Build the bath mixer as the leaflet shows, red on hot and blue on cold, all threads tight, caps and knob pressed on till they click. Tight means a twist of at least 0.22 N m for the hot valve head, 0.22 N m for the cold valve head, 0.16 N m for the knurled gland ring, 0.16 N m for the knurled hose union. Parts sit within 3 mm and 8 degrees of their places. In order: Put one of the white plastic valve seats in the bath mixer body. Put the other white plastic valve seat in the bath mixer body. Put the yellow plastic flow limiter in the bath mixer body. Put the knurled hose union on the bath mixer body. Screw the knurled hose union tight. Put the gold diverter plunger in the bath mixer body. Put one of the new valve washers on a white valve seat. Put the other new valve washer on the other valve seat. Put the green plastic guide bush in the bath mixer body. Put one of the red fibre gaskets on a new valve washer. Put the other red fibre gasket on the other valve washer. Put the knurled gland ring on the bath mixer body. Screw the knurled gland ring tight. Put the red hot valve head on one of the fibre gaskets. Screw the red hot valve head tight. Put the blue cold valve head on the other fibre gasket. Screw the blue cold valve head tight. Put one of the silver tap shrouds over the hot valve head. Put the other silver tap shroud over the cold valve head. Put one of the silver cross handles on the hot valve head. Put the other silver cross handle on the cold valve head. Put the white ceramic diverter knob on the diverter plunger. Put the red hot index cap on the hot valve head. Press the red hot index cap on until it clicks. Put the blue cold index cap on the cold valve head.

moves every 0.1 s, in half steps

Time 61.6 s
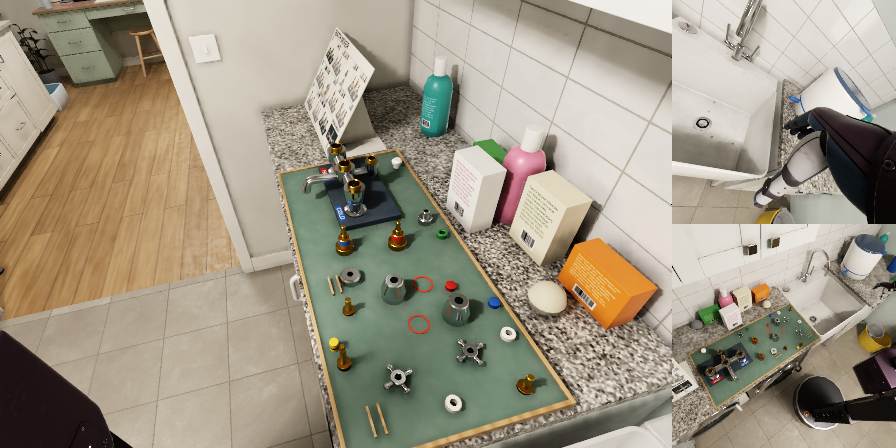C542 R519604175500600500599500485081t513490603i518589604m503590605r489590602l476588586e435586165

R500498503
B501502503
B502507512
B505515524
B507523537
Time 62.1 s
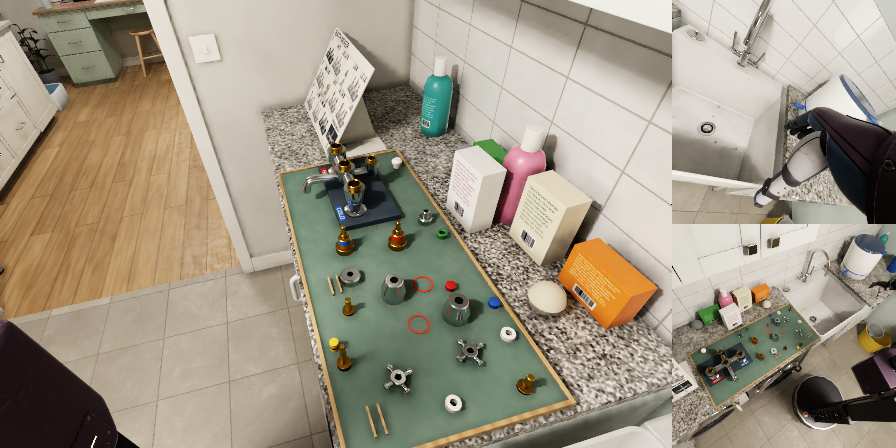C542 R524604184500600501599500490081t513490603i518589604m503589605r489590602l476588586e440586169

B509529549
R502500506 B510535559
B512541567
B513546574
B513548579
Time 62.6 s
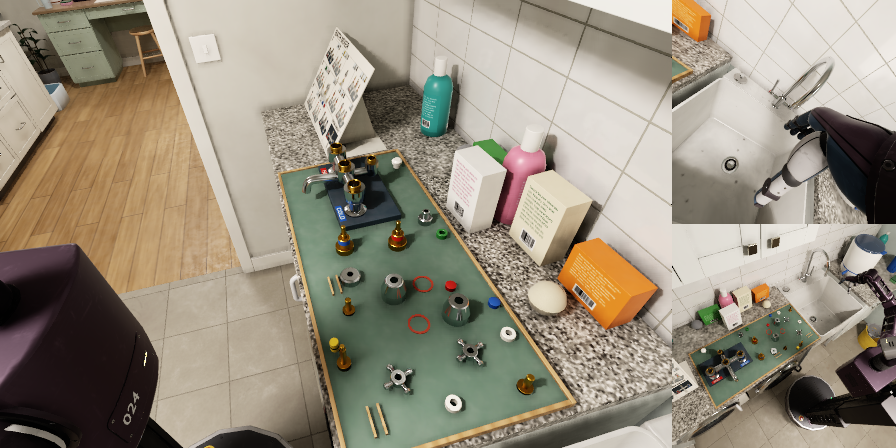C542 R550604237500600500599500513081t513490603i518589604m503590605r489590602l476588586e470586199

B513549582
B513550582
B514550581
B513547577
B512543572
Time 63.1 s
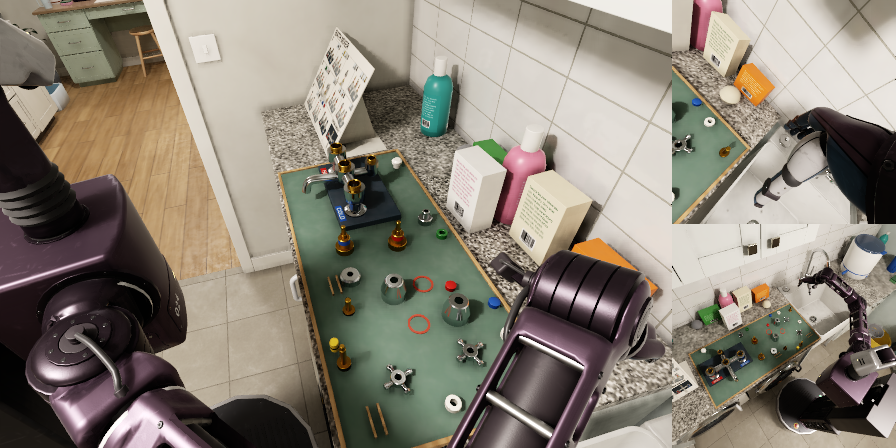C542 R564604308500600500592500540081t513490603i518589604m503590605r489590602l476588586e498586249

B511539565
B510533555
R496498498 B508527544
B506520533
B504512520
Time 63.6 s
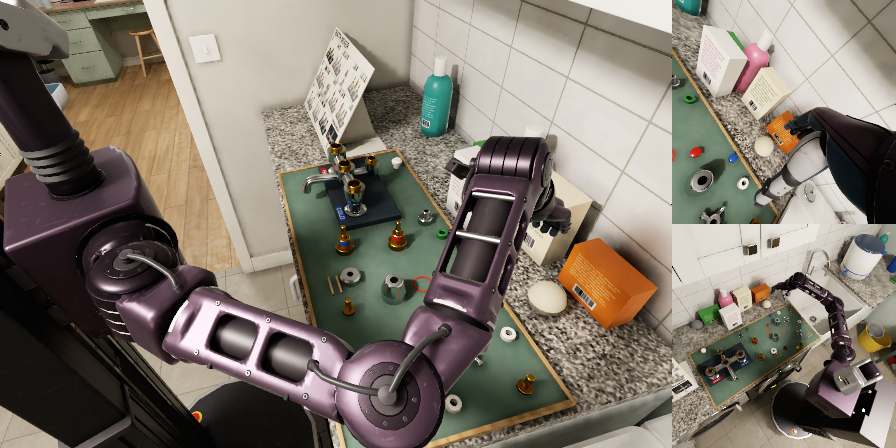C542 R563604350500600500584500555081t513490603i518589604m503590605r489590602l476588586e507586284

B502505509
hold
hold
hold
hold
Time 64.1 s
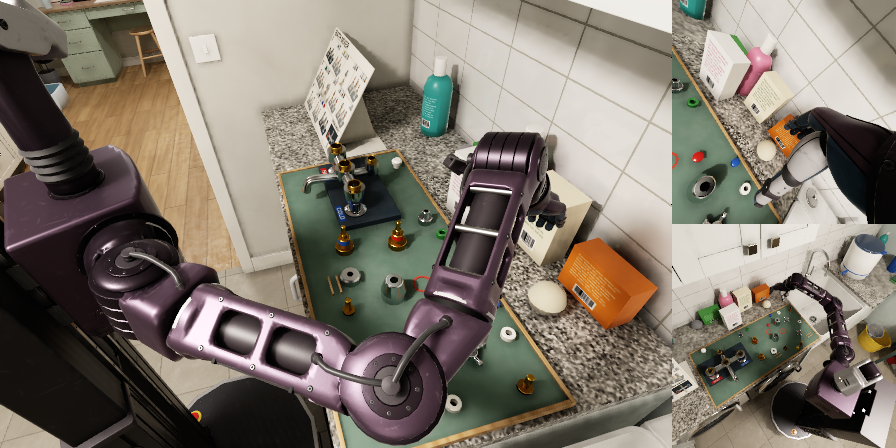C542 R563604351500600500583500555081t513490603i518589604m503590605r489590602l476588586e508586287

E498500
E484500
E458500
E425500
E392499
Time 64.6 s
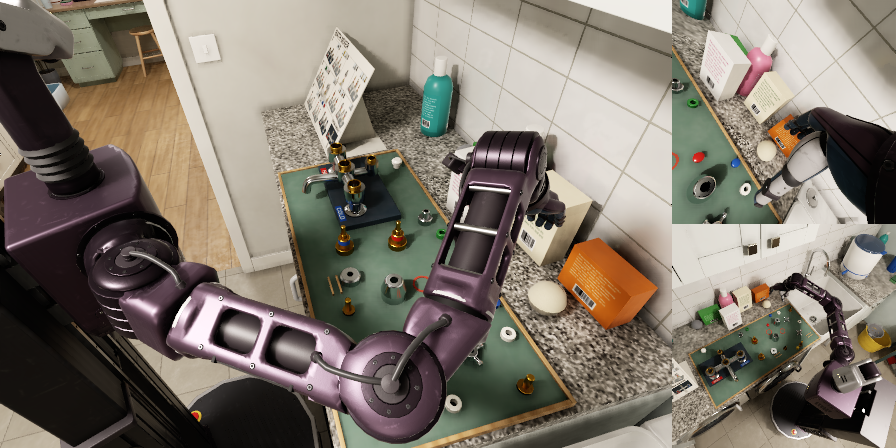C542 R562604351500600500583500556081t513490603i518589604m503590605r489590602l476588586e508586287

E366499
E347499
E339500
E341500
E353500
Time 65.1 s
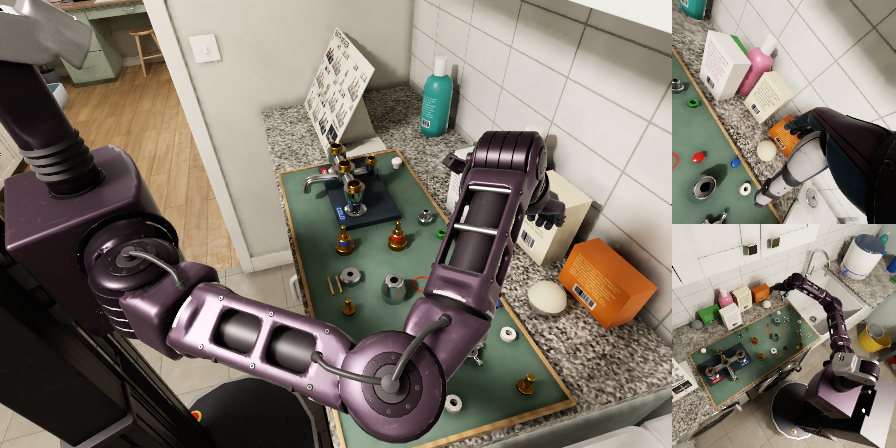C542 R562604351500600500583500555081t513490603i518589604m503590605r489590602l476588586e508586287

E374499
E404499
E439499
hold
hold
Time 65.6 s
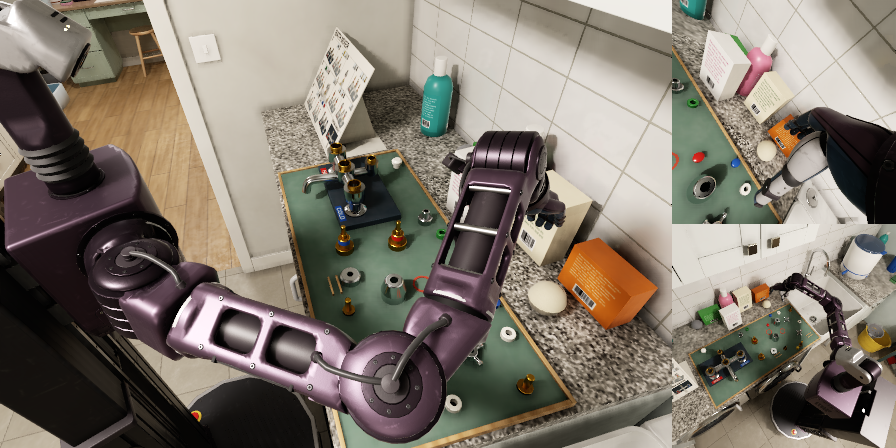C542 R562604351500600500583500555081t513490603i518589604m503590605r489590602l476588586e508586287

hold
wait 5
Ri501500500r500487501l500496502
Ri502500500m501500500r500463494l502476506
Rm502500500r502448471l505451493
Rr502459456l506451469
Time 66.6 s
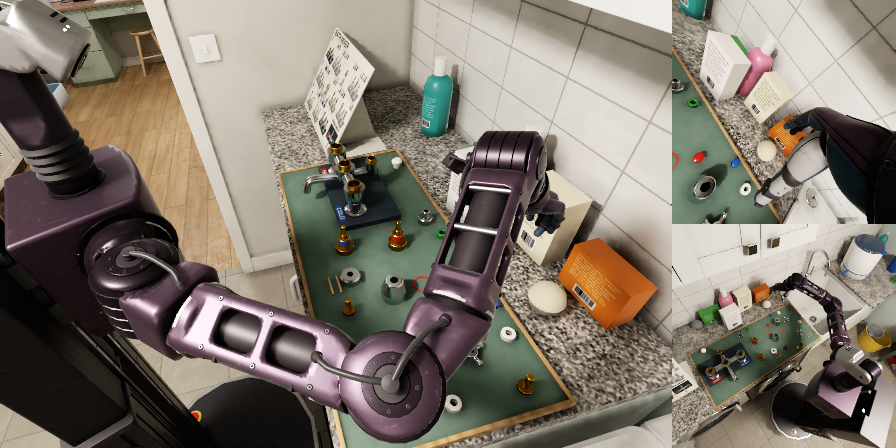C542 R562604351500600500583500555081t513490603i519589604m504590605r489563600l477572591e508586287

Rr502483464l504472462
Rr501497483l501493472
hold
Rr500500496
R498500500502502502500l500501498
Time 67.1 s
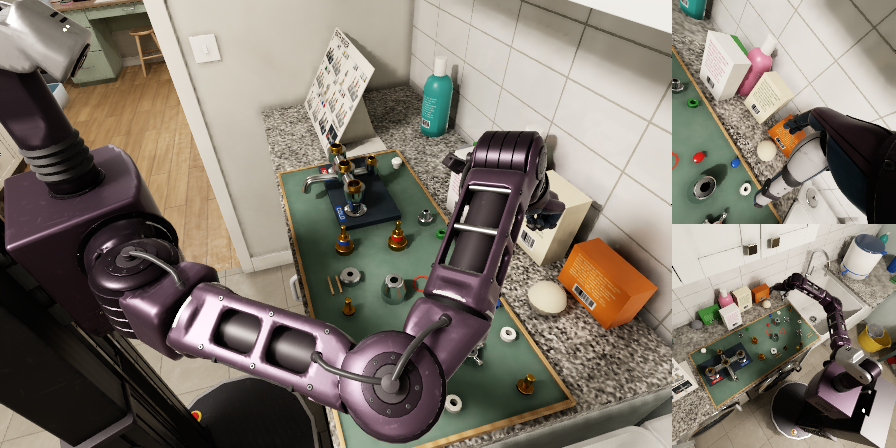C542 R562604351500600500583500555081t513489603i520589604m505589605r492534558l482532552e508586287

R495508495503506505500r500500498l500500499
R492518490508512512500r500500499l500500499
R489530485512520521500
R486540479518528530500
R483550472521538537500
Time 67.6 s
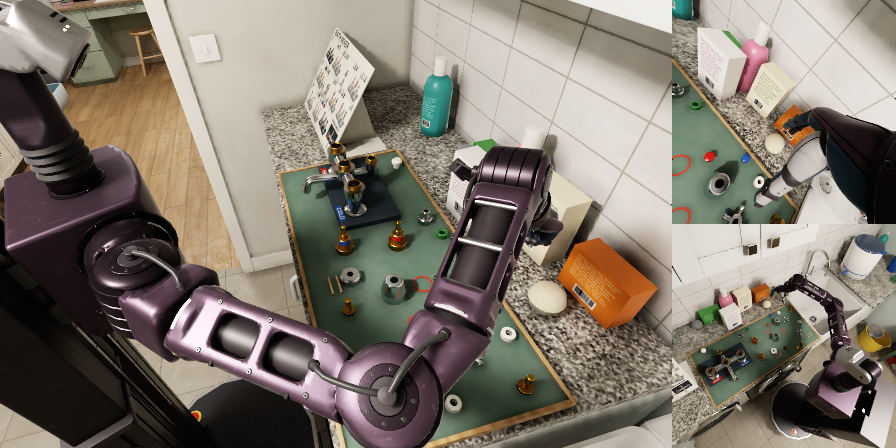C542 R561608349490599506588505548081t513489603i520589604m505589605r492534556l482532550e507588285

R479558463525548546500e479528465
R475562456526558552500
R472564449526568559500
R471562443526576563500
R470558437525584567500e462516449
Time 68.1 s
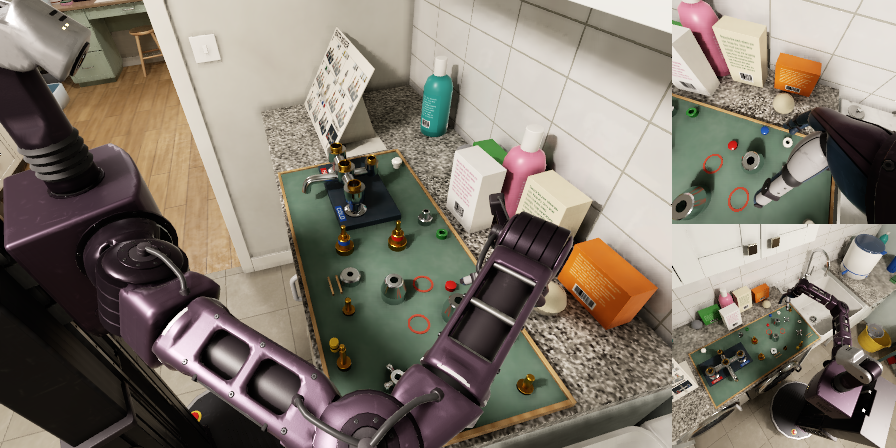C542 R554623339460582542591542505081t513489603i520589604m505589605r492534556l482532550e501593275

R470552430524594572500e460510449
R469546424519600576500e456500448
R472538419515606577500e455486450
R473532417511610576500e455472452
R475524415506614577500e460462459
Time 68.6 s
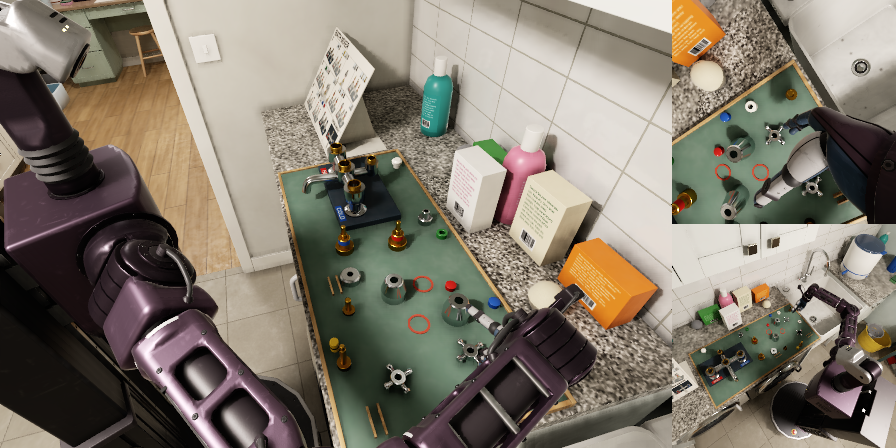C542 R549632324471551581542583462081t513489603i520589604m505589605r492534556l482532550e490591263

R477512417500616578500
R478504420496616577500
R480496428492616576500
R483492437491612574500
R484486450487610573500e493428505
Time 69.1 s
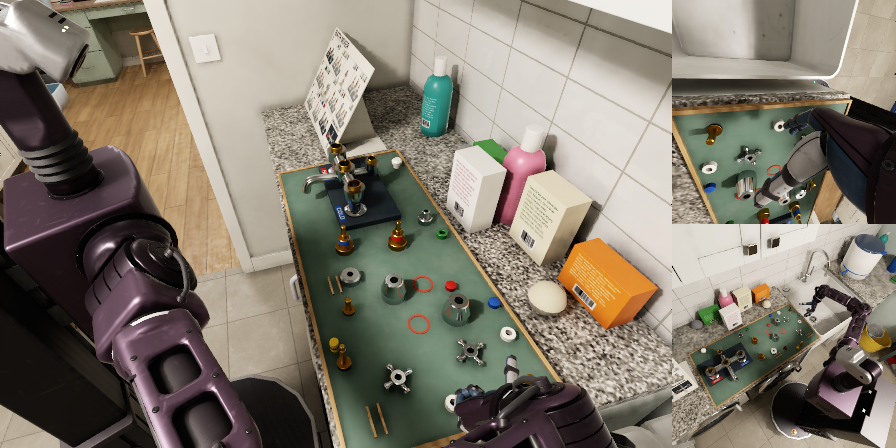C542 R545634304529552580441576473081t513489603i520589604m505589605r492534556l482532550e483581256

R485482462485606570500e505412517
R486478479483606572500e516404532
R489476496481604572500e522420539
R488482508483592564500e523446537
R490486516482582557500e524456540
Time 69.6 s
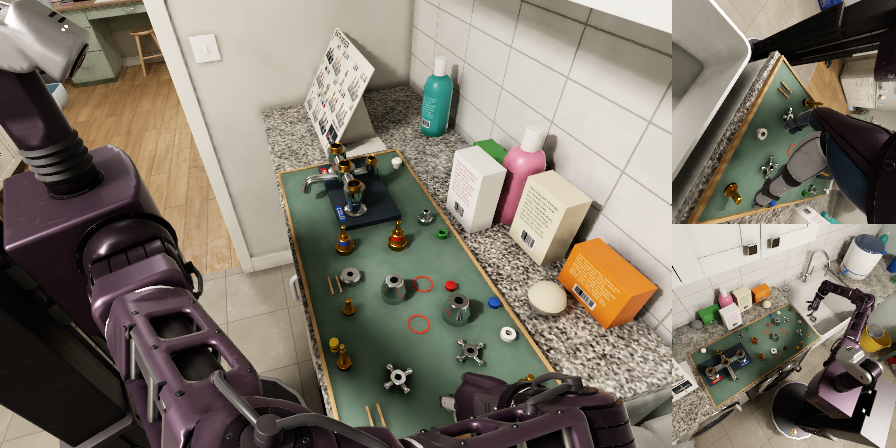C542 R543630298543581539411532532081t513489603i520589604m505589605r492534556l482532550e485563262

R491488525483576554500e528464543
R491492533483568550500e529470545
R490494539486560546500e529478545
R489498541487552542500
R492500539488546536500
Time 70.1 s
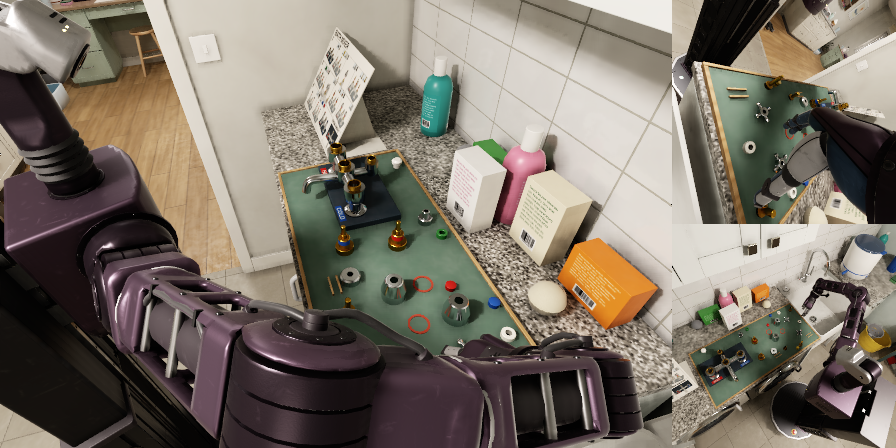C542 R540629304519598509433506574081t513489603i520589604m505589605r492534556l482532550e492555273

R493500535489538530500
R494502529493530525500
R493502525494522517500
R494502517496514511500
hold
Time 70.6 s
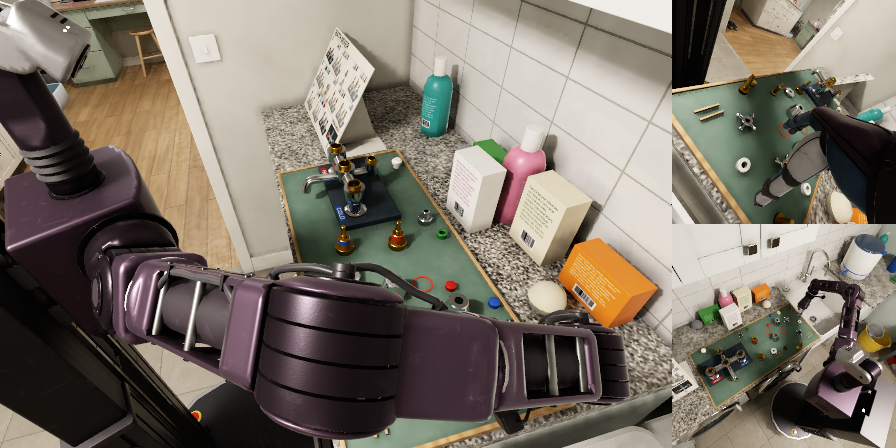C542 R539630310501600500452500588081t513489603i520589604m505589605r492534556l482532550e496554280

R497498504500502502500
R498498502
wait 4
R496498501
hold
hold
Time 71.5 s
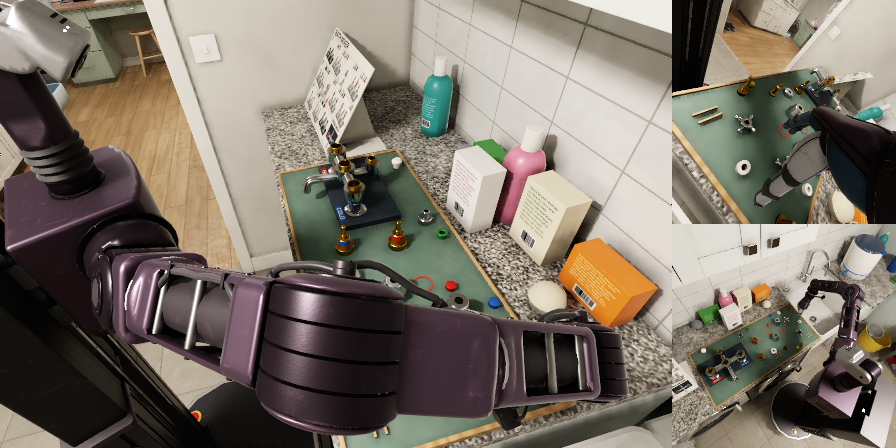C542 R538630311500600500452500588081t513489603i520589604m505589605r492534556l482532550e496554280

hold
R498496502
R497484504
R497460504
R498450502
R498462502
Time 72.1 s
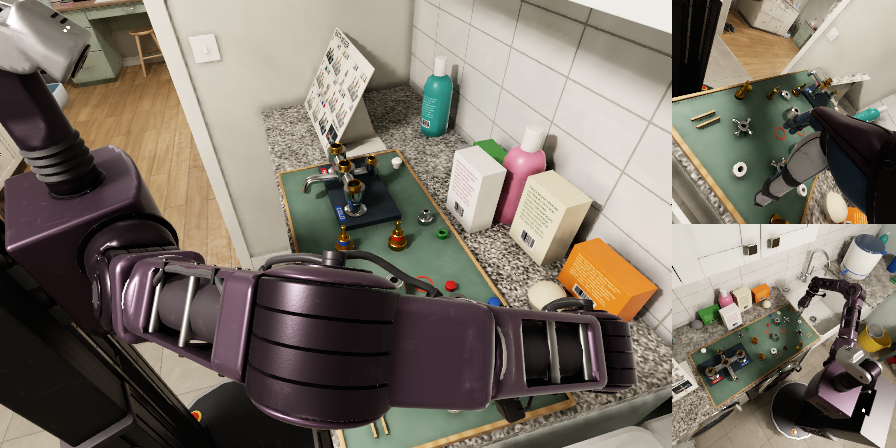C542 R538624311500600500452500588081t513489603i520589604m505589605r492534556l482532550e494551280

hold
hold
hold
hold
R498500502t500503501i500496501m500497500
R498502502t500512501i500485501m500488500
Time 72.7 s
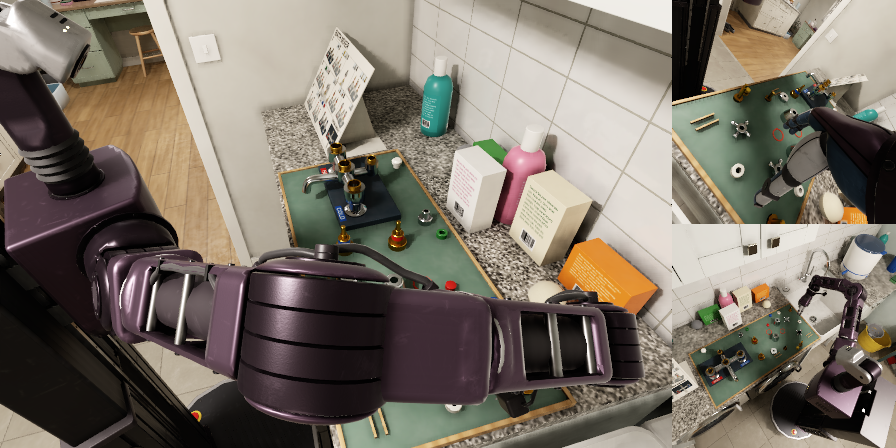C542 R538623311500600500452500588081t513489603i520589604m505589605r492534556l482532550e494550280

R498506502m500488500
R498510502t500512500i500489500m500488500
R498520500t500511500i500489500m500488500
R498532500t500511500i500495500m500489500
R496552499t500506500i500496500m500495500
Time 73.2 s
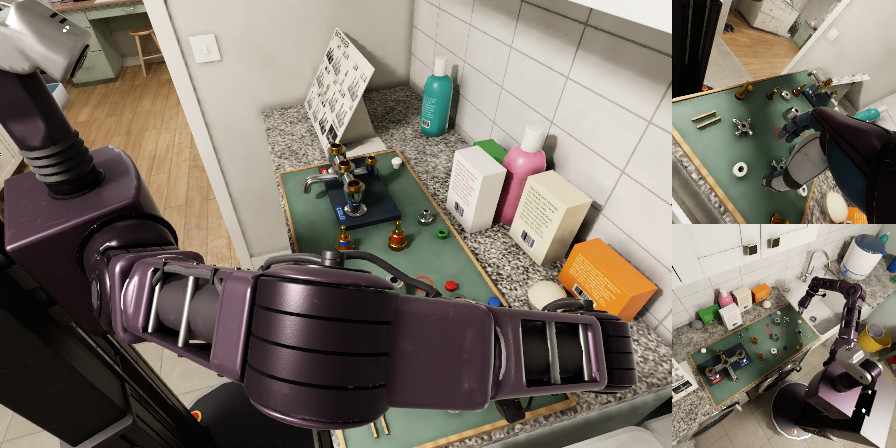C542 R538626311500600500452500588047t513509605i520568606m505569605r492534556l482532550e495552280

R494570499t500504500i500497500m500496500
R494590499t500507499i500495499m500496499r500500499
R496600499t500502500i500498500m500498500r500499500
R498590500t500510499i500495499m500494499r500500499l501501499
R498568500t500498500i500501500m500501500r500500501l501500500
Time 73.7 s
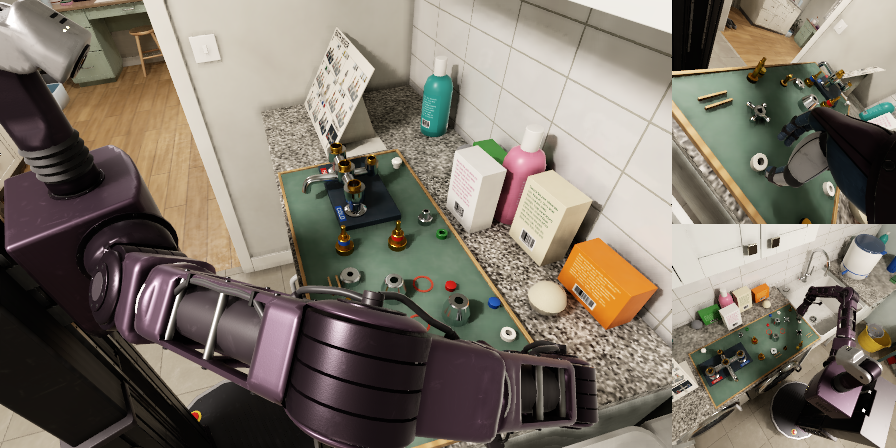C542 R538647310500600500452500588035t513516604i520564605m505564605r492533555l482533550e500563280

R498546502
R496532501
R498518502
hold
hold
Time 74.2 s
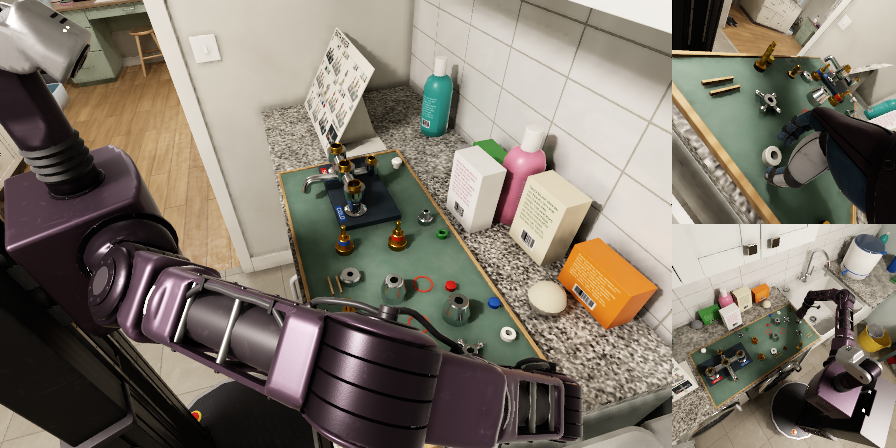C542 R538654310500600500452500588039t513513604i520565605m505565605r492534556l483532550e502568281

hold
hold
R498502500
R498508502
R498512502
R498512502
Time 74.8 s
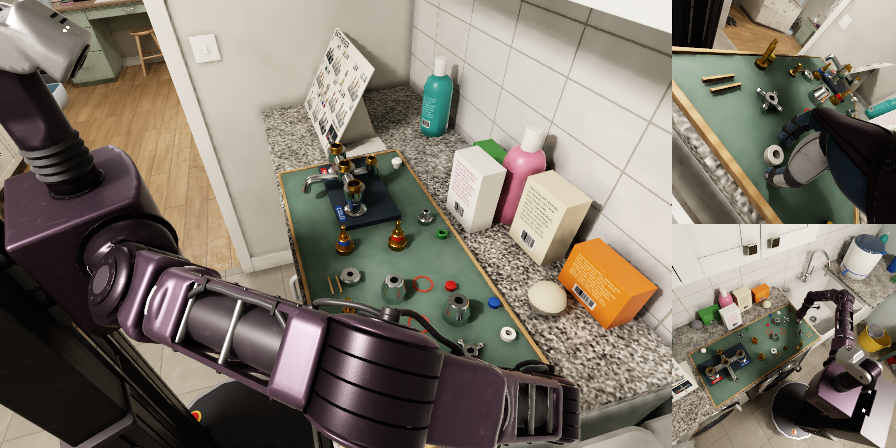C542 R538656310500600500452500588039t513513604i520565605m505565605r492534556l483532550e503569281

R498512500
R498512502500500500500
R498512502
R498512502
R498498500
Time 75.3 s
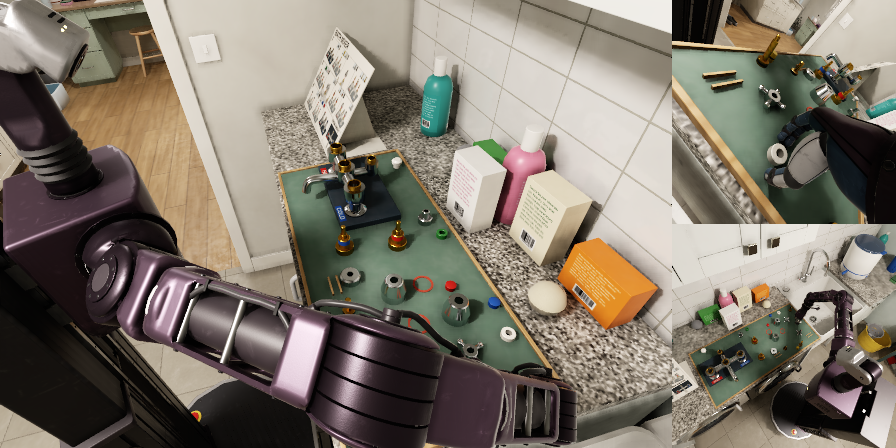C542 R537658310500600500452500588040t513512604i520564605m505565605r492534556l483532550e503570282

hold
Rt500501501i501501501m500500501
Ri500501500
hold
hold
R498498502
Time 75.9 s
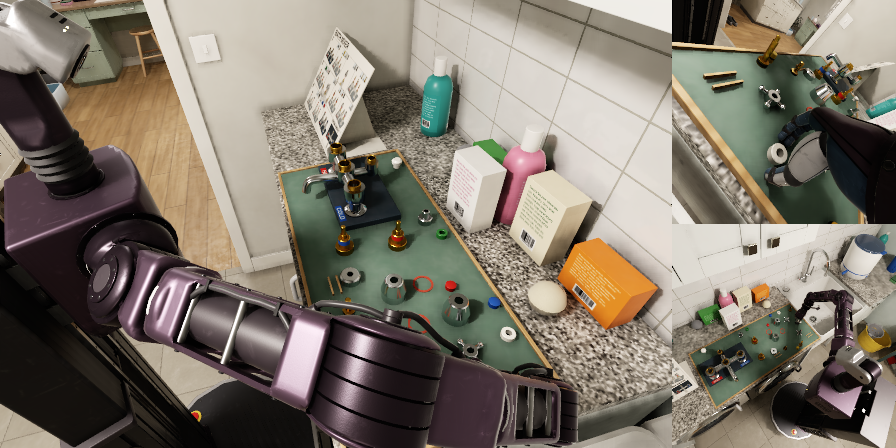C542 R538657310500600500452500588040t512513605i520566605m505565606r492534556l483532550e503570281

R498496502t500500499
hold
R500496502
hold
hold
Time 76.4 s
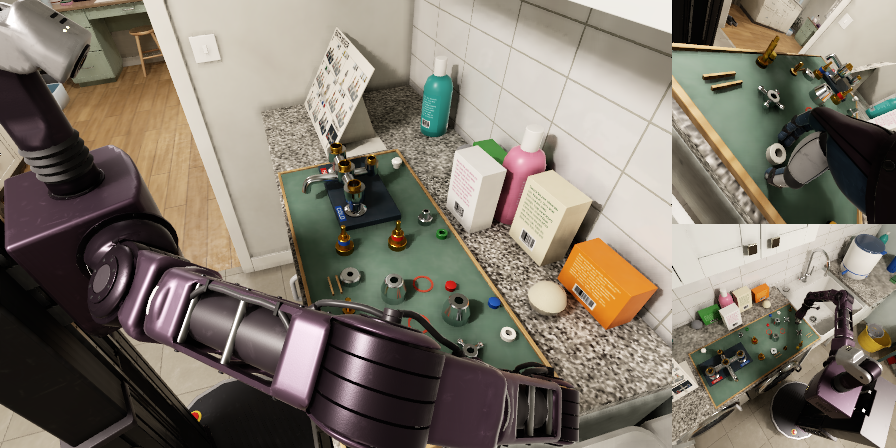C542 R538657310500600500452500588040t512513604i520566605m505565606r492534556l483532550e503570281

hold
Rt500505500i500495500m500494499
hold
hold
Rt500504500i500496500m500496500
Ri500496500m500496500
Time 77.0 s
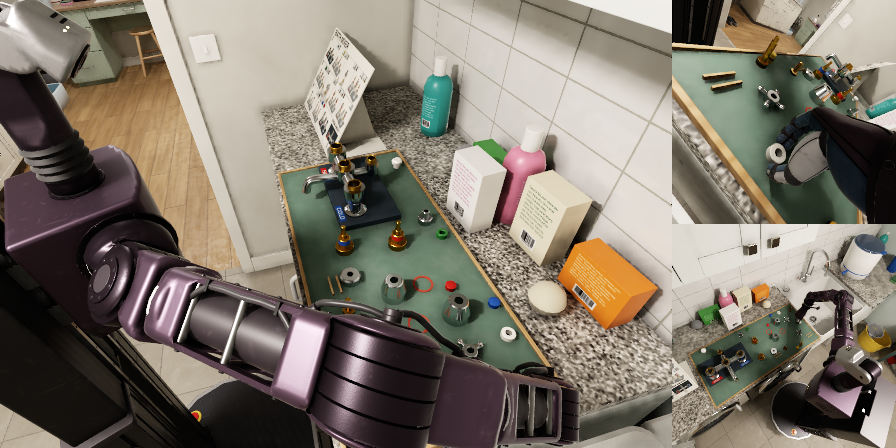C542 R538657310500600500452500588028t513519604i520560605m505558605r492534556l483532550e503570281

Rt500503500i500496500m500496500
Rt500503500i500496500m500496500
Rt500503500i500496500m500496500
Rt500503500i500496500m500496500
Rt500499500i500501500m500496500
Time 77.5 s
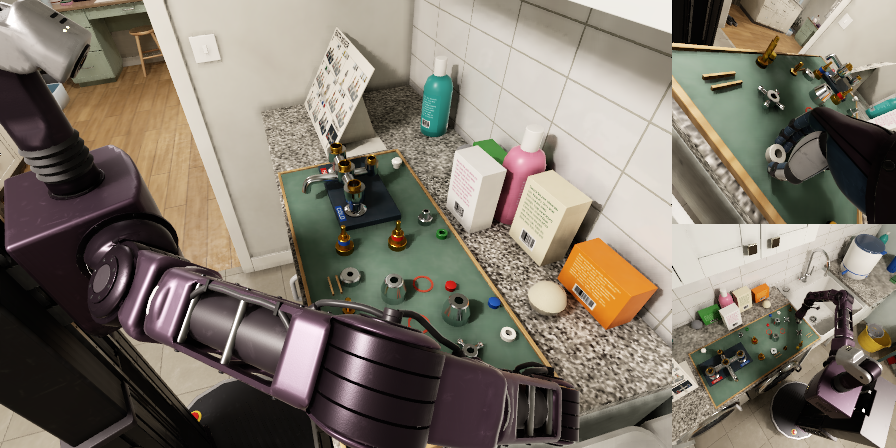C542 R538657310500600500452500588021t513521604i520555605m505553605r492534556l483532550e503570281

Rt500504499i500499499m500499499r500500499
Rt501509498i500497499m500498499r500500498l500500498
R498494502t501512497i500495499m500498498r500500497
R498486502t501508499i499497500m500497499l501500498
R497470505i499495499m500496499r500500498l501500498
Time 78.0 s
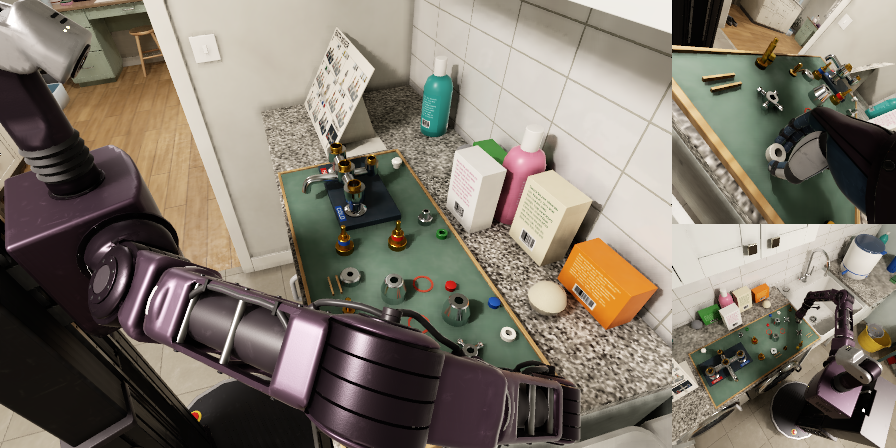C542 R538656310500600500452500588020t513522604i520556605m505554605r492534553l483532548e503569281

R496452511r500500498
R495434532t500508498r500500498l500500498
R494422556t500509498r500500498l500500498
R491422582r500500498
R490430598m500496498r500500498l500500498
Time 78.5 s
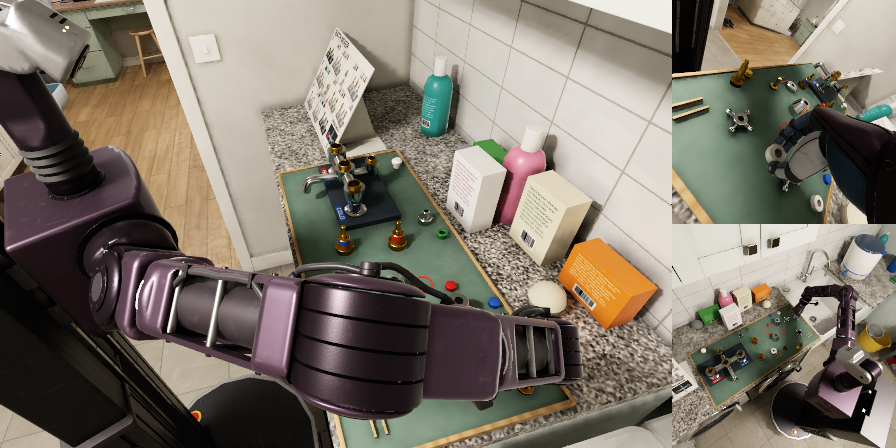C542 R537640322500600500452500588019t512522604i520555605m505553605r492533550l483532545e501558283

R490444606t501509498r500500498l500501498
R491452611t501510498r500501498
R491460612t501510497i499495498
R490466614t501511497i499494498m500495498l500501499e512482560
R488472616r499501499e516498550
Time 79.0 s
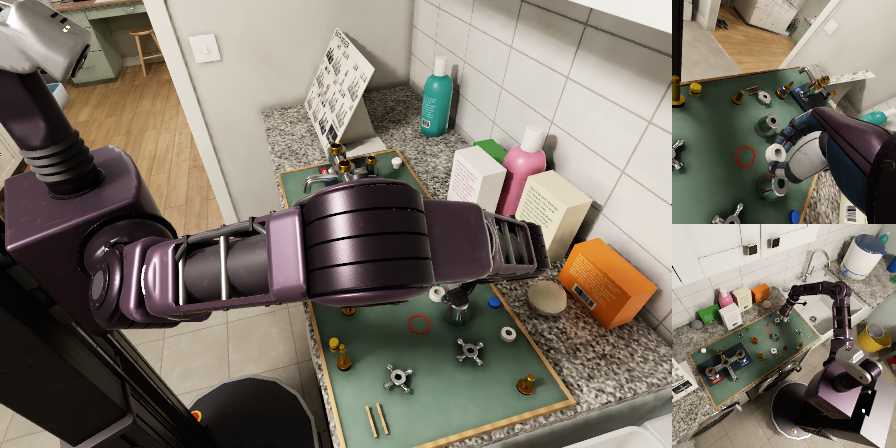C542 R535630348500600499452500588019t513522604i520555605m506553605r492534548l482534543e503550298

R489476618e516508548
R489480618m499495498l500501500e520516551
R489486618e521522557
R490492614e520524561
R491502609r500501499e519528565
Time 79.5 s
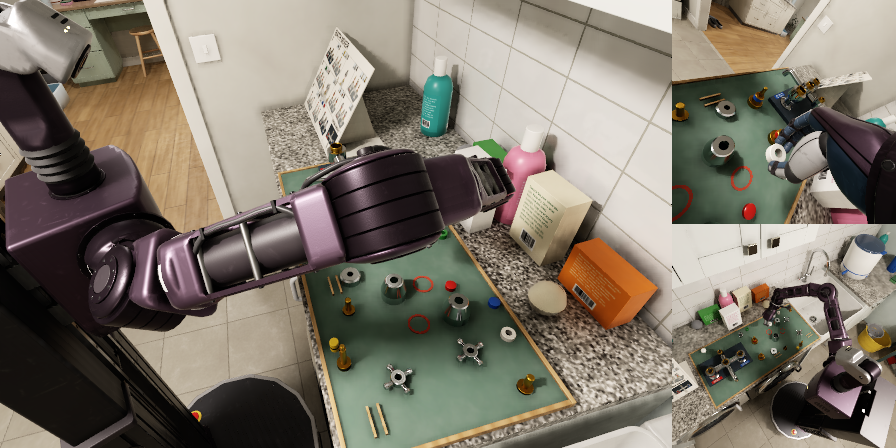C542 R533626376499600499452500588019t513522604i520555605m505553605r491535547l482535543e507553311

R492512588e514526558
R493520562e512526541
R497520534e510524520
hold
R499502504
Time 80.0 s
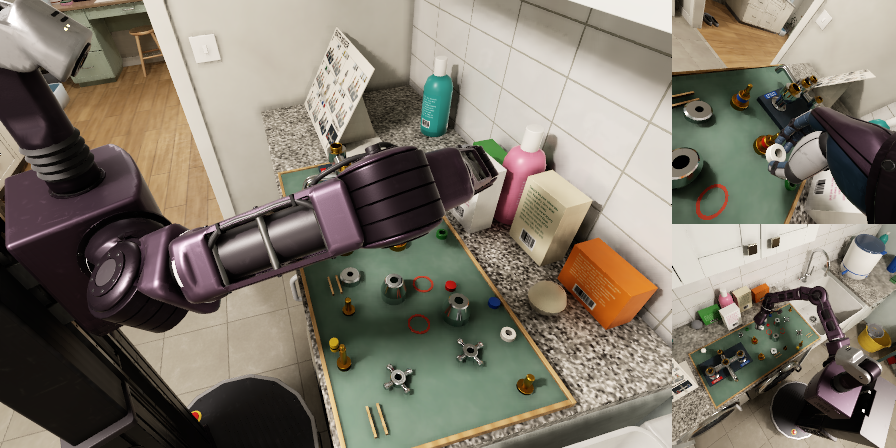C542 R533630387500600500452500588019t513522604i520555605m505553605r491536547l482535543e510558321

hold
hold
B499499505
B497494518
B493488537
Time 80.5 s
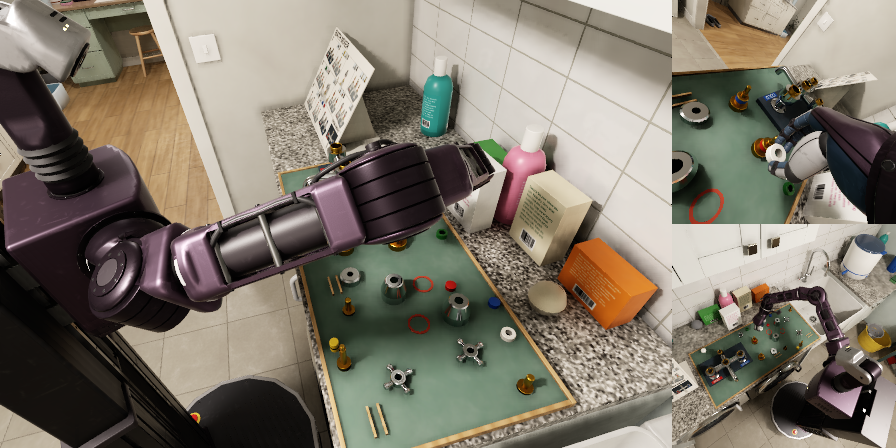C542 R531630390500600500450500586019t513522604i520555605m505553605r491536547l482535543e510558322

B491483553
B489480562
B489479563
B490482556
B493487542
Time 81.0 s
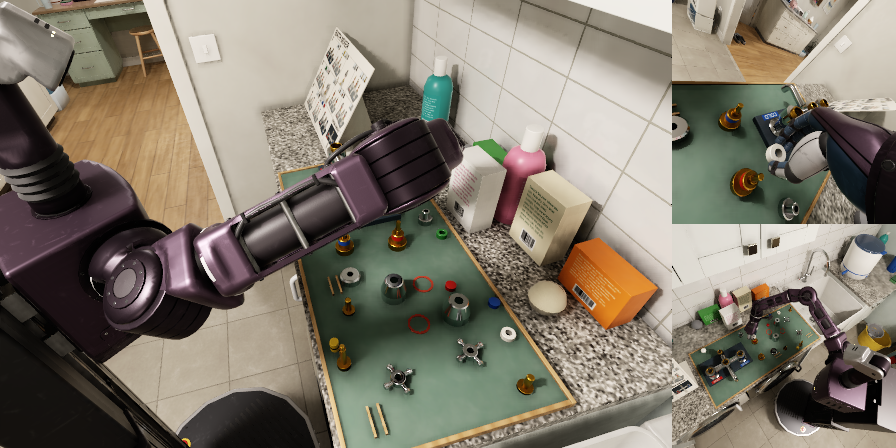C542 R521630404500600500433500574019t513522604i520555605m505553605r491536547l482535543e514558334

B496493522
hold
hold
hold
hold
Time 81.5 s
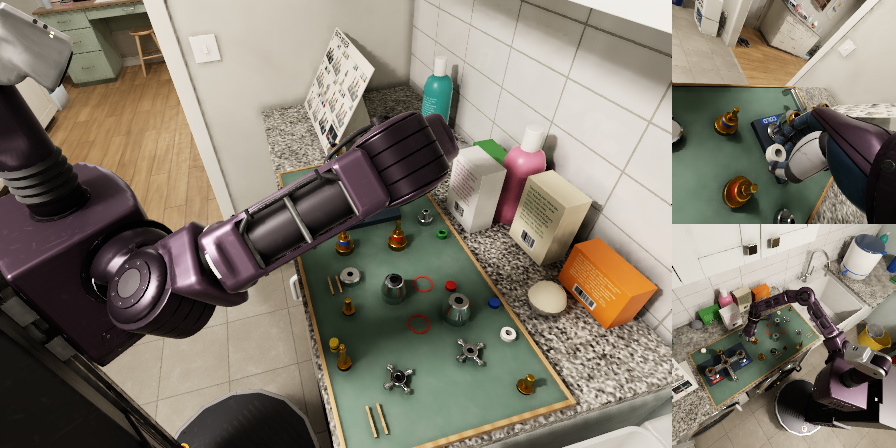C542 R519630406500600500431500573019t513522604i520555605m505553605r491536547l482535543e514558336

R497490496500502500500
R496480494500504500500
R494466481500510500500
R490456461500516500500
R489452429500526500500
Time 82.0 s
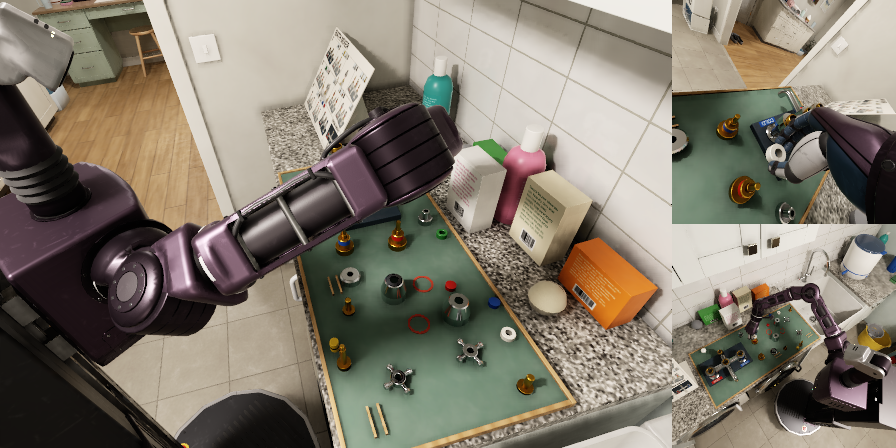C542 R518624402500600500437500578019t513522604i520555605m505553605r491536547l482535543e513553331

R486456403500536500500
R483468388498544499500
R479478382498548499500
R479492382498548499500
R479502386500544500500
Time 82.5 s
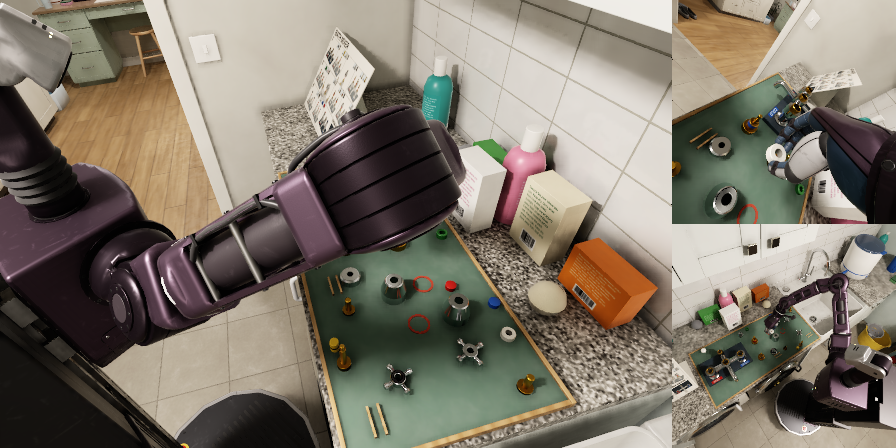C542 R515618378500600500466500594019t513522604i520555605m505553605r491536547l482535543e506540304

R483514402499534502500
R488520422497524501500
R492526449497514501500
R496524473498508499500
R498518490
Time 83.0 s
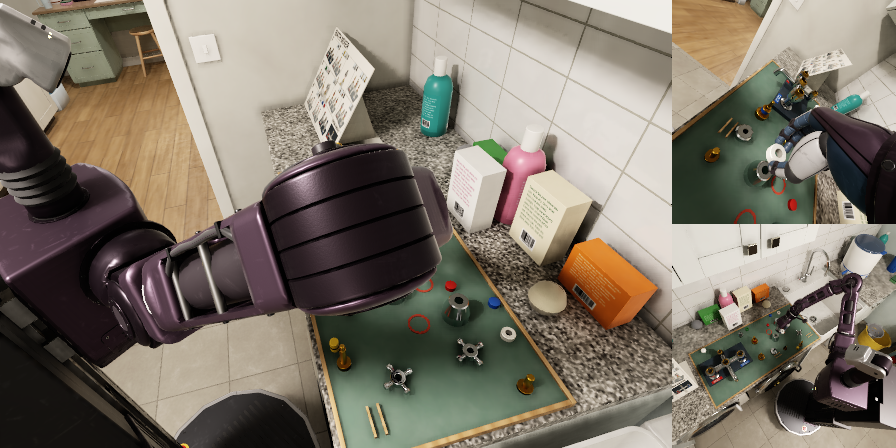C542 R512623360500600501485499599019t513522604i520555605m505553605r491536547l482535543e500538290

R499510497
R498504499498500499500
hold
hold
hold
R504498496500512500500
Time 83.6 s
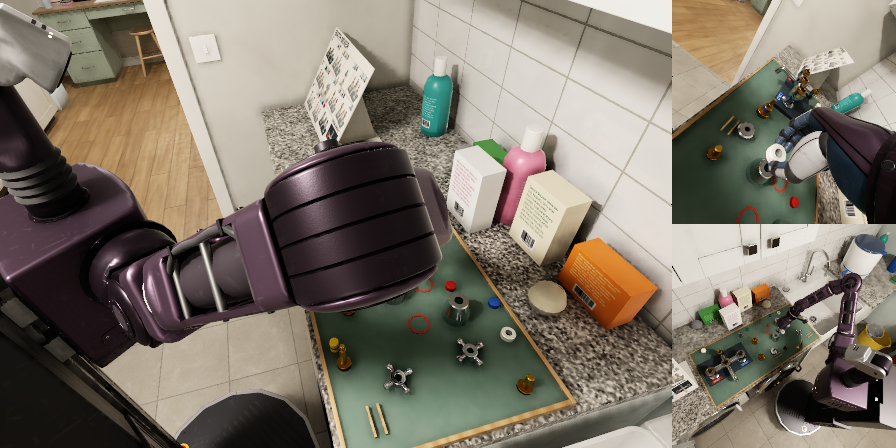C542 R512624360500600500485500599019t513522604i520555605m505553605r491536547l482535543e500538290

R513498488500524500500
R518498482500534500500
R520500479500538500500
R522500475500542500500
R524500474498544499500
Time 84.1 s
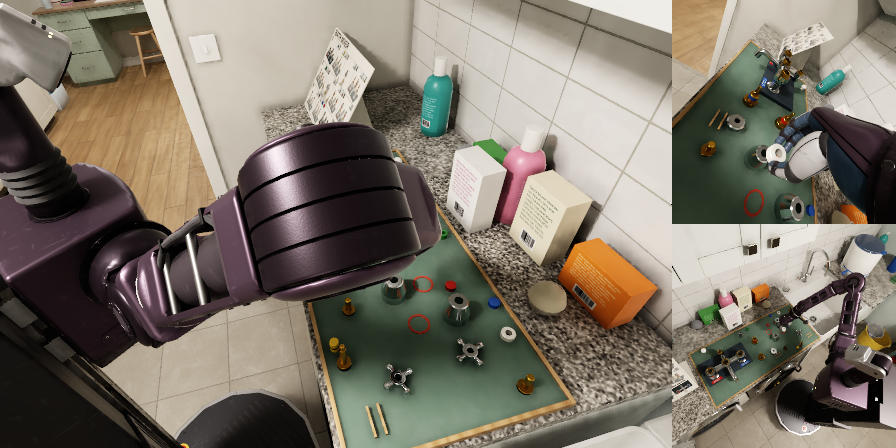C542 R517624356500600500511500599019t513522604i520555605m505553605r491536547l482535543e496534289

R525498472498546499500
R527498473498548499500
R527498473500548500500
R524500474500548500500
R524500474500544500500
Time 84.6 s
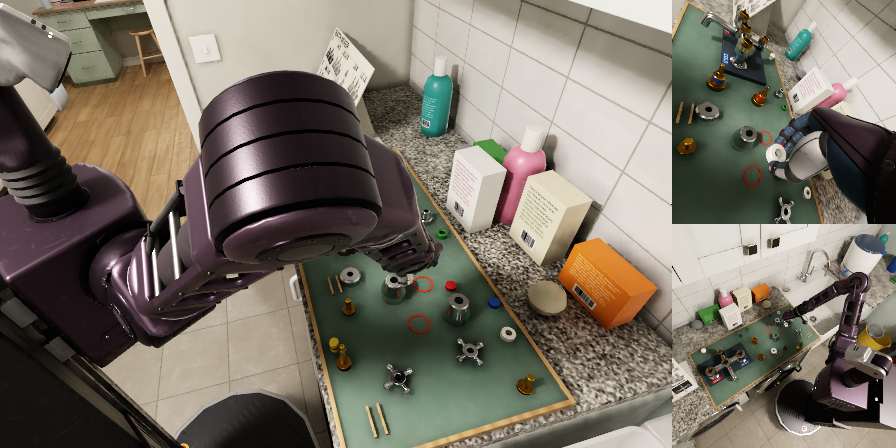C542 R523624349500600500548500588019t513522604i520555605m505553605r491536547l482535543e492528292

R522500475498542499500
R520500479498536499500
R515500483498532499500
R509500491500520500500
R504500497
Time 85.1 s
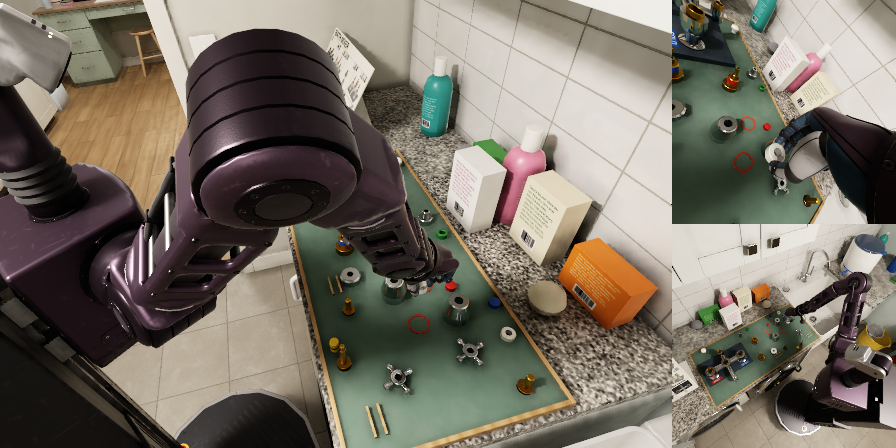C542 R528624344500600500570500572018t513523604i520555605m505552604r491536547l482535543e490525296

Rt500511497m500497499
Rt500509498i499495499m501498500
Rt500507498i499496499m501499500
hold
Rm500497499
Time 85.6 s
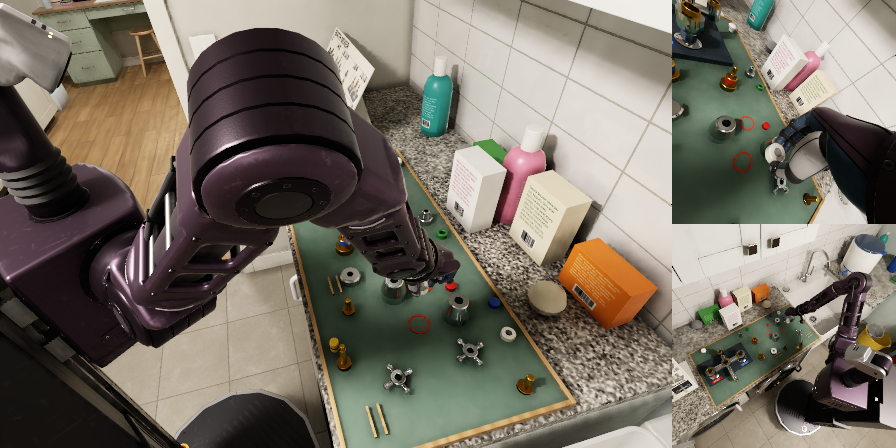C542 R528624344500600500571500570019t512523604i520555605m506553605r491536547l482535543e490525296

Rt501507499
hold
hold
hold
Re503504490
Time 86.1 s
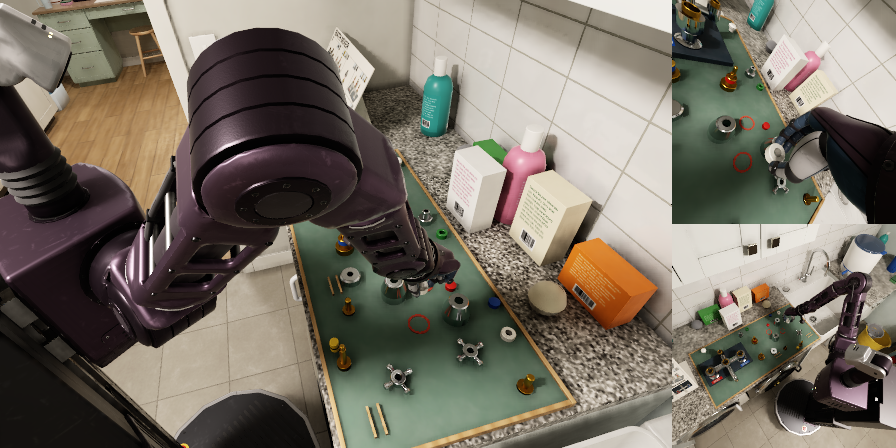C542 R528624344500600500571500570019t512522604i519555605m505553605r491536547l482535543e490525296

Re505510480
Re505514473
R499498502e505518469
Rt502507498e506520467
Re507522463
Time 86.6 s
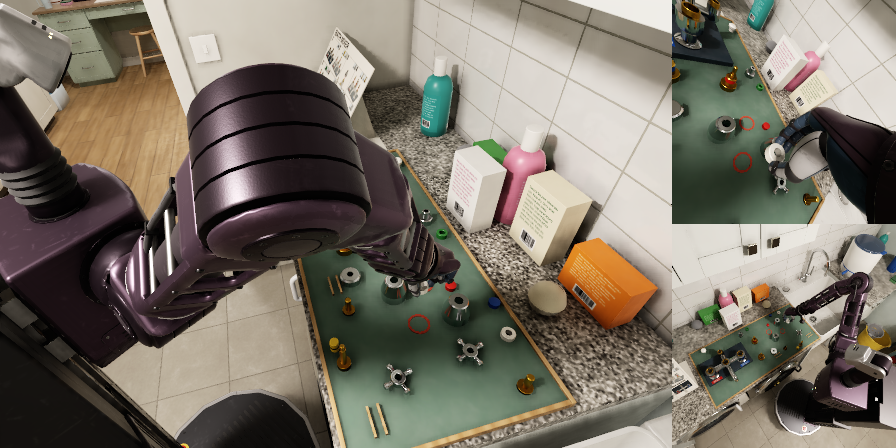C542 R528624344499600500571500570019t512522604i519555605m505553605r491536547l482535543e491528291

Re509526460
Re510534454
Re511544447
Re513556439
Re516572432
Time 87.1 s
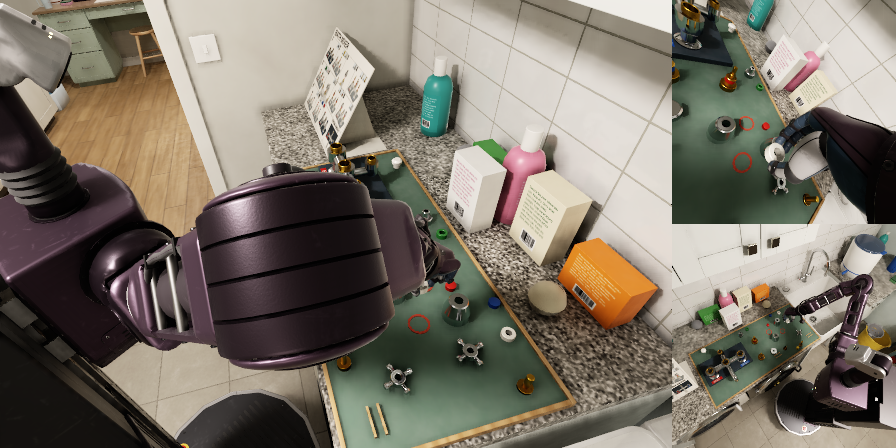C542 R528624344500600500571500570019t513522604i519555605m505552605r491536547l482535543e493537279

Re518588429
Re518602433
Re516608441
Re515606454
Re513598466
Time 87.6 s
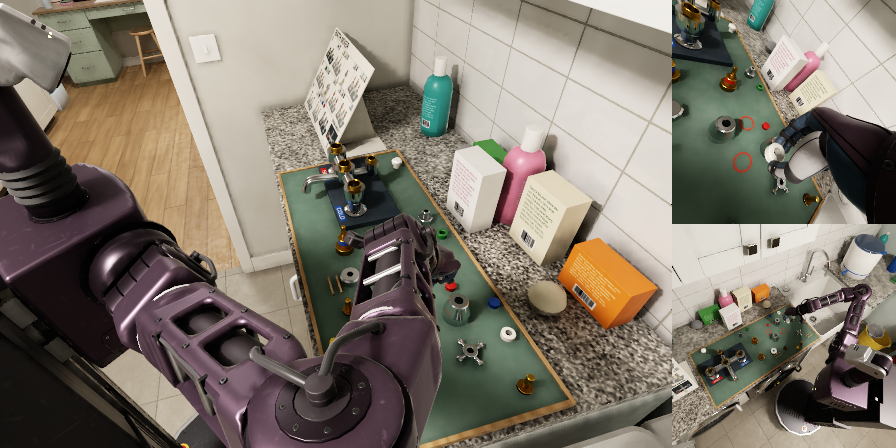C542 R528624344499600500571500570019t513522604i519555605m505552605r491536547l482535543e497560264

Rt501509498i500495499e511588479
R498500504t501511497i500494498m500496498e507568486
Rt501509498i500495499e504538496
Rt500507499m500498499
hold
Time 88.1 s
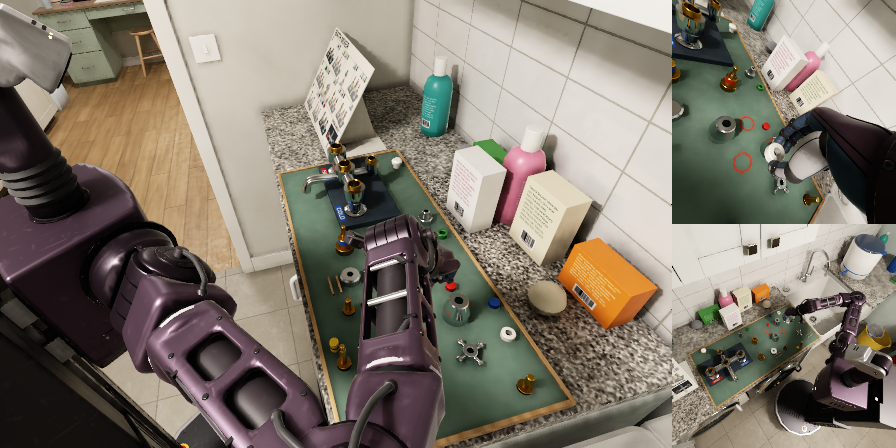C542 R528624344499600500571500571018t513523604i520555605m506552605r491536547l482535543e498574261

hold
Ri499496499
hold
R499494502
R498488504
R495476515500496500500
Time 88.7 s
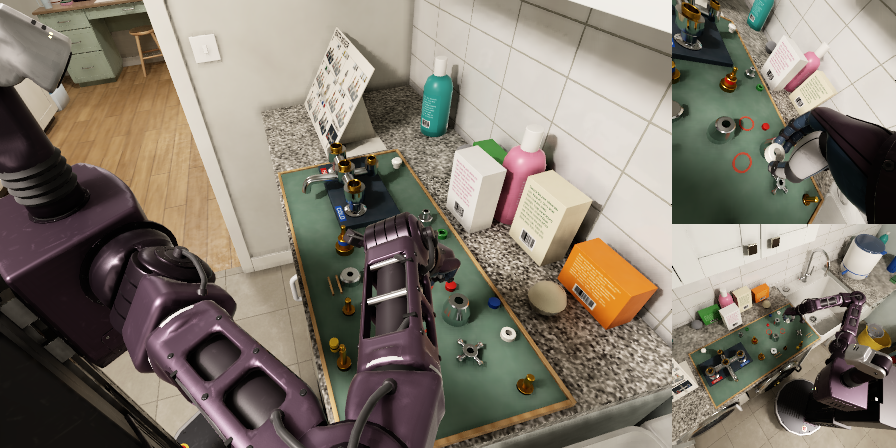C542 R528623344500600500571500570019t512522604i520555605m506553605r491536547l482535543e498574261

R488468532500490500500t502508498
R482468563501482498500
R474474588500474500500
R468482607500464500500
R466488615500458500500e566580614
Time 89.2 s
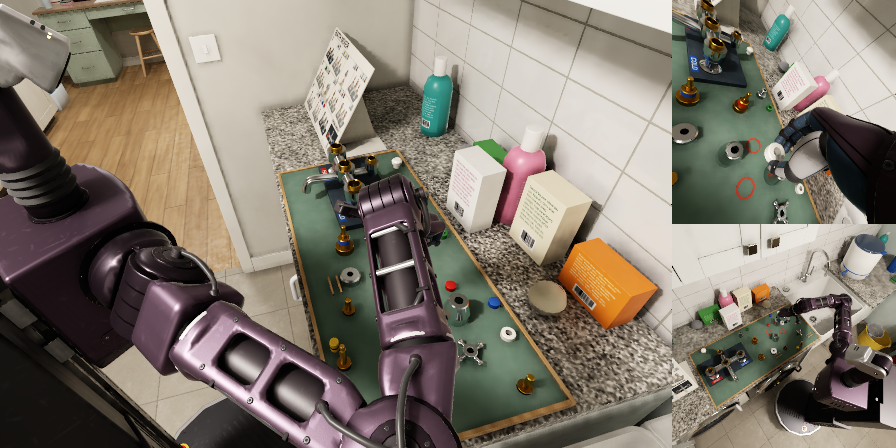C542 R524617359500600500558500581019t513523604i520555605m506553605r491536547l482535543e510587274

R466494617501454498500e552548609
R464498616501450498500e542518608
R463502613500448500500e533502599
R464504616500446500500t501509498i499494499m499497499e527488601
R465506614501448498500t501510497i499493498m499496498e520480598
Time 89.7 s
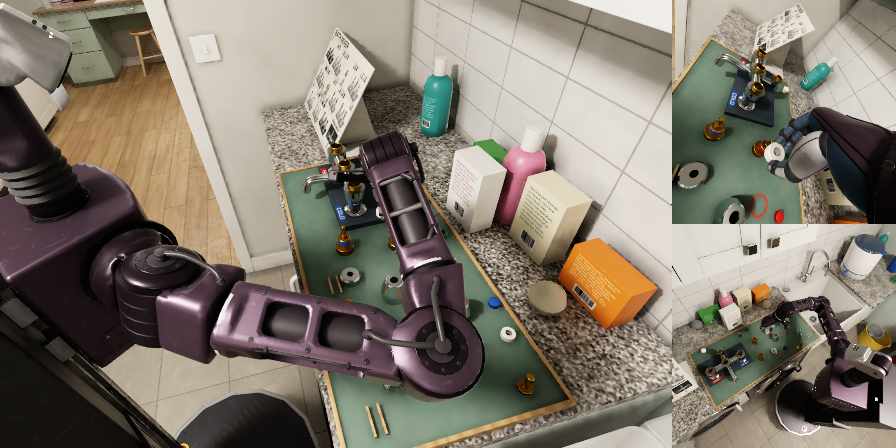C542 R516616386500600499521501598019t513523604i520556605m505553605r491536547l482535543e520593300

R466510615503448499500t501511497e512488605
R466512613503450499500t501512497i499491498m500495499
R466518613502452501500
R466524611502456501500
R466530608502460501500
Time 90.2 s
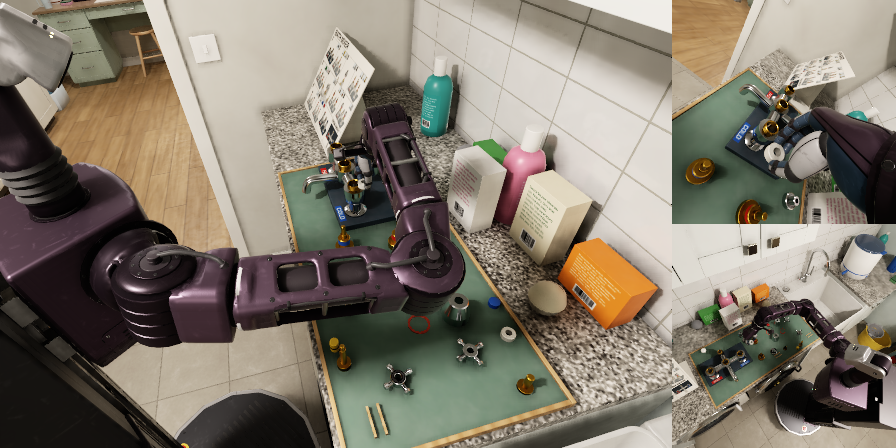C542 R508620413500600500481500598017t513523604i521555606m505551605r491536547l482535543e521593327

R471534593503470499500
R476538571503478499500
R486536542
R492530521
R496520507500500500500
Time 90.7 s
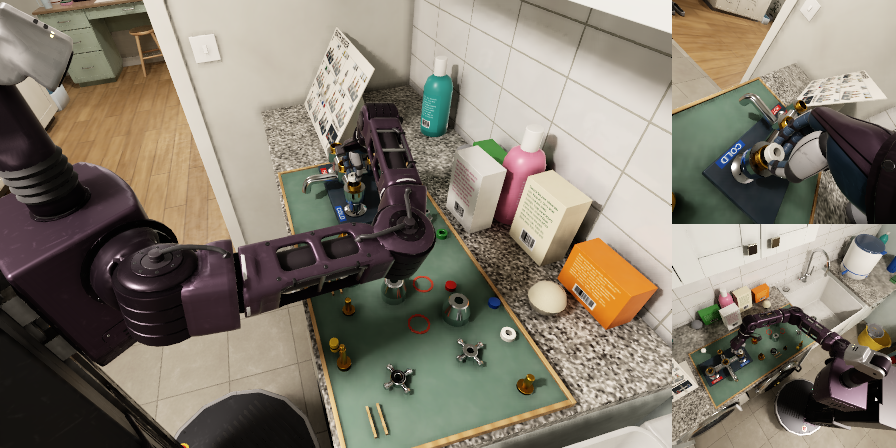C542 R504628429500600500465500593017t513523604i521555606m505551605r491536547l482535543e516597343

R496512503
hold
hold
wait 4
R496498498
hold
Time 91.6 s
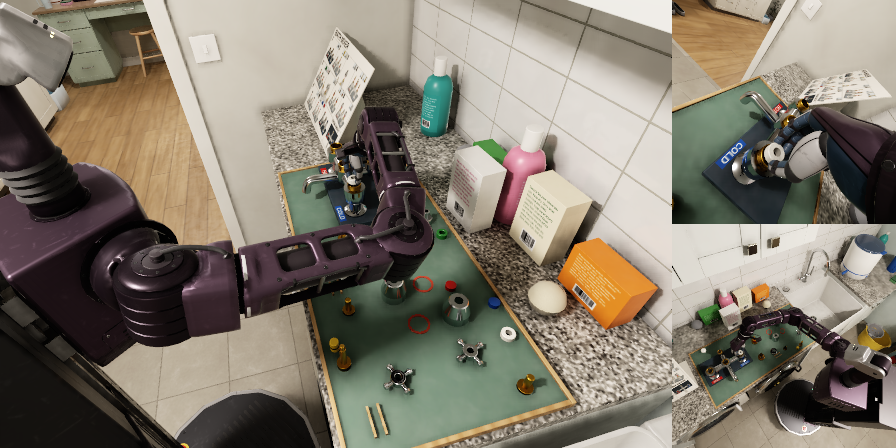C542 R504629429500600500464500593017t513523604i521555606m505551605r491536547l482535543e516598343

hold
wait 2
R499502502
R500504504t502512497i498491497m500497499
R500508504
R496510503
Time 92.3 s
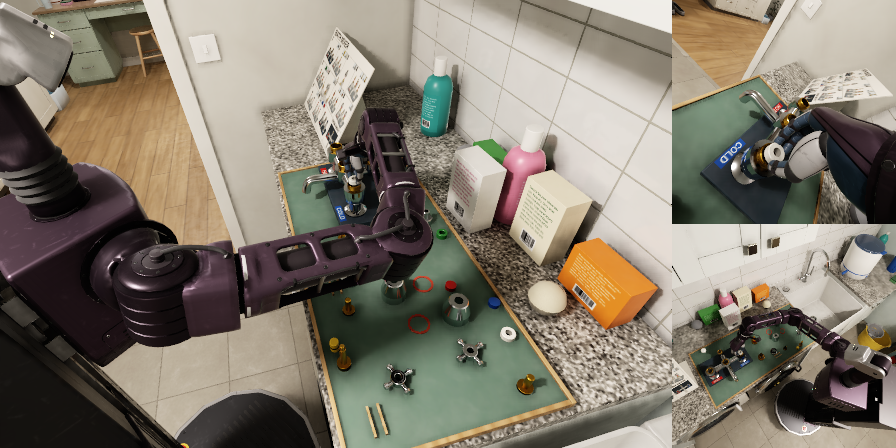C542 R504630430500600500464500593018t513523604i520555605m505551605r491536547l482535543e516599343

R497512501
R496510500
R498508499
hold
hold
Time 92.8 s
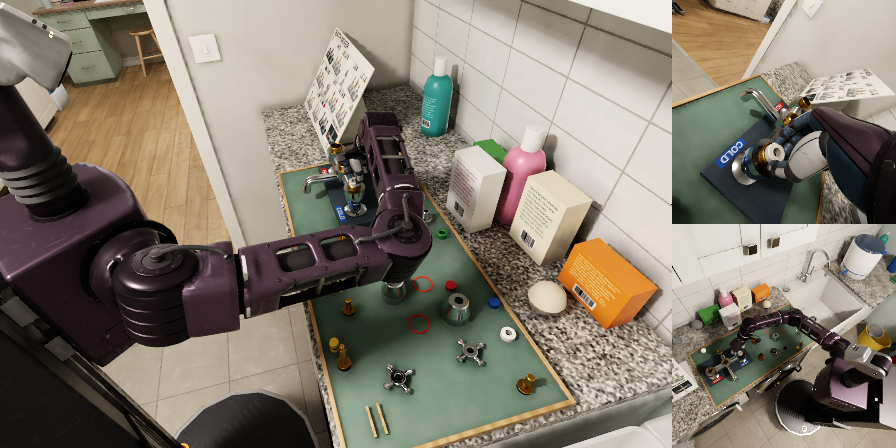C542 R504632430500600501464499593017t513523604i520554605m505551605r491536547l482535543e515600343

R498498499
hold
hold
R496500500
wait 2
Rt501506499i499496499m500499500
Rt500501500i500499500m500501500
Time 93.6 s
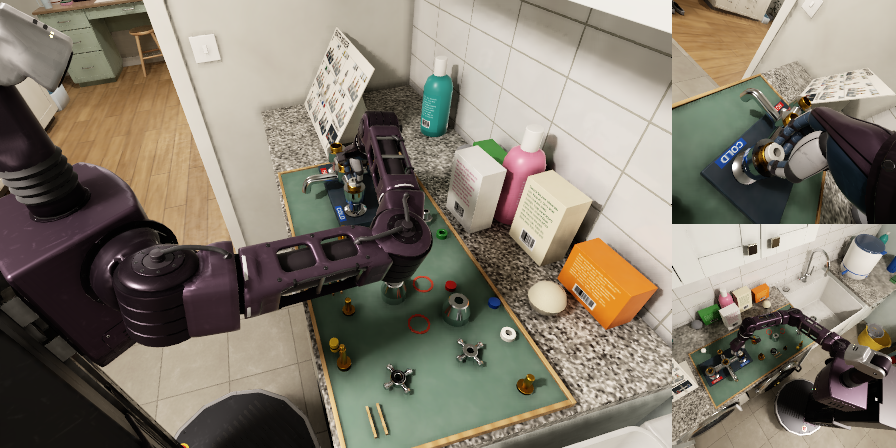C542 R504632430500600500464500593018t513522604i520555605m505551605r491536547l482535543e515599343

Rt500498500i500502500m500502500
Rt500496500i500504500m500505500
Rt500490499i500510499m500514500r500500501l500500501
Rt500491500m500516500r500498505l500500503
Rt500495500i500506500r500499504l500499503
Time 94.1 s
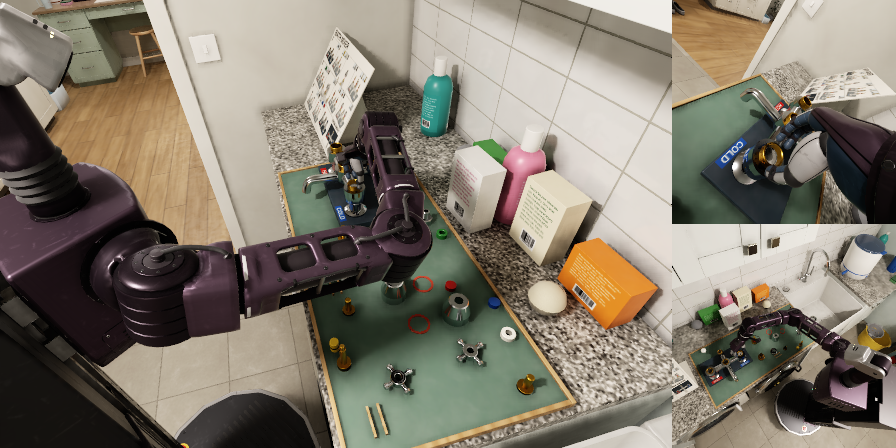C542 R504632430500600500464500593037t513514604i520563605m505563605r491535548l482535544e515600343

Rm500503500r500498504l501498504
R498494499t500501500r500500504l500499503
R498486499m500498500r500500504
R505478489
R516474472501502498500l500500501
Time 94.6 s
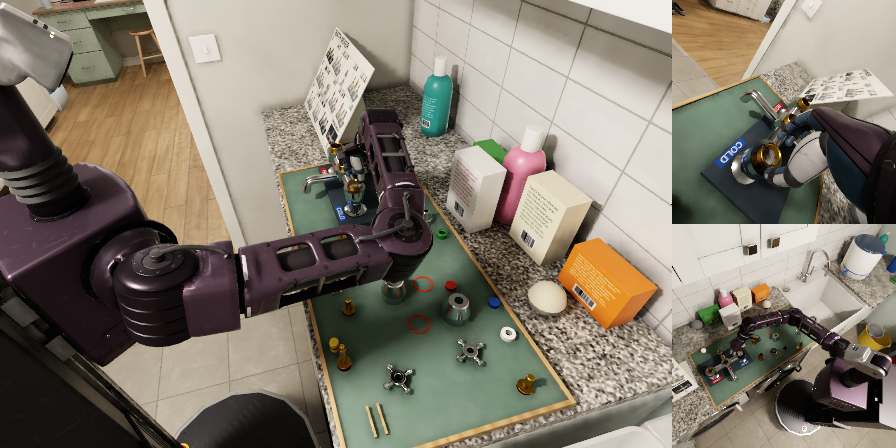C542 R505630429500600500464500593040t513513604i520565605m505566605r491534555l481534548e516599343

R535474448
R551478425500504500500
R564486409500506500500l501500501
R566492405500508500500
R568496405500508500500
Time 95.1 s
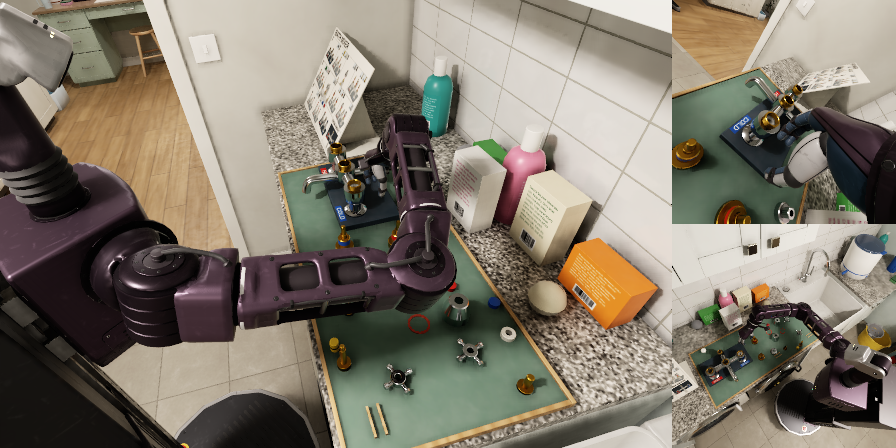C542 R517626412501600501468499595040t513513604i520565605m505566605r491534555l482534550e520597326

R566500405499508502500l500499500
R566504405497508501500e503490414
R566506405498508499500e499486417
R567506406498510499500
R567508406500510500500
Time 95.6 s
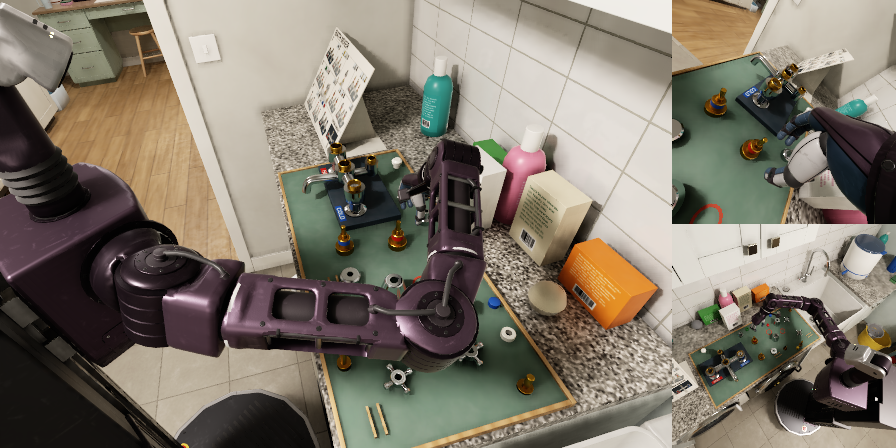C542 R533627389500600501475499597040t513513604i520565605m505566605r491534555l482533550e521596306

R567510406500510500500
R566514405500510500500
R565516407498510499500
R565518407498508499500
R567522408498508499500
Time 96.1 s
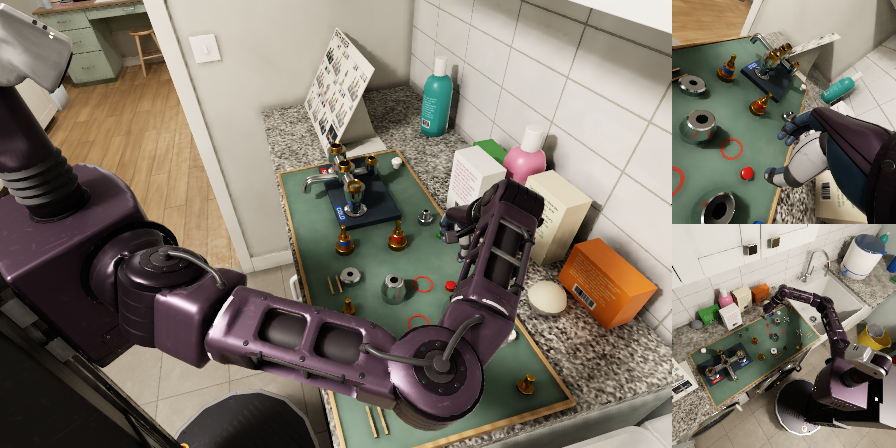C542 R549630367500600501483499598040t513513604i520565605m505566605r491534555l482533550e517594291

R567526408500508500500
R564532409500508500500
R563536411498506499500
R556542421498506499500
R544544439
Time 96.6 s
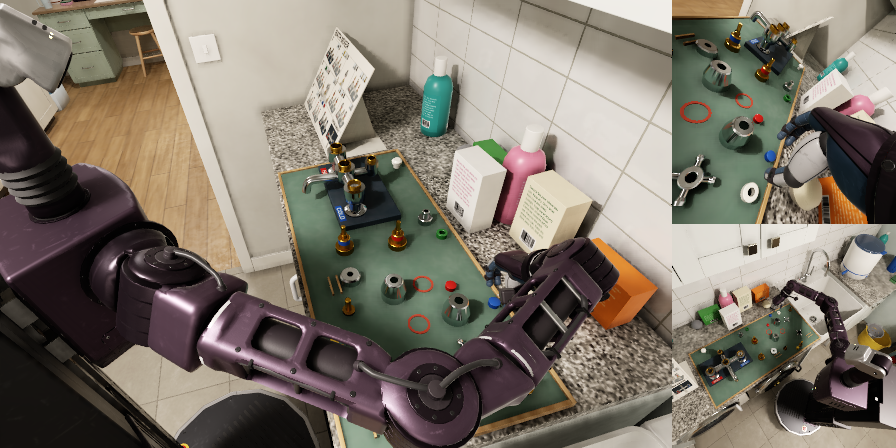C542 R565638345500600501488499599040t513513604i520565605m505566605r491534555l482533550e515595286

R527542460
R514534478
R505524491
R501514498
hold
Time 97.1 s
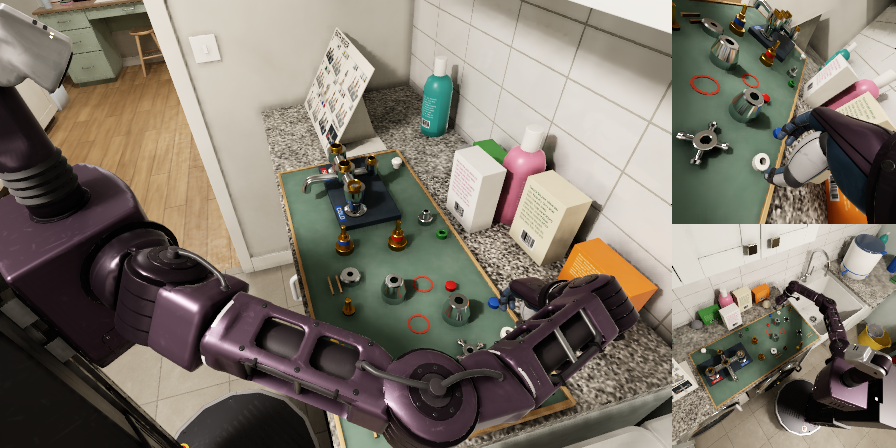C542 R569646339500600501489499599040t513513604i520565605m505566605r491534555l482533550e515597287

hold
hold
hold
Re500490500
Re501478498
hold
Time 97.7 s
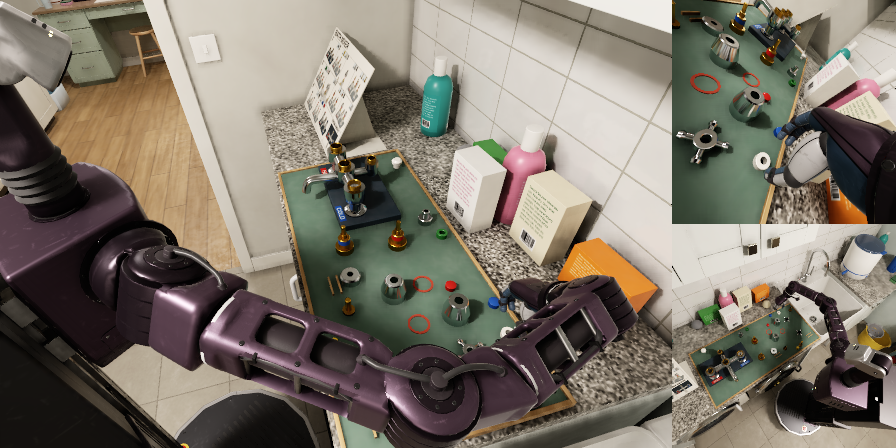C542 R569646339500600500489500599040t513513604i520565605m505566605r491534555l482533550e516596287

Re504478502
hold
Re502474501
Re502478501
Re504474504
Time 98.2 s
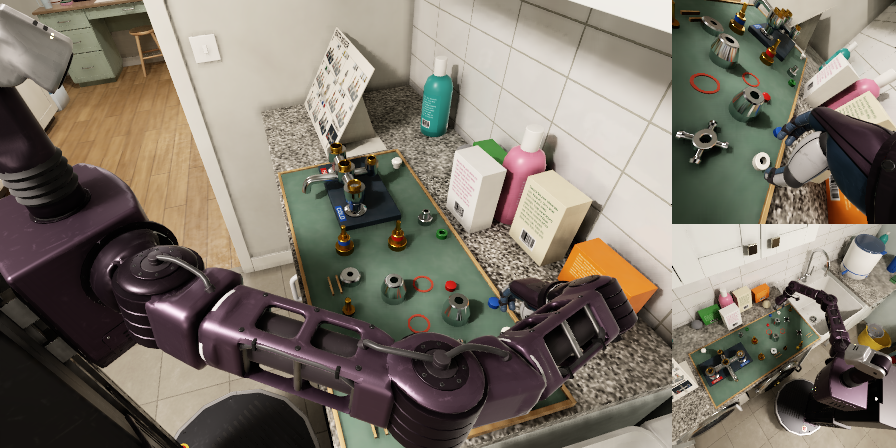C542 R569646339500600500489500599040t513513604i520565605m505566605r491534555l482533550e516590287

hold
Re504478506
hold
hold
hold
hold
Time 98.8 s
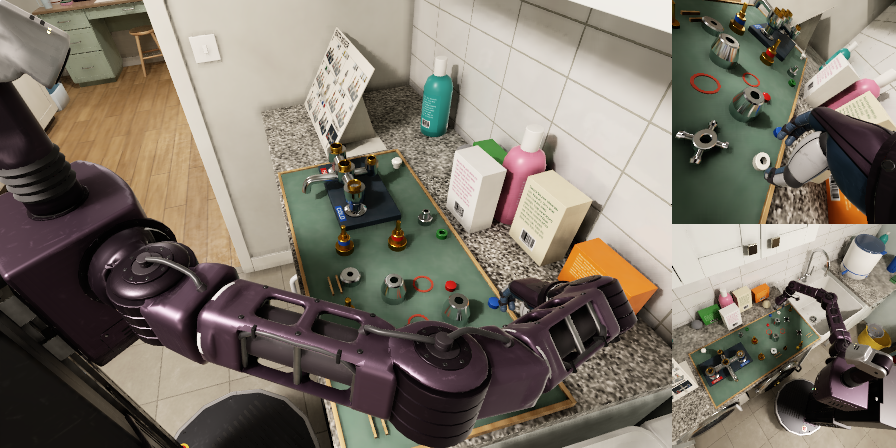C542 R569646339500600500489500599040t513513604i520565605m505566605r491534555l482533550e517587288

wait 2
R497512501500502500500
R497526501
R497542501
R497548501
R495544502498500499500
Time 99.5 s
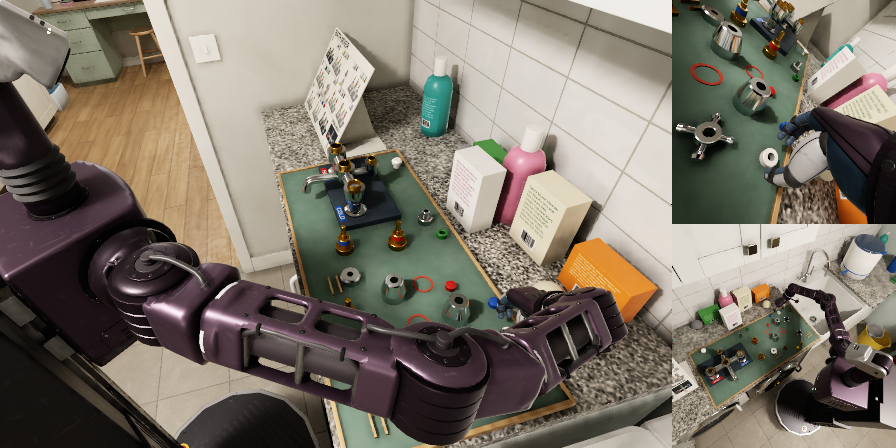C542 R569653339500600500490500599040t513513604i520565605m505566605r491534555l482533550e517589290

R496528503
R497512501
hold
hold
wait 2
Rt500505500i499495500m501496500
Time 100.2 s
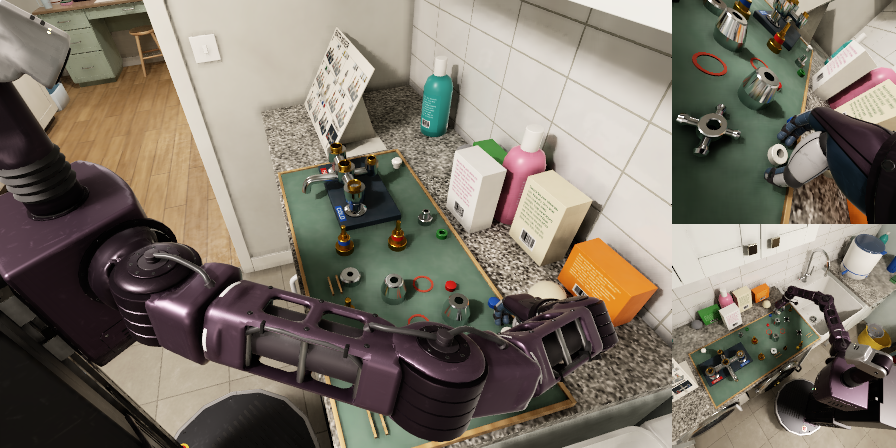C542 R569657339500600500490500599040t513513604i520565605m505566605r491534555l482533550e517591291

hold
Rt500505500i500495500m500496500
Rt500504500i500495500m500496500
Rt500504500i500495500m500496500
Rt500504500i500495500m500496500
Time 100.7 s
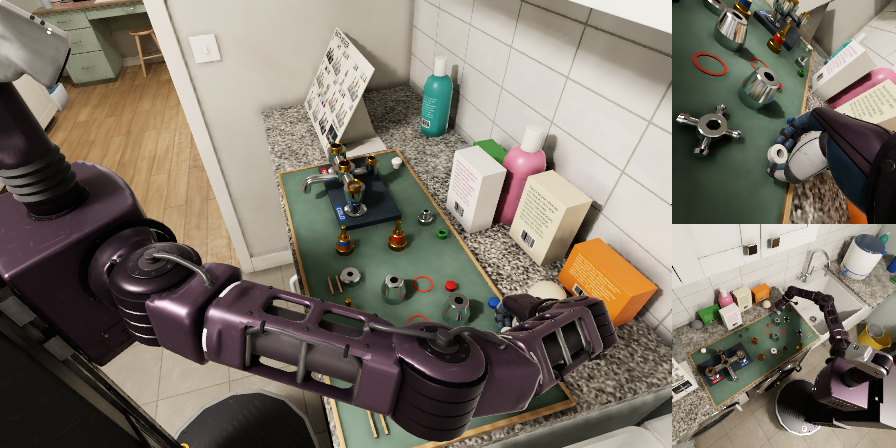C542 R569657339500600500490500599025t513520605i520557605m505559605r491534555l482533550e517591291

Rt500504500i500495500m500496500
Rt500504500i500495500m500496500
Rt500499500i500499500m500496501
Rt500501499i500498499m500501500
Rt500507498i499496499m500499499
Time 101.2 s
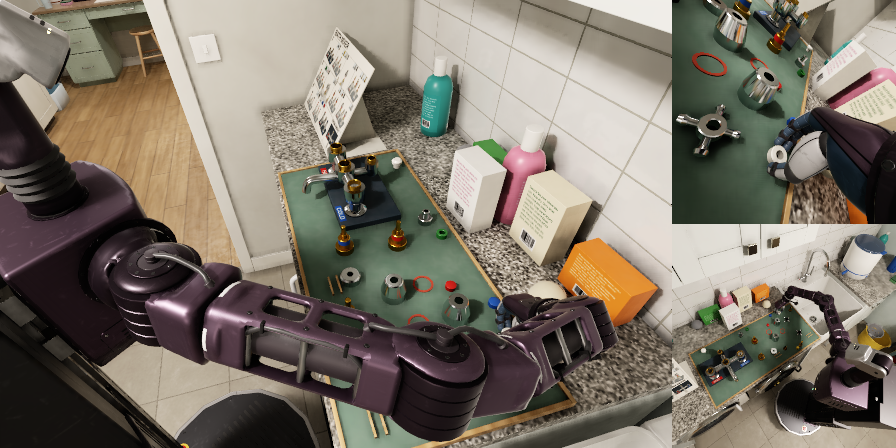C542 R569657340500600500490500599022t513521604i520554605m505556605r491534555l482533550e517591291

R497494501t501513497i499495498m500497498r500500497l501501498
R496484503i499495499
R494466508500502500500i499494499m500496499
R487450518m500495499r500500498l500500498
R471436544500502500500i499493498r500500498
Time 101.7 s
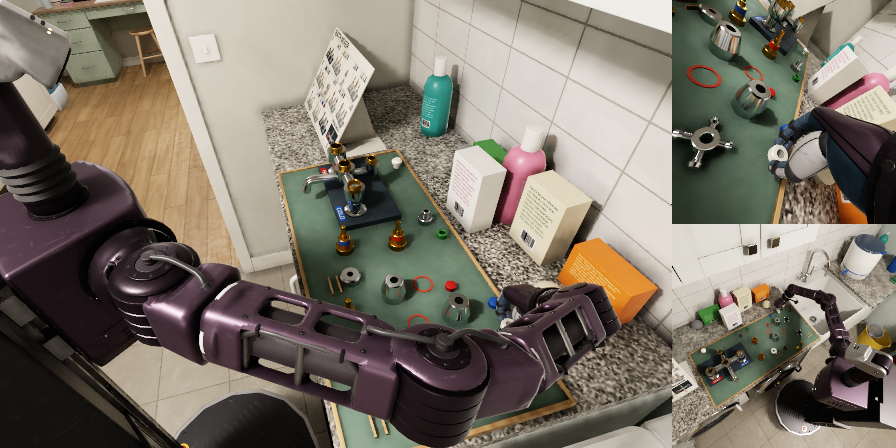C542 R568650342500600500491500600019t512523604i520554606m506556605r492534552l482534547e517589289

R456432570500502500500r500500498l500500498
R445438591500504500500
R441448600500506500500t502512497i499493498m499495498r500500498l500501498
R438458605502506501500
R435462606502506501500r500501498l500501498
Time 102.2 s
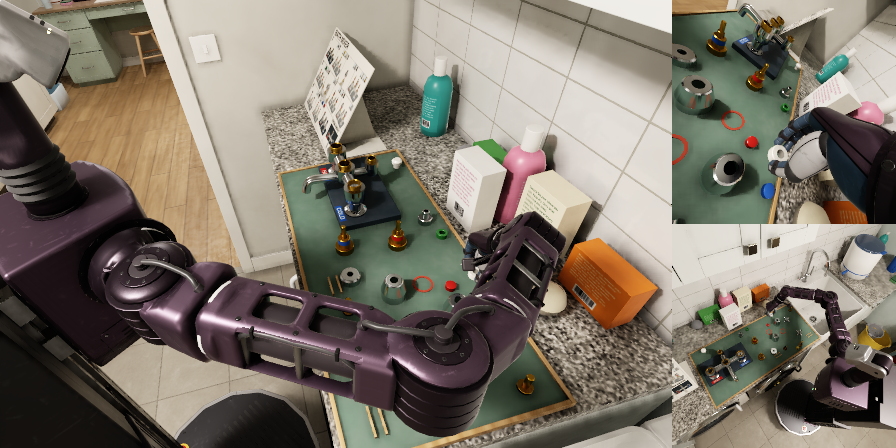C542 R555638364500600500495500600019t513523604i520553606m505555605r492534549l482534544e517584289

R434466608502506501500r500501498e512472547
R434470608500506500500e513466554
R433472610500508500500e514466565
R433476610500508500500e511474571
R433478610502508501500e509476579
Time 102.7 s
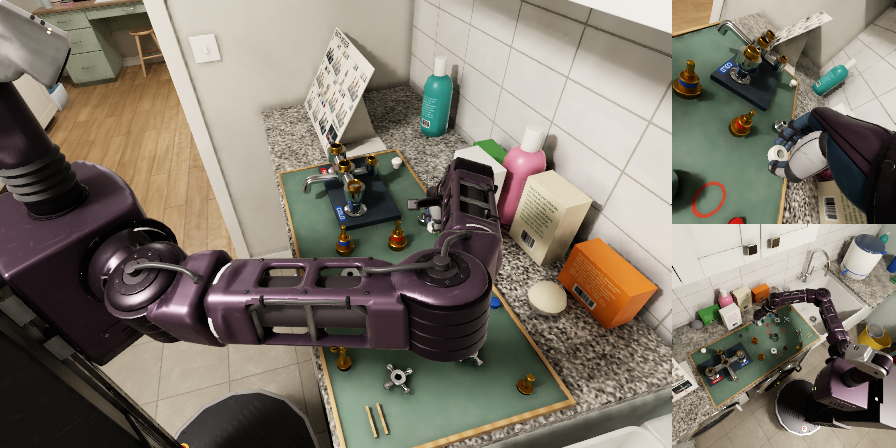C542 R540631390500600499500501600019t513523604i520553606m505555605r492535548l482535543e521577303

R433480610502508501500e505476583
R432480612500508500500e501476592
R433482610500508500500e494474596
R432484612500508500500e487474601
R433486610503508499500e481478600
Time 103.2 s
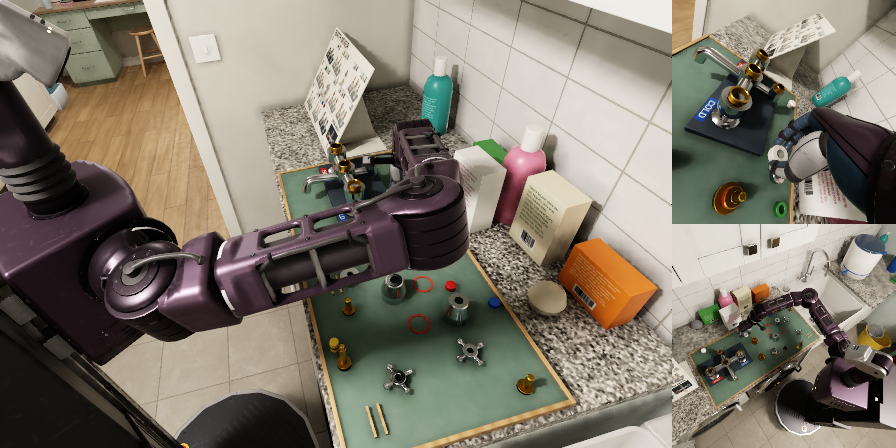C542 R525627416499600499507501600019t513523604i520553606m505555605r492535548l482535543e520571325

R433488610503506499500e474484605
R433490610503506499500e466486604
R433492610500506500500
R432492612500506500500
R432494612501506498500
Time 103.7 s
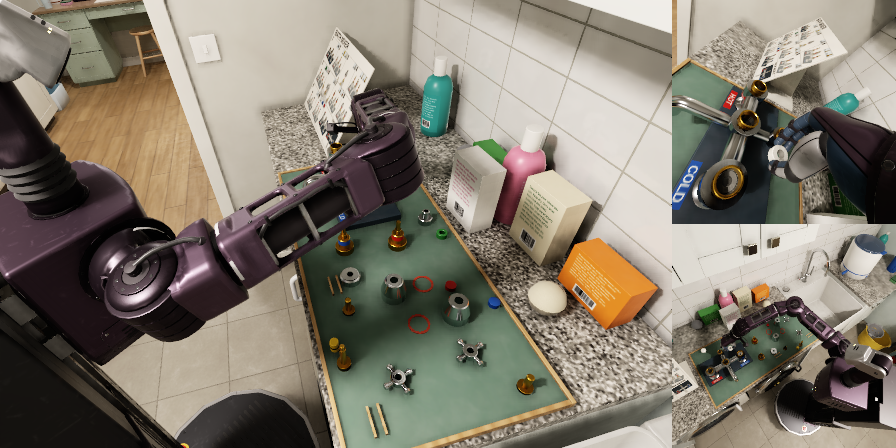C542 R512625440499600499511501599019t513523604i520553606m505555605r492535548l482535543e512569351

R433496610501506498500
R433500610503506499500e420518605
R434504608t500511497r500501499
R443506595503504499500
R452510577
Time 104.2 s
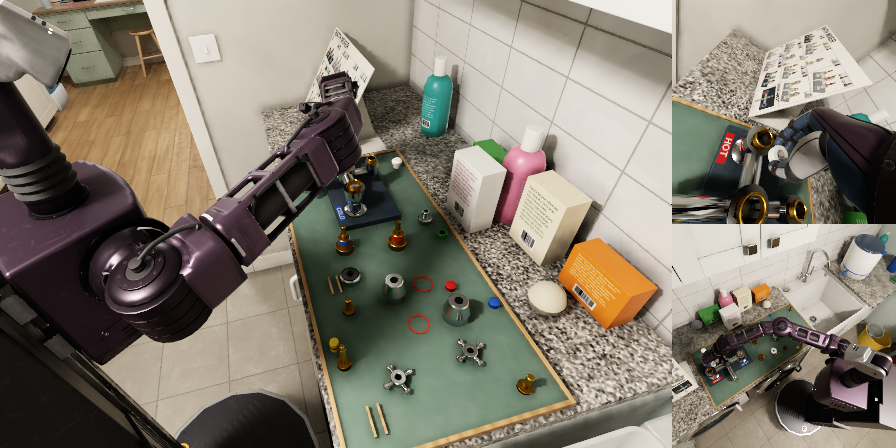C542 R496626467499600500516500599019t512523604i520553606m505555605r492536547l482535543e493575376

R468514551
R481518529
R494514512
R498508504
Re498510504
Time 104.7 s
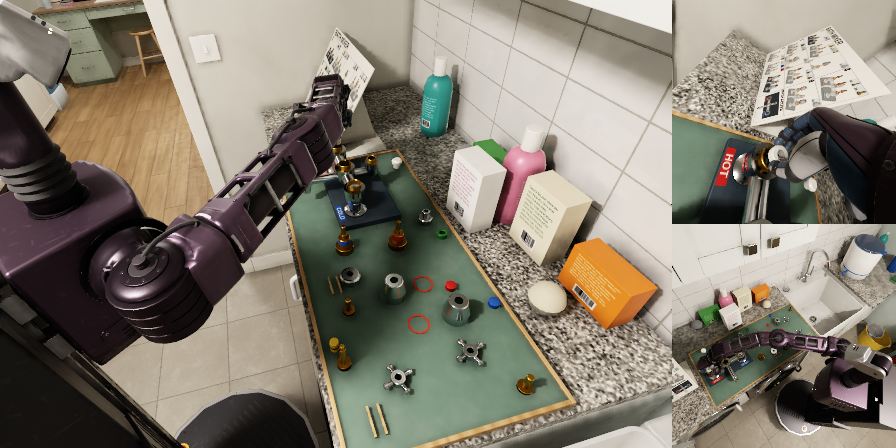C542 R493629473499600500516500599019t512523604i520553606m505555605r492536547l482535543e482581383

hold
hold
hold
R496500498
hold
Rt502511497m501495498
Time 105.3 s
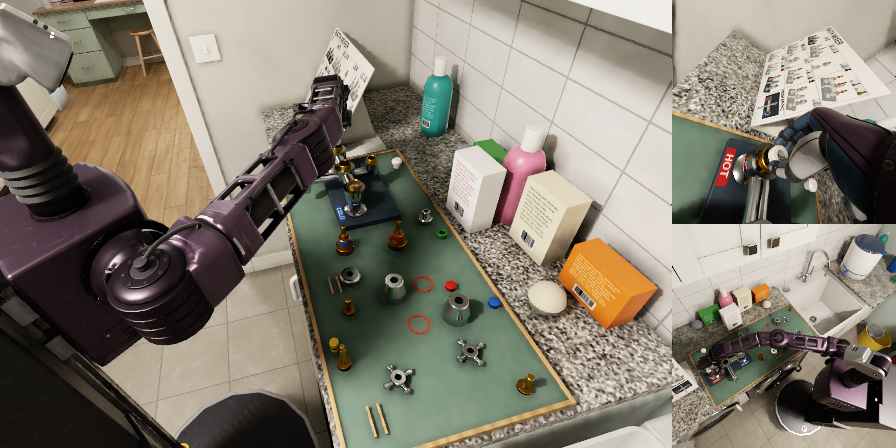C542 R493629473500600501516499599019t512523604i520553606m505555605r492536547l482535543e482582383

hold
hold
Rt502509498m500496499
R499500497t501508498i499494498m500497499
hold
hold
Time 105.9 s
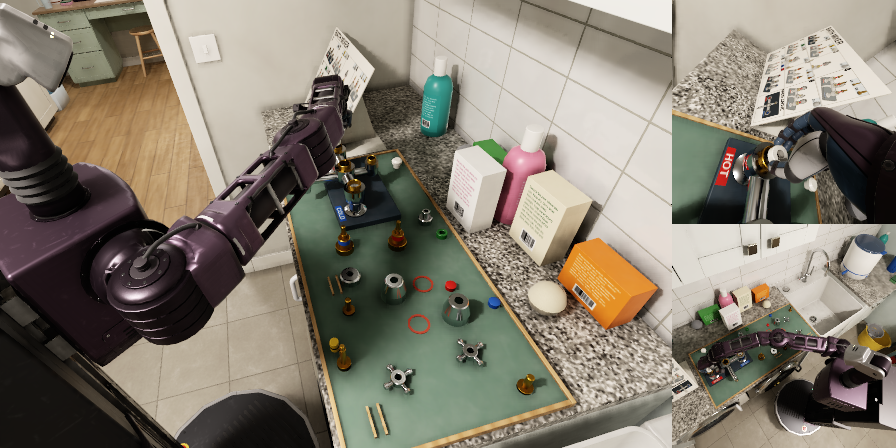C542 R493629473500600501516499599019t513522604i520553605m506555605r492536547l482535543e483582383

R498498499i499495498
hold
hold
R496500498t502509498
R496504500
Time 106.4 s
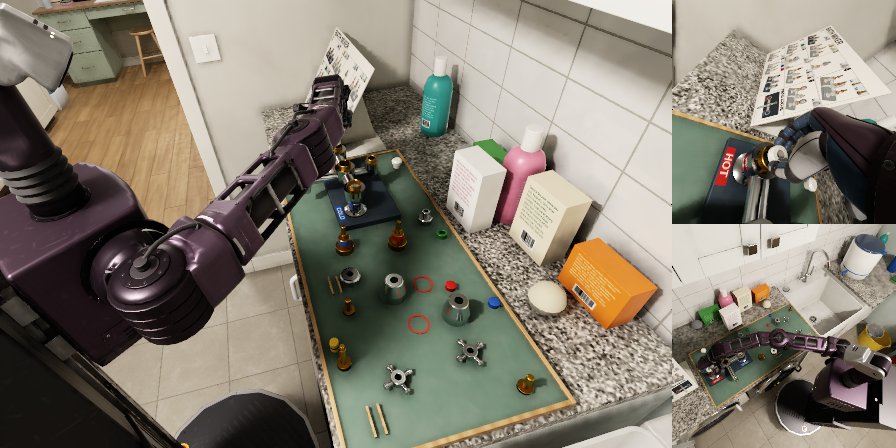C542 R493629473500600501516499599019t513522604i520553605m506555605r492536547l482535543e482582383

R496506500
R496510500
R498510499
R498510499e500516500
R498508499t501510498i499494499
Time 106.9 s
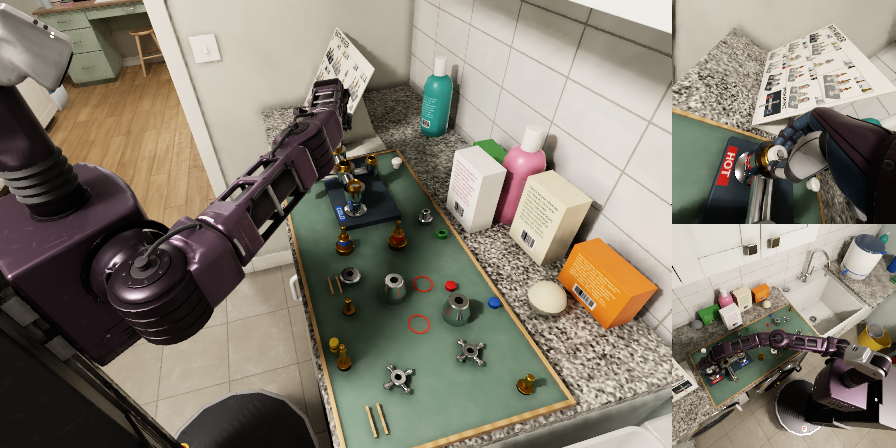C542 R493632473500600501516499599019t513522604i520553605m506555605r492536547l482535543e482583383

hold
Rt501512497i498493498m500496499
R498500499
hold
hold
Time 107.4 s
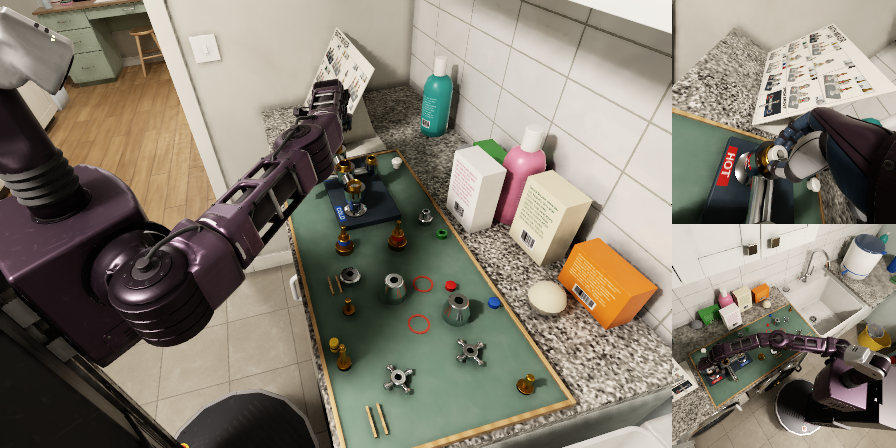C542 R493632473500600501516499599019t513523604i520553605m506555605r492536547l482535543e482584383

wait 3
Rt500507499i500496499m500498500
Rt500501500i500499500m500499500
Rt500498500i500502500m500502500
R496500498t500496500i499504500m500504500
Rt500492499i500512499m500510500r500500501l500500501
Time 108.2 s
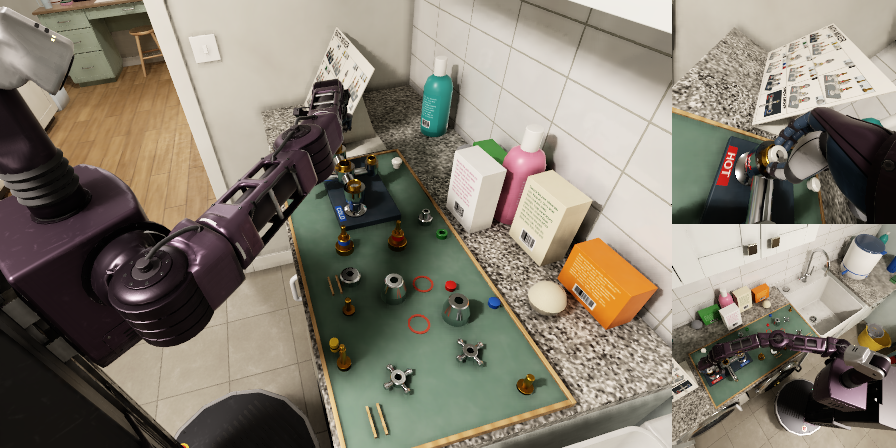C542 R493632473500600501516499599023t513520605i520555605m506556604r492536547l482535543e482584383

Rt500492500i500512500m500513501r500499503
R498498499t500495500i500508500m500509501r500497504l500498504
Ri500502500m500502500r500499505l500499503
R499494497l501498503
R499488497m500498500r500500502l501499502
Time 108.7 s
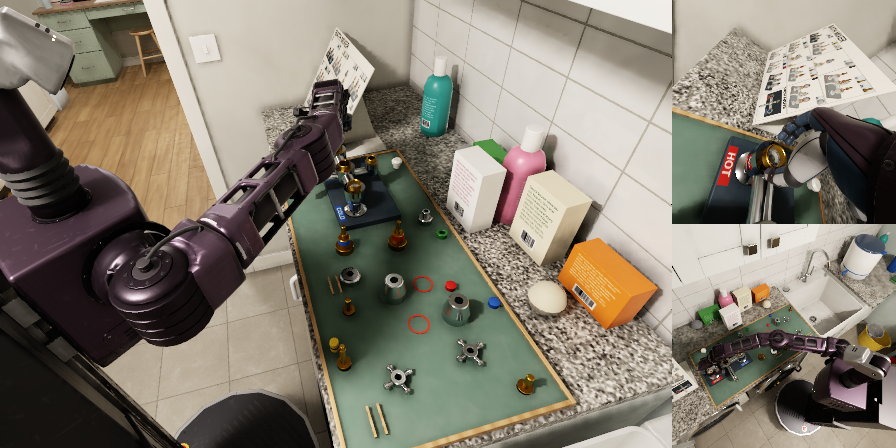C542 R493632473500600501516500599041t513513605i519566605m506567605r492534552l482533547e482584383

R497480487498498499500r500500502l501499502
R497474467500492500500e555480463
R498474438500484500500r500500502l500500501e588478437
R500478406500476500500l500500501e607476413
R497482386500470500500e604476396
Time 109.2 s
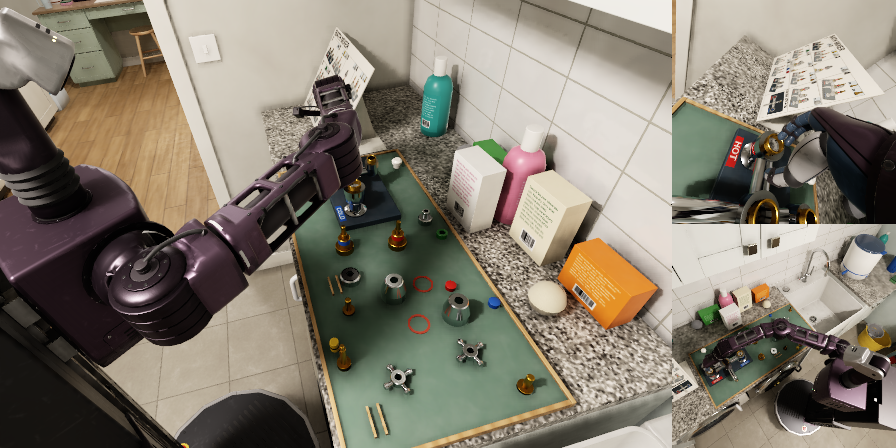C542 R492627463500600501507499600040t513513605i520565605m506565605r492534555l482532549e496579373

R495490377500464500500e593480390
R492494377497460501500l500501501e577496396
R493496380497456501500e564506400
R493500380497454501500e555514400
R496502379497450501500e546516400
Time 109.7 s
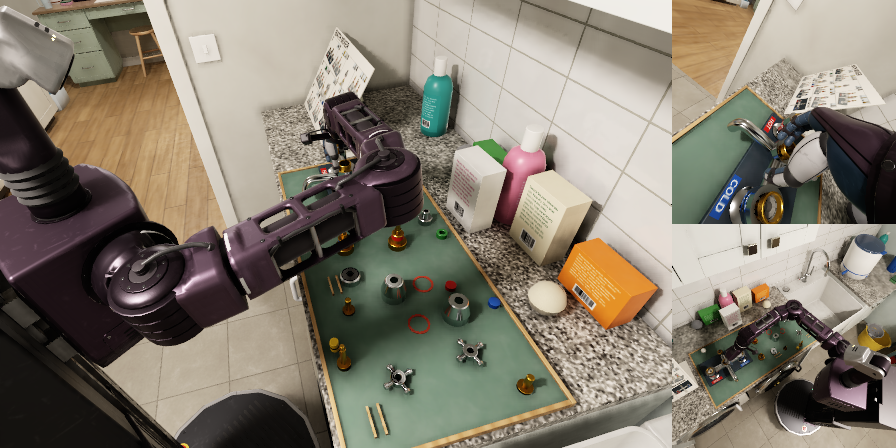C542 R492625435501600501475499597040t513513605i520565605m506565605r492534555l482533550e514578348

R496504379497450501500e537520404
R494504378497448501500e530520405
R493506380497448501500e523518406
R493506380497446501500
R495508381499446502500
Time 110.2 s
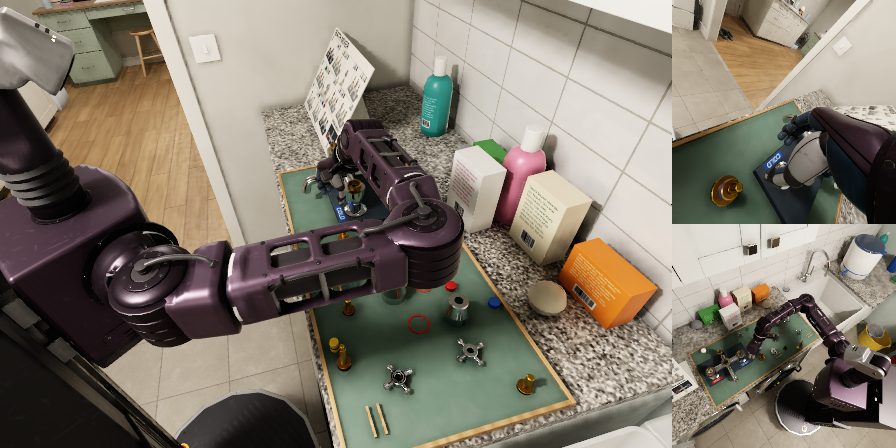C542 R491627406501600500439500579040t513513605i520565605m506565605r492534555l482533550e521582325

R495510381499444502500
R496512379498446499500
R495514381498448499500
R494514383498450499500
R494518383497450501500e490500419
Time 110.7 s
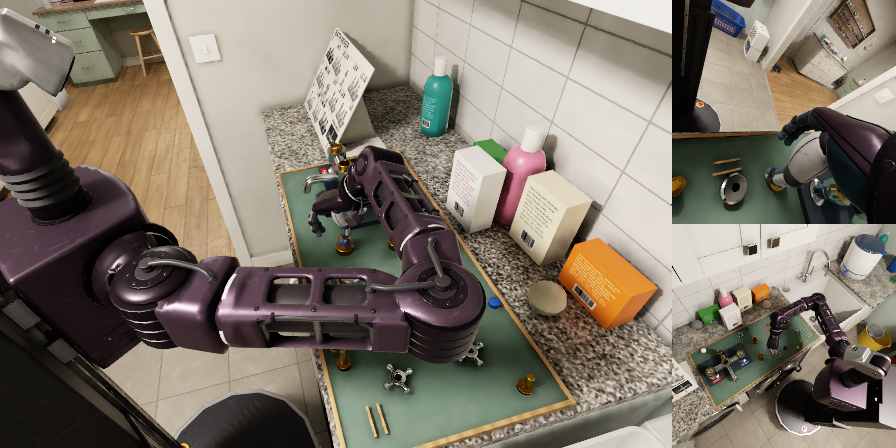C542 R490629378501600501412500547040t513513605i520565605m506565605r492534555l482533550e521587305

R495518381497454501500e483496418
R496522384497458501500
R496528384497460501500
R495532385499462502500
R497536395500468500500
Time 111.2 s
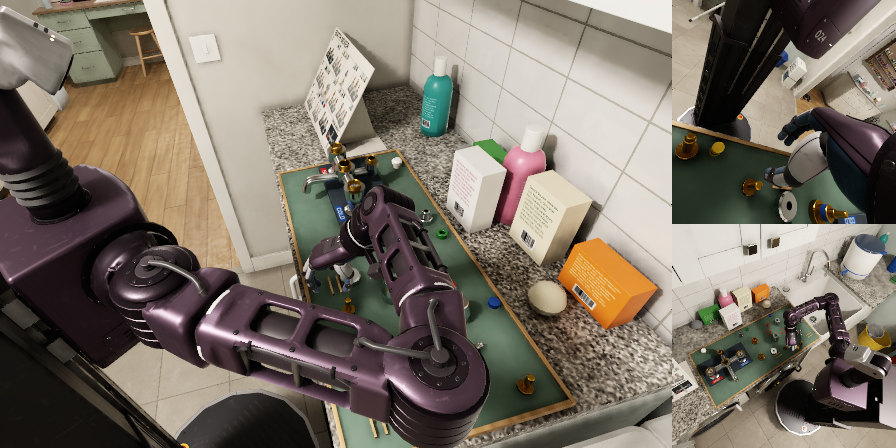C542 R490635351500600501401500514040t513513605i520565605m506565605r492534555l482533550e516587285

R497538413498478499500
R498538438498486499500
R497534465
R499526484
R498516495
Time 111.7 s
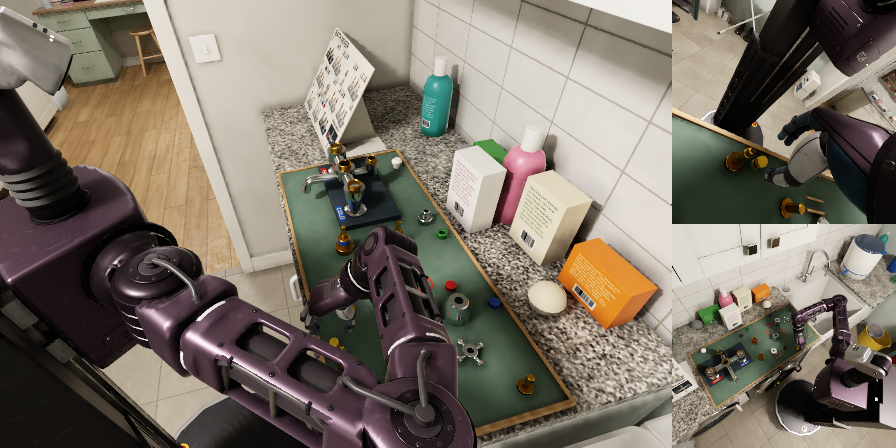C542 R489643337501600501400501503040t513513605i520565605m506565605r492534555l482533550e510588275

hold
R497502501
R499500502
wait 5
R498500504
hold
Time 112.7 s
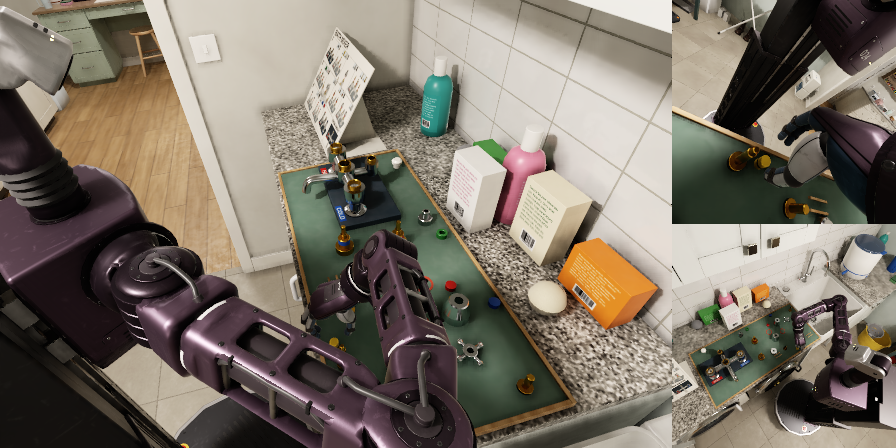C542 R489644337501600501400501503040t513513605i520565605m506565605r492534555l482533550e510588275

hold
hold
R498492504t500505500i500496500m500495500
R498482508500502500500i500495500
R500468522500508500500t500505500m500495500
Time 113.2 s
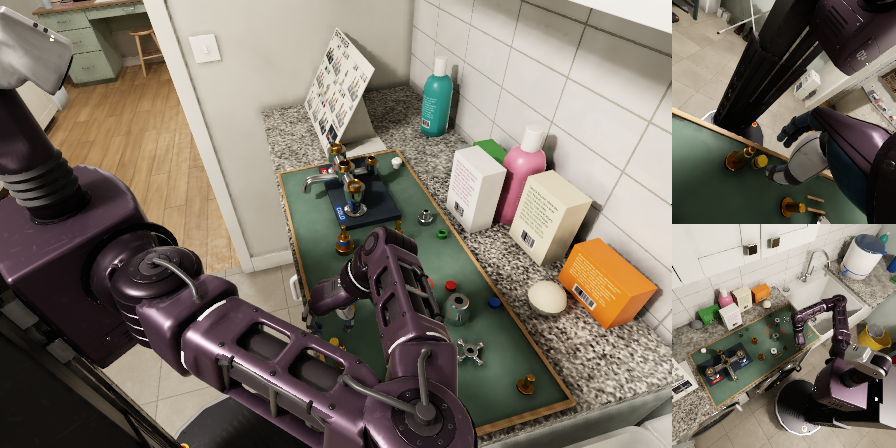C542 R489642338501600501400501504032t513517605i520562605m506561605r492534555l482533550e510588275

R499458542500514500500t500505500i500496500m500495500
R500450572500522500500t500504500i500496500m500495500
R500452594500528500500t500505500i500496500m500495500
R500456610500534500500t500505500i500496500m500495500e535490576
R500464614499538502500t500505500i500496500m500495500e533488582
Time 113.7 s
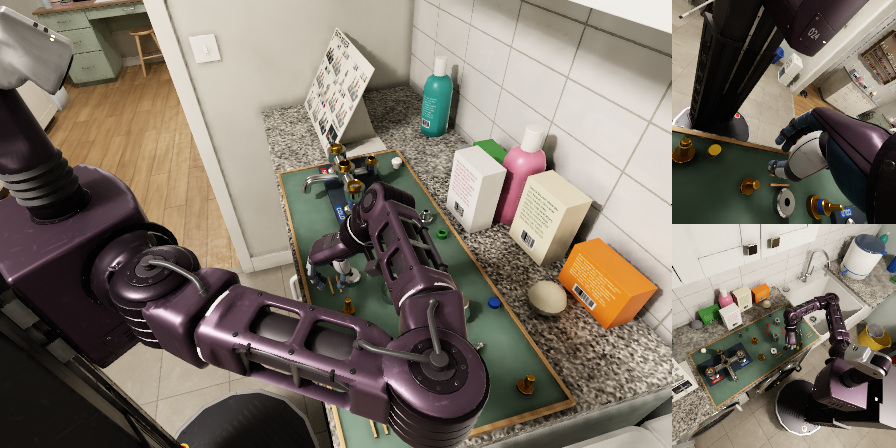C542 R490632357501600500403501525019t513523605i520556605m506554605r492534555l482533550e516587287

R501470617500542500500t500505500i500496500m500495500e526488582
R500474619500544500500t499505500i500496500m500495500e521488582
R501476617503546499500t499505500i500496500m500495500e516486575
R500478619503548499500t500505500i500495500m500495500e511482575
R500482619502552501500t500505500i500495500m500495500
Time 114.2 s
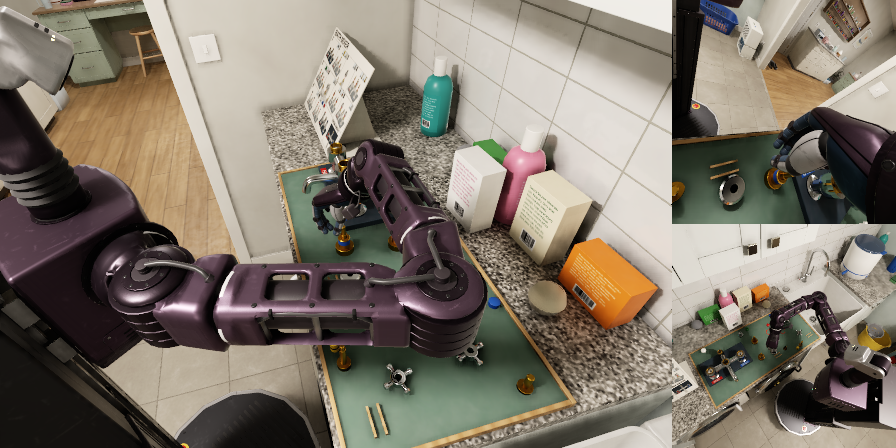C542 R491626385500600500419500558005t513531605i520549605m506546605r492534555l482533550e521583307

R500484619500552500500t500506500i500495500m500495500
R500486619501554498500t500506500i500495500
R500488619503552499500i500495500
R500490619503552499500t500505498i500498499m499497498l500500499
R500490619503552499500t500508497i499497499m499496498r500500499l500500498
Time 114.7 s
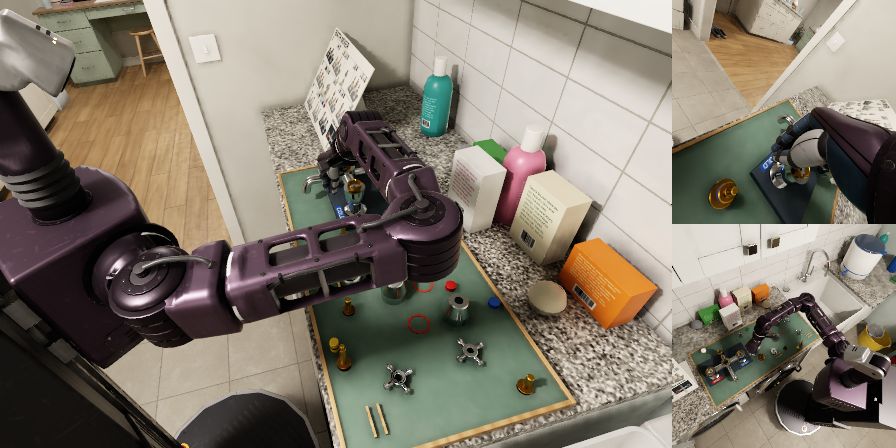C542 R491623413499600499450500587000t513536605i520544605m505543605r492534555l482533550e521579328

R500492619501552498500t501508497i499497499r500500498e475470590
R500494619501550498500t501510497i499496499m500495498r500500497l501500498
R502496620501548498500l501500498
R502498620504546497500t501509497r500500498
R502498620504542497500t500506498i500497499m499497499r500500498l500500498
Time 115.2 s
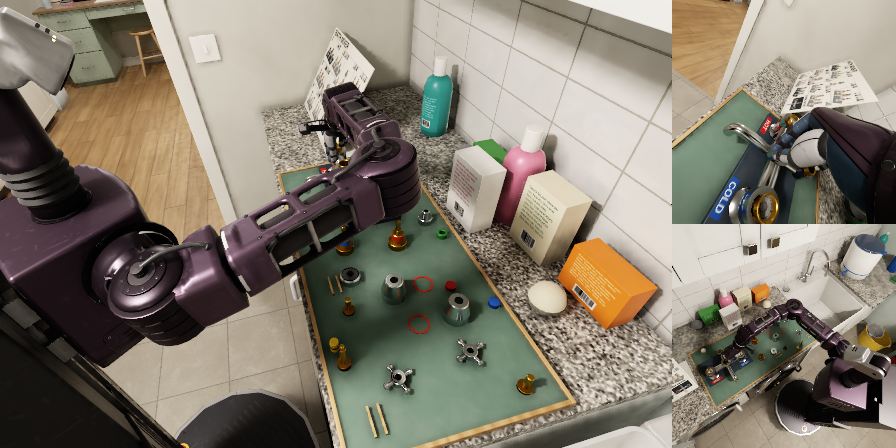C542 R492621441499600499487500599000t513537605i520543606m506542606r492534552l483533547e512574351

R502500620502540496500m499497498r500501498
R502506620501536498500l500501499
R500510619501534498500
R500514601502526496500t500507497m500496498
R501516583502518496500
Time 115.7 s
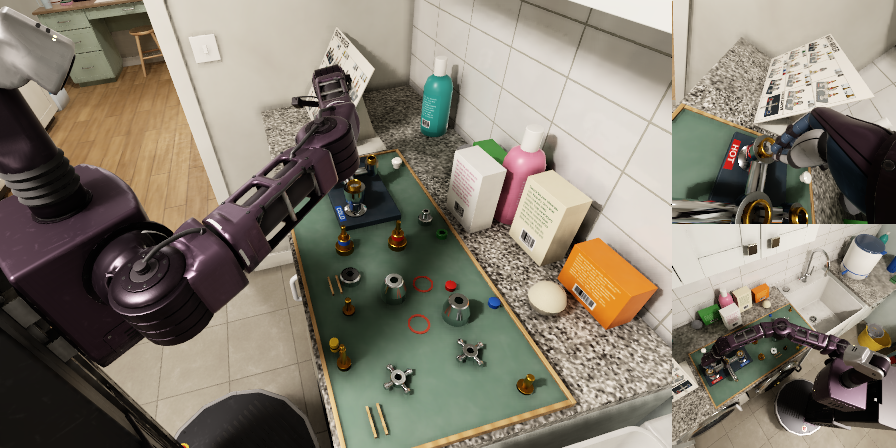C542 R493623468499600499513501599000t513537604i520543606m505542605r492535550l482534546e492578376

R502522550
R501524525t501508497i498496498r499501499l500500499
R503518508t501509497m500495498
R502510501r500501498l500500498
R500504500l500501498
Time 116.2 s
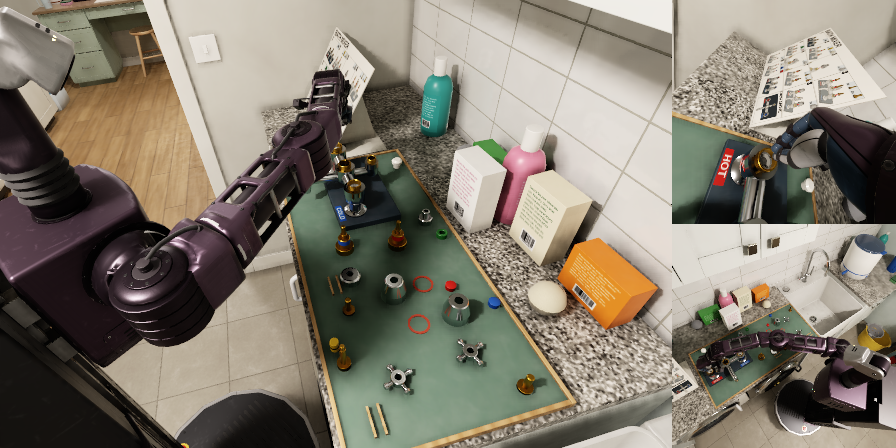C542 R493627473500600500515500599000t513537604i520543605m506542605r492535549l482534544e481583384

Rt500508497i499497499m499496498
Rt500507498l500500501
hold
Rr500500501
hold
Rm500497498
R497498496r500499501
Rl501500501
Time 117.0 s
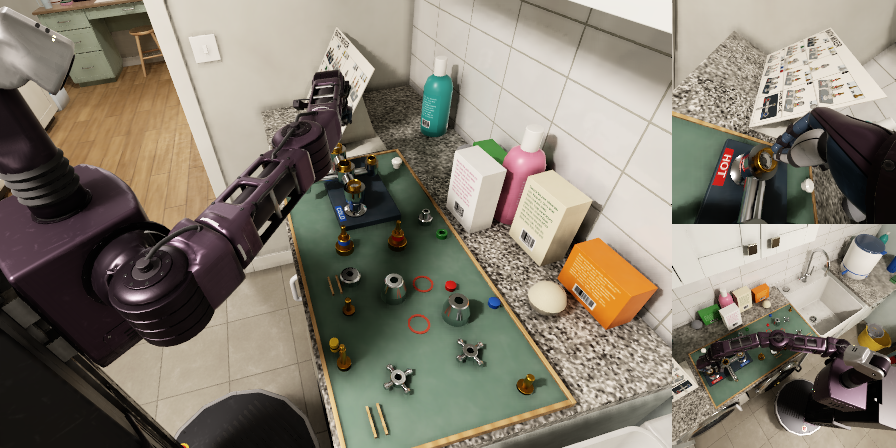C542 R493627473500600500515500599000t513538605i519544605m505542605r492535549l482534545e482583384

R497498496m500496498
hold
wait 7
R498500499
R498502499
R496504498
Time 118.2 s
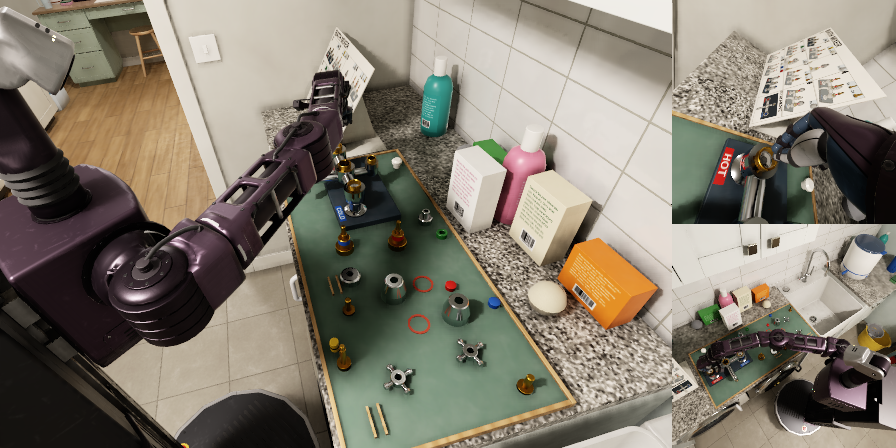C542 R493627473500600500515500599000t513538605i519544605m505542605r492535550l482534545e482583383

R496506498
hold
R498504499
R498504499
R498506499
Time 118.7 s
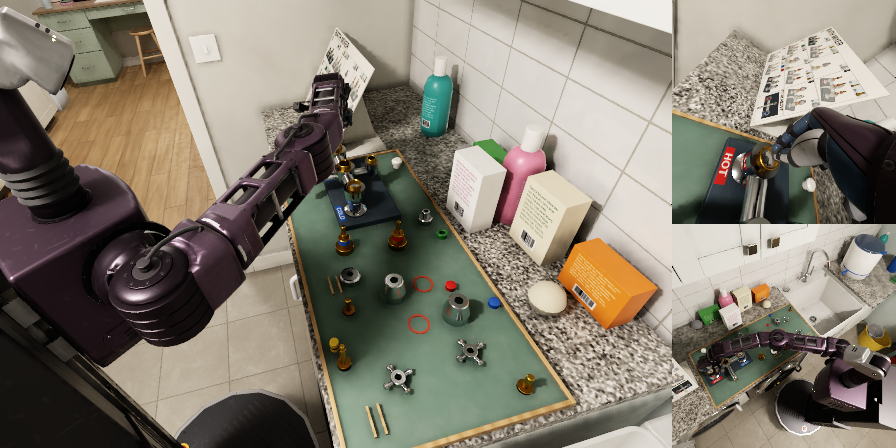C542 R493629473500600500515500599000t513538605i519544605m505542605r492535550l482534545e482584383

hold
R496504498
R496504498
R498506499
R498504499
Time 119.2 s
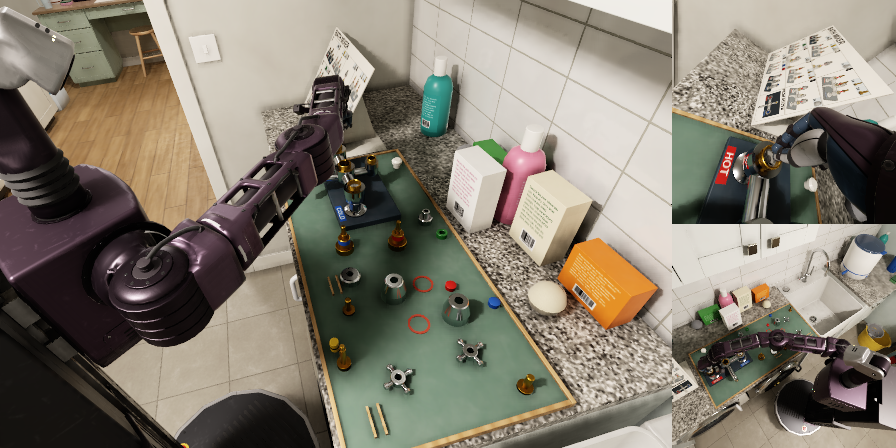C542 R493630473500600500515500599000t513538605i519544605m505542605r492535550l482534545e482585383

R496504498
R496504498
R498504499
R498504499
R498504499
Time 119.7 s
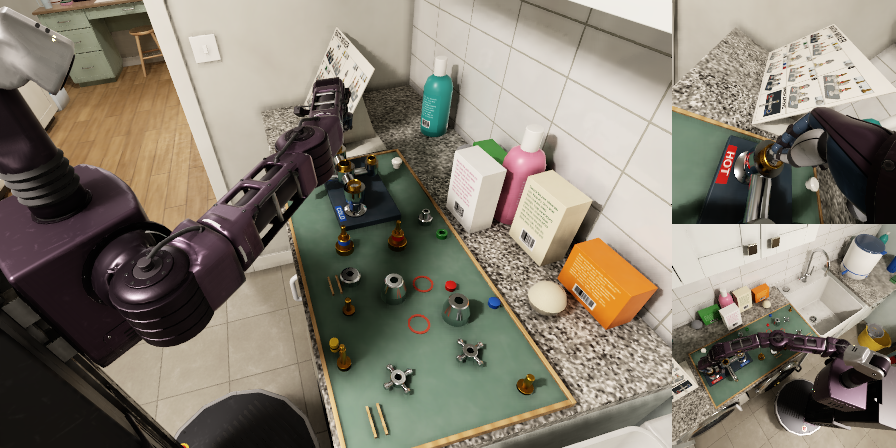C542 R493631473500600500515500599000t513538605i519544605m505542605r492535550l482534545e482585383

R498504499
R498504499
hold
R496504498
R498504499
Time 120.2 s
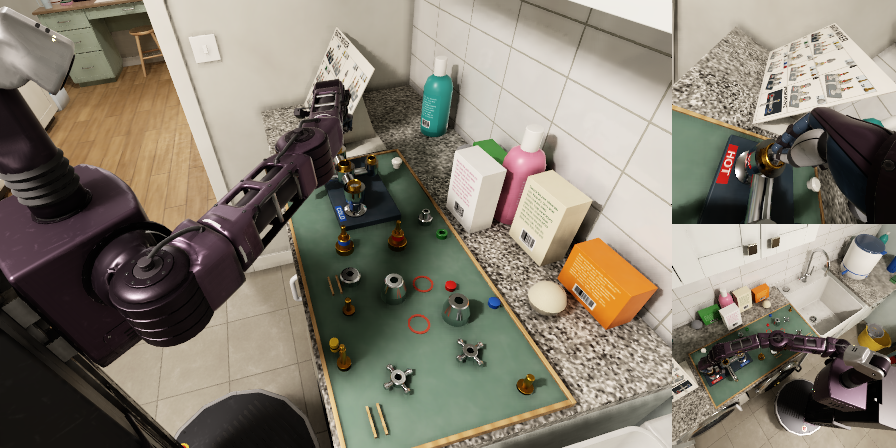C542 R493632473500600500515500599000t513538605i519544605m505542605r492535550l482534545e482586383

R498504499
hold
hold
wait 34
Rt500501499i500501500m500501500r500500501
Rt500490500i501510500m500511500r500500502l500500501
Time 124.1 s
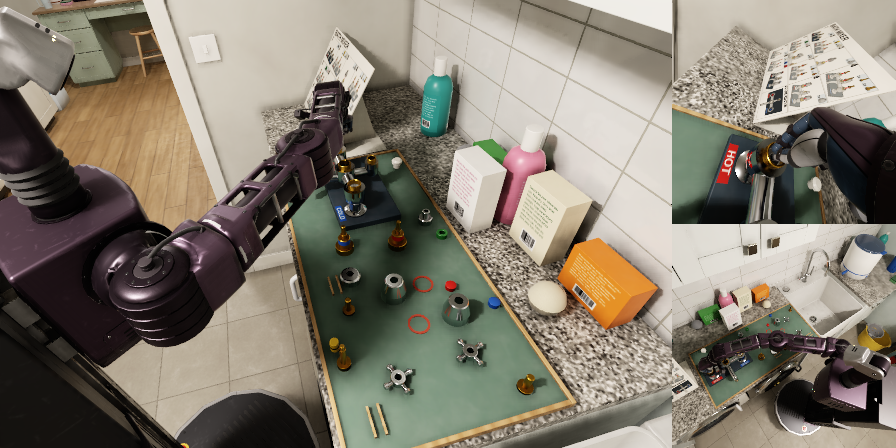C542 R493633473500600500515500599000t513537605i519544605m505543605r492535550l482534546e482586383

Rt500482500i501513500m500519501l501498503
Rt500481500i501516500m500517500
Rt500482501i501518501m500519502r499500502l500499503
Rt500482501i500517501m500515501
Rt501482501r500500502
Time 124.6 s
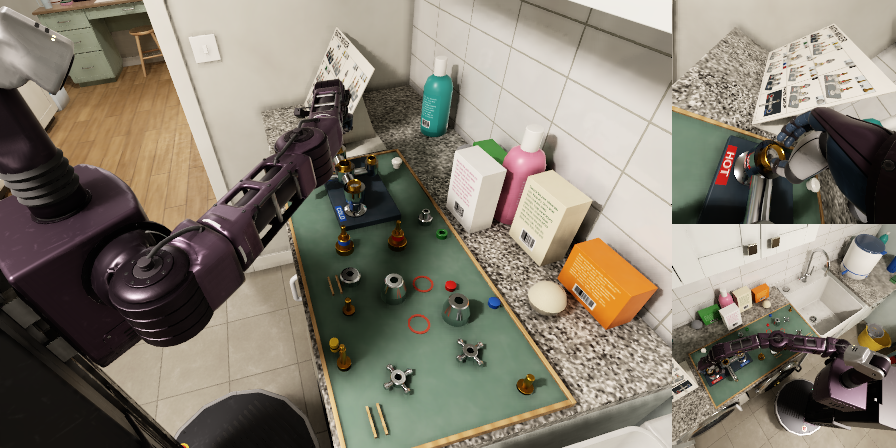C542 R493632473500600500515500599027t512526603i520565605m505565605r491535553l482533549e482586384

Rt501482501i500500501m500499500l500500501
Rt501481501i500495500m500496500r500500501
Rt501480502
Rt501479503m500498500r500499501
Rt502478503
R496498491t502477503
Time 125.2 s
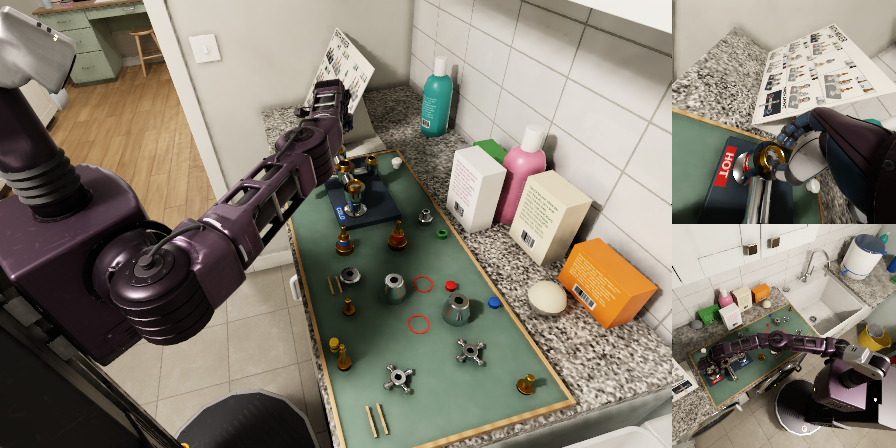C542 R493632474500600500515500599026t512523602i520562605m505562605r492534555l482533550e482586384

R495490488t502476502
R497482470500494500500t502480501
R499472448500490500500t499506500
R499476414500480500500t499514500
R496480388500472500500t499514500
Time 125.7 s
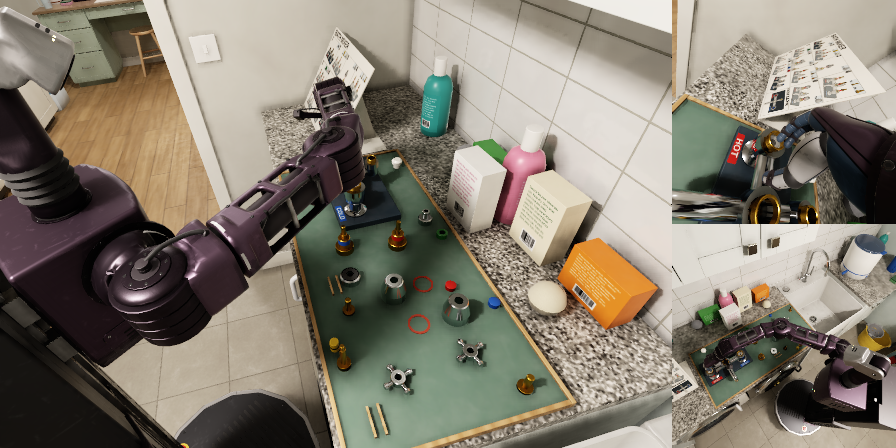C542 R493628462501600500507500600037t513512605i520562605m505562605r492534555l482533550e495581374

R496488370499464502500
R495490368499460502500e586492387
R495494368499458502500e572496384
R494496369499454502500
R494500369497452501500
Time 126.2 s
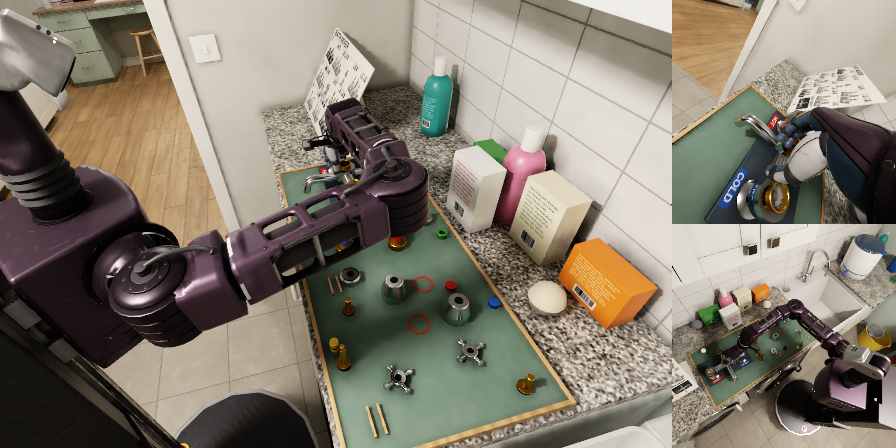C542 R492626431500600501474499596032t513517605i520562605m505562605r492534555l482533550e515580347

R494502369497448501500
R494506369497448501500
R494506369497446501500
R493506371497446501500e515516395
R493508371497446501500e508514401
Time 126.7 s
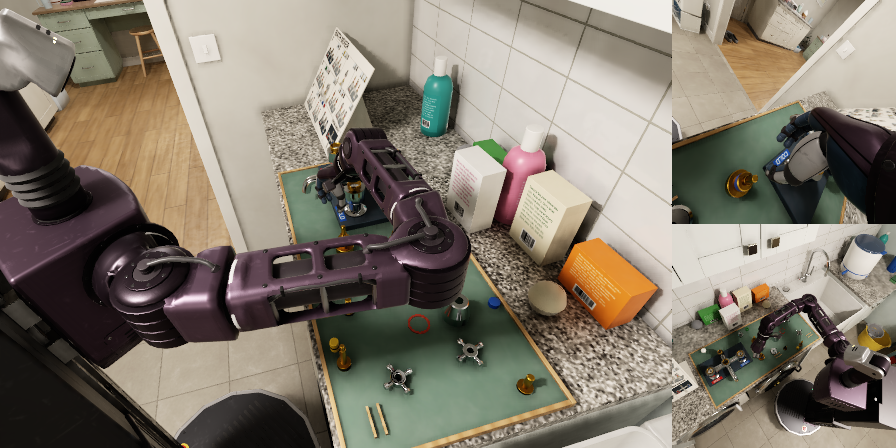C542 R491628401500600501437500577032t513517605i520562605m505562605r492534555l482533550e522584322

R495510372499446502500e502514403
R495512372499448502500e495516403
R496514370500448500500e490510401
R494516369498450499500
R495520372497454501500
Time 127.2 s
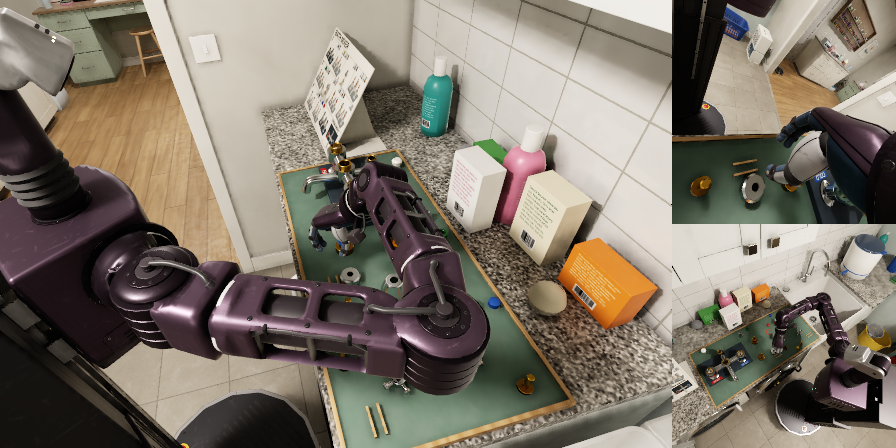C542 R490631370500600501411500546032t513517605i520562605m505562605r492534555l482533550e520587299

R494522374497458501500
R496528375497460501500
R496534379498464499500
R497538395498472499500
R497538418497480501500
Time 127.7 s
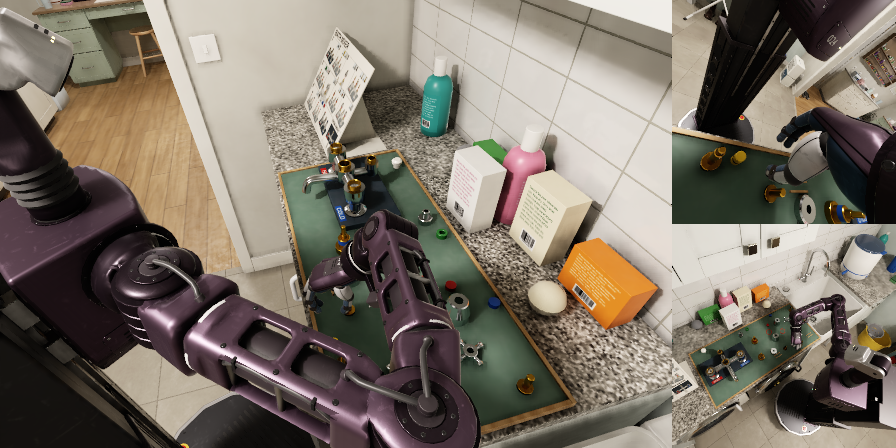C542 R489638345500600501402500521032t513517605i520562605m505562605r492534555l482533550e512588277

R498536447
R497530470
R499522488
R500512496
hold
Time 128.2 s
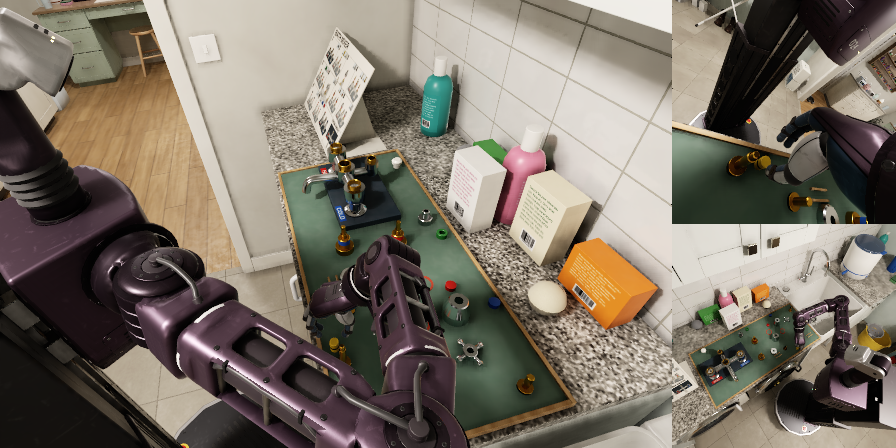C542 R489644337499600500401500516032t513517605i520562605m505562605r492534555l482533550e508588272

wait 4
R497500505
hold
hold
R499500502
hold
hold
R498492504t500504500i500496500m500496500
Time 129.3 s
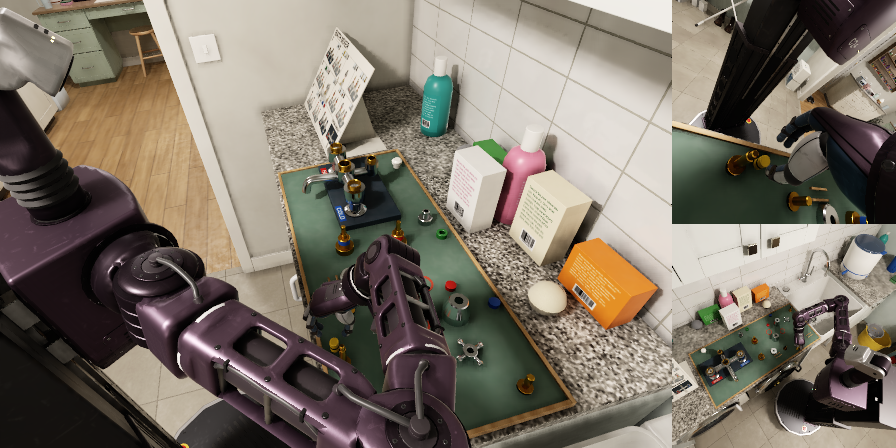C542 R489644337499600499401500517032t513517605i520562605m505562605r492534555l482533550e509588273

R498482508500502500500
R500468522501506498500t500504500i500496500m500496500
R500458540501512498500t500504500i500496500m500496500
R501452570500520500500t500505500i500496500m500496500
R500450594500526500500t500505500i500496500m500496500
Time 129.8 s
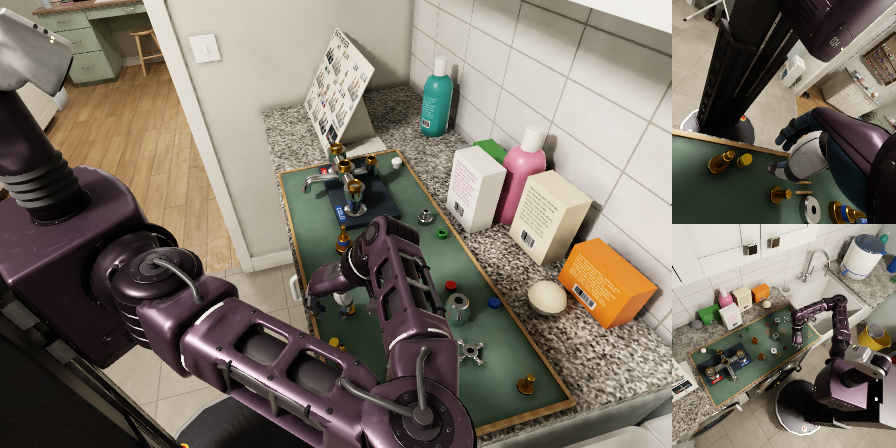C542 R489637344500600500403500524020t513523605i520555605m505556605r492534555l482533550e511588277

R500456610500532500500t500505500i500496500m500496500e539494578
R500464614500536500500t500505500i500496500m500496500e535492578
R501470617502538501500t500505500i500496500m500495500e530490582
R501474617502540501500t500505500i500495500m500495500e525492584
R500476619503544499500t499505500i500495500m500495500e519490586
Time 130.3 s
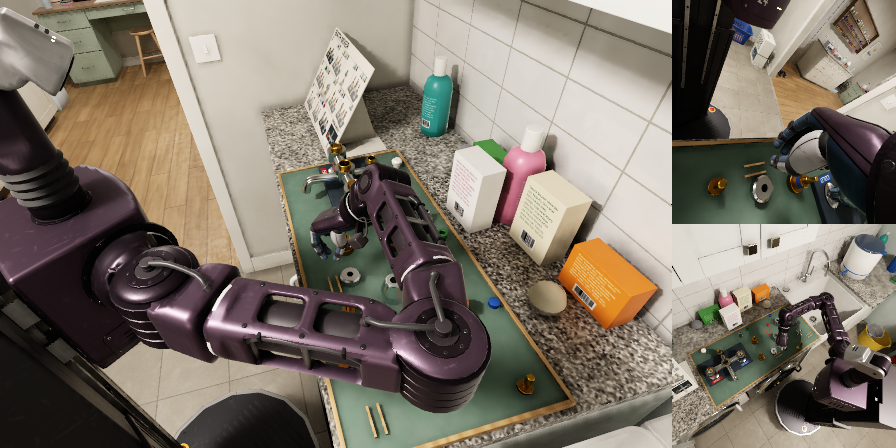C542 R490628371499600500413500550006t513530605i520549605m505549605r492534555l482533550e519586297

R500480619501546498500t499505500i500495500m500495500e515490586
R500482619501546498500t500505500i500495500m500495500e509482588
R500484619501548498500t500502499i500499500m500499500
R500486619503548499500t501507498i499496499m500497499r500500499l500500499
R500488619503550499500t501510496i499495498m500495498r500500497l500500498
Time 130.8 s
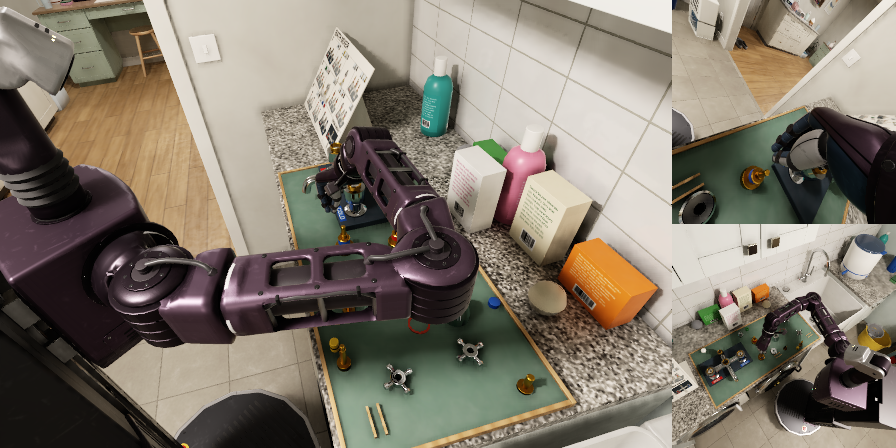C542 R491624399500600499438500579000t513535604i520544605m505544605r492534555l482533550e522582318

R500490619503548499500t501510497l501500498
R500492619501548498500l501500498
R502492620501546498500r500500498l501500498
R502494620501546498500r500500498l500500498e466478602
R501496622502546496500m499496498r500500498l500500498
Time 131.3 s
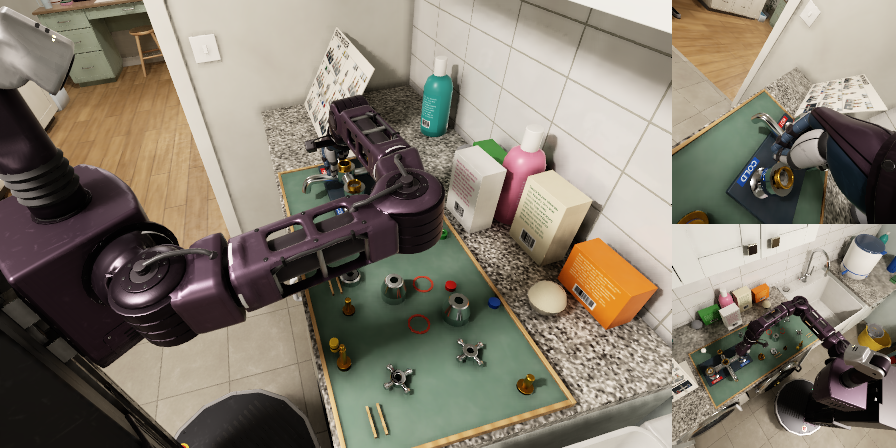C542 R492622427499600499472501596000t513537604i520543605m506543605r492533551l483533547e517579342

R499496621502544496500r500500498l500500498
R500500619502540496500r500500498
R503502618501536498500r500501498l500501498
R503506618501534498500
R501508617502530496500r500501499
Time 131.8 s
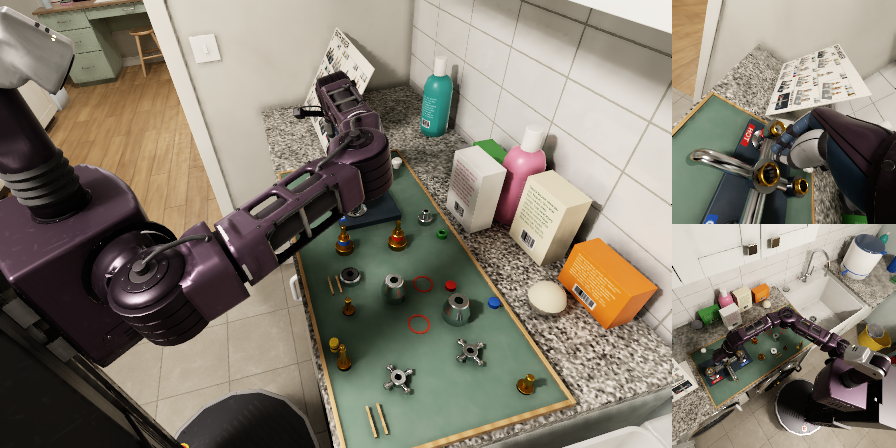C542 R493622455499600499503501600000t513538604i520543605m505543605r492534549l482534544e502578366

R500514603502524496500r500501499l500501499
R500518580502516496500
R502522550r499501499
R503522526r499501499
R503518508
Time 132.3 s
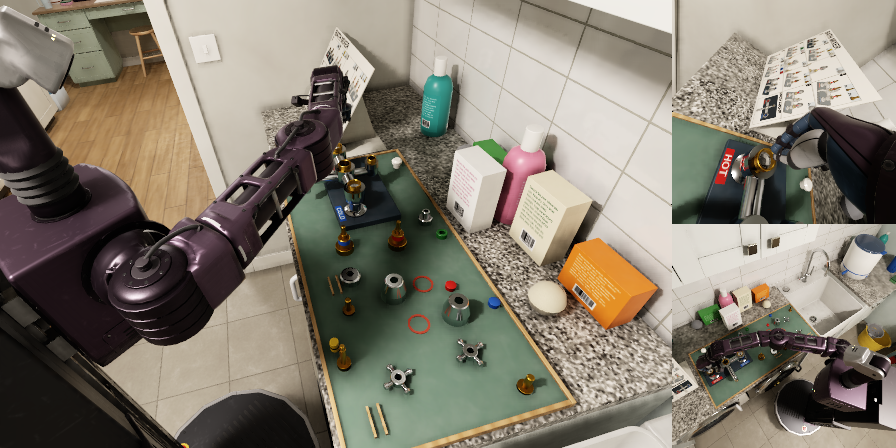C542 R493625473500600499515501599000t513538604i520543605m505543605r491535547l482535543e482583384

R502512501
hold
Rr500501500
hold
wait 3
R497500496
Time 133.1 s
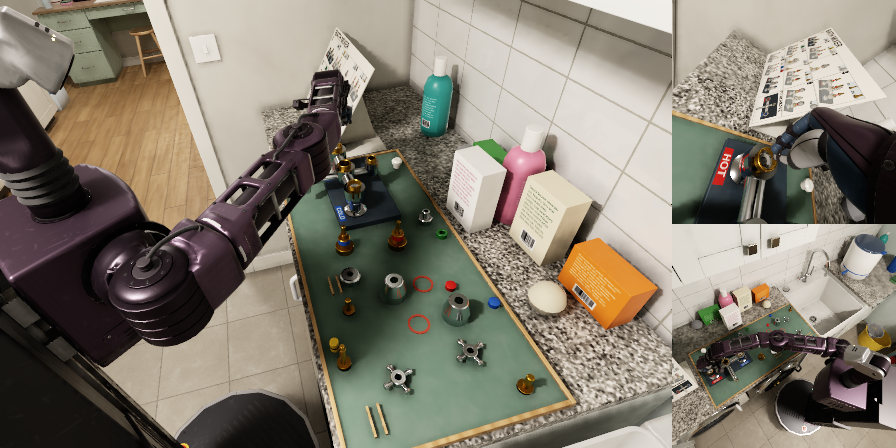C542 R493627473501600500515500599000t513538604i520543605m505543605r491536547l482535543e481584384

hold
R497498496
hold
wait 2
R498500499
R498502499
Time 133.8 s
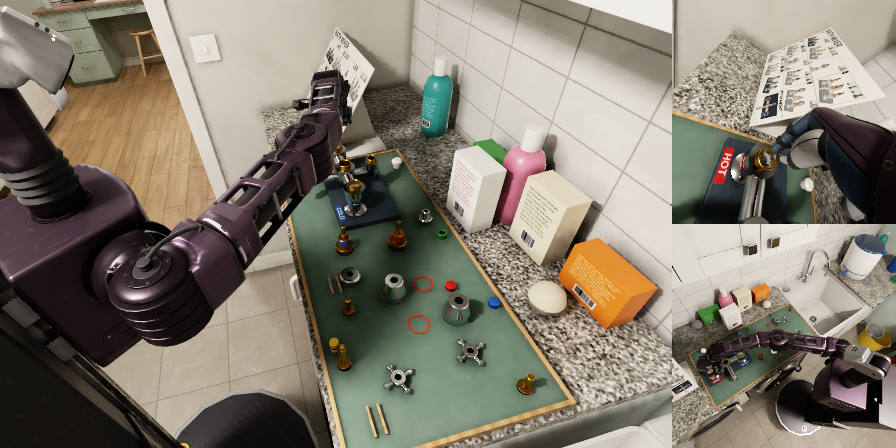C542 R493627473501600500515500599000t513538604i520543605m505543605r491536547l482535543e482584383

R496504498
R496504498
R498504499
R498504499
R498504499
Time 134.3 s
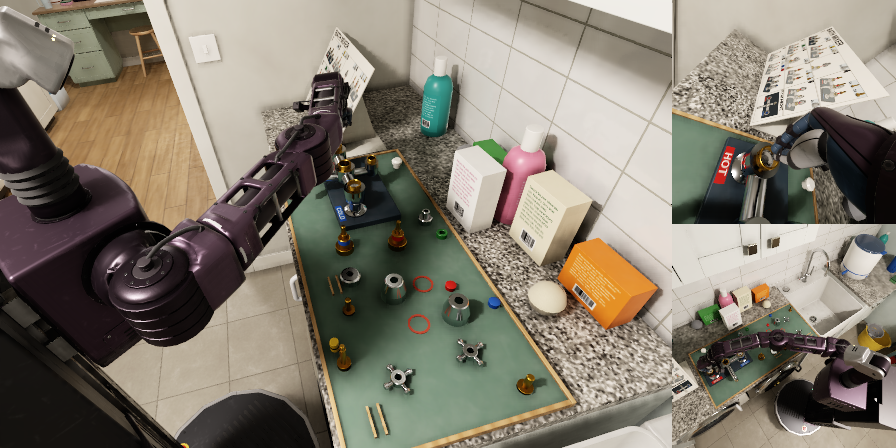C542 R493628473501600500515500599000t513538604i520543605m505543605r491536547l482535543e482584383

R496504498
R498504499
R498504499
R498504499
R496504498
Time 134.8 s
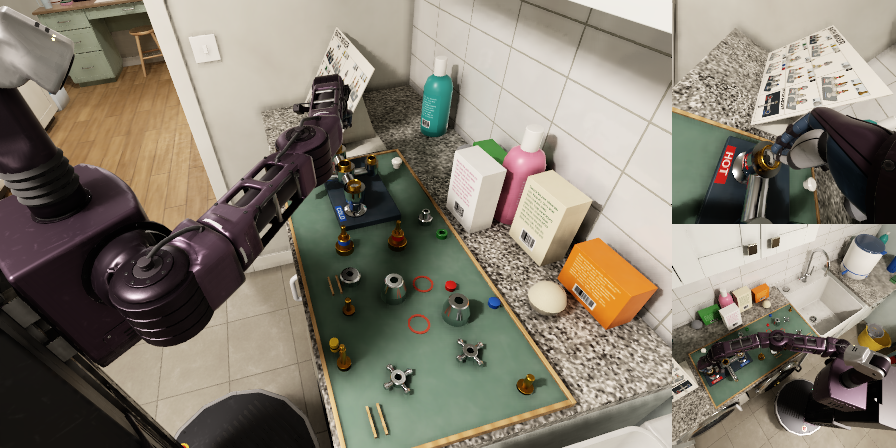C542 R493630473501600500515500599000t513538604i520543605m505543605r491536547l482535543e482585383

R496504498
R498504499
R498504499
R498504499
R496504498
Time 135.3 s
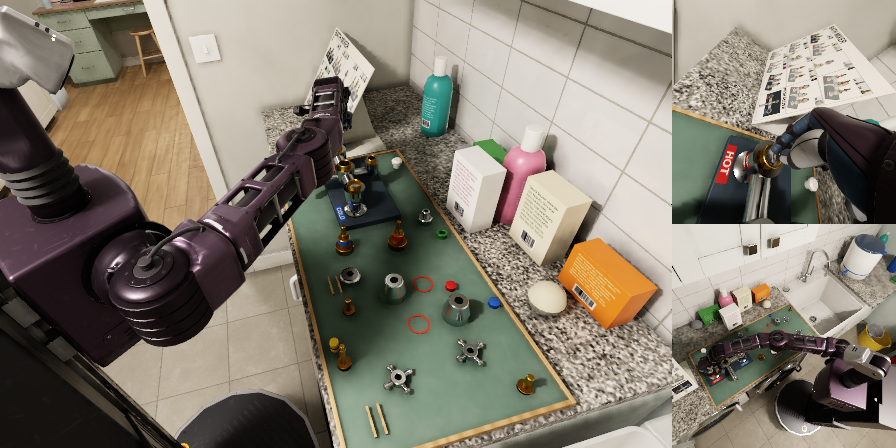C542 R493631473501600500515500599000t513538604i520543605m505543605r491536547l482535543e482586383

R498504499
R496504498
R496504498
R496504498
R498504499
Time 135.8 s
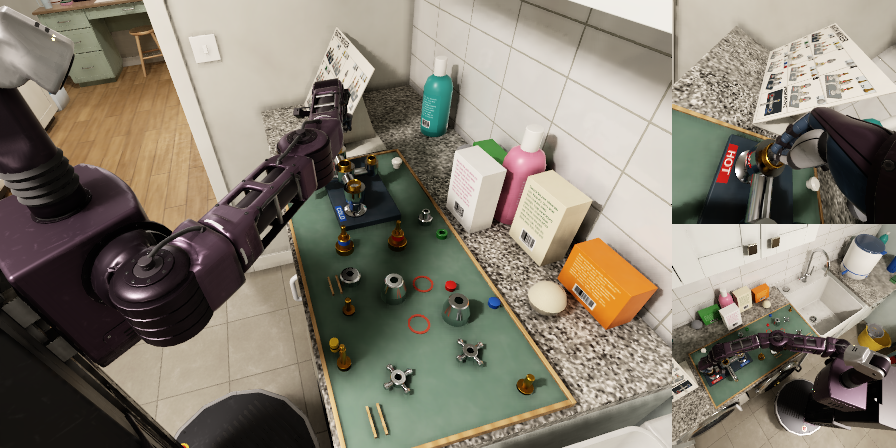C542 R493632473501600500515500599000t513538604i520543605m505543605r491536547l482535543e482586383

R498504499
R498504499
hold
hold
R496500498
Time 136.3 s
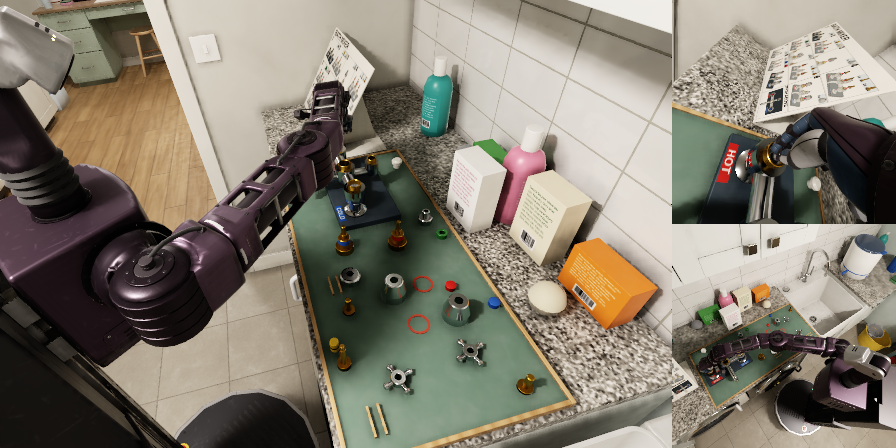C542 R493633473501600500515500599000t513538604i520543605m505543605r491536547l482535543e482587383

hold
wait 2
Rt500501499i500501500m500502499r500499501l500500501
Rt500489500i501511501m500511500r500499503l500499503
Rt500481500i500514500m500513500r500497506l500499504
Rt500482501i500519501m500517501r500498506
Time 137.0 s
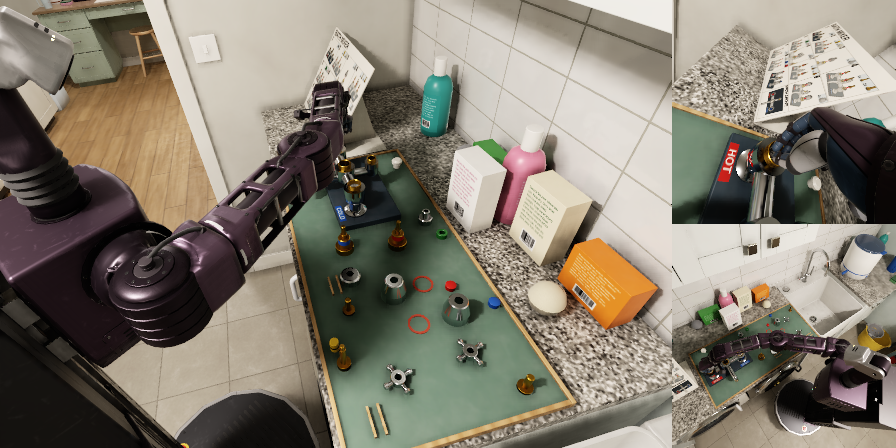C542 R493633472501600500515500599000t512534604i520545605m505546604r491535549l482534545e483587383

R499500502t500480502i500519501m500519502
Rt501481502i500517501m500517502r500501503l500500501
Rt500480501i501517500m500512501r500500502l500500501
Rt501479501i501506500m500500501r500500501l500500501
Rt501479501i500497500m500495500l500500501
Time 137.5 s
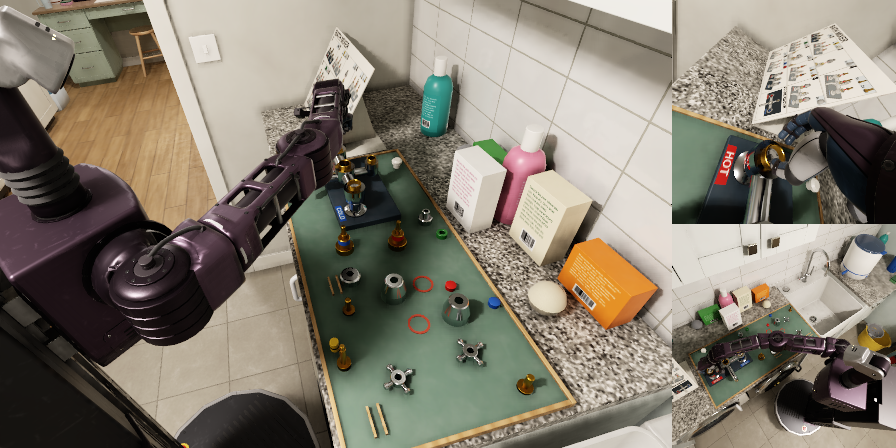C542 R493632473501600500515500599030t512525602i520568604m505568605r492534556l481534548e482587384

Rt501478502i500494501
Rt502477503m500497500l501499502
Rt502477503i500497500
Rt500501501
Rt499512500
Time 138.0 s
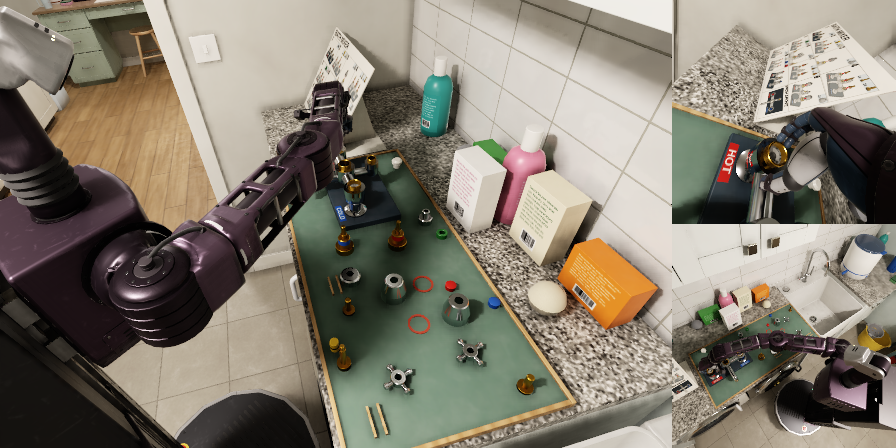C542 R493633473501600500515500599046t514504605i520562605m505562606r492534556l482533550e482587383

Rt499513500
hold
Rt500504500
hold
R496490498
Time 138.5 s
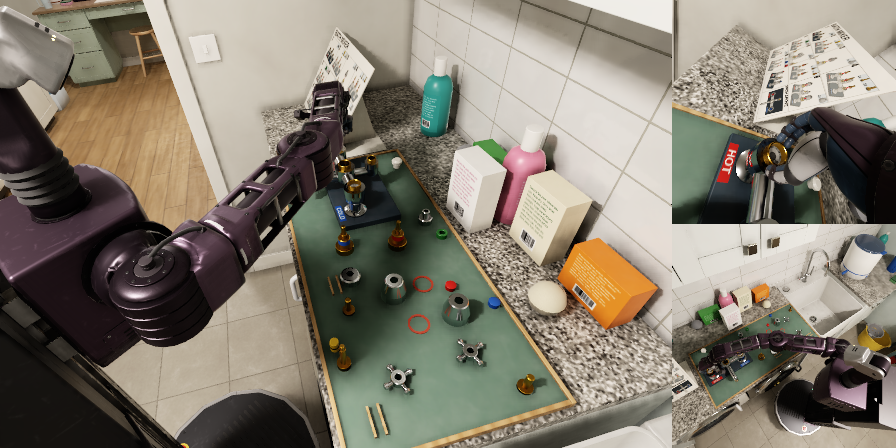C542 R493633473501600500515500599032t513517605i520562605m505562606r492534556l482533550e482587383

R497482492
R498474472500494500500
R498474445500488500500e582468440
R498476411500480500500e605464416
R498482385499472502500e610466394
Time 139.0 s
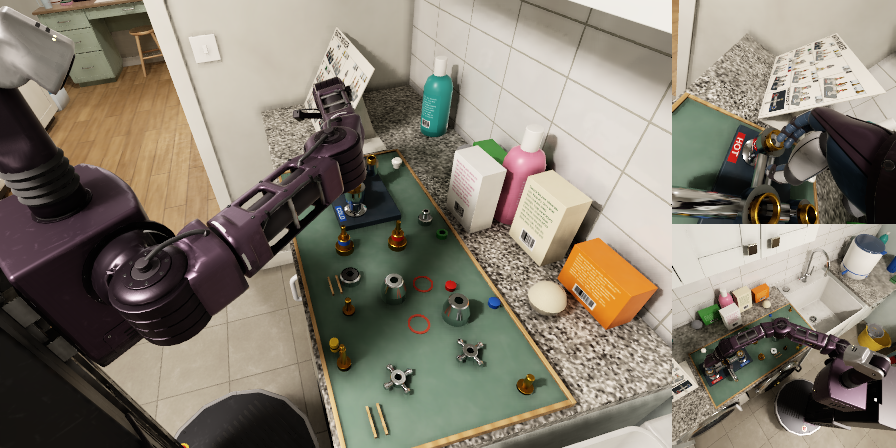C542 R493628462501600500506500600032t513517605i520561605m505562606r492534556l482533550e495582374

R497488369499464502500
R495492368499460502500
R493496368499456502500
R494498369497454501500
R493500371497452501500
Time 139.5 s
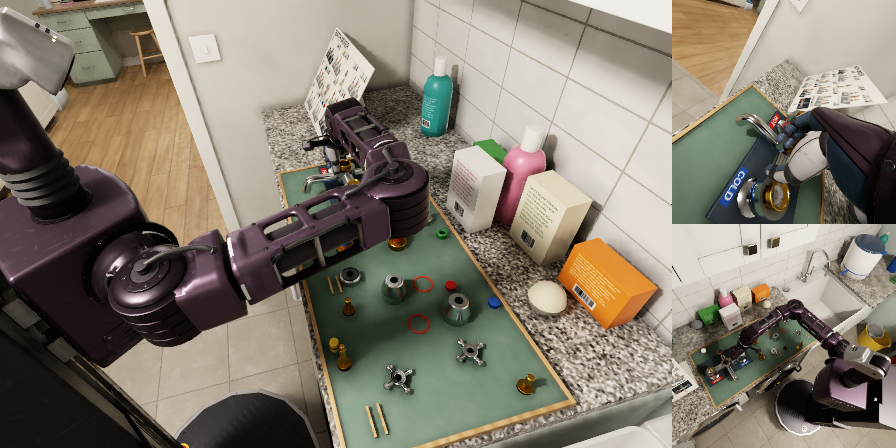C542 R492627434501600501477499597032t513517605i520561605m505562606r492534556l482533550e515580347

R494502369497448501500
R494504369499446502500e529516394
R494506369499446502500e520514398
R493508371499446502500
R493510371497446501500
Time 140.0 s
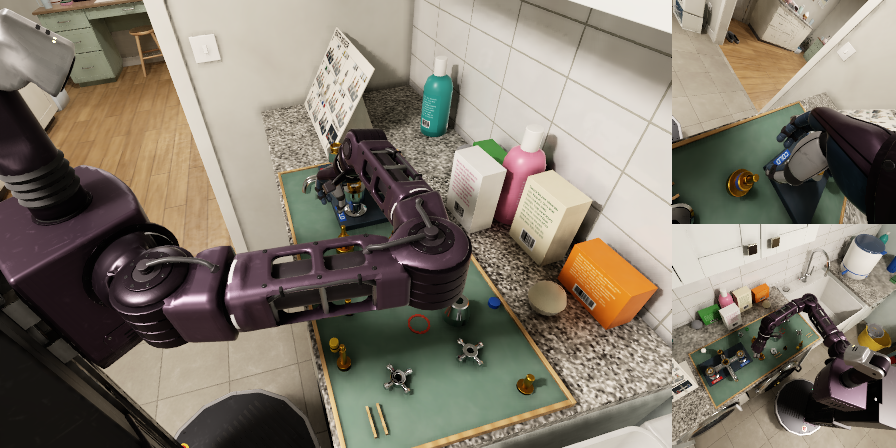C542 R491628400500600501436499577032t513517605i520561605m505562606r492534556l482533550e522584321

R495510372497446501500
R495514372497448501500
R494514374499450502500
R495518372497452501500
R494520374497454501500
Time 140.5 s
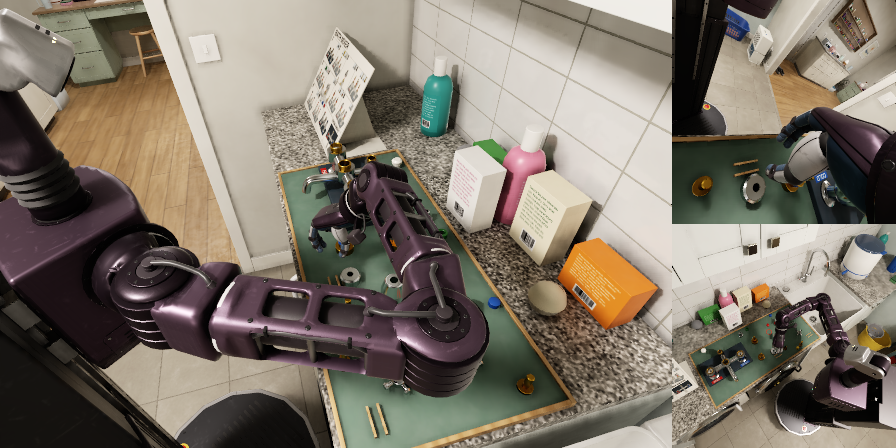C542 R490631370500600501411500545032t513517605i520561605m505562606r492534556l482533550e520588299

R495524372497456501500
R496528375499460502500
R496534379497466501500
R496538397498474499500
R496538419498482499500
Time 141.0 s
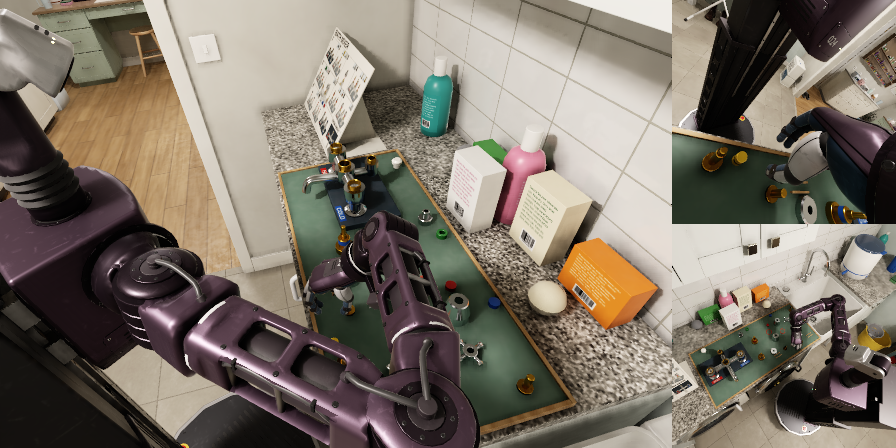C542 R489639342500600501402500519032t513517605i520561605m505562606r492534556l482533550e512589277

R498534450
R497528474497496501500
R500520491
R499512497
hold
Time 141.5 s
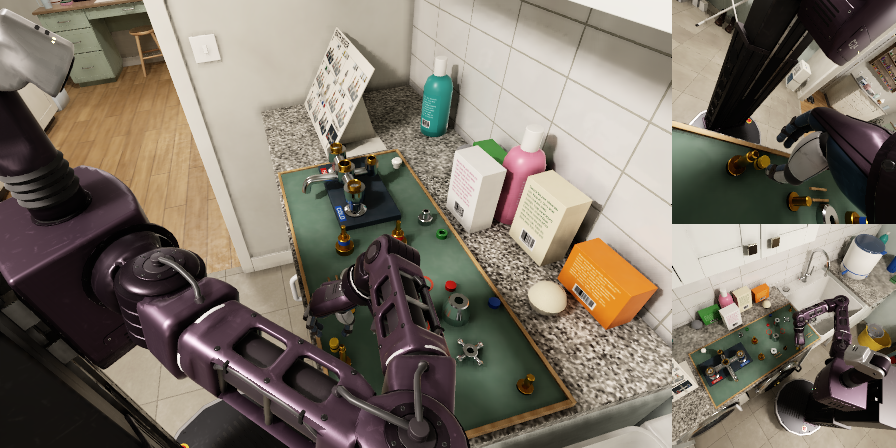C542 R489644337500600500401500516032t513517605i520561605m505562606r492534556l482533550e509589272

hold
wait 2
R498500504
R499500506
hold
hold
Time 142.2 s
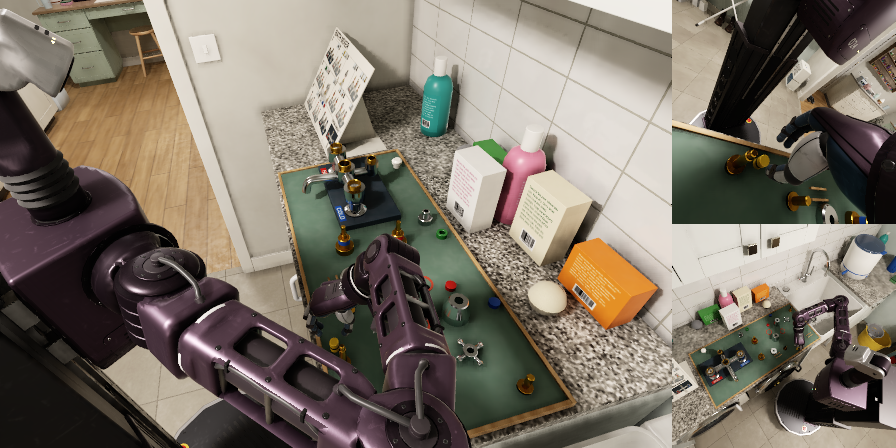C542 R489644337500600499401500516032t513517605i520561605m505562606r492534556l482533550e509589273

hold
R499512502
R499524502
R499540502
R500546500501500498500
R500540500
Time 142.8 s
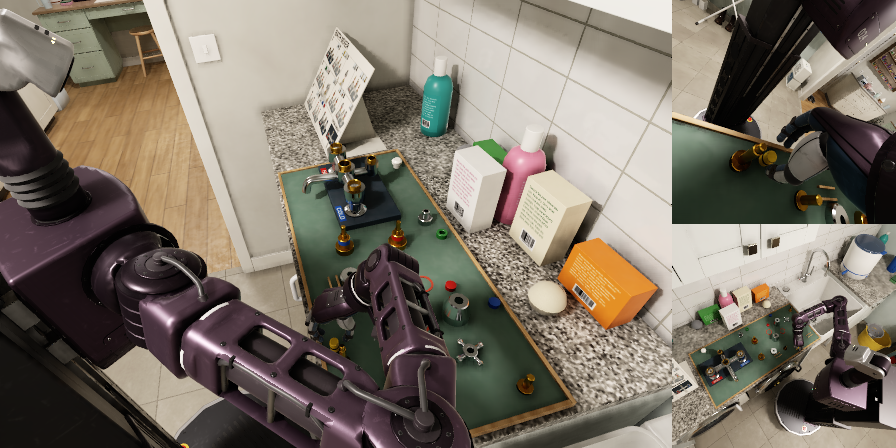C542 R489651337500600499401500516032t513517605i520561605m505562606r492534556l482533550e510590274

R499526502
R497512501
hold
hold
hold
Rt500505500i500496501m500494500
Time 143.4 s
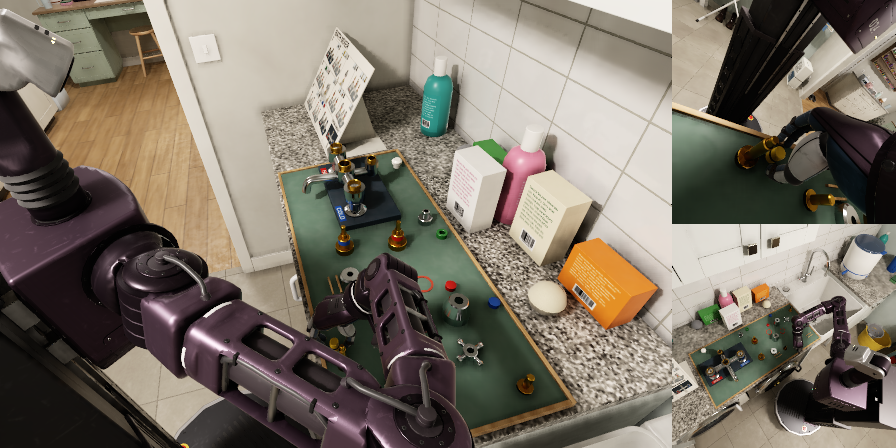C542 R489654337500600500401500516032t513517605i520561605m505562606r492534556l482533550e510591274

hold
Rt500505500i500495500m500494500
Rt500505500i500493500m500494500
Rt500505500i500493500m500494500
Rt500505500i500494500m500494500
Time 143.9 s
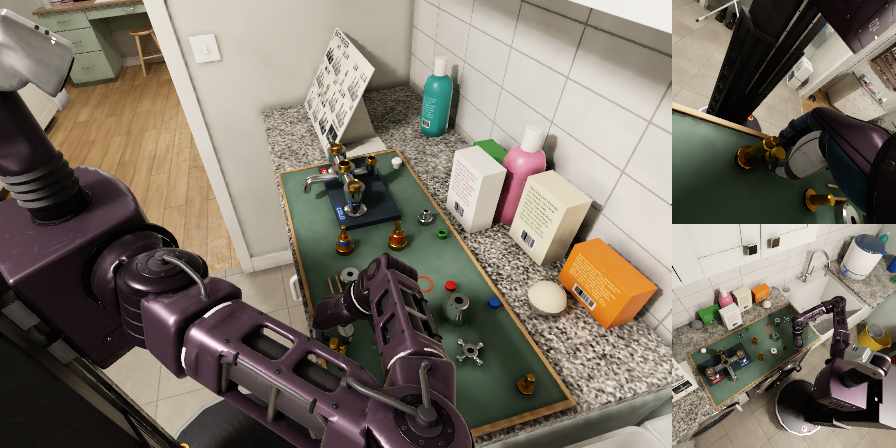C542 R489654337500600500401500516016t513525605i520553606m505552606r492534556l482533550e510591274

Rt500505500i500493500m500494500
Rt500500499i500498499m500494499
Rt500506498i499496498m500497498
Rt501513496i499495498m500496497r500500498l500500498
R499496502t502519494i499493498m500495497
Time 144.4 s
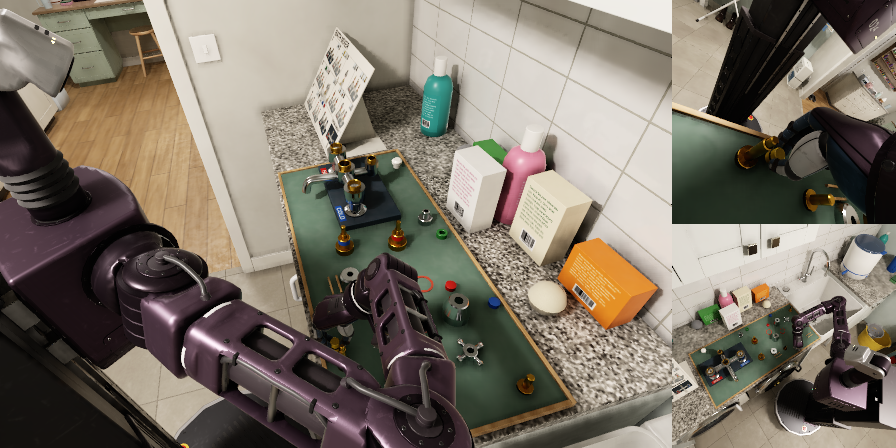C542 R490654337500600500401500516011t513526605i520549605m505549605r492534555l482533550e510591274

R499492502t502517495m500494497r500500497l501500498
R499478506i498492497m500493497l501501498
R499460511500504500500t501515495i498491497r500500498
R505442530500510500500r500500498l500500498
R510432555500516500500
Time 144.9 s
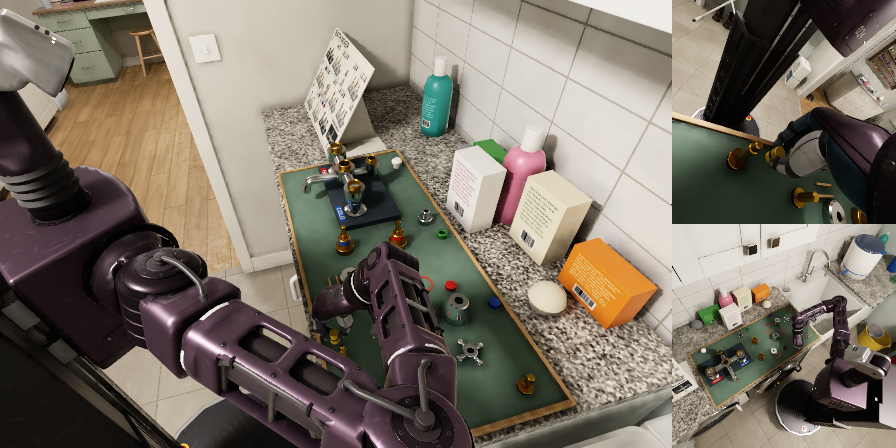C542 R490647339500600500402500519010t513527604i520550606m506549605r492534552l483533546e510590274

R517432582500522500500r500500498l500500498e531490549
R518438601500526500500
R521448609500530500500t502515495m499492496r500500498l500501498
R522456612502532501500
R523462615502536501500
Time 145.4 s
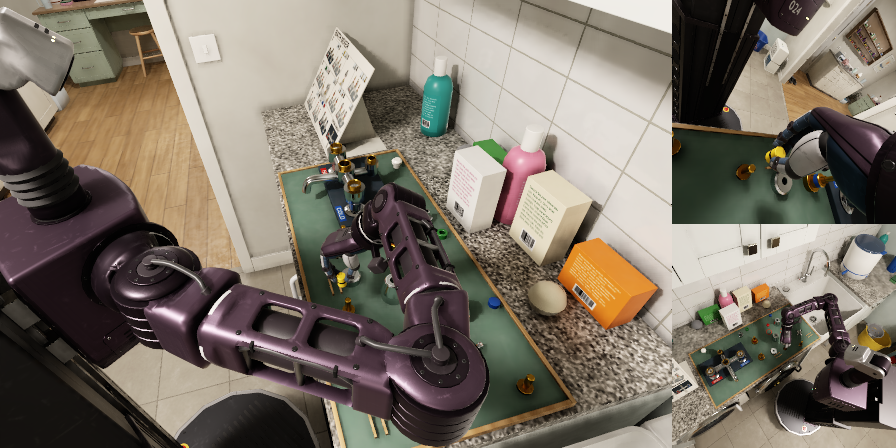C542 R495634362500600500408500540009t513527604i520550606m505549605r492533549l482534544e518588290

R523468615500538500500r500501499l500501499
R522472616500538500500e519486581
R524474617501540498500
R524476617501540498500
R524478617503542499500r500501499
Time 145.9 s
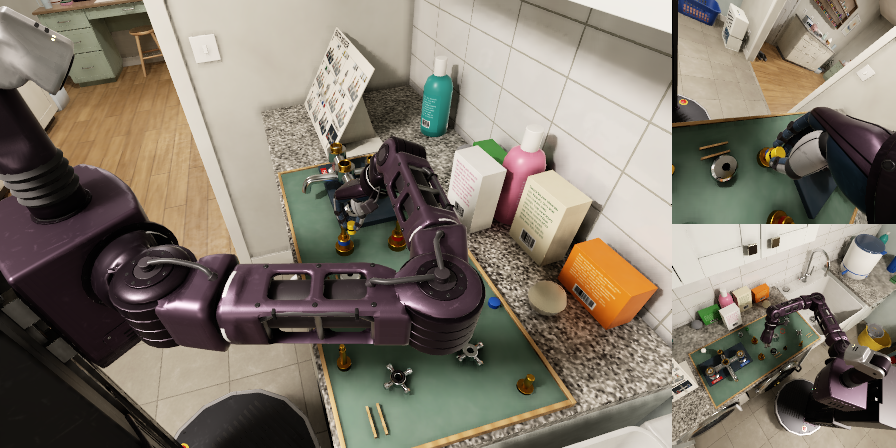C542 R501627389500600499425500566009t513527604i520549606m505549605r492534548l482535543e522585311

R524482617503540499500
R525484620504540497500e493480589
R525486620501538498500
R523488619501538498500
R523492619501536498500
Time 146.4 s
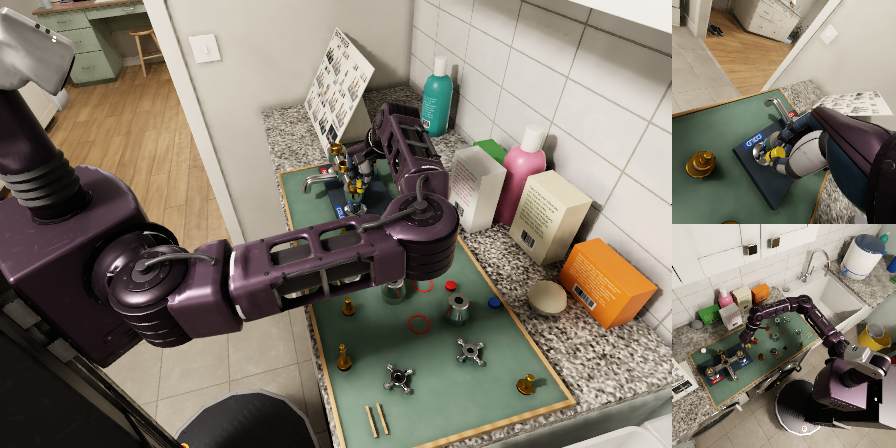C542 R507623417499600499449500586009t513527604i520549606m505549605r492535547l482535543e520582333

R525494620502534496500
R525498618502532496500
R525502618501528498500
R521508609501524498500
R517512594501518498500
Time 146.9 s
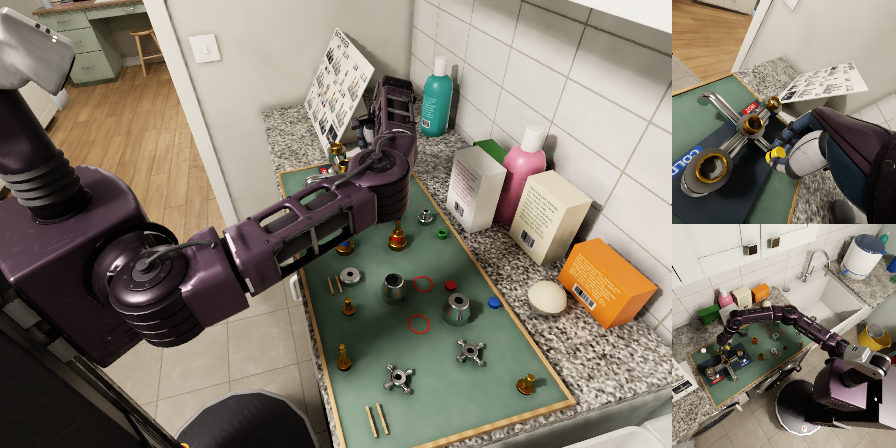C542 R513622443499600500470500595009t513527604i520549606m505549605r492535547l482535543e508582360

R513516567502510496500
R509520540
R505520521
R503514508
R499506502
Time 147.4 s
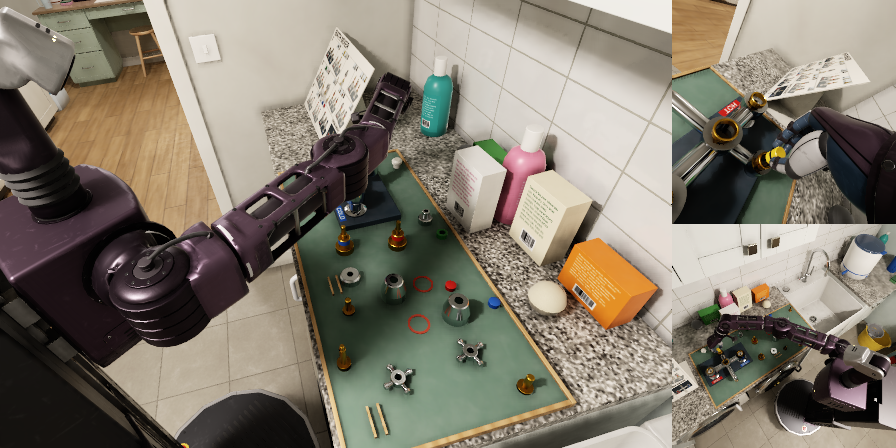C542 R516626455500600500476500597009t513527604i520549606m505549605r492535547l482535543e496584373

hold
hold
hold
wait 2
R496500498
R495500497
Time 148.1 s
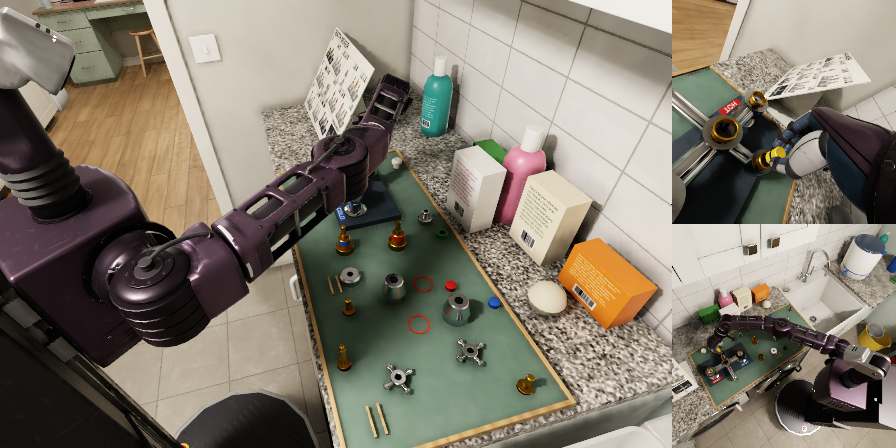C542 R516626455500600500476500597009t513527604i520549606m505549605r492535547l482535543e497585373

hold
R496498498
Rt503515495m500493497r499501499
hold
hold
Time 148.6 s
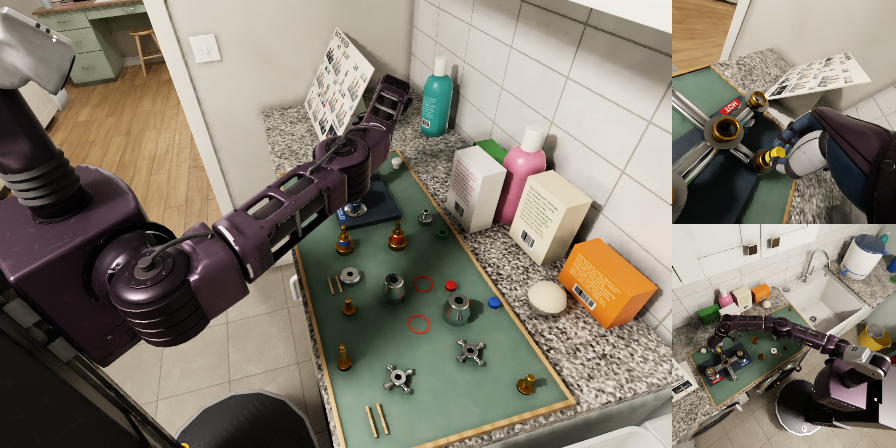C542 R516626455500600500476500597009t514527604i520550606m506549605r491536547l482535543e497585372

R496502498499502502500
R498504499500502504500
R498508499
R497508501
R496510500
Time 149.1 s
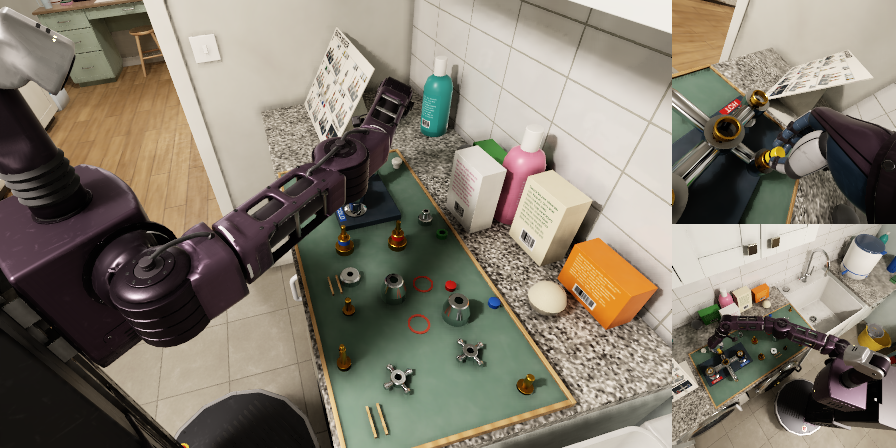C542 R516628455498600500477499597009t514527604i520550606m506549605r491536547l482535543e497586373

R498510499
R498510499
R498510499
R496510500
R496510498
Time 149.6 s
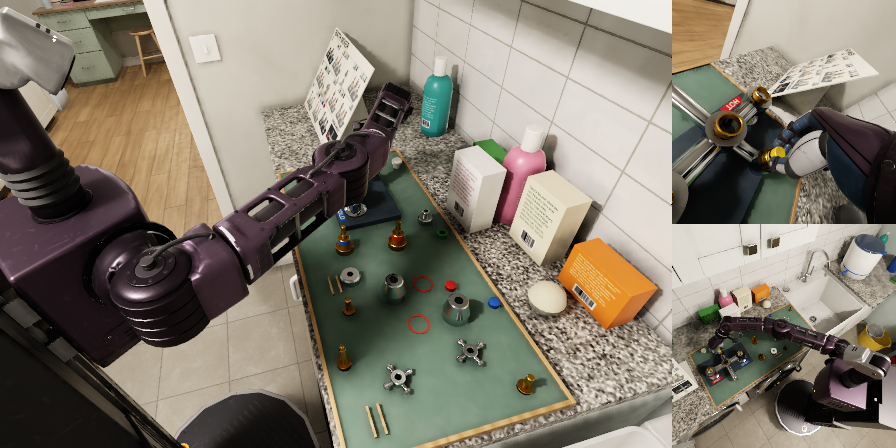C542 R516631455498600500477499597010t514527604i520550606m506549605r491536547l482535543e497587373

R496510498
R496508498
R496506500
hold
hold
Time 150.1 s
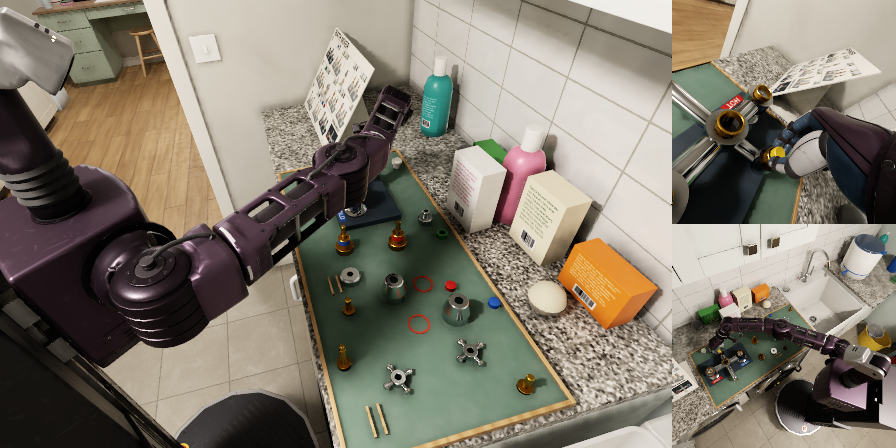C542 R516632455498600501477499597009t514527605i520550606m506549605r491536547l482535543e497588373

hold
R497500501500500500500
hold
Rt500515495m499494498
hold
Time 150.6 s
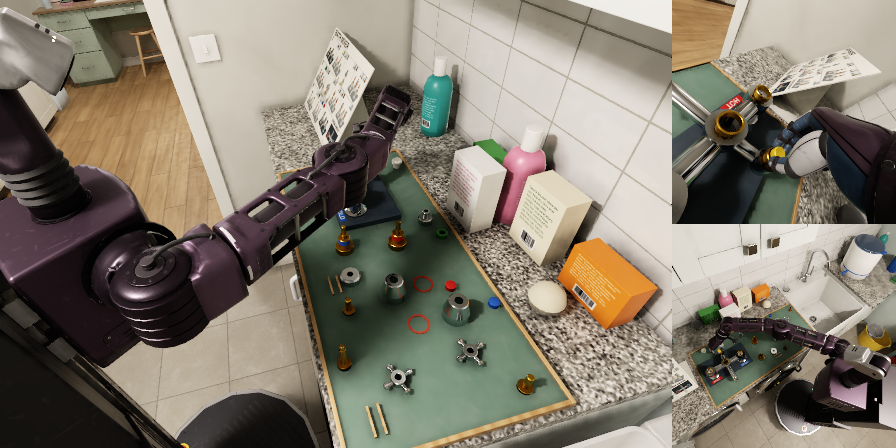C542 R516632455498600501477499597009t514527604i520550606m505549605r491536547l482535543e496588373

hold
hold
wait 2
Rt500511497i499494498m500496499
Rt500503499i500498499m500499499
Rt500499500i500501500m500501500
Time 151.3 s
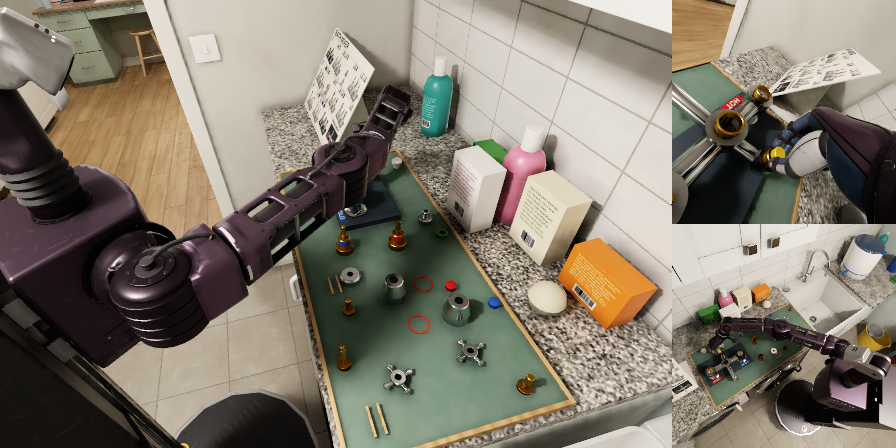C542 R516632455498600501477499597011t513526605i521550606m505549605r491536547l482535543e496588373

Rt500497500i500504500m500504500
Rt500495500i500507500m500507501r500500501
Rt500483499i499519499m500521500l500499501
Rt499486500i499516500m500521500r500498505l500498504
Rm500512500r500499503l500499503
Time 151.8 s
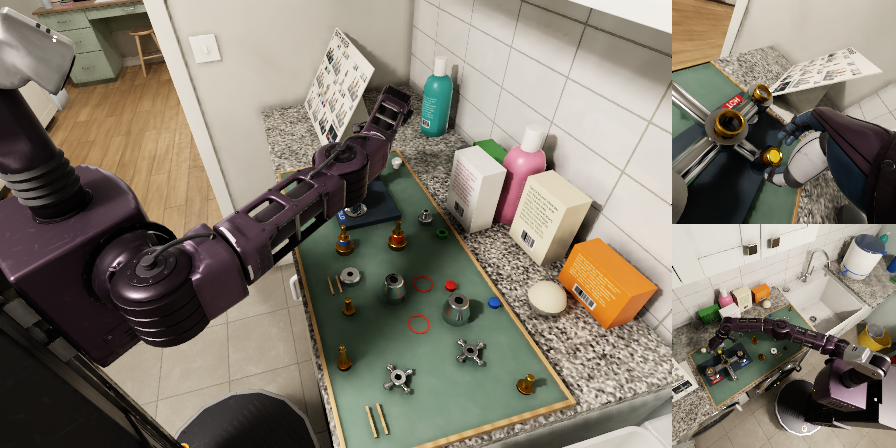C542 R516632456498600501477499597044t513511605i520567606m505569605r491535550l481533545e496588373

Ri500503500m500502500r500499505
Rr500500504l501499503
R496496498r500499504
R496492498t500501500r500500502
R497484496r500500501l500500501
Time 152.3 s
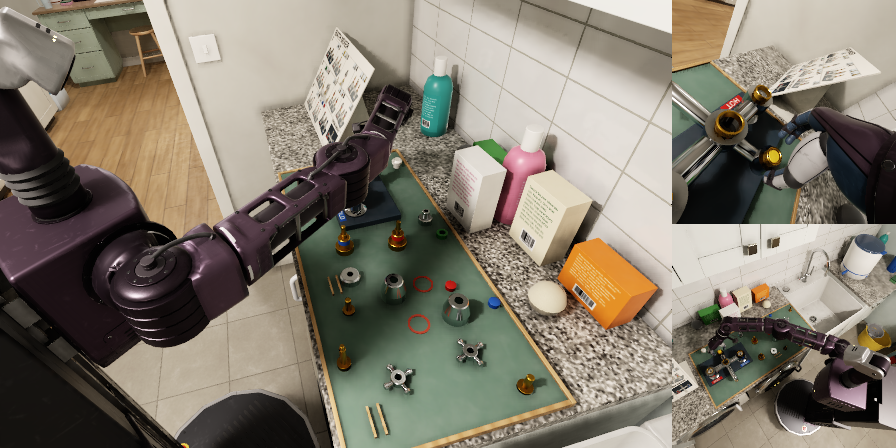C542 R516631455498600501477499597046t512510605i520569605m505569605r491534555l482532549e497588373

R502470487l500500501
R511458474498498499500
R525458454
R533470443
R532490445
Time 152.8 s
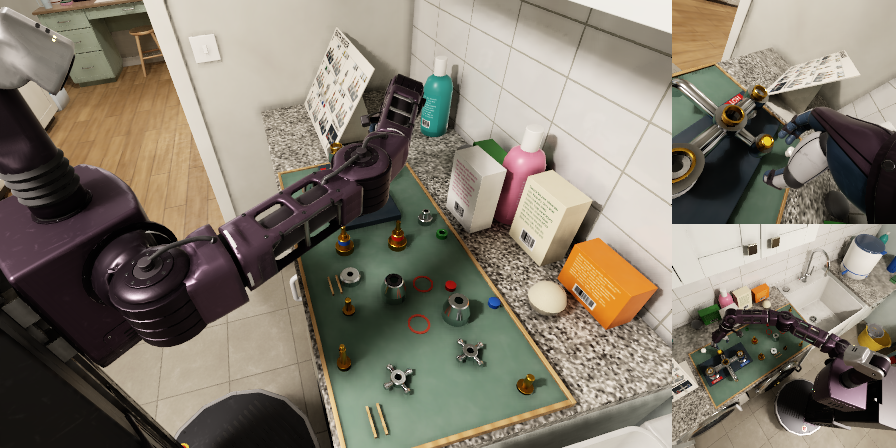C542 R521624447499600500476500597046t512510605i520569605m505569605r491534555l482532549e504584365

R523504460
R508508479
hold
R496500500
hold
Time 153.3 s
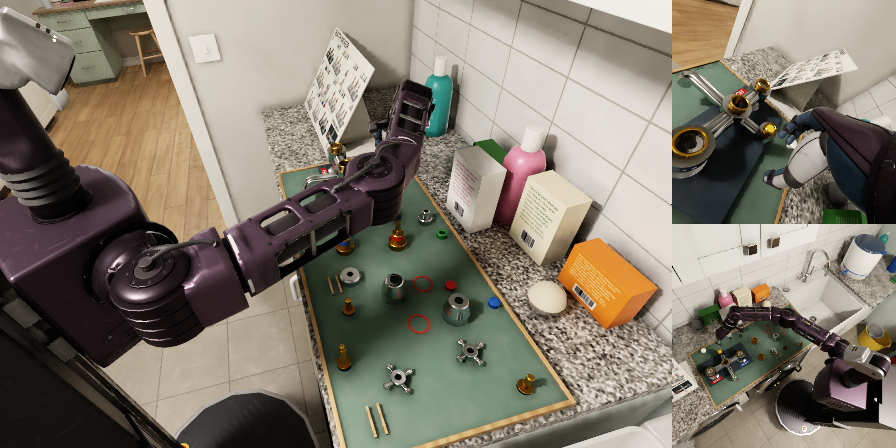C542 R523625443499600500476500597046t512510605i520569605m505569605r491534555l482532549e509585359

hold
B501503497
B505511490
B509522480
B515534470
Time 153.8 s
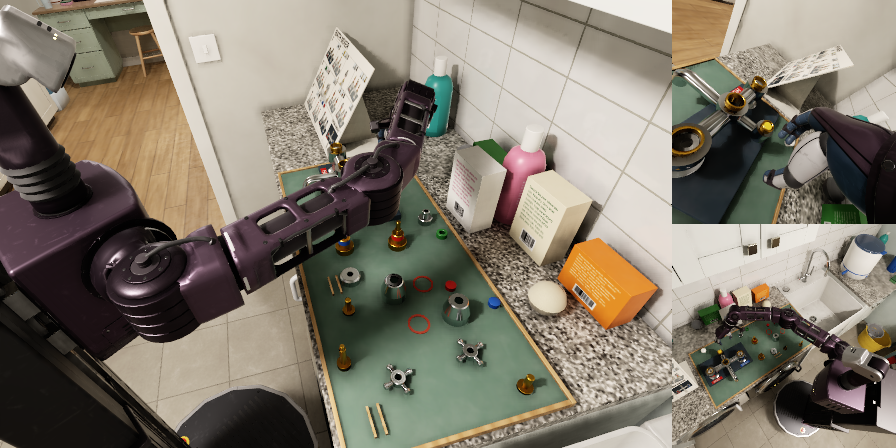C542 R525625443498600500480500598046t512510605i520569605m505569605r491534555l482532549e507585361

B519543461
B523551453
B526557447
B528562443
B529563442
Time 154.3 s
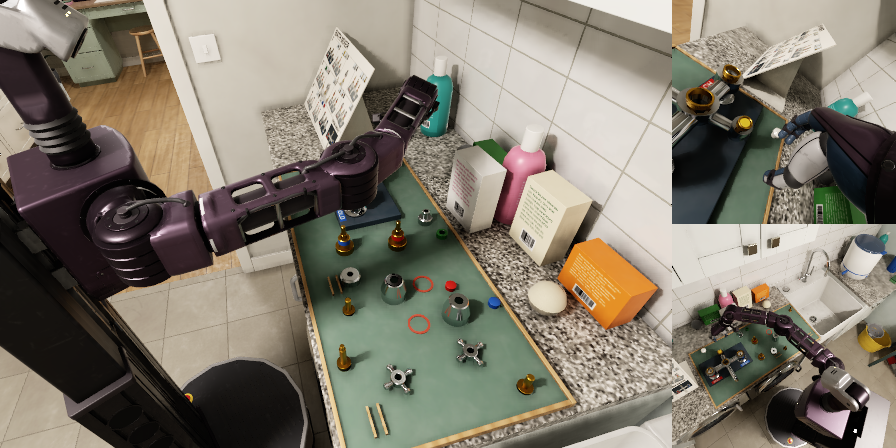C542 R532625449498600500498500600046t512510605i520569605m505569605r491534555l482532549e500585369

B529562443
B528559445
B525554449
B522548455
B518540463
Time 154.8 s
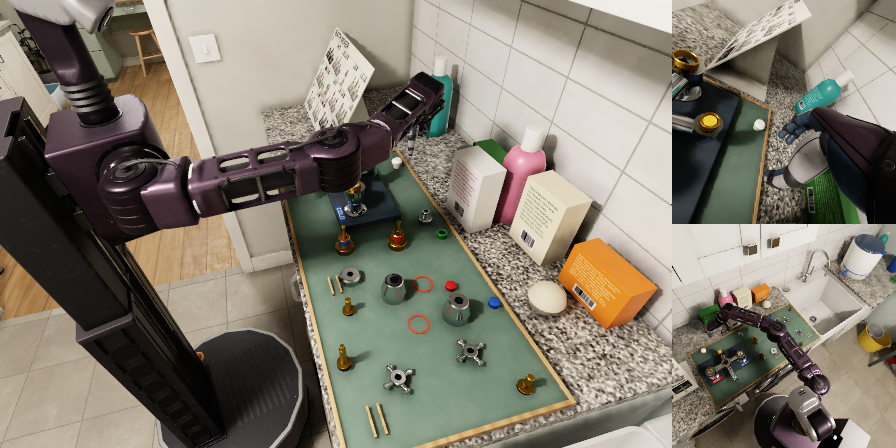C542 R540625452498600500514500599046t512510605i520569605m505569605r491534555l482532549e494585380

B513529473
B508519483
hold
hold
hold
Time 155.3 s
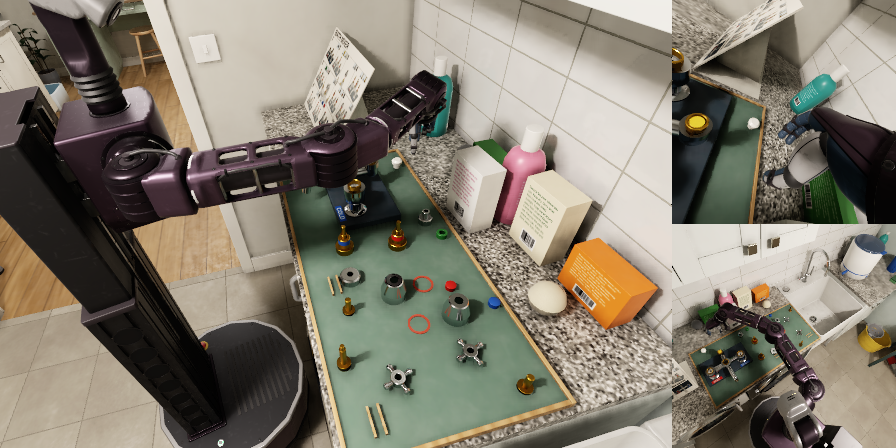C542 R542625453499600501520500598046t512510605i520569605m505569605r491534555l482532549e493585383

hold
hold
hold
hold
hold
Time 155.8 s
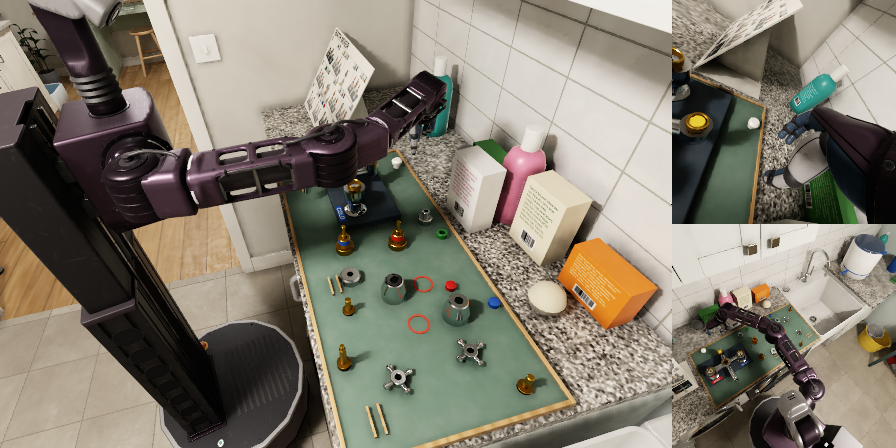C542 R542625453498600500520500598046t512510605i520569605m505569605r491534555l482532549e493585383

R498492498
R498486494500498500500
R499480478500496500500
R501482456500492500500
R506492430500486498500
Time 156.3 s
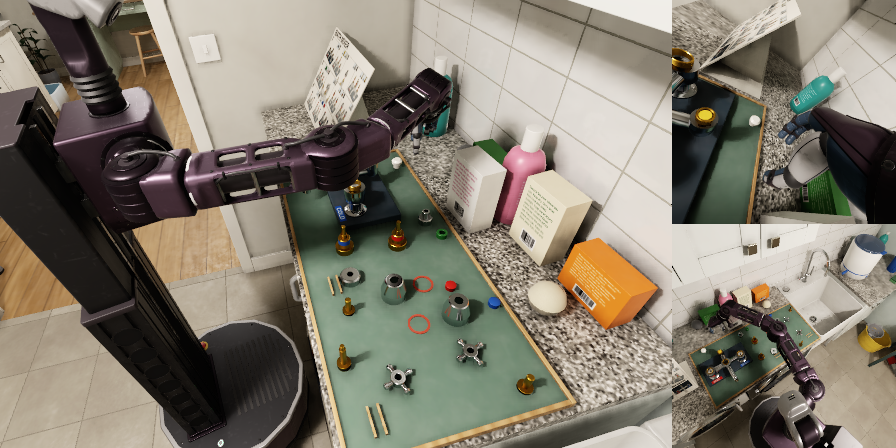C542 R542622447498600500516500599046t512510605i520569605m505569605r491534555l482532549e493584380

R509508412500480498500
R509524406500478498500
R509538408498476500500
R508552418498476500500
R506564428498478500500
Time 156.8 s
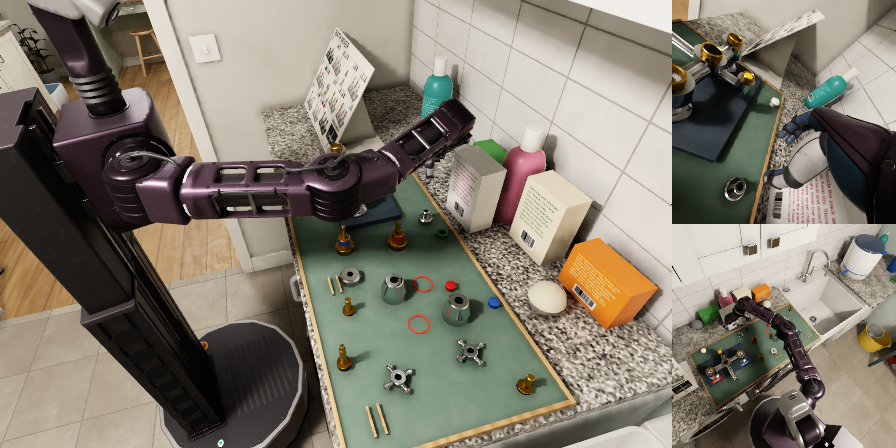C542 R545628428500600500499500600046t512510605i520569605m505569605r491534555l482532549e494589367

R504566446500484500500
R501560466500488500500e498522494
R498544484500492498500e500518500
R498530494e498514500
R498518498e500510502
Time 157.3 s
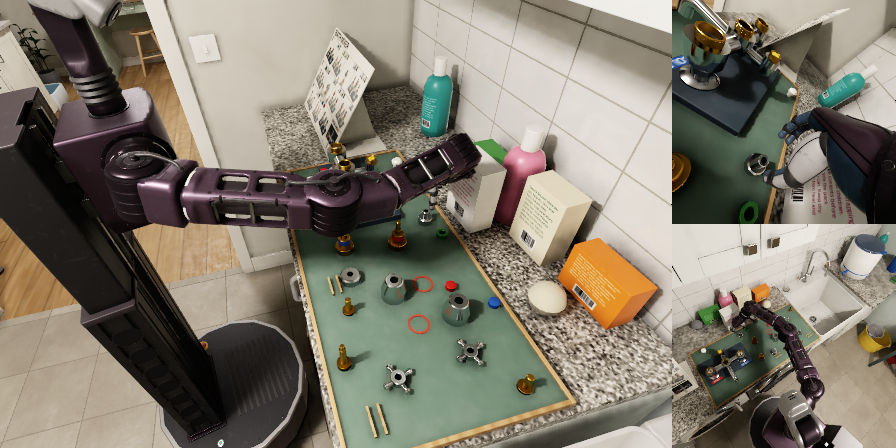C542 R546642420500600500490500599046t512510605i520569605m505569605r491534555l482532549e493595365

hold
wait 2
R496498502
hold
hold
R496510502
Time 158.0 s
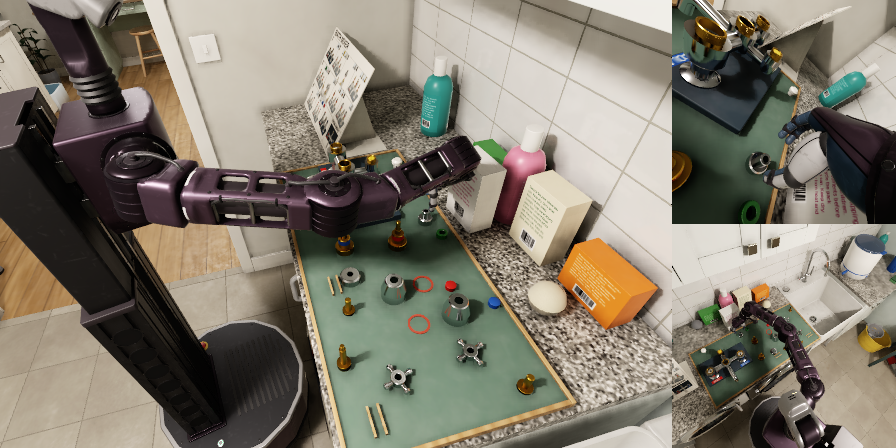C542 R546643420500600500490500599046t512510605i520569605m505569605r491534555l482532549e493596365

R496522502
R496540502
R496550502
R494554502500500502500
R496548502
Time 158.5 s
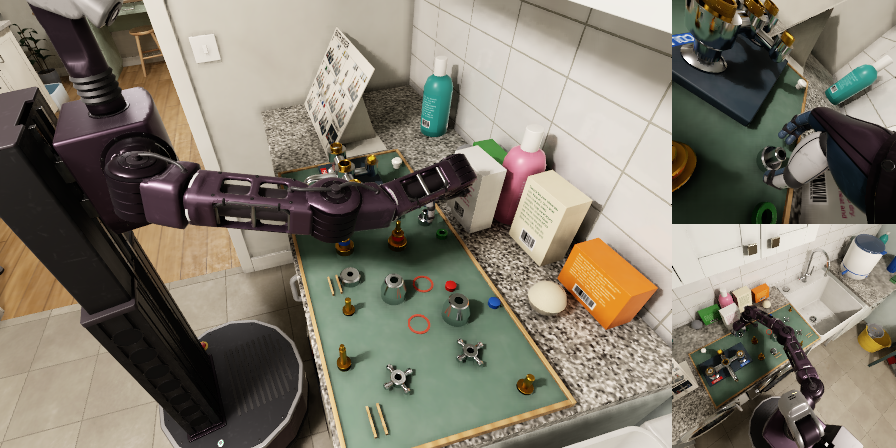C542 R545653420499600500490500599046t512510605i520569605m505569605r491534555l482532549e492601367

R496534502
R498522502
hold
hold
hold
R496498500
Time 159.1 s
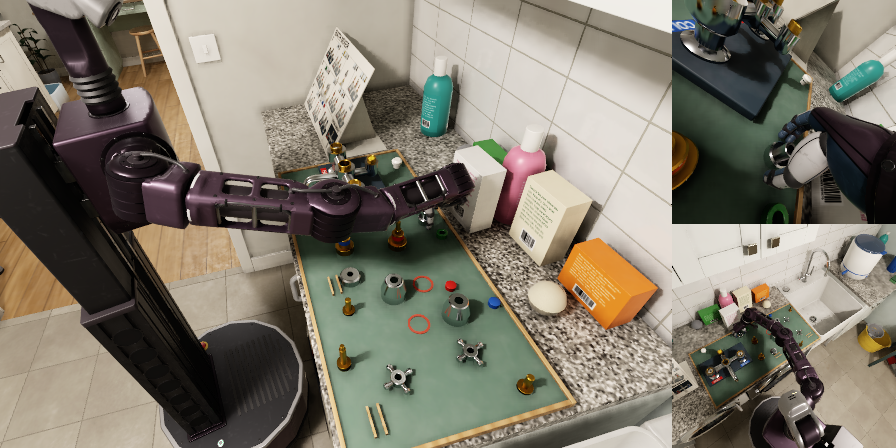C542 R546657420499600500490500599046t512510605i520569605m505569605r491534555l482532549e492603369

hold
Rt500505500i500495500m500495500
hold
Ri500495500m500495500
Rt500504500i500495500m500495500
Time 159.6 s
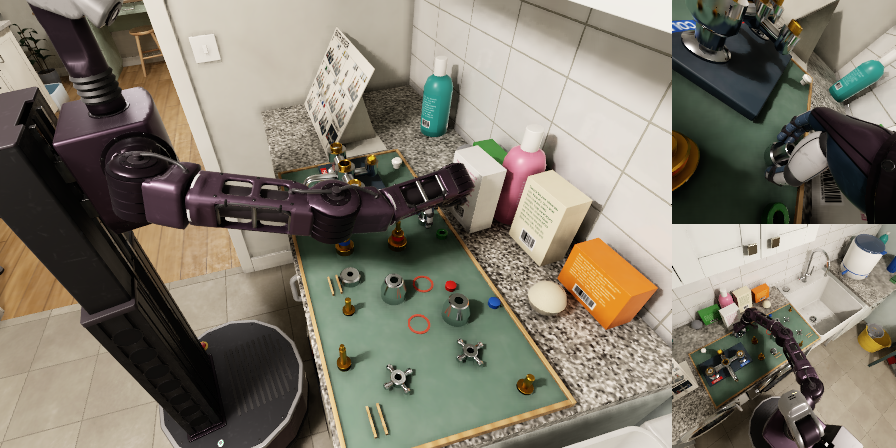C542 R545657420499600500490500599036t513515605i520564606m505563605r491534555l482532549e492603369

Rt500504500i500495500m500495500
Rt500504500i500495500m500495500
Rt500505500i500494500m500495500
Rt500500499i500497500m501500500
Rt500508498i500497499m500497499
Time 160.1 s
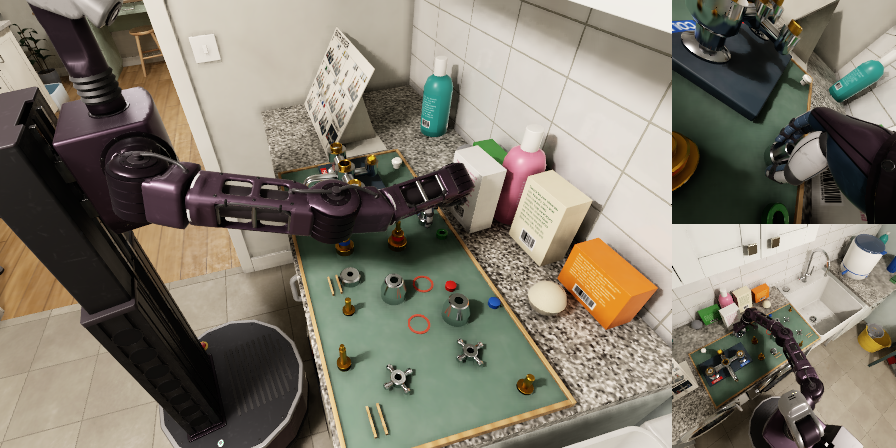C542 R545657420499600500490500599030t512516605i520558606m505559606r491534555l482532549e492603369

Rt501515496i499495498m500494497r500500498l501501498
R498496502t502518496i499493498m500493497
R498490502t502513498i499494499m500494498r500500498
R496474502500498500500r500500498l501500498
R494454504500496500500r500500498
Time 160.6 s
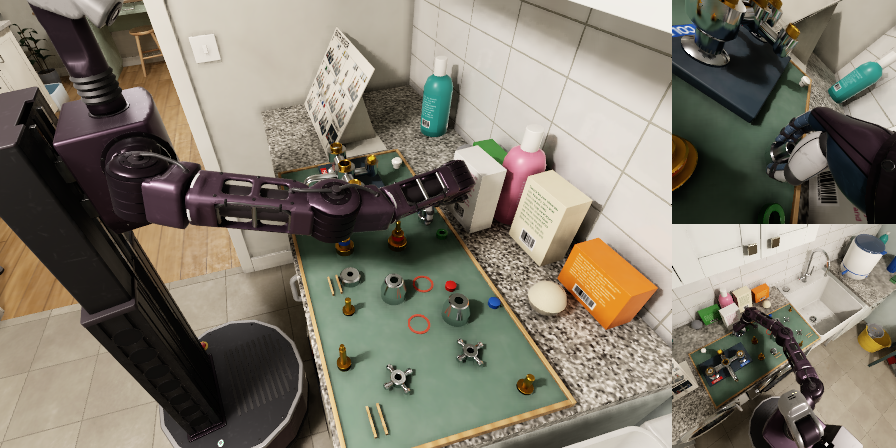C542 R545656420499600500490500599027t513519604i520558606m505559605r491534553l482533547e492602369

R486430514500492498500t501512497r500500498l500500498
R473412529500486498500t501513497i499493498r500500498l500500498
R459404545498480500500t501515496m500493498r500500498e506450500
R446408560498476500500t501517496i499492498m500492498r500500498l500501498e508442512
R436422574500472500500m500491497r500501498e505442522
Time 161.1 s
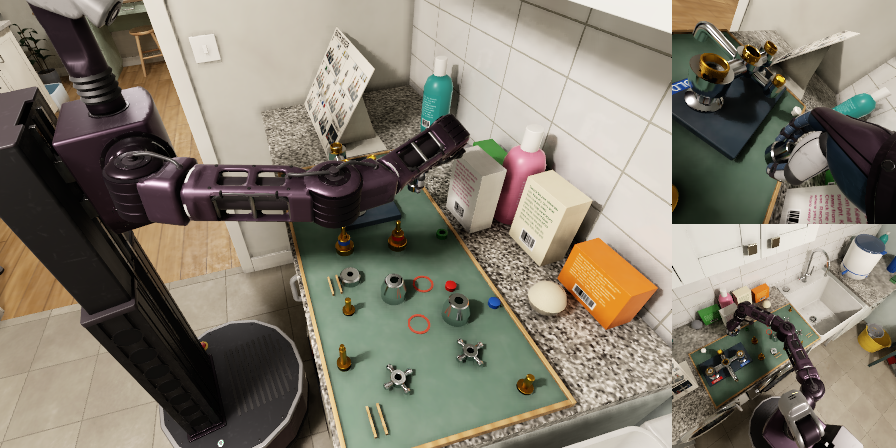C542 R538635429500600499475501597027t513519604i520558605m506559605r492534549l482534544e494593367

R428436580500472500500i499491498r500501498e503452528
R423448586500472500500m499491497l500501499e501464538
R419460590500474500500e499478546
R423478586500478500500e497488546
R434496574500484500500t501517495r500501499e497498542
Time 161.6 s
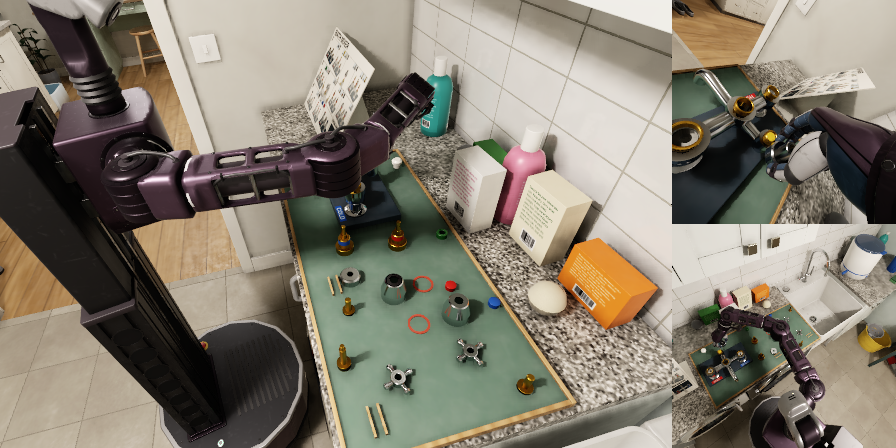C542 R521625449501600499456501590027t513519604i520558605m505559605r492535548l482535543e494585376

R452508555502490500500e497506530
R471518531502494500500e498512516
R484518516e500510508
R494514506
R496506502
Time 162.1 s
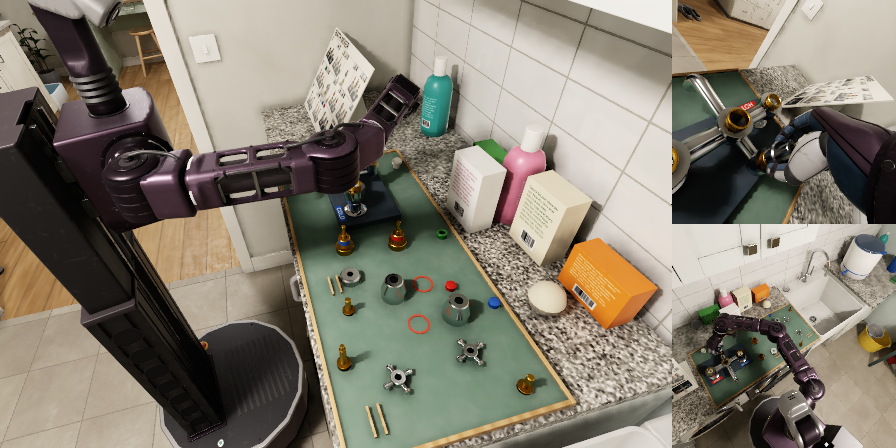C542 R516629455501600500452500588027t513519604i520558605m505559605r492536547l482535543e493586381

hold
hold
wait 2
R496502502
R496506500
R496508500
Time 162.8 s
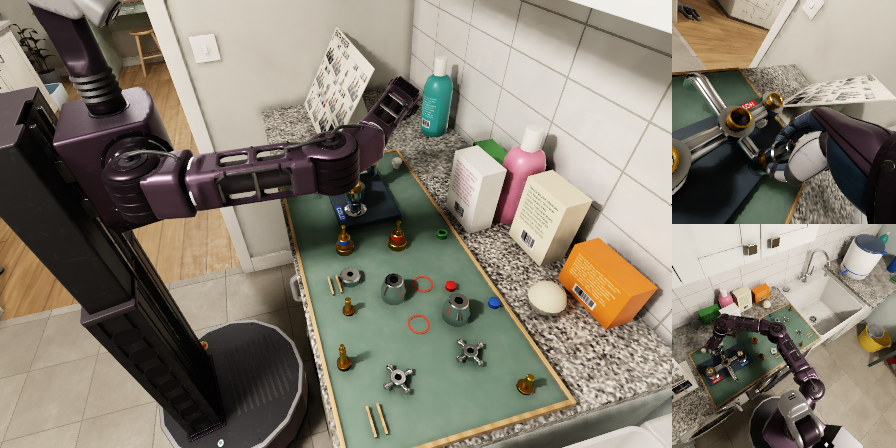C542 R515630455501600500452500588027t513519604i520558605m505559605r492536547l482535543e493587380

R496508500
R496508502
R498510502
R498510502
R498510500
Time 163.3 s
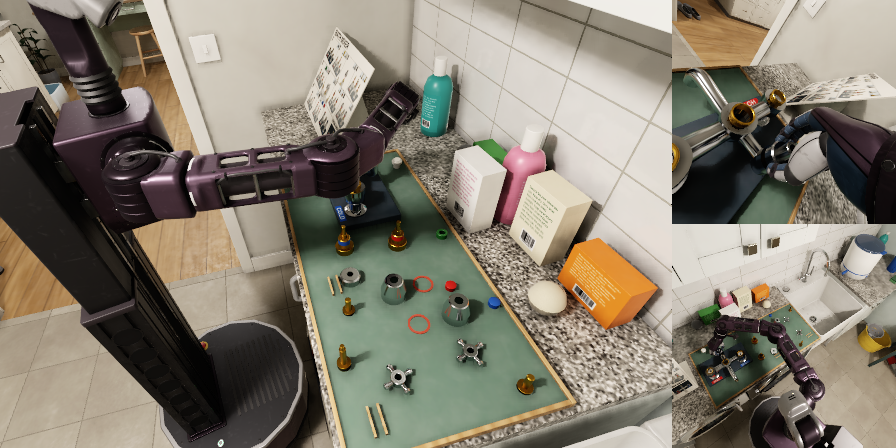C542 R515632455501600500453500588027t513519604i520558605m505559605r492536547l482535543e493588380

R496508500
R496506500
R498504502
hold
R498498502
hold
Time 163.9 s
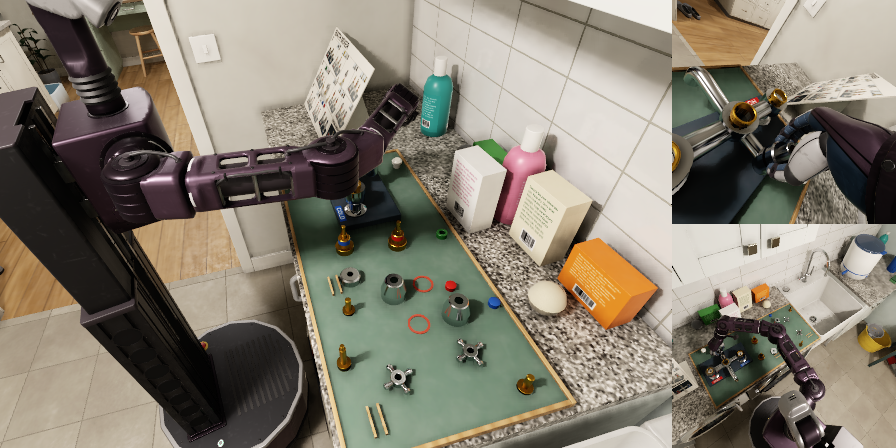C542 R515633455501600500453500588027t513519604i520558605m505558605r492536547l482535543e493589380

hold
hold
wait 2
R498500502498544500500
R498500502498586500500
R498500500500608500500e504458434
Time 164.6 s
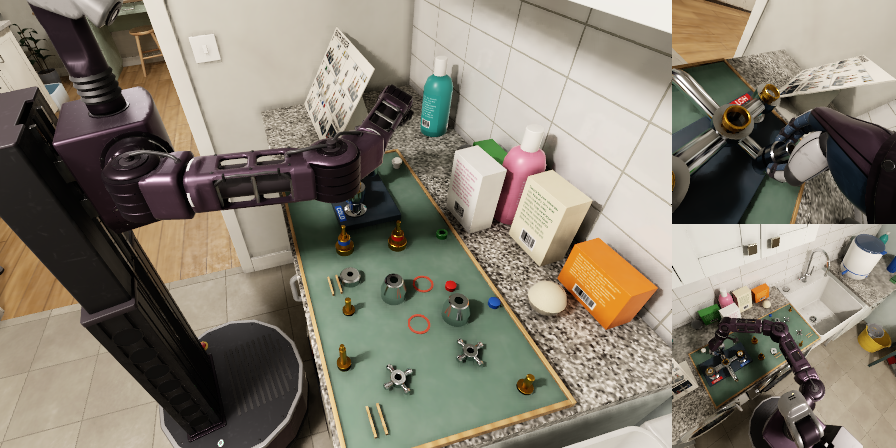C542 R515633455501600499476501597027t513519604i520557605m505558605r492536547l482535543e494587375

R498500500502604500500
R498500502502602500500
R498500502500598500500e496460496
R498500502500600500500
R498500500500606500500
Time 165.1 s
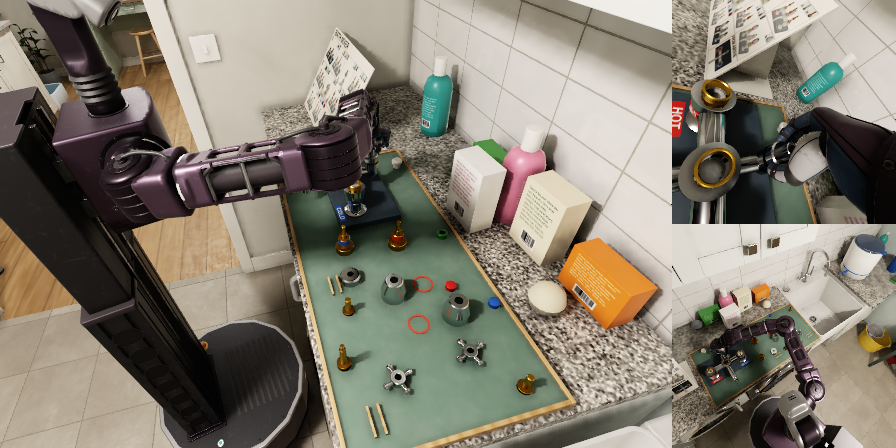C542 R515633456500600499555501583026t512519604i520557605m505559605r492536547l482535543e493577371

R498500500500614500500
R498500502498620500500e488468584
R498502502498622500500e473440609
R498502500498624500500e456424625
R498502498498622500500e442432628
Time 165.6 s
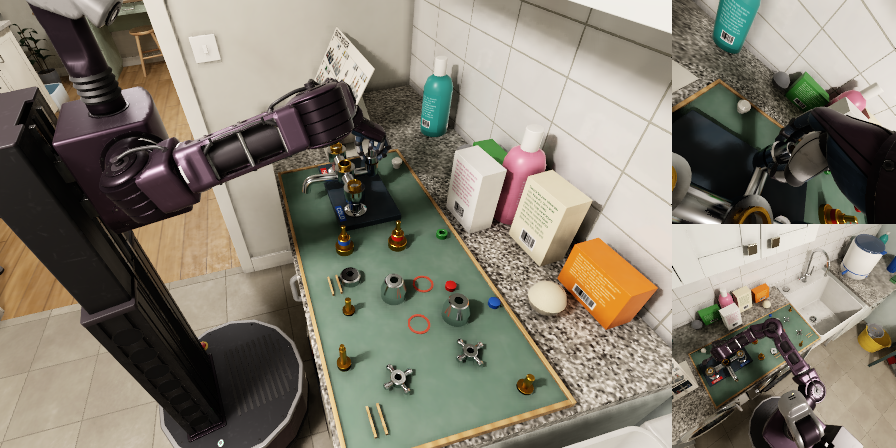C542 R516633456499600500600501503026t512519604i520558605m505559605r492536547l482535543e489567390

R498500498498622500500e434454630
R498500498498612500500e433476618
R498500500498572500500
R496500500500532500500
R496500500500506500500
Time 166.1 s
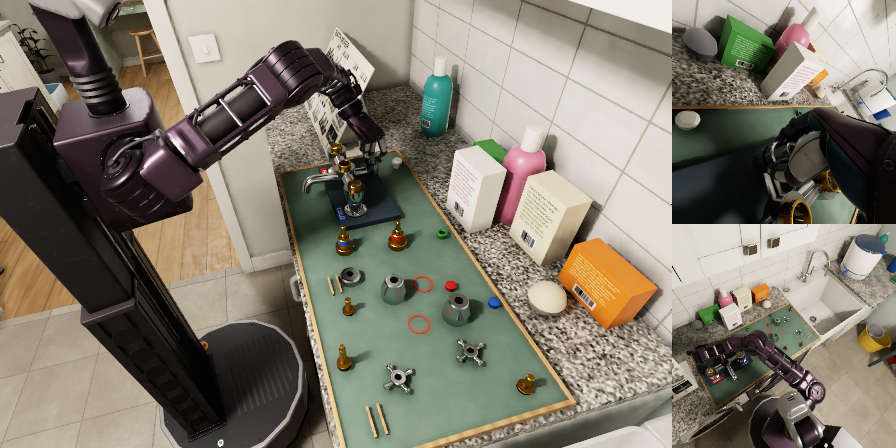C542 R516633456499600500578501437026t512519604i520557605m505559605r492536547l482535543e478561411

hold
R496500500t502516496
R496500500500496500500t501508499i499496499m500496499
R496500500500490500500t500499500i500501500m500501500
R496500500500462500500t500498500i500502500m500502500e517492468
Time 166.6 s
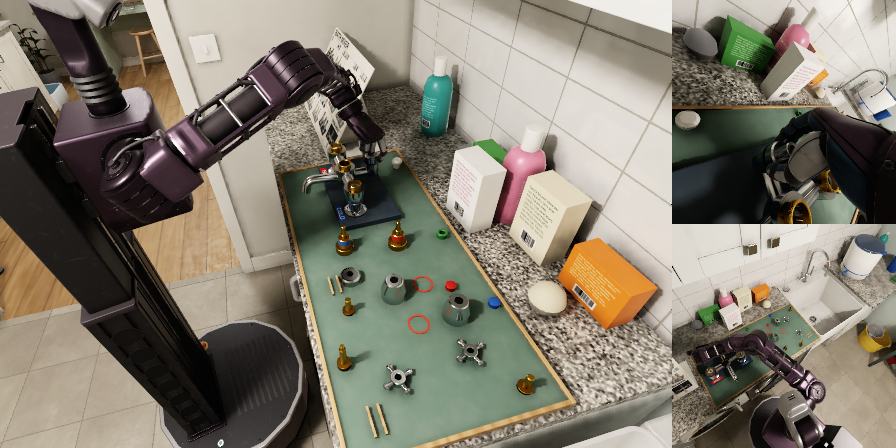C542 R516633455499600500578500437027t513518604i520558605m505559605r492536547l482535543e478561411

R498500500500426500500t500496500i500504500m500504500
R498500500500396500500t499495500i500506500m500505500r500500501l500500501e541486411
R496500500500384502500r500499503l500499503e551510391
R496500500502382502500t500499500r500497504l501498504e551528383
R500498500502382500500i500501500r500499505l501499504
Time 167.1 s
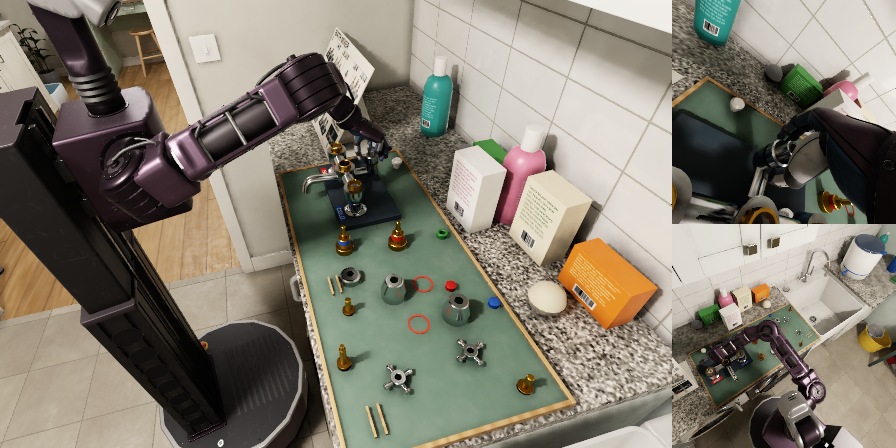C542 R515634456499600499599501511039t512513604i520565605m505565605r492534550l482534545e487561391

R500498500502382500500l500500503
R498498500500382500500r500501503l500500502e516514420
R496498500502390500500r500500502
R500498502502402500500l500500501
R500498502502412500500r500500501l500500501
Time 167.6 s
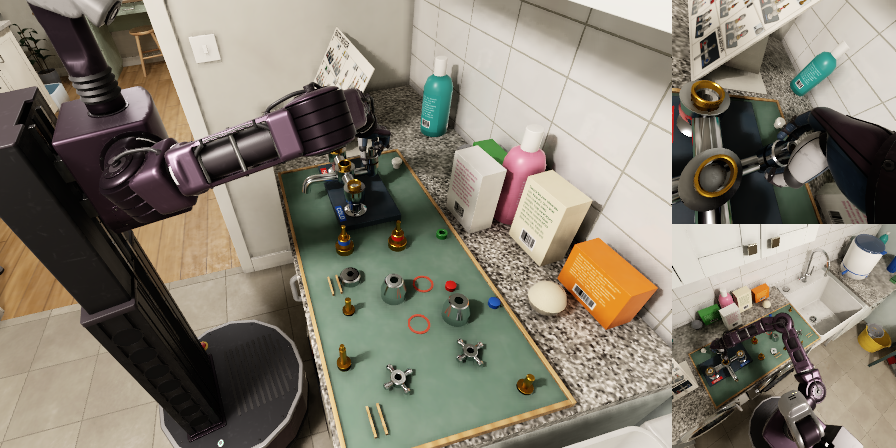C542 R515633455500600498552501586039t513514604i520565605m505565605r492534554l482533549e491566374

R500498502502414500500r500500501l500500501
R500500500502412500500
R500500500502406500500
R498500500500396500500
R496498502500398500500
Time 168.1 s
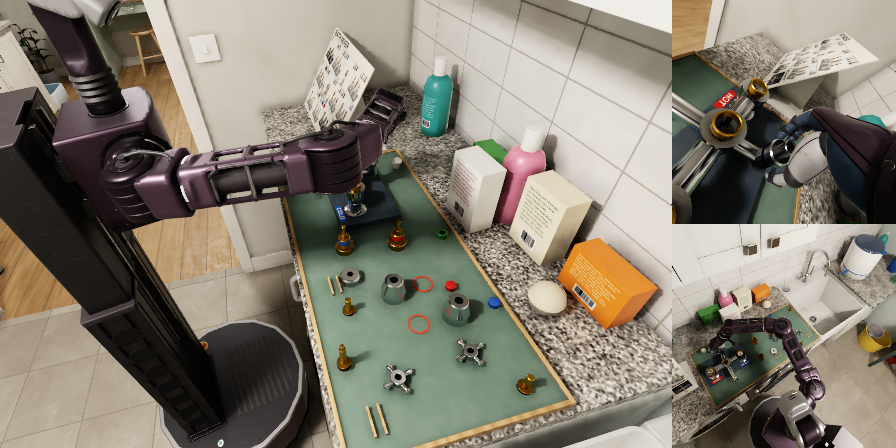C542 R516633455500600499480501598039t513514604i520565605m505565605r492534555l482533550e494582375

R494498504502432500500
hold
hold
hold
hold
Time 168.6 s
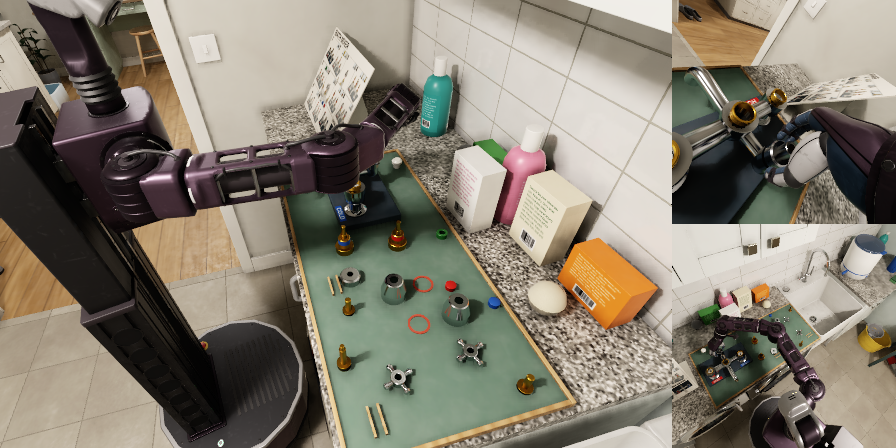C542 R516633455500600500452500588039t513514604i520565605m505565605r492534555l482533550e493586381

hold
R498500502
R500500502
hold
hold
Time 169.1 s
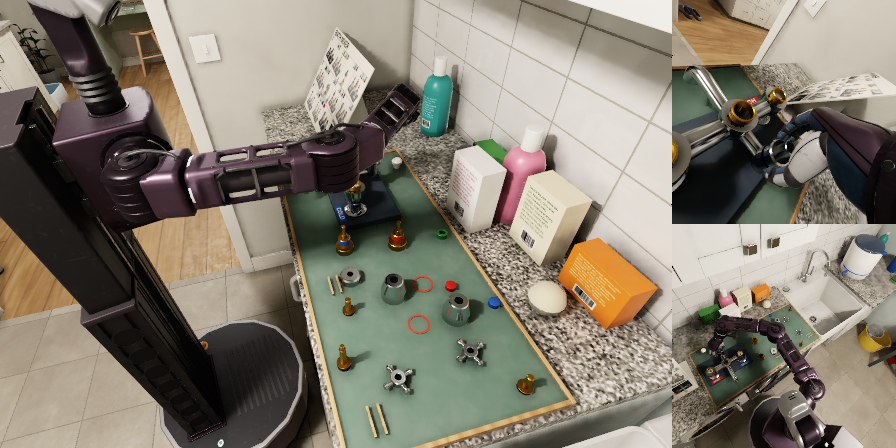C542 R516633455500600500452500588039t513514604i520565605m505565605r492534555l482533550e493586381

hold
R496498502500502500500t500505500i500495500m501495500
R494498500500506500500
R494498500500508500500i500494500m500495500
R496498500500510498500t500499500i500494500m500495500
R496498502500516498500i500494500m500495500
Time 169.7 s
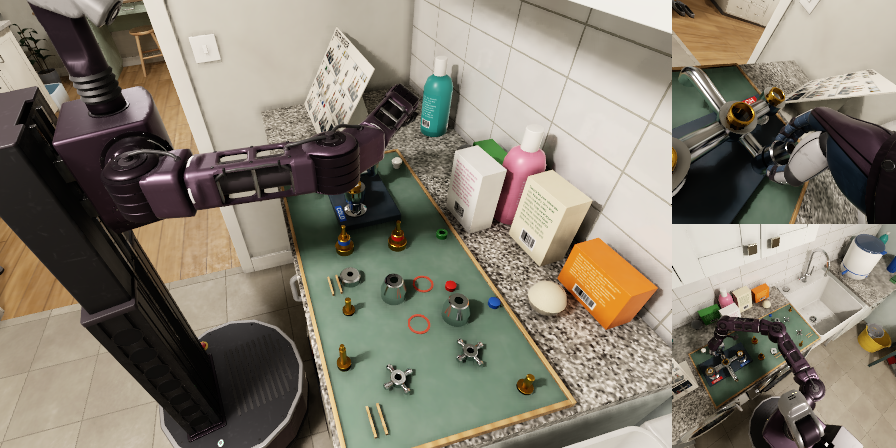C542 R516633455500600500455500589030t512517604i520560606m505560605r492534555l482533550e493586380

R498498502498530500500i499499500m500495500
R498500500498560500500t501508499i499497499m500498499e501466458
R500500498500588500500t502516497i499495498m500496498r500500498l500500498
R498498498502598500500t502521496i499491498m499493497l501500498e493418462
R496498500502592500500t502518496i499491498m499492497r500500497
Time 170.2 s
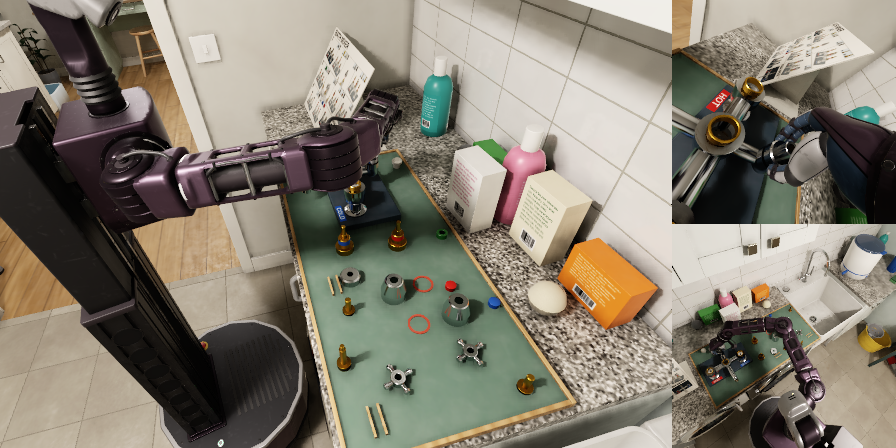C542 R516633455500600499506501600027t512518604i520558605m505559605r492534554l482533548e493577372

R496498502500586500500i498489498m499490497l501501498
R496498502500584500500i498489497r500500498l500500498e485438524
R496498502500584500500t503517496r500500498l500500498e491470524
R498498502500592500500
R498498502500604500500r500500498l500500498
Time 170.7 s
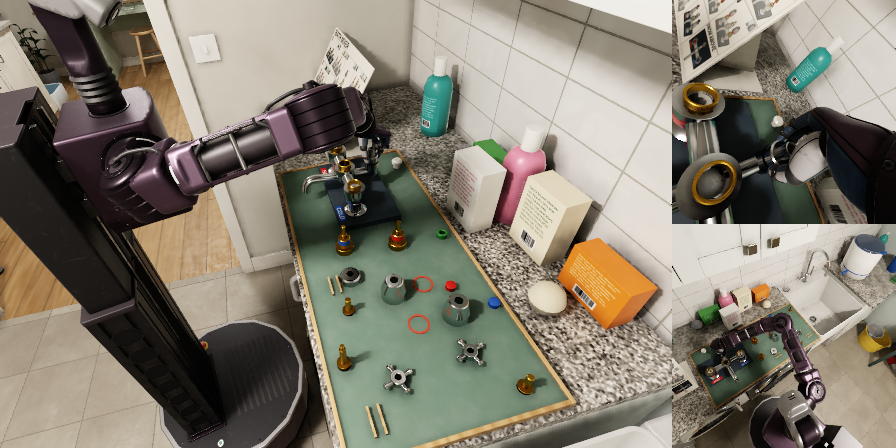C542 R516633455499600499568501573026t511519604i520558606m504558605r492534551l482533546e491564376

R496498502500612498500
R496498502500614498500r500500498e482490584
R496498502500616500500e473490595
R496500502498616500500e465492603
R496500502498614500500t504518495r500501499l500501499e455492609
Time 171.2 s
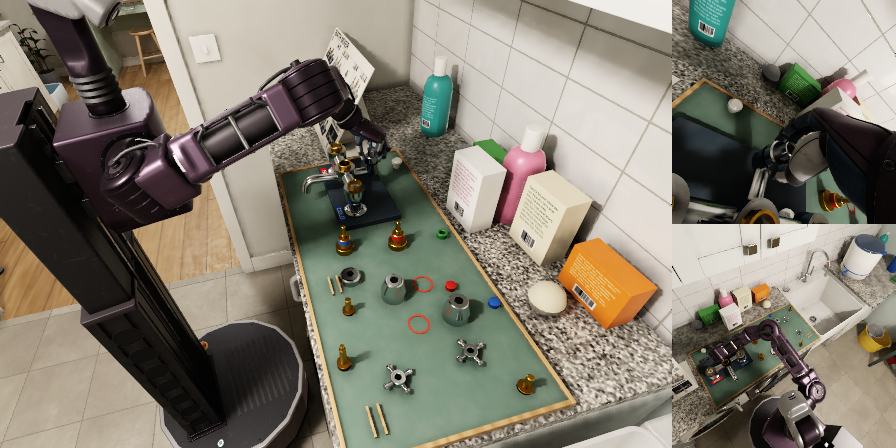C542 R516633455499600500599501490026t511518604i520557605m504558605r492534549l482533544e486562395

R496500500498614500500e445492612
R496498502500590500500e449494587
R496498504500550500500
Rr499501499l500501500
R496498502
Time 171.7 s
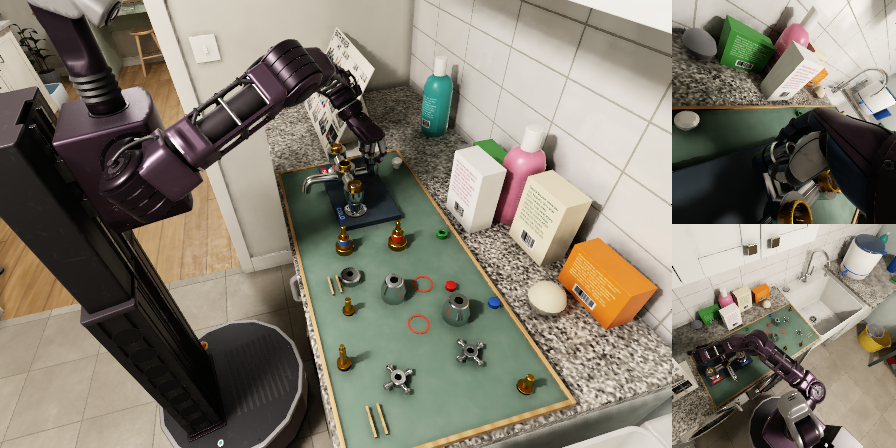C542 R516633455500600500578500437026t510519604i520557605m504558605r492535548l482534543e478561412

hold
Rt504513497i499493498m501494497
R496498502500494500500t501504500i500498500m500498500
R496498502500480500500t500499500i500501500m500501500e511498482
R496498502500444500500t500496500i500503500m499503500e525490453
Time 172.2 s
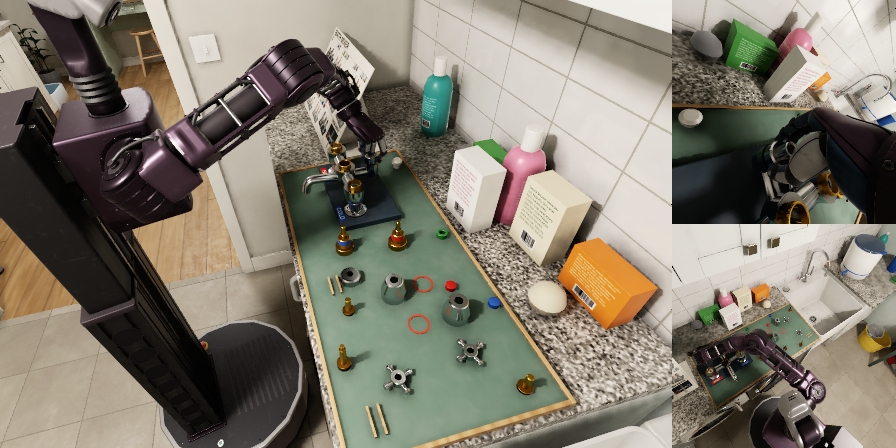C542 R516633455500600500582500443030t511517604i521559606m504560606r491536547l482535543e478560411

R498500502500410502500t500495500i500506500m500506500r500500501l500499500
R496500500500388502500t501494500i499507500m501506500l500498502e545494401
R496500500500384502500t502498500i499505500r500499505l501497503e551522385
R496500500502382500500i499501499m501501499r500499503l501499504
R498500500502382500500
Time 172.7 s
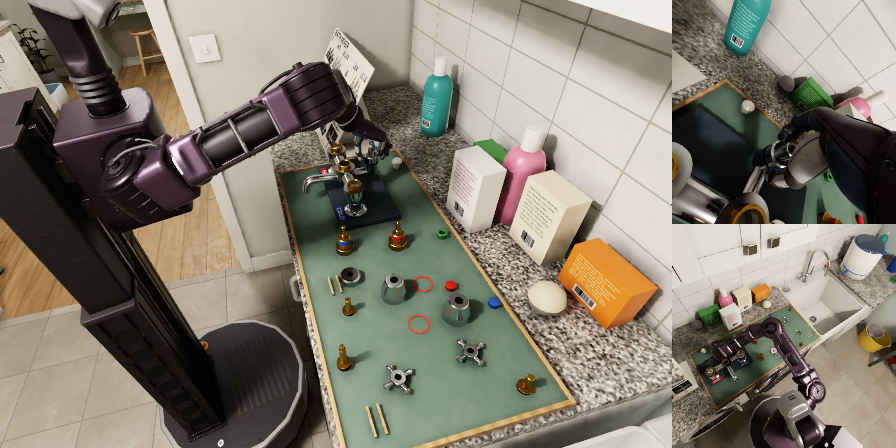C542 R516633456499600499598501521040t512512604i520565605m505566606r491535551l482533546e488562389

R496500500500382500500r500498503l500500502
R496500500500386500500t500501500e514516430
R498498500502396500500l500500501
R500498500502408500500r500500501l500500501
R500500502502414500500r500501501l500500501
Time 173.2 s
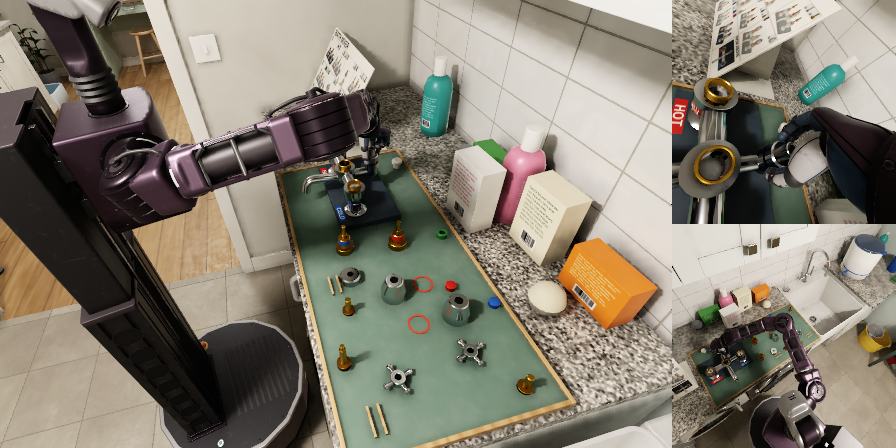C542 R515633455500600499546501589039t512513604i519565605m505565605r491533554l482533548e491566374

R500500502500414500500l500500501
R498500500500410502500r500501501l501500501
R498500500500402500500
R498500500502392500500
R496500502502414500500
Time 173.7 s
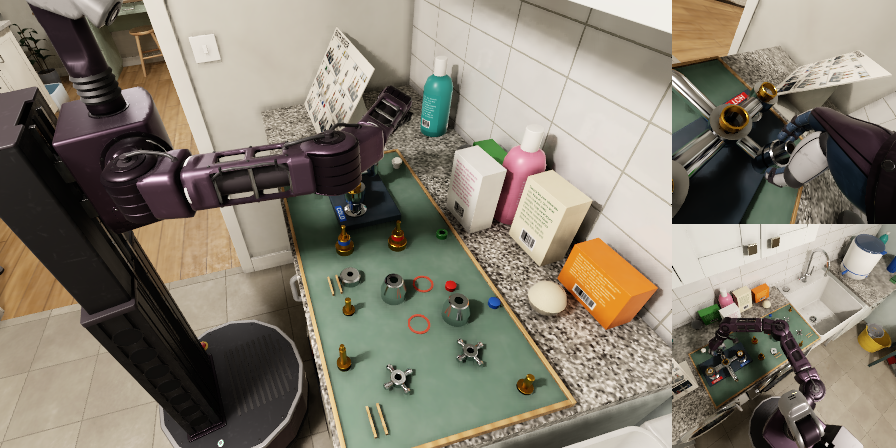C542 R516633455500600500463500593039t512514604i519565605m505565605r492534555l482533550e494584376

R496500502502454500500
R496498502
hold
hold
hold
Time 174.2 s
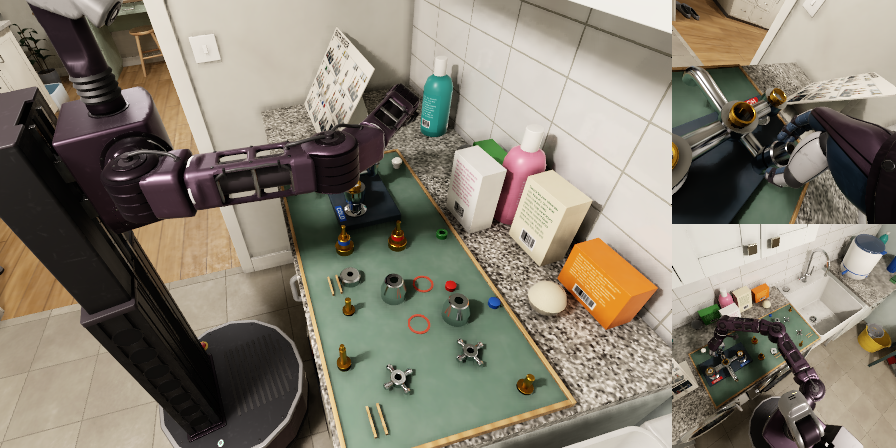C542 R516633455500600500453500588039t512514604i519565605m505565605r492534555l482533550e493586381

R498500502498502500500t500502500i500499500m500498500
R498498500498506500500t500505500i500496500m500496500
R498498500500508500500m500496500
R498498500500510498500t500504500i500496500m500496500
R498500500500516500500t500499500i500497500m500496500
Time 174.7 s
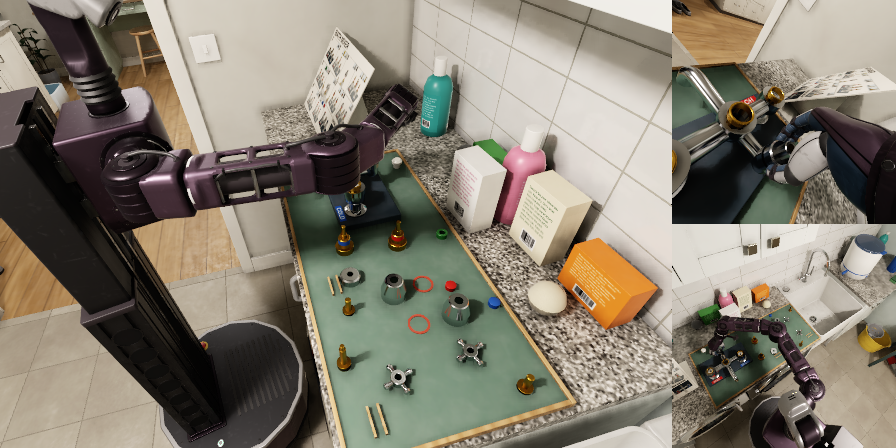C542 R516633455501600500458500591031t512517604i520561605m505561605r492534555l482533550e493586380

R498500502500530500500i500497500m500496500
R498500502500560500500t501504499i500500501m500499500e501468456
R498498500500588498500t501512498i500497500m500497499r500500498l500500499
R496498500500596500500t502518496i499494499m500494498l500500498e493416468
R494498502502590500500t502517496i499492498m500493497r500500497
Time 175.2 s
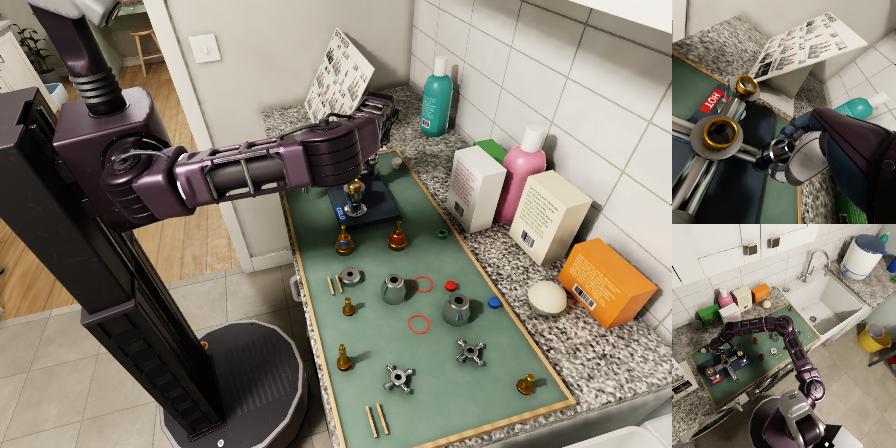C542 R516634455500600499514501599027t511520604i520560605m505559605r492534554l482533548e493577372

R494498502500586500500t503517496i499490498m499490497l501500498
R494498502500584500500t504517496r500500498l501500498e488450514
R494498502500584500500r500500498e498494514
R496498504500590498500m500491497r500500498l500500498
R496498504500600498500
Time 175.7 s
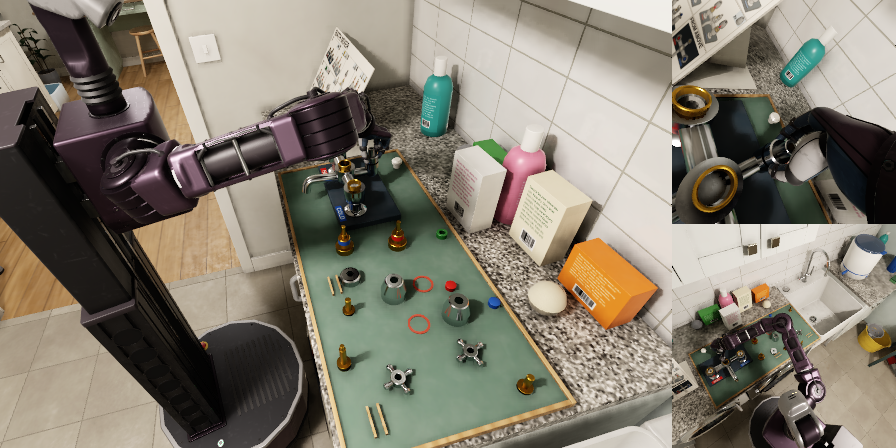C542 R516634455499600499575501566026t511520604i520559606m505558605r492533551l482533545e491567375

R496498504498610498500t505517496r500500498l500500498
R496498504498614500500e481486588
R496498504498614500500e471478601
R496498504498614498500e459472611
R496498504498614498500r500501499l500501499e447474617
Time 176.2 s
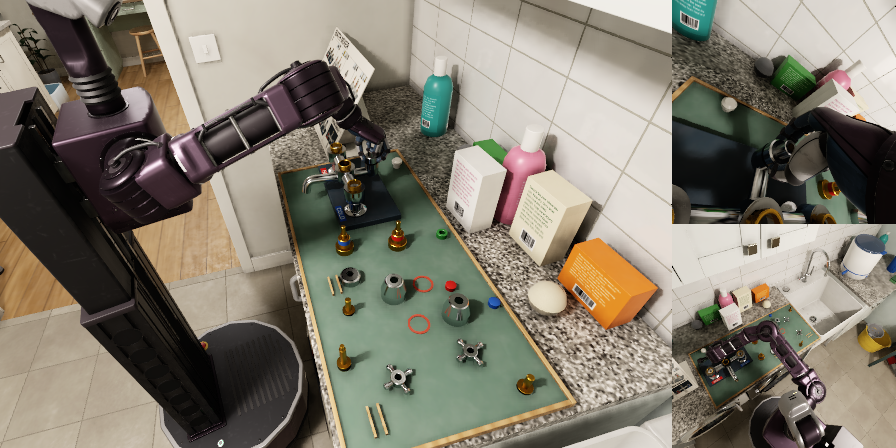C542 R516634455499600500598501480026t511519604i520559605m505558605r492533549l482533544e487563395

R498500504498614498500e441486616
R498498504498588498500e447494591
R498498506498548500500
R498498504500516500500r500501499l500501500
hold
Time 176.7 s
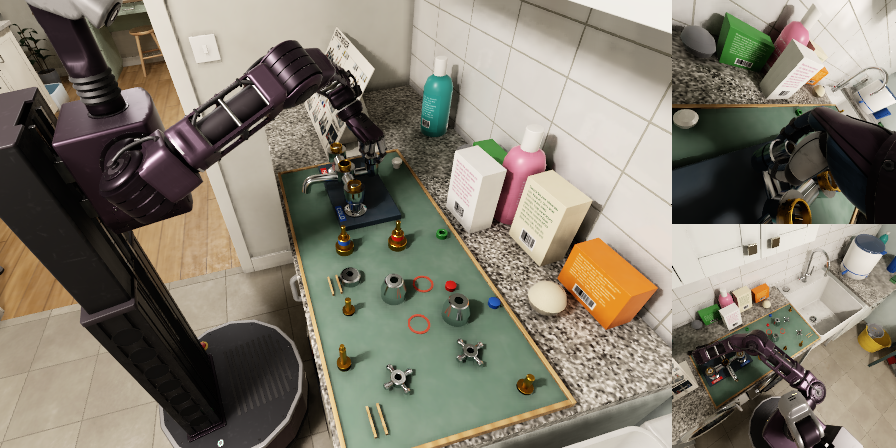C542 R515634455499600500577501436026t511519604i520559606m505558605r492535548l482534543e478561411

hold
R500498504498494500500t504513497i499494498m500494498
R500498504498482500500t501504500i500498500m500498500
R500498504500446500500t500499500i500501500m500501500e523490457
R500498504500412500500t500497500i500503500m500504500e536486425
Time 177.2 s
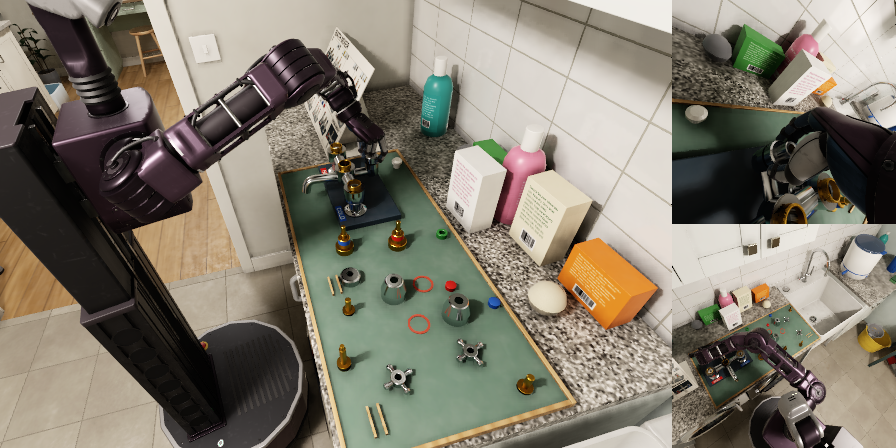C542 R516633455500600500589500454030t511518605i520560606m504559605r492535547l482535543e479560409

R498500502500388502500t500495500i500506500m500505500r500500501e547496401
R496500500500382500500t501495500m500506500r500498502l500499501e551518387
R496498500500382500500i500503500m501504500r500499505l500498505
R496498500500382500500t501499500m501502500l500499503
R496498500500382500500t501501500r500500503
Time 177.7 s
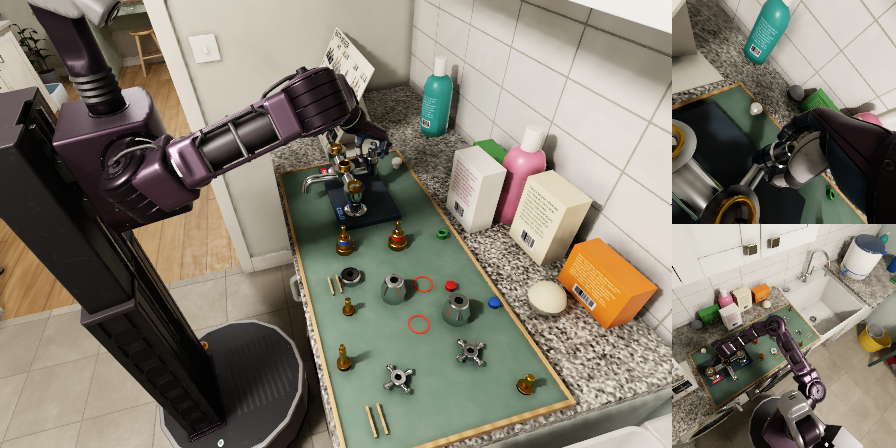C542 R516633455499600499589501546040t512513605i520565606m505565605r492534552l482533547e489562385

R496500500502384500500r500500502l500500501
R498498500502394500500
R500498502502406500500r500500502
R500498504500412500500r500500502l501500503
R500500502500412500500
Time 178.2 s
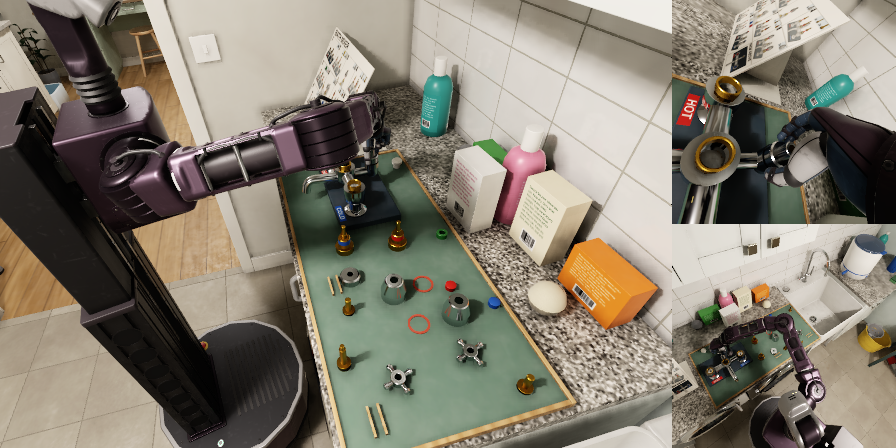C542 R516633455500600499527501596039t513514605i520565606m505565605r492534555l482533549e492569372

R498500500500410500500
R500500500502404500500
R498500502500394500500
R496500502502410500500
R494498504502448500500
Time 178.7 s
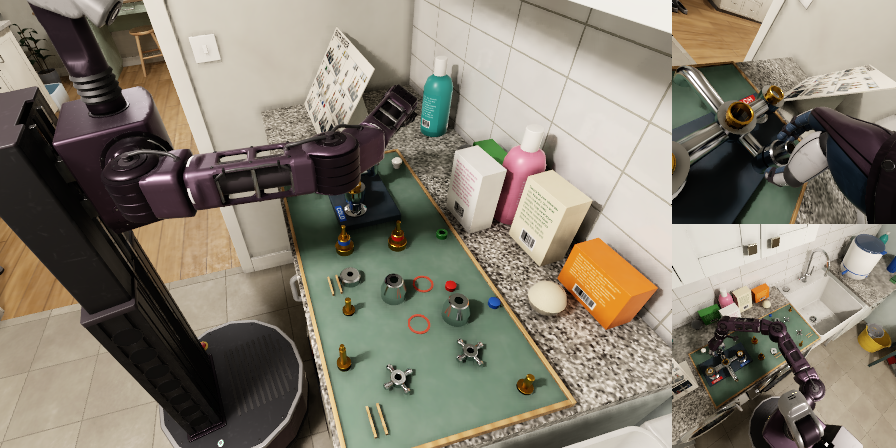C542 R516633456500600500455500589039t513514605i520565606m505565605r492534555l482533550e494586379

hold
hold
hold
hold
R498500502t500501500i500498500m500499500
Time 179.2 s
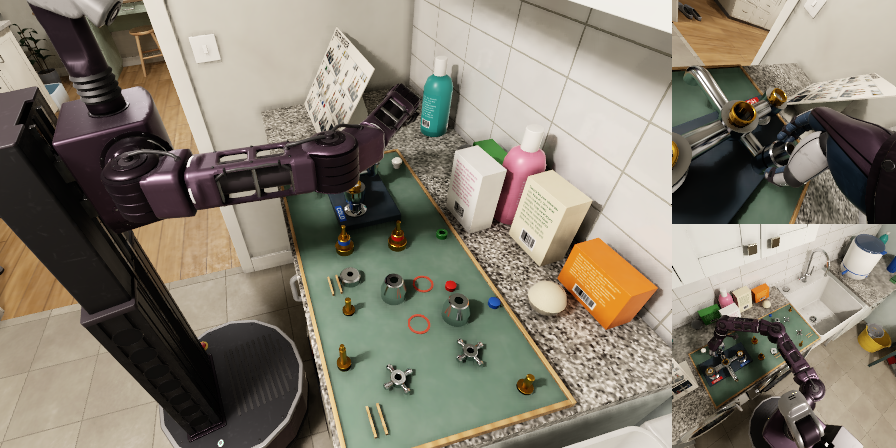C542 R516633455500600500452500588039t513514605i520565606m505565605r492534555l482533550e493586381

R498500500498504500500t500505500i500494500m500495500
R498500500498506500500
R498498500500508500500t500505500i500494500m500495500
R498498502500510500500t500499500i500494500m500495500
R498498502500516498500t500499500i500499500m500495500
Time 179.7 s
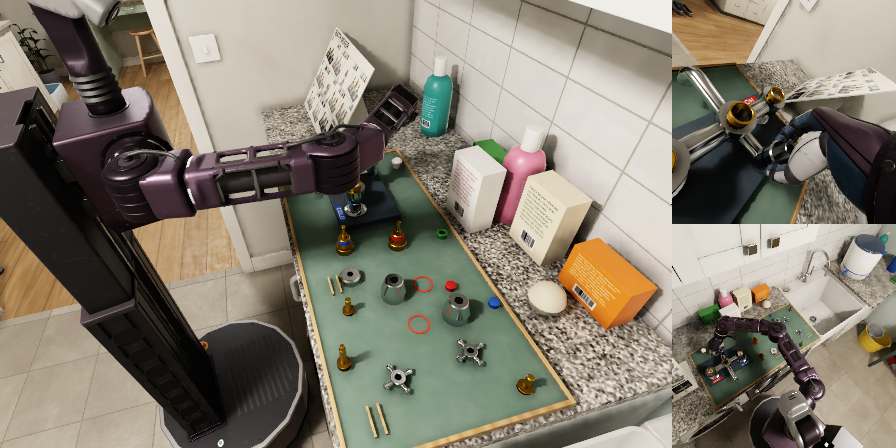C542 R516633456500600500457500590030t512516605i520559606m506559606r492534555l482533550e493586380

R498500500500530498500t500501500i500497500m500499500
R498500498500560498500t501510499i499495499m500498499l500500499e503464456
R498500498500588500500t502517497i499492498m500495498r500500498l500500498
R496498500500598500500t503521495i499490497m499492497e493416468
R496498502502594500500t502519495i498489497m499491497r500500497l500500498
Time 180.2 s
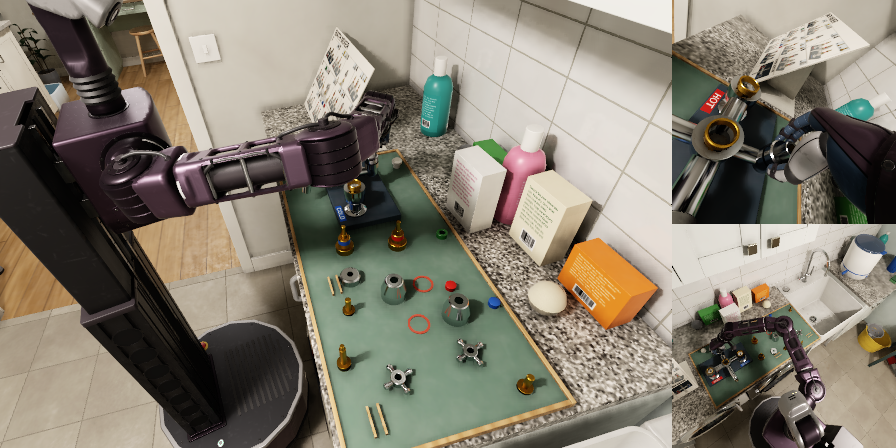C542 R516634455501600499513501599027t512519605i521558606m505559605r492534554l482533548e493577372

R498498502502586500500i498489497l501500498
R496498500500584500500t503518495r500500498e490454516
R498498500500584500500r500500498l500500498e498492514
R498500502500592500500
R498498502500602500500r500500498l500500498
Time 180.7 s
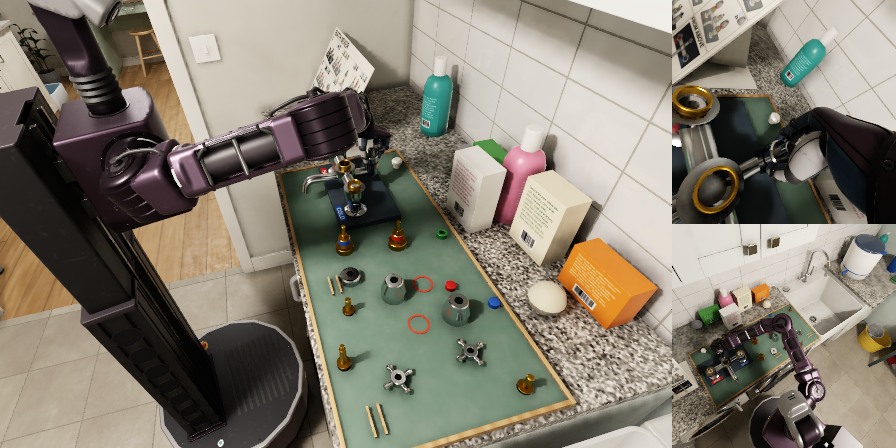C542 R516634455500600499575501566027t513519605i520558606m505559605r492534551l482533546e491567375

R498498502500610500500
R498498502500614498500r500500498l500501498e482486586
R498500502500614498500e471478597
R496500502498616500500e459472609
R496500500500616500500r499501499l500501499e449474615
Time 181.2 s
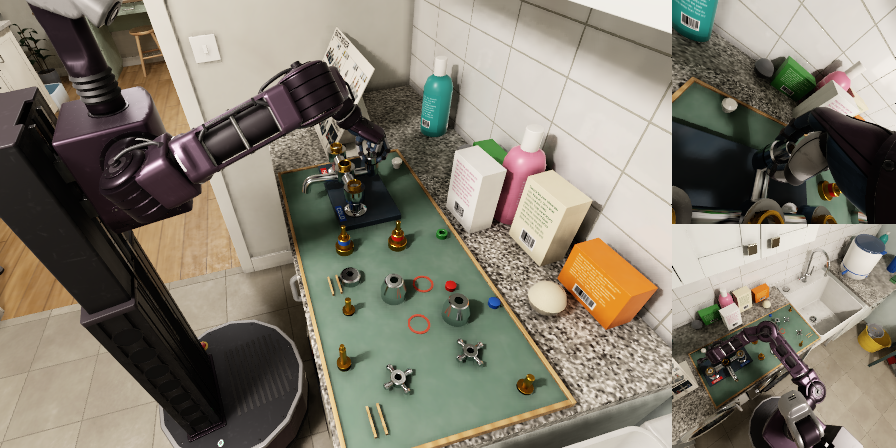C542 R516634455499600500598501480027t512519605i520558606m505558605r492534548l482534544e487563395

R496500500498616500500e439484616
R496498502500588500500e447492591
R496498502500548500500
Rt502518495r500501499
hold
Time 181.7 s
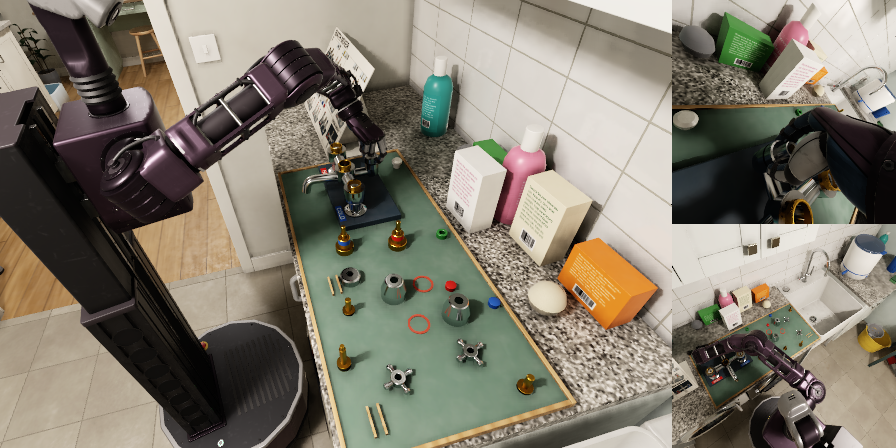C542 R516634455499600500577501436027t512519604i520558606m505558605r491535547l482535543e478561412

Rt502513497i499493498m500494498
Rr500501500
Ri499492498
R496498500
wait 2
R496498500500494500500t501509499i499494499m500495499
R496498500500482500500t500503500i500498500m500499500e508496484
R496498500500448500500t500499500i500501500m500501500e523490455
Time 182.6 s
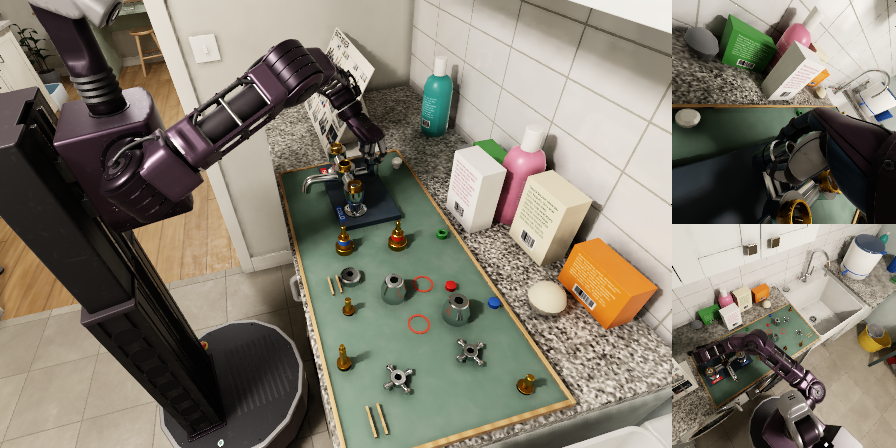C542 R516634455499600500580501440028t513518605i520559606m505559606r492536547l482535543e478560411

R496498500500412500500t500497500i500503500m500503500
R496500500500388500500t499495500i500506500m500505500e545494403
R496500500500382500500i500506499m500505499r500498502l500499501e553522385
R498500500502382500500i499504499r500498505l500498504
R500498500502384500500t500500499i499501500m500501500r500499504l500499503
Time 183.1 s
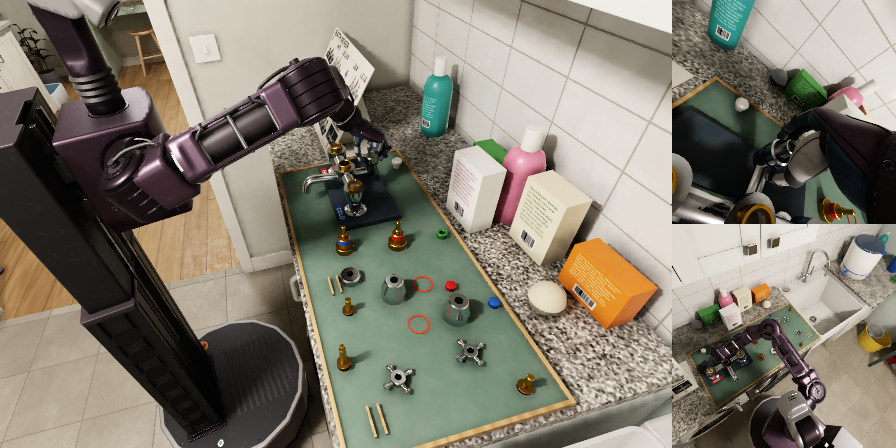C542 R515634455499600499598501519040t512513605i520566605m505565605r492534549l482534544e488562389

R498498500502384500500r500500503
R498500500500384500500i500499500r500500502l501499503e514516428
R498500500500394500500
R500498502502406500500r500500502
R500498502502414500500t500500501r500500502l500500501
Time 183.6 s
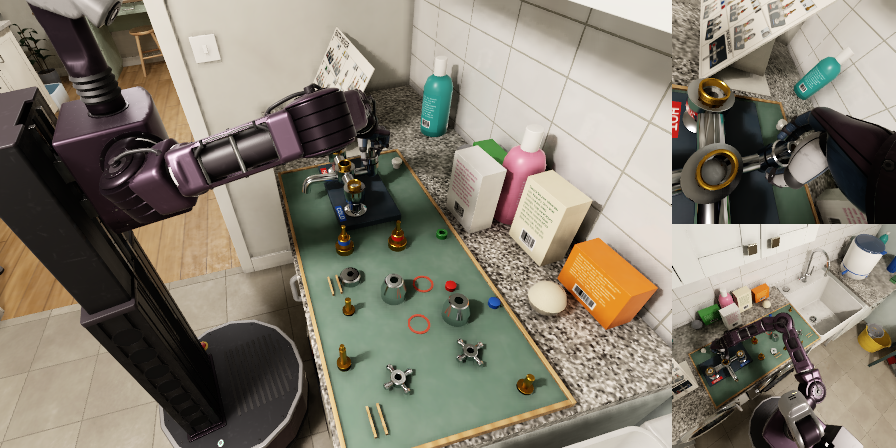C542 R515634455500600498553501585039t512514604i520565605m505565605r492534553l482532548e491566374

R500498502502414500500l500500501
R500500500500412500500r500500502
R500502500500402500500r500500501l500500501
R498500500500392500500
R496500502502410500500
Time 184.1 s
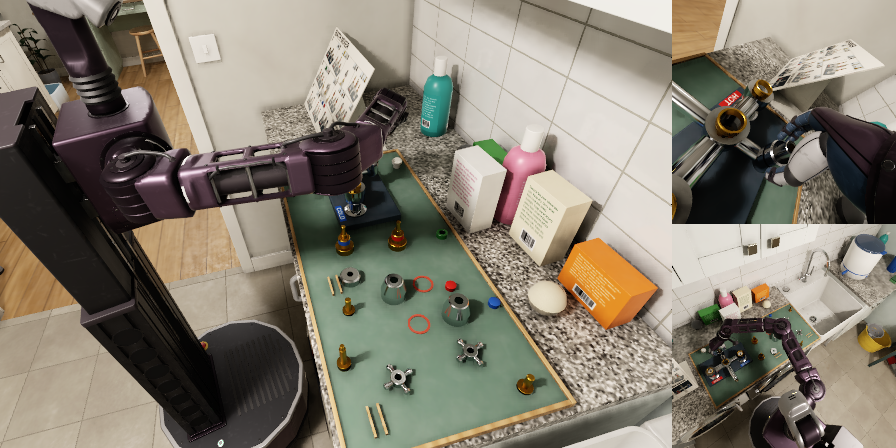C542 R516634455501600499473501596039t512514605i520565605m505565605r492534555l482532550e494583376

R494498502502448500500
hold
hold
R498500500
Rt500506500i500495500m500495500
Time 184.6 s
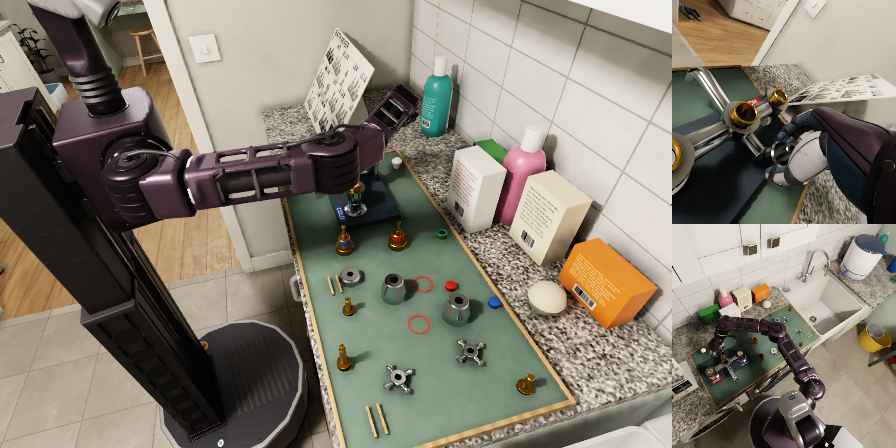C542 R515633455500600501452500588039t512514605i520565605m505565605r492534555l482532550e493586380

R500500504498504500500
R500500502498506500500t500506500i500495500m500495500
R500498502500508500500t500501500i500495500m500495500
R498500502500510498500i500495500m500499500
R498500502500518498500t500507499i500499500m500498499
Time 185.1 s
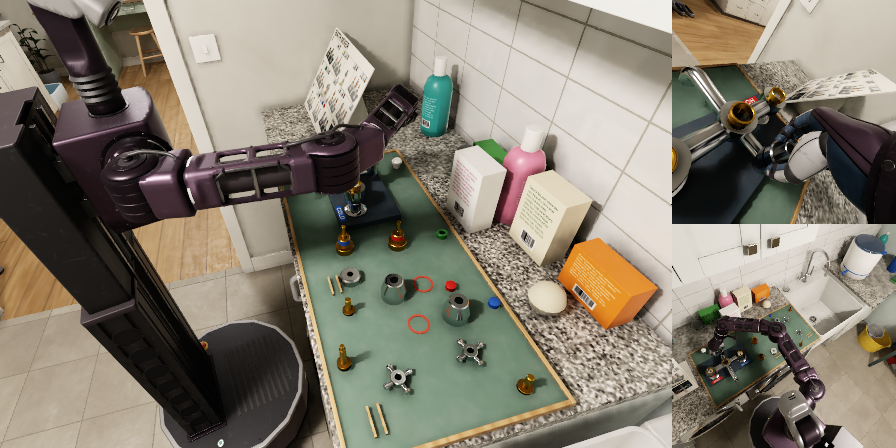C542 R516634455500600500456500590030t512517605i520559606m505560606r492534555l482532550e493586380

R498500500500532500500t501515497i499497499m500495498r500500498l500501498e501484470
R500500500500564500500t502521494i499494498m500492497l501500498
R498498500500590500500t503520494i499492498m500491497r500500497l501500498
R496498502500596500500i499490498m500490497l501500498e493418472
R496498502502592500500r500500498
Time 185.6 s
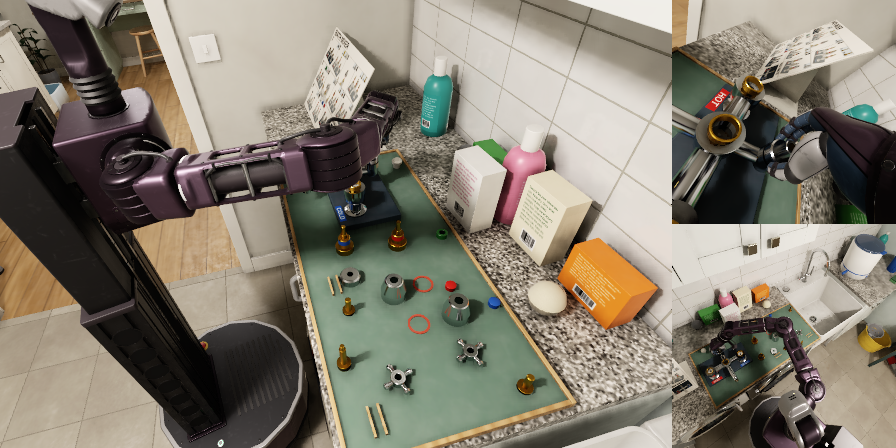C542 R516634455501600499507501600026t513520604i521559605m505560605r492534553l483533547e493576371

R496498502500586500500t502519495r500500498l500500498e483414520
R496498502500584500500r500500498l500500498e490456516
R498498502500584502500e498494514
R498498502500594500500r500500498l500501498
R498498502500604500500
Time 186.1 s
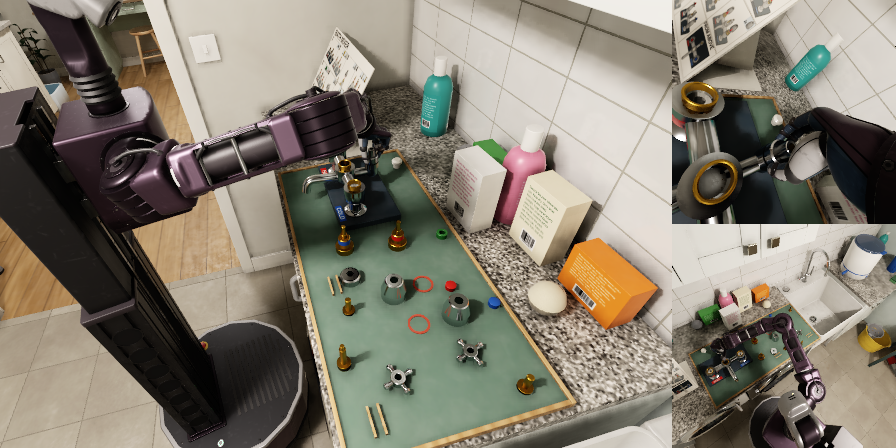C542 R516634455499600499570501572026t512520605i521559605m505559605r492534550l482533545e491566376

R498498502500614498500
R498500502500616498500t503519495r500501498l500501499e482490586
R498500502500614500500e473486597
R498500502500614500500e459474609
R498500502498616500500e447476617
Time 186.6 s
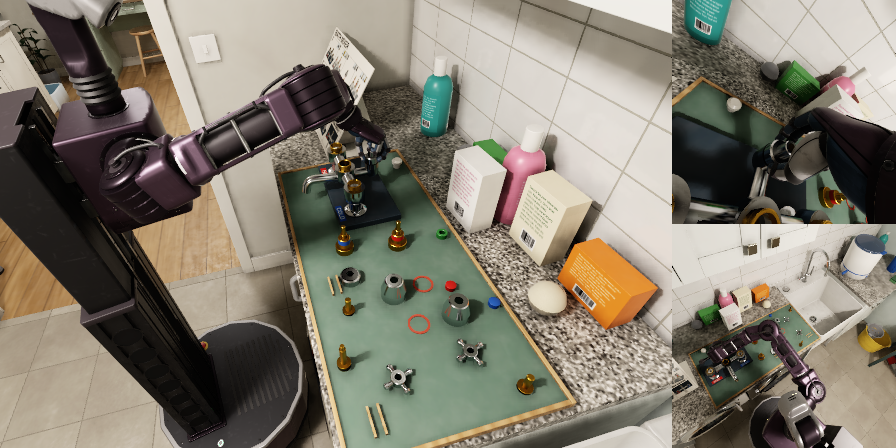C542 R516634455499600500599501488026t512520605i521558605m505559605r492535548l482535543e486563395

R498500500498614500500t504520494r499501499e439484616
R498498502500586500500e449494587
R498498502500546500500
hold
hold
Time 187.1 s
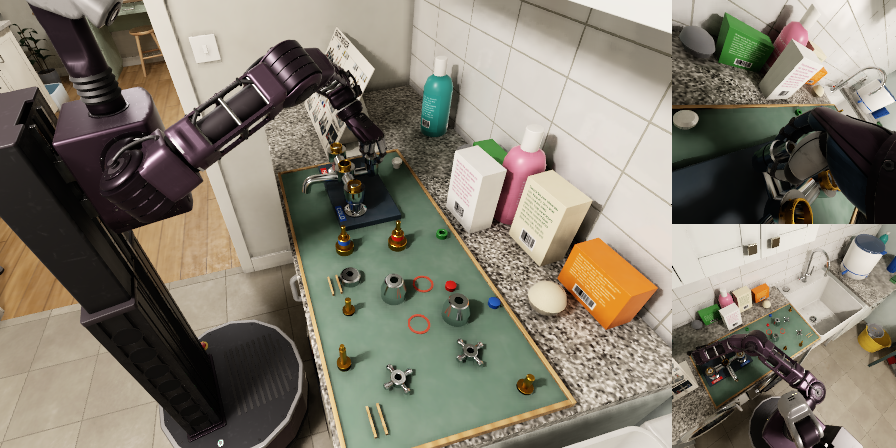C542 R516634455500600500577500436026t512520605i521558605m505559605r491535547l482535543e477561412

R498500500500494500500t504518495i498492498m500492497r500501500
R498500500500482502500t502508498i499496499m500496499e510498484
R500500500500448502500t500499500i500501500m500501500r500499500e525492453
R500500500500412502500t499498500i500502500m500503500r500499500
R498500502502388500500t499496500i500505500m500505500e543490401
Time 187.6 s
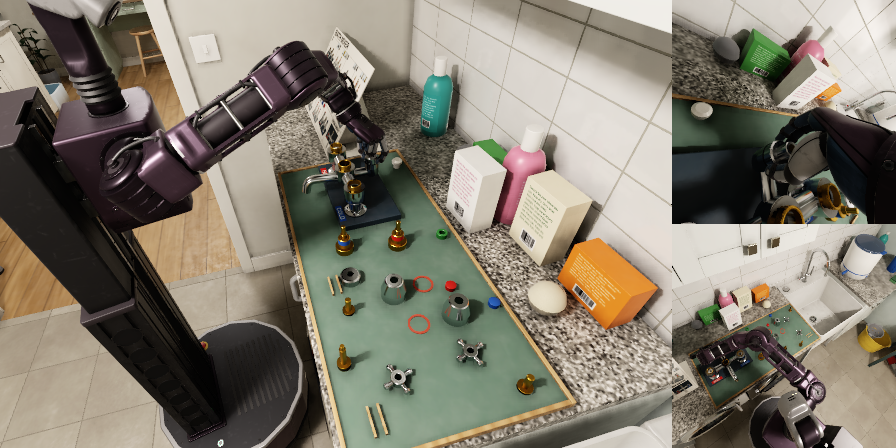C542 R516634455499600499592500461030t513517605i521559605m505560605r491535547l482535543e481559405

R496500500502382502500t499495500i500506500m500506500r500500501l500499502e551514383
R496498500502382502500m500504500r500499505l500499503
R498498500500382500500t500498500
R496500500500382500500t500501500i499500500l501499504
R496500502502382500500r500500502
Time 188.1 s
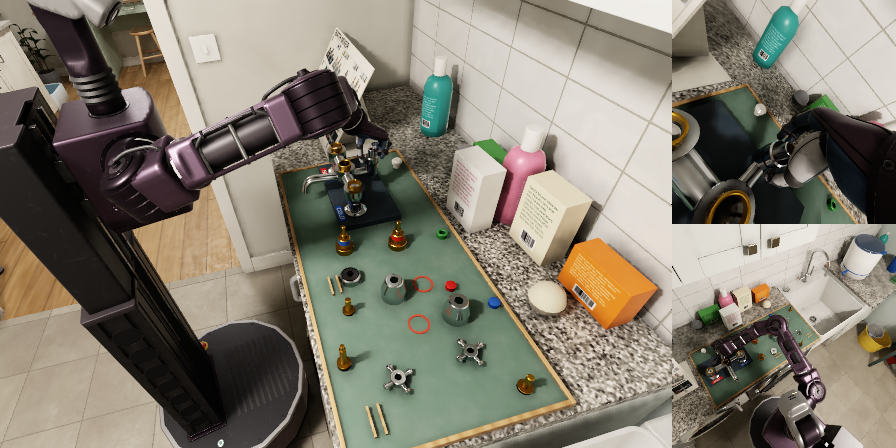C542 R516634455500600498584501554040t512513605i520565605m505565605r491534552l482533547e490563381

R498498500502394500500r500500502l501499503
R500498502502404500500
R498498502502412500500r500500502
R498500502502414502500
R498500500502410500500
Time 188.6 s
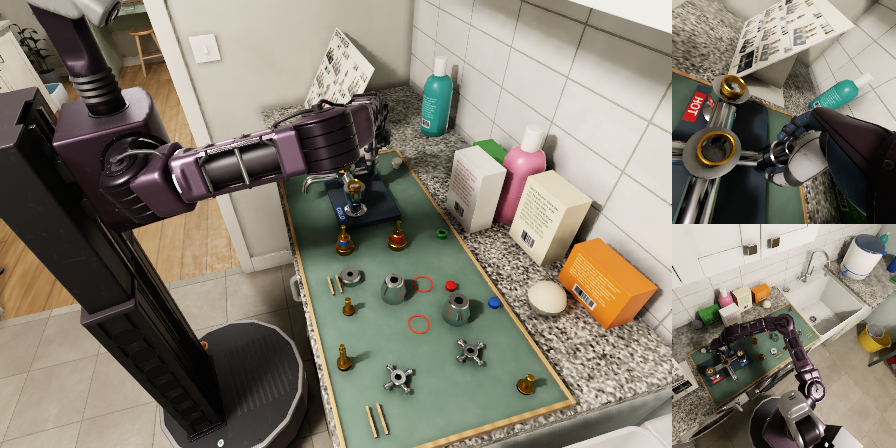C542 R516634455500600499521501598039t512514605i520565605m505565605r492534555l482532549e493573371

R498500500500402500500r500500501
R498500502500392500500
R496500504502410500500
R496500504502450500500
R496498500
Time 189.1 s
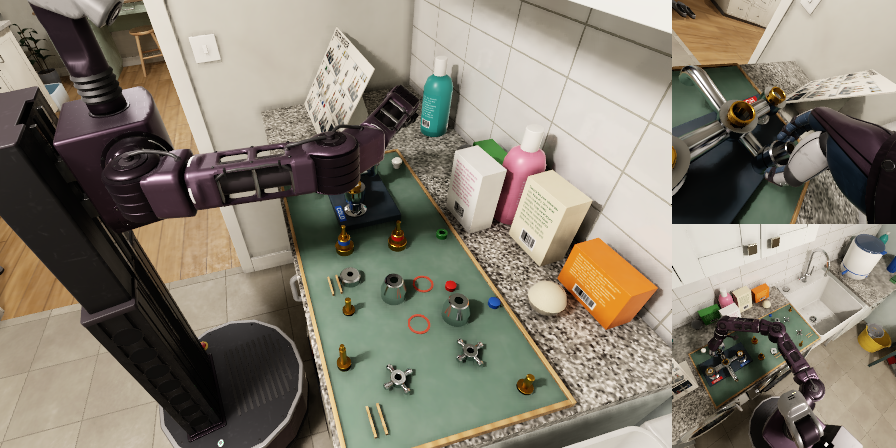C542 R516634456500600500453500588039t512514605i520565605m505565605r492534556l482532550e493587381

hold
hold
hold
hold
R500500504
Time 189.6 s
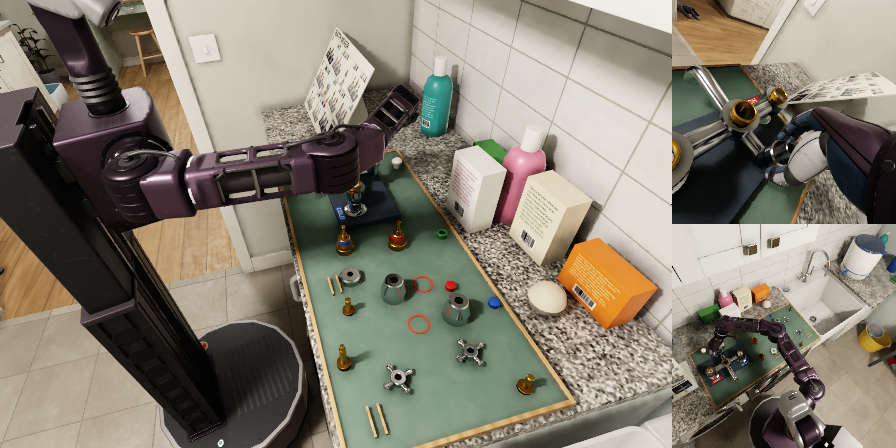C542 R516634455500600500453500588039t512514605i520565605m505565605r492534556l482532550e493586381

hold
hold
hold
R496498500500502500500t500506500i500495500m500495500
R496498500500504500500
R496498500500508500500t500506500i500495500m500495500
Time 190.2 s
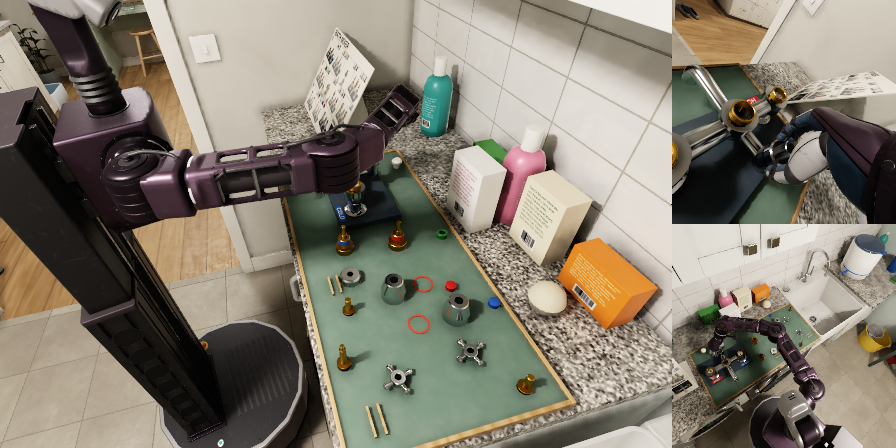C542 R516634455500600500453500588034t512516605i520562605m505563605r492534556l482532550e493586381

R496498502500510500500t500501500i500495500m500495500
R496498502500516500500i500499500m500495500
R498500502500530500500t501505499i500498499m500499499
R498500500498560498500t502513497i499496499m500497498r500500499l500501499e501464456
R498500500498588498500t503520495i499492498m500494497r500500497l500500498
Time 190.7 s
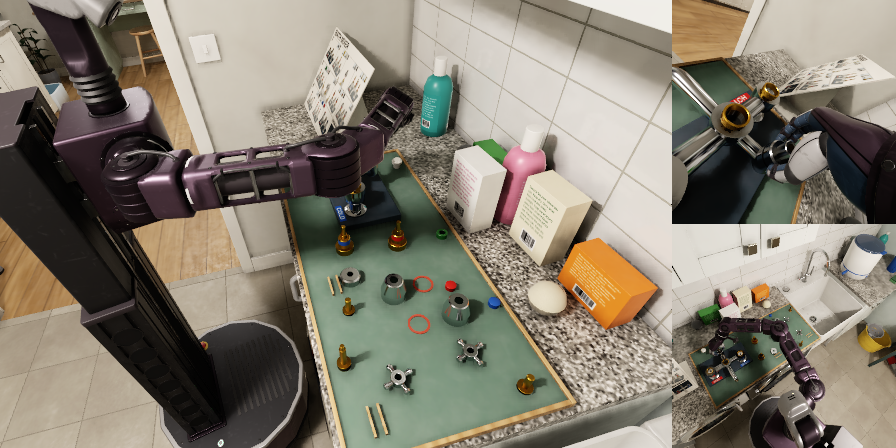C542 R516634455500600499474501597028t511518605i520559605m505559605r492534555l482533549e494584376

R496498500500596500500t503518495e493416468
R496498502502590500500t503518495i499490498m500493498l501500498
R496498502502586500500t504518495i499490498r500500498l501501498
R494498502500584500500r500500498e488448516
R496498502500586500500r500500498l500500498e498492514
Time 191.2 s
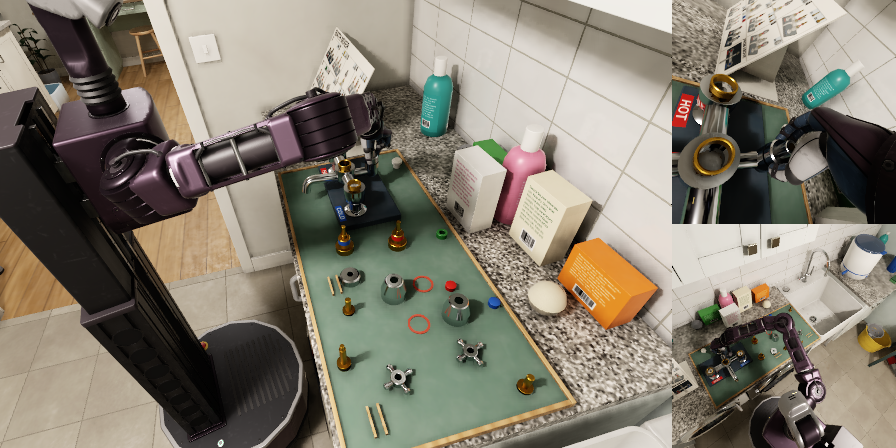C542 R516634455500600499545501589026t511520604i521560605m505559605r492534552l483533546e491566374

R496498504500592500500
R498498504500602500500t505518495i498489497m500492497r500500498l500500498
R496498504500610500500
R498498504498614498500e481486588
R498498504498616498500t506518495m499493498r500501498l500501499e473484599
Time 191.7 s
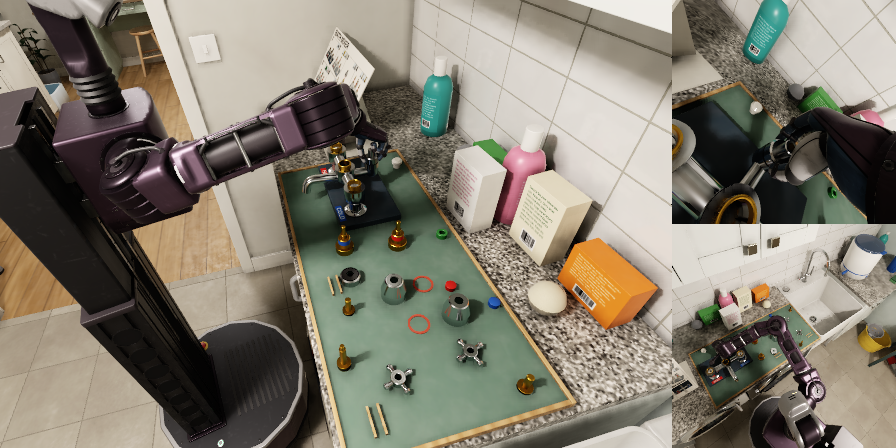C542 R516634455499600500596501527026t511520604i520559605m505558605r492534549l482533544e490566385

R498498504498616500500e459472611
R498498504498616500500e449476615
R498498502498614500500e441482614
R498498504498590498500e447494593
R498498504498550498500
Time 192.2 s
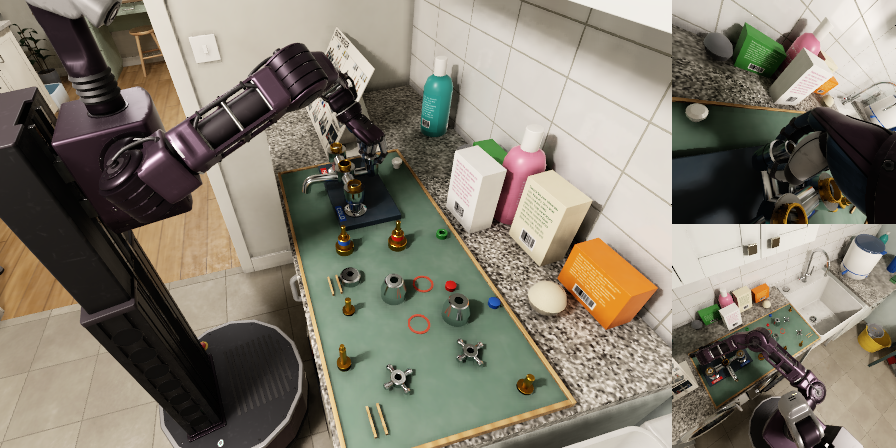C542 R516634455499600500585501448026t512519604i520559605m504558605r492534548l482534543e479561409

hold
hold
R500500500500500500500
hold
hold
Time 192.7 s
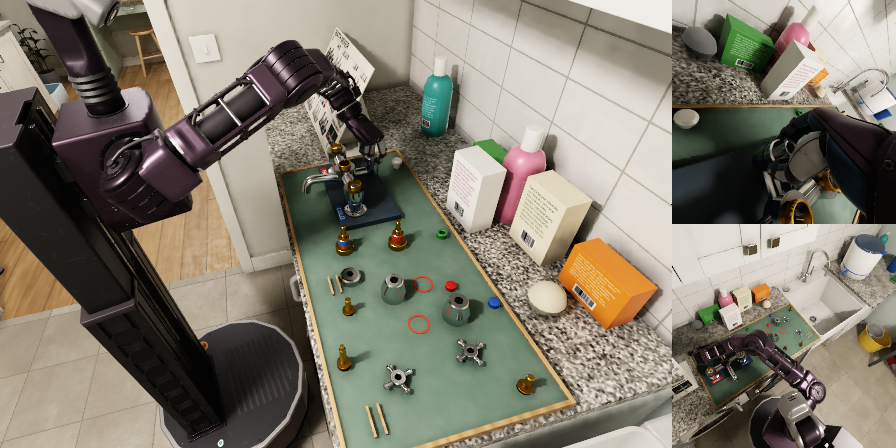C542 R516634455500600500578500437026t512519604i520559605m504558605r492534548l482534543e478561411

hold
hold
R500498504500496502500t503511498i499495499m500497499r500501500
R500498504500484502500t500501500i500499500m500499500r500500499e508500486
R500498504500448502500t500498500i500502500m500502500r500499500
R498498502498412500500t500496500i500504500m500504500r500499500
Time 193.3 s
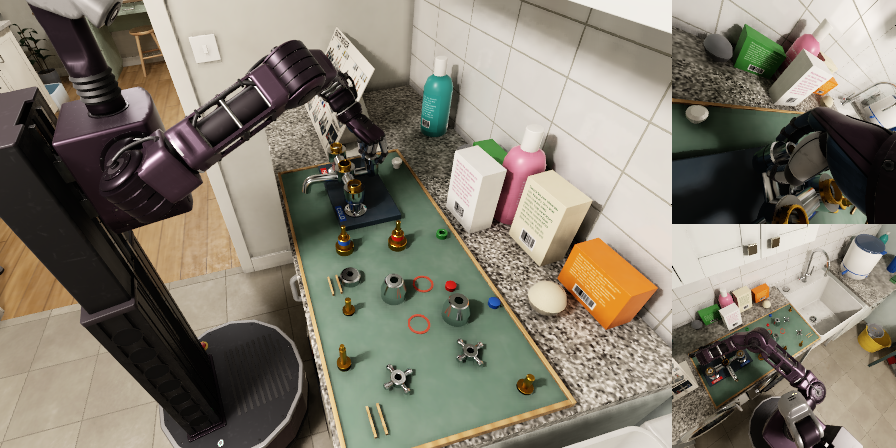C542 R516634455499600500589501454030t512516605i520560605m504559605r492534548l482534543e479560408

R496500502498388502500t501496500i500506500m500506500r500500502l500500501e545496403
R494500500500382502500t501496500i500504500m501505500r500501504l500499503e559530380
R498498500502382502500t501498500r500500504
R500498498502382500500l500499505
R498498500500382500500t500501500r500500502
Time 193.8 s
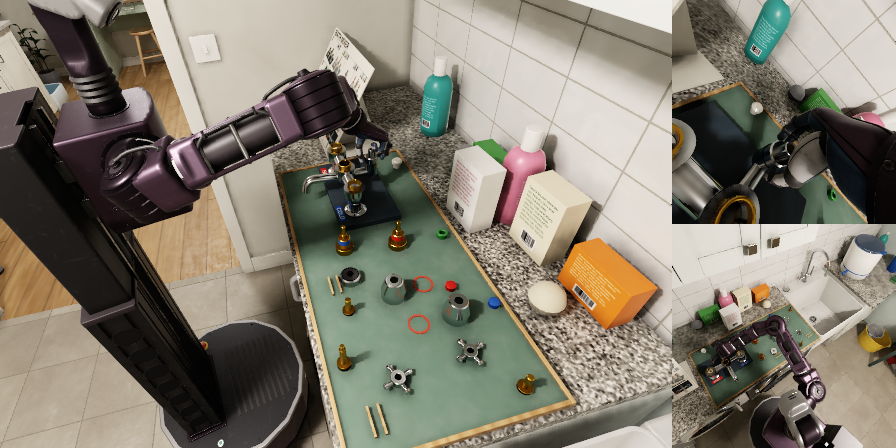C542 R516634455499600499589501546039t513513605i520565605m505565605r492534552l482533548e489563384

R496498502500384500500r500500502
R498498502502394500500e509518448
R500498502502408500500r500500502l501500501
R500498502502414500500e515560470
R498498502502414500500
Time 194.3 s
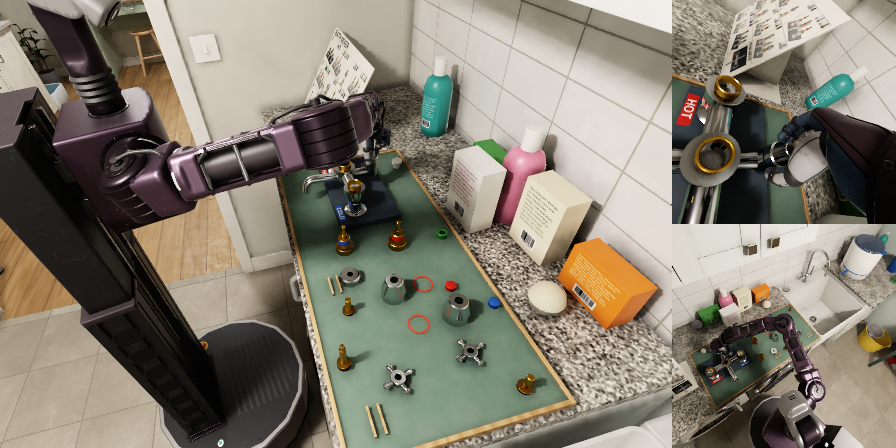C542 R515634456500600499528501596038t513514605i520565605m505565605r492534555l482533550e492569373

R500500500502410500500r500500501
R500500500500404500500
R498500502500394500500
R494500502502412500500
R494500502502450500500
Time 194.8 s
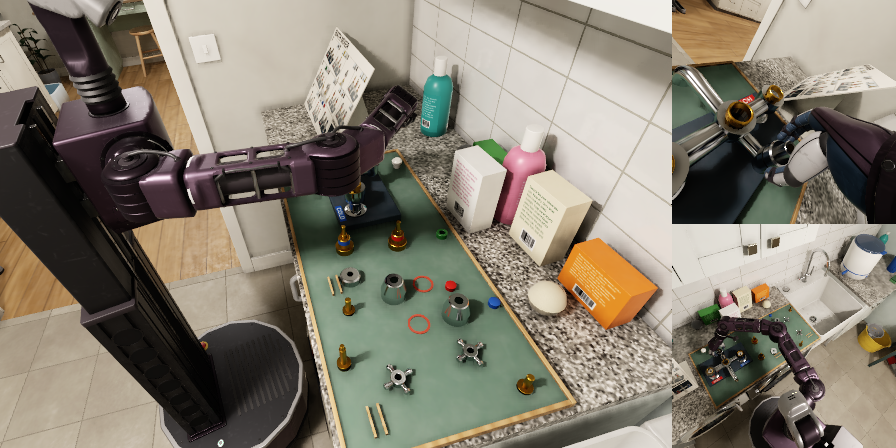C542 R516634456500600500456500590038t513514605i520565605m505565605r492534555l483533550e494586379

hold
hold
hold
hold
Rt500502500i500499500m500499500
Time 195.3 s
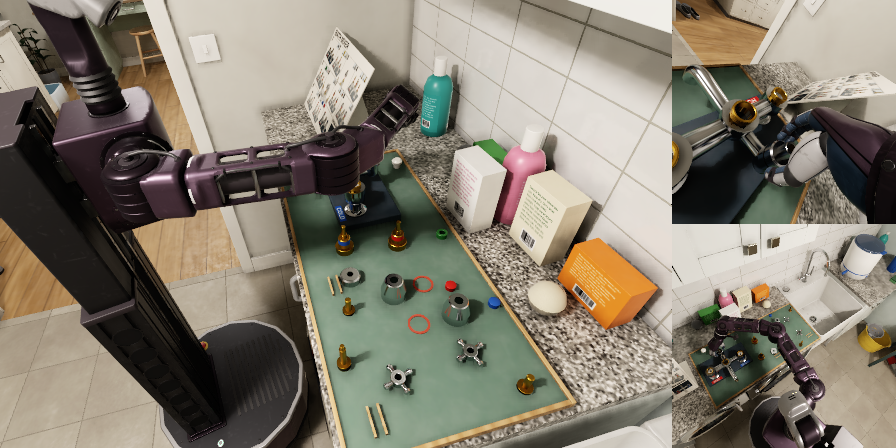C542 R516634455500600500453500588038t513514605i520565605m505565605r492534555l483533550e493587381

R498498502500502500500t500505500i500495500m500496500
R498498502500504500500t500505500
R498498502500508500500t500505500i500495500m500496500
R498498502500510498500t500500499i500495500m500496500e502490490
R498498500500516498500i501500500m500496500
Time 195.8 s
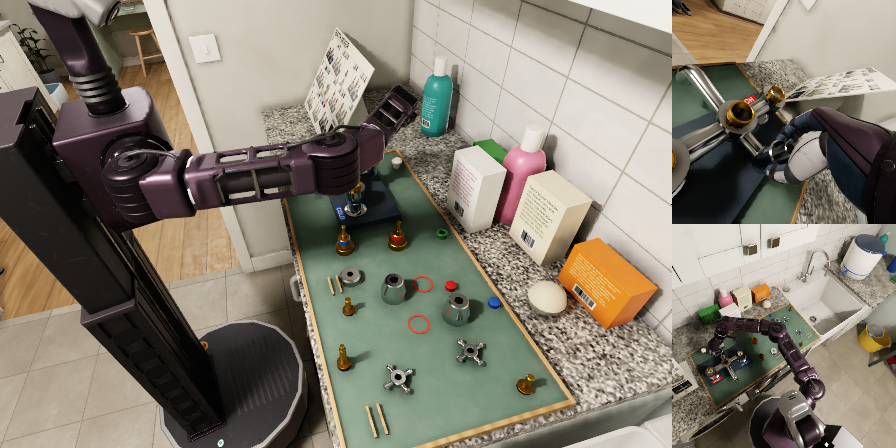C542 R516634456501600500458500591030t513517605i520559606m505559605r492534555l483533550e493586380

R498498500500530500500i500501500m500496501
R498500500498560500500i500499500m500501500
R498500500498588500500t501507499i499495499m500497499r500500499e499448454
R496498500500596500500t501513498i499492498m500494497r500500497l500500498e493418468
R496498500502592500500t502518496i499490497m500491496
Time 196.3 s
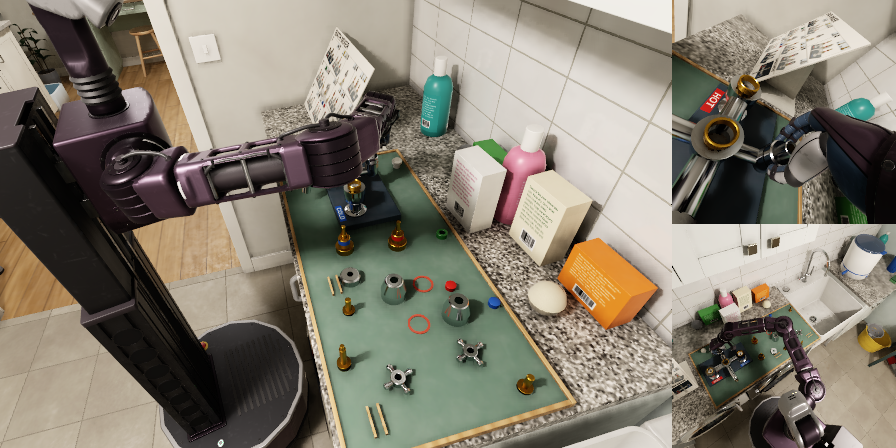C542 R516634455500600499513501599028t512518604i520559605m505559605r492534554l482533549e493577372

R496498500502586500500m500491497
R496498502500584500500r499500498l501500498e490452516
R496498502500584500500i498491498r499500498e498492512
R498498502500592500500r500500498l500500498
R498498502500604498500t504516496r500500498l500500498
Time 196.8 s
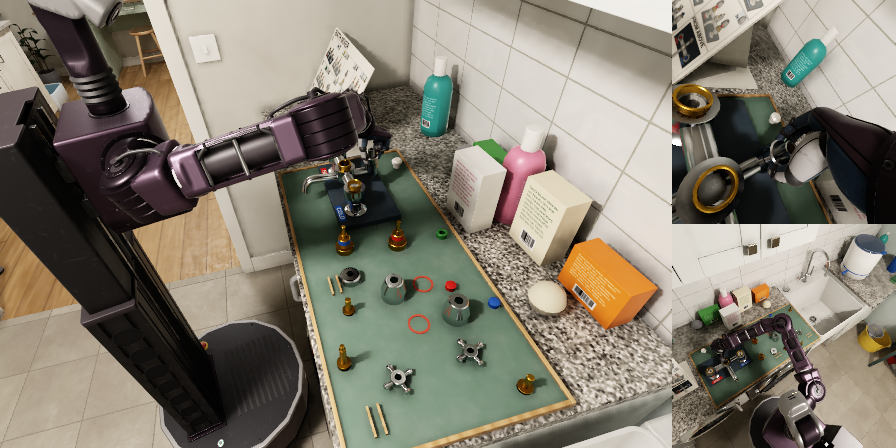C542 R516634455499600499574501567027t511519604i520558605m506558605r492534551l482533546e491567375

R496498502500612498500
R496498502500614498500r500500498l500500498e484490586
R496498502500614500500e473482597
R498498502498614500500e459472611
R498498502498616500500e447472619
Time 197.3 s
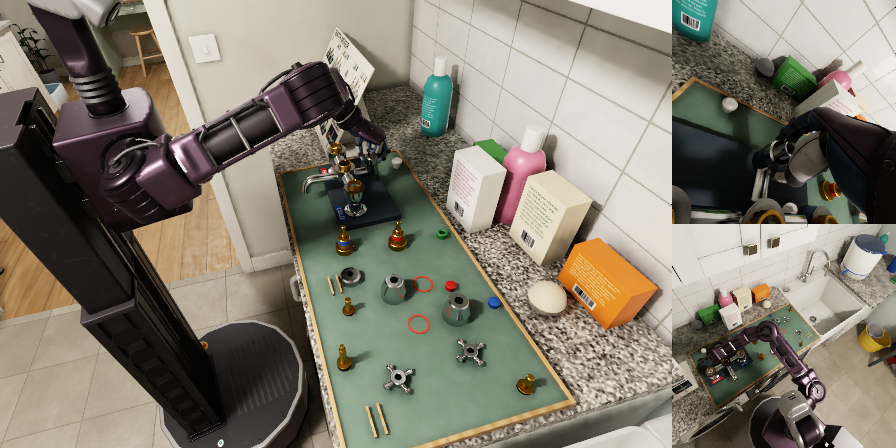C542 R516634455499600500598501481027t511518604i520558605m505558605r492534548l482533544e487564395

R498498502498614500500t504517496r500501499l500501499e441484616
R496498504498588500500e449496593
R496498504498550500500
hold
Rt505517496r499501499l500501500
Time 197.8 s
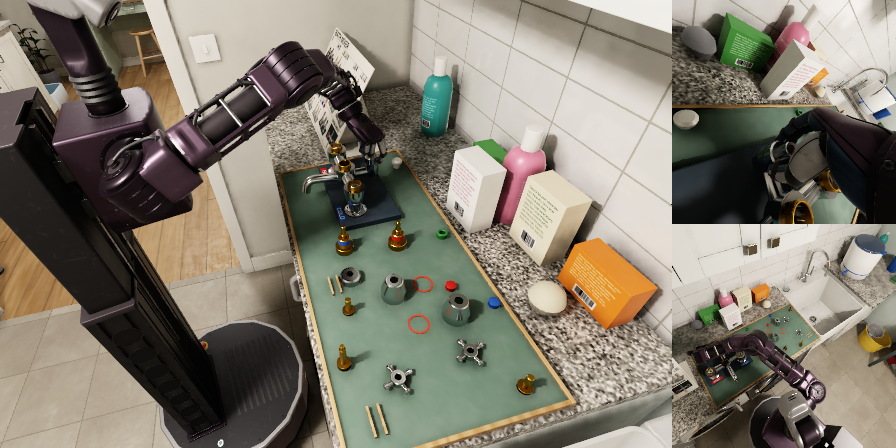C542 R516634455500600500577500437027t511518604i520557605m505558605r492535548l482534543e478562412

hold
R496498502500498500500t504512498i499494499m500495499r500501500
R494498502500494500500t501504500i500498500m500498500r501500500
R492498502500480502500t500499500i500501500m500501500r501499501l500499500
R494498502500444502500t500497500i500503500m500503500r500499500e519482459
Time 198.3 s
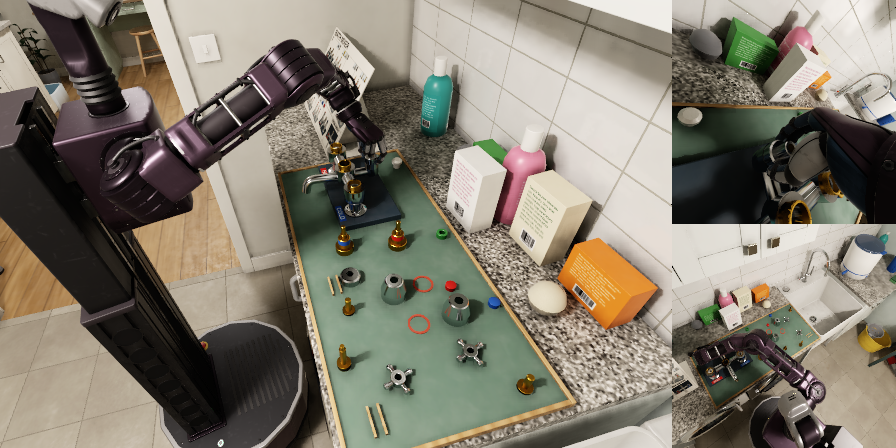C542 R516634455499600500582500443030t512517604i521560606m505560606r492535548l481534543e478561411

R494500502500408502500t500495499i500505499m500506499r500499501
R494500502500388502500t500495500i499505499m500506499r500499503l501499503e549500397
R494500500500384500500t501498500i499504500m500504500e557530382
R498498500502382500500m500501500r499501504l501499505
R500498498502382500500r499500504
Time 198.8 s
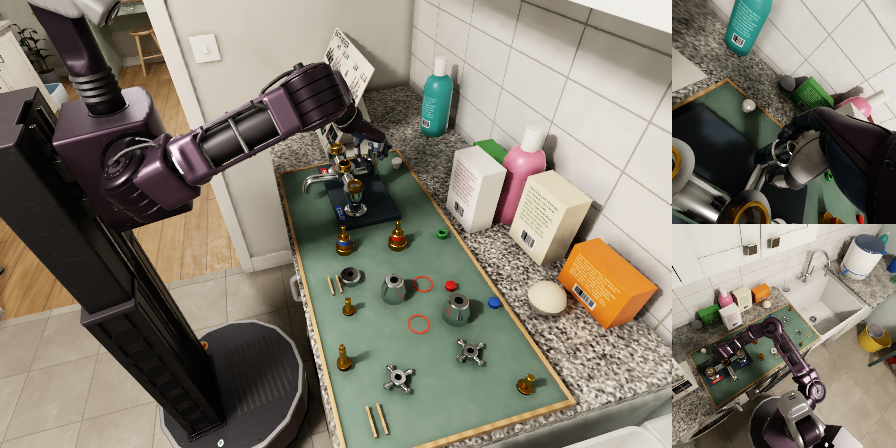C542 R515634455499600499595501530040t512513604i520565605m505566605r492534552l482533547e488562389

R498498500500382500500l500500503
R496500500500386500500r500499502
R498500500502396500500r500500502l500500501
R500498502502406500500
R500498502502412500500
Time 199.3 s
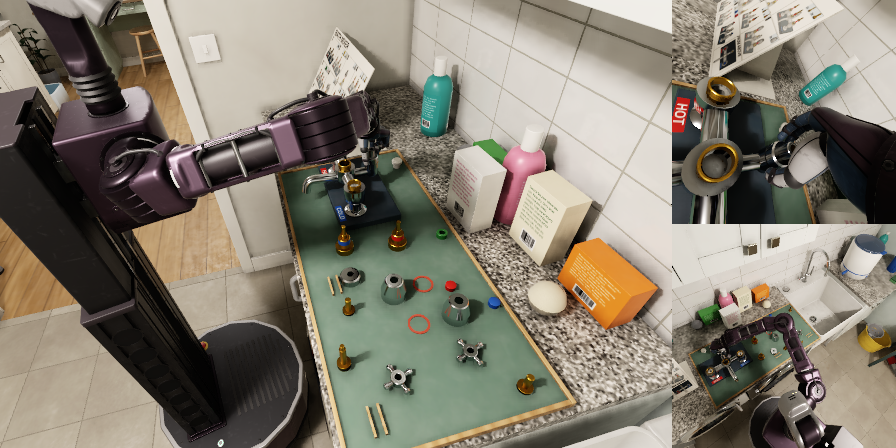C542 R515634455501600499539501592039t512513604i520565605m505565605r491534555l482533550e492567373

R500500502500414502500
R498500500500412502500
R498500500500402500500
R498500500502392500500
R496500502502414500500
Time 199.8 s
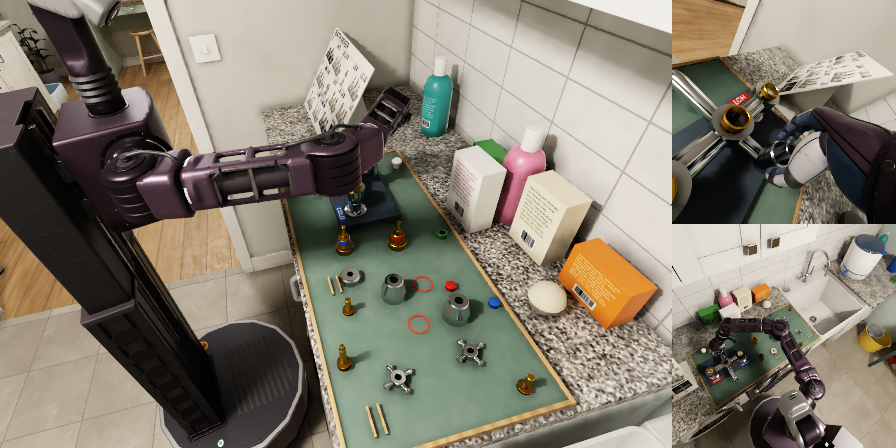C542 R515634455500600499471501596039t512513604i519565605m505565605r491534555l482533550e494584376

R496500502502452500500
R496498502
hold
hold
hold
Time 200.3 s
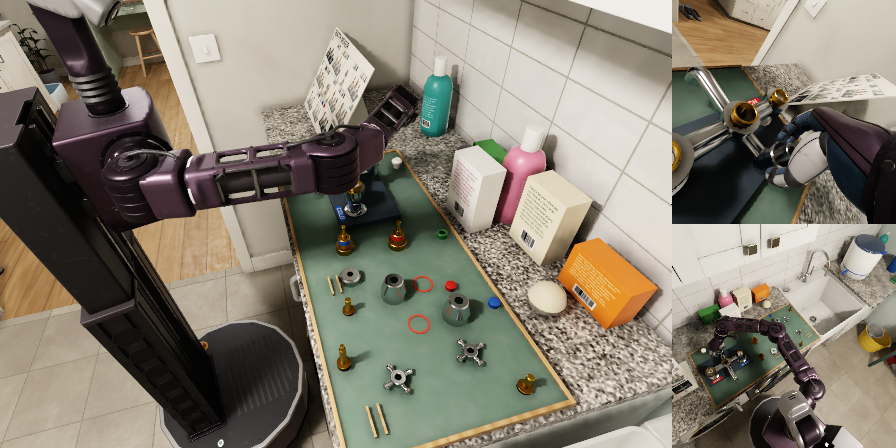C542 R515634455500600500452500588039t512513604i520565605m505565605r491534555l482533550e493586381

R498500502500504500500t500502500i500498500m500498500
R500500502500506500500t500505500i500495500m500495500
R500500500500508498500
R500500500498510498500t500504500i500495500m500495500
R498500500498516500500t500499500i500495500m500495500
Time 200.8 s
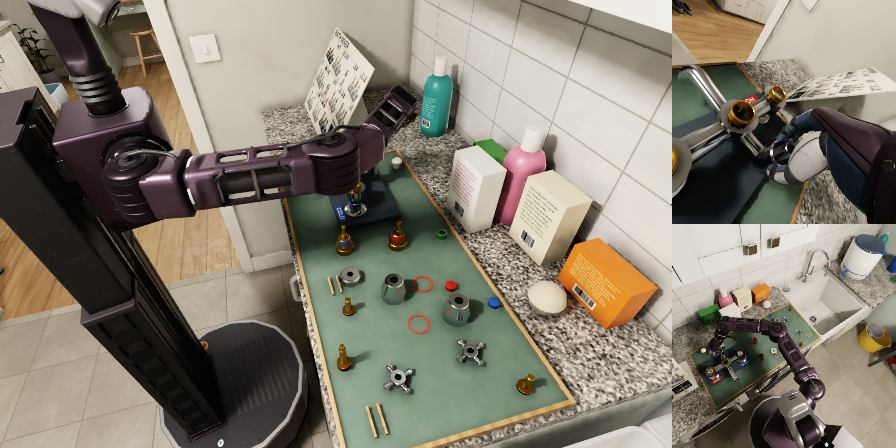C542 R516634455501600500457501590030t512517604i520560605m505560605r491534555l482533550e493586379

R496500502500526500500i500495500m500501500
R498500500500542500500t501504500i500499500m500499500e501476466
R498500500500554500500t501512498i500496498m500496498r500500498l500501499
R498498500500560500500t502517497i499493498m500492498l501500498
R498498502500560500500t501513497m500493498r500500497
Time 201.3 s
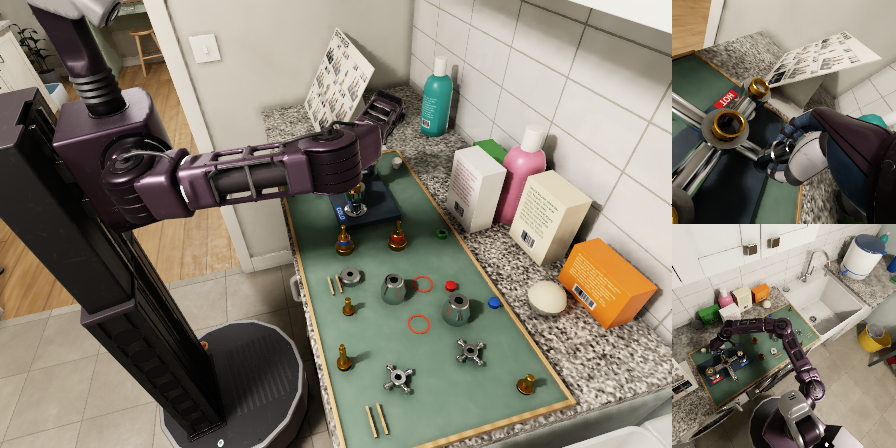C542 R516634455500600499489501599028t512519604i520559605m505559605r491534554l482533549e494581373

R498498502500560500500l501500498
R498498502500560500500r500500498l501500498e492442498
R498498500502562500500t502513497r500500498
R498498500500562500500r500500498l500500498
R496498500500562500500r500500498l500500498
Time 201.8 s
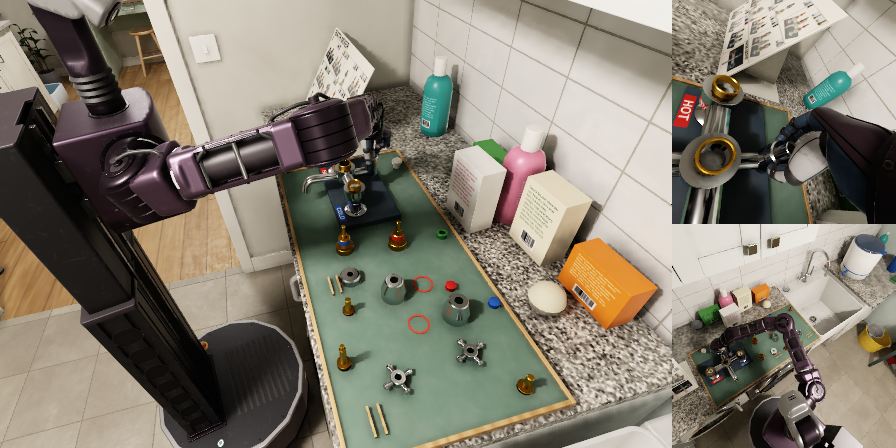C542 R516634455500600499542501591027t512519604i520559605m505559605r492534551l482533546e492568373

R496500502498562500500t502514497i499492498r500500498
R496500502500562500500m500493498r500501498l500501498
R498498502500562500500t502515496i498491497m500492497
R498498500500562500500e493488534
R498498500500562500500r500501499l500501499
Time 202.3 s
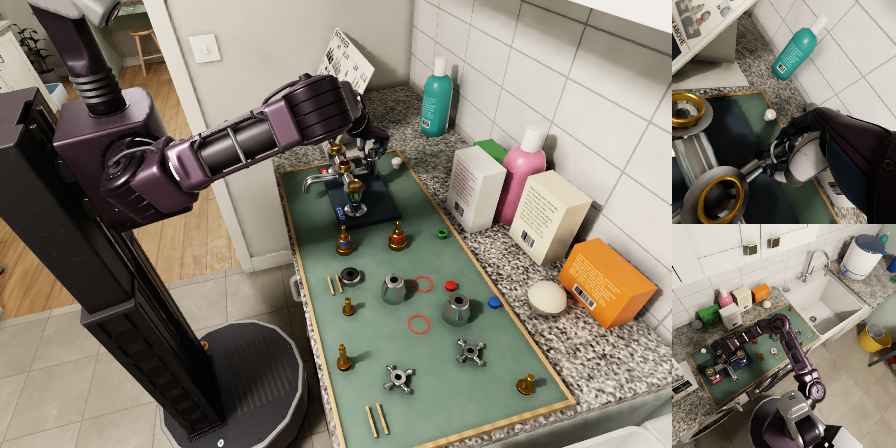C542 R516634455500600499580501559027t512519604i520559605m506559605r492534548l482534543e490563379

R496498500500562500500m499493498
R496498500500562500500e491496546
R496498500500562500500
R498498500500562498500i499491498r500501499
R496500500500562500500
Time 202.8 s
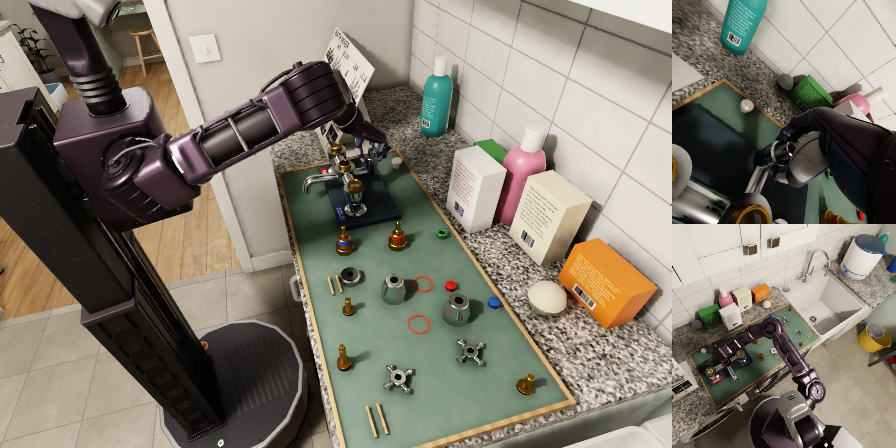C542 R516634456499600500598501518027t509519604i520558605m505559605r492535547l482535543e488562389

R496498500498558500500t507515497m500492497
R496498500498546500500
R498500500500490500500t509515497
hold
hold
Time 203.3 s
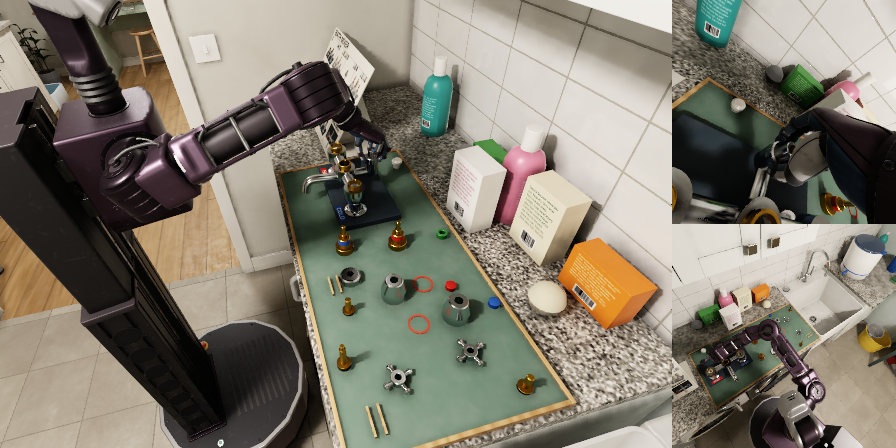C542 R516634456499600500600501503027t513519604i520558605m506560605r492536547l482535543e487563392

hold
hold
R496498500500494500500t503511498i499495499m499494498
R496498498500486500500t501503500i500498500m500498500
R496498500500470500500t500499500i500501500m500501500e503490476
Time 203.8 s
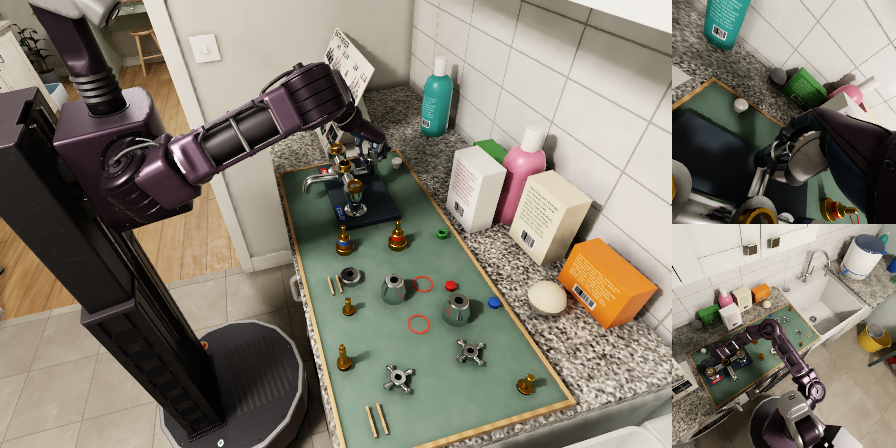C542 R516634456499600500600501509028t513519604i521558605m505560605r492536547l482535543e488563391

R498498500500458498500t500497500i500503500m500503500
R498498500500466498500t500496500i500504500m500505500
hold
Ri500503500m500502500r500500501l500500501
Rr500500503l500500502
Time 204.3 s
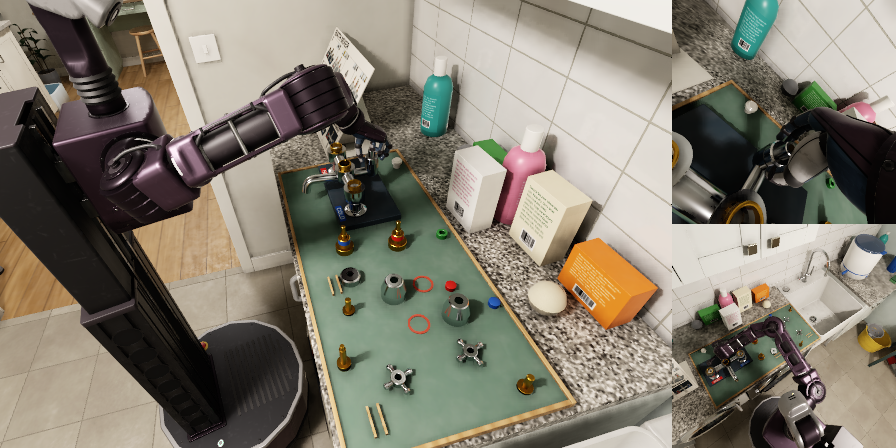C542 R516634455500600500596500527037t513515604i521563605m505565605r492536547l482535543e488562387

R496498502t500499500i499502500r500499503l500499502
Rr500498505l501498505
Rr500499503l500499503
R496498500r500500503
Rr500500502l500500501
R496498500
Rr500500502l500500501
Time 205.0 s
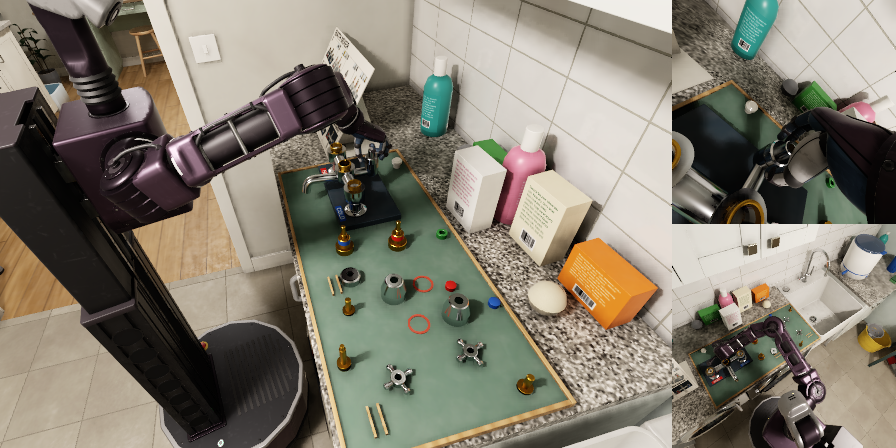C542 R515634455500600500596500527038t513514604i520565605m505565605r492534555l482533548e488562387

Rl500500501
Rr500500501l500500501
Rt500505500i500495500m500495500l501500502
hold
Ri500495500m500495500
Rt500504500m500495500
R496500502500508500500m500498499
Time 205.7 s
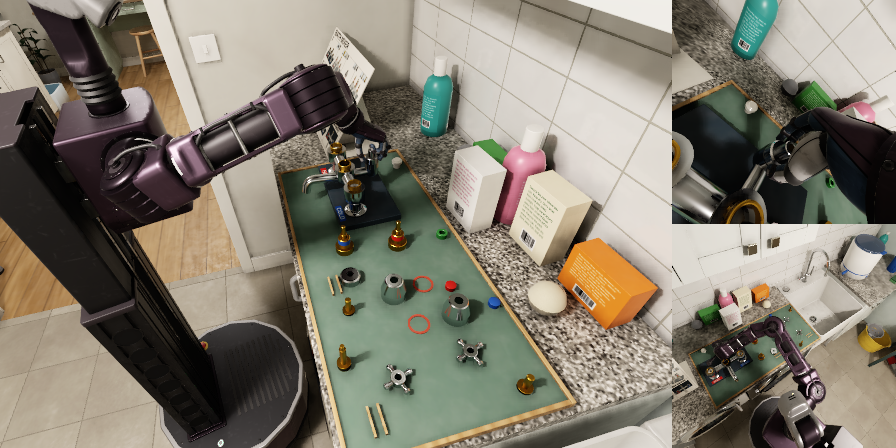C542 R516634455500600500596500527030t513518605i520560605m505560606r492534555l482533550e488562387

R496500502500522500500t501513497i499494499m500494498r500500498l500500498
R496500502500532500500t501521493i499490497m500491496
R496498502500538500500t502523493i499488497m499489496r500500497
R498498500500538500500t503523493i499487497m499487496l500500498
R498498500500540500500t504520494i498489497r500500498
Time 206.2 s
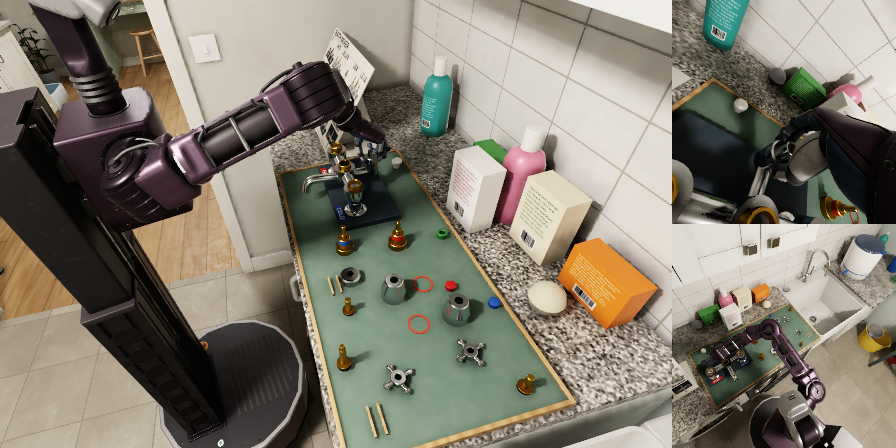C542 R515634456499600500600501503026t510520604i521558605m505560605r492534552l482533548e487563392

R496498498500532500500t507523493r500500498l501500498
R496498498m499486495r500500498l501501498
Rt510523493r500500498
Rt511523493r499500498l500500498
hold
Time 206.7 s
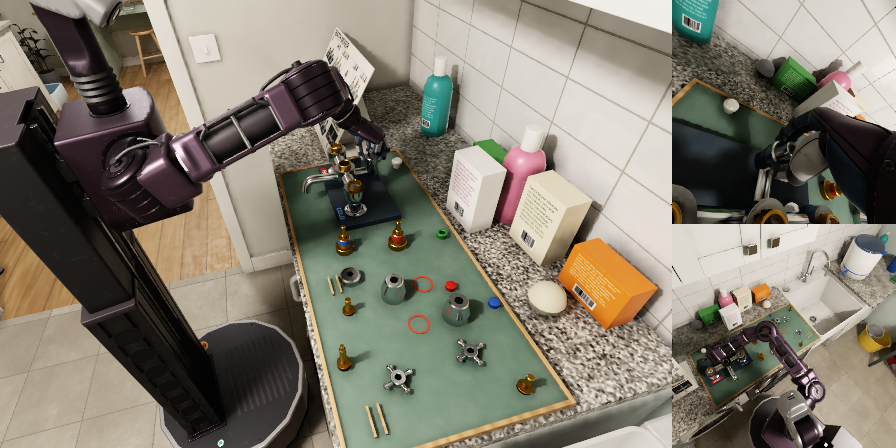C542 R515634456499600501599501490026t508521604i521558605m506561605r492534550l483534545e487563395

Rt508518495i498492498m499489496r500500499l500500499
Rt502506499i499497499m500496499
R496496498t499499500i500501500m500501500r501500501l500500501
R498488498t499497500i500503500m500503500r500500501
R498480496t500495500i500504500m500504500e496486500
R495468482500496500500t502489500i499510500m500509500r500500502l500500501e497472480
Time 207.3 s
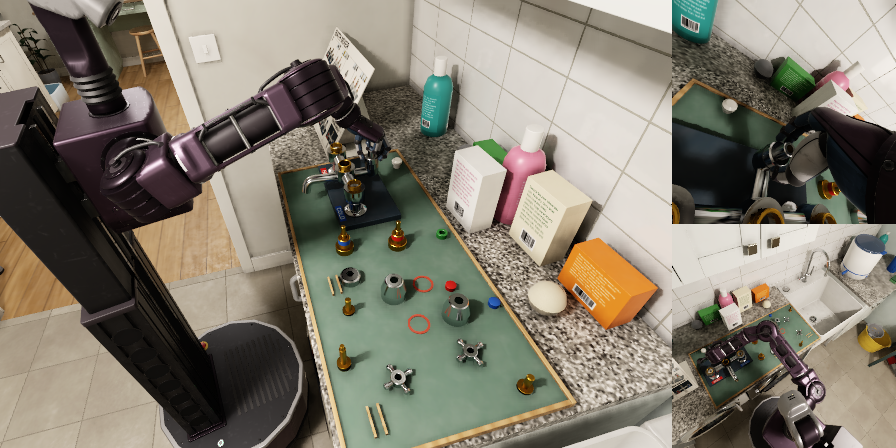C542 R515632455499600501599501489033t508517604i521561605m506564606r492534550l482534545e486562395

R491462464500488500500t503491500i499508500m500505500r500499502l501499502
R486464430500476500500t503495500i499505500r500499503l501499502
R483472401500466500500l500499502
R479480383500456500500t501501500
R479486379498450500500r500500502l500500502e493486342
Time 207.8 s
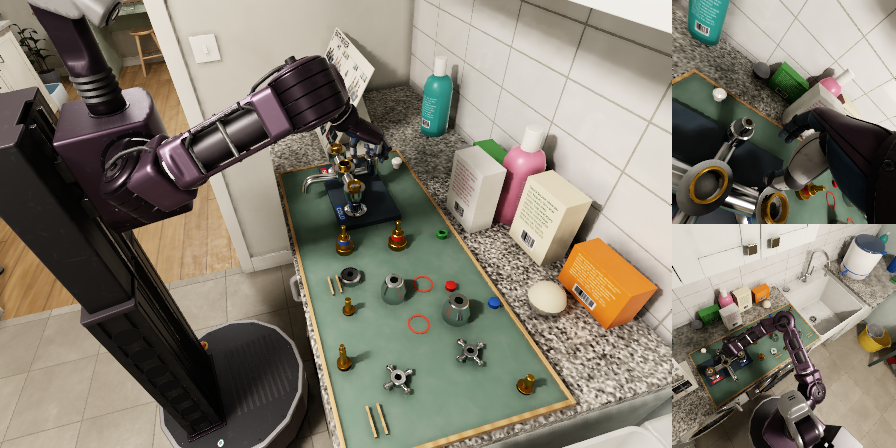C542 R513625438500600501599500510047t512510604i520569605m506569606r492533553l482532548e487555372

R477490381498444500500t501500500e483510329
R475494381498440500500e471538319
R475496381500438502500l500500501e455568315
R477498379500436502500r499501501e435582322
R477500379500432502500e417588338
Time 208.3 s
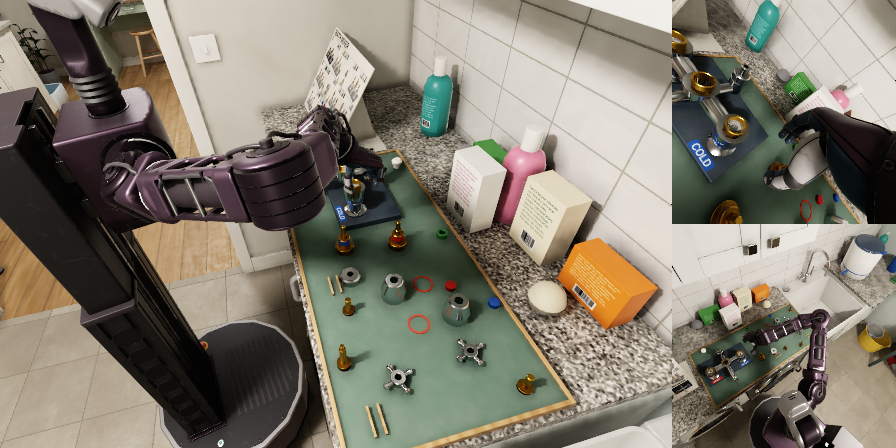C542 R508624412500600500586500551046t512510604i520569605m506569606r492533555l482532550e479564331

R477502379498430500500
R479502381498430500500
R481502383500432500500
R481504383500432500500
R479506383500432500500
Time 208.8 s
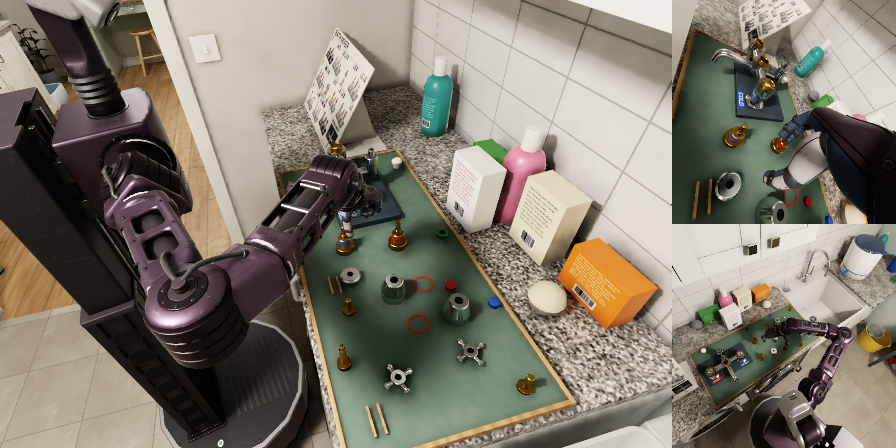C542 R502625381501600500541500591046t512510604i520569605m506569606r491534555l482532550e457583305

R479508381498432502500
R479508387500438502500
R485506412500454502500
R490506440498470502500
R493504460496480502500
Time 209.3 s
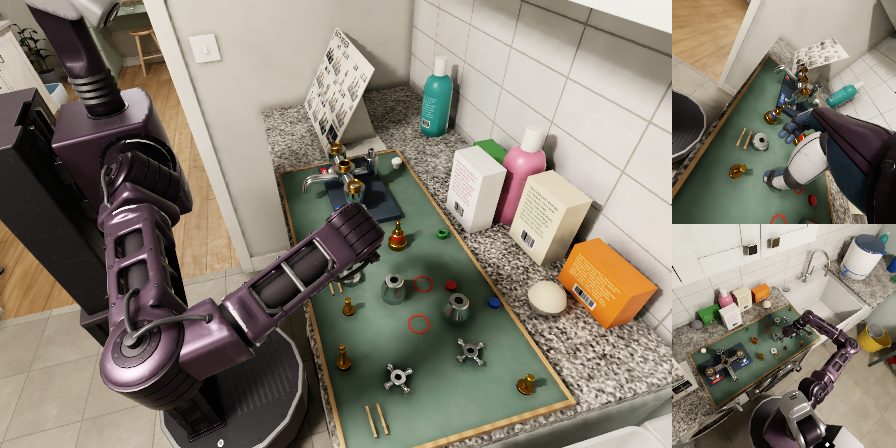C542 R498626359501600502500498600046t512510604i520569605m506569606r491534555l482532550e446592300

R495504466498482502500
R493502464498484502500e490490494
R493504462498484502500e492476494
R493506464498484500500
R493506464500484500500
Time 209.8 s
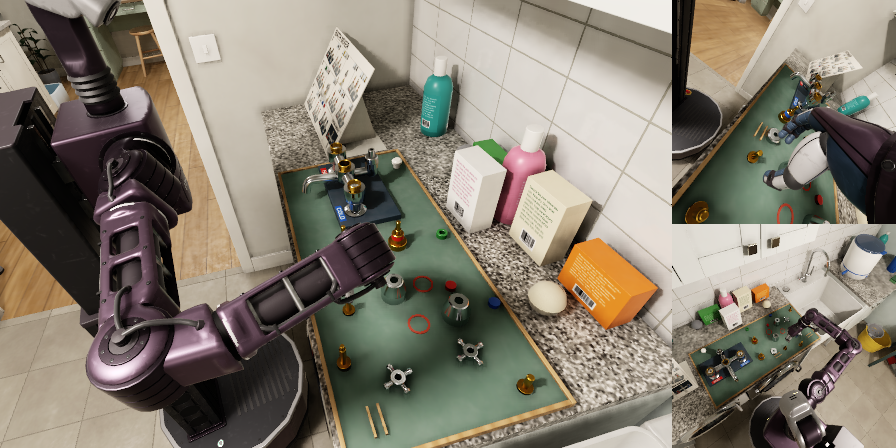C542 R497628348500600500485500599046t512510604i520569605m506569606r491534555l482532550e443589299

R493508462500484500500
R491508458498484502500e492456498
R491508458498484500500
R491508458498486500500e498448504
R491514450500484500500e498442506
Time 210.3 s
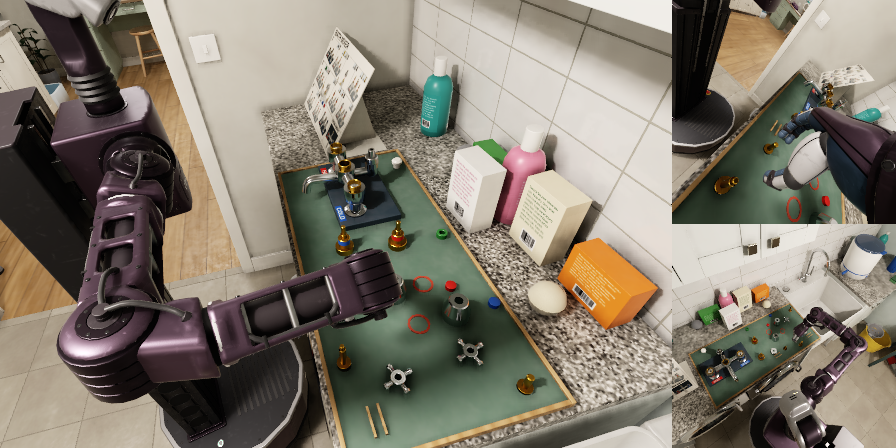C542 R495629338501600501472500596046t512510604i520569605m506569606r491534555l482532550e441579298

R490520446500484500500e506444510
R491522454e506462508
R493522470e504484504
R496514486e502500500
R498508496e504504500
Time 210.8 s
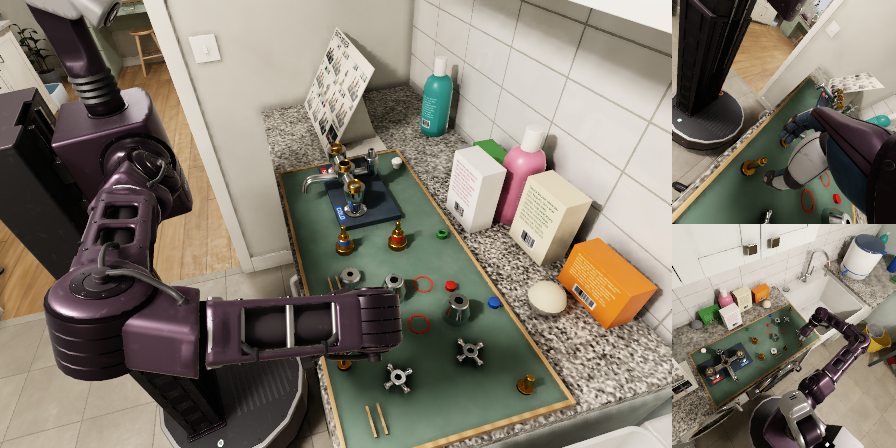C542 R493634329501600501465499594046t512510604i520569605m506569606r491534555l482532550e442571299

Re504504500
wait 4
R500500502
R502502502
hold
hold
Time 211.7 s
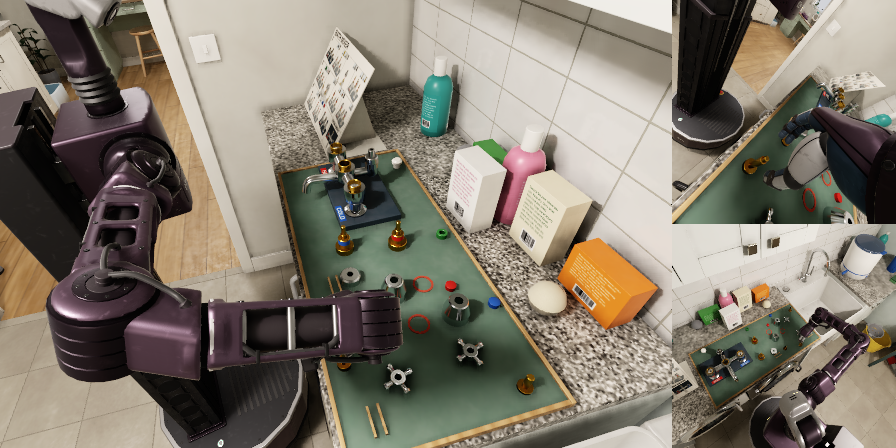C542 R494635328501600501465500594046t512510604i520569605m506569606r491534555l482532550e442572299

R500498504
hold
R500500504t500505500i500495500m500495499
R498510502
R498524502t500505500i500495500m500495500
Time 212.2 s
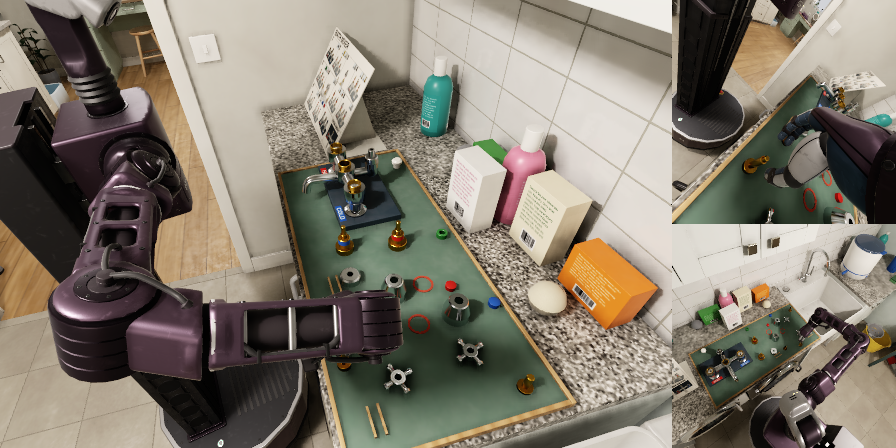C542 R494636329501600501465500594038t513514604i520565605m506565605r491534555l482532550e442572299

R498542504498498502500t500504500i500495500m500496500
R500554506t500504500m500496500
R500556506t500499500i501500500m499500500
R500548504t500506499i500497499m499497499r500500499
R498534502t500499500i500500501m499500500r501500500
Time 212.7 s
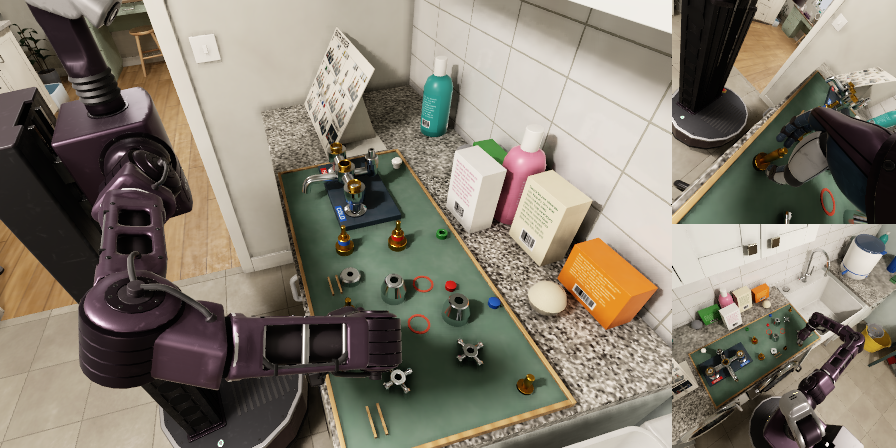C542 R494647329500600500465500594030t513518604i520560605m505561605r491534555l482532550e445577300

R498522502t501509499i499496500m500496499r500500499l500501499
Rt501516496i499492498m500492498r500500498l501500498
Rt500504500i500497499m500498500r499500500l501500500
Rt499494501i501503500m500503501r500500501l500500501
hold
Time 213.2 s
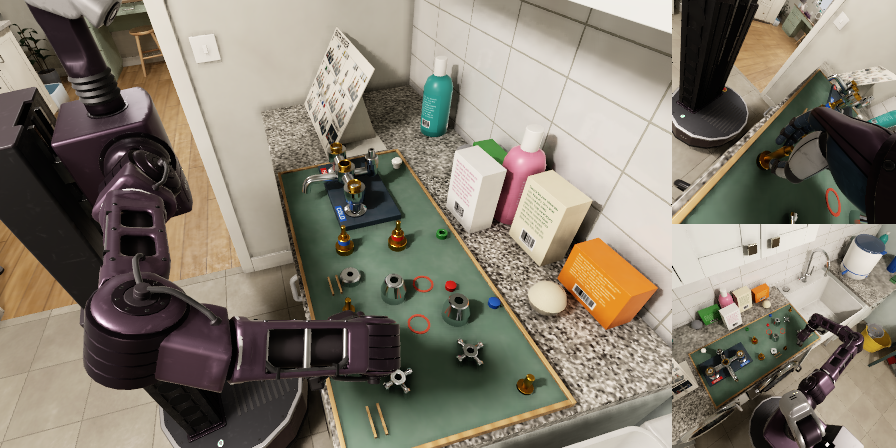C542 R493649329500600500465500594020t513525603i520557604m505557604r491534555l482533549e446578300

R500500502500498500500t500496501i500502501m500501501
Rt500504501i500497501m500496501
hold
Rt500505500i500495500m500495500
Rt500506500i500494500m500494500
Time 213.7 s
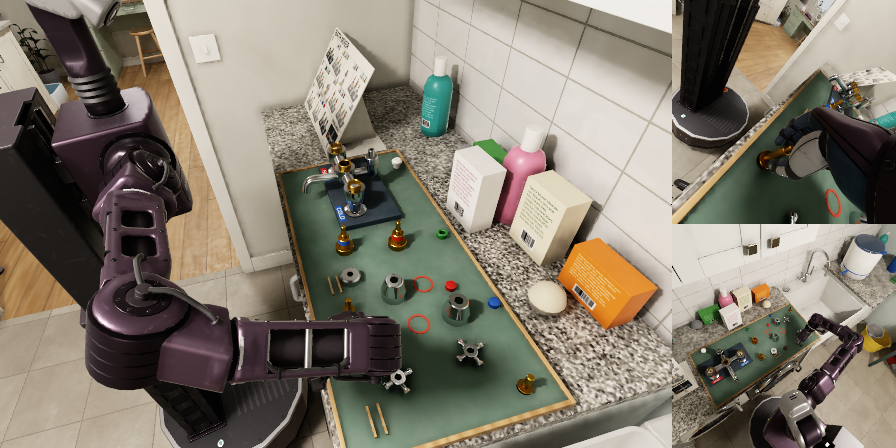C542 R494650329500600500464500593017t513525605i520555606m505555606r492534555l482533550e446578300

Rt500505500i500494500m500494500
Rt500505500i500494500m500494500
Rt500505500i500494500m500494500
Rt500506500i500494500m500494500
Rt500502499i500497499m500498499
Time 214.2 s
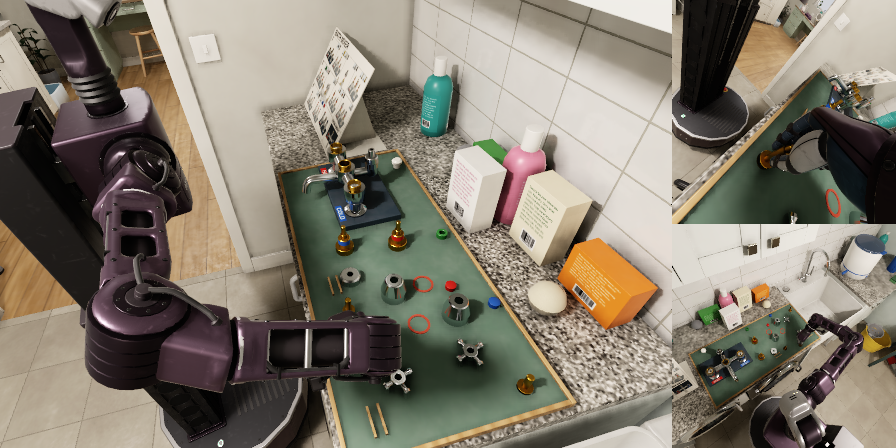C542 R494650329500600500464500593005t512529606i521547606m505547606r492534555l482533550e446578300

Rt501507497i499497498m500498498
Rt501512495i499496498m500496497r500500498l500500498
Rt502515495i498495498m500494497l501500498
Rt501513496i498494498r500500497
Rt501512496l501501498
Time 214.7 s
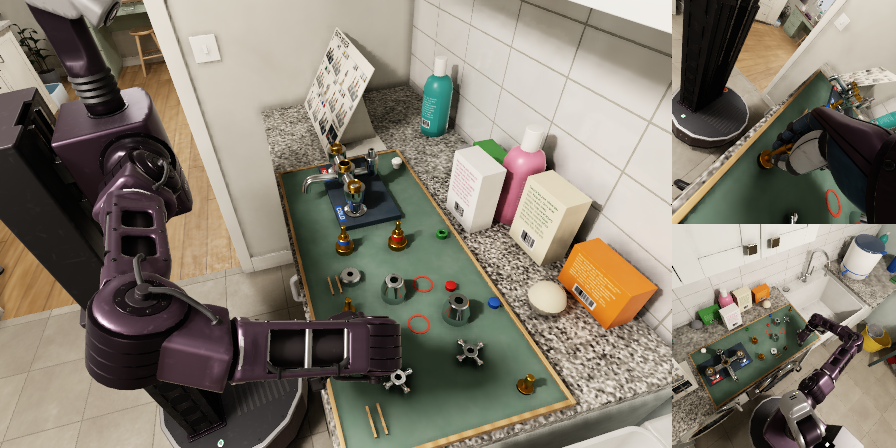C542 R494650329500600500464500593004t513531604i520548606m505547605r492534553l482533548e446578300

R498494502r500500498
R500488502i499493497r500500498l500500498
R500474506
R500456514498502500500r500500498l500500498
R499440534
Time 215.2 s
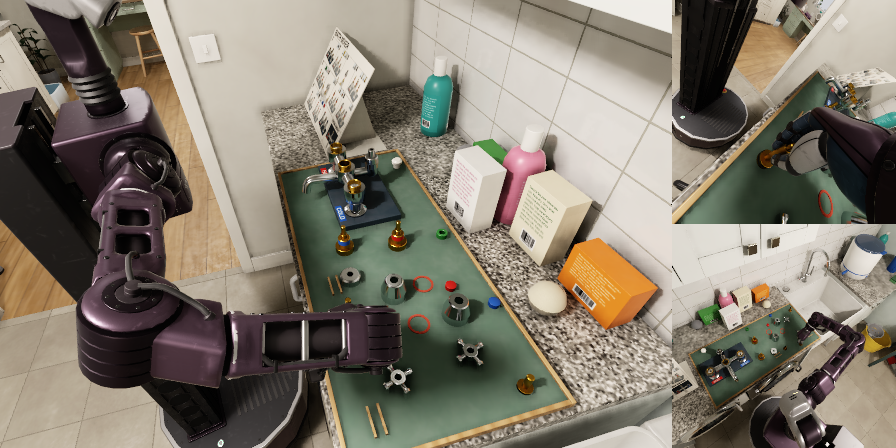C542 R494644330500600499464501593003t513531604i521547605m505547605r492534550l482533545e445576300

R500430562500504500500i498494498r500500498l500501498
R501432588502506500500
R503440604502506500500
R503448614500506500500r500501499l500501499
R505456616500508500500
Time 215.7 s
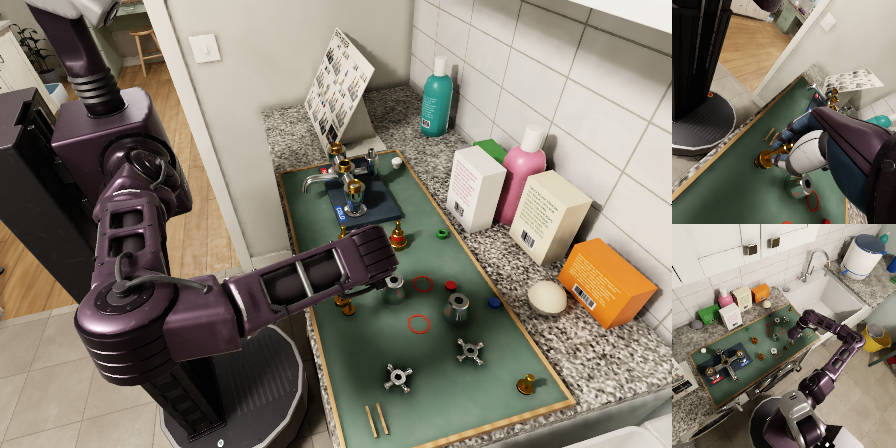C542 R494630352500600499468501595003t513531604i520548605m505547605r492534548l482535543e446577300

R505462620500508500500
R505466620502508500500
R502470622502508500500r500501499
R502474622502510500500e574572554
R502476624502510500500e576550562
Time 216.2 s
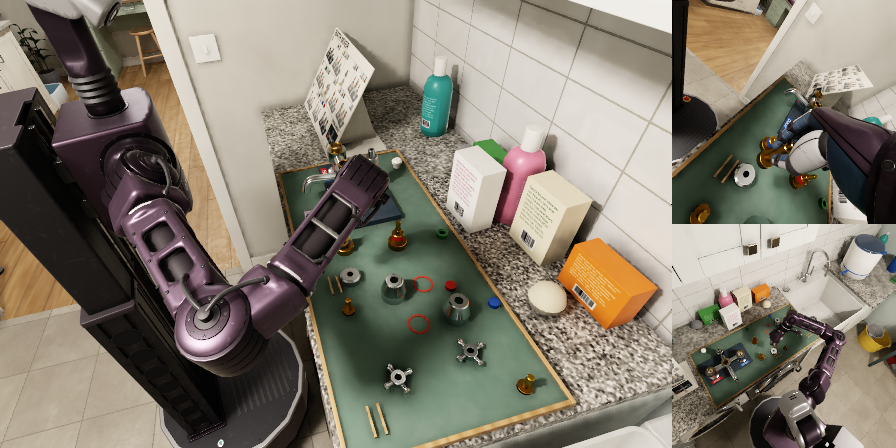C542 R496623380500600499475501597003t513531604i520548605m505547605r492535547l482535543e461593309

R502478624500510500500e576522568
R502480624500510500500e574502574
R502482624500510500500e568488574
R500486624502508500500e564476578
R500488624502508500500e560470584
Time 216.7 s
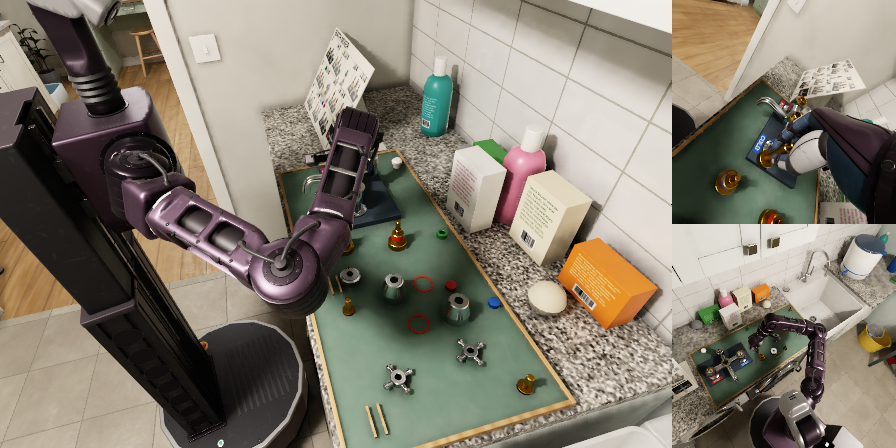C542 R497618410499600499482501598003t513532604i520548605m505547605r492535547l482535543e479594327

R502490624502508500500e554462586
R502492624502508498500e547472591
R502498622500508498500e541482597
R502502624500506500500
R503506612502506500500
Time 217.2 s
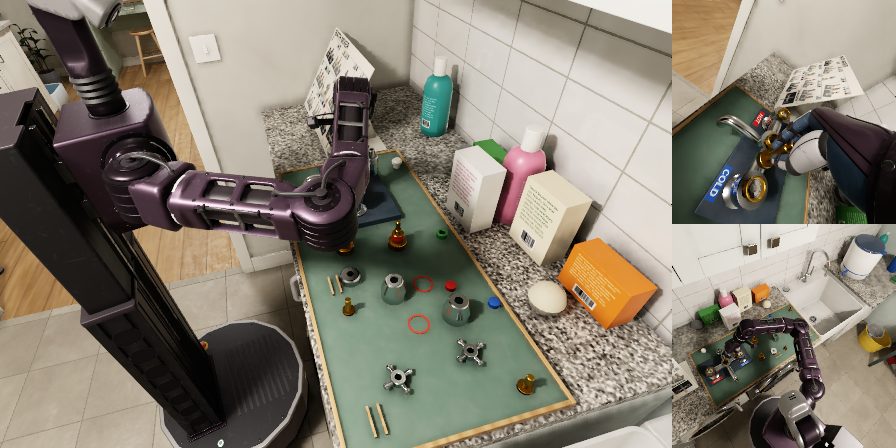C542 R498617439500600499487501599003t513532604i520548605m505547605r492535547l482535543e491588351

R501510594
R500516566
R499520542
R499516520
R500512508500502500500
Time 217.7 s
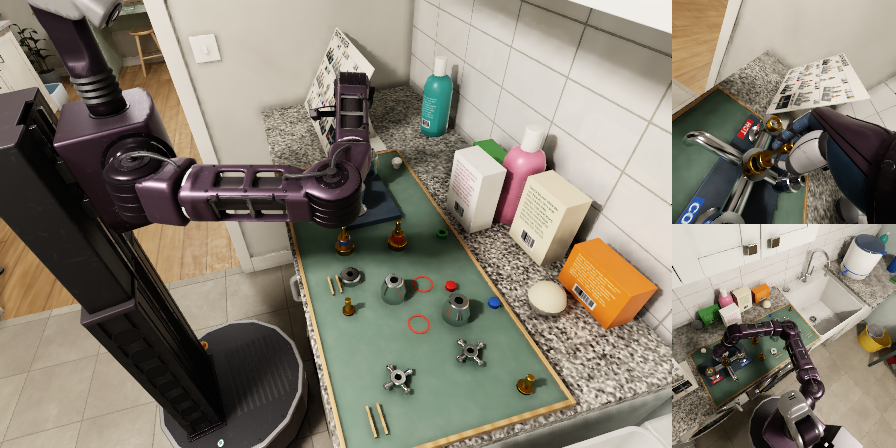C542 R498621451500600500489500599003t513532604i520548605m505547605r492535547l482535543e493590364

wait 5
R496498500
hold
R496498500
hold
hold
R496500500
R496500500504500498500
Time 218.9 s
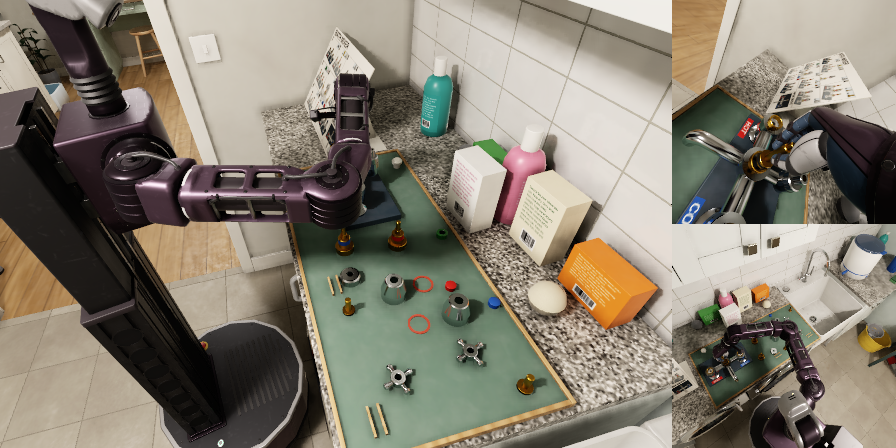C542 R498621451500600499489500599003t513532604i520548605m505547605r492535547l482535543e493590364

R496502498506500498500
R496502498508500498500
R496504498508500498500
R496506500506500498500
R496508500
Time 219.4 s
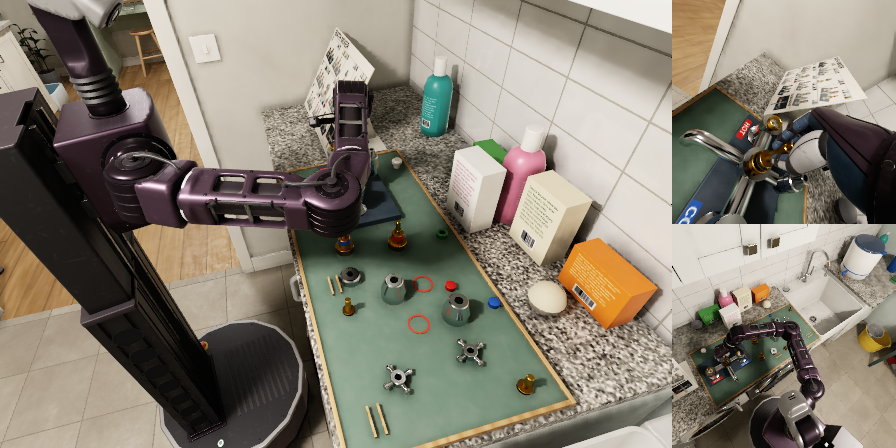C542 R498622450501600505489495599003t513532604i520548605m505547605r492535547l482535543e493593361

R496512502
R498512502
R498512502
R498512500
R496512500
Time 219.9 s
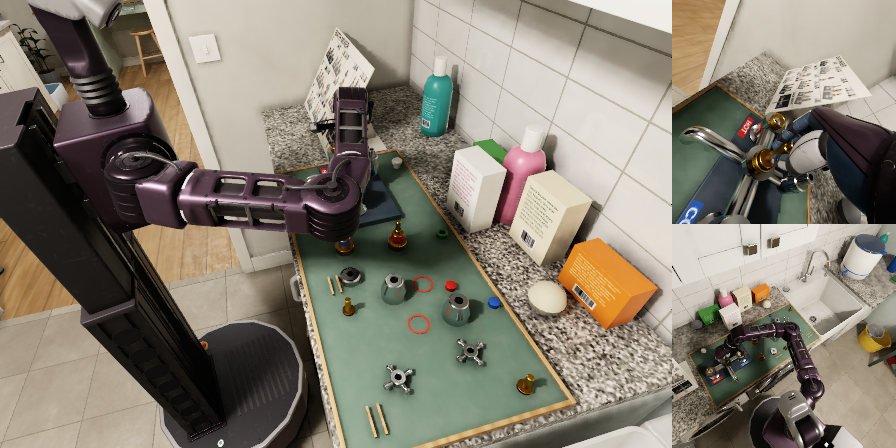C542 R498625451501600505489495599003t513532604i520548605m505547605r492535547l482535543e493594361

R496512500
R496512502
R498512502
R498512502
R498510500
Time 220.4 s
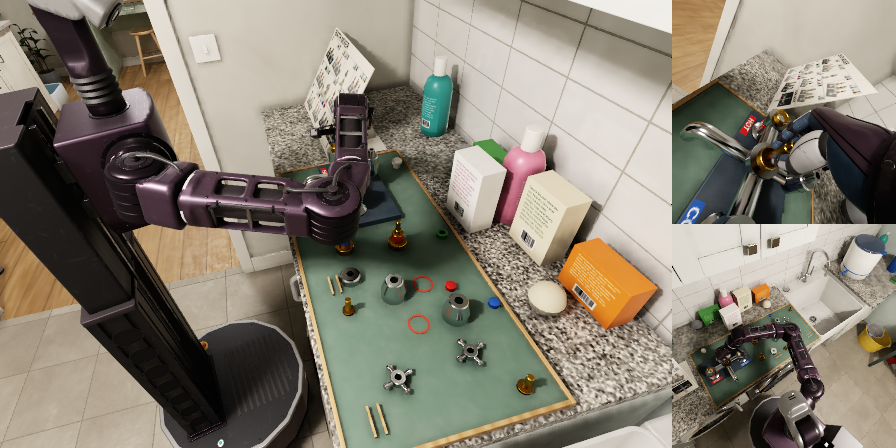C542 R498629451501600505489495599003t513532604i520548605m505547605r492535547l482535543e493596361

R496510500
R496510500
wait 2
Rt501510497r499501500
Rt501505499i499497499m500497499
R498500502t500499500i500501500m500501500r500499500
R498494502t500498500i500503500m500503500r501499500
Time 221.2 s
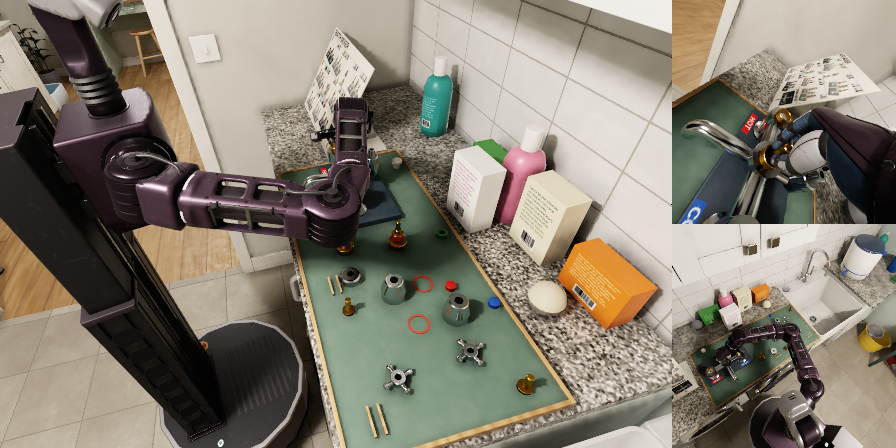C542 R498630450501600506489495599005t513531605i520548605m505548605r491536547l482535543e492597361

R498484502t500496500i500504500m500505500
R496462502t500489500i500511500m500512500r500500501l500499502
R496440496500498500500t500489500i500510500m500511500r500499503l501498503
R497428470500494500500t500492500m500507500r500499506l500499505
R498432438498492500500l500499504e494464448
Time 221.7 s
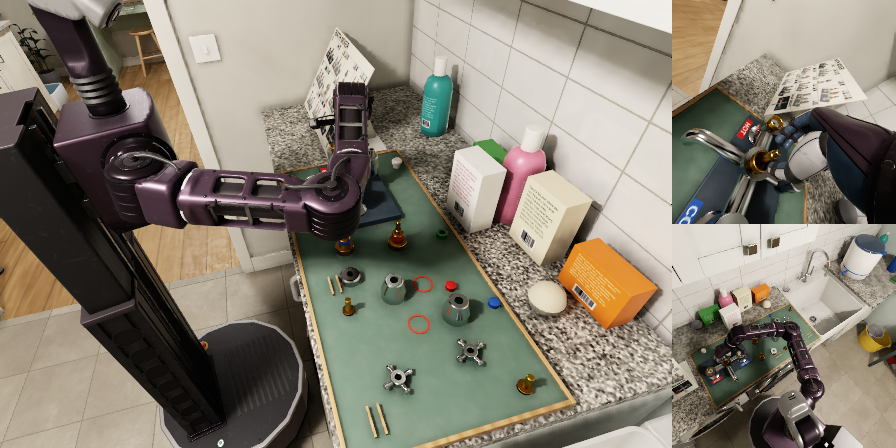C542 R498621449501600505488495599028t513519605i520560606m505560605r492534550l482533546e493593360

R497454404498490500500e484476420
R495478386498488500500r499500503l501499502e475486403
R496498378498486500500
R496506378496484500500
R496514378496484502500
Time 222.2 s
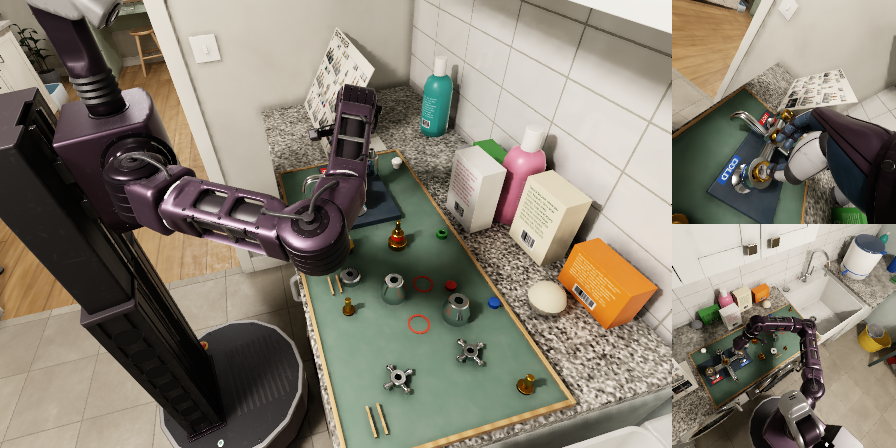C542 R498615423501600504478496598030t512518605i520560605m505560605r491534555l482532550e487590338

R496520378496484502500
R496526378496484502500
R495528380496482500500
R497532382496482500500
R497534384496484500500
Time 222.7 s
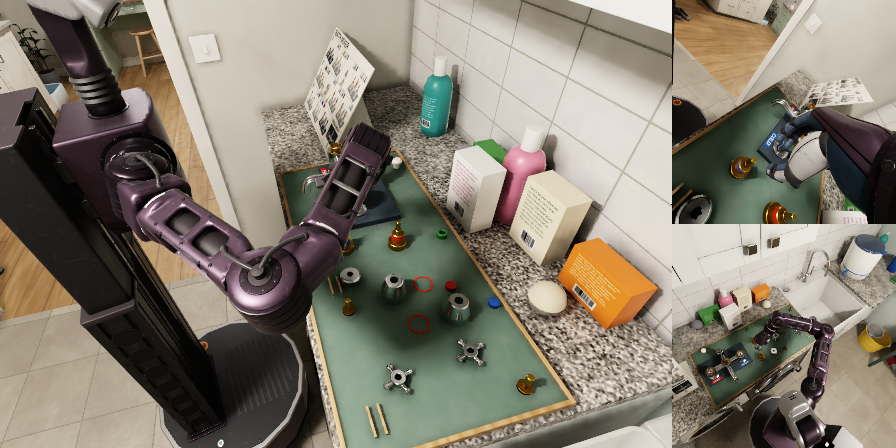C542 R497621394501600503465498594030t512518605i520561605m505560605r491534555l482532550e473591318

R497540384496486502500
R497542384496486502500
R497548388496486500500
R497554396498488500500
R496556414498492500500
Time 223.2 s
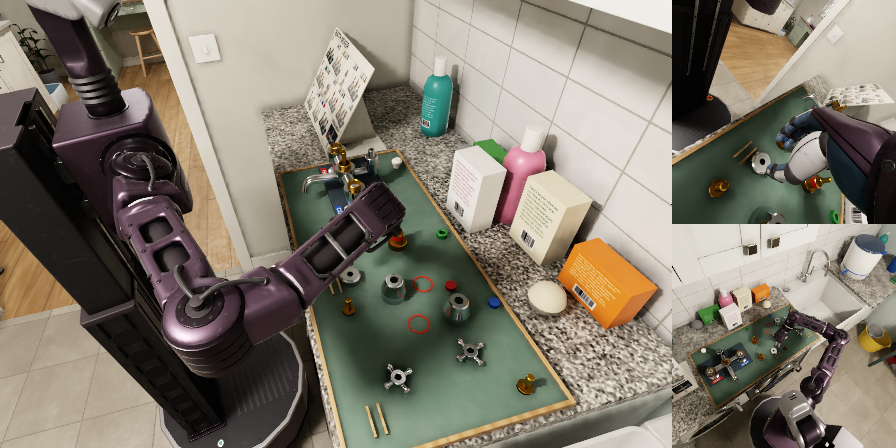C542 R496632367500600501455499589030t512518605i520560605m505560605r491534555l482532550e459589306

R498552436498494500500
R499544462
R499534482
R498520494
R498510500
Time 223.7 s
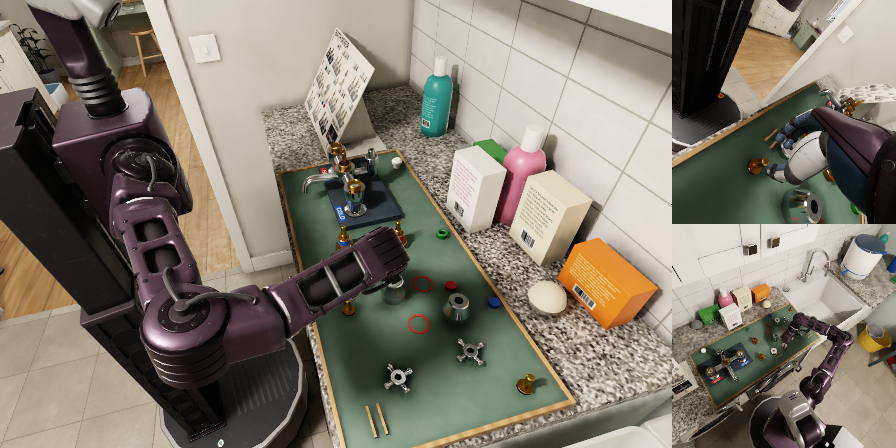C542 R496641358500600500452500588030t512518605i520560605m505560605r491534555l482532550e455588304

R500504502
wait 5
R500498504
hold
hold
hold
R500512502
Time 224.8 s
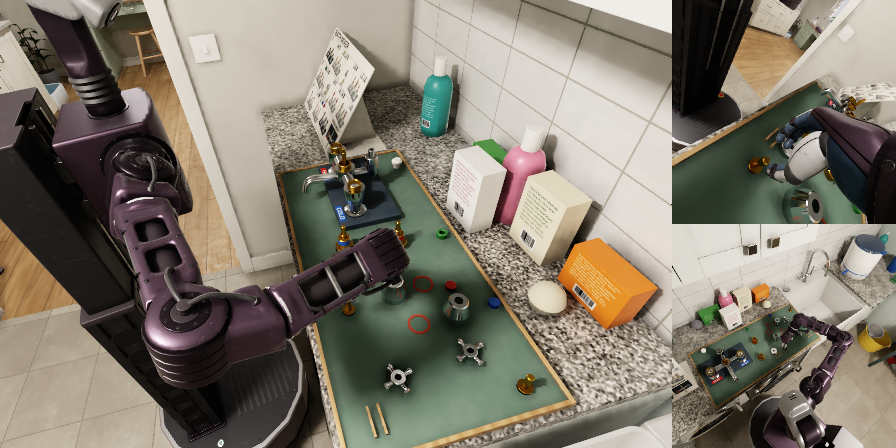C542 R496642358500600500452500588030t512518605i520561605m505560605r491534555l482532550e455588304

R500528502
R500546502
R500552502
R500546500
R500532500
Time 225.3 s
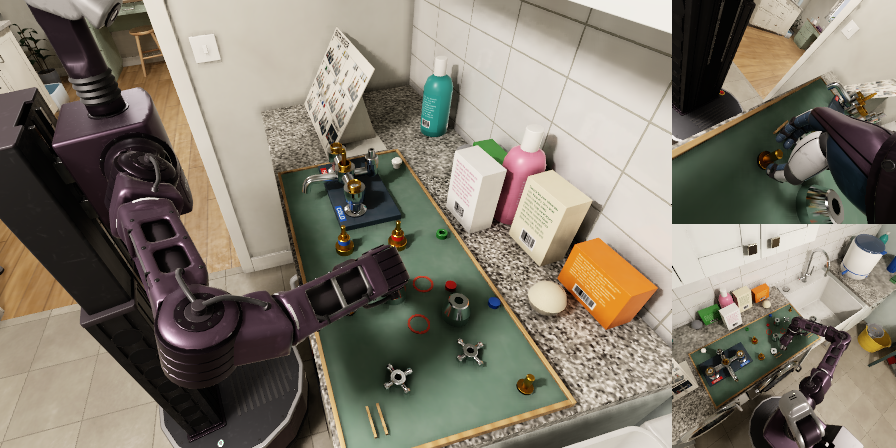C542 R497652358500600500452500588030t512518605i520561605m505560605r491534555l482532550e457590305

hold
hold
R498500502
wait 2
Rt500506500i499494500m500495500
hold
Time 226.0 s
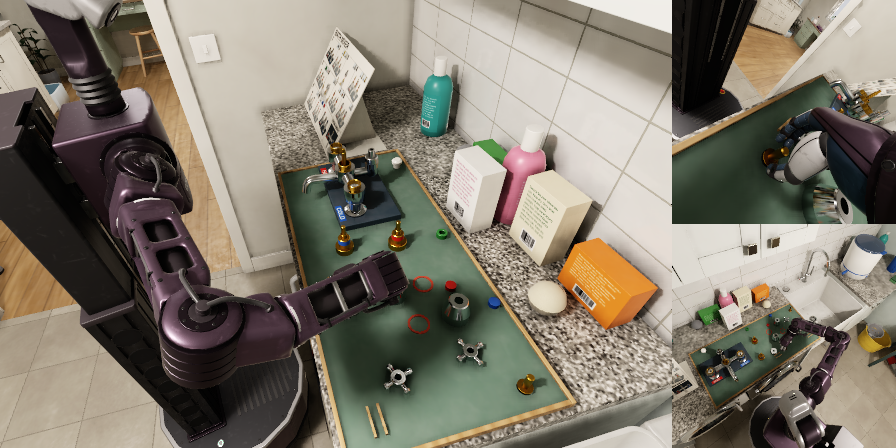C542 R497654358500600500452500588027t513519605i520559606m505559605r491534555l482532550e457591305

Rt500506500i500494500m500495500
Rt500505500i500494500m500494500
Rt500505500i500494500m500495500
Rt500505500i500494500m500494500
Rt500505500i500494500m500494500
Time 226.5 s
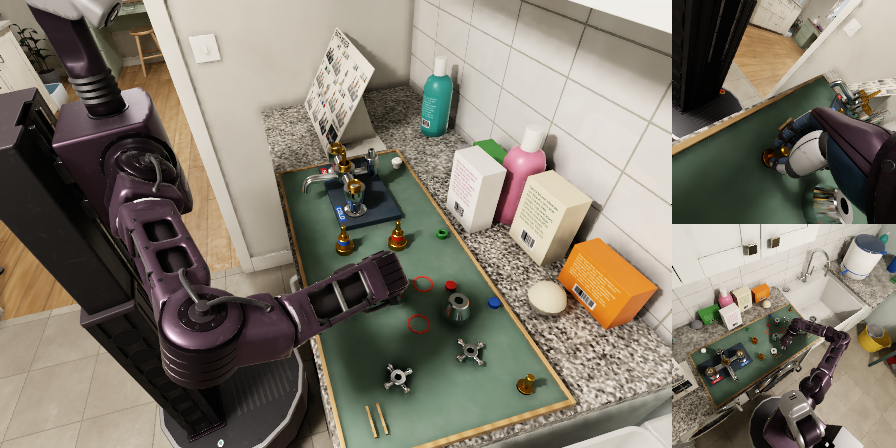C542 R497654358500600500452500588010t513528605i520549606m505550606r491534555l482532550e457591305

Rt500506500i500494500m500494500
Rt500500499i500498499m500494499
Rt501505499i499497499m500498499
Rt501510497i499495498m500497498r500500499l500501499
Rt501516495i499494498m500496497r500500497l500500498
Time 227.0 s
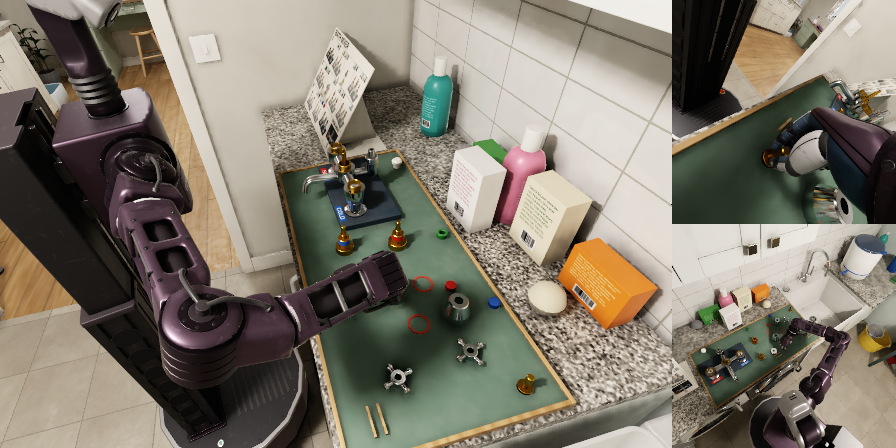C542 R497654358500600500452500588005t513529605i520547606m505546606r491534555l482533549e457591305

Ri498493497m500495497
Ri498492497m500494497l501500498
R500496502m499493497r500500498l501501498
R500490502r500500498
R500476506
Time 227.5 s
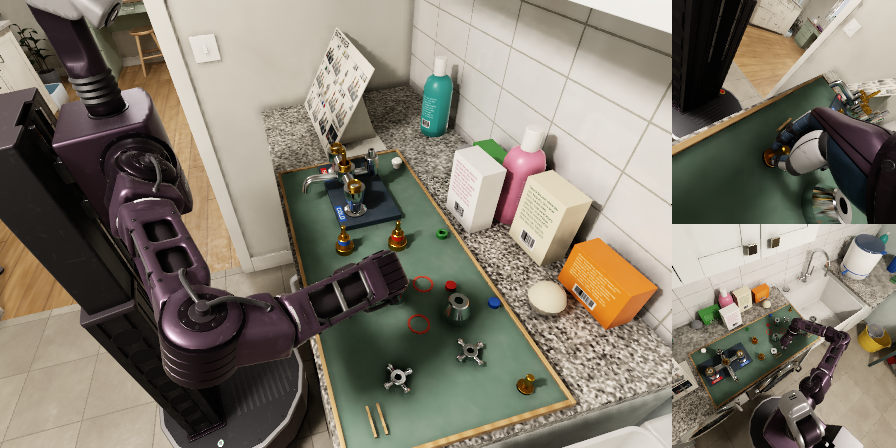C542 R497653358500600500452500588003t512531605i521546606m505547605r492534552l483533547e457591305

R498456510t502513495r500500498l500500498
R497436526
R497420548500502500500
R496416574t502513496r500501498l500501498
R497420592500504500500e541500525
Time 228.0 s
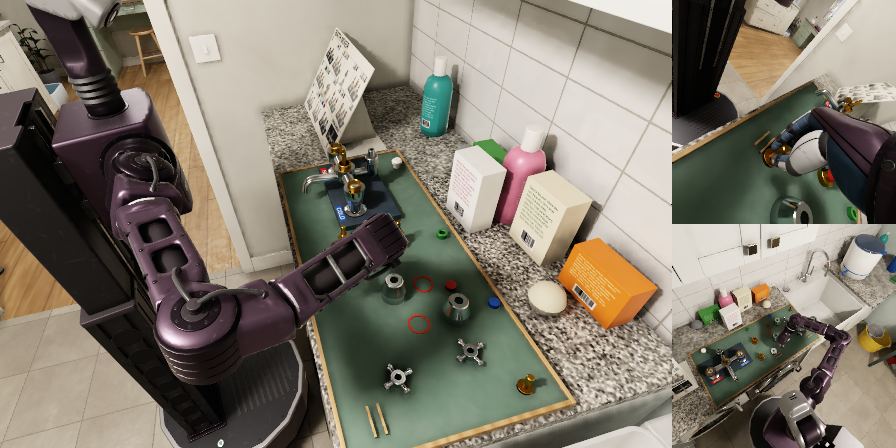C542 R496640363500600500453500588002t512531604i521546606m504546605r492534549l482533544e458590306

R497430604500504502500
R495438610500504502500
R493446616500504500500r500501499l500501500
R493452618500504500500e564496562
R495454620502504500500e564476568
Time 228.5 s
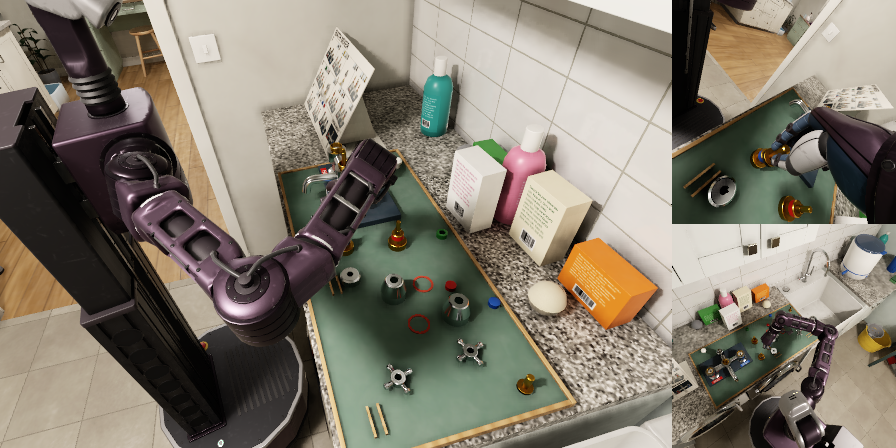C542 R496624391500600499456501590002t512531605i521546606m504546605r492535547l482535543e473591318

R495460620502504500500
R494464622502506500500e560474582
R492468624
R494472624500504500500e547470593
R492478624500504498500e543476601
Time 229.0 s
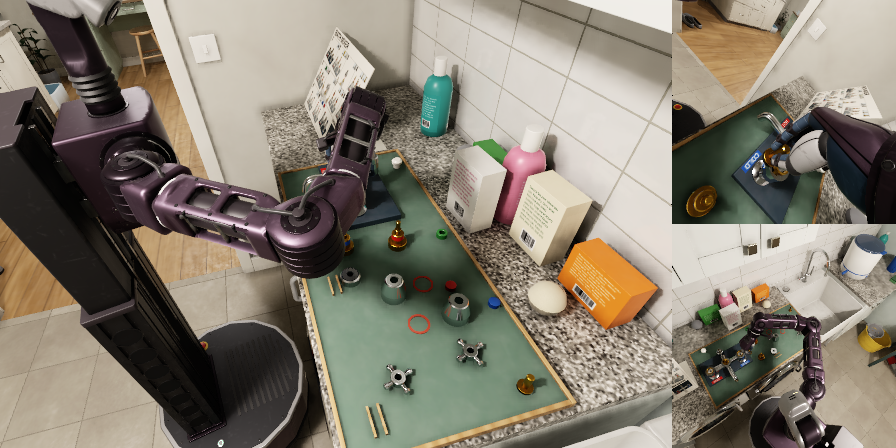C542 R495616417499600500459500591002t512531605i521546606m504546605r492535547l482535543e487584339

R494482626500506498500e535474603
R492486628
R494492626502504500500
R492498626502504500500
R492510624502504498500
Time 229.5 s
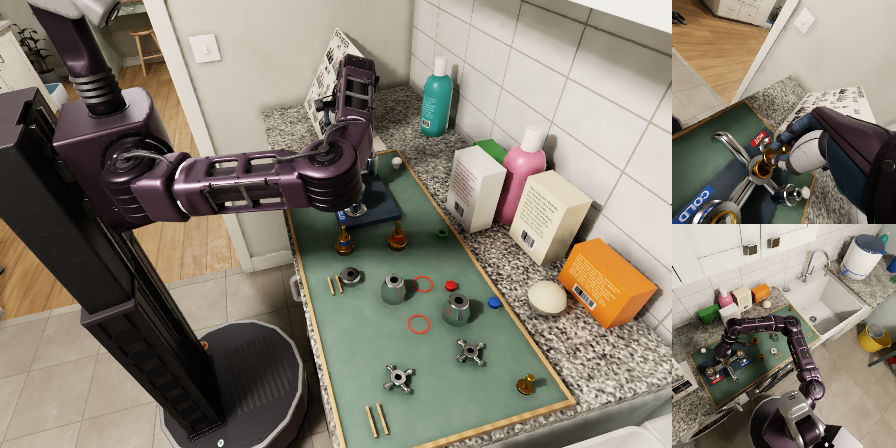C542 R494613450499600499462500593002t512531605i521546606m504546605r492535547l482535543e493580366

R492522622502504498500i497491497r500501500e499504614
R495536606e493514598
R496548580e492530576
R497552550502502498500
R497542524i498492497
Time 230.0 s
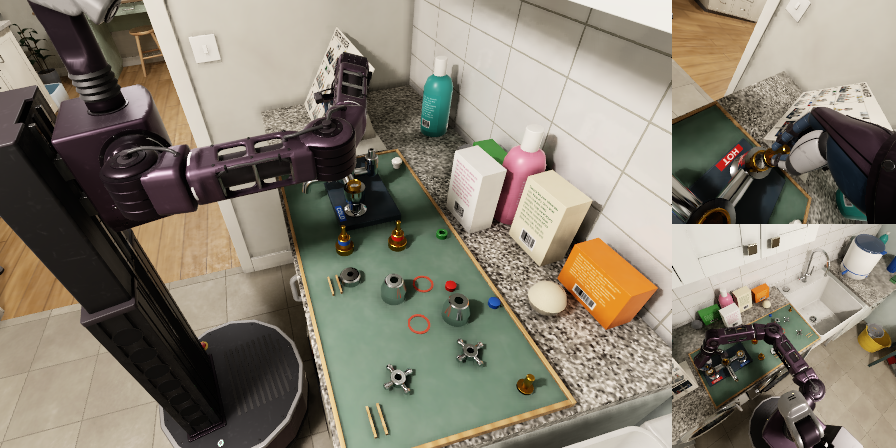C542 R493620471499600499464500593002t512531605i520546606m504546605r492536547l482535543e492584387

R498530508
R500516502
R498508500
hold
hold
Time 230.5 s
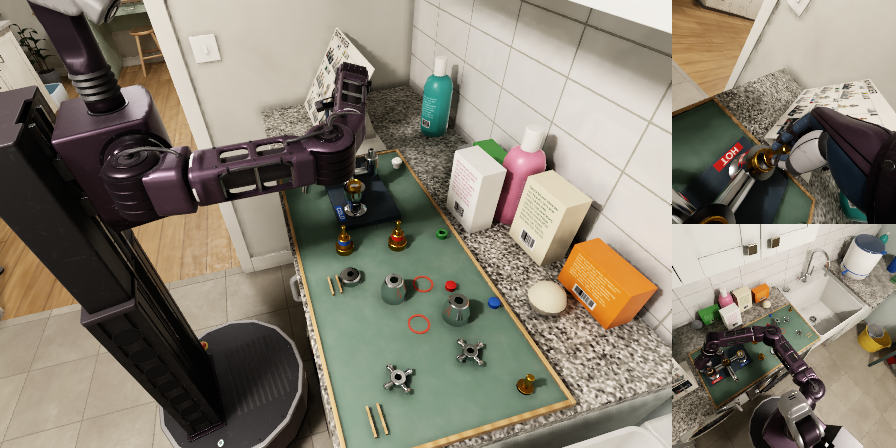C542 R493626473500600500464500593002t512531605i520546606m504546605r492536547l482535543e492587387

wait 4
R496498500
hold
hold
hold
R498500500500500502500
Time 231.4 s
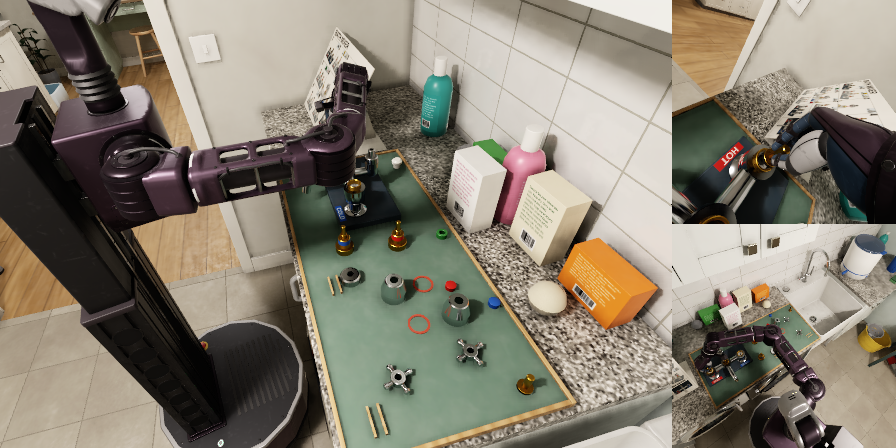C542 R493625473500600500464500593002t512531605i520546606m504546605r492536547l482535543e492587387

R496502500504500502500
R496502498506500504500
R496502498508500504500
R496504498506500504500
R496508500
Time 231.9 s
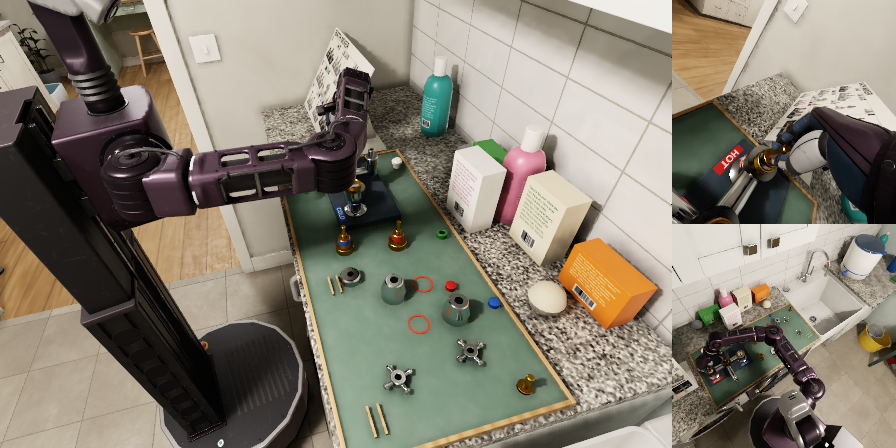C542 R493626472497600505464495593002t512531605i520546606m504546605r492536547l482535543e493589385

R498510500
R498510502
R498510502
R496510502
R496512500
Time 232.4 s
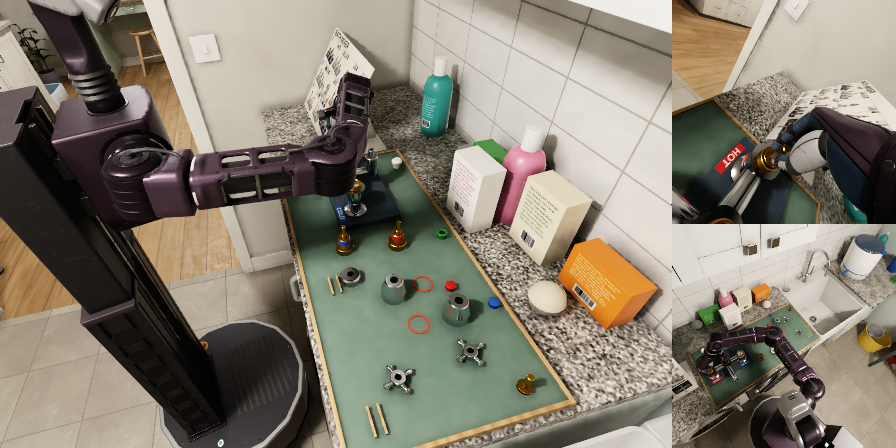C542 R493629473497600505464494593002t512531605i520546606m504546605r492536547l482535543e492591385

R496512500
R498510500
R498510500
R498508500
hold
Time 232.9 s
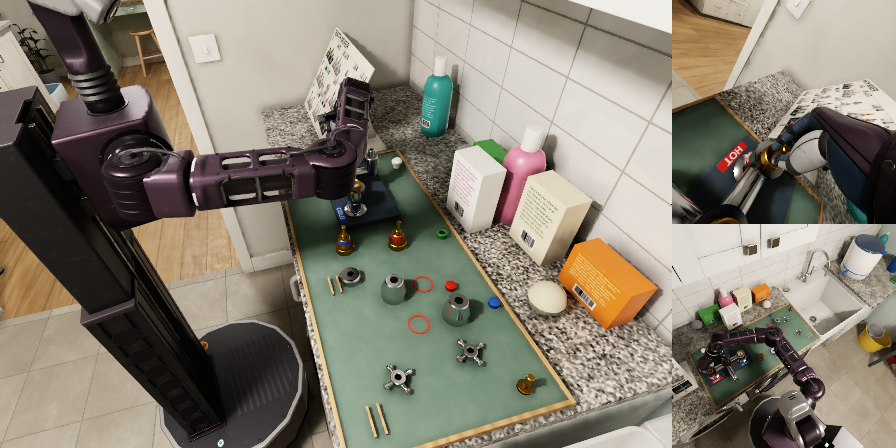C542 R493631472497600505464494593002t512531605i520546606m504546605r492536547l482535543e492592385

hold
Rt501507498i499496499m500497499
R496500502t500499500i500499500m500499500
R496494502t500498500i500502500m500502500
R498484500t500496500i500505500m500504500
R500462496500504500500t500491499i500513499m500511499r500500501l500500501
R506442484500508500500t500487499i499516498m500515499r500500503l500498504
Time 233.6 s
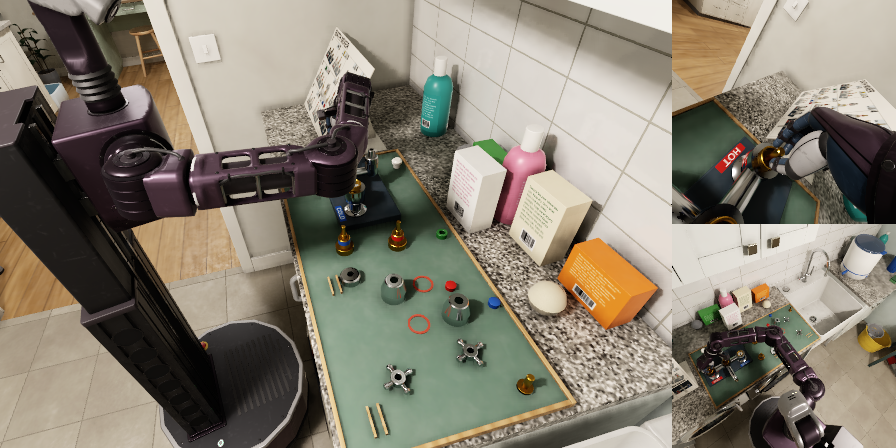C542 R493629472496600505465494594012t512526605i520552606m504551605r492536547l482535543e493591385

R519434455500516498500t500492500i499510499m501510500r500499504l500499503e509458448
R534442423500522498500i500503500r500498506l501498504e508456416
R545458399498530500500m501500500l501499503
R551470389498534502500i500498500
R551482389498536500500r500500502
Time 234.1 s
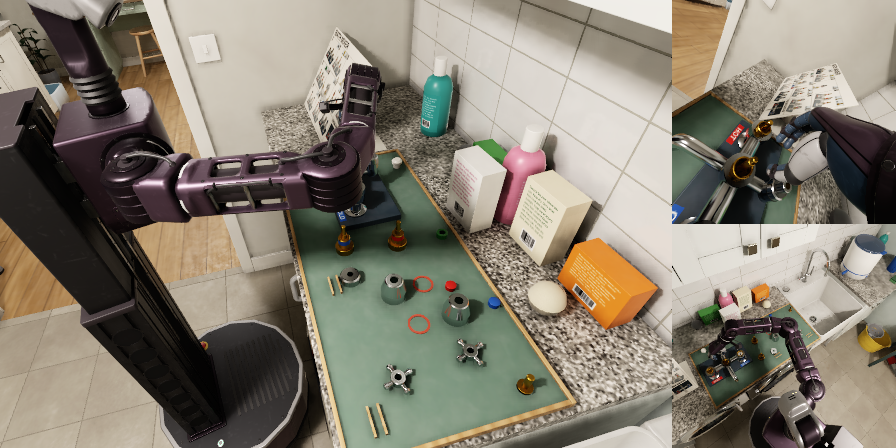C542 R503616451498600505487495599030t512518605i520560605m505561605r492534554l482533549e494583366

R551488389498540500500l500500501
R551494389498542500500l500500501
R553496387498544500500e471490401
R553500389498546500500
R553502389498550500500
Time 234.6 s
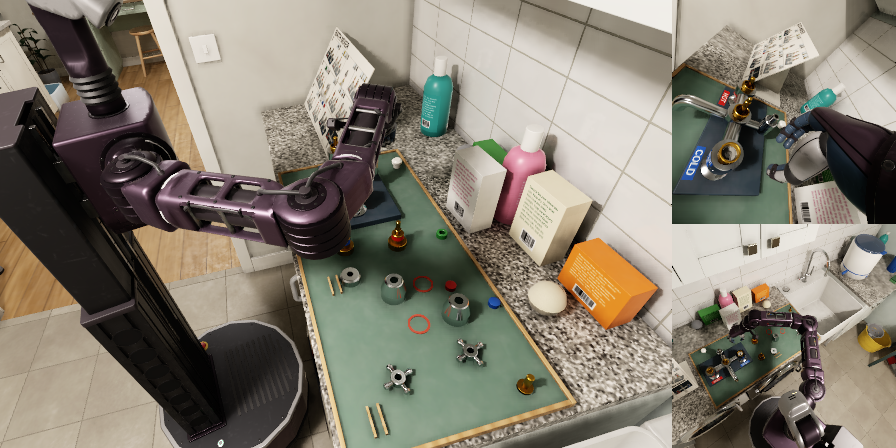C542 R516615425500600505523495597029t512518605i520560605m505560605r492534555l482533550e488582341

R551506389498550500500
R551506387498552500500
R551508387496552500500
R553510389496552500500
R553512389498554500500
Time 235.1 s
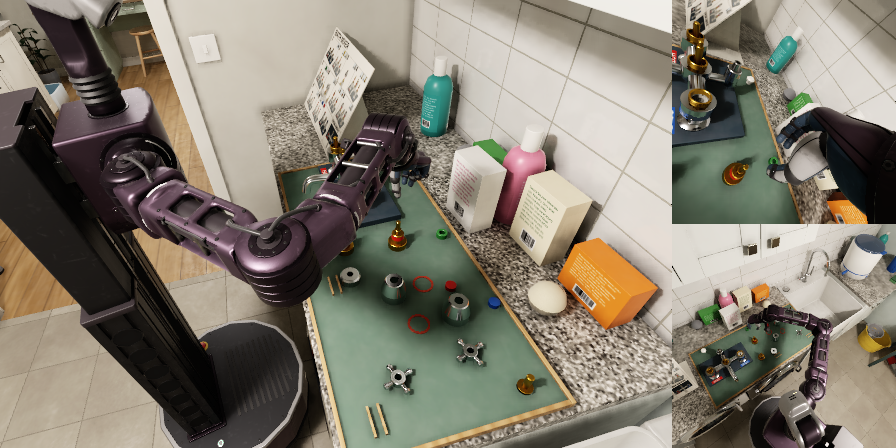C542 R527617400501600503558497582029t512518605i520560605m505560605r492534555l482533550e478583325

R553514389498554500500e463498457
R553514391498552500500
R553514389498552500500
R553518389498552502500
R553520389498550502500
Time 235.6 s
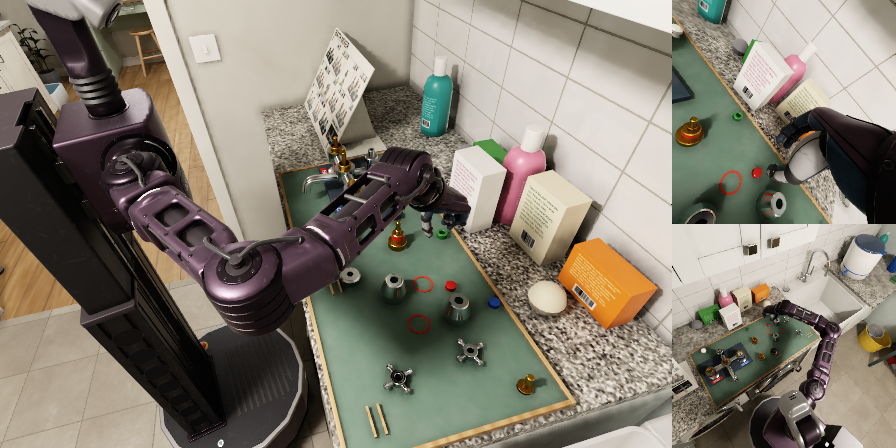C542 R542621371501600502589499546029t512518605i520560605m505560605r492534555l482533550e471584316

R553520389498548500500
R553522391498548500500
R551524391498546500500
R551526393498542500500
R551528393498540500500
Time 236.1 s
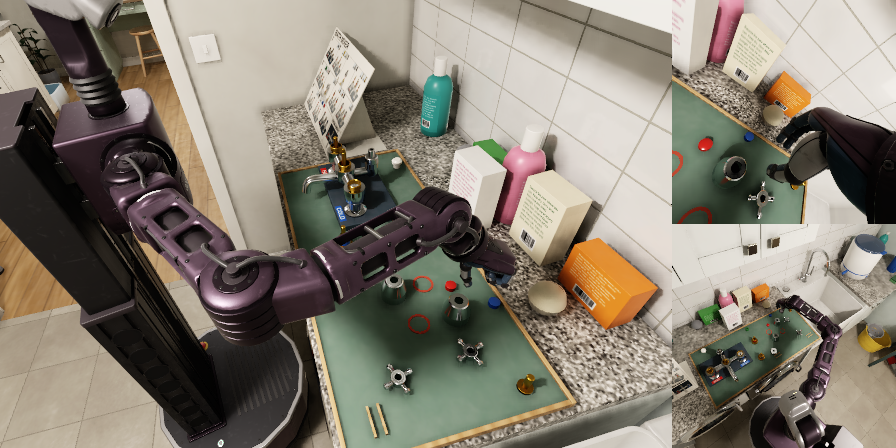C542 R553627347500600501599500514029t512518605i520560605m505560605r492534555l482533550e469586314

R553532393498538500500e518504515
R553538395498534500500e525504525
R551542399498528500500
R542542415498522500500
R532542435498514498500
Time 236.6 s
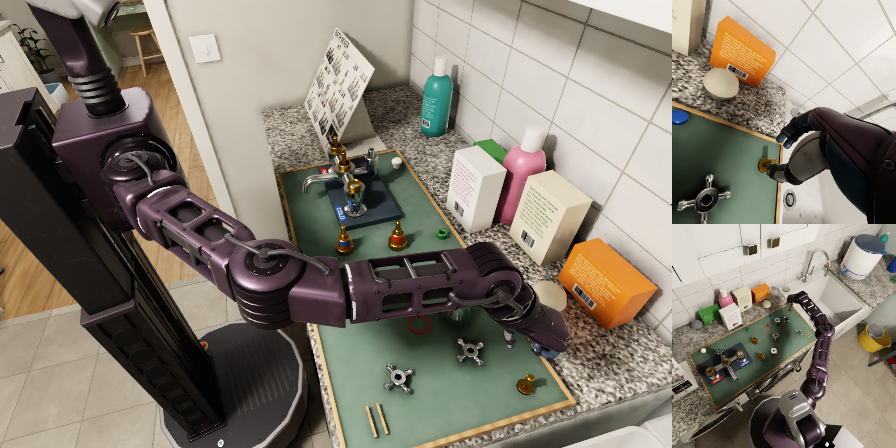C542 R565636322499600501599501487029t512518605i520560605m505560605r492534555l482533550e475588320

R519536461498508498500
R511528480498502498500
R504516494
R500508500
R498502502
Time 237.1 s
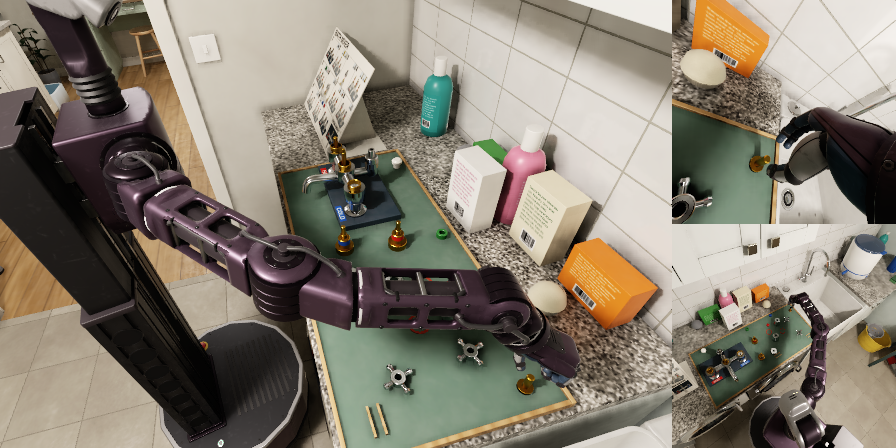C542 R568642316500600500599500484029t512518605i520560605m505560605r492534555l482533550e478591325

R498500502
hold
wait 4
R496496504
hold
hold
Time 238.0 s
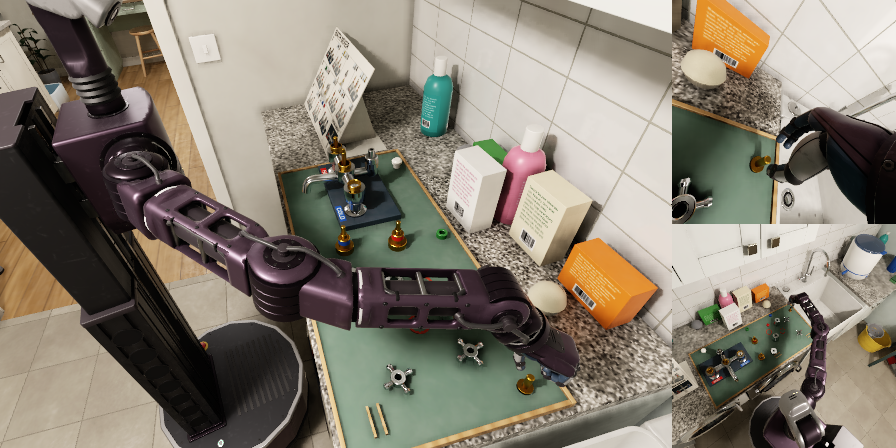C542 R568642316500600500599500484029t512518605i520560605m505560605r492534555l482533550e478591325

hold
R498512502
R500526502
R500544502
R498552502
R498546502
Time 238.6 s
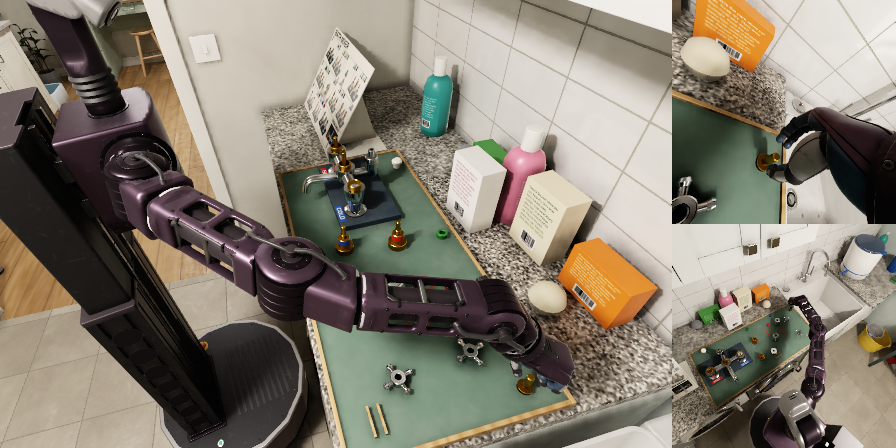C542 R568649316500600500599500484029t512518605i520560605m505560605r492534555l482533550e480594327

R496530502
R496512502
hold
hold
R498498502
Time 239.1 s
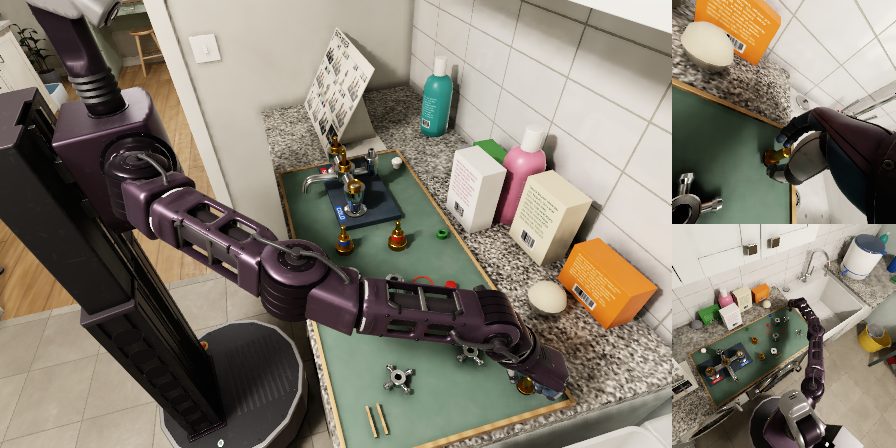C542 R568654316500600500599500484029t512518605i520560605m505560605r492534555l482533550e480597328

hold
hold
hold
Rt500506500i500495500m500496500
hold
Ri500495500m500496500
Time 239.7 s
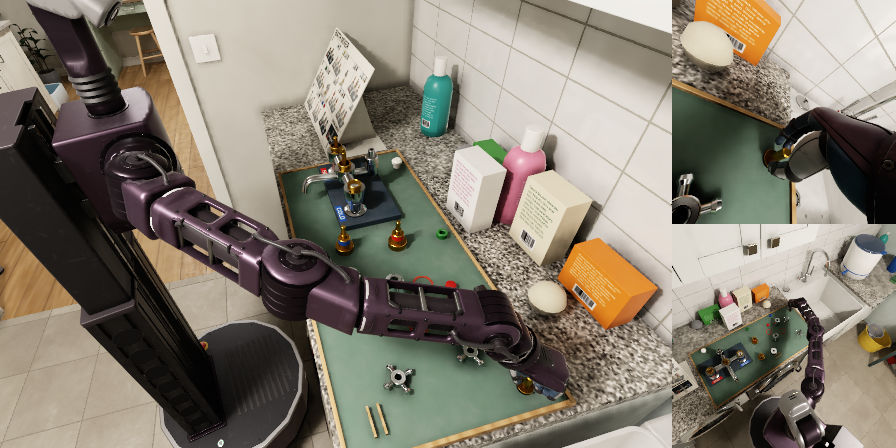C542 R569654316500600500599500484021t512523605i520556605m505557605r492534555l482533550e480597329

Rt500505500i500495500m500496500
Rt500504500i500495500m500496500
Rt500505500i500495500m500496500
Rt500505500i500495500m500496500
Rt500505500i500495500m500496500
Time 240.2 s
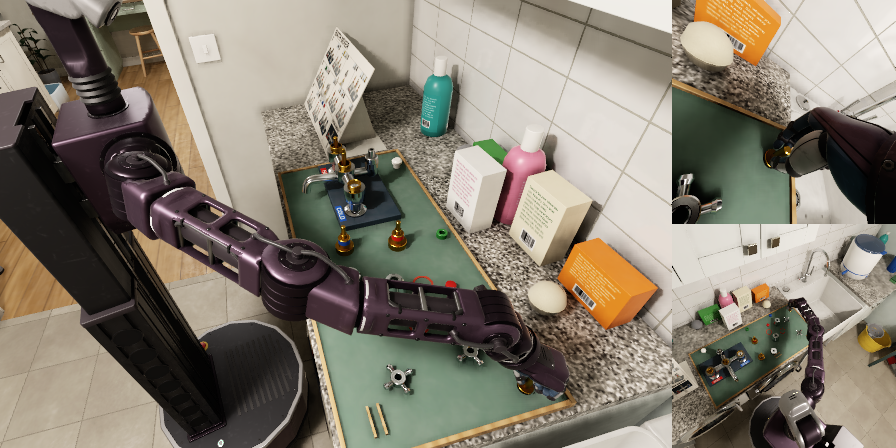C542 R569654316500600500599500484008t512529605i520549605m505551605r492534555l482533550e480597329

R496498502t500505500i500495500m500496500
Rt500501500i500494500m500495500
Rt500504498i500499499m500499499
Rt501509496i499498498m500498498r500500499l500500499
R496494502t502515495i499497498m500497498r500500497l500500498
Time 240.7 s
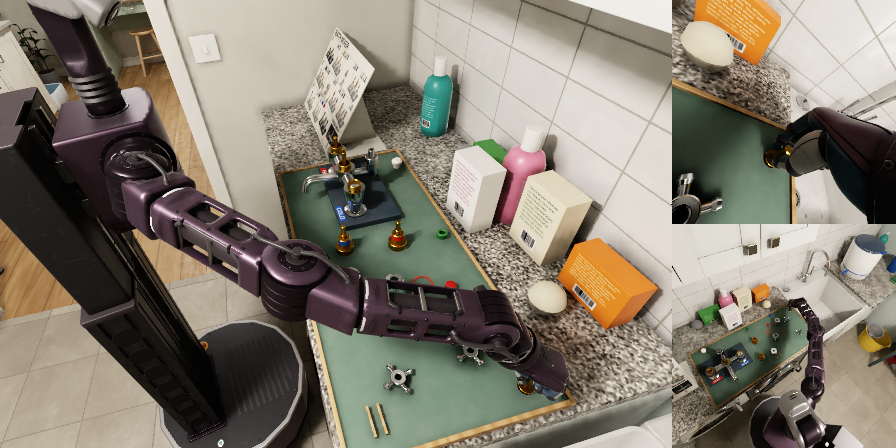C542 R568654316500600500599500484004t513531604i520546605m505550605r492534555l482533549e480597328

R496490502i499495498m500495498l501500498
R496476506500498500500l501500498
R492458512500494500500t501510497i498494498m499493497r500500498l501500498
R481440527500488500500r500500498
R467430549500480500500r500500498l500500498
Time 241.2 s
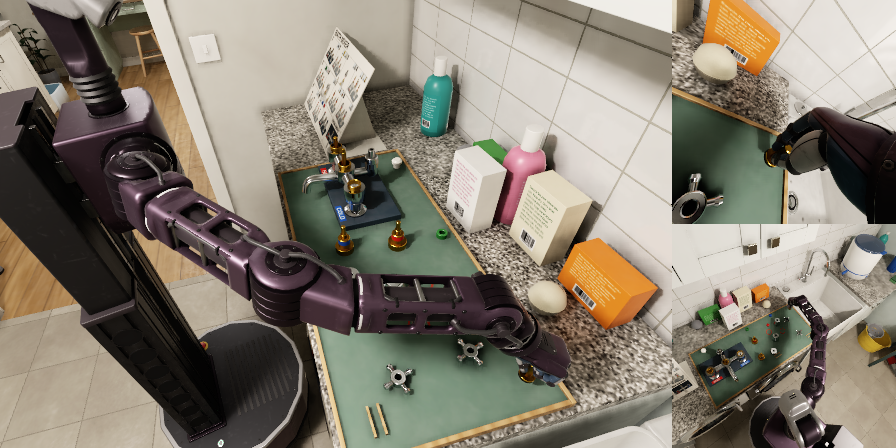C542 R567645319500600500599500489003t513532604i520546605m505550605r492534551l483533546e478593325

R454432571500474500500
R445440586502468500500t501511496r500500498l500500498e461470453
R443450596502464500500
R441456602502460502500
R439462602500458502500r499501498l500501499
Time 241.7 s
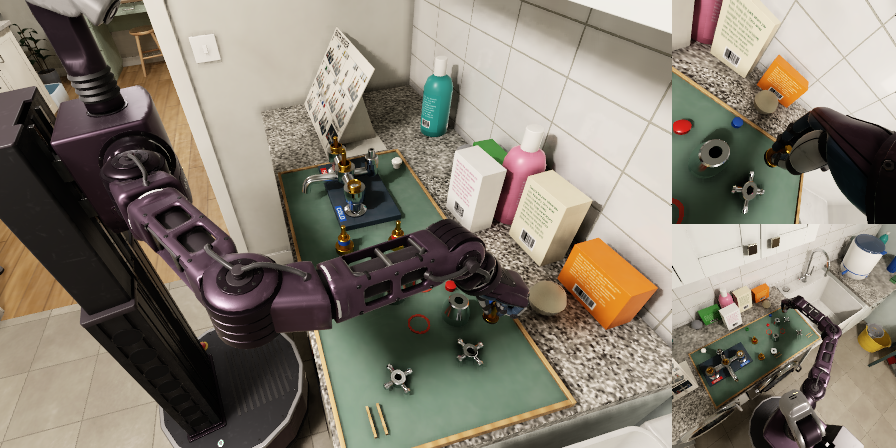C542 R555633340500600500599500516003t513532604i520546605m505550605r492534549l483533544e469587314

R439466604500454502500
R437470604502452500500
R437472604502452502500
R437476604502450502500
R439478606500450502500
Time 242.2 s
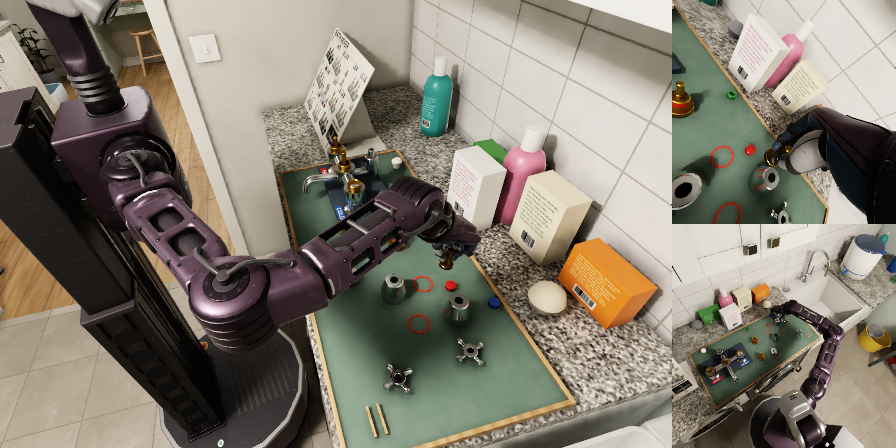C542 R541626364500600500585500552003t513532604i520546605m504550605r491535548l482534543e467586312

R439480606500450500500
R437482608500450502500t500510496r500501499l500501499
R437484608502450502500
R437488606502450502500
R439488606502452500500
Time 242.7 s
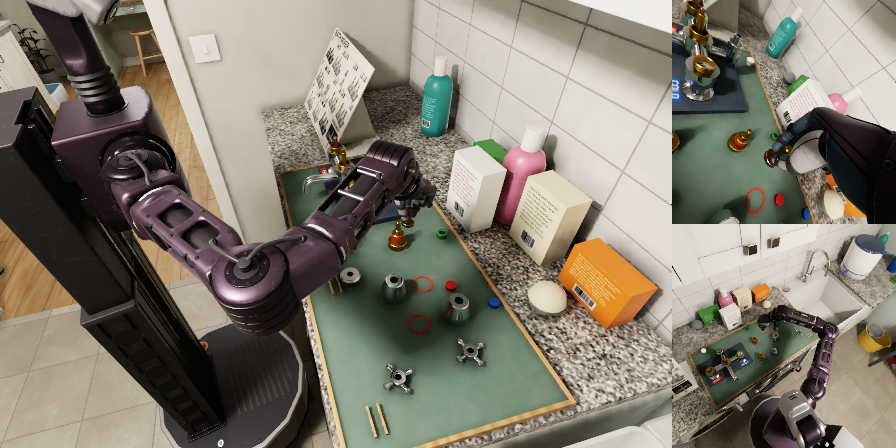C542 R526623389500600500558500582003t512532604i520545605m504550605r491536547l482535542e472586317

R437490606500454500500
R437492606500458500500
R437494604500462502500
R439496604502464502500
R437500606502468500500
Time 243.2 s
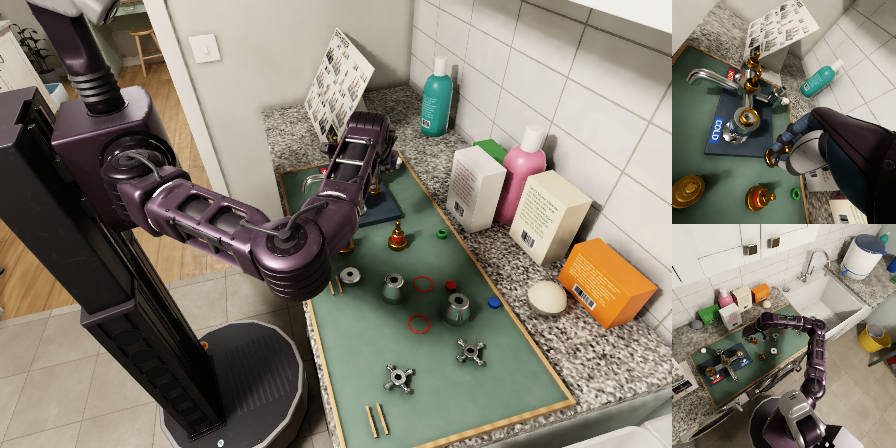C542 R512621413499600500528500596003t512532604i520545605m504550605r491536547l482535542e481587329

R441506596500474500500
R450510581500480500500
R464514559500488500500
R477516537
R487514520
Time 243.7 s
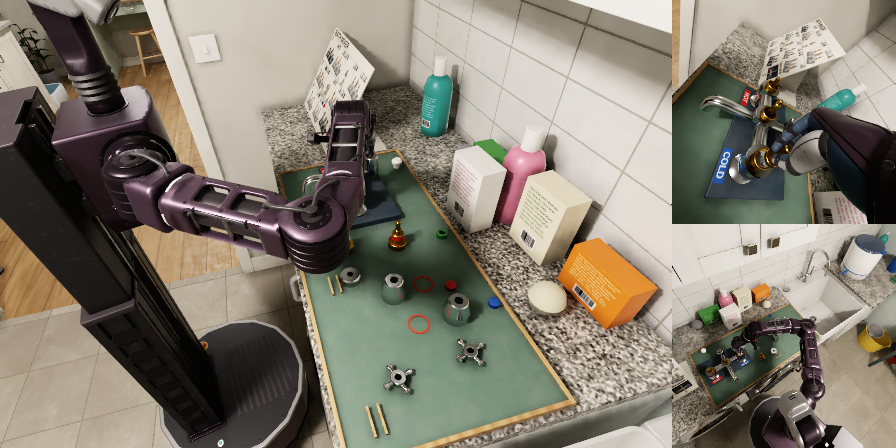C542 R503624429500600499516501599003t512532604i520545605m504550605r491536547l482535542e488589341

R492510508t499510497
R496504504
hold
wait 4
R498500500
hold
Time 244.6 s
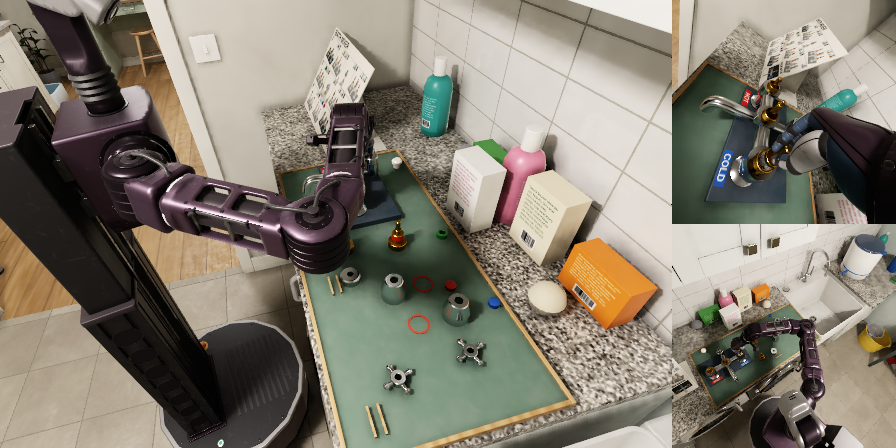C542 R503626429500600500516500599003t512532604i520545605m504550605r491536547l482535542e488590342

R498500500
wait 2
R498500500502500500500
R496500498504500498500
R496502498506500498500
R494502498508500496500
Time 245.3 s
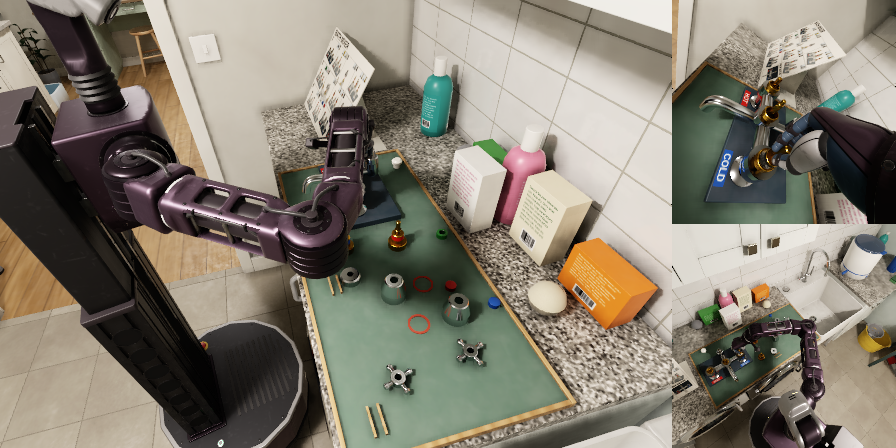C542 R503626429500600503516497599003t512532604i520545605m504550605r491536547l482535542e487590340

R496504498
R496508500
R498510500
R498512502
R498512502
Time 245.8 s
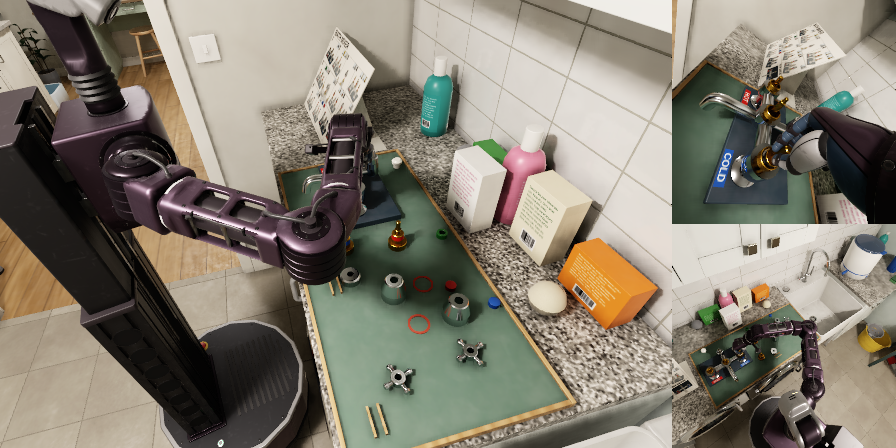C542 R503628429501600505516495599003t512532604i520545605m504550605r491536547l482535542e487592339

R498512502
R498512500
R500514500t501510497m500493497
R500516500500500500500
R500494502
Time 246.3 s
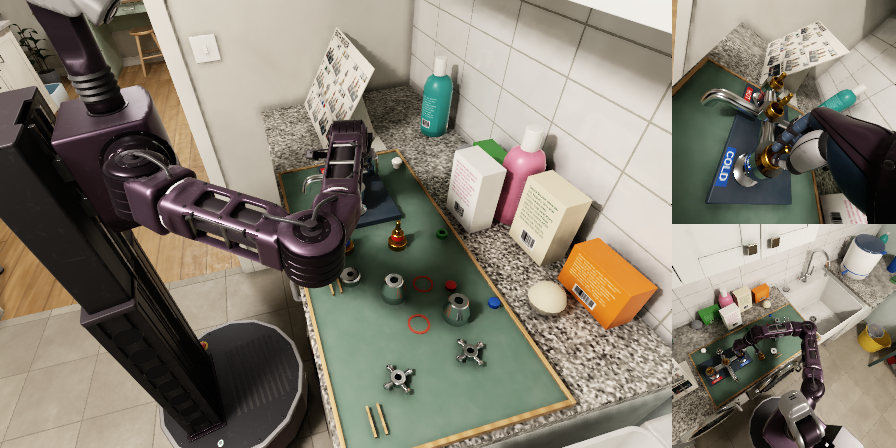C542 R503631429501600505516495599002t512532605i520545605m504550605r491536547l482535542e486593339

hold
hold
hold
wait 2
R498498500
R496496500502500498500
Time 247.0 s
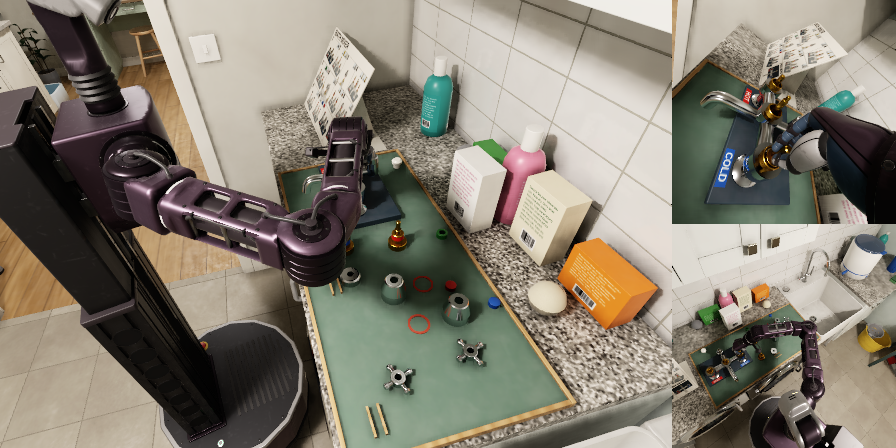C542 R503629429501600505516495599002t512532605i520545605m504550605r491536547l482535542e486593339

R496498500504500496500
R496502500
R496506500
R496508502
R498510502
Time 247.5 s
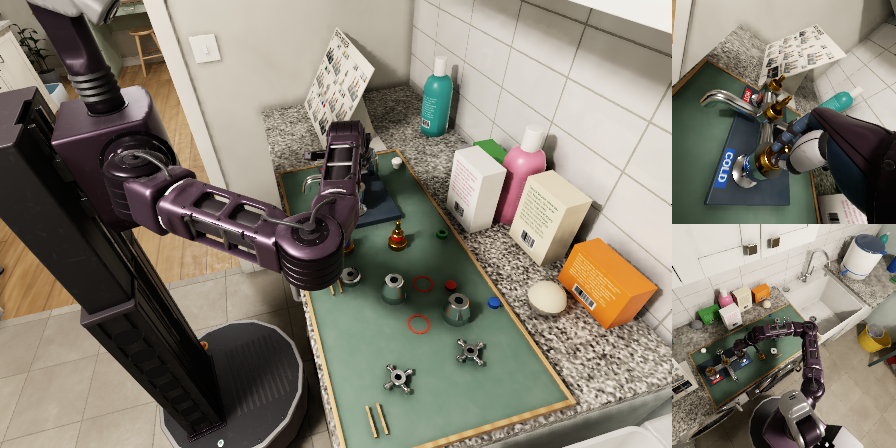C542 R502630428503600507516493598002t512532605i520545605m504550605r491536547l482535542e486593338

R498510502
hold
hold
hold
Rt500505498i499498499m500496498
Rt500501500i500499500m500499500
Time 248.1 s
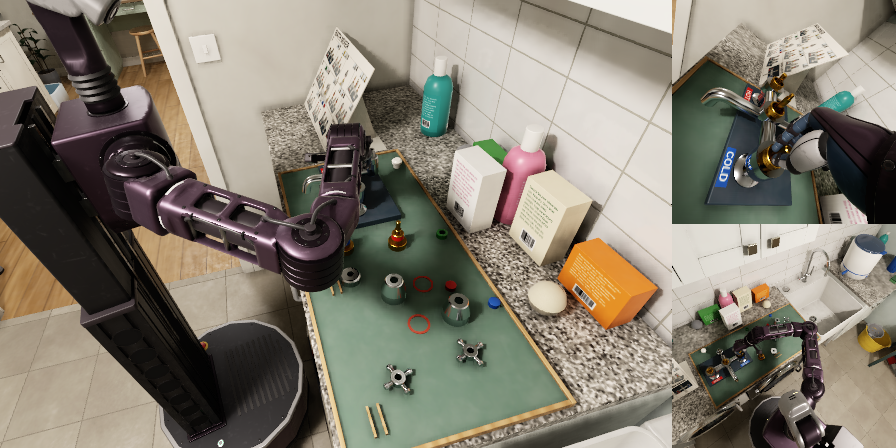C542 R503631428503600507516493598003t512532605i519545605m504550605r491536547l482535542e486594338

R498492500t500498500i500502500m500502500
R498484500t500496500i500504500m500504500
R504466498t500490500i500511500m500509500r500500501l500500501
R516454494498498500500t501481499i500519499m500518499r500500503l500498504
R547458481498496502500t501485500i500516500m501512500r500499503l500499503
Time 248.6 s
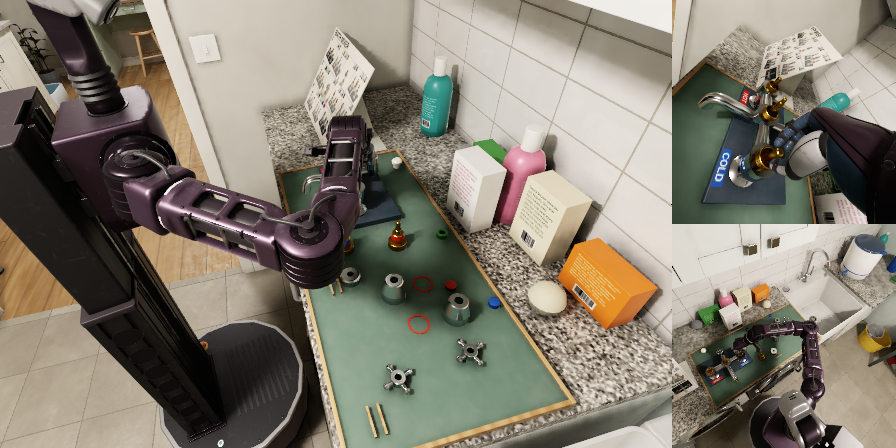C542 R504626428503600506516493599024t512522605i520556605m504560605r491536548l482534544e486592338

R577472468498496502500m501505500r500498505l501498503
R597494459496494502500r500499503l501499504
R601506457496494500500r500500503
R599518461496492500500r500500502
R597526461496492500500
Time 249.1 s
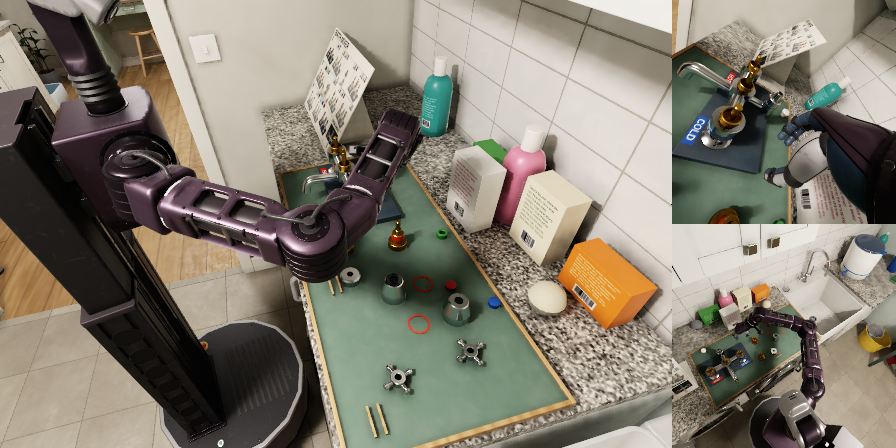C542 R525624419501600504511496599040t513513605i520566605m505565605r492534554l482532549e487592340

R595534461494492500500t500501500r500500502l500500501
R593542461494492500500
R589552465494494500500r500500501
R581560468496494500500
R561564476496496498500
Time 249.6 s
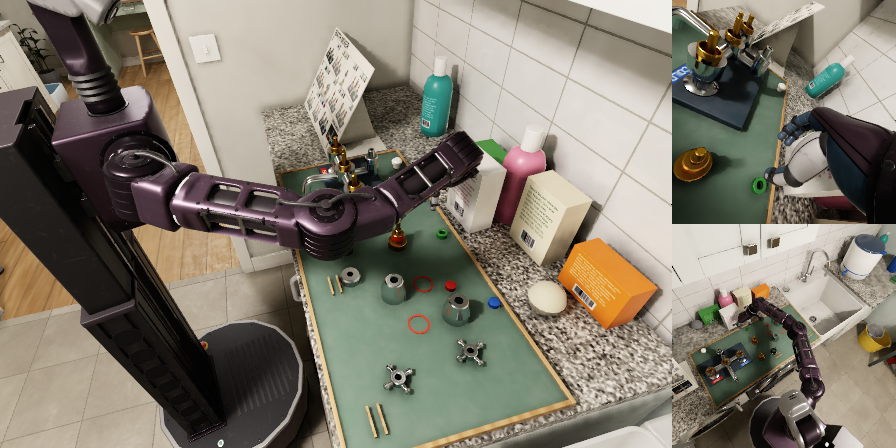C542 R545634410499600501505499600040t513513605i520566605m505565605r492534555l482532550e491595354

R539560483496496498500
R520546491
R508532496
R502518498
R498510500
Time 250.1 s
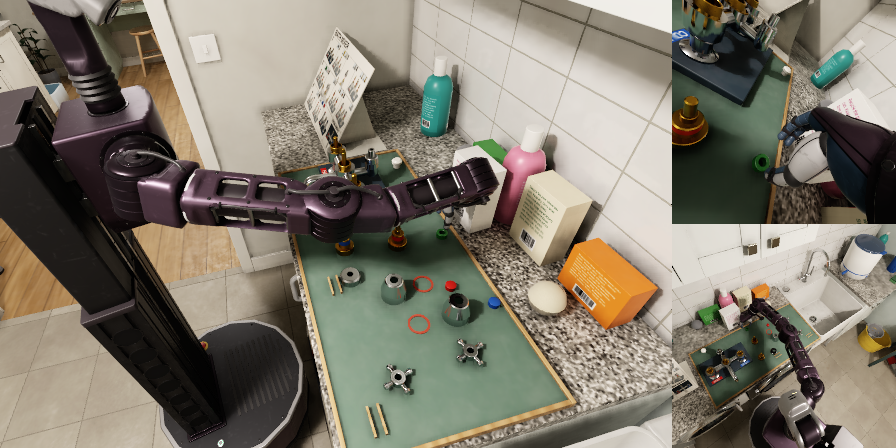C542 R553646407499600500503500600040t513513605i520566605m505565605r492534555l482532550e493598364

hold
hold
hold
R496510502
R496524500
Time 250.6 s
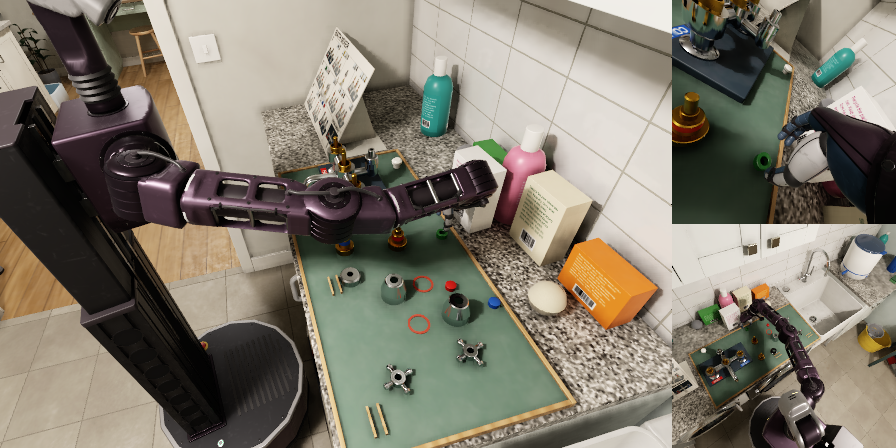C542 R553648407500600500503500600040t513513605i520566605m505565605r492534555l482532550e492598364

R496540500
R496546500500500498500
R496540500
R496528500
hold
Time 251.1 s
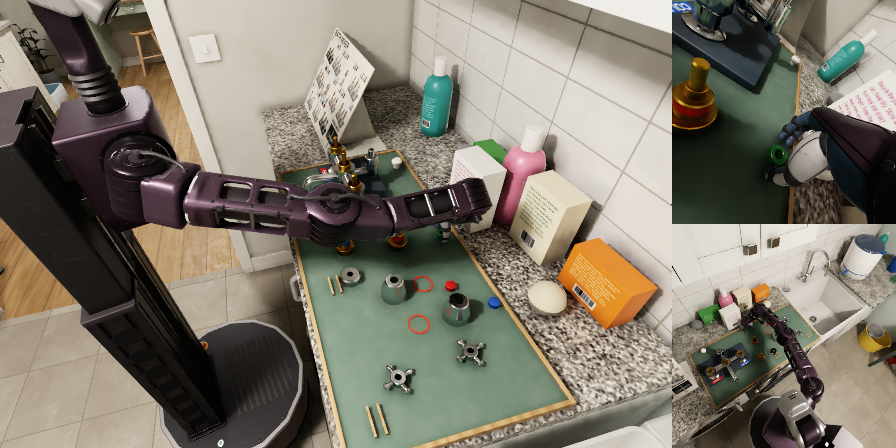C542 R553657406500600500503500600040t513513605i520566605m505565605r492534555l482532550e492603366

hold
R498498502
hold
hold
hold
Rt500505500i500495500m500495500
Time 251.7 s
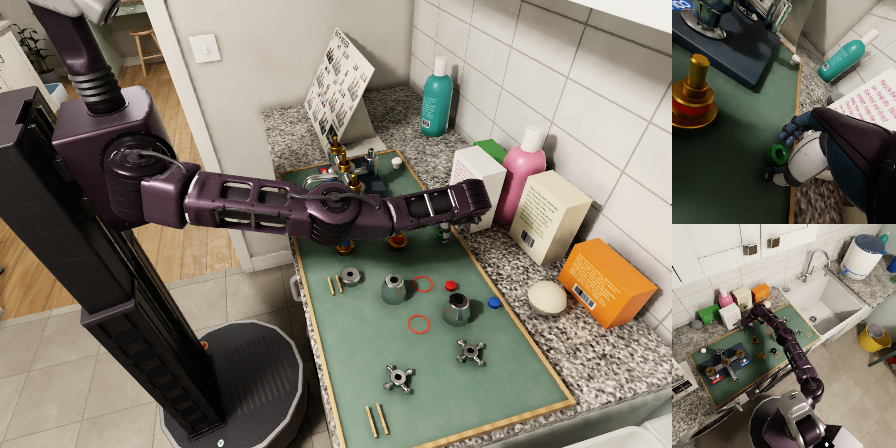C542 R553657406500600500503500600040t513513605i520566605m505565605r492534555l482532550e492603367

hold
Rt500505500i500495500m500495500
Rt500505500i500495500m500495500
Rt500505500i500495500m500495500
Rt500505500i500495500m500495500
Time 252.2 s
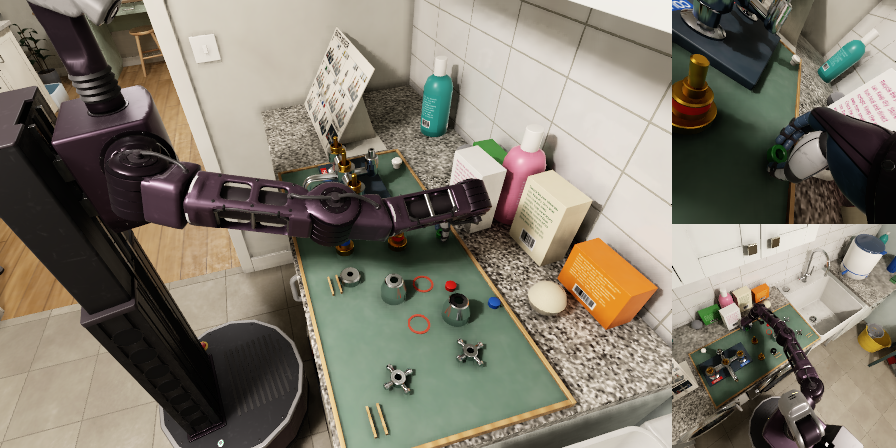C542 R553657406500600500503500600023t513521605i520557605m505557605r492534555l482532550e492603367

Rt500505500i500495500m500495500
Rt500500499i500495500m500497500
Rt500503499i500499499m500499499
Rt500508498i500498499m500497499r500500499l500501499
R496496500t501514497i499497499m500496498r500500497l501500498
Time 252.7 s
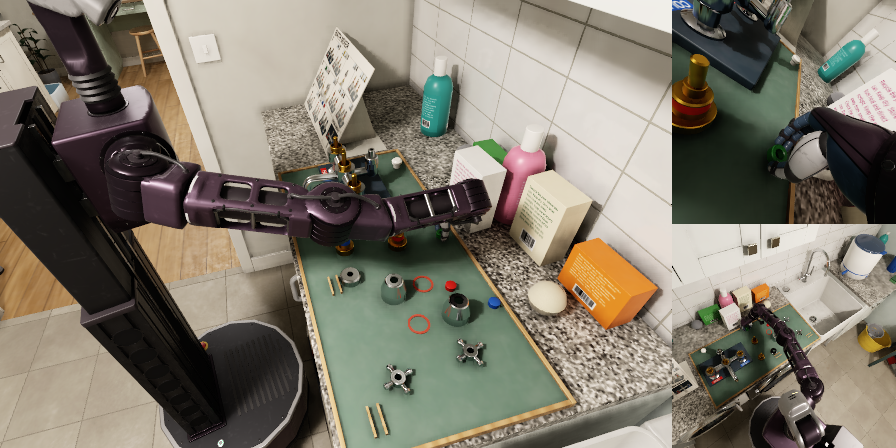C542 R553657406500600500503500600020t513523604i520555605m505555605r492534555l482533549e492603367

R496490500t501514497i499495499m500495498
R496476502i499494499m500494498l501500498
R494458502t501511497i499493498m500493497r500500498l501500498
R488438510502498500500r500500498e503470466
R475420519502496500500r500500498l500500498
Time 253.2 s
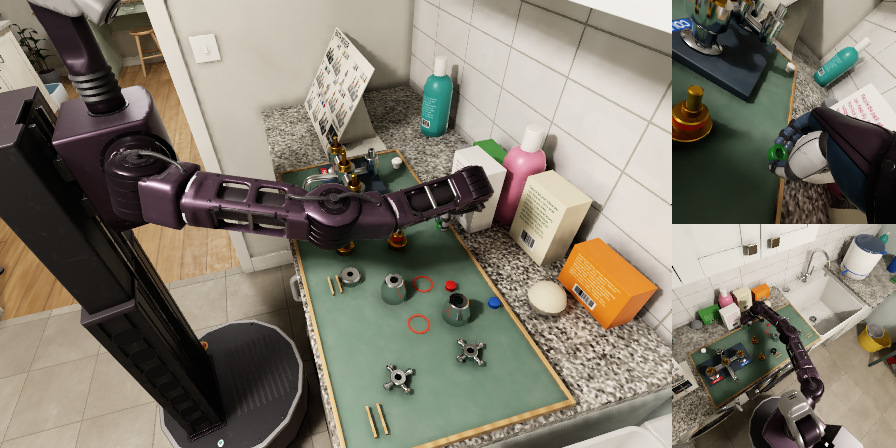C542 R552648407500600500502500600019t513523605i520555605m506555605r492534551l483533546e492600363

R459410531
R445410540500496500500m499494498r500500498l500500498
R435418550500494500500
R428428556500494502500
R424436562500494502500r500501498l500501499
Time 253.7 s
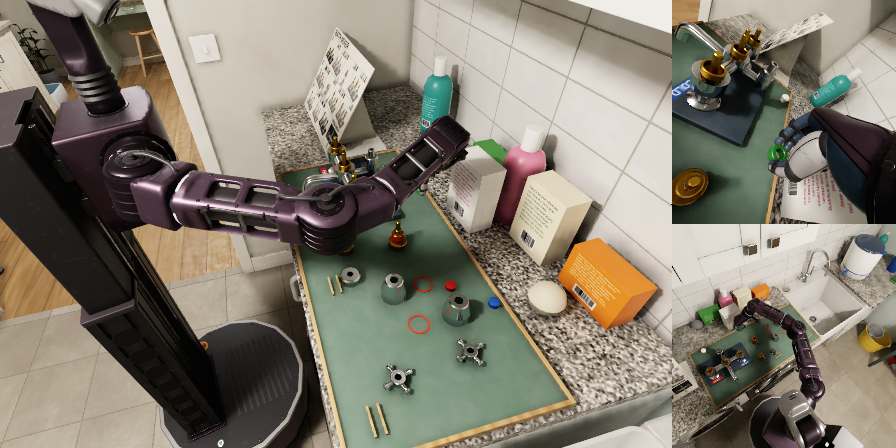C542 R539629418501600500498500600018t513523605i520554605m505554605r492534549l482533544e491593353

R420442564500494502500
R418450566502494500500e502478500
R414456568502494502500e504478508
R414462568502494502500e504478512
R412468569500494502500e505482522
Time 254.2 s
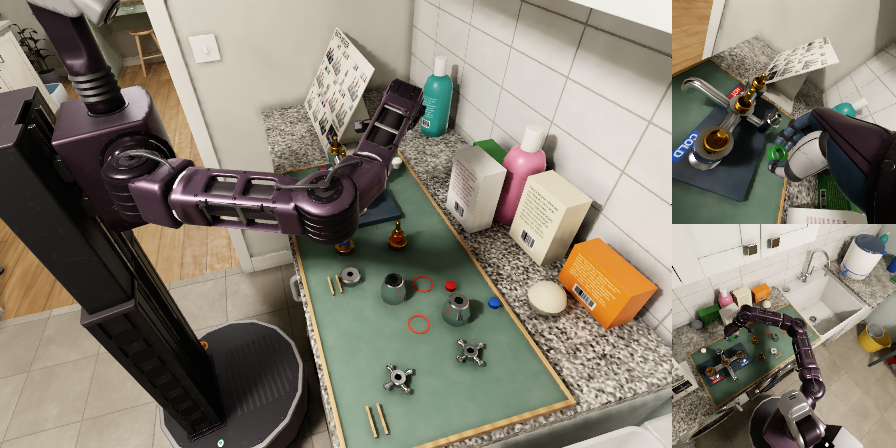C542 R519618434500600500494500600018t513523605i520554605m505554605r492535548l482534544e492588354

R412472571500494500500
R410482571500494500500
R416490566
R428500556
R447508542502498500500
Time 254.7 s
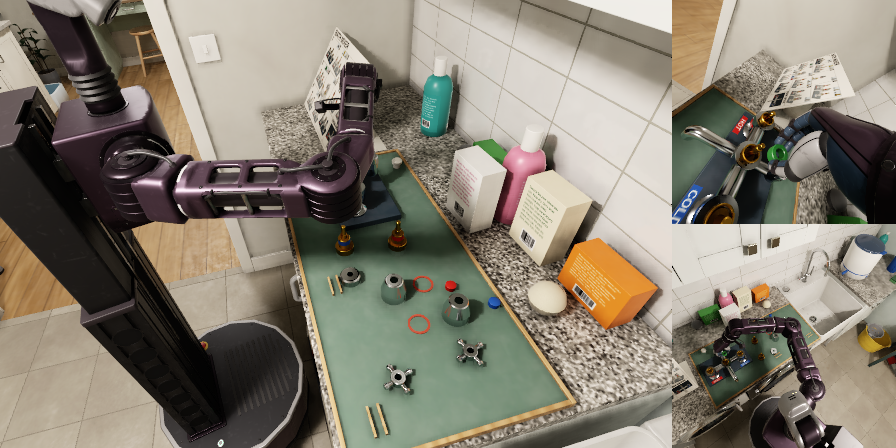C542 R501615449500600500491500600018t513523605i520554605m504554605r492535548l482534544e493585362

R467516525
R482516511
R492512504
R496506502t500512497r499501499l500501499
hold
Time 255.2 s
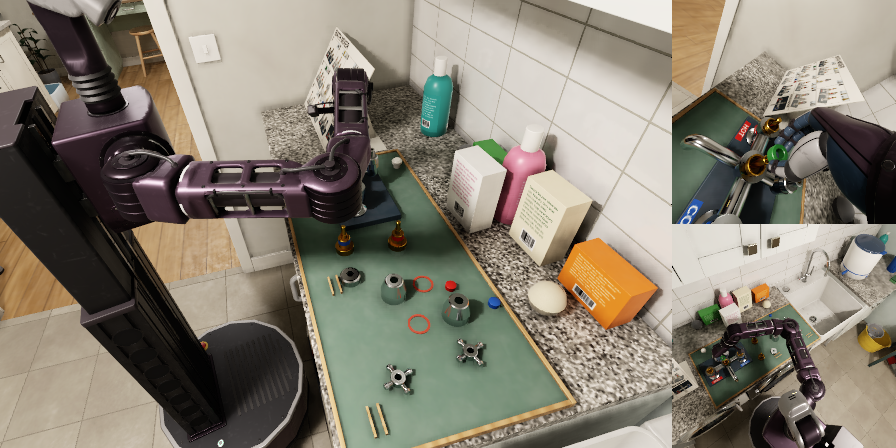C542 R498618451500600501490499599018t513523605i520554605m504555605r491535547l482534543e494587364

hold
hold
R496500500
R496502500
R496506500
R498510500
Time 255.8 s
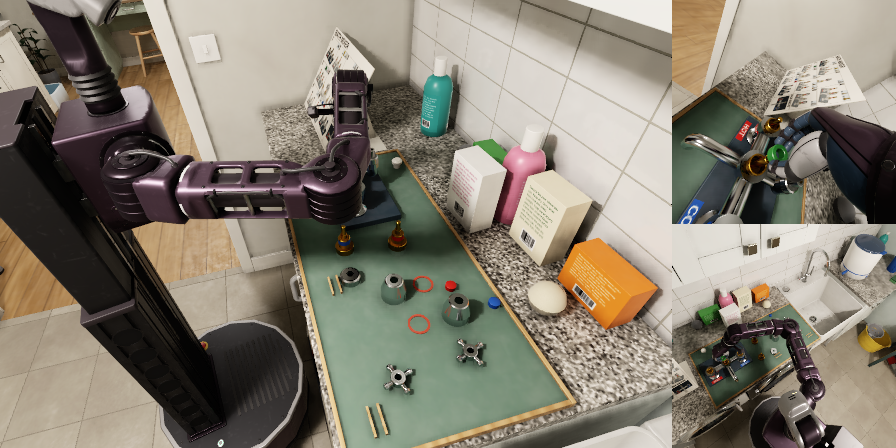C542 R498619451500600501490499599018t513523605i520554605m504555605r491536547l482535543e494587363

R498512500
R498512500
R496512502
R496512502
R496512502
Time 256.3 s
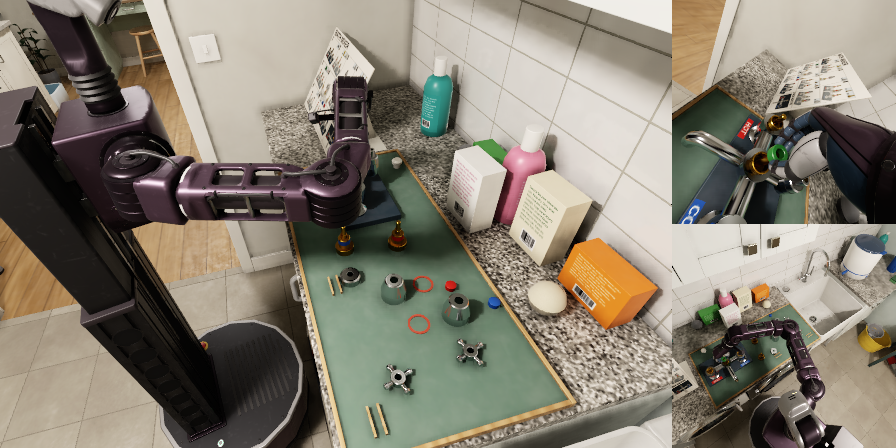C542 R498622451500600501490499599018t513523605i520554605m504555605r491536547l482535543e493589363

R498512500
R498512500
R498512500
R498512502
R498512502
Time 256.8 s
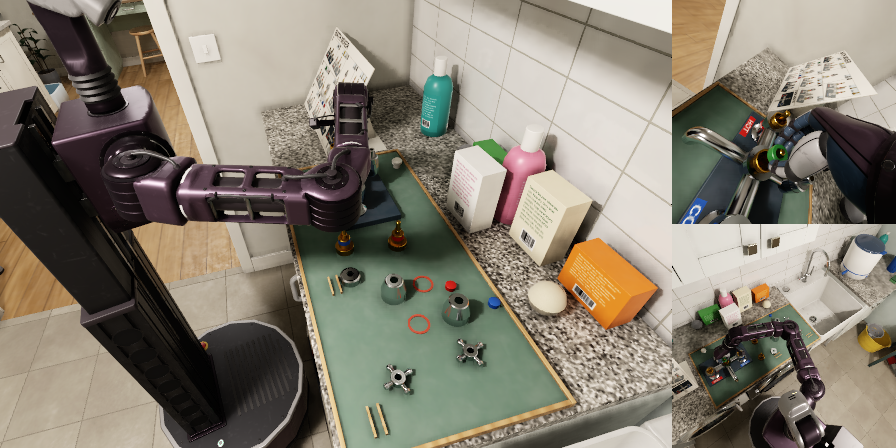C542 R498625451500600501490499599018t513523605i520554605m504555605r491536547l482535543e493591363

R496512502
R496512500
R496512500m501495499r500501500
R498512500
R498512502
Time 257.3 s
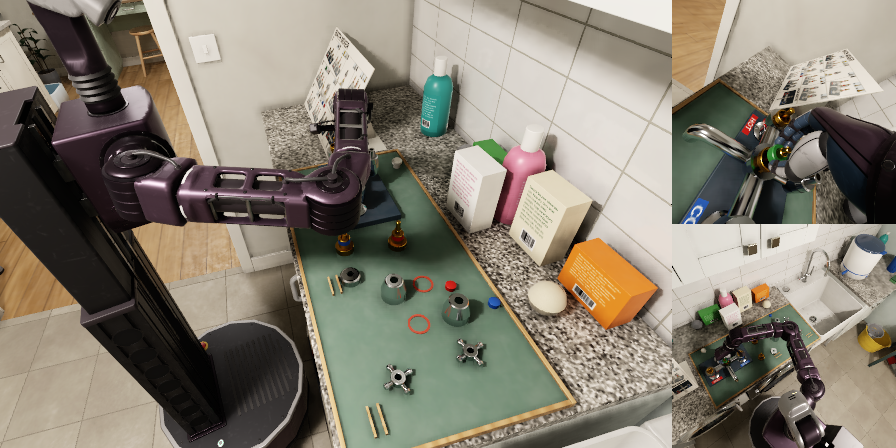C542 R498629451500600501490499599019t512523605i520554605m505555606r491536547l482535543e493592363

R498512502
R498512502
R498512502
R498512500
R496510500
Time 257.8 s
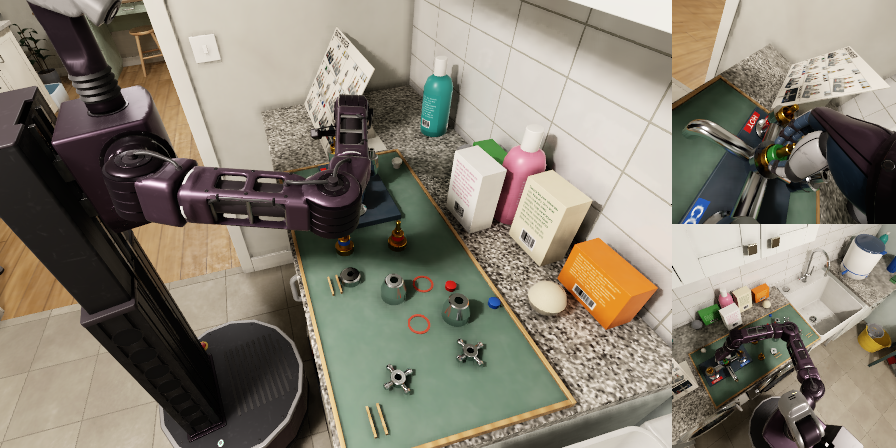C542 R498632451500600501490499599019t512523605i520554605m506555606r491536547l482535543e493594363

R496508500
hold
hold
R498498500
hold
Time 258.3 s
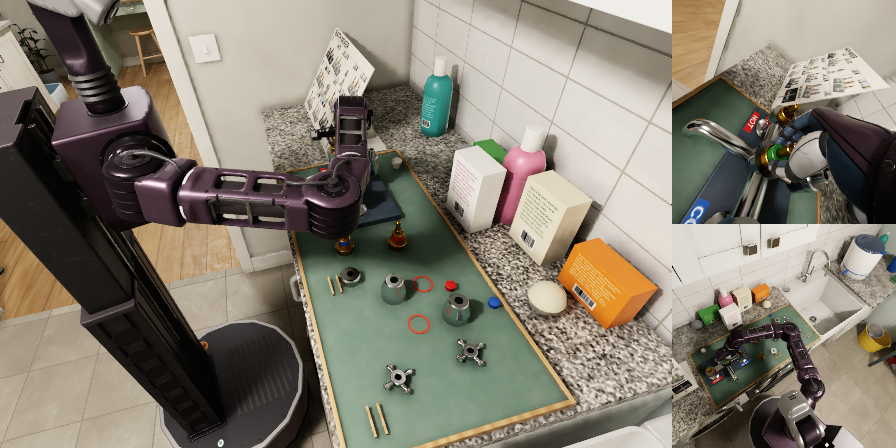C542 R498632451500600501490499599019t512523605i520554605m506555605r491536547l482535543e493594362

hold
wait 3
R496500502t501507498i499497499m500497499
Rt500501500i500499500m500499500
Rt500498500i500502500m500502500
Rt500496500i500504500m500504500
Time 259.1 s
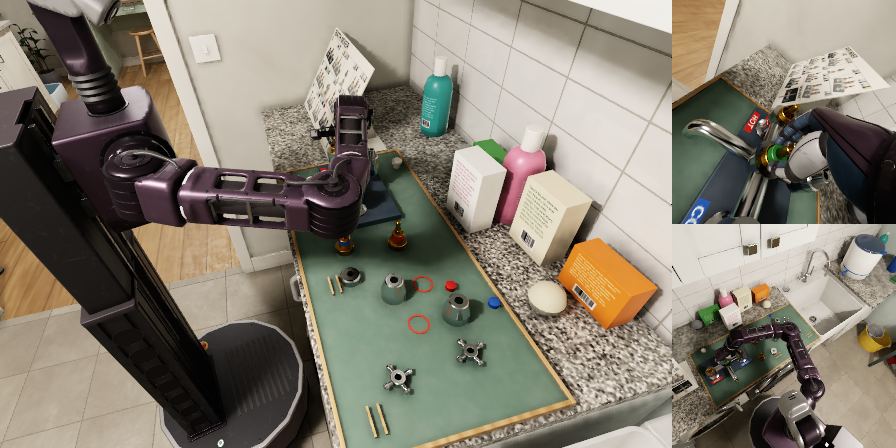C542 R498632451500600501490499599021t512522605i520555605m506555605r491536547l482535543e493594363

Rt500492500i500510500m500510500r500500501l500500501
Rt500491500i500510500m500511500r500498503l500499503
Rt500494500i500506500m500507500r500498506l501498505
Rm500502500r500499503
Rr500500502l500500503
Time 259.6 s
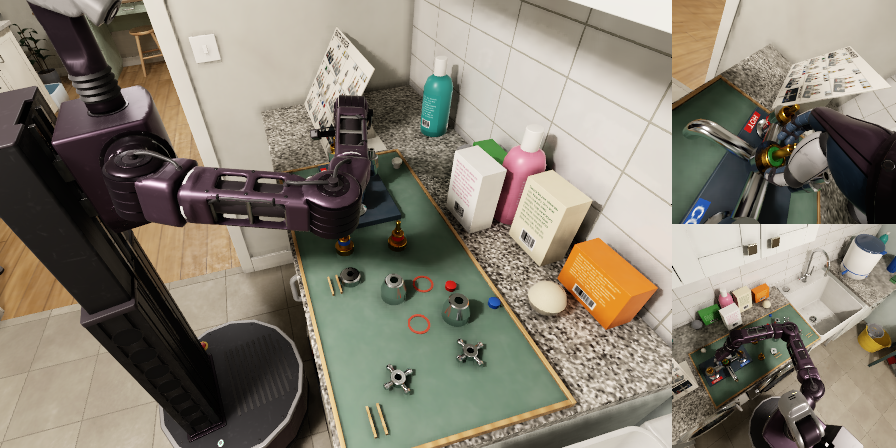C542 R498632451500600501490499599040t512513605i520565605m506566606r491534551l482533546e493594363

Rr500500502l500500502
R498496500
R498488500l500500501
R498472500r500500502l500500501
R498452502500500502500
R502436492
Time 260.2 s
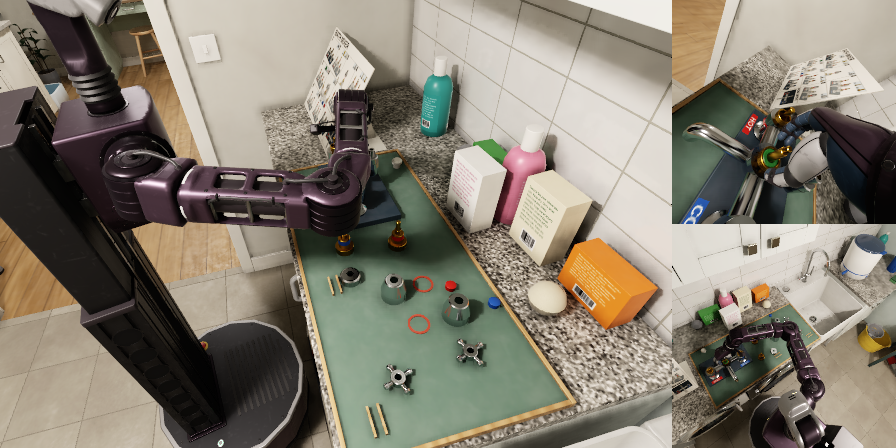C542 R498627451500600501490499599040t512513605i520565605m506566606r491534555l482533550e493592363

R513426470498502504500r500499501
R528434441498504506500
R540458415498504508500
R547486399498504510500
R549504393498504510500e480500423
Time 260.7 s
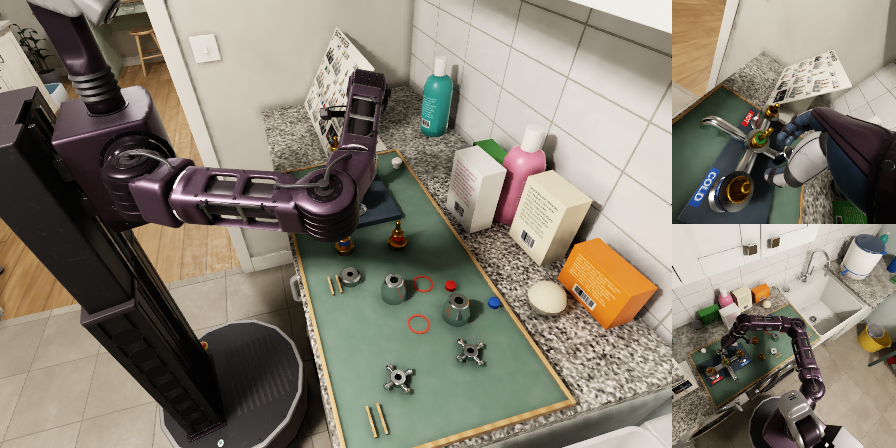C542 R505615436495600500492500600040t512513605i520565605m506566606r491533556l482533550e492588352

R549512395498504510500e478490427
R549516397498504510500e476494433
R549520399498506510500e478494443
R549526399500506512500e477498449
R549528399500506510500e479494455
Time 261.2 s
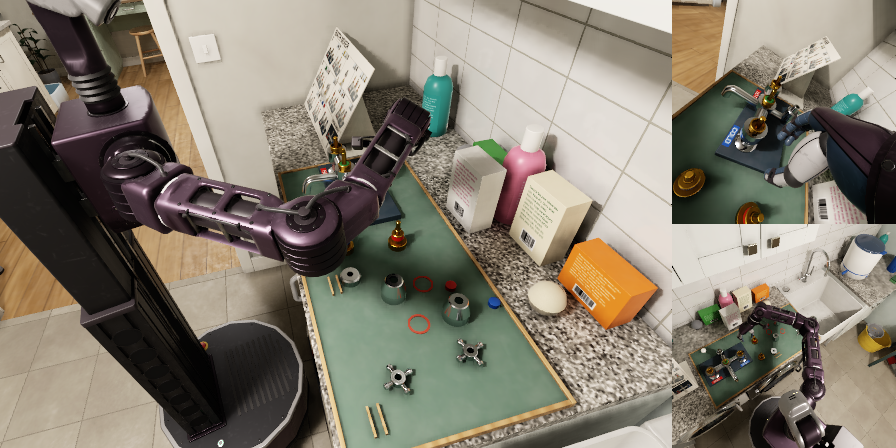C542 R517619411486599500496500600040t512513605i520565605m506566606r491533556l482533550e486586337

R547534397498506510500e483494463
R547536399498504510500e487494474
R547540403498504510500e492496486
R547546405498504508500e496502494
R545554407498504508500e504508506
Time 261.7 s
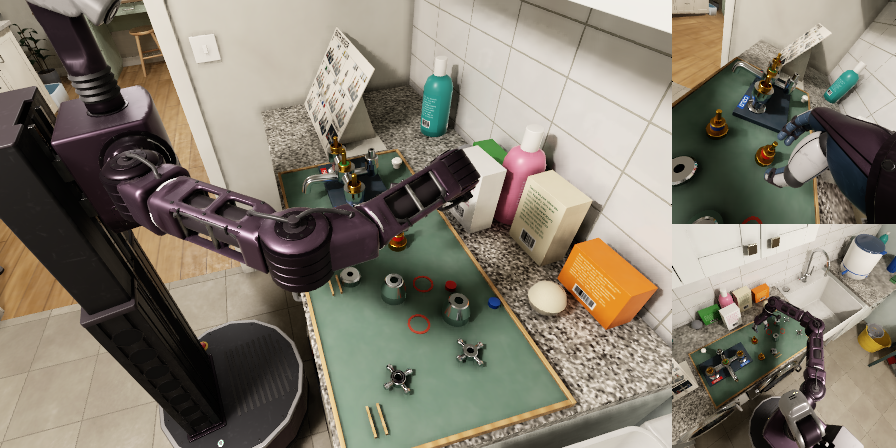C542 R528629387477597500500500600040t512513605i520565605m506566606r491533556l482533550e483586332

R538558417500504506500
R530556437500502504500e511500520
R519550457498502502500e513494522
R511536476
R502526490
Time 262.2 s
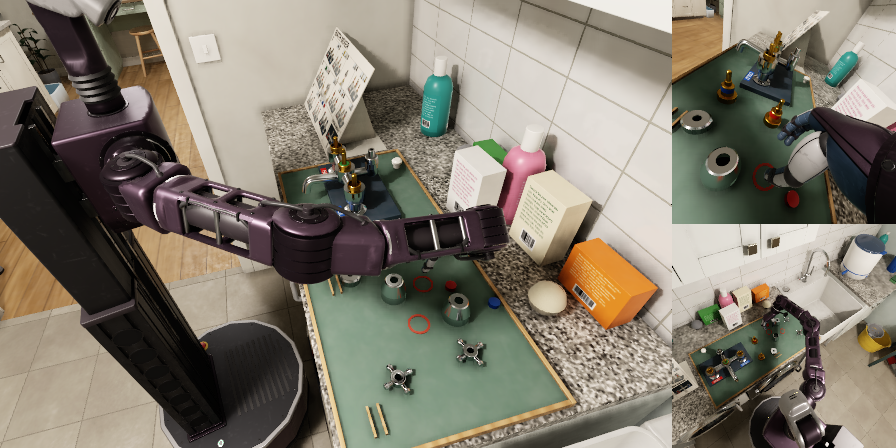C542 R535641373474596501503500600040t512513605i520565605m506566606r491533556l482533550e485587336

R498514498
R498506500
hold
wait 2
Ri500501500m500499500
Rt500496500i499506501m499493498
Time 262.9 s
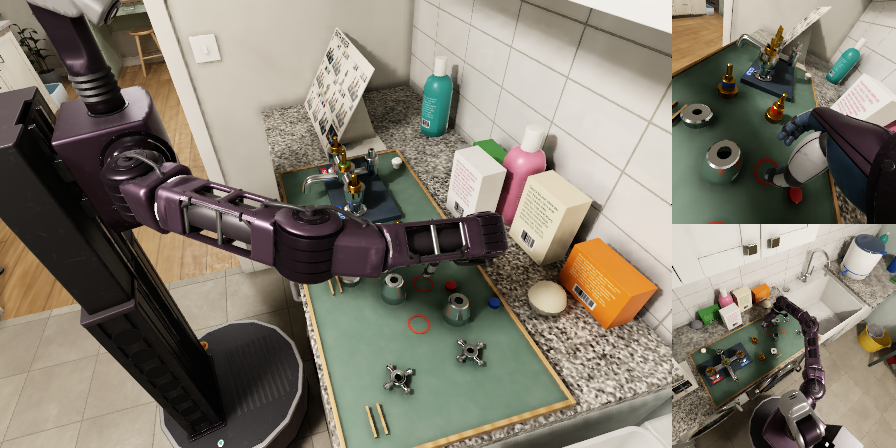C542 R535643372474597500503500600040t512513605i520565605m506566606r491533556l482533550e486588336

Rt500487501i496515501m499481485
Rt500481500i495518500m499474469
Rt501482498i495517497m500479465
Ri496509497m501491473
hold
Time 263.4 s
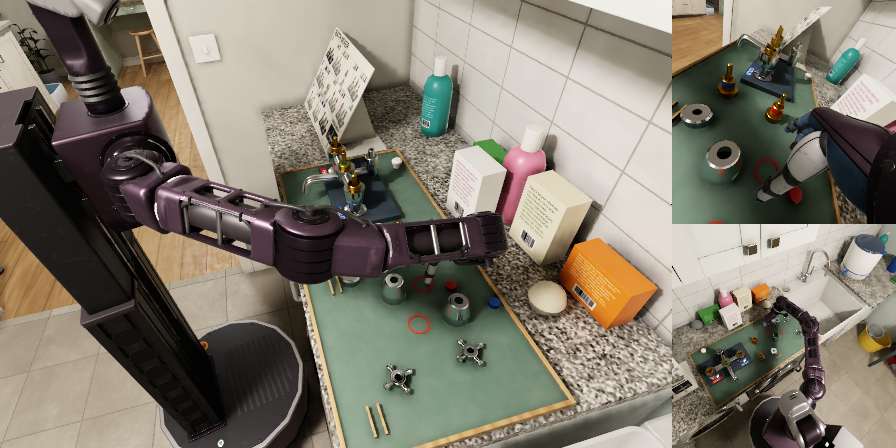C542 R535643372474597500503500600057t513492604i514586605m505537568r491533556l482533550e485588336

hold
Rt500499500
hold
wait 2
R498500502t500507501i500494498
R498502502t500511497i500488491
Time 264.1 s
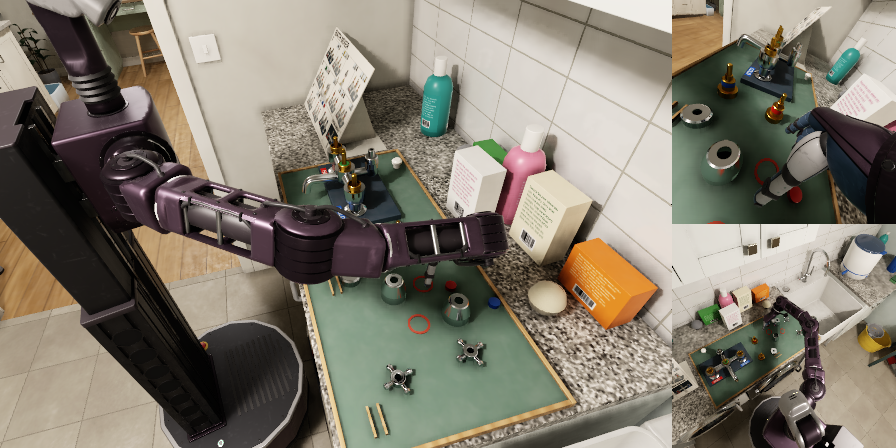C542 R535643372474597500503500600057t513491604i513584605m505537563r491533556l482533550e486588336

R496506502t500512494i500488490
R496510500t500509494i500492488
R498518500i500497494
R498528500i500498496
R498548502t499496490
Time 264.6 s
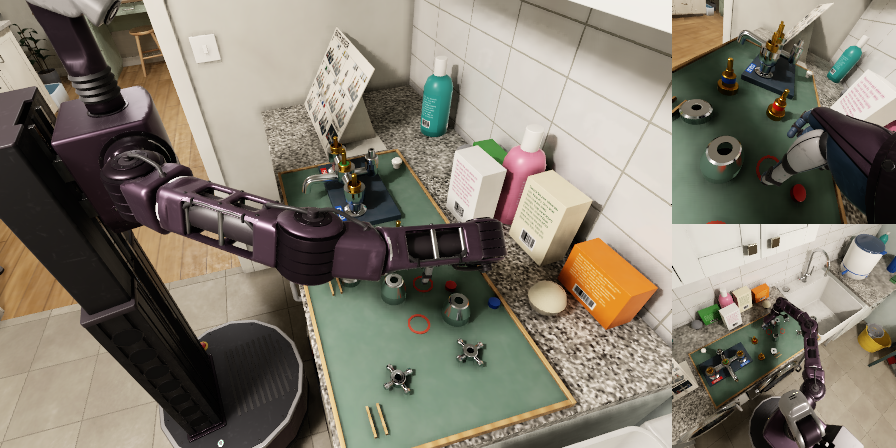C542 R535647372474596500503500600033t514508604i513570592m505537563r491533556l482533550e486590337

R498564502t499499489
R498566502t500502493
R498554500t500502497
R498534500t500502501i500497500m500500498r500500499
R498518502t500500499i500501500m500500499
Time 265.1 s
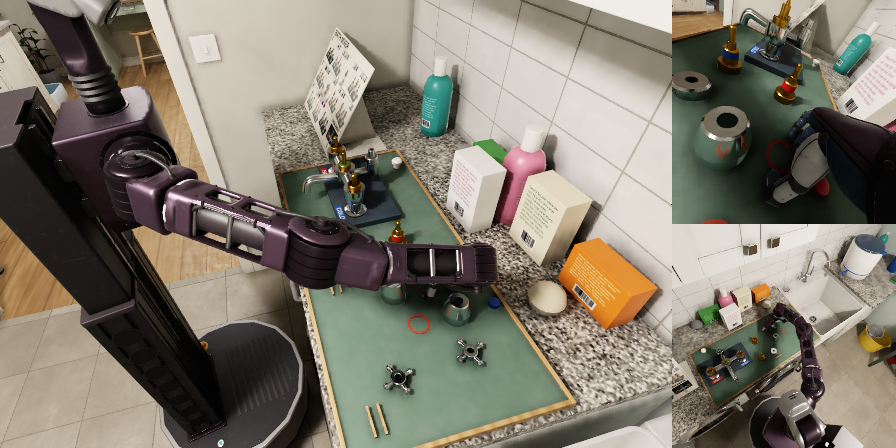C542 R535660372474596500503500600032t513508593i513569591m505537562r491533556l482533550e487598341

Rt500501498i500501500
Rm500500501
R498504502t499502498
hold
Rt498501498
Rt499505499i500495500
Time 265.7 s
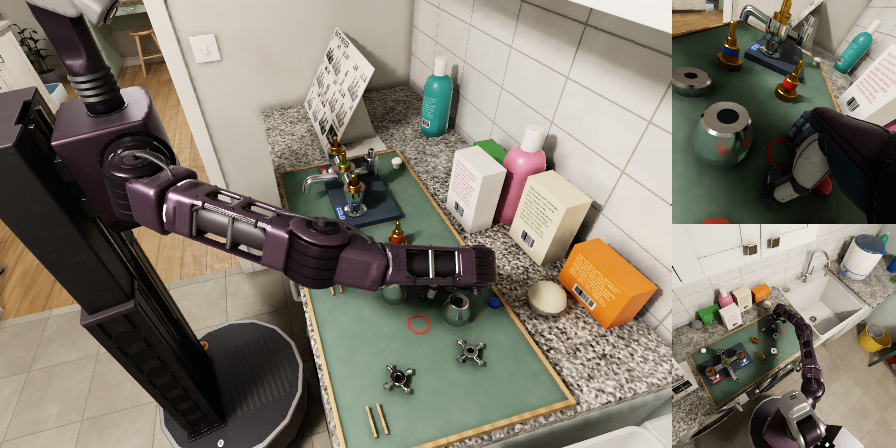C542 R535661372474597500503501600031t513510591i513570591m505537563r491533555l482533550e487598342

R498500502t500505500
Rt500505500
Rt500504500i500495500
Rt500503500
R496500502t500501500i500498500
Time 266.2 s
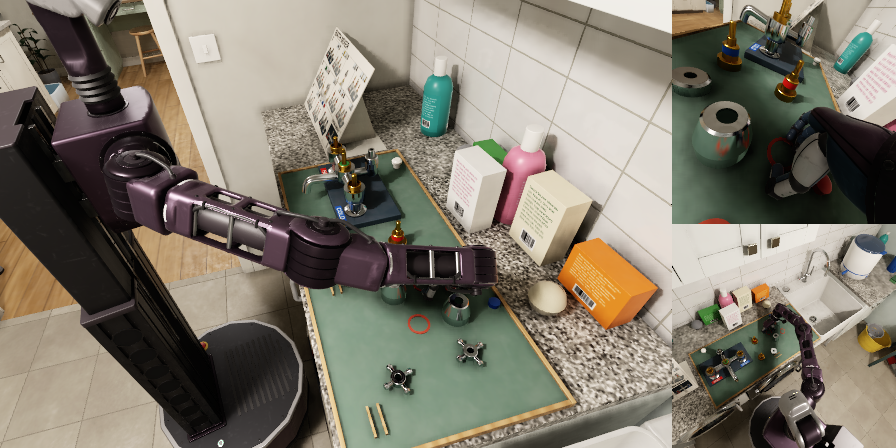C542 R536661372474597500503500600023t513515591i513564591m505537563r491533555l482533550e487598342

Rm500500499
Rt500503499i501496499m500500497r500500498l501500498
hold
Rt501504499i501495499m500500497r500500497
Rt500504499m500500497l501500498
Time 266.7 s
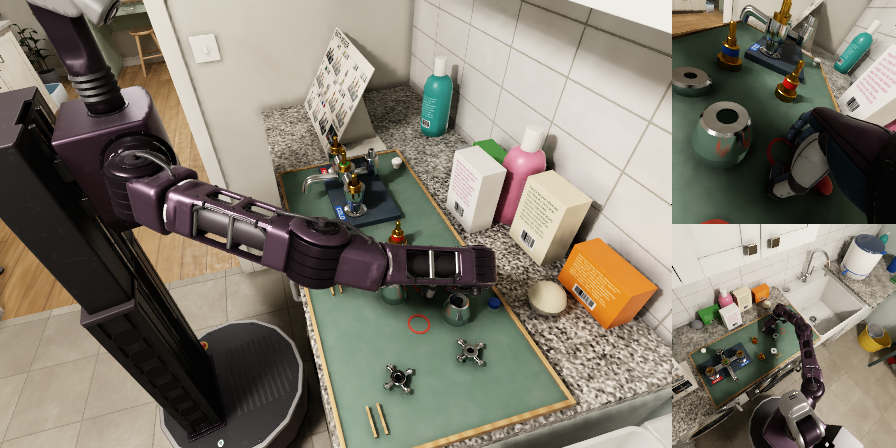C542 R535661372474597500503500600023t513515590i514564591m505537560r491533553l482533548e487598342

R498498502r500500498
R498494502m500500497r500500498l500500498
R498486502
R496466504502498498500
R492446512m500500498r500501498l500501499
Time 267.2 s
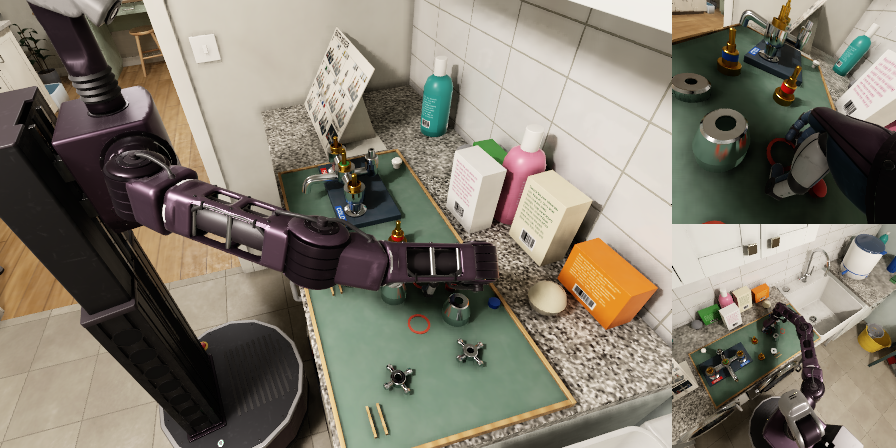C542 R535657372474597501502500600023t513515590i514564592m505537556r492533550l482533546e487597341

R483426530500496500500
R475414551500494500500
R466414573500490500500
R459422587500490500500r500501499l500501499e502456496
R455432597500490502500e504460510
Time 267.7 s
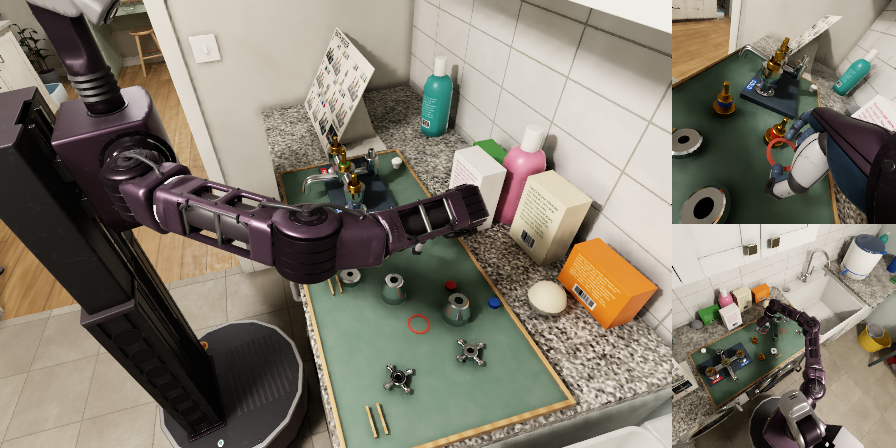C542 R529639387475597499496500600023t513515590i514564592m505537554r492535549l482534544e485587336

R455440601500490502500e509468520
R453448605502488500500e515476530
R453452605502486500500e515474538
R451456609502486500500
R449462611500486500500
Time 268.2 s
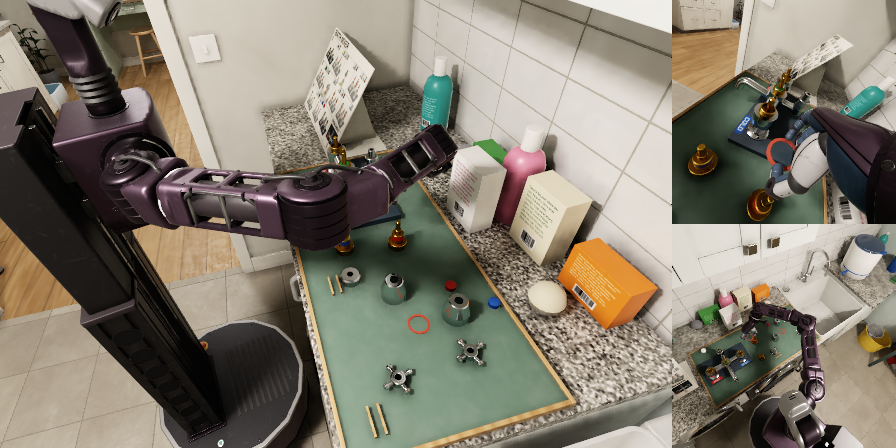C542 R520628409474597497487500599023t513515590i514564592m505537554r492535548l482535544e488580343

R449466611500486500500
R449470611500488500500e518482569
R449474611502488500500e516482574
R449478613502488500500e512480580
R449484615502488500500
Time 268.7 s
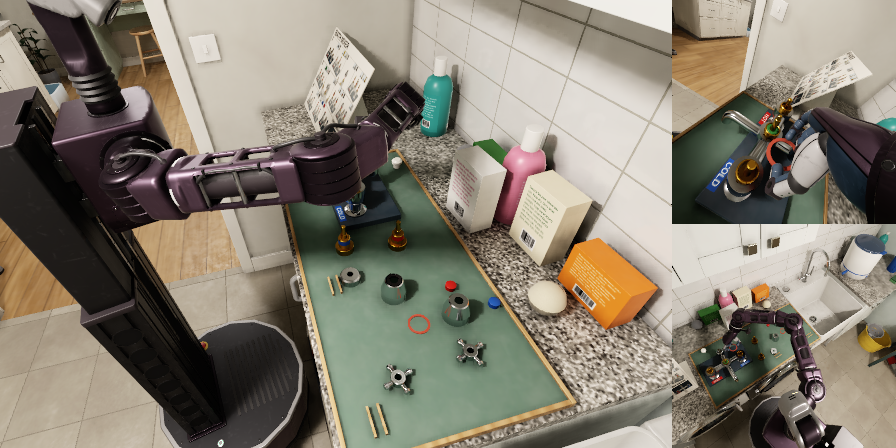C542 R507621438475597494475500597023t513515590i514564592m505537554r492535548l482535544e492575360

R449486615502488500500
R447492613500488500500
R447498613500490500500e493500598
R449512611500492500500e487504600
R453526605502492500500e483516598
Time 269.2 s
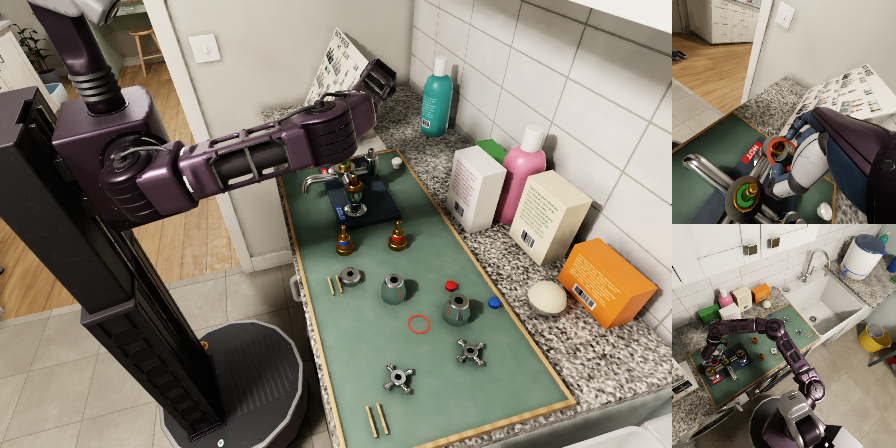C542 R496621465475596491467500594023t513515590i514564592m505537554r492535548l482535544e492575384

R464546577502494500500e486528574
R479556543502496498500
R490552516
R496536504t501502500i500496499
R498520500m500500502r500500501l501499501
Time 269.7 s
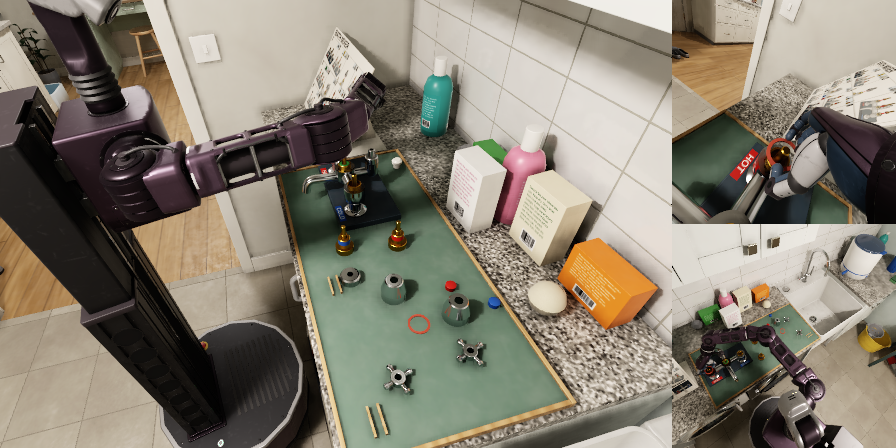C542 R492632473476597491464499593023t514515591i514563592m505537554r492535548l482535544e490581395

R498510500i500497499r500500502
R498504500m500500502l500499502
Rl500500501
hold
hold
R498500502498500502500
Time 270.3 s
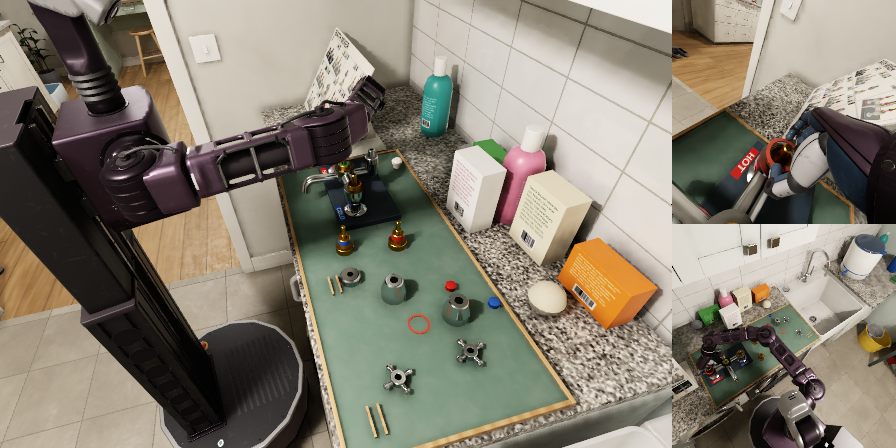C542 R492633473476597492464499593023t514514591i513563591m505537556r492535550l482534545e490582394

R498500502496500506500
R498502502496498510500
R500502502496500510500
R500506500496500508500
R500510500
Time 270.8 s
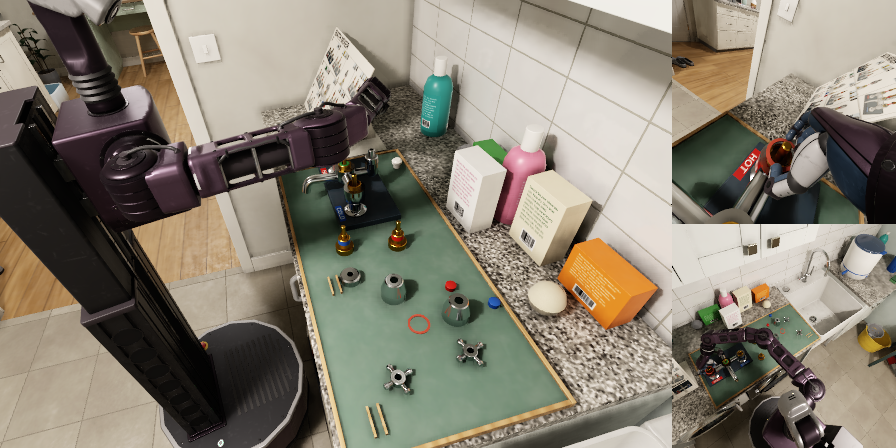C542 R493634473469594488464500593023t514514591i513563591m505537556r492535550l482534545e489585397

R498512500
R498512502
R496512502t499502499m500500501
R496512500
R498512500
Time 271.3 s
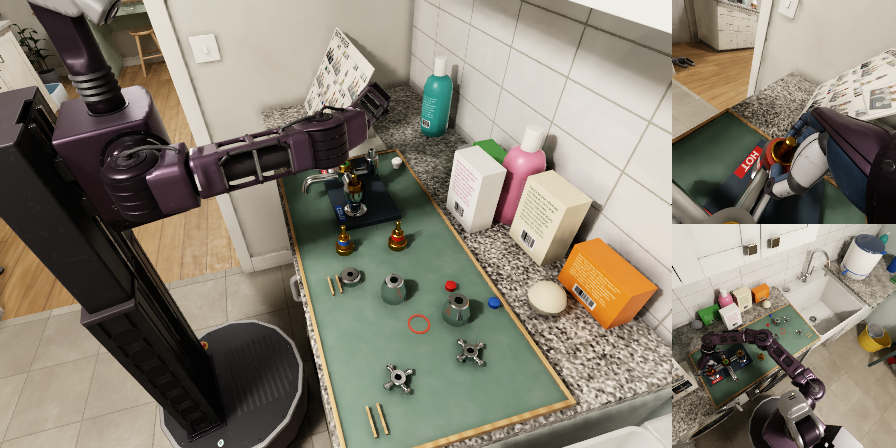C542 R492637473469594488464500593023t514514591i513563591m505537557r492535550l482534545e489587398

R498512500
R498510502
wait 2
R498502500
R498500500t500501500i500499500
R498494500t500499500i500501500
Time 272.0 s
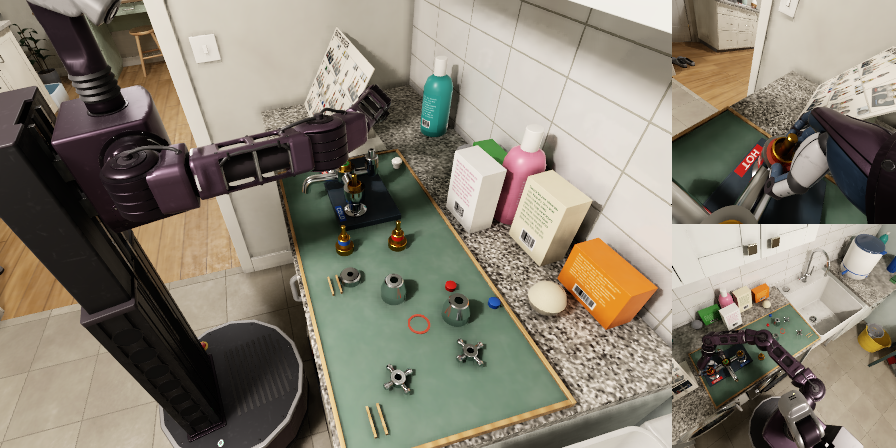C542 R493638473469594488464500593023t514515590i513564591m505537557r492535550l482534545e489588398

R498482500t499497500i500503500
R498460498500504500500t498495501i500505500
R498438490500510500500m500500502r500500502l500500501e509456474
R507422466500522500500t499497500i499503500m500500504e516440436
R518416436500534498500l500500501e519428399
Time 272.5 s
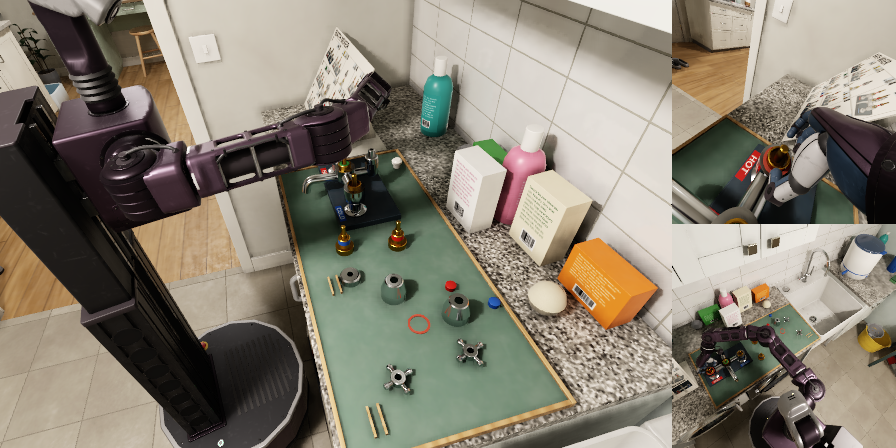C542 R493630472469594489468500595030t512510591i513568591m505537558r492535551l482534546e491580393

R527430409500546498500m500500503r500500502l500500501e516434368
R531446393500552498500l500500501e504442354
R533466383500556500500r500500502l500500501e492454352
R533478381500560500500l500500501e478458355
R533490381498564500500r500500501l500500501e466462363
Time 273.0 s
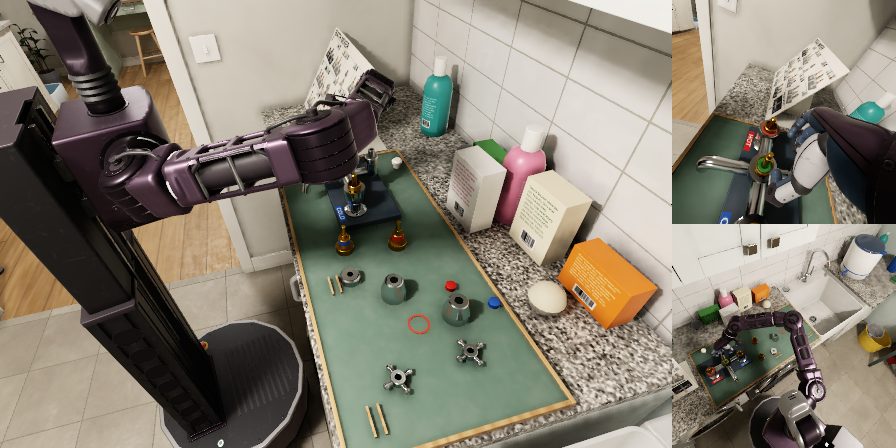C542 R501616446469595504512500599031t512509591i513569591m505537562r492535554l482534548e491567359

R534498379498568498500r500499502l501499502e454464371
R534502379498570498500r500499501e448478376
R532506379498572498500e445502382
R529510381498572500500e447530390
R531516383498574498500e447552398
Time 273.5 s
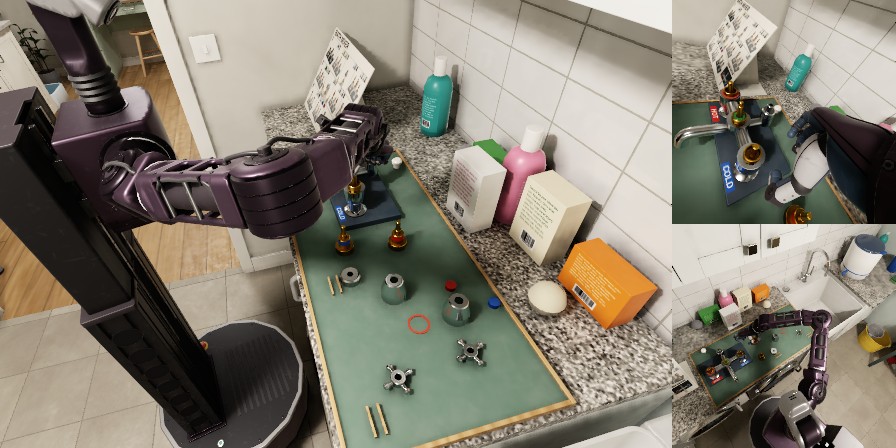C542 R508617420476595518560500580031t512509591i513569591m505537562r492534555l482533550e479564330

R533520381496574498500e445562406
R535524381496576498500e444554422
R535526381494574500500
R535530385496572500500
R533534387494568500500
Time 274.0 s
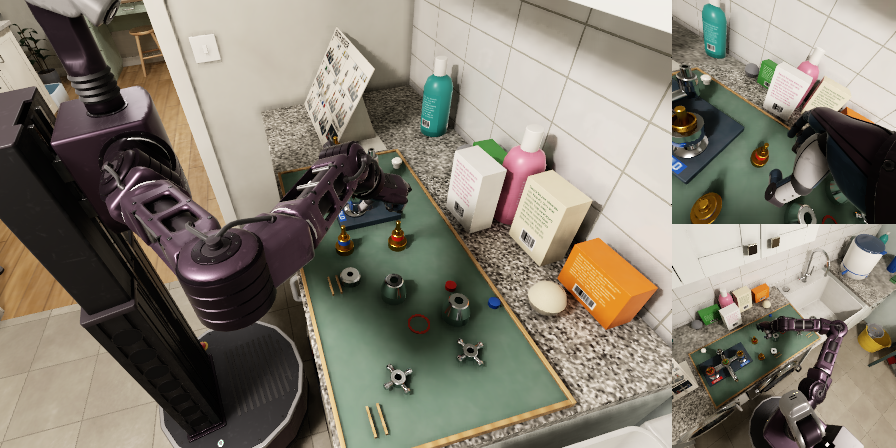C542 R516622392490596528595500532031t512509591i513569591m505537562r492534555l482533550e465577312

R533538385496566500500
R533540387494562500500
R535546387496560500500
R535554391494554500500
R531560397496548502500
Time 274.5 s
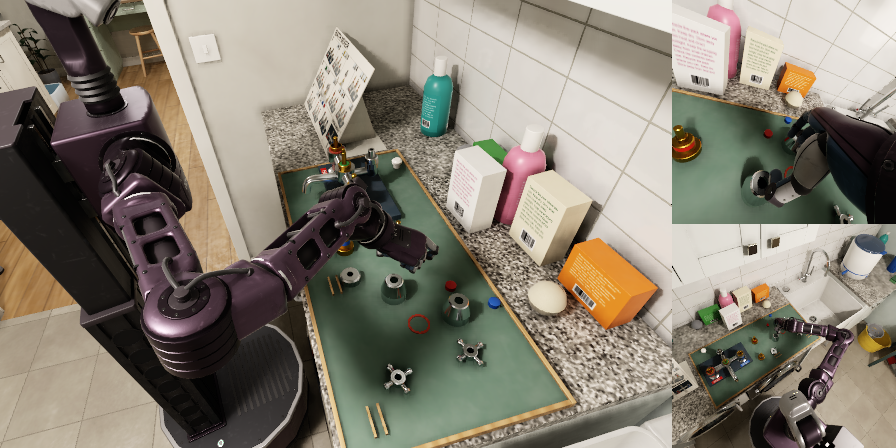C542 R526633363506596527597500477031t512509591i513569591m505537562r492534555l482533550e456585305

R524560415496536502500
R518556436496524500500
R511546462498512500500
R507534482498506500500
R502520494
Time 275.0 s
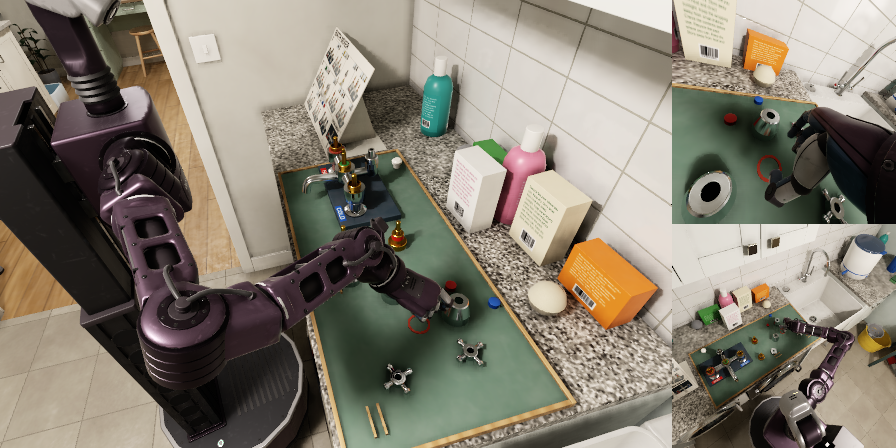C542 R530645349510596525591501460031t512509591i513569591m505537562r492534555l482533550e454587304

R500510500
hold
hold
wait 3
R502498502
hold
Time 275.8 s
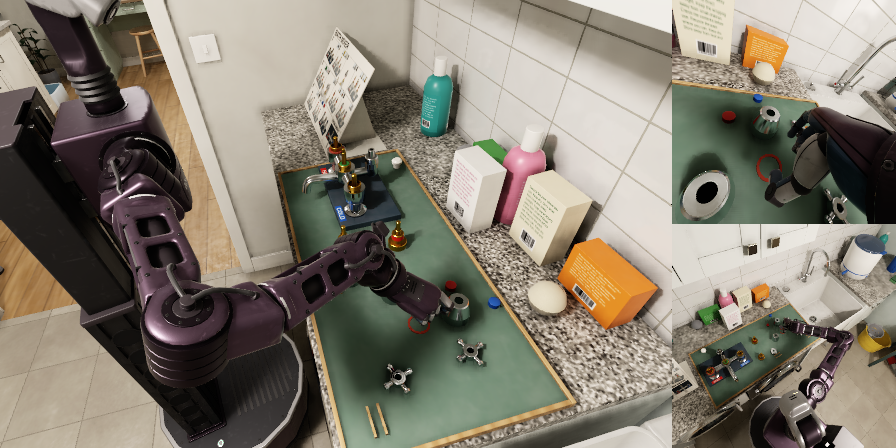C542 R530647349510597524591501459031t512509591i513569591m505537562r492534555l482533550e455587304

hold
hold
R500510502
R500524502
R502546502
R502558504
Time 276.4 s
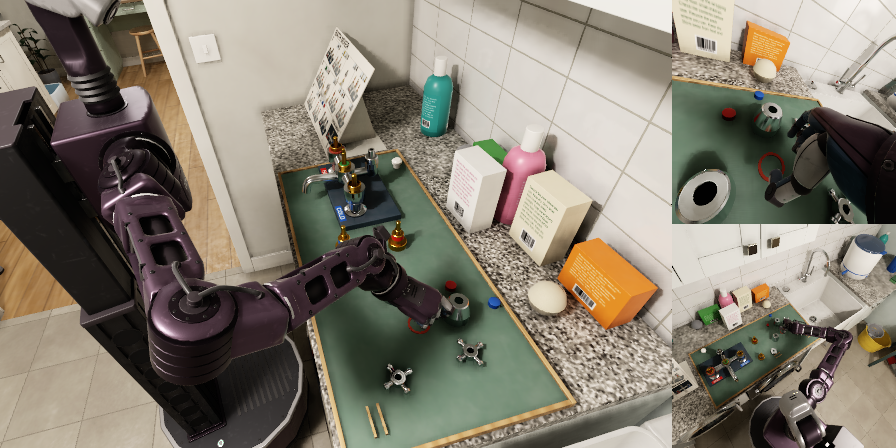C542 R531651349510597524591501459031t512509591i513569591m505537562r492534555l482533550e456587305

R502558502
R500548502500500498500
R498532500
R498518502e504508504
Re500506502
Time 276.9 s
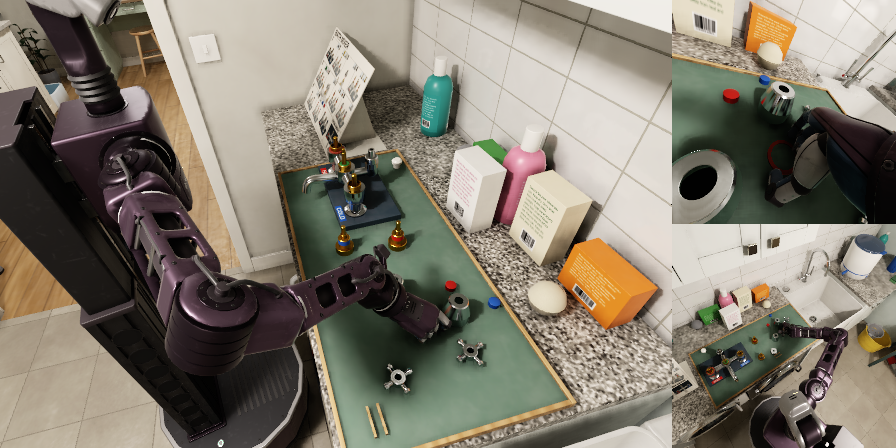C542 R531661349511597524591500459031t512509591i513569591m505537562r492534555l482533550e460588307

hold
Rt501500500
hold
Rt501499500
Rt501505500i501495500
hold
R500502502i501495500
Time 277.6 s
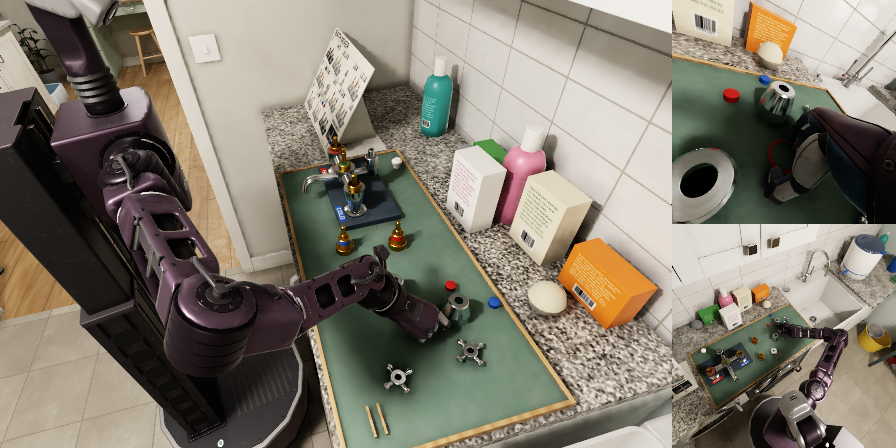C542 R531661349511596524591500459027t513512591i513566591m505537562r492534555l482533550e460588307

Rt500505500i500495500
Ri500495500
Rt500502500i500498500
Rt499501499
Rt500503499i501496498m500500497r500500498l500500498
hold
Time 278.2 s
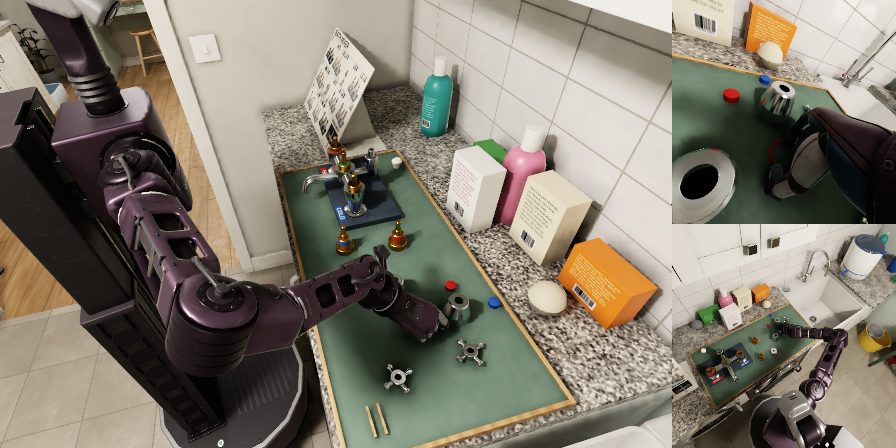C542 R531661349511596524591500459024t514514591i514563591m505537561r492534554l482533549e460588307

Rt500504500i501495499r500500497
Rt499504499m500500497l500500498
R500502502r500500498
hold
Rm500500497r500500498l501501498
hold
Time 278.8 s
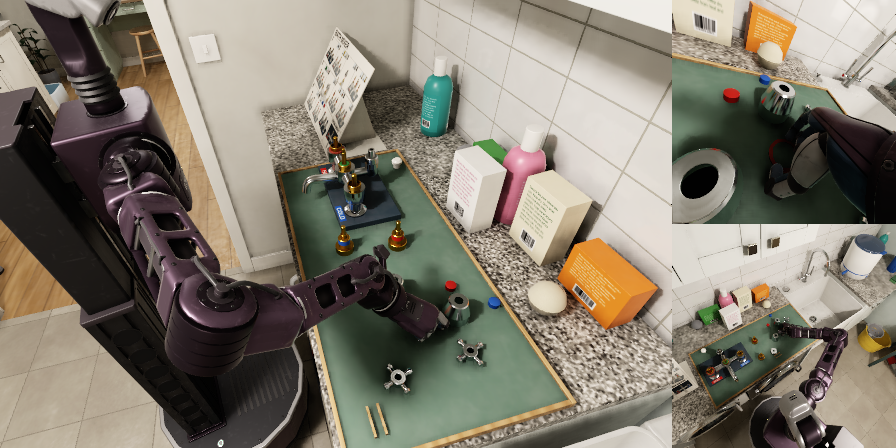C542 R531661349511596524591500459023t514514591i514563592m505537557r492534551l482533546e460588307

hold
Rr500501498l500501499
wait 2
R500496502
R500488502
R498468506500496500500
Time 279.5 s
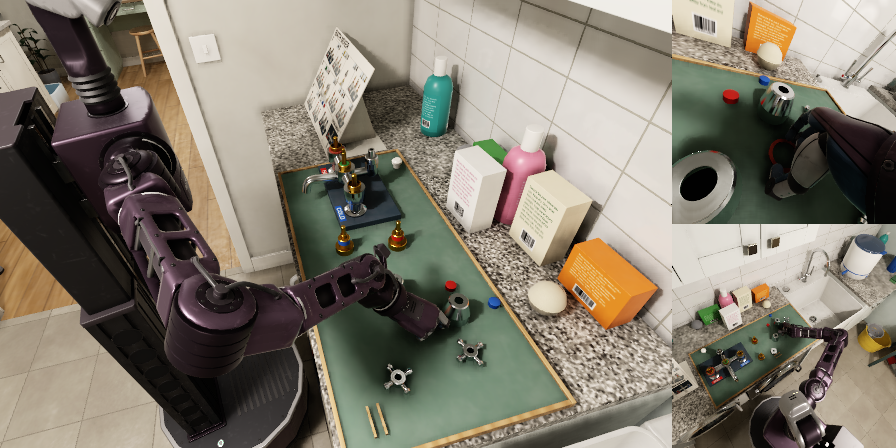C542 R531660349511597524591500459023t513514591i514563592m505537555r492535549l482535544e460588307

R496448512500490500500
R489426530500482500500
R483416550500476500500t500503499r499501499
R476416571500468500500t500502500i500496499m500500501r499501500
R471424587498464500500r500500501l500499501
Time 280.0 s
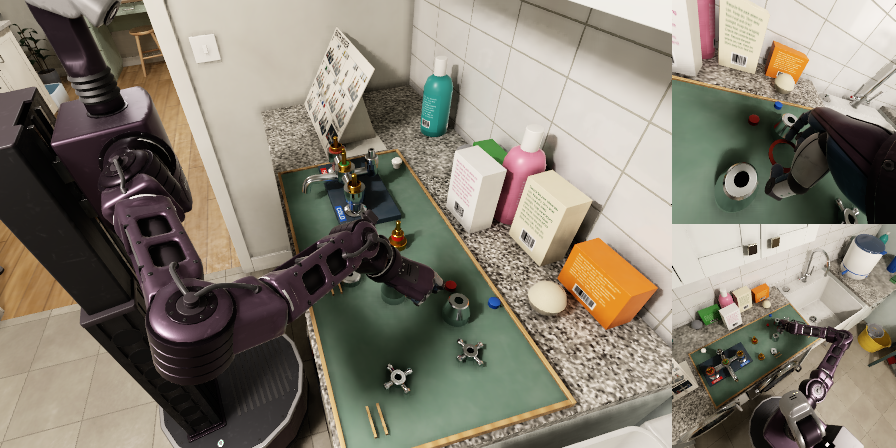C542 R528644357507596525596500473023t513514591i514563592m505537555r491535548l482535544e456587305

R467436597498458500500i500495498
R465444603500456500500t500503499
R465452605500452500500t500504499i501494499
R463456607500452500500m500500499r500501499l500501499
R461462611500450502500
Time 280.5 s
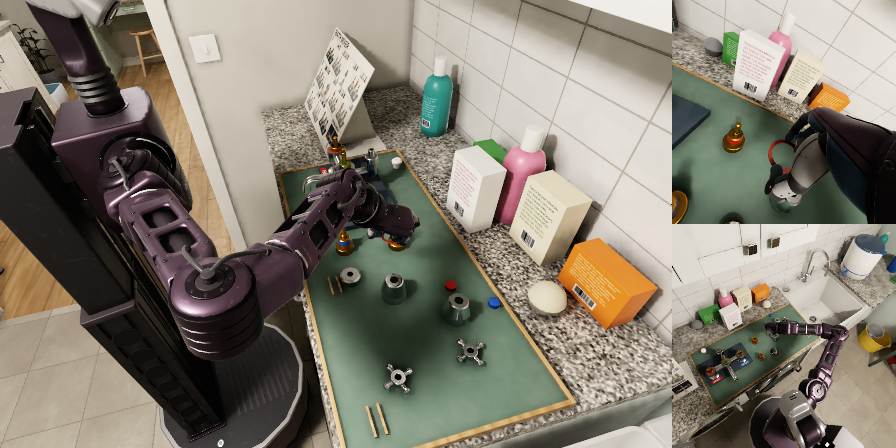C542 R519630383497597525599499513023t513514591i514563592m505537555r492535549l482534544e463583309

R461468611502452502500
R461472613502452500500
R461476613500454500500e552470556
R461480613500456500500e554470566
R461486615500458500500e554472572
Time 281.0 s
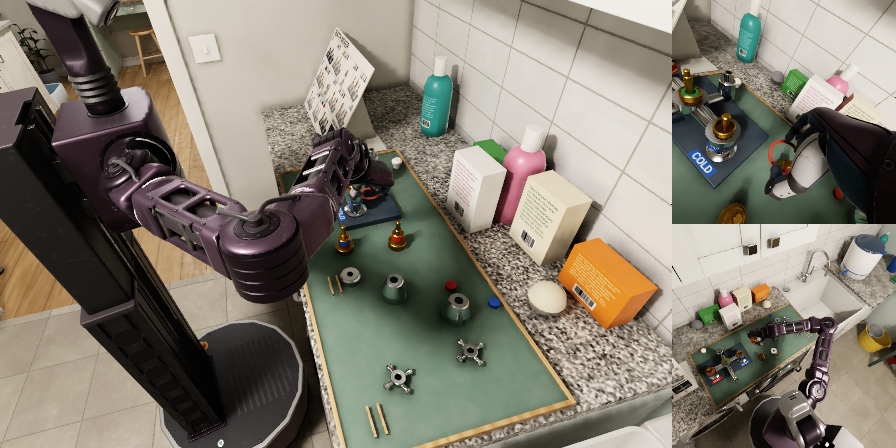C542 R510624410488597522587500550023t513514591i514563592m505537555r492536549l482535544e475577322

R459496615502462500500i500495498e552480578
R461506609502466500500i500496498m500500501
R470524583500474500500l500500501
R480538553500482500500i501495498
R489542522500490500500i501494498m500500499
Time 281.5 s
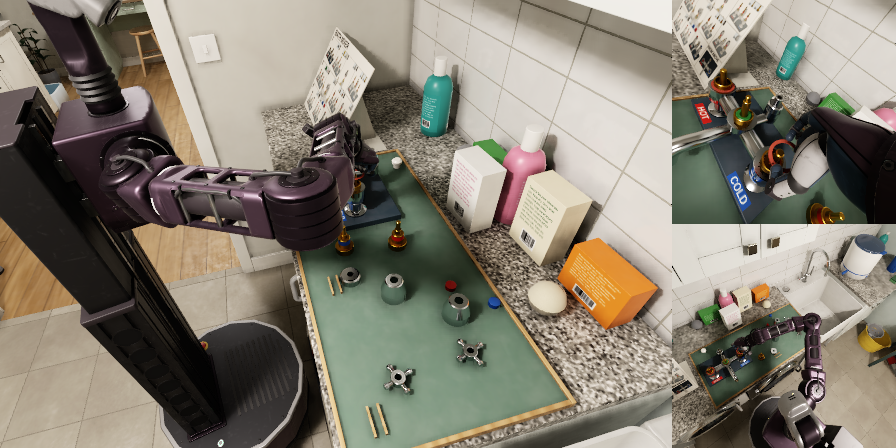C542 R503629429483597518573500568023t513514591i514563592m505537555r492536549l482535545e486575338

R494536508t500503499i500496499
R498522500m500500501r500499501
Rl501499501
R498502502m500500502r500499502
R498500502
hold
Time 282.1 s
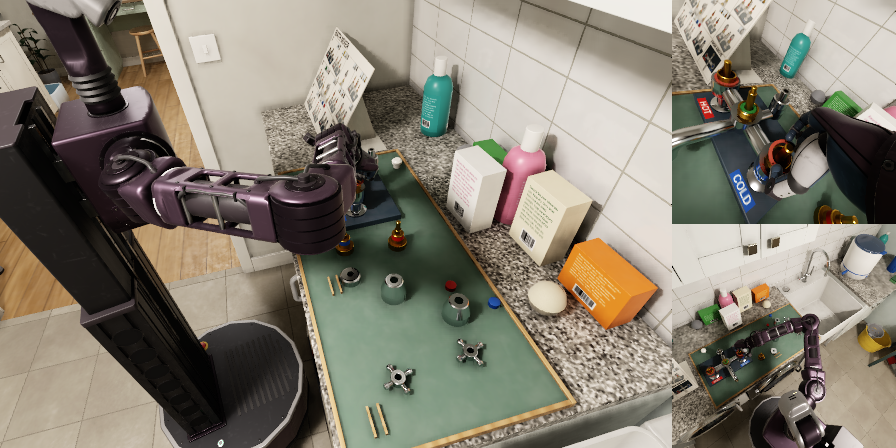C542 R503633430483597518573500569023t514514591i513563592m505537557r492534551l482534546e487578340

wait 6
R496500500
hold
hold
hold
hold
R498500502504500502500
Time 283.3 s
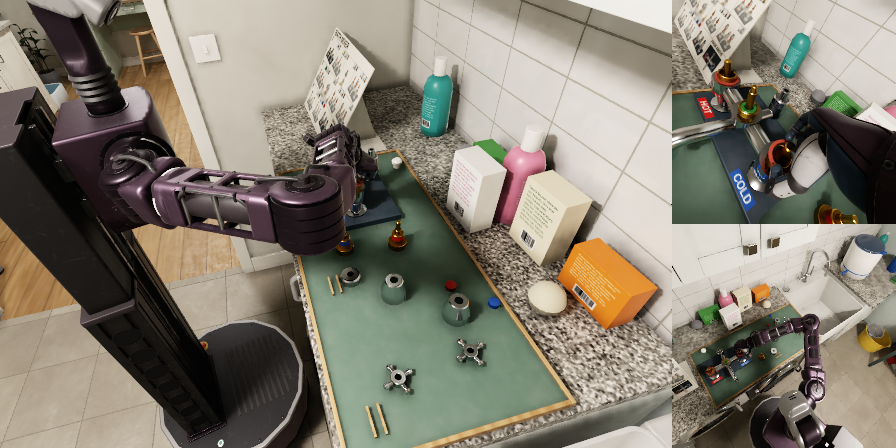C542 R503633429483597518573500569023t514514591i513563592m505537557r492534551l482534546e487578339

R496502504506500506500
R496504504508500508500
R496504504506500508500
R498506502504500506500
R496508502
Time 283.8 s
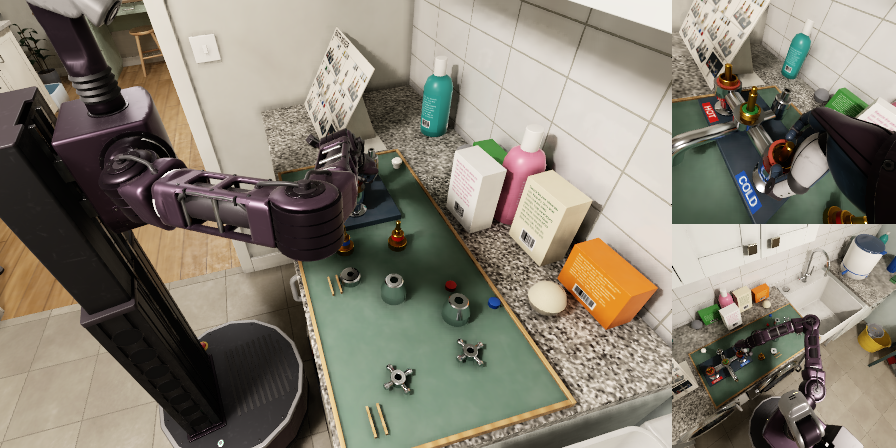C542 R502634430477595523573501569023t514514591i513563592m505537557r492534551l482534546e486579338

R498512502
R498512502
R498512502
R496512500
R496512500
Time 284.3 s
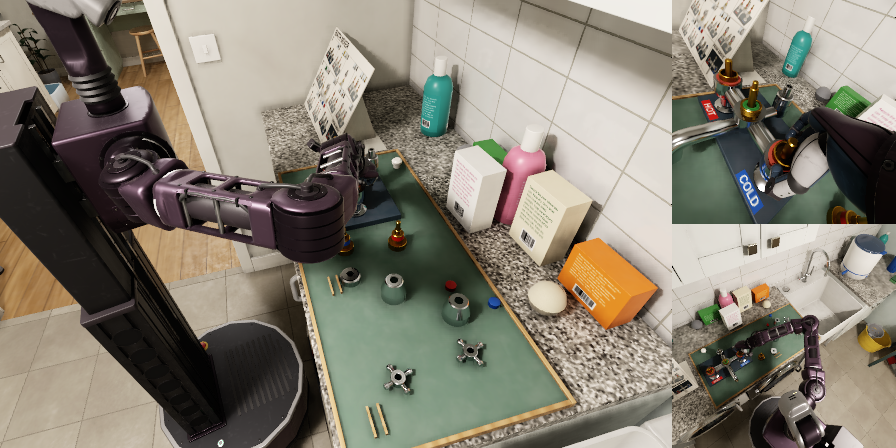C542 R502637430477595523573501569023t514514591i513563591m505537557r492534551l482534546e487581339

R496514500
R498498502i501495499
Rr499501499
Rm500500499l500500499
hold
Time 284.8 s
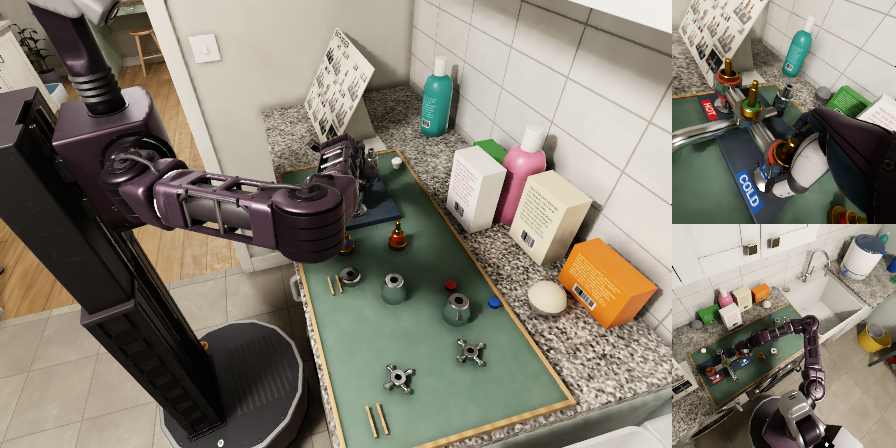C542 R502637430477595523573501569023t514514591i514563591m505537556r491535550l482534546e487581339

hold
hold
R496490500
R496480500
R498460498
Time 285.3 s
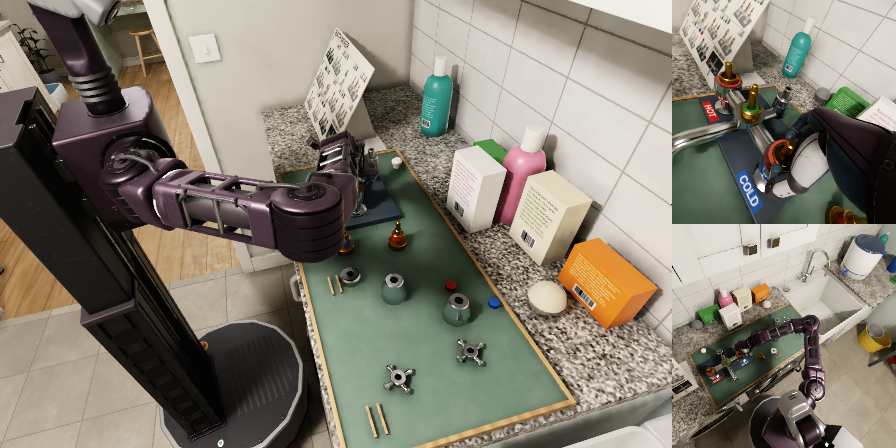C542 R502635430477595523573501569023t514514591i514563591m505537556r491535550l482534545e486580338

R502446488498500498500
R513446456496498496500t500504499i500495499r500500499
R524458423494498494500m500500499l500501499
R533478397494496494500
R535494389492496492500
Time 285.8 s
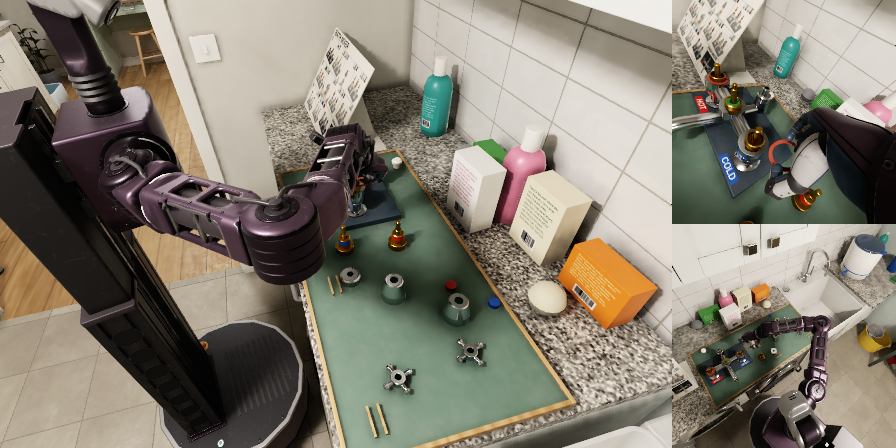C542 R507625415480596519571500570023t514514591i513563592m505537555r491535549l482535544e480577328

R537506389492494492500i501494499e446512428
R537512391490494490500
R535518393490494490500i501494498
R535524391488494490500r500500499
R535528393490494490500
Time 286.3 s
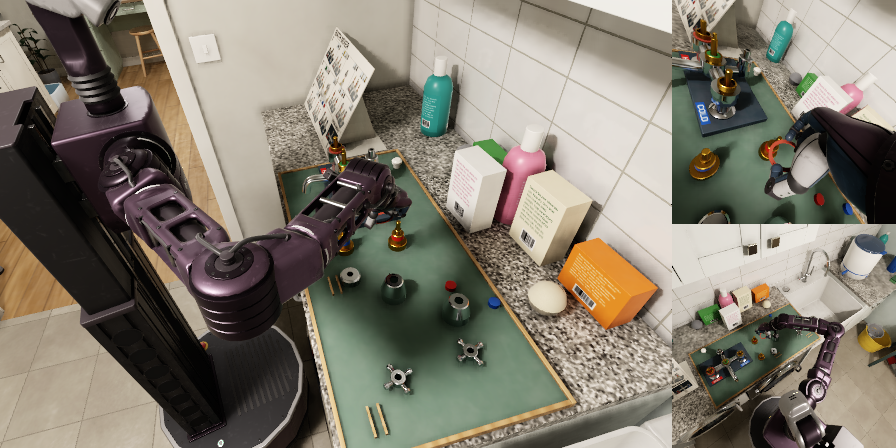C542 R516629388487599512568500573023t514514591i514563592m505537555r491535548l482535544e468581313

R535532393490494490500
R535538395490496490500
R533542399490496490500
R533552401490496490500
R531560405490494490500
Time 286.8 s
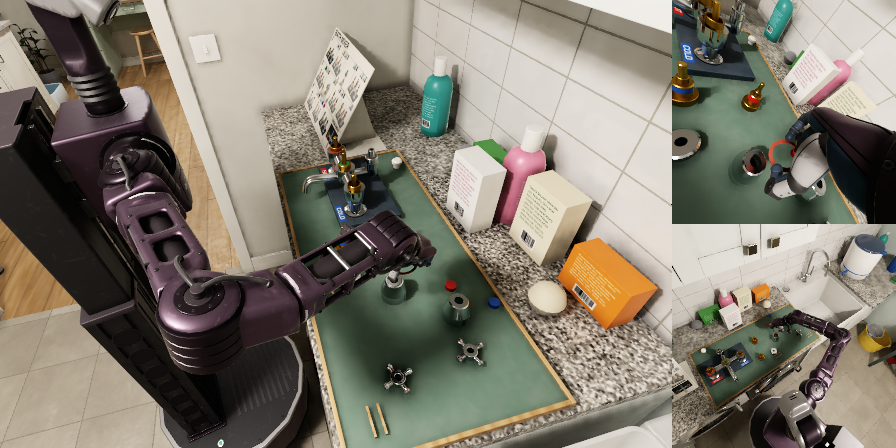C542 R525640363495600505565500576023t514514591i514563592m505537555r491535548l482535544e459585307

R528570415492496490500
R526578425492496492500
R518576446494498494500
R509562470496498496500
R502542488
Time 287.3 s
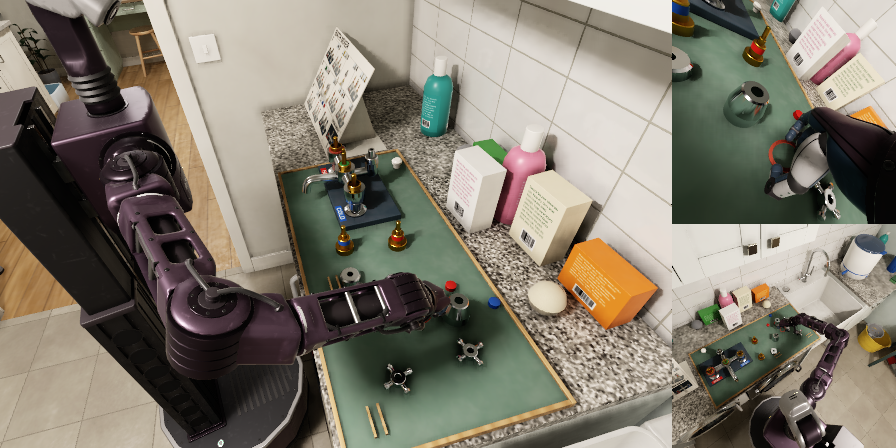C542 R530655349500600501563500577023t514514591i514563592m505537555r491535548l482535544e459588307

R500528496
hold
hold
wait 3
R500498504
hold
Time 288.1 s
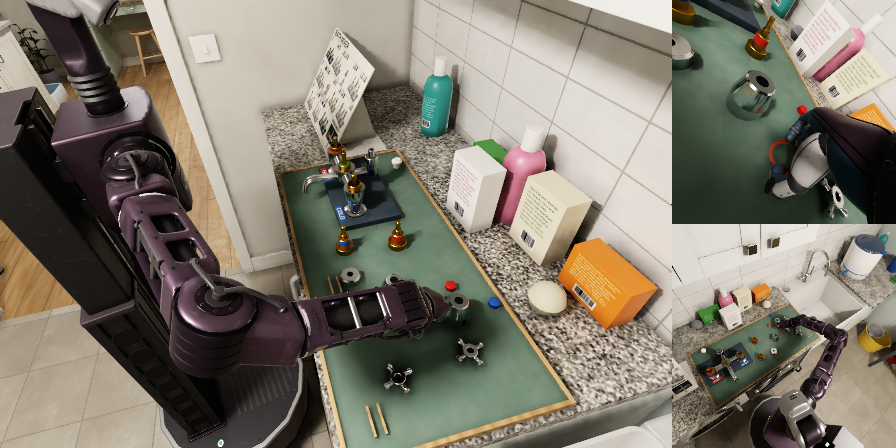C542 R530659348500600500563500578023t514514591i514563592m505537555r491535548l482535544e460589307

hold
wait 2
R498502502
R498506502
R498510502
R498510502
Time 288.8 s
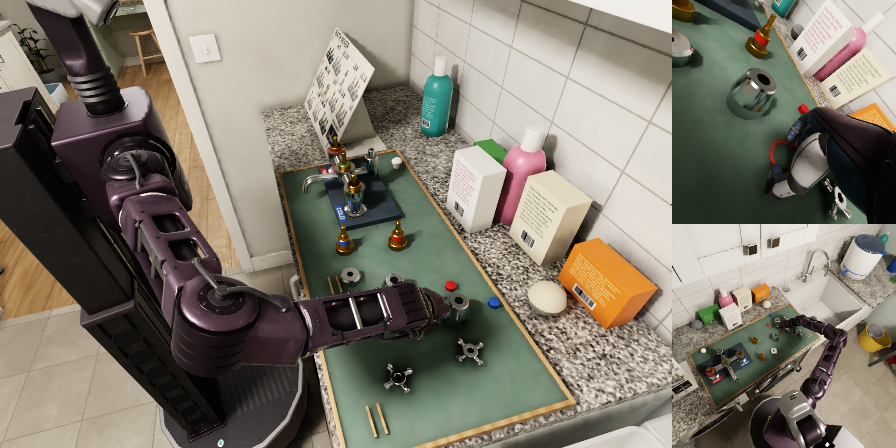C542 R530660348500600500563500578023t514514591i514563592m505537555r491535548l482535544e461589308

R498510502
R498508502
R498498502
hold
hold
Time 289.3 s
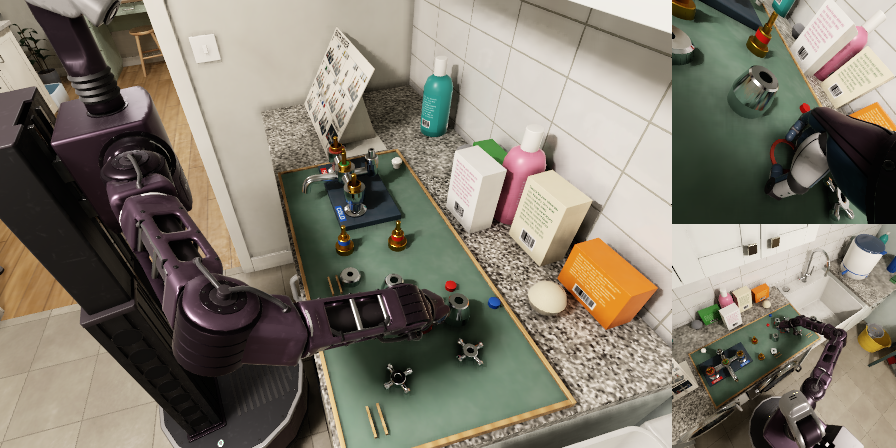C542 R530661348500600500563500578023t514514591i514562591m505537555r491535548l482535544e461589308

hold
hold
hold
hold
Rt500502500i500498500
Rt500499500i500501500
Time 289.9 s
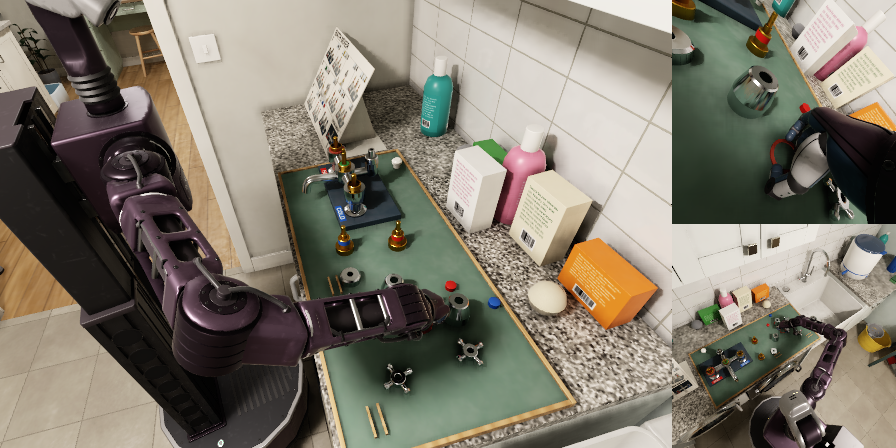C542 R530661348500600500563500578023t514514591i514562591m505537555r491535548l482535544e461589308

Rt499498500i500502500
Rt498495500i499506500
Ri499506500m500500504r500500502l500500502
Rm500500505r500497503l500498504
Rt501499500i500502500m500500505r500499505
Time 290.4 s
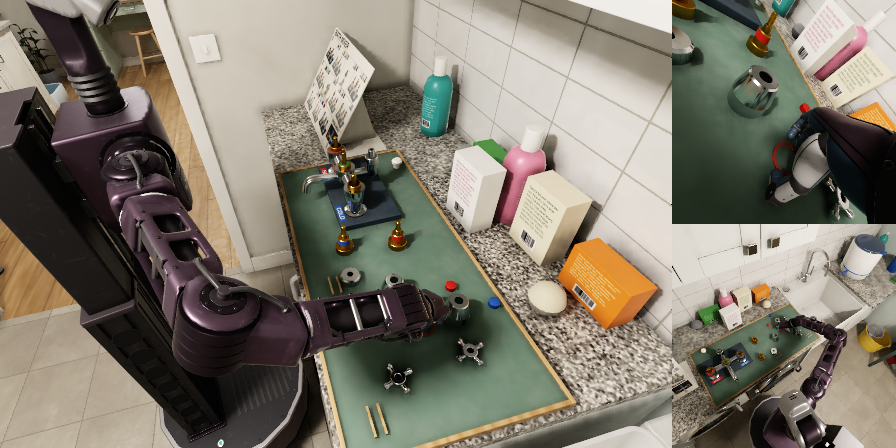C542 R530661348500600500563500577030t512510591i513569591m505537558r491534550l482534546e461589308

Rm500500504l500500502
R498494502r500501503l501500501
R498488502r500500502l501500501
R500476502500506500500r500500502
R500464502502514502500l500500501
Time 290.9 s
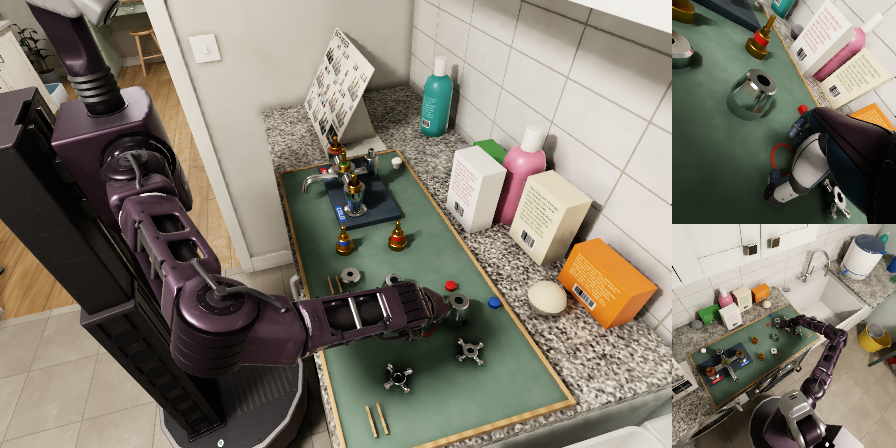C542 R530659348500600500564500577031t513509591i513569591m505537562r491534555l482533549e460589307

R500460502504532504500l500500501
R498464502508554506500l500500501
R498470500512570508500
R498472500514576508500
R498476500514578506500
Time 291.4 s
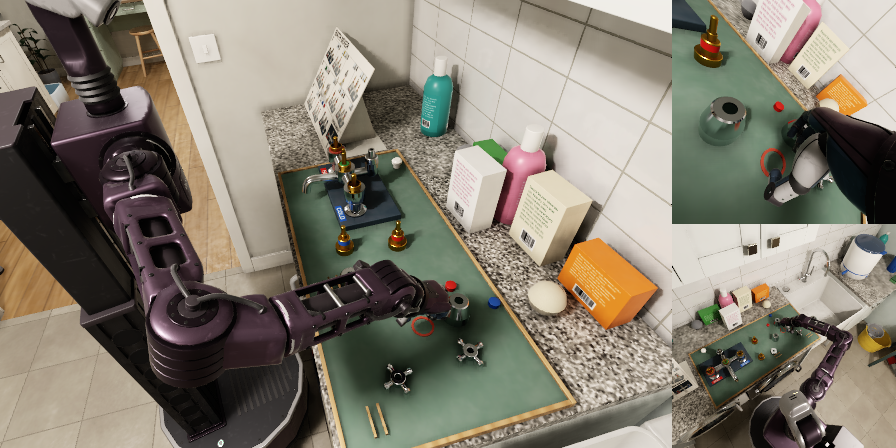C542 R530651348497600508590500543031t513509591i513569591m505537562r491534555l482533550e455588304

R500478500514578504500
R500478500516578502500
R498478500516578500500
R500478500514572498500
R502484500512560498500
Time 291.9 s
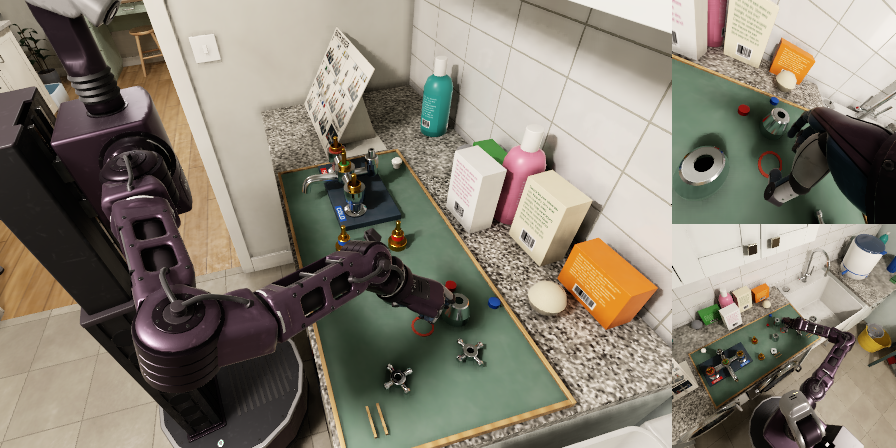C542 R530646348504598520598500482031t513509591i513569591m505537562r491534555l482533550e453587303

R504492502510544498500
R502502502506530498500
R500506502502518498500
R500508502
hold
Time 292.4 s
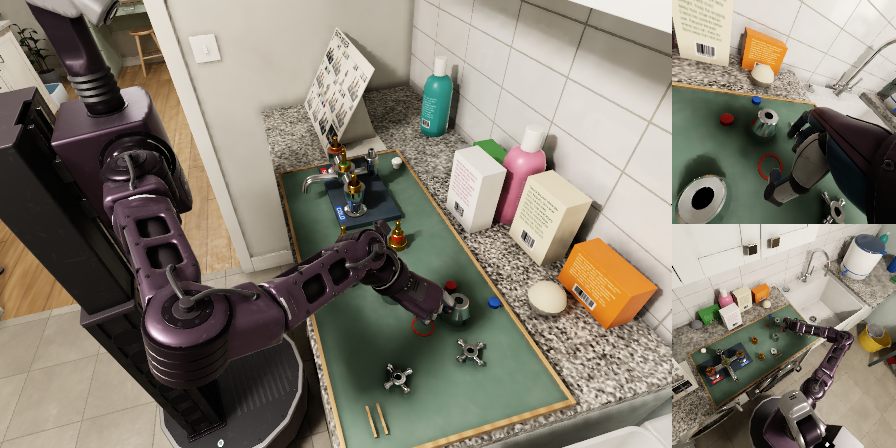C542 R531646348511597523591500459031t513509591i513569591m505537562r491534555l482533550e455587304

hold
R498500502
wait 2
R500500502
R500510500
R502524500
R504544498
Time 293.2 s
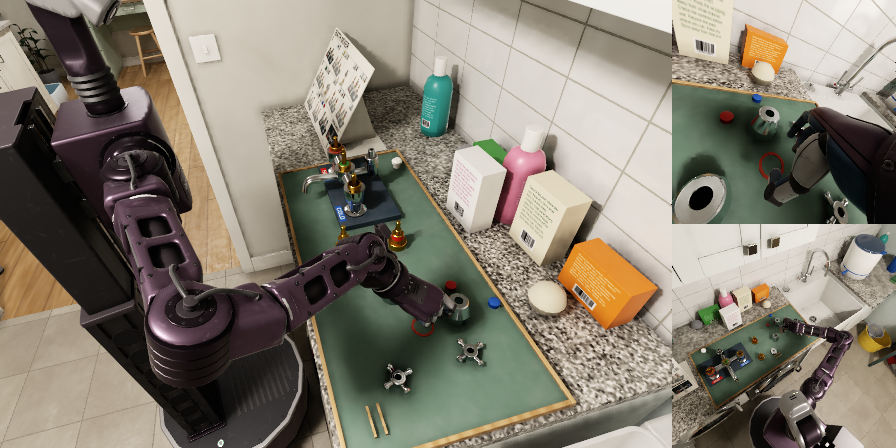C542 R531648348511597523591500459031t513509591i513569591m505537562r491534555l482533550e455588304

R506558498502500500500
R504560498
R500550500
R498532502
R498518500
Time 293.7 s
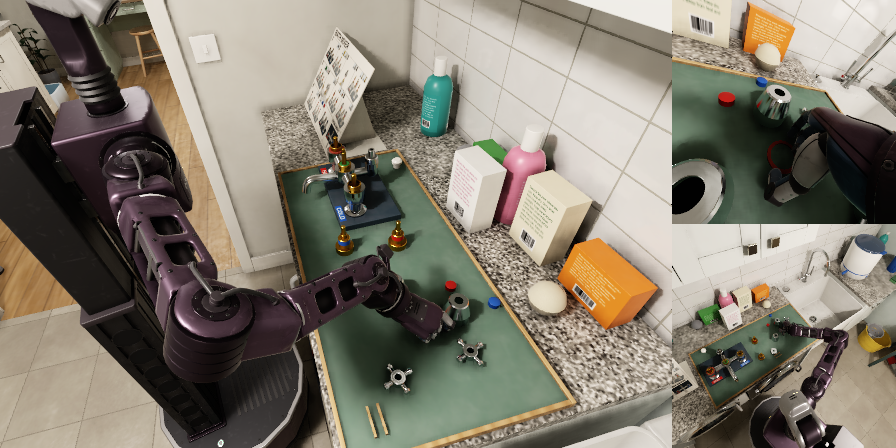C542 R532660348510597524591500459031t513509591i513569591m505537562r491534555l482533550e459590306

hold
R498502502t499500500
R500502502
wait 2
Rt500504499i500495500
hold
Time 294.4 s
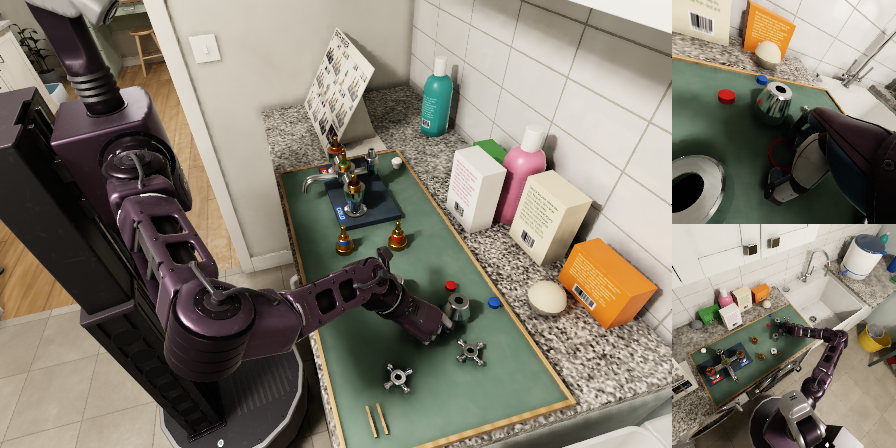C542 R532661347510597524591500459028t513511591i513567592m505537562r491534555l482533550e459590307

Rt500505500i500495500
Rt501505500i501495500
Ri501495500
Rt500499500i500499500
Rt499501499i500497499r500500499
Rt499503499i500496498m500500497r500500497l501500498
hold
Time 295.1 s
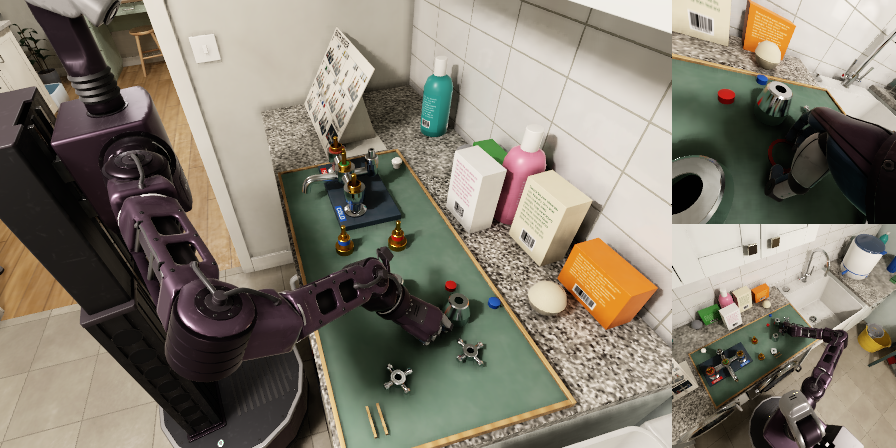C542 R532661347510597524591500459024t513514590i514563591m505537561r491534554l482533549e459590307

Rt500504499i500495499
Ri500496499m500500497r500500498l500500498
R500498502t500502500i500497500r500500498
R500494502
R498486502r500501499l500501499
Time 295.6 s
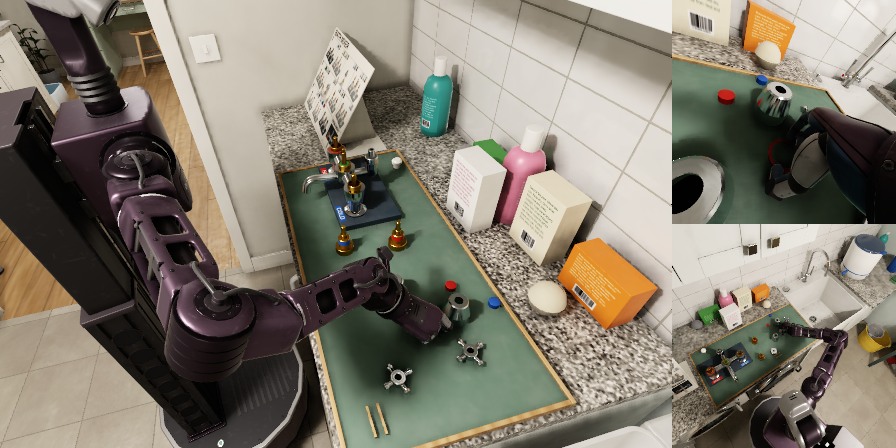C542 R532661347510597524591500459023t513514591i513563592m505537557r492534551l482533546e459590307

R498468506500496500500
R494448512500492500500
R489428530500484500500
R483416552500476500500
R474416573500468500500
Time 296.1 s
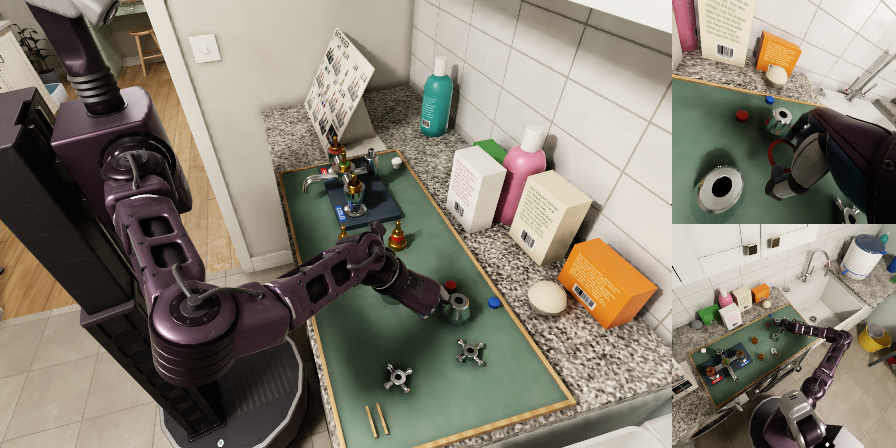C542 R530646354508597525595500470023t513514591i513563592m505537557r492535551l482534546e456588305

R467424587500462500500
R465436599500458500500t500503499i500496499
R465444603500456500500i501496499
R463452607500454500500t501504499i501495499r500500499
R461458609500452500500m500500499l500500499
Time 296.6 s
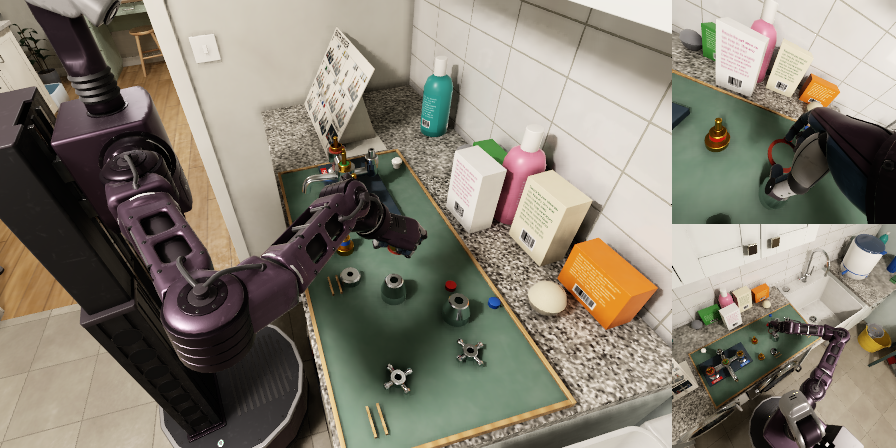C542 R522633375500597526600500501023t513514591i514563592m505537557r492535550l482534546e460586307

R461464613500450500500m500500498r500501498
R461468613500450500500
R461472613500452500500l500501499
R459476615502454500500
R459480617502456500500t499504499
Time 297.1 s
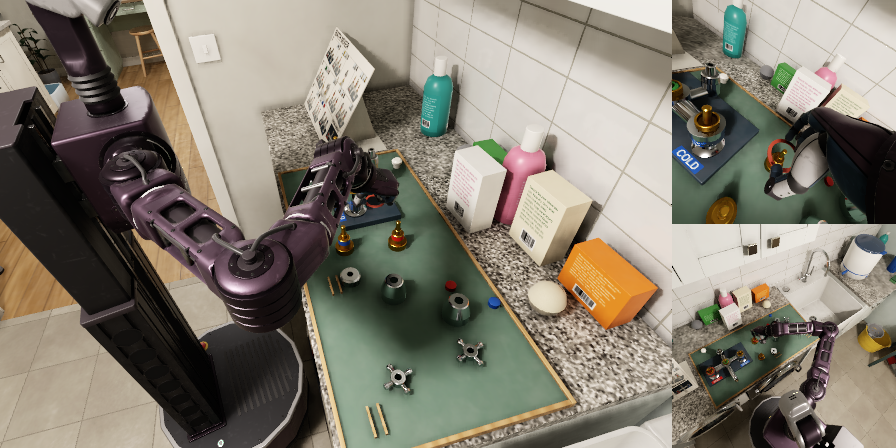C542 R512625404489597523590499543023t514514591i514563592m505537555r492536549l481535544e472585318

R459486617500458500500t499503499i500496499m500500501r500500501l501499501
R459494615500462500500
R459504609500466500500
R468524585502474500500m500500501r500499501
R478540553502482500500l500500501
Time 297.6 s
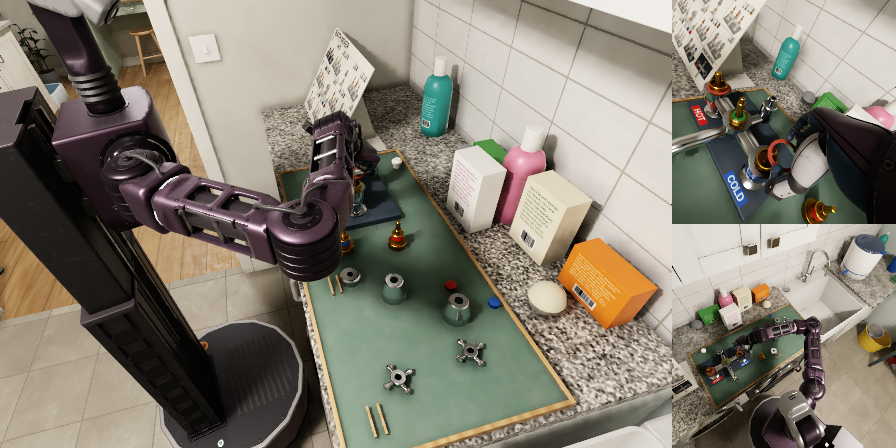C542 R504627428483597519575500566023t513514591i513563592m505537556r492535550l482534545e485586335

R489544524500490500500m500500501
R494536508
R498520502e502478500
R498510502e502474498
Re500480498
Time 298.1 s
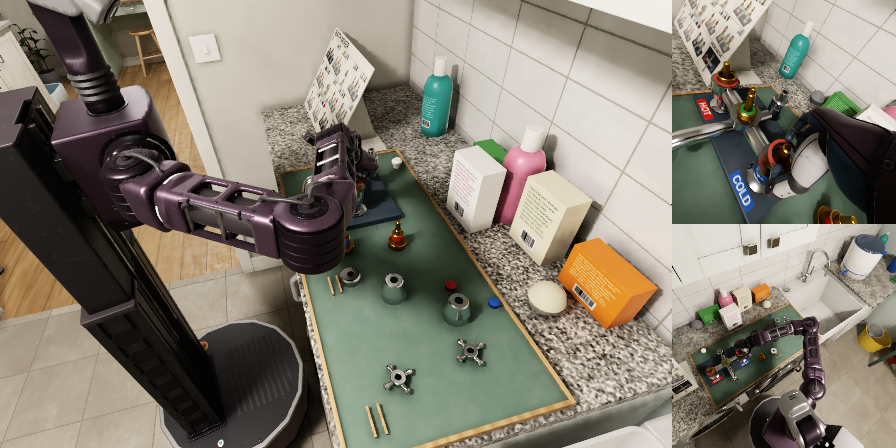C542 R503633430483597519573500569023t513514591i513563592m505537557r492535550l482534546e487585338

R498502500
R498500500
hold
hold
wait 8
R496502502502500500500
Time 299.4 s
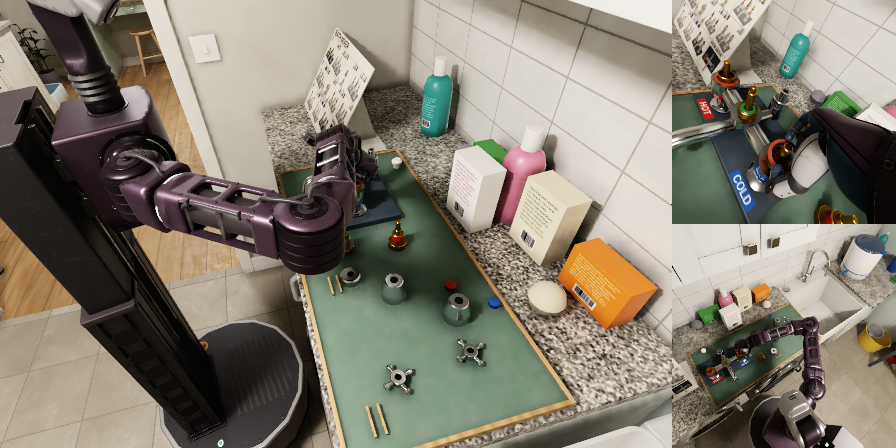C542 R503633430483597519573500569023t513514591i513563592m505537557r492535550l482534546e486585338

R496504502504500500500
R496506504506500500500
R498510502
R498512502
R498512502
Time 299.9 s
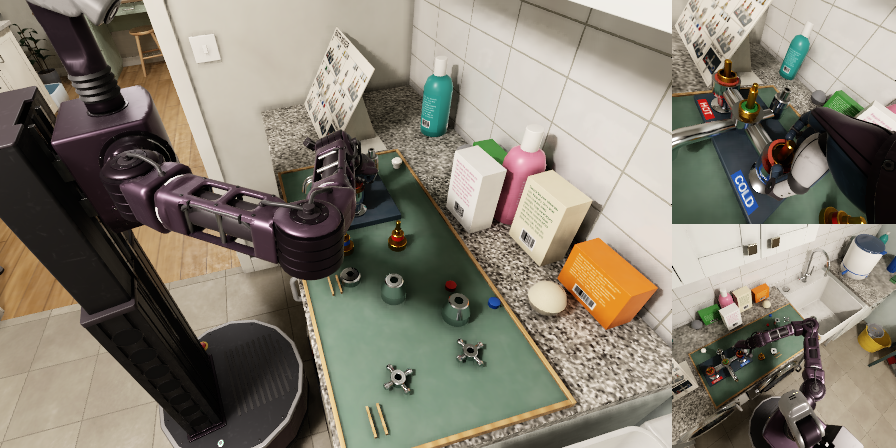C542 R503635430483596522573498569023t513514591i513563592m505537557r492535550l482534546e486587337

R498512502
R498512502
R498512500
R498512502
R498510502
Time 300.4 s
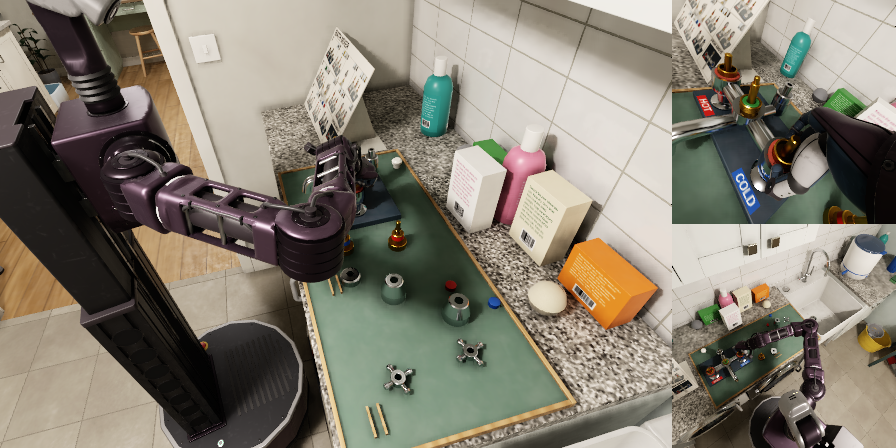C542 R503638430483596522573498568023t513514591i513563592m505537557r492535550l482534546e486589338

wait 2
R498504502t500502500i500497499
R498502502t500501500i500499500
R498496502t500499500i500501500
R498486500t498497500i499503500
R496464494498492498500t499494501i500506500
R495446480496484496500t500496500
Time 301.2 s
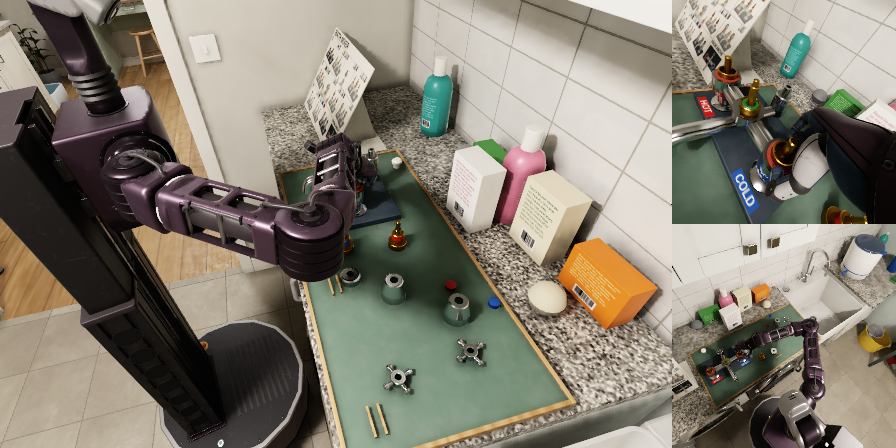C542 R503637430482596522573498569026t512513590i513565592m505537557r492535550l482534546e486587337

R492442446494468494500i500504500m500500501r500500501l500500501
R491454412490452490500m500500503r500500502l500499502
R487474390490438488500m500500504
R485494382490430484500i500500499m500500504r500500502l501499502
R485512384492426484500
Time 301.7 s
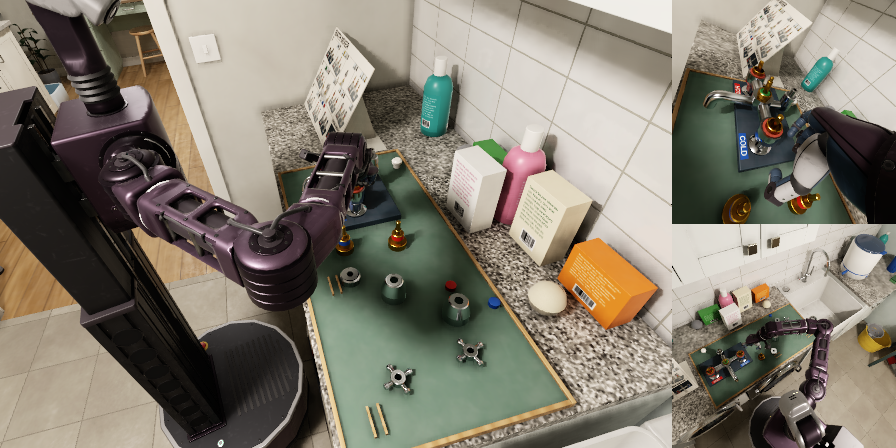C542 R501627409486599508540498592031t513510591i513570592m505537561r492535552l482533548e476583322

R485524384493426482500r500500502l500500501
R485538386495428482500m500500501l500500501
R487548392496434484500l500500501
R489556412498448488500r500500501
R492554436498464492500
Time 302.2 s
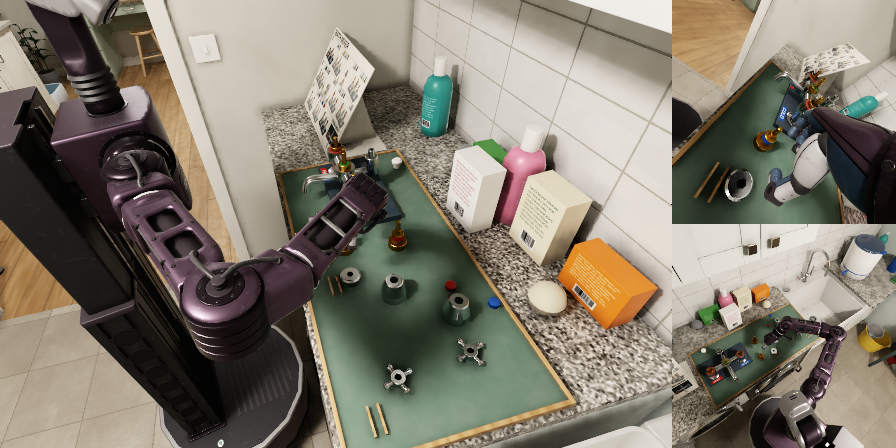C542 R498636383498600501487499599031t513510591i513570591m505537562r492534554l482533550e463587310

R495548462498480494500r500499501
R497536482498490498500
R498522494
R498510500
hold
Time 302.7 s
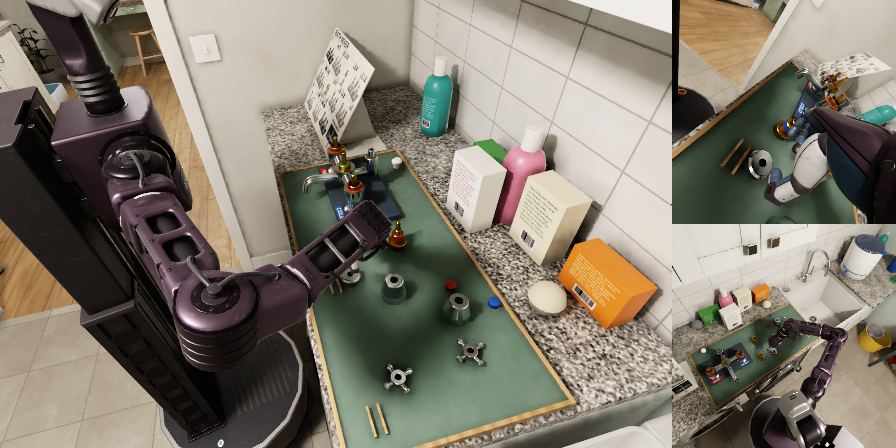C542 R498644378500600500477500597031t513510591i513570591m505537562r492534555l482533550e462588308

hold
R500500502
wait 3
Rt500499501i500500502
Rt501496506i500505508m499501510
Rt502490512i502512513m499508527
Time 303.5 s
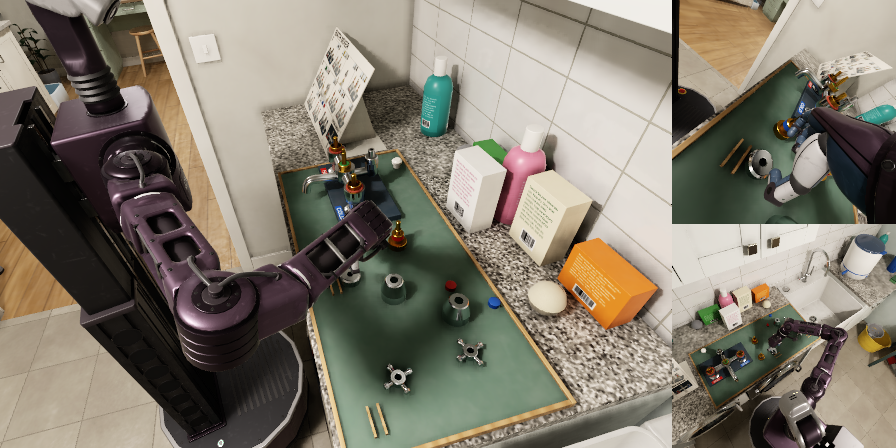C542 R498644378500600500477500597033t513508593i513572594m505536565r492534555l482533550e462588308

Rt499484511i504515510m499532539
Rt500485506i506512505m501550531
Ri505505501m501539515
Rt500497500i503502500m501525502
Rt499498500
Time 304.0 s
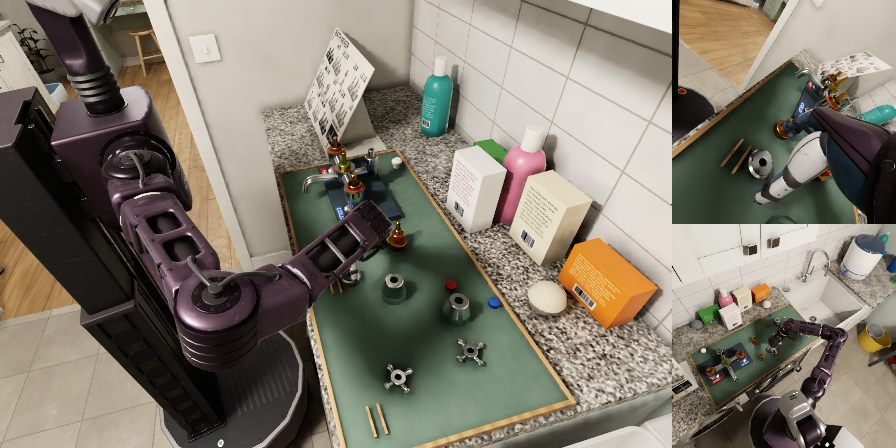C542 R498644378500600500477500597081t514491603i519587605m505584605r492534555l482533550e462588308

hold
Rm500502500
hold
R498500502t500512501i500489500m500488500
R498502502
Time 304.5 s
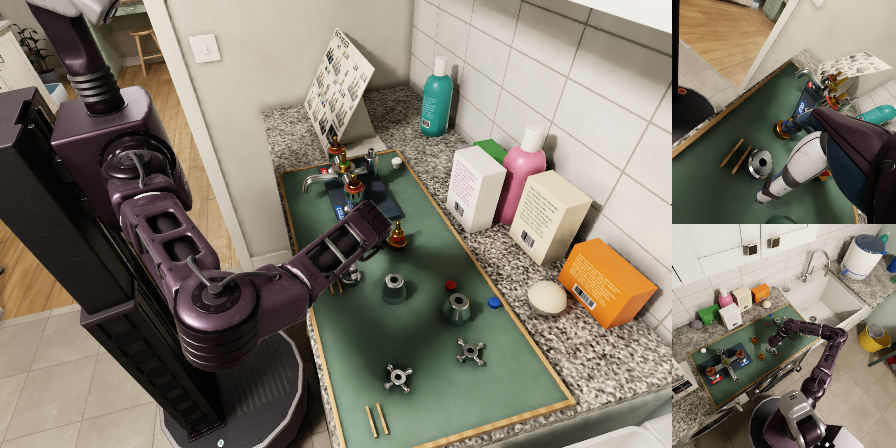C542 R498644378500600500477500597073t513496604i519580606m505583605r492534555l482533550e462588308

R498506502t500513501i500490500m500488500
R498508502t500503500i500502500m500499500
R498512502t500509500i500498500m500496500r500500498l500501499
R500516502t500502500i500499500m500499500r500501500l500500501
R500526502t500506500i500496500m500496500r500500499l500500499
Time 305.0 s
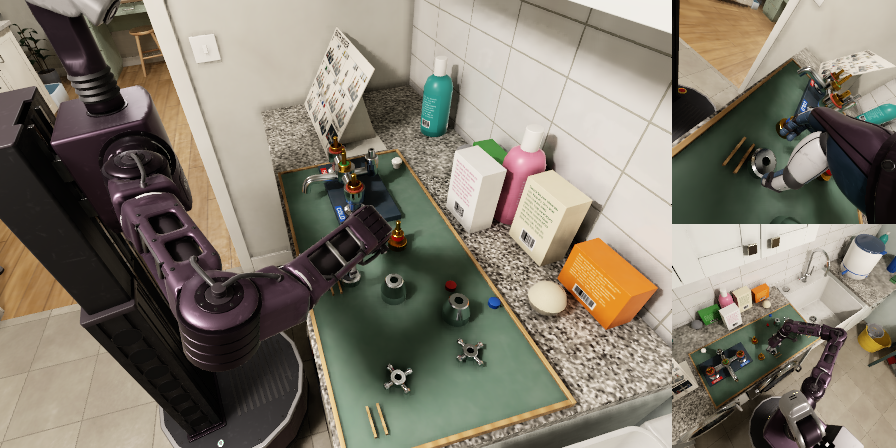C542 R498647378500600500477500597056t513506605i519575606m505575605r492534555l482533550e462588309

R500536502t500499500m500498500r500500501l500500501
R500544502500498498500t500503500i500499500m500498500l501500500
R500542502t500498500l500500501
R500532502
R498522502
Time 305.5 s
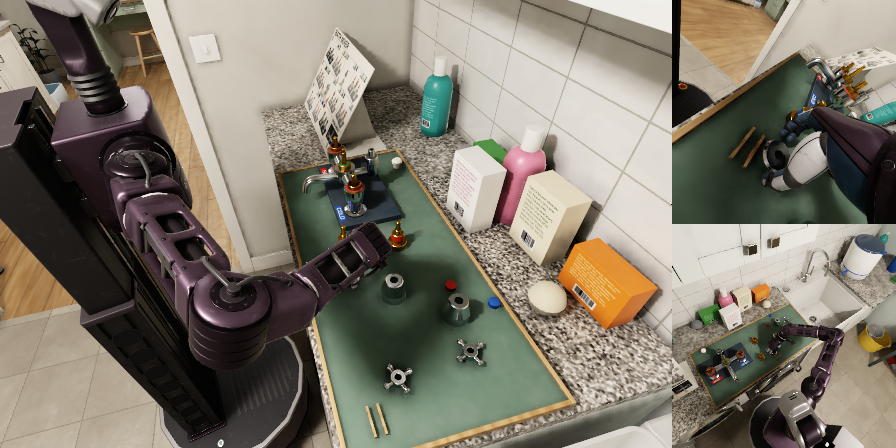C542 R498656378501600500476500597054t513506605i519574606m505573605r492534555l482533550e464591310

R498512500
hold
hold
hold
Rt500504500i500497500m500495500
hold
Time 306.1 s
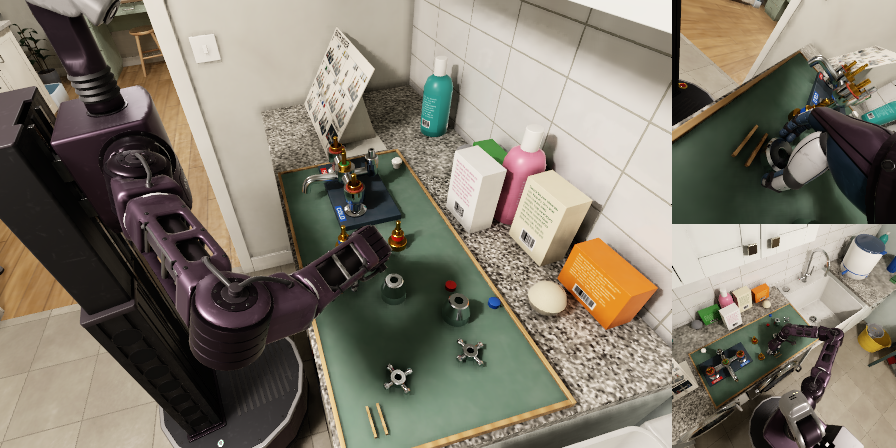C542 R498657378501600500476500597051t513507605i519572606m505571605r492534555l482533550e464591310

Rt500504500i500497500m500495500
Rt500504500i500496500m500495500
Rt500504500m500495500
Rt500504500i500496500m500495500
Rt500504500i500495500m500498500
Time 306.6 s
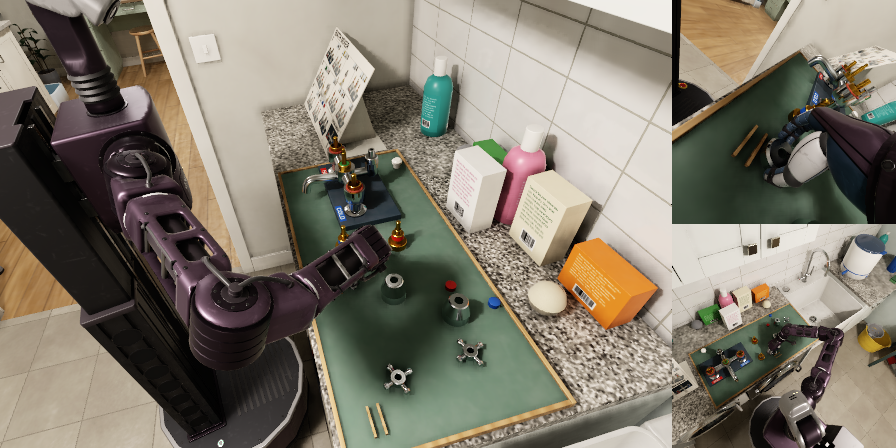C542 R498657378501600500476500597041t513512605i519567606m505565606r492534555l482533550e464591310

Rt500499500i500495500m500500499
Ri500494500
Rt500501500i500499500m500499500
Rt500510499i500497499m500496500r500500499l501500499
R500494502t501513498i500497499m500494499r500500497l501500498
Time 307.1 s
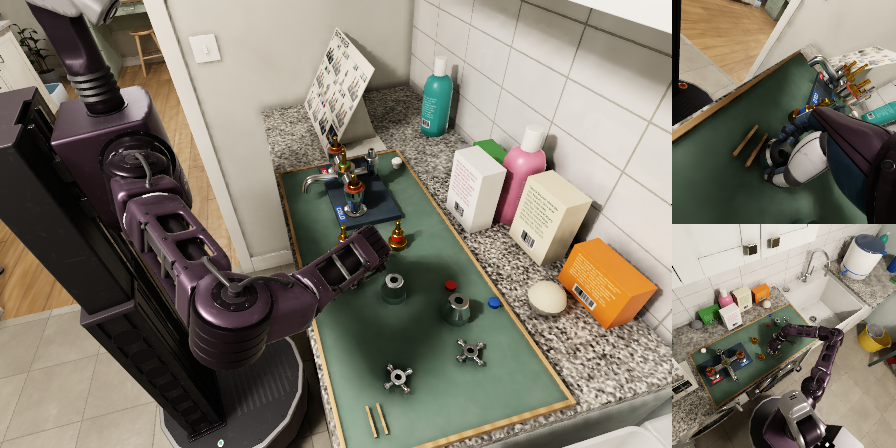C542 R498657378501600500476500597039t513513605i520563606m505564605r492534555l482533550e464591310

R500486502t501511498m500496499
R498468506500498500500t501511498i500495499m500494498l501500498
R498448510500496500500t500512498i499494499m500493498r500500498l500500498
R497426524500492500500i499493499r500500498e508480504
R499412542500488500500t500514498m500492498r500500498l500500498e522478515
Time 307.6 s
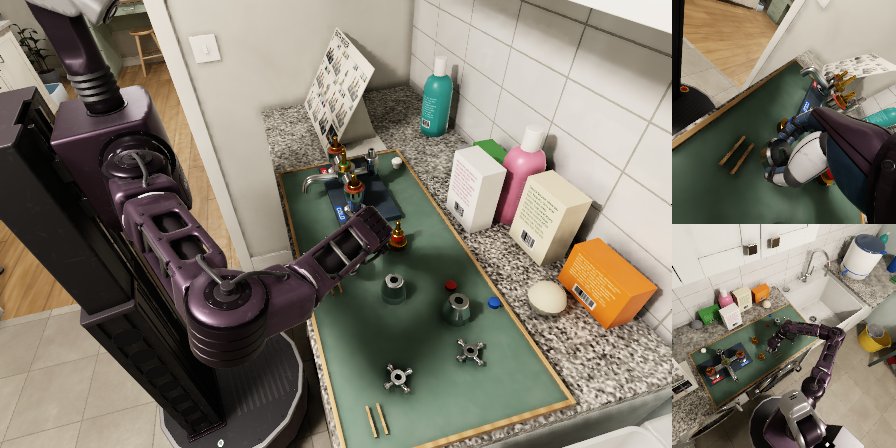C542 R498646380501600500473500596037t513514604i520563605m505564605r492534551l482533547e464589310

R498408564500484500500t501516497i499492499r500500498e537480529
R498416578500482502500t501518497m500491498r500500498l500501498e551484543
R499424590500478502500r500500498e558480560
R499432598500478502500r500501498l500501498e564474572
R499442604500476500500i499491498
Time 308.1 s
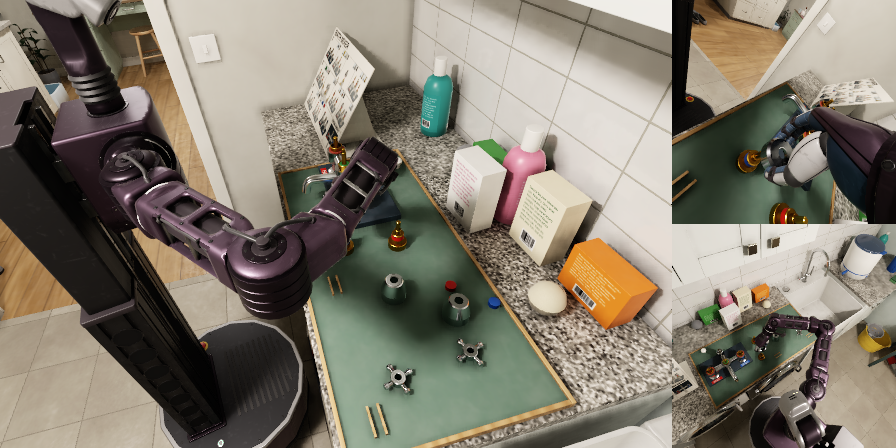C542 R498627400500600500458500591037t513514605i520563605m505564605r492534548l482534544e476584321

R497446608502476500500
R497454610502476500500
R497460610502478500500r499501499l500501499
R497466612500478500500
R499470614500478498500e537484615
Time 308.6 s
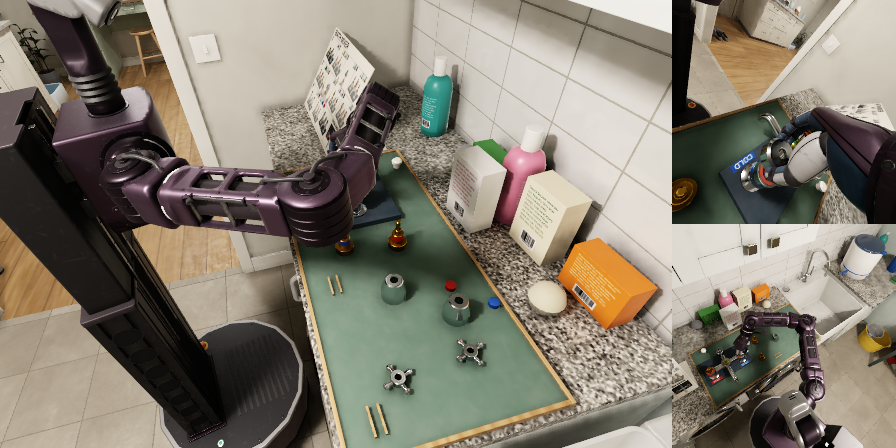C542 R498618425499600500441500581037t513514605i520563605m505564605r491535547l482535543e489580345

R497478616500480498500e527474617
R497484616502482500500e517470617
R495494600502488500500e509482602
R498504580500492498500e504498584
R497514552500496498500e500506552
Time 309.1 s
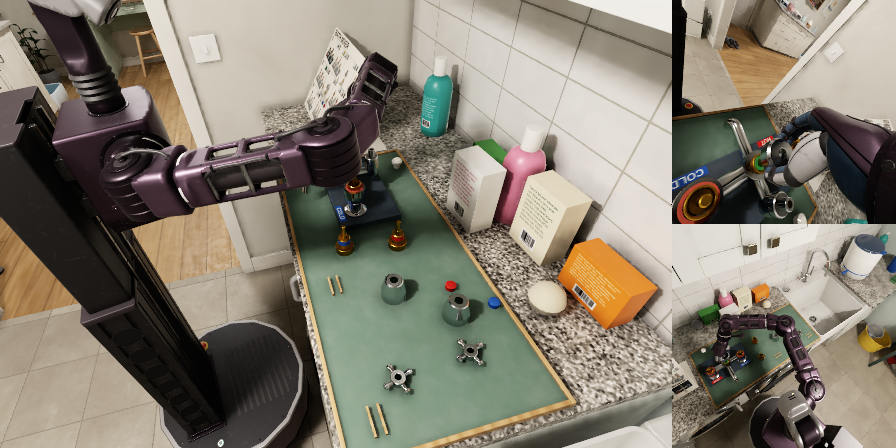C542 R498616449499600500432500573037t513514605i520563605m505564605r491535547l482535543e493575371

R497516528
R498514512
R498508504
hold
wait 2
R496500500
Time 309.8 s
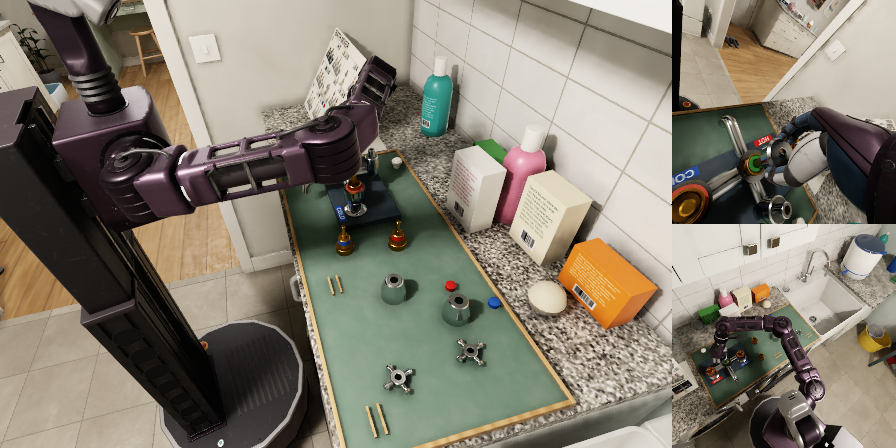C542 R498619451500600500432500573037t513514605i520563605m505564605r491535547l482535543e493577375

R496504498
R494506498
R496510500
R496510500
R498512502
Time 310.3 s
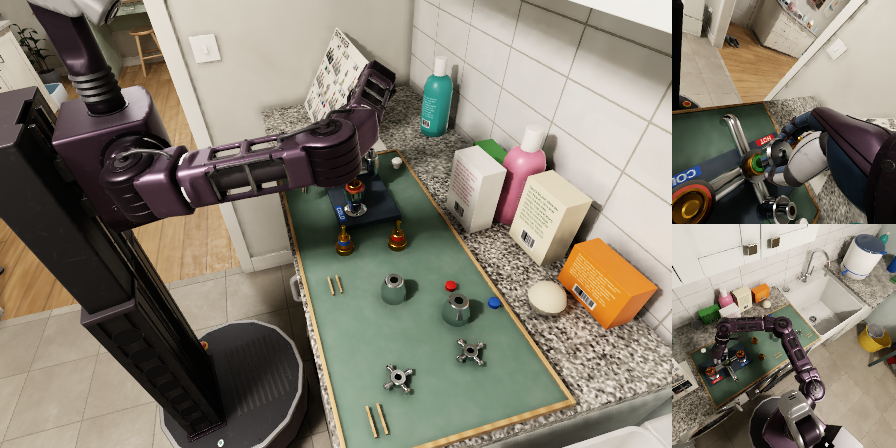C542 R498621451500600500432500573037t513514605i520563605m505564605r491535547l482535543e493578374

R498510502
R496510502
R496510500
R496510500
R498510500
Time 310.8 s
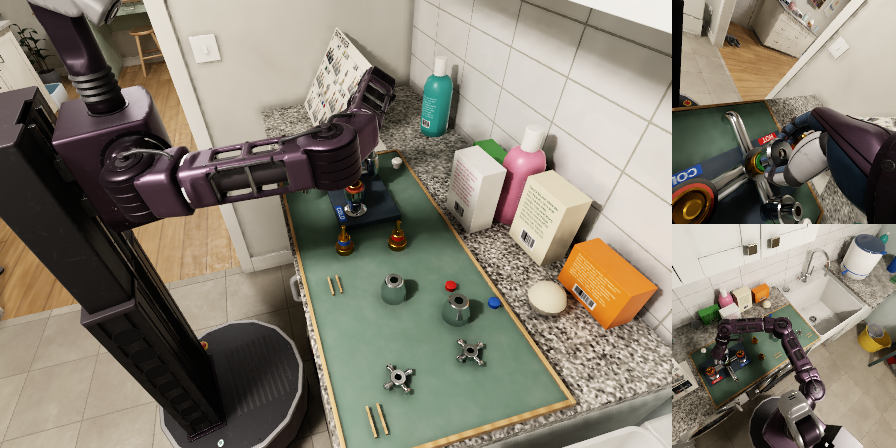C542 R498624451500600500432500573037t513514605i520563605m505564605r491535547l482535543e494579374

R498512502
R498512502
R496510502
R496510500
R496510500
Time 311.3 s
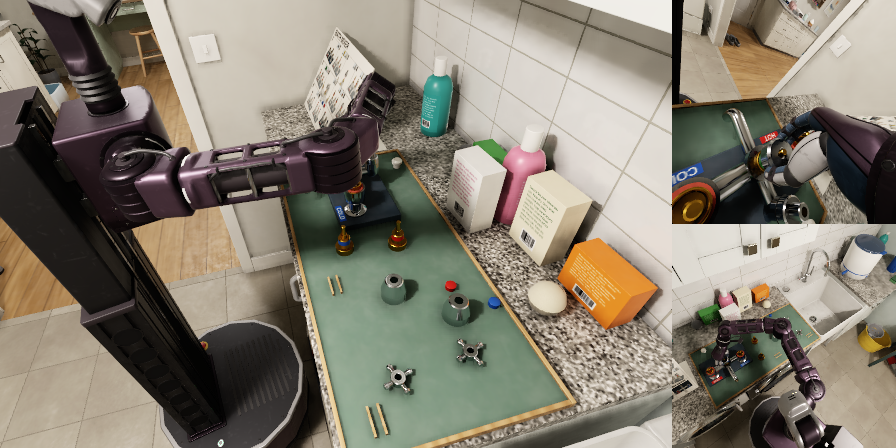C542 R498626451500600500432500573037t513514605i520563605m505564605r491535547l482535543e494581374

R498512500
R498512502
R498512502
R496510502i499493499m499491497r500501500
R496510502
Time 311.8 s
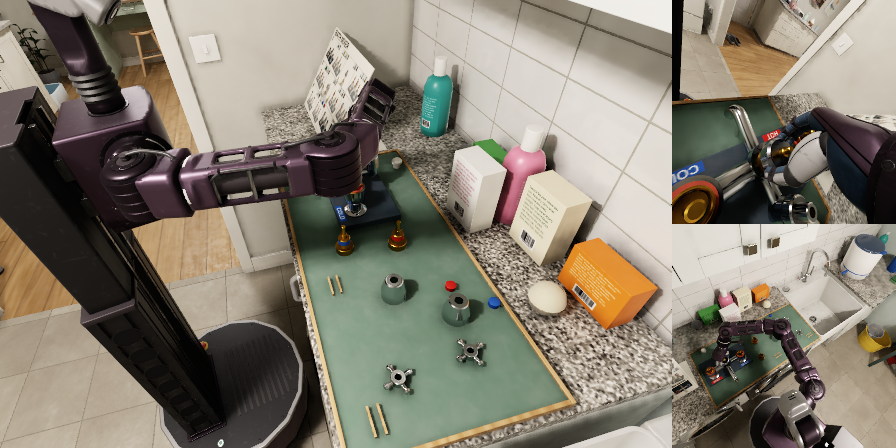C542 R498630451500600500432500573037t513514605i519563605m505564605r491536547l482535543e494583374

R496510502
R498510502
R498510500
R498512500
R498512500
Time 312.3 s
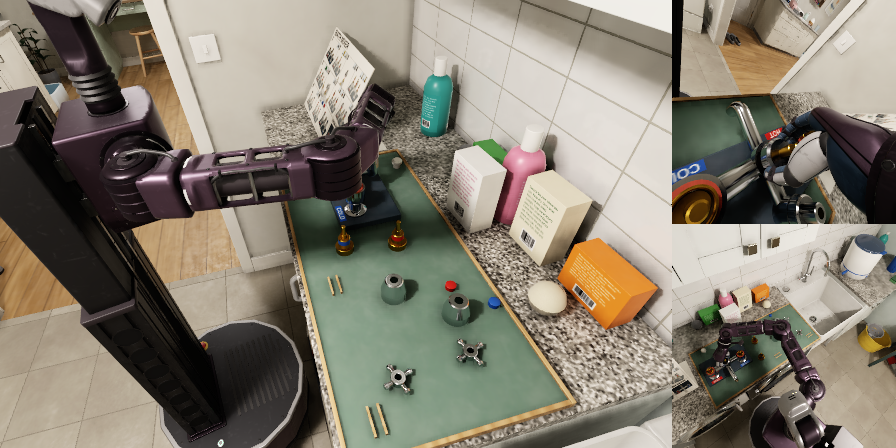C542 R498633451500600500432500573037t513514605i519563605m504564605r491536547l482535543e494584374

R498508502e498498500
R498504502
R498498502
hold
hold
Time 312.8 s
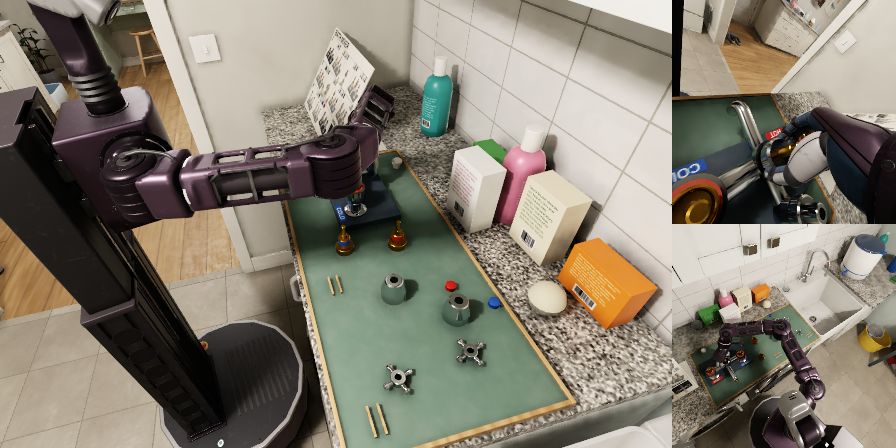C542 R498633451500600500432500573037t513514605i519563605m505564605r491536547l482535543e494584374

hold
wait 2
R498500502500546500500
R498500502500588500500t499517496
R498500500500608498500
R500500502500598500500e491432464
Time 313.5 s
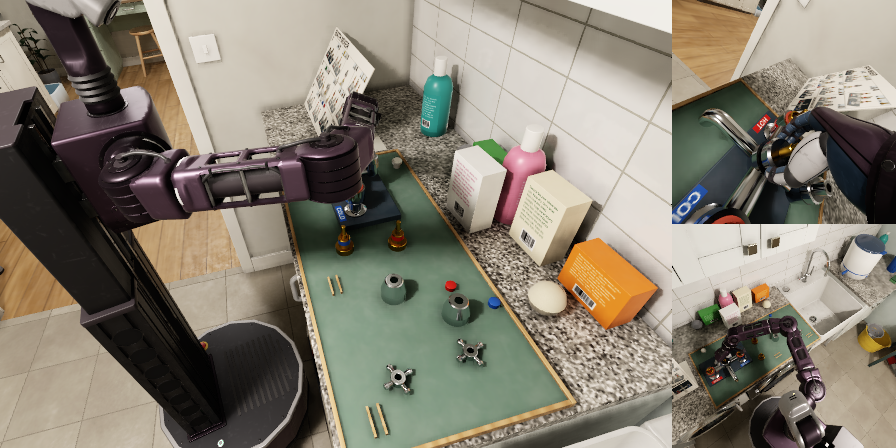C542 R498633451500600500469501595037t513514604i519563605m505564605r491536547l482535543e493579366

R500500502500592500500
R500500500502586500500e488436498
R498500500502586500500e494468504
R500500500500590500500
R500500500500604500500
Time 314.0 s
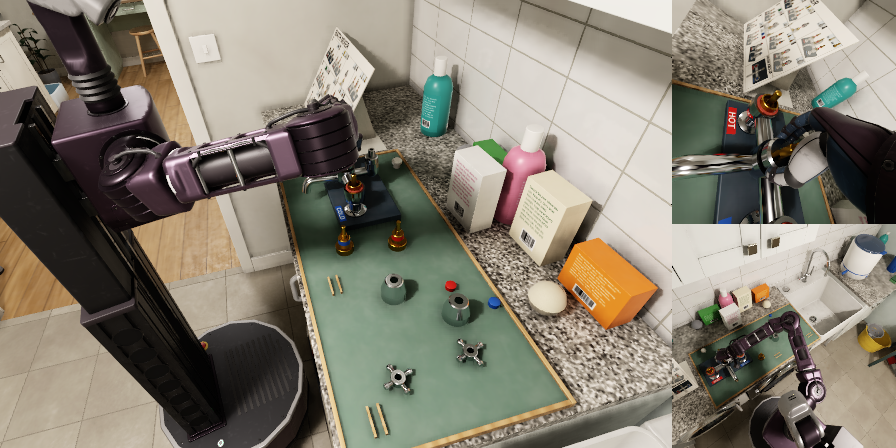C542 R498633451500600500547500588037t512515604i520564605m505565605r491536547l482535543e492568366

R500500500500616500500
R500500500500624500500e496490582
R500500500500628500500e477450613
R500500500498626498500e454420633
R498500498498626498500e434414638
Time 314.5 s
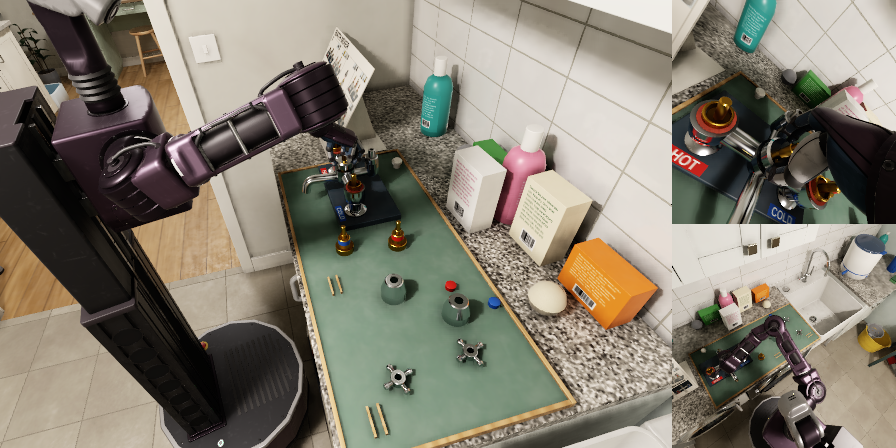C542 R498633451500600501598500518037t513515604i520564605m505564605r491536547l482535543e488561386

R500500498498626500500e422430634
R500500496500626500500e433468616
R498500496498626500500e437490602
R496500496498610500500e439498588
R496500498500570500500
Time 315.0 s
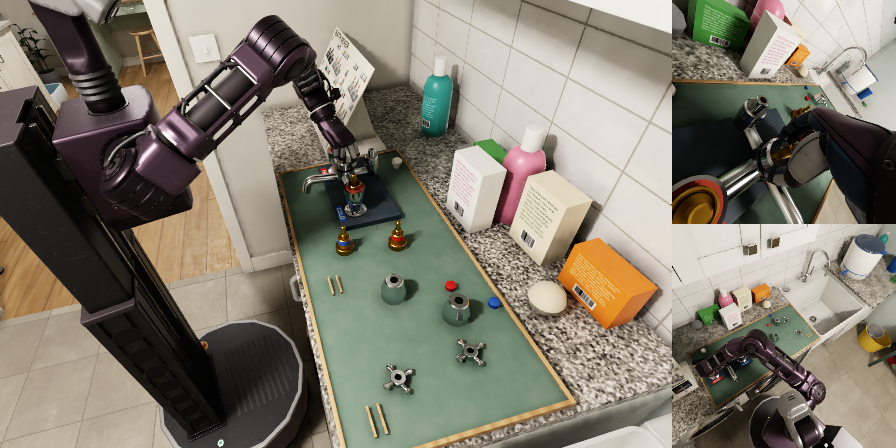C542 R499633451500600499562499422037t513514604i520563605m505563604r491536547l482535543e473552413

hold
hold
R496500498
R498498500500500500500
hold
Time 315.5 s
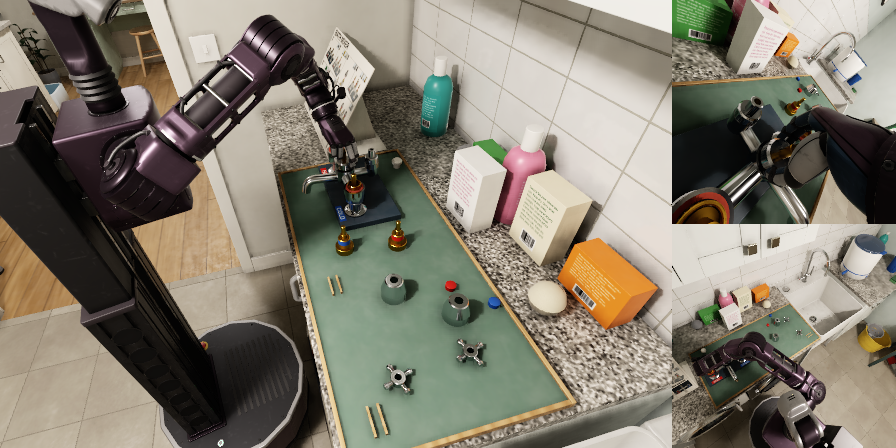C542 R499633451500600500557500418037t512514604i520563605m505563605r491536547l482535543e471552416

hold
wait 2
R496500498500494500500t500509499i500496499m500495499
R496500498500480500500t500499500i500499500m500499500e506496488
R494500498498444500500t500498500i500502500m500502500e527496461
R496500498500408500500t499496500i500504500m500504500e544494433
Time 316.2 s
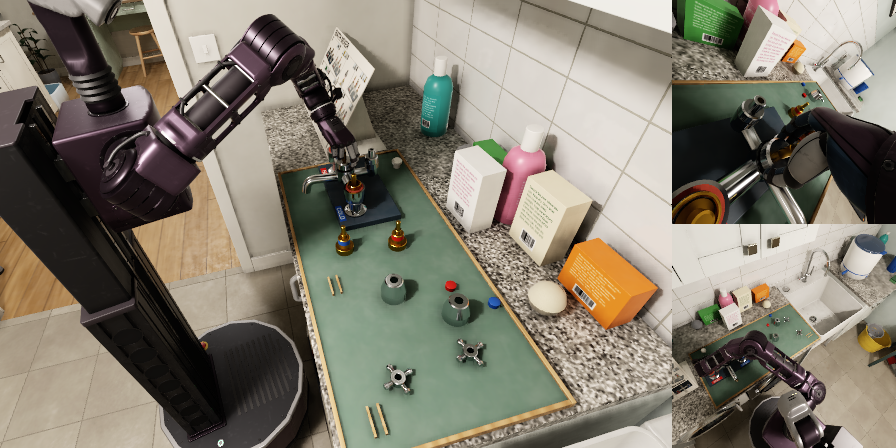C542 R498633451500600499568499427040t513512604i520564605m504564605r491536547l482535543e472552413

R498500500500384500500t499496500i500507500m500506500r500500501l500500501
R498500500502378500500r500499504l501498502
R496498502500376500500t500499500i500503500m501502500r500499503l500498504e549506397
R496498500500378502500r500499505l500499503e555524382
R500500500502378502500r500500503l500500502
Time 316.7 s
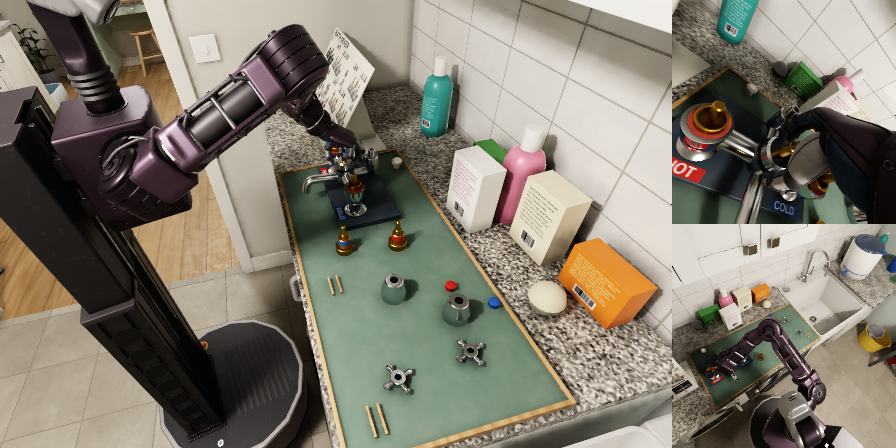C542 R498633451500600499599500516049t513508604i520570605m505569605r492535551l482533546e483551391

R500500498502376500500m500500501r500500503l500500503e537534385
R498500500502378500500l500500502e529538397
R498500500500384500500r500500502e518532418
R500500500500400500500l501500501
R500500502502418500500r500499501
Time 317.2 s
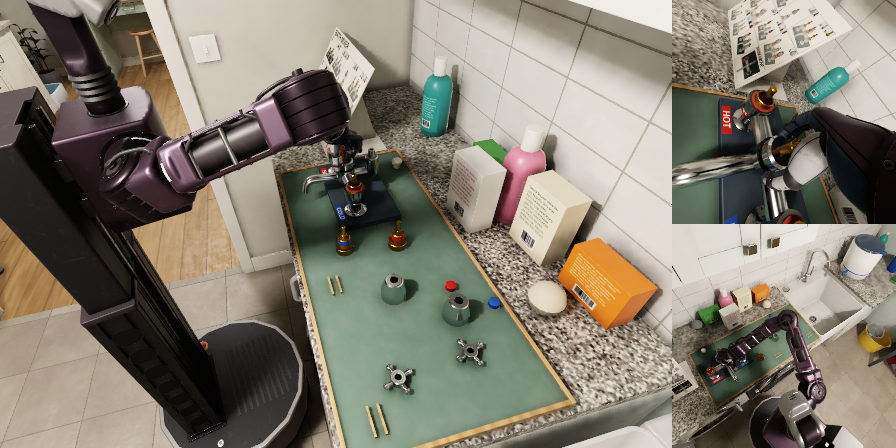C542 R498633451500600499550501587049t513508604i520570605m505570606r492535554l482533549e489558371

R500496504502432500500e511530478
R500498504502432500500l500500501e523574467
R500500500500424500500e529612467
R502502498500414500500
R500500500500402500500
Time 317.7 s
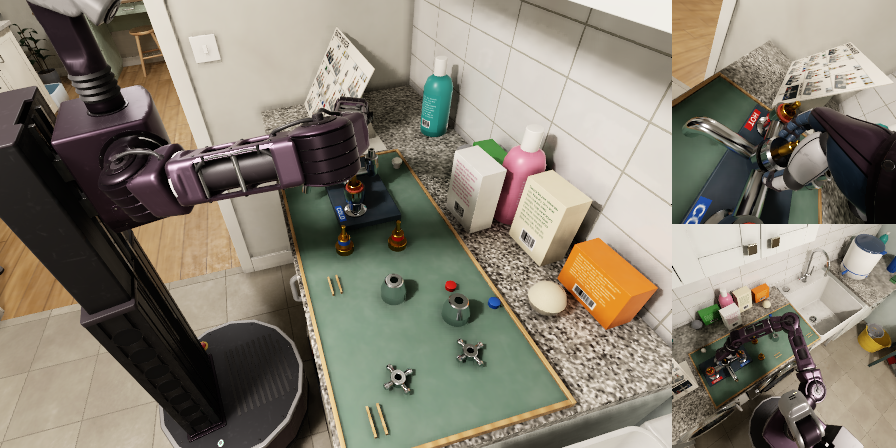C542 R498633451500600500491500600049t513508604i520570605m505569606r492534555l482533550e493574365

R496500504500390500500
R494498504502404500500
R496498502502442502500
Re499500518
R496500500
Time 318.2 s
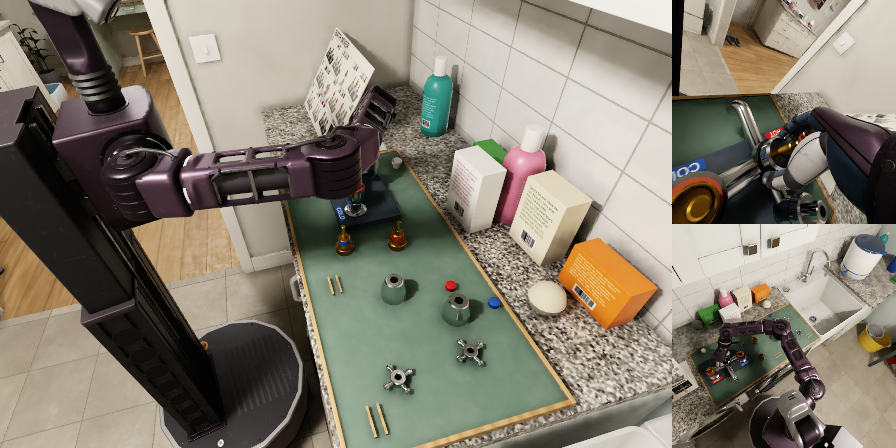C542 R498633451499600501431498572049t513508604i520570605m505569606r492534555l482533550e494584374

hold
hold
R498500502500504498500t500506500i500495500m500495500
R498500502500506498500
R498500500500508498500i500495500m500494500
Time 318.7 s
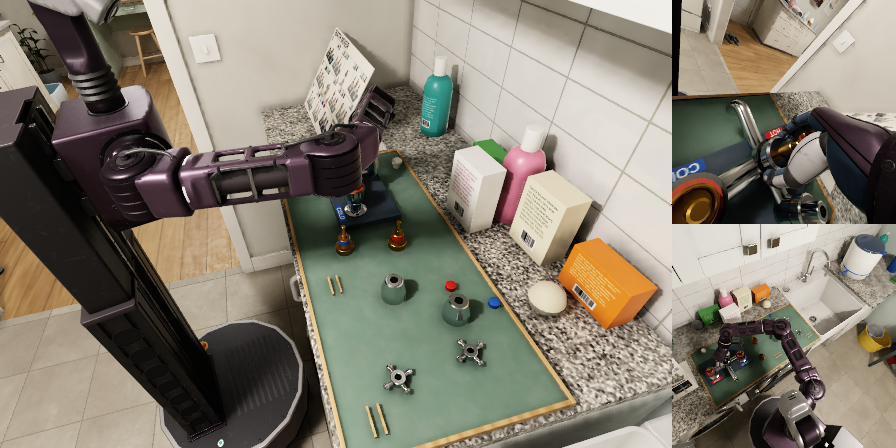C542 R498633451499600501433499574041t513512604i520566605m505566606r492534555l482533550e494583374

R498500500498510500500t500504500i500495500m500494500
R498498500500516500500t500499500i500495500m500499499
R498498500500530500500t501506500i500498500m500496499
R500500500500562498500t502513498i499495499m500493498r500500498l500500498
R500500500498592498500t502519496i499493498m500490497e493442454
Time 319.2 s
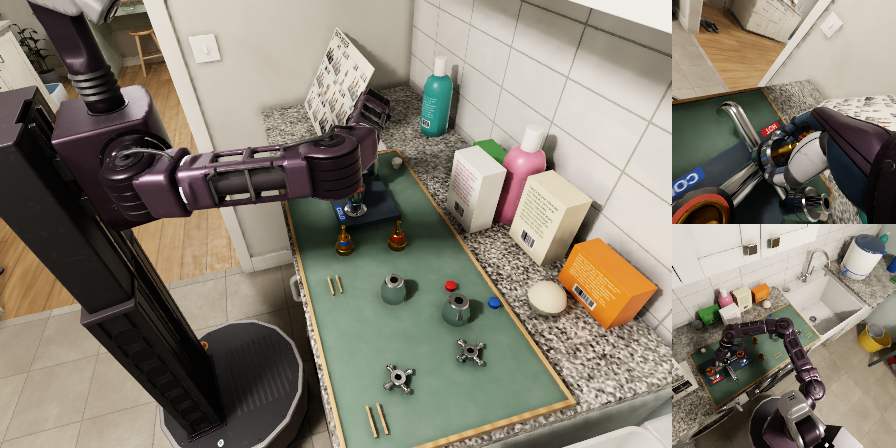C542 R498633451500600500444500583039t512513605i520564606m505565606r492534555l482533550e494581369

R498500500500598500500i499492498r500500497l501500498e487412466
R498498502502586500500t500518496i499489498m499488497l501501498
R498498502502576500500t500517497r500500498e482416509
R496500500500574500500r500500498l500500498e488450510
R496500500500576500500t500518496i499491498m500489497r500500498l500500498e498492502
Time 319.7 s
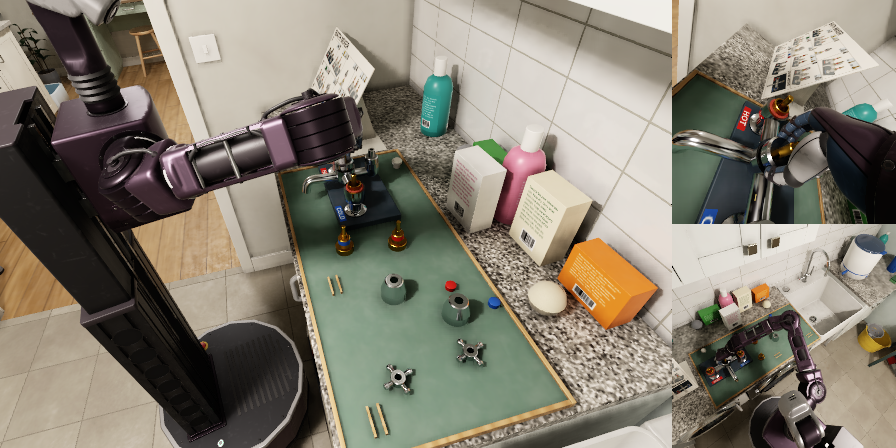C542 R498633451500600500517500598036t513515604i520564605m505564605r492534551l482534546e491563367

R498500500500578500500
R500500500500588500500t502518496i499491499r500500498l500500498
R498498500500604500500
R498500500500616500500e498498570
R498500502500620500500r500501499l500501499e481466601
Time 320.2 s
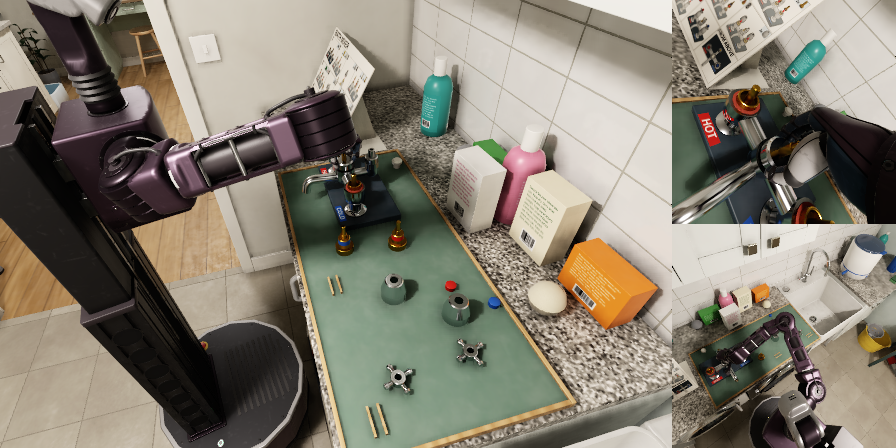C542 R498633451500600500581500559036t513515604i521564605m506564605r492534549l482534544e491565374

R498500500500620498500e460438621
R498500500498620498500e442430630
R498500500498620500500e428436630
R498498500500620500500r500501499e437466614
R498498500500620498500e447494597
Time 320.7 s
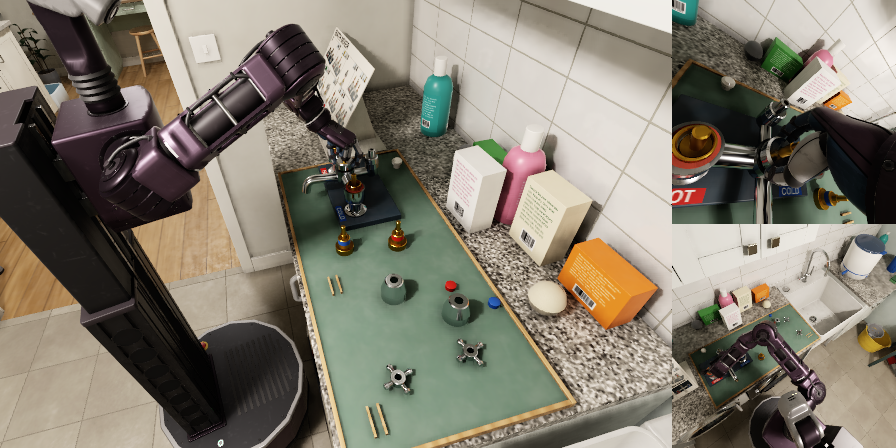C542 R498633451500600500594500466036t513514604i521563605m506564605r492535548l482535543e479552403

R498500498498620500500e443504592
R498500500498592500500e446500574
R496498500500550500500m500491498r499501499
hold
hold
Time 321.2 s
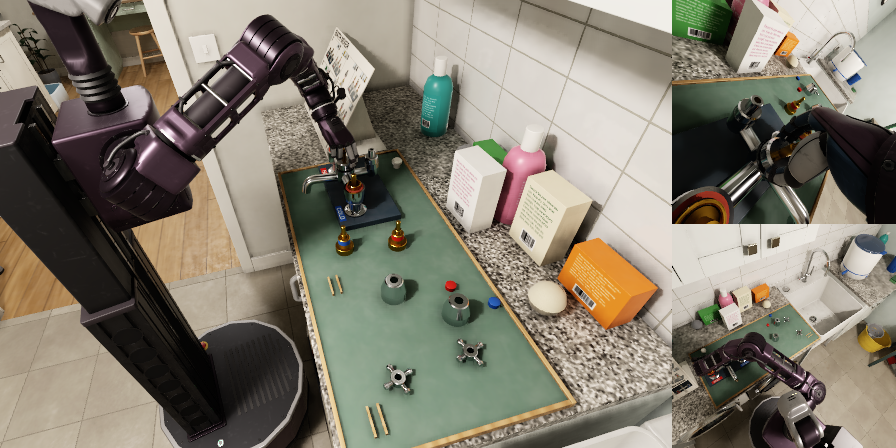C542 R498633451500600500557500418037t512514604i521563605m506564605r491536547l482535543e470552416

Rt502517497i498493499m499492498
R496500500500498500500t501512498i499495499m499494498
R496500500500494500500t500504500i500498500m500498500
R496500500500480500500t500499500i500501500m501501500e508496486
R498500498500442500500t499497500i500503500m501503500e531496457
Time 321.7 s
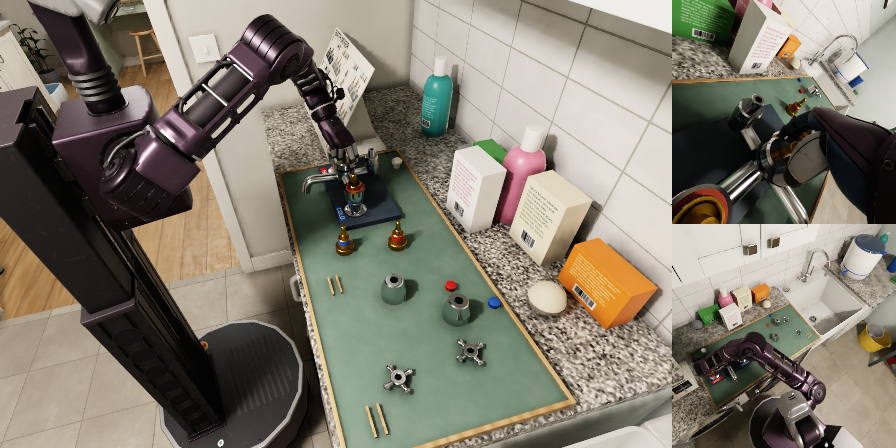C542 R498633451500600500559500419038t513513604i521564606m505564606r491536547l482535543e471552415

R498500500500404500500t499495500i500506500m500506500r500500501e546494429
R500498500502382500500t499495500i500506500m500506500l500499503
R498498500502376500500t500497500i500504500m499503500r500498505e541488411
R496498500500376500500t500499500r500499503l501499505e549506395
R496500502500376500500t500501500i499500500r500499505
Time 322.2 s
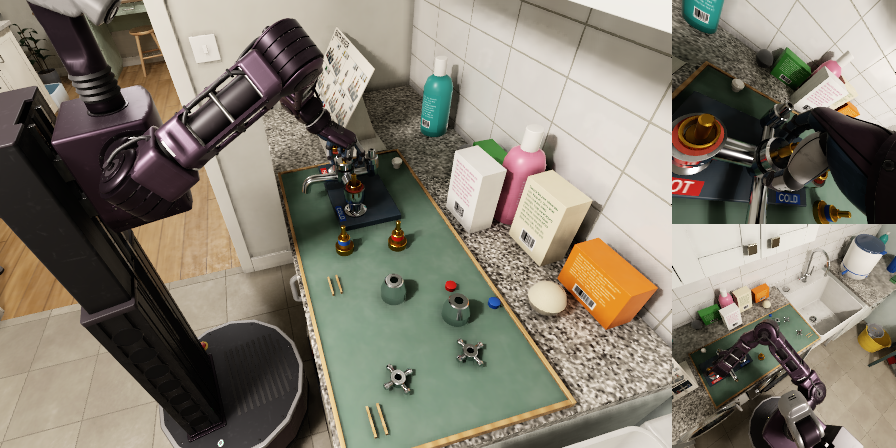C542 R498633451500600500599500488050t513508604i520570606m505570606r491535550l481534546e481550396

R498500500502378500500r500499504l500500502e549534379
R498500500502378500500r500499504l500500501
R498500498500376500500r500500502l500500501e531544393
R498500500500382502500
R500500500500400502500
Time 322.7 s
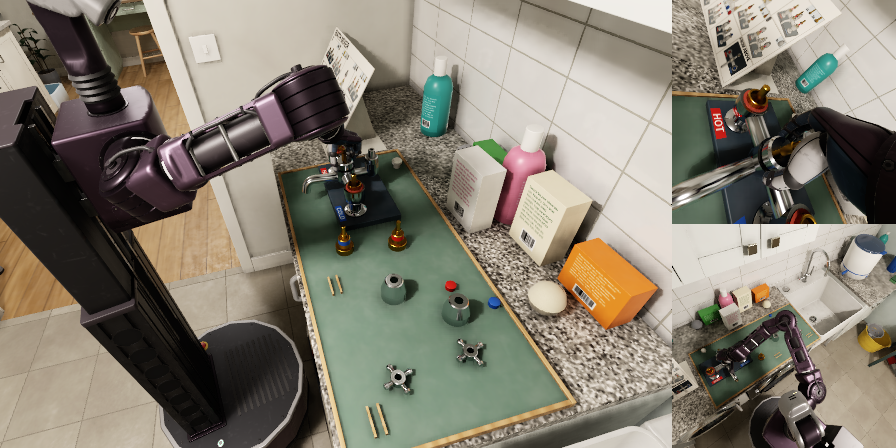C542 R498634451500600499556501583049t513509604i520570606m505570606r491534555l482533549e489558372

R502498502502420500500
R502498504502432500500e511530476
R502498504502432500500e525582461
R500500500500424500500e529614463
R500500498500414500500
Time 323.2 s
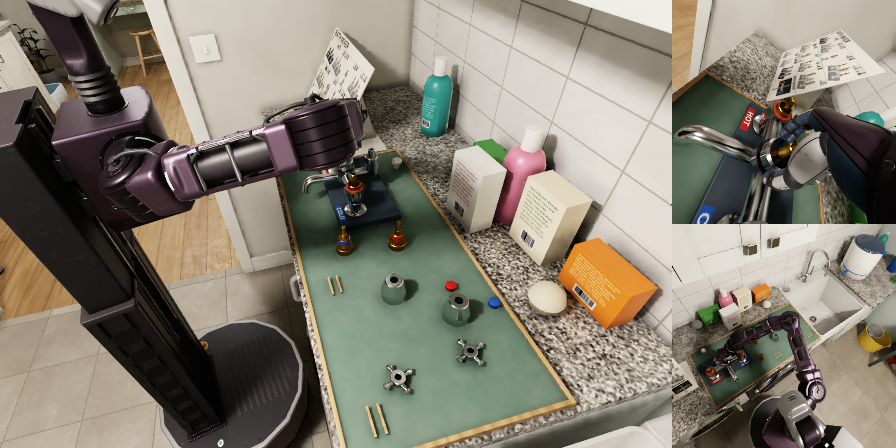C542 R498633451500600500497500600049t513509605i520570606m505570606r491534555l482533549e492569366

R498500500500402500500
R496500504502388500500
R494498504502406500500
R496498502502448500500e501514538
R498498500500484500500
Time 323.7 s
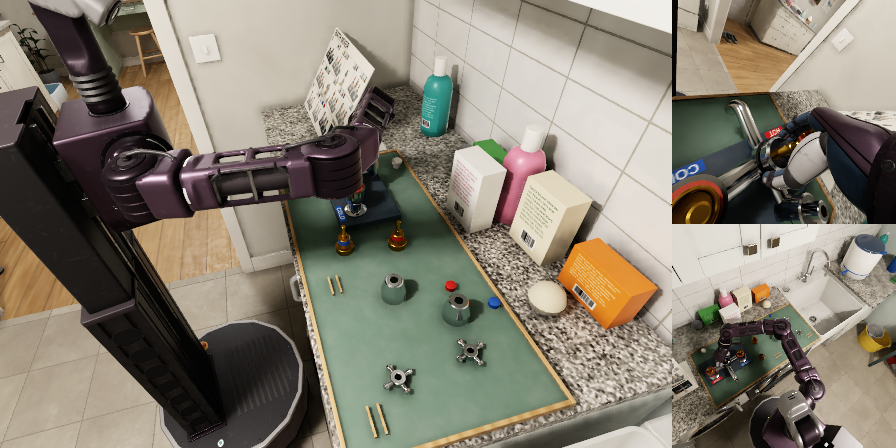C542 R498633451499600501432499573049t513509605i520570606m505570606r491534555l482533549e494583374

hold
hold
R498502502498504498500t500505500i500496500m500495500l501499501
R498502502498506498500
R496500502500508500500t500505500i500496500m500495500
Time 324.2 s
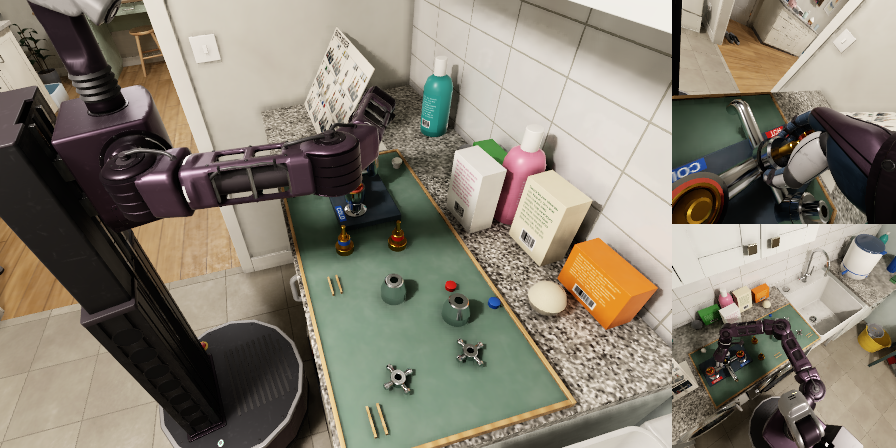C542 R498633451500600500433500574043t513512605i520567606m505567606r491534555l482533550e494583374

R496498500500510500500t500504500i500495500m500494500
R496498500500516500500t500499500i500495500m500497500
R498498500500530498500i500494500m500500499
R498500500500562498500t501506499i500497499m500496498l500500499
R500500500500592498500t501514498i499495499m500492498r500500498l500500498e493442454
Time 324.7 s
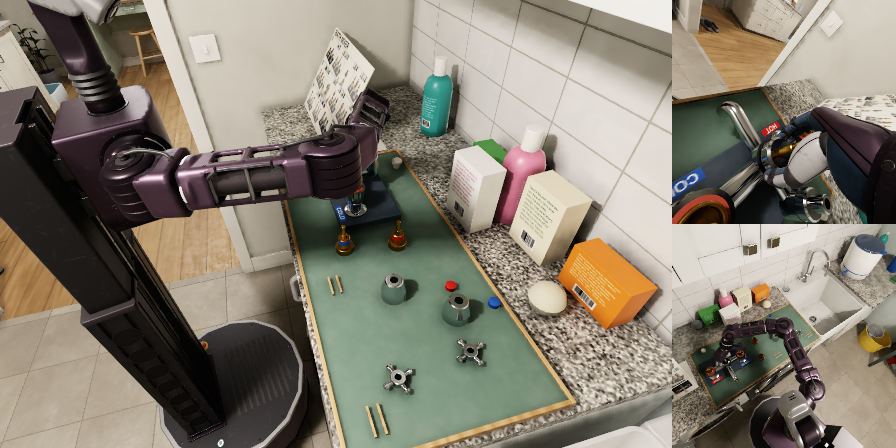C542 R498633451500600500450500587039t512512604i520563606m505565605r491534555l482533550e494581369

R500500500500598500500t502519496i499492498m500489497e487414468
R498498500502586500500t501517497i499491499r500500498l501500498
R498500500500576500500i499490498r500500498l501500498
R498500500500572500500r500500498e486444512
R496500500500574500500r500500498l500500498e498492502
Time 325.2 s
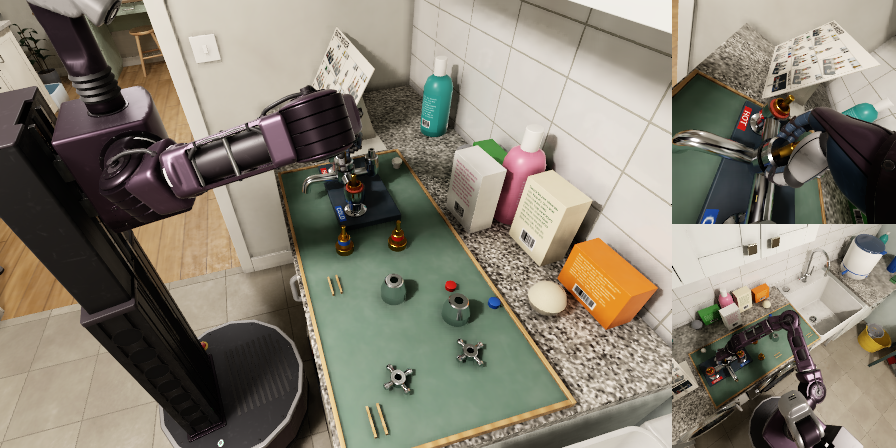C542 R498634451500600500517500599036t513515604i520563605m505564605r492534552l483533547e490562368

R498500500500576500500r500500498l500500498
R500498498500586500500
R498498500500600500500r500500498l500501498
R498500500500614498500e500502566
R498500500500620498500e485474598
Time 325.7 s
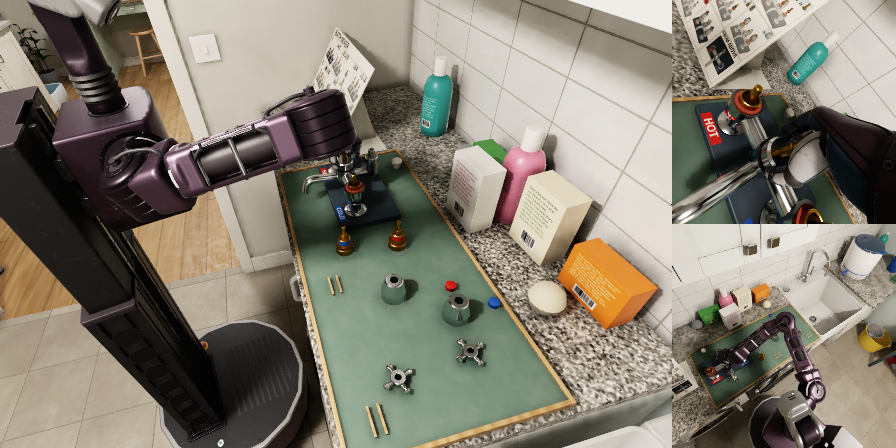C542 R498634451499600500579500561036t513515604i521563605m506564605r492534549l482534544e491565374

R498500500498622498500r500501498l500501499e462442621
R496500500498622500500e444430630
R496500498498620500500e432440626
R498498498500620498500e441470610
R498498498500620498500e447494597
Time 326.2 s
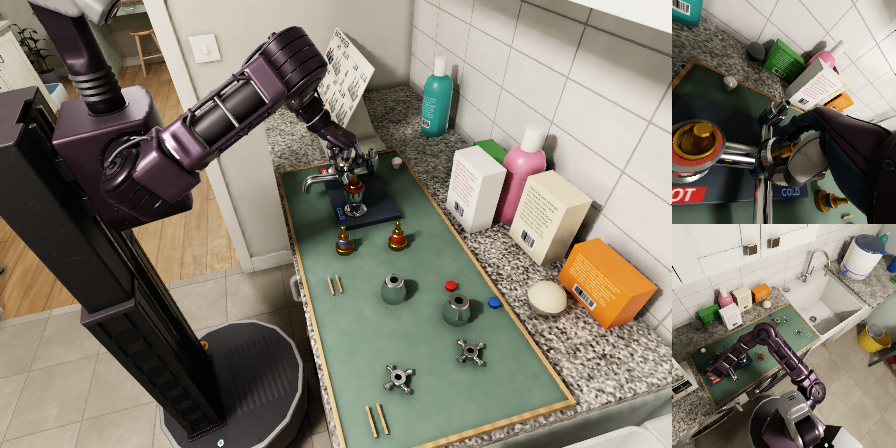C542 R498634451500600500595500467037t513514604i521563605m506564605r492535548l482534543e480552402

R496500498498618500500e441500594
R496500498498594500500e444496578
R496498500500554500500t500518496i499493499m500491498r500501499
hold
R496500500500502500500
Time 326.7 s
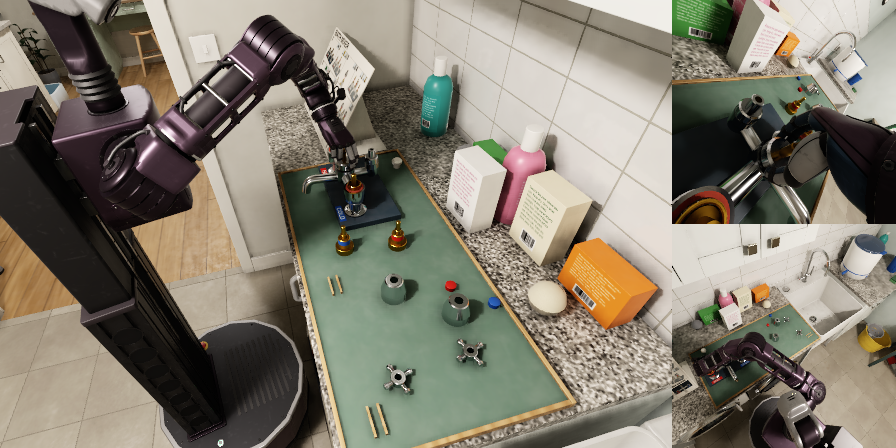C542 R498634451500600500557500418037t513514604i521563605m506564605r492535547l482535543e471552416

Rt500514498i499493499m499492498r500501500l500501499
Rt500516497m499491498
R496498500500498500500t500513498i499494499m500493498
R496500498500494500500t500504500i500498500m500497500l500499501
R496500498500482500500t500499500i500501500m500501500r500499500e506496488
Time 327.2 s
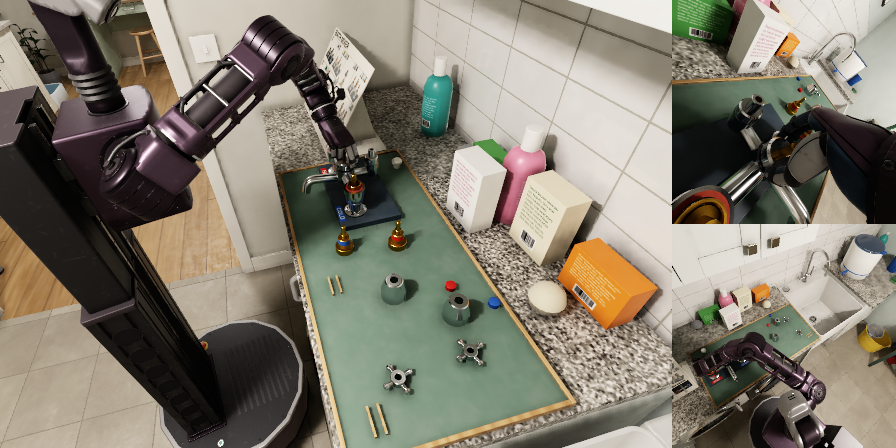C542 R498634451500600500558500419037t513514604i521563605m506564605r492536547l481535543e470552416

R496500498500446500500t500497500i500503500m500503500e527496459
R498500500500408500500t499495500i500505500m500505500e546496429
R500498500502384500500i499506500m500505500r500500501l500500501
R498498500502376500500i499504500r500499505l501499505e541484413
R496498500500376500500t499500500r500500504e549504397
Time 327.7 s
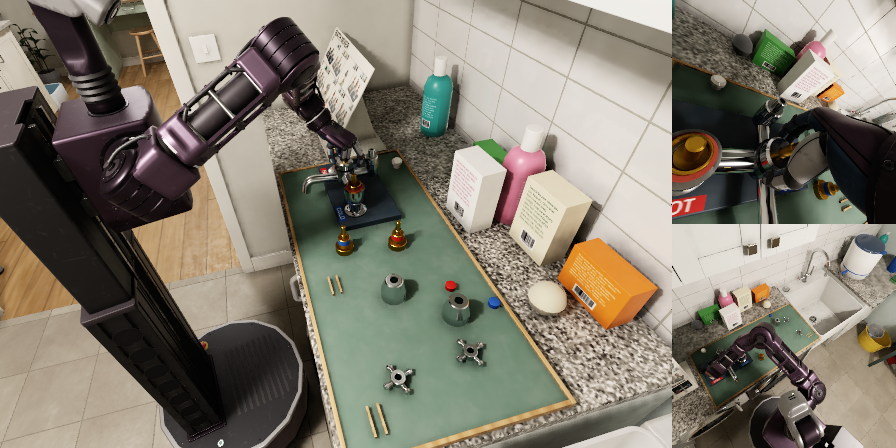C542 R498634451500600500594500466048t513509605i520569605m505569605r492535548l481534544e478550402

R494500502500376500500r500499503l500500502
R498500500500376500500r500500502l500500501e549534379
R498500500500376500500l500500501
R500500498500378502500r500500502e531542393
R498500500500380502500l500500501
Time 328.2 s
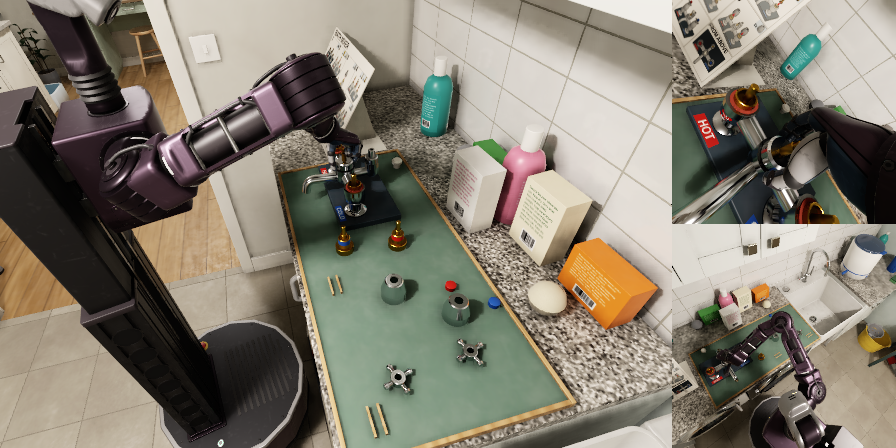C542 R498634451500600499572501569049t512509605i520570605m505570605r492534553l482533548e488556377

R500500500502398502500r500500502l500500501
R500498502504420500500e499496480
R502498504502434500500r500499502l501499501e511530476
R500498504502434500500e523576465
R500500500500424500500e529612467
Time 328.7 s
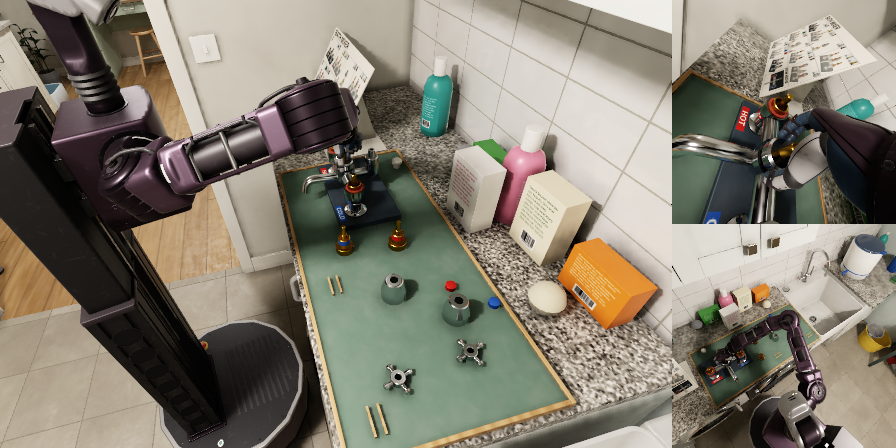C542 R498634451500600500511500599049t512509605i520570605m505570605r492534556l482533550e490562368

R500500498500414500500
R500500500500402500500
R496500504500388500500
R494500504502404500500e504546560
R496498502502444500500
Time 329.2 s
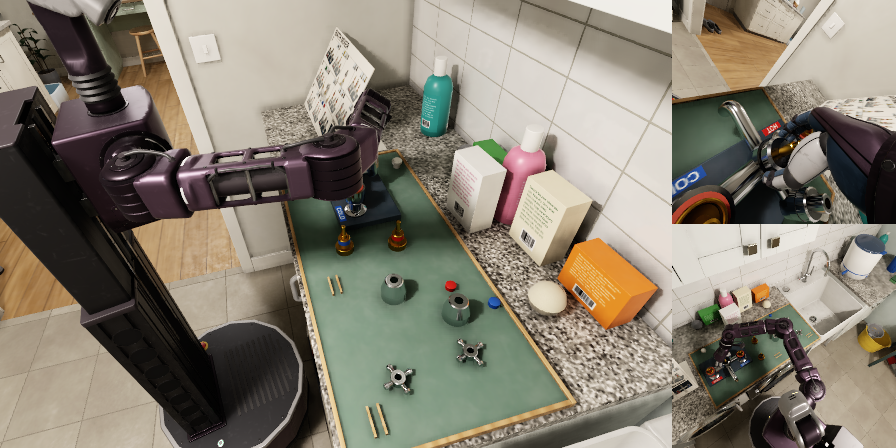C542 R498634451499600500438500578049t512509605i520570605m505570605r492533556l482532550e494583372

R498498500
hold
hold
R496500502498502500500t500505500i500495500m500495500
R498500502500506500500
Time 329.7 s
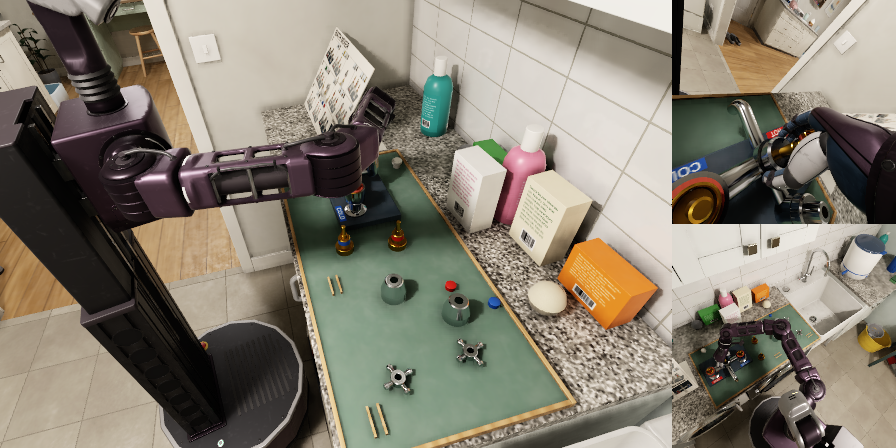C542 R498634451499600500432499573047t512510605i520569605m505569605r492533556l482532550e494583374

R498500502500508500500t500505500i500495500m500495500
R498498500500510500500t500499500i500495500m500495500
R496498502500516500500i500495500m500499500
R498498500500530498500t500503500i500499500m500498500
R500500500500562498500t501511498i499496499m500495498r500501498l500501499e497468456
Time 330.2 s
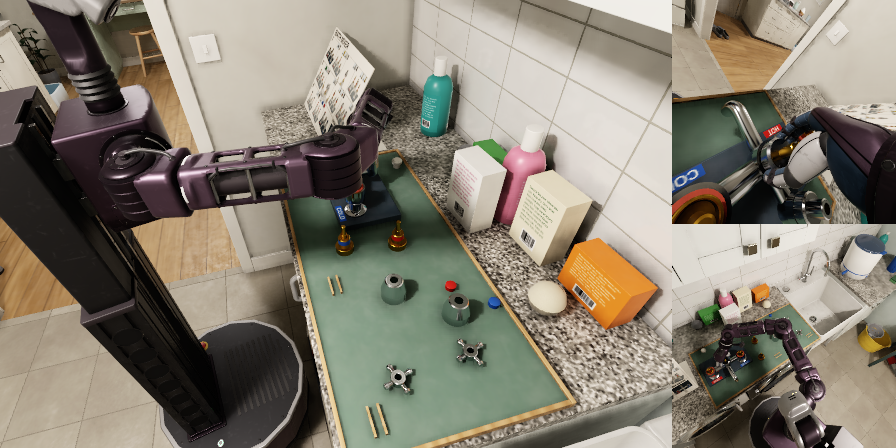C542 R498634451499600500438499579040t512511605i520563606m505565606r492533556l482532550e494582371

R500500500498592498500t501517497i499494498m500492497r500500497l500500498
R498500500500596500500t501517497i499491498m500491497e487414468
R498498502502584500500m499490498r500500498l501500498
R498498500502574500500r500500498l501500498
R498498500500572500500r500500498e486442514
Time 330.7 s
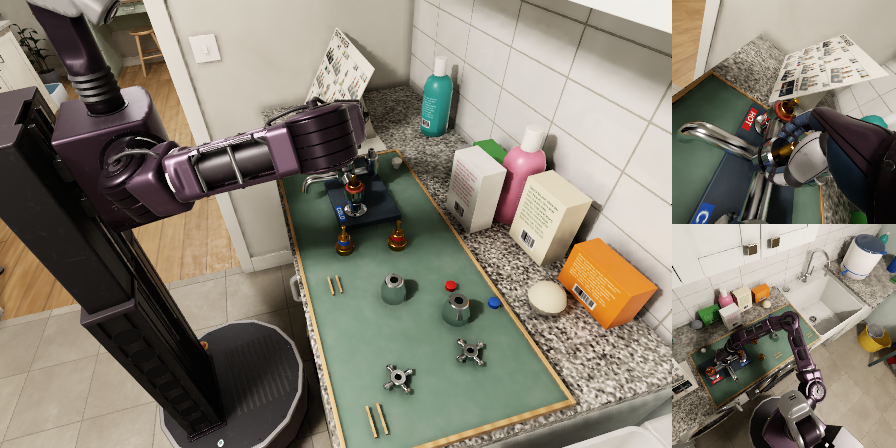C542 R498634451500600500505500600037t513515604i521563605m505564605r492534552l483533547e491565367

R496500500500572500500r500500498l500500498e498490504
R498500500500574500500e506520502
R500498500500584500500m500490497r500500498l500500498
R498498500500598500500
R498498500500612500500r499500498l500501498e498502566
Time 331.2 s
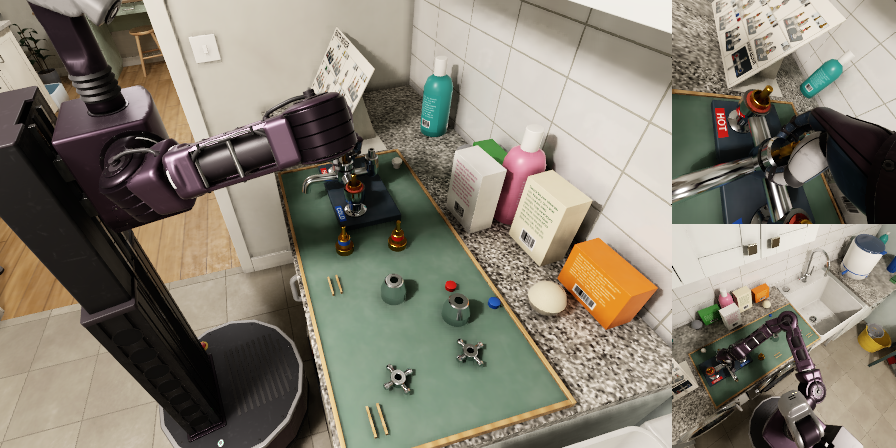C542 R498634451500600500565500576037t513515604i521564605m505564605r492533550l483533545e491565370

R498500500500620500500e485474596
R496500500498620500500e462440621
R496500500498622498500m500491498r500501499l500501499e446432631
R496500500498622498500e436444626
R498498498498622498500e439468614
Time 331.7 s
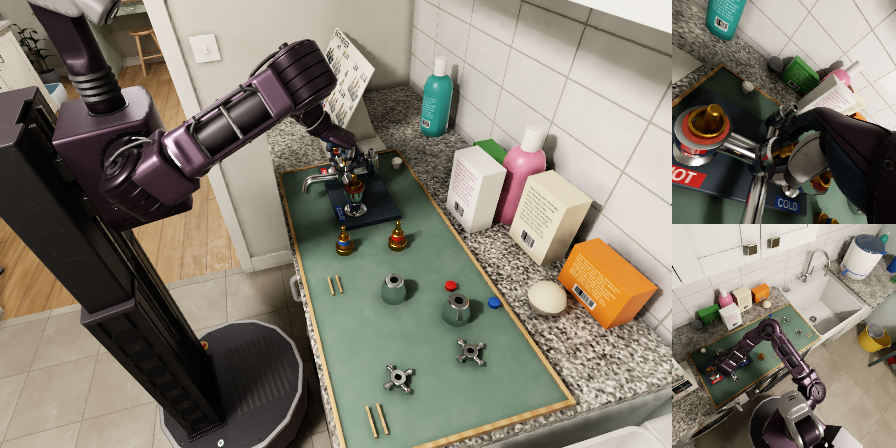C542 R498634451500600500599500489037t513515604i521563605m505564605r492534548l482534543e483554396

R498498498500620500500e445488600
R498500498498618500500e441496594
R496500498500598500500t499517497r500501499l500501500e444498578
R496498500500558498500
hold
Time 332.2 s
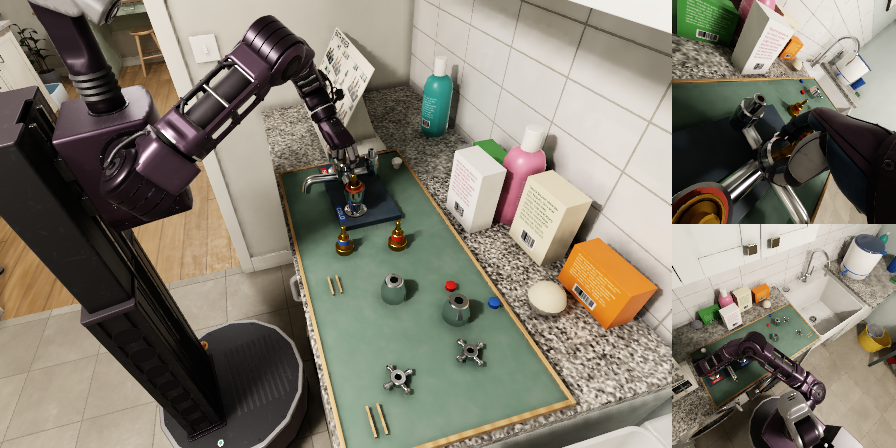C542 R498634451500600500561500420037t512514605i521563605m505564605r492535547l482535543e471552416

hold
hold
R496500498500494502500t500510499i499496500m500495499r500501500
R496500498500482502500t500501500i500499500m500499500r500501500e508496488
R496500498500444502500t500498500i500502500m500502500r500499500e529496461
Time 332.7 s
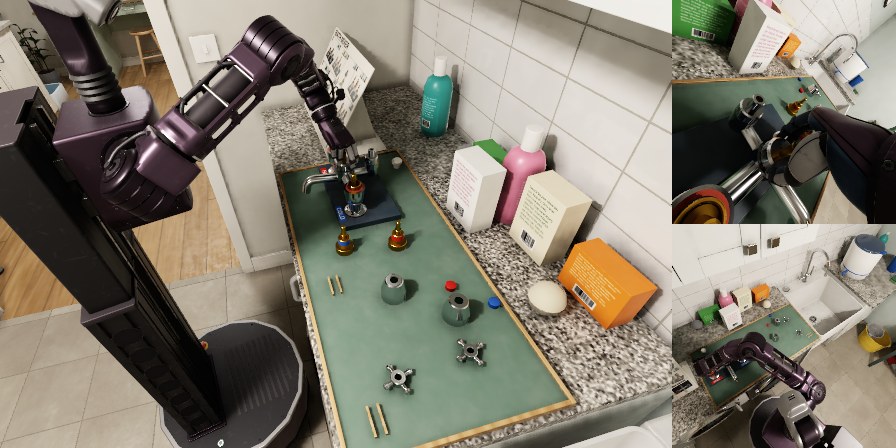C542 R498634451500600500560500420038t512513605i521563605m505564606r492536547l482535543e471552416

R496500498500406500500t499496500i500504500m500504500r500499500e548496431
R498500500500380500500t499495500i500506500m500506500r500499501l500500501
R498498500502376500500r500499503l500498502e541486411
R494498502500376500500t500498500i499503500m500502500r500501504l501498505e547504397
R494498502502376500500t501500500r500499505l500499503e551520385
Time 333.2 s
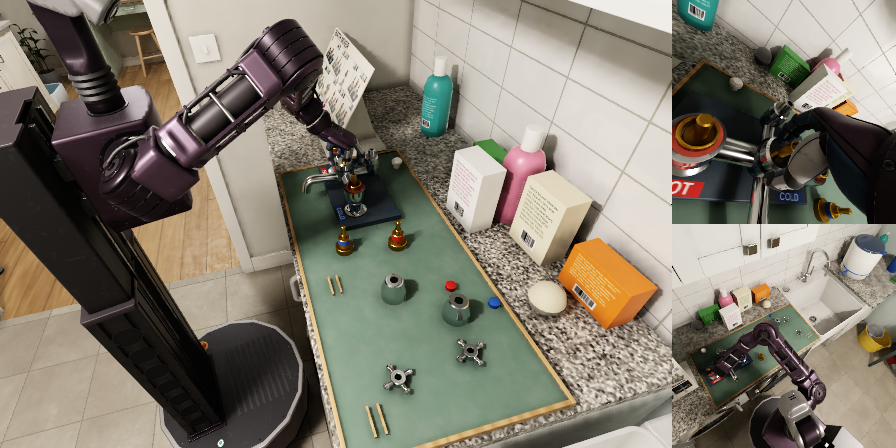C542 R498634451500600499600500495049t512508605i521570605m505570606r492534550l482534545e481551397

R496500500502376500500e549534379
R498500500502376500500r500498503l500499502e539534383
R498500500500376500500r500500502l501499503e531540393
R498498500500380502500r500501502
R500498500502398502500r500501501
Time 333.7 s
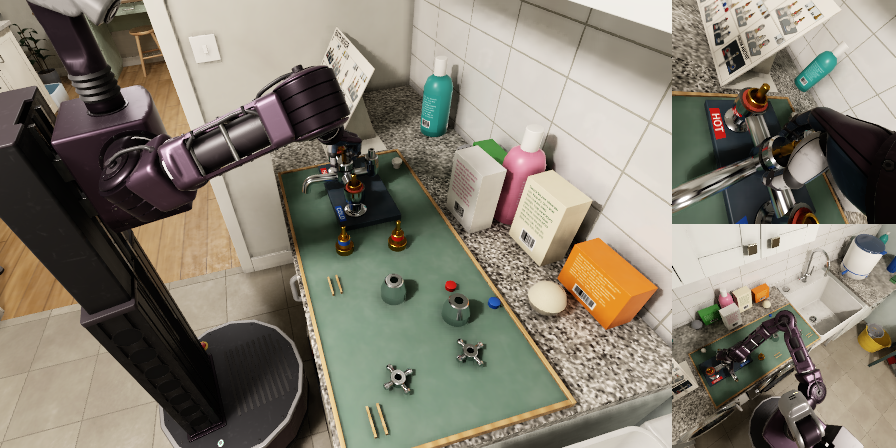C542 R498634451500600499557501582049t513508605i520570605m505570606r492533555l482533549e489558373

R500498502502418500500r500500501l500500501e497494480
R500496504502430500500e509526476
R500498504502432500500e523576465
R500498502502424500500e529612463
R500502498500414500500
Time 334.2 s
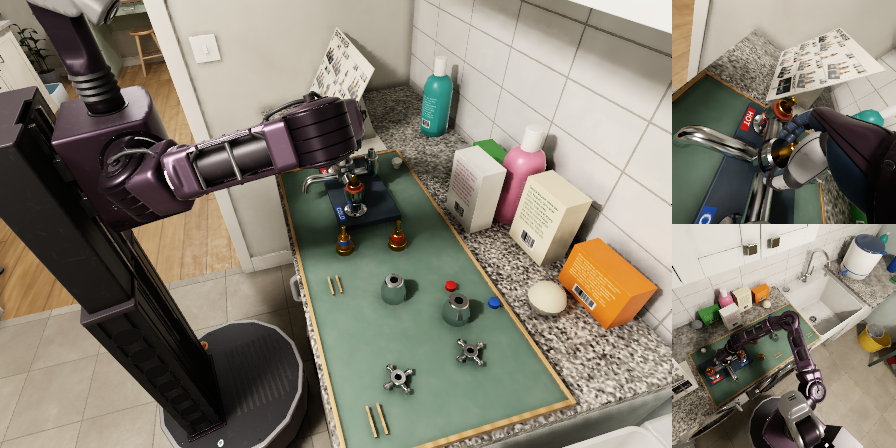C542 R498634451500600500505500600049t513508605i520570605m505570606r492533556l482533550e492568366

R498500500500402500500
R496500504500390500500
R494498504502404500500e504544560
R496498502502442500500
hold
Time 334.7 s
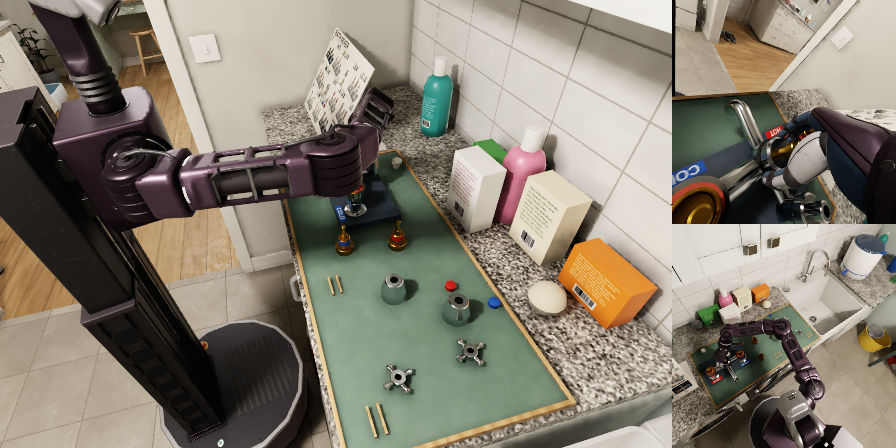C542 R498634451499600500432499574049t513508605i520570605m505570606r492533556l482533550e494583374

hold
hold
R498500502500504500500t500504500i500495500m500495500
R498500504500506500500
R498500502500508500500t500504500i500495500m500495500
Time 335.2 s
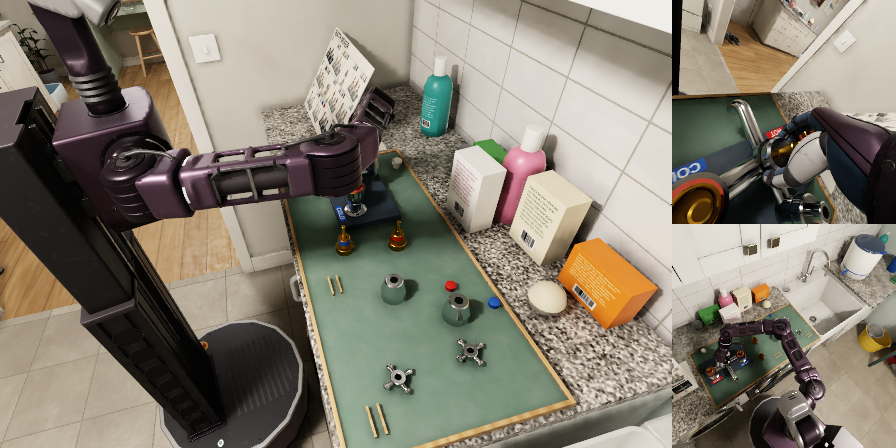C542 R498634451499600501433499574043t513511605i520566605m505566606r492533556l482533550e494583374

R498498500500510498500t500504500i500495500m500494500
R498498500500518500500t500504500i500495500m500494500
R498498500500530500500t500501500i500499500m500499499
R498500500498562500500t501508499i500497499m500496498r500500499l500500499
R498500500498592498500t501515497i499494499m499493497r500500497l500500498e493440454
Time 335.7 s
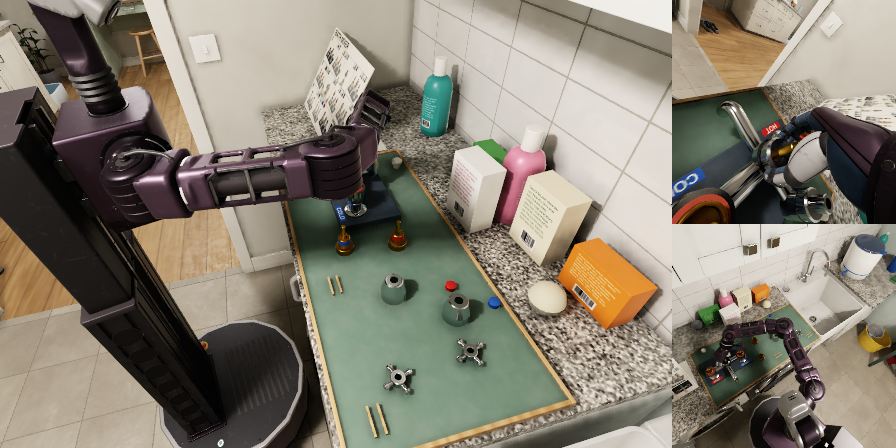C542 R498634451499600500444499583039t512512605i520564605m506565606r492533556l482533550e494581370

R498498500500598498500t502518496i499491498m499490497l501500498e489418468
R498498500502584500500l501500498e484408492
R498500500502572500500t501517496i499489498m500488497r500500498l501500498
R498500500500572500500r500500498l500500498e484436516
R496500500500572500500r500500498l500500498e496486504
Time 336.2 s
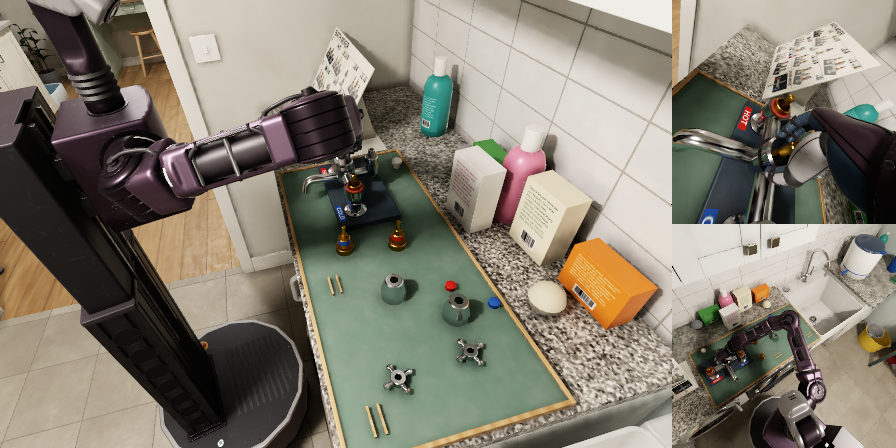C542 R498634451500600500511500599036t513515604i520564605m505564605r492533552l483533547e490562368

R498498500500576500500r500500498l500500498e506522500
R498498500500584500500
R498498500500598500500r500500498l500501498
R498498500500612500500e498498568
R496500500500620498500e485472596
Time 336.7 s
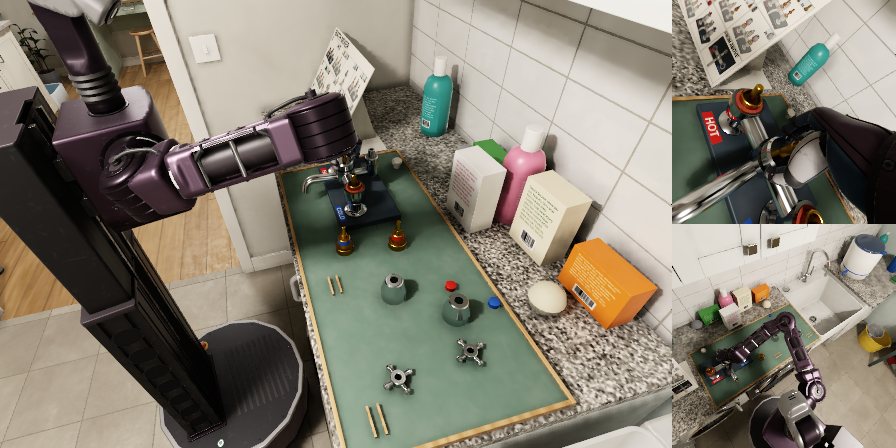C542 R498634451499600501578500562036t513515604i521563605m506564605r492533549l482534544e491565373

R496500500498620498500r499501499l500501499e462440623
R496500500498622498500e444430632
R496498500498622500500e432436630
R498498498498622500500e439468614
R498498498498620500500r500501499e447492599
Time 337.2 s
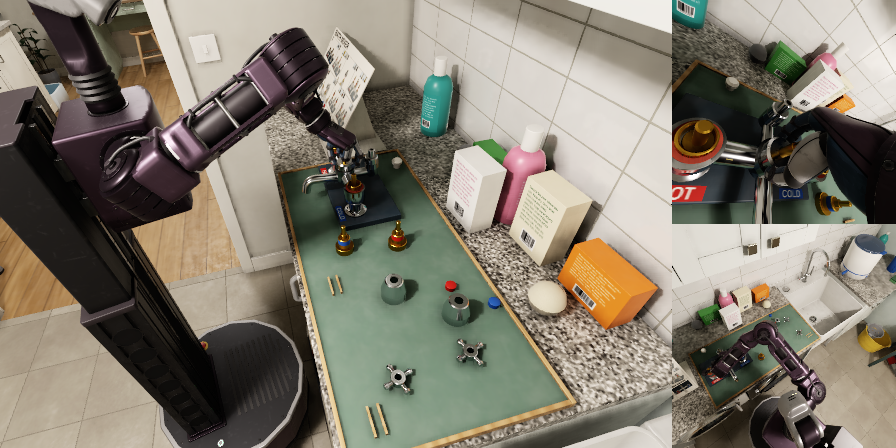C542 R498634451500600500595500470036t513514604i521563605m506564605r491534548l482535543e480553401

R496500498498620500500e443500594
R496498500500600500500e444498580
R494498500500558500500i498492499m500491498r500501500
R494498500500522500500
hold
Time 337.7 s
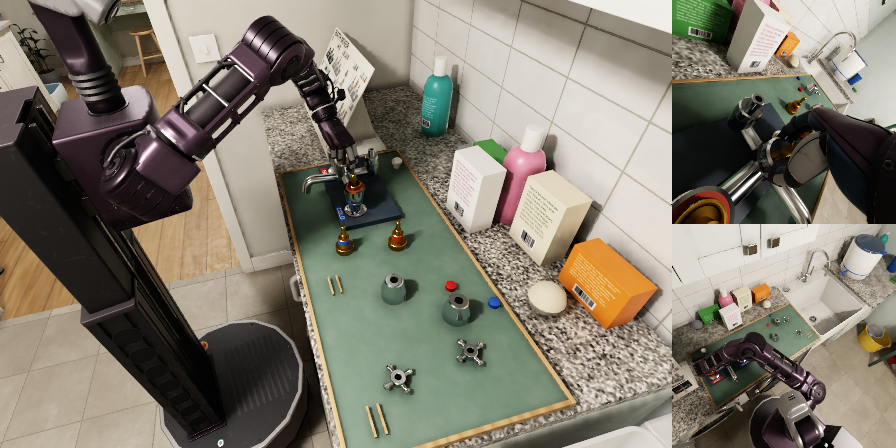C542 R498634451500600500557500418037t513514604i520563605m506563605r492535547l482535543e471553416

hold
R496498500500492500500t501515498i499493499m499492498
R496500500500480500500t500506499i500497499m500497499e506496488
R496500498500444502500t500499500i500501500m500501500e529496459
R496500500500406502500t499497500i500503500m501503500e548496429
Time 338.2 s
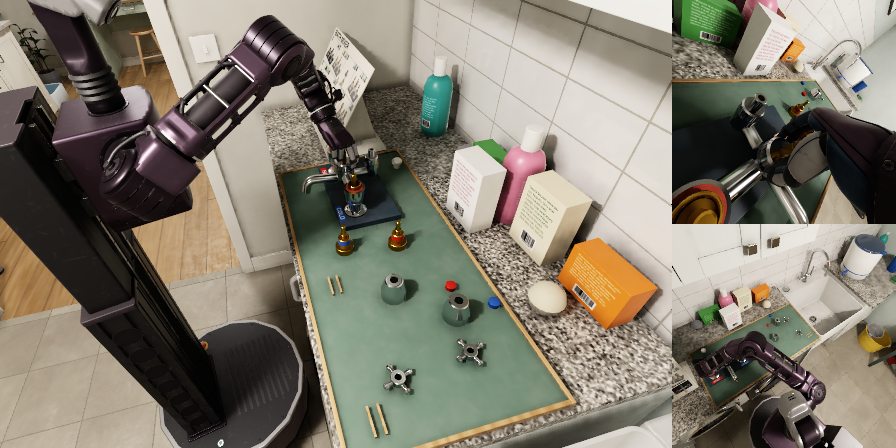C542 R498634451500600499567499426038t514513604i520564605m505564605r492536547l482535543e472552414

R498498500500382500500t499495500i500504500m500505500
R498498500502376500500t498495500i500506500m500506500r500499503l500499502e541486411
R496498500502374500500t499497500i500504500m500504500l500499504e549504395
R496500502502374500500t499500500r500498504e553520383
R498500500502376500500r500499505e549532381
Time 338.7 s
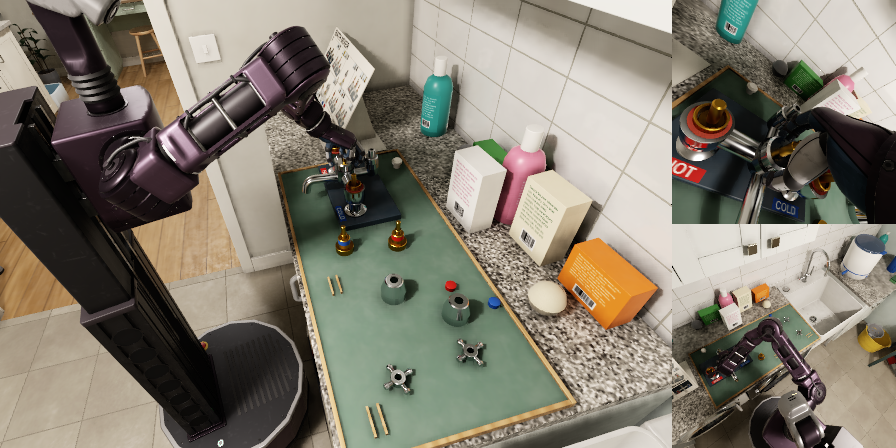C542 R498634451500600500599500516050t513508604i520570605m506570606r492534551l482534546e483552392

R498500500500376500500l500500501e537534385
R498500500500376500500l500500501e531540391
R496500500500380502500r500500502l500500501
R498498500502398502500l500500501
R500498502502418500500m499500500l500500501e497494482
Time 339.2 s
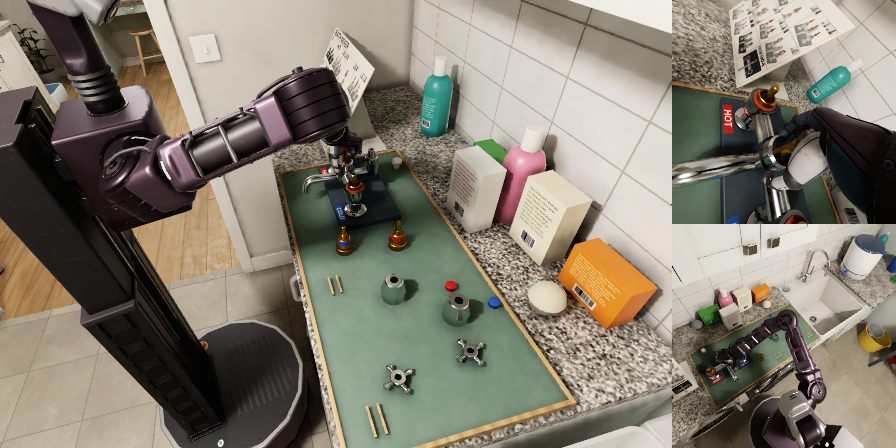C542 R498634451500600499543501590049t513509604i520570605m506570606r492533555l482534548e489557372

R502496504502434500500l501499502e509526478
R500498504502436500500e523572465
R500498502502426500500e529608461
R500502498500414500500
R498500500500402500500
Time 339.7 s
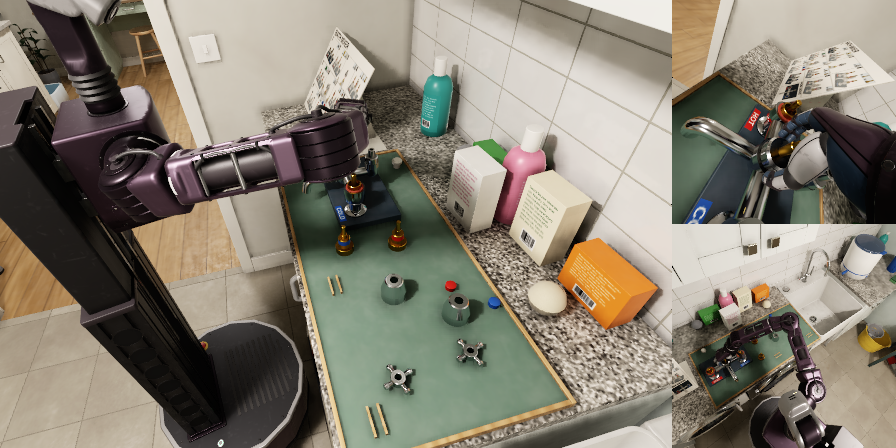C542 R498634451500600500485500599049t513509604i520570605m505570606r492533556l482533550e493573366

R496500502500390500500
R494498504502402500500
R496498502502438500500
hold
hold
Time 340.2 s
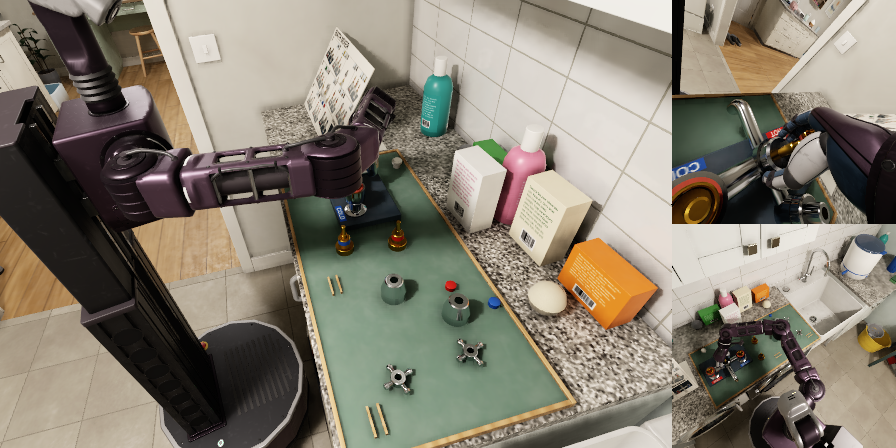C542 R498634451499600501431499572049t513509604i520570605m505570606r492533556l482533550e494584374

hold
R498500502500504500500t500505500i500495500m500495500
R498500502500506500500
R498500502500508500500t500505500i500495500m500495500
R496500500500510498500t500504500i500495500m500495500e500488492
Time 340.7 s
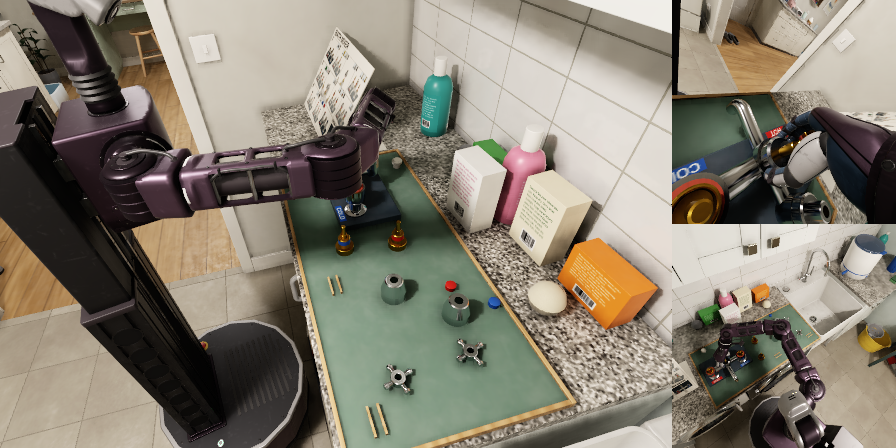C542 R498634451499600501433499574040t513513604i520566605m505566606r492533556l482533550e494584374

R496500500500516500500t500499500i500495500m500499500
R498500500500530500500t501506500i499498500m500497499
R500500500498558500500t502513498i499496499m500494498r500500498l500500498
R500500500498584498500t502520496i499493498m500491497
R498498500500592500500t501518496i499492498r500500497e491432464
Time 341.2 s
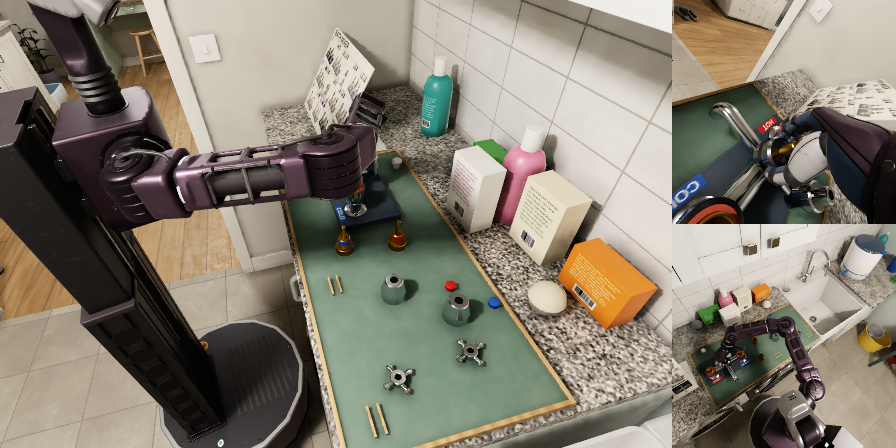C542 R498634451500600499463501593037t513515604i520564605m505565605r492533554l482533548e494579367

R496498502502584500500i499489498m500489497l501500498e484408486
R498498502502576500500r500500498
R498498500500572500500r500500498l501500498e479418521
R496500500498570500500i498491499r500500498l500500498e492468512
R496500500498570500500e504514502
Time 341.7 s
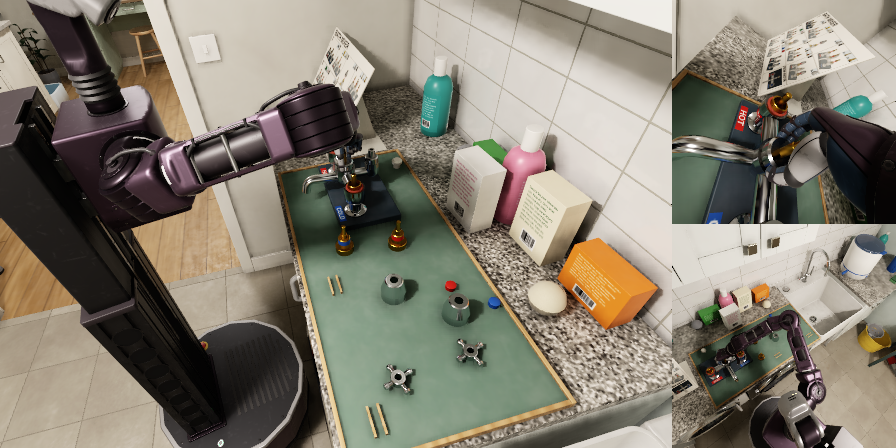C542 R498634451500600500519500598037t513515604i521564605m505565605r492533552l483533546e490561368

R498500500500582500500t502518497r500500498l500500498
R500498500502598500500
R500498500500608498500
R498500500500610498500t501517496i499490498r500501498l500501499e494490578
R498500500498610500500e475456603
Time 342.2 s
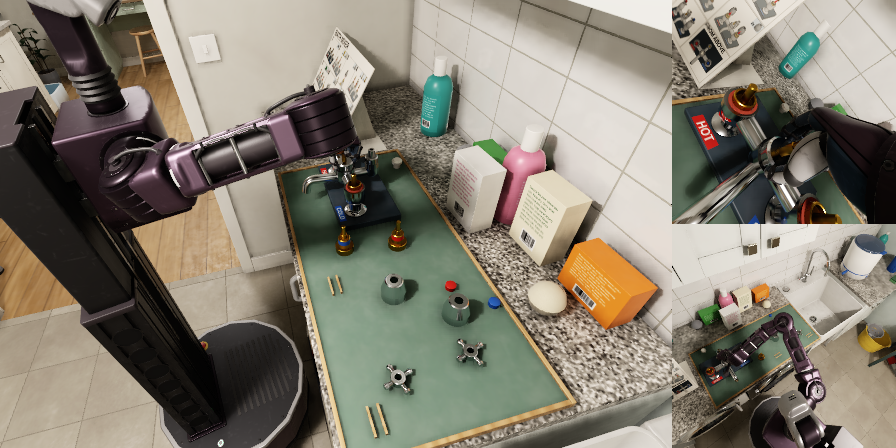C542 R498634451500600500580500560037t514515605i520564605m505565605r492533549l483533544e491565376

R498500500500606500500e459436613
R498498500500574498500
R496498500500536498500t500518496m500490498r499501499l500501500
hold
hold
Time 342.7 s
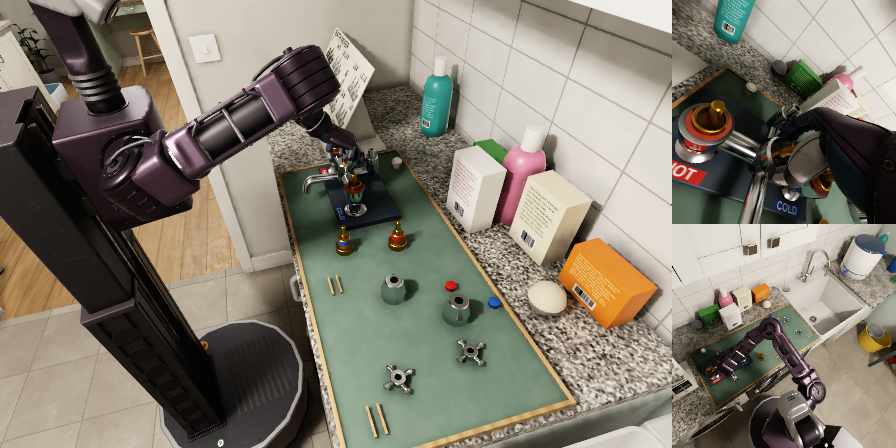C542 R498634451500600500600500504037t513515604i520564605m505564605r491535547l482534543e486557392

R498500498500522500500e489492522
R498500498500544500500e475480545
R498500500498558500500r500501500l500501500e464472561
R498498500498560500500e462476561
R498498498500560500500
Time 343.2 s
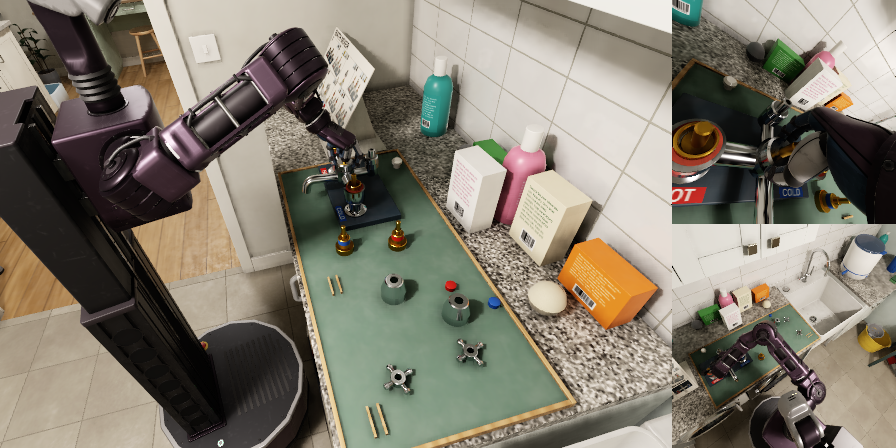C542 R498634451500600500597500477037t513515604i520563605m506564605r491535547l482535543e480553401

R498498498500562500500e479504543
R498498498500560500500e479506541
R498498498500562500500e469498547
R498498498500560500500e465496549
R498498498500558500500e463496549
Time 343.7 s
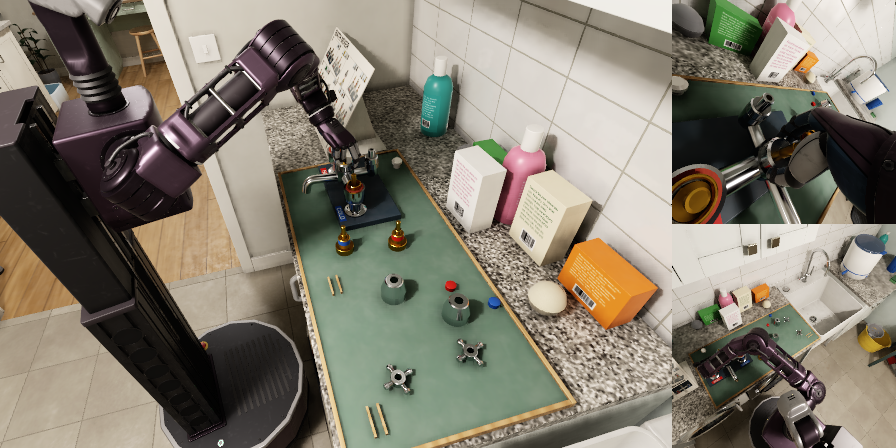C542 R498634451500600500574500433037t510514604i521563605m506564605r491536547l482535543e474553412

R496498496500540500500t505519496i498492499
R496498496t507519497
R498498498500494500500t509519496
R500498500500490500500
hold
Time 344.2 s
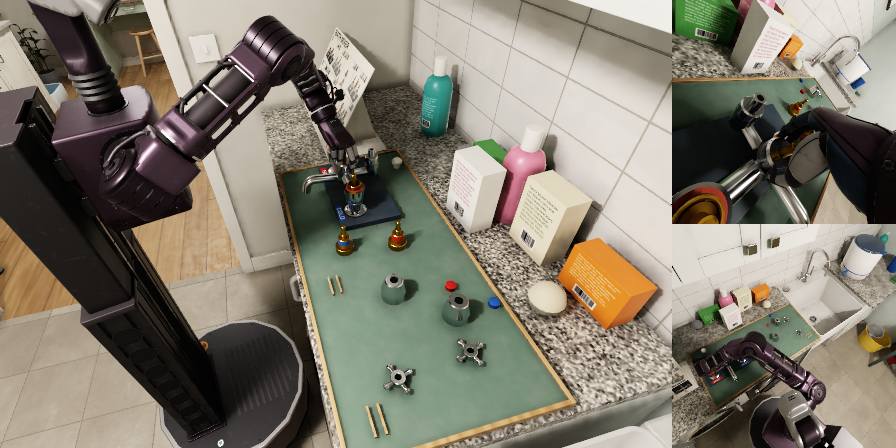C542 R498634451500600500560500420036t510514604i521563605m506563605r491536547l482535543e471552415

hold
hold
R498498500500494500500t505513498i499494499m499495499e506502494
R496498500500484500500t501503500i500499500m500499500e510498484
R496498500500454500500t500498500i500501500m500501500e527500463
R498498500500422500500t499496500i500503500m501504500e540498441
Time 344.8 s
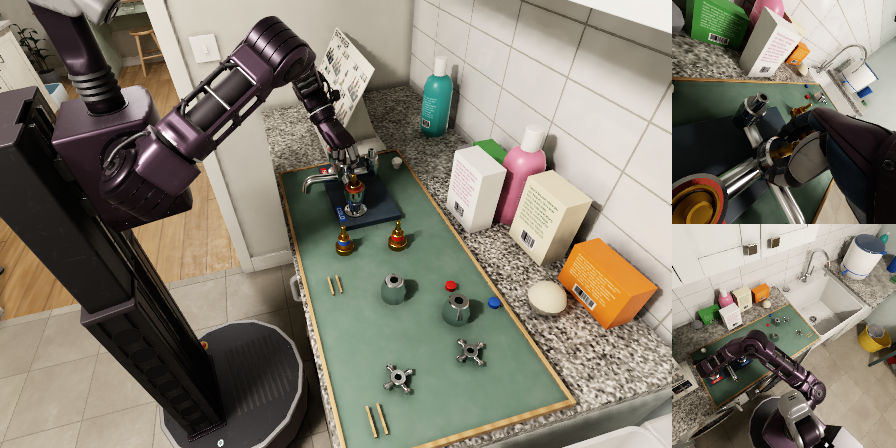C542 R498634451500600500571500429039t511513605i521565606m505564606r491536547l482535543e473552412

R498500500502402500500t499494500i500506500m500506500r500500501l500500501
R496500500502402500500t500495500m500506500l500498502
R494500502500434500500t501498500i499503500m500503500r500499505l501497503
R496498502t502500500r500499503l500499503
Rl500500502
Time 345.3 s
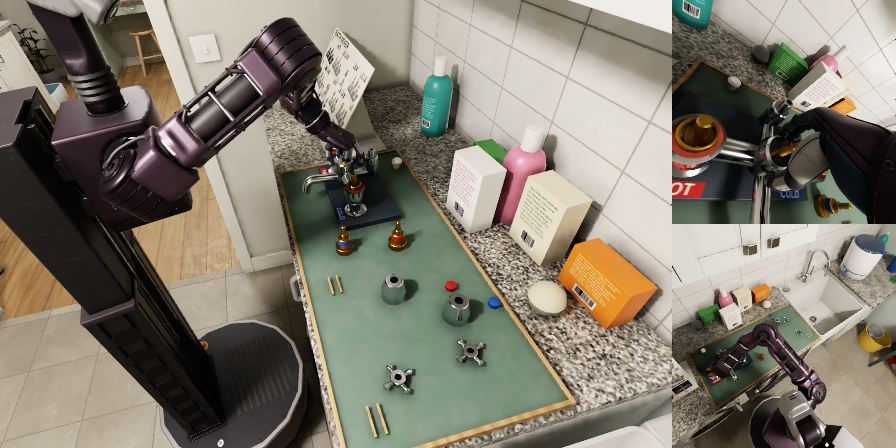C542 R498634451500600500598500482050t511508604i520570606m505570606r491535550l482533545e479550401

Rt501501500r500500502l500500501
Rl500500501
Rt500505500i500495500m500495500r500499504l501499503
hold
R500500502t500505500i500495500m500494500
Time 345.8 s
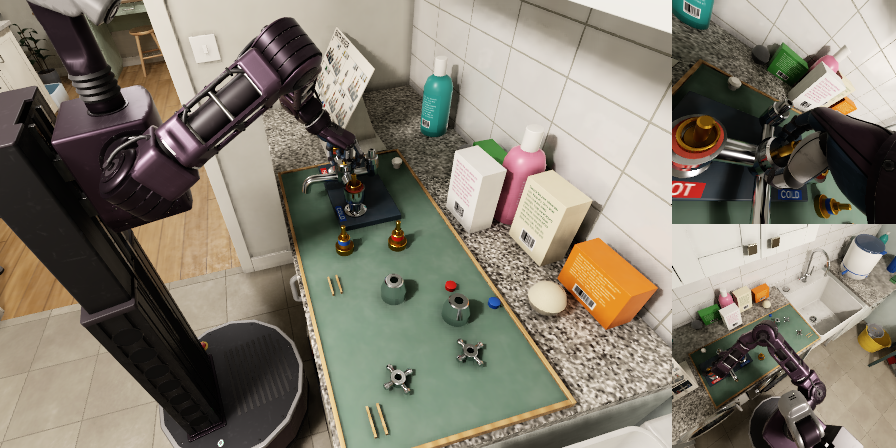C542 R498634451500600500598500482042t512512605i520566606m506566606r492534555l482532549e479550401

Rt500504500i500495500m500494500
R498498502500506500500t500501500i500500499m500499500
R496498500500518500500t501509499i500496499m500496498r500500499
R496500502500530500500t502518497i499492499m500492497r500500498l500501498
R496500502500534500500t503525494i499488498m499488496r500500497l501500498
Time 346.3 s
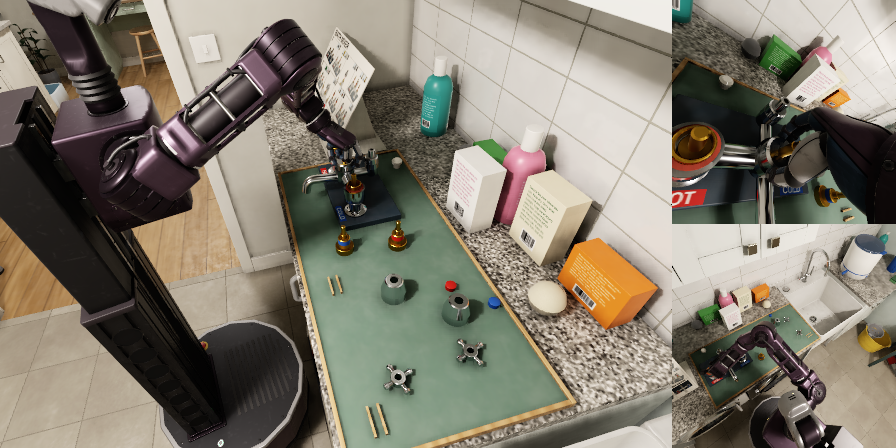C542 R498634451500600500595500470037t511514604i520564605m506564605r492534554l482533549e478551402

R498498502500534500500l501500498
R498498500500534500500t506524494i498487497m499486496r500500498l501500498
R498498500500528500500r500500498
Rt510524494r500500498l500500498
Rr500500498l500500498
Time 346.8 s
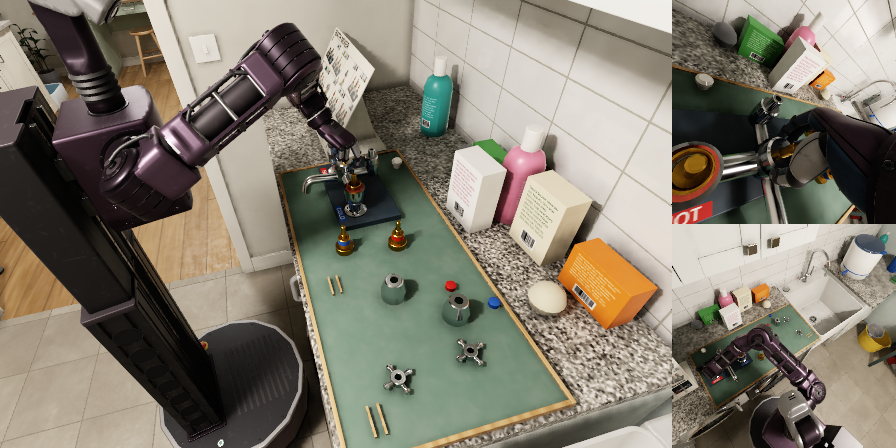C542 R498634451499600500588501452035t507515604i521563605m505564605r492533551l483533546e478553406

hold
Rt512524494r500500498l500501498
hold
hold
Rt513525494i497487498r500501499l500501499
R498498498
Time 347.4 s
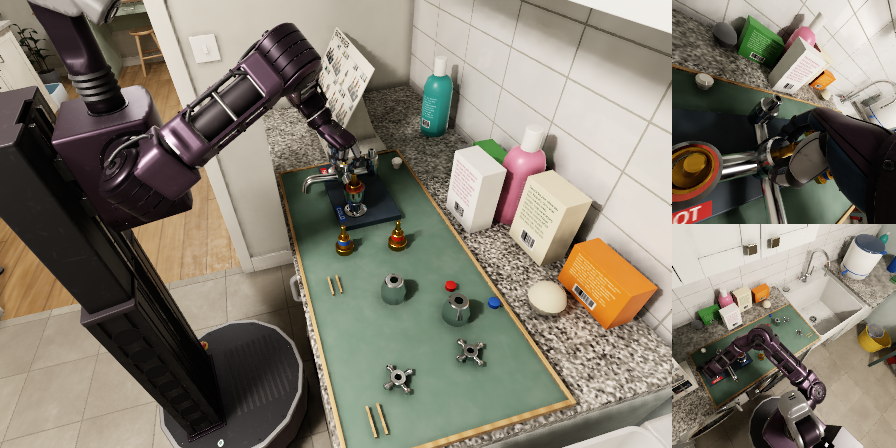C542 R498634451500600500588501452035t509515604i521563605m505563605r492534549l482534543e478553406

hold
R498498500
Rt511525493m500488497r500501499l500501500
hold
Rt509519496i498490498m500491498
R498496500t503507499i499497499m499497499l500499500
R498494500t500499500i500501500m499501500r500499501
R498488502t500497500i500503500m500503500
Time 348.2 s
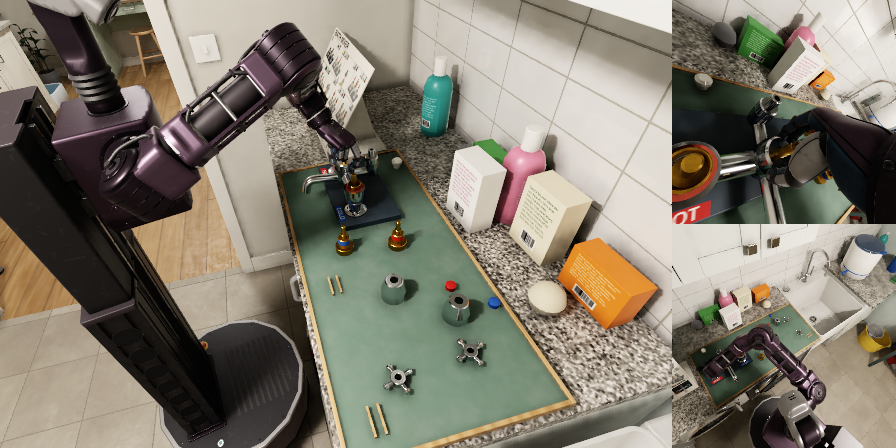C542 R498634451500600500588501452037t510514604i520564605m505563605r492535547l482535543e478553405

R498478500500500498500t500496500i500505500m500505500e488480502
R500460496500490498500t502490500i500510500m500511500r500500503l500500502e480458489
R504444484500476500500t502492500i500508500m500507500r500499503l500499503e483444465
R519438461500450500500t502496500i500504500r500499503l501499505e506448414
R534442437500428500500r500500504e524460369
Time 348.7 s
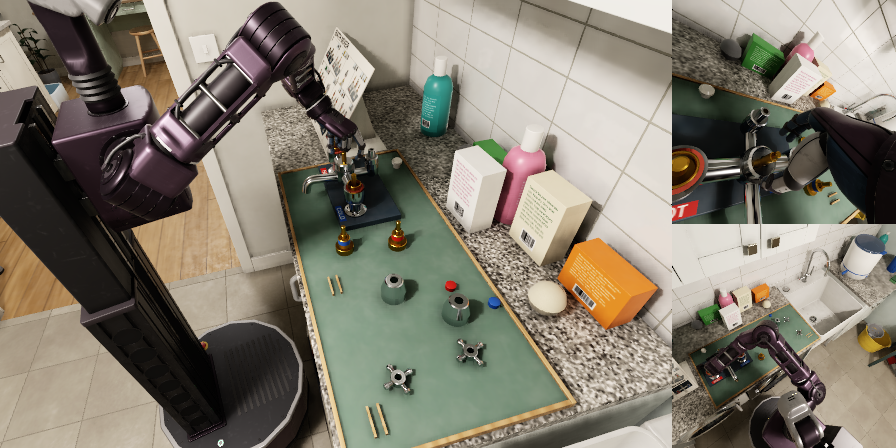C542 R500624448500600500594500465057t512504605i520574605m505573606r492533551l482533546e476544399

R542460423500414500500
R542476421500410500500r500501503l500500501e539516325
R538490427500410500500t500501500r500500502l500500501e543560317
R536496431500412500500l500500501e533588321
R538502431500412500500l500500501e511588342
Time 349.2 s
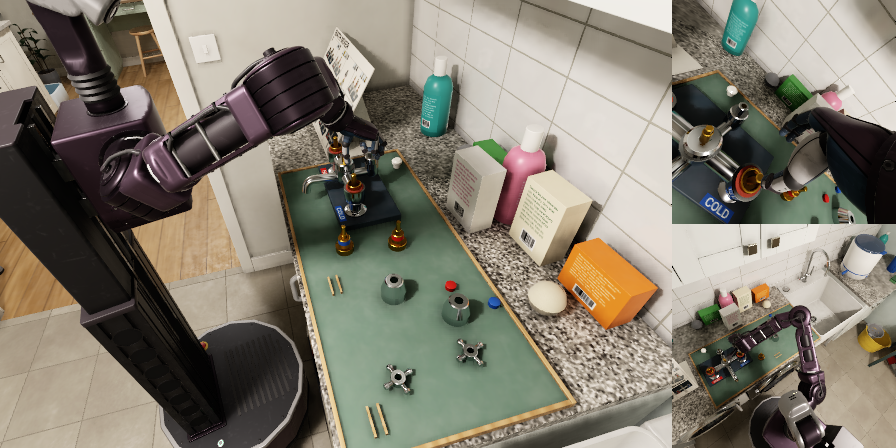C542 R509618432500600500596500529056t512505605i520573605m505573606r492534555l482533549e484550358

R536506431500412500500
R536510435500416500500
R534514439500420498500e484560420
R536520437500420498500e492580436
R540528431500418498500e497596450
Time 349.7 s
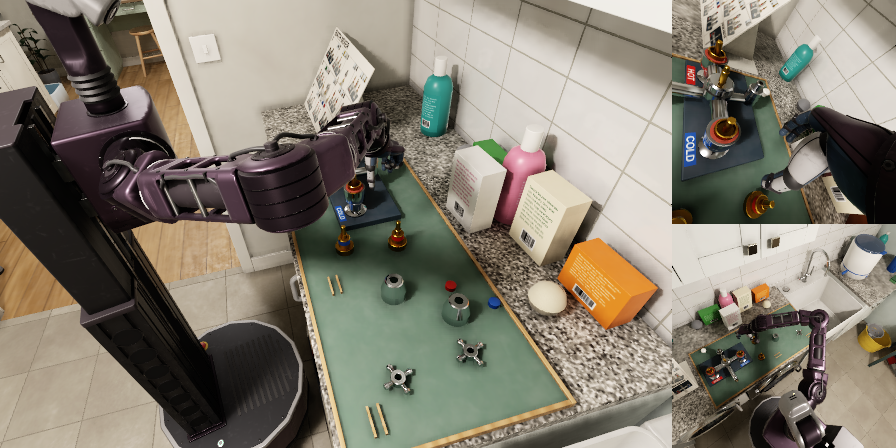C542 R518621415500600500550500587055t512505605i520573605m505573606r492534555l482533549e481566334

R538536431500424500500e501584470
R532544441500434500500
R521542459500452498500
R513536476500472498500
R504526490500488498500
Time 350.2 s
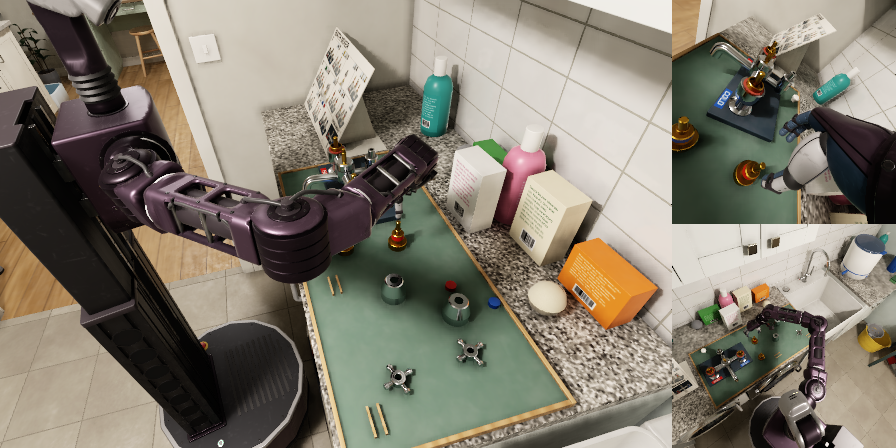C542 R526630402500600501506499600055t512505605i520573605m505573606r492534555l482533549e482580330

R500516496
hold
hold
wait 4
R498500504
hold
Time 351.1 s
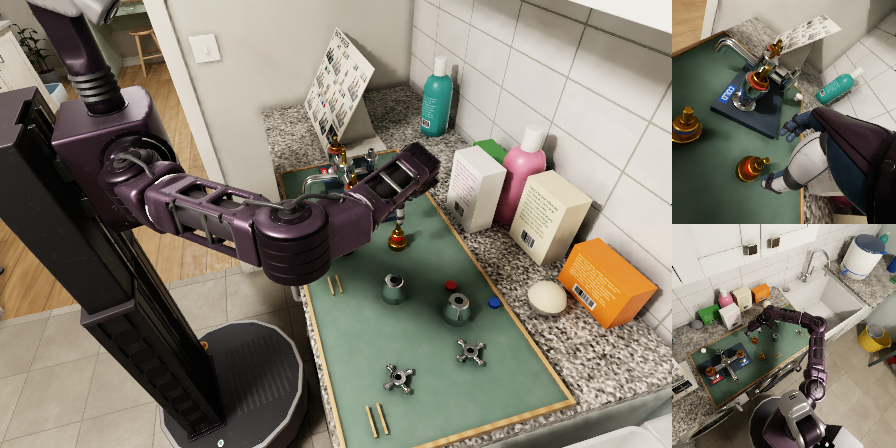C542 R526633401500600501504499600055t512505605i520573605m505573606r492534555l482533549e482581331

hold
hold
R498508502
R498522502500498500500
R498540502
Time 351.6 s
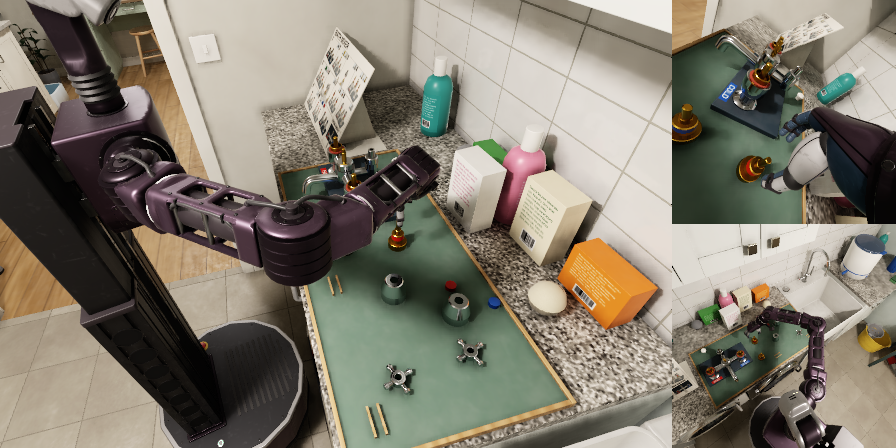C542 R526635402500600501504499600055t512505605i520573605m505573606r492534555l482533549e483582331

R498558502
R498574502
R498584502498498500500e508532514
R498576502e508528514
R498558500e508522514
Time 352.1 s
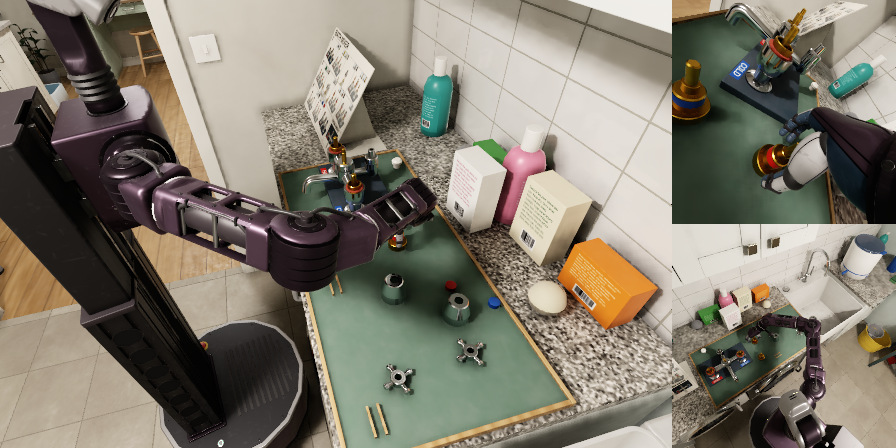C542 R526653402500600500502500600055t512505605i520573605m505573606r492534555l482533550e484588334

R498538500
R498520500
hold
R498502502
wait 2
Rt500505500i500495500m500495500
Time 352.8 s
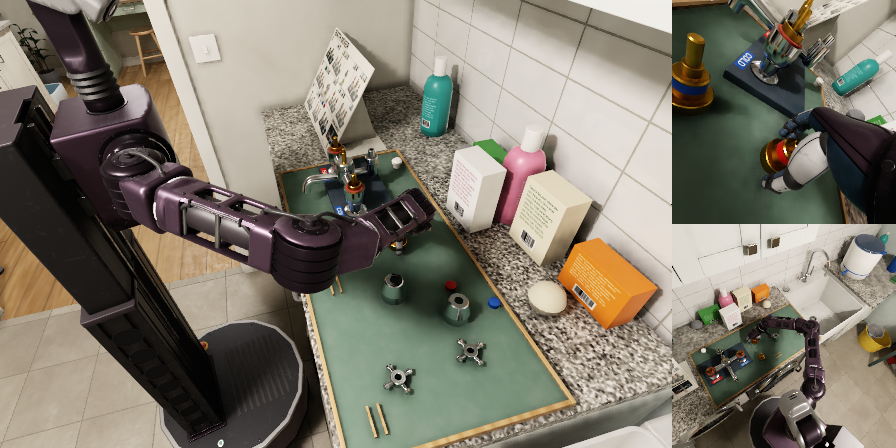C542 R526657402500600500502500600055t512505605i520573605m505573606r492534555l482533550e484591335

hold
Ri500495500m500495500
Rt500504500i500495500m500495500
Rt500504500i500495500m500495500
Rt500504500i500495500m500494500
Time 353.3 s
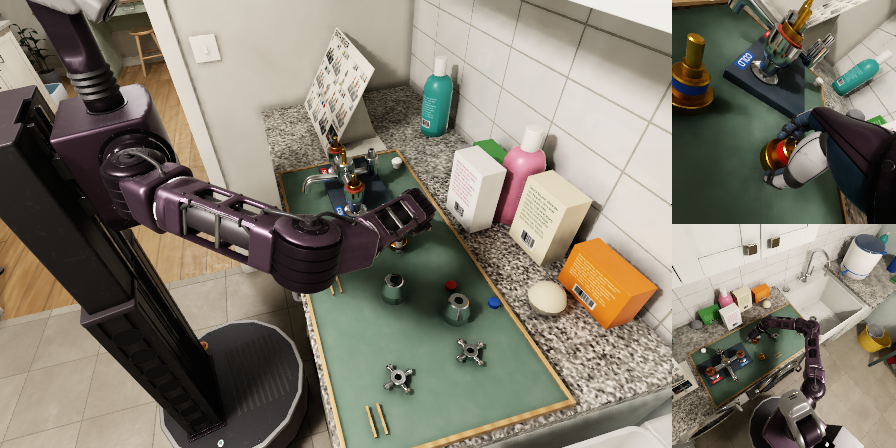C542 R526657402500600500502500600042t512511605i520566605m505565606r492534555l482533550e484591335

Rt500499500i500495500m500494500
Ri500495500m500494500
Ri500494500m500500499
Ri500494500
R498496500t500506500i499498500m500496499
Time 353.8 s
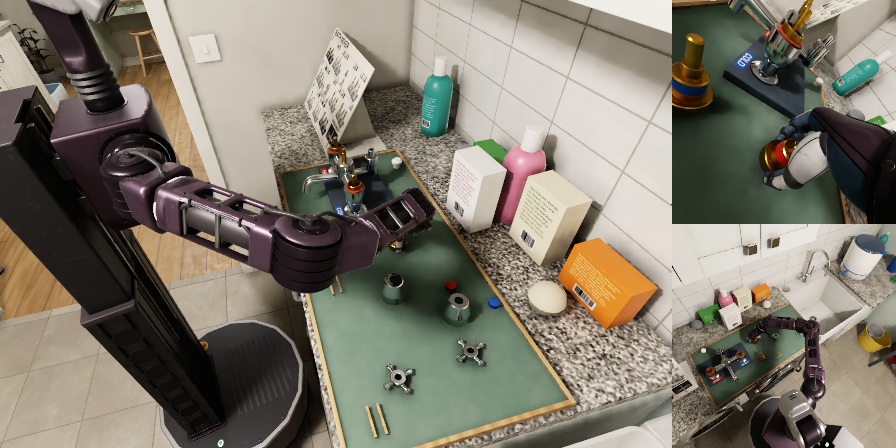C542 R526657402500600500502500600039t512509605i521560606m505562605r492534555l482533550e484591335

R498492500t501513499i499496499m500492499r500500498l500500499
R496478502500498500500l500500498
R496458504500494500500t501513498i499494498r500500497l501500498
R492434514500490500500t501515498m500493497l501500498
R485414528500484498500t501516498i499493498m500492497r500500498l501500498
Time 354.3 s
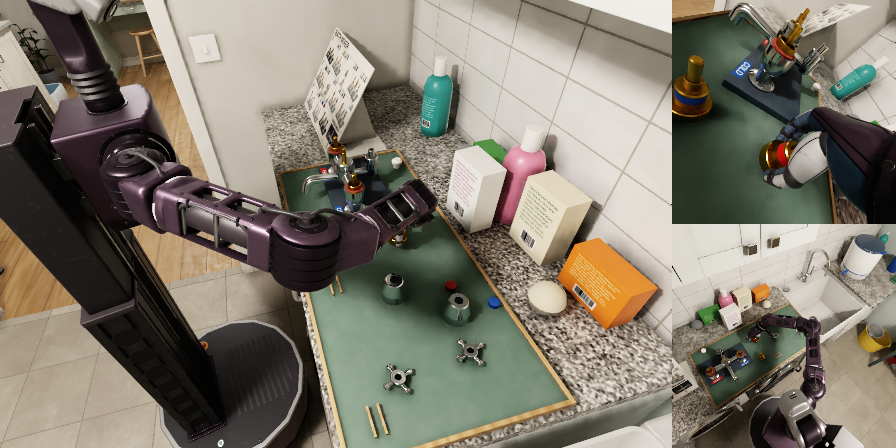C542 R526650402500600500499500600036t513511605i520559605m505560606r492534553l483533547e484588334

R477404547500478498500t501517497i499492498m500491497r500500498
R468408561500474500500t501519497r500500498l500500498e515458532
R464416575500470500500m500491497r499500498
R460424583500466500500r499500498l500500498
R455434589500464500500r500501498
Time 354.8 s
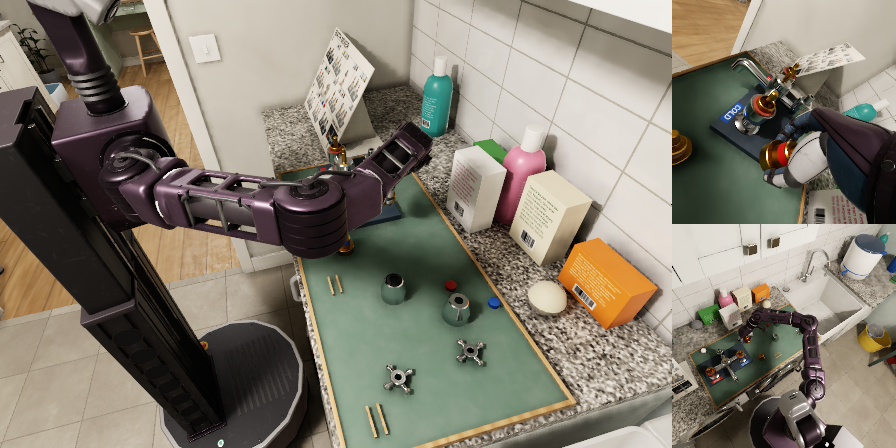C542 R519630417500600500478500597036t513511605i520559605m505560605r492533550l482533545e488580342

R453442593500464500500
R451450595500464500500e520474583
R451454597500462500500
R449460599500462500500r499501499l500501499
R449468603500464500500
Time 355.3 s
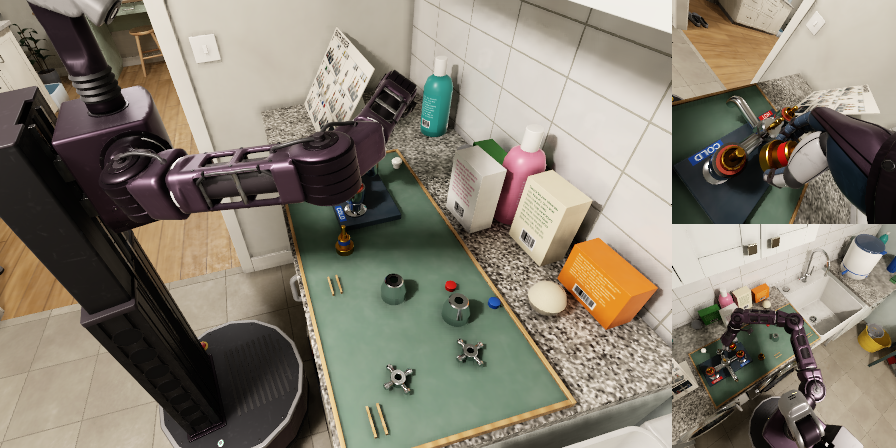C542 R509618439500600500449500586036t513511605i520559605m506560605r492535548l482534544e493575362

R447476605500466500500e501492606
R447482605500466500500e493490612
R447494603500468500500
R449506603502472500500
R455524589502478500500
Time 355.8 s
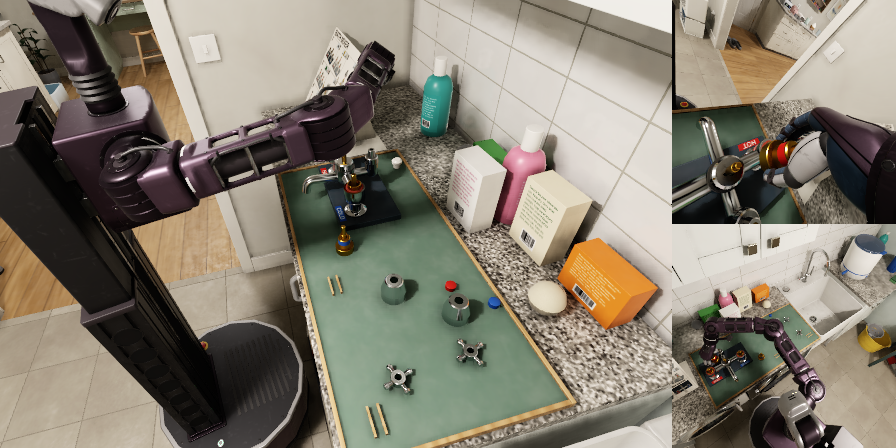C542 R497616464500600500428500569036t513511605i520559605m506560605r491535548l482534543e491574389

R466540567502484498500
R479544537500490498500
R490538516
R496526502e500510506
R498514500e500502500
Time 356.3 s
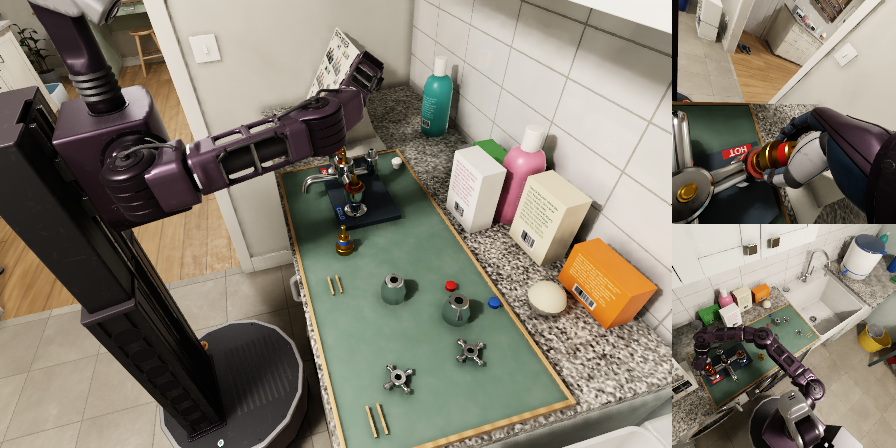C542 R493625473500600500422500563036t513511605i520559605m506560605r491535548l482534543e488580400

R498504500
Rt500519496m499490496r500501499l500501500
hold
hold
R496500500
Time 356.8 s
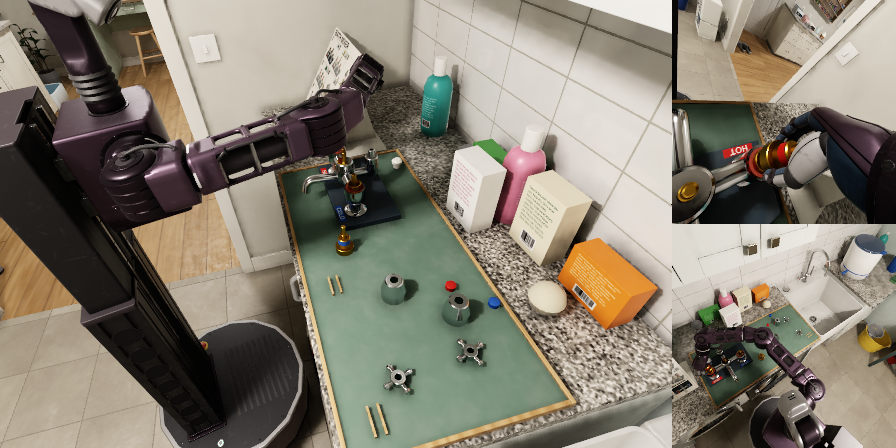C542 R493626473500600500422500563035t512512604i520559605m505560605r491536547l482535543e488580399

R492502502
R492506504
R494508502
R496508502
R498508500
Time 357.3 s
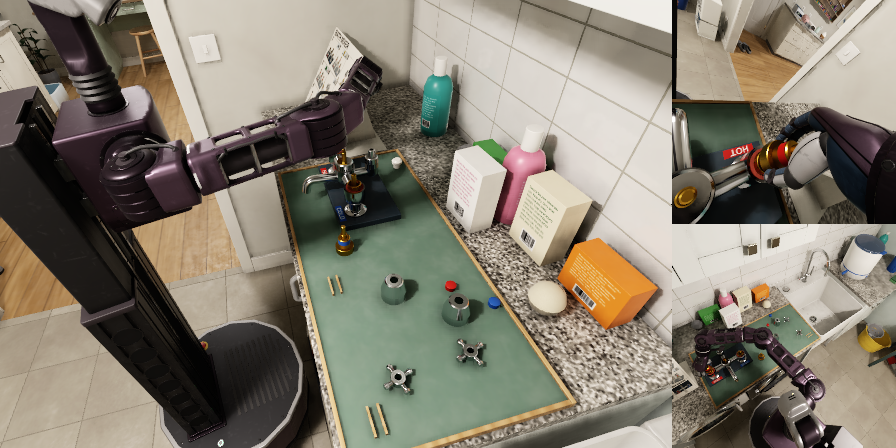C542 R492627473500600500423500563035t512512604i520559605m505560605r491536547l482535543e488581399

R498508500
R498510500
R496510500
R496510500
R496508500
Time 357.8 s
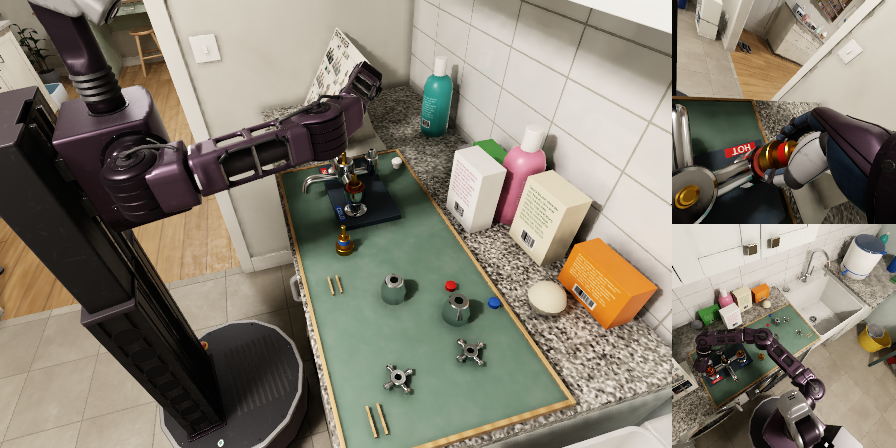C542 R492630473500600500423500563035t512512604i520559605m505560605r491536547l482535543e489583399

R498508502
R498508502
R498510502
R496508500
Rt499518497
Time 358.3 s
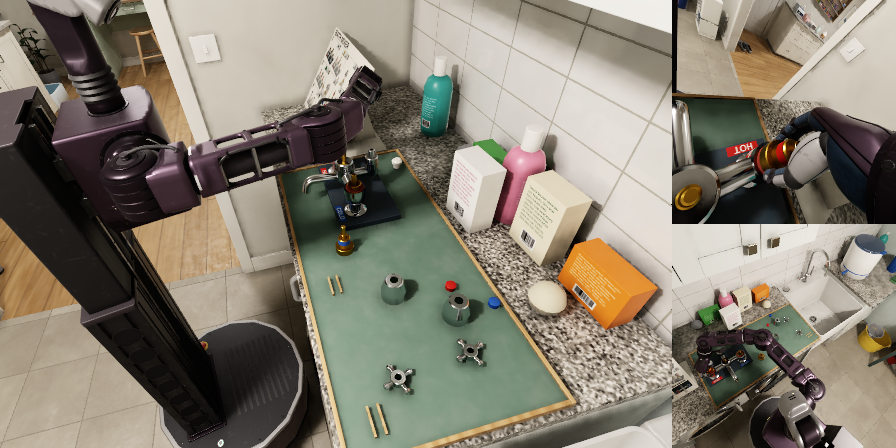C542 R492632473500600500422500563035t513511604i520559605m505560605r491536547l482535543e489584400

hold
R498498502
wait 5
R500500502500542500500
R502500504500586500500
R502500504500612500500e518442428
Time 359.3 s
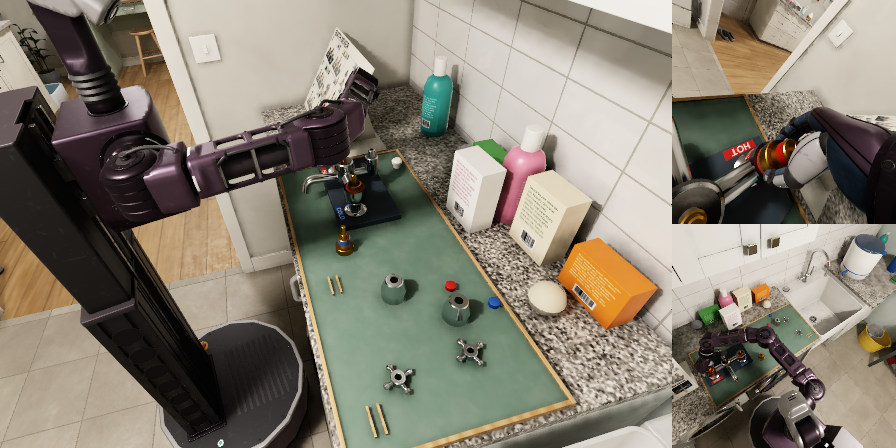C542 R492632474501600499440501580035t512511604i520559605m505560605r491536547l482535543e491582394

R502500504502612500500
R502500502502598500500e484390488
R502500502502582500500
R502500502500568500500e449384545
R502500500500566500500e438396558
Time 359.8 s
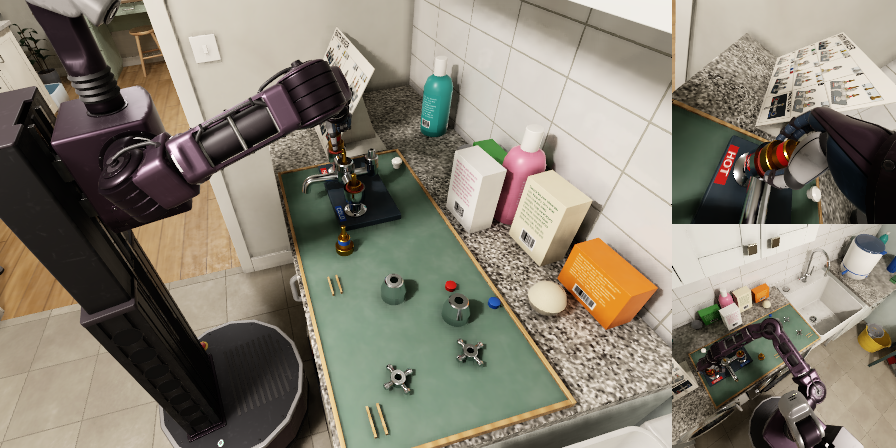C542 R493632474500600500511500599035t512511604i520559605m505560605r491536547l482535543e486559392

R502500500500566500500e446424552
R500500500500566500500e475472529
R502500500500566500500e502510508
R504500498502574500500e516536502
R504500498502594500500e522556513
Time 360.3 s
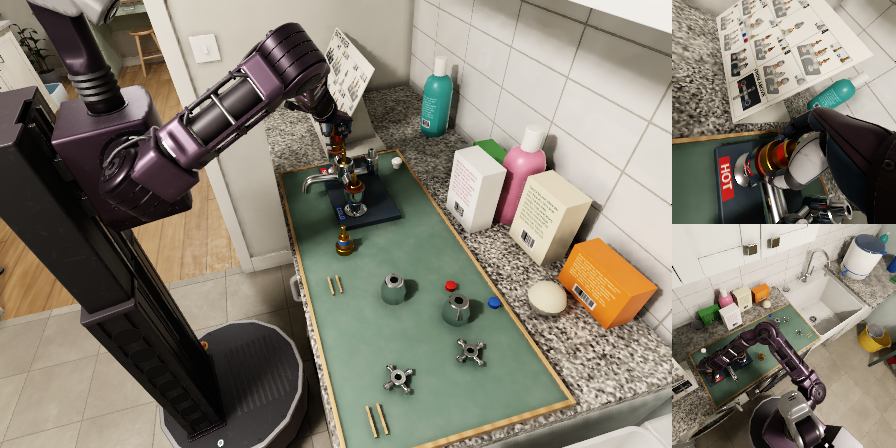C542 R493632474500600499556500583035t511511604i520559605m505560605r491536547l482535543e481552398

R502500498500612500500e511560536
R502500496500620500500
R502500496500620500500e476540573
R500500494498620500500e454514585
R498500496498600500500e442492580
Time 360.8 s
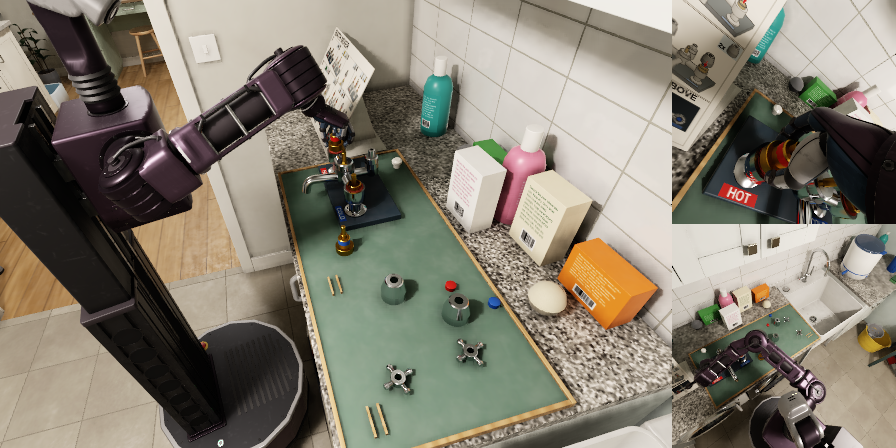C542 R494632473499600500600501496035t511511604i520558605m505560605r491536547l482535543e479562411

R498498498500558498500
R498498498500520498500
Rt503519497i499494499
R498500498500500500500
hold
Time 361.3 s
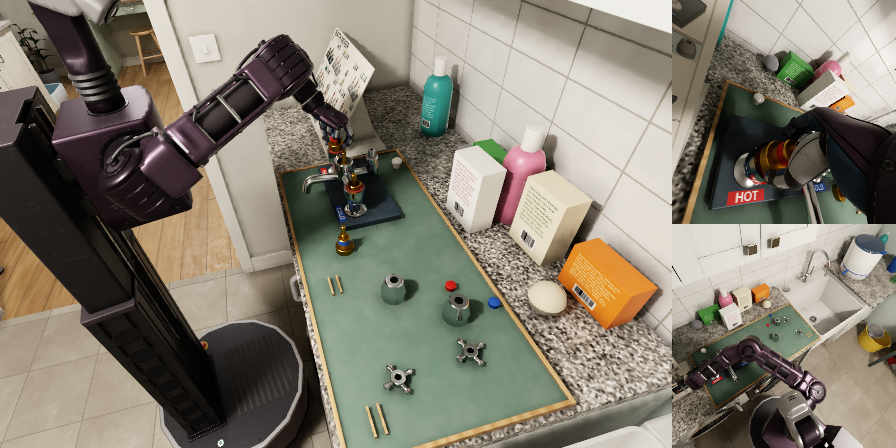C542 R494632473500600500596500471036t512511604i520559605m505560605r491536547l482535543e473560418

hold
R498500498500494500500t501515498i499495499m500492498
R498500498500482500500t500506500i500498500m500497500
R498502498500448500500t500499500i500501500m500501500e537512455
R498502498500412500500t499497500i500503500m500503500e560524424
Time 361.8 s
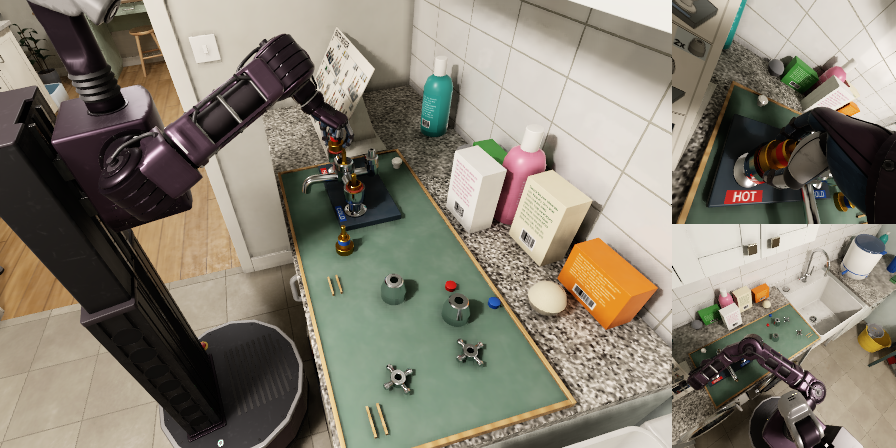C542 R494632473500600500599500484037t513510605i520560606m505560605r491536547l482535543e475560415

R498502498500388500500t499495500i500505500m500505500
R500498500500382500500i500510500m500508500r500500501l500500502
R496498500500380500500t500499500i500508500r500498505l500498504
R496498502500382500500t501503500i500504500r500499504l500499503
R496498500502388500500m501501500r500498504l501498504e526510431
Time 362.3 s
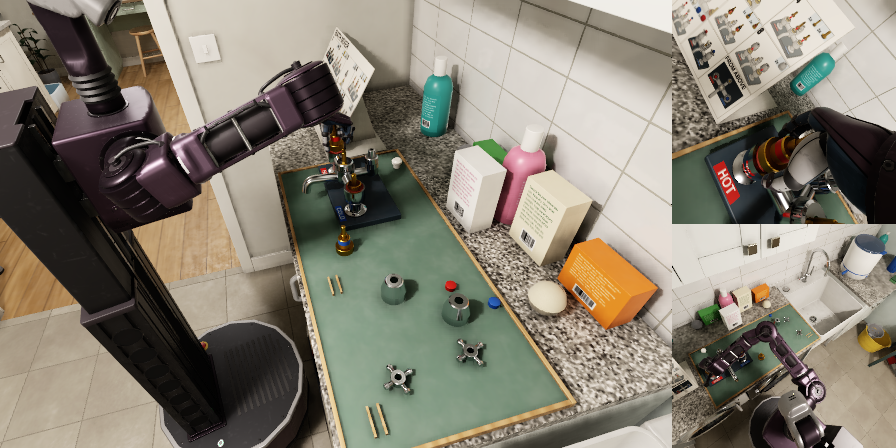C542 R494633473500600499572501570050t512507605i520570605m505569605r492534551l481534546e487564394

R498498500502396502500r500498503l501499503
R498498500502402502500r500499503
R500498504502408500500
R500498504502410500500l500500501
R500500502502406500500r500501501l500500501
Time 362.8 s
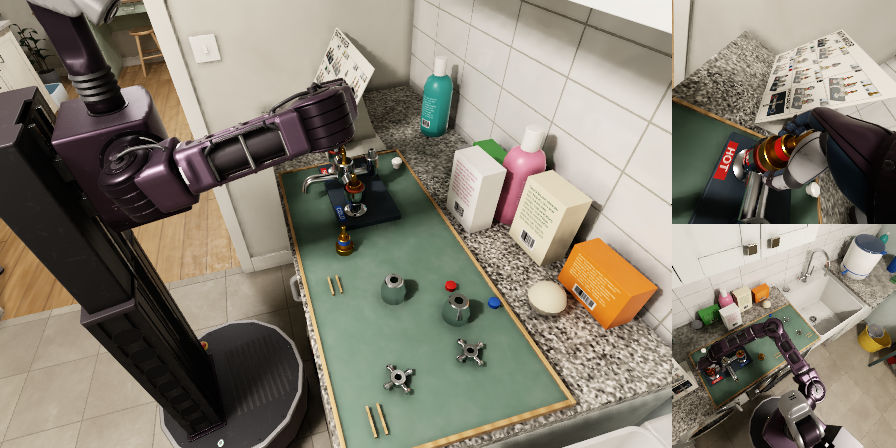C542 R494632473500600499500501600048t513509605i520569606m506569605r492533554l482533549e491572386

R498500500500398500500
R498500500500390500500r500500501
R496500502500386500500r500500501
R494500502502412500500
R494498502502454500500e485500542
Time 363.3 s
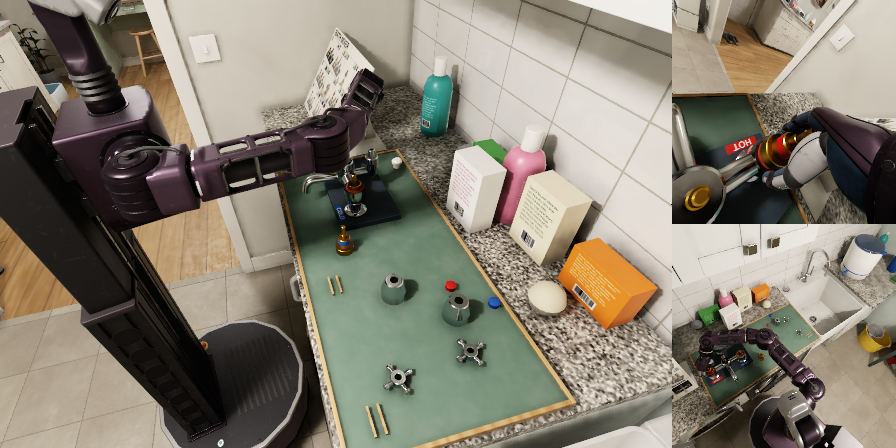C542 R494633473500600500426499568048t513509605i520570606m506569605r492534555l482533550e489588398

hold
hold
hold
hold
R496500502498502498500t500502500i500498500m500498500
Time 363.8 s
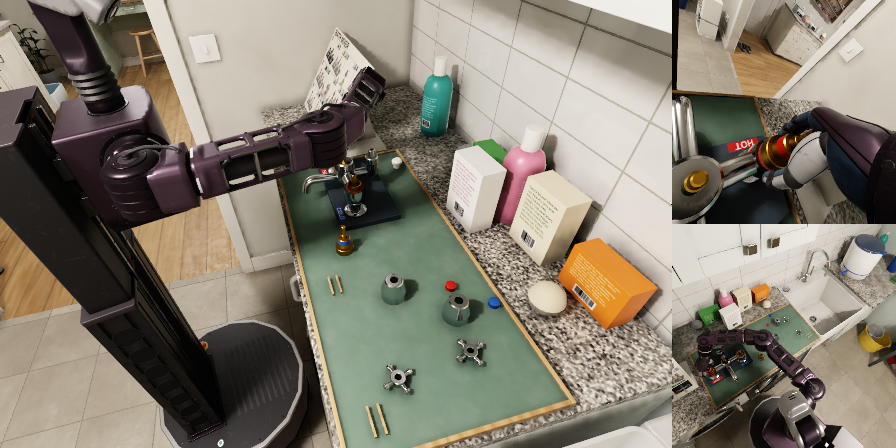C542 R494632473500600501422499563048t513509605i520569606m506569605r492534556l482533550e489586400

R494502502500506498500t500505500i500495500m500495500
R494500500500508500500
R496500500500510500500t500505500i500495500m500495500
R498500500500516500500t500504500i500499500m499500500
R498500500500530500500t500504500
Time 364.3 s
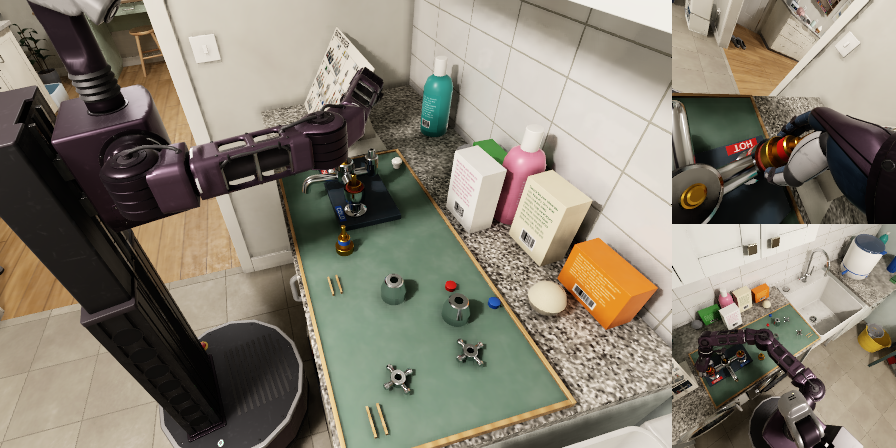C542 R493633473500600500426500567039t513514605i520565606m506565605r492534556l482533550e489586397

R498500500500560500500t500505499i499496499m500497499r500500499
R498500500500590500500t501512498i499492499m500493499r500500498l500500498e518456438
R496498500500602500500t502517496i498489498m500491498r500500497l501500498
R496498500502598500500t503517496e497406470
R496498500502592500500t503518496i498488498m500491498r500500498l501501498
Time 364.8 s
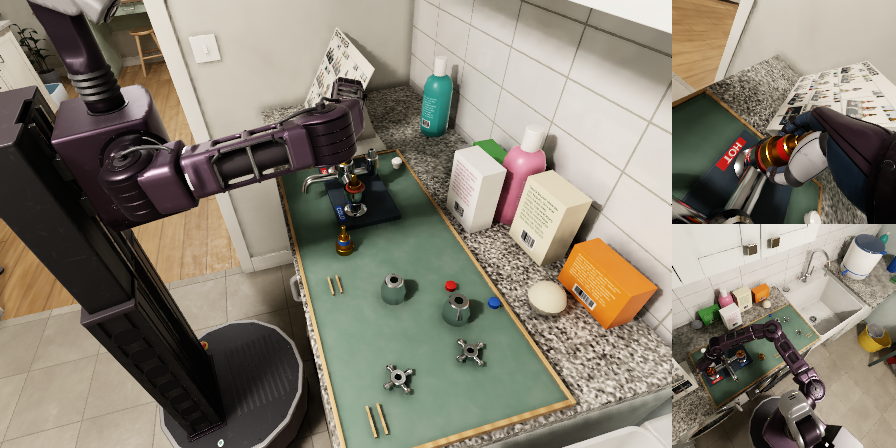C542 R494633473500600499484501599035t511516604i520564605m505563605r492534553l482533548e492575386

R496498500500584500500r500500498
R496498500500582500500m500492498r500500498l500500498e475432525
R496500502500588500500t503518496r500500498l500500498e489484522
R496498502500600500500
R498498502500610500500t504518496i499489498r500500498l500500498
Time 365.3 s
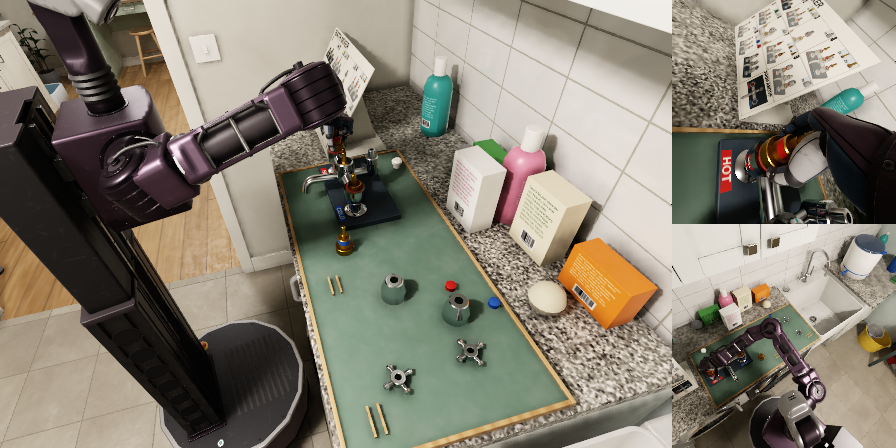C542 R493633473500600499553501585035t511516604i520564605m505563605r492534550l482533545e488562391

R498498504500614500500
R498498504500616498500e464492583
R498498504500616498500r500501499l500501499
R498498504498616498500
R498500504498614500500e437496592
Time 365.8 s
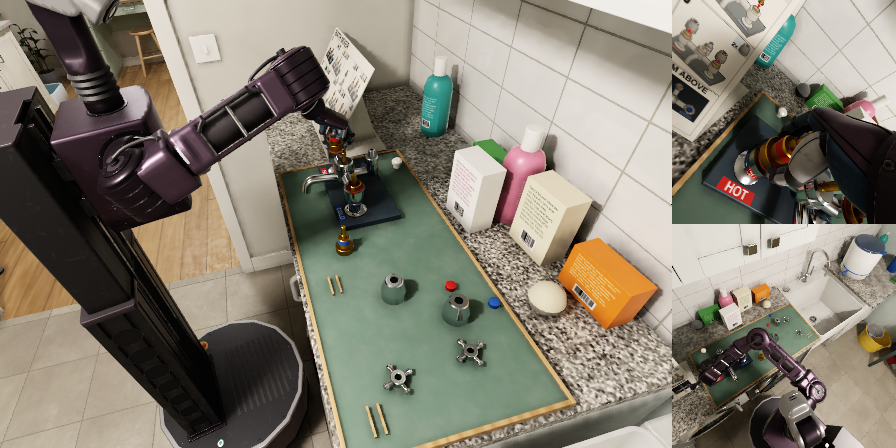C542 R493633473500600500600500508035t511514604i520563605m505562605r492534548l482534543e480562409

R498498504498586500500e438482576
R498498504500546498500t506520496i499492499m500494499r500501499l500501499
hold
R500498502
hold
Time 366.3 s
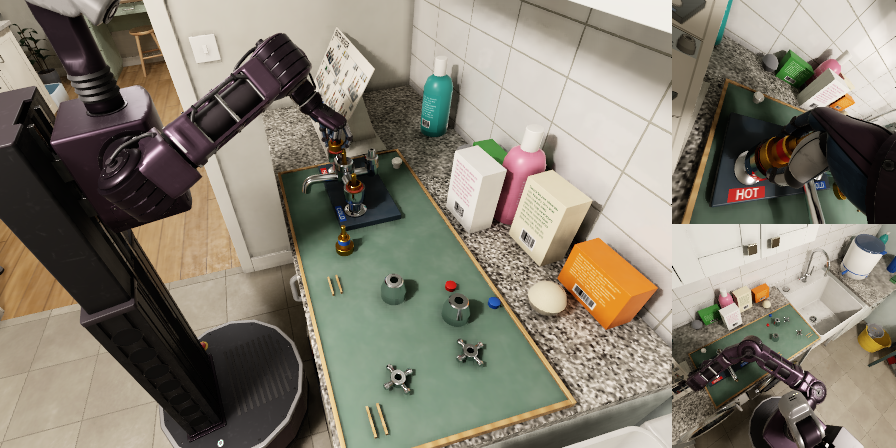C542 R493633473500600501596500471035t511514604i520563606m505562605r492535547l482535543e473560418

R500500502500500500500
hold
hold
hold
R500500504498496502500t505515498i499493499m500495499r500501500
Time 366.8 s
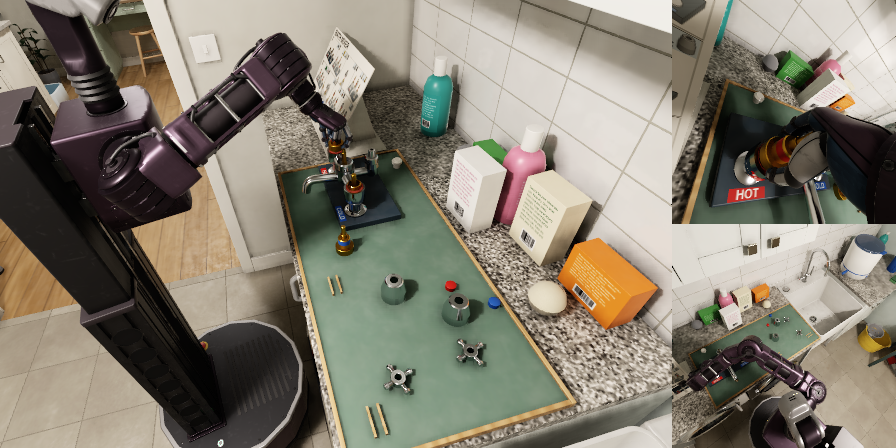C542 R493633473501600501596500471035t511514604i520563606m505562605r492535547l482535542e473560418

R500500504498484502500t502505500i500498500m500498500e512506488
R500500504498448502500t500499500i500501500m500501500r500499500e539516457
R500500504498412502500t500497500i500503500m500503500r500499500e562526424
R500500502500388502500t500496500i500505500m500505500
R498500500500384500500t500495500i500506500m501507500r500500503l500499503
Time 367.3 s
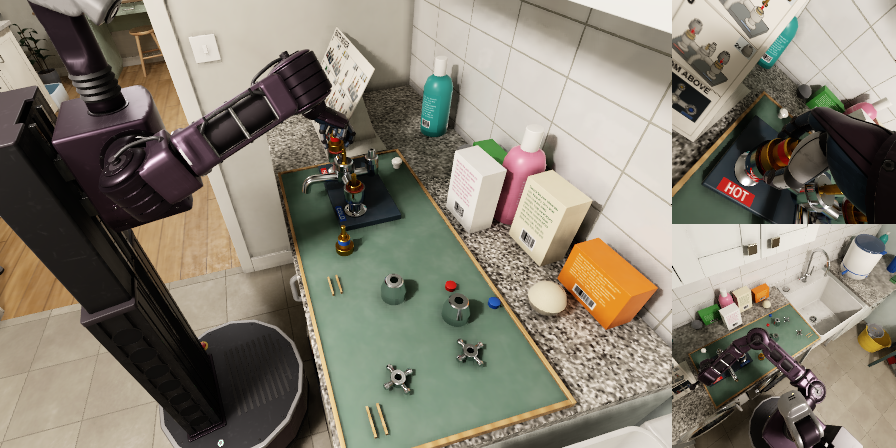C542 R493633473500600499598500519042t512510605i520566606m504565606r492535547l482535542e482563407

R496498498500382500500t500497500i500504500m501505500r500499503l500499502
R496498498500382500500t501499500r500499506l501498505e532506419
R498498500500386502500t501501500l500499502
R498500500500392502500l501498503
R498500502502402502500r500500502l500499502
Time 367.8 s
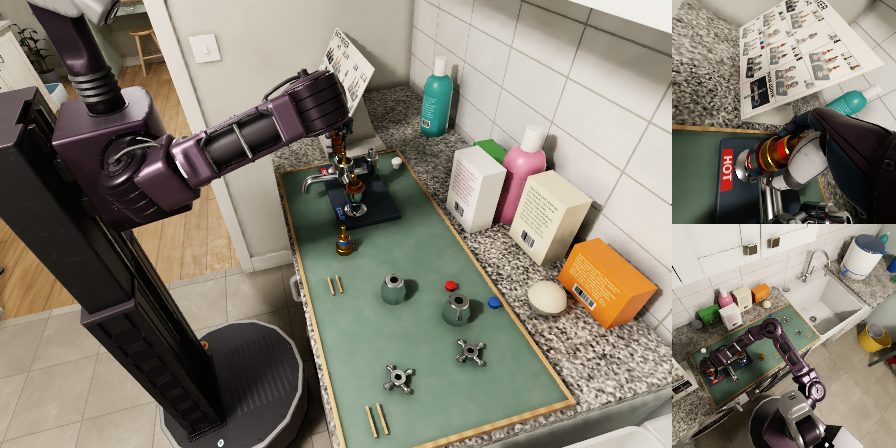C542 R493633473500600499535501594049t512509605i520570606m505570606r492534554l482532547e489565389

R500498502502410500500
R500498502502414500500l500500501
R498498502500408500500r499500501l500500501
R498500500500400502500
R498500502500390500500
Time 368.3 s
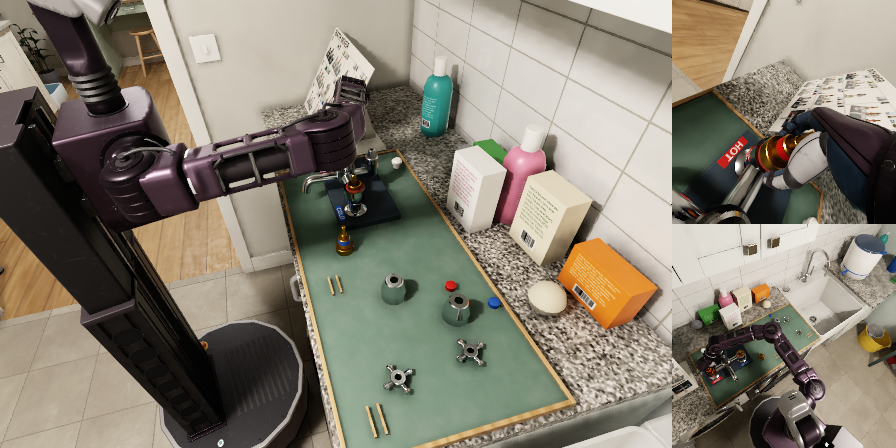C542 R494633473500600499461501592048t513509605i520570606m505570606r491534555l482532549e492580387

R496502502502386500500l500501501e480550581
R494500502502412500500
R494498502500454500500
hold
R498498500500498498500
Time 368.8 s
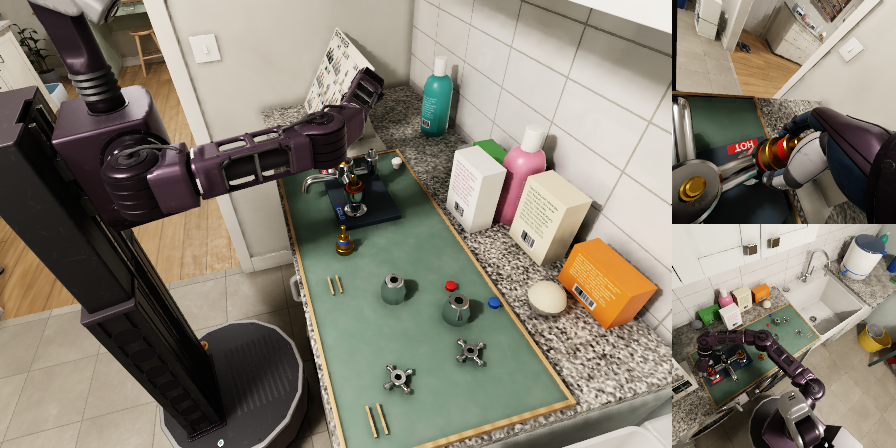C542 R493633473500600500423500563048t513509605i520570606m505570606r491534556l482533550e489587399

hold
R498500502500500500500
hold
hold
R496500500500502500500t500505500i500496500m500495500
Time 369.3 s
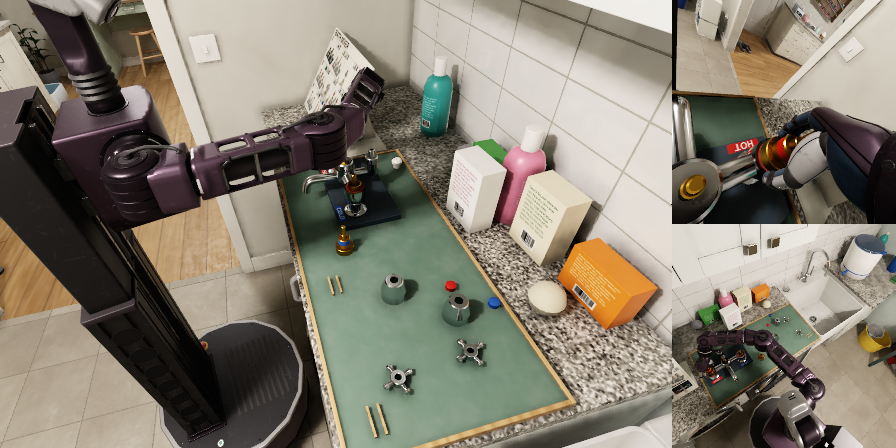C542 R493633473500600500423499563048t513509605i520570606m505570606r491534556l482533550e489587399

R496500498500506498500
R496500498500508498500t500505500i500496500m500495500
R498498500500510500500t500504500i500495500m500494500e504490490
R498498500500516500500t500504500i500494500m500499500
R498498502500530500500t501500500i500499500m500499500
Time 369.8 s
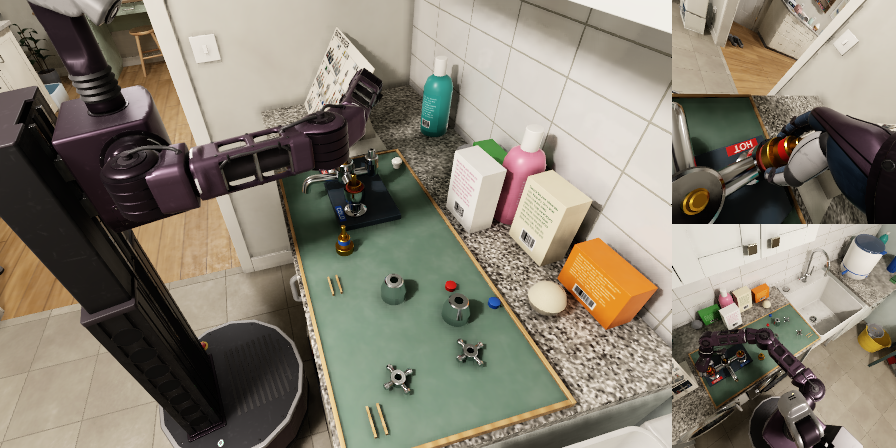C542 R493633473500600500429500570038t512513605i520564606m505565606r491534556l482533550e490586397

R498498500500560500500t501507499i499497499m500496498r500500499l501500499
R498500500500590500500t502515497i499494498m500492497r500500497l501500498e516456436
R498498500500602500500t502517496i499492498m500492497
R496498500500600500500t502518496i499491498m499491498l501500498e495404474
R496498500502592500500r500500498l501500498e478386505
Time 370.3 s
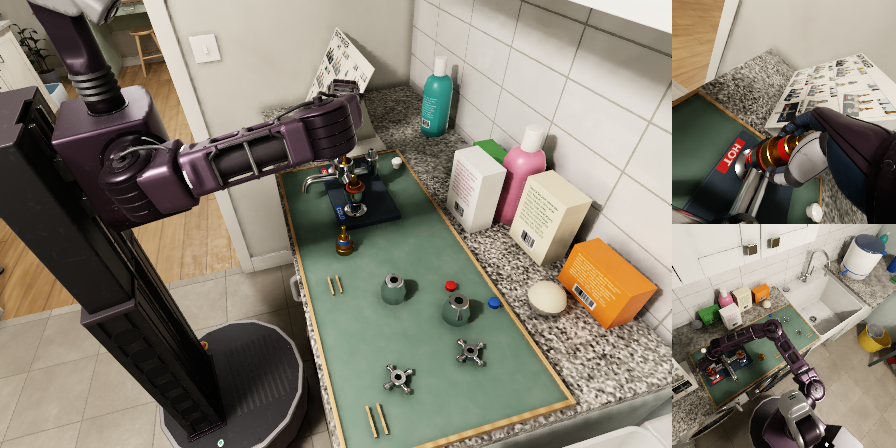C542 R493633473500600499492501600036t512515604i520564605m505564605r491534553l482533548e492574386

R496498500502584500500r500500498
R496498500500578500500i499491499r500500498l500500498e473432525
R496498500498584502500e494492516
R498498502500598500500t503516497r500500498l500500498e505532518
R498498502502610500500
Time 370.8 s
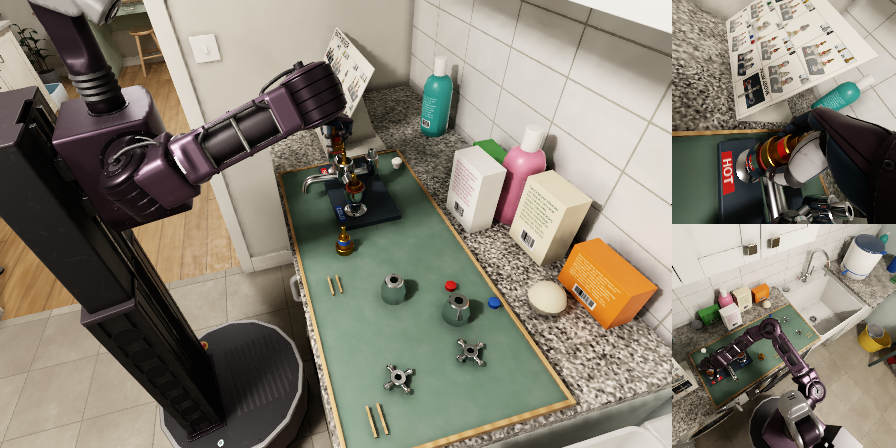C542 R493633473500600499559501581036t512515604i520564605m505563605r492533550l482533545e488562391

R498498502500616498500r500501498l500501498
R498498502500616498500e466494583
R498498502498616498500e455490591
R498498502498616500500t501518496m501493498r500501499l500501499e451496589
R498500500498614500500e435486594
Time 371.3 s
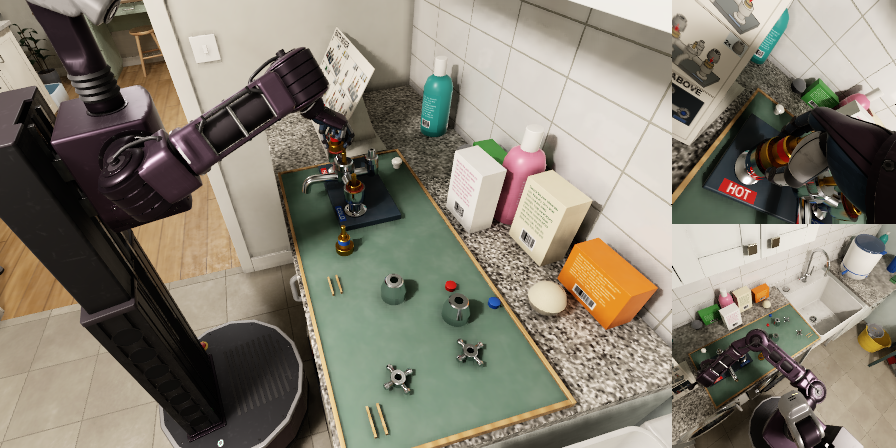C542 R493633473500600500599500510036t512514604i520563605m505562605r492535548l482534543e481563408

R498498500500590500500e436478580
R498498502500550498500
R498498500t504518496r500501499
hold
R498498500
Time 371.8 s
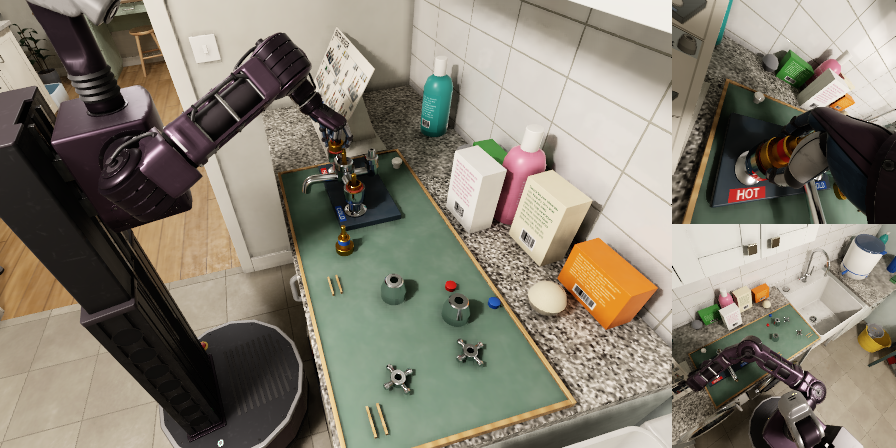C542 R493633473501600501596500471036t511514604i520563605m506563605r492536547l482535543e473560418

R498498502498500502500t503513498i499495499m500495499
R498498500498494502500t500504500i500498500m500499500
R498498500498480502500t499499500i500501500m500501500e516506484
R498500500498444502500t499497500i500503500m500504500e543516451
R498500500500410502500t500495500i500506500m500506500r500499501e558516426
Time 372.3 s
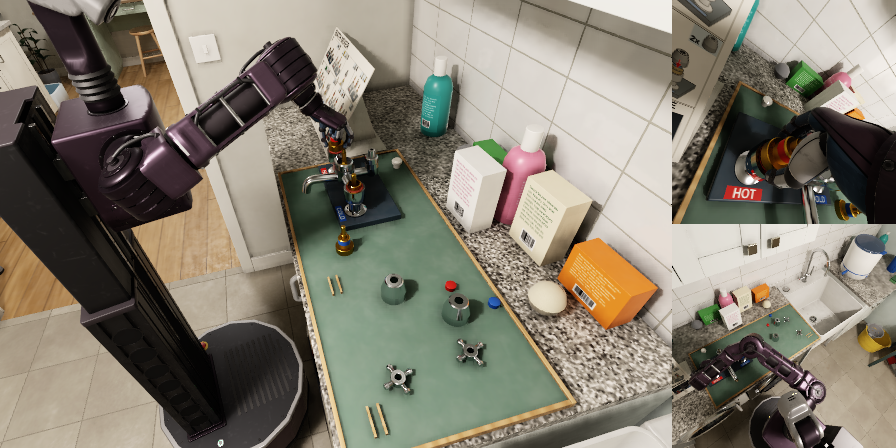C542 R493633473500600499600500493041t511512604i520565605m506566605r492536547l482535543e476561415

R498500498502388500500m500506500r500498503l500499501
R496498498502384500500t501498500m500503500r500498505l500498505
R496500500500382500500t501500500r500500504l500499503
R496500500500384502500r500500503
R498500500500388502500t501500500l501499502
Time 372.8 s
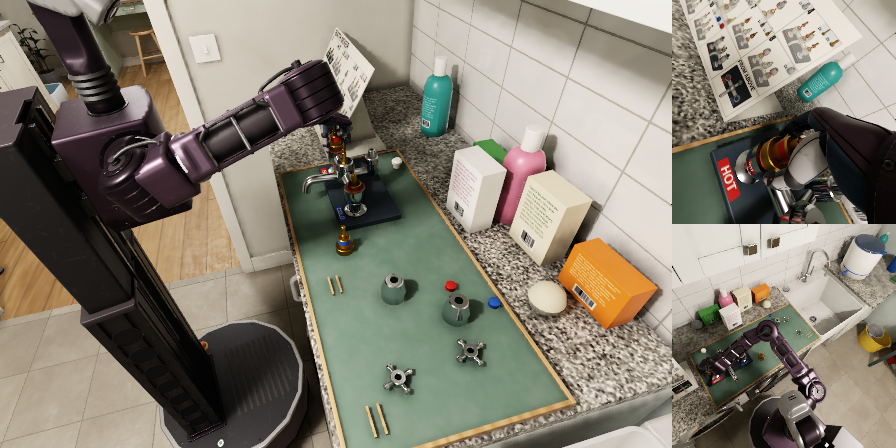C542 R493633473500600499564501577048t512509604i520569605m506570605r492534552l481533546e487563395

R498500500500396502500t501500500r500500502l501499503
R498498500502404500500
R498498502502412500500r500500502e515536474
R500498502502414500500l500500501
R498500504500410502500
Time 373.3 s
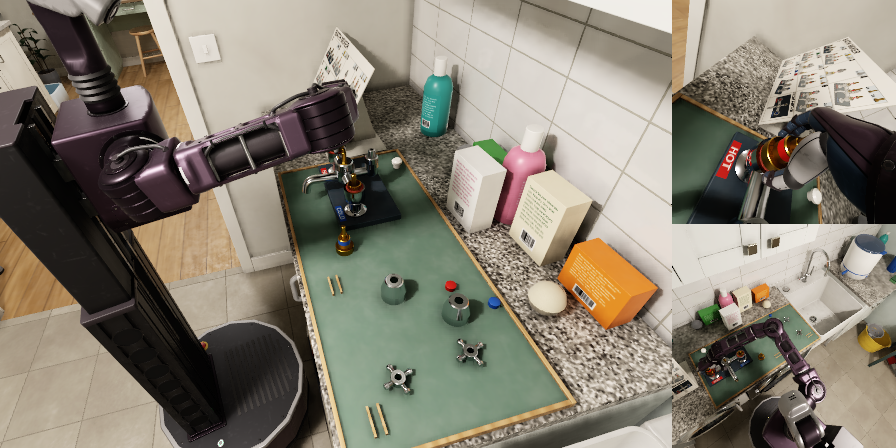C542 R493633473501600499494501600048t512509604i520569605m506570605r492534555l482532549e491570386

R498500502500402502500r500500501
R498500502500394500500e495574550
R498500502502386500500
R494498502502408500500
R494500502502450500500
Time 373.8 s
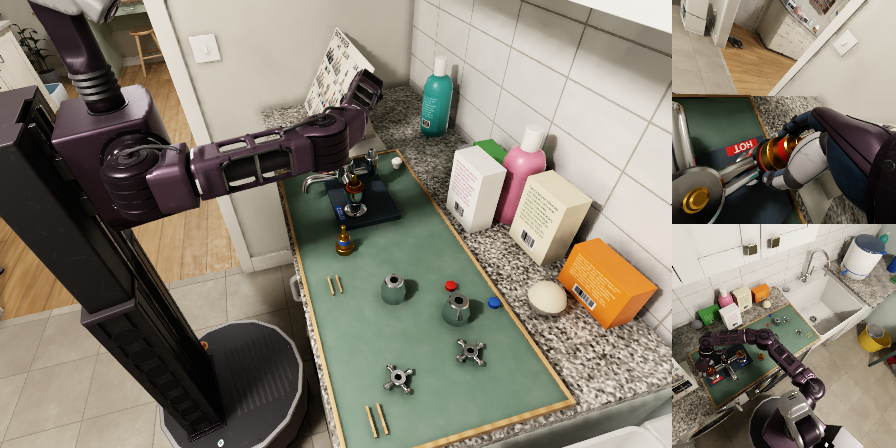C542 R493633473499600501424499565048t512509604i520569605m506570605r492534556l482532550e490587397

hold
hold
hold
hold
Rt500501500i500499500m500499500
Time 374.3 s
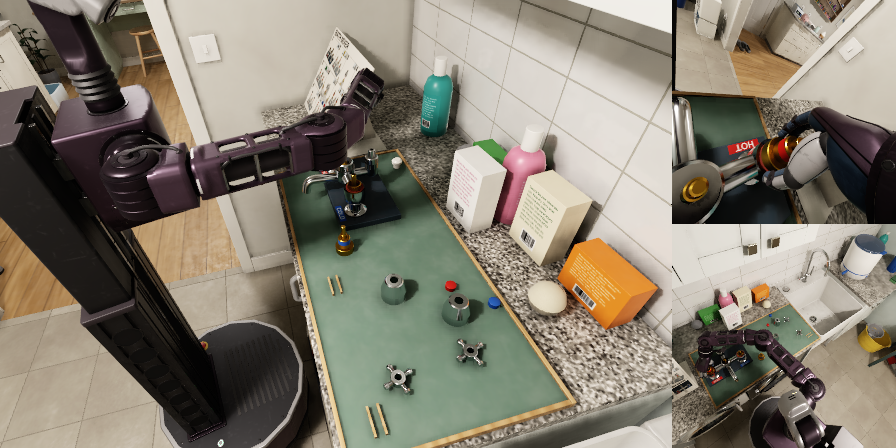C542 R493633473500600501423499564048t512509604i520569605m506570605r492534556l482532550e489587399

R498498502498502500500t500505500i500495500m500495500
R498498500498506500500m500495500
R498498500500508500500t500505500i500495500m500495500
R498498500500510498500t500504500i500494500m500495500
R496498500500516498500t500501500i500499500m500499500
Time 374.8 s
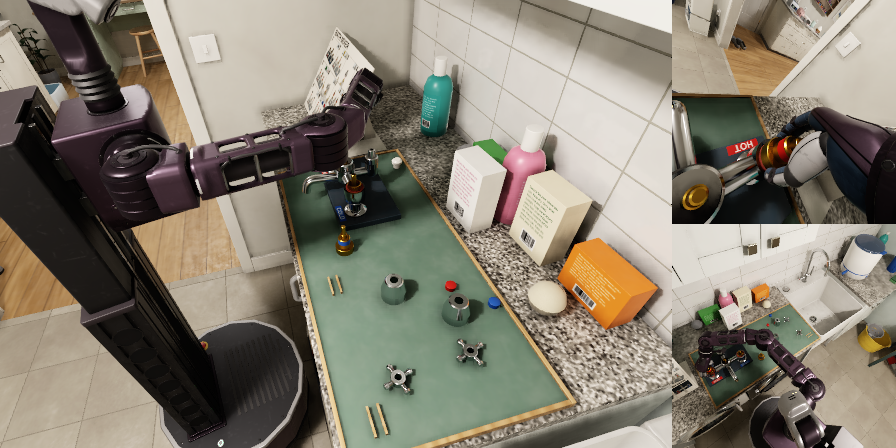C542 R493633473500600500426500568038t512513605i520564606m506564606r492534556l482532550e489587398

R498500500500530500500t501507499i499496499m500496499r500500499e511486472
R498500500500560500500t502515498i499494499m499493498r500500497l501501498
R500500500500588500500t503519496i499492498m499492497
R498498500500602500500i499491498e509434448
R496498502502598500500t502518496i499489498m500490497r500500498l500500498e495404474
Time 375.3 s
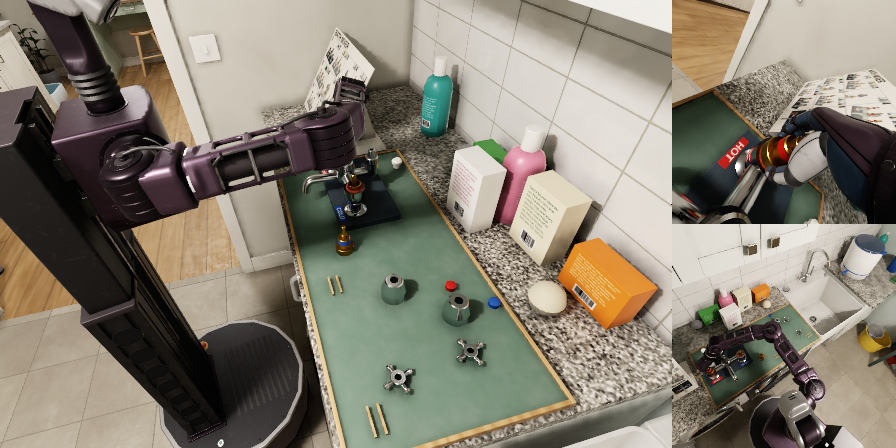C542 R493633473500600499477501597036t513515604i520564605m505564605r492534553l483533548e492579387

R496498502502590500500r500500498
R496498500502584500500m500490498r500500498l500500498
R496500500500578500500r500500498l500500498e473430525
R496500500498584502500e489482520
R498500500500600500500r500500498l500501498
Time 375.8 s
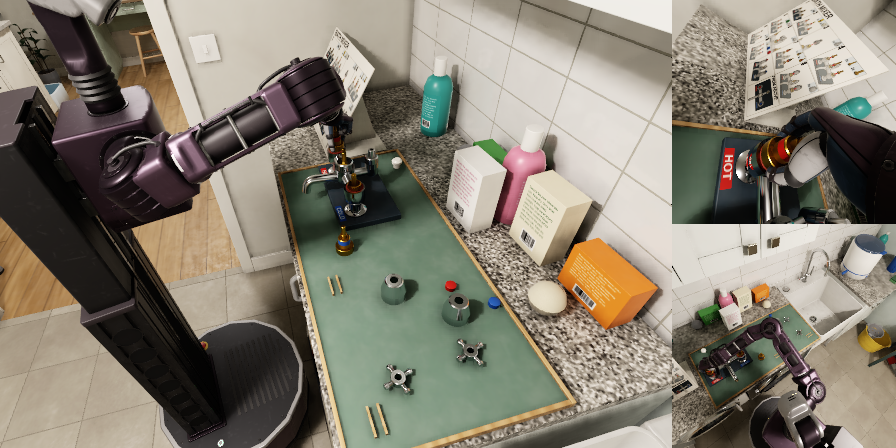C542 R493633473500600499544501590036t512515604i521564605m505564605r492534550l482533545e487561390

R498500502500612500500
R498498502500614498500
R498500502500614500500r500501499l500501499
R498500502500614498500
R498500502500616500500e458510585
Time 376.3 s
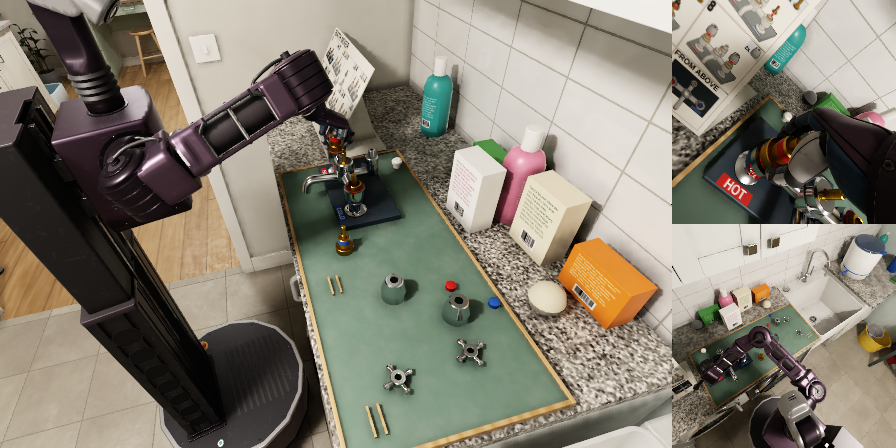C542 R493633473500600500598500520036t512514604i521563605m505562605r492535548l482535543e483562404

R496500500498616500500t502519496r499501499e437492594
R496498500498590500500e438480578
R496498502498550500500
R498498500500516500500
hold
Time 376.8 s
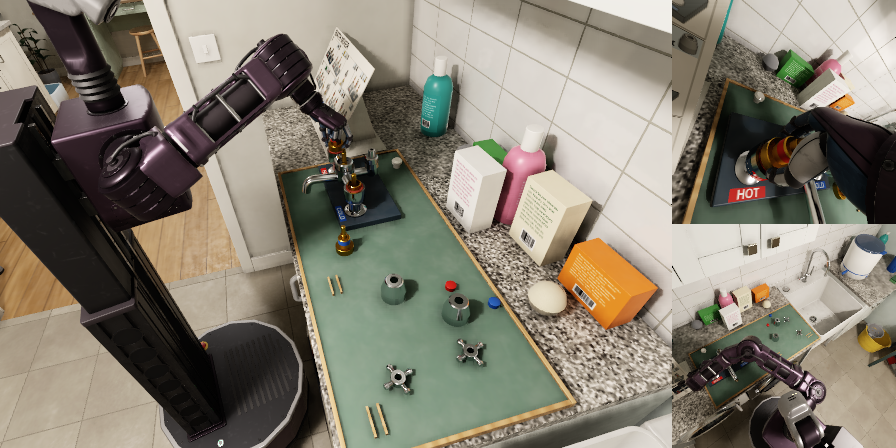C542 R493633473500600500596500470036t511514604i521562605m505562605r491536547l482535543e473560418

hold
R498500500500494500500t502514498i499494499m500494498
R498500500500482500500t501504500i500498500m500498500
R496500500498448502500t500499500i500501500m500501500e539516455
R498500502500412502500t499497500i500503500m500504500
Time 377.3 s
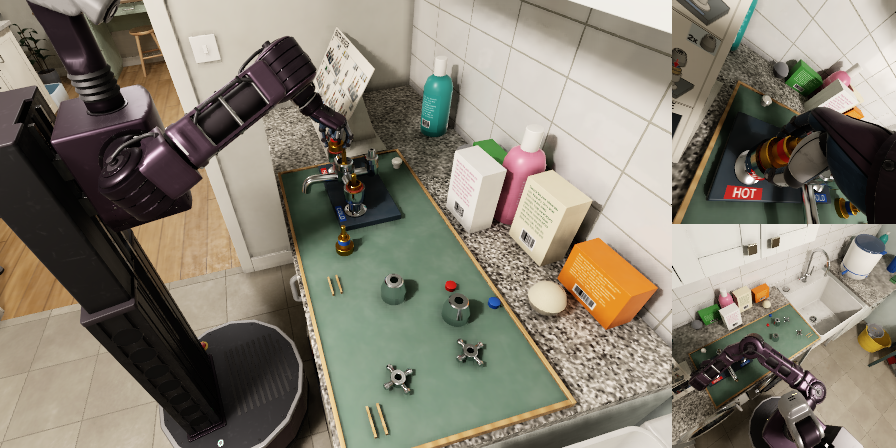C542 R493633473500600499599500484038t512513605i521564605m505563606r491536547l482535543e475560415

R498500500500390502500t499495500i500505500m500506500e561514410
R498498500502382500500t500495500i500505500m500506500r500499504l500499501
R496498498500382500500m500503500r500499503l500498504
R496500500502382500500t501500500i499501500r500498504l500499503
R496500500502388500500r500499504
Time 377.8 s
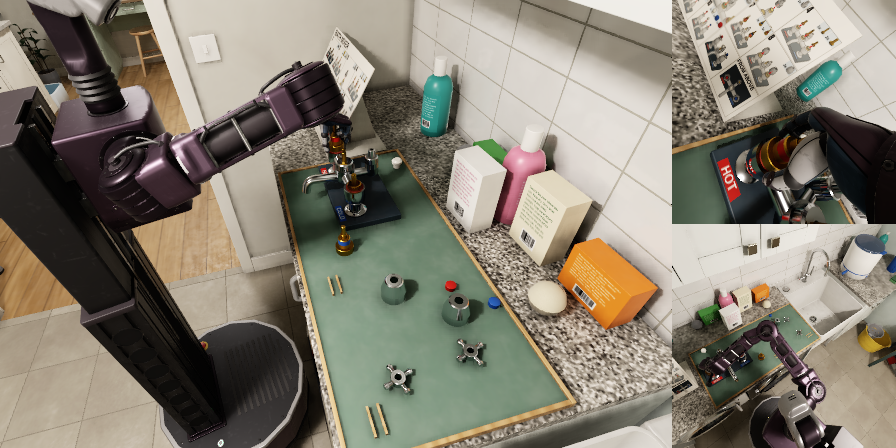C542 R493633473500600499565501576048t512508605i520569605m505570606r491534551l482533546e487563395

R498500500502396500500r500500504l501499503
R498498500500404500500
R500498502500410500500r500500502e513530476
R500498504502414502500l500500501
R498500502502410502500l500500501
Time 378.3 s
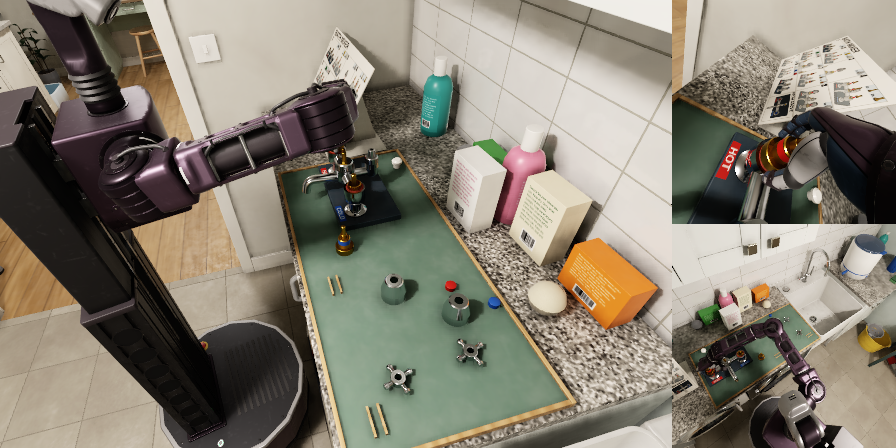C542 R493633473500600500495501600048t512509605i520569605m505570606r491534555l482532549e491570386

R498500500500404500500
R498500500500396500500l500500501e495568546
R496500502500388500500
R494500504502406500500
R494500502502444500500
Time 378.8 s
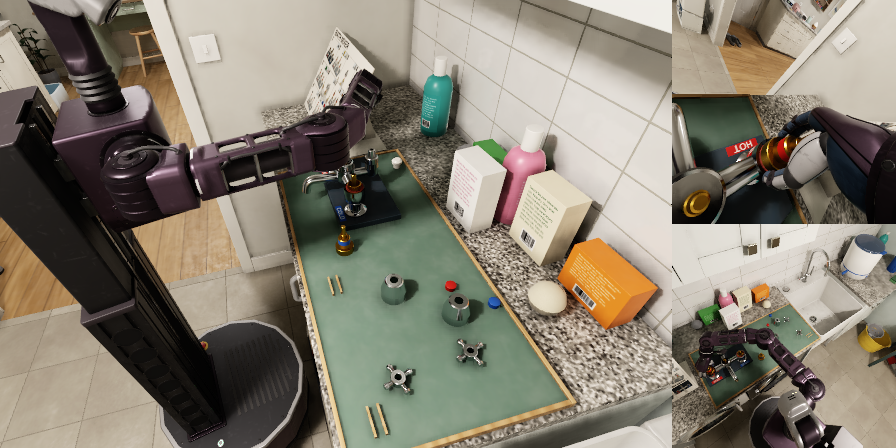C542 R493633473500600501425499566048t512509605i520569605m505570606r491534555l482532550e490586397

hold
hold
hold
hold
hold
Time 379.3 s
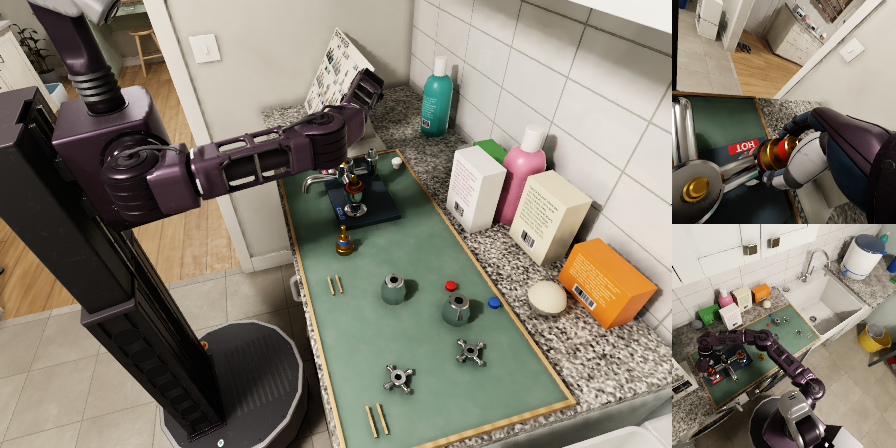C542 R493633473500600501422499563048t512509605i520569605m505570606r491534555l482532550e489587399

R500500502
hold
hold
hold
R496500500500504500500t500505500i500495500m501495500
R496498500500506500500
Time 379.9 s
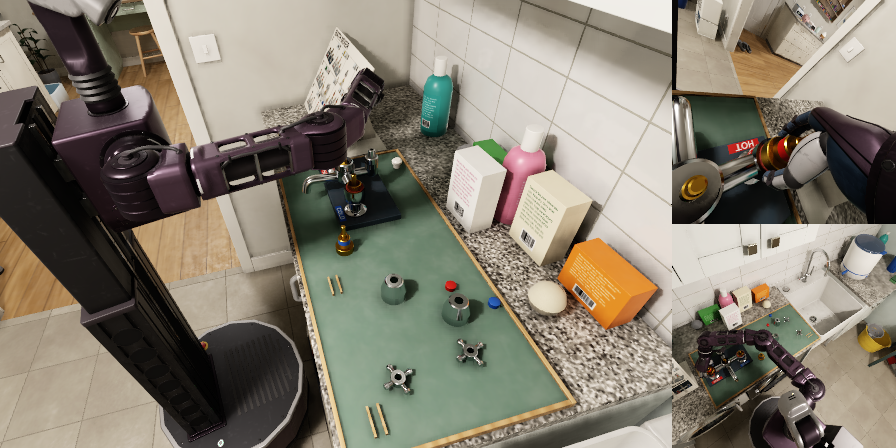C542 R493633473500600501423500564046t513510605i520568605m505569606r491534555l482532550e489587399

R496498500500508500500t500505500i500495500m500495500
R496498500500508500500t500504500i500495500m500494500
R496500500500516500500t500501500i500499500m500499500
R498500500500530498500t501507499i500497499m500497499r500500499
R500500500498560498500t502515498i499494499m500494498r500500497l501500498
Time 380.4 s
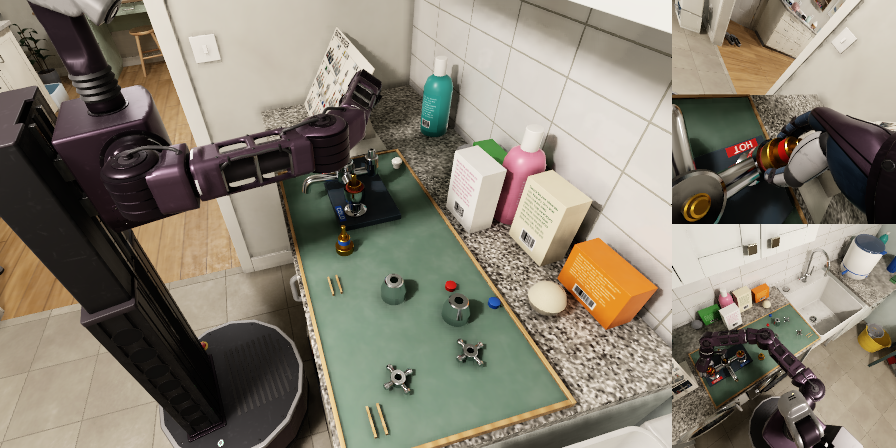C542 R493633473500600500431500572038t512513605i520564605m506564606r491534555l482532550e490586395

R500498500498588498500t502519496i499492498m499491497e516452442
R498498500500600500500
R498498502502598500500t501518496i499489498m499489497r500500498l501500498e495400472
R498498502502590500500r500500498
R498498500502582500500r500500498l501500498
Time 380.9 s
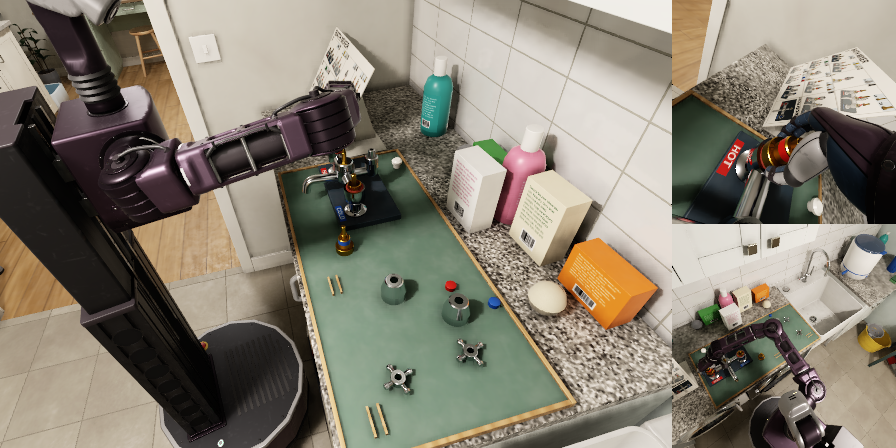C542 R493633473501600499497501600035t513515604i520563605m505564605r492533552l483532547e491569387

R498498500500578500500r500500498l500500498e473428525
R498500500500584502500e489480518
R498500500500598502500r500500498l500500498e497510524
R500498500502610500500
R498498500500614498500
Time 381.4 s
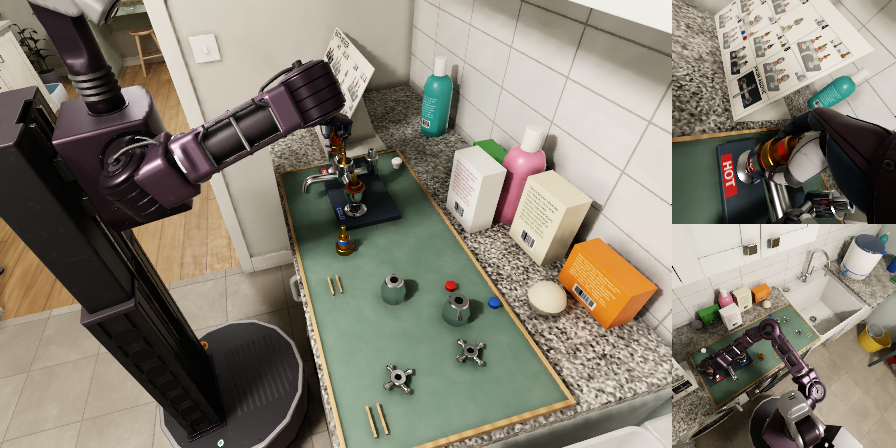C542 R493633473499600500565501576035t513515604i520563605m505564605r492533549l482533544e487562393

R498498500500616498500e468498577
R498500500500616498500
R498498500500614500500
R498500498498612500500e439492592
R498498498498590500500e436476580
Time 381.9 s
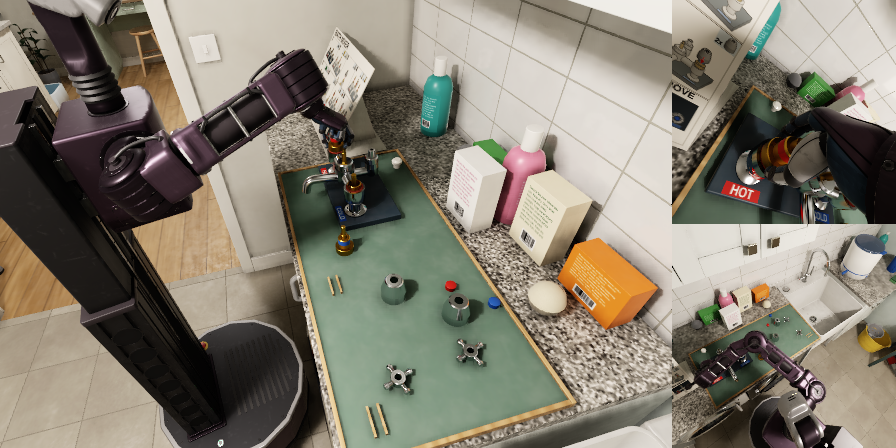C542 R493633473499600500600501493035t513515604i520562605m505563605r492533549l482532544e478563412

R496496500500552498500
hold
hold
hold
R496498498500492500500t500510499i499495500m500495499l500501500
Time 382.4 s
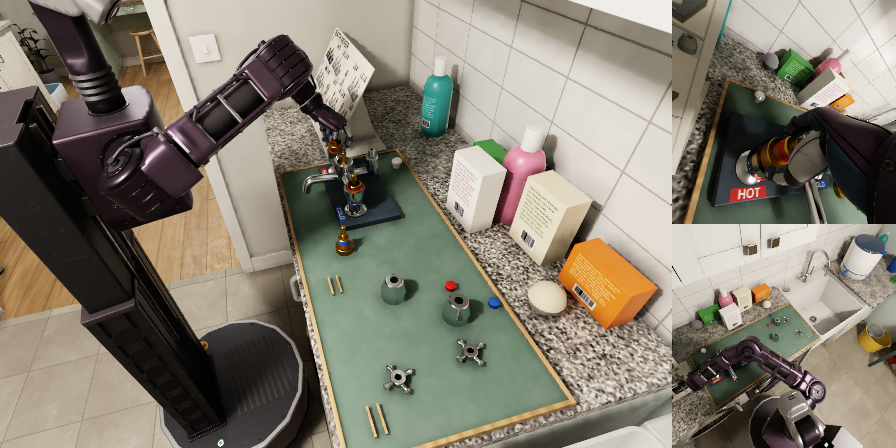C542 R493633473500600500595500470035t513515604i520562605m505563605r492533549l482532544e473560418

R496500498498480500500t499500500i500499500m500499500l500500501
R496500498498446500500t500498500i500502500m500502500l500499500e539512453
R498500498500412500500t499496500i500504500m500504500l500499500e558516426
R498500500502388502500t499495500i500505500m500505500r500500502l500500501
R498498500502382500500i500504500m500504500r500500503
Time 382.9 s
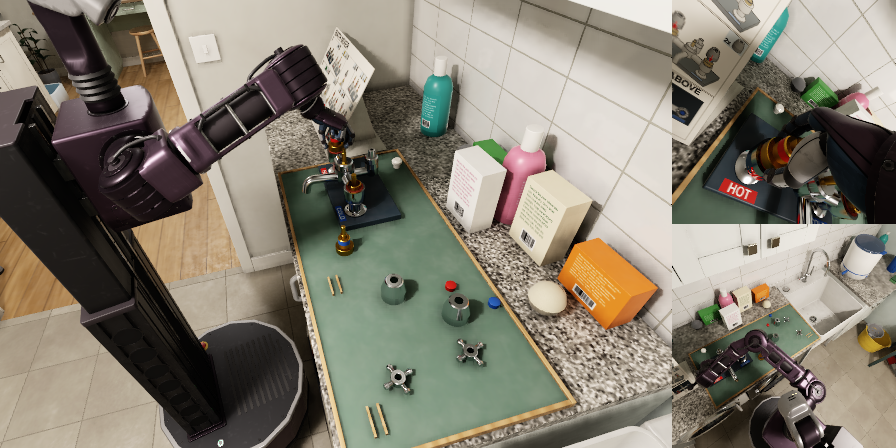C542 R493633473500600499598500518044t513511605i520567606m505567606r492533549l482532544e481562407

R496498500500380500500t500498500l500501503
R496498500500382500500r500501504l501500503
R498500500502388500500
R498500500502396502500r500501503
R500498500502404502500r500500502l500500501
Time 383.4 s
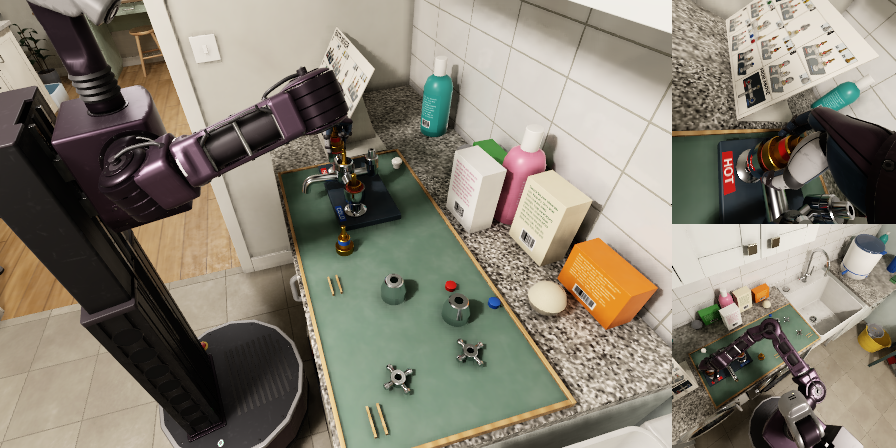C542 R493633473500600499552501586048t513509605i520570605m505570606r492534554l482532548e489565390

R500496502502410500500l500500501
R500496504502412500500l500500501
R498500502502410500500l500500501
R498500500502404500500
R498500500500396500500
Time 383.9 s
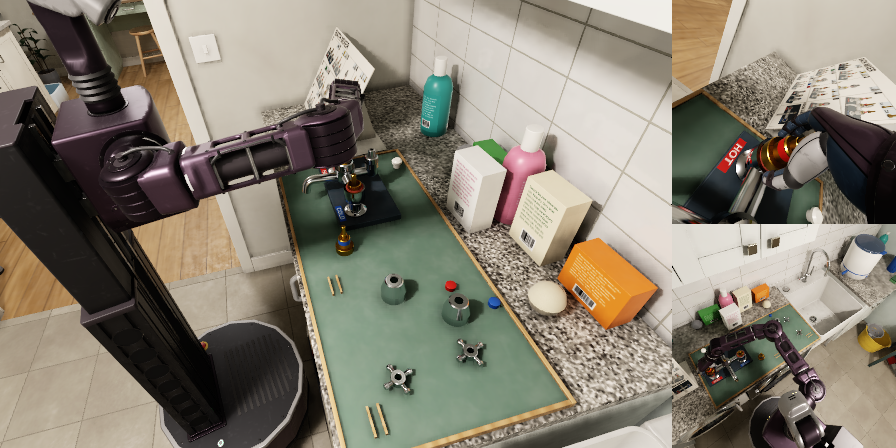C542 R493633473500600499481501598048t513509605i520570605m505570606r492534555l482532549e492579386

R496500502500388500500
R494500504500402500500e476526583
R494500504502440500500
hold
R498498498
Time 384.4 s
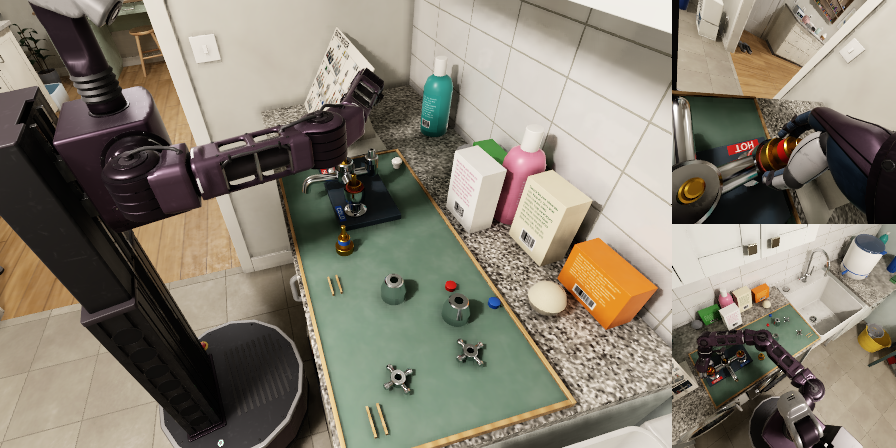C542 R493633473499600501422499563048t513509605i520570605m505570606r492534555l482532550e489587399

hold
hold
hold
R498500502500504500500t500505500i500495500m501495500
R498498502500506500500
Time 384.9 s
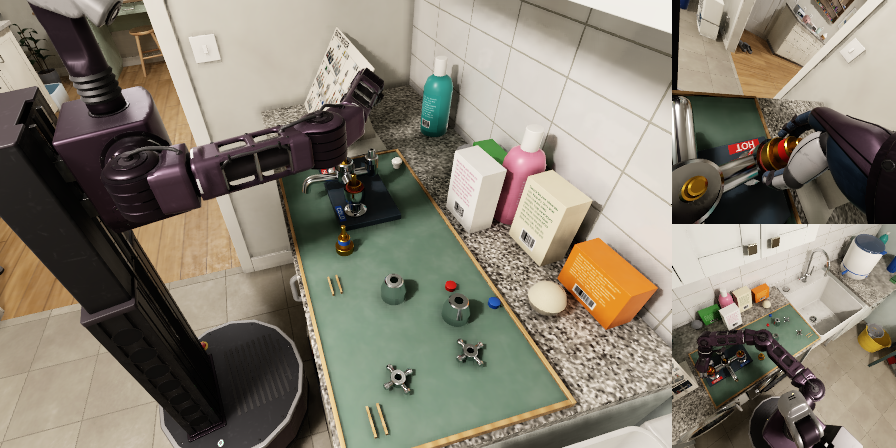C542 R493633473500600501422500563048t513509605i520569605m505570606r492534555l482532550e489587399

R498498500500508500500t500505500i500495500m500495500
R498498500500508498500t500504500i500495500m500494500
R498500500500516500500t500499500i500494500m500494500
R498500502500530500500t500503499i499498499m500498499
R500500500498562500500t501511498i499496499m500496498r500500498l500501499e515476452
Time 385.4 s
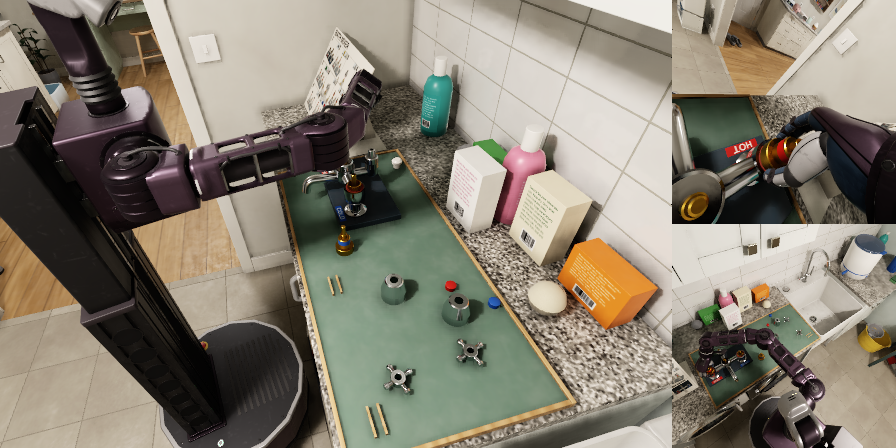C542 R493633473500600500430500572038t513512605i520562606m506563606r492534555l482532550e490586396

R500500498498590498500t502519497i499494499m499494498l501500498
R498498498500602500500t501519497i499492499m499492498r500500497l501500498e510428442
R498498500502600500500t501518496i499490498m499489497l501500498e495402472
R498500502502590500500i499489498m500489497r500500498l500500498
R498500502500582500500r500500498l500500498
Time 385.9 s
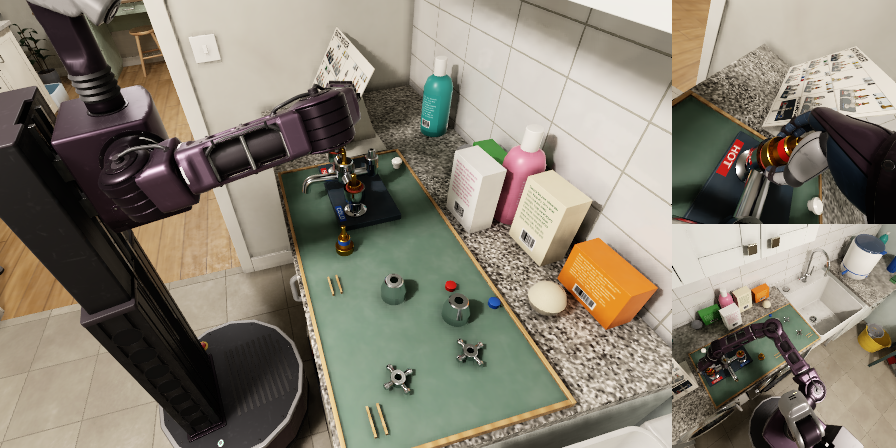C542 R493633473500600500491500600036t513515604i521563605m505564605r492534552l483533547e490568387

R498500500500576500500r500500498l500500498e471428527
R496500500500582500500e489482518
R498500500500596500500i498491498r500500498l500501498e506530516
R500500500500610500500
R500500500500616500500
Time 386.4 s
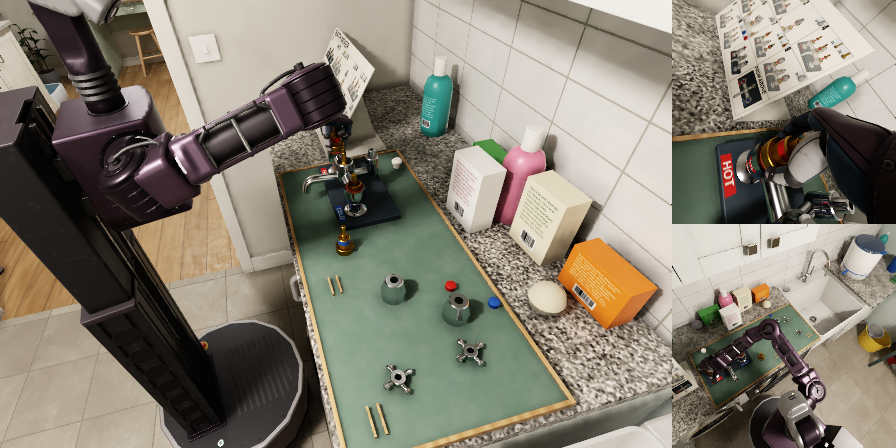C542 R493633473500600499564501576036t513515604i521563605m505563605r492534549l482534544e488564393

R498500500500616498500r500501498l500501499e466492581
R498500500500616498500e453486591
R498500500500614498500
R498500500500614500500e439492592
R498498500500592500500r499501499l500501500e440486578
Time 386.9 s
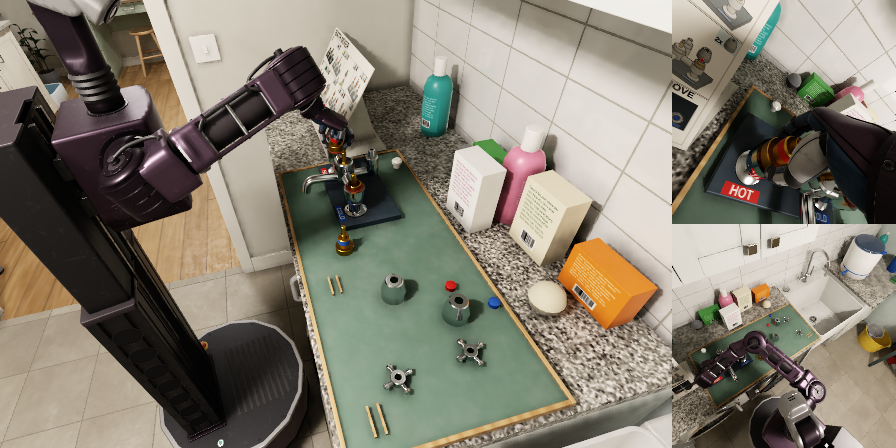C542 R493634473500600500600500493036t513514604i520562605m505563605r492534548l482534543e478562413

R498498500500552500500
hold
hold
hold
hold
hold
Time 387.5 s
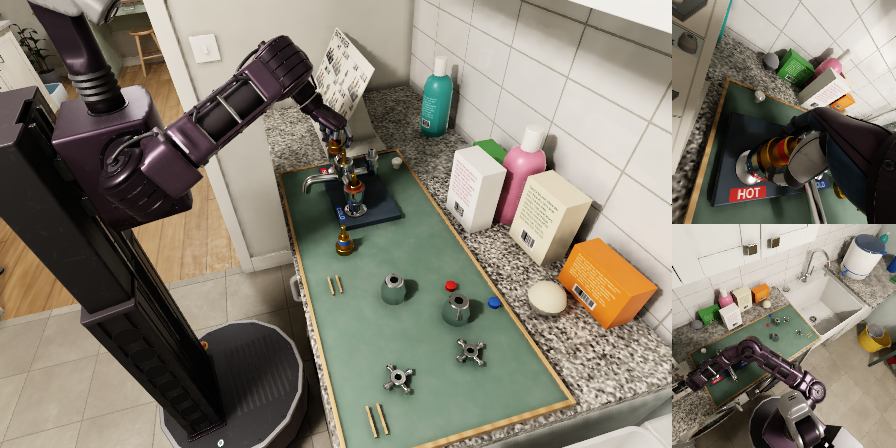C542 R493633473500600500595500470036t513514604i520562605m505563605r491535547l482535543e473561418

R496498498
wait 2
R496500498500494500500t500514498i499493499m500493498r500501500
R496500498500482500500t500505500i500498500m500498500r500501500
R496500498498448500500t500499500i500501500m500501500r500499500e537512455
R496500498500412500500t499497500i500503500m500503500r500499500e562526424
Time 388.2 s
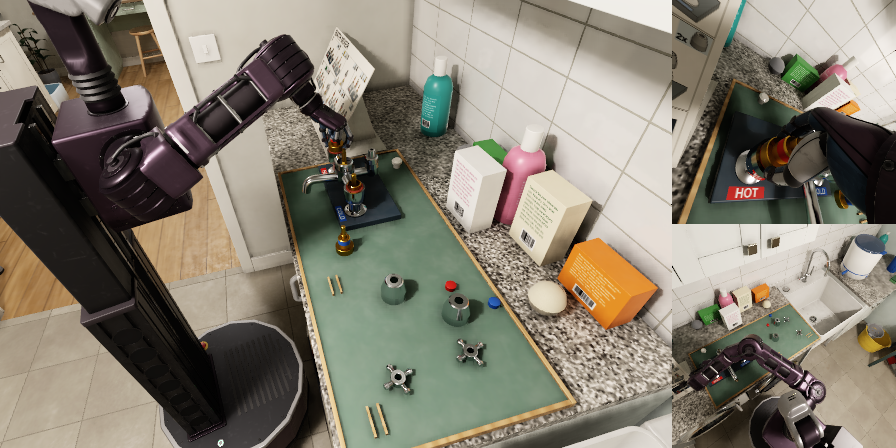C542 R493633473500600499599500483038t514514605i520564605m505564606r491536547l482535543e475561415

R498500498500388500500t499495500i500504500m500505500
R498498498502382500500t499495500i500504500m500505500r500500503l500498502
R498498500502382500500t499497500r500499503l500499502e541502411
R496498500502382500500t500499500m500501500r500499506l500498505
R498498500500388500500l500499503
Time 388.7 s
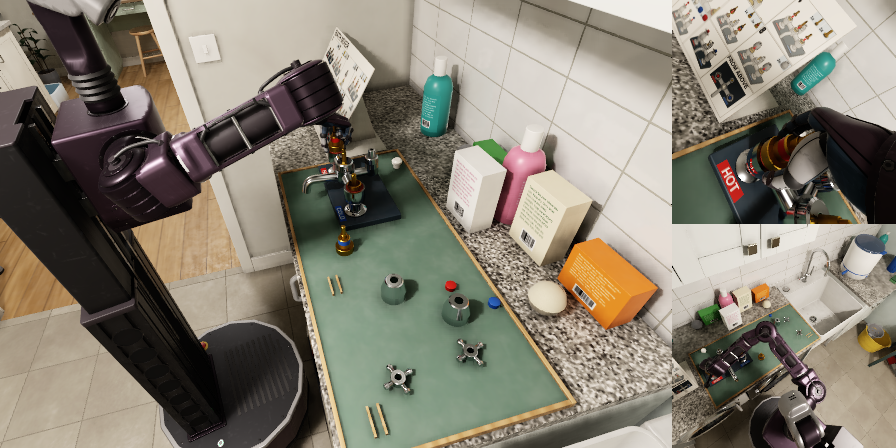C542 R493633473500600499572500570048t513509604i520569605m505570605r492534551l482534545e487564394

R498500500500396502500l500500501e515506450
R500500502502404502500r500500502l501500501
R500498502502412500500r500500502
R500498502502416500500
R500498502502414500500l500500501
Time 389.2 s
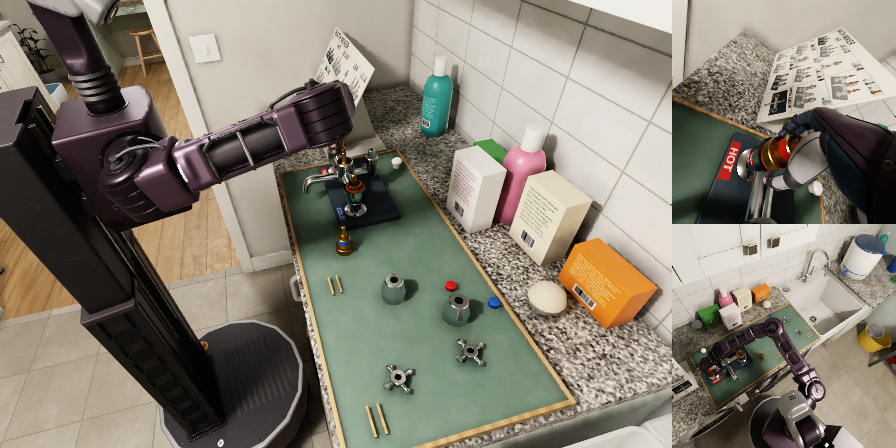C542 R493633472501600499503501600048t513509604i520569605m505569605r492534555l482533548e491570386

R498500502502404500500l500500502e508580512
R498500502500396500500
R496498502500388500500
R494498502500404500500
R494500502502442500500
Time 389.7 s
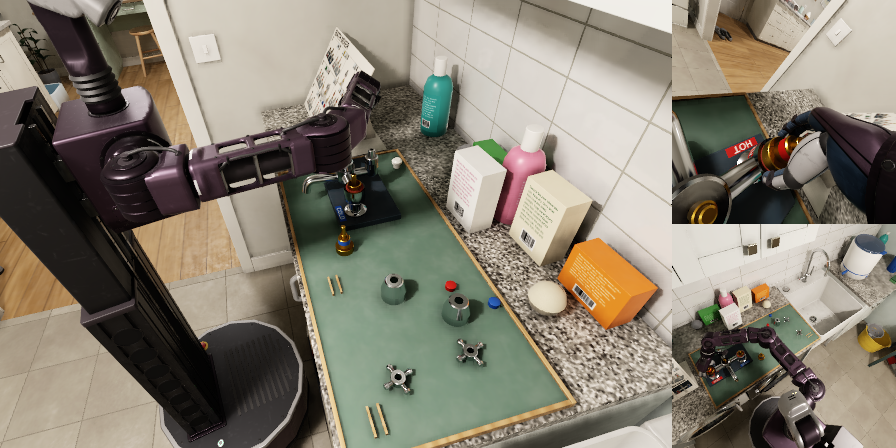C542 R493633473500600500429500570048t513509605i520569605m505569605r492534555l482533550e490586396

R496500502500478500500
hold
hold
R500498500500504498500t500505500i500495500m500495500
R500498502500506498500
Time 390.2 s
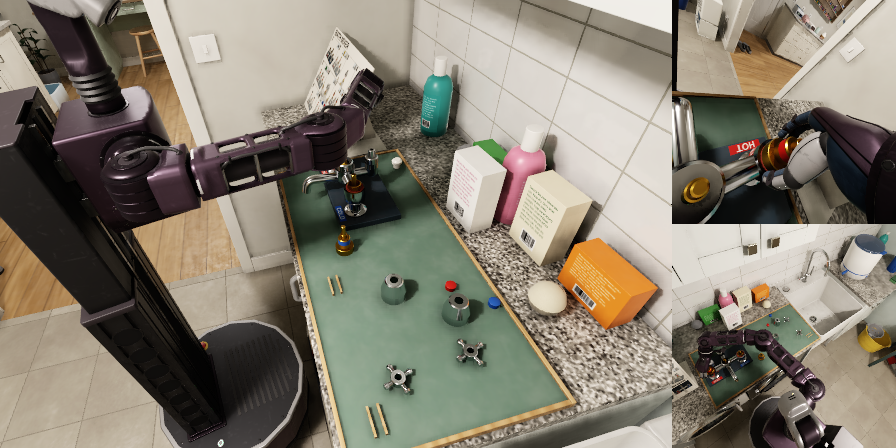C542 R493633473500600500423499564046t513510605i520568605m505568606r492534555l482533550e489587399

R500498500500508498500t500505500i499495500m500495500
R498500500500510500500t500504500i499495500m500494500
R498500500500516500500t500504500i499500500m500499500
R500500500500530500500t500501500i500499500m500499499e511488472
R500500500498560498500t500508499i500497500m500496499r500500499l500500499
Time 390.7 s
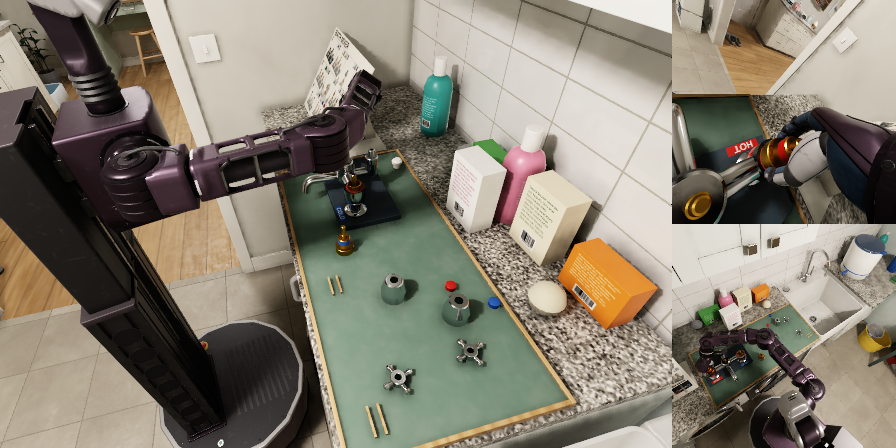C542 R493633473500600500431500572039t513514605i520565605m505565606r492534555l482533550e490586395

R500500500500590498500t501514498i499492499m500491498r500500497l500500498
R498500500500600500500t501517496i499490498m499489497e510436446
R498500500502596500500i499490498l501500498e495404474
R498500500502590500500t501517496i499489498m499488497r500500498l501501498
R498498500502584500500m500489497r500500498
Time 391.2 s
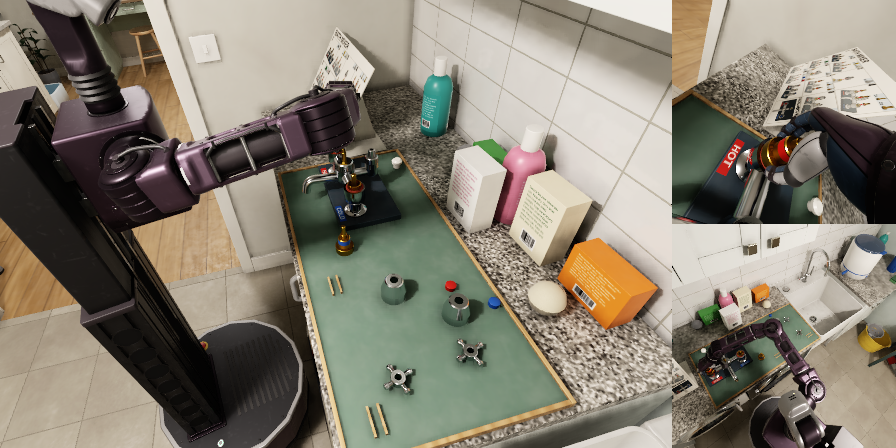C542 R493633473501600499490501600036t513516604i520564605m505564605r492534553l482533548e491569387

R498500498500578502500r500500498l500500498e473428525
R498500498498582502500r500500498l500500498e489480520
R500500500500596500500e503526518
R500500500500610498500r500500498l500500498
R500500500500616498500
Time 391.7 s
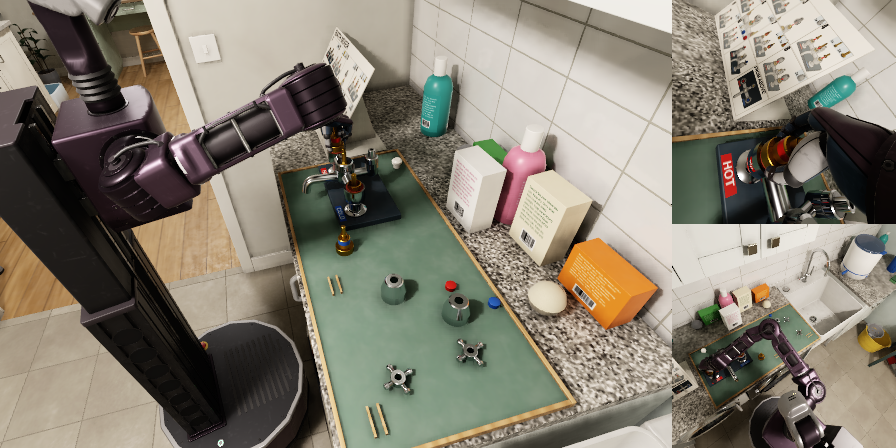C542 R493633473499600500565501576036t514515604i521563605m505564605r492534549l482534544e488564393

R498500500498616498500e470498577
R498500500500614498500t500518496r500501499l500501499e457492587
R500500498500614498500
R498500498498614498500e437486592
R498500498498590500500e436478580
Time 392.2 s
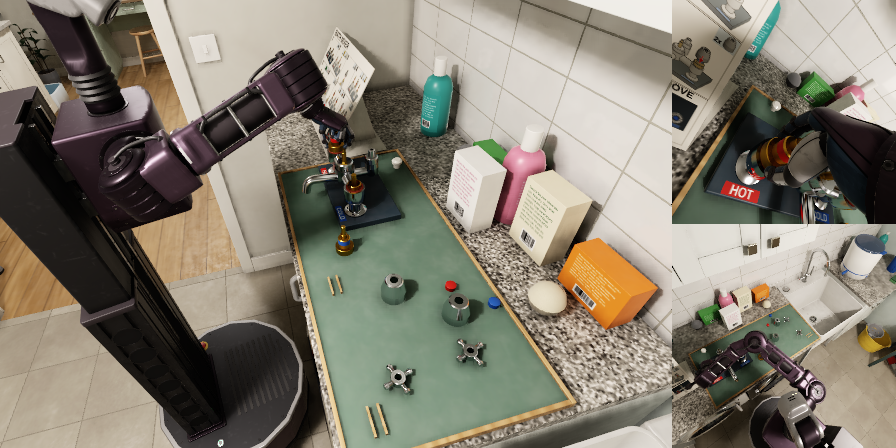C542 R493634473499600500600501492036t514515604i521563605m505563605r492534548l482535543e478563412

R498498500500550498500m500491498r500501499
hold
R498498498500502500500
hold
hold
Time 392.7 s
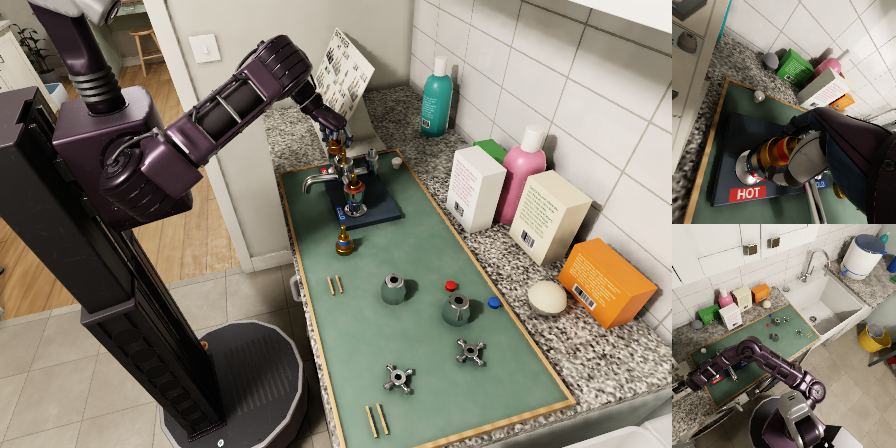C542 R493633473500600500595500470036t513515604i521562605m506563605r492535547l482535543e473561418

R498500500500494500500t501514498i499493499m499493499r500501500
R498500500500482500500t500505500i500498500m500497500r500501500
R496500500500446500500t500499500i500501500m500501500r500499500e539512455
R498500500500410500500t500497500i500503500m501503500r500499500e560518426
R498500500502388500500t500495500i500505500m500505500
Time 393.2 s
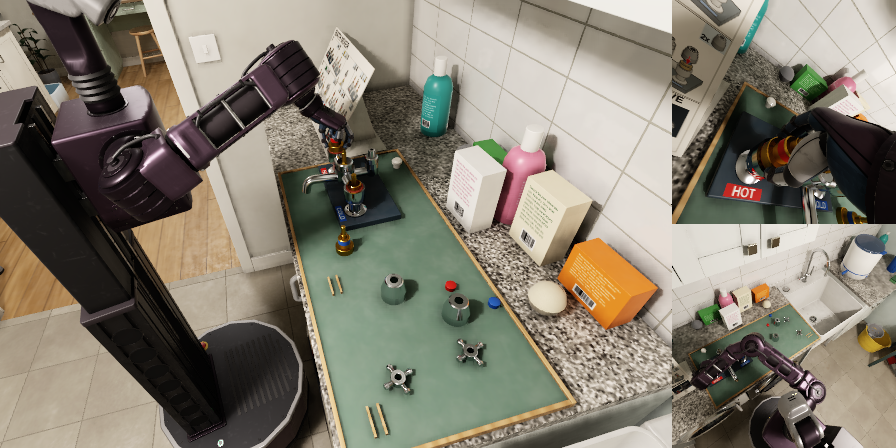C542 R493633473500600499600500491038t514514605i521564605m505565606r492535547l482535543e478562411

R498500500502382500500t499495500i500505500m500505500r500500503l500500502
R496500500500382500500i499504500m500503500r500499503l500499503
R496498500500382500500t499499500r500499506l500498505
R498498500502390500500l500499503
R498498500502398502500t500501500l500500503
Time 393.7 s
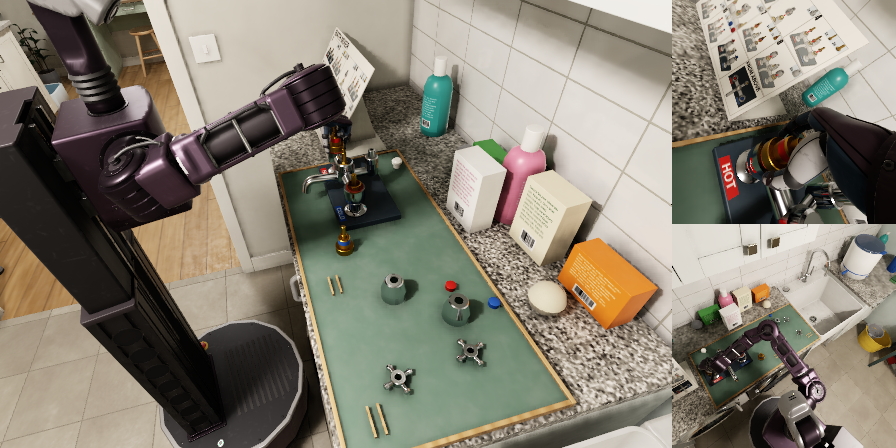C542 R493634473500600499559501581049t513508605i520570605m506570606r492534553l482533547e488564392

R498498500500406502500r500500503l501500502
R498498502502410500500l501500502e513528474
R498498504502416500500
R500500502502414500500
R500498502500406500500
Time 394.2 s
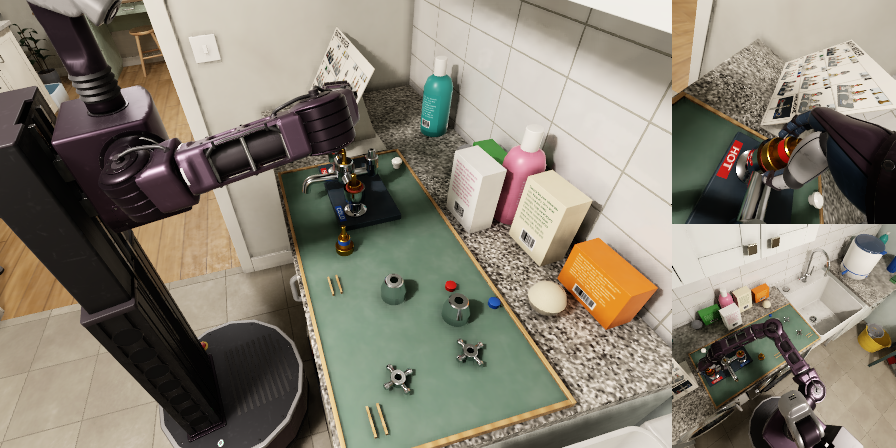C542 R493634473501600499490501600048t513509605i520570605m506570606r492534556l482533550e492574386

R500500500500396500500
R496500502500388500500e484556570
R494500502502400500500
R494498504502438500500
R496500502500474500500
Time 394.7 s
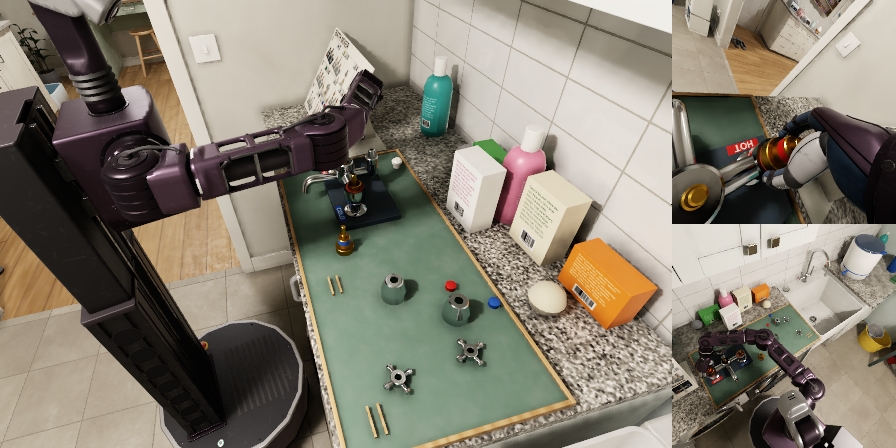C542 R493634473500600501424499565048t513509605i520570605m506570606r492534556l482533550e489587398

hold
hold
hold
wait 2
R498498502
hold
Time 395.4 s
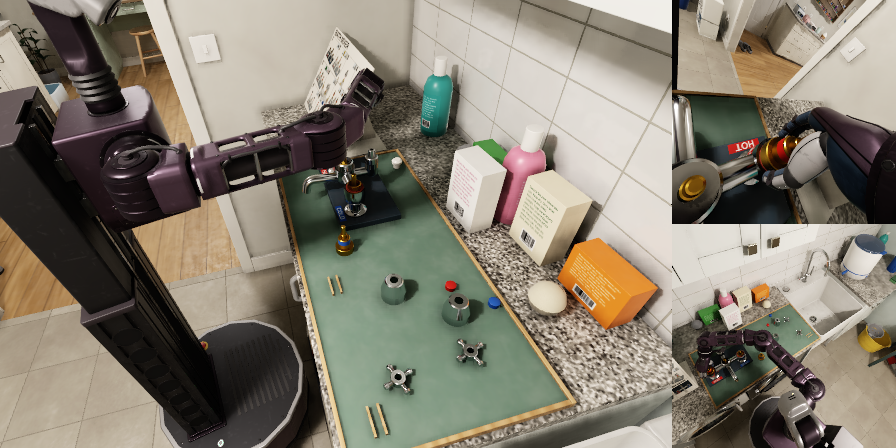C542 R493634473500600500422500563048t513509605i520570605m506570606r492534556l482533550e489587400

hold
hold
R498500500500504500500t500505500i500495500m500494500
R496500500500506500500
R496500498500508500500i500495500m500494500
R498498500500510498500t500501500i500495500m500494500
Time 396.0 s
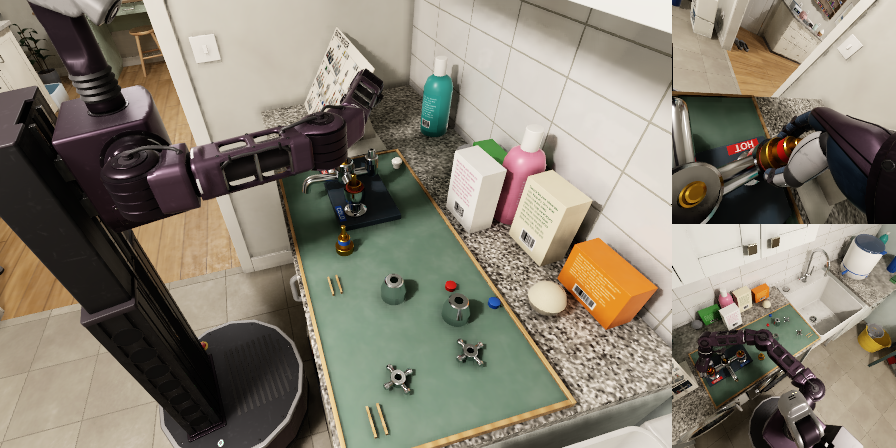C542 R493634473500600500425500566040t512512605i520565605m506564606r492534556l482533550e489587399

R498498500500516498500t500499500i500495500m500499500
R498500500500526500500t500503500i500499500m499497499
R498500498500540500500t501511498i499497499m499494498r500500498l500500499
R500500500500554500500t502519497i499494499m499492497l500500498
R498498500500560500500t503518496i499491498m500491497r500500497e511468456
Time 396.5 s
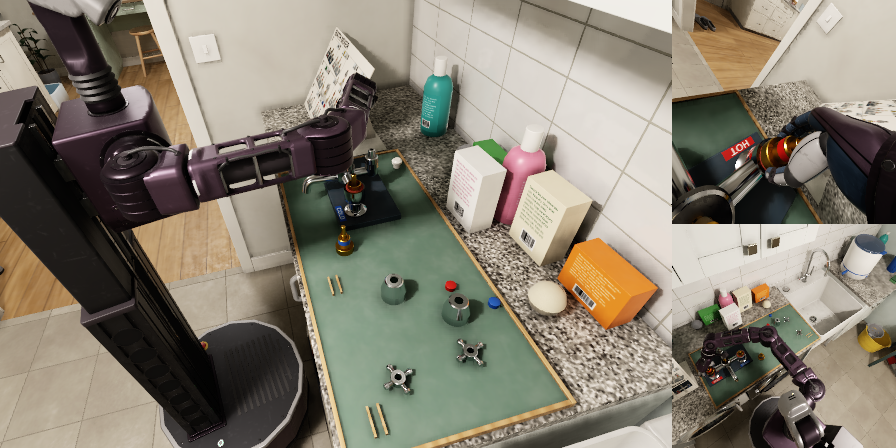C542 R493634473500600500448500585036t512514604i520564605m505563605r492534554l482533548e491585392

R498498500500560500500t502518496i499489498m500489497l500500498
R498498500500560500500t502516497i499490498m500490497r500500498l501500498
R496498500500562500500t502518496m500489497r499500498e499442482
R496498500500562500500r499500498l500500498
R496498500500562500500t502516497m500490498r500500498l500500498
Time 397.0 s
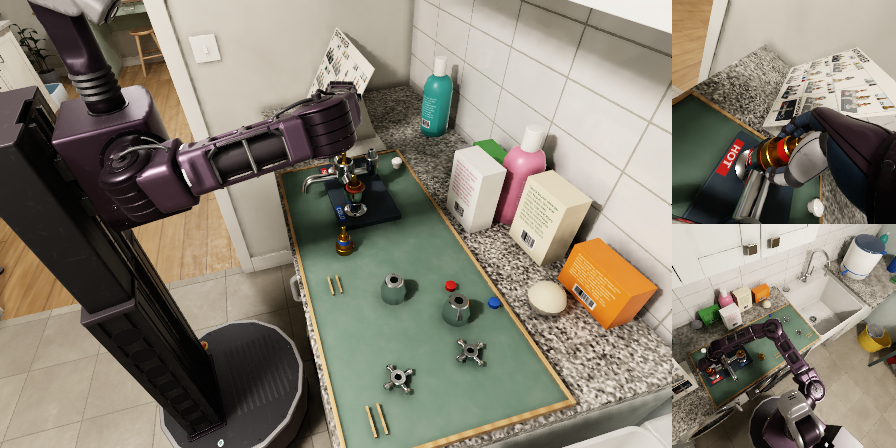C542 R493634473500600500495500600036t512515604i520563605m505563605r492534551l482533546e492573386

R496498500500560500500t502518496m500489497r500500498
R496498500500560500500r500501498l500501498
R496500500500560500500r500501498e481458523
R496500500500562500500t504518496e489484520
R496500500500564500500e500512514
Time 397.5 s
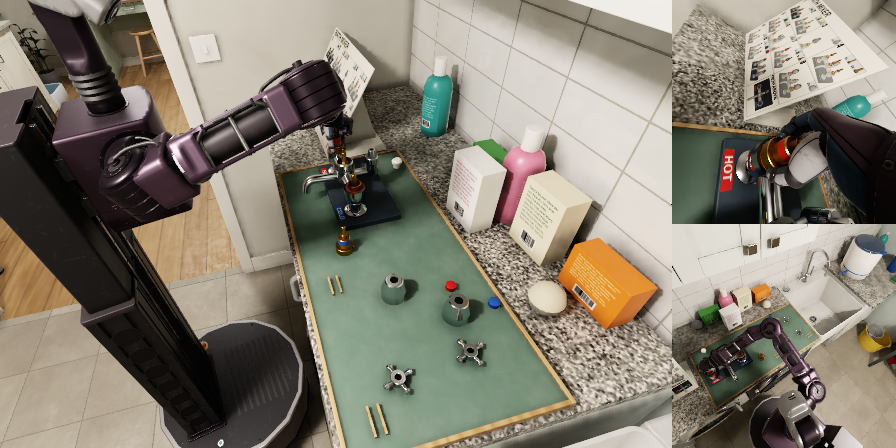C542 R493634473500600500542500591035t511515604i520563605m506563606r492534548l482534543e488561390

R498498502500564498500
R498498502498562498500r500501499l500501499
R496498502498562498500
R496500502500562500500
R498500500500560500500
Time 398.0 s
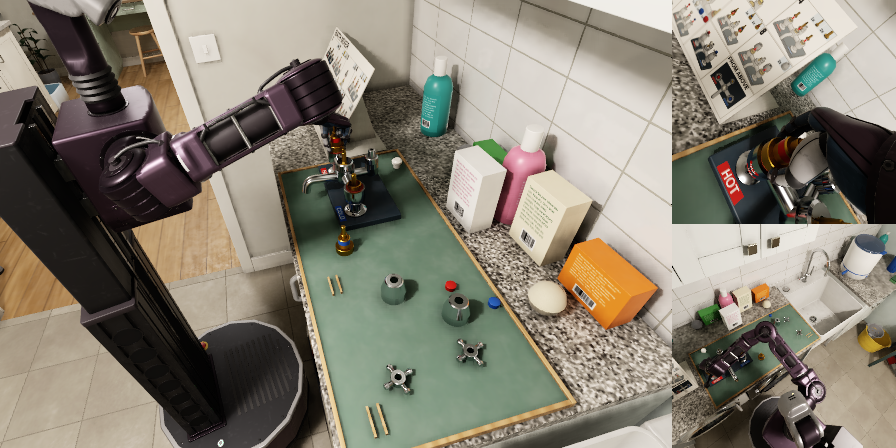C542 R493634473500600500578500563035t509515604i520562605m506563606r492535547l482535543e486563397

R498498500500486500500t508518497r499501499e502498492
Rt510519497
hold
hold
hold
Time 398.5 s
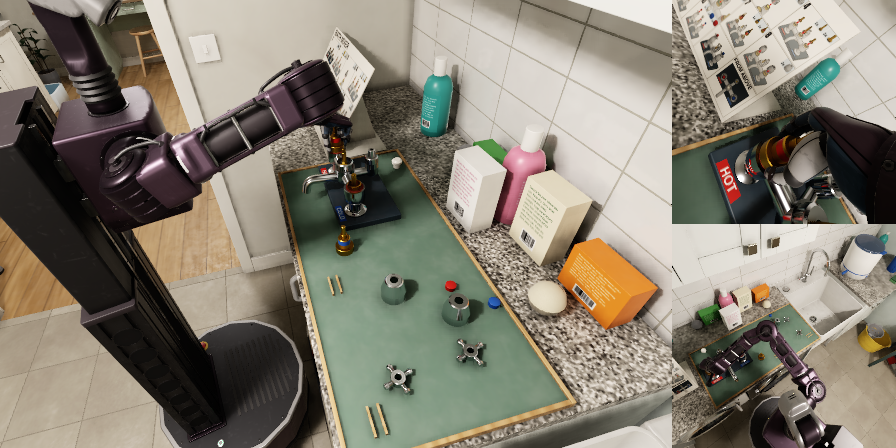C542 R493634473500600500574500568035t513514605i520563605m506562605r491536547l482535542e487563395

R494498502500494500500t503512498i499493499m499494498
R494498502500486500500t501503500i500499500m500498500
R494498502500470500500t500498500i500502500m500501500
R494498502500458500500t500496500i500503500m501504500
R494498502500466498500t500494500i500506500m501507500r500500501l500500501
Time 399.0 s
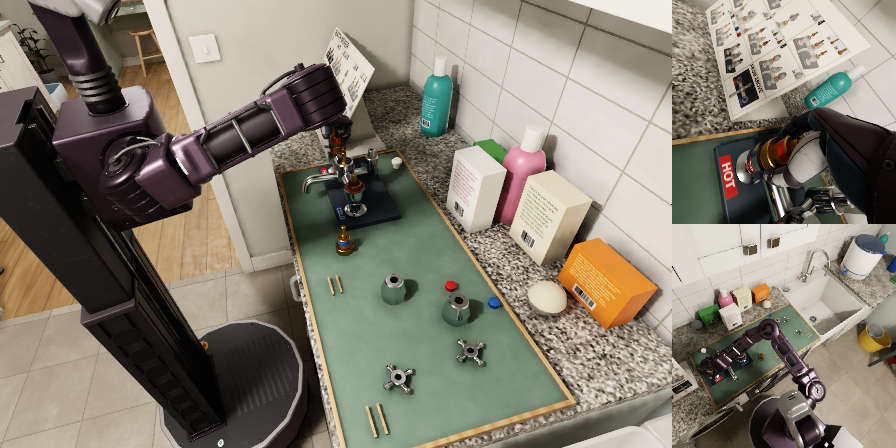C542 R493634473500600500561500579040t513512605i520566605m505565606r491536547l482535542e488563392

Rt500496500i500505500m501506499r500499503l500499503
R498500502500496500500t500498500i500503500m500504499r501497504l501497503
Rm499501500r500499504l500499503
Ri500499500l501498503
Rt500501500m500499500r500500502
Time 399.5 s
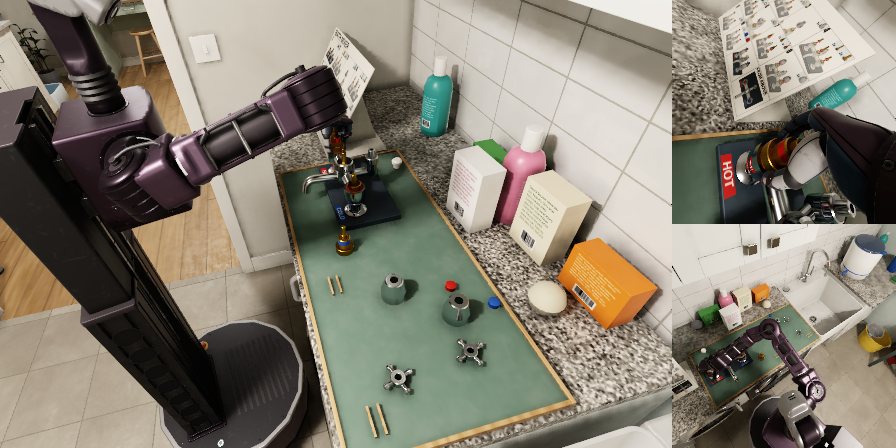C542 R493634473500600500555500583048t513509605i520569605m505570606r491534552l482532547e488564391

Rr500500502l501499502
R496498500
R496498498r500500502l500500501
Rl500500501
Rr500500502
hold
Rl500501501
hold
R496500502t500505500i500495500m500495500
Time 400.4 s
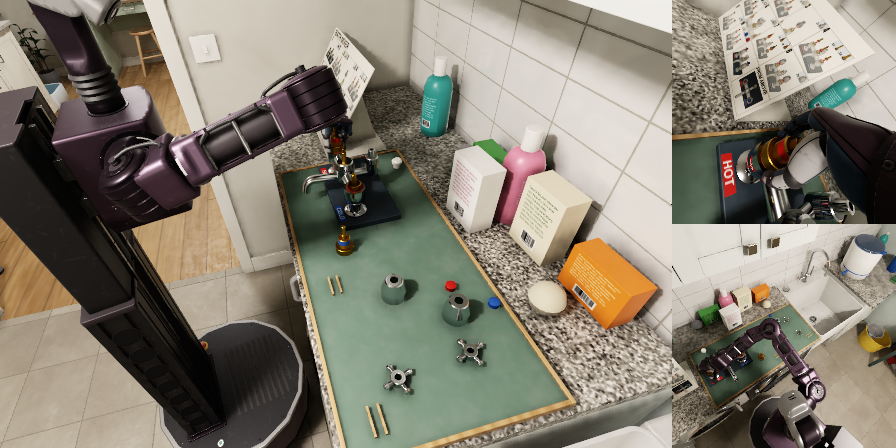C542 R493633473500600500555500583047t513509605i520569605m506569605r492534555l482533550e488564391

hold
Ri500495500m500495500
Rt500504500i500495500m499500500
R498500502500510500500t500504500i500499500
R498500500500524500500t500504499i500498499m500497499
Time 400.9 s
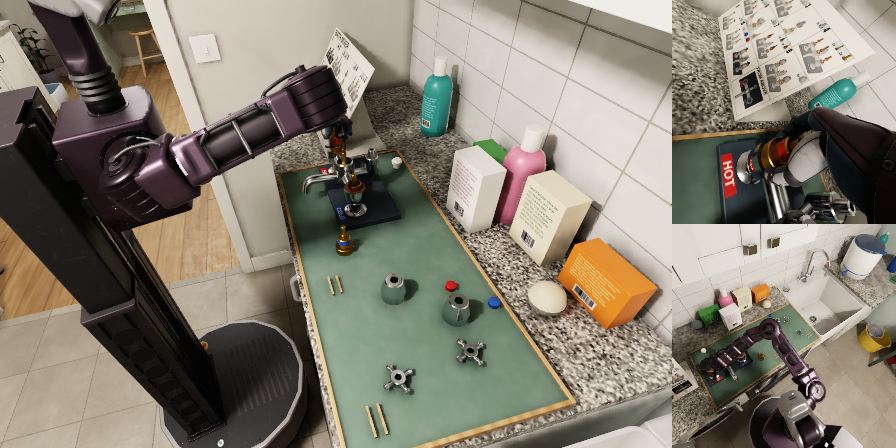C542 R493633473500600500557500582039t513514605i520564606m505566605r492534555l482533550e488564391

R496500500500536500500t501513498i499494499m500492499r500500498l500500498
R498500502500542500500t502521495i499489498m500488497l501500498e489492526
R498498500500542498500t503523494i498487498m500487497r500500497
R498498500500544498500t506524493i498487497m500486496l501500498
R498498498500534498500r500500498
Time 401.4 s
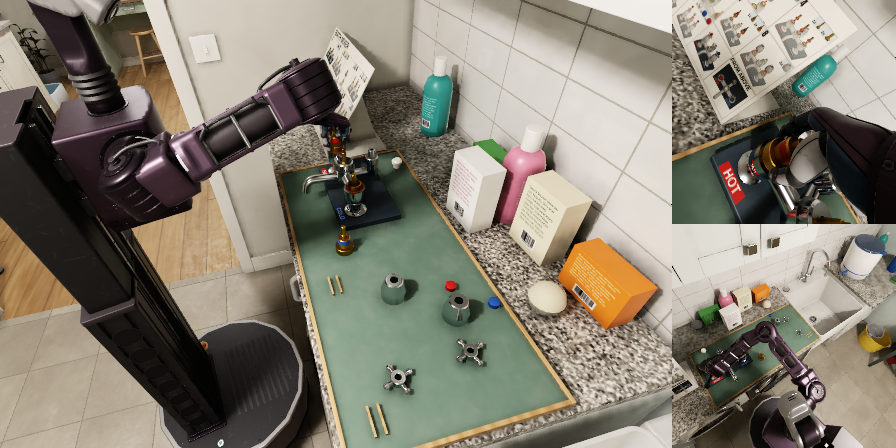C542 R492634473501600500579500561035t507516604i521562605m506565605r492534553l483533548e486563397

R500498498500520500500t511524494r500500498l500500498
Rt512524494r500500498l500500498
hold
Rt513525493m498486496r500500498l500500498
Rt510519496i497490498m498490497
Rt503506499i499497499m500497499r500501500l501500500
R498496500t499499500i500501500m501501500r500500501l500500501
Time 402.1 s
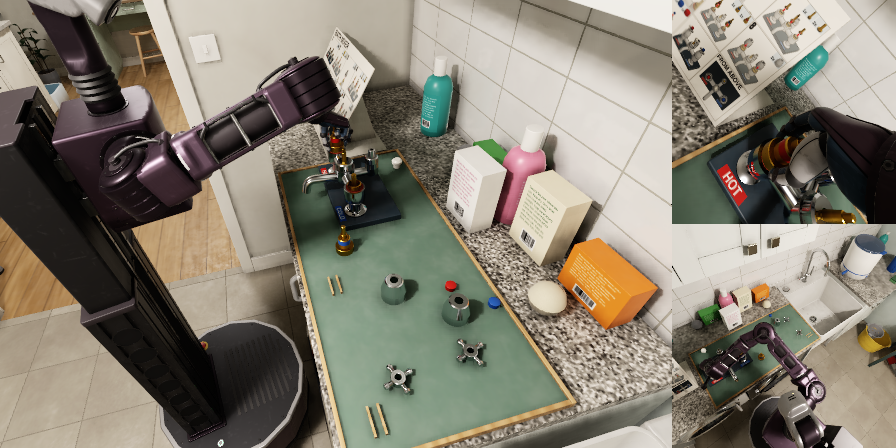C542 R493634473500600500584500554035t508516604i522563605m505564605r492534549l482533544e485563399

R498490500t500497500i500503500m501503500
R496480500t500495500i500505500m500505500
R496460498500496500500t503489500i499511500m500511500r500500502l500500502
R496440494500488500500t504491500i499508500m499506500r500499502l500500503
R499416478498476500500t504495500r500499502e497450448
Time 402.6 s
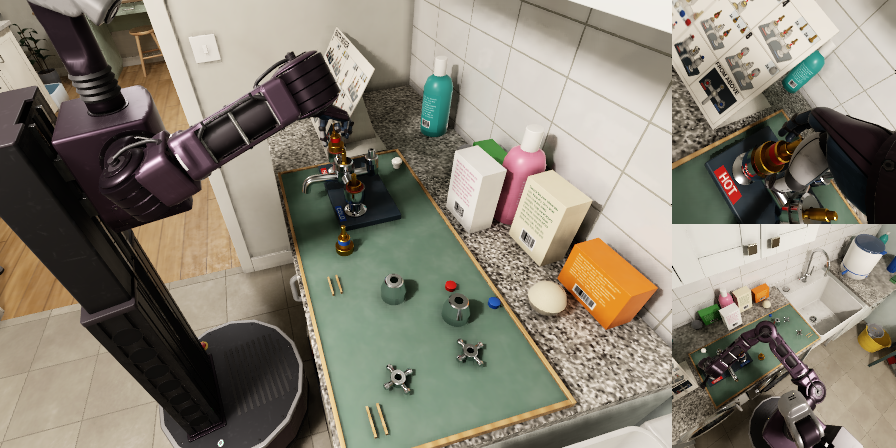C542 R493629473500600500583500555052t509507604i521571605m506573605r492534551l482533546e485559396

R499402458500464500500i499500500r500500502l500500502e500446420
R500410430500452500500t502501500r500500502e505456388
R501428408500444500500l500500501
R503454392498438500500r500500502l500500501
R503474384498436502500
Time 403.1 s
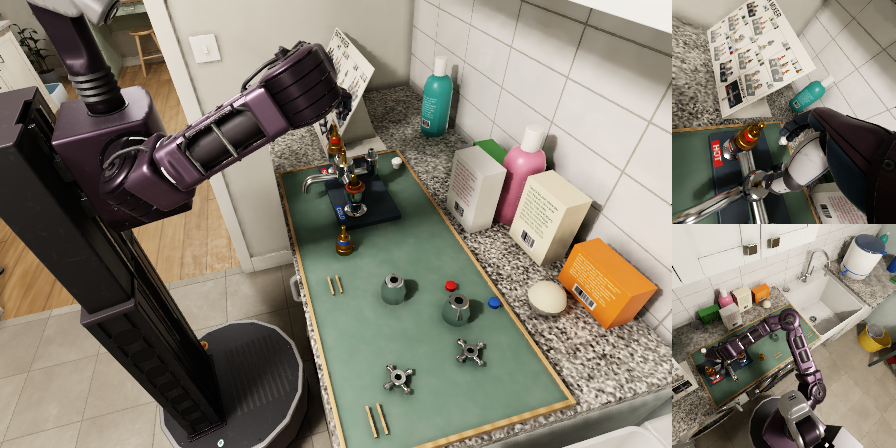C542 R493609459501600500560499580055t512505604i520573605m505573605r492533554l482533549e486552370

R503494382500432502500
R503508380500430502500
R503520382500430500500
R503530382498432500500e479566395
R503540386498434502500
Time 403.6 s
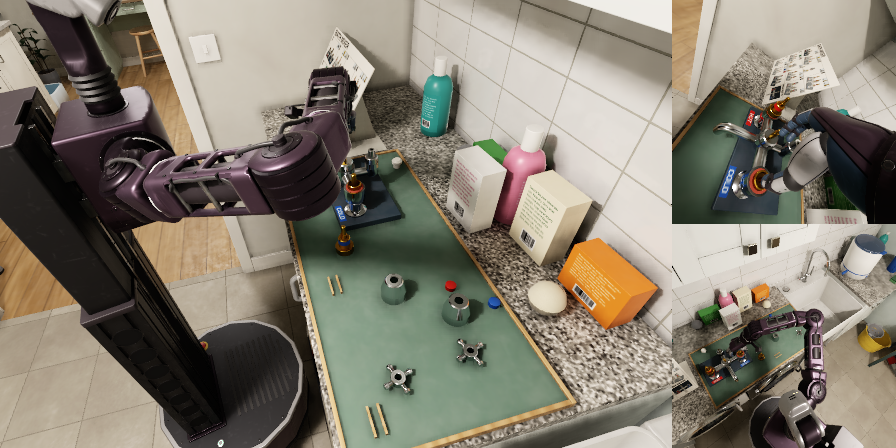C542 R494610428501600501503499600055t513505604i520573605m505573605r492533555l482533550e484565339

R503550388498436502500
R503562394498442502500
R503570404498450500500
R500572426498460500500
R500568448498472502500
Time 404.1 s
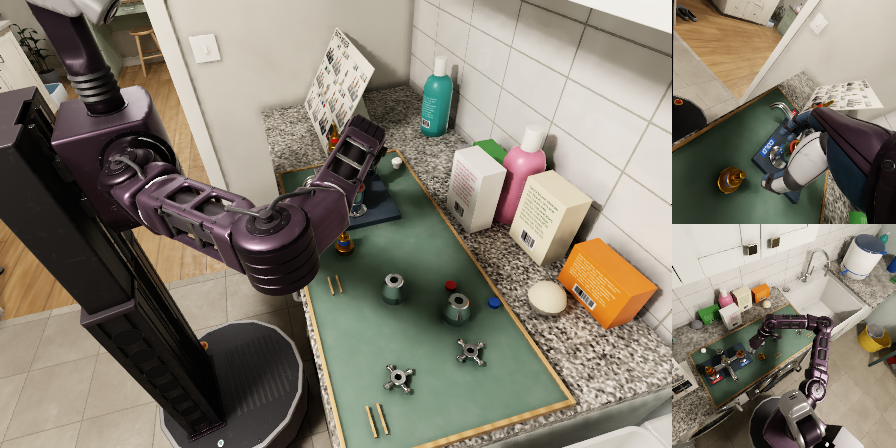C542 R495624404501600501460499592055t513505604i520573605m505573605r492533555l482533550e478579324

R499554472498484502500
R498538486
R498522496
R498512500
Re500496500
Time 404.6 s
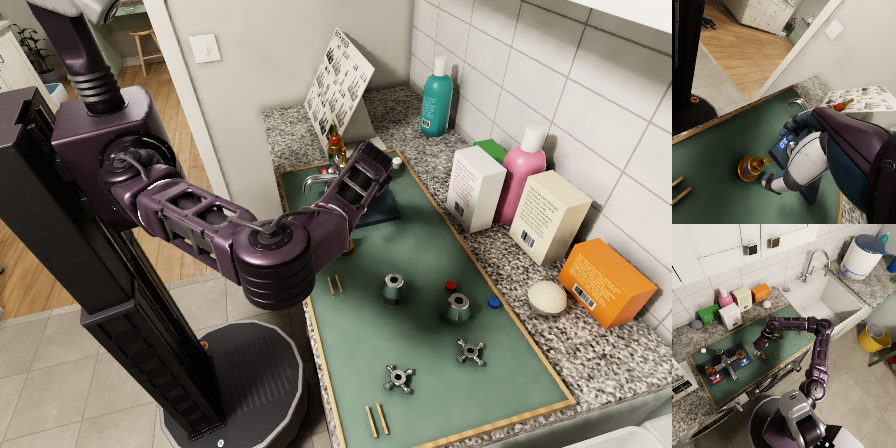C542 R495633400500600500454500589055t513505604i520573605m505573605r492533555l482533550e477582323

hold
hold
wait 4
R500498502
hold
hold
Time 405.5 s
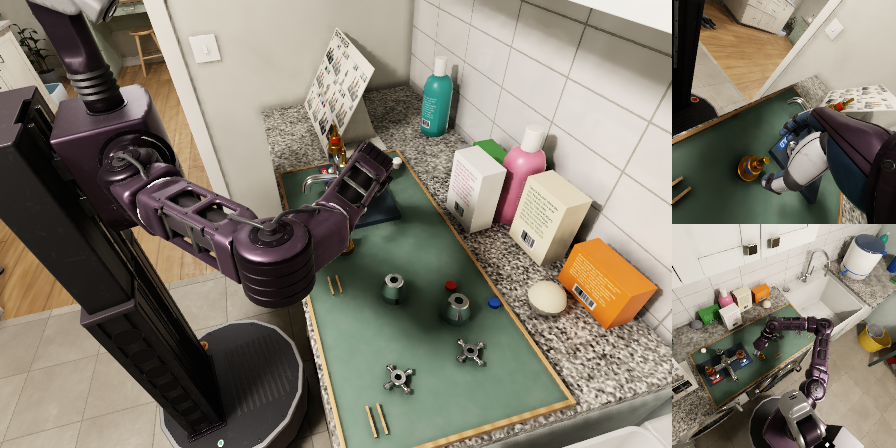C542 R495633400500600500454500589055t513505604i520573605m505573605r492533555l482533550e477581323

hold
R498510502
R498522502
R498542502
R500556502498498500500
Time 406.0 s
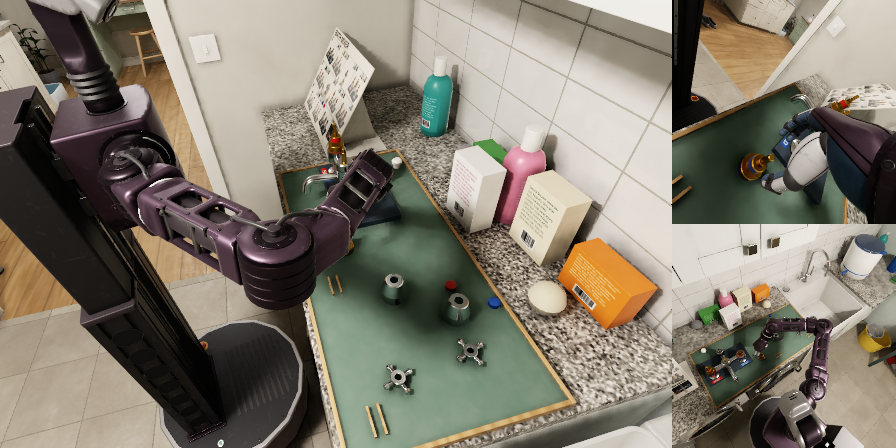C542 R495638400500600500454500589055t513505604i520573605m505573605r492533555l482533550e478583324

R498576502
R498584502e510524512
R498576502500498498500
R500558502
R498536502
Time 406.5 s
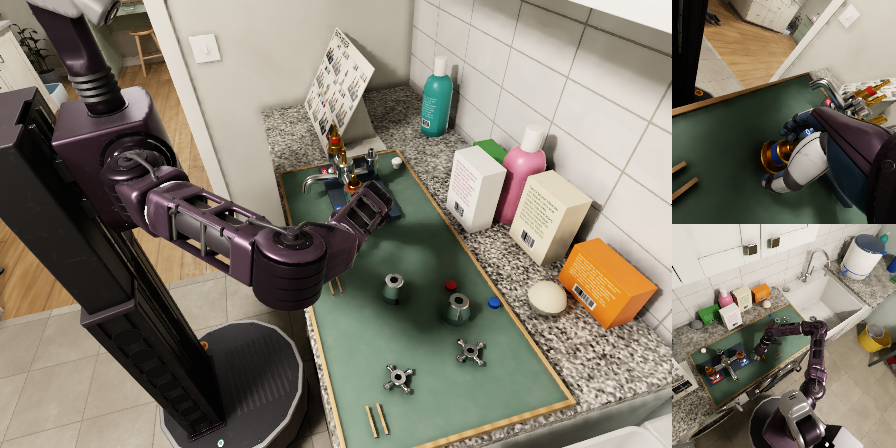C542 R496655400500600499452501588055t513505604i520573605m505573605r492533555l482533550e480588327

R498522500
R498510500
hold
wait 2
Rt500506500i500494500m500495500
hold
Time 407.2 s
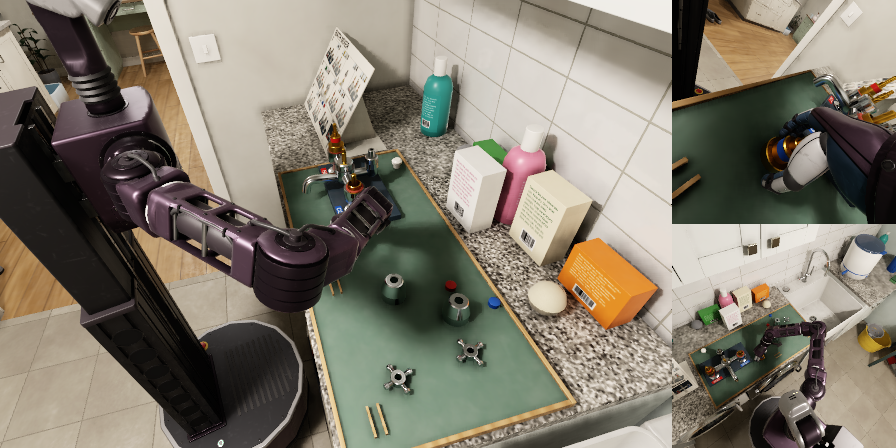C542 R496657400500600499452501588053t513506604i520572605m505572605r492533555l482533550e480590327

Rt500506500i500495500m500495500
Rt500505500i500495500m500495500
Rt500504500i500495500m500495500
Rt500504500i500495500m500495500
Rt500499500i500501500m500495500
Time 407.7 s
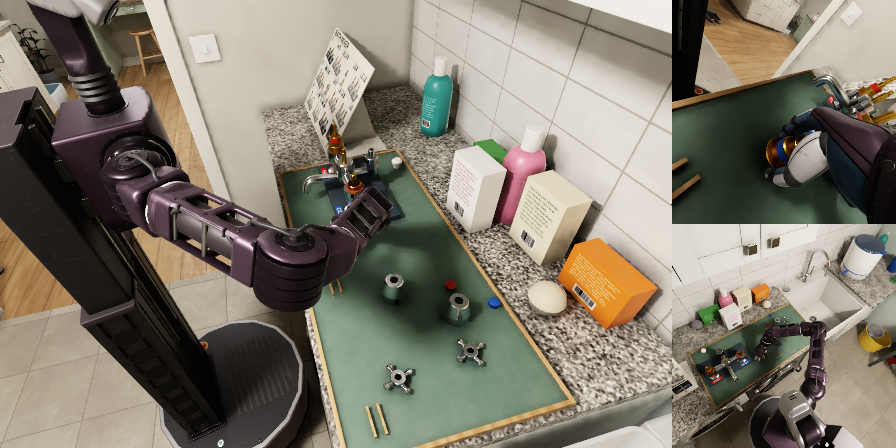C542 R496657400501600499452501588039t513513604i520564605m505565605r492533555l482533550e480590327

Rt500504500i500498500m500498499
Rt501511498i499495499m500496498r500501498l501500499
Rt501514498i499494499m500495498r500500497l501500498
hold
Ri499493499m500493499r500500498l501500498
R498496502t500513498r500500498l500500498
R498490502r500500498
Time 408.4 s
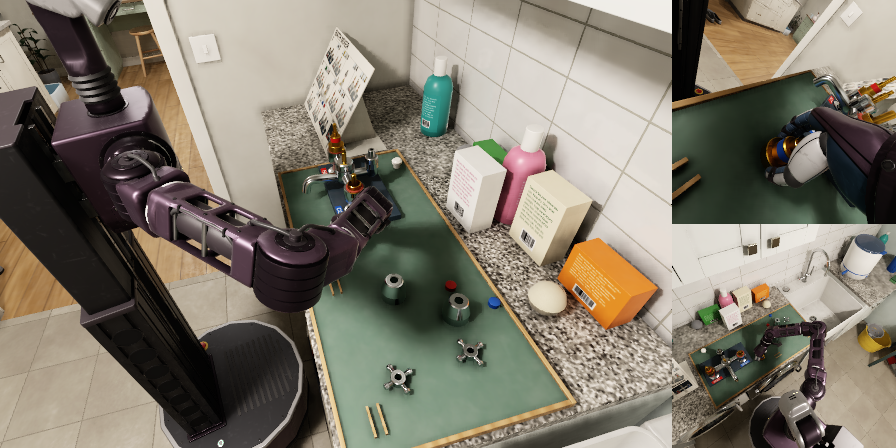C542 R496657400500600499452501588037t513514604i520563605m505564605r492533552l482533546e480590327

R498478502
R498458504500498500500t501514498m500493498r500500498l500501498
R500434510500494500500r500500498
R501412520500490500500t501516497i499492499m500492498r500500498
R507400534500488500500t501518497r500501498l500501498e515462524
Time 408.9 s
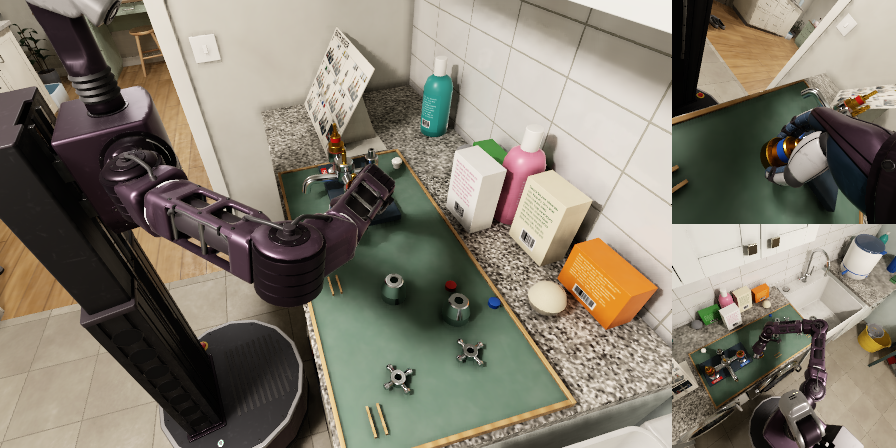C542 R496643402501600500448501586036t513515604i520563605m505564605r492533549l482534544e480586327

R511398548500484500500t501518496i499491498m500491497e525460541
R514404560500482500500e530460555
R514412572500482502500r499501499e534464569
R518424583500482502500e536464585
R519436593500484500500
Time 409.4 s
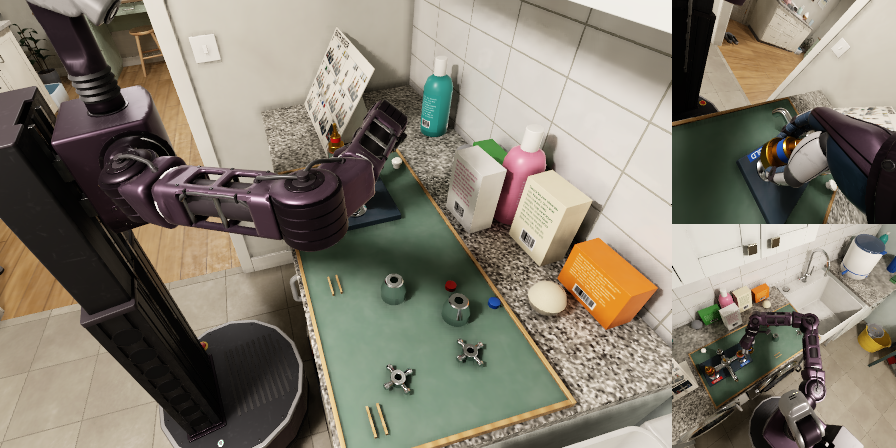C542 R500623418499600500437500577036t513515604i520563605m505563605r491535547l482535543e487577341

R520462587500486500500
R512500566500490500500
R507526540
R502532516502496498500
R498524504
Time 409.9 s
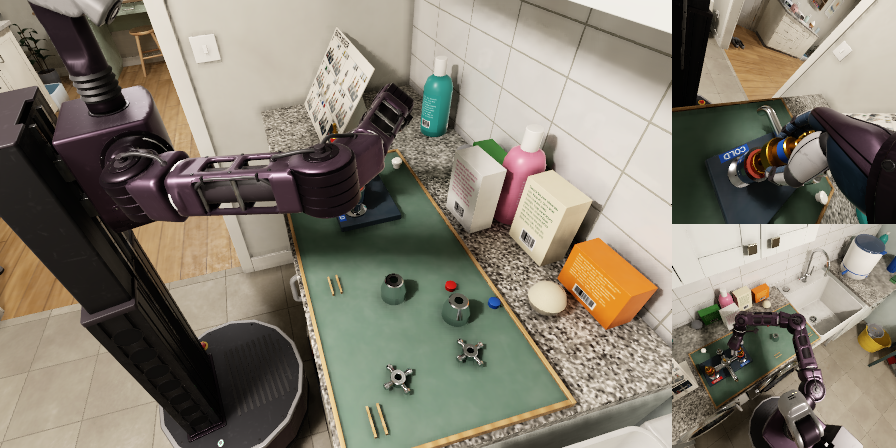C542 R503624429499600500431500573036t513515604i520563605m505563605r491535547l482535543e492577356

R496514500
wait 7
R496498500
hold
hold
hold
hold
R498502500
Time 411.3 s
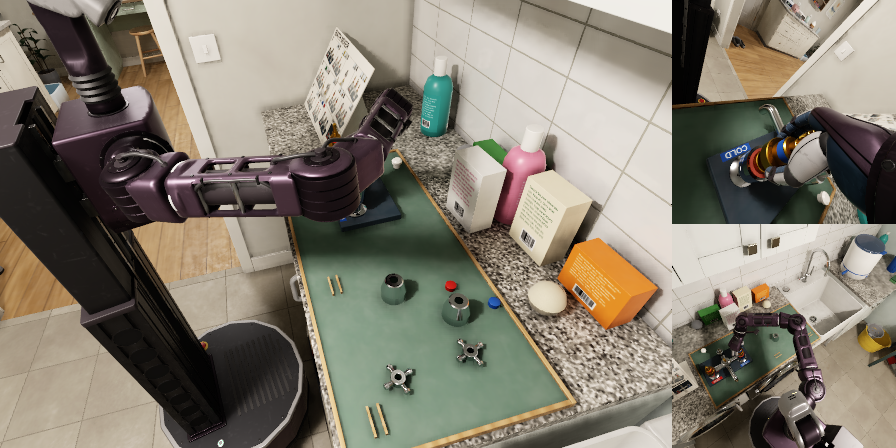C542 R503626429500600500431500573036t513515604i520563605m505563605r491535547l482535543e492578355

R498506500
R498508500
R498508500
R498508502
R496508502
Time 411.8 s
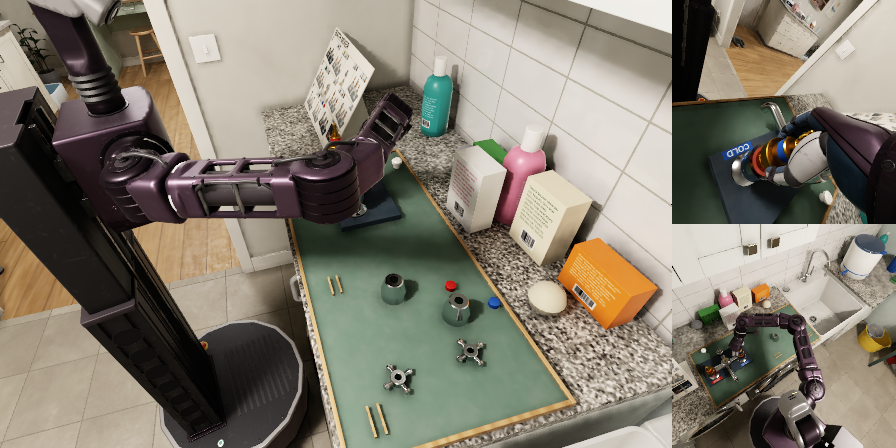C542 R503628429500600500431500573036t513515604i520563605m505563605r491535547l482535543e492580355

R496508502
R496508500
R498508500i500492499m499492498r500501500
R498510500
R498510502
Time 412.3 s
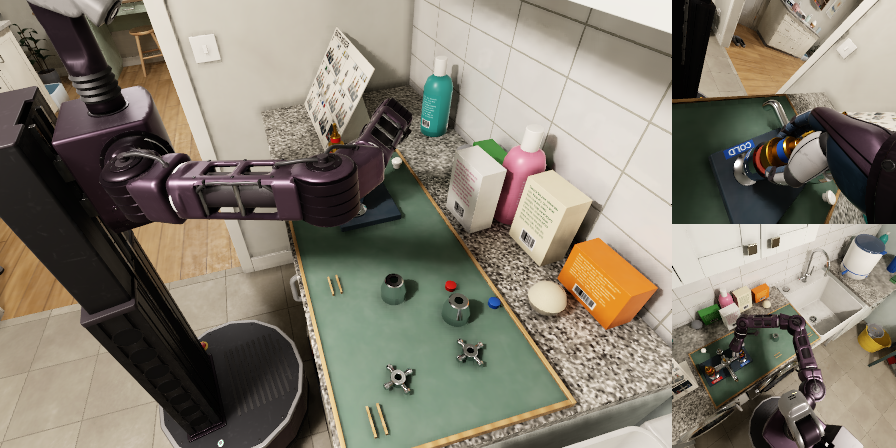C542 R503630429500600500431500573036t513515604i520563605m505564605r491535547l482535543e492581355

R496508502e500500500
R496508502e500498500
Re500498500
hold
hold
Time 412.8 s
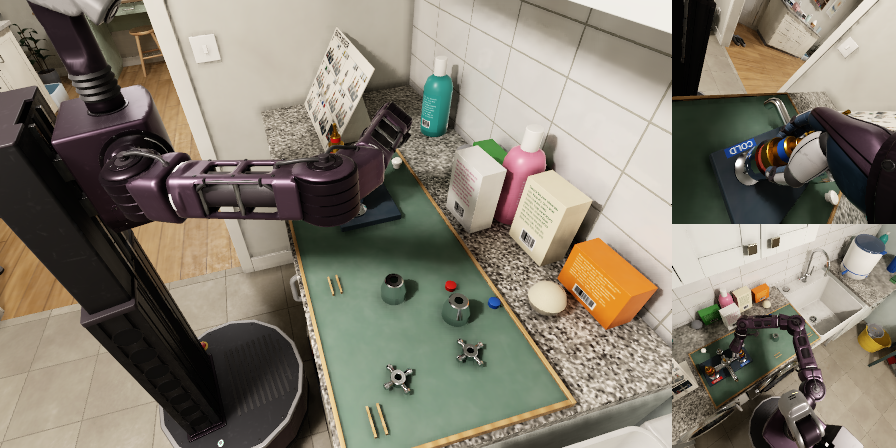C542 R503632429500600500431500573036t512515604i521563605m504564605r491536547l482535543e492581356

R496502500498540500500
R498502500498582500500e484480442
R498500498500608500500
R498500500502608500500e477448449
R498502500502598500500e479432471
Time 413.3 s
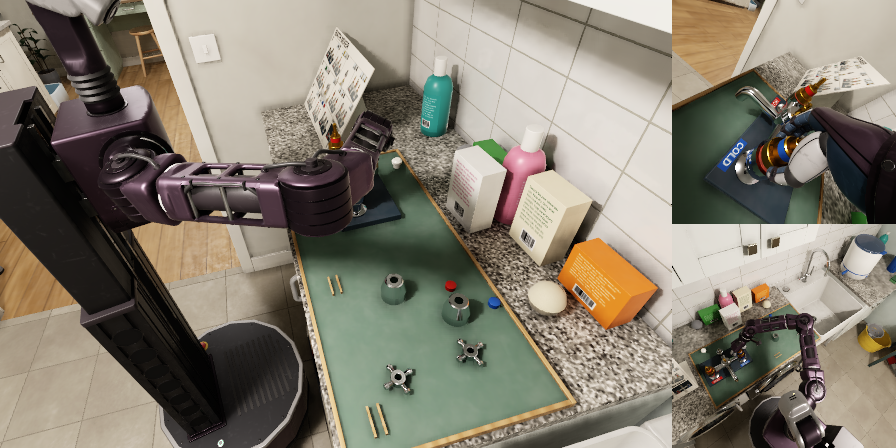C542 R503632429500600500483500599035t511516604i521563605m504564605r491536547l482535543e489575346

R496500500500590500500e484440488
R494502500500584500500t504517497i498491499m501490498e492482490
R496502500500588500500e502520496
R498502498500598500500
R498502500500606500500
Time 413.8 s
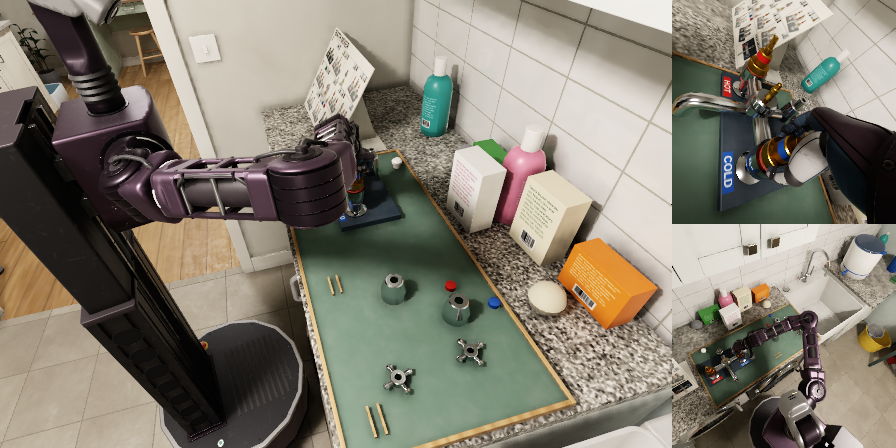C542 R503632429499600500547500588035t511516604i521564606m505565606r491536547l482535543e488571344

R496502500500612498500e518494561
R496502502498614500500e515464590
R496502502498612500500e505430616
R496502502498612500500e490410634
R496502500496612500500e472406643
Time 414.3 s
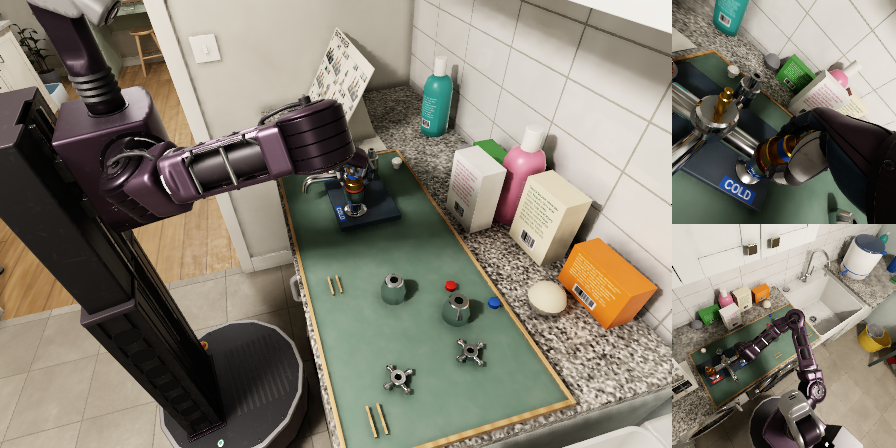C542 R503632429499600501598500519036t513516604i521564606m505565606r491536547l482535543e490561365

R496502500496614500500e456412647
R496502500496614500500e450436637
R496502500498614500500i497489498e453460621
R496502500498610500500e463486597
R496500500498576500500
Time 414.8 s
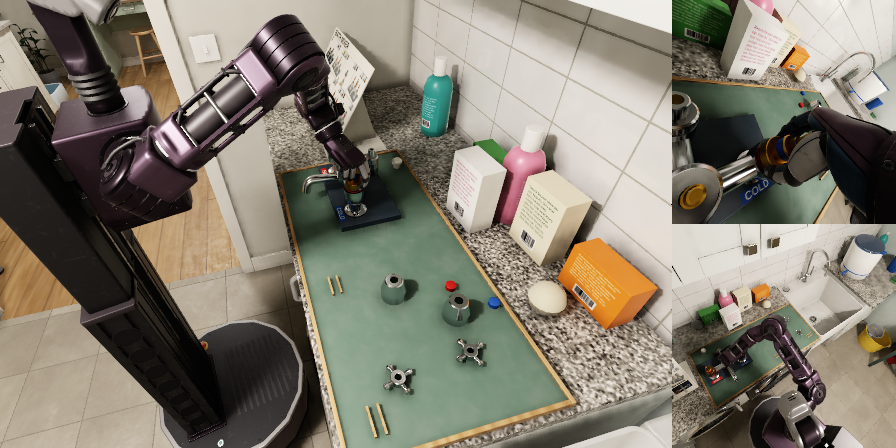C542 R503632429500600501574500433036t514516605i521564606m505564605r491536547l482535543e480547394

R496502500498538500500
hold
hold
R498498500500500500500
Rt500518496i499491498m500492498
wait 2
R498498500
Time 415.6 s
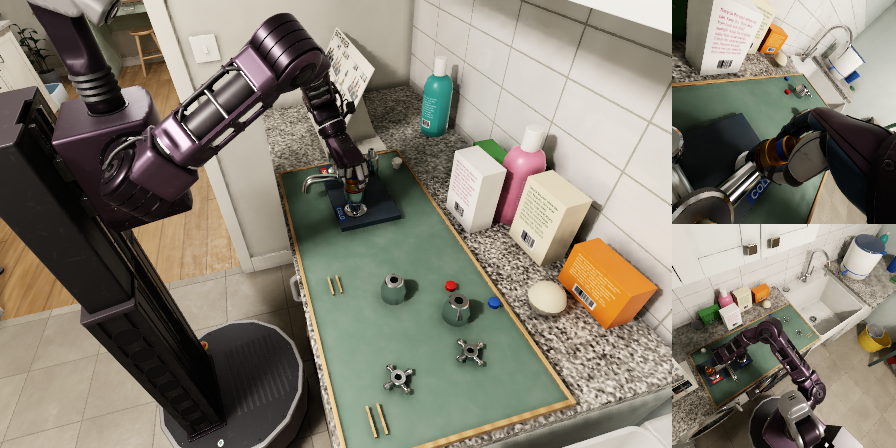C542 R503632429501600500555500417036t514515605i520563605m505563606r491536547l482535543e479547397

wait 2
Rt499518496
hold
R496500500500496500500t499509498i499496499m500496499
R496502500500492500500t501500500i500501500m500499500
R494502500498466502500t501498500i500502500m500502500
R496502500498426500500t500496500i500504500m500504500
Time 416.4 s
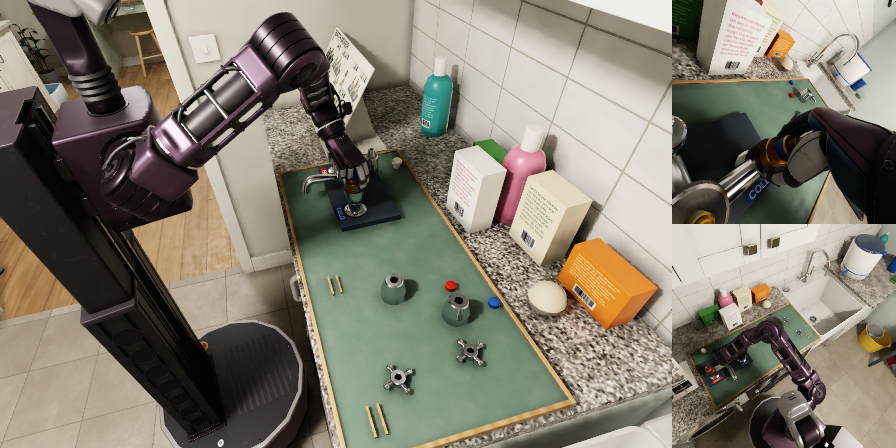C542 R503633429500600500566500425040t515513605i520565605m505565606r491536547l482535543e479547396

R496502500500392500500t499495500i500505500m500506500r500500501l500500501e510484436
R496500500500378500500t498496500r500497503l501498502e521492411
R496498500500374502500t498498500r500499505l500498504e535522379
R496498502502374502500t499500500r500499503l500499503e544556353
R498500502502376500500r500500502l500500502e543588337
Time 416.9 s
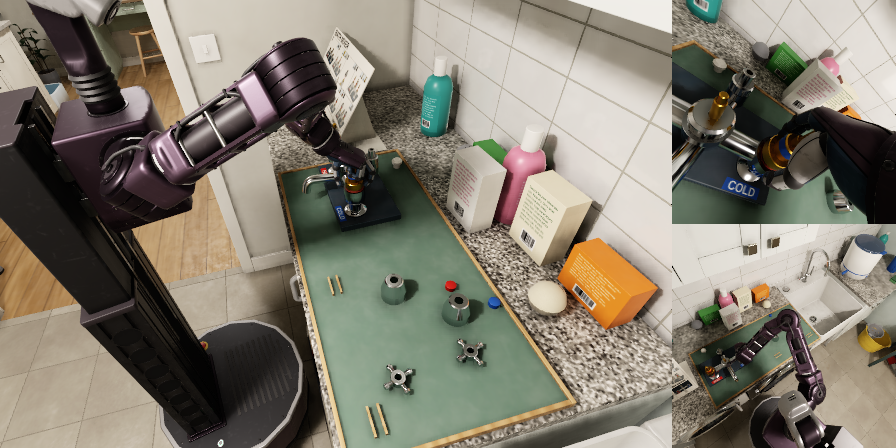C542 R502633429499600500599501515048t513509605i520570605m505570606r492534551l482533547e485549373

R500500500502376500500r500500502l500500501e527598341
R500500498502382498500l500500501
R500500498502388500500m500499500r500500502l500500501
R498500500500396500500r500500502l501500501
R500498502502408500500l501500501e491494478
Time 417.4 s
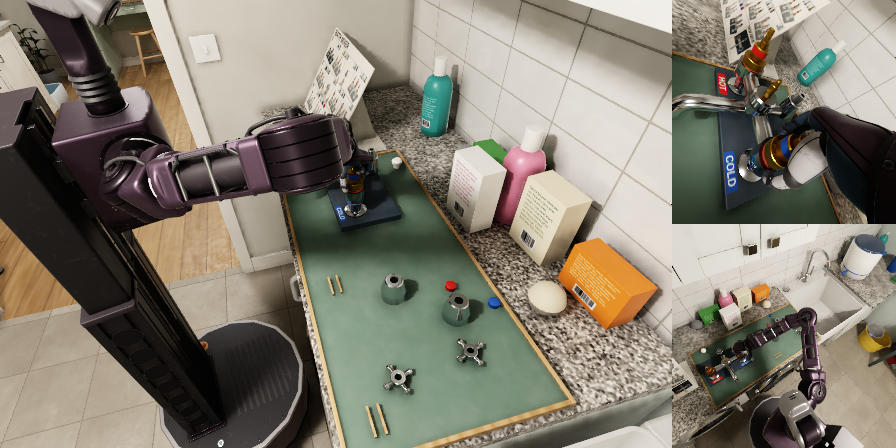C542 R502633429500600499547501588048t513509605i520570605m505570606r492534554l482533548e486561348

R500498504502422500500r500500502l500500501e501520480
R502498502502426500500r500500501l500500502e511560478
R500500500500418500500e517586482
R500500500500408500500
R498500502502396500500
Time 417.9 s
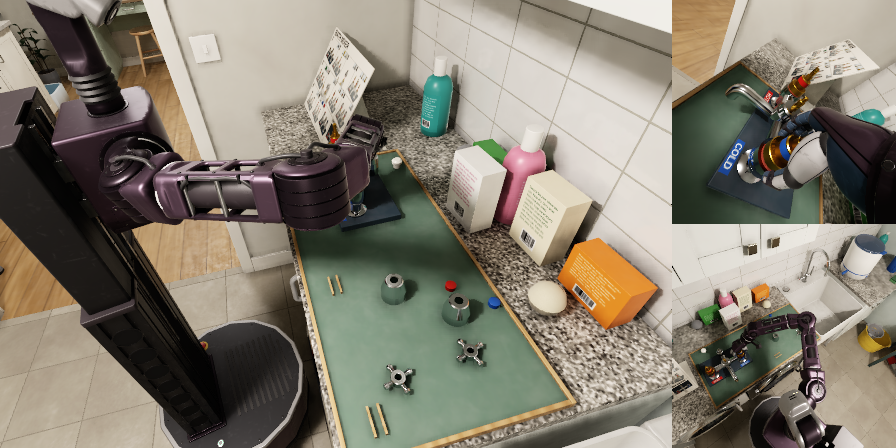C542 R503633429500600499482501598048t513509605i520570605m505569606r492534555l482533550e488573345

R496498504502384500500
R496498504502394500500e520536563
R496498502502434500500
hold
R496500500
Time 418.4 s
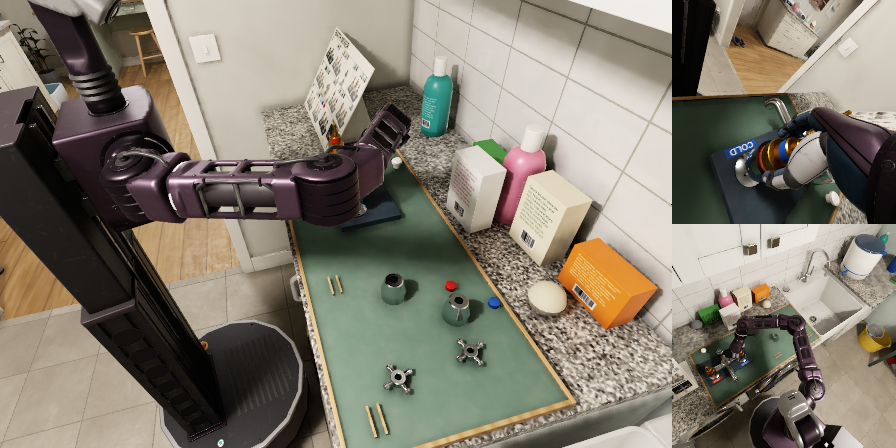C542 R503633429499600501432499573048t513509605i520570605m505569606r492534555l482533550e492581355

R498500500498500500500
R498500502
hold
hold
hold
R498498500500504498500t500505500i499495500m501495500
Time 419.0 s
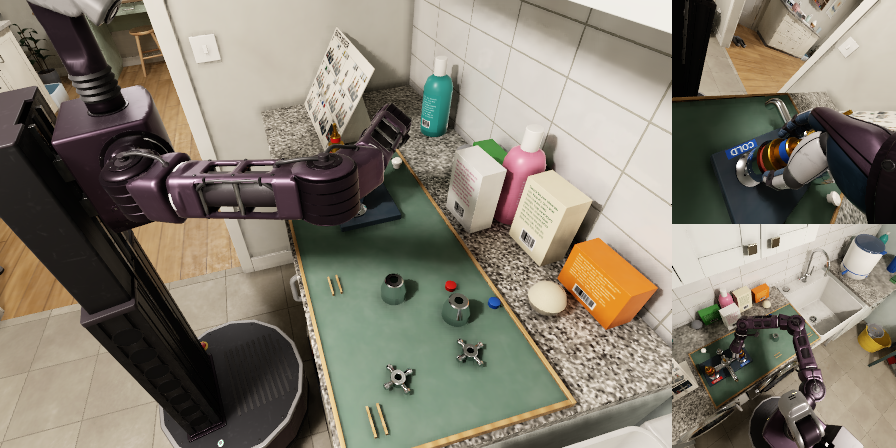C542 R503633429499600500431499573048t513509605i520570605m505569606r492534555l482533550e492581356

R500496500500506500500
R500496500500508500500i500495500m500494500
R498498502500508500500t500504500i500495500m500494500
R498500502500516498500t499504500i500495500m500499499
R498500502500530500500t499500500i500499500m500498499
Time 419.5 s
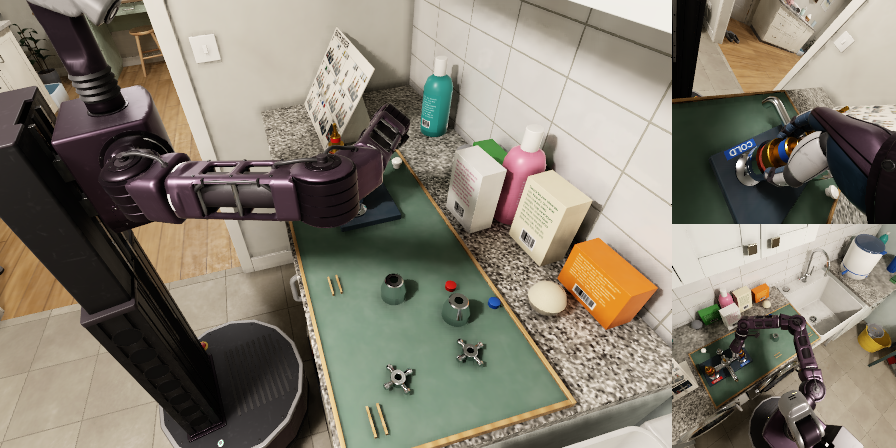C542 R503633429500600500437500577038t513513605i520563605m506564606r492534555l482533550e492580354

R498500500500564500500t500507499i500498500m499495499r500500499l500500499e487478458
R498500500500592500500t502514498i499495499m499492498r500500497l500500498
R498498500500602498500i499494499m499491498l501500498e477444453
R498498500500594500500t502514497i499492498m500490497l501501498e479430473
R498498500500586500500t502515496i499491498m500489497r500500498l501501498
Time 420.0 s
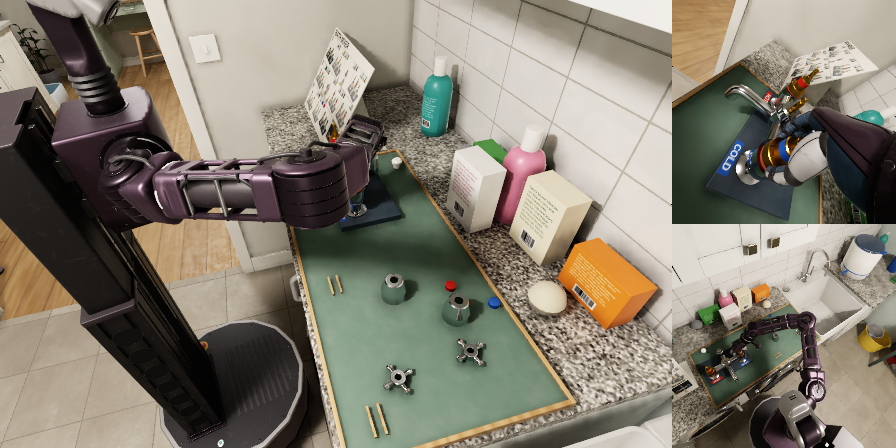C542 R503633429500600500497500600036t513515605i520563605m505564606r492534553l482533548e488571345

R496500500500580500500t501516496r500500498e488456496
R496500500500578500500r500500498l500500498e498502494
R498498500500580500500r500500498l500500498e506534492
R498498498500594498500
R498498498500610498500t502516497r500500498l500500498
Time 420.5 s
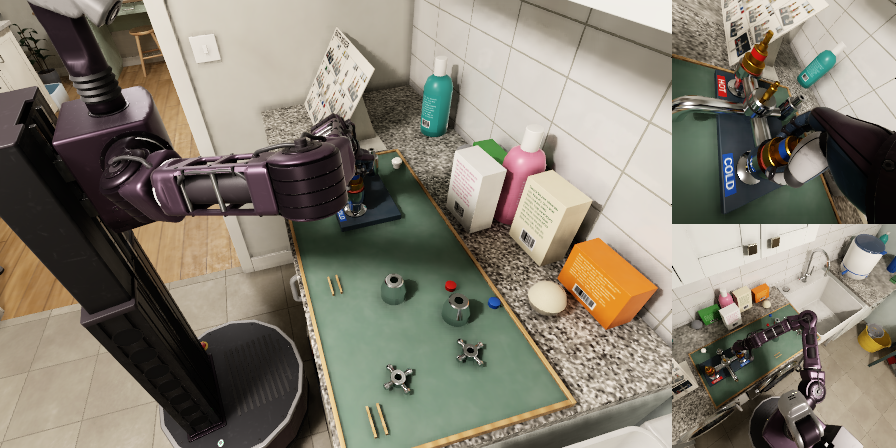C542 R503633429499600500560501580035t513516604i520563605m505565605r492534550l482534545e488570345

R498498500500620498500e520490577
R496500500498622500500e513450610
R496500500498622500500t501515497r500501499l500501499e496414636
R496500498496622498500e476400649
R496498498496622498500e460410651
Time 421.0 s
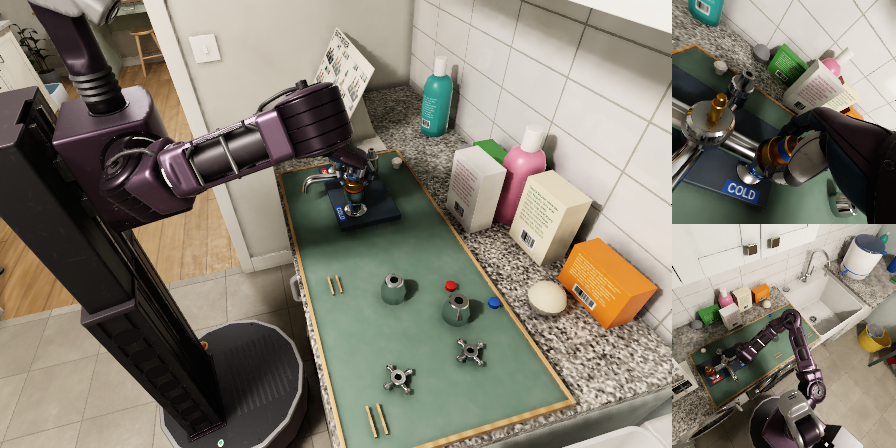C542 R503633429499600501600501495035t514516604i520564605m505564605r492534548l482535543e489557370

R496498498496622500500e448426645
R496498498498622500500r500501499e450456623
R496498498498616498500e459482601
R496498498498578498500t498516497
hold
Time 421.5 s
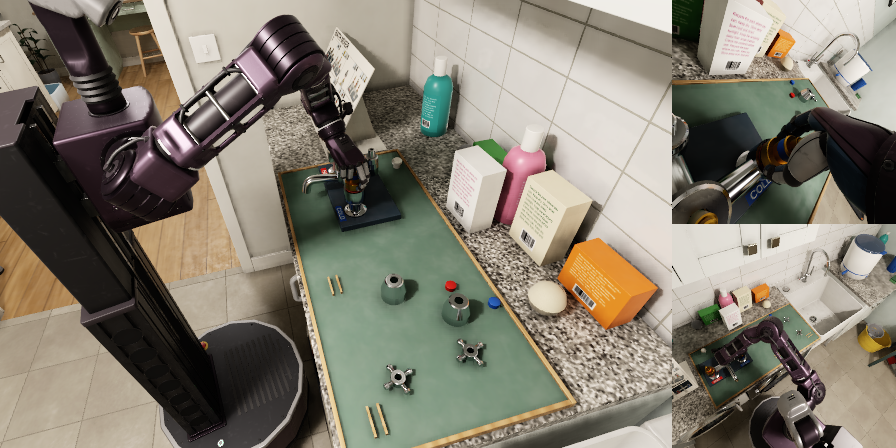C542 R503633429500600500558500418035t515515604i520563605m505563605r492535547l482535543e479548396

hold
hold
hold
R496498500500500500500
hold
hold
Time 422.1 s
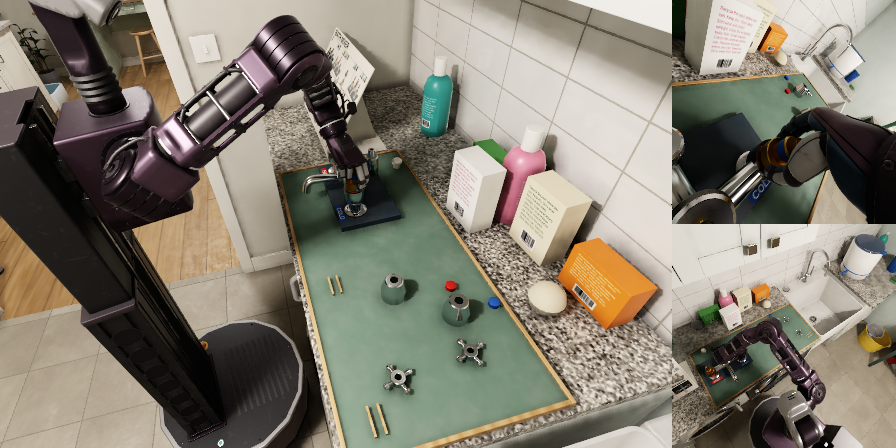C542 R504633429501600501554500416035t514515605i520562605m505563605r492535547l482535543e479548396

hold
R494498500498492500500t499511498i499495499m500495499
R494498500498480500500t500502500i500499500m500499500
R494498500498442500500t500498500i500502500m500502500
R496498500500406500500t499496500i500504500m500504500
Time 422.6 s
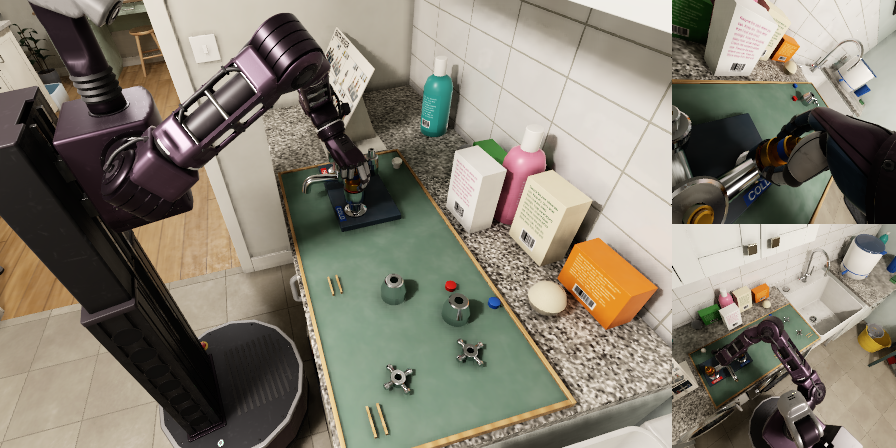C542 R503633429500600500572500430039t515513605i520565605m505565606r492535547l482535543e479547395

R496498500500380500500t498495500i500505500m500506500r500500501l500500501e514486422
R496500500500374500500i500505500r500498503l500499503e523500399
R496500502500372502500t499498500i500503500r500499505e538532371
R496500502500374502500l500499504e542566347
R498498502502374500500r500500502e539596333
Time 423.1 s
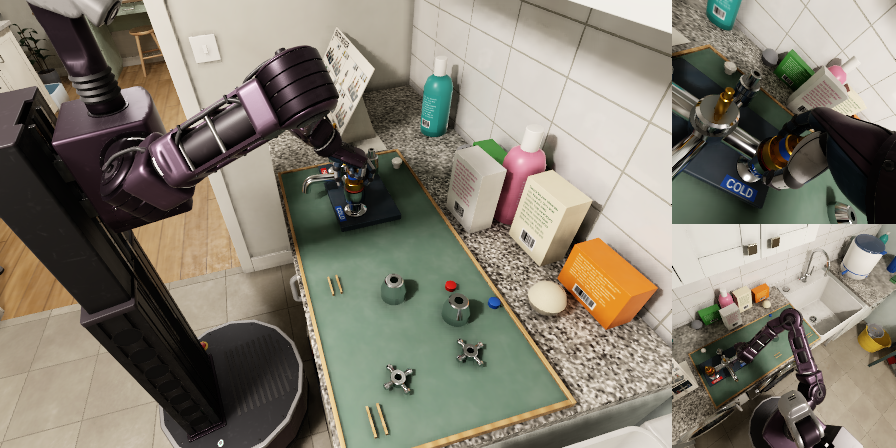C542 R503633429499600499597501524048t513509605i520570605m505570606r492534552l482534547e485550370

R500500498502378498500r500500502l501499503e520598349
R500498498502384498500l501499502
R498500500500390500500r500500502l500500501
R498498504502400500500l500500501
R500496504502412500500r500500502e495506478
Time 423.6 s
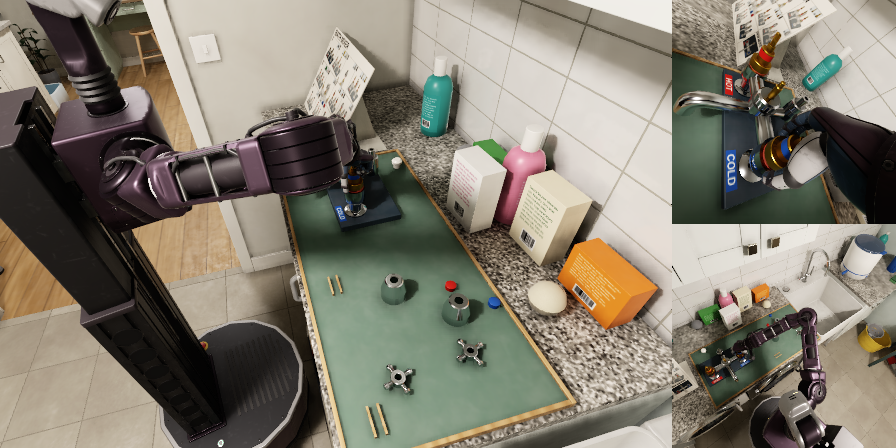C542 R502633429499600499541501591049t513509605i520570605m505570606r492534554l482533550e486561348

R504496502504422498500m500499500e505540480
R502498500502424500500
R500500500500416500500
R498500502500406500500
R496500504502394500500
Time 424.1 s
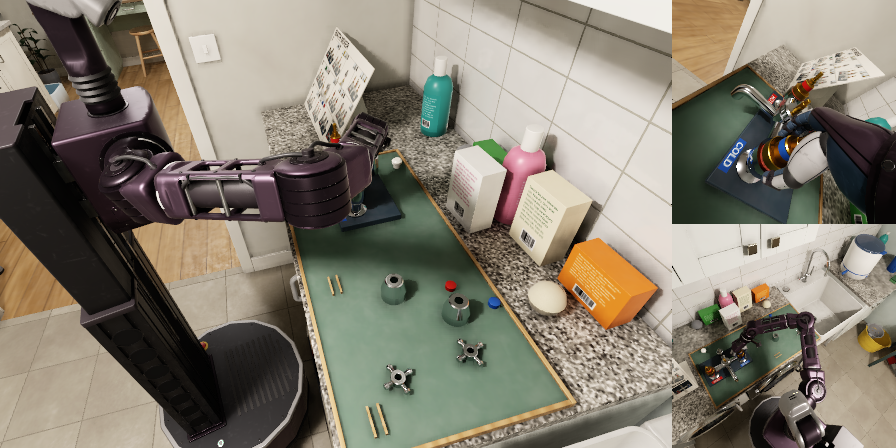C542 R503633429500600499483501598048t513509605i520570605m505569606r492534555l482533550e489573346

R496498504502384500500
R496498502502408500500e518526561
R498498502500452500500
R498500500500486500500
hold
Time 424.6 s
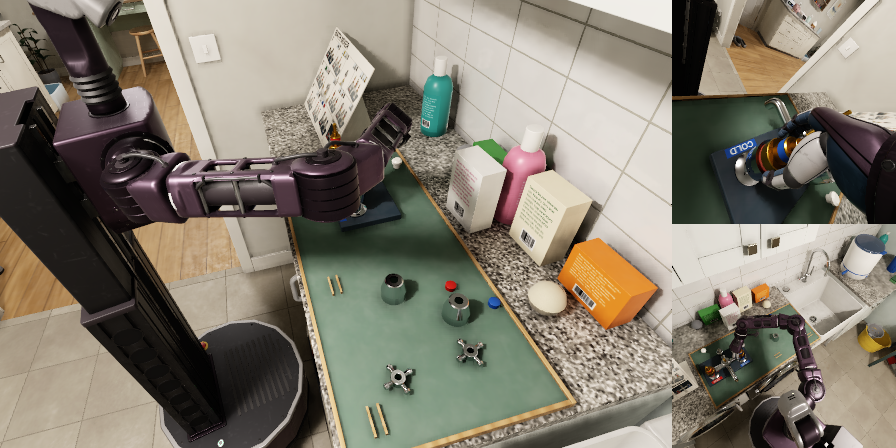C542 R503633429499600501431499572048t513509605i520570605m505569606r492534555l482533550e492580356

R496500500
Rt499505500i500495501m500495500
R498500502498504500500i500495501
R498498502498506500500i500495500m500494500
R498498500500508498500t500504500i500493500m500494500
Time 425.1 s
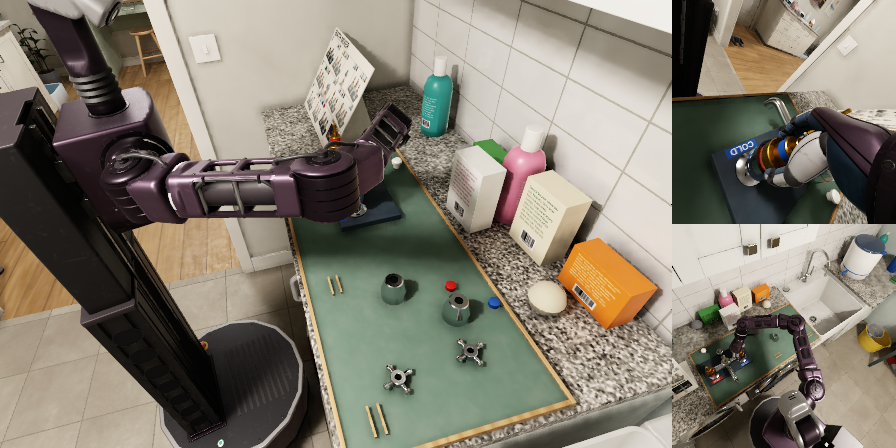C542 R503633429499600500433500574039t512512605i520564606m505564606r492534555l482533550e492580356

R498498500500510498500t500499500i500493500m500499500
R498500500500520500500t500500499i499498499m500498499
R498500500500536500500t501508499i499496499m500495498r500500499
R500500500500570500500t501515497i499493498m500491497r500500497l500500498
R500498500500596498500t501519497i499491498m500490497l501500498e480458447
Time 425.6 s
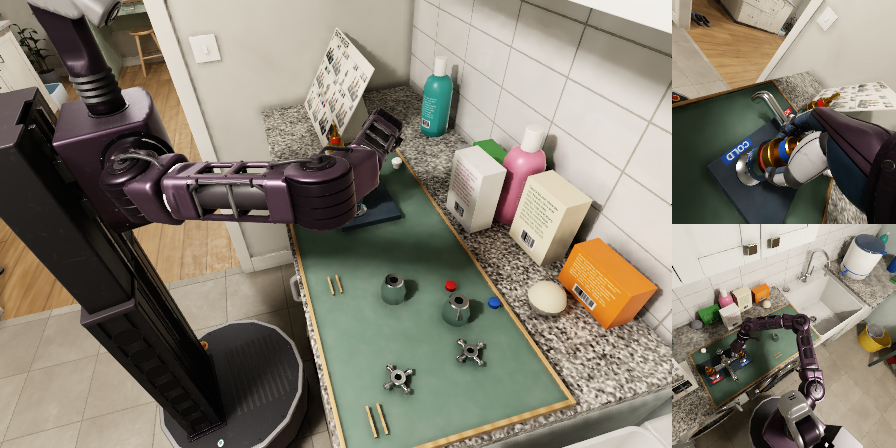C542 R503633429500600500460500592036t513515604i521562605m506564605r492534554l482533549e491578350

R500498500500602500500t501517497i499490498
R500498500500592500500t501516497i498490498m499489497r500500498l501500498
R498500500500584500500r499500498
R498500498500580500500r499500498l500500498e490464496
R496500498500578500500r500500498l500500498e498504492
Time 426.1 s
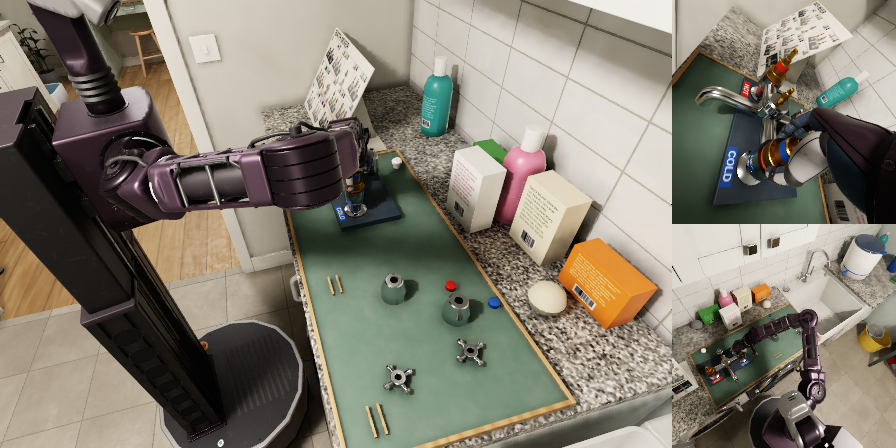C542 R503633429499600500531501595035t512515604i520562605m505564605r491534551l483533546e487565345

R498500498500584500500e508538498
R500500498500598498500r500501498l500500498
R500500498500614498500e519508551
R498500498500620498500e518480583
R496500500498622498500t499515497r500501498l500501499e509442614
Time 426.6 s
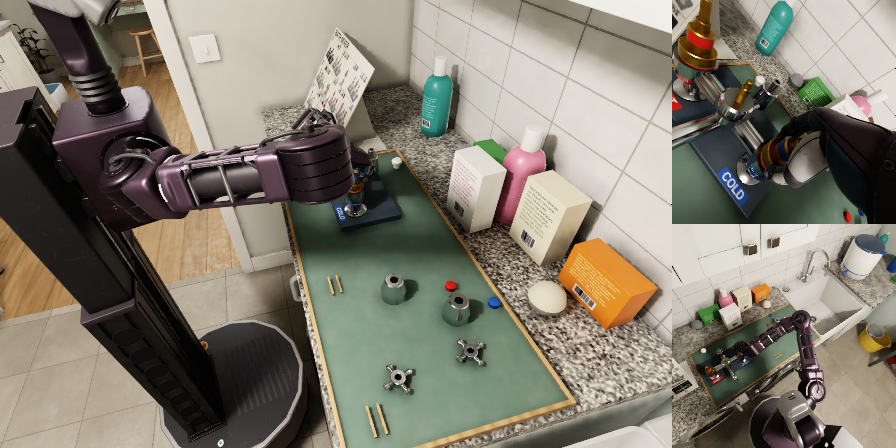C542 R503633429499600501592500540035t514515604i520563605m505564605r492535549l482533544e490569352

R496500498498622500500e492414638
R496500498498622500500e472402649
R496500496496622498500e456410651
R496500496496624498500e448432643
R496500496496624500500e450460625
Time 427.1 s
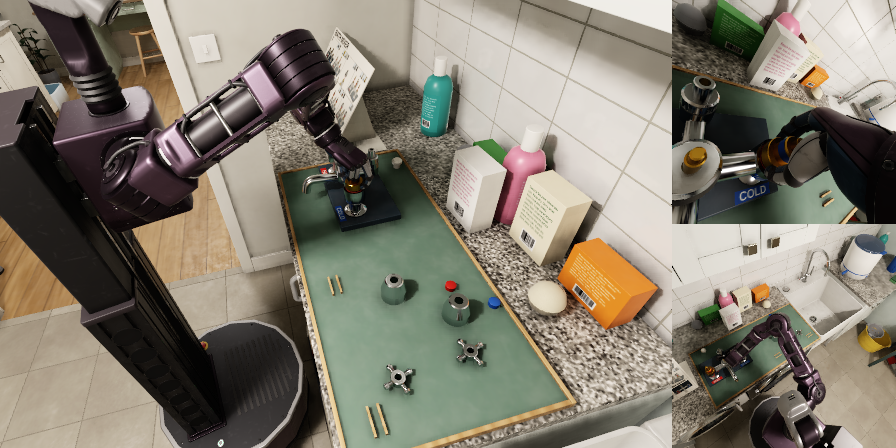C542 R503633429500600501584500446035t514515604i520562605m505563605r492535547l482534543e484550385

R494498496498610500500e457480599
R494498498498570500500
hold
R492500498500506500500t498516496m500490497r500501500l500501500
hold
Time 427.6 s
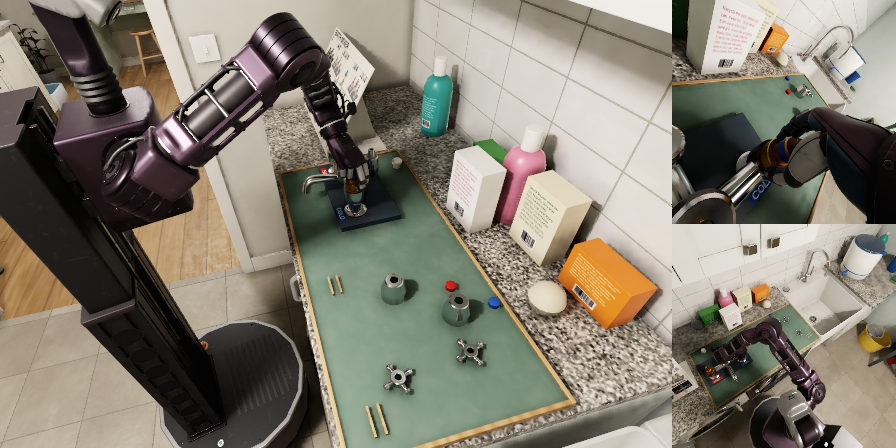C542 R504633429500600500555500417035t514514604i520562605m505563605r492536547l482534543e478547397

hold
R496498500500500500500
hold
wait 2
Rt497517497i499491498m500491498
R496498500
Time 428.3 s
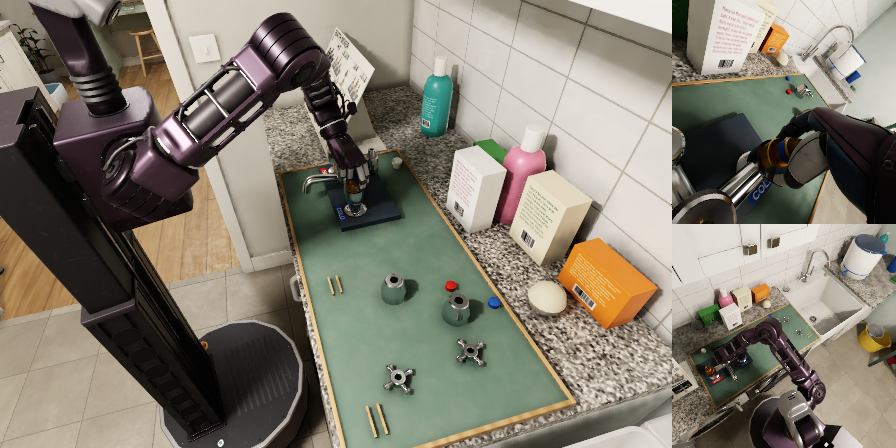C542 R504633429500600501555500417035t513514604i520561605m505563605r492536547l482535543e479547397

hold
hold
hold
R494500500500494500500t499510498i499495499m500494498
R492500498498482500500t500502500i500499500m500499500
R492498498498446500500t500498500i500502500m500502500
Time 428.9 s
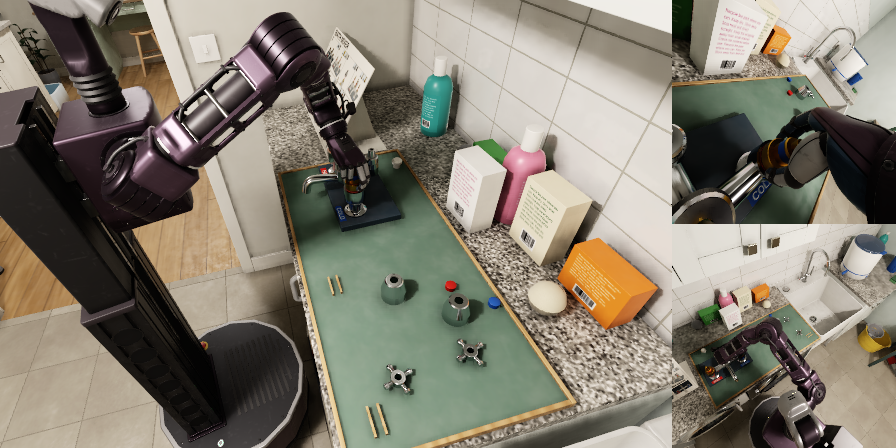C542 R504633429501600501559500419036t513513604i520562605m505563605r492536547l482535543e478547397

R492500498498408500500t499496500i500504500m500504500e507482448
R494500500500382500500t498495500i500507500m500507500r500499501l500500501e516486420
R496500500500374502500t499496500i500507500m500505500r500500503l500499503e529506393
R498500502500374502500t500499500i499505500r500498505e542536367
R496500502500374500500i499501500r500499503l501499504e546570345
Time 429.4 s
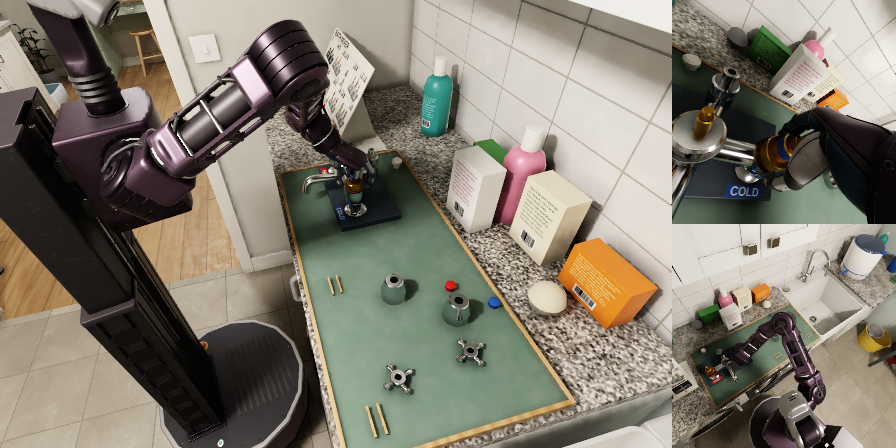C542 R503633429500600500599500484049t512508604i521570605m505569605r492536549l482534545e483547377

R498498502502376500500t501501500r500498503l501499503e537594339
R498498500502376500500r500499503l501499503e518594350
R500498498502384500500i500499500e501574382
R500500498502390500500
R500500500502400500500r500500501l500500501
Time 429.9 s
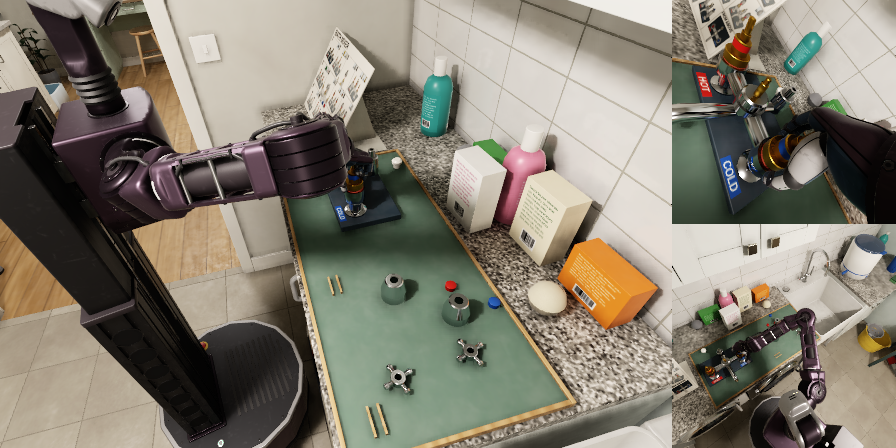C542 R503633429499600499568501573048t513509604i520570605m505570605r492534554l483533549e487564348

R500498504502410500500e495508478
R502498504502420498500e505538482
R500500502502420500500
R500500500500414500500
R498498502500406500500
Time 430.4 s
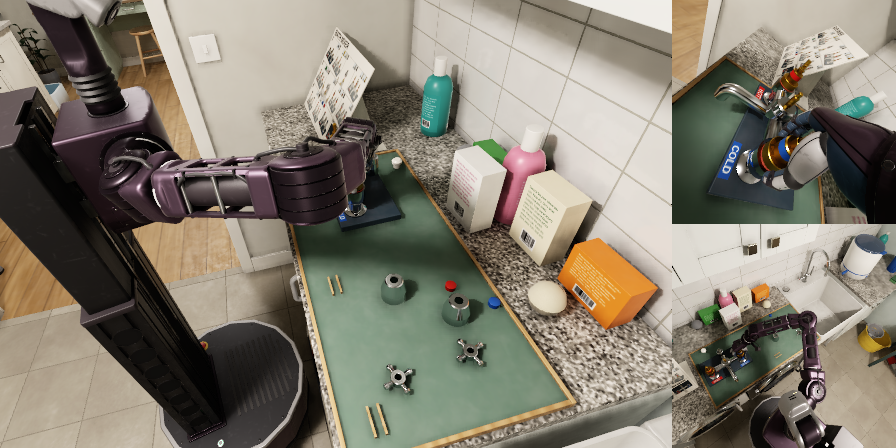C542 R503633429500600500504500600048t513509604i520569605m505570605r492534555l482533550e488572345

R496498502500394500500
R496500502502386500500
R496500502502414502500e516524556
R498500504502456500500
R498498502500488500500
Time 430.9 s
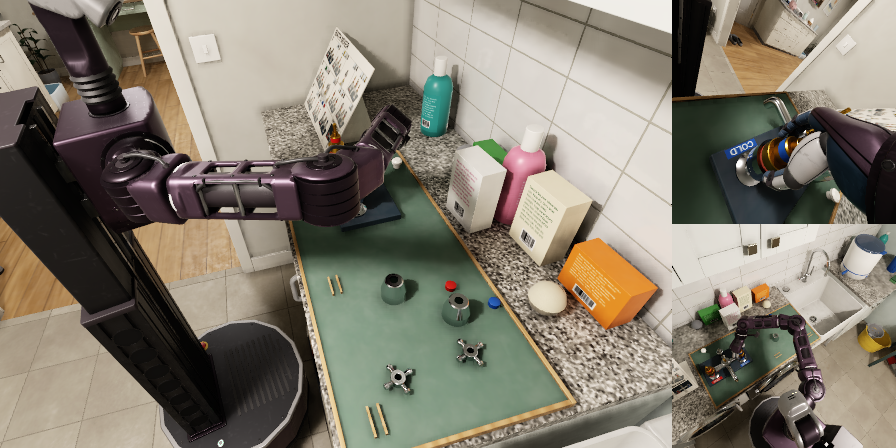C542 R503633429499600500433499574048t513509604i520569605m505570605r492534555l482533550e492580355

hold
hold
R498500500498504498500t500505500i500495500m500495500
R498500502498506498500
R498498500500508498500t500505500i500495500m500495500
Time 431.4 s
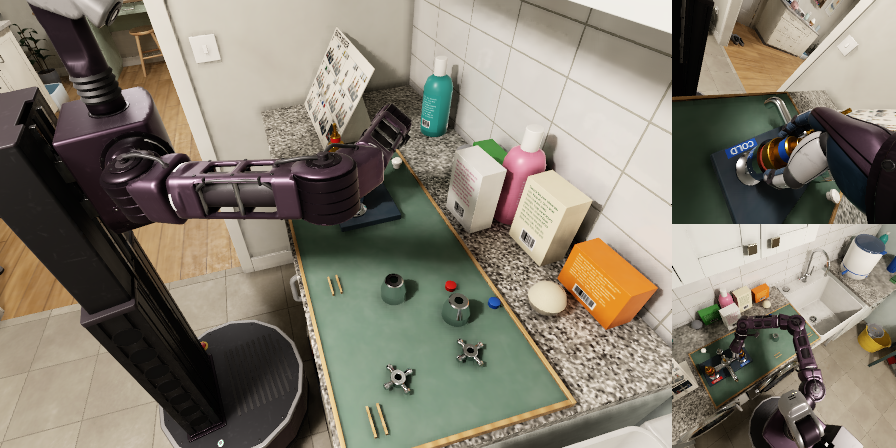C542 R503633429500600500433500574041t513512604i520566605m505566605r492534555l482533550e492580355

R498498500500510500500t500504500i500495500m500495500
R498498500500516500500t500499500i500495500m500495500
R496500502500530500500t500503500i500498500m500497499
R498500500500562500500t501511498i499496499m500495498r500501499l500500498
R500500500500592500500t502519496i499493498m499493497r500500497e480464443
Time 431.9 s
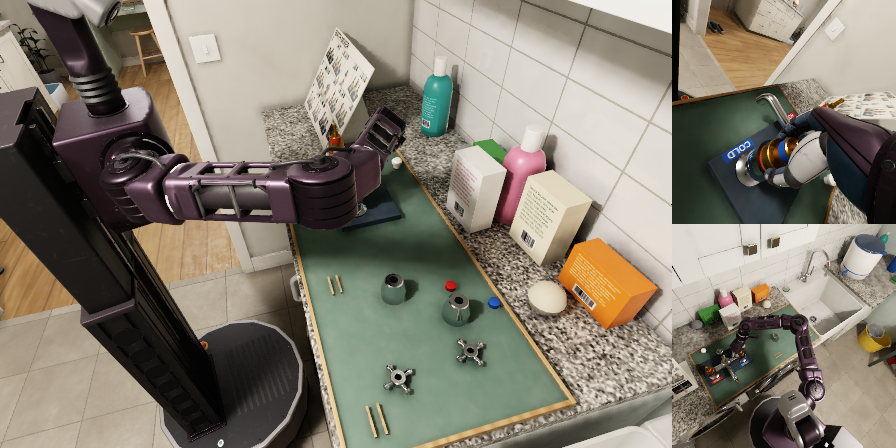C542 R503633429500600500450500587037t512514604i520563605m506564605r492534555l482533550e491579351

R498498500500602500500m499492497l501500498
R498498500500594498500t501517496i499490498m499489497r500500498l501500498e479426475
R498498500500586500500t501516497i499489498r500500498
R498498500500580500500r500500498l500500498e488452500
R496500500500578500500r500500498l500500498e496494494
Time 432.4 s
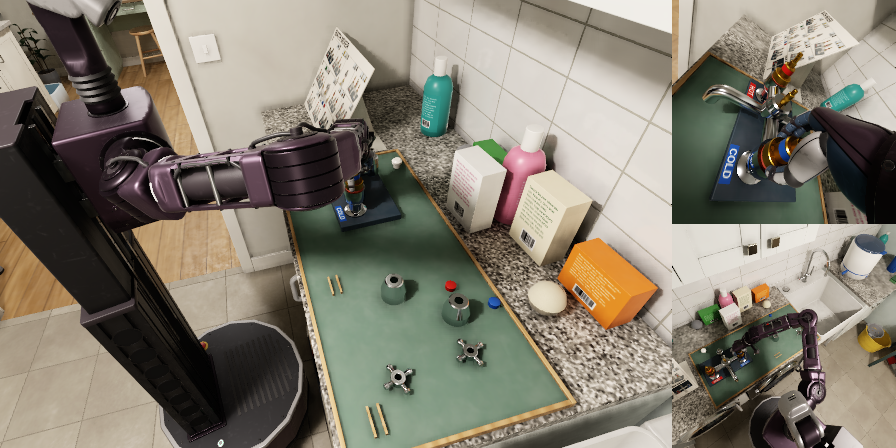C542 R503633429499600500523501597035t513516604i520563605m505564605r492534551l483533546e487565345

R498500500500582500500
R498498498500596498500r499500498l500501498
R498498500500610498500
R498498500500620498500e520498573
R498500500500622498500r500501499l500501499e513462604
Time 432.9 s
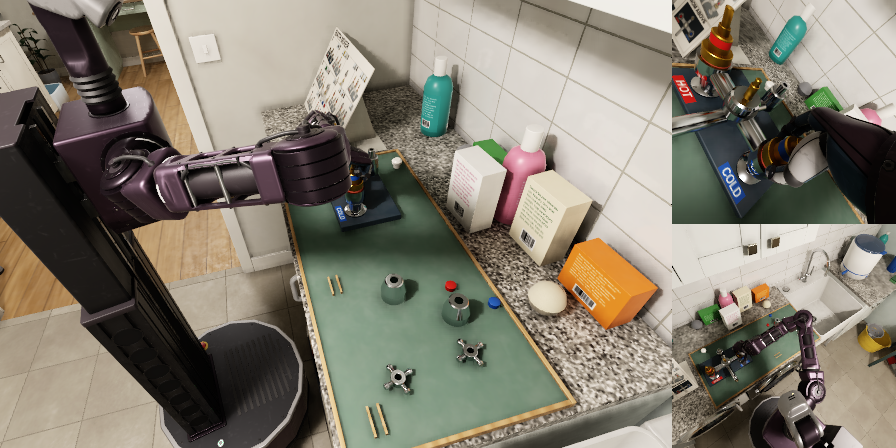C542 R503633429499600501585500552035t513516604i520563605m505565605r491534549l482534544e489567352

R496500500498622500500e496426632
R496500498496620500500e474404649
R496500498496622500500e456408653
R496498496496622498500r500501499l500501499e446428645
R496498496498622498500e457466619
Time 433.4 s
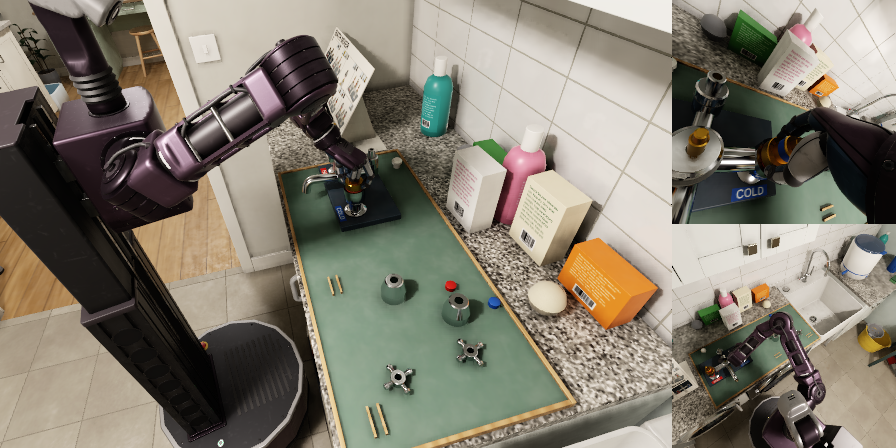C542 R503633429500600501590501457035t514516604i521563605m505564605r492535548l482535543e483549384

R496498498498614498500e467492593
R496498498498578500500t498517496m500490498r500501500
hold
hold
R494500498500500500500
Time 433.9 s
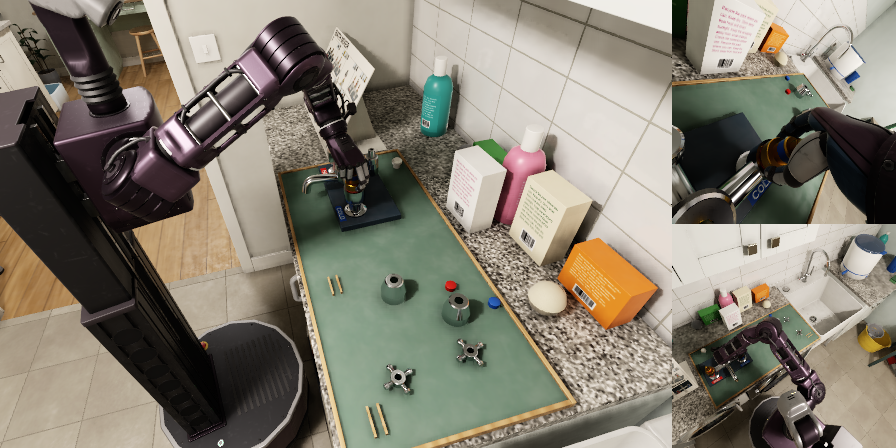C542 R504633429500600500555500417035t514514604i520562605m505563605r492536547l482535542e480548396

hold
hold
hold
R496498500500500500500
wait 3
R496498500500500500500
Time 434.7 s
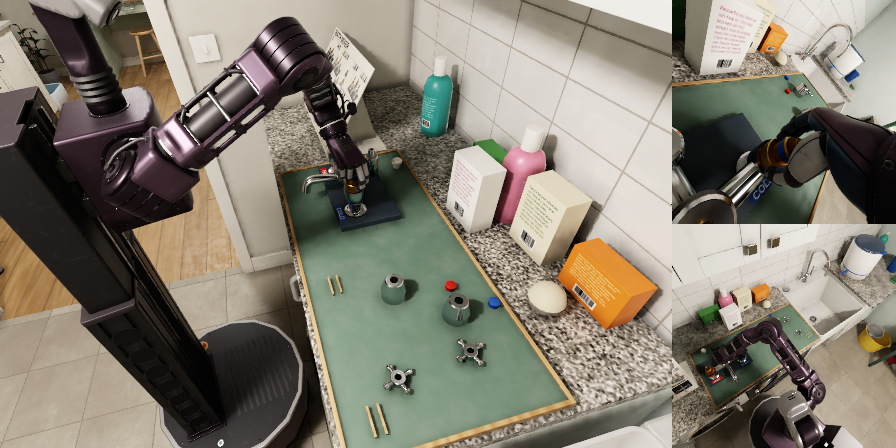C542 R504633429501600501554500416035t513514604i520562605m505563605r492536547l482535542e480549396

hold
hold
hold
R494498500498492502500t499513497i499494499m500494498
R494500498498478502500t500504500i500498500m500498500
R494500498498442502500t500499500i500501500m500501500
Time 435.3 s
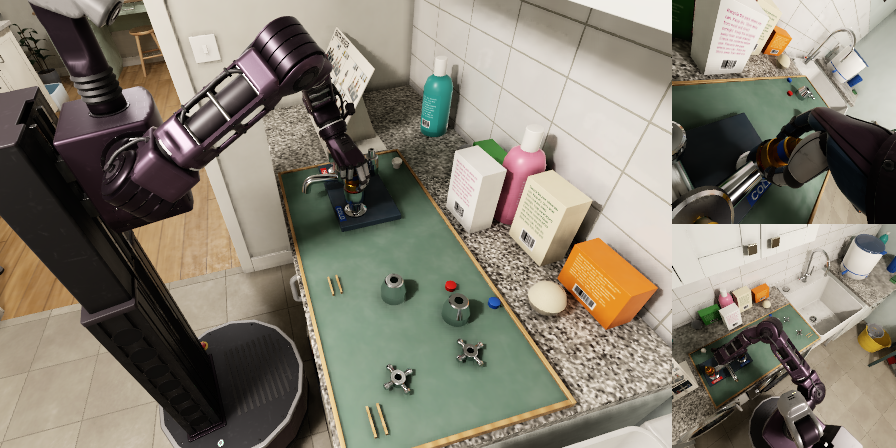C542 R504633429500600500561500420037t514513604i521562605m505563605r492536547l482535542e480548396

R494500498500404500500t499497500i500503500m500504500
R494498500500380500500t498495500i500506500m500506500e514486420
R496500500500374500500i500506500m500506500r500499504l500499501
R496500502500374502500t499498500m500503500r500499503l500498504e536532373
R496500502500374502500r500498506l501497504e542566347
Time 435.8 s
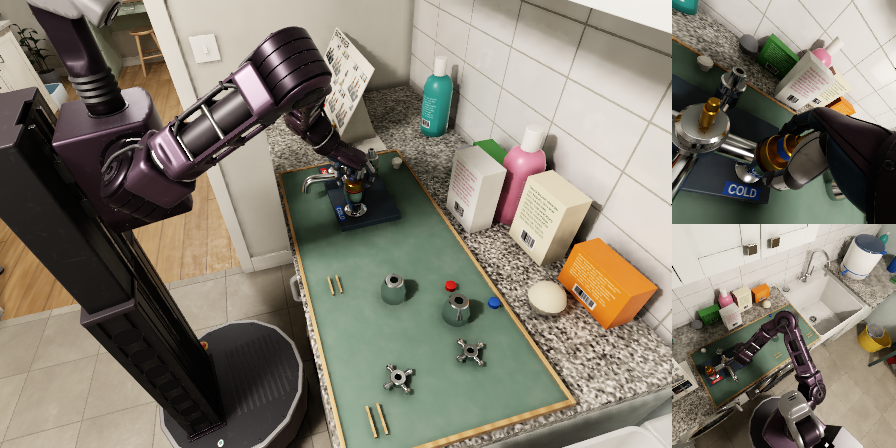C542 R503633429499600500600501503048t513509605i521569605m505569605r492535550l482534545e483547378

R496498502502374500500t500501500l501499505e539600333
R500498500502374498500i499500500r500499504e520602349
R500498500502382498500
R498500500500390500500l500500502
R498498504502400500500r500500501
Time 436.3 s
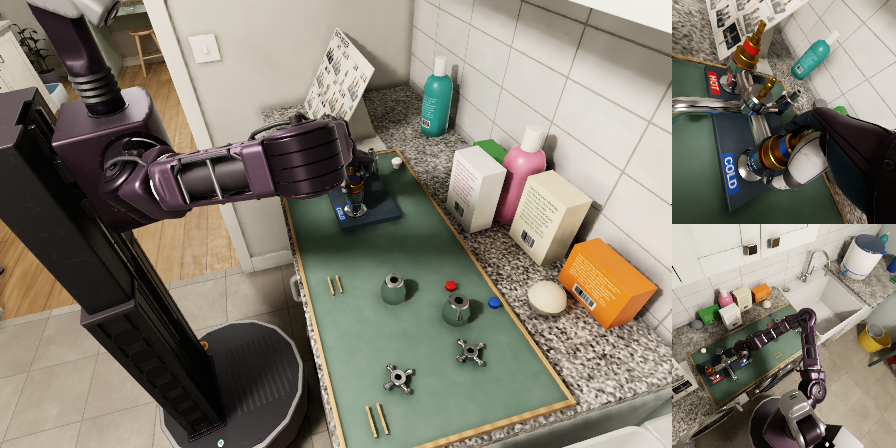C542 R503634428499600499554502584048t513509605i520570605m505570605r492534555l482533549e487563348

R500498504502414500500e495504482
R502496502504424498500e503536480
R502498500502424500500
R500500500500414500500
R498500502500404500500
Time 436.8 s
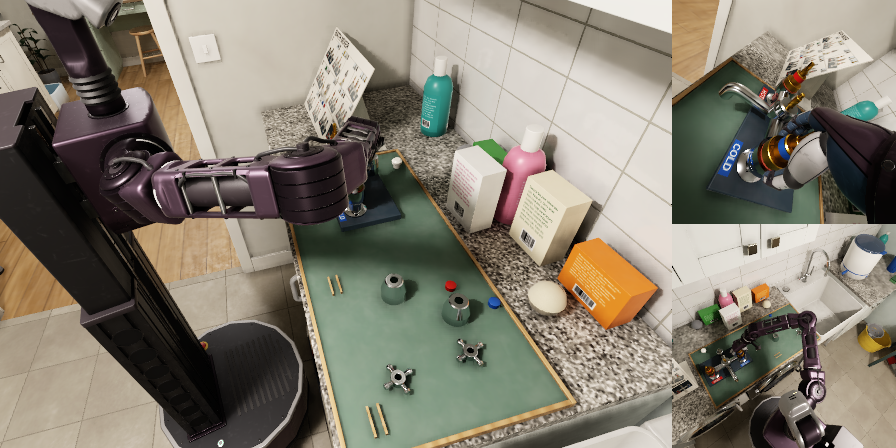C542 R503633428500600499490501600048t513509605i520570605m505570605r492534556l482533550e488570345

R496500504502394500500
R496498504502386500500e524544565
R496498502502408500500
R496498504502450500500
hold
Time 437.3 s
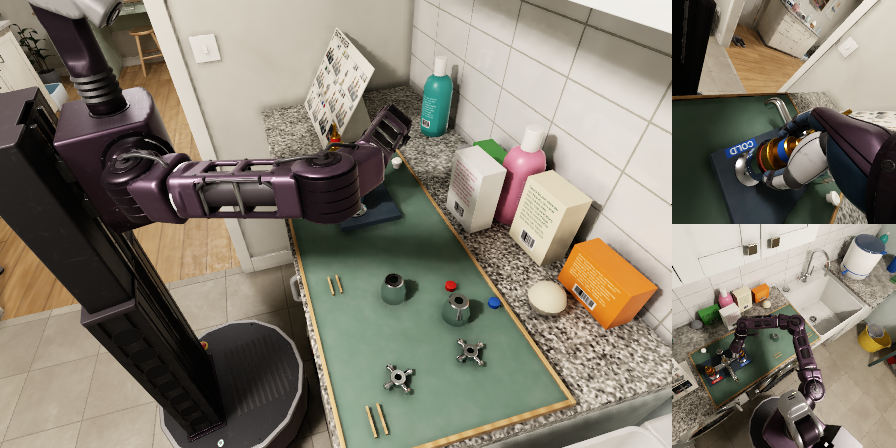C542 R503633429499600501431499572048t513509605i520570605m505570605r492534556l482533550e492580356

hold
hold
R500500500498504500500t500505500i500495500m500495500
R500500500498506500500
R498498500498508500500t500505500i500495500m500495500
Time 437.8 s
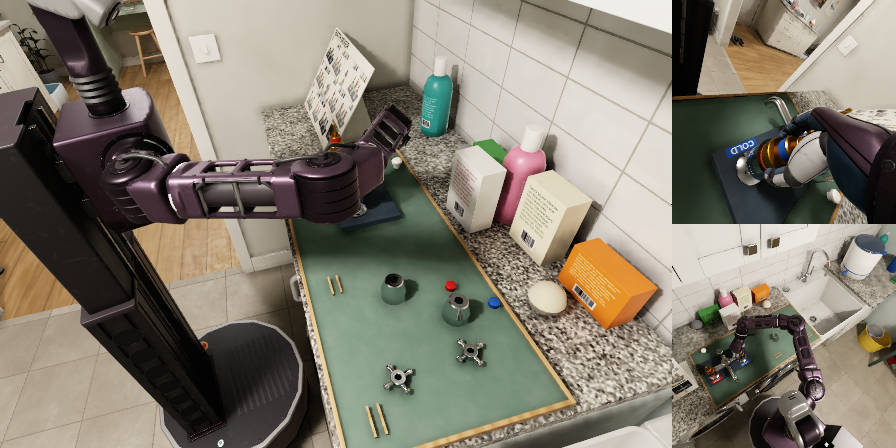C542 R503633429499600500433500574040t513513605i520565605m505566606r492534556l482533550e492580356

R496498500500510498500t500504500i500495500m500495500
R498498502500518500500t500501500i500495500m500499500
R498498500500530500500t500503500i500499500m500498499
R498500500500562500500t501510498i500497499m500495498r500500498l500500499
R498500500500592498500t502517497i499494499m500491498l500500498e480464443
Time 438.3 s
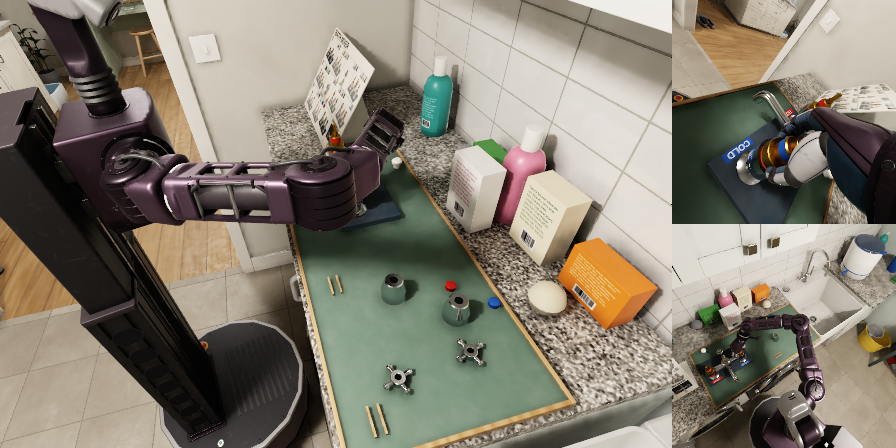C542 R503633429500600500457500590037t512515604i520564605m506565605r492534555l482533550e491579351

R498500500500602498500t502518496i499491498m500490497r500500497l501500498
R498498500500594500500t502516497l501500498e479434471
R498500500500586500500r500500498l501500498
R498500500500580500500r500500498l500500498e488456496
R496500500500578500500r500500498l500500498e498502494
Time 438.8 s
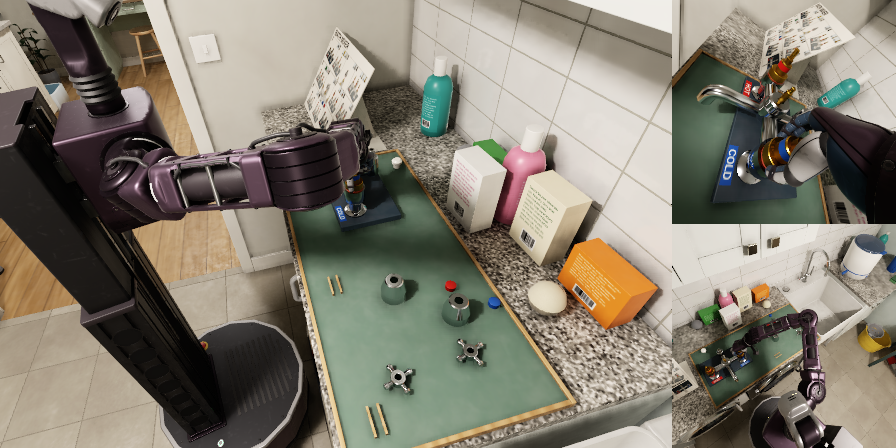C542 R503633429500600500529501596035t513516604i520564605m506565605r492533551l483533546e487566345

R498500500500580500500e506534492
R498500500500596498500r500500498l500500498
R498498500500610498500
R498498500500620498500e520490573
R498500500500620498500r500501498l500501499e511448606
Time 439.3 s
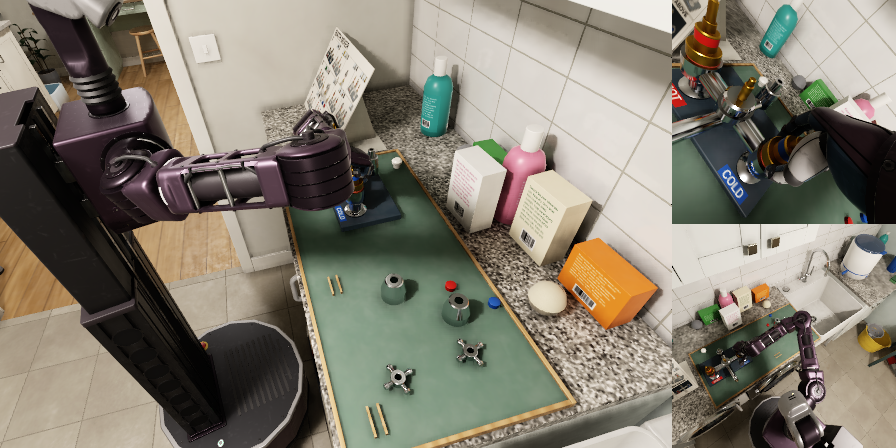C542 R503633429499600501590501543036t514516604i520564605m506565605r492533549l482533544e490570351

R498500500498622498500e496414636
R498500500498622500500e478404647
R498500498498624500500e462412649
R498498498498622500500t499515497r499501499l500501499e450430641
R498498498498622498500e448452627
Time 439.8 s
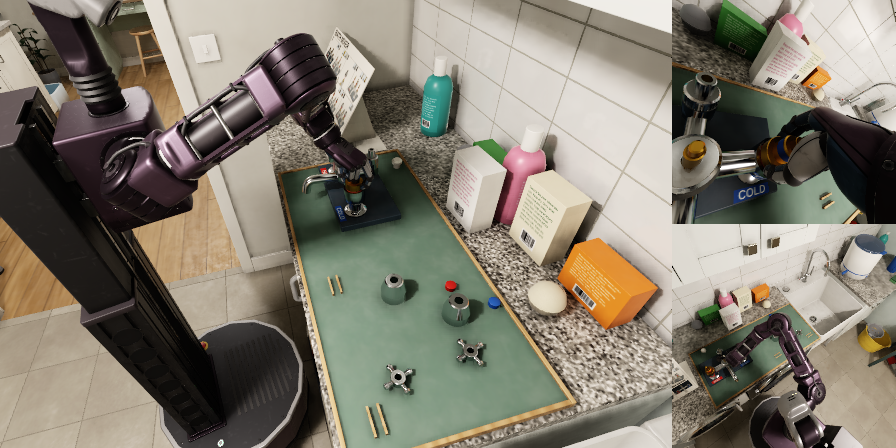C542 R503633429499600500590501457036t515515605i520564605m506564605r492535547l482534543e484551383

R498498498498614498500e455476605
R496498498498576500500e472490565
R496498498500536500500t499518496m499493499r500501500
hold
hold
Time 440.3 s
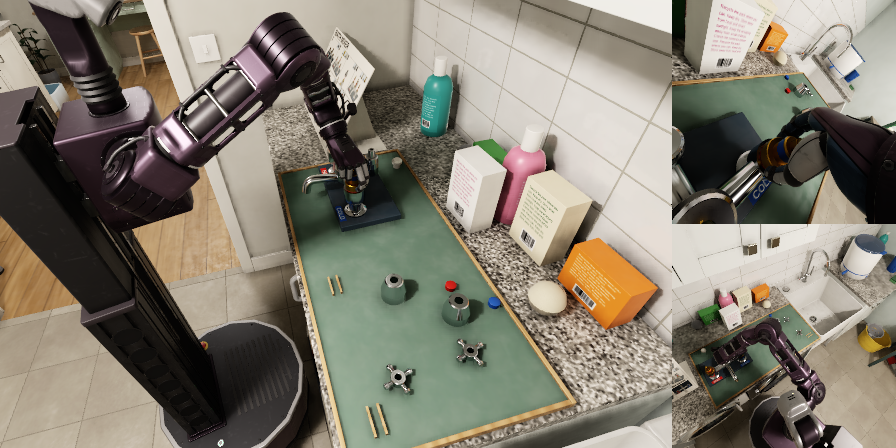C542 R503633429501600500554500416036t513515605i520563605m505564605r491536547l482535543e478547398

hold
R496498500500500500500
hold
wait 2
R498498500500500500500
hold
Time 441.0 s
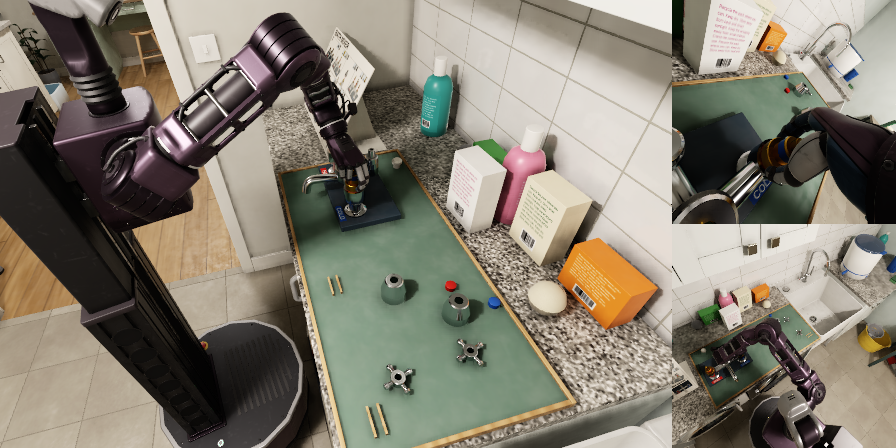C542 R504633429501600500553500415036t513515605i520563605m505564605r491536547l482535543e478548398

hold
hold
R496500498500490500500t501512498i499495500m500494499
R494500496500476502500t500504500i500499500m500498500
R496500496500440502500t500499500i500501500m500501500
R496500498500404502500t499497500i500503500m500504500
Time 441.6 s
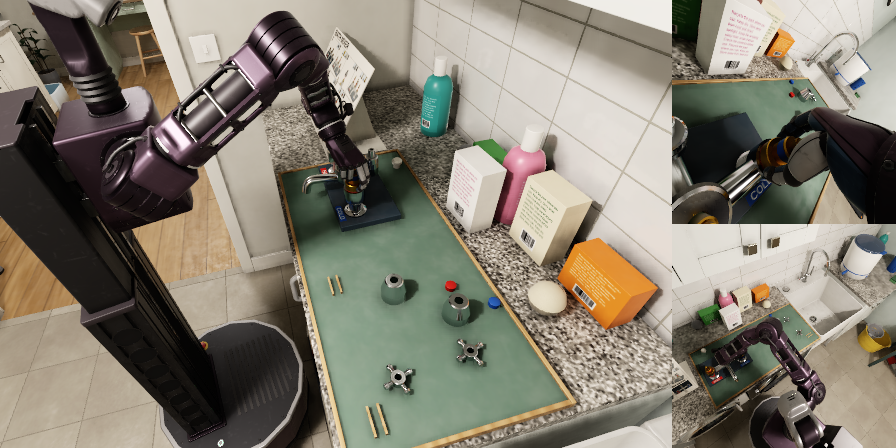C542 R504633429500600500565500424038t514513605i520563605m505564606r491536547l482535543e478546396

R496500498500380500500t498495500i500506500m500506500e516486420
R494500500500372500500i500505500r500498502l500499501e533512389
R494500502500372502500r500498505l500498504e550548355
R494500504502372502500t500500499r500499504l500499503e551580335
R496498502502372500500r500500503l501499505e537598333
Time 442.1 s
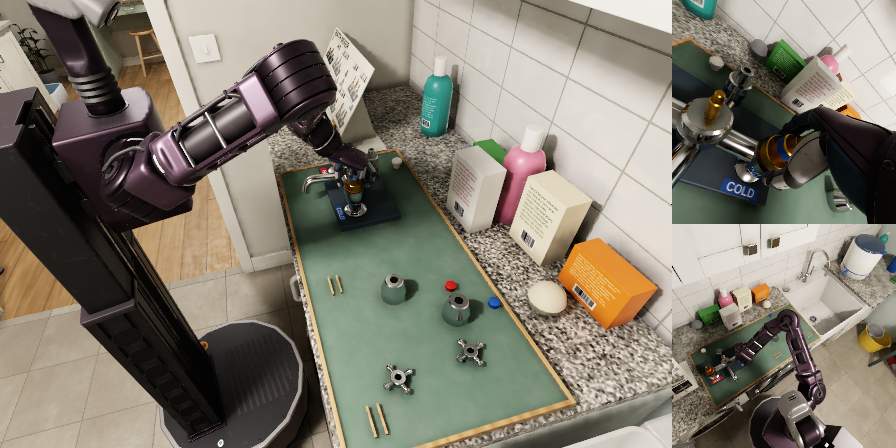C542 R503634429499600499599502513048t513509605i520569605m505570606r492534551l482533546e486552370

R498498502504374498500r500500502e514586352
R498496500502380498500l500500503e497564386
R498496502502386498500r500500502
R498496502502396500500l500500501
R500496504504410498500r500500502e495506478
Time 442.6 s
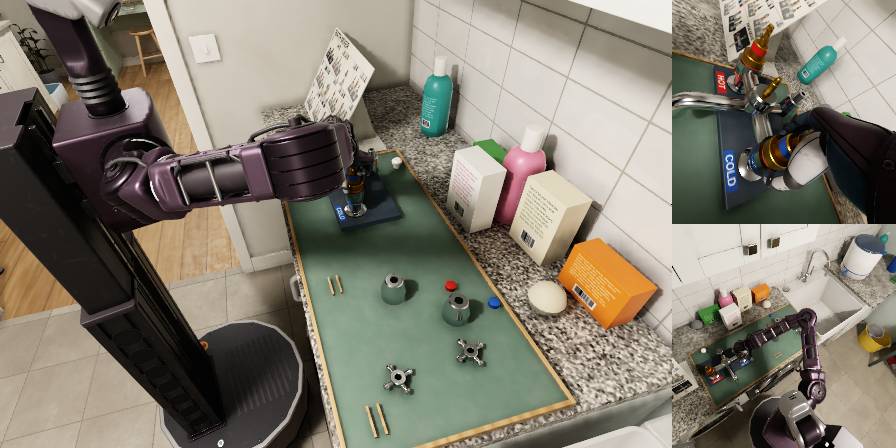C542 R503634428499600498555502584047t513509604i520569605m505570606r492534553l482533549e486563347

R500494504504420498500e505540480
R500498502504422500500
R500498500502412500500r500500501
R498498502502402500500
R496498504502392500500
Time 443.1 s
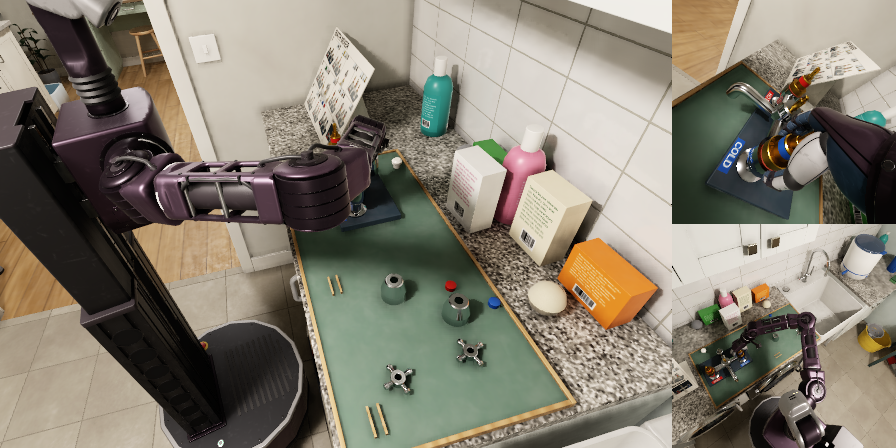C542 R504633428500600499480501598048t513509604i520569605m505570606r492534555l482533550e489575346

R496498504502386502500e522540565
R496498502502414500500
R496498502500454500500
hold
hold
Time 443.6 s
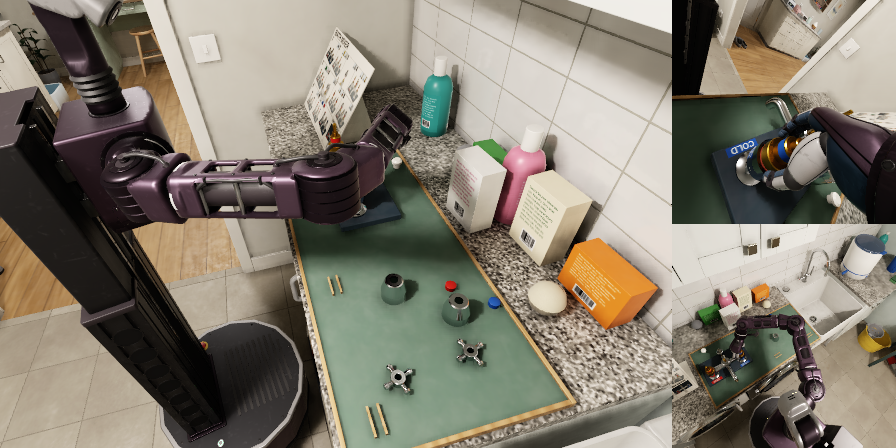C542 R503633429499600500430499572048t513509604i520569605m505570606r492534556l482533550e492581356

hold
hold
hold
R500500502
hold
R498500502
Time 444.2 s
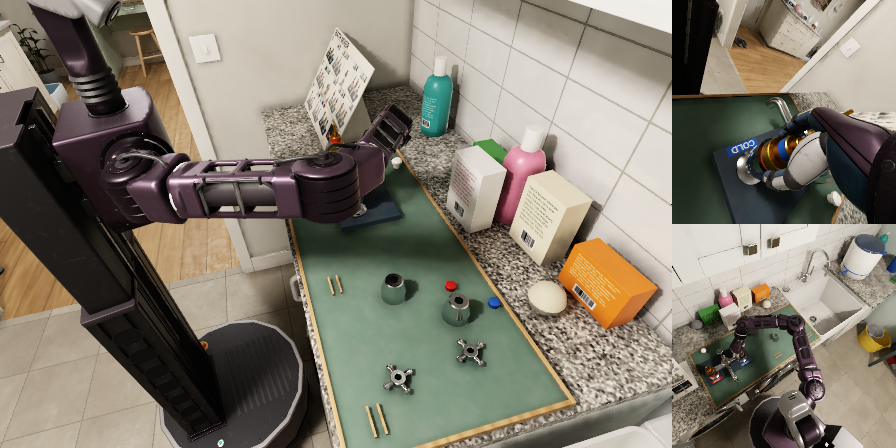C542 R503633429499600500431500572048t513509604i520569605m505570606r492534556l482533550e492581356

hold
hold
R496498502500504500500t500504500i500496500m500496499
R496498502500506500500t500506500i500495500m500495499
R496498502500508500500i500495500m500495500
R498500502500510498500t500504500i500495500m500496500
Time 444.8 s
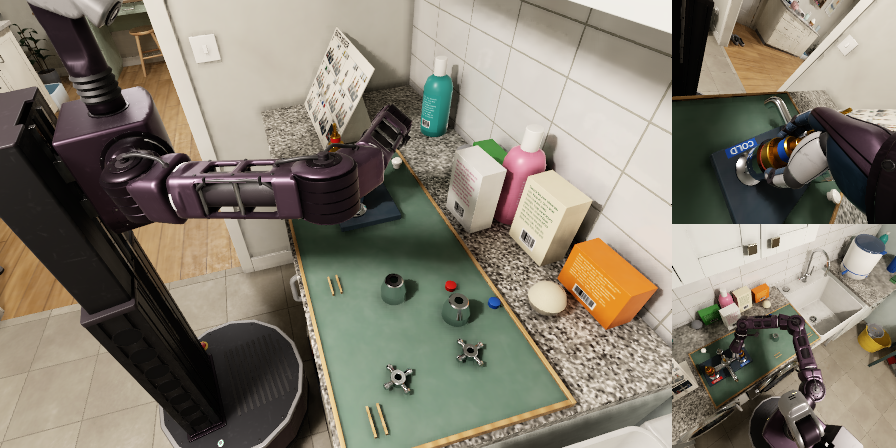C542 R503633429499600500432500574040t513513604i520565605m505566605r492534556l482533550e492580356

R498500502500518498500t500499500i500495500m500496500
R498498500500530500500t500500501i499500500m501500500
R498500500500562500500t501508500i499498500m500497500r500500499e487478458
R500500500500594500500t501515498i499494499m500494498r500500497l500500498
R498500500500602498500t501518496i499491498m499491497l501500498
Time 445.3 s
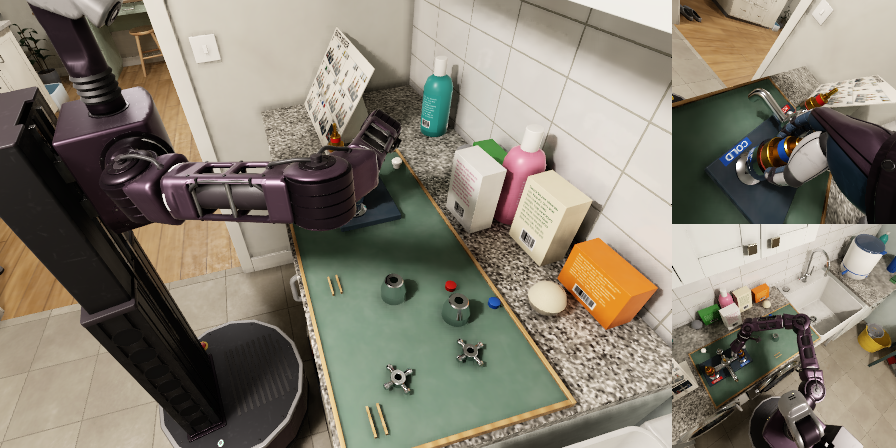C542 R503634429500600499457500590038t513514605i520564605m506564605r492534555l482533550e490577348

R498498502500592500500i499490498e481434477
R498500502500582500500t501517496i499488498m500489497r500500498l501501498
R498500500500578500500i499489498r500500498e486442502
R496500500500576500500r500500498l500500498e494486494
R496500500500576500500r500500498l500500498e504526490
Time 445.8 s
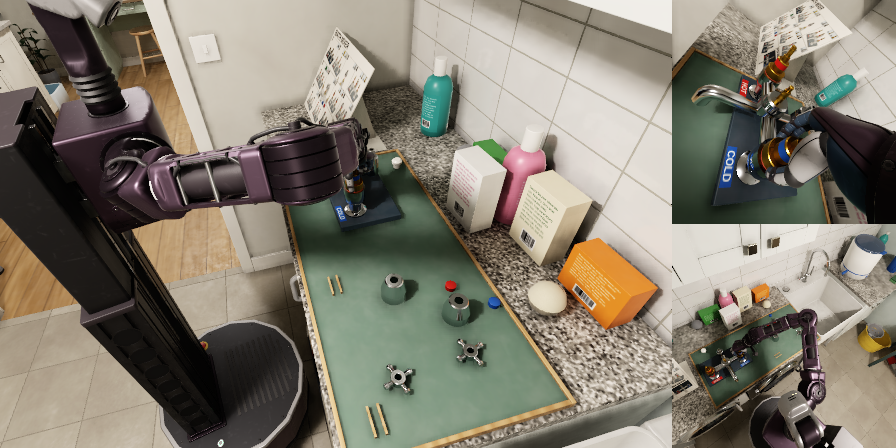C542 R503634429500600500527500596036t512515604i521563605m506564605r492534551l483534546e486564346

R498500500500586500500e512538502
R498498500500604500500r500500498l500500498
R498498500500620500500e520506565
R496500502500624498500e515466600
R496498500498596498500t503517496r500501499l500501499e505452594
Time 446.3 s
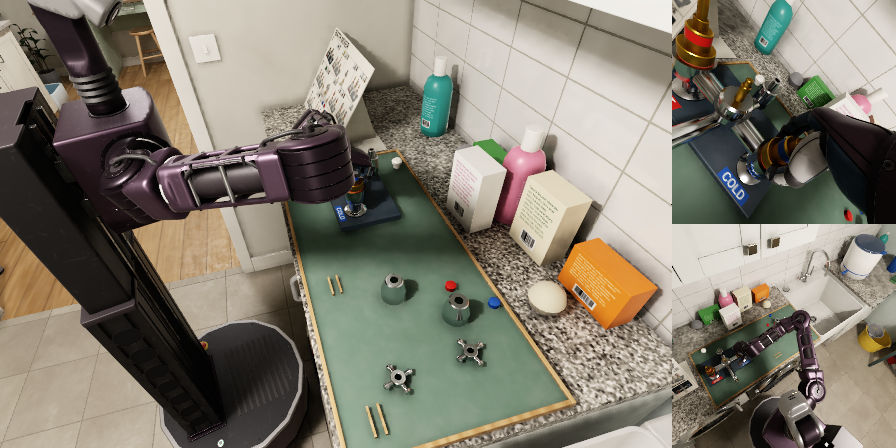C542 R503634429499600501592500539036t512515604i521563605m506564605r492534549l482533544e490567356

R496498500498554498500
hold
hold
Rr500501499l500501500
R496498500498506500500e498490510
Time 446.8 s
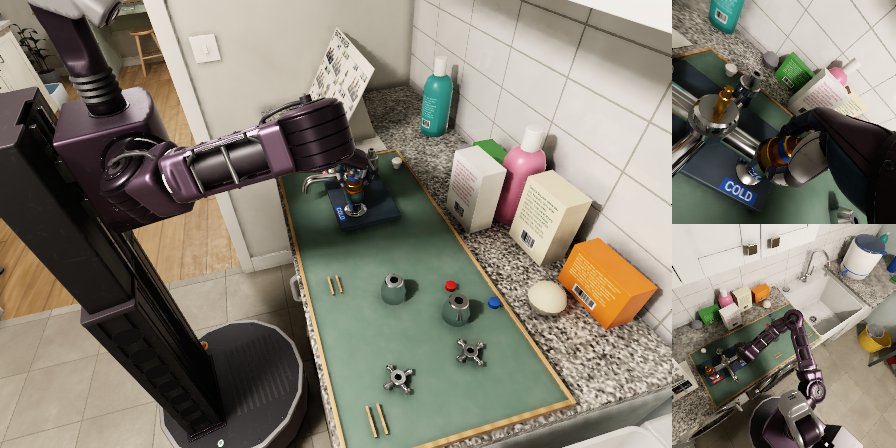C542 R503634429500600501599500517036t513515604i521563605m506564605r492535548l482535543e490563363

R496498500498524500500e495476532
R496498500498544500500e490462554
R496498500498556500500e484454570
R496498500500558500500e480454571
R496498500500558500500e476458573
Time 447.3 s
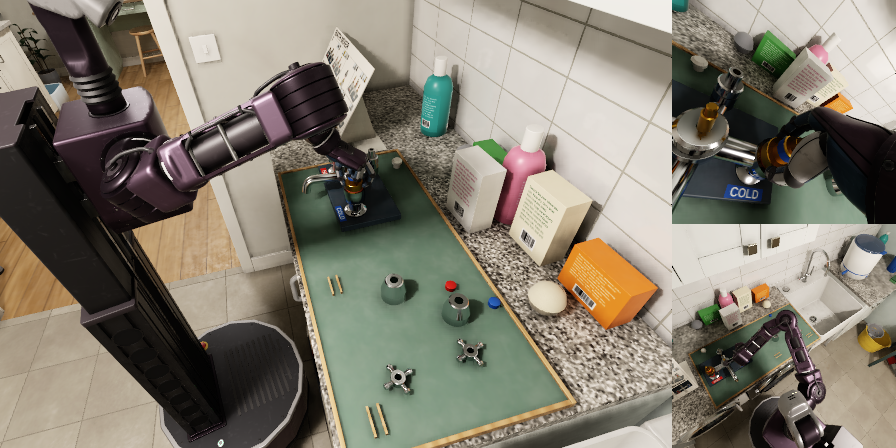C542 R503634429500600500599500484036t513515604i521563605m506564605r492535547l482535543e487555375

R496498500500558500500e472460571
R496498500498558500500e470466571
R496498500498558500500e470474565
R496498500500558500500
R496498500500558500500t501515497i498491498m499492498r499501499e483494548
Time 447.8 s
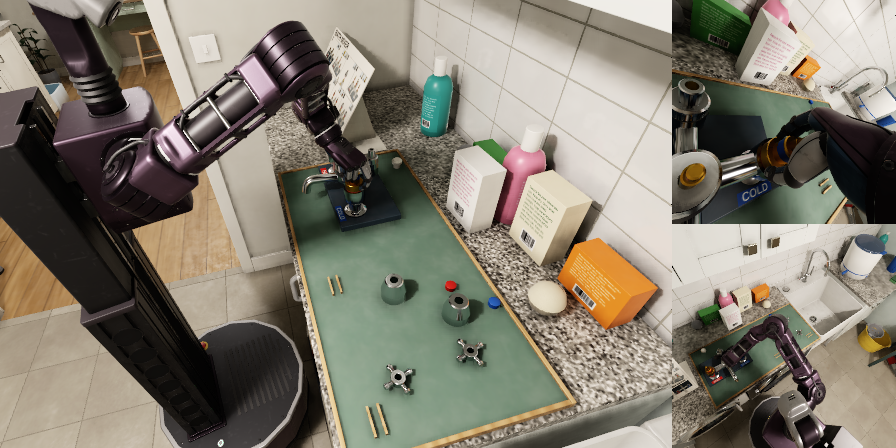C542 R503634429500600500580500440036t513515604i521563605m506563605r492535547l482535543e481548390

R498498498500558500500t501513498i498492499e485498546
R496498500498554500500t501514498m500493499
R496498500500536500500t501513498i498493499m500494499
hold
Rt501515497i498491498m500492498
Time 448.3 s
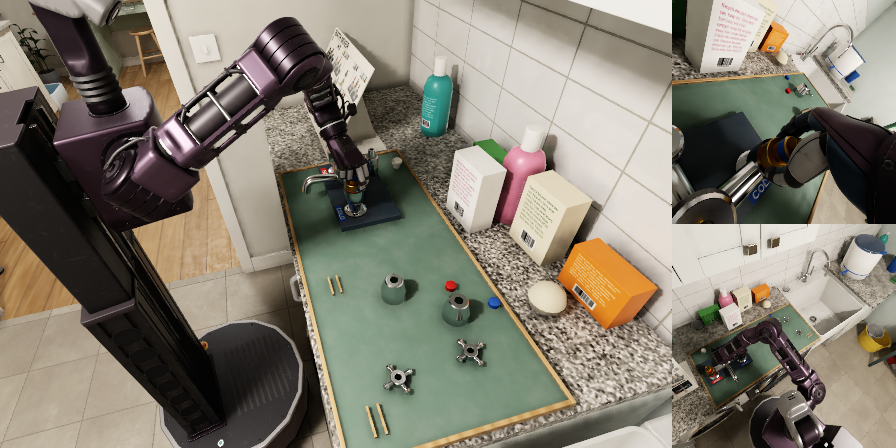C542 R503634429500600500555500416036t513514604i520563605m505563605r491536547l482535543e480549396

Rt502517497
Rt502518497i498490498m500491498
R496498500500496500500t501509499i499495499m500496499
R496498502500490500500t500499500i500501500m500501500
R498498502500460500500t500498500i500503500m500503500
R498498502500420500500t500496500i500504500m500504500e497476468
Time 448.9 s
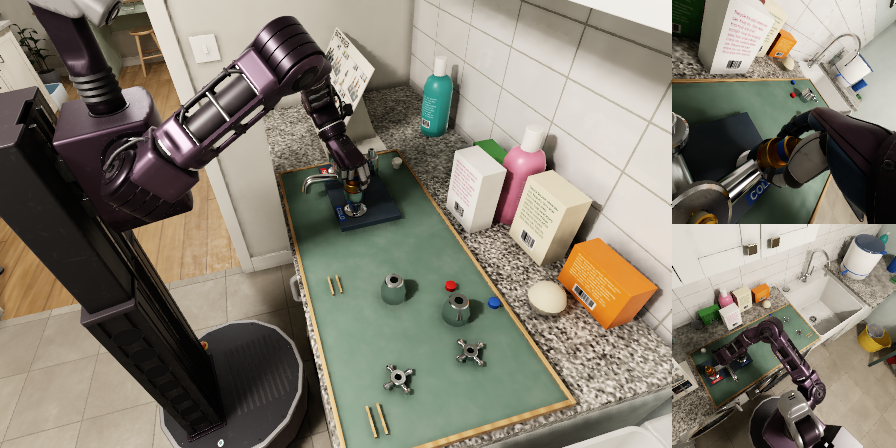C542 R503634429500600500567500426040t513512604i520565605m505565605r491536547l482535543e480548395

R498498502500390500500t499495500i500506500m500505500r500499502l500499502e510482434
R496498500500378500500i500504500r500499503e521494411
R496500500500376500500t500499500m500502500r500498506l501498504e538526377
R498500502502374500500l500499503e544560351
R498500502502374500500t500501500r500500503l500500503e541590337
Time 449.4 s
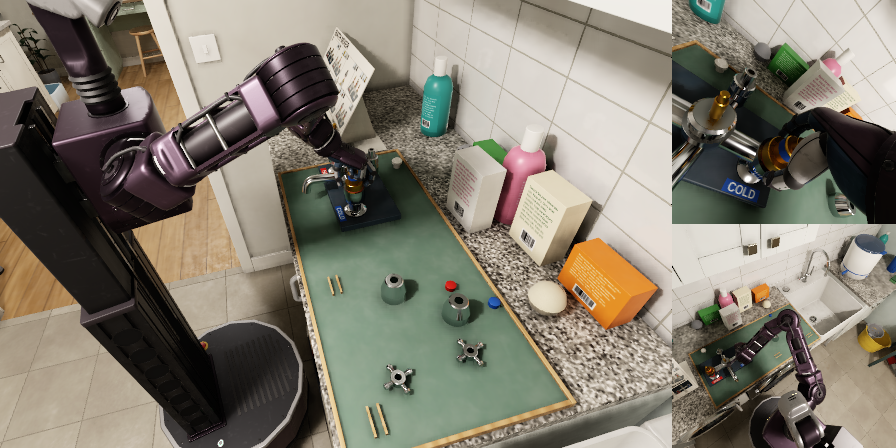C542 R503634430499600500599501516048t513509605i520569605m505569605r491534552l482533547e485550373

R500498500502376500500r500500502l500500502e525598343
R500498498502382498500
R500500500502390500500r500500502
R498500502502396500500l501500501
R500498502502410500500r500500501
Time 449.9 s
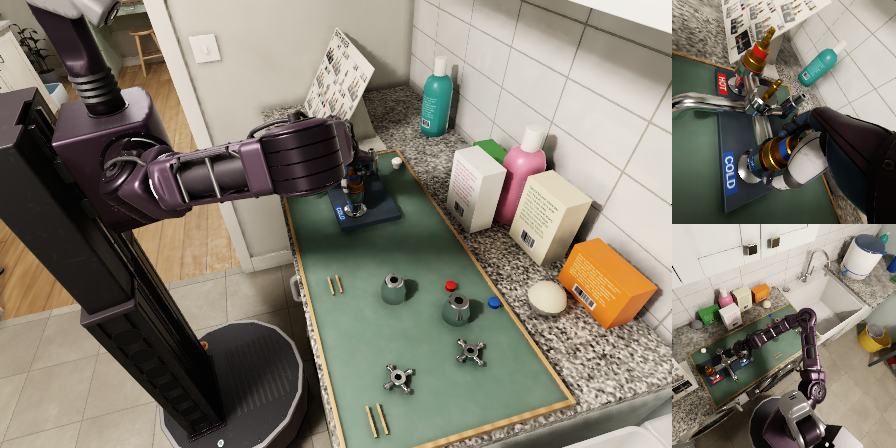C542 R503634429500600499546501589048t513509605i520569605m505569605r491534555l482533549e487562348

R502496502502420500500e501522482
R504498502502428500500l500499501e511562480
R500500502500418500500e517598478
R500500500500406500500e520602503
R496498500502414500500
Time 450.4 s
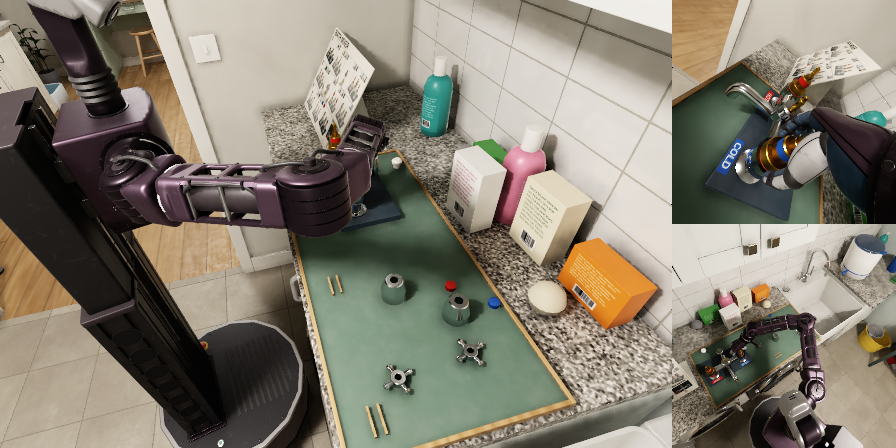C542 R504633429500600499480501598048t513509605i520569605m505569605r491534555l482532550e489576345

R496498502504448500500
R496498502502480500500
hold
hold
R498500502500504498500t500505500i500495500m500495500
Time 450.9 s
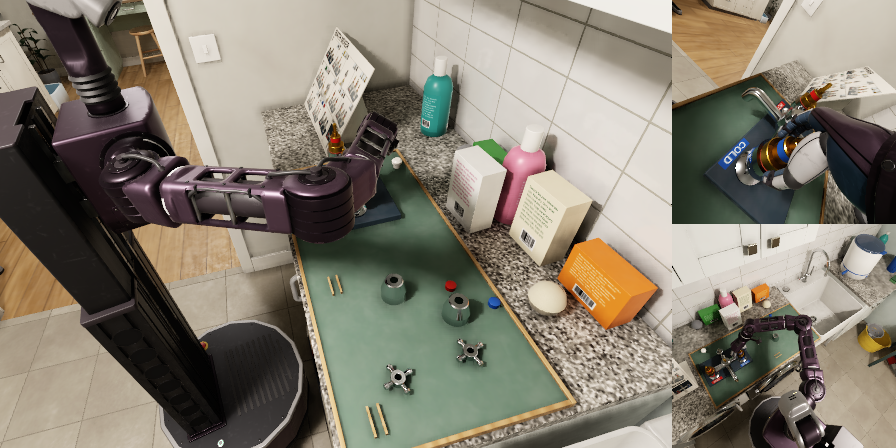C542 R503633429499600501466499594047t513509605i520569605m505569605r491534555l482532550e490581347

R498502502500506498500
R498500500500508500500t500505500i500495500m500495500
R496500500500510500500t500499500i500495500m500495500
R496498500500518500500t500499500i499498500m500497500
R498500502498526500500t501507499i499497500m500497499l500500499
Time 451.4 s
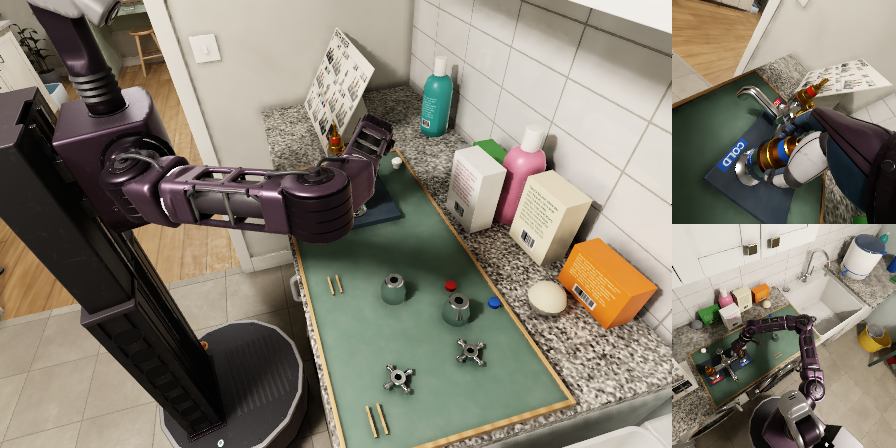C542 R503634429500600501473499596039t512511605i520563605m505564606r491534555l482532550e489580346

R498500500498540500500t501514498i499495499m500494498r500500498l501500498
R500500500500552500500t501519496i499492498m500491497
R498498500500560498500t502517497i499492498r500500498l501501498e489464482
R500498500500560500500t503514498r500500498l501500498
R500498500500560500500t504515497m499490497r500500498l501500498
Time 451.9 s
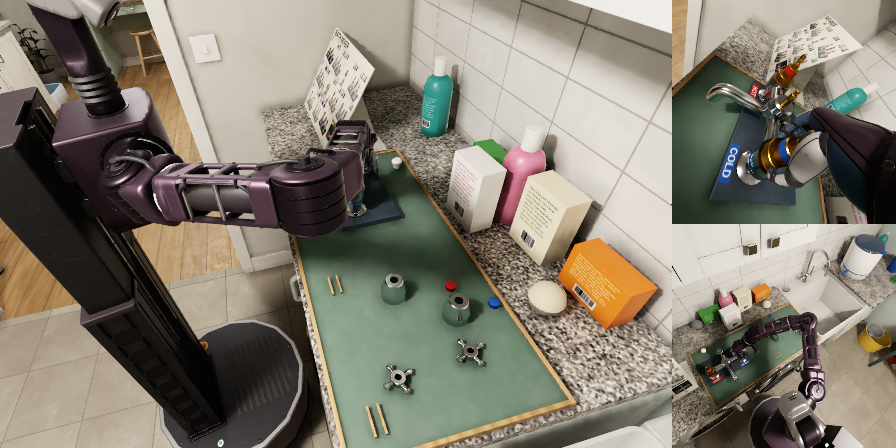C542 R503634429500600500517500598036t510515604i521562605m506564605r491534552l483533547e488574343

R500498500500558500500r500500498l500500498
R498500500500482500500t506516497r500500498l500500498e502510502
R500500500r500500498l500500498
hold
Rr500501498l500501498
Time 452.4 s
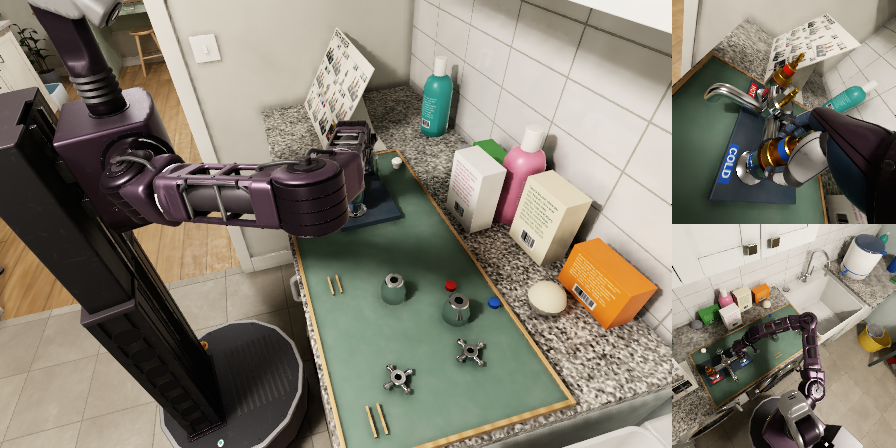C542 R503634429499600500514500599036t514515604i520563605m506564605r492534550l482533545e488574343

hold
R496498502500498500500t501509499i499495500m500495499r500500499l500500499
R496498502500494500500t500501500i500499500m500499500r500499501l500499501
R496498504500480500500t500498500i500502500m500502500
R496498502500464500500t500496500i500504500m500504500
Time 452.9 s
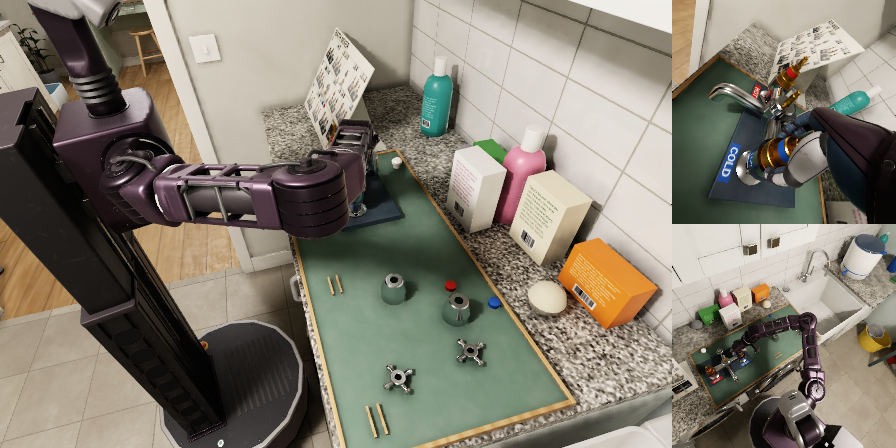C542 R503634429500600500509500600038t514513604i520564605m505565605r492534549l482533544e488575343

R494498502500458500500t500496500i500505500m500505500
Rm500503500
R498498502500488500500r500500502l501500501
Rt499499500l500500503
Rm500501500l500500503
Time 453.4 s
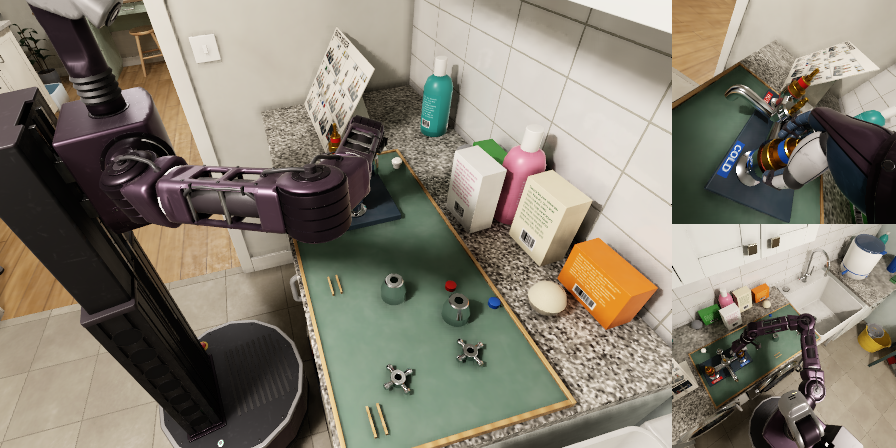C542 R503633429499600500490500599047t513509604i520569605m505569605r492534551l482532546e489578344

Rt499506500i500495500m500495500r500500505l500500504
Rt500506500m500495500r500500504
R496500500500502498500t500505500i500495500m500495500
Rt500499500i500495500m500495500
R496500500500504500500i500495500m499500500
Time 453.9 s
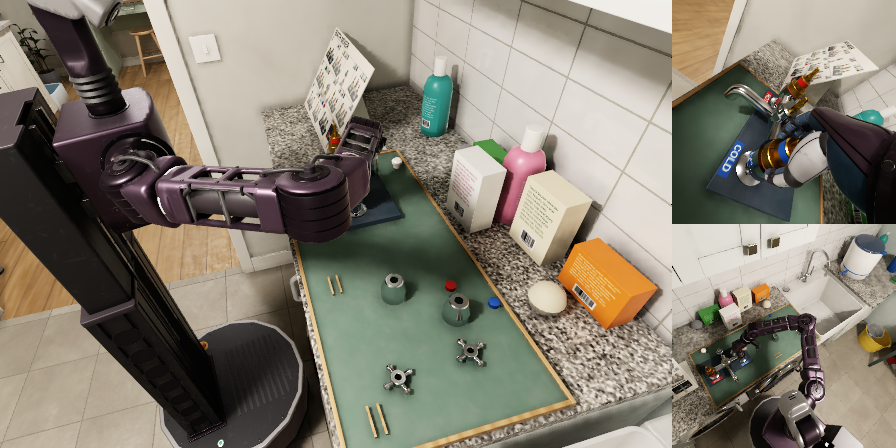C542 R503633429500600500491500600039t512512605i520563605m505564606r492534555l482532550e488577344

R498500500500514500500t500505500i500499500m500498500
R498500500498528500500t501516498i499496499m500494498r500501498l500501499e496482496
R498500500500538500500t502519497i499493499m500492498r500500497l501500498
R498500502500542500500t502516497i499491498m500491497l501500498
R498500502500544500500t504518496i499489498m499488497r500500498l501500498e494474496
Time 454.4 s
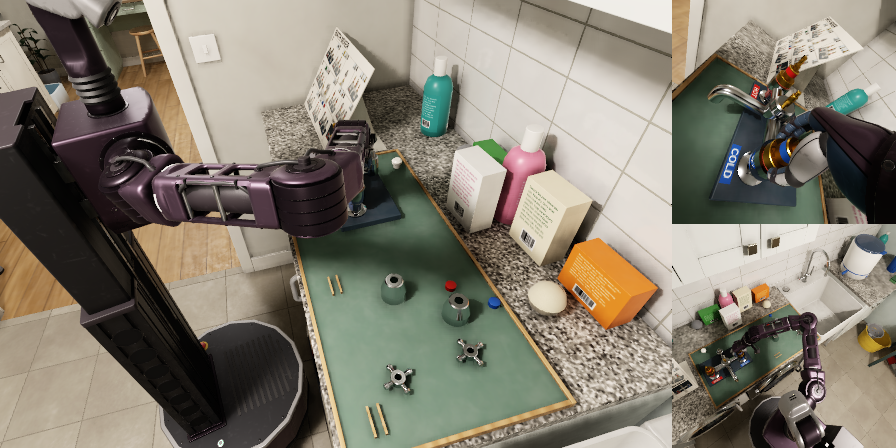C542 R502634429500600500516500599035t509515604i521562605m506564605r492534553l483533548e488574343

R500498502500542500500t506520496i498489498m499487497r500500498l501500498
R500498500500530500500t507522495i498489498m499486496r500500498
Rt509524494m499485495r500500498l500500498
Rt511524494r500500498l500500498
Rt512524494i497490497r500500498
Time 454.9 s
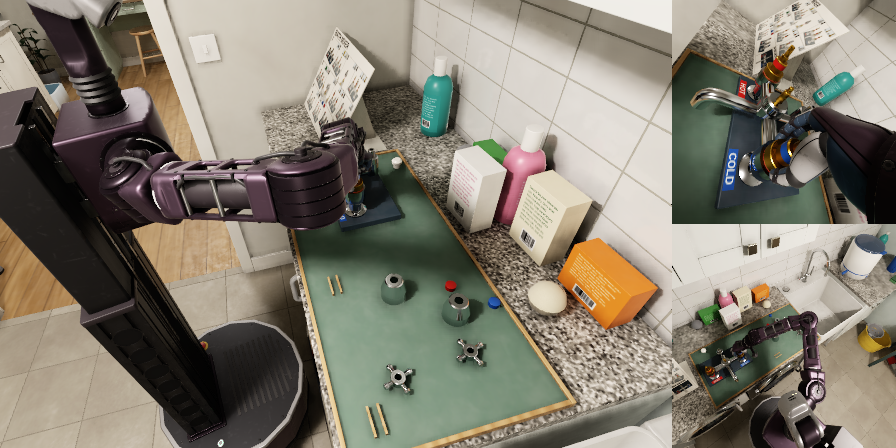C542 R502634429499600500531500595034t507516604i522560605m506564605r492534550l483533545e487571343

hold
Rt507513498i498494499m499491498
R502498500t500501500i500499500m500499500r500500501
R502494500t499498500i500502500m500502500l500500501
R502488500t499496500i500504500m500504500
R502474500t501491500i500510500m500508500r500500501l500500501
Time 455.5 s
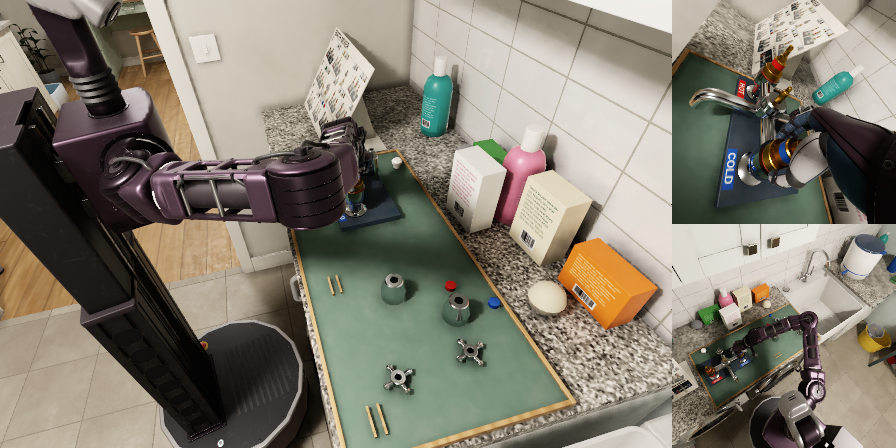C542 R503633429499600500531500595039t507513604i522563605m506567606r492533550l482533545e487571343

R500452498t503487500i500516500m499513500r500500502l500500501
R500430492500496500500t504491500i499513500m499508500l500500501
R503408480500490500500t504495500i498506500l500501503e479466473
R509404460500488500500i498500500m500499499r500500502l500500503
R516412436500486500500t502500500l500500503
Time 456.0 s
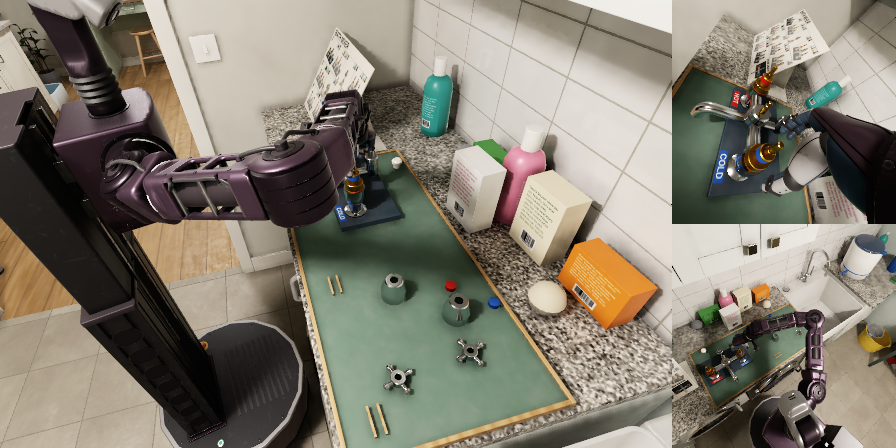C542 R504616425500600500527500596063t512502604i520578606m505577606r492533552l482533548e483565338

R522436417500484500500i500499500
R529464401498482500500r500500502
R531490393498480500500l500500501
R531512391498480500500e464536439
R531528391500480500500e464534445
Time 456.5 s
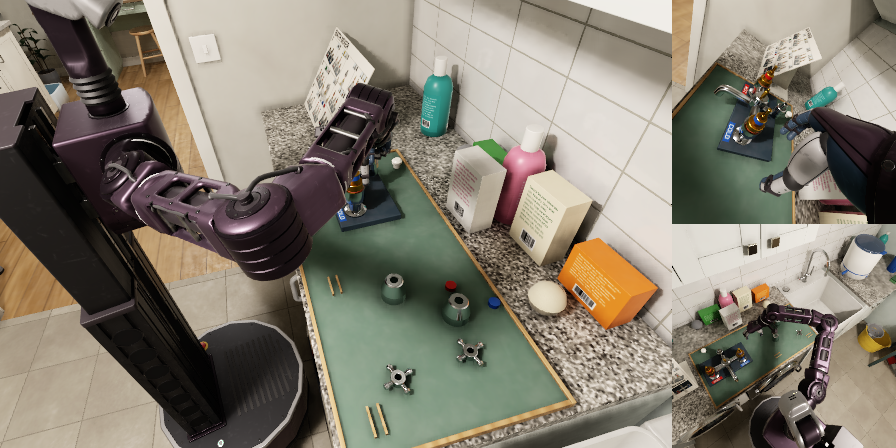C542 R511608402500600500513500599062t513502604i520577606m506576605r492533555l482533550e475571323

R531542397500482500500
R529552401498482500500
R529560405498482500500
R527568411498484500500
R524576417498486498500
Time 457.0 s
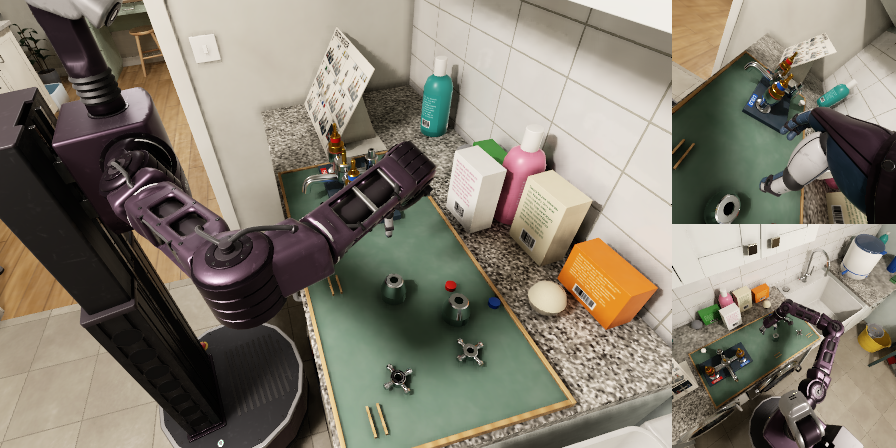C542 R518621378500600501498499600062t513502604i520577606m506576605r492533555l482533550e469579315

R520578431498488498500
R513574448498490498500
R507562468498494500500
R505546482
R500528494500498500500
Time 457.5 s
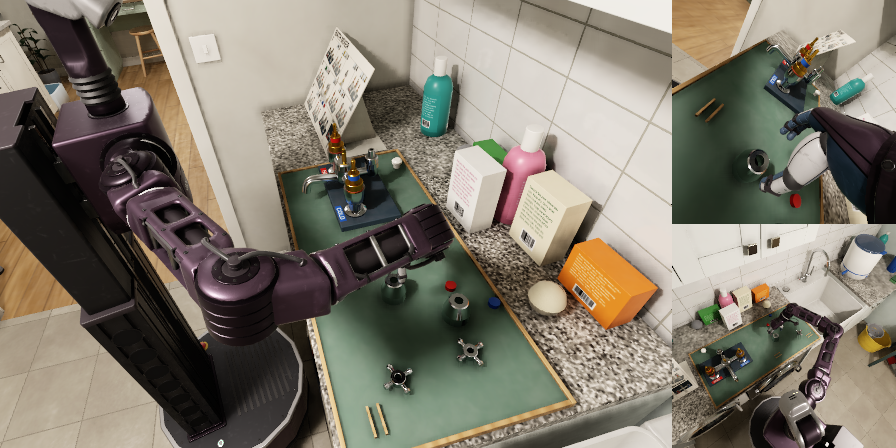C542 R521637366500600500491500600062t513502604i520577606m506576605r492533555l482533550e468584313

R500514500
R498506502
hold
hold
hold
R498510502
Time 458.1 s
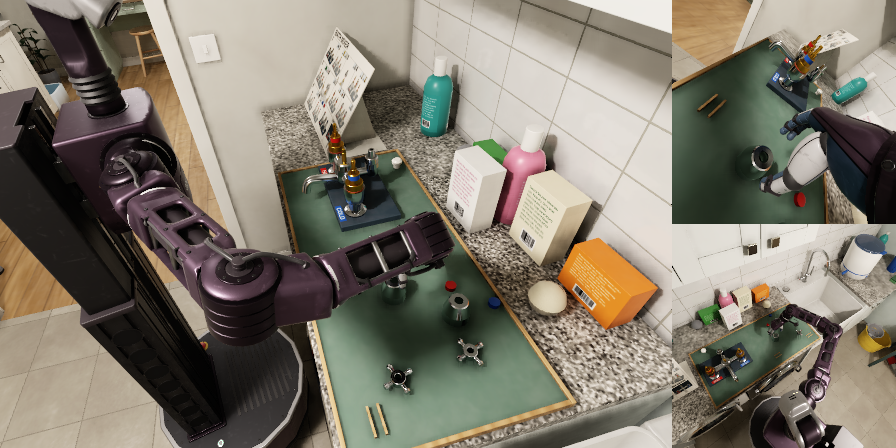C542 R521639366500600500491500600062t513502604i520577606m506576605r492533555l482533550e468585314

R496524502
R496546502
R496560502e510508506
R496562502
R498554502
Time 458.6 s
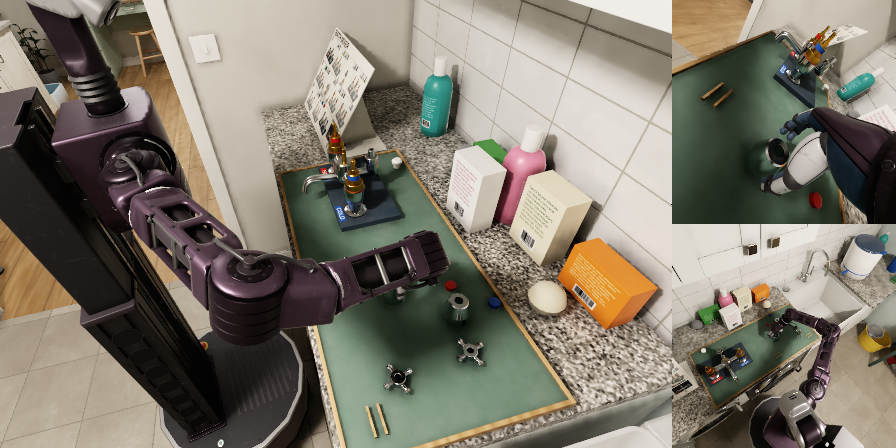C542 R521650366500600500491500600062t513502604i520577606m506576605r492533555l482533550e470586315

R498540502
R498526502500498500500
hold
hold
hold
hold
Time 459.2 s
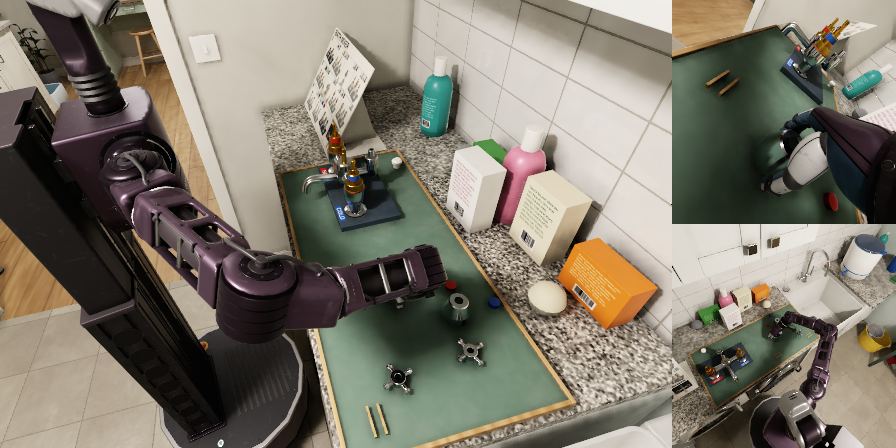C542 R521656366500600500490500599062t513502604i520577606m506576605r492533555l482533550e471588316

hold
Rt500505500i500496500m500495500
hold
Rt500505500i500496500m500495500
R498500500t500505500i500496500m500495500
Rt500505500i500496500m500495500
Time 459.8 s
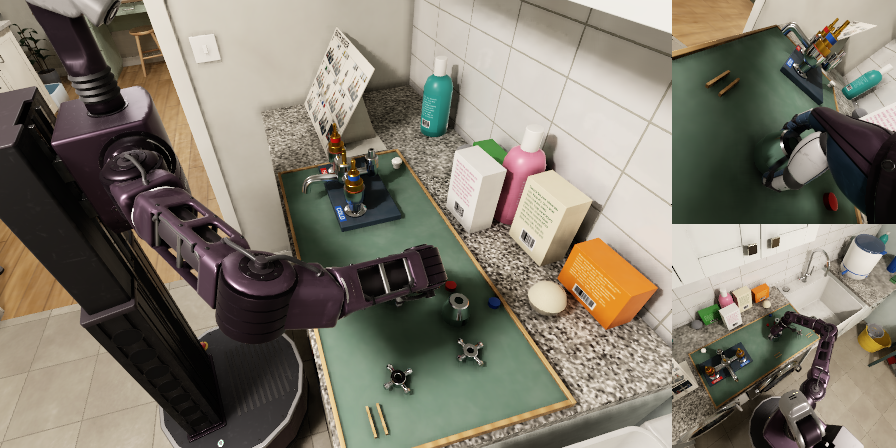C542 R521656366500600500490500599049t513509604i520571606m506569605r492533555l482533550e471588316

Rt500505500i500496500m500495500
Rt499500500i500495500m500495500
Rt500501500i499500500m500499500
Rt500507500i500498500m500498500l500500499
Rt501515498i500496499m500496499r500500498l501500498
Rt501517498i500493499m500494499
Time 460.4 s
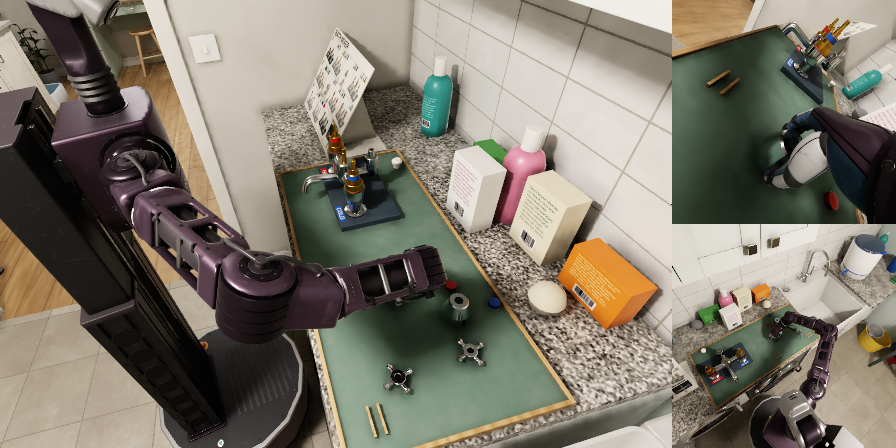C542 R521656366500600500490500599044t513511604i520569605m506567605r492533554l482533549e471588316

Rt501515498r500500497l501500498
Rt501515498i499491499m499491498l500500498
Rr500500498l500500498
R498496502r500500498l500500498
R498490502
R498476504t501516498r499500498l500501498
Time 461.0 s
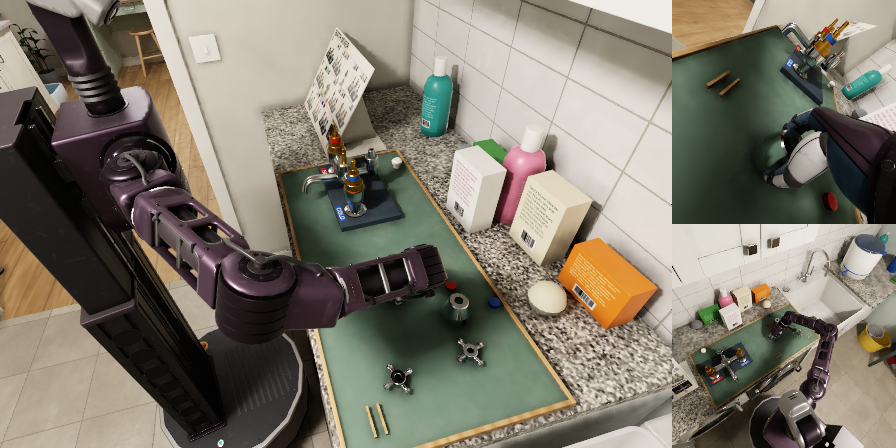C542 R521655366500600500490500599044t513511604i520568605m505566605r492533550l482533546e471588316

R498456506
R496434514
R491412528500498500500r500501499l500501498
R487402548498496500500
R482402566498494500500e510468512
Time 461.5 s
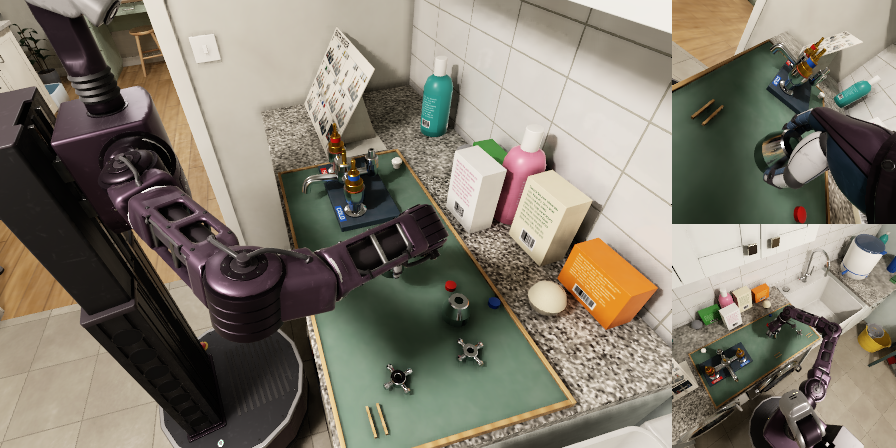C542 R519638372500600500488500599044t513511605i520568605m505566605r492534548l482535543e469584315

R480410579500492500500e515466518
R475418589500492500500m501492498r500501499e521464527
R473428595500492500500
R473436601500494500500
R473442605502492500500
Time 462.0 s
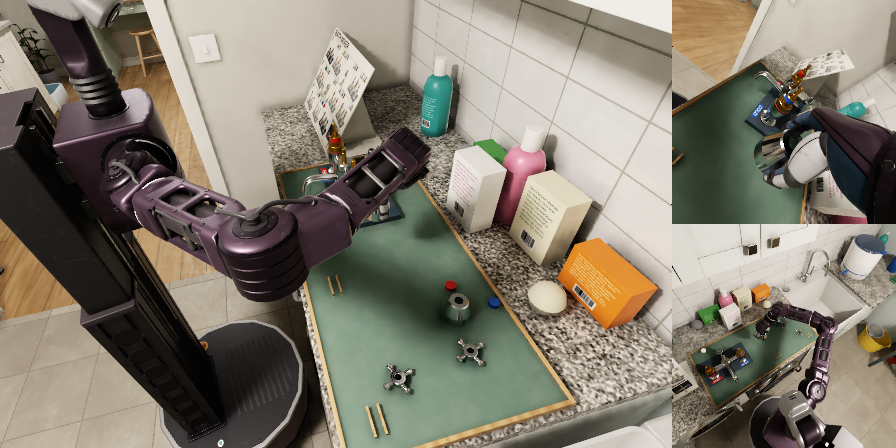C542 R514620394501600499482501598044t513511605i520568605m506566605r492535548l482535543e475576322

R471450607502492500500
R469454609500492500500e536464565
R469458611500492500500e534460571
R469462613500492500500
R469466613502492500500
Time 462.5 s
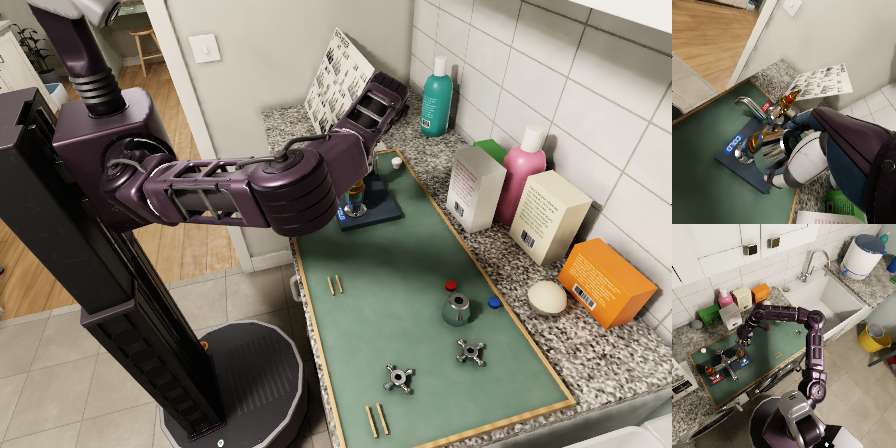C542 R508611417500600499476501597044t513511605i520568605m506566605r492535548l482535543e484568338

R469472615502492500500
R469476615502492500500e521474591
R467480615500492500500e517474599
R467484615500494500500e511478600
R467490615500494500500e507488602
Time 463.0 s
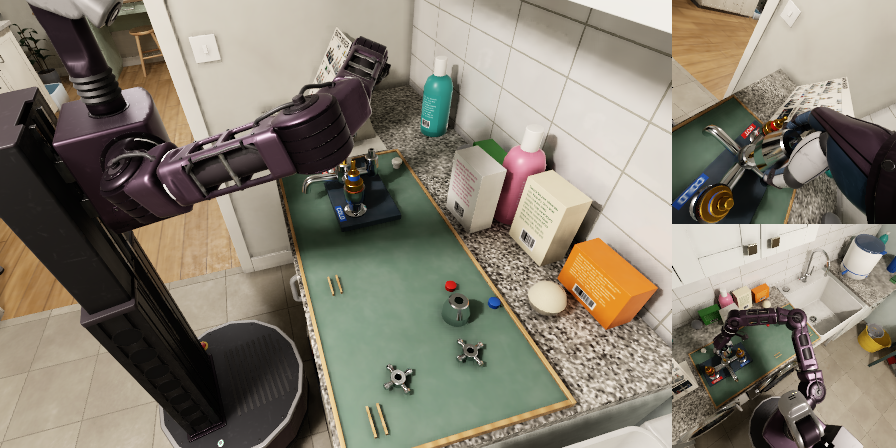C542 R501605447500600499469501595044t513511605i520568605m506566605r492535548l482535543e489562361

R469496617502494500500e503494606
R469508615502494498500e499504606
R469526611502494498500e495514604
R473544587
R482558554
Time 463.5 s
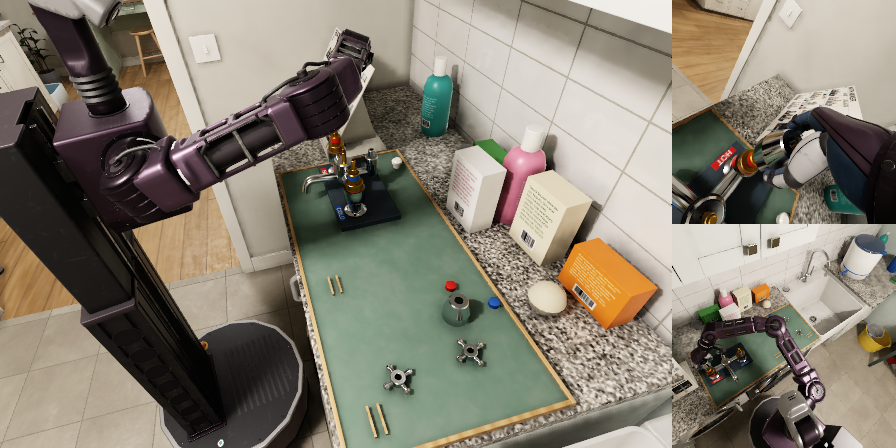C542 R495609471500600499465501594044t513511605i520568605m506566605r492535548l482535543e489563386

R491558522500498500500
R498546504
R500530500
R498514500
R496506500t502516497i498492499r500501499
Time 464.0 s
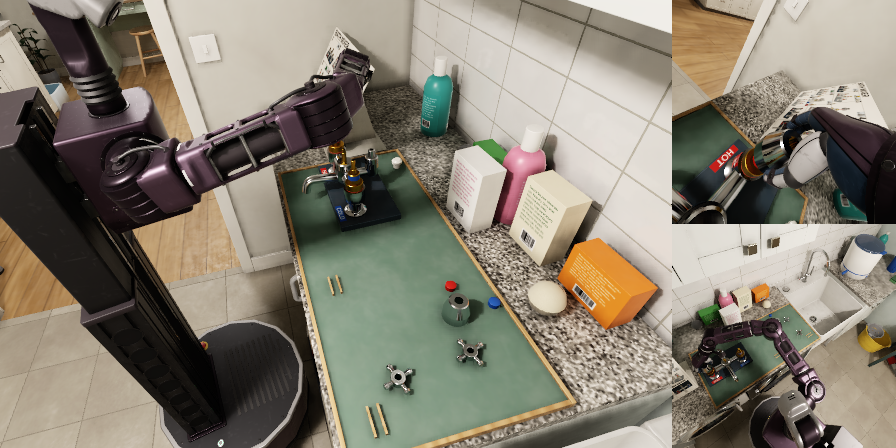C542 R494619473500600499464501593044t513511605i520568605m506566605r492535548l482535543e490569389

hold
R498500500
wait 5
R496498500
hold
hold
hold
hold
R496502500t500516498
R496506500
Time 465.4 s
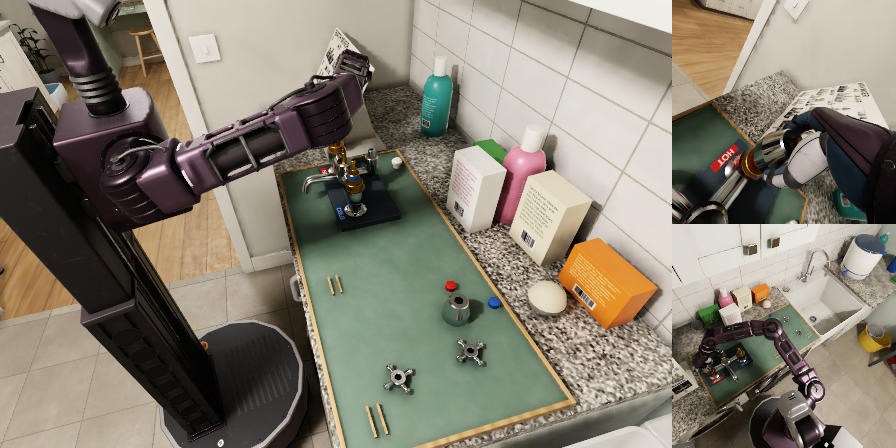C542 R494620473500600499464501593044t514511604i519568605m506566605r492536547l482535543e490569388

R496510500
R496512502
R496512502
R496512502
R498512502
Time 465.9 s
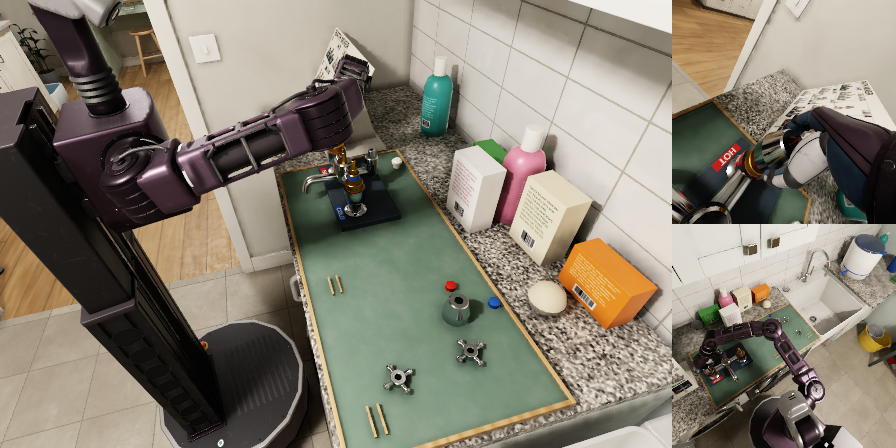C542 R494622473500600499464501593044t513511604i519568605m506566605r492536547l482535543e490571388

R498512500
R498512500e500502500
R498510500e500500502
R496510502e500502502
R496510502e500504500
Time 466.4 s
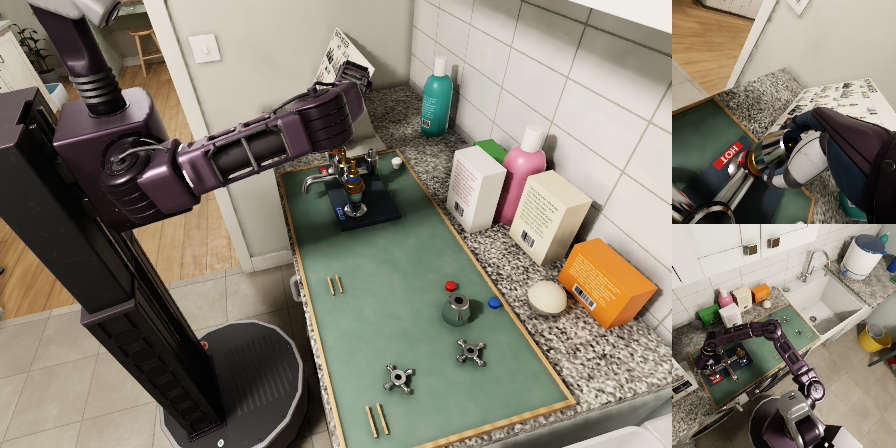C542 R494625473500600499464501593044t513511604i519568605m506566605r492536547l482535543e491572389

R496512502
R498512500
R498512500t499517498i500492500
R498512500
R498510502
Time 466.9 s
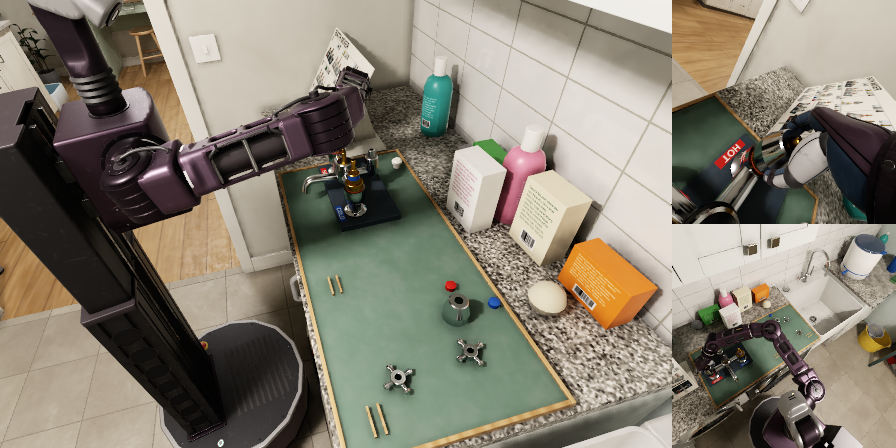C542 R494629473500600499464501593043t512511605i520568605m506566605r492536547l482535543e491573389

R498510502
R496512502
R496512500t502516497
R496512500
R498510500
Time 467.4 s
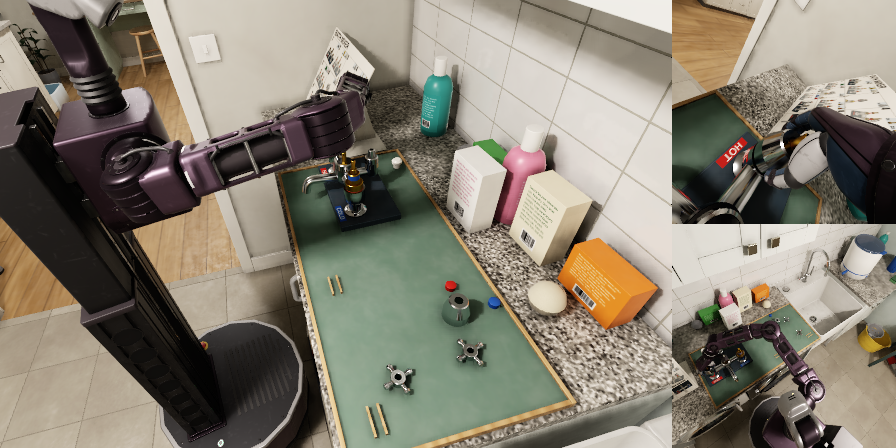C542 R494631473500600499464501593043t511511604i520568606m506566605r492536547l482535543e491575389

R498512500
R498508500
hold
R496502502
Rt503516498
hold
Rt502513499i499494500m500494499
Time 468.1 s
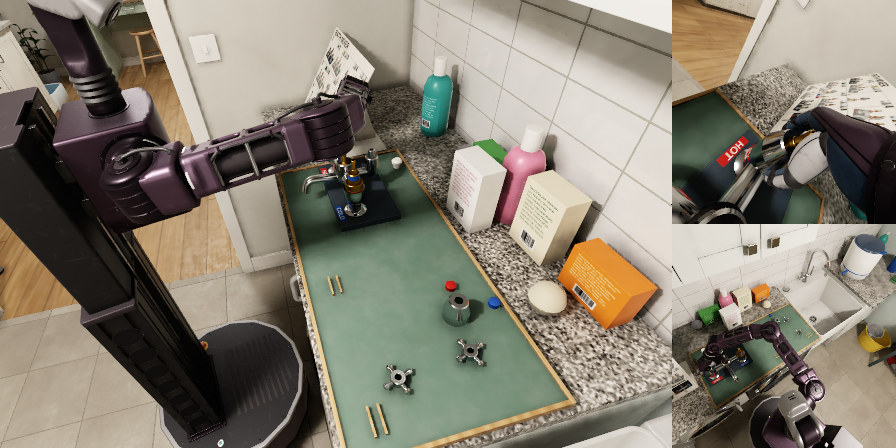C542 R494633473500600500464500593044t512511604i520568606m506566605r492536547l482535543e491576389

Rt500504500i500498500m500498500
R496498500t499499500i500501500m500501500
R496492500t500497500i500503500m500503500
R498482500t500495500i500505500m500505500
R498460500500502498500t501492500i500509500m500510500r500500503l500500502
R498438498500504498500t500494500i500506500m500507500r500499503l500499503e494458490
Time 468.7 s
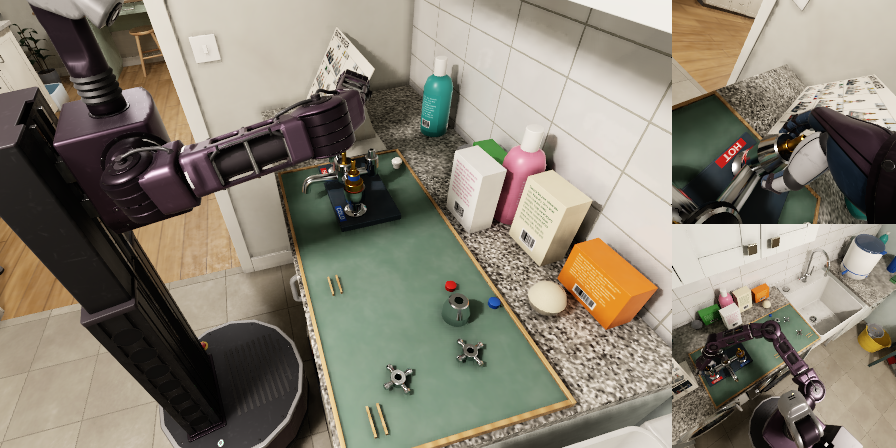C542 R494629473500600499465501594059t512503605i520576606m506574605r492536548l482535544e491575389

R502414488500508500500r500498506l500498505e493444480
R511402470500510500500r500500504l500499503e493440464
R524408443500512500500r500500503e496448438
R536424419500514500500t501501500r500500502l500500501e498460418
R543450401500518500500l500500501e499474404
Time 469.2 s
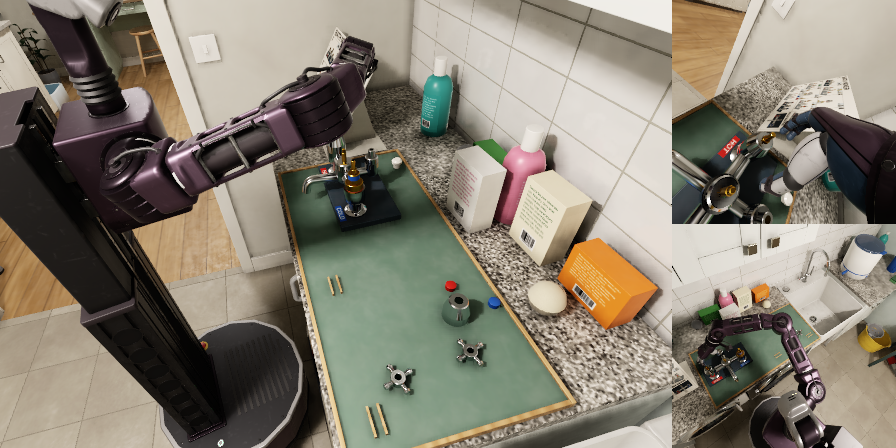C542 R498610464501600500473500596062t512502604i520577606m506576605r492534553l482533547e490562378

R547468393500518500500r500499502l501500503e497486400
R549484391500520500500e495498402
R549492389498520502500l500500501e491506404
R549500389498522500500e487510406
R549506389498522500500e483514409
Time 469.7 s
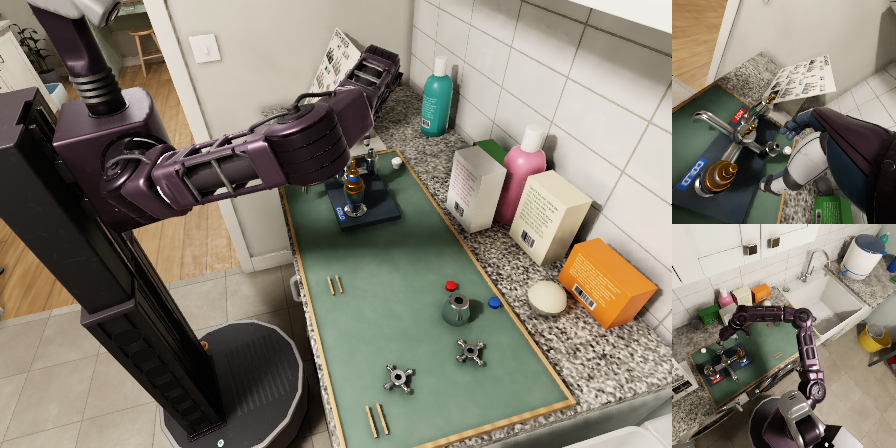C542 R511606435500600500491500600062t513502604i520577606m506576605r492533555l482533550e488562354

R547512391500522500500e478516415
R547516391500522500500e476520419
R547520391500522500500e474524423
R549522393498522500500e474526431
R549526393498522500500e474528439
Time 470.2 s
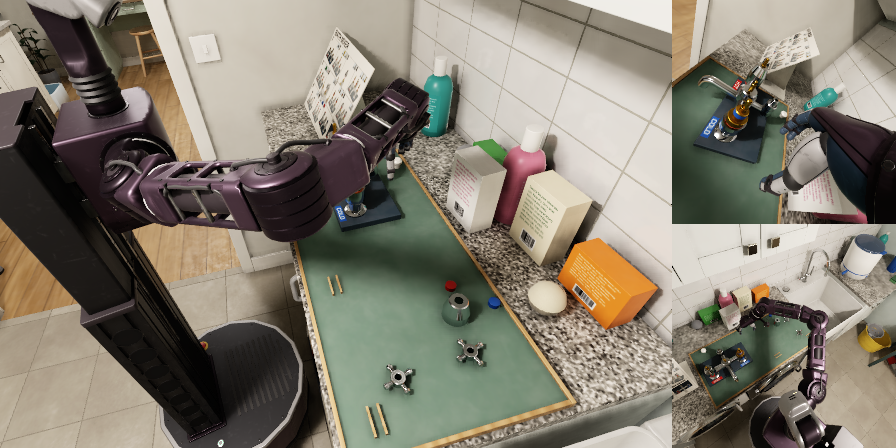C542 R523611408500600500509500600062t513502604i520577606m506576605r492533555l482533550e482567335

R549528393498522500500e474528445
R547532393498522500500e473528449
R547534395498522500500e475530455
R547538395500520498500e481530463
R547540395500520498500e483528469
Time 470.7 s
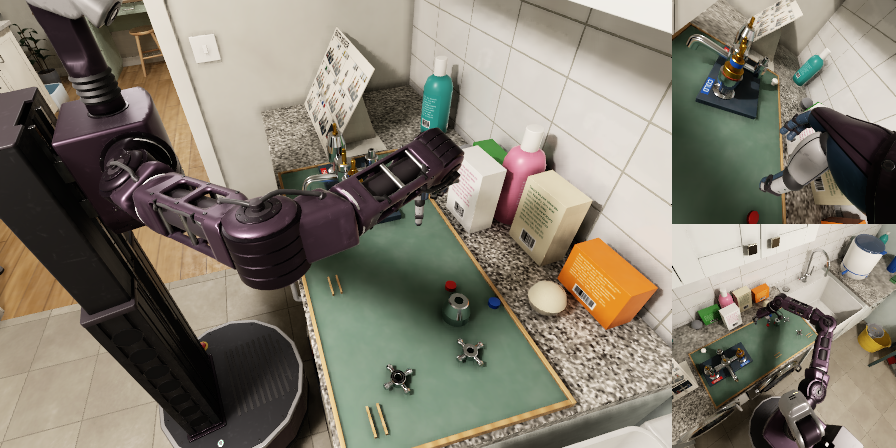C542 R535619383500600500527500596062t513502604i520577606m506576605r492533555l482533550e476574324

R545544397500518500500e487526478
R545546399498518500500e492524486
R545552401498516500500e498526494
R543556407498514498500e506522502
R536556421498510498500e510524508
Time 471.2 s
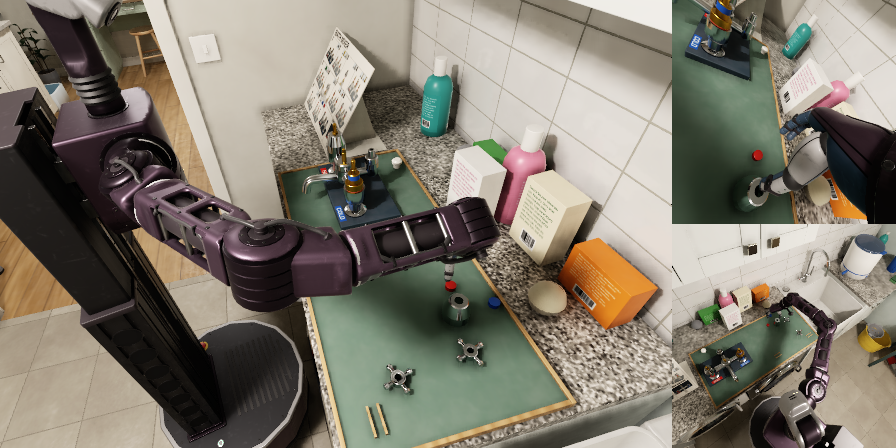C542 R546631359500600500539500592062t513502604i520577606m506576605r492533555l482533550e475579321

R528552441498508498500
R515540464
R507530480
R500518492
R498510500500500500500
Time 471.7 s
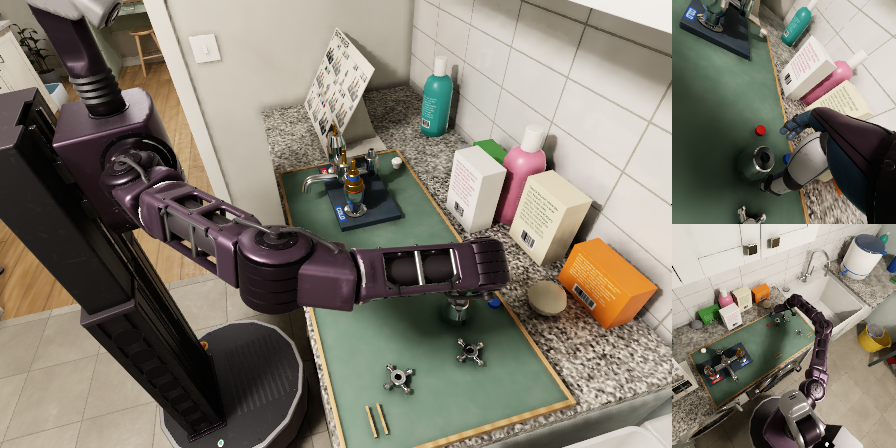C542 R549640352500600500541500591062t513502604i520577606m506576605r492533555l482533550e477584323

hold
hold
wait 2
R498508500
R500522502
R500544502
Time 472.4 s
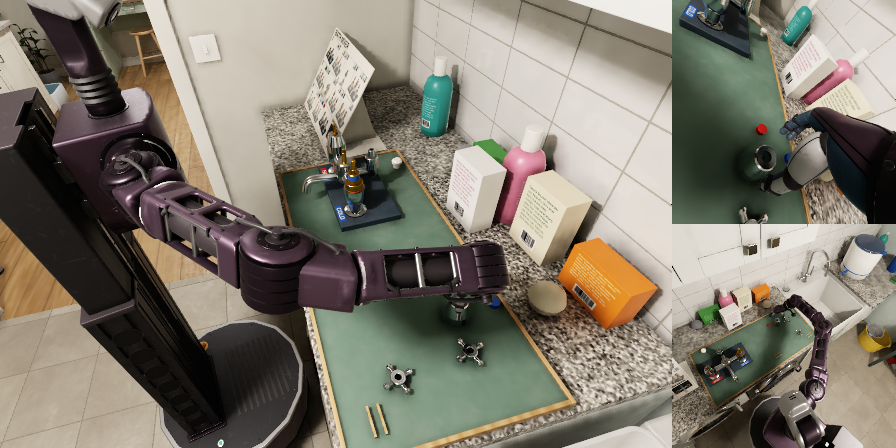C542 R549642352500600500541500591062t513502604i520577606m506576605r492533555l482533550e477585323

R500558504
R498562502
R498554502
R498538502
R498526502500498500500
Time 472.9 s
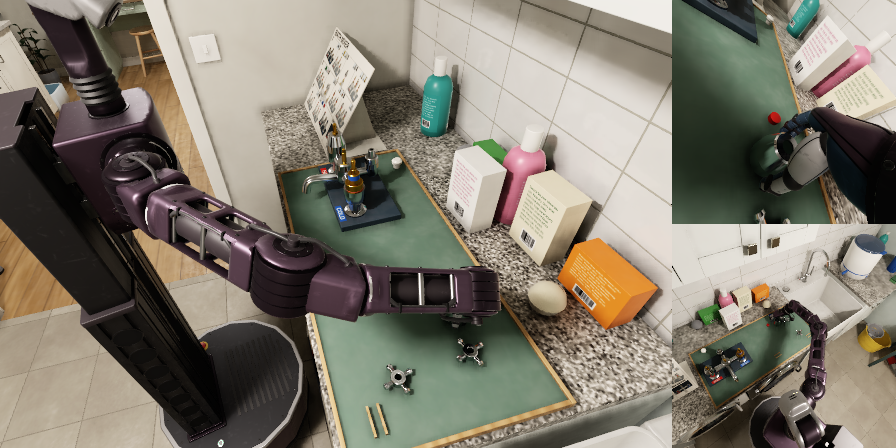C542 R549654352500600500541500591062t513502604i520577606m506576605r492533555l482533550e479591326

hold
hold
hold
Rt500505500i500497499m500495500
hold
Rt500505500i500496500m500495500
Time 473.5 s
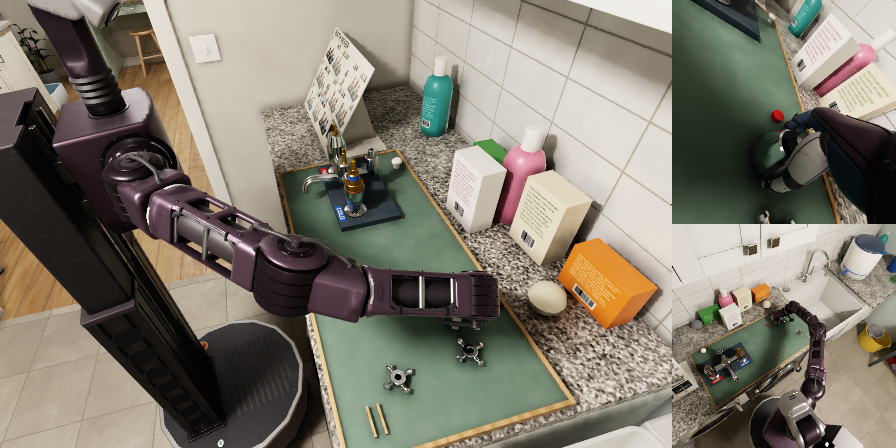C542 R549656352500600500540500591055t513506604i520574605m506573605r492533555l482533550e480592327

Rt500505500i500494500m500495500
Rt500505500i500494500m500495500
Ri500495500m500495500
Rt500499500i499500500m500495500
Rt500505500i499497500m500498500
Rt500512499i499495500m500497499r500500498l501500498
Rt501518498i500492500m499495499
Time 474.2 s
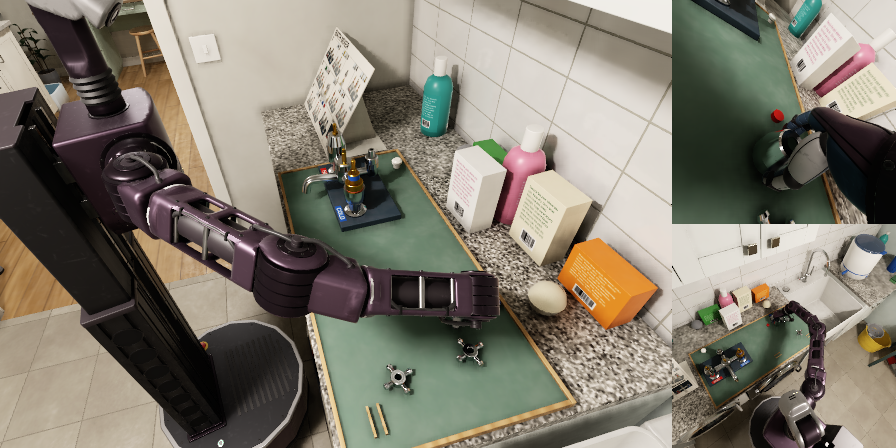C542 R549656352500600500540500591046t513509605i520569605m506567605r492533555l482533549e480592327

Rt501516498r500500497
Rt501516498i499490499m500492498l500500498
R496498502r500500498
R496494502r500500498l500500498
R496484502r500500498l501501498
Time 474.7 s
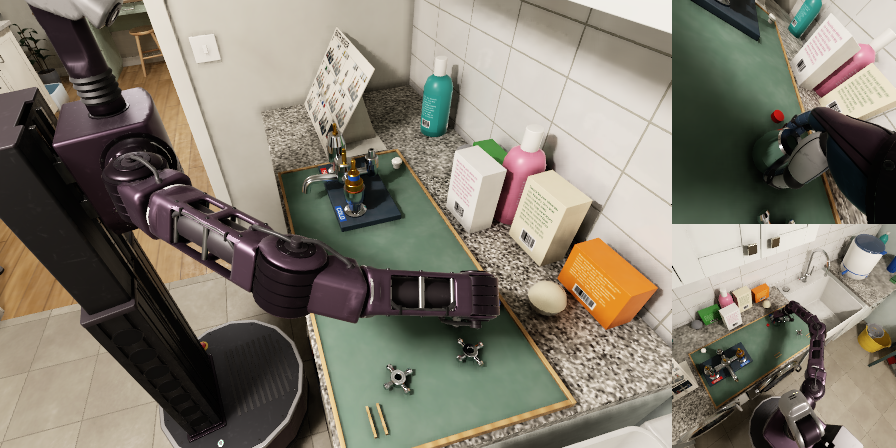C542 R549656352500600500540500591044t513511604i520569605m505566605r492533551l482533546e479592327

R496466504
R494446508r500500498l500500498e494466488
R485422522500498500500e489458482
R477408537500496500500e483454477
R464404555500494500500r499501499l500501499
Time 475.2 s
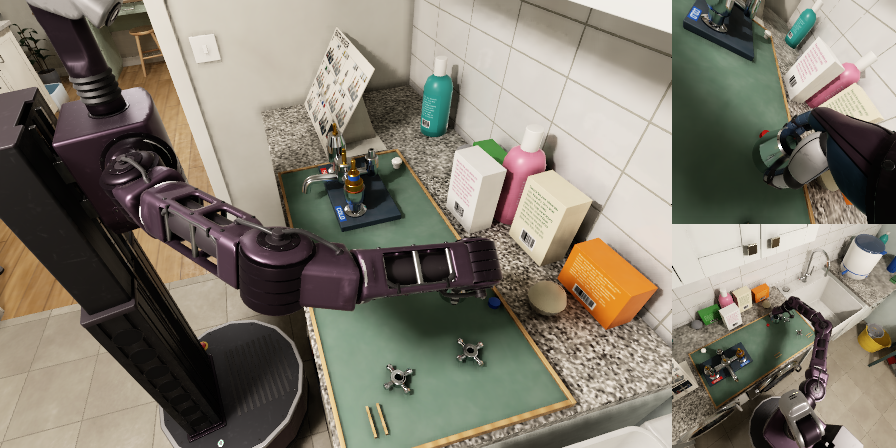C542 R547640357500600500539500592044t513511604i520569605m505566605r492533549l482533544e477584323

R458410567500492500500
R452420577500490500500
R448428585500490500500
R445436588500490500500t502516498m500494499r500501499
R443442592500492500500e502472506
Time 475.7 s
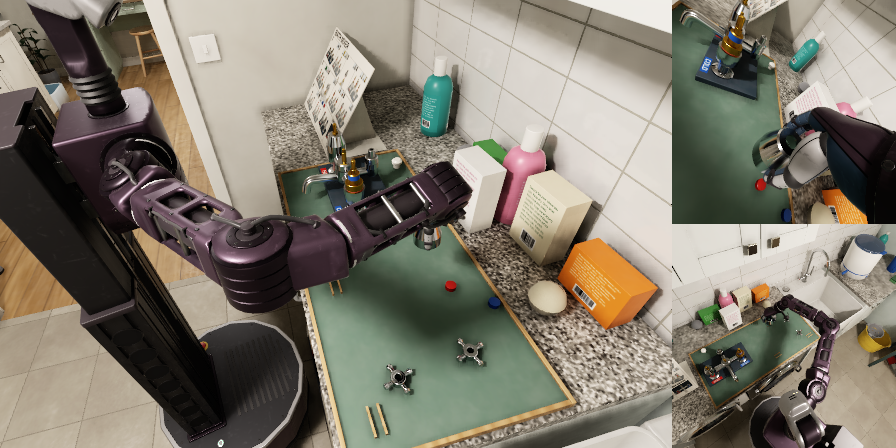C542 R536623375501600499532500595044t513511605i520569605m505566605r491535548l482535543e473577319

R441448594500490502500e506470512
R441454596502490502500e509470518
R441458598502490500500e513474522
R439462600502490500500e515470528
R439466600500490500500
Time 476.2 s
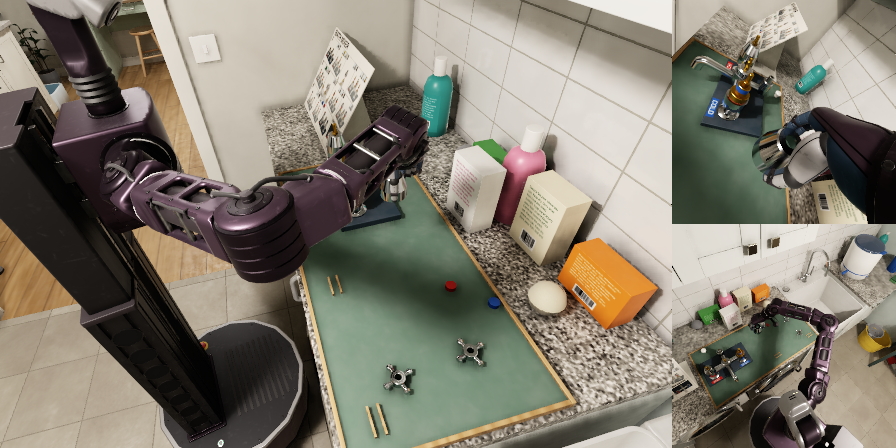C542 R524614396501600500526500597044t513511605i520569605m505566605r492535547l482535543e476570324

R437470600500490500500
R439476602500492500500
R437482602502492500500e522466555
R437494602502492500500e522466561
R439506596e522472563
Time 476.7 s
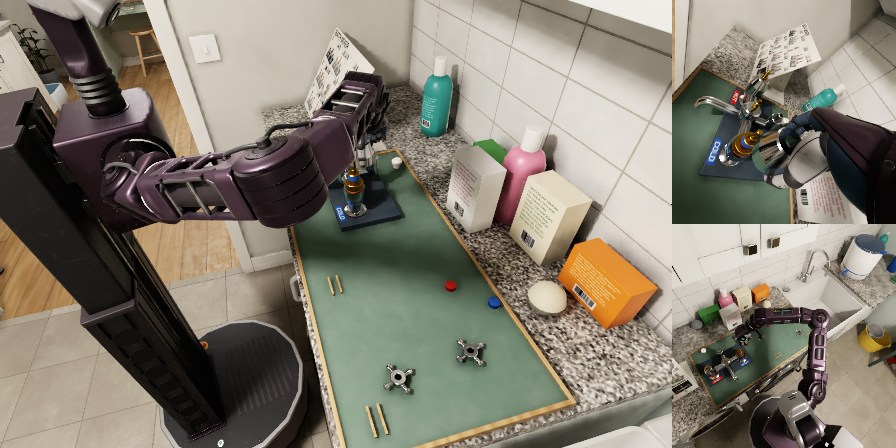C542 R508609422501600500518500598044t513511605i520569605m505565605r492535547l482535543e481562336

R456530569500496500500e521492549
R477550535500496502500e515508526
R494552510
R498538500
R496520500
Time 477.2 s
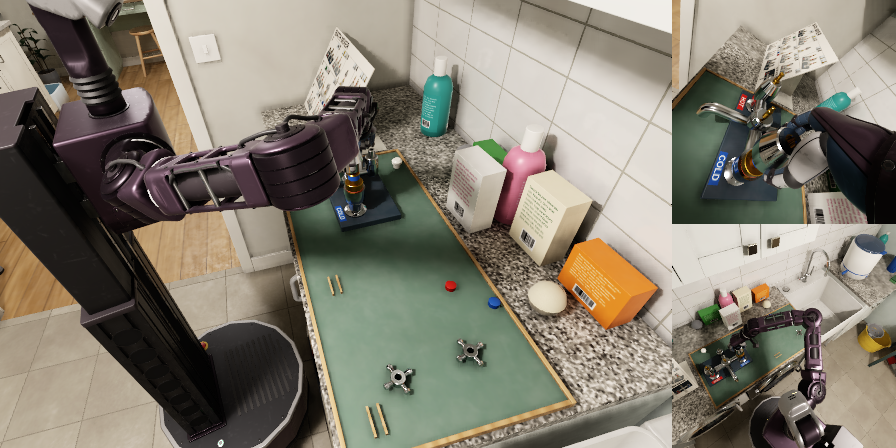C542 R504619429500600499516501599043t513511605i520569605m505565605r492535547l482535543e485562343

R496510502
hold
Rt500516498i499490499r500501499l500501500
hold
R498498500
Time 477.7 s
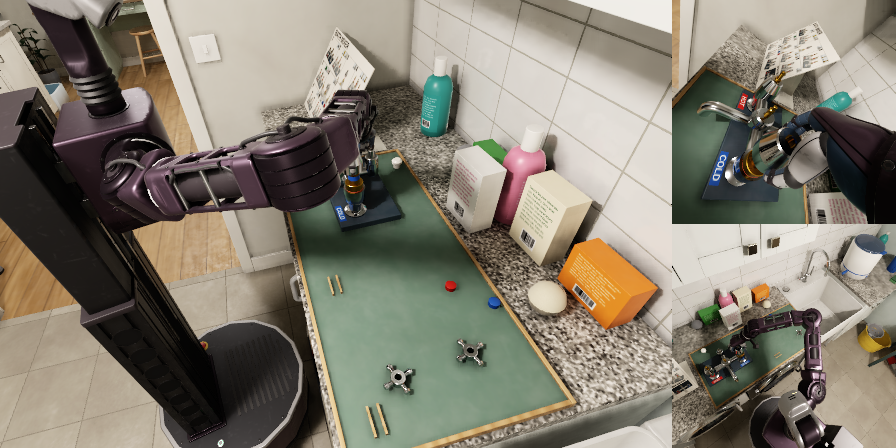C542 R504620429500600500516500599043t512511605i520569605m505566605r492536547l482535543e485563343

hold
hold
R500498502
R502500500502500502500
R504502500502500504500
R504504500502500506500
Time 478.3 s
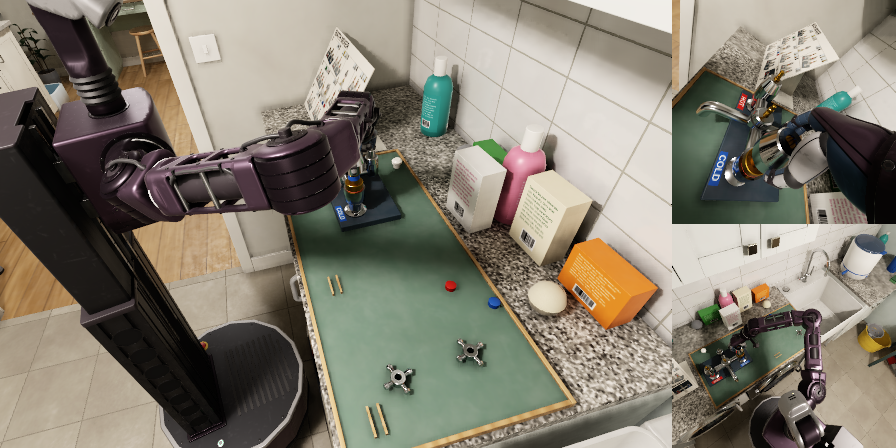C542 R505620429498600500516500599043t512511605i520569605m505566605r492536547l482536543e485564343

R504504500
R500508502
R498510502
R496512502500500500500
R496512500
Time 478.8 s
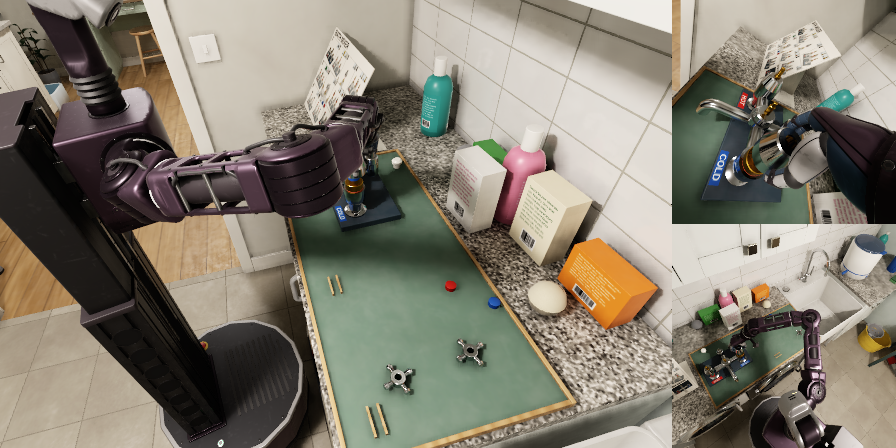C542 R505622429497600501516500599043t512511605i520569605m505566605r492536547l482536543e486565343

R496512500
R498510502
R498510502t502516498
R498512502
R498512502
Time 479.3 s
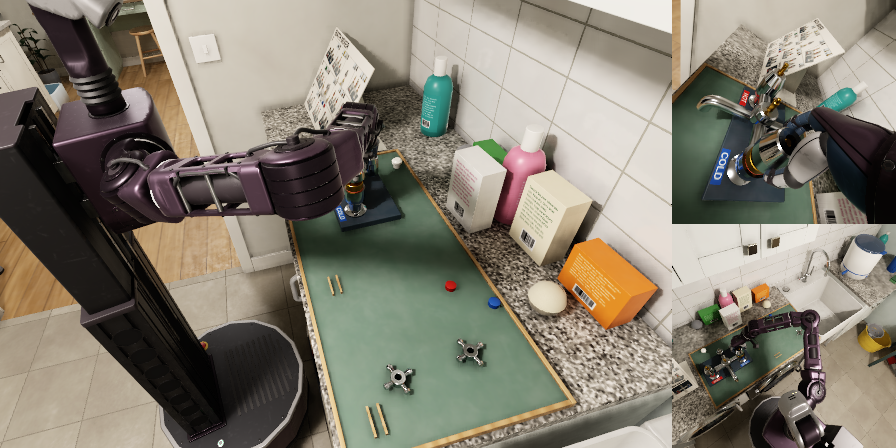C542 R505625429497600501516500599043t512511605i520569605m505566605r492536547l482536543e486567343

R498512502
R498510502
R496510500
R496510500
R496512500
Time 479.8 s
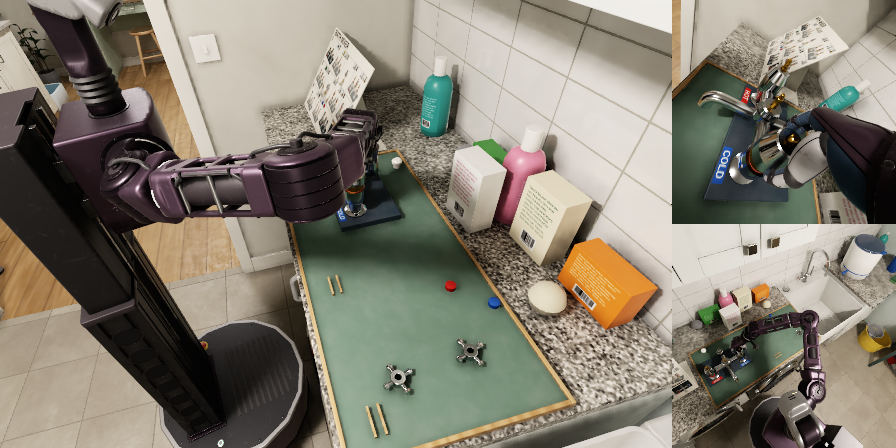C542 R505628429497600501516500599043t513511605i520569605m505566605r492536547l482536543e487568344

R498512502
R498512502
R498512502
R498510502
R498510502
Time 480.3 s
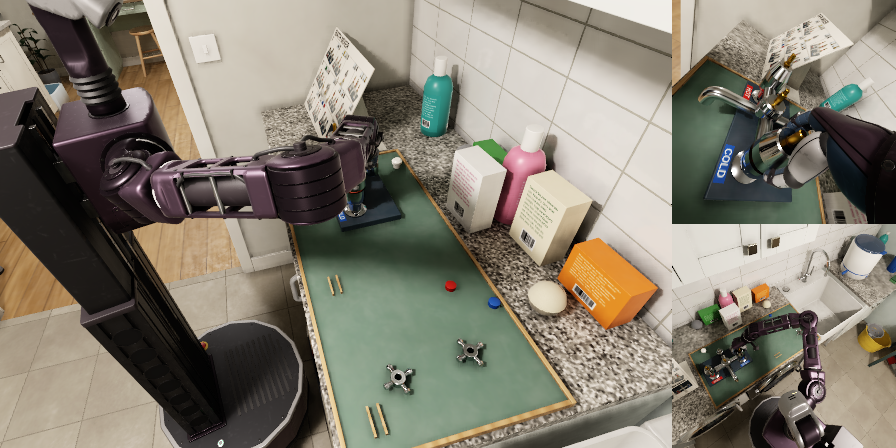C542 R505631429496600501516500599043t513511605i520569605m505566605r492536547l482536543e487570344

R498510500
R498512500e500498500
R496510500
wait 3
R498502502t501508500i499495500m500497500
R498500502t499500500i500499500m500499500
R498494502t500498500i500502500m500502500
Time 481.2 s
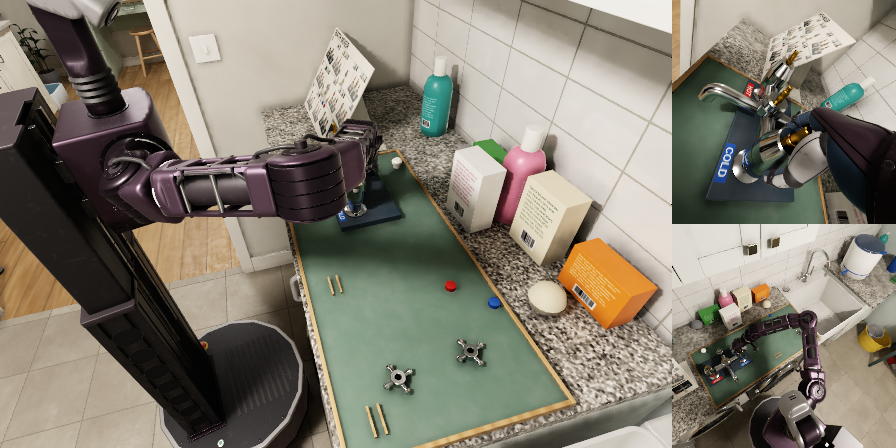C542 R505633429497600501516500599045t513510605i520569605m505566605r492536547l482536543e487569345

R498484500t500496500i500504500m500504500
R498460500500504500500t500492500i500509500m500511500r500500501l500500501
R498438496500510500500i500507500m500509500r500498505l500498504
R509424476500520500500t500496500i500503500r500499504l500499503
R521426449500530500500r500498504l501498504
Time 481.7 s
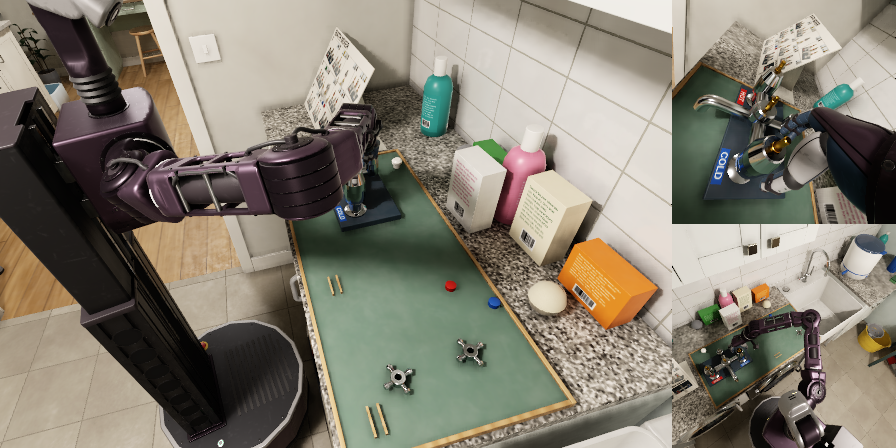C542 R506625428497600501520500598061t512502605i520577606m505576605r492534550l482534545e485565342

R536446417500540500500r500500504l501499503e458480431
R545472397498546500500
R549494389498552498500r500500503
R549504389498556498500l500500501e458538425
R549510389498560498500l500500501e460542433
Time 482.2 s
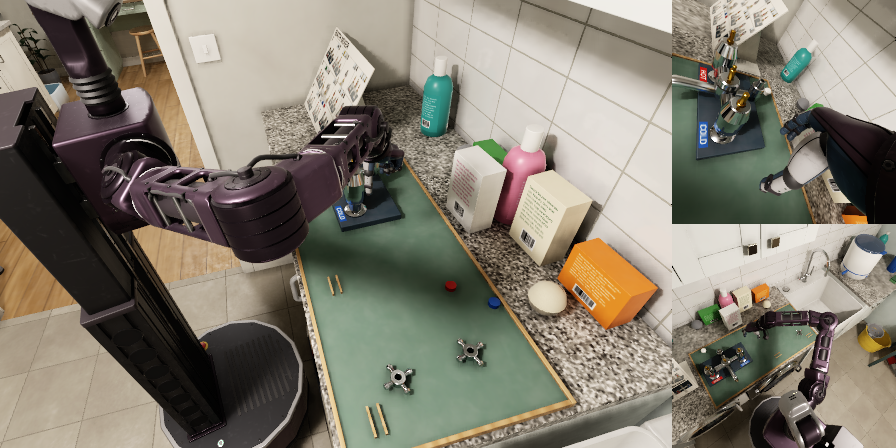C542 R516617404498600502557499582062t512502605i520577606m505576605r492534555l482533549e475566325

R551514387498562500500e462546441
R551518389498564500500e463544449
R549522389496564500500e467538459
R549524389496564498500
R551528389496564498500
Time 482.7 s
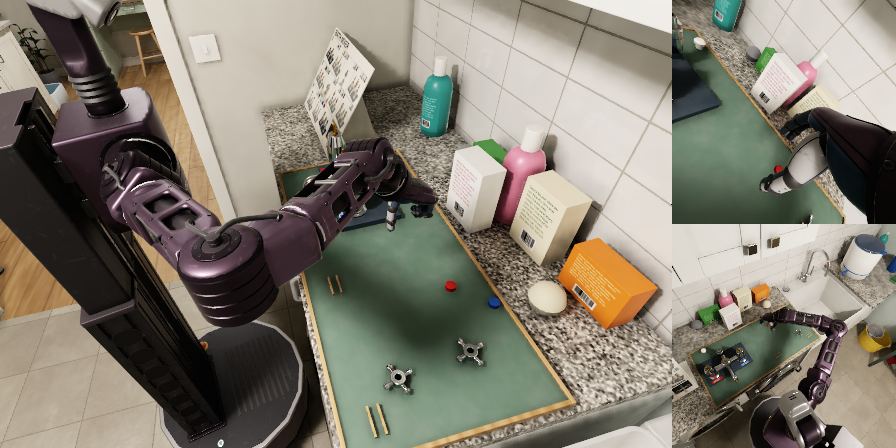C542 R528621377499600502590500544062t512502605i520577606m505576605r492534555l482533550e466576313

R551530389498562500500
R551534391498560500500
R549538391496558500500
R549540395496554500500
R547546395496548500500
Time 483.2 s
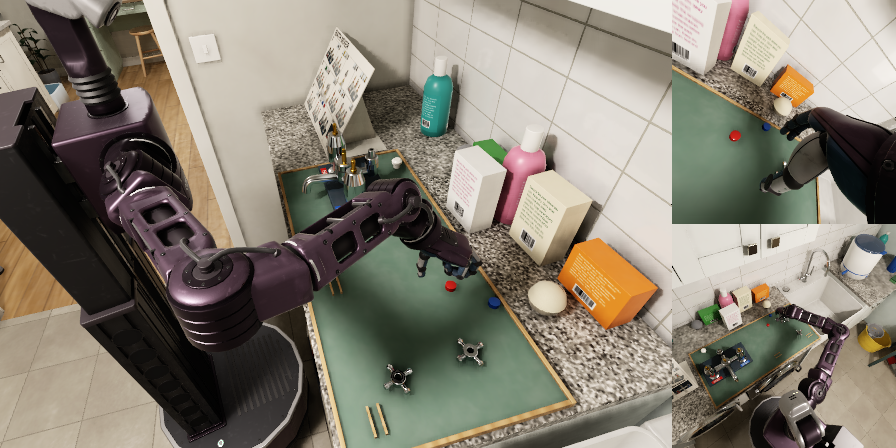C542 R540629351499600502600501497062t512502605i520577606m505576605r492534555l482533550e463580310

R547552399498542500500
R538554415498534498500
R530550437498524498500
R517540462
R509532480498504500500
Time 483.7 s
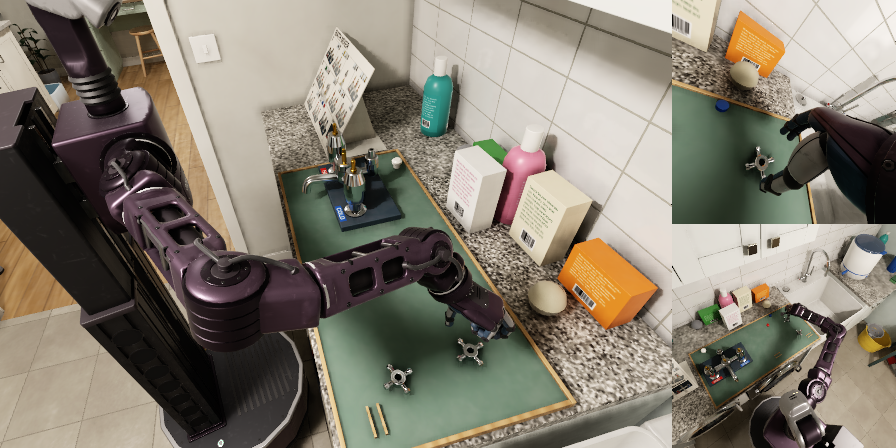C542 R548640333500600501596501472062t512502605i520577606m505576605r492534555l482533550e465582311

R502520494
hold
R498504502
R498500502
hold
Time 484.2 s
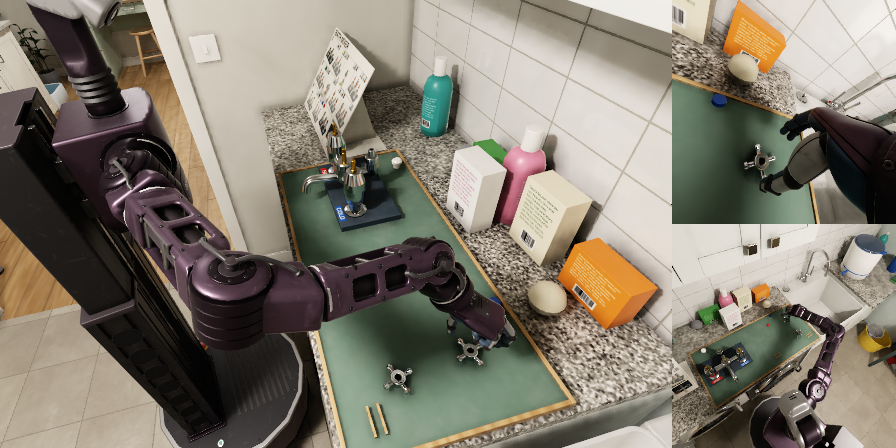C542 R549644332500600501596501472062t512502605i520577606m505576605r492534555l482533550e466583312

hold
hold
hold
R500498502
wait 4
Rt500499500i499502500m500495499
Rt500495500i497506500m499478492
Rt500491499i494510499m499466477
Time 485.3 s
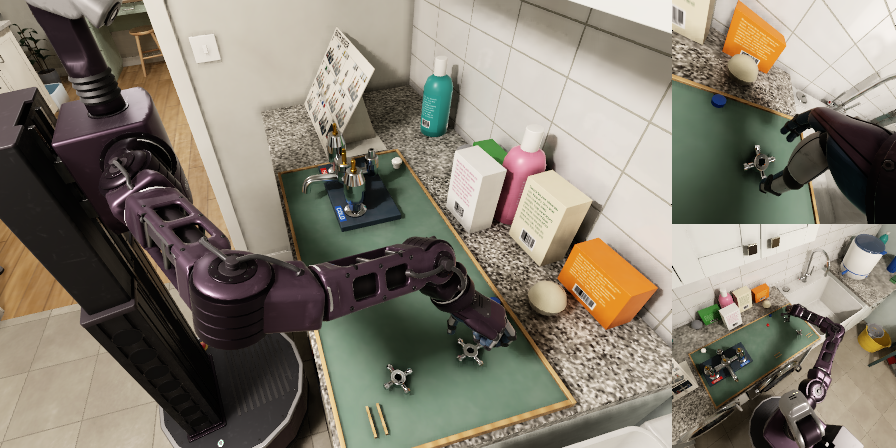C542 R549644332500600501596501472061t512501605i519579606m505568603r492534555l482533550e466583312

Rt500489498i494509498m500469464
Ri496506498m500482470
Rm500494481
Rm501498494
Rm501500496
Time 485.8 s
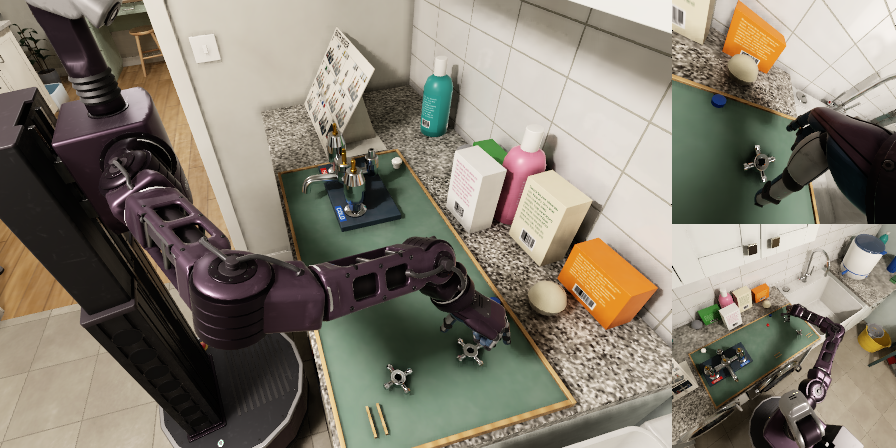C542 R549644332500600501596501472060t512490603i513589604m505537565r492534555l482533550e466583312

hold
hold
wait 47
R498500502t501515502i500485502
R498502502t501517502i500482502
R498506502t500515501i500485501
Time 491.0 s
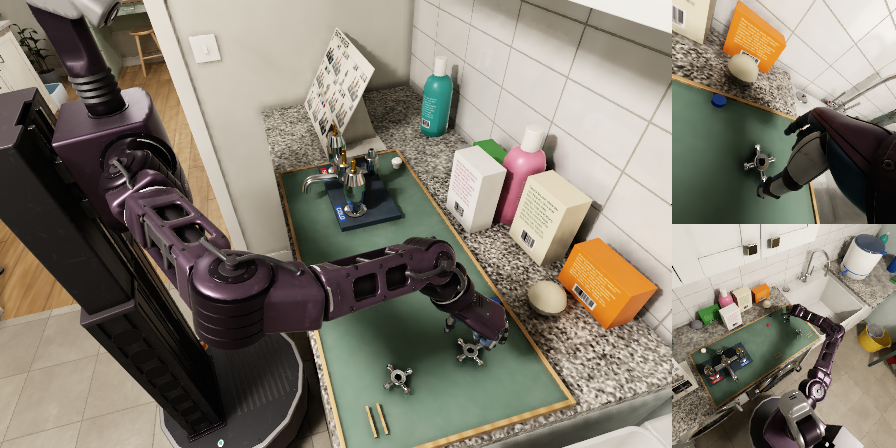C542 R549644332500600501596501472044t513500605i513577606m505537563r492534555l482533550e466583312

R498510502t500511500i500489500
R498514502t500502500i500498500
R500520502t500508499i500491499m500500499r500500499l500500499
R500532502t500502500i500498500r499500500l500500501
R500542502498498498500t500508499i500493499m500500499r500500499l500500499
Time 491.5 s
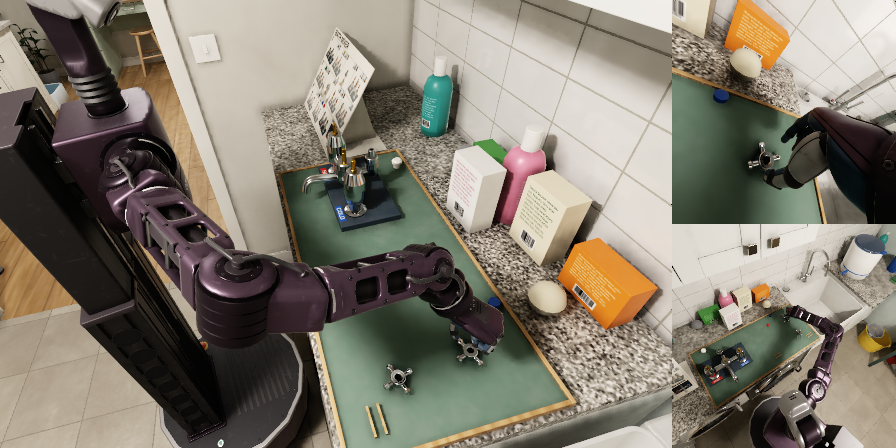C542 R550648332499600501596501472026t513512604i513565605m505537562r492534555l482533549e467584313

R500544502t500501500i500499500m500500501r500500501l500500501
R500538502i500501500m500500501
R498526502
R498518502
hold
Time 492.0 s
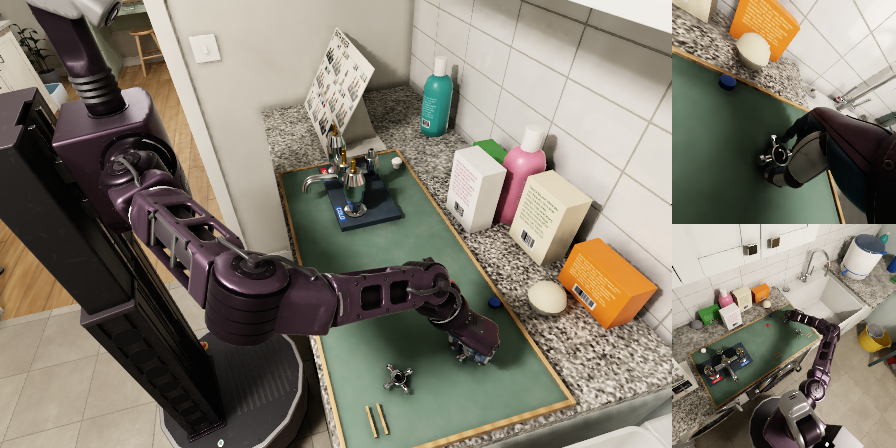C542 R550656332500600500596500473025t513513604i513565605m505537563r492534556l482533550e469586314

hold
hold
Rt500505500i500495500
hold
hold
Rt500504500i500496500
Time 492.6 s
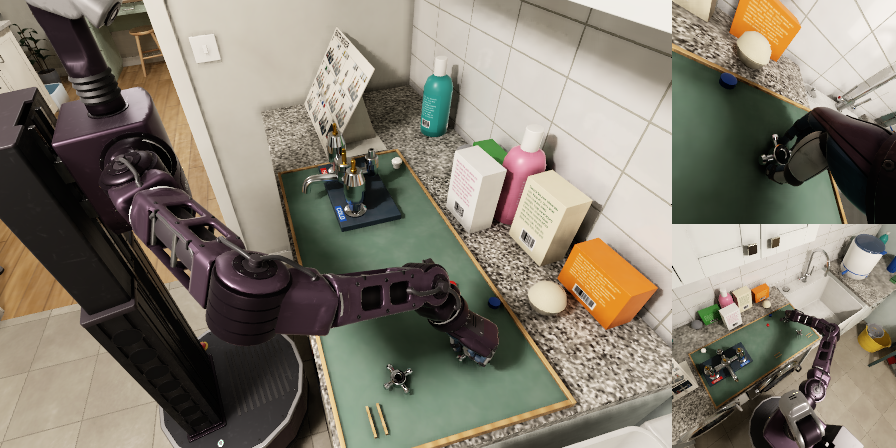C542 R550657332500600500596500473019t513518604i513561605m505537563r492534556l482533550e469586315

Rt500504500i500496500
Ri500496500
Rt500504500i500496500
Rt500504500i500496500
Rt500501500i500499500
Rt500506498i501494498m500500499r500500499l501500499
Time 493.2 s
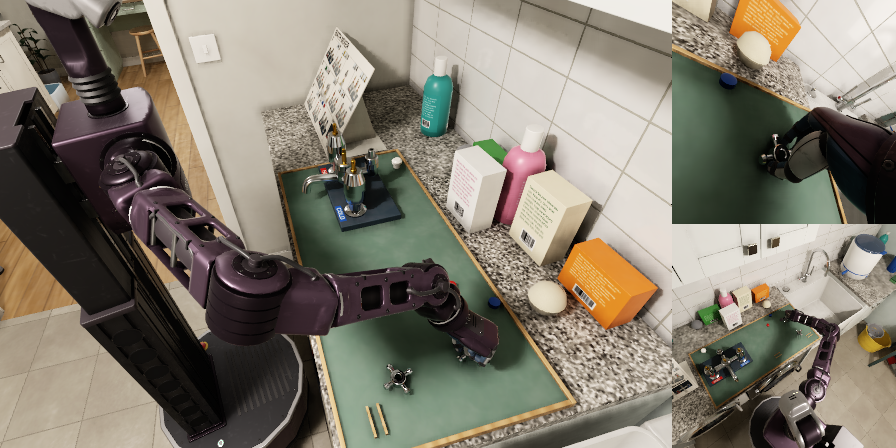C542 R550657332500600500596500473013t513521605i513557606m506537563r492534556l482533550e469586315

Rt501512497i502488497m500500497r500500497l501500498
R498494502t501515496i502486496
R498484502t501514496m500500497l500500498
R496464506500496500500t501515496i502485495m500500497r500500498l500500498
R494446514500494500500r500500498
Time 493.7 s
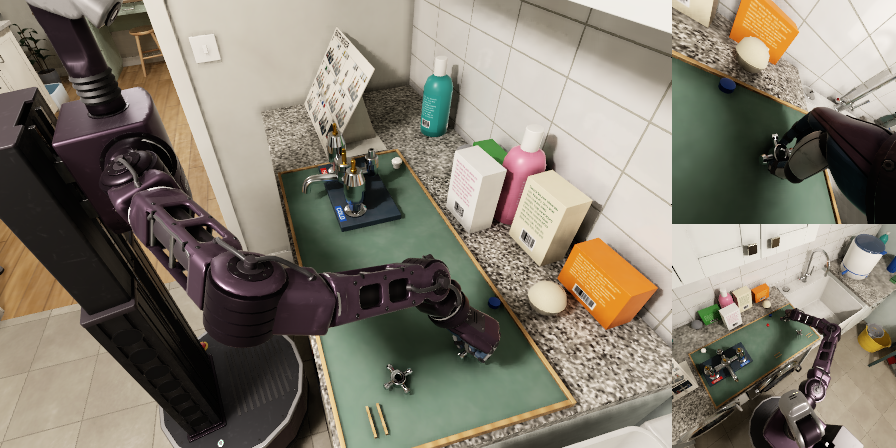C542 R550653332500600500597500474011t513523604i514555605m506537558r492534552l482533547e468586314

R485426532500490500500m500500497r500500498l501500498
R476416553500484500500
R468414575500480500500m500500498r500500498l500500498
R461422589500478500500m500500498r500500498
R459434599500474502500
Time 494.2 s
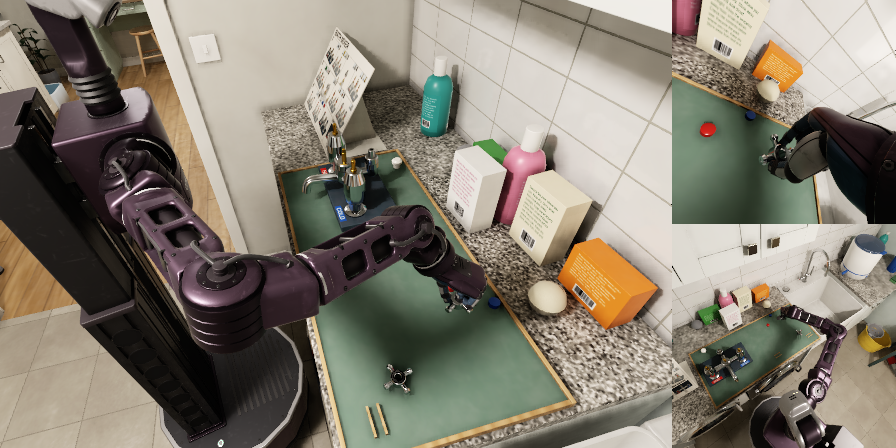C542 R544635347501600500599499488011t513523604i514555605m506537555r492533550l482533545e465583311

R457442605500472502500t502515496m500500498r500501498l500501499
R455448607500470502500
R455452609500470500500e517474519
R455456609500468500500
R453458613500466500500m500501499r500501499l500501499
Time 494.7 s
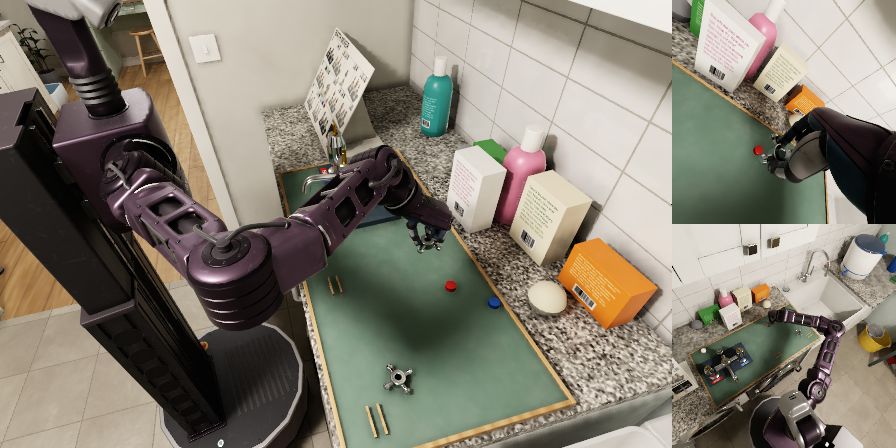C542 R534623372501600500599499512011t513523604i514555605m506537553r492534548l482534544e468578314

R453464613500466502500
R453466613500466502500
R453470613500464500500
R453470613502464500500e533466549
R451474613502464500500r499501499
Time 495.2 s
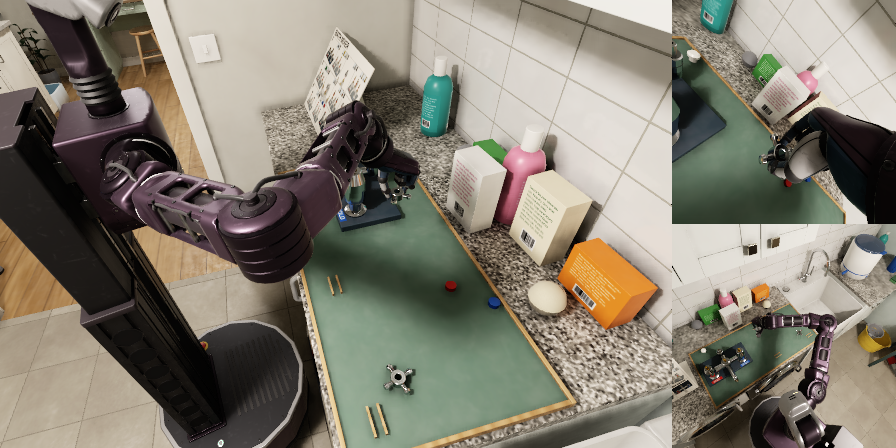C542 R523616399500600500592500540011t513523604i514555605m506538552r492535547l482535543e476571324

R453474613500466500500
R451476615500466500500
R453478615500466500500e532470575
R453480613502468502500e528474577
R451482613502468502500e524472583
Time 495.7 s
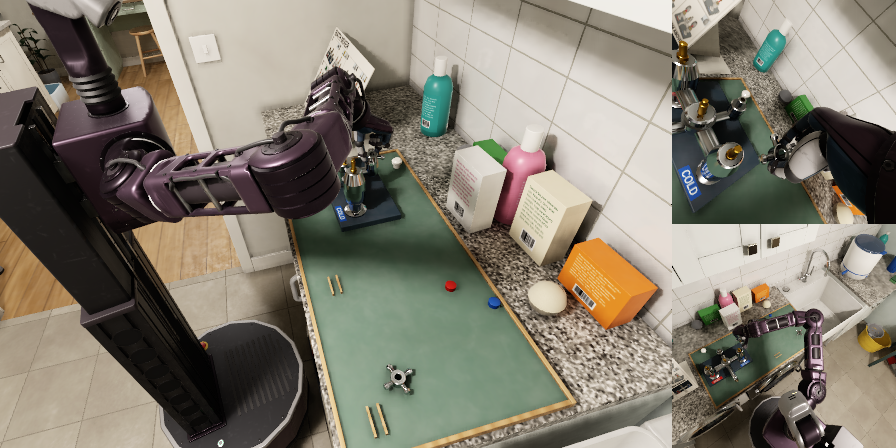C542 R512611426500600500577500564011t513523604i514555605m506538552r491536547l482535543e485564342

R451484615502470500500
R451486615500470498500
R451490615500472500500
R451492615500476500500
R451496615502478500500e505494602
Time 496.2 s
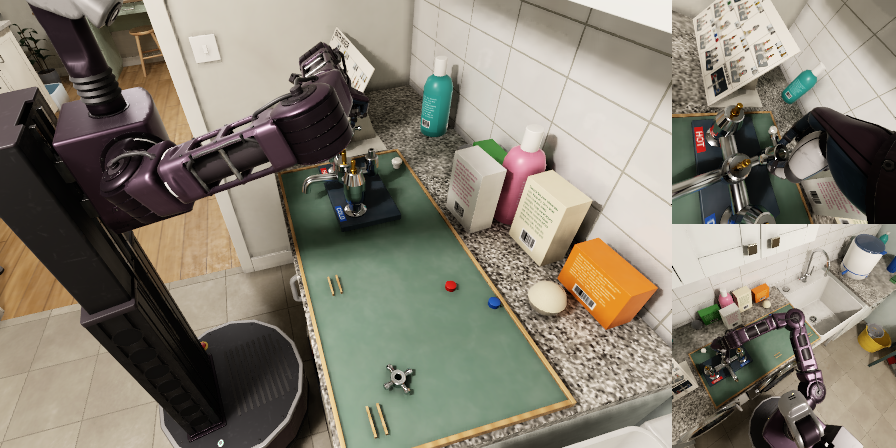C542 R501608453500600499561501579011t513523604i514555605m506538552r491536547l482535543e489560364

R451502613502480500500e497492602
R457508597502484500500
R466514577500490500500t503515496i501486496
R477516549
R485518528
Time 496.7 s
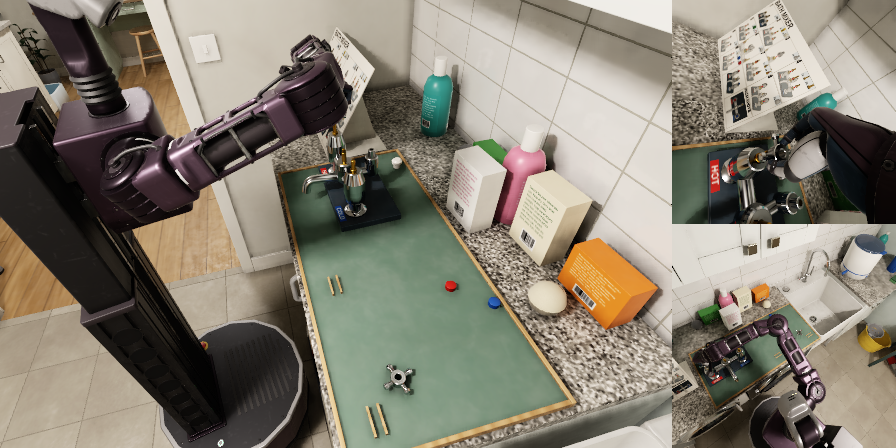C542 R493611472499600499553501585011t515523604i513555605m506538552r491536547l482535543e488560384

R492514512502500498500
R496508504
hold
hold
Rt499514496i502485495
hold
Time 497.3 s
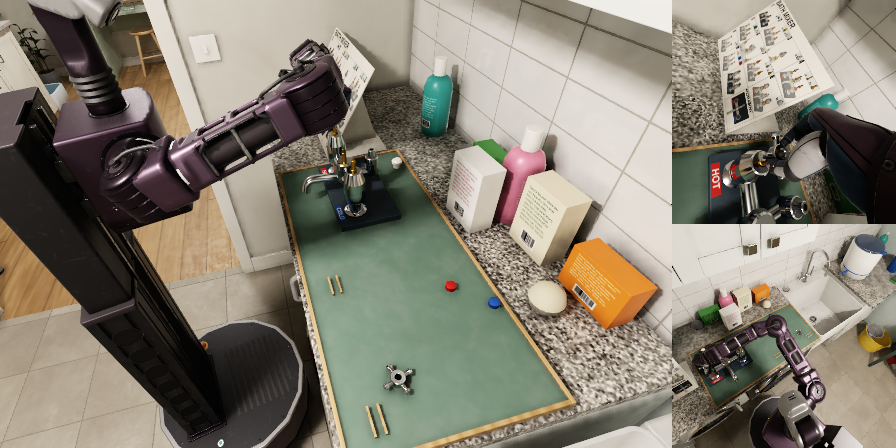C542 R493613473500600500553500585011t515523604i513555605m506538552r491536547l482535543e488561386

hold
hold
hold
R496500500
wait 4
R498500502500496500500
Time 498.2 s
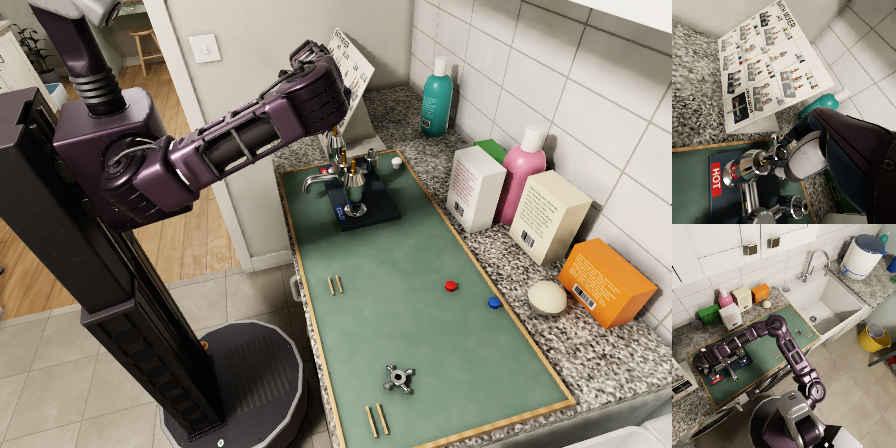C542 R493613473500600500553500585011t514523604i512555605m506538552r491536547l482535543e488561386

R496502502500492500500
R496502502500490500500
R496502502500492500500
R496506502500494500500
R496508502
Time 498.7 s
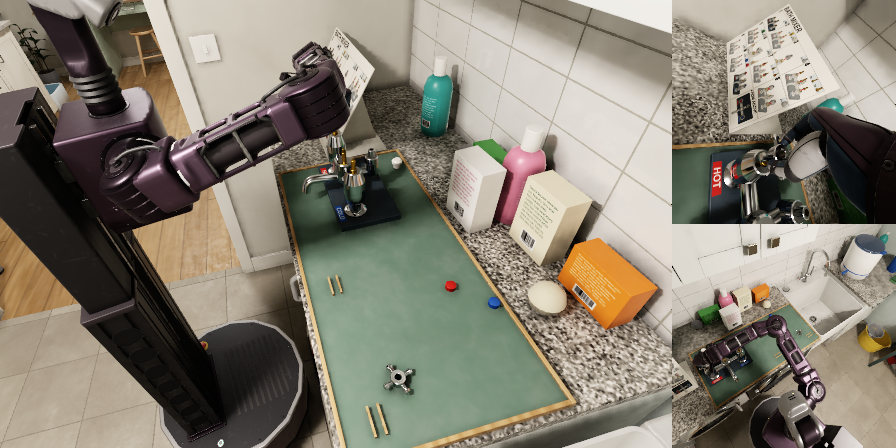C542 R493614473500600500547500588011t514523604i512555605m506538552r491536547l482535543e489563385

R496512500
R498512500t499514496
R498512500
R498512500
R496512500
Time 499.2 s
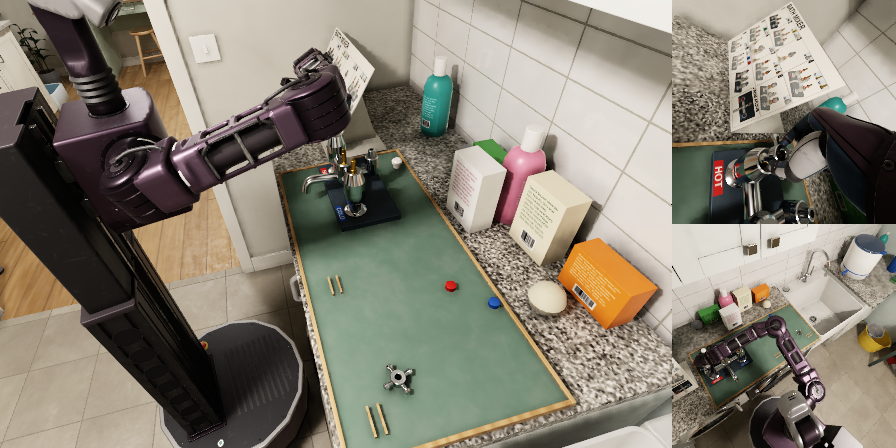C542 R493617473500600500547500588011t513523604i512555605m506538552r491536547l482535543e489564385

R498512500
R498512500
R498512500
R498512500
R498510500
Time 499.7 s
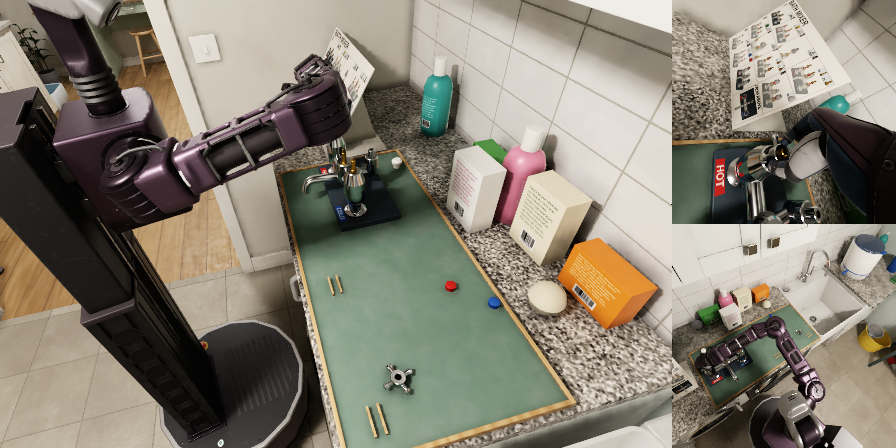C542 R493621473500600500547500588011t513523604i512555605m506538552r491536547l482535543e490566386

R498506500
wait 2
Rt500507498i501492498
R498500500t500501500i500500501
R498494500t500498500i500502500
R498484498t500496500i500504500
R500466490t500491500i500509499m500499502r500500501l500500501
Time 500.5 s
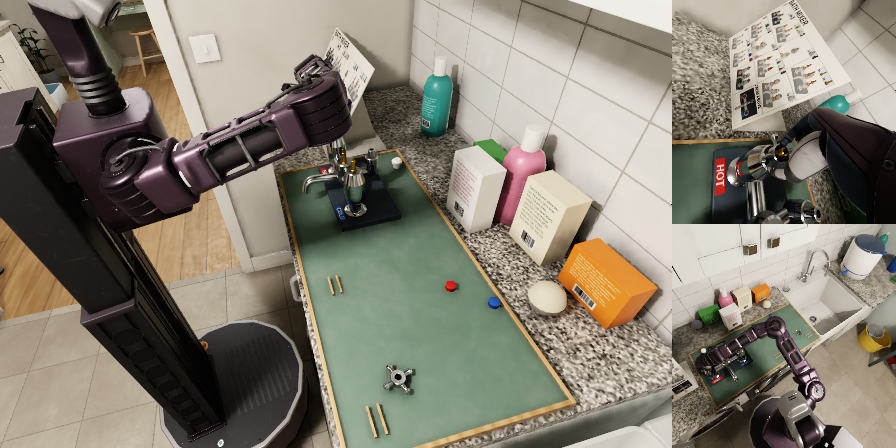C542 R493620473500600500547500588015t513521604i512558606m506538552r491536547l482535543e490566385

R501452472m500499505r500498505l500500503e497470468
R506448438500498500500i500505500r500499504l500499503e498466438
R511456408500496500500m500500505r501498504l501498505
R515470386500496500500m500500505r500500504l501498503
R517482380500496500500m500500505r500500504
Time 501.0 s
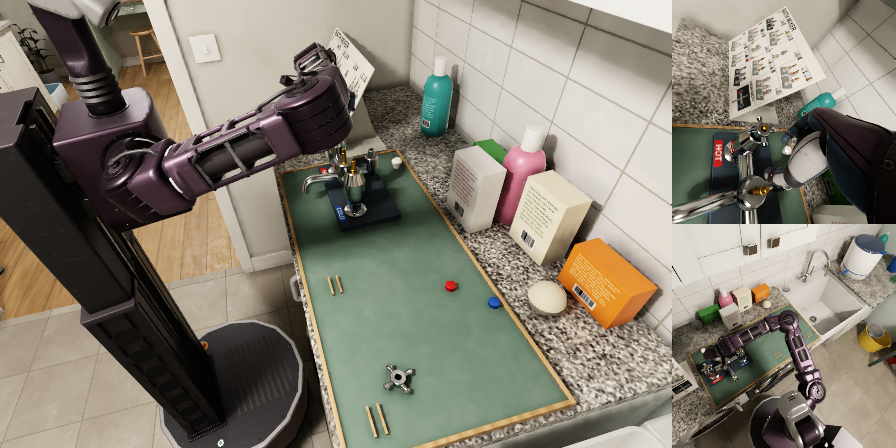C542 R495610457500600501546499589026t513513604i512566605m506537559r492534552l482533548e490561369

R518492378498494500500l500500501
R517496380498494500500l500500502e479516379
R517502380498494500500e470518377
R517504380498494500500
R516508378498494502500
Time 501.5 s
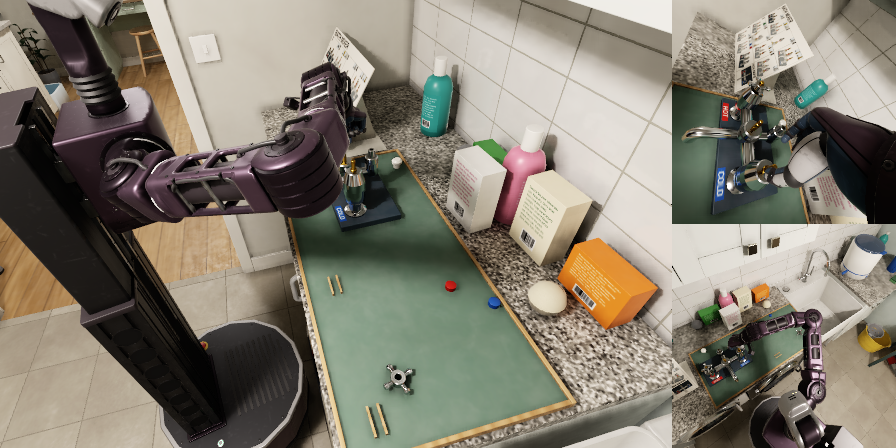C542 R500609428501600500542499591026t513513604i512566605m506537562r491534555l482533550e484565340

R518508378498494502500
R517512380498494500500
R517514380498494500500
R517518380498494500500
R517518380498494500500
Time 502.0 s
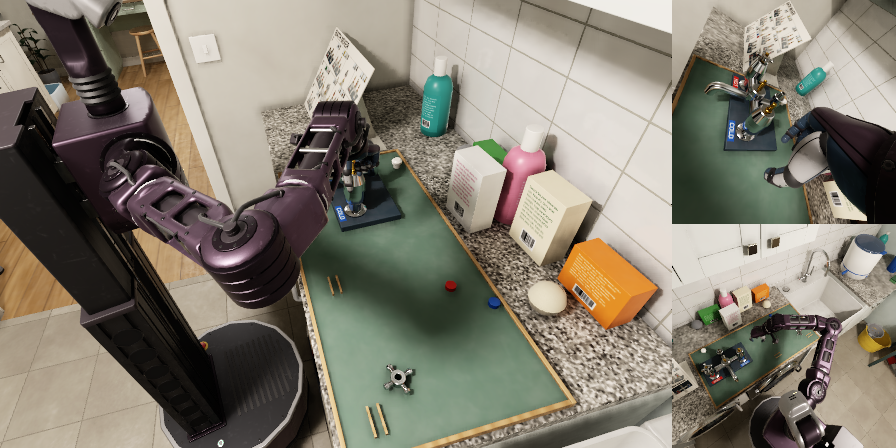C542 R504612402500600500538500593026t513513604i512566605m506537562r491534555l482533550e471576317

R517520382500494500500
R517522382500494500500
R519526383498494500500
R519526385498494500500
R519530385498494502500
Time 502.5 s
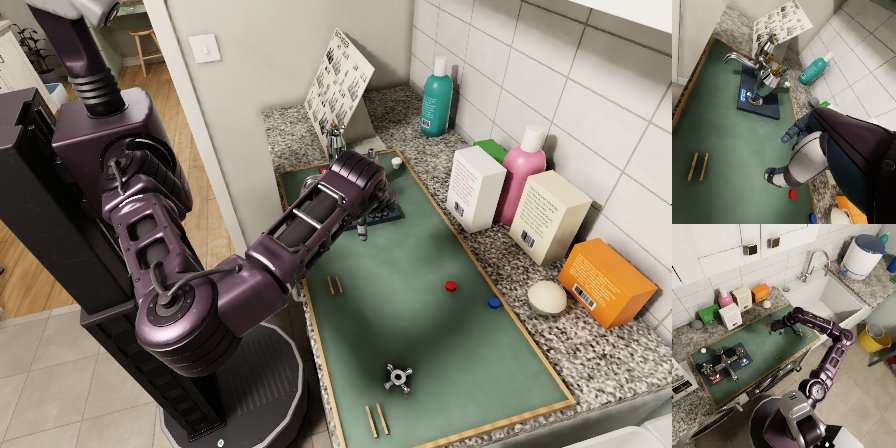C542 R508618371501600500533499595026t513513604i512566605m506537562r491534555l482533550e455584304

R517530386498494500500
R517536386498494500500
R517538388498494500500e470518487
R517544390
R517548392498496500500
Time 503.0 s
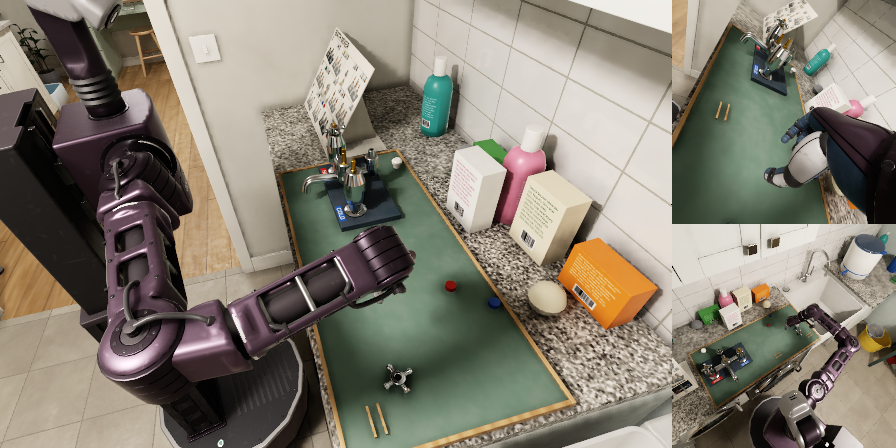C542 R512627343500600501528500596026t513513604i512566605m506537562r491534555l482533550e446589300

R517556396498496500500
R517564404498496498500
R512566426
R509562448498498500500
R505548472
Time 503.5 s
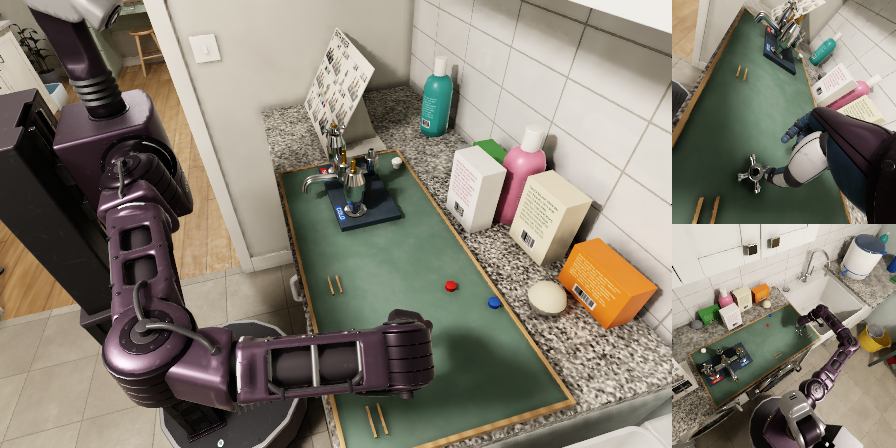C542 R516641323500600500526500597026t513513604i512566605m506537562r491534555l482533550e447589300

R502536488
R500520498
R498510502
hold
hold
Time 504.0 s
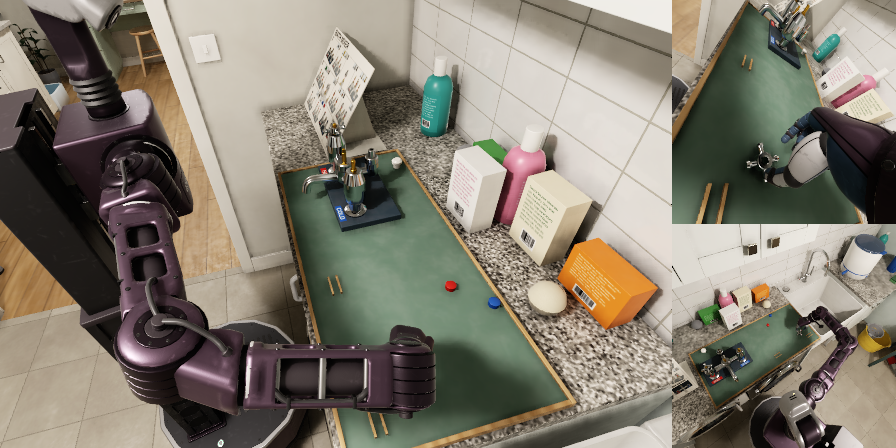C542 R516647321500600500526500597026t513513604i512566605m506537562r491534555l482533550e449589301

hold
hold
hold
R502498504
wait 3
R498512502e506488504
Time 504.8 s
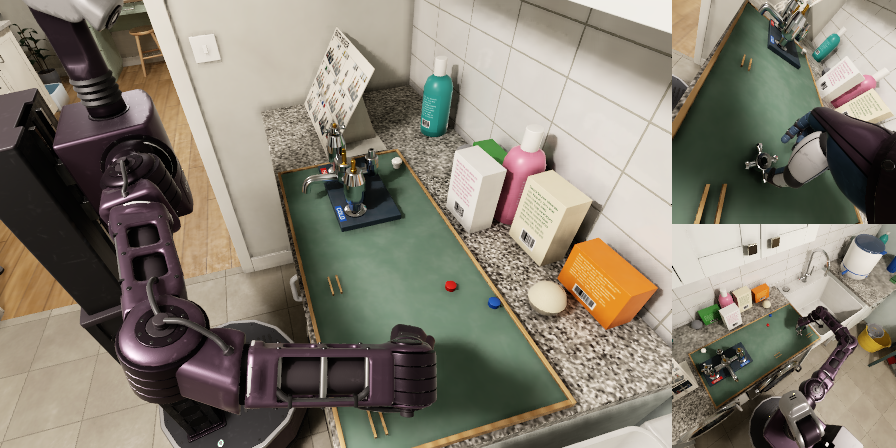C542 R517647321500600500526500597026t513513604i512566605m506537562r491534555l482533550e449589301

R500526502
R500542502500502498500
R500550502500504498500
R498542502
R498528502
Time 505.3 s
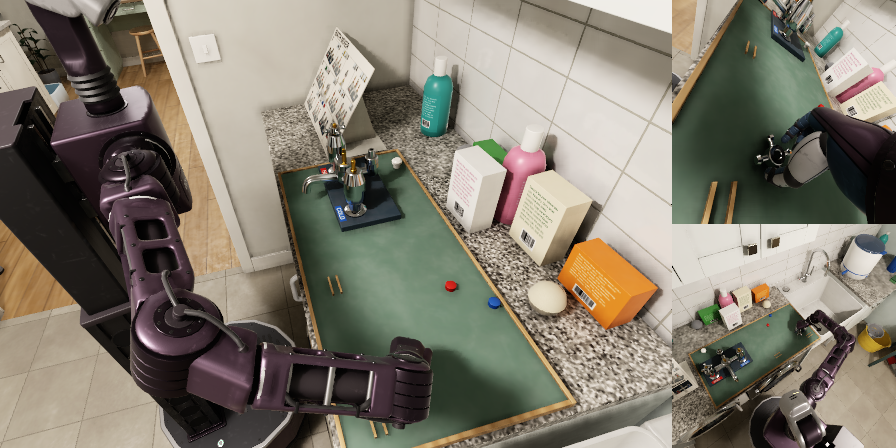C542 R517656321500600500527500596026t513513604i512566605m506537562r491534555l482533550e451588302

hold
hold
hold
R496498500
R492498498
R492500498
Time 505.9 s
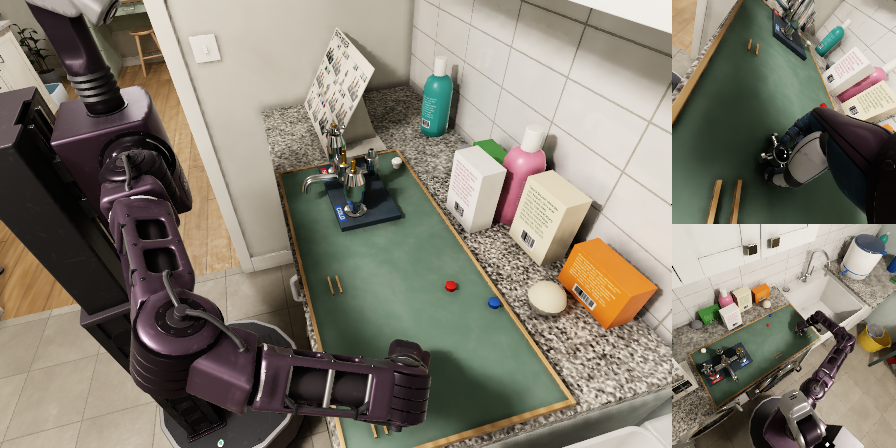C542 R516657321501600500527500596026t513513604i512566605m506537562r491534555l482533550e451588302

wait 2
R500498502
hold
Rt500505500i501494500
hold
Rt500505500i500494500
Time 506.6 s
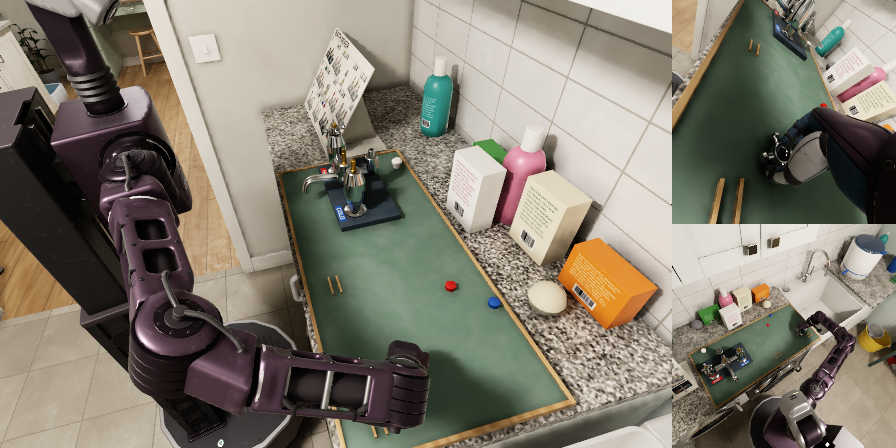C542 R516657320501600500527500596019t513517605i513561606m506537562r491534555l482533550e451588302

Rt500504500i500494500
Rt500504500i500495500
Rt500504500i500494500
Rt499504500i500494500
Rt500501500i500498500
Rt500506499i501493498m500500499l500500499
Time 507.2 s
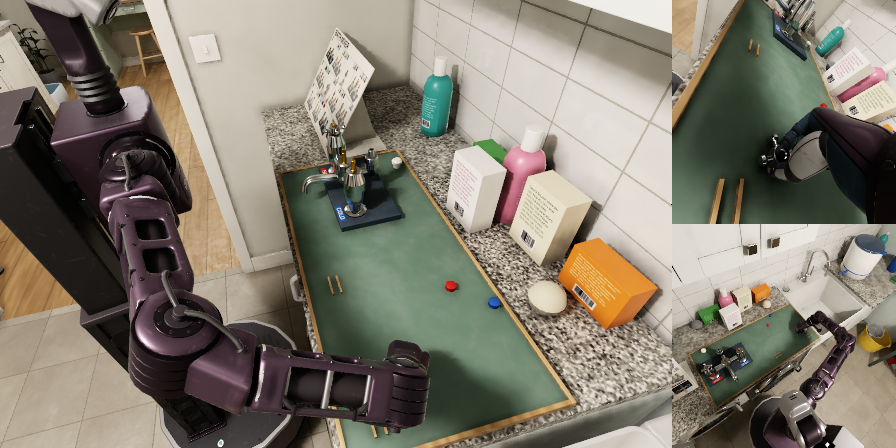C542 R516657320501600500527500596013t513520605i513555606m506537562r491534555l482533550e451588302

Rt501512497i502488496m500500497r500500497l501500498
Rt501516495i502485494
Ri502486495m500500497l501500498
Rt501517495i502484495m500500497r500500498l501500498
Rr500500498
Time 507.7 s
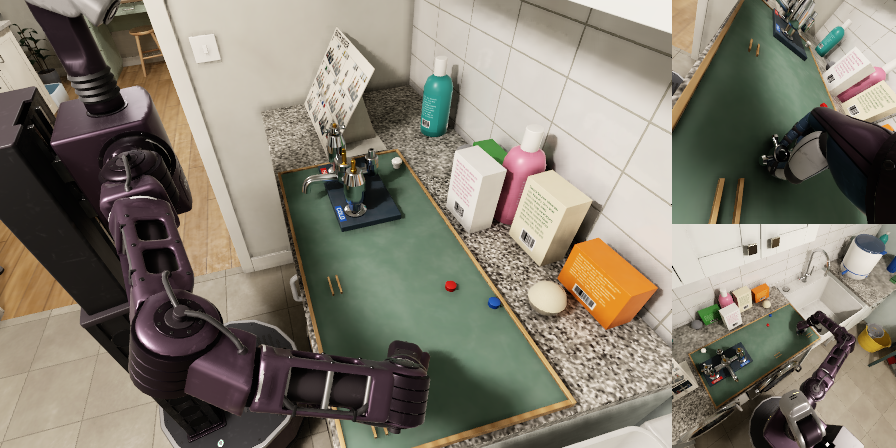C542 R516657320501600500527500596011t513522604i513554605m506537558r492534552l483533547e451588302

R498496502m500500497r500500498l500500498
R498490502
R498476504m500500498r500500498l500500498
R498456508500502500500m500500498r500500498
R497436520
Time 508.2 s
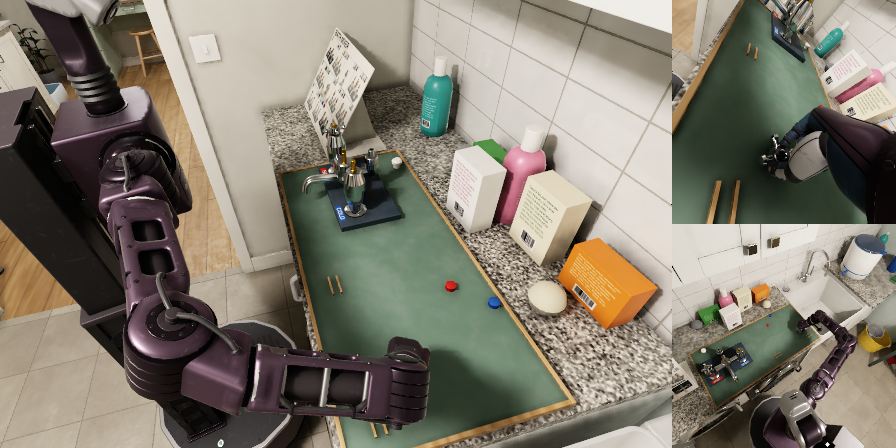C542 R516653321501600500527500596011t513522604i513554606m506537555r492534549l482533545e449588301

R495418538500504500500t502516496m500500498r500501498l500501499
R492412558500506500500
R490414576500506502500
R487422590500506502500
R487432600500508500500
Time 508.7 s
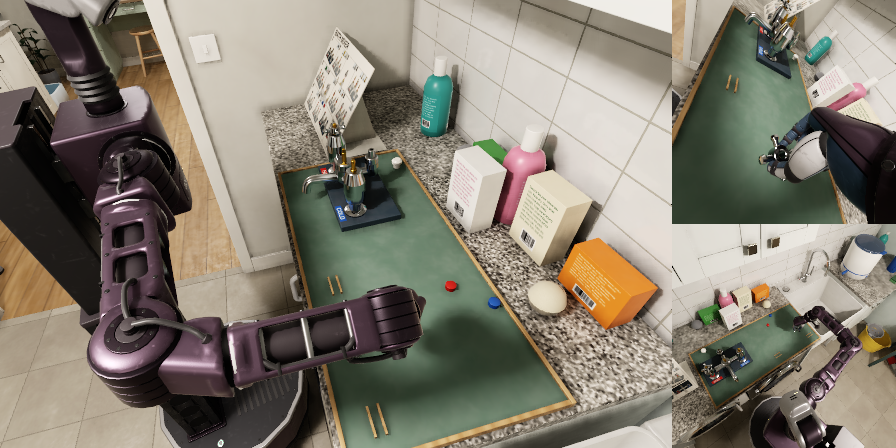C542 R514634334500600500531500595011t513522604i513554606m506537553r492535548l482534544e445587299

R487440604500508500500
R487446608502508500500
R487450610502508502500
R487456612502510500500
R485460614500510500500
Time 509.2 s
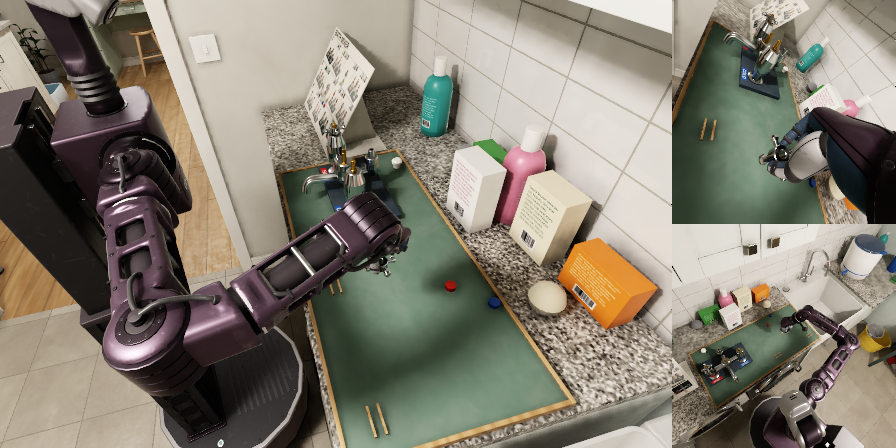C542 R512623357500600500537500593011t513522604i513554606m506537553r492535548l482534544e450585301

R485464614500510500500
R485466614500510500500
R485468616502510500500
R485472618502510500500e565474550
R485476618502508500500e566466558
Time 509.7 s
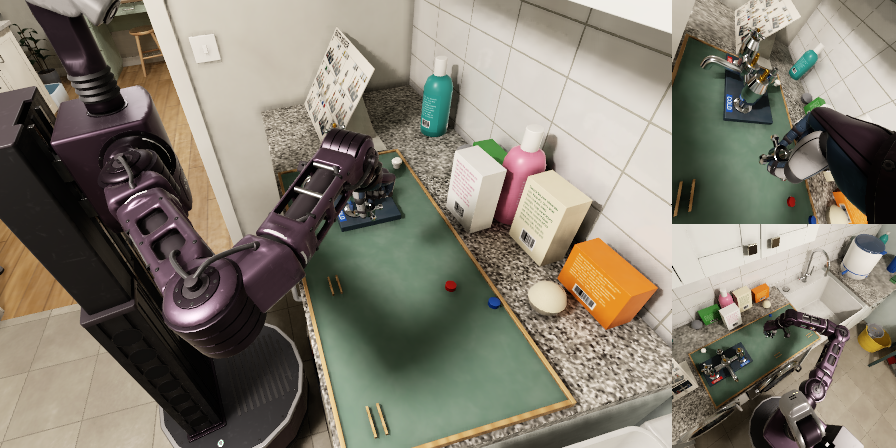C542 R508615383500600499545500589011t513522604i513554606m506537553r492535548l482534544e464582310

R485478618500508500500
R485480618500508500500
R485484618502508500500
R485490620502506500500
R485496610500506500500t500516496m500501500r500501499l500501499
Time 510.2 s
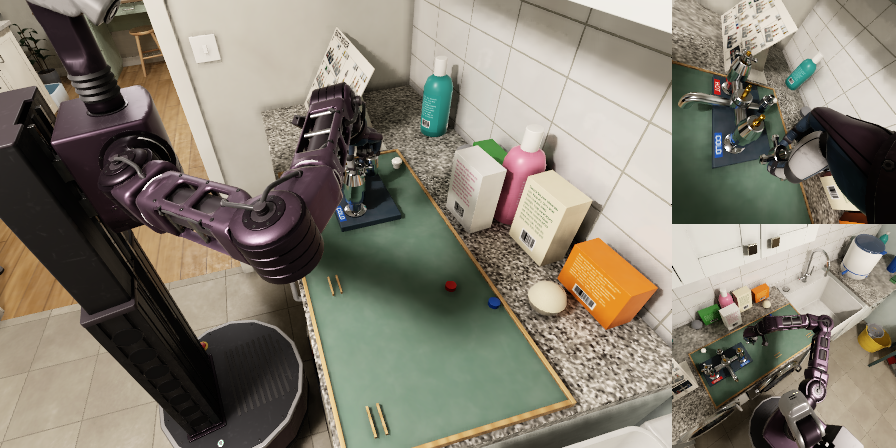C542 R505610414500600500551500586011t513522604i513554606m506537553r492535548l482534544e480574329

R485502594500504500500e540480577
R488508568
R491514542
R495514520
R498512508
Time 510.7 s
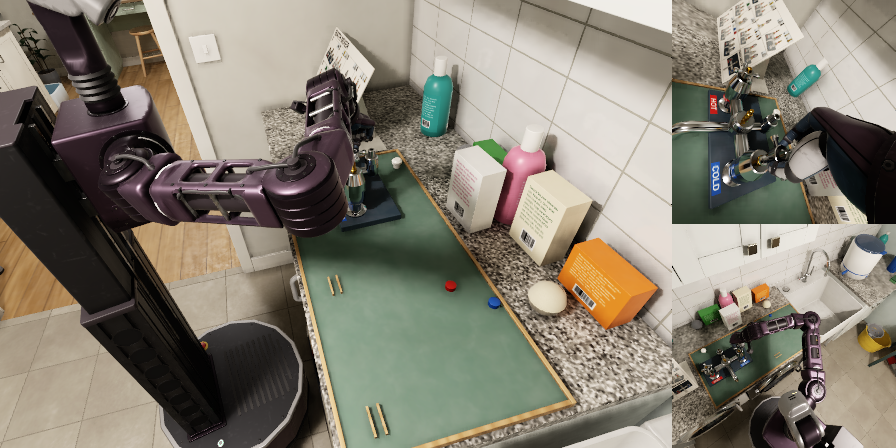C542 R503612429500600500552501585012t512522605i513554606m506538553r492536547l482535543e487572342

hold
hold
R496498502
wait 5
R496500500
hold
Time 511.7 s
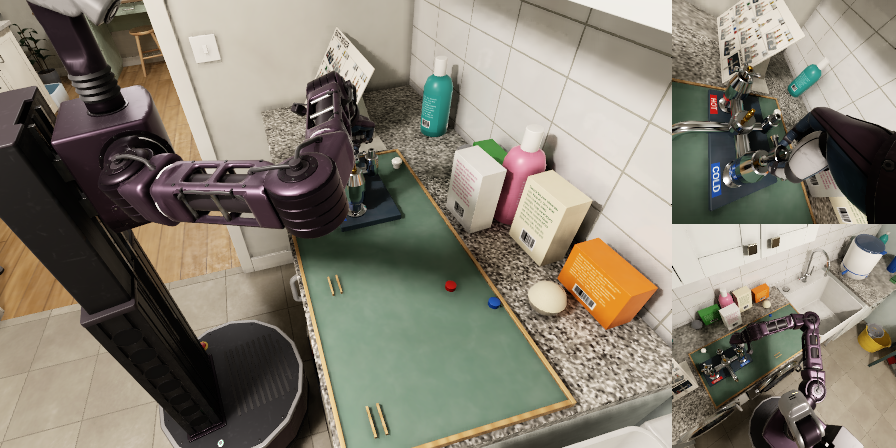C542 R503613429500600500552500585012t512522605i513554606m506538553r492536547l482535543e487572342

hold
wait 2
R496500504500502500500
R496504506500504500500
R496508506500504500500
R496510504
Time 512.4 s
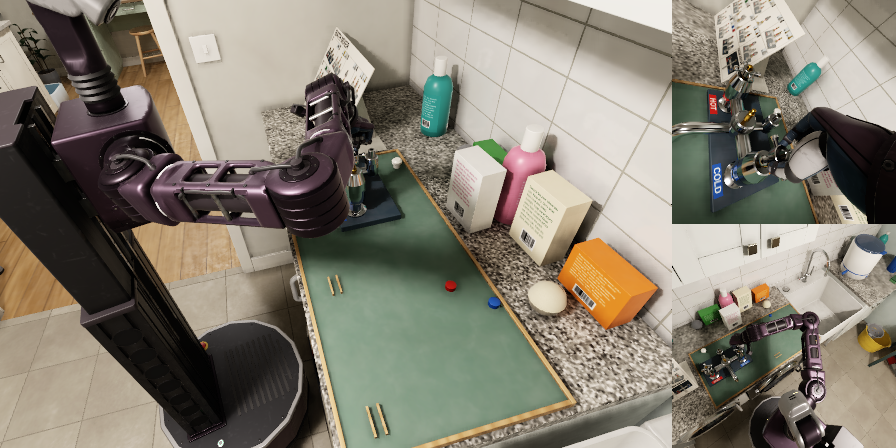C542 R503614430499600500554500584012t512522605i513554606m506538553r492536547l482535543e487573343

R498512502
R498512500
R498512500
R496512500t502516495r499501500
R496512502
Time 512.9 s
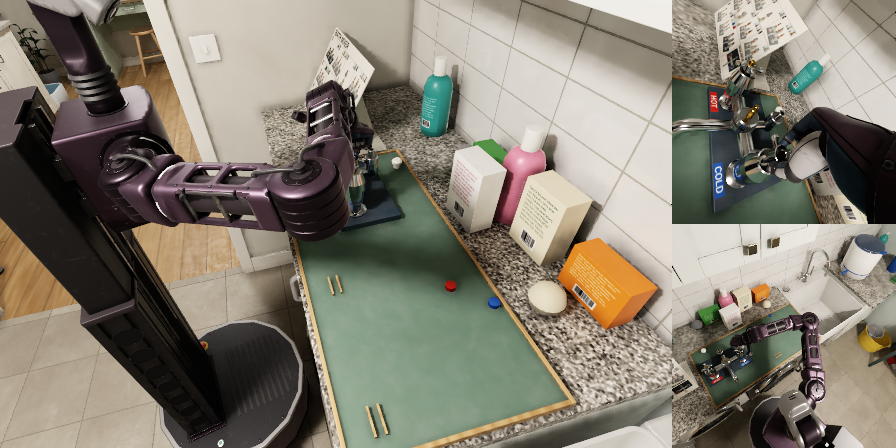C542 R503618430500600500554500584012t512522605i513554606m506538553r491536547l482535543e488574342

R498512502
R498510502
R498510502
R496512500
R496512500
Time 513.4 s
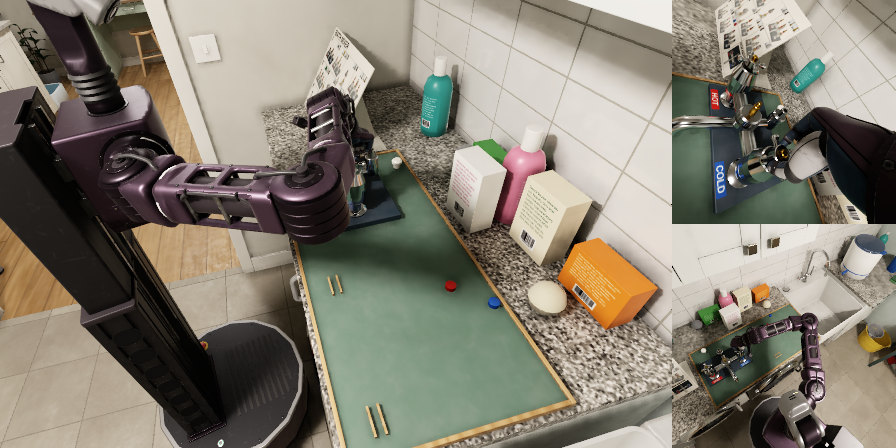C542 R503620430500600500554500584011t513522604i513554606m506538553r491536547l482535543e488576343

hold
R498502502
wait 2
Rt501508498i502492498
R498498502t500501500i500500501
R498492502t500498500i500502500
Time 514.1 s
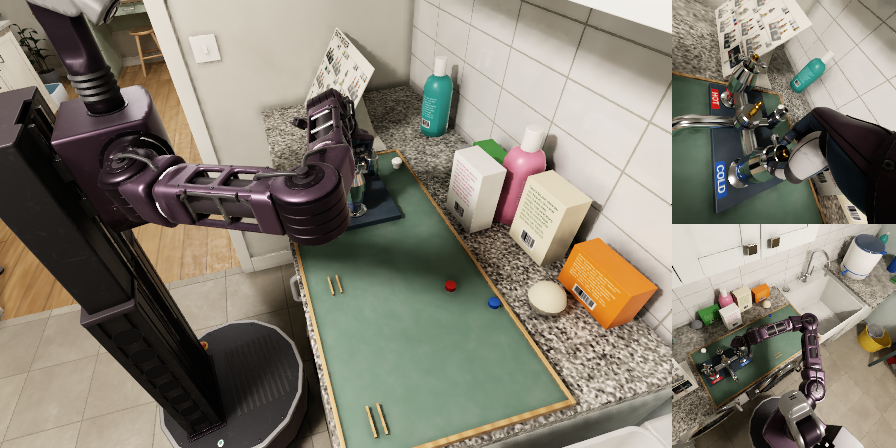C542 R503621430500600500554500584013t513521605i513556606m506538553r491536547l482535543e488576342

R500482502t500496500i500504500
R506464512t500490500i500511499m500500502r500500501l500500501
R513448526t500491500m500499505r500500503l501498502
R532452557t500496500i500506499m499498506r500499503l501498504e514472556
R550466585m499499506r500498506l500499503e520476585
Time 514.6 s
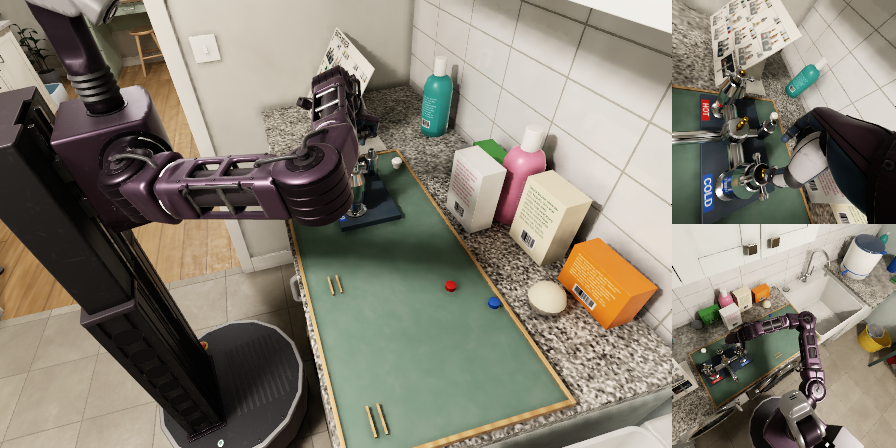C542 R507612436499600500554500584026t513512605i513566605m505536558r491536550l482533546e489572347

R563492604m500500504l500500502e523492607
R567510610500498498500m500500503r500500503l500500503e519506613
R565528606r500500502l500500502
R563540604
R559552598l501500501
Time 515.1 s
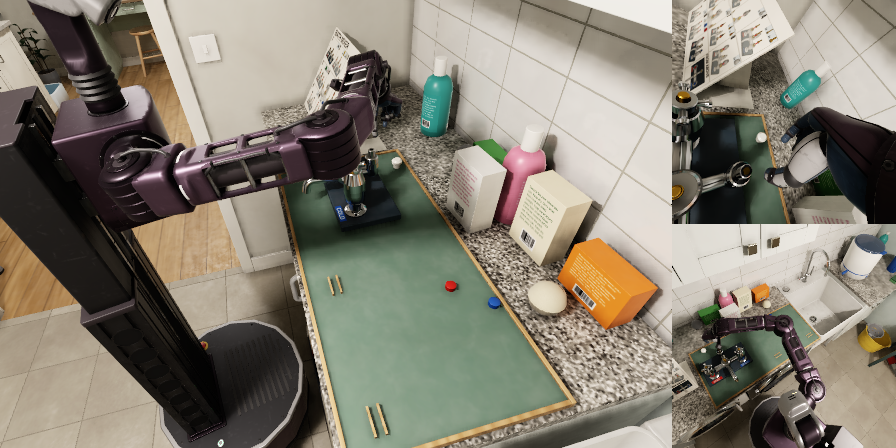C542 R523616461499600499553501585025t513513605i513566605m505536562r491534555l481533549e493574374

R557562596l501500501
R553574590
R548582579502498498500l500500501
R536584559
R523578539500500496500
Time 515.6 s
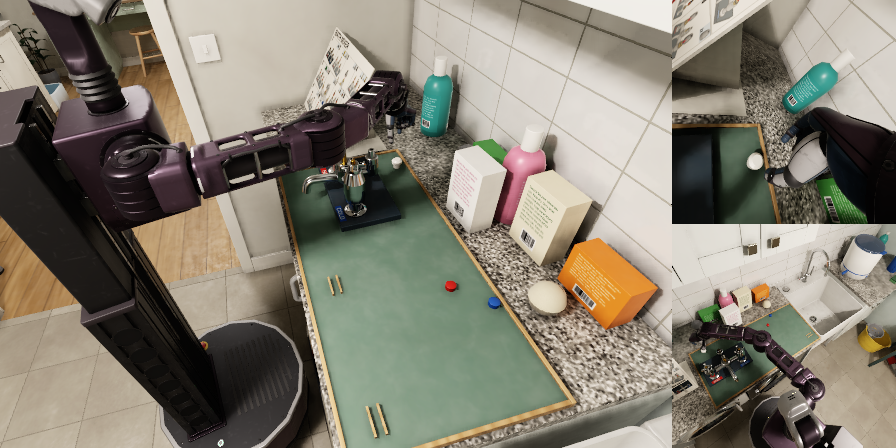C542 R534632478498600500552501585025t513513605i513566605m505536562r491534555l482533550e488587401

R511560520
R504542508
R502524502
R500512502
hold
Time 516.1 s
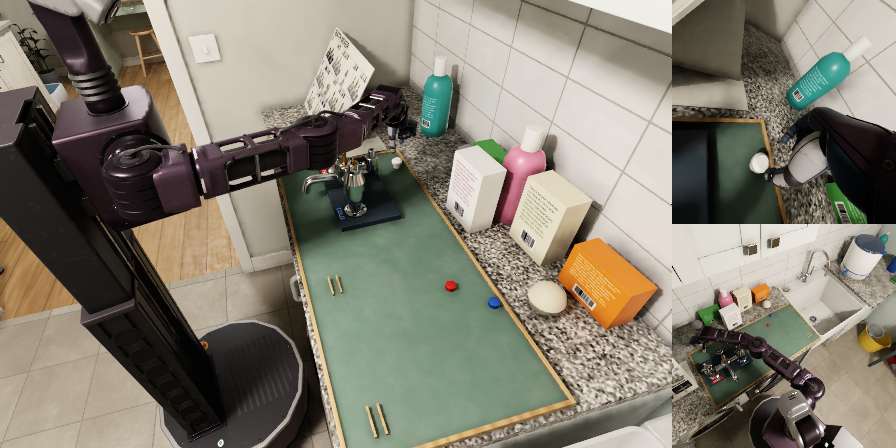C542 R536642481500600500553500585025t513513605i513566605m505536562r491534555l482533550e485592408

hold
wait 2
Rt500498501i501503501m500500504
Rt500491501i502510501m499504519
Rt500483500i504518500m499524537
Rt500480498i505518499m500544537
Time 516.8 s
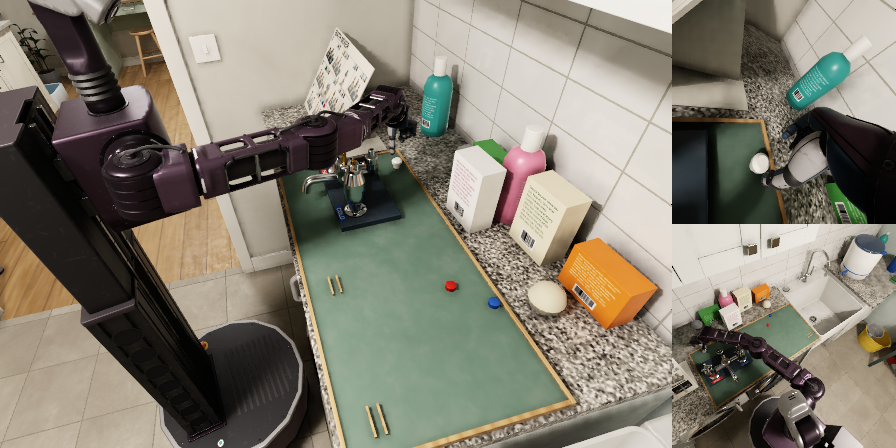C542 R536642481500600500553500585041t513505606i515576606m504540583r491534555l482533550e484593408

Rt500485498i504510499m501544523
Ri503506499m501532506
Ri502503499m501516500
Rm500507499
hold
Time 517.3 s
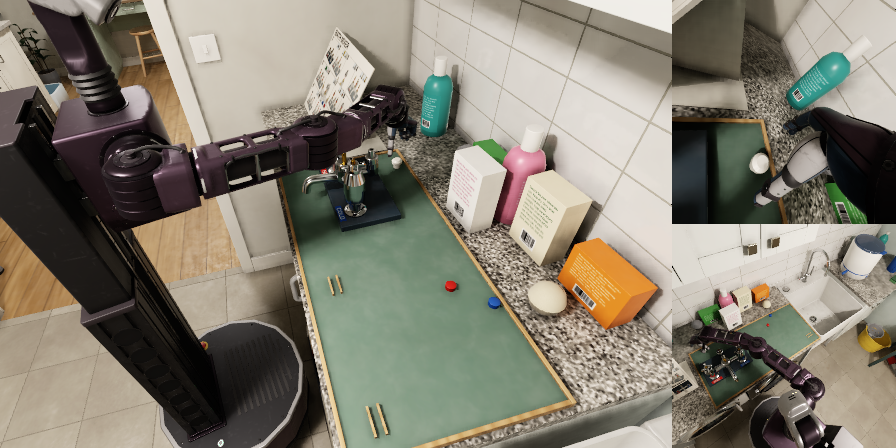C542 R536642481500600500553500585081t513490603i520588605m505589605r491534555l482533550e484593408

Rt500509501i500495501m500494500
R496500500t500516501i500488500m500488500
R496504500t500515501m500488500
R498506500t500512500i500493499m500488500
R498510500t500506500i500491499m500488500
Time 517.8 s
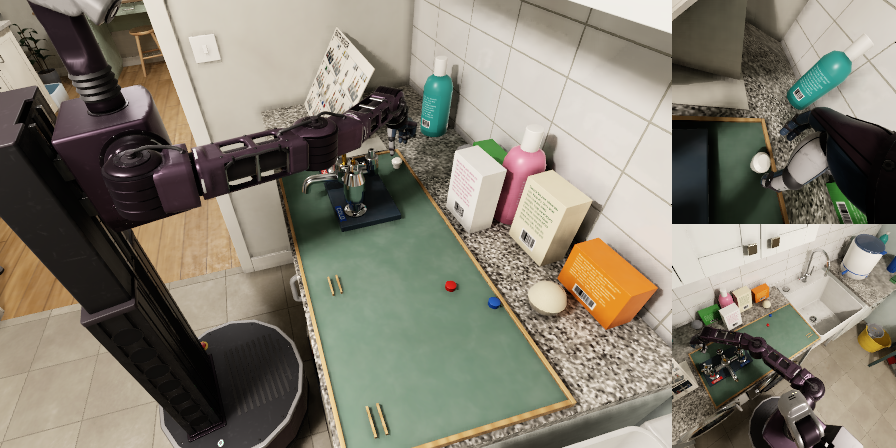C542 R536643481500600500553500585055t513507605i519575605m505574605r491534555l482533550e484593408

R498518502t500506500i500495500m500495500
R496530500i500495500m500495500
R496542500i500499500m500499500
R496550500500498500500t500507499i500497500m500496499r500500499l501500499
R498542500t500502500i500499500m500499500r500499500l501500500
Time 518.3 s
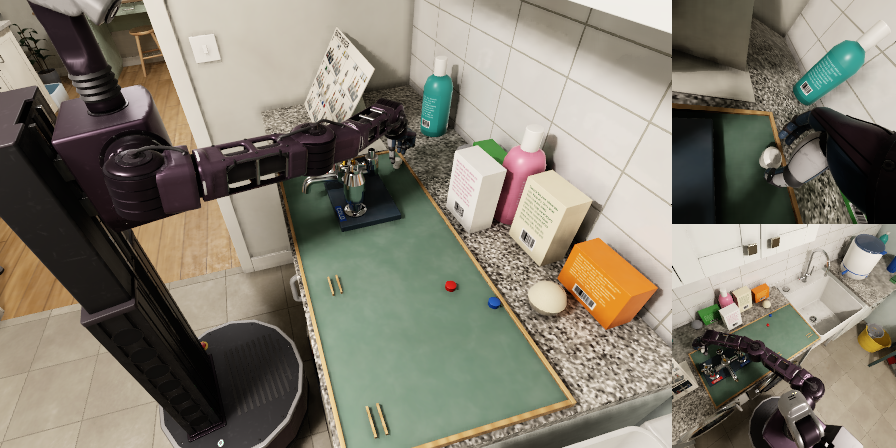C542 R536652481500600500552500585040t513514604i519568605m505567605r491534555l482533550e483597410

R498530500t500507499i500495500m500495499r500500499l500500499
R498514502t500497500i500499500m500500501r500500501l500500501
hold
R496500500500500500500
Rm500501500
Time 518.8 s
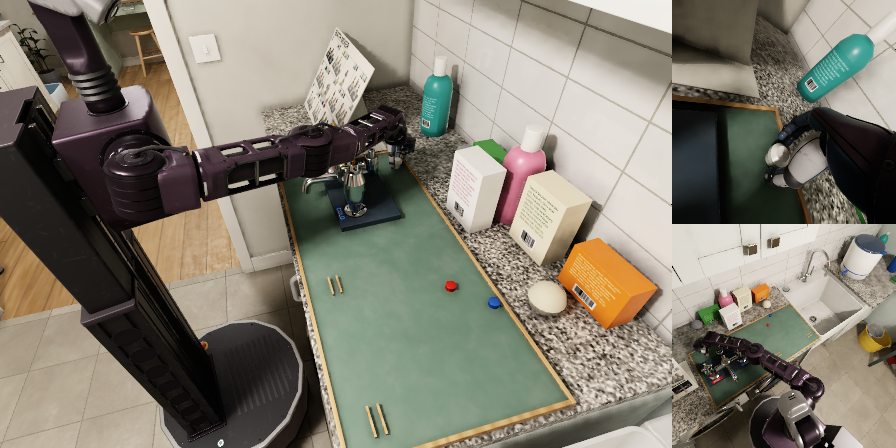C542 R536655481500600500552500585041t513513604i519566605m505567606r491534556l482533550e481600412

hold
hold
R498498500t500505500i500495500m500494500
Rm500495500
Rt500505500i500495500m500494500
Rt500504500i500495500m500494500
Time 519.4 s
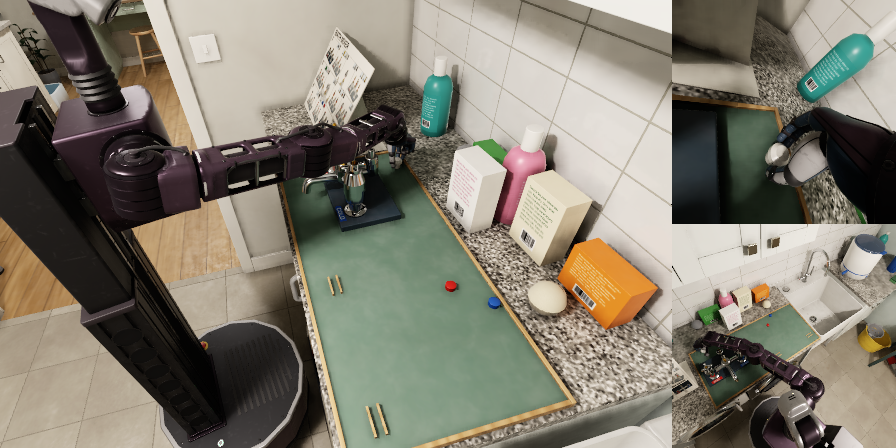C542 R536655481500600500552500585032t513517604i519562605m505562606r491534556l482533550e481600412

Rt500503500i500495500m500494500
Rt500503500i500495500m500494500
Rt500504500i500495500
Rt500499500i500495500m500500499
Rt500503500i500499500m500497499
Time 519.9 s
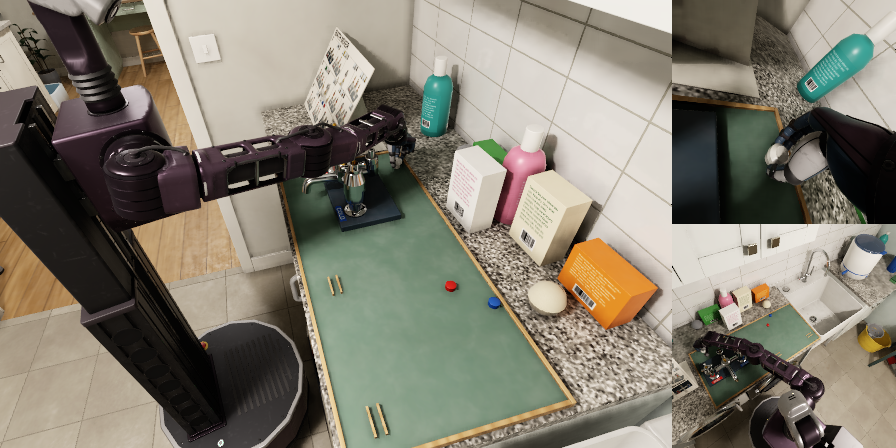C542 R536655481500600500552500585026t513518605i520555606m505557606r491534556l482533550e481600412

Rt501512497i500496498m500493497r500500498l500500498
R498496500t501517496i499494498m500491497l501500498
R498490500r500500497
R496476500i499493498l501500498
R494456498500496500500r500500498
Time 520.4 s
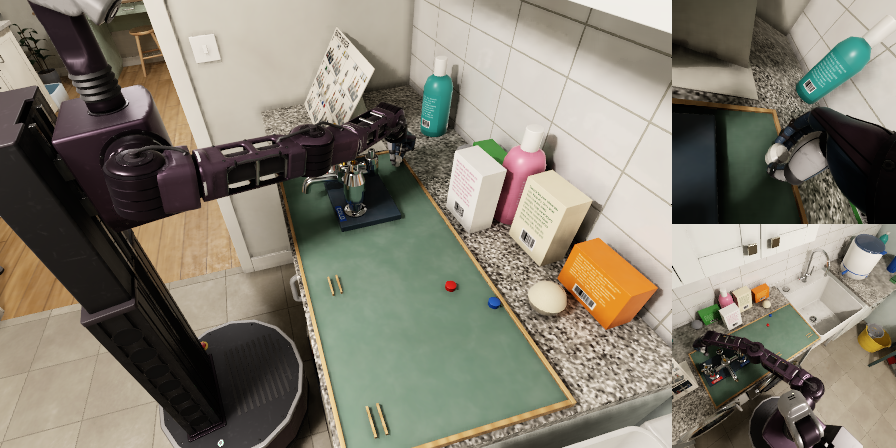C542 R536652481500600500552500585023t513520604i520555605m505555605r491534553l482533548e482599411

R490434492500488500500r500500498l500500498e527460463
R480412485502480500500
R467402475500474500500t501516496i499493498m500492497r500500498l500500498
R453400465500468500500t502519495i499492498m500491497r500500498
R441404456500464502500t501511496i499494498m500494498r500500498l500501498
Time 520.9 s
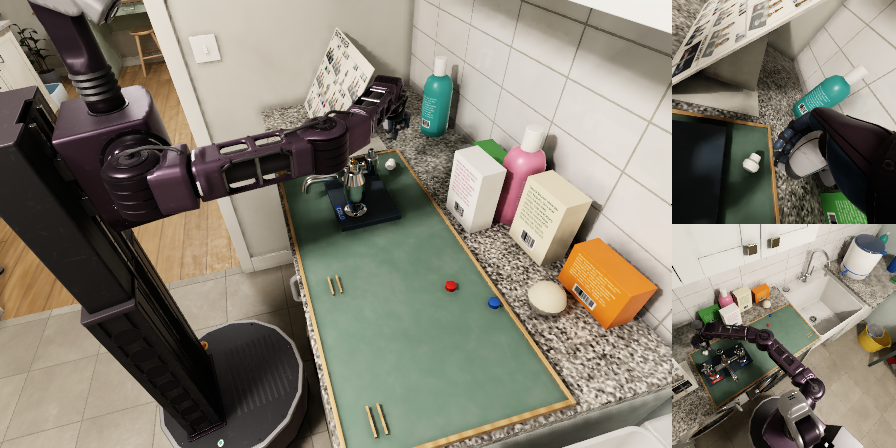C542 R530632476501600500535500594000t514536600i519548603m505547602r492534550l482533545e489588397

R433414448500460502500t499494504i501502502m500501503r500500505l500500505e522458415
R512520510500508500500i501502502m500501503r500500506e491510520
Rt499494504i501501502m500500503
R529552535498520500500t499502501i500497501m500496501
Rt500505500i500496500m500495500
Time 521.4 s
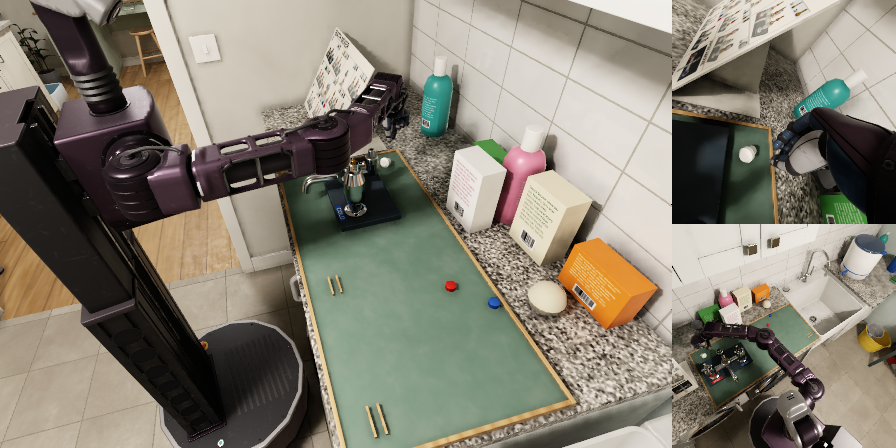C542 R530632476500600500535500594004t513530605i520548605m505546606r492534555l482533550e490587396

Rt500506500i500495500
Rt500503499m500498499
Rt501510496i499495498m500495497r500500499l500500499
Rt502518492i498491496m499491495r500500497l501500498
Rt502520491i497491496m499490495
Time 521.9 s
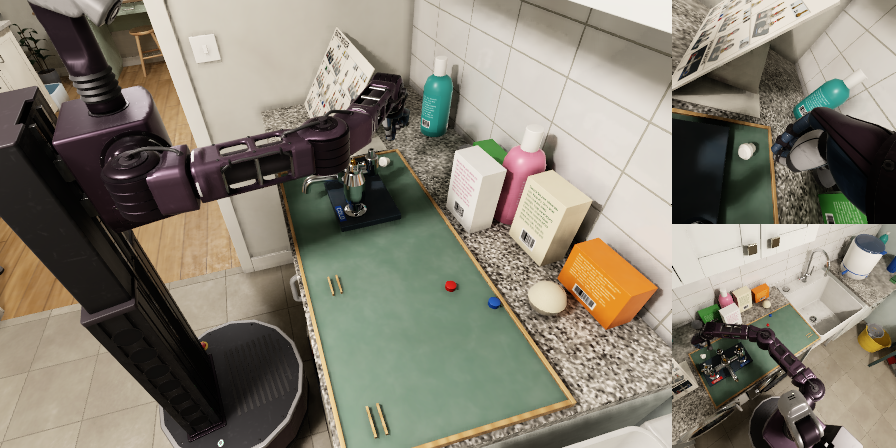C542 R530632476501600500535500594000t513538603i520543605m505541604r492534554l482533549e490587396

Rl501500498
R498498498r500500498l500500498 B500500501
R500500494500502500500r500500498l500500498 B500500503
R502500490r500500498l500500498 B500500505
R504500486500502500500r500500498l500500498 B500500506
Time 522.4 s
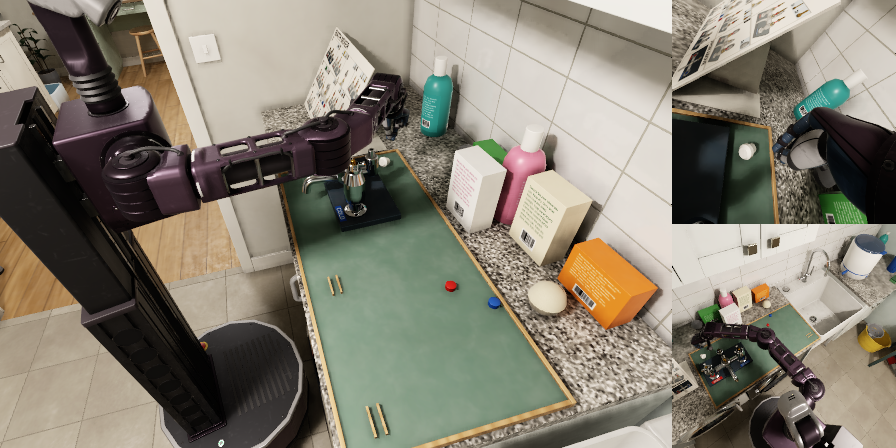C542 R530632476501600500535500594000t512541602i519544605m503538603r492534551l482533546e490587395

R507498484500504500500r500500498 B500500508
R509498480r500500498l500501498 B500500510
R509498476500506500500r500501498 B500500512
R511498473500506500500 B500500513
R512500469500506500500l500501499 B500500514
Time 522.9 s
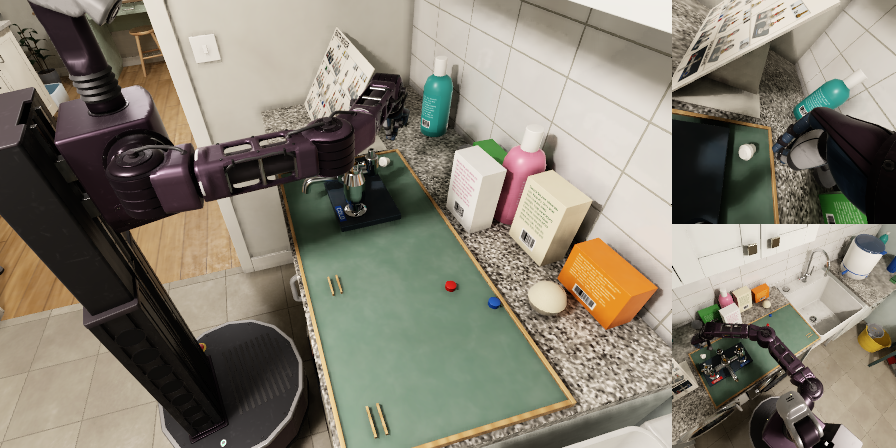C542 R530632476501600500535500594000t512541602i519544605m503538603r492534548l482534544e492587394

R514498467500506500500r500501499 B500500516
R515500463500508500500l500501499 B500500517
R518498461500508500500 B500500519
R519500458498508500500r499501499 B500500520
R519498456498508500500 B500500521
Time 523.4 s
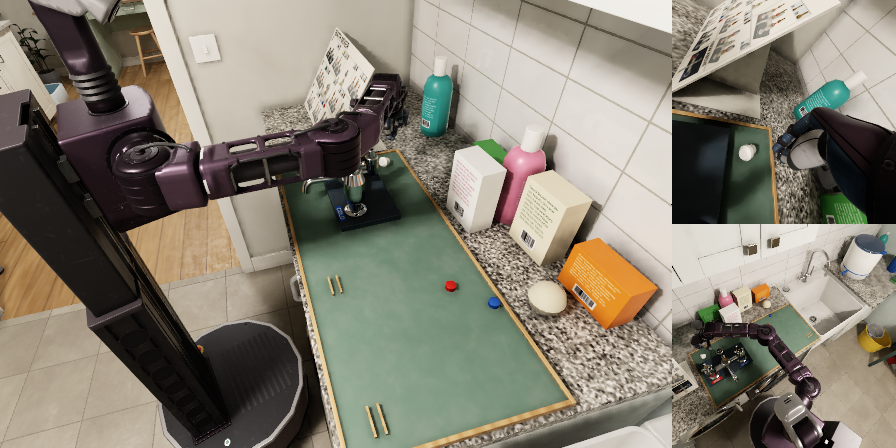C542 R530632476501600500535500594000t512541602i519544605m503538603r491536547l482535543e495587393

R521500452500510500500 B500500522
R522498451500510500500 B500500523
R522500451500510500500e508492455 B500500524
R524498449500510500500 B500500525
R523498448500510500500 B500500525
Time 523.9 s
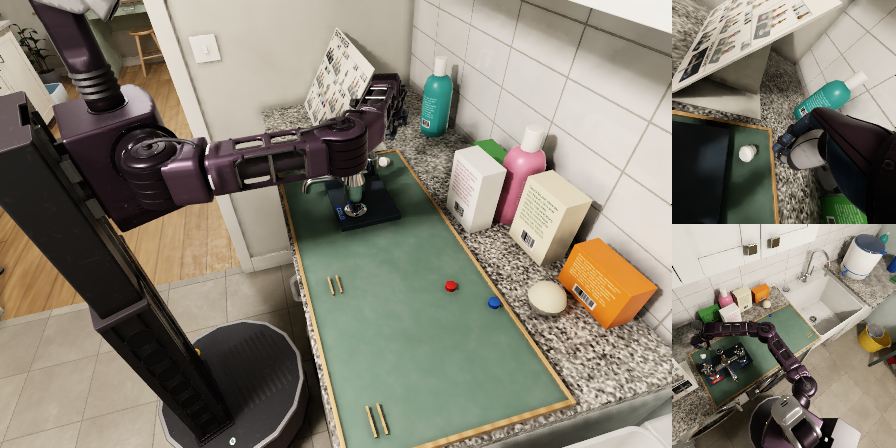C542 R529632477501600500535499594000t512541602i519544605m503538603r491536547l482535543e498586392

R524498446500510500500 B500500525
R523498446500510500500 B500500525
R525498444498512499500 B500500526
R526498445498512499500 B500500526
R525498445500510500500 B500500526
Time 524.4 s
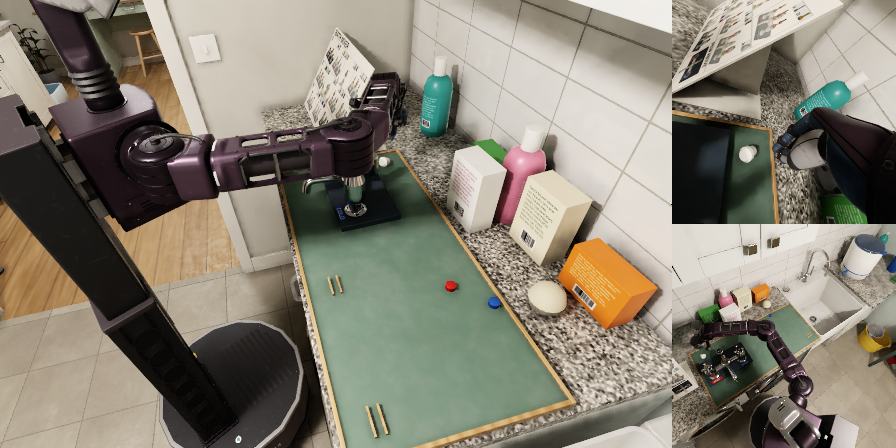C542 R529632477501600500535500594000t512541602i519544605m503538603r491536547l482535543e500586392

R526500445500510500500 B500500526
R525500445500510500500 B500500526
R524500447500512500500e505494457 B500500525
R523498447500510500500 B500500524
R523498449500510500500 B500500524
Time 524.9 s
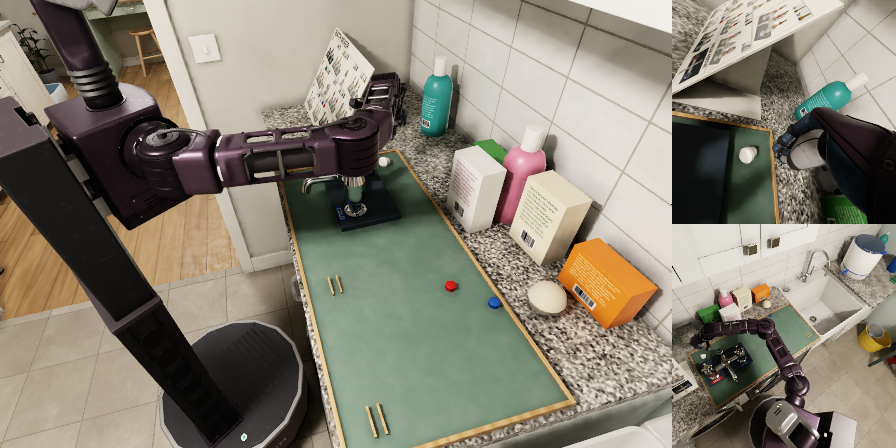C542 R529632477501600500534499594000t512541602i519544605m503538603r491536547l482535543e502586391

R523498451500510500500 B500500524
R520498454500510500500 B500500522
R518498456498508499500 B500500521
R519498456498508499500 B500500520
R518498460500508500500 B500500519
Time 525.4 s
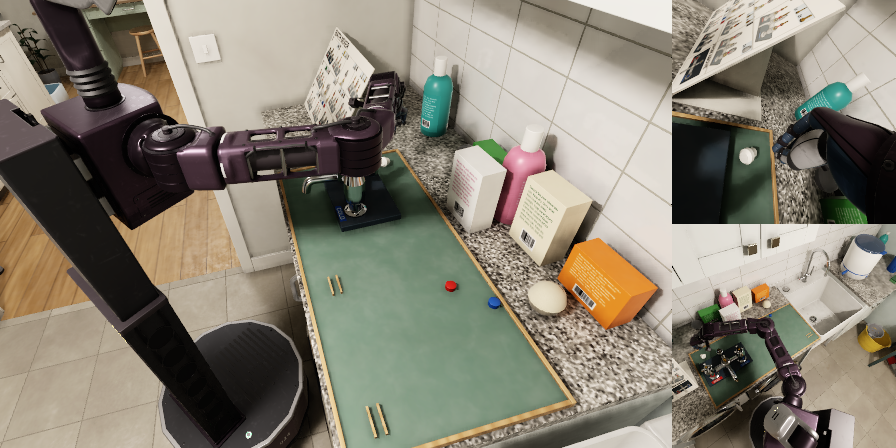C542 R529632478501600500534500594000t512541602i519544605m503538603r491536547l482535543e504586391

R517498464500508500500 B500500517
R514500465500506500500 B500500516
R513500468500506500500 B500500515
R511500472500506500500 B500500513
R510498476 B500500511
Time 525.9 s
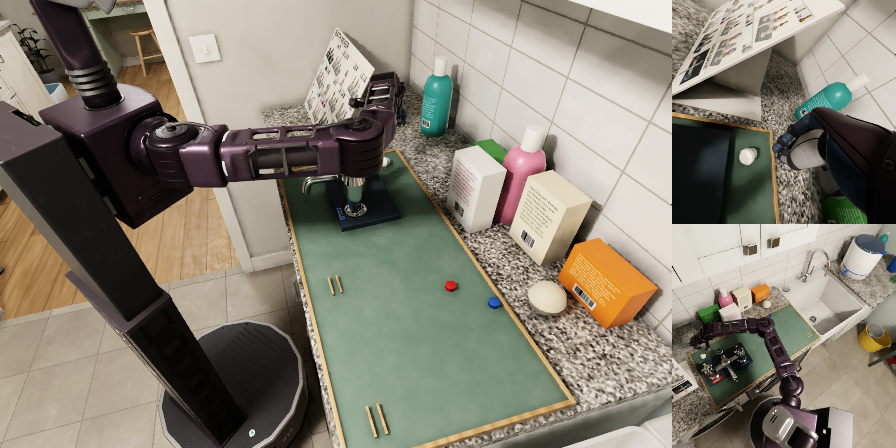C542 R529632478501600500534499594000t512541602i519544605m503538603r491536547l482535543e504586391

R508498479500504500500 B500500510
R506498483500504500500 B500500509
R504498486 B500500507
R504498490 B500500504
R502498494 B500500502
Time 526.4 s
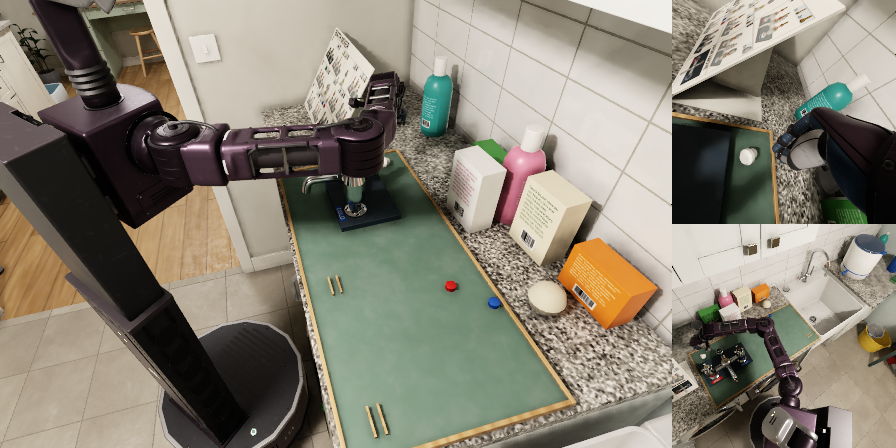C542 R529632478501600500534500594000t512541602i519544605m503538603r491536547l482535543e505586391

hold
hold
hold
R496498502499494497500t502510495i500493497m501497498r500500501l500500501
R494500506499488494500t501493501i501506500m502511502r500500503l500500502
R492504509498476492500t500476502i502517501m502525502r500498507l501498505
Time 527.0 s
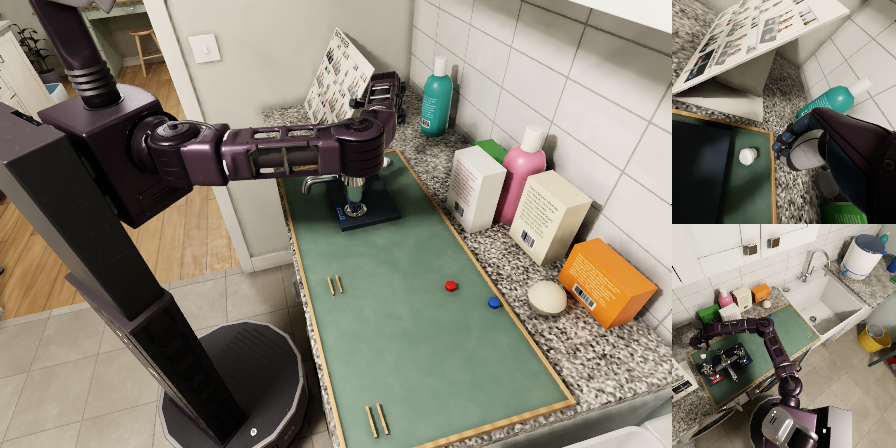C542 R529632478502600500530499595000t513540602i520545605m504540604r491536548l481535543e505586391

R489510510497464486500t500473502i500522500m501528502r500499505l501498506
R489514510498446480500t499477502
R487518509499434476500t500488500m500509500r500500502l500499502
R489520507501426472500l500500501
R490520505504426472500r500500502l500500501
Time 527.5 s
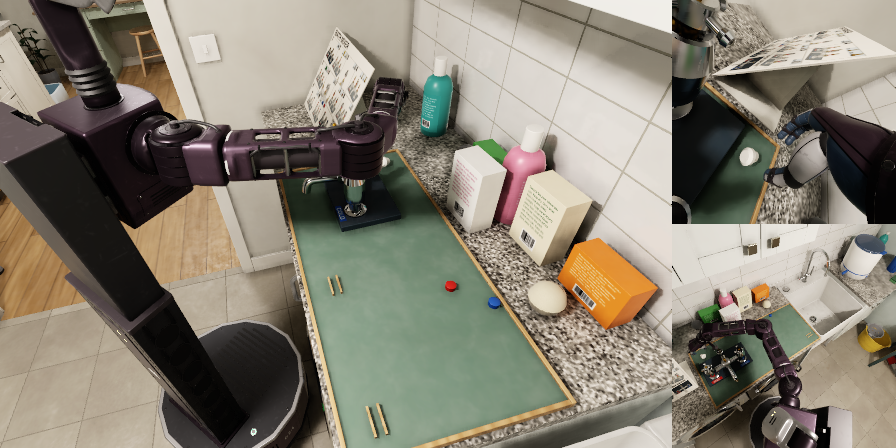C542 R527636481520598504481500598043t513511605i520567605m505568606r491534554l482533550e505589393

R491522504508424472500
R492522502512426474500r500500501
R496522500514434478500
R496520500512446484500e496520502
R497516498509462489500e498512503
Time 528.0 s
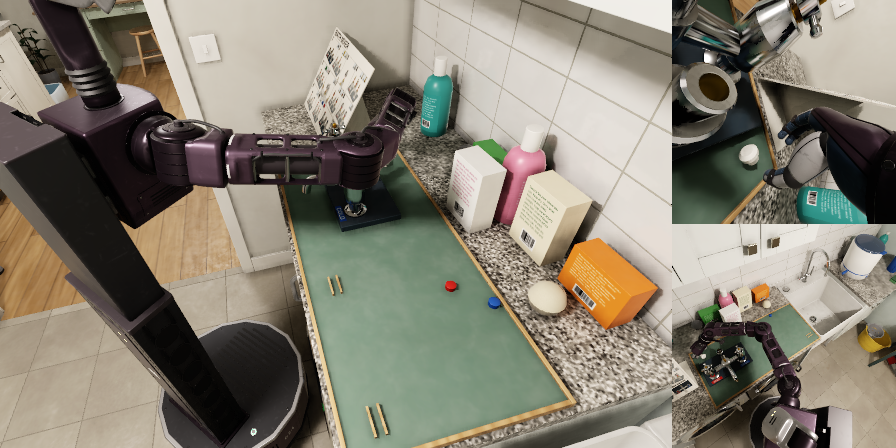C542 R526641482529592527434499575044t513511604i520567605m505568606r491534555l482533550e504595394

R496510500505474492500
R498508499
hold
R498502499
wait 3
Ri500502500m500499499
Rt499495501i498507501m500491496
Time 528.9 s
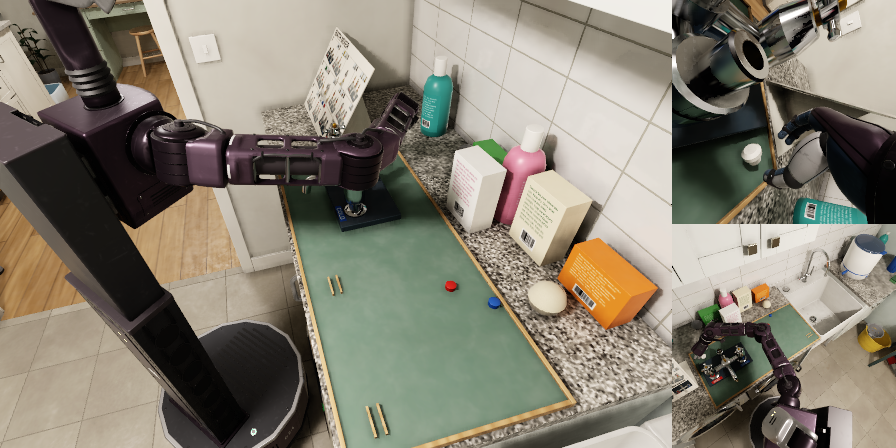C542 R527643482529591530428500569044t513511604i520568605m505568605r491534555l482533550e504596395

Rt500487501i496514501m499475482
Rt500482499i495516499m500471467
Rt501484498i495514498m501480464
Rt500490498i496508498m501493479
R497498501501498498500m500498492
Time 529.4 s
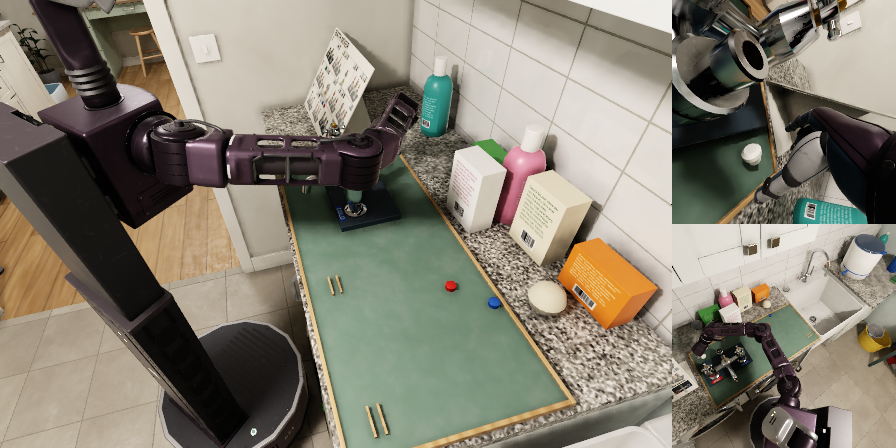C542 R527643482529591530428500569059t513491604i514588604m505537567r491534555l482533550e504596395

Rm500500496
hold
Rt500512501i500489501
R496502500i500488501
R496504500t500514501i500487501
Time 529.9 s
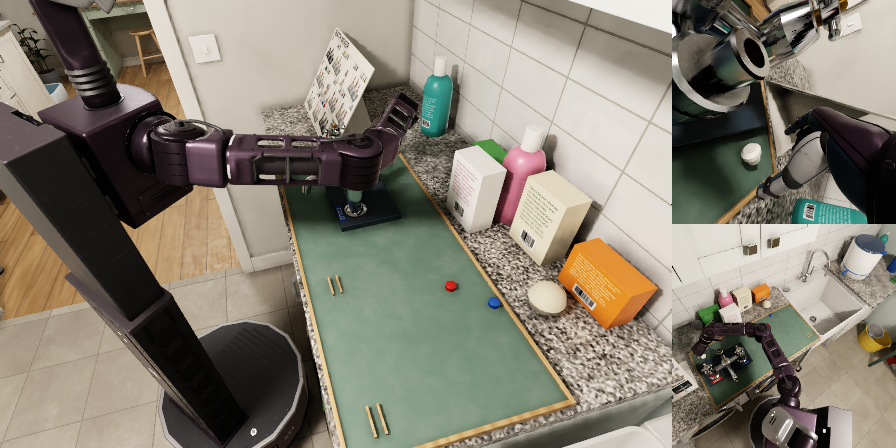C542 R527643482529590531427500569047t513498605i513579605m505537563r491534555l482533550e504597395

Rt500512500i500489500
R498504499t500504500i500497500
R498504499t500510500i500491500m500500498r500500499l501500499
R497506501t500501500i500498500m500500499r501500500l501500500
R497508501t500509499i500491499m500500499r500500499l500500499
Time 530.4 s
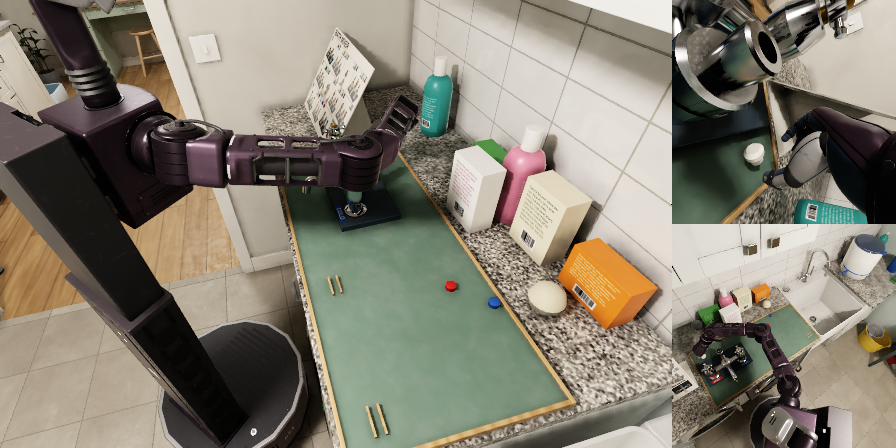C542 R527645482529591531427500569028t513511605i513567606m505537561r492534555l482533550e504597395

R496518500t500500499i500501500m500500501r500500501l500500501
R496532500
R494540501t500497500
R494542501
R497534501
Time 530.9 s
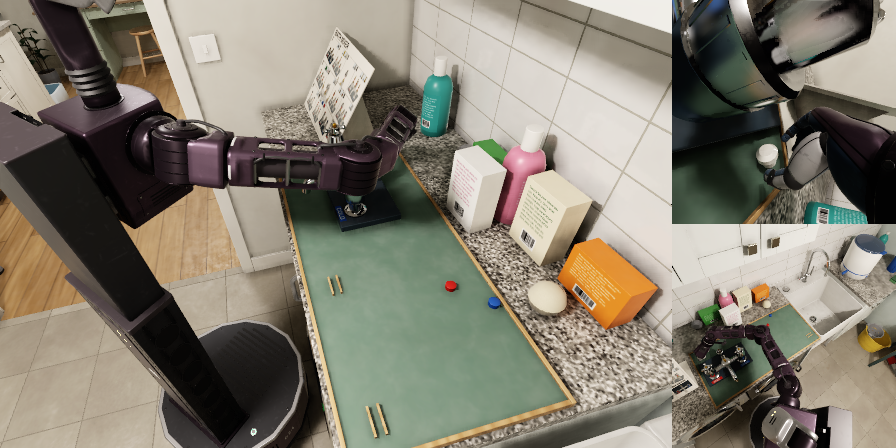C542 R526652482529591531427500569028t513511604i513568606m505537562r492534556l482533551e503601396

R498524499
R498512499
hold
hold
hold
Rt500506501i500495500
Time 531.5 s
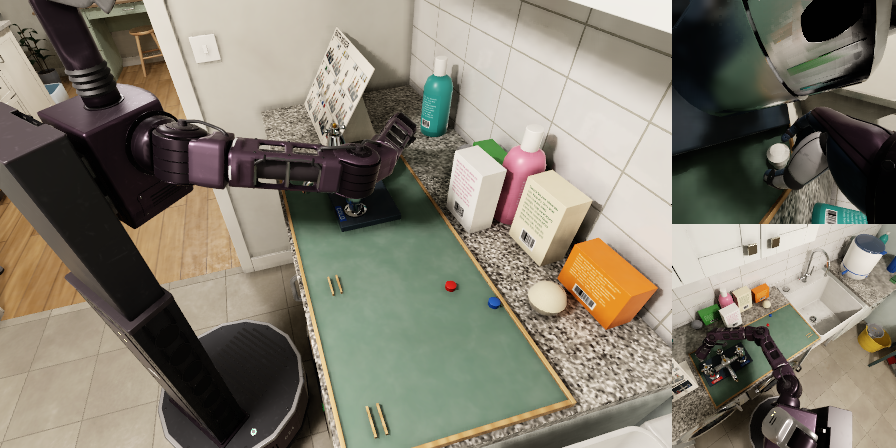C542 R526656482529591531427500569028t513511604i513568606m505537562r492534556l482533551e503602397

hold
Rt500505500i500495499
Rt500505500i500493500
Rt500505500
Ri500495500
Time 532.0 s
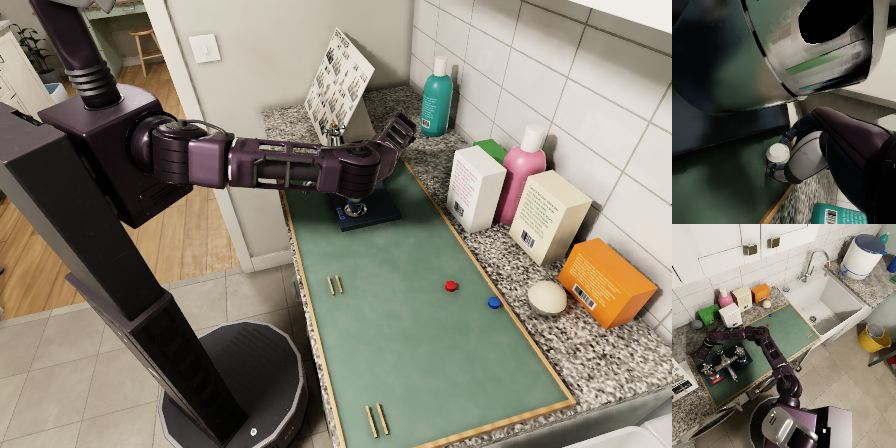C542 R526656482529591531427500569016t513519605i513559606m505537562r492534556l482533551e503602397

Rt500505500i500498500
Rt500505499i501493499r500500499l500500499
Rt500510497i501487497m500500498r500500498l500500498
Rt501515496i502482495m500500497
Ri502484495r500500498l501500498
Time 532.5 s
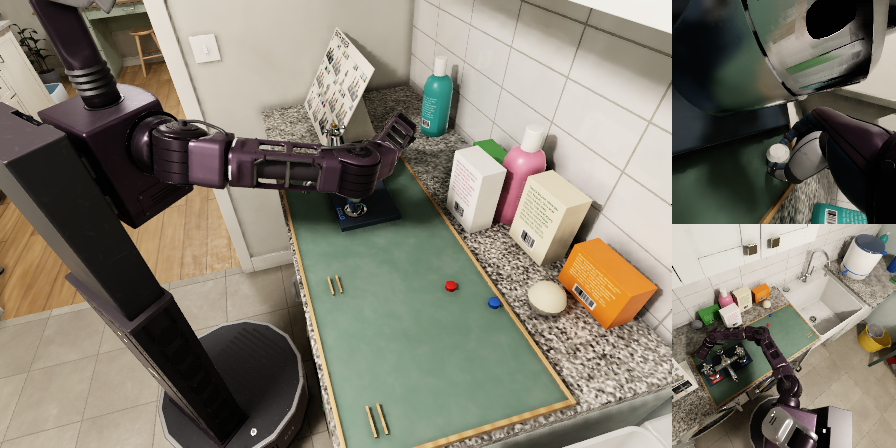C542 R526656482529591531427500569014t513520605i513557606m505537560r492534554l482533549e503602397

Rt502516496i503484495m500500497r500500498l501500498
Ri502484495r500500498
Rt502517495m500500497r500500498l500500498
hold
Rt501516496m500500497r500500498l500500498
hold
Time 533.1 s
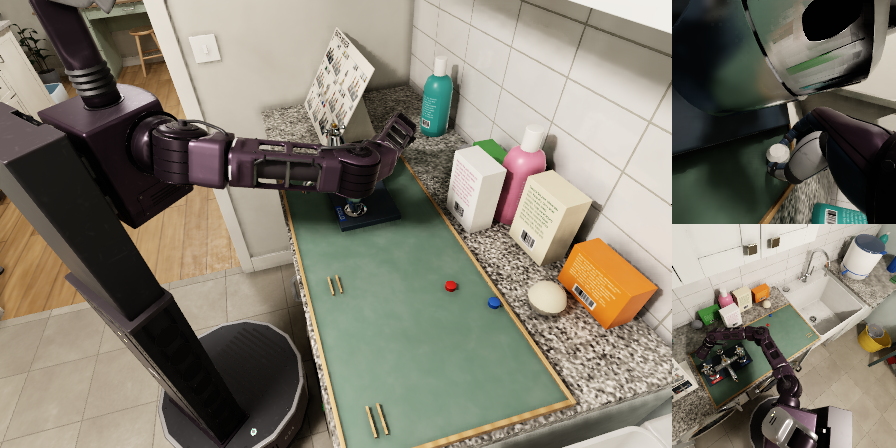C542 R526656482529591531427500569014t513520605i512557605m505537555r492534550l482533546e503602397

Rm500500498r500500498l500501498
hold
Rm500501498r500501498l500501498
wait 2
R496492500
R496482500r500501499l500501500
R497462501499504502500
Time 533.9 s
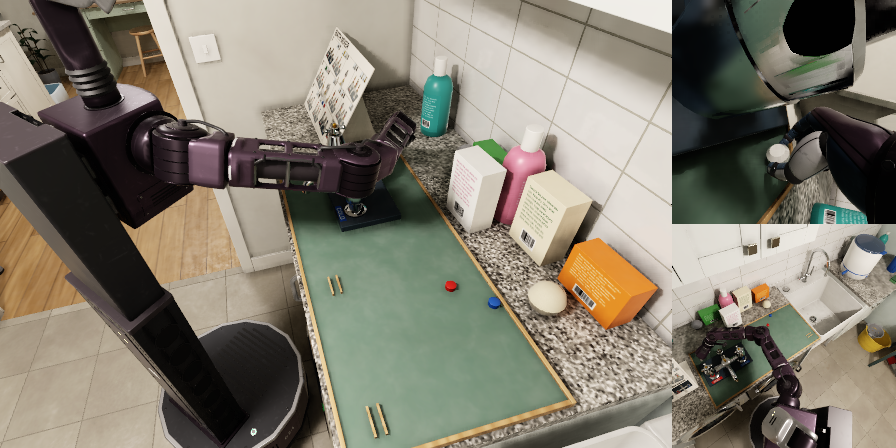C542 R526654482529590531427500569014t513520605i512557605m505538552r492535548l482535543e503602396

R498442499496508502500
R498414492492520509500e510450488
R499396478487532513500
R500388460484544521500
R500396441484552525500
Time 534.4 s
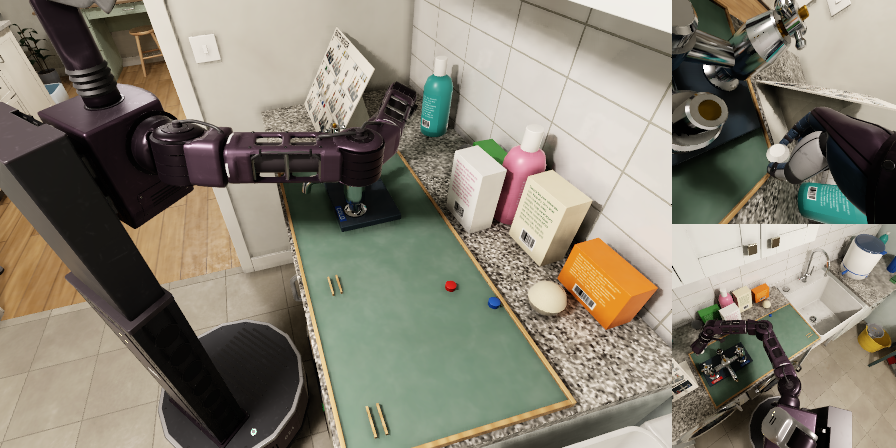C542 R526635478526595519442500581014t513520605i512557605m505538552r492536547l482535543e504591392

R504412419482558531500
R506430402485564535500
R506454390487566539500
R506472383493570541500
R506490378497572543500
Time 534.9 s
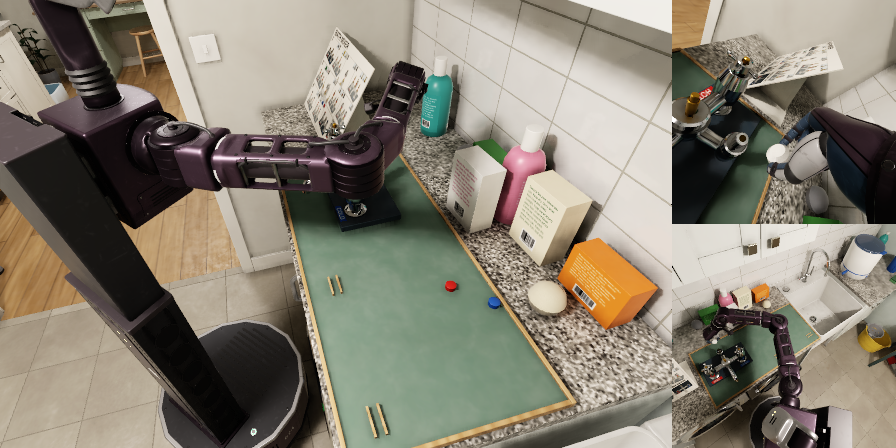C542 R527620454502600501490500599014t513520605i512557605m505538552r492536547l482535543e502585372

R508504375501574543500
R507518377507572545500
R505528376511570542500
R503540379516568538500
R503550383519564533500
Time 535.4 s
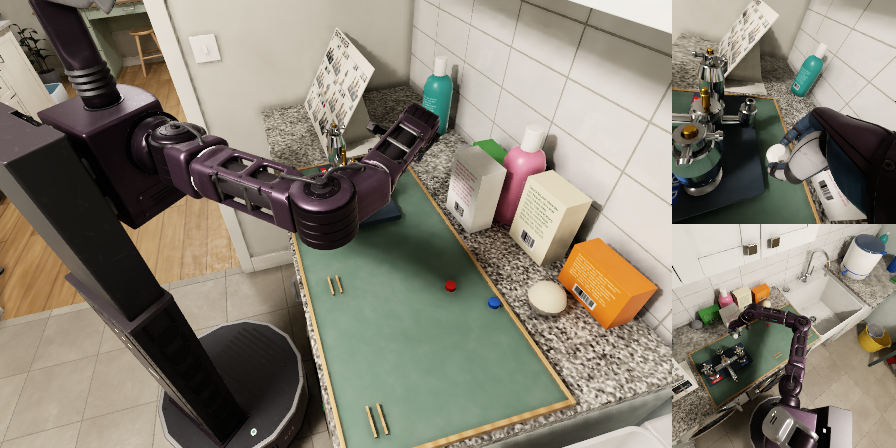C542 R528625425472595516547500588014t513520605i512557605m505538552r492536547l482535543e489584345

R503562391521562530500e429502417
R503574398521558527500e434510432
R502588411519552522500
R500596429518542516500
R500584455512528510500
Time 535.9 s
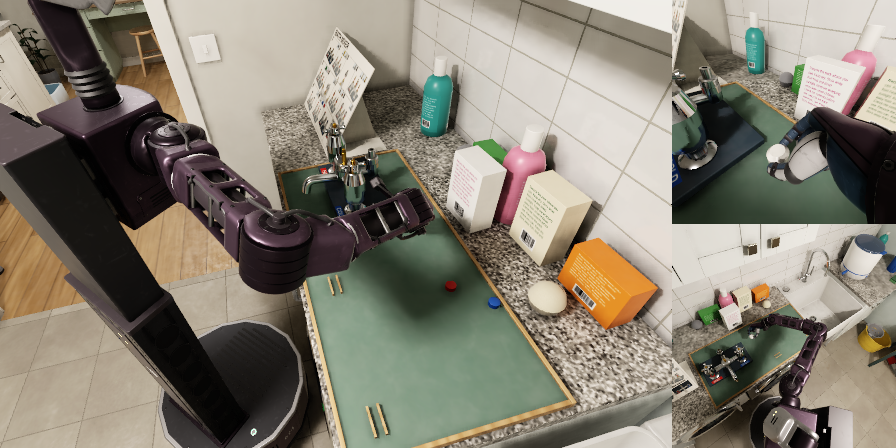C542 R528643403467582546581500558014t513520605i512557605m505538552r492536547l482535543e475586331

R500564481507516504500
R500540496
R499524502
hold
hold
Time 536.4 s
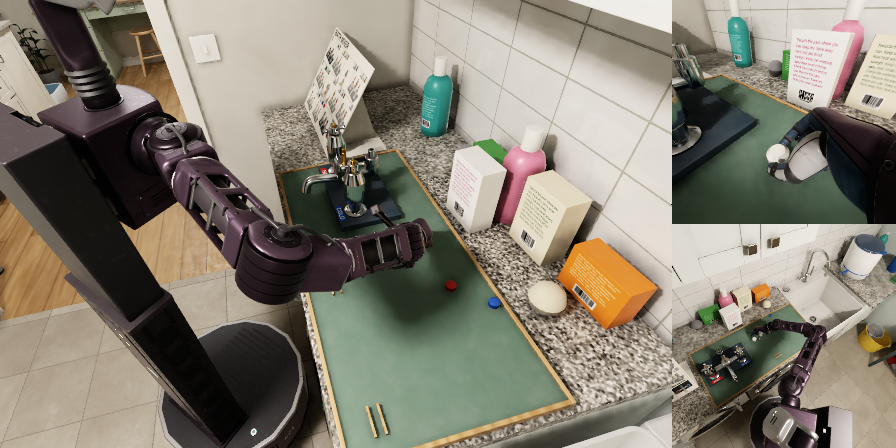C542 R528653400469580551585500552014t513520605i512556605m505538552r492536547l482535543e474590330

hold
R498500503500500500500
hold
hold
R499502502
R499506502
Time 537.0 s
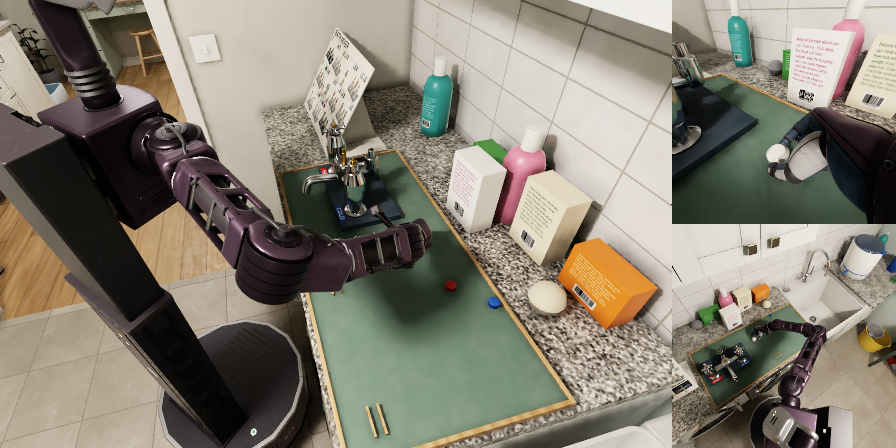C542 R528653400469580551585500552014t513520605i512556605m505538552r492536547l482535543e474590330

R499508502
R499506502
R499506502
R499506502
R499506502
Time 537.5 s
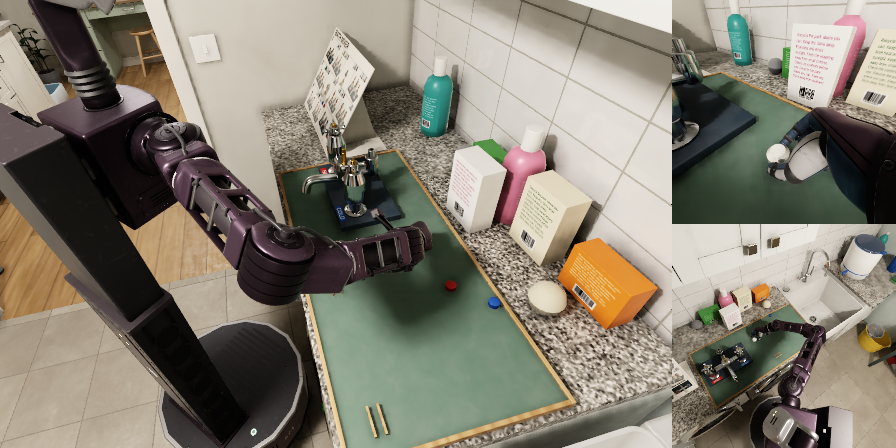C542 R529655400469580551585500552014t513520605i512556605m505538552r492536547l482535543e475591331

R498508503
R498498503
hold
hold
hold
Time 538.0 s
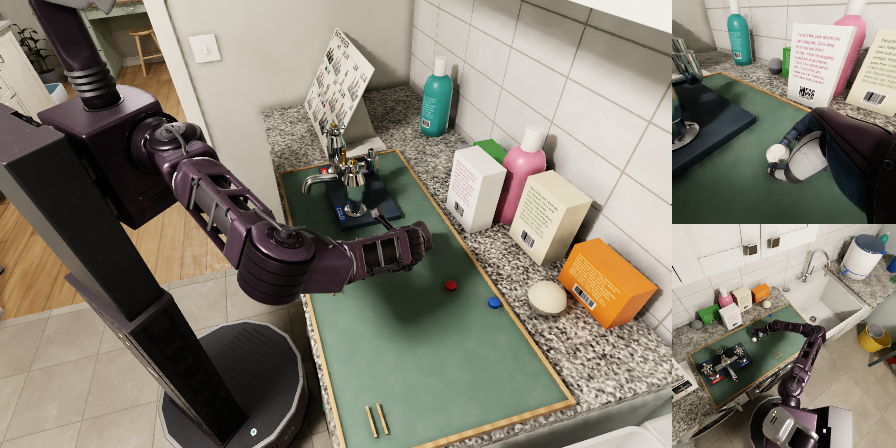C542 R528655400469580551585500552014t513520605i512556605m505538552r492536547l482535543e475591331

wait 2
Rt500509498i501492498
Rt501500500i500499500
Rt500498500i500502500
Rt500496500i500504500
Rt500491500i500511500m500499502r500500501l500500501
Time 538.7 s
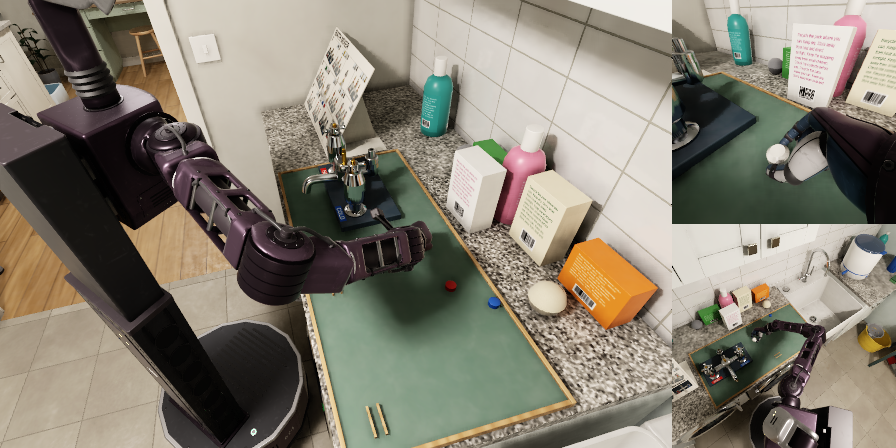C542 R528655400469580551585500552018t513517605i512559605m505538552r492536547l482535543e475591331

Rt500489500i501513500m500499506r500497503l500498504
Rt500493500i500509500m500499507r500499505l500499503
Ri500503500m500499506r500499503l501498504
Rm500500504r500500502l501499503
Rr500500503
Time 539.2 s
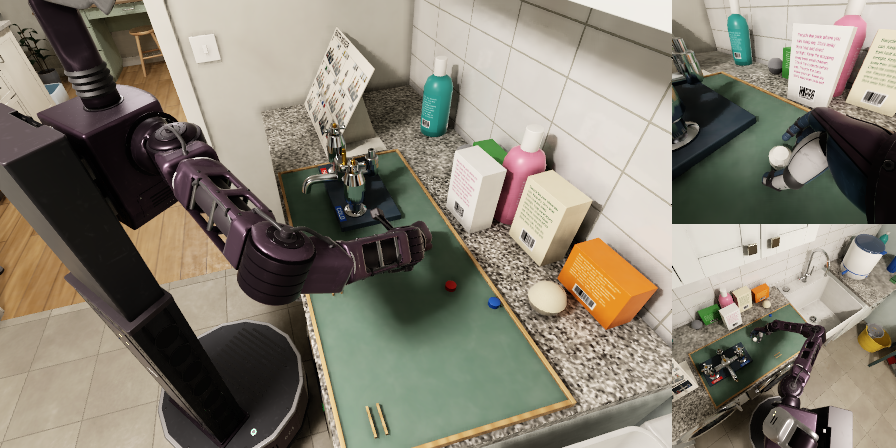C542 R528655400469580551585500552032t513508605i512570605m505536561r492534552l482533548e475591331

Rm500501502
Rr500500503l500500502
R500490500
R502472497l500500501
R504458493
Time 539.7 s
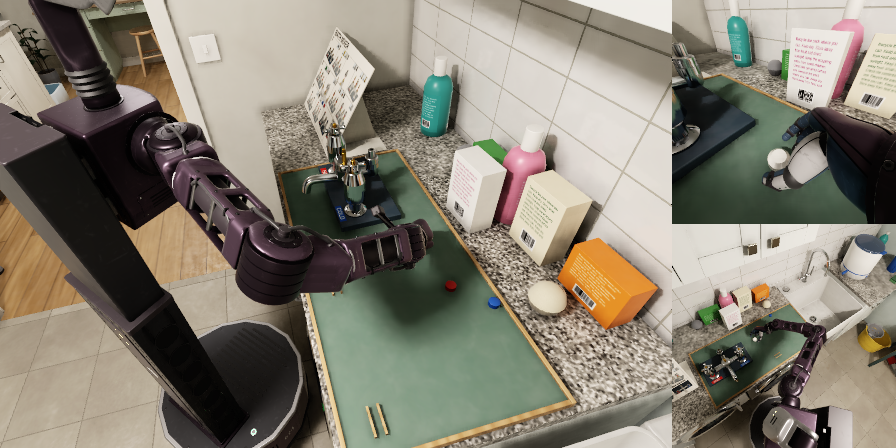C542 R529652400469580551585500552033t513508605i512570605m505537562r492534555l482533550e474590330

R505450492
R504460493498496499500
R503474499495486497500
R501488506493470493500
R500492507488456490500
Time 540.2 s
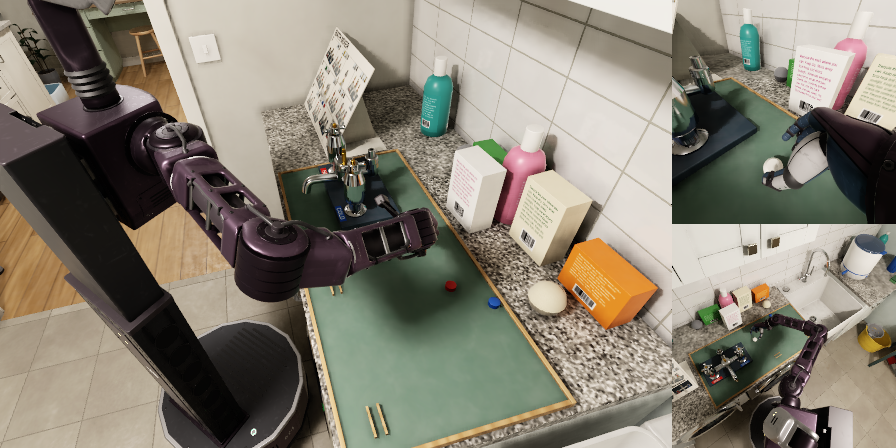C542 R530645399465583544578500562033t513508605i512570605m505537562r492534555l482533550e474588330

R500492507484444485500
R499492509482434479500
R496492510484426476500
R495492511487426475500
R494492510491426473500
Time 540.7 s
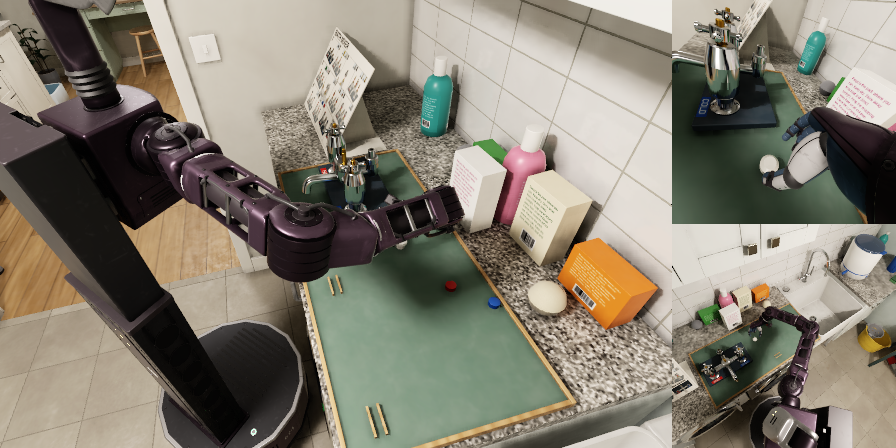C542 R529644399465593513533499594033t513508605i512570605m505537562r492534555l482533550e483588338

R495494508492426471500
R493494507497426472500
R493494507499426471500
R491494506504426472500
R490496505507426471500
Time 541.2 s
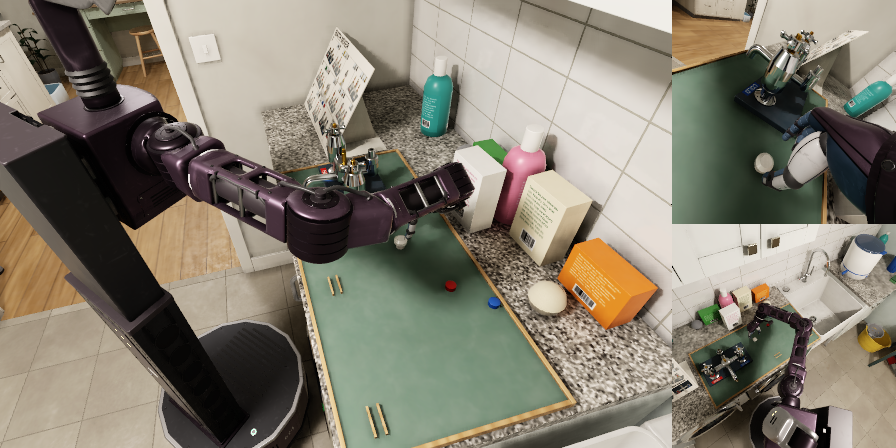C542 R529643400487599497473499596033t513508605i512570605m505537562r492534555l482533550e489587345

R490496505508434477500
R492496505509450482500
R495498504506466490500
R496500502504480493500
R496500502502488497500
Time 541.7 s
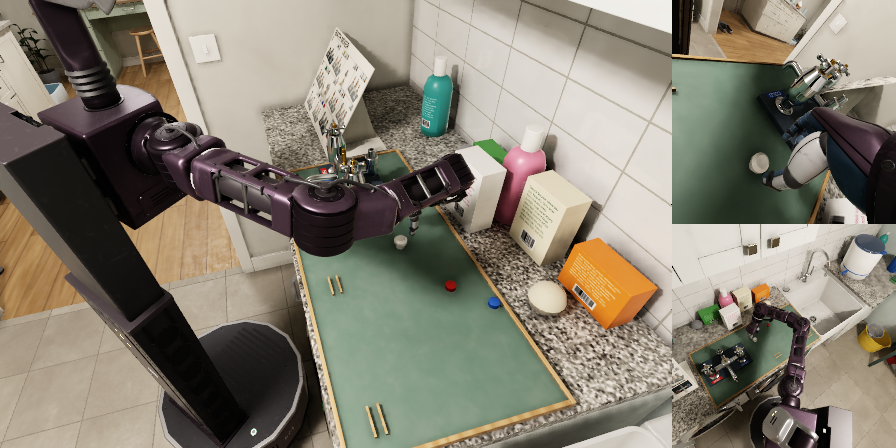C542 R528643401499600500442499582033t513508605i512570605m505537562r492534555l482533550e491587347

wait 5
R499500502
hold
hold
hold
Ri500501500
Rt500496501i502506501m500500510
Rt500489500i504513500m499510528
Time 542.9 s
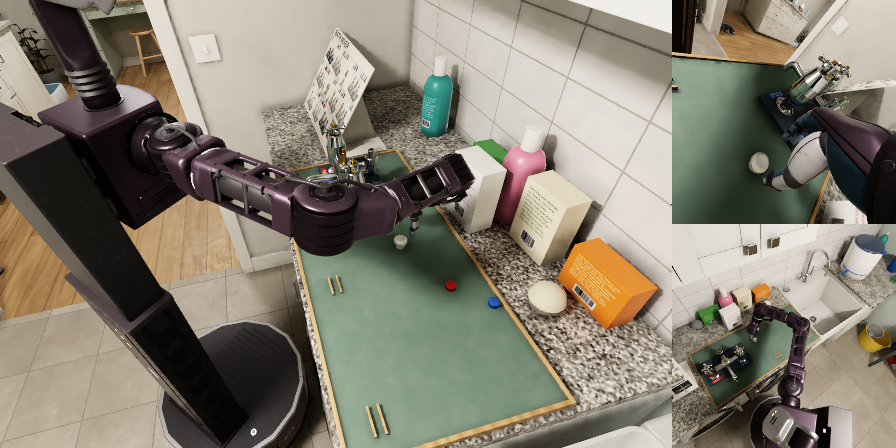C542 R528643401499600500442499581034t513507605i513572606m505536565r492534555l482533550e491587347

Rt500484499i506513500m499535540
Rt500486498i505513498m500546532
Ri504507498m501541514
Rm501524501
hold
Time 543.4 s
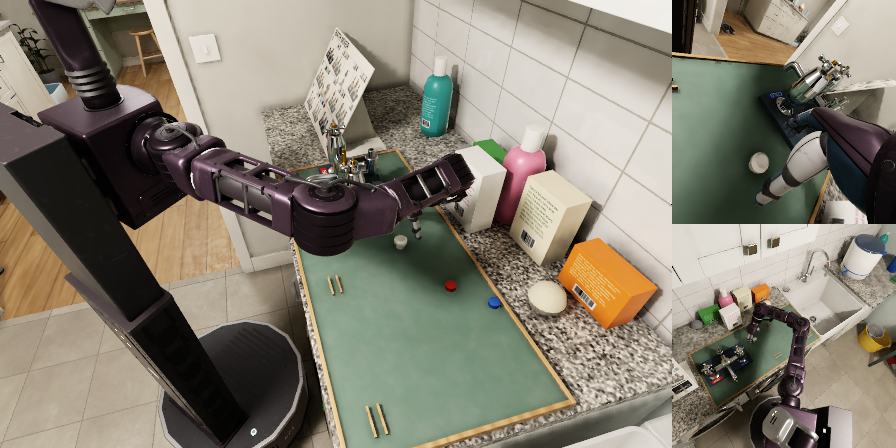C542 R528643401499600500442499581081t513490603i520588604m505586606r492534555l482533550e491587347

hold
R499500502t500511501i500484501m500488500
R499504502
R499506502t500514500i500486500m500488500
R499510502t500511500i500494500m500488500
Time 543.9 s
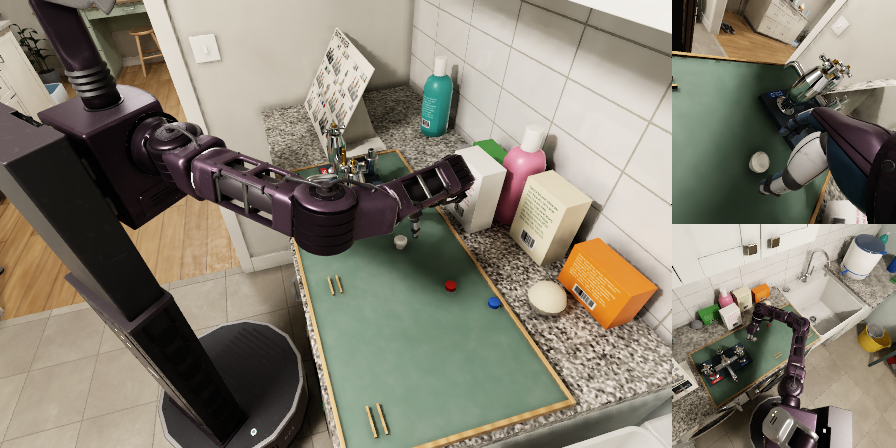C542 R528643401499600500442499581061t513501605i520573605m505577605r492534555l482533550e491587348

R497518501t500506500i500494500m500490500
R497528498498500499500t500507500m500495500
R497540498t500504500i500499500
R497546498t500509499i500497500m500498499r500500499l500500499
R497542501t500502500i500498500m500498500r499500500l500500499
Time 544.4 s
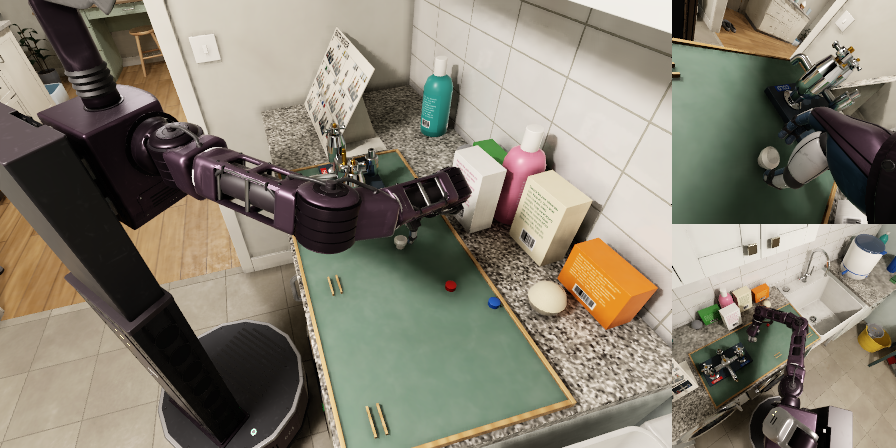C542 R528650400500600500442500581045t513511604i520568605m505569605r492534555l482533550e492587349

R497528501t500507500i500495500m500495500r500500499
R497514501t500498500i500501500m500500501r500500501l500500501
Ri500501500
Rt500496500
hold
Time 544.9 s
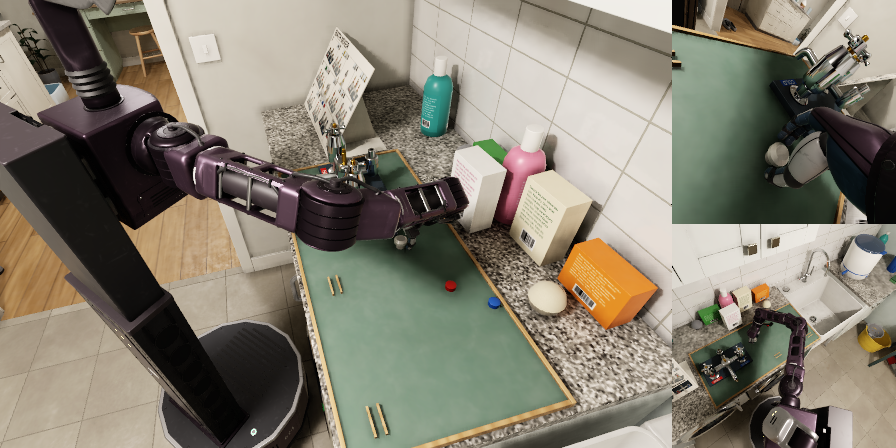C542 R528655400500600500442500581042t513512604i520566605m505567606r492534556l482533550e492588350

hold
Rt500505500i500495500m500494499
hold
Rt500505500i500495500
Rt500504500i500495500m500496500
Rt500504500i500496500m500496500
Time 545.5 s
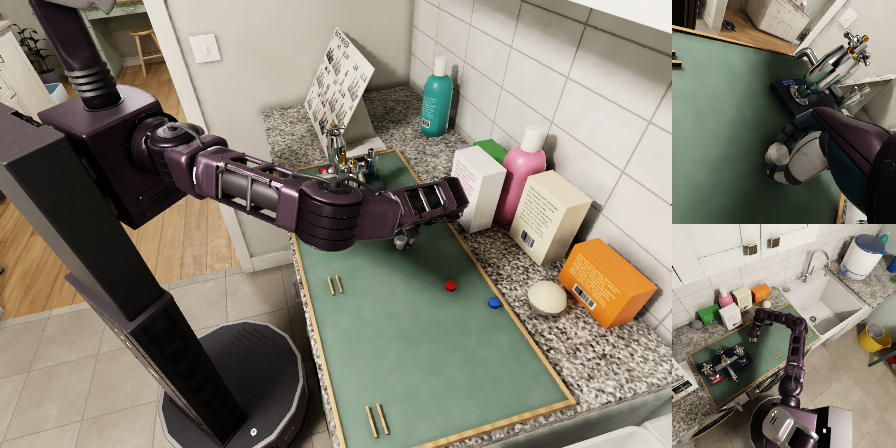C542 R528655400500600500442500581029t513518604i520559605m505560605r492534556l482533550e492588350

Ri500496500m500496500
Rt500504500i500495500m500496500
Rt499500500i500499500m500501500
Rt500508498i499497499m500497499r500500499l500500499
Rt501516496i499494498m500494498r500500497l501500498
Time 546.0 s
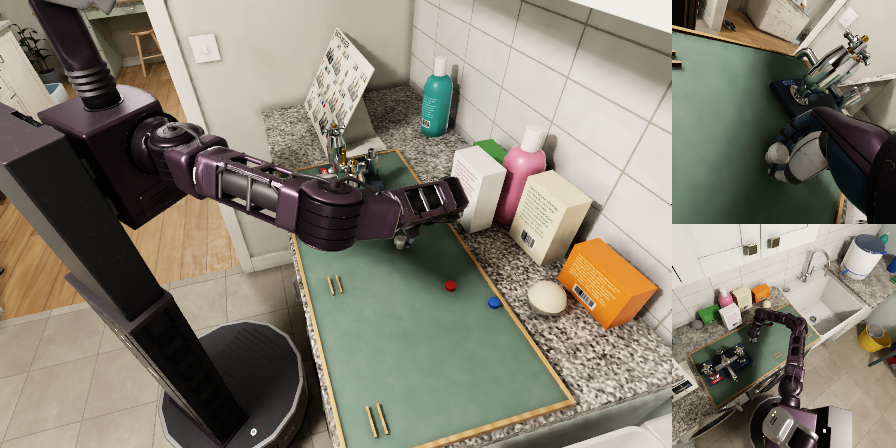C542 R528655400500600500442500581026t512519604i520557605m505558605r492534556l482533550e492588350

Rt502518495i499492498m500492497
Rt502513497i499494499m500494498l501500498
Rt502513497i499493499m500492498r500500498l501500498
Ri499493498r500500498
Rm500493498r500500498l500500498
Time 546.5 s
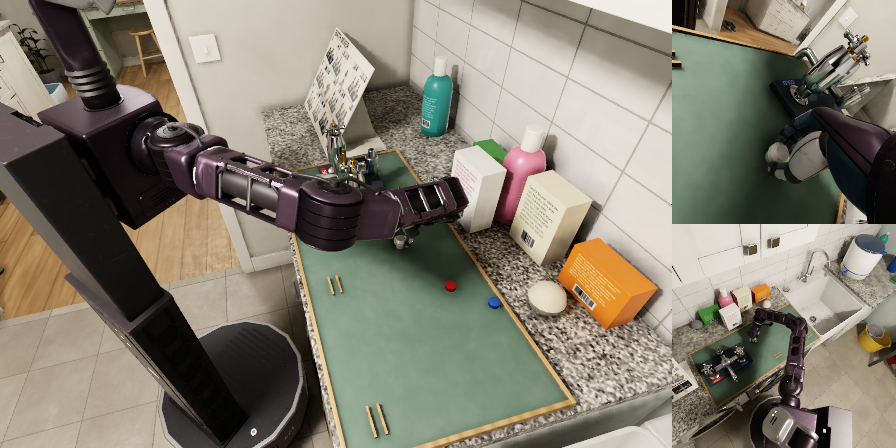C542 R528655400500600500442500581023t513521604i520556605m505557605r492534552l483533547e492588350

hold
Rt501514496r500500498l500500498
hold
hold
R499492502r500501498l500501498
R499484502
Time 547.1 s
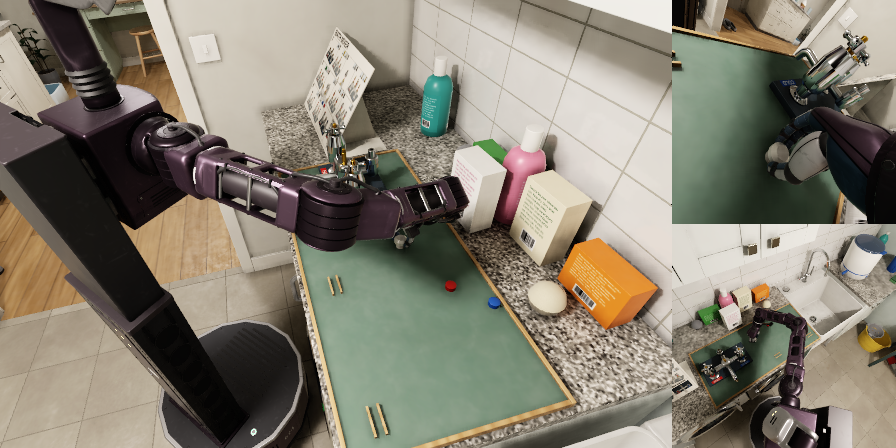C542 R528655400500600500442500581023t513521604i520556605m505557605r492534549l482533544e492588350

R499466502500502500500
R495448504500504500500
R492422509500508500500r499501499l500501500
R487404520500512500500
R481394530500518500500
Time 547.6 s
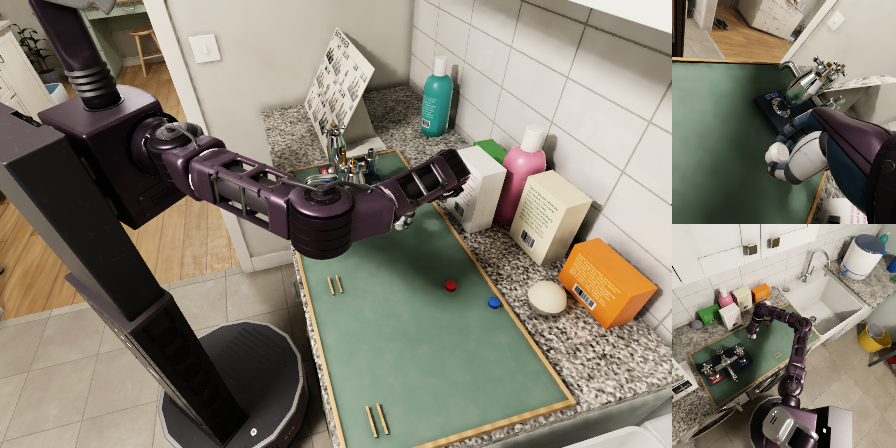C542 R527638402500600500447500584023t513521604i520556605m505557605r491535547l482535543e490587346

R474394541500520500500t501516496i499492498m500492497r500501499
R467398552500522500500t501518495i499491498m500491497
R463404562500522500500t501520494i499490497m500490496
R457416572500522500500
R452424579500524500500
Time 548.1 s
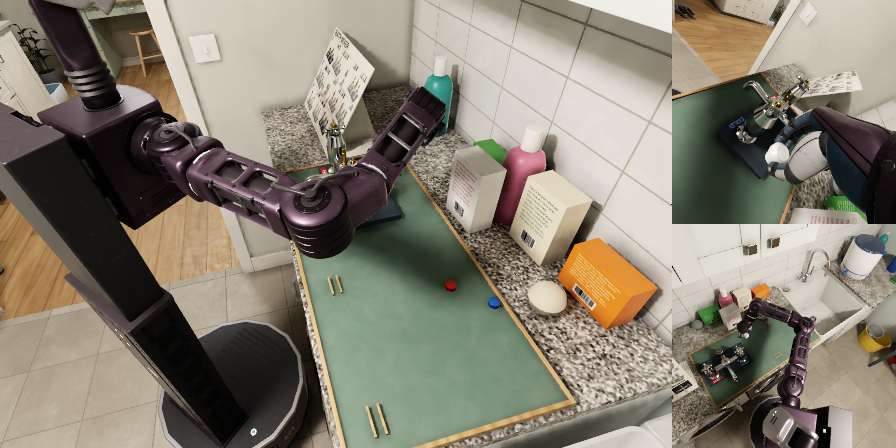C542 R520617414501600500461501592023t513521604i520556605m506557605r492536547l482535543e489585345

R448436586500524500500
R446444589502524501500
R443460594501522503500
R442472598502522501500
R441496600500520500500
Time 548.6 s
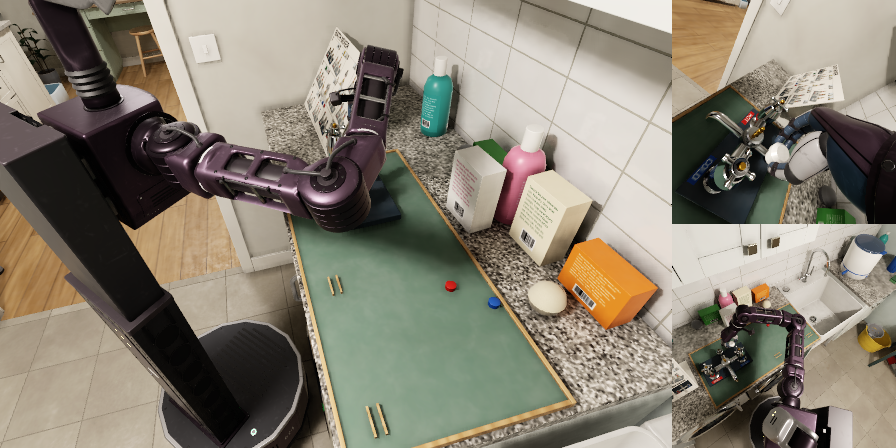C542 R506605438501600499481501598023t512521604i520556605m506557605r492536547l482535543e495582354

R443516594500518500500
R453540574500514500500
R469550549502510501500
R483548523t503520494i498492498m499490496
R490536508
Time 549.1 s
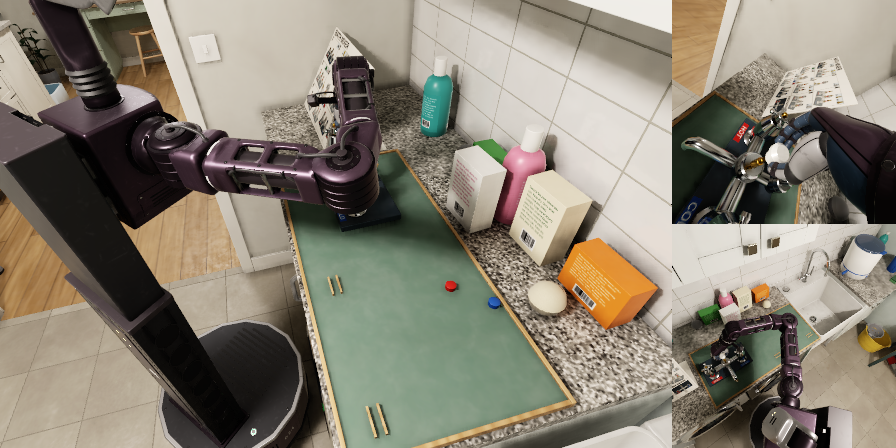C542 R498614451500600499489501599023t513521604i520556605m505557605r492536547l482535543e499583364

R496522502t503517495i499493498m499492497l500500499
R497510501t502514497i499494499m500493498
hold
hold
Rt500514496i499493498
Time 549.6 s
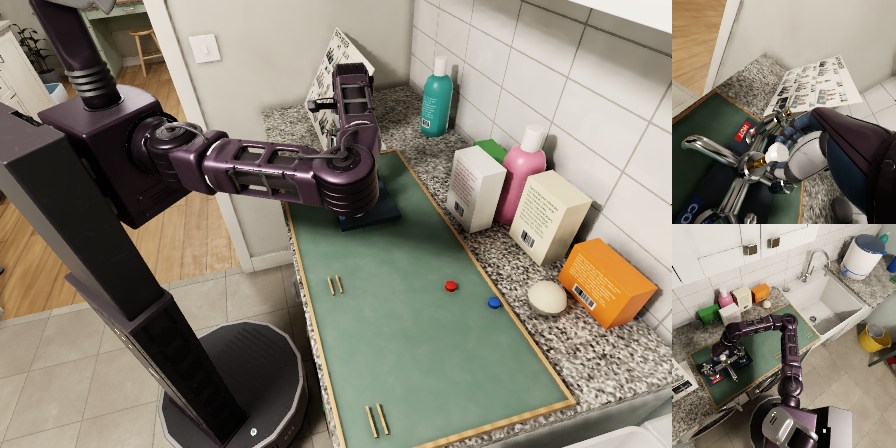C542 R498616451500600500489500599023t514521605i520557606m505557605r492536546l482535542e499583363

hold
hold
R499502502
R499504502
R499508502
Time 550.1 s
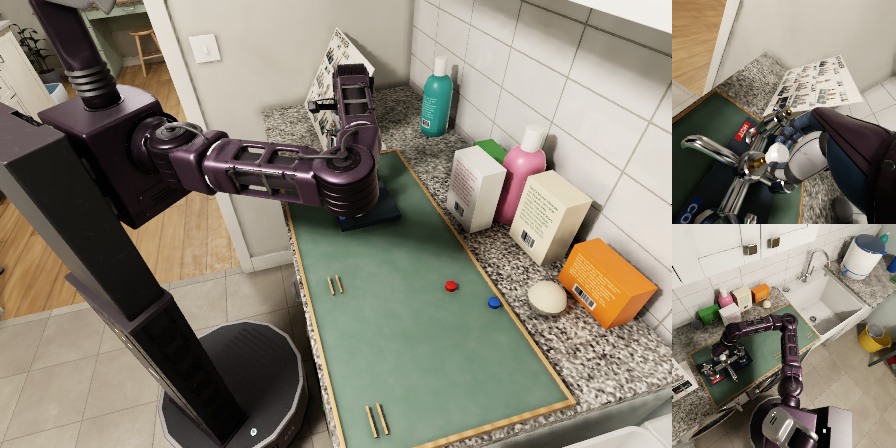C542 R498617451500600500489500599023t513521604i520556605m505557605r492536546l482535542e499583363

R497508501
R497510501
R497510501
R497512501
R497512501
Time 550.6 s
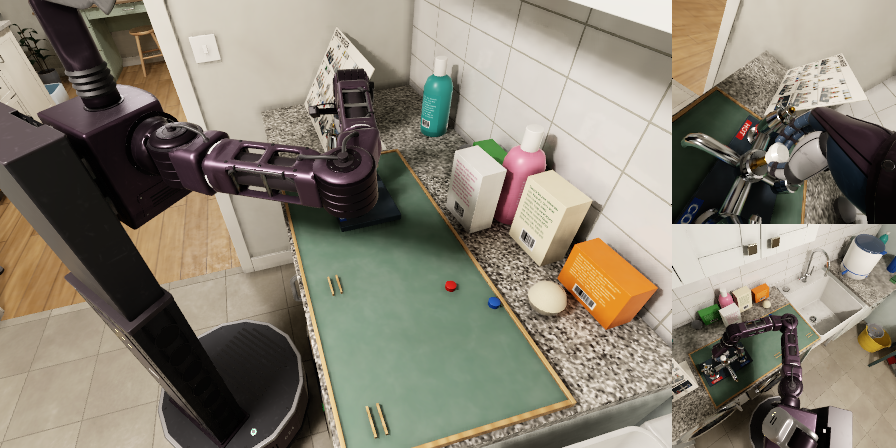C542 R498620451500600500489500599023t513521604i520556605m505557605r492536546l482535542e499584363

R499512502
R499510502
R499510502
R498512499t501515496m499492497
R500516500t501517495i499493498
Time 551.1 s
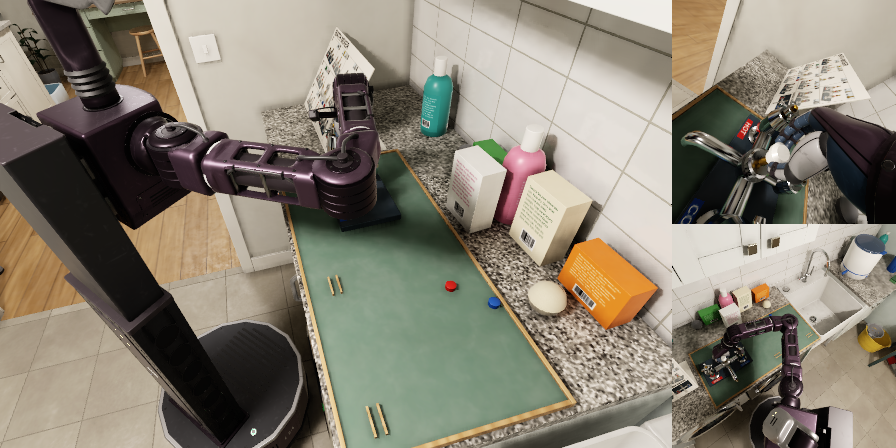C542 R498621451500600500489500599023t513521604i520556605m505556605r492536546l482535542e499584363

R499500502t502520494i499491498m500491497
Rm500491497
hold
Rt501520494i499491497
hold
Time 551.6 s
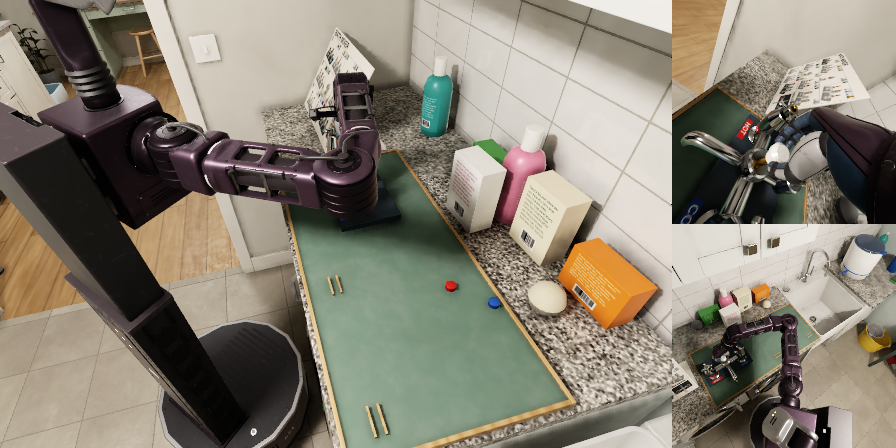C542 R498621451500600500489500599022t513521604i520556605m505556605r492536546l482535542e499584363

hold
R500498500
R500494500
hold
Rt501514497i499495499m500493498
Rt501515496i499494498m500493497
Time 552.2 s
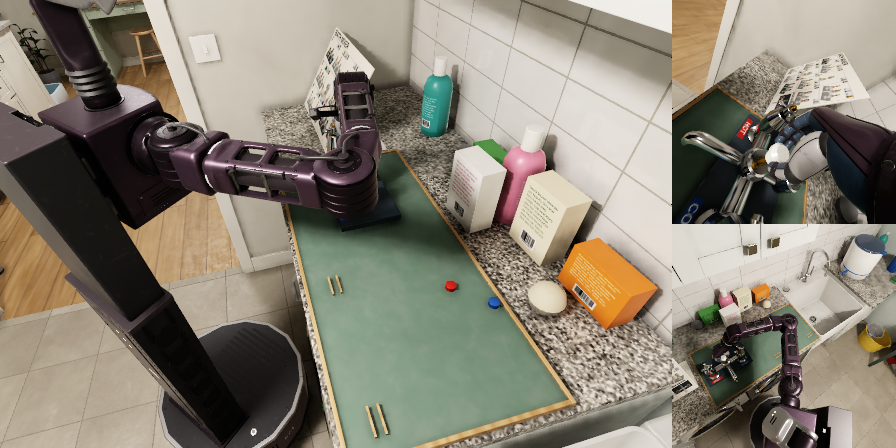C542 R498621451500600499489500599023t513521604i520556605m505557605r492536546l482535542e499584363

Rt501517495i499493498m500492496
Rt501515496i499494498m500492497
Rt501517495i499493498
Rt501519494i499492497m500491496
Rt501510498i499496499m500495498
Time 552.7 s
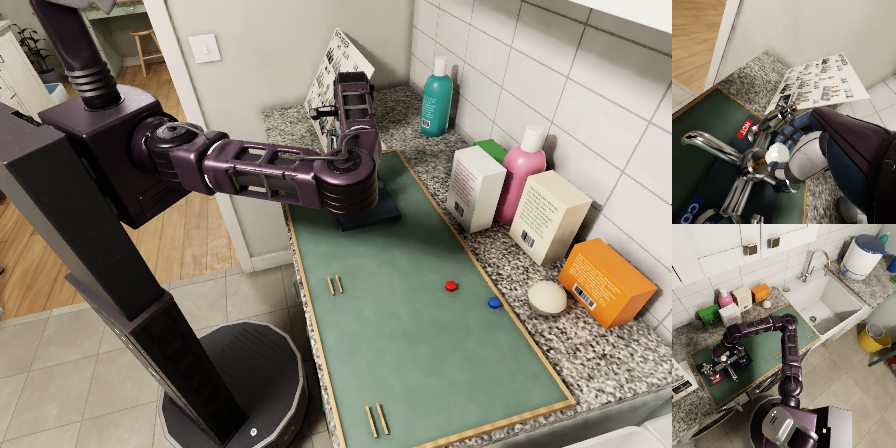C542 R498621451500600500489500599023t513521604i520556605m505557605r492536546l482535542e499584363

R497496501t500499500i500500501m500499500
R497490501t500498500i500502500m500502500
R497484501t500496500i500504500m500504500
R504474498t500492500i500509500m500509500r500500501l500500501
R511460493i500508500r500499503l500499502
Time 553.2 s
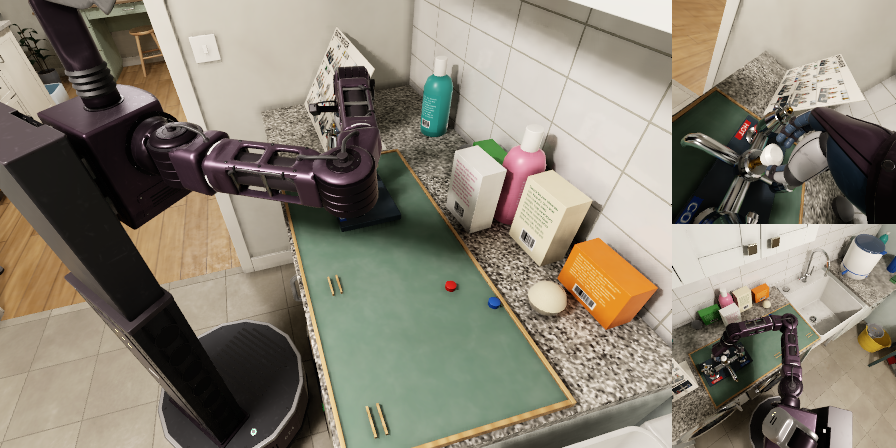C542 R499617451500600500489500599036t513515605i520563605m505564605r492536547l481535543e499584363

R534454484t500495500r500498506l501498505
R560456469r500499504l501499503
R578468459
R583484455r500500502l500500501
R570502464
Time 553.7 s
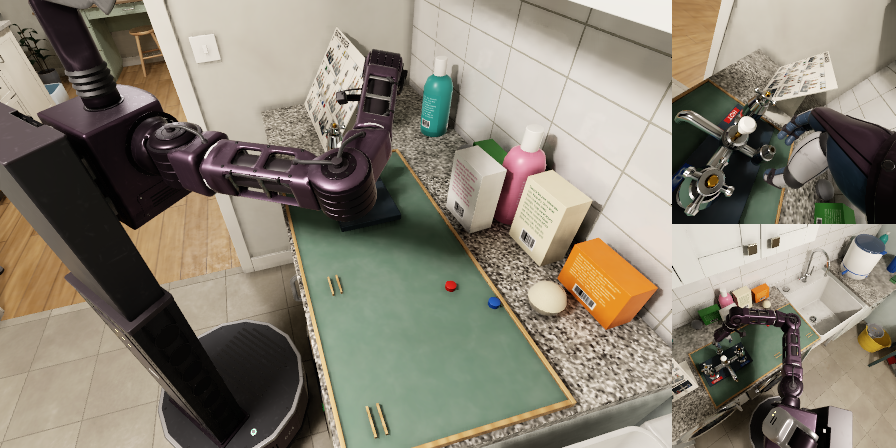C542 R514610443500600500489500599043t513511605i520566605m505567605r492534552l482533547e498583360

R549518474l500500501
R526520488r500500502l500500501
R509512496l500500501
Rr500500502l500500501
R497500501l500500501
Rl500500501
hold
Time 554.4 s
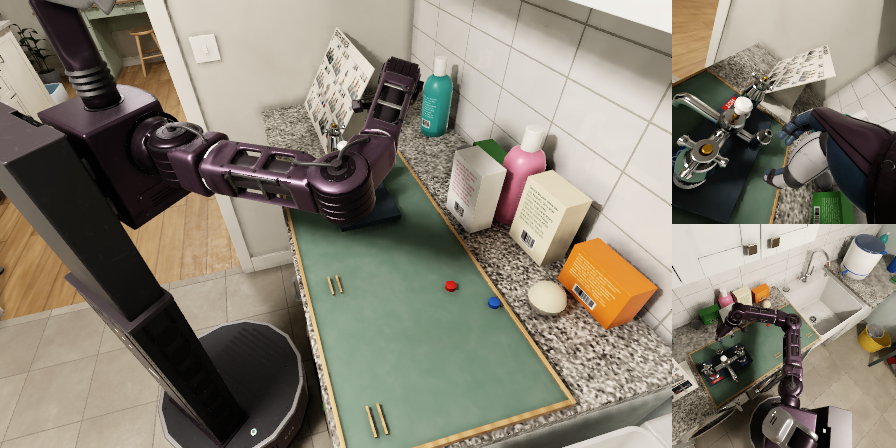C542 R520613440500600500489500599043t513511605i520566605m505567605r492534555l482533549e497583359

Rl501500501 B496495501
B488488502
B479478503
B472470503
B465462504
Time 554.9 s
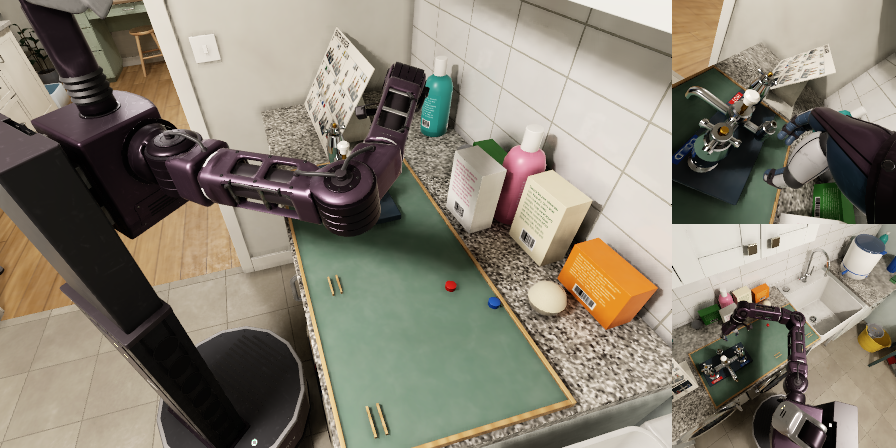C542 R521613431500600499489501599043t513511605i520566605m505567605r492534555l482533550e500583349

B460457505
B456452506
B454450506
B453449506
B454451506
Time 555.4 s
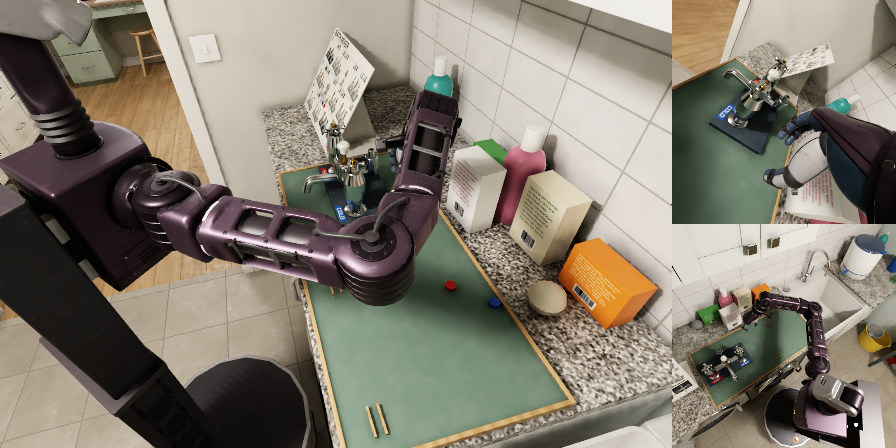C542 R528613401500600500487500599043t513511605i520566605m505567605r492534555l482533550e508583320

B457454506
B462459505
B468465504
B476474503
B483482503
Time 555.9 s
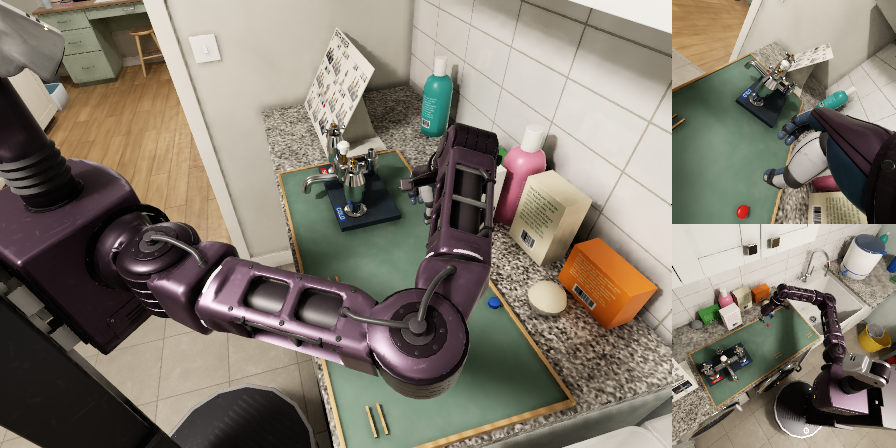C542 R533612376500600500485500599043t513511605i520566605m505567605r492534555l482533550e514583295

hold
hold
hold
hold
hold
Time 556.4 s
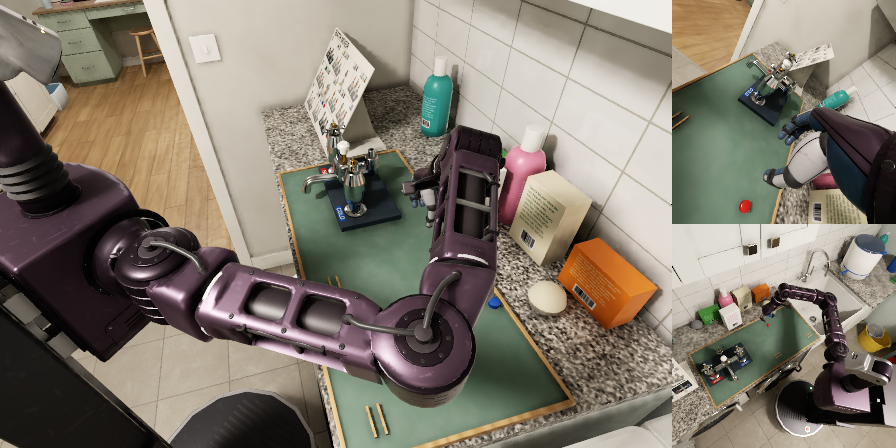C542 R533612376500600499485501599043t513511605i520566605m505567605r492534555l482533550e515583293

hold
hold
hold
R503496500
R511498495500498500500
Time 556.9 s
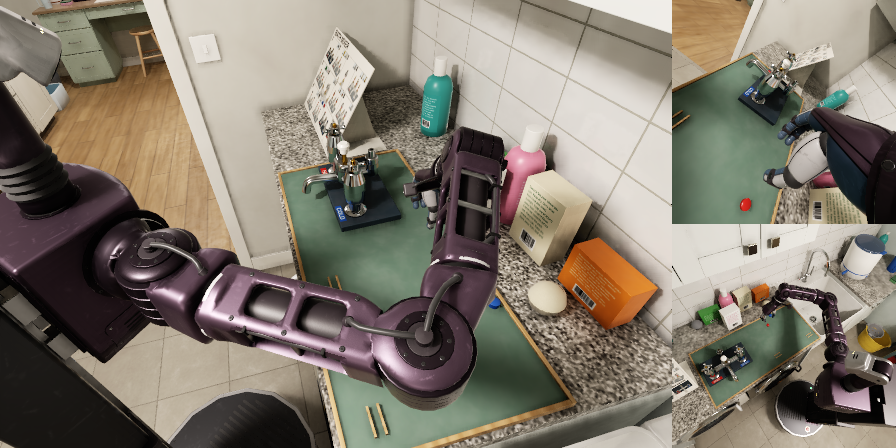C542 R534613375500600500485500599043t513511605i520566605m505567605r492534555l482533550e515583293

R527512490500492500500
R541532487500486500500
R550560484500478500500
R554584482500472500500
R549600483501468498500
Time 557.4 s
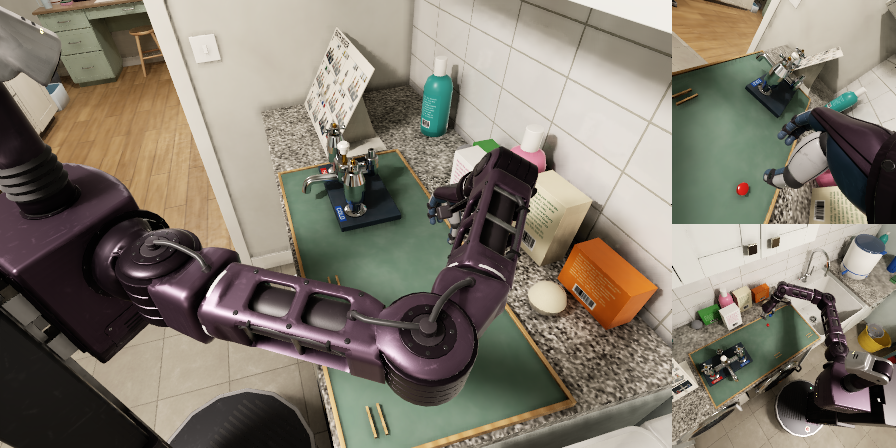C542 R543622371499600500472500596043t513511605i520566605m505567605r492534555l482533550e516585296

R538606488501468498500
R525594493500474497500
R513580495500480497500
R504556498501488498500
R500538497500494500500
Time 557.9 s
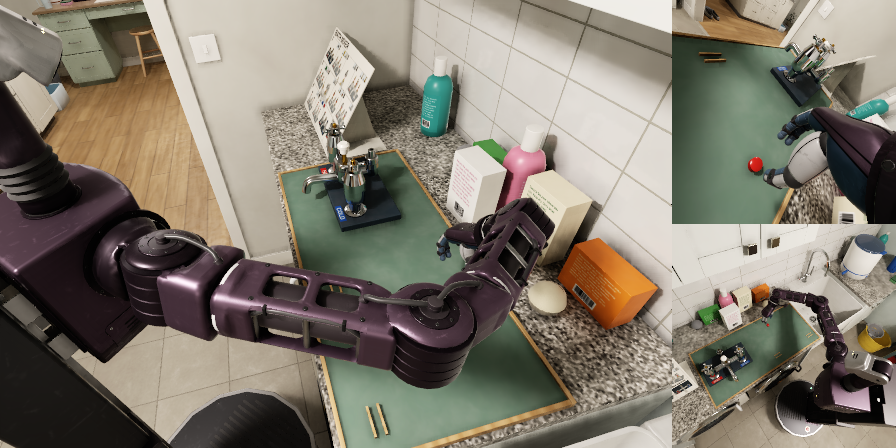C542 R550642369500600500454500589043t513511605i520566605m505567605r492534555l482533550e518591302

R498518499
R497508500
hold
R497500500
hold
hold
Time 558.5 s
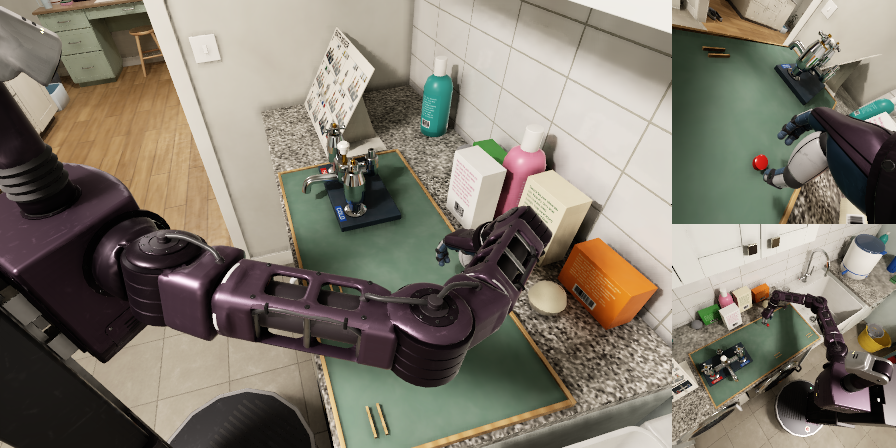C542 R550646369500600500453500588043t513511605i520566605m505567605r492534555l482533550e518592303

R497512500t500503500i500499500m500499500
R497526498t500510499i499496500m500495499r500500499l500500499
R497544498t500503500i500498500m500498500r500499500l500500501
R497550498t500510499i499494500m500494499r500500499l500500499
R497544500t500503500i500498500m500498500r500500501l500500501
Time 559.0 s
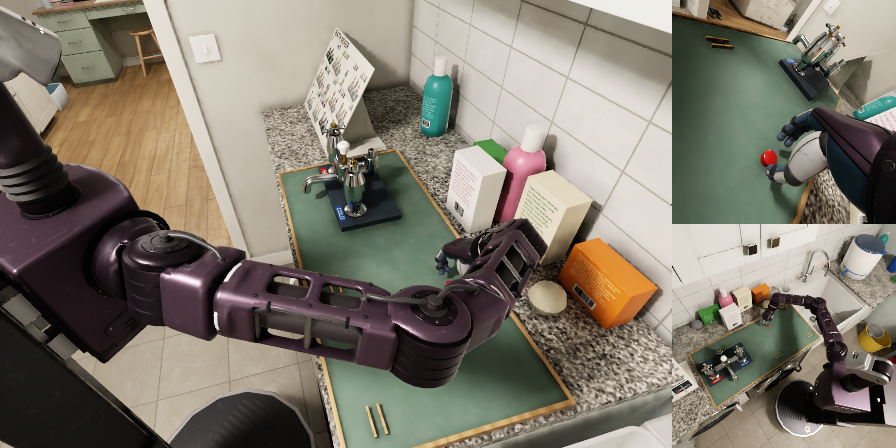C542 R550652369500600500453500588034t513517604i520564605m505564605r492534555l482533550e518594304

R497528500t500498500i500499500m500499500
R497514500i500502500
hold
Ri500501500m500501500
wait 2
Rt500505500i500495500m500496500
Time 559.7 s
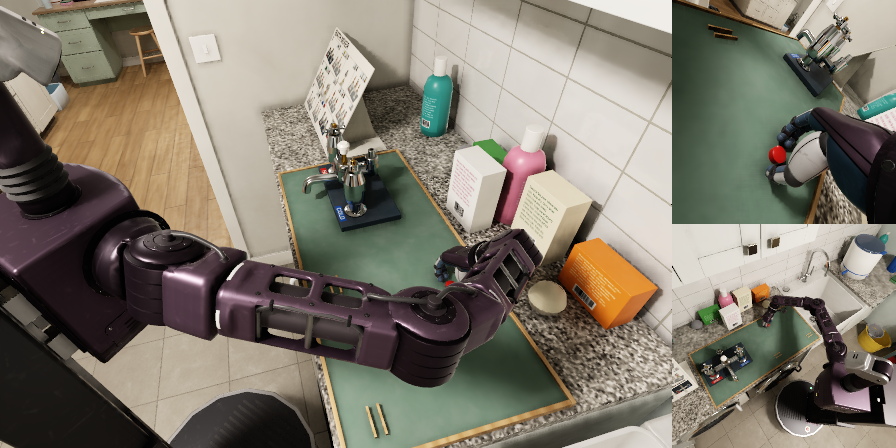C542 R550657369500600500453500588034t513516604i520563605m505563605r492534556l482533550e518595305

hold
Ri500495500m500496500
Rt500504500i500495500m500496500
Ri500495500m500496500
Rt500503500i500495500m500496500
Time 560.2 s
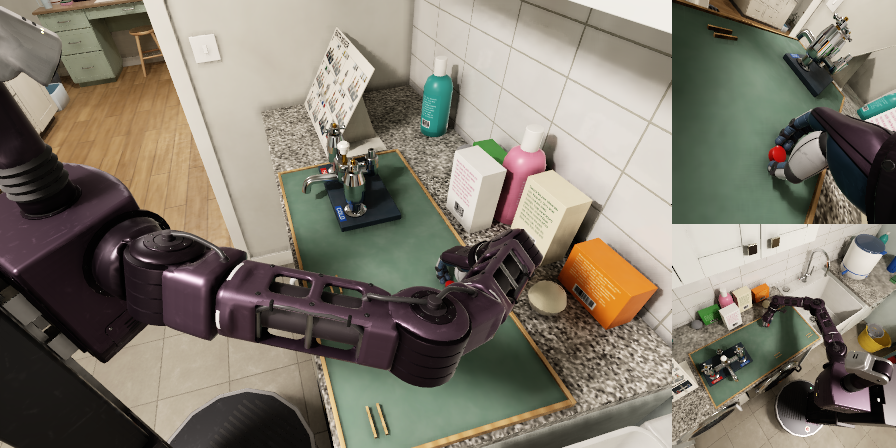C542 R550657369500600500453500588021t513522604i520555605m505556605r492534556l482533550e518595305

Rt500504500i500495500m500496500
Ri500495500m500496500
Rt500499500i500500499m500496500
Rt500504499i500497499m500499499r500500499
R497496500t501513496i499494498m500496498r500500498l500500498
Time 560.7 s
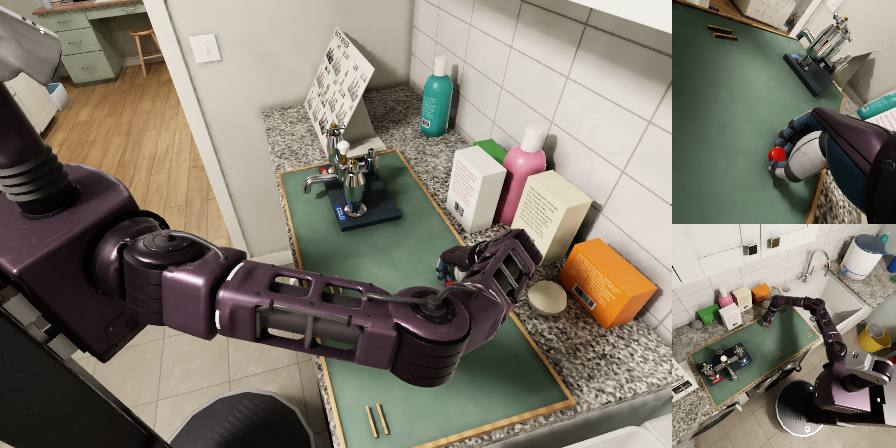C542 R550657369500600500453500588017t513522605i520552605m505552605r492534556l482533550e518595305

R497490500t502520494i499491498m500494497r500500497
R496474502t501515496i499492498m500495498l501500498
R494456505m500494498r500500498l501500498e500478493
R487434518500502497500r500500498
R479416537i498492497r500500498l500500498
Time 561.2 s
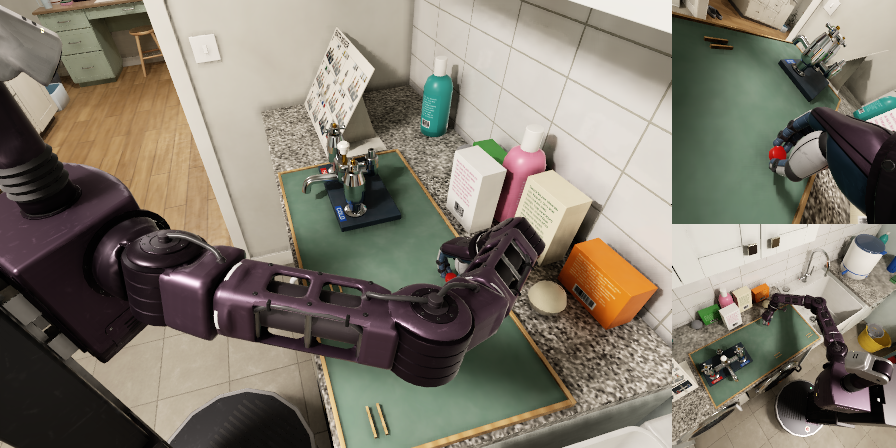C542 R549652369500600500453500588014t513525604i521552606m505553605r492534553l483533547e518592304

R467410557500504500500
R457412575499506502500r500500498l500500498
R450420589500508500500
R446432594500508500500
R444440597502506501500t502514496r500501498l500501498
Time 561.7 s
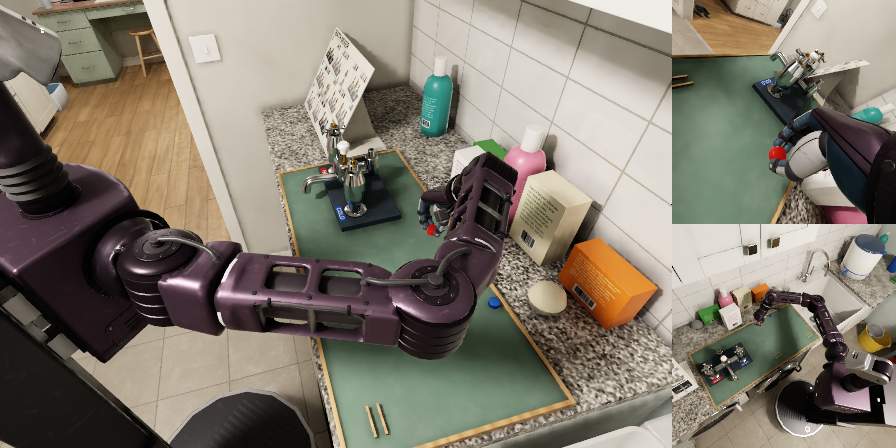C542 R541632385501600499457501590014t513525604i520551605m505553605r492534550l482533545e520588310

R442446601502508501500e508482565
R440450602500508500500e503478573
R438454606500508500500e501480579
R438460606500508500500r499501499l500501499e496482583
R438464606501510498500e491480589
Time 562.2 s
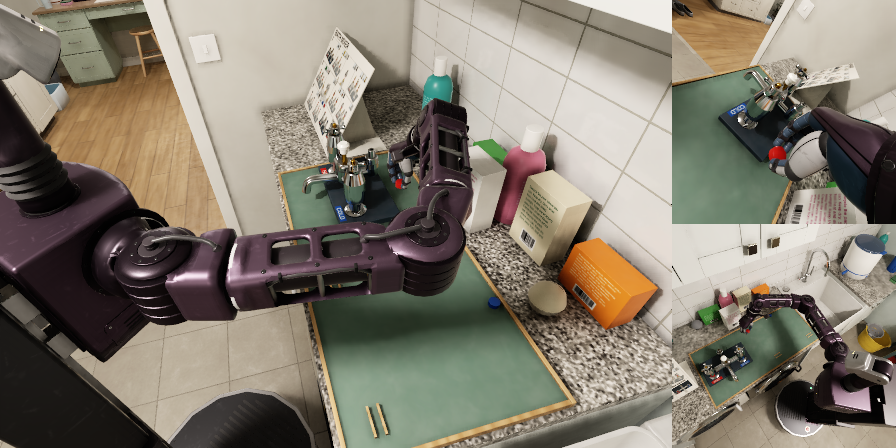C542 R526619412500600499463501593014t513525604i520551605m505552605r492535548l482534543e521583328

R438466606501510498500e485478587
R438468606501508498500t502516495i498491497m500493497r500501499e478478597
R437470607502508501500t502518494m500492496e471478597
R436476609501508498500t503520493i498490497m500491496
R436476609501508498500i498490496
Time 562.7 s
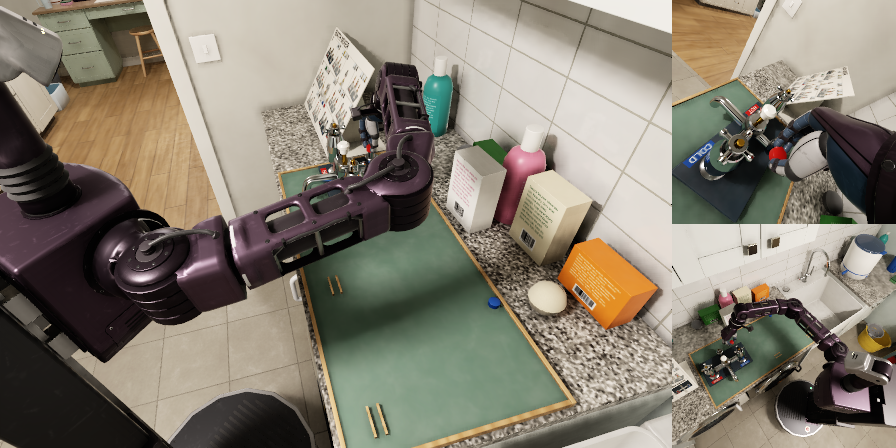C542 R514613435500600499470501595014t513525604i520551605m505552605r491536547l482535542e515578351

R436480609501508498500
R437484607t502520493
R436490609503506500500
R442496601
R449502586501504498500
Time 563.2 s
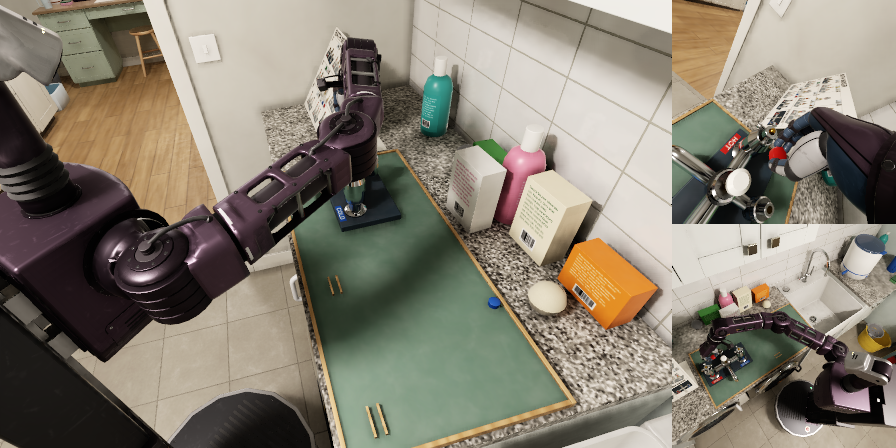C542 R498609464500600499475501597014t513525604i519551605m506552605r491536547l482535542e498576377

R464508562
R475514539501502498500
R487516518
R494512508
hold
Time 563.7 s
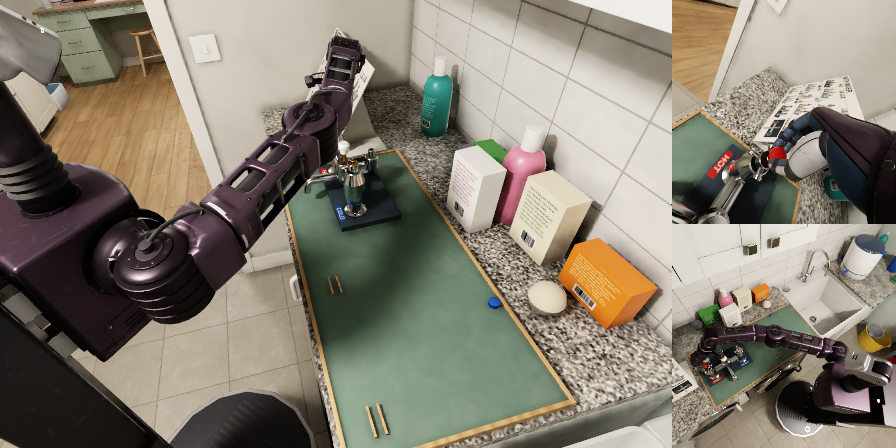C542 R493612473500600500476501597014t513525604i519551605m506552605r491536547l482535542e485577387

hold
R497500498
hold
hold
hold
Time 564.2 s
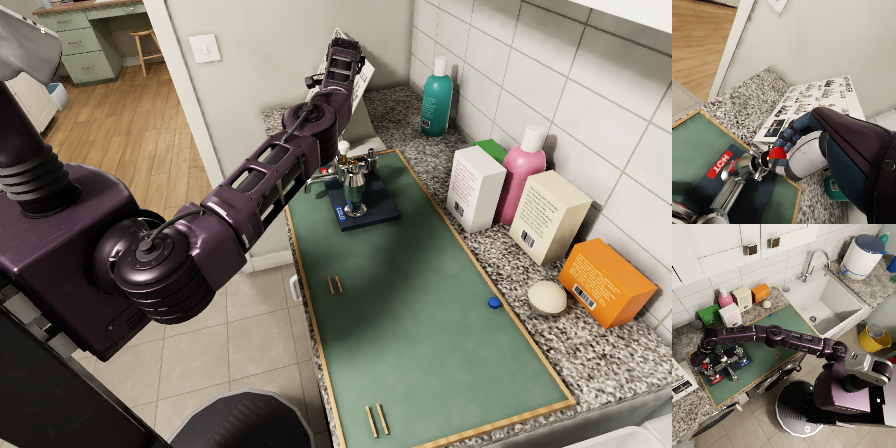C542 R493612473500600500476500597014t513525604i519551605m506552605r491536547l482535542e485577387

hold
hold
hold
R497498498
R495498497
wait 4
Rt501520493i499491497m499491496
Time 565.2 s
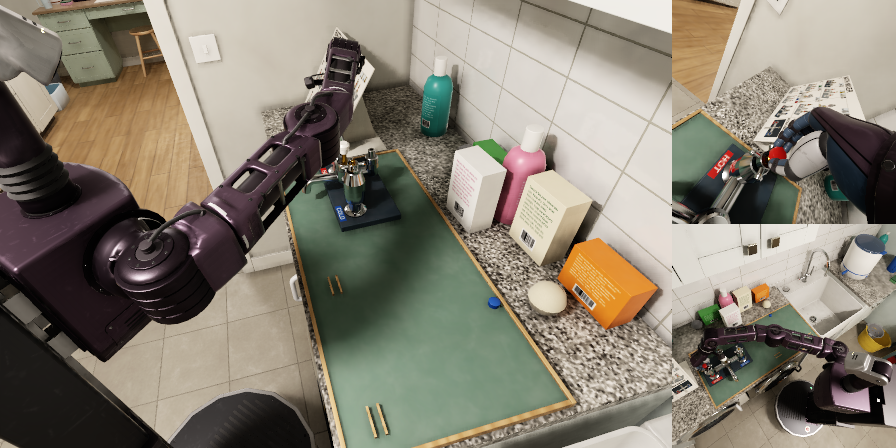C542 R493612473500600500476500597014t513525604i520551605m505552605r491536547l482535542e486577387

hold
hold
R497500500t501517494i499492498m500492497
R497502500t500514495i499494498m500494497
R497506500
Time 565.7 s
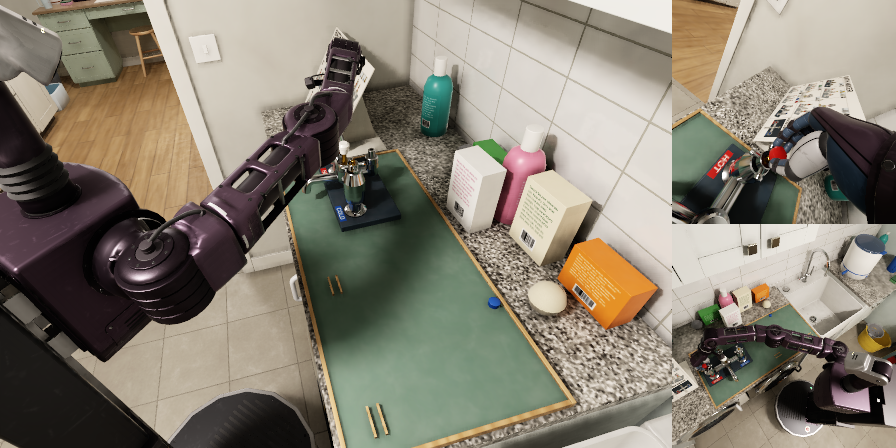C542 R493613473500600500476500597014t512525604i521551605m505553605r491536547l482535542e486577387

R496508499t501513496
R496510499
R498510499
R498512499
R498510499
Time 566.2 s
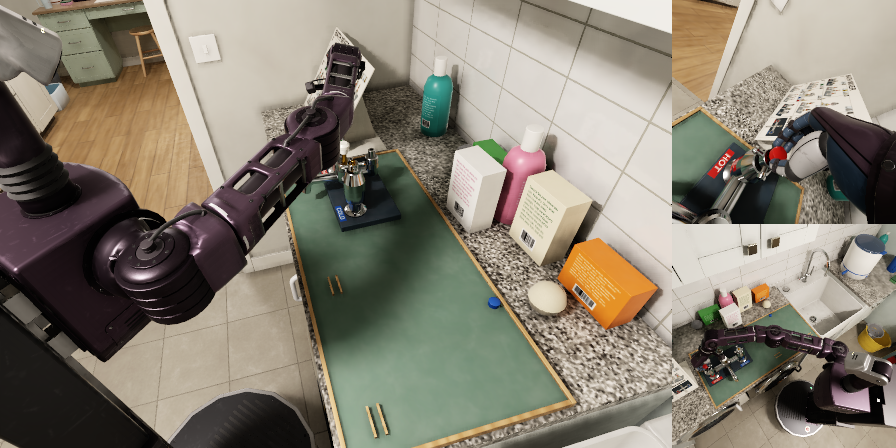C542 R493616473500600500476500597014t512525604i521551605m505553604r491536547l482535542e486579387

R496510499
R497512498
R497514500t502516495i498493498m500492497
R497516500t502518494i498492498
R497516500t502516495i498493498m500493498
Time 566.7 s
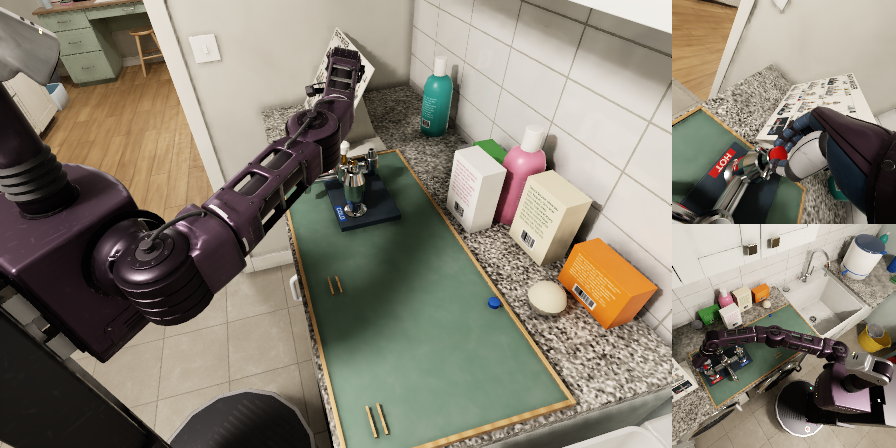C542 R493617473501600500476500597014t513525604i520551605m505552604r491536547l482535542e486580387

R499500502t502519493i498491497m500492497
Rt502520493m500491497
hold
Rm500492497
hold
R497500500
hold
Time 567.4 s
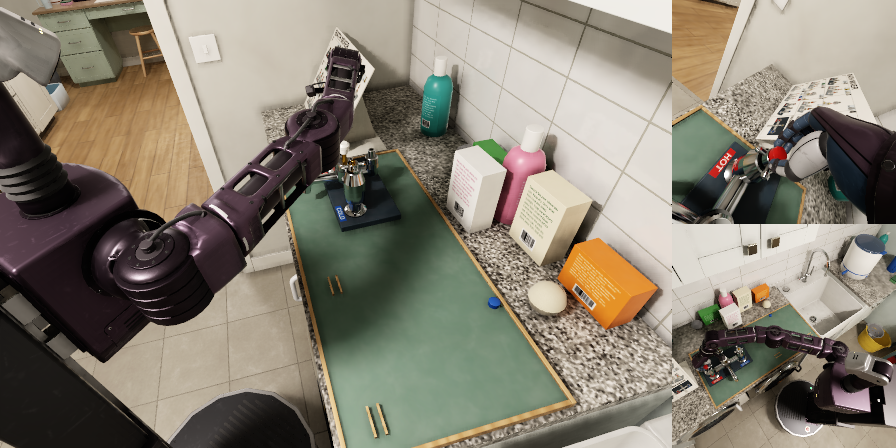C542 R493617473500600500476500597014t513525604i520551605m505552605r491536547l482535542e486580387

R497498500
R497496500
hold
R497496500
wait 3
R499494502
R499496502
R499500502
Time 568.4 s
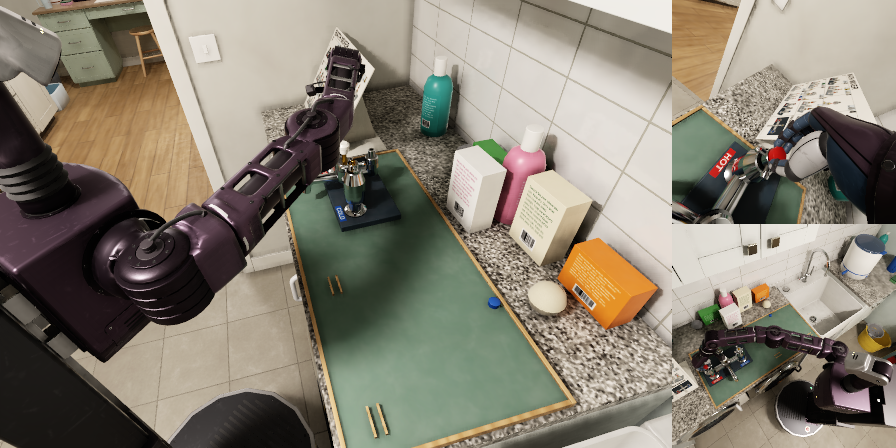C542 R493617473500600499476501597014t513524604i520551605m505552605r491536547l482535542e486580387

R497504500
R499508502
R499512502
R499514502
R499516502
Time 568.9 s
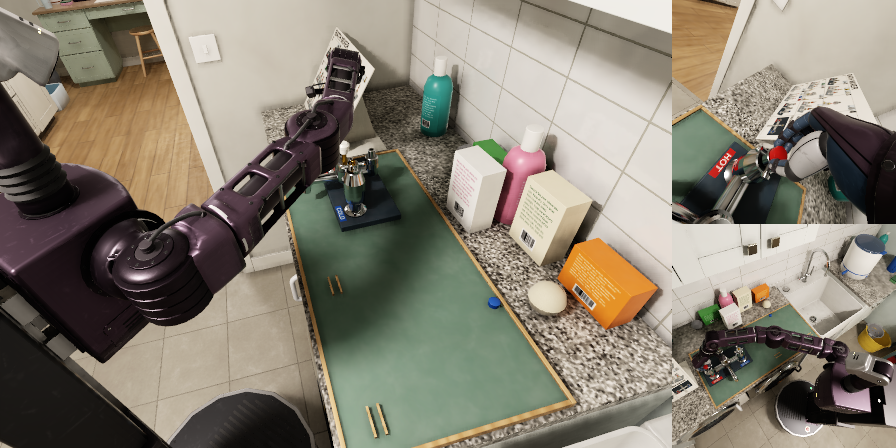C542 R493617473501600500476500597014t513525604i520550605m505552604r491536547l482535542e486580387

R499502502500500500500
hold
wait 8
R499500502
hold
hold
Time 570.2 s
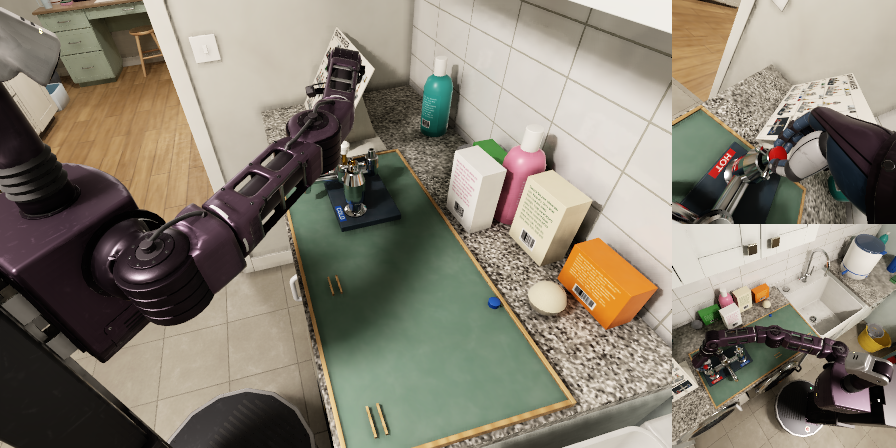C542 R493617473500600500476500597014t513524604i520551605m505552605r491536547l482535542e487580387

hold
Rt501513496i499495498m500495498
Rt500502500i500499500m500499500
Rt500498500i500502500m500502500
Rt500497500i500504500m500504500
Rt500493500i500510500m500508500r500499501l500500501
Rt500492499i500511500m500509500l501498502
Rt500495500i500508500r500499505l500499503
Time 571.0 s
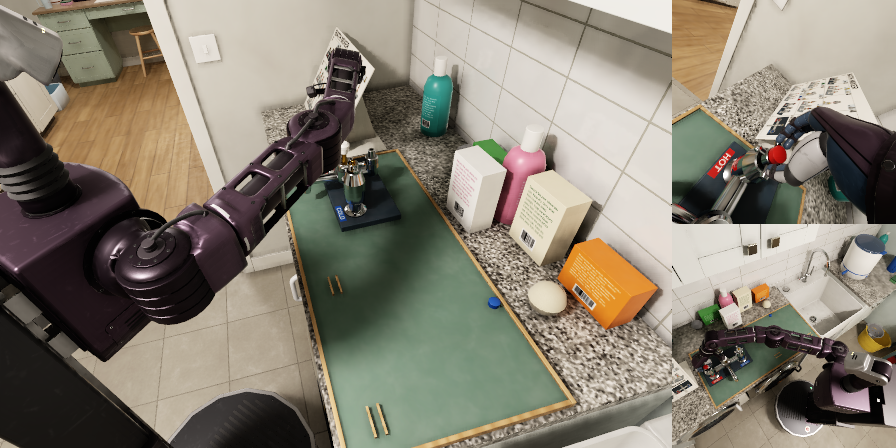C542 R493618473500600500476500597032t513516604i520561605m505561605r492535548l482534544e486580387

Ri500503500r500499504l500499505
Rl500499504
Rt500501500m500501501r500498503l500500503
R497496498r500499503
R497488498r500500502l501500501
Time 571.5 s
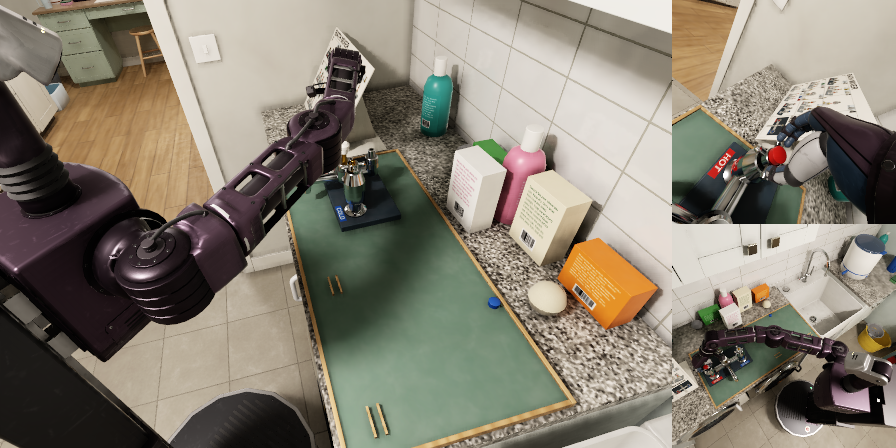C542 R493617473500600500476500597035t513516604i520563605m505563605r492533554l482534549e487580387

R498482499r500500501
R498476499r500501501l500500501
R496480499l500500501
R496486499
Rr500500501
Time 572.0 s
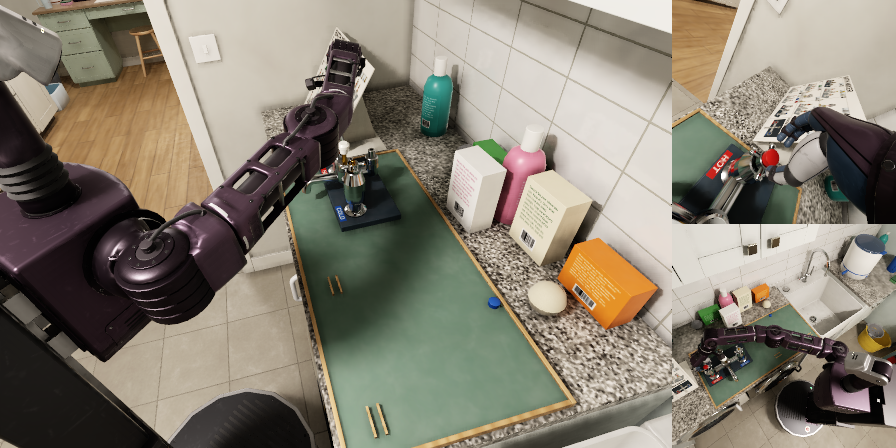C542 R493613473500600500476500597035t513516604i520563605m505563606r492534555l482533550e486578387

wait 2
Rt500505500i500495500m500494500
hold
Rt500505500i500495500m500494500
Rt500504500i500495500m500494500
Rt500504500i500495500m500494500
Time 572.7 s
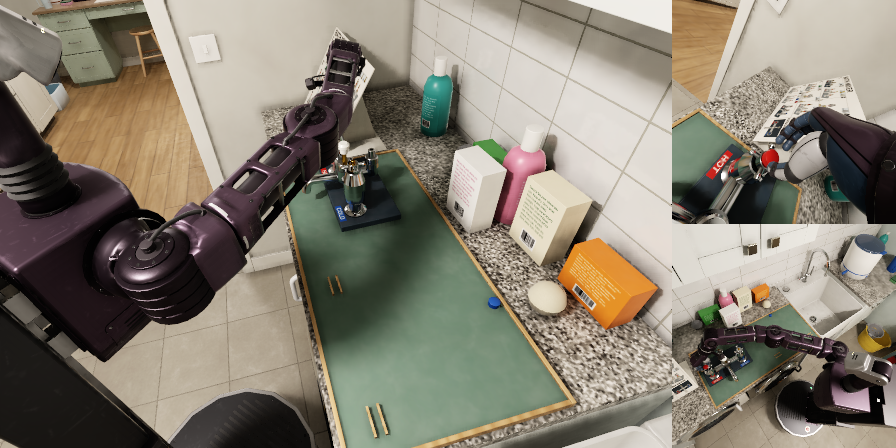C542 R493613473500600500476500597023t513521604i520557605m505556606r492534556l482533550e486578387

Rt500504500i500495500m500494500
Rt500504500i500495500m500494500
Rt500504500i500495500m500494500
Rt500505500i500495500m500494500
Rt500505500i500495500m500494499
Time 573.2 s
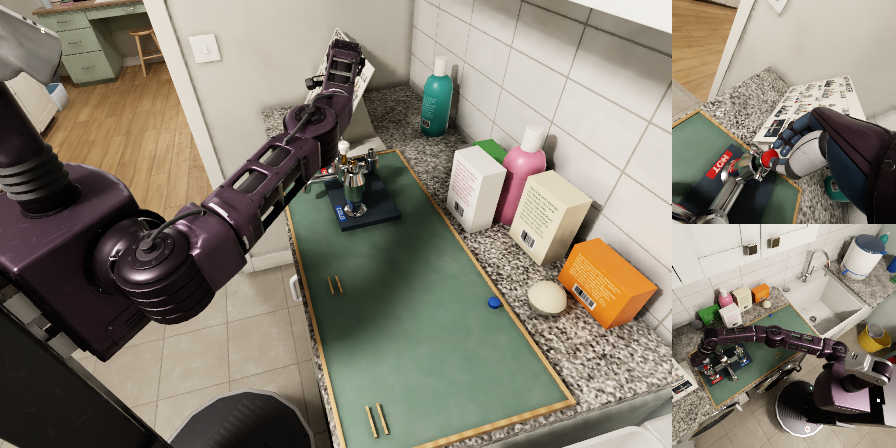C542 R493613473500600500476500597009t513526605i520550605m505547606r492534556l482533550e486578387

Rt500505500i500495500m500495499
Rt499505500i500494500
Rt499505500
Rt500505500
Rt500504499i499497499m500498500
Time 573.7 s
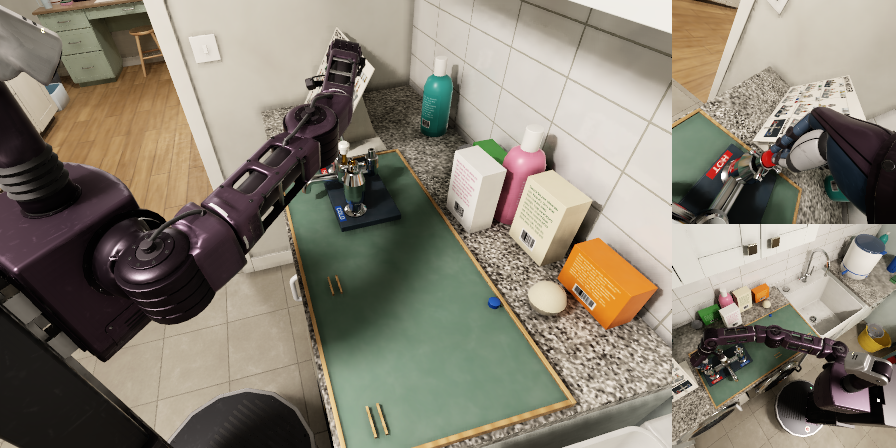C542 R493613473500600500476500597000t513534605i520542606m505542605r492534556l482533550e486578387

Rt501508497i499496498m500496498r500500498l500500499
Rt501509497i499495498l500500498
Rt501512495i498494498m499495497r500500497
Rt501512495m499495497l501500498
Rr500500498l501501498
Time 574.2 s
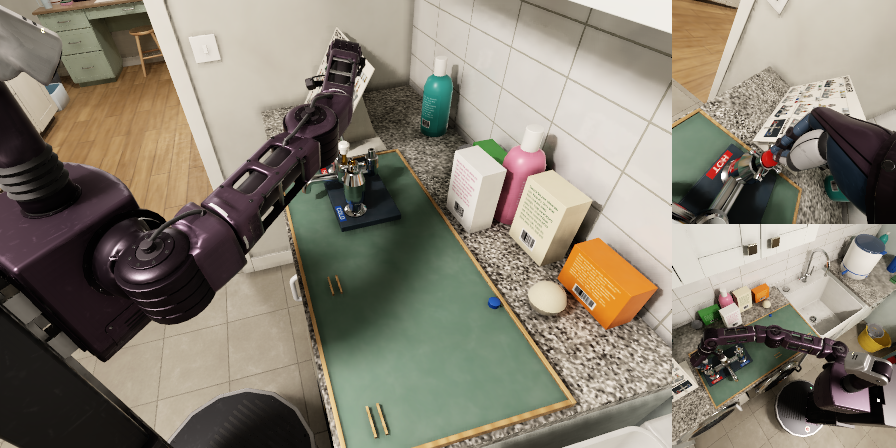C542 R493613473500600500476500597000t512537604i520541605m505541605r492534553l482533548e486578387

R498502499r500500498
R498506499r500500498l500500498
R497508498r500500498l500500498
R496510499r500500498
R497510498r500500498l500500498
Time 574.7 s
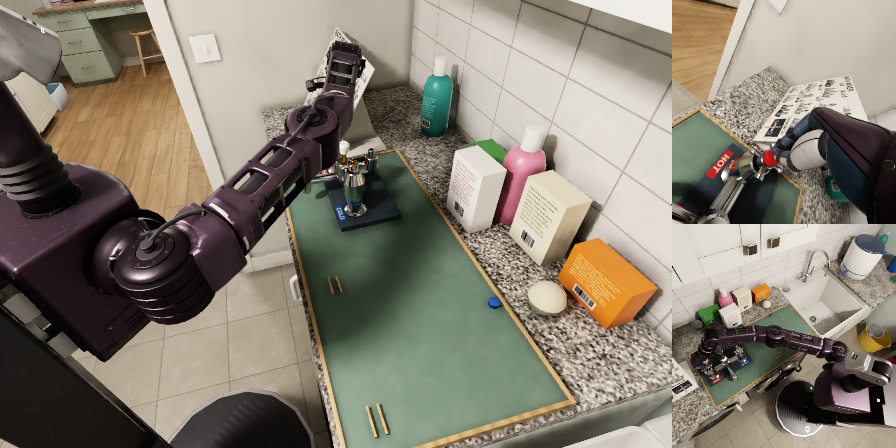C542 R493614473500600500476500597000t512537604i519541605m505541605r492534550l482534545e486579387

R497514500r500501498
R497518500l500501498
R497500500
Rr500501499
hold
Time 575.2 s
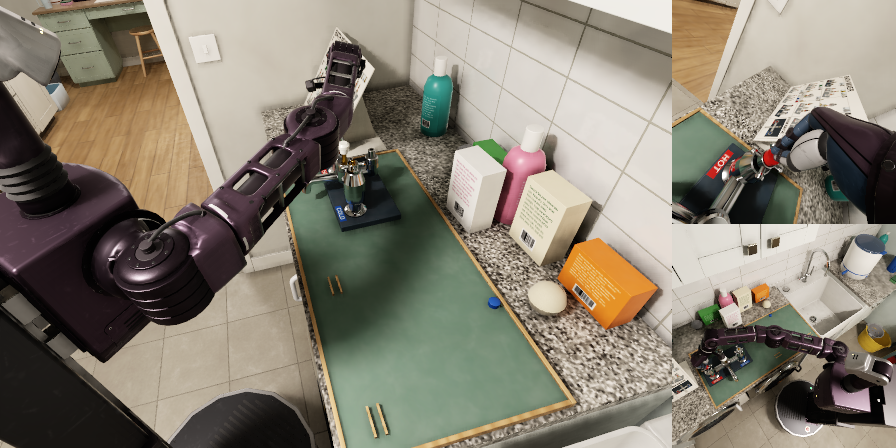C542 R493614473500600500476500597000t512537603i519541605m505541605r492535548l482535543e486579387

hold
Rr499501499
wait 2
R497496500
R497492500
hold
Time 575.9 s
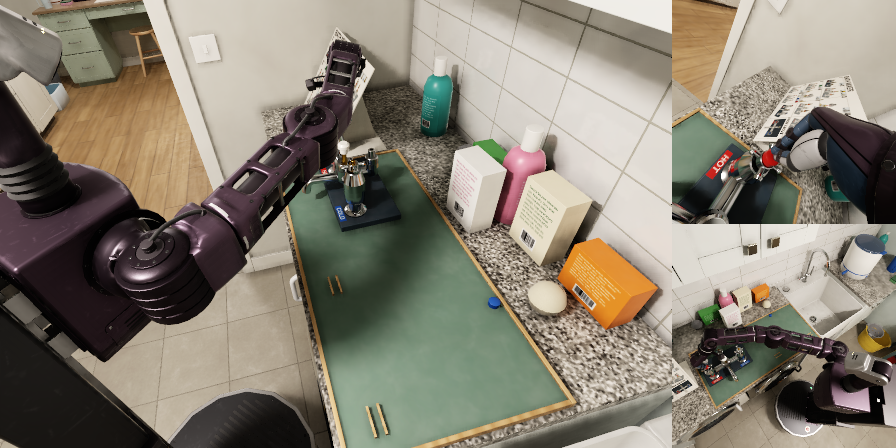C542 R493613474500600500476500597000t512537604i519541605m505541605r491536547l482535543e485578387

R497496498
hold
hold
hold
R496500499
R496504499
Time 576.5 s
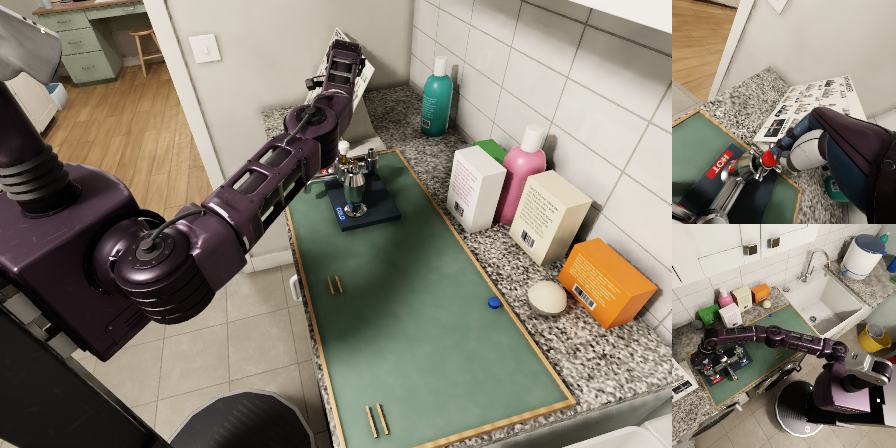C542 R493613473500600500476500597000t512537604i519541605m505541605r491536547l482535543e486578387

R497508498
R498510499
R498510499
R497514500
R497518500
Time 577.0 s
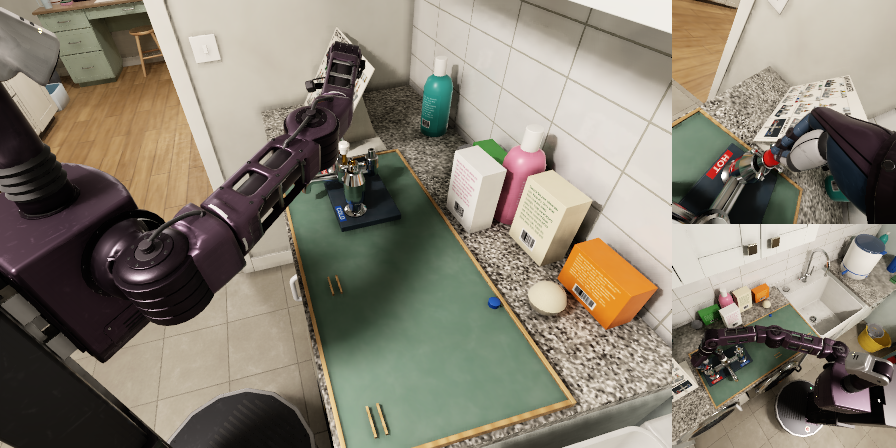C542 R493614473501600501476499597000t512537603i519541605m505541605r491536547l482535543e486579387

R497522500
R499500502
Rt502509497
hold
hold
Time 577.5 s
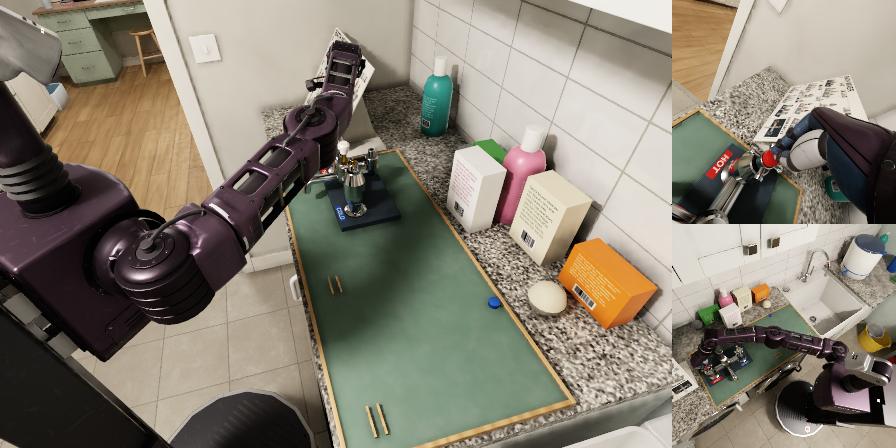C542 R493614473500600500476500597000t512537604i519541605m505541604r491536547l482535543e485579387

hold
hold
R497498498
R497494498
hold
hold
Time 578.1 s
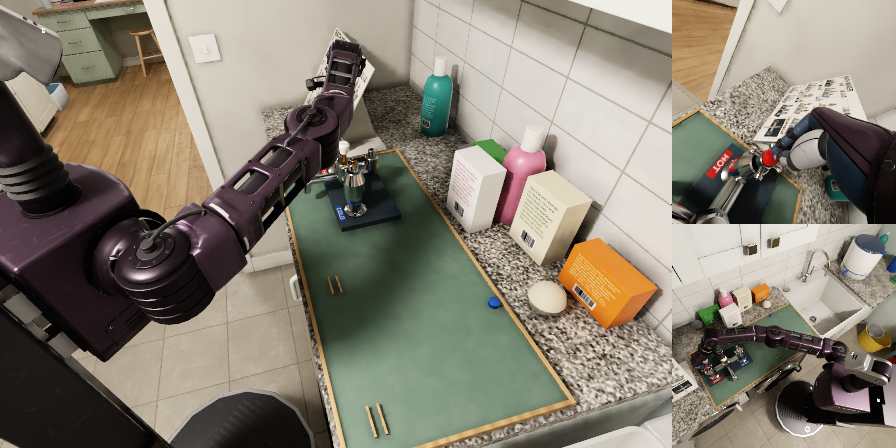C542 R493614473500600500476500597000t512537604i519541605m505541604r491536547l482535543e486578387

hold
R496496499i499495498
Rt501503499i501503501m500502500r500500501l500500501
R497490498t500489500i501513501m501513501r500499503l501498505
R500484493t500480501i502519501m501518501r500498507l500499505
R512478476t500480501i501518500m501518501r500499505l501498506
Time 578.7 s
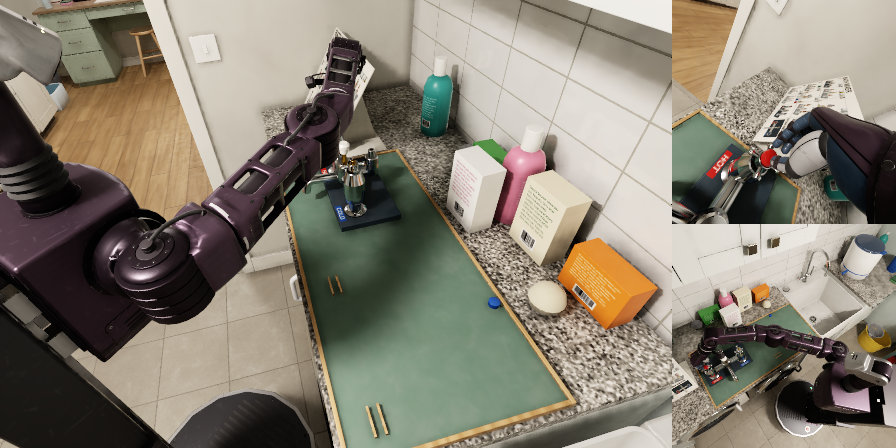C542 R493612473500600500476500597018t512525605i521555606m505555605r491534552l482534547e486578387

R528476453i499512499l500499503
R547482426r500500502l500499502
R561490406500498500500l500500501
R566498395r500500502e589506404
R566502392497496500500e575506396
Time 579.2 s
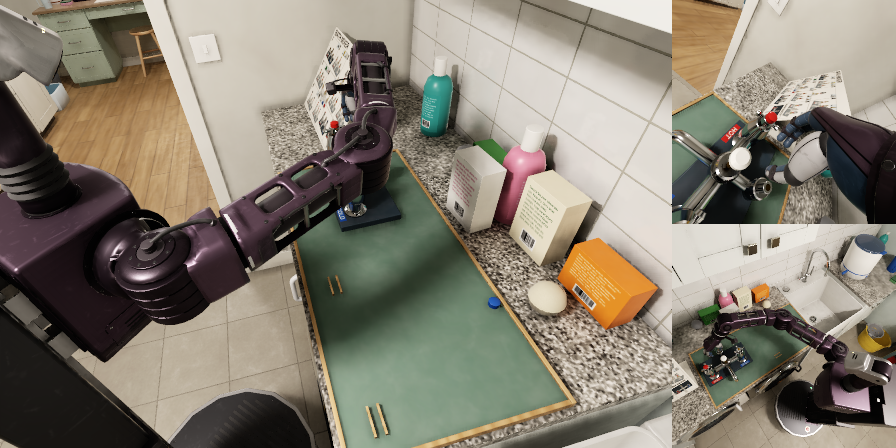C542 R506609454501600501475500597034t513516605i520563605m506562606r491534555l482533550e505578369

R566506392
R566508392499496502500
R567510393499496502500
R567514393499496502500
R566516395499496502500
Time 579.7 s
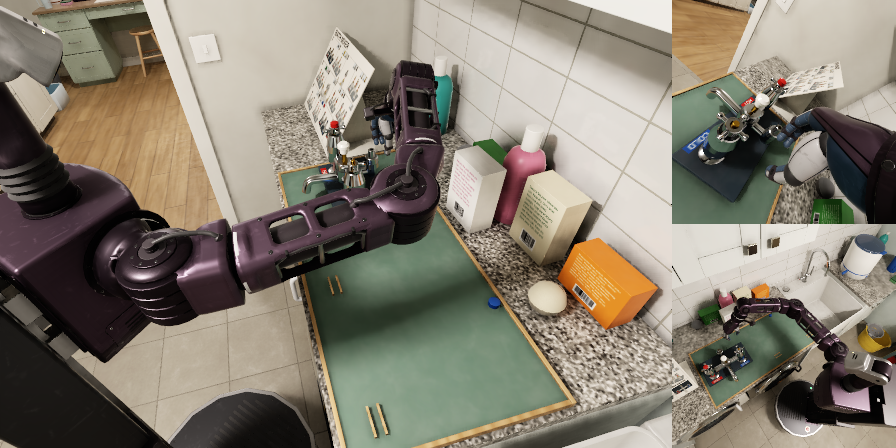C542 R521611431500600500473500596034t513516605i520563605m506562606r491534555l482533550e517582346

R565518397500496500500e523514408
R566518395498496499500e516510411
R565520394498496499500e510506416
R564524396497496500500
R565524397499496502500
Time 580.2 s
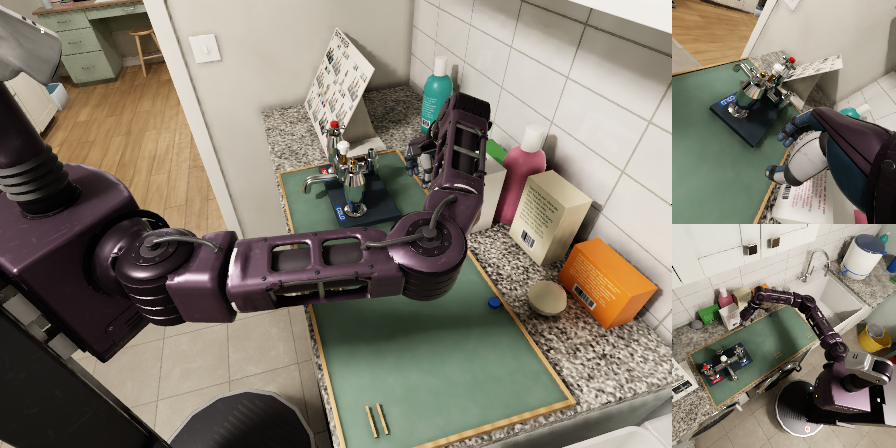C542 R538616404500600500469500595034t513516605i520563605m506562606r491534555l482533550e521585325

R564528398500496500500
R564530398500496500500
R563534400
R563536400497496500500
R563542403
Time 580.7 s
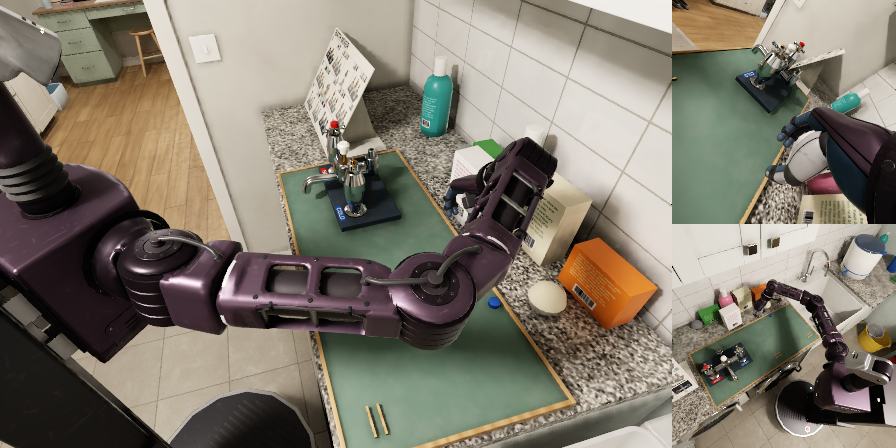C542 R554624379500600500466500594034t513516605i520563605m506562606r491534555l482533550e520588311

R561548406500496500500
R557558408
R553564415
R543566432498498499500
R531562453
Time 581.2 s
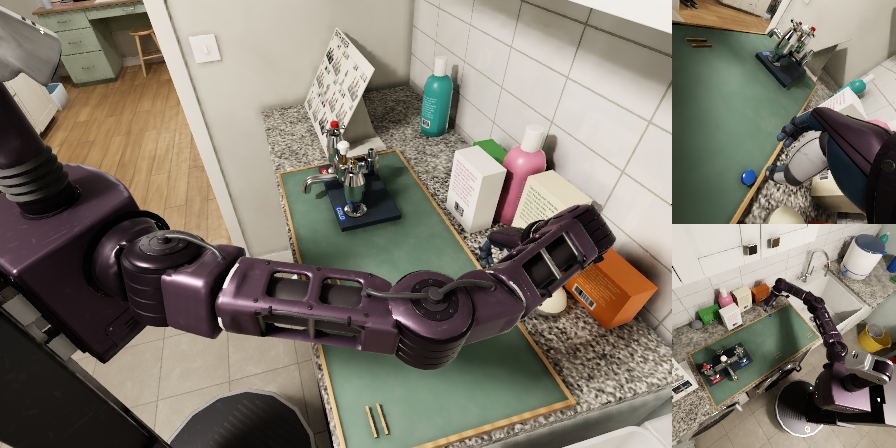C542 R566637361500600500465499594034t513516605i520563605m506562606r491534555l482533550e519592308

R514550476
R504538488
R499520494
R498510499
hold
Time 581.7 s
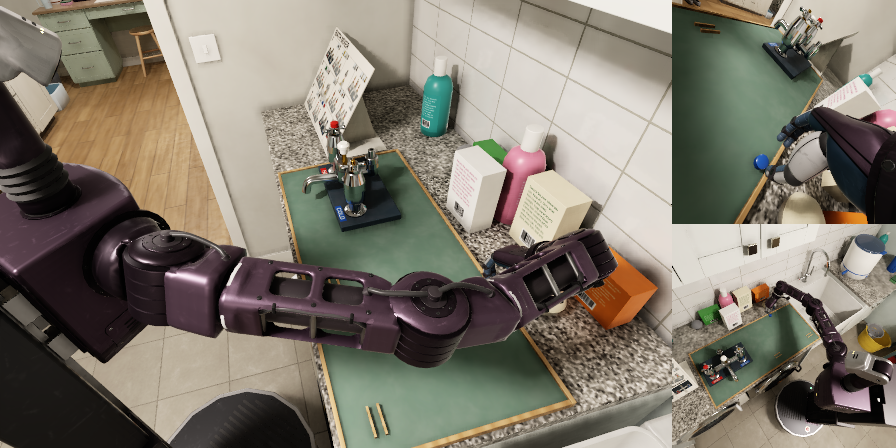C542 R568646357500600500464500593034t513516605i520563605m506562606r491534555l482533550e519595310

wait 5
R496498502
hold
hold
hold
R497512500e498498503
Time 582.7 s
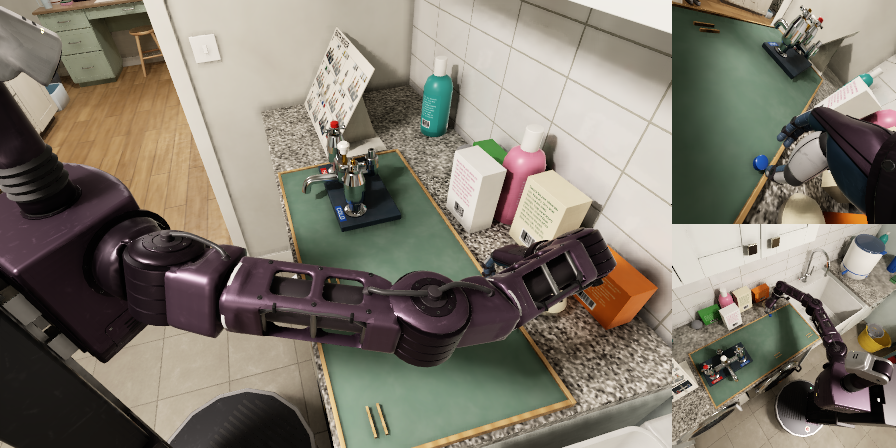C542 R568646357500600500464500593034t513516605i520563605m506562606r491534555l482533550e519595310

R497526500
R497544500
R496550499
R496544499
R497530500
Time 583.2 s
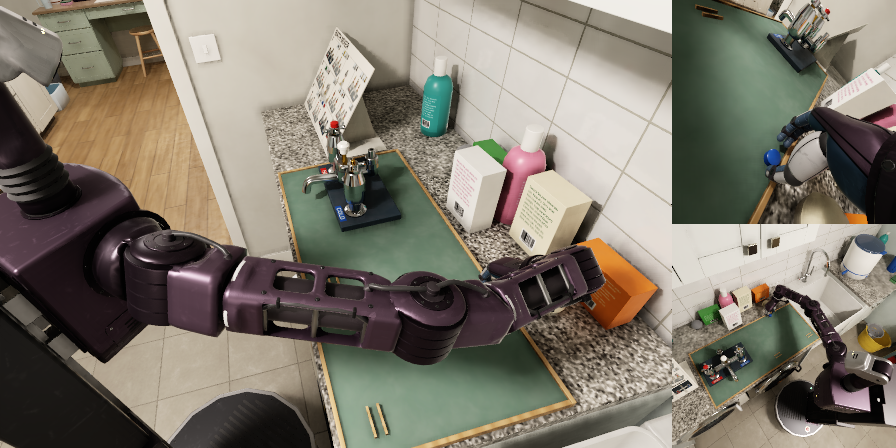C542 R568655357500600500464500593034t513516605i520563605m506562606r491534555l482533550e519598312

R497514500
hold
hold
hold
Rt500506500i500495500m500494500
hold
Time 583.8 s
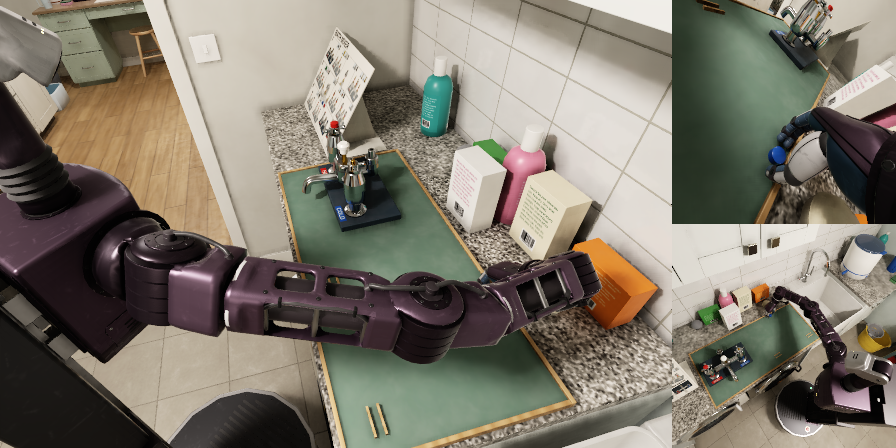C542 R568657357500600500464500593032t513517605i520562605m506561606r491534555l482533550e519599313

Ri500495500m500494500
Rt500505500i500495500m500494500
Rt500504500i500495500m500494500
Rt500504500i500495500m500494500
Rt500499500i500495500m499499499
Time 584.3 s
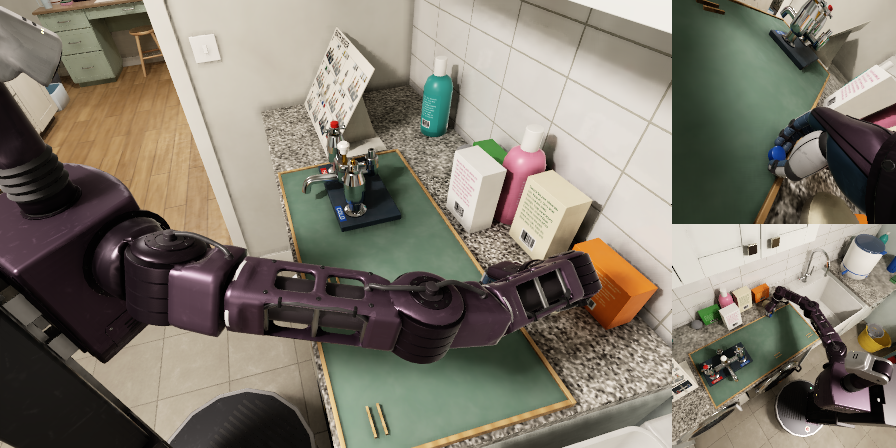C542 R568657357500600500464500593018t513523605i520554605m506553606r491534555l482533550e519599313

Ri500495500
Ri500494500
Rt500508498i500498499m500495499
R497496500t501516496i499496498m500493498r500500498l501500498
R497490500
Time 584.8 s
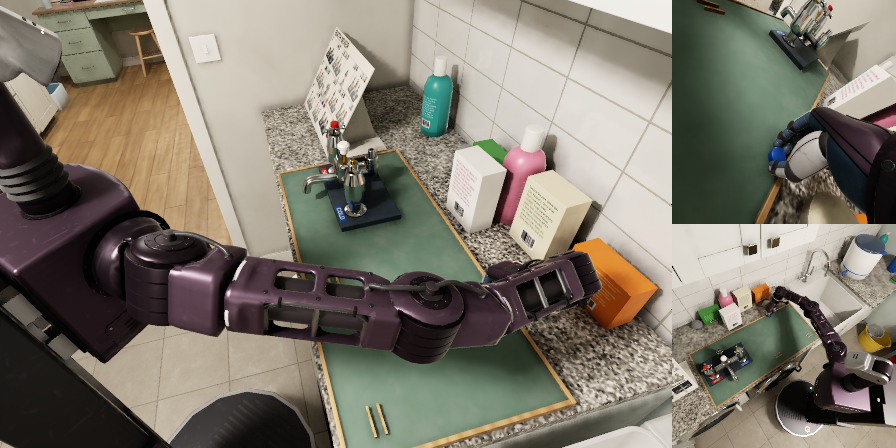C542 R568657357500600500464500593016t512522605i520551606m505551605r491534555l482533550e519599313

R496476502t502516496i499494498m500493497r500500498
R493458503t502516495i499492497m500492496r500500498l501500498
R485436511r500500498
R474416523r500500498l500500498
R461408538i498493498r500500498l500500498
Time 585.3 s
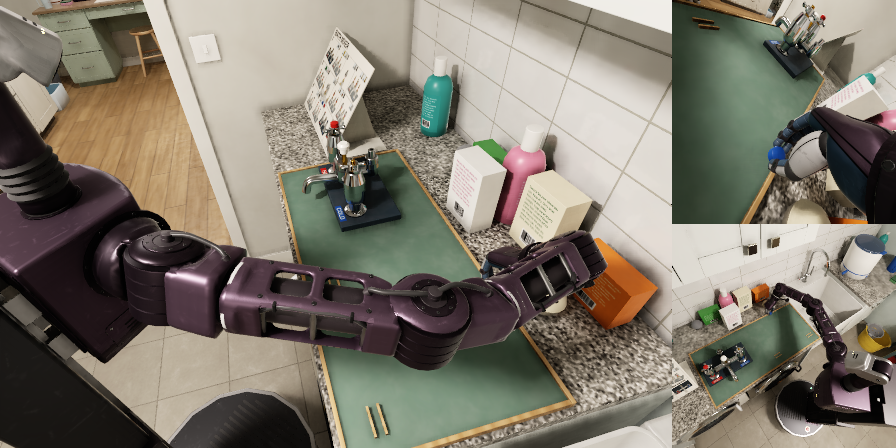C542 R566646359500600500464500593014t513524605i520551605m506551605r492534552l483533547e519594308

R449408552
R441418564m499492497r500500498l500501498
R435426569502500501500t501517495i499491497m499491497r500501498
R431434574t501519494m499490496e502480504
R427440576t501515495i499492497m500492496r500501498l500501499
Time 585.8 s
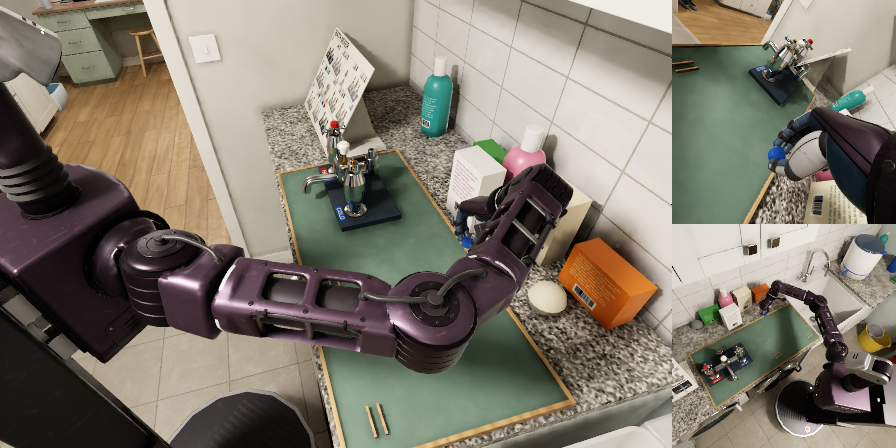C542 R555629372500600500465500593014t513525604i520551606m505551605r492534549l482534544e519588305

R425448579t501517495i498491497m500491496l500501499
R424454581t501515495i498493497m500492496r500501499
R423458583r500501499l500501499
R423460583
R421464584
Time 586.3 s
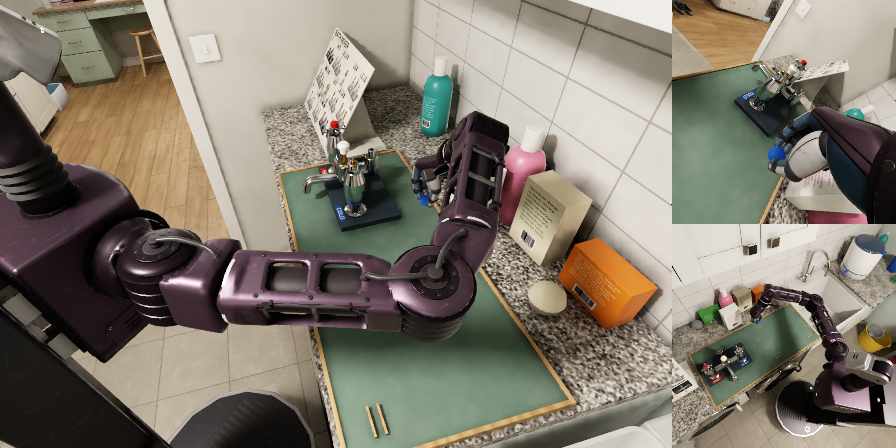C542 R536616393500600500465500593014t513524604i520551605m505551605r492536547l482535543e520586313

R421468584
R419472585
R418474586
R416480588
R418486586e490478574
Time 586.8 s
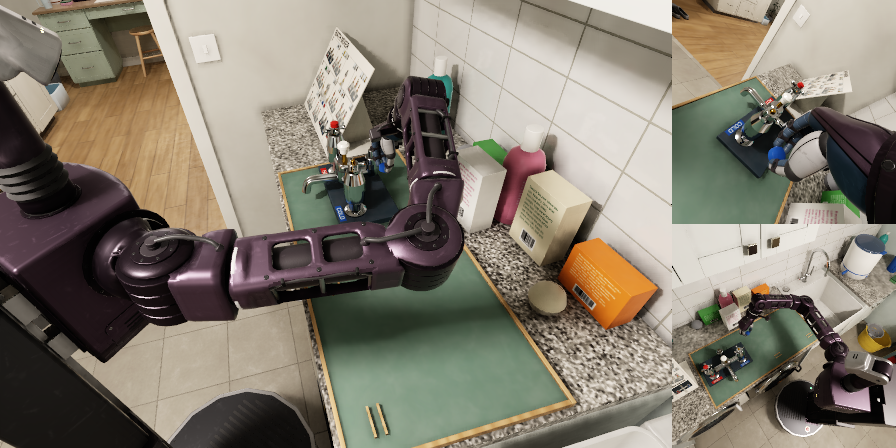C542 R517610414500600500464500593014t513524604i520551605m505551605r492536547l481535543e521584330

R423494578
R434500566t501516495
R451508549t501518494i498492497m500491496
R471514531t500515496i499493498m500492497
R485516514
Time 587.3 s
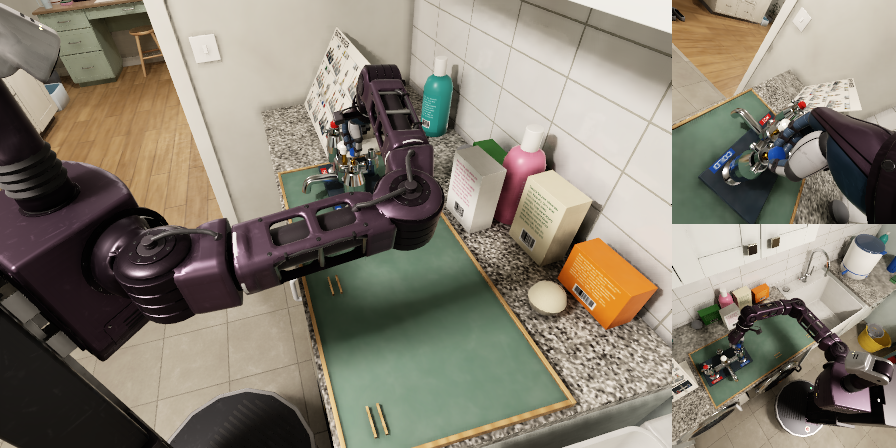C542 R504610428500600500464500593014t513524604i520551605m505551605r492536547l481535543e518582343

R492510504
R494504501
R496500499
hold
hold
hold
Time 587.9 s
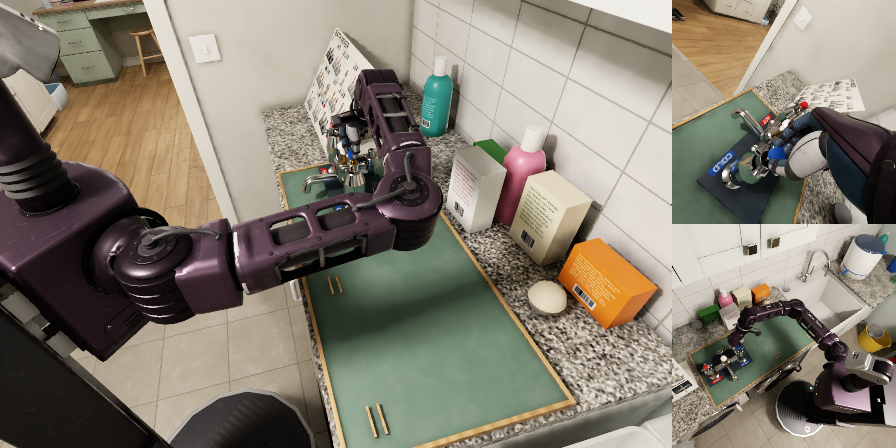C542 R503612429500600500464500593014t513524605i520551605m505551605r492536547l481535543e518583344

hold
R497490500
R500482497
R510472485
R527472465
R549480441
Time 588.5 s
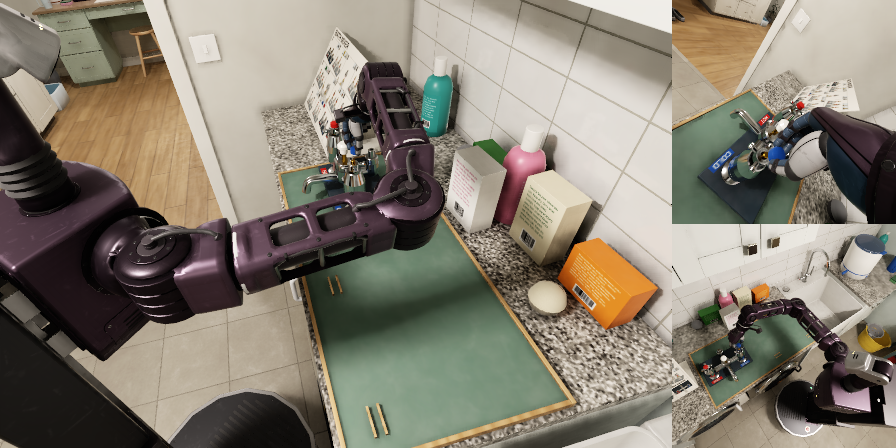C542 R506608427500600500464500593014t513524605i520551605m505551605r492536547l481535543e518582342

R566494424
R575506414e512502420
R578514413
R578520413
R577524415
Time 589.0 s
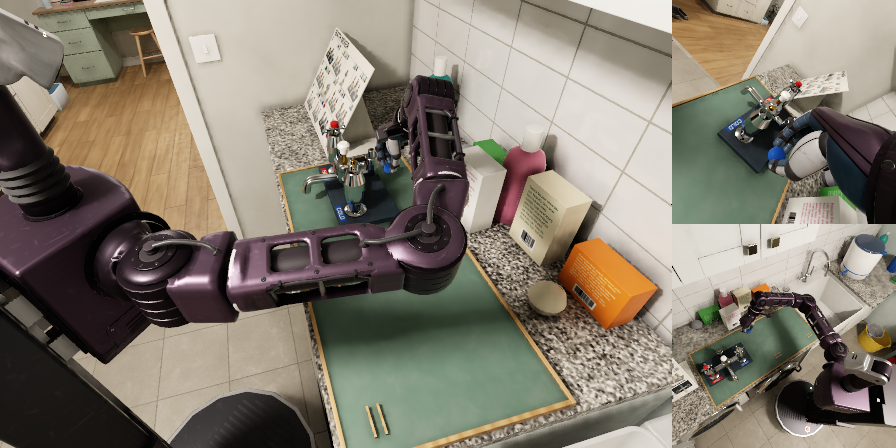C542 R523610407500600501465499593014t513524605i520551605m505551605r492536547l481535543e521583324

R574530415498500499500
R573532417
R574536415
R573540417
R573544420e493508461
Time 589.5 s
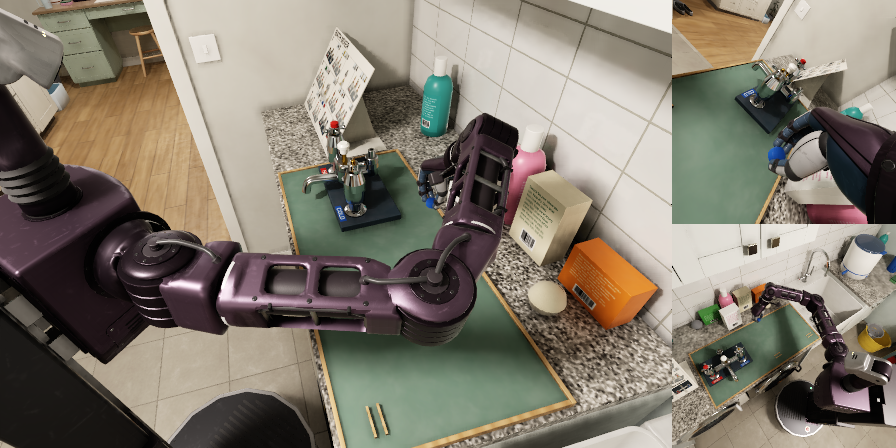C542 R541618387500600500464500593014t513524605i520551605m505551605r492536547l481535543e520587310

R570548422t502515495m500491495e492504465
R568554423
R567560425
R565568428
R559576434t501517495i498493498
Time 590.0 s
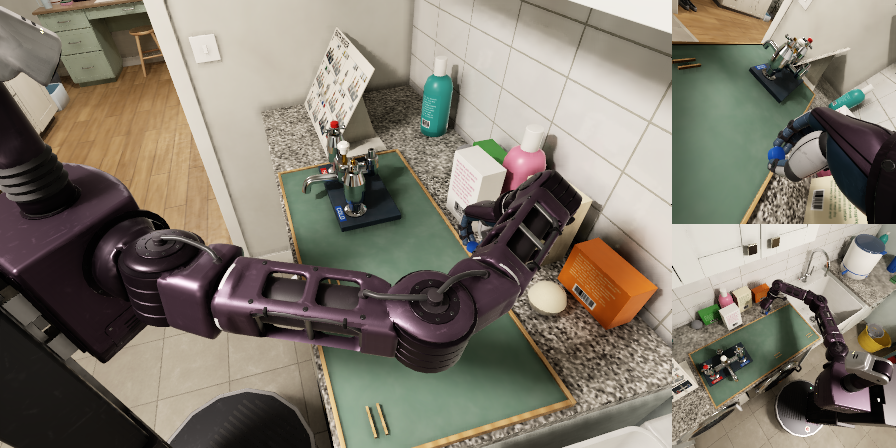C542 R558631369500600501464499593014t514524605i520551605m505551605r492536547l481535543e519589305

R550586442t501519494i498492498m499490496
R541592453t501521493i498491497m499489495
R527582468
R515566481i498490496
R505542493
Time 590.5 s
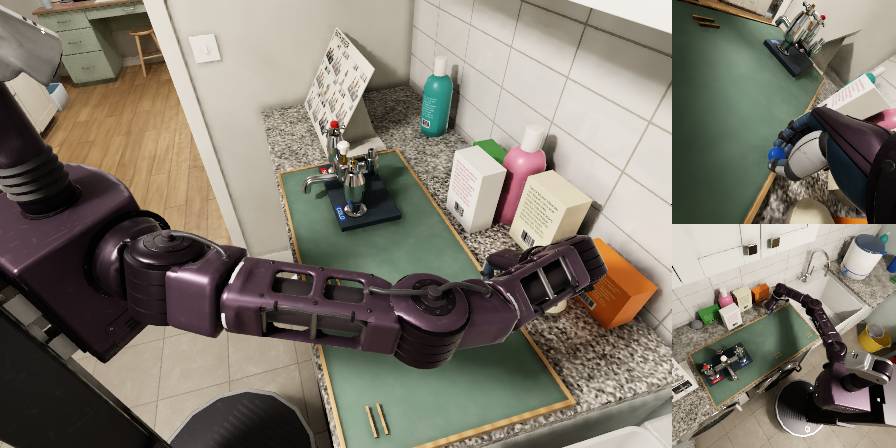C542 R568651358500600500464500593014t514524605i520551605m504550605r492536547l481535543e519596311

R498526499t500515495i499493497m501492496
R497512500i499493498
hold
hold
hold
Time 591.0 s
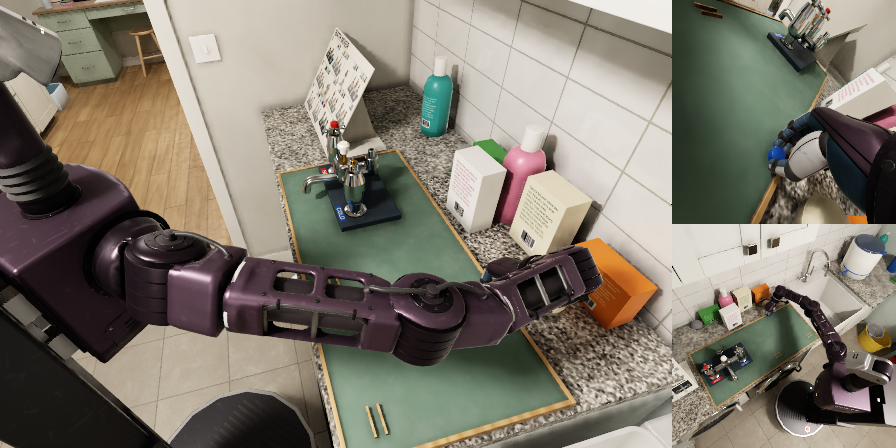C542 R568655358500600500464500593014t514524604i520551605m506551605r492536547l481535543e519598312

R497500500
R497504500
R496508499
R496508499
R497508500
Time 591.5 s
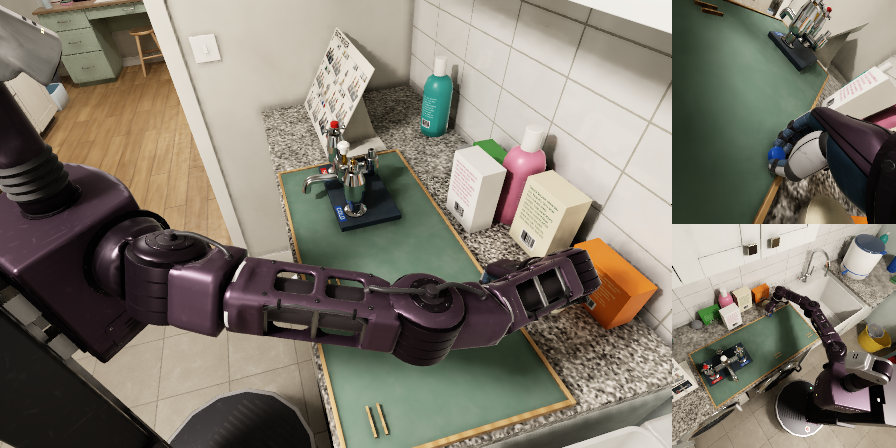C542 R568656358500600500464500593014t514524604i520551605m506551605r492536547l481535543e519599312

R497508500
R497508500
R497508500
R497498500t500518495m499491496
Rt500519494i498492497
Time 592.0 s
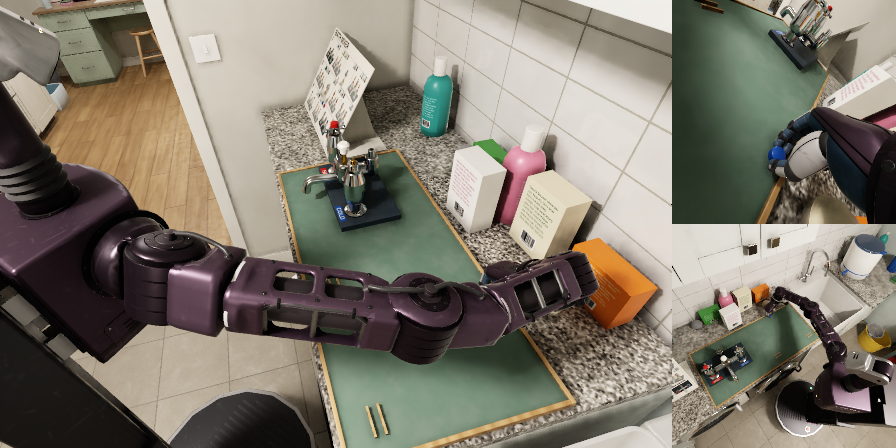C542 R568657358500600500465500594014t513524604i520551605m505551605r492536547l481535543e519600313

Rm499490496
hold
hold
hold
Rt500513496i499495498m500493497
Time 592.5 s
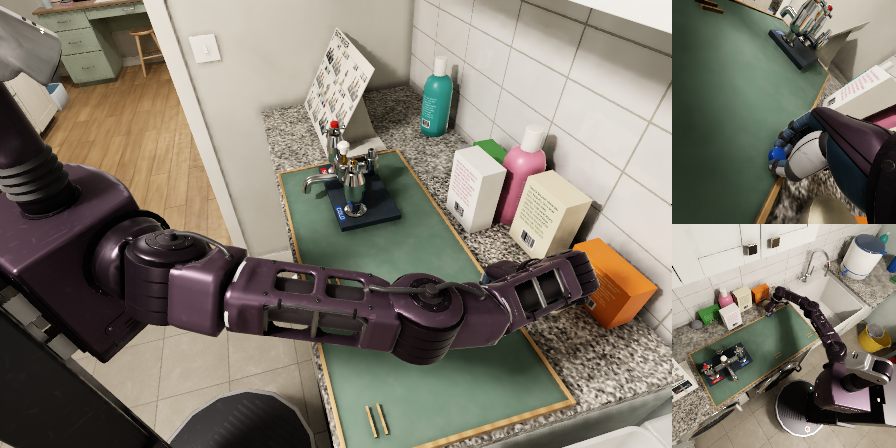C542 R568657358500600500465500593014t513524604i519551605m504551605r492536547l481535543e519599313

Rt500504499i500498499m500498499
Rt500499500i500501500m500501500
Rt500497500i500503500m500504500
Rt500495500i500507500m500506500
Rt500491500i500512500m500512500r500498502l500499501
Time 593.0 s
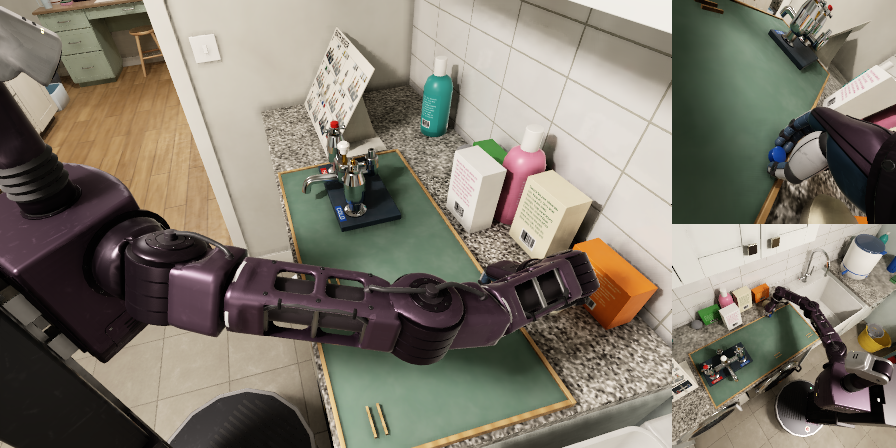C542 R568657358500600500465500593024t513520605i519556605m504556605r492536547l481535543e519599313

Rt500494500i500509500m501509500r500498505l501498504
Rt500497500m501505500r500499504l501497504
Ri500501500r500500503l501499505
Rt500501500r500500502
R496496499
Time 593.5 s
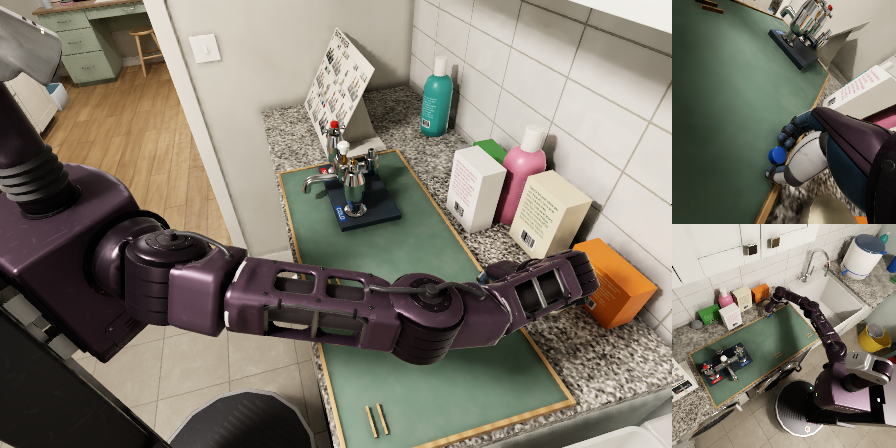C542 R568657358500600500464500593035t513515605i519563605m505563605r492534552l482533548e519599313

R496490499r500500502l500500502
R498480499
R498460499r500500502
R499446502r500500502
R497450500
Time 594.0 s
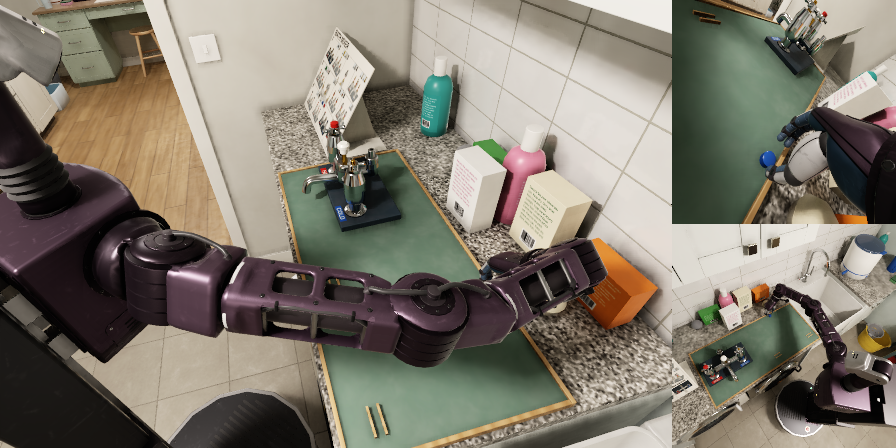C542 R568650358500600500465500593035t513516605i519563605m505563605r492534555l482533550e519597311

R500464500
R498480499
R499488502
hold
hold
hold
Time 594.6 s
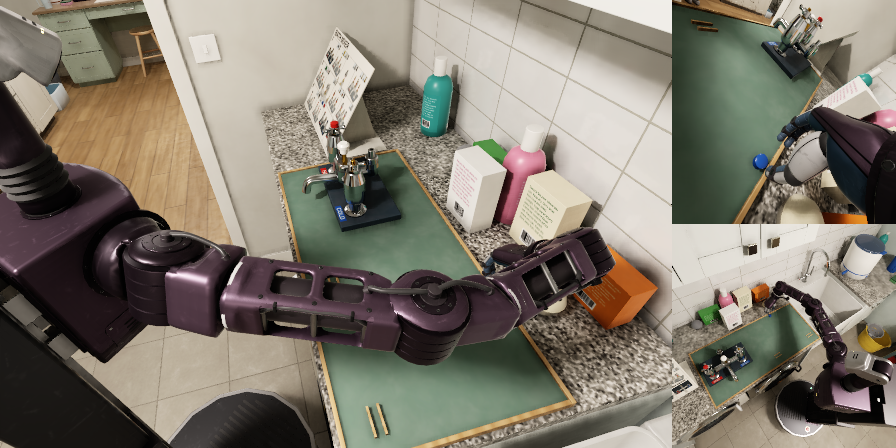C542 R568646358500600500465500594035t513516605i519563605m505563605r492534556l482533550e519595311

R496512499
R494526501
R496544502
R496550502
R497544500
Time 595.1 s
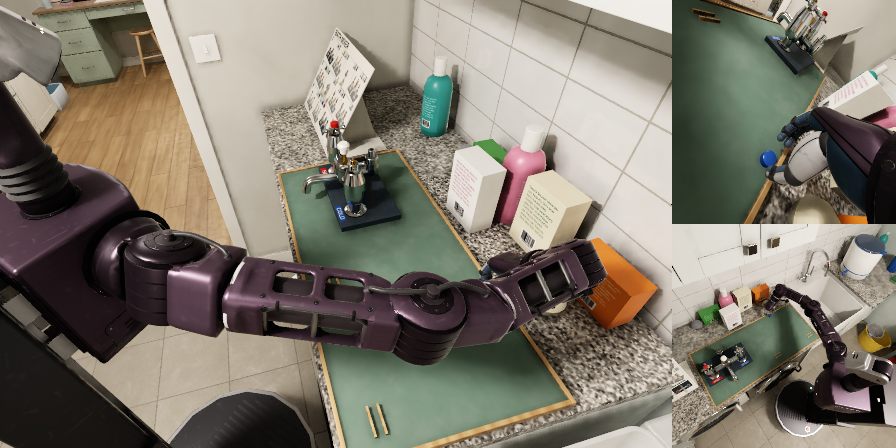C542 R568653358500600500464500593035t513516605i519563605m505563605r492534556l482533550e519598312

R497530500
hold
R496504499
hold
hold
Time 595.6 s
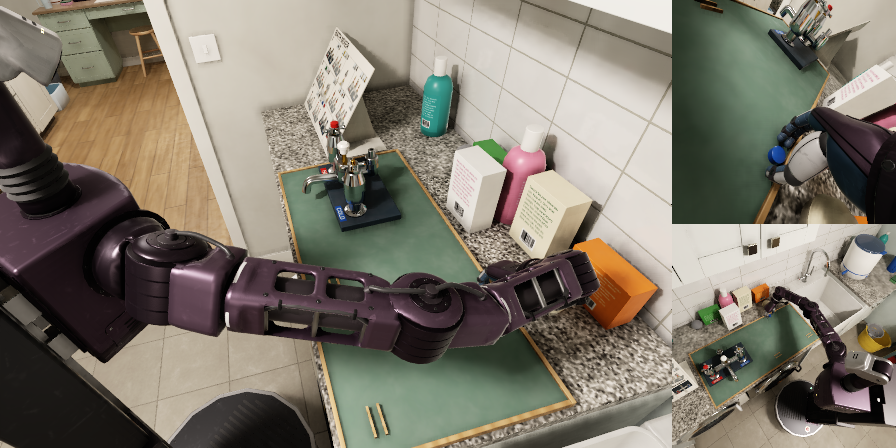C542 R568657358500600500464500593035t513516605i519563605m505563605r492534556l482533550e519600314

hold
Rt500505500i500495500m500495500
hold
Rt500505500i500495500m500495500
Rt500505500i500495500m500495500
Rt500505500i500495500m500495500
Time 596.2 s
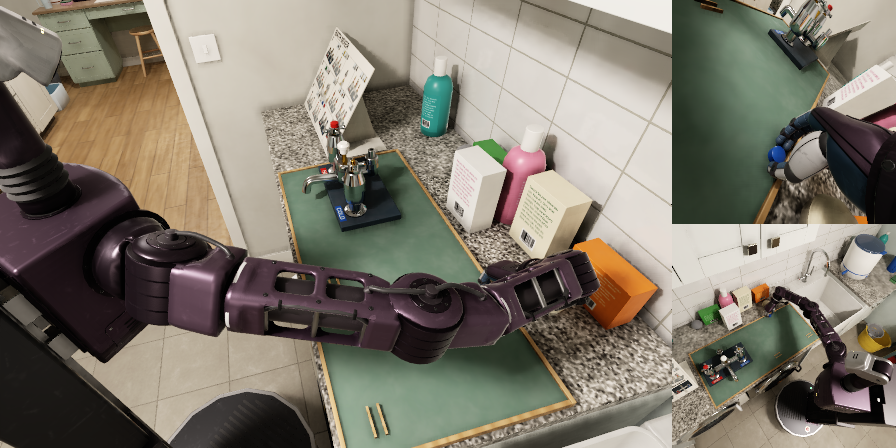C542 R568657358500600500465500593023t513522605i519557605m505557605r492534556l482533550e519600314

Rt500504500i500495500m500495500
Rt500504500i500495500m500495500
Rt500501500i500499500m500499500
Rt501510497i500497498m500497498r500500499l500500499
Rt502518494i499494498m500494497r500500497l500500498
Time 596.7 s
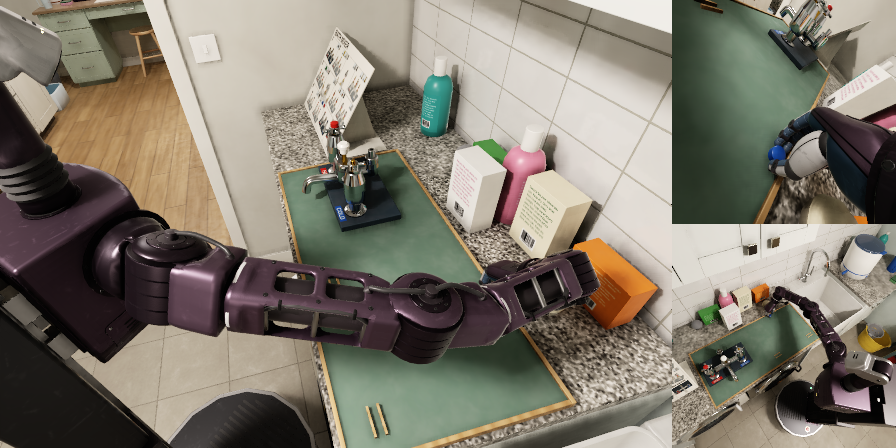C542 R568657358500600500465500593017t513523605i520553606m505553606r492534556l482533550e519600314

Rt502522492i499490497m500491496
Rt502519493l501500498
Rt501519493i498488496m499490496r500500498l501501498
Ri498489496r500500498
R497496500r500500498l500500498
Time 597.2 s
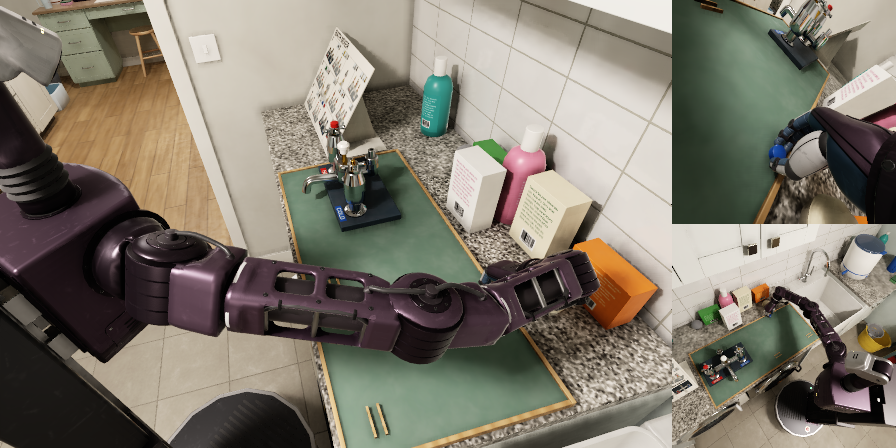C542 R568657358500600500465500593014t513526604i520553605m505553605r492534552l483534547e519600314

R497490500
R496476502t502520493r500500498l500500498
R493456503
R485434511
R475416522r500501498l500501498
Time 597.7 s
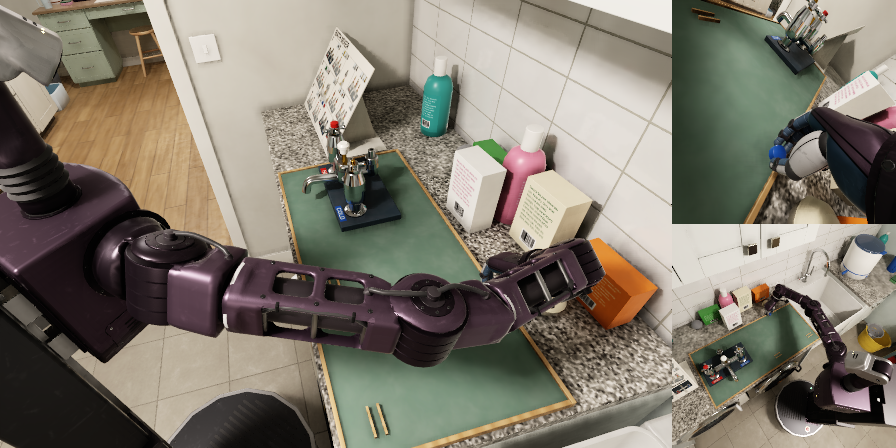C542 R567650359500600500464500593014t512526604i520553605m505552605r492534549l482534545e519597311

R462410537
R450410550e502466480
R441418564e501470488
R435426569t503520493r499501499
R429436573
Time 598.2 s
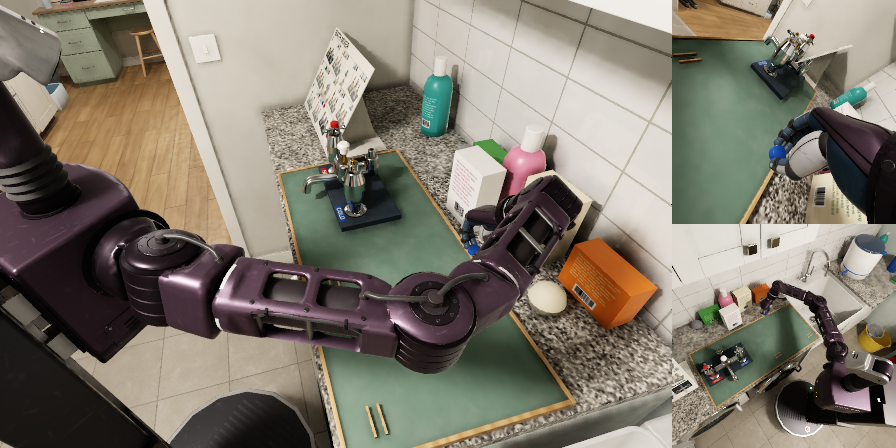C542 R556630371501600500465501593014t513526604i520553605m505552605r492535547l482535543e519589306

R427442576502498501500
R426448578
R424452581
R424456581
R421460581e507488546
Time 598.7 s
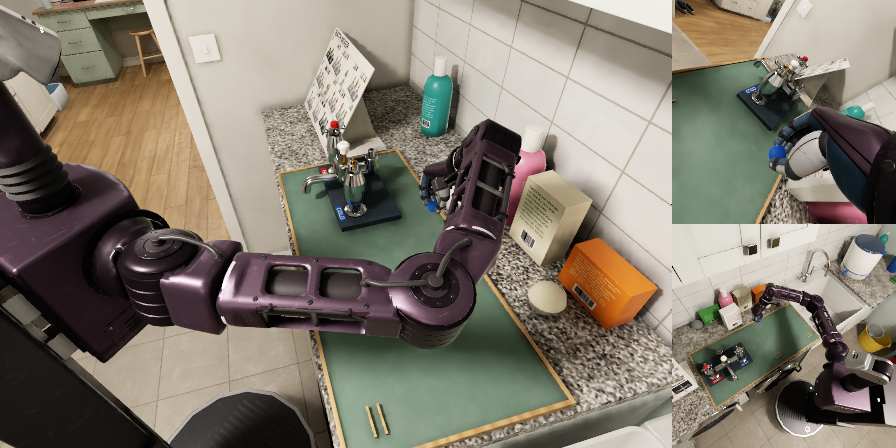C542 R539618390500600500464500593014t513526604i520553605m505552605r491535547l482535543e520588312

R420464583e506484551
R420468583
R420472583
R420476583
R419480585
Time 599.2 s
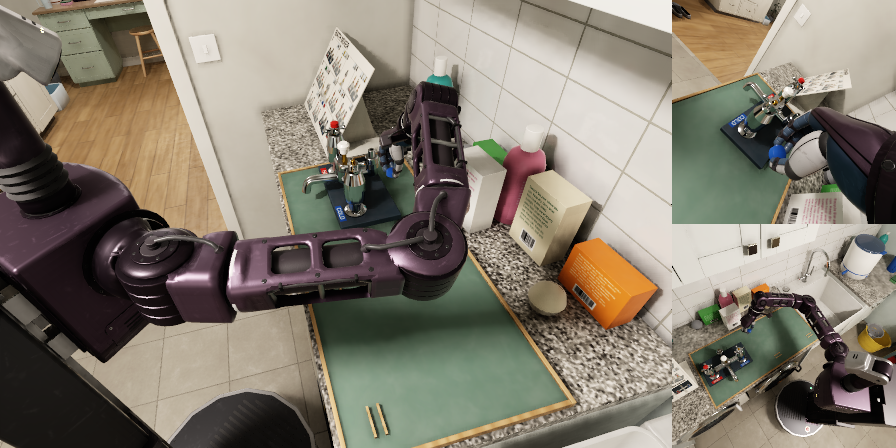C542 R521611410500600500464500593014t513526604i520553605m505552605r491535547l482535543e521585326

R418486586
R425492579
R436502567
R452508547e489494544
R468514529
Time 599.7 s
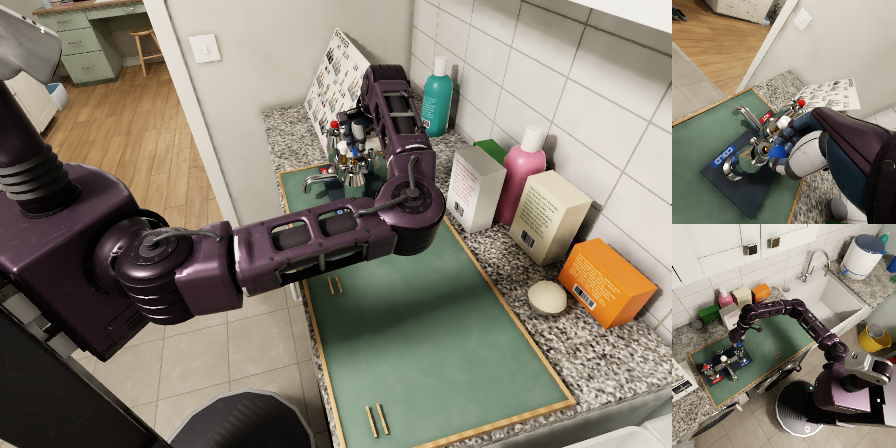C542 R505610427500600500464500593014t513526604i520553605m505552605r491535547l482535543e518584343

R482512515
R491510506
hold
R497502498
hold
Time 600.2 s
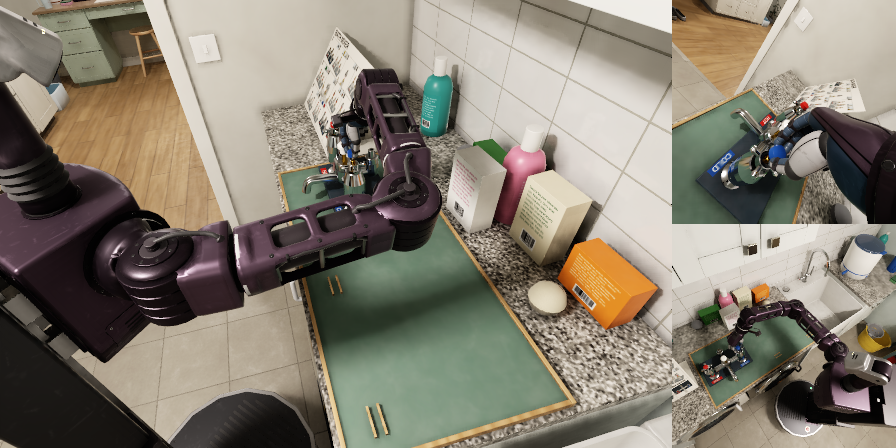C542 R503612429500600500464500593014t513526604i520553605m505552605r491535547l482535543e518584344

hold
hold
R497490500
R500482497
R510472485
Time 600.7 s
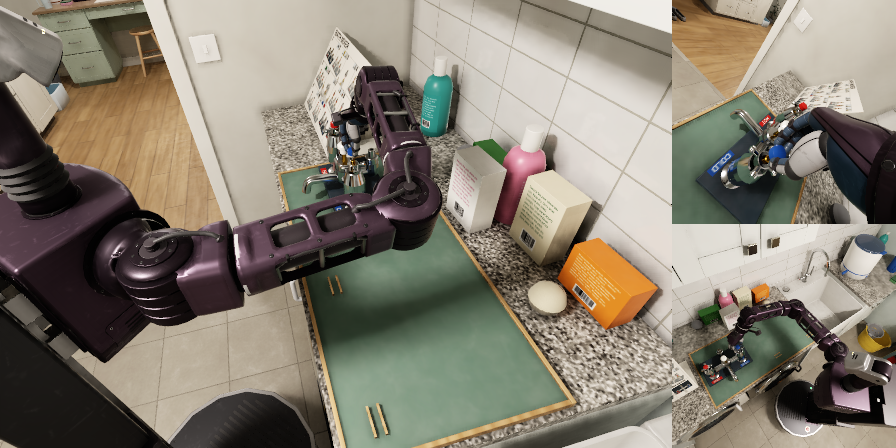C542 R503611429500600500464500593014t513526604i520553605m505552605r491535547l482535543e518583344

R526472467
R550480442
R568494423
R578506413
R579514411
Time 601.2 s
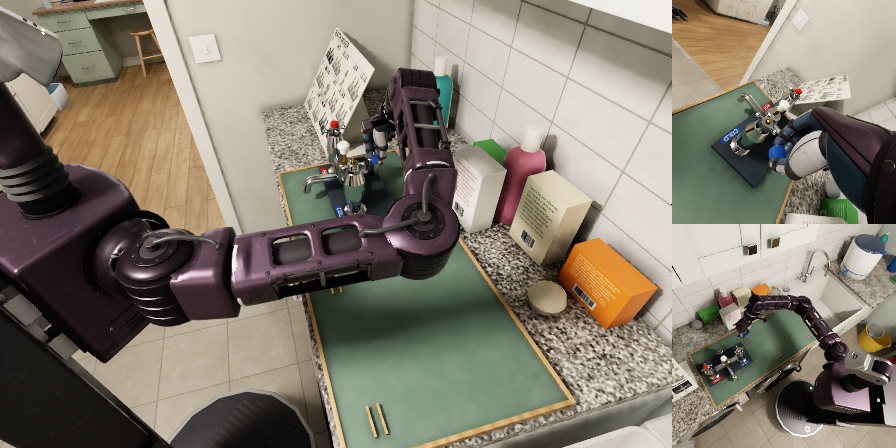C542 R518608414500600501464499593014t513526604i520553605m505552605r491535547l482535543e520584332

R575520414
R575524414e504506427
R574528415e498504433
R577532415t501520493i497489496r500501500
R576538416
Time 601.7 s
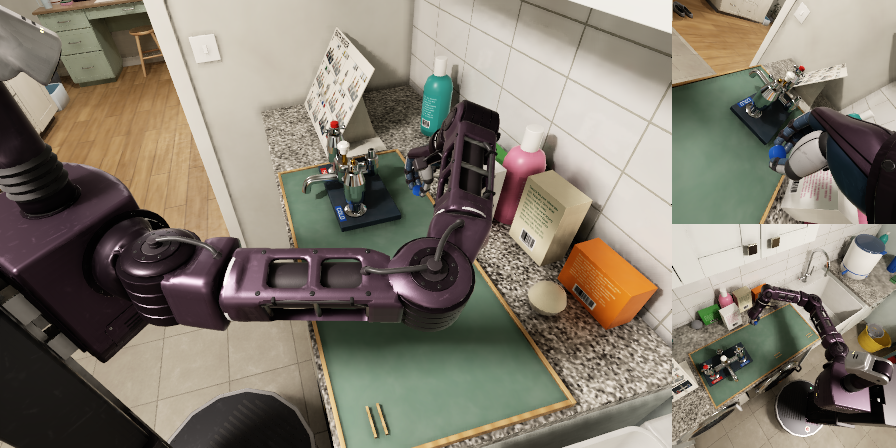C542 R536615393500600501464499593014t513526604i520553605m505552605r491536547l482535543e521586315

R575540418498502499500
R573544420
R571548420
R570554422
R568560423
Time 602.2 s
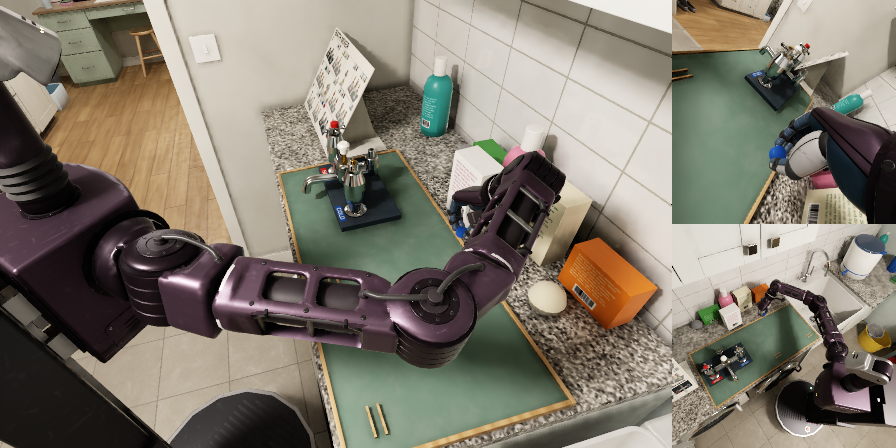C542 R554627374500600500464500593014t513526604i519553605m504552605r491536547l482535543e519589306

R564568430
R559574434
R550586442
R542592451
R527584468498500499500
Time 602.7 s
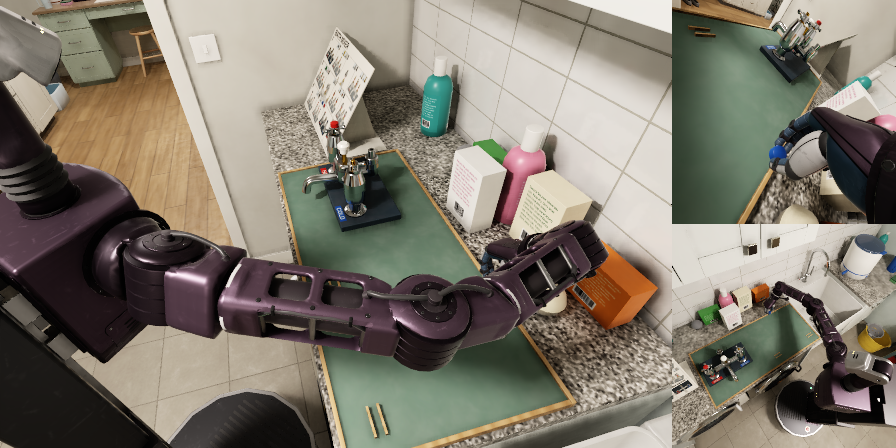C542 R567647359500600500464499593014t513526604i519553605m504552605r491536547l482535543e519595309

R514566483
R505542493
R500526497
R498512499
hold
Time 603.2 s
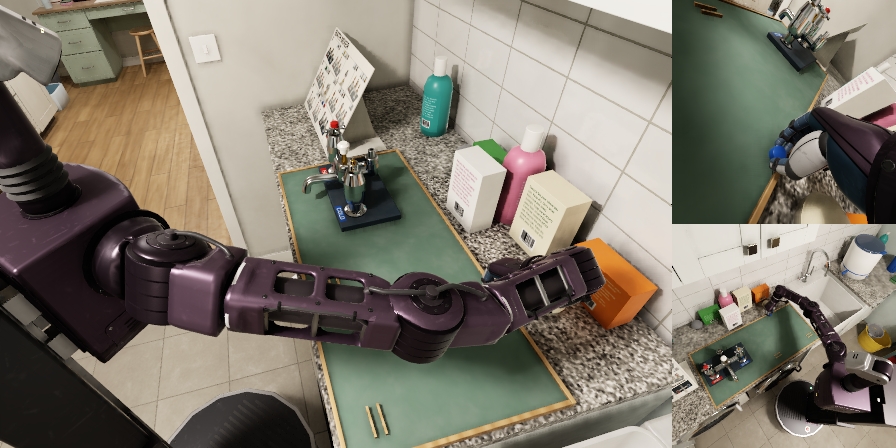C542 R569655358500600500464500593014t513526604i519553605m504552605r491536547l482535543e519599313

hold
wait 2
R496500499
R497504500t500520492m501491496
R497508500
R496510502
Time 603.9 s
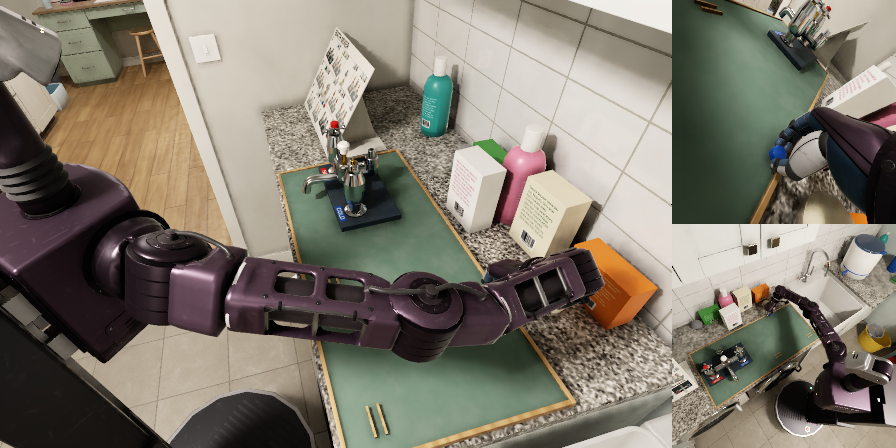C542 R569656358500600500465500593014t511526604i519553605m506553605r491536547l482535543e519600314

R494510501
R496508499
R498508499
R498510499t504520493i499490497
R497498500
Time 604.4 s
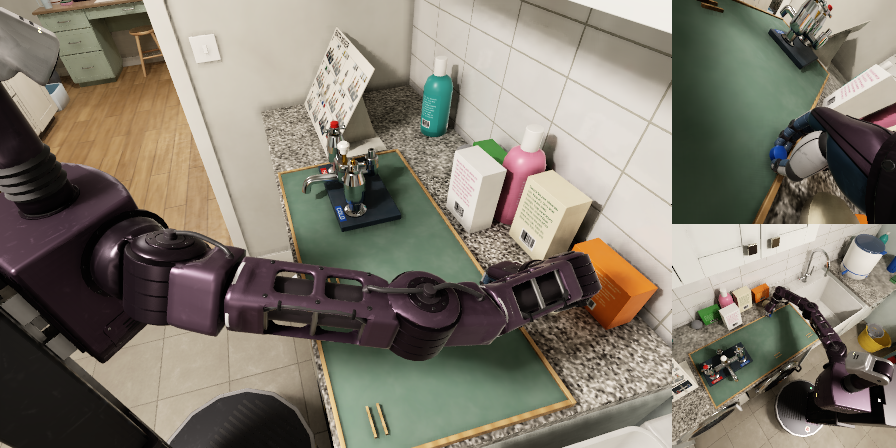C542 R568658358500600500465500594014t511526604i519552605m506553605r491536547l482535543e519601315

hold
hold
hold
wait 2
Rt502514496i499493498m499493498
Rt501504499i500498499m500498499
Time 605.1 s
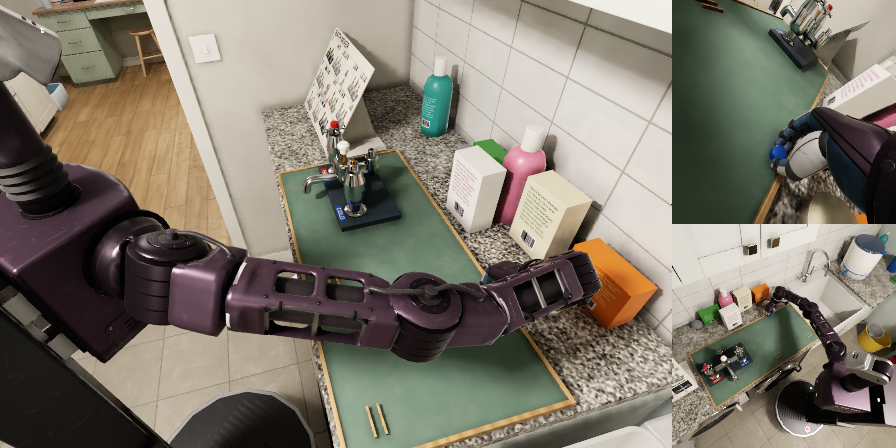C542 R568658358500600500464500593014t512526604i520552605m506553605r491536547l482535543e519601314

Rt500499500i500501500m500501500
Rt500497500i500504500m501504500
Rt500495500i500505500m500506500
Rt500490500i500510500m500510500r500500503l500498502
Rt501490500i500507500m499507500l500499505
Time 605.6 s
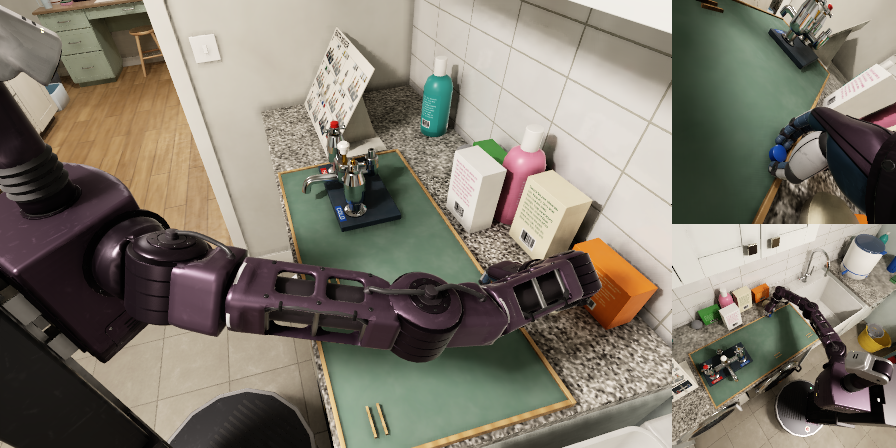C542 R569658358500600500464500593026t512520604i520559605m506560605r491536548l482534543e519601314

Rt501491500m499503500r500498506l500499503
Rt501498500r500499503l500500502
Rt500502500r500500503l500500501
R497496500r500500502
R497490500l501500501
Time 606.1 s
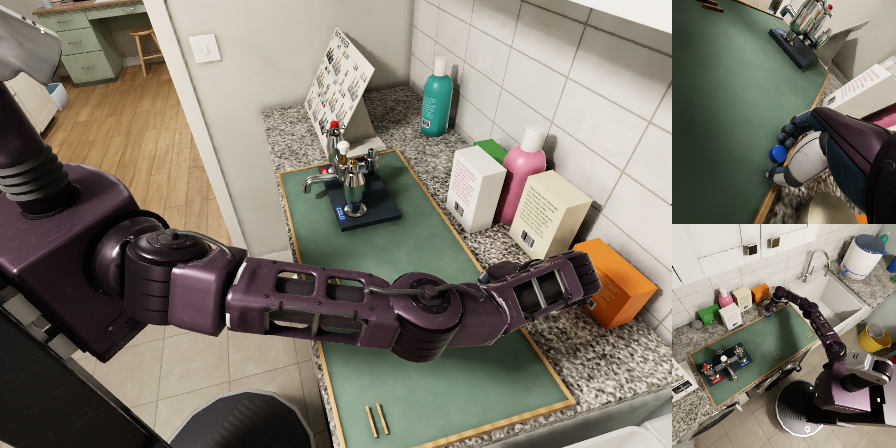C542 R569658358500600500464500593035t513515604i520563605m505563605r492535553l482533547e519601314

R497480500l501500501
R497460500r500499501l500500501
R497446500l500500501
R497448500l500500501
R499462502r500500501l500500501
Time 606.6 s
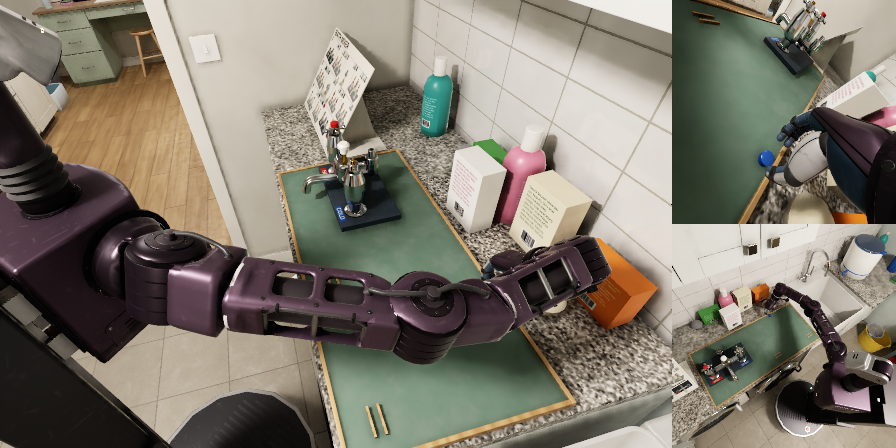C542 R569649358500600500465500594035t512516604i520563605m505563605r492534555l482533549e519597312

R498478503e503482502
Re502488504
R497496500l501500501
hold
R496498499
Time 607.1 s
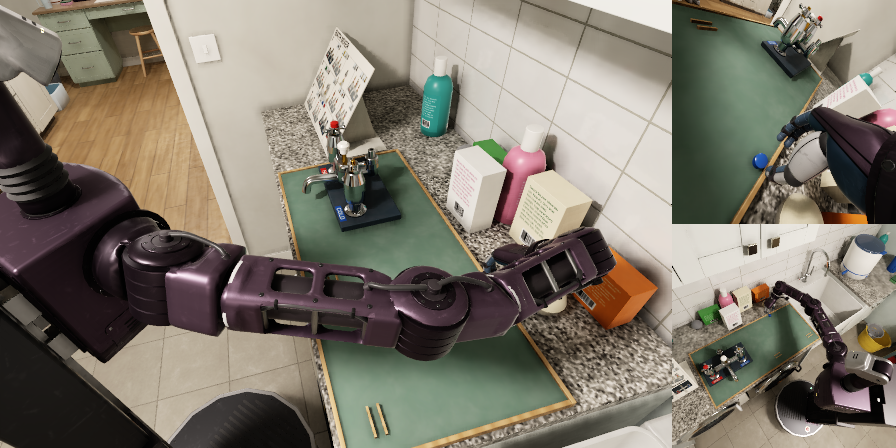C542 R569646358500600500464500593035t512516604i520563605m505563605r492534556l482533550e520595312

hold
hold
R497500500
R496512499
R496526499
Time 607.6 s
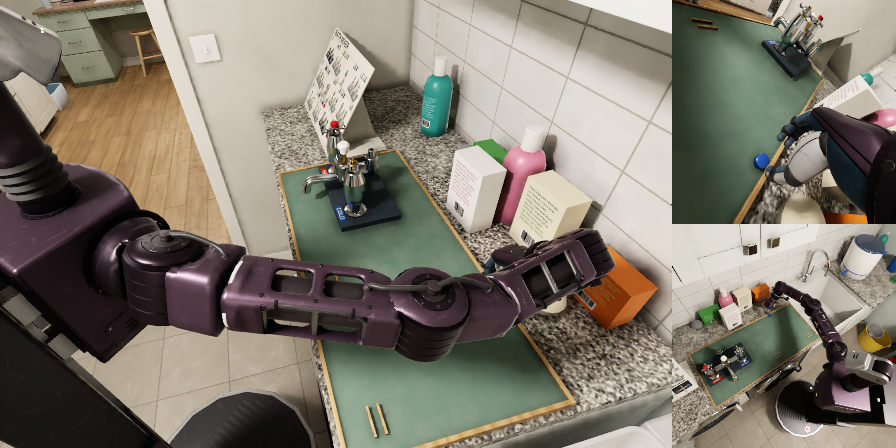C542 R569648358500600500464500593035t512516604i520563605m505563605r492534556l482533550e520595312

R494542498
R496550499
R494542501
R496528502
R497512500
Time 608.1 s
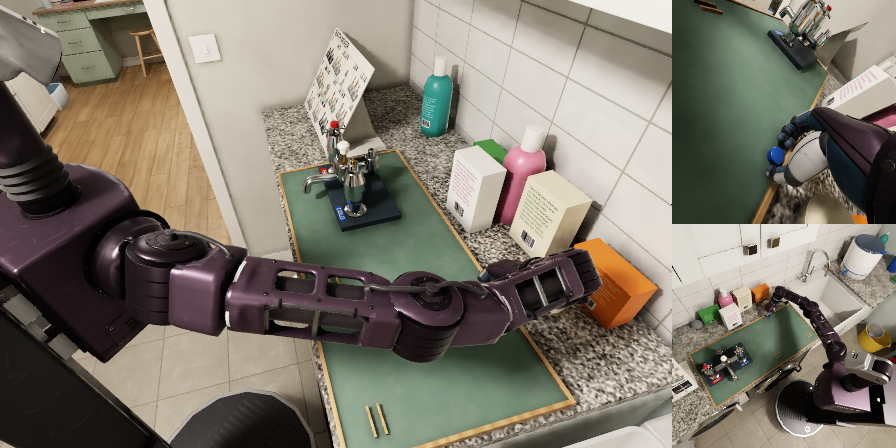C542 R568657358500600500465500594035t512516604i520563605m505563605r492534556l482533550e519599314

hold
hold
R496498499
hold
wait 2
Rt500505500i500496500m500495500
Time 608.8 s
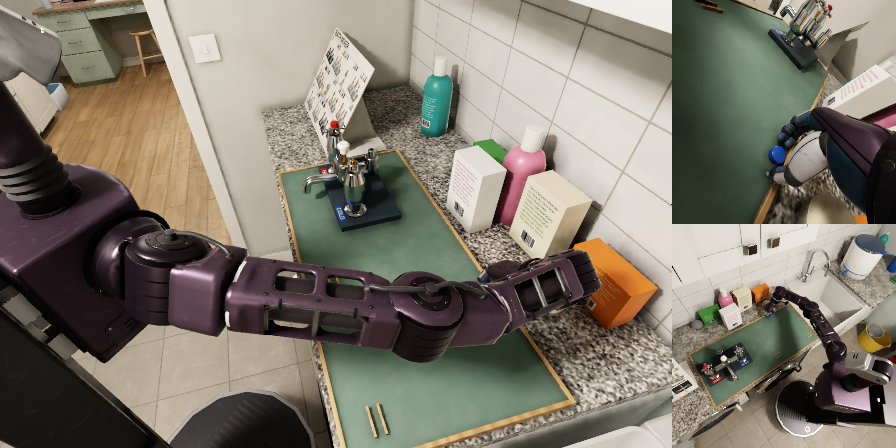C542 R568657358500600500464500593035t512516604i520563605m505563605r492534556l482533550e519600314

hold
Ri500496500m500495500
Rt500504500i500496500m500495500
Rt500504500i500496500m500495500
Rt500504500i500496500m500495500
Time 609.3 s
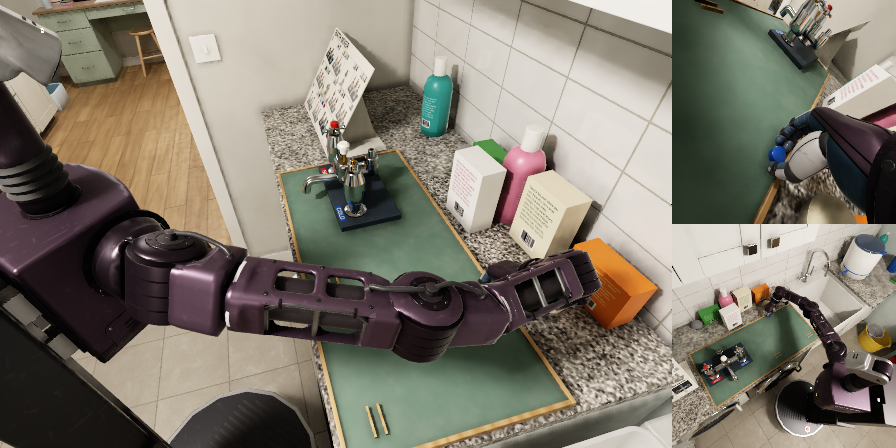C542 R568657358500600500464500593021t513522604i520557605m505555605r492534556l482533550e519600314

Rt500504500i500496500m500495500
Rt500499500i500496500m500499500
Rt500499500i500496500
Ri500495500m500501500
R497496500i500497500
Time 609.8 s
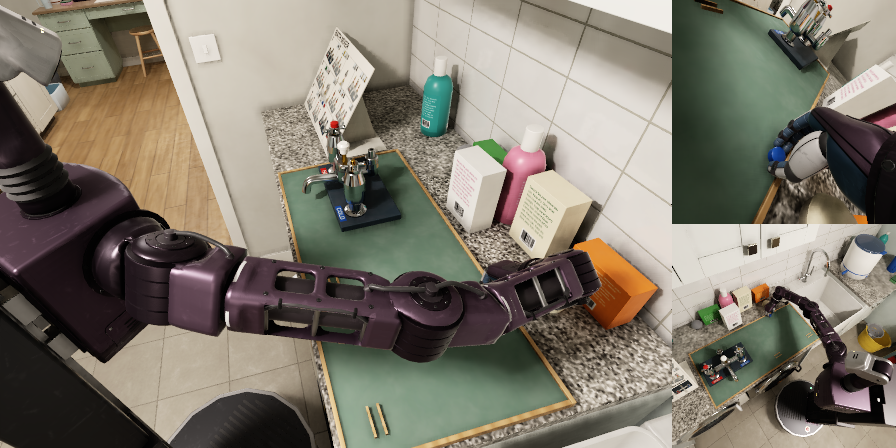C542 R568657358500600500464500593018t513521605i520551606m505553605r492534556l482533550e519600314

R497492500t501509498i499498499m500496499r500500499l500500499
R496476502t501515496i499496498m500493497r500500497l500500498
R493458503t501512497i499497498m500495498
R486434510t501511497i499494498m500495498l500500498
R475416522t501513497i499493498m500494498r500500498l501500498
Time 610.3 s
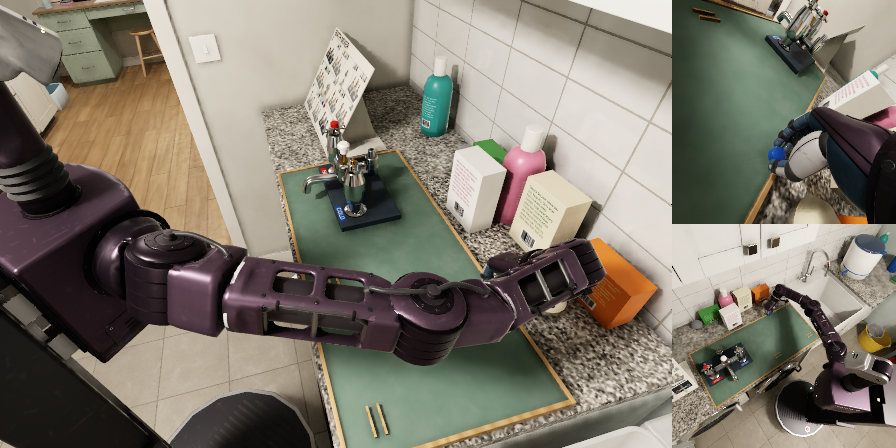C542 R568650359500600500464500593015t513524604i520552605m505552605r492534553l482533548e519597311

R461406538t501514496m500493497r500500498
R449410552r500500498l500500498
R441418564r500500498l500500498
R435426569t501516495i498492497r500500498
R431436574t501518494i498491497m499492496r500500498l500501498e504480508
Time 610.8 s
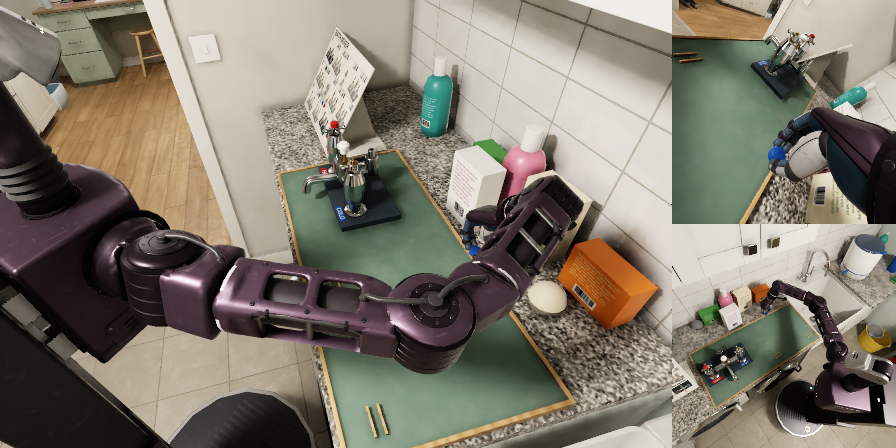C542 R557630371501600499465501594014t513524604i520551605m506552605r492534550l482533545e519590306

R427442576502498501500t501514496i498493498m499493498r500500498
R426448578t502516495i498492497m499493497r500501498
R422452580t501514496i499493498l500501499
R421456581
R420460583r500501499
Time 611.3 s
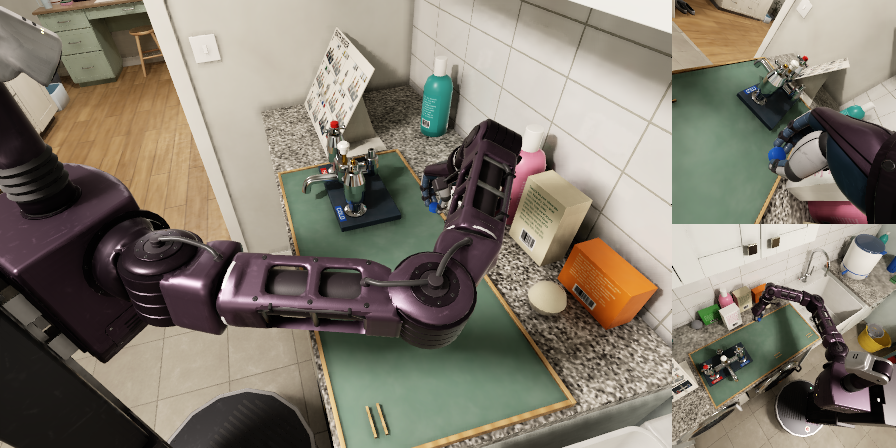C542 R539618390500600500464500593014t513524604i520551605m505552605r492535548l482535543e520587312

R421464584
R421468584
R420472583e502486563
R417476583e496484568
R416480585e495488570
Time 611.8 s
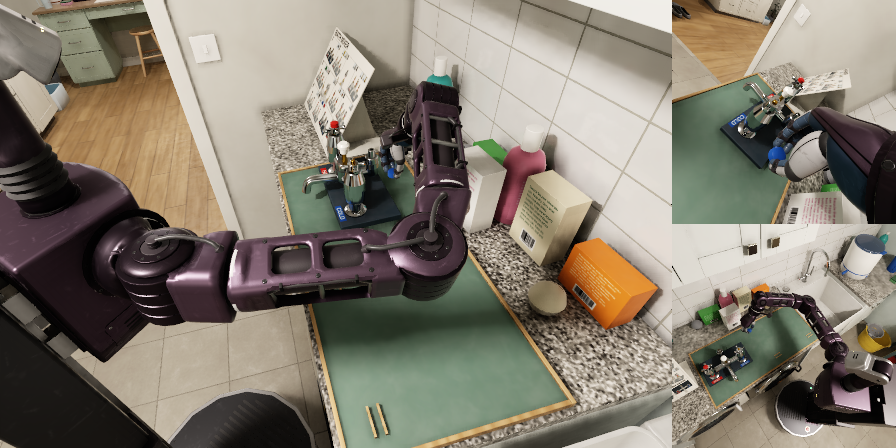C542 R521611410500600500464500593014t513524604i520551605m505551605r492535547l482535543e521585326

R418486586e490490574
R425492579
R436500567
R451508549
R468514529
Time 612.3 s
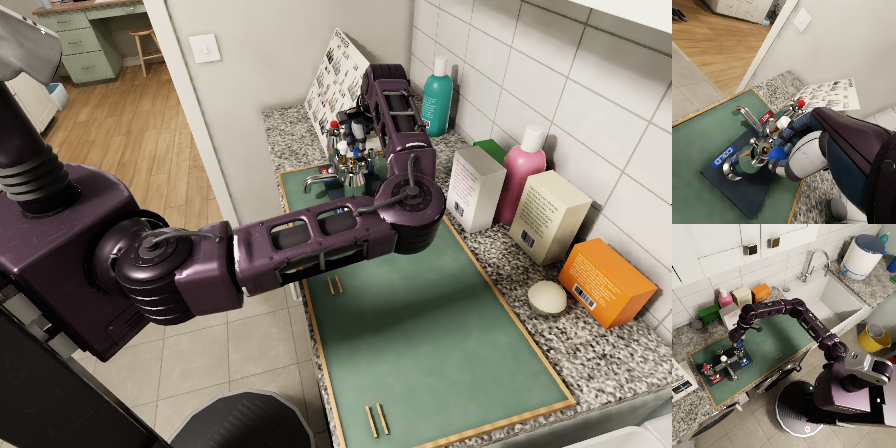C542 R505610428500600500464500593014t513524604i520551605m505551605r492535547l482535543e518583343

R484516513
R492510504
hold
R496500499
hold
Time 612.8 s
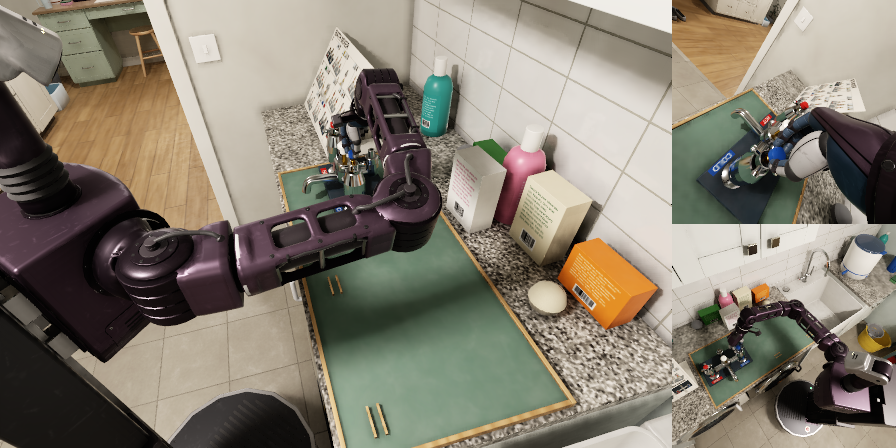C542 R503612429500600500464500593014t513524604i520551605m505551605r492535547l482535543e518584344

hold
Ri498493497m500494498r499501500
hold
hold
R497500500
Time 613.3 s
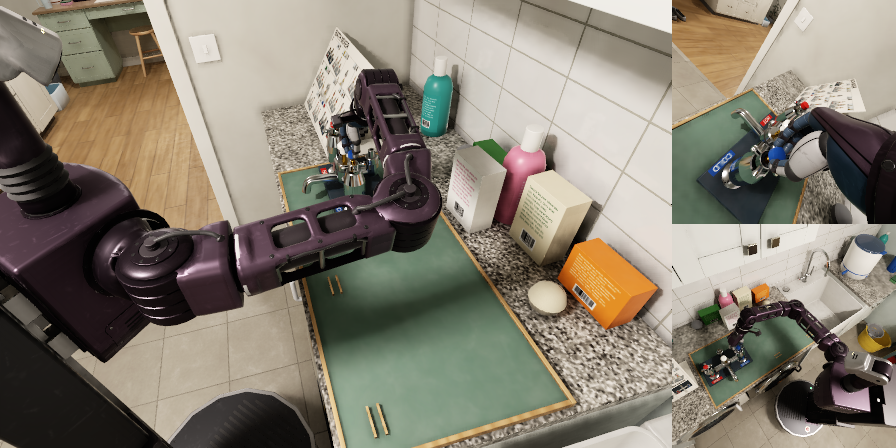C542 R503612429500600500464500593014t513524604i520551605m505552605r491536547l482535543e518584344

R497502500
R497506500
R498508499
R498510499
R498510499
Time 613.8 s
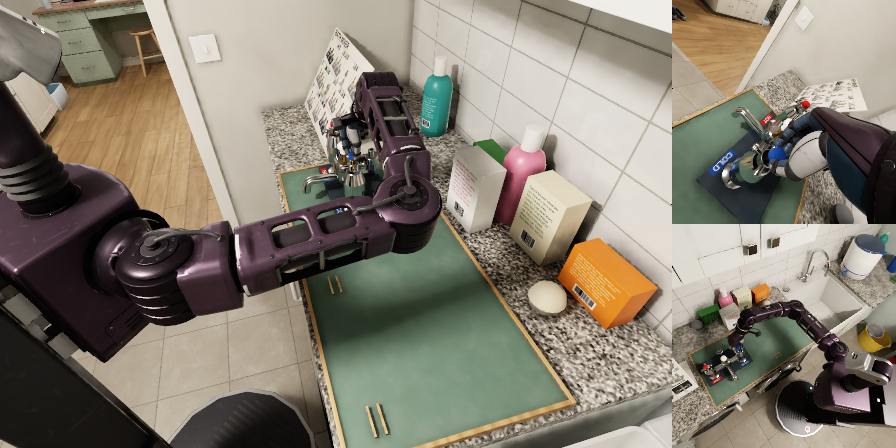C542 R503614429500600500464500593014t513524604i520551605m505552605r491536547l482535543e518585344

R497512500
R497510500
R496510499
R496510499
R497512500m500493497
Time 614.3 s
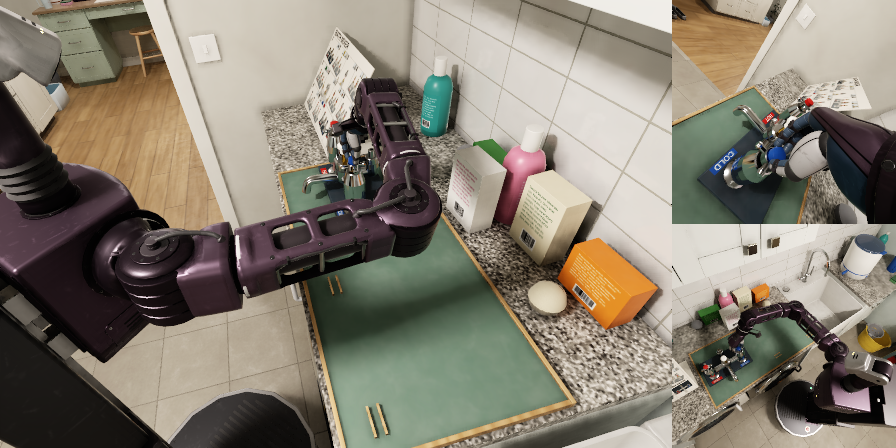C542 R503616429500600500464500593014t513524604i520551605m505552605r491536547l482535543e518586344

R498512499
R500516500t501517495i499492498
R499500502500500500500t501519494i499491497m500492497
Rt501520493i498490497
Rm500492496
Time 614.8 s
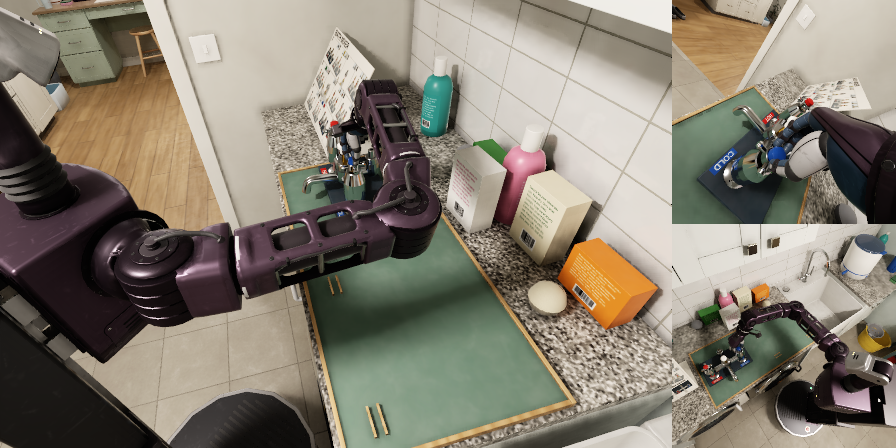C542 R503617429500600501464499593014t513524604i520551605m505551605r491536547l482535543e518587344

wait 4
R499498502
R499496502
hold
hold
hold
R499496502t500510497i499495498m500496498
R499494502t500499500i500499500m500499500
R499488502t500498500i500502500m500502500
R498478499t500496500i500504500m500504500
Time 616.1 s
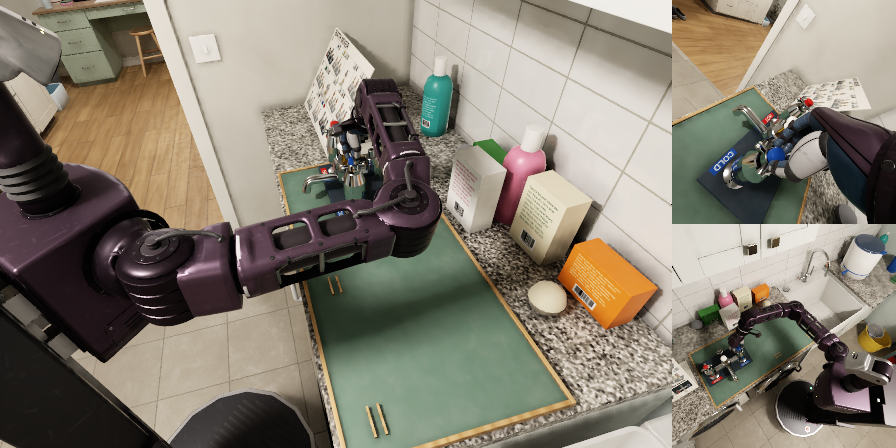C542 R503616430500600501464499593017t513522605i520552606m505552605r491536547l482535543e518586344

R497458493t500491500i500512500m500511500r500500501l500500501
R494440481t500484500i500520500m500519501r500499504l500500503
R491426454t500487500i500516500r500499503l500499502e507458469
R488424426498500499500r500498505l501498504e511442439
R486434402l500499503e512444410
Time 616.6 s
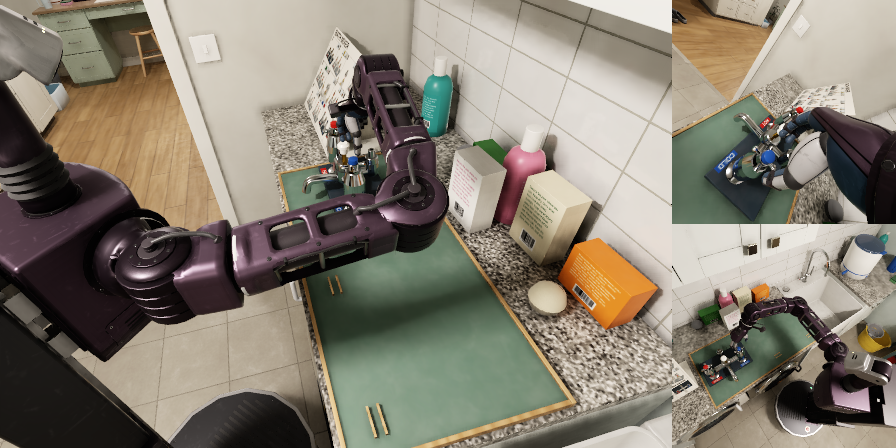C542 R502603422500600501464500593052t513507605i520571605m505571606r491535551l482534546e519579338

R485448389499500502500r500499504
R483466381r500500502l500500501
R482482383r500500502l500500501
R484498394497500500500
R485512409
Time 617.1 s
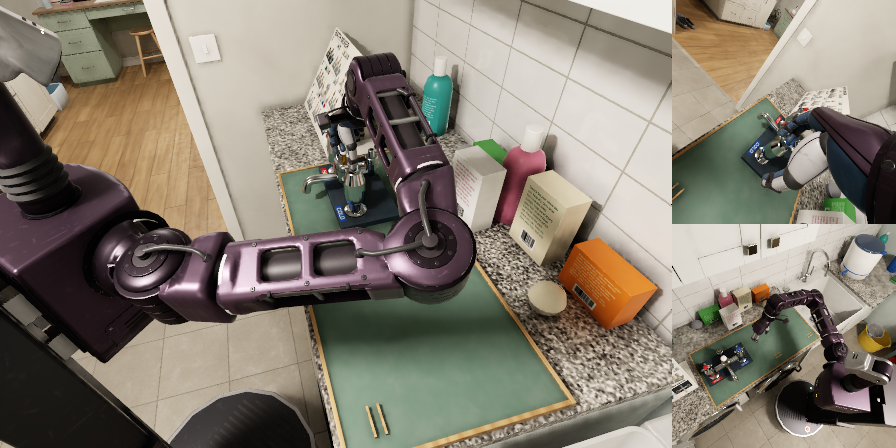C542 R499595396500600501464499593053t513506605i520572605m505572606r491534555l481533549e520576314

R490522437l501500501
R494528464
R496520488
R497510498l500499501
hold
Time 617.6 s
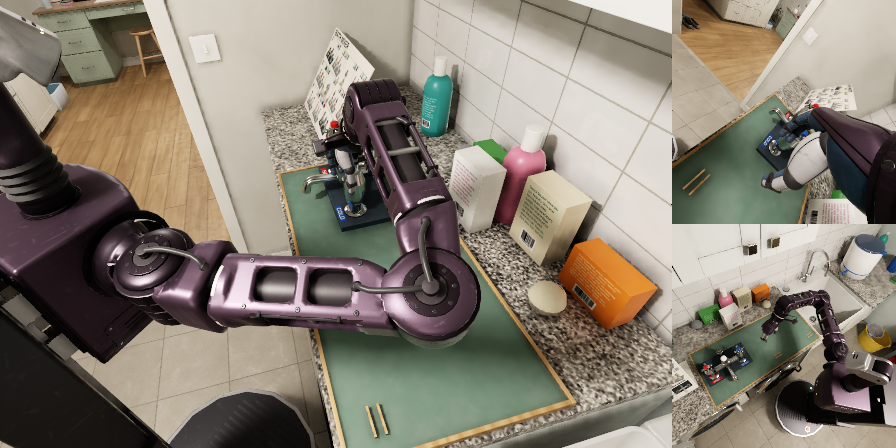C542 R498600387500600500464500593053t513506605i520572605m505572606r491534556l482533550e519579305

hold
hold
hold
hold
R499500502
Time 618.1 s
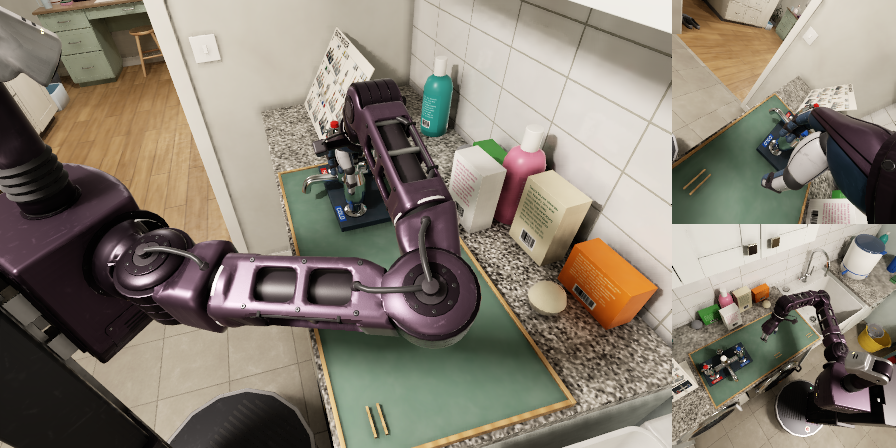C542 R498600387500600500464500593053t513506605i520572605m505572606r491534556l482532550e519579305

hold
hold
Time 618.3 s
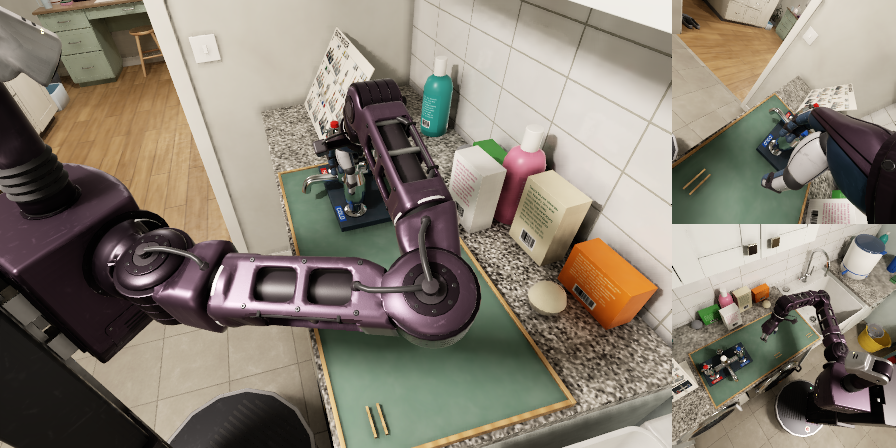C542 R498600387500600500464500593053t513506605i520572605m505572606r491534556l482532550e519579305

R497500500
hold
hold
hold
hold
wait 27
done
